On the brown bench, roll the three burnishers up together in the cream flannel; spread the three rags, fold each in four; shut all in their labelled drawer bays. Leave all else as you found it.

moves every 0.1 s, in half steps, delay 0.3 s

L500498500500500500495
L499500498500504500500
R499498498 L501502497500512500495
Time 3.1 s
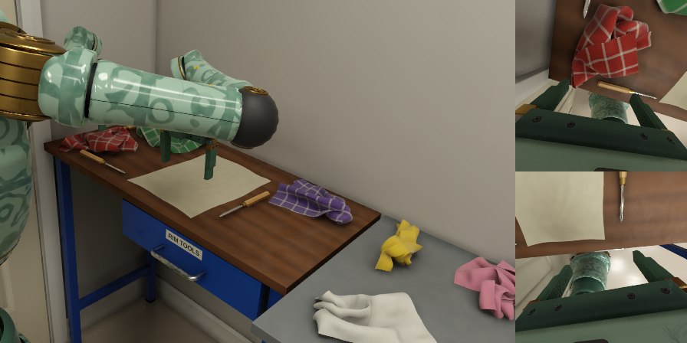C526 R475622489500600501585500447110e504565423 L395633561499600499585500448110e375606498

R499498498 L502504496500520500500
L502504496500522500496
L501504494500526500500
L503504493500528500495e493508497
L504506495500530500500
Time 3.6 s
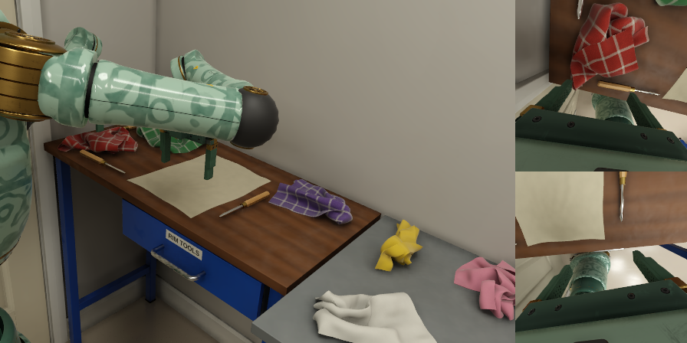C526 R475622489500600501585500447110e504565423 L395634561499600499580500440096e375606498

L502508496500532500495
L501506494500534500500
L503506493502536499496e491508497
L503506493502536499500
L501506494500536500495e492508498
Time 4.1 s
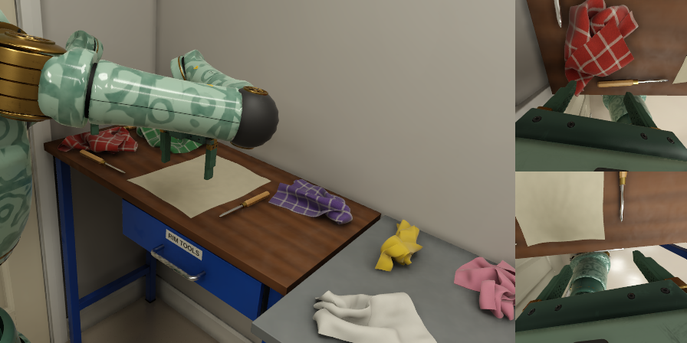C526 R475622489500600500585500448110e504565423 L396636559499600499560500420086e374607497

L505506492500538500500
L505508492500538500495e492508498
L505508492500538500500e492508498
L503508493500538500496
L503508493500536500500e492508498
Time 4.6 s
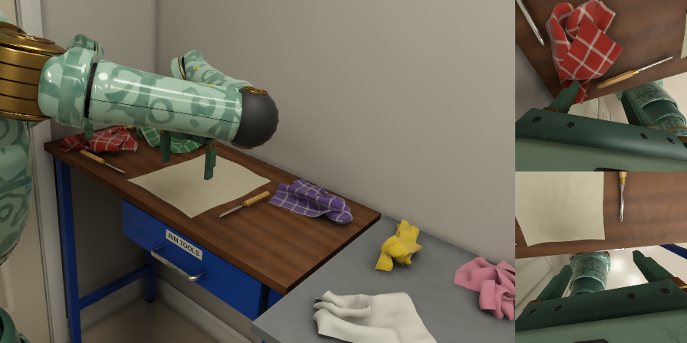C526 R475622489500600500585500448110e504565423 L397638558500600500530500405072e372609496

L505508492500536500495e488510500
L505510492500536500500
L505508492500534500495
L505508492502532499500
L506510491502530499496
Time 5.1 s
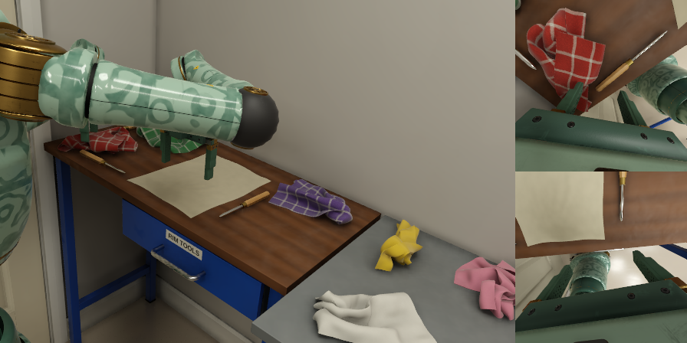C526 R475622489500600500585500447110e504565423 L398640556499600500496500400063e370611496

L505510492500528500500
L506510491500526500495e489506502
L506510491500522500500e485508503
L506510491500518500500
L506512491500516500500
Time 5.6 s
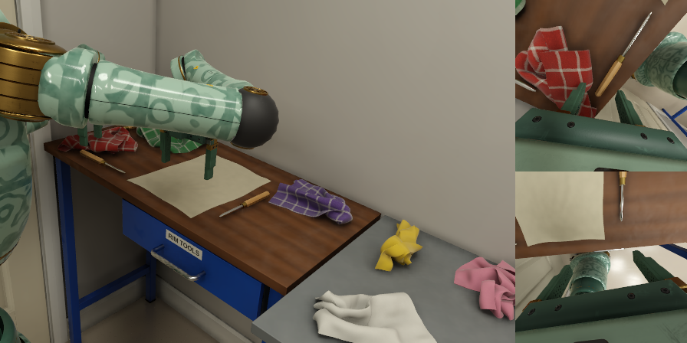C526 R475622489500600501585500447110e504565423 L400643554500600500468500405049e369612494

L508514490500514500497
L510514489500512500500
L511516488500512500500e492508495
L512518485500510500500e486510500
L512520485500508500497e482510502
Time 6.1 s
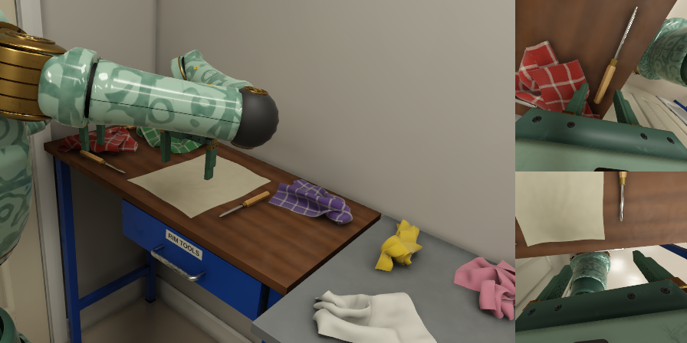C526 R475622489500600500585500447110e504565423 L402646552500600500453500412046e367614493

L514520484499508498500e486508500
L513518487500508500500e491506497
L511516488500506500500e493506497
L510512489500504500500e493504497
L505508492500504500500e494504499
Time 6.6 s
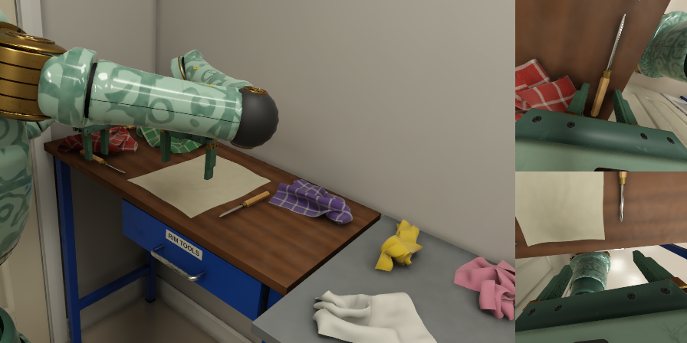C526 R475622489500600501585500448110e504565423 L405651548500600500446500416043e364616493

Le497502499
hold
L500500500
hold
L500498500499500498465
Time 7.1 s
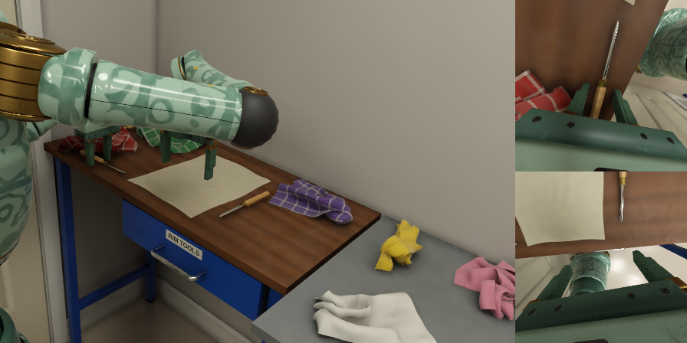C526 R475622489500600500585500448110e504565423 L407654546500600500443500418043e363617492

L500498500
hold
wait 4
Le481504515
Le465506530
Le459504536
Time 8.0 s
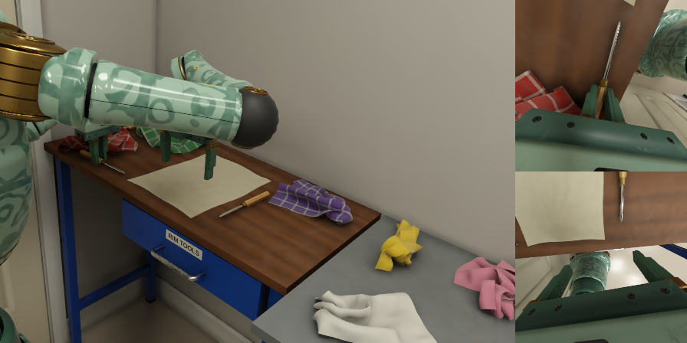C526 R475622489500600501585500447110e504565423 L407654546500600499443500418015e363617493

L497488499500500500500e460498542
L495460503501502502500e463488553
L494432506501504502500e466476565
L494416509500506500500e460462583
L494416509499506498500e455448593
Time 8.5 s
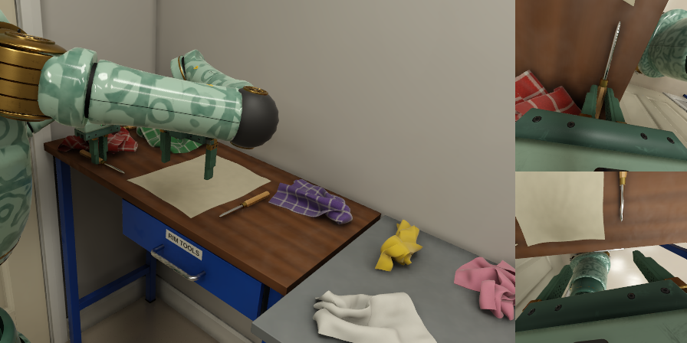C526 R475622489500600501585500448110e504565423 L407653546500600500443500418015e356617500

L491422508497508499500e457438589
L493436507e469444567
L499498498500500500500
hold
hold
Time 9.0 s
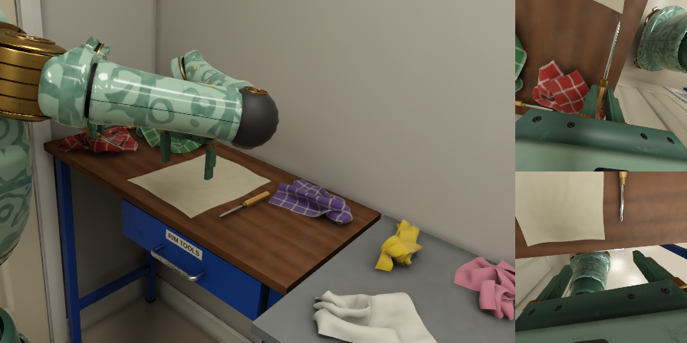C526 R475622489500600500585500448110e504565423 L406634549500600501439501421015e345607520

hold
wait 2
B501499500
B504497498
B507494496
B511492494
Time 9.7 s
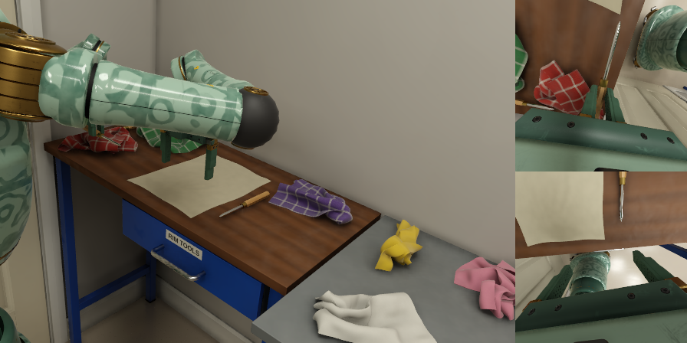C526 R475622489500600501585500447110e504565423 L406634548500600501439501421015e345607520

B514489493
B517486492
L502498499 B519484490
B522482489
B524481488
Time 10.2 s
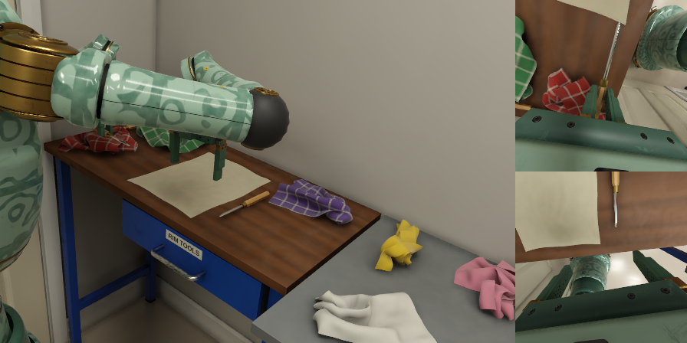C526 R481622489500600500584500446110e509565422 L413634550500600501437501422015e352607523

B525480488
B525479487
B525479487
B525480488
B525480488
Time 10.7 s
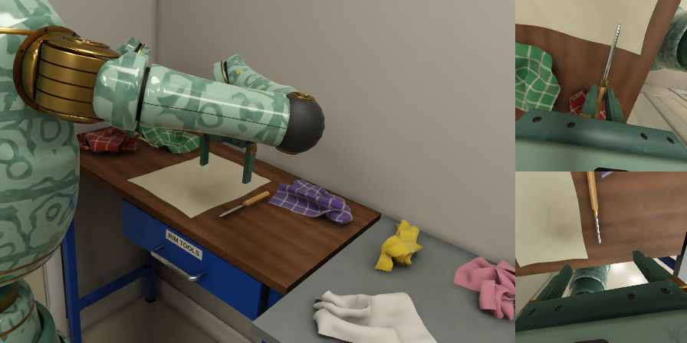C526 R498622489500600500582500443110e523565422 L432634553500600501434501425015e370607528

B523482489
B521483489
B518485491
B515487492
B512490494
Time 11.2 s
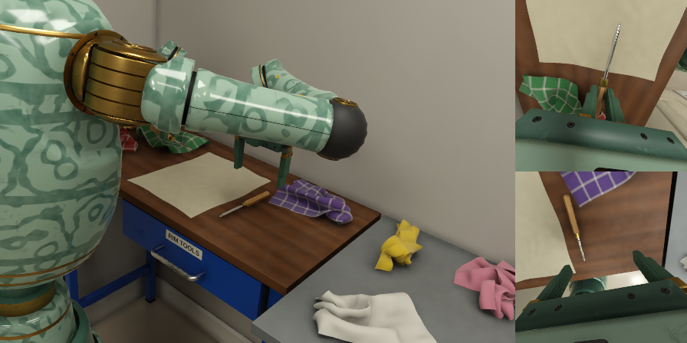C526 R517623489500600500579500439110e539565420 L454634556500600501431501428015e391607533

B509493496
B505496497
hold
hold
hold
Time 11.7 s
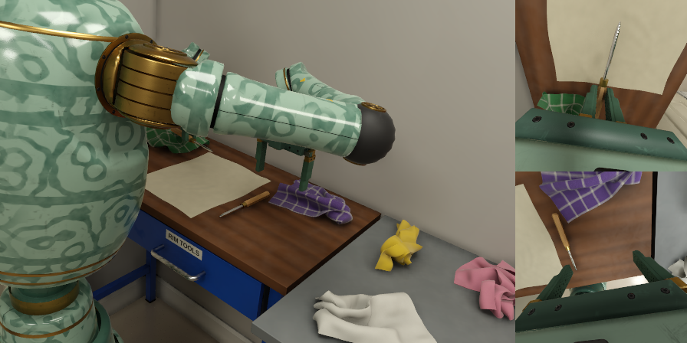C526 R528623488500600500578500437110e548565419 L467634556500600501429501429015e403607536

hold
hold
hold
L499508477500498500500
L499518453500494500500
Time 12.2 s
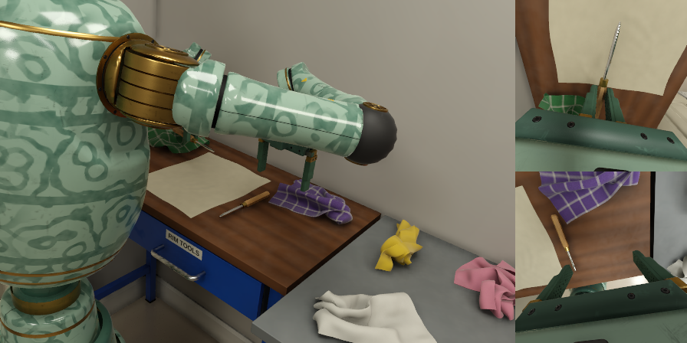C526 R528622488500600500578500437110e549565418 L468634556500600501429501430015e404607536

L498524435500492500500
L497528426498492501500
L496530424498492501500
L497530428497492499500
L497528443
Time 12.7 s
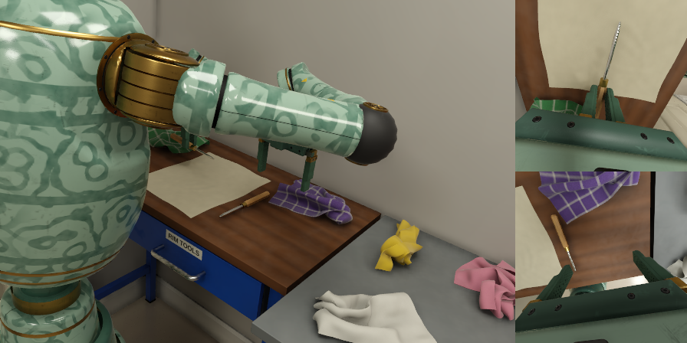C526 R528622488500600500578500437110e549565418 L468637548500600501432501427015e403611533

L498524456500496500500
L498520471
L499518479500498500500
L496518483
L496518486e494510483
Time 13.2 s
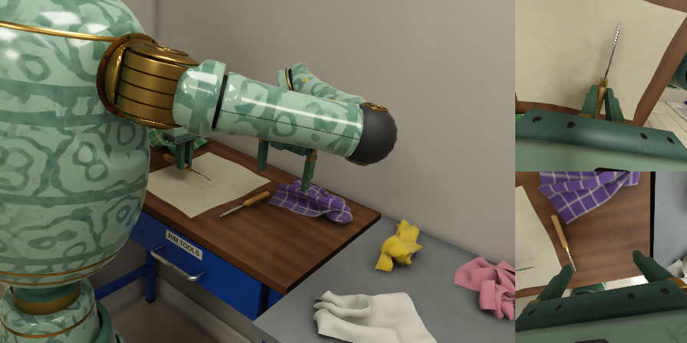C526 R528622488500600500578500437110e549565418 L467645532500600500436500423015e401618523

L497516488500498500500
L498516489
L498514489
L499512491
L499510491
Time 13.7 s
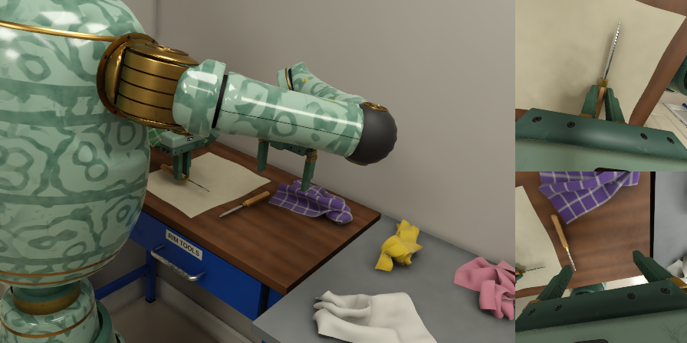C526 R528622488500600500578500437110e549565418 L466650527500600500437500422015e400621518

L498508494
hold
hold
hold
L499500498500500500513
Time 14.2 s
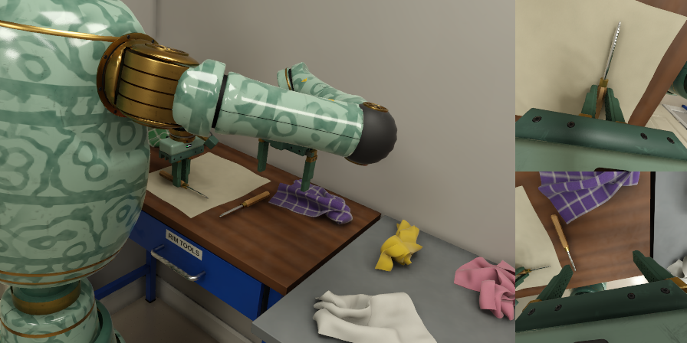C526 R528622488500600500578500437110e549565418 L466653525500600500437500422015e399623514

hold
hold
L500498500
hold
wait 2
L498474501
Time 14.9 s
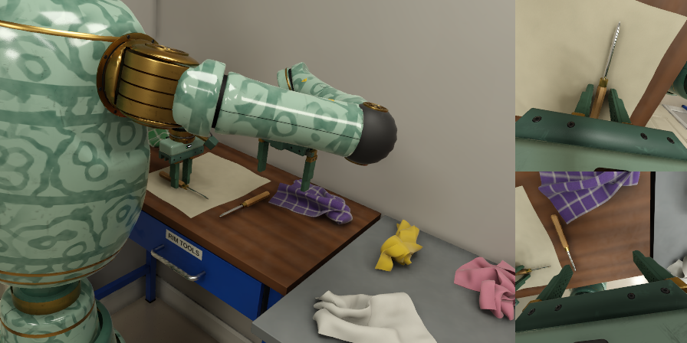C526 R528622488500600500578500437110e549565418 L466653525500600500437500422028e399623513

L495448503500498500504e498474563
L486438511502494499500e486458590
L473440517500492500500e477450593
L462444522498490501500e469450584
L460454523498488501500e467458564
L475472516498490501500e477474538
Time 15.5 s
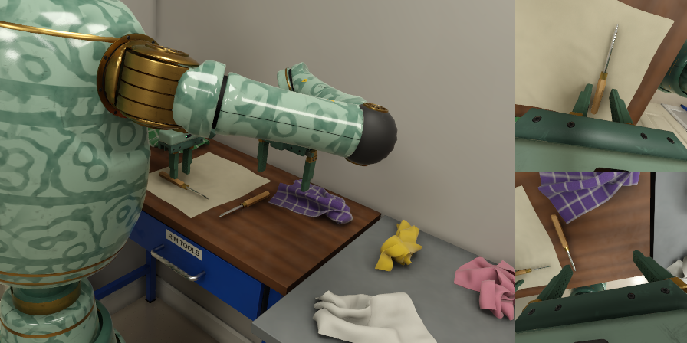C526 R528622488500600500578500437110e549565418 L465645526500600501439501421032e398618524

L490490506
hold
hold
hold
L498498501502502499500
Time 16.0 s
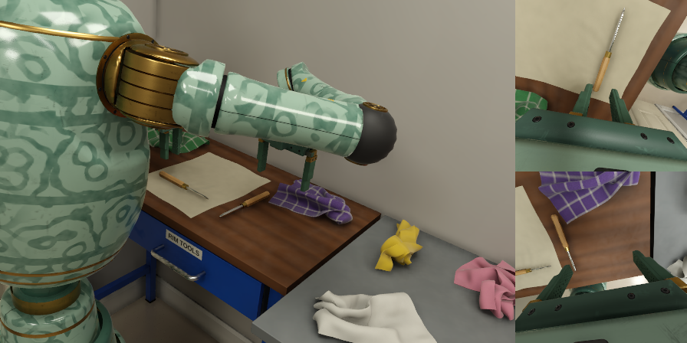C526 R528622488500600500578500437110e549565418 L458636530500600500445500416032e392610538

L500500504503502498500
L502502511506504498500
L504504517511506498500
L505506523514508496500
L508506528517510494500
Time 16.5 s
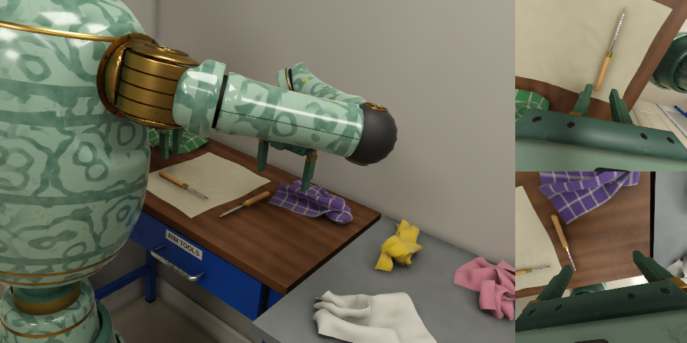C526 R528622488500600500578500437110e549565418 L458636531501600502444502417032e392610538

L512504533522512493500e493502500
L513504539525516494500e491500501
L516502544528518492500e490502499
L519500547531520489500e488506496
L522494550534522490500e488508496
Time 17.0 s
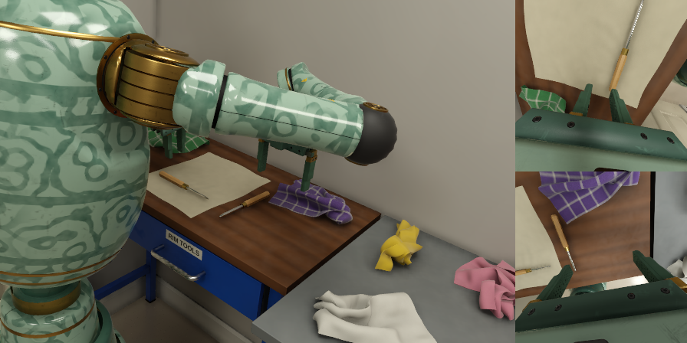C526 R528622488500600500578500437110e549565418 L461637538506598517437517424032e391611537

L525490550537524491500e487506494
L529486548540526488500e484506494
L534480545543530489500e484508494
L539472542545532488500e484510494
L543466537547536489500e481510493
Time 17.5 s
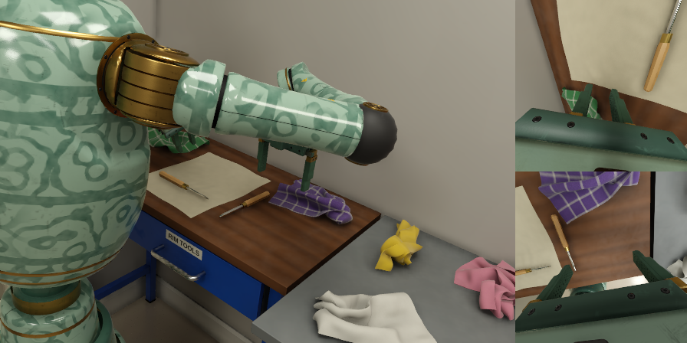C526 R528622488500600500578500437110e549565418 L467636552520588542426542447032e388612536

L546460527551538486500
L547454515553540487500
L552446503553542487500
L552444488556546488500e477508491
L551444472556548488500e475510487
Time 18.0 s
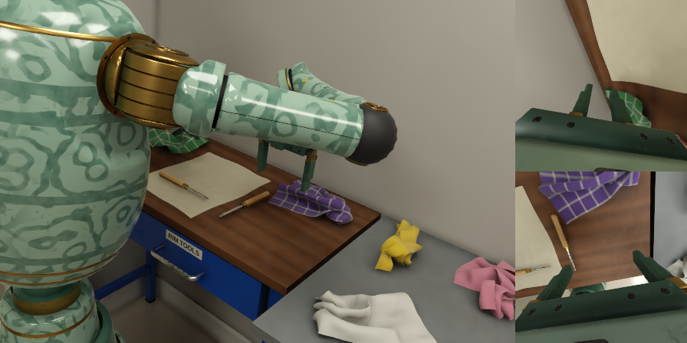C526 R528622488500600500578500437110e549565418 L478628561545561565423563494032e384614535

L548444453556550488500e475510487
L544444436558550487500e476508489
L540448417561554487500e475508490
L531454404559556488500e476506492
L523458392561556487500e476504492
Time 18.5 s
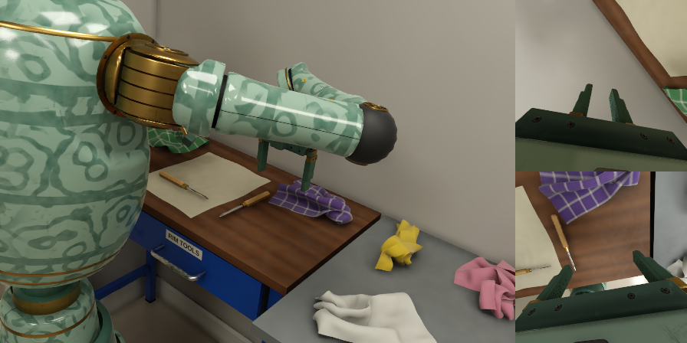C526 R528622488500600500578500437110e549565418 L491614554577522559441557557032e379616533

L514460384561556484500e481502493
L503464379564558485500e483502496
L493468378566558484500
L482472383567556483500
L476480392570554483500
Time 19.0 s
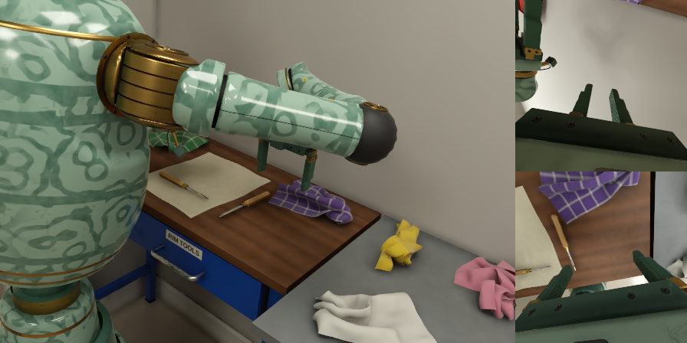C526 R528622488500600500578500437110e549565418 L498602527598489517485517597032e374617530

L468492402575552483500
L461508418576550485500e503494508
L457524433577550486500e505494508
L455540448579548490500e506490513
L453554468577544493500e508486516
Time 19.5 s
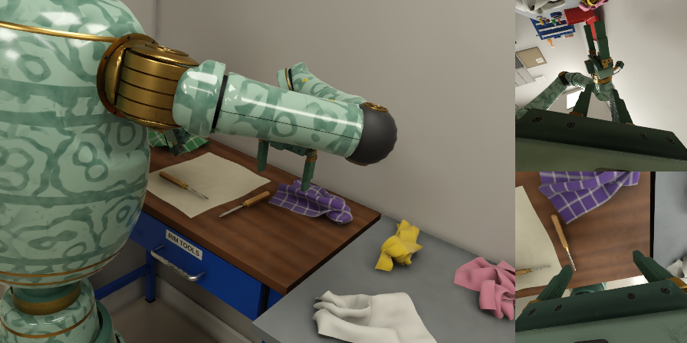C526 R528622488500600500578500437110e549565418 L492598499590483460529454584032e371616533

L452564488577540498500e506486517
L451572505577538501500e506488517
L452576526574536505500e508486516
L452576543572534508500e508486516
L454572561570532509500e508486516
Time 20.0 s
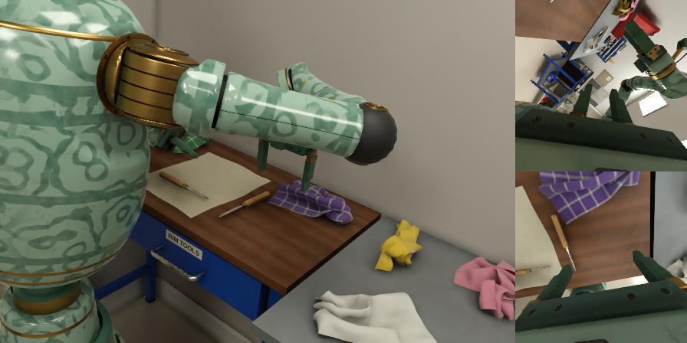C526 R528622488500600500578500437110e549565418 L480612490566521428547414518032e372613535

L455566574569528511500e508488516
L457558585567526512500e507488515
L459546591564522514500e506488513
L459536595560520516500e506486513
L462526596556516516500e506488513
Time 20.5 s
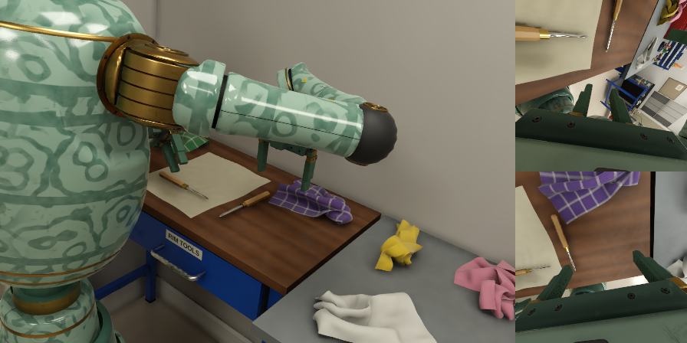C526 R528622488500600500578500437110e549565418 L468631504543568441549427451032e374610539

L463516598553514516500e506490510
L465506594549512516500e505490508
L469498589546512516500e505490508
L472494582540510515500e505492508
L474490574535508513500e504494507
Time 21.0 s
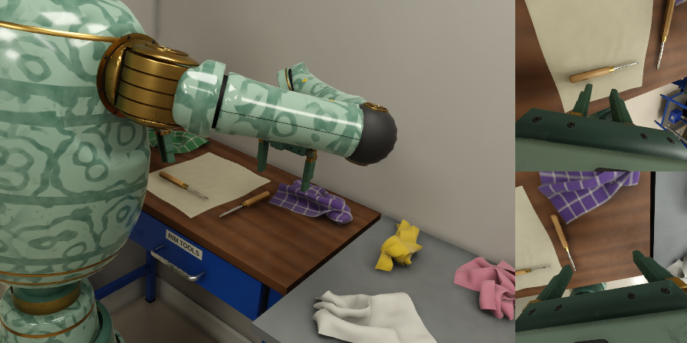C526 R528622488500600500578500437110e549565418 L457639529524594478545469416032e374608542

L477486567532506513500e503494508
L479484556528504510500e503494505
L483486547523502509500e502494503
L486488537519502507500e502496503
L488490526513502506500e502498503
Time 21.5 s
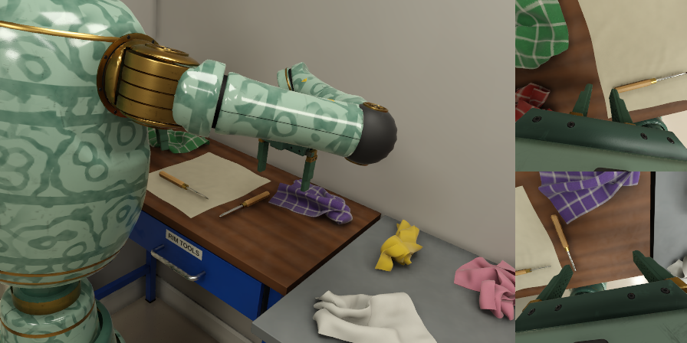C526 R528622488500600500578500437110e549565418 L450637549512599508539503408032e375606544

L492492517510502505500e501498502
L497494509
hold
hold
hold
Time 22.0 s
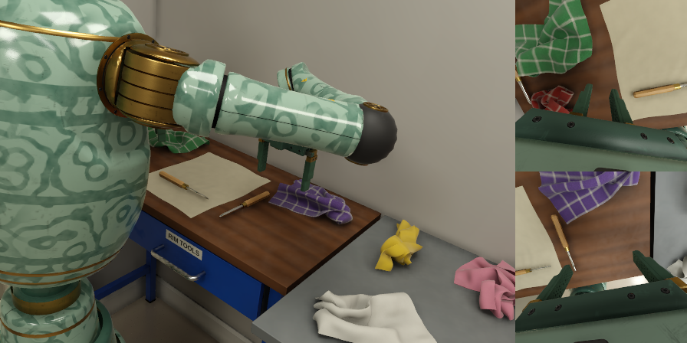C526 R528622488500600500578500437110e549565418 L447634557506597522537518409032e375605545

R497500499
R494502502501502502500
R485504507503502505500
R477506512504504509500e499504506
R468510516506508513500e500502507
R461512520506510517500e500504507
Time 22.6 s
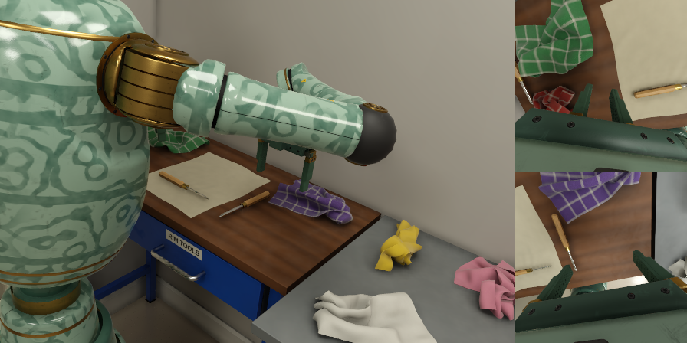C526 R528623488500600501577501436110e549565419 L447634557506597522537518409032e375604545

R451512524510512522500e497510509
R442510528510516527500e495510508
R432510532509520532500e495512510
R425508534508524535500e496514512
R416504540507528541500e495516515
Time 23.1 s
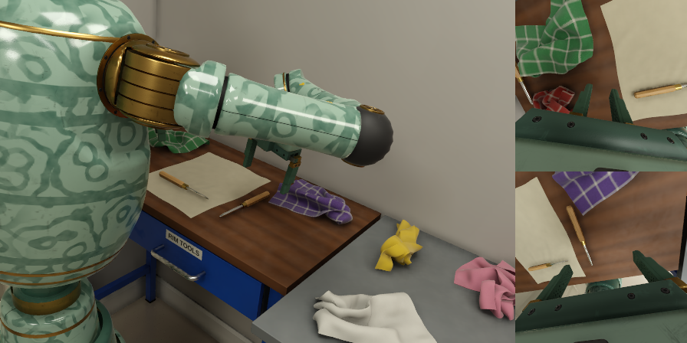C526 R517626494485598508570517431110e548567421 L447634557506597522537518409032e376605545

R411496543506534546500e494518513
R409488547503540553500e493520514
R407480551499546558500e491520515
R409474554495550563500e489522516
R416468559491554568500e489524516
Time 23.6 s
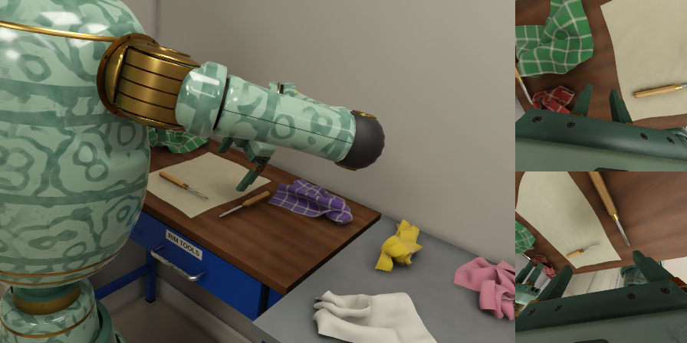C526 R496627504455586522539541418110e547571425 L447634557506597522537518409032e376605545

R429462563484558572500e489526516
R442460568478564576500e488528518
R458462575473568579500e485528517
R476466577468572583500e483528518
R499476577464574585500e482528516
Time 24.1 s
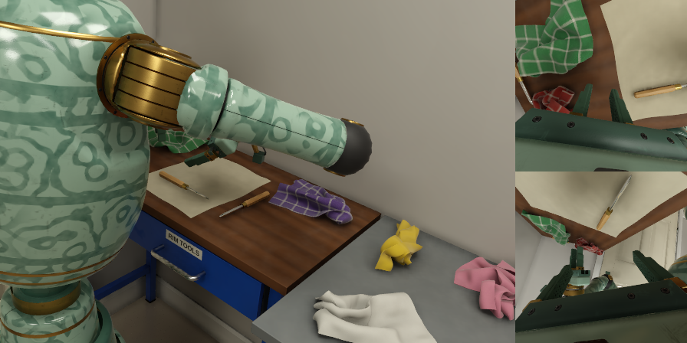C526 R475619520429553545471537412110e544576430 L447634557506597522537518409032e376605545

R521486577460578590500
R546496575455580593500
R568506568453584597500
R589516557452588600500e487518513
R601524542454590603500e490514511
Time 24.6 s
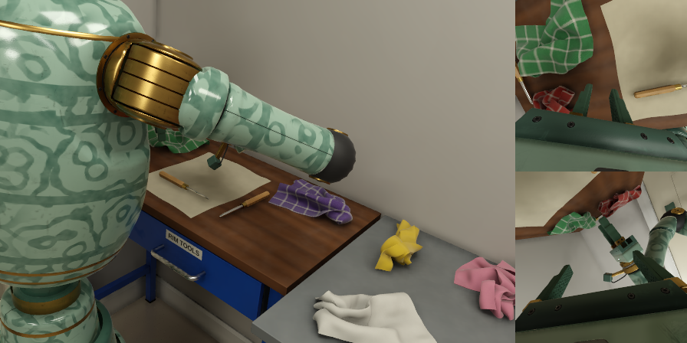C526 R474613540443521580420465452110e540583435 L447634557506597522537518409032e375604545

R606530524459588603500e491510508
R605534508462588603500e492508505
R596538490464588599500e495506503
R584542475468586594500e495506503
R571546462469586589500e497504502
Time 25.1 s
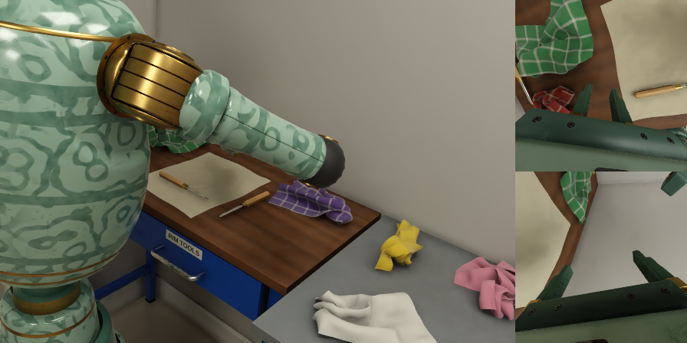C526 R498618552495528596481406527110e537588438 L447634557506597522537518409032e376605545

R554546451470582579500e498502504
R537544443470578572500e498502504
R523540435469576567500e498502504
R509534432470572560500e498502504
R499528432470566553500e498500504
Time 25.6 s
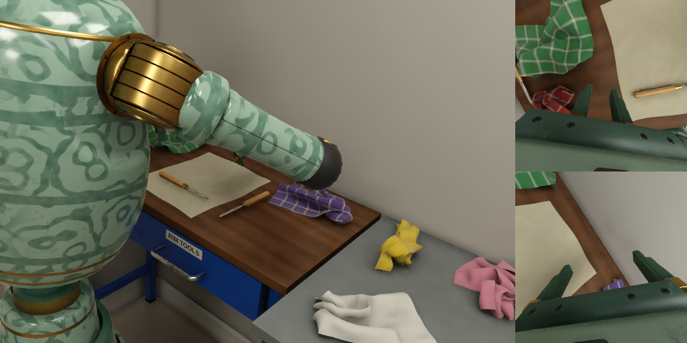C526 R517630543525563573575439526110e536589438 L447634557506597522537518409032e375605545

R491520434470560546500e498500504
R486512438470554538500e498500504
R483506440471550533500e498502504
R481500445473544529500e499500503
R480498451476536525500e499500503
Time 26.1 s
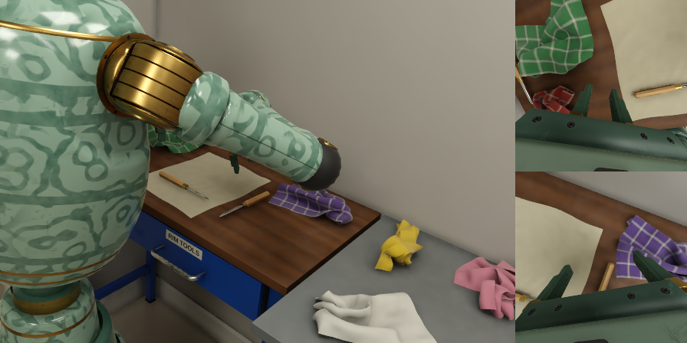C526 R518638526521590538597486481110e535589438 L447634557506597522537518409032e375605545

R484494456477532520500e498500501
R484492460479526516500e497500502
R487490468483522514500e499500503
R488492474486518511500e499500503
R491492479488514508500e499500503
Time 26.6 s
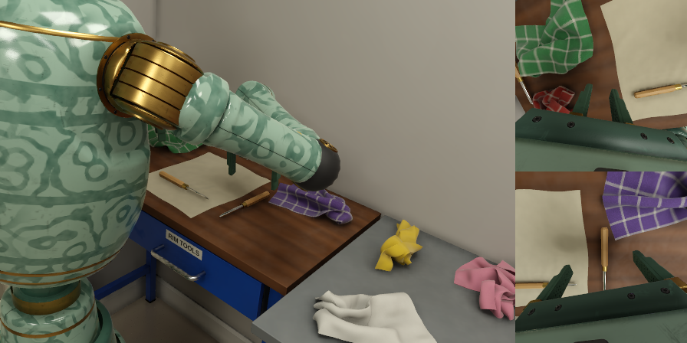C526 R513638513508599512586499450110e535590439 L447634557506597522537518409032e376605545

R493492485492510505500e498500501
R495494489493506504500e498500501
R498496494497504502500
hold
R499500498
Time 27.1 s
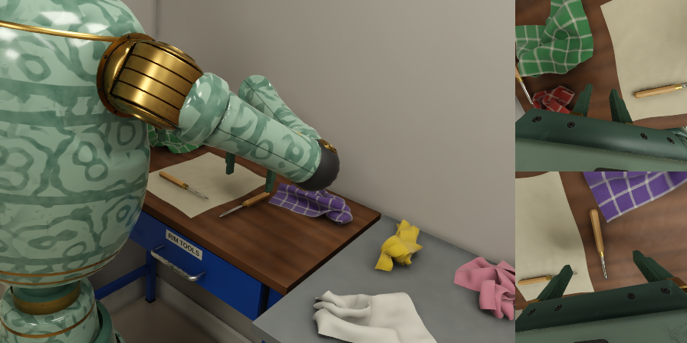C526 R510636507501600501579500438110e535590439 L447634557506597522537518409032e376605545

hold
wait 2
L500496512502498499500
L500488538504492495500e503504498
L500480571507484493500e507508496
L491476601509478492500e510510494
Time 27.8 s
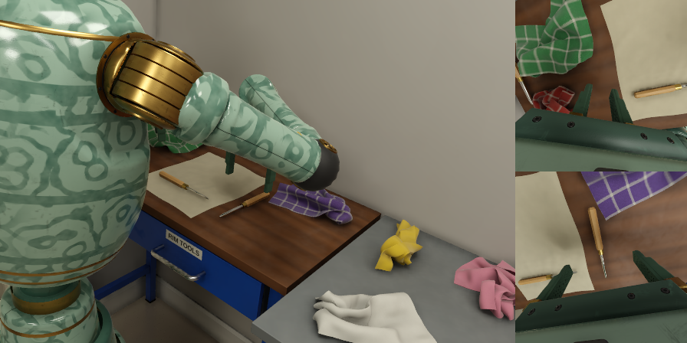C526 R510636506500600500578500437110e535590439 L447634557506597522537518409032e375605544

L473474624509472492500e511510491
L449480635509468492500e509512487
L425492631506466494500e510514486
L405508616502466499500e509516485
L400522593497468502500e509514487
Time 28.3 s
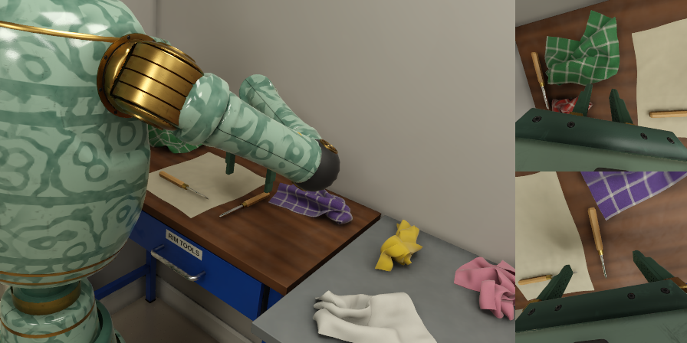C526 R510636506500600500578500438110e535590439 L445630578508596528552520417032e378606543

L403532567493474504500e506512487
L418532543493480504500e504510488
L443524522495486503500e503508491
L470512509e501506494
L491504501
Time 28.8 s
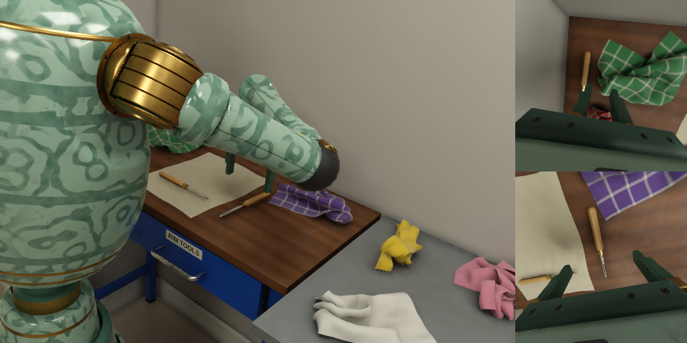C526 R510636507500600500578500438110e535590439 L422633606500596527573518434032e380609540

hold
hold
hold
hold
R501506502500500500482 L498506504497500502500
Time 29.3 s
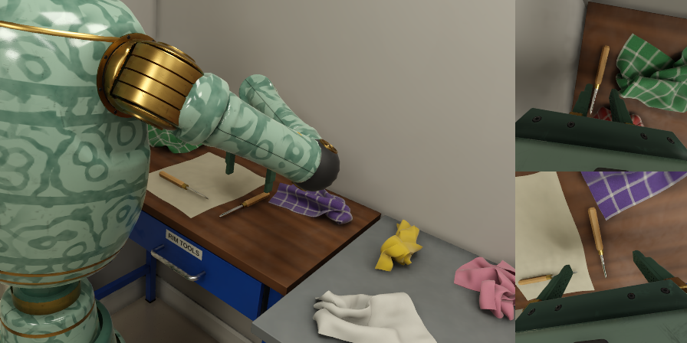C526 R510636507500600500578500438110e535590439 L415637609497597524577517438032e380611539

R503516505500502500464 L497512507494500502500
R504522507 L498518508492500503500
R505524508500502500482 L499522510492498503497
R505526508500504500500 L497524509492498503500
R505528508500504500482 L497524509492500503500
R504526507 L497522509492500503500
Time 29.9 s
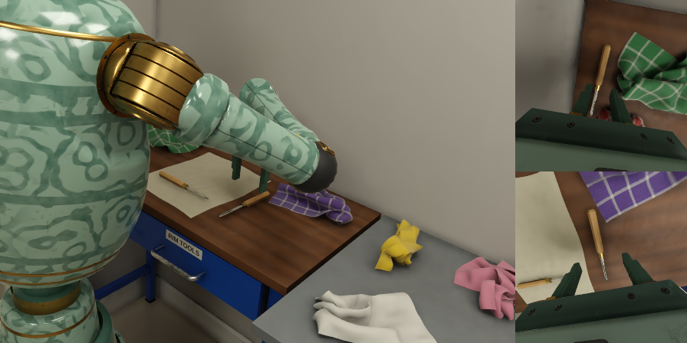C526 R511639507500600500578500437074e534591439 L414639610496598521576516438032e381609540

R502524503 L497520507
R501522502 L496518505
R500520500 L497518502
R499518498 L499518503
R500518500500502500500 L499518503
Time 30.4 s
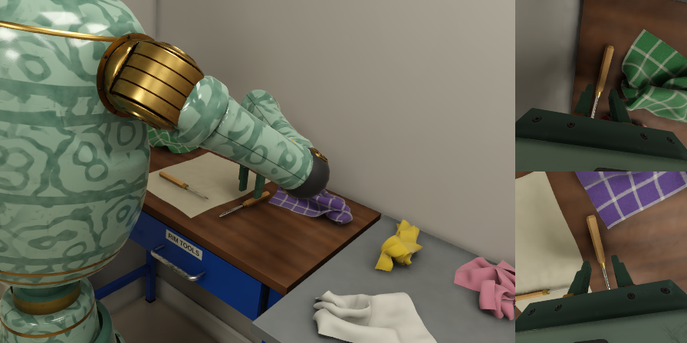C526 R512646509500600500576500435038e531595440 L414646612494599514577514437029e382606543

R500516500 L499516503
R500514500502500499497 L498516501
R500512500502500499497 L498512501
R499510498 L500510500
hold
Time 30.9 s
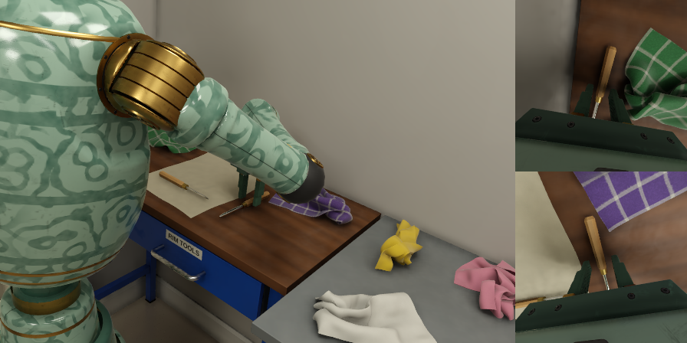C526 R512651510500600500576500434038e529597440 L413651613494599514577514437029e382606543

L499502498
hold
hold
R500500500
hold
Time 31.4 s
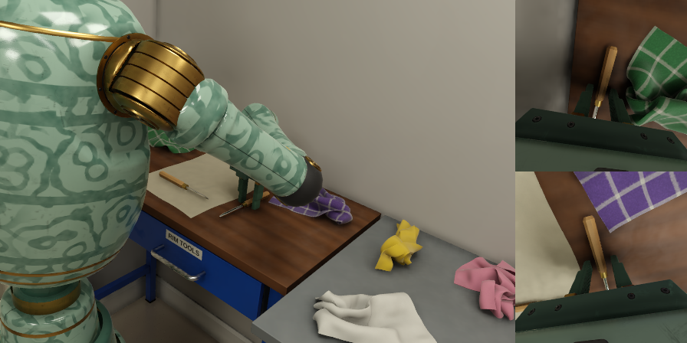C526 R512653510500600500576500434035e529598439 L413653613494599514577514437029e381606543

R500500500500500500473 L500498500500500500479
hold
hold
hold
hold
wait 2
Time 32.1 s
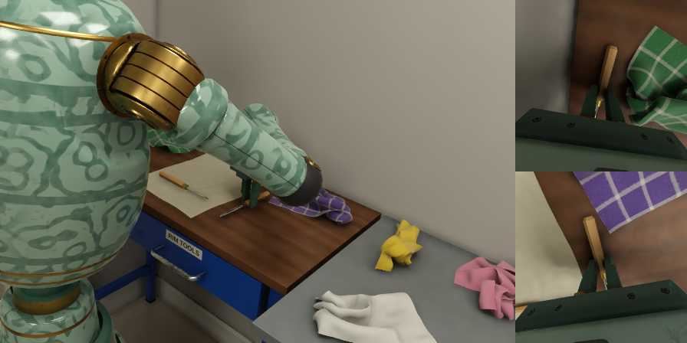C526 R513653510500600500576500434016e529598439 L413653613494599514577514437016e381606543

hold
L499496498
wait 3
R497482499500498500500 L501490497
R493466500500494500500 L501482497
R490458499500490500500 L501474497
R487462501498488501500 L501470497
R486472504498486501500 L502468496
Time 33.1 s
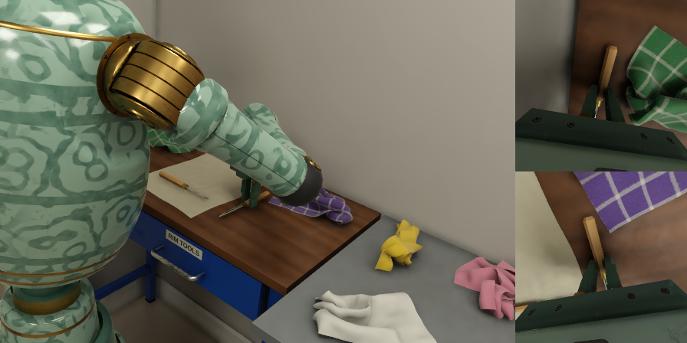C526 R512652510500600500576500435016e529598439 L413652613494599514577514437016e381606543

R484484505500484500500e493500512 L501468494
R483492506500482500500 L501468494
R479494509500478500500 L503468493
R476494511500474500500 L505474492
R474494512500472500500 L507478488498502501500
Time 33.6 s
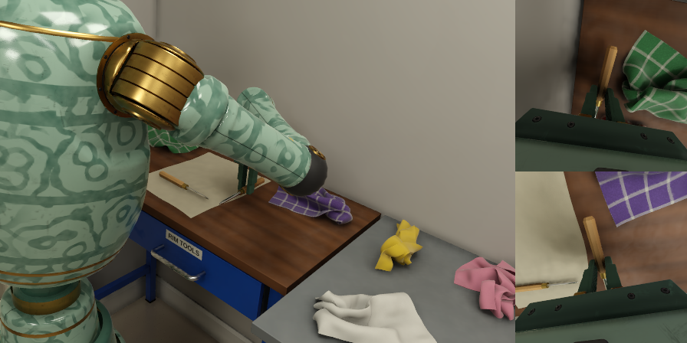C526 R509644511500600500583500444016e530595442 L414645612494599514577514437016e382606543

R473494513500468500500 L513480480500510500500
R471494514502466499500 L521480470499516498500
R469494515502464499500 L528484458498522497500
R468494516500464500500 L533486455497526495500
R468496516501464502500 L532490458497528495500
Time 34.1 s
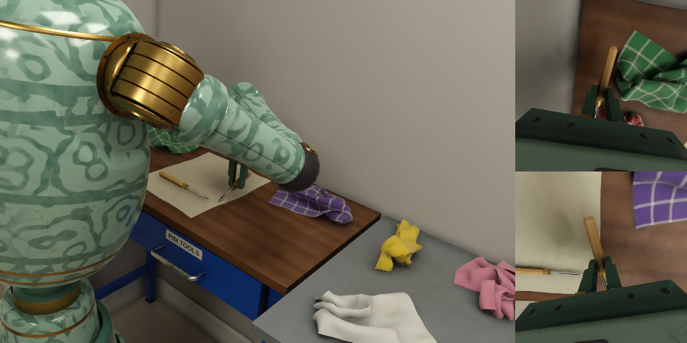C526 R503643514500600499594500466016e527595446 L416638610494599514575514435016e385607542

R469496518501462502500 L530494462496526498500
R467496519500462500500e475508523 L527498464497526499500
R469496518502462499500 L525500465499524498500
R466498517502462499500 L525500465499526498500e491508494
R468498516500464500500 L526498467497526499500e478500502
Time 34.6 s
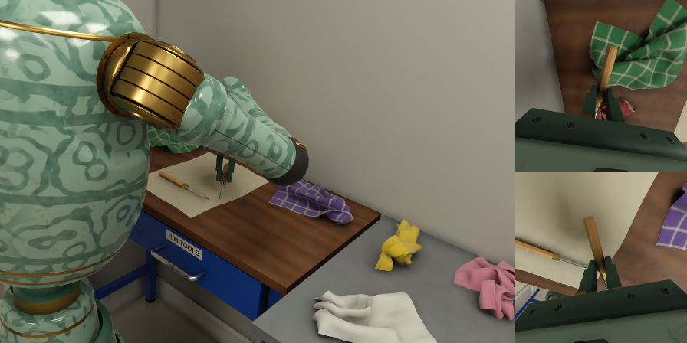C526 R495642518500600500600500499016e523595452 L424635599501599513558510419016e389611537

R468498516500466500500 L524500468497526499500e474496507
R470500517500466500500 L523500469497526499500e474496507
R470504517500466500500 L523500469497526499500e475494509
R467508519503464501500 L521498470499526498500e476492511
R464512518503462501500 L521498470499526498500e477492512
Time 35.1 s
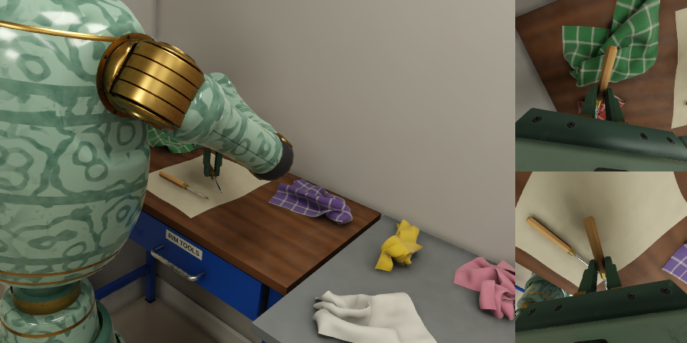C526 R486642523500600500595500533016e516596458 L430635590504599511538509408016e386613535

R466514517500462500500 L520498473497524499500e480490513
R469514518500464500500 L518498476497520499500e486490511
R471514518502468499500 L515498479499518498500e490494506
R475512513502474499500 L513500480499516498500e492496505
R480510510500478500500 L511500484499514498500e494494506
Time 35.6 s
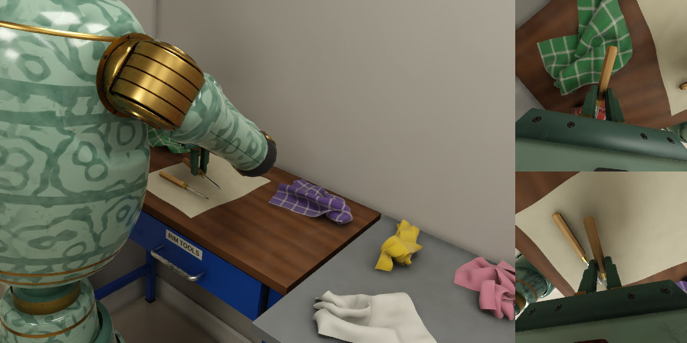C526 R478644528500600500578500562016e508598463 L436635583507599508515507401016e380611538

R489506505501488502500
hold
hold
R500498500500500500500
R500498500
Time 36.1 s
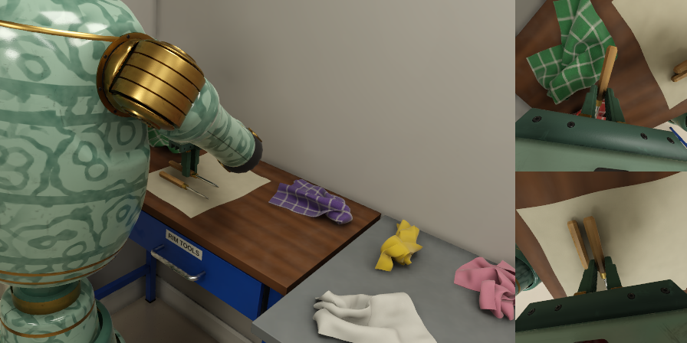C526 R472648532500600500563500578016e502598466 L439636578509599506503506400016e378609540

hold
R499502498
R499506498
R499510498
R499512498
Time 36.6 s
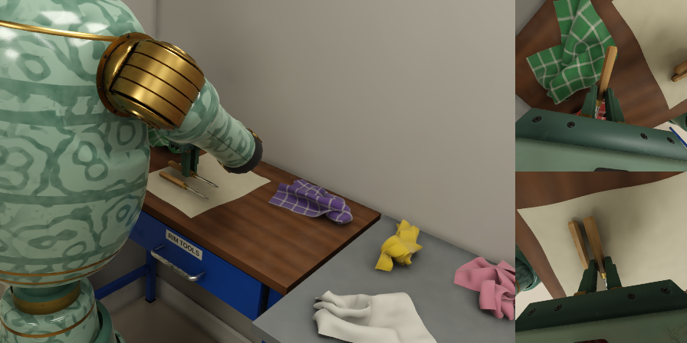C526 R472648532500600500562500578016e502598466 L439636578509599506503506400016e378610540

R499514498
R499512498
R497510499
R497508499
hold
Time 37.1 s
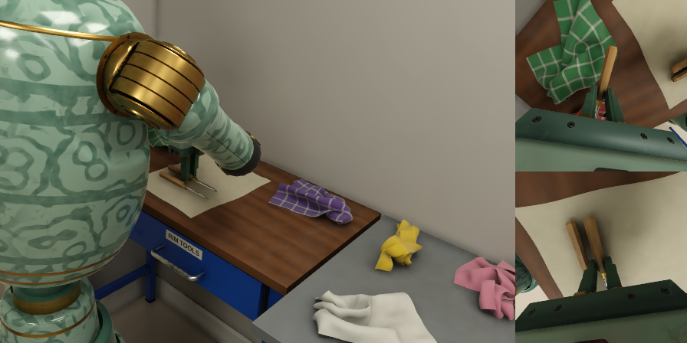C526 R472651532500600500562500578016e501600466 L439636578509599506503506400016e378610540

hold
hold
R502500499500500500510
R500500500500500500506
hold
hold
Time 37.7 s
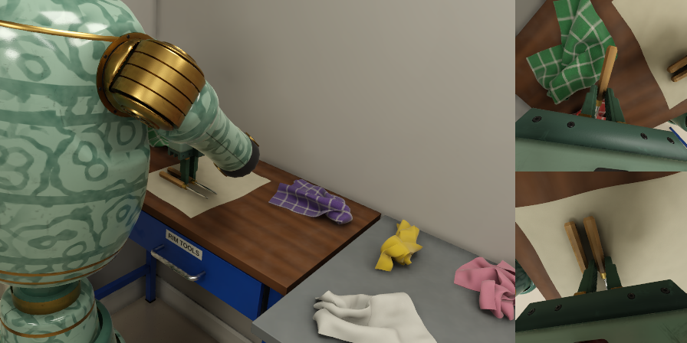C526 R472653532500600500562500578016e501600465 L439636578509599506503506400016e378610540

hold
hold
R501492497 L503500493498504501500
R501484497 L504500488498508501500e494492509
R502478499 L505500485498510501500e490490511
R499474498 L506502484498512501500e490492511
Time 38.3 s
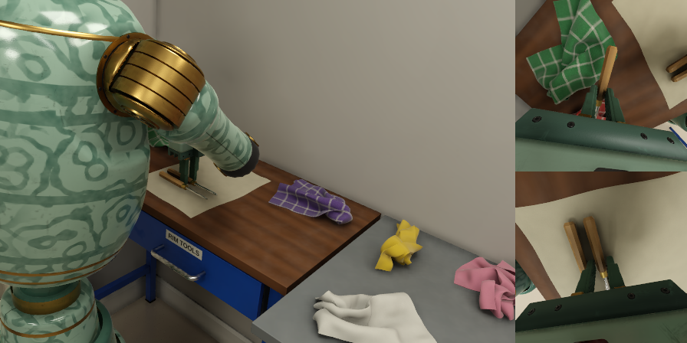C526 R472653532500600500562500578022e500600465 L439636578509599506503506400016e378610540

R501474497 L507502481496514500500e494492509
R502476496 L511502476496516500500e495492508
R506480491 L515504469498520501500e495492508
R511482481499500498504 L521506458498524501500e498492508
R524484463 L529506446498528501500
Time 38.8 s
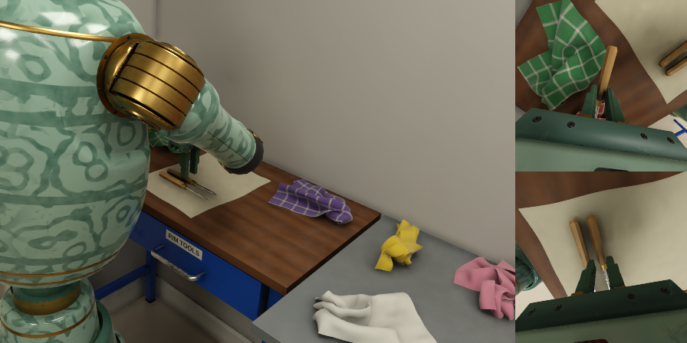C526 R472647531500600500562500578022e502599466 L441636574508600503492503400016e377608542

R533484448 L536506434497532502500
R542486432 L544508424497534502500e524498501
R548488424498500501504 L548510419497534502500e531498499
R550492418 L549510421498532501500e540506491
R550494418 L551510420498528501500e546514482
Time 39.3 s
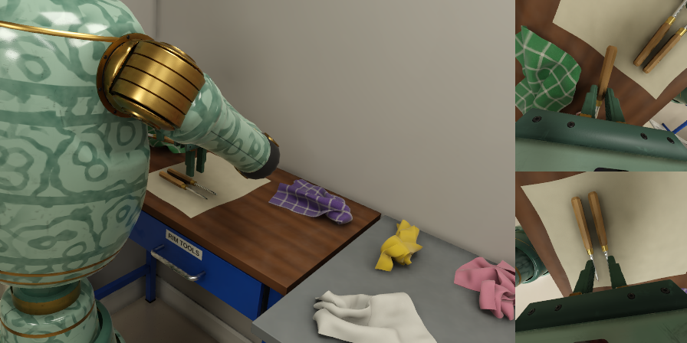C526 R478642523501600500562499578026e510598461 L449638560507600499467501406016e378607543

R546498420 L548510424498522501500e548514479
R541502426498500501504 L548510426499516498500e546514475
R540504425 L549514428499514498500e549516469
R538504423500500500503 L552516429500512500500e551516465
R535504432 L547514436500508500500
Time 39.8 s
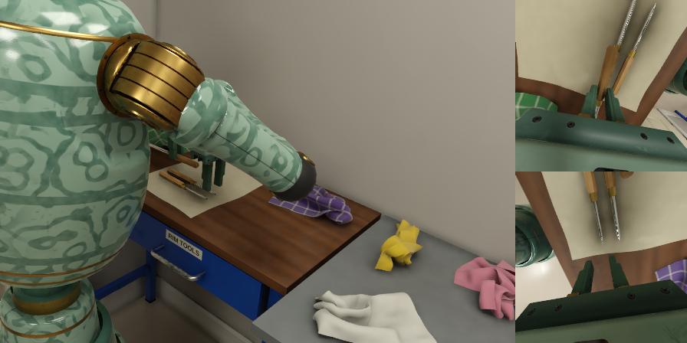C526 R490640502500600500562499578034e526598443 L462641540505600496444499417016e389608540

R526504445 L537510447502506499500
R514502470497500499500 L519504471
hold
L500500500
hold
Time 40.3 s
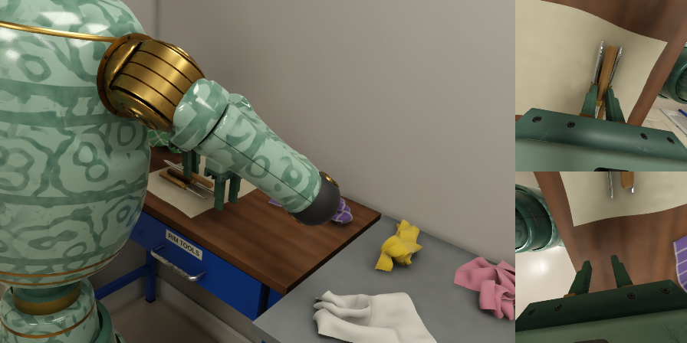C526 R499641485500600501563499578037e534598424 L474645524505600496437500422016e401612532

hold
R499500498 L500502500
L498506501
L500510500
L500510500
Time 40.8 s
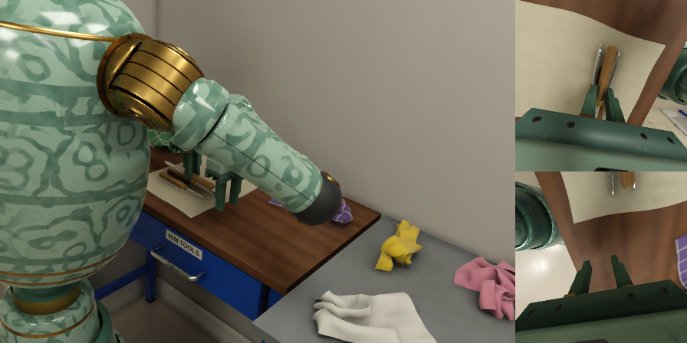C526 R499642485500600500562500578037e535598423 L474645523505600496437500422016e402612531

L500512500499500498500
L500512500
L500510500
L500506500
L500504500
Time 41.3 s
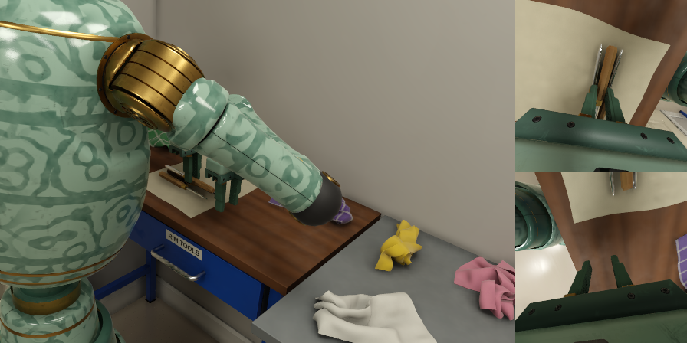C526 R499642485500600500562500578037e535598423 L474648524506600495437500422016e401613530

hold
hold
hold
L499498498500500500510
hold
hold
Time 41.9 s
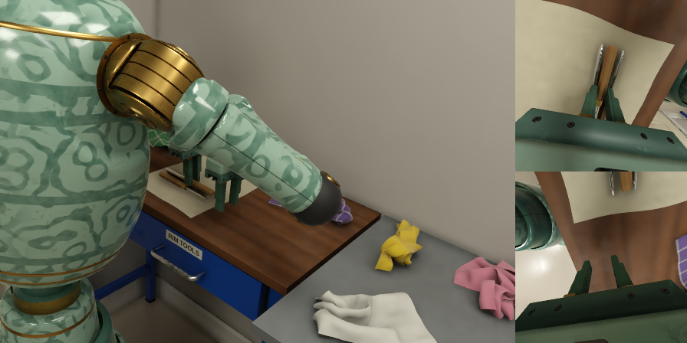C526 R499642485500600500562500578037e535598423 L474650524506600495437500422016e401614529

hold
hold
hold
L496486500500500500503
L492474503500500500504e499492510
L491470504e499490513
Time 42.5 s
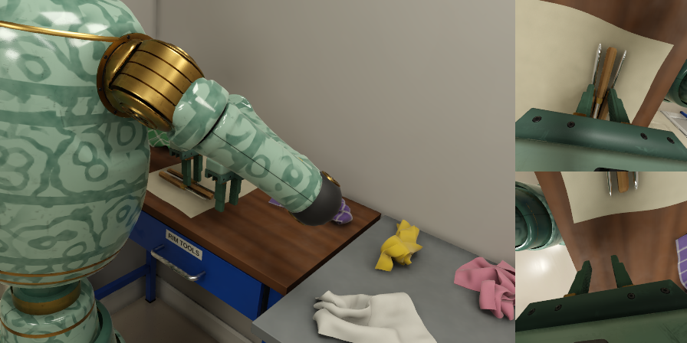C526 R499642485500600500562500578037e535598423 L474650524506600495437500422026e401614529

L485474503e494490516
L466486503e473492525
L447496503500500500504e446490535
L421500503497500499500
L407500500496500498500
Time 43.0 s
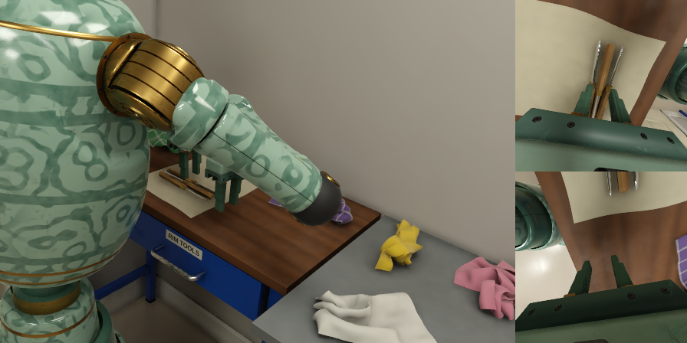C526 R499642485500600500562500578037e535598423 L472644524506600495437500422030e400612532

L409502499496500498500
L423502499
L457502499
L486502500498500501503
hold
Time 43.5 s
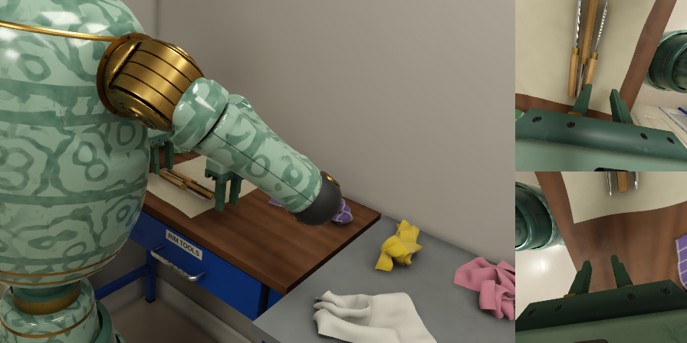C526 R499642485500600500562500578037e535598423 L452644525508600494438500422034e380611538

L500500500500500500500
hold
hold
hold
hold
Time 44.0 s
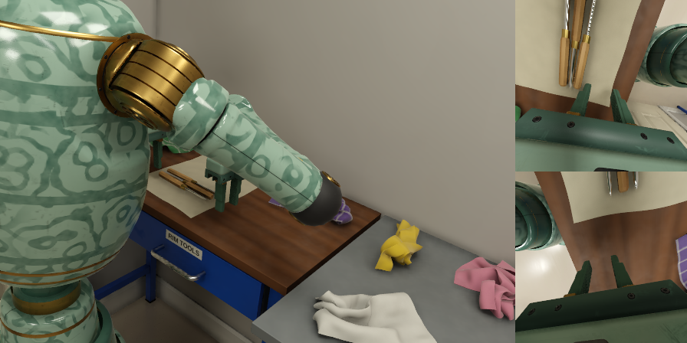C526 R499642485500600500562500578037e535598423 L447644525508599493437500422037e374611538

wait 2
R481504512 L497504499501500502500
R463508524500500500497e479518535 L496506500502500503497
R446510535 L494508502503500505500
R439512539 L494508502505500504500
R438514540 L493508500505500504500
R438516537501500502500 L493510500506500506500
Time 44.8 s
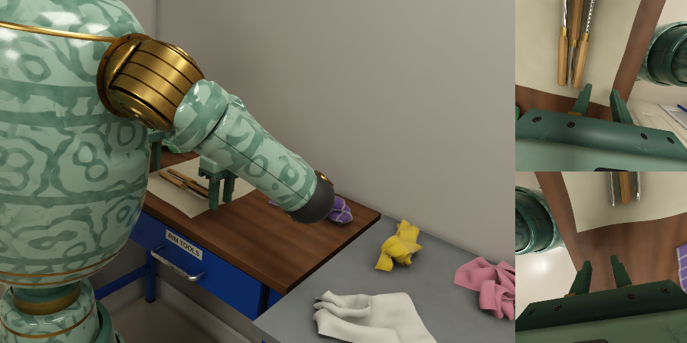C526 R494643488500600499563500578033e533599427 L446645525506600495438500422034e374611538

R450514530e462520534 L494510502504500507500e503504493
R466514522 L496510500503500505500e502506492
R481514512 L496510498
R489512505 L497512499501500502500
R494512502 L497512499501500502500
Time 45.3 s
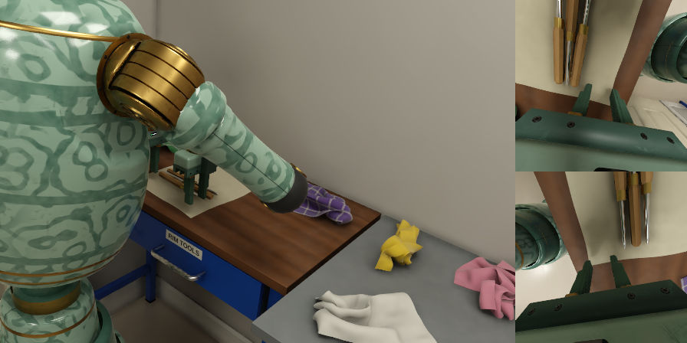C526 R479647498500600499562501578034e523604441 L445648526501600499437500422034e375611538

R496512500 L500510500
R497512499 L499510498
R498512501 L500512500
R498510501 L500510500
R498506501 L500508500
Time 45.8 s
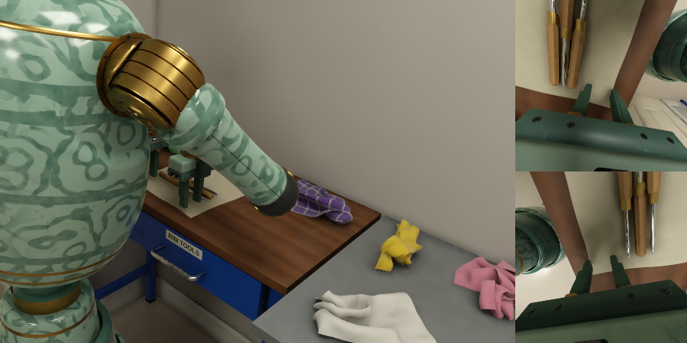C526 R477651499500600500562500578034e519606442 L444651525500600500438500422034e375612536

hold
hold
hold
R499502498 L499500498
R499504498 L499502498
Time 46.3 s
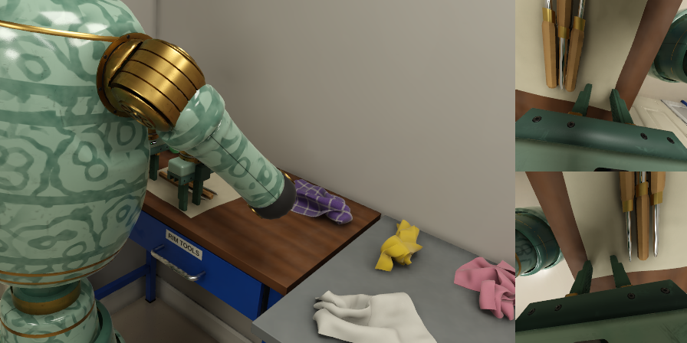C526 R477653499500600500562500578034e518608441 L444653526500600500438500422034e374614535

R500504500 L499504498
R500504500 L500506500
R500504500
R500504500 L500506500500500500497
R500506500500500500492 L500506500500500500492
L500504500
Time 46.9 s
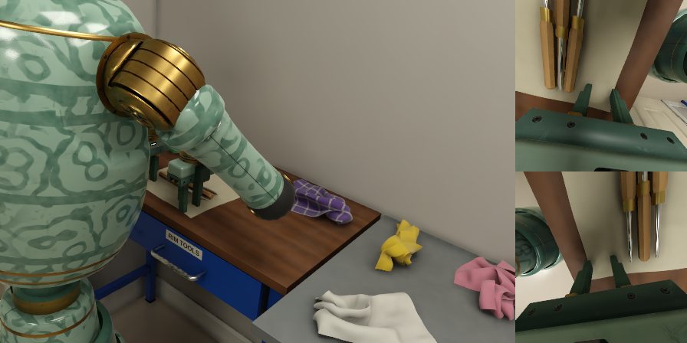C526 R477654499500600500562500578034e518608441 L444654525500600500437500422034e374614534

hold
hold
R499504498500500500496 L500504500500500500495
hold
hold
hold
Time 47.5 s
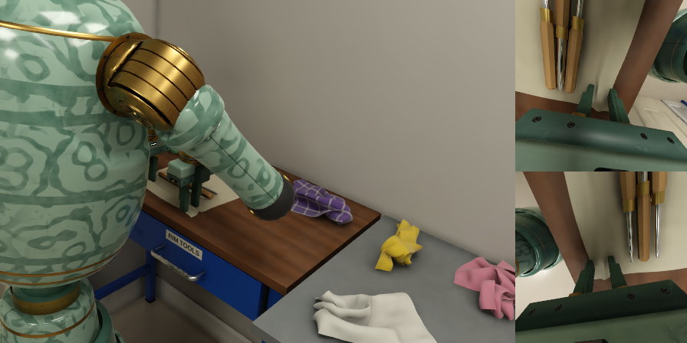C526 R477654500500600500562500578026e518608441 L444654525500600500437500422026e374614534

R500504500498500501494 L500502500500500500495
hold
R500504500500500500500 L498504501
hold
R502504499500500500496 L500504500502498499494
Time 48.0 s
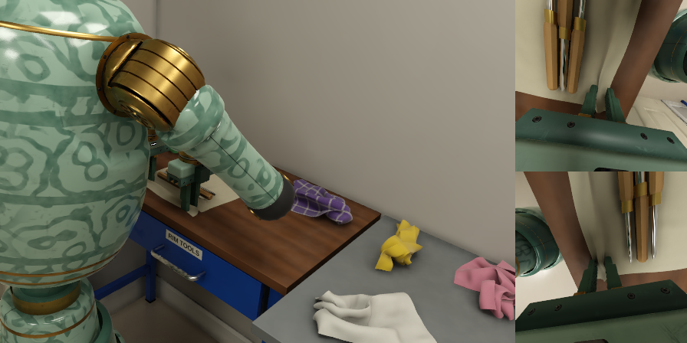C526 R476654500500600500562500578016e518608441 L444654525500600500437500422016e374614534

hold
R499506498 L500504500500500500500
hold
R500504500500500500496 L500504500500500500497
hold
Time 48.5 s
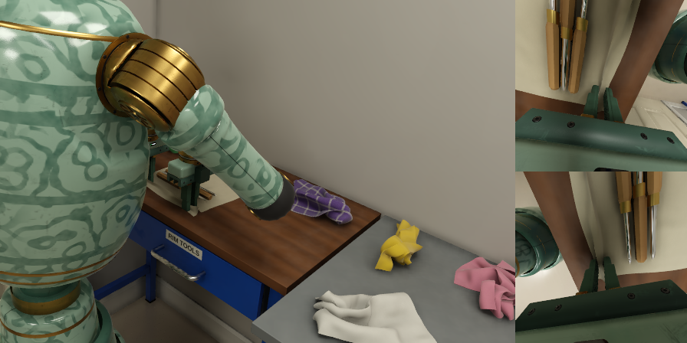C526 R476654500500600500562500578012e518608441 L444654525501600500438501422011e374614534

hold
hold
hold
hold
hold
R502506499
hold
R502504499
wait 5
R502506499
hold
hold
R502504499
hold
hold
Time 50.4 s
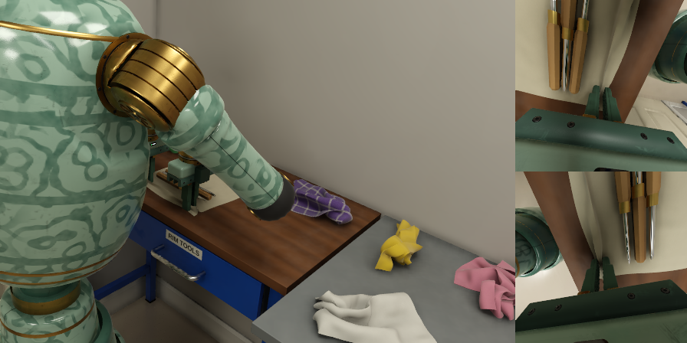C526 R476654499500600500562500578008e518608441 L444654525501600500438500422008e374614534

hold
R502506499
hold
hold
R502504499
hold
hold
hold
R502506499
hold
hold
R502504499
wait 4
R502506499
hold
hold
R502504499
hold
hold
hold
R502506499
hold
hold
R502504499
hold
hold
hold
R502506499
hold
hold
R502504499
hold
hold
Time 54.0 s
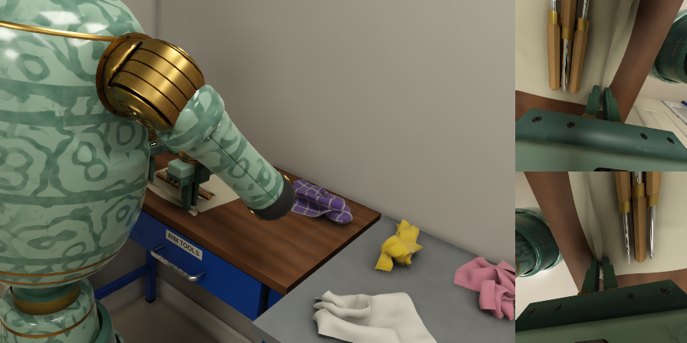C526 R476654499500600500562500578008e518608441 L444654525501600500438500422008e374614534

hold
R502506499
hold
hold
R502504499
hold
hold
hold
R502506499
hold
hold
R502504499
hold
hold
hold
R502506499
hold
hold
R502504499
hold
hold
hold
R502506499
hold
hold
R502504499
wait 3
R502506499
hold
hold
R502504499
hold
hold
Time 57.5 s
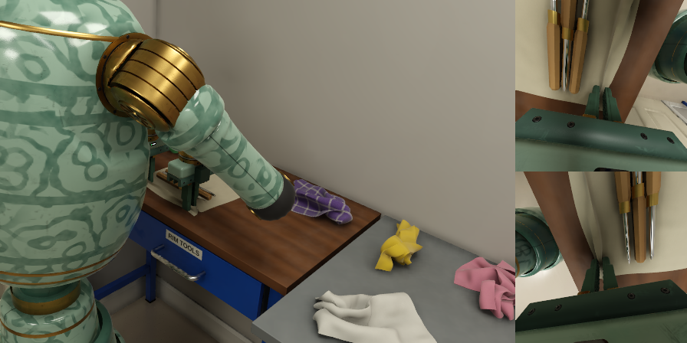C526 R476654500500600500562500578008e518608441 L444654525501600500438500422008e374614534

hold
R502506499
hold
hold
R502504499
hold
hold
hold
R502506499
hold
hold
R502504499
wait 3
R502506499
hold
hold
R502502499 L500498500
R502496499 L500494500
R503490501 L501490502500500500495
R501486502 L498486501
R500484500 L498484501
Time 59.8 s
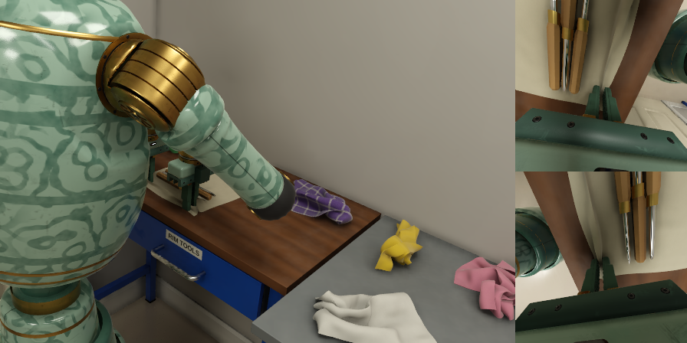C526 R476654499500600500562500578008e518608441 L444654525500600500438500422007e374614534

R501484502498500501500 L501482502499500503500
R505484504 L504482502
R506482506497500502500 L505482504497500502500
R505480508495500503500 L504480507495500503500
R508480512493500504500 L506480510494500506500
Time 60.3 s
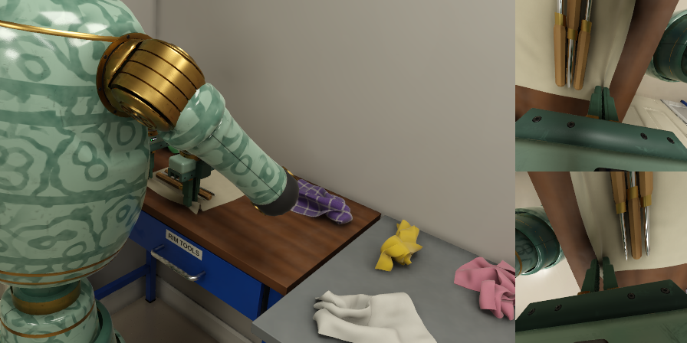C526 R477650500500600500562500578008e520606442 L444651526500600500438500422002e375612537

R511482514492500505500 L509484511493500507500
R513486516492500505500 L510486512492500505500
R511490514493500507500 L511488514492500505500
R511490514493500507500 L513490516492500505500
R513494516493500507500 L513494516493500507500
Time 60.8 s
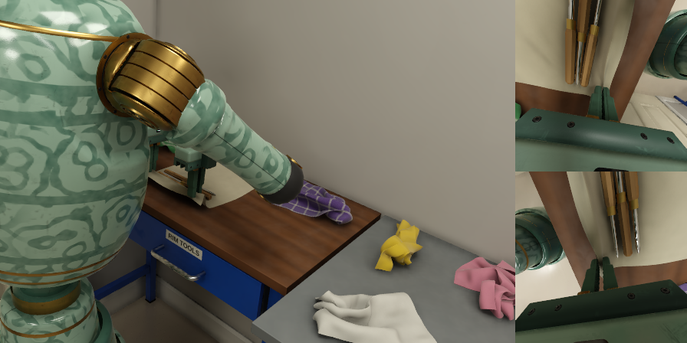C526 R479646503496600495562506578008e521601446 L446646528496600495438494422002e379607542

R515494519492500505500 L514494517493500507500
R516496521492500505500 L515494519490500506500
R517498520490500506500 L515496519490500506500
R516500518491500508500 L516498521491500508500
R515500519491500508500e488498518 L516500521491500508500e526482512
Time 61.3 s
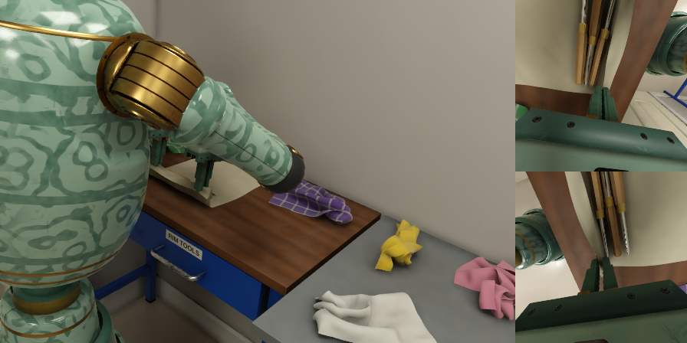C526 R483644507490599487562516577008e522598450 L450644532490599488438484423002e384603546

R516504521491500508500 L517504522491500508500
R516506521491500508500 L517506522490500506500
R516506521490500506500 L517506520492500505500
R517508520492500505500 L515506519493498507500
R515508519493500504500 L514508517493500507500
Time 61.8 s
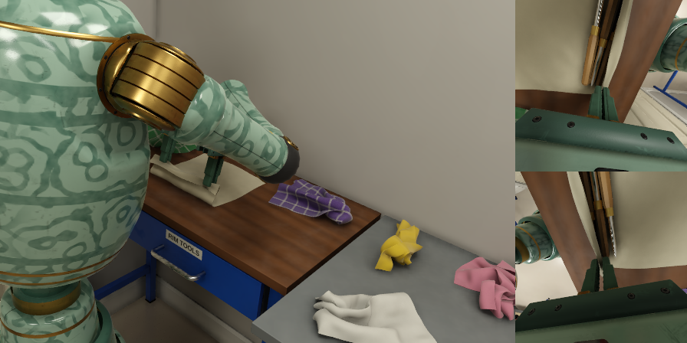C526 R487644512483596478560528575008e519596456 L454644538482596479440472425002e392599548

R514508517494500506500 L514508517492500505500
R513508516494500506500 L513508516493500504500e526486500
R511508514493500504500 L513506516496500505500e524482501
R510506512495500503500 L510506512496500505500
R508504509497500502500 L506504510
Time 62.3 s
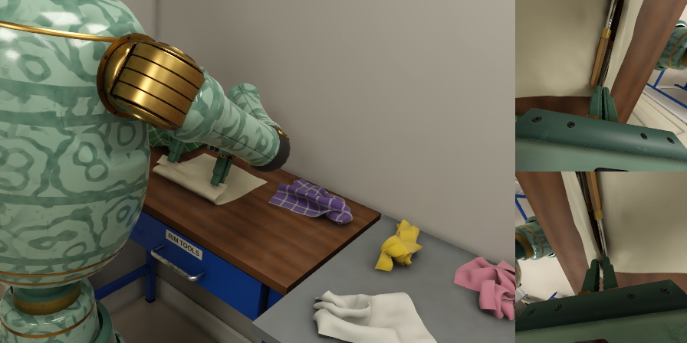C526 R491646518477593471558537573008e514594462 L458646543476593470442462428002e400597547

R503502505498500501500 L503502505498500501500
hold
L499500498
hold
R500500500500500500516 L499500498500500500522
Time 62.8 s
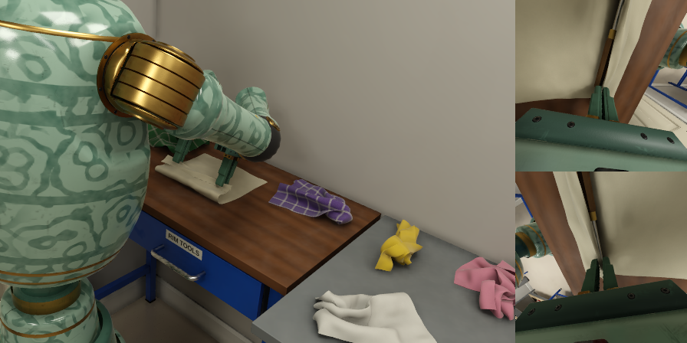C526 R494648521473590467556543571008e510591467 L461648546473591467443458429002e405594547

hold
hold
hold
hold
hold
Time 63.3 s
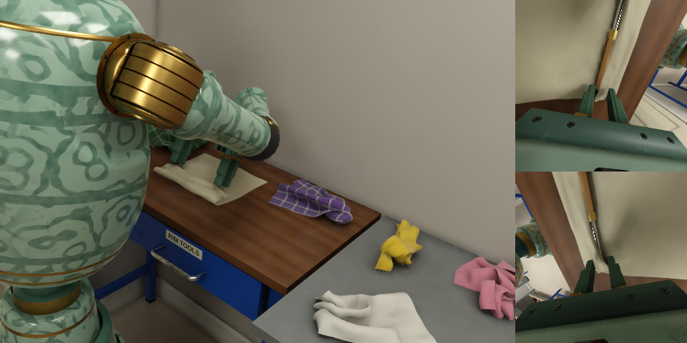C526 R494648521473590467556543571024e510591467 L461648546473591467443458429024e405594547

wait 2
R503494501502500499505 L502492503500500500505
R505486504502500499510 L504486507502500499510
R507482507503500498500 L508482509503500498500
R505480508503500498505 L508480509503500498505
R505482508502500496500 L507480507504500495500
R506484506504500495505 L506484506504500495505
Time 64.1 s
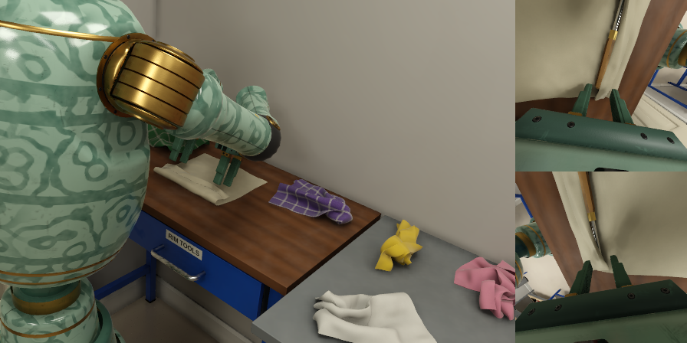C526 R494646521474591467557542571034e510591467 L461646547474591467443458429034e405593547

R502488503507500496500 L502488503507498496500
R500492500510500494505 L502492499510500494505
R495496496514500489500 L498496494514500489500
R492496491519500485505 L494496490517500486505
R488498489522500483500 L491498487522500483500
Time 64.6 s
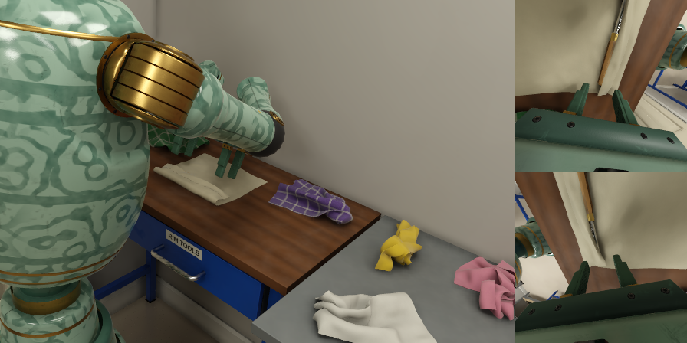C526 R496642523477593471558537573044e512589467 L463642549477593471442463427044e405591549

R487498487525500479505 L492498484525500479505
R484498486526500478500 L491498482528500477500
R484496486529500479505e511528462 L490496480530500476505e454534487
R483496485531500478500e507530462 L490496480530500476500
R483496485530500476505 L490498480528500477505
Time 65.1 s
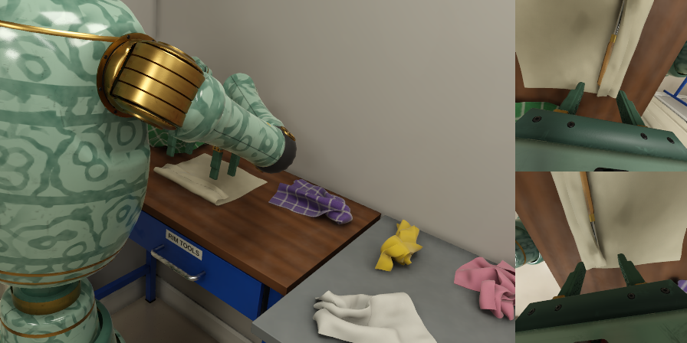C526 R494642521491599488562515577059e518594458 L462642546491599488439485422059e395596549

R484496486526500478500 L491498482526502478500
R485496488523500480505 L492498484524502482505
R489496490521500484500 L493496485521500484500
R492496491516500487500 L494496487516500487500
R494498494507500493500 L496498493509500492500
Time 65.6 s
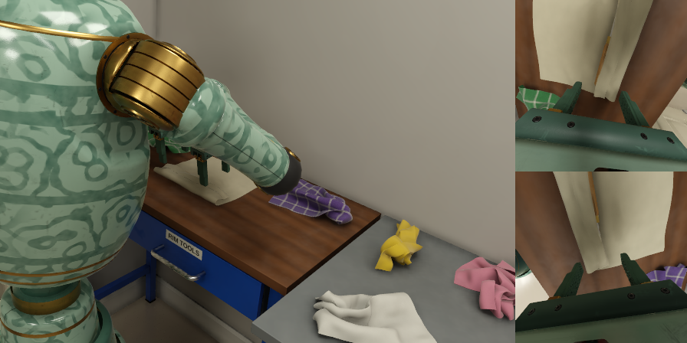C526 R489641518512598515561481577069e520600449 L459641542512598515439520423069e383604545

R497500499503500498500
hold
hold
R498500497495500503488 L498502497494500506488
R494504494488500508475 L496506493489500509475
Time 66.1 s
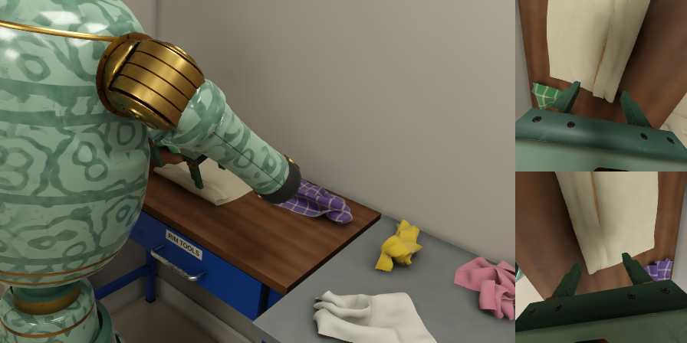C526 R487640516522594527559466573074e520602447 L458640539522594527442535426074e378607543

R492506491484500513500 L495506489486500511500
R491508489481500515488 L494508487484500515488
R489508490481498515500 L493508485480500517500
R489508490481498515487 L493510485480500517488
R491508489481500515500 L491510487481500515500
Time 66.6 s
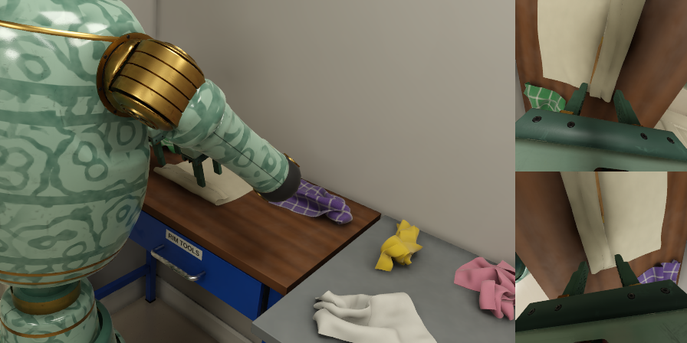C526 R486641515516597520560474575049e520602448 L457641538517596521440526424049e380606544

R492508491483500514488 L492508488484500513487
R493508493488500510500 L496508491488500510500
R494508494493500507500 L498510494492500505500
R498512497 L498512497495500503500
R499514498 L498516497e500514488
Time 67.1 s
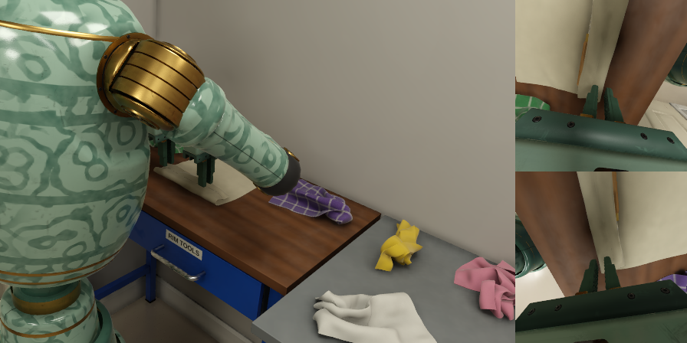C526 R484644513503600503562495578012e520600450 L456644535503600504438505422012e384603546

R499516498e490516495 L499516498
R500516500 L500516500
R500514500 L500514500
R500510500 L500510500
L501504502
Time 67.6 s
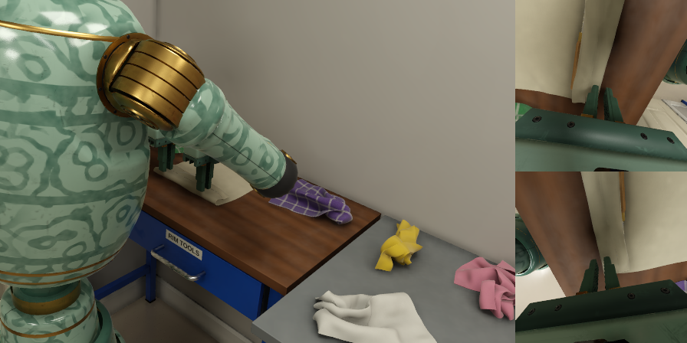C526 R483647512500600500562500578012e518602450 L455648534499600500438499422012e385605544

R502500503 L502500503
R504500507 L506500506
R508500512 L508500509
R510498512 L510498512
R513498516 L513500516
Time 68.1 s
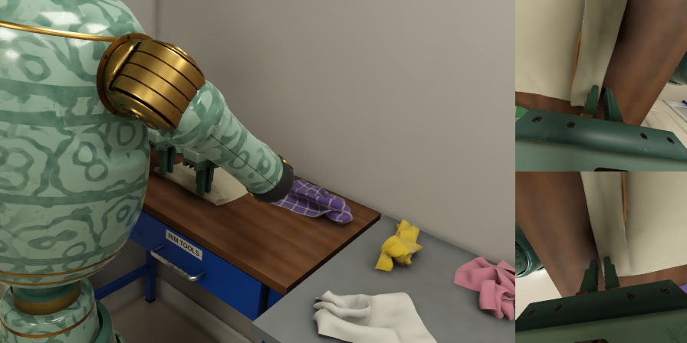C526 R484650513500600500562500579012e517603449 L456650534499600500438499422012e385606543

R514500517 L514500517
R514500517 L515500519
R515500519 L515498519
R516500518 L515498519
R516500518 L515500519
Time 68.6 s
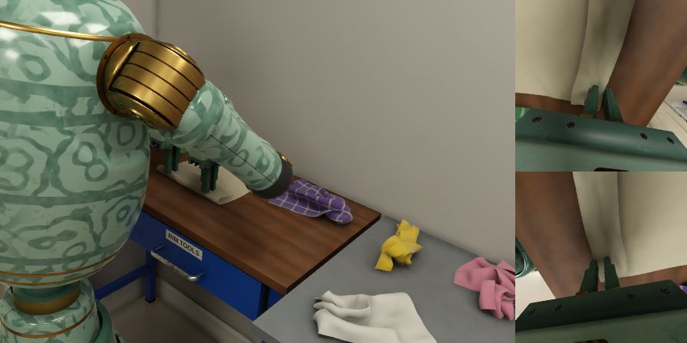C526 R487650516500600500562500579012e517602451 L458650538499600500438499422012e387605543

R515498519 L515500519
R512498519 L514500517
R513500516 L513500516
R510500512 L510500512
R508500509 L508500509
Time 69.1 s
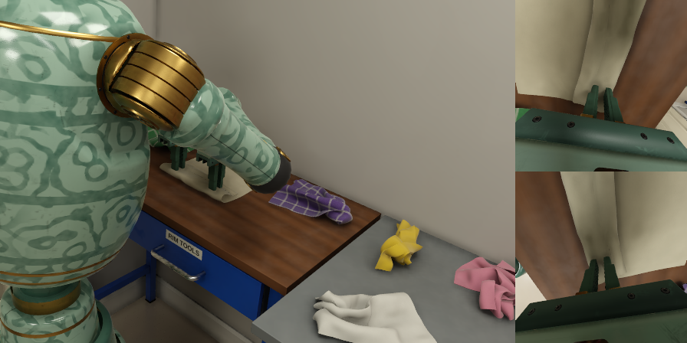C526 R491650521500600500562500579012e516601454 L462650543499600500437499422012e391604543

R503500505
L501498502
hold
hold
hold
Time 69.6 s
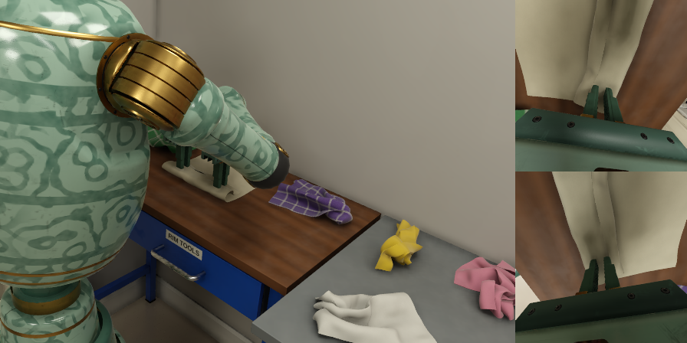C526 R493649524500600500562500579012e515600456 L465650546499600500438499422012e394604543

hold
R502500503 L502500503502500499500
R507502507500502500500 L505502508
R510502512 L508502512
R511502514 L509500511e507504493
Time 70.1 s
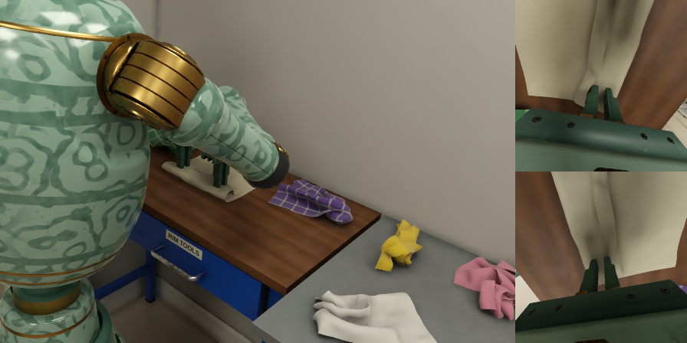C526 R493649524500600500562500579012e515600456 L465650546499600500438499422012e394604543

R511502514 L510500512501500497500
R510502512 L511500514
R511502514 L511500514500500500500
R513502516 L511498514
R513502516 L513500516
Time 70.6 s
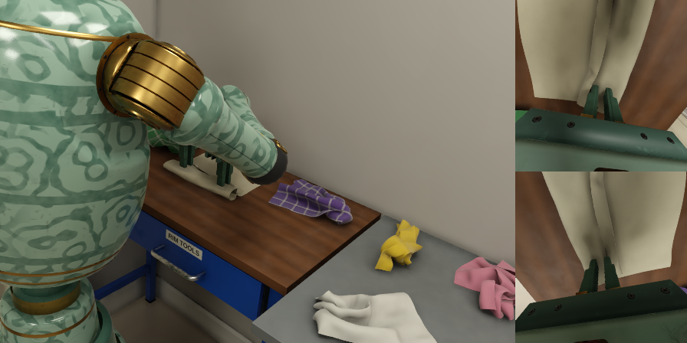C526 R495650527500600500563500578013e514599458 L467650549500600500437501422012e395604542

R511502514 L513500516
R511498514 L511498514
R511498514 L511498514
R511498514 L511498514
R510500512 L511500514
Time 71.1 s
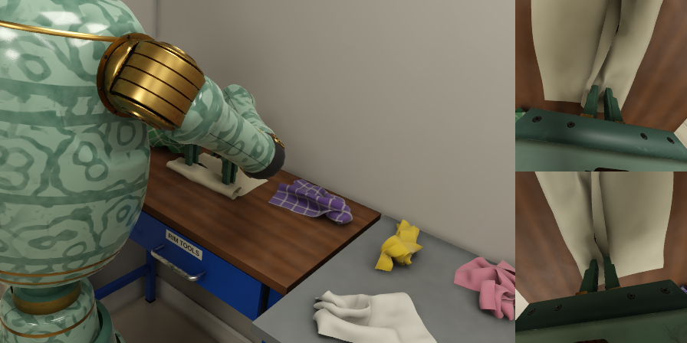C526 R498650531500600500563501578012e512597460 L470650553500600500437500422012e399603542

R509500513 L509500513
R508498512 L506500510
R508498509 L507500507
R506498506 L507500507
R502500503
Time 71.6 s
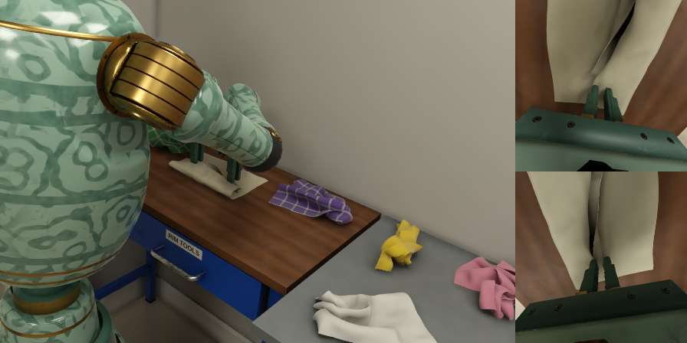C526 R501650535500600500563500578012e511595463 L473650556500600500437500422012e402601542

hold
hold
hold
hold
R500488500 L499490498
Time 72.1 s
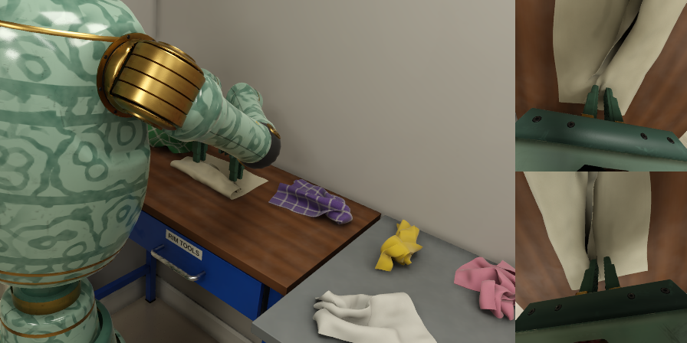C526 R503650537500600500563500578012e510594465 L475650558500600500437500422012e404600542

R499478498 L499478498
R499472498 L499472498
R497474495502500499500 L495474496
R490478488503500498500 L489480486503500498500
R482484476506500494500 L481484474507500496500
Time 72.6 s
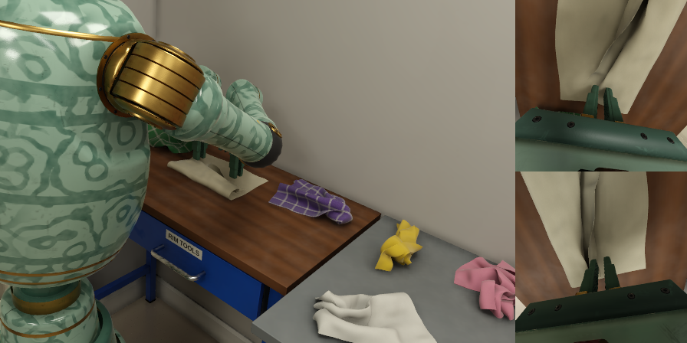C526 R503647536500600500563500578012e511593465 L474647558500600500437500422012e404600543

R471488462509500492500 L471488462509500492500
R464490454511500491500 L464490454511500491500
R465492456511500491500e514526463 L465492456511500491500
R471494462508500495500 L472494463508500495500
R483496478505500497500 L483496478503500498500
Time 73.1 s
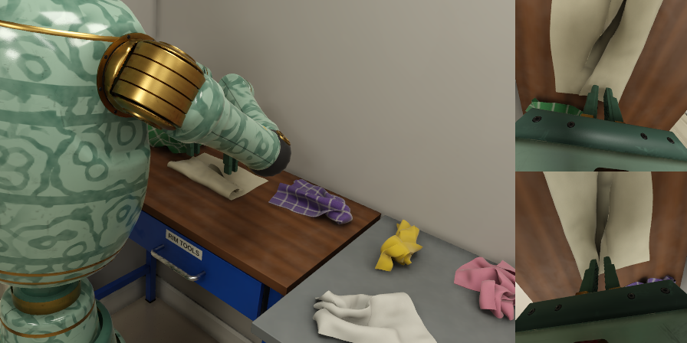C526 R498643531505600506562493578012e515595460 L470643552505600506438508422012e397601545

hold
L499500498500500500500
hold
hold
R494500513502500499503 L495498510499500498500e493504497
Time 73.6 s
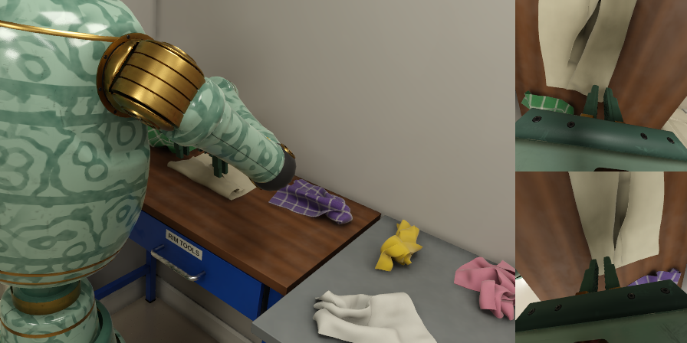C526 R493641524509599511562485577012e518599453 L465642546509599511438514423012e389603545

R491500530503500498497 L487498525e486504500
R485502543504500495500 L481498536498500497500
R484502549504500495500 L479496542495500496500
R482502554505498497500 L479494545
R484502556507498496500 L477494546498500497500
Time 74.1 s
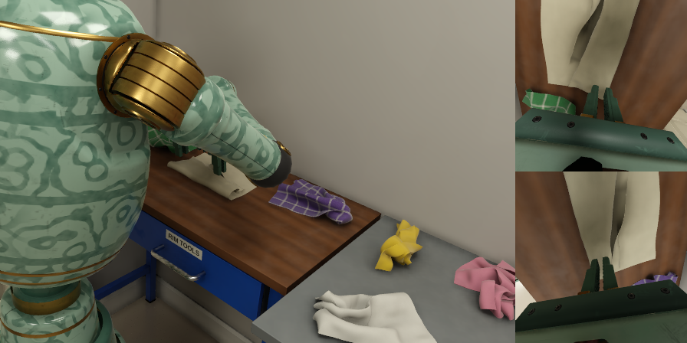C526 R492642529510599513562484577008e516599456 L463642549510599511438514423012e388603545

R485504555507500496500 L479494545497502495500
R484504553507500496503 L478496543
R486504545505500497503 L483498537498500497500
R491506537503500498495 L487498532
R496512531 L491498527
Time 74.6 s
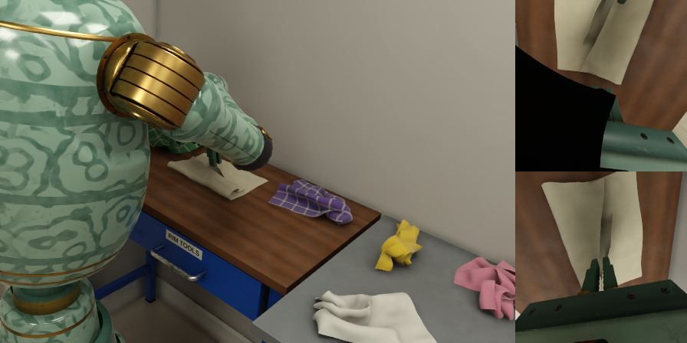C526 R488643543514598516561478576008e507596466 L457641561513599507438514423012e381602547

R497520525 L494498523
R500526522 L497498521
R500528519 L499498517
R500526514 L499498513
R500520507 L501498509
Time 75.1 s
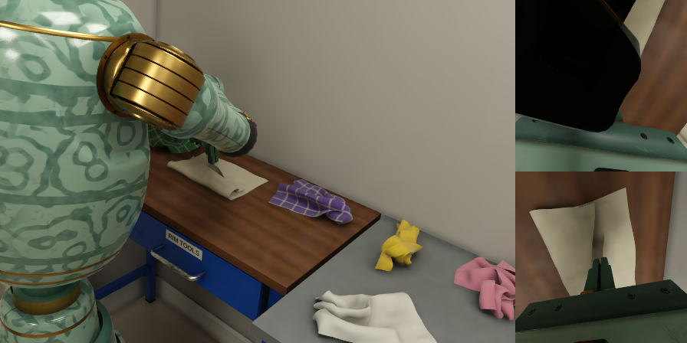C526 R486647552515597518560477576002e499592472 L455640569514599506438514422012e378600548

R502510499
R508502490
R516500480 L502500499
R522500474 L503500498
R527500468 L505500497
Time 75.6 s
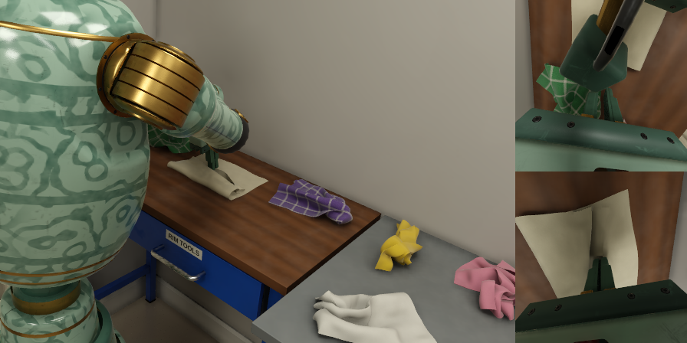C526 R487652554515597518560476576002e494592474 L455640572514599506439514422012e379599549

R528500466 L505500497
R531500466 L505500497
R530500469500500500500 L507500496
R529500472 L507500496
R530500473 L506502494
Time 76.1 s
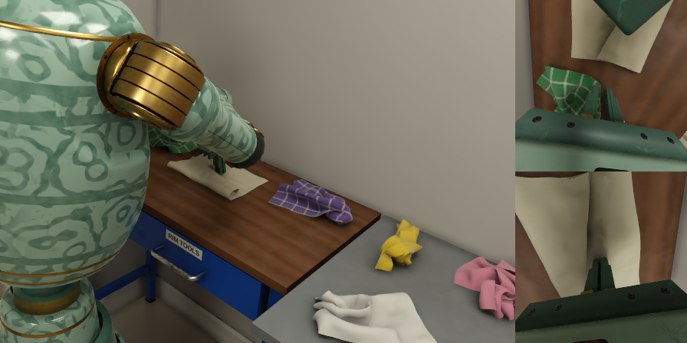C526 R493652547515597519560476576002e503596468 L456641571514599506439514422012e379600549

R532500472 L506502494
R532500472 L506500494
R532500472 L506500494
R534498471 L506500494
R532498472 L507502496
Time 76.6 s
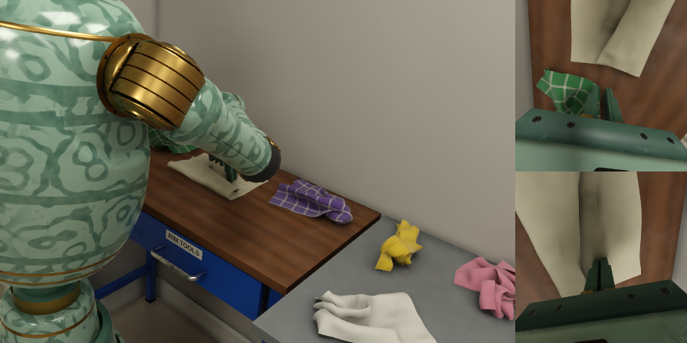C526 R501652539515597519560476576002e511599460 L458641570514599506438514422012e381600548

R530500473 L507500496
R530500476 L504500495
R526500478 L504500495
R521500481
R518500484 L503500498
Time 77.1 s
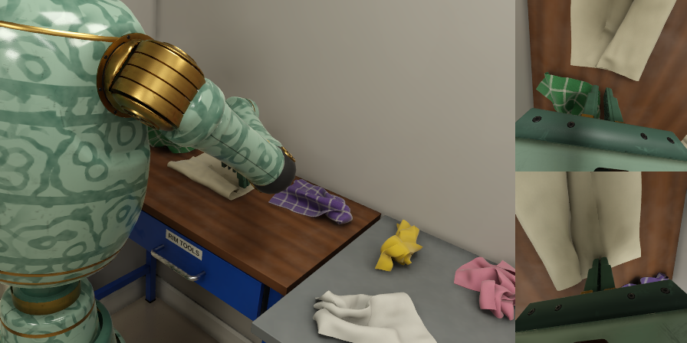C526 R510652532515597519560476576002e518600452 L459642569514599506439514422012e382600548

hold
L499500498
hold
R500498500
hold
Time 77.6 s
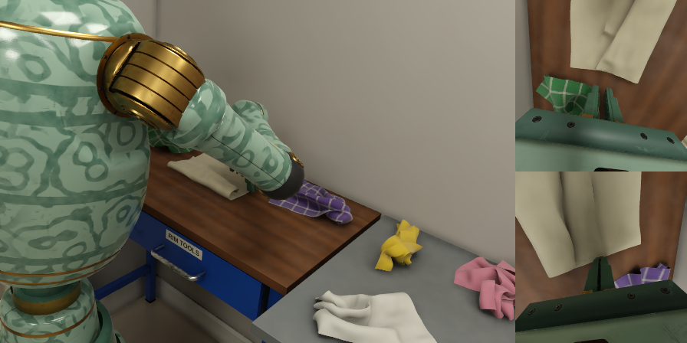C526 R514652528515597519560476576002e521601448 L460642568514599506438514422012e383600548

hold
R499498498
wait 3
R497490499498500501505 L508500495499500506500
R494480499495500503506 L517502486495500510503
R492474498494500506500 L524502482493500514500e550494496
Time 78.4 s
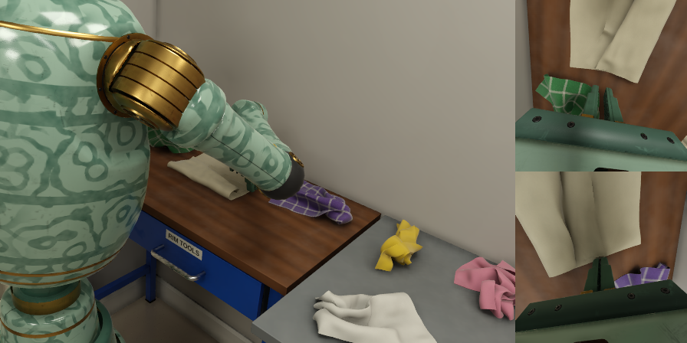C526 R514652528515597519560476576002e522600448 L460642568514599506439514422012e383601548

R489474498493500507503 L528500480494500516497
R489478498493500507500 L528502480494500513500
R486482500492502505500 L525502479497500509500
R473490498490500506500 L526504478
R458498498489500509500 L525506479
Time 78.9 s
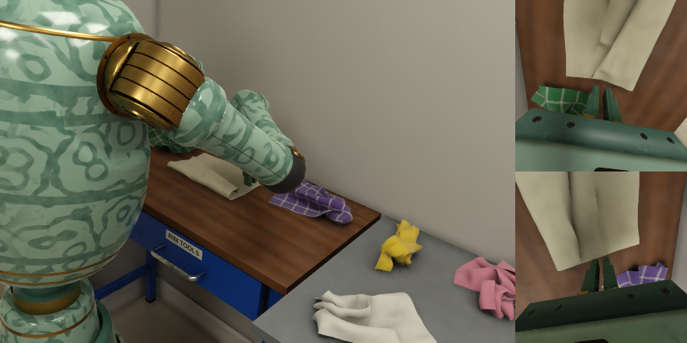C526 R512647528511598514561482577009e522598450 L465642565503600502437503422009e393599547

R450500499488500510500 L523508480500500500500
R442500499488500510500 L521508481
R448502500490500506500 L519510485
R461504499493500504500 L512510490
R480506499 L506512494
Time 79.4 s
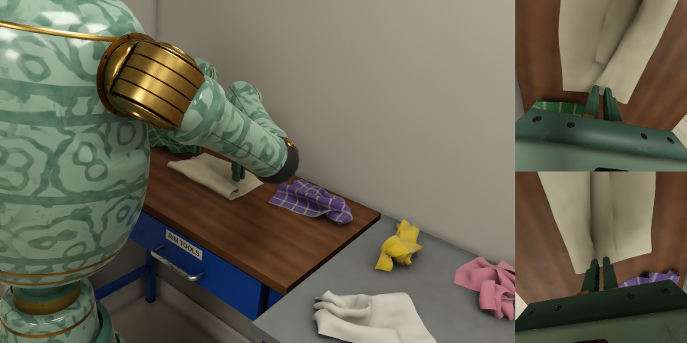C526 R503645528503600504562495578009e519596455 L472644559500600500438500422009e401598545

R492508498 L502514496
R497512499 L499514498
R500514500 L500514500
R500512500 L500512500
R500508500 L499508498
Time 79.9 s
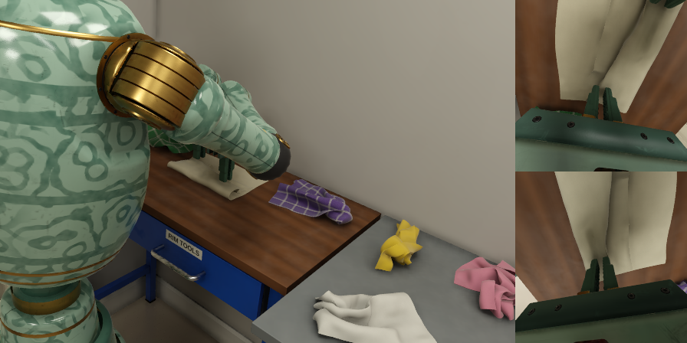C526 R496647528500600500562500578009e515597458 L474648558500600500437500422009e404599543

R499504498500500500497
R497502495 L495500496
R495502492 L493500493
R494502490500500500508 L492500491
R490502485 L491500487
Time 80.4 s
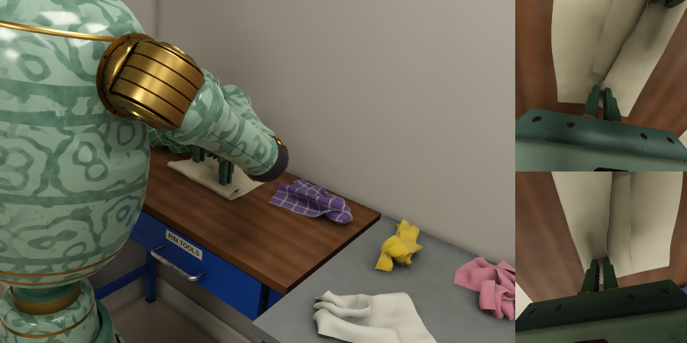C526 R496649528500600500562500578002e514598458 L474650557500600500437500422009e404600543

R486502483 L489500483
R485502481498500501497 L486500483
R485502481 L485500484
R486502478 L484500482
R486502478500500500508 L484500479
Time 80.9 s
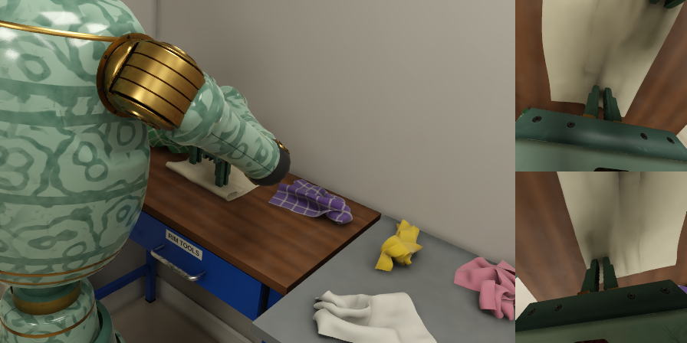C526 R493649525500600500562500578009e515599456 L472650554500600500437500422009e401602543

R483502478 L484500479
R484502479 L484500479
R484502479498500501497 L485500481
R485502481 L486500483
R486500483500500500504 L487500484e490508495
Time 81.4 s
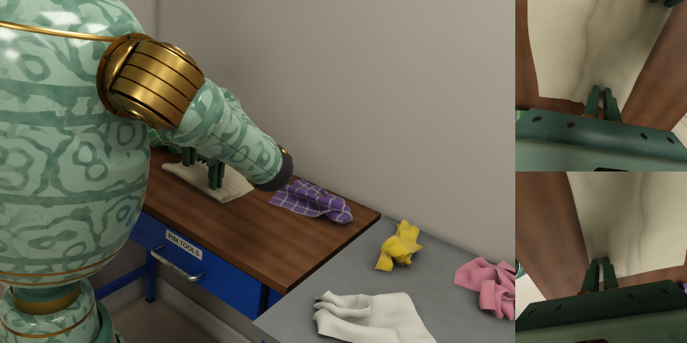C526 R490650520500600501562499578009e517600454 L468650549500600500438501422009e396603543

R490498485 L487500484
R491498487 L489500486
R492500491 L492500491
R494500494 L497500495
hold
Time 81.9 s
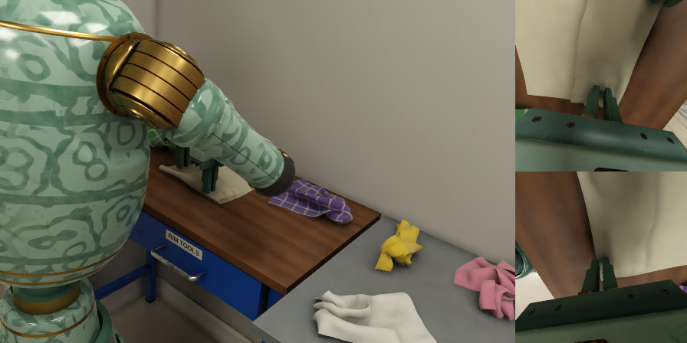C526 R486650516500600500563500578008e518601451 L464650545500600500437501422009e393605542

hold
hold
R501488502500500500508 L498492497498500501507
R501480502500500500516 L495482496498500501514
R502474503 L496476498
R502476503500500500519 L495476496500500500519
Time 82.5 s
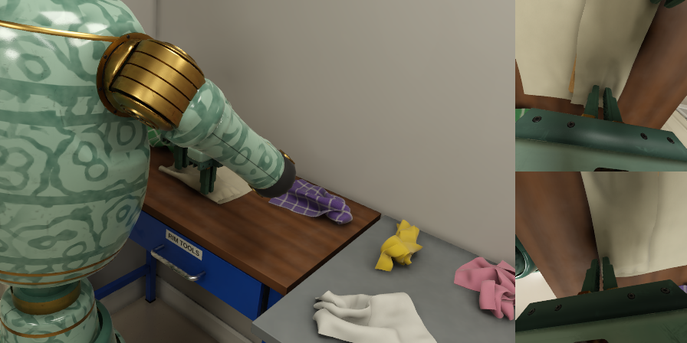C526 R485650515500600500563500578008e518601451 L464650544500600500438500422009e392605542

R505480504502500499500 L495480492502500499500
R507484507502500496519 L495482492503500498519
R508486509506500494500 L495486492507500496500
R508488512508500495518 L493488493507500493518
R506490510508500495500 L494490490506500494500
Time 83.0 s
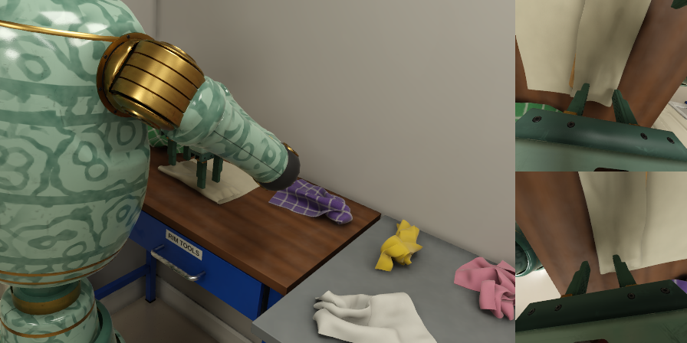C526 R486644516500600501563499578043e520598452 L463645543500600500438500422042e391602545

R505492508507500496500 L495490492505500497500
R505496504 L497496495503500498500
hold
hold
L500498500
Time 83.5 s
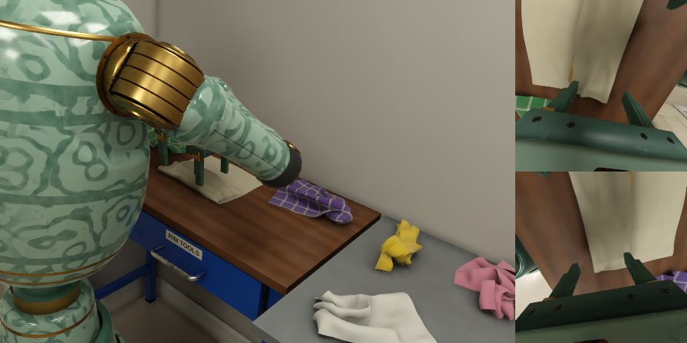C526 R488642519505600506562492578080e520597453 L461642541505600506438507422080e388602546

L501500502500500500509
L506504506497500502500
L512510511496500505519
L517516520494500506500
L519518521494500506509
L516518518493500504500e524508489
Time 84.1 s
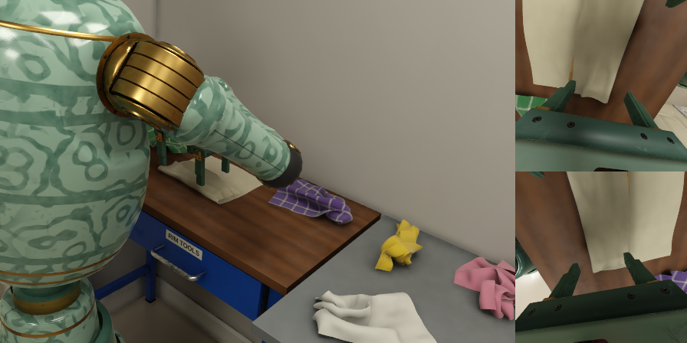C526 R488642519505600507562491578080e520597453 L462642542505600505438507422089e389602545

L512518511495500503500
L506520506
L504518502
L500520500
L497520499
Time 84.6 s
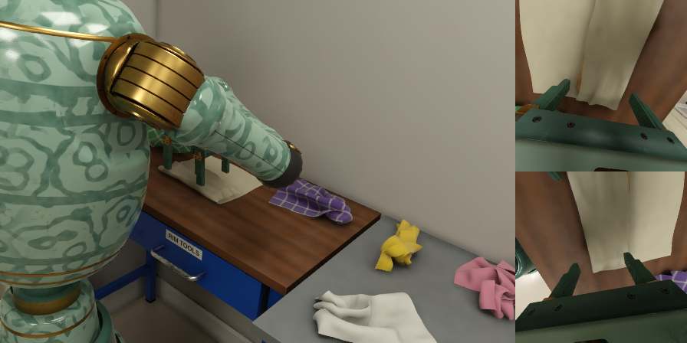C526 R489642519505600507562492578080e521597453 L466647546499600500437499422108e395603543

L499516498
L500510500502500499493
L499504498
L498502497500500500490
L498500497
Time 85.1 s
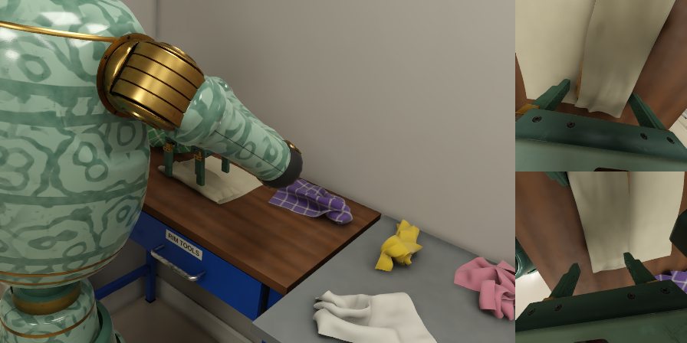C526 R489642519505600507562491578080e521597453 L466653546499600500438499422108e395606541

L497498495500500500493
L496498493
L493500493500500500492
L492500491
L492500491500500500492
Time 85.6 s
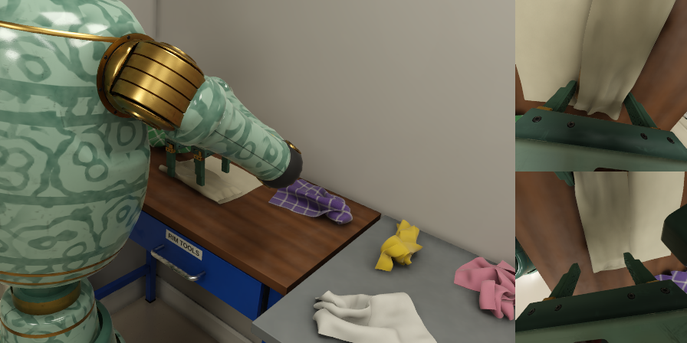C526 R489642519505600507562491578080e521597453 L466653546500600500438500422087e394606541

L494498490
L494498490500500500492
L494500490
L492500491500500500493
L492500491
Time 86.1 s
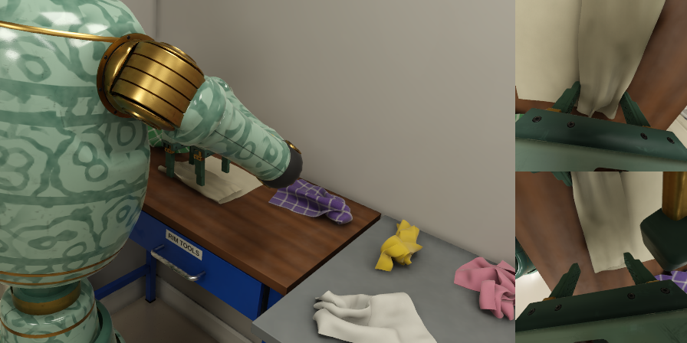C526 R489642519505600507562491578080e521597453 L464653544500600500438500422071e392607541

L492498491500500500493
L495498492
L496500493500500500494
L497500495
hold
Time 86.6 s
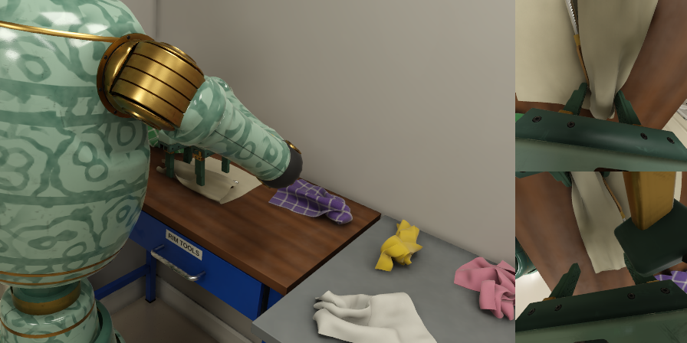C526 R489642519505600507562491578080e521597453 L462653542500600500438500422049e390607541

hold
L499500498498500501497
L499500498498500501496
hold
hold
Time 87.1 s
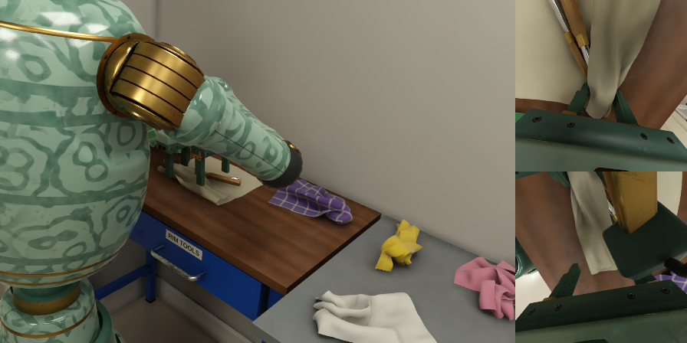C526 R489642519505600507562491578080e521597453 L462653541500600500438500422043e390607541

hold
hold
R509500513501500497485 L500498500502500499503
R521502529502500496470
R529502541505500497500
R533504548507500496485
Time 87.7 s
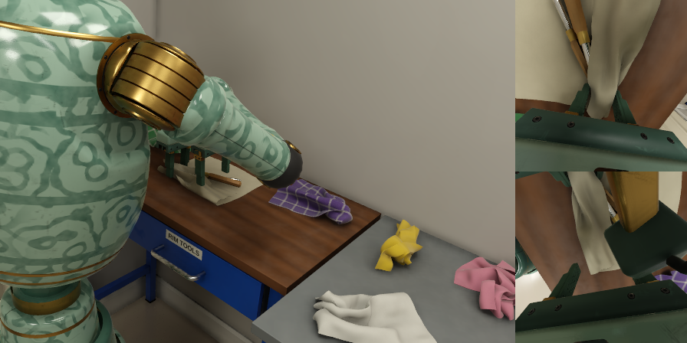C526 R489642519505600507562491578080e521597453 L462653541499600500438499422040e390607541

R535504551507500493500
R536504553507500493485 L499500498500500500497
R535504551 L499500498500500500509
R530506547503500498492
R526510545
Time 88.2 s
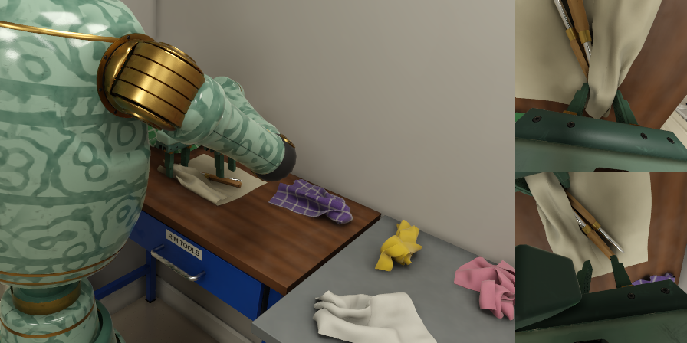C526 R497643531510599511562486577022e518596457 L462653541500600500438500422043e390607541

R524514541503500498495
R518516536 L500498500
R513518527
R506518517
R500518507
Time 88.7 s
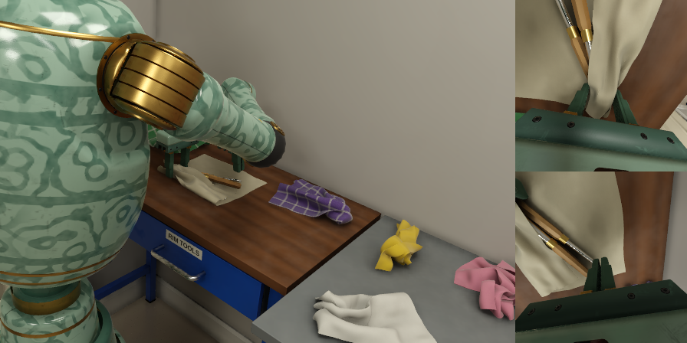C526 R505646543511599512562483577004e513593464 L461653541500600500438500422042e390607541

R497518499
R497518499
R497514499
R497508499
R497504495
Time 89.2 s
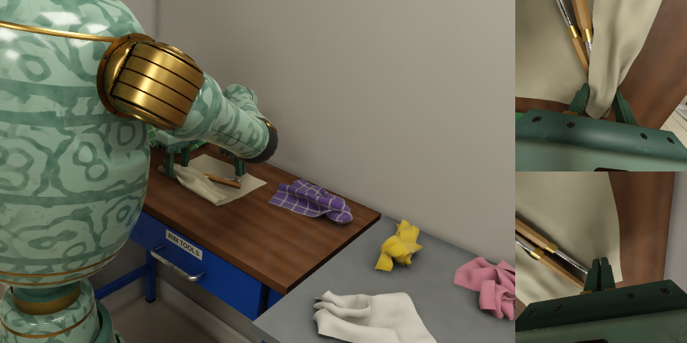C526 R506651546512598513562483577004e509592467 L462653541500600500438500422042e390607541

R497500492498500501500
R495498489498500504500
R491498487496500505500
R490500480495500503500
R489500479493500504500
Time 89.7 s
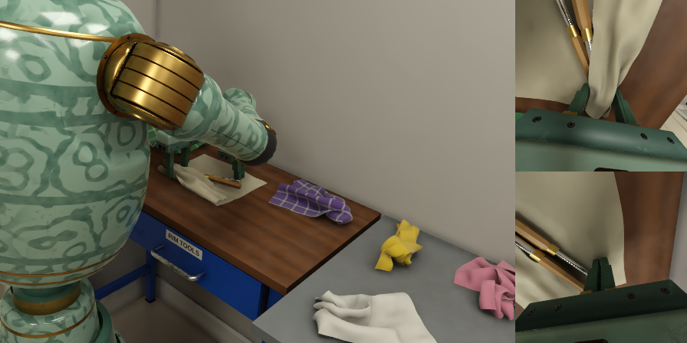C526 R505653545511599512562483577004e508593466 L462653541500600500438500422042e390607541

R488500477493500504500
R488500477493500504500
R488498477496500505500
R489498479496500505500
R490500480495500503500
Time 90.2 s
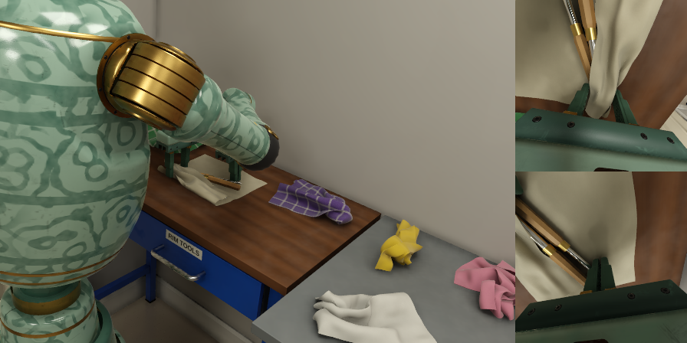C526 R502653540507599508562490578003e510595464 L462653541500600500438500422042e390607541

R488500481
R485500481497500502500
R487500480497500502500
R488498481497500502500
R488498481497500502500
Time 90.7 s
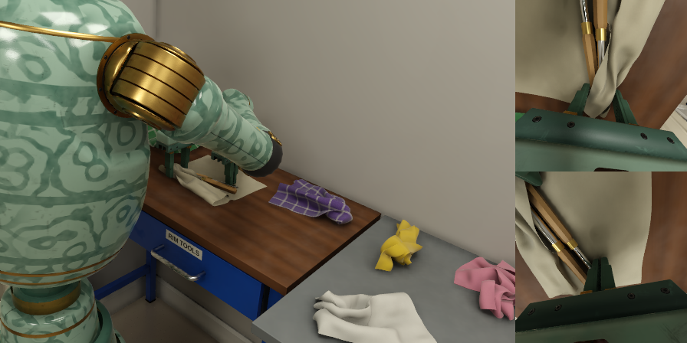C526 R499653535504600504562494578003e511597462 L462653541500600500438500422042e390607541

R488500481497500502500
R486500483498500504500
R489500483497500502500
R490500485497500502500
R491500487
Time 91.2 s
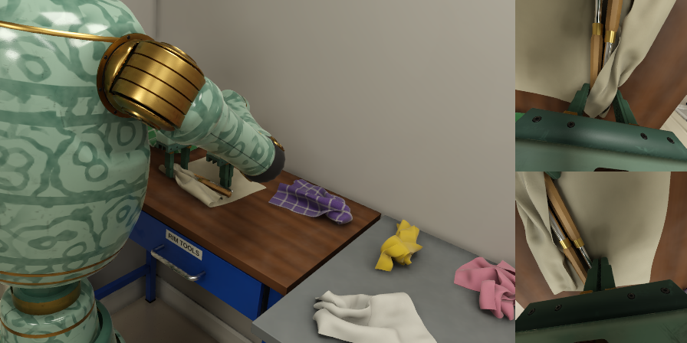C526 R496653530502600502562497578003e513598459 L462653541500600500438500422042e390607541

R494498490498500501500
R496498493
hold
hold
hold
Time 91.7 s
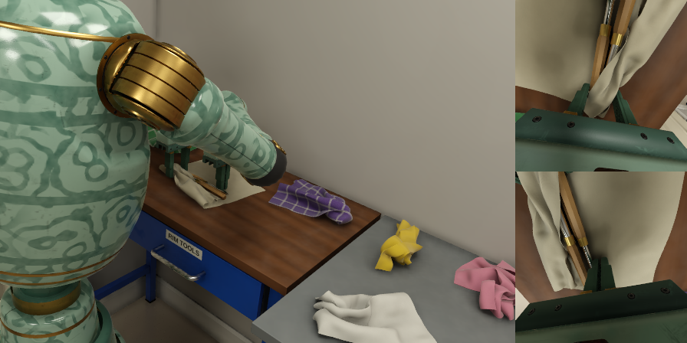C526 R494653527501600500562500578003e514599457 L462653541500600500438500422042e390607541

hold
R503496505501500502500 L500498500498502501514
R505492508501500502504 L500494500
R506484506 L500484500
R503476501500500500504 L498476501
R502468496 L497468502
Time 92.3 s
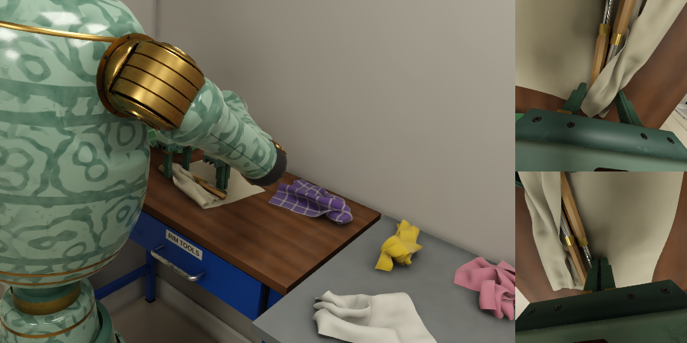C526 R494653527500600500562500578004e514599457 L462653541499600500437499422056e390607541

R504464495500500500503 L495462503
R507468496 L493464504e498486511
R509474492500500500505 L492472505500500500496e494490509
R512482478 L482484509
R519490464500500500505e524508468 L473492517500500500496
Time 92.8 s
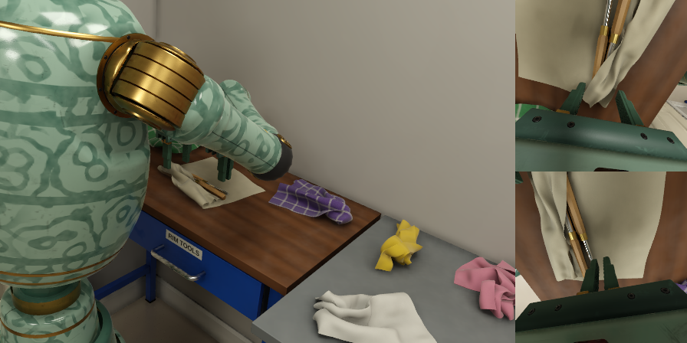C526 R496645527500600500562500578010e516596458 L461646541500600500437500422056e390603545

R529494441 L459494529
R536496422500500500505 L447496536500500500496
R540496410 L439496539
R540498407498500501505 L439496539500500500496
R535498421 L449496535e451494501
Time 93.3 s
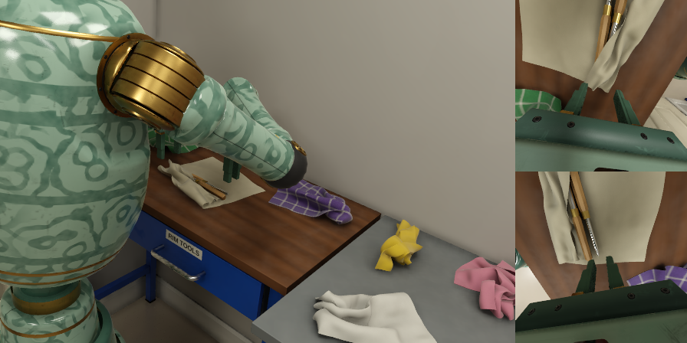C526 R501642517500600501563500578025e522596451 L454642547500600500437500422044e384601547

R528498437 L459500529e463498498
R517500463 L475500516e480498499
R506500487
hold
hold
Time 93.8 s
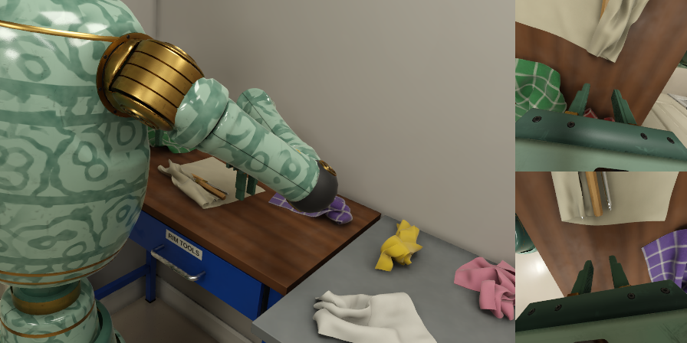C526 R510641497500600501563500578030e534596431 L440642556500600500437500422040e370599548

hold
hold
L502498499
hold
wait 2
R497500502500506500500 L503500498499494503500
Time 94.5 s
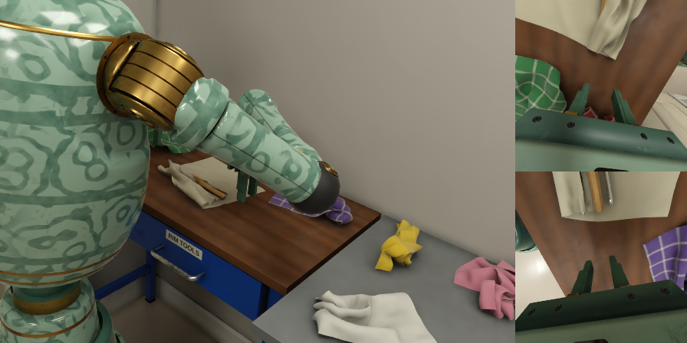C526 R510641497499600500563500578030e534596429 L440642556500600500437500422040e369599549

R493500504500514500500 L507500500498486504500
R491500504500518500500 L512500500498482504500
R489498505500520500500 L513498501498480504500
R487498506499522498500 L514498500498478504500
R488500508499524498500 L516500499498478504500
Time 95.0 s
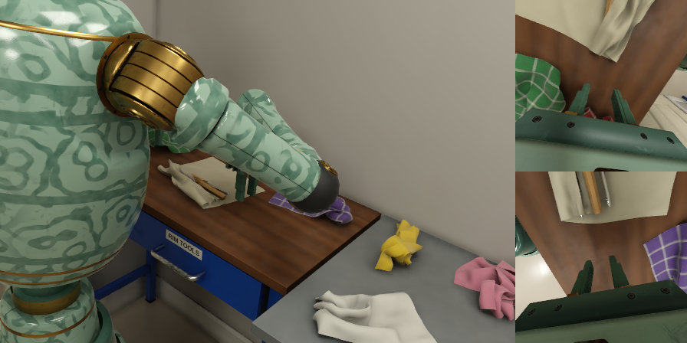C526 R509641498499600500567500574030e534596430 L441642556498600499442498418040e371598549

R488500508500526500500e493504512 L519500500496476505500
R485500507500528500500 L519500500497474507500
R484500508500528500500 L519498500497472507500
R484498508500530500500 L519500500496472505500
R484498508500530500500 L519500500496472505500
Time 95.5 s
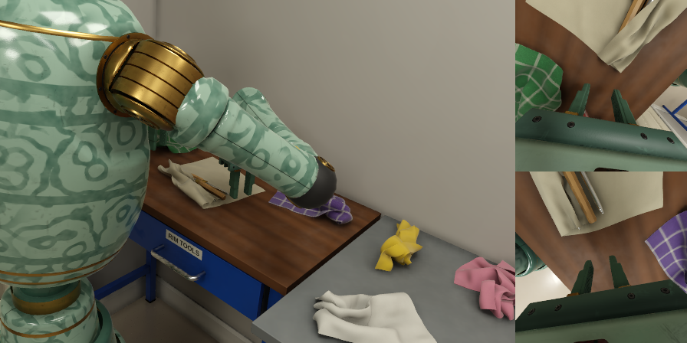C526 R506641500500600500582500557030e534595433 L446642556494600495461493408040e377597551

R484498508500532500500 L518500498497472507497
R484500508500532500500 L515498497497472507497
R484500508500532500500 L515498497496472505500e521498499
R483500511500534500500 L513500499498472504500
R483500511500534500500 L512500497499474506500
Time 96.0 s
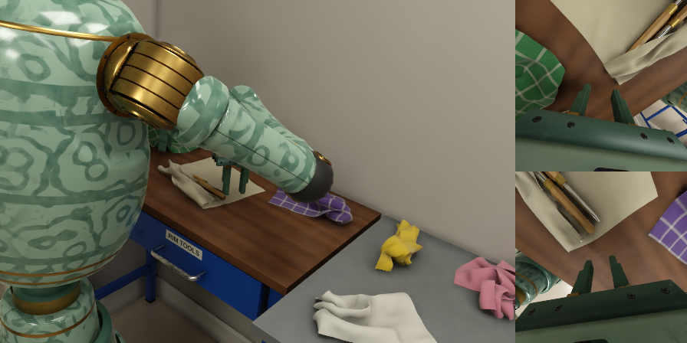C526 R502641502500600500595500532030e533595437 L451642556490599490486489402037e384594552

R482498509500532500500e493502514 L509500496498474508500
R484498508500532500500e491504513 L509500496498472508500
R482500509500532500500 L508502497499472510500
R482500509500532500500 L509500496499470510500
R484500508500532500500 L508502495500470512500
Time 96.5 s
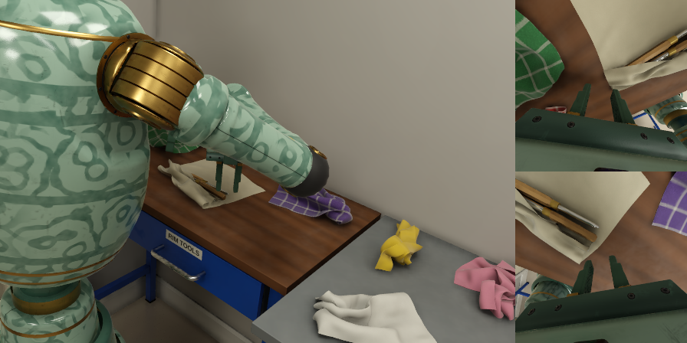C526 R497642505500600500600500502030e531594441 L454642555487598485512486402037e389592552

R487500509500530500500 L507502496500470512500
R487500509500530500500 L507504496499470510500
R487502509500532500500 L508504495499470510500
R485502510500532500500 L507504496499472510500
R483504511500536500500 L507504496499474510500
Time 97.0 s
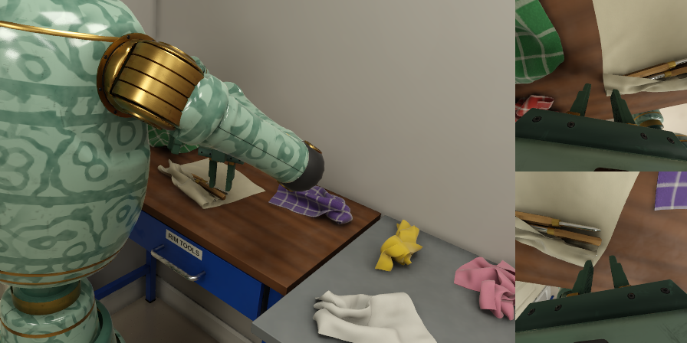C526 R493642507500600500596500473030e529593445 L457643554482596480540489409037e394590553

R482508509500536500500 L505502497500476507500
R482510509500536500500 L505504497499480506500
R485510510500534500500e485510510 L503504498499484506500
R487510509500530500500 L503506498500490504500
R489510505500522500500 L502506496501494502500
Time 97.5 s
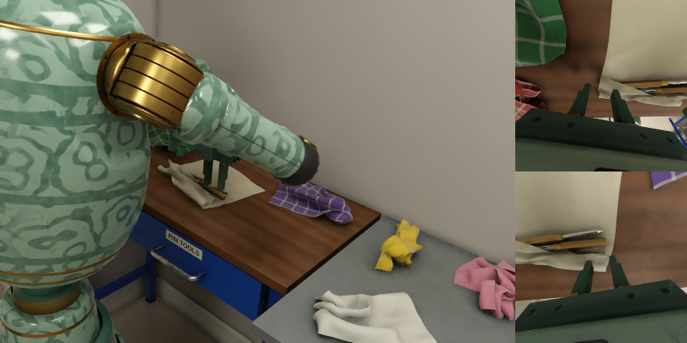C526 R489644510500600500583500444030e527593448 L458644553479595475561492421037e398588553

R492510503500514500500 L501506497
R497508502502508499500 L499506498
R498508501 L499510498
R499508498 L498510497
R499508498 L498510497
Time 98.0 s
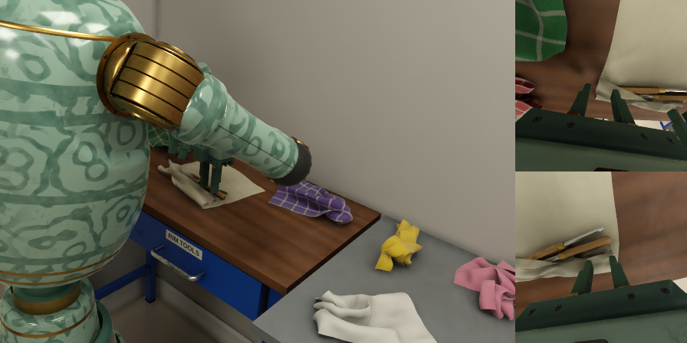C526 R487646512500600499569500428030e524595451 L459646553479594473567494426037e400588552

R500508500 L499510498500500500500
R500508500 L499512498
R500508500 L498510497
R499506498 L498510497
R499504498 L498508497
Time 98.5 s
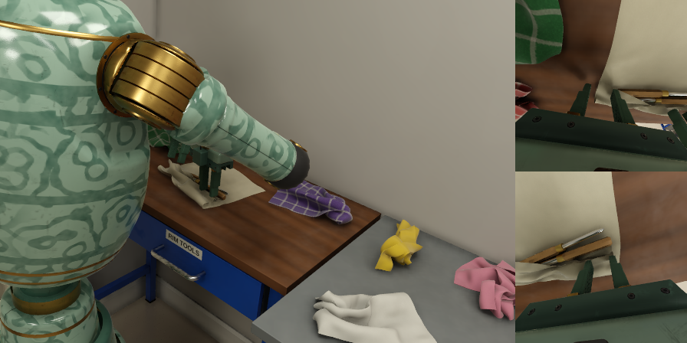C526 R487649512500600500569500427030e524596450 L459649552479594473567494426037e400589551

R499504498 L499506498
L499502498
hold
hold
hold
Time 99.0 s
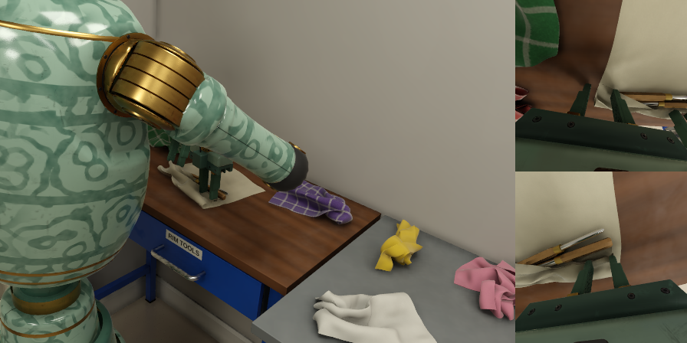C526 R487651512500600500569500427030e523597450 L458652552479594473567494426037e400591551

hold
L500500500500500500493
hold
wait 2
L499500498500500500494
hold
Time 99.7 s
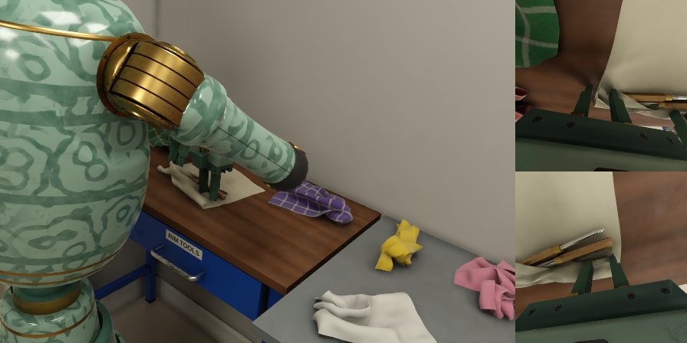C526 R487650512500600500569500427030e523597450 L458652552479594473567494426030e400591551

hold
hold
L500500500500500500494
hold
hold
hold
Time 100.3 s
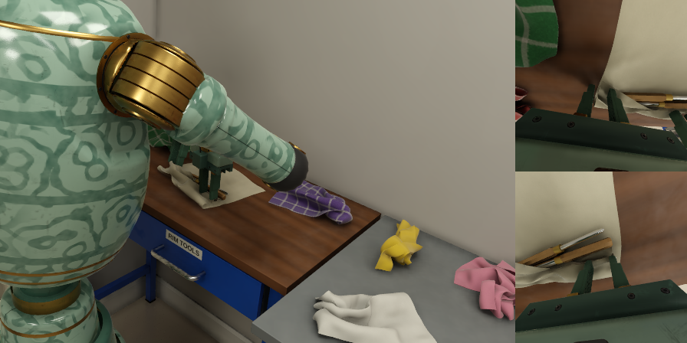C526 R487650512500600500569500427030e523597450 L458652552479594473567494426024e400591551

L499498498500500500495
hold
L500500500500500500496
hold
hold
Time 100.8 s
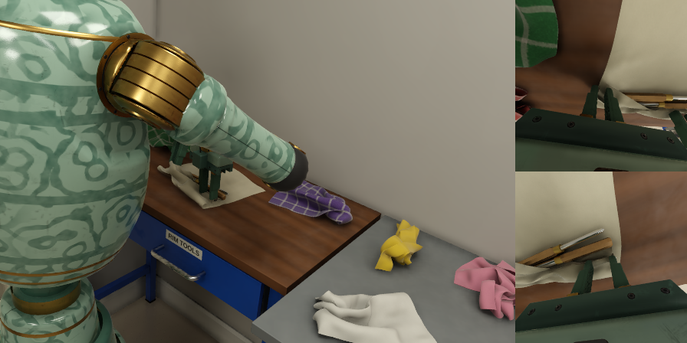C526 R487650512500600500569500427030e523597450 L458652552479594473567494426013e400591551

hold
L499498498500500500492
hold
L500500500
L500500500
hold
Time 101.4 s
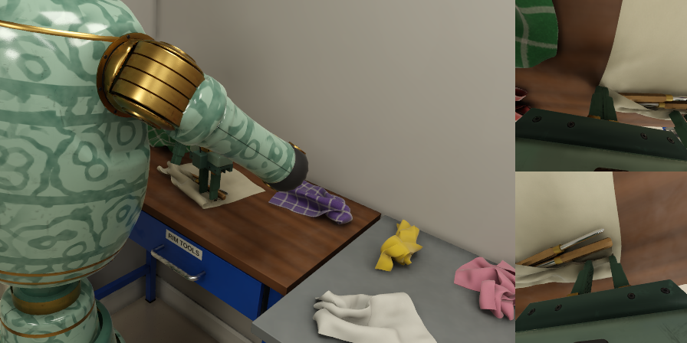C526 R487650512500600500569500427030e523597450 L458652552479594473567494426000e400591550

hold
R500500500
R500502500
R499504498
R499504498
R499504498
hold
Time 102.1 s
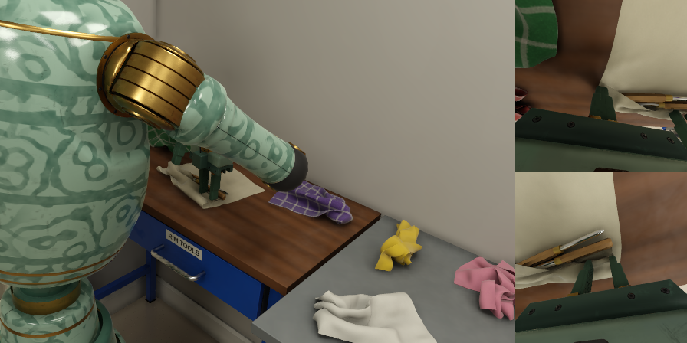C526 R487651512500600500569500427030e523597450 L458652552479594473567494426000e400591550

R499504498498500501494
hold
R499502498500500500500
hold
R499502498500500500496
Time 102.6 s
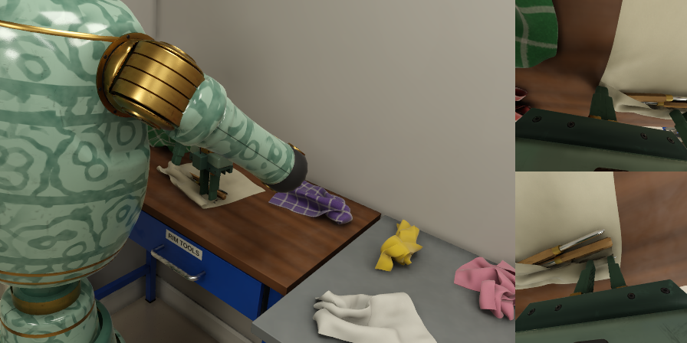C526 R487651512500600500569500427024e523597449 L458652552479594473567494426000e400591550

hold
R500504500
hold
R501502497499500498494
hold
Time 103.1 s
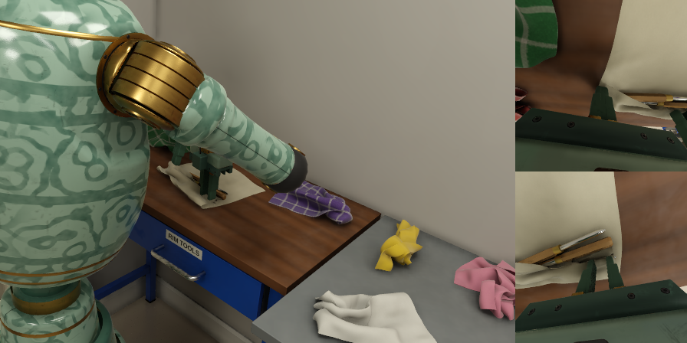C526 R486651512500600500569501427020e523598449 L458652552479594473567494426000e400591550

hold
R499504498
R499504498500500500496
hold
R501502497
hold
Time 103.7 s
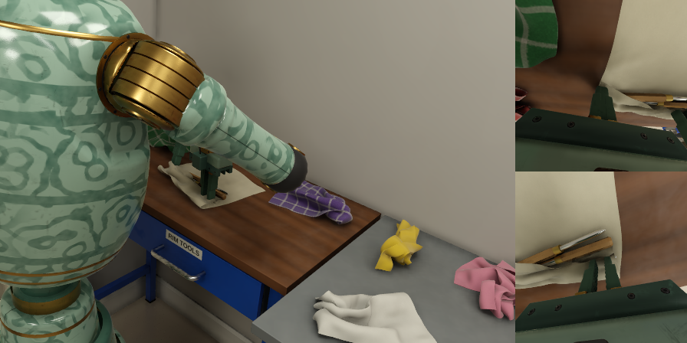C526 R486651512500600500569500427014e523598449 L458652552479594473567494426000e400591550

R501504497497500499497
hold
R501502497500500500495
R501502497500500500500
hold
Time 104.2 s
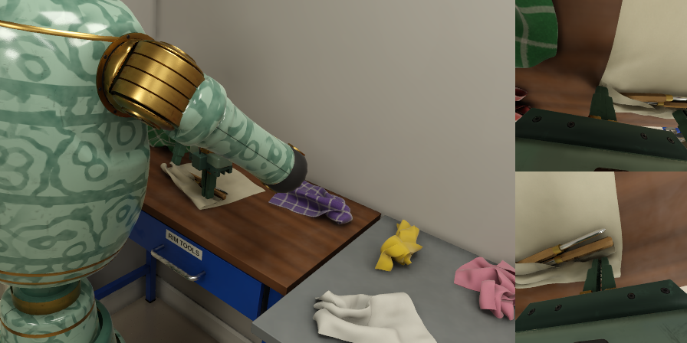C526 R486651512500600500569500427004e523598449 L458652552479594473567494426000e400591550

R500504500
hold
R501502497
hold
hold
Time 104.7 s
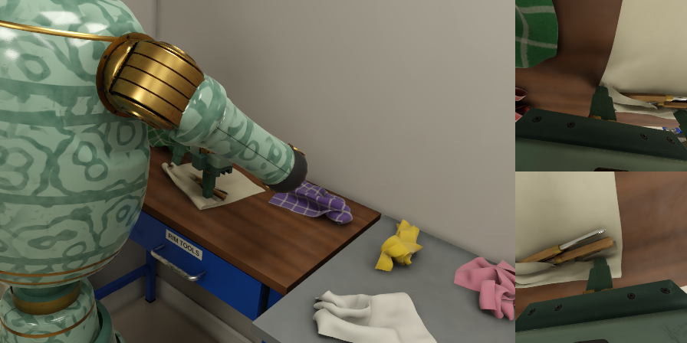C526 R486652512500600500569500427000e523598449 L458652552479594473567494426000e400591550

hold
hold
R499496498 L499492498e497504499
R498488497 L498484497
R497480495 L495480496
R496476493 L495476496
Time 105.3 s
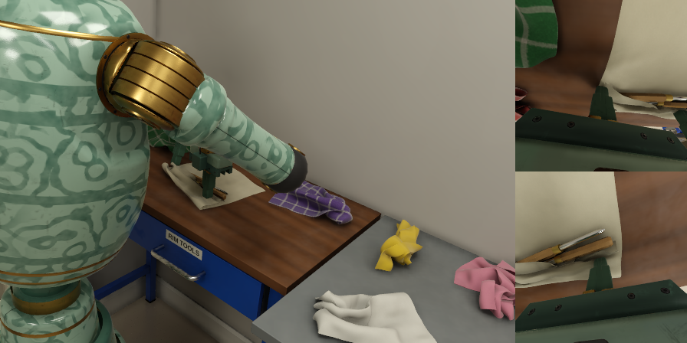C526 R486651512500600500569500427000e523598449 L458652552479594473567494426000e400591550

R496476493 L496474493
R498476494 L496474493
R498478497 L497478495
R498482497 L496484498
L499490498
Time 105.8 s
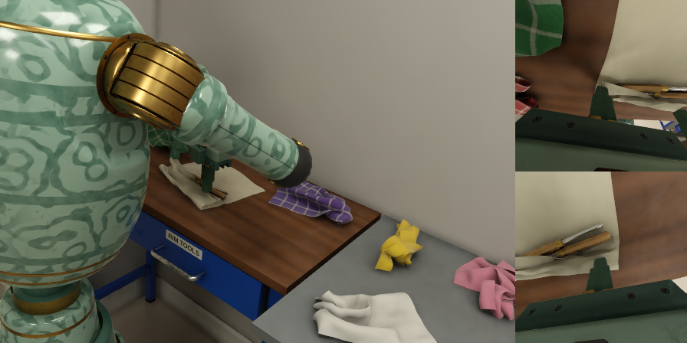C526 R485646511500600500569500427000e525595450 L458646551479594473567494426000e398589552

R499496498 L499496498
hold
hold
hold
hold
R505498497500496500510 L502500496501506497510
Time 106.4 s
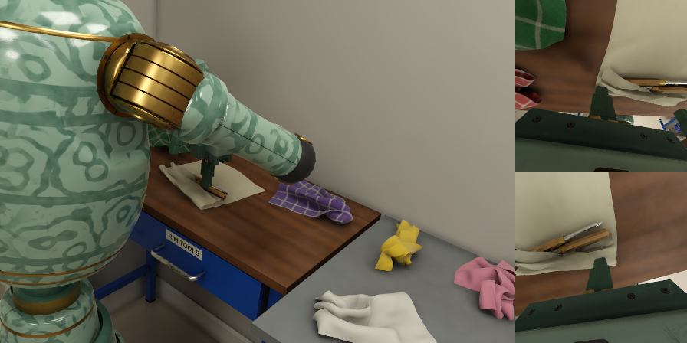C526 R485643510500600500569500427000e526593451 L457643550479594473567494426000e397587554

R510498494500490500508 L506498494500514496508
R514498489500486500500 L508498490501520494500
R516498487500484500500 L508498490501522494504
R519496485500484500504 L507498488500522493500
R519496485500482500507 L509498487500524493508
R521498484500482500500 L510500486500526493500
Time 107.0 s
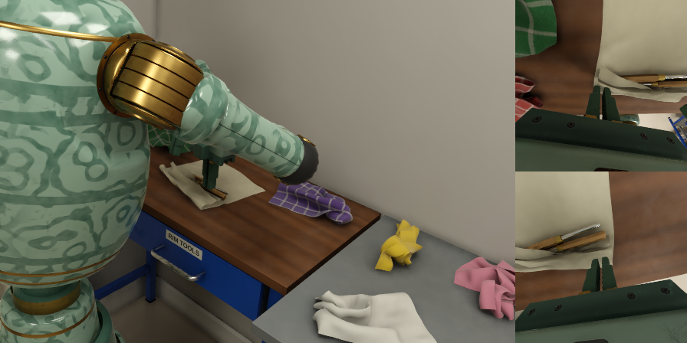C526 R487643509500600500574500433006e527593449 L458643549479595476558492419006e398588553

R522498483500480500510 L513498487501528490503
R522496483500480500500 L513498487501530490500
R522496483500478500504e509504477 L512498485501532490504e505516490
R524496482500478500500 L511498484501532490500e506518487
R522496483500478500503 L512498485501532490503
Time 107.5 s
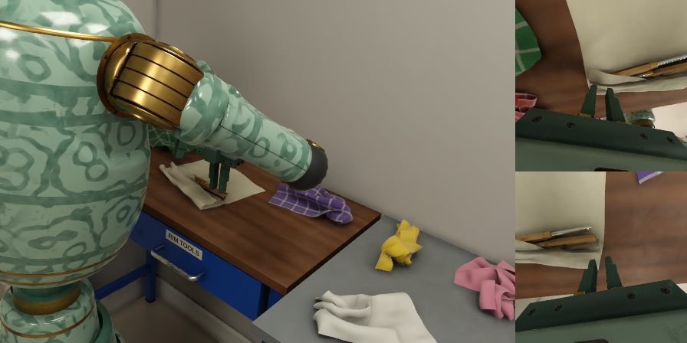C526 R493642505500600500584500446016e531592444 L461643546481596481537489408017e399590552

R524496485501478497500 L512498485501532490500
R522498486499478498503 L514500484501532490504
R520496487500478500500 L514500484501532490500
R517496486500478500503 L512500482501534490503
R516498487500478500500 L511498484501534490500
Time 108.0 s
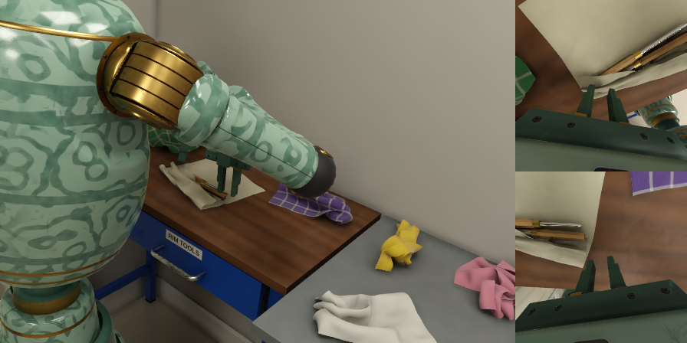C526 R499642500500600500594500465026e533593438 L464643542485598486507487401028e400593549

R513498491500478500503 L512498485501532490503
R512498492500480500500 L512498485501530490500
R510498494500480500503 L511500484499532491500e503518486
R508498495500480500500 L510500486500532493500e505518485
R508498495500478500503 L510500486503530493500
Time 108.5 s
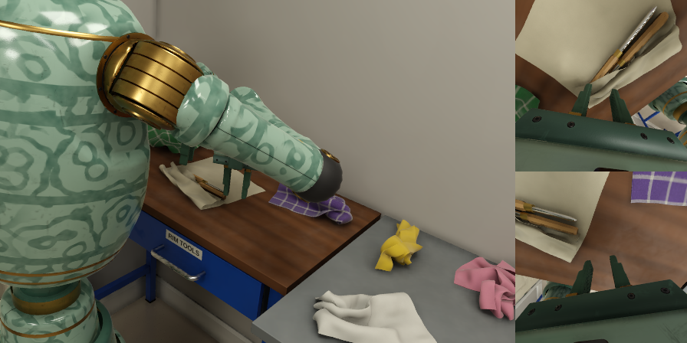C526 R504641498500600500599500485032e535592433 L468643538490599490476488404034e401596547

R508498495500478500500 L510500486505532492500
R508498495500478500503 L509502485505536492503
R509498496500478500500 L506504484504538495500
R509498496500476500500 L506504484504536495500
R508498495500476500500e497508492 L509504485504534495500
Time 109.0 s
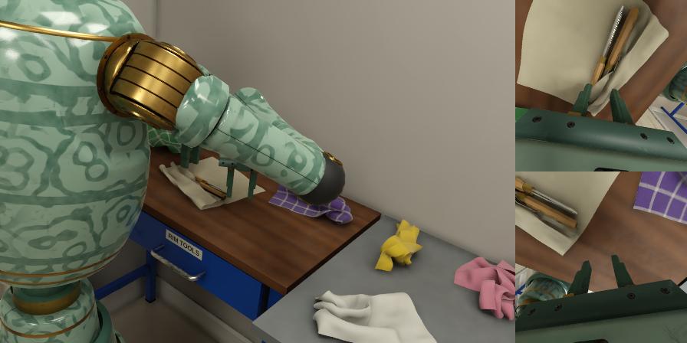C526 R506641496500600500600500504041e536592431 L471643534495600494448493415035e402600543

R507498496502478499505 L509504487504532495500
R507500496502478499500 L505506490504526495500
R508500497500478500503 L503506491502518496500e499516487
R508500497500478500500 L501506494502510499500
R507498496500478500503 L500506496500504500500
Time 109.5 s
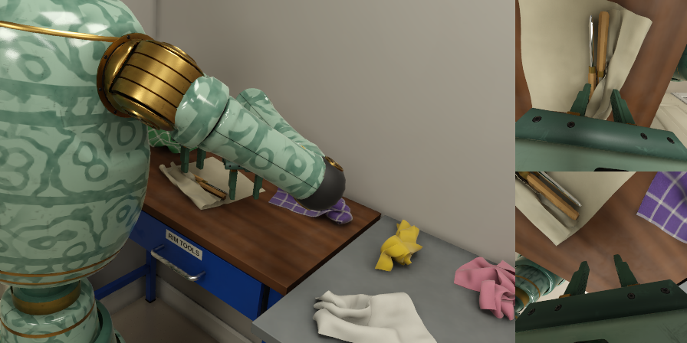C526 R509640495500600500597500525046e536593429 L473644530499600499423498436037e403603540

R505498497500480500500 L499506498
R505498497500482500500 L499508498
R506498498500482500500 L500510500
R506498498500482500505 L500510500
R503500498500484500500 L499508498
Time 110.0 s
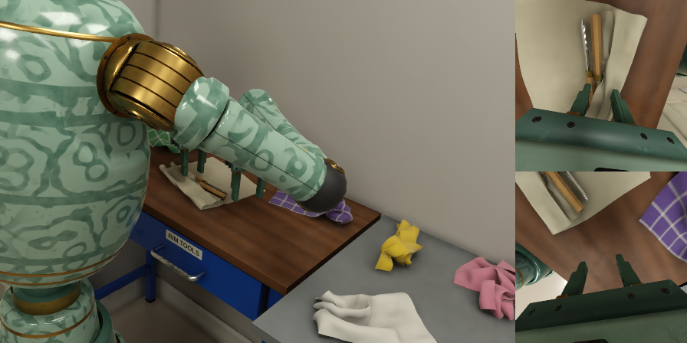C526 R510640494500600500590500544052e537594428 L473646529500600500419500441037e403606538

R503500498500486500503 L499508498
R503498498500488500500 L499506498
R503498498500492500500 L498504501
R502500499500496500500 L498502501
hold
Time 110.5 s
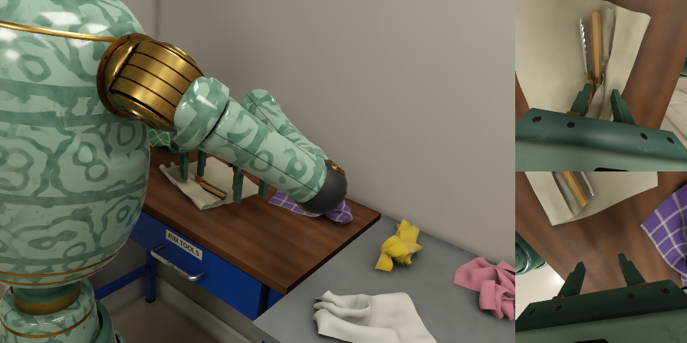C526 R512640494500600500582500557060e537594427 L473649529500600500419500441037e403607537

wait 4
R497498499
hold
hold
hold
L500500500500500500495
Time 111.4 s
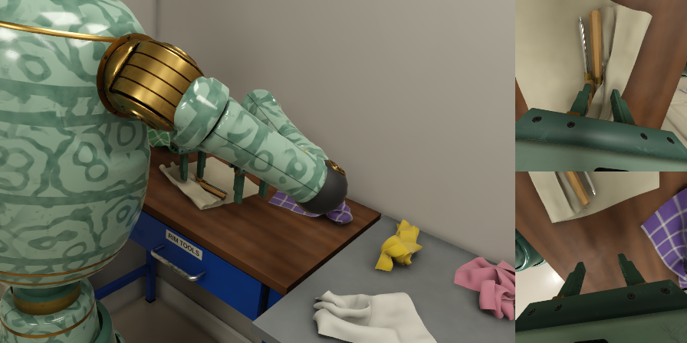C526 R512640494500600500581500559060e537594426 L473649529500600500419500441037e402607537

hold
L499498498
L499498498
L500498500502500499495
L500500500
L499500498500500500500
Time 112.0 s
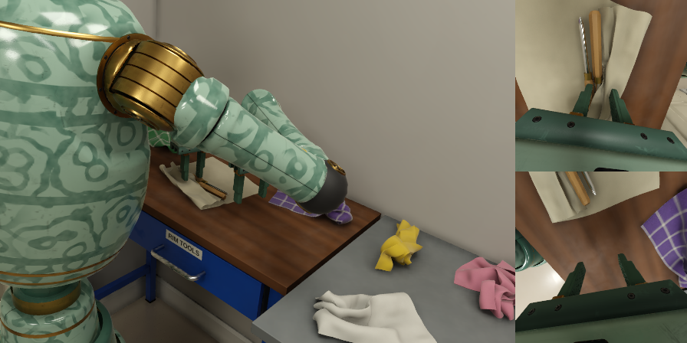C526 R512640494500600500581500559060e537594426 L473649529500600500419500441032e402607537

hold
hold
L500498500500500500496
hold
L499500498
L499500498500500500495
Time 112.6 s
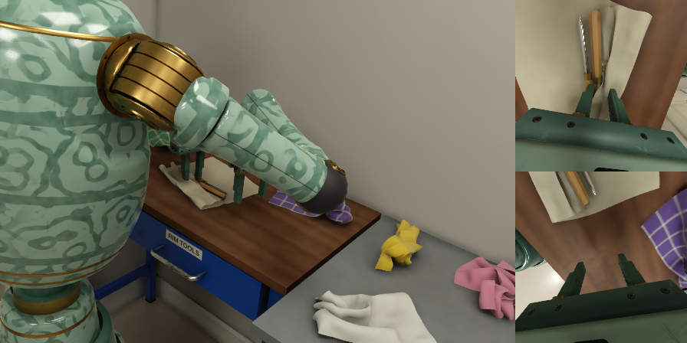C526 R512640494500600500581500559060e537594426 L473649529500600500419500441027e402607537

hold
hold
hold
L499498498500500500495
hold
hold
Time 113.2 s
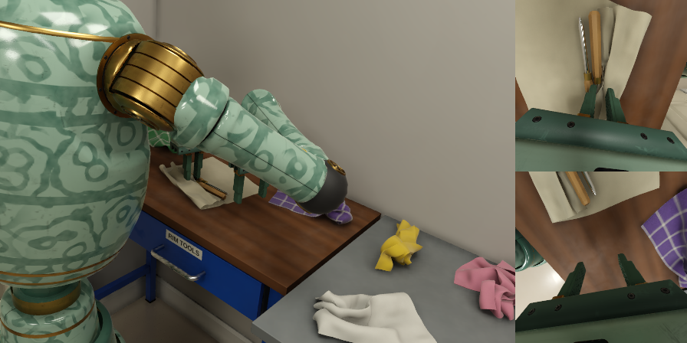C526 R512640494500600500581500559060e537594426 L473649529500600500419500441018e402607537

L498500501
L498500501500500500497
hold
hold
hold
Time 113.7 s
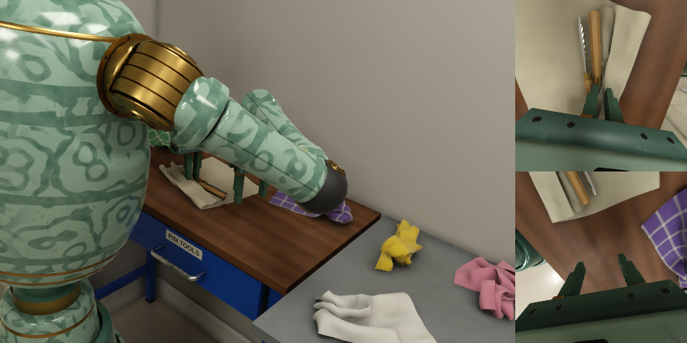C526 R512640494500600500581500559060e537594426 L473649529500600500419500441010e402607537

L499498498500500500497
L499498498500500500506
hold
L500500500500500500497
hold
L499500498500500500505
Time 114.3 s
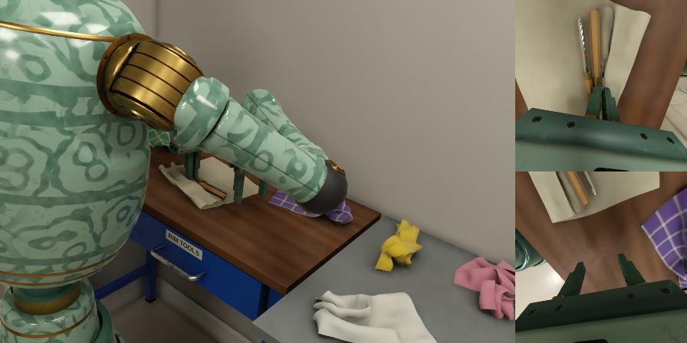C526 R512640494500600500581500559060e537594426 L473649529500600500419500441006e402607537

hold
hold
L500498500500500500495
hold
hold
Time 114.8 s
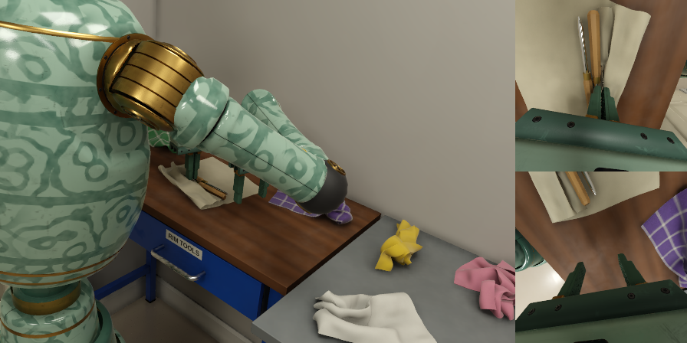C526 R512640494500600500581500559060e537594426 L473649529500600500419500441003e402607537

L499500498
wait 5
L498498501
hold
hold
L499500498
hold
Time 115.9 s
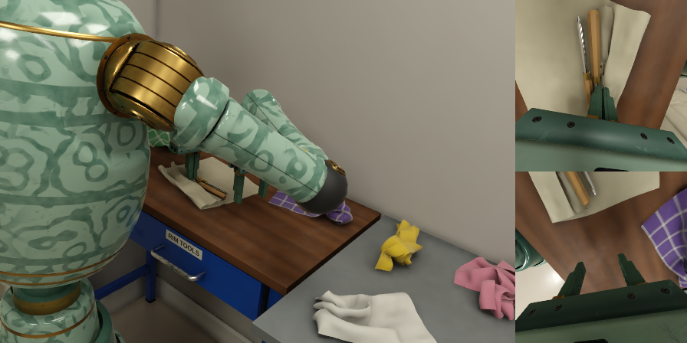C526 R512640494500600500581500559060e537594426 L473649529500600500419500441001e402607537

L499498498
L499492498
L499484498
L498478497500498500500
L497474495
L496474493500498500500
L496474493
L494472494502498499500e501490509
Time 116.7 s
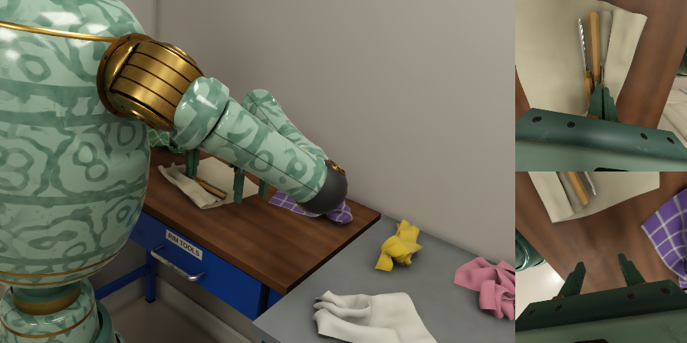C526 R512640494500600500581500559060e537594426 L472647529500600500420500440001e402606538

L493472493
L491472489502498499500
L487472487503498498500
L484472486503496498500
L484476486
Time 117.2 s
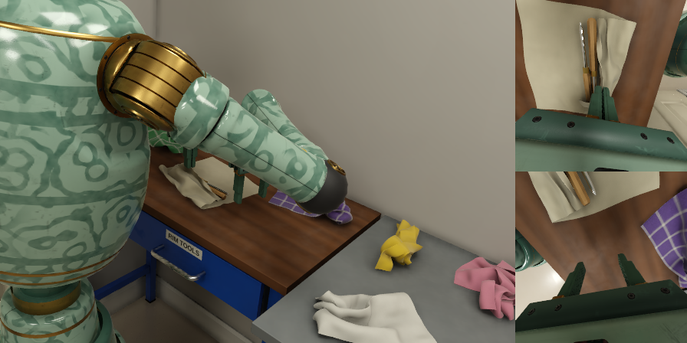C526 R512640494500600500581500559060e537594426 L471640527501600501421501439001e402603541

L486482485502498499500
L483488485503498498500
L481494481502498496500
L481498481502498496500
L478500481503496498500
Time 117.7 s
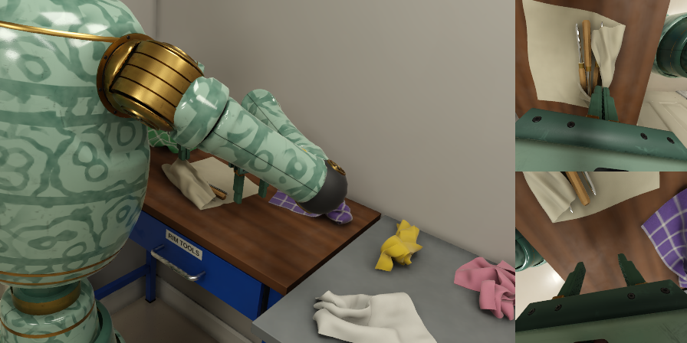C526 R512640494500600500581500559060e537594426 L468633524503600503422504437001e401598546

L477502479e487504499
L476502477503498498500e487506499
L477502479503498498500e488506500
L481502481
L486500485500498500500
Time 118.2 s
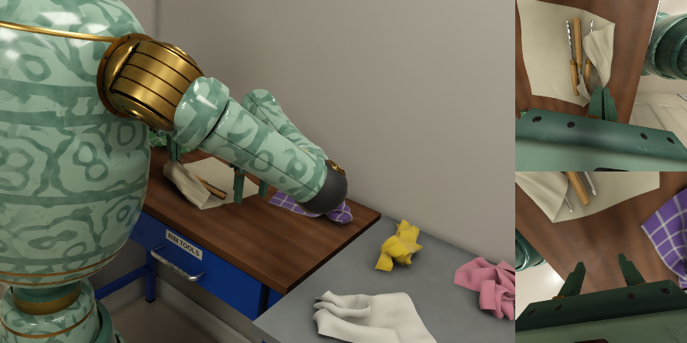C526 R512640494500600500581500559060e537593426 L462633519505600506424508435001e397598547

hold
L496500498
hold
hold
hold
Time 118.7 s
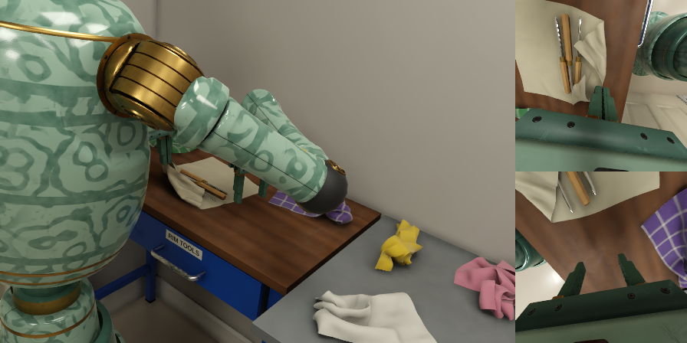C526 R512640494500600500581500559060e537594426 L458633515506599508425510434001e395598547

L499498498502500499500
hold
hold
L500500500
hold
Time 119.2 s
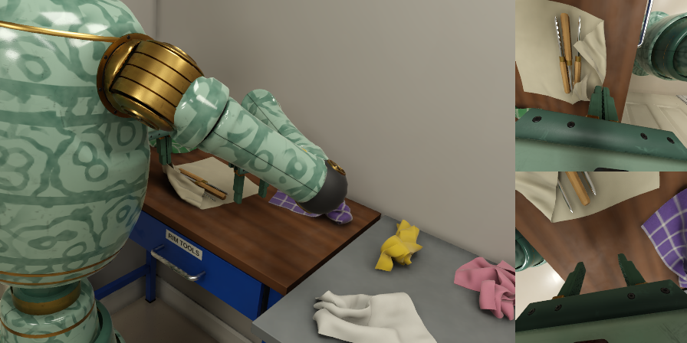C526 R512640494500600500581500559060e537594426 L458633515506599508425510434001e395598547

hold
hold
hold
hold
hold
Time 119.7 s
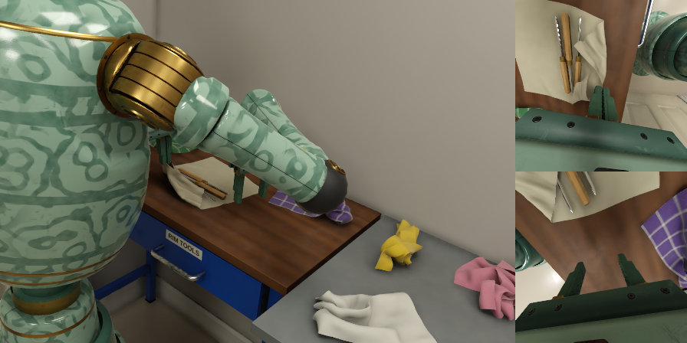C526 R512640494500600500581500559060e537594426 L458633515507599509425511434001e395598547

hold
hold
hold
hold
hold
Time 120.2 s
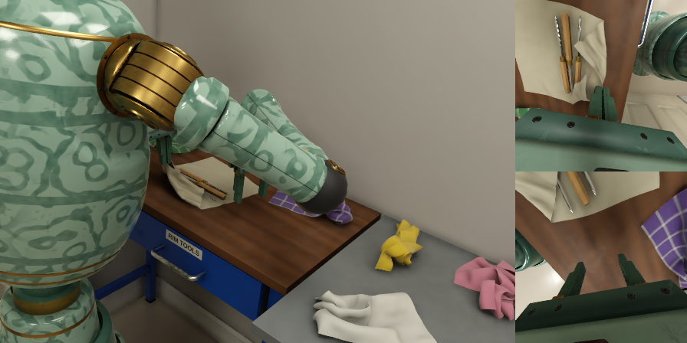C526 R512640494500600500581500559060e537594426 L458633515507599509425511434001e395598547

hold
hold
hold
hold
R493500504501492502497
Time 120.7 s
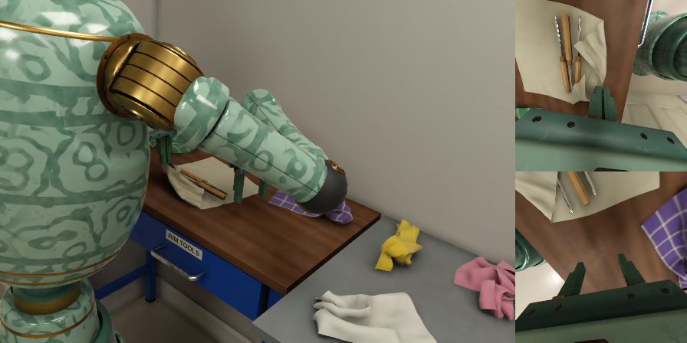C526 R512640494500600500581500559060e537594426 L458633515507599509425511434001e395598547

R486498511502484506496
R484498515503480508500
R482498516502478511500
R480498517503476512500
R477496520503474512496
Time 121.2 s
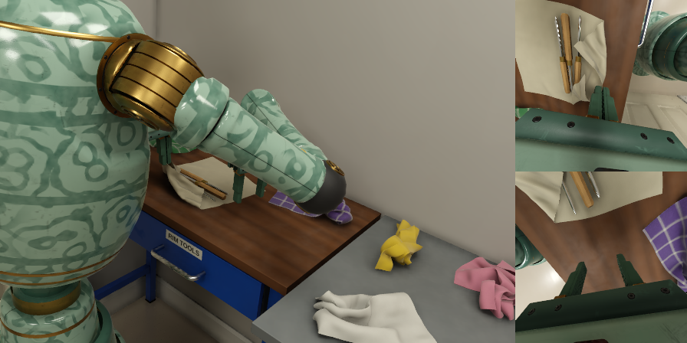C526 R511640495498600500577501563056e536594427 L458633515507599509425511434001e395598547

R478498521503472512500
R476496522503472512500e482514521
R476498522503470512500
R474498522503468515496
R472496523503468515500
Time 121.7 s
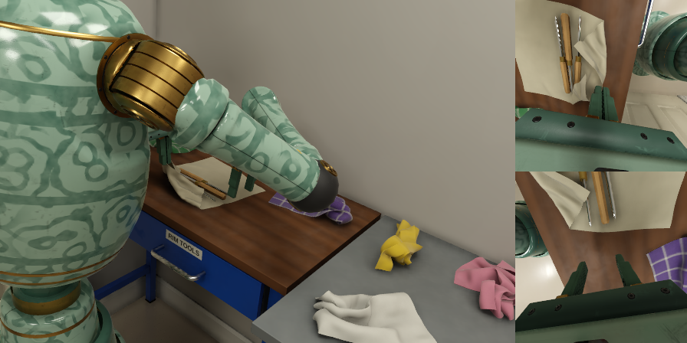C526 R505640500487599501560507579052e534596431 L458633515507599509425511434001e395598547

R472496523504468514500
R472496523504466514500
R472496523504466517495
R472496523503468515500
R472498523504468514500
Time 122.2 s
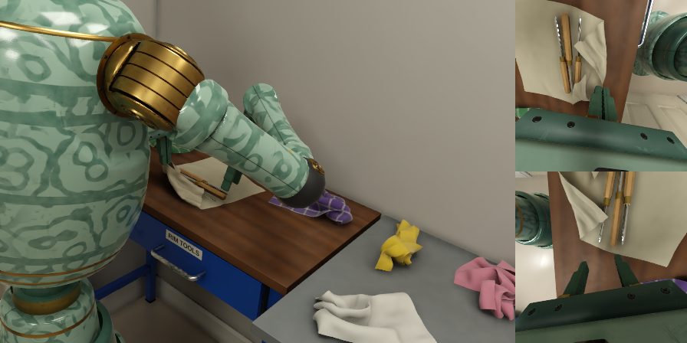C526 R499639506475597498534511593048e529598438 L458633515507599509425511434001e395598547

R471498521504468514500
R471498518504468514497
R471498518504470514500
R470500517507470515500e468508528
R464508514510470515500
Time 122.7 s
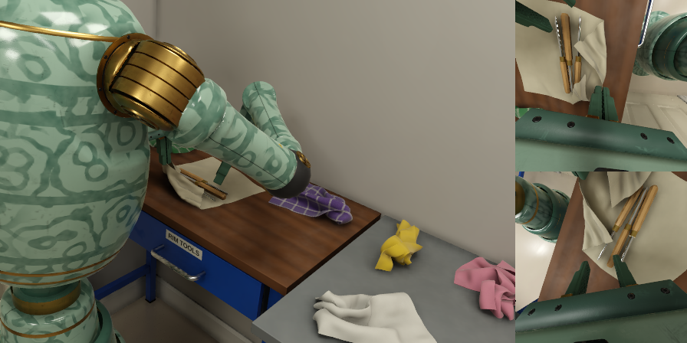C526 R491639513463592490502511599043e523599447 L458633515507599509425511434001e395598547

R459516510511470514500
R467520504509478511500
R477520501504488507497
R484520498502496503497
R489520498
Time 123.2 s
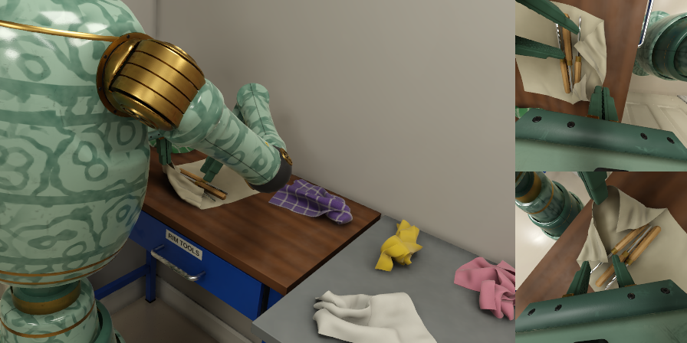C526 R482640517454588485472503596040e515601454 L458633515507599509425511434001e395598547

R492520495
R493518497
R493518497
R493516497
R496512498
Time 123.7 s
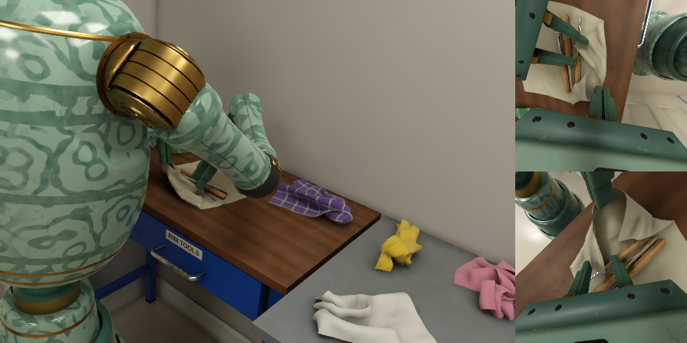C526 R478646517452586484467499594037e511605454 L458633515507599509425511434001e395598547

R498512497
hold
hold
R497508495
hold
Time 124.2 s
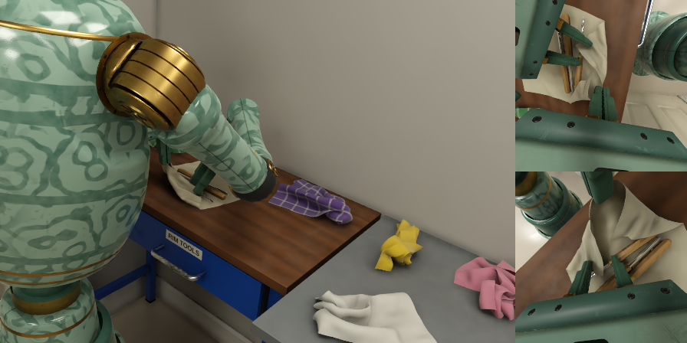C526 R477649516452586485467499594037e510606453 L458633515507599509425511434001e395598547

hold
hold
hold
hold
hold
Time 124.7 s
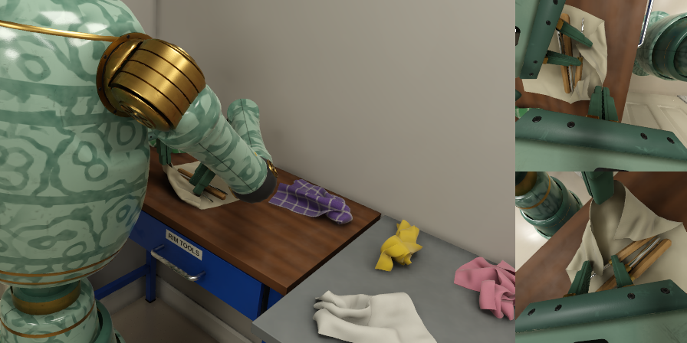C526 R477649516452586485467498595037e510606453 L458633515507599509425511434001e395598547

hold
hold
hold
hold
R498508497499498498495
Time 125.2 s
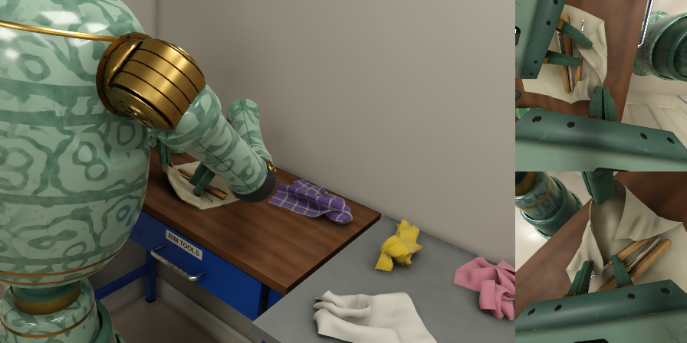C526 R477649516452586485467498595037e510607453 L458633515507599509425511434001e395598547

hold
hold
R500504496497500499500
R500504496497500499494
hold
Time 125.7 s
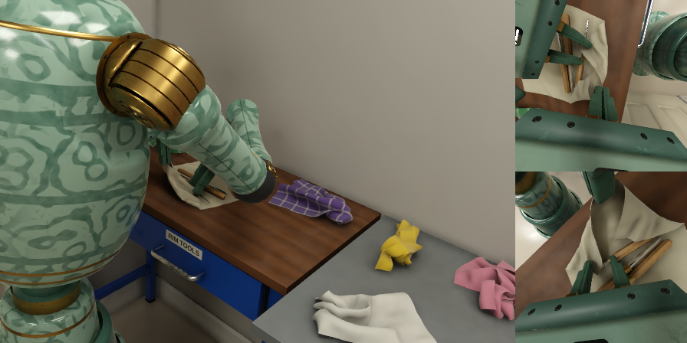C526 R477650516452587485467498594032e509607453 L458633515507599509425511434001e395598547

hold
hold
R499504498499500498494
hold
R500502496
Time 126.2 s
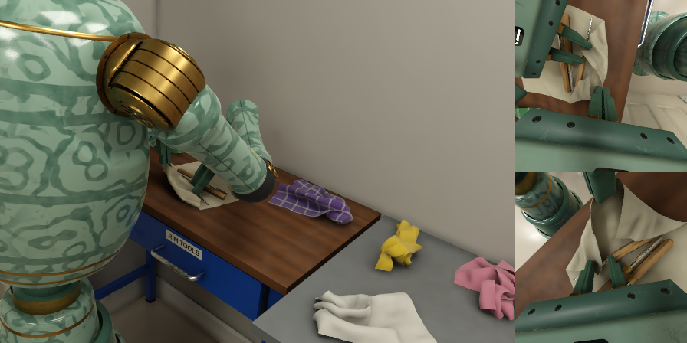C526 R477650516452586484467499594027e509607453 L458633515507599509425511434001e395598547

hold
R499502498500500500493
hold
hold
hold
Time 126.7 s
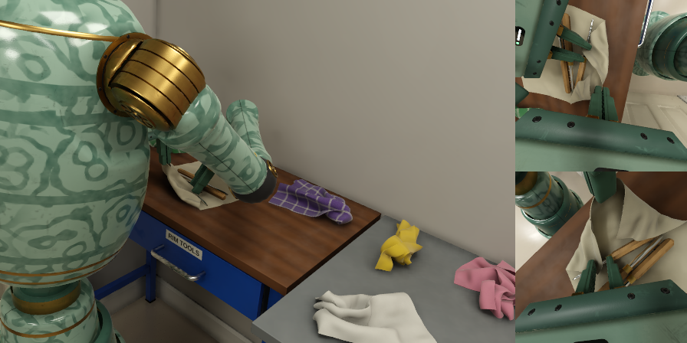C526 R477650516453587484467499594014e509607453 L458633515507599509425511434001e395598547

R501502497500500500497
hold
R501502497500500500497
hold
hold
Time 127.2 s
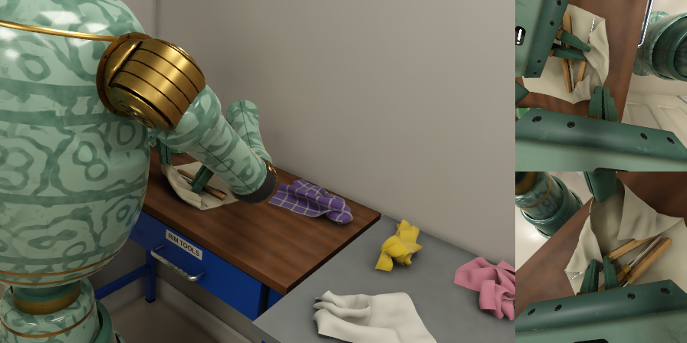C526 R477650516452586484467499594011e509607452 L458633515507599509425511434001e395598547

hold
R501500497499500498497
hold
R499500498500500500505
hold
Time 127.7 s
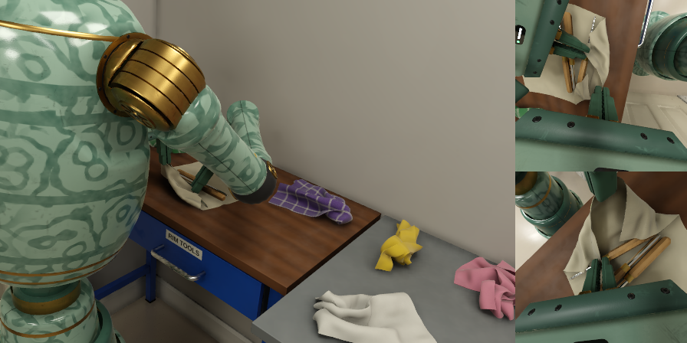C526 R477650516452586484467499594002e509607452 L458633515507599509425511434001e395598547

R499500498500500500495
hold
hold
hold
hold
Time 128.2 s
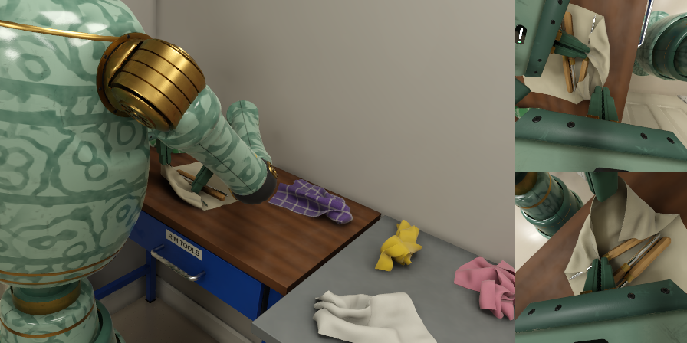C526 R477650515452586484467499594002e510607452 L458633515507599509425511434001e395598547

hold
R501492497500502500500
R501482494502506499500
R501474494503510501500
R501472494503512501500
R503472493503514501500
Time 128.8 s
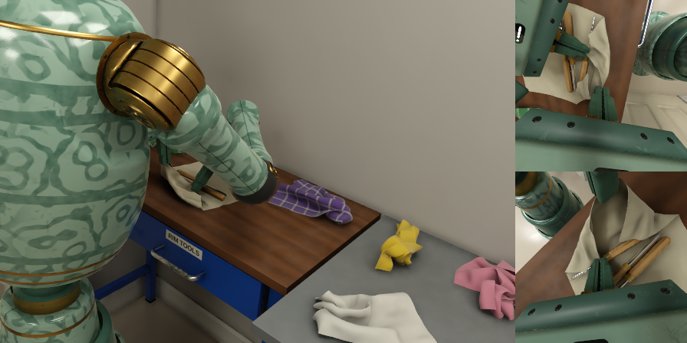C526 R477649515452587485468499595002e510607452 L458633515507599509425511434001e395598547

R503476493503514501500
R501482490501518502500e509510477
R499488487500520500500
R497490481499526498500
R494490475496530498500
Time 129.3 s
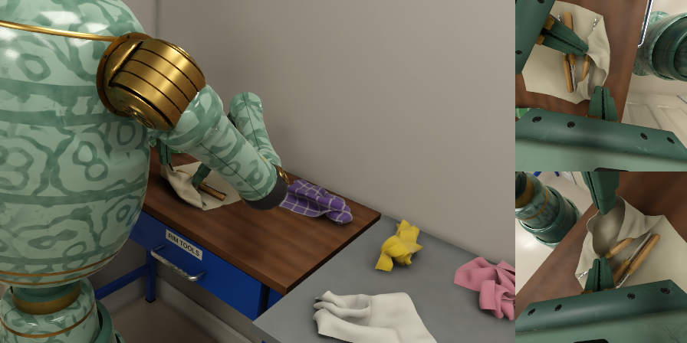C526 R478643514451587493480496598002e515607447 L458633515507599509425511434001e395598547

R491492470497532499500
R489494469497534499500
R488494470496536498500
R486496471494536499500e500516460
R484500475494536499500
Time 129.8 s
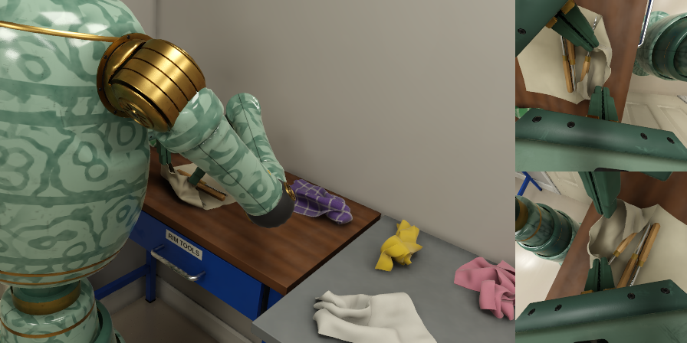C526 R476640508452588505506498600002e518610438 L458633515507599508425511434001e395598547

R483500478496536498500
R481502479496536498500
R478506481496536500500
R476508482496536500500
R478508484494534499500
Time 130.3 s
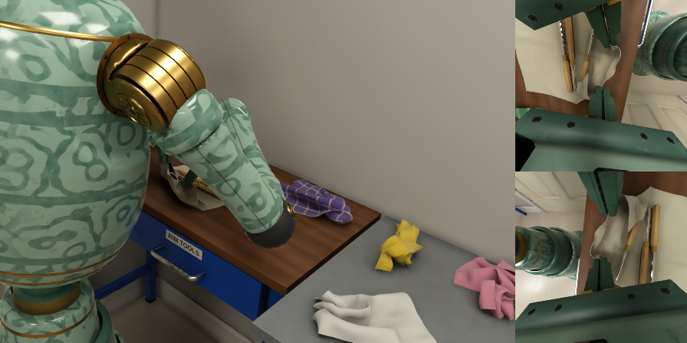C526 R473640501458589517539501592002e518614427 L458633515507599508425511434001e395598547

R481506486494530499500e482516483
R486506490497524499500
R492502495500514500500
R496500498
hold
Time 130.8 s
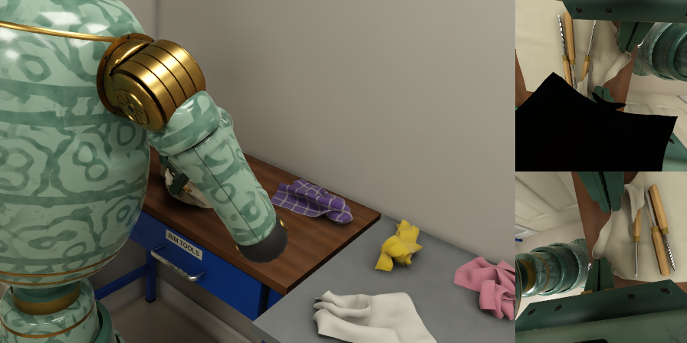C526 R467642497464590526565504576002e515617421 L458633515507599509425511434001e395598547

hold
R500504496 L495504496497500499500
R496508491498502501500 L491510489496500498500
R494510487499504503500 L486516485494500499500
R495512484499504503500 L483518485494500499500
R496512483501504502500 L483520485493500497500
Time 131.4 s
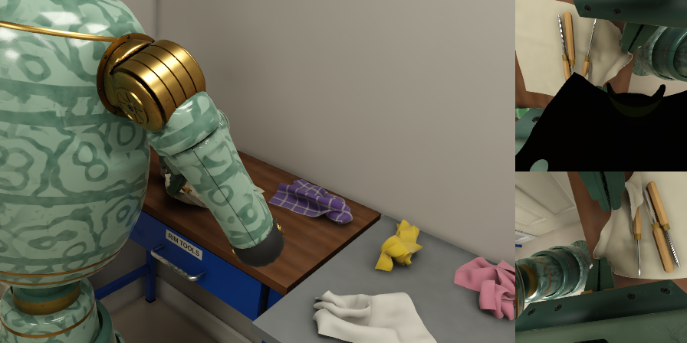C526 R466643496465590527568504573002e513619419 L458634515507599508425510434001e395599547

R495512484501504502500 L482522483493500497500
R494512487500504504500 L483520485493500500500
R495512489499504503500 L486520485494500499500
R498510489 L488520489494500499500e478524481
R496508491500502500500 L488520489e480522480
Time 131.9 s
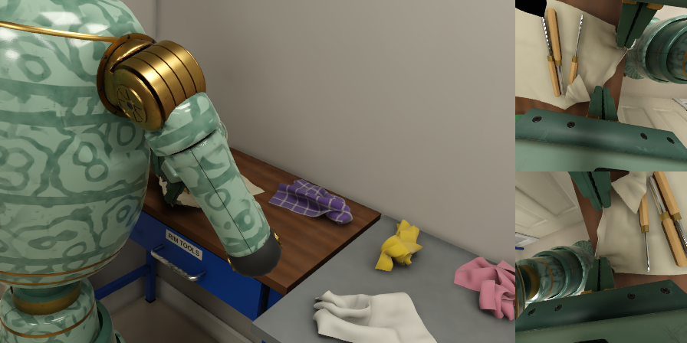C526 R465646492465589528570505571002e512620414 L454639511509600502426508434001e388605544

R497506492498502501500 L489520490496500500500
R497506492498502501500 L491522489496500500500
R498508494 L489522490496500500500
R498508494500502500500 L490520492497500499500
R498506494 L493518493497500499500
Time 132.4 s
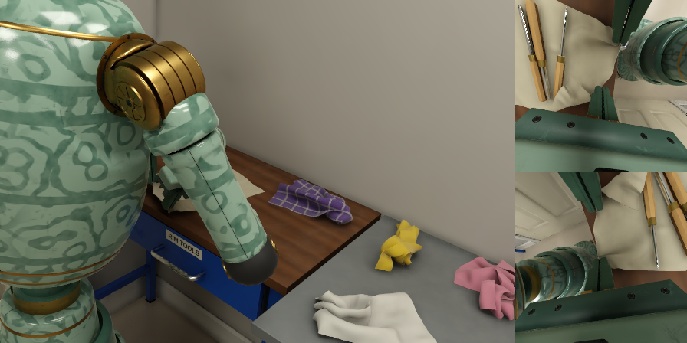C526 R464649490464589529572507569002e511621410 L450644508509600498425505433001e383610539

R498504494498502501500 L493518493
R500504496 L494514494498500501500
R500504496500502500500 L494512494
L496506498497500499500
hold
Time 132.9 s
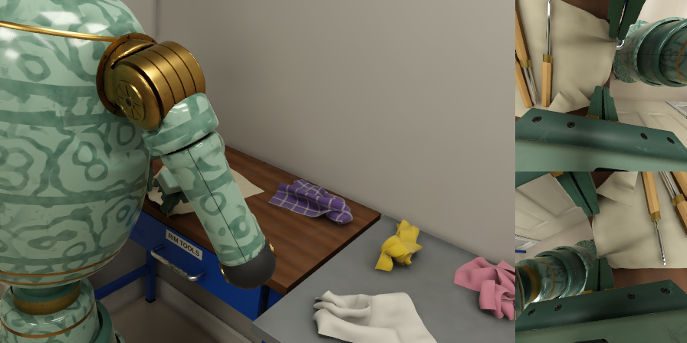C526 R464650488464589529573508568002e510621408 L448650506509599495425503433001e379613536

hold
hold
R500500500500500500520 L499500498500500500520
hold
hold
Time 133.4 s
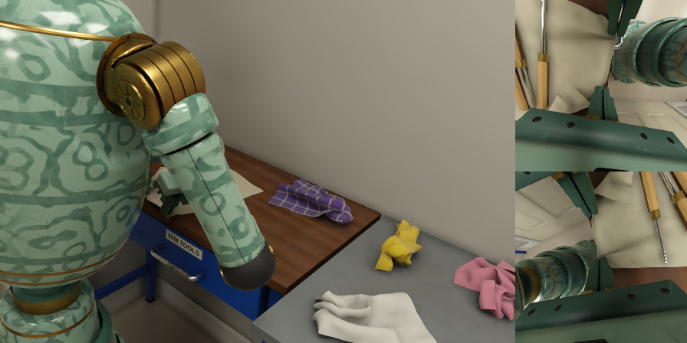C526 R464651488464589529573508567002e510621407 L447651505509599493425502434001e377614535

hold
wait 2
R499496498 L499492498
R501492497 L498484497501500502503
R502490496 L496478498
R504488495499500498503 L496476498e506492510
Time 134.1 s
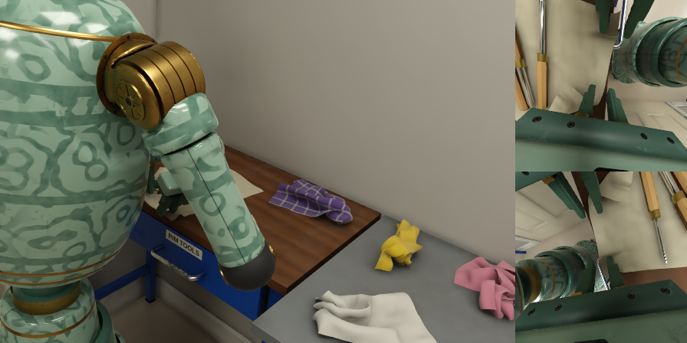C526 R464651488464589529573508567022e510621407 L447651505509599493425502434021e377614535

R504488495 L494474499e506492510
R503488493497500499500 L496472500
R503486493497500499500 L497474507
R504486495498500497500 L497474514500500500503
R504486495 L496472534501498502500
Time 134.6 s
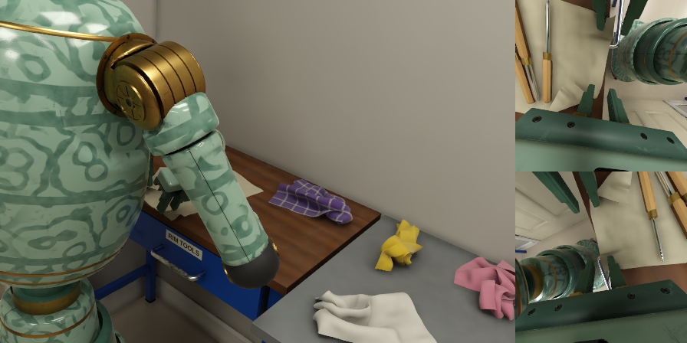C526 R465648487465589528574508567025e511621407 L446645505508599493425502434024e379611538

R504486495498500497500 L494468554501496502500
R504486495498500497500 L496470572501494502500
R507486496497500495503 L497472580501494502500e480468525
R511486498494500494500 L499476584502494503500e481474519
R517484504493500493500 L501482583502492503503
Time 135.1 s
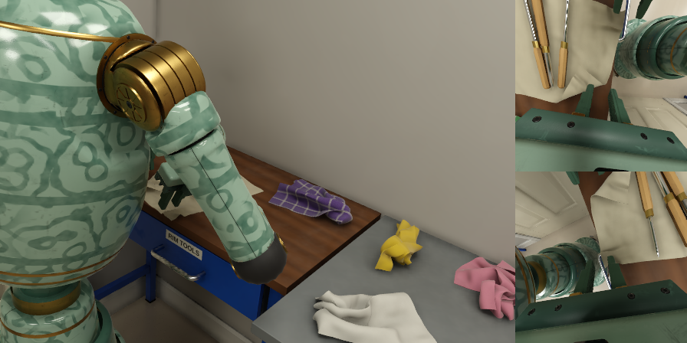C526 R466645485467591527574507567025e514619409 L445638513508600494426502432027e379605545

R525484513492502491500e518486536 L504490576502488503500
R531484518491502489500e521482544 L506496572501486502500
R536484522489502486500e525474553 L509500570501480502500
R538484526487502484500e525468558 L513500572502474503500
R537488528486502485503 L514500574502468503500
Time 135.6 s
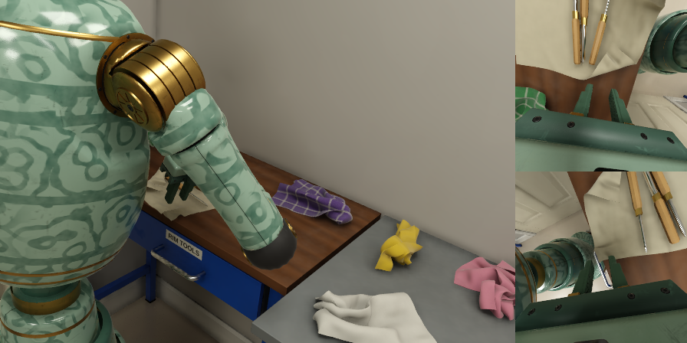C526 R470641487473594522575506566028e518616415 L446633535505600496432501426030e374598550

R533492529487502487500 L516500573502466503500
R528496532489504486500 L516502573502464503500
R522498534489504486500 L517502570504464502500
R517500537489504486500 L514502562504464502500e525496503
R513500539489502486500 L514500555502468503500
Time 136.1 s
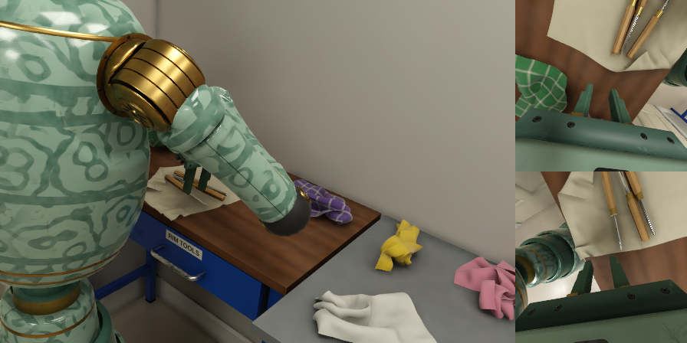C526 R480638494486598511577504564031e524608429 L449634555503600497454499411030e377595552

R508498535492502488500 L511500547502472503500
R507498529494502490500 L510500538504478502500
R503498515 L504500521503488501500
R500498504
hold
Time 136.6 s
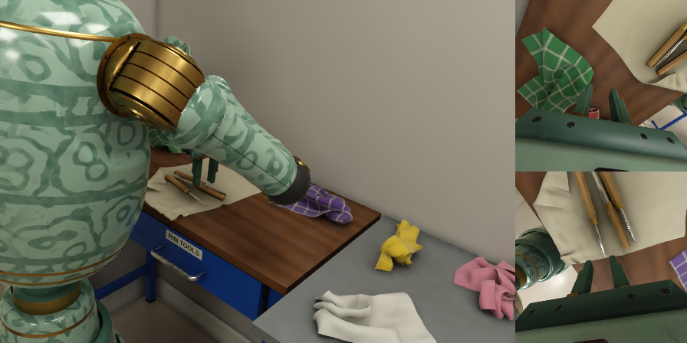C526 R484638504498600501579501561031e524601444 L453634570500600499482499402030e383592553

hold
R492502510500498500509e487508509
R486504523500494500520e477508520
R480504532500490500500e472506527
R479504537502488499509e467504531
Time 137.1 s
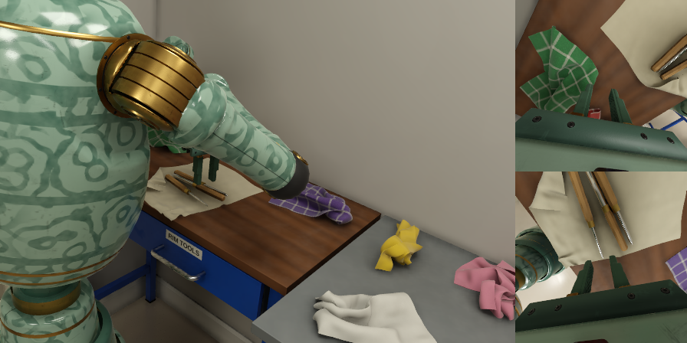C526 R484638505499600500579500561031e524599446 L454634572500600500485500401030e385592554

R477506541502486499500e464506533
R477506541500486500510e461504532
R477508538500486500500
R477508538502486499510
R481510534502486499500
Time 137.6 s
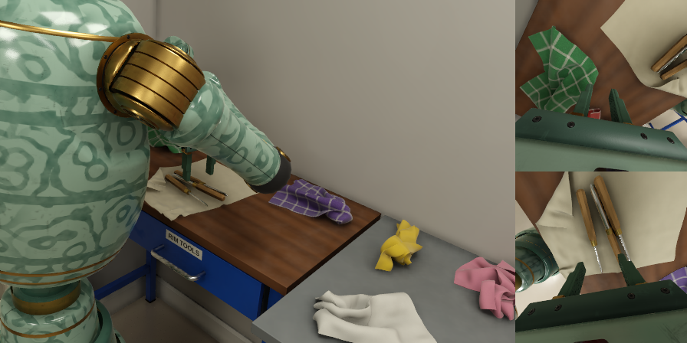C526 R479639515500600500573500569070e516601453 L453634572500600500485500401030e385592554

R486510526502488499500
R490514518502490499500
R493518514500492500500
R495522510501494502500
R497524507503494501500
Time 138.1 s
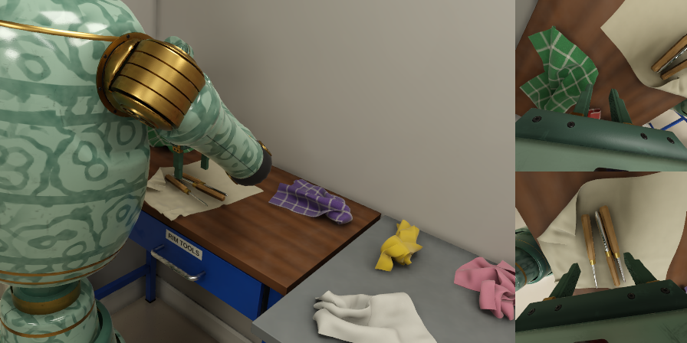C526 R474642523500600500564500577080e507602460 L453634572500600500485500401030e385592553

R499520503
R500518500
R500516500
R500516500
R500514500
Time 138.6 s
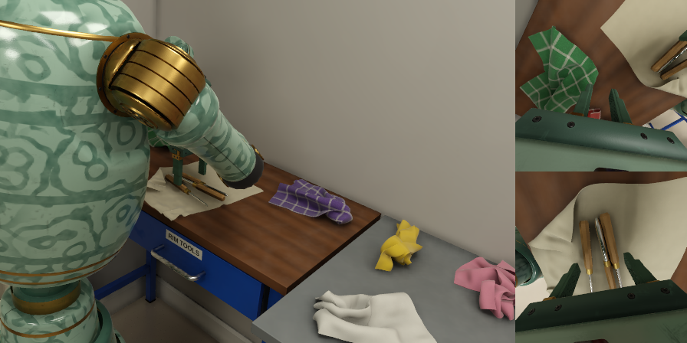C526 R473648526500600500560500580080e503604461 L453634572500600500485500401030e385592553

R499514498
R499510498
R499508498
hold
hold
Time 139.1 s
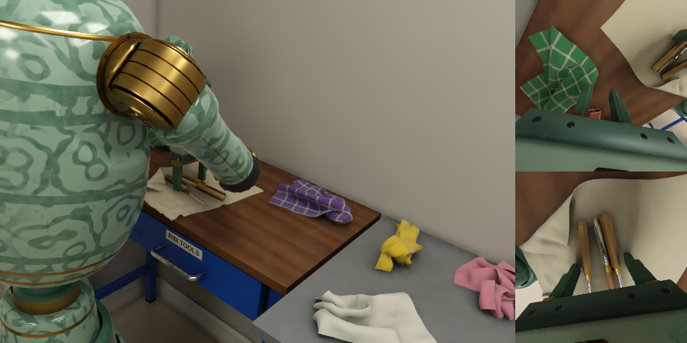C526 R473652526500600500560500580080e502605460 L453634572500600500485500401030e385592553

hold
R501500502500500500496
R501500502500500500492
R502498503
R502498503500500500495
R502500503
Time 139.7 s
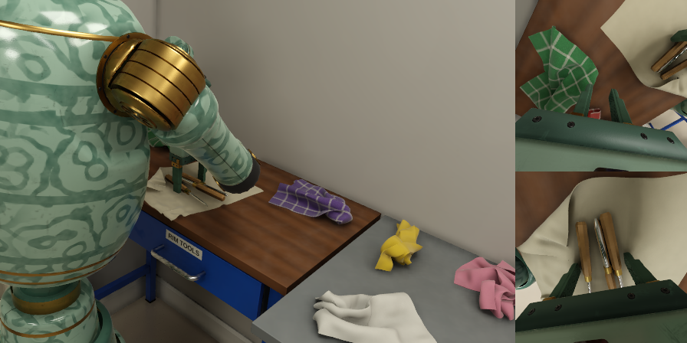C526 R473653526500600500560500580076e501606459 L453634572500600500485500401030e385592553

R502500503500500500496
R503498505
R503498505500500500496
R504500502
R504500502500500500496
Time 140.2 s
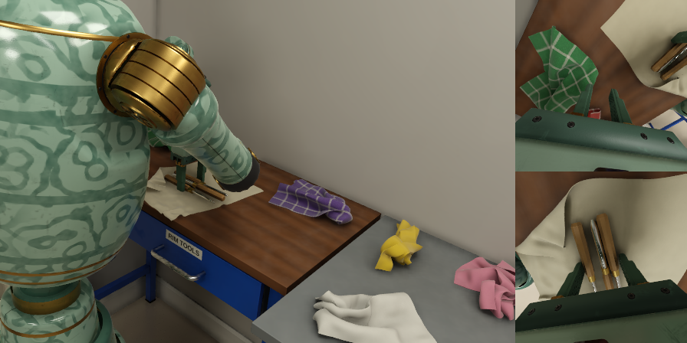C526 R474653527500600500560500580063e501605460 L453634572500600500485500401030e385592553

R502498503
hold
R501498502
R500500500500500500495
R500500500
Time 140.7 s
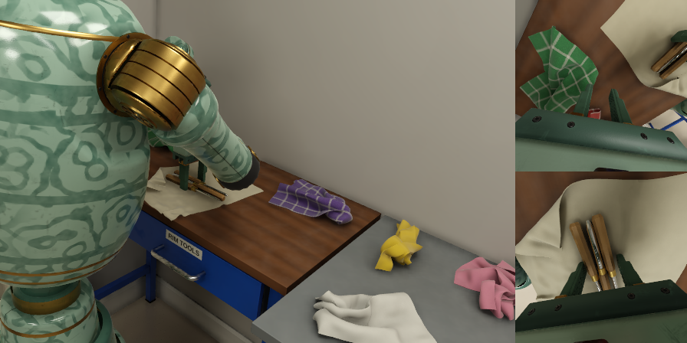C526 R475653528500600500560500580055e501605461 L453634572500600500485500401030e385592553

hold
hold
R500498500500500500496
hold
hold
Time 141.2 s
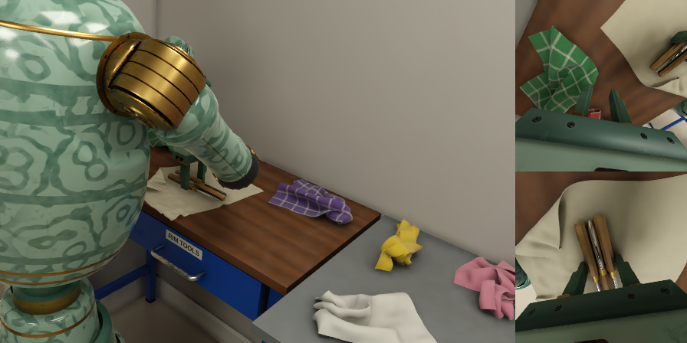C526 R475653528500600500560500580050e501605461 L453634572500600500485500401030e385592553

R500498500500500500492
hold
hold
hold
hold
hold
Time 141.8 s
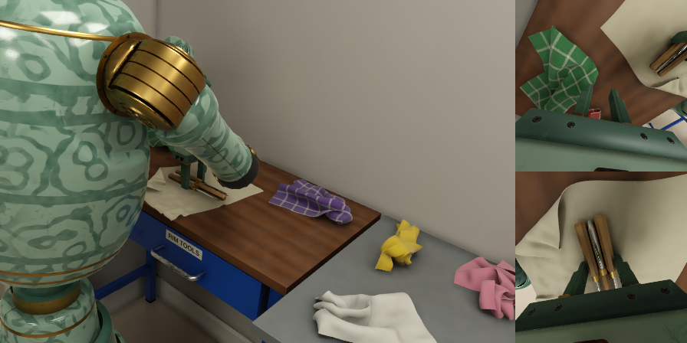C526 R475653528500600500560500580048e501604461 L453634572500600500485500401030e385592553

hold
hold
hold
hold
hold
hold
hold
hold
hold
hold
hold
hold
hold
hold
hold
hold
hold
hold
hold
hold
hold
hold
hold
hold
hold
hold
hold
hold
hold
hold
hold
hold
hold
hold
hold
hold
hold
hold
hold
hold
hold
hold
hold
hold
R499498498500500500488
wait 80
R502492499
R503486501e498502501
R504484502502502499500
R502486503
R504490507499504498500
R508494512500508500500
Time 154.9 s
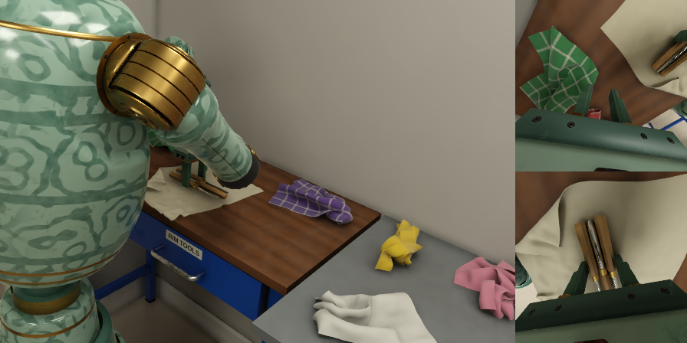C526 R476652528500600500560500580048e501605461 L454634572500600500485500401030e385592554

R512498519500510500500
R515498524500512500500
R516498525500512500500
R516496525502510499500
R514498522502508499500
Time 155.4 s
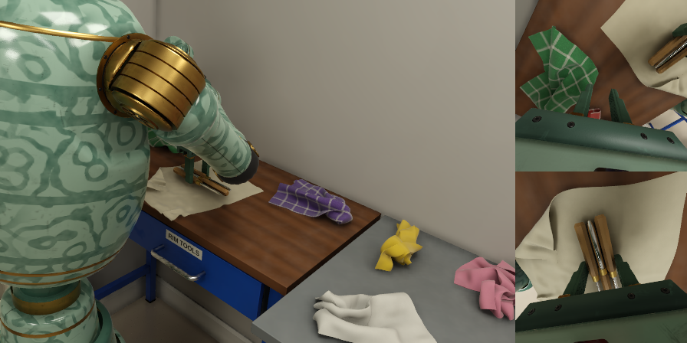C526 R478650532500600500565500576048e501603463 L453634572500600500485500401030e385592554

R509498518500508500500
R506500510500506500500
R503504505
R502508503500502500500
R501510502
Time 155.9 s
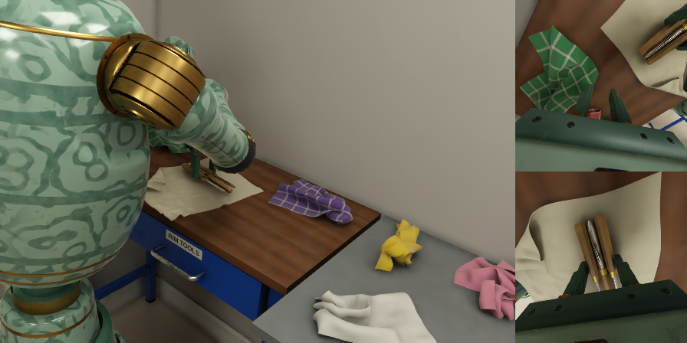C526 R481650538500600500571500570048e498599467 L453634572500600500485500401030e385592554

R499508503
R498508501
R500502500502502499500
hold
hold
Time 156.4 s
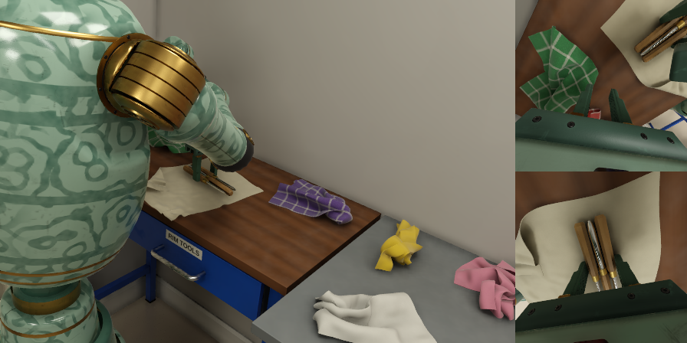C526 R482653539500600499572500569048e498599468 L453634572500600500485500401030e385592554

hold
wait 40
R497500499500500500505
R497500499498500501510
hold
R500500500
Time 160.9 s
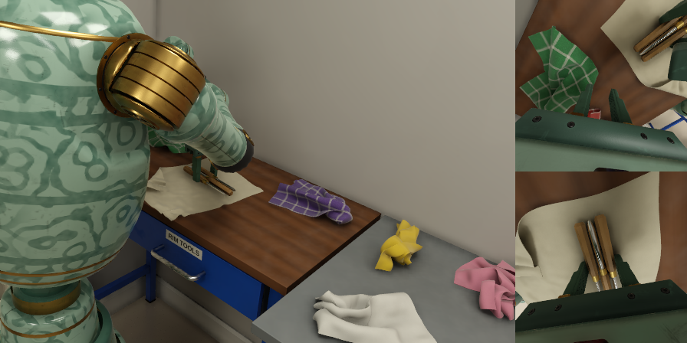C526 R482653539500600500573500569048e497599468 L453634572500600500485500401030e385592554

hold
hold
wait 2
R499500498501500502494
hold
hold
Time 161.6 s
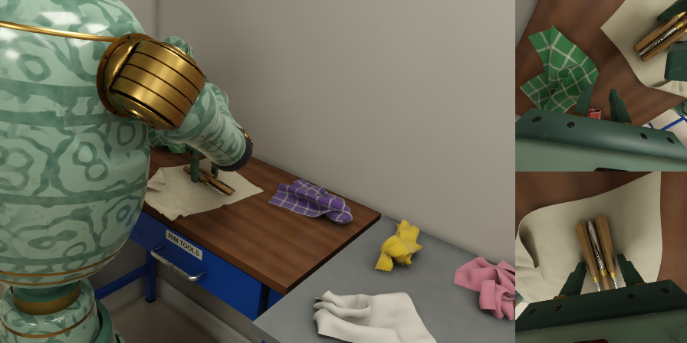C526 R482653539500600499573500569058e497599468 L453634572500600500485500401030e385592554

R500498500500498500503
hold
R499498498500500500503
hold
hold
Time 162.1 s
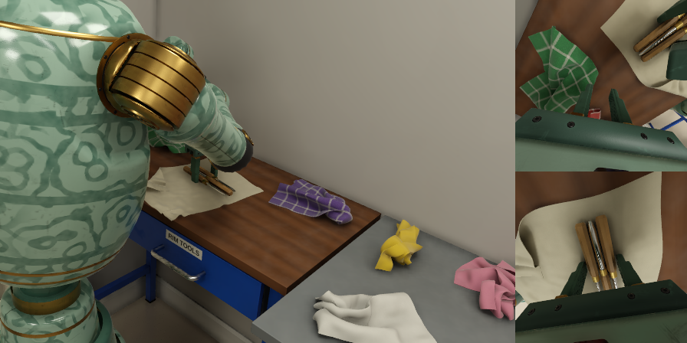C526 R482653539499600500572501569055e497599468 L453634572500600500485500401030e385592554

R500498500
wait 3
R499490498 L502500499500504500500
R501482497501500497500 L507502500500508500497
R502474499 L509504499500512500500
R502472499 L510504501500516500500
R502472499 L510506501500516500500
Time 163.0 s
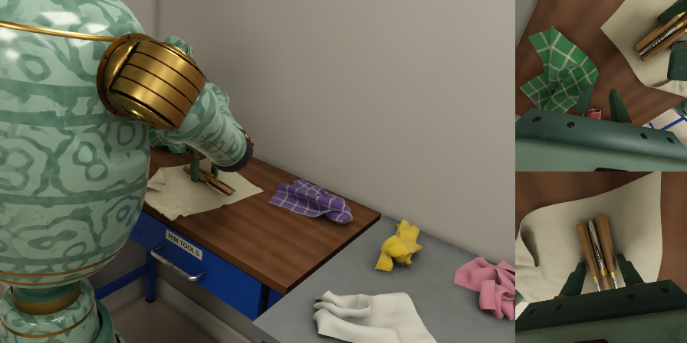C526 R482652539499600500572501569057e497599468 L454634572500600500484500401030e385592554

R503476498500500500496 L513506501502518499500
R511482495 L522508498502522499500
R523488492500502500491 L533508496500526500500
R547492489 L548510490500532500500
R570494483500500500492 L561514487500536500497
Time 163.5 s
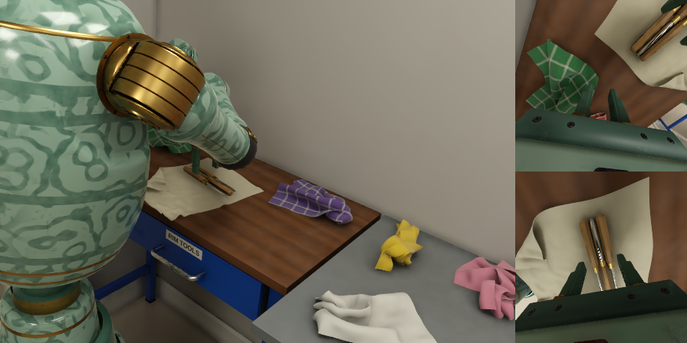C526 R482646539500600500572500569053e499598468 L457636572500600500470500405027e388593552

R587496480 L567518483500538500500
R588496481500500500494 L567516483502534499500
R572498487 L557516485502528499500
R551500491 L542516487502518499500
R534504497 L528516492502510499500
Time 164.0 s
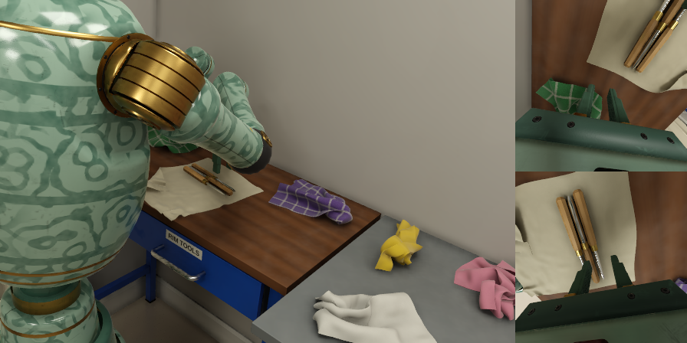C526 R496644535500600500573500569036e507597464 L470640569499600499444499417024e401594548

R524508501499500498496 L522516493502506499500
R519514500 L517518494501504497500
R514514500 L513516494
R513514501 L508514495500502500500
R510510501 L507510496
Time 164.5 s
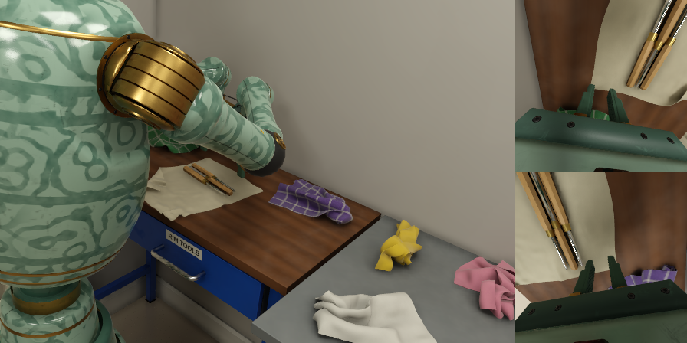C526 R510645533500600500573500568026e513596461 L480645566499600500431499428024e412593544

R504506500 L503506498
R502502499502500499497 L502502499
R499500498502500499497
R499498498
hold
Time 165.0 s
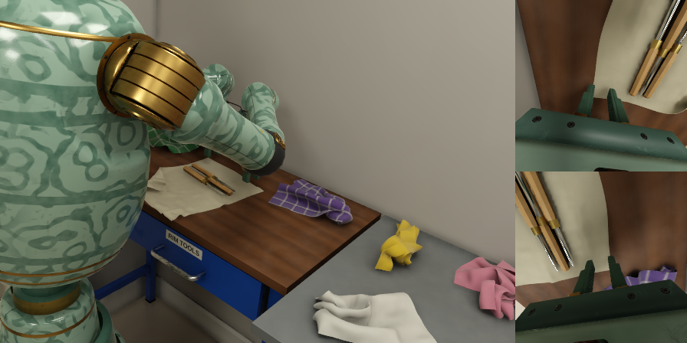C526 R513648534501600500573500568026e513596461 L483648565500600500430500429024e415594542

R500498500
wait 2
R500502500 L499502498
R500508500 L499508498
R497512499499500503500 L499512498
R499514498 L499512498
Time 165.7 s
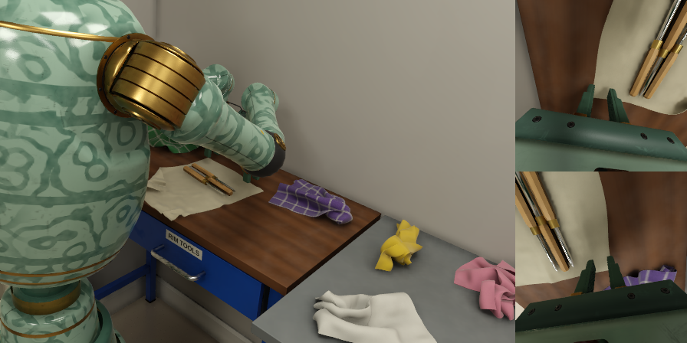C526 R513648533501600500573499568023e513596461 L483648565500600500430500429024e415594542

R500512500 L499512498
R500512500500498500500 L499514498
R499512498 L499512498
R499510498 L499508498
L499504498
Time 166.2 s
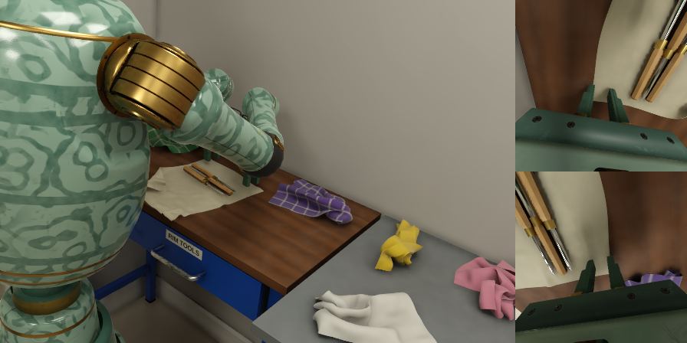C526 R513651534500600500573500569023e512597461 L483652565500600500430500429024e415594541

hold
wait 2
R500500500 L498500501
R500504500 L498502501
R499506498 L499506498
R499506498 L499506498
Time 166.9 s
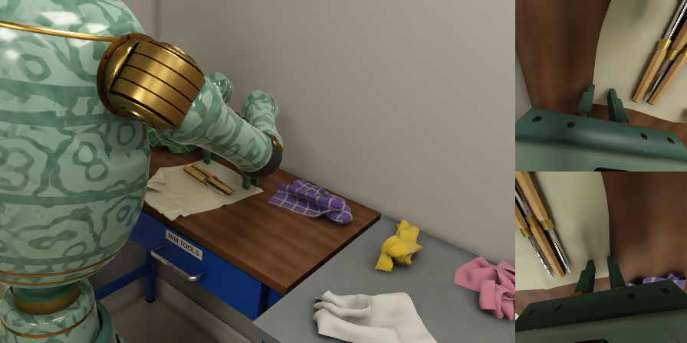C526 R513653534500600500572500569023e511597461 L483653565500600500430500429024e415595541

R499506498 L500506500
L500506500500502500497
R499506498498500501497 L499508498500502500495
R498508497 L497506499500500500500
R497506495501500502495 L496506498500500500495
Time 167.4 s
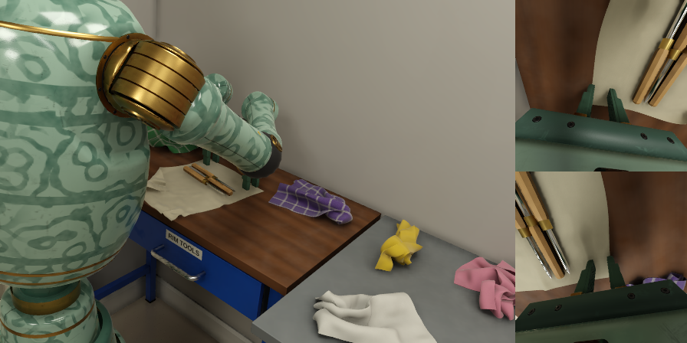C526 R513654534500600500572500569023e511597461 L483655565500600500430500429024e415595540

R496506493 L495506496
R496506493498500501496 L495506496500500500496
L495506496
R497506495498500501497 L493506497500500500497
R496506493 L492506495
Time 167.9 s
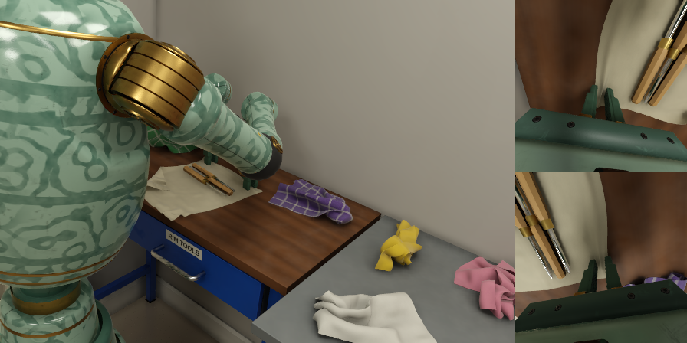C526 R513654533500600501572499569016e512598460 L482655565500600500429500429015e414596540

R496506493500502500497 L495506496498500501497
R497506495 L495506496
R497506495498500501500 L495506496
R497506495 L493506497
R497506495 L493506497
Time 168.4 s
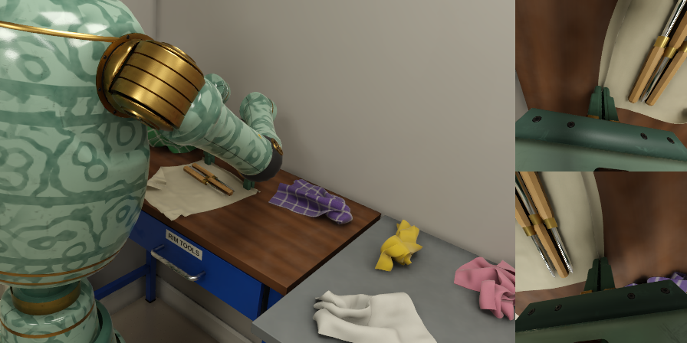C526 R512654532500600501572500569002e512599460 L481655564501600500429501429002e413597541

hold
hold
hold
hold
hold
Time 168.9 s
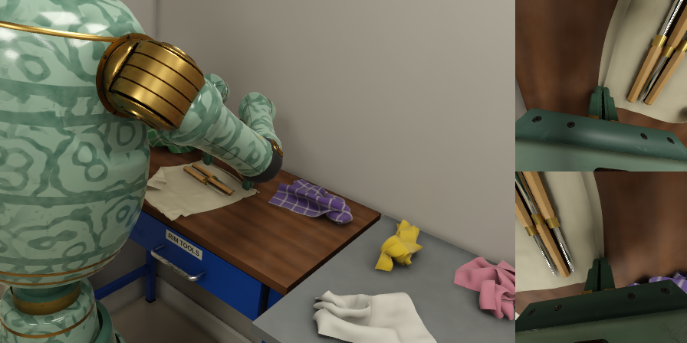C526 R511654532500600500572500569002e512599459 L481655563501600500429500429002e412597541

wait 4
R500500496502500499500 L496500498502498499500
R497494492502502496500 L492494495503498498500
R496486493504502495500 L492486495505500497500
R494480494506502494500 L494480494507500496500
R496480493507500493500 L491480494508500495500
R495482492508500490500 L490482492509500492500
R492482491510500489500 L490484492510500489500
R491482489511500488500 L489484490511500488500
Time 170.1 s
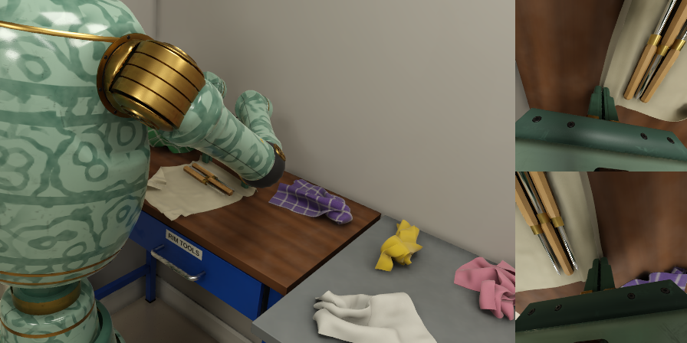C526 R510651531503600503573495568002e513600457 L480652562503600503430505429002e408599542

R491484489513500487500 L487484487513500487500
R490488488513500487500 L486486485515500486500
R488494489513500487500 L486490485513500487500
R487498487514500484500 L484492486513500487500
R487498487514500484500 L484492486515500486500
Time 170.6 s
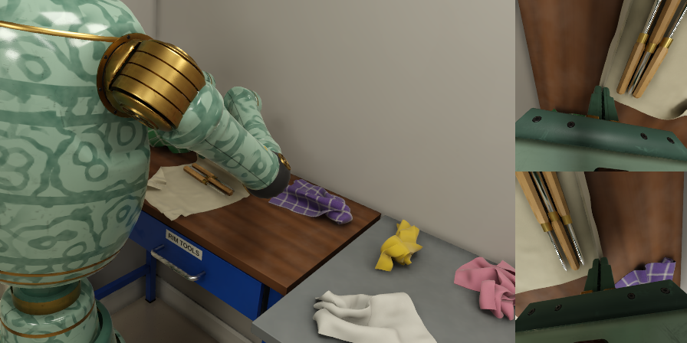C526 R508646529513598514572481567002e516603451 L477648560513598513431519430002e398602543

R486498485515500486500 L482492483515500486500
R489498486515500486500 L484494482514500484500
R486498485514500484500 L486496485515500486500
R487498487514500484500 L487498487515500486500
R490498488515500486500 L487500487515500486500
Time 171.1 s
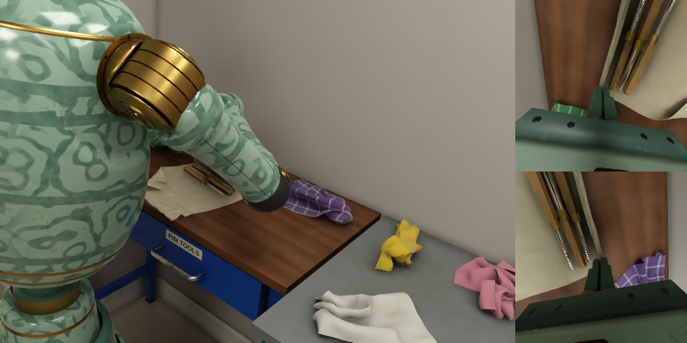C526 R505645526526593526568463564002e516607445 L473645556526593526435537433002e387606543

R491498489515500486500 L487504487514500484500
R491500489514500484500 L488504489514500484500
R489500490514502484500 L489506490515500486500
R492500491513502487500 L490506492515500486500
R496502493513500487500 L491508494513500487500
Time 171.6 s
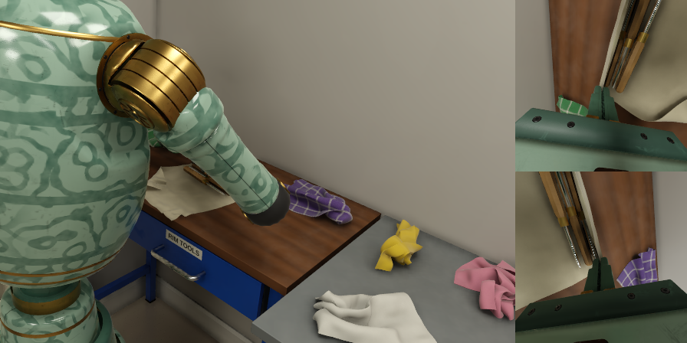C526 R502645522538584538561446558002e516611439 L470645553539584538441554439002e377610540

R498504497513500487500 L493508493513500487500
R498508497513500487500 L494510494513500487500
R498510497511500488500 L494510494513500487500
R498508497510500489500 L495506496511500488500
R498506497508500490500 L495506496509500492500
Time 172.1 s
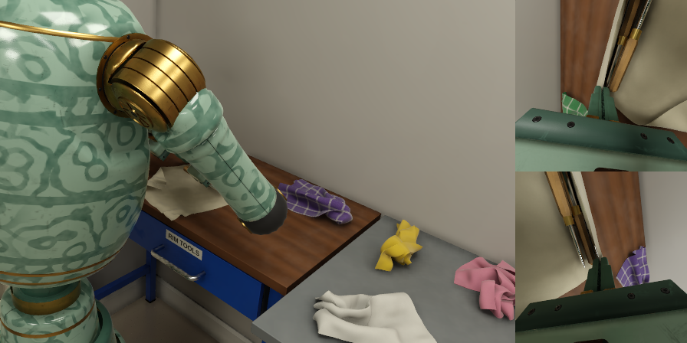C526 R500646521549573547554432550002e515613436 L467647551549573547449568447002e369612537

L496502498
R499502498502500499500
hold
hold
hold
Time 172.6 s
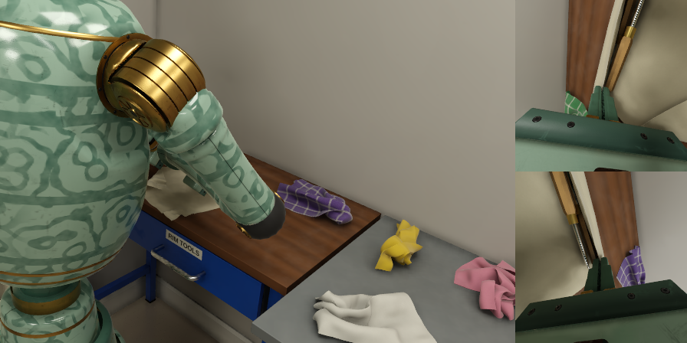C526 R499648520555565553547424544002e514614434 L466648549555564553456576453002e365613534

hold
hold
hold
hold
hold
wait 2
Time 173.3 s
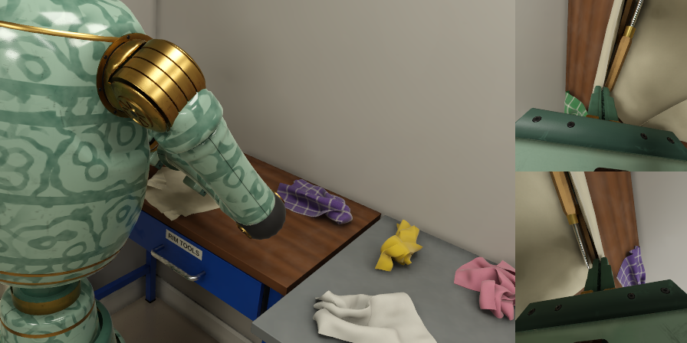C526 R499648520555565553547424544002e514614434 L466648549555565553455576453002e365613534

hold
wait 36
R503496501500500500507 L501496502500500500507
R505492504500500500515 L504492502500500500515
R506490506 L505490504
R505490504500500500509 L506492506500500500509
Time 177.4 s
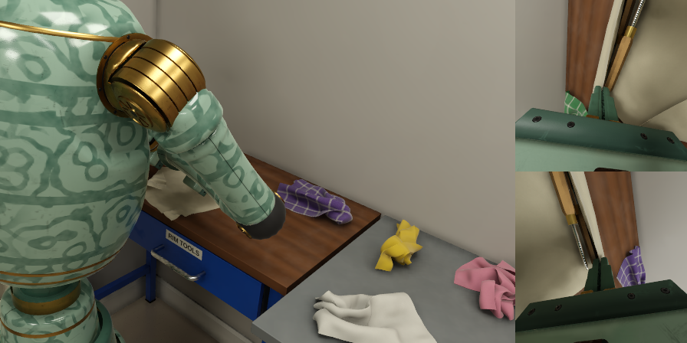C526 R499648520555565553547424544002e514614434 L466648550555565553455576453002e365613534

R502490503 L505492504
R501492502 L503492501
L499494498
R498498497 L496496498
R493498493 L493498493
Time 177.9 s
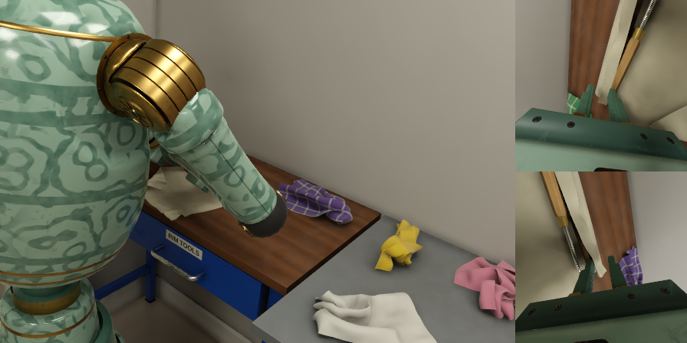C526 R501645521555565553547424544026e515614435 L467647551555565553455576453026e366613535

R488498489 L489498490
R487498487 L487498487
R487498487e496504498 L487498487
R488498489e496504498 L487500487
R488498489e493506497 L488498489
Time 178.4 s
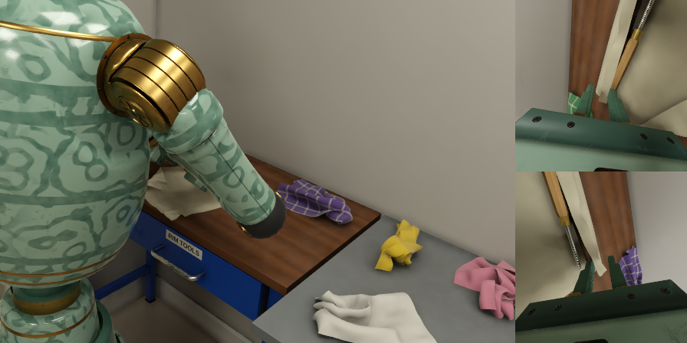C526 R500645520555565553547424544026e514614434 L466646550555565553455576453026e365613535

R487494487497500502500e491506497 L489496486498500504500
R487492487493500507500 L489492486493500507500
R487488487485500514500 L487488487485500514500
R487484487481500519500 L485486488481500519500
R487482487480500520500 L487482487479500523500
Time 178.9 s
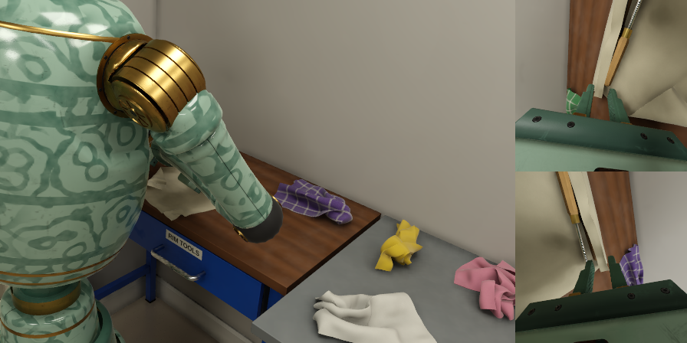C526 R496644517554565553548424545026e513616433 L463645546554565553455576453026e362613534

R487484487480500520500 L487482487479500523500
R488486489480500517500 L490482488481500519500
R492488491485502514500 L492486491485500514500
R494492494491502508500 L495492496491500508500
hold
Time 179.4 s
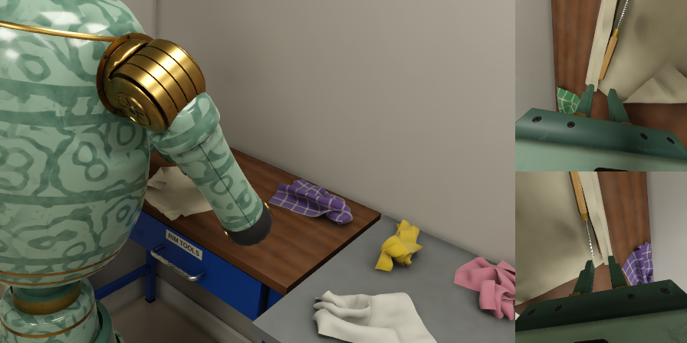C526 R493641513542581541559441556026e508618434 L459641543542581541443558442026e367613535

L499500498
hold
L501498497500502500500
R500498496500506504500 L501498497500508504500
R496498491498512508500 L498498497502514506500
R494498487498516511500e477510498 L497498495501518509500
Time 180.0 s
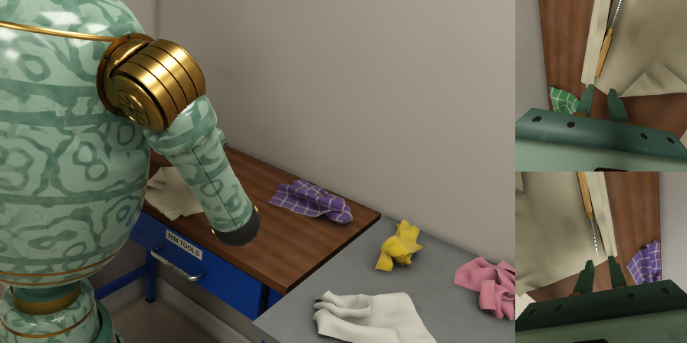C526 R491639512537586535563450559026e503620435 L458640542536587534440550438026e370613536

R492498488499518513500e475512497 L496498493499522510500
R493498485500520514500 L498498494499526510500
R493498485500522514500 L498496494500528512500
R490496485500524514500 L496494493500530512500
R490496485498524516500 L496496493499528513500
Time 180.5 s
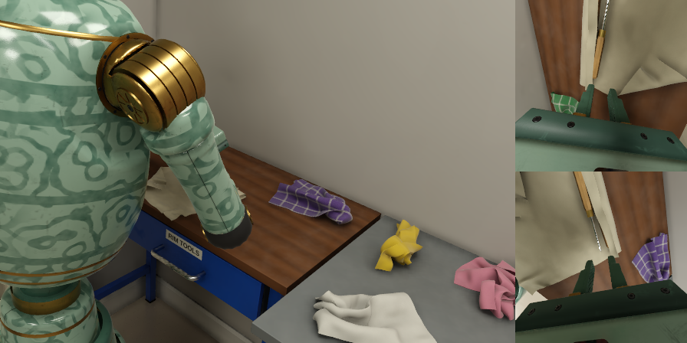C526 R490639510533589530573455553026e499622435 L458639541535589530429546447026e370611538

R494498490499516510500e494500502 L497498495498518508500
Re558482505
R502500499500500500500e587470510
Re591460515
R499500498e591450520
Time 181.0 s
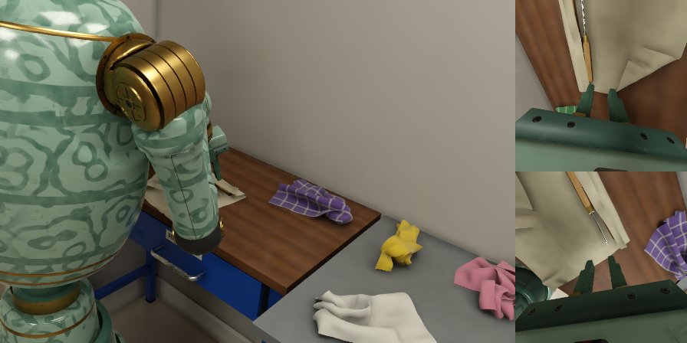C526 R488638507526593524586466537026e489625434 L457639539532592522414538465026e371607542

Re588440522
Re582434524
Re574430526
Re563428528
R500500496498502504500e552432526 L499498498501504502500
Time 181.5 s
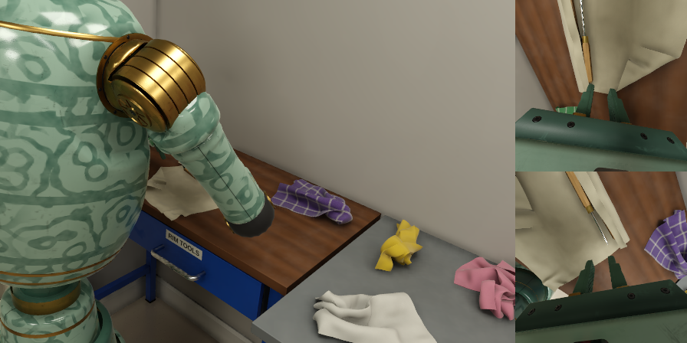C526 R488638507527593524586465537026e511614438 L457639539532592521414538466026e371607542

R495498489498512511500e531458511 L497496495500516507500
R492496484499522517500 L496496493500528512500
R491496482499526520500 L495496492500532514500
R488498481499528520500 L496496491501534516500
R486498483497528518500 L496496491500534514500
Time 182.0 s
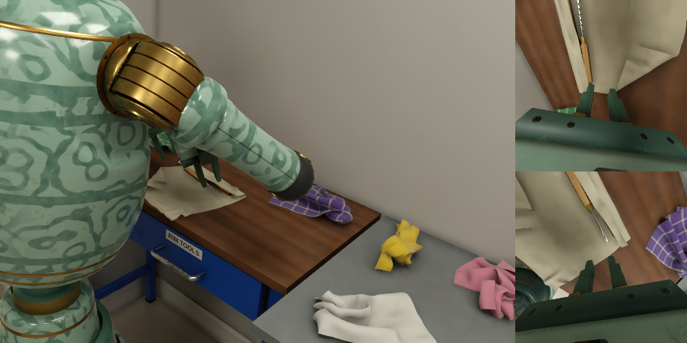C526 R488638506525594523589469534026e526598444 L457639539531593520412536470026e371607543

R486498483497526518500 L495498492500534514500
R487496484499526520500 L495498492500532514500
R487498484497526518500 L495498489501532513500
R487500484498526516500 L495500489500530512500
R487500484497526514500 L495500492499530510500
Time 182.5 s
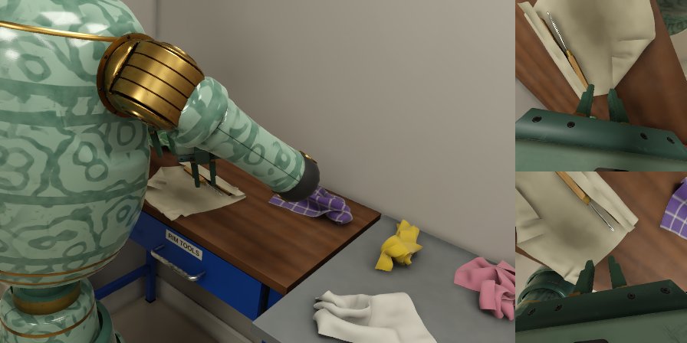C526 R485638501513598517598485510026e528598442 L456638537523596512403524499026e374603546

R486500485496528512500 L498502489499532510500
R484502486494530509500 L500504486501536509500
R482506488493530507500e494504506 L499506484500536507500
R481506489493530507500 L499508484500536507500
R480508487494532509500 L500510481498536508500e515508493
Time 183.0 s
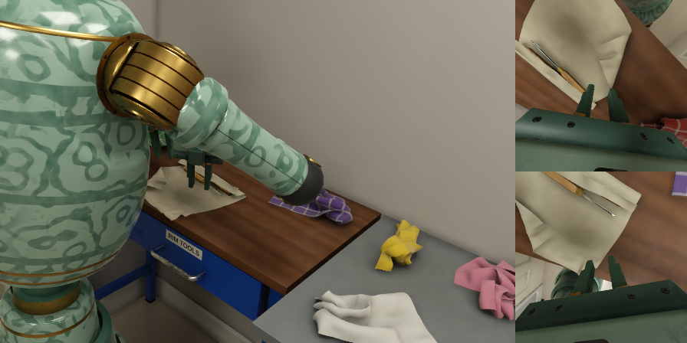C526 R481638497502599513599500486026e529598439 L455638534516599506405513528026e378600548

R478508488494532509500 L501510480501536509500
R478510488494532509500 L501512480501536509500
R476510489493532507500 L501512483500534507500
R477510491493530507500 L501510483500532507500
R478508492494526509500 L501510483500530507500
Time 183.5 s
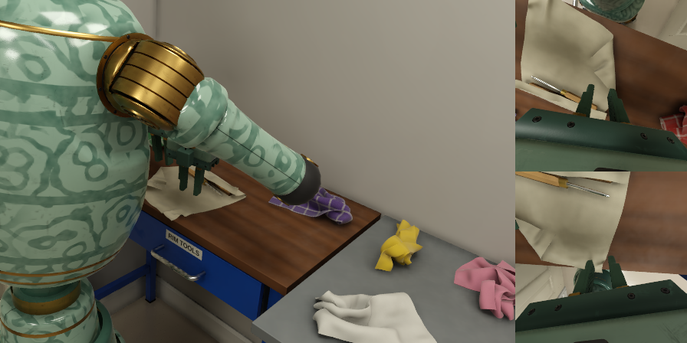C526 R476640494498600507590505458026e528598440 L455641529509600502419507558026e381601547

R480508491495524508500 L503508486500528507500
R483508492494522506500 L501508487499524506500
R486506493496518505500e493510497 L502506489500520504500
R490504495498514504500e493510497 L500504493499516503500
Re496506498 L500502496
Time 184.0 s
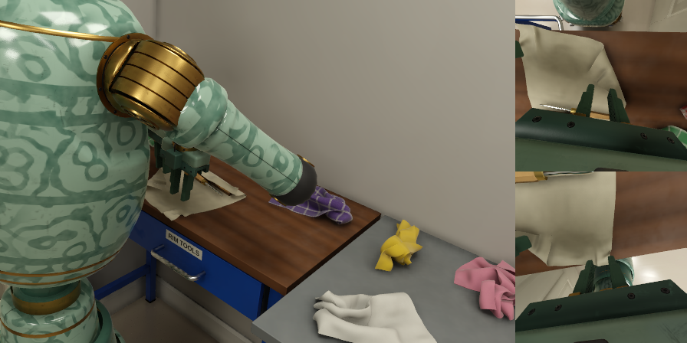C526 R471642492492600503576508435026e526600441 L455644525503600500439501579026e386602546

L499500498500502500500
R497498499500500500500
hold
R500500500
L499502498500502500500
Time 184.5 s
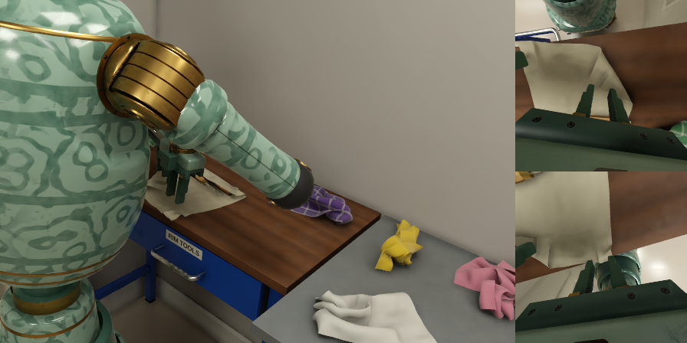C526 R469643491490599502568508428026e525601441 L455645523501600500448501586026e387603546

L499510498501508502500
L496516498501514502503
L496520498500516500500e494520483
L496520498500514500500
L499518498
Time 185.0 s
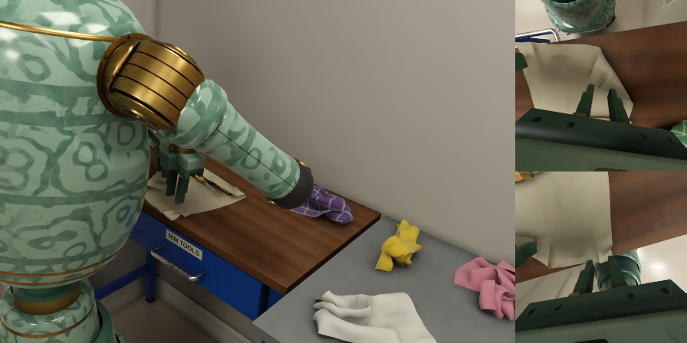C526 R468643491490599502568508428026e525601441 L455646523500600500450500587026e387603545

L500514500
L500512500
L499510498
L499510498
L499508498
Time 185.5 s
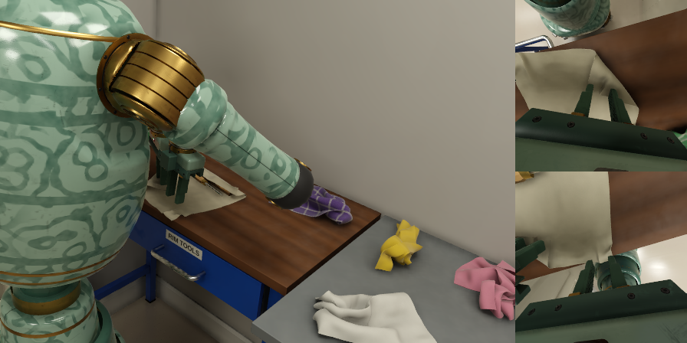C526 R469643491490599502568508428026e525601441 L455651523500600500459500591029e386607542

L500506500500500500497
L500504500500500500509
hold
hold
hold
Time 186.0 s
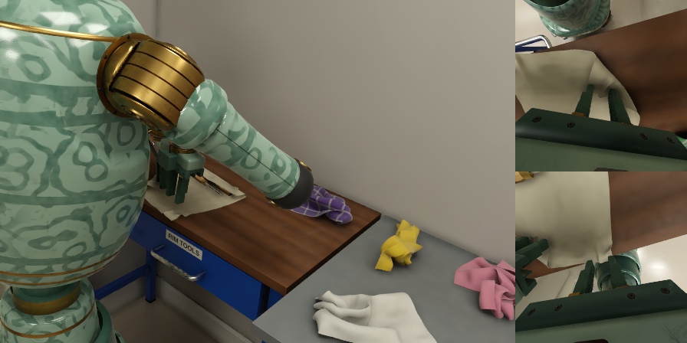C526 R468643491490599502568508428026e525601441 L455653523500600500458500591026e386608541

hold
L499500498500500500495
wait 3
L500500500500500500497
hold
hold
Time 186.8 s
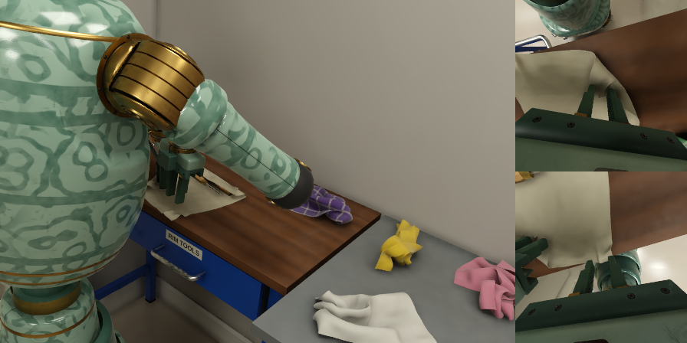C526 R468643491490599502568508428026e525601441 L455654523500600500458500591023e385608541

L500498500
L500498500500500500495
hold
hold
hold
L500500500500500500497
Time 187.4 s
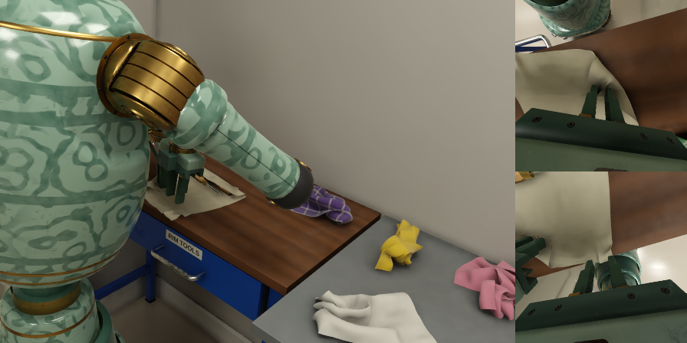C526 R468643491490599502568508428026e525601441 L455654523500600500458500591015e386608541

L500500500500500500497
hold
hold
L499498498500500500497
L499498498500500500505
hold
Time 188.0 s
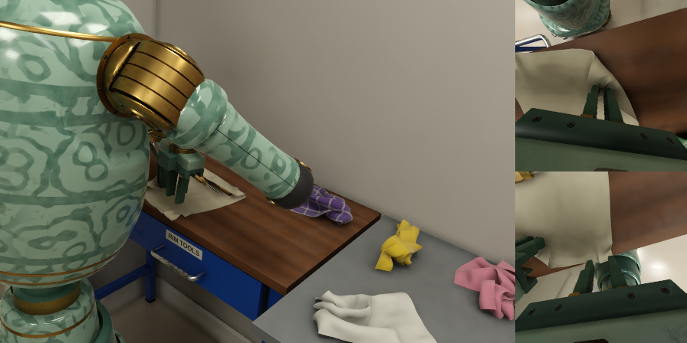C526 R468643491490599502568508428026e525601441 L455654523500600500458500591012e386608541

L500500500
L500500500500500500497
hold
hold
hold
hold
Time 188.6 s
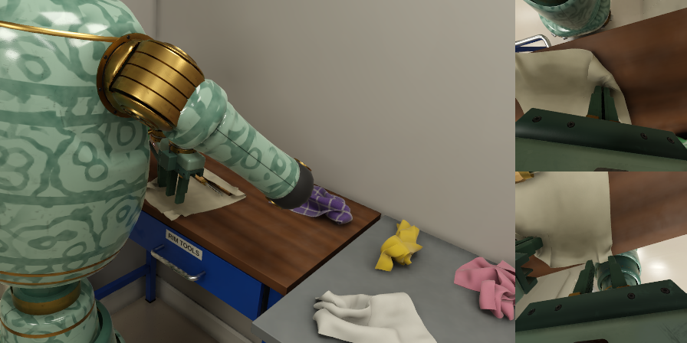C526 R468643491490599502568508428026e525601441 L455654523499600500458500591002e386608541

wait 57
R499500498 L498490501500498500500
R496502498 L496482500502494499500
R496504498499500498500 L494476502502490499500
R496506498 L491474501500488500500
R496506498501500497500 L489474502500488500500
R496506498501500497500 L489476502500488500500
R494506499500500496500 L487482506500484500500
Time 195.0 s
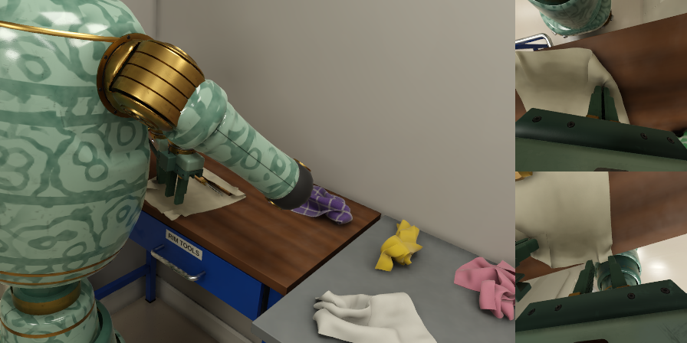C526 R468644491490600501568508428026e525601441 L454651523500600501455499589002e385607543

R494508499 L485486507500482500500
R496510500500502496500 L481486507500480500500
R497512499 L478486510500478500500e478492507
R497514499500500496500 L476488511500476500500
R496516500498498494500 L474490512498474501500
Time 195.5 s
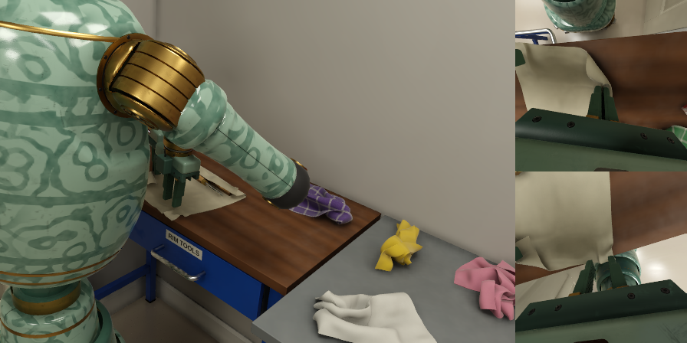C526 R467646491493600501569506427026e524602442 L451645525500600501443500582002e383602546

R496518500498500494500 L476492511498474501500
R496516500500500496500 L479492511500478500500
R497514499500500496500 L481492507500482500500
R497510499 L484494505500486500500
R498506501501500497500
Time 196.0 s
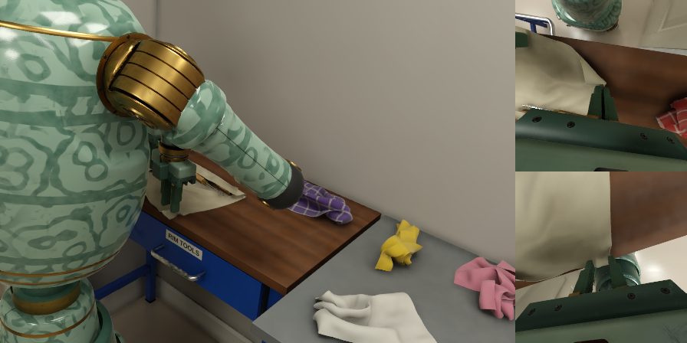C526 R466650491498600500568502427026e521603444 L445642528500600500427500568002e377600549

hold
hold
hold
L498498501
hold
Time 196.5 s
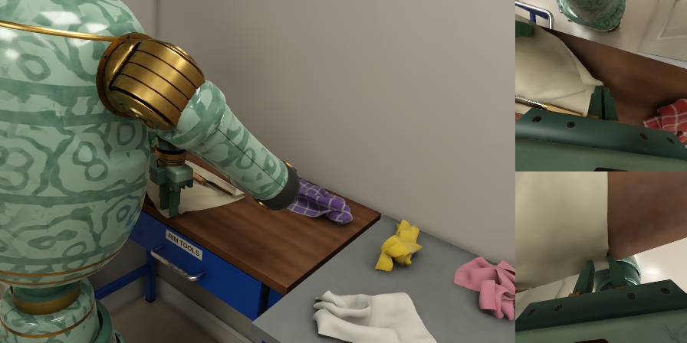C526 R466653491500600500569500427026e520604444 L442641529500600500420500560002e373598550

hold
R499502498
R499504498 L499500498500498500500
R499504498
R500504500
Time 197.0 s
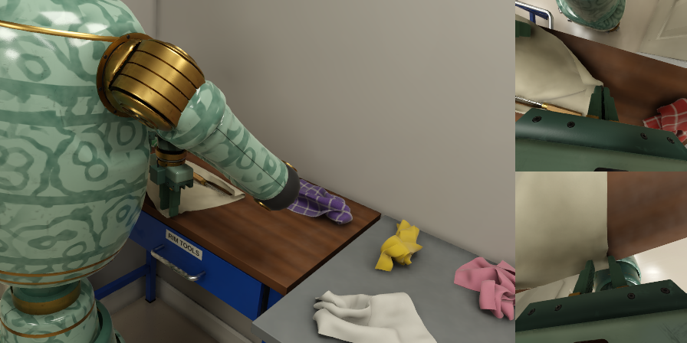C526 R466653491500600500569500427026e520604444 L442641529500600500420500560002e373598550

R500506500
R499506498500500500495
R499506498
hold
hold
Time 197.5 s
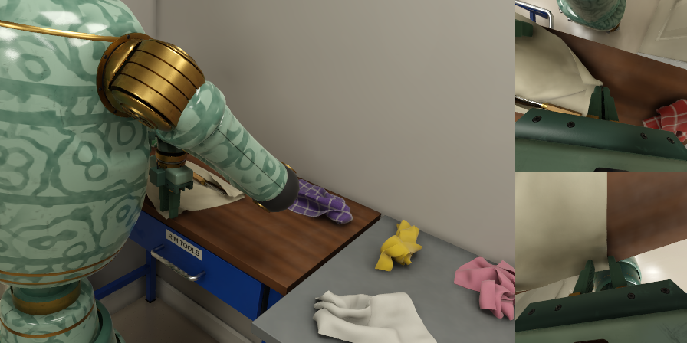C526 R466654491500600500569500427026e520605444 L442641529500600500420500559002e373598550

R499504498500500500496
hold
R501504497500500500496
hold
R500504500500500500496
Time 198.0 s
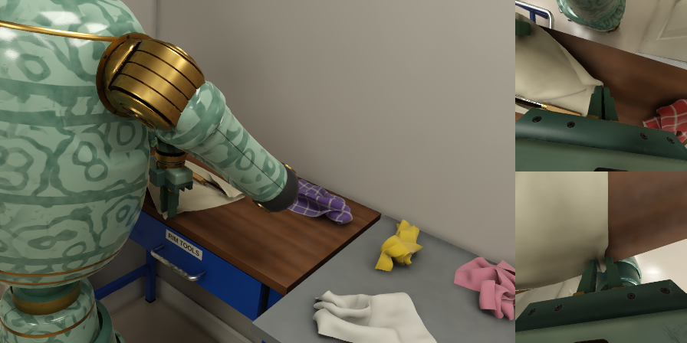C526 R465654491500600500568500427018e519605444 L442641529500600500420500559002e373598550

hold
R499504498500500500497
hold
hold
hold
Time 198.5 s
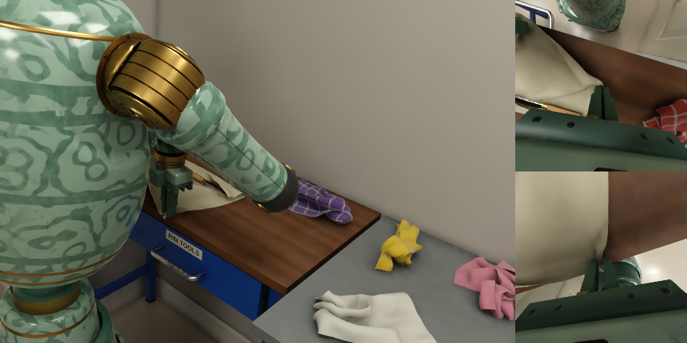C526 R465654491500600500568500427010e520605444 L442641529500600500420500559002e373598550

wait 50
R501506497
hold
R501504497
hold
hold
hold
hold
hold
hold
R504492502 L499494503500496500500
R509478506 L497490507500492500500
R512464511497498499495 L497486509500486500500
R513456513 L495484510501484502500
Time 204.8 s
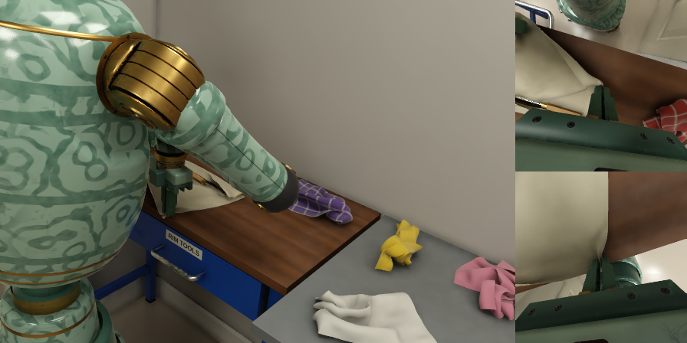C526 R465654491500600500568500427005e520605443 L442641529500600500419500559002e373598550

R517454515 L499480510501482502500
R522452519 L505476511498480501500
R525446524 L511470514500474500500
R528442529e517460520 L518464517500470500500
R532444532 L523462521500468500500
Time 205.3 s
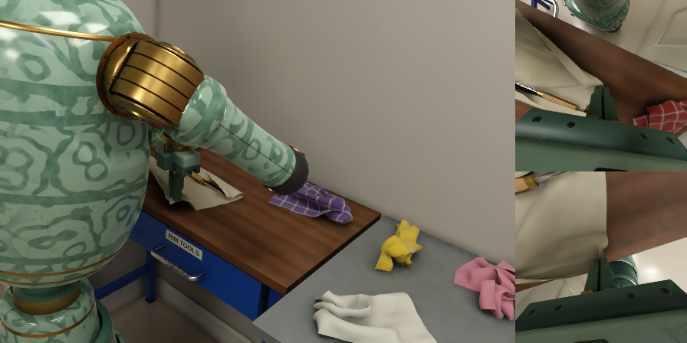C526 R469644494500600499569499428002e523598448 L442637532500600501412500548002e373594552

R536448534 L527464523500466500500
R537458536 L529470527500466500500
R537468536 L530476528502466499500e523484506
R537476536502500499500 L531482530502466499500
R537480536e500492504 L532484532501466497500
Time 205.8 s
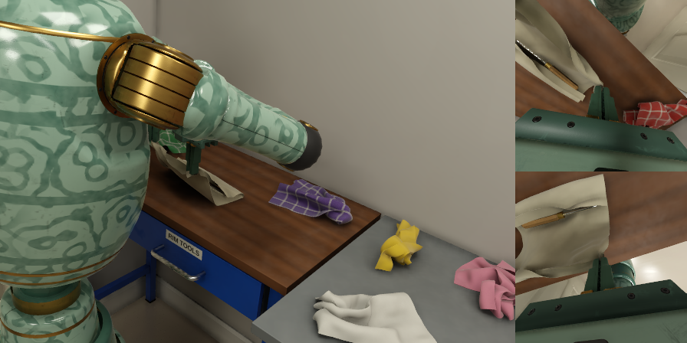C526 R478629503500600499569499428002e528587453 L447628537500600500402500521002e378586557

R538484537503500498500 L536488534502466496500
R538488537503500498500 L538488537502466496500
R538490537505500497500 L537492536503468498500
R538494537 L537494536503468498500
R538500537502500496500 L536502534502468496500
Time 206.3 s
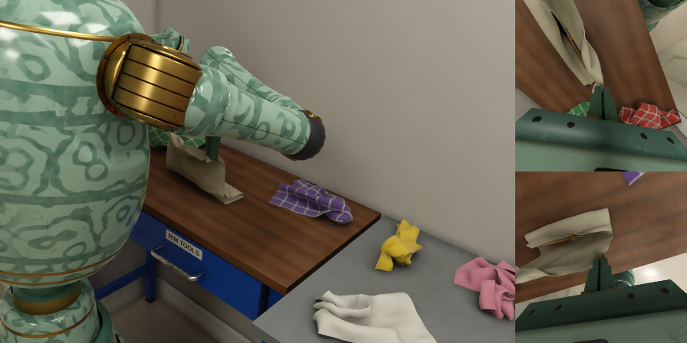C526 R488624512501600500569500428002e529582455 L456624546501600501401501489002e385582558

R538508537504500495500e487514506 L536508534504470495500
R537516538505500497500 L534516535504470495500
R537522536505500497500 L533522533504470495500
R536528534505500497500 L532526532503472493500
R533530533505500497500 L531528530502476496500
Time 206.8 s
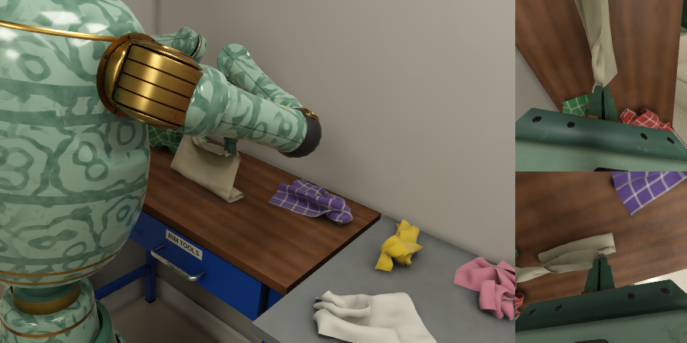C526 R498624522503600503569500428002e528582457 L466624555503600504408504461002e392581558

R531530530 L528530525502480496500
R526530526503500498500 L524530523502482496500e521522484
R525534524503500498500 L523532521502486496500
R521538522503500498500 L520534520502488496500
R520538520 L518536517502488496500
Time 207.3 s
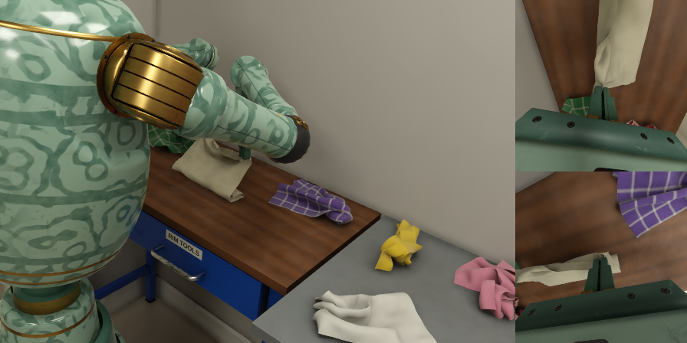C526 R508631531505600505569500428002e523587459 L475632563505600506420507441002e399584555

R519536519503502498500 L517534515501490497500
R515532516 L513530513502492499500
R512526511502500499500 L511524510502494499500
R506514506 L505514504502496499500
hold
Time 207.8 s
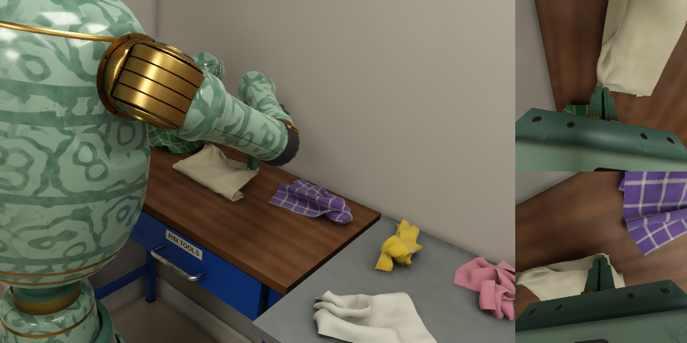C526 R513641537506600507569501427002e519590461 L480641569506600507427509432002e405588551

hold
hold
hold
R500500500500492500500 L500500500
R500500500499482498500 L501500502
R500502500499476498500 L501502502
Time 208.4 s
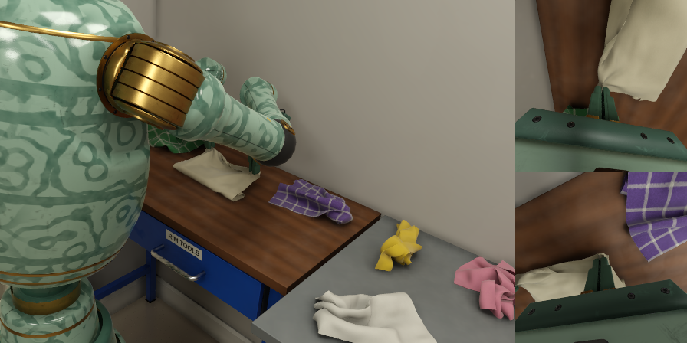C526 R515644538507600507569501427002e517591462 L481644569506599508428510431002e406589549

R500502500499474498500 L501504502
R500504500499470498500 L500504500499498498500
R502504499498466497500 L500504500
R502502499498466497500 L499504503
R500502500500466496500 L501506502
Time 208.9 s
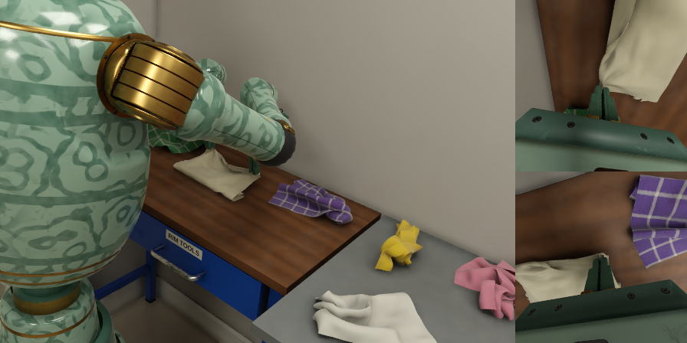C526 R515645538506600508579500439002e517591462 L481645570506599508428510431002e407589549

R500504500500464496500 L501506502
R500504500498462497500 L501506502
R503504501499462498500 L501504502
R501504502499464498500 L501504502
R502504499498466497500 L500506500
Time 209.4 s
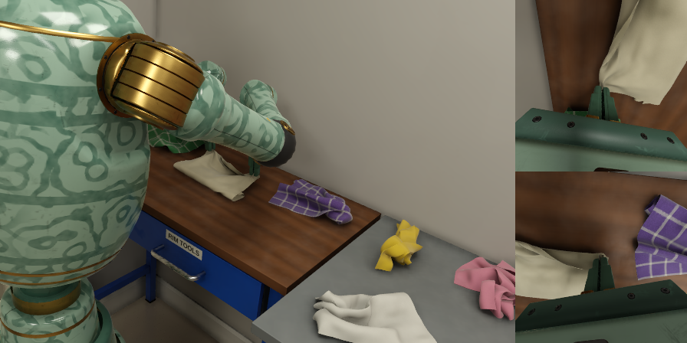C526 R515646538507599508594496467002e517591462 L481646570507599508429510430002e407590549

R500504500498468497500 L500506500
R500504500498468497500 L500504500
R500504500499468498500 L500504500
R502504499499468498500 L500506500
R501506497498468497500 L501506502
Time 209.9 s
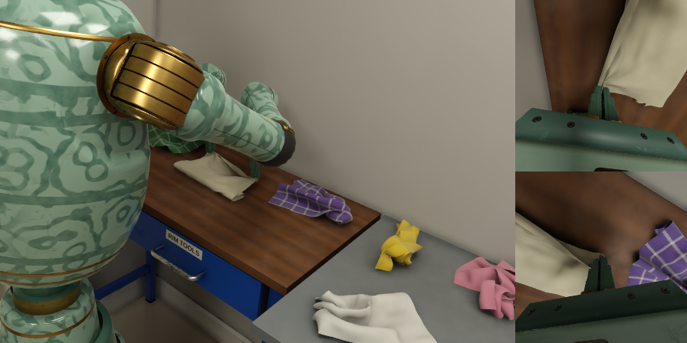C526 R516647539507599508600493500002e517591462 L481648571507599508429510430002e408590548

R500506500498466497500 L501506502
R500506500498466497500 L498506501
R502506499498468497500 L498506501
R502508499498468497500 L498506501
R502506499499470498500 L500506500
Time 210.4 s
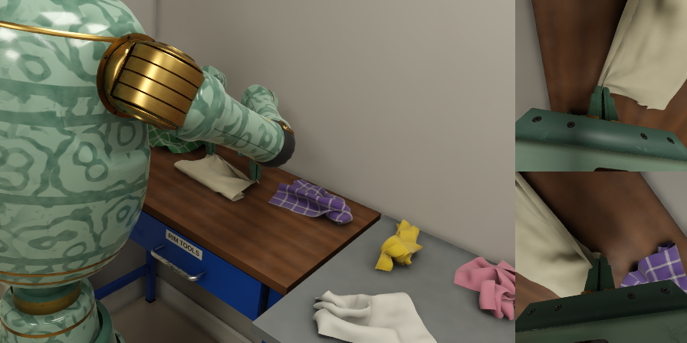C526 R516649539506599508595491529002e517591462 L482650571507599508429510430002e408591547

R502506499499472498500 L500506500
R502506499499474498500 L500504500
R500504500498476497500 L500504500
R500504500498480497500
R502502499499484498500 L498502501
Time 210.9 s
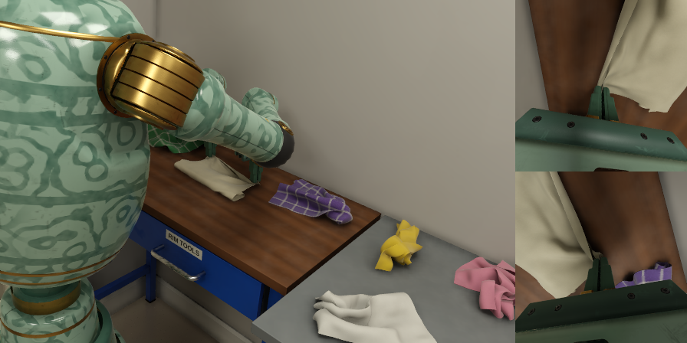C526 R516651539506599508583490555002e516591462 L482652571507599508429510430002e409591547

R501502497
hold
hold
hold
R501500502500500500510 L501500502500500500506
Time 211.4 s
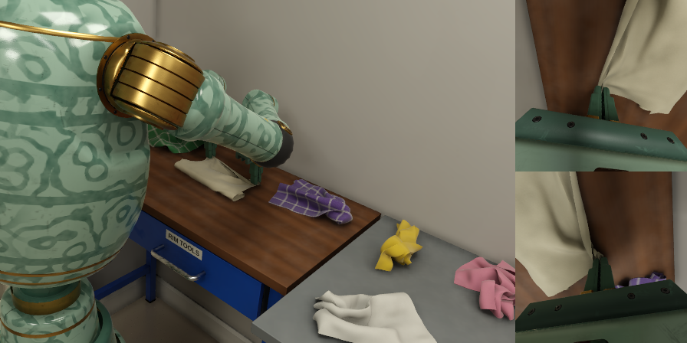C526 R516652539506599508573490568002e516591462 L482653572507599508429510430002e409591547

R502500503 L504500502503500501510
R503498505500498500500 L506500501
R504498507500498500515 L506500501500500500505
R506498510502500499500 L507498503500500500500
R509498511501500497507 L509498506502500499505
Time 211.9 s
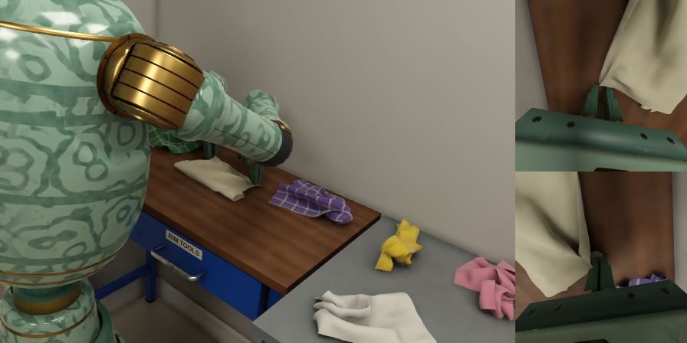C526 R517652539506599508573490568002e516591462 L482653572507599509429511430012e409591547

R510498508501500497500 L507496507503500498500
R509496506502500499504 L506494506
R508486505 L502484506
R506474501502500499504 L500474507500500500504
R505462497 L495464510
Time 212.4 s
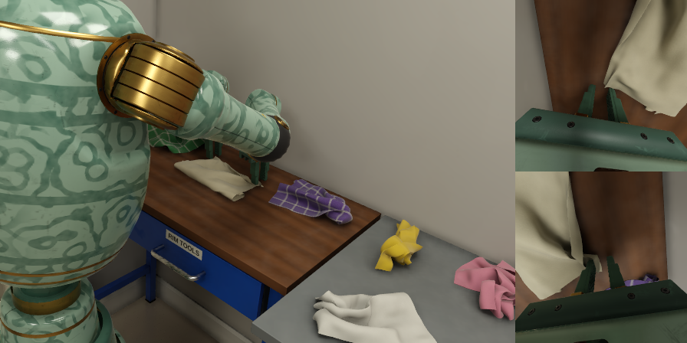C526 R519652541507599509572489568027e514590465 L484653574507599510429512431022e411591546

R506456494500500500507 L489456509
R503456486 L477450505
R500458474497500502508 L465446501
R497458459495500503500 L447442496497500502500
R494460449493500504507 L436438489495500503503
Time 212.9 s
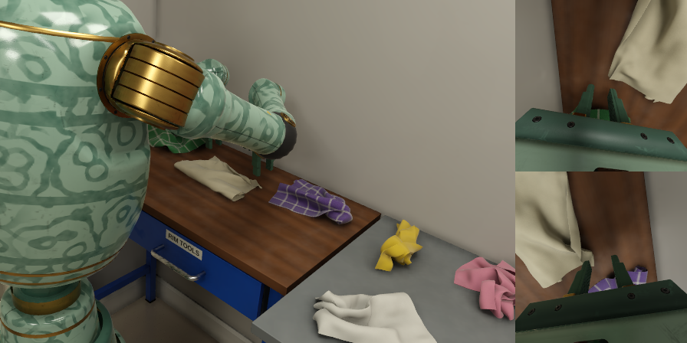C526 R521644541508599510572488568038e517588464 L483644576507599510429512431026e410588548

R489462443493500504500 L431438485495500503500
R489464443493500504508 L431442485496500505503
R491470449493500504500 L438450485496500505500
R491476460494500506500 L452462488
R495486477 L471478492497500502500
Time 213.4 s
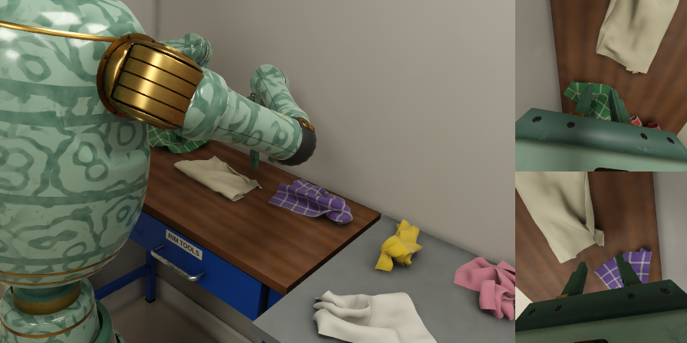C526 R519633530505600506572492569061e526586456 L468629574506599508429510430030e396584555

hold
R499500498
hold
R496500500500500500504
R480502506
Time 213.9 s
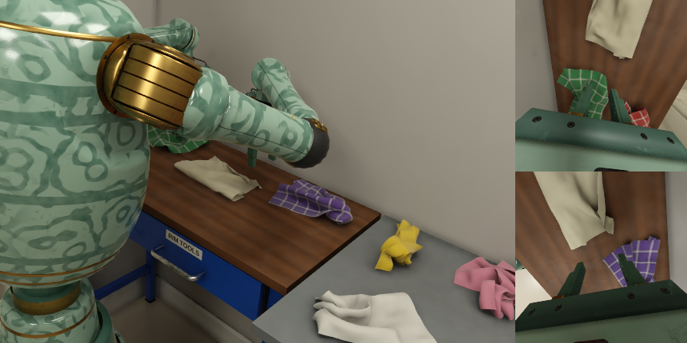C526 R518629523502600503573496569060e531585451 L460622572505600506429508430030e386580559

R463504512498498501505
R448506519497496502500
R440508522497498502504
R434510523498498501500
R434510526498498501504
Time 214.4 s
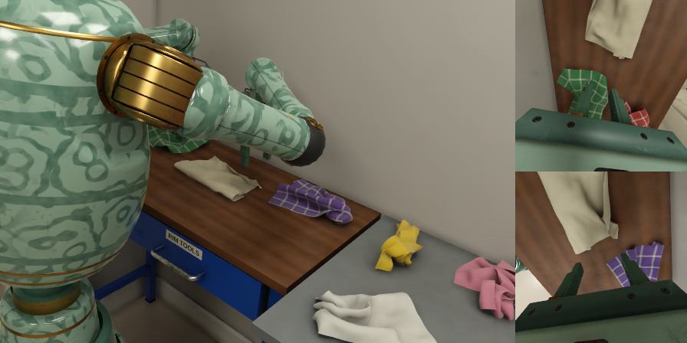C526 R513630525502600502572497569069e529585453 L460622572504600506429507430030e387580559

R437512524498498501500
R444514524498498501500
R449518524
R452522521
R455526522
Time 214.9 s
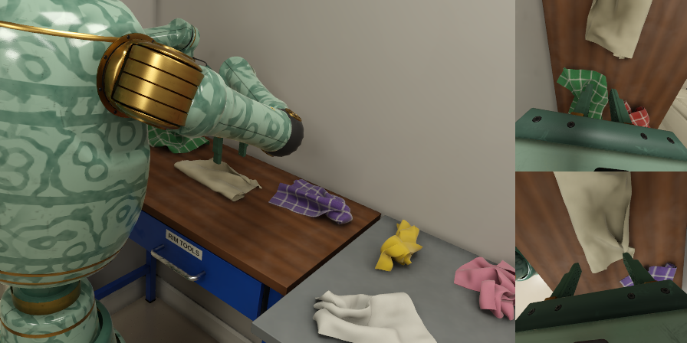C526 R496633531500600500571500571077e520585463 L460622572504600506429507430030e387579559

R458530520
R468530516
R479528511
R487526506
R494526502
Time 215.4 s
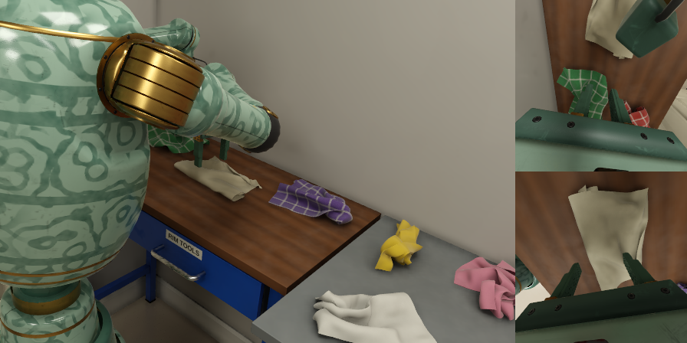C526 R484640537500600499570501571077e509588470 L460622572504600506429507430030e387579559

R498522501
R498520501502500499497
R498518501
R499516498500500500500
R499514498
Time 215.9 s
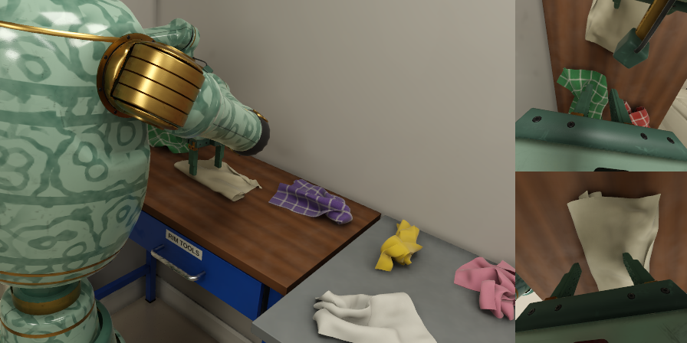C526 R482647539500600499570500571077e505590471 L460622572504600506429507430030e387580559

R500512500
R500510500
R499508498500500500497
R499506498
R499504498
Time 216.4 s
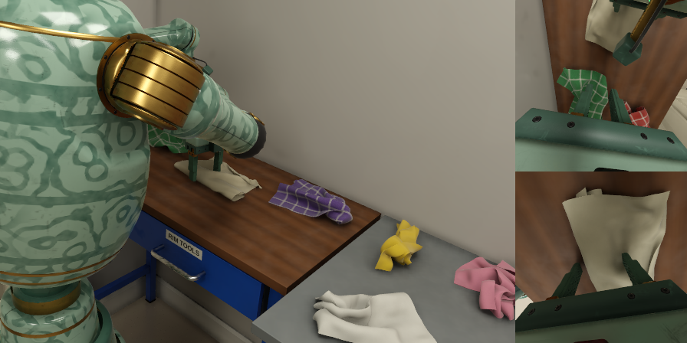C526 R482652539500600499570500571074e503592470 L460622572504600506429507430030e387580559

hold
hold
hold
R500500500500500500493
hold
hold
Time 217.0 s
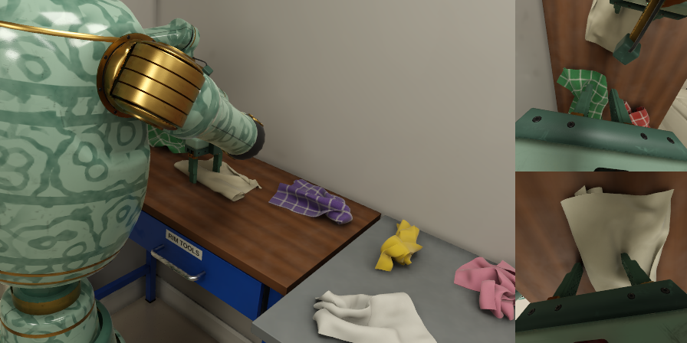C526 R482653539500600499570500571071e502593470 L460622572504600506429507430030e387580559

hold
R499498498500500500493
hold
hold
hold
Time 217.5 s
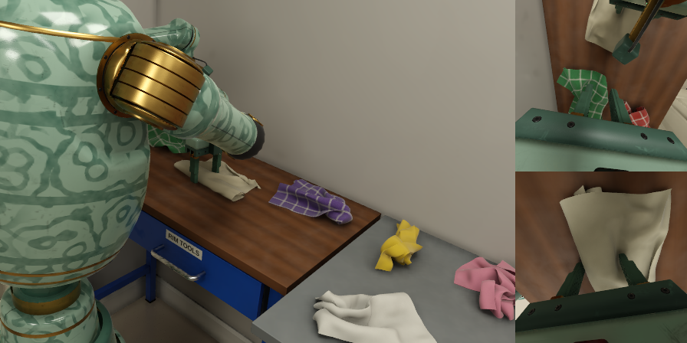C526 R482653539500600499570500571057e502593470 L460622572504600506429507430030e387580559

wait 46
R500500500500500500492
hold
hold
hold
R499500498501500502492
hold
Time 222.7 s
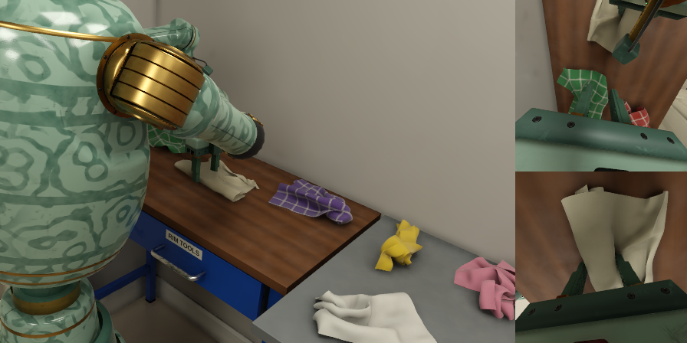C526 R482653539500600499570500571052e502592470 L460622572504600506429507430030e387580559

hold
hold
R500498500500500500497
hold
hold
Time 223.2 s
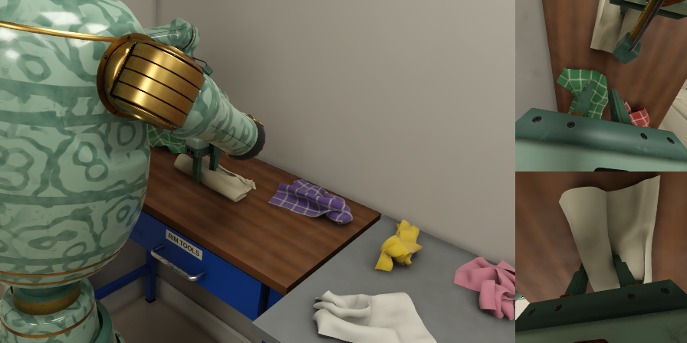C526 R482653539500600499570501571044e503593470 L460622572504600506429507430030e387580559

hold
R499500498
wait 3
R500500500500500500490
R500500500500500500490
R502500499500500500490
R499498498502500499490
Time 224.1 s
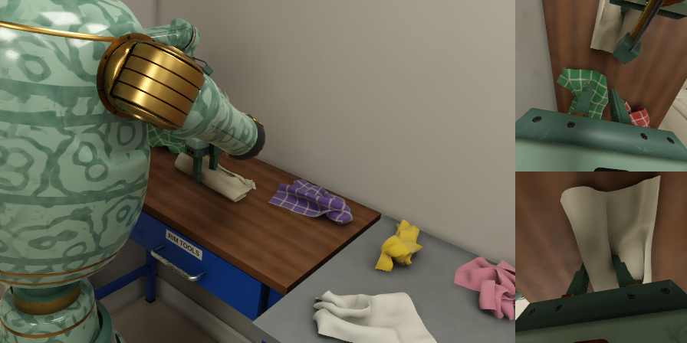C526 R482653539500600499570501571040e503593470 L460622572504600506429507430030e387580559

R499498498502500499490
hold
hold
hold
hold
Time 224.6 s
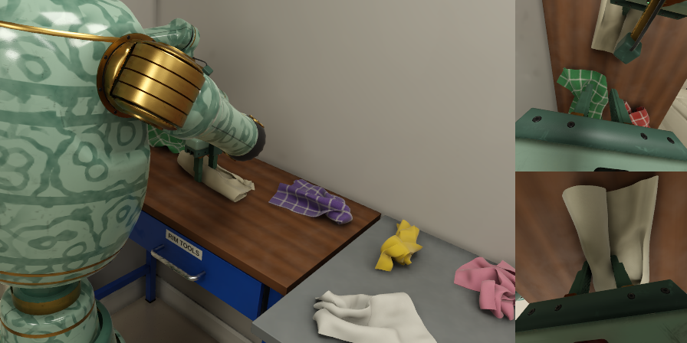C526 R482653539500600500570500571035e503593470 L460622572504600506429507430030e387580559

R500498500
hold
hold
hold
hold
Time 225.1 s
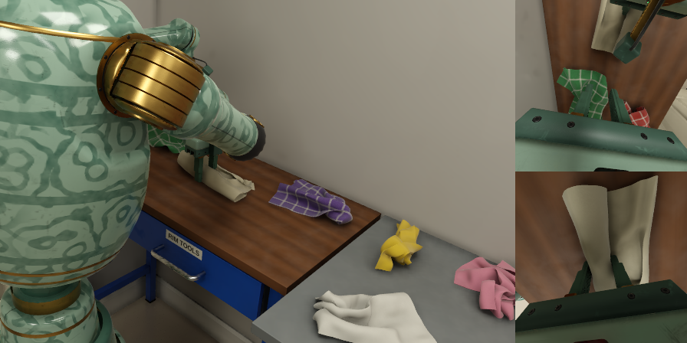C526 R482653539500600500570500571035e503593470 L460622572504600506429507430030e387580559

R499494498
R499490498
R502486499
R501484497
R499482498
R499480498
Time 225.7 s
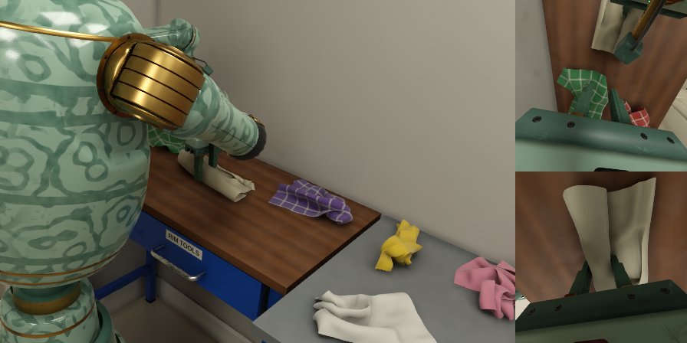C526 R482652539500600500570500571035e503593470 L460622572504600506429507430030e387580559

R500476496497500499500
R501474494
R500470493498500501500
R498468489498498504500
R499468487497498502500
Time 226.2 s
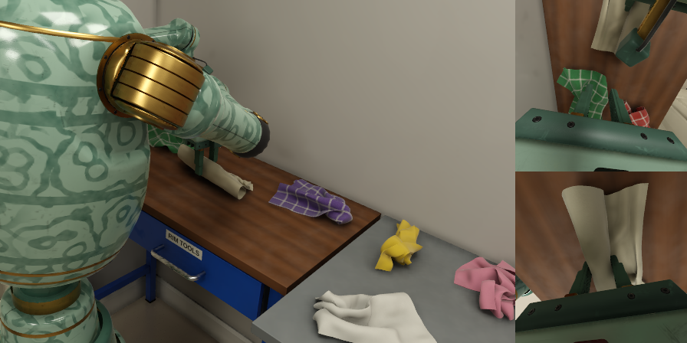C526 R482647538500600499570500571034e505591470 L460622572504600506429507430030e387580559

R501474487497498502500
R499484491
R500494496498500501500
hold
hold
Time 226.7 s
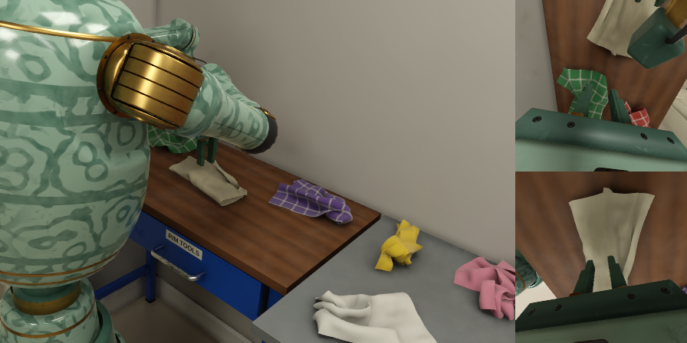C526 R482640536498600497569503572025e508588470 L460622572504600506429507430030e387580559

hold
hold
hold
hold
hold
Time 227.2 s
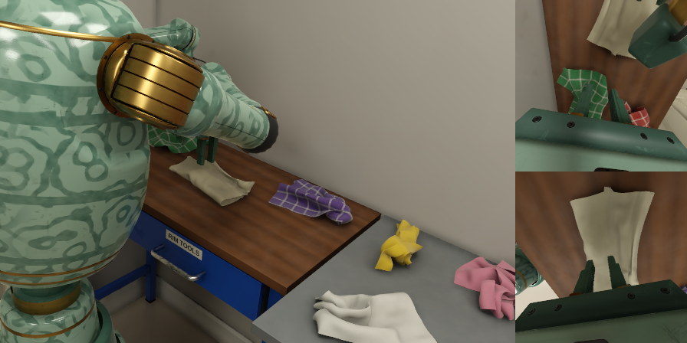C526 R482640536498600497569504572025e509588470 L460622572504600506429507430030e387580559

hold
hold
hold
hold
hold
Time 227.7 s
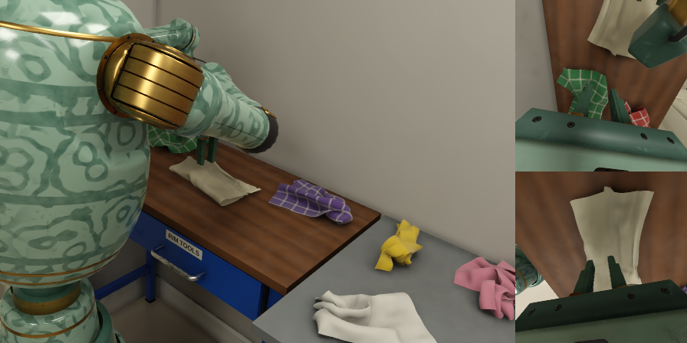C526 R482640536498600497569504572025e509588470 L460622572504600506429507430030e387580559

hold
hold
hold
hold
R513494487503500501510
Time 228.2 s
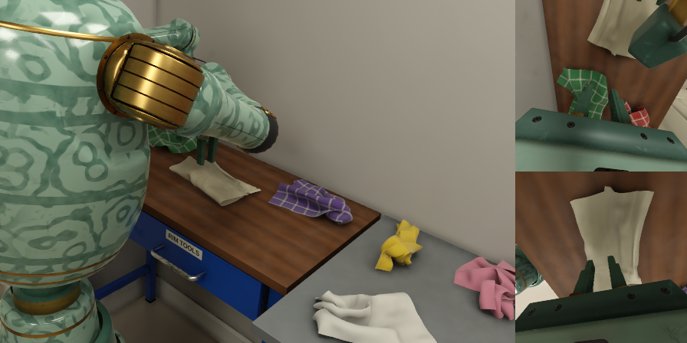C526 R482640536498600497569504572025e509588470 L460622572504600506429507430030e387580559

R526488474505500504518
R537486462506498506500
R541484457507498507509
R545484455509498506500
R546484454509498506508
R546488454509500506500
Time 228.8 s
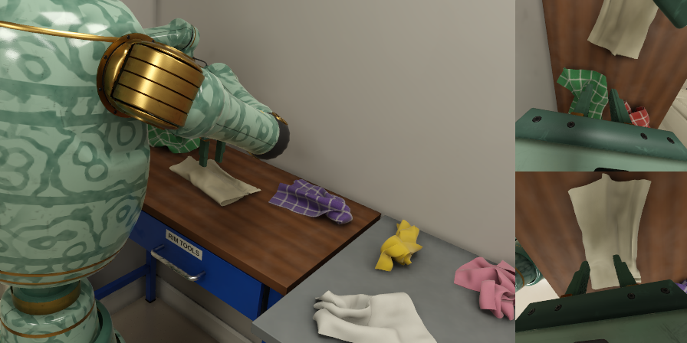C526 R487638531496600500569503572043e516589464 L460622572504600506429507430030e387580559

R547492455507500507505
R544496457508498509500
R544500457506498510505
R546504456508500512500e522518431
R547508455509500513505
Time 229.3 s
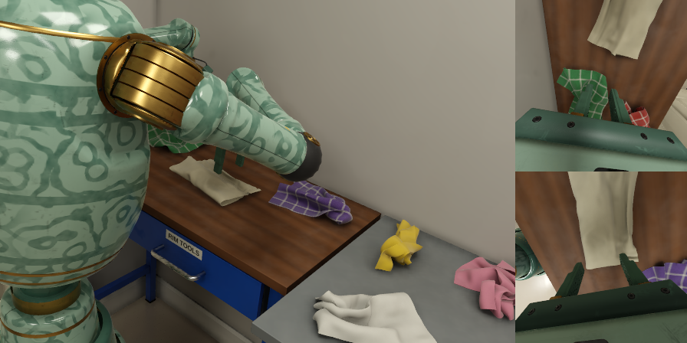C526 R499634519490599508568501573065e529591448 L460622572504600506429507430030e387580559

R547510455510500512500
R546508456510500512505
R545510459509500511500
R545510459508500512505
R540510462508502512500
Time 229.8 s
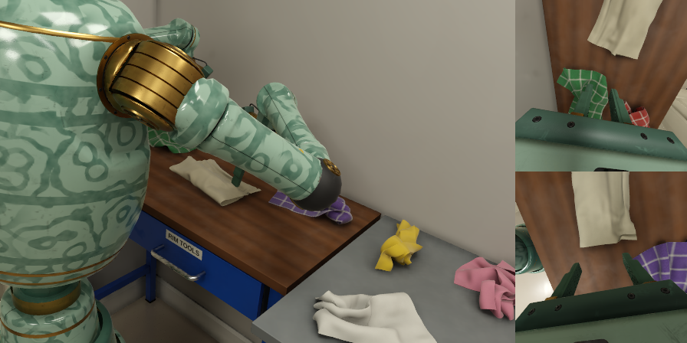C526 R511636507480596517567502574075e536595428 L460622572504600506429507430030e387580559

R536508467508502509505
R529508472507500507500
R524506478504500507500
R513502487
R504500495501500502500
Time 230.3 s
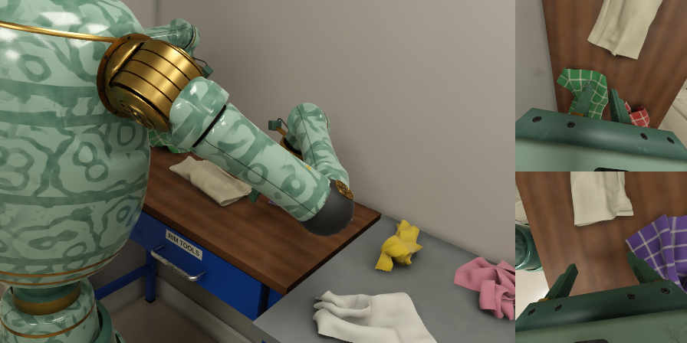C526 R522638497470592524568502574090e538596412 L460622572504600506429507430030e387580559

hold
hold
R493498514498500497488 L507506493499500498495
R486496530497500492476 L516516487500498496489
R482494542496502491500 L522524483498498494500
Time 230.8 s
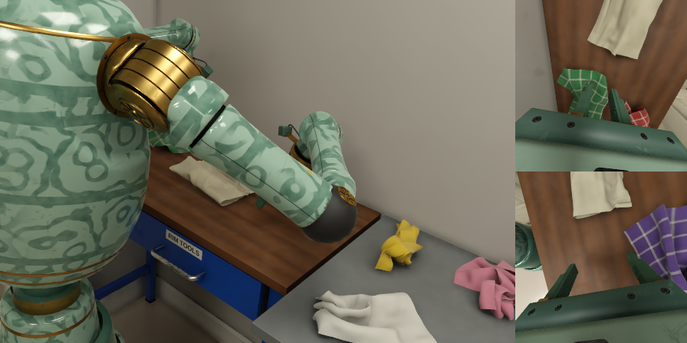C526 R525639494467591527567503574090e538595407 L460622572504600506429507430030e387580559

R478492547495502489488 L526526478498498494495
R476492551495502489500 L530526476500498493500
R474492555497502488488 L531530475499498491495
R474494555496502486500e481504567 L530530476499498491500
R474494555496502486488 L530530476498498494500
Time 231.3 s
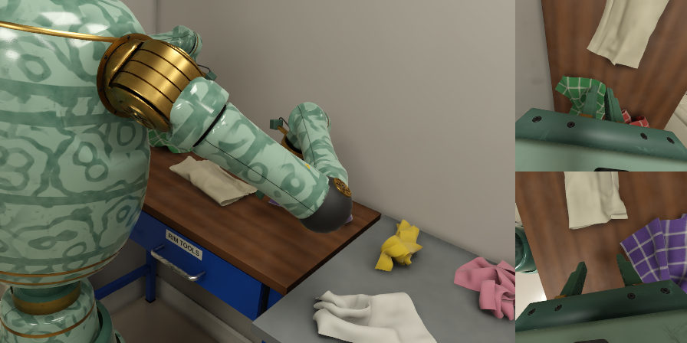C526 R522638502473593524568501573054e537596417 L464626569508600505430509429014e389583557

R475494550495502489500 L528530480500500496500
R476496544495500489492 L525530479500500496500
R479502537497500488500 L521526481
R478508536497502488493 L520526483500500500492
R478516536497502488500 L518528484
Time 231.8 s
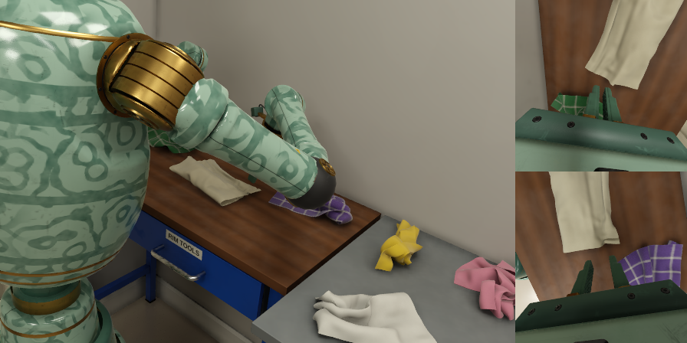C526 R515637517484597520569497572030e533595435 L472635563513599504432512428008e393589554

R479522535497500488494 L519528485
R479526530497500488500 L517526486
R481528526498500489492 L513524487
R484526520499500491500 L510522489
R490526514 L507522493
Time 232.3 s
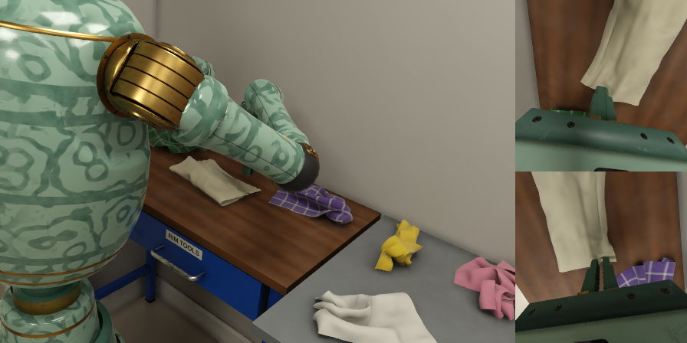C526 R510640527494598516569492572009e527595447 L478642559514599504432512428000e398593550

R494524509501502497500 L505520497
R498522504 L503518498
R497518502 L501516497
R497518499 L501516497
R497516499 L501514497
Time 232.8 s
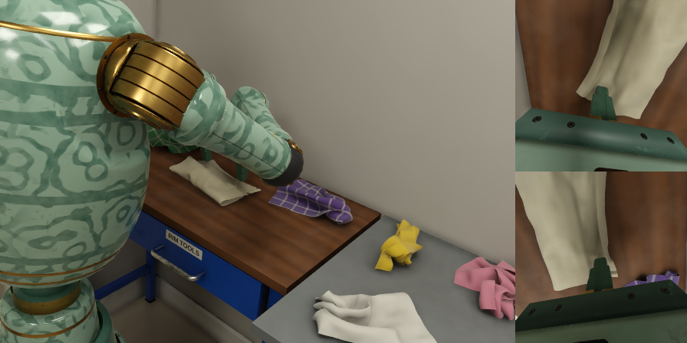C526 R506648532501599515569489572000e521597453 L481649556514599504432513428000e401596547

R498512501 L501510497
L500504500
hold
hold
hold
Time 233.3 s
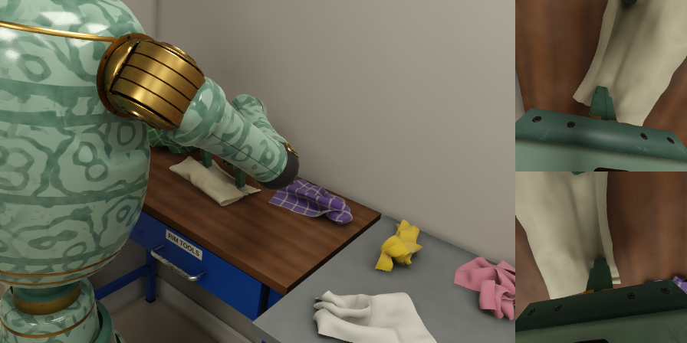C526 R506652532501599515569489571000e519598453 L481653556514599504432512428000e401597546

R499500498 L503500505
L509500511
L511500514
R500500500 L511500514
hold
L501498502
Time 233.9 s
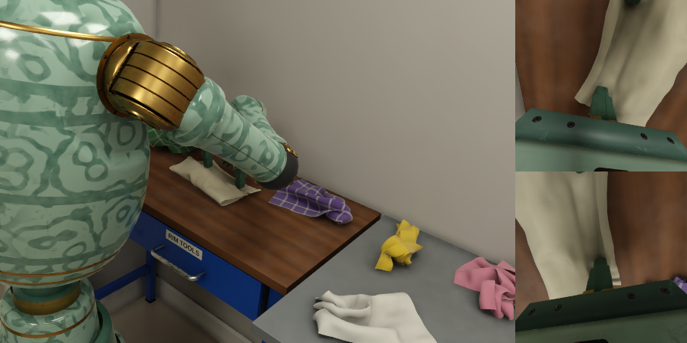C526 R506653532501599515569488571000e519599453 L482653557514599504432513428000e402597546

hold
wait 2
R500500500 L500500500
R500502500 L500502500
hold
R499502498 L499502498
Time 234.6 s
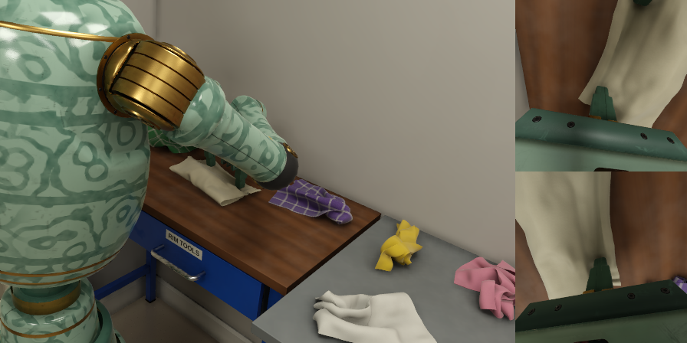C526 R506653532501599515569488571000e519599453 L483653559514599504432513428000e404596546

L502502499
L500502500
R500502500 L500502500
R501502502 L501502502
R503502505 L502502503
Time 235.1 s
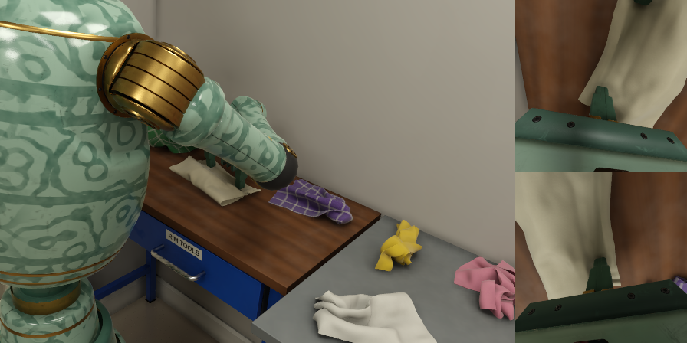C526 R506653532501599515569488571000e519599453 L484654559514599504432513428000e404597545

R505502508 L504500507
R509500511 L505500508
R510500512 L506500510
R510500515 L508500512
R510500515 L508500512
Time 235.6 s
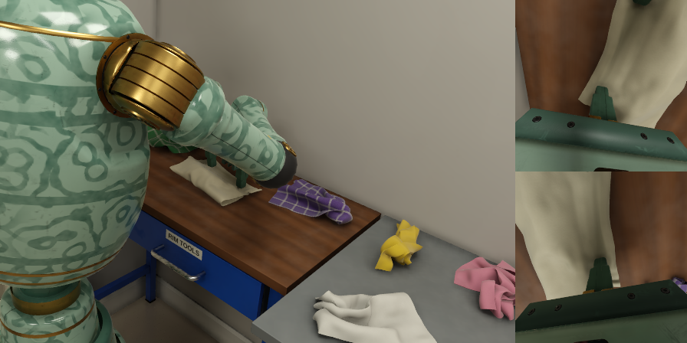C526 R507653534501599515569489571000e518598454 L484654560514599504432512428000e405596545

R512500519 L509500513
R512498519 L509500513
R512498519 L510500512
R514500517 L509500513502500499500
R512500519 L509500513
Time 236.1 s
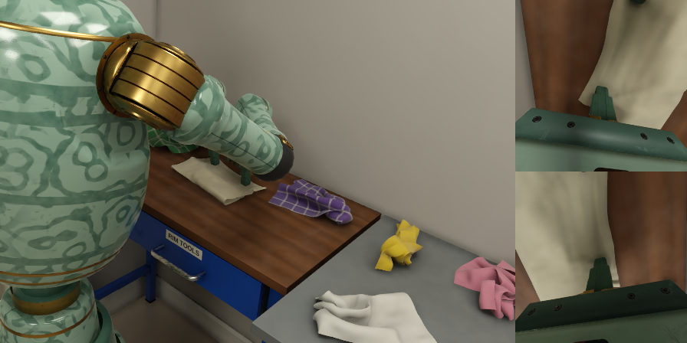C526 R510653538501599515569489571000e517596457 L486654563514599504432512428000e408595545

R511500517 L509500513
R511500514 L508498512
R509500513 L506500510
R508500512 L505500508
R505500508 L504500507
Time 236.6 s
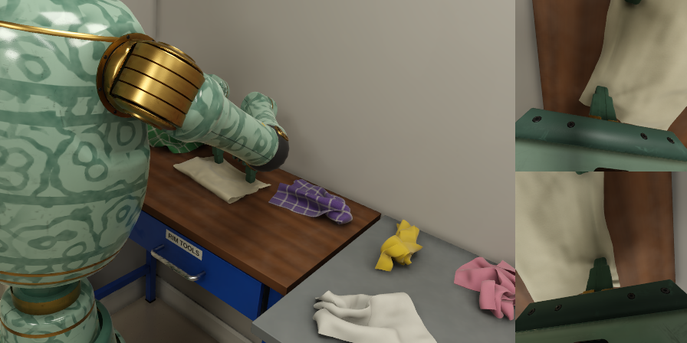C526 R513653542501599515569489571000e514594462 L489654567514599504432513428000e411593544

R504500507 L503500505
hold
R501500502
hold
hold
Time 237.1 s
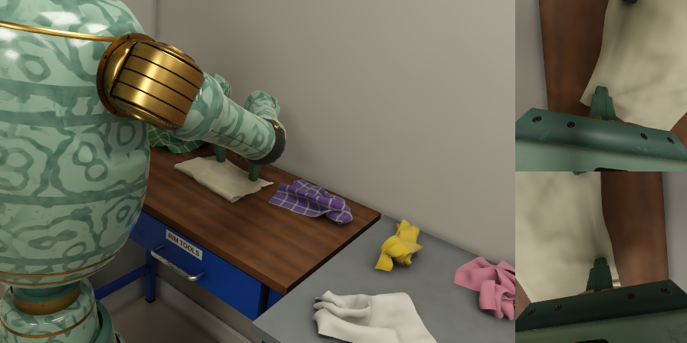C526 R515653545501599515569489571000e512592465 L490654569514599504432513428000e413592544

L500500500
R500500500498500501500 L500502500498500501500
R500502500492498505500 L500502500492500505500
R500502500486498511500 L501502502485500510500
R500502500484500513500 L501502502483500514500
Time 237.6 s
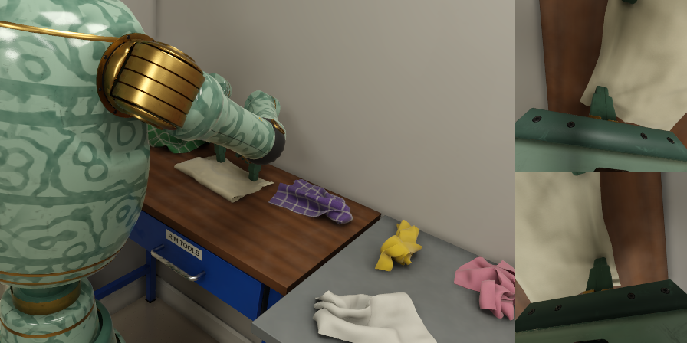C526 R515653545501599515569489571000e512592465 L490654569514599504432513428000e414592544

R499502498486500511514 L500502500484500513514
R497500495489500509500 L496500493489500509500
R492500491491498508508 L491500489493500507511
R491500489 L491500489
R492500491498500501508 L492500491498500501508
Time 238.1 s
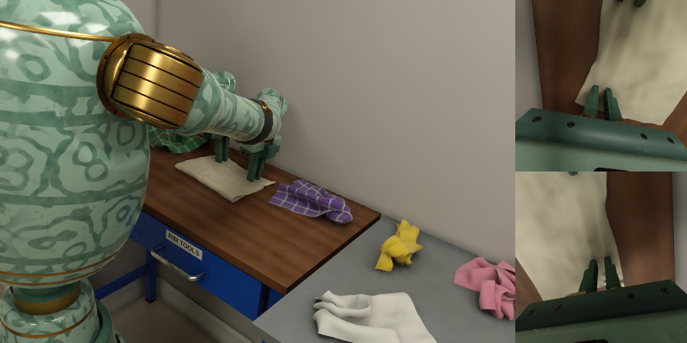C526 R515653545491600503569504572014e506585473 L490654569505599491431497427014e424586540

R492500491 L492502491
R492502491500500500508 L491502494500500500507
R492502491502500499500 L492502491
R495502492502500499508 L493502493500500500508
R495502492502500499500 L492502491
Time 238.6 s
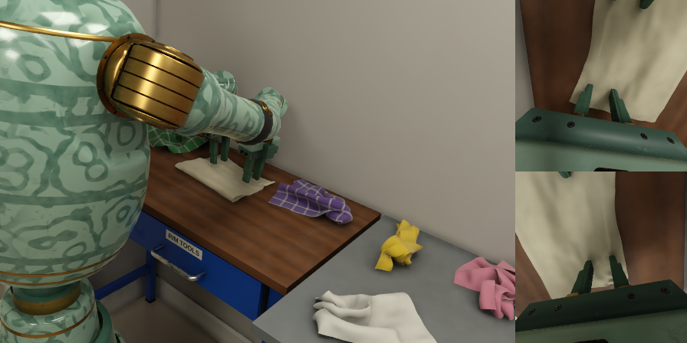C526 R513653543489599500568508573038e506585473 L488654566503599489431494428037e423587540

R493502493502500499508 L492502491500500500508
R492502491 L492504491
R492502491502500499508 L491504494502500499508
R494502490 L492502491
R493502493500500500507 L492502491500500500508
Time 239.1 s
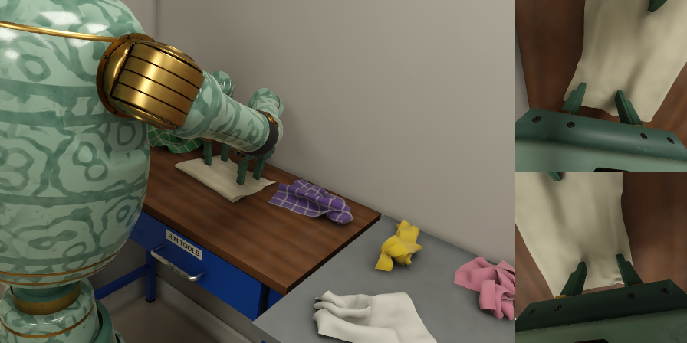C526 R511653541490600502568505573055e509589469 L486654565504599490431495427054e419590542

R493502493500502500500 L492502491
R492502491500502500508 L492502491500502500508
R494502490500500500500 L492502491
R495502492 L493502493500500500500
R494502494
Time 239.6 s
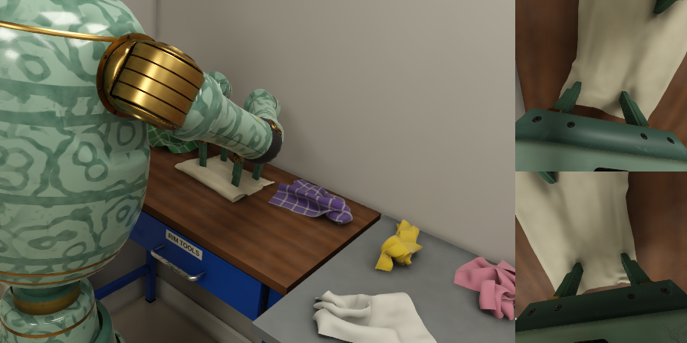C526 R509653539491600503569504572078e511592466 L484654563504600491431497427077e415592543

hold
R499502498500500500500
hold
R499502498500500500506 L499502498498500501505
R498504497 L496504498
R497504495500500500505 L494504494500500500509
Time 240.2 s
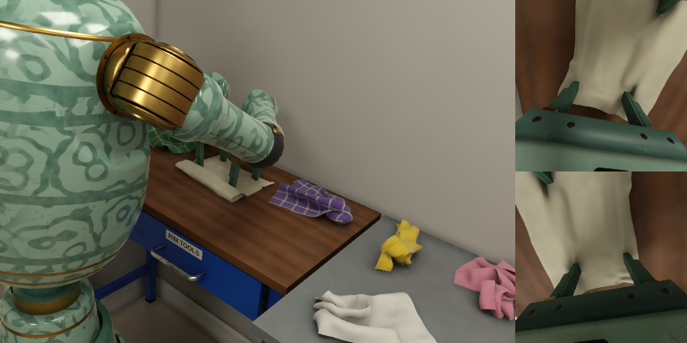C526 R508653538492600504569503573078e512593464 L483654562505600492431497428078e412593543

R496502493 L494504494
R496504493500500500507 L494502494498500501507
R493504493 L494502494
R493502493500500500507 L494504494498500501507
R493502493 L493504493
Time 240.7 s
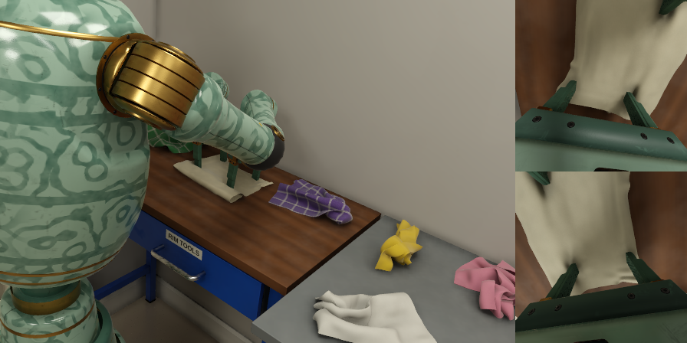C526 R508653538492600504569503573093e512594463 L483654561505600492431497428093e411594544

R496502493498500501506 L493502493501500502507
R496502493 L493502493
R496502493500500500506 L494502494498500501506
R494502494 L494502494
R494502494 L494504494
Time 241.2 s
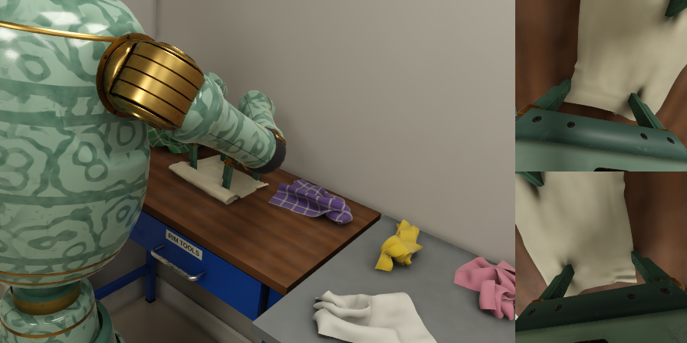C526 R506653536492600504569502573104e513595462 L482654560505600492431498428104e410595544

hold
R498502497
hold
hold
R500496500500500500490 L498496501502500499490
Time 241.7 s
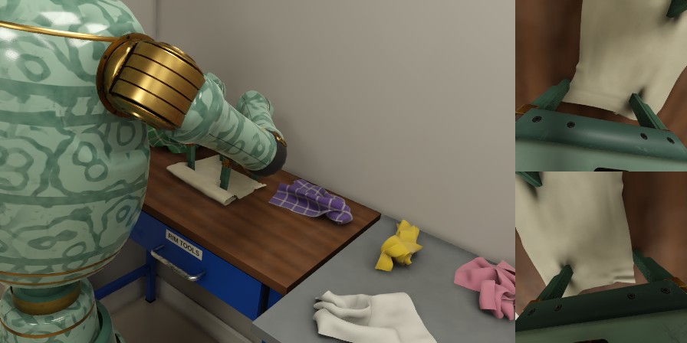C526 R506653535492600505569502573110e513596461 L481654559505600492431498428109e408595544

R504490502501500497490 L501490502505500497490
R505484504504502495490 L502484503507500496490
R505482504507502496465 L502484503507500496465
R506486506507500496500 L505486504507498496500
R507490507507500496460 L506490506507498493471
R507494507507500496476 L506494506507500493500
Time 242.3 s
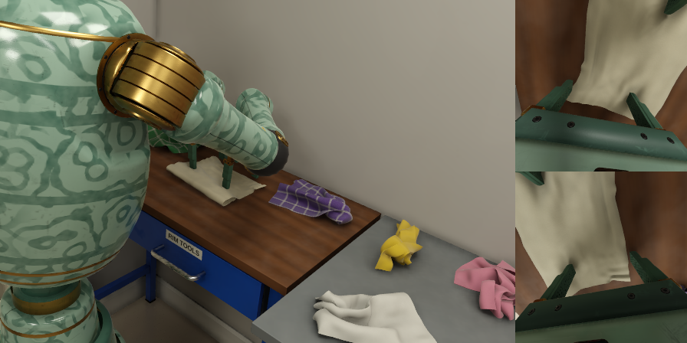C526 R506651536495600506569499572100e514596460 L481652560507600496431502428085e407595545

R509496506506500494465 L505496504506500494477
R509496506507500493500 L505496504507500496500
R506496506508500495491 L505496504508500495491
R505500504508502495500 L504500502508500495500
R505504504508502495494 L503504501507500493494
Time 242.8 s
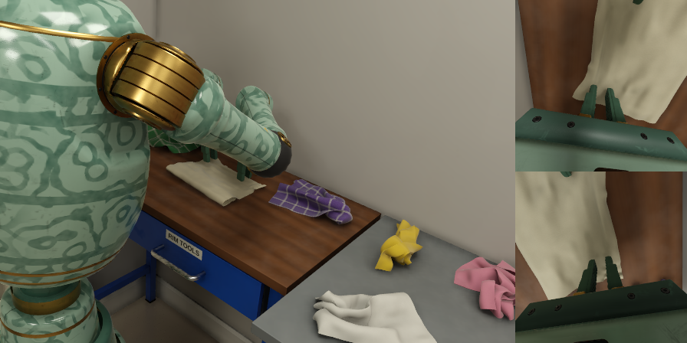C526 R509649538499599512569492572018e516595459 L483650561513599502432510427017e405596546

R505510504507500493500 L503510501507500493500
R504514502507500493500 L503514501508500495500
R504514502 L503514501505500497500
R503512501 L501512502
R500508500 L501510502
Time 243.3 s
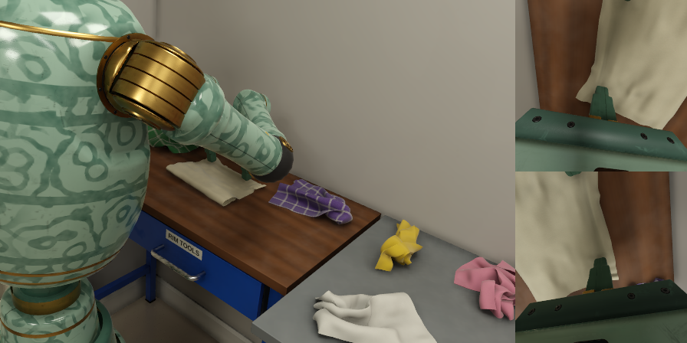C526 R510650539505598519569483571000e516597457 L484651562518598509433519428000e402597546

R498506501 L500506500
hold
hold
hold
L500502500
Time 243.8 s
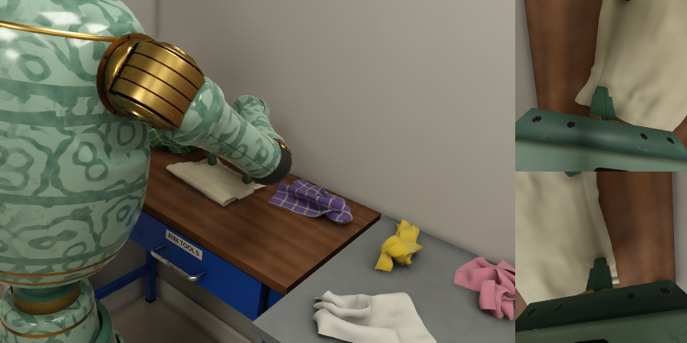C526 R511653540506598521569481570000e516598456 L484654562519598510433521429000e402599545

R500502500
hold
R500502500
hold
R501502502 L501502502
R502502503 L502500503
R505502504 L504500507
R507502507 L507500507
R509500511502500499500 L508500509
R509500513 L509500513
R510500515 L510498515502500499500
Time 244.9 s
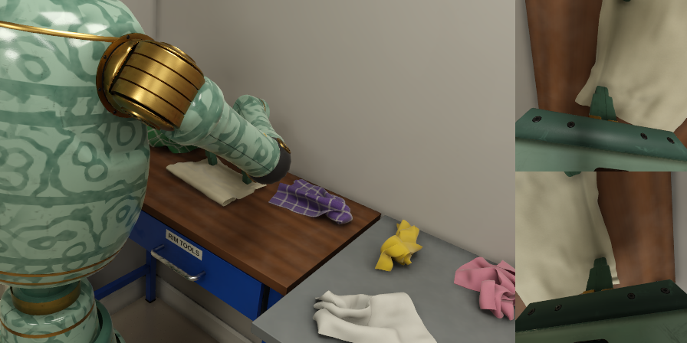C526 R511653540506598520569481570000e515598457 L484654563519598510433520429000e403598545

R510498515 L511498517
R513498516 L513498516
R513498516 L514498517
R511498517 L514500517
R512498519 L514500517
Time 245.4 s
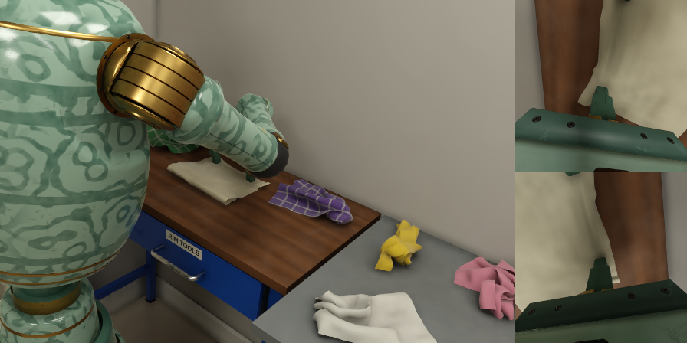C526 R513653544506598521569481570000e514596460 L487654566519598511433521429000e406597544

R512500519 L512500519
R511502517 L511500517
R513502516 L511498517
R511502514 L511498514
R510500512 L510498512
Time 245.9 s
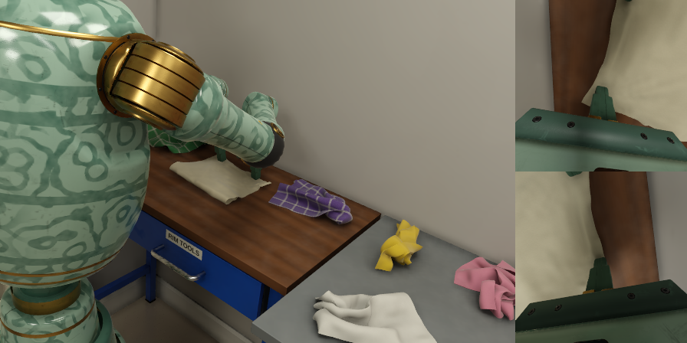C526 R517653548506598521569481570000e511593465 L491654571519598511433521429000e411594543

R508498509 L508498512
R505498508 L506500510
R504500507 L506500506
R503500505 L503500505
L502502503
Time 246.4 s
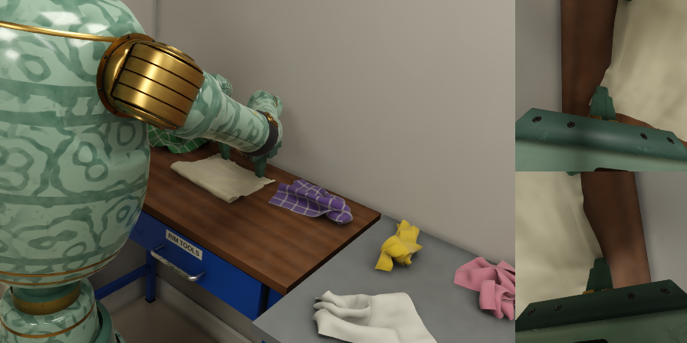C526 R520653552506598521569481570000e509589469 L493654575519598511433521429000e416592543

hold
hold
hold
R498490497498500501510 L497492495500498500510
R496482493498498501509 L495482492498498501509
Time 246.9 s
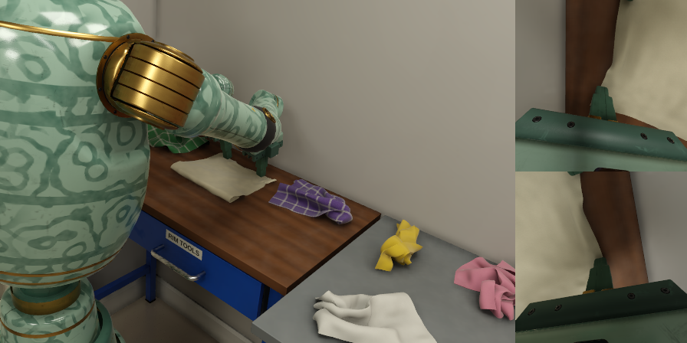C526 R520653553506598521569480570000e507588470 L494654576519598511433521429000e418590542

R494474490497498499500 L492474488497498502500
R490472488496498500507 L491470487498498504507
R487472484496498500500 L489470483498498504500
R485474481496498500515 L485474481498500504518
R481476474495498503500 L478478474496500505500
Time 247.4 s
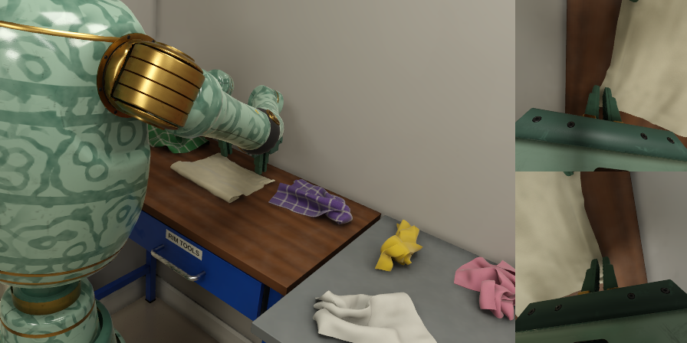C526 R519649552506598519568482571008e509588469 L493650574518598510434519428008e416591543

R475478469493498504512 L474478467494500506512
R470480460492500505500 L470480460493498507500
R465480456492500505512 L465480453493500507512
R464482454492498505500 L462482453493500507500
R464486454491498504510 L462486453493500507510
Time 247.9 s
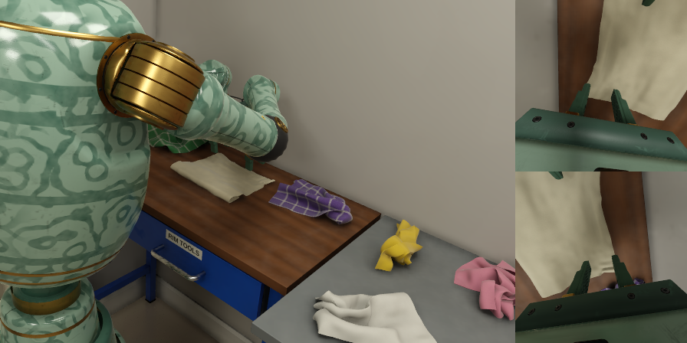C526 R514643545504599515567487573039e513590465 L488644568514599507434515427039e411591546

R465490456491500504500 L464492454493500507500
R466496458493500504503 L466498455494500506503
R467502457493500504500 L466502455494500506500
R466506455493500504503 L466506455495500508503
R467510460492500503500 L470512457495500508500
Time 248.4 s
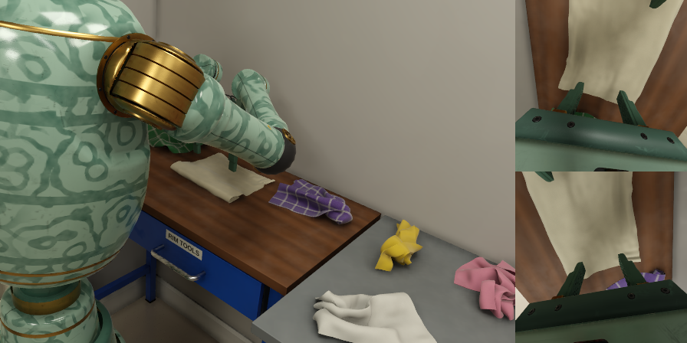C526 R505639534500600508567494574064e517594459 L479640556508600502433507426064e403593548

R469514463492500503503 L472514461496500505503
R477516472 L479516471
R485516481 L485516481498500501500
R492520491 L492520488
R495524496 L497524495
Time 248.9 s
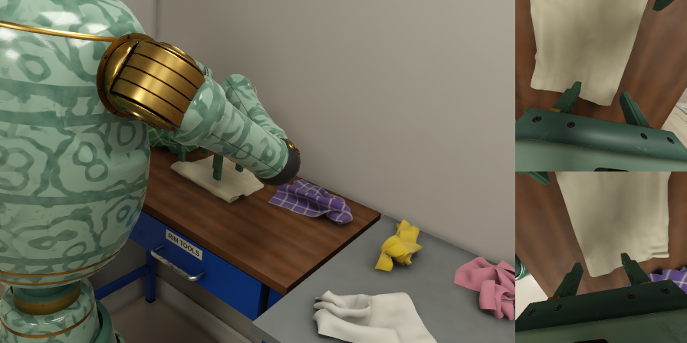C526 R497641524498600503567500574070e520597454 L471643545504600499433502426070e397595549

R497526499 L499526498
R499526498 L499524498
R499522498 L499520498
R499518498500500500497 L499518498500500500497
R499514498500500500497 L499516498
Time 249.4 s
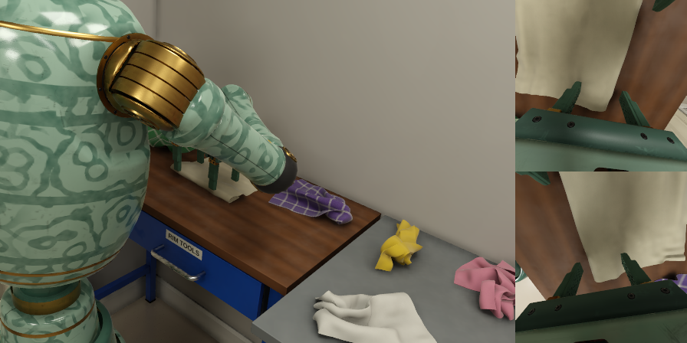C526 R495648522497600502567500574070e518600452 L469649543503600498433501426070e395599547

R499512498 L499512498
R499510498 L500510500
R499508498 L497510499
R500504500
hold
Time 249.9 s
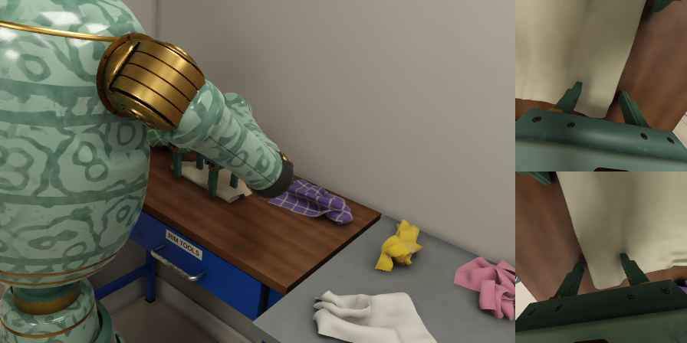C526 R495652521497600502567500574067e517602451 L469653543504600498433501426067e395601545

hold
hold
hold
R500500500500500500491 L500500500500500500491
hold
R499500498500500500491 L500500500500500500491
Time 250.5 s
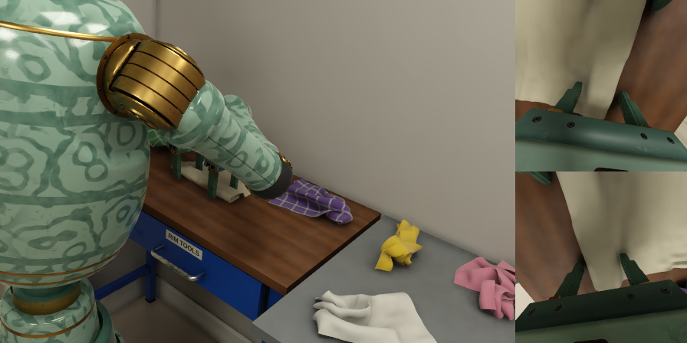C526 R495653521497600502567500574067e517603451 L469654543503600498433501426067e395601545

R499498498500500500491
R499498498500500500491 L499498498500500500491
R500500500500500500491
R500500500500500500491 L499500498500500500491
R500498500500500500491
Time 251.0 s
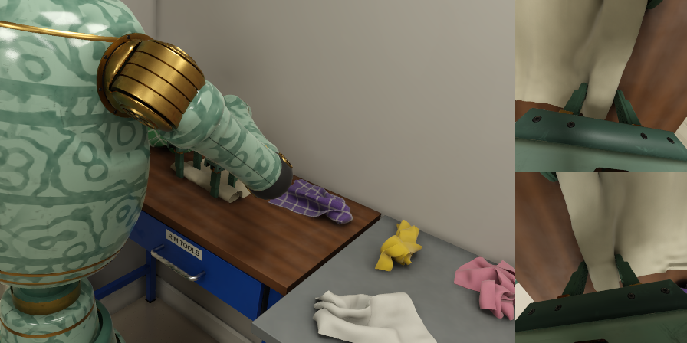C526 R495653521497600502567500574047e517603451 L469654543504600498433501426042e395601545

R500498500500500500491 L500500500500500500491
R499500498500500500491
R499500498500500500491 L500500500500500500492
R500500500500500500492
R500498500500500500492 L499500498500500500492
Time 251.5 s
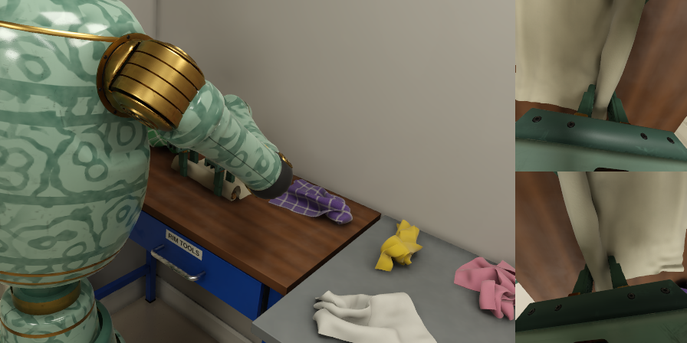C526 R495653522497600502567500574023e517603451 L469654543503600498433501426023e395601545

hold
R499500498500498500492 L500500500500500500492
L500500500
hold
hold
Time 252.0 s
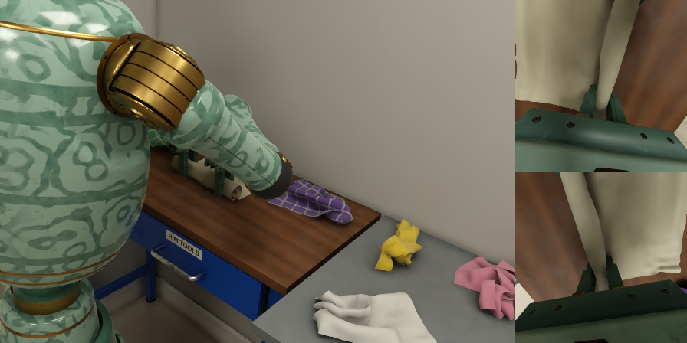C526 R495653521497600502567500574019e517603451 L469654543503600498433501426019e395601545

hold
R499498498 L500498500
R499494498 L500494500
R500492500 L500490500
R500490500500500500500 L499488498
R500488500 L499488498
R499486498 L500486500
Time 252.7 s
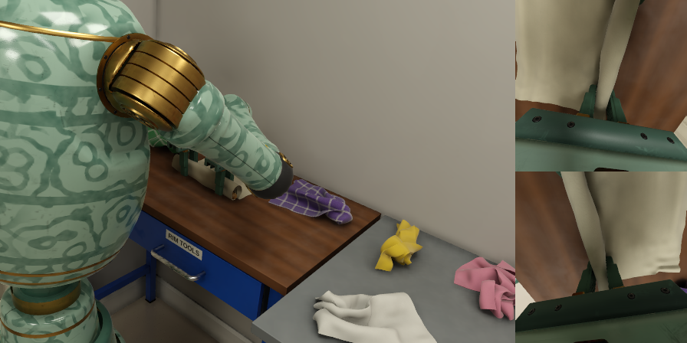C526 R495653521497600502567500574019e517602451 L469654543503600498433501426019e395601545

R499484498 L500484500
R499482498 L501482497
R501478497 L500478496
R500476496 L500476496
R500476496 L500476496
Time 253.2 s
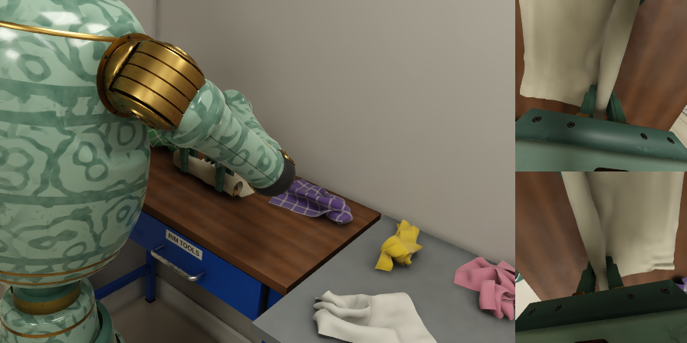C526 R495650521497600502567500574019e518601451 L469650543503600498433501426019e395600546

R500478496 L501476497
R501480497 L500480496498500501500
R501484497 L501484497
R501490497 L501490497
R499496498
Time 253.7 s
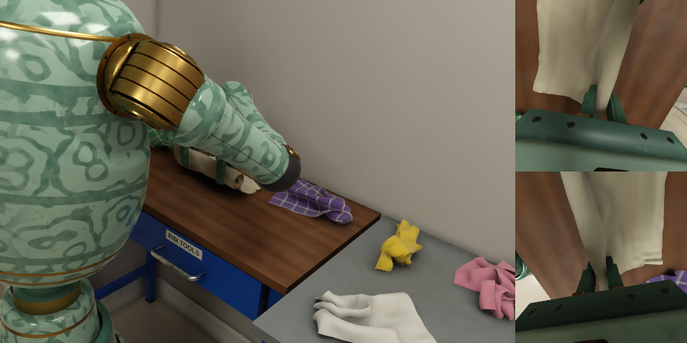C526 R495644521497600502567500574019e520599452 L469645542503600498433501426019e395597548

hold
hold
hold
R500486496 L500486496
R502472492 L502472492e505492504
R504460488 L501460487
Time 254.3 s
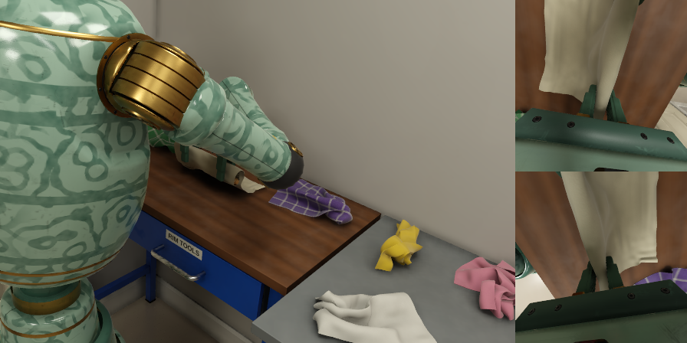C526 R495642520497600502567500574019e521597452 L469643542503600497433500426019e396596549

R504458483e518482498 L502456484
R503456482 L504456483
R503456479 L503458479
R506460472 L505460471
R509462466 L508462464
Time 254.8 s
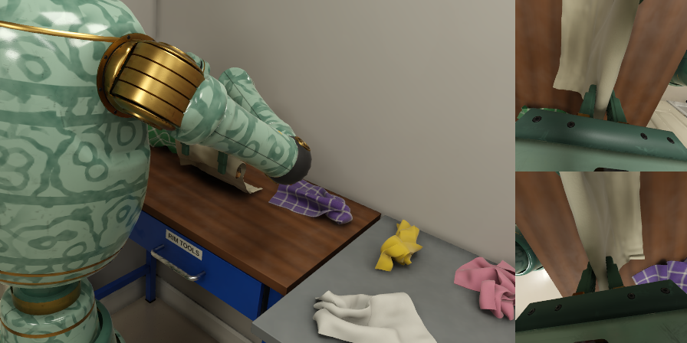C526 R496635518497600502567500574019e525594451 L470636540503600498433500425019e397592551

R511462455 L511462455
R513464446 L515462445
R516466440 L514466441
R515470435 L515470438e540478491
R514476436 L514474436500500500500e540482488
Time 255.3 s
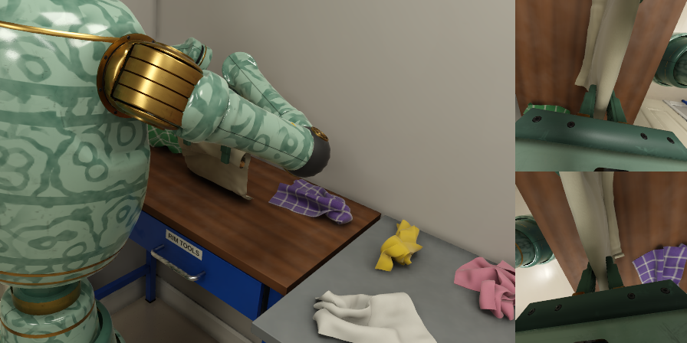C526 R498624510497600503567500574019e532587447 L472625532503600498433500426019e402585553

R515480438 L512480438e541484486
R514486441 L513486442
R511490443e518494450 L511490443
R509492440e514496448 L510490441
R510492439 L510492439
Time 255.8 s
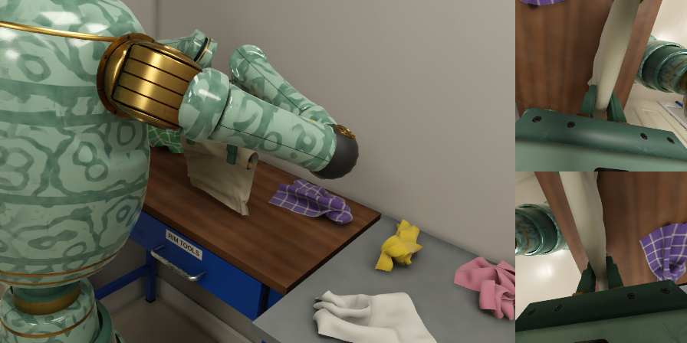C526 R502617494497600503567500574019e541581434 L476618516503600498433501425019e412579551

R510492439 L510492439
R510494439 L509494440
R509494440 L509494440
R508496442 L508496442e537496472
R507496448 L507494448e532498472
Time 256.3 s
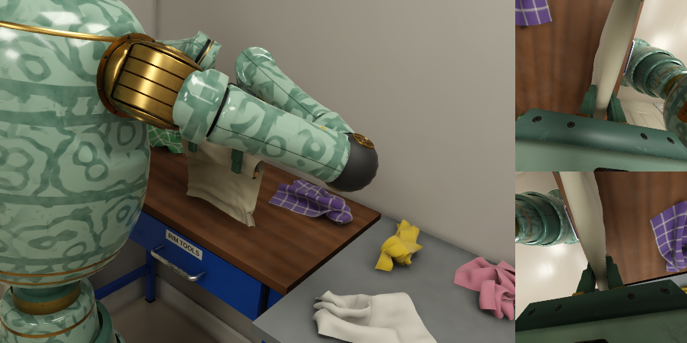C526 R505615478497600503567500574019e545578419 L479616500503600498433500426019e422576546

R506496453 L506496453
R506496461 L506496461
R504496469 L504496469
R503496482 L503496482
hold
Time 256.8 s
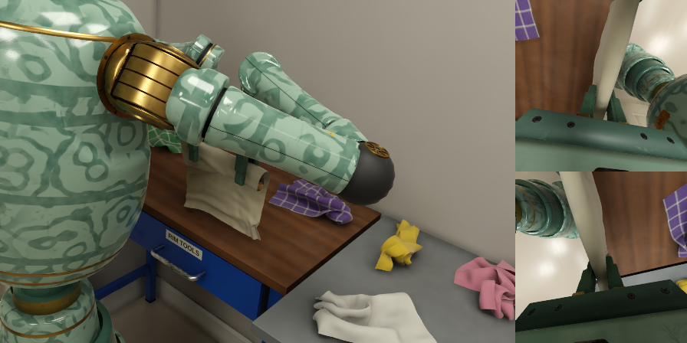C526 R507614464497600503567500574019e547575403 L481615485503600498433500426019e431574539

hold
hold
hold
hold
hold
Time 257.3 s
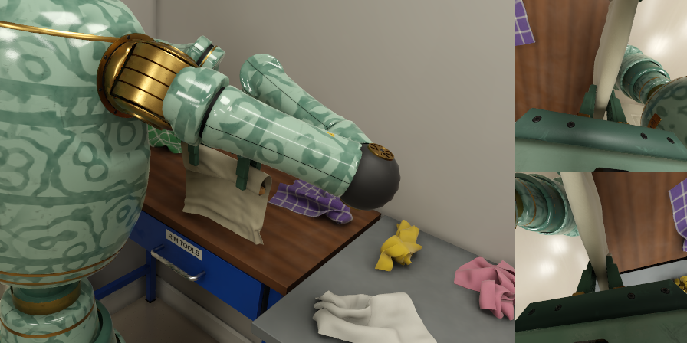C526 R508614459497600502567500574019e547574398 L481615481503600497433500426019e434573537

hold
hold
hold
hold
hold
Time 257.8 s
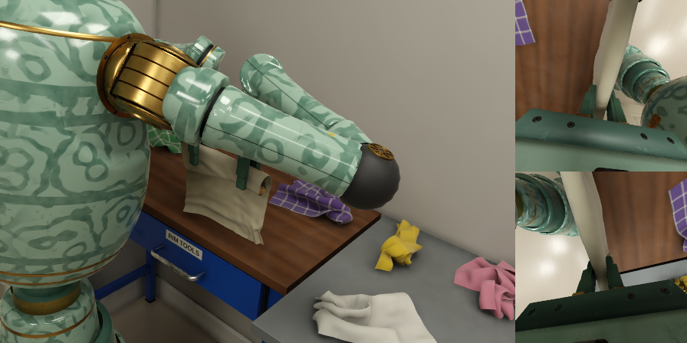C526 R508614459497600502567500574019e547574398 L481615481503600497433500426019e434573537

hold
hold
R501506502 L501506502
R502512503 L502512503
R503516505 L506516506
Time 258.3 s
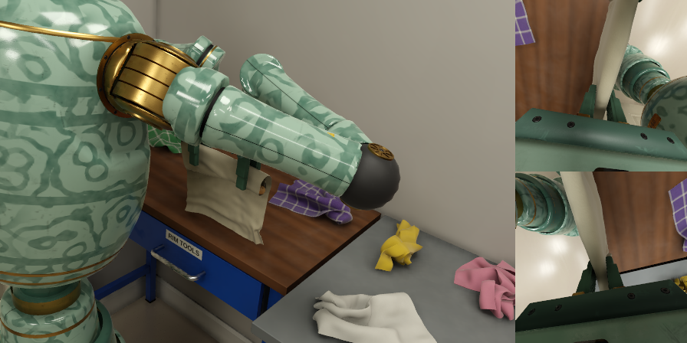C526 R508614459497600502567500574019e547574398 L481615481503600497433500426019e434573537

R504516507 L507518507501502502500
R507518507 L507520507
R508518509 L508520509502500499500
R511518514 L510518512e492524495
R514518517e494522506 L513518516
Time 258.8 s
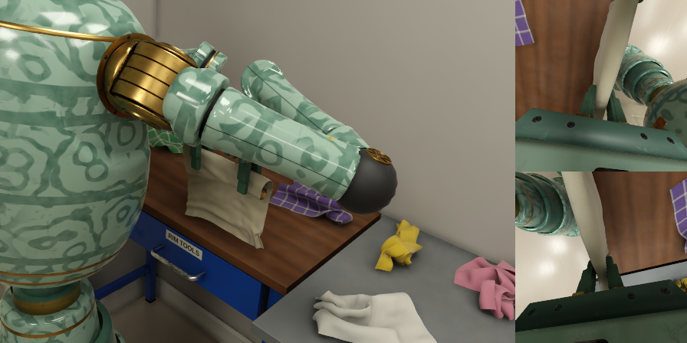C526 R509617461497600502567500574019e546576398 L483618482502600498433500426019e433576536

R516520518 L516520518
R516522518 L517520520
R517520520 L517520520
R517520520 L517522520
R516524521502500499500 L516524518
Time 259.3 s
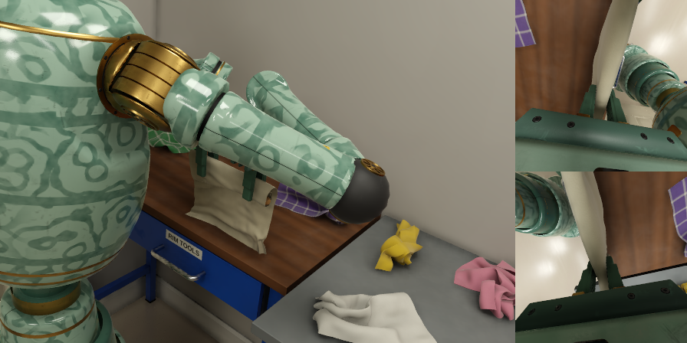C526 R512623464497600502567501574019e545581399 L486624486503600498433500426019e432582535

R515526519 L516526518502500499500
R516526518503500498500 L517528520502500496500
R517528520503500498500 L519528521502500496500
R519528521505500497500 L519528521505500497500
R516528521505500497500 L517528520505500497500
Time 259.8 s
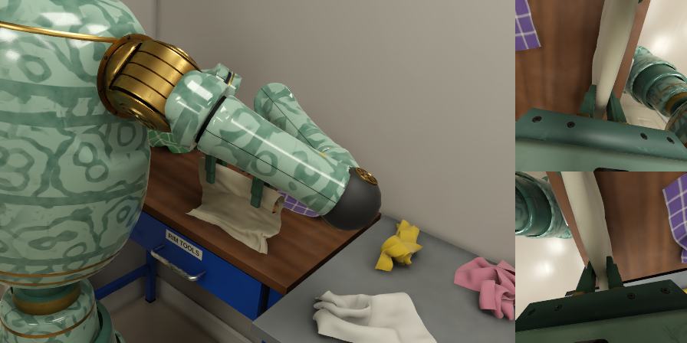C526 R517629470497600502567500574019e543585401 L491630491502600498433501426019e431586533

R516526518505500497500 L516528518504500495500
R516526518505500497500 L516526518504500495500
R516524521507500496500 L516524518506500494500
R515522519508500495500 L517522520507500496500e497516488
R516520518507502493500 L517520520507500493500
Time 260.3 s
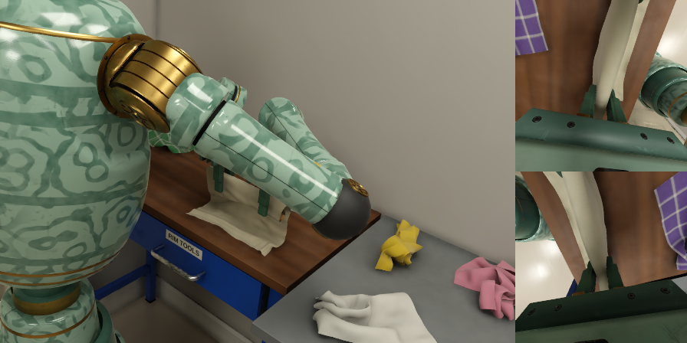C526 R522637475500600505567496574019e540590403 L496638497505600502433505426019e430591531

R516520518509502492500 L515520519509500492500
R516518521512500492500 L516518521511500491500
R515518519511500491500e485520495 L515518519511500491500
R515516516511500491500e484520494 L514516515511500491500
R511514514512500490500 L511514514512500490500
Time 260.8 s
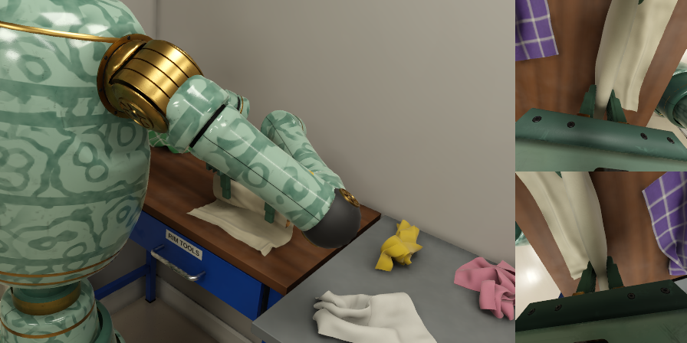C526 R526644480505599512567488573019e538595403 L500644502511599508433513427019e429595528

R508510512513500491500 L509512511512500490500
R505508508513500491500 L508508509511500491500
R506508506512500490500 L506508506511498491500
R506508506512502490500 L504508507512498490500
R506506506513502491500 L503506505514500489500
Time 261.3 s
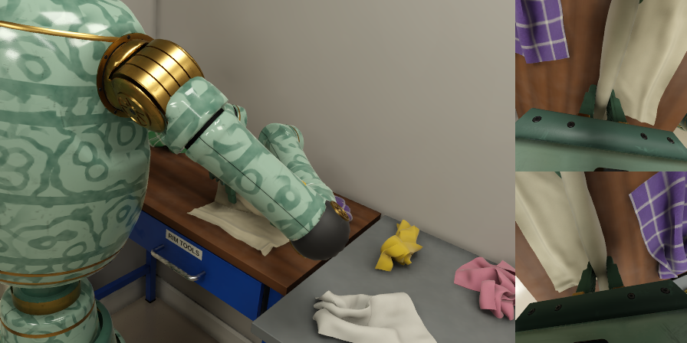C526 R530648485513597522565475572019e534599401 L504649506519597518435526429019e428597527

R503504505513500491500 L503506505513500491500
R502502503511500491500 L504504502512500492500
R501502502510500494500 L504502502507500493500
L501500502504500495500
R500498500502500499500
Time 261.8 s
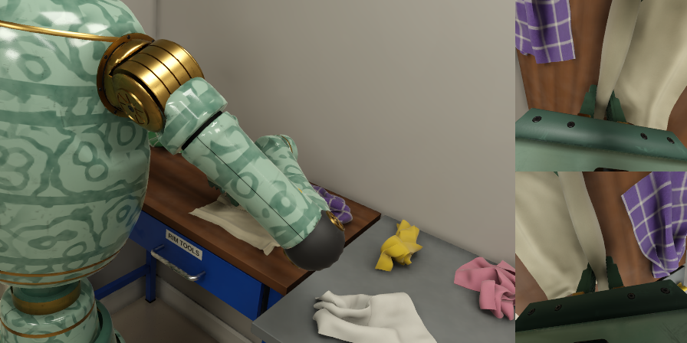C526 R532650486521592533563461568019e532601397 L506651508527592529438540432018e427598527

hold
hold
R499498498500502500504 L499498498500500500504
R499498498500502500510 L499498498500500500510
R497498499500500500507 L499498498500500500508
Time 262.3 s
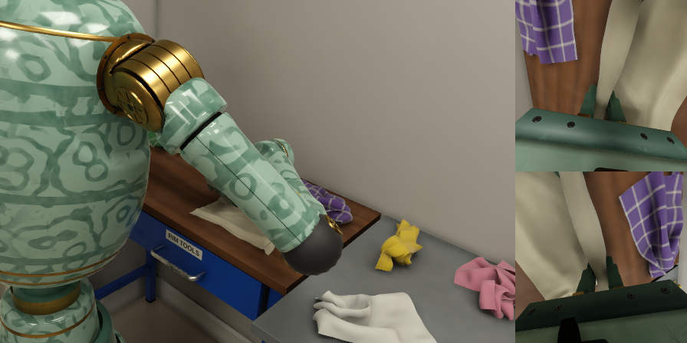C526 R532651487524590536561457566019e531601395 L506651508530590532440544433018e426599527

R496498498500500500503 L498500497498500501504
R497496495 L495498496
R497494495498500501512 L495496496498500501512
R496492493 L494494494
R494492494498500501506 L496492493498500501506
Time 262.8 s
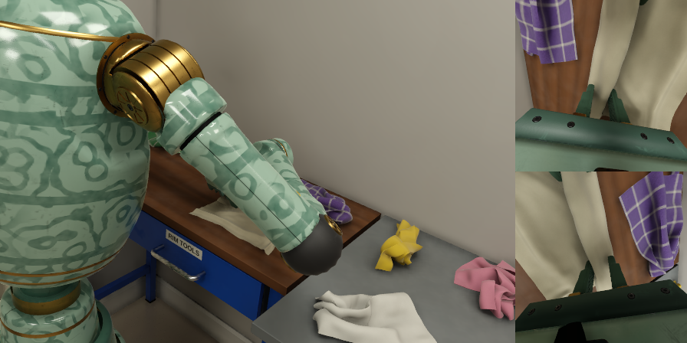C526 R532650486525590536562457566026e531602395 L506651508530590532440544433026e426599527

R494492494497500502500 L496492493498500504500
R494492494495500503506 L496490493496500505506
R496492493493500504500 L494490494495500503500
R496490493493500504500 L495490496493500504500
R495486496493500507500 L497488495492500505500
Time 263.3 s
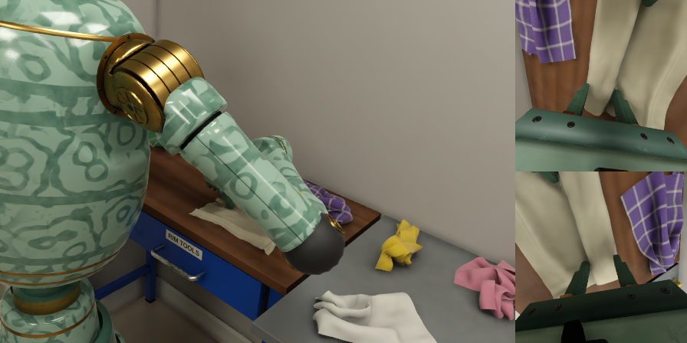C526 R531649485524591535562458566044e532601395 L505650506528591530439542433044e426599527

R496484498491500508504 L497484495491500508504
R498482497489500509500 L497480495489500509500
R497480495487500509500 L498480497488500510500
R497478495486500511500 L496480498486500511500
R496480498486498511493 L496480498486500511493
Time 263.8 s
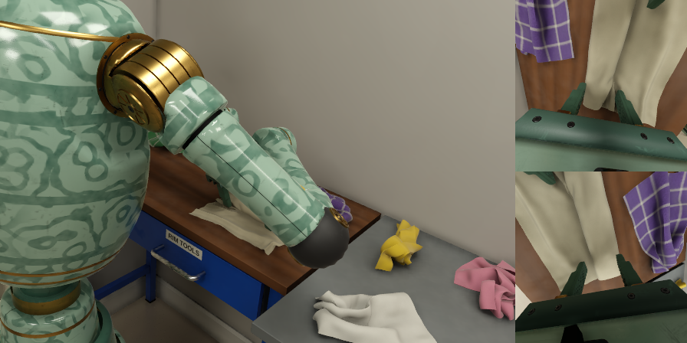C526 R530646484519594528564466569054e534599397 L504647505524594524437534430054e427598527

R499480498486498511500 L499480498486500511500
R501482502484500513491 L500480500484500513491
R503484505483500514492 L503482505483500514492
R505484508483500514491 L507484507484500513491
R507486507485500510491 L507486507486500511491
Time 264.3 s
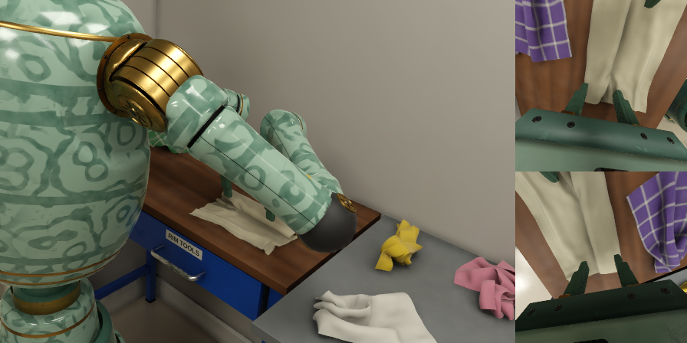C526 R529641483509598517566481573047e537595403 L503641505514598512434519427047e430594528

R506488506488500508500 L504488507489500509500
R502494503493500504500 L502492503493500504500
hold
hold
R499498498
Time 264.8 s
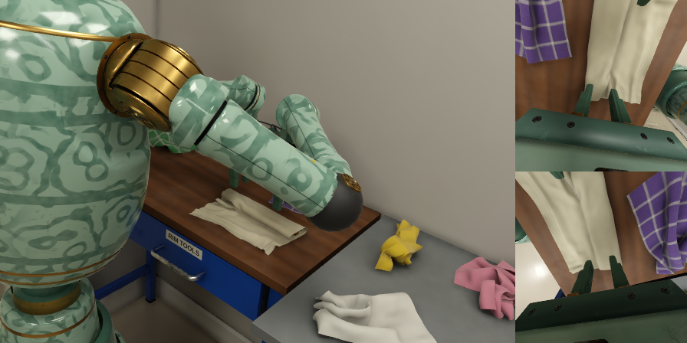C526 R530637484499600503567499574030e540591412 L504638506503600499433501426030e433589527

R500500500501500502494 L500500500500500500494
R500504504502498503500 L504504500498498497500
R501508509504496507493 L509508499496498493492
R501512513508494509500 L514514500492496491500
R503514515509494511494 L517516501491494489494
R503518515509496511500 L519516500492494488500
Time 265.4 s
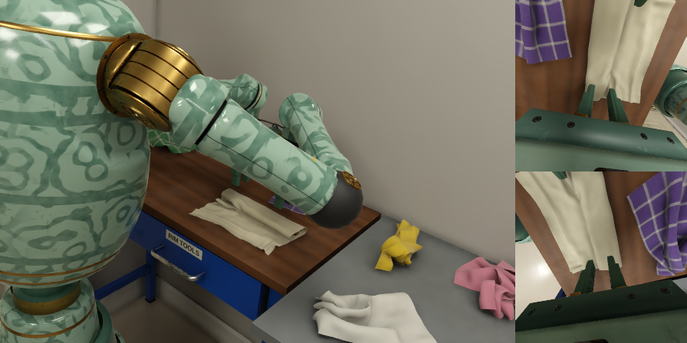C526 R531637485497600503567500574024e540592412 L505638506503600497433500425024e433589527

R503518515511496510496 L516516499494496490496
R501516513507496507500e487522499 L516516499495496492500
R502514511505496504500 L513516499496498493500
R499514510 L509516499498498497500
R500512507 L506512501
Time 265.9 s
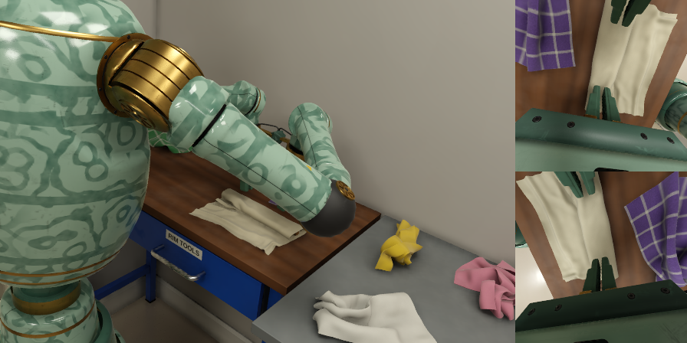C526 R531641489487599510563500577005e538596411 L509642506512599490436500423006e432593526

R500514504 L506512501500500500500
R500514504 L506512501
R500510504 L504512500
R499506503 L503508501
R498504501 L500504500
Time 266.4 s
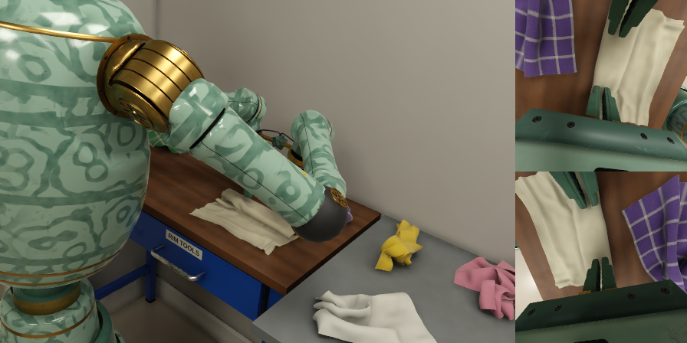C526 R532645491485598512562500578005e535599413 L512646506515598488438500422006e432595524

hold
hold
hold
hold
R500500500 L500500500
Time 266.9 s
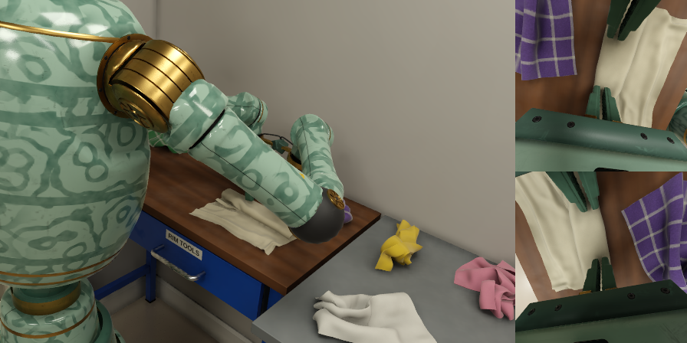C526 R532647492485598512562500578005e535600414 L513648507515598488437500422006e433595523

L500502500
R500502500
L499502498
R497502499
L499502498
hold
R500500500 L500502500
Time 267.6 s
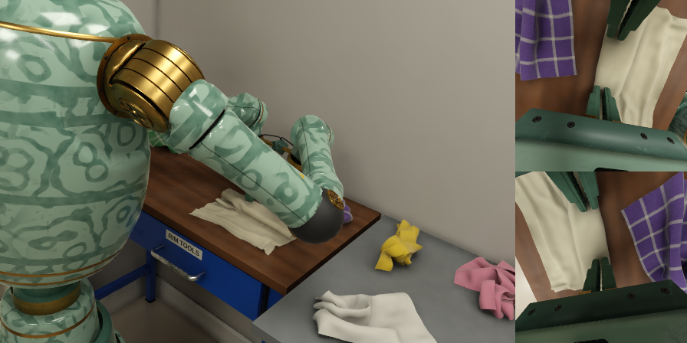C526 R532648492485598512562500578005e535600414 L513649507515598488437500422006e433595523

R500502500
hold
L500500500500500500497
hold
L499500498500500500508
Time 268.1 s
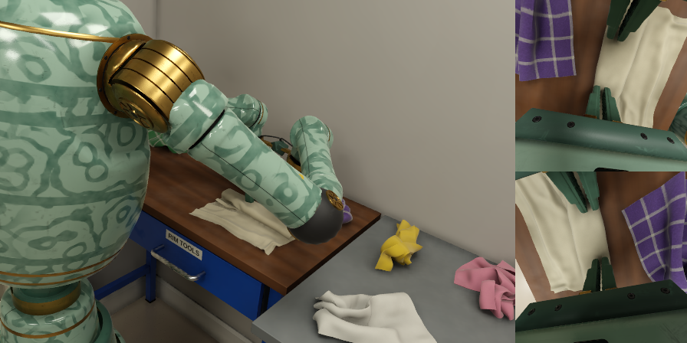C526 R532648492485598512562500578005e534600414 L513649506515598488437500422006e433595523

hold
hold
hold
hold
R498500497501500502500 L499502498
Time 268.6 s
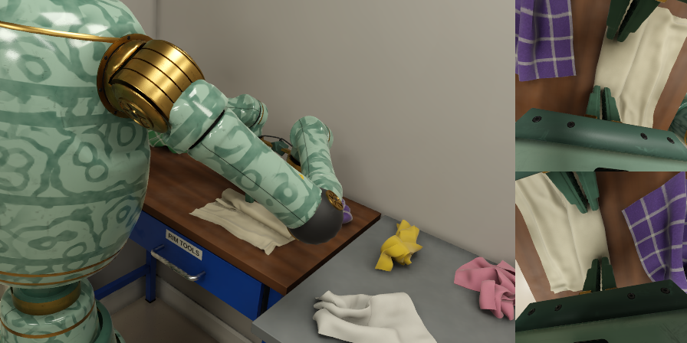C526 R532648492485598512562500578005e534600414 L513649506515598488437500422006e433595523

R495502496 L497502495
R494502494500502500500 L493502493500500500497
R493502493 L492502491
R492502488 L492502491500500500506
R490500488 L490502488
R489500486 L489502486
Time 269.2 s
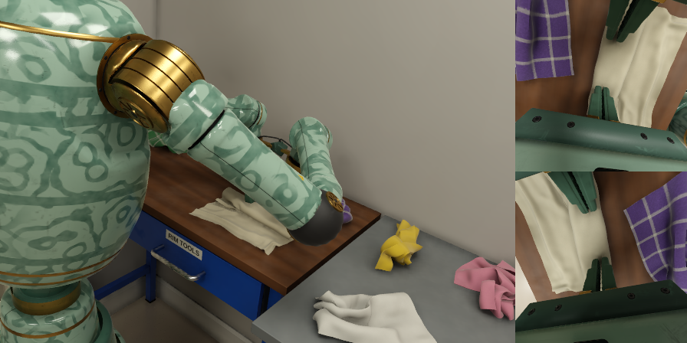C526 R531649491485598512563500578005e534600413 L512649505515598488437500422000e432595523

R487502484 L487502484
R486502483 L486504483
R486500483 L485504481
R485500481 L484504479
R485500481 L484504479
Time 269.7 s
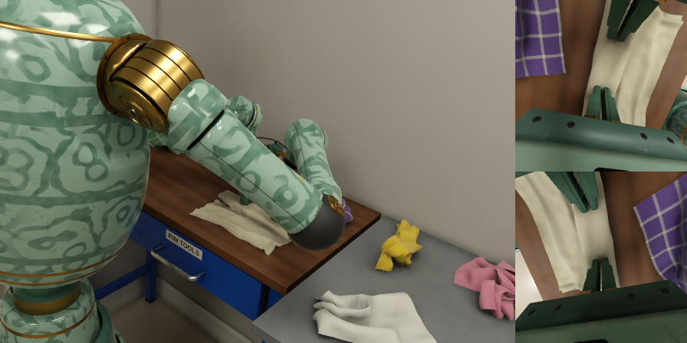C526 R528649488485598512563500578005e534600409 L510649502515598489437501422005e431597523

R486500483 L485504481
R485500484 L485504481
R485498484 L484504482
R487498484 L484504482
R489500486 L486506483
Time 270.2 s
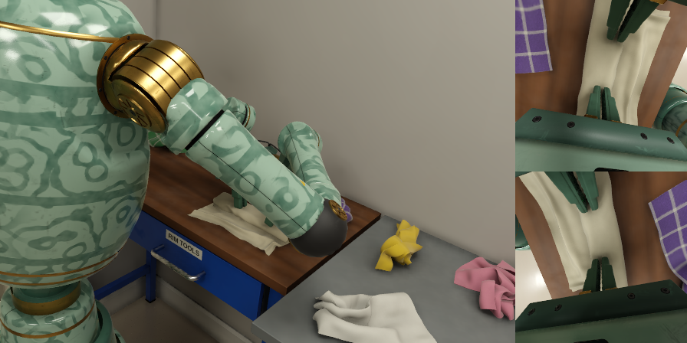C526 R525649483485598512563500578005e534600405 L506649498515598489438501422005e428599524

R491500487 L489506486
R492500488 L491504489
R494498490 L492504491
R494498494 L494504494498500501497
hold
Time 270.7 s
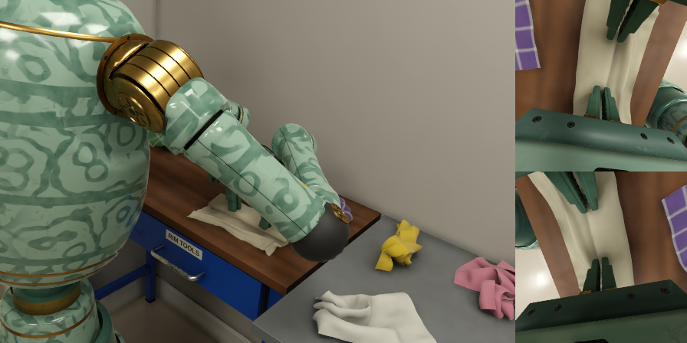C526 R522649479485598512563500578005e534599401 L503649494515598489438501422006e426601524

L499504498500500500508
hold
R500500500
hold
hold
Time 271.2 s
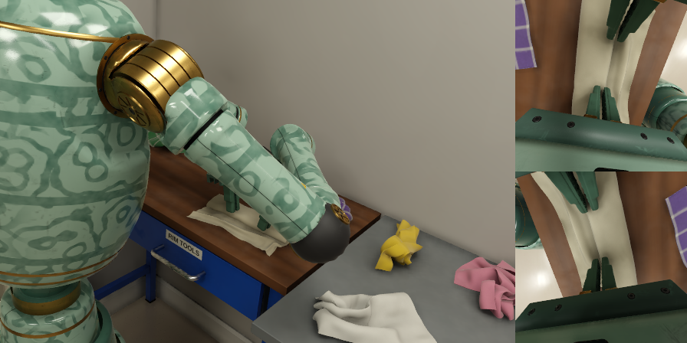C526 R521649478485598512563500578005e534599400 L502649493515598489437501422006e426602524

hold
hold
hold
R501500502
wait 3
R500494500 L500498500498500501500
R501488502 L501492502
R503486505 L503488505498498501500
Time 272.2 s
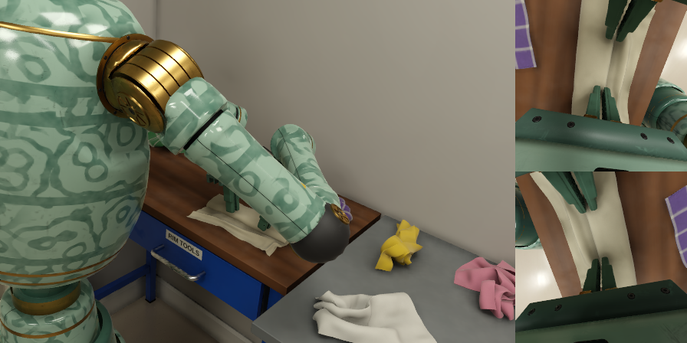C526 R521649479485598512563500578005e534599400 L502649493515598489437501422006e426602524

R507488507 L505486508
R515490519 L514488517
R521492529 L521492525
R526498533 L523498528
R525504531 L522504526
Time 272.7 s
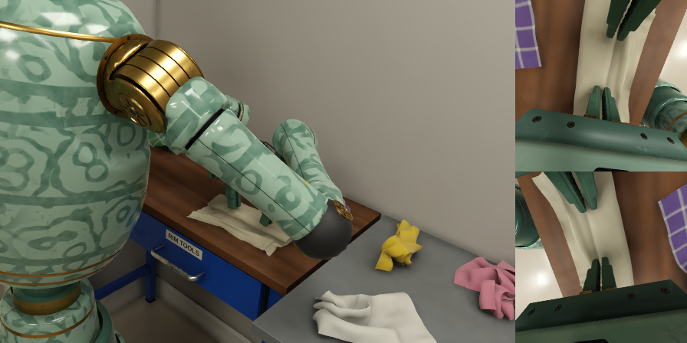C526 R522646480485598512563500578005e535598401 L503647494514598488438499421006e427600525

R519510526e491512527 L516508521
R513512516500500500500 L510510515
R504512507 L504512507
R499510498 L499512498
R496506493 L496508493
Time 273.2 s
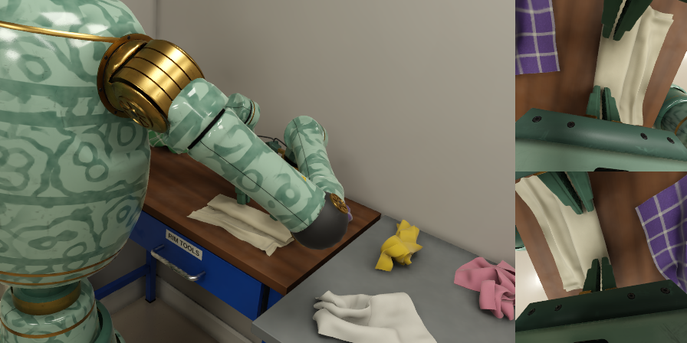C526 R528647488485598512563500578005e535599409 L508648501514598487438499422006e430598524

R495504492 L492504491
R491504489 L491506489
R489504486 L490506488
R486504483 L487506484
R485504481 L484506482
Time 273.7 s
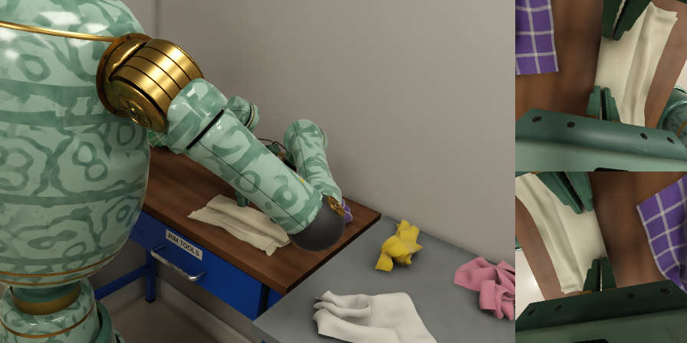C526 R528649487485598512563500578005e534600409 L508649500515598488438499422005e429598523

R484504479 L483506480
R481504479 L483506480
R479504475 L481506479
R481504474 L480508477
R481504474 L480508477500500500497
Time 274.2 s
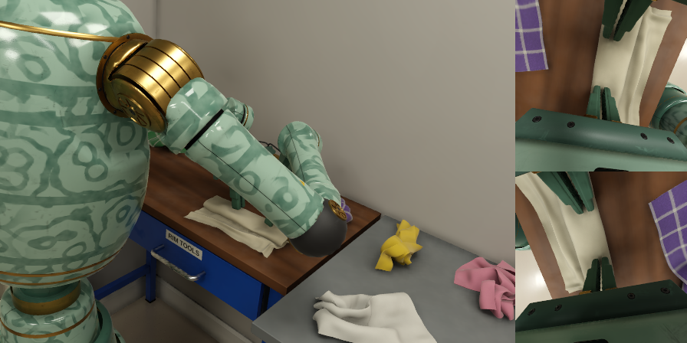C526 R525649483485598512563500578005e534600405 L505649496515598488438500422005e428600524

R481504474 L481506479
R479502475 L481508479498500501508
R480502477 L483508480
R483504478 L484506482
R484504479 L486506483499500503497
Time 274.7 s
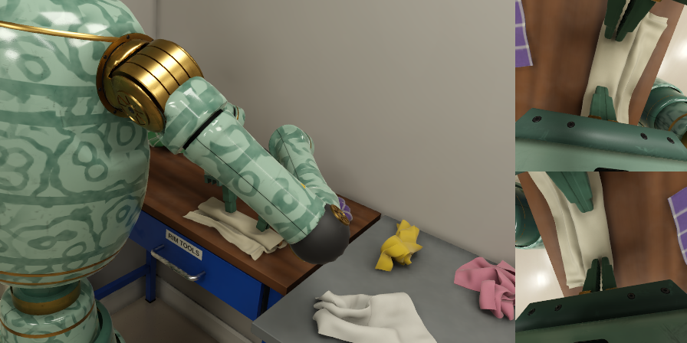C526 R520649477485598512563500578006e534599399 L500649491515598488438500422000e425602524

R489504483 L487506484
R491504487 L490506488500500500508
L493506493
hold
R498504497 L499506498499500503497
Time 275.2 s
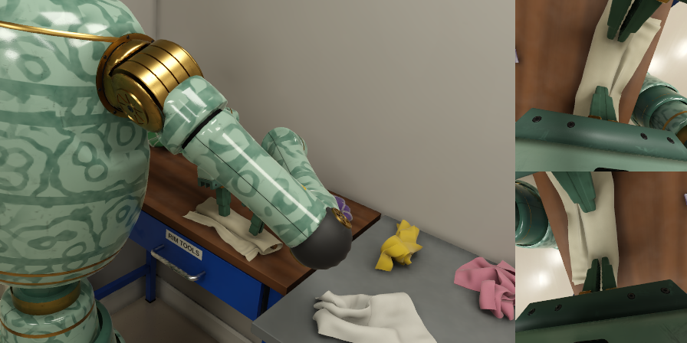C526 R516649473485598512563500578006e534598394 L497649487515598488438500422000e424603524

hold
R499504498 L497506499498500501508
hold
L499506498500500500500
hold
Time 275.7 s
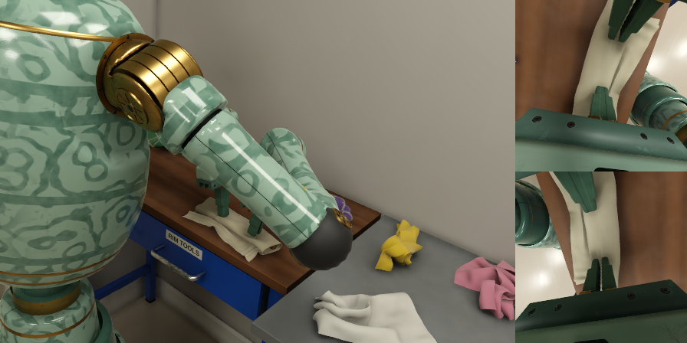C526 R515649472485598512563500578005e534598393 L497649486515598488438500422000e424604524

hold
R499498498 L497500499
R500492496 L496494498
R496490493 L496492493500500500497
R490490488e497500492 L491492489
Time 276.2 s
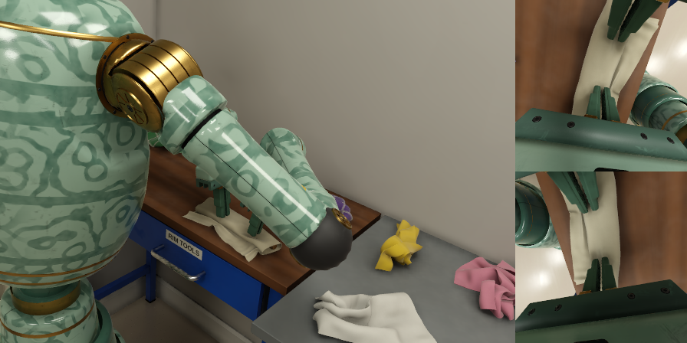C526 R515649472485598512563500578005e534598393 L497649486515598488438500422005e424604524

R479496475 L483494480500502500508
R473500465 L478498474
R474502467 L481502474
R479504475 L485506481
R489512486 L491514489
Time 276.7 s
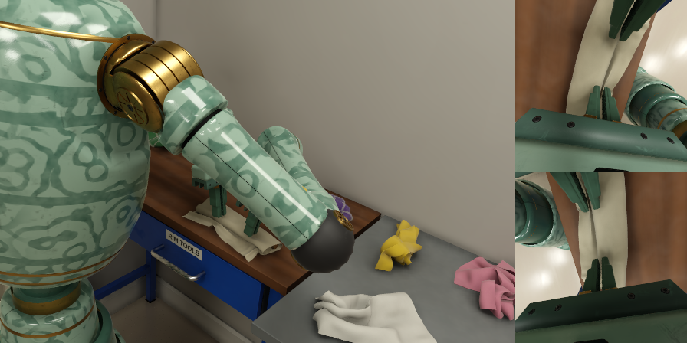C526 R512647468485598512563500578005e534597391 L494648483515598488437500422006e423604525

R495522492 L494522494
R498524497 L496524498
R499520498 L497522499
R501512502 L501514502
R503508505 L504508507500500500497
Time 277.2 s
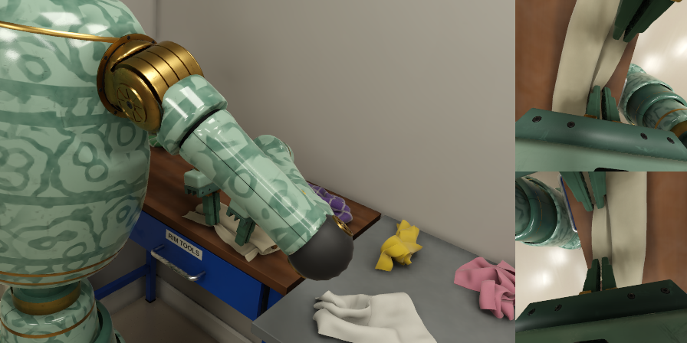C526 R509651463485598512563500578005e533596386 L491651479515598488437499422006e422606523

R508504512 L508506512
R514502517 L513506516502500499506
R517500522 L517506522
R523500528 L520506528
R526500533 L522506531
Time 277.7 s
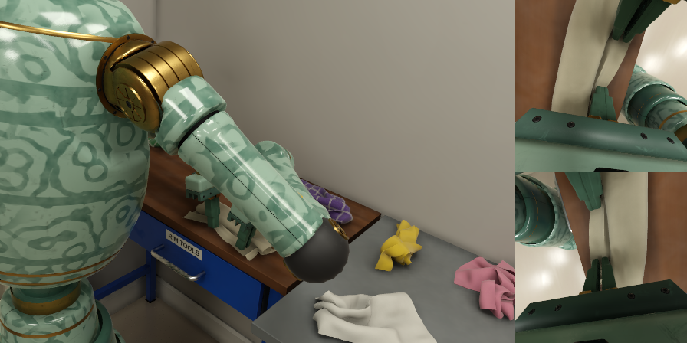C526 R510653465485598512563500578005e532598387 L492654481515598487437499422000e421607523

R528500537 L524506534
R528500537 L527506535
R528500537 L526506533500498500500
R526502533 L523506533
R524502530499500498500 L521504529
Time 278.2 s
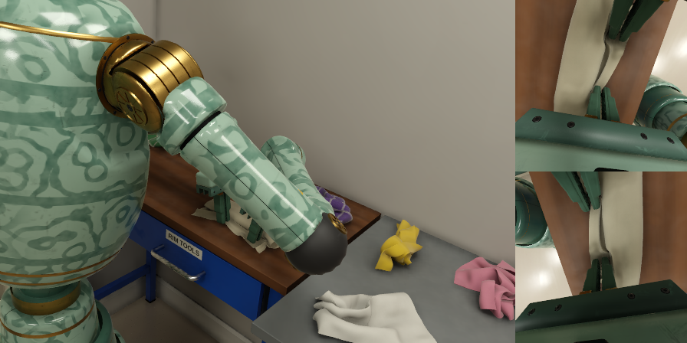C526 R516653473485598512562501578005e533600393 L498654488515598488437500422005e423605523

R519502526e496510524 L518504524
R515500519 L514504517
R508498509 L506502510
R503494501 L502496503
R498484497 L497486499
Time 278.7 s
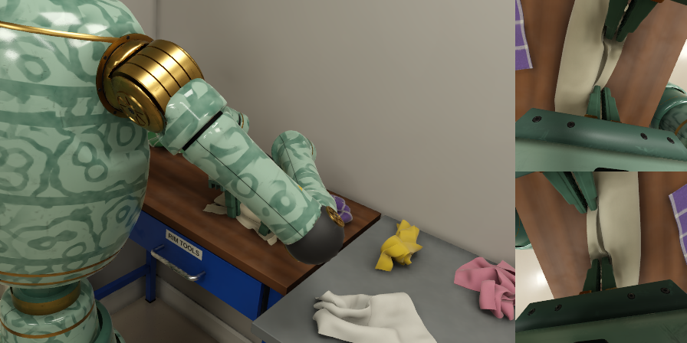C526 R522653480485598511562501578005e533601402 L503654494515598488438499422005e426602523

R497476495 L495476496500500500497
R495474496 L497474495
R497476499 L499478498500500500506
R506482510 L508482509
R515486519 L516486521
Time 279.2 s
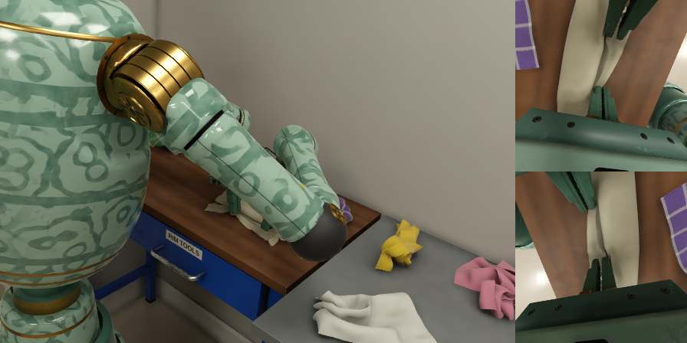C526 R523650480485598511563501578005e534600402 L503650495515598488438500422000e426601524

R522490526 L522488526
R522492526 L521492525
R514496517 L513496516
hold
L500498500
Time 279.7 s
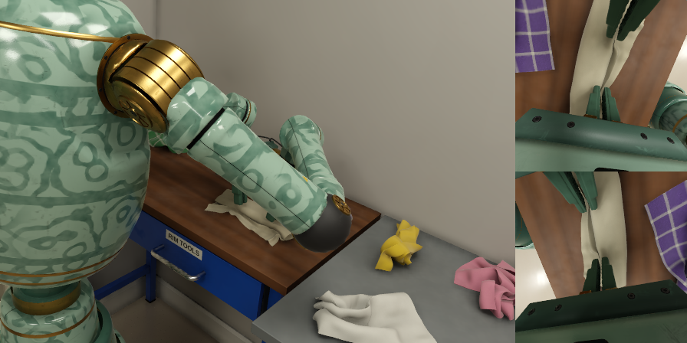C526 R526646485485598511563501578005e536598406 L507647499514598488438499422006e429598525

hold
R500498500 L501498502
R506498510 L509496511502500499500
R515498519502500499500 L517494520
R518500524 L521498525
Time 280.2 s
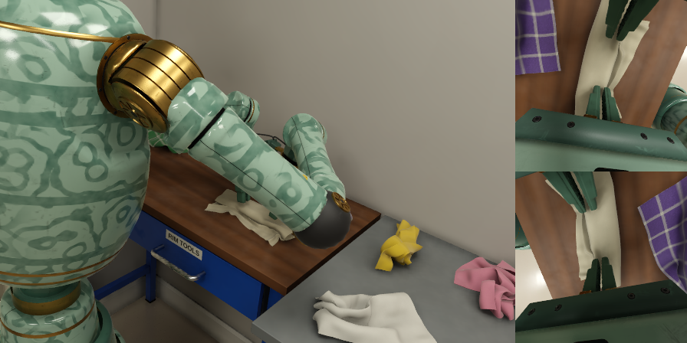C526 R527645486485598511563501578005e536598408 L508646500515598488438499422006e430597525

R518500524 L520500528
R516504521 L519504526
R513510516 L515510519
R505514508 L508512509
R501512502 L501512502
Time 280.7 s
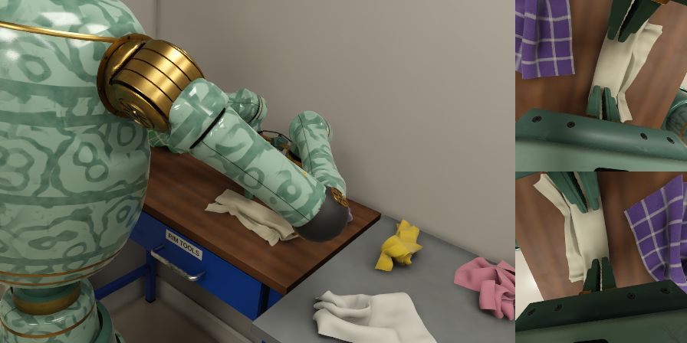C526 R531645491485598512562500578005e536598412 L513646506515598488438500422006e433594524

R497508495 L495510496
R496504493 L494506494
R492502491 L492502491
R490502488 L490500488
R489500486 L489500486
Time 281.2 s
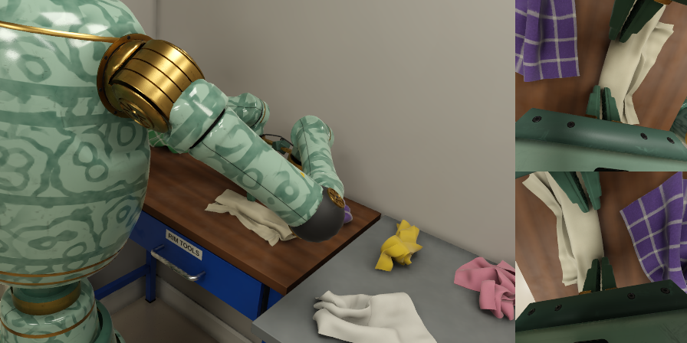C526 R532648492485598512562500578005e535600414 L514649507515598488438500422006e434594523

R486502483e495506484 L486500483
R485502481 L484500479
R484500479 L481500479
R483500478 L481502479
R480500477 L482502476500500500497
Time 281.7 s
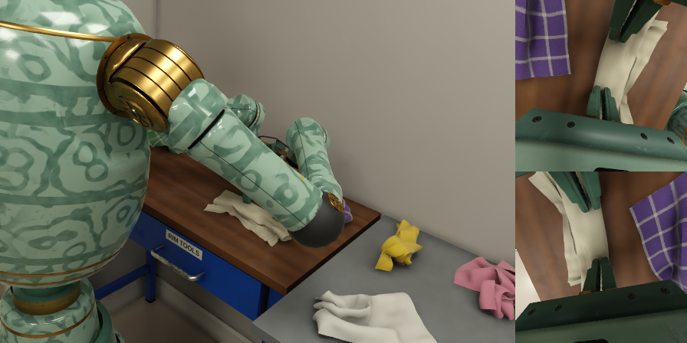C526 R529649489485598512563500578005e534600411 L511649504515598489438500422006e432596523

R480500477 L481500474
R482500476 L479502475500500500506e488518496
R483500478 L480502477
R484500479 L481500479
R484500482 L484502479498502501497
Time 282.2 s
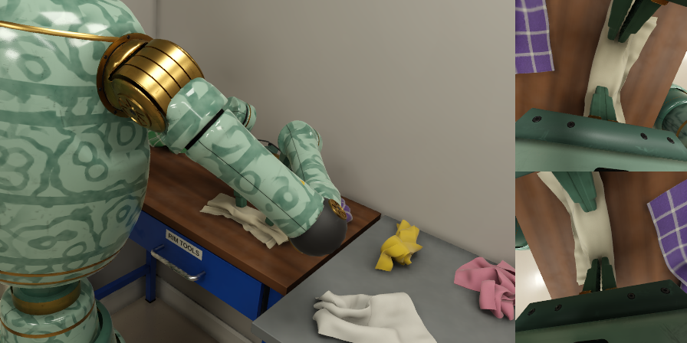C526 R525649483486598512563500578005e534600405 L506649498515598489438501422000e429598524

R485498484 L485502481
R489498486 L487502484500500500508
R491500489 L490500488
R495500492 L493500493
hold
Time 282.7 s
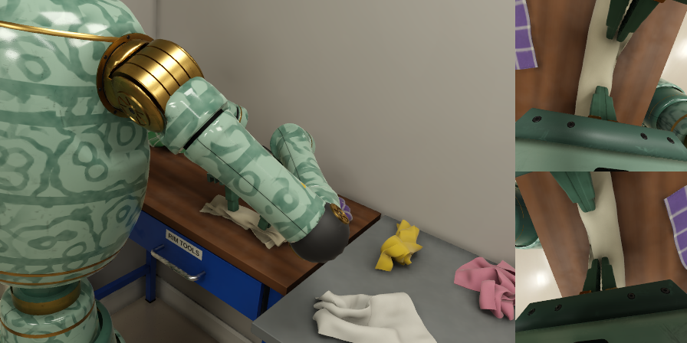C526 R521649478486598512563500578005e534599400 L502649493515598488437501422000e426602524

R500498500
hold
hold
hold
R500494500501500502500 L500494500
R501488502 L501488502499500503500
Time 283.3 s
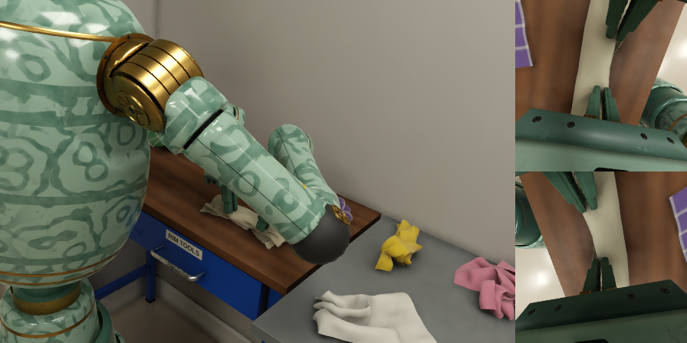C526 R520649477485598512563500578005e534599399 L501649491516598488438501422006e425602524

R503484505 L503486505
R505486508 L507488507
R511490517 L513488516
R519492526 L520490523
R523498528 L522498526
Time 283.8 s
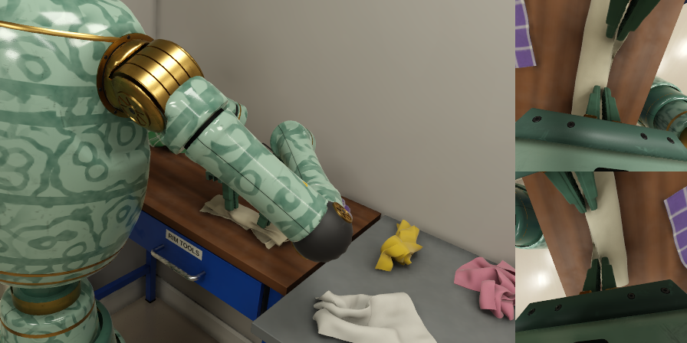C526 R521646478485598512563500578005e535598399 L501647492514598488438500422006e426601524

R520504528 L521504525
R516508521 L516508521
R510510512 L509510513
R502512503 L503512505
R499512498e492512498 L499510498
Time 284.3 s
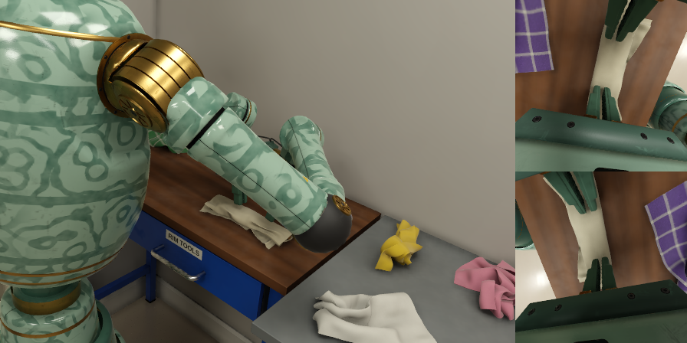C526 R526646485484598512562500578005e536598405 L507647498514598488437499422006e429598524

R495508496 L496508493
R493502493 L493504493
R491500489 L491502489
R490500488 L490502488
R490500488 L489502486
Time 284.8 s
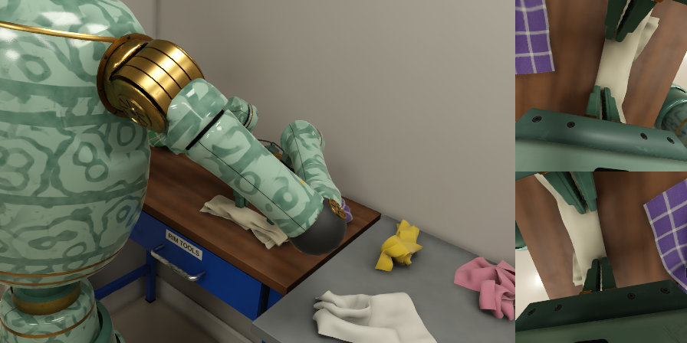C526 R526649485485598512563500578005e534600406 L507649499514598488437500422006e429599523

R489500486 L486502485
R487502484 L486502485
R487502484 L487502484
R487500484 L486504483500500500497
R487500484 L485504484
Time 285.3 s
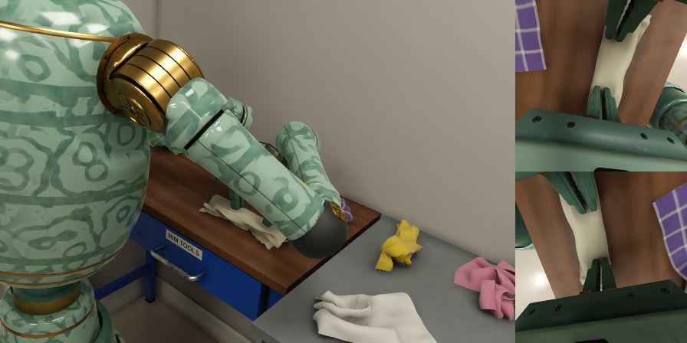C526 R523648482485598512562500578005e534600403 L504649496515598488438500422006e428600524

R488500481 L486504485500500500508
R486502483 L486504485
R489500486 L487504484
R489498486 L487504484
R489500486 L487504487499500503497
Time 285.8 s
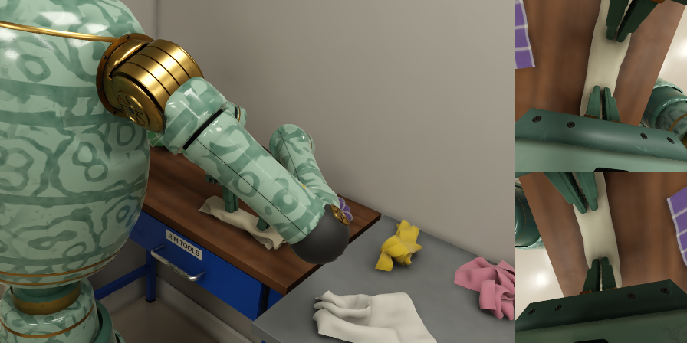C526 R520649477485598512563500578005e534599399 L501649492515598489437501422006e426602524

R490500488 L488504489
R494500490 L492504491500500500505
R495498492 L493502493500500500508
hold
hold
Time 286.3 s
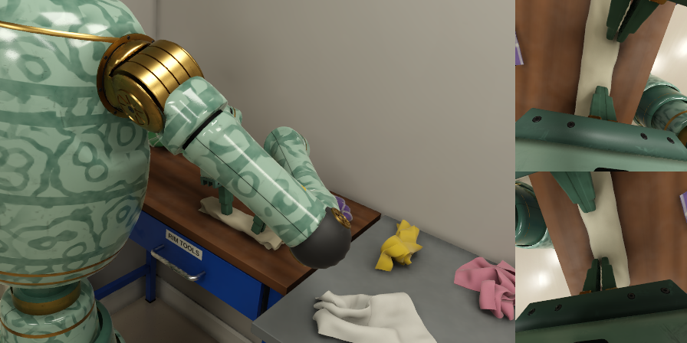C526 R517649474485598512563500578005e534598396 L499649488514598488437500422000e425603524

L497502499500500500497
R498500501
L497504499500500500508
hold
hold
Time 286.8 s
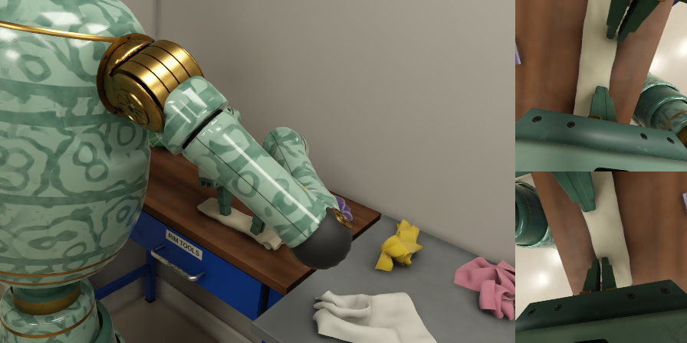C526 R517649473485598512563500578005e534598395 L498649488515598488437500422000e424603524

hold
L500502500500500500497
R500498500
R502494499 L498496501498498501508
R501488497 L496490500
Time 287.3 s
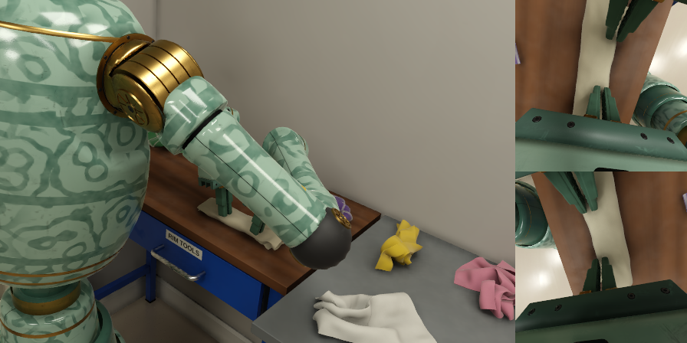C526 R517649473485598512563500578005e534598395 L498649487515598488437500422005e424603524

R502482496 L497484502
R502478496500498500505 L495480503500500500504
R510474494 L493476507499500498500
R520472490501500502505 L489472512498500497505
R529470486502500503500 L484468520498500497500
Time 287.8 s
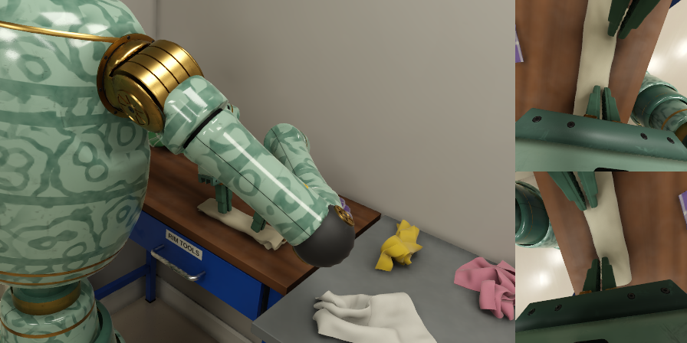C526 R517646473485598512562500578005e535597395 L497647488514598488438500422010e424603525

R534470483503500505505e506476472 L480468525497500495505
R533472481503500505500 L482472524
R528478484502500503500 L485478517496500498500
R516486492 L492486510
L496496505
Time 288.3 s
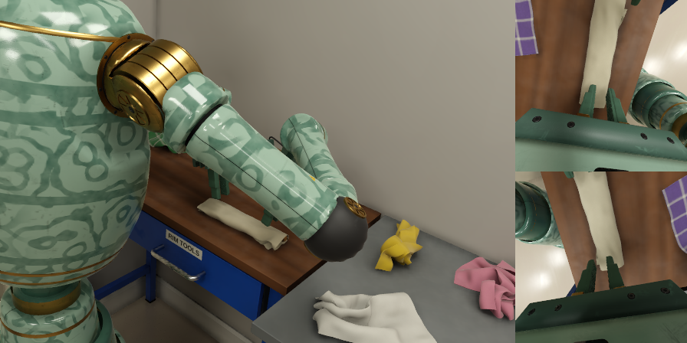C526 R524639470482597514562500578020e537591390 L494639493518597486438500421020e421601531

hold
R499500498
L502500499
L509498506500494500500
L516496514500486500500e507500496
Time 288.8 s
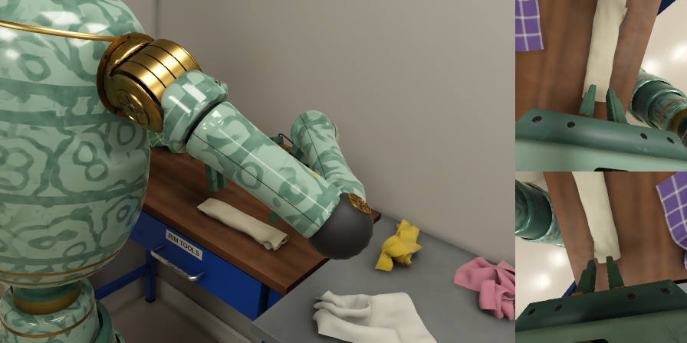C526 R527636468481597515562500578020e538588388 L492637495519597485438499421020e418600534

L524494518502480499500e510498494
L528492522502476499500e513494494
L531490525502474499500
L532492527500472500500
L534492528502470499500
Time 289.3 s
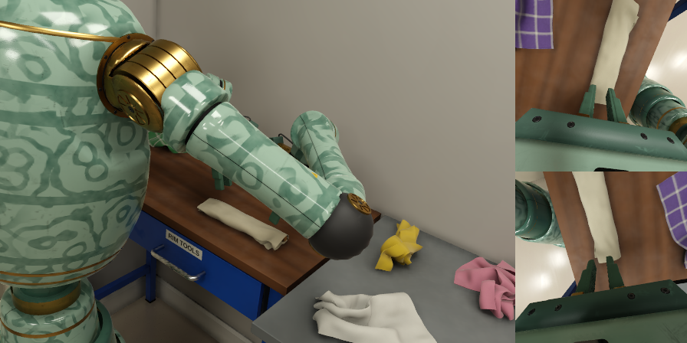C526 R527636468481597515562500578020e538588388 L496636498520597487447500415020e420599533

L534494528501468497500
L535494525501470497500
L535496525502470499500
L537498524502470499500
L538504523501468497500
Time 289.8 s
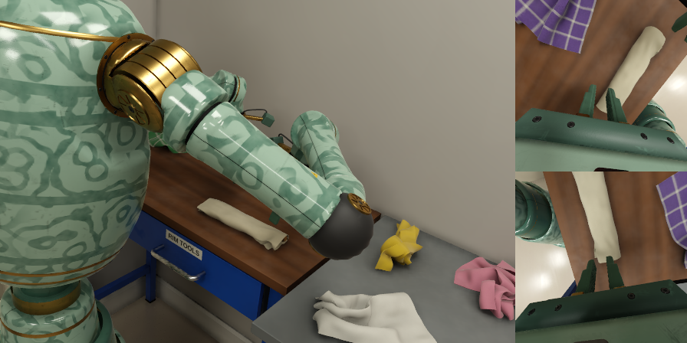C526 R527636468481597515562500578020e538588388 L505635505523597493472500404020e425596531

L542508521499464498500
L545510521499462498500
L547514522501460497500
L546518520501462497500
L542520518501466497500
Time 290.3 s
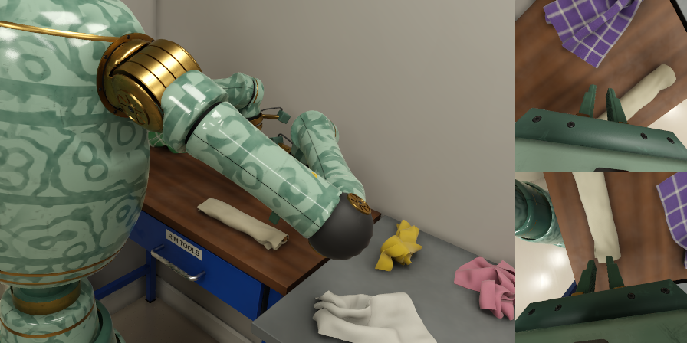C526 R527636468481597515562500578020e538588388 L516636511524597500502500400020e431592527

L539518516501470497500
L531518511501478497500
L522520508501486497500
L513520506
L508520505
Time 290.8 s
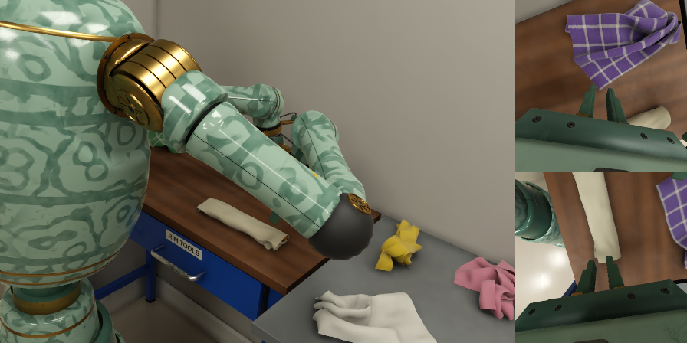C526 R527636468481597515562500578020e538588388 L527641516524597508532500405020e441587518

L505518504
L503516501
hold
L500502500
hold
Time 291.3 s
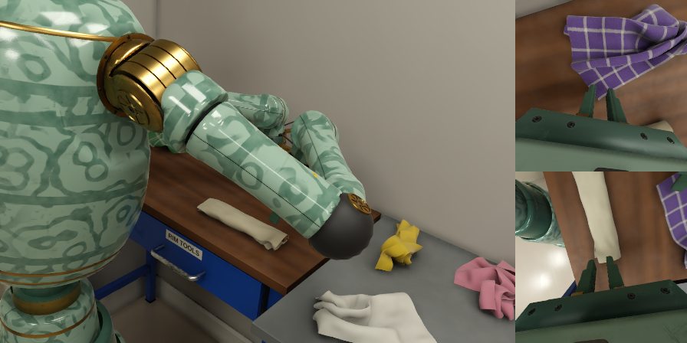C526 R527636468481597515562500578020e538588388 L530646517524597509536500407020e445584512

hold
L499506498
L500514496e505492497
L502518492e508478502
L501516497e512470507
L496514505500498500500e506482506
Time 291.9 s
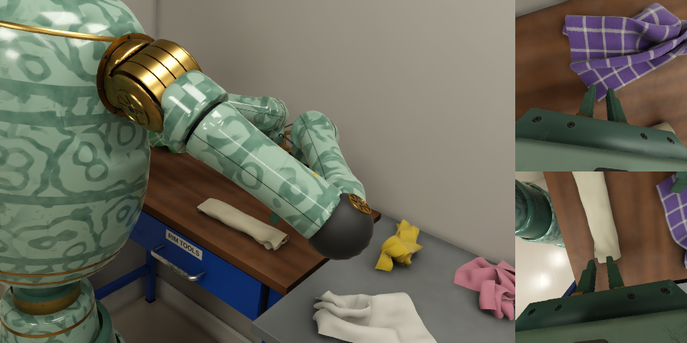C526 R527636468481597515562500578020e538588388 L530648517524597509536500407020e445584511

L496510505e502494503
hold
hold
hold
hold
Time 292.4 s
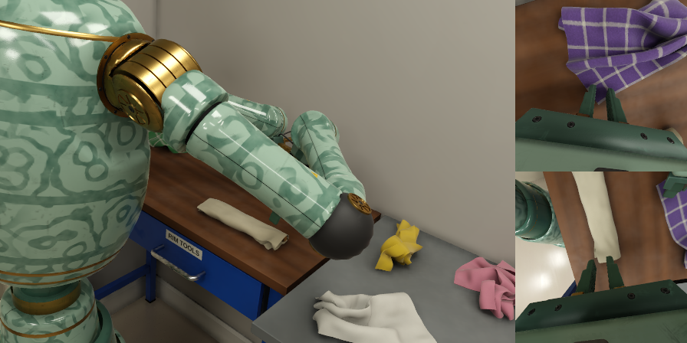C526 R527636468481597515562500578020e538588388 L530652517524597510537500407020e447580512

L497500499
L498502501
L498504501
L499504498
L499502498
hold
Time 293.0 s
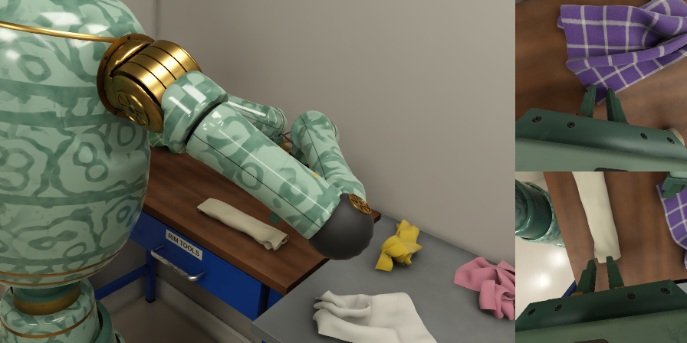C526 R527636468481597515562500578020e538588388 L530653517524597509537500407020e447580512

hold
L501500502505500492490
L503500501507500486500
L501500502506500484510
L500498500506500484500
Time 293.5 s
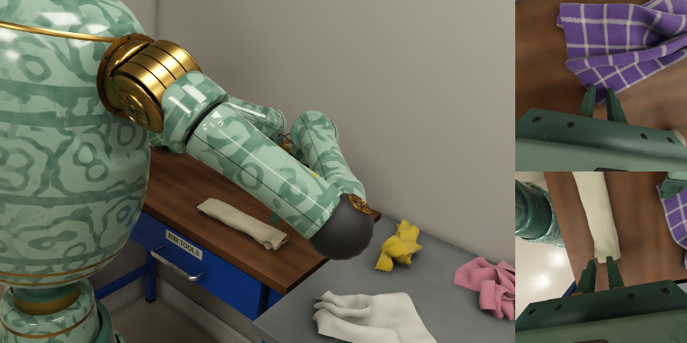C526 R527636468481597515562500578020e538588388 L530653517525596510537500407018e447580511

L497498499
L497498499500500496500
hold
L500500500500500500500
hold
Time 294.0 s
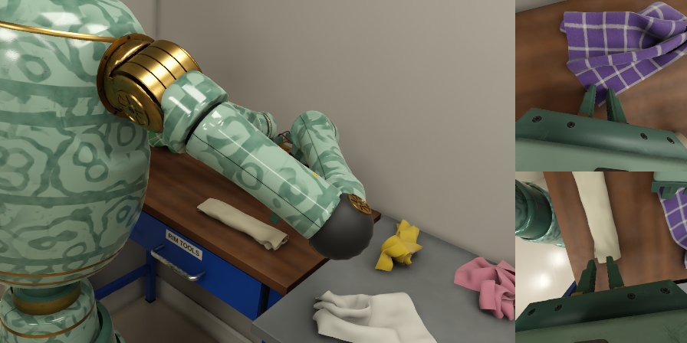C526 R527636468481597515562500578020e538588388 L530653517536592515537501407020e442583520

hold
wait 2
L500502500
L502504499
L502504499
hold
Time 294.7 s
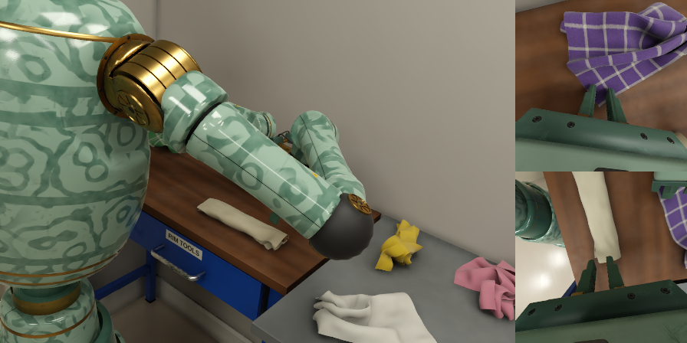C526 R527636468481597515562500578020e538588388 L530653517536592515537500407020e442583521

L500506500
L500506500500500500496
hold
L498504501
L498504501
L498506501500500500495
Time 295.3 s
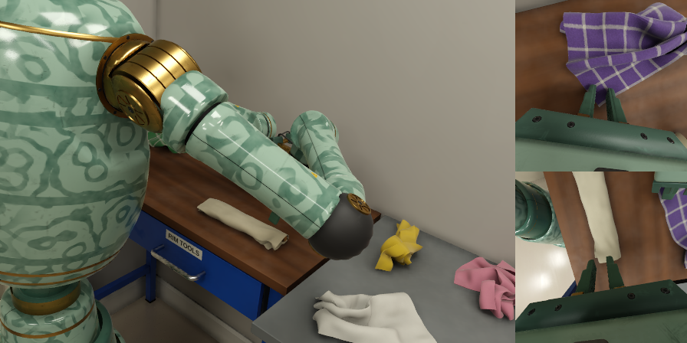C526 R527636468481597515562500578020e538588388 L531653517536592515537500407017e442583520

hold
hold
hold
L498506501500500500497
hold
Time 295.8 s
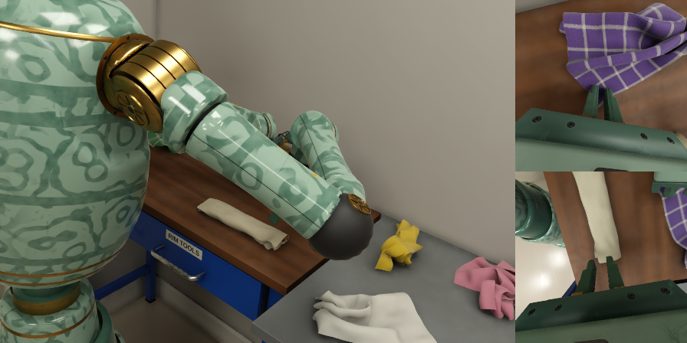C526 R527636468481597515562500578020e538588388 L531653517537592515536500407011e442583520

hold
hold
L498506501498500501497
hold
L498506501501498502506
hold
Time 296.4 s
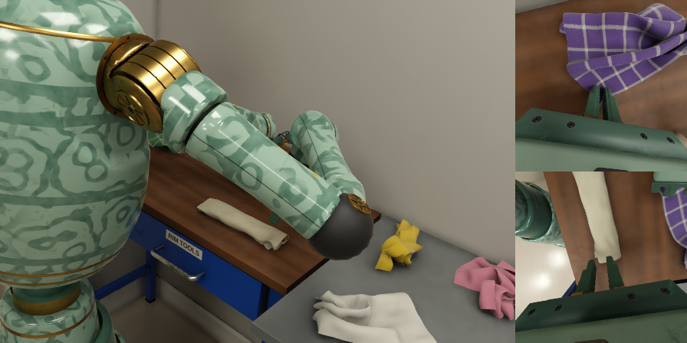C526 R527636468481597515562500578020e538588388 L531653517537592515536500407008e442583520

L498506501500500500495
hold
L497506499
hold
hold
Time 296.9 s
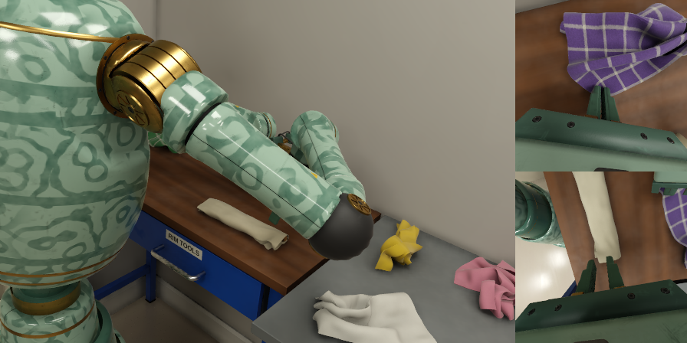C526 R527636468481597515562500578020e538588388 L531653517537592515537500407001e442583520

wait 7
L494506502499500503500
L488506503498502504500
L481506507499506506500
L476508511497506507500
L473508513497506507500
L471510514498506508500
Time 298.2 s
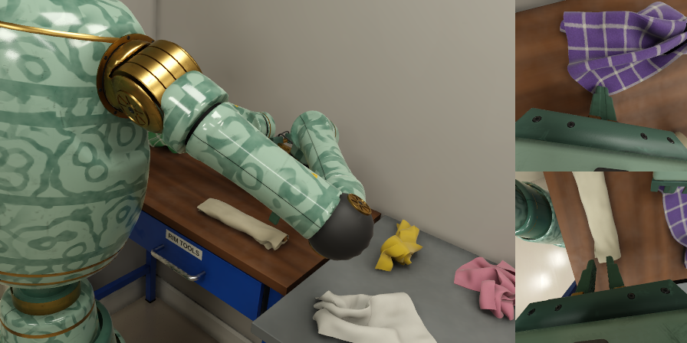C526 R527636468481597515562500578020e538588388 L530653517536592514536500407000e441583521

L469510515498508508500
L466512517498508511500
L461512520498508511500
L457514523499508513500
L455514522499508513500
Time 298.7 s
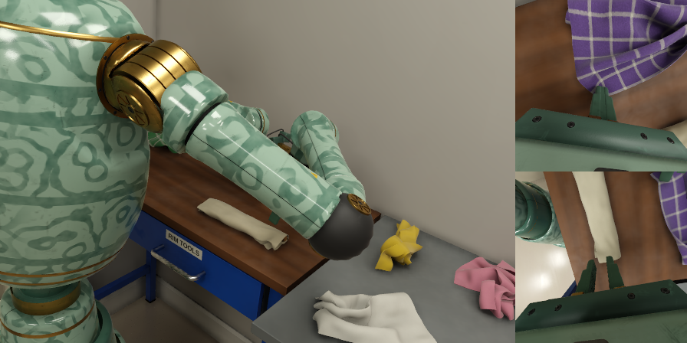C526 R527636468481597515562500578020e538588388 L524653519533594510530500405000e437583527

L451514524497508514500
L450514525497508514500
L448514526497508514500
L450514525499508513500
L450512525499508513500
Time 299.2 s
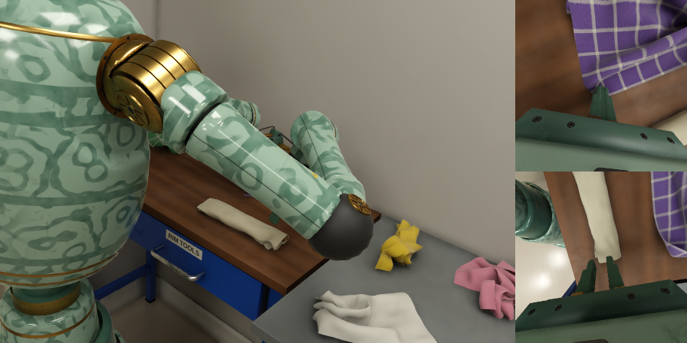C526 R527636468481597515562500578020e538588388 L514654524525597506522500403000e431583535

L453512523499508513500
L456512521499508513500
L461510518498506511500
L466510517499504510500
L475510513500504507500
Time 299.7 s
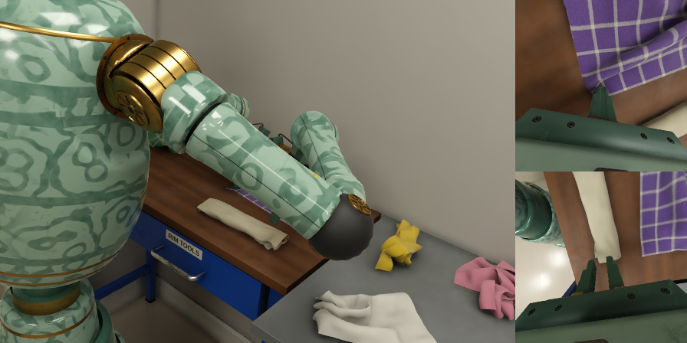C526 R527636468481597515562500578020e538588388 L503654530516599503515500401000e424583542

hold
hold
hold
hold
R503500508500506500503
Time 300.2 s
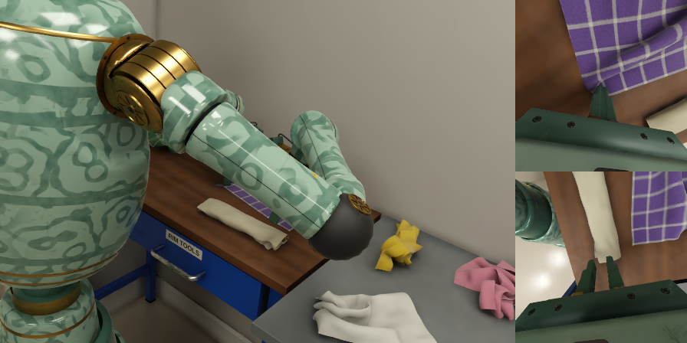C526 R527636468481597515562500578020e538588388 L496654533510599501511500401000e421582544

R506502513497512499504
R506502517494516499500 L496508500499500503500
R509502521493518497500
R510502522493520497500 L497508502499500503500
R511502524493522497505 L497508502500500504500
R509504525493524497500
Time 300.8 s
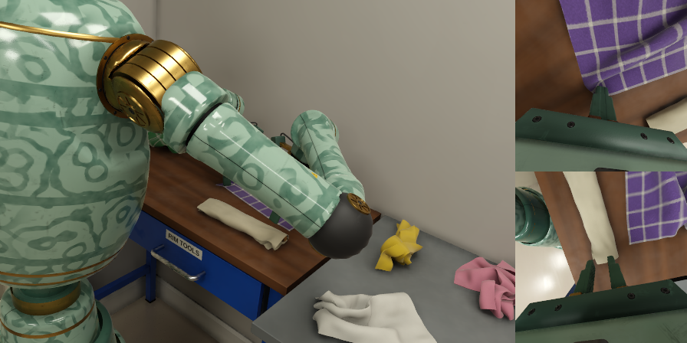C526 R528637470483597514568501574024e539589390 L496654533509600501511500401000e421582544

R512504526492526495500
R510504527491526497500 L496508500499500503500
R510504527492526498504 L496508500500500504500
R510506527493526497500
R511508524492526495500 L497508502500498504510
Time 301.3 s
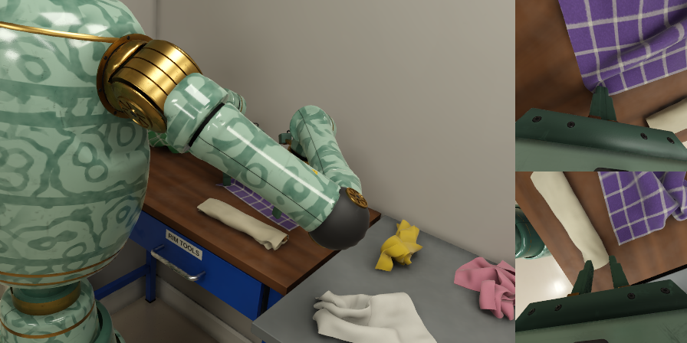C526 R531638476488599511582503558029e540591398 L496654533507600501511500401000e422582543

R509510525492530495500 L497508502500498504507
R510514527493532493500 L497508499499500506500
R511520528493534493500 L497508499499500506505
R511522528493536493500 L497508499499500506510
R509526525494532494500
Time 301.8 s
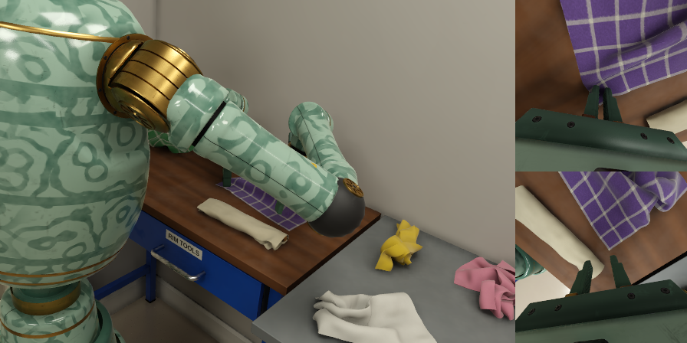C526 R533640483493600506594505535033e540592408 L496654533504600501512500401005e424582542

R507526522494526494500e487516528 L497508499500500504505
R504522514498516497500
R503520508499508498500 L498508501499500503506
R502518503
R501518502 L499506498500500500506
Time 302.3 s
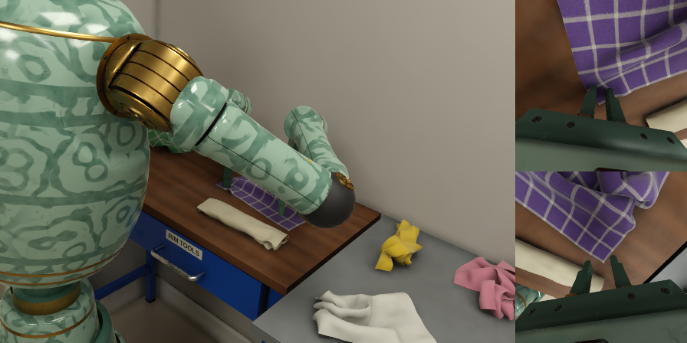C526 R536646490499600501600501506033e538594417 L496654533501600500511500401017e426581541

R498516501
R498514501 L497506499500500500506
R500512500
R500508500
R500504500
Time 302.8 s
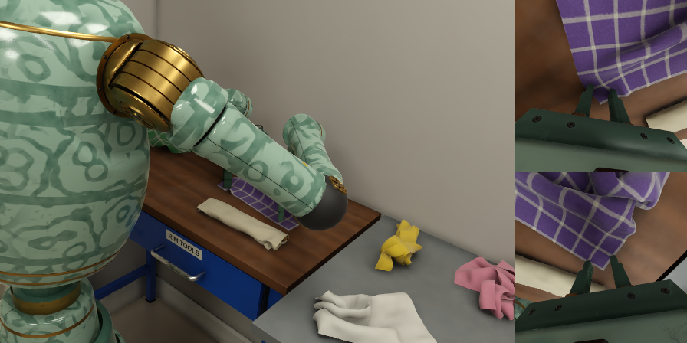C526 R536651491500600500600500503033e536597419 L496654534500600500511500401027e426581541

hold
hold
hold
R500498500500502500500 L499504498501498502497
R500496500500504500497 L499500498501496502500
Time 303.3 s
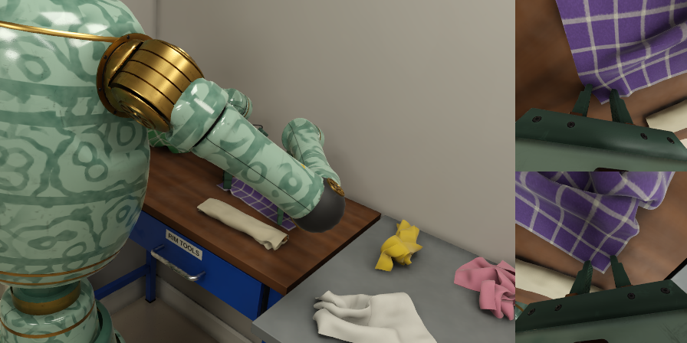C526 R536653491500600500600500503033e535598419 L496654534500600500511500401032e426581541

R500496500500506500500 L497498499500494500500
R499496498500508500500 L499496498500494500500
R499496498500510500500 L499494498500492500500
R497496499500512500500 L500494496500488500497
R497498499500518500500 L500496496500484500500
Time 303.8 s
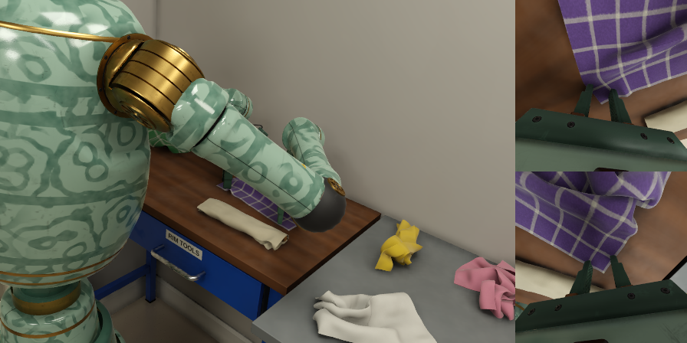C526 R537652491500600500600500499033e536598419 L496654533500600500514500401029e426581541

R496498498500524500500 L498498494500480500500
R496498498500530500500 L497498492500476500500
R494498499500534500500 L497498492500474500500
R493498500500536500500 L497498492500472500500
R494498499500536500497 L499500491500470500500
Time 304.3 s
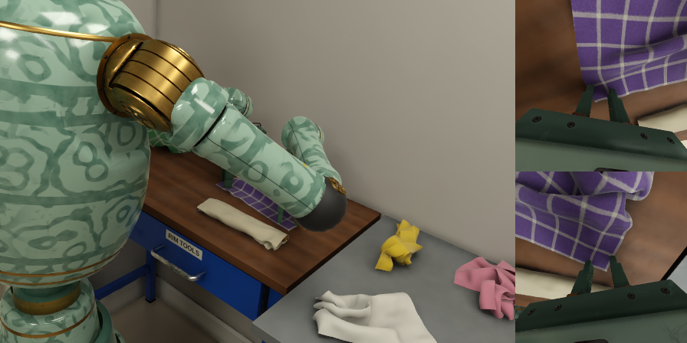C526 R536652491500600500599500483030e536597418 L496653532499600500528500404026e426580541

R494498499500538500500 L499500491500470500500
R494498499498536501496 L499498491500472500500
R494498499498532501500 L497498492500472500500
R496498500500528500500 L498500494500476500500
R497498499500522500500 L500500496500482500500
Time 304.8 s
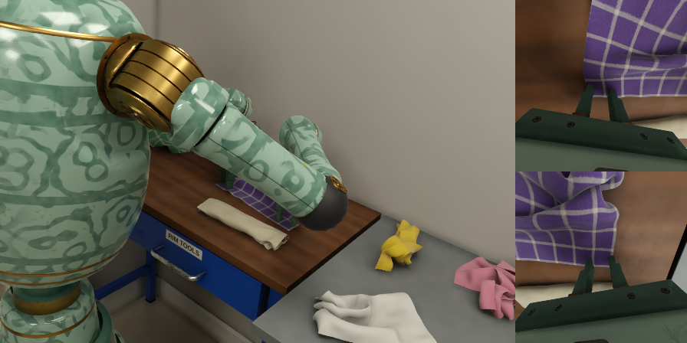C526 R535651491500600500587500451026e536597418 L496653530499600500552500415026e426580541

R499500498500518500500 L500500496500486500500
R499504498500512500500 L498502497500488500500
R497506499500510500500 L498506497500490500500
R497506499500508500500 L499508498500492500500
R499506498500506500500 L499506498500494500500
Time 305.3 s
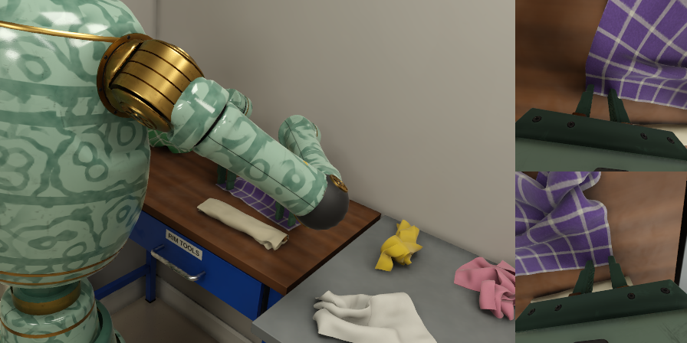C526 R534651491500600500574500433026e537596418 L496653529499600500567500426026e427580541

R499504498
R499502498
hold
hold
hold
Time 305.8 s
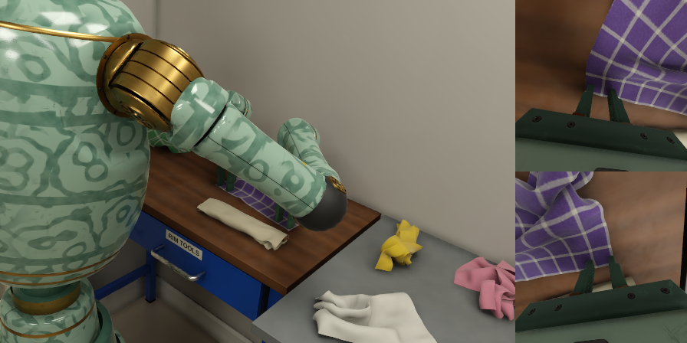C526 R534653491500600500571500429026e536597418 L495654528499600500571500430026e427580541

R500502500 L499504498
R500504500
R500506500
R500506500 L499506498500500500500
hold
R499506498500500500495 L499506498500500500495
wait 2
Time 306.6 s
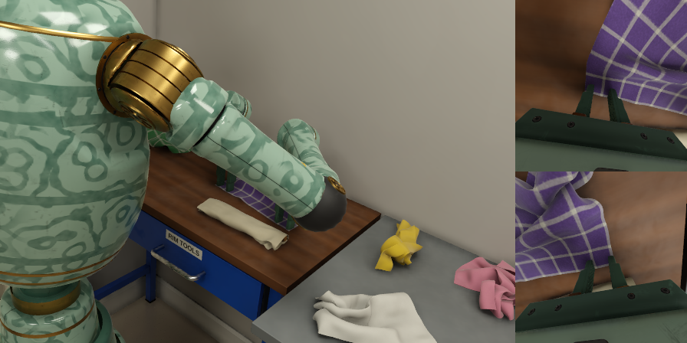C526 R534653491500600500571500430026e536597418 L495654528500600500571500430026e427580541

L498504501
R499504498500500500496 L498504501498500501495
hold
R499506498500500500495 L497506499500500500496
hold
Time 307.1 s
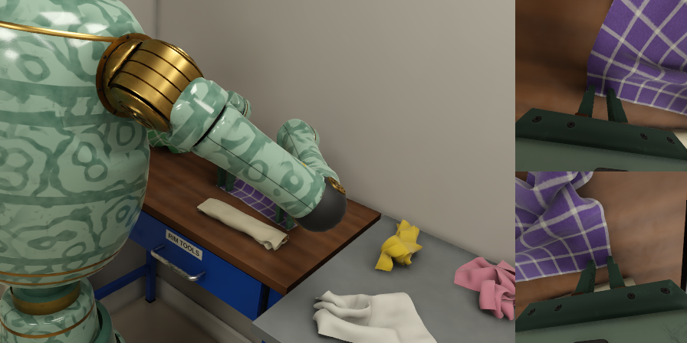C526 R534653490500600500571500430022e536597418 L495654528500600500571500430022e426580541

R497506499498500501495 L497506499501502502495
hold
R500504500500500500497 L500506500500500500497
hold
R499506498500500500497 L498504501498500501495
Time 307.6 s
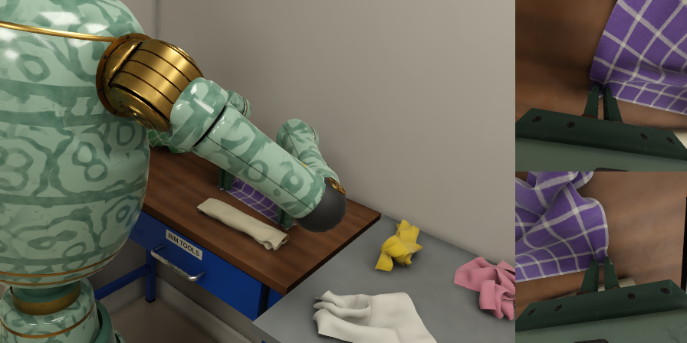C526 R534653490500600500571500430011e536597418 L495654528500600500571500430010e426580541

hold
R499506498498500501497 L499506498
hold
hold
R499504498
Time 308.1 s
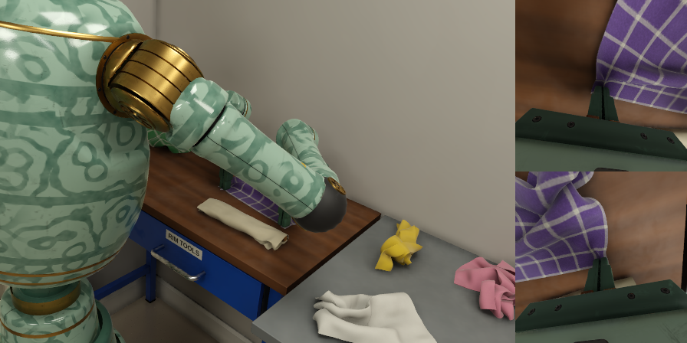C526 R534653491501600501571500430002e536597418 L495654528500600499571500430001e426580541

hold
R499506498
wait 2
R498498501 L499498498500502500500
R497490502 L501490497
R494480506500502500500 L503480498500504500500
R494472509 L504472500502504499500
R494464513 L502464503501502497500
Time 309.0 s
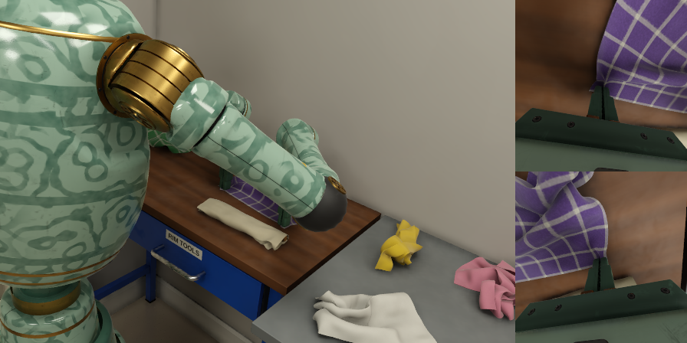C526 R533653491500600500571500430002e536597418 L495654528500600500571500430001e426580541

R495458515503500501500 L502458511
R499450520 L501450516500500496500
R500442522506500501500 L500440522
R498436527506500501500 L497436525500500496500
R500434529504500500500 L498434527500500496500
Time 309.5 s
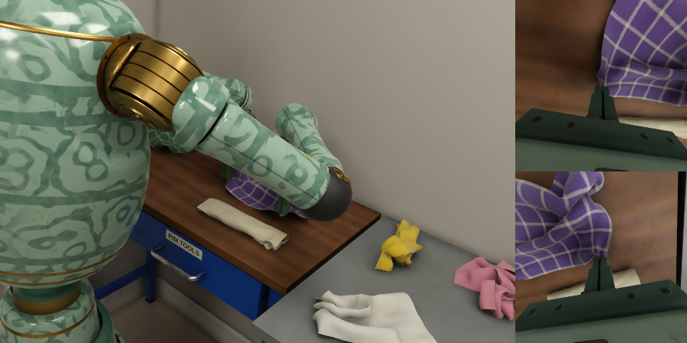C526 R532644494500600501570501429002e538594421 L496645529501600500570499428001e426576543

R498434530504500500500 L498434530500500493500
R497436528507500500500 L496436531
R493438530506500498500e503476527 L492438531501500494500
R490438533506500498500 L491438534501500494500
R486438537506500498500 L488438536501500494500
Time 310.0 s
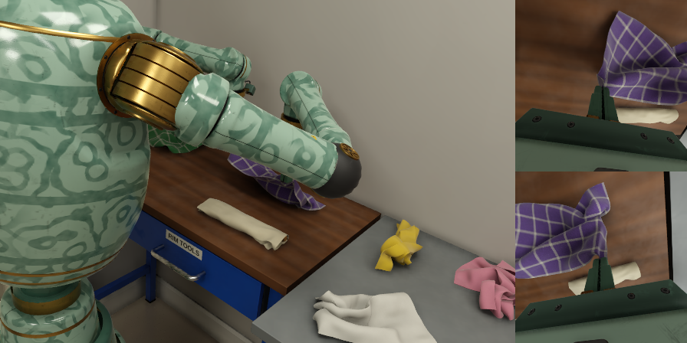C526 R532627501500600506570504429002e541586427 L496628537507600500569496428001e422567549

R484438539507502496500 L484438539503502493500
R481438541507502496500 L481438541503502493500
R479438542508500497500 L480438544503500493500
R478440543508500497500 L479442545503500493500
R476446544508500497500 L478446543503500493500
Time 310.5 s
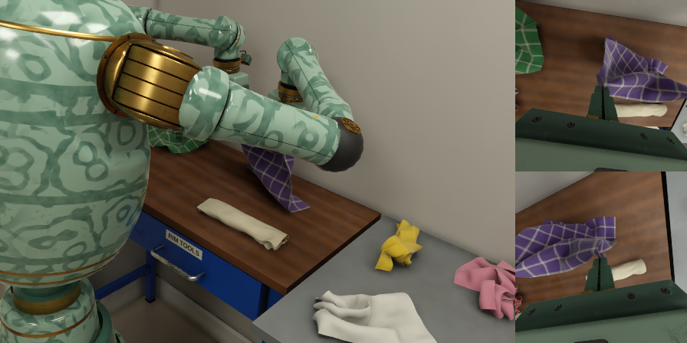C526 R529611511502599512570507428002e542577435 L493612547512599502568493427001e415558555

R476450544508502497500e485476543 L478450543502502492500
R477454541508502497500e484480541 L478454543503502493500
R475460542508502497500 L477460546503500493500
R475464542507500496500 L476464544503500493500
R473466546507500496500 L473466546503502493500
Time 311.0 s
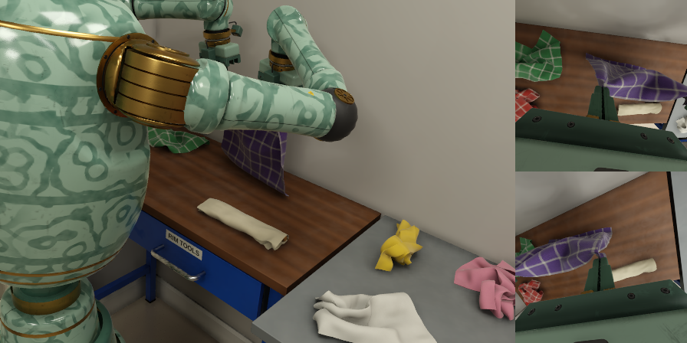C526 R523596522505598518569510428002e540568446 L488597559519598504567490427001e406552559

R471468547508502497500 L472468549503502493500
R470470546508502497500 L474470548503500493500
R474474541508502497500 L475474542503500493500
R478478533 L479478535
R481482526505500497500e477496524 L484482527502500496500
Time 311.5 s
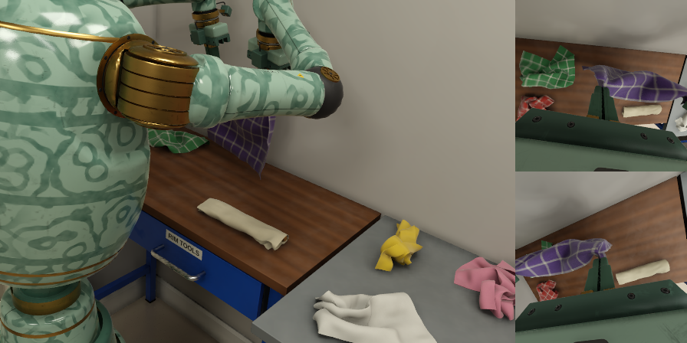C526 R516587535508597524568512428002e534562457 L481588571525597506566488426001e397549562

R488490515 L491490515
L496496505
hold
hold
hold
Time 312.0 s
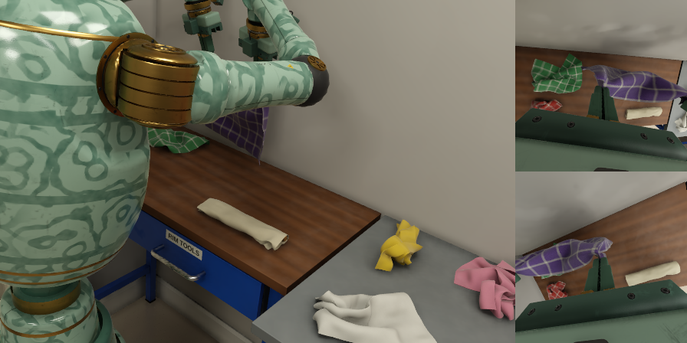C526 R512583542510596527568513428002e528560464 L477584579528596508566487426001e392548563

hold
R499498498
hold
hold
hold
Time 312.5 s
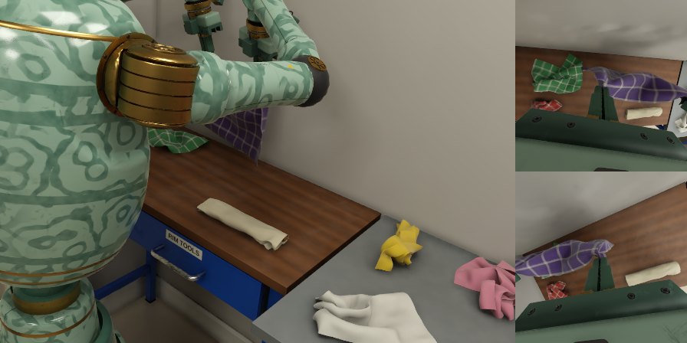C526 R512583542510596527568514428002e528560464 L477584579528596508566487426001e392548563

hold
hold
hold
hold
hold
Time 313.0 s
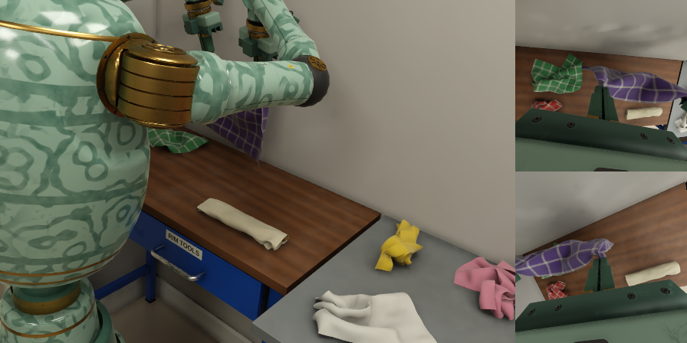C526 R512583542510596527568514428002e528560464 L477584579528596508566487426001e392548563

hold
hold
hold
hold
L499498498499502498500
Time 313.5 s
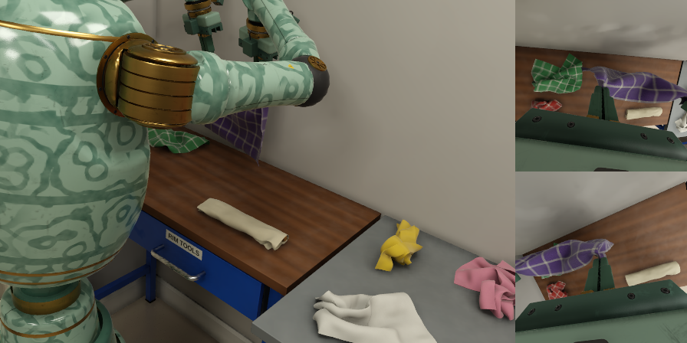C526 R512583542510596527568514428002e528560464 L477584579528596508566487426001e392548563

hold
L499500498500500500500
hold
hold
hold
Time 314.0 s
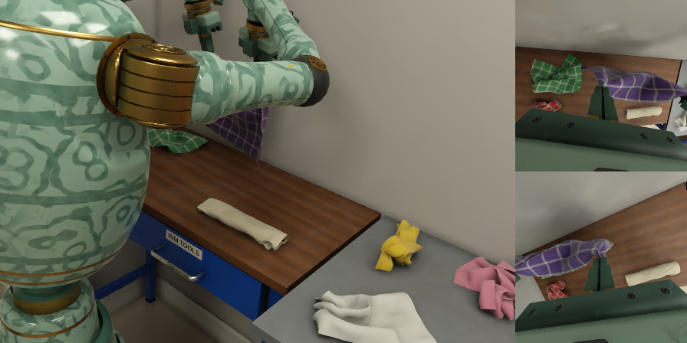C526 R512583542510596527568514428002e528560464 L477584579529596507565486425001e391548563

R499498498
hold
hold
hold
hold
hold
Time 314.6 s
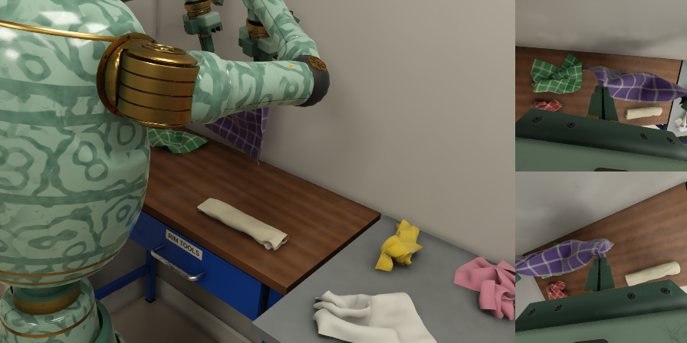C526 R512583542510596527568514428002e528560464 L477584579528596508565487425001e392548563

hold
R504510502498500501500 L502510503499500503500
R510524505496500500500 L506522510500500504500
R514534507493500500500 L510534512502500506500
R517538508492502498500 L510538512502500506500
R513538506492502498500 L506538510502500506500
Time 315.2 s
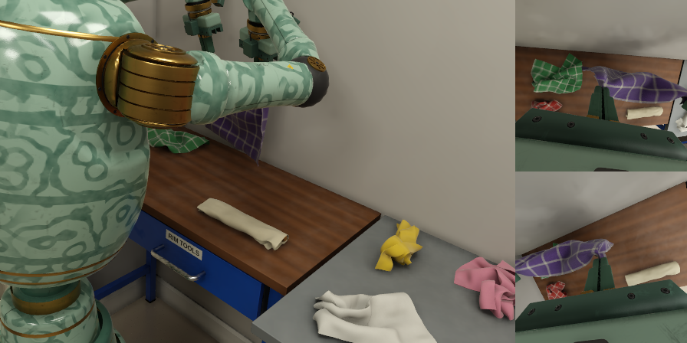C526 R512585542509596526568513428002e528560464 L477585579527596507565487425001e392548563

R507538503492500498500 L503538508501500509500
R501538497491500501500 L500538500499500510500
R495538492491500504500 L495538496498498511500
R490538488490500506500 L489538490495498510500
R486536485488500508500 L484536486493500512500
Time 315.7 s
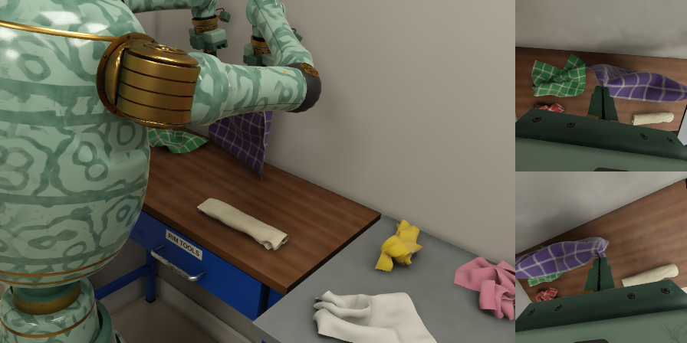C526 R516595544510598519568507427002e525564466 L479596582520598508566493425001e398552562

R484538482487500506500 L482538483494500513500
R483540480487500506500 L481538481495500515500
R479540478487500506500 L480540480494500513500
R476540477488500508500 L476542477493500512500
R474542474488500508500e495530496 L472544475493500512500
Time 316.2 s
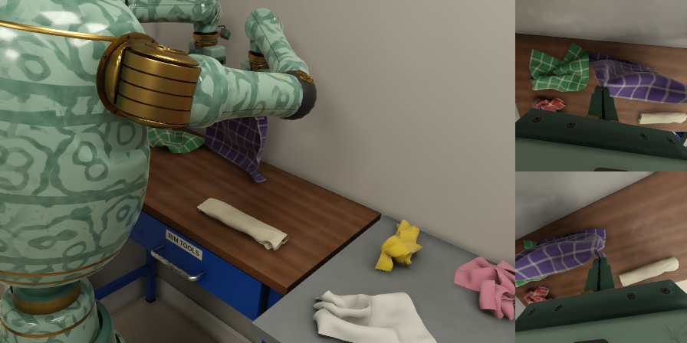C526 R512605540505600508567503426002e524568467 L476606579509600504567497426001e400556561

R472542471489500509500 L470544472493500512500
R468544468489500509500 L468544468491500513500
R465544468488500508500 L465542468491500513500
R461544466487500509500 L463544464493500512500
R463544464488500508500 L463544464493500512500
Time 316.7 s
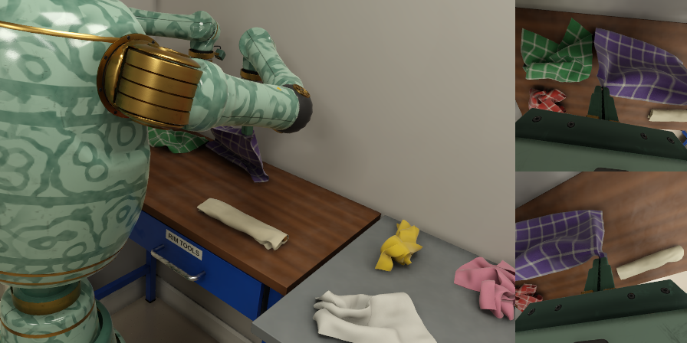C526 R506617534498600498567500426002e523574466 L469618573498600498567500426001e399560561

R463540464488500508500 L464540466493500512500
R463538464488500508500 L463538464493500512500
R463534464491500508500 L461536466493500512500
R462536463491500508500 L460536464493500512500
R459536462490500506500e492530488 L459536462493500512500
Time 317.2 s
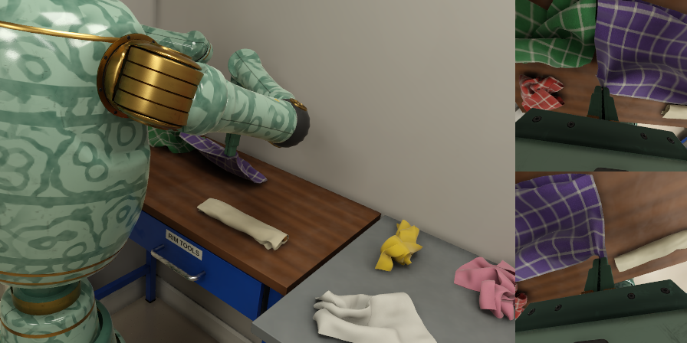C526 R496629525491599487567496426002e522580463 L460629564487599492567502426001e395565561

R459532462490500506500e491530489 L459532462495500510500
R458530460490500506500 L458532460494500509500
R460528459490500506500 L459530462494500509500
R462524463492500505500 L462524463494500509500
R462520467493500507500 L463520464494500509500
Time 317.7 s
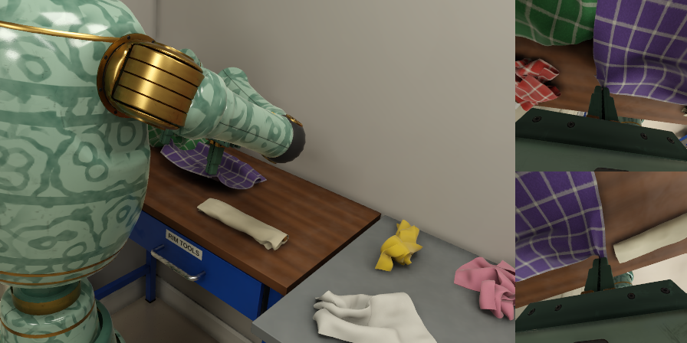C526 R486638515484596479568495426002e521588460 L449639554478596486567505426001e391569562

R465516468494500506500 L465516468495500508500
R466514469493500504500 L467514471497500507500
R469512470493500504500e493516493 L467512471497500507500
R469510470493498504500e493518493 L467510471495500508500
R470508472495500503500e493514493 L470508472
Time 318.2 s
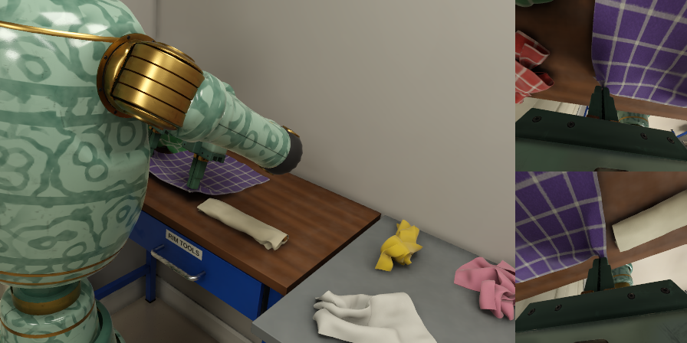C526 R476644506479594472568493427002e520592458 L439645545471594482566506426001e386572562

R473506477495500503500 L475508476496500505500
R478504481495500503500 L478506481496500505500
R482504483 L482504483
R489502490498500501500 L491502489499500503500
hold
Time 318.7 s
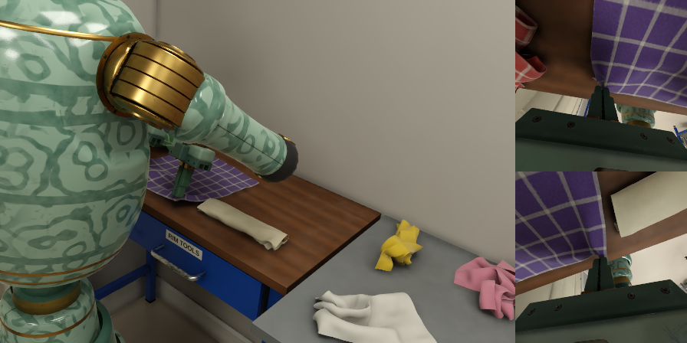C526 R468647499476591467568492427002e519596456 L431648538466592479566507425001e382573561

hold
L500498500
hold
hold
R499504498506500498500 L499502498
R499508498511498495500 L496506498502500499500
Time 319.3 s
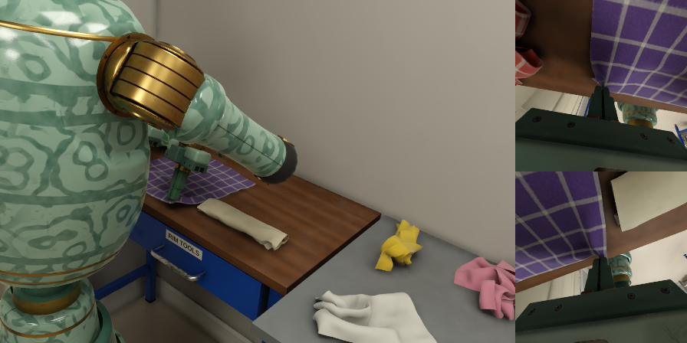C526 R466647498476591466568491427002e518597455 L430648537464591478566508425001e382574561

R498510497517498494500 L496508498502498499500
R498510497519500493500 L496508498502498499500
R498510497521500491500 L497510495502498499500
R498512497521498491500 L497510495
R498512497516498492500 L496510498502498499500
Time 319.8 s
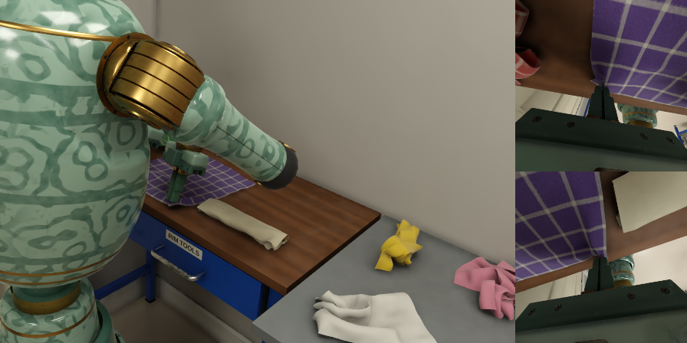C526 R466649497479594474569496427002e519598453 L429650536465591479567508426001e381574561

R497510499513498494500e496518483 L497508499
R497506499 L499506498
R499504498 L499504498
R500504500502500499500
R500504500502500499510 L500502500500500500510
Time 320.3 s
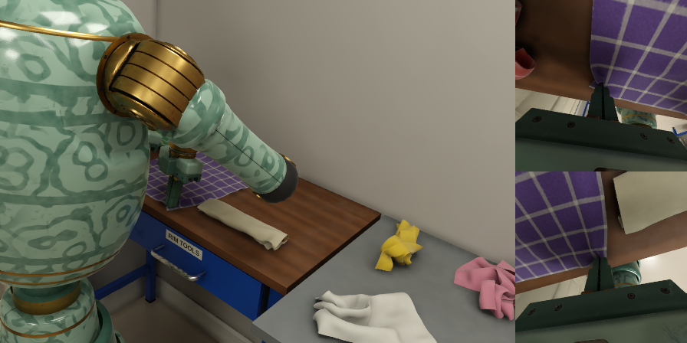C526 R465652497486598489569502428002e519603448 L428652536466592479568508427001e380576561

R501502497500500500506 L498500501500500500506
R502500496 L498500501
R504498495500500500505 L497500502500500500505
R504498495500500500509 L495500503500500500509
R504500495 L495498503
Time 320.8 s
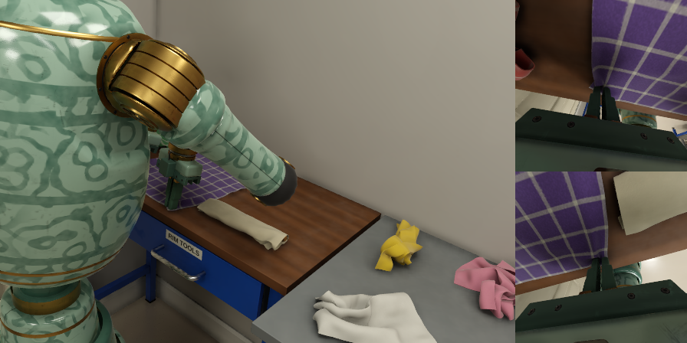C526 R466653497486598489569502428005e519604447 L428653536466592479568508427005e380576561

R504500495500500500503 L495498503500500500503
hold
R502498496500500500504 L497500502500500500503
R502500496 L497500502
R504500495 L497498502
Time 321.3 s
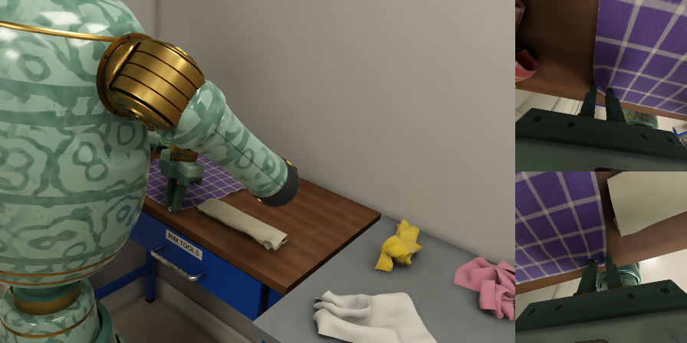C526 R467653496486598489569502428017e520604446 L427653537466592479568508427017e379576561

R502498496
R502496499500500500503 L500496500502500499504
R500490500 L501492502502502499500
R500484500 L501486502500504500500
R501480502 L501482502501506502500
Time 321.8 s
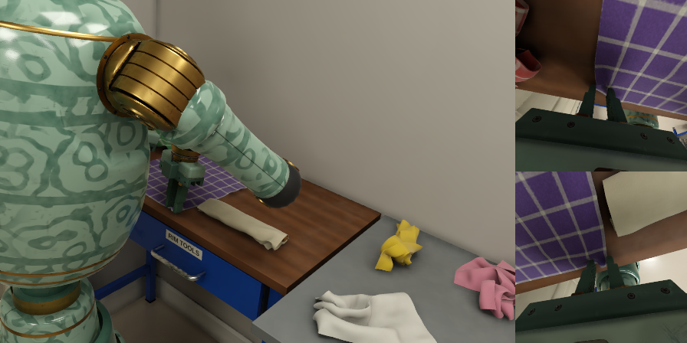C526 R467653495486598489569502428024e520603445 L427653537466592479568508427024e379576561

R503478501 L501480502503506501500
R503478501 L502480503502508499500
R502482503500498500503 L504484502501508497503
R504482507500494500500 L506484506499512498500
R508482509503488501500 L507484507498516497500
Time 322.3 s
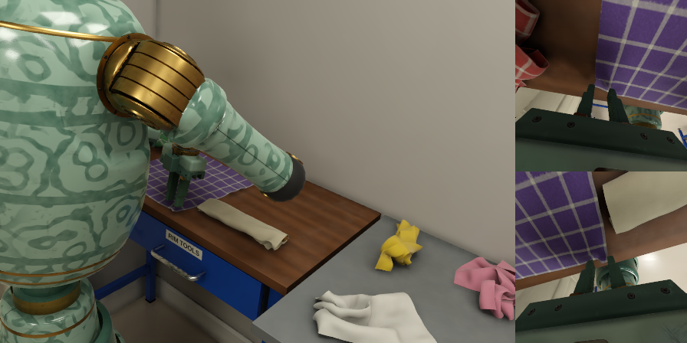C526 R468648495486598489569502428024e522601446 L427649538465592482564509424024e379573561

R511484510504482500500e500496504 L511486510498520494500
R512484511504476500500e499496506 L511486510498522494500
R514484515504472500500e500494507 L512486511497526495500
R517484515504468500500 L514486515496528493500
R518486517504464500500 L515486516496530491500
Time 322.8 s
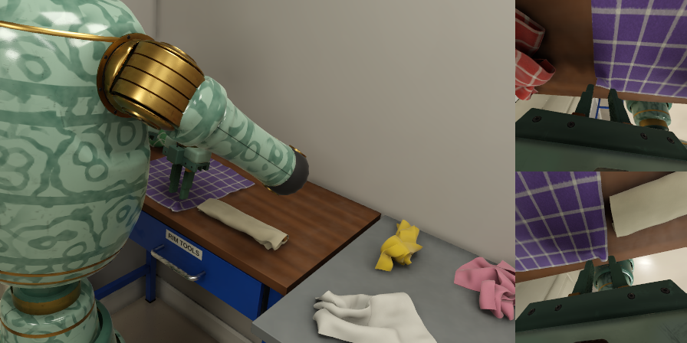C526 R470644498487599490577503436027e523598448 L429645540467593486553506416027e380571562

R518486517507464500500 L515486516496530491500
R518486517507462500500 L514488515497532492500
R519488519507462500500 L516490514496532493500e501510497
R519490519507462500500 L517492515495532492500
R518494517506464498500e494506502 L515496516496532491500
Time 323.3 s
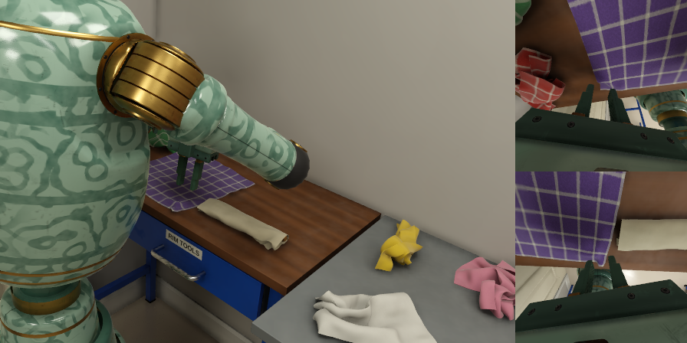C526 R474640502490599491593506462027e524596450 L433641544470595491529500404027e380571562

R517496515504466500500e492508503 L513496516497530492500
R514498515504468500500 L511498514497528492500
R515500512504468500500 L513500516497530492500
R515500512505468497500 L513502516500532493500
R516502514503468498500 L513502516500532493500
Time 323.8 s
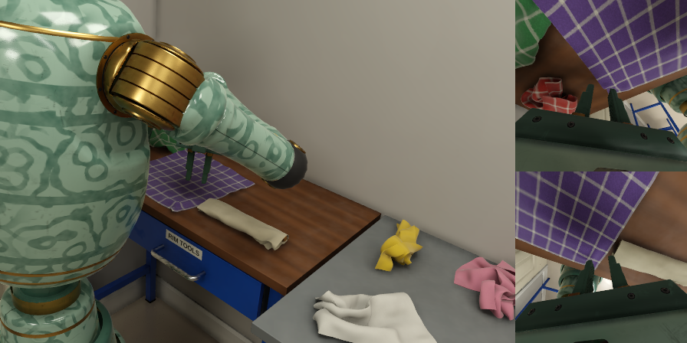C526 R479638507493600493600507496027e523596451 L437640548475597495501495400027e380573562

R516504514503466498500 L513502516500532493500
R516506514504466500500e489516498 L512504519500534493500
R516506514506466498500e488518496 L514504517499536491500
R516508514505466497500e489514498 L513504516499534491500
R518506512503466498500e490510499 L513504516500534493500
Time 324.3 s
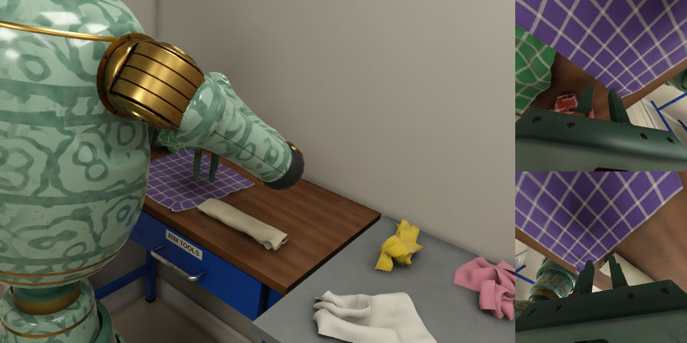C526 R484639510496600495596505526027e521597451 L441640553481598501471495404027e380575561

R515506512503470498500 L513506516500532493500
R514506510504472500500 L511504514500530493500
R514506510504472500500 L510504512498528494500
R511506510503474498500 L509504511498524494500
R508504509503480498500 L508502509501520494500
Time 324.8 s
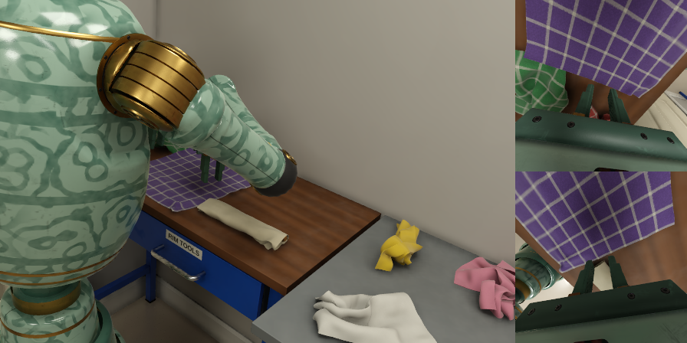C526 R488641514499600497584503554027e518601451 L444642557489599505443497418027e379579560

R506502506502484499500 L505502508502516496500
R504502502 L502500503501510497500
R503500501
hold
L502500499
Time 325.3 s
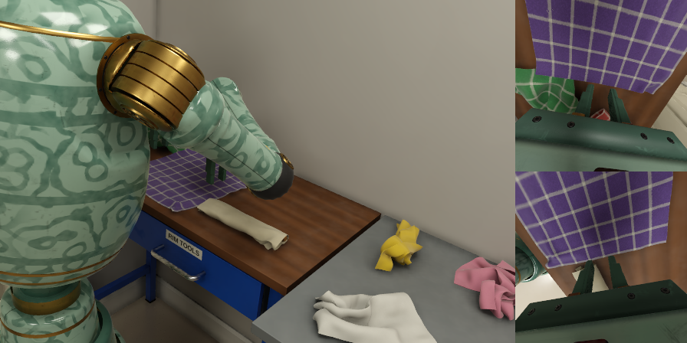C526 R491642516500600499572501569027e517603451 L446643560494600506428500430027e377581559

hold
R499500498
R499508498500498500500 L499506498
R497516499 L498516497497498499500
R498522501502498499500 L498522497496498498500
R498524501 L498526497496496498500
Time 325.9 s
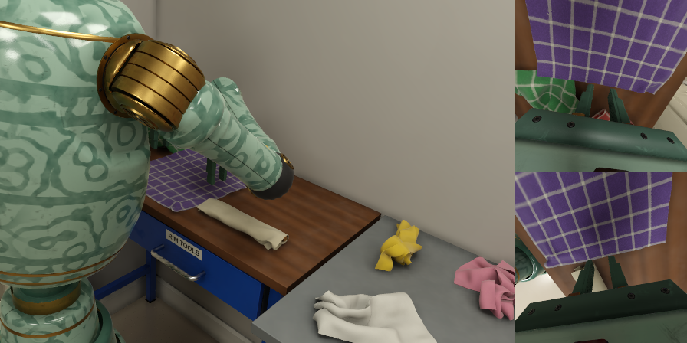C526 R491642516500600499572501569027e517603451 L446643560494600506428500431027e377581559

R497524499e483518492 L498526497
R497522499 L500524496499498498500
R497520499 L501520497
R498518501 L500516500
R500516500 L500514500
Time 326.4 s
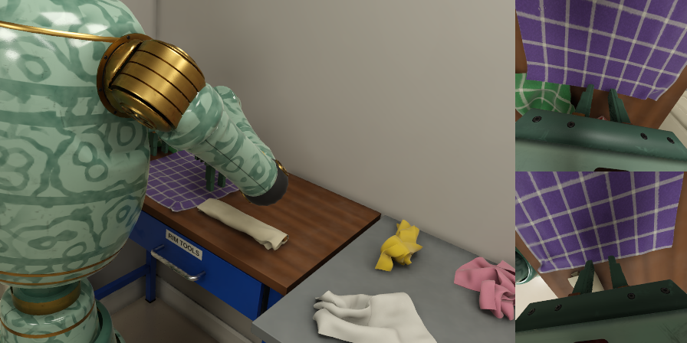C526 R490648516500600500571500570027e514606449 L446649559495600503429499429027e377584558

R500512500 L499512498
hold
hold
hold
R500500500 L500500500
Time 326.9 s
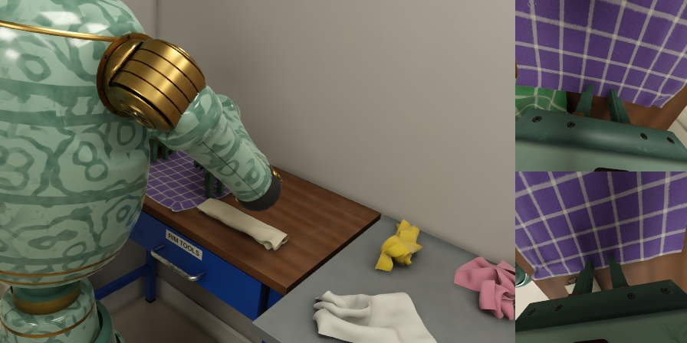C526 R490653516500600500571500570027e512608448 L446654559496600503430499429027e377587557

R499504498 L500502500
R499506498 L499506498
R499506498 L499506498
R500506500 L499508498
hold
R502506499500500500495 L497506499498500501495
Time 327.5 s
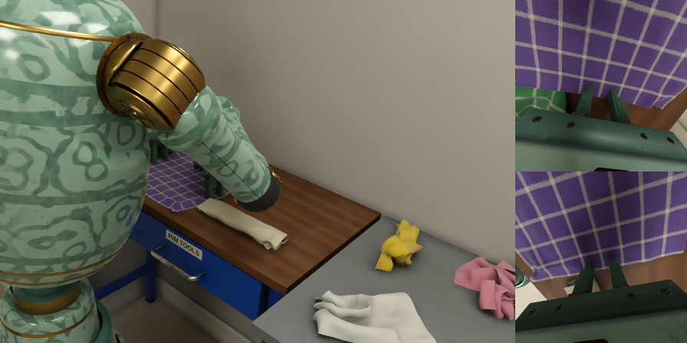C526 R490654516500600500571500570027e512609448 L446654559496600503430500429027e377587556

hold
hold
R501504497
R501504497500500500496 L499506498500500500496
hold
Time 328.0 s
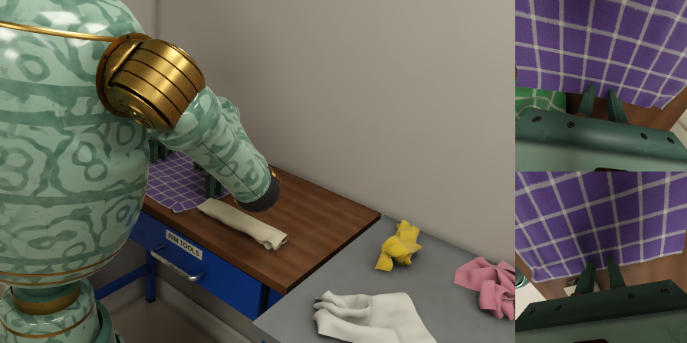C526 R490654516500600501571499570023e512609448 L446654559496600503430500429022e377587556

R499506498 L497506499
hold
R499506498498500501495 L497506499499500503495
hold
R502504499
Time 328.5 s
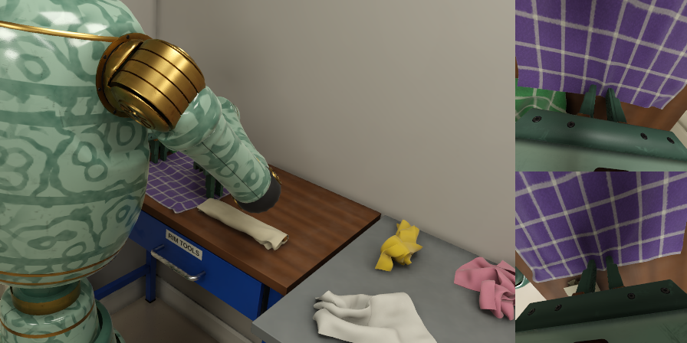C526 R490654516500600501571499570019e512609448 L446654559497600503430500429019e376587556

hold
R502506499500500500496 L498506501500500500496
hold
L497506499
hold
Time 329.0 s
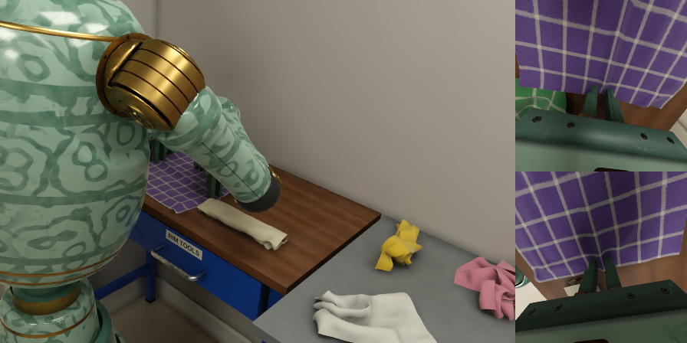C526 R490654516500600500571500570011e512609448 L446654559496600503430499429011e377587556

R501504497500500500497 L497506499499500503497
L497508499
R499506498
L497506499500500500503
R501506497497500499497 L497506499500500500497
L498506501500500500497
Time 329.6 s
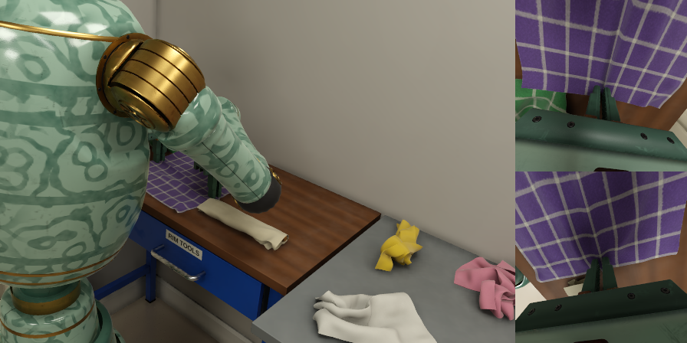C526 R490654516500600501571499570007e512609447 L446654559496600503430499429006e377587556

R501506497500500500506
hold
L497506499501500502504
hold
R501506497498500501497 L497508499499500503490
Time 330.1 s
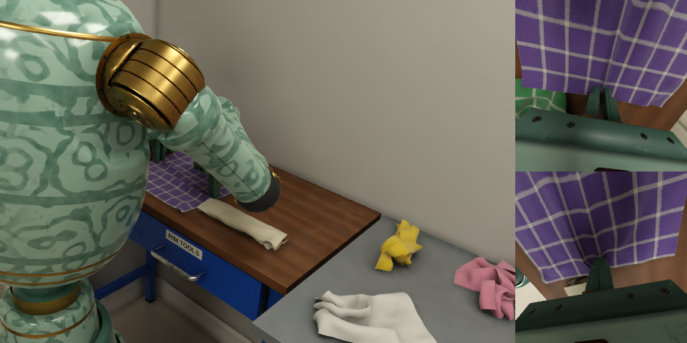C526 R490654516500600501571499570000e512609448 L446654559497600503430500429008e377587556

hold
L497506499
R502504499 L497506499500500500500
hold
R501506497
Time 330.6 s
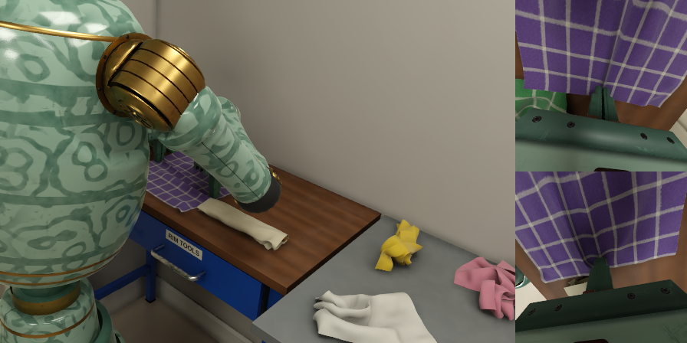C526 R490654516500600501571500570000e512609447 L446654559496600503430499429002e377587556

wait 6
R500500500500500500500
hold
hold
hold
R500500500
hold
hold
hold
R500502500499500498510
R502504499497500499515
hold
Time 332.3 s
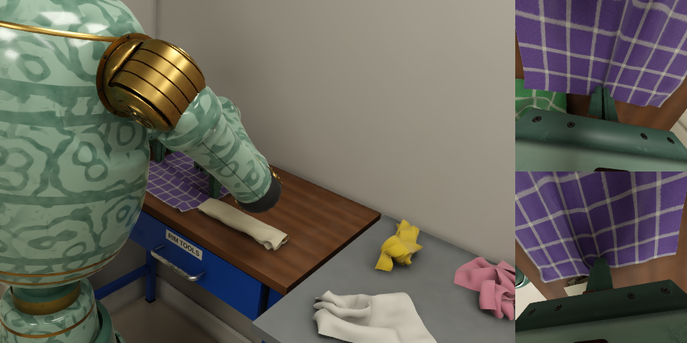C526 R490654516500600501571500570000e512609448 L446654559496600503430500429002e377587556

R500504500499502498506
hold
R500502500500500500506
R500498500
R500496500500500500505
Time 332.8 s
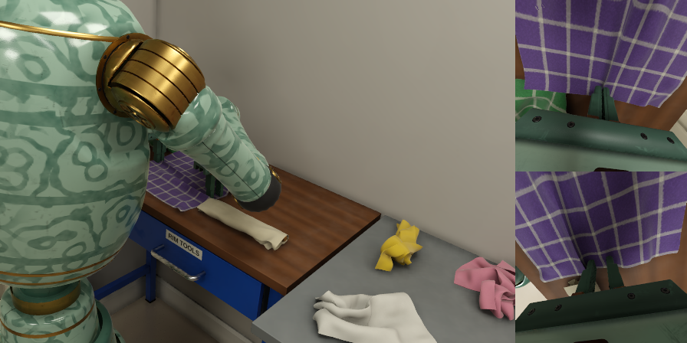C526 R490654516501600500572500570020e512608448 L446654559496600503430500429002e377587556

R498494501
R498494501500500500505
R499496503
hold
R500502500
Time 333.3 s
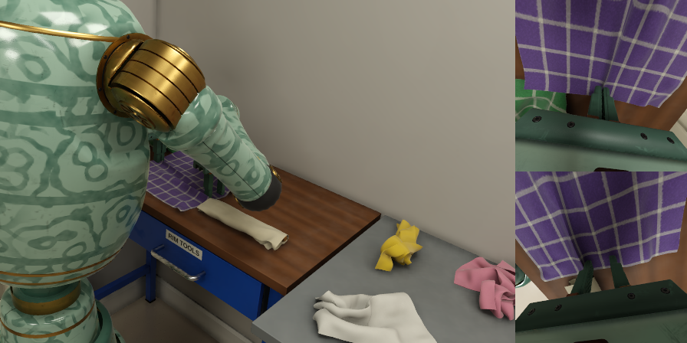C526 R490653516501600500571500570036e512608448 L446654559496600503430499429002e377587556

R500504500
R500504500
R498504501500500500503
hold
R500502500
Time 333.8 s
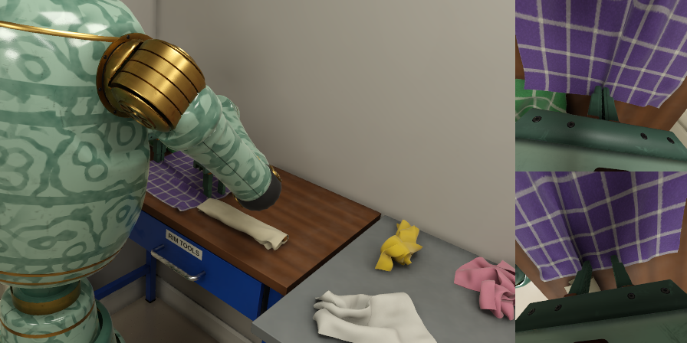C526 R490653517501600500571500570036e512608449 L446654559496600503430500429002e377587556

R500500500500500500497
hold
hold
hold
hold
hold
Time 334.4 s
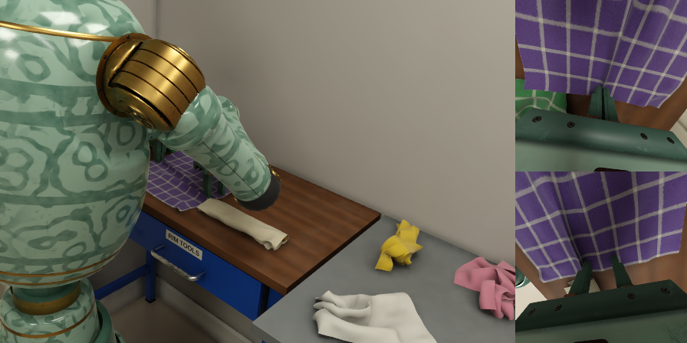C526 R490654517501600500571500570036e512608449 L446654559496600503430500429002e377587556

hold
R500502500500500500503
hold
R500502500
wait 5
R500504500
hold
hold
R500504500500500500493
hold
hold
hold
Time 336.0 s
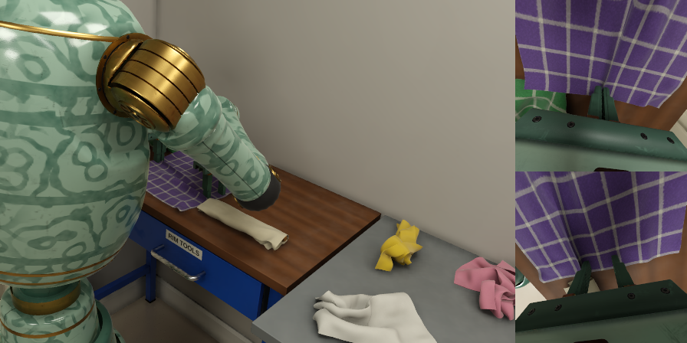C526 R490654517501600500571500570039e512608449 L446654559496600503430500429002e377587556

R500504500498500501496
hold
hold
hold
R501504497500500500494
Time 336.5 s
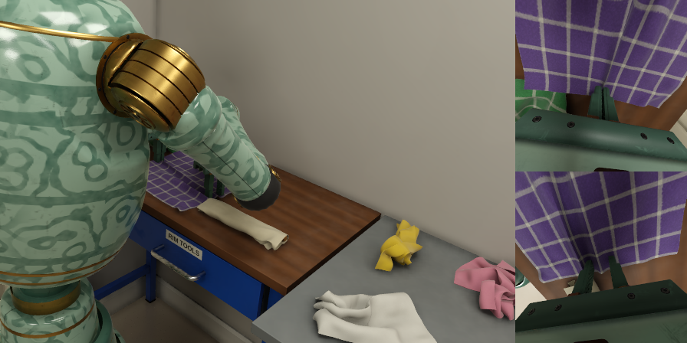C526 R490654517501600499571500570028e512608449 L446654559496600503430500429002e377587556

hold
hold
hold
R499504498500500500496
hold
hold
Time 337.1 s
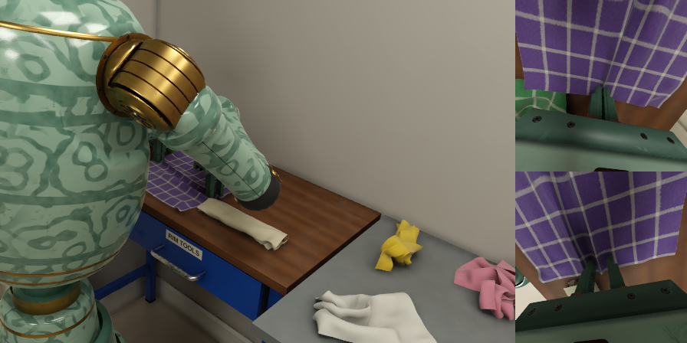C526 R490654517501600500571500570022e512608449 L446654559496600503430500429002e377587556

R500506500
R500506500498500501494
R501504497 L498508501
hold
hold
R500504500500500500497
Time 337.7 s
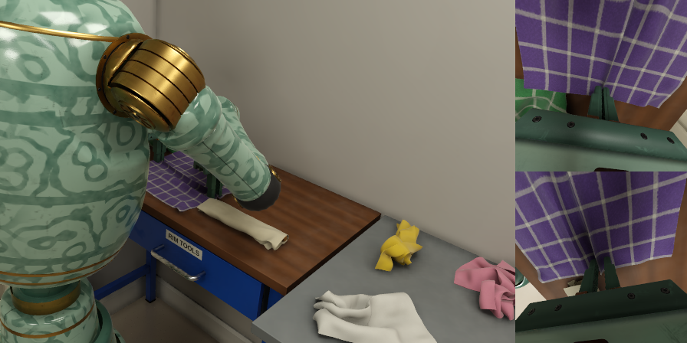C526 R490654517501600500571500570013e512608449 L446654559496600503430500429002e377587556

R500506500500500500497
R500506500500500500497
R500504500
hold
hold
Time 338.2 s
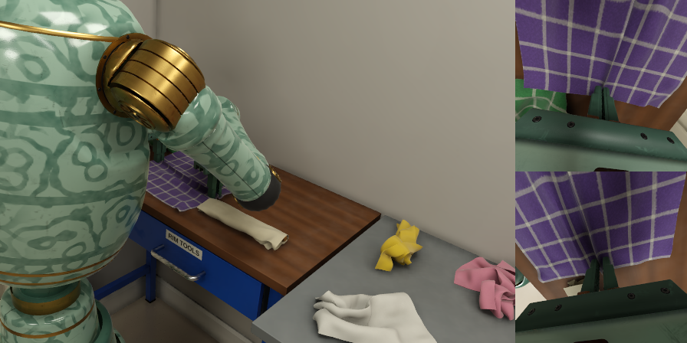C526 R490654517501600500571500570009e512608449 L446654559496600503430499429002e377587556

R502504499500500500497
hold
hold
R502506499
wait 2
R502504499
hold
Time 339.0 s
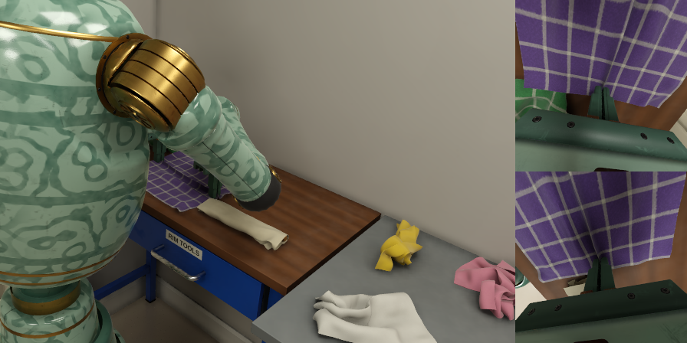C526 R490654517500600500571499570003e512608448 L446654559496600503430499429002e377587556

hold
R502506499
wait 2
R502498499496500498500 L498500501
R504490500493500497500 L498492501501500502500
R503482501495498496500 L500482500
R502474499495498496500 L502472499
R503466501496498498500 L503464498
R507458503 L504458500500498500500
R510450501500498500500 L507448500
R513444499 L511440498
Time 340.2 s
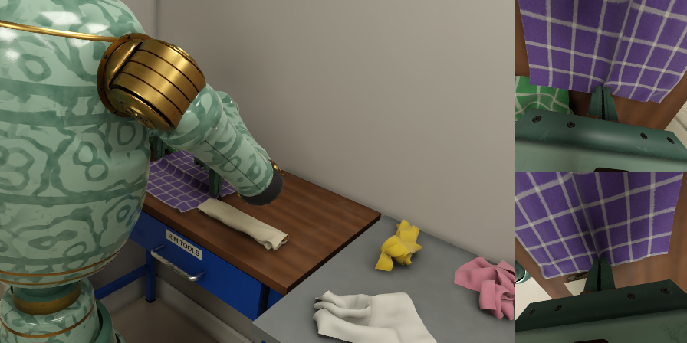C526 R491650517503600496571500571003e513606451 L446651559496600503430499429002e377585557

R516442499 L513438499501498502500
R518444503 L516442499
R523448502498498501500 L519448500500498500500
R527456502e531456504 L522456498499498498500
R536460501501498502500 L531458497499498498500
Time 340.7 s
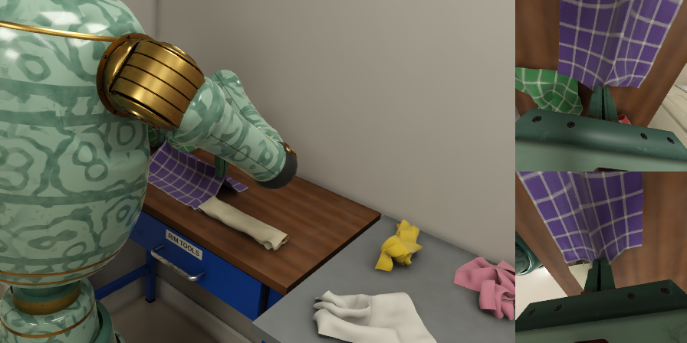C526 R494637517504600496570500572003e519597454 L448637559495600504431500428002e378578560

R547462499501496502500 L542460495499498498500
R557462499502496503500 L552462495498496497500
R562466500502496503500 L558466494498496497500
R567472500504496502500 L559470493498496497500
R567478500 L559476493498496497500
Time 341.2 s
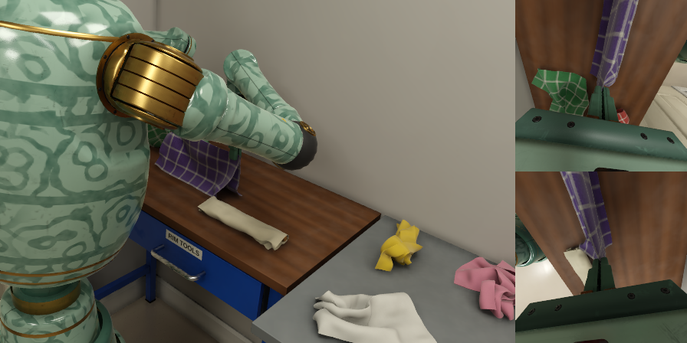C526 R502625517503600497568501573003e527587454 L456625559496600503432500427002e386571562

R565486501503496501500 L559486495500496496500
R562494503e503506491 L558494498
R564500504503498498500 L560498502502498496500
R566502507503498498500 L564500504502498496500
R569502508502498496500 L566500503504496495500
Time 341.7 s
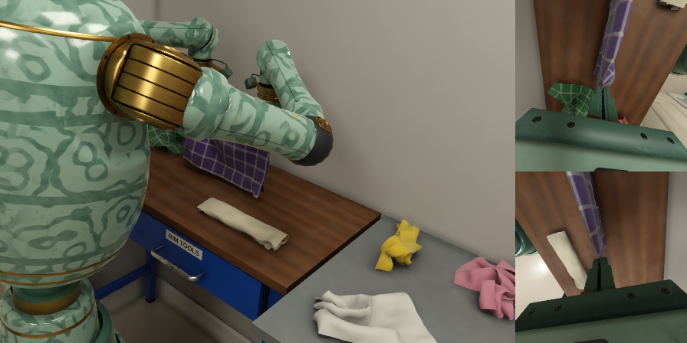C526 R520618518500600499566501575003e532583450 L472618557499600501435499424002e400567560

R568502509502498496500 L565502506
R563502509505498497500 L562502508505498497500
R559502510505498497500 L558502505
R550502508502498496500 L548500505502498496500
R539500506 L538500504502498496500
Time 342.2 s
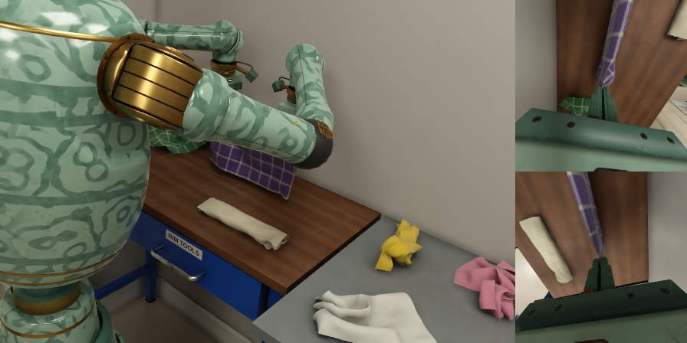C526 R537619519501600501564498577003e532584449 L489618558501600502437502423002e416567553

R521500503502498499500 L521500503
hold
hold
hold
L499500498
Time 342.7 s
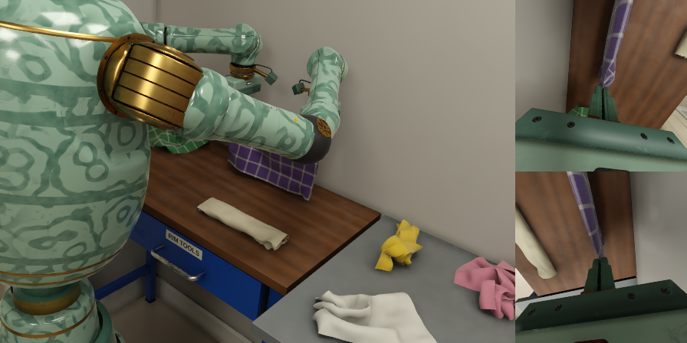C526 R549619521503600503563496578003e531583451 L500619559502600504438504422002e427566545

hold
hold
R499496498
hold
hold
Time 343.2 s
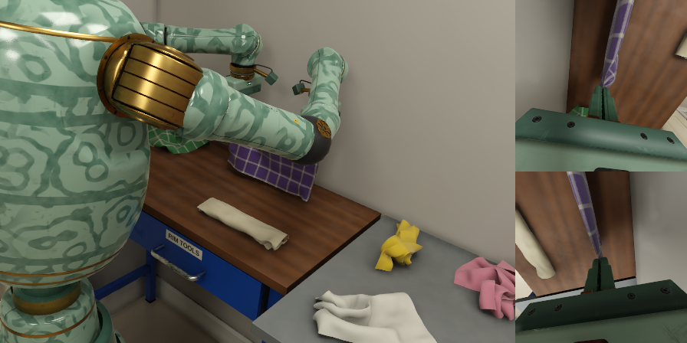C526 R549619521503600503563496578003e531583451 L500619559503600504438505422002e427566545

hold
hold
hold
hold
hold
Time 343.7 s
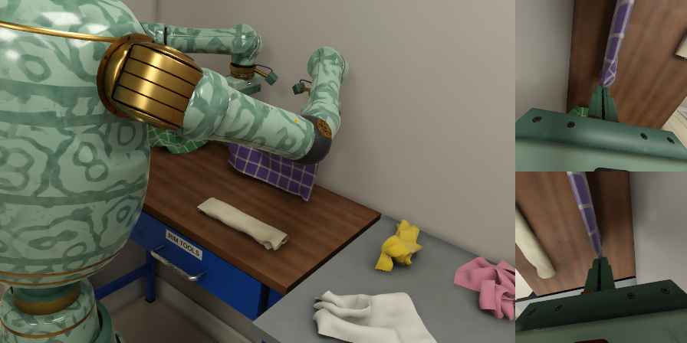C526 R549619521503600503563496578003e532583451 L500619559503600504438505422002e427566545

hold
hold
hold
hold
hold
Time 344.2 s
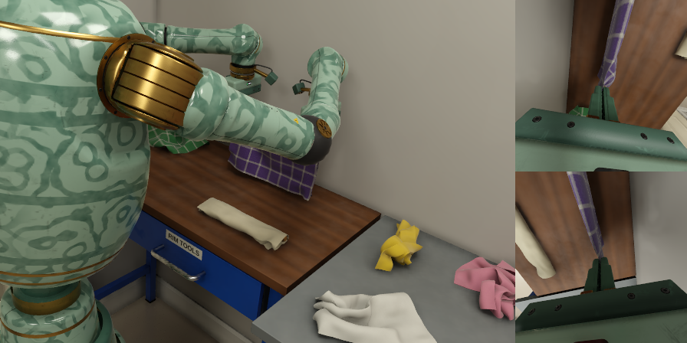C526 R549619521503600503563496578003e532583451 L500619559503600504438505422002e427566545

hold
hold
hold
hold
hold
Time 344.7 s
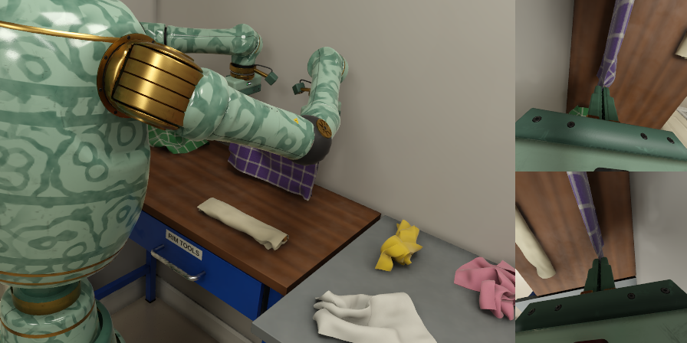C526 R549619521503600503563496578003e532583451 L500619559503600504438505422002e427566545

R496508498502500499500 L500506496502500499500
R494516494503500498500 L497516492503500498500
R492522491505500497500 L494522490505500497500
R488524489507498496500 L491522489506500494500
R486524485507498496500e495532474 L487522484506500494500
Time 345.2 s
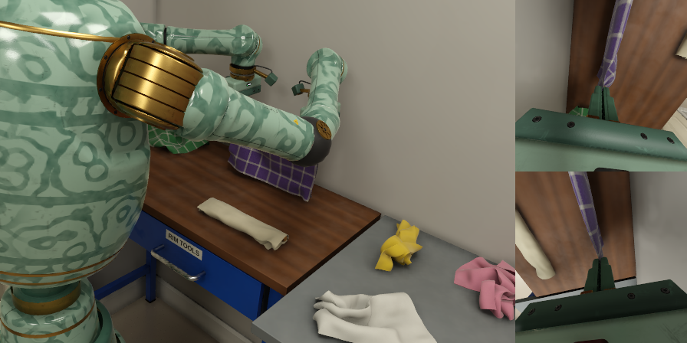C526 R549620521503600504563495578003e531584451 L500620559503600505438505422002e427566546

R485522481504500495500 L484522479504500495500
R480520477504500495500 L481522474505500497500
R478520474505500497500 L478522474505500497500
R480522472507500496500 L479522475507500496500
R478524474507500496500 L478526474506500494500
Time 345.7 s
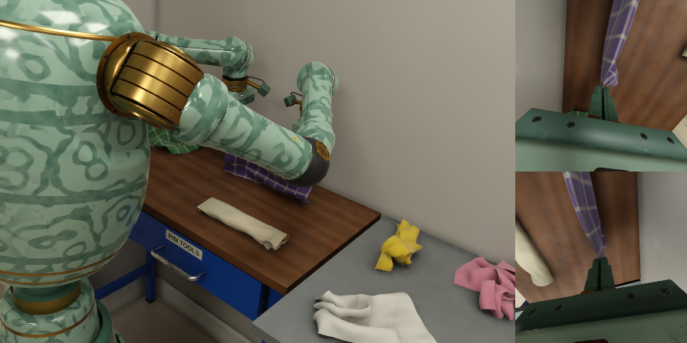C526 R546627517508599509562488578003e531591444 L497626555507599509438512422002e421571548

R478526474508500495500 L478528474507500493500
R479530475508500495500 L479532475508500495500
R479532475507500493500 L481532474508500495500
R481532474507500493500 L481534474508500495500
R481530474508500495500 L479532475507500493500
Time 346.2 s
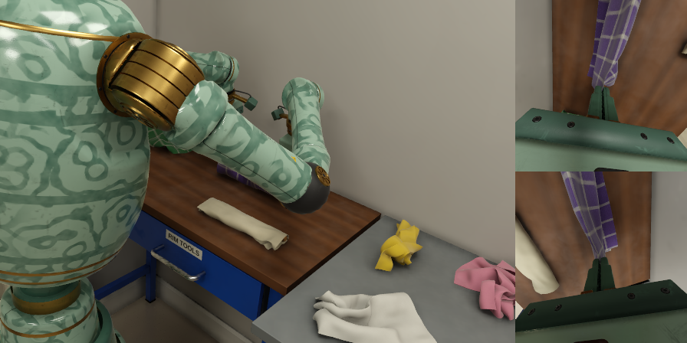C526 R540633510512598516561480576003e531598433 L492633548513598516439520423001e414577551

R482528476510500494500 L480530477507500493500
R481524479509500492500 L481526479508500495500
R481524479507500493500 L482526476508500495500
R481524479508500495500 L483524478509500492500
R483522478508500495500 L483524480509500492500
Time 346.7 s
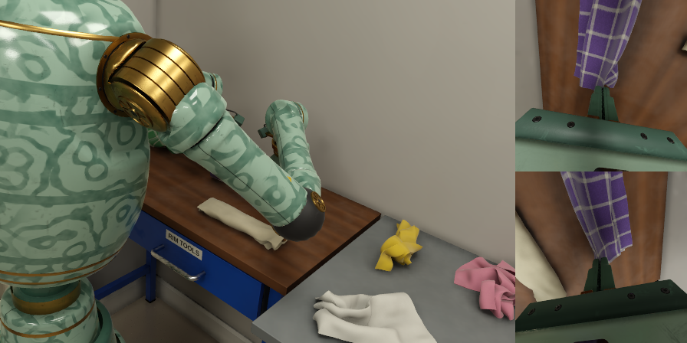C526 R535641504519595523560470574003e529605422 L487642542518596523441529425001e408583552

R484520479507500493500 L484522482508500495500
R485518481507500493500 L485520481507500496500
R487516484507500496500e487514473 L487514484507500496500
R489512486505500497500 L487514484505500497500
R490510488505500497500 L490512488503500498500
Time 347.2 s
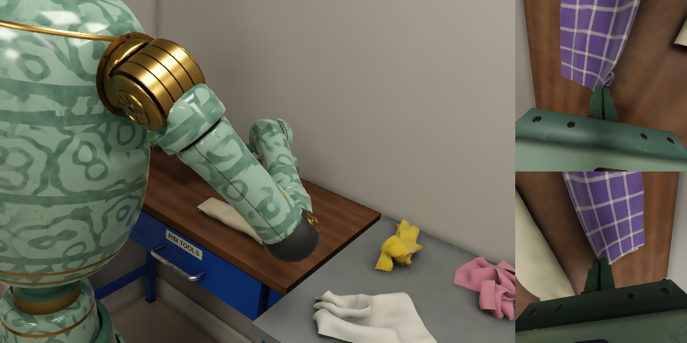C526 R531648499524592530558462572003e526609412 L482648536524592530442538428001e404588551

R490508488 L491510489503500498500
R491508489503500498500 L491508489503500498500
R494506490 L492506491503500498500
hold
L499500498
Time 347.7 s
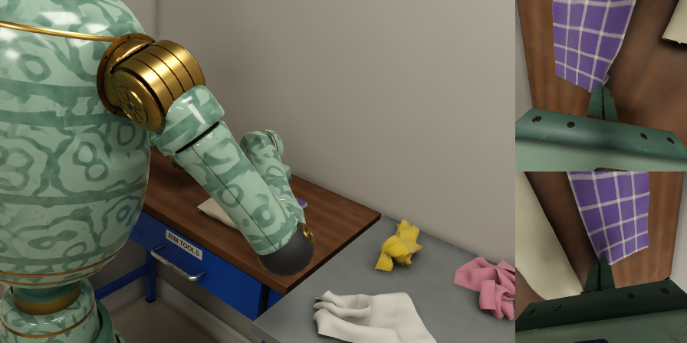C526 R528651495527590534556457570003e524611406 L480651533526590534444543429001e403591549

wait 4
L498500501
hold
hold
L500498500
hold
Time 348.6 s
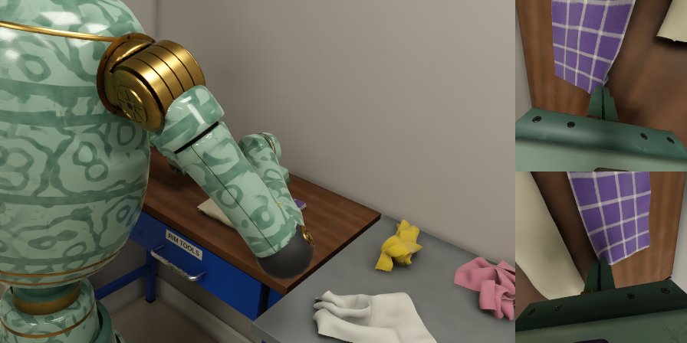C526 R528652494527590534556456570003e523612404 L479652532527590535444544430001e402592549

R498498501500500500510 L500498500500500500510
R497498499500500500505 L499500498500500500506
hold
L499498498499502498500
R499500498500500500510 L499498498499502498510
R498498497 L497498499
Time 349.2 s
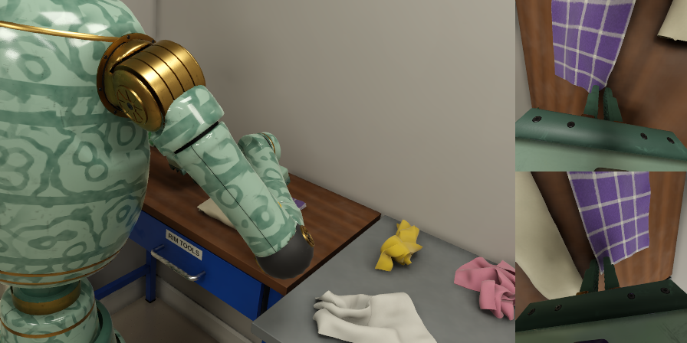C526 R527651494527590534556456570005e523612405 L479652532527590535444544430005e402592549

R498496497500498500512 L498498497
R497496495 L497496495498500501503
R497494495498500501503 L496494493498500501505
R497492495 L494492494498498501500
R498488497497498499500 L494490494497498502500
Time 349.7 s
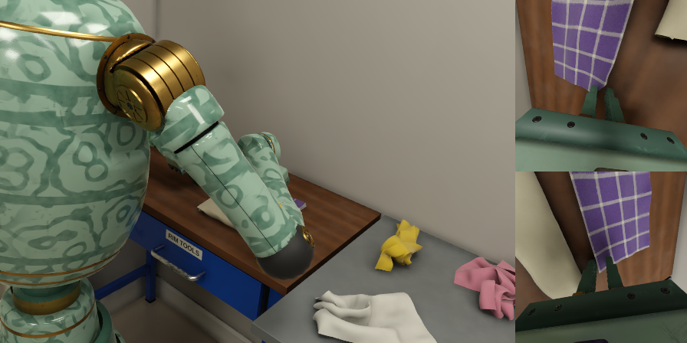C526 R527651494527590534556456571018e523612404 L478652532528590534444544430018e401592549

R498486497496496500500 L496488493497498502500
R499480498496496500503 L497484492496496500504
R497478499494494502500 L497480492496494500500
R499476498494492502500 L497478492496492500500
R500478500492492503500 L498480494494492502500
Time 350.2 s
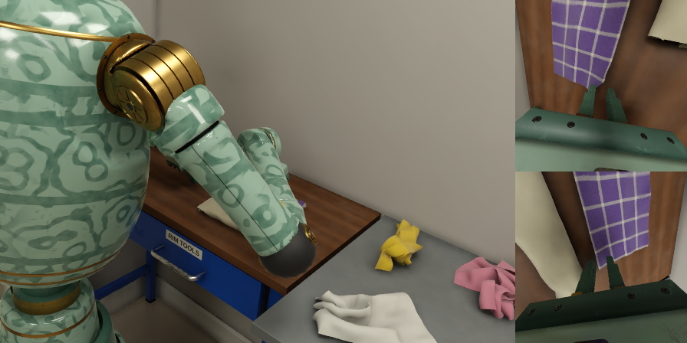C526 R526648493526591532555459573024e524611404 L477649530526591532444541428024e401591550

R500480500491492501504 L501482494493490500504
R502484506491488501500 L504484495494488499500
R502488511493482500500 L506486494493484497500
R505488518493478500500 L510488494493478497500
R506486525490474499504 L513490491491474497503
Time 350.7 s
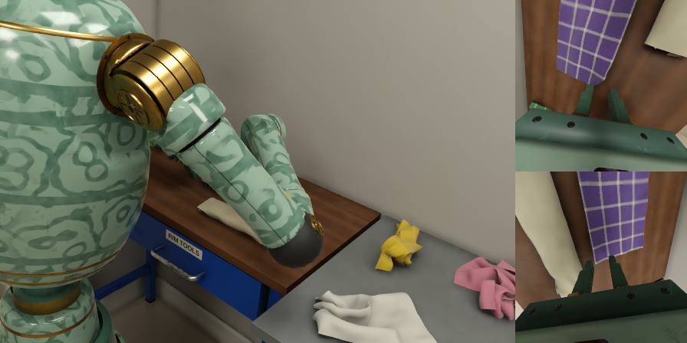C526 R526643493523593528550464579028e527608408 L477644529523593529450537422028e402589551

R508488531488472500500 L519490488491472497500
R509488537488468500500 L521488489491470497500
R509490540487466499500 L524488485490468495500
R510490541487466499503 L524490485487466494504
R508490542487464499500 L524492485487466494500
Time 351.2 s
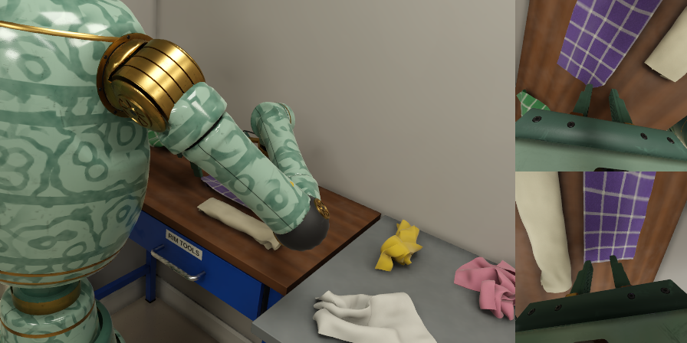C526 R528640499516596524531472591032e530605416 L481642526520594527470532410031e407588549

R507492541487464499500 L525492487490466495500
R506494539487466499500 L523494488490466495500
R504496536487468499503 L522496486488466496503
R500498533488468500500e487492546 L520498487490468495500
R496498531491468501500e485494540 L520500487492470495500
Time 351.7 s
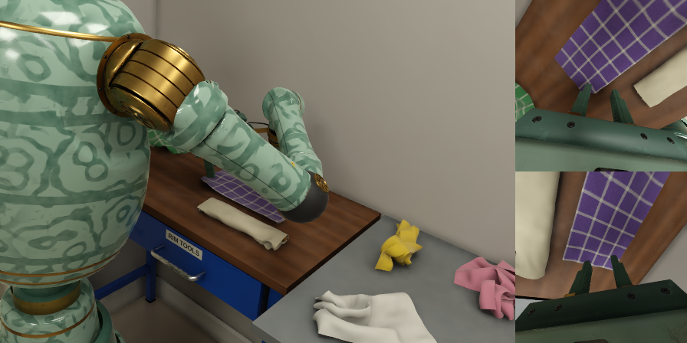C526 R531638510511598516500484599035e530601430 L487639523516596522500523403035e414588546

R491500530494468502500 L520502487492468495500
R489504531494466502500 L520502487492466495500
R487508532493466504500 L520506487492466495500
R484508534493464504500 L520508487493466497500
R481510534495464503500 L520508487493466497500
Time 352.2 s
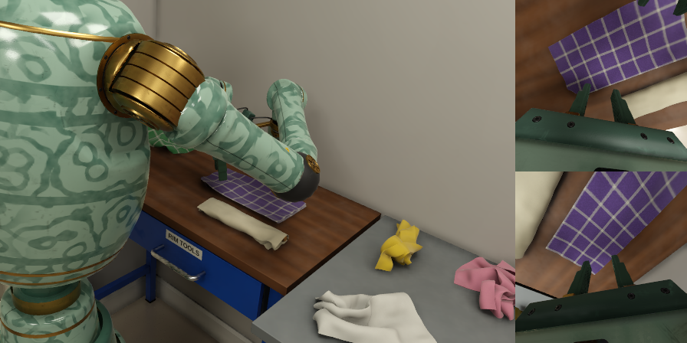C526 R530638519506599509470493595038e528598442 L493640519514597518531513406038e420587542

R482512531495466503500 L520508487493466497500
R483512530494468502500 L519510488492468495500
R482510531494468502500 L519510488492470495500
R482510528495470503500 L517508489493472497500
R485510524497474502500 L516506487495474496500
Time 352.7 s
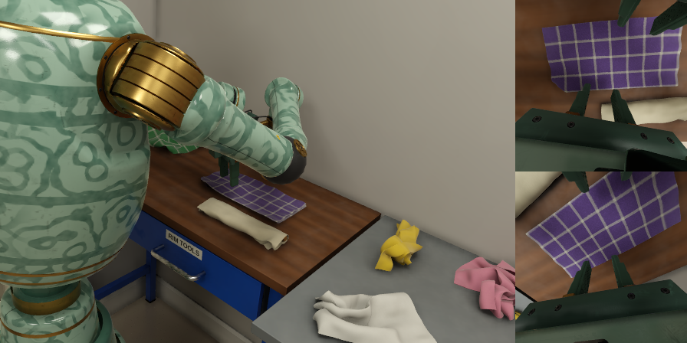C526 R526641528500600503441497581038e522595453 L499642516511598516559506420038e425588537

R489508519497478502500 L513506491496478498500
R490504518497484502500 L510504494496484498500
R493502512498490501500 L504502495497490499500
hold
hold
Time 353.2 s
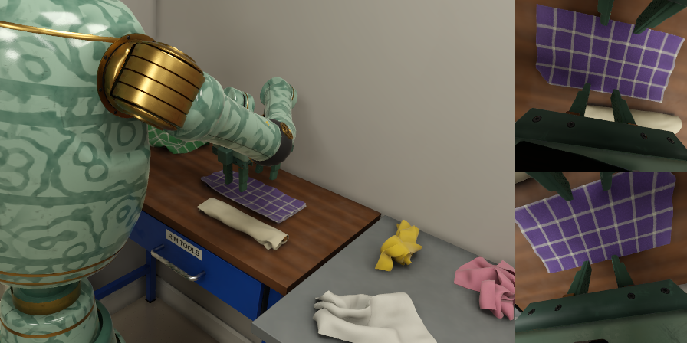C526 R522644535497600498423499564038e515591463 L503644513510599513576501435038e429589533

hold
L500500500
R499502498 L500502500
R499504498 L500504500
R500506500 L500504500
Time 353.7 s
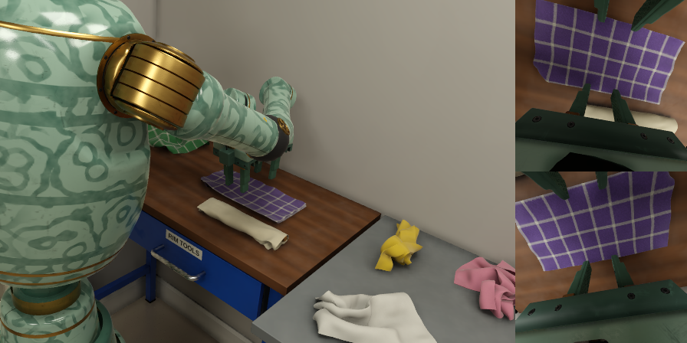C526 R521644536497600497422499562038e514590465 L503645513510599512578500438038e430589532

R500506500 L500506500
R500506500 L500506500
R499506498500500500495 L500504500502500499495
R499506498 L500504500
R499504498 L500506500500500500500
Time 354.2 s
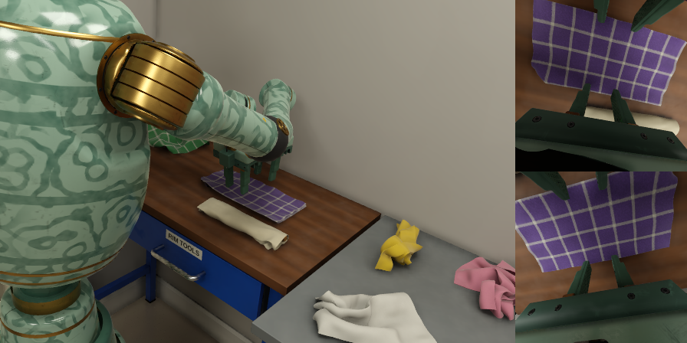C526 R522646536497600497422499562038e514590465 L503646513510599512578500438038e430589532

R500504500 L500506500
R500506500500500500495 L500504500500500500495
R499506498 L500504500
R497506499500500500495 L500504500500500500495
R500506500 L500504500
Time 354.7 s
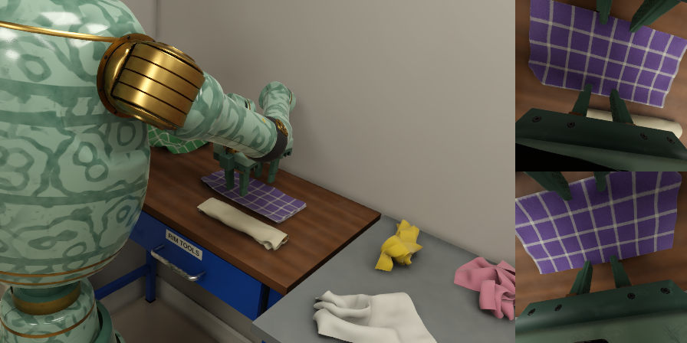C526 R522647535497600497422499562028e513591465 L503648513510599513578500438028e430590531

R500506500502500499495 L500506500500500500495
R499504498 L500506500
R499504498500500500495 L499506498500500500495
R500506500 L499504498
R498506501500500500496 L498504501500500500496
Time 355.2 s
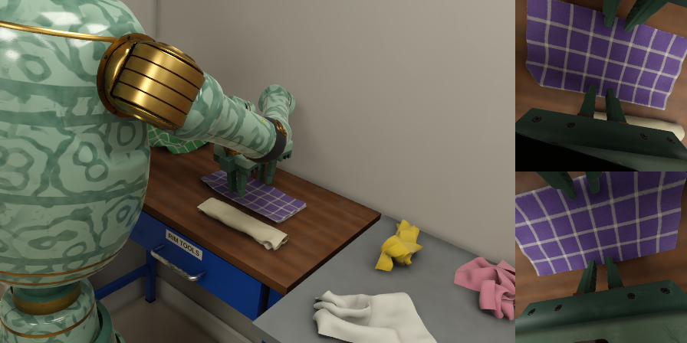C526 R522649536498600498422499562018e513591465 L504649514510599513578500438018e430591531

R497506499 L500506500
R499506498 L500506500
R500504500 L500504500
R500504500 L498504501
R498504501 L498504501
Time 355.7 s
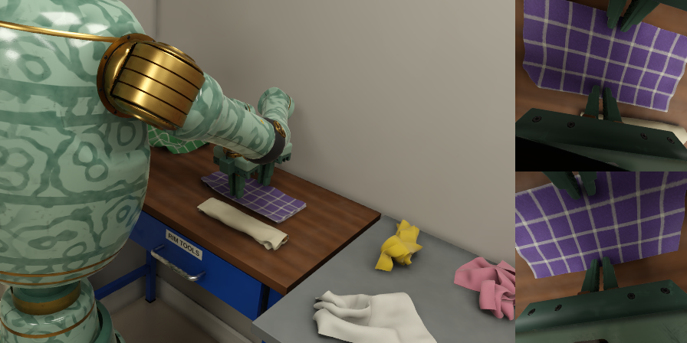C526 R521651535497600498422500562008e512591465 L504651514509599512578500438008e430591530

R499506498500500500503 L500506500500500500503
R499506498500500500503 L500506500500500500497
R499506498500500500495 L500504500
R500504500 L500504500
R500506500 L500506500499500498505
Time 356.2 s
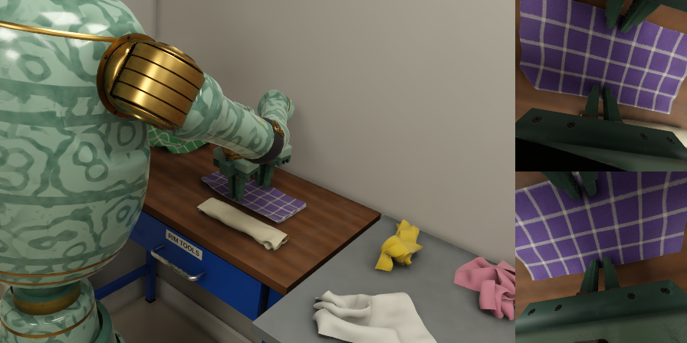C526 R521653535497600498422499562011e512592465 L504653514509599512578500438012e430592530

L500506500
R499506498500500500497 L501504502500500500495
L501506502
hold
hold
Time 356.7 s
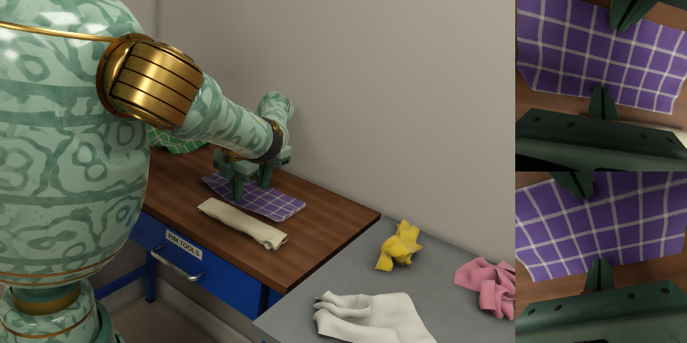C526 R521653536498600498422499562000e511592466 L504654514510599512578500438002e429593529

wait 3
L500504500
R500504500
hold
R500506500
hold
hold
R499500498 L500500500502500499500
R501494497499502498510 L499494498503500498510
R502492499499502498507 L499490498503500498507
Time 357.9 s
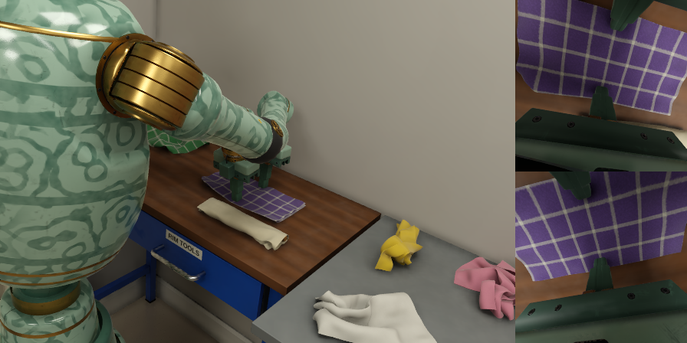C526 R521653536498600498421500562000e511592466 L504654514510599512578500438000e430593529

R499490498500500500508 L499488498502500499508
R497492499
R497496499500500500520 L499496498500500500517
L499498498
R497498499500500500510 L499498498500500500509
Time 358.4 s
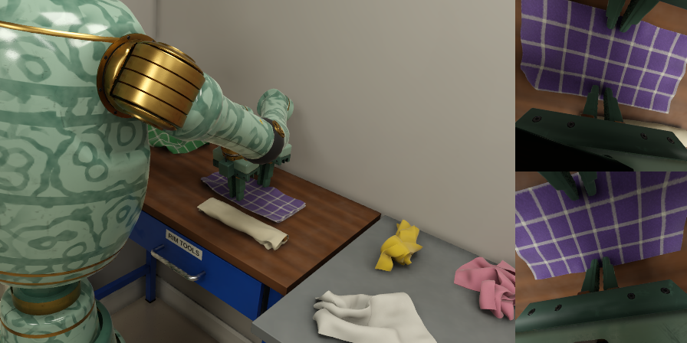C526 R521652535498600497422500562017e512592465 L504652514511598514578500438016e429592530

hold
hold
R499502498 L502502499
R499506498 L501506497
R500510500e502492503 L499510498
R500508500e505490504 L499510498
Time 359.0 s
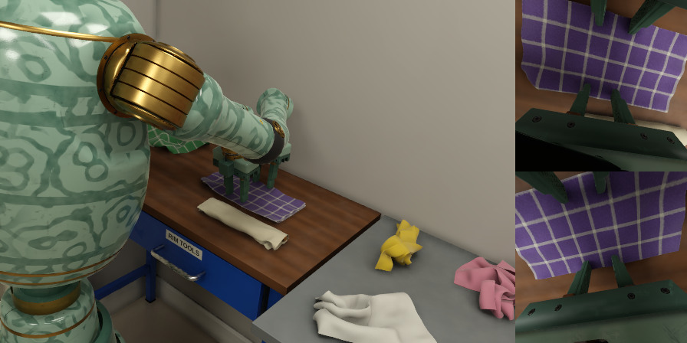C526 R521651535498600497422500562038e512592465 L504652514511598514578500438037e429592530

R500504500 L500506500
R499502498
hold
hold
hold
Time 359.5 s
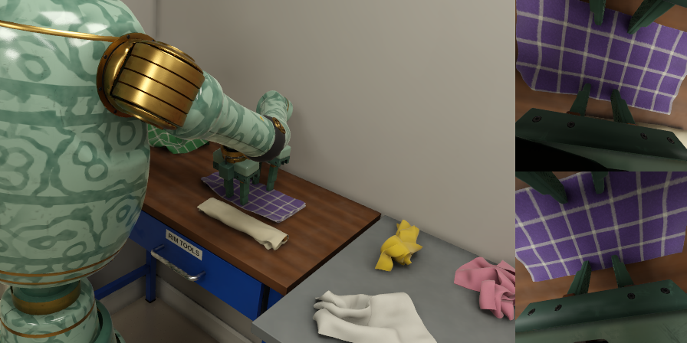C526 R521653536498600497422500562038e512591466 L504653513511598514578500438037e429593529

R499504498 L500504500
hold
R499506498
R500506500498500501494 L500506500500500500495
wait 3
R499504498500500500495 L497506499500500500494
hold
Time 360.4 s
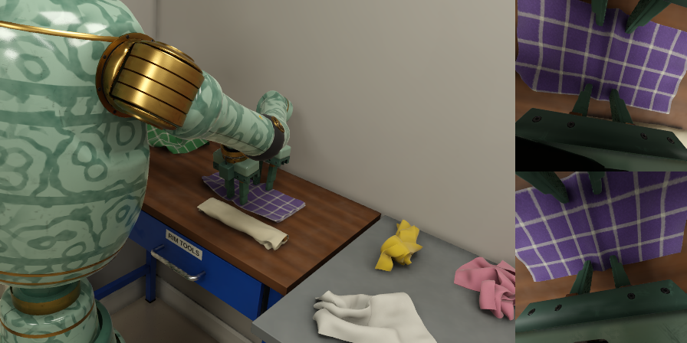C526 R521653536498600497422500562033e512590466 L504654513511598514578500437033e429593529

hold
R500506500
R500506500500502500494 L498506501501500502495
hold
hold
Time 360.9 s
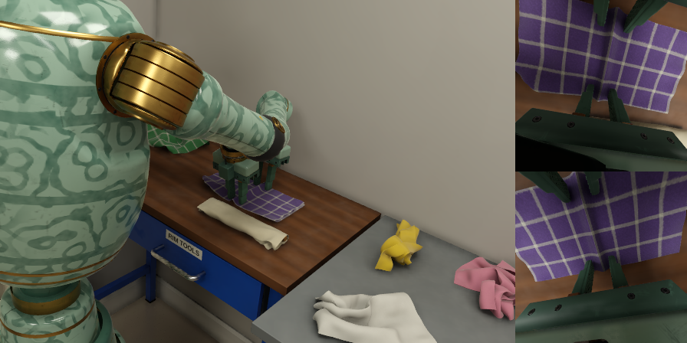C526 R521653536498600497422500562028e512590466 L504654513512598514578500437027e429593529

hold
R501504497498500501495 L498506501500500500495
hold
R500506500
hold
R500504500500500500494 L498506501498500501495
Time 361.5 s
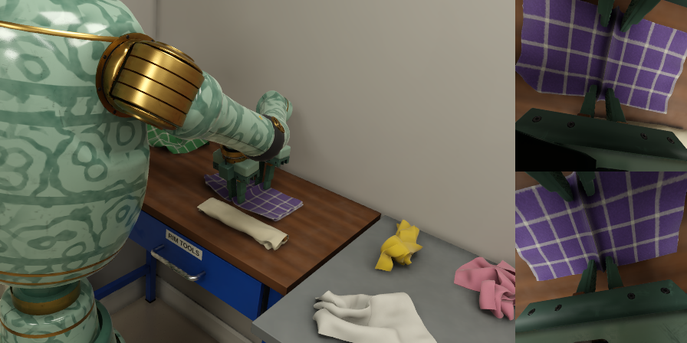C526 R521653536498600497422500563018e512590466 L504654513511598514578500437018e429593529

hold
hold
hold
R500506500500500500496 L499506498501500502496
hold
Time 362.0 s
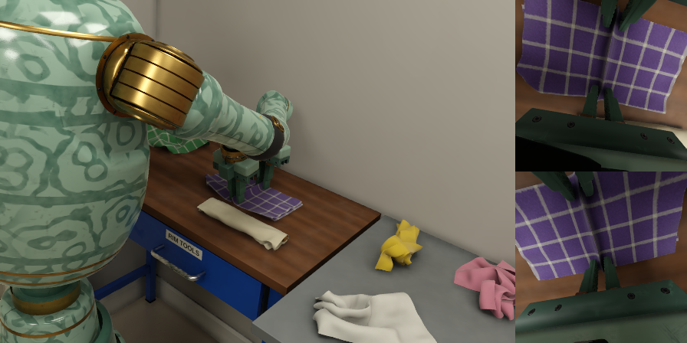C526 R521653536498600497422500563013e512590466 L504654513511598513578499437013e429593529

hold
hold
R500504500500500500497 L498506501500500500497
hold
R502506499500500500504
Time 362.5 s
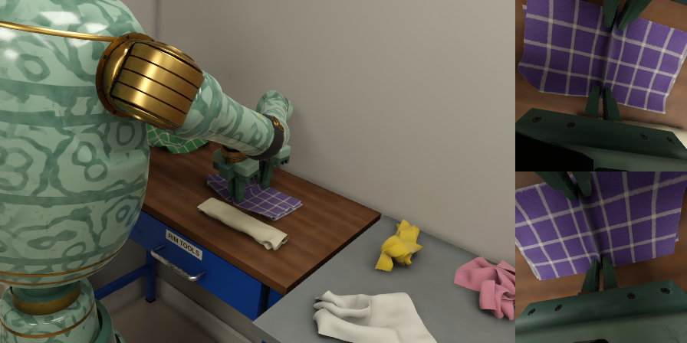C526 R521653536498600497422500563008e512590466 L504654513511598514578500437009e430593529

hold
R502504499500500500497
L499506498500500500490
R502506499
L497508499
hold
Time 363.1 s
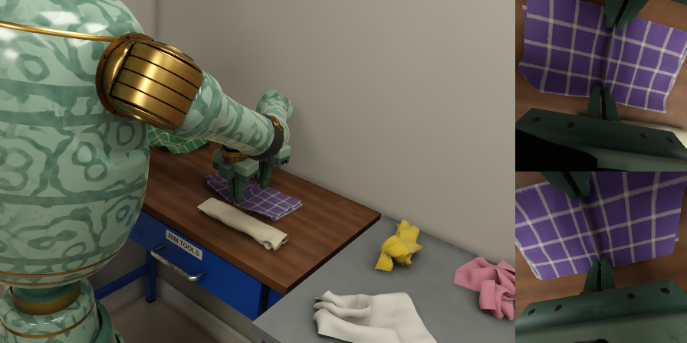C526 R521653536498600497422500562003e512590466 L504654513511598514578500437005e429593529

L497506499
hold
hold
R500504500
L499508498
hold
hold
R500500500
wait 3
R500500500
hold
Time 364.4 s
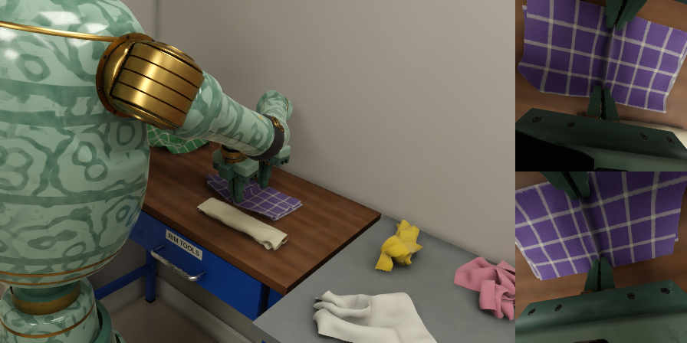C526 R521653536498600497422500563003e512590466 L504654513512598514578500437004e429593529

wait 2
R500502500500500500510
R502504499500500500513 L497506499498498501500
R502504499
hold
L499506498e505490504
Le508478509
R502504499500500500509 Le509474511
L497504499498500501500
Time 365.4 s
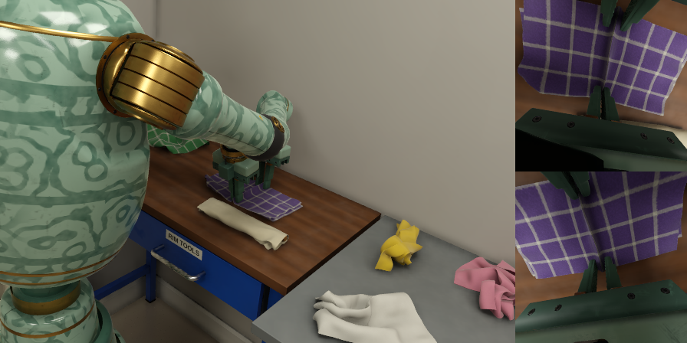C526 R521653536498600497422500562015e512590466 L504654513511598514578500438004e429593529

R499504498500500500507
R499500498 L499500498
R499496498500500500507 L499494498
R501492497 L499486498502500499500
R499490498500500500508 L499480498
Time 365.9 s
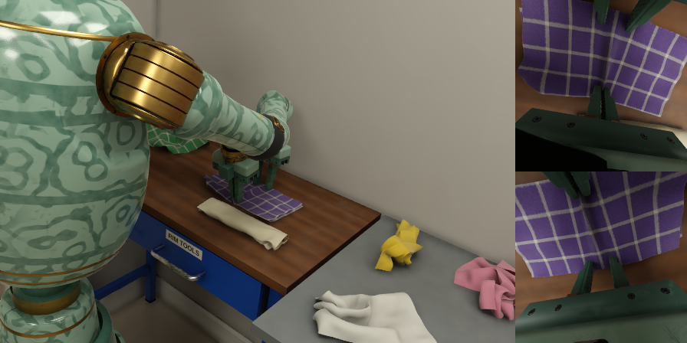C526 R521653536498600497422500562030e512590466 L504654513511598514578500438004e431589531

R499488498 L498478497502500499500
R497488499500500500507 L496478498502500499500
R499490498 L498480497502500499500
R500490500 L499484498502500499500
L499490498
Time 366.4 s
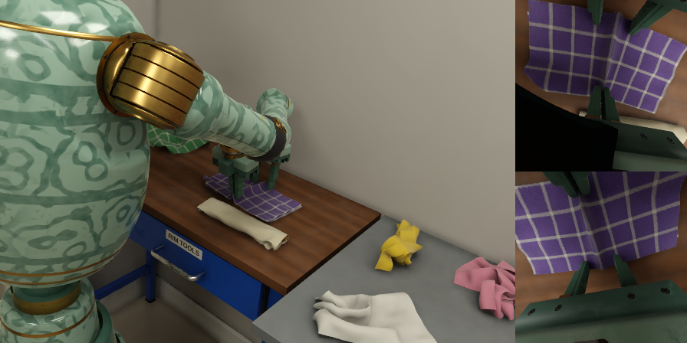C526 R521651535498600497422500562045e513590465 L504650513512598515578500438004e431587532

hold
R499500498
hold
hold
R498502497501500502493
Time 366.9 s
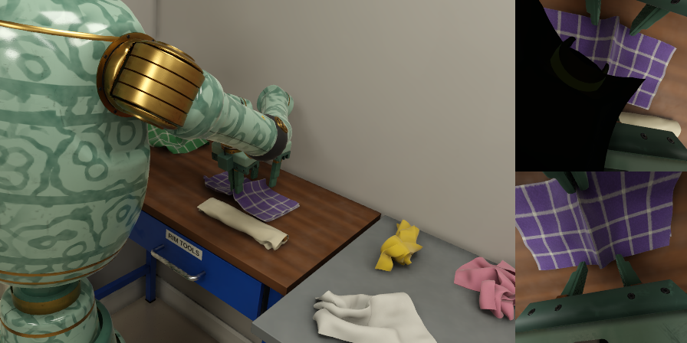C526 R521649535498600497422500562052e513590465 L503647513512598515578500438004e430586534

R496504493
R495504492500502500495
R494506494500500500493
R495508496500500500500
R497508495
R498508497
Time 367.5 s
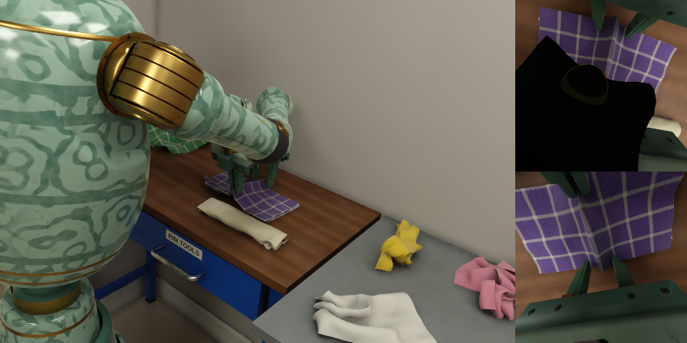C526 R520650534498600498422500563038e514591464 L503647513512598515578500438004e430586534

R499506498
R497504499500500500497
hold
hold
hold
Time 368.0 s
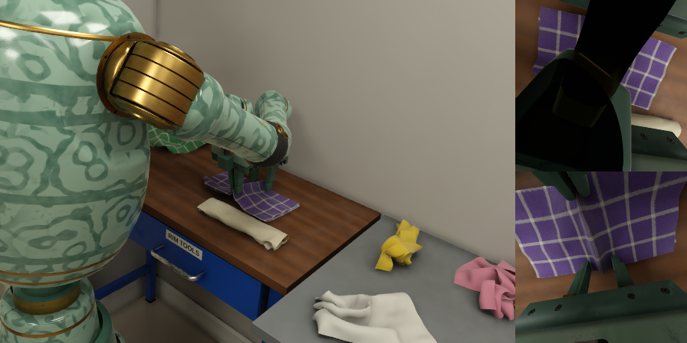C526 R520652534497600498422500563035e514592463 L503647513512598515578500438004e430586534

R500500500
R500504500
R500506500
R499508498
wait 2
R500508500500500500495
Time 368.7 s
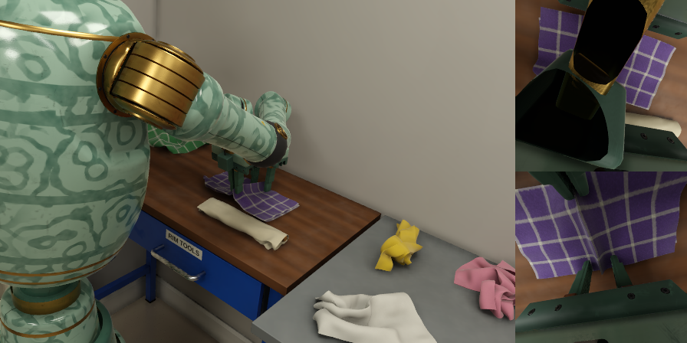C526 R520653534498600497422500563035e513592463 L503647512512598516578500438004e430586534

hold
R499506498
hold
R499506498499500503495
hold
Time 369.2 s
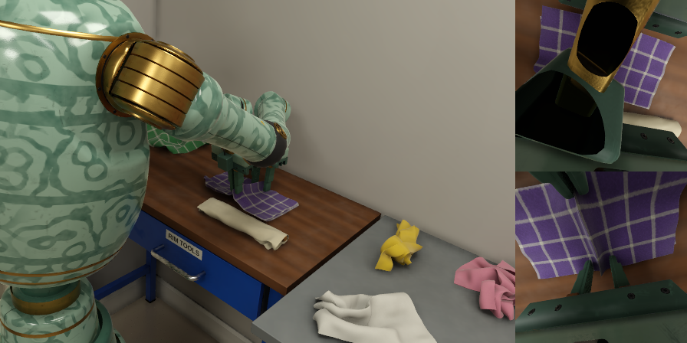C526 R520653534498600498422500563031e513592464 L503647512512598516578500438004e430586534

R499508498
R499508498500500500500
R499506498500500500494
hold
hold
R499508498
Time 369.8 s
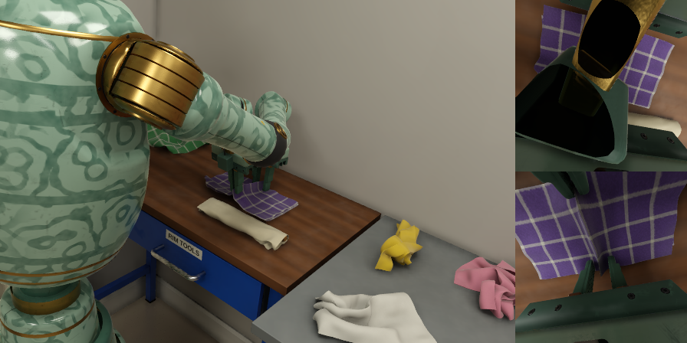C526 R520653534498600498422500563026e513592464 L503647512512598516578500438004e430586534

R499508498500500500495
hold
R499506498
hold
R499508498498500501494
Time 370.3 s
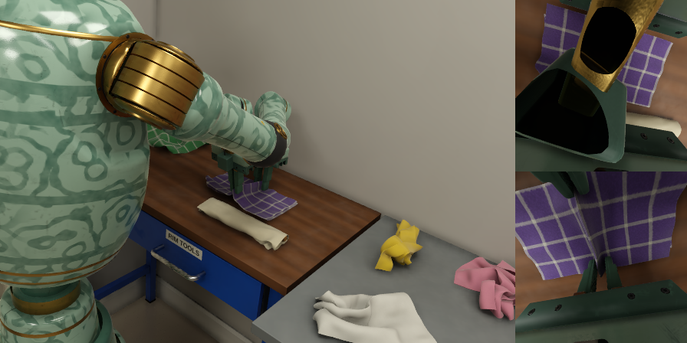C526 R520653534498600498422500563017e513592464 L503647512512598516578500438004e430586534

hold
R499506498
hold
R499506498501500502497
R499508498501500502504
R499508498500500500509
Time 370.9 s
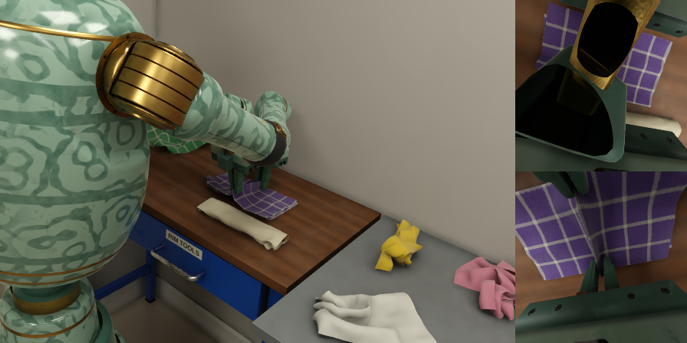C526 R520653534498600497422500563011e513592464 L503647512512598516578500438004e430586534

hold
R499506498498500501492
hold
hold
hold
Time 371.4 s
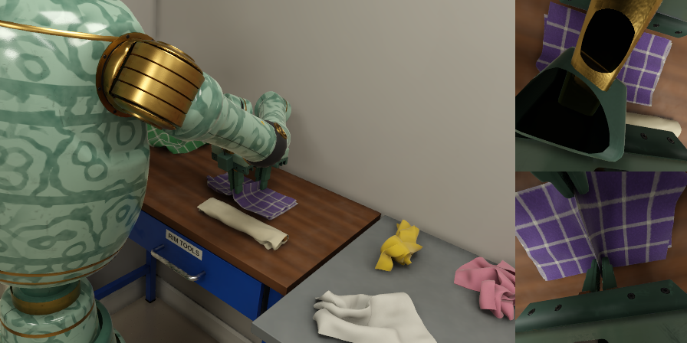C526 R520653534498600498422500563007e513592464 L503647512512598516578500438004e430586534

R499508498
R499508498500500500500
hold
hold
hold
R500506500
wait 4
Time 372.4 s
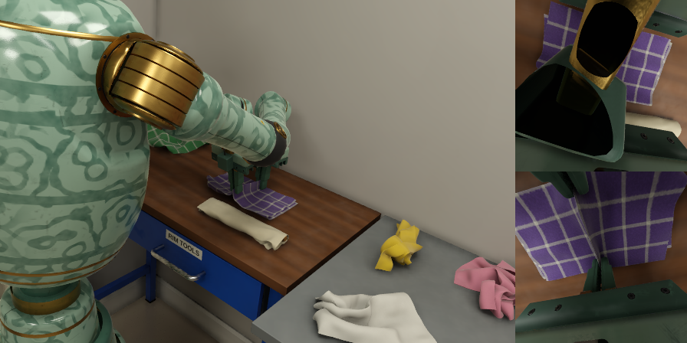C526 R520653534498600497422500563004e513592464 L503647512512598516578500438004e430586534

R501500497 L500496500502500499500
R501494497 L500490500
R500486500502500499500 L500486500
R500478500 L499484498502500499500
R499474498502500499500 L499482498
R502472499502500499500 L501478497503500498500
R502466499 L502472496
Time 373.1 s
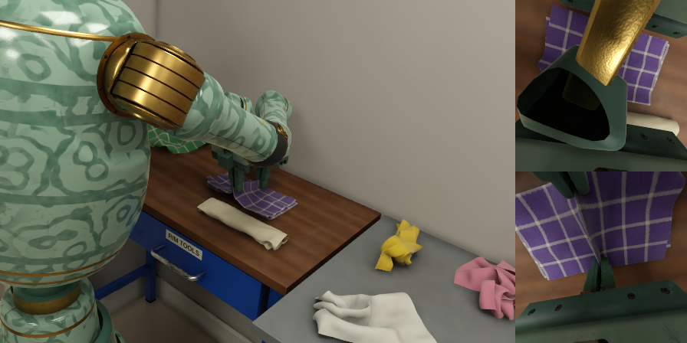C526 R520652534498600498422500563004e514592463 L503645513513598516578500438004e430585534

R502458496 L502466496499502498500
R504450495501500502500 L504458495
R506444494 L506452494498500497500
R507440493 L509448492497500495500
R509442492 L509448492
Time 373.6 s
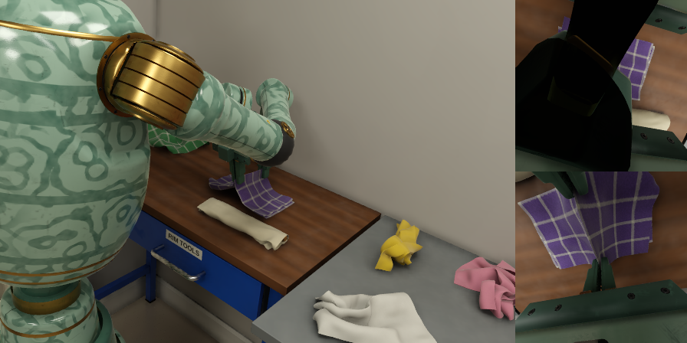C526 R520643534499600499422500563004e517591462 L504639512515597517578499438004e431582535

R512448490 L511454491496500498500
R516456487 L514460489497500495500
R520466483 L520468483496502493500
R526472478 L527472475496502493500
R535476470501500502500 L537476469494502494500
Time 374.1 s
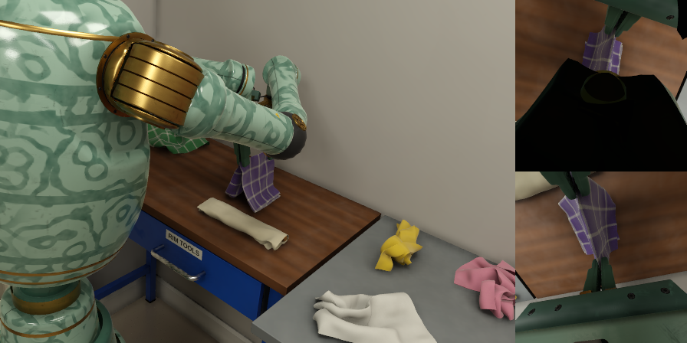C526 R523629532498600500422499563004e522585461 L506626510518597515578495437004e433575537

R544478465 L544478465495500492500
R546484464 L546484464494500490500
R542490466 L542488466494502490500
R539496468497500499500 L537496469494502490500
R535502470496500498500 L535502470494502490500
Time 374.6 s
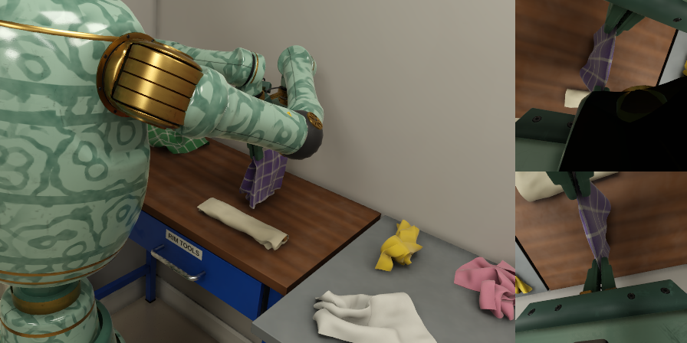C526 R531621525497600500422498563004e529583455 L514619504523597510577488437004e438572532

R532506472497500495500 L534504471494502490500
R530508473497500495500 L530506473495502492500
R528506477497500495500 L526506478495500492500
R521506481 L521506481496500493500
L512502490
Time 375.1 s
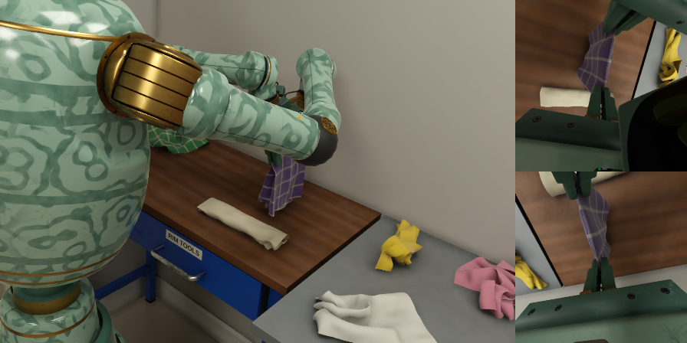C526 R541621517499600499422500563004e534582448 L525618495531595504575478437004e443573525

R502500496499500498500
hold
hold
hold
hold
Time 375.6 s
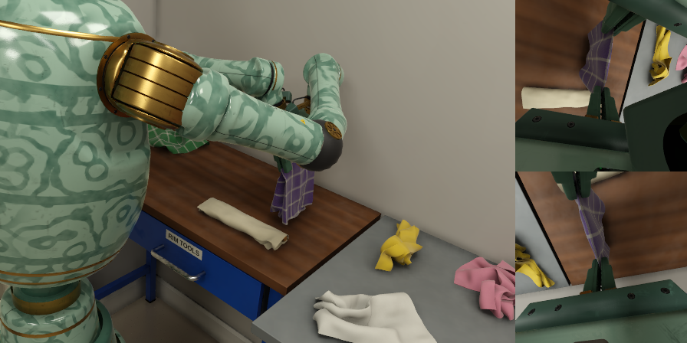C526 R546622513501600497422503563004e535582445 L529619492535594501573473438004e444574521

hold
hold
hold
hold
hold
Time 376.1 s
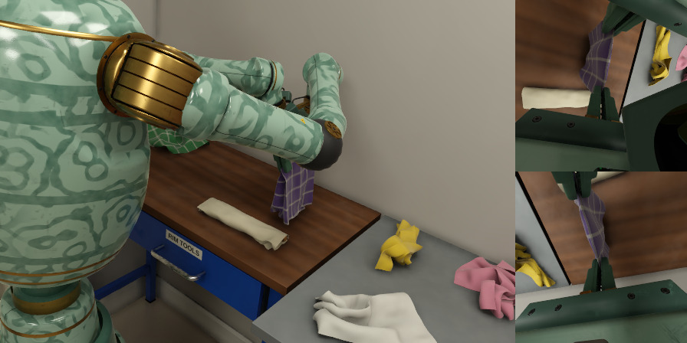C526 R546622513502600497422503563004e535582445 L529619492535594501573473438004e444574521

hold
hold
hold
hold
hold
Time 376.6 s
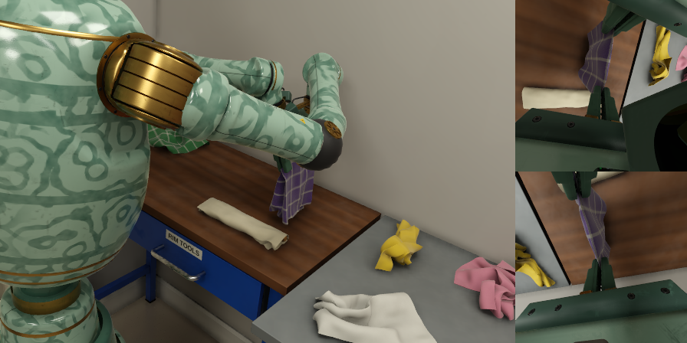C526 R546622513502600497422503563004e535582445 L529619492535594501573473438004e444574521

hold
hold
hold
hold
R497506502 L496508500499500498500
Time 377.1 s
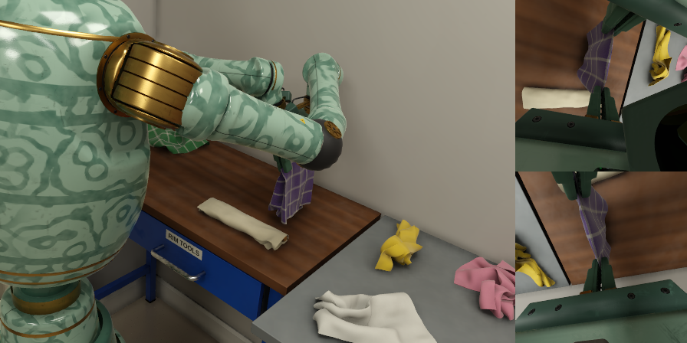C526 R546622513502600497422503563004e535582445 L529619492535594501573473438004e444574521

R493512504499498498500 L491516504496502498500
R489518509 L488522508496502498500
R488518510498500497500 L488524508496500498500
R483520511 L485524510498500497500
R481520512498500497500 L481522512498500497500
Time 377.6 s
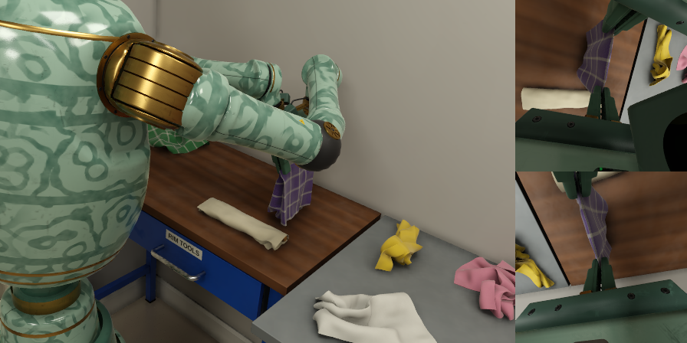C526 R545623514502600496422504562004e535583446 L528621492536593500573472438004e443576522

R479520516 L479522516498500497500
R478522517498500497500 L478520517
R478524517498500497500 L476522515496502498500
R476524518498500497500 L478524517496502498500
R476524518498500497500 L476528518498500497500
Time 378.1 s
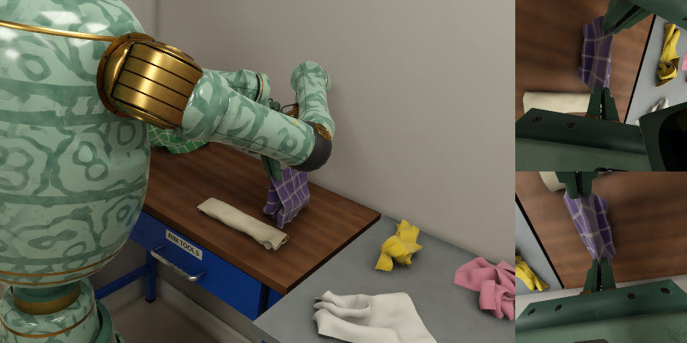C526 R541629517504600494422507562004e531585449 L525627495538592498572469438004e438581527

R476526518497500495500 L476530518498500497500
R476526515497500495500 L478530517498500497500
R476528515497500495500 L476530518498500497500
R478526517497500495500 L478528517498502497500
R478524517497500495500 L476528515498502497500
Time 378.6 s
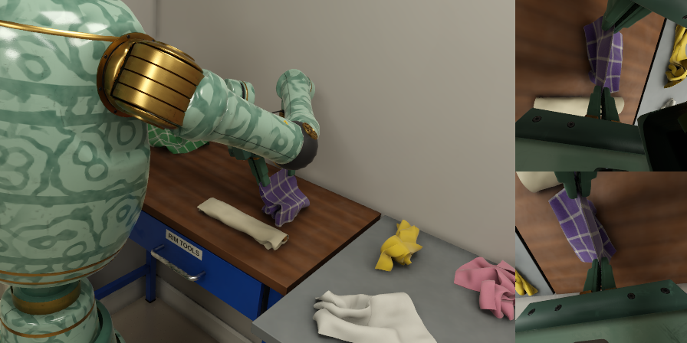C526 R535636522507599492422511562004e526588455 L519634500541591496571466438004e430587533

R479522516497498495500 L478526514498500497500
R480522513497500495500 L480524513496500498500
R481520515497500495500 L481522515496500498500
R481518515497500495500 L481522515497500495500
R483516514497500495500 L483520514497500495500
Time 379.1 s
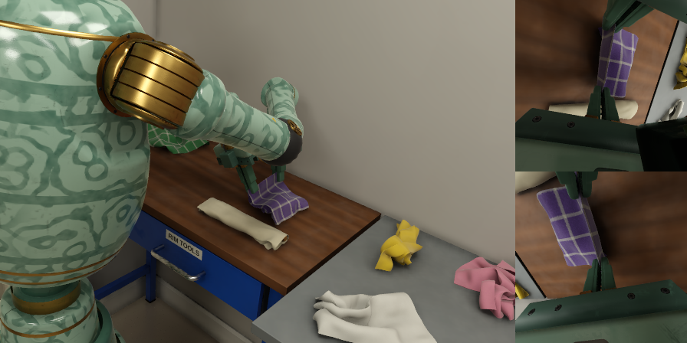C526 R530643527512599488423516561004e519589461 L513642505543590494569462439004e422593537

R483514511497500495500 L483516511
R485514510 L487516509498502497500
R489512509 L488514510
R489510509499500498500 L488512508499500498500
R490506506498500497500 L490510506499500498500
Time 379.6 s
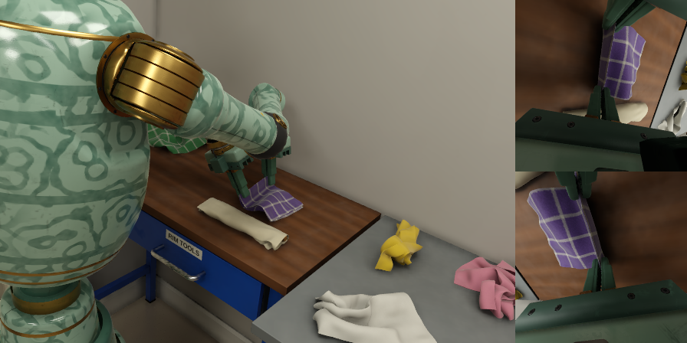C526 R525648530516598485424522561004e512589466 L508648508546588491568459440004e415596539

R490504506 L493508504
R493504504 L495504503499500498500
L497502502
hold
hold
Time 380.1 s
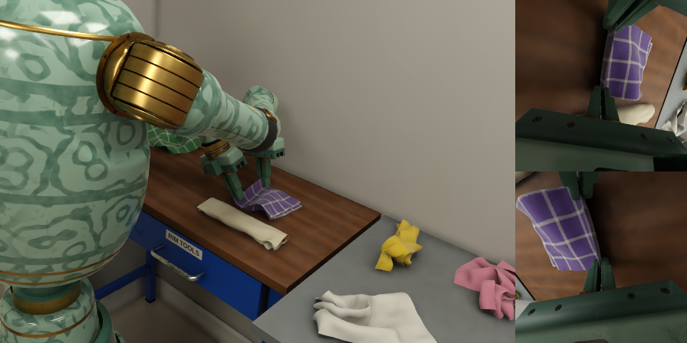C526 R522651533517597483424524560004e508588470 L505651511547587490567457440004e411598540

hold
hold
R501492497501500502500 L501488497501500502500
R502482496502500503500 L504476495503500505500
R506474494505500504500 L507466493504498507500
R509468492506500506500 L509462492504498507500
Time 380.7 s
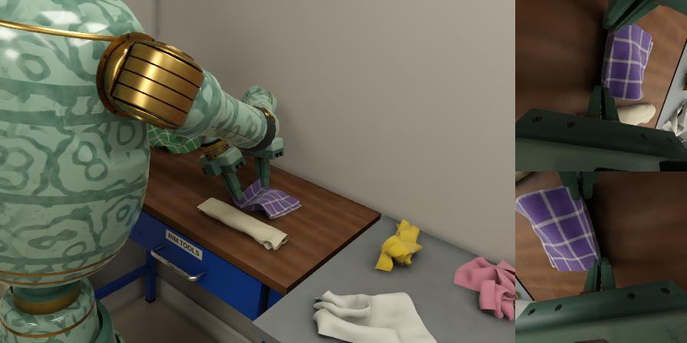C526 R522651533517597483424524560004e507588470 L505651511548587490567456440004e410599540

R511460491504500507500 L511454491504500507500
R514452489504500507500 L512448490504500507500
R517448486504500507500 L516442485505500504500
R520444483504500507500 L520440483505500504500e540456500
R521444481504500507500 L523442480503500505500
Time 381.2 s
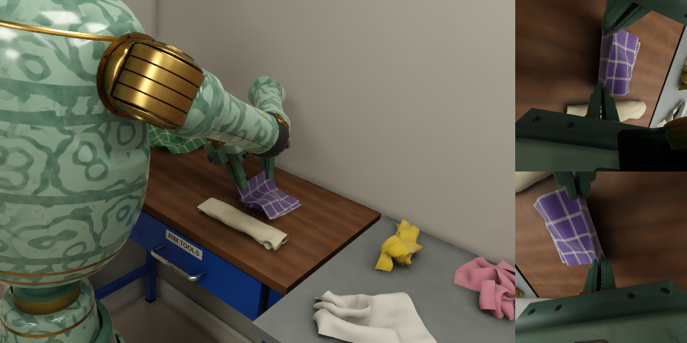C526 R524642531513598488423517561004e514588466 L507641509543590493570463439004e416593541

R525450479503500505500 L525448479503500505500
R528456477502500503500 L526452478
R530460476502500503500 L530458476501498502500
R532462472 L533464474
R534468471502500503500 L534468471
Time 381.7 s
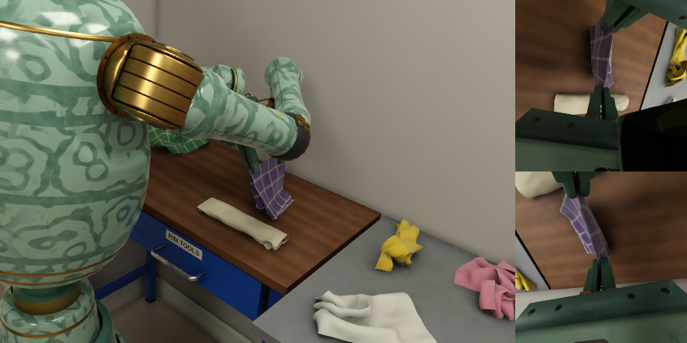C526 R530629526508599492422511562004e523586460 L513627504539592497571468438004e426583540

R535476473 L534474471502500499500
R535482473 L532482472
R532490472 L533490474
R530498473497500499500 L533496474498500497500
R530504473496502498500 L531502475496502493500
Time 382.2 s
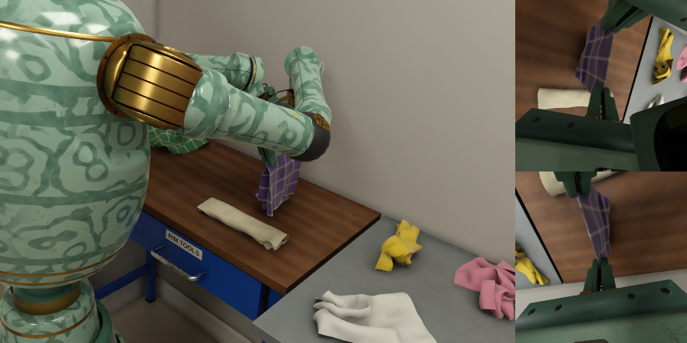C526 R539621519505600494422508562004e531582453 L522619497538593498572469438004e436576533

R530504476497500495500 L530504476496502493500
R525502479497500495500e504506488 L525502479496500493500
R518502484498500497500 L520502483497500495500
R511500491 L511500491
R505500497499500498500
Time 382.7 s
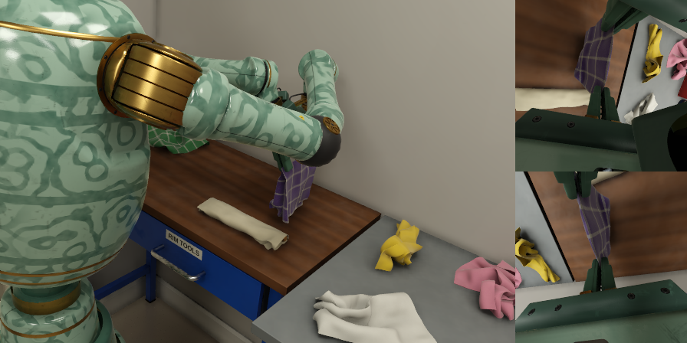C526 R547621513507599492422511562004e535581447 L530619491541591495571465439004e442575525

L499498498499500498500
hold
hold
hold
hold
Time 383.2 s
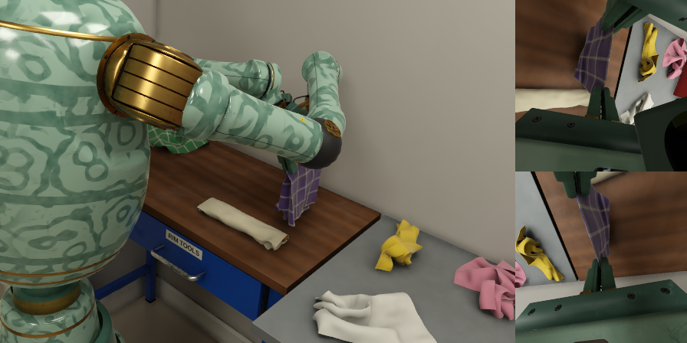C526 R549621511509599491422512562004e535582446 L532619489543590494570463439004e443576522

hold
hold
hold
hold
hold
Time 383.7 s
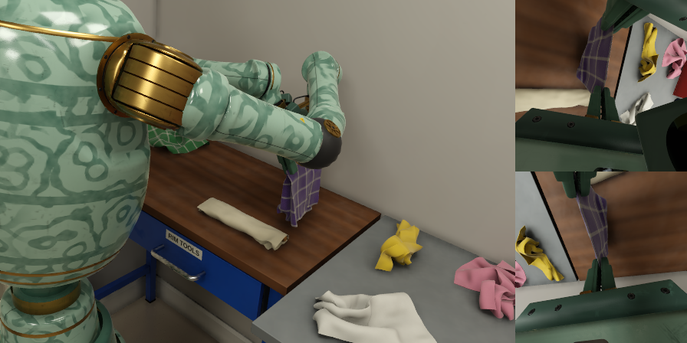C526 R549621511509599491422512562004e535582446 L532619489543590494570463439004e443576522

hold
hold
hold
hold
hold
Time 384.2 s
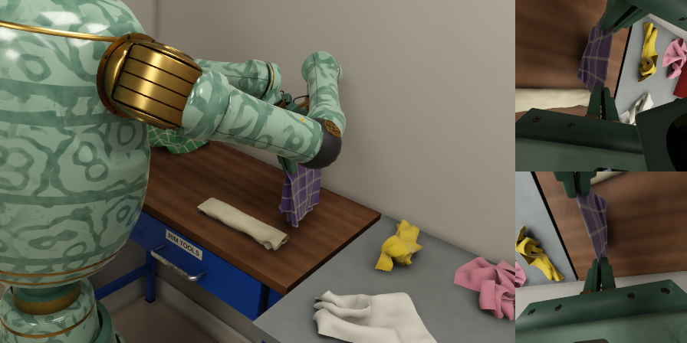C526 R549621511509599491422512562004e535582446 L532619489543590494570463439004e443576522

hold
hold
hold
hold
hold
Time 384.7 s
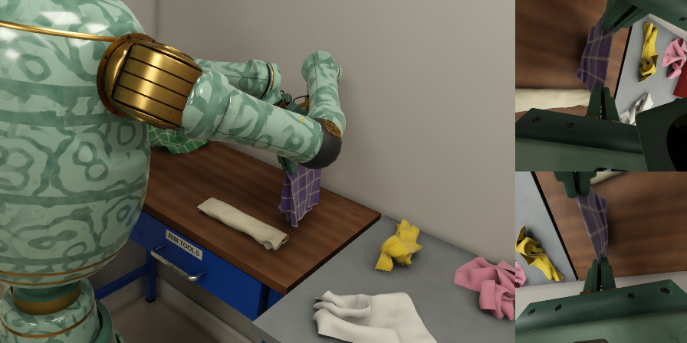C526 R549621511509599491422512562004e535582446 L532619489543590494570463439004e443576522

hold
R501498502500508500500 L497498509506508501500
R505498504501516497500 L495498518512514500500
R509496506502522496500 L492498524516520499500
R512496507501526494500 L490498528517524501500
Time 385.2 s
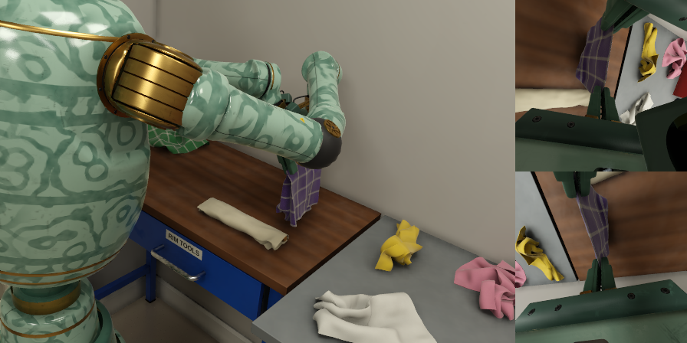C526 R549621511509599491423512562004e535582446 L532619489542590494570463438004e443576522

R513496509501530494500 L489496531520526501500
R513496509501532494500 L490496533523528502500
R510496508502532496500 L490498533523528502500
R510496508504532495500 L490498533520528501500
R508498509507532496500 L491498534517528501500
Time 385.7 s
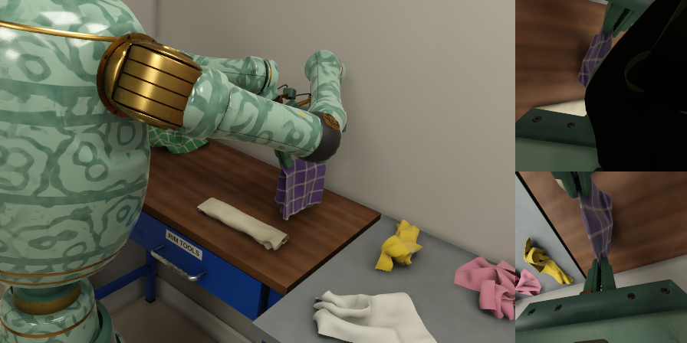C526 R552620513510599490440514578004e535580448 L530618496542591499555474420004e442575526

R505500508509530499500 L494498535516526502500
R504500509512530500500 L496498534514528500500
R504500509514532500500 L496498538514528500500
R504498509514532500500 L497498540514530500500
R504498509514532500500 L499498539513528501500
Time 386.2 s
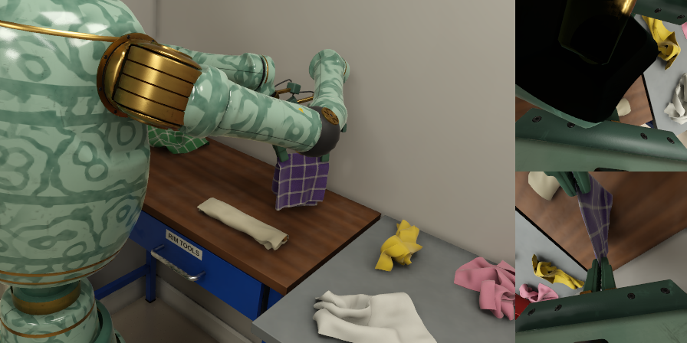C526 R554620515509599492465511593004e534578450 L528618505541591504533490406004e439573530

R504498509514532500500 L499498539513528501500
R504498509514530500500 L500500540514528500500
R504498509514532500500 L500500540514530500500
R503500508514532500500 L502498539514528500500
R502500506516532502500 L503498538514528500500
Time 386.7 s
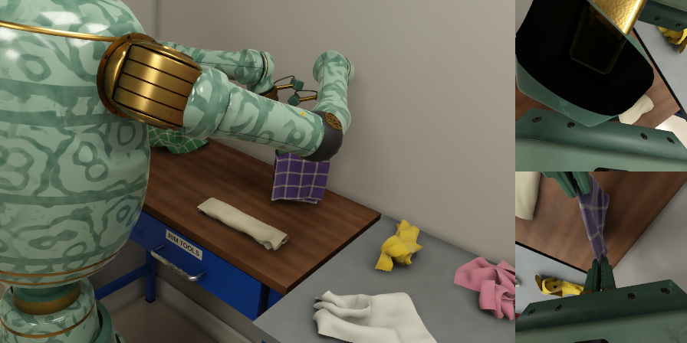C526 R556620518508600503494498600004e535579447 L528618516542591505507502400004e436573534

R500500507517532504500 L505498537516530502500
R499500510517532504500 L506500539517530504500
R498500511518534503500 L508500542519530504500
R496500512519534504500 L508500542519532504500
R495500510519532504500 L509500540518532503500
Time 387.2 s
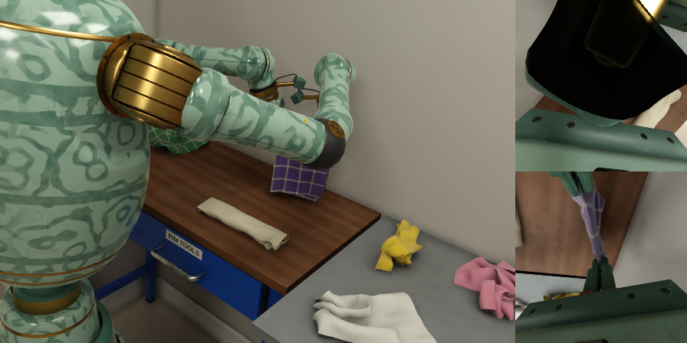C526 R556620521509599514523484596004e536581444 L529618527542591505480515403004e435572536

R495502510518530503500 L509500537518528503500
R495502510517530504500 L511500536517526504500
R495502508514524503500 L508500531514522503500
R497500507511518502500e494516494 L505500523510518501500
R498500504506510501500 L501500513507510500500
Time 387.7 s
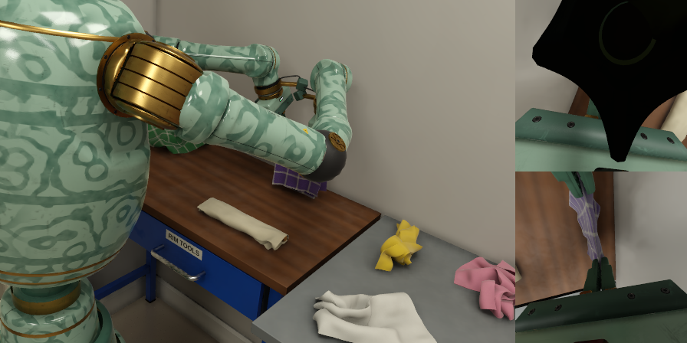C526 R555621524513595527550470581004e537585439 L532619537541591509454529416004e437571535

hold
hold
R501498497
hold
hold
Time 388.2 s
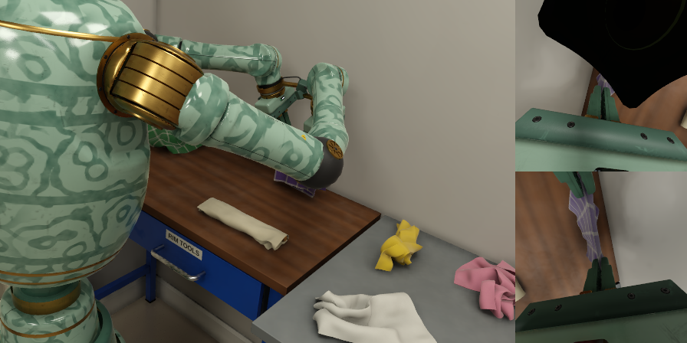C526 R555621525514594532560466573004e536588438 L533619542541591510445534424004e438569533

hold
hold
hold
hold
hold
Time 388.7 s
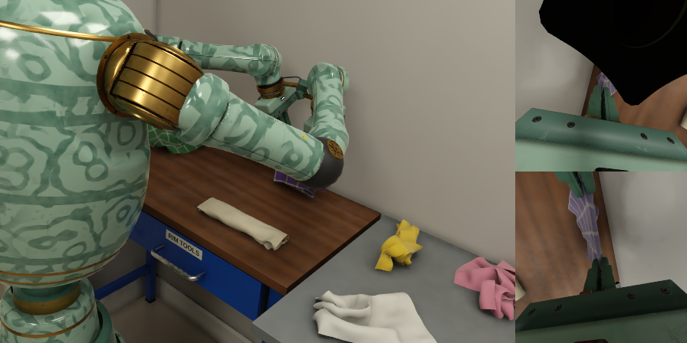C526 R555621525514594532559466573004e536588438 L533619542541591510445534424004e438570533

hold
hold
hold
hold
hold
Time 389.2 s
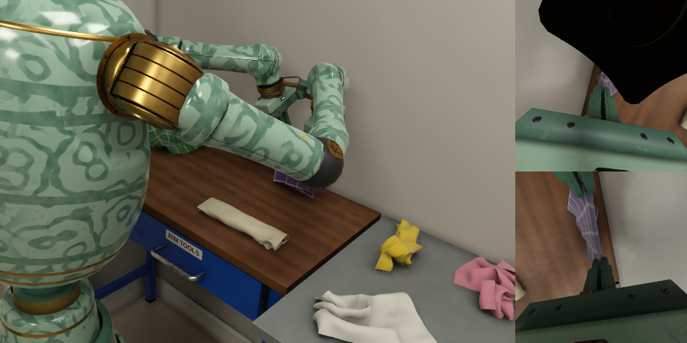C526 R555621525514594532559466573004e536588438 L533619542541591510445534424004e438570533

hold
hold
hold
hold
R497508495502502499500 L497508495
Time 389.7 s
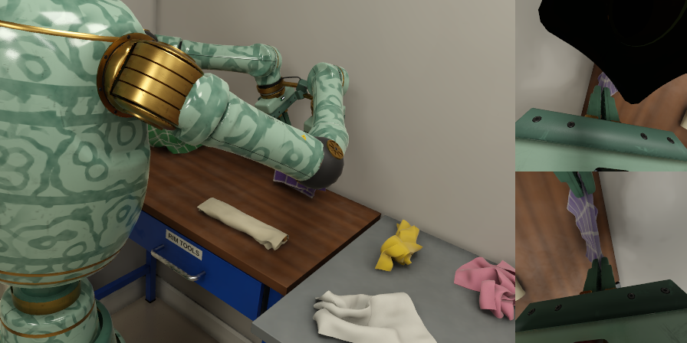C526 R555621525514594532559466573004e536588438 L533619542541591510445534424004e438570533

R494520490 L494518490502500499500
R490526488502502499500 L491526487
R489524486503502498500 L487526484502500499500
R483522480 L481522479503500498500
R478516474502500499500 L477518472
R475514469502500499500 L475514469e480510517
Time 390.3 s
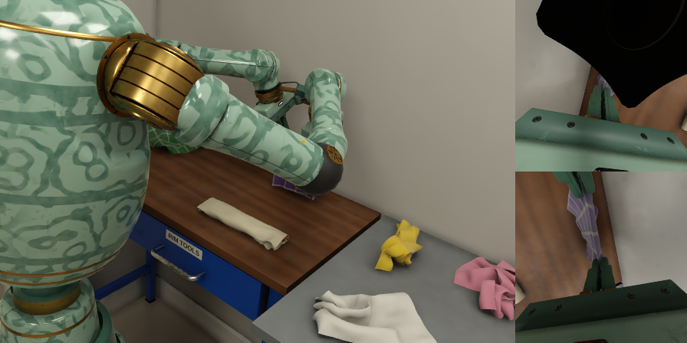C526 R554625523515593533560465572004e536590436 L532623540542590511445535424004e437572534

R473514465502500499500 L473514465502500499500
R472518463503500498500 L473518465504500500500
R472520463504500500500 L470522465504500500500
R475520469504500500500 L473520470504500500500
R478518474504500500500 L478518474504500500500
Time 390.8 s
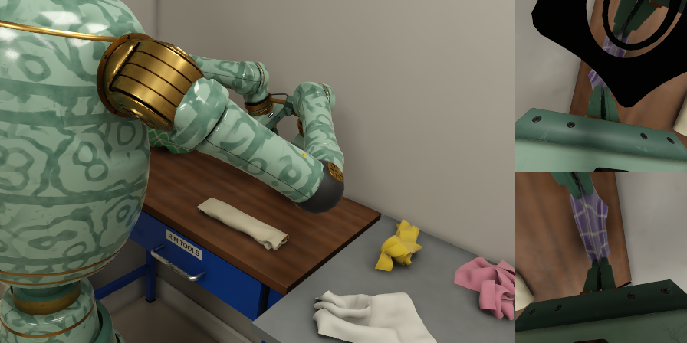C526 R548630517517592535560462571004e536595427 L527628533543589513446537424004e431576538

R487510484 L487510484
hold
hold
hold
hold
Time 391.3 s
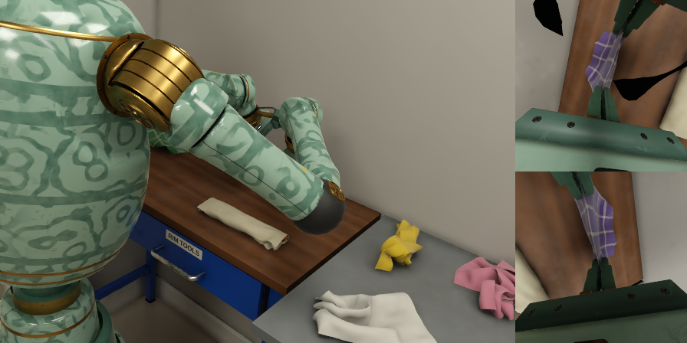C526 R543634509518591538559459569004e535598417 L521633526544588517447541426004e428580540

R492510491502500499500 L492510491502498499500
R484522482503500498500 L484524482504498500500
R477528475506498498500 L478532474
R474530471 L476534470504500500500
R476532470503500498500 L476534470506500498500
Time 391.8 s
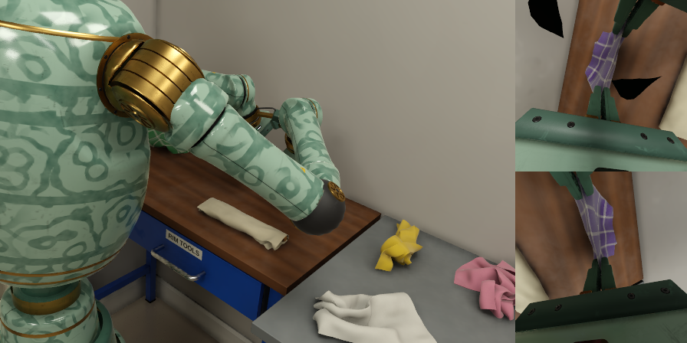C526 R542635509518591538559459569004e535599417 L520633525544588517447541425004e428581539

R478530474505500497500 L478532474506498498500
R480526477506500498500 L482528476504498500500
R484520479506500498500 L484526479504500500500
R486518483506500498500 L486522483506500498500
R487516484 L487520484505500497500
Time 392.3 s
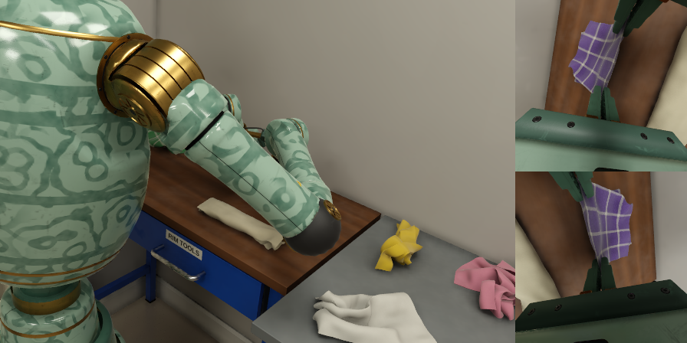C526 R536643502519589542558455568004e533602407 L515642518545587522449545427004e425587538

R487514484504500500500 L487518484503500498500
R489510486506500498500 L487514487503498498500
R490508488 L490512488
R491508489502500499500 L491510489504500500500
R492506491501500497500 L492508491
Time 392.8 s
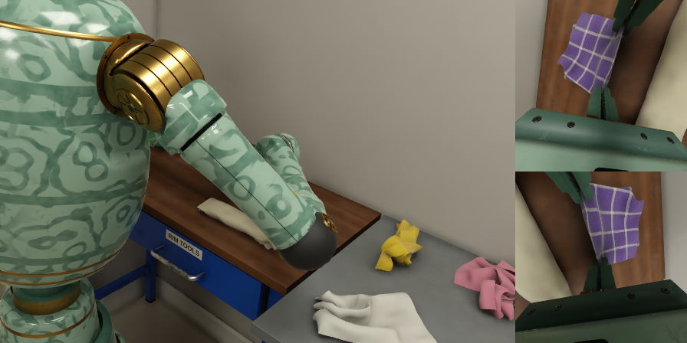C526 R533648497520586546557451566004e530604400 L511648513546585525450548428004e424591536

R493504493 L493506493502500499500
R496502493502500499500
hold
L499500498
hold
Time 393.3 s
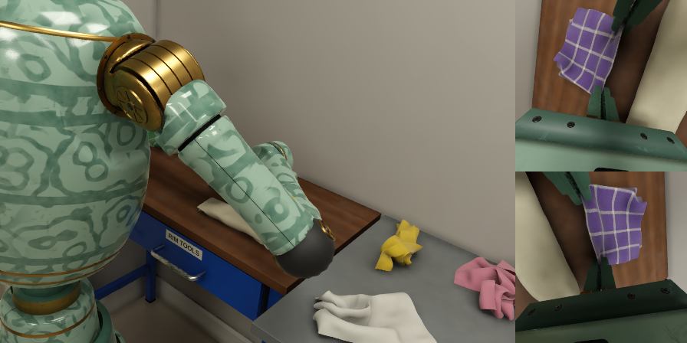C526 R530650495522585548556449565004e529605397 L509651511547584528451551429004e423593535

hold
hold
R499498498500500500510 L499498498500500500510
R498496497500500500512 L497498499500500500512
R495496496 L496496498e502494503
R495496496500502500504 L497494495502500499504
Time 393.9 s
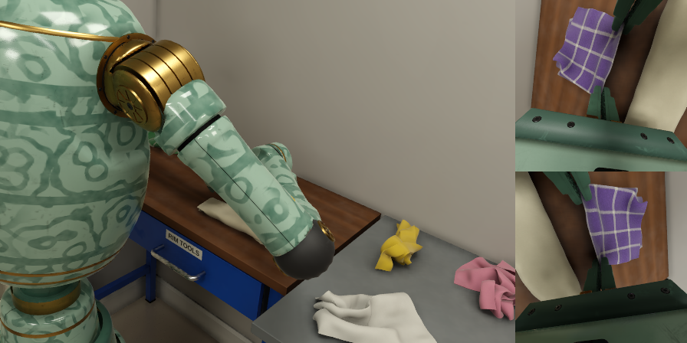C526 R530651494522585548556449565004e529604396 L509651510547584528451551429006e423594535

R496494493 L496494493500500500500
R495490492498500501503 L494492490498500501503
R492488491497498502500 L492488491
R492484491 L492484491498502501500
R494478490497500502500 L491480494497502502500
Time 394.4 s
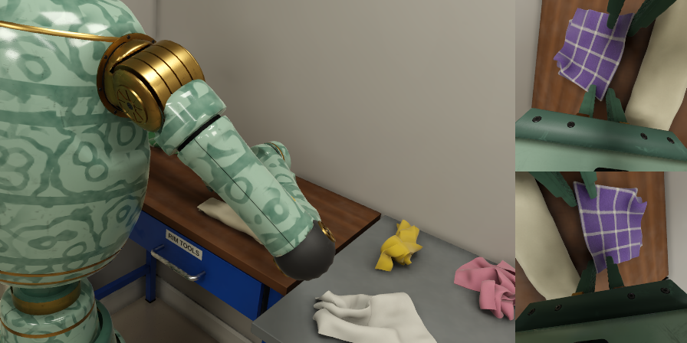C526 R529650493522585548557449564023e529604395 L508650509547584528451551429023e423593535

R496474491497500502503 L491474494497500502503
R495470489497500502500 L488470493498500504500
R497470485497500502500 L487468494498500504500
R501470480494500506500 L481470496493500504500
R504472473493500507503 L473472498492500505503
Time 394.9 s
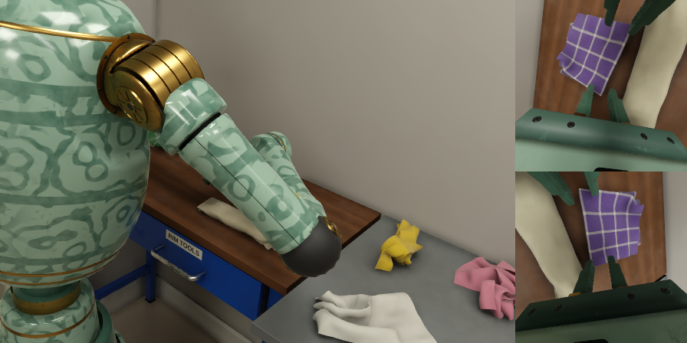C526 R528644491520587546557452566026e531602395 L506645507546585525450548429026e423591537

R507472467488498508500 L465472501491502508500
R512474464487498509500 L461474502489502509500
R513476465489498509500 L462478503489502509500
R510482472493500507500 L470482505491500508500
R505490482495500503500 L482488502494500506500
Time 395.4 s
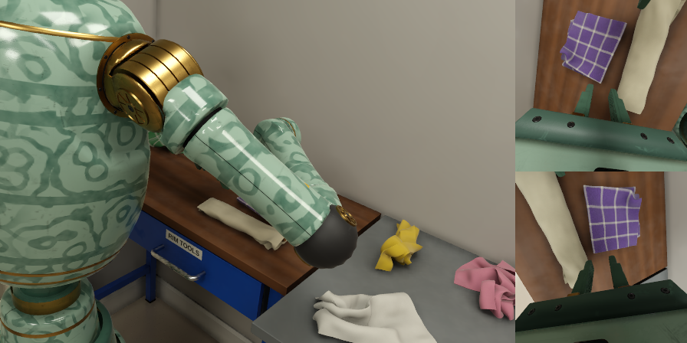C526 R529637484515591540559460570029e535595392 L499637507541589519446541426029e420588541

R503496493
hold
hold
R503502515496500500496 L491498515499500503497
R509504532493500500492 L485496531500500504493
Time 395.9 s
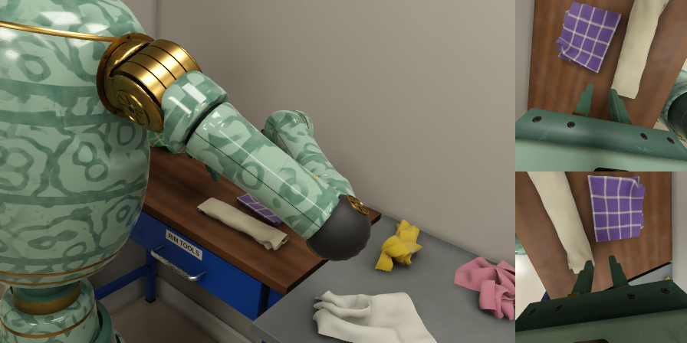C526 R531634479511593535560466572029e538589389 L494634507537592514444534424029e417585546

R513504546489500498494 L479496545499500506500
R516504551487502499493 L476494551497498507496
R518504557486502497500 L472492556498498508500
R516506559484500498495 L470492560499500510496
R513506558484500498500e490510585 L468494561499500510500
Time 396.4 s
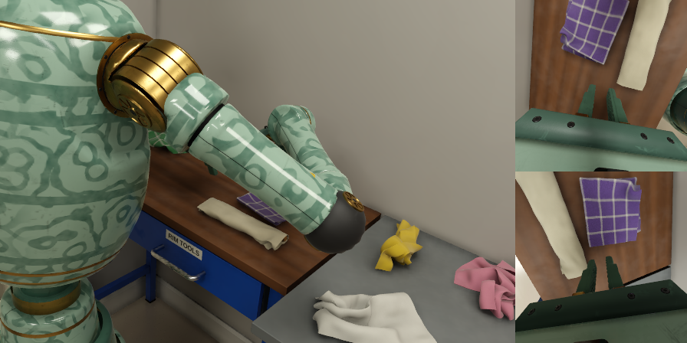C526 R533635486511595529561470574014e538592397 L490634515534593514443532424018e413584548

R511506555486502497500e487508580 L469496563498500508496
R509510551485502495500 L472496563500500507500
R506512551482502495500 L472496563501498509500
R503512553481502493500 L473498562499498510500
R500514552481502493500 L476500566498500508500
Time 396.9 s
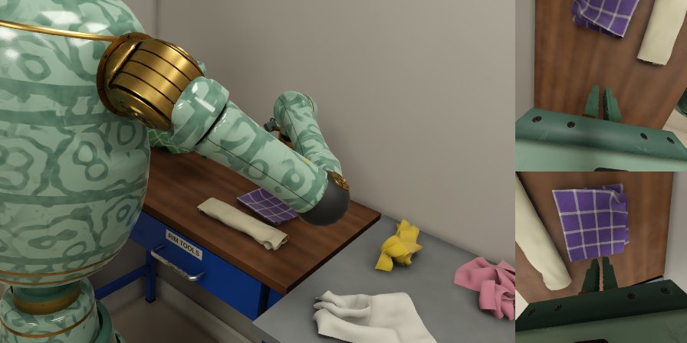C526 R537637501513598516561480576008e537595420 L482632531526596512441526424010e403580555

R498518549481502493500 L478502569498500508500
R499520546483500492500 L477502572498500508503
R496522538488500493500 L477504575498500508503
R495520529492500495500 L477506575498500508494
R496524519 L480506572500498507500
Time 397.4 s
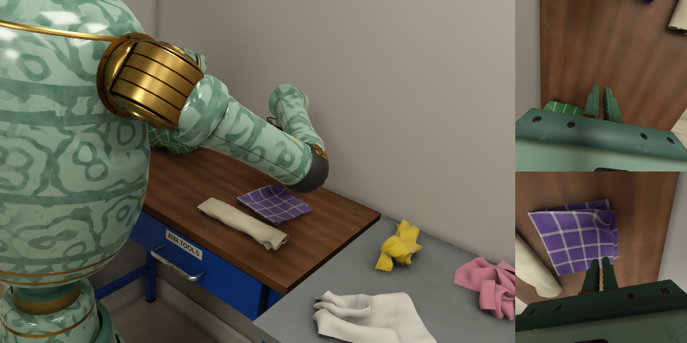C526 R538641515518598497562491578008e531593442 L476632549518598512440520423010e396577558

R496526512 L481506570500498507491
R495528508 L481508567500500507500
R495524508 L484508560499500506500
R492518510 L488508551500500504500
R489510512 L488508541500500504500
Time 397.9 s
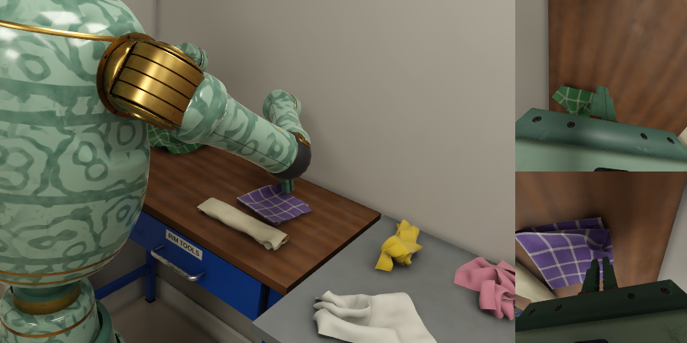C526 R537648521520598492561494579008e524593453 L471634568511599510439515422000e392575560

R485506514 L492510531
R480502517 L494512528
R479502519 L495516525
R479500519 L494518520500500500500
R482500516501500502500 L495518518
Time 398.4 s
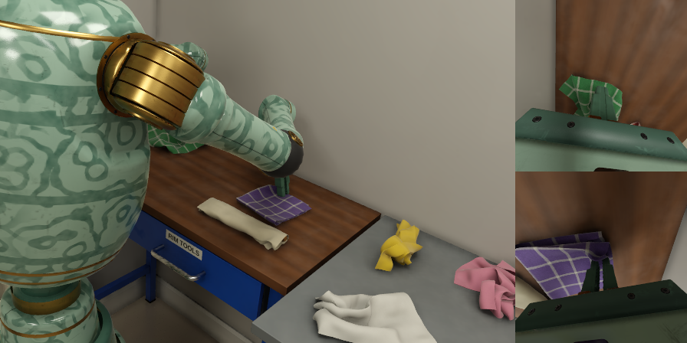C526 R534651525520598492561493579008e521593456 L468637580507599509438512422000e393576559

R482500516503500505500 L496518517
R482500516507500507500 L495520515
R482500516508500509500 L497518514500500500500
R485500514508500509500 L498514511
R489500512507500507500 L498510508
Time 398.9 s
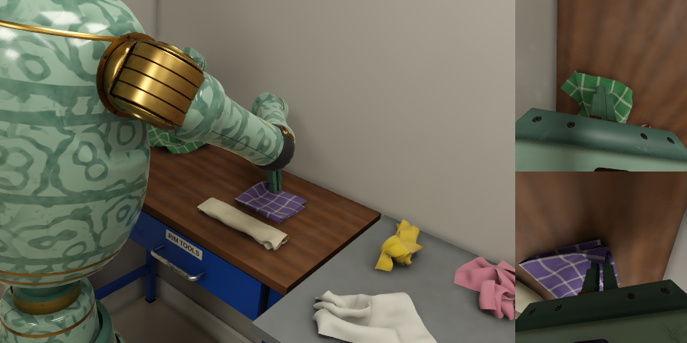C526 R529652529518598494562494579008e517593460 L467643586507599509438511422000e394578558

L498506504
hold
R499498498
hold
R499498498501500502511
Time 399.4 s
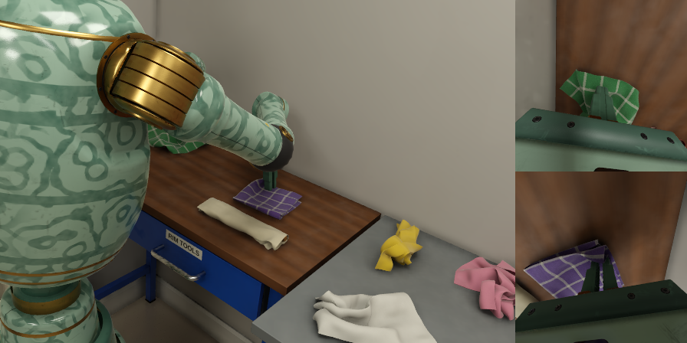C526 R526652532513599499562493578008e516593461 L466646588507599509438511422000e395579558

R502490492504498507500
R505484485508494512519
R508486476508490512500
R512490466505488508514
R517494453502484503500
R523498443501482502513
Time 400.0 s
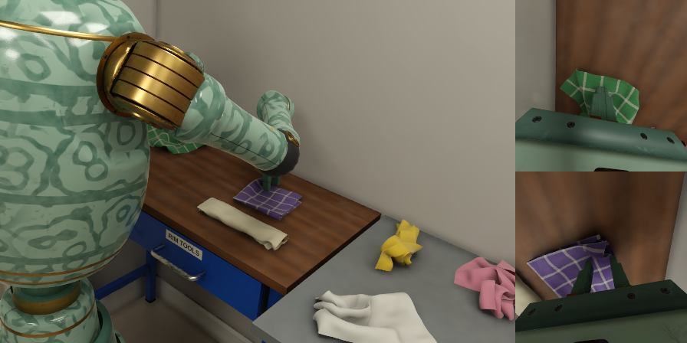C526 R527650530507600503560493580031e519594457 L466646588507599509438511422000e395579558

R523500443500486500500
R518502450498490501500
R512504466
R507508481500498500504
R502510489
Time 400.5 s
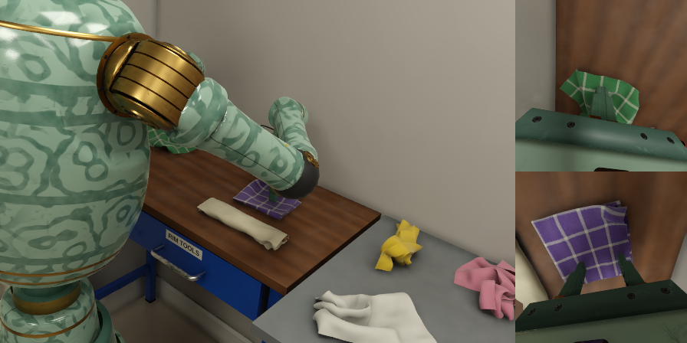C526 R532649517504600506549493587058e527597443 L466646588507599509438511422000e395579558

R502512492
R501508494
hold
hold
hold
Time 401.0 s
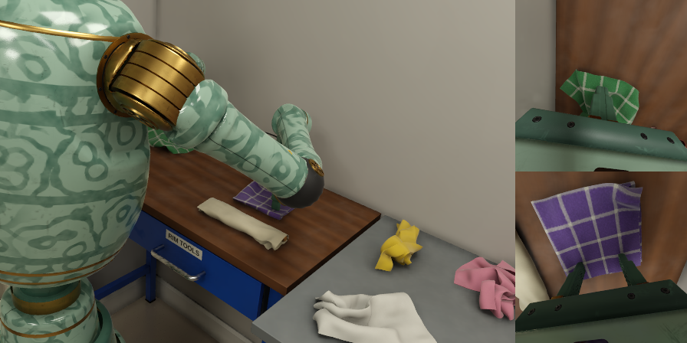C526 R533652513504600506548493588062e529598438 L466646588507599509438511422000e395579558

hold
R500502500
hold
R499502498
R499502498
hold
R500502500
hold
R501502497
R501502494
R502502492
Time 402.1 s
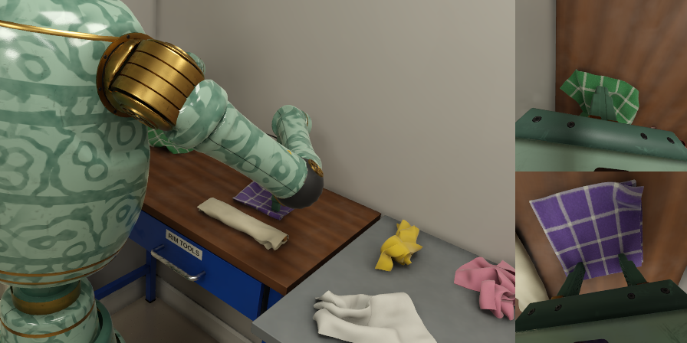C526 R534652513504600505548493588062e529599438 L466646588507599509438511422000e395579558

R504502488
R504504488
R504502488
R504502488
R505504490
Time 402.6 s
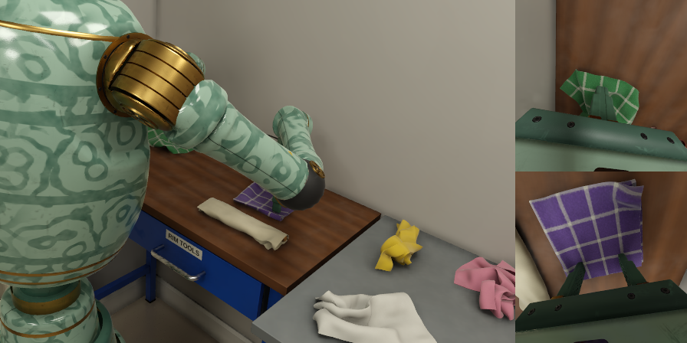C526 R534652512504600505548493588062e530599437 L466646588507599509438511422000e395579558

R505502492
hold
R501504497
hold
hold
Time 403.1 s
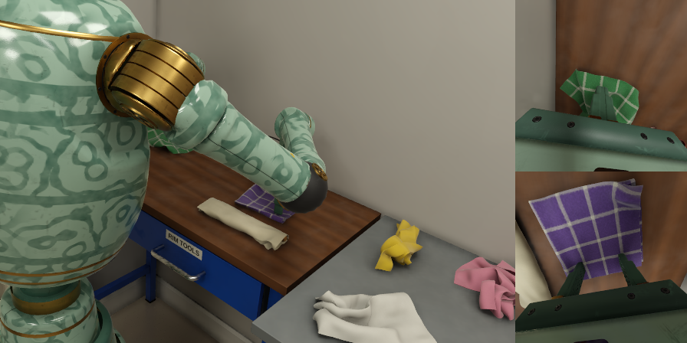C526 R535652510504600505548493588062e530599434 L466646588507599509438511422000e395579558

R502502496500500500500
R507504493498502501500
R514504489497504502500
R518504484497504502500
R520504483497502502500
R521502481497502502500
R523502480497504502500
R525502479497506499500
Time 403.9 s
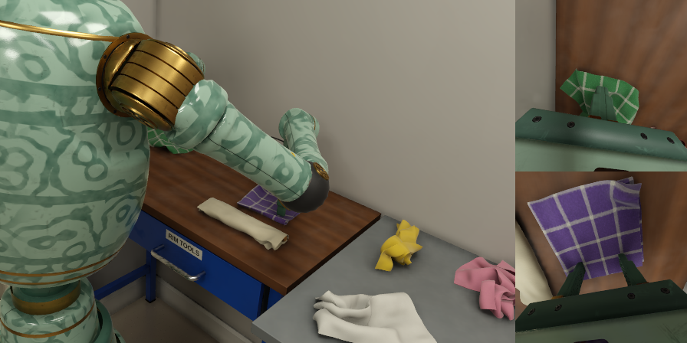C526 R537652508502600503550496587062e531598434 L466646588507599509438511422000e395579558

R525502479
R526502478500504500500
R527502475500506500500
R530502473500506500500
R529502474500504500500
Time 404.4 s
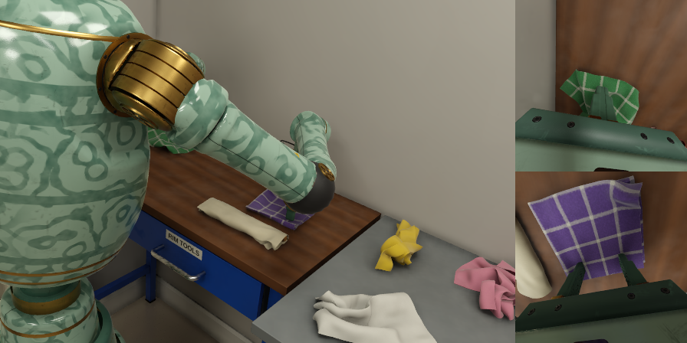C526 R543653503501600501553499585062e533597431 L466646588507599509438511422000e395579558

R529502474500504500500
R527502475500504500500
R524504478500504500500
R522502479500504500500
R521502481500504500500
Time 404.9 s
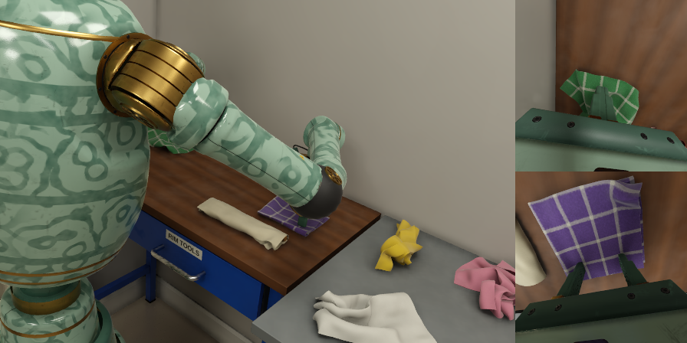C526 R550652497501600501556499583062e535596426 L466646588507599509438511422000e395579558

R521502481500504500500
R518502484500504500500
R517502486500504500500
R514502489
R511502491
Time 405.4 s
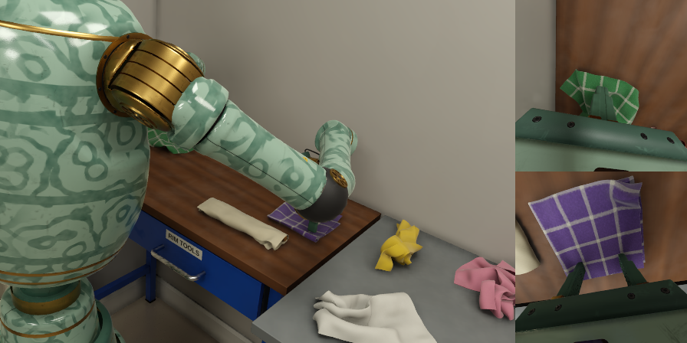C526 R556652492501600501559499581062e537595422 L466646588507599509438511422000e395579558

hold
hold
hold
R501494497499502498500 L500508500
R501484497 L500518500
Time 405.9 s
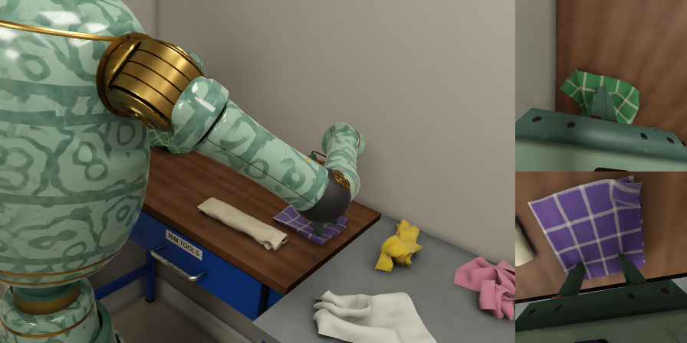C526 R559652490501600501561499580062e537594420 L466646588507599509438511422000e395579558

R501474497502502499500 L500522500
R498468501503502501493 L500520500
R494464502500502500500 L500516500
R489460505500506500493 L500512500
R484458508500510500500 L500508500
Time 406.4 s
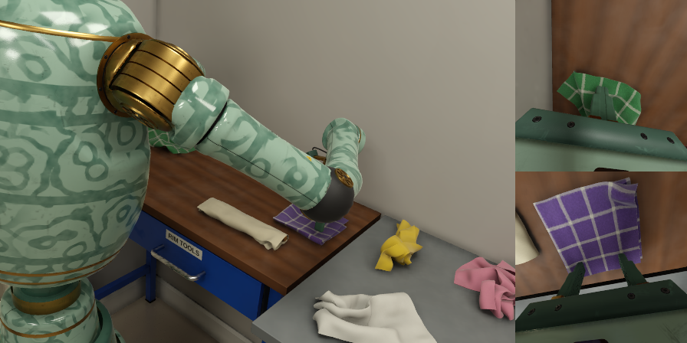C526 R559649490502600501562498579060e538593419 L466649588507599509438511422000e396581557

R480454510500510500492 L499506498
R478460510500510500500 L499506498
R482466509500510500500
R489482505 L500502500
hold
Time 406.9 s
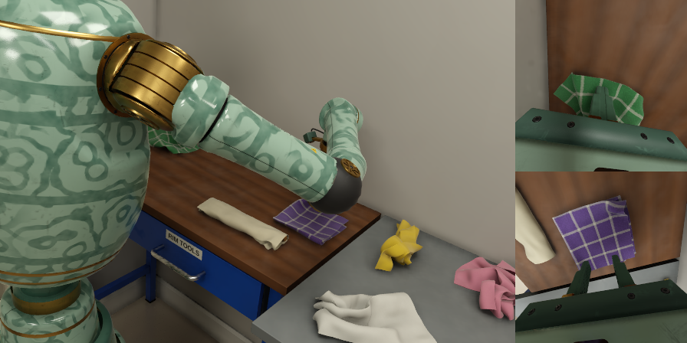C526 R555638492502600502567498574040e541589420 L466652588507599509438511422000e397582556

hold
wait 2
L499500498
L499504498
L500504500
L500504500
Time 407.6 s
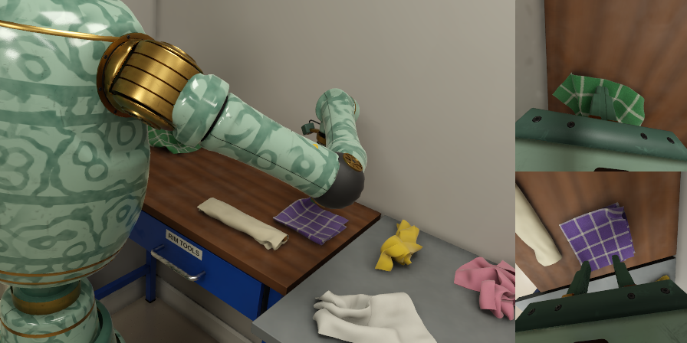C526 R553635493502600501570498572040e541587421 L466653588507599509438511422000e397583556

L500504500
hold
L499504498
L501506497
L504504495
L511504488
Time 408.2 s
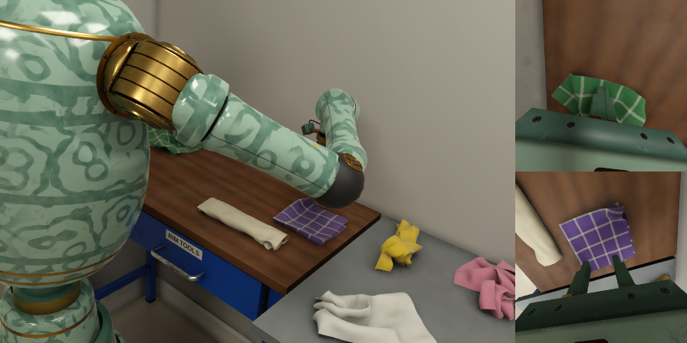C526 R553635493502600501570498572040e541587421 L466654588507599509438511422000e397583555

L517504482
L523504476
L526504474
L528504473
L528504473
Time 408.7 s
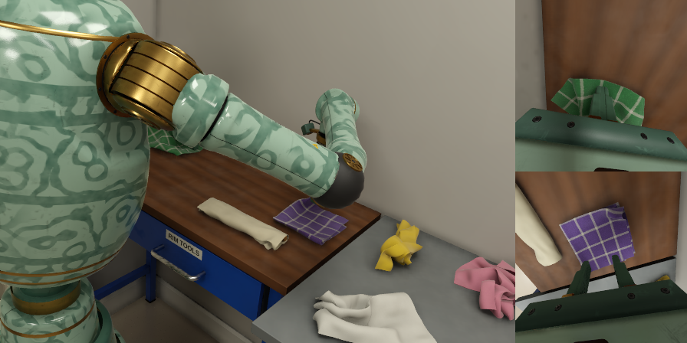C526 R553635493502600501570498572040e541587421 L469654586507599509438511422000e399583555

L528504470
L524504468
L525504465
L524504463497500499500
L523504459
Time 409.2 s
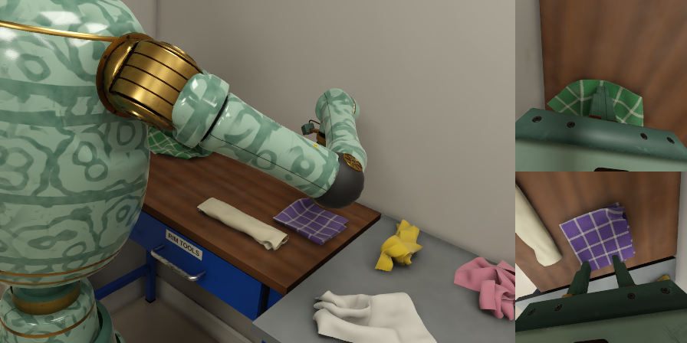C526 R553635493502600501570498572040e541587421 L476654579507599509438511422000e404584553

L522504457497500499500
L524504456497500499500
L522504457496500498500
L520506456
L518506455498500497500
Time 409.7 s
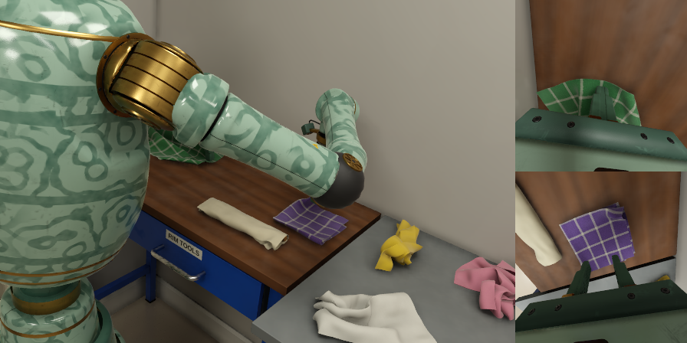C526 R553635493502600501570498572040e541587421 L482654569508599507438510422000e408585551

L519504452497500495500
L517504453495500496500
L516506454495502496500
L514504455495502496500
L512504459
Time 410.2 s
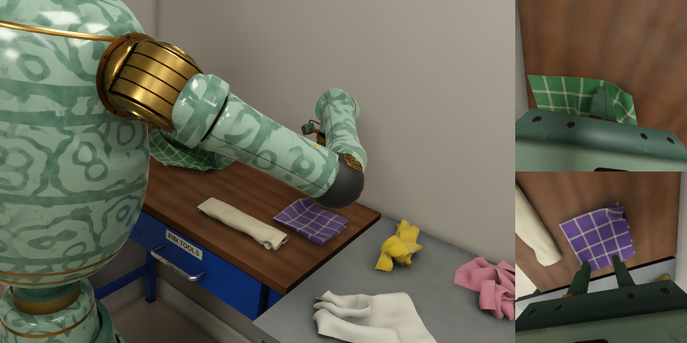C526 R553635493502600501570498572040e541587421 L488654558511599505439511422000e410586549

L511504465498500497500
L507504474498500497500
hold
hold
hold
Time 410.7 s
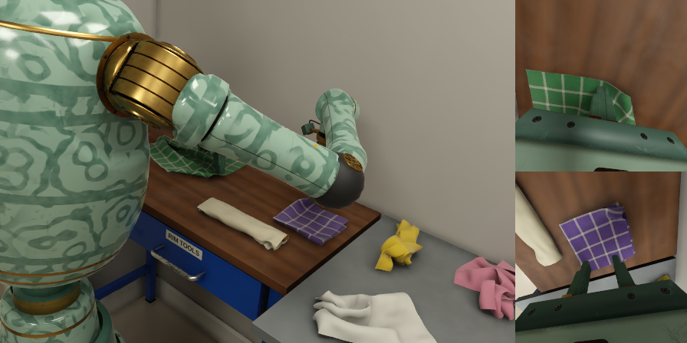C526 R553635493502600501570498572040e541587421 L491654548514599502438511422000e412588547

hold
L498504494
L499504487497502499500
L499504477496504500500
L499504472496504500500
L499504469496506500500
L498504468496506500500
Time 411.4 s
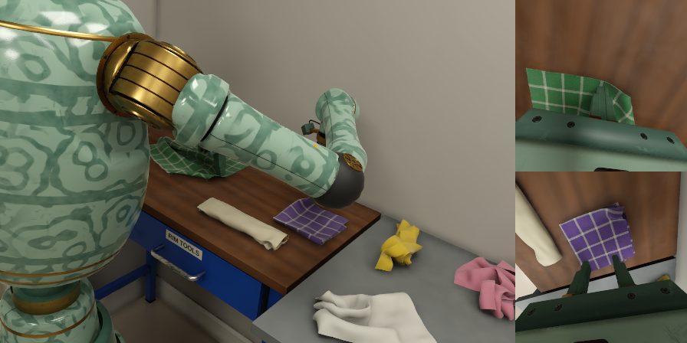C526 R553635493502600501570498572040e541587421 L491654546514599501438510422000e412588547

L497504466497506502500
L497504466498508501500
L494504466498508501500
L493504464497508502500
L493504467497508502500
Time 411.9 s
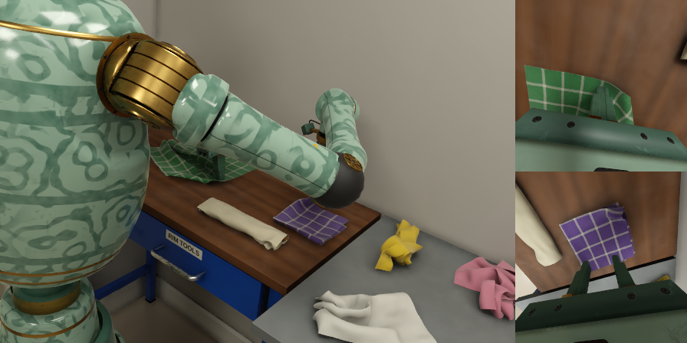C526 R553635493502600501570498572040e541587421 L491654539514599497434507425000e412589546

L493502467499508503500
L493504467499508503500
L493504467497508502500
L491502468497508502500
L491502470497508502500
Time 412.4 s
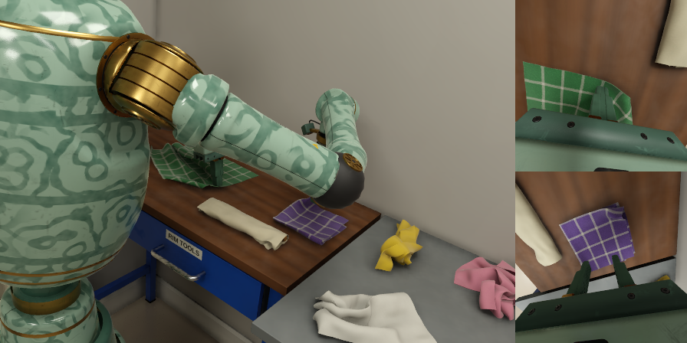C526 R553635493502600501570498572040e541587421 L490654531512599496429505430000e412590545

L493502474497508502500
L493504478498506501500
L495504484498504501500
L496504491
hold
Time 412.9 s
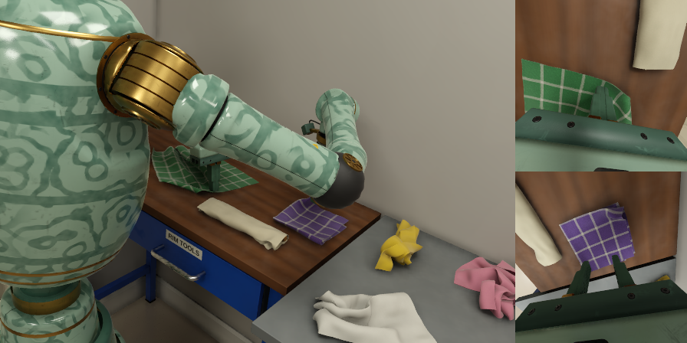C526 R553635493502600501570498572040e541587421 L488654524510599493424503435000e413591545

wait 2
R498498501500502500500 L499498498
R497498502500504500500 L497490499
R494498506501506502500 L498484501
R493496507501506502500 L498480501
R493496507500508500500 L500478500
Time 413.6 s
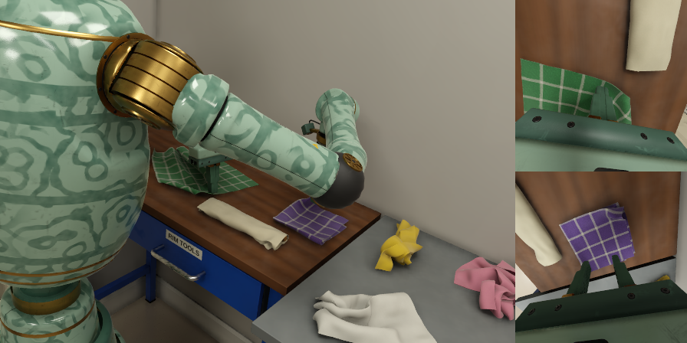C526 R553635493502600501570498571040e541587421 L488654521509599492423502436000e413591544

R494498506500508500500 L499478503500498500510
R493498507500510500500 L497480507501492502507
R492498510500510500500 L496478512501488502503
R487498513500512500500 L493476519500482500500
R485500517500516500497 L492476524500476500503
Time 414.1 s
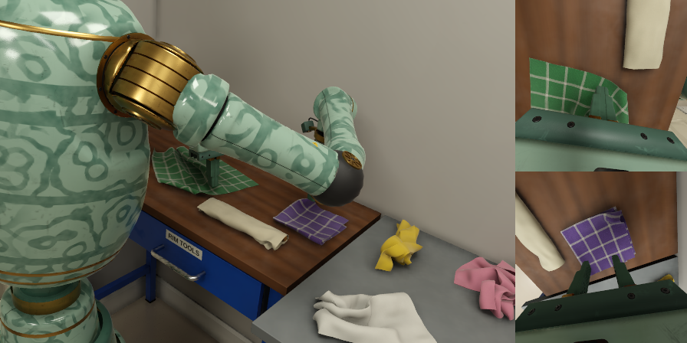C526 R552634495501600502574498567040e541587422 L488649522509599492423502436005e413589546

R481500522501520502500 L490478528501470502500
R477500527501524502500 L489478531501468502503
R473500532500528500500 L488480534501466502500
R469500537500530500500 L488484534501466502503
R467502538500532500500 L488488536500466500500
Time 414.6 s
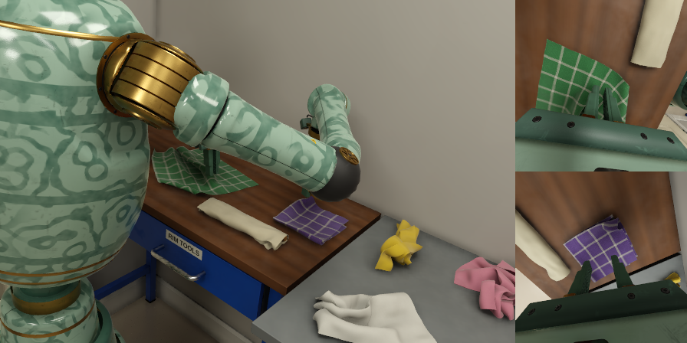C526 R548634499501600502583498556037e541587426 L486643527510599494436502423009e411585549

R466502539500534500500 L488492534500468500500
R465502542500536500500 L489494535500470500500
R465504542500536500497 L491498537501470502504
R465502542501536502500 L491500541503470501500
R466502539503536501500 L489500545502470499500
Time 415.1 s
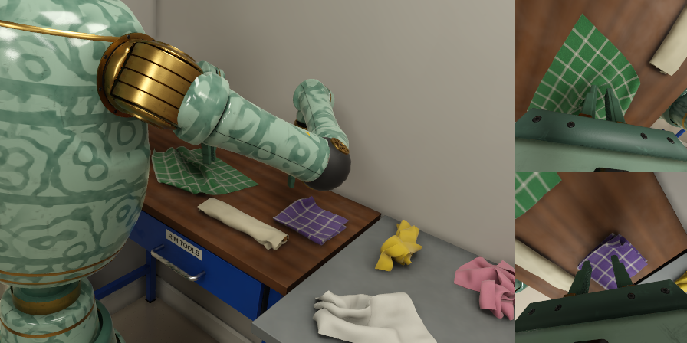C526 R541635508501600501595499531037e538586435 L483639537510599498463502407015e407581553

R467502538502534499500 L488498548502470499500
R468504535500534500500 L489498550502468499504
R469504534500534500500 L489500550502468499500
R469504534501534502500 L489500553502468499500
R469506534503536501500e474506533 L489500553502470499500
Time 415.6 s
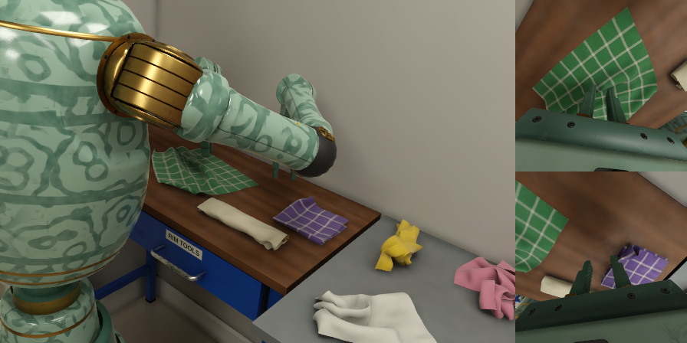C526 R532636519501600501600499498034e533586446 L481639548510599502490503401019e403579555

R469508534502538499500 L489500550500470500504
R469508534500538500500 L491500549500468500500
R469506534500536500500 L491500546502470499500
R473508532500532500500 L492500543502472499500
R475510528502530499500 L492500539502474499504
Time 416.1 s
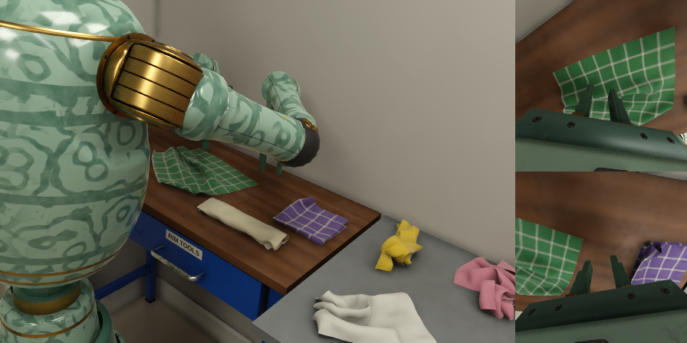C526 R524638529501600502594499465034e526586455 L478640562510599505519503402027e400578557

R479510523503528501500 L494500535502474499500
R481510519501524502500 L495502529502476499500
R485510514500518500500 L496504524500478500500
R489510512502514499500 L497508521499478498500
R490510511502514499500 L496512519499478498500
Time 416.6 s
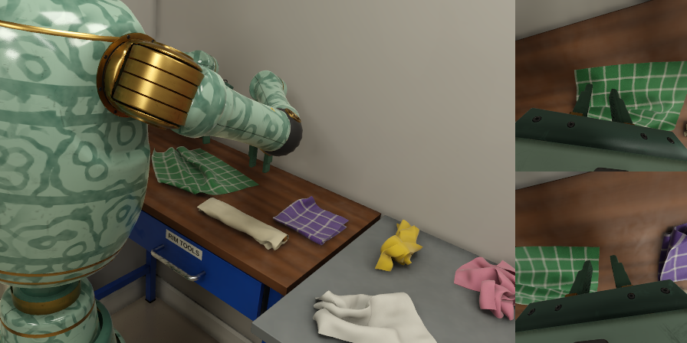C526 R517641537501600502579500439034e519585463 L476640573508599508544504410031e400577557

R492512510500512500500 L497516518499480498500
R491512508500510500500 L498518516501482497500
R493512507500510500500 L497520514501482497500
R494510506500508500500 L498518511499486498500
R493506504500506500500 L499514510499488498500
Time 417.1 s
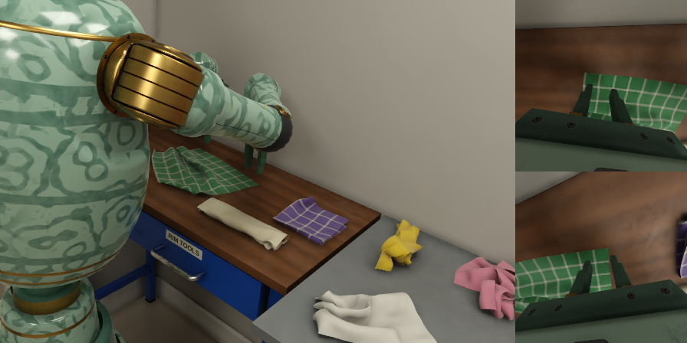C526 R514644540501600501570500428034e515585467 L475643579507599509561502421031e402578556

R497502502
hold
L499498498
hold
R500502500
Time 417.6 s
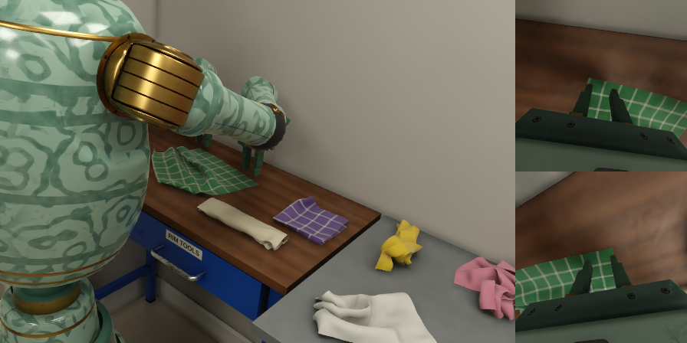C526 R513646542501600501565500424034e512586469 L475647582508599509570501429031e403580555

R500508500 L500506500
R499514498 L499512503
R497516499501502502500 L499516503
R498518501 L499516503
R499516503 L499516503
R500514500 L498514501
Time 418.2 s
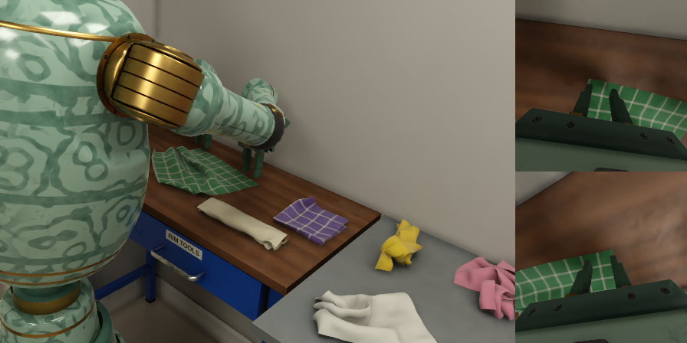C526 R513648542501600501565500424034e511586469 L475649582508599509570501428031e403580555

R500512500 L500512500
R500510500 L500508500
hold
L499500498
hold
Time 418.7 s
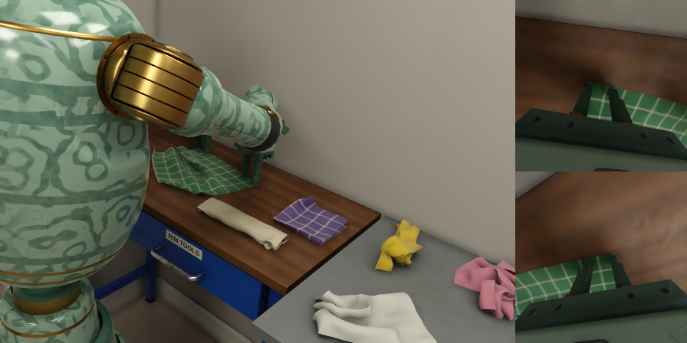C526 R513652542501600502564501424034e509587470 L475653583508599509570501429031e404582554

hold
R499500498
R499502498 L500502500
R500504500 L500504500
R500506500500500500497 L500506500
R499508498 L500506500
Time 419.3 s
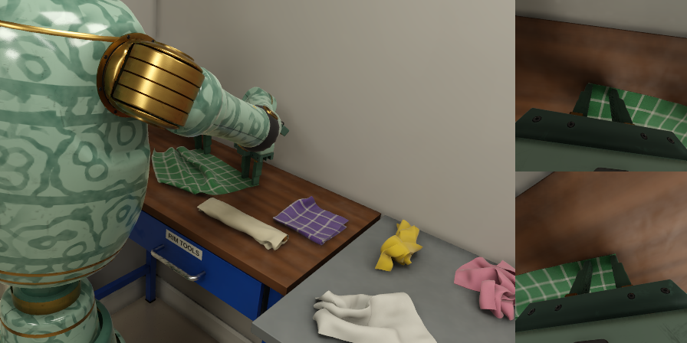C526 R513653542501600502564501424034e509587470 L475654583508599509570501429031e404582554

R499506498 L500508500
R499506498500500500495 L500508500501498502495
R498506501 L501508497
R497506502500500500495 L499506498500500500494
R495506503 L501506497
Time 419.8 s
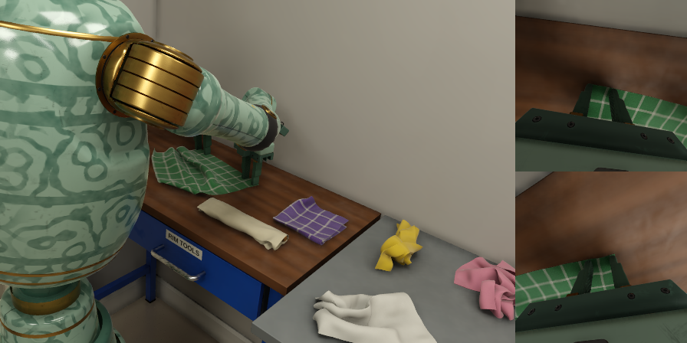C526 R513653542501600502564501423027e508587470 L475654583508599509570501428030e405583553

R497506502500500500494 L500506500501500502495
R497504502 L501508497
R498504501501500502495 L499508498501500502495
R498506501 L501506497500500500500
R498506501500500500496 L499506498500500500496
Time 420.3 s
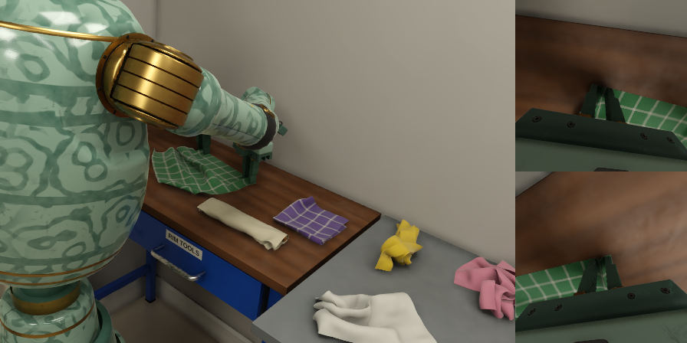C526 R512653543501600502564500424016e507587471 L476654582508599510570501429016e405583553

hold
R500506500500500500497 L498508501501500502495
R498506501 L501508497
R500506500499500498497 L499506498
hold
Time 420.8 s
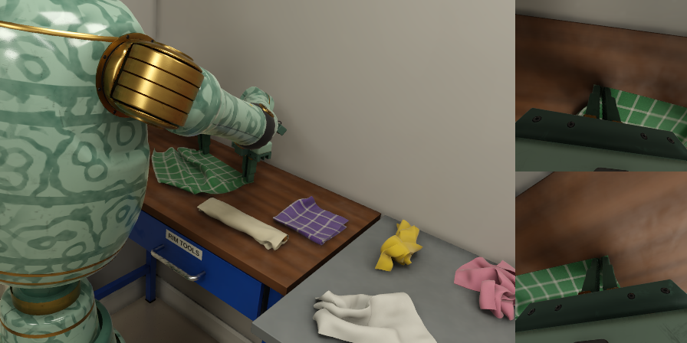C526 R511653544501600502565501424003e507587471 L477654581509599509570501428002e405583553

R500506500
L498508501
hold
hold
L497506499
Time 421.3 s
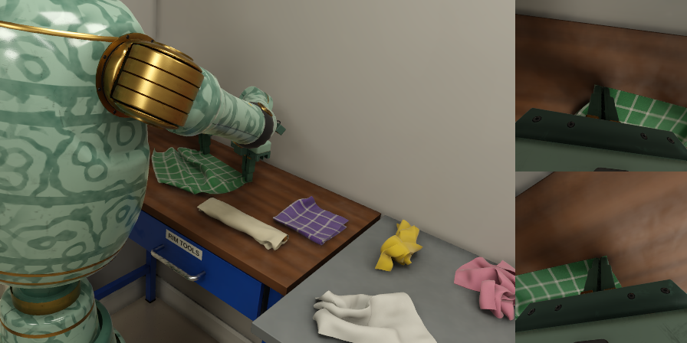C526 R511653544501600502565501424003e506587472 L477654581508599510570501428002e406583553

hold
hold
R502498499502500499500 L497500499497502502500
R501490497502498496500 L497492499493504504500
R501480497503498493500 L497480499493506504500
R501472497503498493500 L496470498493506504500
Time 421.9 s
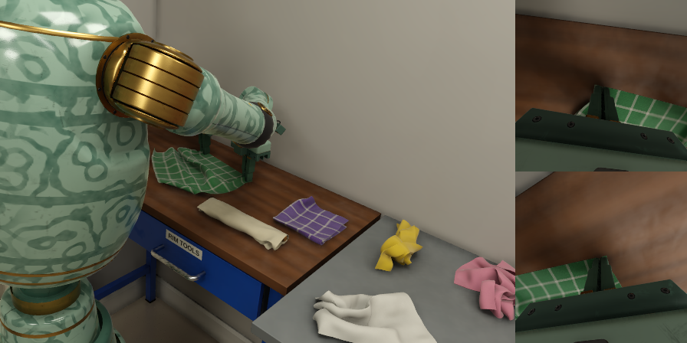C526 R510653544501600502565501424003e506587472 L477654581508599510570501428002e405583553

R500464496505498497500 L496464498496502500500
R498458494504498500500 L496458498
R496448493503498501500 L495448496498500497500
R496440493503500501500 L491440494500500496500
R496436493503500501500 L490436492
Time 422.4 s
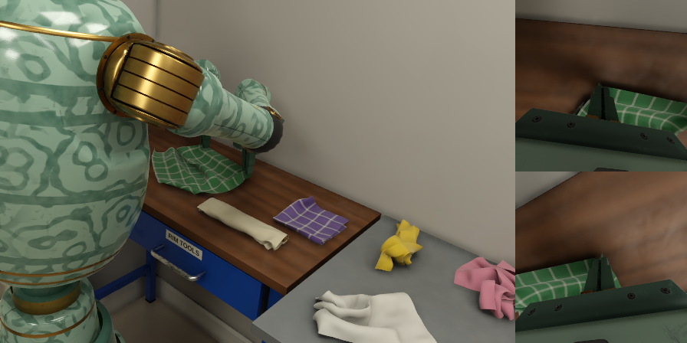C526 R510647544505600506566501425003e511587469 L476648580506600504567499426002e406580554

R497436492503500501500 L493434493499500498500
R498434494503498501500 L494434494498498497500
R498436494503498501500 L494434494500498496500
R498438497504500500500 L493436497500500496500
R500438496504500500500 L497438499500500496500
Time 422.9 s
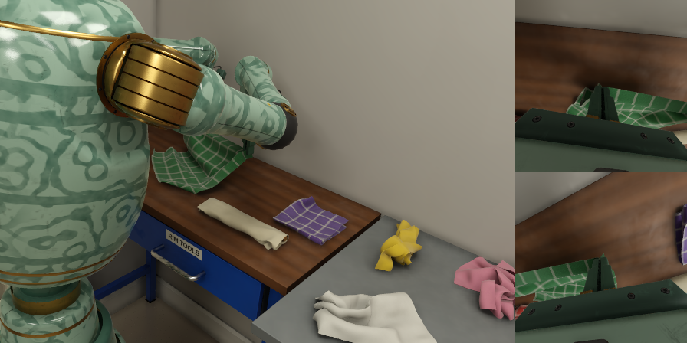C526 R509631542505599510567504426003e517584466 L475632579509600503567496426002e400574558

R501438497504500500500 L498438501501500494500
R501438497505500497500 L497436499503500493500
R502438499505500497500 L497436499503500493500
R502438499505500497500 L497438499501500494500
R502440499506500498500 L498438501501500494500
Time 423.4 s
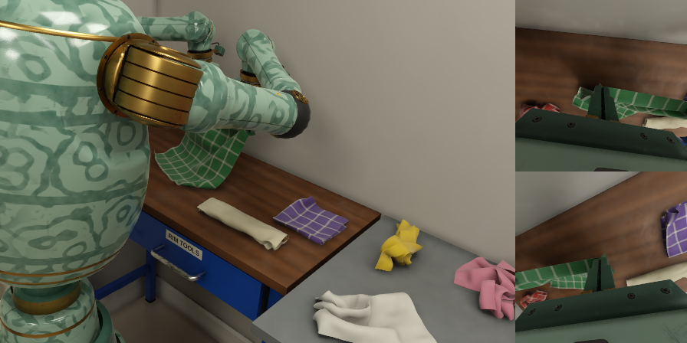C526 R509614542505599514567507426003e522577465 L475615578515599503567493426002e396567561

R502446499506500498500 L498442501503500493500
R502450499505500497500 L498448501
R502454499505500497500 L498452501502498496500
R502458499 L501458502501498494500
R503462501504500500500 L501460502501500494500
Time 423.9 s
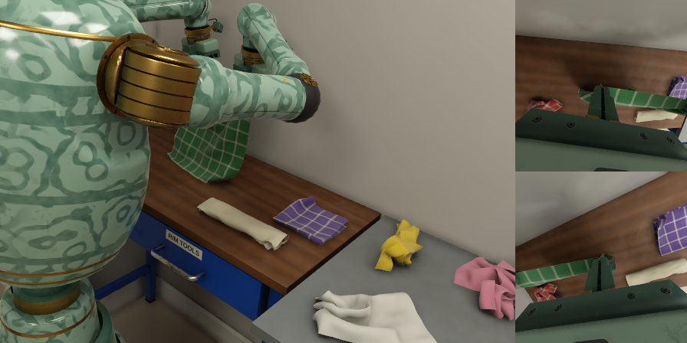C526 R509599542507598520568510427003e525568465 L474600578521598505566490426002e393560562

R504464502506500498500 L501464502501500494500
R504464502 L502464503502500496500
R504468502503500498500 L502468503502500496500
R504472502504500500500 L502470503502500496500
R504478502504500500500 L502476503501500497500
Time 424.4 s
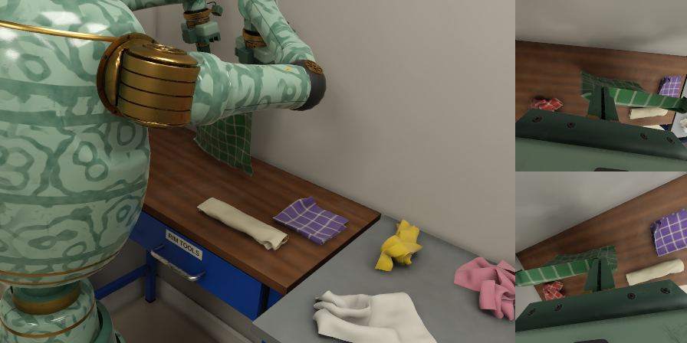C526 R510588542509597525568512428003e527562465 L475590578525597506566487426002e392555563

R503482501 L502480503501500497500
R503490501
hold
hold
hold
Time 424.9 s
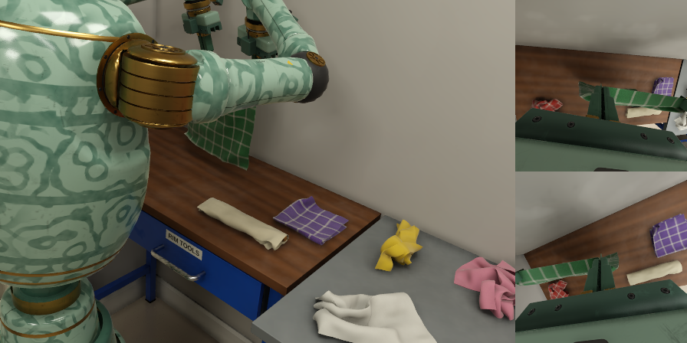C526 R511582543509596527568514428003e528558465 L476583579528596507565486426002e393552563

L497498499
hold
hold
hold
hold
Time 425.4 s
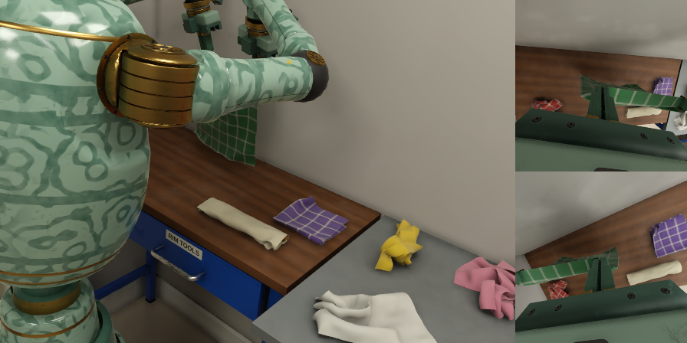C526 R511582543509596527568514428003e528558465 L476583579528596507565486426002e392551563

hold
hold
hold
hold
hold
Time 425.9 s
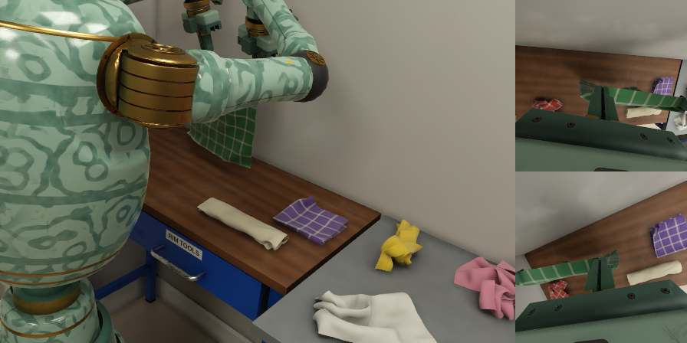C526 R511582543509596527568514428003e528558465 L476583579528596507565486426002e392551563

hold
hold
hold
hold
hold
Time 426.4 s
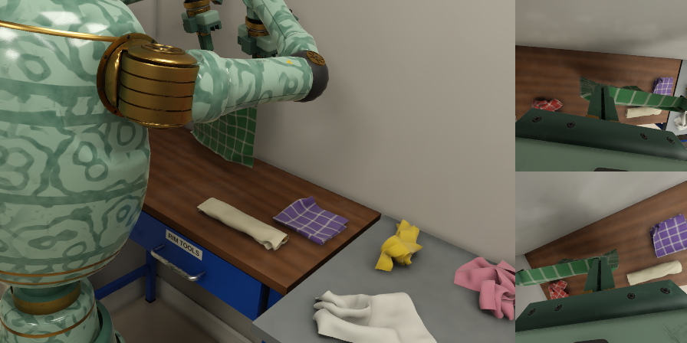C526 R511582543509596527568514428003e528558465 L476583579528596507565486426002e392551563

hold
hold
hold
hold
hold
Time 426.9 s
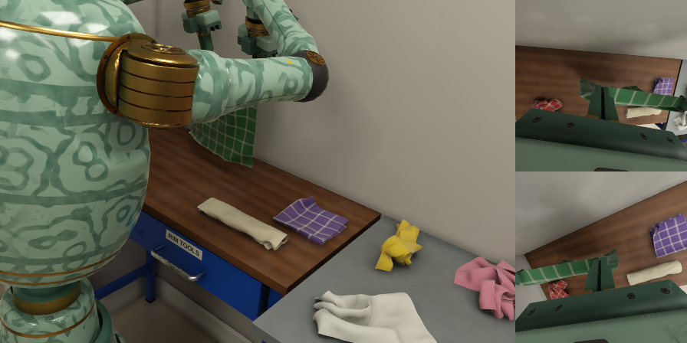C526 R511582543509596527568514428003e528558465 L476583579528596507565486426002e392551563

hold
hold
hold
hold
hold
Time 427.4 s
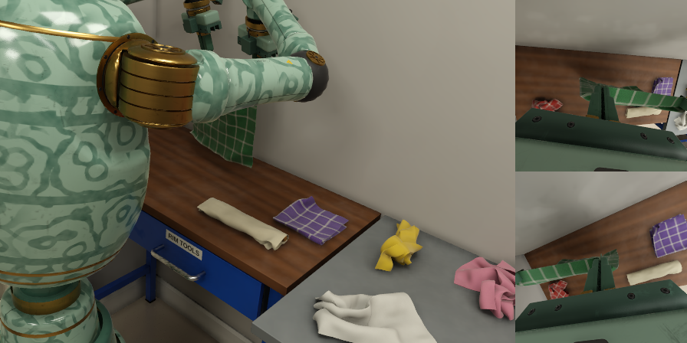C526 R511582543509596527568514428003e528558465 L476583579528596507565486426002e392551563

hold
hold
hold
hold
hold
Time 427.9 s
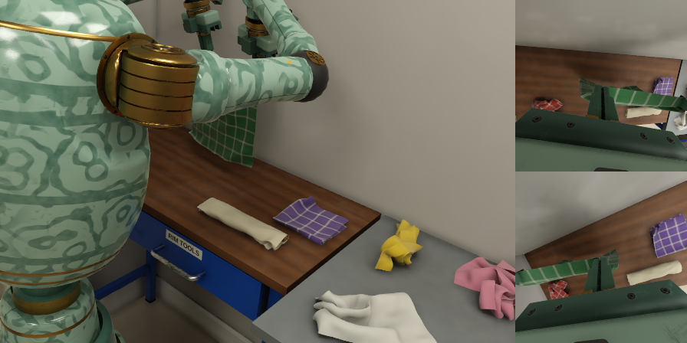C526 R511582543509596527568514428003e528558465 L476583579528596507565486426002e392551563

hold
R491500489497500502500 L490500492500498504500
R483502480494500506500e503502498 L482502483500498512500
R475504473493500507500e504502495 L475502476499500517500
R472506471489500509500 L470504472499500520500
R469504467488498510500 L468504468499498520500
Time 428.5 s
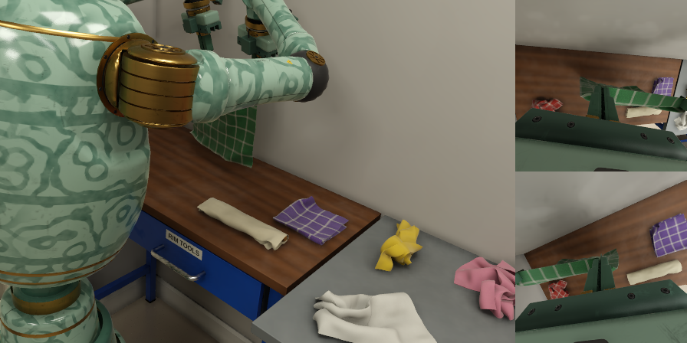C526 R510582542509596527568514428003e528558465 L475583579527596507566487426002e392551563

R467504467489498512500 L464506466499498520500
R466506465489498512500 L464506466499500520500
R464506466489498512500 L463506464499500520500
R461506466489498512500 L460504464497498521500
R457506463489498512500e503500498 L456504462497498521500
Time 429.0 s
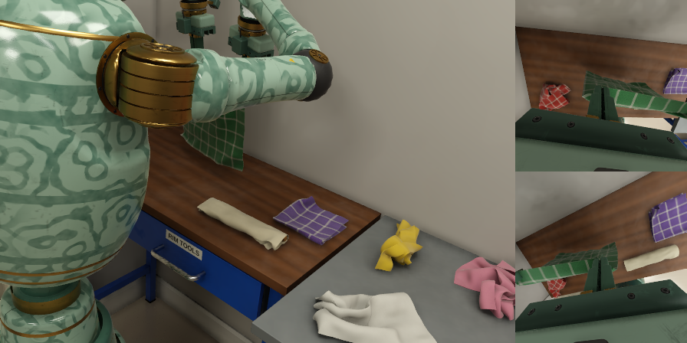C526 R502584535500598519567514427003e529557463 L468585571511599506568497427002e391546563

R456504462489498512500e503502498 L455506463497498521500
R456506462489498512500e502500499 L453506461497498521500
R456506462489498512500e502500496 L453506461496498519500
R458506460489498512500e502502496 L453506461496498519500
R460506459489498512500e506502494 L455506460496498519500
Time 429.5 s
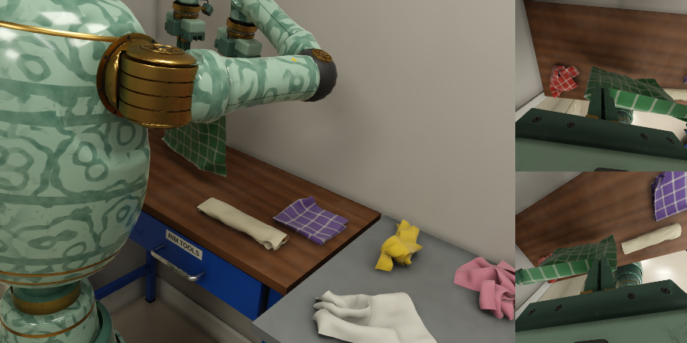C526 R492585526490599509567514427003e531556462 L458586562494600504568507427002e389541563

R462506460489498509500e504504495 L458506460497498518500
R463506462489496509500 L460508459496498517500
R465506461489496509500 L460508459495498515500
R464508459489496509500 L459508458494496513500
R467508460491496508500 L460508457494496513500
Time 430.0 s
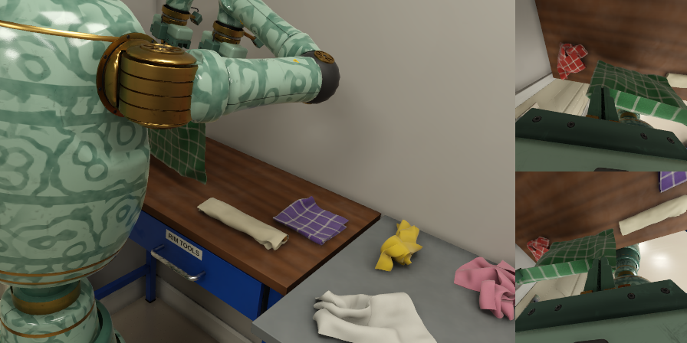C526 R481587516480598500567514427003e532557460 L447588552478598501567516428002e387536562

R467510460491496508500 L461510458496496512500
R471510462493496507500e502520496 L462510460496496512500e493500500
R474510467494496506500 L467510464497498509500
R477510472496498505500 L472510471497500507500
R480510477 L479512478
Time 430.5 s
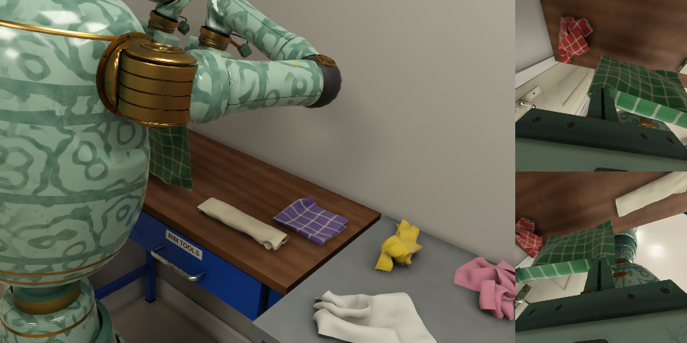C526 R472589506472596491568513428003e533558459 L437590541468594496567520429002e384533561

R484510482 L482512483
R489512486 L485512488
R492512491 L487514491
R496514498 L493514497501500502500
R500514504 L499514506
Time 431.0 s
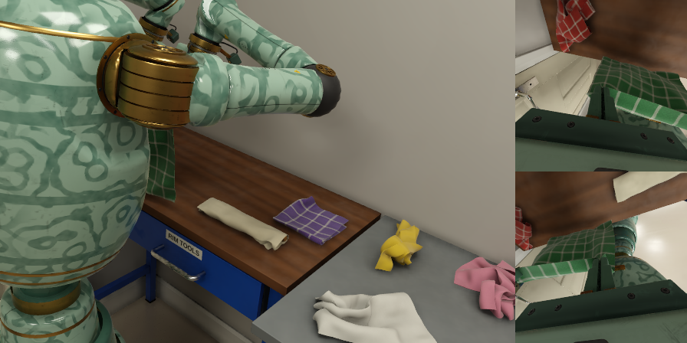C526 R466592500469594488569514429003e533562458 L431593534464593494567522429002e382534562

R509514513501500497500 L508516516502500499500
R516516521501500494500 L515518524502502496500
R521518525501502494500 L519518530504502495500
R523518528503502493500e493514504 L522518531504502495500
R524522530503502493500 L524522530503502493500
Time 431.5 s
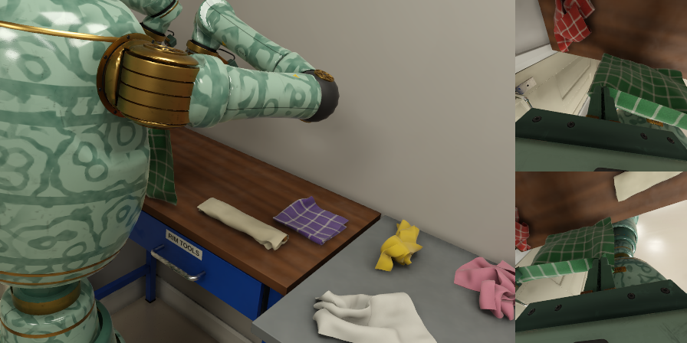C526 R466596500469594488569514428003e532565458 L430597535464593494567522429002e382537562

R523524528503500493500 L524524530503504493500
R526528529505500492500 L524528534503502491500e505536504
R528532532506502491500 L527532535503502491500e505542504
R529536534505502490500 L528536537503502491500
R531536533505500490500 L530538535503502491500
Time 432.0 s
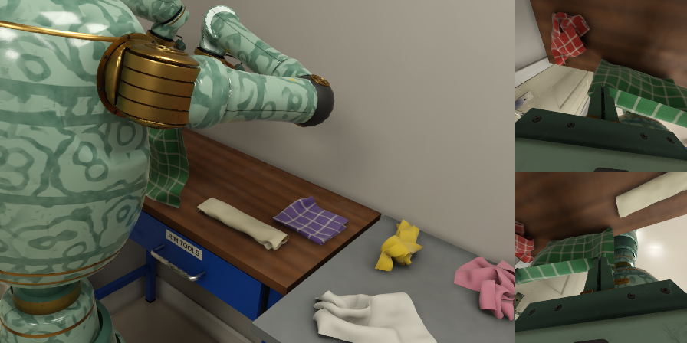C526 R472601508474596490568511428003e531568460 L436602542469595496567519428002e384542563

R531538533505502492500 L530538535504502488500
R531536533505502492500 L530536535504502488500
R531536533505500490500 L527538535503502491500
R531538533505500490500e483528506 L529538534503500491500
R529540531503500491500 L529540531503500491500
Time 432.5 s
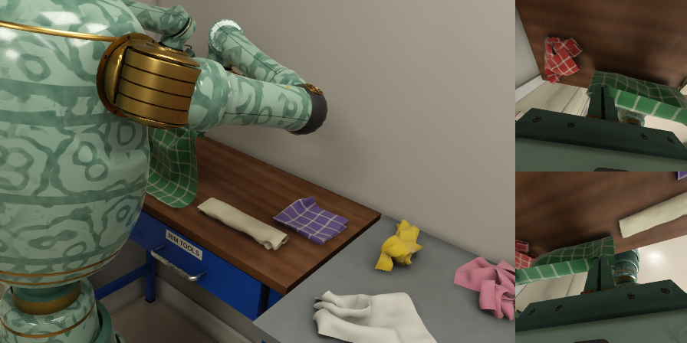C526 R479611516481598495568509427003e529573460 L444611552477597498568514428002e385552564

R531540530503500491500 L529540531504500488500
R533540529505500490500 L529540531504500488500
R533540529505500490500 L529540531502500489500
R531540530503500491500 L531538530503502491500
R532538532503500491500 L531538530503502491500
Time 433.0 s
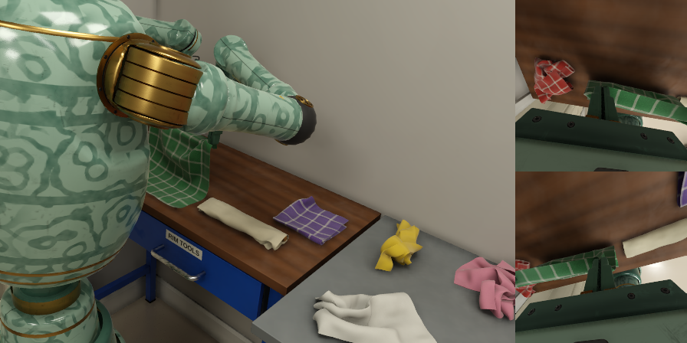C526 R487621524488599497568506427003e525579462 L452621560486599500568510428002e387561563

R534538531505500490500 L531538530505500490500
R534536531506500491500 L532538532505500490500
R535538532505500490500 L533538533504500488500
R536538534507500488500 L534536535506500487500
R536536534507500488500 L533536533507500488500
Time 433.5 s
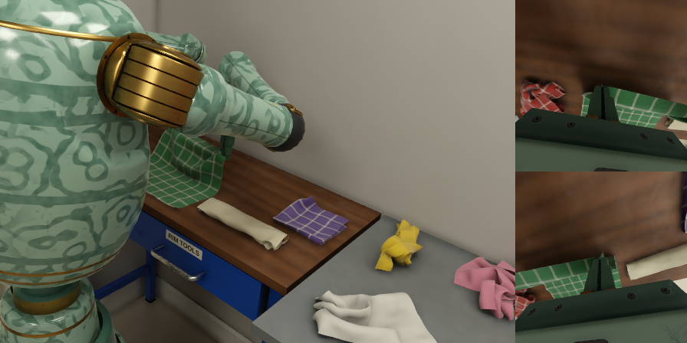C526 R495631532496600501568503427003e520583464 L460632568494600502569505428002e391569561

R534534531507500488500 L532534532505500490500
R532532527505500490500 L530532528505500490500
R527530523505500492500 L525530524505500492500
R522528519504500495500 L520528520506500494500
R518526517504500495500 L518524517
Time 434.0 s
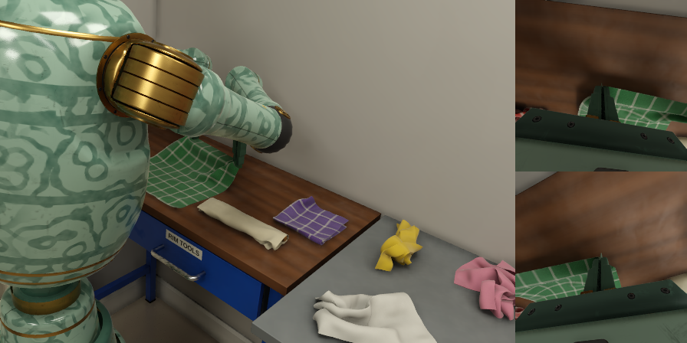C526 R504641541504600505568501427003e515586467 L469641577504600505569501428002e397576558

R516524514504500495500 L516522514505500497500
R515522512 L513520513
R513518509502498496500 L511518510502500496500
R510512508 L507514507
R505506504
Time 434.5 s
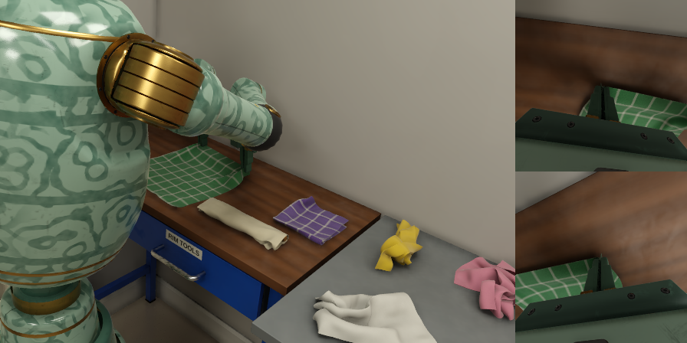C526 R510648546509599508568500427003e510587470 L475649582508599509569500428002e402580555

hold
L500498500
R501500497
hold
hold
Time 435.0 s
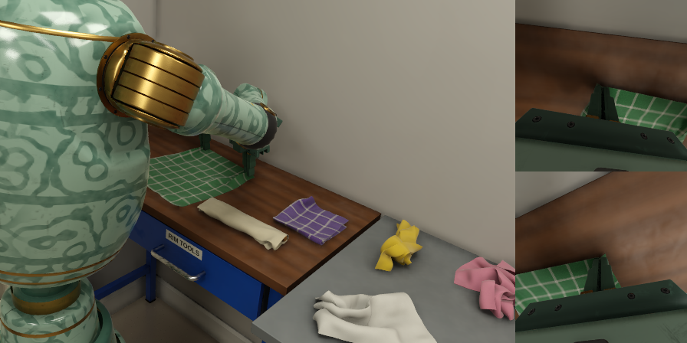C526 R512651548510599510569500427003e508587471 L477652583510599510569500428002e404581554

R499500498 L499502498
R499502498499500503500 L499504498501500502500
R499506498498500504500 L499504498
R500506500498502504500 L500504500504502502500
R498504501499502503500 L498504501
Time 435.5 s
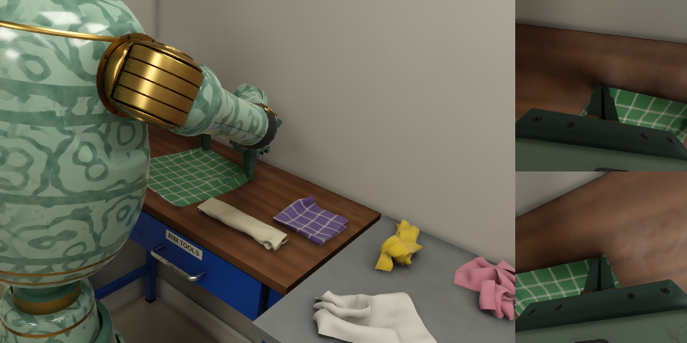C526 R512651548510599510569500427003e508587471 L477652583510599510569500428002e405581554

R499504498499500503500 L497504499
R499504498 L499502498
R500502500500500500510 L500502500500500500510
R500500500500500500504 L500502500500500500504
R499500498
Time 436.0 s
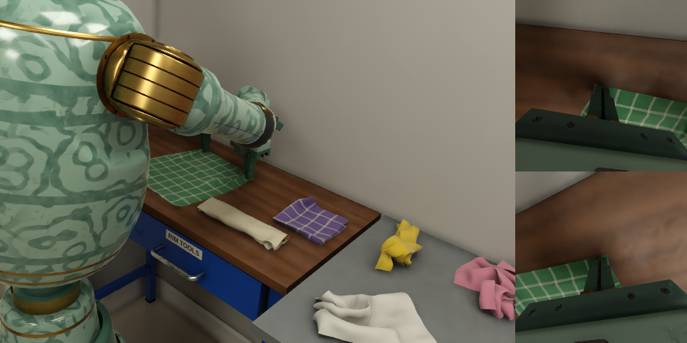C526 R512653548507599508568501427003e506586472 L477653583509599511568502427002e405582553

L500498500500500500497
R501500497499500498497
L500498500500500500504
R502500499500500500506 L499500498500500500506
R503500498 L497500499
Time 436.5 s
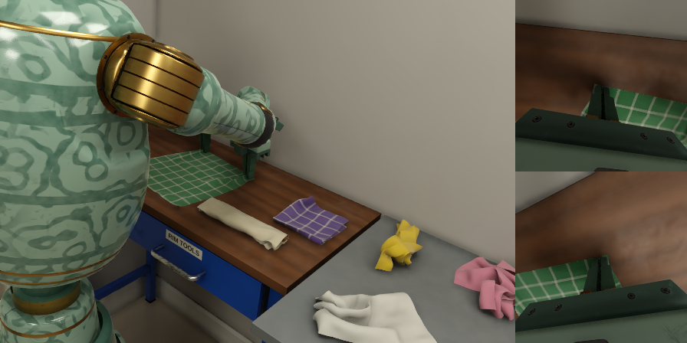C526 R512653548506599508568502427003e506587472 L477654583509599511569502427002e406582553

R504500495500500500510 L497500502500500500505
R503500493 L496498505
R503502493500500500504 L493498504500500500505
R504500495 L493498504
R504500495500500500505 L495500503500500500504
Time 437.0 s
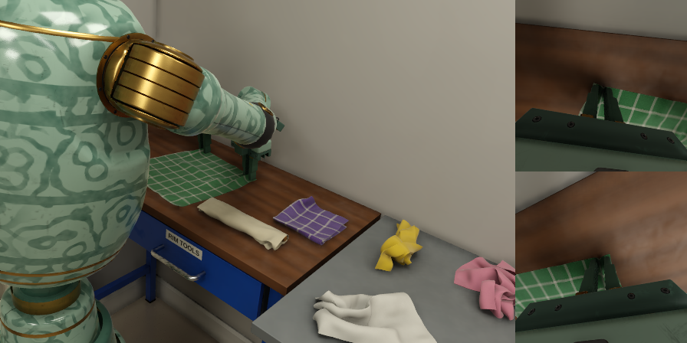C526 R512653547507599508568501427013e507587472 L476654584509599511569502427012e405582553

R504502495 L498500504
R504502495500500500505 L498498504500500500505
R504500495 L497498502
R502500496 L497498502
R502498496 L497498502
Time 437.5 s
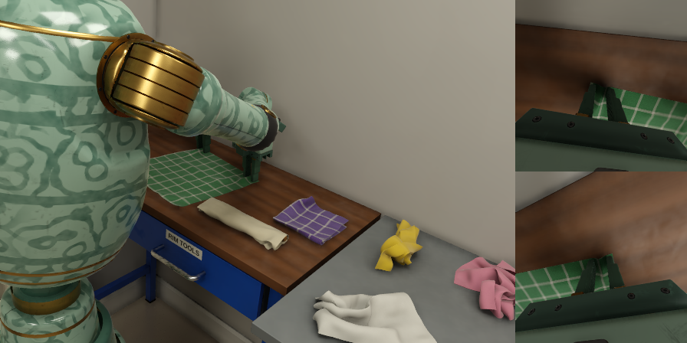C526 R513653546507599508569501427026e508587470 L475654585509599511569502427026e404582553

R501496497500500500503 L498494501500500500503
R501488497 L499486498
R498480497 L498478497
R498476497 L496476498
R498476497 L496476498
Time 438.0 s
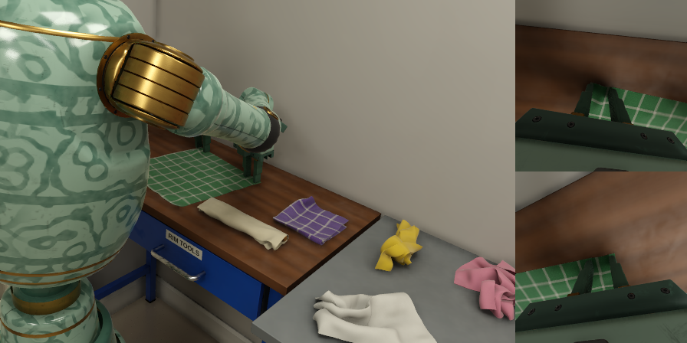C526 R514653545507599508568501427029e509588470 L475653586509599511569502427029e404582554

R498478497500498500500 L495480496501502502500
R497480495500496500503 L495482496501504502503
R495484492500490500500 L492484495501508502500
R492484491499486498500 L491484494499514503500
R491484489497480499500 L487486491499520503500
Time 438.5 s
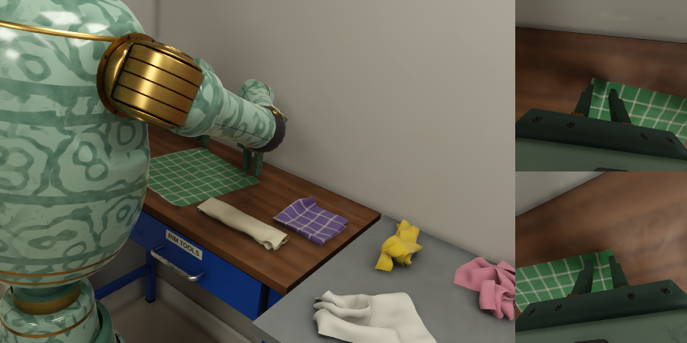C526 R513647545507599508569501428029e512587468 L474648585508599511568503427031e402580555

R490484488497474499504 L487486491500524504500
R489486486497470499500 L486486490500528504500
R486486485497468499500 L484486489502530506503
R486486485496464500500 L482488488502534506500
R486488485496462500500 L481490489500536507500
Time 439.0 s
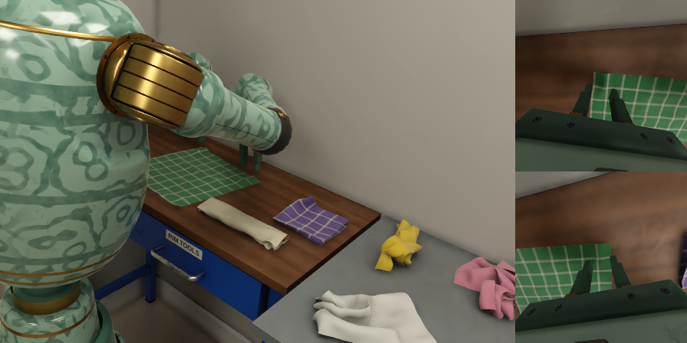C526 R511643542506600508581499441033e515587466 L471644584508599510555505416032e398578557

R486488483497462499500 L482490488500536507500
R486490483497462499503 L482490488502536506500
R486492483494462499500 L482492488502536506500
R485494484494464499500 L482494488500534507500
R485496484497466499500 L482498488500532507500
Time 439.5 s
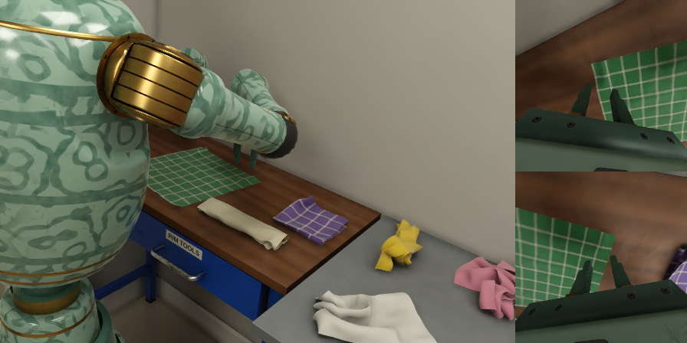C526 R508640538504600507596498471035e518587464 L466641581505599509525508404035e394577559

R486498485497468499500 L484498486500532504500
R486502483497468499500 L483500485499532506500
R485502484498468501500 L483502485498532504500
R484504482498468501500 L485504484498532504500
R484506482497466502500 L484504482496534505500
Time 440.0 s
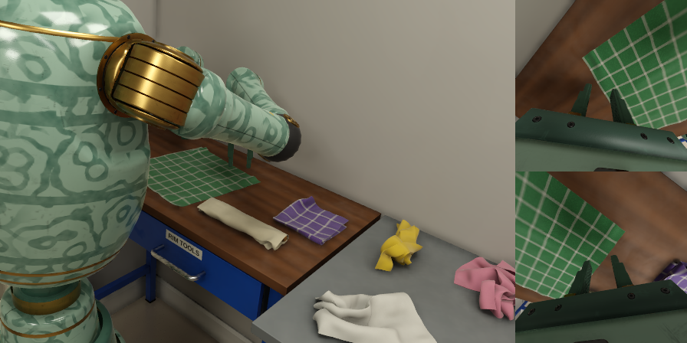C526 R504639534504600504600496504036e519588462 L462640577503600509494509401035e390577559

R484506482497466502500 L481506481497536507500
R484506482498466501500 L481508481497536507500
R483508480497466499500 L481508481498534504500
R483510480497466499500 L482508483498534504500
R484508482498468501500 L483508485498532504500
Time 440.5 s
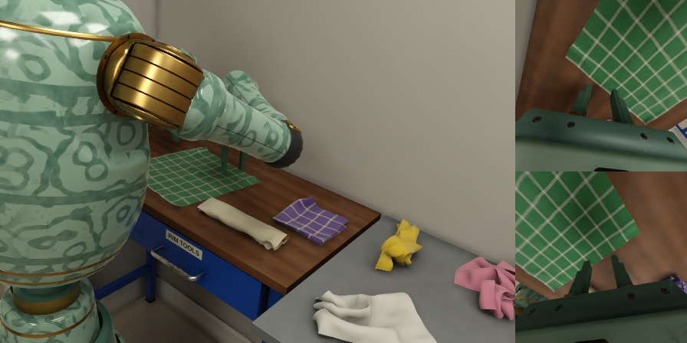C526 R500640530501600503594498534036e520590459 L457641573500600506463506407035e386578560

R485508484498470501500 L485508484496530505500
R486508485498474501500 L485506484498528504500
R487506487498476501500 L486506485498524504500
R490504488498480501500 L488506489498520504500
R494504490500484500500 L492504491499516503500
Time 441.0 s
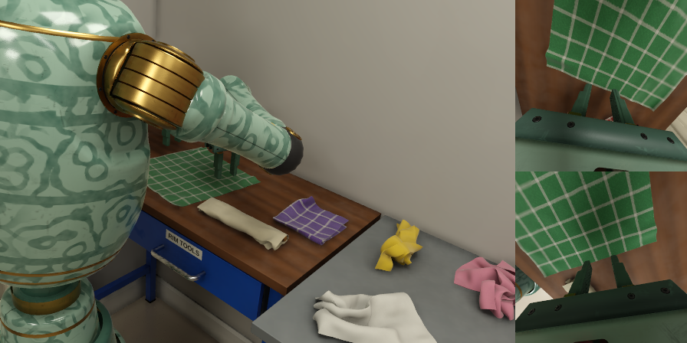C526 R495643525501600501580499560036e521592457 L453644569498600504437502423035e383579559

R496502493500490500500 L494502494501510502500
hold
L500498500
hold
hold
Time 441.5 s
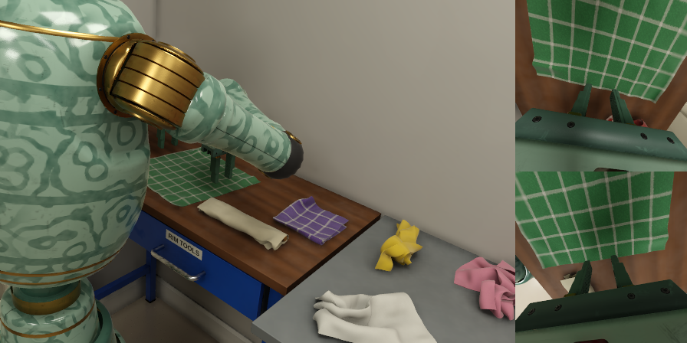C526 R493644523500600501570500571036e521594456 L451645567496600504426500433035e381580559

hold
R499504498 L497504499
R499510498500502500500 L497510499497500499500
R496514498 L497516499
R496516498500502500500 L497518499499500498500
R498518497 L496518500499500498500
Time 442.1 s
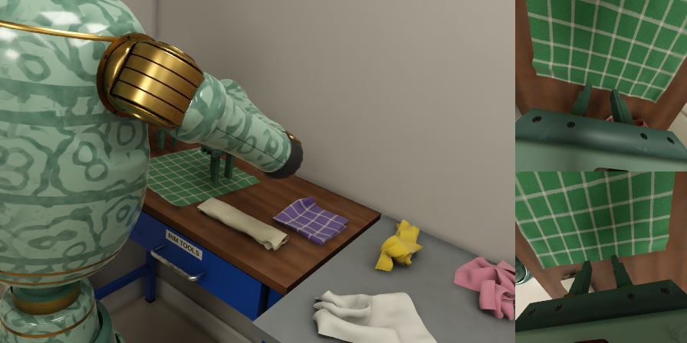C526 R493645523500600501571500571036e521594456 L451646567496600503426500433035e381580559

R498518497 L497516499
R499518498 L499516498
R499518498 L497516499
R499516498 L498514501
R499512498 L500512500
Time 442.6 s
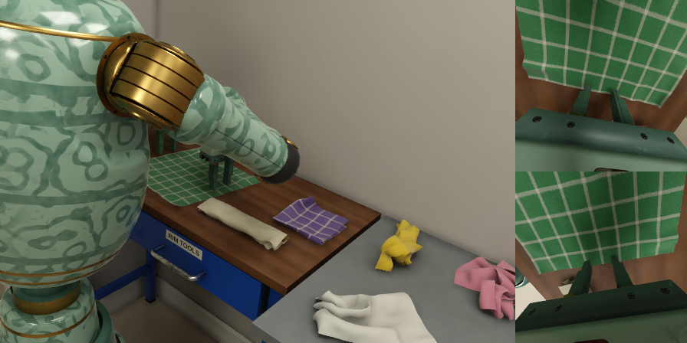C526 R493650522500600500571500570036e519596455 L450650567497600502426499433035e380583558

R499506498
L499502498
hold
hold
R500500500
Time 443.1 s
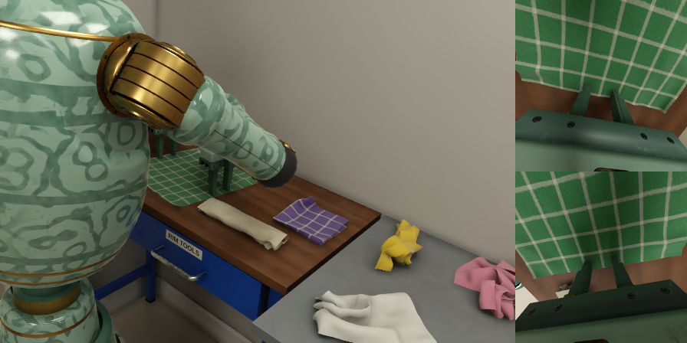C526 R493653522500600500571500570036e518598454 L450653567497600502426499433035e381584557

R500502500 L500502500
R500504500 L500504500
R499504498 L499506498
R499506498 L499506498
hold
R499506498497502499494 L499508498500500500495
hold
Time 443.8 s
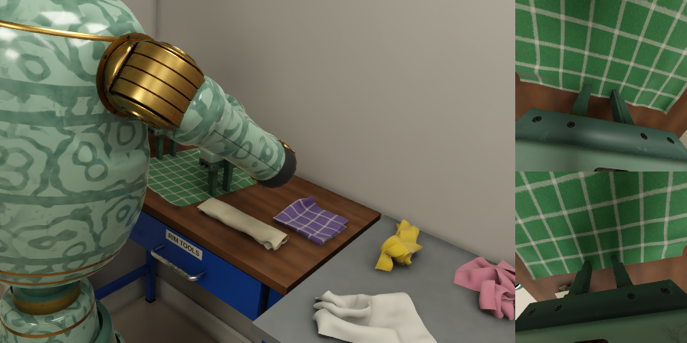C526 R493653522500600501571500570036e518598454 L450654567497600502426499433035e381585557

R500506500500500500500 L497506499498500501500
hold
R501506497498500501495 L499506498498500501495
hold
R499504498500500500495 L497506499500500500495
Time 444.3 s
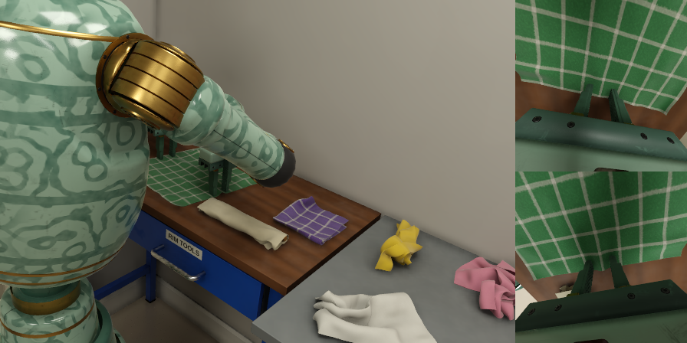C526 R493654522501600500572499570030e518598455 L450654567498600502426500433030e380585557

hold
R499506498500500500494 L497504499499500503494
hold
R502506499498500501495 L500506500500500500495
L500506500500500500500
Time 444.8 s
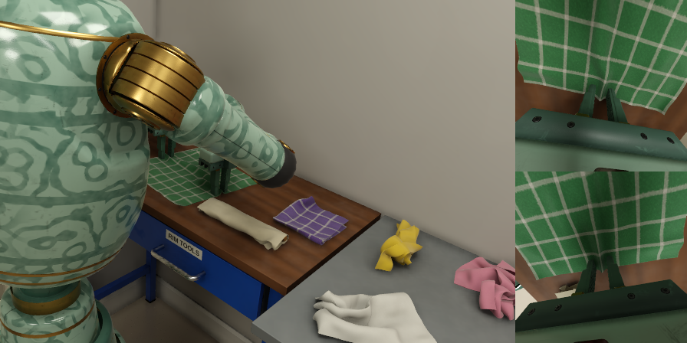C526 R493654522500600501572499570021e518598454 L450654567498600502426500433021e380585557

R502504499500500500497 L497506499498500501497
hold
R501506497500500500497 L497506499500500500495
hold
hold
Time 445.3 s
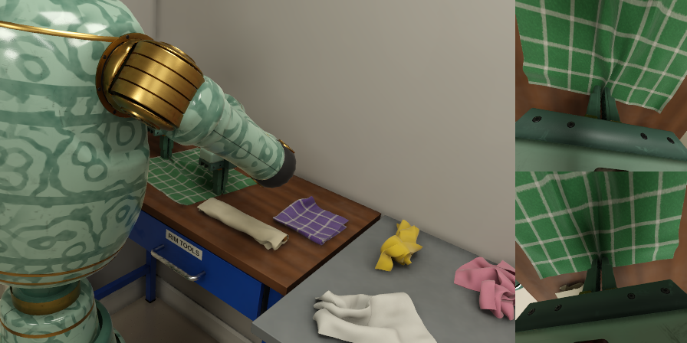C526 R493653522500600500572500570005e518598454 L450654567498600502426499433005e380585557

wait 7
R501498497496502498500 L498498501
R501492497 L498490501501498502500
R500482500495504496500 L500480500
R502472499495504496500 L501470497501498502500
R502464499496502498500 L501462497
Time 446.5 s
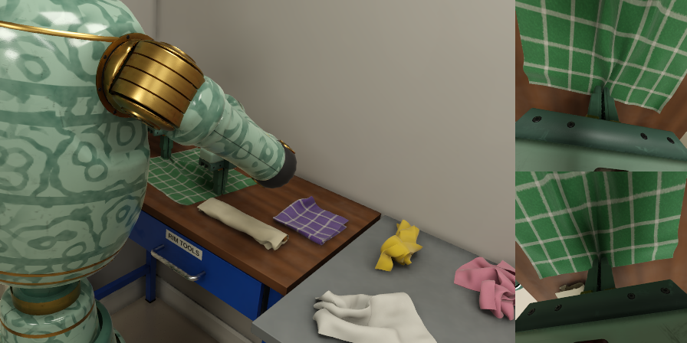C526 R493653522501600500572500569003e518598454 L450654567498600502426500433002e380585557

R504458502499498498500 L503456498501498502500
R507450503 L504448500
R509442503499498498500 L507442500502498499500
R511440502499498498500 L509442499502498499500
R514442503 L510442501503498501500
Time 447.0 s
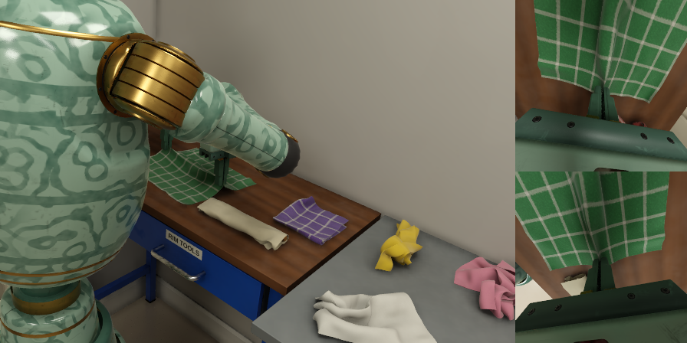C526 R493646522503600497573500568003e520593457 L450646567497600503427500431002e380581559

R518450503501498497500 L514448500
R524456504 L518454498502498499500
R531460504502496499500 L525458498501496497500
R541462505504496500500 L534462497501496494500
R551464505506496498500 L544466498501496494500
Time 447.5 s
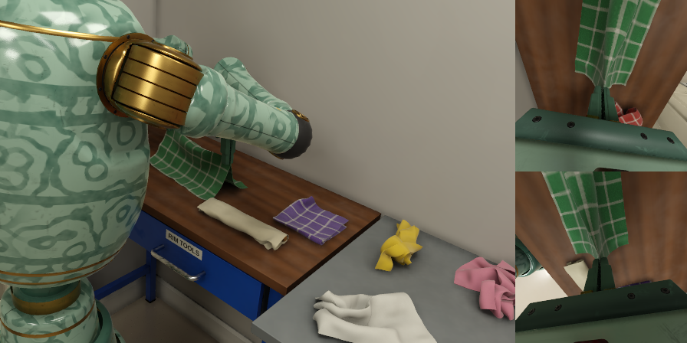C526 R497631523505600497572499570003e524584459 L453631567497600505428501430002e382573561

R558466505506496498500e518492484 L550466496501496494500
R560474504506494498500 L553472497501494494500
R561480506506494498500 L554478499502494492500
R562486508508496497500 L553486501503496491500
R559494510509496496500 L552494503505496492500
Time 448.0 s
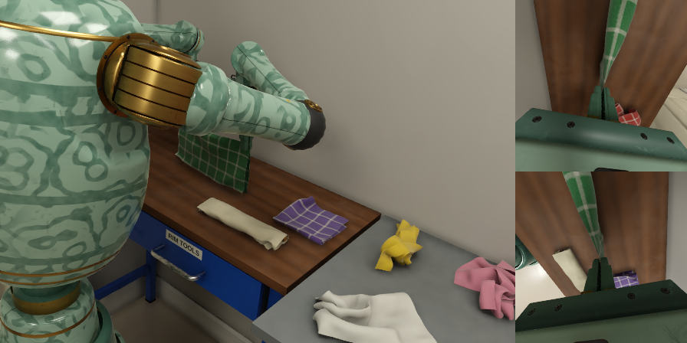C526 R509621525506600501569495572003e529579457 L463621567501600505431504428002e390568562

R560500512510496494500 L554500506507496493500
R563502517511496491500 L558502508511496491500
R564504518512496490500 L559504510512496490500
R564506518512496490500 L560506512514496489500
R560506516512496490500 L558506513512496490500
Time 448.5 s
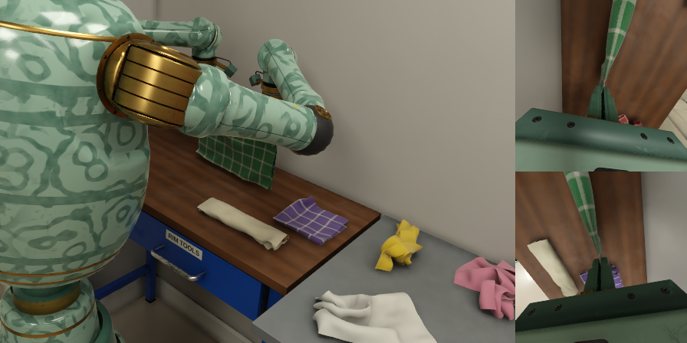C526 R525618527508599508566489575003e532579453 L477618567506599509434511425002e401567559

R556504516511496491500 L553506511512496490500
R547504515511498491500 L544504510511498491500
R535504511507498493500 L534502509509498492500
R519502504 L519502504
R506498501503500498500
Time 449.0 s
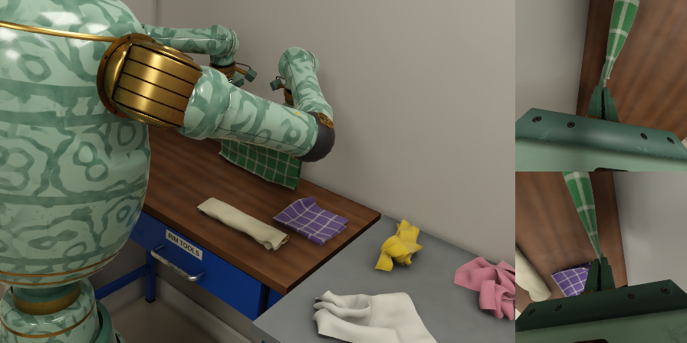C526 R541620532516597518561476575003e533581451 L492620570514597519439524425002e412569555

hold
L497498499
hold
hold
hold
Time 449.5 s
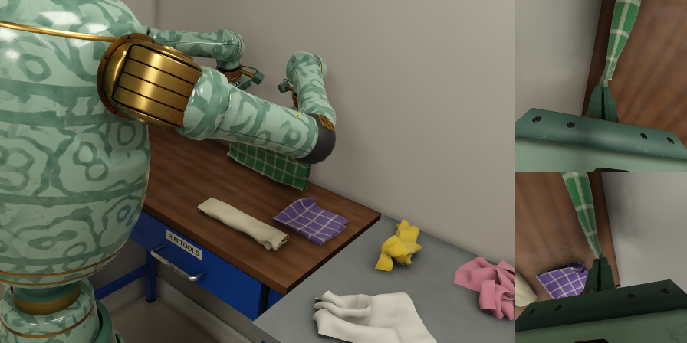C526 R546620533519596522560471574003e533582450 L497621571517596523440529425002e415570553

hold
hold
hold
hold
hold
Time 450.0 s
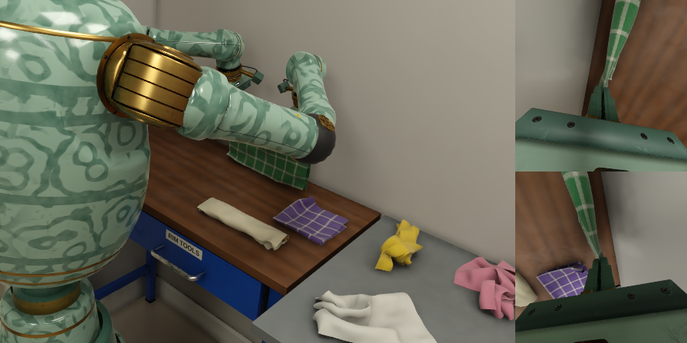C526 R546620533519596522560471574003e533582450 L497621571517596523440529425002e415570553

hold
hold
hold
hold
R497504499 L499502498
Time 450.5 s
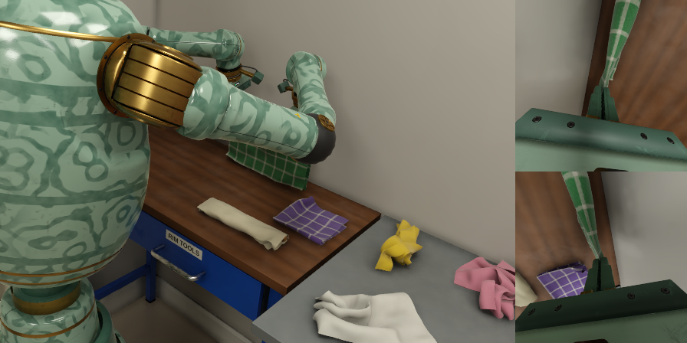C526 R546620533519596522560471574003e533582450 L497621571517596523440529425002e415570553

R496508498 L500508496
R495510496501498502500 L497512492
R493510493 L495512492501502497500
R491510489 L491510489
R487510487498500501500 L487508487498500501500
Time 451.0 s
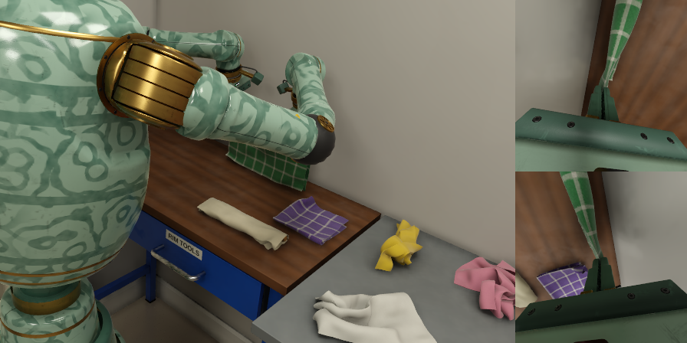C526 R546621533519596522560471575003e533582450 L497621571517596523440529425002e415570553

R485508481 L485508481
R483508478498500501500 L483508478498500501500
R482508476498500501500 L480508477498500501500
R479508475 L480508477
R479510475498500501500 L481510474498500501500
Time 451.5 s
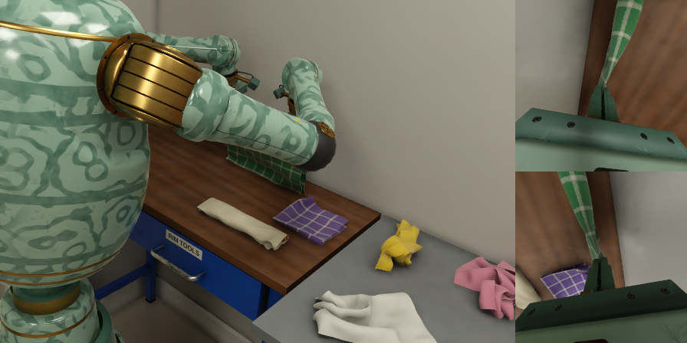C526 R543624530518596522560472575003e534585447 L495624568518596522440528425002e412572554

R479512475 L478512474498500501500
R481512474497500502500 L479512475
R481510474 L479512475498500501500
R483510478 L481510479
R486508483 L486508483498500501500
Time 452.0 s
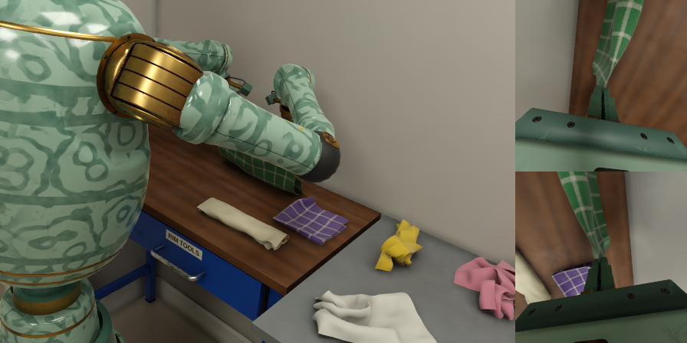C526 R538627524517596521560473575003e535587441 L489627562517596521440527425002e407574555

R491504489 L494504490
hold
hold
hold
hold
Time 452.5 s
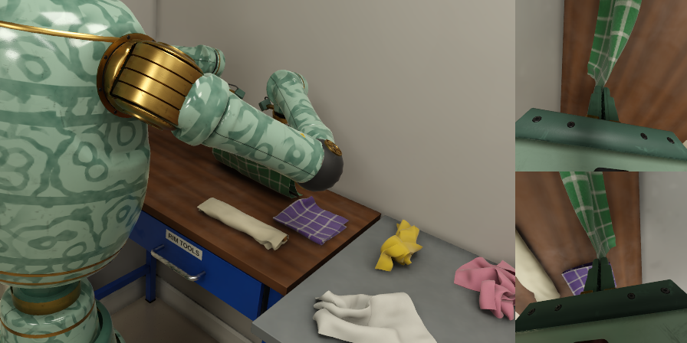C526 R534629519516597520560474576003e536589437 L486630557517597520439526425002e405576556

hold
R494508494 L493508493502500499500
R489518486502500499500 L487518484503500498500
R483526478505500497500 L484526479503500498500
R481530474505500497500 L482530476503500498500
R481534474505500497500e492530469 L479532475505500497500
R482532476505500497500 L479532475505498497500
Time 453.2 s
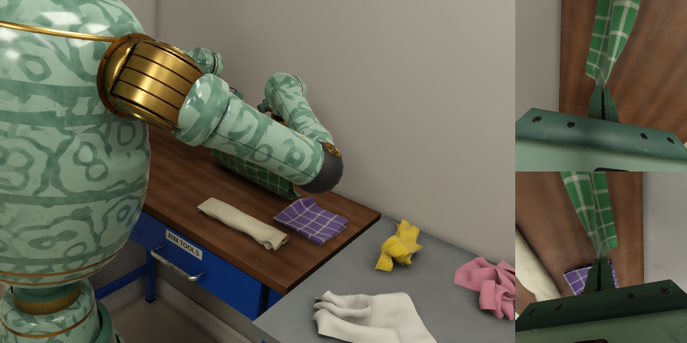C526 R533631518517597520560474576003e536590436 L484632555517596521440527425002e403577556

R480530477505500497500 L479532475505498497500
R480528477505500497500 L482530476505500497500
R483526478505500497500 L483526478505500497500
R483524478505500497500 L481524479505500497500
R484522479505500497500 L483522480507500496500
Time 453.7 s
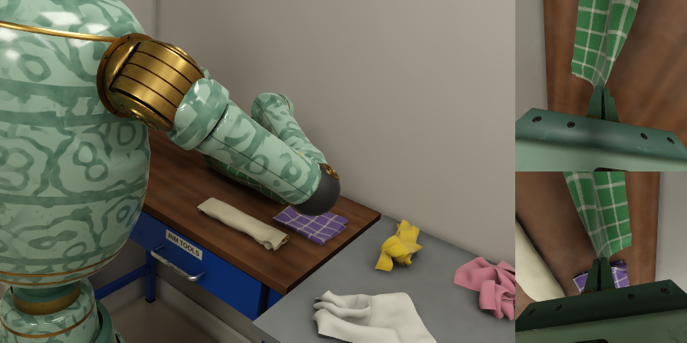C526 R529640511520595525559468574003e534597428 L480640549520595525441532426002e399583555

R483522480505500497500 L484524482506500494500
R484520482504500495500 L486522483504500495500
R486518483504500495500 L486518483505500497500
R489514486505500497500 L487514484505500497500
R489510486505500497500 L490512485503500498500
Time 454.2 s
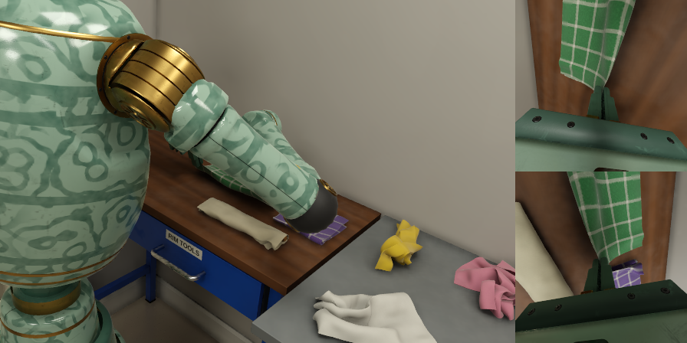C526 R524646506523593529558463573003e533601421 L475647544523593530443538427002e395587554

R490508488505500497500 L491510487503500498500
R491508487503500498500 L491510489503500498500
R494508490 L492508491503500498500
R493506493502500499500 L493506493
L495502496502500499500
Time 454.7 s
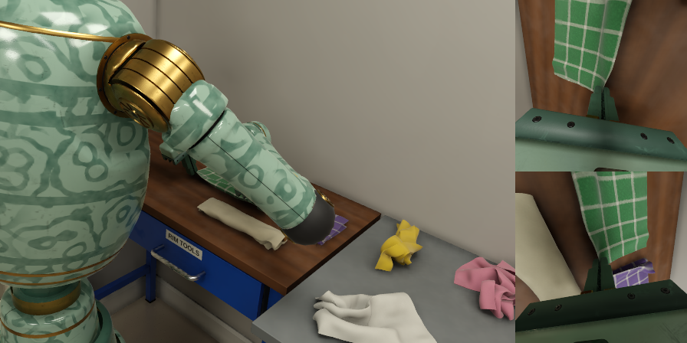C526 R521650502526591533557458571003e532603416 L472651540526591533444542429002e393591553

hold
hold
R500498500502500499510 L499500498500500500510
R499498498501500497508 L499500498500500500508
hold
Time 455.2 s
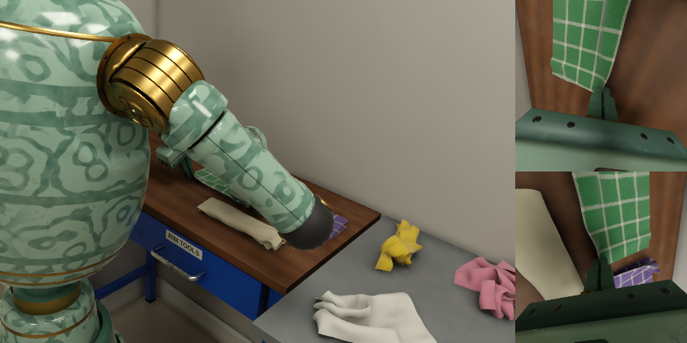C526 R520652501526590534556457570003e531604414 L471652538527590535444544430002e392592552

R499498498500500500505 L499498498499500498505
R499498498500500500500
R498496497 L498498497500502500508
R497496495500500500503 L496496493498502501500
R496494493498500501505 L494494494498500501500
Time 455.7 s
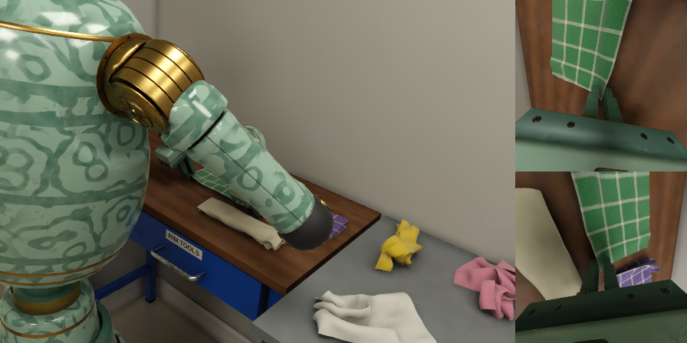C526 R520651500527590534556456570016e531604414 L471652538527590534444544430010e392592552

R497492495 L494492494498498501500
R498488497498498501500 L496492493498498501504
R497484499496496500500 L497488492497498502500
R497480499494496502504 L497482492496496500500
R499478498494494502500 L496480493496494500500
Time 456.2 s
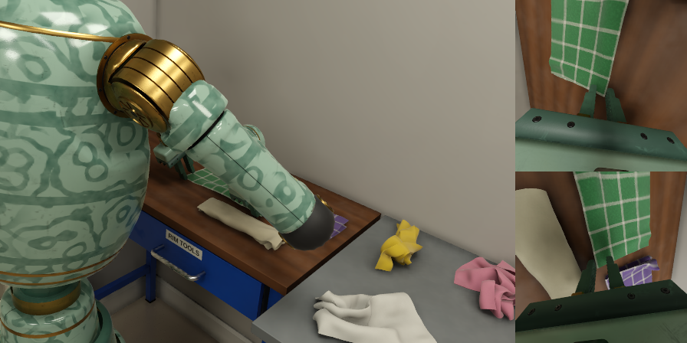C526 R519650499527590534556457571021e531604414 L470651537527590533444543429018e391592553

R501476497494494502500 L497480495496492500504
R499478498494492502500 L498480494494492502500
R498482501491490501504 L501482494493490500500
R502484506491486501500 L504484495494488499500
R503486512493482500500 L507486493493484497503
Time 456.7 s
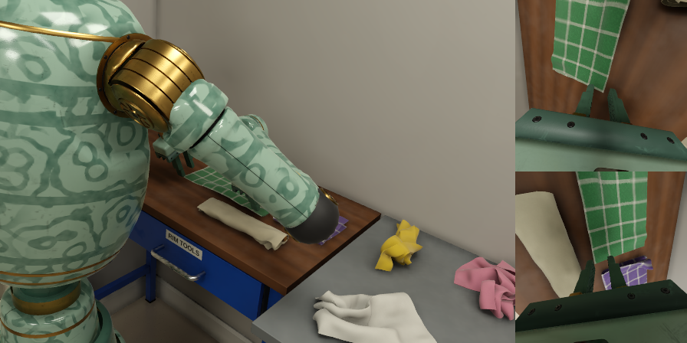C526 R519645499524592530553461575025e533601416 L469647536525592531447540425026e392590553

R506488517493478500500 L512488492492480495500
R506488525490476499503 L515488490492474495500
R509488532487472499500 L519490488492472495500
R509488537487468499500 L520490487490470495504
R510488538488466500500 L523490488488468493500
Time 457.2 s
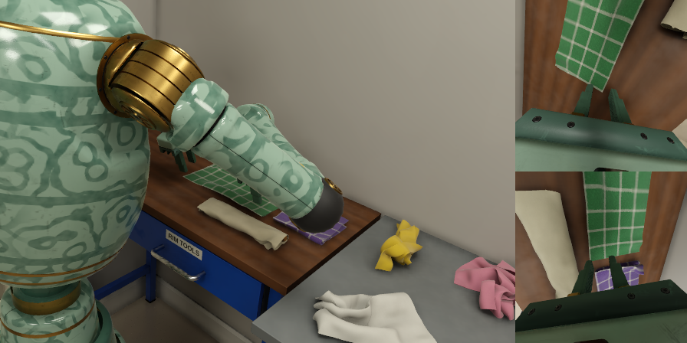C526 R519641501520594527542467584029e535598420 L470643534523593528458535417029e394589553

R509490540488466500504 L523490488490466495500
R508492542487466499500 L524492485490466495500
R507492541487464499500 L524492485490466492504
R506494539487464499500 L524494485490466492500
R504494536487466499500 L524494485488466493500
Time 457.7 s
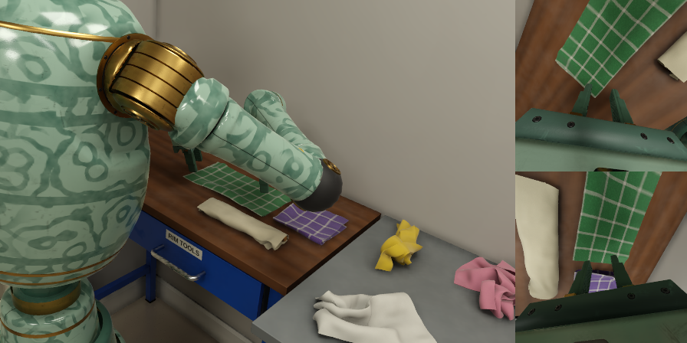C526 R522638511513597520516478596036e535594431 L476641531519595525485528405033e402589551

R500498533490468499500 L520498487490468495500
R496500531493470500503 L520500487492470495500
R492502529494468502500 L520502487492470495500
R489504531494466502500 L520504487492468495500
R486506533494464502500 L520506487492466495500
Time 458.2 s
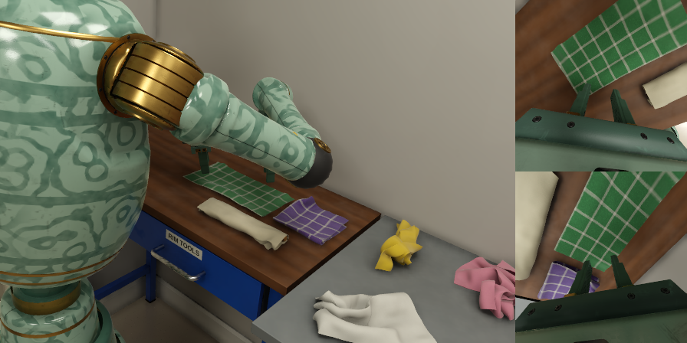C526 R523637521508599512484490598036e532591444 L482639527517596522517519403037e408589549

R484508534494464502500 L520508487492464495500
R483510532495466503500 L520508487492466495500
R480512532495466503500 L520508487492466495500
R480512532494466502500 L520508487492468495500
R482510531494468502500 L519510488492470495500
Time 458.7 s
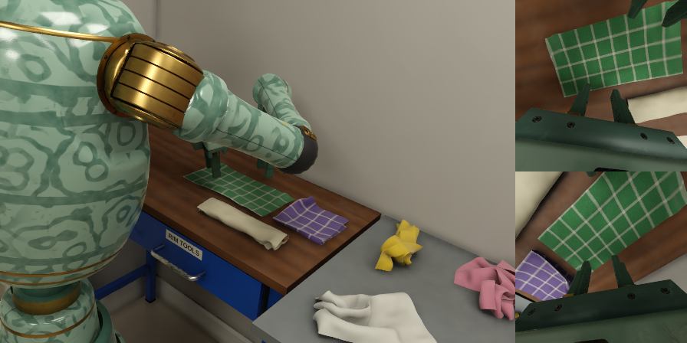C526 R521639530504600507455496589039e526589454 L488641524514597520546511412037e415589545

R484510527495472503500 L515508490492472495500
R485510524497474502500 L515508490495474496500
R488508522498478501500 L513506491496480498500
R492506517497482499500 L509504492496484498500
R494502509 L504502495496490498500
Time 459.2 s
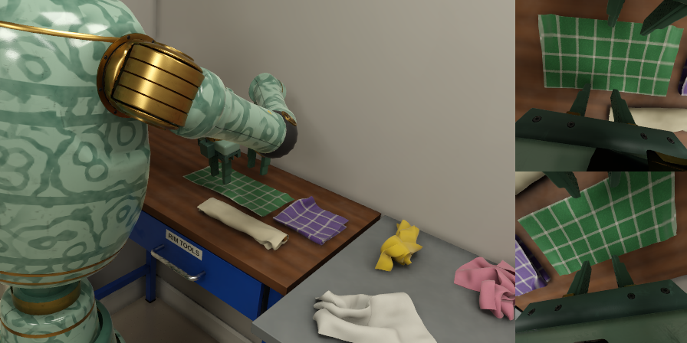C526 R516643538499600501430499572039e517587465 L493644521512598516570503429037e419591540

R497500502500496500500 L502500499499496498500
hold
hold
R497500499 L500506500
R497502499498502501500 L498512501
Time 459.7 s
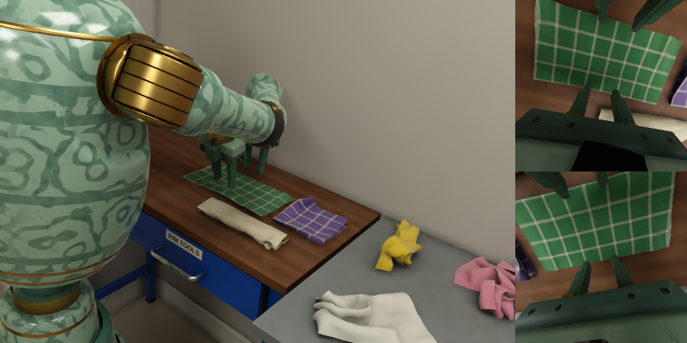C526 R514644542499600499422500562039e511585470 L495645519512598515578500438037e421591539

R497506499 L498516501
R497506499498500501503 L501516502
R497506499 L501516502
R497506499 L501516502
R497506499 L501516502
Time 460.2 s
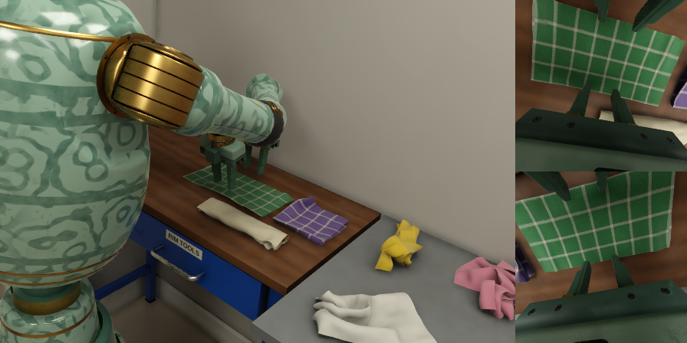C526 R514645542498600498422499563039e511585470 L495647520512598515578500438037e421592538

R497508499 L500514500
R497506499 L500512500
R497506499500502500503 L500510500
L499506498
R498500501500500500500
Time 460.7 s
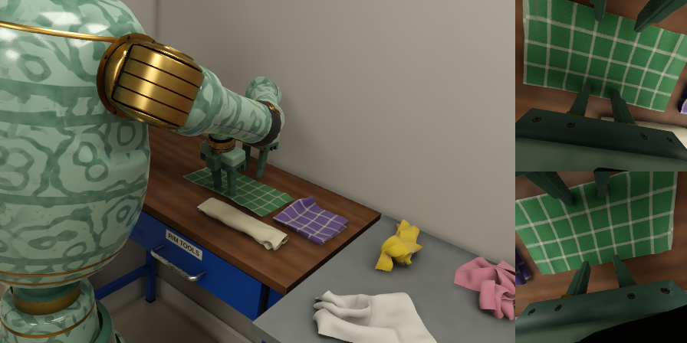C526 R513647542498600498422500562042e509585471 L496652520512598515578500438037e421594537

hold
R499498498 L500498500
hold
hold
hold
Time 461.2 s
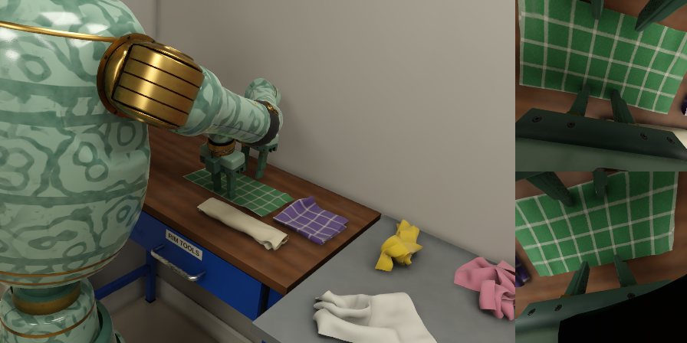C526 R513648542498600498422500563045e509585471 L496653520512598515578500438037e421595536

hold
L500500500
L500504500
L500506500
L500506500
hold
L499506498500502500495
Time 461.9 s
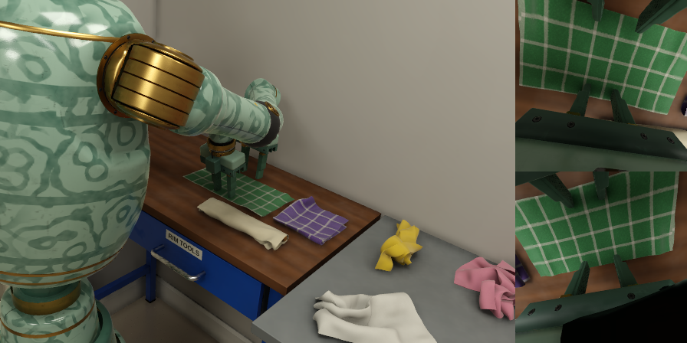C526 R513648542498600498422500563045e509585471 L496654520512598515578500438037e421595536

hold
L498506501501500502500
hold
L497504499500500500494
hold
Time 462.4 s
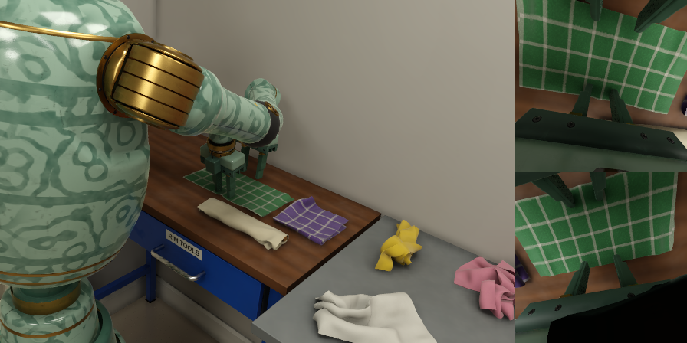C526 R513648542498600498422500563045e509585471 L496654520512598515578500437033e421595536

L498506501500500500495
hold
L497506499501500502495
hold
L499506498500500500494
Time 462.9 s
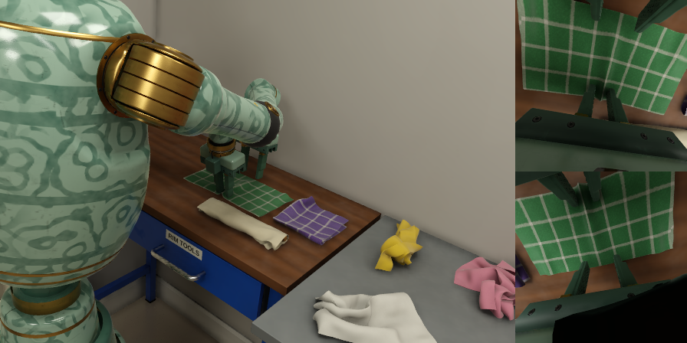C526 R513648542498600498422500563045e509585471 L496654520512598515578500437022e421595536

hold
L497504499500500500497
hold
L497506499500500500497
hold
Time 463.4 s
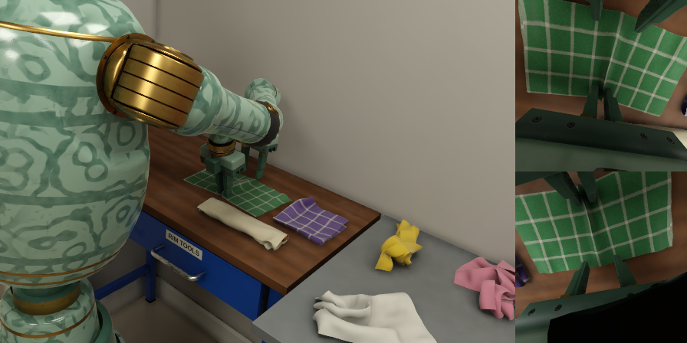C526 R513648542498600498422500563045e509585471 L496654520512598515578500437012e421595536

hold
hold
hold
L497506499501500502490
hold
hold
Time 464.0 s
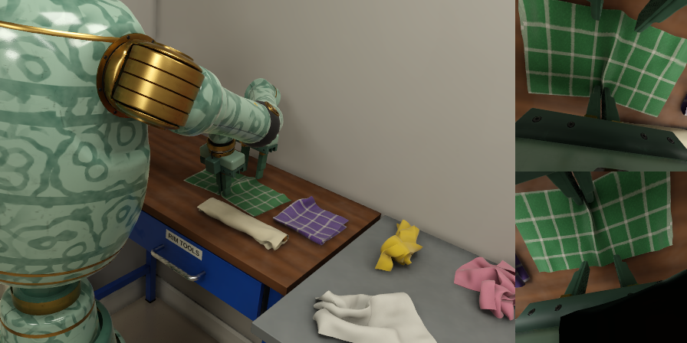C526 R513648542498600498422500563045e509585471 L496654520513598515578499437005e420595536

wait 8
L497504499498500501500
L497502499
L497498499
L497492499
L499486498
L499482498
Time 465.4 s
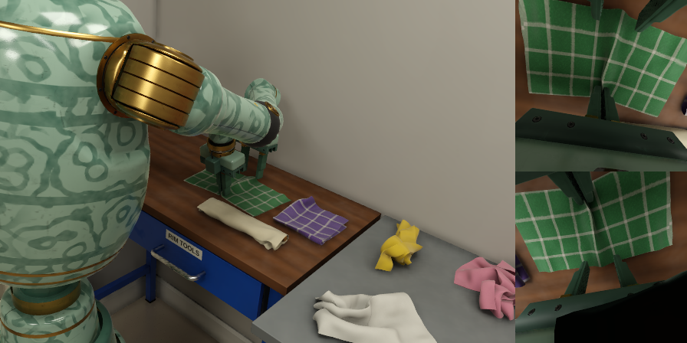C526 R513648542498600498422500563045e509585471 L496654520512598515578500437004e421595536

L499480498502500499500
L499478498
L499480498
L497486499
L497492499
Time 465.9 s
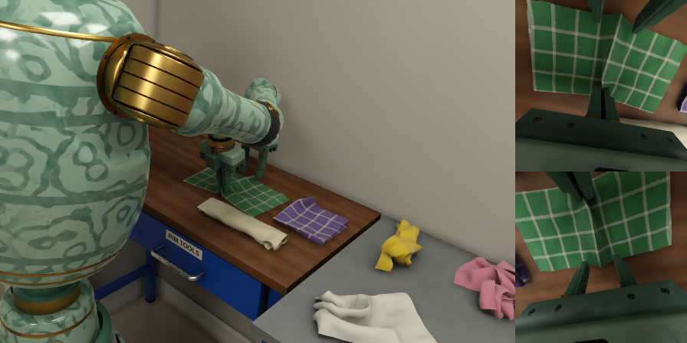C526 R513648542498600498422500563045e509585471 L495650520512598515578500437003e421594537

hold
hold
hold
R496506498
R495512496500500500497
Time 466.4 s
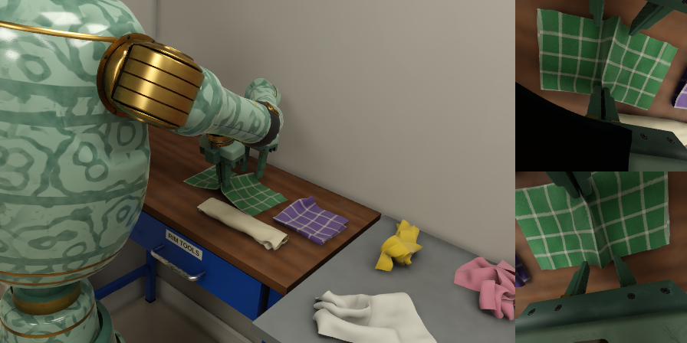C526 R513648542498600498422500563045e509585471 L495647520512598515578500437003e421593538

R494514494
R497512495
R497512495
R498510497499500498496
R498508497
R497506499
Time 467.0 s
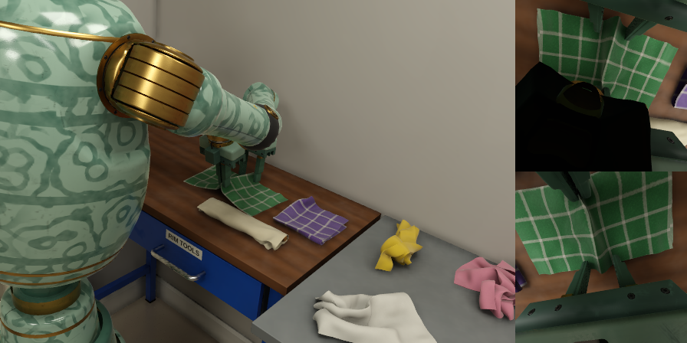C526 R512650541498600498422500563042e509587470 L495647520512598515578500437003e421593538

hold
hold
hold
R501500497
R499504498
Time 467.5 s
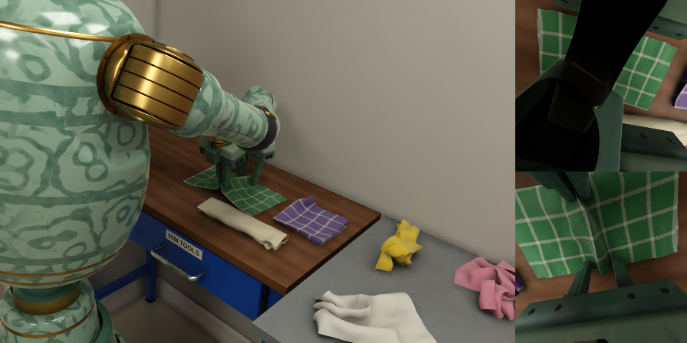C526 R511653541498600497422501563038e508588471 L495647520512598515578500437003e421593538

R500506500
R500508500
hold
R499508498
R500508500500500500495
hold
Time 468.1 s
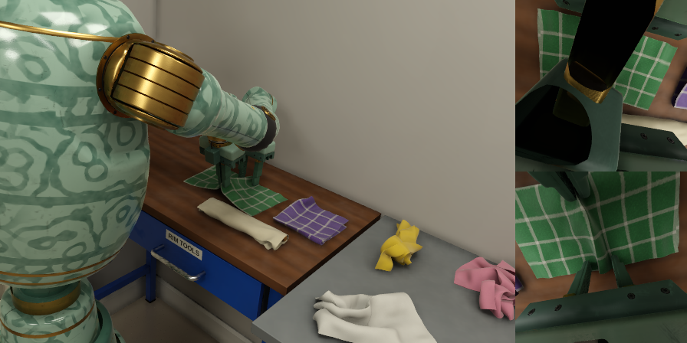C526 R511653540498600497422501563038e508588471 L495647520512598515578500437003e421593538

hold
hold
R501506497498500501495
hold
hold
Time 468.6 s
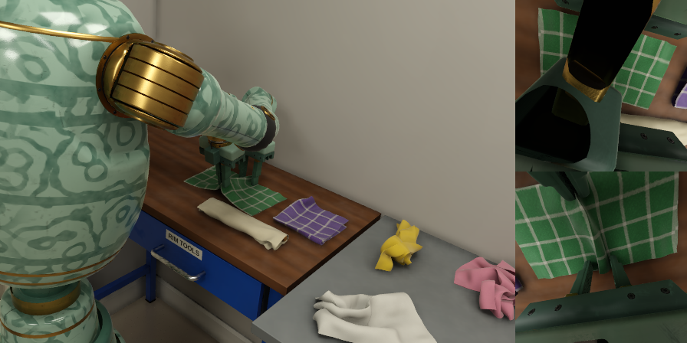C526 R511653541498600498422500563033e507588471 L495647520512598515578500437003e421593538

R501508497500500500500
R501508497500500500494
hold
hold
R501506497
R501506497500500500494
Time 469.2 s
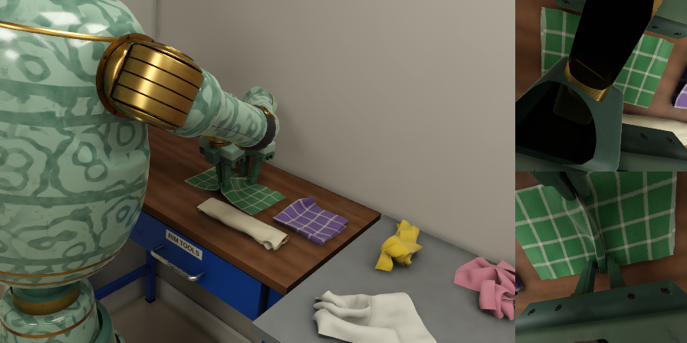C526 R511653541498600497422500562023e507588471 L495647520512598515578500437003e421593538

R501508497
hold
hold
R499508498498500501495
hold
R500506500
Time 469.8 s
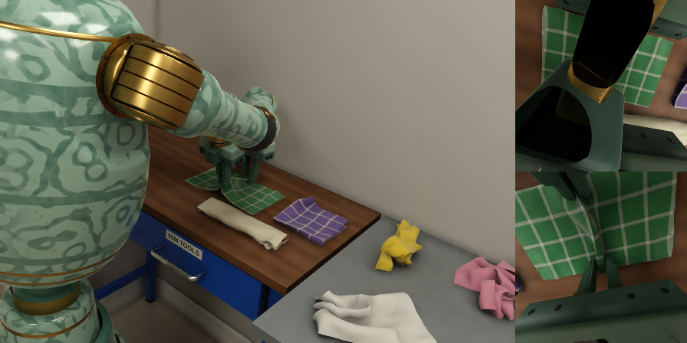C526 R511653541498600498422500562018e508588470 L495647520512598515578500437004e421593538

hold
R499508498500500500495
hold
R499506498
hold
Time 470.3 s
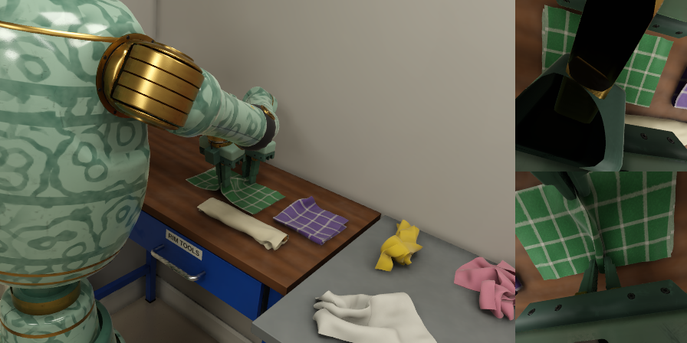C526 R512653541498600497422500562012e507587471 L495647520512598515578500437004e421593538

R499508498500500500495
hold
R501506497
hold
R501508497498500501496
hold
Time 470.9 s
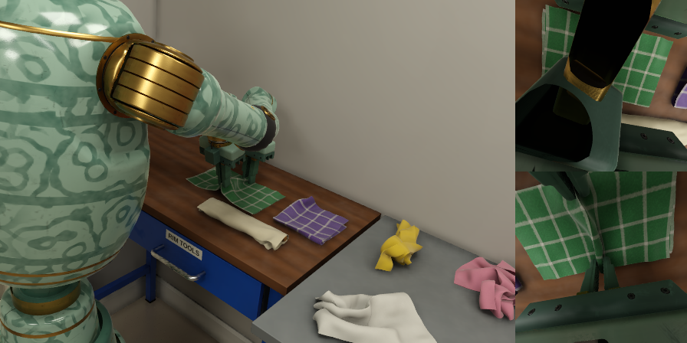C526 R512653541499600498422500562010e507588471 L495647520512598515578500437004e421593538

hold
hold
hold
R500506500
hold
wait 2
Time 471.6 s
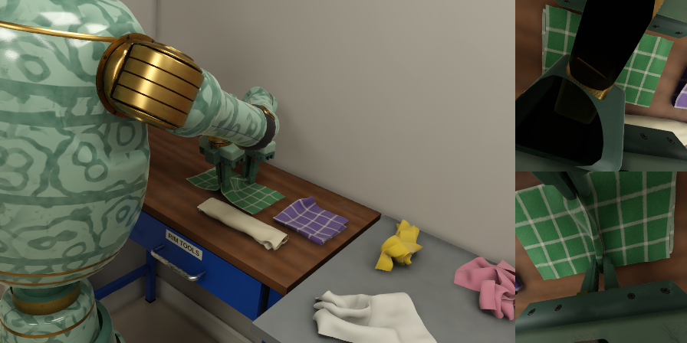C526 R512653541498600497422500562010e507587471 L495647520512598515578500437004e421593538

hold
hold
R501504497
hold
hold
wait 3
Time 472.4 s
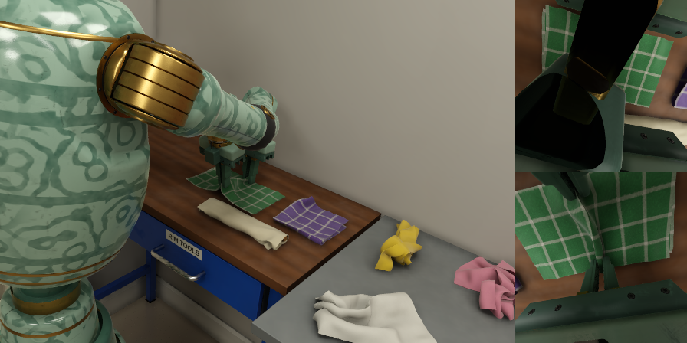C526 R512653541498600497422500562010e507587471 L495647520512598515578500437004e421593538

hold
R502500499
R501498497500502500506
R501498497
R501498497501500502510
R502498496501500502509
R506498494500500500506
R505498492
R503500493
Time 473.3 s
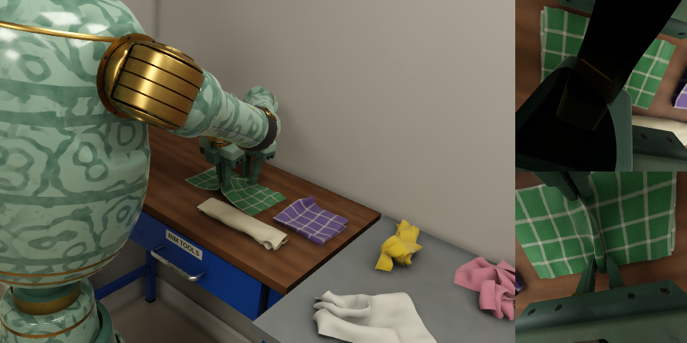C526 R512653540497600497422500563020e508588470 L495647520512598515578500437003e421593538

R502502496
R502504499
hold
hold
hold
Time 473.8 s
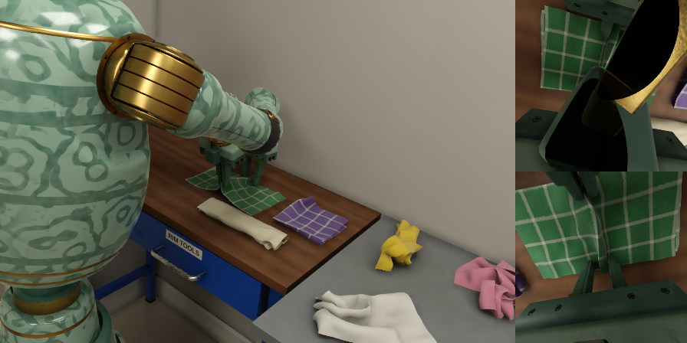C526 R513653539498600497422500563027e509588469 L495647520512598515578500437003e421593538

hold
R499504498
hold
R500504500500500500493
R500506500
R498506501
R496504500500500500495
R497504502500500500492
R497506502
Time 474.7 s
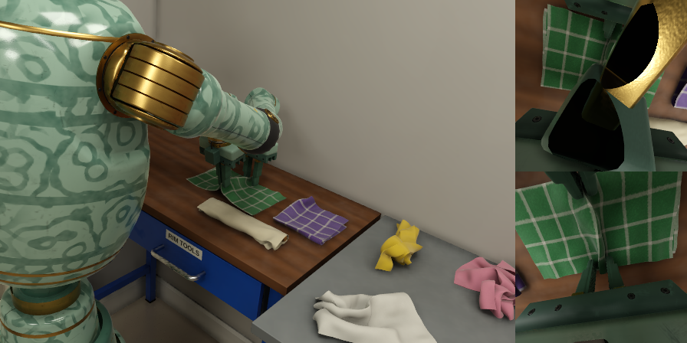C526 R513653539498600497422500563020e509588469 L495647520512598515578500437003e421593538

R496506500500500500495
R496504500
R497504502498500501497
R497506502
R494506502
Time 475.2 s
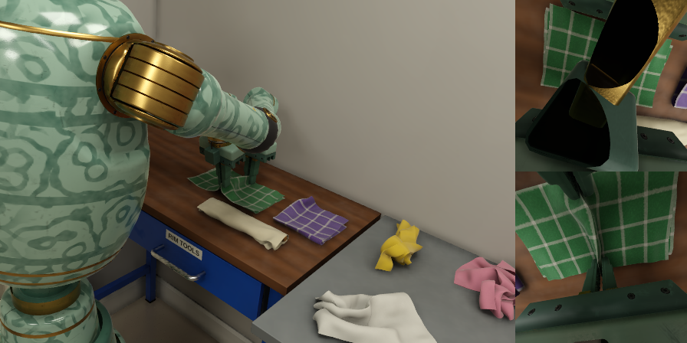C526 R512653540498600498422500563006e508588470 L495647520512598515578500437003e421593538

R496504500
R497504499501500502497
R497506499
hold
R498506501500500500500
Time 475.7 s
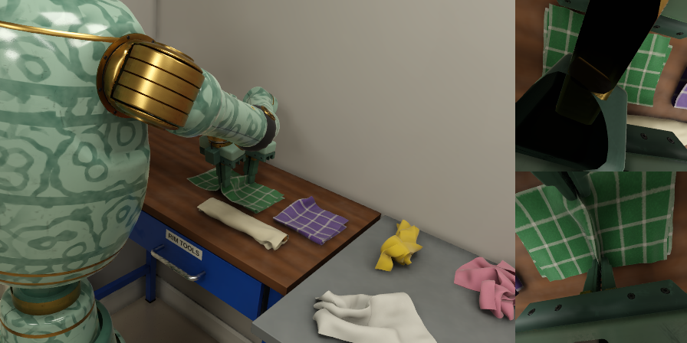C526 R512653540498600497422500563004e507588471 L495647520512598515578500437003e421593538

hold
hold
R499504498
hold
hold
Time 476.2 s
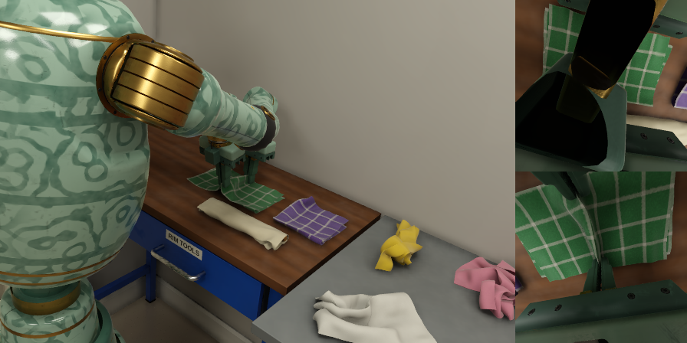C526 R512653541498600497422500563004e507588471 L495647520512598515578500437003e421593538

R499498498 L500494500502500499500
R501490497 L500490500
R502482499 L498486501
R502476499500502500500 L498482501501502502500
R501472497 L497480499
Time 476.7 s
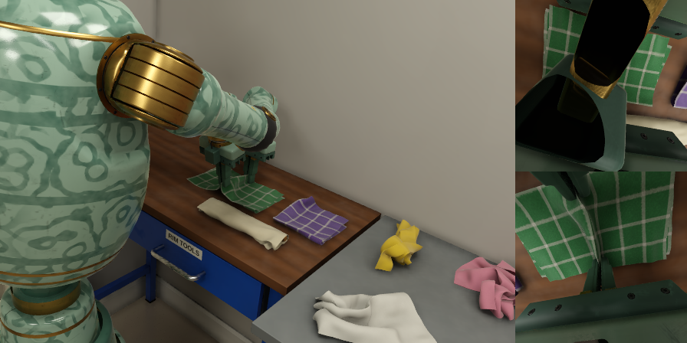C526 R512653541498600497422500563004e508588471 L495646520513598516578500437003e421592538

R502470496500502500500 L499480498502502499500
R503464498 L500474500
R503458501500502500500 L500466500502502499500
R503450501499504498500 L500458500499504498500
R506444498 L501452502501504497500
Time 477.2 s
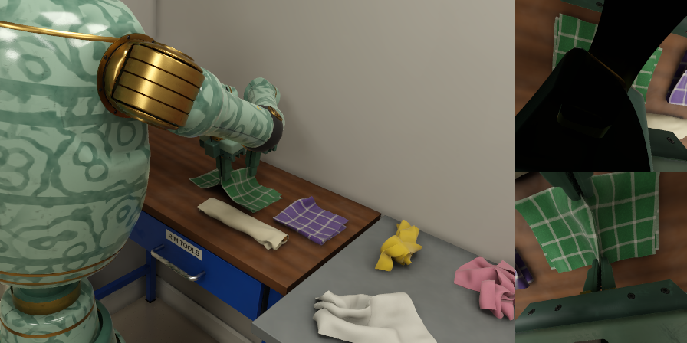C526 R512646540498600498423500564004e511587469 L495642520513598517577500436003e421590540

R506440498497504499500 L503446501500504496500
R506442498496506498500 L503448501500504496500
R506448498498506497500 L504454502500506496500
R508458497498506497500 L504462502500508496500
R511468498499508498500 L506472501501510497500
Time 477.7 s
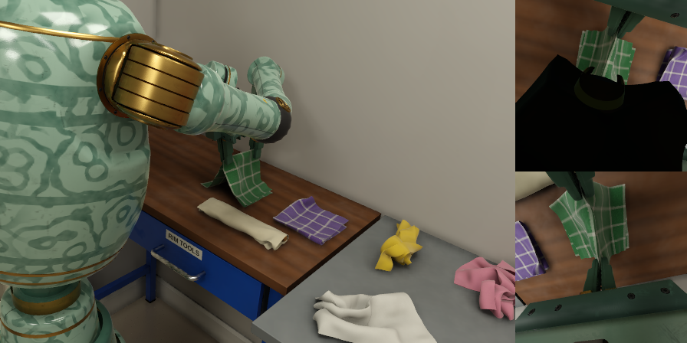C526 R514632540499600496425501566004e514582469 L496629520517597516575498434003e421585543

R512476497499512498500 L505478504503512498500
R516480495501516497500 L506484506505514497500
R519482493502518499500 L509484506504518495500
R522484490502522499500 L509486506504522495500
R523486492503524501500 L510488508504524495500
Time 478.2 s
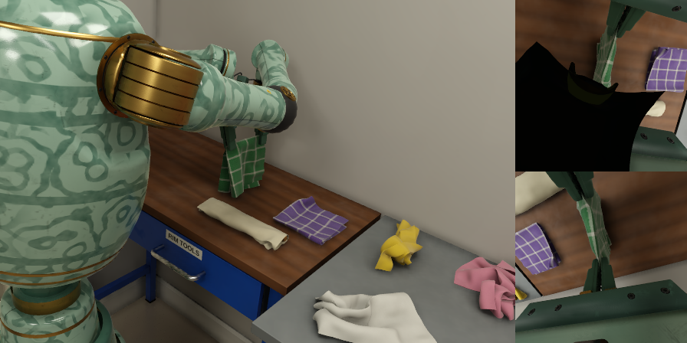C526 R517623540501600495431504572004e516577470 L497621521521596516569497427003e421580545

R525488491502526499500 L511490510504526495500
R527488490503528498500 L515490512507526496500
R527490490503528498500 L515490512507526496500
R527494490504526500500 L514492510506526494500
R525496491504528500500 L515496512507526496500
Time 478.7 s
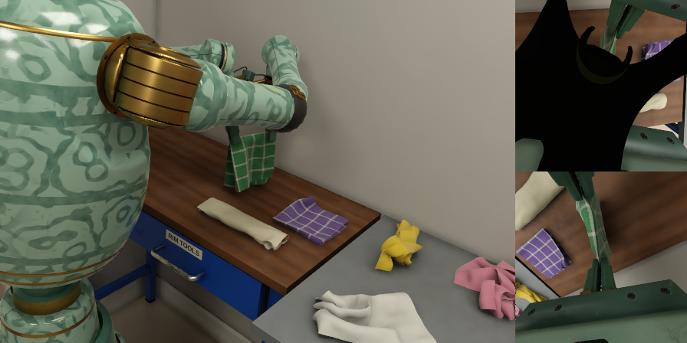C526 R523619537501600497448503585004e520575468 L500618524528595514552497415003e420580546

R523498492506528498500 L516498514508526497500
R525498491507528500500 L517500515509528499500
R525500491510528501500 L518498517509528499500
R526500493509528499500 L521498518509528499500
R526500493509530499500 L522498519509528499500
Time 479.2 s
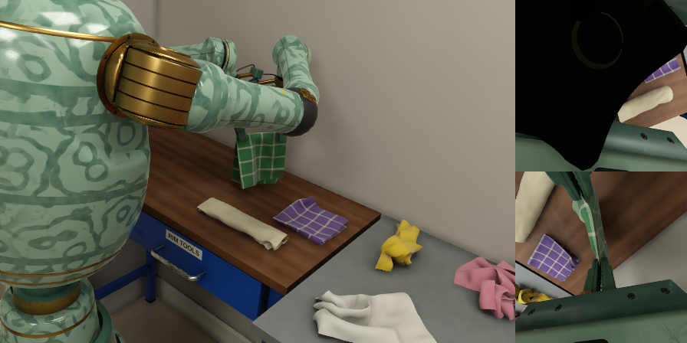C526 R530618535502600502471499596004e525575463 L504617527534593512530502405003e419582546

R526500493510530501500 L521498522512528500500
R523500492510530501500 L523498521512528500500
R522498493510530501500 L523498521509528499500
R522498493511530498500 L523498521509528499500
R518498495512532500500 L523498521512528500500
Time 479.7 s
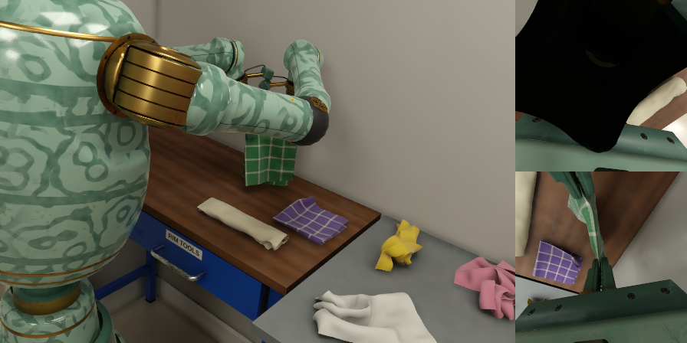C526 R537618533503599510497490599004e530576457 L510617533538592511504510401003e420582545

R517500496513530501500 L523500521513528501500
R515500497514530503500 L524500523514530503500
R515502497514532503500 L525500524516530502500
R512502497515532505500 L526500526516530502500
R512504497515532505500 L526502526516530502500
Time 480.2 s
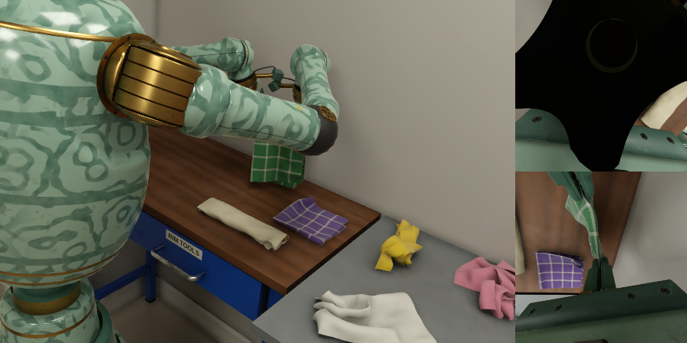C526 R542618532507598519525480595004e534578451 L516618539539591510479519404004e423580544

R512502497514530503500 L524502523516528502500
R511504498513528501500 L523502521513526501500
R509502499513524501500 L519500519511522502500
R508502497508518502500 L513500513510518501500
R503500498506510501500 L507500507
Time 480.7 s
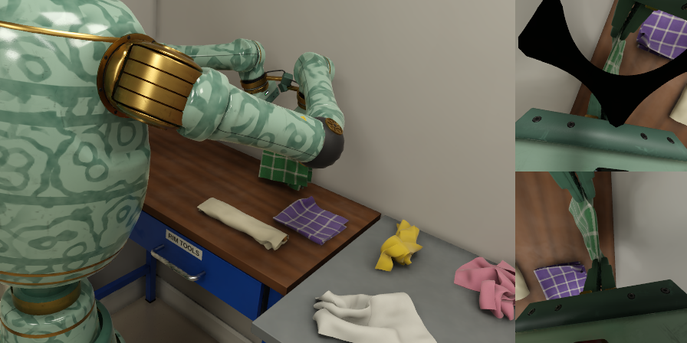C526 R546619531511595529551469580004e536581445 L523618545540591511454531417004e428577541

hold
hold
hold
hold
hold
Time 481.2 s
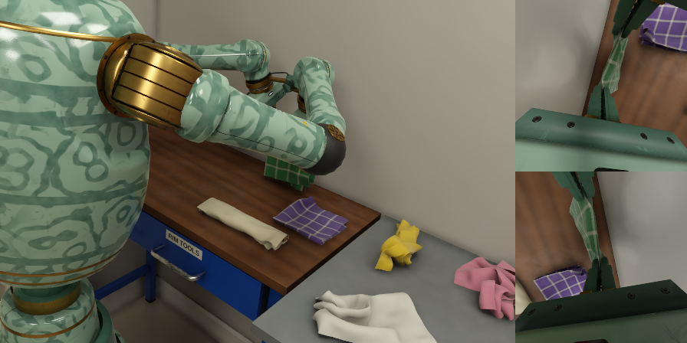C526 R547620531513593533560465572004e537583442 L526619548541591512445535424004e431576539

hold
hold
hold
hold
hold
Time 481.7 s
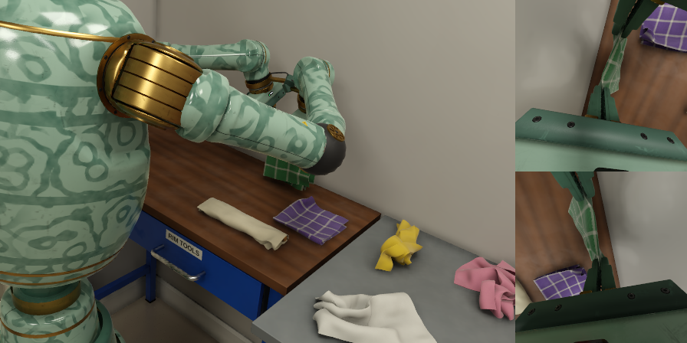C526 R547620531513593533560466572004e537583442 L526619548541591512445534424004e431576539

hold
hold
hold
hold
hold
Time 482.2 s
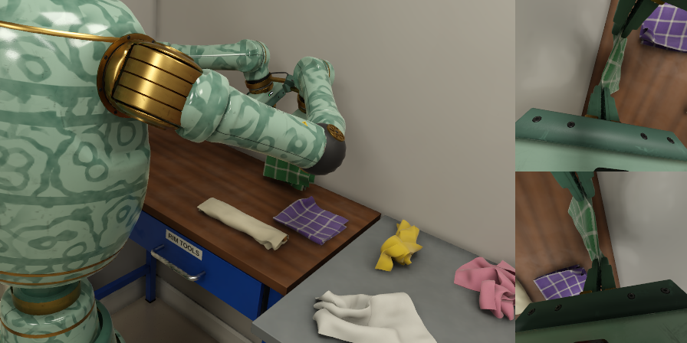C526 R547620531513593533560466572004e537583442 L526619548541591512445534424004e431576539

R499504498 L499506498
R498510497 L498514497501502502500
R497516495502502499500 L494520494503502501500
R495516492 L493520493
R491516489502500499500 L491518489
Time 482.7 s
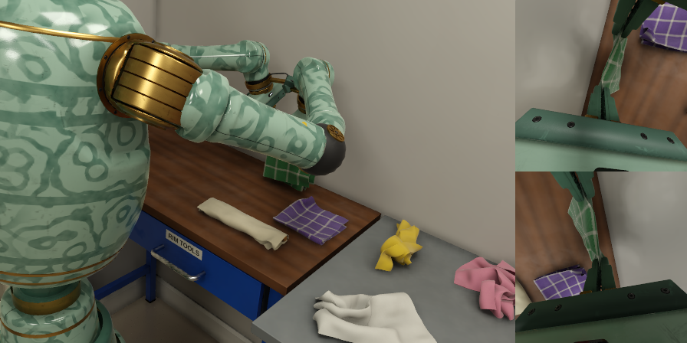C526 R547620531513593533560466572004e537583442 L526620547540591512445534424004e431576539

R489512486502500499500 L489512486502500499500
R485510481 L484512482
R480510477502500499500 L480510477
R479510475 L479510475502500499500
R480512472502500499500 L478512474
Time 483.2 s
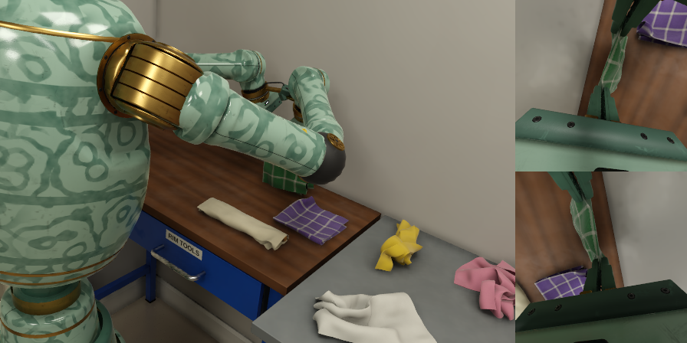C526 R545624529514593535560464571004e537586439 L523624545541590513445536425004e429579539

R480512472 L478514474502500499500
R478516474502500499500 L478516474502500499500
R478516474503500498500 L479518471502500499500
R478516474503500498500 L479518475503500498500
R483514478 L483516478
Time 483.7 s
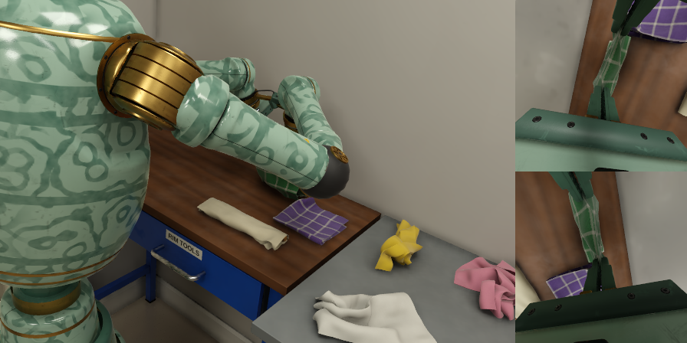C526 R540628522515592536559462571004e538589432 L518628538542590515446538425004e424584541

R485514481502502499500 L485512481502500499500
R491506489 L491506489
R495502496500500500500
R500498500
hold
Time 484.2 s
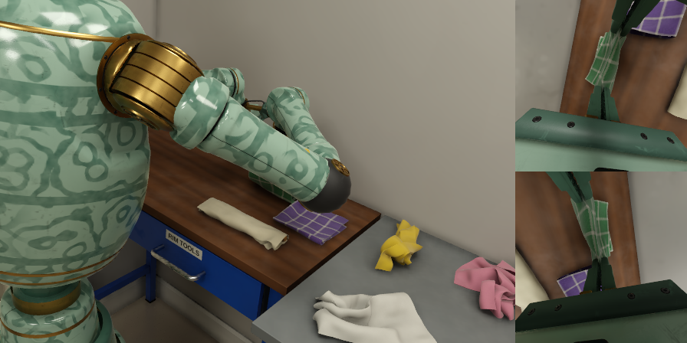C526 R535632516517591538559460570004e538592425 L514632533543589516446540426004e420589541

hold
hold
R492510491502500499500 L492510491502500499500
R483524480503500498500 L484522482504500500500
R477532472506500498500 L478532474506498498500
R475536469506500498500 L476534470505498497500
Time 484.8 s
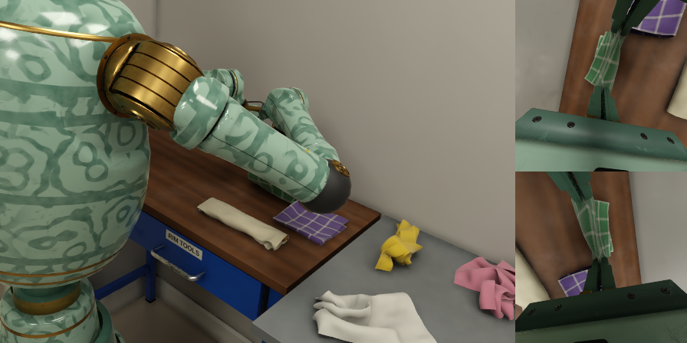C526 R535632516517591538559460570004e538592425 L513632532543589516446540426004e420589542

R476536470506500498500 L475536469505500497500
R475534473506500498500 L477534472506500498500
R480528477505500497500 L480530477506500498500
R483524480505500497500 L483526480504498500500
R484522482504500500500 L484522482504498500500
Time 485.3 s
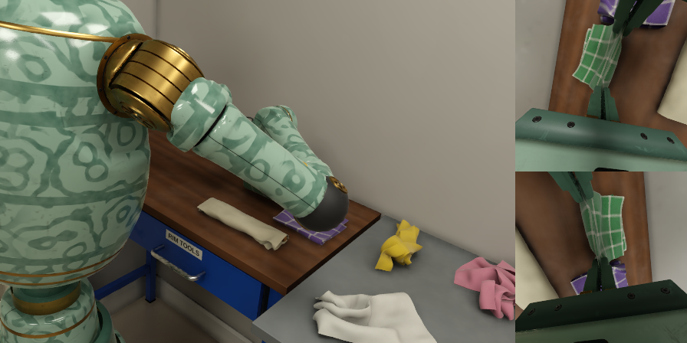C526 R530640510519589542558456568004e536597417 L508640526545587521448544427004e416595540

R485520484504500500500 L487520484505500497500
R487516484506500498500 L489518486505500497500
R489514486 L486516485
R489512486503500498500 L489512486503500498500
R489510486 L490512488
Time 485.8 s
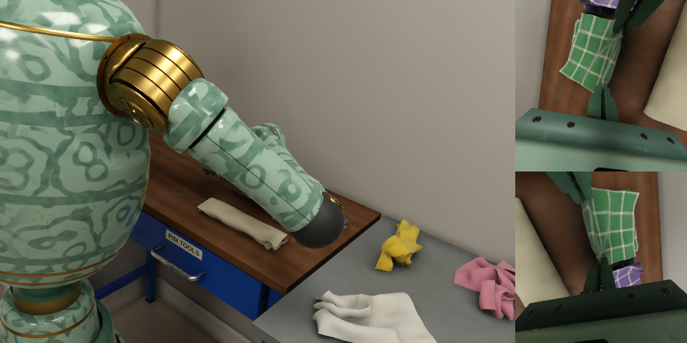C526 R525647505520587546557452566004e534601410 L504647521546585525450548428004e413600538

R491506489503500498500 L490510488
R492506491 L492506491502500499500
L495504496
R498502497
hold
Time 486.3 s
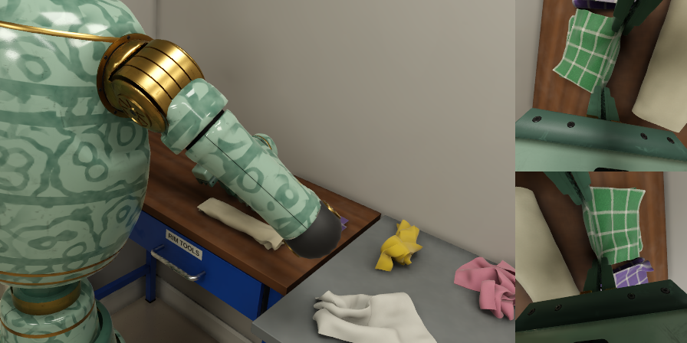C526 R522650501521585548556449565004e533602406 L501651517547584527450551429004e411603536

hold
hold
R500500500500500500510 L499498498500498500510
R499498498500500500512 L498498497501498502512
R498498497 L497498495
R497496495498502501504 L496496493500500500504
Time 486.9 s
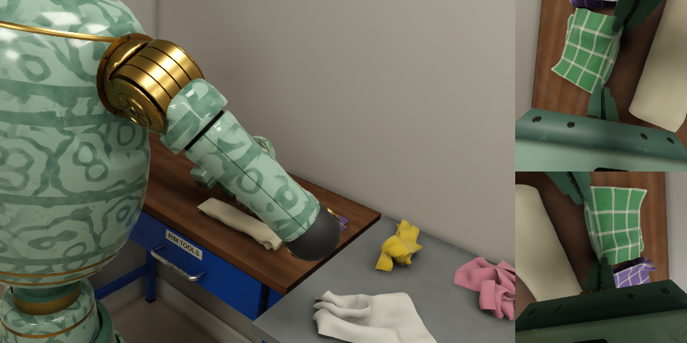C526 R522651501522585549556448565004e532602405 L501651517548584527451551430004e410604536

R494494494 L493494493
R493492493498500501503 L493492493498500501503
R492488491497498502500 L492488491
R494484490 L492484491497500502500
R494478490497500502500 L492478491
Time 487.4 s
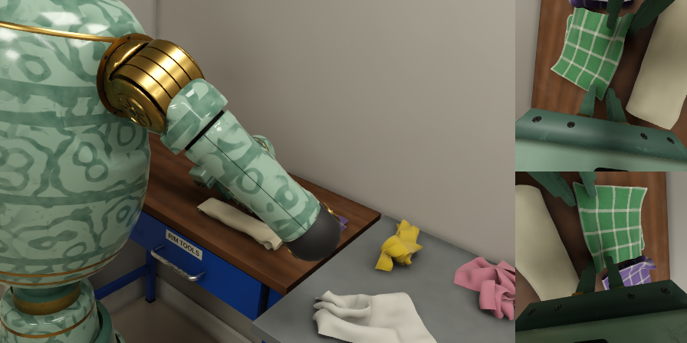C526 R521650500522585548557449565020e533602405 L500650516547584528451551429020e410604536

R495472489497500502503 L490472492497500502503
R497468488497500502500 L488470493498502504500
R499468487497500502500 L488470496498502504500
R502470484495500503500 L484470498494500506500
R509472480492500505503 L478470502492500505503
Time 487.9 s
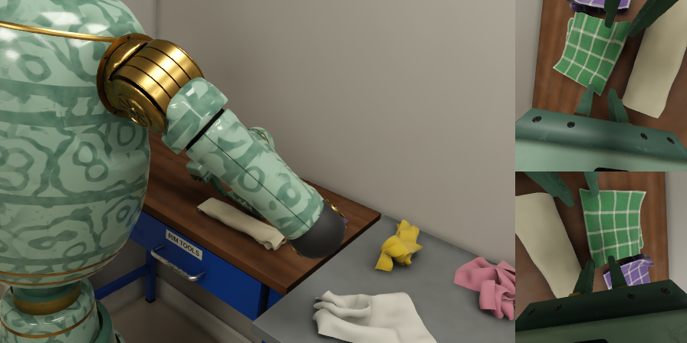C526 R520645497520587546557452566026e534600404 L497646513546585526450549428026e410603536

R514472474489498509500 L471472507490502506500
R519474471489498509500 L467474512489502509500
R518478472488500508500 L470478512489502509500
R515482476490500506500 L473482510491500508500
R509490487 L484490505
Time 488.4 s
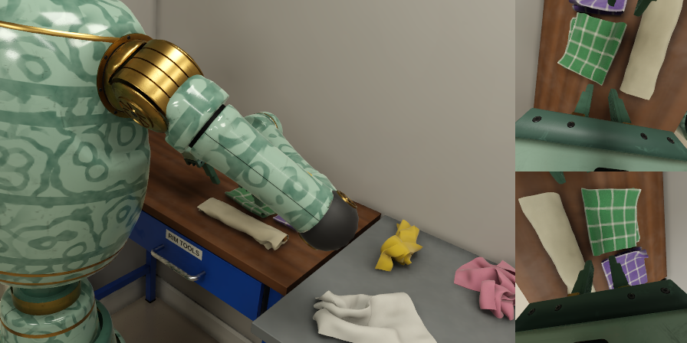C526 R521638492515590541559459569029e538594402 L492638514542589520447542426029e408601540

hold
hold
hold
hold
L488496515497496507495
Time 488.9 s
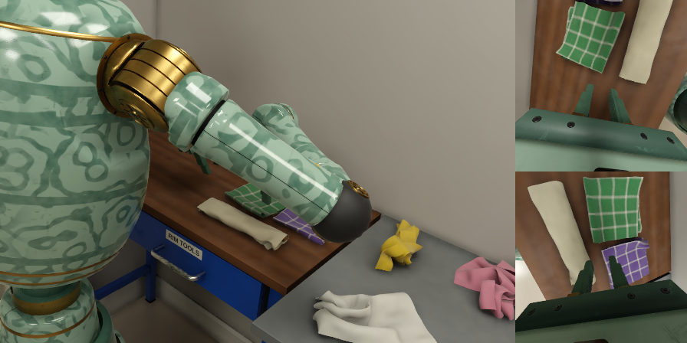C526 R524634488511593535561466572029e541589400 L487634516537592515445535424029e405598544

L475492531493490512488
L464488544490486514500
L459488550489484516493
L458492553489484519500
L456494554489484519500
L457496551491482520500
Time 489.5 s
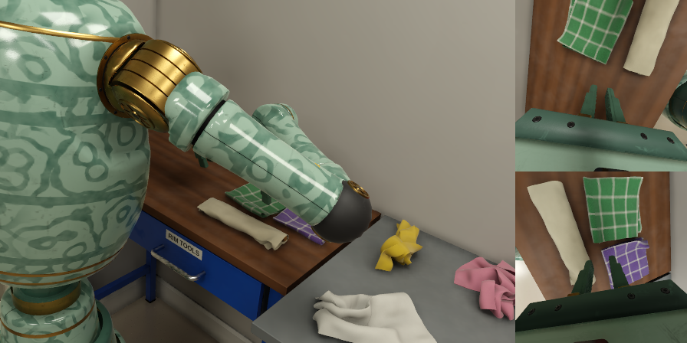C526 R524634488511593535561466572029e540589400 L483633522530595513447527420017e403595547

L459498550494480520500
L459500550497478521500
L458502549497478521503
L456500550497478521503
L458500549497478521495
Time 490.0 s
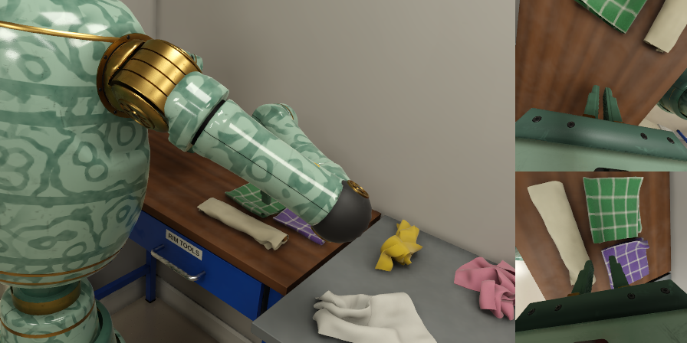C526 R524634488511593535561466572029e540589400 L472632536511599507458512410009e397587554

L455500548495478522500
L457500547497478521495
L458500546497480521500
L458502546497480521500
L457502544497482518500e492488505
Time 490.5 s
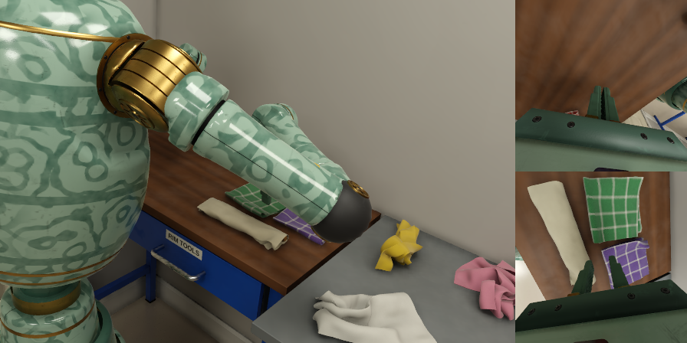C526 R524634488511593535561466572029e540589400 L460632549491599504475502403003e394580558

L458502541498484516500e488492503
R499498498 L455504541500484514500e486492504
L456506543504484514500e486492504
L454512544506484513500
L454516544505486511500
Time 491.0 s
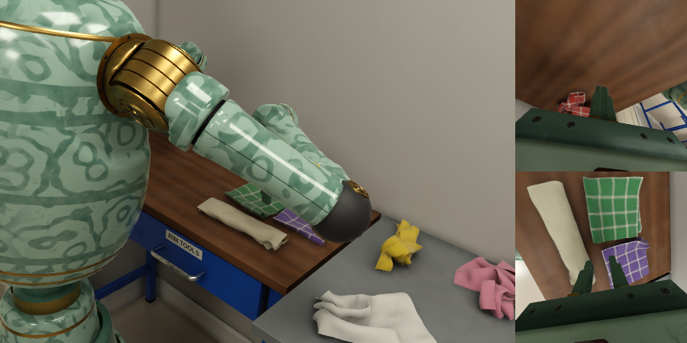C526 R524634488511593535561466572029e540589400 L449633561474596498493496400000e391576560

L453520542505486511500
L455520541505486511500
L457520537504488509500
L462518534504490509500
L469516529504492507500
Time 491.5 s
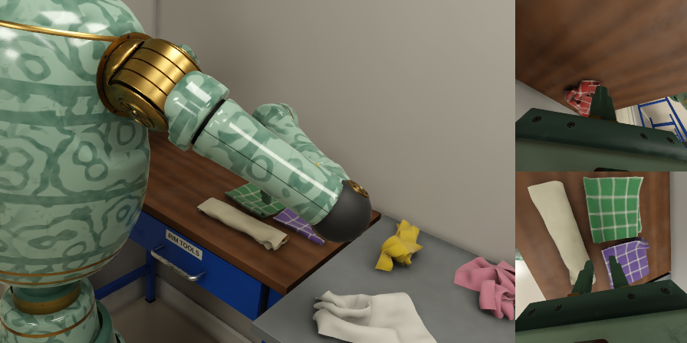C526 R524634488511593535561466572029e540589400 L437637572463593497507500400000e387575560

L476512522503492505500
L486506511
hold
hold
hold
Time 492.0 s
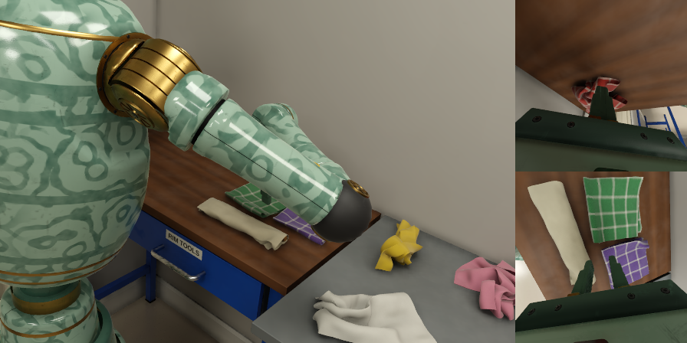C526 R524634488511593535561466572029e540589400 L428642581457590496517503401000e385576560

L494510502
L488520503503500501500
L485526503
L488528503
L491528501
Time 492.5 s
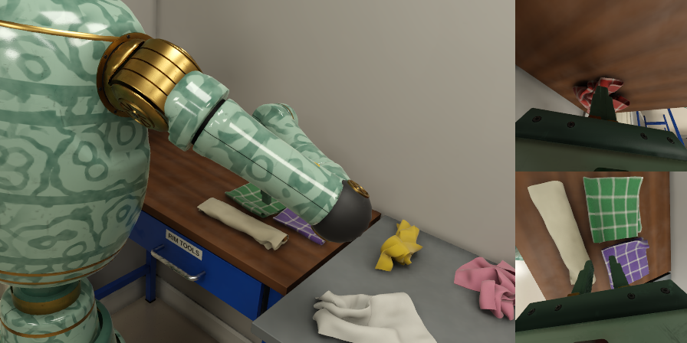C526 R524634487511593535561466572029e540589400 L427643582456590496517504402000e384577560

L497524499
L501518497
L501514494
L501508490
L503504482
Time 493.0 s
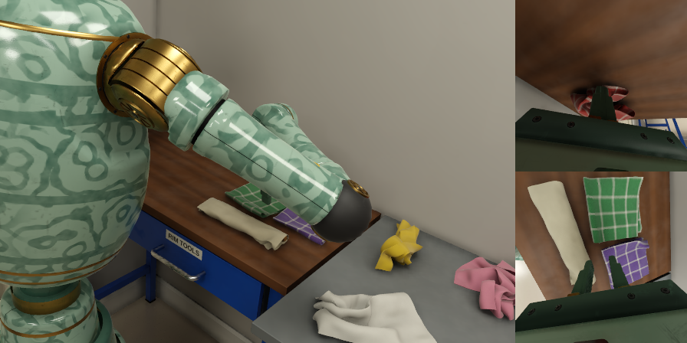C526 R524634488511593535561466572029e540589400 L424650582456590496517505402000e383581559

L503500475
L501500468
L501500468
L501498468
L501498468
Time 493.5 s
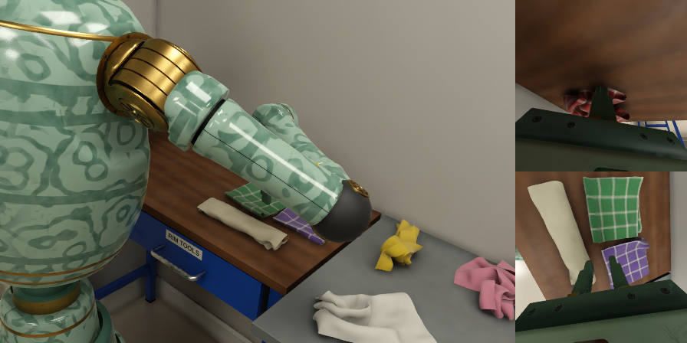C526 R524634488511593535561466572029e540589400 L425652578456590497517505402000e383582558

L501498468
L500500471
L500500471
L500502474
L500502478
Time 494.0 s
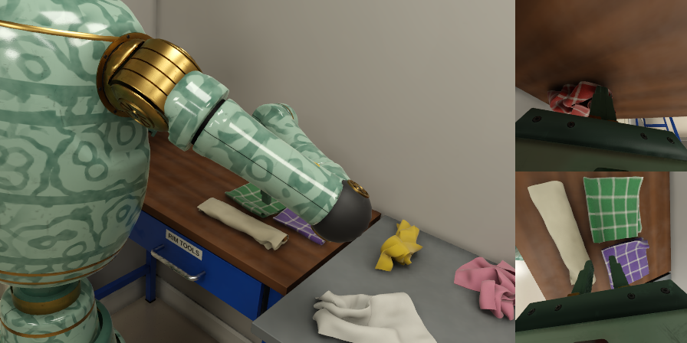C526 R524634488511593535561466572029e540589400 L426652570456590497517505402000e381582559

L500500488
hold
hold
hold
L505496497500502500500e503506498
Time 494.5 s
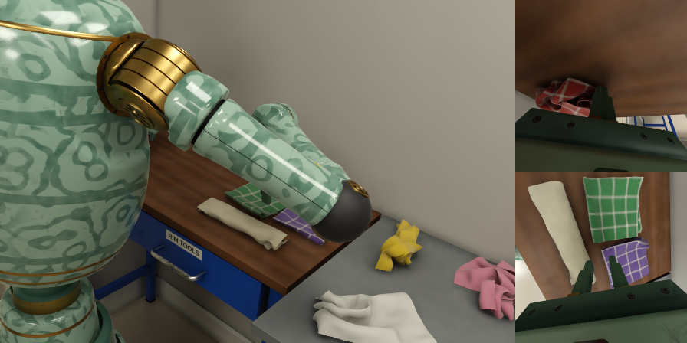C526 R524634488511593535561466572029e540589400 L426652565456590497517505402000e381582558

L508494495501506502510
L508492495501508502506
L506486498500508500510
L502480503498510501500
L499476506499514503508
L497476507499516503500
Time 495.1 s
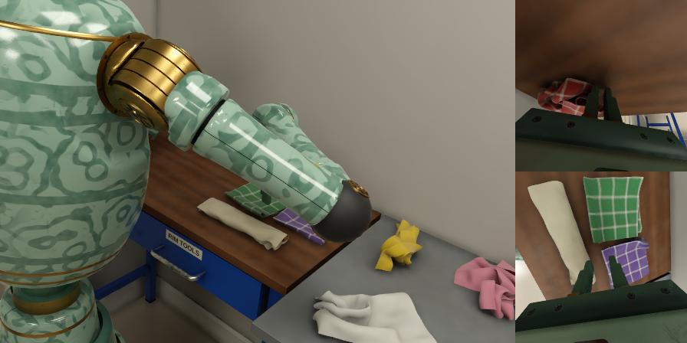C526 R524634488511593535561466572029e540589400 L427651564455589499513505401010e382582558

L495478508498518504516
L494482509497516502500
L494488509497516502508
L492492510497516502500
L489496509498514504508
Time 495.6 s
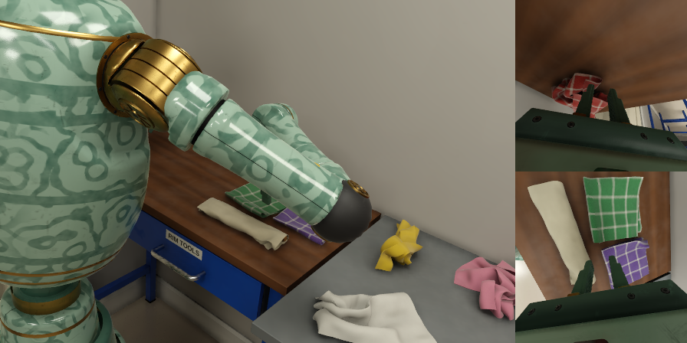C526 R524634488511593535561466572029e540589400 L427645566454588504499504400026e382579559

L489496509498512504500
L493498507497510502500
L495498503498506501500
hold
hold
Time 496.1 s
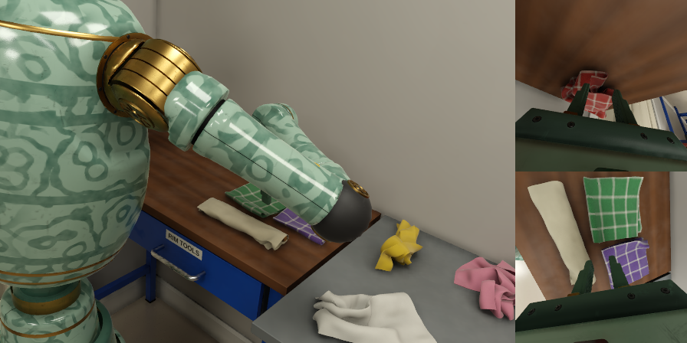C526 R524634488511593535561466572029e540589400 L425644568452587507486501401042e380578560

hold
L501506502501502497503
L502514503501504497504
L500518504
L499518503499504498500
L499518503
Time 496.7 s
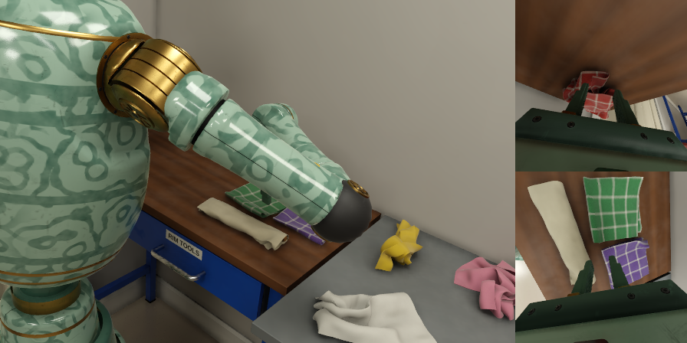C526 R524634488511593535561466572029e540589400 L424645569453588508484501401046e380579560

L497518502
L497516499
L498514501502500499497
L497510499
L497506499
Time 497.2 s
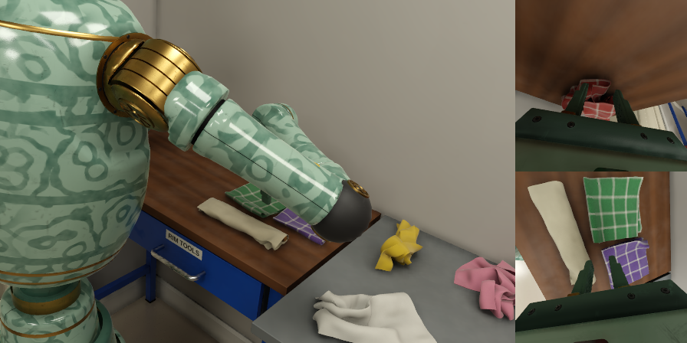C526 R524634488511593535561466572029e540589400 L424650570454588509481500402046e380582558

hold
hold
L500498500500500500493
hold
L499498498500500500491
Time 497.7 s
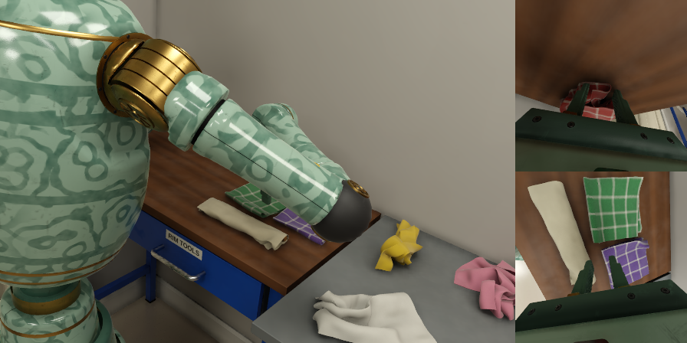C526 R524634488511593535561466572029e540589400 L424652570454588510481501402043e379584558

hold
L499498498500500500490
L499498498
L498498497500500500493
hold
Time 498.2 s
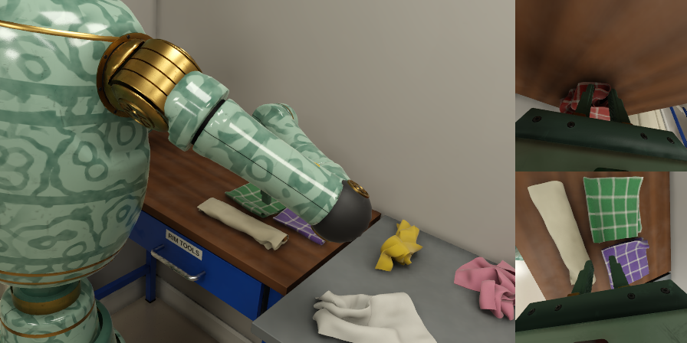C526 R524634488511593535561466572029e540589400 L424652570454588509481501402017e379584558

L501498497
L501498497500500500497
hold
hold
L497498499500500500495
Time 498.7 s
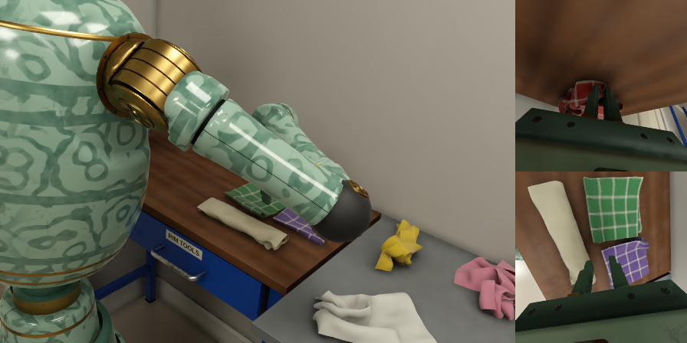C526 R524634488511593535561466572029e540589400 L424651569454588509481501402004e379584558

hold
hold
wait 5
L503488498
L505476497
L508468495
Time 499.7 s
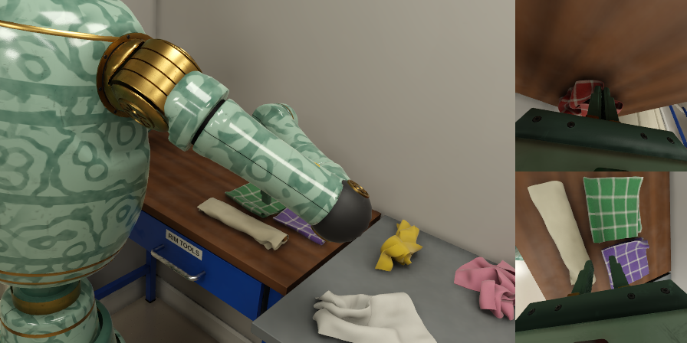C526 R524634488511593535561466572029e540589400 L423651569454588509481501402003e379583558

L510464494
L513458494498500501500
L517456494497500499500
L524452489496502498500e512476507
L527450487495504496500
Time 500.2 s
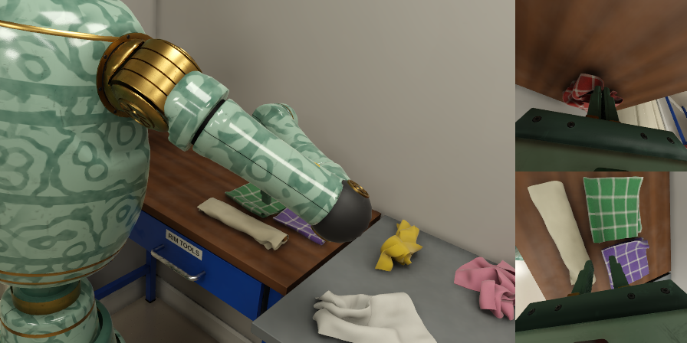C526 R524634488511593535561466572029e540589400 L425644568454588510481501402003e380580559

L531446485494504494500
L532446484494504494500
L534448483494504494500
L534450486494504494500
L534452486495504492500
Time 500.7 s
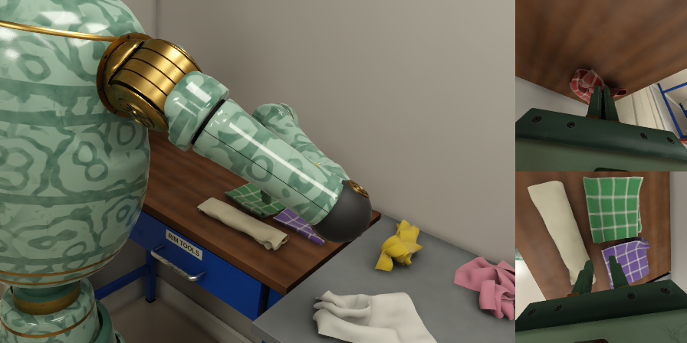C526 R524634488511593535561466572029e540589400 L433631565457590507479497402003e383572562

L535452484496504491500e517462504
L537452483496504491500
L538454485496504491500
L538456485495504489500
L538456485495506489500
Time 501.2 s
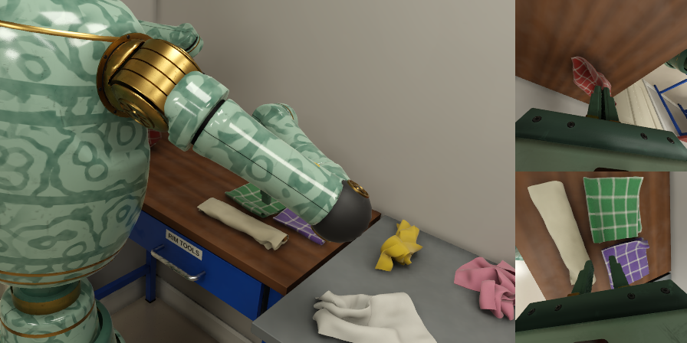C526 R524634488511593535561466572029e540589400 L442618561464593505474495403003e389562563

L536456486498506489500
L535458484498504489500
L535458484497504488500
L532458484497504488500
L532460484497504488500
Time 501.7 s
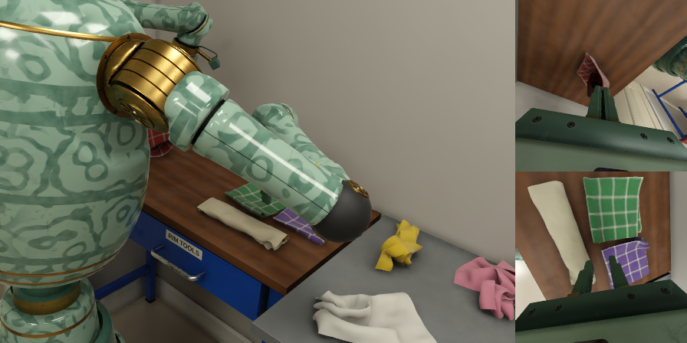C526 R524634488511593535561466572029e540589400 L452606557473596503470495405003e394555563

L532460484499504487500
L527466487500502488500
L520472490499502491500
L510484494
L503496498
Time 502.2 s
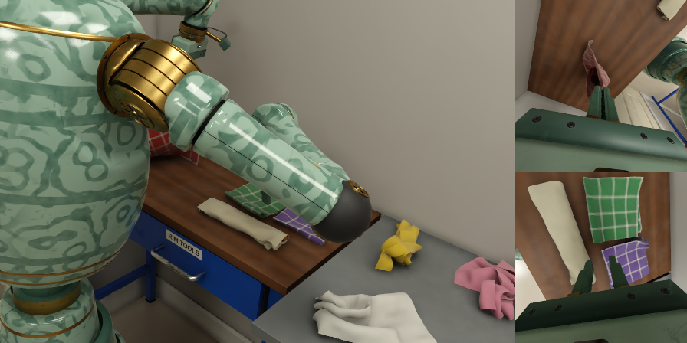C526 R524634488511593535561466572029e540589400 L461596553484599502466496406003e398550562

L500500500
hold
hold
hold
hold
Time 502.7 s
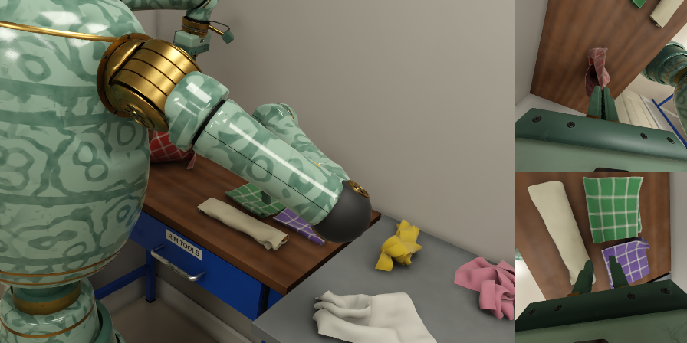C526 R524634488511593535561466572029e540589400 L463593552487599501465496406003e399549561

hold
hold
hold
hold
hold
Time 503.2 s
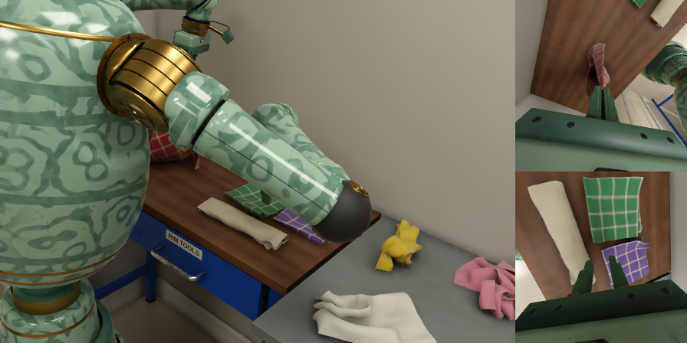C526 R524634488511593535561466572029e540589400 L463593552487599501465496406003e399549561

hold
hold
hold
hold
R487496506500508504500
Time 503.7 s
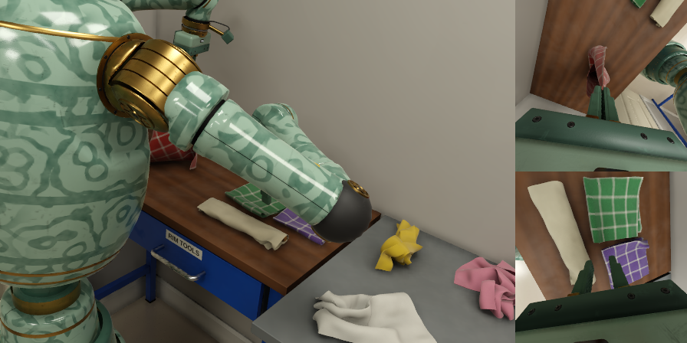C526 R524634488511593535561466572029e540589400 L463593552487599501465496406003e399549561

R473494513501518509503
R463492519502526511500
R458490520504530509500
R455490522505532511500
R454494525504532514500
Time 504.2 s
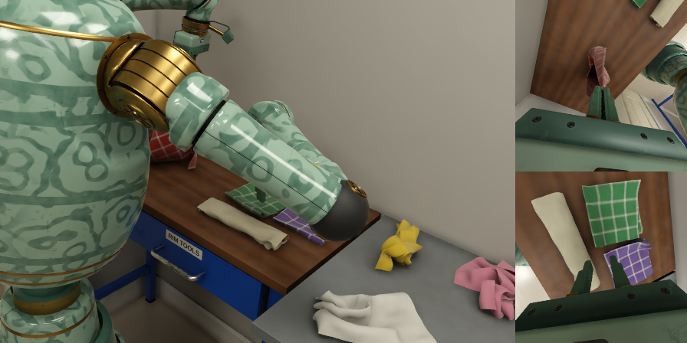C526 R521633489510593535568468566032e540590402 L463593552487599501465496406003e399549561

R452496529507530515500
R451498531511528514500 L500500500499500498500
R448500534517528515500
R446500535517526515503 L499498498
R446500537518526517500 L499498498
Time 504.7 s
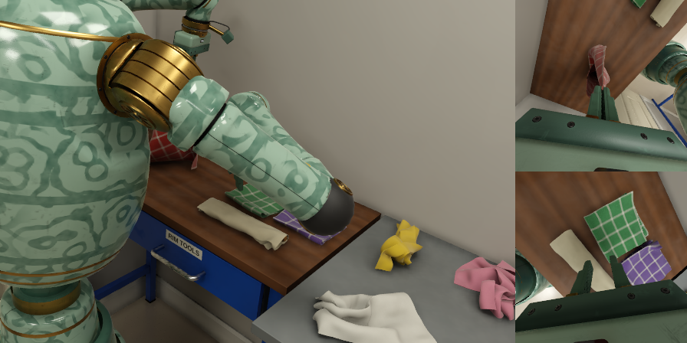C526 R509632496510592537587474542032e538595413 L463593552487599501465496406003e399549561

R447500539517528515500
R446502537517528515500
R447502539517526515500
R448502538516524514500
R451502539515522512500
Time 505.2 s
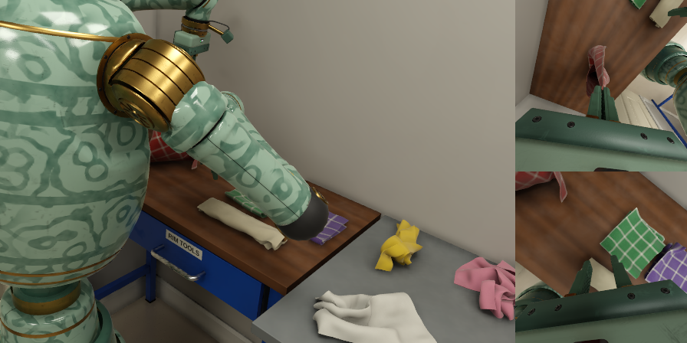C526 R495632506508587549597483515035e530604421 L463593552488599501465496406003e399549561

R455504541515522509500
R459504548516522506500
R465506553518522505500
R467508559518522505503
R472510561517520504500
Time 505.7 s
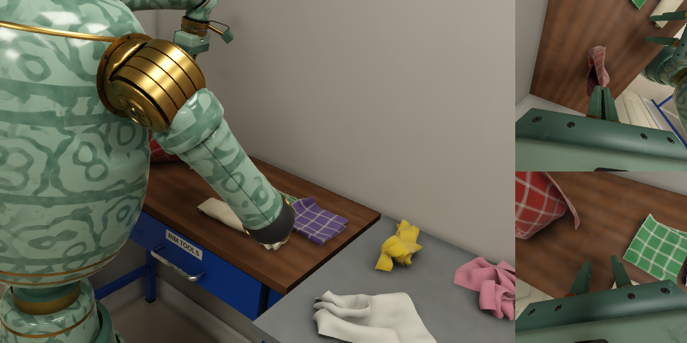C526 R482634517511580559599493492035e518613430 L463593552488599501465496406003e399549561

R477510557514518503500
R483512551510514501500
R486514545507508500500e480494532
R492514536504504500500
R497516528
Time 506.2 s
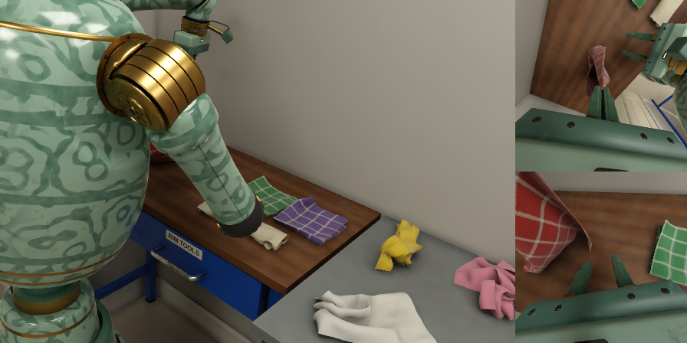C526 R474636533519572566596499473038e505618439 L463593552488599501465496406003e399549561

R497516521
R498512516
R498506508
R501502502
hold
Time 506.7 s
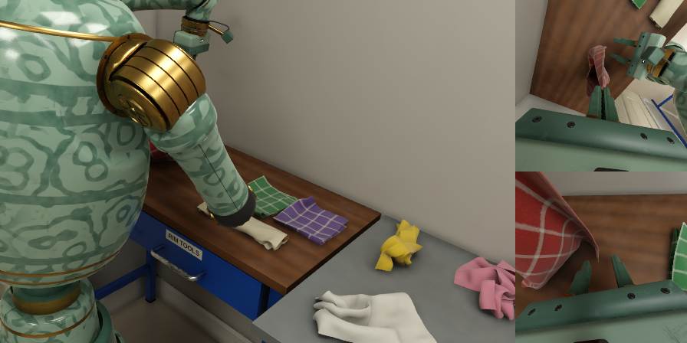C526 R473640541522571567595500470038e501617445 L463593552488599501465496406003e399549561

hold
R497508507
R497518514
R497524521
R497526521
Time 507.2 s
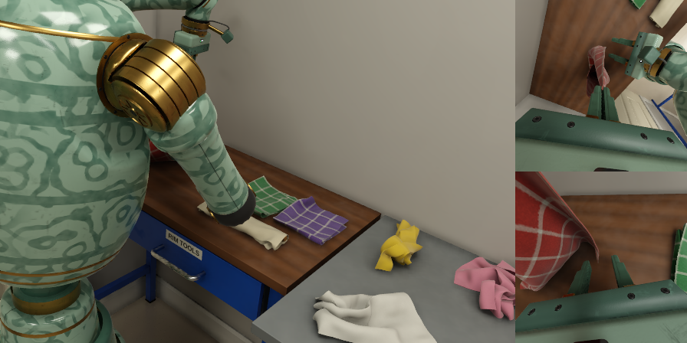C526 R473641542521571568595500470038e501616446 L463593552488599501465496406003e399549561

R499524520
R501520516
R503514515
R503512512
R502506506
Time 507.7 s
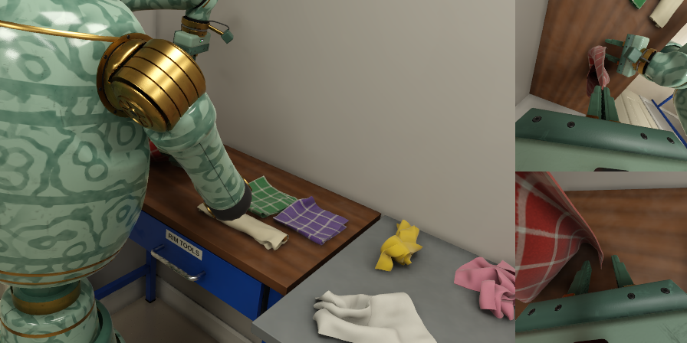C526 R473648548522571567595500470038e499615449 L463593552488599501465496406003e399549561

hold
hold
R499500498499500503491
R500500500
R500500500500500500494
hold
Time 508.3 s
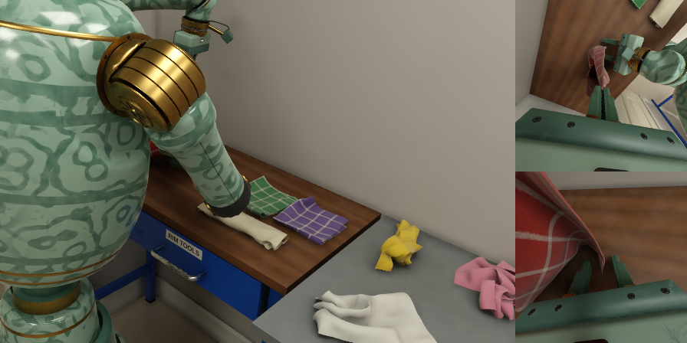C526 R473650550521571568595500470038e498615450 L463593552488599501465496406003e399549561

hold
R499498498500500500492
hold
hold
R500500500500500500492
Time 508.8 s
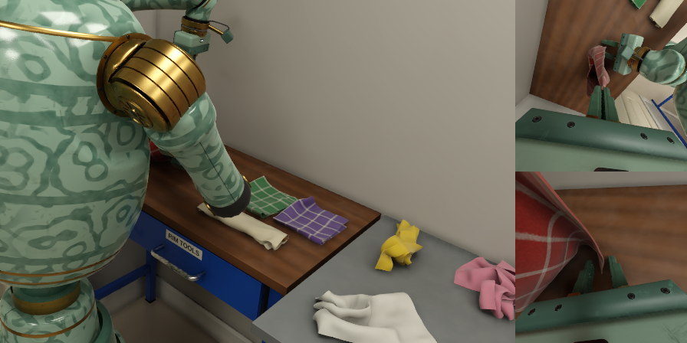C526 R473650550521571567595500470028e498615450 L463593552488599501465496406003e399549561

hold
R500498500500500500497
R500498500500500500495
R499498498500500500497
R499498498500500500497e505496504
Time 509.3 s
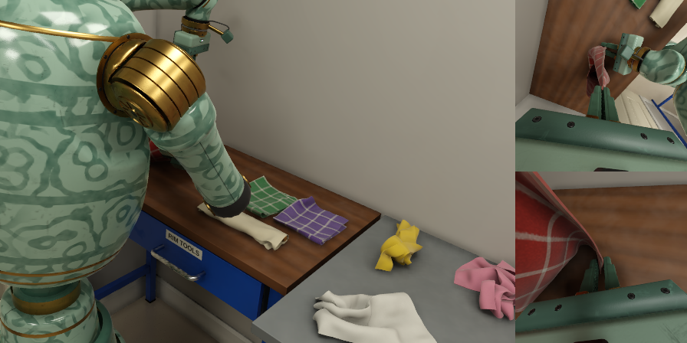C526 R473650550521571567595501470012e498615450 L463593552488599501465496406003e399549561

hold
R500500500
hold
hold
hold
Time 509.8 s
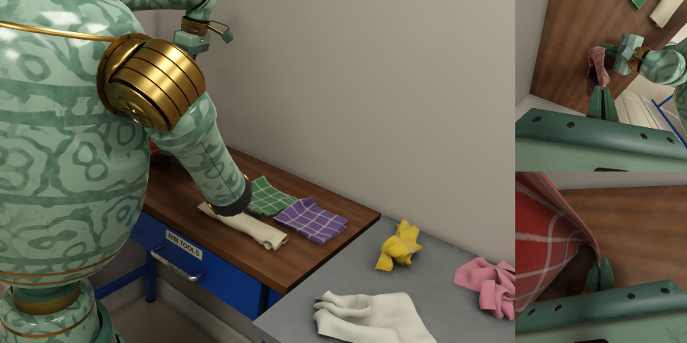C526 R473650550521571567595500470002e499614451 L463593552488599501465496406003e399549561

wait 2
R504490495497496499500 L498496501502496499500
R508482490494492499500 L499494506504492500500
R510476486492488498500 L498494508504488500500e496500500
R512476482489486498500 L497494509503486498500
R515472483486484497500 L495492510505482497500
R520470483486482497500 L494492509505480497500
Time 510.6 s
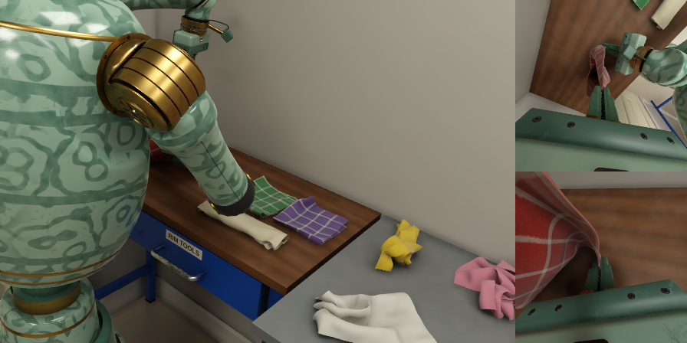C526 R474648549519572567596500473002e500614451 L463593553488599502468498405003e398548561

R523468480485480495500 L494492509505476497500
R526466478485478495500 L495492510504474495500
R525462479484476494500 L495492510504474495500
R526460481484478494500 L495494510502474496500
R527458483483478492500 L494492513502474496500
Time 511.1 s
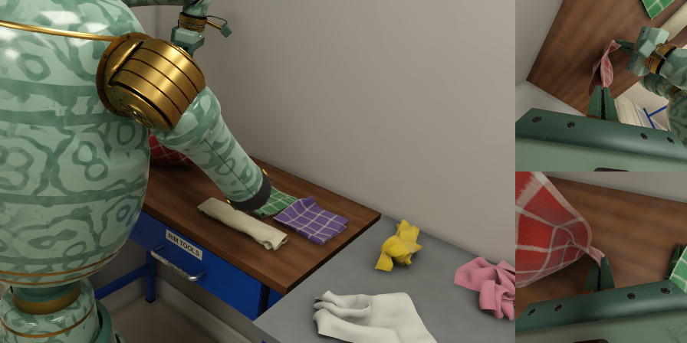C526 R478641544512579560599495488002e508609450 L462591556490599504485502401003e396547562

R529456482482478490500 L495492515504474495500
R529450482482476488500 L495492515504474495500
R527448483482476488500 L497492514503474493500
R528446484480476487500 L497490514503472493500
R526444485480478487500 L495492515502474496500
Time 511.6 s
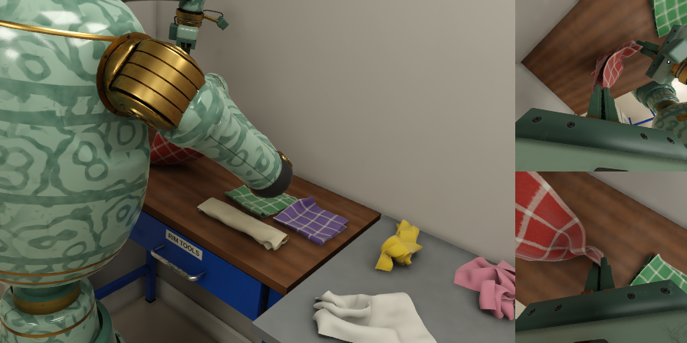C526 R486630539506587549599488510002e517601452 L461589559493600505509505401003e393545562

R526444488482478488500 L497492514502474496500
R522444490484478489500 L497492514503474493500e489502502
R519444493485478491500 L499492513503476493500
R516442495484478494500 L496492512502476496500
R517440496484478494500 L498492511502474496500
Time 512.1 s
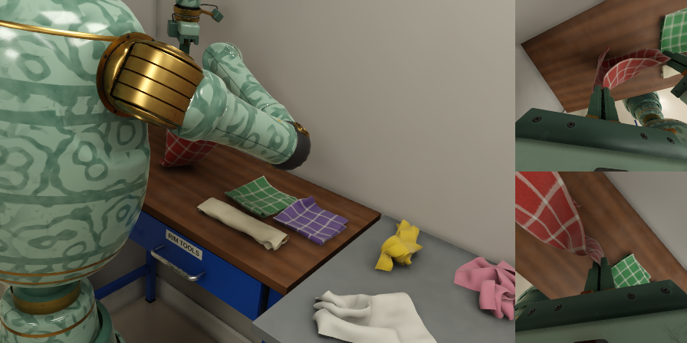C526 R493616535507593535592481534002e524588457 L460587563496600506533506406003e390542563

R518440498484478494500 L498492511501474494500
R516440499484478494500 L499492513501476494500
R514440500487478494500 L499492513501476494500
R513446501488480496500 L499494510502478496500
R513450501488484496500 L498494508502480496500
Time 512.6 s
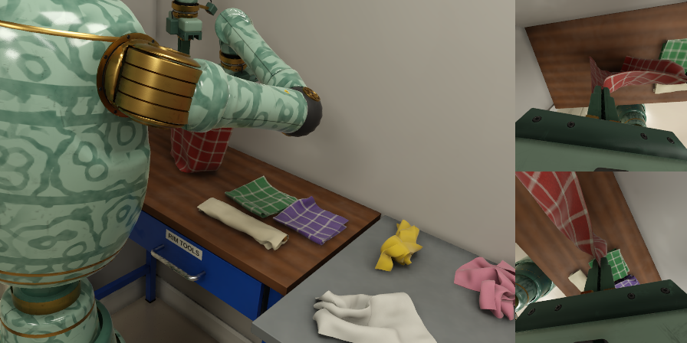C526 R498600534507597523582481554002e527572462 L459586567500600507554506416002e388541563

R512456500490486495500 L499494506502482496500
R509464499492488495500 L497496507501486497500
R504480500
L498498501
R502500499500500500500
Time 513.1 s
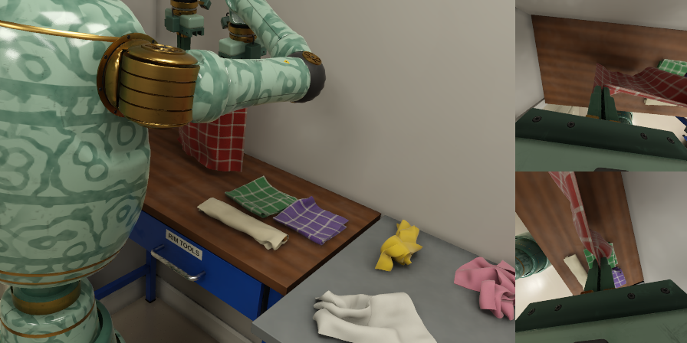C526 R501587534508599513571485569002e526557466 L459584570502600509570505429002e386540563

hold
R501500497
hold
hold
hold
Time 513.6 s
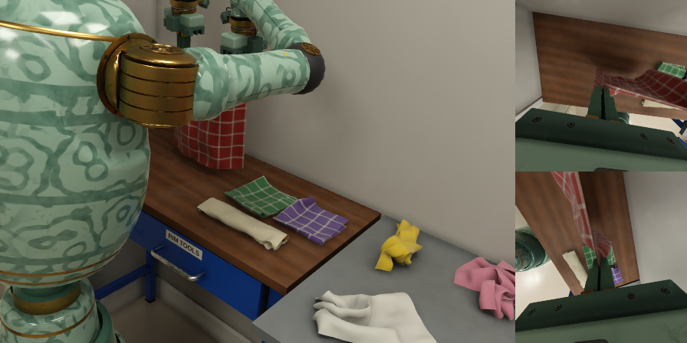C526 R502584534509599511568486572002e526555467 L459584570503600509572504431003e386540563

hold
hold
hold
hold
hold
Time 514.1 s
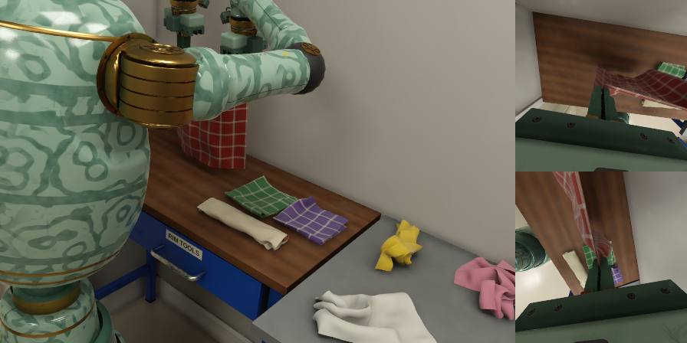C526 R502584534509599511568486572002e526555467 L459584570503600509572504431003e386540563

hold
hold
hold
hold
hold
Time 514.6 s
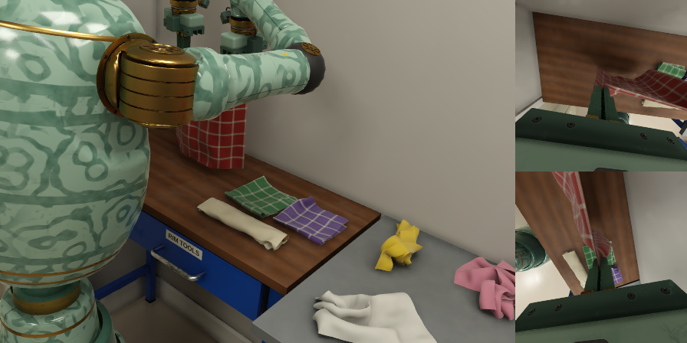C526 R502584534509599511568486572002e526555467 L459584570503600509572504431003e386540563

hold
hold
hold
hold
hold
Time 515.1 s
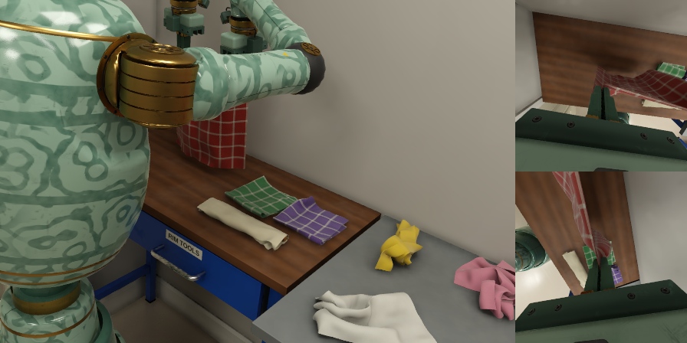C526 R502584534509599511568486572002e526555467 L459584570503600509572504431003e386540563

hold
R494500490495498503500 L493500493500496504500
R484500482492496505500 L485500484500494507500
R477500475489496509500e502496499 L479500478499494510500
R473500470488496510500e502494499 L474500474498494511500
R471500466486496511500e504492495 L472502471496496512500
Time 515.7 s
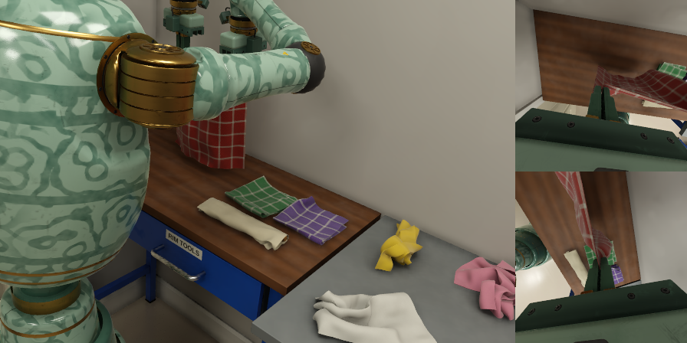C526 R500584533507599509568489573002e526554467 L459584569501600508573505432002e386539563

R470498465488498510500 L471502469496496512500
R468500461490500511500 L468502466495498515500
R466502458491500513500 L467502464496500517500
R461504454491500513500 L463504462496500517500
R460504452491502513500 L461504458495500518500
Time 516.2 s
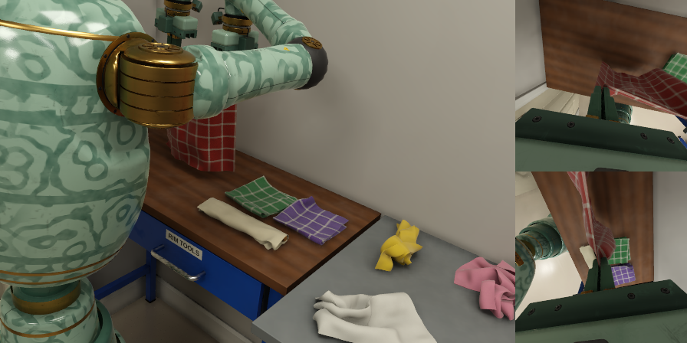C526 R493584526498600499566502575002e526552466 L452584562491599506575510435002e384535562

R460504452491502513500e513510487 L459504458495500518500
R461504451491502513500e511512488 L461504458496500517500
R462506453492500510500e510512489 L462504460495500515500
R462506456492500510500 L463504462495500515500
R461506454493500512500 L461506461495500515500e496492498
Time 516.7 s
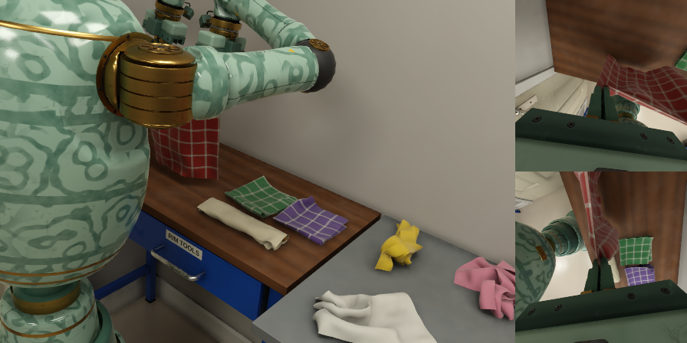C526 R483585514487599492565514574002e530552463 L443585551478597502573518434003e383531561

R461506454493502512500 L462504460495498515500e494494499
R464506454493502512500 L462506460494498513500
R463506457492500510500 L463508462496500512500
R468506461494500509500 L467508467497500509500
R474508467494500506500 L472508475498500508500
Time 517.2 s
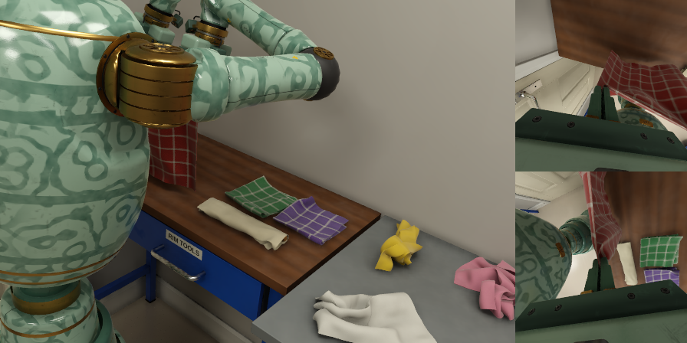C526 R473587503479597486564524573002e532555461 L434587541466594497571523434003e382528560

R481510474498500504500 L481510481499500506500
R486512483 L487512487
R491514487 L489514490
R494516490 L492516495
R501516497 L496516500
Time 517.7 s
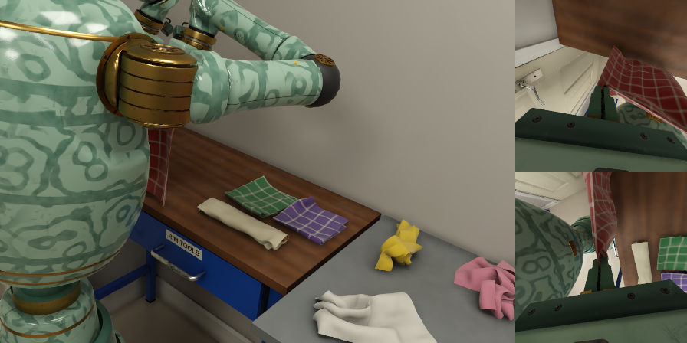C526 R466589495473595483562531572002e532558460 L427589534461592495570526433003e381527560

R506516506e499522498 L502516506
R514516515501500497500 L509516518501500497500
R520516523502500496500 L516516525502500496500
R523516528504502495500 L519516530504502495500
R527518530504502495500 L521518532503502493500
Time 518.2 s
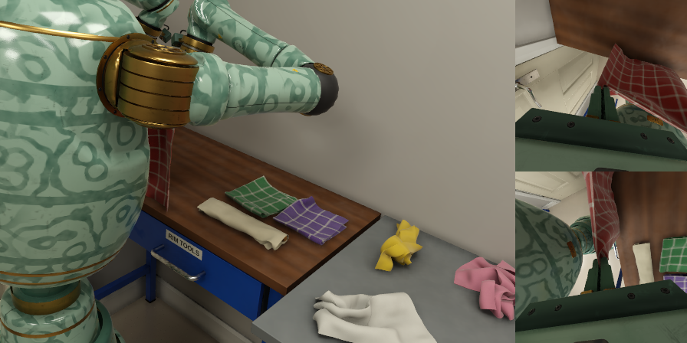C526 R465593495473595482562531572002e532562459 L427593534461592494570525433003e381530561

R528522532506500494500e498506501 L523520533505502492500e502530506
R528524532505500492500e492518505 L522524534505500492500
R529528534505500492500 L523530535505500492500
R530534535505500492500 L524534534503500491500
R533538536506500491500 L527538535503502491500
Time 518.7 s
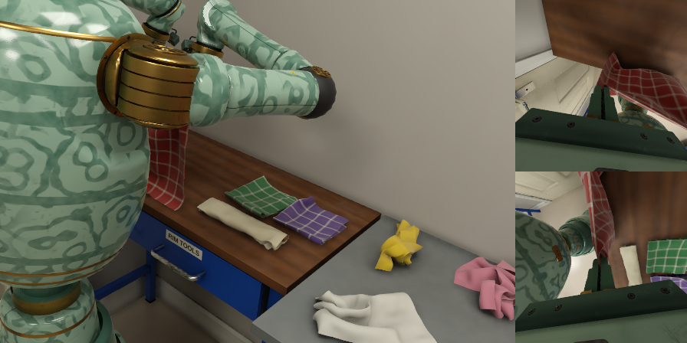C526 R472598503478596485563525573002e531564460 L433598541467594496571522433003e381535562

R533538536506502491500 L528540537503502491500
R531540537506502491500 L528540537503500491500
R530540535506500494500 L527538538505500490500
R531540533506500494500 L525538536505500490500
R531538533505500492500 L527538535505500490500
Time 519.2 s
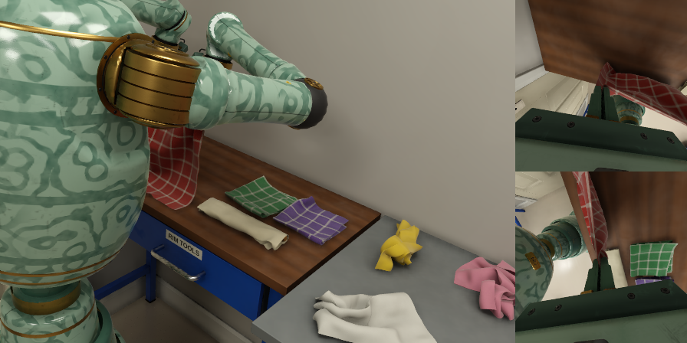C526 R480607513485598489565518574002e529570461 L440607550475597498573517434003e383544564

R529538534505500492500e480534506 L526540533505502490500
R529540534504500495500 L526540533502502489500
R528540532504500495500 L524540534502500489500
R528540532504502495500 L526538533505500490500
R528542532506502494500 L526540533505500490500
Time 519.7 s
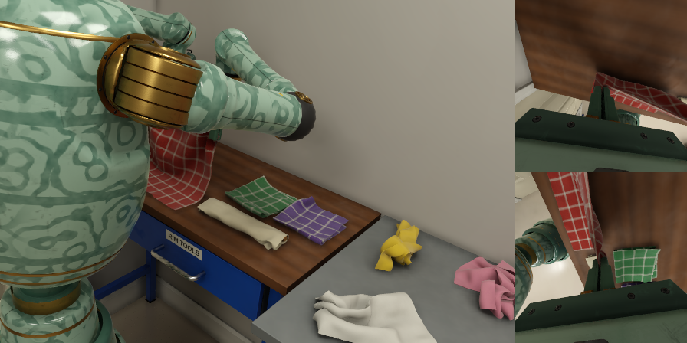C526 R488617522490599492565513575002e525577463 L447617559484599500574513434002e384553564

R529542534506500494500 L526540533502500489500
R529540534504500495500 L526540533502502489500
R531540533504500495500 L527538535505502490500
R533540536506502494500 L531540537507500488500
R534542538506502494500 L531540537507500488500
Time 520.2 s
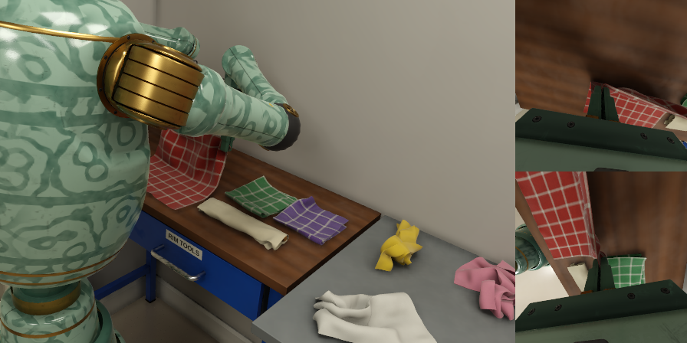C526 R495628531494600494566509575002e518584465 L454628568493600502575506434002e386562563

R531542537506500494500 L531540537505500490500
R530540535507500496500 L528540537505500490500
R528536532507500496500 L526536533506500491500
R526532529506500494500 L523530528506502491500
R522530524506502494500 L520528523506502494500
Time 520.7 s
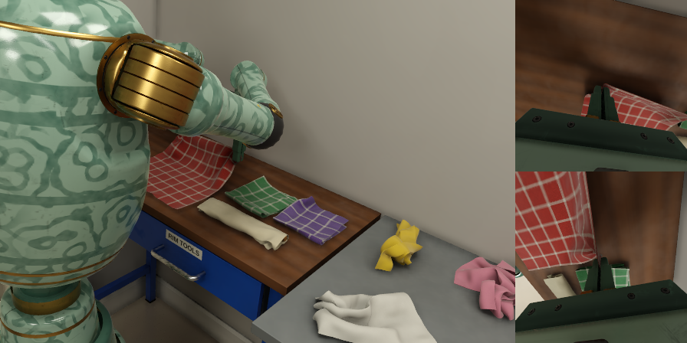C526 R503638541498600497566504575002e511586470 L463639577502600505575502434002e391570561

R519528521507502496500 L517526522506500494500
R516524518507500496500 L516524518507500496500
R515522516507500496500 L513520516505500497500
R513518513504500495500 L510516512503500498500
R511514510504500495500 L506514510503500498500
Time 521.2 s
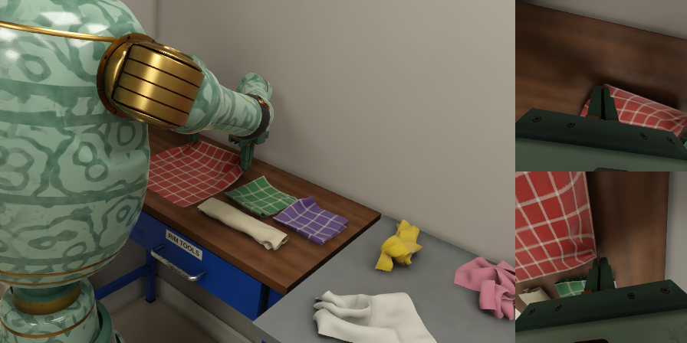C526 R509646547501600501566499575002e504583475 L468647584508599510575500434002e395575559

R506508506 L504508507
hold
hold
hold
R500500500 L500500500
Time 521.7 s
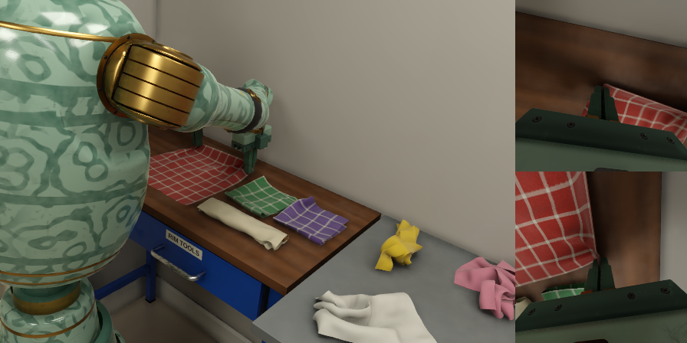C526 R512650550503600504566495575002e500582477 L470650587510599512575501434002e398578557

R500502500502500499500 L500504500
R500502500503502498500 L499506498
R499504498505502497500 L499508498
R501504497 L499508498
R500504500 L500508500
R501502502 L500508500
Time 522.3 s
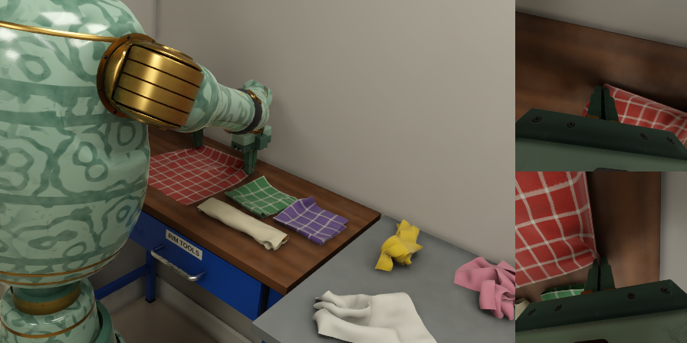C526 R512651550504600505566494574002e500582477 L471651587510599512575501434002e399578557

R501502502502500499510 L497508499500500500510
R501500502502500499505 L497508499500500500504
R501500502500500500508 L498504501500500500496
R501498502 L498500501
R501498502502500499512 L497500502502500499505
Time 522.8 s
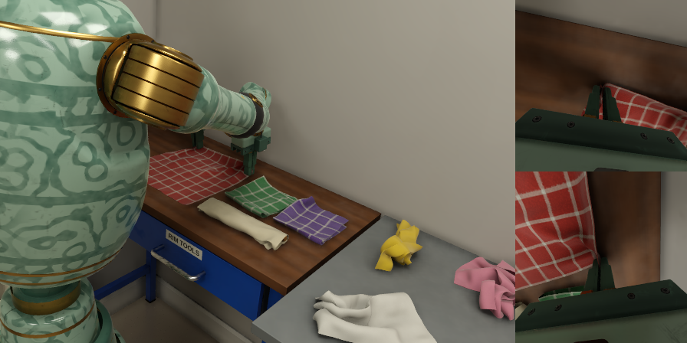C526 R512652550506600507567491574002e501584476 L471653586510599512575501434013e399579557

R502500503 L495500503
R503500505502500499506 L493498504500500500504
R503498505503500498500 L493498504
R502498503503500498505 L493498504500500500506
R504500502503500498500 L495498503
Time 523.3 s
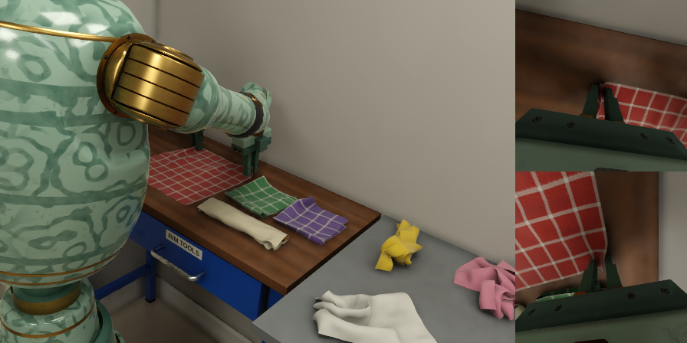C526 R512652551506600507567491574016e500583477 L470654587510599513575501434013e398580557

R503498505503500498505 L493498504500500500505
R502496503 L493498504
R501496502502500499503 L495498503
R501492502502500499500 L497496502
R502488499 L497492502500500500503
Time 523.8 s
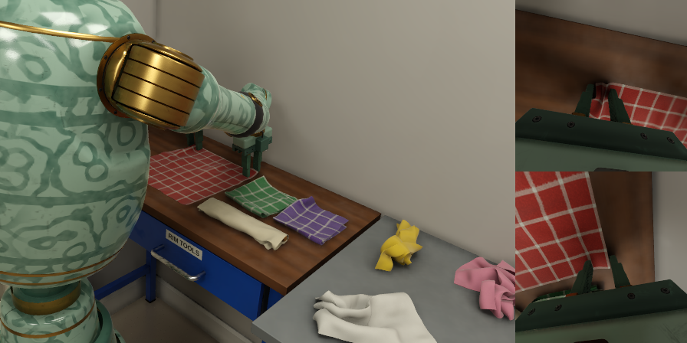C526 R513652552508599510566488574032e501583476 L468654589510599512575501434028e397579557

R499478498 L496482500
R499472498500500500503 L496476498
R499468498 L496474498
R499470498 L498474497
R498476497 L496476498
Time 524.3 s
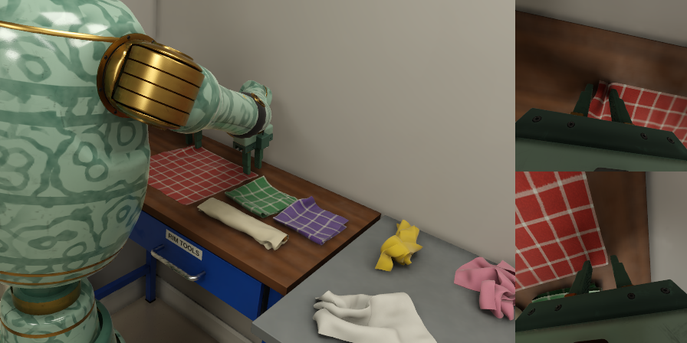C526 R514649553508599511566486574035e502583476 L467652589510599512575501434031e396579558

R498482497 L495482496500504500500
R496488493 L494486494499510503500
R494488490 L493486493500514504503
R491490487498498501500 L492486491500520504500
R490490485 L491486489500524507500
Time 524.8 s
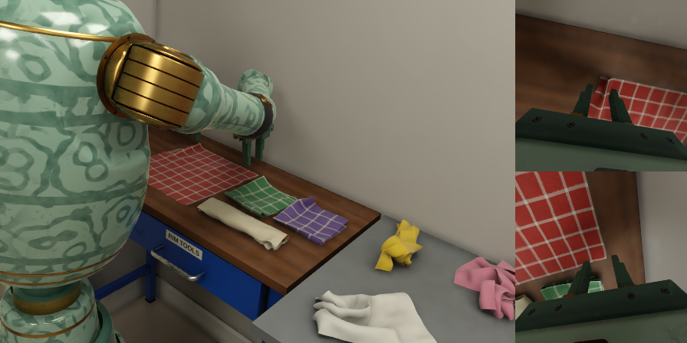C526 R513642552508599511566486574038e506583474 L466646589510599512574501433031e394576559

R487490484497500502500 L489486490501528509500
R487490484497500502500 L490486488501532509500
R486492483 L488488489501534509500
R485494481497498502500 L487490487499536510500
R484494479 L487492487499538510500
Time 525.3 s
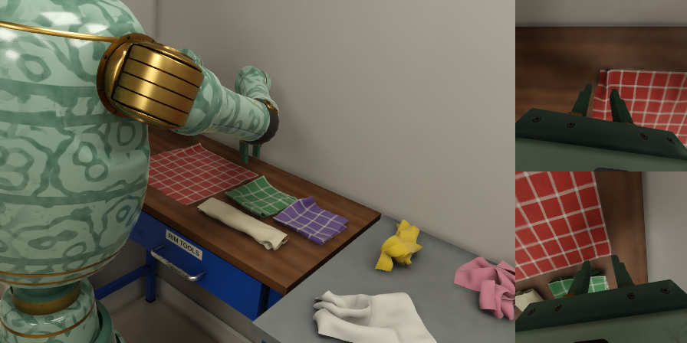C526 R511640549508599510566488574038e509585472 L464642587507599511560505420034e392574560

R484494479497500502500 L487492487500538512503
R485496481497500502500 L487492487502536511500
R485496481 L489494486501534509500
R486498483497498502500 L487496487500532507500
R486500483 L487498487498532508500
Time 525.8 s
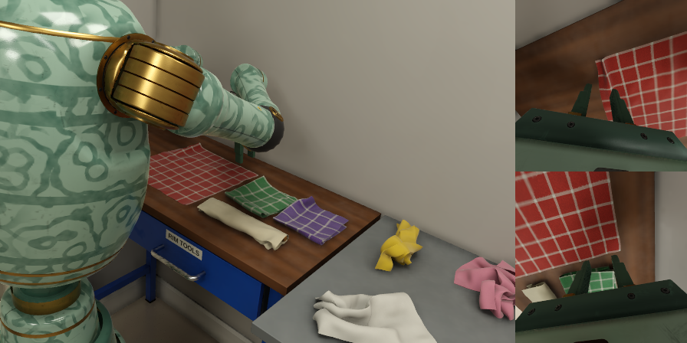C526 R507638545506600507565491575038e511587469 L461640584501599510529509405037e391573561

R486500483498498504500 L487500484497532507500
R486502483 L488502481496532505500
R486504483497500502500 L485504481496532505500
R484506482 L484506482497532507500
R484508482497498502500 L484508482495534508500
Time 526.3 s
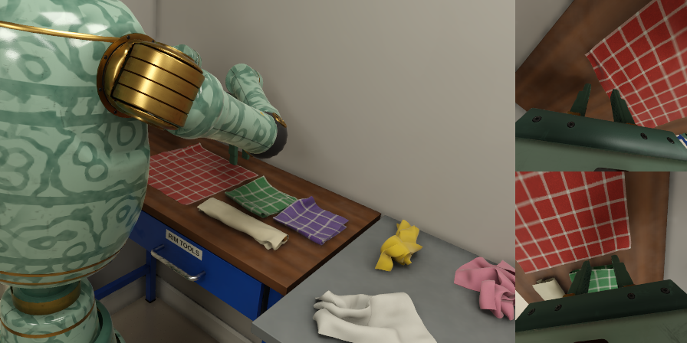C526 R504638540504600505565494576038e513589466 L458639580498599510498510401037e389573561

R485510481 L484508479494534506500
R485510481497498502500 L484508479496534505500
R485510481 L483508480496534505500
R486510483497498502500 L484508482496532505500
R487510484 L486508483496530505500
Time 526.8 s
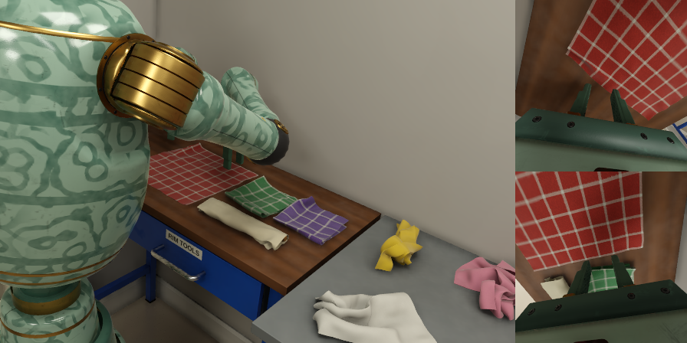C526 R500640536502600503564496577038e514592464 L454641576495600507468505406037e386574561

R489508486 L487508484496526505500
R489508486498500501500 L487508484496524505500
R491506489 L490506488498520504500
R492504491498498501500 L492504491498516504500
L494502494498508501500
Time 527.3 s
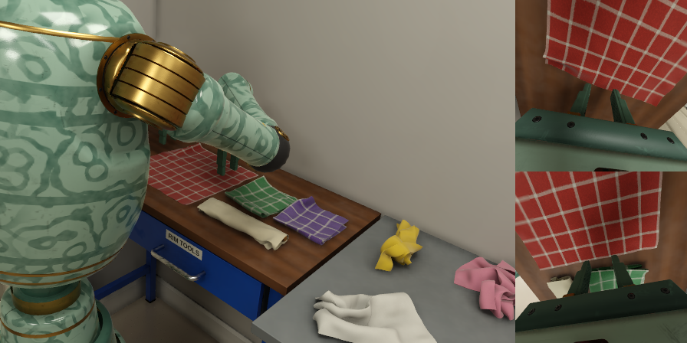C526 R496643531501600501563499578038e515594461 L450644571492600506442500419037e383576561

hold
L500498500500500500500
hold
L500498500500500500497
L503498501502494499500
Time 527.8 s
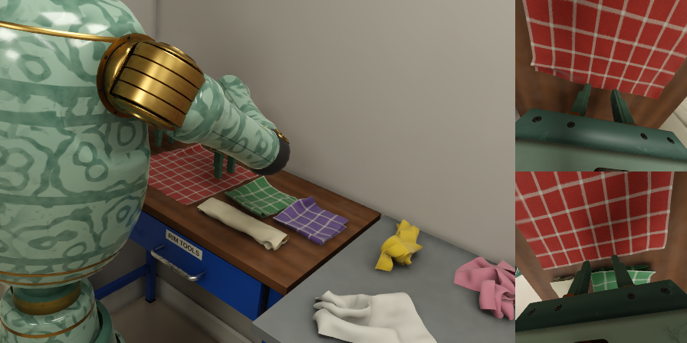C526 R495644530500600500563500578038e515595460 L448645569491599505433498426037e382576561

L505498504501488497495
L509498506502482496500
L510496508502480496500
R499500498 L508494509502478496500
L510494508502476496496
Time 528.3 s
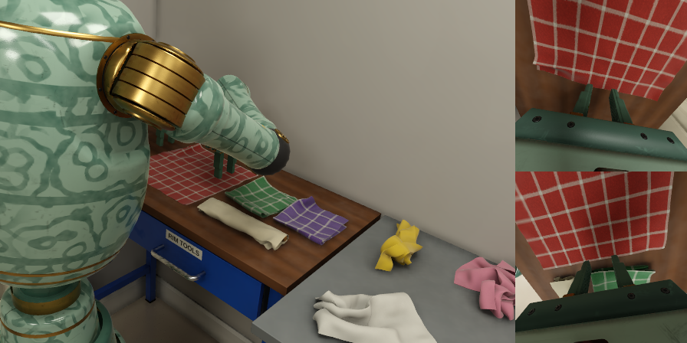C526 R495644530500600500563500578038e515595460 L449645570491600505436498423032e382576561

L511496510504476495500
L512496511504474495500
L514494510504472495500
L515494512504472495496
L513494513504472495500
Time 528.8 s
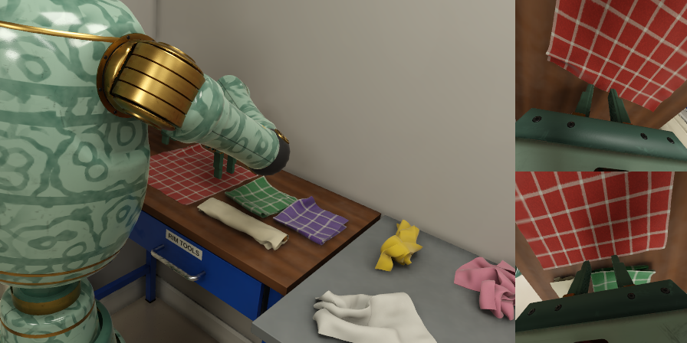C526 R495644530500600500563500578038e515595460 L451644572494600506453502412028e384576561

L513496513504472495500
L512496511503470493500
L512496511503470493496
L512496511504472495500
L514498510504472495500
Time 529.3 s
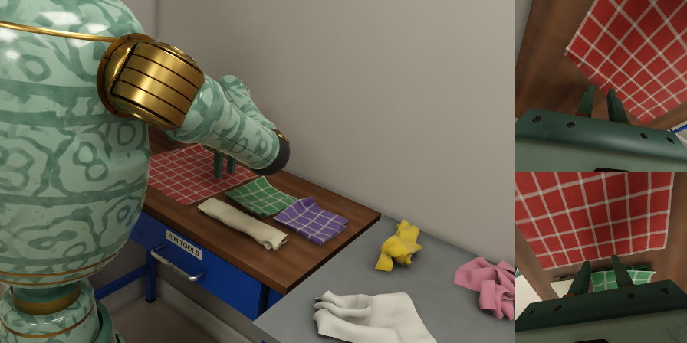C526 R495644530500600500563500578038e515595460 L455643575497600508478507403024e386575561

L512500511501472494500
L513500513500472493500
L515500512500470493500
L516500511502466492497
L516500514501466490500
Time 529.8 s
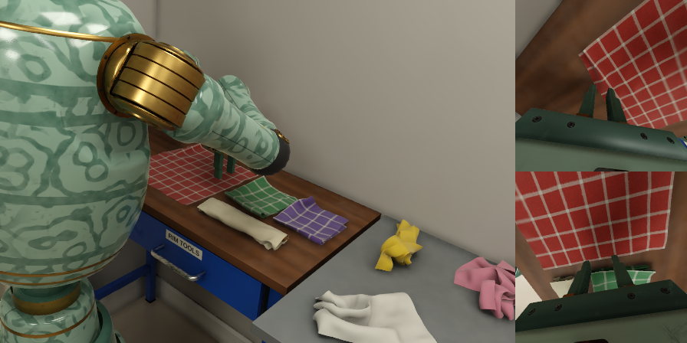C526 R495644530500600500563500578038e515595460 L459642579499600509505509401020e389575560

L515502516501464490500
L517504515501464490500
L518502512501464490500e511496498
L516502514499466491500
L514502515499468491497
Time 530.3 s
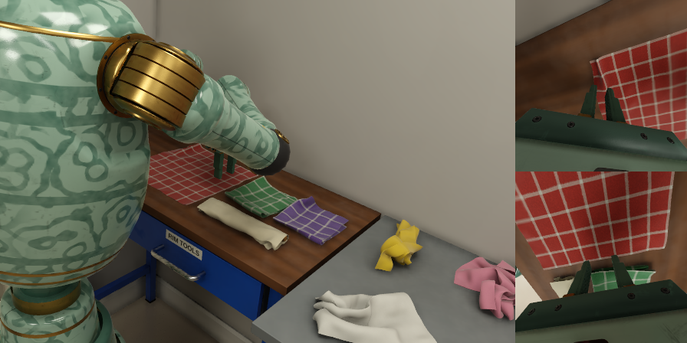C526 R495644530500600500563500578038e515595460 L463643582504599510535508407017e391575560

L513506513502470492500
L513506513502472492500
L511506510500476493500
L510504508500480496500
L507504507501484497500
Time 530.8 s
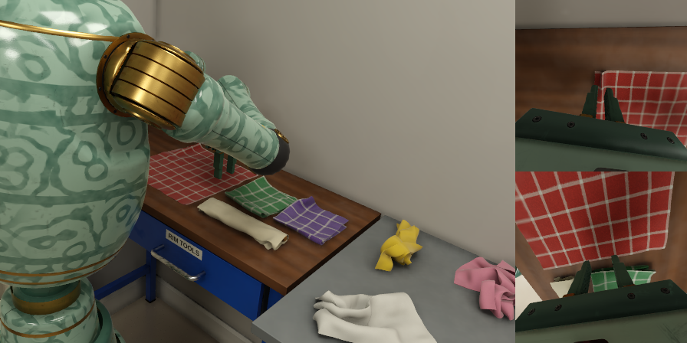C526 R495644530500600500563500578038e515595460 L467644586508599512563504422014e394575559

L506506506501490497500
L502508503501496497500
L501508502
L501510502
L501512502
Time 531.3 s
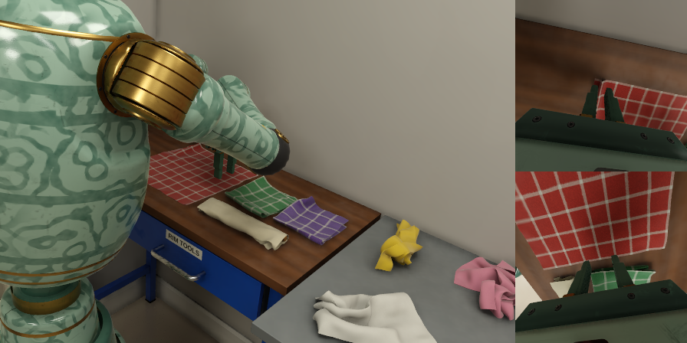C526 R495644530500600500563500578038e515595460 L470646589510599513575501434014e397577558

L500514500
L502516499
L502516499
L500514500
L500512500
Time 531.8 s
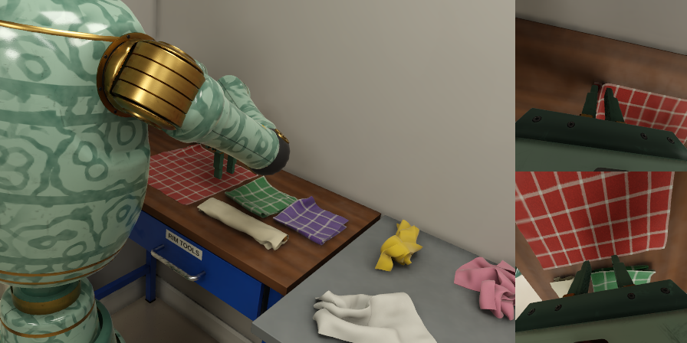C526 R495644530500600500563500578038e515595460 L470649589511598514576501434014e398578557

L500510500
hold
L500500500500500500497
L499498498500500500508
hold
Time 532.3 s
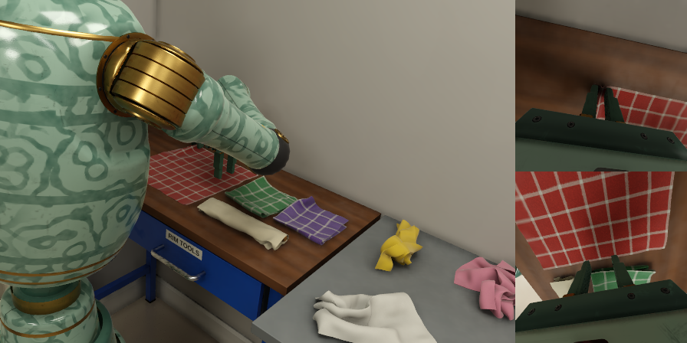C526 R495644530500600500563500578038e515595460 L470653589511598514576501434014e399580556

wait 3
L500500500
L500502500
L500502500
L500502500
L500504500500500500504
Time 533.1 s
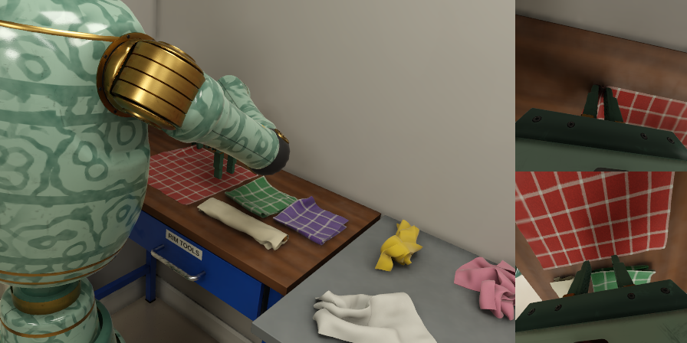C526 R495644530500600500563500578038e515595460 L470654589511598514576501434012e399580556

L498504501
L497504502500500500505
L495504503
L492504503500498500505
L492504503
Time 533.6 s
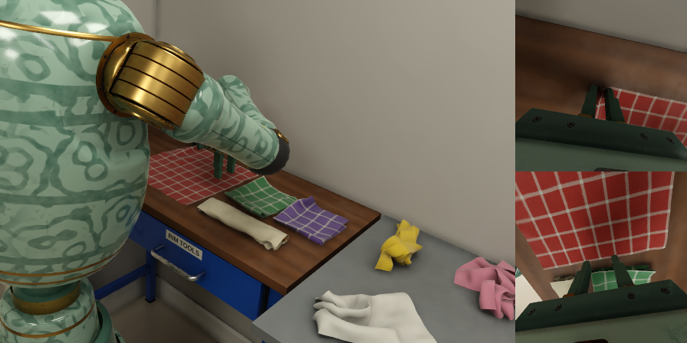C526 R495644530500600500563500578038e515595460 L470654590511598514575501434015e399581556

L493504504500500500505
L493502504
L493504504
hold
L496502500
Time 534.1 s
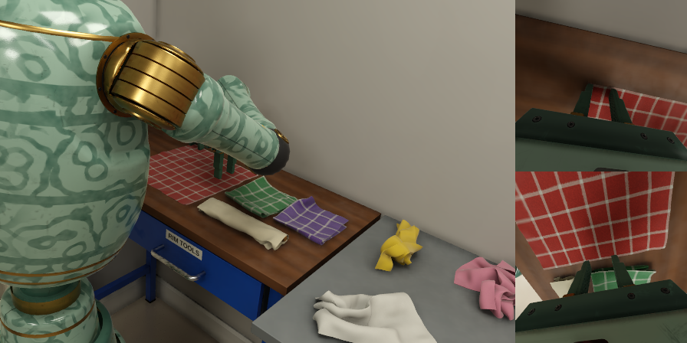C526 R495644530500600500563500578038e515595460 L469654590511598513576500435030e399581556

hold
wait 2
L497496499
L497488499
L497478499
L499474498501500502500
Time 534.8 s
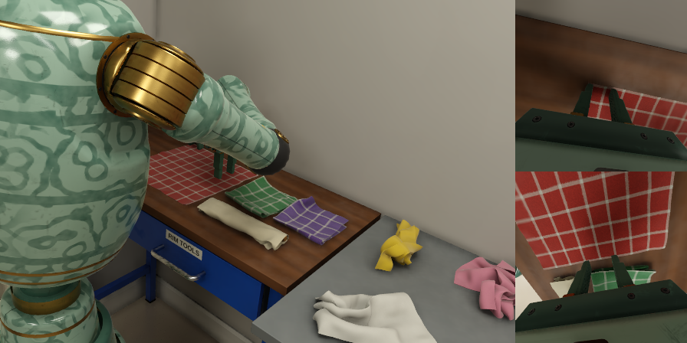C526 R495644530500600500563500578038e515595460 L469654591511598513576500435030e398581556

L499476498
L498480497
L495484496498502501500
L495486496499506503500
L494488494500512504500
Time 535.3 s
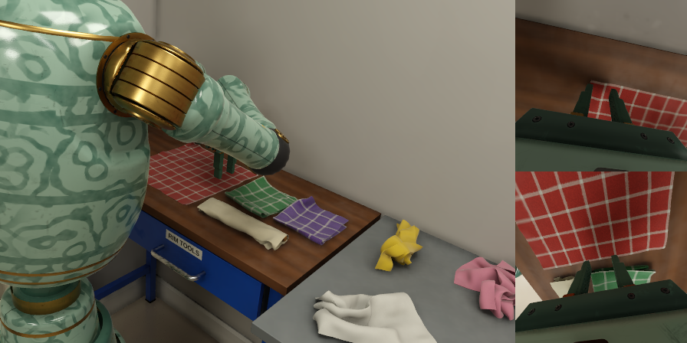C526 R495644530500600500563500578038e515595460 L468649591510598514576501435031e397578557

L492488491500518504503
L489488490500522507500
L486490490500526507500
L485492488501532509500
L484492486501534509500
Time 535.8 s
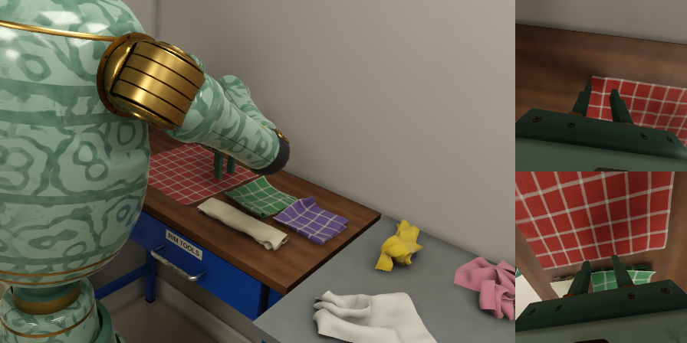C526 R495644530500600500563500578038e515595460 L467645589509599513568503427034e395577558

L486490485499536510500
L484492486500536512500
L481494486500536512500
L481496486500536512503
L483496485499536510500
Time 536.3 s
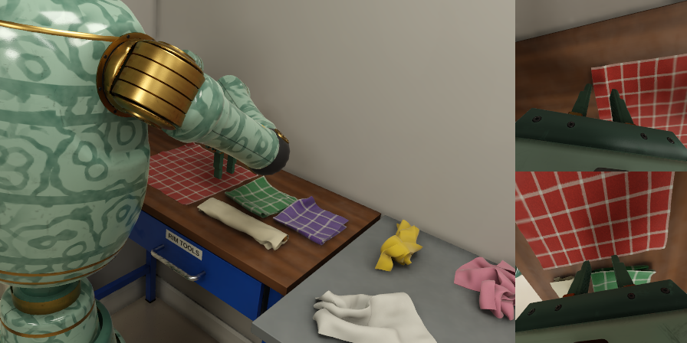C526 R495644530500600500563500578038e515595460 L463643586504599511543508410034e392576559

L485496484499534510500
L484498486499532510500
L486500485498530508500
L485502484497530507500
L484502482496532505500
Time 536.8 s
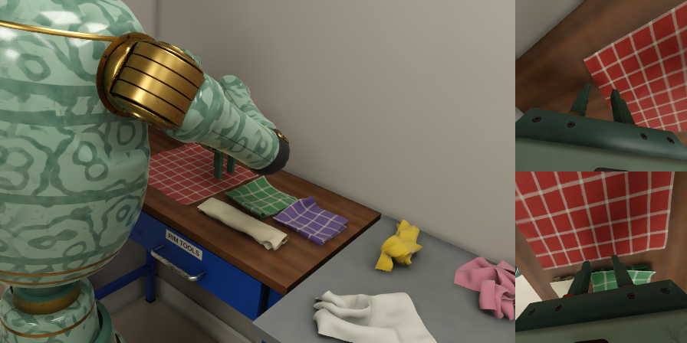C526 R495644530500600500563500578038e515595460 L459642582498599511511511401037e390575560

L484504482496532505500
L484504482496532505500
L485506481496534505500
L484506479494534506500
L483508480494534506500
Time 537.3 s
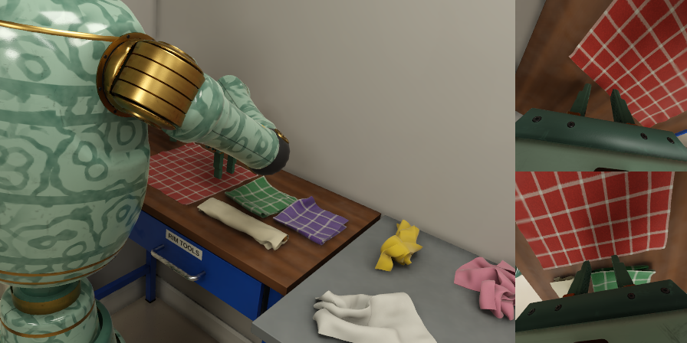C526 R495644530500600500563500578038e515595460 L454643578496599510481509402037e387575560

L481508481496532505500
L484508482496530505500
L486506483496528505500
L487506484496526505500
L487506487498524504500
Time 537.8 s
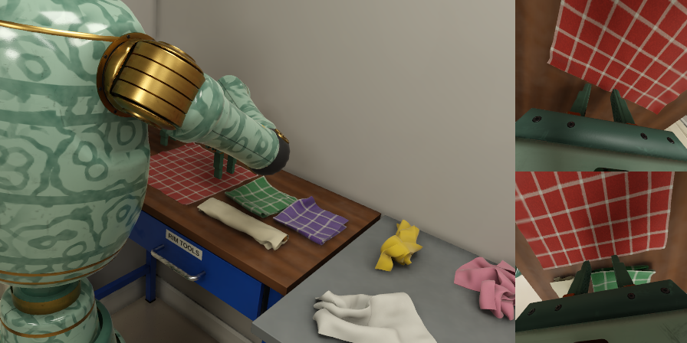C526 R495644530500600500563500578038e515595460 L450645573494600507452503412037e383577560

L488506489498520504500
L491504489498516504500
L496502493
hold
hold
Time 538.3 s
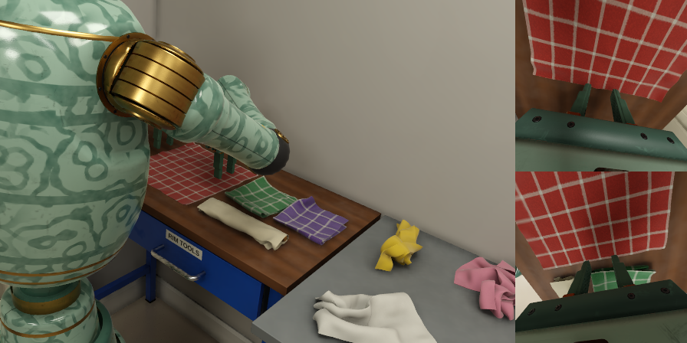C526 R495644530500600500563500578038e515595460 L447647570491599506434499425037e381578560

hold
R499508498 L499504498499498498500
R499518498 L499510498498496497500
R499524498501500502500 L497516499498496497500
R499524498 L499516498499496498500
R499524498 L499516498
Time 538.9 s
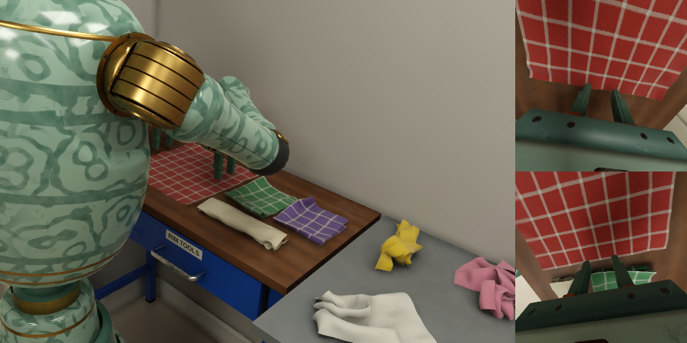C526 R495645530500600500563500578038e514595460 L446648569491599505433498426037e380578560

R499520498 L499514498
R499516498 L499512498
R499512498 L499510498
R499506498
hold
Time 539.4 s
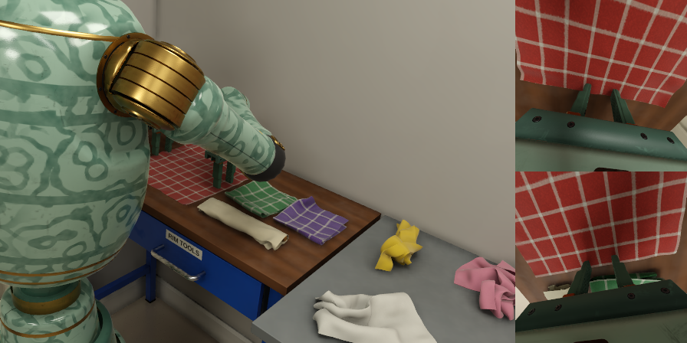C526 R495652529499600500563500578038e513598459 L446652569492600504435498424037e380581559

hold
R500500500
R500502500 L500502500
R499504498 L500504500
R499506498 L499506498
R500506500500500500497 L497506499
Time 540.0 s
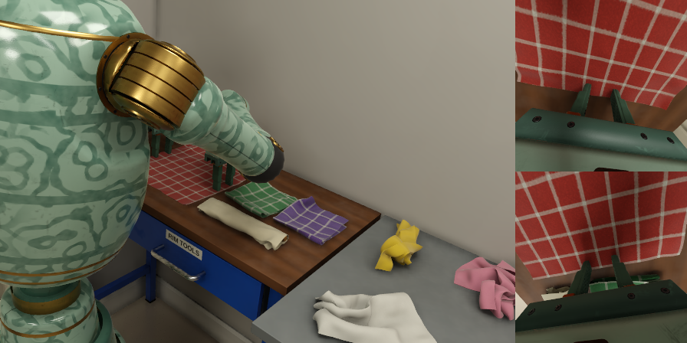C526 R495653529500600500563500578038e512599459 L446653569492600504435498424037e380581559

R499506498500500500496 L497508499500500500497
R499506498500500500495 L498506501498500501493
hold
R502506499498500501494 L497506499498500501495
hold
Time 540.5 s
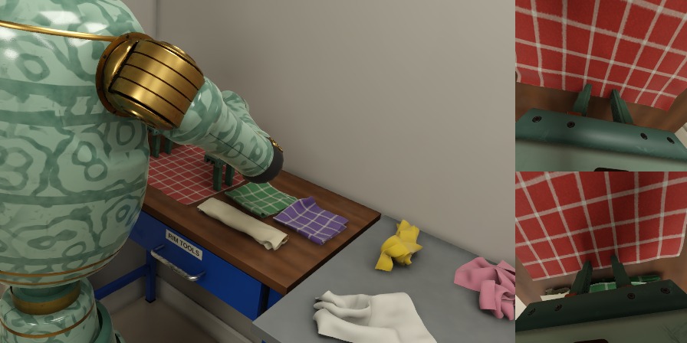C526 R495654529500600501562499578031e512599459 L446654569493600505435499424030e380582559

R502504499500500500495 L497506499498500501495
hold
R499504498498500501495 L497506499501500502494
R499506498
R499506498500500500495 L497506499498500501495
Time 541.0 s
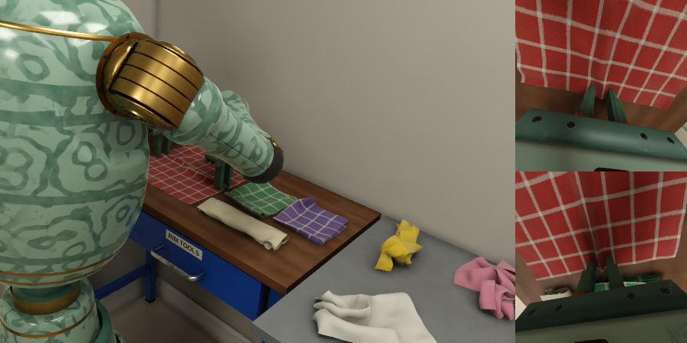C526 R495653529500600501562500578021e512599459 L446654569493600504435499424021e380582559

R501504497 L497506499498500501500
R501504497500502500497 L497506499498500501497
hold
R502506499497500499497 L497506499501500502495
hold
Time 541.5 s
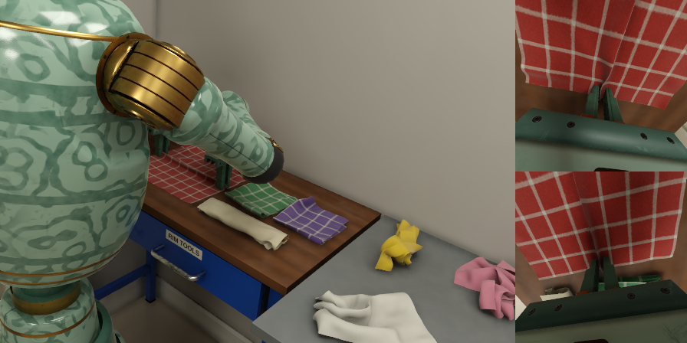C526 R495653529500600501562500578007e512599459 L446654569493600504435498424006e380582559

hold
R502506499500500500500
R502504499500500500497
L498506501
R502506499
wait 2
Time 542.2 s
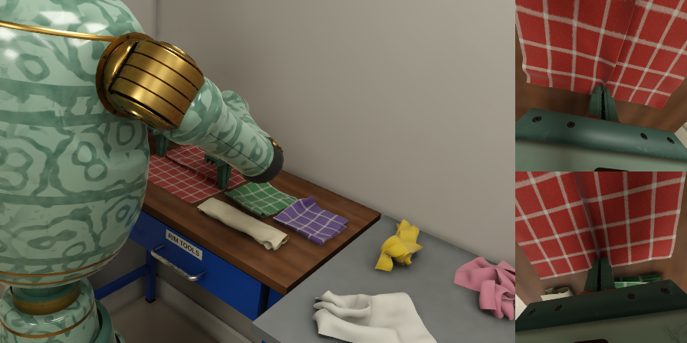C526 R495653529500600500562500578003e512599459 L446654569493600504435499424002e380582559

hold
R502498499500502500500 L498498501
R502490499 L498490501498498501500
R500480500499504498500 L500482500
R499472498499504498500 L501472497501498502500
R499464498 L501464497
R503458501502502499500 L503456501
R504448502 L504448502503500501500
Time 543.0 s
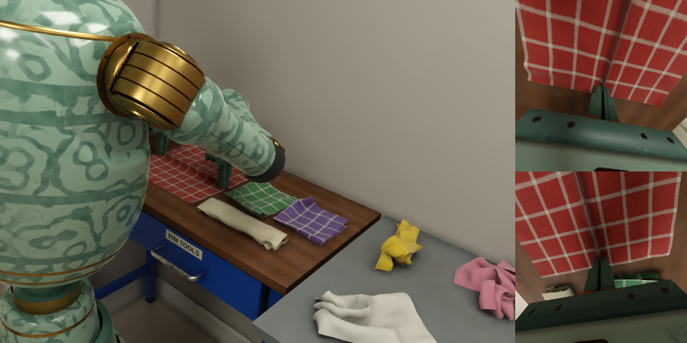C526 R495652529500600500564500577003e513598459 L446652570492600503435498424002e380581559

R504442502502500499500 L505440504
R504438502502500499500 L505440504502500503500
R505440504 L506442506502502503500
R508450505501502497500 L508450505503502501500
R509458506502502496500 L510456508503500498500
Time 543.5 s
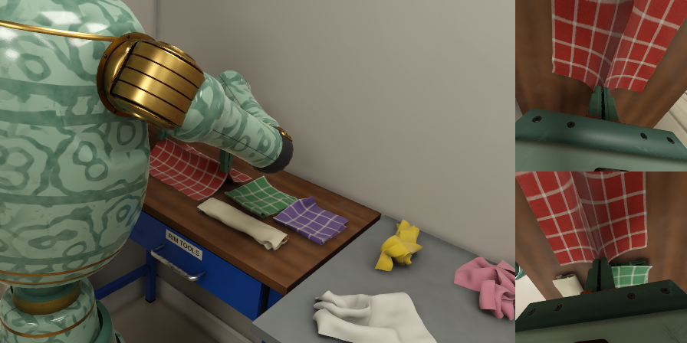C526 R496640530501600501565498576003e517593460 L447640570492599506436499423002e380574561

R514460510503500498500 L515460512503500498500
R517462515503500498500 L518462517505502497500
R522466519505502497500 L523464521505502497500
R524468523504502495500 L525466524507502496500
R525474524504502495500 L529474527507502496500
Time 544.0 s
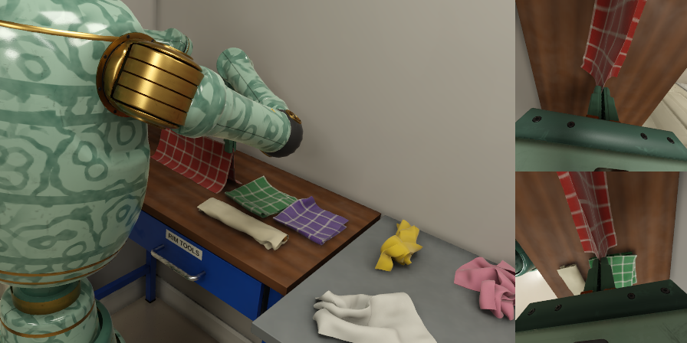C526 R498626531503600503565495576003e520585463 L449627572492599508435501424002e382567563

R526478526506500494500 L528480529507502493500
R527488528508500495500e491500508 L528486529507502493500
R529494531510500494500 L529492531509502492500
R532500534512500492500 L532498534511500491500
R535500539513500491500 L535502539514500489500
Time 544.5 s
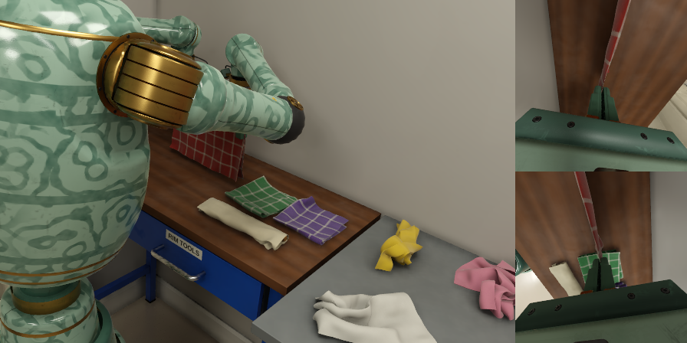C526 R504619537507600507566490575003e520580466 L456620579496599513434507425002e386564563

R537502543515500490500 L539502542516502487500
R537504543515500490500 L539504542516502487500
R534504538515500493500 L534506538514502489500
R527504530513500494500 L527506530511502491500
R516506518508500495500 L515506519507500493500
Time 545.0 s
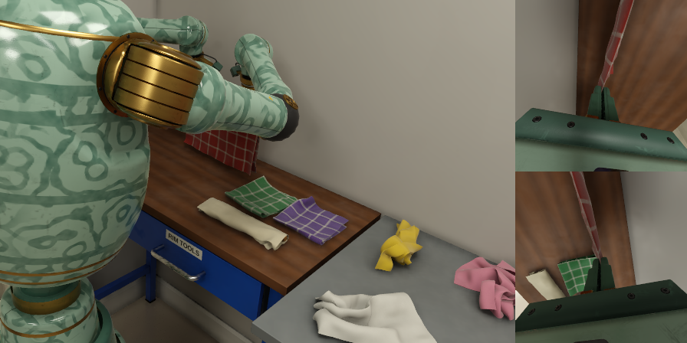C526 R513619547513598517565479573003e517580468 L465619589504597523434520427002e392566562

R505510508505500497500 L507508507
R500514500 L499512498
R497516495 L497516495
R493516493 L495516492
R491512489 L491514489
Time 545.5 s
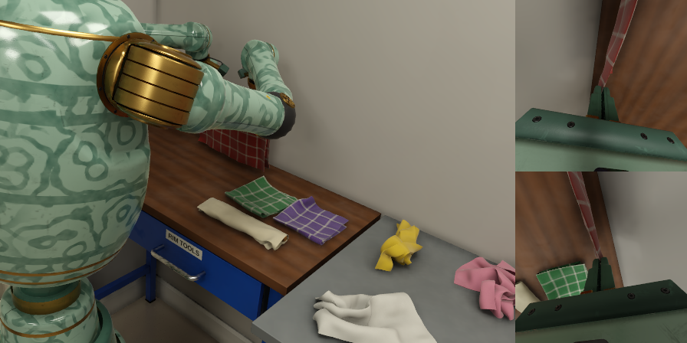C526 R519621554518595525564470571003e516580469 L471621596511595531436530430002e395569561

R487510484 L486510485
R481508479498500501500 L483508480499500503500
R478508476 L478508476
R479508475498500501500 L478510474500500504500
R479510475499500503500 L478510476500498504500
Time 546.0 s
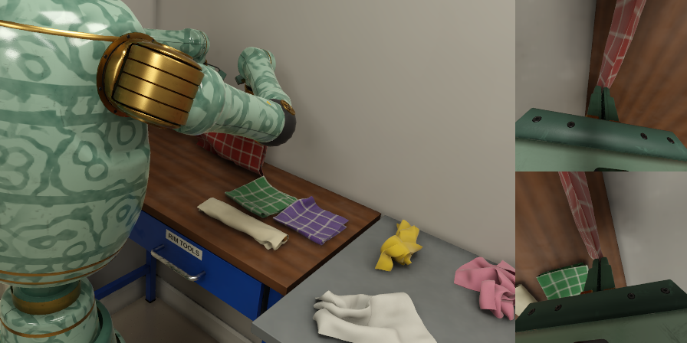C526 R517624552518595525564469571003e516583467 L469625593511595531436530430002e392571561

R479512475 L479512475499498506500
R478512474499500503500 L478514474499500506500
R477512475498500504500 L477512475499500506500
R480512477 L479510478
R486510483 L486510483499500503500
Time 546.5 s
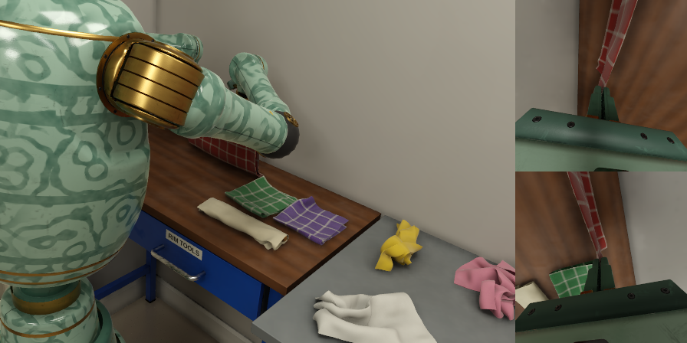C526 R512627546517596525564471571003e518587463 L464628587507595531435528429002e388572561

R491504489 L492506491
hold
hold
R500500500
hold
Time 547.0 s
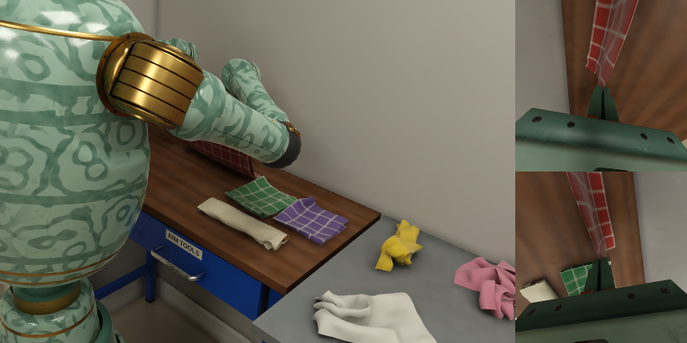C526 R508630541515596524565472571003e519590460 L460631582504595530434525429002e385573561

hold
hold
R493506493503500501500 L495506492504500502500
R487516487 L487516484507498503500
R483524480503498498500 L484524479508498502500
R480528477503498498500 L482526476508500502500
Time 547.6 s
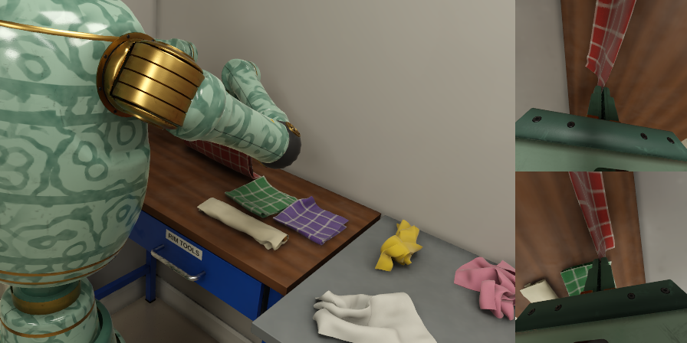C526 R507630541515596524565472571003e519590460 L459631582504595530434525429002e385573561

R478528476504500500500 L478530474509500503500
R478528476504500500500 L479528475509500503500
R480528477504500500500 L480528477509500503500
R481526479506500498500 L481526479508498502500
R481526479505500497500 L481526479508498502500
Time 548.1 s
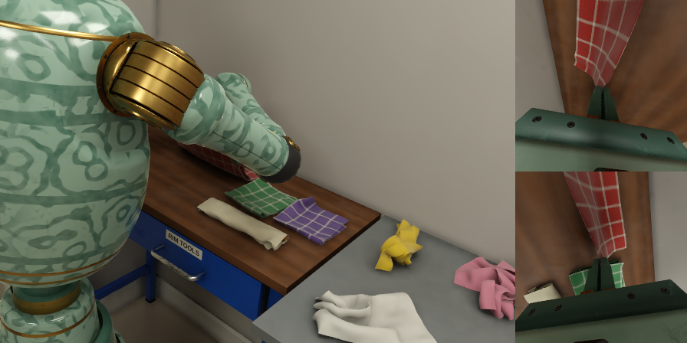C526 R502637536515595527564469570003e520596455 L455638576501593538434529431002e382576561

R483526480505500497500 L481524479507500500500
R483524480505500497500 L483522480507500500500
R483522480507500496500 L484522482506500501500
R484520482507500496500 L486520483504500500500
R487518484505500497500 L486518483504500500500
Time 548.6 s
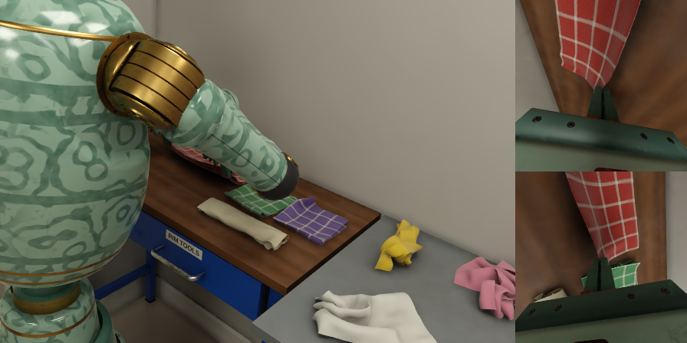C526 R498645530518593532563465569003e519602449 L450645571500589545434534433002e380580559

R489514486505500497500 L486516485504500500500
R487512487 L487512487
R490508488503500498500 L490510488502500499500
R490508488503500498500 L491508489503502498500
R491506489503500498500 L492506491
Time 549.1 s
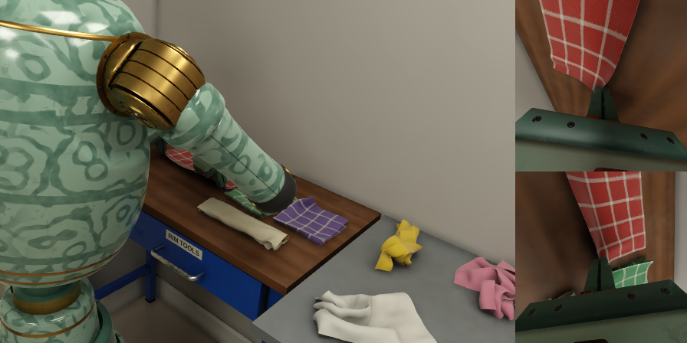C526 R494650526521591536562459567003e518606444 L446650567500587548434536434002e378583558

R493506493503500498500 L493506493
hold
hold
L499498498
hold
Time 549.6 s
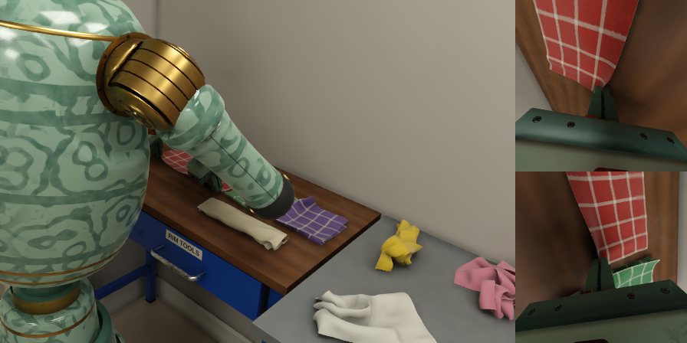C526 R492652524522589539561456566003e518608441 L444652565501587550434538435002e376585557

R501498497500500500510 L499498498500500500510
R499498498500500500505 L500500500500500500505
R499498498500500500504
R499498498501500502500 L499498498500500500505
R499498498501500502504 L498498497500500500510
R498498497 L498498497
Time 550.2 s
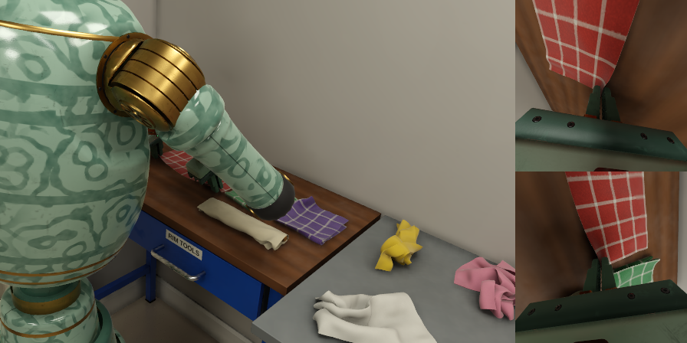C526 R492651523522589539561456566007e518608441 L444652565501587550434538435005e376585557

R498498497499500503503 L498498497500500500503
R497496495 L497496495499500503500
R496494493498500501503 L496494493499498503503
R494494494498500501500 L498492494498500504500
R494492494498502501500 L500490496498500504500
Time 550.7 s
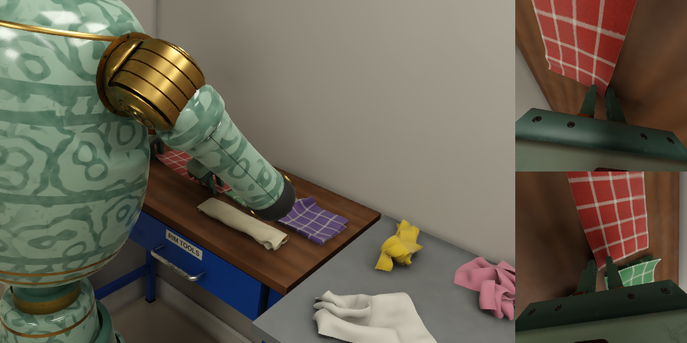C526 R491651523521590539562457566018e518608440 L444652564501587549434538435018e376585557

R494486494498504504500 L501486497496502505500
R494482494498504504503 L502480496495504503504
R495480496498506504500 L502476496495504503500
R493478497498506504500 L502476496493504504500
R493480497496508505500 L504476495493506504500
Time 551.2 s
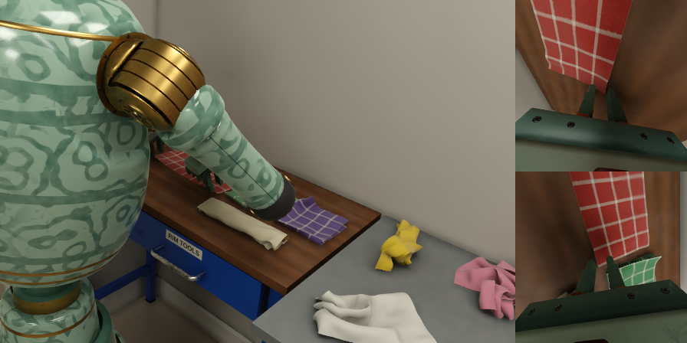C526 R490649521519591537564460565024e518608441 L444649563498588547432534435025e377584558

R494482499496510505504 L506478494493508504503
R495484503499514506500 L509482496492512505500
R494486506500516504500 L514484503492516505500
R491490508500520507500 L519486507492520505500
R488490510501524509504 L524488508492524505504
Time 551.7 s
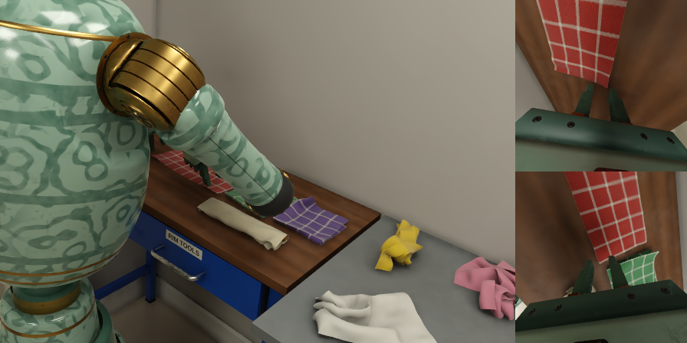C526 R488644521518592534570464561028e517607443 L445643561498591542427527437028e378580559

R486488511501528509500 L529488512490528506500
R485490514501530509500 L533488514488530508500
R483490518502532511500 L534488516487534509500
R481492519502532511503 L537488517487534509504
R483492518502532511500 L537490517487536509500
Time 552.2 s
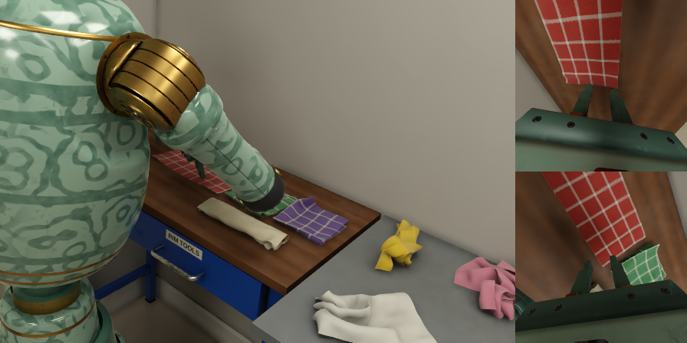C526 R486641524518594530584469544032e513608447 L451640564500594534414517453032e380578560

R483492518501534513500 L537490514488536508500
R483494518501534513500 L535492511488536508500
R480496517502532511503 L534494509488534508500
R482498516503530508500 L530498507490532506500
R485498517503530508500 L529500505492532505503
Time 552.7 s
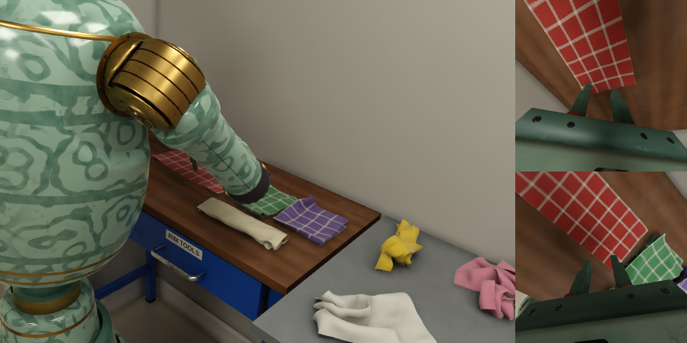C526 R481639529516595526596479516035e507608453 L461638568501598522402505481036e387577560

R485500517501532509500 L531502499493532504500
R483504518501534509500 L533504496494534502500
R484506520503534508500 L534508494494536502500
R482506521503534508500 L534510494494538502500
R482508521503536508500 L536512493494538502500
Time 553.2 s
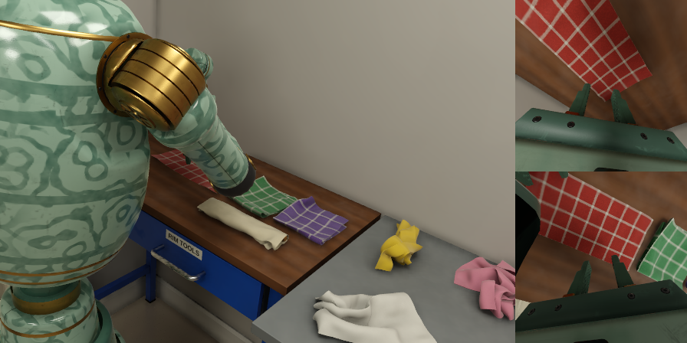C526 R477639534516596523598487487038e500608459 L469638569501599513401499511039e396577558

R482508521503534508500 L535514492494536502500
R484508520503532508500 L535514492496534500500
R486508519503532508500 L532512491496532500500
R486508516503530508500 L529512493497530502500
R486506516502526506500 L526510493497526502500
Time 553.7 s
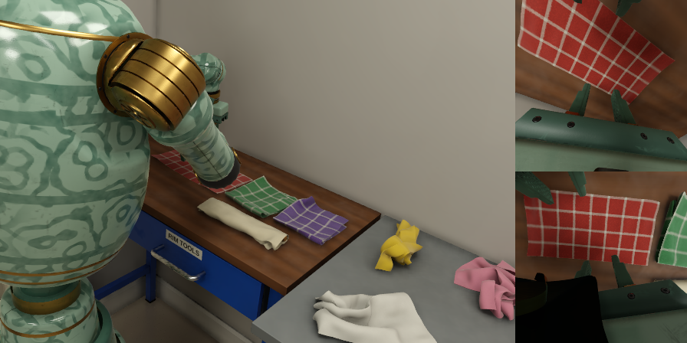C526 R473642539515597520590495456038e492607463 L479641567502600506410499544039e405579554

R489506512502522506500 L522508493496522500500
R490504511502518503500 L517506494497518499500
L509504496
L502500499500504500500
L500498500
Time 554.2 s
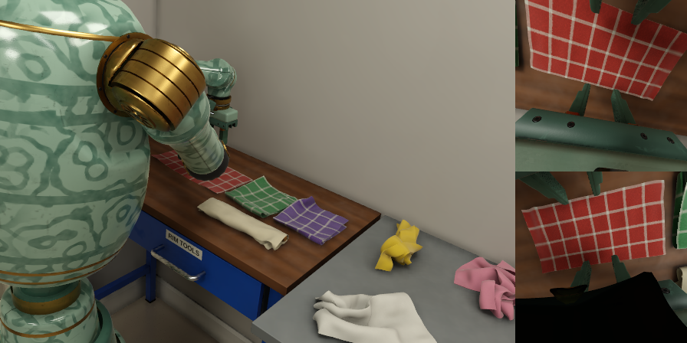C526 R469644544514598517576500436038e486605467 L486644566501600501423500564039e414581550

hold
hold
R499506498 L499498498500498500500
R496512498499500503500 L499498498498498501503
R496516498 L501496497
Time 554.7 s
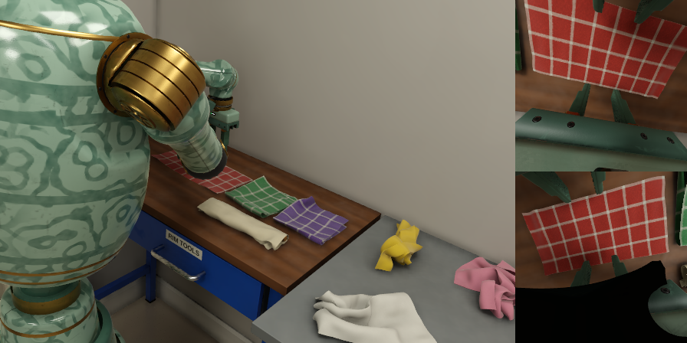C526 R469644544514597517575501434038e485604468 L486645566502600501425500567039e415581549

R496518498 L501494497499500503503
R498518497498500501500 L501494497
R498518497
R497516499 L501496497
R498514501 L498496497500500500505
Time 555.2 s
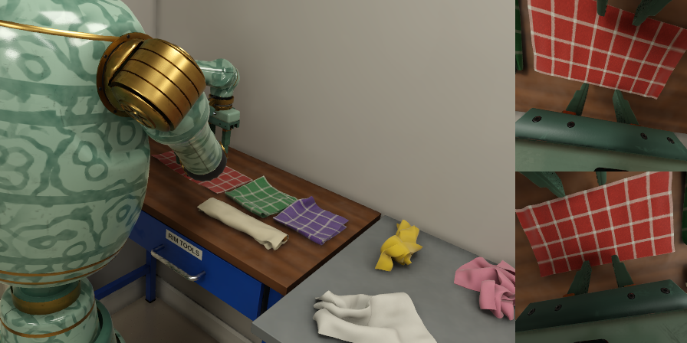C526 R468648544513598517575501434038e485605467 L487644565500600500425500566045e416580548

R500512500 L498496497
R499510498 L499496498
R499506498
hold
hold
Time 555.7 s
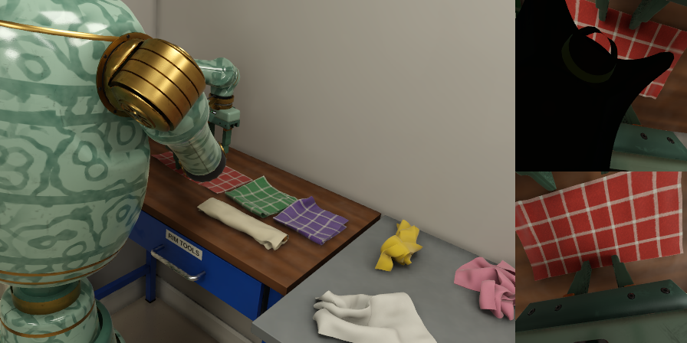C526 R468652544513598516575501434038e484605467 L486643565500600500425500566050e416580548

hold
R500500500
R500502500
R500504500
R500504500
R500504500
R500506500 L499500498
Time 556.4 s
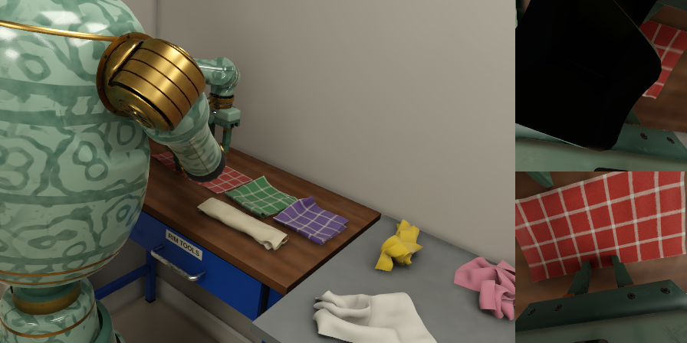C526 R468653544513598516575501434038e484605467 L487643565500600500425500566050e416580548

R502506499500500500495
hold
hold
hold
R500504500501500502497 L500498500
R500504500501500502490
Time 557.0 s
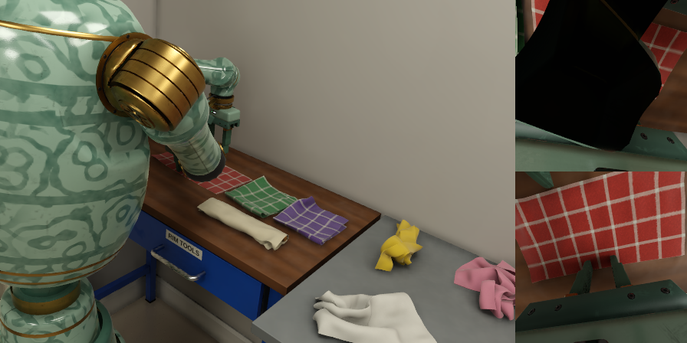C526 R468653544513598516575501434034e484605467 L486643564500600500425500566050e416580548

R499506498500502500497
hold
R501506497500500500500
hold
R501506497501500502494
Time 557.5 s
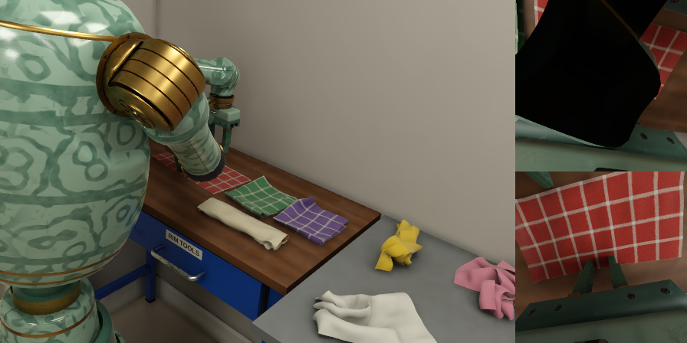C526 R468653544513598516575501433028e484605467 L486643564500600500425500566050e416580548

hold
hold
hold
R499506498498500501496
hold
hold
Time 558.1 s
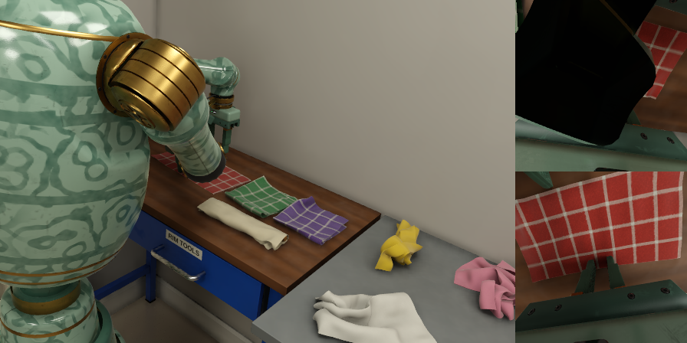C526 R468653544513598517575501434022e484606466 L486643564500600500425500566050e416580548

R499504498
R499504498501500502494
hold
R499506498
hold
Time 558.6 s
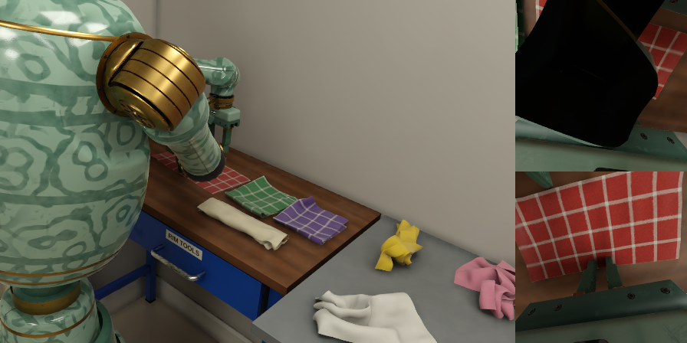C526 R468653544513598516575501434013e484605467 L487643564500600500425500566050e416580548

R499506498500500500496
hold
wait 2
R499506498500500500497
hold
R499504498498502501506
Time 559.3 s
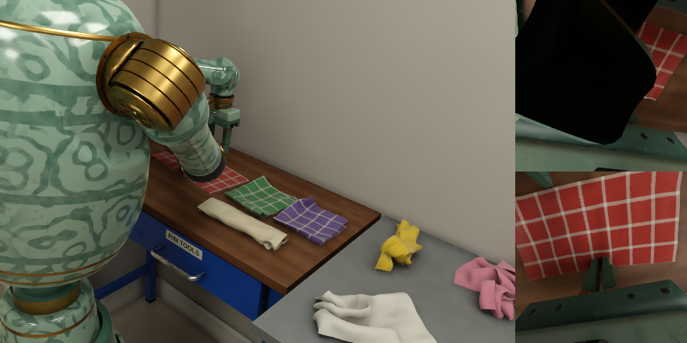C526 R468653544513598517575501434008e484606466 L486643564500600500425500566050e416580548

hold
R500506500501500502497
hold
R499506498500500500500
hold
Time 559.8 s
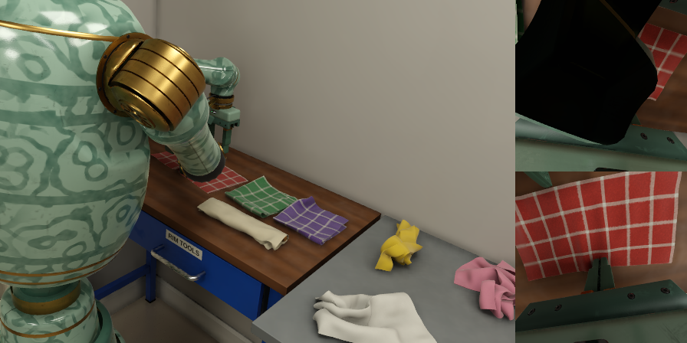C526 R468653544513598516575501433002e484605467 L486643564500600500425500566050e416580548

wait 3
R499504498
hold
R499506498
hold
hold
R499500498
R499494498498500501510
R499490498500500500507
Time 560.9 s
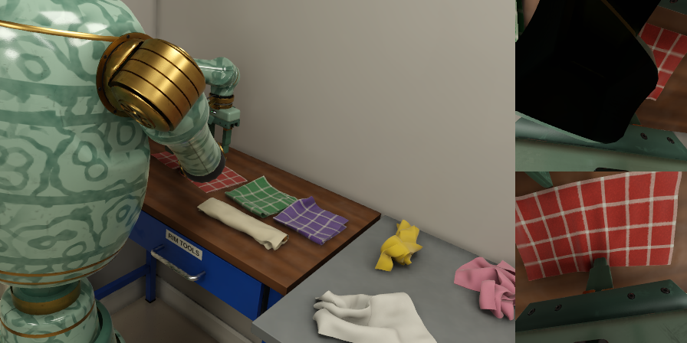C526 R468653544513598517575501434000e484606466 L487643564500600500425500566050e416580548

R497486499500500500515
R497488499
R497490502500500500513
R495494503
R494494502500500500512
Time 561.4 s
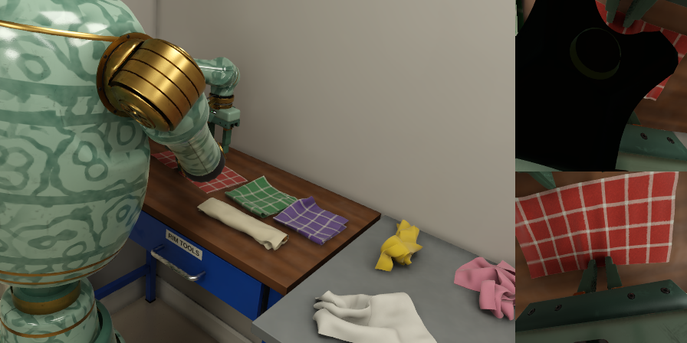C526 R468651544513598516575501434017e484606467 L487643564500600500425500566050e416580549

R494494502
hold
R498498501
hold
hold
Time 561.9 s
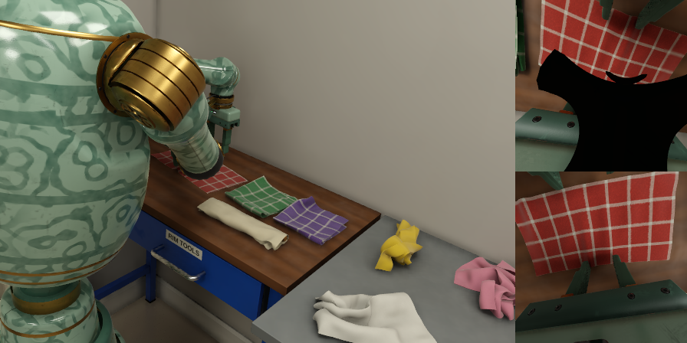C526 R467650545513598516575501434042e483605468 L486643564500600500425500566050e416580549

R499498498
hold
R499498498500500500506
R498498501500504500500
R496498505499508503512
R496498505499510503500
R498498504499508503500
R498504501
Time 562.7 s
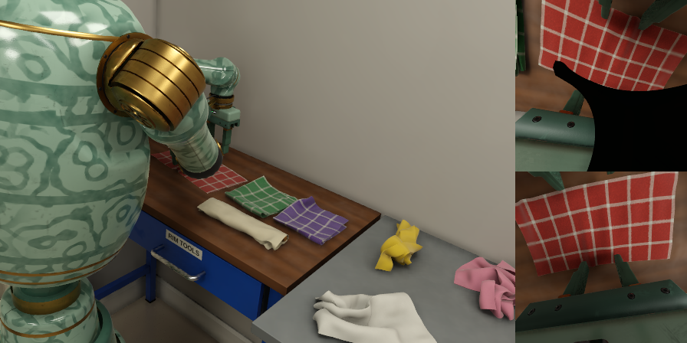C526 R466649545513598516573501432054e482604468 L487643564500600500425500566050e416580548

R498510501500502500500
R499514498
R499512498
R499508498
hold
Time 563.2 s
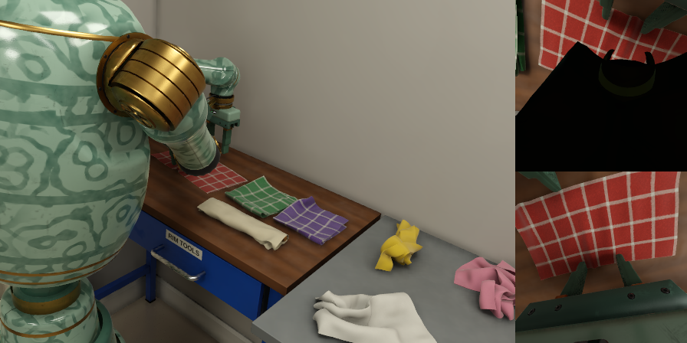C526 R466651546512598514570502429054e481603469 L487643564500600500425500566050e416580548

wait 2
R500500500
R500504500
R500506500
R500506500
R500506500
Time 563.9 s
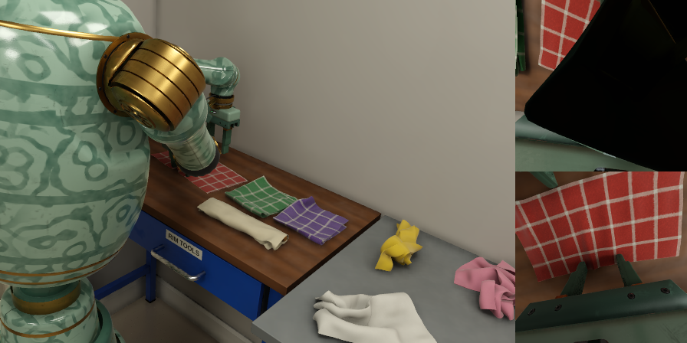C526 R466652546512598515570502429054e481604469 L487643564500600500425500566050e416580548

hold
R500506500501500502493
hold
hold
hold
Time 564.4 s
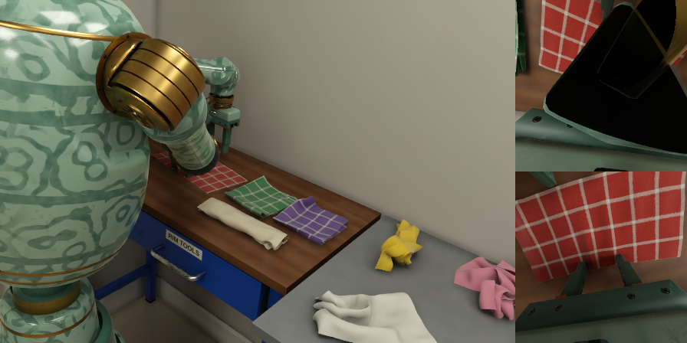C526 R466653546512598514570502429054e481603469 L486643564500600500425500566050e416580548

R500506500502500499494
hold
R500504500501500502500
hold
R500506500501500502494
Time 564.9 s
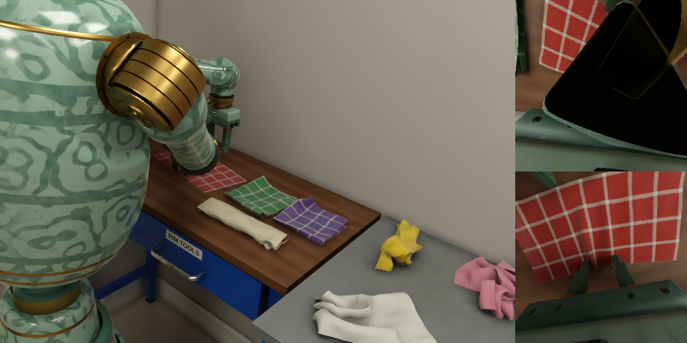C526 R466653546513598514570501429041e481603469 L486643564500600500425500566050e416580548

hold
hold
hold
R497506499501500502493
hold
hold
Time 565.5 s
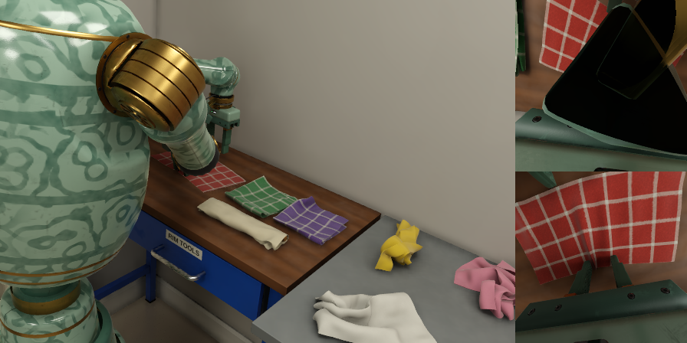C526 R466653546513598514570502429036e481603469 L486643564500600500425500566050e416580548

hold
R499504498501500502494
R499506498
hold
hold
R500506500500500500494
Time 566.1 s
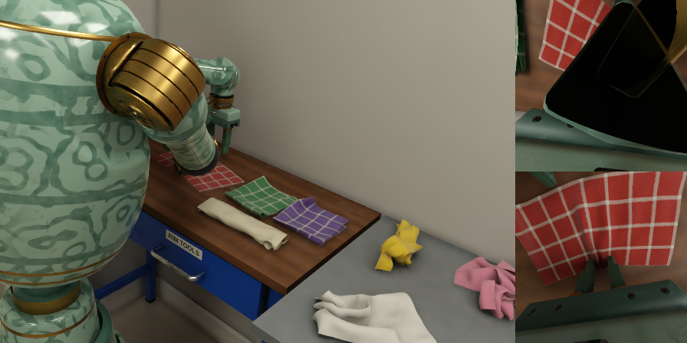C526 R466653546512598515570502429023e481604469 L486643564500600500425500566050e416580548

hold
hold
hold
R497506499501500502493
hold
R499506498
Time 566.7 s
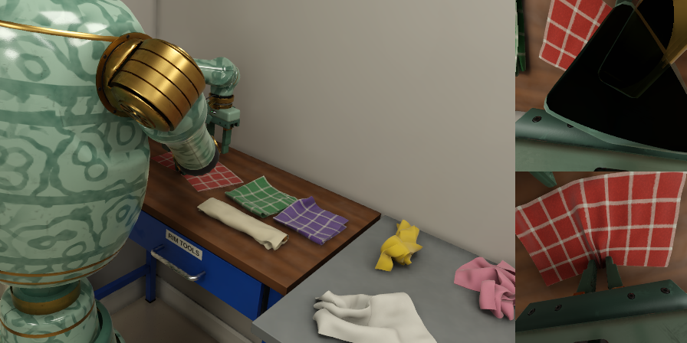C526 R466653546513598514570501429018e481603469 L486643564500600500425500566050e416580548

hold
R499506498501500502496
hold
hold
hold
R499506498500500500497
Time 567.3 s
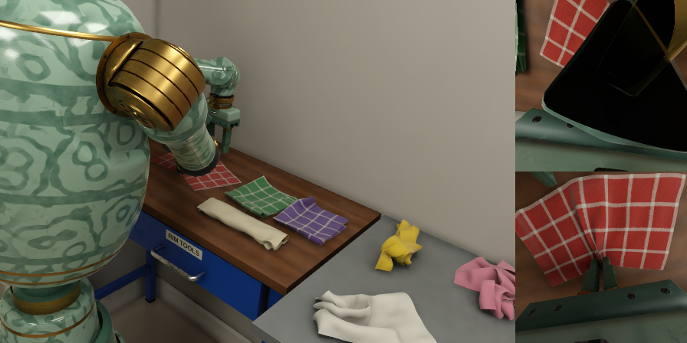C526 R466653546512598515570502429009e481604469 L486643564500600500425500566050e416580548

hold
hold
R499508498
R499508498498500501497
R499506498
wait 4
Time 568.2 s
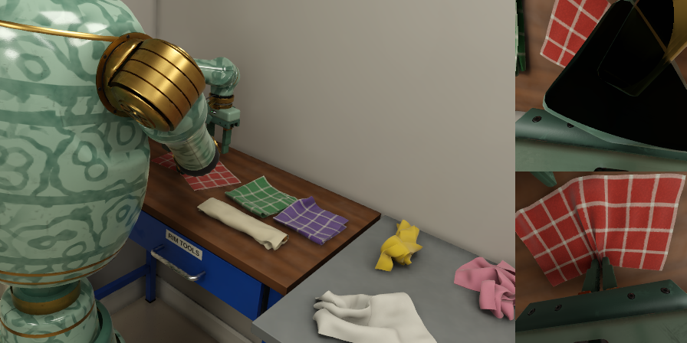C526 R466653546512598515570502429007e481604469 L486643564500600500425500566050e416580548

R499504498
R499500498
R499494498501502502500
R499488498
R499482498
R499480498502500499500
R499478498
R499478498
R499480498
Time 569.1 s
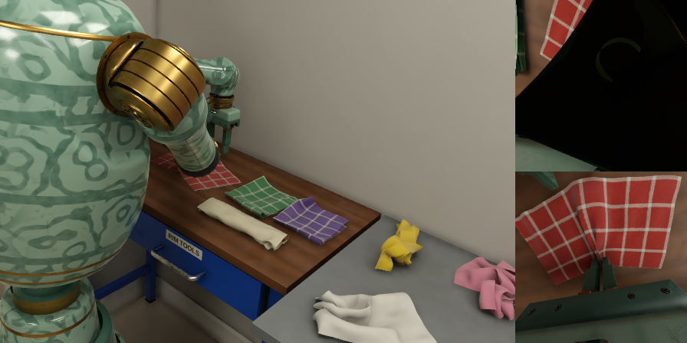C526 R466651546512598515570503428007e481604469 L487643564500600500425500566050e416580549

R500484500502500499500e509496503
R500490500e512496504
hold
hold
R499500498
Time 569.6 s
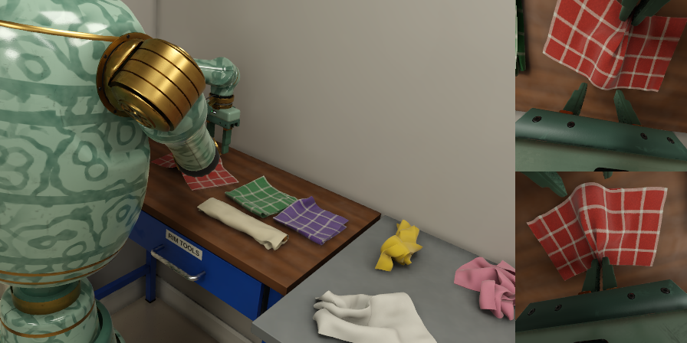C526 R465646546512598516570503428007e481604469 L486643564500600500425500566050e416580549

R499498498
R500492500
R501484502501498497500
R501476502
R500474500e509490506
R500476500e514486507
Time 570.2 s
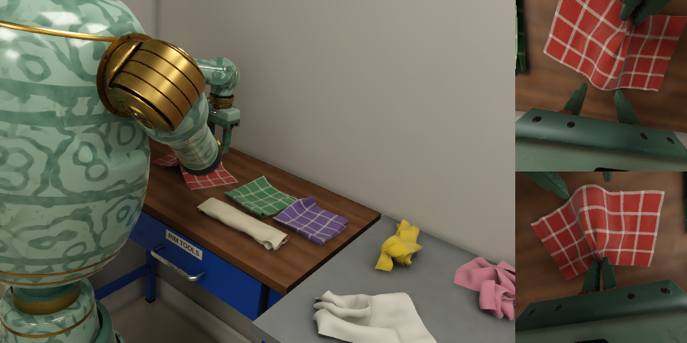C526 R466645546513598517570503428007e482603469 L487643564500600500425500566050e416580549

R503482501501500497500e512488507
R500488500e508492505
R500496500500500500500e504498502
R500498500
hold
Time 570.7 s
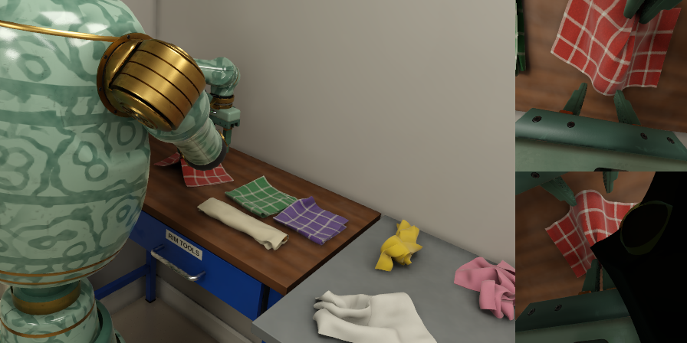C526 R466639546515597517570502429007e484601471 L487643564500600500425500566050e416580549

hold
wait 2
R499500498 L499500498500502500495
R499502498 L491502494497508502500
R499506498 L485506491495512503497
R499508498 L485510491497512502500
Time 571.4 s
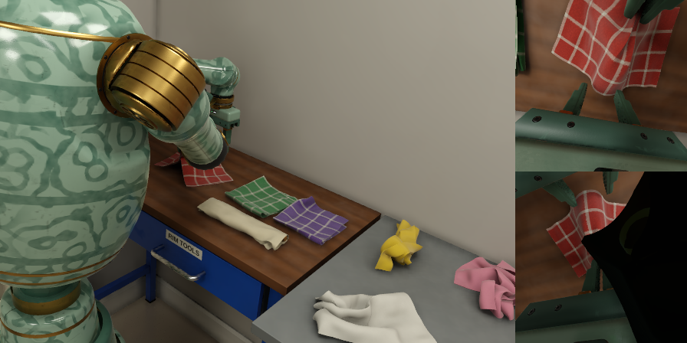C526 R466639546514597517570502429007e484601471 L487643564500600500425500566050e416580549

R498510497 L487512491497510502500
R498510497 L492516495
R499508498 L496520498
R499508498 L498522497
R498508497 L499520498500500500497
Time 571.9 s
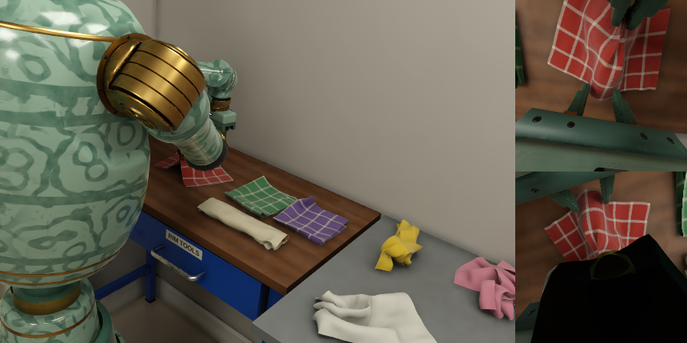C526 R466641546514597517570502429007e484601470 L484645563498600497431501572042e414582549

R498506497 L499518498
R499504498 L499516498
R499504498 L499514498
L499510498
L499506498
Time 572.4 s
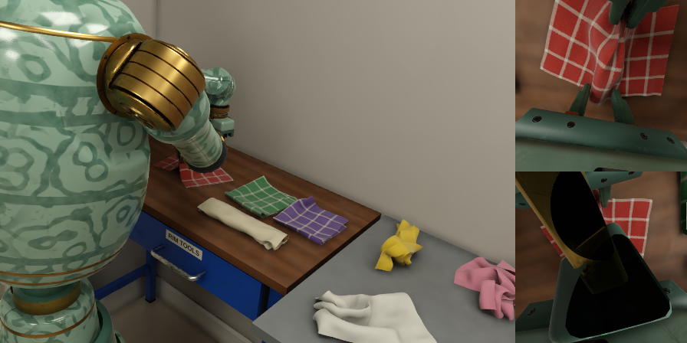C526 R465643545514597517570502429007e484602470 L483651562498600497431501573039e415584548

R499500498
hold
hold
hold
L498496501502500499505
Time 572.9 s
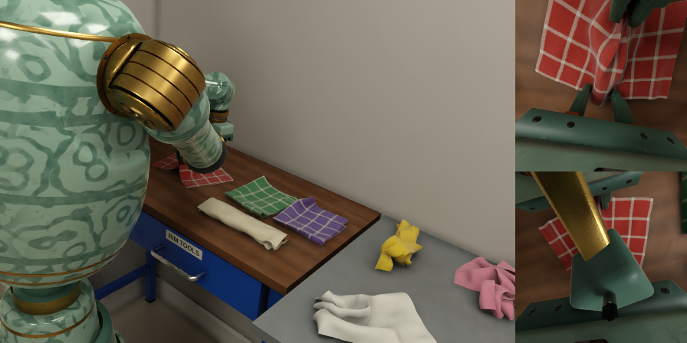C526 R465644545514597517570502429007e484602470 L483653562498600497431501573039e415585547

L494496502502500499508
L494498502
L496500500
L498500501
L497502499
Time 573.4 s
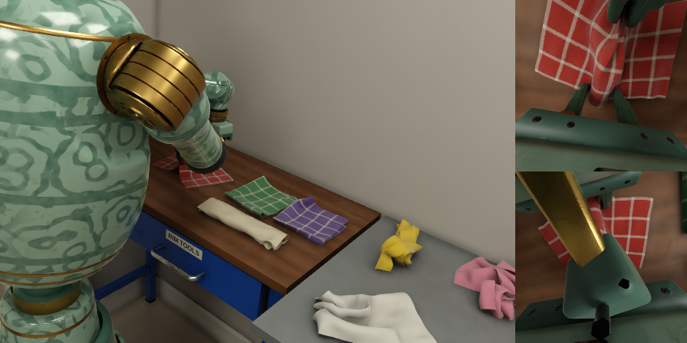C526 R465644545514597517570502429007e484602470 L482653563498600498431500573047e414585548

hold
L498500501500500500503
L500498500
L500498500500500500497
hold
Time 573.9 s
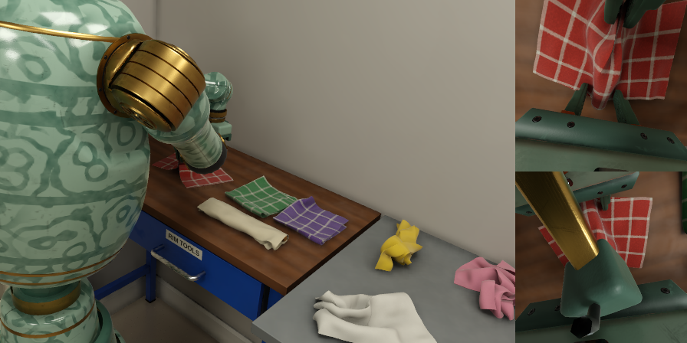C526 R465644545514597517570502429007e484602470 L482653563498600497431501573047e413586548

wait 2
L499500498
L499502498
L499504498500500500503
L502506499
L502506499500500500492
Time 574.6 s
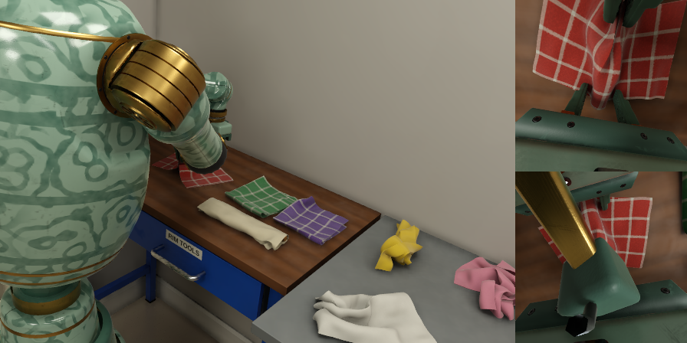C526 R465644545514597517570502429007e484602470 L482653563498600497431501573047e413586548

L499506498
hold
hold
L499506498500500500494
hold
hold
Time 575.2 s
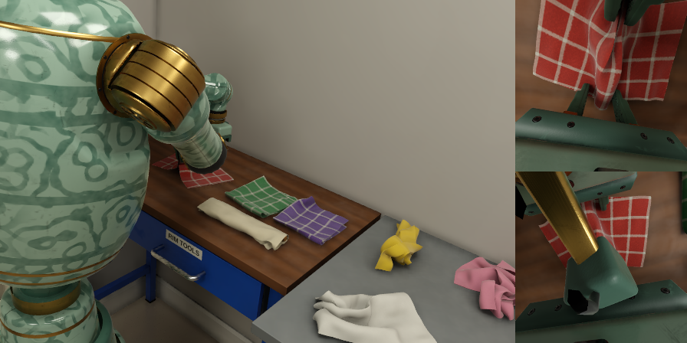C526 R465644545514597517570502429007e484602470 L482654563498600498431500573042e414586547

hold
L500506500500500500493
hold
L499504498
hold
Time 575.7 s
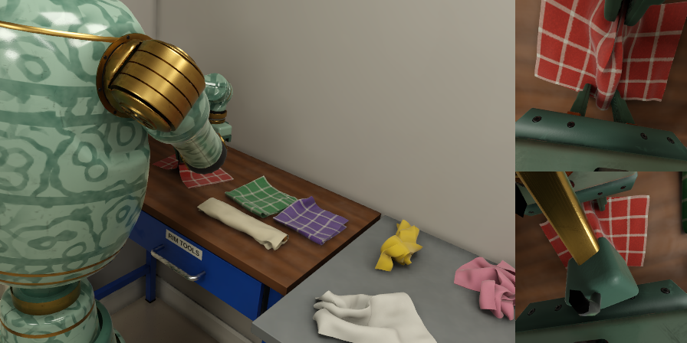C526 R465644545514597517570502429007e484602470 L482654563498600498431500573030e413586547

L499506498498500501494
hold
hold
L499504498
L499504498500500500494
hold
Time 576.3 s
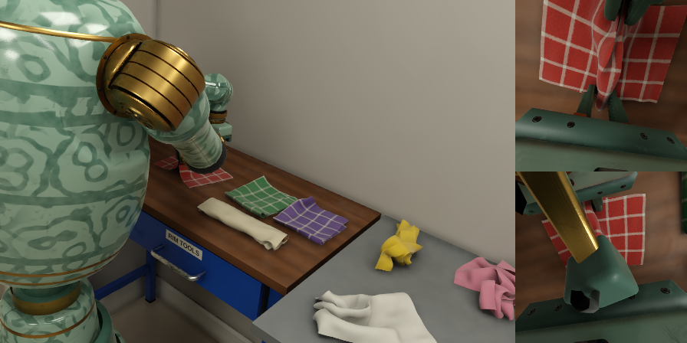C526 R465644545514597517570502429007e484602470 L482654563498600498431500573024e414586547

hold
L498506501
L498506501500500500493
hold
L499506498
hold
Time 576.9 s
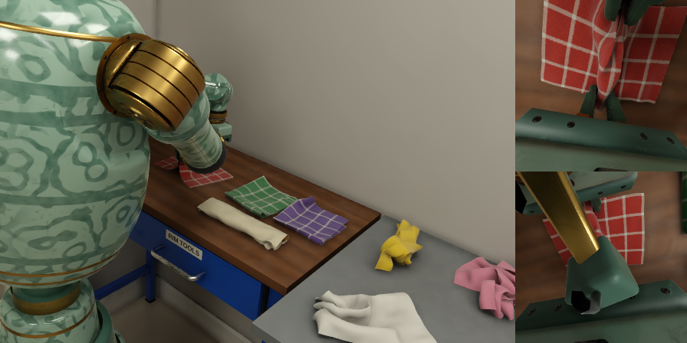C526 R465644545514597517570502429007e484602470 L482654563498600498431500573018e414586547

L499504498498500501496
hold
hold
L499506498
L499506498500500500495
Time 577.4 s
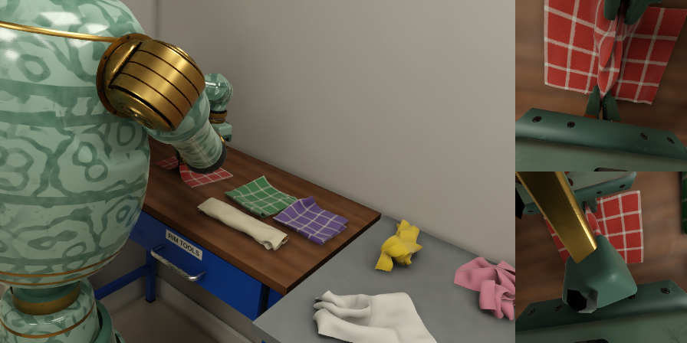C526 R465644545514597517570502429007e484602470 L482654563498600498431500573007e414586547

hold
L499504498
hold
L499506498
hold
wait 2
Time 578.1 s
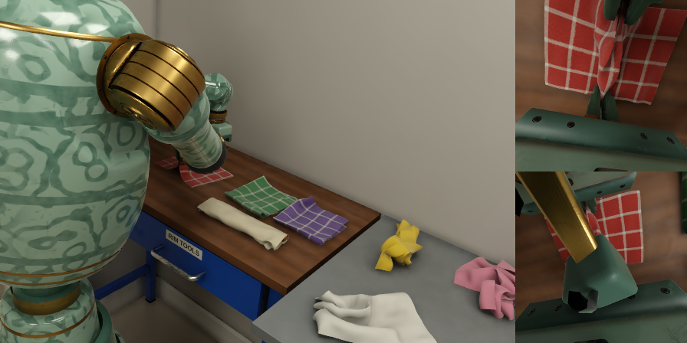C526 R465644545514597517570502429007e484602470 L482654563498600498431500573005e414586547

L499504498
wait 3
R500506500501500502500
R498516501
R498522501498500501500
R497522499
R497518499
R500516500499500503500
R498514501
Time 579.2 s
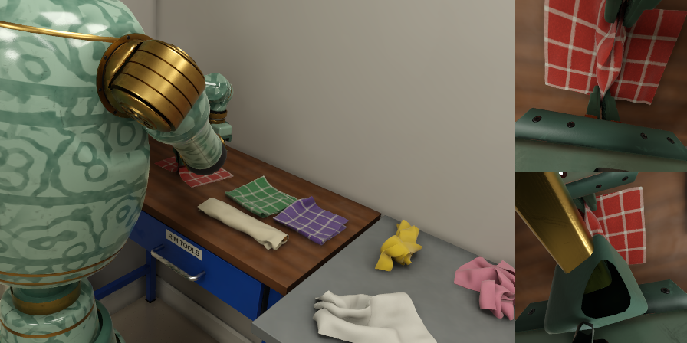C526 R465647545513598517570503429007e484603469 L482654563498600498431500573005e414586547

R500514500498500501500
R498512501498500501500
R498510501
hold
hold
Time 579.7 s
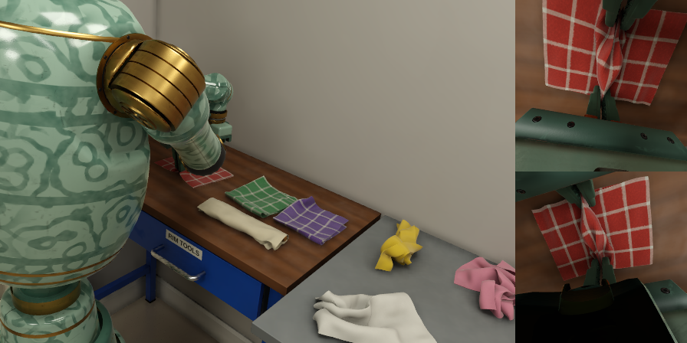C526 R465651545512598516570503429007e484603469 L482654563498600498431500573005e414586547

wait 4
R501502497
hold
R500504500
R500502500498500501505
hold
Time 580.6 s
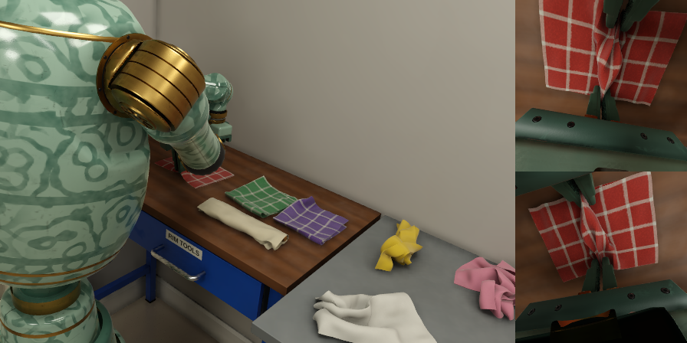C526 R465652546512598516570503429007e483603469 L482654563498600498431500573005e414586547

R500500500
R500498500
R500498500500500500508
R500500500
R500504500
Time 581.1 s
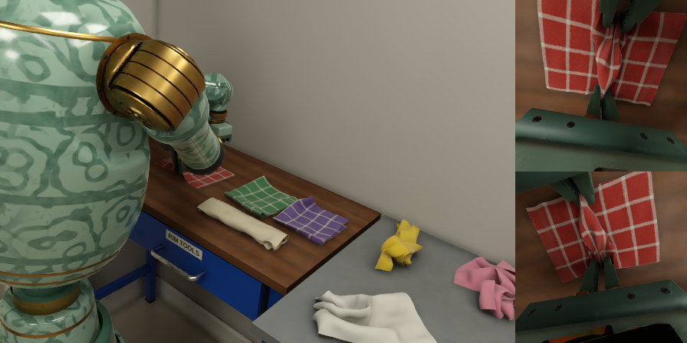C526 R465653546511598515570503429012e483603469 L482654563498600498431500573005e414586547

hold
R500504500500500500508
R500504500
R500504500
hold
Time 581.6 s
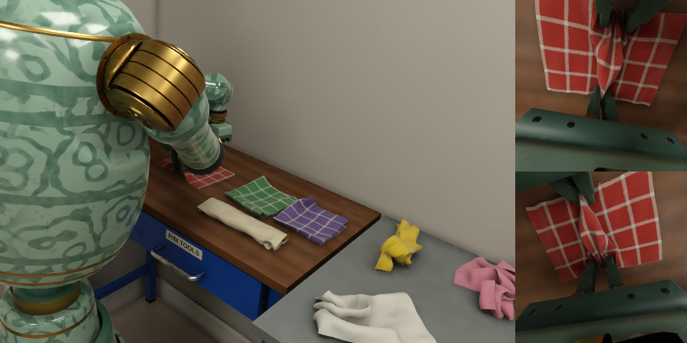C526 R465653546511598515570503429028e483603469 L482654563498600498431500573005e414586547

R500504500500500500508
hold
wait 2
R502502499500500500508
hold
R502504499
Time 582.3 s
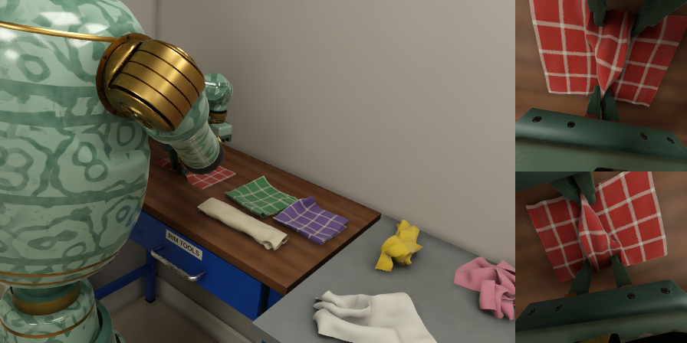C526 R464653546512598515570503429036e483603470 L482654563498600498431500573005e414586547

hold
R502504499500502500508
hold
hold
hold
R501504497501500502507
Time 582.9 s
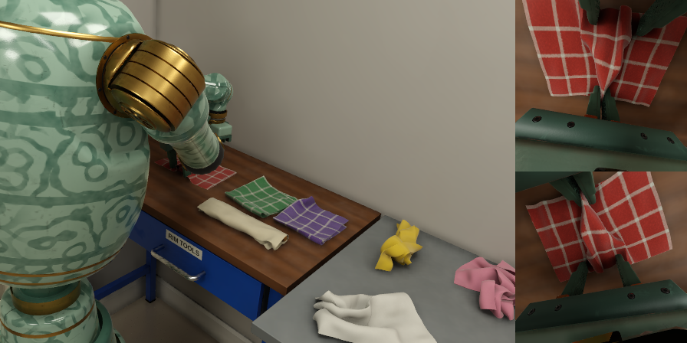C526 R464653546512598515570502429052e483603470 L482654563498600498431500573005e414586547

hold
R502506499500500500500
R502506499
L500506500
R501504497
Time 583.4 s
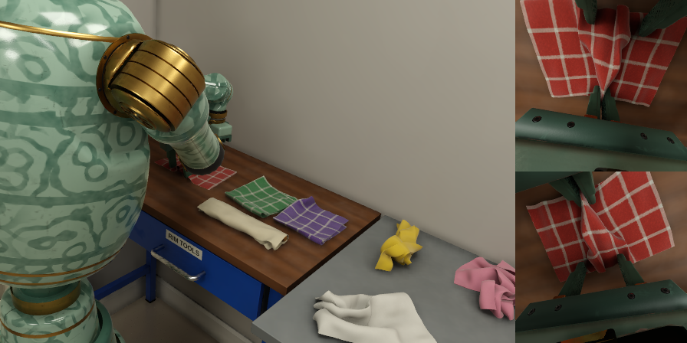C526 R464653546512598516570503429058e483603469 L482654563498600498431500573005e414586547

hold
R502504499
hold
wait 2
R502504499502502496500
R502506499503502493500
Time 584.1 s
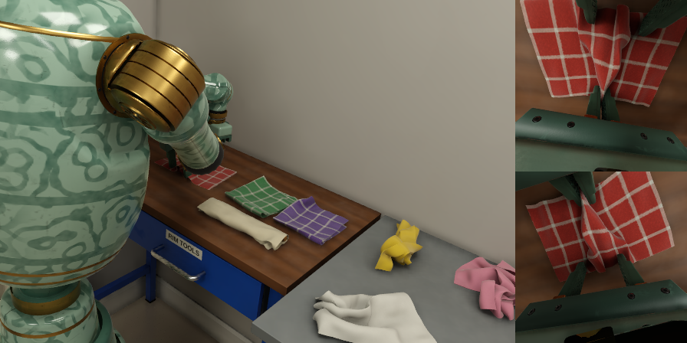C526 R464653546512598515570503429058e483603469 L482654563498600497431500573005e414586547

R502506499505500492500
R502506499505500492500
R502506499503502493500
hold
R502506499
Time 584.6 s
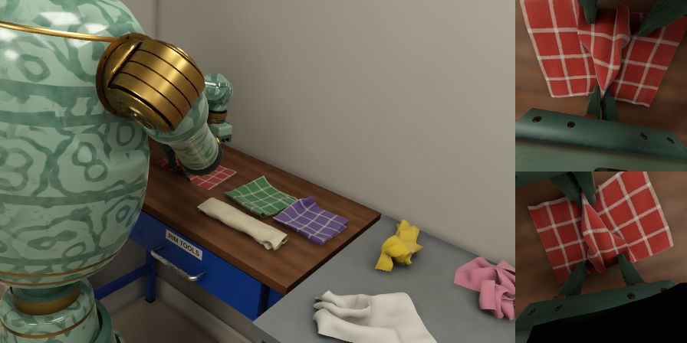C526 R464653546517597518570501429058e482603469 L482654563498600498431500573005e414586547

hold
hold
R500506500499500498506
hold
R499506503499500498511
R496506505
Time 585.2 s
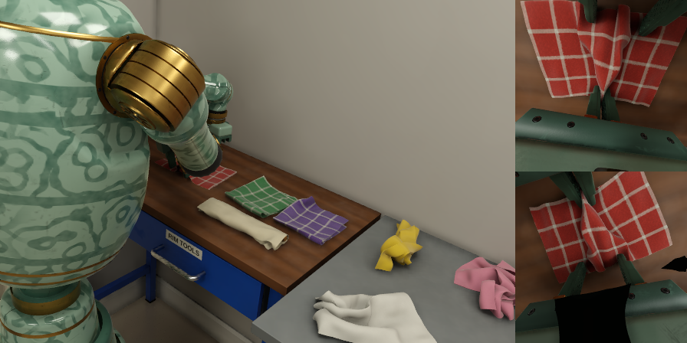C526 R464653546519596519569501428058e482604469 L482654563498600498431500573005e414586547

R494506506500500500506
R494506506
R494504506497500499507
R494504506
R494506506499500498507
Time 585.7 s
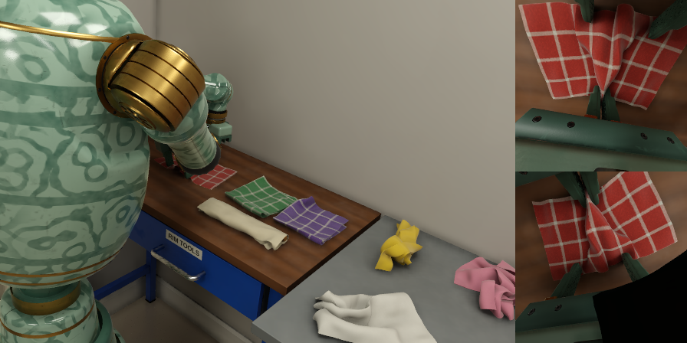C526 R463653547519596520570501428076e481603470 L482654563498600498431500573005e414586547

R494506506
R493504504500500500507
R493504504
Re501490509
R498504501
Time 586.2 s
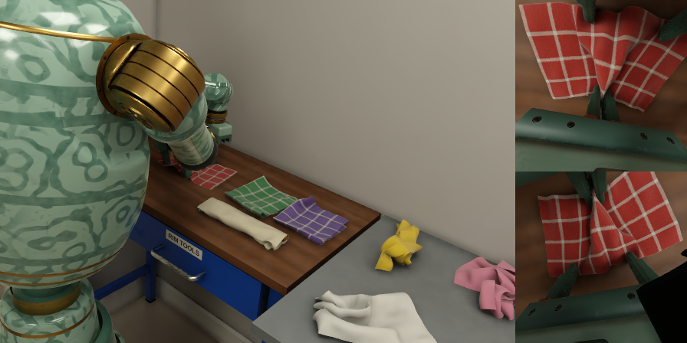C526 R462653548519596520569501428095e479602471 L482654563498600498431500573005e414586547

hold
R498506501
hold
R500504500497500499500
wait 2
R498498497499498498500
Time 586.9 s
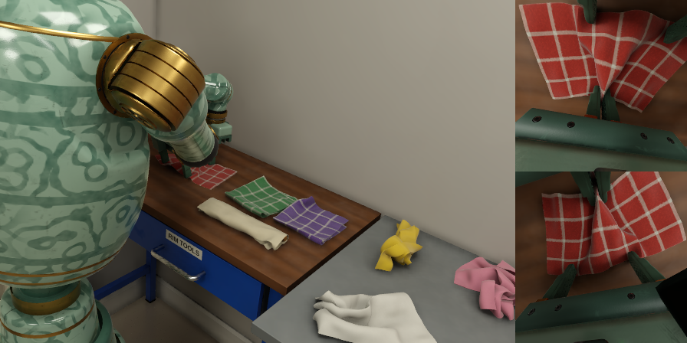C526 R461653549519596520569501428095e480600472 L482654563498600498431500573005e414586547

R497492495500496496494e506498501
R498486497
R501484497499496498491
R504482495500498500491
R508482495500500500491
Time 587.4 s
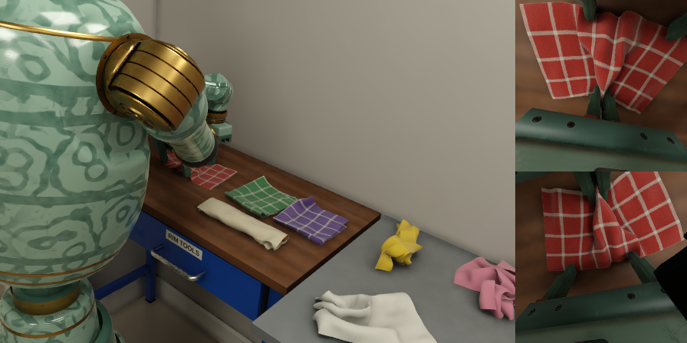C526 R461653548520596520570500429095e480600472 L482654563498600497431500573005e414586547

R510484494500500500491
R509486492500500500491
R509488492500500500491
R508490495500500500491
R503494498498500501491
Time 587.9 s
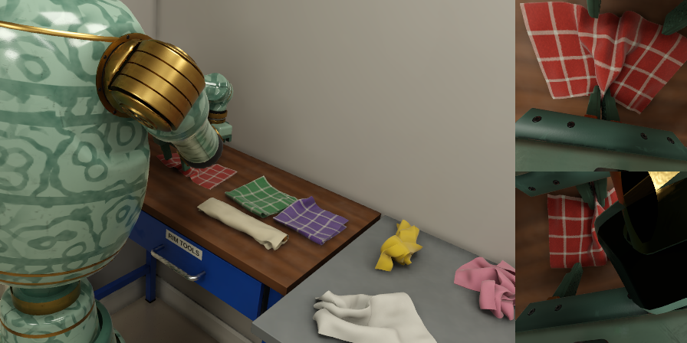C526 R462648547520596520571499430071e482600471 L482654563498600497431500573005e414586547

R502498499498500501491
R500500500500500500493
hold
R500500500500500500494
R501504502
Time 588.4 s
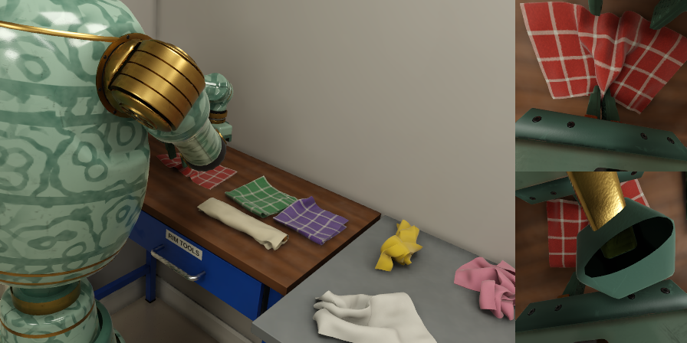C526 R464646546520596520571499430050e484601470 L482654563498600497431500573005e414586547

R504508502498500501495
R505512504
R505512504499500503500
R502514503499500503500
R503514501
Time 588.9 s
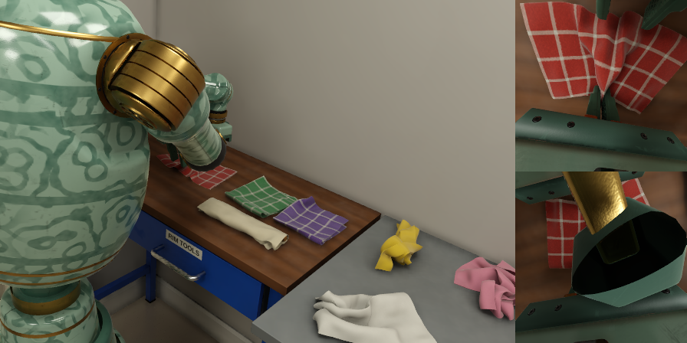C526 R464647546520596519571499430035e484601471 L482654563498600498431500573005e414586547

R501514502498500501500
R504514502497500502497
R502510503
R501508502
R500506500
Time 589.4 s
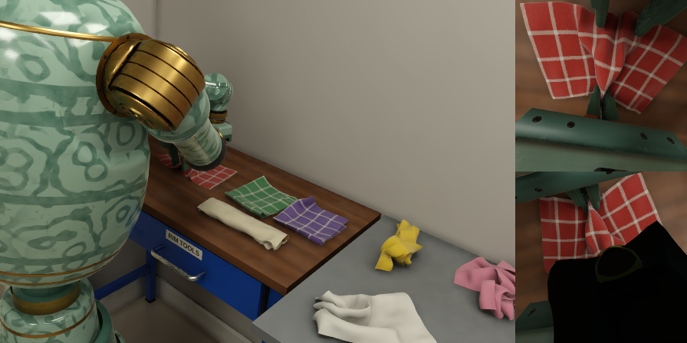C526 R465651547518597518571500430035e484601471 L482654563498600498431500573005e414586547

hold
hold
hold
hold
hold
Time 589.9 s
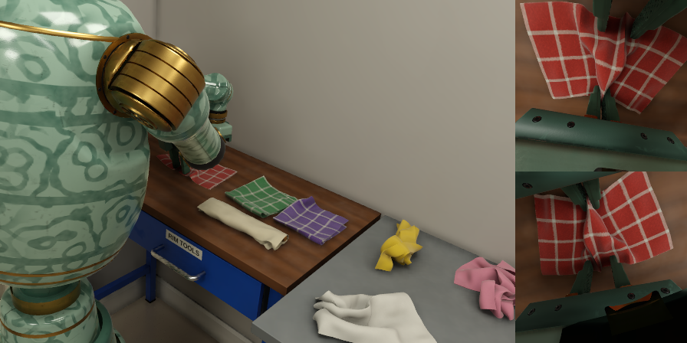C526 R465653547517597517571500430032e483601471 L482654563498600498431500573005e414586547

hold
R501500502
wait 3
R502502499
R502504499
R501506502
R501506502
R501506502
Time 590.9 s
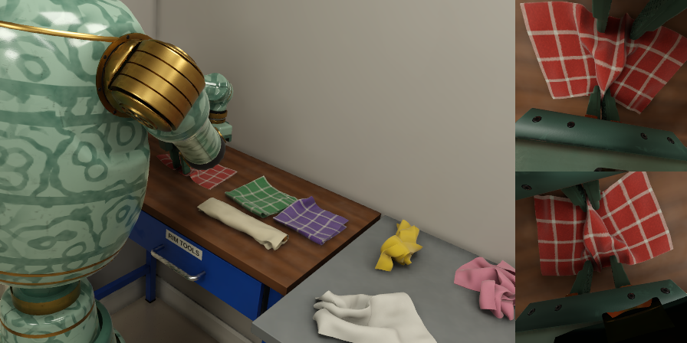C526 R465653547518597517571500430032e483601471 L482654563498600498431500573005e414586547

R500508500
R500506500500502500495
hold
hold
hold
R502506499498500501495
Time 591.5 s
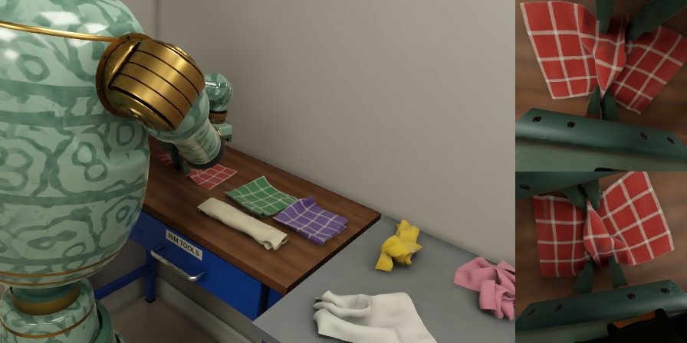C526 R465653548518597518571500430028e483601471 L482654563498600498431500573005e414586547

hold
R502506499500500500500
hold
R502506499500500500495
hold
hold
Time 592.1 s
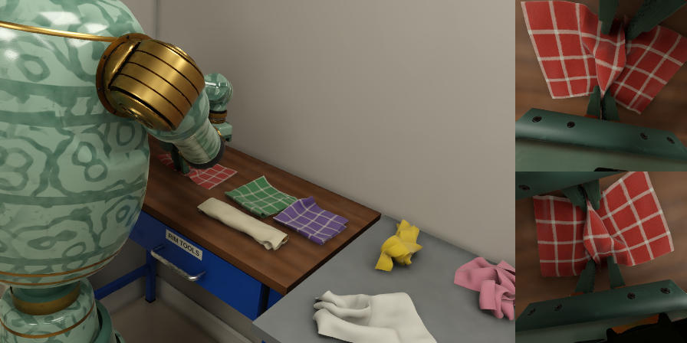C526 R465653548517597517571500430023e483601471 L482654563498600498431500573005e414586547

hold
R502506499500500500494
hold
hold
hold
R502508499497500499495
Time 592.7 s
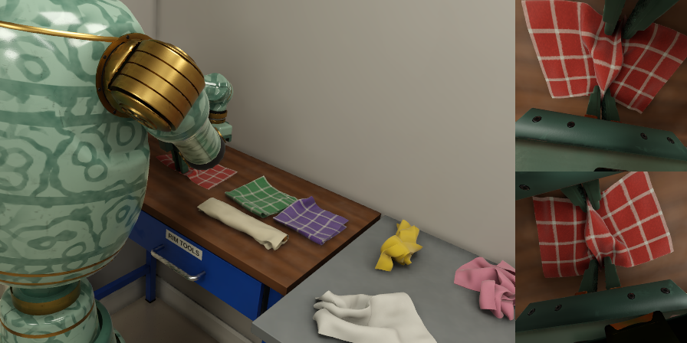C526 R465653548517597518571500430014e483601471 L482654563498600498431500573005e414586547

hold
R501506497
hold
R502506499500500500497
hold
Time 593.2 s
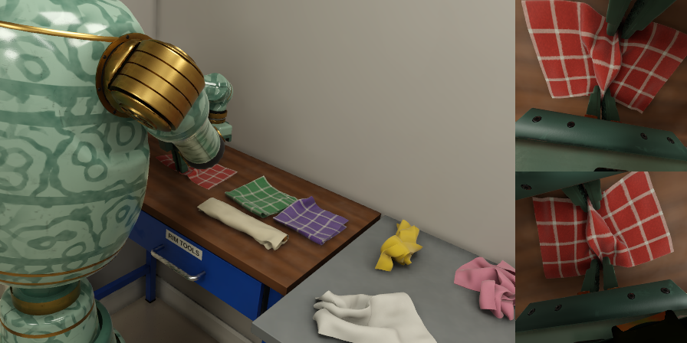C526 R465653548518597517571500430009e483600471 L482654563498600498431500573005e414586547

R502508499
hold
R501506497500502500497
hold
hold
R502508499498500501500
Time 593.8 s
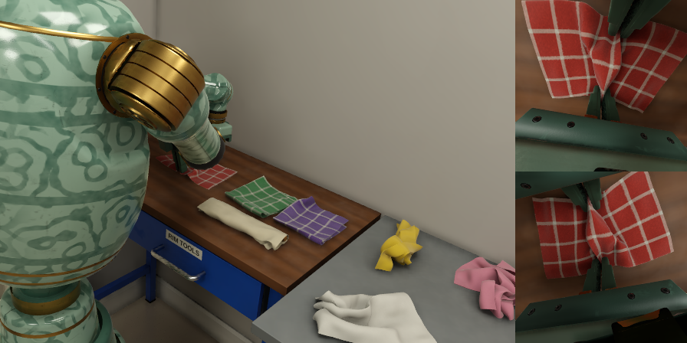C526 R465653548518597518571500430004e483601471 L482654563498600498431500573005e414586547

hold
R501506497
hold
hold
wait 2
R502498499 L499498498499500503500
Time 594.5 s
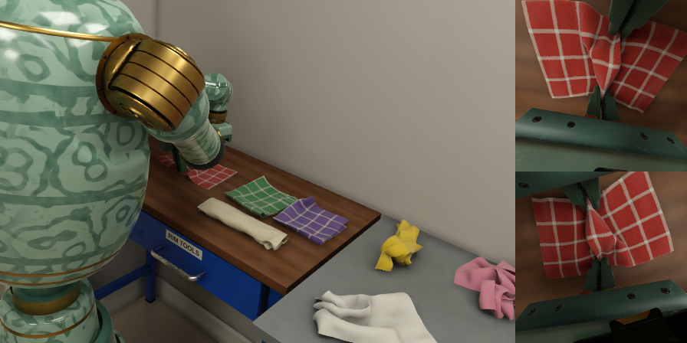C526 R465653547517597518571500430004e483601471 L482654563498600498431500573005e414586547

R502486499498502501500 L499492498498500504500
R502474499498504504500 L499484498496502505500
R499466498498504504500 L497476499496502505500
R497464499498504504500 L497472499496502505500
R500462500497504502500 L497470499496500505500
R500458500497502502500 L499468498496498505500
R502454499497498502500 L500462500496496505500
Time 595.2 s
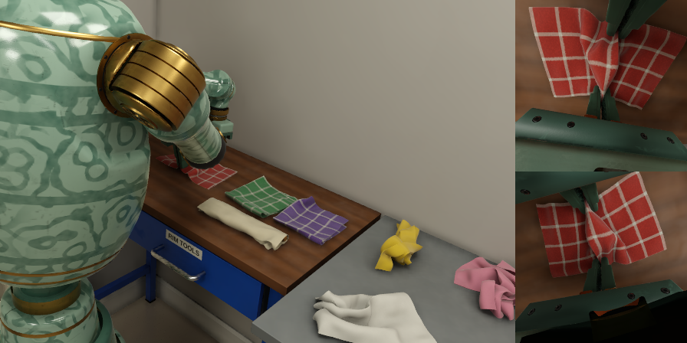C526 R466649547516597516569501428004e484600471 L482651563495600496432500573005e415584547

R503450498498496501500e516482511 L501456497494494506500
R504446495498494501500e528474513 L501452497494494506500
R506444494497492502500e530468514 L501450497495494503500
R507446493495492503500e530464514 L502450496495494503500
R507454493495492503500e532464513 L501458497494492506500
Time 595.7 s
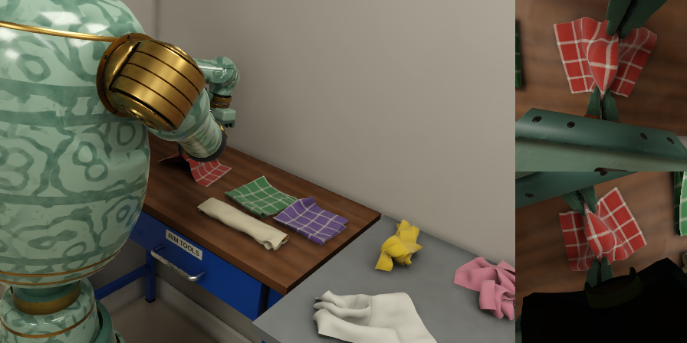C526 R466637547514598514569500428004e484597474 L481642563491599491430500572005e417579548

R509462492495492503500e531466511 L502464499494492506500
R512470492497490502500e527476504 L504472500495488503500
R512476492498486501500 L503476501497484499500
R516482492499482498500 L503482501501480497500
R520484494501478497500 L505484504502478496500
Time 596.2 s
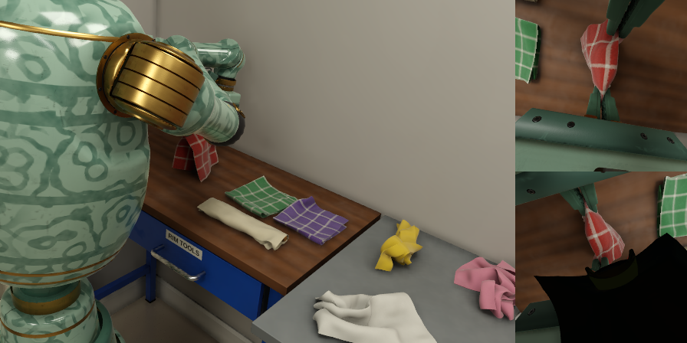C526 R468624546511599511574500433004e493588477 L482630562487598486426500567005e420573549

R525484494502476496500 L508484505502476496500
R526486493502474496500 L508484505502474496500
R527488494501472494500 L508488505501472494500
R528490496501470494500 L507490507501470494500
R528492496504470495500 L507492507502470496500
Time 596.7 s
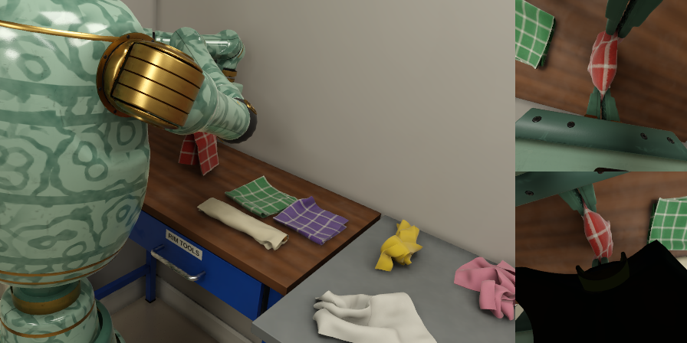C526 R473619544510599513585499447004e499587475 L484625563492598484415501553005e419570550

R528494496504472495500 L509494506502470496500
R529496498501472494500 L510496505501470494500
R528498499500470493500 L509498506502470492500
R532500501500470493500 L507500507502468492500
R535500503502470492500e510512489 L509500506500468493500
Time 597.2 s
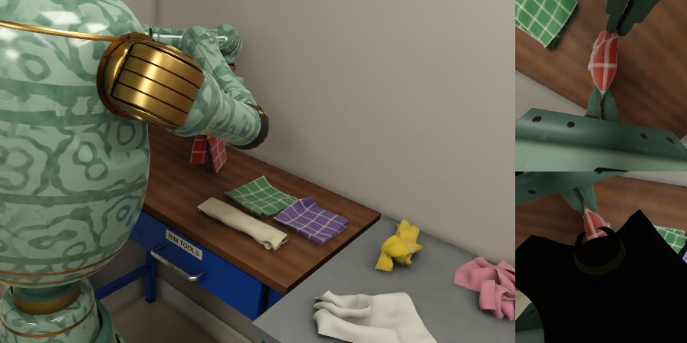C526 R480617543510598518596495471004e504588472 L486623565500599485404504528005e417569552

R537500505502470492500 L510498508500468493500
R536500508502468492500 L510498508500466493500
R537498509502468492500 L510498508501466490500
R537498509502468492500 L510500505501466490500
R535498511502468492500 L509498506502466492500
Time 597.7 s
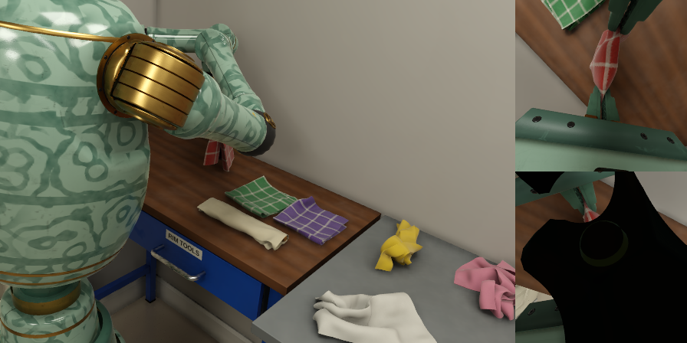C526 R489617544511597521599489498004e508590469 L488623567510599487401511500005e413570554

R533500514502468492500 L510498508502466492500
R531500515501468490500 L510498508501466490500e485496507
R531500515501468490500 L509500506500468488500
R531500518501466490500 L508500505500466488500
R532500520501466487500 L509500506500464488500
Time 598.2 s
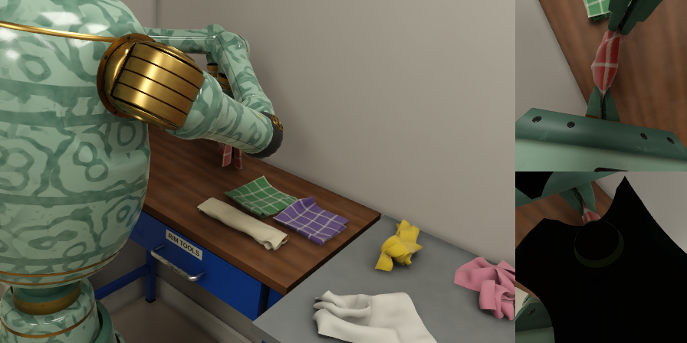C526 R499617547511596526595482527004e511589467 L491623569521597493407518469005e409571555

R533500522501466487500 L510500505500464488500
R530502521501466487500 L510502505500466488500
R527504520501468487500 L509502506501468487500
R526502519501470487500 L506500506501470487500
R522500516501474490500 L505500504501474490500
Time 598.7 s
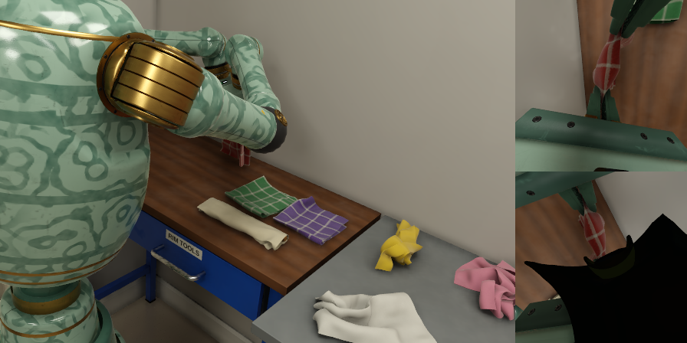C526 R507617552512595529580473554004e513586468 L494623571532595501423527442005e405572557

R518500512500480493500 L504502502500480493500
R509502506 L503502501501488497500
R501500502502496499500
hold
hold
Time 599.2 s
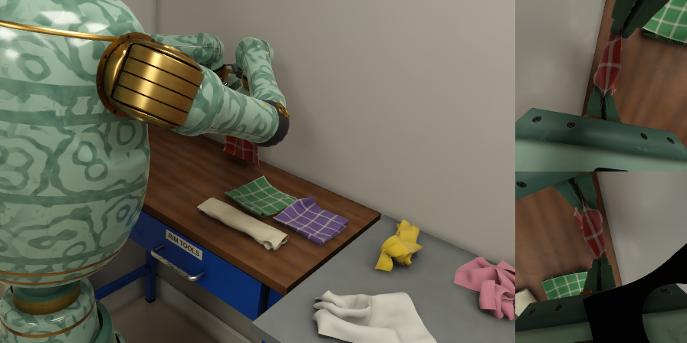C526 R514618557513594532561467572004e513584469 L496624573540591511443534425005e402574557

hold
hold
hold
R499498498
hold
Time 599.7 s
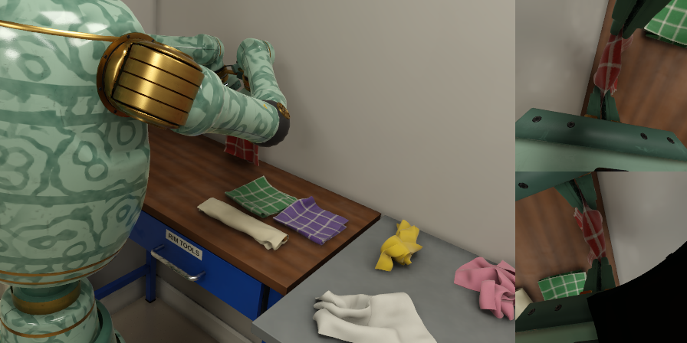C526 R514618557513593533560466573004e514584469 L496624573539591512445534424005e402574557

hold
hold
hold
hold
hold
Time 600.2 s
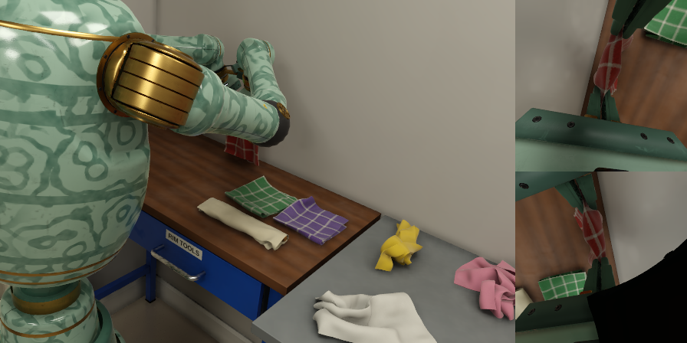C526 R514618557513593533560466573004e514584469 L496624573539591512445534424005e402574557

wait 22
R497504499 L497502499
R494508499502500499500 L496508500501500497500
R494512499 L494512499
R495512496502502499500 L493512497
R493512493502502499500 L493512493502498499500
R490512488502500499500 L491512487
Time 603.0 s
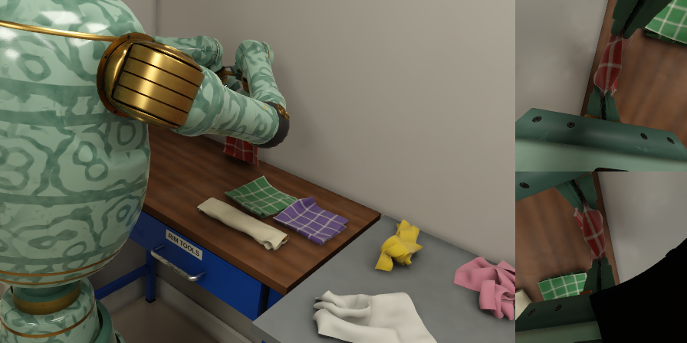C526 R513619557514593534560465572004e513584469 L495625573540591512445535424005e402574557

R485510481 L485512481502500499500
R482510476502500499500 L481510479
R482510476 L480510477501500497500
R480512477501500497500 L482512476
R479514475502500496500 L482516476502500499500
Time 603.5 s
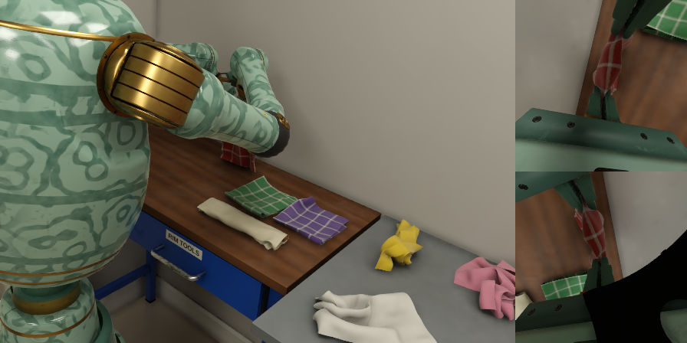C526 R511623554515593535560464571004e514588466 L493629570541590514445536424005e398577558

R478518474503500498500 L482516476503500498500
R481518474503500498500 L479516475505498497500
R482516476503500498500 L479516475
R484514479503500498500 L484514479502500496500
R486512483503500498500 L489512483502500496500
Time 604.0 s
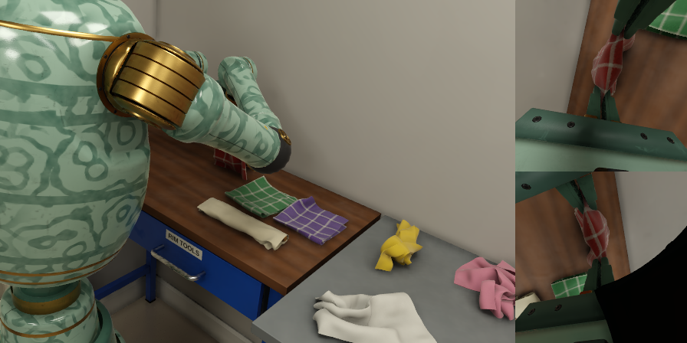C526 R506627548517591537559461570004e515594460 L488632564543589515446539425004e393579558

R491506489 L494506490
hold
hold
hold
hold
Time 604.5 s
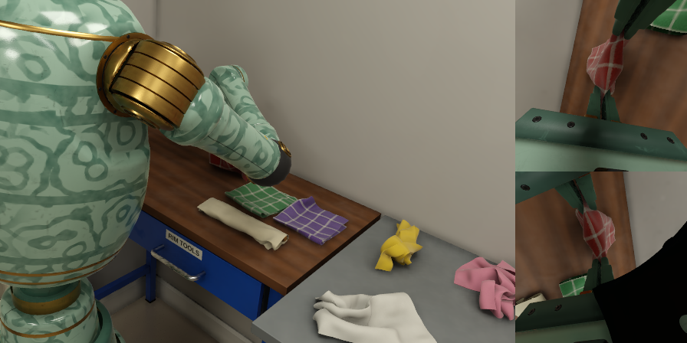C526 R502630544518590539559458569004e516599456 L485635560545588518448542426004e388582558

hold
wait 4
R504490502499498503500 L499490503500500504500
R506482506 L502482506501498509500
R508474509499498506500 L503476508502498511500
R506474510498498508500 L504474509500498512500
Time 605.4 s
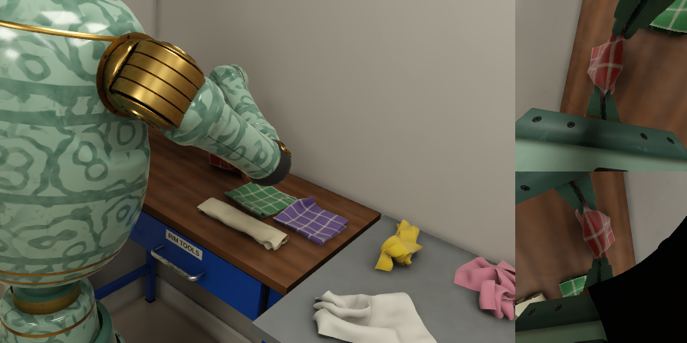C526 R502630544518590539559458569004e516599456 L485635560545588517448542426004e388582558

R509474511499498510500 L506474513500498512500
R510474512499498510500 L507476515500498512500
R511474514497498509500 L507476515500500512500
R513474516497498509500 L507476519500500512500
R513480516498498508500 L509480518500498512500
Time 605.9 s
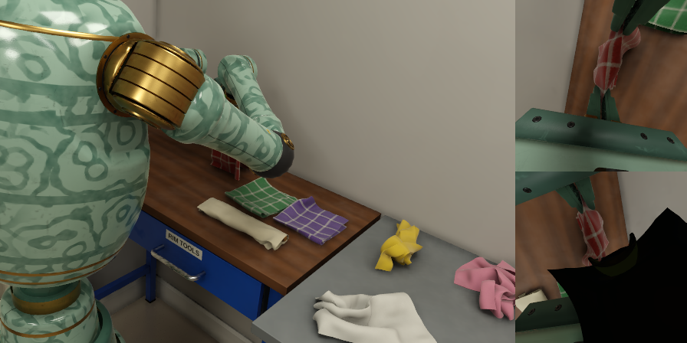C526 R504624546512592538560463571004e517595458 L486630562536591519445537425004e394577559

R515482516500498507500 L509482518499498510500
R514488515500498507500 L509486518499498510500
R513490516500498507500 L509490518500500507500
R513492513499498506500 L508494516500500507500
R513494513498500504500 L508494516500498507500
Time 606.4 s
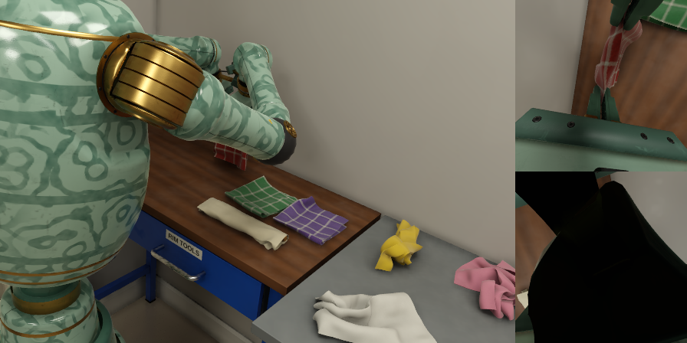C526 R508618550504593536562469572004e517590462 L488625567526595519442531425004e401572558

R512496511499500503500 L507496515
R510496508 L505498511502500503500
R505498504500500500500
hold
hold
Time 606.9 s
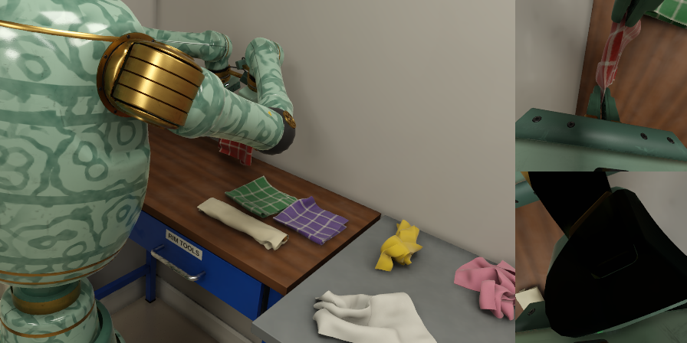C526 R511617554498594535562474573004e516586465 L491623571520596518441526424004e407569556

hold
R501498497
hold
hold
hold
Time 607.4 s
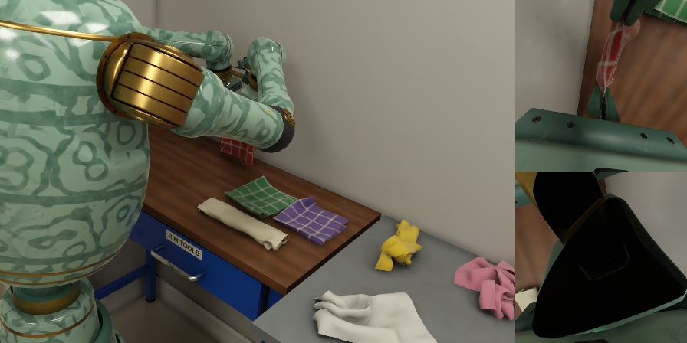C526 R512617555498593535563474573004e516585466 L491623572519596519440526425004e408569556

hold
hold
hold
hold
hold
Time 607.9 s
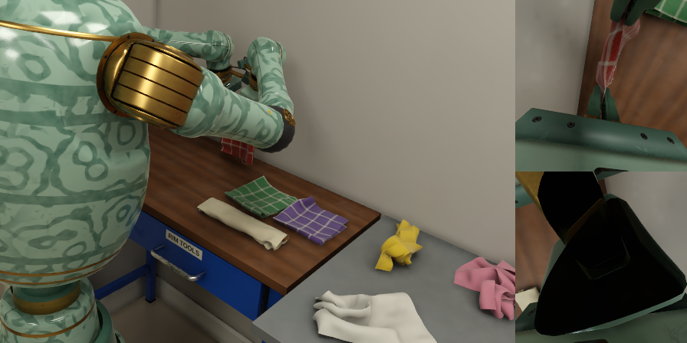C526 R512617555498593535563474573004e516585466 L491623572519596519440526425004e408569556

hold
hold
hold
hold
hold
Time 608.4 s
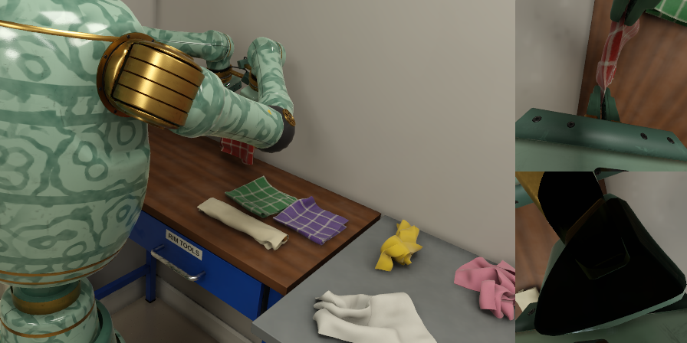C526 R512617555498593535563474573004e516585466 L491623572519596519440526425004e408569556

hold
R507502507503500498500 L505502511503498498500
R513506516506500494500 L511506521507498496500
R516512521509502492500 L516512528509500492500
R516514521512504490500 L516514528511500491500
R514516515512504490500 L510518520511500491500
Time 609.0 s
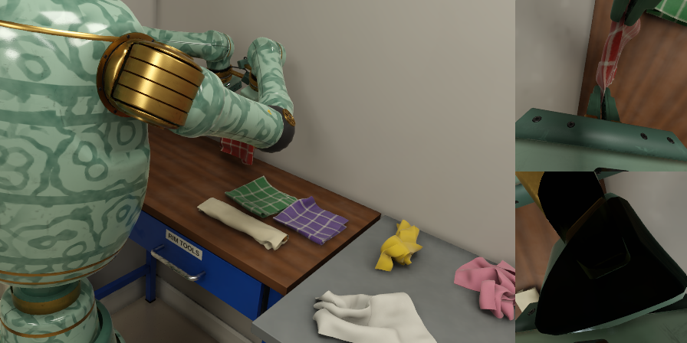C526 R512617556498593536562473573004e516585466 L492623573519596520440527425004e409569556

R508518505511502491500 L504520509511498491500
R500526496509500492500 L498524501511498491500
R495528492507500493500 L494528494509500492500
R491526487507502496500 L489524490507500496500
R489520483505502497500 L487522487505500497500
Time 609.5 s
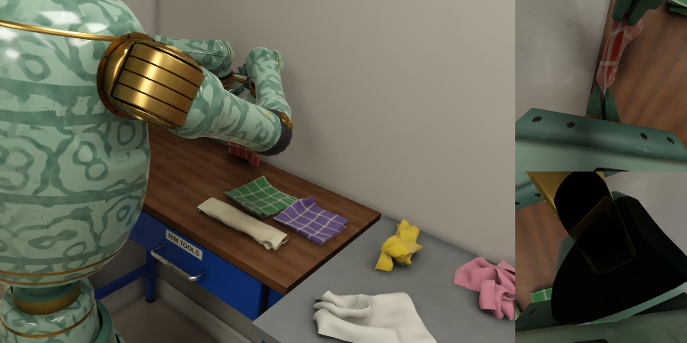C526 R515621560505589544561462569004e515588465 L495627578526593527443538427004e409573555

R486516478505500497500 L485516484505500497500
R484512475502500496500 L481512479e477504508
R482510471 L477510475503500498500e477502508
R479510471501502497500 L475510473
R478508469503500498500 L475510473502500499500
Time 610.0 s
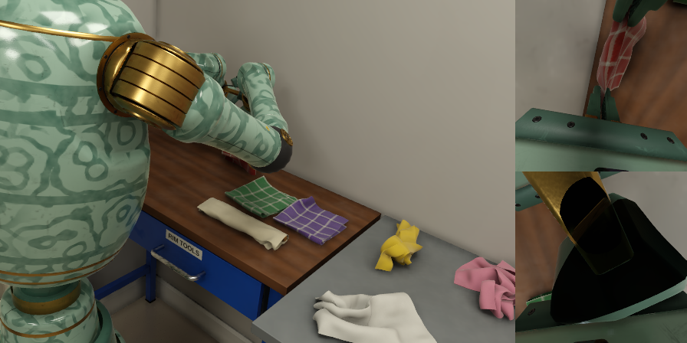C526 R513627557509586549560456567004e516594460 L493633576530590533445544429004e404577556

R479510468503500498500 L475510473502500499500
R479510468 L474510471503500498500
R477510467501502497500 L473512470
R477510467502500496500 L473512470503498498500
R478508469 L475510473
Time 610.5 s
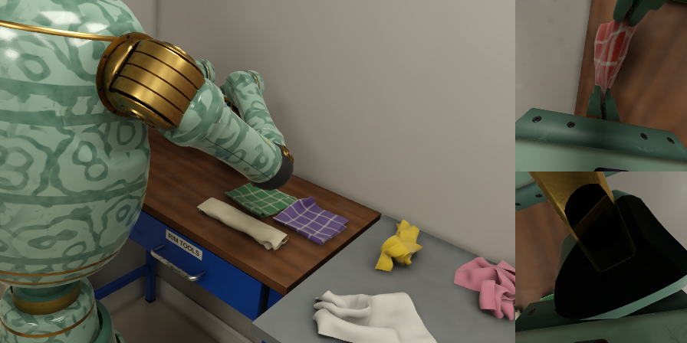C526 R507630550511585551560453565004e517600453 L488635569532588534446547430004e398578557

R482508471502500499500 L479508475502500499500
R486506478 L483508480502500499500
R491502487 L488504489
hold
hold
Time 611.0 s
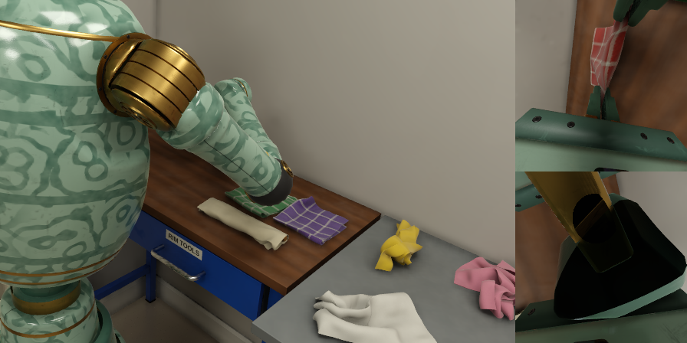C526 R501632543512584553559451564004e517605447 L482638561533587536447549431004e393581557

hold
hold
R495506489501502497500 L493506493502500499500
R488512481502502496500 L485512484
R484518475504502495500 L480518477503500498500
R482518471 L479520475505500497500
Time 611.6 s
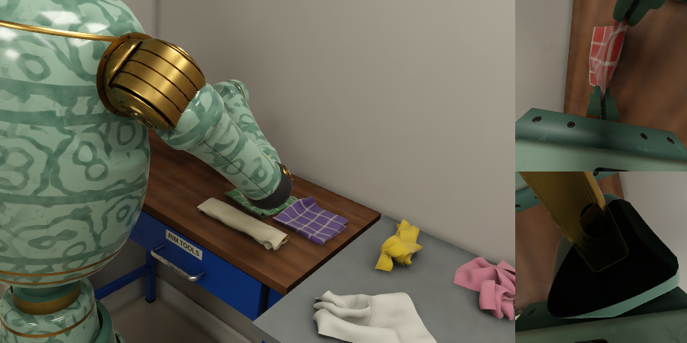C526 R500633542512584553559451564004e517606446 L481639560533587537447550431004e392581557

R481520470505502497500 L477522475505502497500
R480520472505502497500 L477522475505502497500
R481522474504502495500 L478520476505500497500
R484518475504500495500 L481518479505498497500
R485516476504500495500 L483516480505500497500
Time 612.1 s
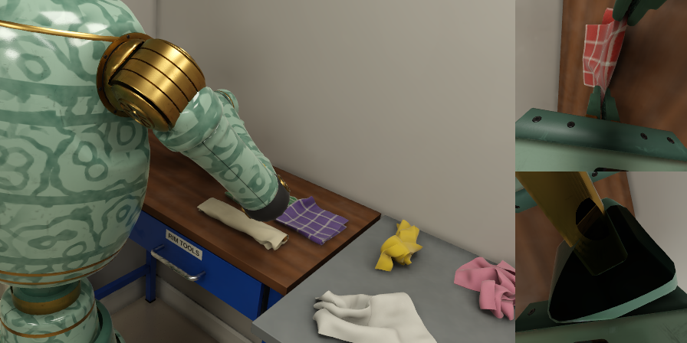C526 R496637536515582555558447562004e515610441 L476643554536585539448553433004e389585556

R485514476 L483516480505500497500
R487512480503502498500 L484514482505500497500
R487512480505502497500 L485512484
R488512481504500495500 L486510485503500498500
R489508483504500495500 L486508485505500497500
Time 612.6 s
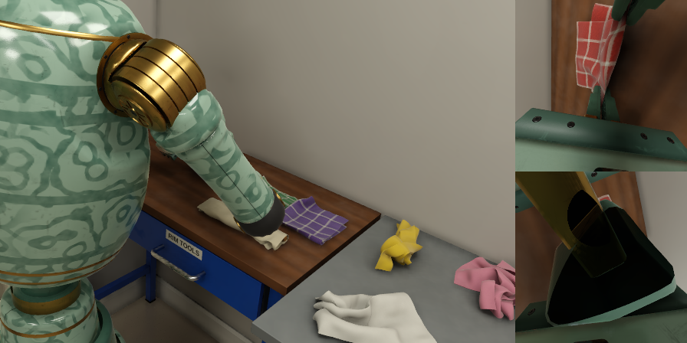C526 R491642530518579558557443560004e514614435 L472648549538582543449557436004e386590555

R491506487505502497500 L487508487505500497500
R492506488 L489506490
L492504495501500497500
hold
R501498497
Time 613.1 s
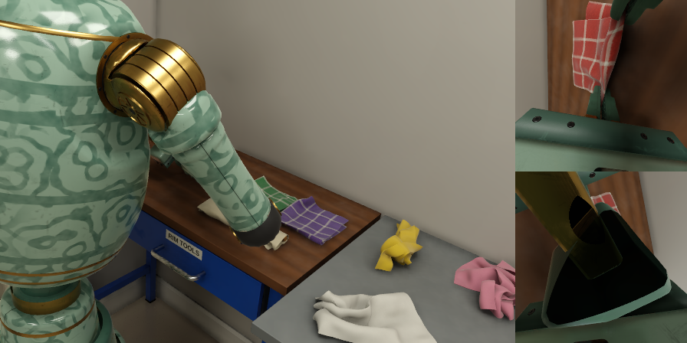C526 R488645526521576561556439557004e512617431 L469650545540579545451561438004e383593553

hold
R501498497499500498510 L498498501501498502510
R501498497499500498505 L497498499503498501504
R500498496500500500512 L498500497502500499506
R497498495 L498500494500500500500
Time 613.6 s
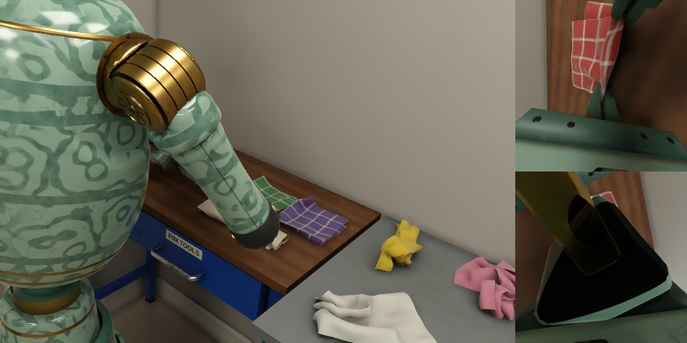C526 R487646525521576561556439557004e512617430 L468651544541579545451561438004e382593553

R496498493502500499515 L498498494500498500507
R493496493 L495496492e502496503
R492496491500500500508 L494494490500500500503e499496503
R491494489 L491492489e496500500
R491492487 L489492486e494502499
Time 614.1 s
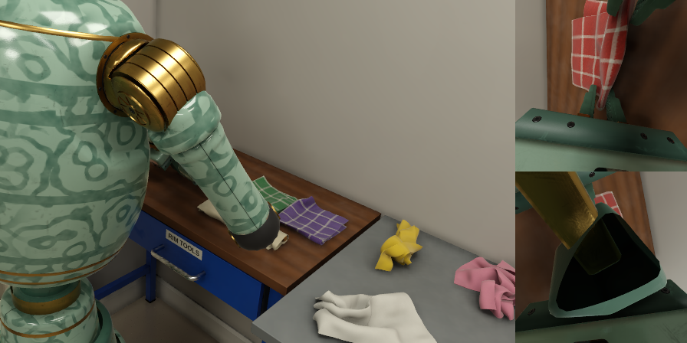C526 R487645524521576562555439556019e512617430 L468651544540579547452562438018e383594552

R490488485 L487490484
R489484483498500501500 L487486484498500501503
R486480483497498502500 L486482483
R486476483497498502504 L485478484497500502500
R490476485495500503500 L487476487495500503500
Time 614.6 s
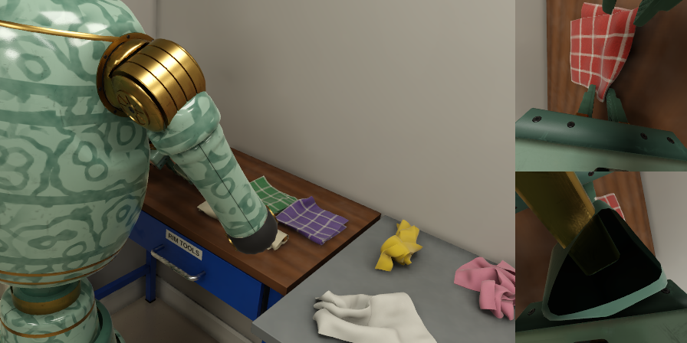C526 R485643521521576561555439557023e511618428 L465649540540579546452561438025e382594553

R494474487493500504500 L489474490494500506503
R501474490492498505500 L489474498493500507500
R506472491488498508500 L488472503488500508500
R511470488485498510500 L484472508485500510500
R517470486483498511504 L482472509483502511500
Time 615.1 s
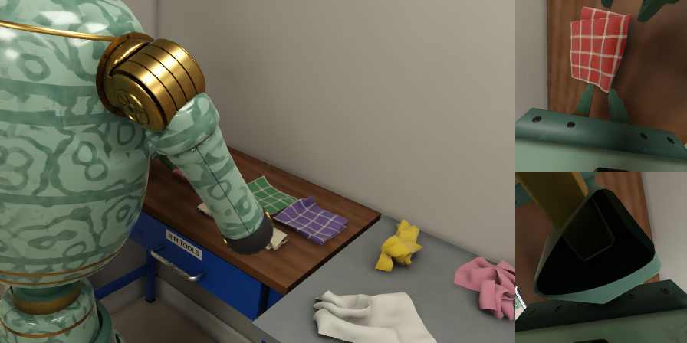C526 R482637517518580558557444560027e509619428 L461643537538582543450557435027e381592553

R517474486485500510500 L481476507483502511500
R512480490487500506500 L485480507487500509503
R506488494491500504500 L491488504
L497496502497500502500
R502498499500500500500
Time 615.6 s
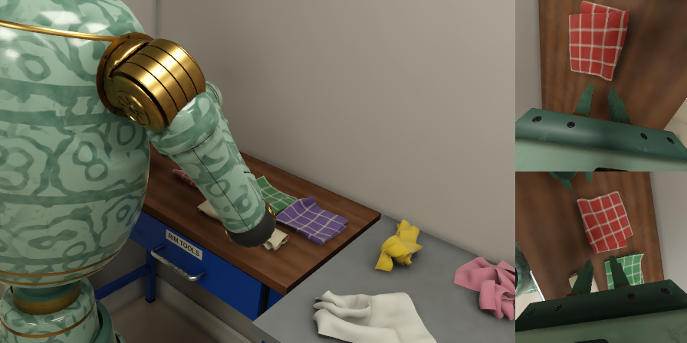C526 R486630514510588547560457567031e510618432 L457636539531590531445543429029e377585557

hold
hold
hold
R506502501497494499497 L505498497499494498496
R512502504493486497494 L510498494496488498494
R519502507491482494500 L513498491494482494500
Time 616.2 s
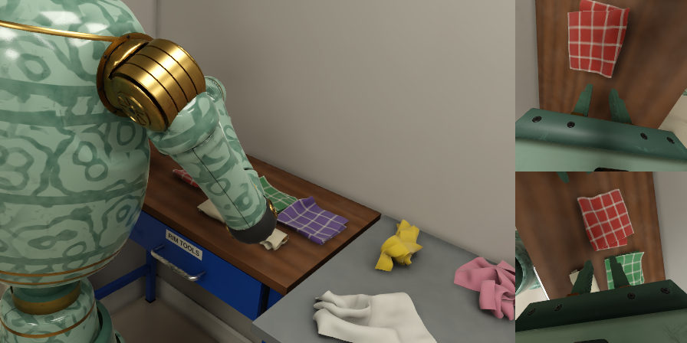C526 R486629514509589545561459568031e510617433 L457635540529591529444541428030e376583558

R520502509490480495497 L513498491491480494497
R520502509488478493500 L515496490491478494500
R523502509488476493497 L518496491491476494497
R523504509486474493500 L520498490490476492500
R524502511486474493497 L520498490490476492497
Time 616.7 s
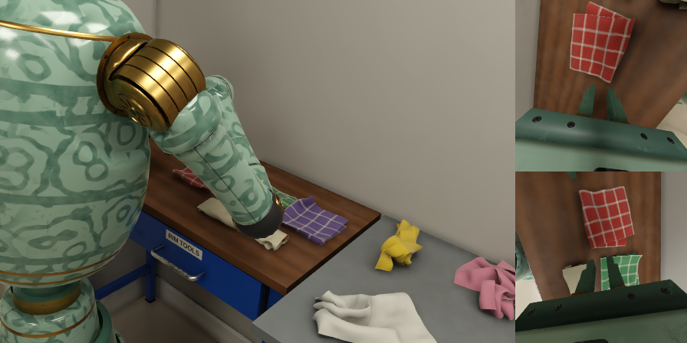C526 R490629515506591540551462578022e514614435 L459635538529592528454539420021e380584558

R519502511488474493500e506486520 L518498491490474492500
R518504512488472493500e501488521 L520498490490474492500
R514504515489472498500 L521500489491474494500
R511504517490470499496 L522500490491474494496
R512506519491468501500 L522500490490472492500
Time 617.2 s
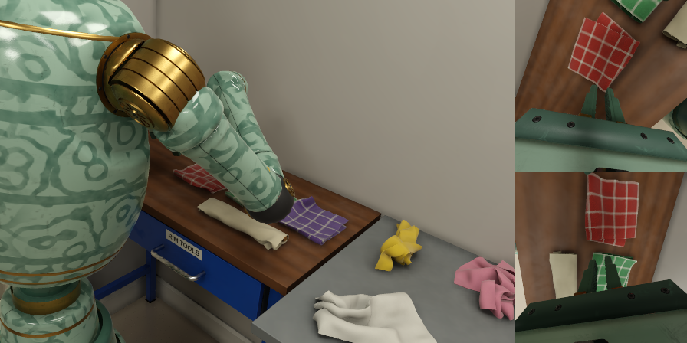C526 R496630518504595530529470591016e517609440 L464634536529592526476533409015e385586557

R512506519491468501500 L523502488492470491500
R512504519491466501500 L526504488492468491500
R511506517490464499500 L526504488490468492497
R512508519488464500500 L526504488490466492500
R510510520488464500497e486488533 L526504488492466491500
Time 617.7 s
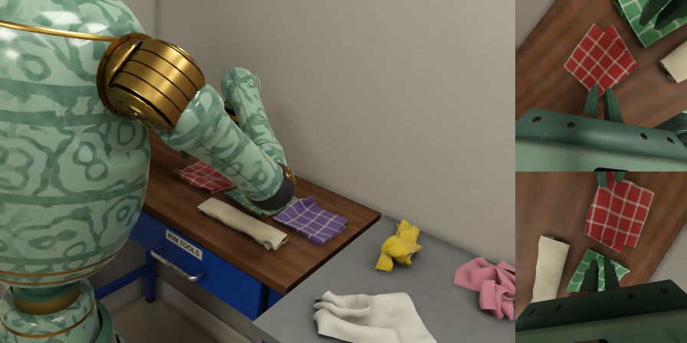C526 R499632523498598521501479598012e518605446 L470635533528592526503526403011e392588555

R509508518491464501500 L526506488492468491500
R509508518491466501500 L525506491492470491500
R509508518491468501500 L525506491492470491500
R508510516490468499497 L522506490492472491493
R507512515492470498500 L521506491492474491500
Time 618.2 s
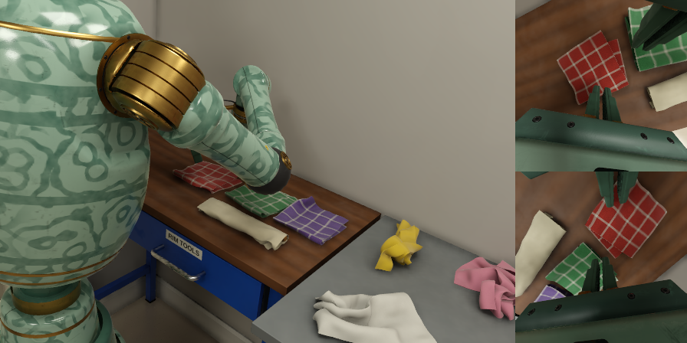C526 R502635527492599509468489594007e515601454 L477636530527593526534516407007e399591551

R506512513493474500500 L518506495493476493500
R504512509494478502500 L517508496494478494500
R503510508496480500500 L515508497495480496500
R501512509496482500500 L515508497495482496500
R498514508497482502500 L512510500497484495500
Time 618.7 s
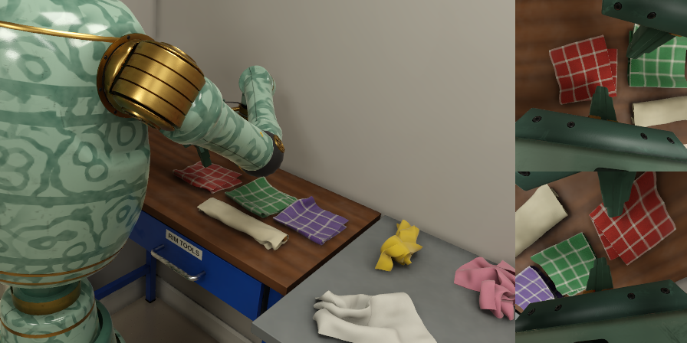C526 R505638532490599497444497582000e511596462 L483638528527593526557506418000e404593548

R497516509497484502500 L512512500496486493500
R498518508497486502500 L512514500495486496500
R497520507497486502500 L511514502495488496500
R496522505498486501500 L509514503497490495500
R494520506498488501500 L508514502498490497500
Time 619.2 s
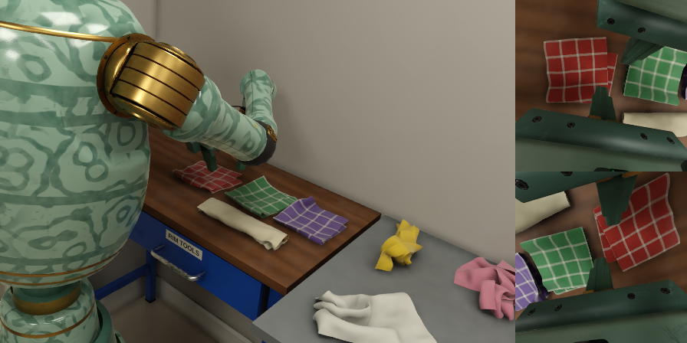C526 R505642534489599491430499572000e507593467 L487641528527593526570500428000e407595545

R498518504498492501500 L507514500499492498500
R499516503 L504514500499494498500
R499516503500498500500 L503514501
R498512501500498500500 L500512500
R500512500 L500510500
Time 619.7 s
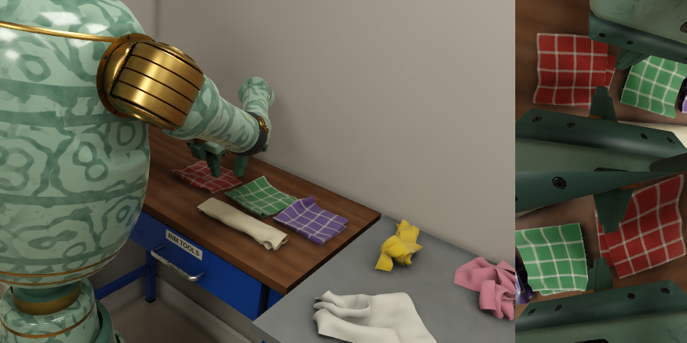C526 R504647536489598487423500563000e503591471 L490645529526593526577496436000e408597543

R499512498 L500510500
R497510499 L499512498
R498508501 L499510498
R500506500 L499506498
L500502500
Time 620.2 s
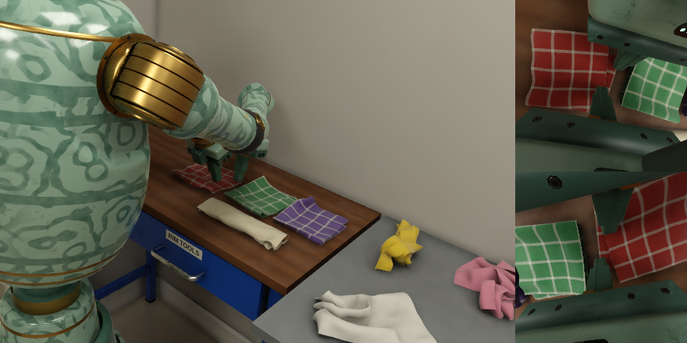C526 R504651536489598486422500562000e502591472 L490649529526593526577496437000e408599542

hold
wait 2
R499500498 L499500498
R499502498
R499504498
R499506498
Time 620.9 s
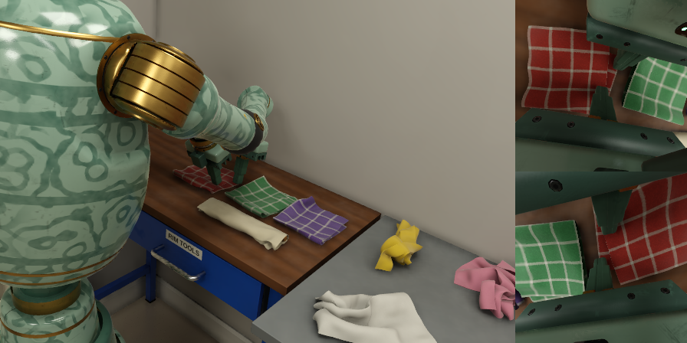C526 R504653536489598486422500562000e501591472 L490650529527593526577496437000e408600541

R499508498
R499506498
hold
hold
hold
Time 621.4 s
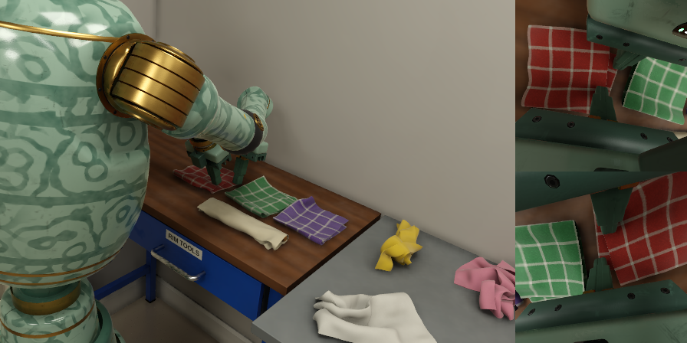C526 R504653536489598487422500562000e501591472 L490651529527593526577496437000e408600541

hold
R499504498 L501500502
L501504502
L501506502499500498500
L501508502
L501506502
L500506500
L500504500502500499500
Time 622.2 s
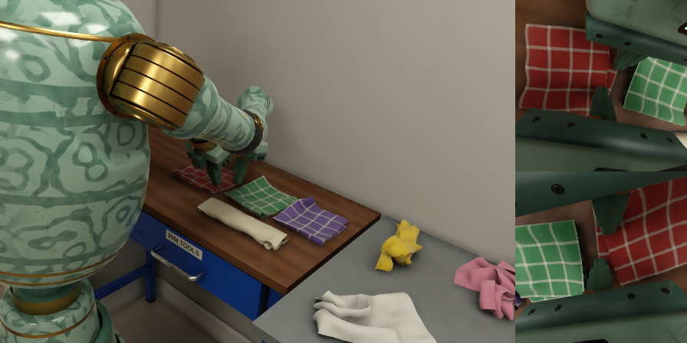C526 R504653536489598487422500562000e501591472 L490652529527593526577495437000e408600541

L500502500
R499506498 L498502497
L497502492
L495502489
L494504487
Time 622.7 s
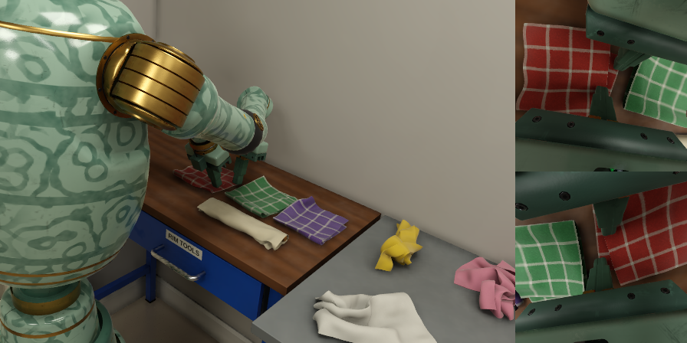C526 R504653536489598487422500562000e501591472 L490653529528592526577495437000e407601541

L494504487
R499504498 L494506487
L493506485
L492506484
L490506485
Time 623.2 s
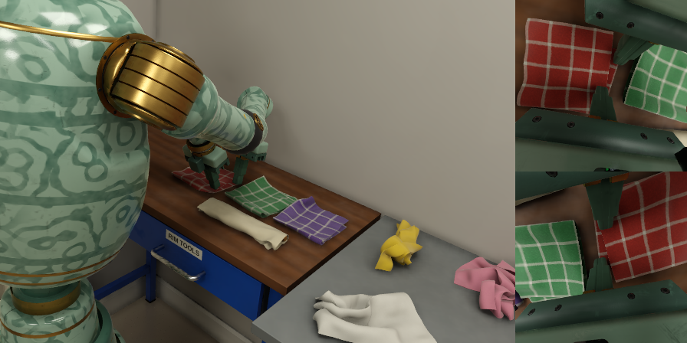C526 R504653536489598487422500562000e501591472 L489653526528592527577495437000e407601540

R499506498 L490508485
L491508487
L491508487
L492508488
hold
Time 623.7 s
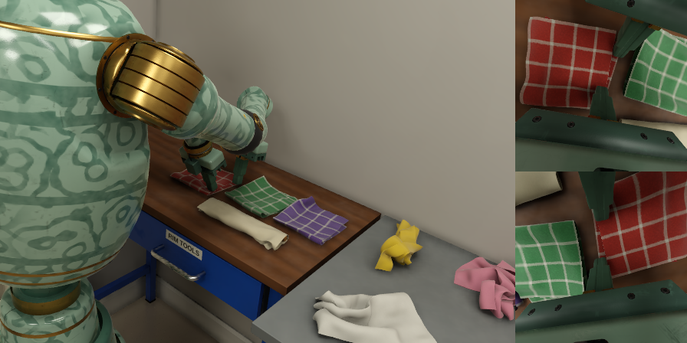C526 R504653536489598487422500562000e501591472 L488653523528592527577495437000e407602539

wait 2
L498506497497500502500
L498504497
L498500497
L497496495497500502500
L496494498
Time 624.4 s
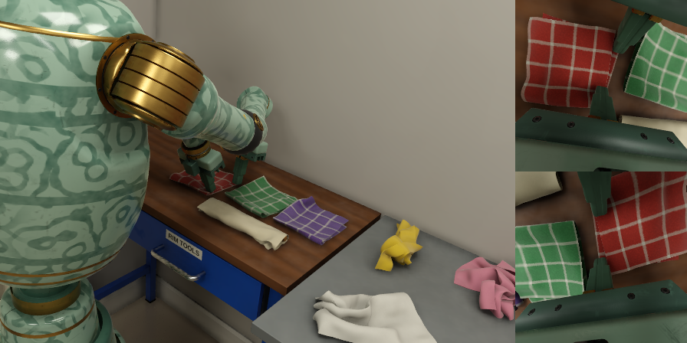C526 R504653536489598487422500562000e501591472 L487653522528592527577495437000e406603539

R501504497 L497490499
R501502497 L499488498
R501498497 L499486498
R503494498 L498484497
R503490498 L495480496
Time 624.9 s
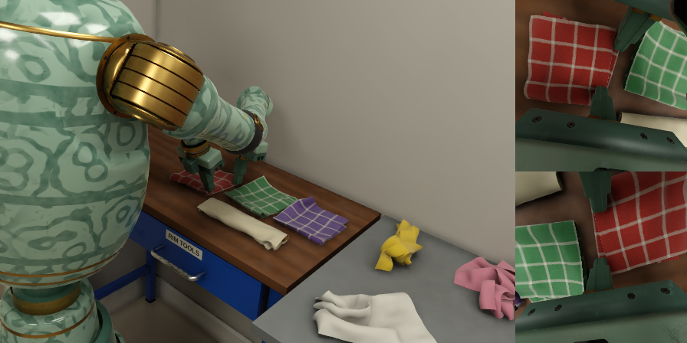C526 R504653536489598487422500562000e501591472 L486651521527593525577495437000e406603540

R505482497500502500500 L494480494
R508476495502506499500 L494478494
R512472492502510499500 L494480494
R512470490502512499500 L494480494
R512470490503514498500 L492480495499502503500
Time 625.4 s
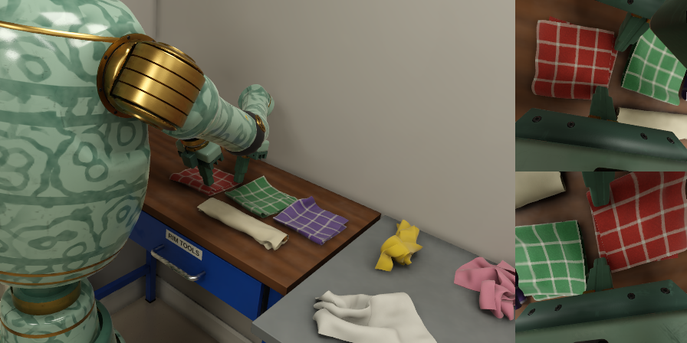C526 R504651536489598487422500563000e502591471 L485647521527593525577494437000e406601540

R515474490503516498500 L491482497499504503500
R517478486502516499500 L491482497499506503500
R517482486502518499500 L491480497499510506500
R521484484502524496500 L491480497499512506500
R523486480501528494500 L489482498499512506500
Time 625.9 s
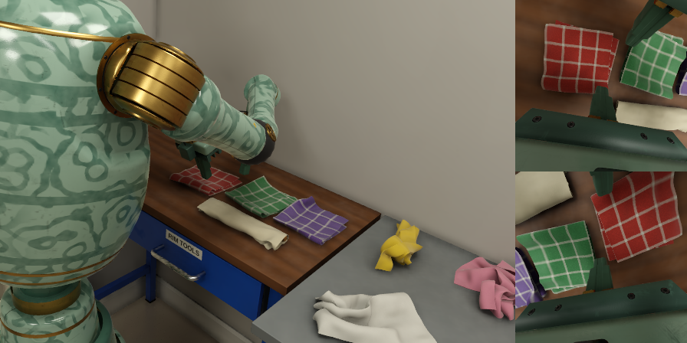C526 R508643534489599491430499571000e508593467 L484642520526593524576495436000e407600542

R525488477500530493500 L488484500500510507500
R528488477501534494500 L490486499500510507500
R530488476501536494500 L490488499499510506500
R530488476501536494500 L490488499500510504500
R527490475500534493500 L490490499500508504500
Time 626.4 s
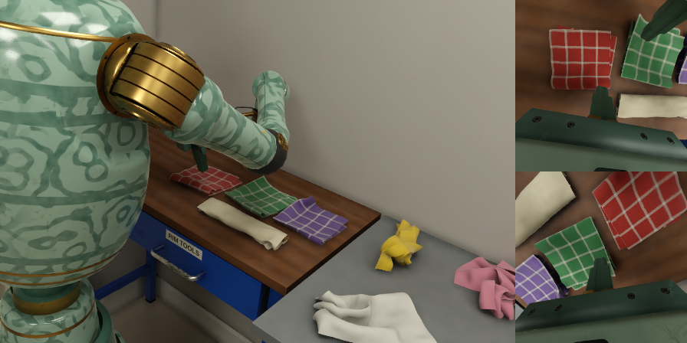C526 R514639529491599495447500585000e514596461 L481637519524595521570498429000e406596545

R527490475500534493500 L490492499498508504500
R526492478501532494500 L491492501498508504500
R523492480501528494500 L492492503499506503500
R518494484501524494500 L494492502499506503500
R513494487501518497500 L494494502499504503500
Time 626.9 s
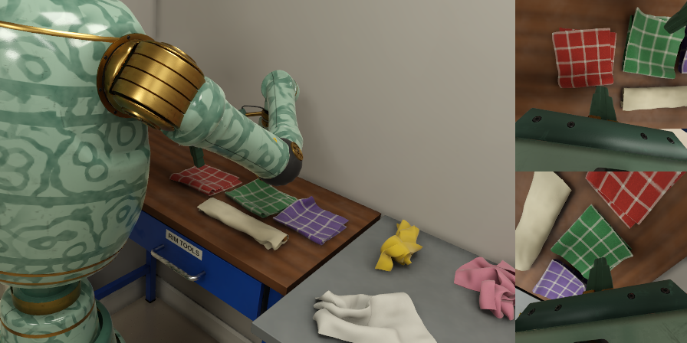C526 R522636523496600498478501598000e521596453 L478634519522596519564501423000e406594547

R509496492501510497500
hold
R500500500500500500500
hold
R502500499500502500500 L499498498500502500500
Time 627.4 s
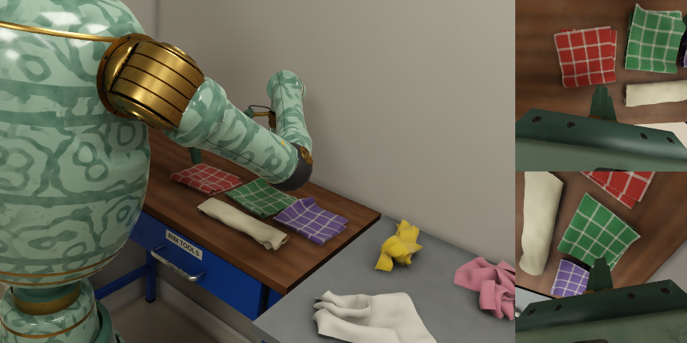C526 R526635519500600500497500600000e525596448 L477633520520596517560501420000e405593548

R516500492500512500500
R534500486500522500500
R549502480502530499500
R555502479502536499500e512500478
R559502477502538499500
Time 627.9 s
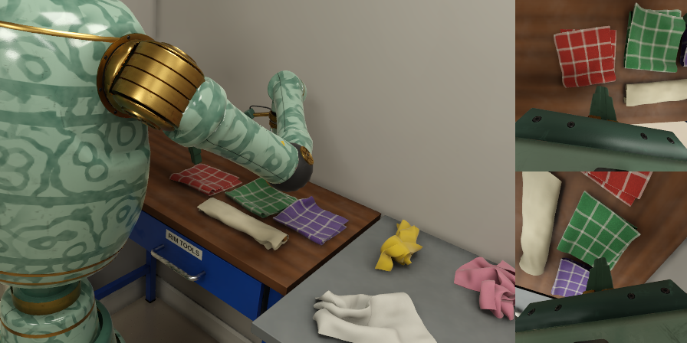C526 R528635519500600500501500600000e525596448 L477633520521596517560501420000e405593548

R557504478502538499500
R552506481502534499500
R542506485500528500500 L500500500
R539510487502526499500
R536514489502524499500
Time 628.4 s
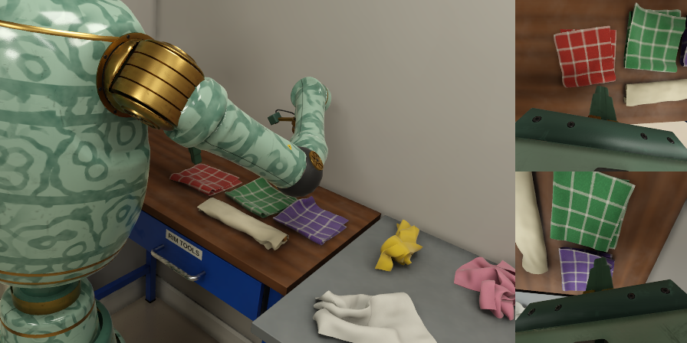C526 R542636513501600501532499595000e529595442 L477633520521596517560501420000e405592548

R531516489502524499500
R528516492502522499500
R523516492502518499500
R519512493502512499500
R511506495
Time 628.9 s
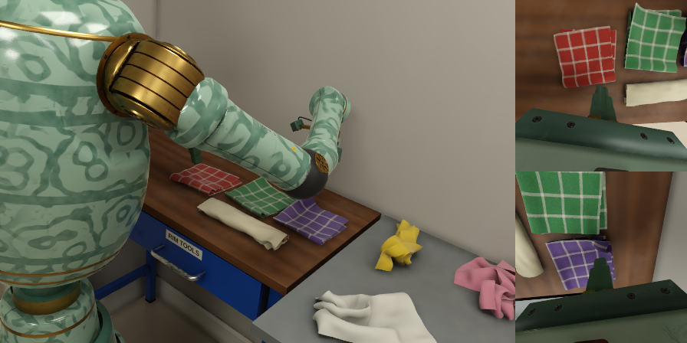C526 R552639510501600502554498584000e531595440 L477633520520596517560502420000e405593548

R504500500500502500500
R500498500
hold
R499500498500502500500
R498498501500508500500
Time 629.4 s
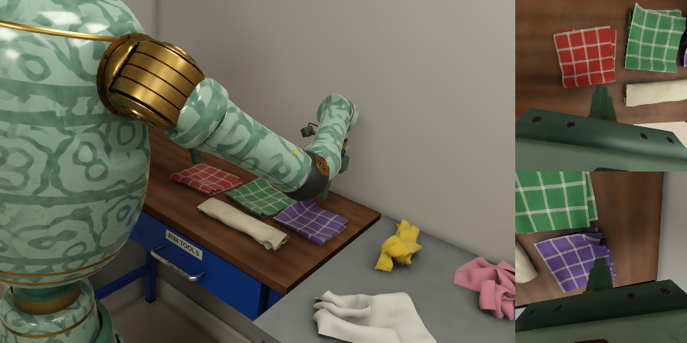C526 R557642508502600503562497578000e531595439 L477633520520596517560502420000e405593548

R498498501500514500500
R498500501500520500500
R500500500500524500500
R498500501500528500500
R498498501500530500500
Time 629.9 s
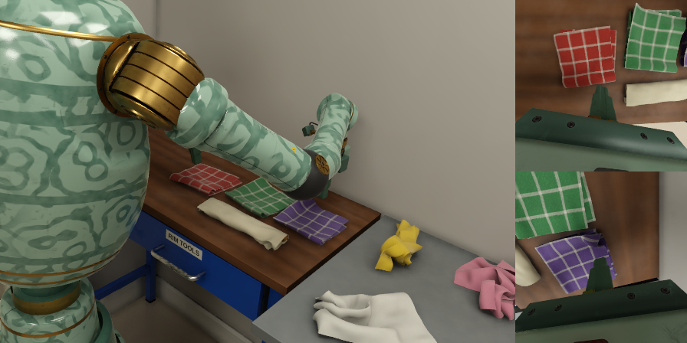C526 R557642509502600503568497573000e531595439 L477633520520596517560502420000e405593548

R498500501501530502500
R498500501501532502500
R498500501500534500500
R498500501500534500500
R498500501502534499500
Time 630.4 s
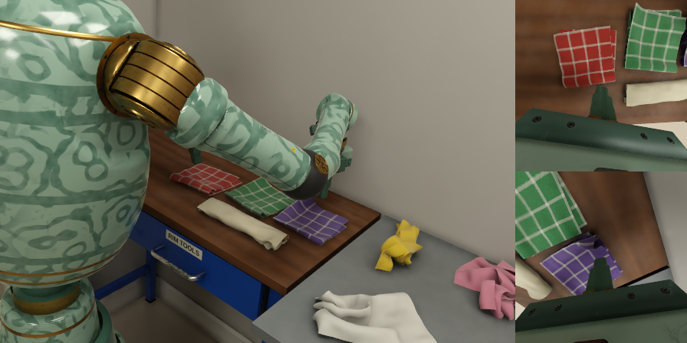C526 R556642509502600503585497553000e531595440 L477633520520596517560502420000e405593548

R498500501502534499500
R500498500501532502500
R498498501501532502500
R498500501500532500500
R498502501500532500500
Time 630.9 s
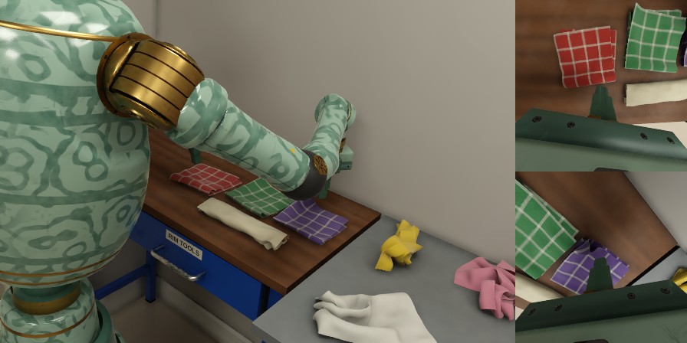C526 R556642509503600503597497524000e530596440 L477633520520596517560502420000e405593548

R498502501501534502500
R498502501501536502500
R497504499501538502500
R497504499500538500500
R497504502500538500500
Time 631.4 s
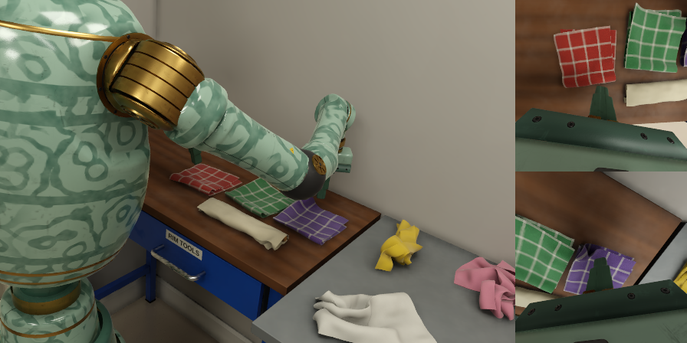C526 R556643510502600503600498493000e530596441 L477633520520596517560502420000e405593548

R497504502500536500500e492508505
R498506501501536502500
R498508501501532502500
R498506501501530502500
R497508499500526500500
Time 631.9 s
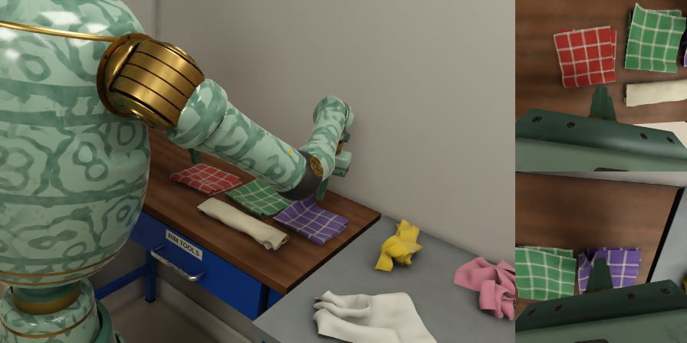C526 R555644510503600502592498460000e529597441 L477633520520596517560502420000e405593548

R497508499500520500500
R498508501500514500500
R498508501500508500500
R498508501
R497510499
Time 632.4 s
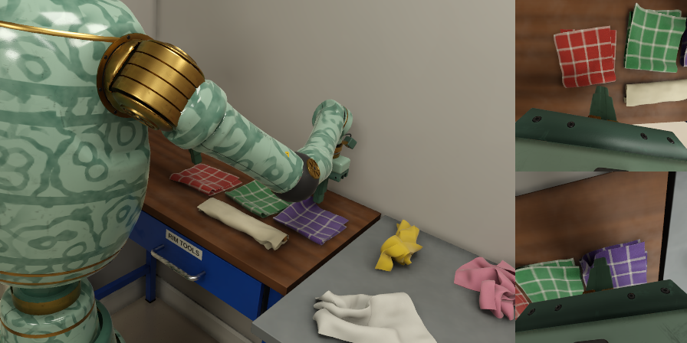C526 R555647511502600502579500439000e527598442 L477633520520596517560502420000e405593548

R497512499
R498514501
R498512501
R500510500
R500508500
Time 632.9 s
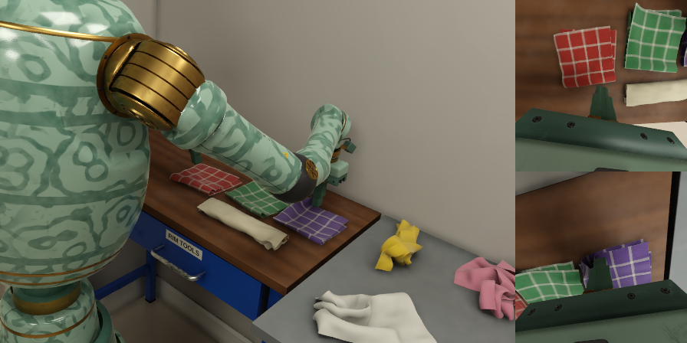C526 R555650511502600502578500437000e527599442 L477633520520596517560502420000e405593548

R500504500
hold
R499500498
hold
hold
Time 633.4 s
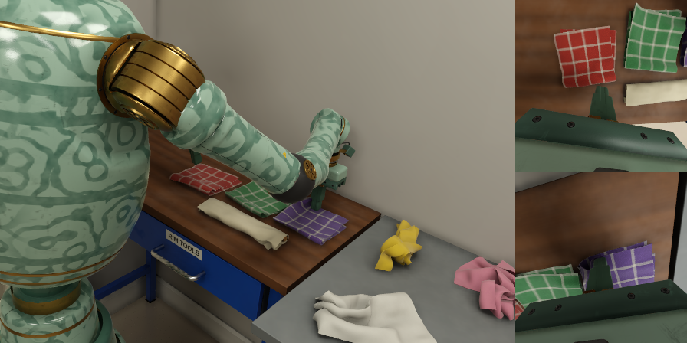C526 R555652511502600502578500438000e526599443 L477633520520596517560502420000e405593548

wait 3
R500502500
hold
R500502500
R499504498
R497502499502500499512
R495502503
R492502505500500500507
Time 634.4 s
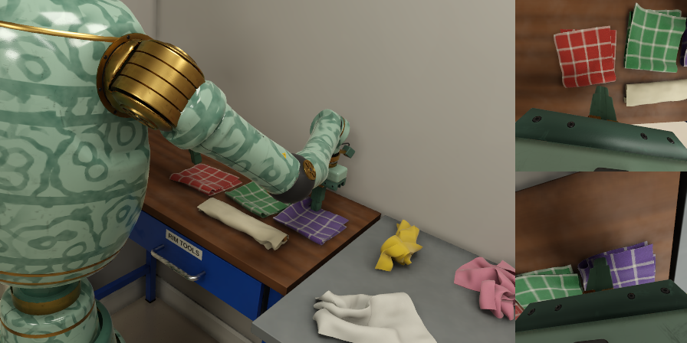C526 R555653511502600502578500438000e526599443 L477633520521596517560502420000e405593548

R490502506
R492502505500500500507
R493500504
R492502505500500500506
R492502505
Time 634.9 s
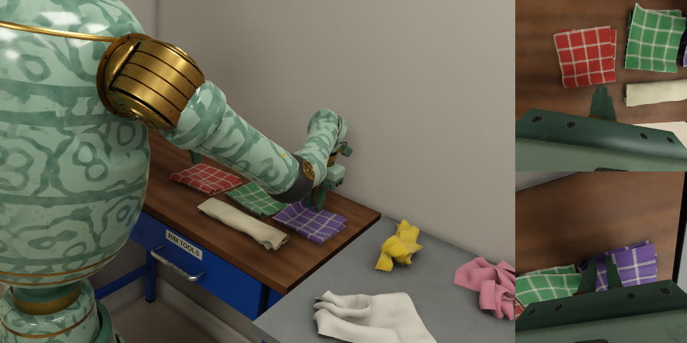C526 R553652512503600502578499438024e525600443 L477633520520596517560502420000e405593548

R492502503500500500507
R492502503
R493504504
R493502504
hold
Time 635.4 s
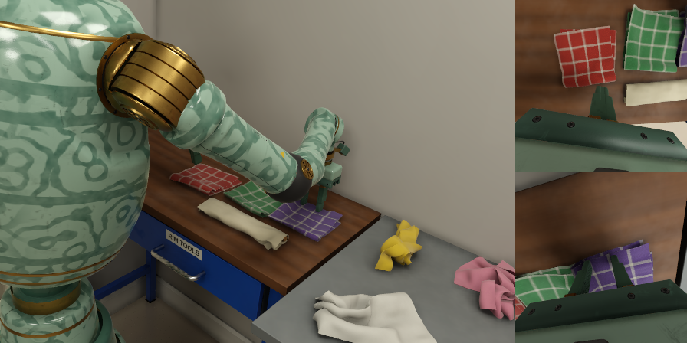C526 R552652513503600502578499437036e525600444 L477633520521596517560502420000e405593548

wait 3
R499504498
R502504496
R506502494
R509502492
R511504488
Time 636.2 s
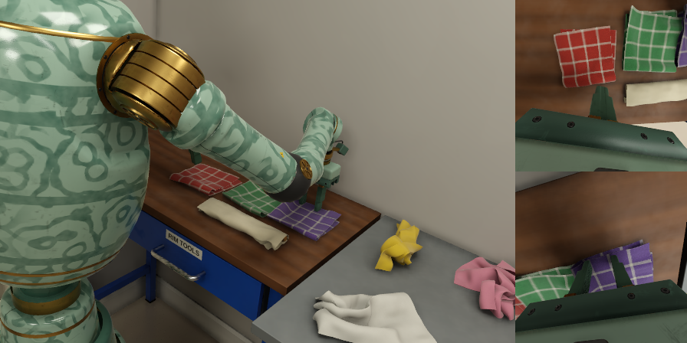C526 R551653514503600503578499438036e524600444 L477633520521596517560502420000e405593548

R511504488
R511502488
R512504490
R512504490
R508502490
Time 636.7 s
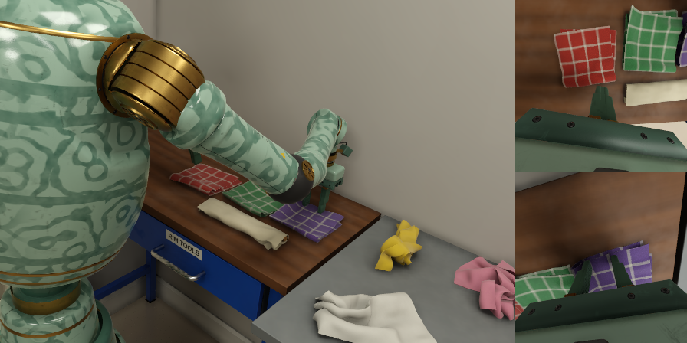C526 R554653512503600503578500438036e525600443 L477633520521596517560501420000e405593548

hold
R502504496
hold
hold
hold
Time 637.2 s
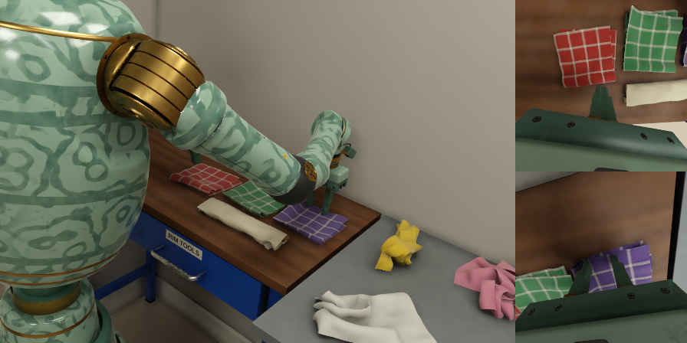C526 R556653510503600503578500437036e526600442 L477633520521596517560501420000e405593548

hold
R501494497498500501500
R501486497
R499482498
R496478500
R491478504
R487478506
R485482507
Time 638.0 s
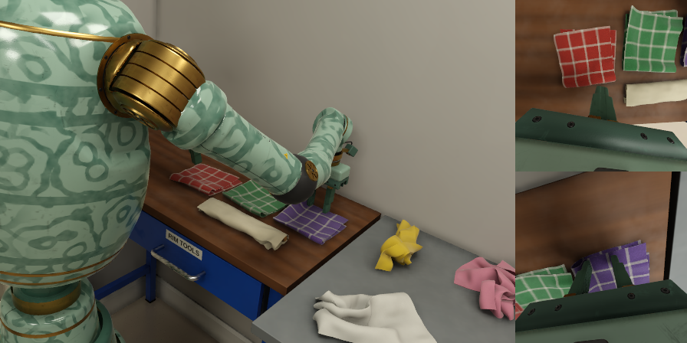C526 R556650510502600502578500437036e527599442 L477633520520596517560502420000e405593548

R487486506
R491492504
hold
hold
hold
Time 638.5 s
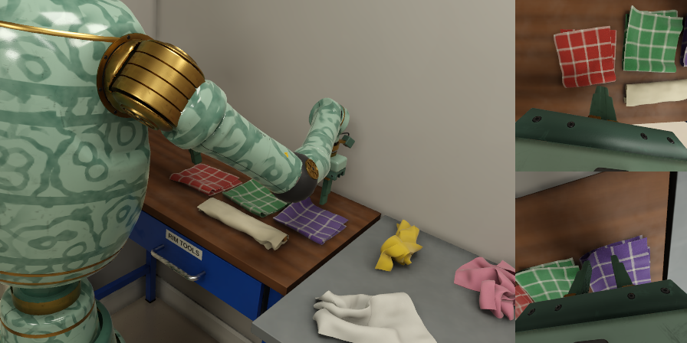C526 R553646511502600502578500437036e527598443 L477633520520596517560502420000e405593548

R494500502
R489504505503500501500
R490506506
R493508504
R495512503
R496516500
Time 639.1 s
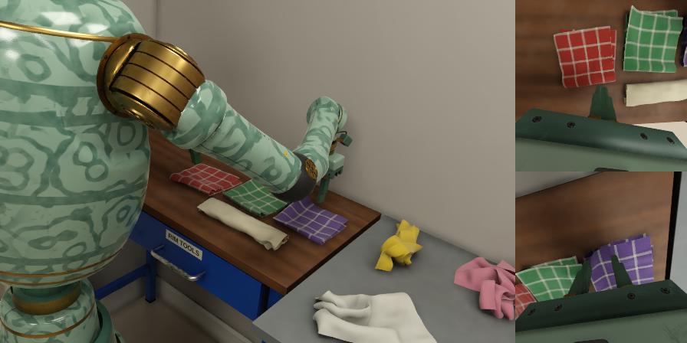C526 R551646512502600503578500437036e526599443 L477633520520596517560502420000e405593548

R498516501
R500518500
R499518498
R499514498
hold
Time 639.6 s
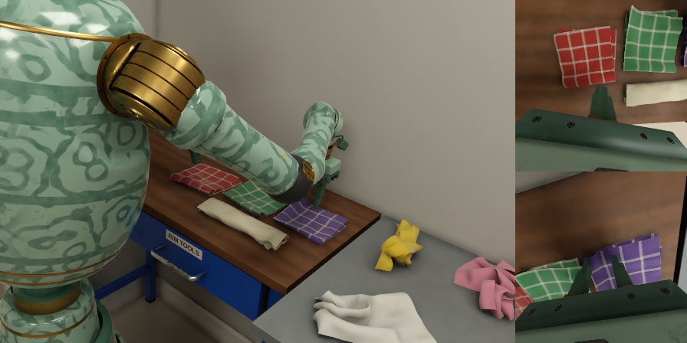C526 R550649513502600503578501437036e525600443 L477633520520596517560502420000e405593548

hold
hold
R500502500
R500504500
R497504499
R497506499
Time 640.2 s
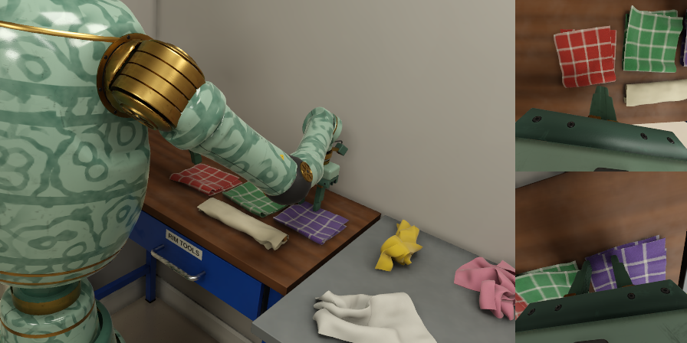C526 R550652513502600503578501437036e524601443 L477633520520596517560502420000e405593548

hold
R500504500
hold
hold
R499492498
R498480497
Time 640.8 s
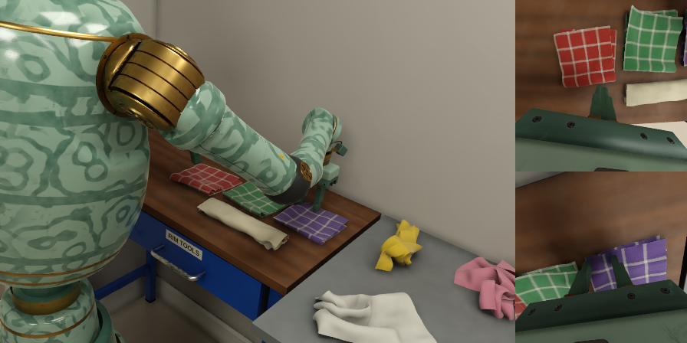C526 R550653513502600503578500437036e524601444 L477633520521596517560502420000e405593548

R497472495500498500500
R494468494
R491472489
R485478481
R479484471498500501500
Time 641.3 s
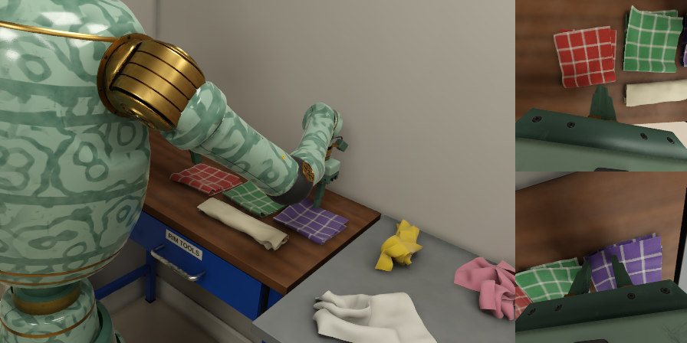C526 R550649513502600503579500438036e525600443 L477633520520596517560502420000e405593548

R472484463
R470488460
R470492460
R469500458
R469504458
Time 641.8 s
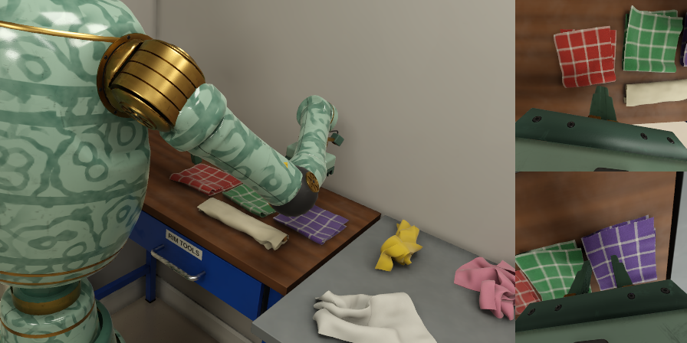C526 R545643506502600503579500438036e527602436 L477633520520596517560501420000e405593548

R469508458
R470512457
R475514464e494514466
R481514474
R489516486
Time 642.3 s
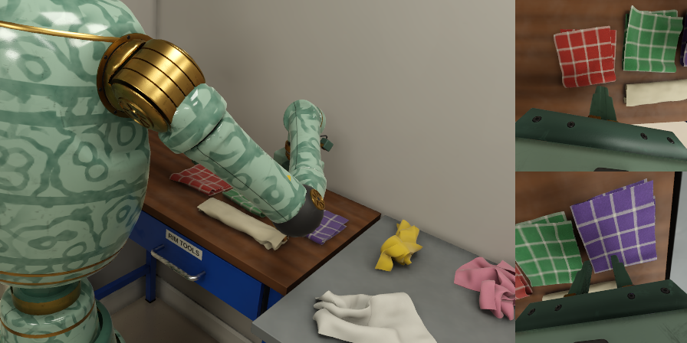C526 R537644495502600503579500438036e529605425 L477633520520596517560501420000e405593548

R493518493
R495520496
R498522497
R499520498
R499516498
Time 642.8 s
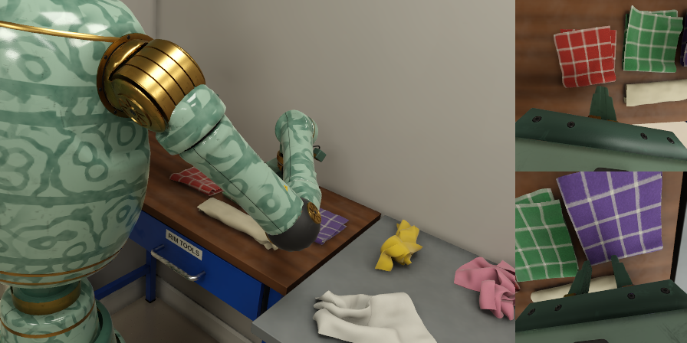C526 R533649491502600502579500438036e527608418 L477633520520596517560502420000e405593548

hold
hold
hold
hold
R500504500
hold
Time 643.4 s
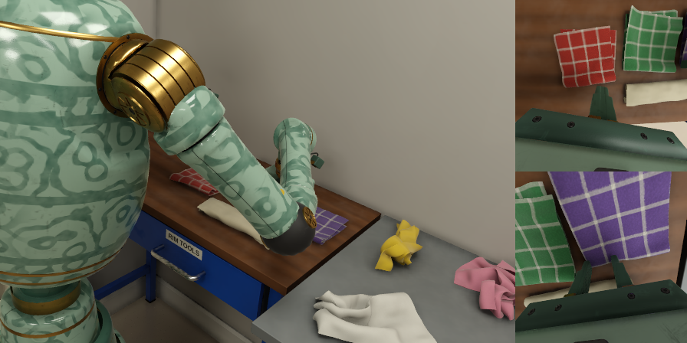C526 R533652490502600502579500438036e525610418 L477633520521596517560502420000e405593548

R500504500
R500506500
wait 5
R500496500
R500486500500502500500
R500476500
R499468498
R493464500500496500500
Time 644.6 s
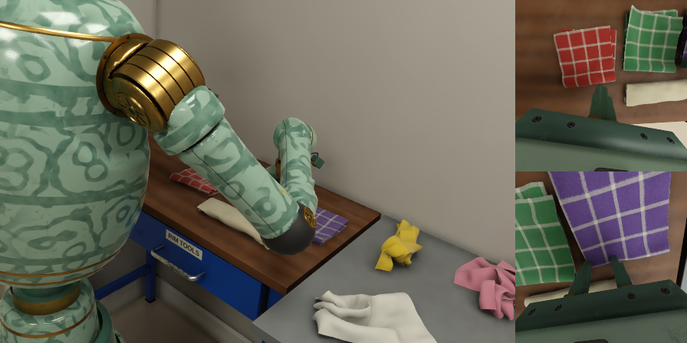C526 R533652490502600502578500438036e525610418 L477633520520596517560502420000e405593548

R488462503502490499500
R482462505501484497500
R477460505501482497500
R476464503500482500500
R481472503500486500500e506490510
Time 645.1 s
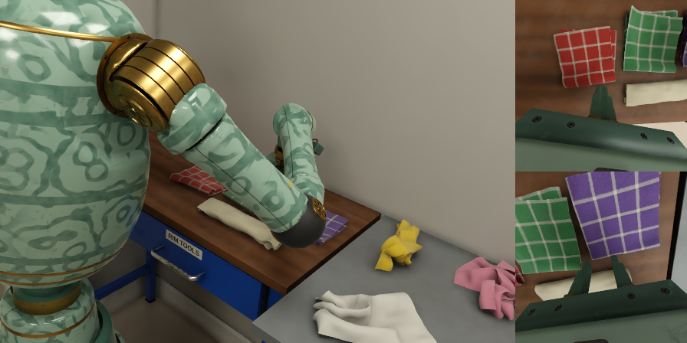C526 R531643491503600503581500441036e529606418 L477633520520596517560502420000e405593548

R489484502500492500500
hold
hold
hold
B497499500
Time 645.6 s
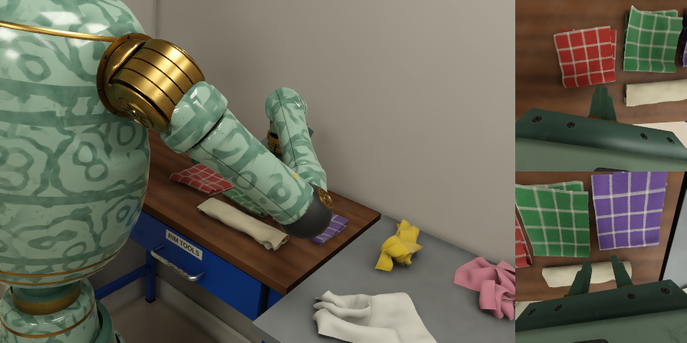C526 R527636492503600504587499451036e531603420 L477633520520596517560502420000e405593548

B487498500
B474496500
B461493500
B450491500
R498498497 B442490500
B439490499
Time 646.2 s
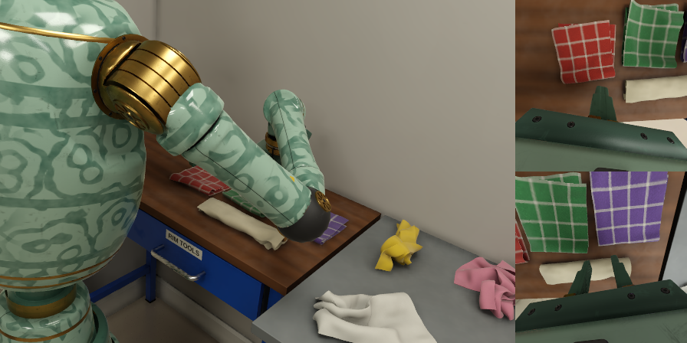C526 R525637488503600503587499451036e529603416 L475633516520596517560501420000e402593543

B437489499
B441490500
B447491500
B457493500
B468494500
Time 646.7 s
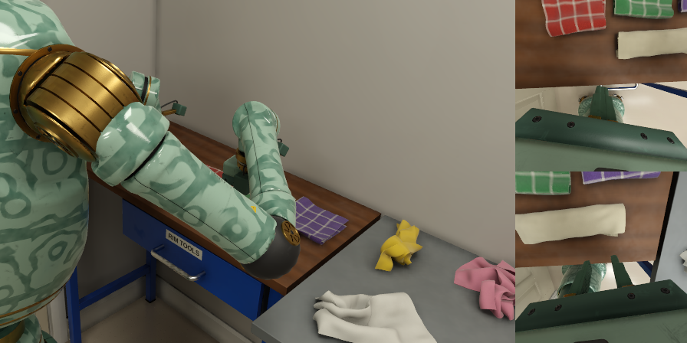C526 R509636460503600504587499451036e514603389 L460633488521596517559501420000e388593517

B482497500
hold
hold
hold
hold
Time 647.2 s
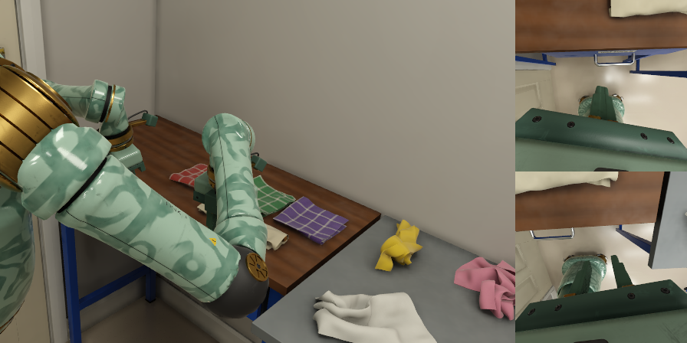C526 R499636442503600504587499451036e504603371 L449633470521596517560502420000e377593498

hold
hold
hold
R495506503500494496500 L497498507500502500510
R490510506502488492500 L494498516501504502509
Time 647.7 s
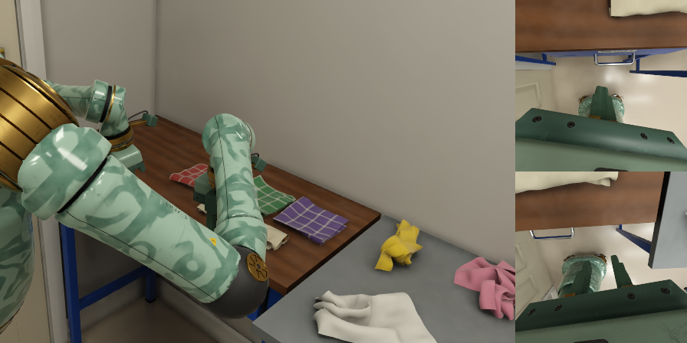C526 R499636442503600504587499451036e504603371 L449633470521596517559502420000e377593499

R487516509502482489500 L492498522501504502500
R488518510501480487500 L492496524501504502505
R486520511503478486500 L491496527501506502500
R484522513502476484500 L491498530501506502504
R481524515504474483500 L490498533504506502500
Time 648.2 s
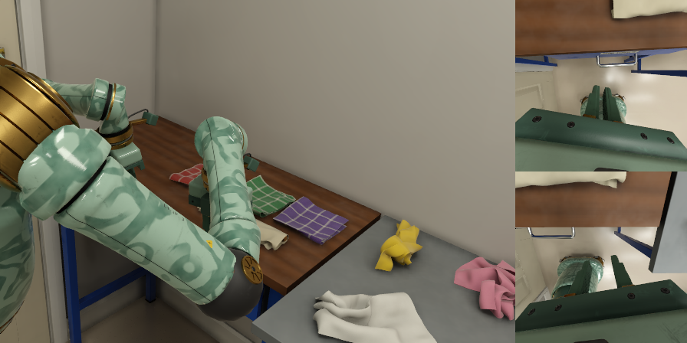C526 R498639443508600505591495458036e502605372 L449633473520596517558502418008e376592499

R479524516504472483500 L489496535504506502505
R479526516503472482500 L489496535501508502500
R480526517504470481500 L489496535501508502504
R479528519504468481500 L487496539502508503500
R478528517504470481500 L487496539504508502504
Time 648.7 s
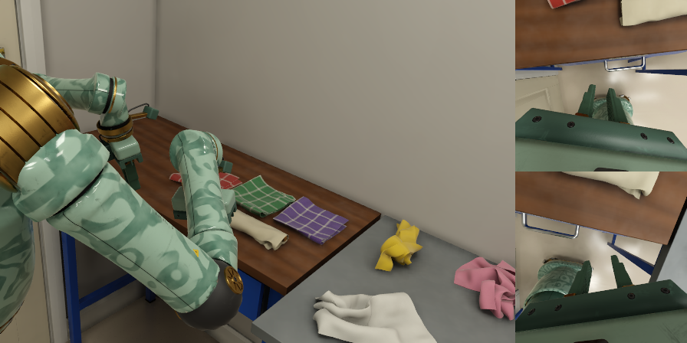C526 R493645447520598510596483479036e495611373 L446632482519596518553505416022e371591502

R476528518503470479500 L487496539504508502500
R476528518503468479500 L487496539502508503505
R477528520504468481500 L488496541502508503500
R477528520504468481500 L490496540502508503504
R476528518504468481500 L490496540502506503500
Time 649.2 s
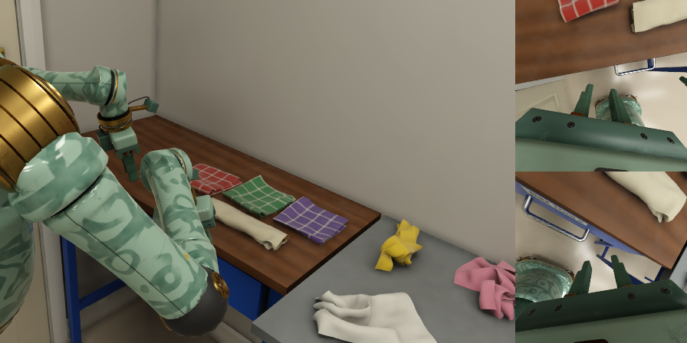C526 R488653452533592520594465506036e491614373 L443631492519597518546508412030e365589504

R476528518504468481500 L489496538503506501504
R476526518503470482500 L486496537503508501500
R476524518503470482500 L488496536502508503505
R478524517503472482500 L489496535502506503500
R479524516504474483497 L490496533504506502504
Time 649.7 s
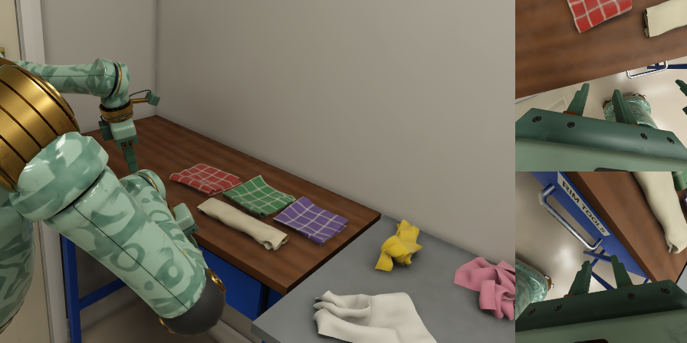C526 R482660457542584534580448530036e491614374 L441630503517597519540511409042e360587506

R481522515503476486497 L491496530503506501500e490504499
R481520515503476486500 L492496529501506502504
R481518512501478487500 L491498527501506502500
R483514511502482489500 L494496523503504501504
R485512510502484489500 L493498519501504502500
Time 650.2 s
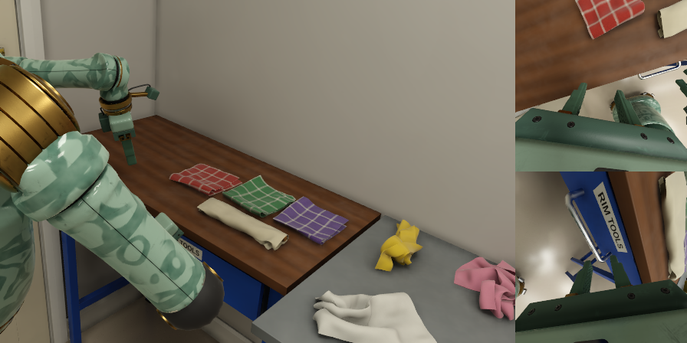C526 R476667462545577546561436547033e490614377 L438630512517597520534513407051e357587507

R488510508502486492500 L495498518
R493506504
hold
R500500500500500500500
hold
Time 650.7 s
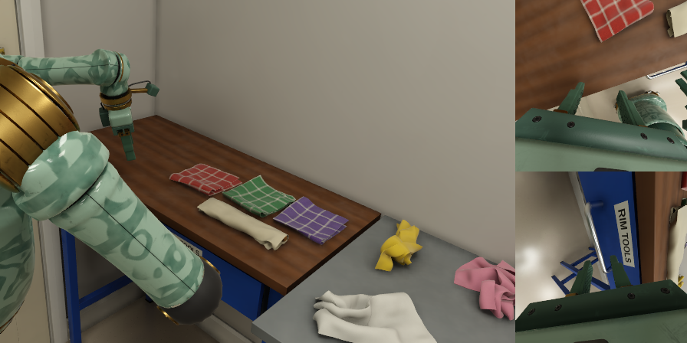C526 R472671465545571555545430555033e489614379 L436629518516597520530514406059e355586507

hold
R505506504
R509516511
R514524517
R515524519
R513522516502498499500
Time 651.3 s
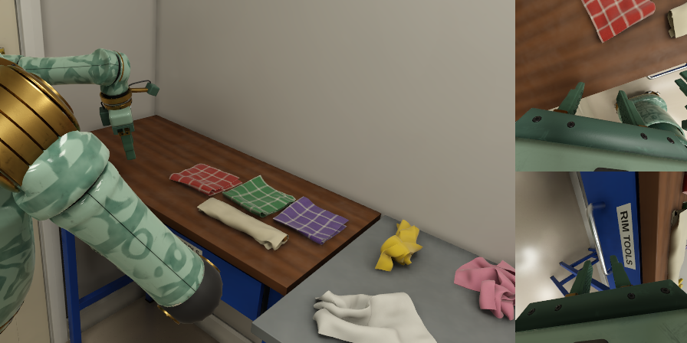C526 R472672466544571555544430555033e489614379 L436629518516597520530514406059e355586507

R510518512
R506510506
hold
hold
R500500500500500500467
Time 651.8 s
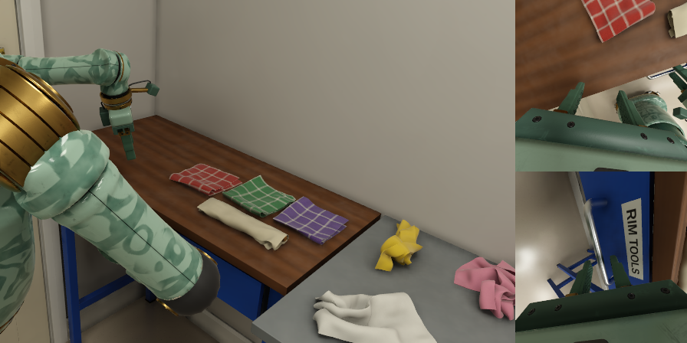C526 R476678470544570556543429555033e488614383 L436629518516597520530514406059e355586507

R500500500
hold
hold
hold
hold
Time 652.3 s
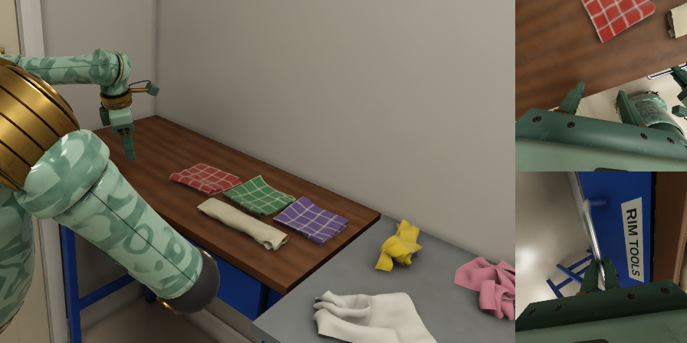C526 R476678471544570556543429555012e488614383 L436629518516597520530514406059e355586507

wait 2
R495500496
R492502491498500504500e503496501
R490502488e503498501
R486502485
R484502482496500505500
R483502480
R483502480496500505500
R484502482496500505500
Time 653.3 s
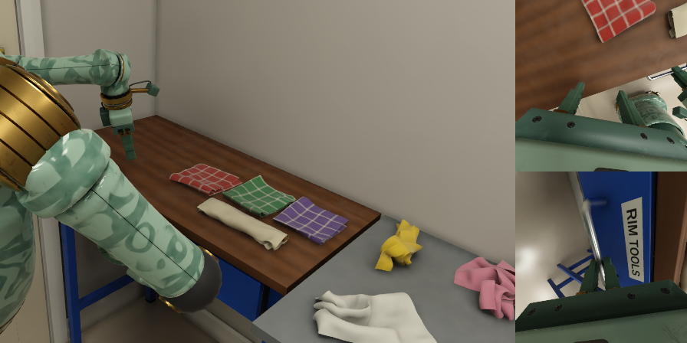C526 R476678470544571555544429556012e489613383 L436630519516597520530514406059e355586507

R484502482496500505500
R484502482496500505500
R485502484496502505500
R485502484496502505500
R486502485496500505500
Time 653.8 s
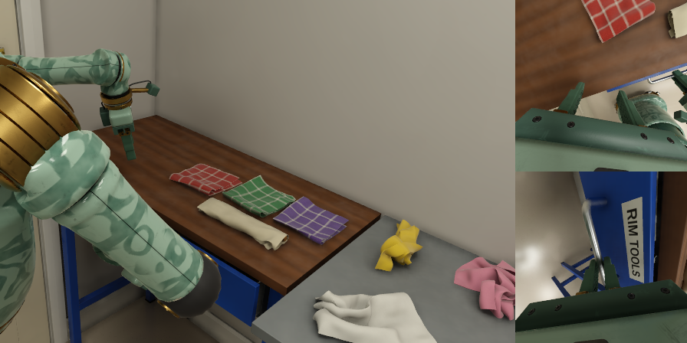C526 R473679467543573554545431557012e488614382 L436629518516597520530514406059e355586507

R486502485496500505500
R485502484
R485502484496500505500
R485502484
R486502485496500505500
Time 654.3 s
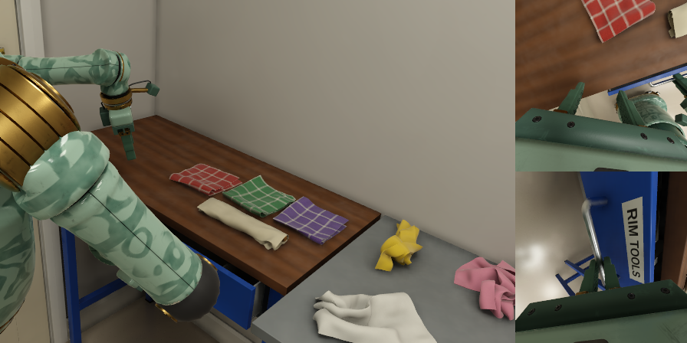C526 R471679464542575552546434559012e488615380 L436629518516597520530514406059e355586507

R485502484
R485502484496500505500
R485502484
R485502484496502505500
R485504484496502505500
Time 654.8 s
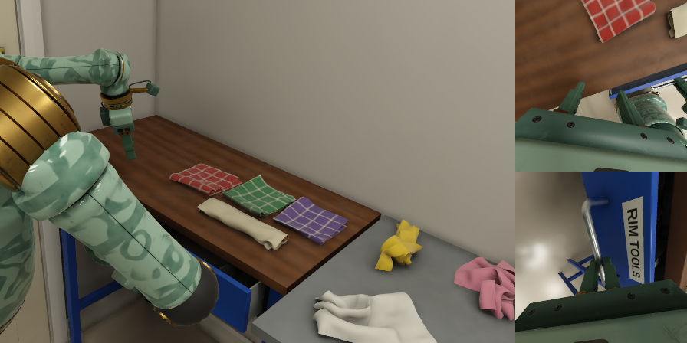C526 R469679462541576550547435560012e488615379 L436629518516597520530514406059e355586507

R486504485497500507500
R487504487
hold
R490504492
hold
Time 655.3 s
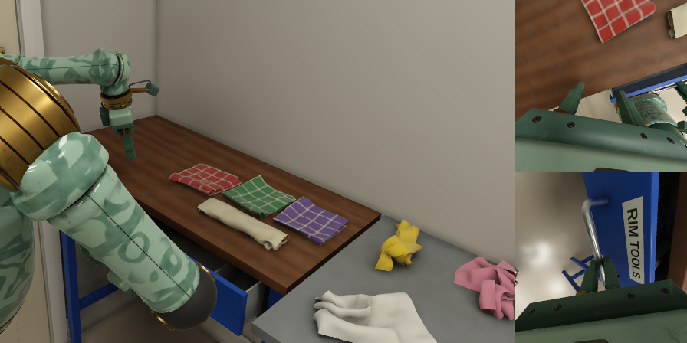C526 R467679459539578549548437561012e488616378 L436629518516597520530514406059e355586507

hold
R490504492
R488504489496502505500
R486504485
R483504485497500507500
R483504485495500508500e503498498
R483504485
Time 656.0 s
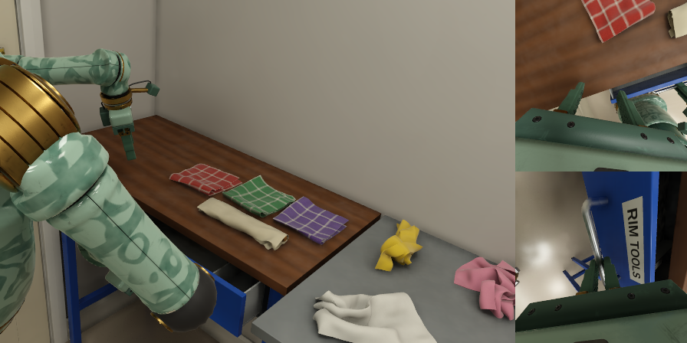C526 R467679459539579548549438562012e487616377 L436629518516597520530514406059e355586507

R483504485497500507500
R483504485497500507500
R483504485495500508500
R483504485
R483504485495500508500
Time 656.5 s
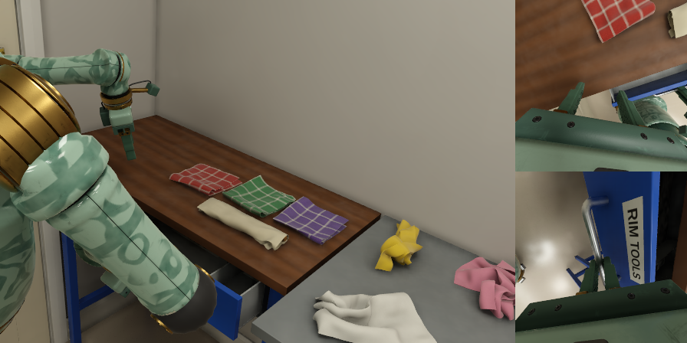C526 R465679456538580546550440563012e488616376 L436629518516597520530514406059e355586507

R483504485
R483504485497502507500
R482504483497502507500
R482504483495500508500
R483504485495500508500
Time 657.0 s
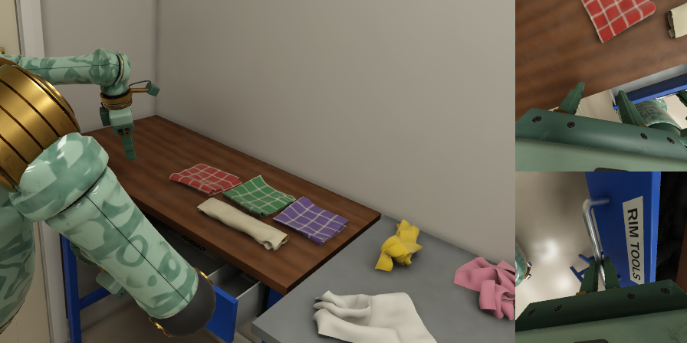C526 R463679454536582544551443565012e487617375 L436629518516597520530514406059e355586507

R486504485
R483504485497502507500
R483504485495502508500
R482504483
R483504485497500507500
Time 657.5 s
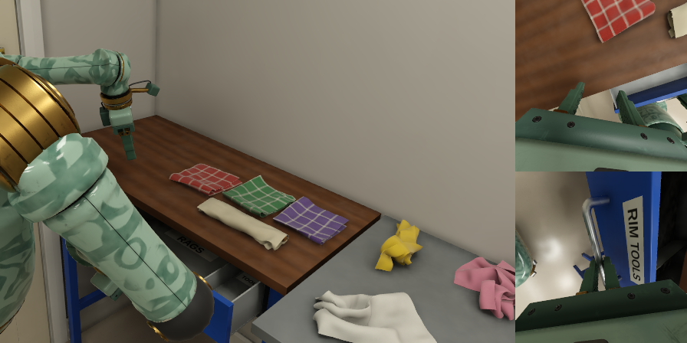C526 R461679451534584542552445566012e487617374 L436629518516597520530514406059e355586507

R483504485495500508500
R483504485
R482504483497502507500
R482504483495502508500
R483504485
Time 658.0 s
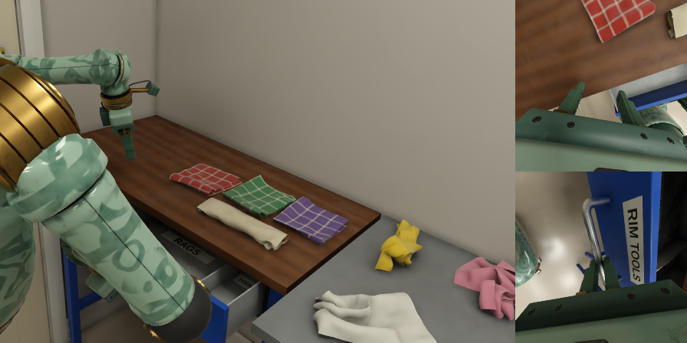C526 R458679448533586540553448567012e486618373 L436629518516597520530514406059e355586507

R485504484497500507500
R483504485497500507500
R483504485495502508500e502498499
R483504485
R483504485497500507500
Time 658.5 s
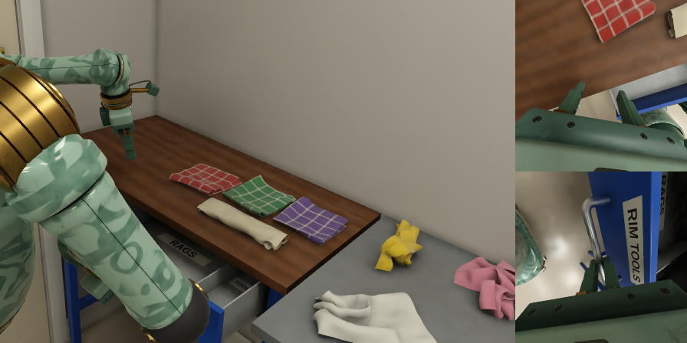C526 R456679446531587538554451568012e486618371 L436629518516597520530514406059e355586507

R482504483495500508500
R484504482
R485504484497502507500
R485504484497502507500
R483504485495502508500
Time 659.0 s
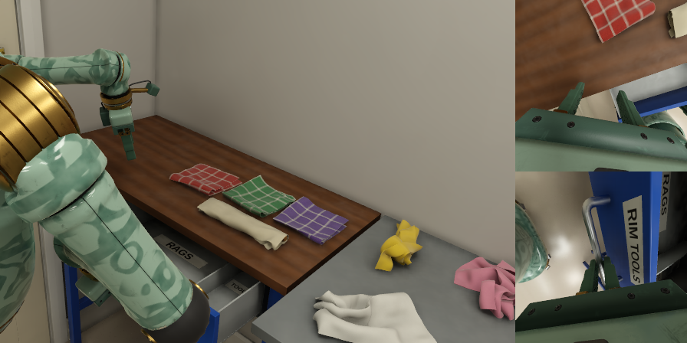C526 R454679443529589536555454569012e486618371 L436629518516597520530514406059e355586507

R483504485
R483504485497502507500
R483504485495500508500
R485504484
R484504482497502507500
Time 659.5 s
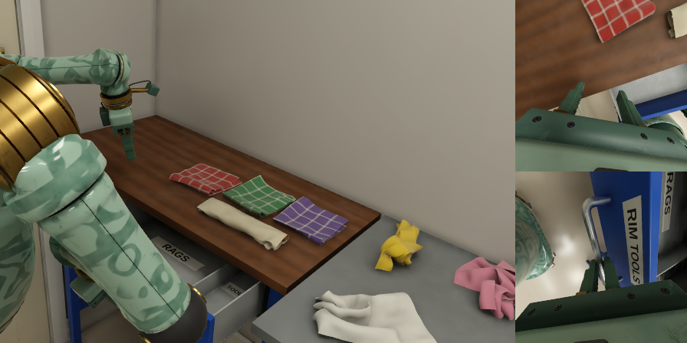C526 R452679441528590534556456570012e485619369 L436629518516597520530514406059e355586507

R484504482497502507500
R484504482495502508500
R485504484
R485504484496502505500
R485504484496502505500
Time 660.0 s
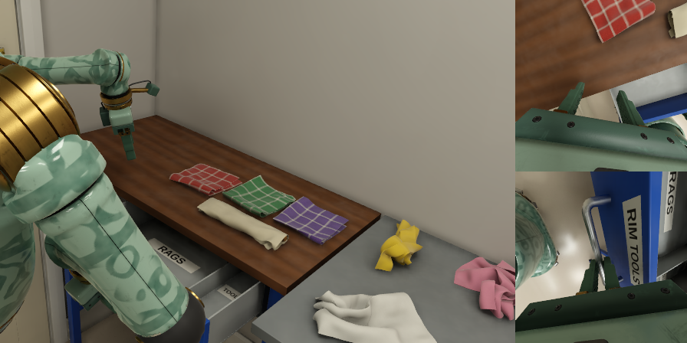C526 R450679438526591532557458571012e485619368 L436629518516597520530514406059e355586507

R485504484495502508500
R485504484
R485504484497502507500
R485504484496502505500
R485504484495502508500
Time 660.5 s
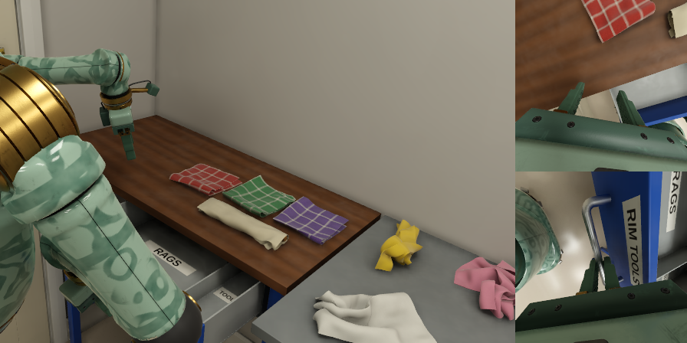C526 R448679435525592530557461572012e484620367 L436629518516597520530514406059e355586507

R485504484
R485504484497502507500
R485504484496502505500
R485504484494502506500
R485504484
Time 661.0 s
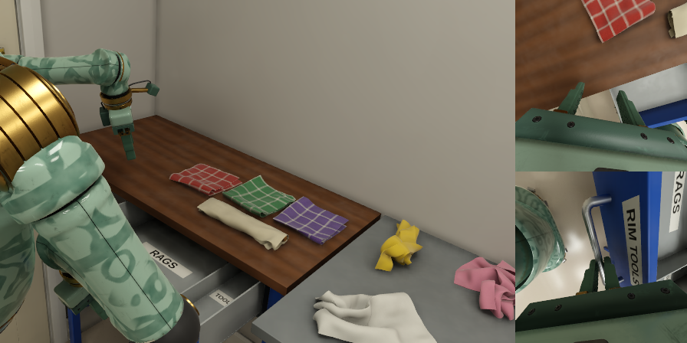C526 R446679433523593528558464573012e483620366 L436629518516597520530514406059e355586507

R485504484497502507500
R485504484497502507500
R485504484495502508500
R485504484
R485504484497502507500e502500499
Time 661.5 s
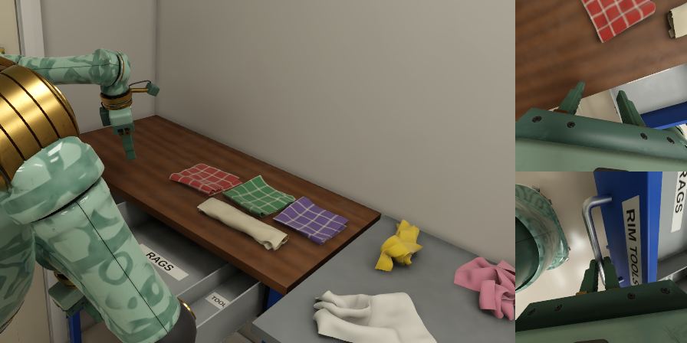C526 R444679430522594526559466574012e482621364 L436629518516597520530514406059e355586507

R485504484497502507500
R485504484495502508500
R485504484
R485506484496502505500
R485506484496502505500
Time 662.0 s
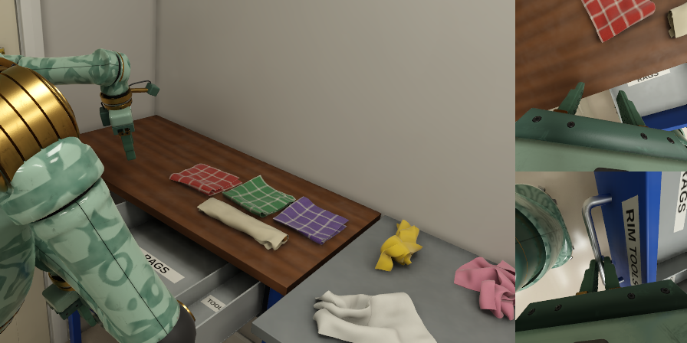C526 R442679428520595524559469574012e482621364 L436629518516597520530514406059e355586507

R484506482495502508500
R484506482
R485504484495502508500
R485504484
R485504484496502505500
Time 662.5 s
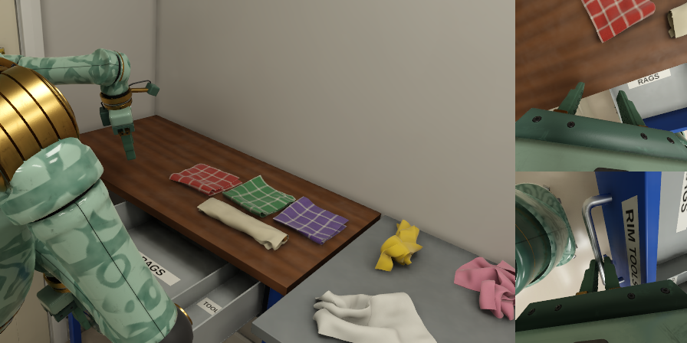C526 R440679425518596522560471575012e481622363 L436629518516597520530514406059e355586507

R486504485496502505500
hold
hold
R491504494
R489504490497502507500
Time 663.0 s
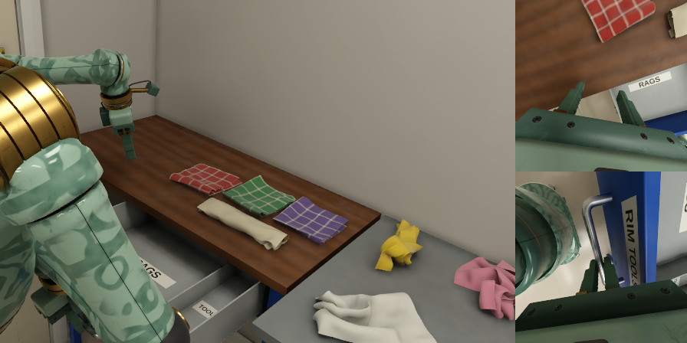C526 R438679423517597520560474576012e480622362 L436629518516597520530514406059e355586507

R486506485494502509500
R485506484492502510500
R484506482492502510500
R485506484492502510500
R484506482492502510500
R484504482492502510500
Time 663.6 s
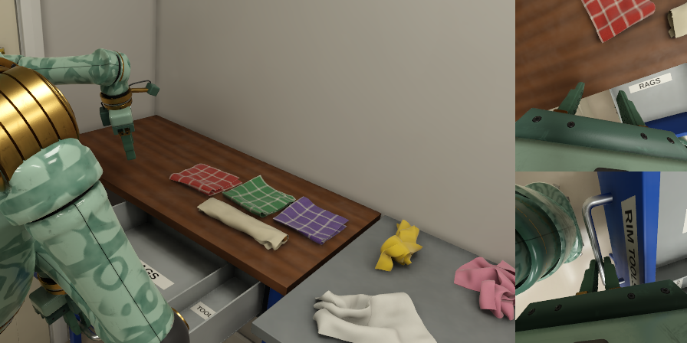C526 R437679421514598517561478576012e480622361 L436629518516597520530514406059e355586507

R484504482492502510500
R485504484494502509500
R484504482494502509500
R484504482494502509500
R486504483493502507500
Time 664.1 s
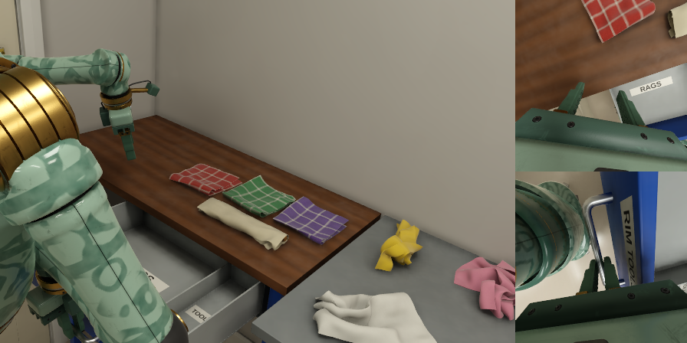C526 R434679418509599512561485578012e480622361 L436629518516597520530514406059e355586507

R481504479491502508500
R499498498502500499500
hold
hold
hold
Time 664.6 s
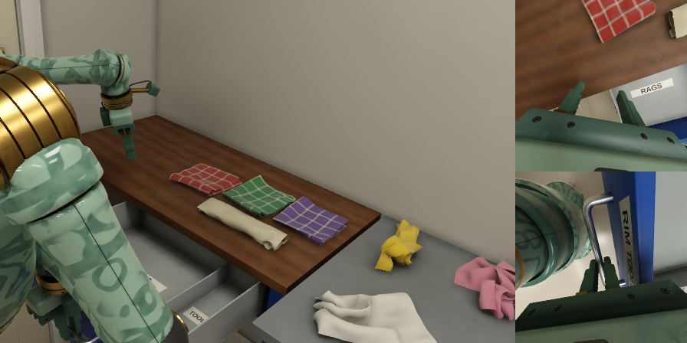C526 R433679417506599508562490578012e480622361 L436630519516597520530514406059e355586507

hold
hold
Re494502494
Re476512477
R499498498e456518462
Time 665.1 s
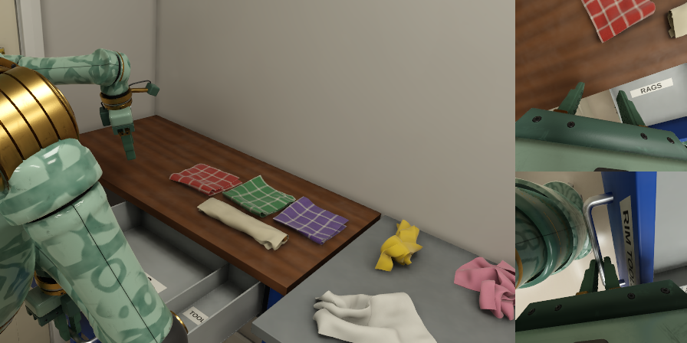C526 R433679417507599510561488578012e480622360 L436629518516597520530514406059e355586507

Re446520456
Re441518457
Re439516461
Re454510473
R497498495498502501500
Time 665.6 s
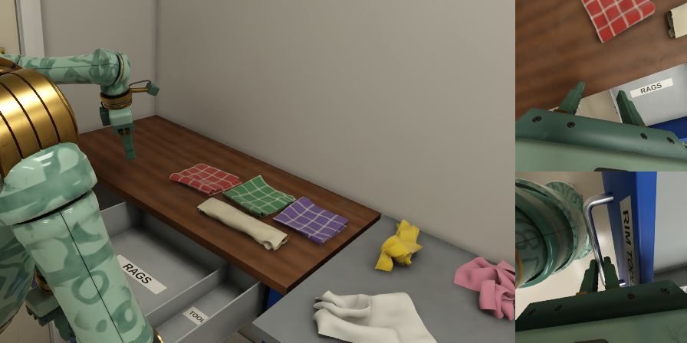C526 R433679417507599510561488578012e473625354 L436629518516597520530514406059e355586507

R494498494
R492498491497502502500
R490498488495502503500
R487498484493502504500
R485498481493502504500
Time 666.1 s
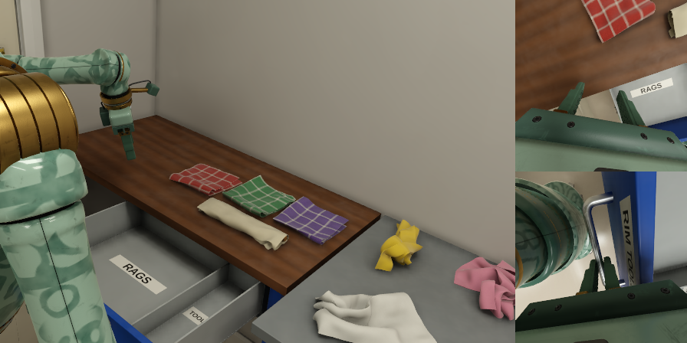C526 R433679417507599509561489578012e465627348 L436629518516597520530514406059e355586507

R499498498500500500500
R498498497498500501500
hold
hold
hold
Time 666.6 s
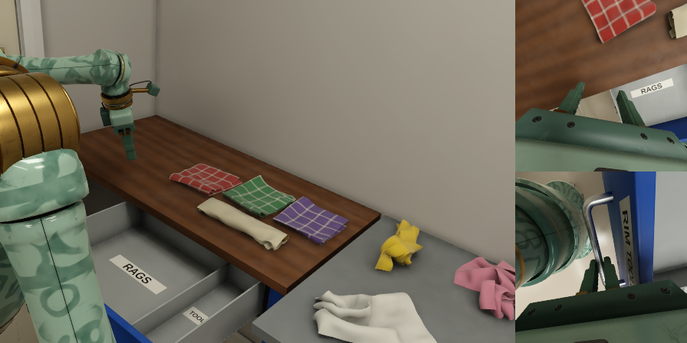C526 R433679417506599508562490578012e464628349 L436630519516597520530514406059e355586507

hold
R499498498500500500500
hold
hold
hold
R500500500
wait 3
R500500500500500500510
hold
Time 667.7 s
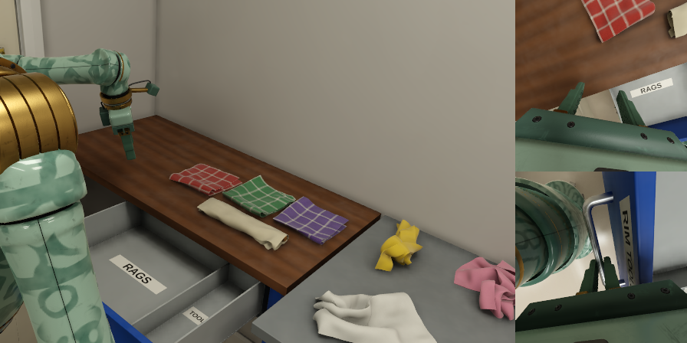C526 R433679417506600508561490578012e464628349 L436629518516597520530514406059e355586507

hold
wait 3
R498492497499500506500
R498484494499502513500
R500478493500502514500
R501474494503500515500
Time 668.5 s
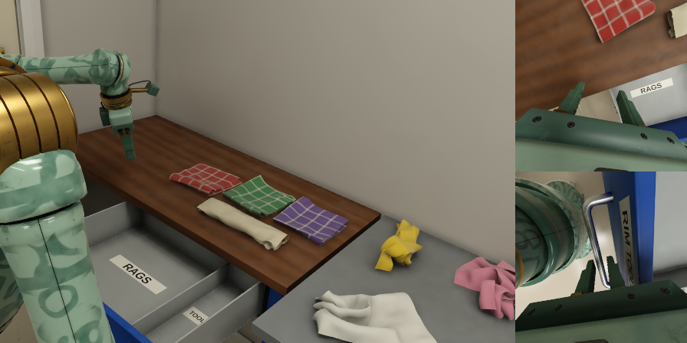C526 R433679417506600508562491578022e464628349 L436629518516597520530514406059e355586507

R501470494503500515500
R505466492501500516500
R507458488500500514500
R513450487500500514500
R516444485498498516500
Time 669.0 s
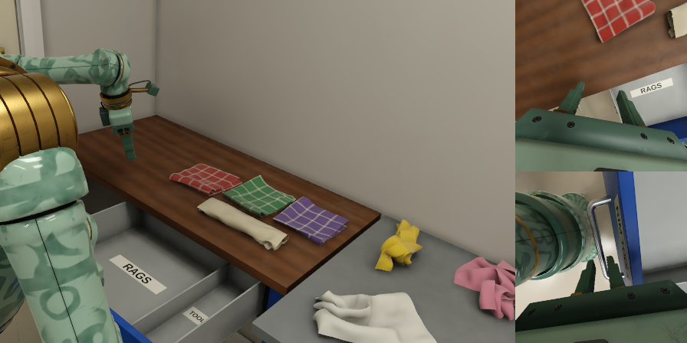C526 R433673415492599509563498578022e468626346 L436629518516597520530514406059e355586507

R518444484497498514507
R527450490
R539456498496500500510
R561460520496500493500
R578466543495500489508
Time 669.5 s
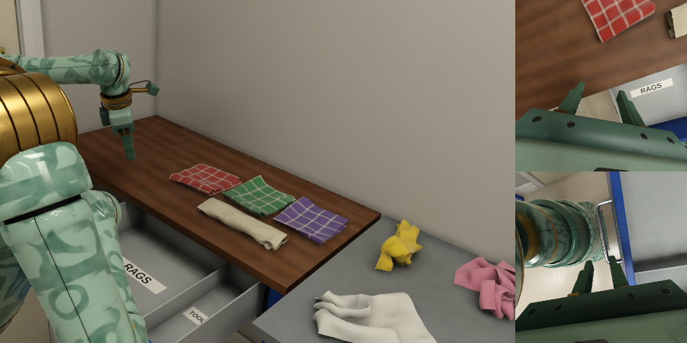C526 R437659412479598508562507578029e475622343 L436629518516597520530514406059e355586507

R582470557494500487500e550478567
R575472561495500489505e541478567
R567474564498500489500e535478565
R563476564501498490505e529478560
R560476568501498490500e522478557
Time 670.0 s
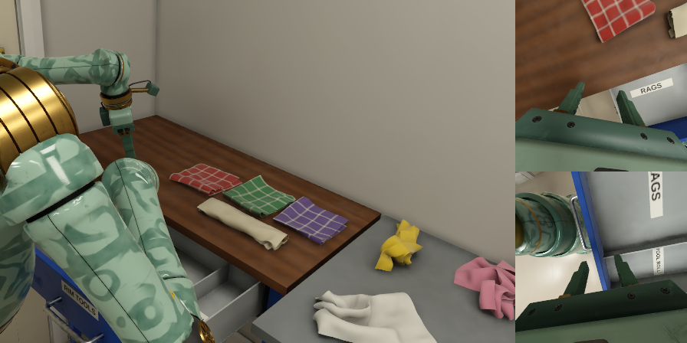C526 R455649421487599504563506578052e489617353 L436629518516597520530514406059e355586507

R560476568501500490505e516478559
R560478568502500492500e511482555
R562480570502500492505e507484555
R560484571502500492500e504482554
R560486571502498492505e510472556
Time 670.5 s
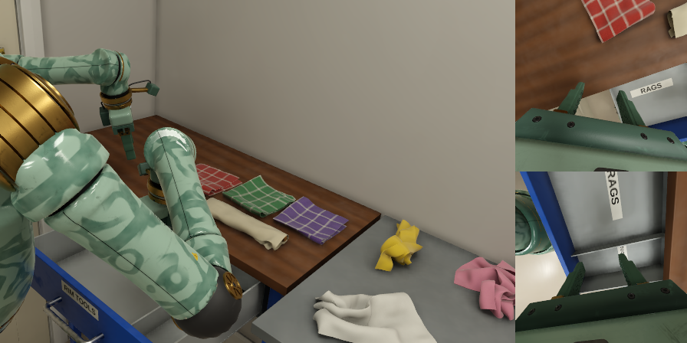C526 R472643438495600503562501578062e496611370 L436629518516597520530514406059e355586507

R560490571502498492500e504472554
R561494573502500492500e492480558
R560498575500500496500e480484565
R561504580497500499503
R563508583497500502500
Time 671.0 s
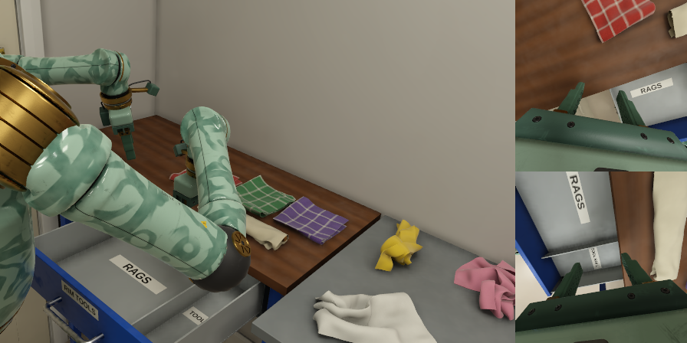C526 R488639457501600503561497579072e498604385 L436629518516597520530514406059e355586507

R563510579497500502500
R555508567497498502500
R545508555
R525504531502500499500
hold
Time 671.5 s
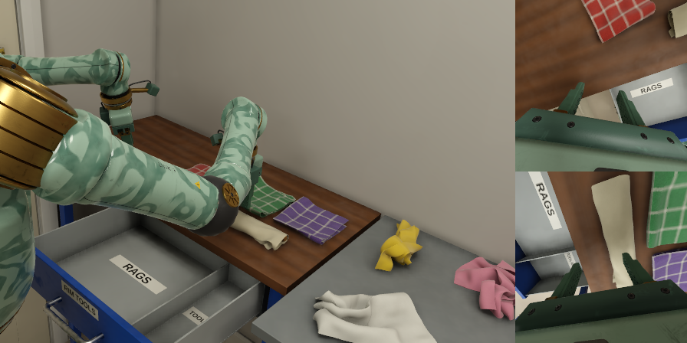C526 R505640478499600499561502579075e492596406 L436629518516597520530514406059e355586507

hold
hold
R502510503502498499500
R505520508
R506524510502496499500
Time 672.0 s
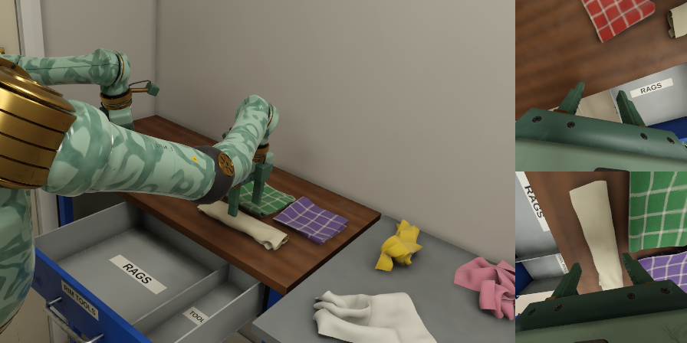C526 R509641483499600499561502579075e489588415 L436629518516597520530514406059e355586507

R505524511503496498500
R504526507
R502526503
R499522503
R501518502
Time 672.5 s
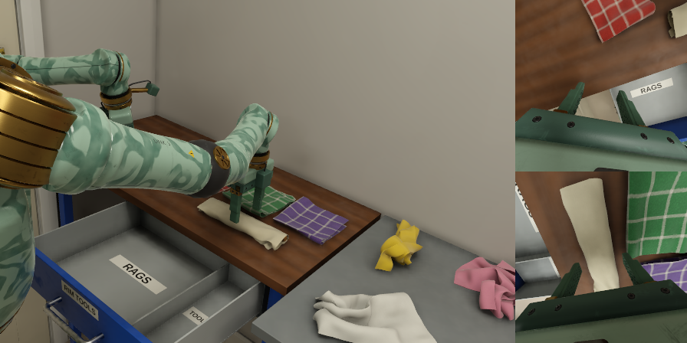C526 R511647486500600500559500581075e487586417 L436629518516597520530514406059e355586507

R502510499
R499504498
hold
hold
hold
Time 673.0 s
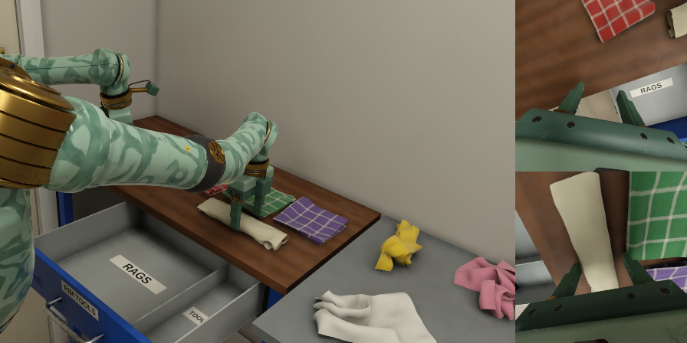C526 R511651486500600501559499581075e485585419 L436629518516597520530514406059e355586507

hold
R500500500
R500504500
R499506498
R499506498
R500506500
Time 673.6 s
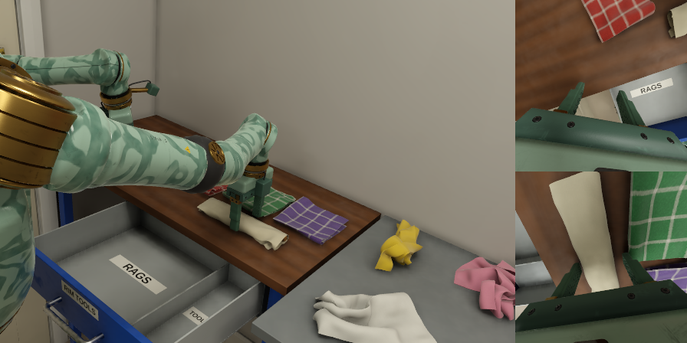C526 R511652486500600500559500581075e485585419 L436629518516597520530514406059e355586507

R498506501
R498504501
R499498498
hold
hold
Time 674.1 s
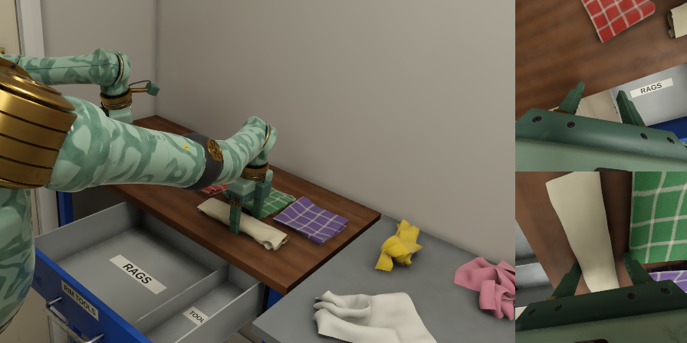C526 R511653486500600501559499581075e484585420 L436629518516597520530514406059e355586507

hold
hold
hold
R498500497497500499491
R497500495497500499483
R497500495
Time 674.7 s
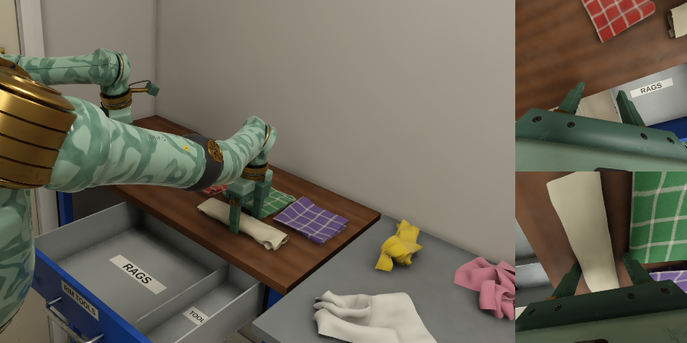C526 R511653486500600500559500581075e484585420 L436629518516597520530514406059e355586507

R498500494
hold
hold
hold
R499500498500500500492
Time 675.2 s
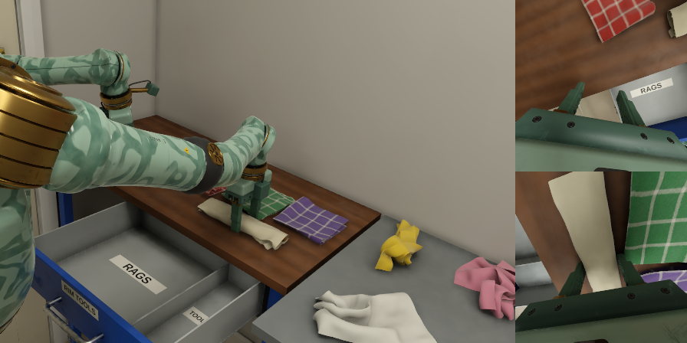C526 R510653485500600499559500581058e484586419 L436629518516597520530514406059e355586507

hold
hold
hold
R499500498498500501490
R499500498498500501490
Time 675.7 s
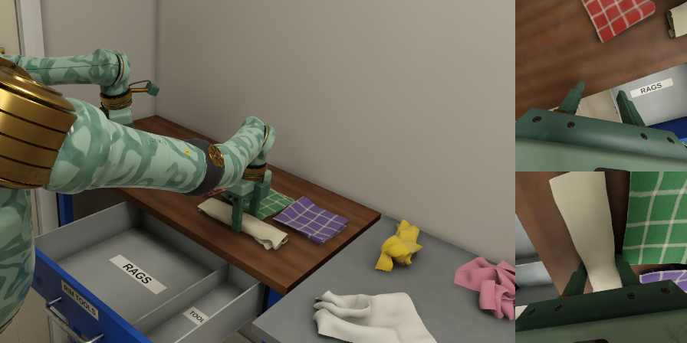C526 R510653485501600499559500581050e485587419 L436629518516597520530514406059e355586507

hold
hold
R497500499500500500494
hold
R499500498
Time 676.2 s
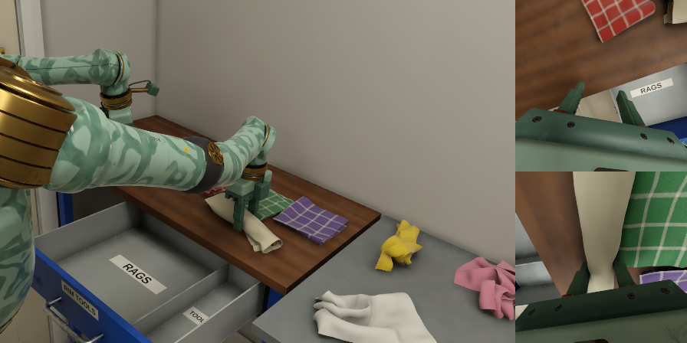C526 R510653485500600499559501581041e484586419 L436629518516597520530514406059e355586507

hold
R499500498500500500492
hold
hold
hold
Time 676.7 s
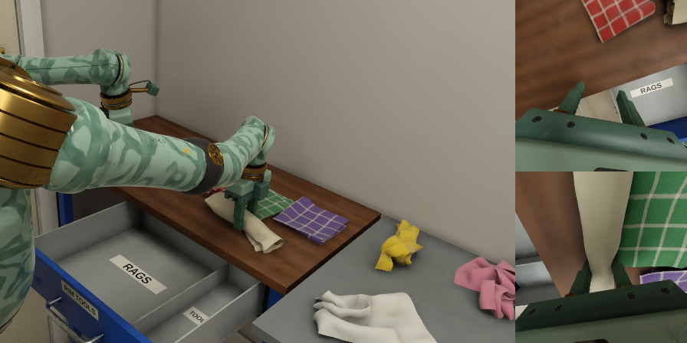C526 R510653485500600499559501581030e484586419 L436629518516597520530514406059e355586507

R499500498500500500490
hold
hold
hold
R502500499500500500490
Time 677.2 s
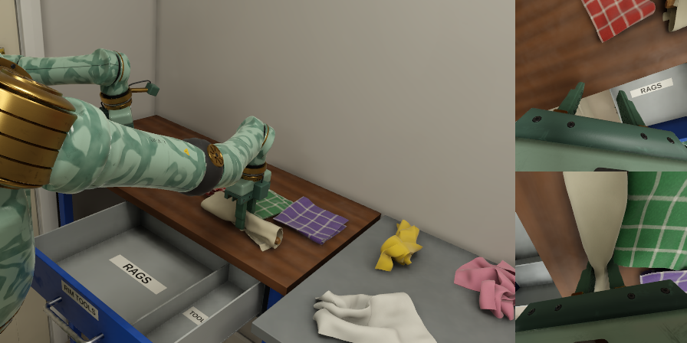C526 R510653485500600499559501581021e485587419 L436629518516597520530514406059e355586507

hold
hold
hold
R499500498500500500490
hold
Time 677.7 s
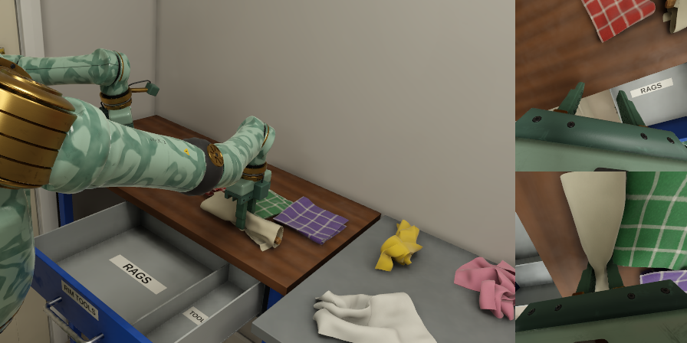C526 R510653485500600499559501581019e485587419 L436629518516597520530514406059e355586507

hold
hold
hold
hold
hold
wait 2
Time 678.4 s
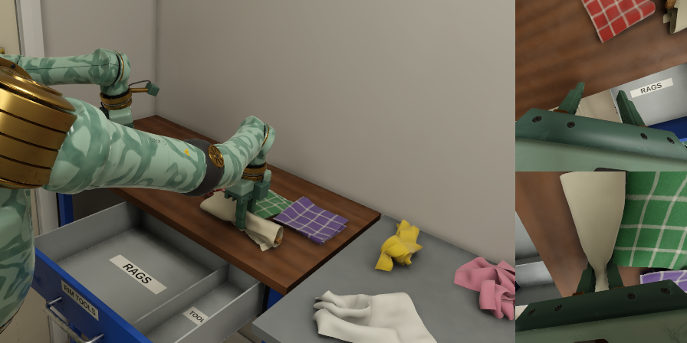C526 R510653485500600499559501581019e485587419 L436629518516597520530514406059e355586507

R500498500
R500496500
R499492498501500502500
R499490498
R499488498
R500486500
R499482498
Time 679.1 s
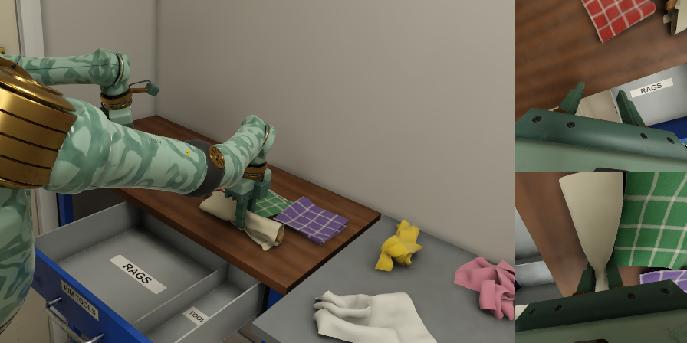C526 R510652485500600499559501581019e485587418 L436629518516597520530514406059e355586507

R498478497
R496476493
R494476494
R495476492
R495476492
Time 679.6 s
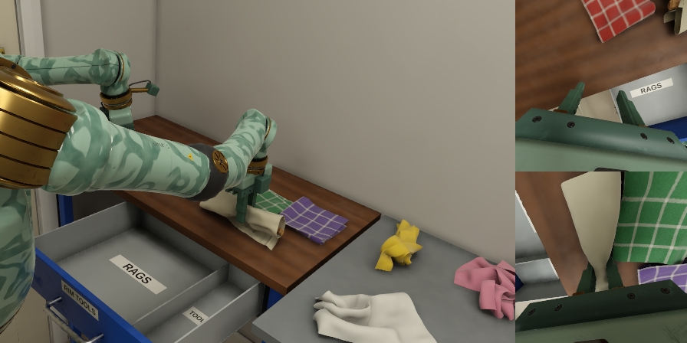C526 R510648485500600500559500581019e487588417 L436629518516597520530514406059e355586507

R496478493
R497482495
hold
hold
R499498498
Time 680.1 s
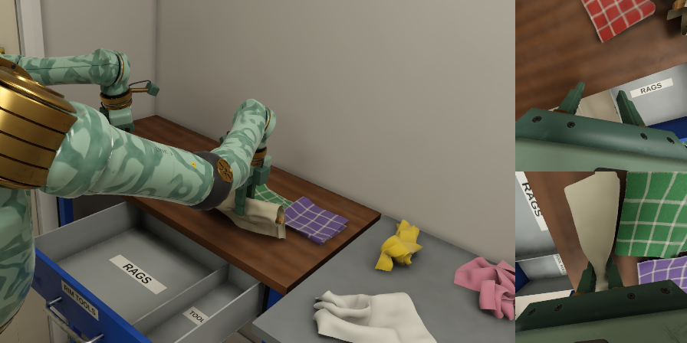C526 R509643483500600500559501581019e489590414 L436629518516597520530514406059e355586507

hold
hold
hold
hold
hold
R498494497502502499500
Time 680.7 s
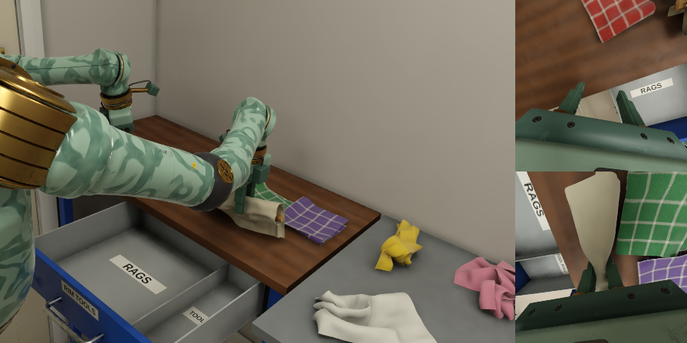C526 R508642483500600499559501581019e489590413 L436629518516597520530514406059e355586507

R491484487502510499500
R484472472500518500500
R482468461500524500500
R480474458500526500500
R481484460501528502500
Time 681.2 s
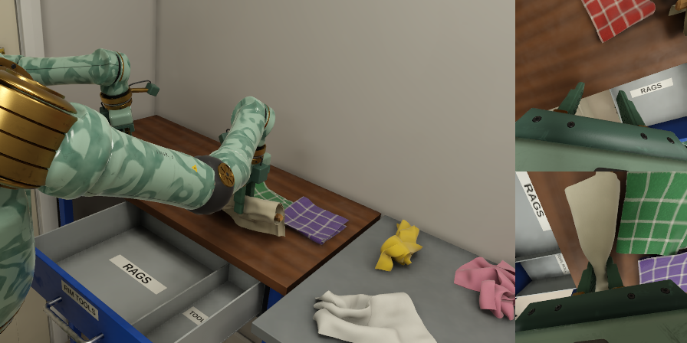C526 R508641482500600500561500579019e490591412 L436629518516597520530514406059e355586507

R483492463499526503500
R484496465498526501500
R484498465498528501500
R486498466500528500500
R486500466500526500500
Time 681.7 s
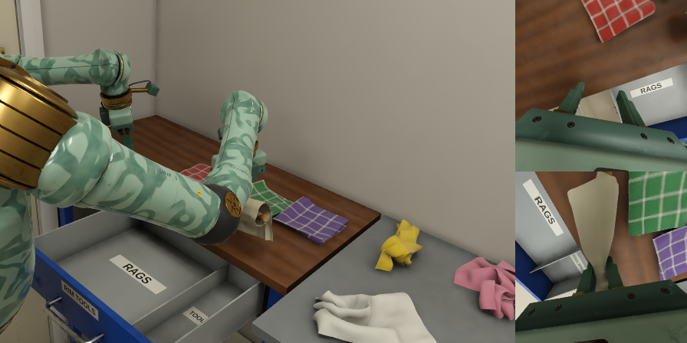C526 R503636472500600501578499563019e493598402 L436629518516597520530514406059e355586507

R487500468500526500500
R487500468498528501500
R487500468498528501500
R488498470501526502500
R488498470501526502500
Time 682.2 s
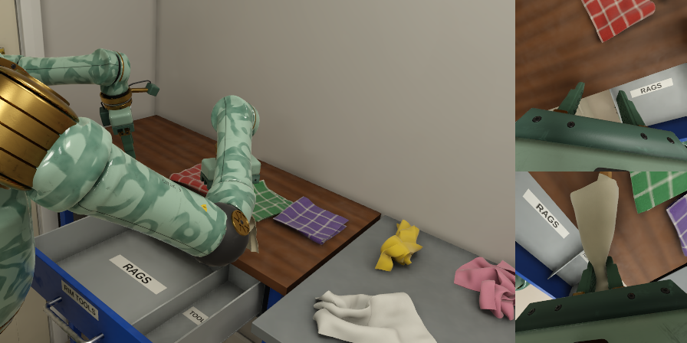C526 R499636464501600501591499542019e497601393 L436629518516597520530514406059e355586507

R488498470500528500500
R488500470498528501500
R488500470498526501500e508502476
R488498470500526500500
R486500471500528500500
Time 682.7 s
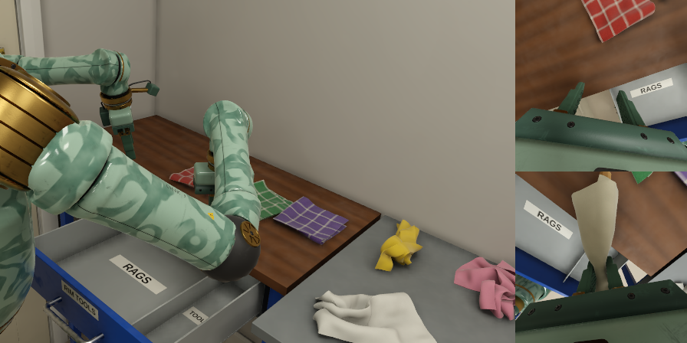C526 R496636455501600501598499517019e501600385 L436629518516597520530514406059e355586507

R486502471500528500500
R485506469500530500500
R484508468500530500500
R483510466498532501500
R484512468498532501500
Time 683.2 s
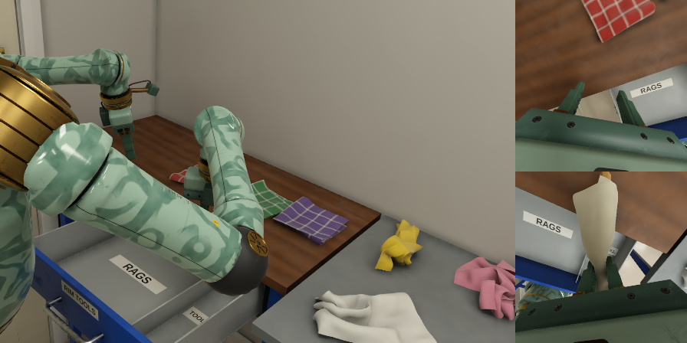C526 R493637448501600500600499492019e504600379 L436629518516597520530514406059e355586507

R485514469500532500500e499510472
R485516469500530500500
R484514472500528500500
R485514474500526500500
R488514477500524500500
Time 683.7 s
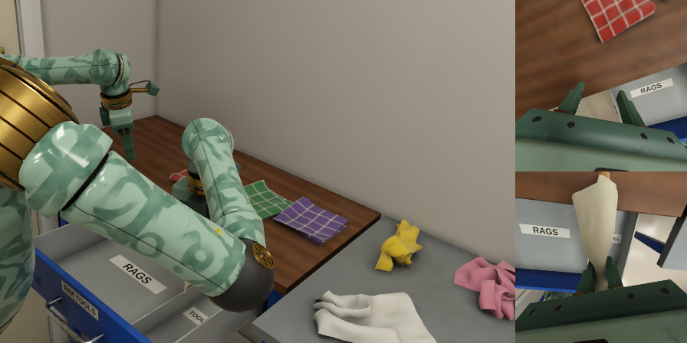C526 R489640439501600500593499464018e505601371 L436629518516597520530514406059e355586507

R489510479500520500500
R492506484500516500500
hold
R498500497
R499498498500500500500
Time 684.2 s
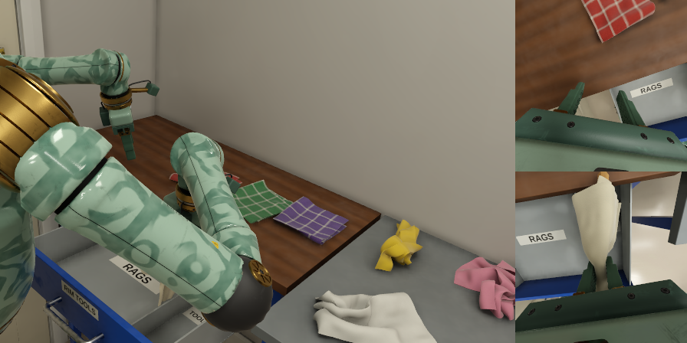C526 R485644433501600500582499443018e505602365 L436629518516597520530514406059e355586508

hold
R500498500
hold
hold
hold
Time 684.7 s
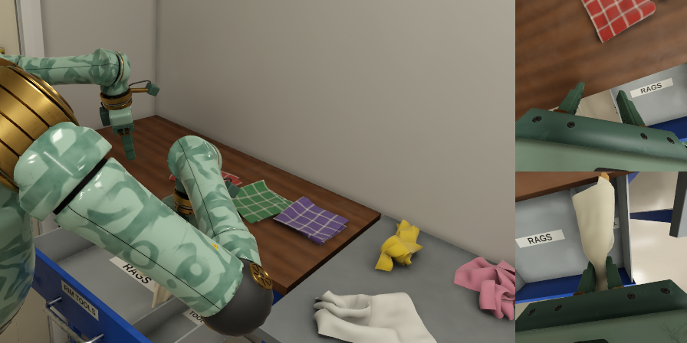C526 R485645432500600500580500440018e505602364 L436629518516597520530514406059e355586508

hold
hold
hold
hold
hold
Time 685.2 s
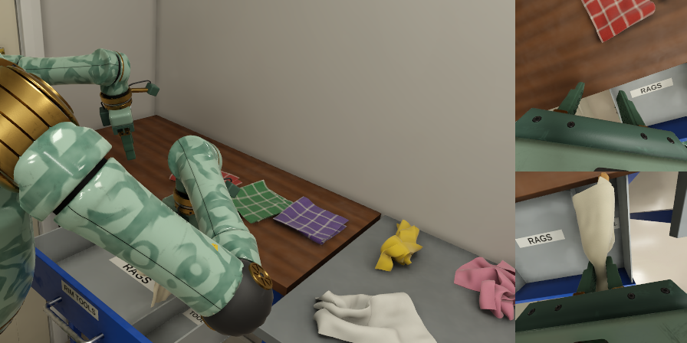C526 R485645432500600500580500440018e505602364 L436629518516597520530514406059e355586507

hold
hold
hold
hold
hold
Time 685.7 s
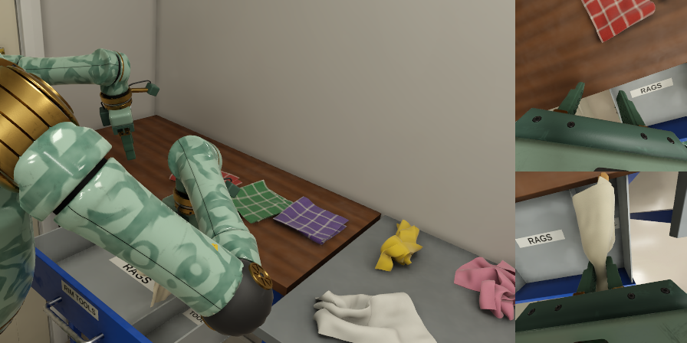C526 R485645432500600500580500440018e505602364 L436629518516597520530514406059e355586507

hold
hold
hold
hold
hold
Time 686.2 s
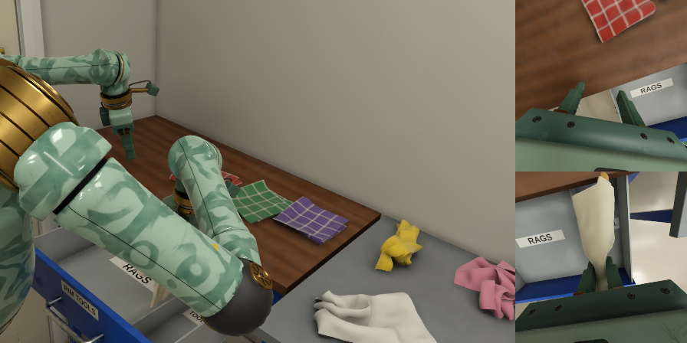C526 R485645432500600500580500440018e505602364 L436629518516597520530514406059e355586507

hold
hold
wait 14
R499500498498500501500
R497506495495500503500
R496508493493500507500
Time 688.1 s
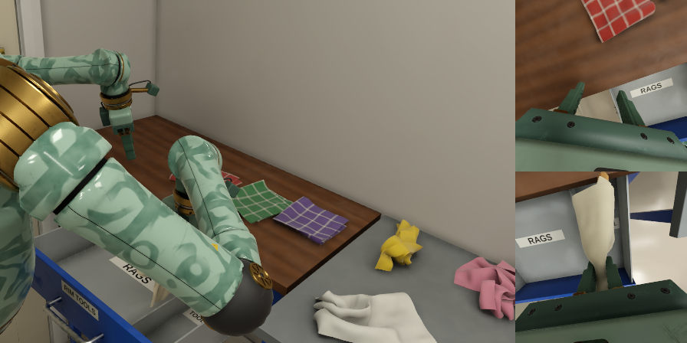C526 R485645432500600500580500440018e505602364 L436629518516597520530514406059e355586507

R497508492493500507500
R497508492493500507500
R497510492492500505500
R497510495492500505500
R497508495493500504500
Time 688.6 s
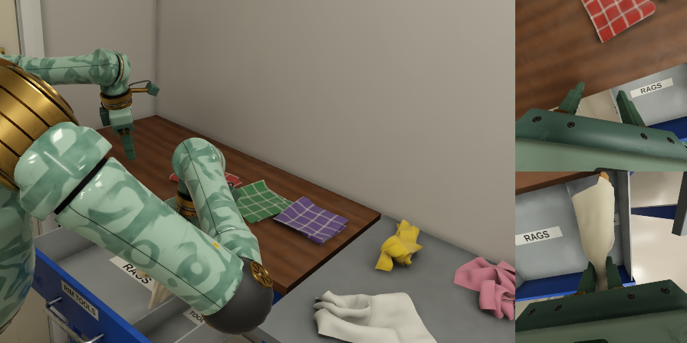C526 R484646431496600495580500440018e505602364 L436629518516597520530514406059e355586507

R497508495494500506500
R500510496496500505500e491508501
R500510496497500502500
R498510497497500502500
R499510498
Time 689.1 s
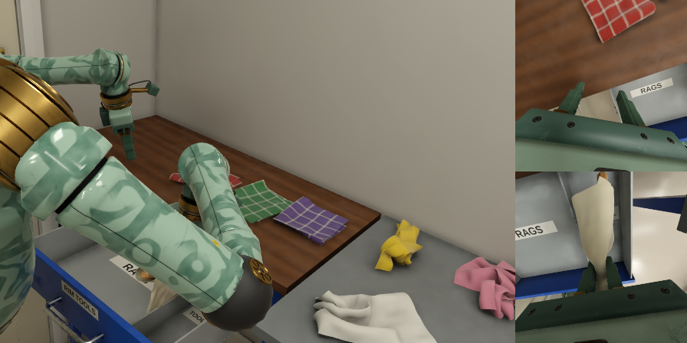C526 R484649429491599488580500440017e505602365 L436629518516597520530514406059e355586507

R500510500
R500510500
R499510498
R499510498
R499508498
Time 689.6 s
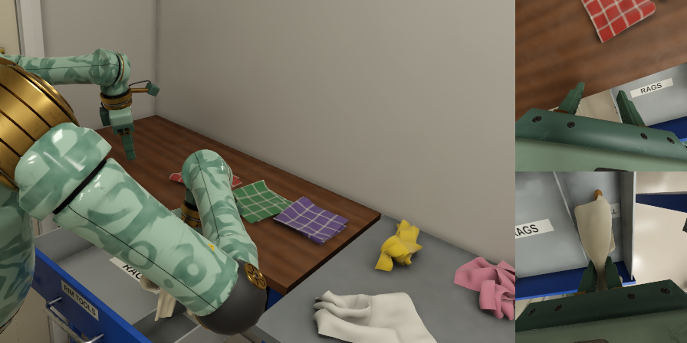C526 R484653429489598486580501440016e503604365 L436629518516597520530514406059e355586507

R498508501498500501500
R500510500
R500510500
R500510500
R499510498
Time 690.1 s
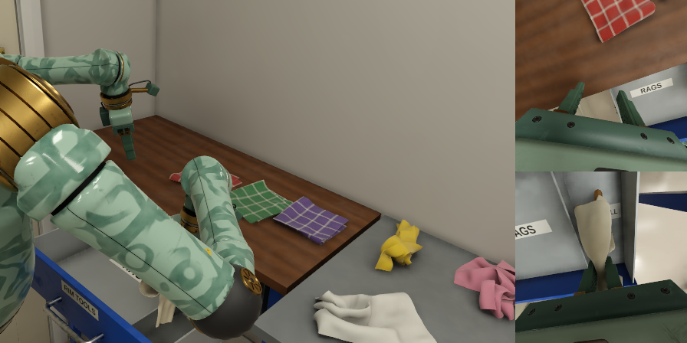C526 R483656429488598486580501440016e502606365 L436629518516597520530514406059e355586507

R499510498
R500508500
R500508500
R498510501
R500510500
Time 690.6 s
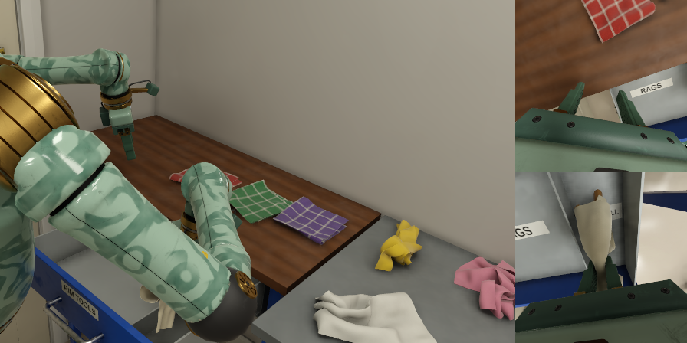C526 R483659429488598485580501440016e500607365 L436629518516597520530514406059e355586507

R500510500
R499506498
R499502498
hold
hold
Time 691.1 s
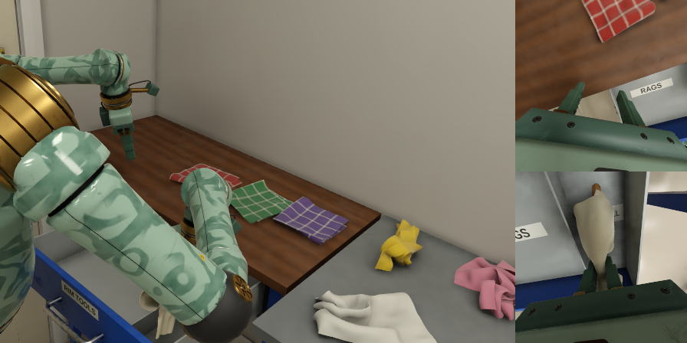C526 R484662429488598485580501440016e499609365 L436629518516597520530514406059e355586507

hold
hold
hold
hold
hold
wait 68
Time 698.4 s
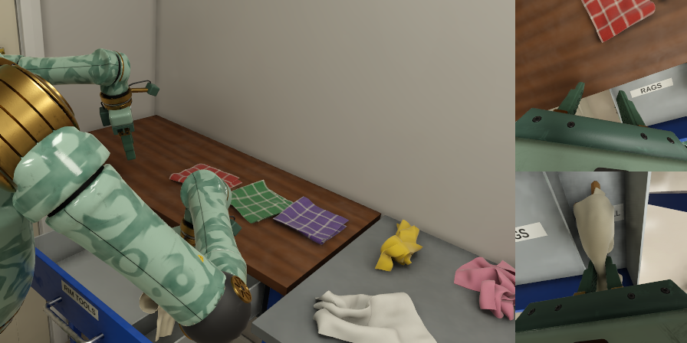C526 R483662429488598485580501440016e499609365 L436629518516597520530514406059e355586507

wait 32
R500500500
R502502503
R502506506502500499500
R503508508503500498500e488512500
R502508506505500497500
R503508505505500497500
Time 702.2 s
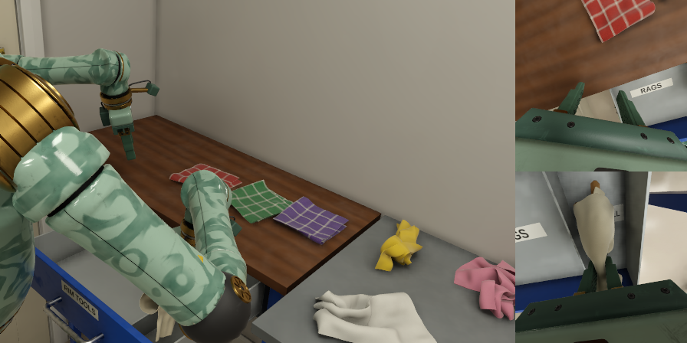C526 R484663429488598485580501440016e499609365 L436629518516597520530514406059e355586507

R503508505502500496500
R503508505502500496500
R502508506503500498500
R502510506503500498500
R502510503502500496500
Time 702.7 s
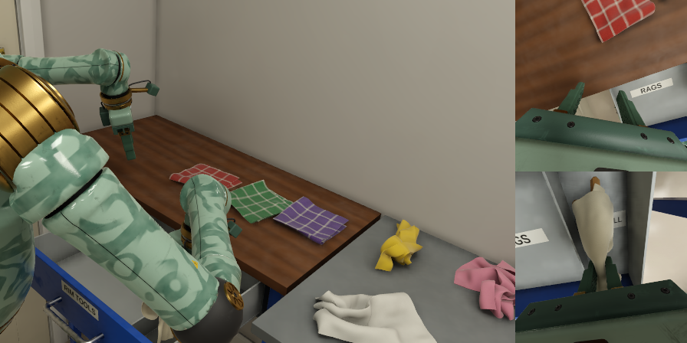C526 R485665431491599488580500440016e496611365 L436629518516597520530514406059e355586507

R501510502
R501510502501500497500
R501510502501500497500
R501510502501500497500
R501510502501500497500
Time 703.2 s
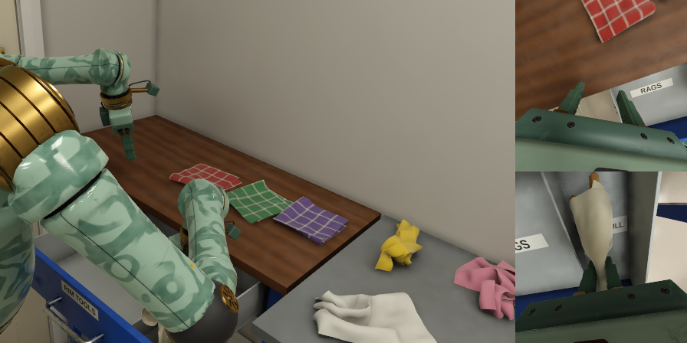C526 R485668432493599490580500440016e495612365 L436629518516597520530514406059e355586507

R501510502502498496500
R500510500
R500510500501500497500
R501510502501500497500
R501510502501500497500
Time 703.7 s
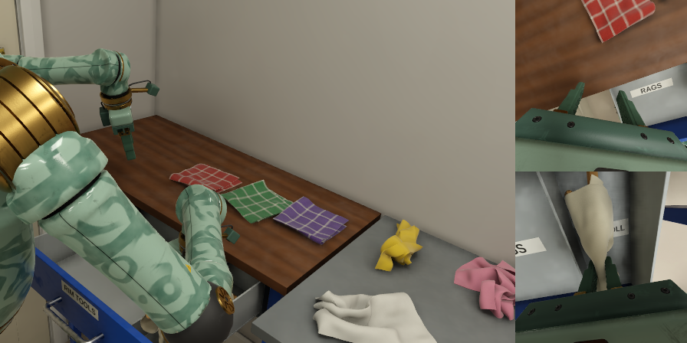C526 R486671433496600491580498441015e493614365 L436629518516597520530514406059e355586507

R502510499502500496500
R502510499
R503510498500500496500
R503510498500500496490
R505508497501500494500
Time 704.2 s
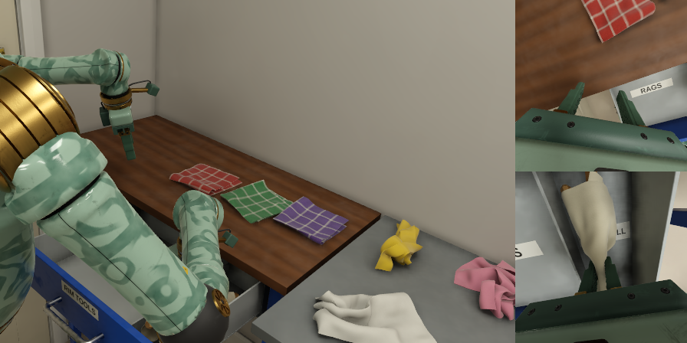C526 R486674433499600492581496441015e492615365 L436629518516597520530514406059e355586507

R505508497
R504508495500500496500
R504510495500500496500
R505510497
R507508496501500497500
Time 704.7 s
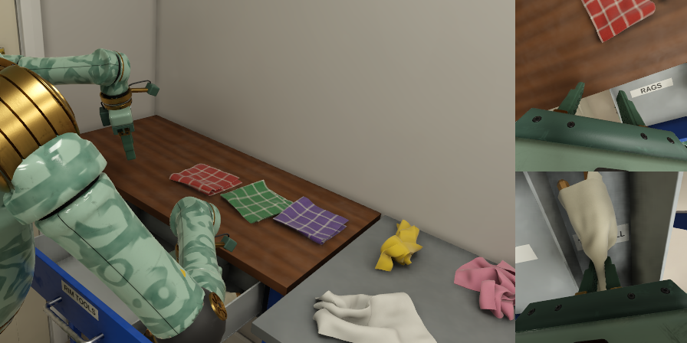C526 R487677432503600493580494441014e491615364 L436629518516597520530514406059e355586507

R506508494500500496500
R504510495500500496500
R502510496
R504508495499500498500
R506508494498500497500
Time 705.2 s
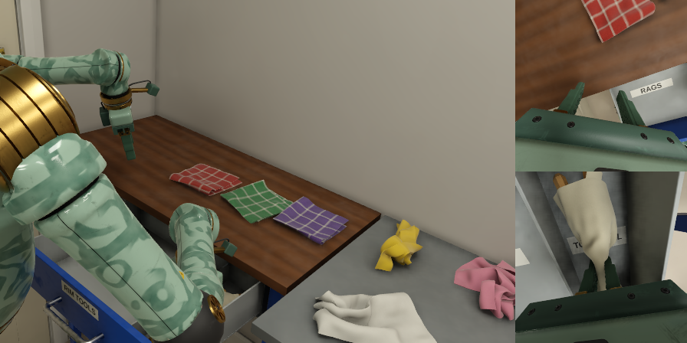C526 R489680431506600493580491441014e491616364 L436629518516597520530514406059e355586507

R505508497
R503506498499502498500
hold
hold
hold
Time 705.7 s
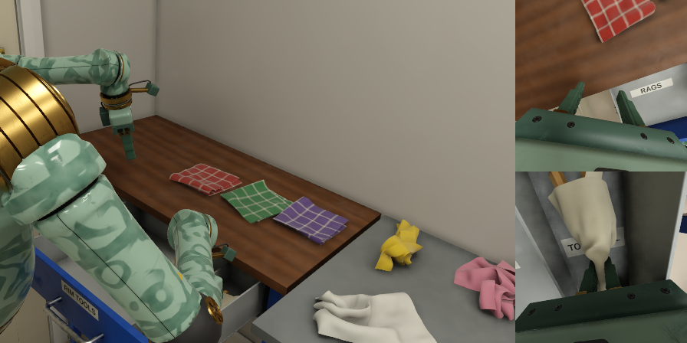C526 R490683430509599492580488441013e490616363 L436629518516597520530514406059e355586507

R499500498500500500506
hold
R499500498500500500510
R500498500500498500507
R500498500502498499506
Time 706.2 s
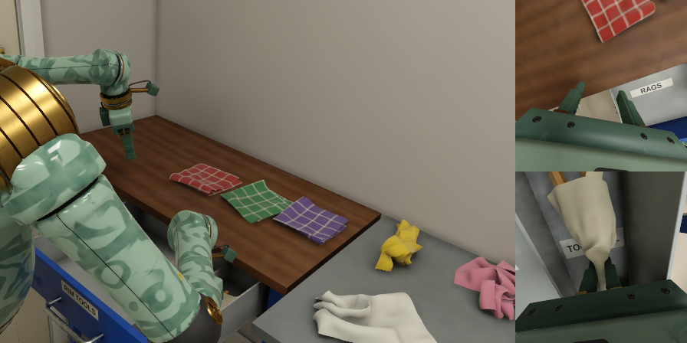C526 R490683430509599492580488441014e490616363 L436629518516597520530514406059e355586507

hold
R499500498500500500510
hold
R497498499500500500509
hold
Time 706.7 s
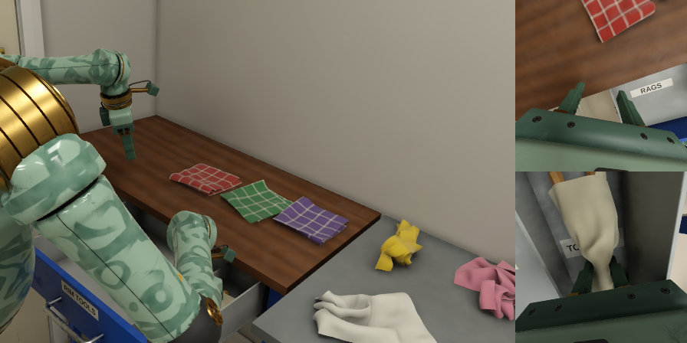C526 R490683430510599493580488441040e490616363 L436629518516597520530514406059e355586507

R500498500500500500509
R500498500
R498496501
R497490502
R498482501503500501500
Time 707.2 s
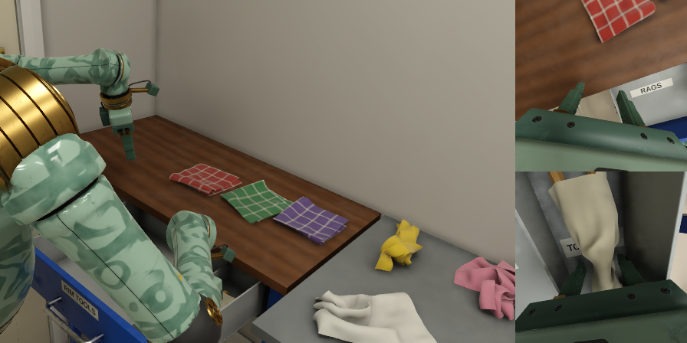C526 R490683430510599493580488441058e490616363 L436629518516597520530514406059e355586507

R497472499504500500500
R496464500506500498503
R496460500507500500500
R494458499507500500500
R492456498509500499500
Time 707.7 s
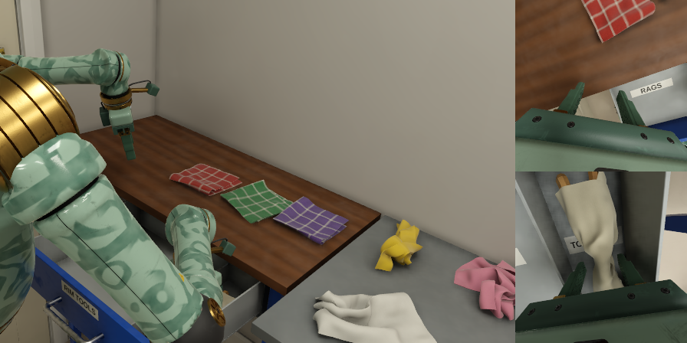C526 R489678430510599495580489441059e491616362 L436629518516597520530514406059e355586507

R492452495509500496500
R490448495512500497500
R490448492512498497500
R490454492512498497500
R491462494509500496500
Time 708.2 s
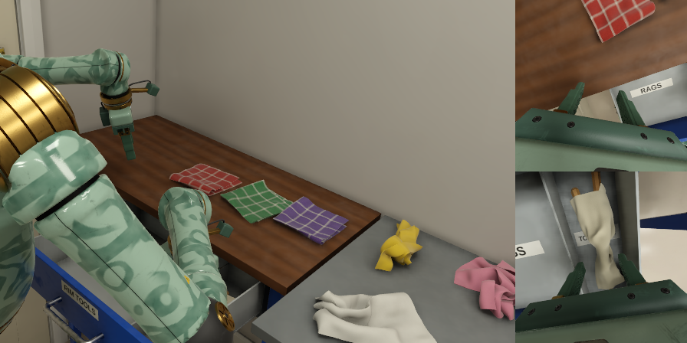C526 R488666430512599503580492440061e494613358 L436629518516597520530514406059e355586507

R495478496
R497492499
hold
hold
R504514502498500501497
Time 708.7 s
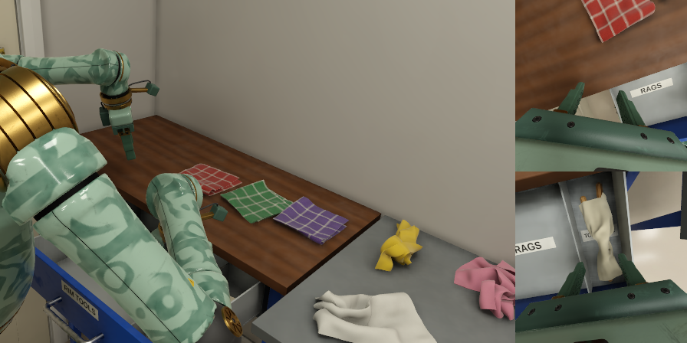C526 R485657429514598511580495440061e497611353 L436629518516597520530514406059e355586507

R508528505494502502496
R509538506492502503500
R509540506492502503500
R509544506491502501500
R509544503491502501496
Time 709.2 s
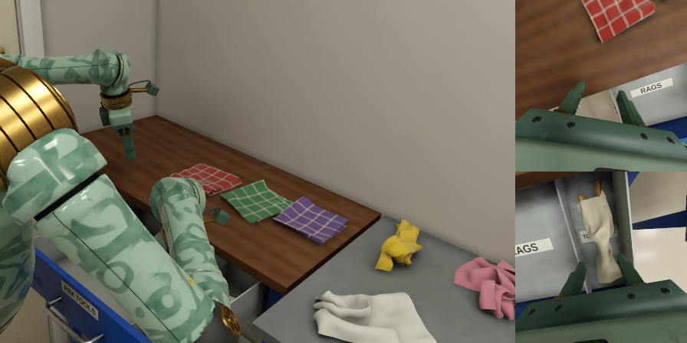C526 R487661430513599508580494440057e496611354 L436629518516597520530514406059e355586507

R507538503494500502500
R506534501496500500500
R504532500496502498500
R504532500496500498500
R504530500497500499500
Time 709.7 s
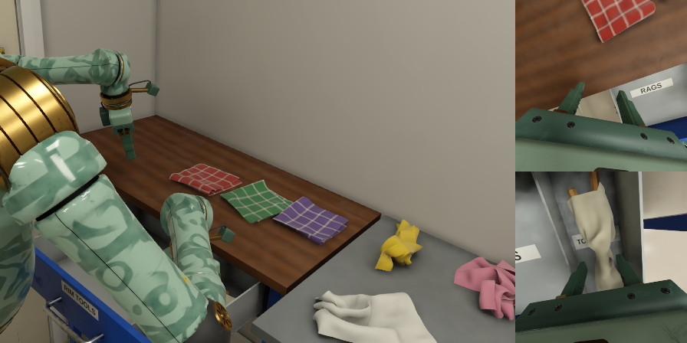C526 R489672431512599501579491439053e493614358 L436629518516597520530514406059e355586507

R503528498497500499497
R503522498497500499500
R502516499
R502508499
R500504500
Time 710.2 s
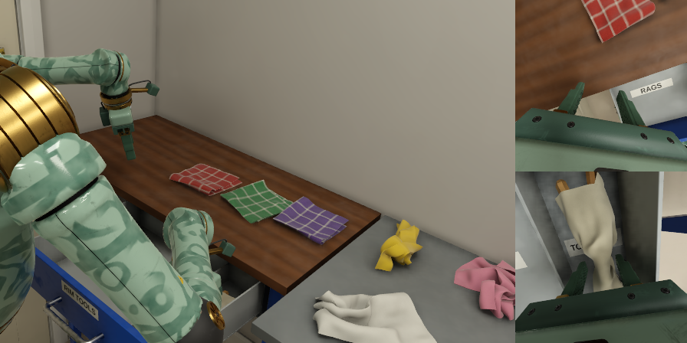C526 R490680431513599497579488439050e491616361 L436629518516597520530514406059e355586507

hold
hold
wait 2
R499498498498500501497
R499498498498500501496
R500498500500502500497
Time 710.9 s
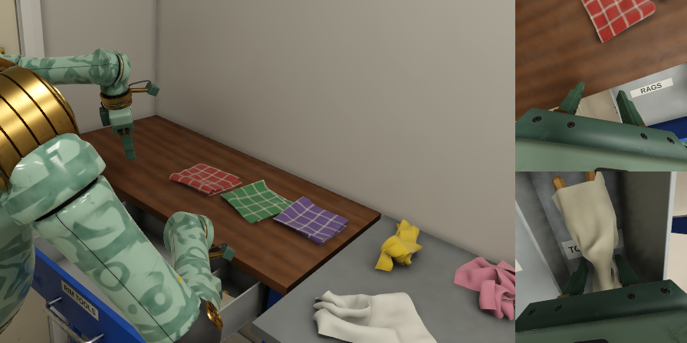C526 R490682431513599497579488439050e490616361 L436629518516597520530514406059e355586507

R499498498
R499498498500500500497
hold
R500498500500500500497
hold
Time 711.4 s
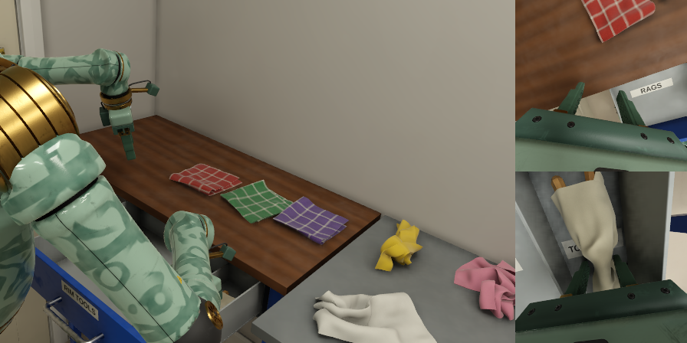C526 R490682431512599496578488439041e490616361 L436629518516597520530514406059e355586507

R500500500500500500497
hold
R499500498500500500497
hold
R499498498500500500497
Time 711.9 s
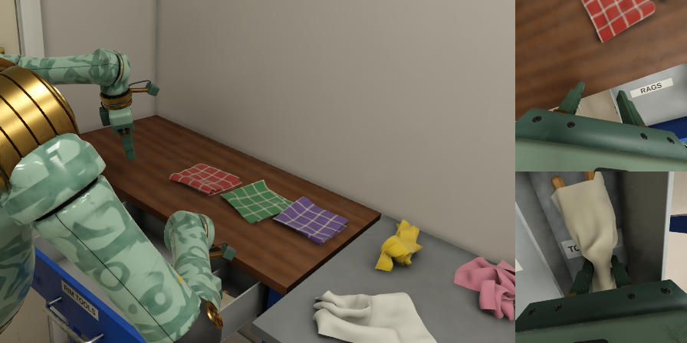C526 R490682431512599496578488439035e490616361 L436629518516597520530514406059e355586507

R500498500
R500500500500500500497
R500500500
R500498500500500500497
hold
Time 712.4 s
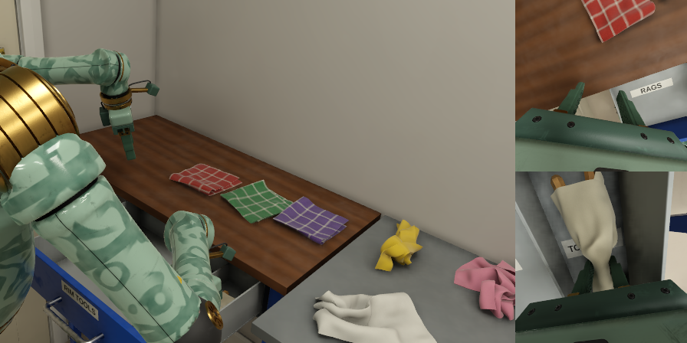C526 R490682430512599496578488439026e490616361 L436629518516597520530514406059e355586507

R500500500500500500497
R499500498
R499500498500500500497
hold
R500498500500500500497
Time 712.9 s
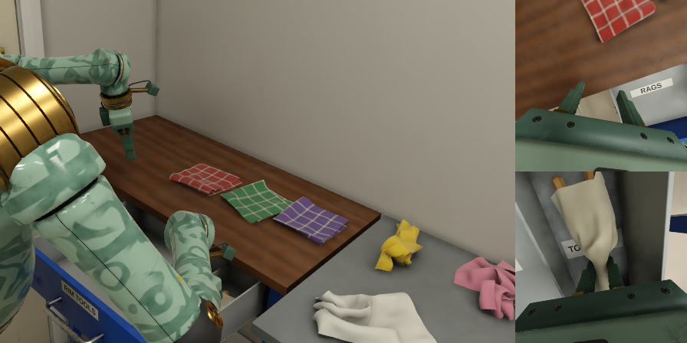C526 R490682431512599496578488439020e490616361 L436629518516597520530514406059e355586507

R500498500
R500498500500500500497
hold
hold
hold
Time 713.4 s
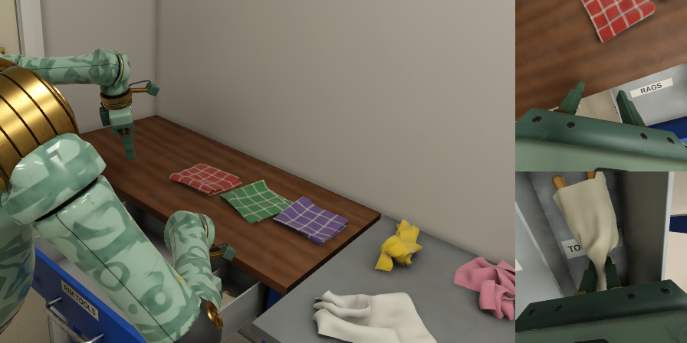C526 R490682431512599496578488439014e490616361 L436629518516597520530514406059e355586507

hold
hold
hold
hold
hold
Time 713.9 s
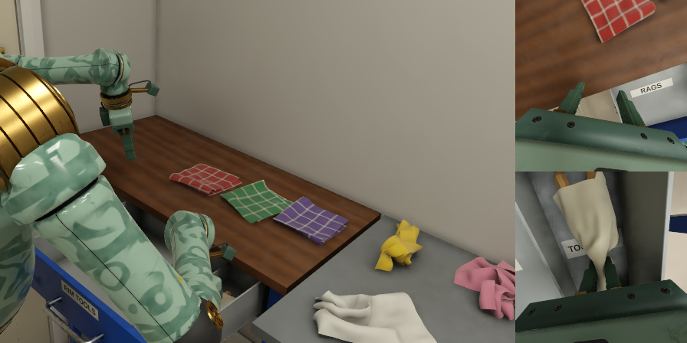C526 R490682431512599496578488439014e490616361 L436629518516597520530514406059e355586507

hold
hold
hold
hold
hold
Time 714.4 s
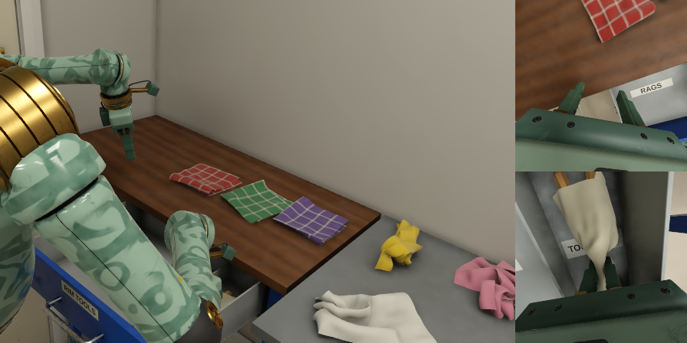C526 R490682431512599496578488439014e490616361 L436629518516597520530514406059e355586507

hold
hold
hold
hold
hold
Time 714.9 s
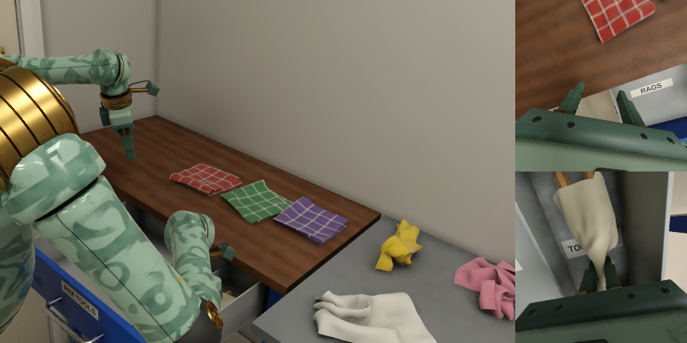C526 R490682431512599496578488439014e490616361 L436629518516597520530514406059e355586507

R500500500
R501500502
R503500505502500499500
R507500507
R507498507501500497500
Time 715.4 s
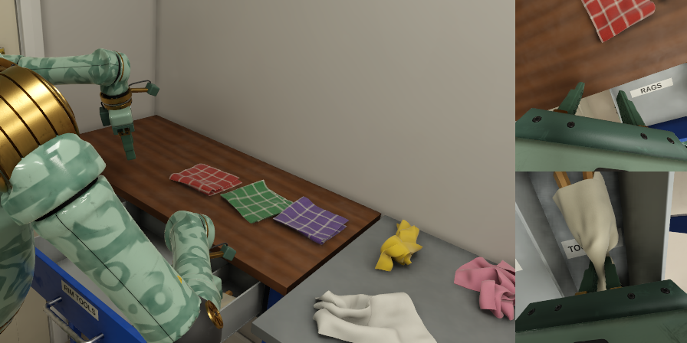C526 R490682431512599496578488439014e490616361 L436629518516597520530514406059e355586507

R508498509
R506500510
R506500510502500499500
R506498510
R508498509502500499500
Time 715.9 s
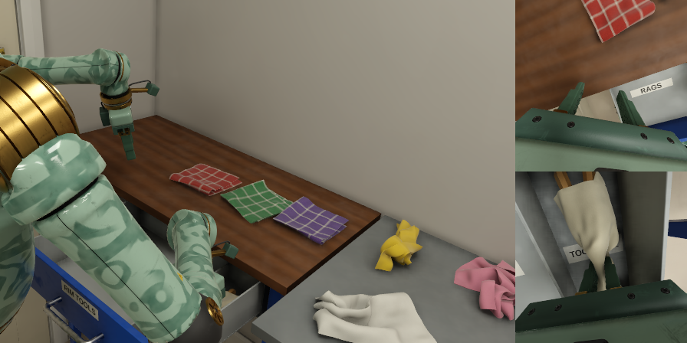C526 R492682433513599497578487439014e490616363 L436629518516597520530514406059e355586507

R508500509
R508500509502500499500
R508500509
R508500509502500499500
R506498510
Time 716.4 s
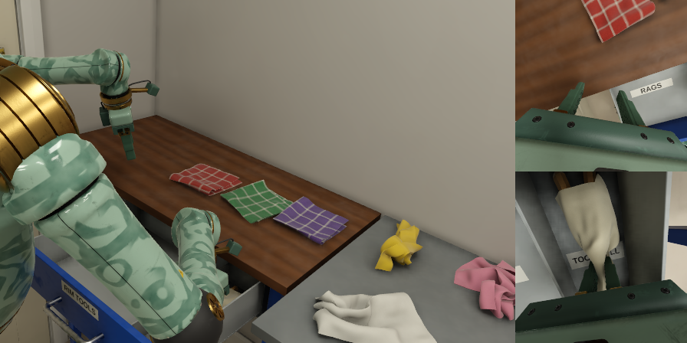C526 R494682435514599498578488439014e491616365 L436629518516597520530514406059e355586507

R508498512502500499500
R509500511502500496500
R509500511
R508500509
R508498509502500499500
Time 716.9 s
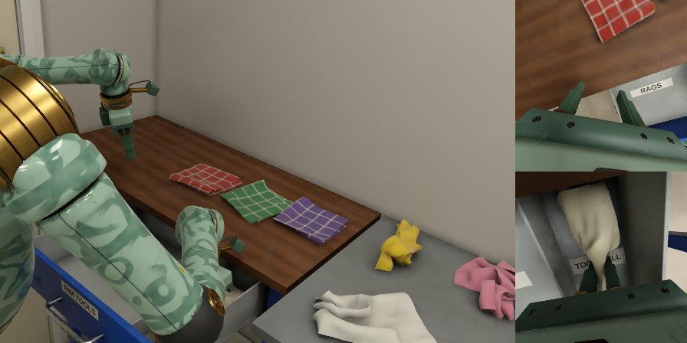C526 R496682438514599499578488439014e491616367 L436629518516597520530514406059e355586507

R509498511
R509500511502500499500
R506500510
R498498497
hold
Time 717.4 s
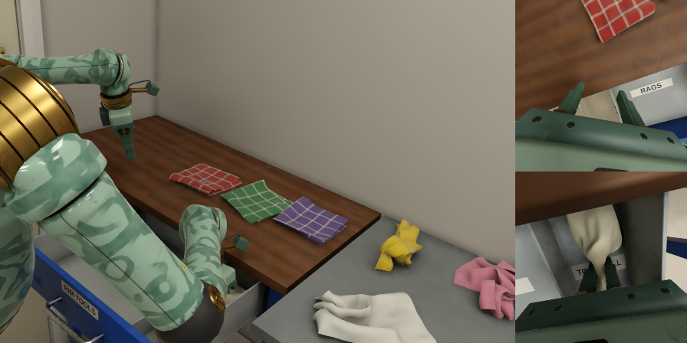C526 R498682440516599499578487439014e491615369 L436629518516597520530514406059e355586507

hold
hold
hold
hold
R500500500
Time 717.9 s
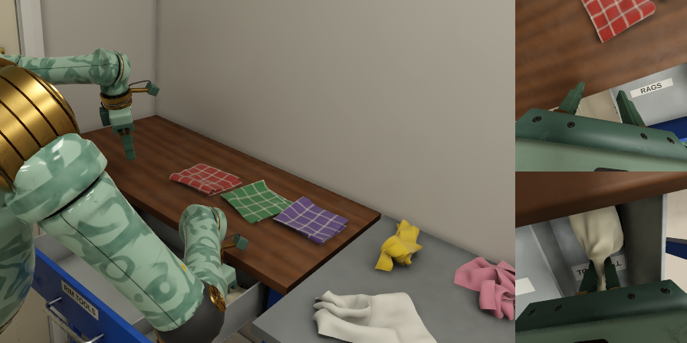C526 R498682440516599500578487439013e491615368 L436629518516597520530514406059e355586507

R500500500500500500517
hold
R497500499502500499514
hold
R500498500500500500511
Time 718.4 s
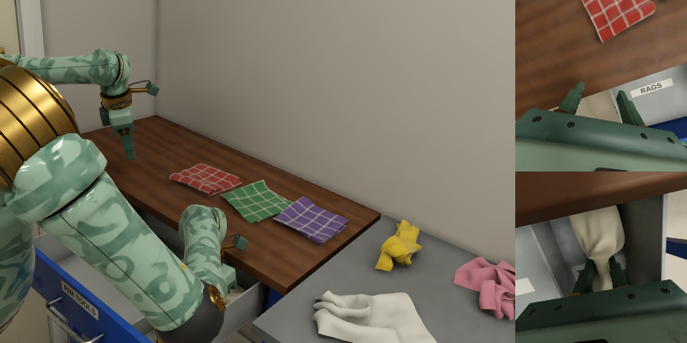C526 R498682440516599500578487439031e491615368 L436629518516597520530514406059e355586507

R500496500
R498494501
R497488499
R497480499503500501500
R494472499506498501500
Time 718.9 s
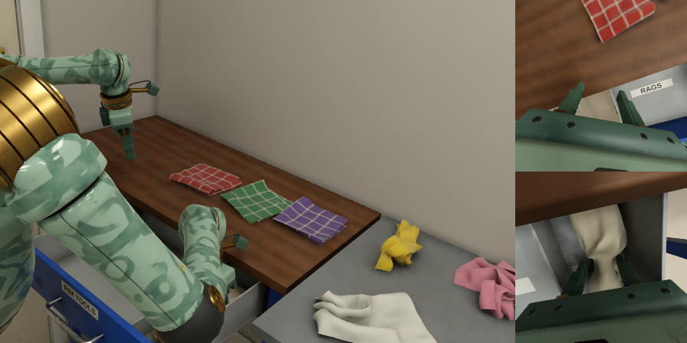C526 R498681440516599500578487439052e491616368 L436629518516597520530514406059e355586507

R493464497506498501504
R491462497504500500500
R488462493504500500500
R482464488504500502500
R477464479502500503500
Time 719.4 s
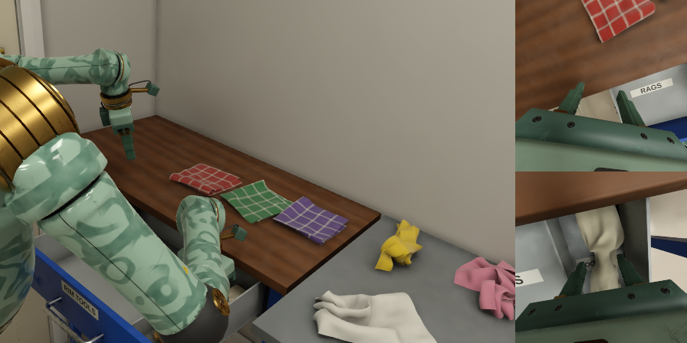C526 R497674440516599504579490439056e492615366 L436629518516597520530514406059e355586507

R471466469502500503500
R462466460502500503500
R459468455502500503500
R460470457502500503500
R463474462
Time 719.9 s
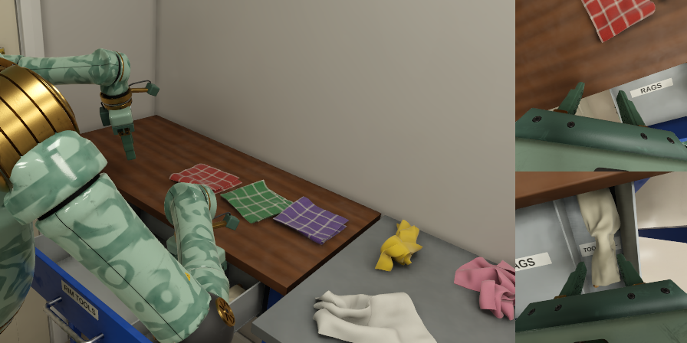C526 R490665434514599507579493439056e494613360 L436629518516597520530514406059e355586507

R471480469499500503500
R484488482
hold
hold
hold
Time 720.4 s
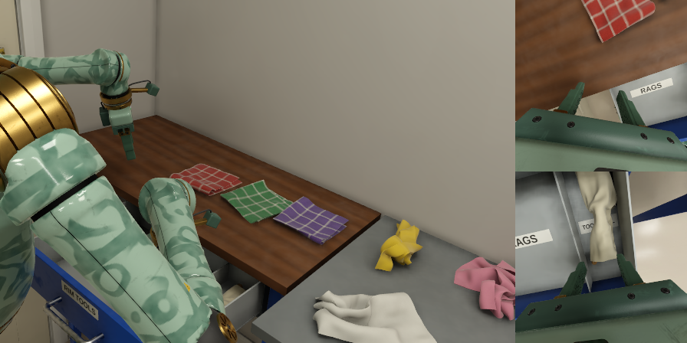C526 R481658425512599509579496439056e495612351 L436629518516597520530514406059e355586507

R487506491499502506486
R476514485498506511472
R467522478498508516500
R463524476496510517487
R462528474496510517500
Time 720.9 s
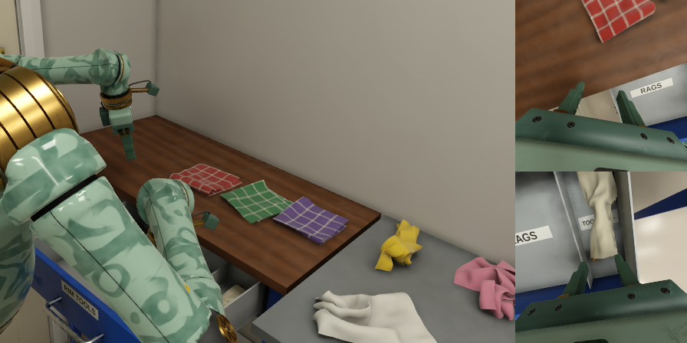C526 R479659423509599508578498438033e495612350 L436629518516597520530514406059e355586507

R465528479497508514493
R474532486498506511500
R483536492
R488540496
R489544498500500500494
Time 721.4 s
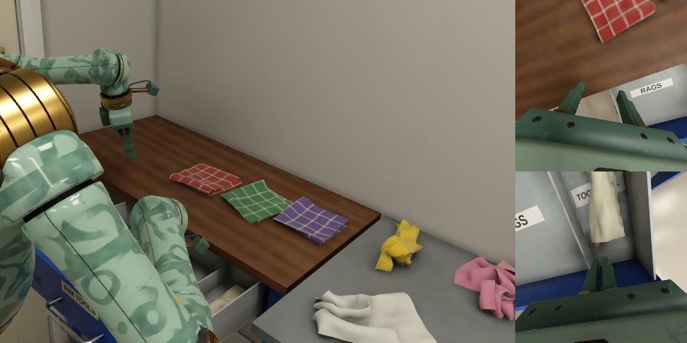C526 R470666418496600505573506432006e492613346 L436629518516597520530514406059e355586507

R492542498
R494538499
R498530501
R501524502
R504518502
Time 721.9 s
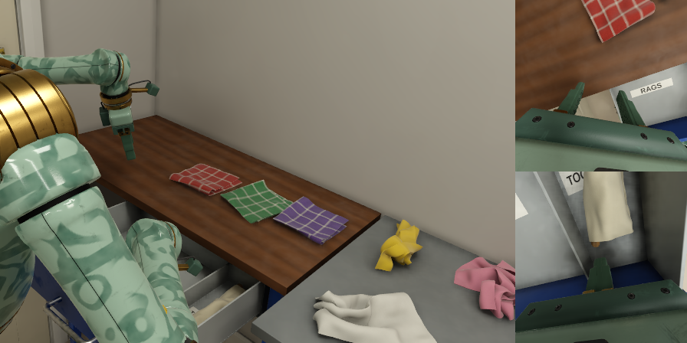C526 R468678417494600504572507431000e487616344 L436629518516597520530514406059e355586507

R501514502
R501508502
hold
hold
R500498500
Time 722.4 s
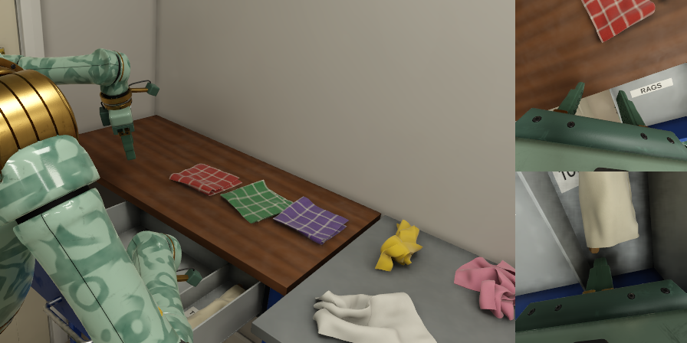C526 R468683418494600504572507431000e485618345 L436629518516597520530514406059e355586507

hold
R504498502
R506498506
R507500507
R507500507
R509500506
R509498506
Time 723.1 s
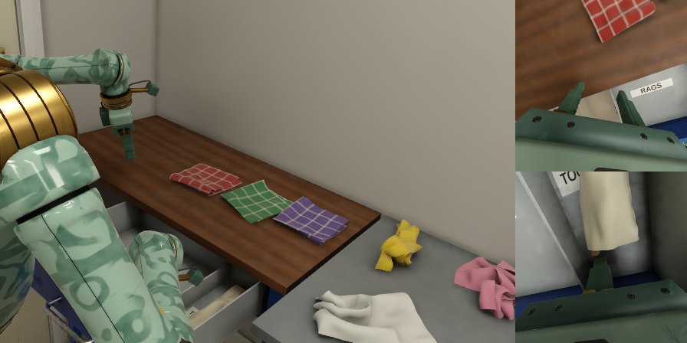C526 R469683419495600505572507431000e486618346 L436629518516597520530514406059e355586507

R507498507
R507498507
R509500506
R509500506
R507500507
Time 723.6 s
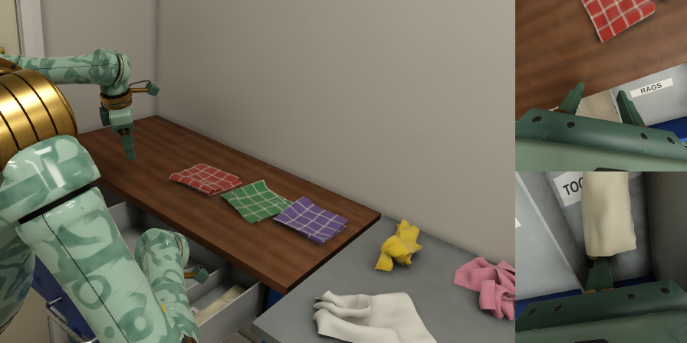C526 R471683420494600505572507431000e486618347 L436629518516597520530514406059e355586507

R505498504
hold
hold
hold
R494498494
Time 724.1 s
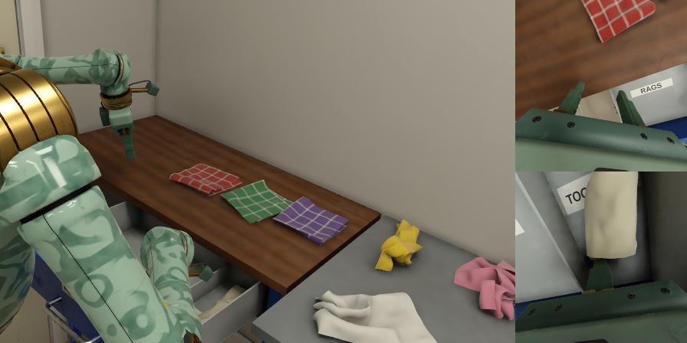C526 R473683422494600505572507431000e487618349 L436629518516597520530514406059e355586507

R489494490
R489490490
R494482494500500500510
R498466497500500500508
R501448497500500500503
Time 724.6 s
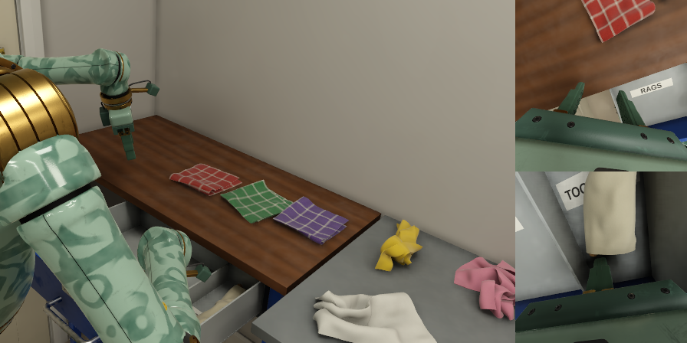C526 R472682421495600505572507431000e487617348 L436629518516597520530514406059e355586507

R502440499
R503440501499498498512
R510444505501496494500
R518448512505494490513
R524450518509494485500
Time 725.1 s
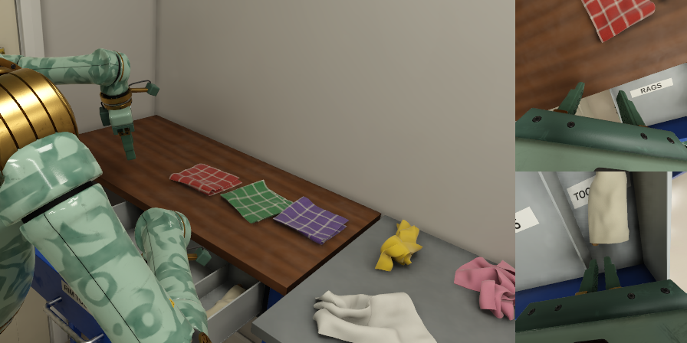C526 R471671420495600505572507431024e490615347 L436629518516597520530514406059e355586507

R527454520510492482512
R526460522508492483500
R521468518507494486500
R511482510505496492500
hold
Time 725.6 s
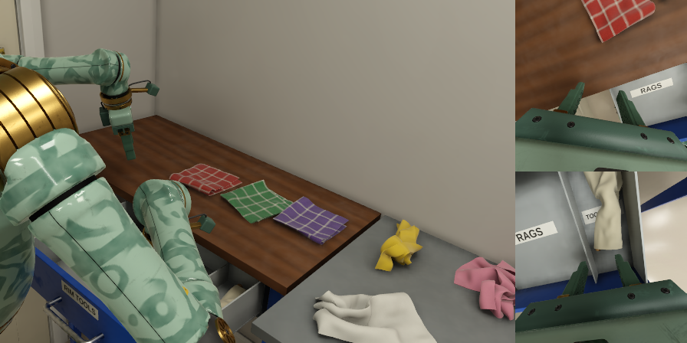C526 R477658424506599511577502436050e495612349 L436629518516597520530514406059e355586507

hold
hold
L517504504500492496500
L535510511500482493500
L549514516501474490500
L556516516501470487500
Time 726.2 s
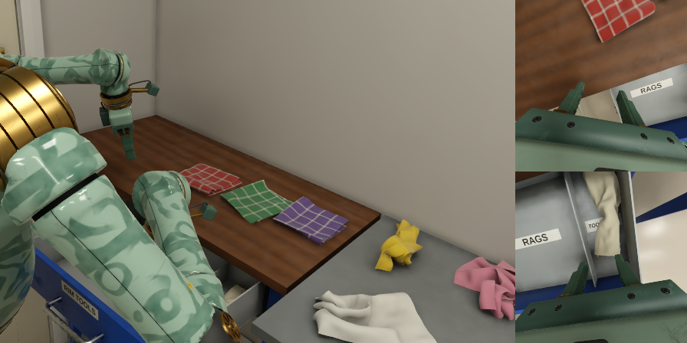C526 R479654426511598514578500438050e496611351 L436629518516597520530514406059e355586507

L562518519502468484500
L565520520502468484500
L568522521502468484500
L569522522502468484500
L572524527502468484500
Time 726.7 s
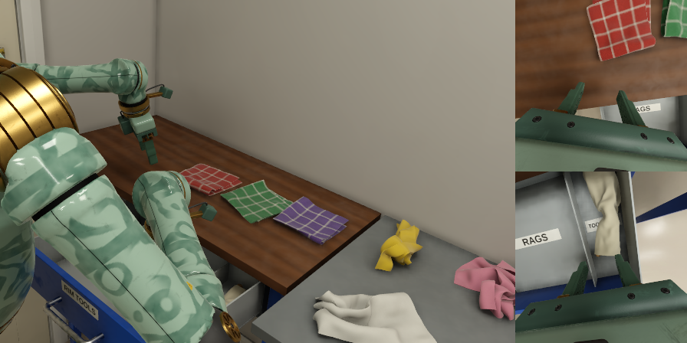C526 R479654426511598514578500438050e496611351 L449633522520595524551511415059e366589504

L577528531503468486500
L577530531502468489500
L571530528502472489500
L549528521503482491500
L524524511504492495500
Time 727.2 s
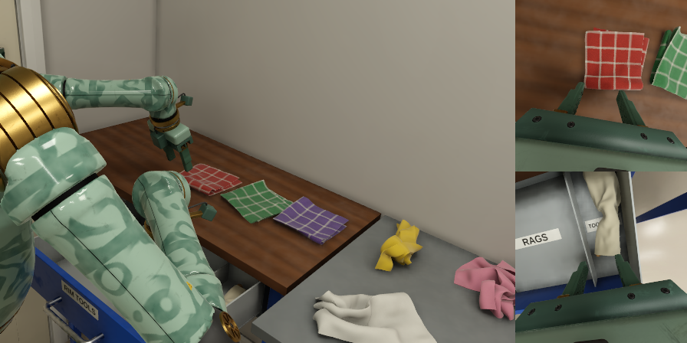C526 R479654426511598514578500438050e496611351 L467641529523592531575503434059e384590497

L506520506
L502518503
L499516503
L500512500
hold
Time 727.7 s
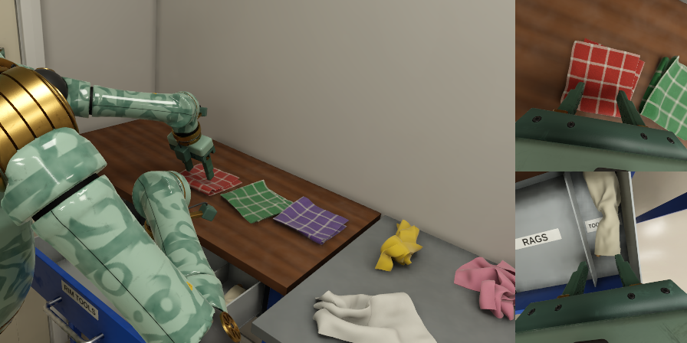C526 R479654426511598514578500438050e496611351 L478648533523591535584500445059e399586488

hold
hold
L500500500
L500502500
L500502500
L499504498
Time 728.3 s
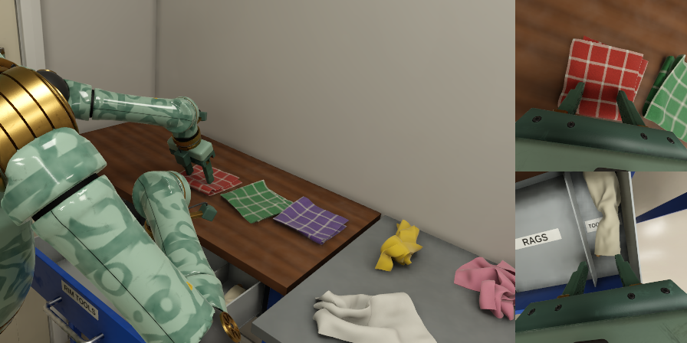C526 R479654426511598514578500438050e496611351 L478651533523591535584500445059e400587487

L499504498
L500504500
L500502500
hold
hold
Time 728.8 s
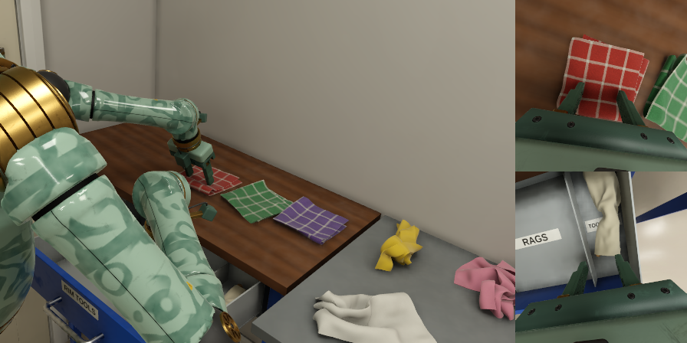C526 R479654426511598514578500438050e496611351 L478652533523591535584500445059e400587487

L498500501
L498502501
L499504498
L499506498
L500506500
hold
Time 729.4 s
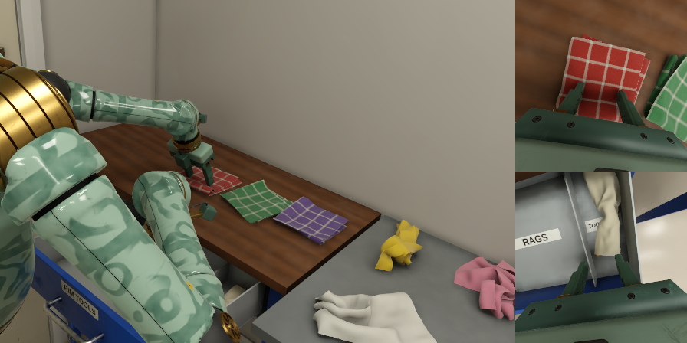C526 R479654426511598514578500438050e496611351 L478653533523591535584500445059e400587486

hold
hold
L495504496
L492504491
L486504485
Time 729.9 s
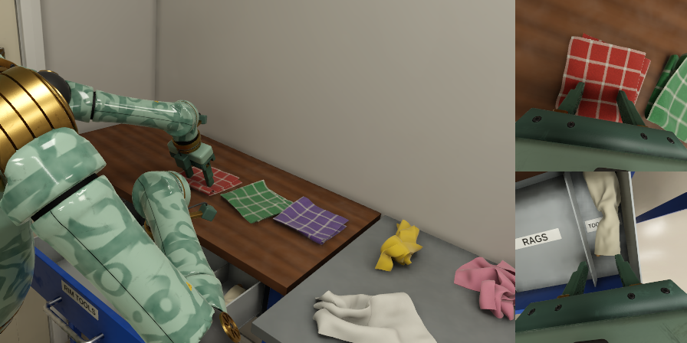C526 R479654426511598514578500438050e496611351 L478653533523591536584500445059e401587486

L484504482
L483504480498502501500
L480506477
L478506476498502501500
L477504475498502501500
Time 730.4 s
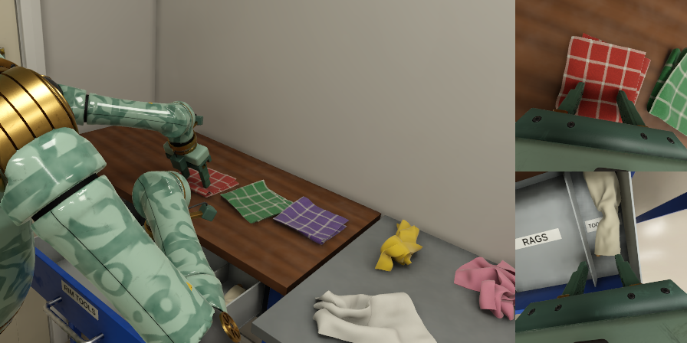C526 R479654426511598514578500438050e496611351 L476653531523590536583500445059e396590488

L475504473
L475506473498502501500
L474506471498504501500
L473506470
L473506470497502502500
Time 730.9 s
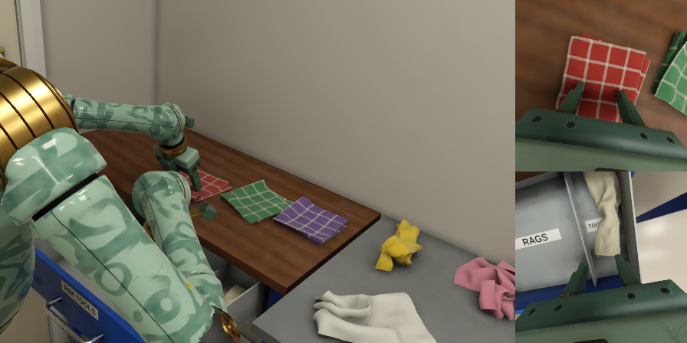C526 R479654426511598514578500438050e496611351 L471653525524590535582500443059e388595491

L473506470497502502500
L473506470
L473506470498502501500
L474506471498504501500
L474506471
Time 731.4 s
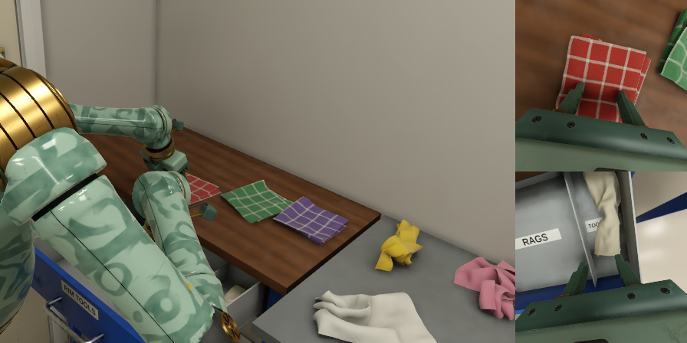C526 R479654426511598514578500438050e496611351 L464653517524591534581500441059e380600492

L474506471
L475504473497502502500
L477504475
L480506477498502501500
L481506479
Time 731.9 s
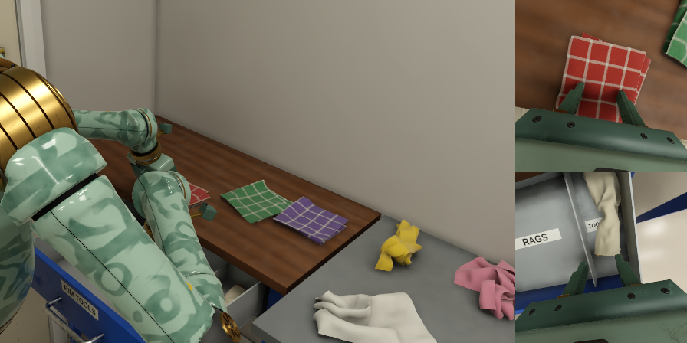C526 R479654426511598514578500438050e496611351 L458653510525591533580500440059e372603492

L481504479498502501500
L484504482
L486504485
L491504489
hold
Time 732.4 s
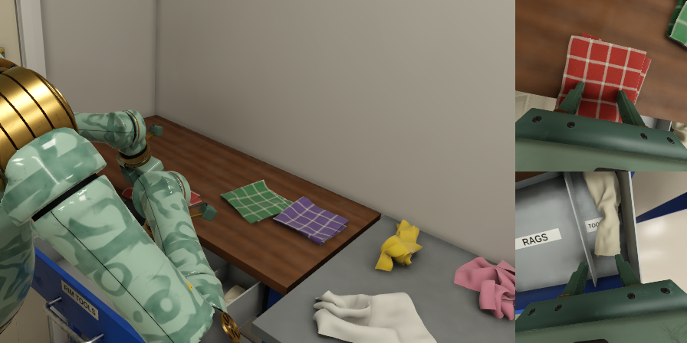C526 R479654426511598514578500438050e496611351 L454653505525591532579500438060e368605492

L498504497
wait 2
L495492496500504500500
L494478494501506502500
L496470493504508502500
L496468493504510502500
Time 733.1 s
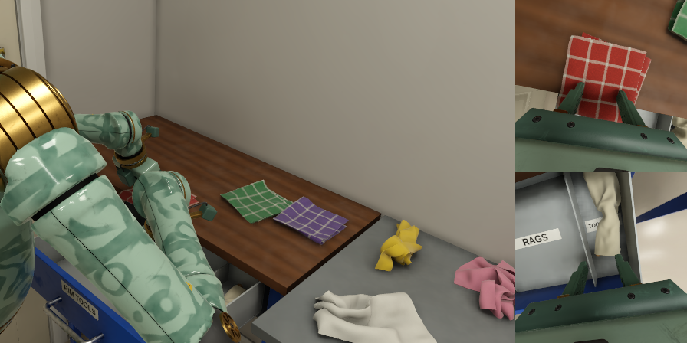C526 R479654426511598514578500438050e496611351 L452653504525591532579500438060e366606492

L494476494507512503500
L494482494509514503500
L492488491510516505500
L492488491513520506500
L492488491513522506500
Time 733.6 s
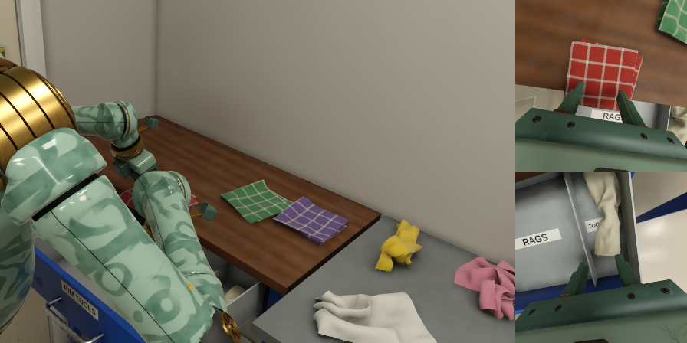C526 R479654426511598514578500438050e496611351 L451646502526591533573504432059e365605494

L491488489516524506497
L491490489517526508497
L491490489517528508500
L491492489519528507500
L491492489519528507500
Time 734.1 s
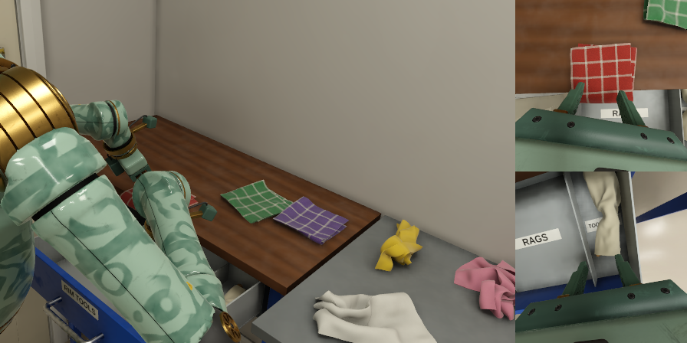C526 R479654426511598514578500438050e496611351 L449643500529588539559516421056e363604495

L494492490519528507500
L494494490519528507500
L494496490517528508500e490488511
L492498491518526510500e493486512
L493500493519524511500
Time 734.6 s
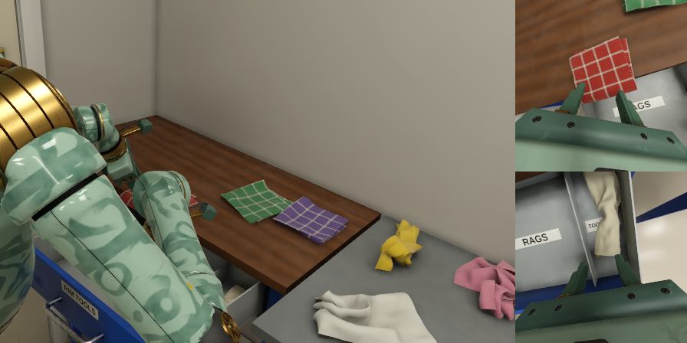C526 R479654426511598514578500438050e496611351 L447641497534582545536533413056e360602497

L493502493519524511500
L492502491520526513500
L492502491523526514500
L493504493524526515500
L495506492524528515500
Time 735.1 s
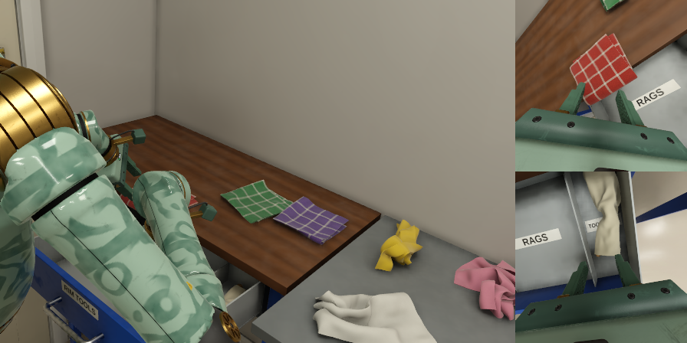C526 R479654426511598514578500438050e496611351 L445641495538577551511551414056e358600499

L495508492523526514500
L495510492523526514500
L495510492520524513500
L496510493518522512497
L496512493516518511500
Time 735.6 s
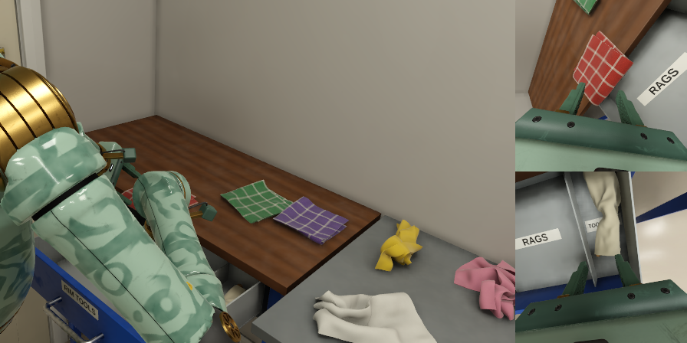C526 R479654426511598514578500438050e496611351 L443642493542571557483567428056e358599500

L497512495515516509500e503492505
L497512495512512507500e503492505
L498512497508508505500e502496503
L500514500
L504516507500502500500
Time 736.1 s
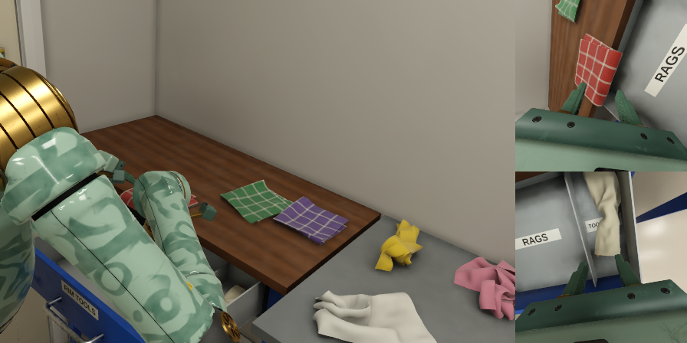C526 R479654426511598514578500438050e496611351 L442645491546565560463576446053e359598500

L509518513
L512520519
L516522521
L520520523
L517516520
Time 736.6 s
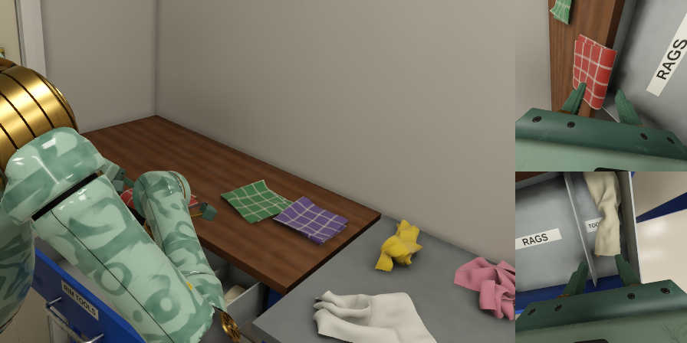C526 R479654426511598514578500438050e496611351 L443649492547564560460577450053e360597501

L513512516
L505506508
hold
hold
L500498500500500500492
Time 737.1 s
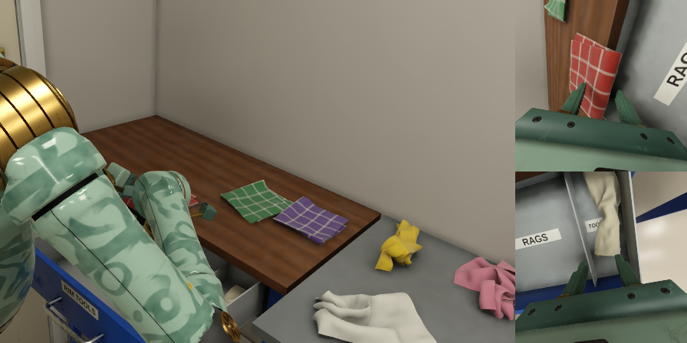C526 R479654426511598514578500438050e496611351 L447655497547564560460576450053e362596501

L501498502500500500484
L503498501
L503498501500500500492
hold
L500496500
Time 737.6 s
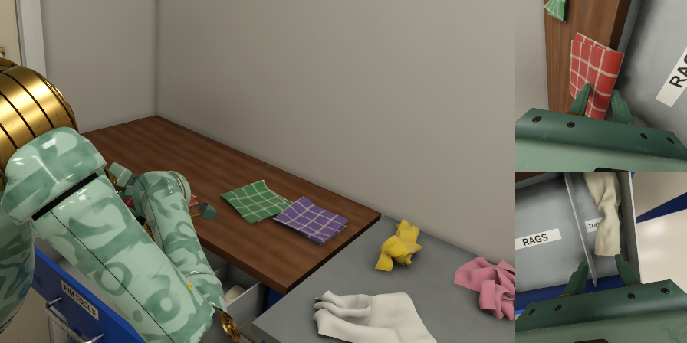C526 R479654426511598514578500438050e496611351 L448655498547564560460576450037e363596501

L500496500500500500491
hold
hold
hold
L500500500500500500493
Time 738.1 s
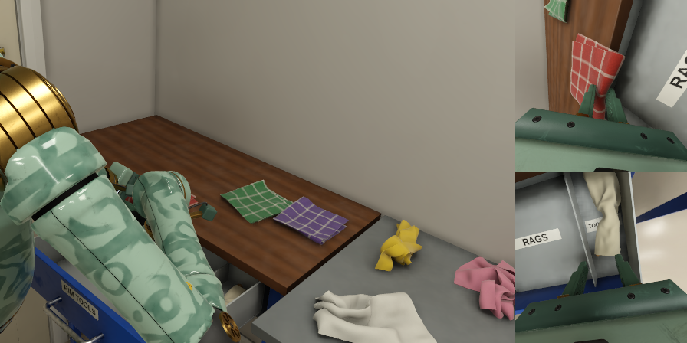C526 R479654426511598514578500438050e496611351 L448654498547565560460576450021e363596501

hold
L499498498500500500494
hold
hold
L500502500500500500495
L499502498500500500495
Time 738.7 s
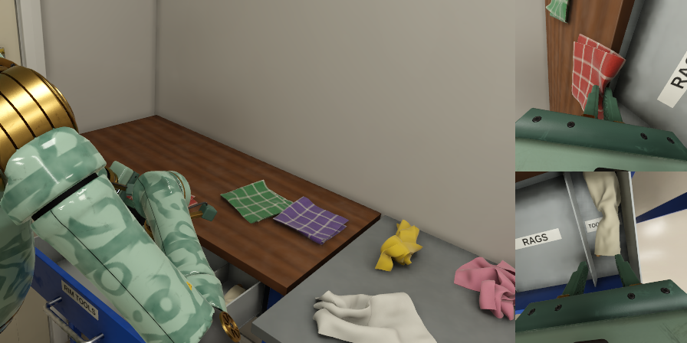C526 R479654426511598514578500438050e496611351 L448654498547564560460577450010e363596501

hold
hold
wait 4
L495502496496500500500
L494498494
L493498493497502502500
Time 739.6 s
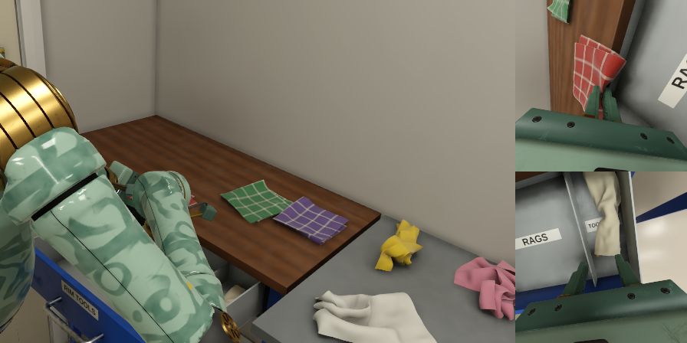C526 R479654426511598514578500438050e496611351 L448653498548563561460577451008e363596501

L495498492
L497498495498500501500
hold
hold
L498488497
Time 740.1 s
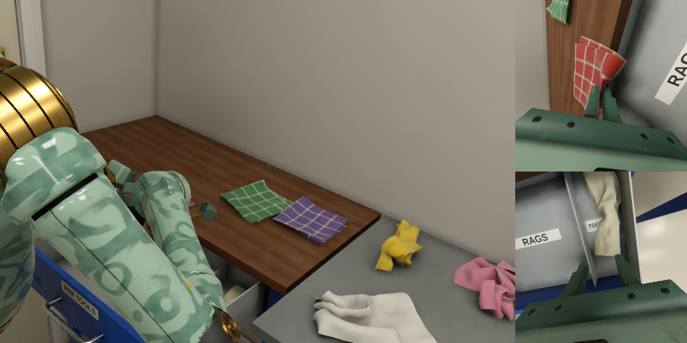C526 R479654426511598514578500438050e496611351 L447653497548565559459576450007e362596501

L496476493e500490507
L495466492
L494462490
L494458490
L494460490
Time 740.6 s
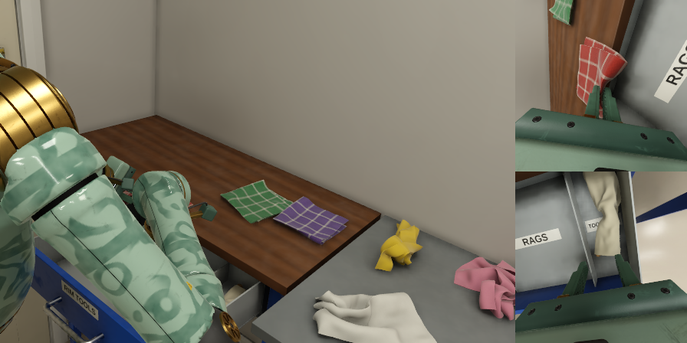C526 R479654426511598514578500438050e496611351 L447649496548565559459576449007e362595502

L494462490
L492464491
L492464491
L492464491e500492504
L491470489e500492504
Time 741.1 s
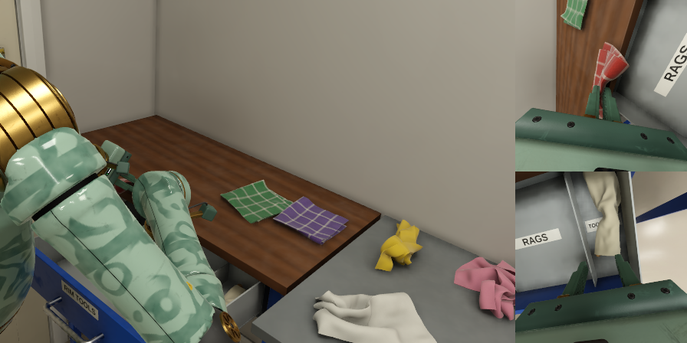C526 R479654426511598514578500438050e496611351 L445639494548565559459576449007e360593503

L491476489
L491486489
L491496487
L489504483
L486506483
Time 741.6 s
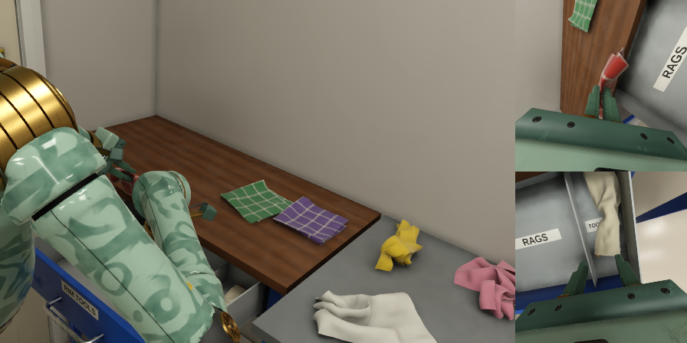C526 R479654426511598514578500438050e496611351 L443631491548565559459576449007e360592504

L489508486
L490508488
hold
hold
hold
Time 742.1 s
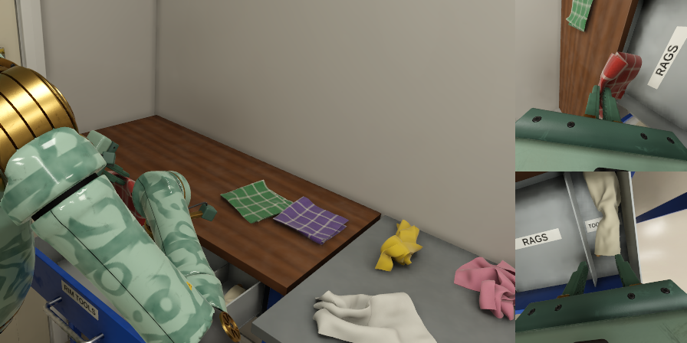C526 R479654426511598514578500438050e496611351 L440633487548565559460576449007e359594502

hold
hold
hold
hold
hold
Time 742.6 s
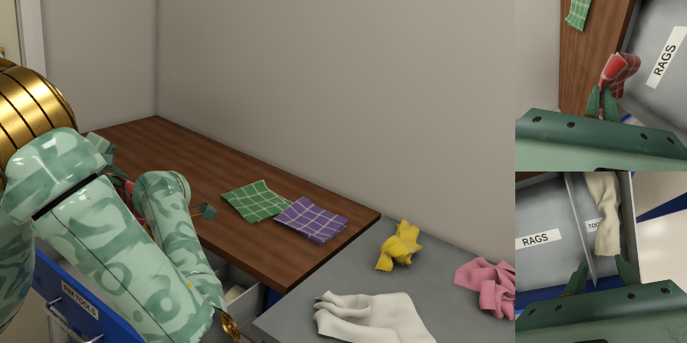C526 R479654426511598514578500438050e496611351 L439633487548565559460576449007e358595502

hold
hold
hold
hold
hold
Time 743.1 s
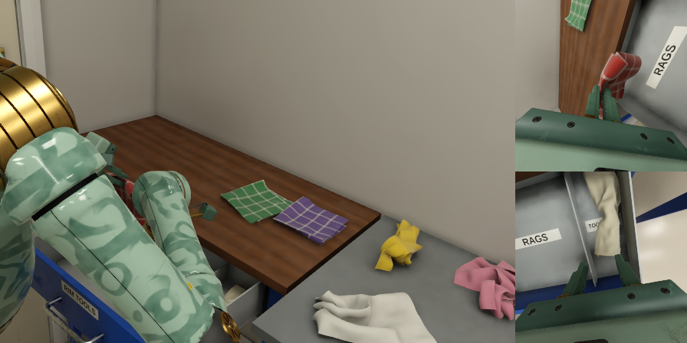C526 R479654426511598514578500438050e496611351 L439633487548565559460576449007e359595502

hold
hold
hold
hold
hold
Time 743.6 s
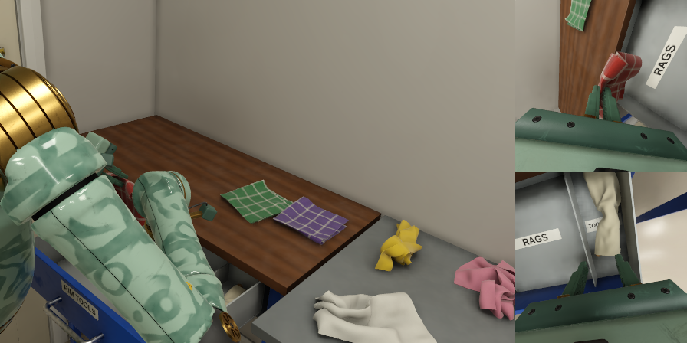C526 R479654426511598514578500438050e496611351 L439633487548565559460576449007e359595502

hold
hold
hold
hold
hold
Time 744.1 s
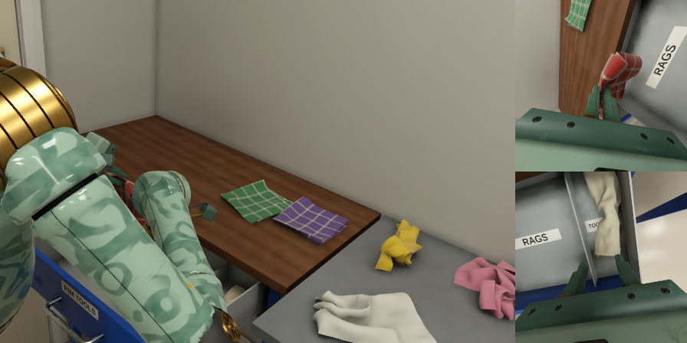C526 R479654426511598514578500438050e496611351 L439633487548565559460576449007e358595502

hold
hold
hold
hold
hold
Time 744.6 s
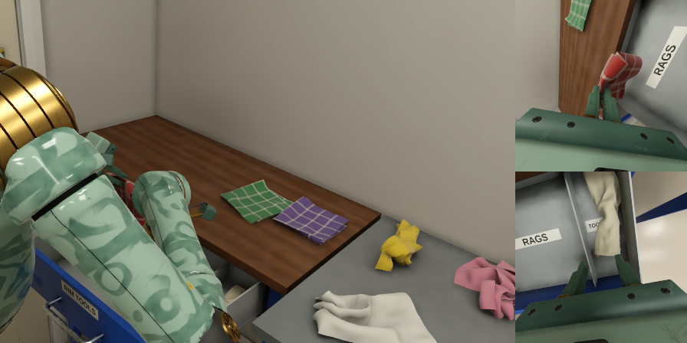C526 R479654426511598514578500438050e496611351 L439633487548565559460576449007e358595502

L500502500
L500512500
L501524502502500499500
L502534503
L502538503e503504498
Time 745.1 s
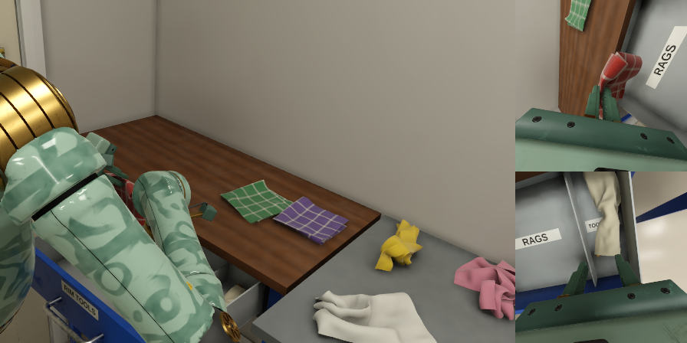C526 R479654426511598514578500438050e496611351 L439634487548565559460576449007e358595502

L503540505e504502500
L506538506e505504497
L507536507e505504497
L508532509e505502497
L511530514e508500497
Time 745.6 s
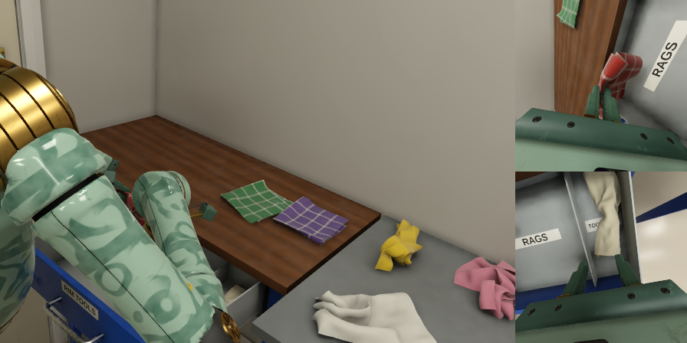C526 R479654426511598514578500438050e496611351 L440643488548564560460577450007e359597501

L514528517e509498499
L514528517e512498500
L514526517502500499500e512498500
L510522512
L506518510
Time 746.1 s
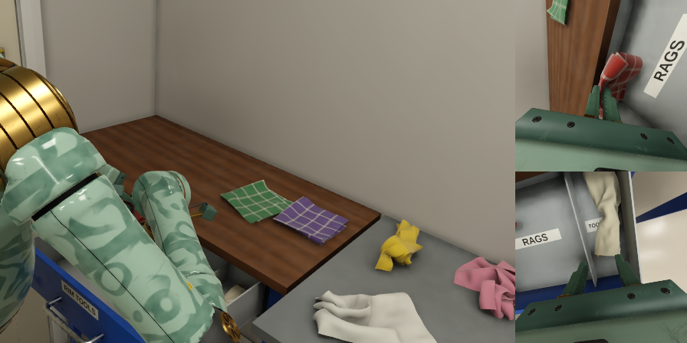C526 R479654426511598514578500438050e496611351 L443652492548564560460577450007e361597500

L503516505
L501514502
L499512498
L496510493
L487508484498500501500
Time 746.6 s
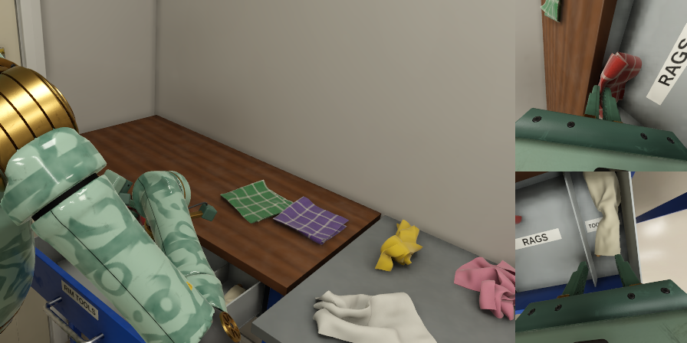C526 R479654426511598514578500438050e496611351 L446658494548564560460577450007e363597500

L482506476
L478506474498500501500
L479506475497500502500
L479506475497500502500
L479506475497500502500e495506496
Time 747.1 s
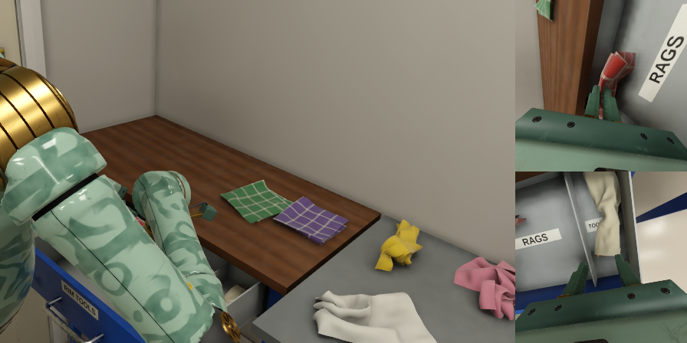C526 R479654426511598514578500438050e496611351 L443660491548565560460576450007e362600498

L478508474495500503500
L481508474493500504500
L483508478494500506500
L486504483
L491502489498500501500
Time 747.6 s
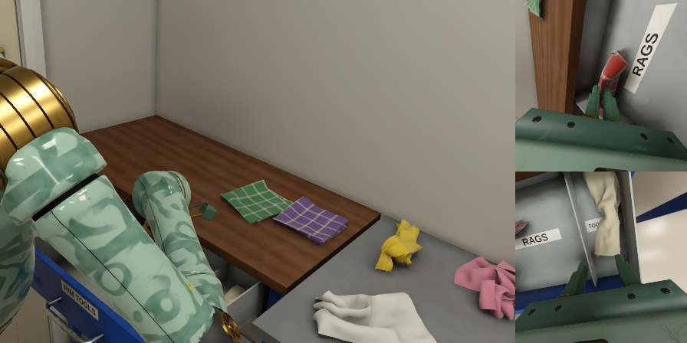C526 R479654426511598514578500438050e496611351 L438662484546568557458573447007e359602497

L495502496498500501500
L500500500
hold
hold
hold
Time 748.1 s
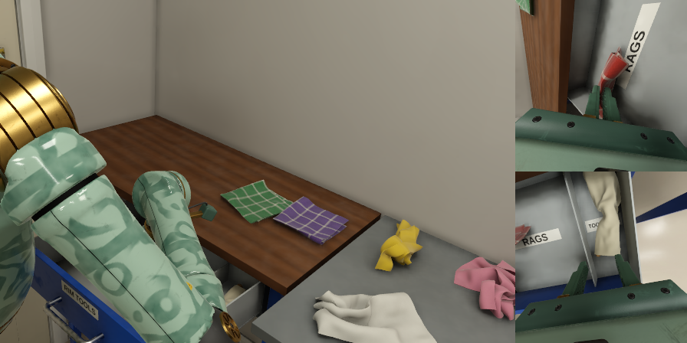C526 R479654426511598514578500438050e496611351 L435663481544570555456571445007e358603496

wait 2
L498502497498500501500
L496506493497500502500
L495508492495500503500
L495508492493500504500
L493508493494500506500
L493508493494500506500
L495508492493500504500
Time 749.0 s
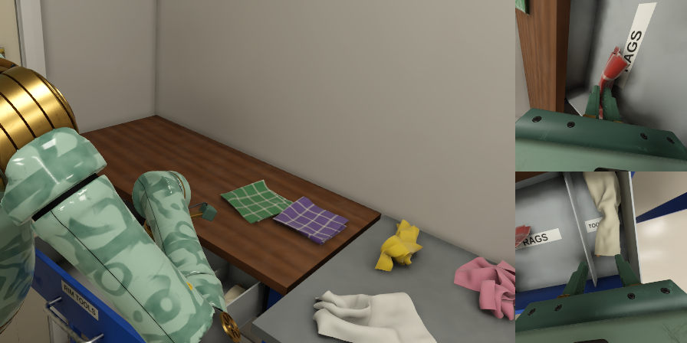C526 R479654426511598514578500438050e496611351 L435664480543572554455569443007e358604496

L495508492493500504500
L493508493494500506500
L493508493494500506500
L492510491493500504500
L494510490493500504500
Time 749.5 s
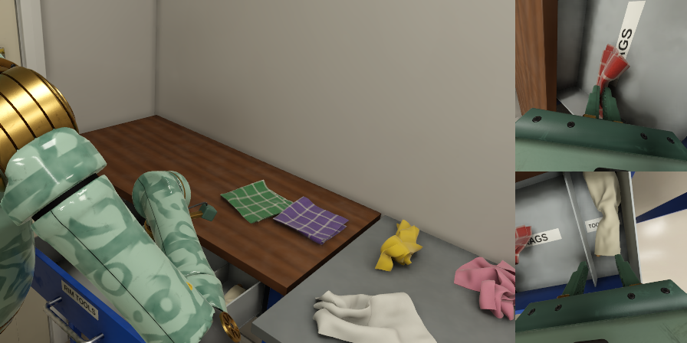C526 R479654426511598514578500438050e496611351 L433667478540577549452564439007e358604496

L495510492493500507500
L495508492493500507500
L493508493493500504500
L493510493493500504500
L493510493493500504500e507494503
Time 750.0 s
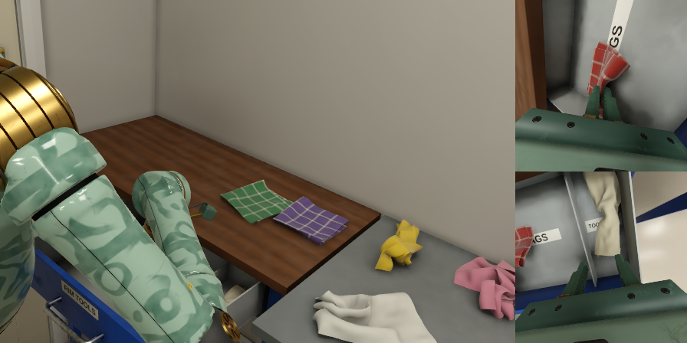C526 R479654426511598514578500438050e496611351 L431669476536582545449557436007e358604496

L495510492493500507500
L496510493493500507500
L493510493492500505500
L493510493492500505500
L494510494492500505500
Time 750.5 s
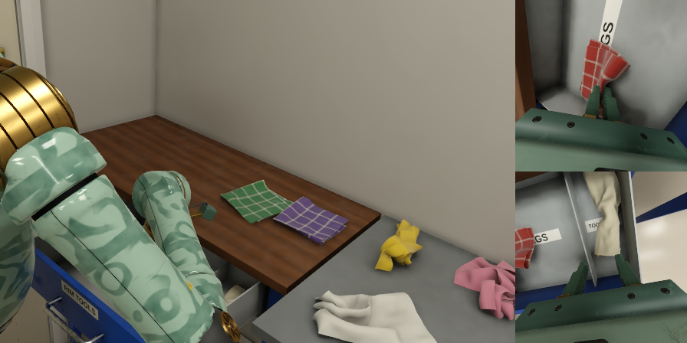C526 R479654426511598514578500438050e496611351 L430672474532586540446551433007e359603496

L496510493494500506500
L494510494494500506500
L495510492492500505500
L494510494492500505500
L494510494493500507500
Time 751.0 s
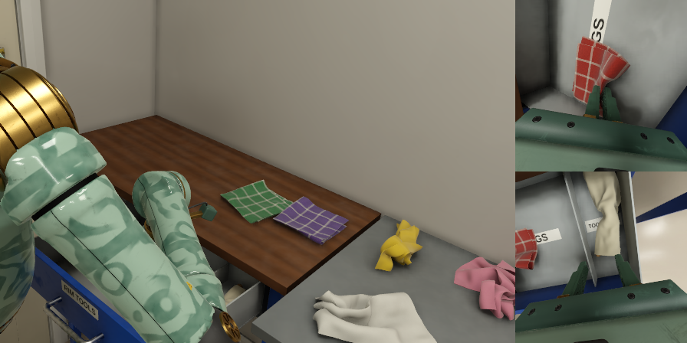C526 R479654426511598514578500438050e496611351 L428675472527590534444543430007e359603496

L494510494494500506500
L496510493493500504500
L496510493493500504500
L496510493492500505500
L496510493492500505500
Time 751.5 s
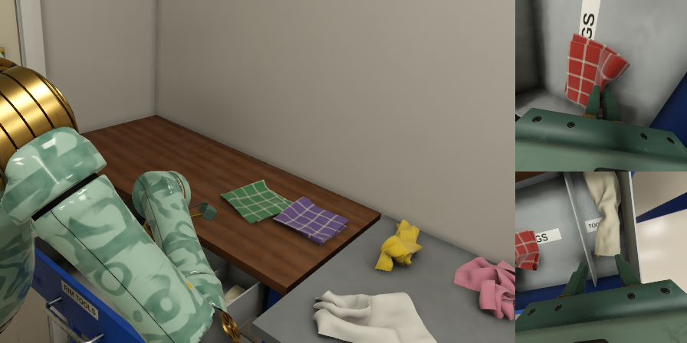C526 R479654426511598514578500438050e496611351 L427678471522593528442536427007e360603496

L497510495494500506500
L497510495494500506500
L495512496493500504500
L495510496493500504500
L497508495495500503500
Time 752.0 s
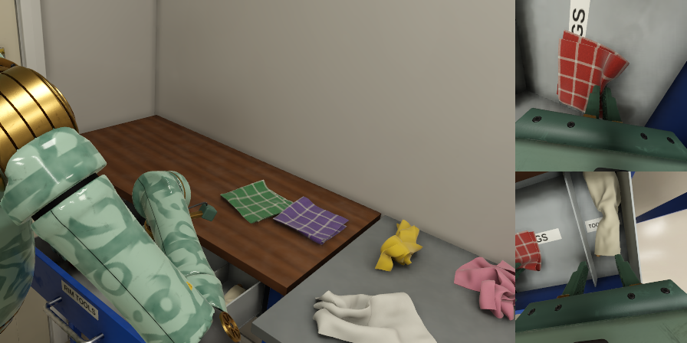C526 R479654426511598514578500438050e496611351 L426681469518596522440528425007e360603496

L498506497497500502500
hold
L500500500500500500500
hold
L500500500
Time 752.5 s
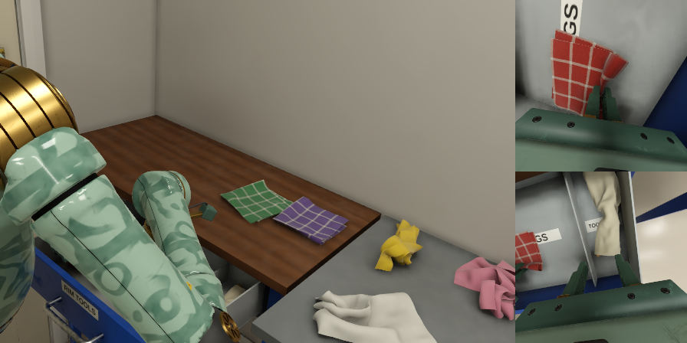C526 R479654426511598514578500438050e496611351 L425683468515597518439523424007e361603496

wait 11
L499498498498500501505
L498498497496498505515
L497496495491498508500
L497496495489500509511
L495496496489500509500
L493496493488500510511
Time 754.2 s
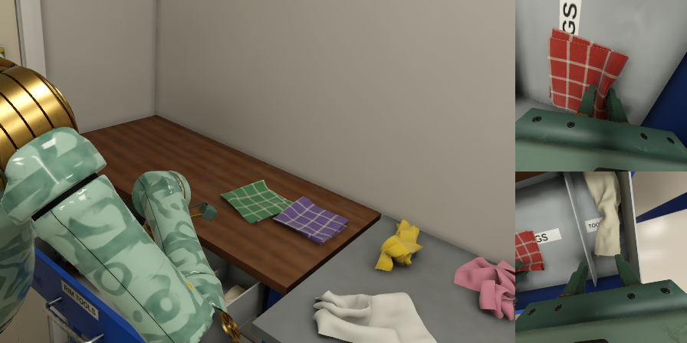C526 R479654426511598514578500438050e496611351 L425683468512598516439520423022e361603496

L495494492487500509500
L496492493490500506500
L496484498
L500472500502500499500
L502462503505500497500
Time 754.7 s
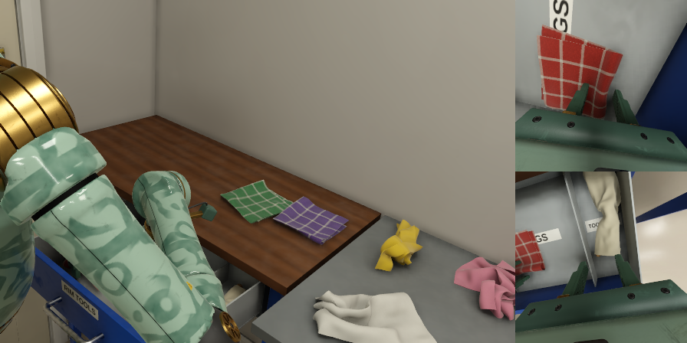C526 R479654426511598514578500438050e496611351 L424681466504600505438507422044e363601497

L505458504508500495488
L509464511514500489500
L514472517521500484480
L517480522524500482500
L519484521521500481500
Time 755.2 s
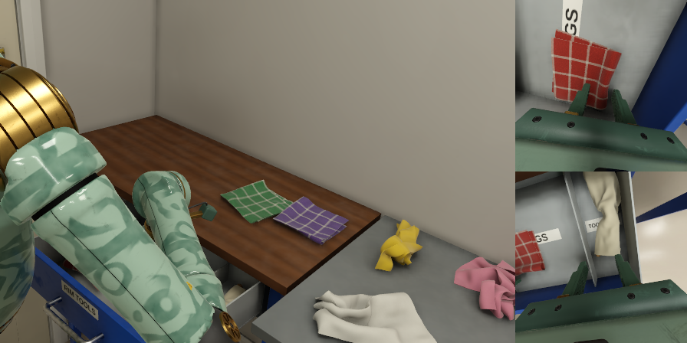C526 R479654426511598514578500438050e496611351 L425673467507599509438511422032e362598500

L510490512514500489500
hold
L500500500
hold
hold
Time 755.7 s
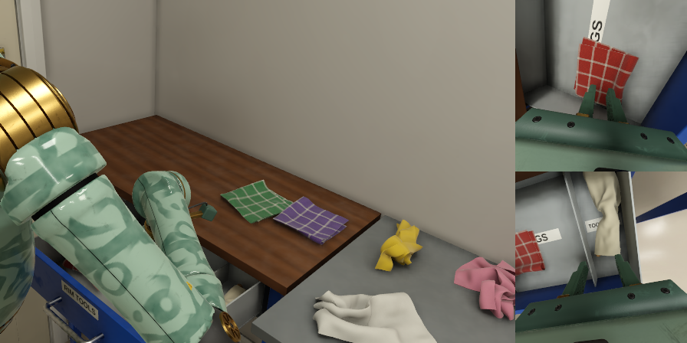C526 R479654426511598514578500438050e496611351 L428669472520595525441532425020e361598500

hold
L503510505505500497493
L510522512509502492488
L513532516514502489500
L514532517516500487494
L511532514512500490500
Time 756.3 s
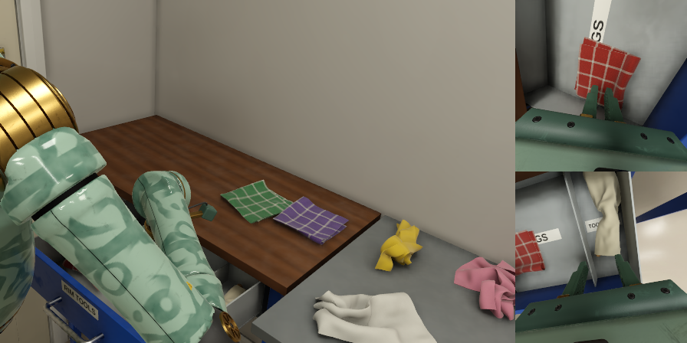C526 R479654426511598514578500438050e496611351 L429670472521594527442534426006e361598500

L509528511509500492500
L503524505507500493500
L501518502507500496500
L500516500
L501512502503500498500
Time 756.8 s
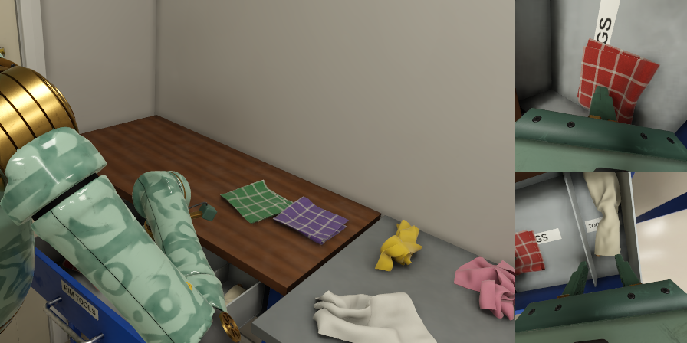C526 R479654426511598514578500438050e496611351 L432679476529588537445547431000e361603496

L501506502
hold
hold
L500500500
L500502500
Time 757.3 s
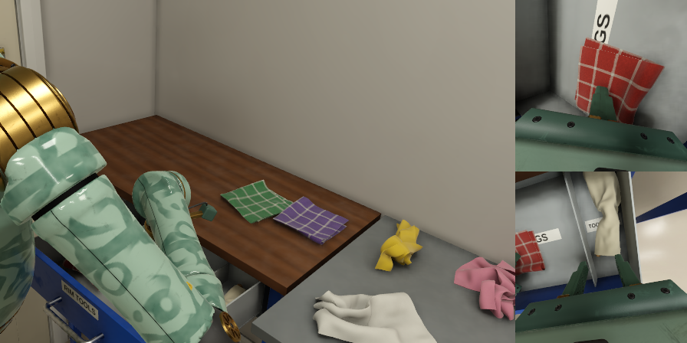C526 R479654426511598514578500438050e496611351 L432682476531586540446550433000e361605494

L500506500
L499506498
L499504498
hold
L499504498
hold
L499502498
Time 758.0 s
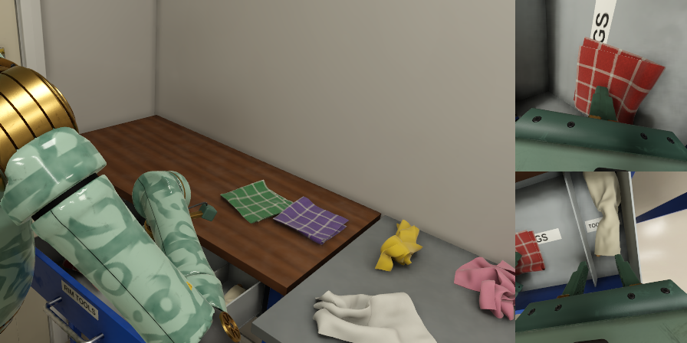C526 R479654426511598514578500438050e496611351 L432683476531586540446551433000e361605494

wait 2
L501502502
L504502507
L509502513
L512502519
L513502520501500497500
L514502522
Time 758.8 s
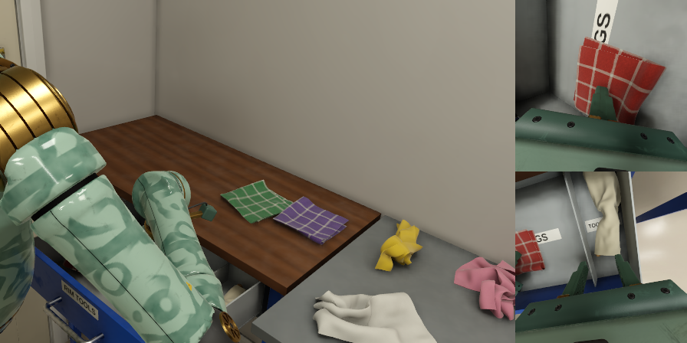C526 R479654426511598514578500438050e496611351 L433683477531586540446550433000e361605494

L515502524502500499500
L516502525502500499500
L518502524502500499500
L517502527502500499500
L516502525502500499500
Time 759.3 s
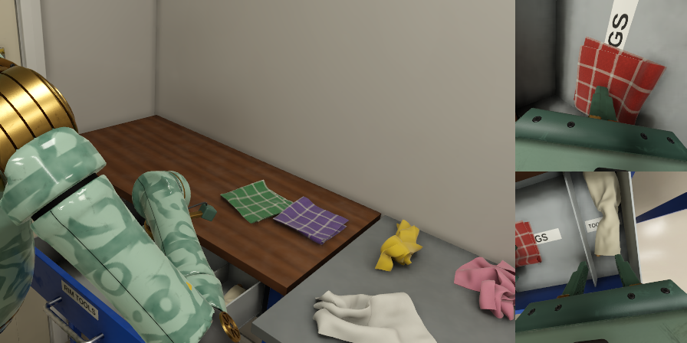C526 R479654426511598514578500438050e496611351 L437683483532586540447552433000e363604495

L517502527503500498500
L516502525
L515502524
L516502521502500499500
L515502519
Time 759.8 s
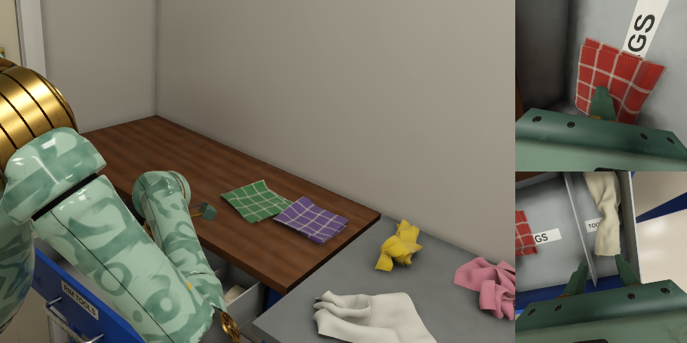C526 R479654426511598514578500438050e496611351 L441683489534584542448554434000e365603495

L511502517
L508502516501500497500
L505502511
L502502506
hold
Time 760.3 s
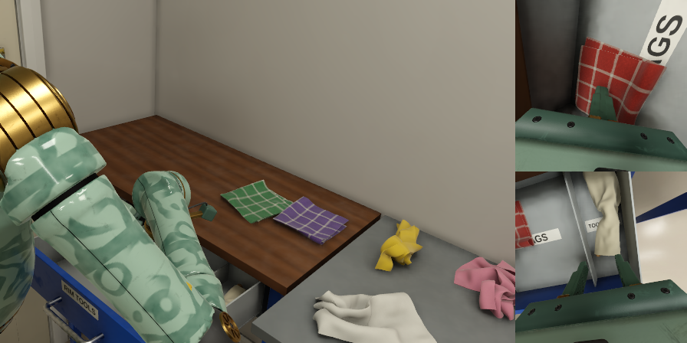C526 R479654426511598514578500438050e496611351 L445683494534584543448555435000e367602495

hold
L496490498498500504500
L494478494494500506500
L491474489493500507500
L487476484489500509500
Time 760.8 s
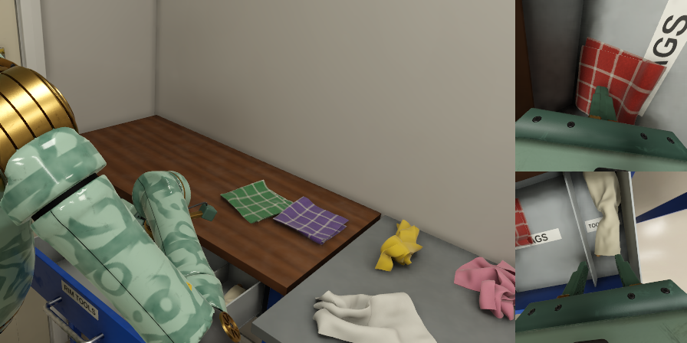C526 R479654426511598514578500438050e496611351 L445683495535583543448555435000e367602495

L482482476484500515500
L477488467479500519500
L476492466477500520500
L479496471478500517500
L487504480483500514500
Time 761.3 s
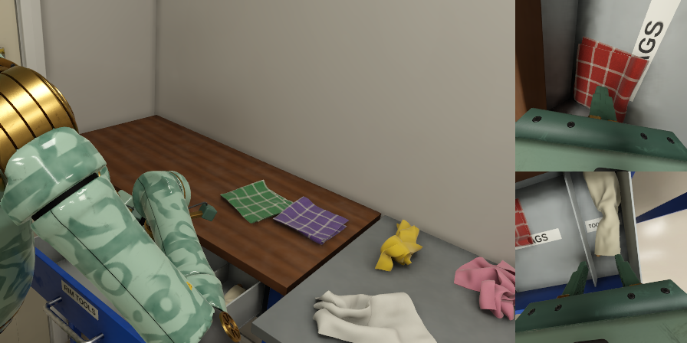C526 R479654426511598514578500438050e496611351 L442677490526590534443543430000e367598498

L494510490489500509500
L497518495493500504500
L498524497495500503500
L496524498495500503500
L498520497497500502500
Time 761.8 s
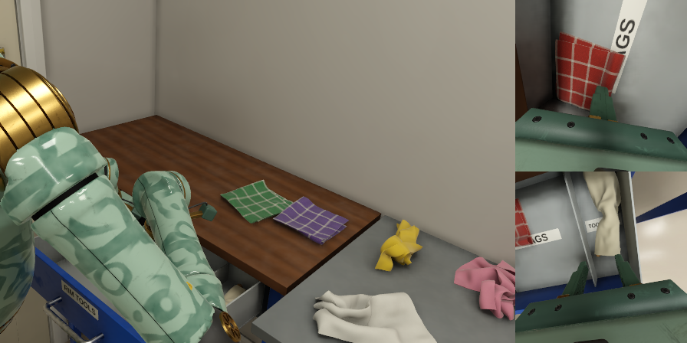C526 R479654426511598514578500438050e496611351 L438678485515597519439524425000e368596499

hold
hold
hold
L498502501
hold
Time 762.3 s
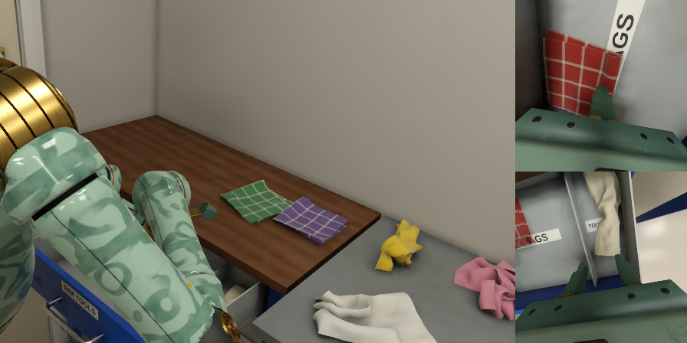C526 R479654426511598514578500438050e496611351 L438683484513598516439521424000e368598498

L500504500
hold
L499504498498500501500
hold
hold
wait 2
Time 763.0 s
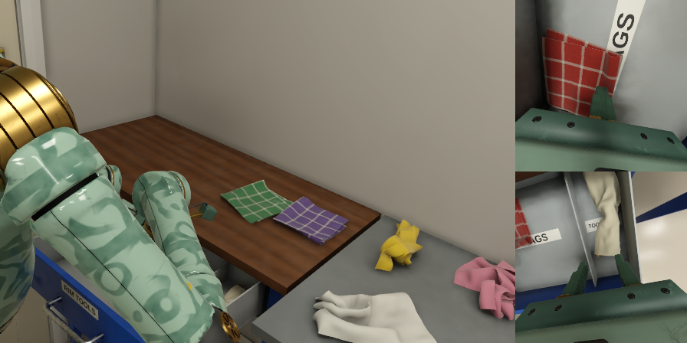C526 R479654426511598514578500438050e496611351 L438683484513598516439520424000e369598498

R506488517502502499503 L498488497
R517478537505502497504 L497474495
R524468551506504494500 L495460496502498499500
R525464558507504493500 L494454494502498499510
R527462564507506493500 L493454493500500500506
R528464570508506495504 L496458493500500500500
R529470571508506495500 L494462494500500500503
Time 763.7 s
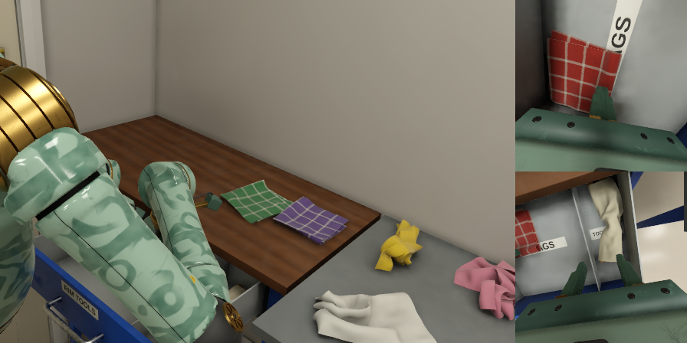C526 R482651432513598516577500437054e497611356 L437679484513598516439521424000e368596499

R532476575509506492500 L494464494501500497512
R531484578509506492500 L492466495
R531490582509504492500 L491466497501500497506
R533492588511504491500 L491466497
R535492594510506489500 L491470497499500498506
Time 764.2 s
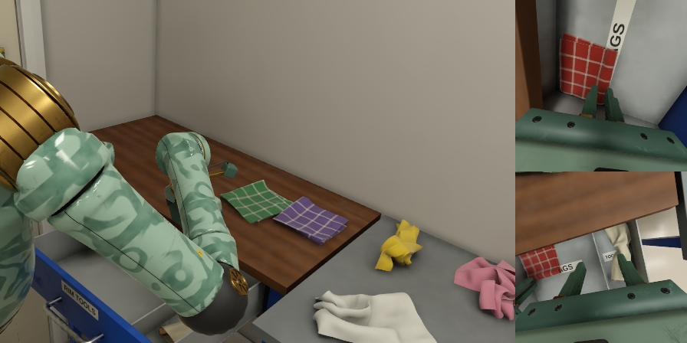C526 R490642451520596522574500432058e498609372 L435668482514598517439522424014e365592503

R534494597510506489500 L491474497501500497500
R533494600511506491500 L492474498501500497505
R534494597511506491500 L493476500501500497500
R534496590511506491500 L491480501499500498503
R532496579511504491500 L491482501499500498500
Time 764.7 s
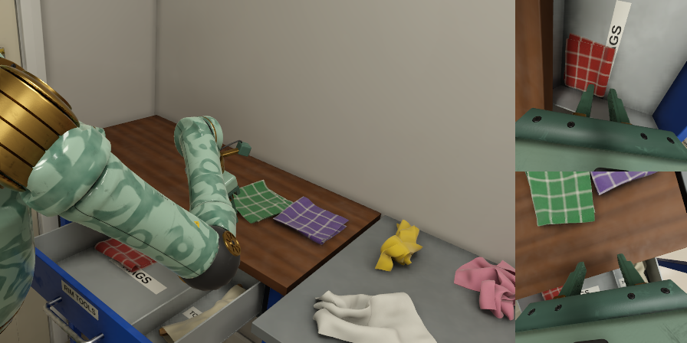C526 R499640474528592527570499429058e494606390 L433659481516597517440524424026e362588505

R529498571509504492500 L491482501499500498503
R528504563507504493500 L491482504501500497500
R528512555507504493500 L491482504500500496504
R526522548506504494500 L491484504
R523530540506504494500 L491486504499500498503
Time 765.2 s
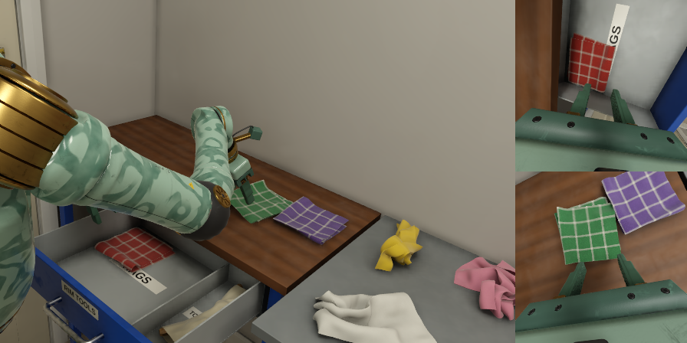C526 R508639497536587532566500425058e488598407 L431654482518597517440524424037e359586507

R513530525 L490486506499502498500
R508528512 L489486505499502498503
R505524504502500499500 L491488504499500498500
R503522501 L492490503499500498503
R500520500 L492492503499500498500
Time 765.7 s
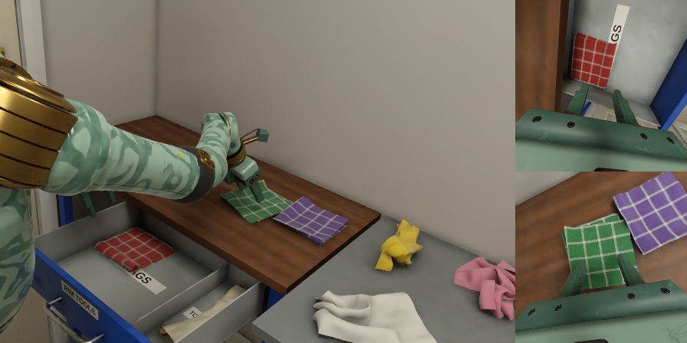C526 R514645509541584534564500423058e481590419 L428650483521596516441526424044e354583509

R497518499 L494494502
L497496502
hold
hold
hold
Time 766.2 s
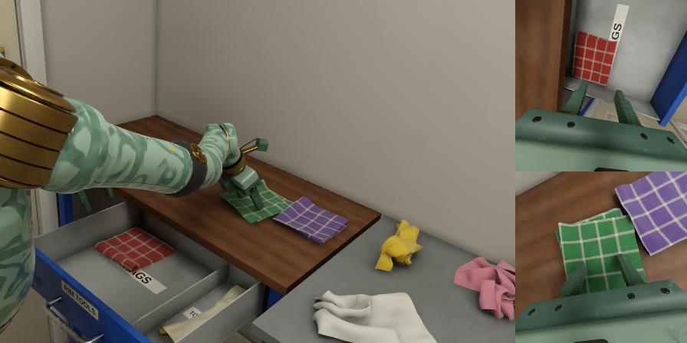C526 R514651510542584535564500423058e478589421 L426648484523596515441526424050e351582509

hold
R502504499
hold
R499504498
hold
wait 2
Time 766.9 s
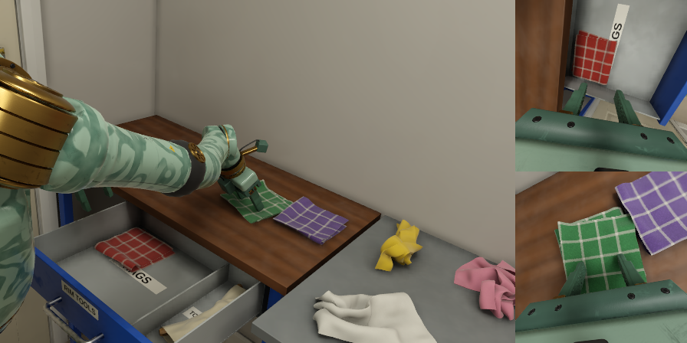C526 R514652510542584535564500423058e478589421 L426647484523596515441526424050e351581510

hold
R497504495
R492504491
R487504484498498501500
R483504480499496503500
R481504479499496503500
R479504478
R476504477497498502500
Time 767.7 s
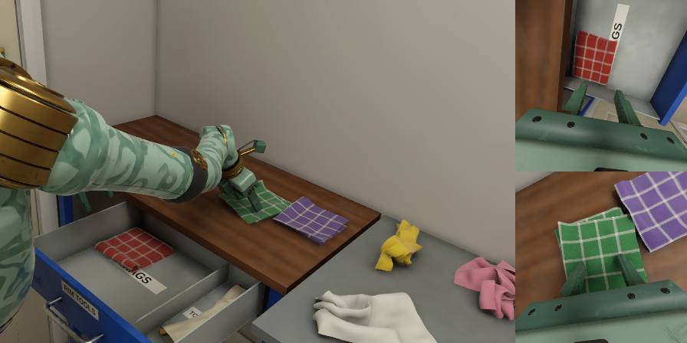C526 R513652508542584535564500423058e479592419 L426647484522596515441526424050e351582510

R477504475497496502500
R475506473498496504500
R474504471498496504500
R470504472498496504500
R472506471497496502500
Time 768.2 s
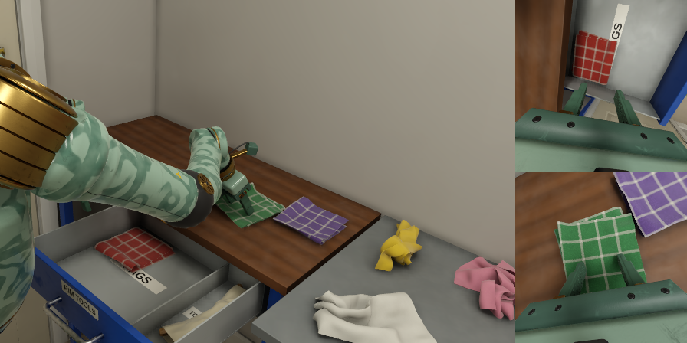C526 R508652503540585535567499426058e483598412 L426647484523596515441526424050e351582510

R471506469497496502500
R471504469498496504500
R471504469498496504500
R472506471498494504500
R473506472
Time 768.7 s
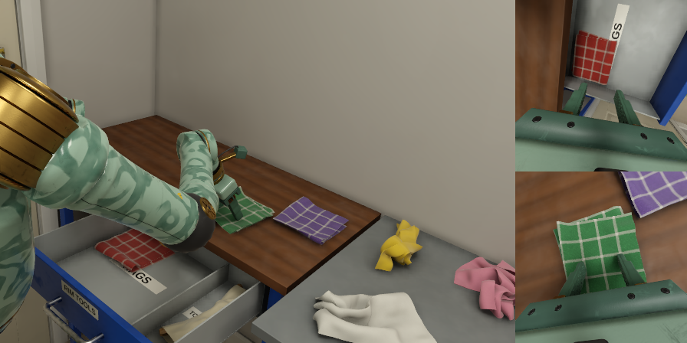C526 R501652496537586535570499428058e484604404 L426647484523596515441526424050e351582510

R472504471497496502500
R472506471497496502500
R474506474498496504500
R475504476498496504500
R478504476
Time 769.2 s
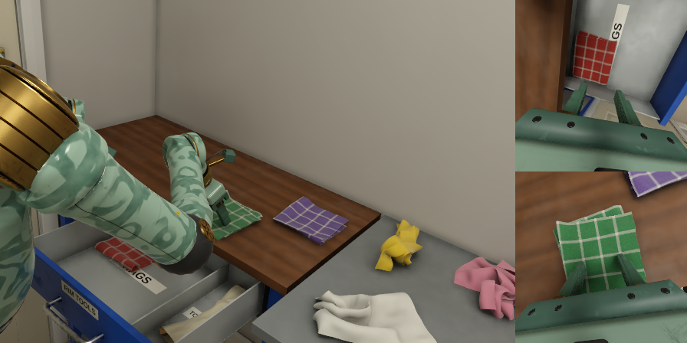C526 R493652489534587536573500431058e484609397 L426647484522596515441526424050e351582510

R479506478498498501500
R480504480497496502500
R484504482
R486506485
R488504489
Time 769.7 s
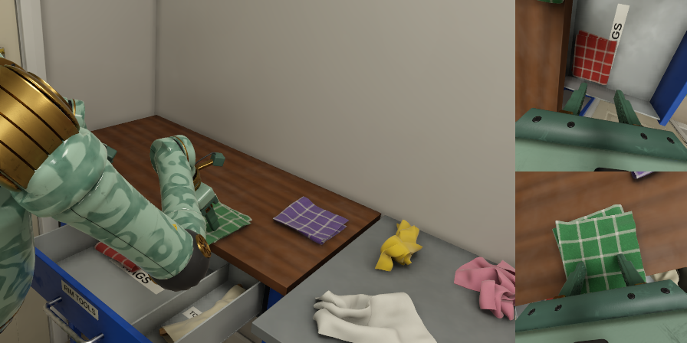C526 R487652483532588536575500434058e483613393 L426647484522596515441526424050e351582510

hold
hold
hold
R498492497498496501500
R496478493498494501500
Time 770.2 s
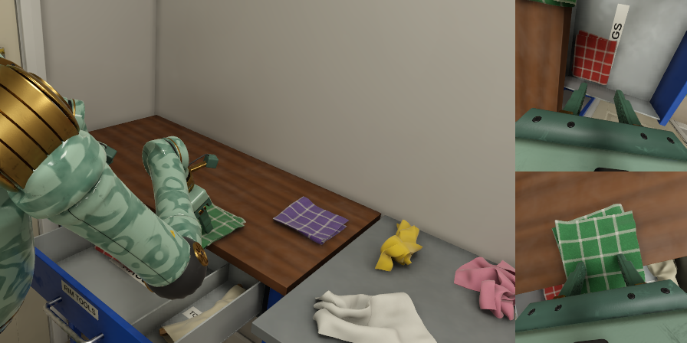C526 R484652480531588536576500435058e483614390 L426647484522596515441526424050e351582510

R496468493500492500500
R496468493500492500500
R496476493498490497500
R495484492497488492500
R492488491498484489500
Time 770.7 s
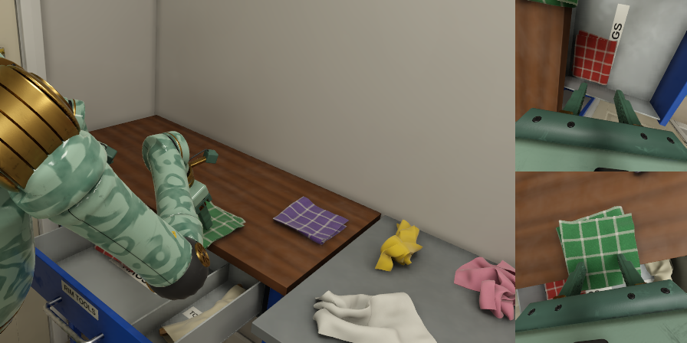C526 R484648479530588536578499438058e484614390 L426647484522596515441526424050e351582510

R492488491497482488500
R492488491496480486500
R491490489496478483500
R492490488496476483500
R492490488495476482500
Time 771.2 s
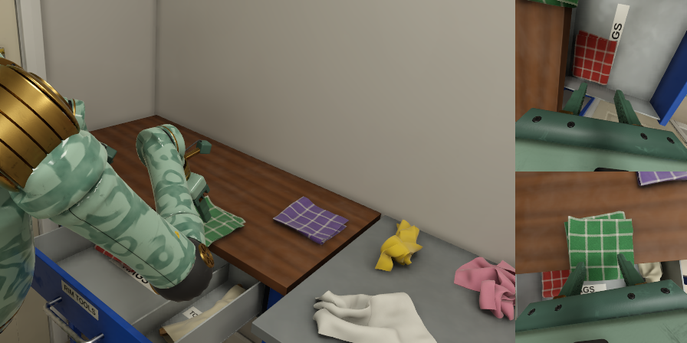C526 R482644477531587538585492448058e485613389 L426647484522596515441526424050e351582510

R491490489495474482500e517490494
R491494489495472482500e521488491
R491494489494472480500
R491494489496474479500
R491494489497474481500
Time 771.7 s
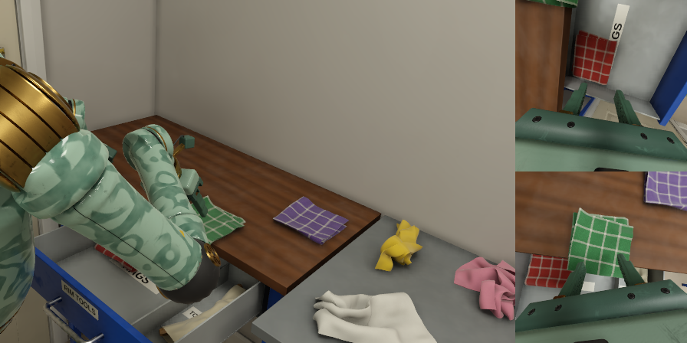C526 R480641474536583542592476468058e488612387 L426647484522596515441526424050e351582510

R492496491496474483500
R494498490494476483500
R492500491493476481500
R495500492493476478500
R495500492493476478500
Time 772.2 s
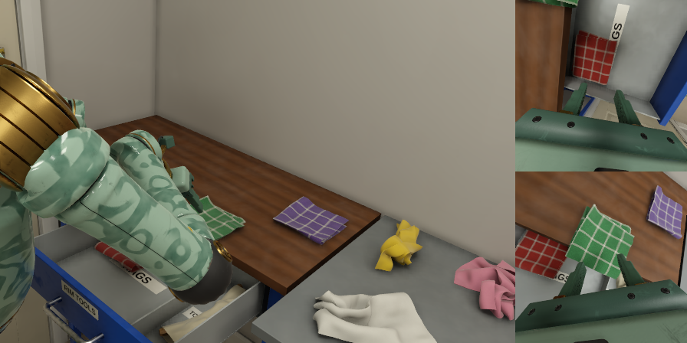C526 R478640472539578548591459493058e493610384 L426647484522596515441526424050e351581510

R492504491490476478500
R493506493489476476500
R495506492490474473500e512486504
R495506492491474475500
R494508490490474478500
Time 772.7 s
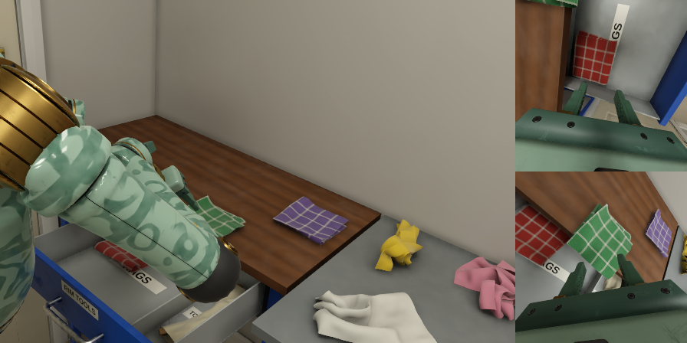C526 R476640470543574552580442516058e495608383 L426647484522596515441526424050e351581510

R493508493490476478500
R493510493490478478500
R496512493491480479500
R497512495494482483500
R497512495496486486500
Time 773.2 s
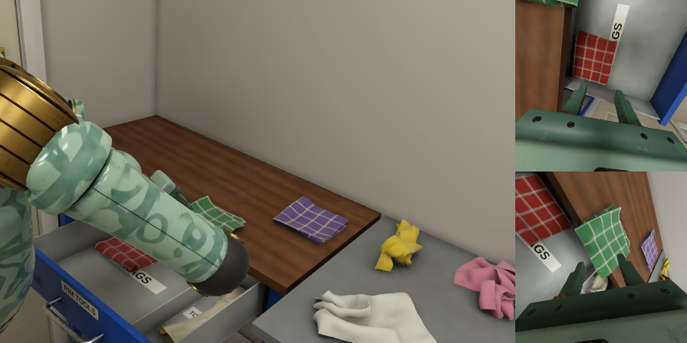C526 R474642468547569556559429538058e498605384 L426647484522596515441526424050e351581509

R498512497496490491500
R499512498497494495500
R501514502499496498500
R504516507
R510518512
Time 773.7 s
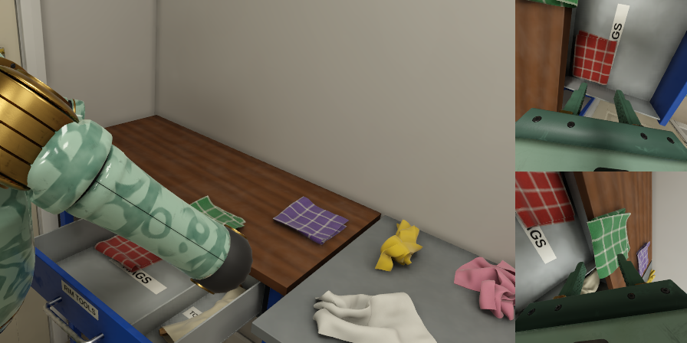C526 R474646466548565559542424550058e499604384 L426647484522596515441526424050e351581509

R515518519e501492513
R516520521e503490515
R516520521e500492514
R515516519
R511512514
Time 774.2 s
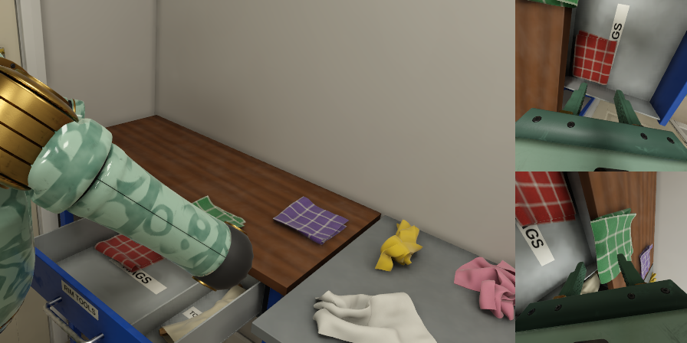C526 R476650469548565559540424551058e499603386 L426647484522596515441526424050e351581509

R507508507
hold
hold
hold
R500498500500500500491
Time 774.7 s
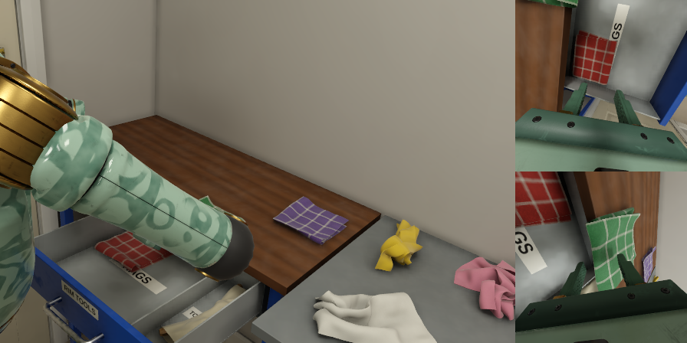C526 R479654474548565559540424551058e499602388 L426647484522596515441526424050e351581509

R500496500502500499483
R501496502
R501496502500500500491
hold
R500496500
R500496500503500501500
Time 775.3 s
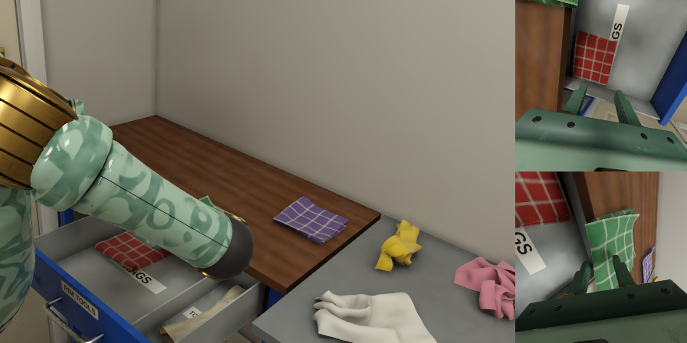C526 R479654474548564560540423551041e499602388 L426647484522596515441526424050e351581509

R500496500503500501492
R499498498500500500500
hold
hold
R500498500500500500492
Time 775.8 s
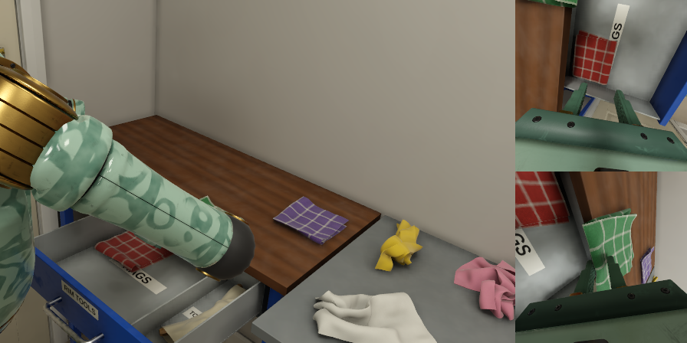C526 R479653474548564560540423550024e499601388 L426647484522596515441526424050e351581509

hold
R500498500500500500492
R499498498
R499498498500500500495
R499498498500500500495
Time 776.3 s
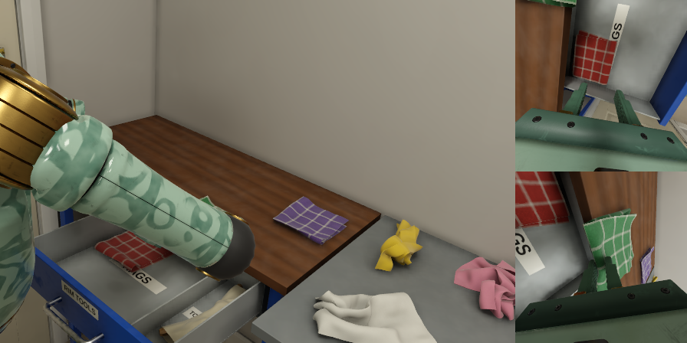C526 R479653474548564560540423550010e499601388 L426647484522596515441526424050e351581509

hold
R499498498
hold
R499496498
hold
R499498498
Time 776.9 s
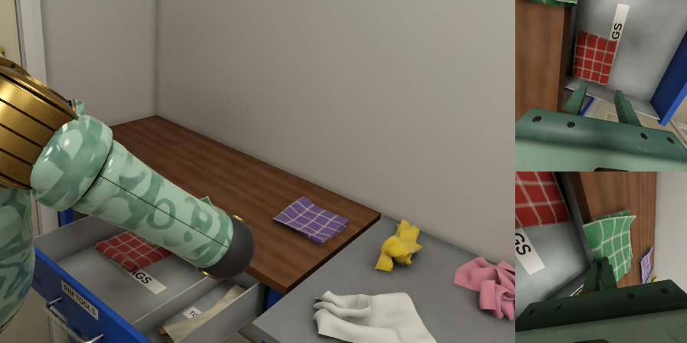C526 R479653474548564560540423550007e499601388 L426647484522596515441526424050e351581509

hold
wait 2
R498488497
R495474492
R494464490
R492462491
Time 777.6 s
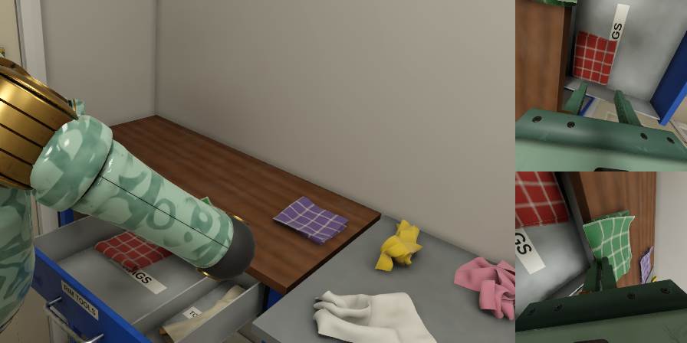C526 R479652474548564560540423550006e499601388 L426647484522596515441526424050e351581509

R491460489e507492500
R491458489
R492458488
R492460488
R491458489
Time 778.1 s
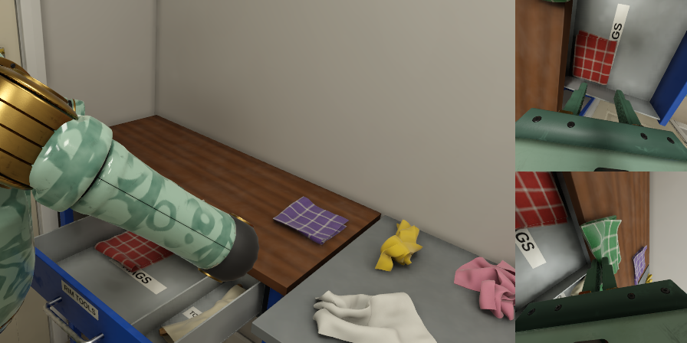C526 R477644471548564560540424550006e501600387 L426647484522596515441526424050e351581509

R491458489
R491462489
R490470488
R489484486
R489494486
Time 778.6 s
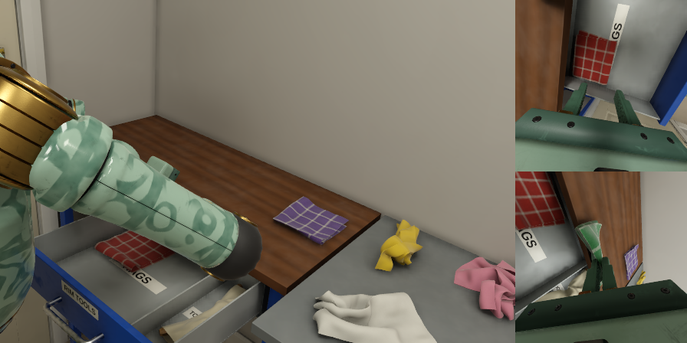C526 R475633468548564560540424550006e502600386 L426647484522596515441526424050e351581509

R487502484e498506497
R486506483
R489508483
R489508486
hold
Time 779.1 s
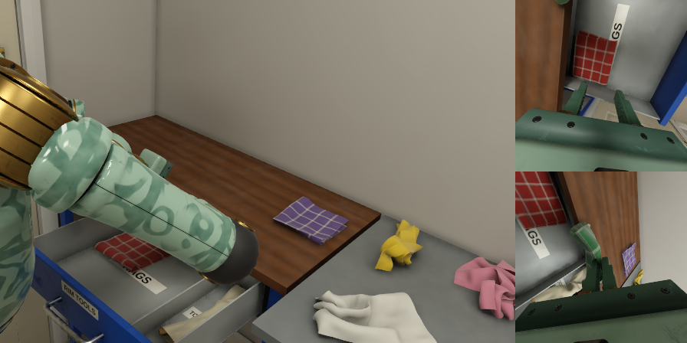C526 R472629465548564560540424550006e501601385 L426647484522596515441526424050e351582510

hold
hold
hold
hold
hold
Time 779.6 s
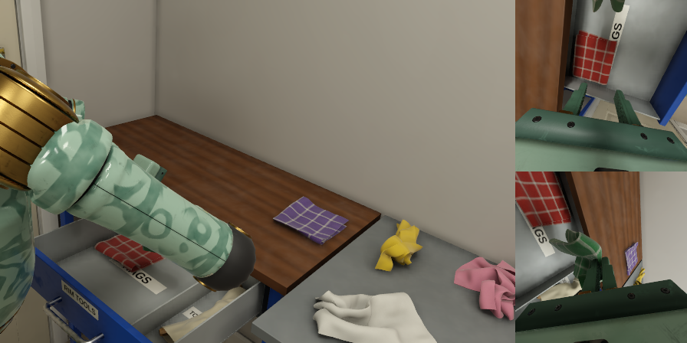C526 R470631462548564560540423550006e500603384 L426647484522596515441526424050e351582510

hold
hold
hold
hold
hold
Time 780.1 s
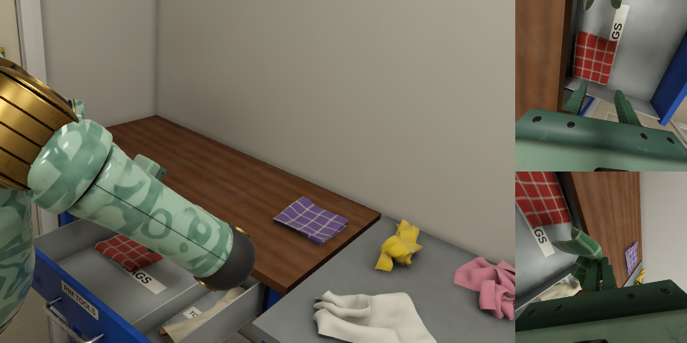C526 R470631462548564560540424550006e500603384 L426647484522596515441526424050e351582510

hold
hold
hold
hold
hold
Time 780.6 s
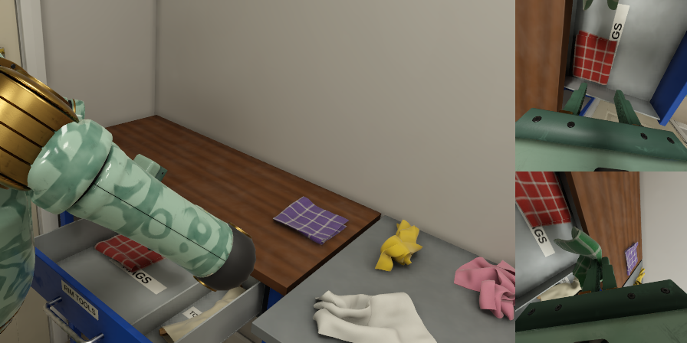C526 R470631462548564560540424550006e500603384 L426647484522596515441526424050e351582510

hold
hold
hold
hold
hold
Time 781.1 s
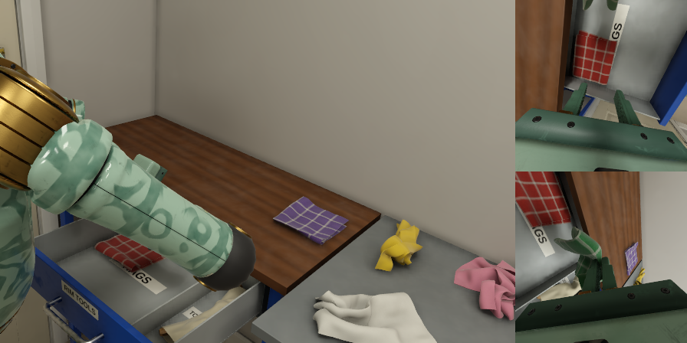C526 R470631462548564560540424550006e500603384 L426647484522596515441526424050e351582510

hold
hold
hold
hold
hold
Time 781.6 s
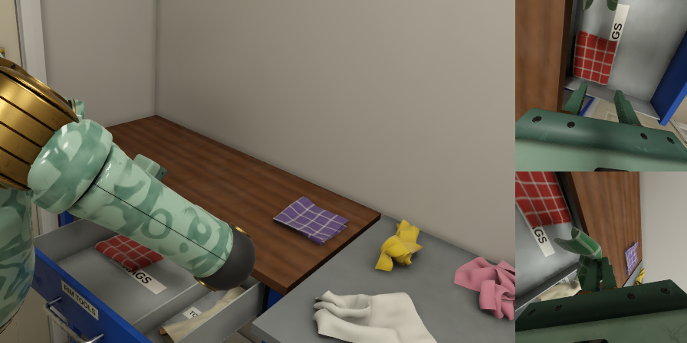C526 R470631462548564560540424550006e500603384 L426647484522596515441526424050e351582510

hold
R500512500
R501526502
R502534503
R503538505
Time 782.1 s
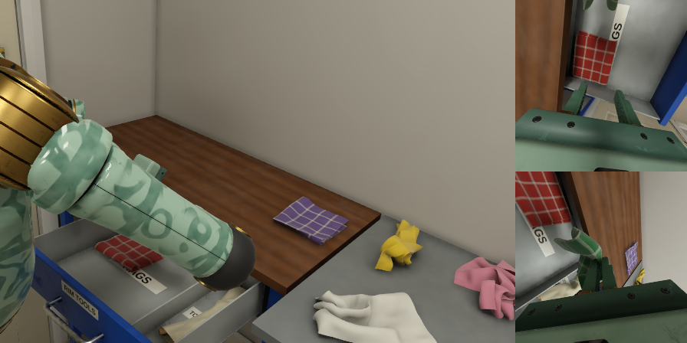C526 R470631462548564560540424550006e500603384 L426647484522596515441526424050e351582510

R503540508
R503540508e500496504
R505536508
R509532511
R511530514
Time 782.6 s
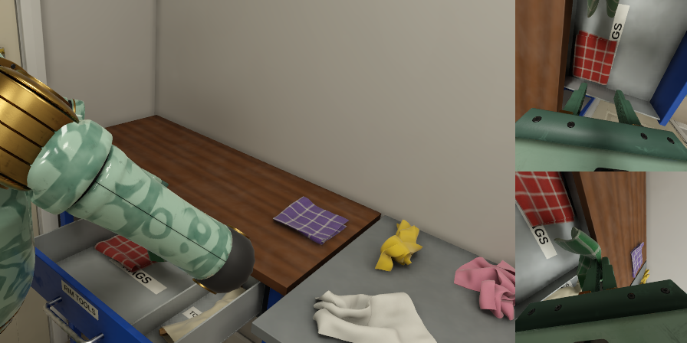C526 R471640464548564560540423550006e499604384 L426647484522596515441526424050e351582510

R513528516
R513526516
R513524516
R511522514
R508520512502500499500
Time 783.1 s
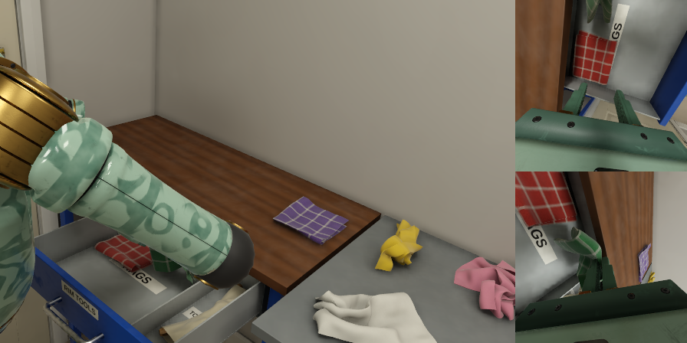C526 R474649467548564560540423550006e499603385 L426647484522596515441526424050e351581509

R504518507
R502516503503500498500
R499514498
R496512493
R489508486e501502497
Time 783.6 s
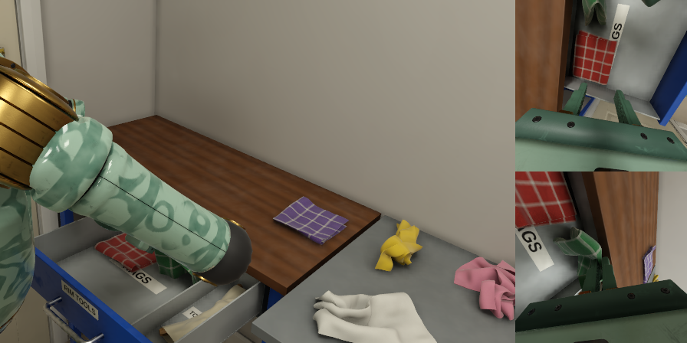C526 R476655471548564560540423550006e498603387 L426647484522596515441526424050e351581509

R483508478
R481508474
R480508472
R478508474498500501500
R478510474
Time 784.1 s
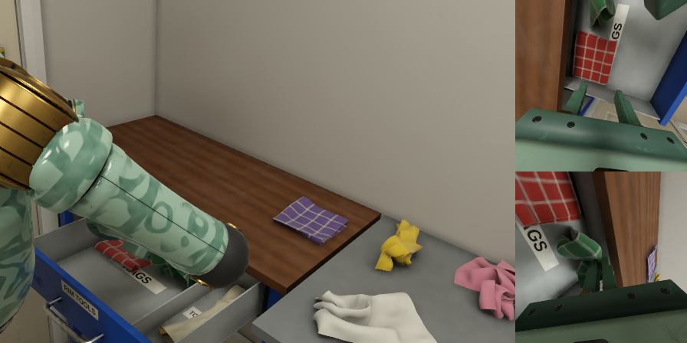C526 R474658468549563561539422549006e497604386 L426648484522596515441526424050e351582509

R479510475497500502500
R481510474495500503500
R483508478495500503500
R486506483497500502500
R492502491
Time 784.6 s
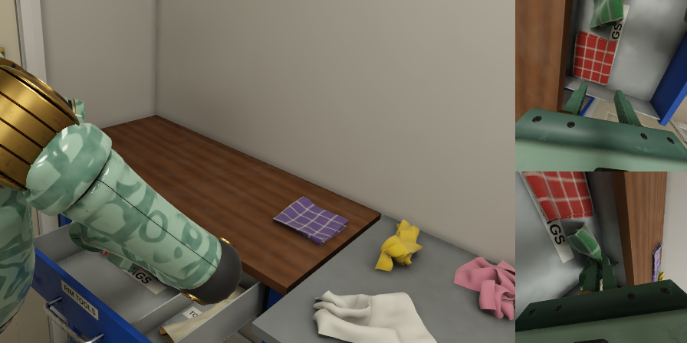C526 R469661461548564560540423550006e495608382 L426647484522596515441526424050e351582510

hold
R499500498
hold
hold
hold
hold
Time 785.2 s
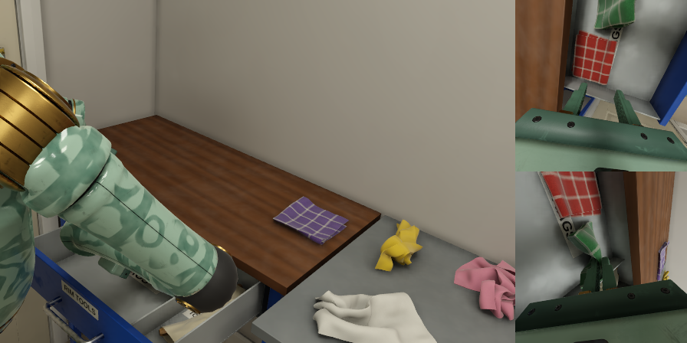C526 R466662458547566558541425552006e494610380 L426647484522596515441526424050e351581510

hold
R499500498499500503500e503494505
R495504496496500505500
R493506493494500506500
R492506491493500504500
R494506490493500504500
R492508491493500507500
R494508490493500507500
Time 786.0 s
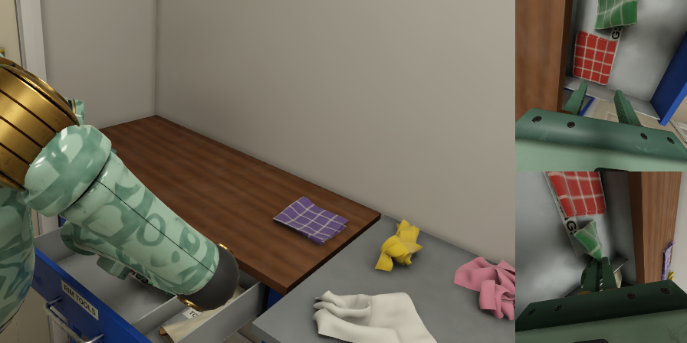C526 R465663457545570556544428554006e495609381 L426647484522596515441526424050e351581509

R494506490492500505500
R491506489493500504500
R491508489493500507500
R492508491493500507500
R495508492492500505500
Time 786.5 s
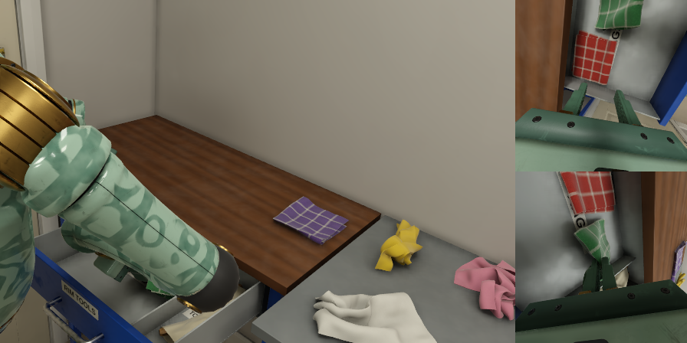C526 R463665454541576551547435559006e495609380 L426647484522596515441526424050e351581509

R492508491492500505500
R492510491493500507500
R492510491493500507500
R495510492493500507490
R495508492492500505500
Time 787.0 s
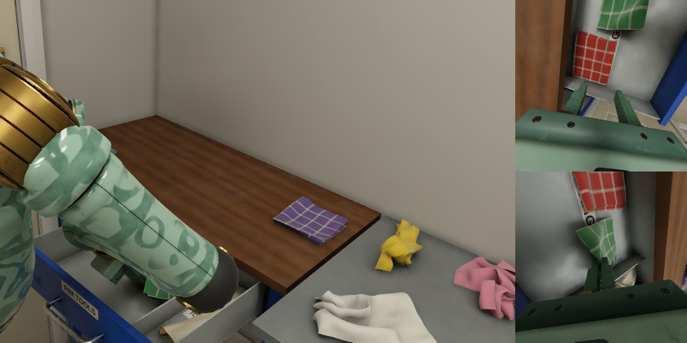C526 R461668452536581546551442563004e494610380 L426647484522596515441526424050e351581509

R495508492490500506500
R493510493491500508500
R493510493493500507500
R495510492492500505500e504494507
R495510492492500505500
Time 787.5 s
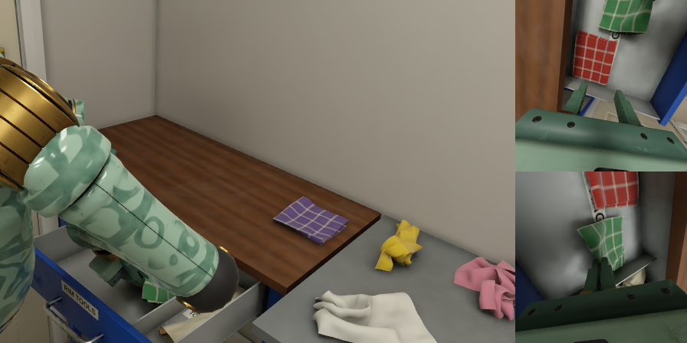C526 R460670450531587539554450567004e495609380 L426647484522596515441526424050e351581509

R496510493491500508500
R493510493491500508500
R493510493493500507500
R494510494492500505500
R496510493490500506500
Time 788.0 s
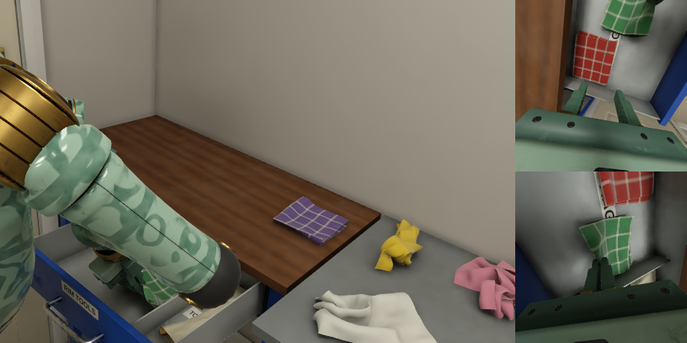C526 R458673448525591533557459571004e495609381 L426647484522596515441526424050e351581509

R496510493491500508500
R495512492491500508500
R495512492492500505500
R494510494492500505500
R493510493491500508500
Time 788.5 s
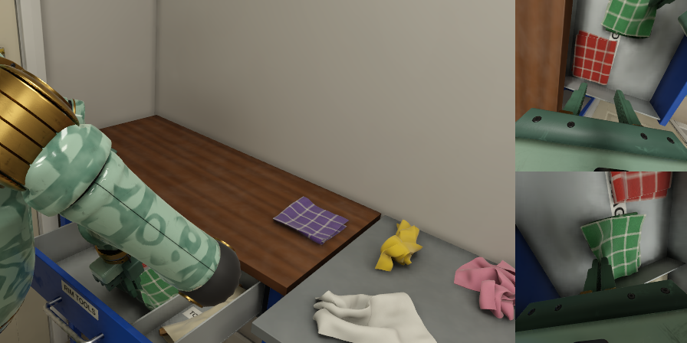C526 R457676446519595525560468574004e495608382 L426647484522596515441526424050e351581509

R496510493491500508500
R497510492492500505500
R496510493492500505500
R494510494493500507500
R495508496493500507500
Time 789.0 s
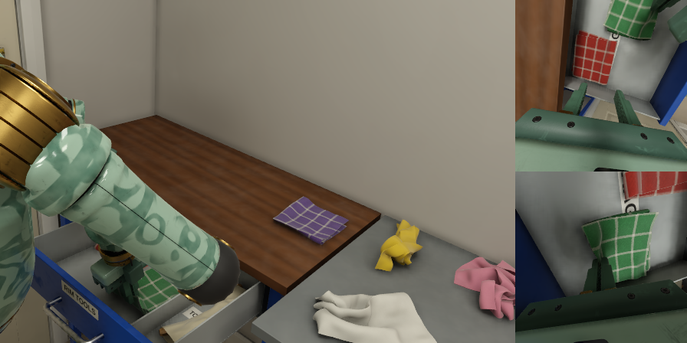C526 R455679444514598518561478576004e495608383 L426647484522596515441526424050e351581509

R498506497
hold
hold
R499500498497498502510
R498500497493498504518
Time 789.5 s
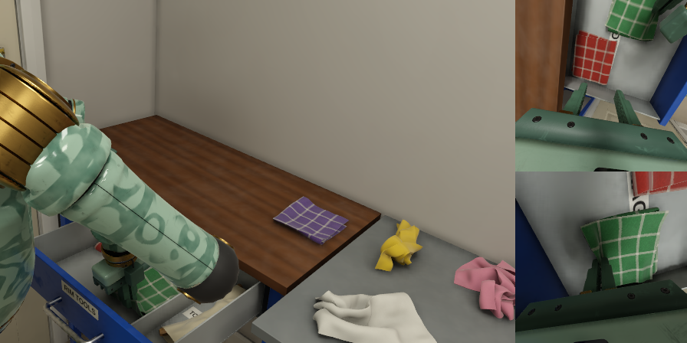C526 R454681444509599512562485577004e494608384 L426647484522596515441526424050e351581509

R498498497492500505500
R498496497492500505512
R498496497493498504500
R497496495493500504512
R495496496492500505500
R495494496493500504500
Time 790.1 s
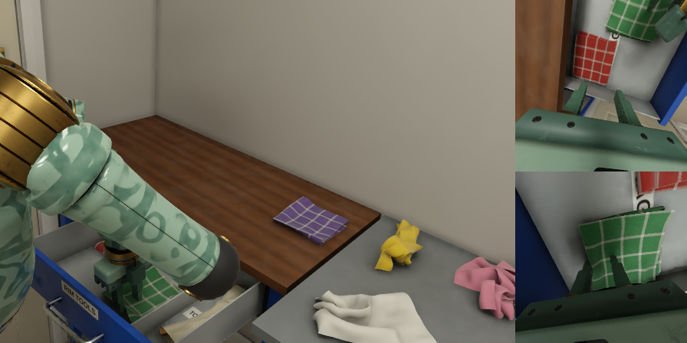C526 R454681443506600507562491578034e495608385 L426647484522596515441526424050e351581509

R499482498498500501500
R503470501503500498500
R505462504507500496500
R504460507509500492487
R509466513516500487500
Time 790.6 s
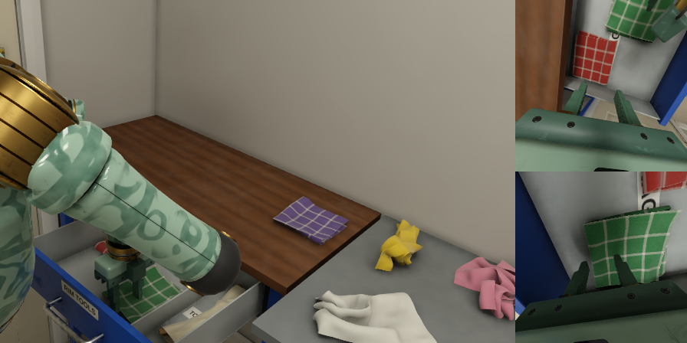C526 R453679442502600502562497578046e495607386 L426647484522596515441526424050e351581509

R515474519521500484487
R519480521524500482500
R516484521522500483500
R510490512514500489500
hold
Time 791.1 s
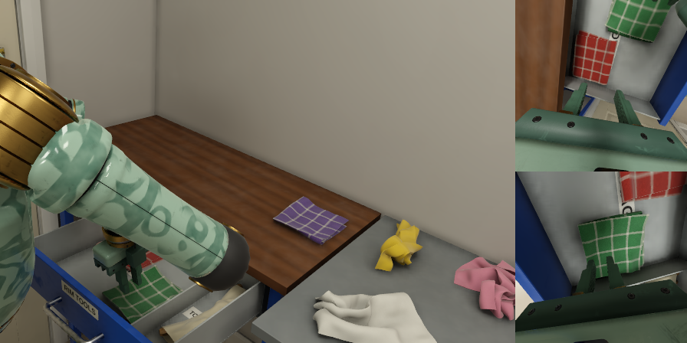C526 R456670445511598514561482577020e498604385 L426647484522596515441526424050e351581509

hold
hold
R503512505504500495493
R508524509511500491488
R510532512514500489500
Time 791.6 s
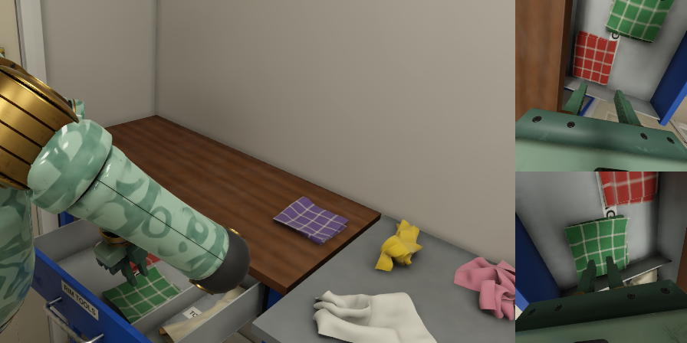C526 R458668448519595524559469575020e498604384 L426647484522596515441526424050e351581509

R511534514515500490495
R510532512513502491500
R507528507512502492500
R505524504508500495500e494506502
R501520502507500496500
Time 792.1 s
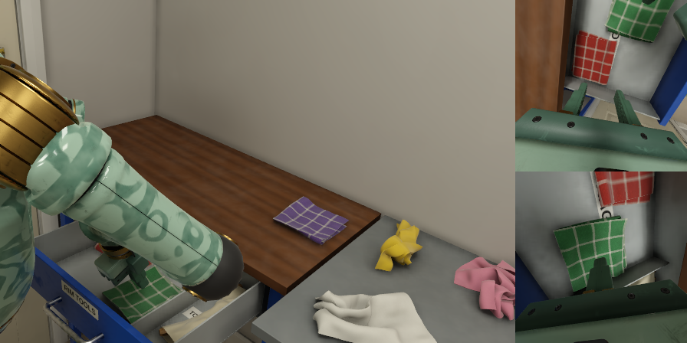C526 R460674450526591532556459571000e496607383 L426647484522596515441526424050e351581509

R501516502
R500512500502500499500
hold
hold
hold
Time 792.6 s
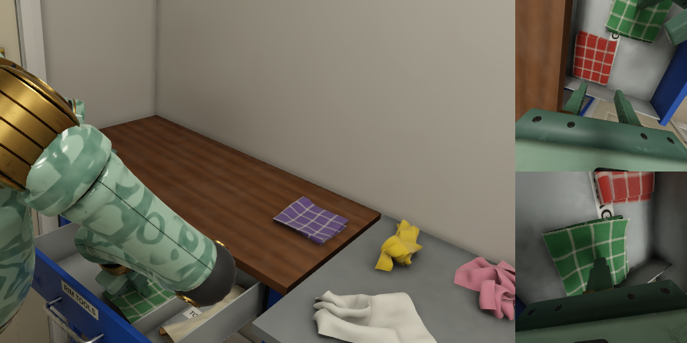C526 R462681452531587538555451568000e493610383 L426647484522596515441526424050e351582510

R500500500
R500504500
R497506499
R499506498
R500504500
R500504500
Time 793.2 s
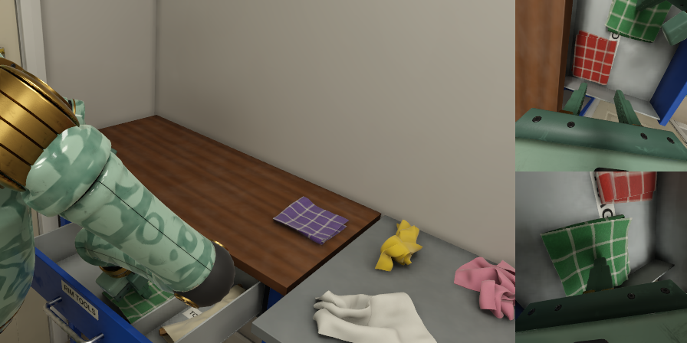C526 R462682452531587538555451568000e493610383 L426647484522596515441526424050e351582510

R500504500
hold
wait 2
R503504501502500499500
R507504507
R510502512
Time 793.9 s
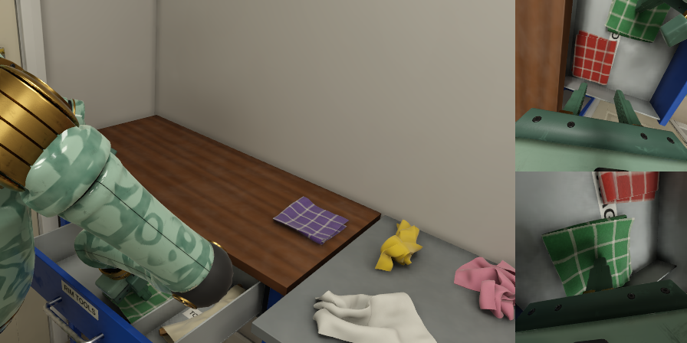C526 R461683452531587539554450568000e492610383 L426647484522596515441526424050e351582509

R514502517501498497500
R516504521
R517502522
R517502522502500499500
R519502526
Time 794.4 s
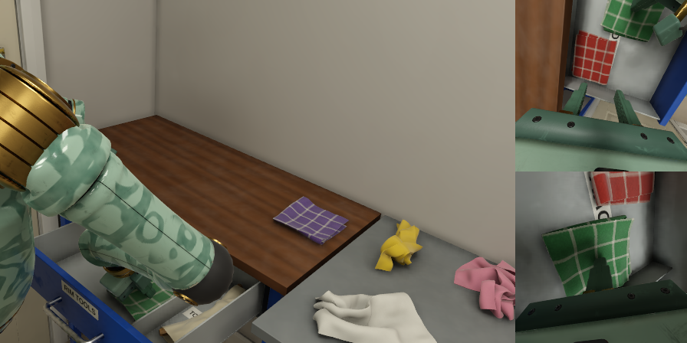C526 R464683455532586540553449568000e493610384 L426647484522596515441526424050e351582510

R519502526501498497500
R520502528502498496500
R519502526
R521502525502498499500
R519502526502498499500
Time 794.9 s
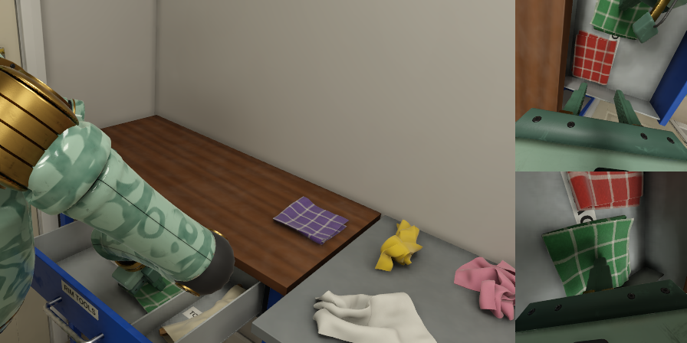C526 R468683461533585541551447568000e493608387 L426647484522596515441526424050e351582510

R518502524502498496500
R517502522
R515502519
R514502517502500499500
R511502514
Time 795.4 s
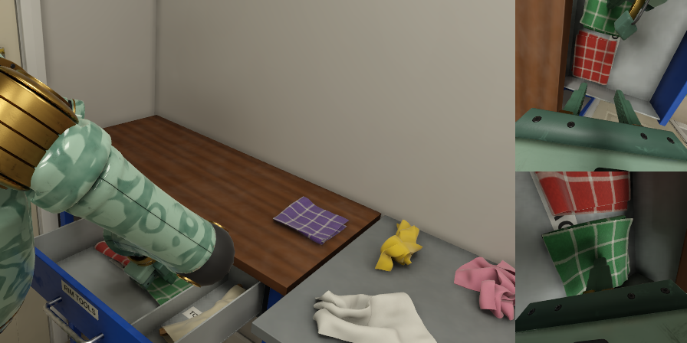C526 R473683468535583543549445567000e492607391 L426647484522596515441526424050e351582510

R506502510
R503502505
hold
hold
hold
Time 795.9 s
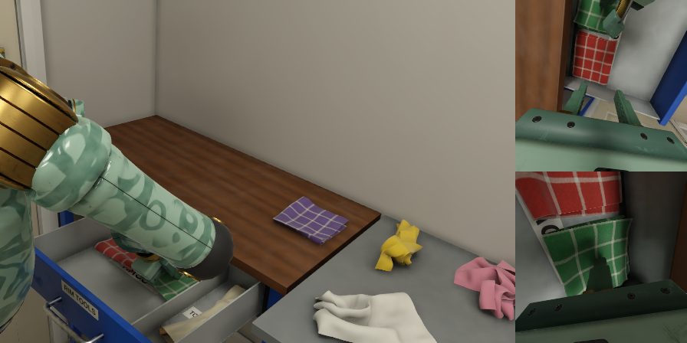C526 R475682471535583544549444567000e492606393 L426647484522596515441526424050e351582510

R496490493498500501500 L502494503499498498500
R492478488498502504500 L504490507499494498500
R490466485499504506500 L506488510500492500500
R489460483499508506510 L508486512500492500503
R493454481500510507507 L507484515499490498500
R496450479500512507500 L505484516497488499500
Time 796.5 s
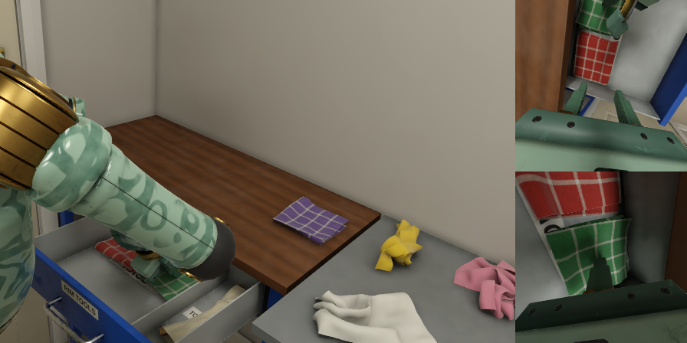C526 R475680470534584543550445567000e493606392 L427647485523596515443526422050e350581510

R499446477501516509504e521486484 L507484515499488498500
R501444476500518512506 L510484515499490498500
R505444475501520513500 L508484516499488498500
R510448479503522512505 L508484516498488501500
R517452482506524513500 L508484516498488501500
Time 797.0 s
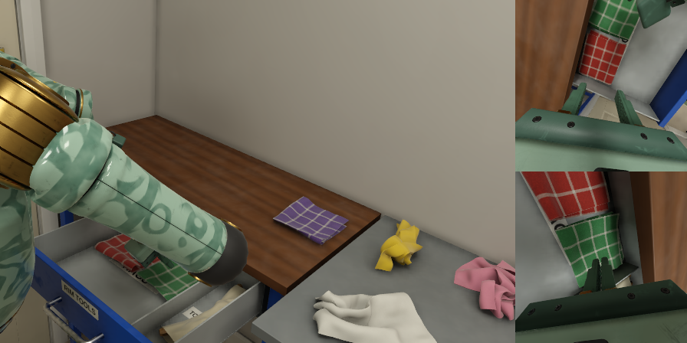C526 R473668465532586540560449561006e498603387 L429643489522596516450525417053e351579511

R522456486508524512507 L508486516499488498503
R530458488508528512500 L507488515499488498500
R537458488510530512506 L505490516499490498500
R544460491513532513500 L507490515499490498500
R548462493513534513507 L507492515499488498500
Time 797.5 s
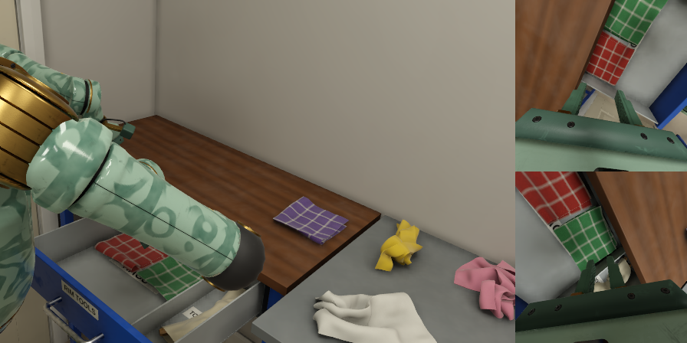C526 R476654460530588538577455545022e503600381 L431639493521596517460524412055e353576511

R550466496513534513500 L505492516499488498500
R553472497512534511506 L505492516499488498500
R550480501512532511500 L505492516499490498500
R550484504512530511503 L505492516499488498500
R551490510514528510500e512488485 L505492516499488498500
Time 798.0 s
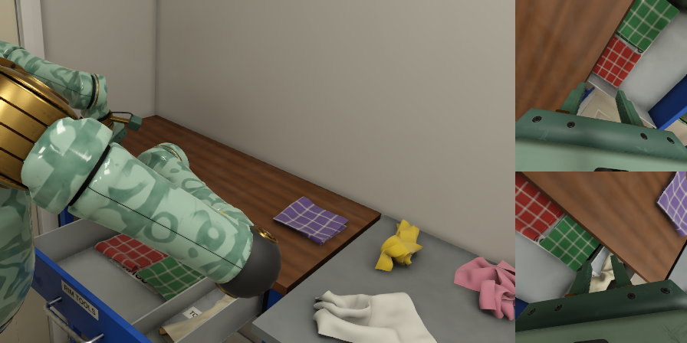C526 R488644457530587539591462515035e508596374 L433637497520596518470523408056e353575512

R554492518515526509503 L506492517499488498500
R562494527517524508500 L506492517497488499500
R567492533517524508504 L506492517497488499500
R570494538517526508500 L505492516499488498500
R570494543516524506503 L504492517499488498500
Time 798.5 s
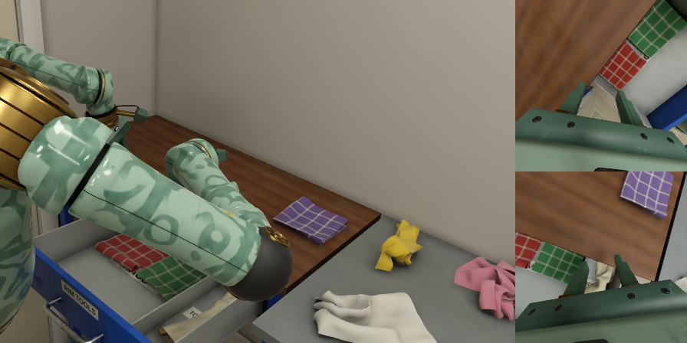C526 R502640459532586541595471486047e511594370 L434635502520596519480523405056e354574512

R571494544516522506500 L504494517499488498500
R570494546514522507504 L506494517499486498500
R565496546513520506500 L505494516499488498500
R561498546512516504500 L504492517499488498500
R554498544510514505500 L504494517499488498500
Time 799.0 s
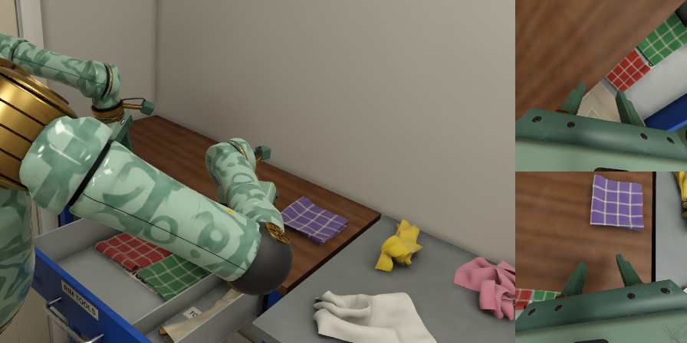C526 R520639470536582546591482461054e510593373 L436633507518596519491521403056e355572512

R548500541509512503500 L505494516499488498503
R543504541509510503500 L504494514499490498500
R541512542509508503503e488490544 L504494514499490498500
R539518542508506505500 L504494514499490498500
R535522537507506503500 L503494512499490498500
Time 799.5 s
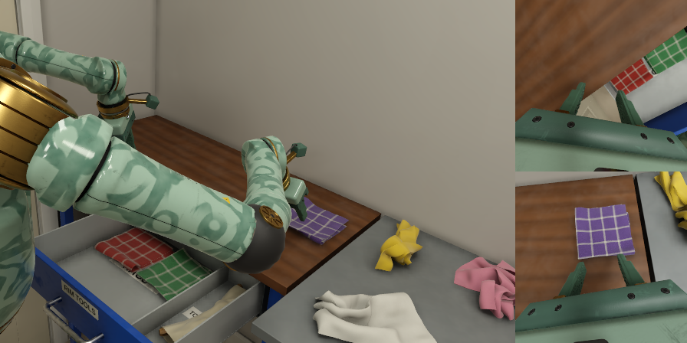C526 R536639481538579548584492447058e508593383 L437632511517596520503520402059e356572513

R528522529506504501500 L502496511499490498500
R519522521506502501500 L503496512499490498500
R509520513 L503494512499492498500
R503520505 L502494511499492498500
R500520500 L501496509499494498500
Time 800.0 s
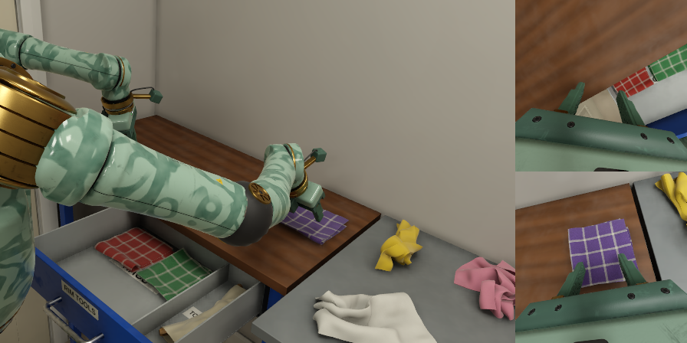C526 R547644491538577551581499441061e504591395 L438630515517596520512518402059e357571513

R499520498 L503496508500494500500
R498516501 L502496506500494500500
R498512501 L502496506
R499506498 L500498504499496498500
R501502497500500500497
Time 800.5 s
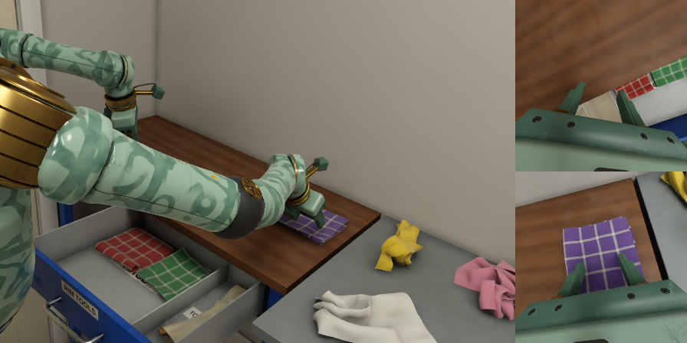C526 R548649493538577552581500441061e501591398 L439630518517596520519517403059e358570513

R501502497500500500509 L499500498500500500500
R500500500
hold
hold
hold
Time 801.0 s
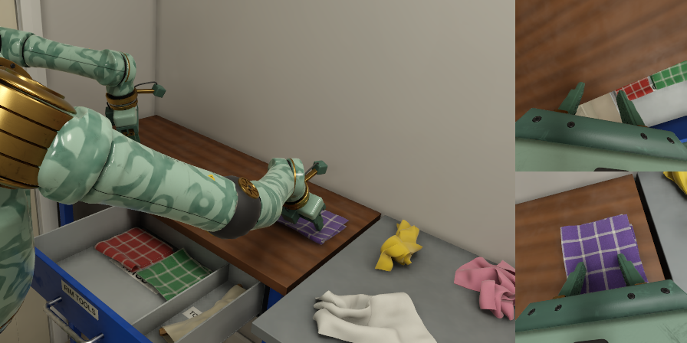C526 R548651493538576552581500441060e500592399 L439629519517596520521517404059e358570513

R499502498
R499504498
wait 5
R496506498498500501500
R488504496
R480504494497502502500
R477506491
R473506491
R472504490497500502500
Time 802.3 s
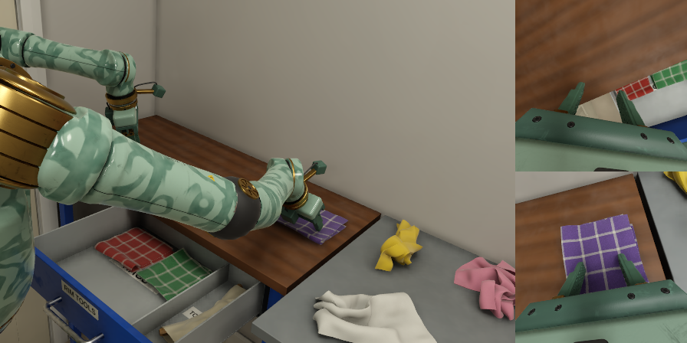C526 R547651493538576552581499441060e500592399 L439629519516597520521517404059e358570513

R470504491
R467506490498500504500
R465506489498500504500
R465504489497500502500
R464504488497500502500
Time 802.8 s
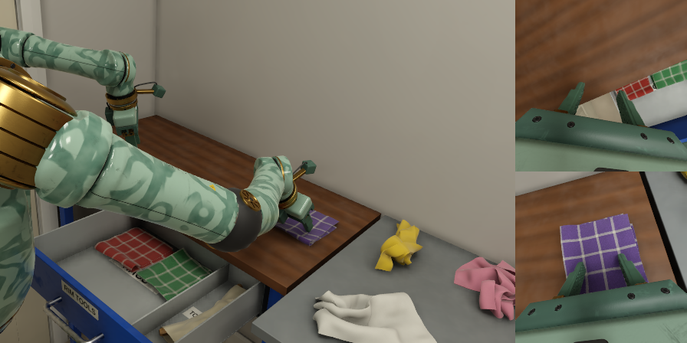C526 R541651491538578550580499440060e501595395 L439629519516597520521517404059e358570513

R464506488495500503500
R461506487
R459504488498500504500
R458504487496500505500
R458506487
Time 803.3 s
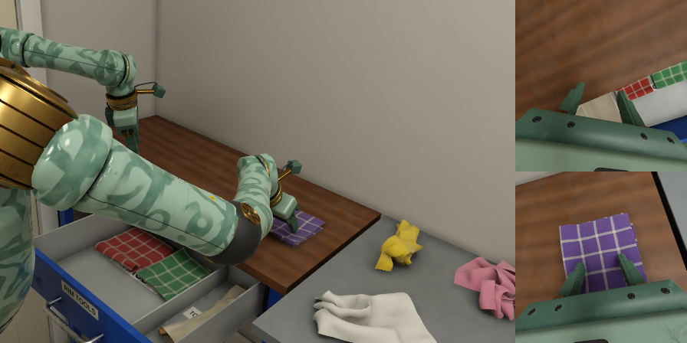C526 R532651488537579548580499440060e501598391 L439629519516597520521517404059e358570513

R458506487495502503500
R458504487
R456506488497500502500
R458506487495500503500
R458506487496500505500
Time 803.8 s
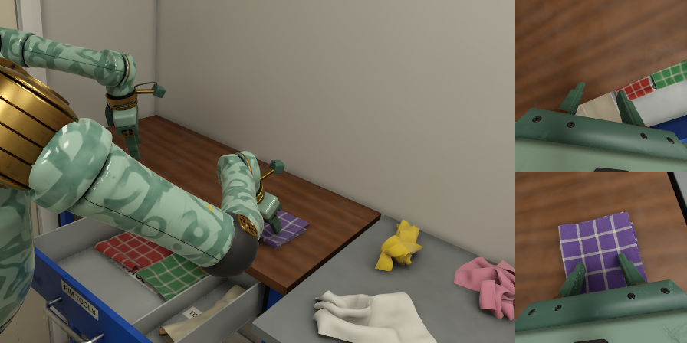C526 R522651485536581546579500439060e500601388 L439629519516597520521517404059e358570513

R458504487496500505500
R458504487
R459506488497500502500
R459506488497500502500
R459504488496502505500
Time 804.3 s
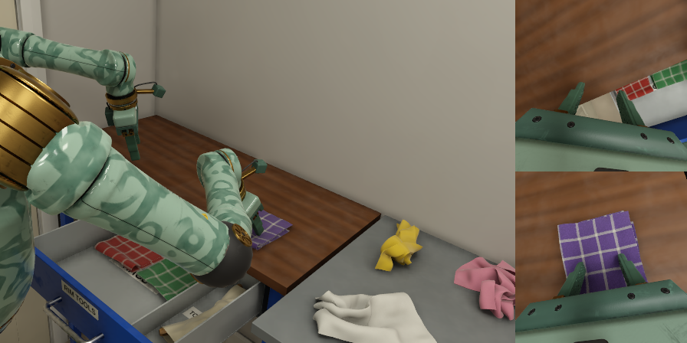C526 R512652482534583544579500439060e498604386 L439629519516597520521517404059e358570513

R462504489
R462506489497500502500
R464504488497500502500
R466504488
R469504492498500504500
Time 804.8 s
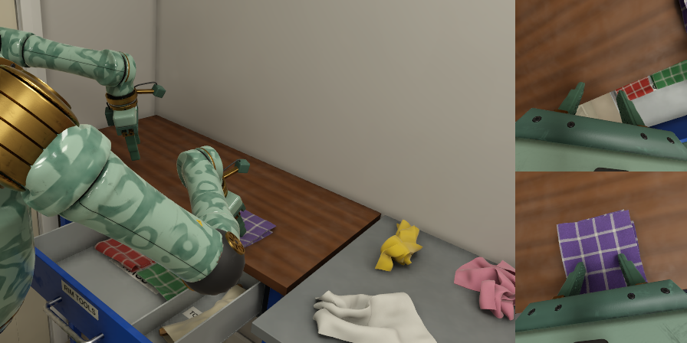C526 R502652480533585542579500438060e496606385 L439629519516597520521517404059e358570513

R470504491
R471506492497500502500
R474504493497500502500
R477504494
R480504494498500504500
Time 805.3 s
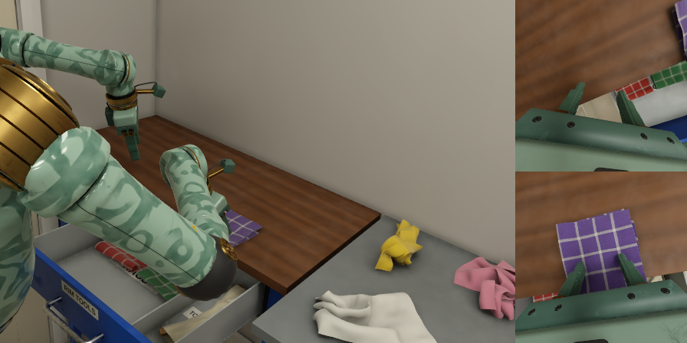C526 R494652477532586541579500438060e493609385 L439629519516597520521517404059e358570513

R484504494
hold
hold
hold
R496490498498498501500
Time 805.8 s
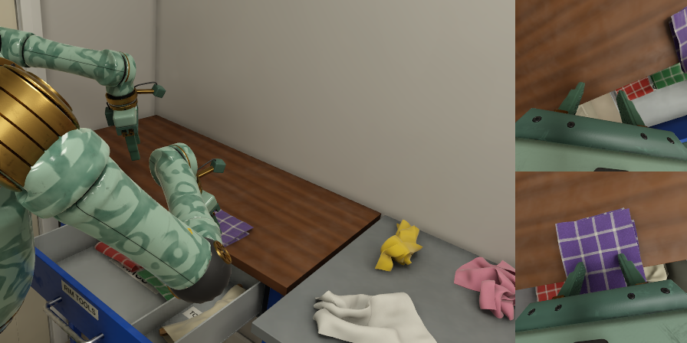C526 R489652476531587539579500438060e492610385 L439629519516597520521517404059e358570513

R495476496497496499500
R497468495498494497500
R496468493498494497500
R495474492498492494500
R495482492497488492500
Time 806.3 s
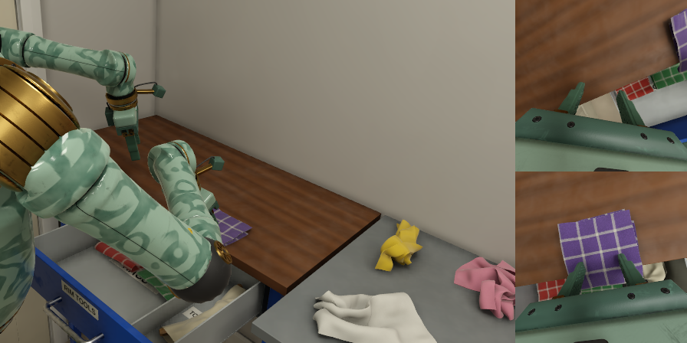C526 R488650475530587539579499439060e492610385 L439629519516597520521517404059e358570513

R495486492497484488500
R492486491496482486500
R491488489496480483500
R492488488496476483500
R491490487495474482500
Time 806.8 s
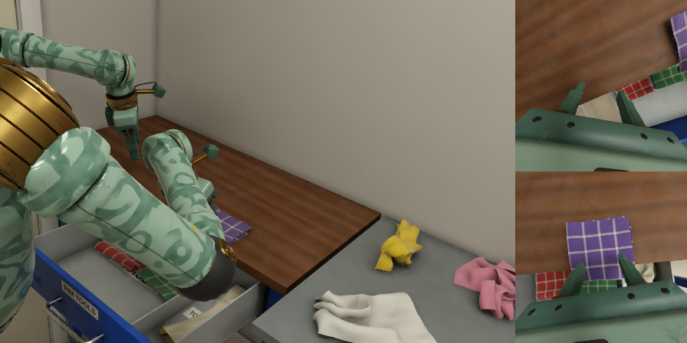C526 R487644473532586540585492447060e493609385 L439629519516597520521517404059e358570513

R491490487494474480500
R491492487494474480500
R490492488494472480500e517486494
R491494489493472478500
R492494488495472477500
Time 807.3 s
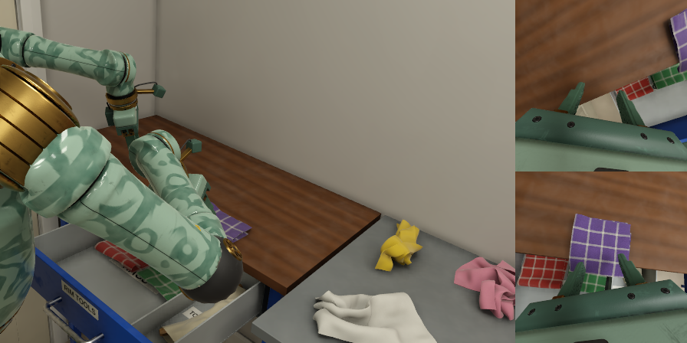C526 R485641470537582544591476467060e496607383 L439629519516597520521517404059e358570513

R491496489494474480500
R492498491495474482500
R495498492493476481500
R495500492491476479500
R493502493490476478500
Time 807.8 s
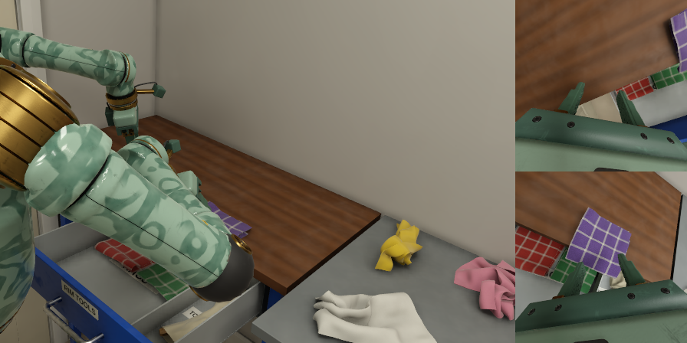C526 R482639468541577549590457492060e499605381 L439629519516597520521517404059e358570513

R492504491489474476500
R494506490490474473500
R495508492490474473500
R495510492488474474500
R495510492489476476500e510486505
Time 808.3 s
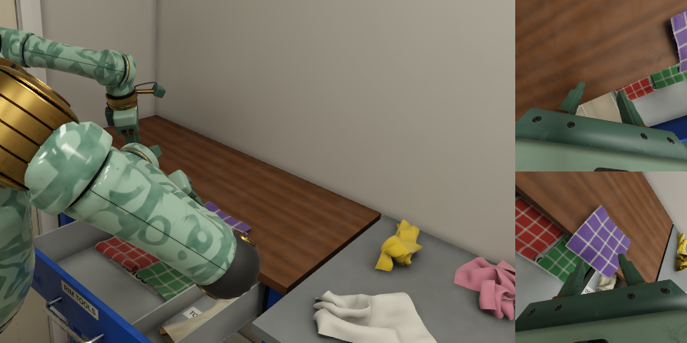C526 R481640466544573553578440517060e501603380 L439629519516597520521517404059e358570513

R495510492490476478500e509486503
R494510494491478479500
R494512494492482484500
R495514496493484485500
R498514497495488489500
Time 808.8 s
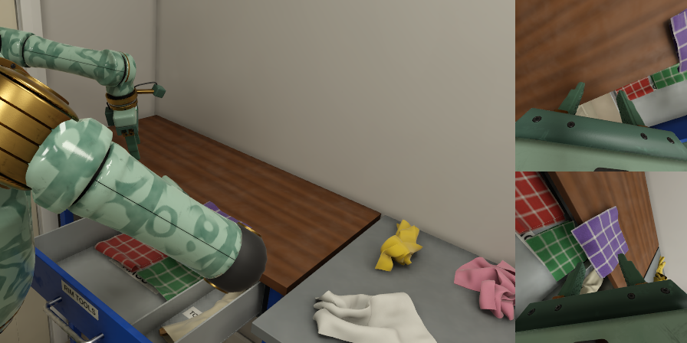C526 R479642463548567557556427539060e503600381 L439629519516597520521517404059e358570513

R498514497497492492500
R501514502
R503516505499498498500
R509518513
R514520517
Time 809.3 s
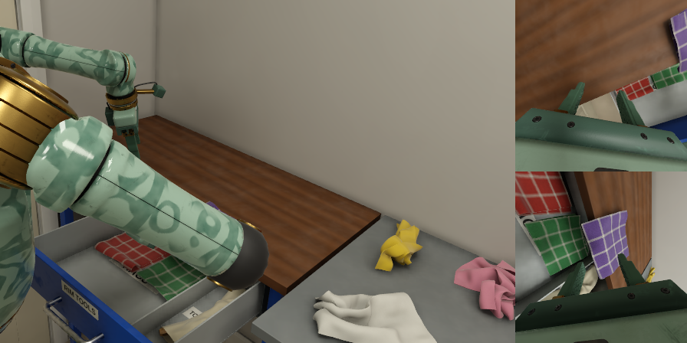C526 R478646463548564559541423550060e504599381 L439629519516597520521517404059e358570513

R517520520
R519520521
R515516519
R510512515e501492513
R505506508
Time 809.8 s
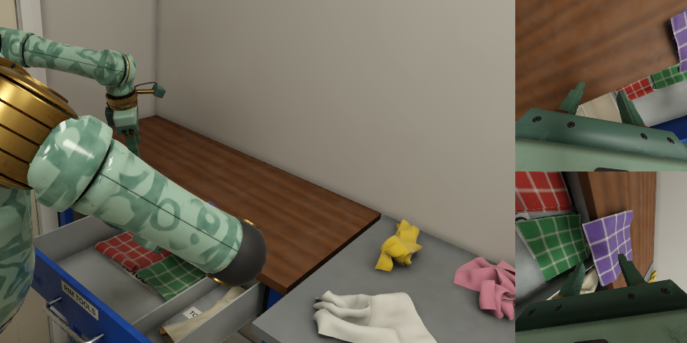C526 R481651466548564559540423550060e503599383 L439629519516597520521517404059e358570513

hold
hold
hold
R500500500500500500491
R501498502501500502483
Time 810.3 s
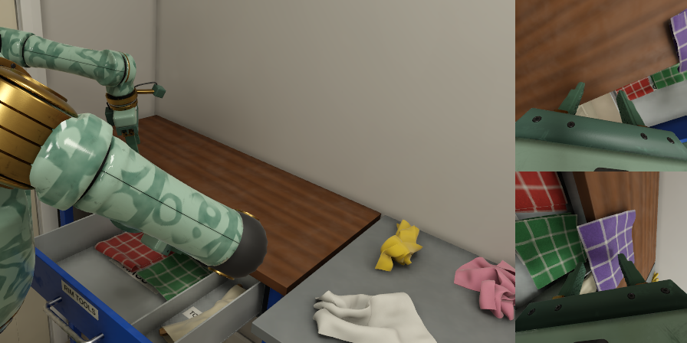C526 R484654470548564559540423550060e503598385 L439629519516597520521517404059e358570513

hold
R503496501500500500491
hold
R502496499
R500498500500500500492
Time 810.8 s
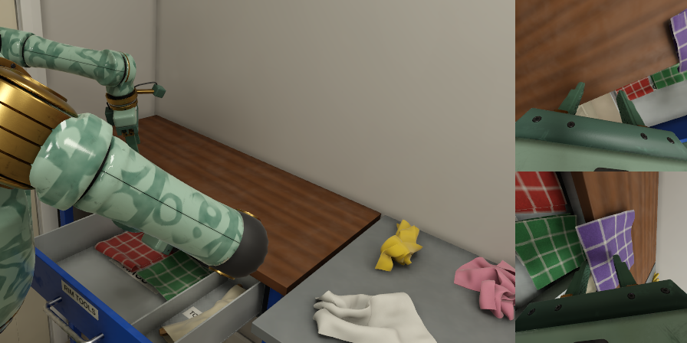C526 R484654470548564560541424550034e503598385 L439629519516597520521517404059e358570513

R500498500
R499498498500500500490
R499496498
hold
hold
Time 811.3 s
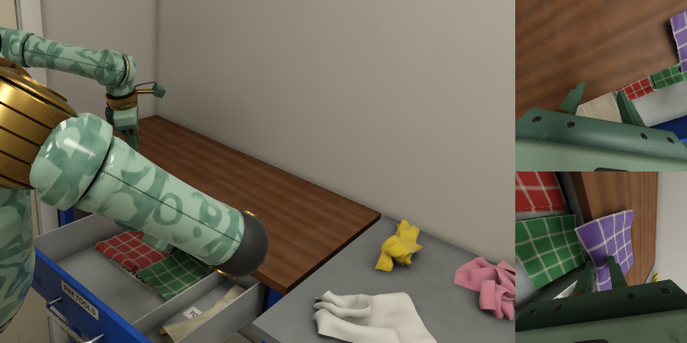C526 R485654470548564560540424550017e504598385 L439629519516597520521517404059e358570513

R500500500500500500492
R500498500
hold
hold
R499498498
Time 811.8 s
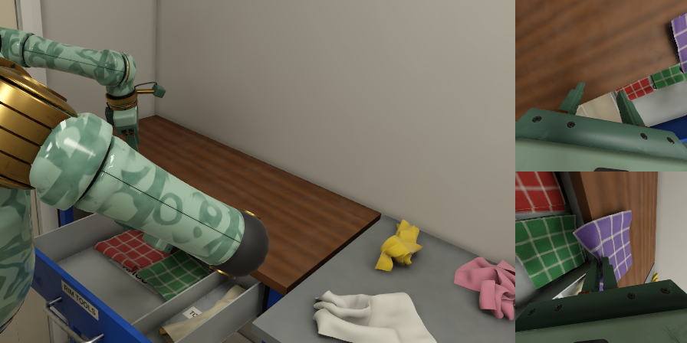C526 R485653470548564560540424550008e504598385 L439629519516597520521517404059e358570513

hold
R500498500500500500495
R500500500
hold
hold
hold
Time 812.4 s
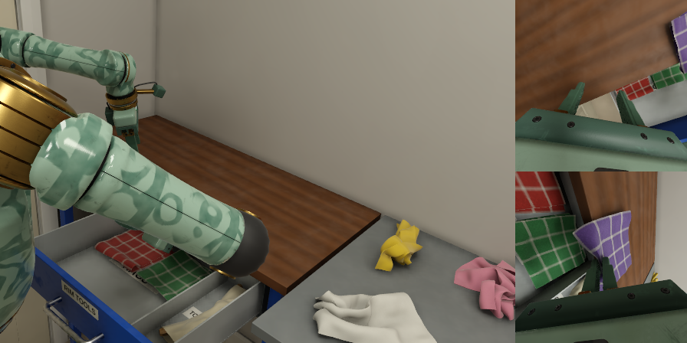C526 R485653470548564560540424550007e504597385 L439629519516597520521517404059e358570513

R500500500
R499500498
R499500498
R499500498
hold
hold
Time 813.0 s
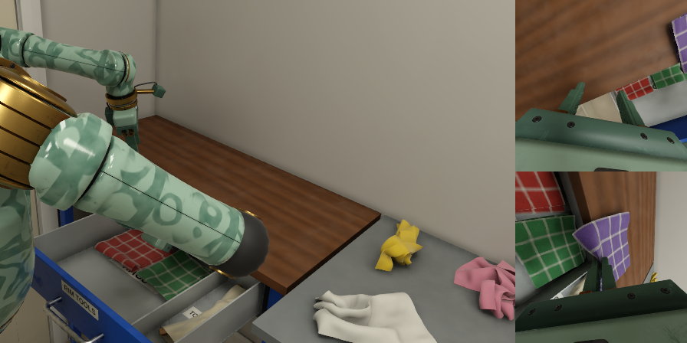C526 R484652470548564560540423550005e504597385 L439629519516597520521517404059e358570513

R498490497
R496476493
R494464490500498500500
R491458489
R491458489
R491458489e508490497
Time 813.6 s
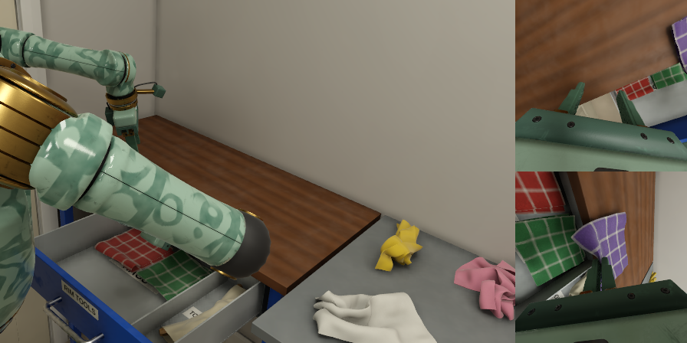C526 R484650469548564560540424550004e504597384 L439629519516597520521517404059e358570513

R492458488e509488499
R492456488
R491456489
R489458490
R488464489
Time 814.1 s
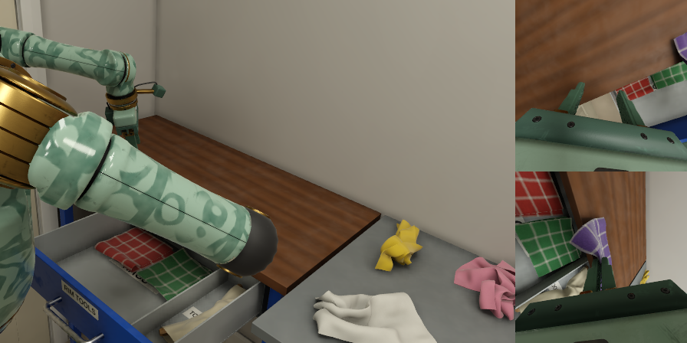C526 R481639466547564560540424551004e506595383 L439629519516597520521517404059e358570513

R487474487
R484486486500498500500
R478496488500494500500
R474500488500490500500
R467500490500484500500
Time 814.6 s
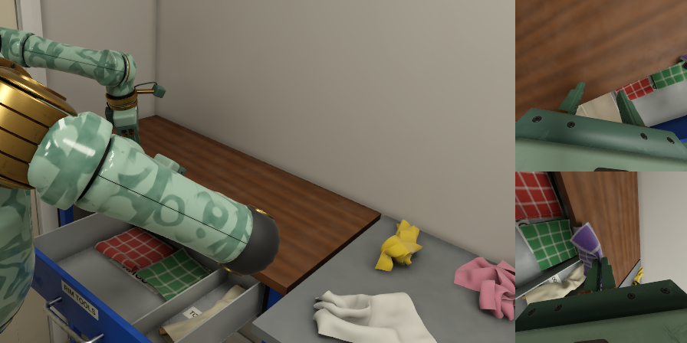C526 R478629463547564560540424551004e507594383 L439629519516597520521517404059e358570513

R466498491500482500500e507490500
R462498493501480502500
R465500497501478502500
R465500497500478500500
R466500498500476500500
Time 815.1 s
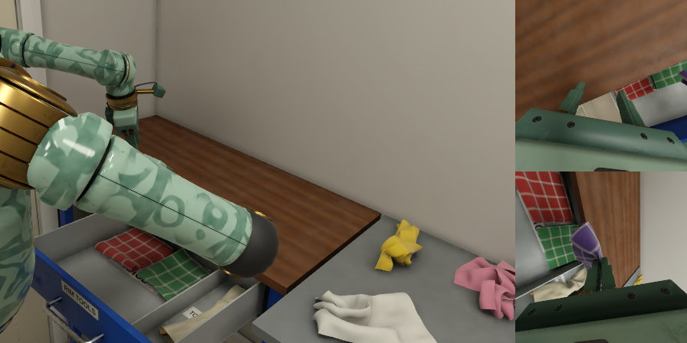C526 R471629460541565565534424555004e507594382 L439629519516597520521517404059e358570513

R464500499500474500500
R462500500500472500500
R462502500500470500500
R462502503500468500500
R462502503500468500500e512474507
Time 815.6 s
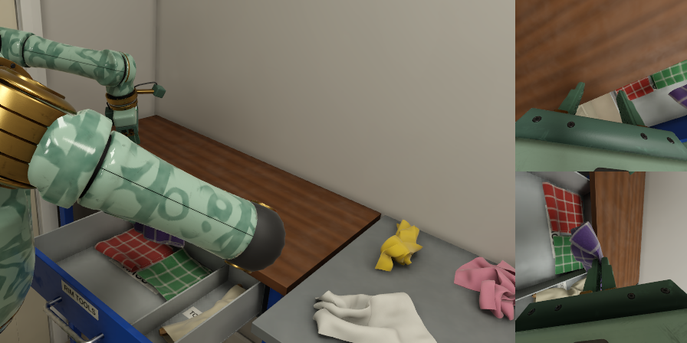C526 R462629460526565572522424561004e509592382 L439629519516597520521517404059e358570513

R462502503500468500500e511474510
R462504503501466502500e507476507
R462504503501466502500
R463502505500468500500
R463502505500468500500
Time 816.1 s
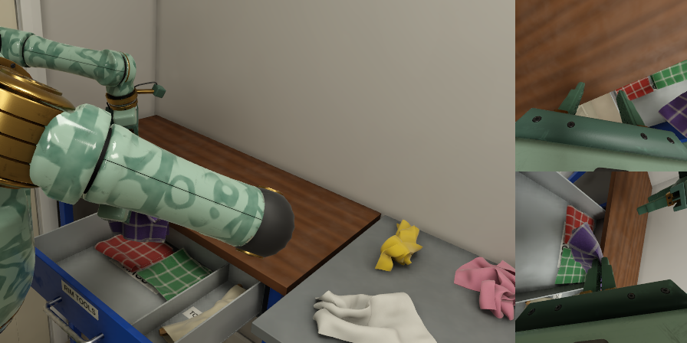C526 R452630461505565576504424564004e511586384 L439629519516597520521517404059e358570513

R463502505500468500500
R463502505500468500500
R463502505500468500500
R461502506500466500500
R461502506500466500500
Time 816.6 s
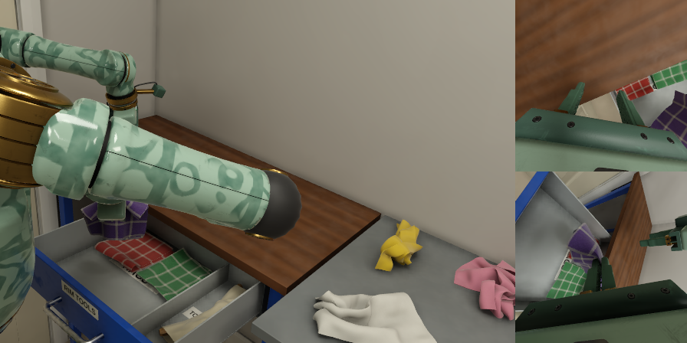C526 R442631463482564574485423563004e513581386 L439629519516597520521517404059e358570513

R463504505500466500500
R461504506500464500500
R464504507500466500500
R467502504498468501500
R472502504498472501500
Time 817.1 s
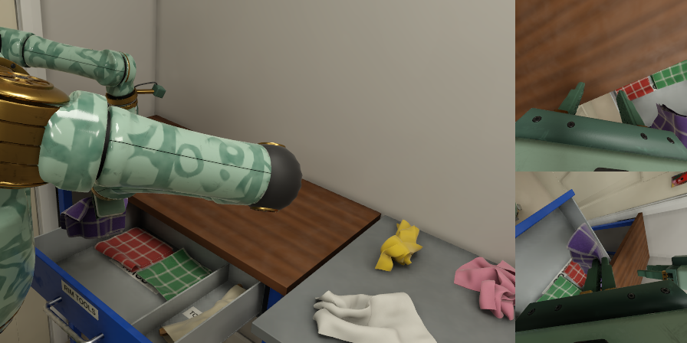C526 R432632464461564566467424555004e512574394 L439629519516597520521517404059e358570513

R473502503500474500500
R476502503500478500500
R481502503500482500500
R488500500
hold
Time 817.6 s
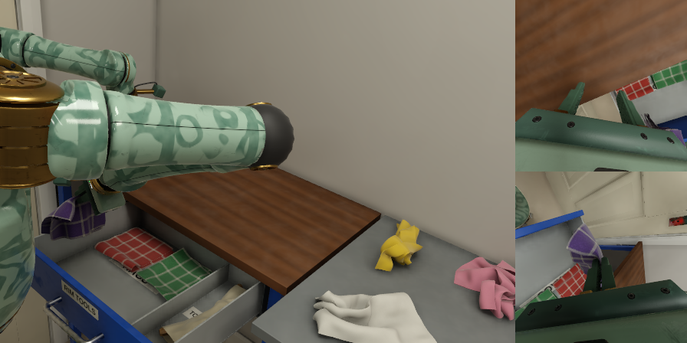C526 R423633466444564552453424544004e508564404 L439629519516597520521517404059e358570513

hold
hold
hold
hold
hold
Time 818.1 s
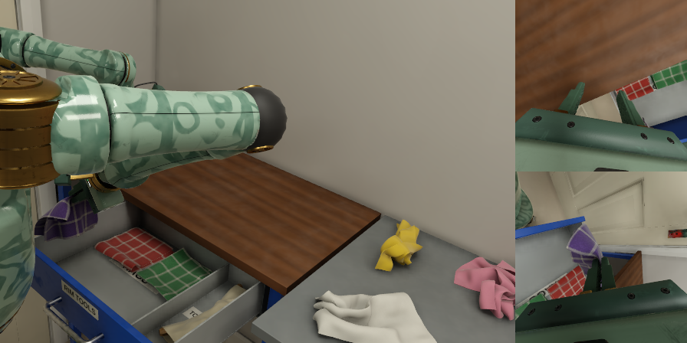C526 R420633467440564547450424541004e506561408 L439629519516597520521517404059e358570513

hold
hold
hold
hold
hold
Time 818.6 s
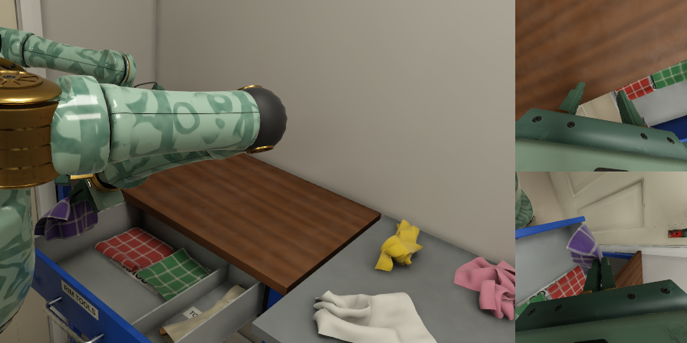C526 R420633467440564547450424541004e506561408 L439629519516597520521517404059e358570513

hold
hold
hold
hold
hold
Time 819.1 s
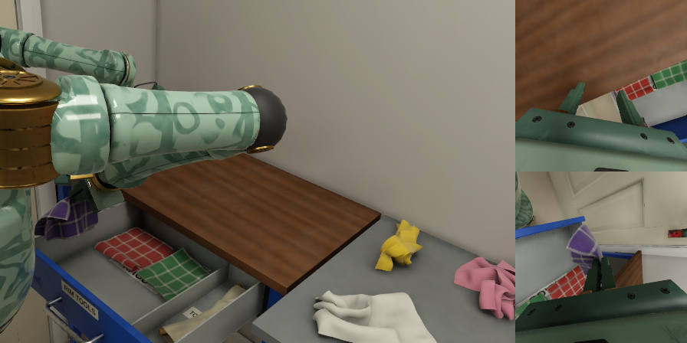C526 R420633467440564547450424541004e506561408 L439629519516597520521517404059e358570513

hold
R501512502
R499524503502500499500
R499534503
R502538503502500499500
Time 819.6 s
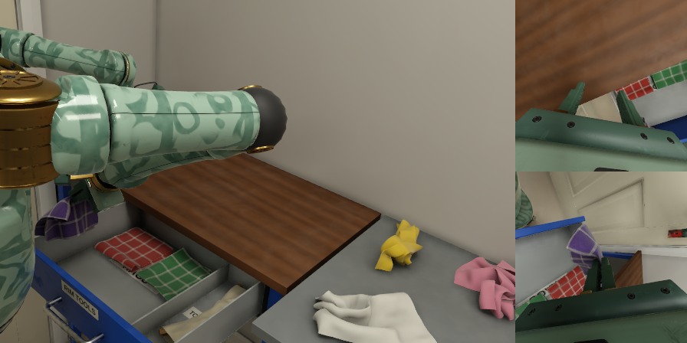C526 R420633467440564547450424541004e506561408 L439629519516597520521517404059e358570513

R502542503
R499540503
R500540500
R500538500
R499538498
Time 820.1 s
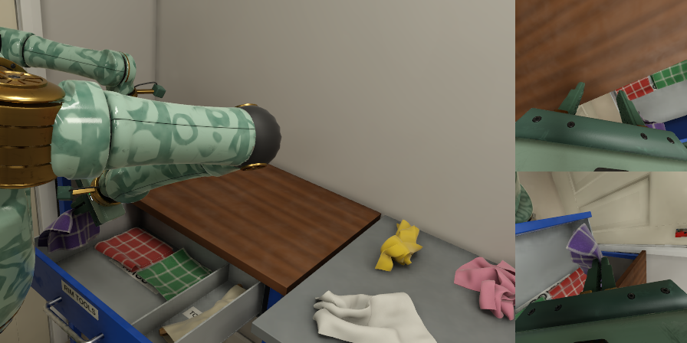C526 R421642468440564548450423540004e504568408 L439629519516597520521517404059e358570513

R499536498
R499530498
R499524498
R503518493
R510512489
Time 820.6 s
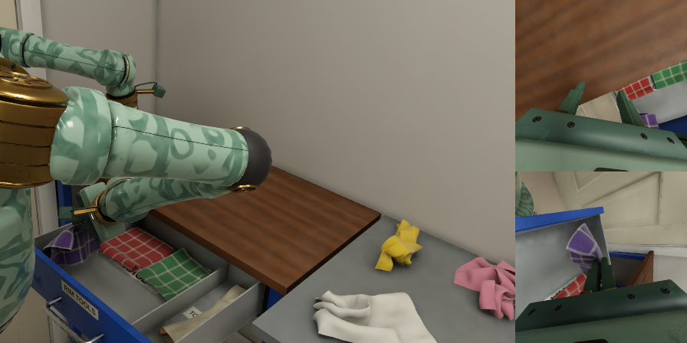C526 R421653468440564548449423540004e502577407 L439629519516597520521517404059e358570513

R518508484
R524508478
R527506475
R527506475
R524506478
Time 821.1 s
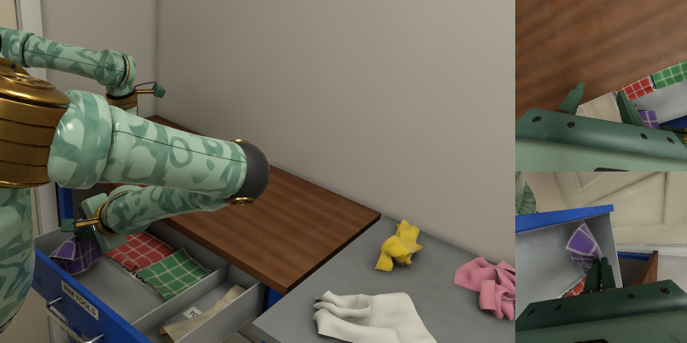C526 R423658466440564548449424540004e503581405 L439629519516597520521517404059e358570513

R525508479
R525508479
R525508477
R525508477
R522506479
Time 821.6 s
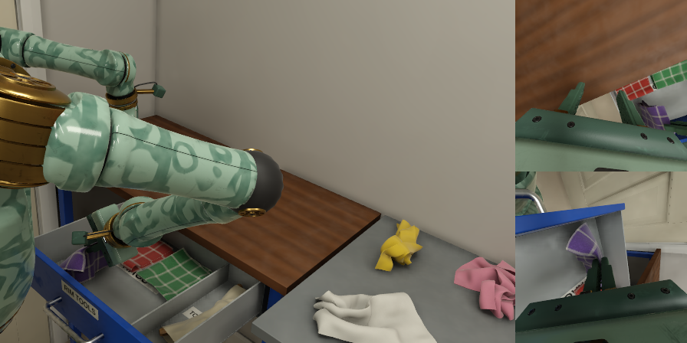C526 R430660460440565548449424540004e507581398 L439629519516597520521517404059e358570513

R520506483
R515504486
R509502492
hold
R500500500
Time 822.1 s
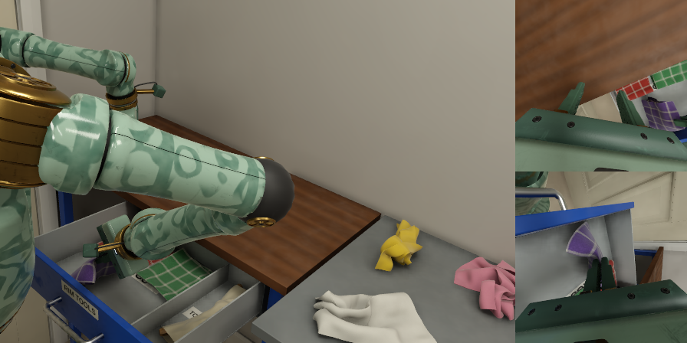C526 R436662454440565548449424540004e511580392 L439629519516597520521517404059e358570513

hold
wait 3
R503502498
R507506496499500498500
R508508495498500497500
R508506495498500497500
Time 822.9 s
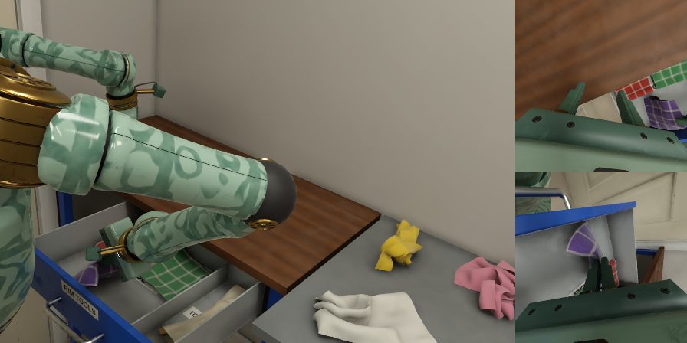C526 R437662453440565548449424540004e511580391 L439629519516597520521517404059e358570513

R507506493498500497500
R507508493498500497500
R508508495498500497500
R508506495498500497500
R507506493
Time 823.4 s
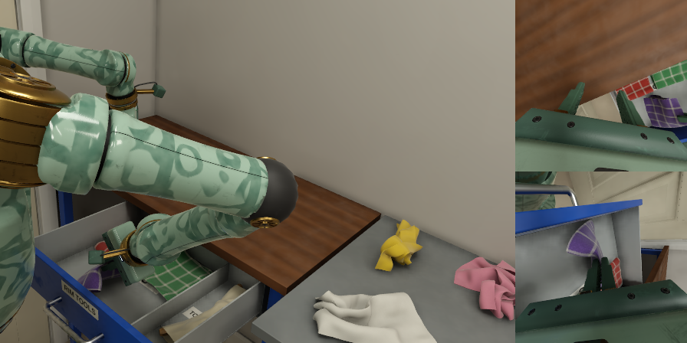C526 R439664452442567547448426541004e511580391 L439629519516597520521517404059e358570513

R507508493498498497500
R507508493498498497500
R508506495498500497500
R508508495498500497500
R508508495497500495500
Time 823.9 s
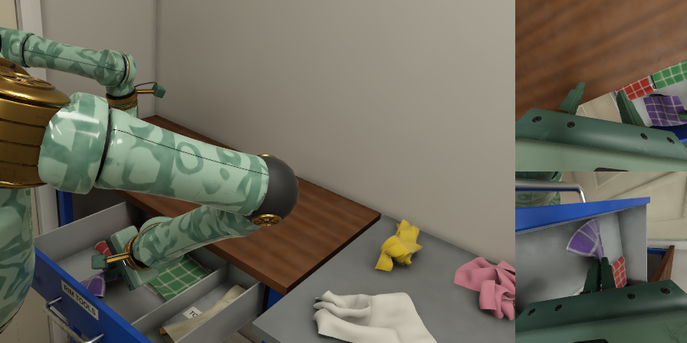C526 R442666451444569545445428543004e512579391 L439629519516597520521517404059e358570513

R506508494
R506508494495500496500
R507508493495500496500
R508508495497500495500
R507510496497500495500
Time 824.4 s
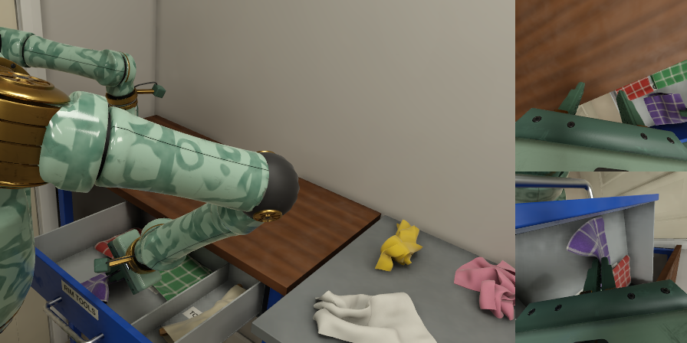C526 R444669449446572543443431544004e512578392 L439629519516597520521517404059e358570513

R506510494497500495500
R507510493497500495500
R506508494497500495500
R507508496497500495500
R507510496497500495500
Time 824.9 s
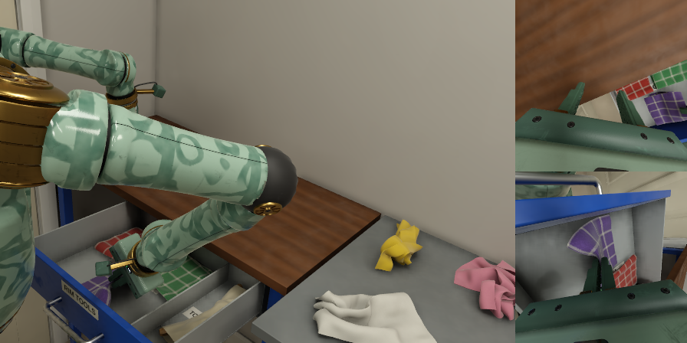C526 R446671448449576541441435547004e511577394 L439629519516597520521517404059e358570513

R507510493497500495500
R506510494495500496500
R506510494494500494500
R506510494496500493500
R506510494496500493500
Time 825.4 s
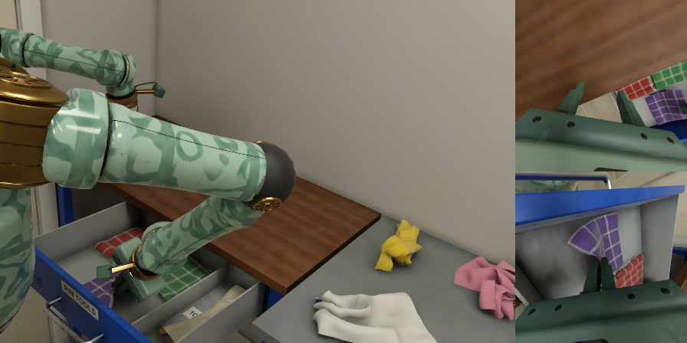C526 R447674446452579538438439549004e510576396 L439629519516597520521517404059e358570513

R506510494497500495500
R506510494496498493500
R506510494496498493500
R507510496496500493500
R506510494494500494500
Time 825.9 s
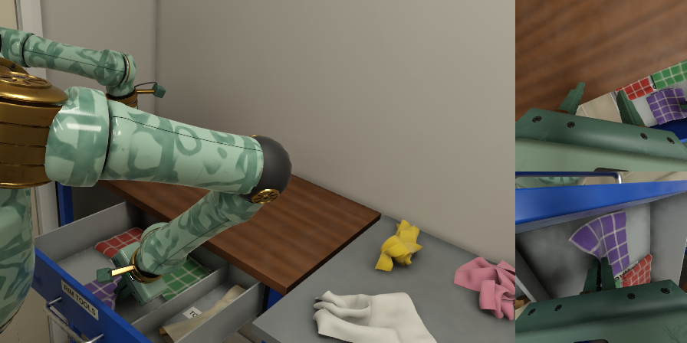C526 R449677445456583535435444551004e509575399 L439629519516597520521517404059e358570513

R505510492494500494500
R506510494496500493500
R504510495496500493500
R504506495497500495500
R503504498498500497500
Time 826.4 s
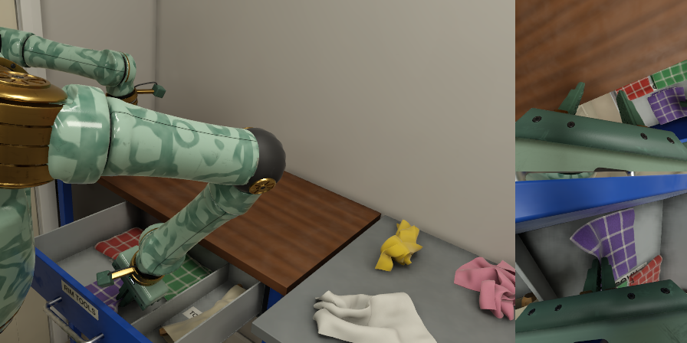C526 R451680444460586531432450554004e507574403 L439629519516597520521517404059e358570513

hold
hold
R499502498499500498510
R501502497498500497507
R501498497496502493508
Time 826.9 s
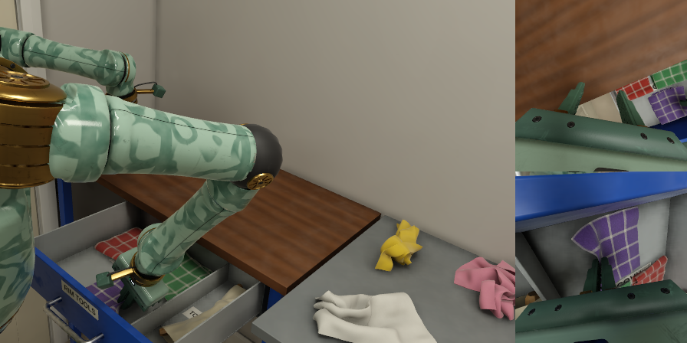C526 R451681443463588530431452554004e506573405 L439629519516597520521517404059e358570513

R502496496493502493500e492488517
R502496496492500491512e493488514
R505496497491500489500e491490513
R506496494491500489512
R507496493491500489500e493488514
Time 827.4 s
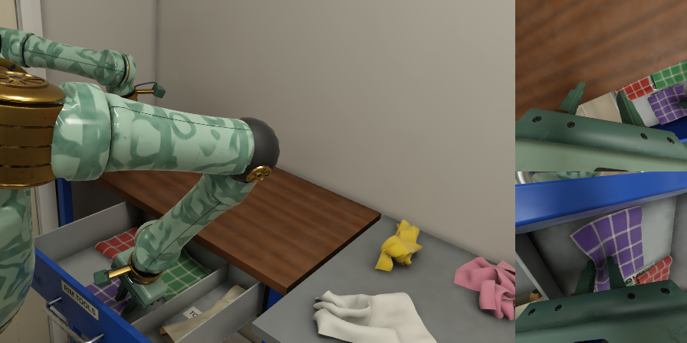C526 R452681442467591526429458557034e505572407 L439629519516597520521517404059e358570513

R509494492492500488500e495488510
R509484492495500492500e504486500
R507472493497500495500e512480492
R509460492495500496500e517472486
R512450492497500495497e521466481
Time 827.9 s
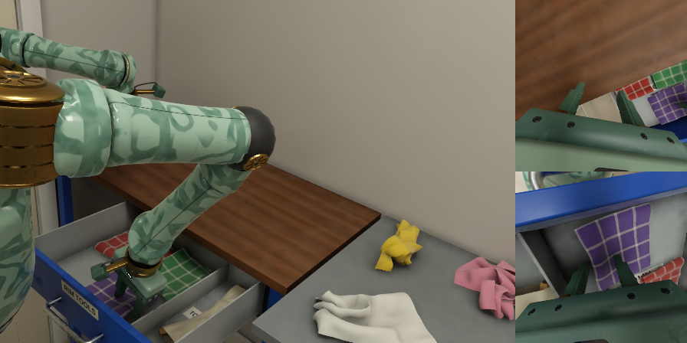C526 R454679441476595519426469560047e503569410 L439629519516597520521517404059e358570513

R514442489498508497500e529468467
R517436486496516498500e536474453
R524432485495524496500e539478442
R525430484494528494497e534478442
R525436487494526494500e527480449
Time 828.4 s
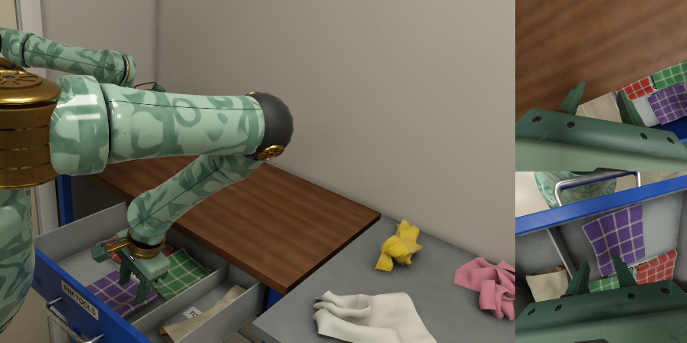C526 R457667439480596517427474563044e508562405 L439629519516597520521517404059e358570513

R520450490495522496500e521486458
R512472492e509494477
R503490498e503498493
hold
hold
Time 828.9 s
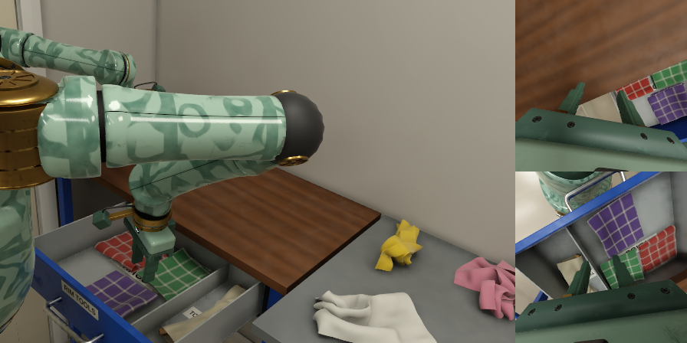C526 R463651435488598517442479579041e516556391 L439629519516597520521517404059e358570513

R499498491498508501494e502512489
R495498482497518502489e506524477
R494498473495524503500e509522473
R492498469493526504495
R493496467493528504500
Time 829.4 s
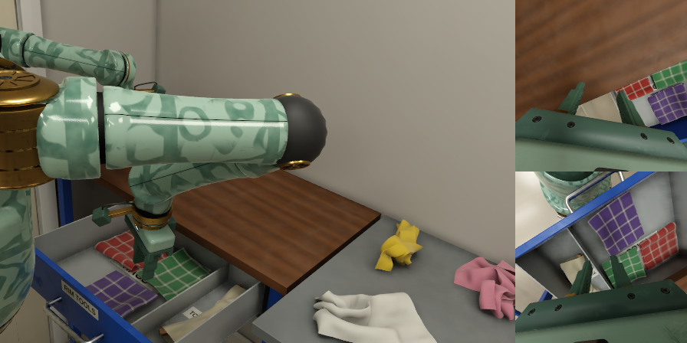C526 R463651434488598516445480581029e517557389 L439629519516597520521517404059e358570513

R491496463493530504494
R491498463493532504500
R491498463492532505495
R489498464492532505500
R487498465492532505496
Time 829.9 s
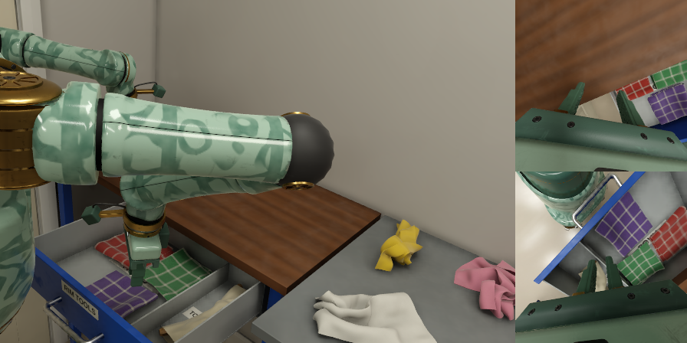C526 R461650425488598514469483593019e519560383 L439629519516597520521517404059e358570513

R487498468493532504500
R486498471493532504500
R486500471493532504500
R484502472493536504500
R484502472495538503500
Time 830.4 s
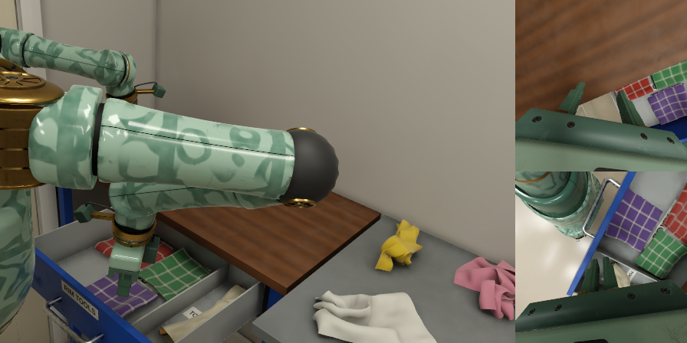C526 R458650417487598511499488599009e520563378 L439629519516597520521517404059e358570513

R484504472495538503503
R484506472495536503503
R487508475495532503491
R487510480495526503500
R490514485497518502500
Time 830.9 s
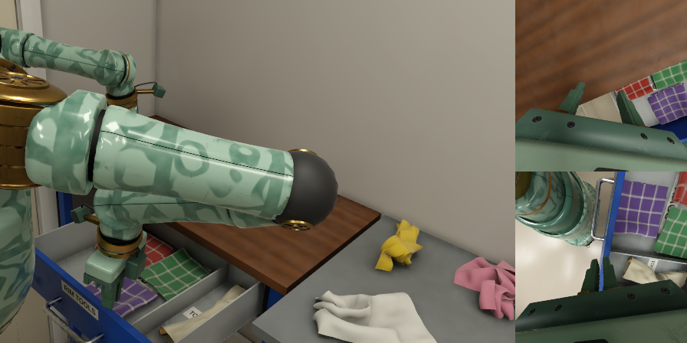C526 R454651409487599511532494595012e520568373 L439629519516597520521517404059e358570513

R492526488498510501500
R496542493500504500500
R496560498
R497568499e483550485
R499546498e487538480
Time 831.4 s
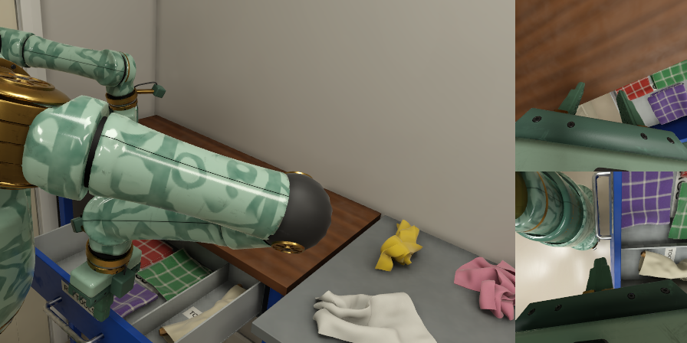C526 R451656405486599510548497588000e519574370 L439629519516597520521517404059e358570513

hold
hold
hold
hold
R502500503502502499500
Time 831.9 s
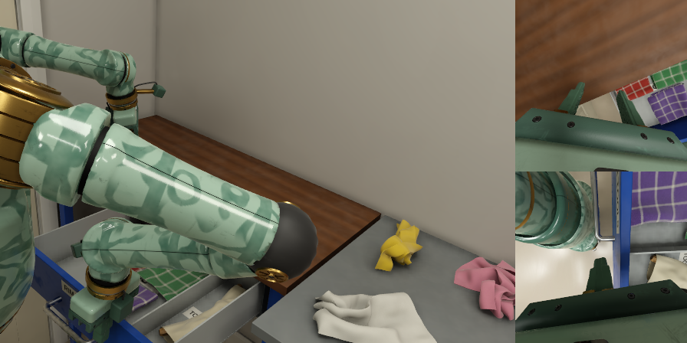C526 R451667405486599510548497588000e516583368 L439629519516596520521517404059e358570513

R505502508503504498500
R508502512505506497500
R510502512507506496500
R511500514508504495500
R513500516507504493500
R514500517507504493500
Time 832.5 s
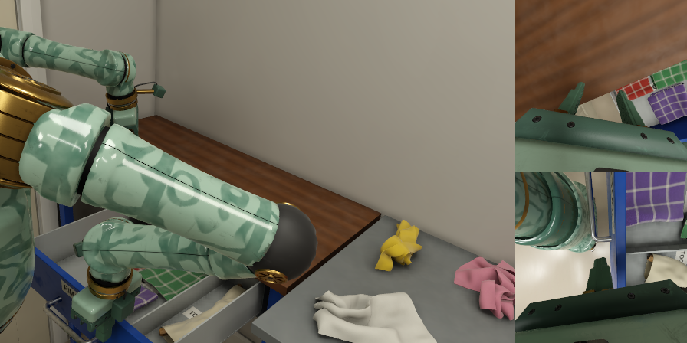C526 R452667406488598513550495586000e516584367 L439629519516597520521517404059e358570513

R516500521506502491500
R520500528508502490500
R521500529509504492500
R522500531511504491500
R524500530510504489500
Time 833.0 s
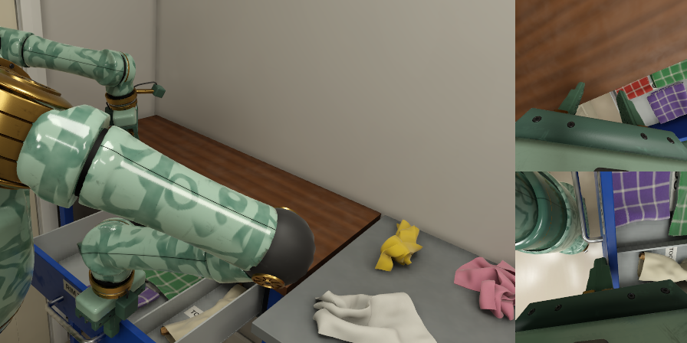C526 R455667410494598519553487584000e516585367 L439629518516596520521517404059e358570513

R525500531510504489500
R526500533510502489500
R526500533510504489500
R526498533510504489500
R526498533510504489500
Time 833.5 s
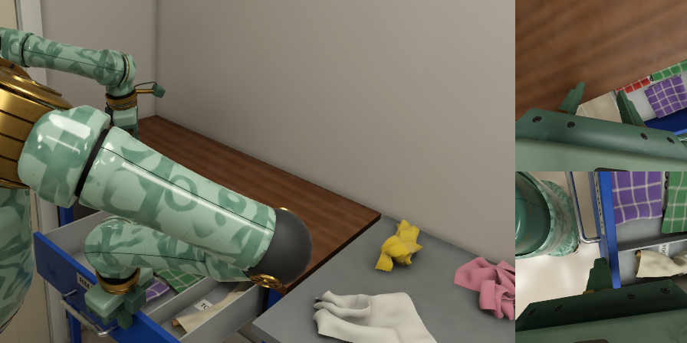C526 R460668416502597525555478581000e515586368 L439629518516596520521517404059e358570513

R526498533510504489500e500498514
R526498533510504489500
R526498533510502489500
R525498531508502490500
R525496531510504489500
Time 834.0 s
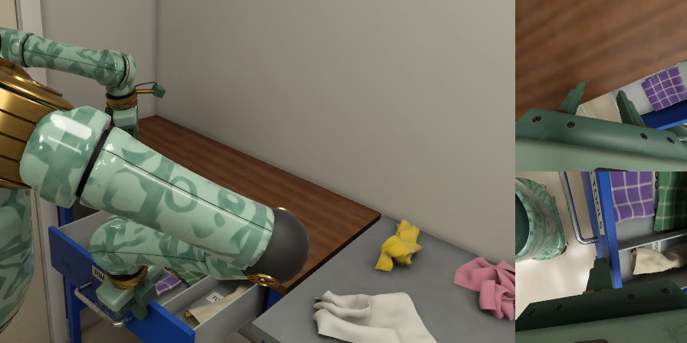C526 R465668423511594531555468577000e514586370 L439629518516596520521517404059e358570513

R525496531510504489500
R526496533511502491500
R526496533511502491500
R526496533510502489500
R526496533510502489500
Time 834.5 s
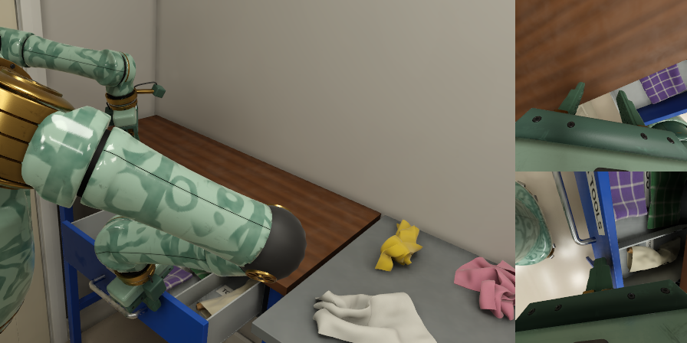C526 R470668429519591537555459573000e514587372 L439629519516597520521517404059e358570513

R527496535511502488500
R527496535511502488500
R527496535511502488500e495500515
R527496535510502489500
R527496535510502489500
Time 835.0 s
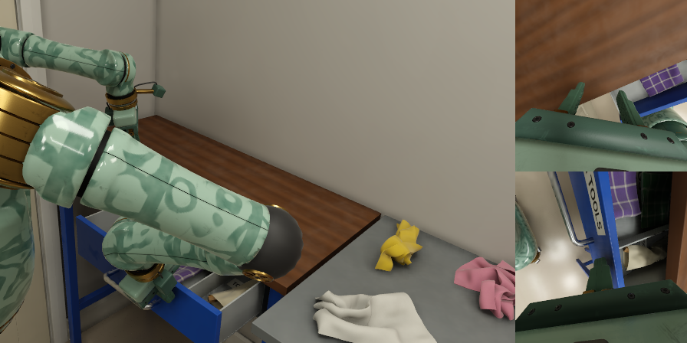C526 R476668437526587543553450569000e513588374 L439629519516596520521517404059e358570513

R527496535510502489500 L500500500
R526496533510502489500
R525496531510502489500
R524496530511502491500
R523496528509502492500
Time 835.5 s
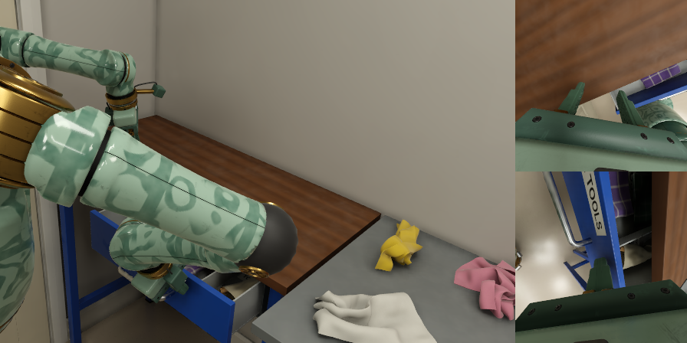C526 R482668444534581548550441564000e512589377 L439629518516597520521517404059e358570513

R520496528508502490500
R519496526506502491500
R518496524507500493500
R517496522506500494500e499498513
R514496517506500494500e499498513
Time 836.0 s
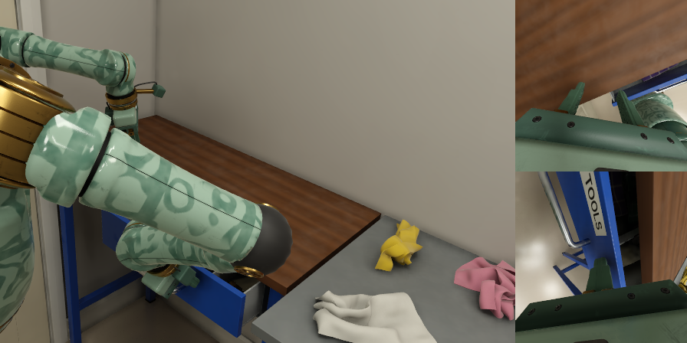C526 R487668450540575553547434558000e510591379 L439629519516596520521517404059e358570513

R510496512
hold
hold
R504496507
hold
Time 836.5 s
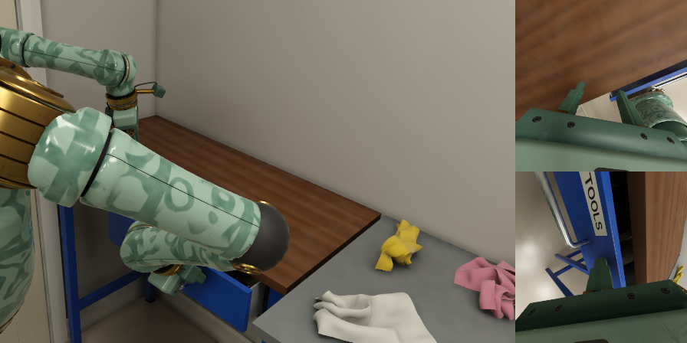C526 R490669454543571555545430556000e510591381 L439629519516597520521517404059e358570513

R505496508
R508496512
R509496513
R510496512
R510496512
R511496514
R513496516
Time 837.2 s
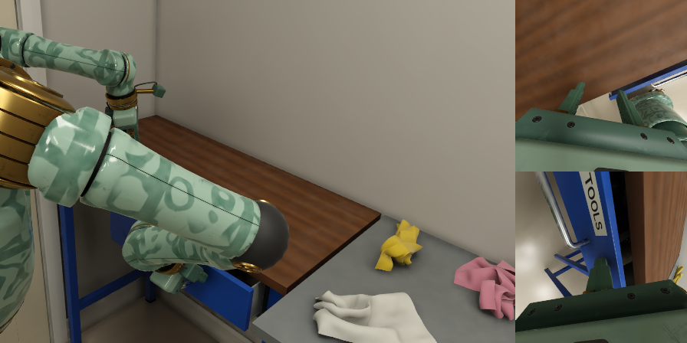C526 R491669455543571555545430556000e510591381 L439629519516596520521517404059e358570513

R513496516
R511496514
R510496515
R513496516
R513496516502500496500
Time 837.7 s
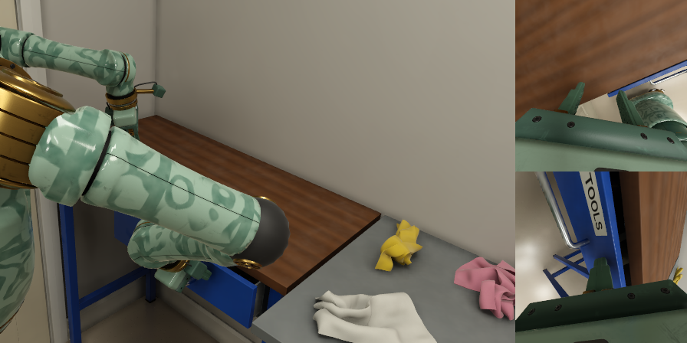C526 R493669457543571555545430556000e510590382 L439629519516597520521517404059e358570513

R513496516
R510496515
R510496515
R509496513
R509496513
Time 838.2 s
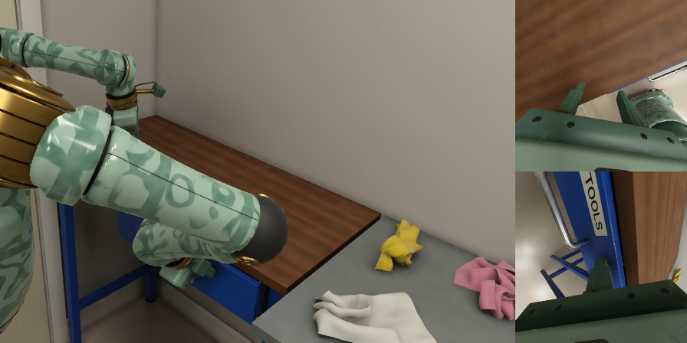C526 R495668460544571555544429555000e509590383 L439629519516597520521517404059e358570513

R509496513
R508496512
R509496513
R513496516
R500500500500500500500
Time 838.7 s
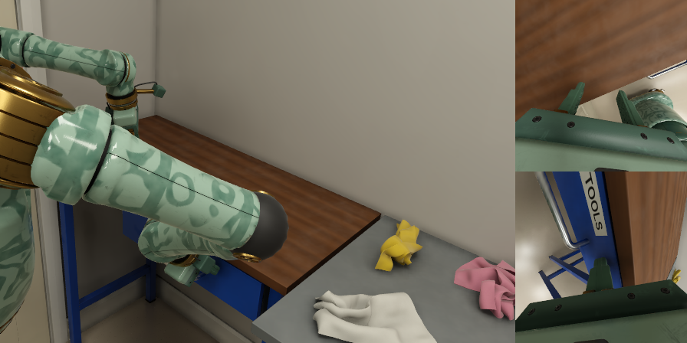C526 R497668462544571555544429555000e509590385 L439629518516596520521517404059e358570513

R501498502502500499500
hold
hold
hold
hold
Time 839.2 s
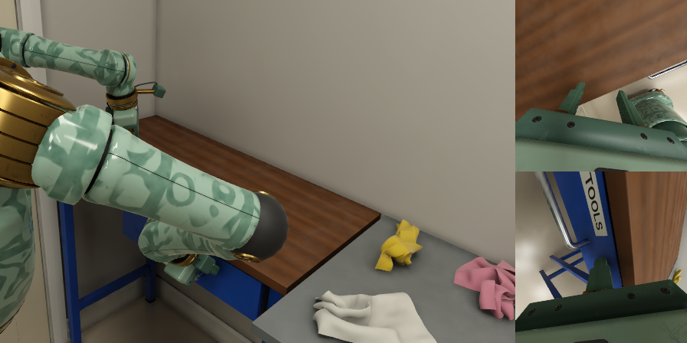C526 R496669462544571555544430556000e509590384 L439629519516597520521517404059e358570513

R490486488502500499510
R478476474
R469472463498498501500
R471470462495498503514
R475466464495502508500e514484484
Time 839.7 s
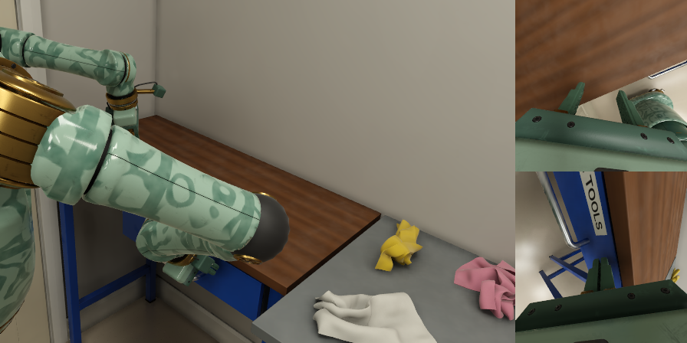C526 R495667460544571555544429555010e509590384 L439629519516597520521517404059e358570513

R479460468495506510514
R483454470491510515500
R485448469488512518514
R488444470485514521500
R488444470486516523514
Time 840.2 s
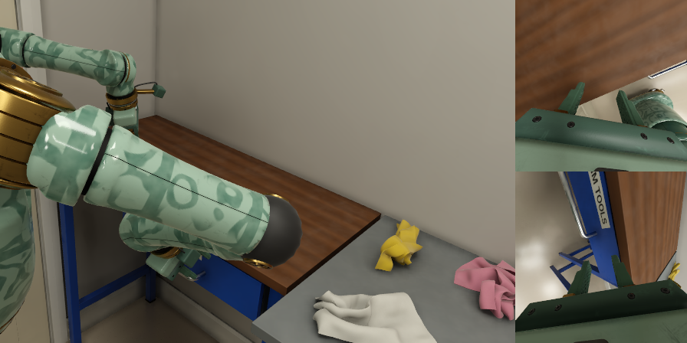C526 R488658451541575551550434557038e513587378 L439629519516597520521517404059e358570513

R490444473486516523500
R493448474485516521514
R493458478488512518500
R494466483491510515500
R494480490
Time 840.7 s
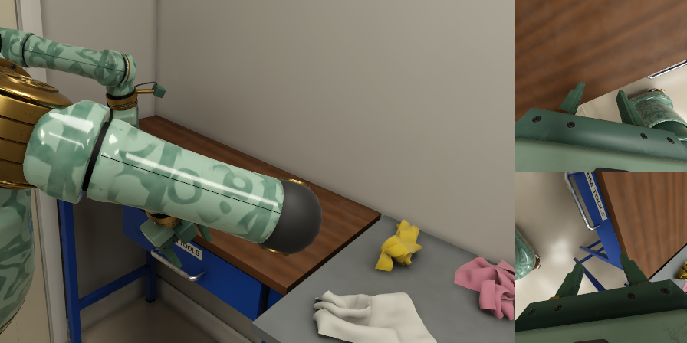C526 R485643443530588537568453556079e517578374 L439629519516597520521517404059e358570513

hold
hold
hold
hold
hold
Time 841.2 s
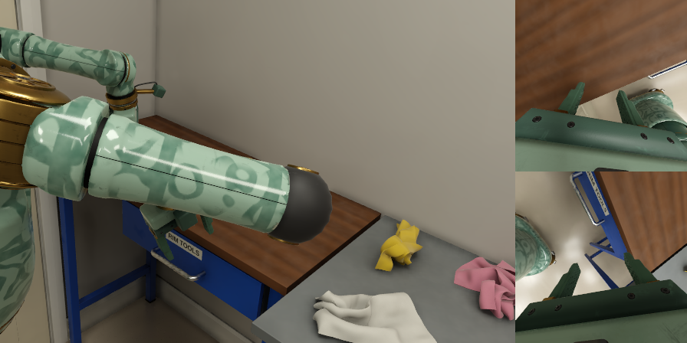C526 R484638440524592531575462554080e519573372 L439629519516597520521517404059e358570513

hold
hold
hold
hold
hold
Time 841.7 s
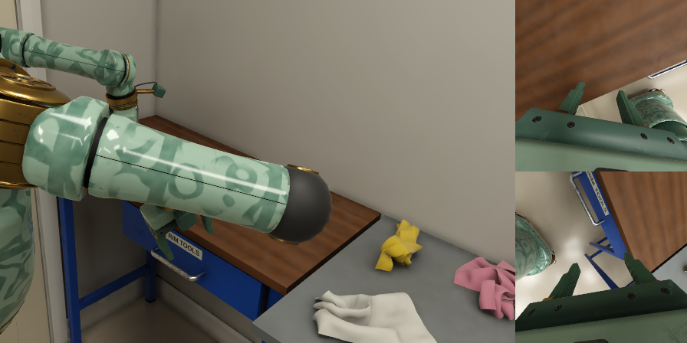C526 R484638440524592531575462554080e519573372 L439629519516597520521517404059e358570513

hold
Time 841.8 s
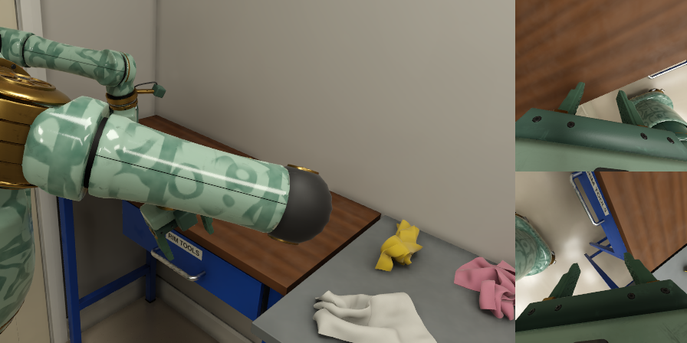C526 R484638440524592531575462554080e519573372 L439629519516597520521517404059e358570513

hold
hold
hold
hold
hold
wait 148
done
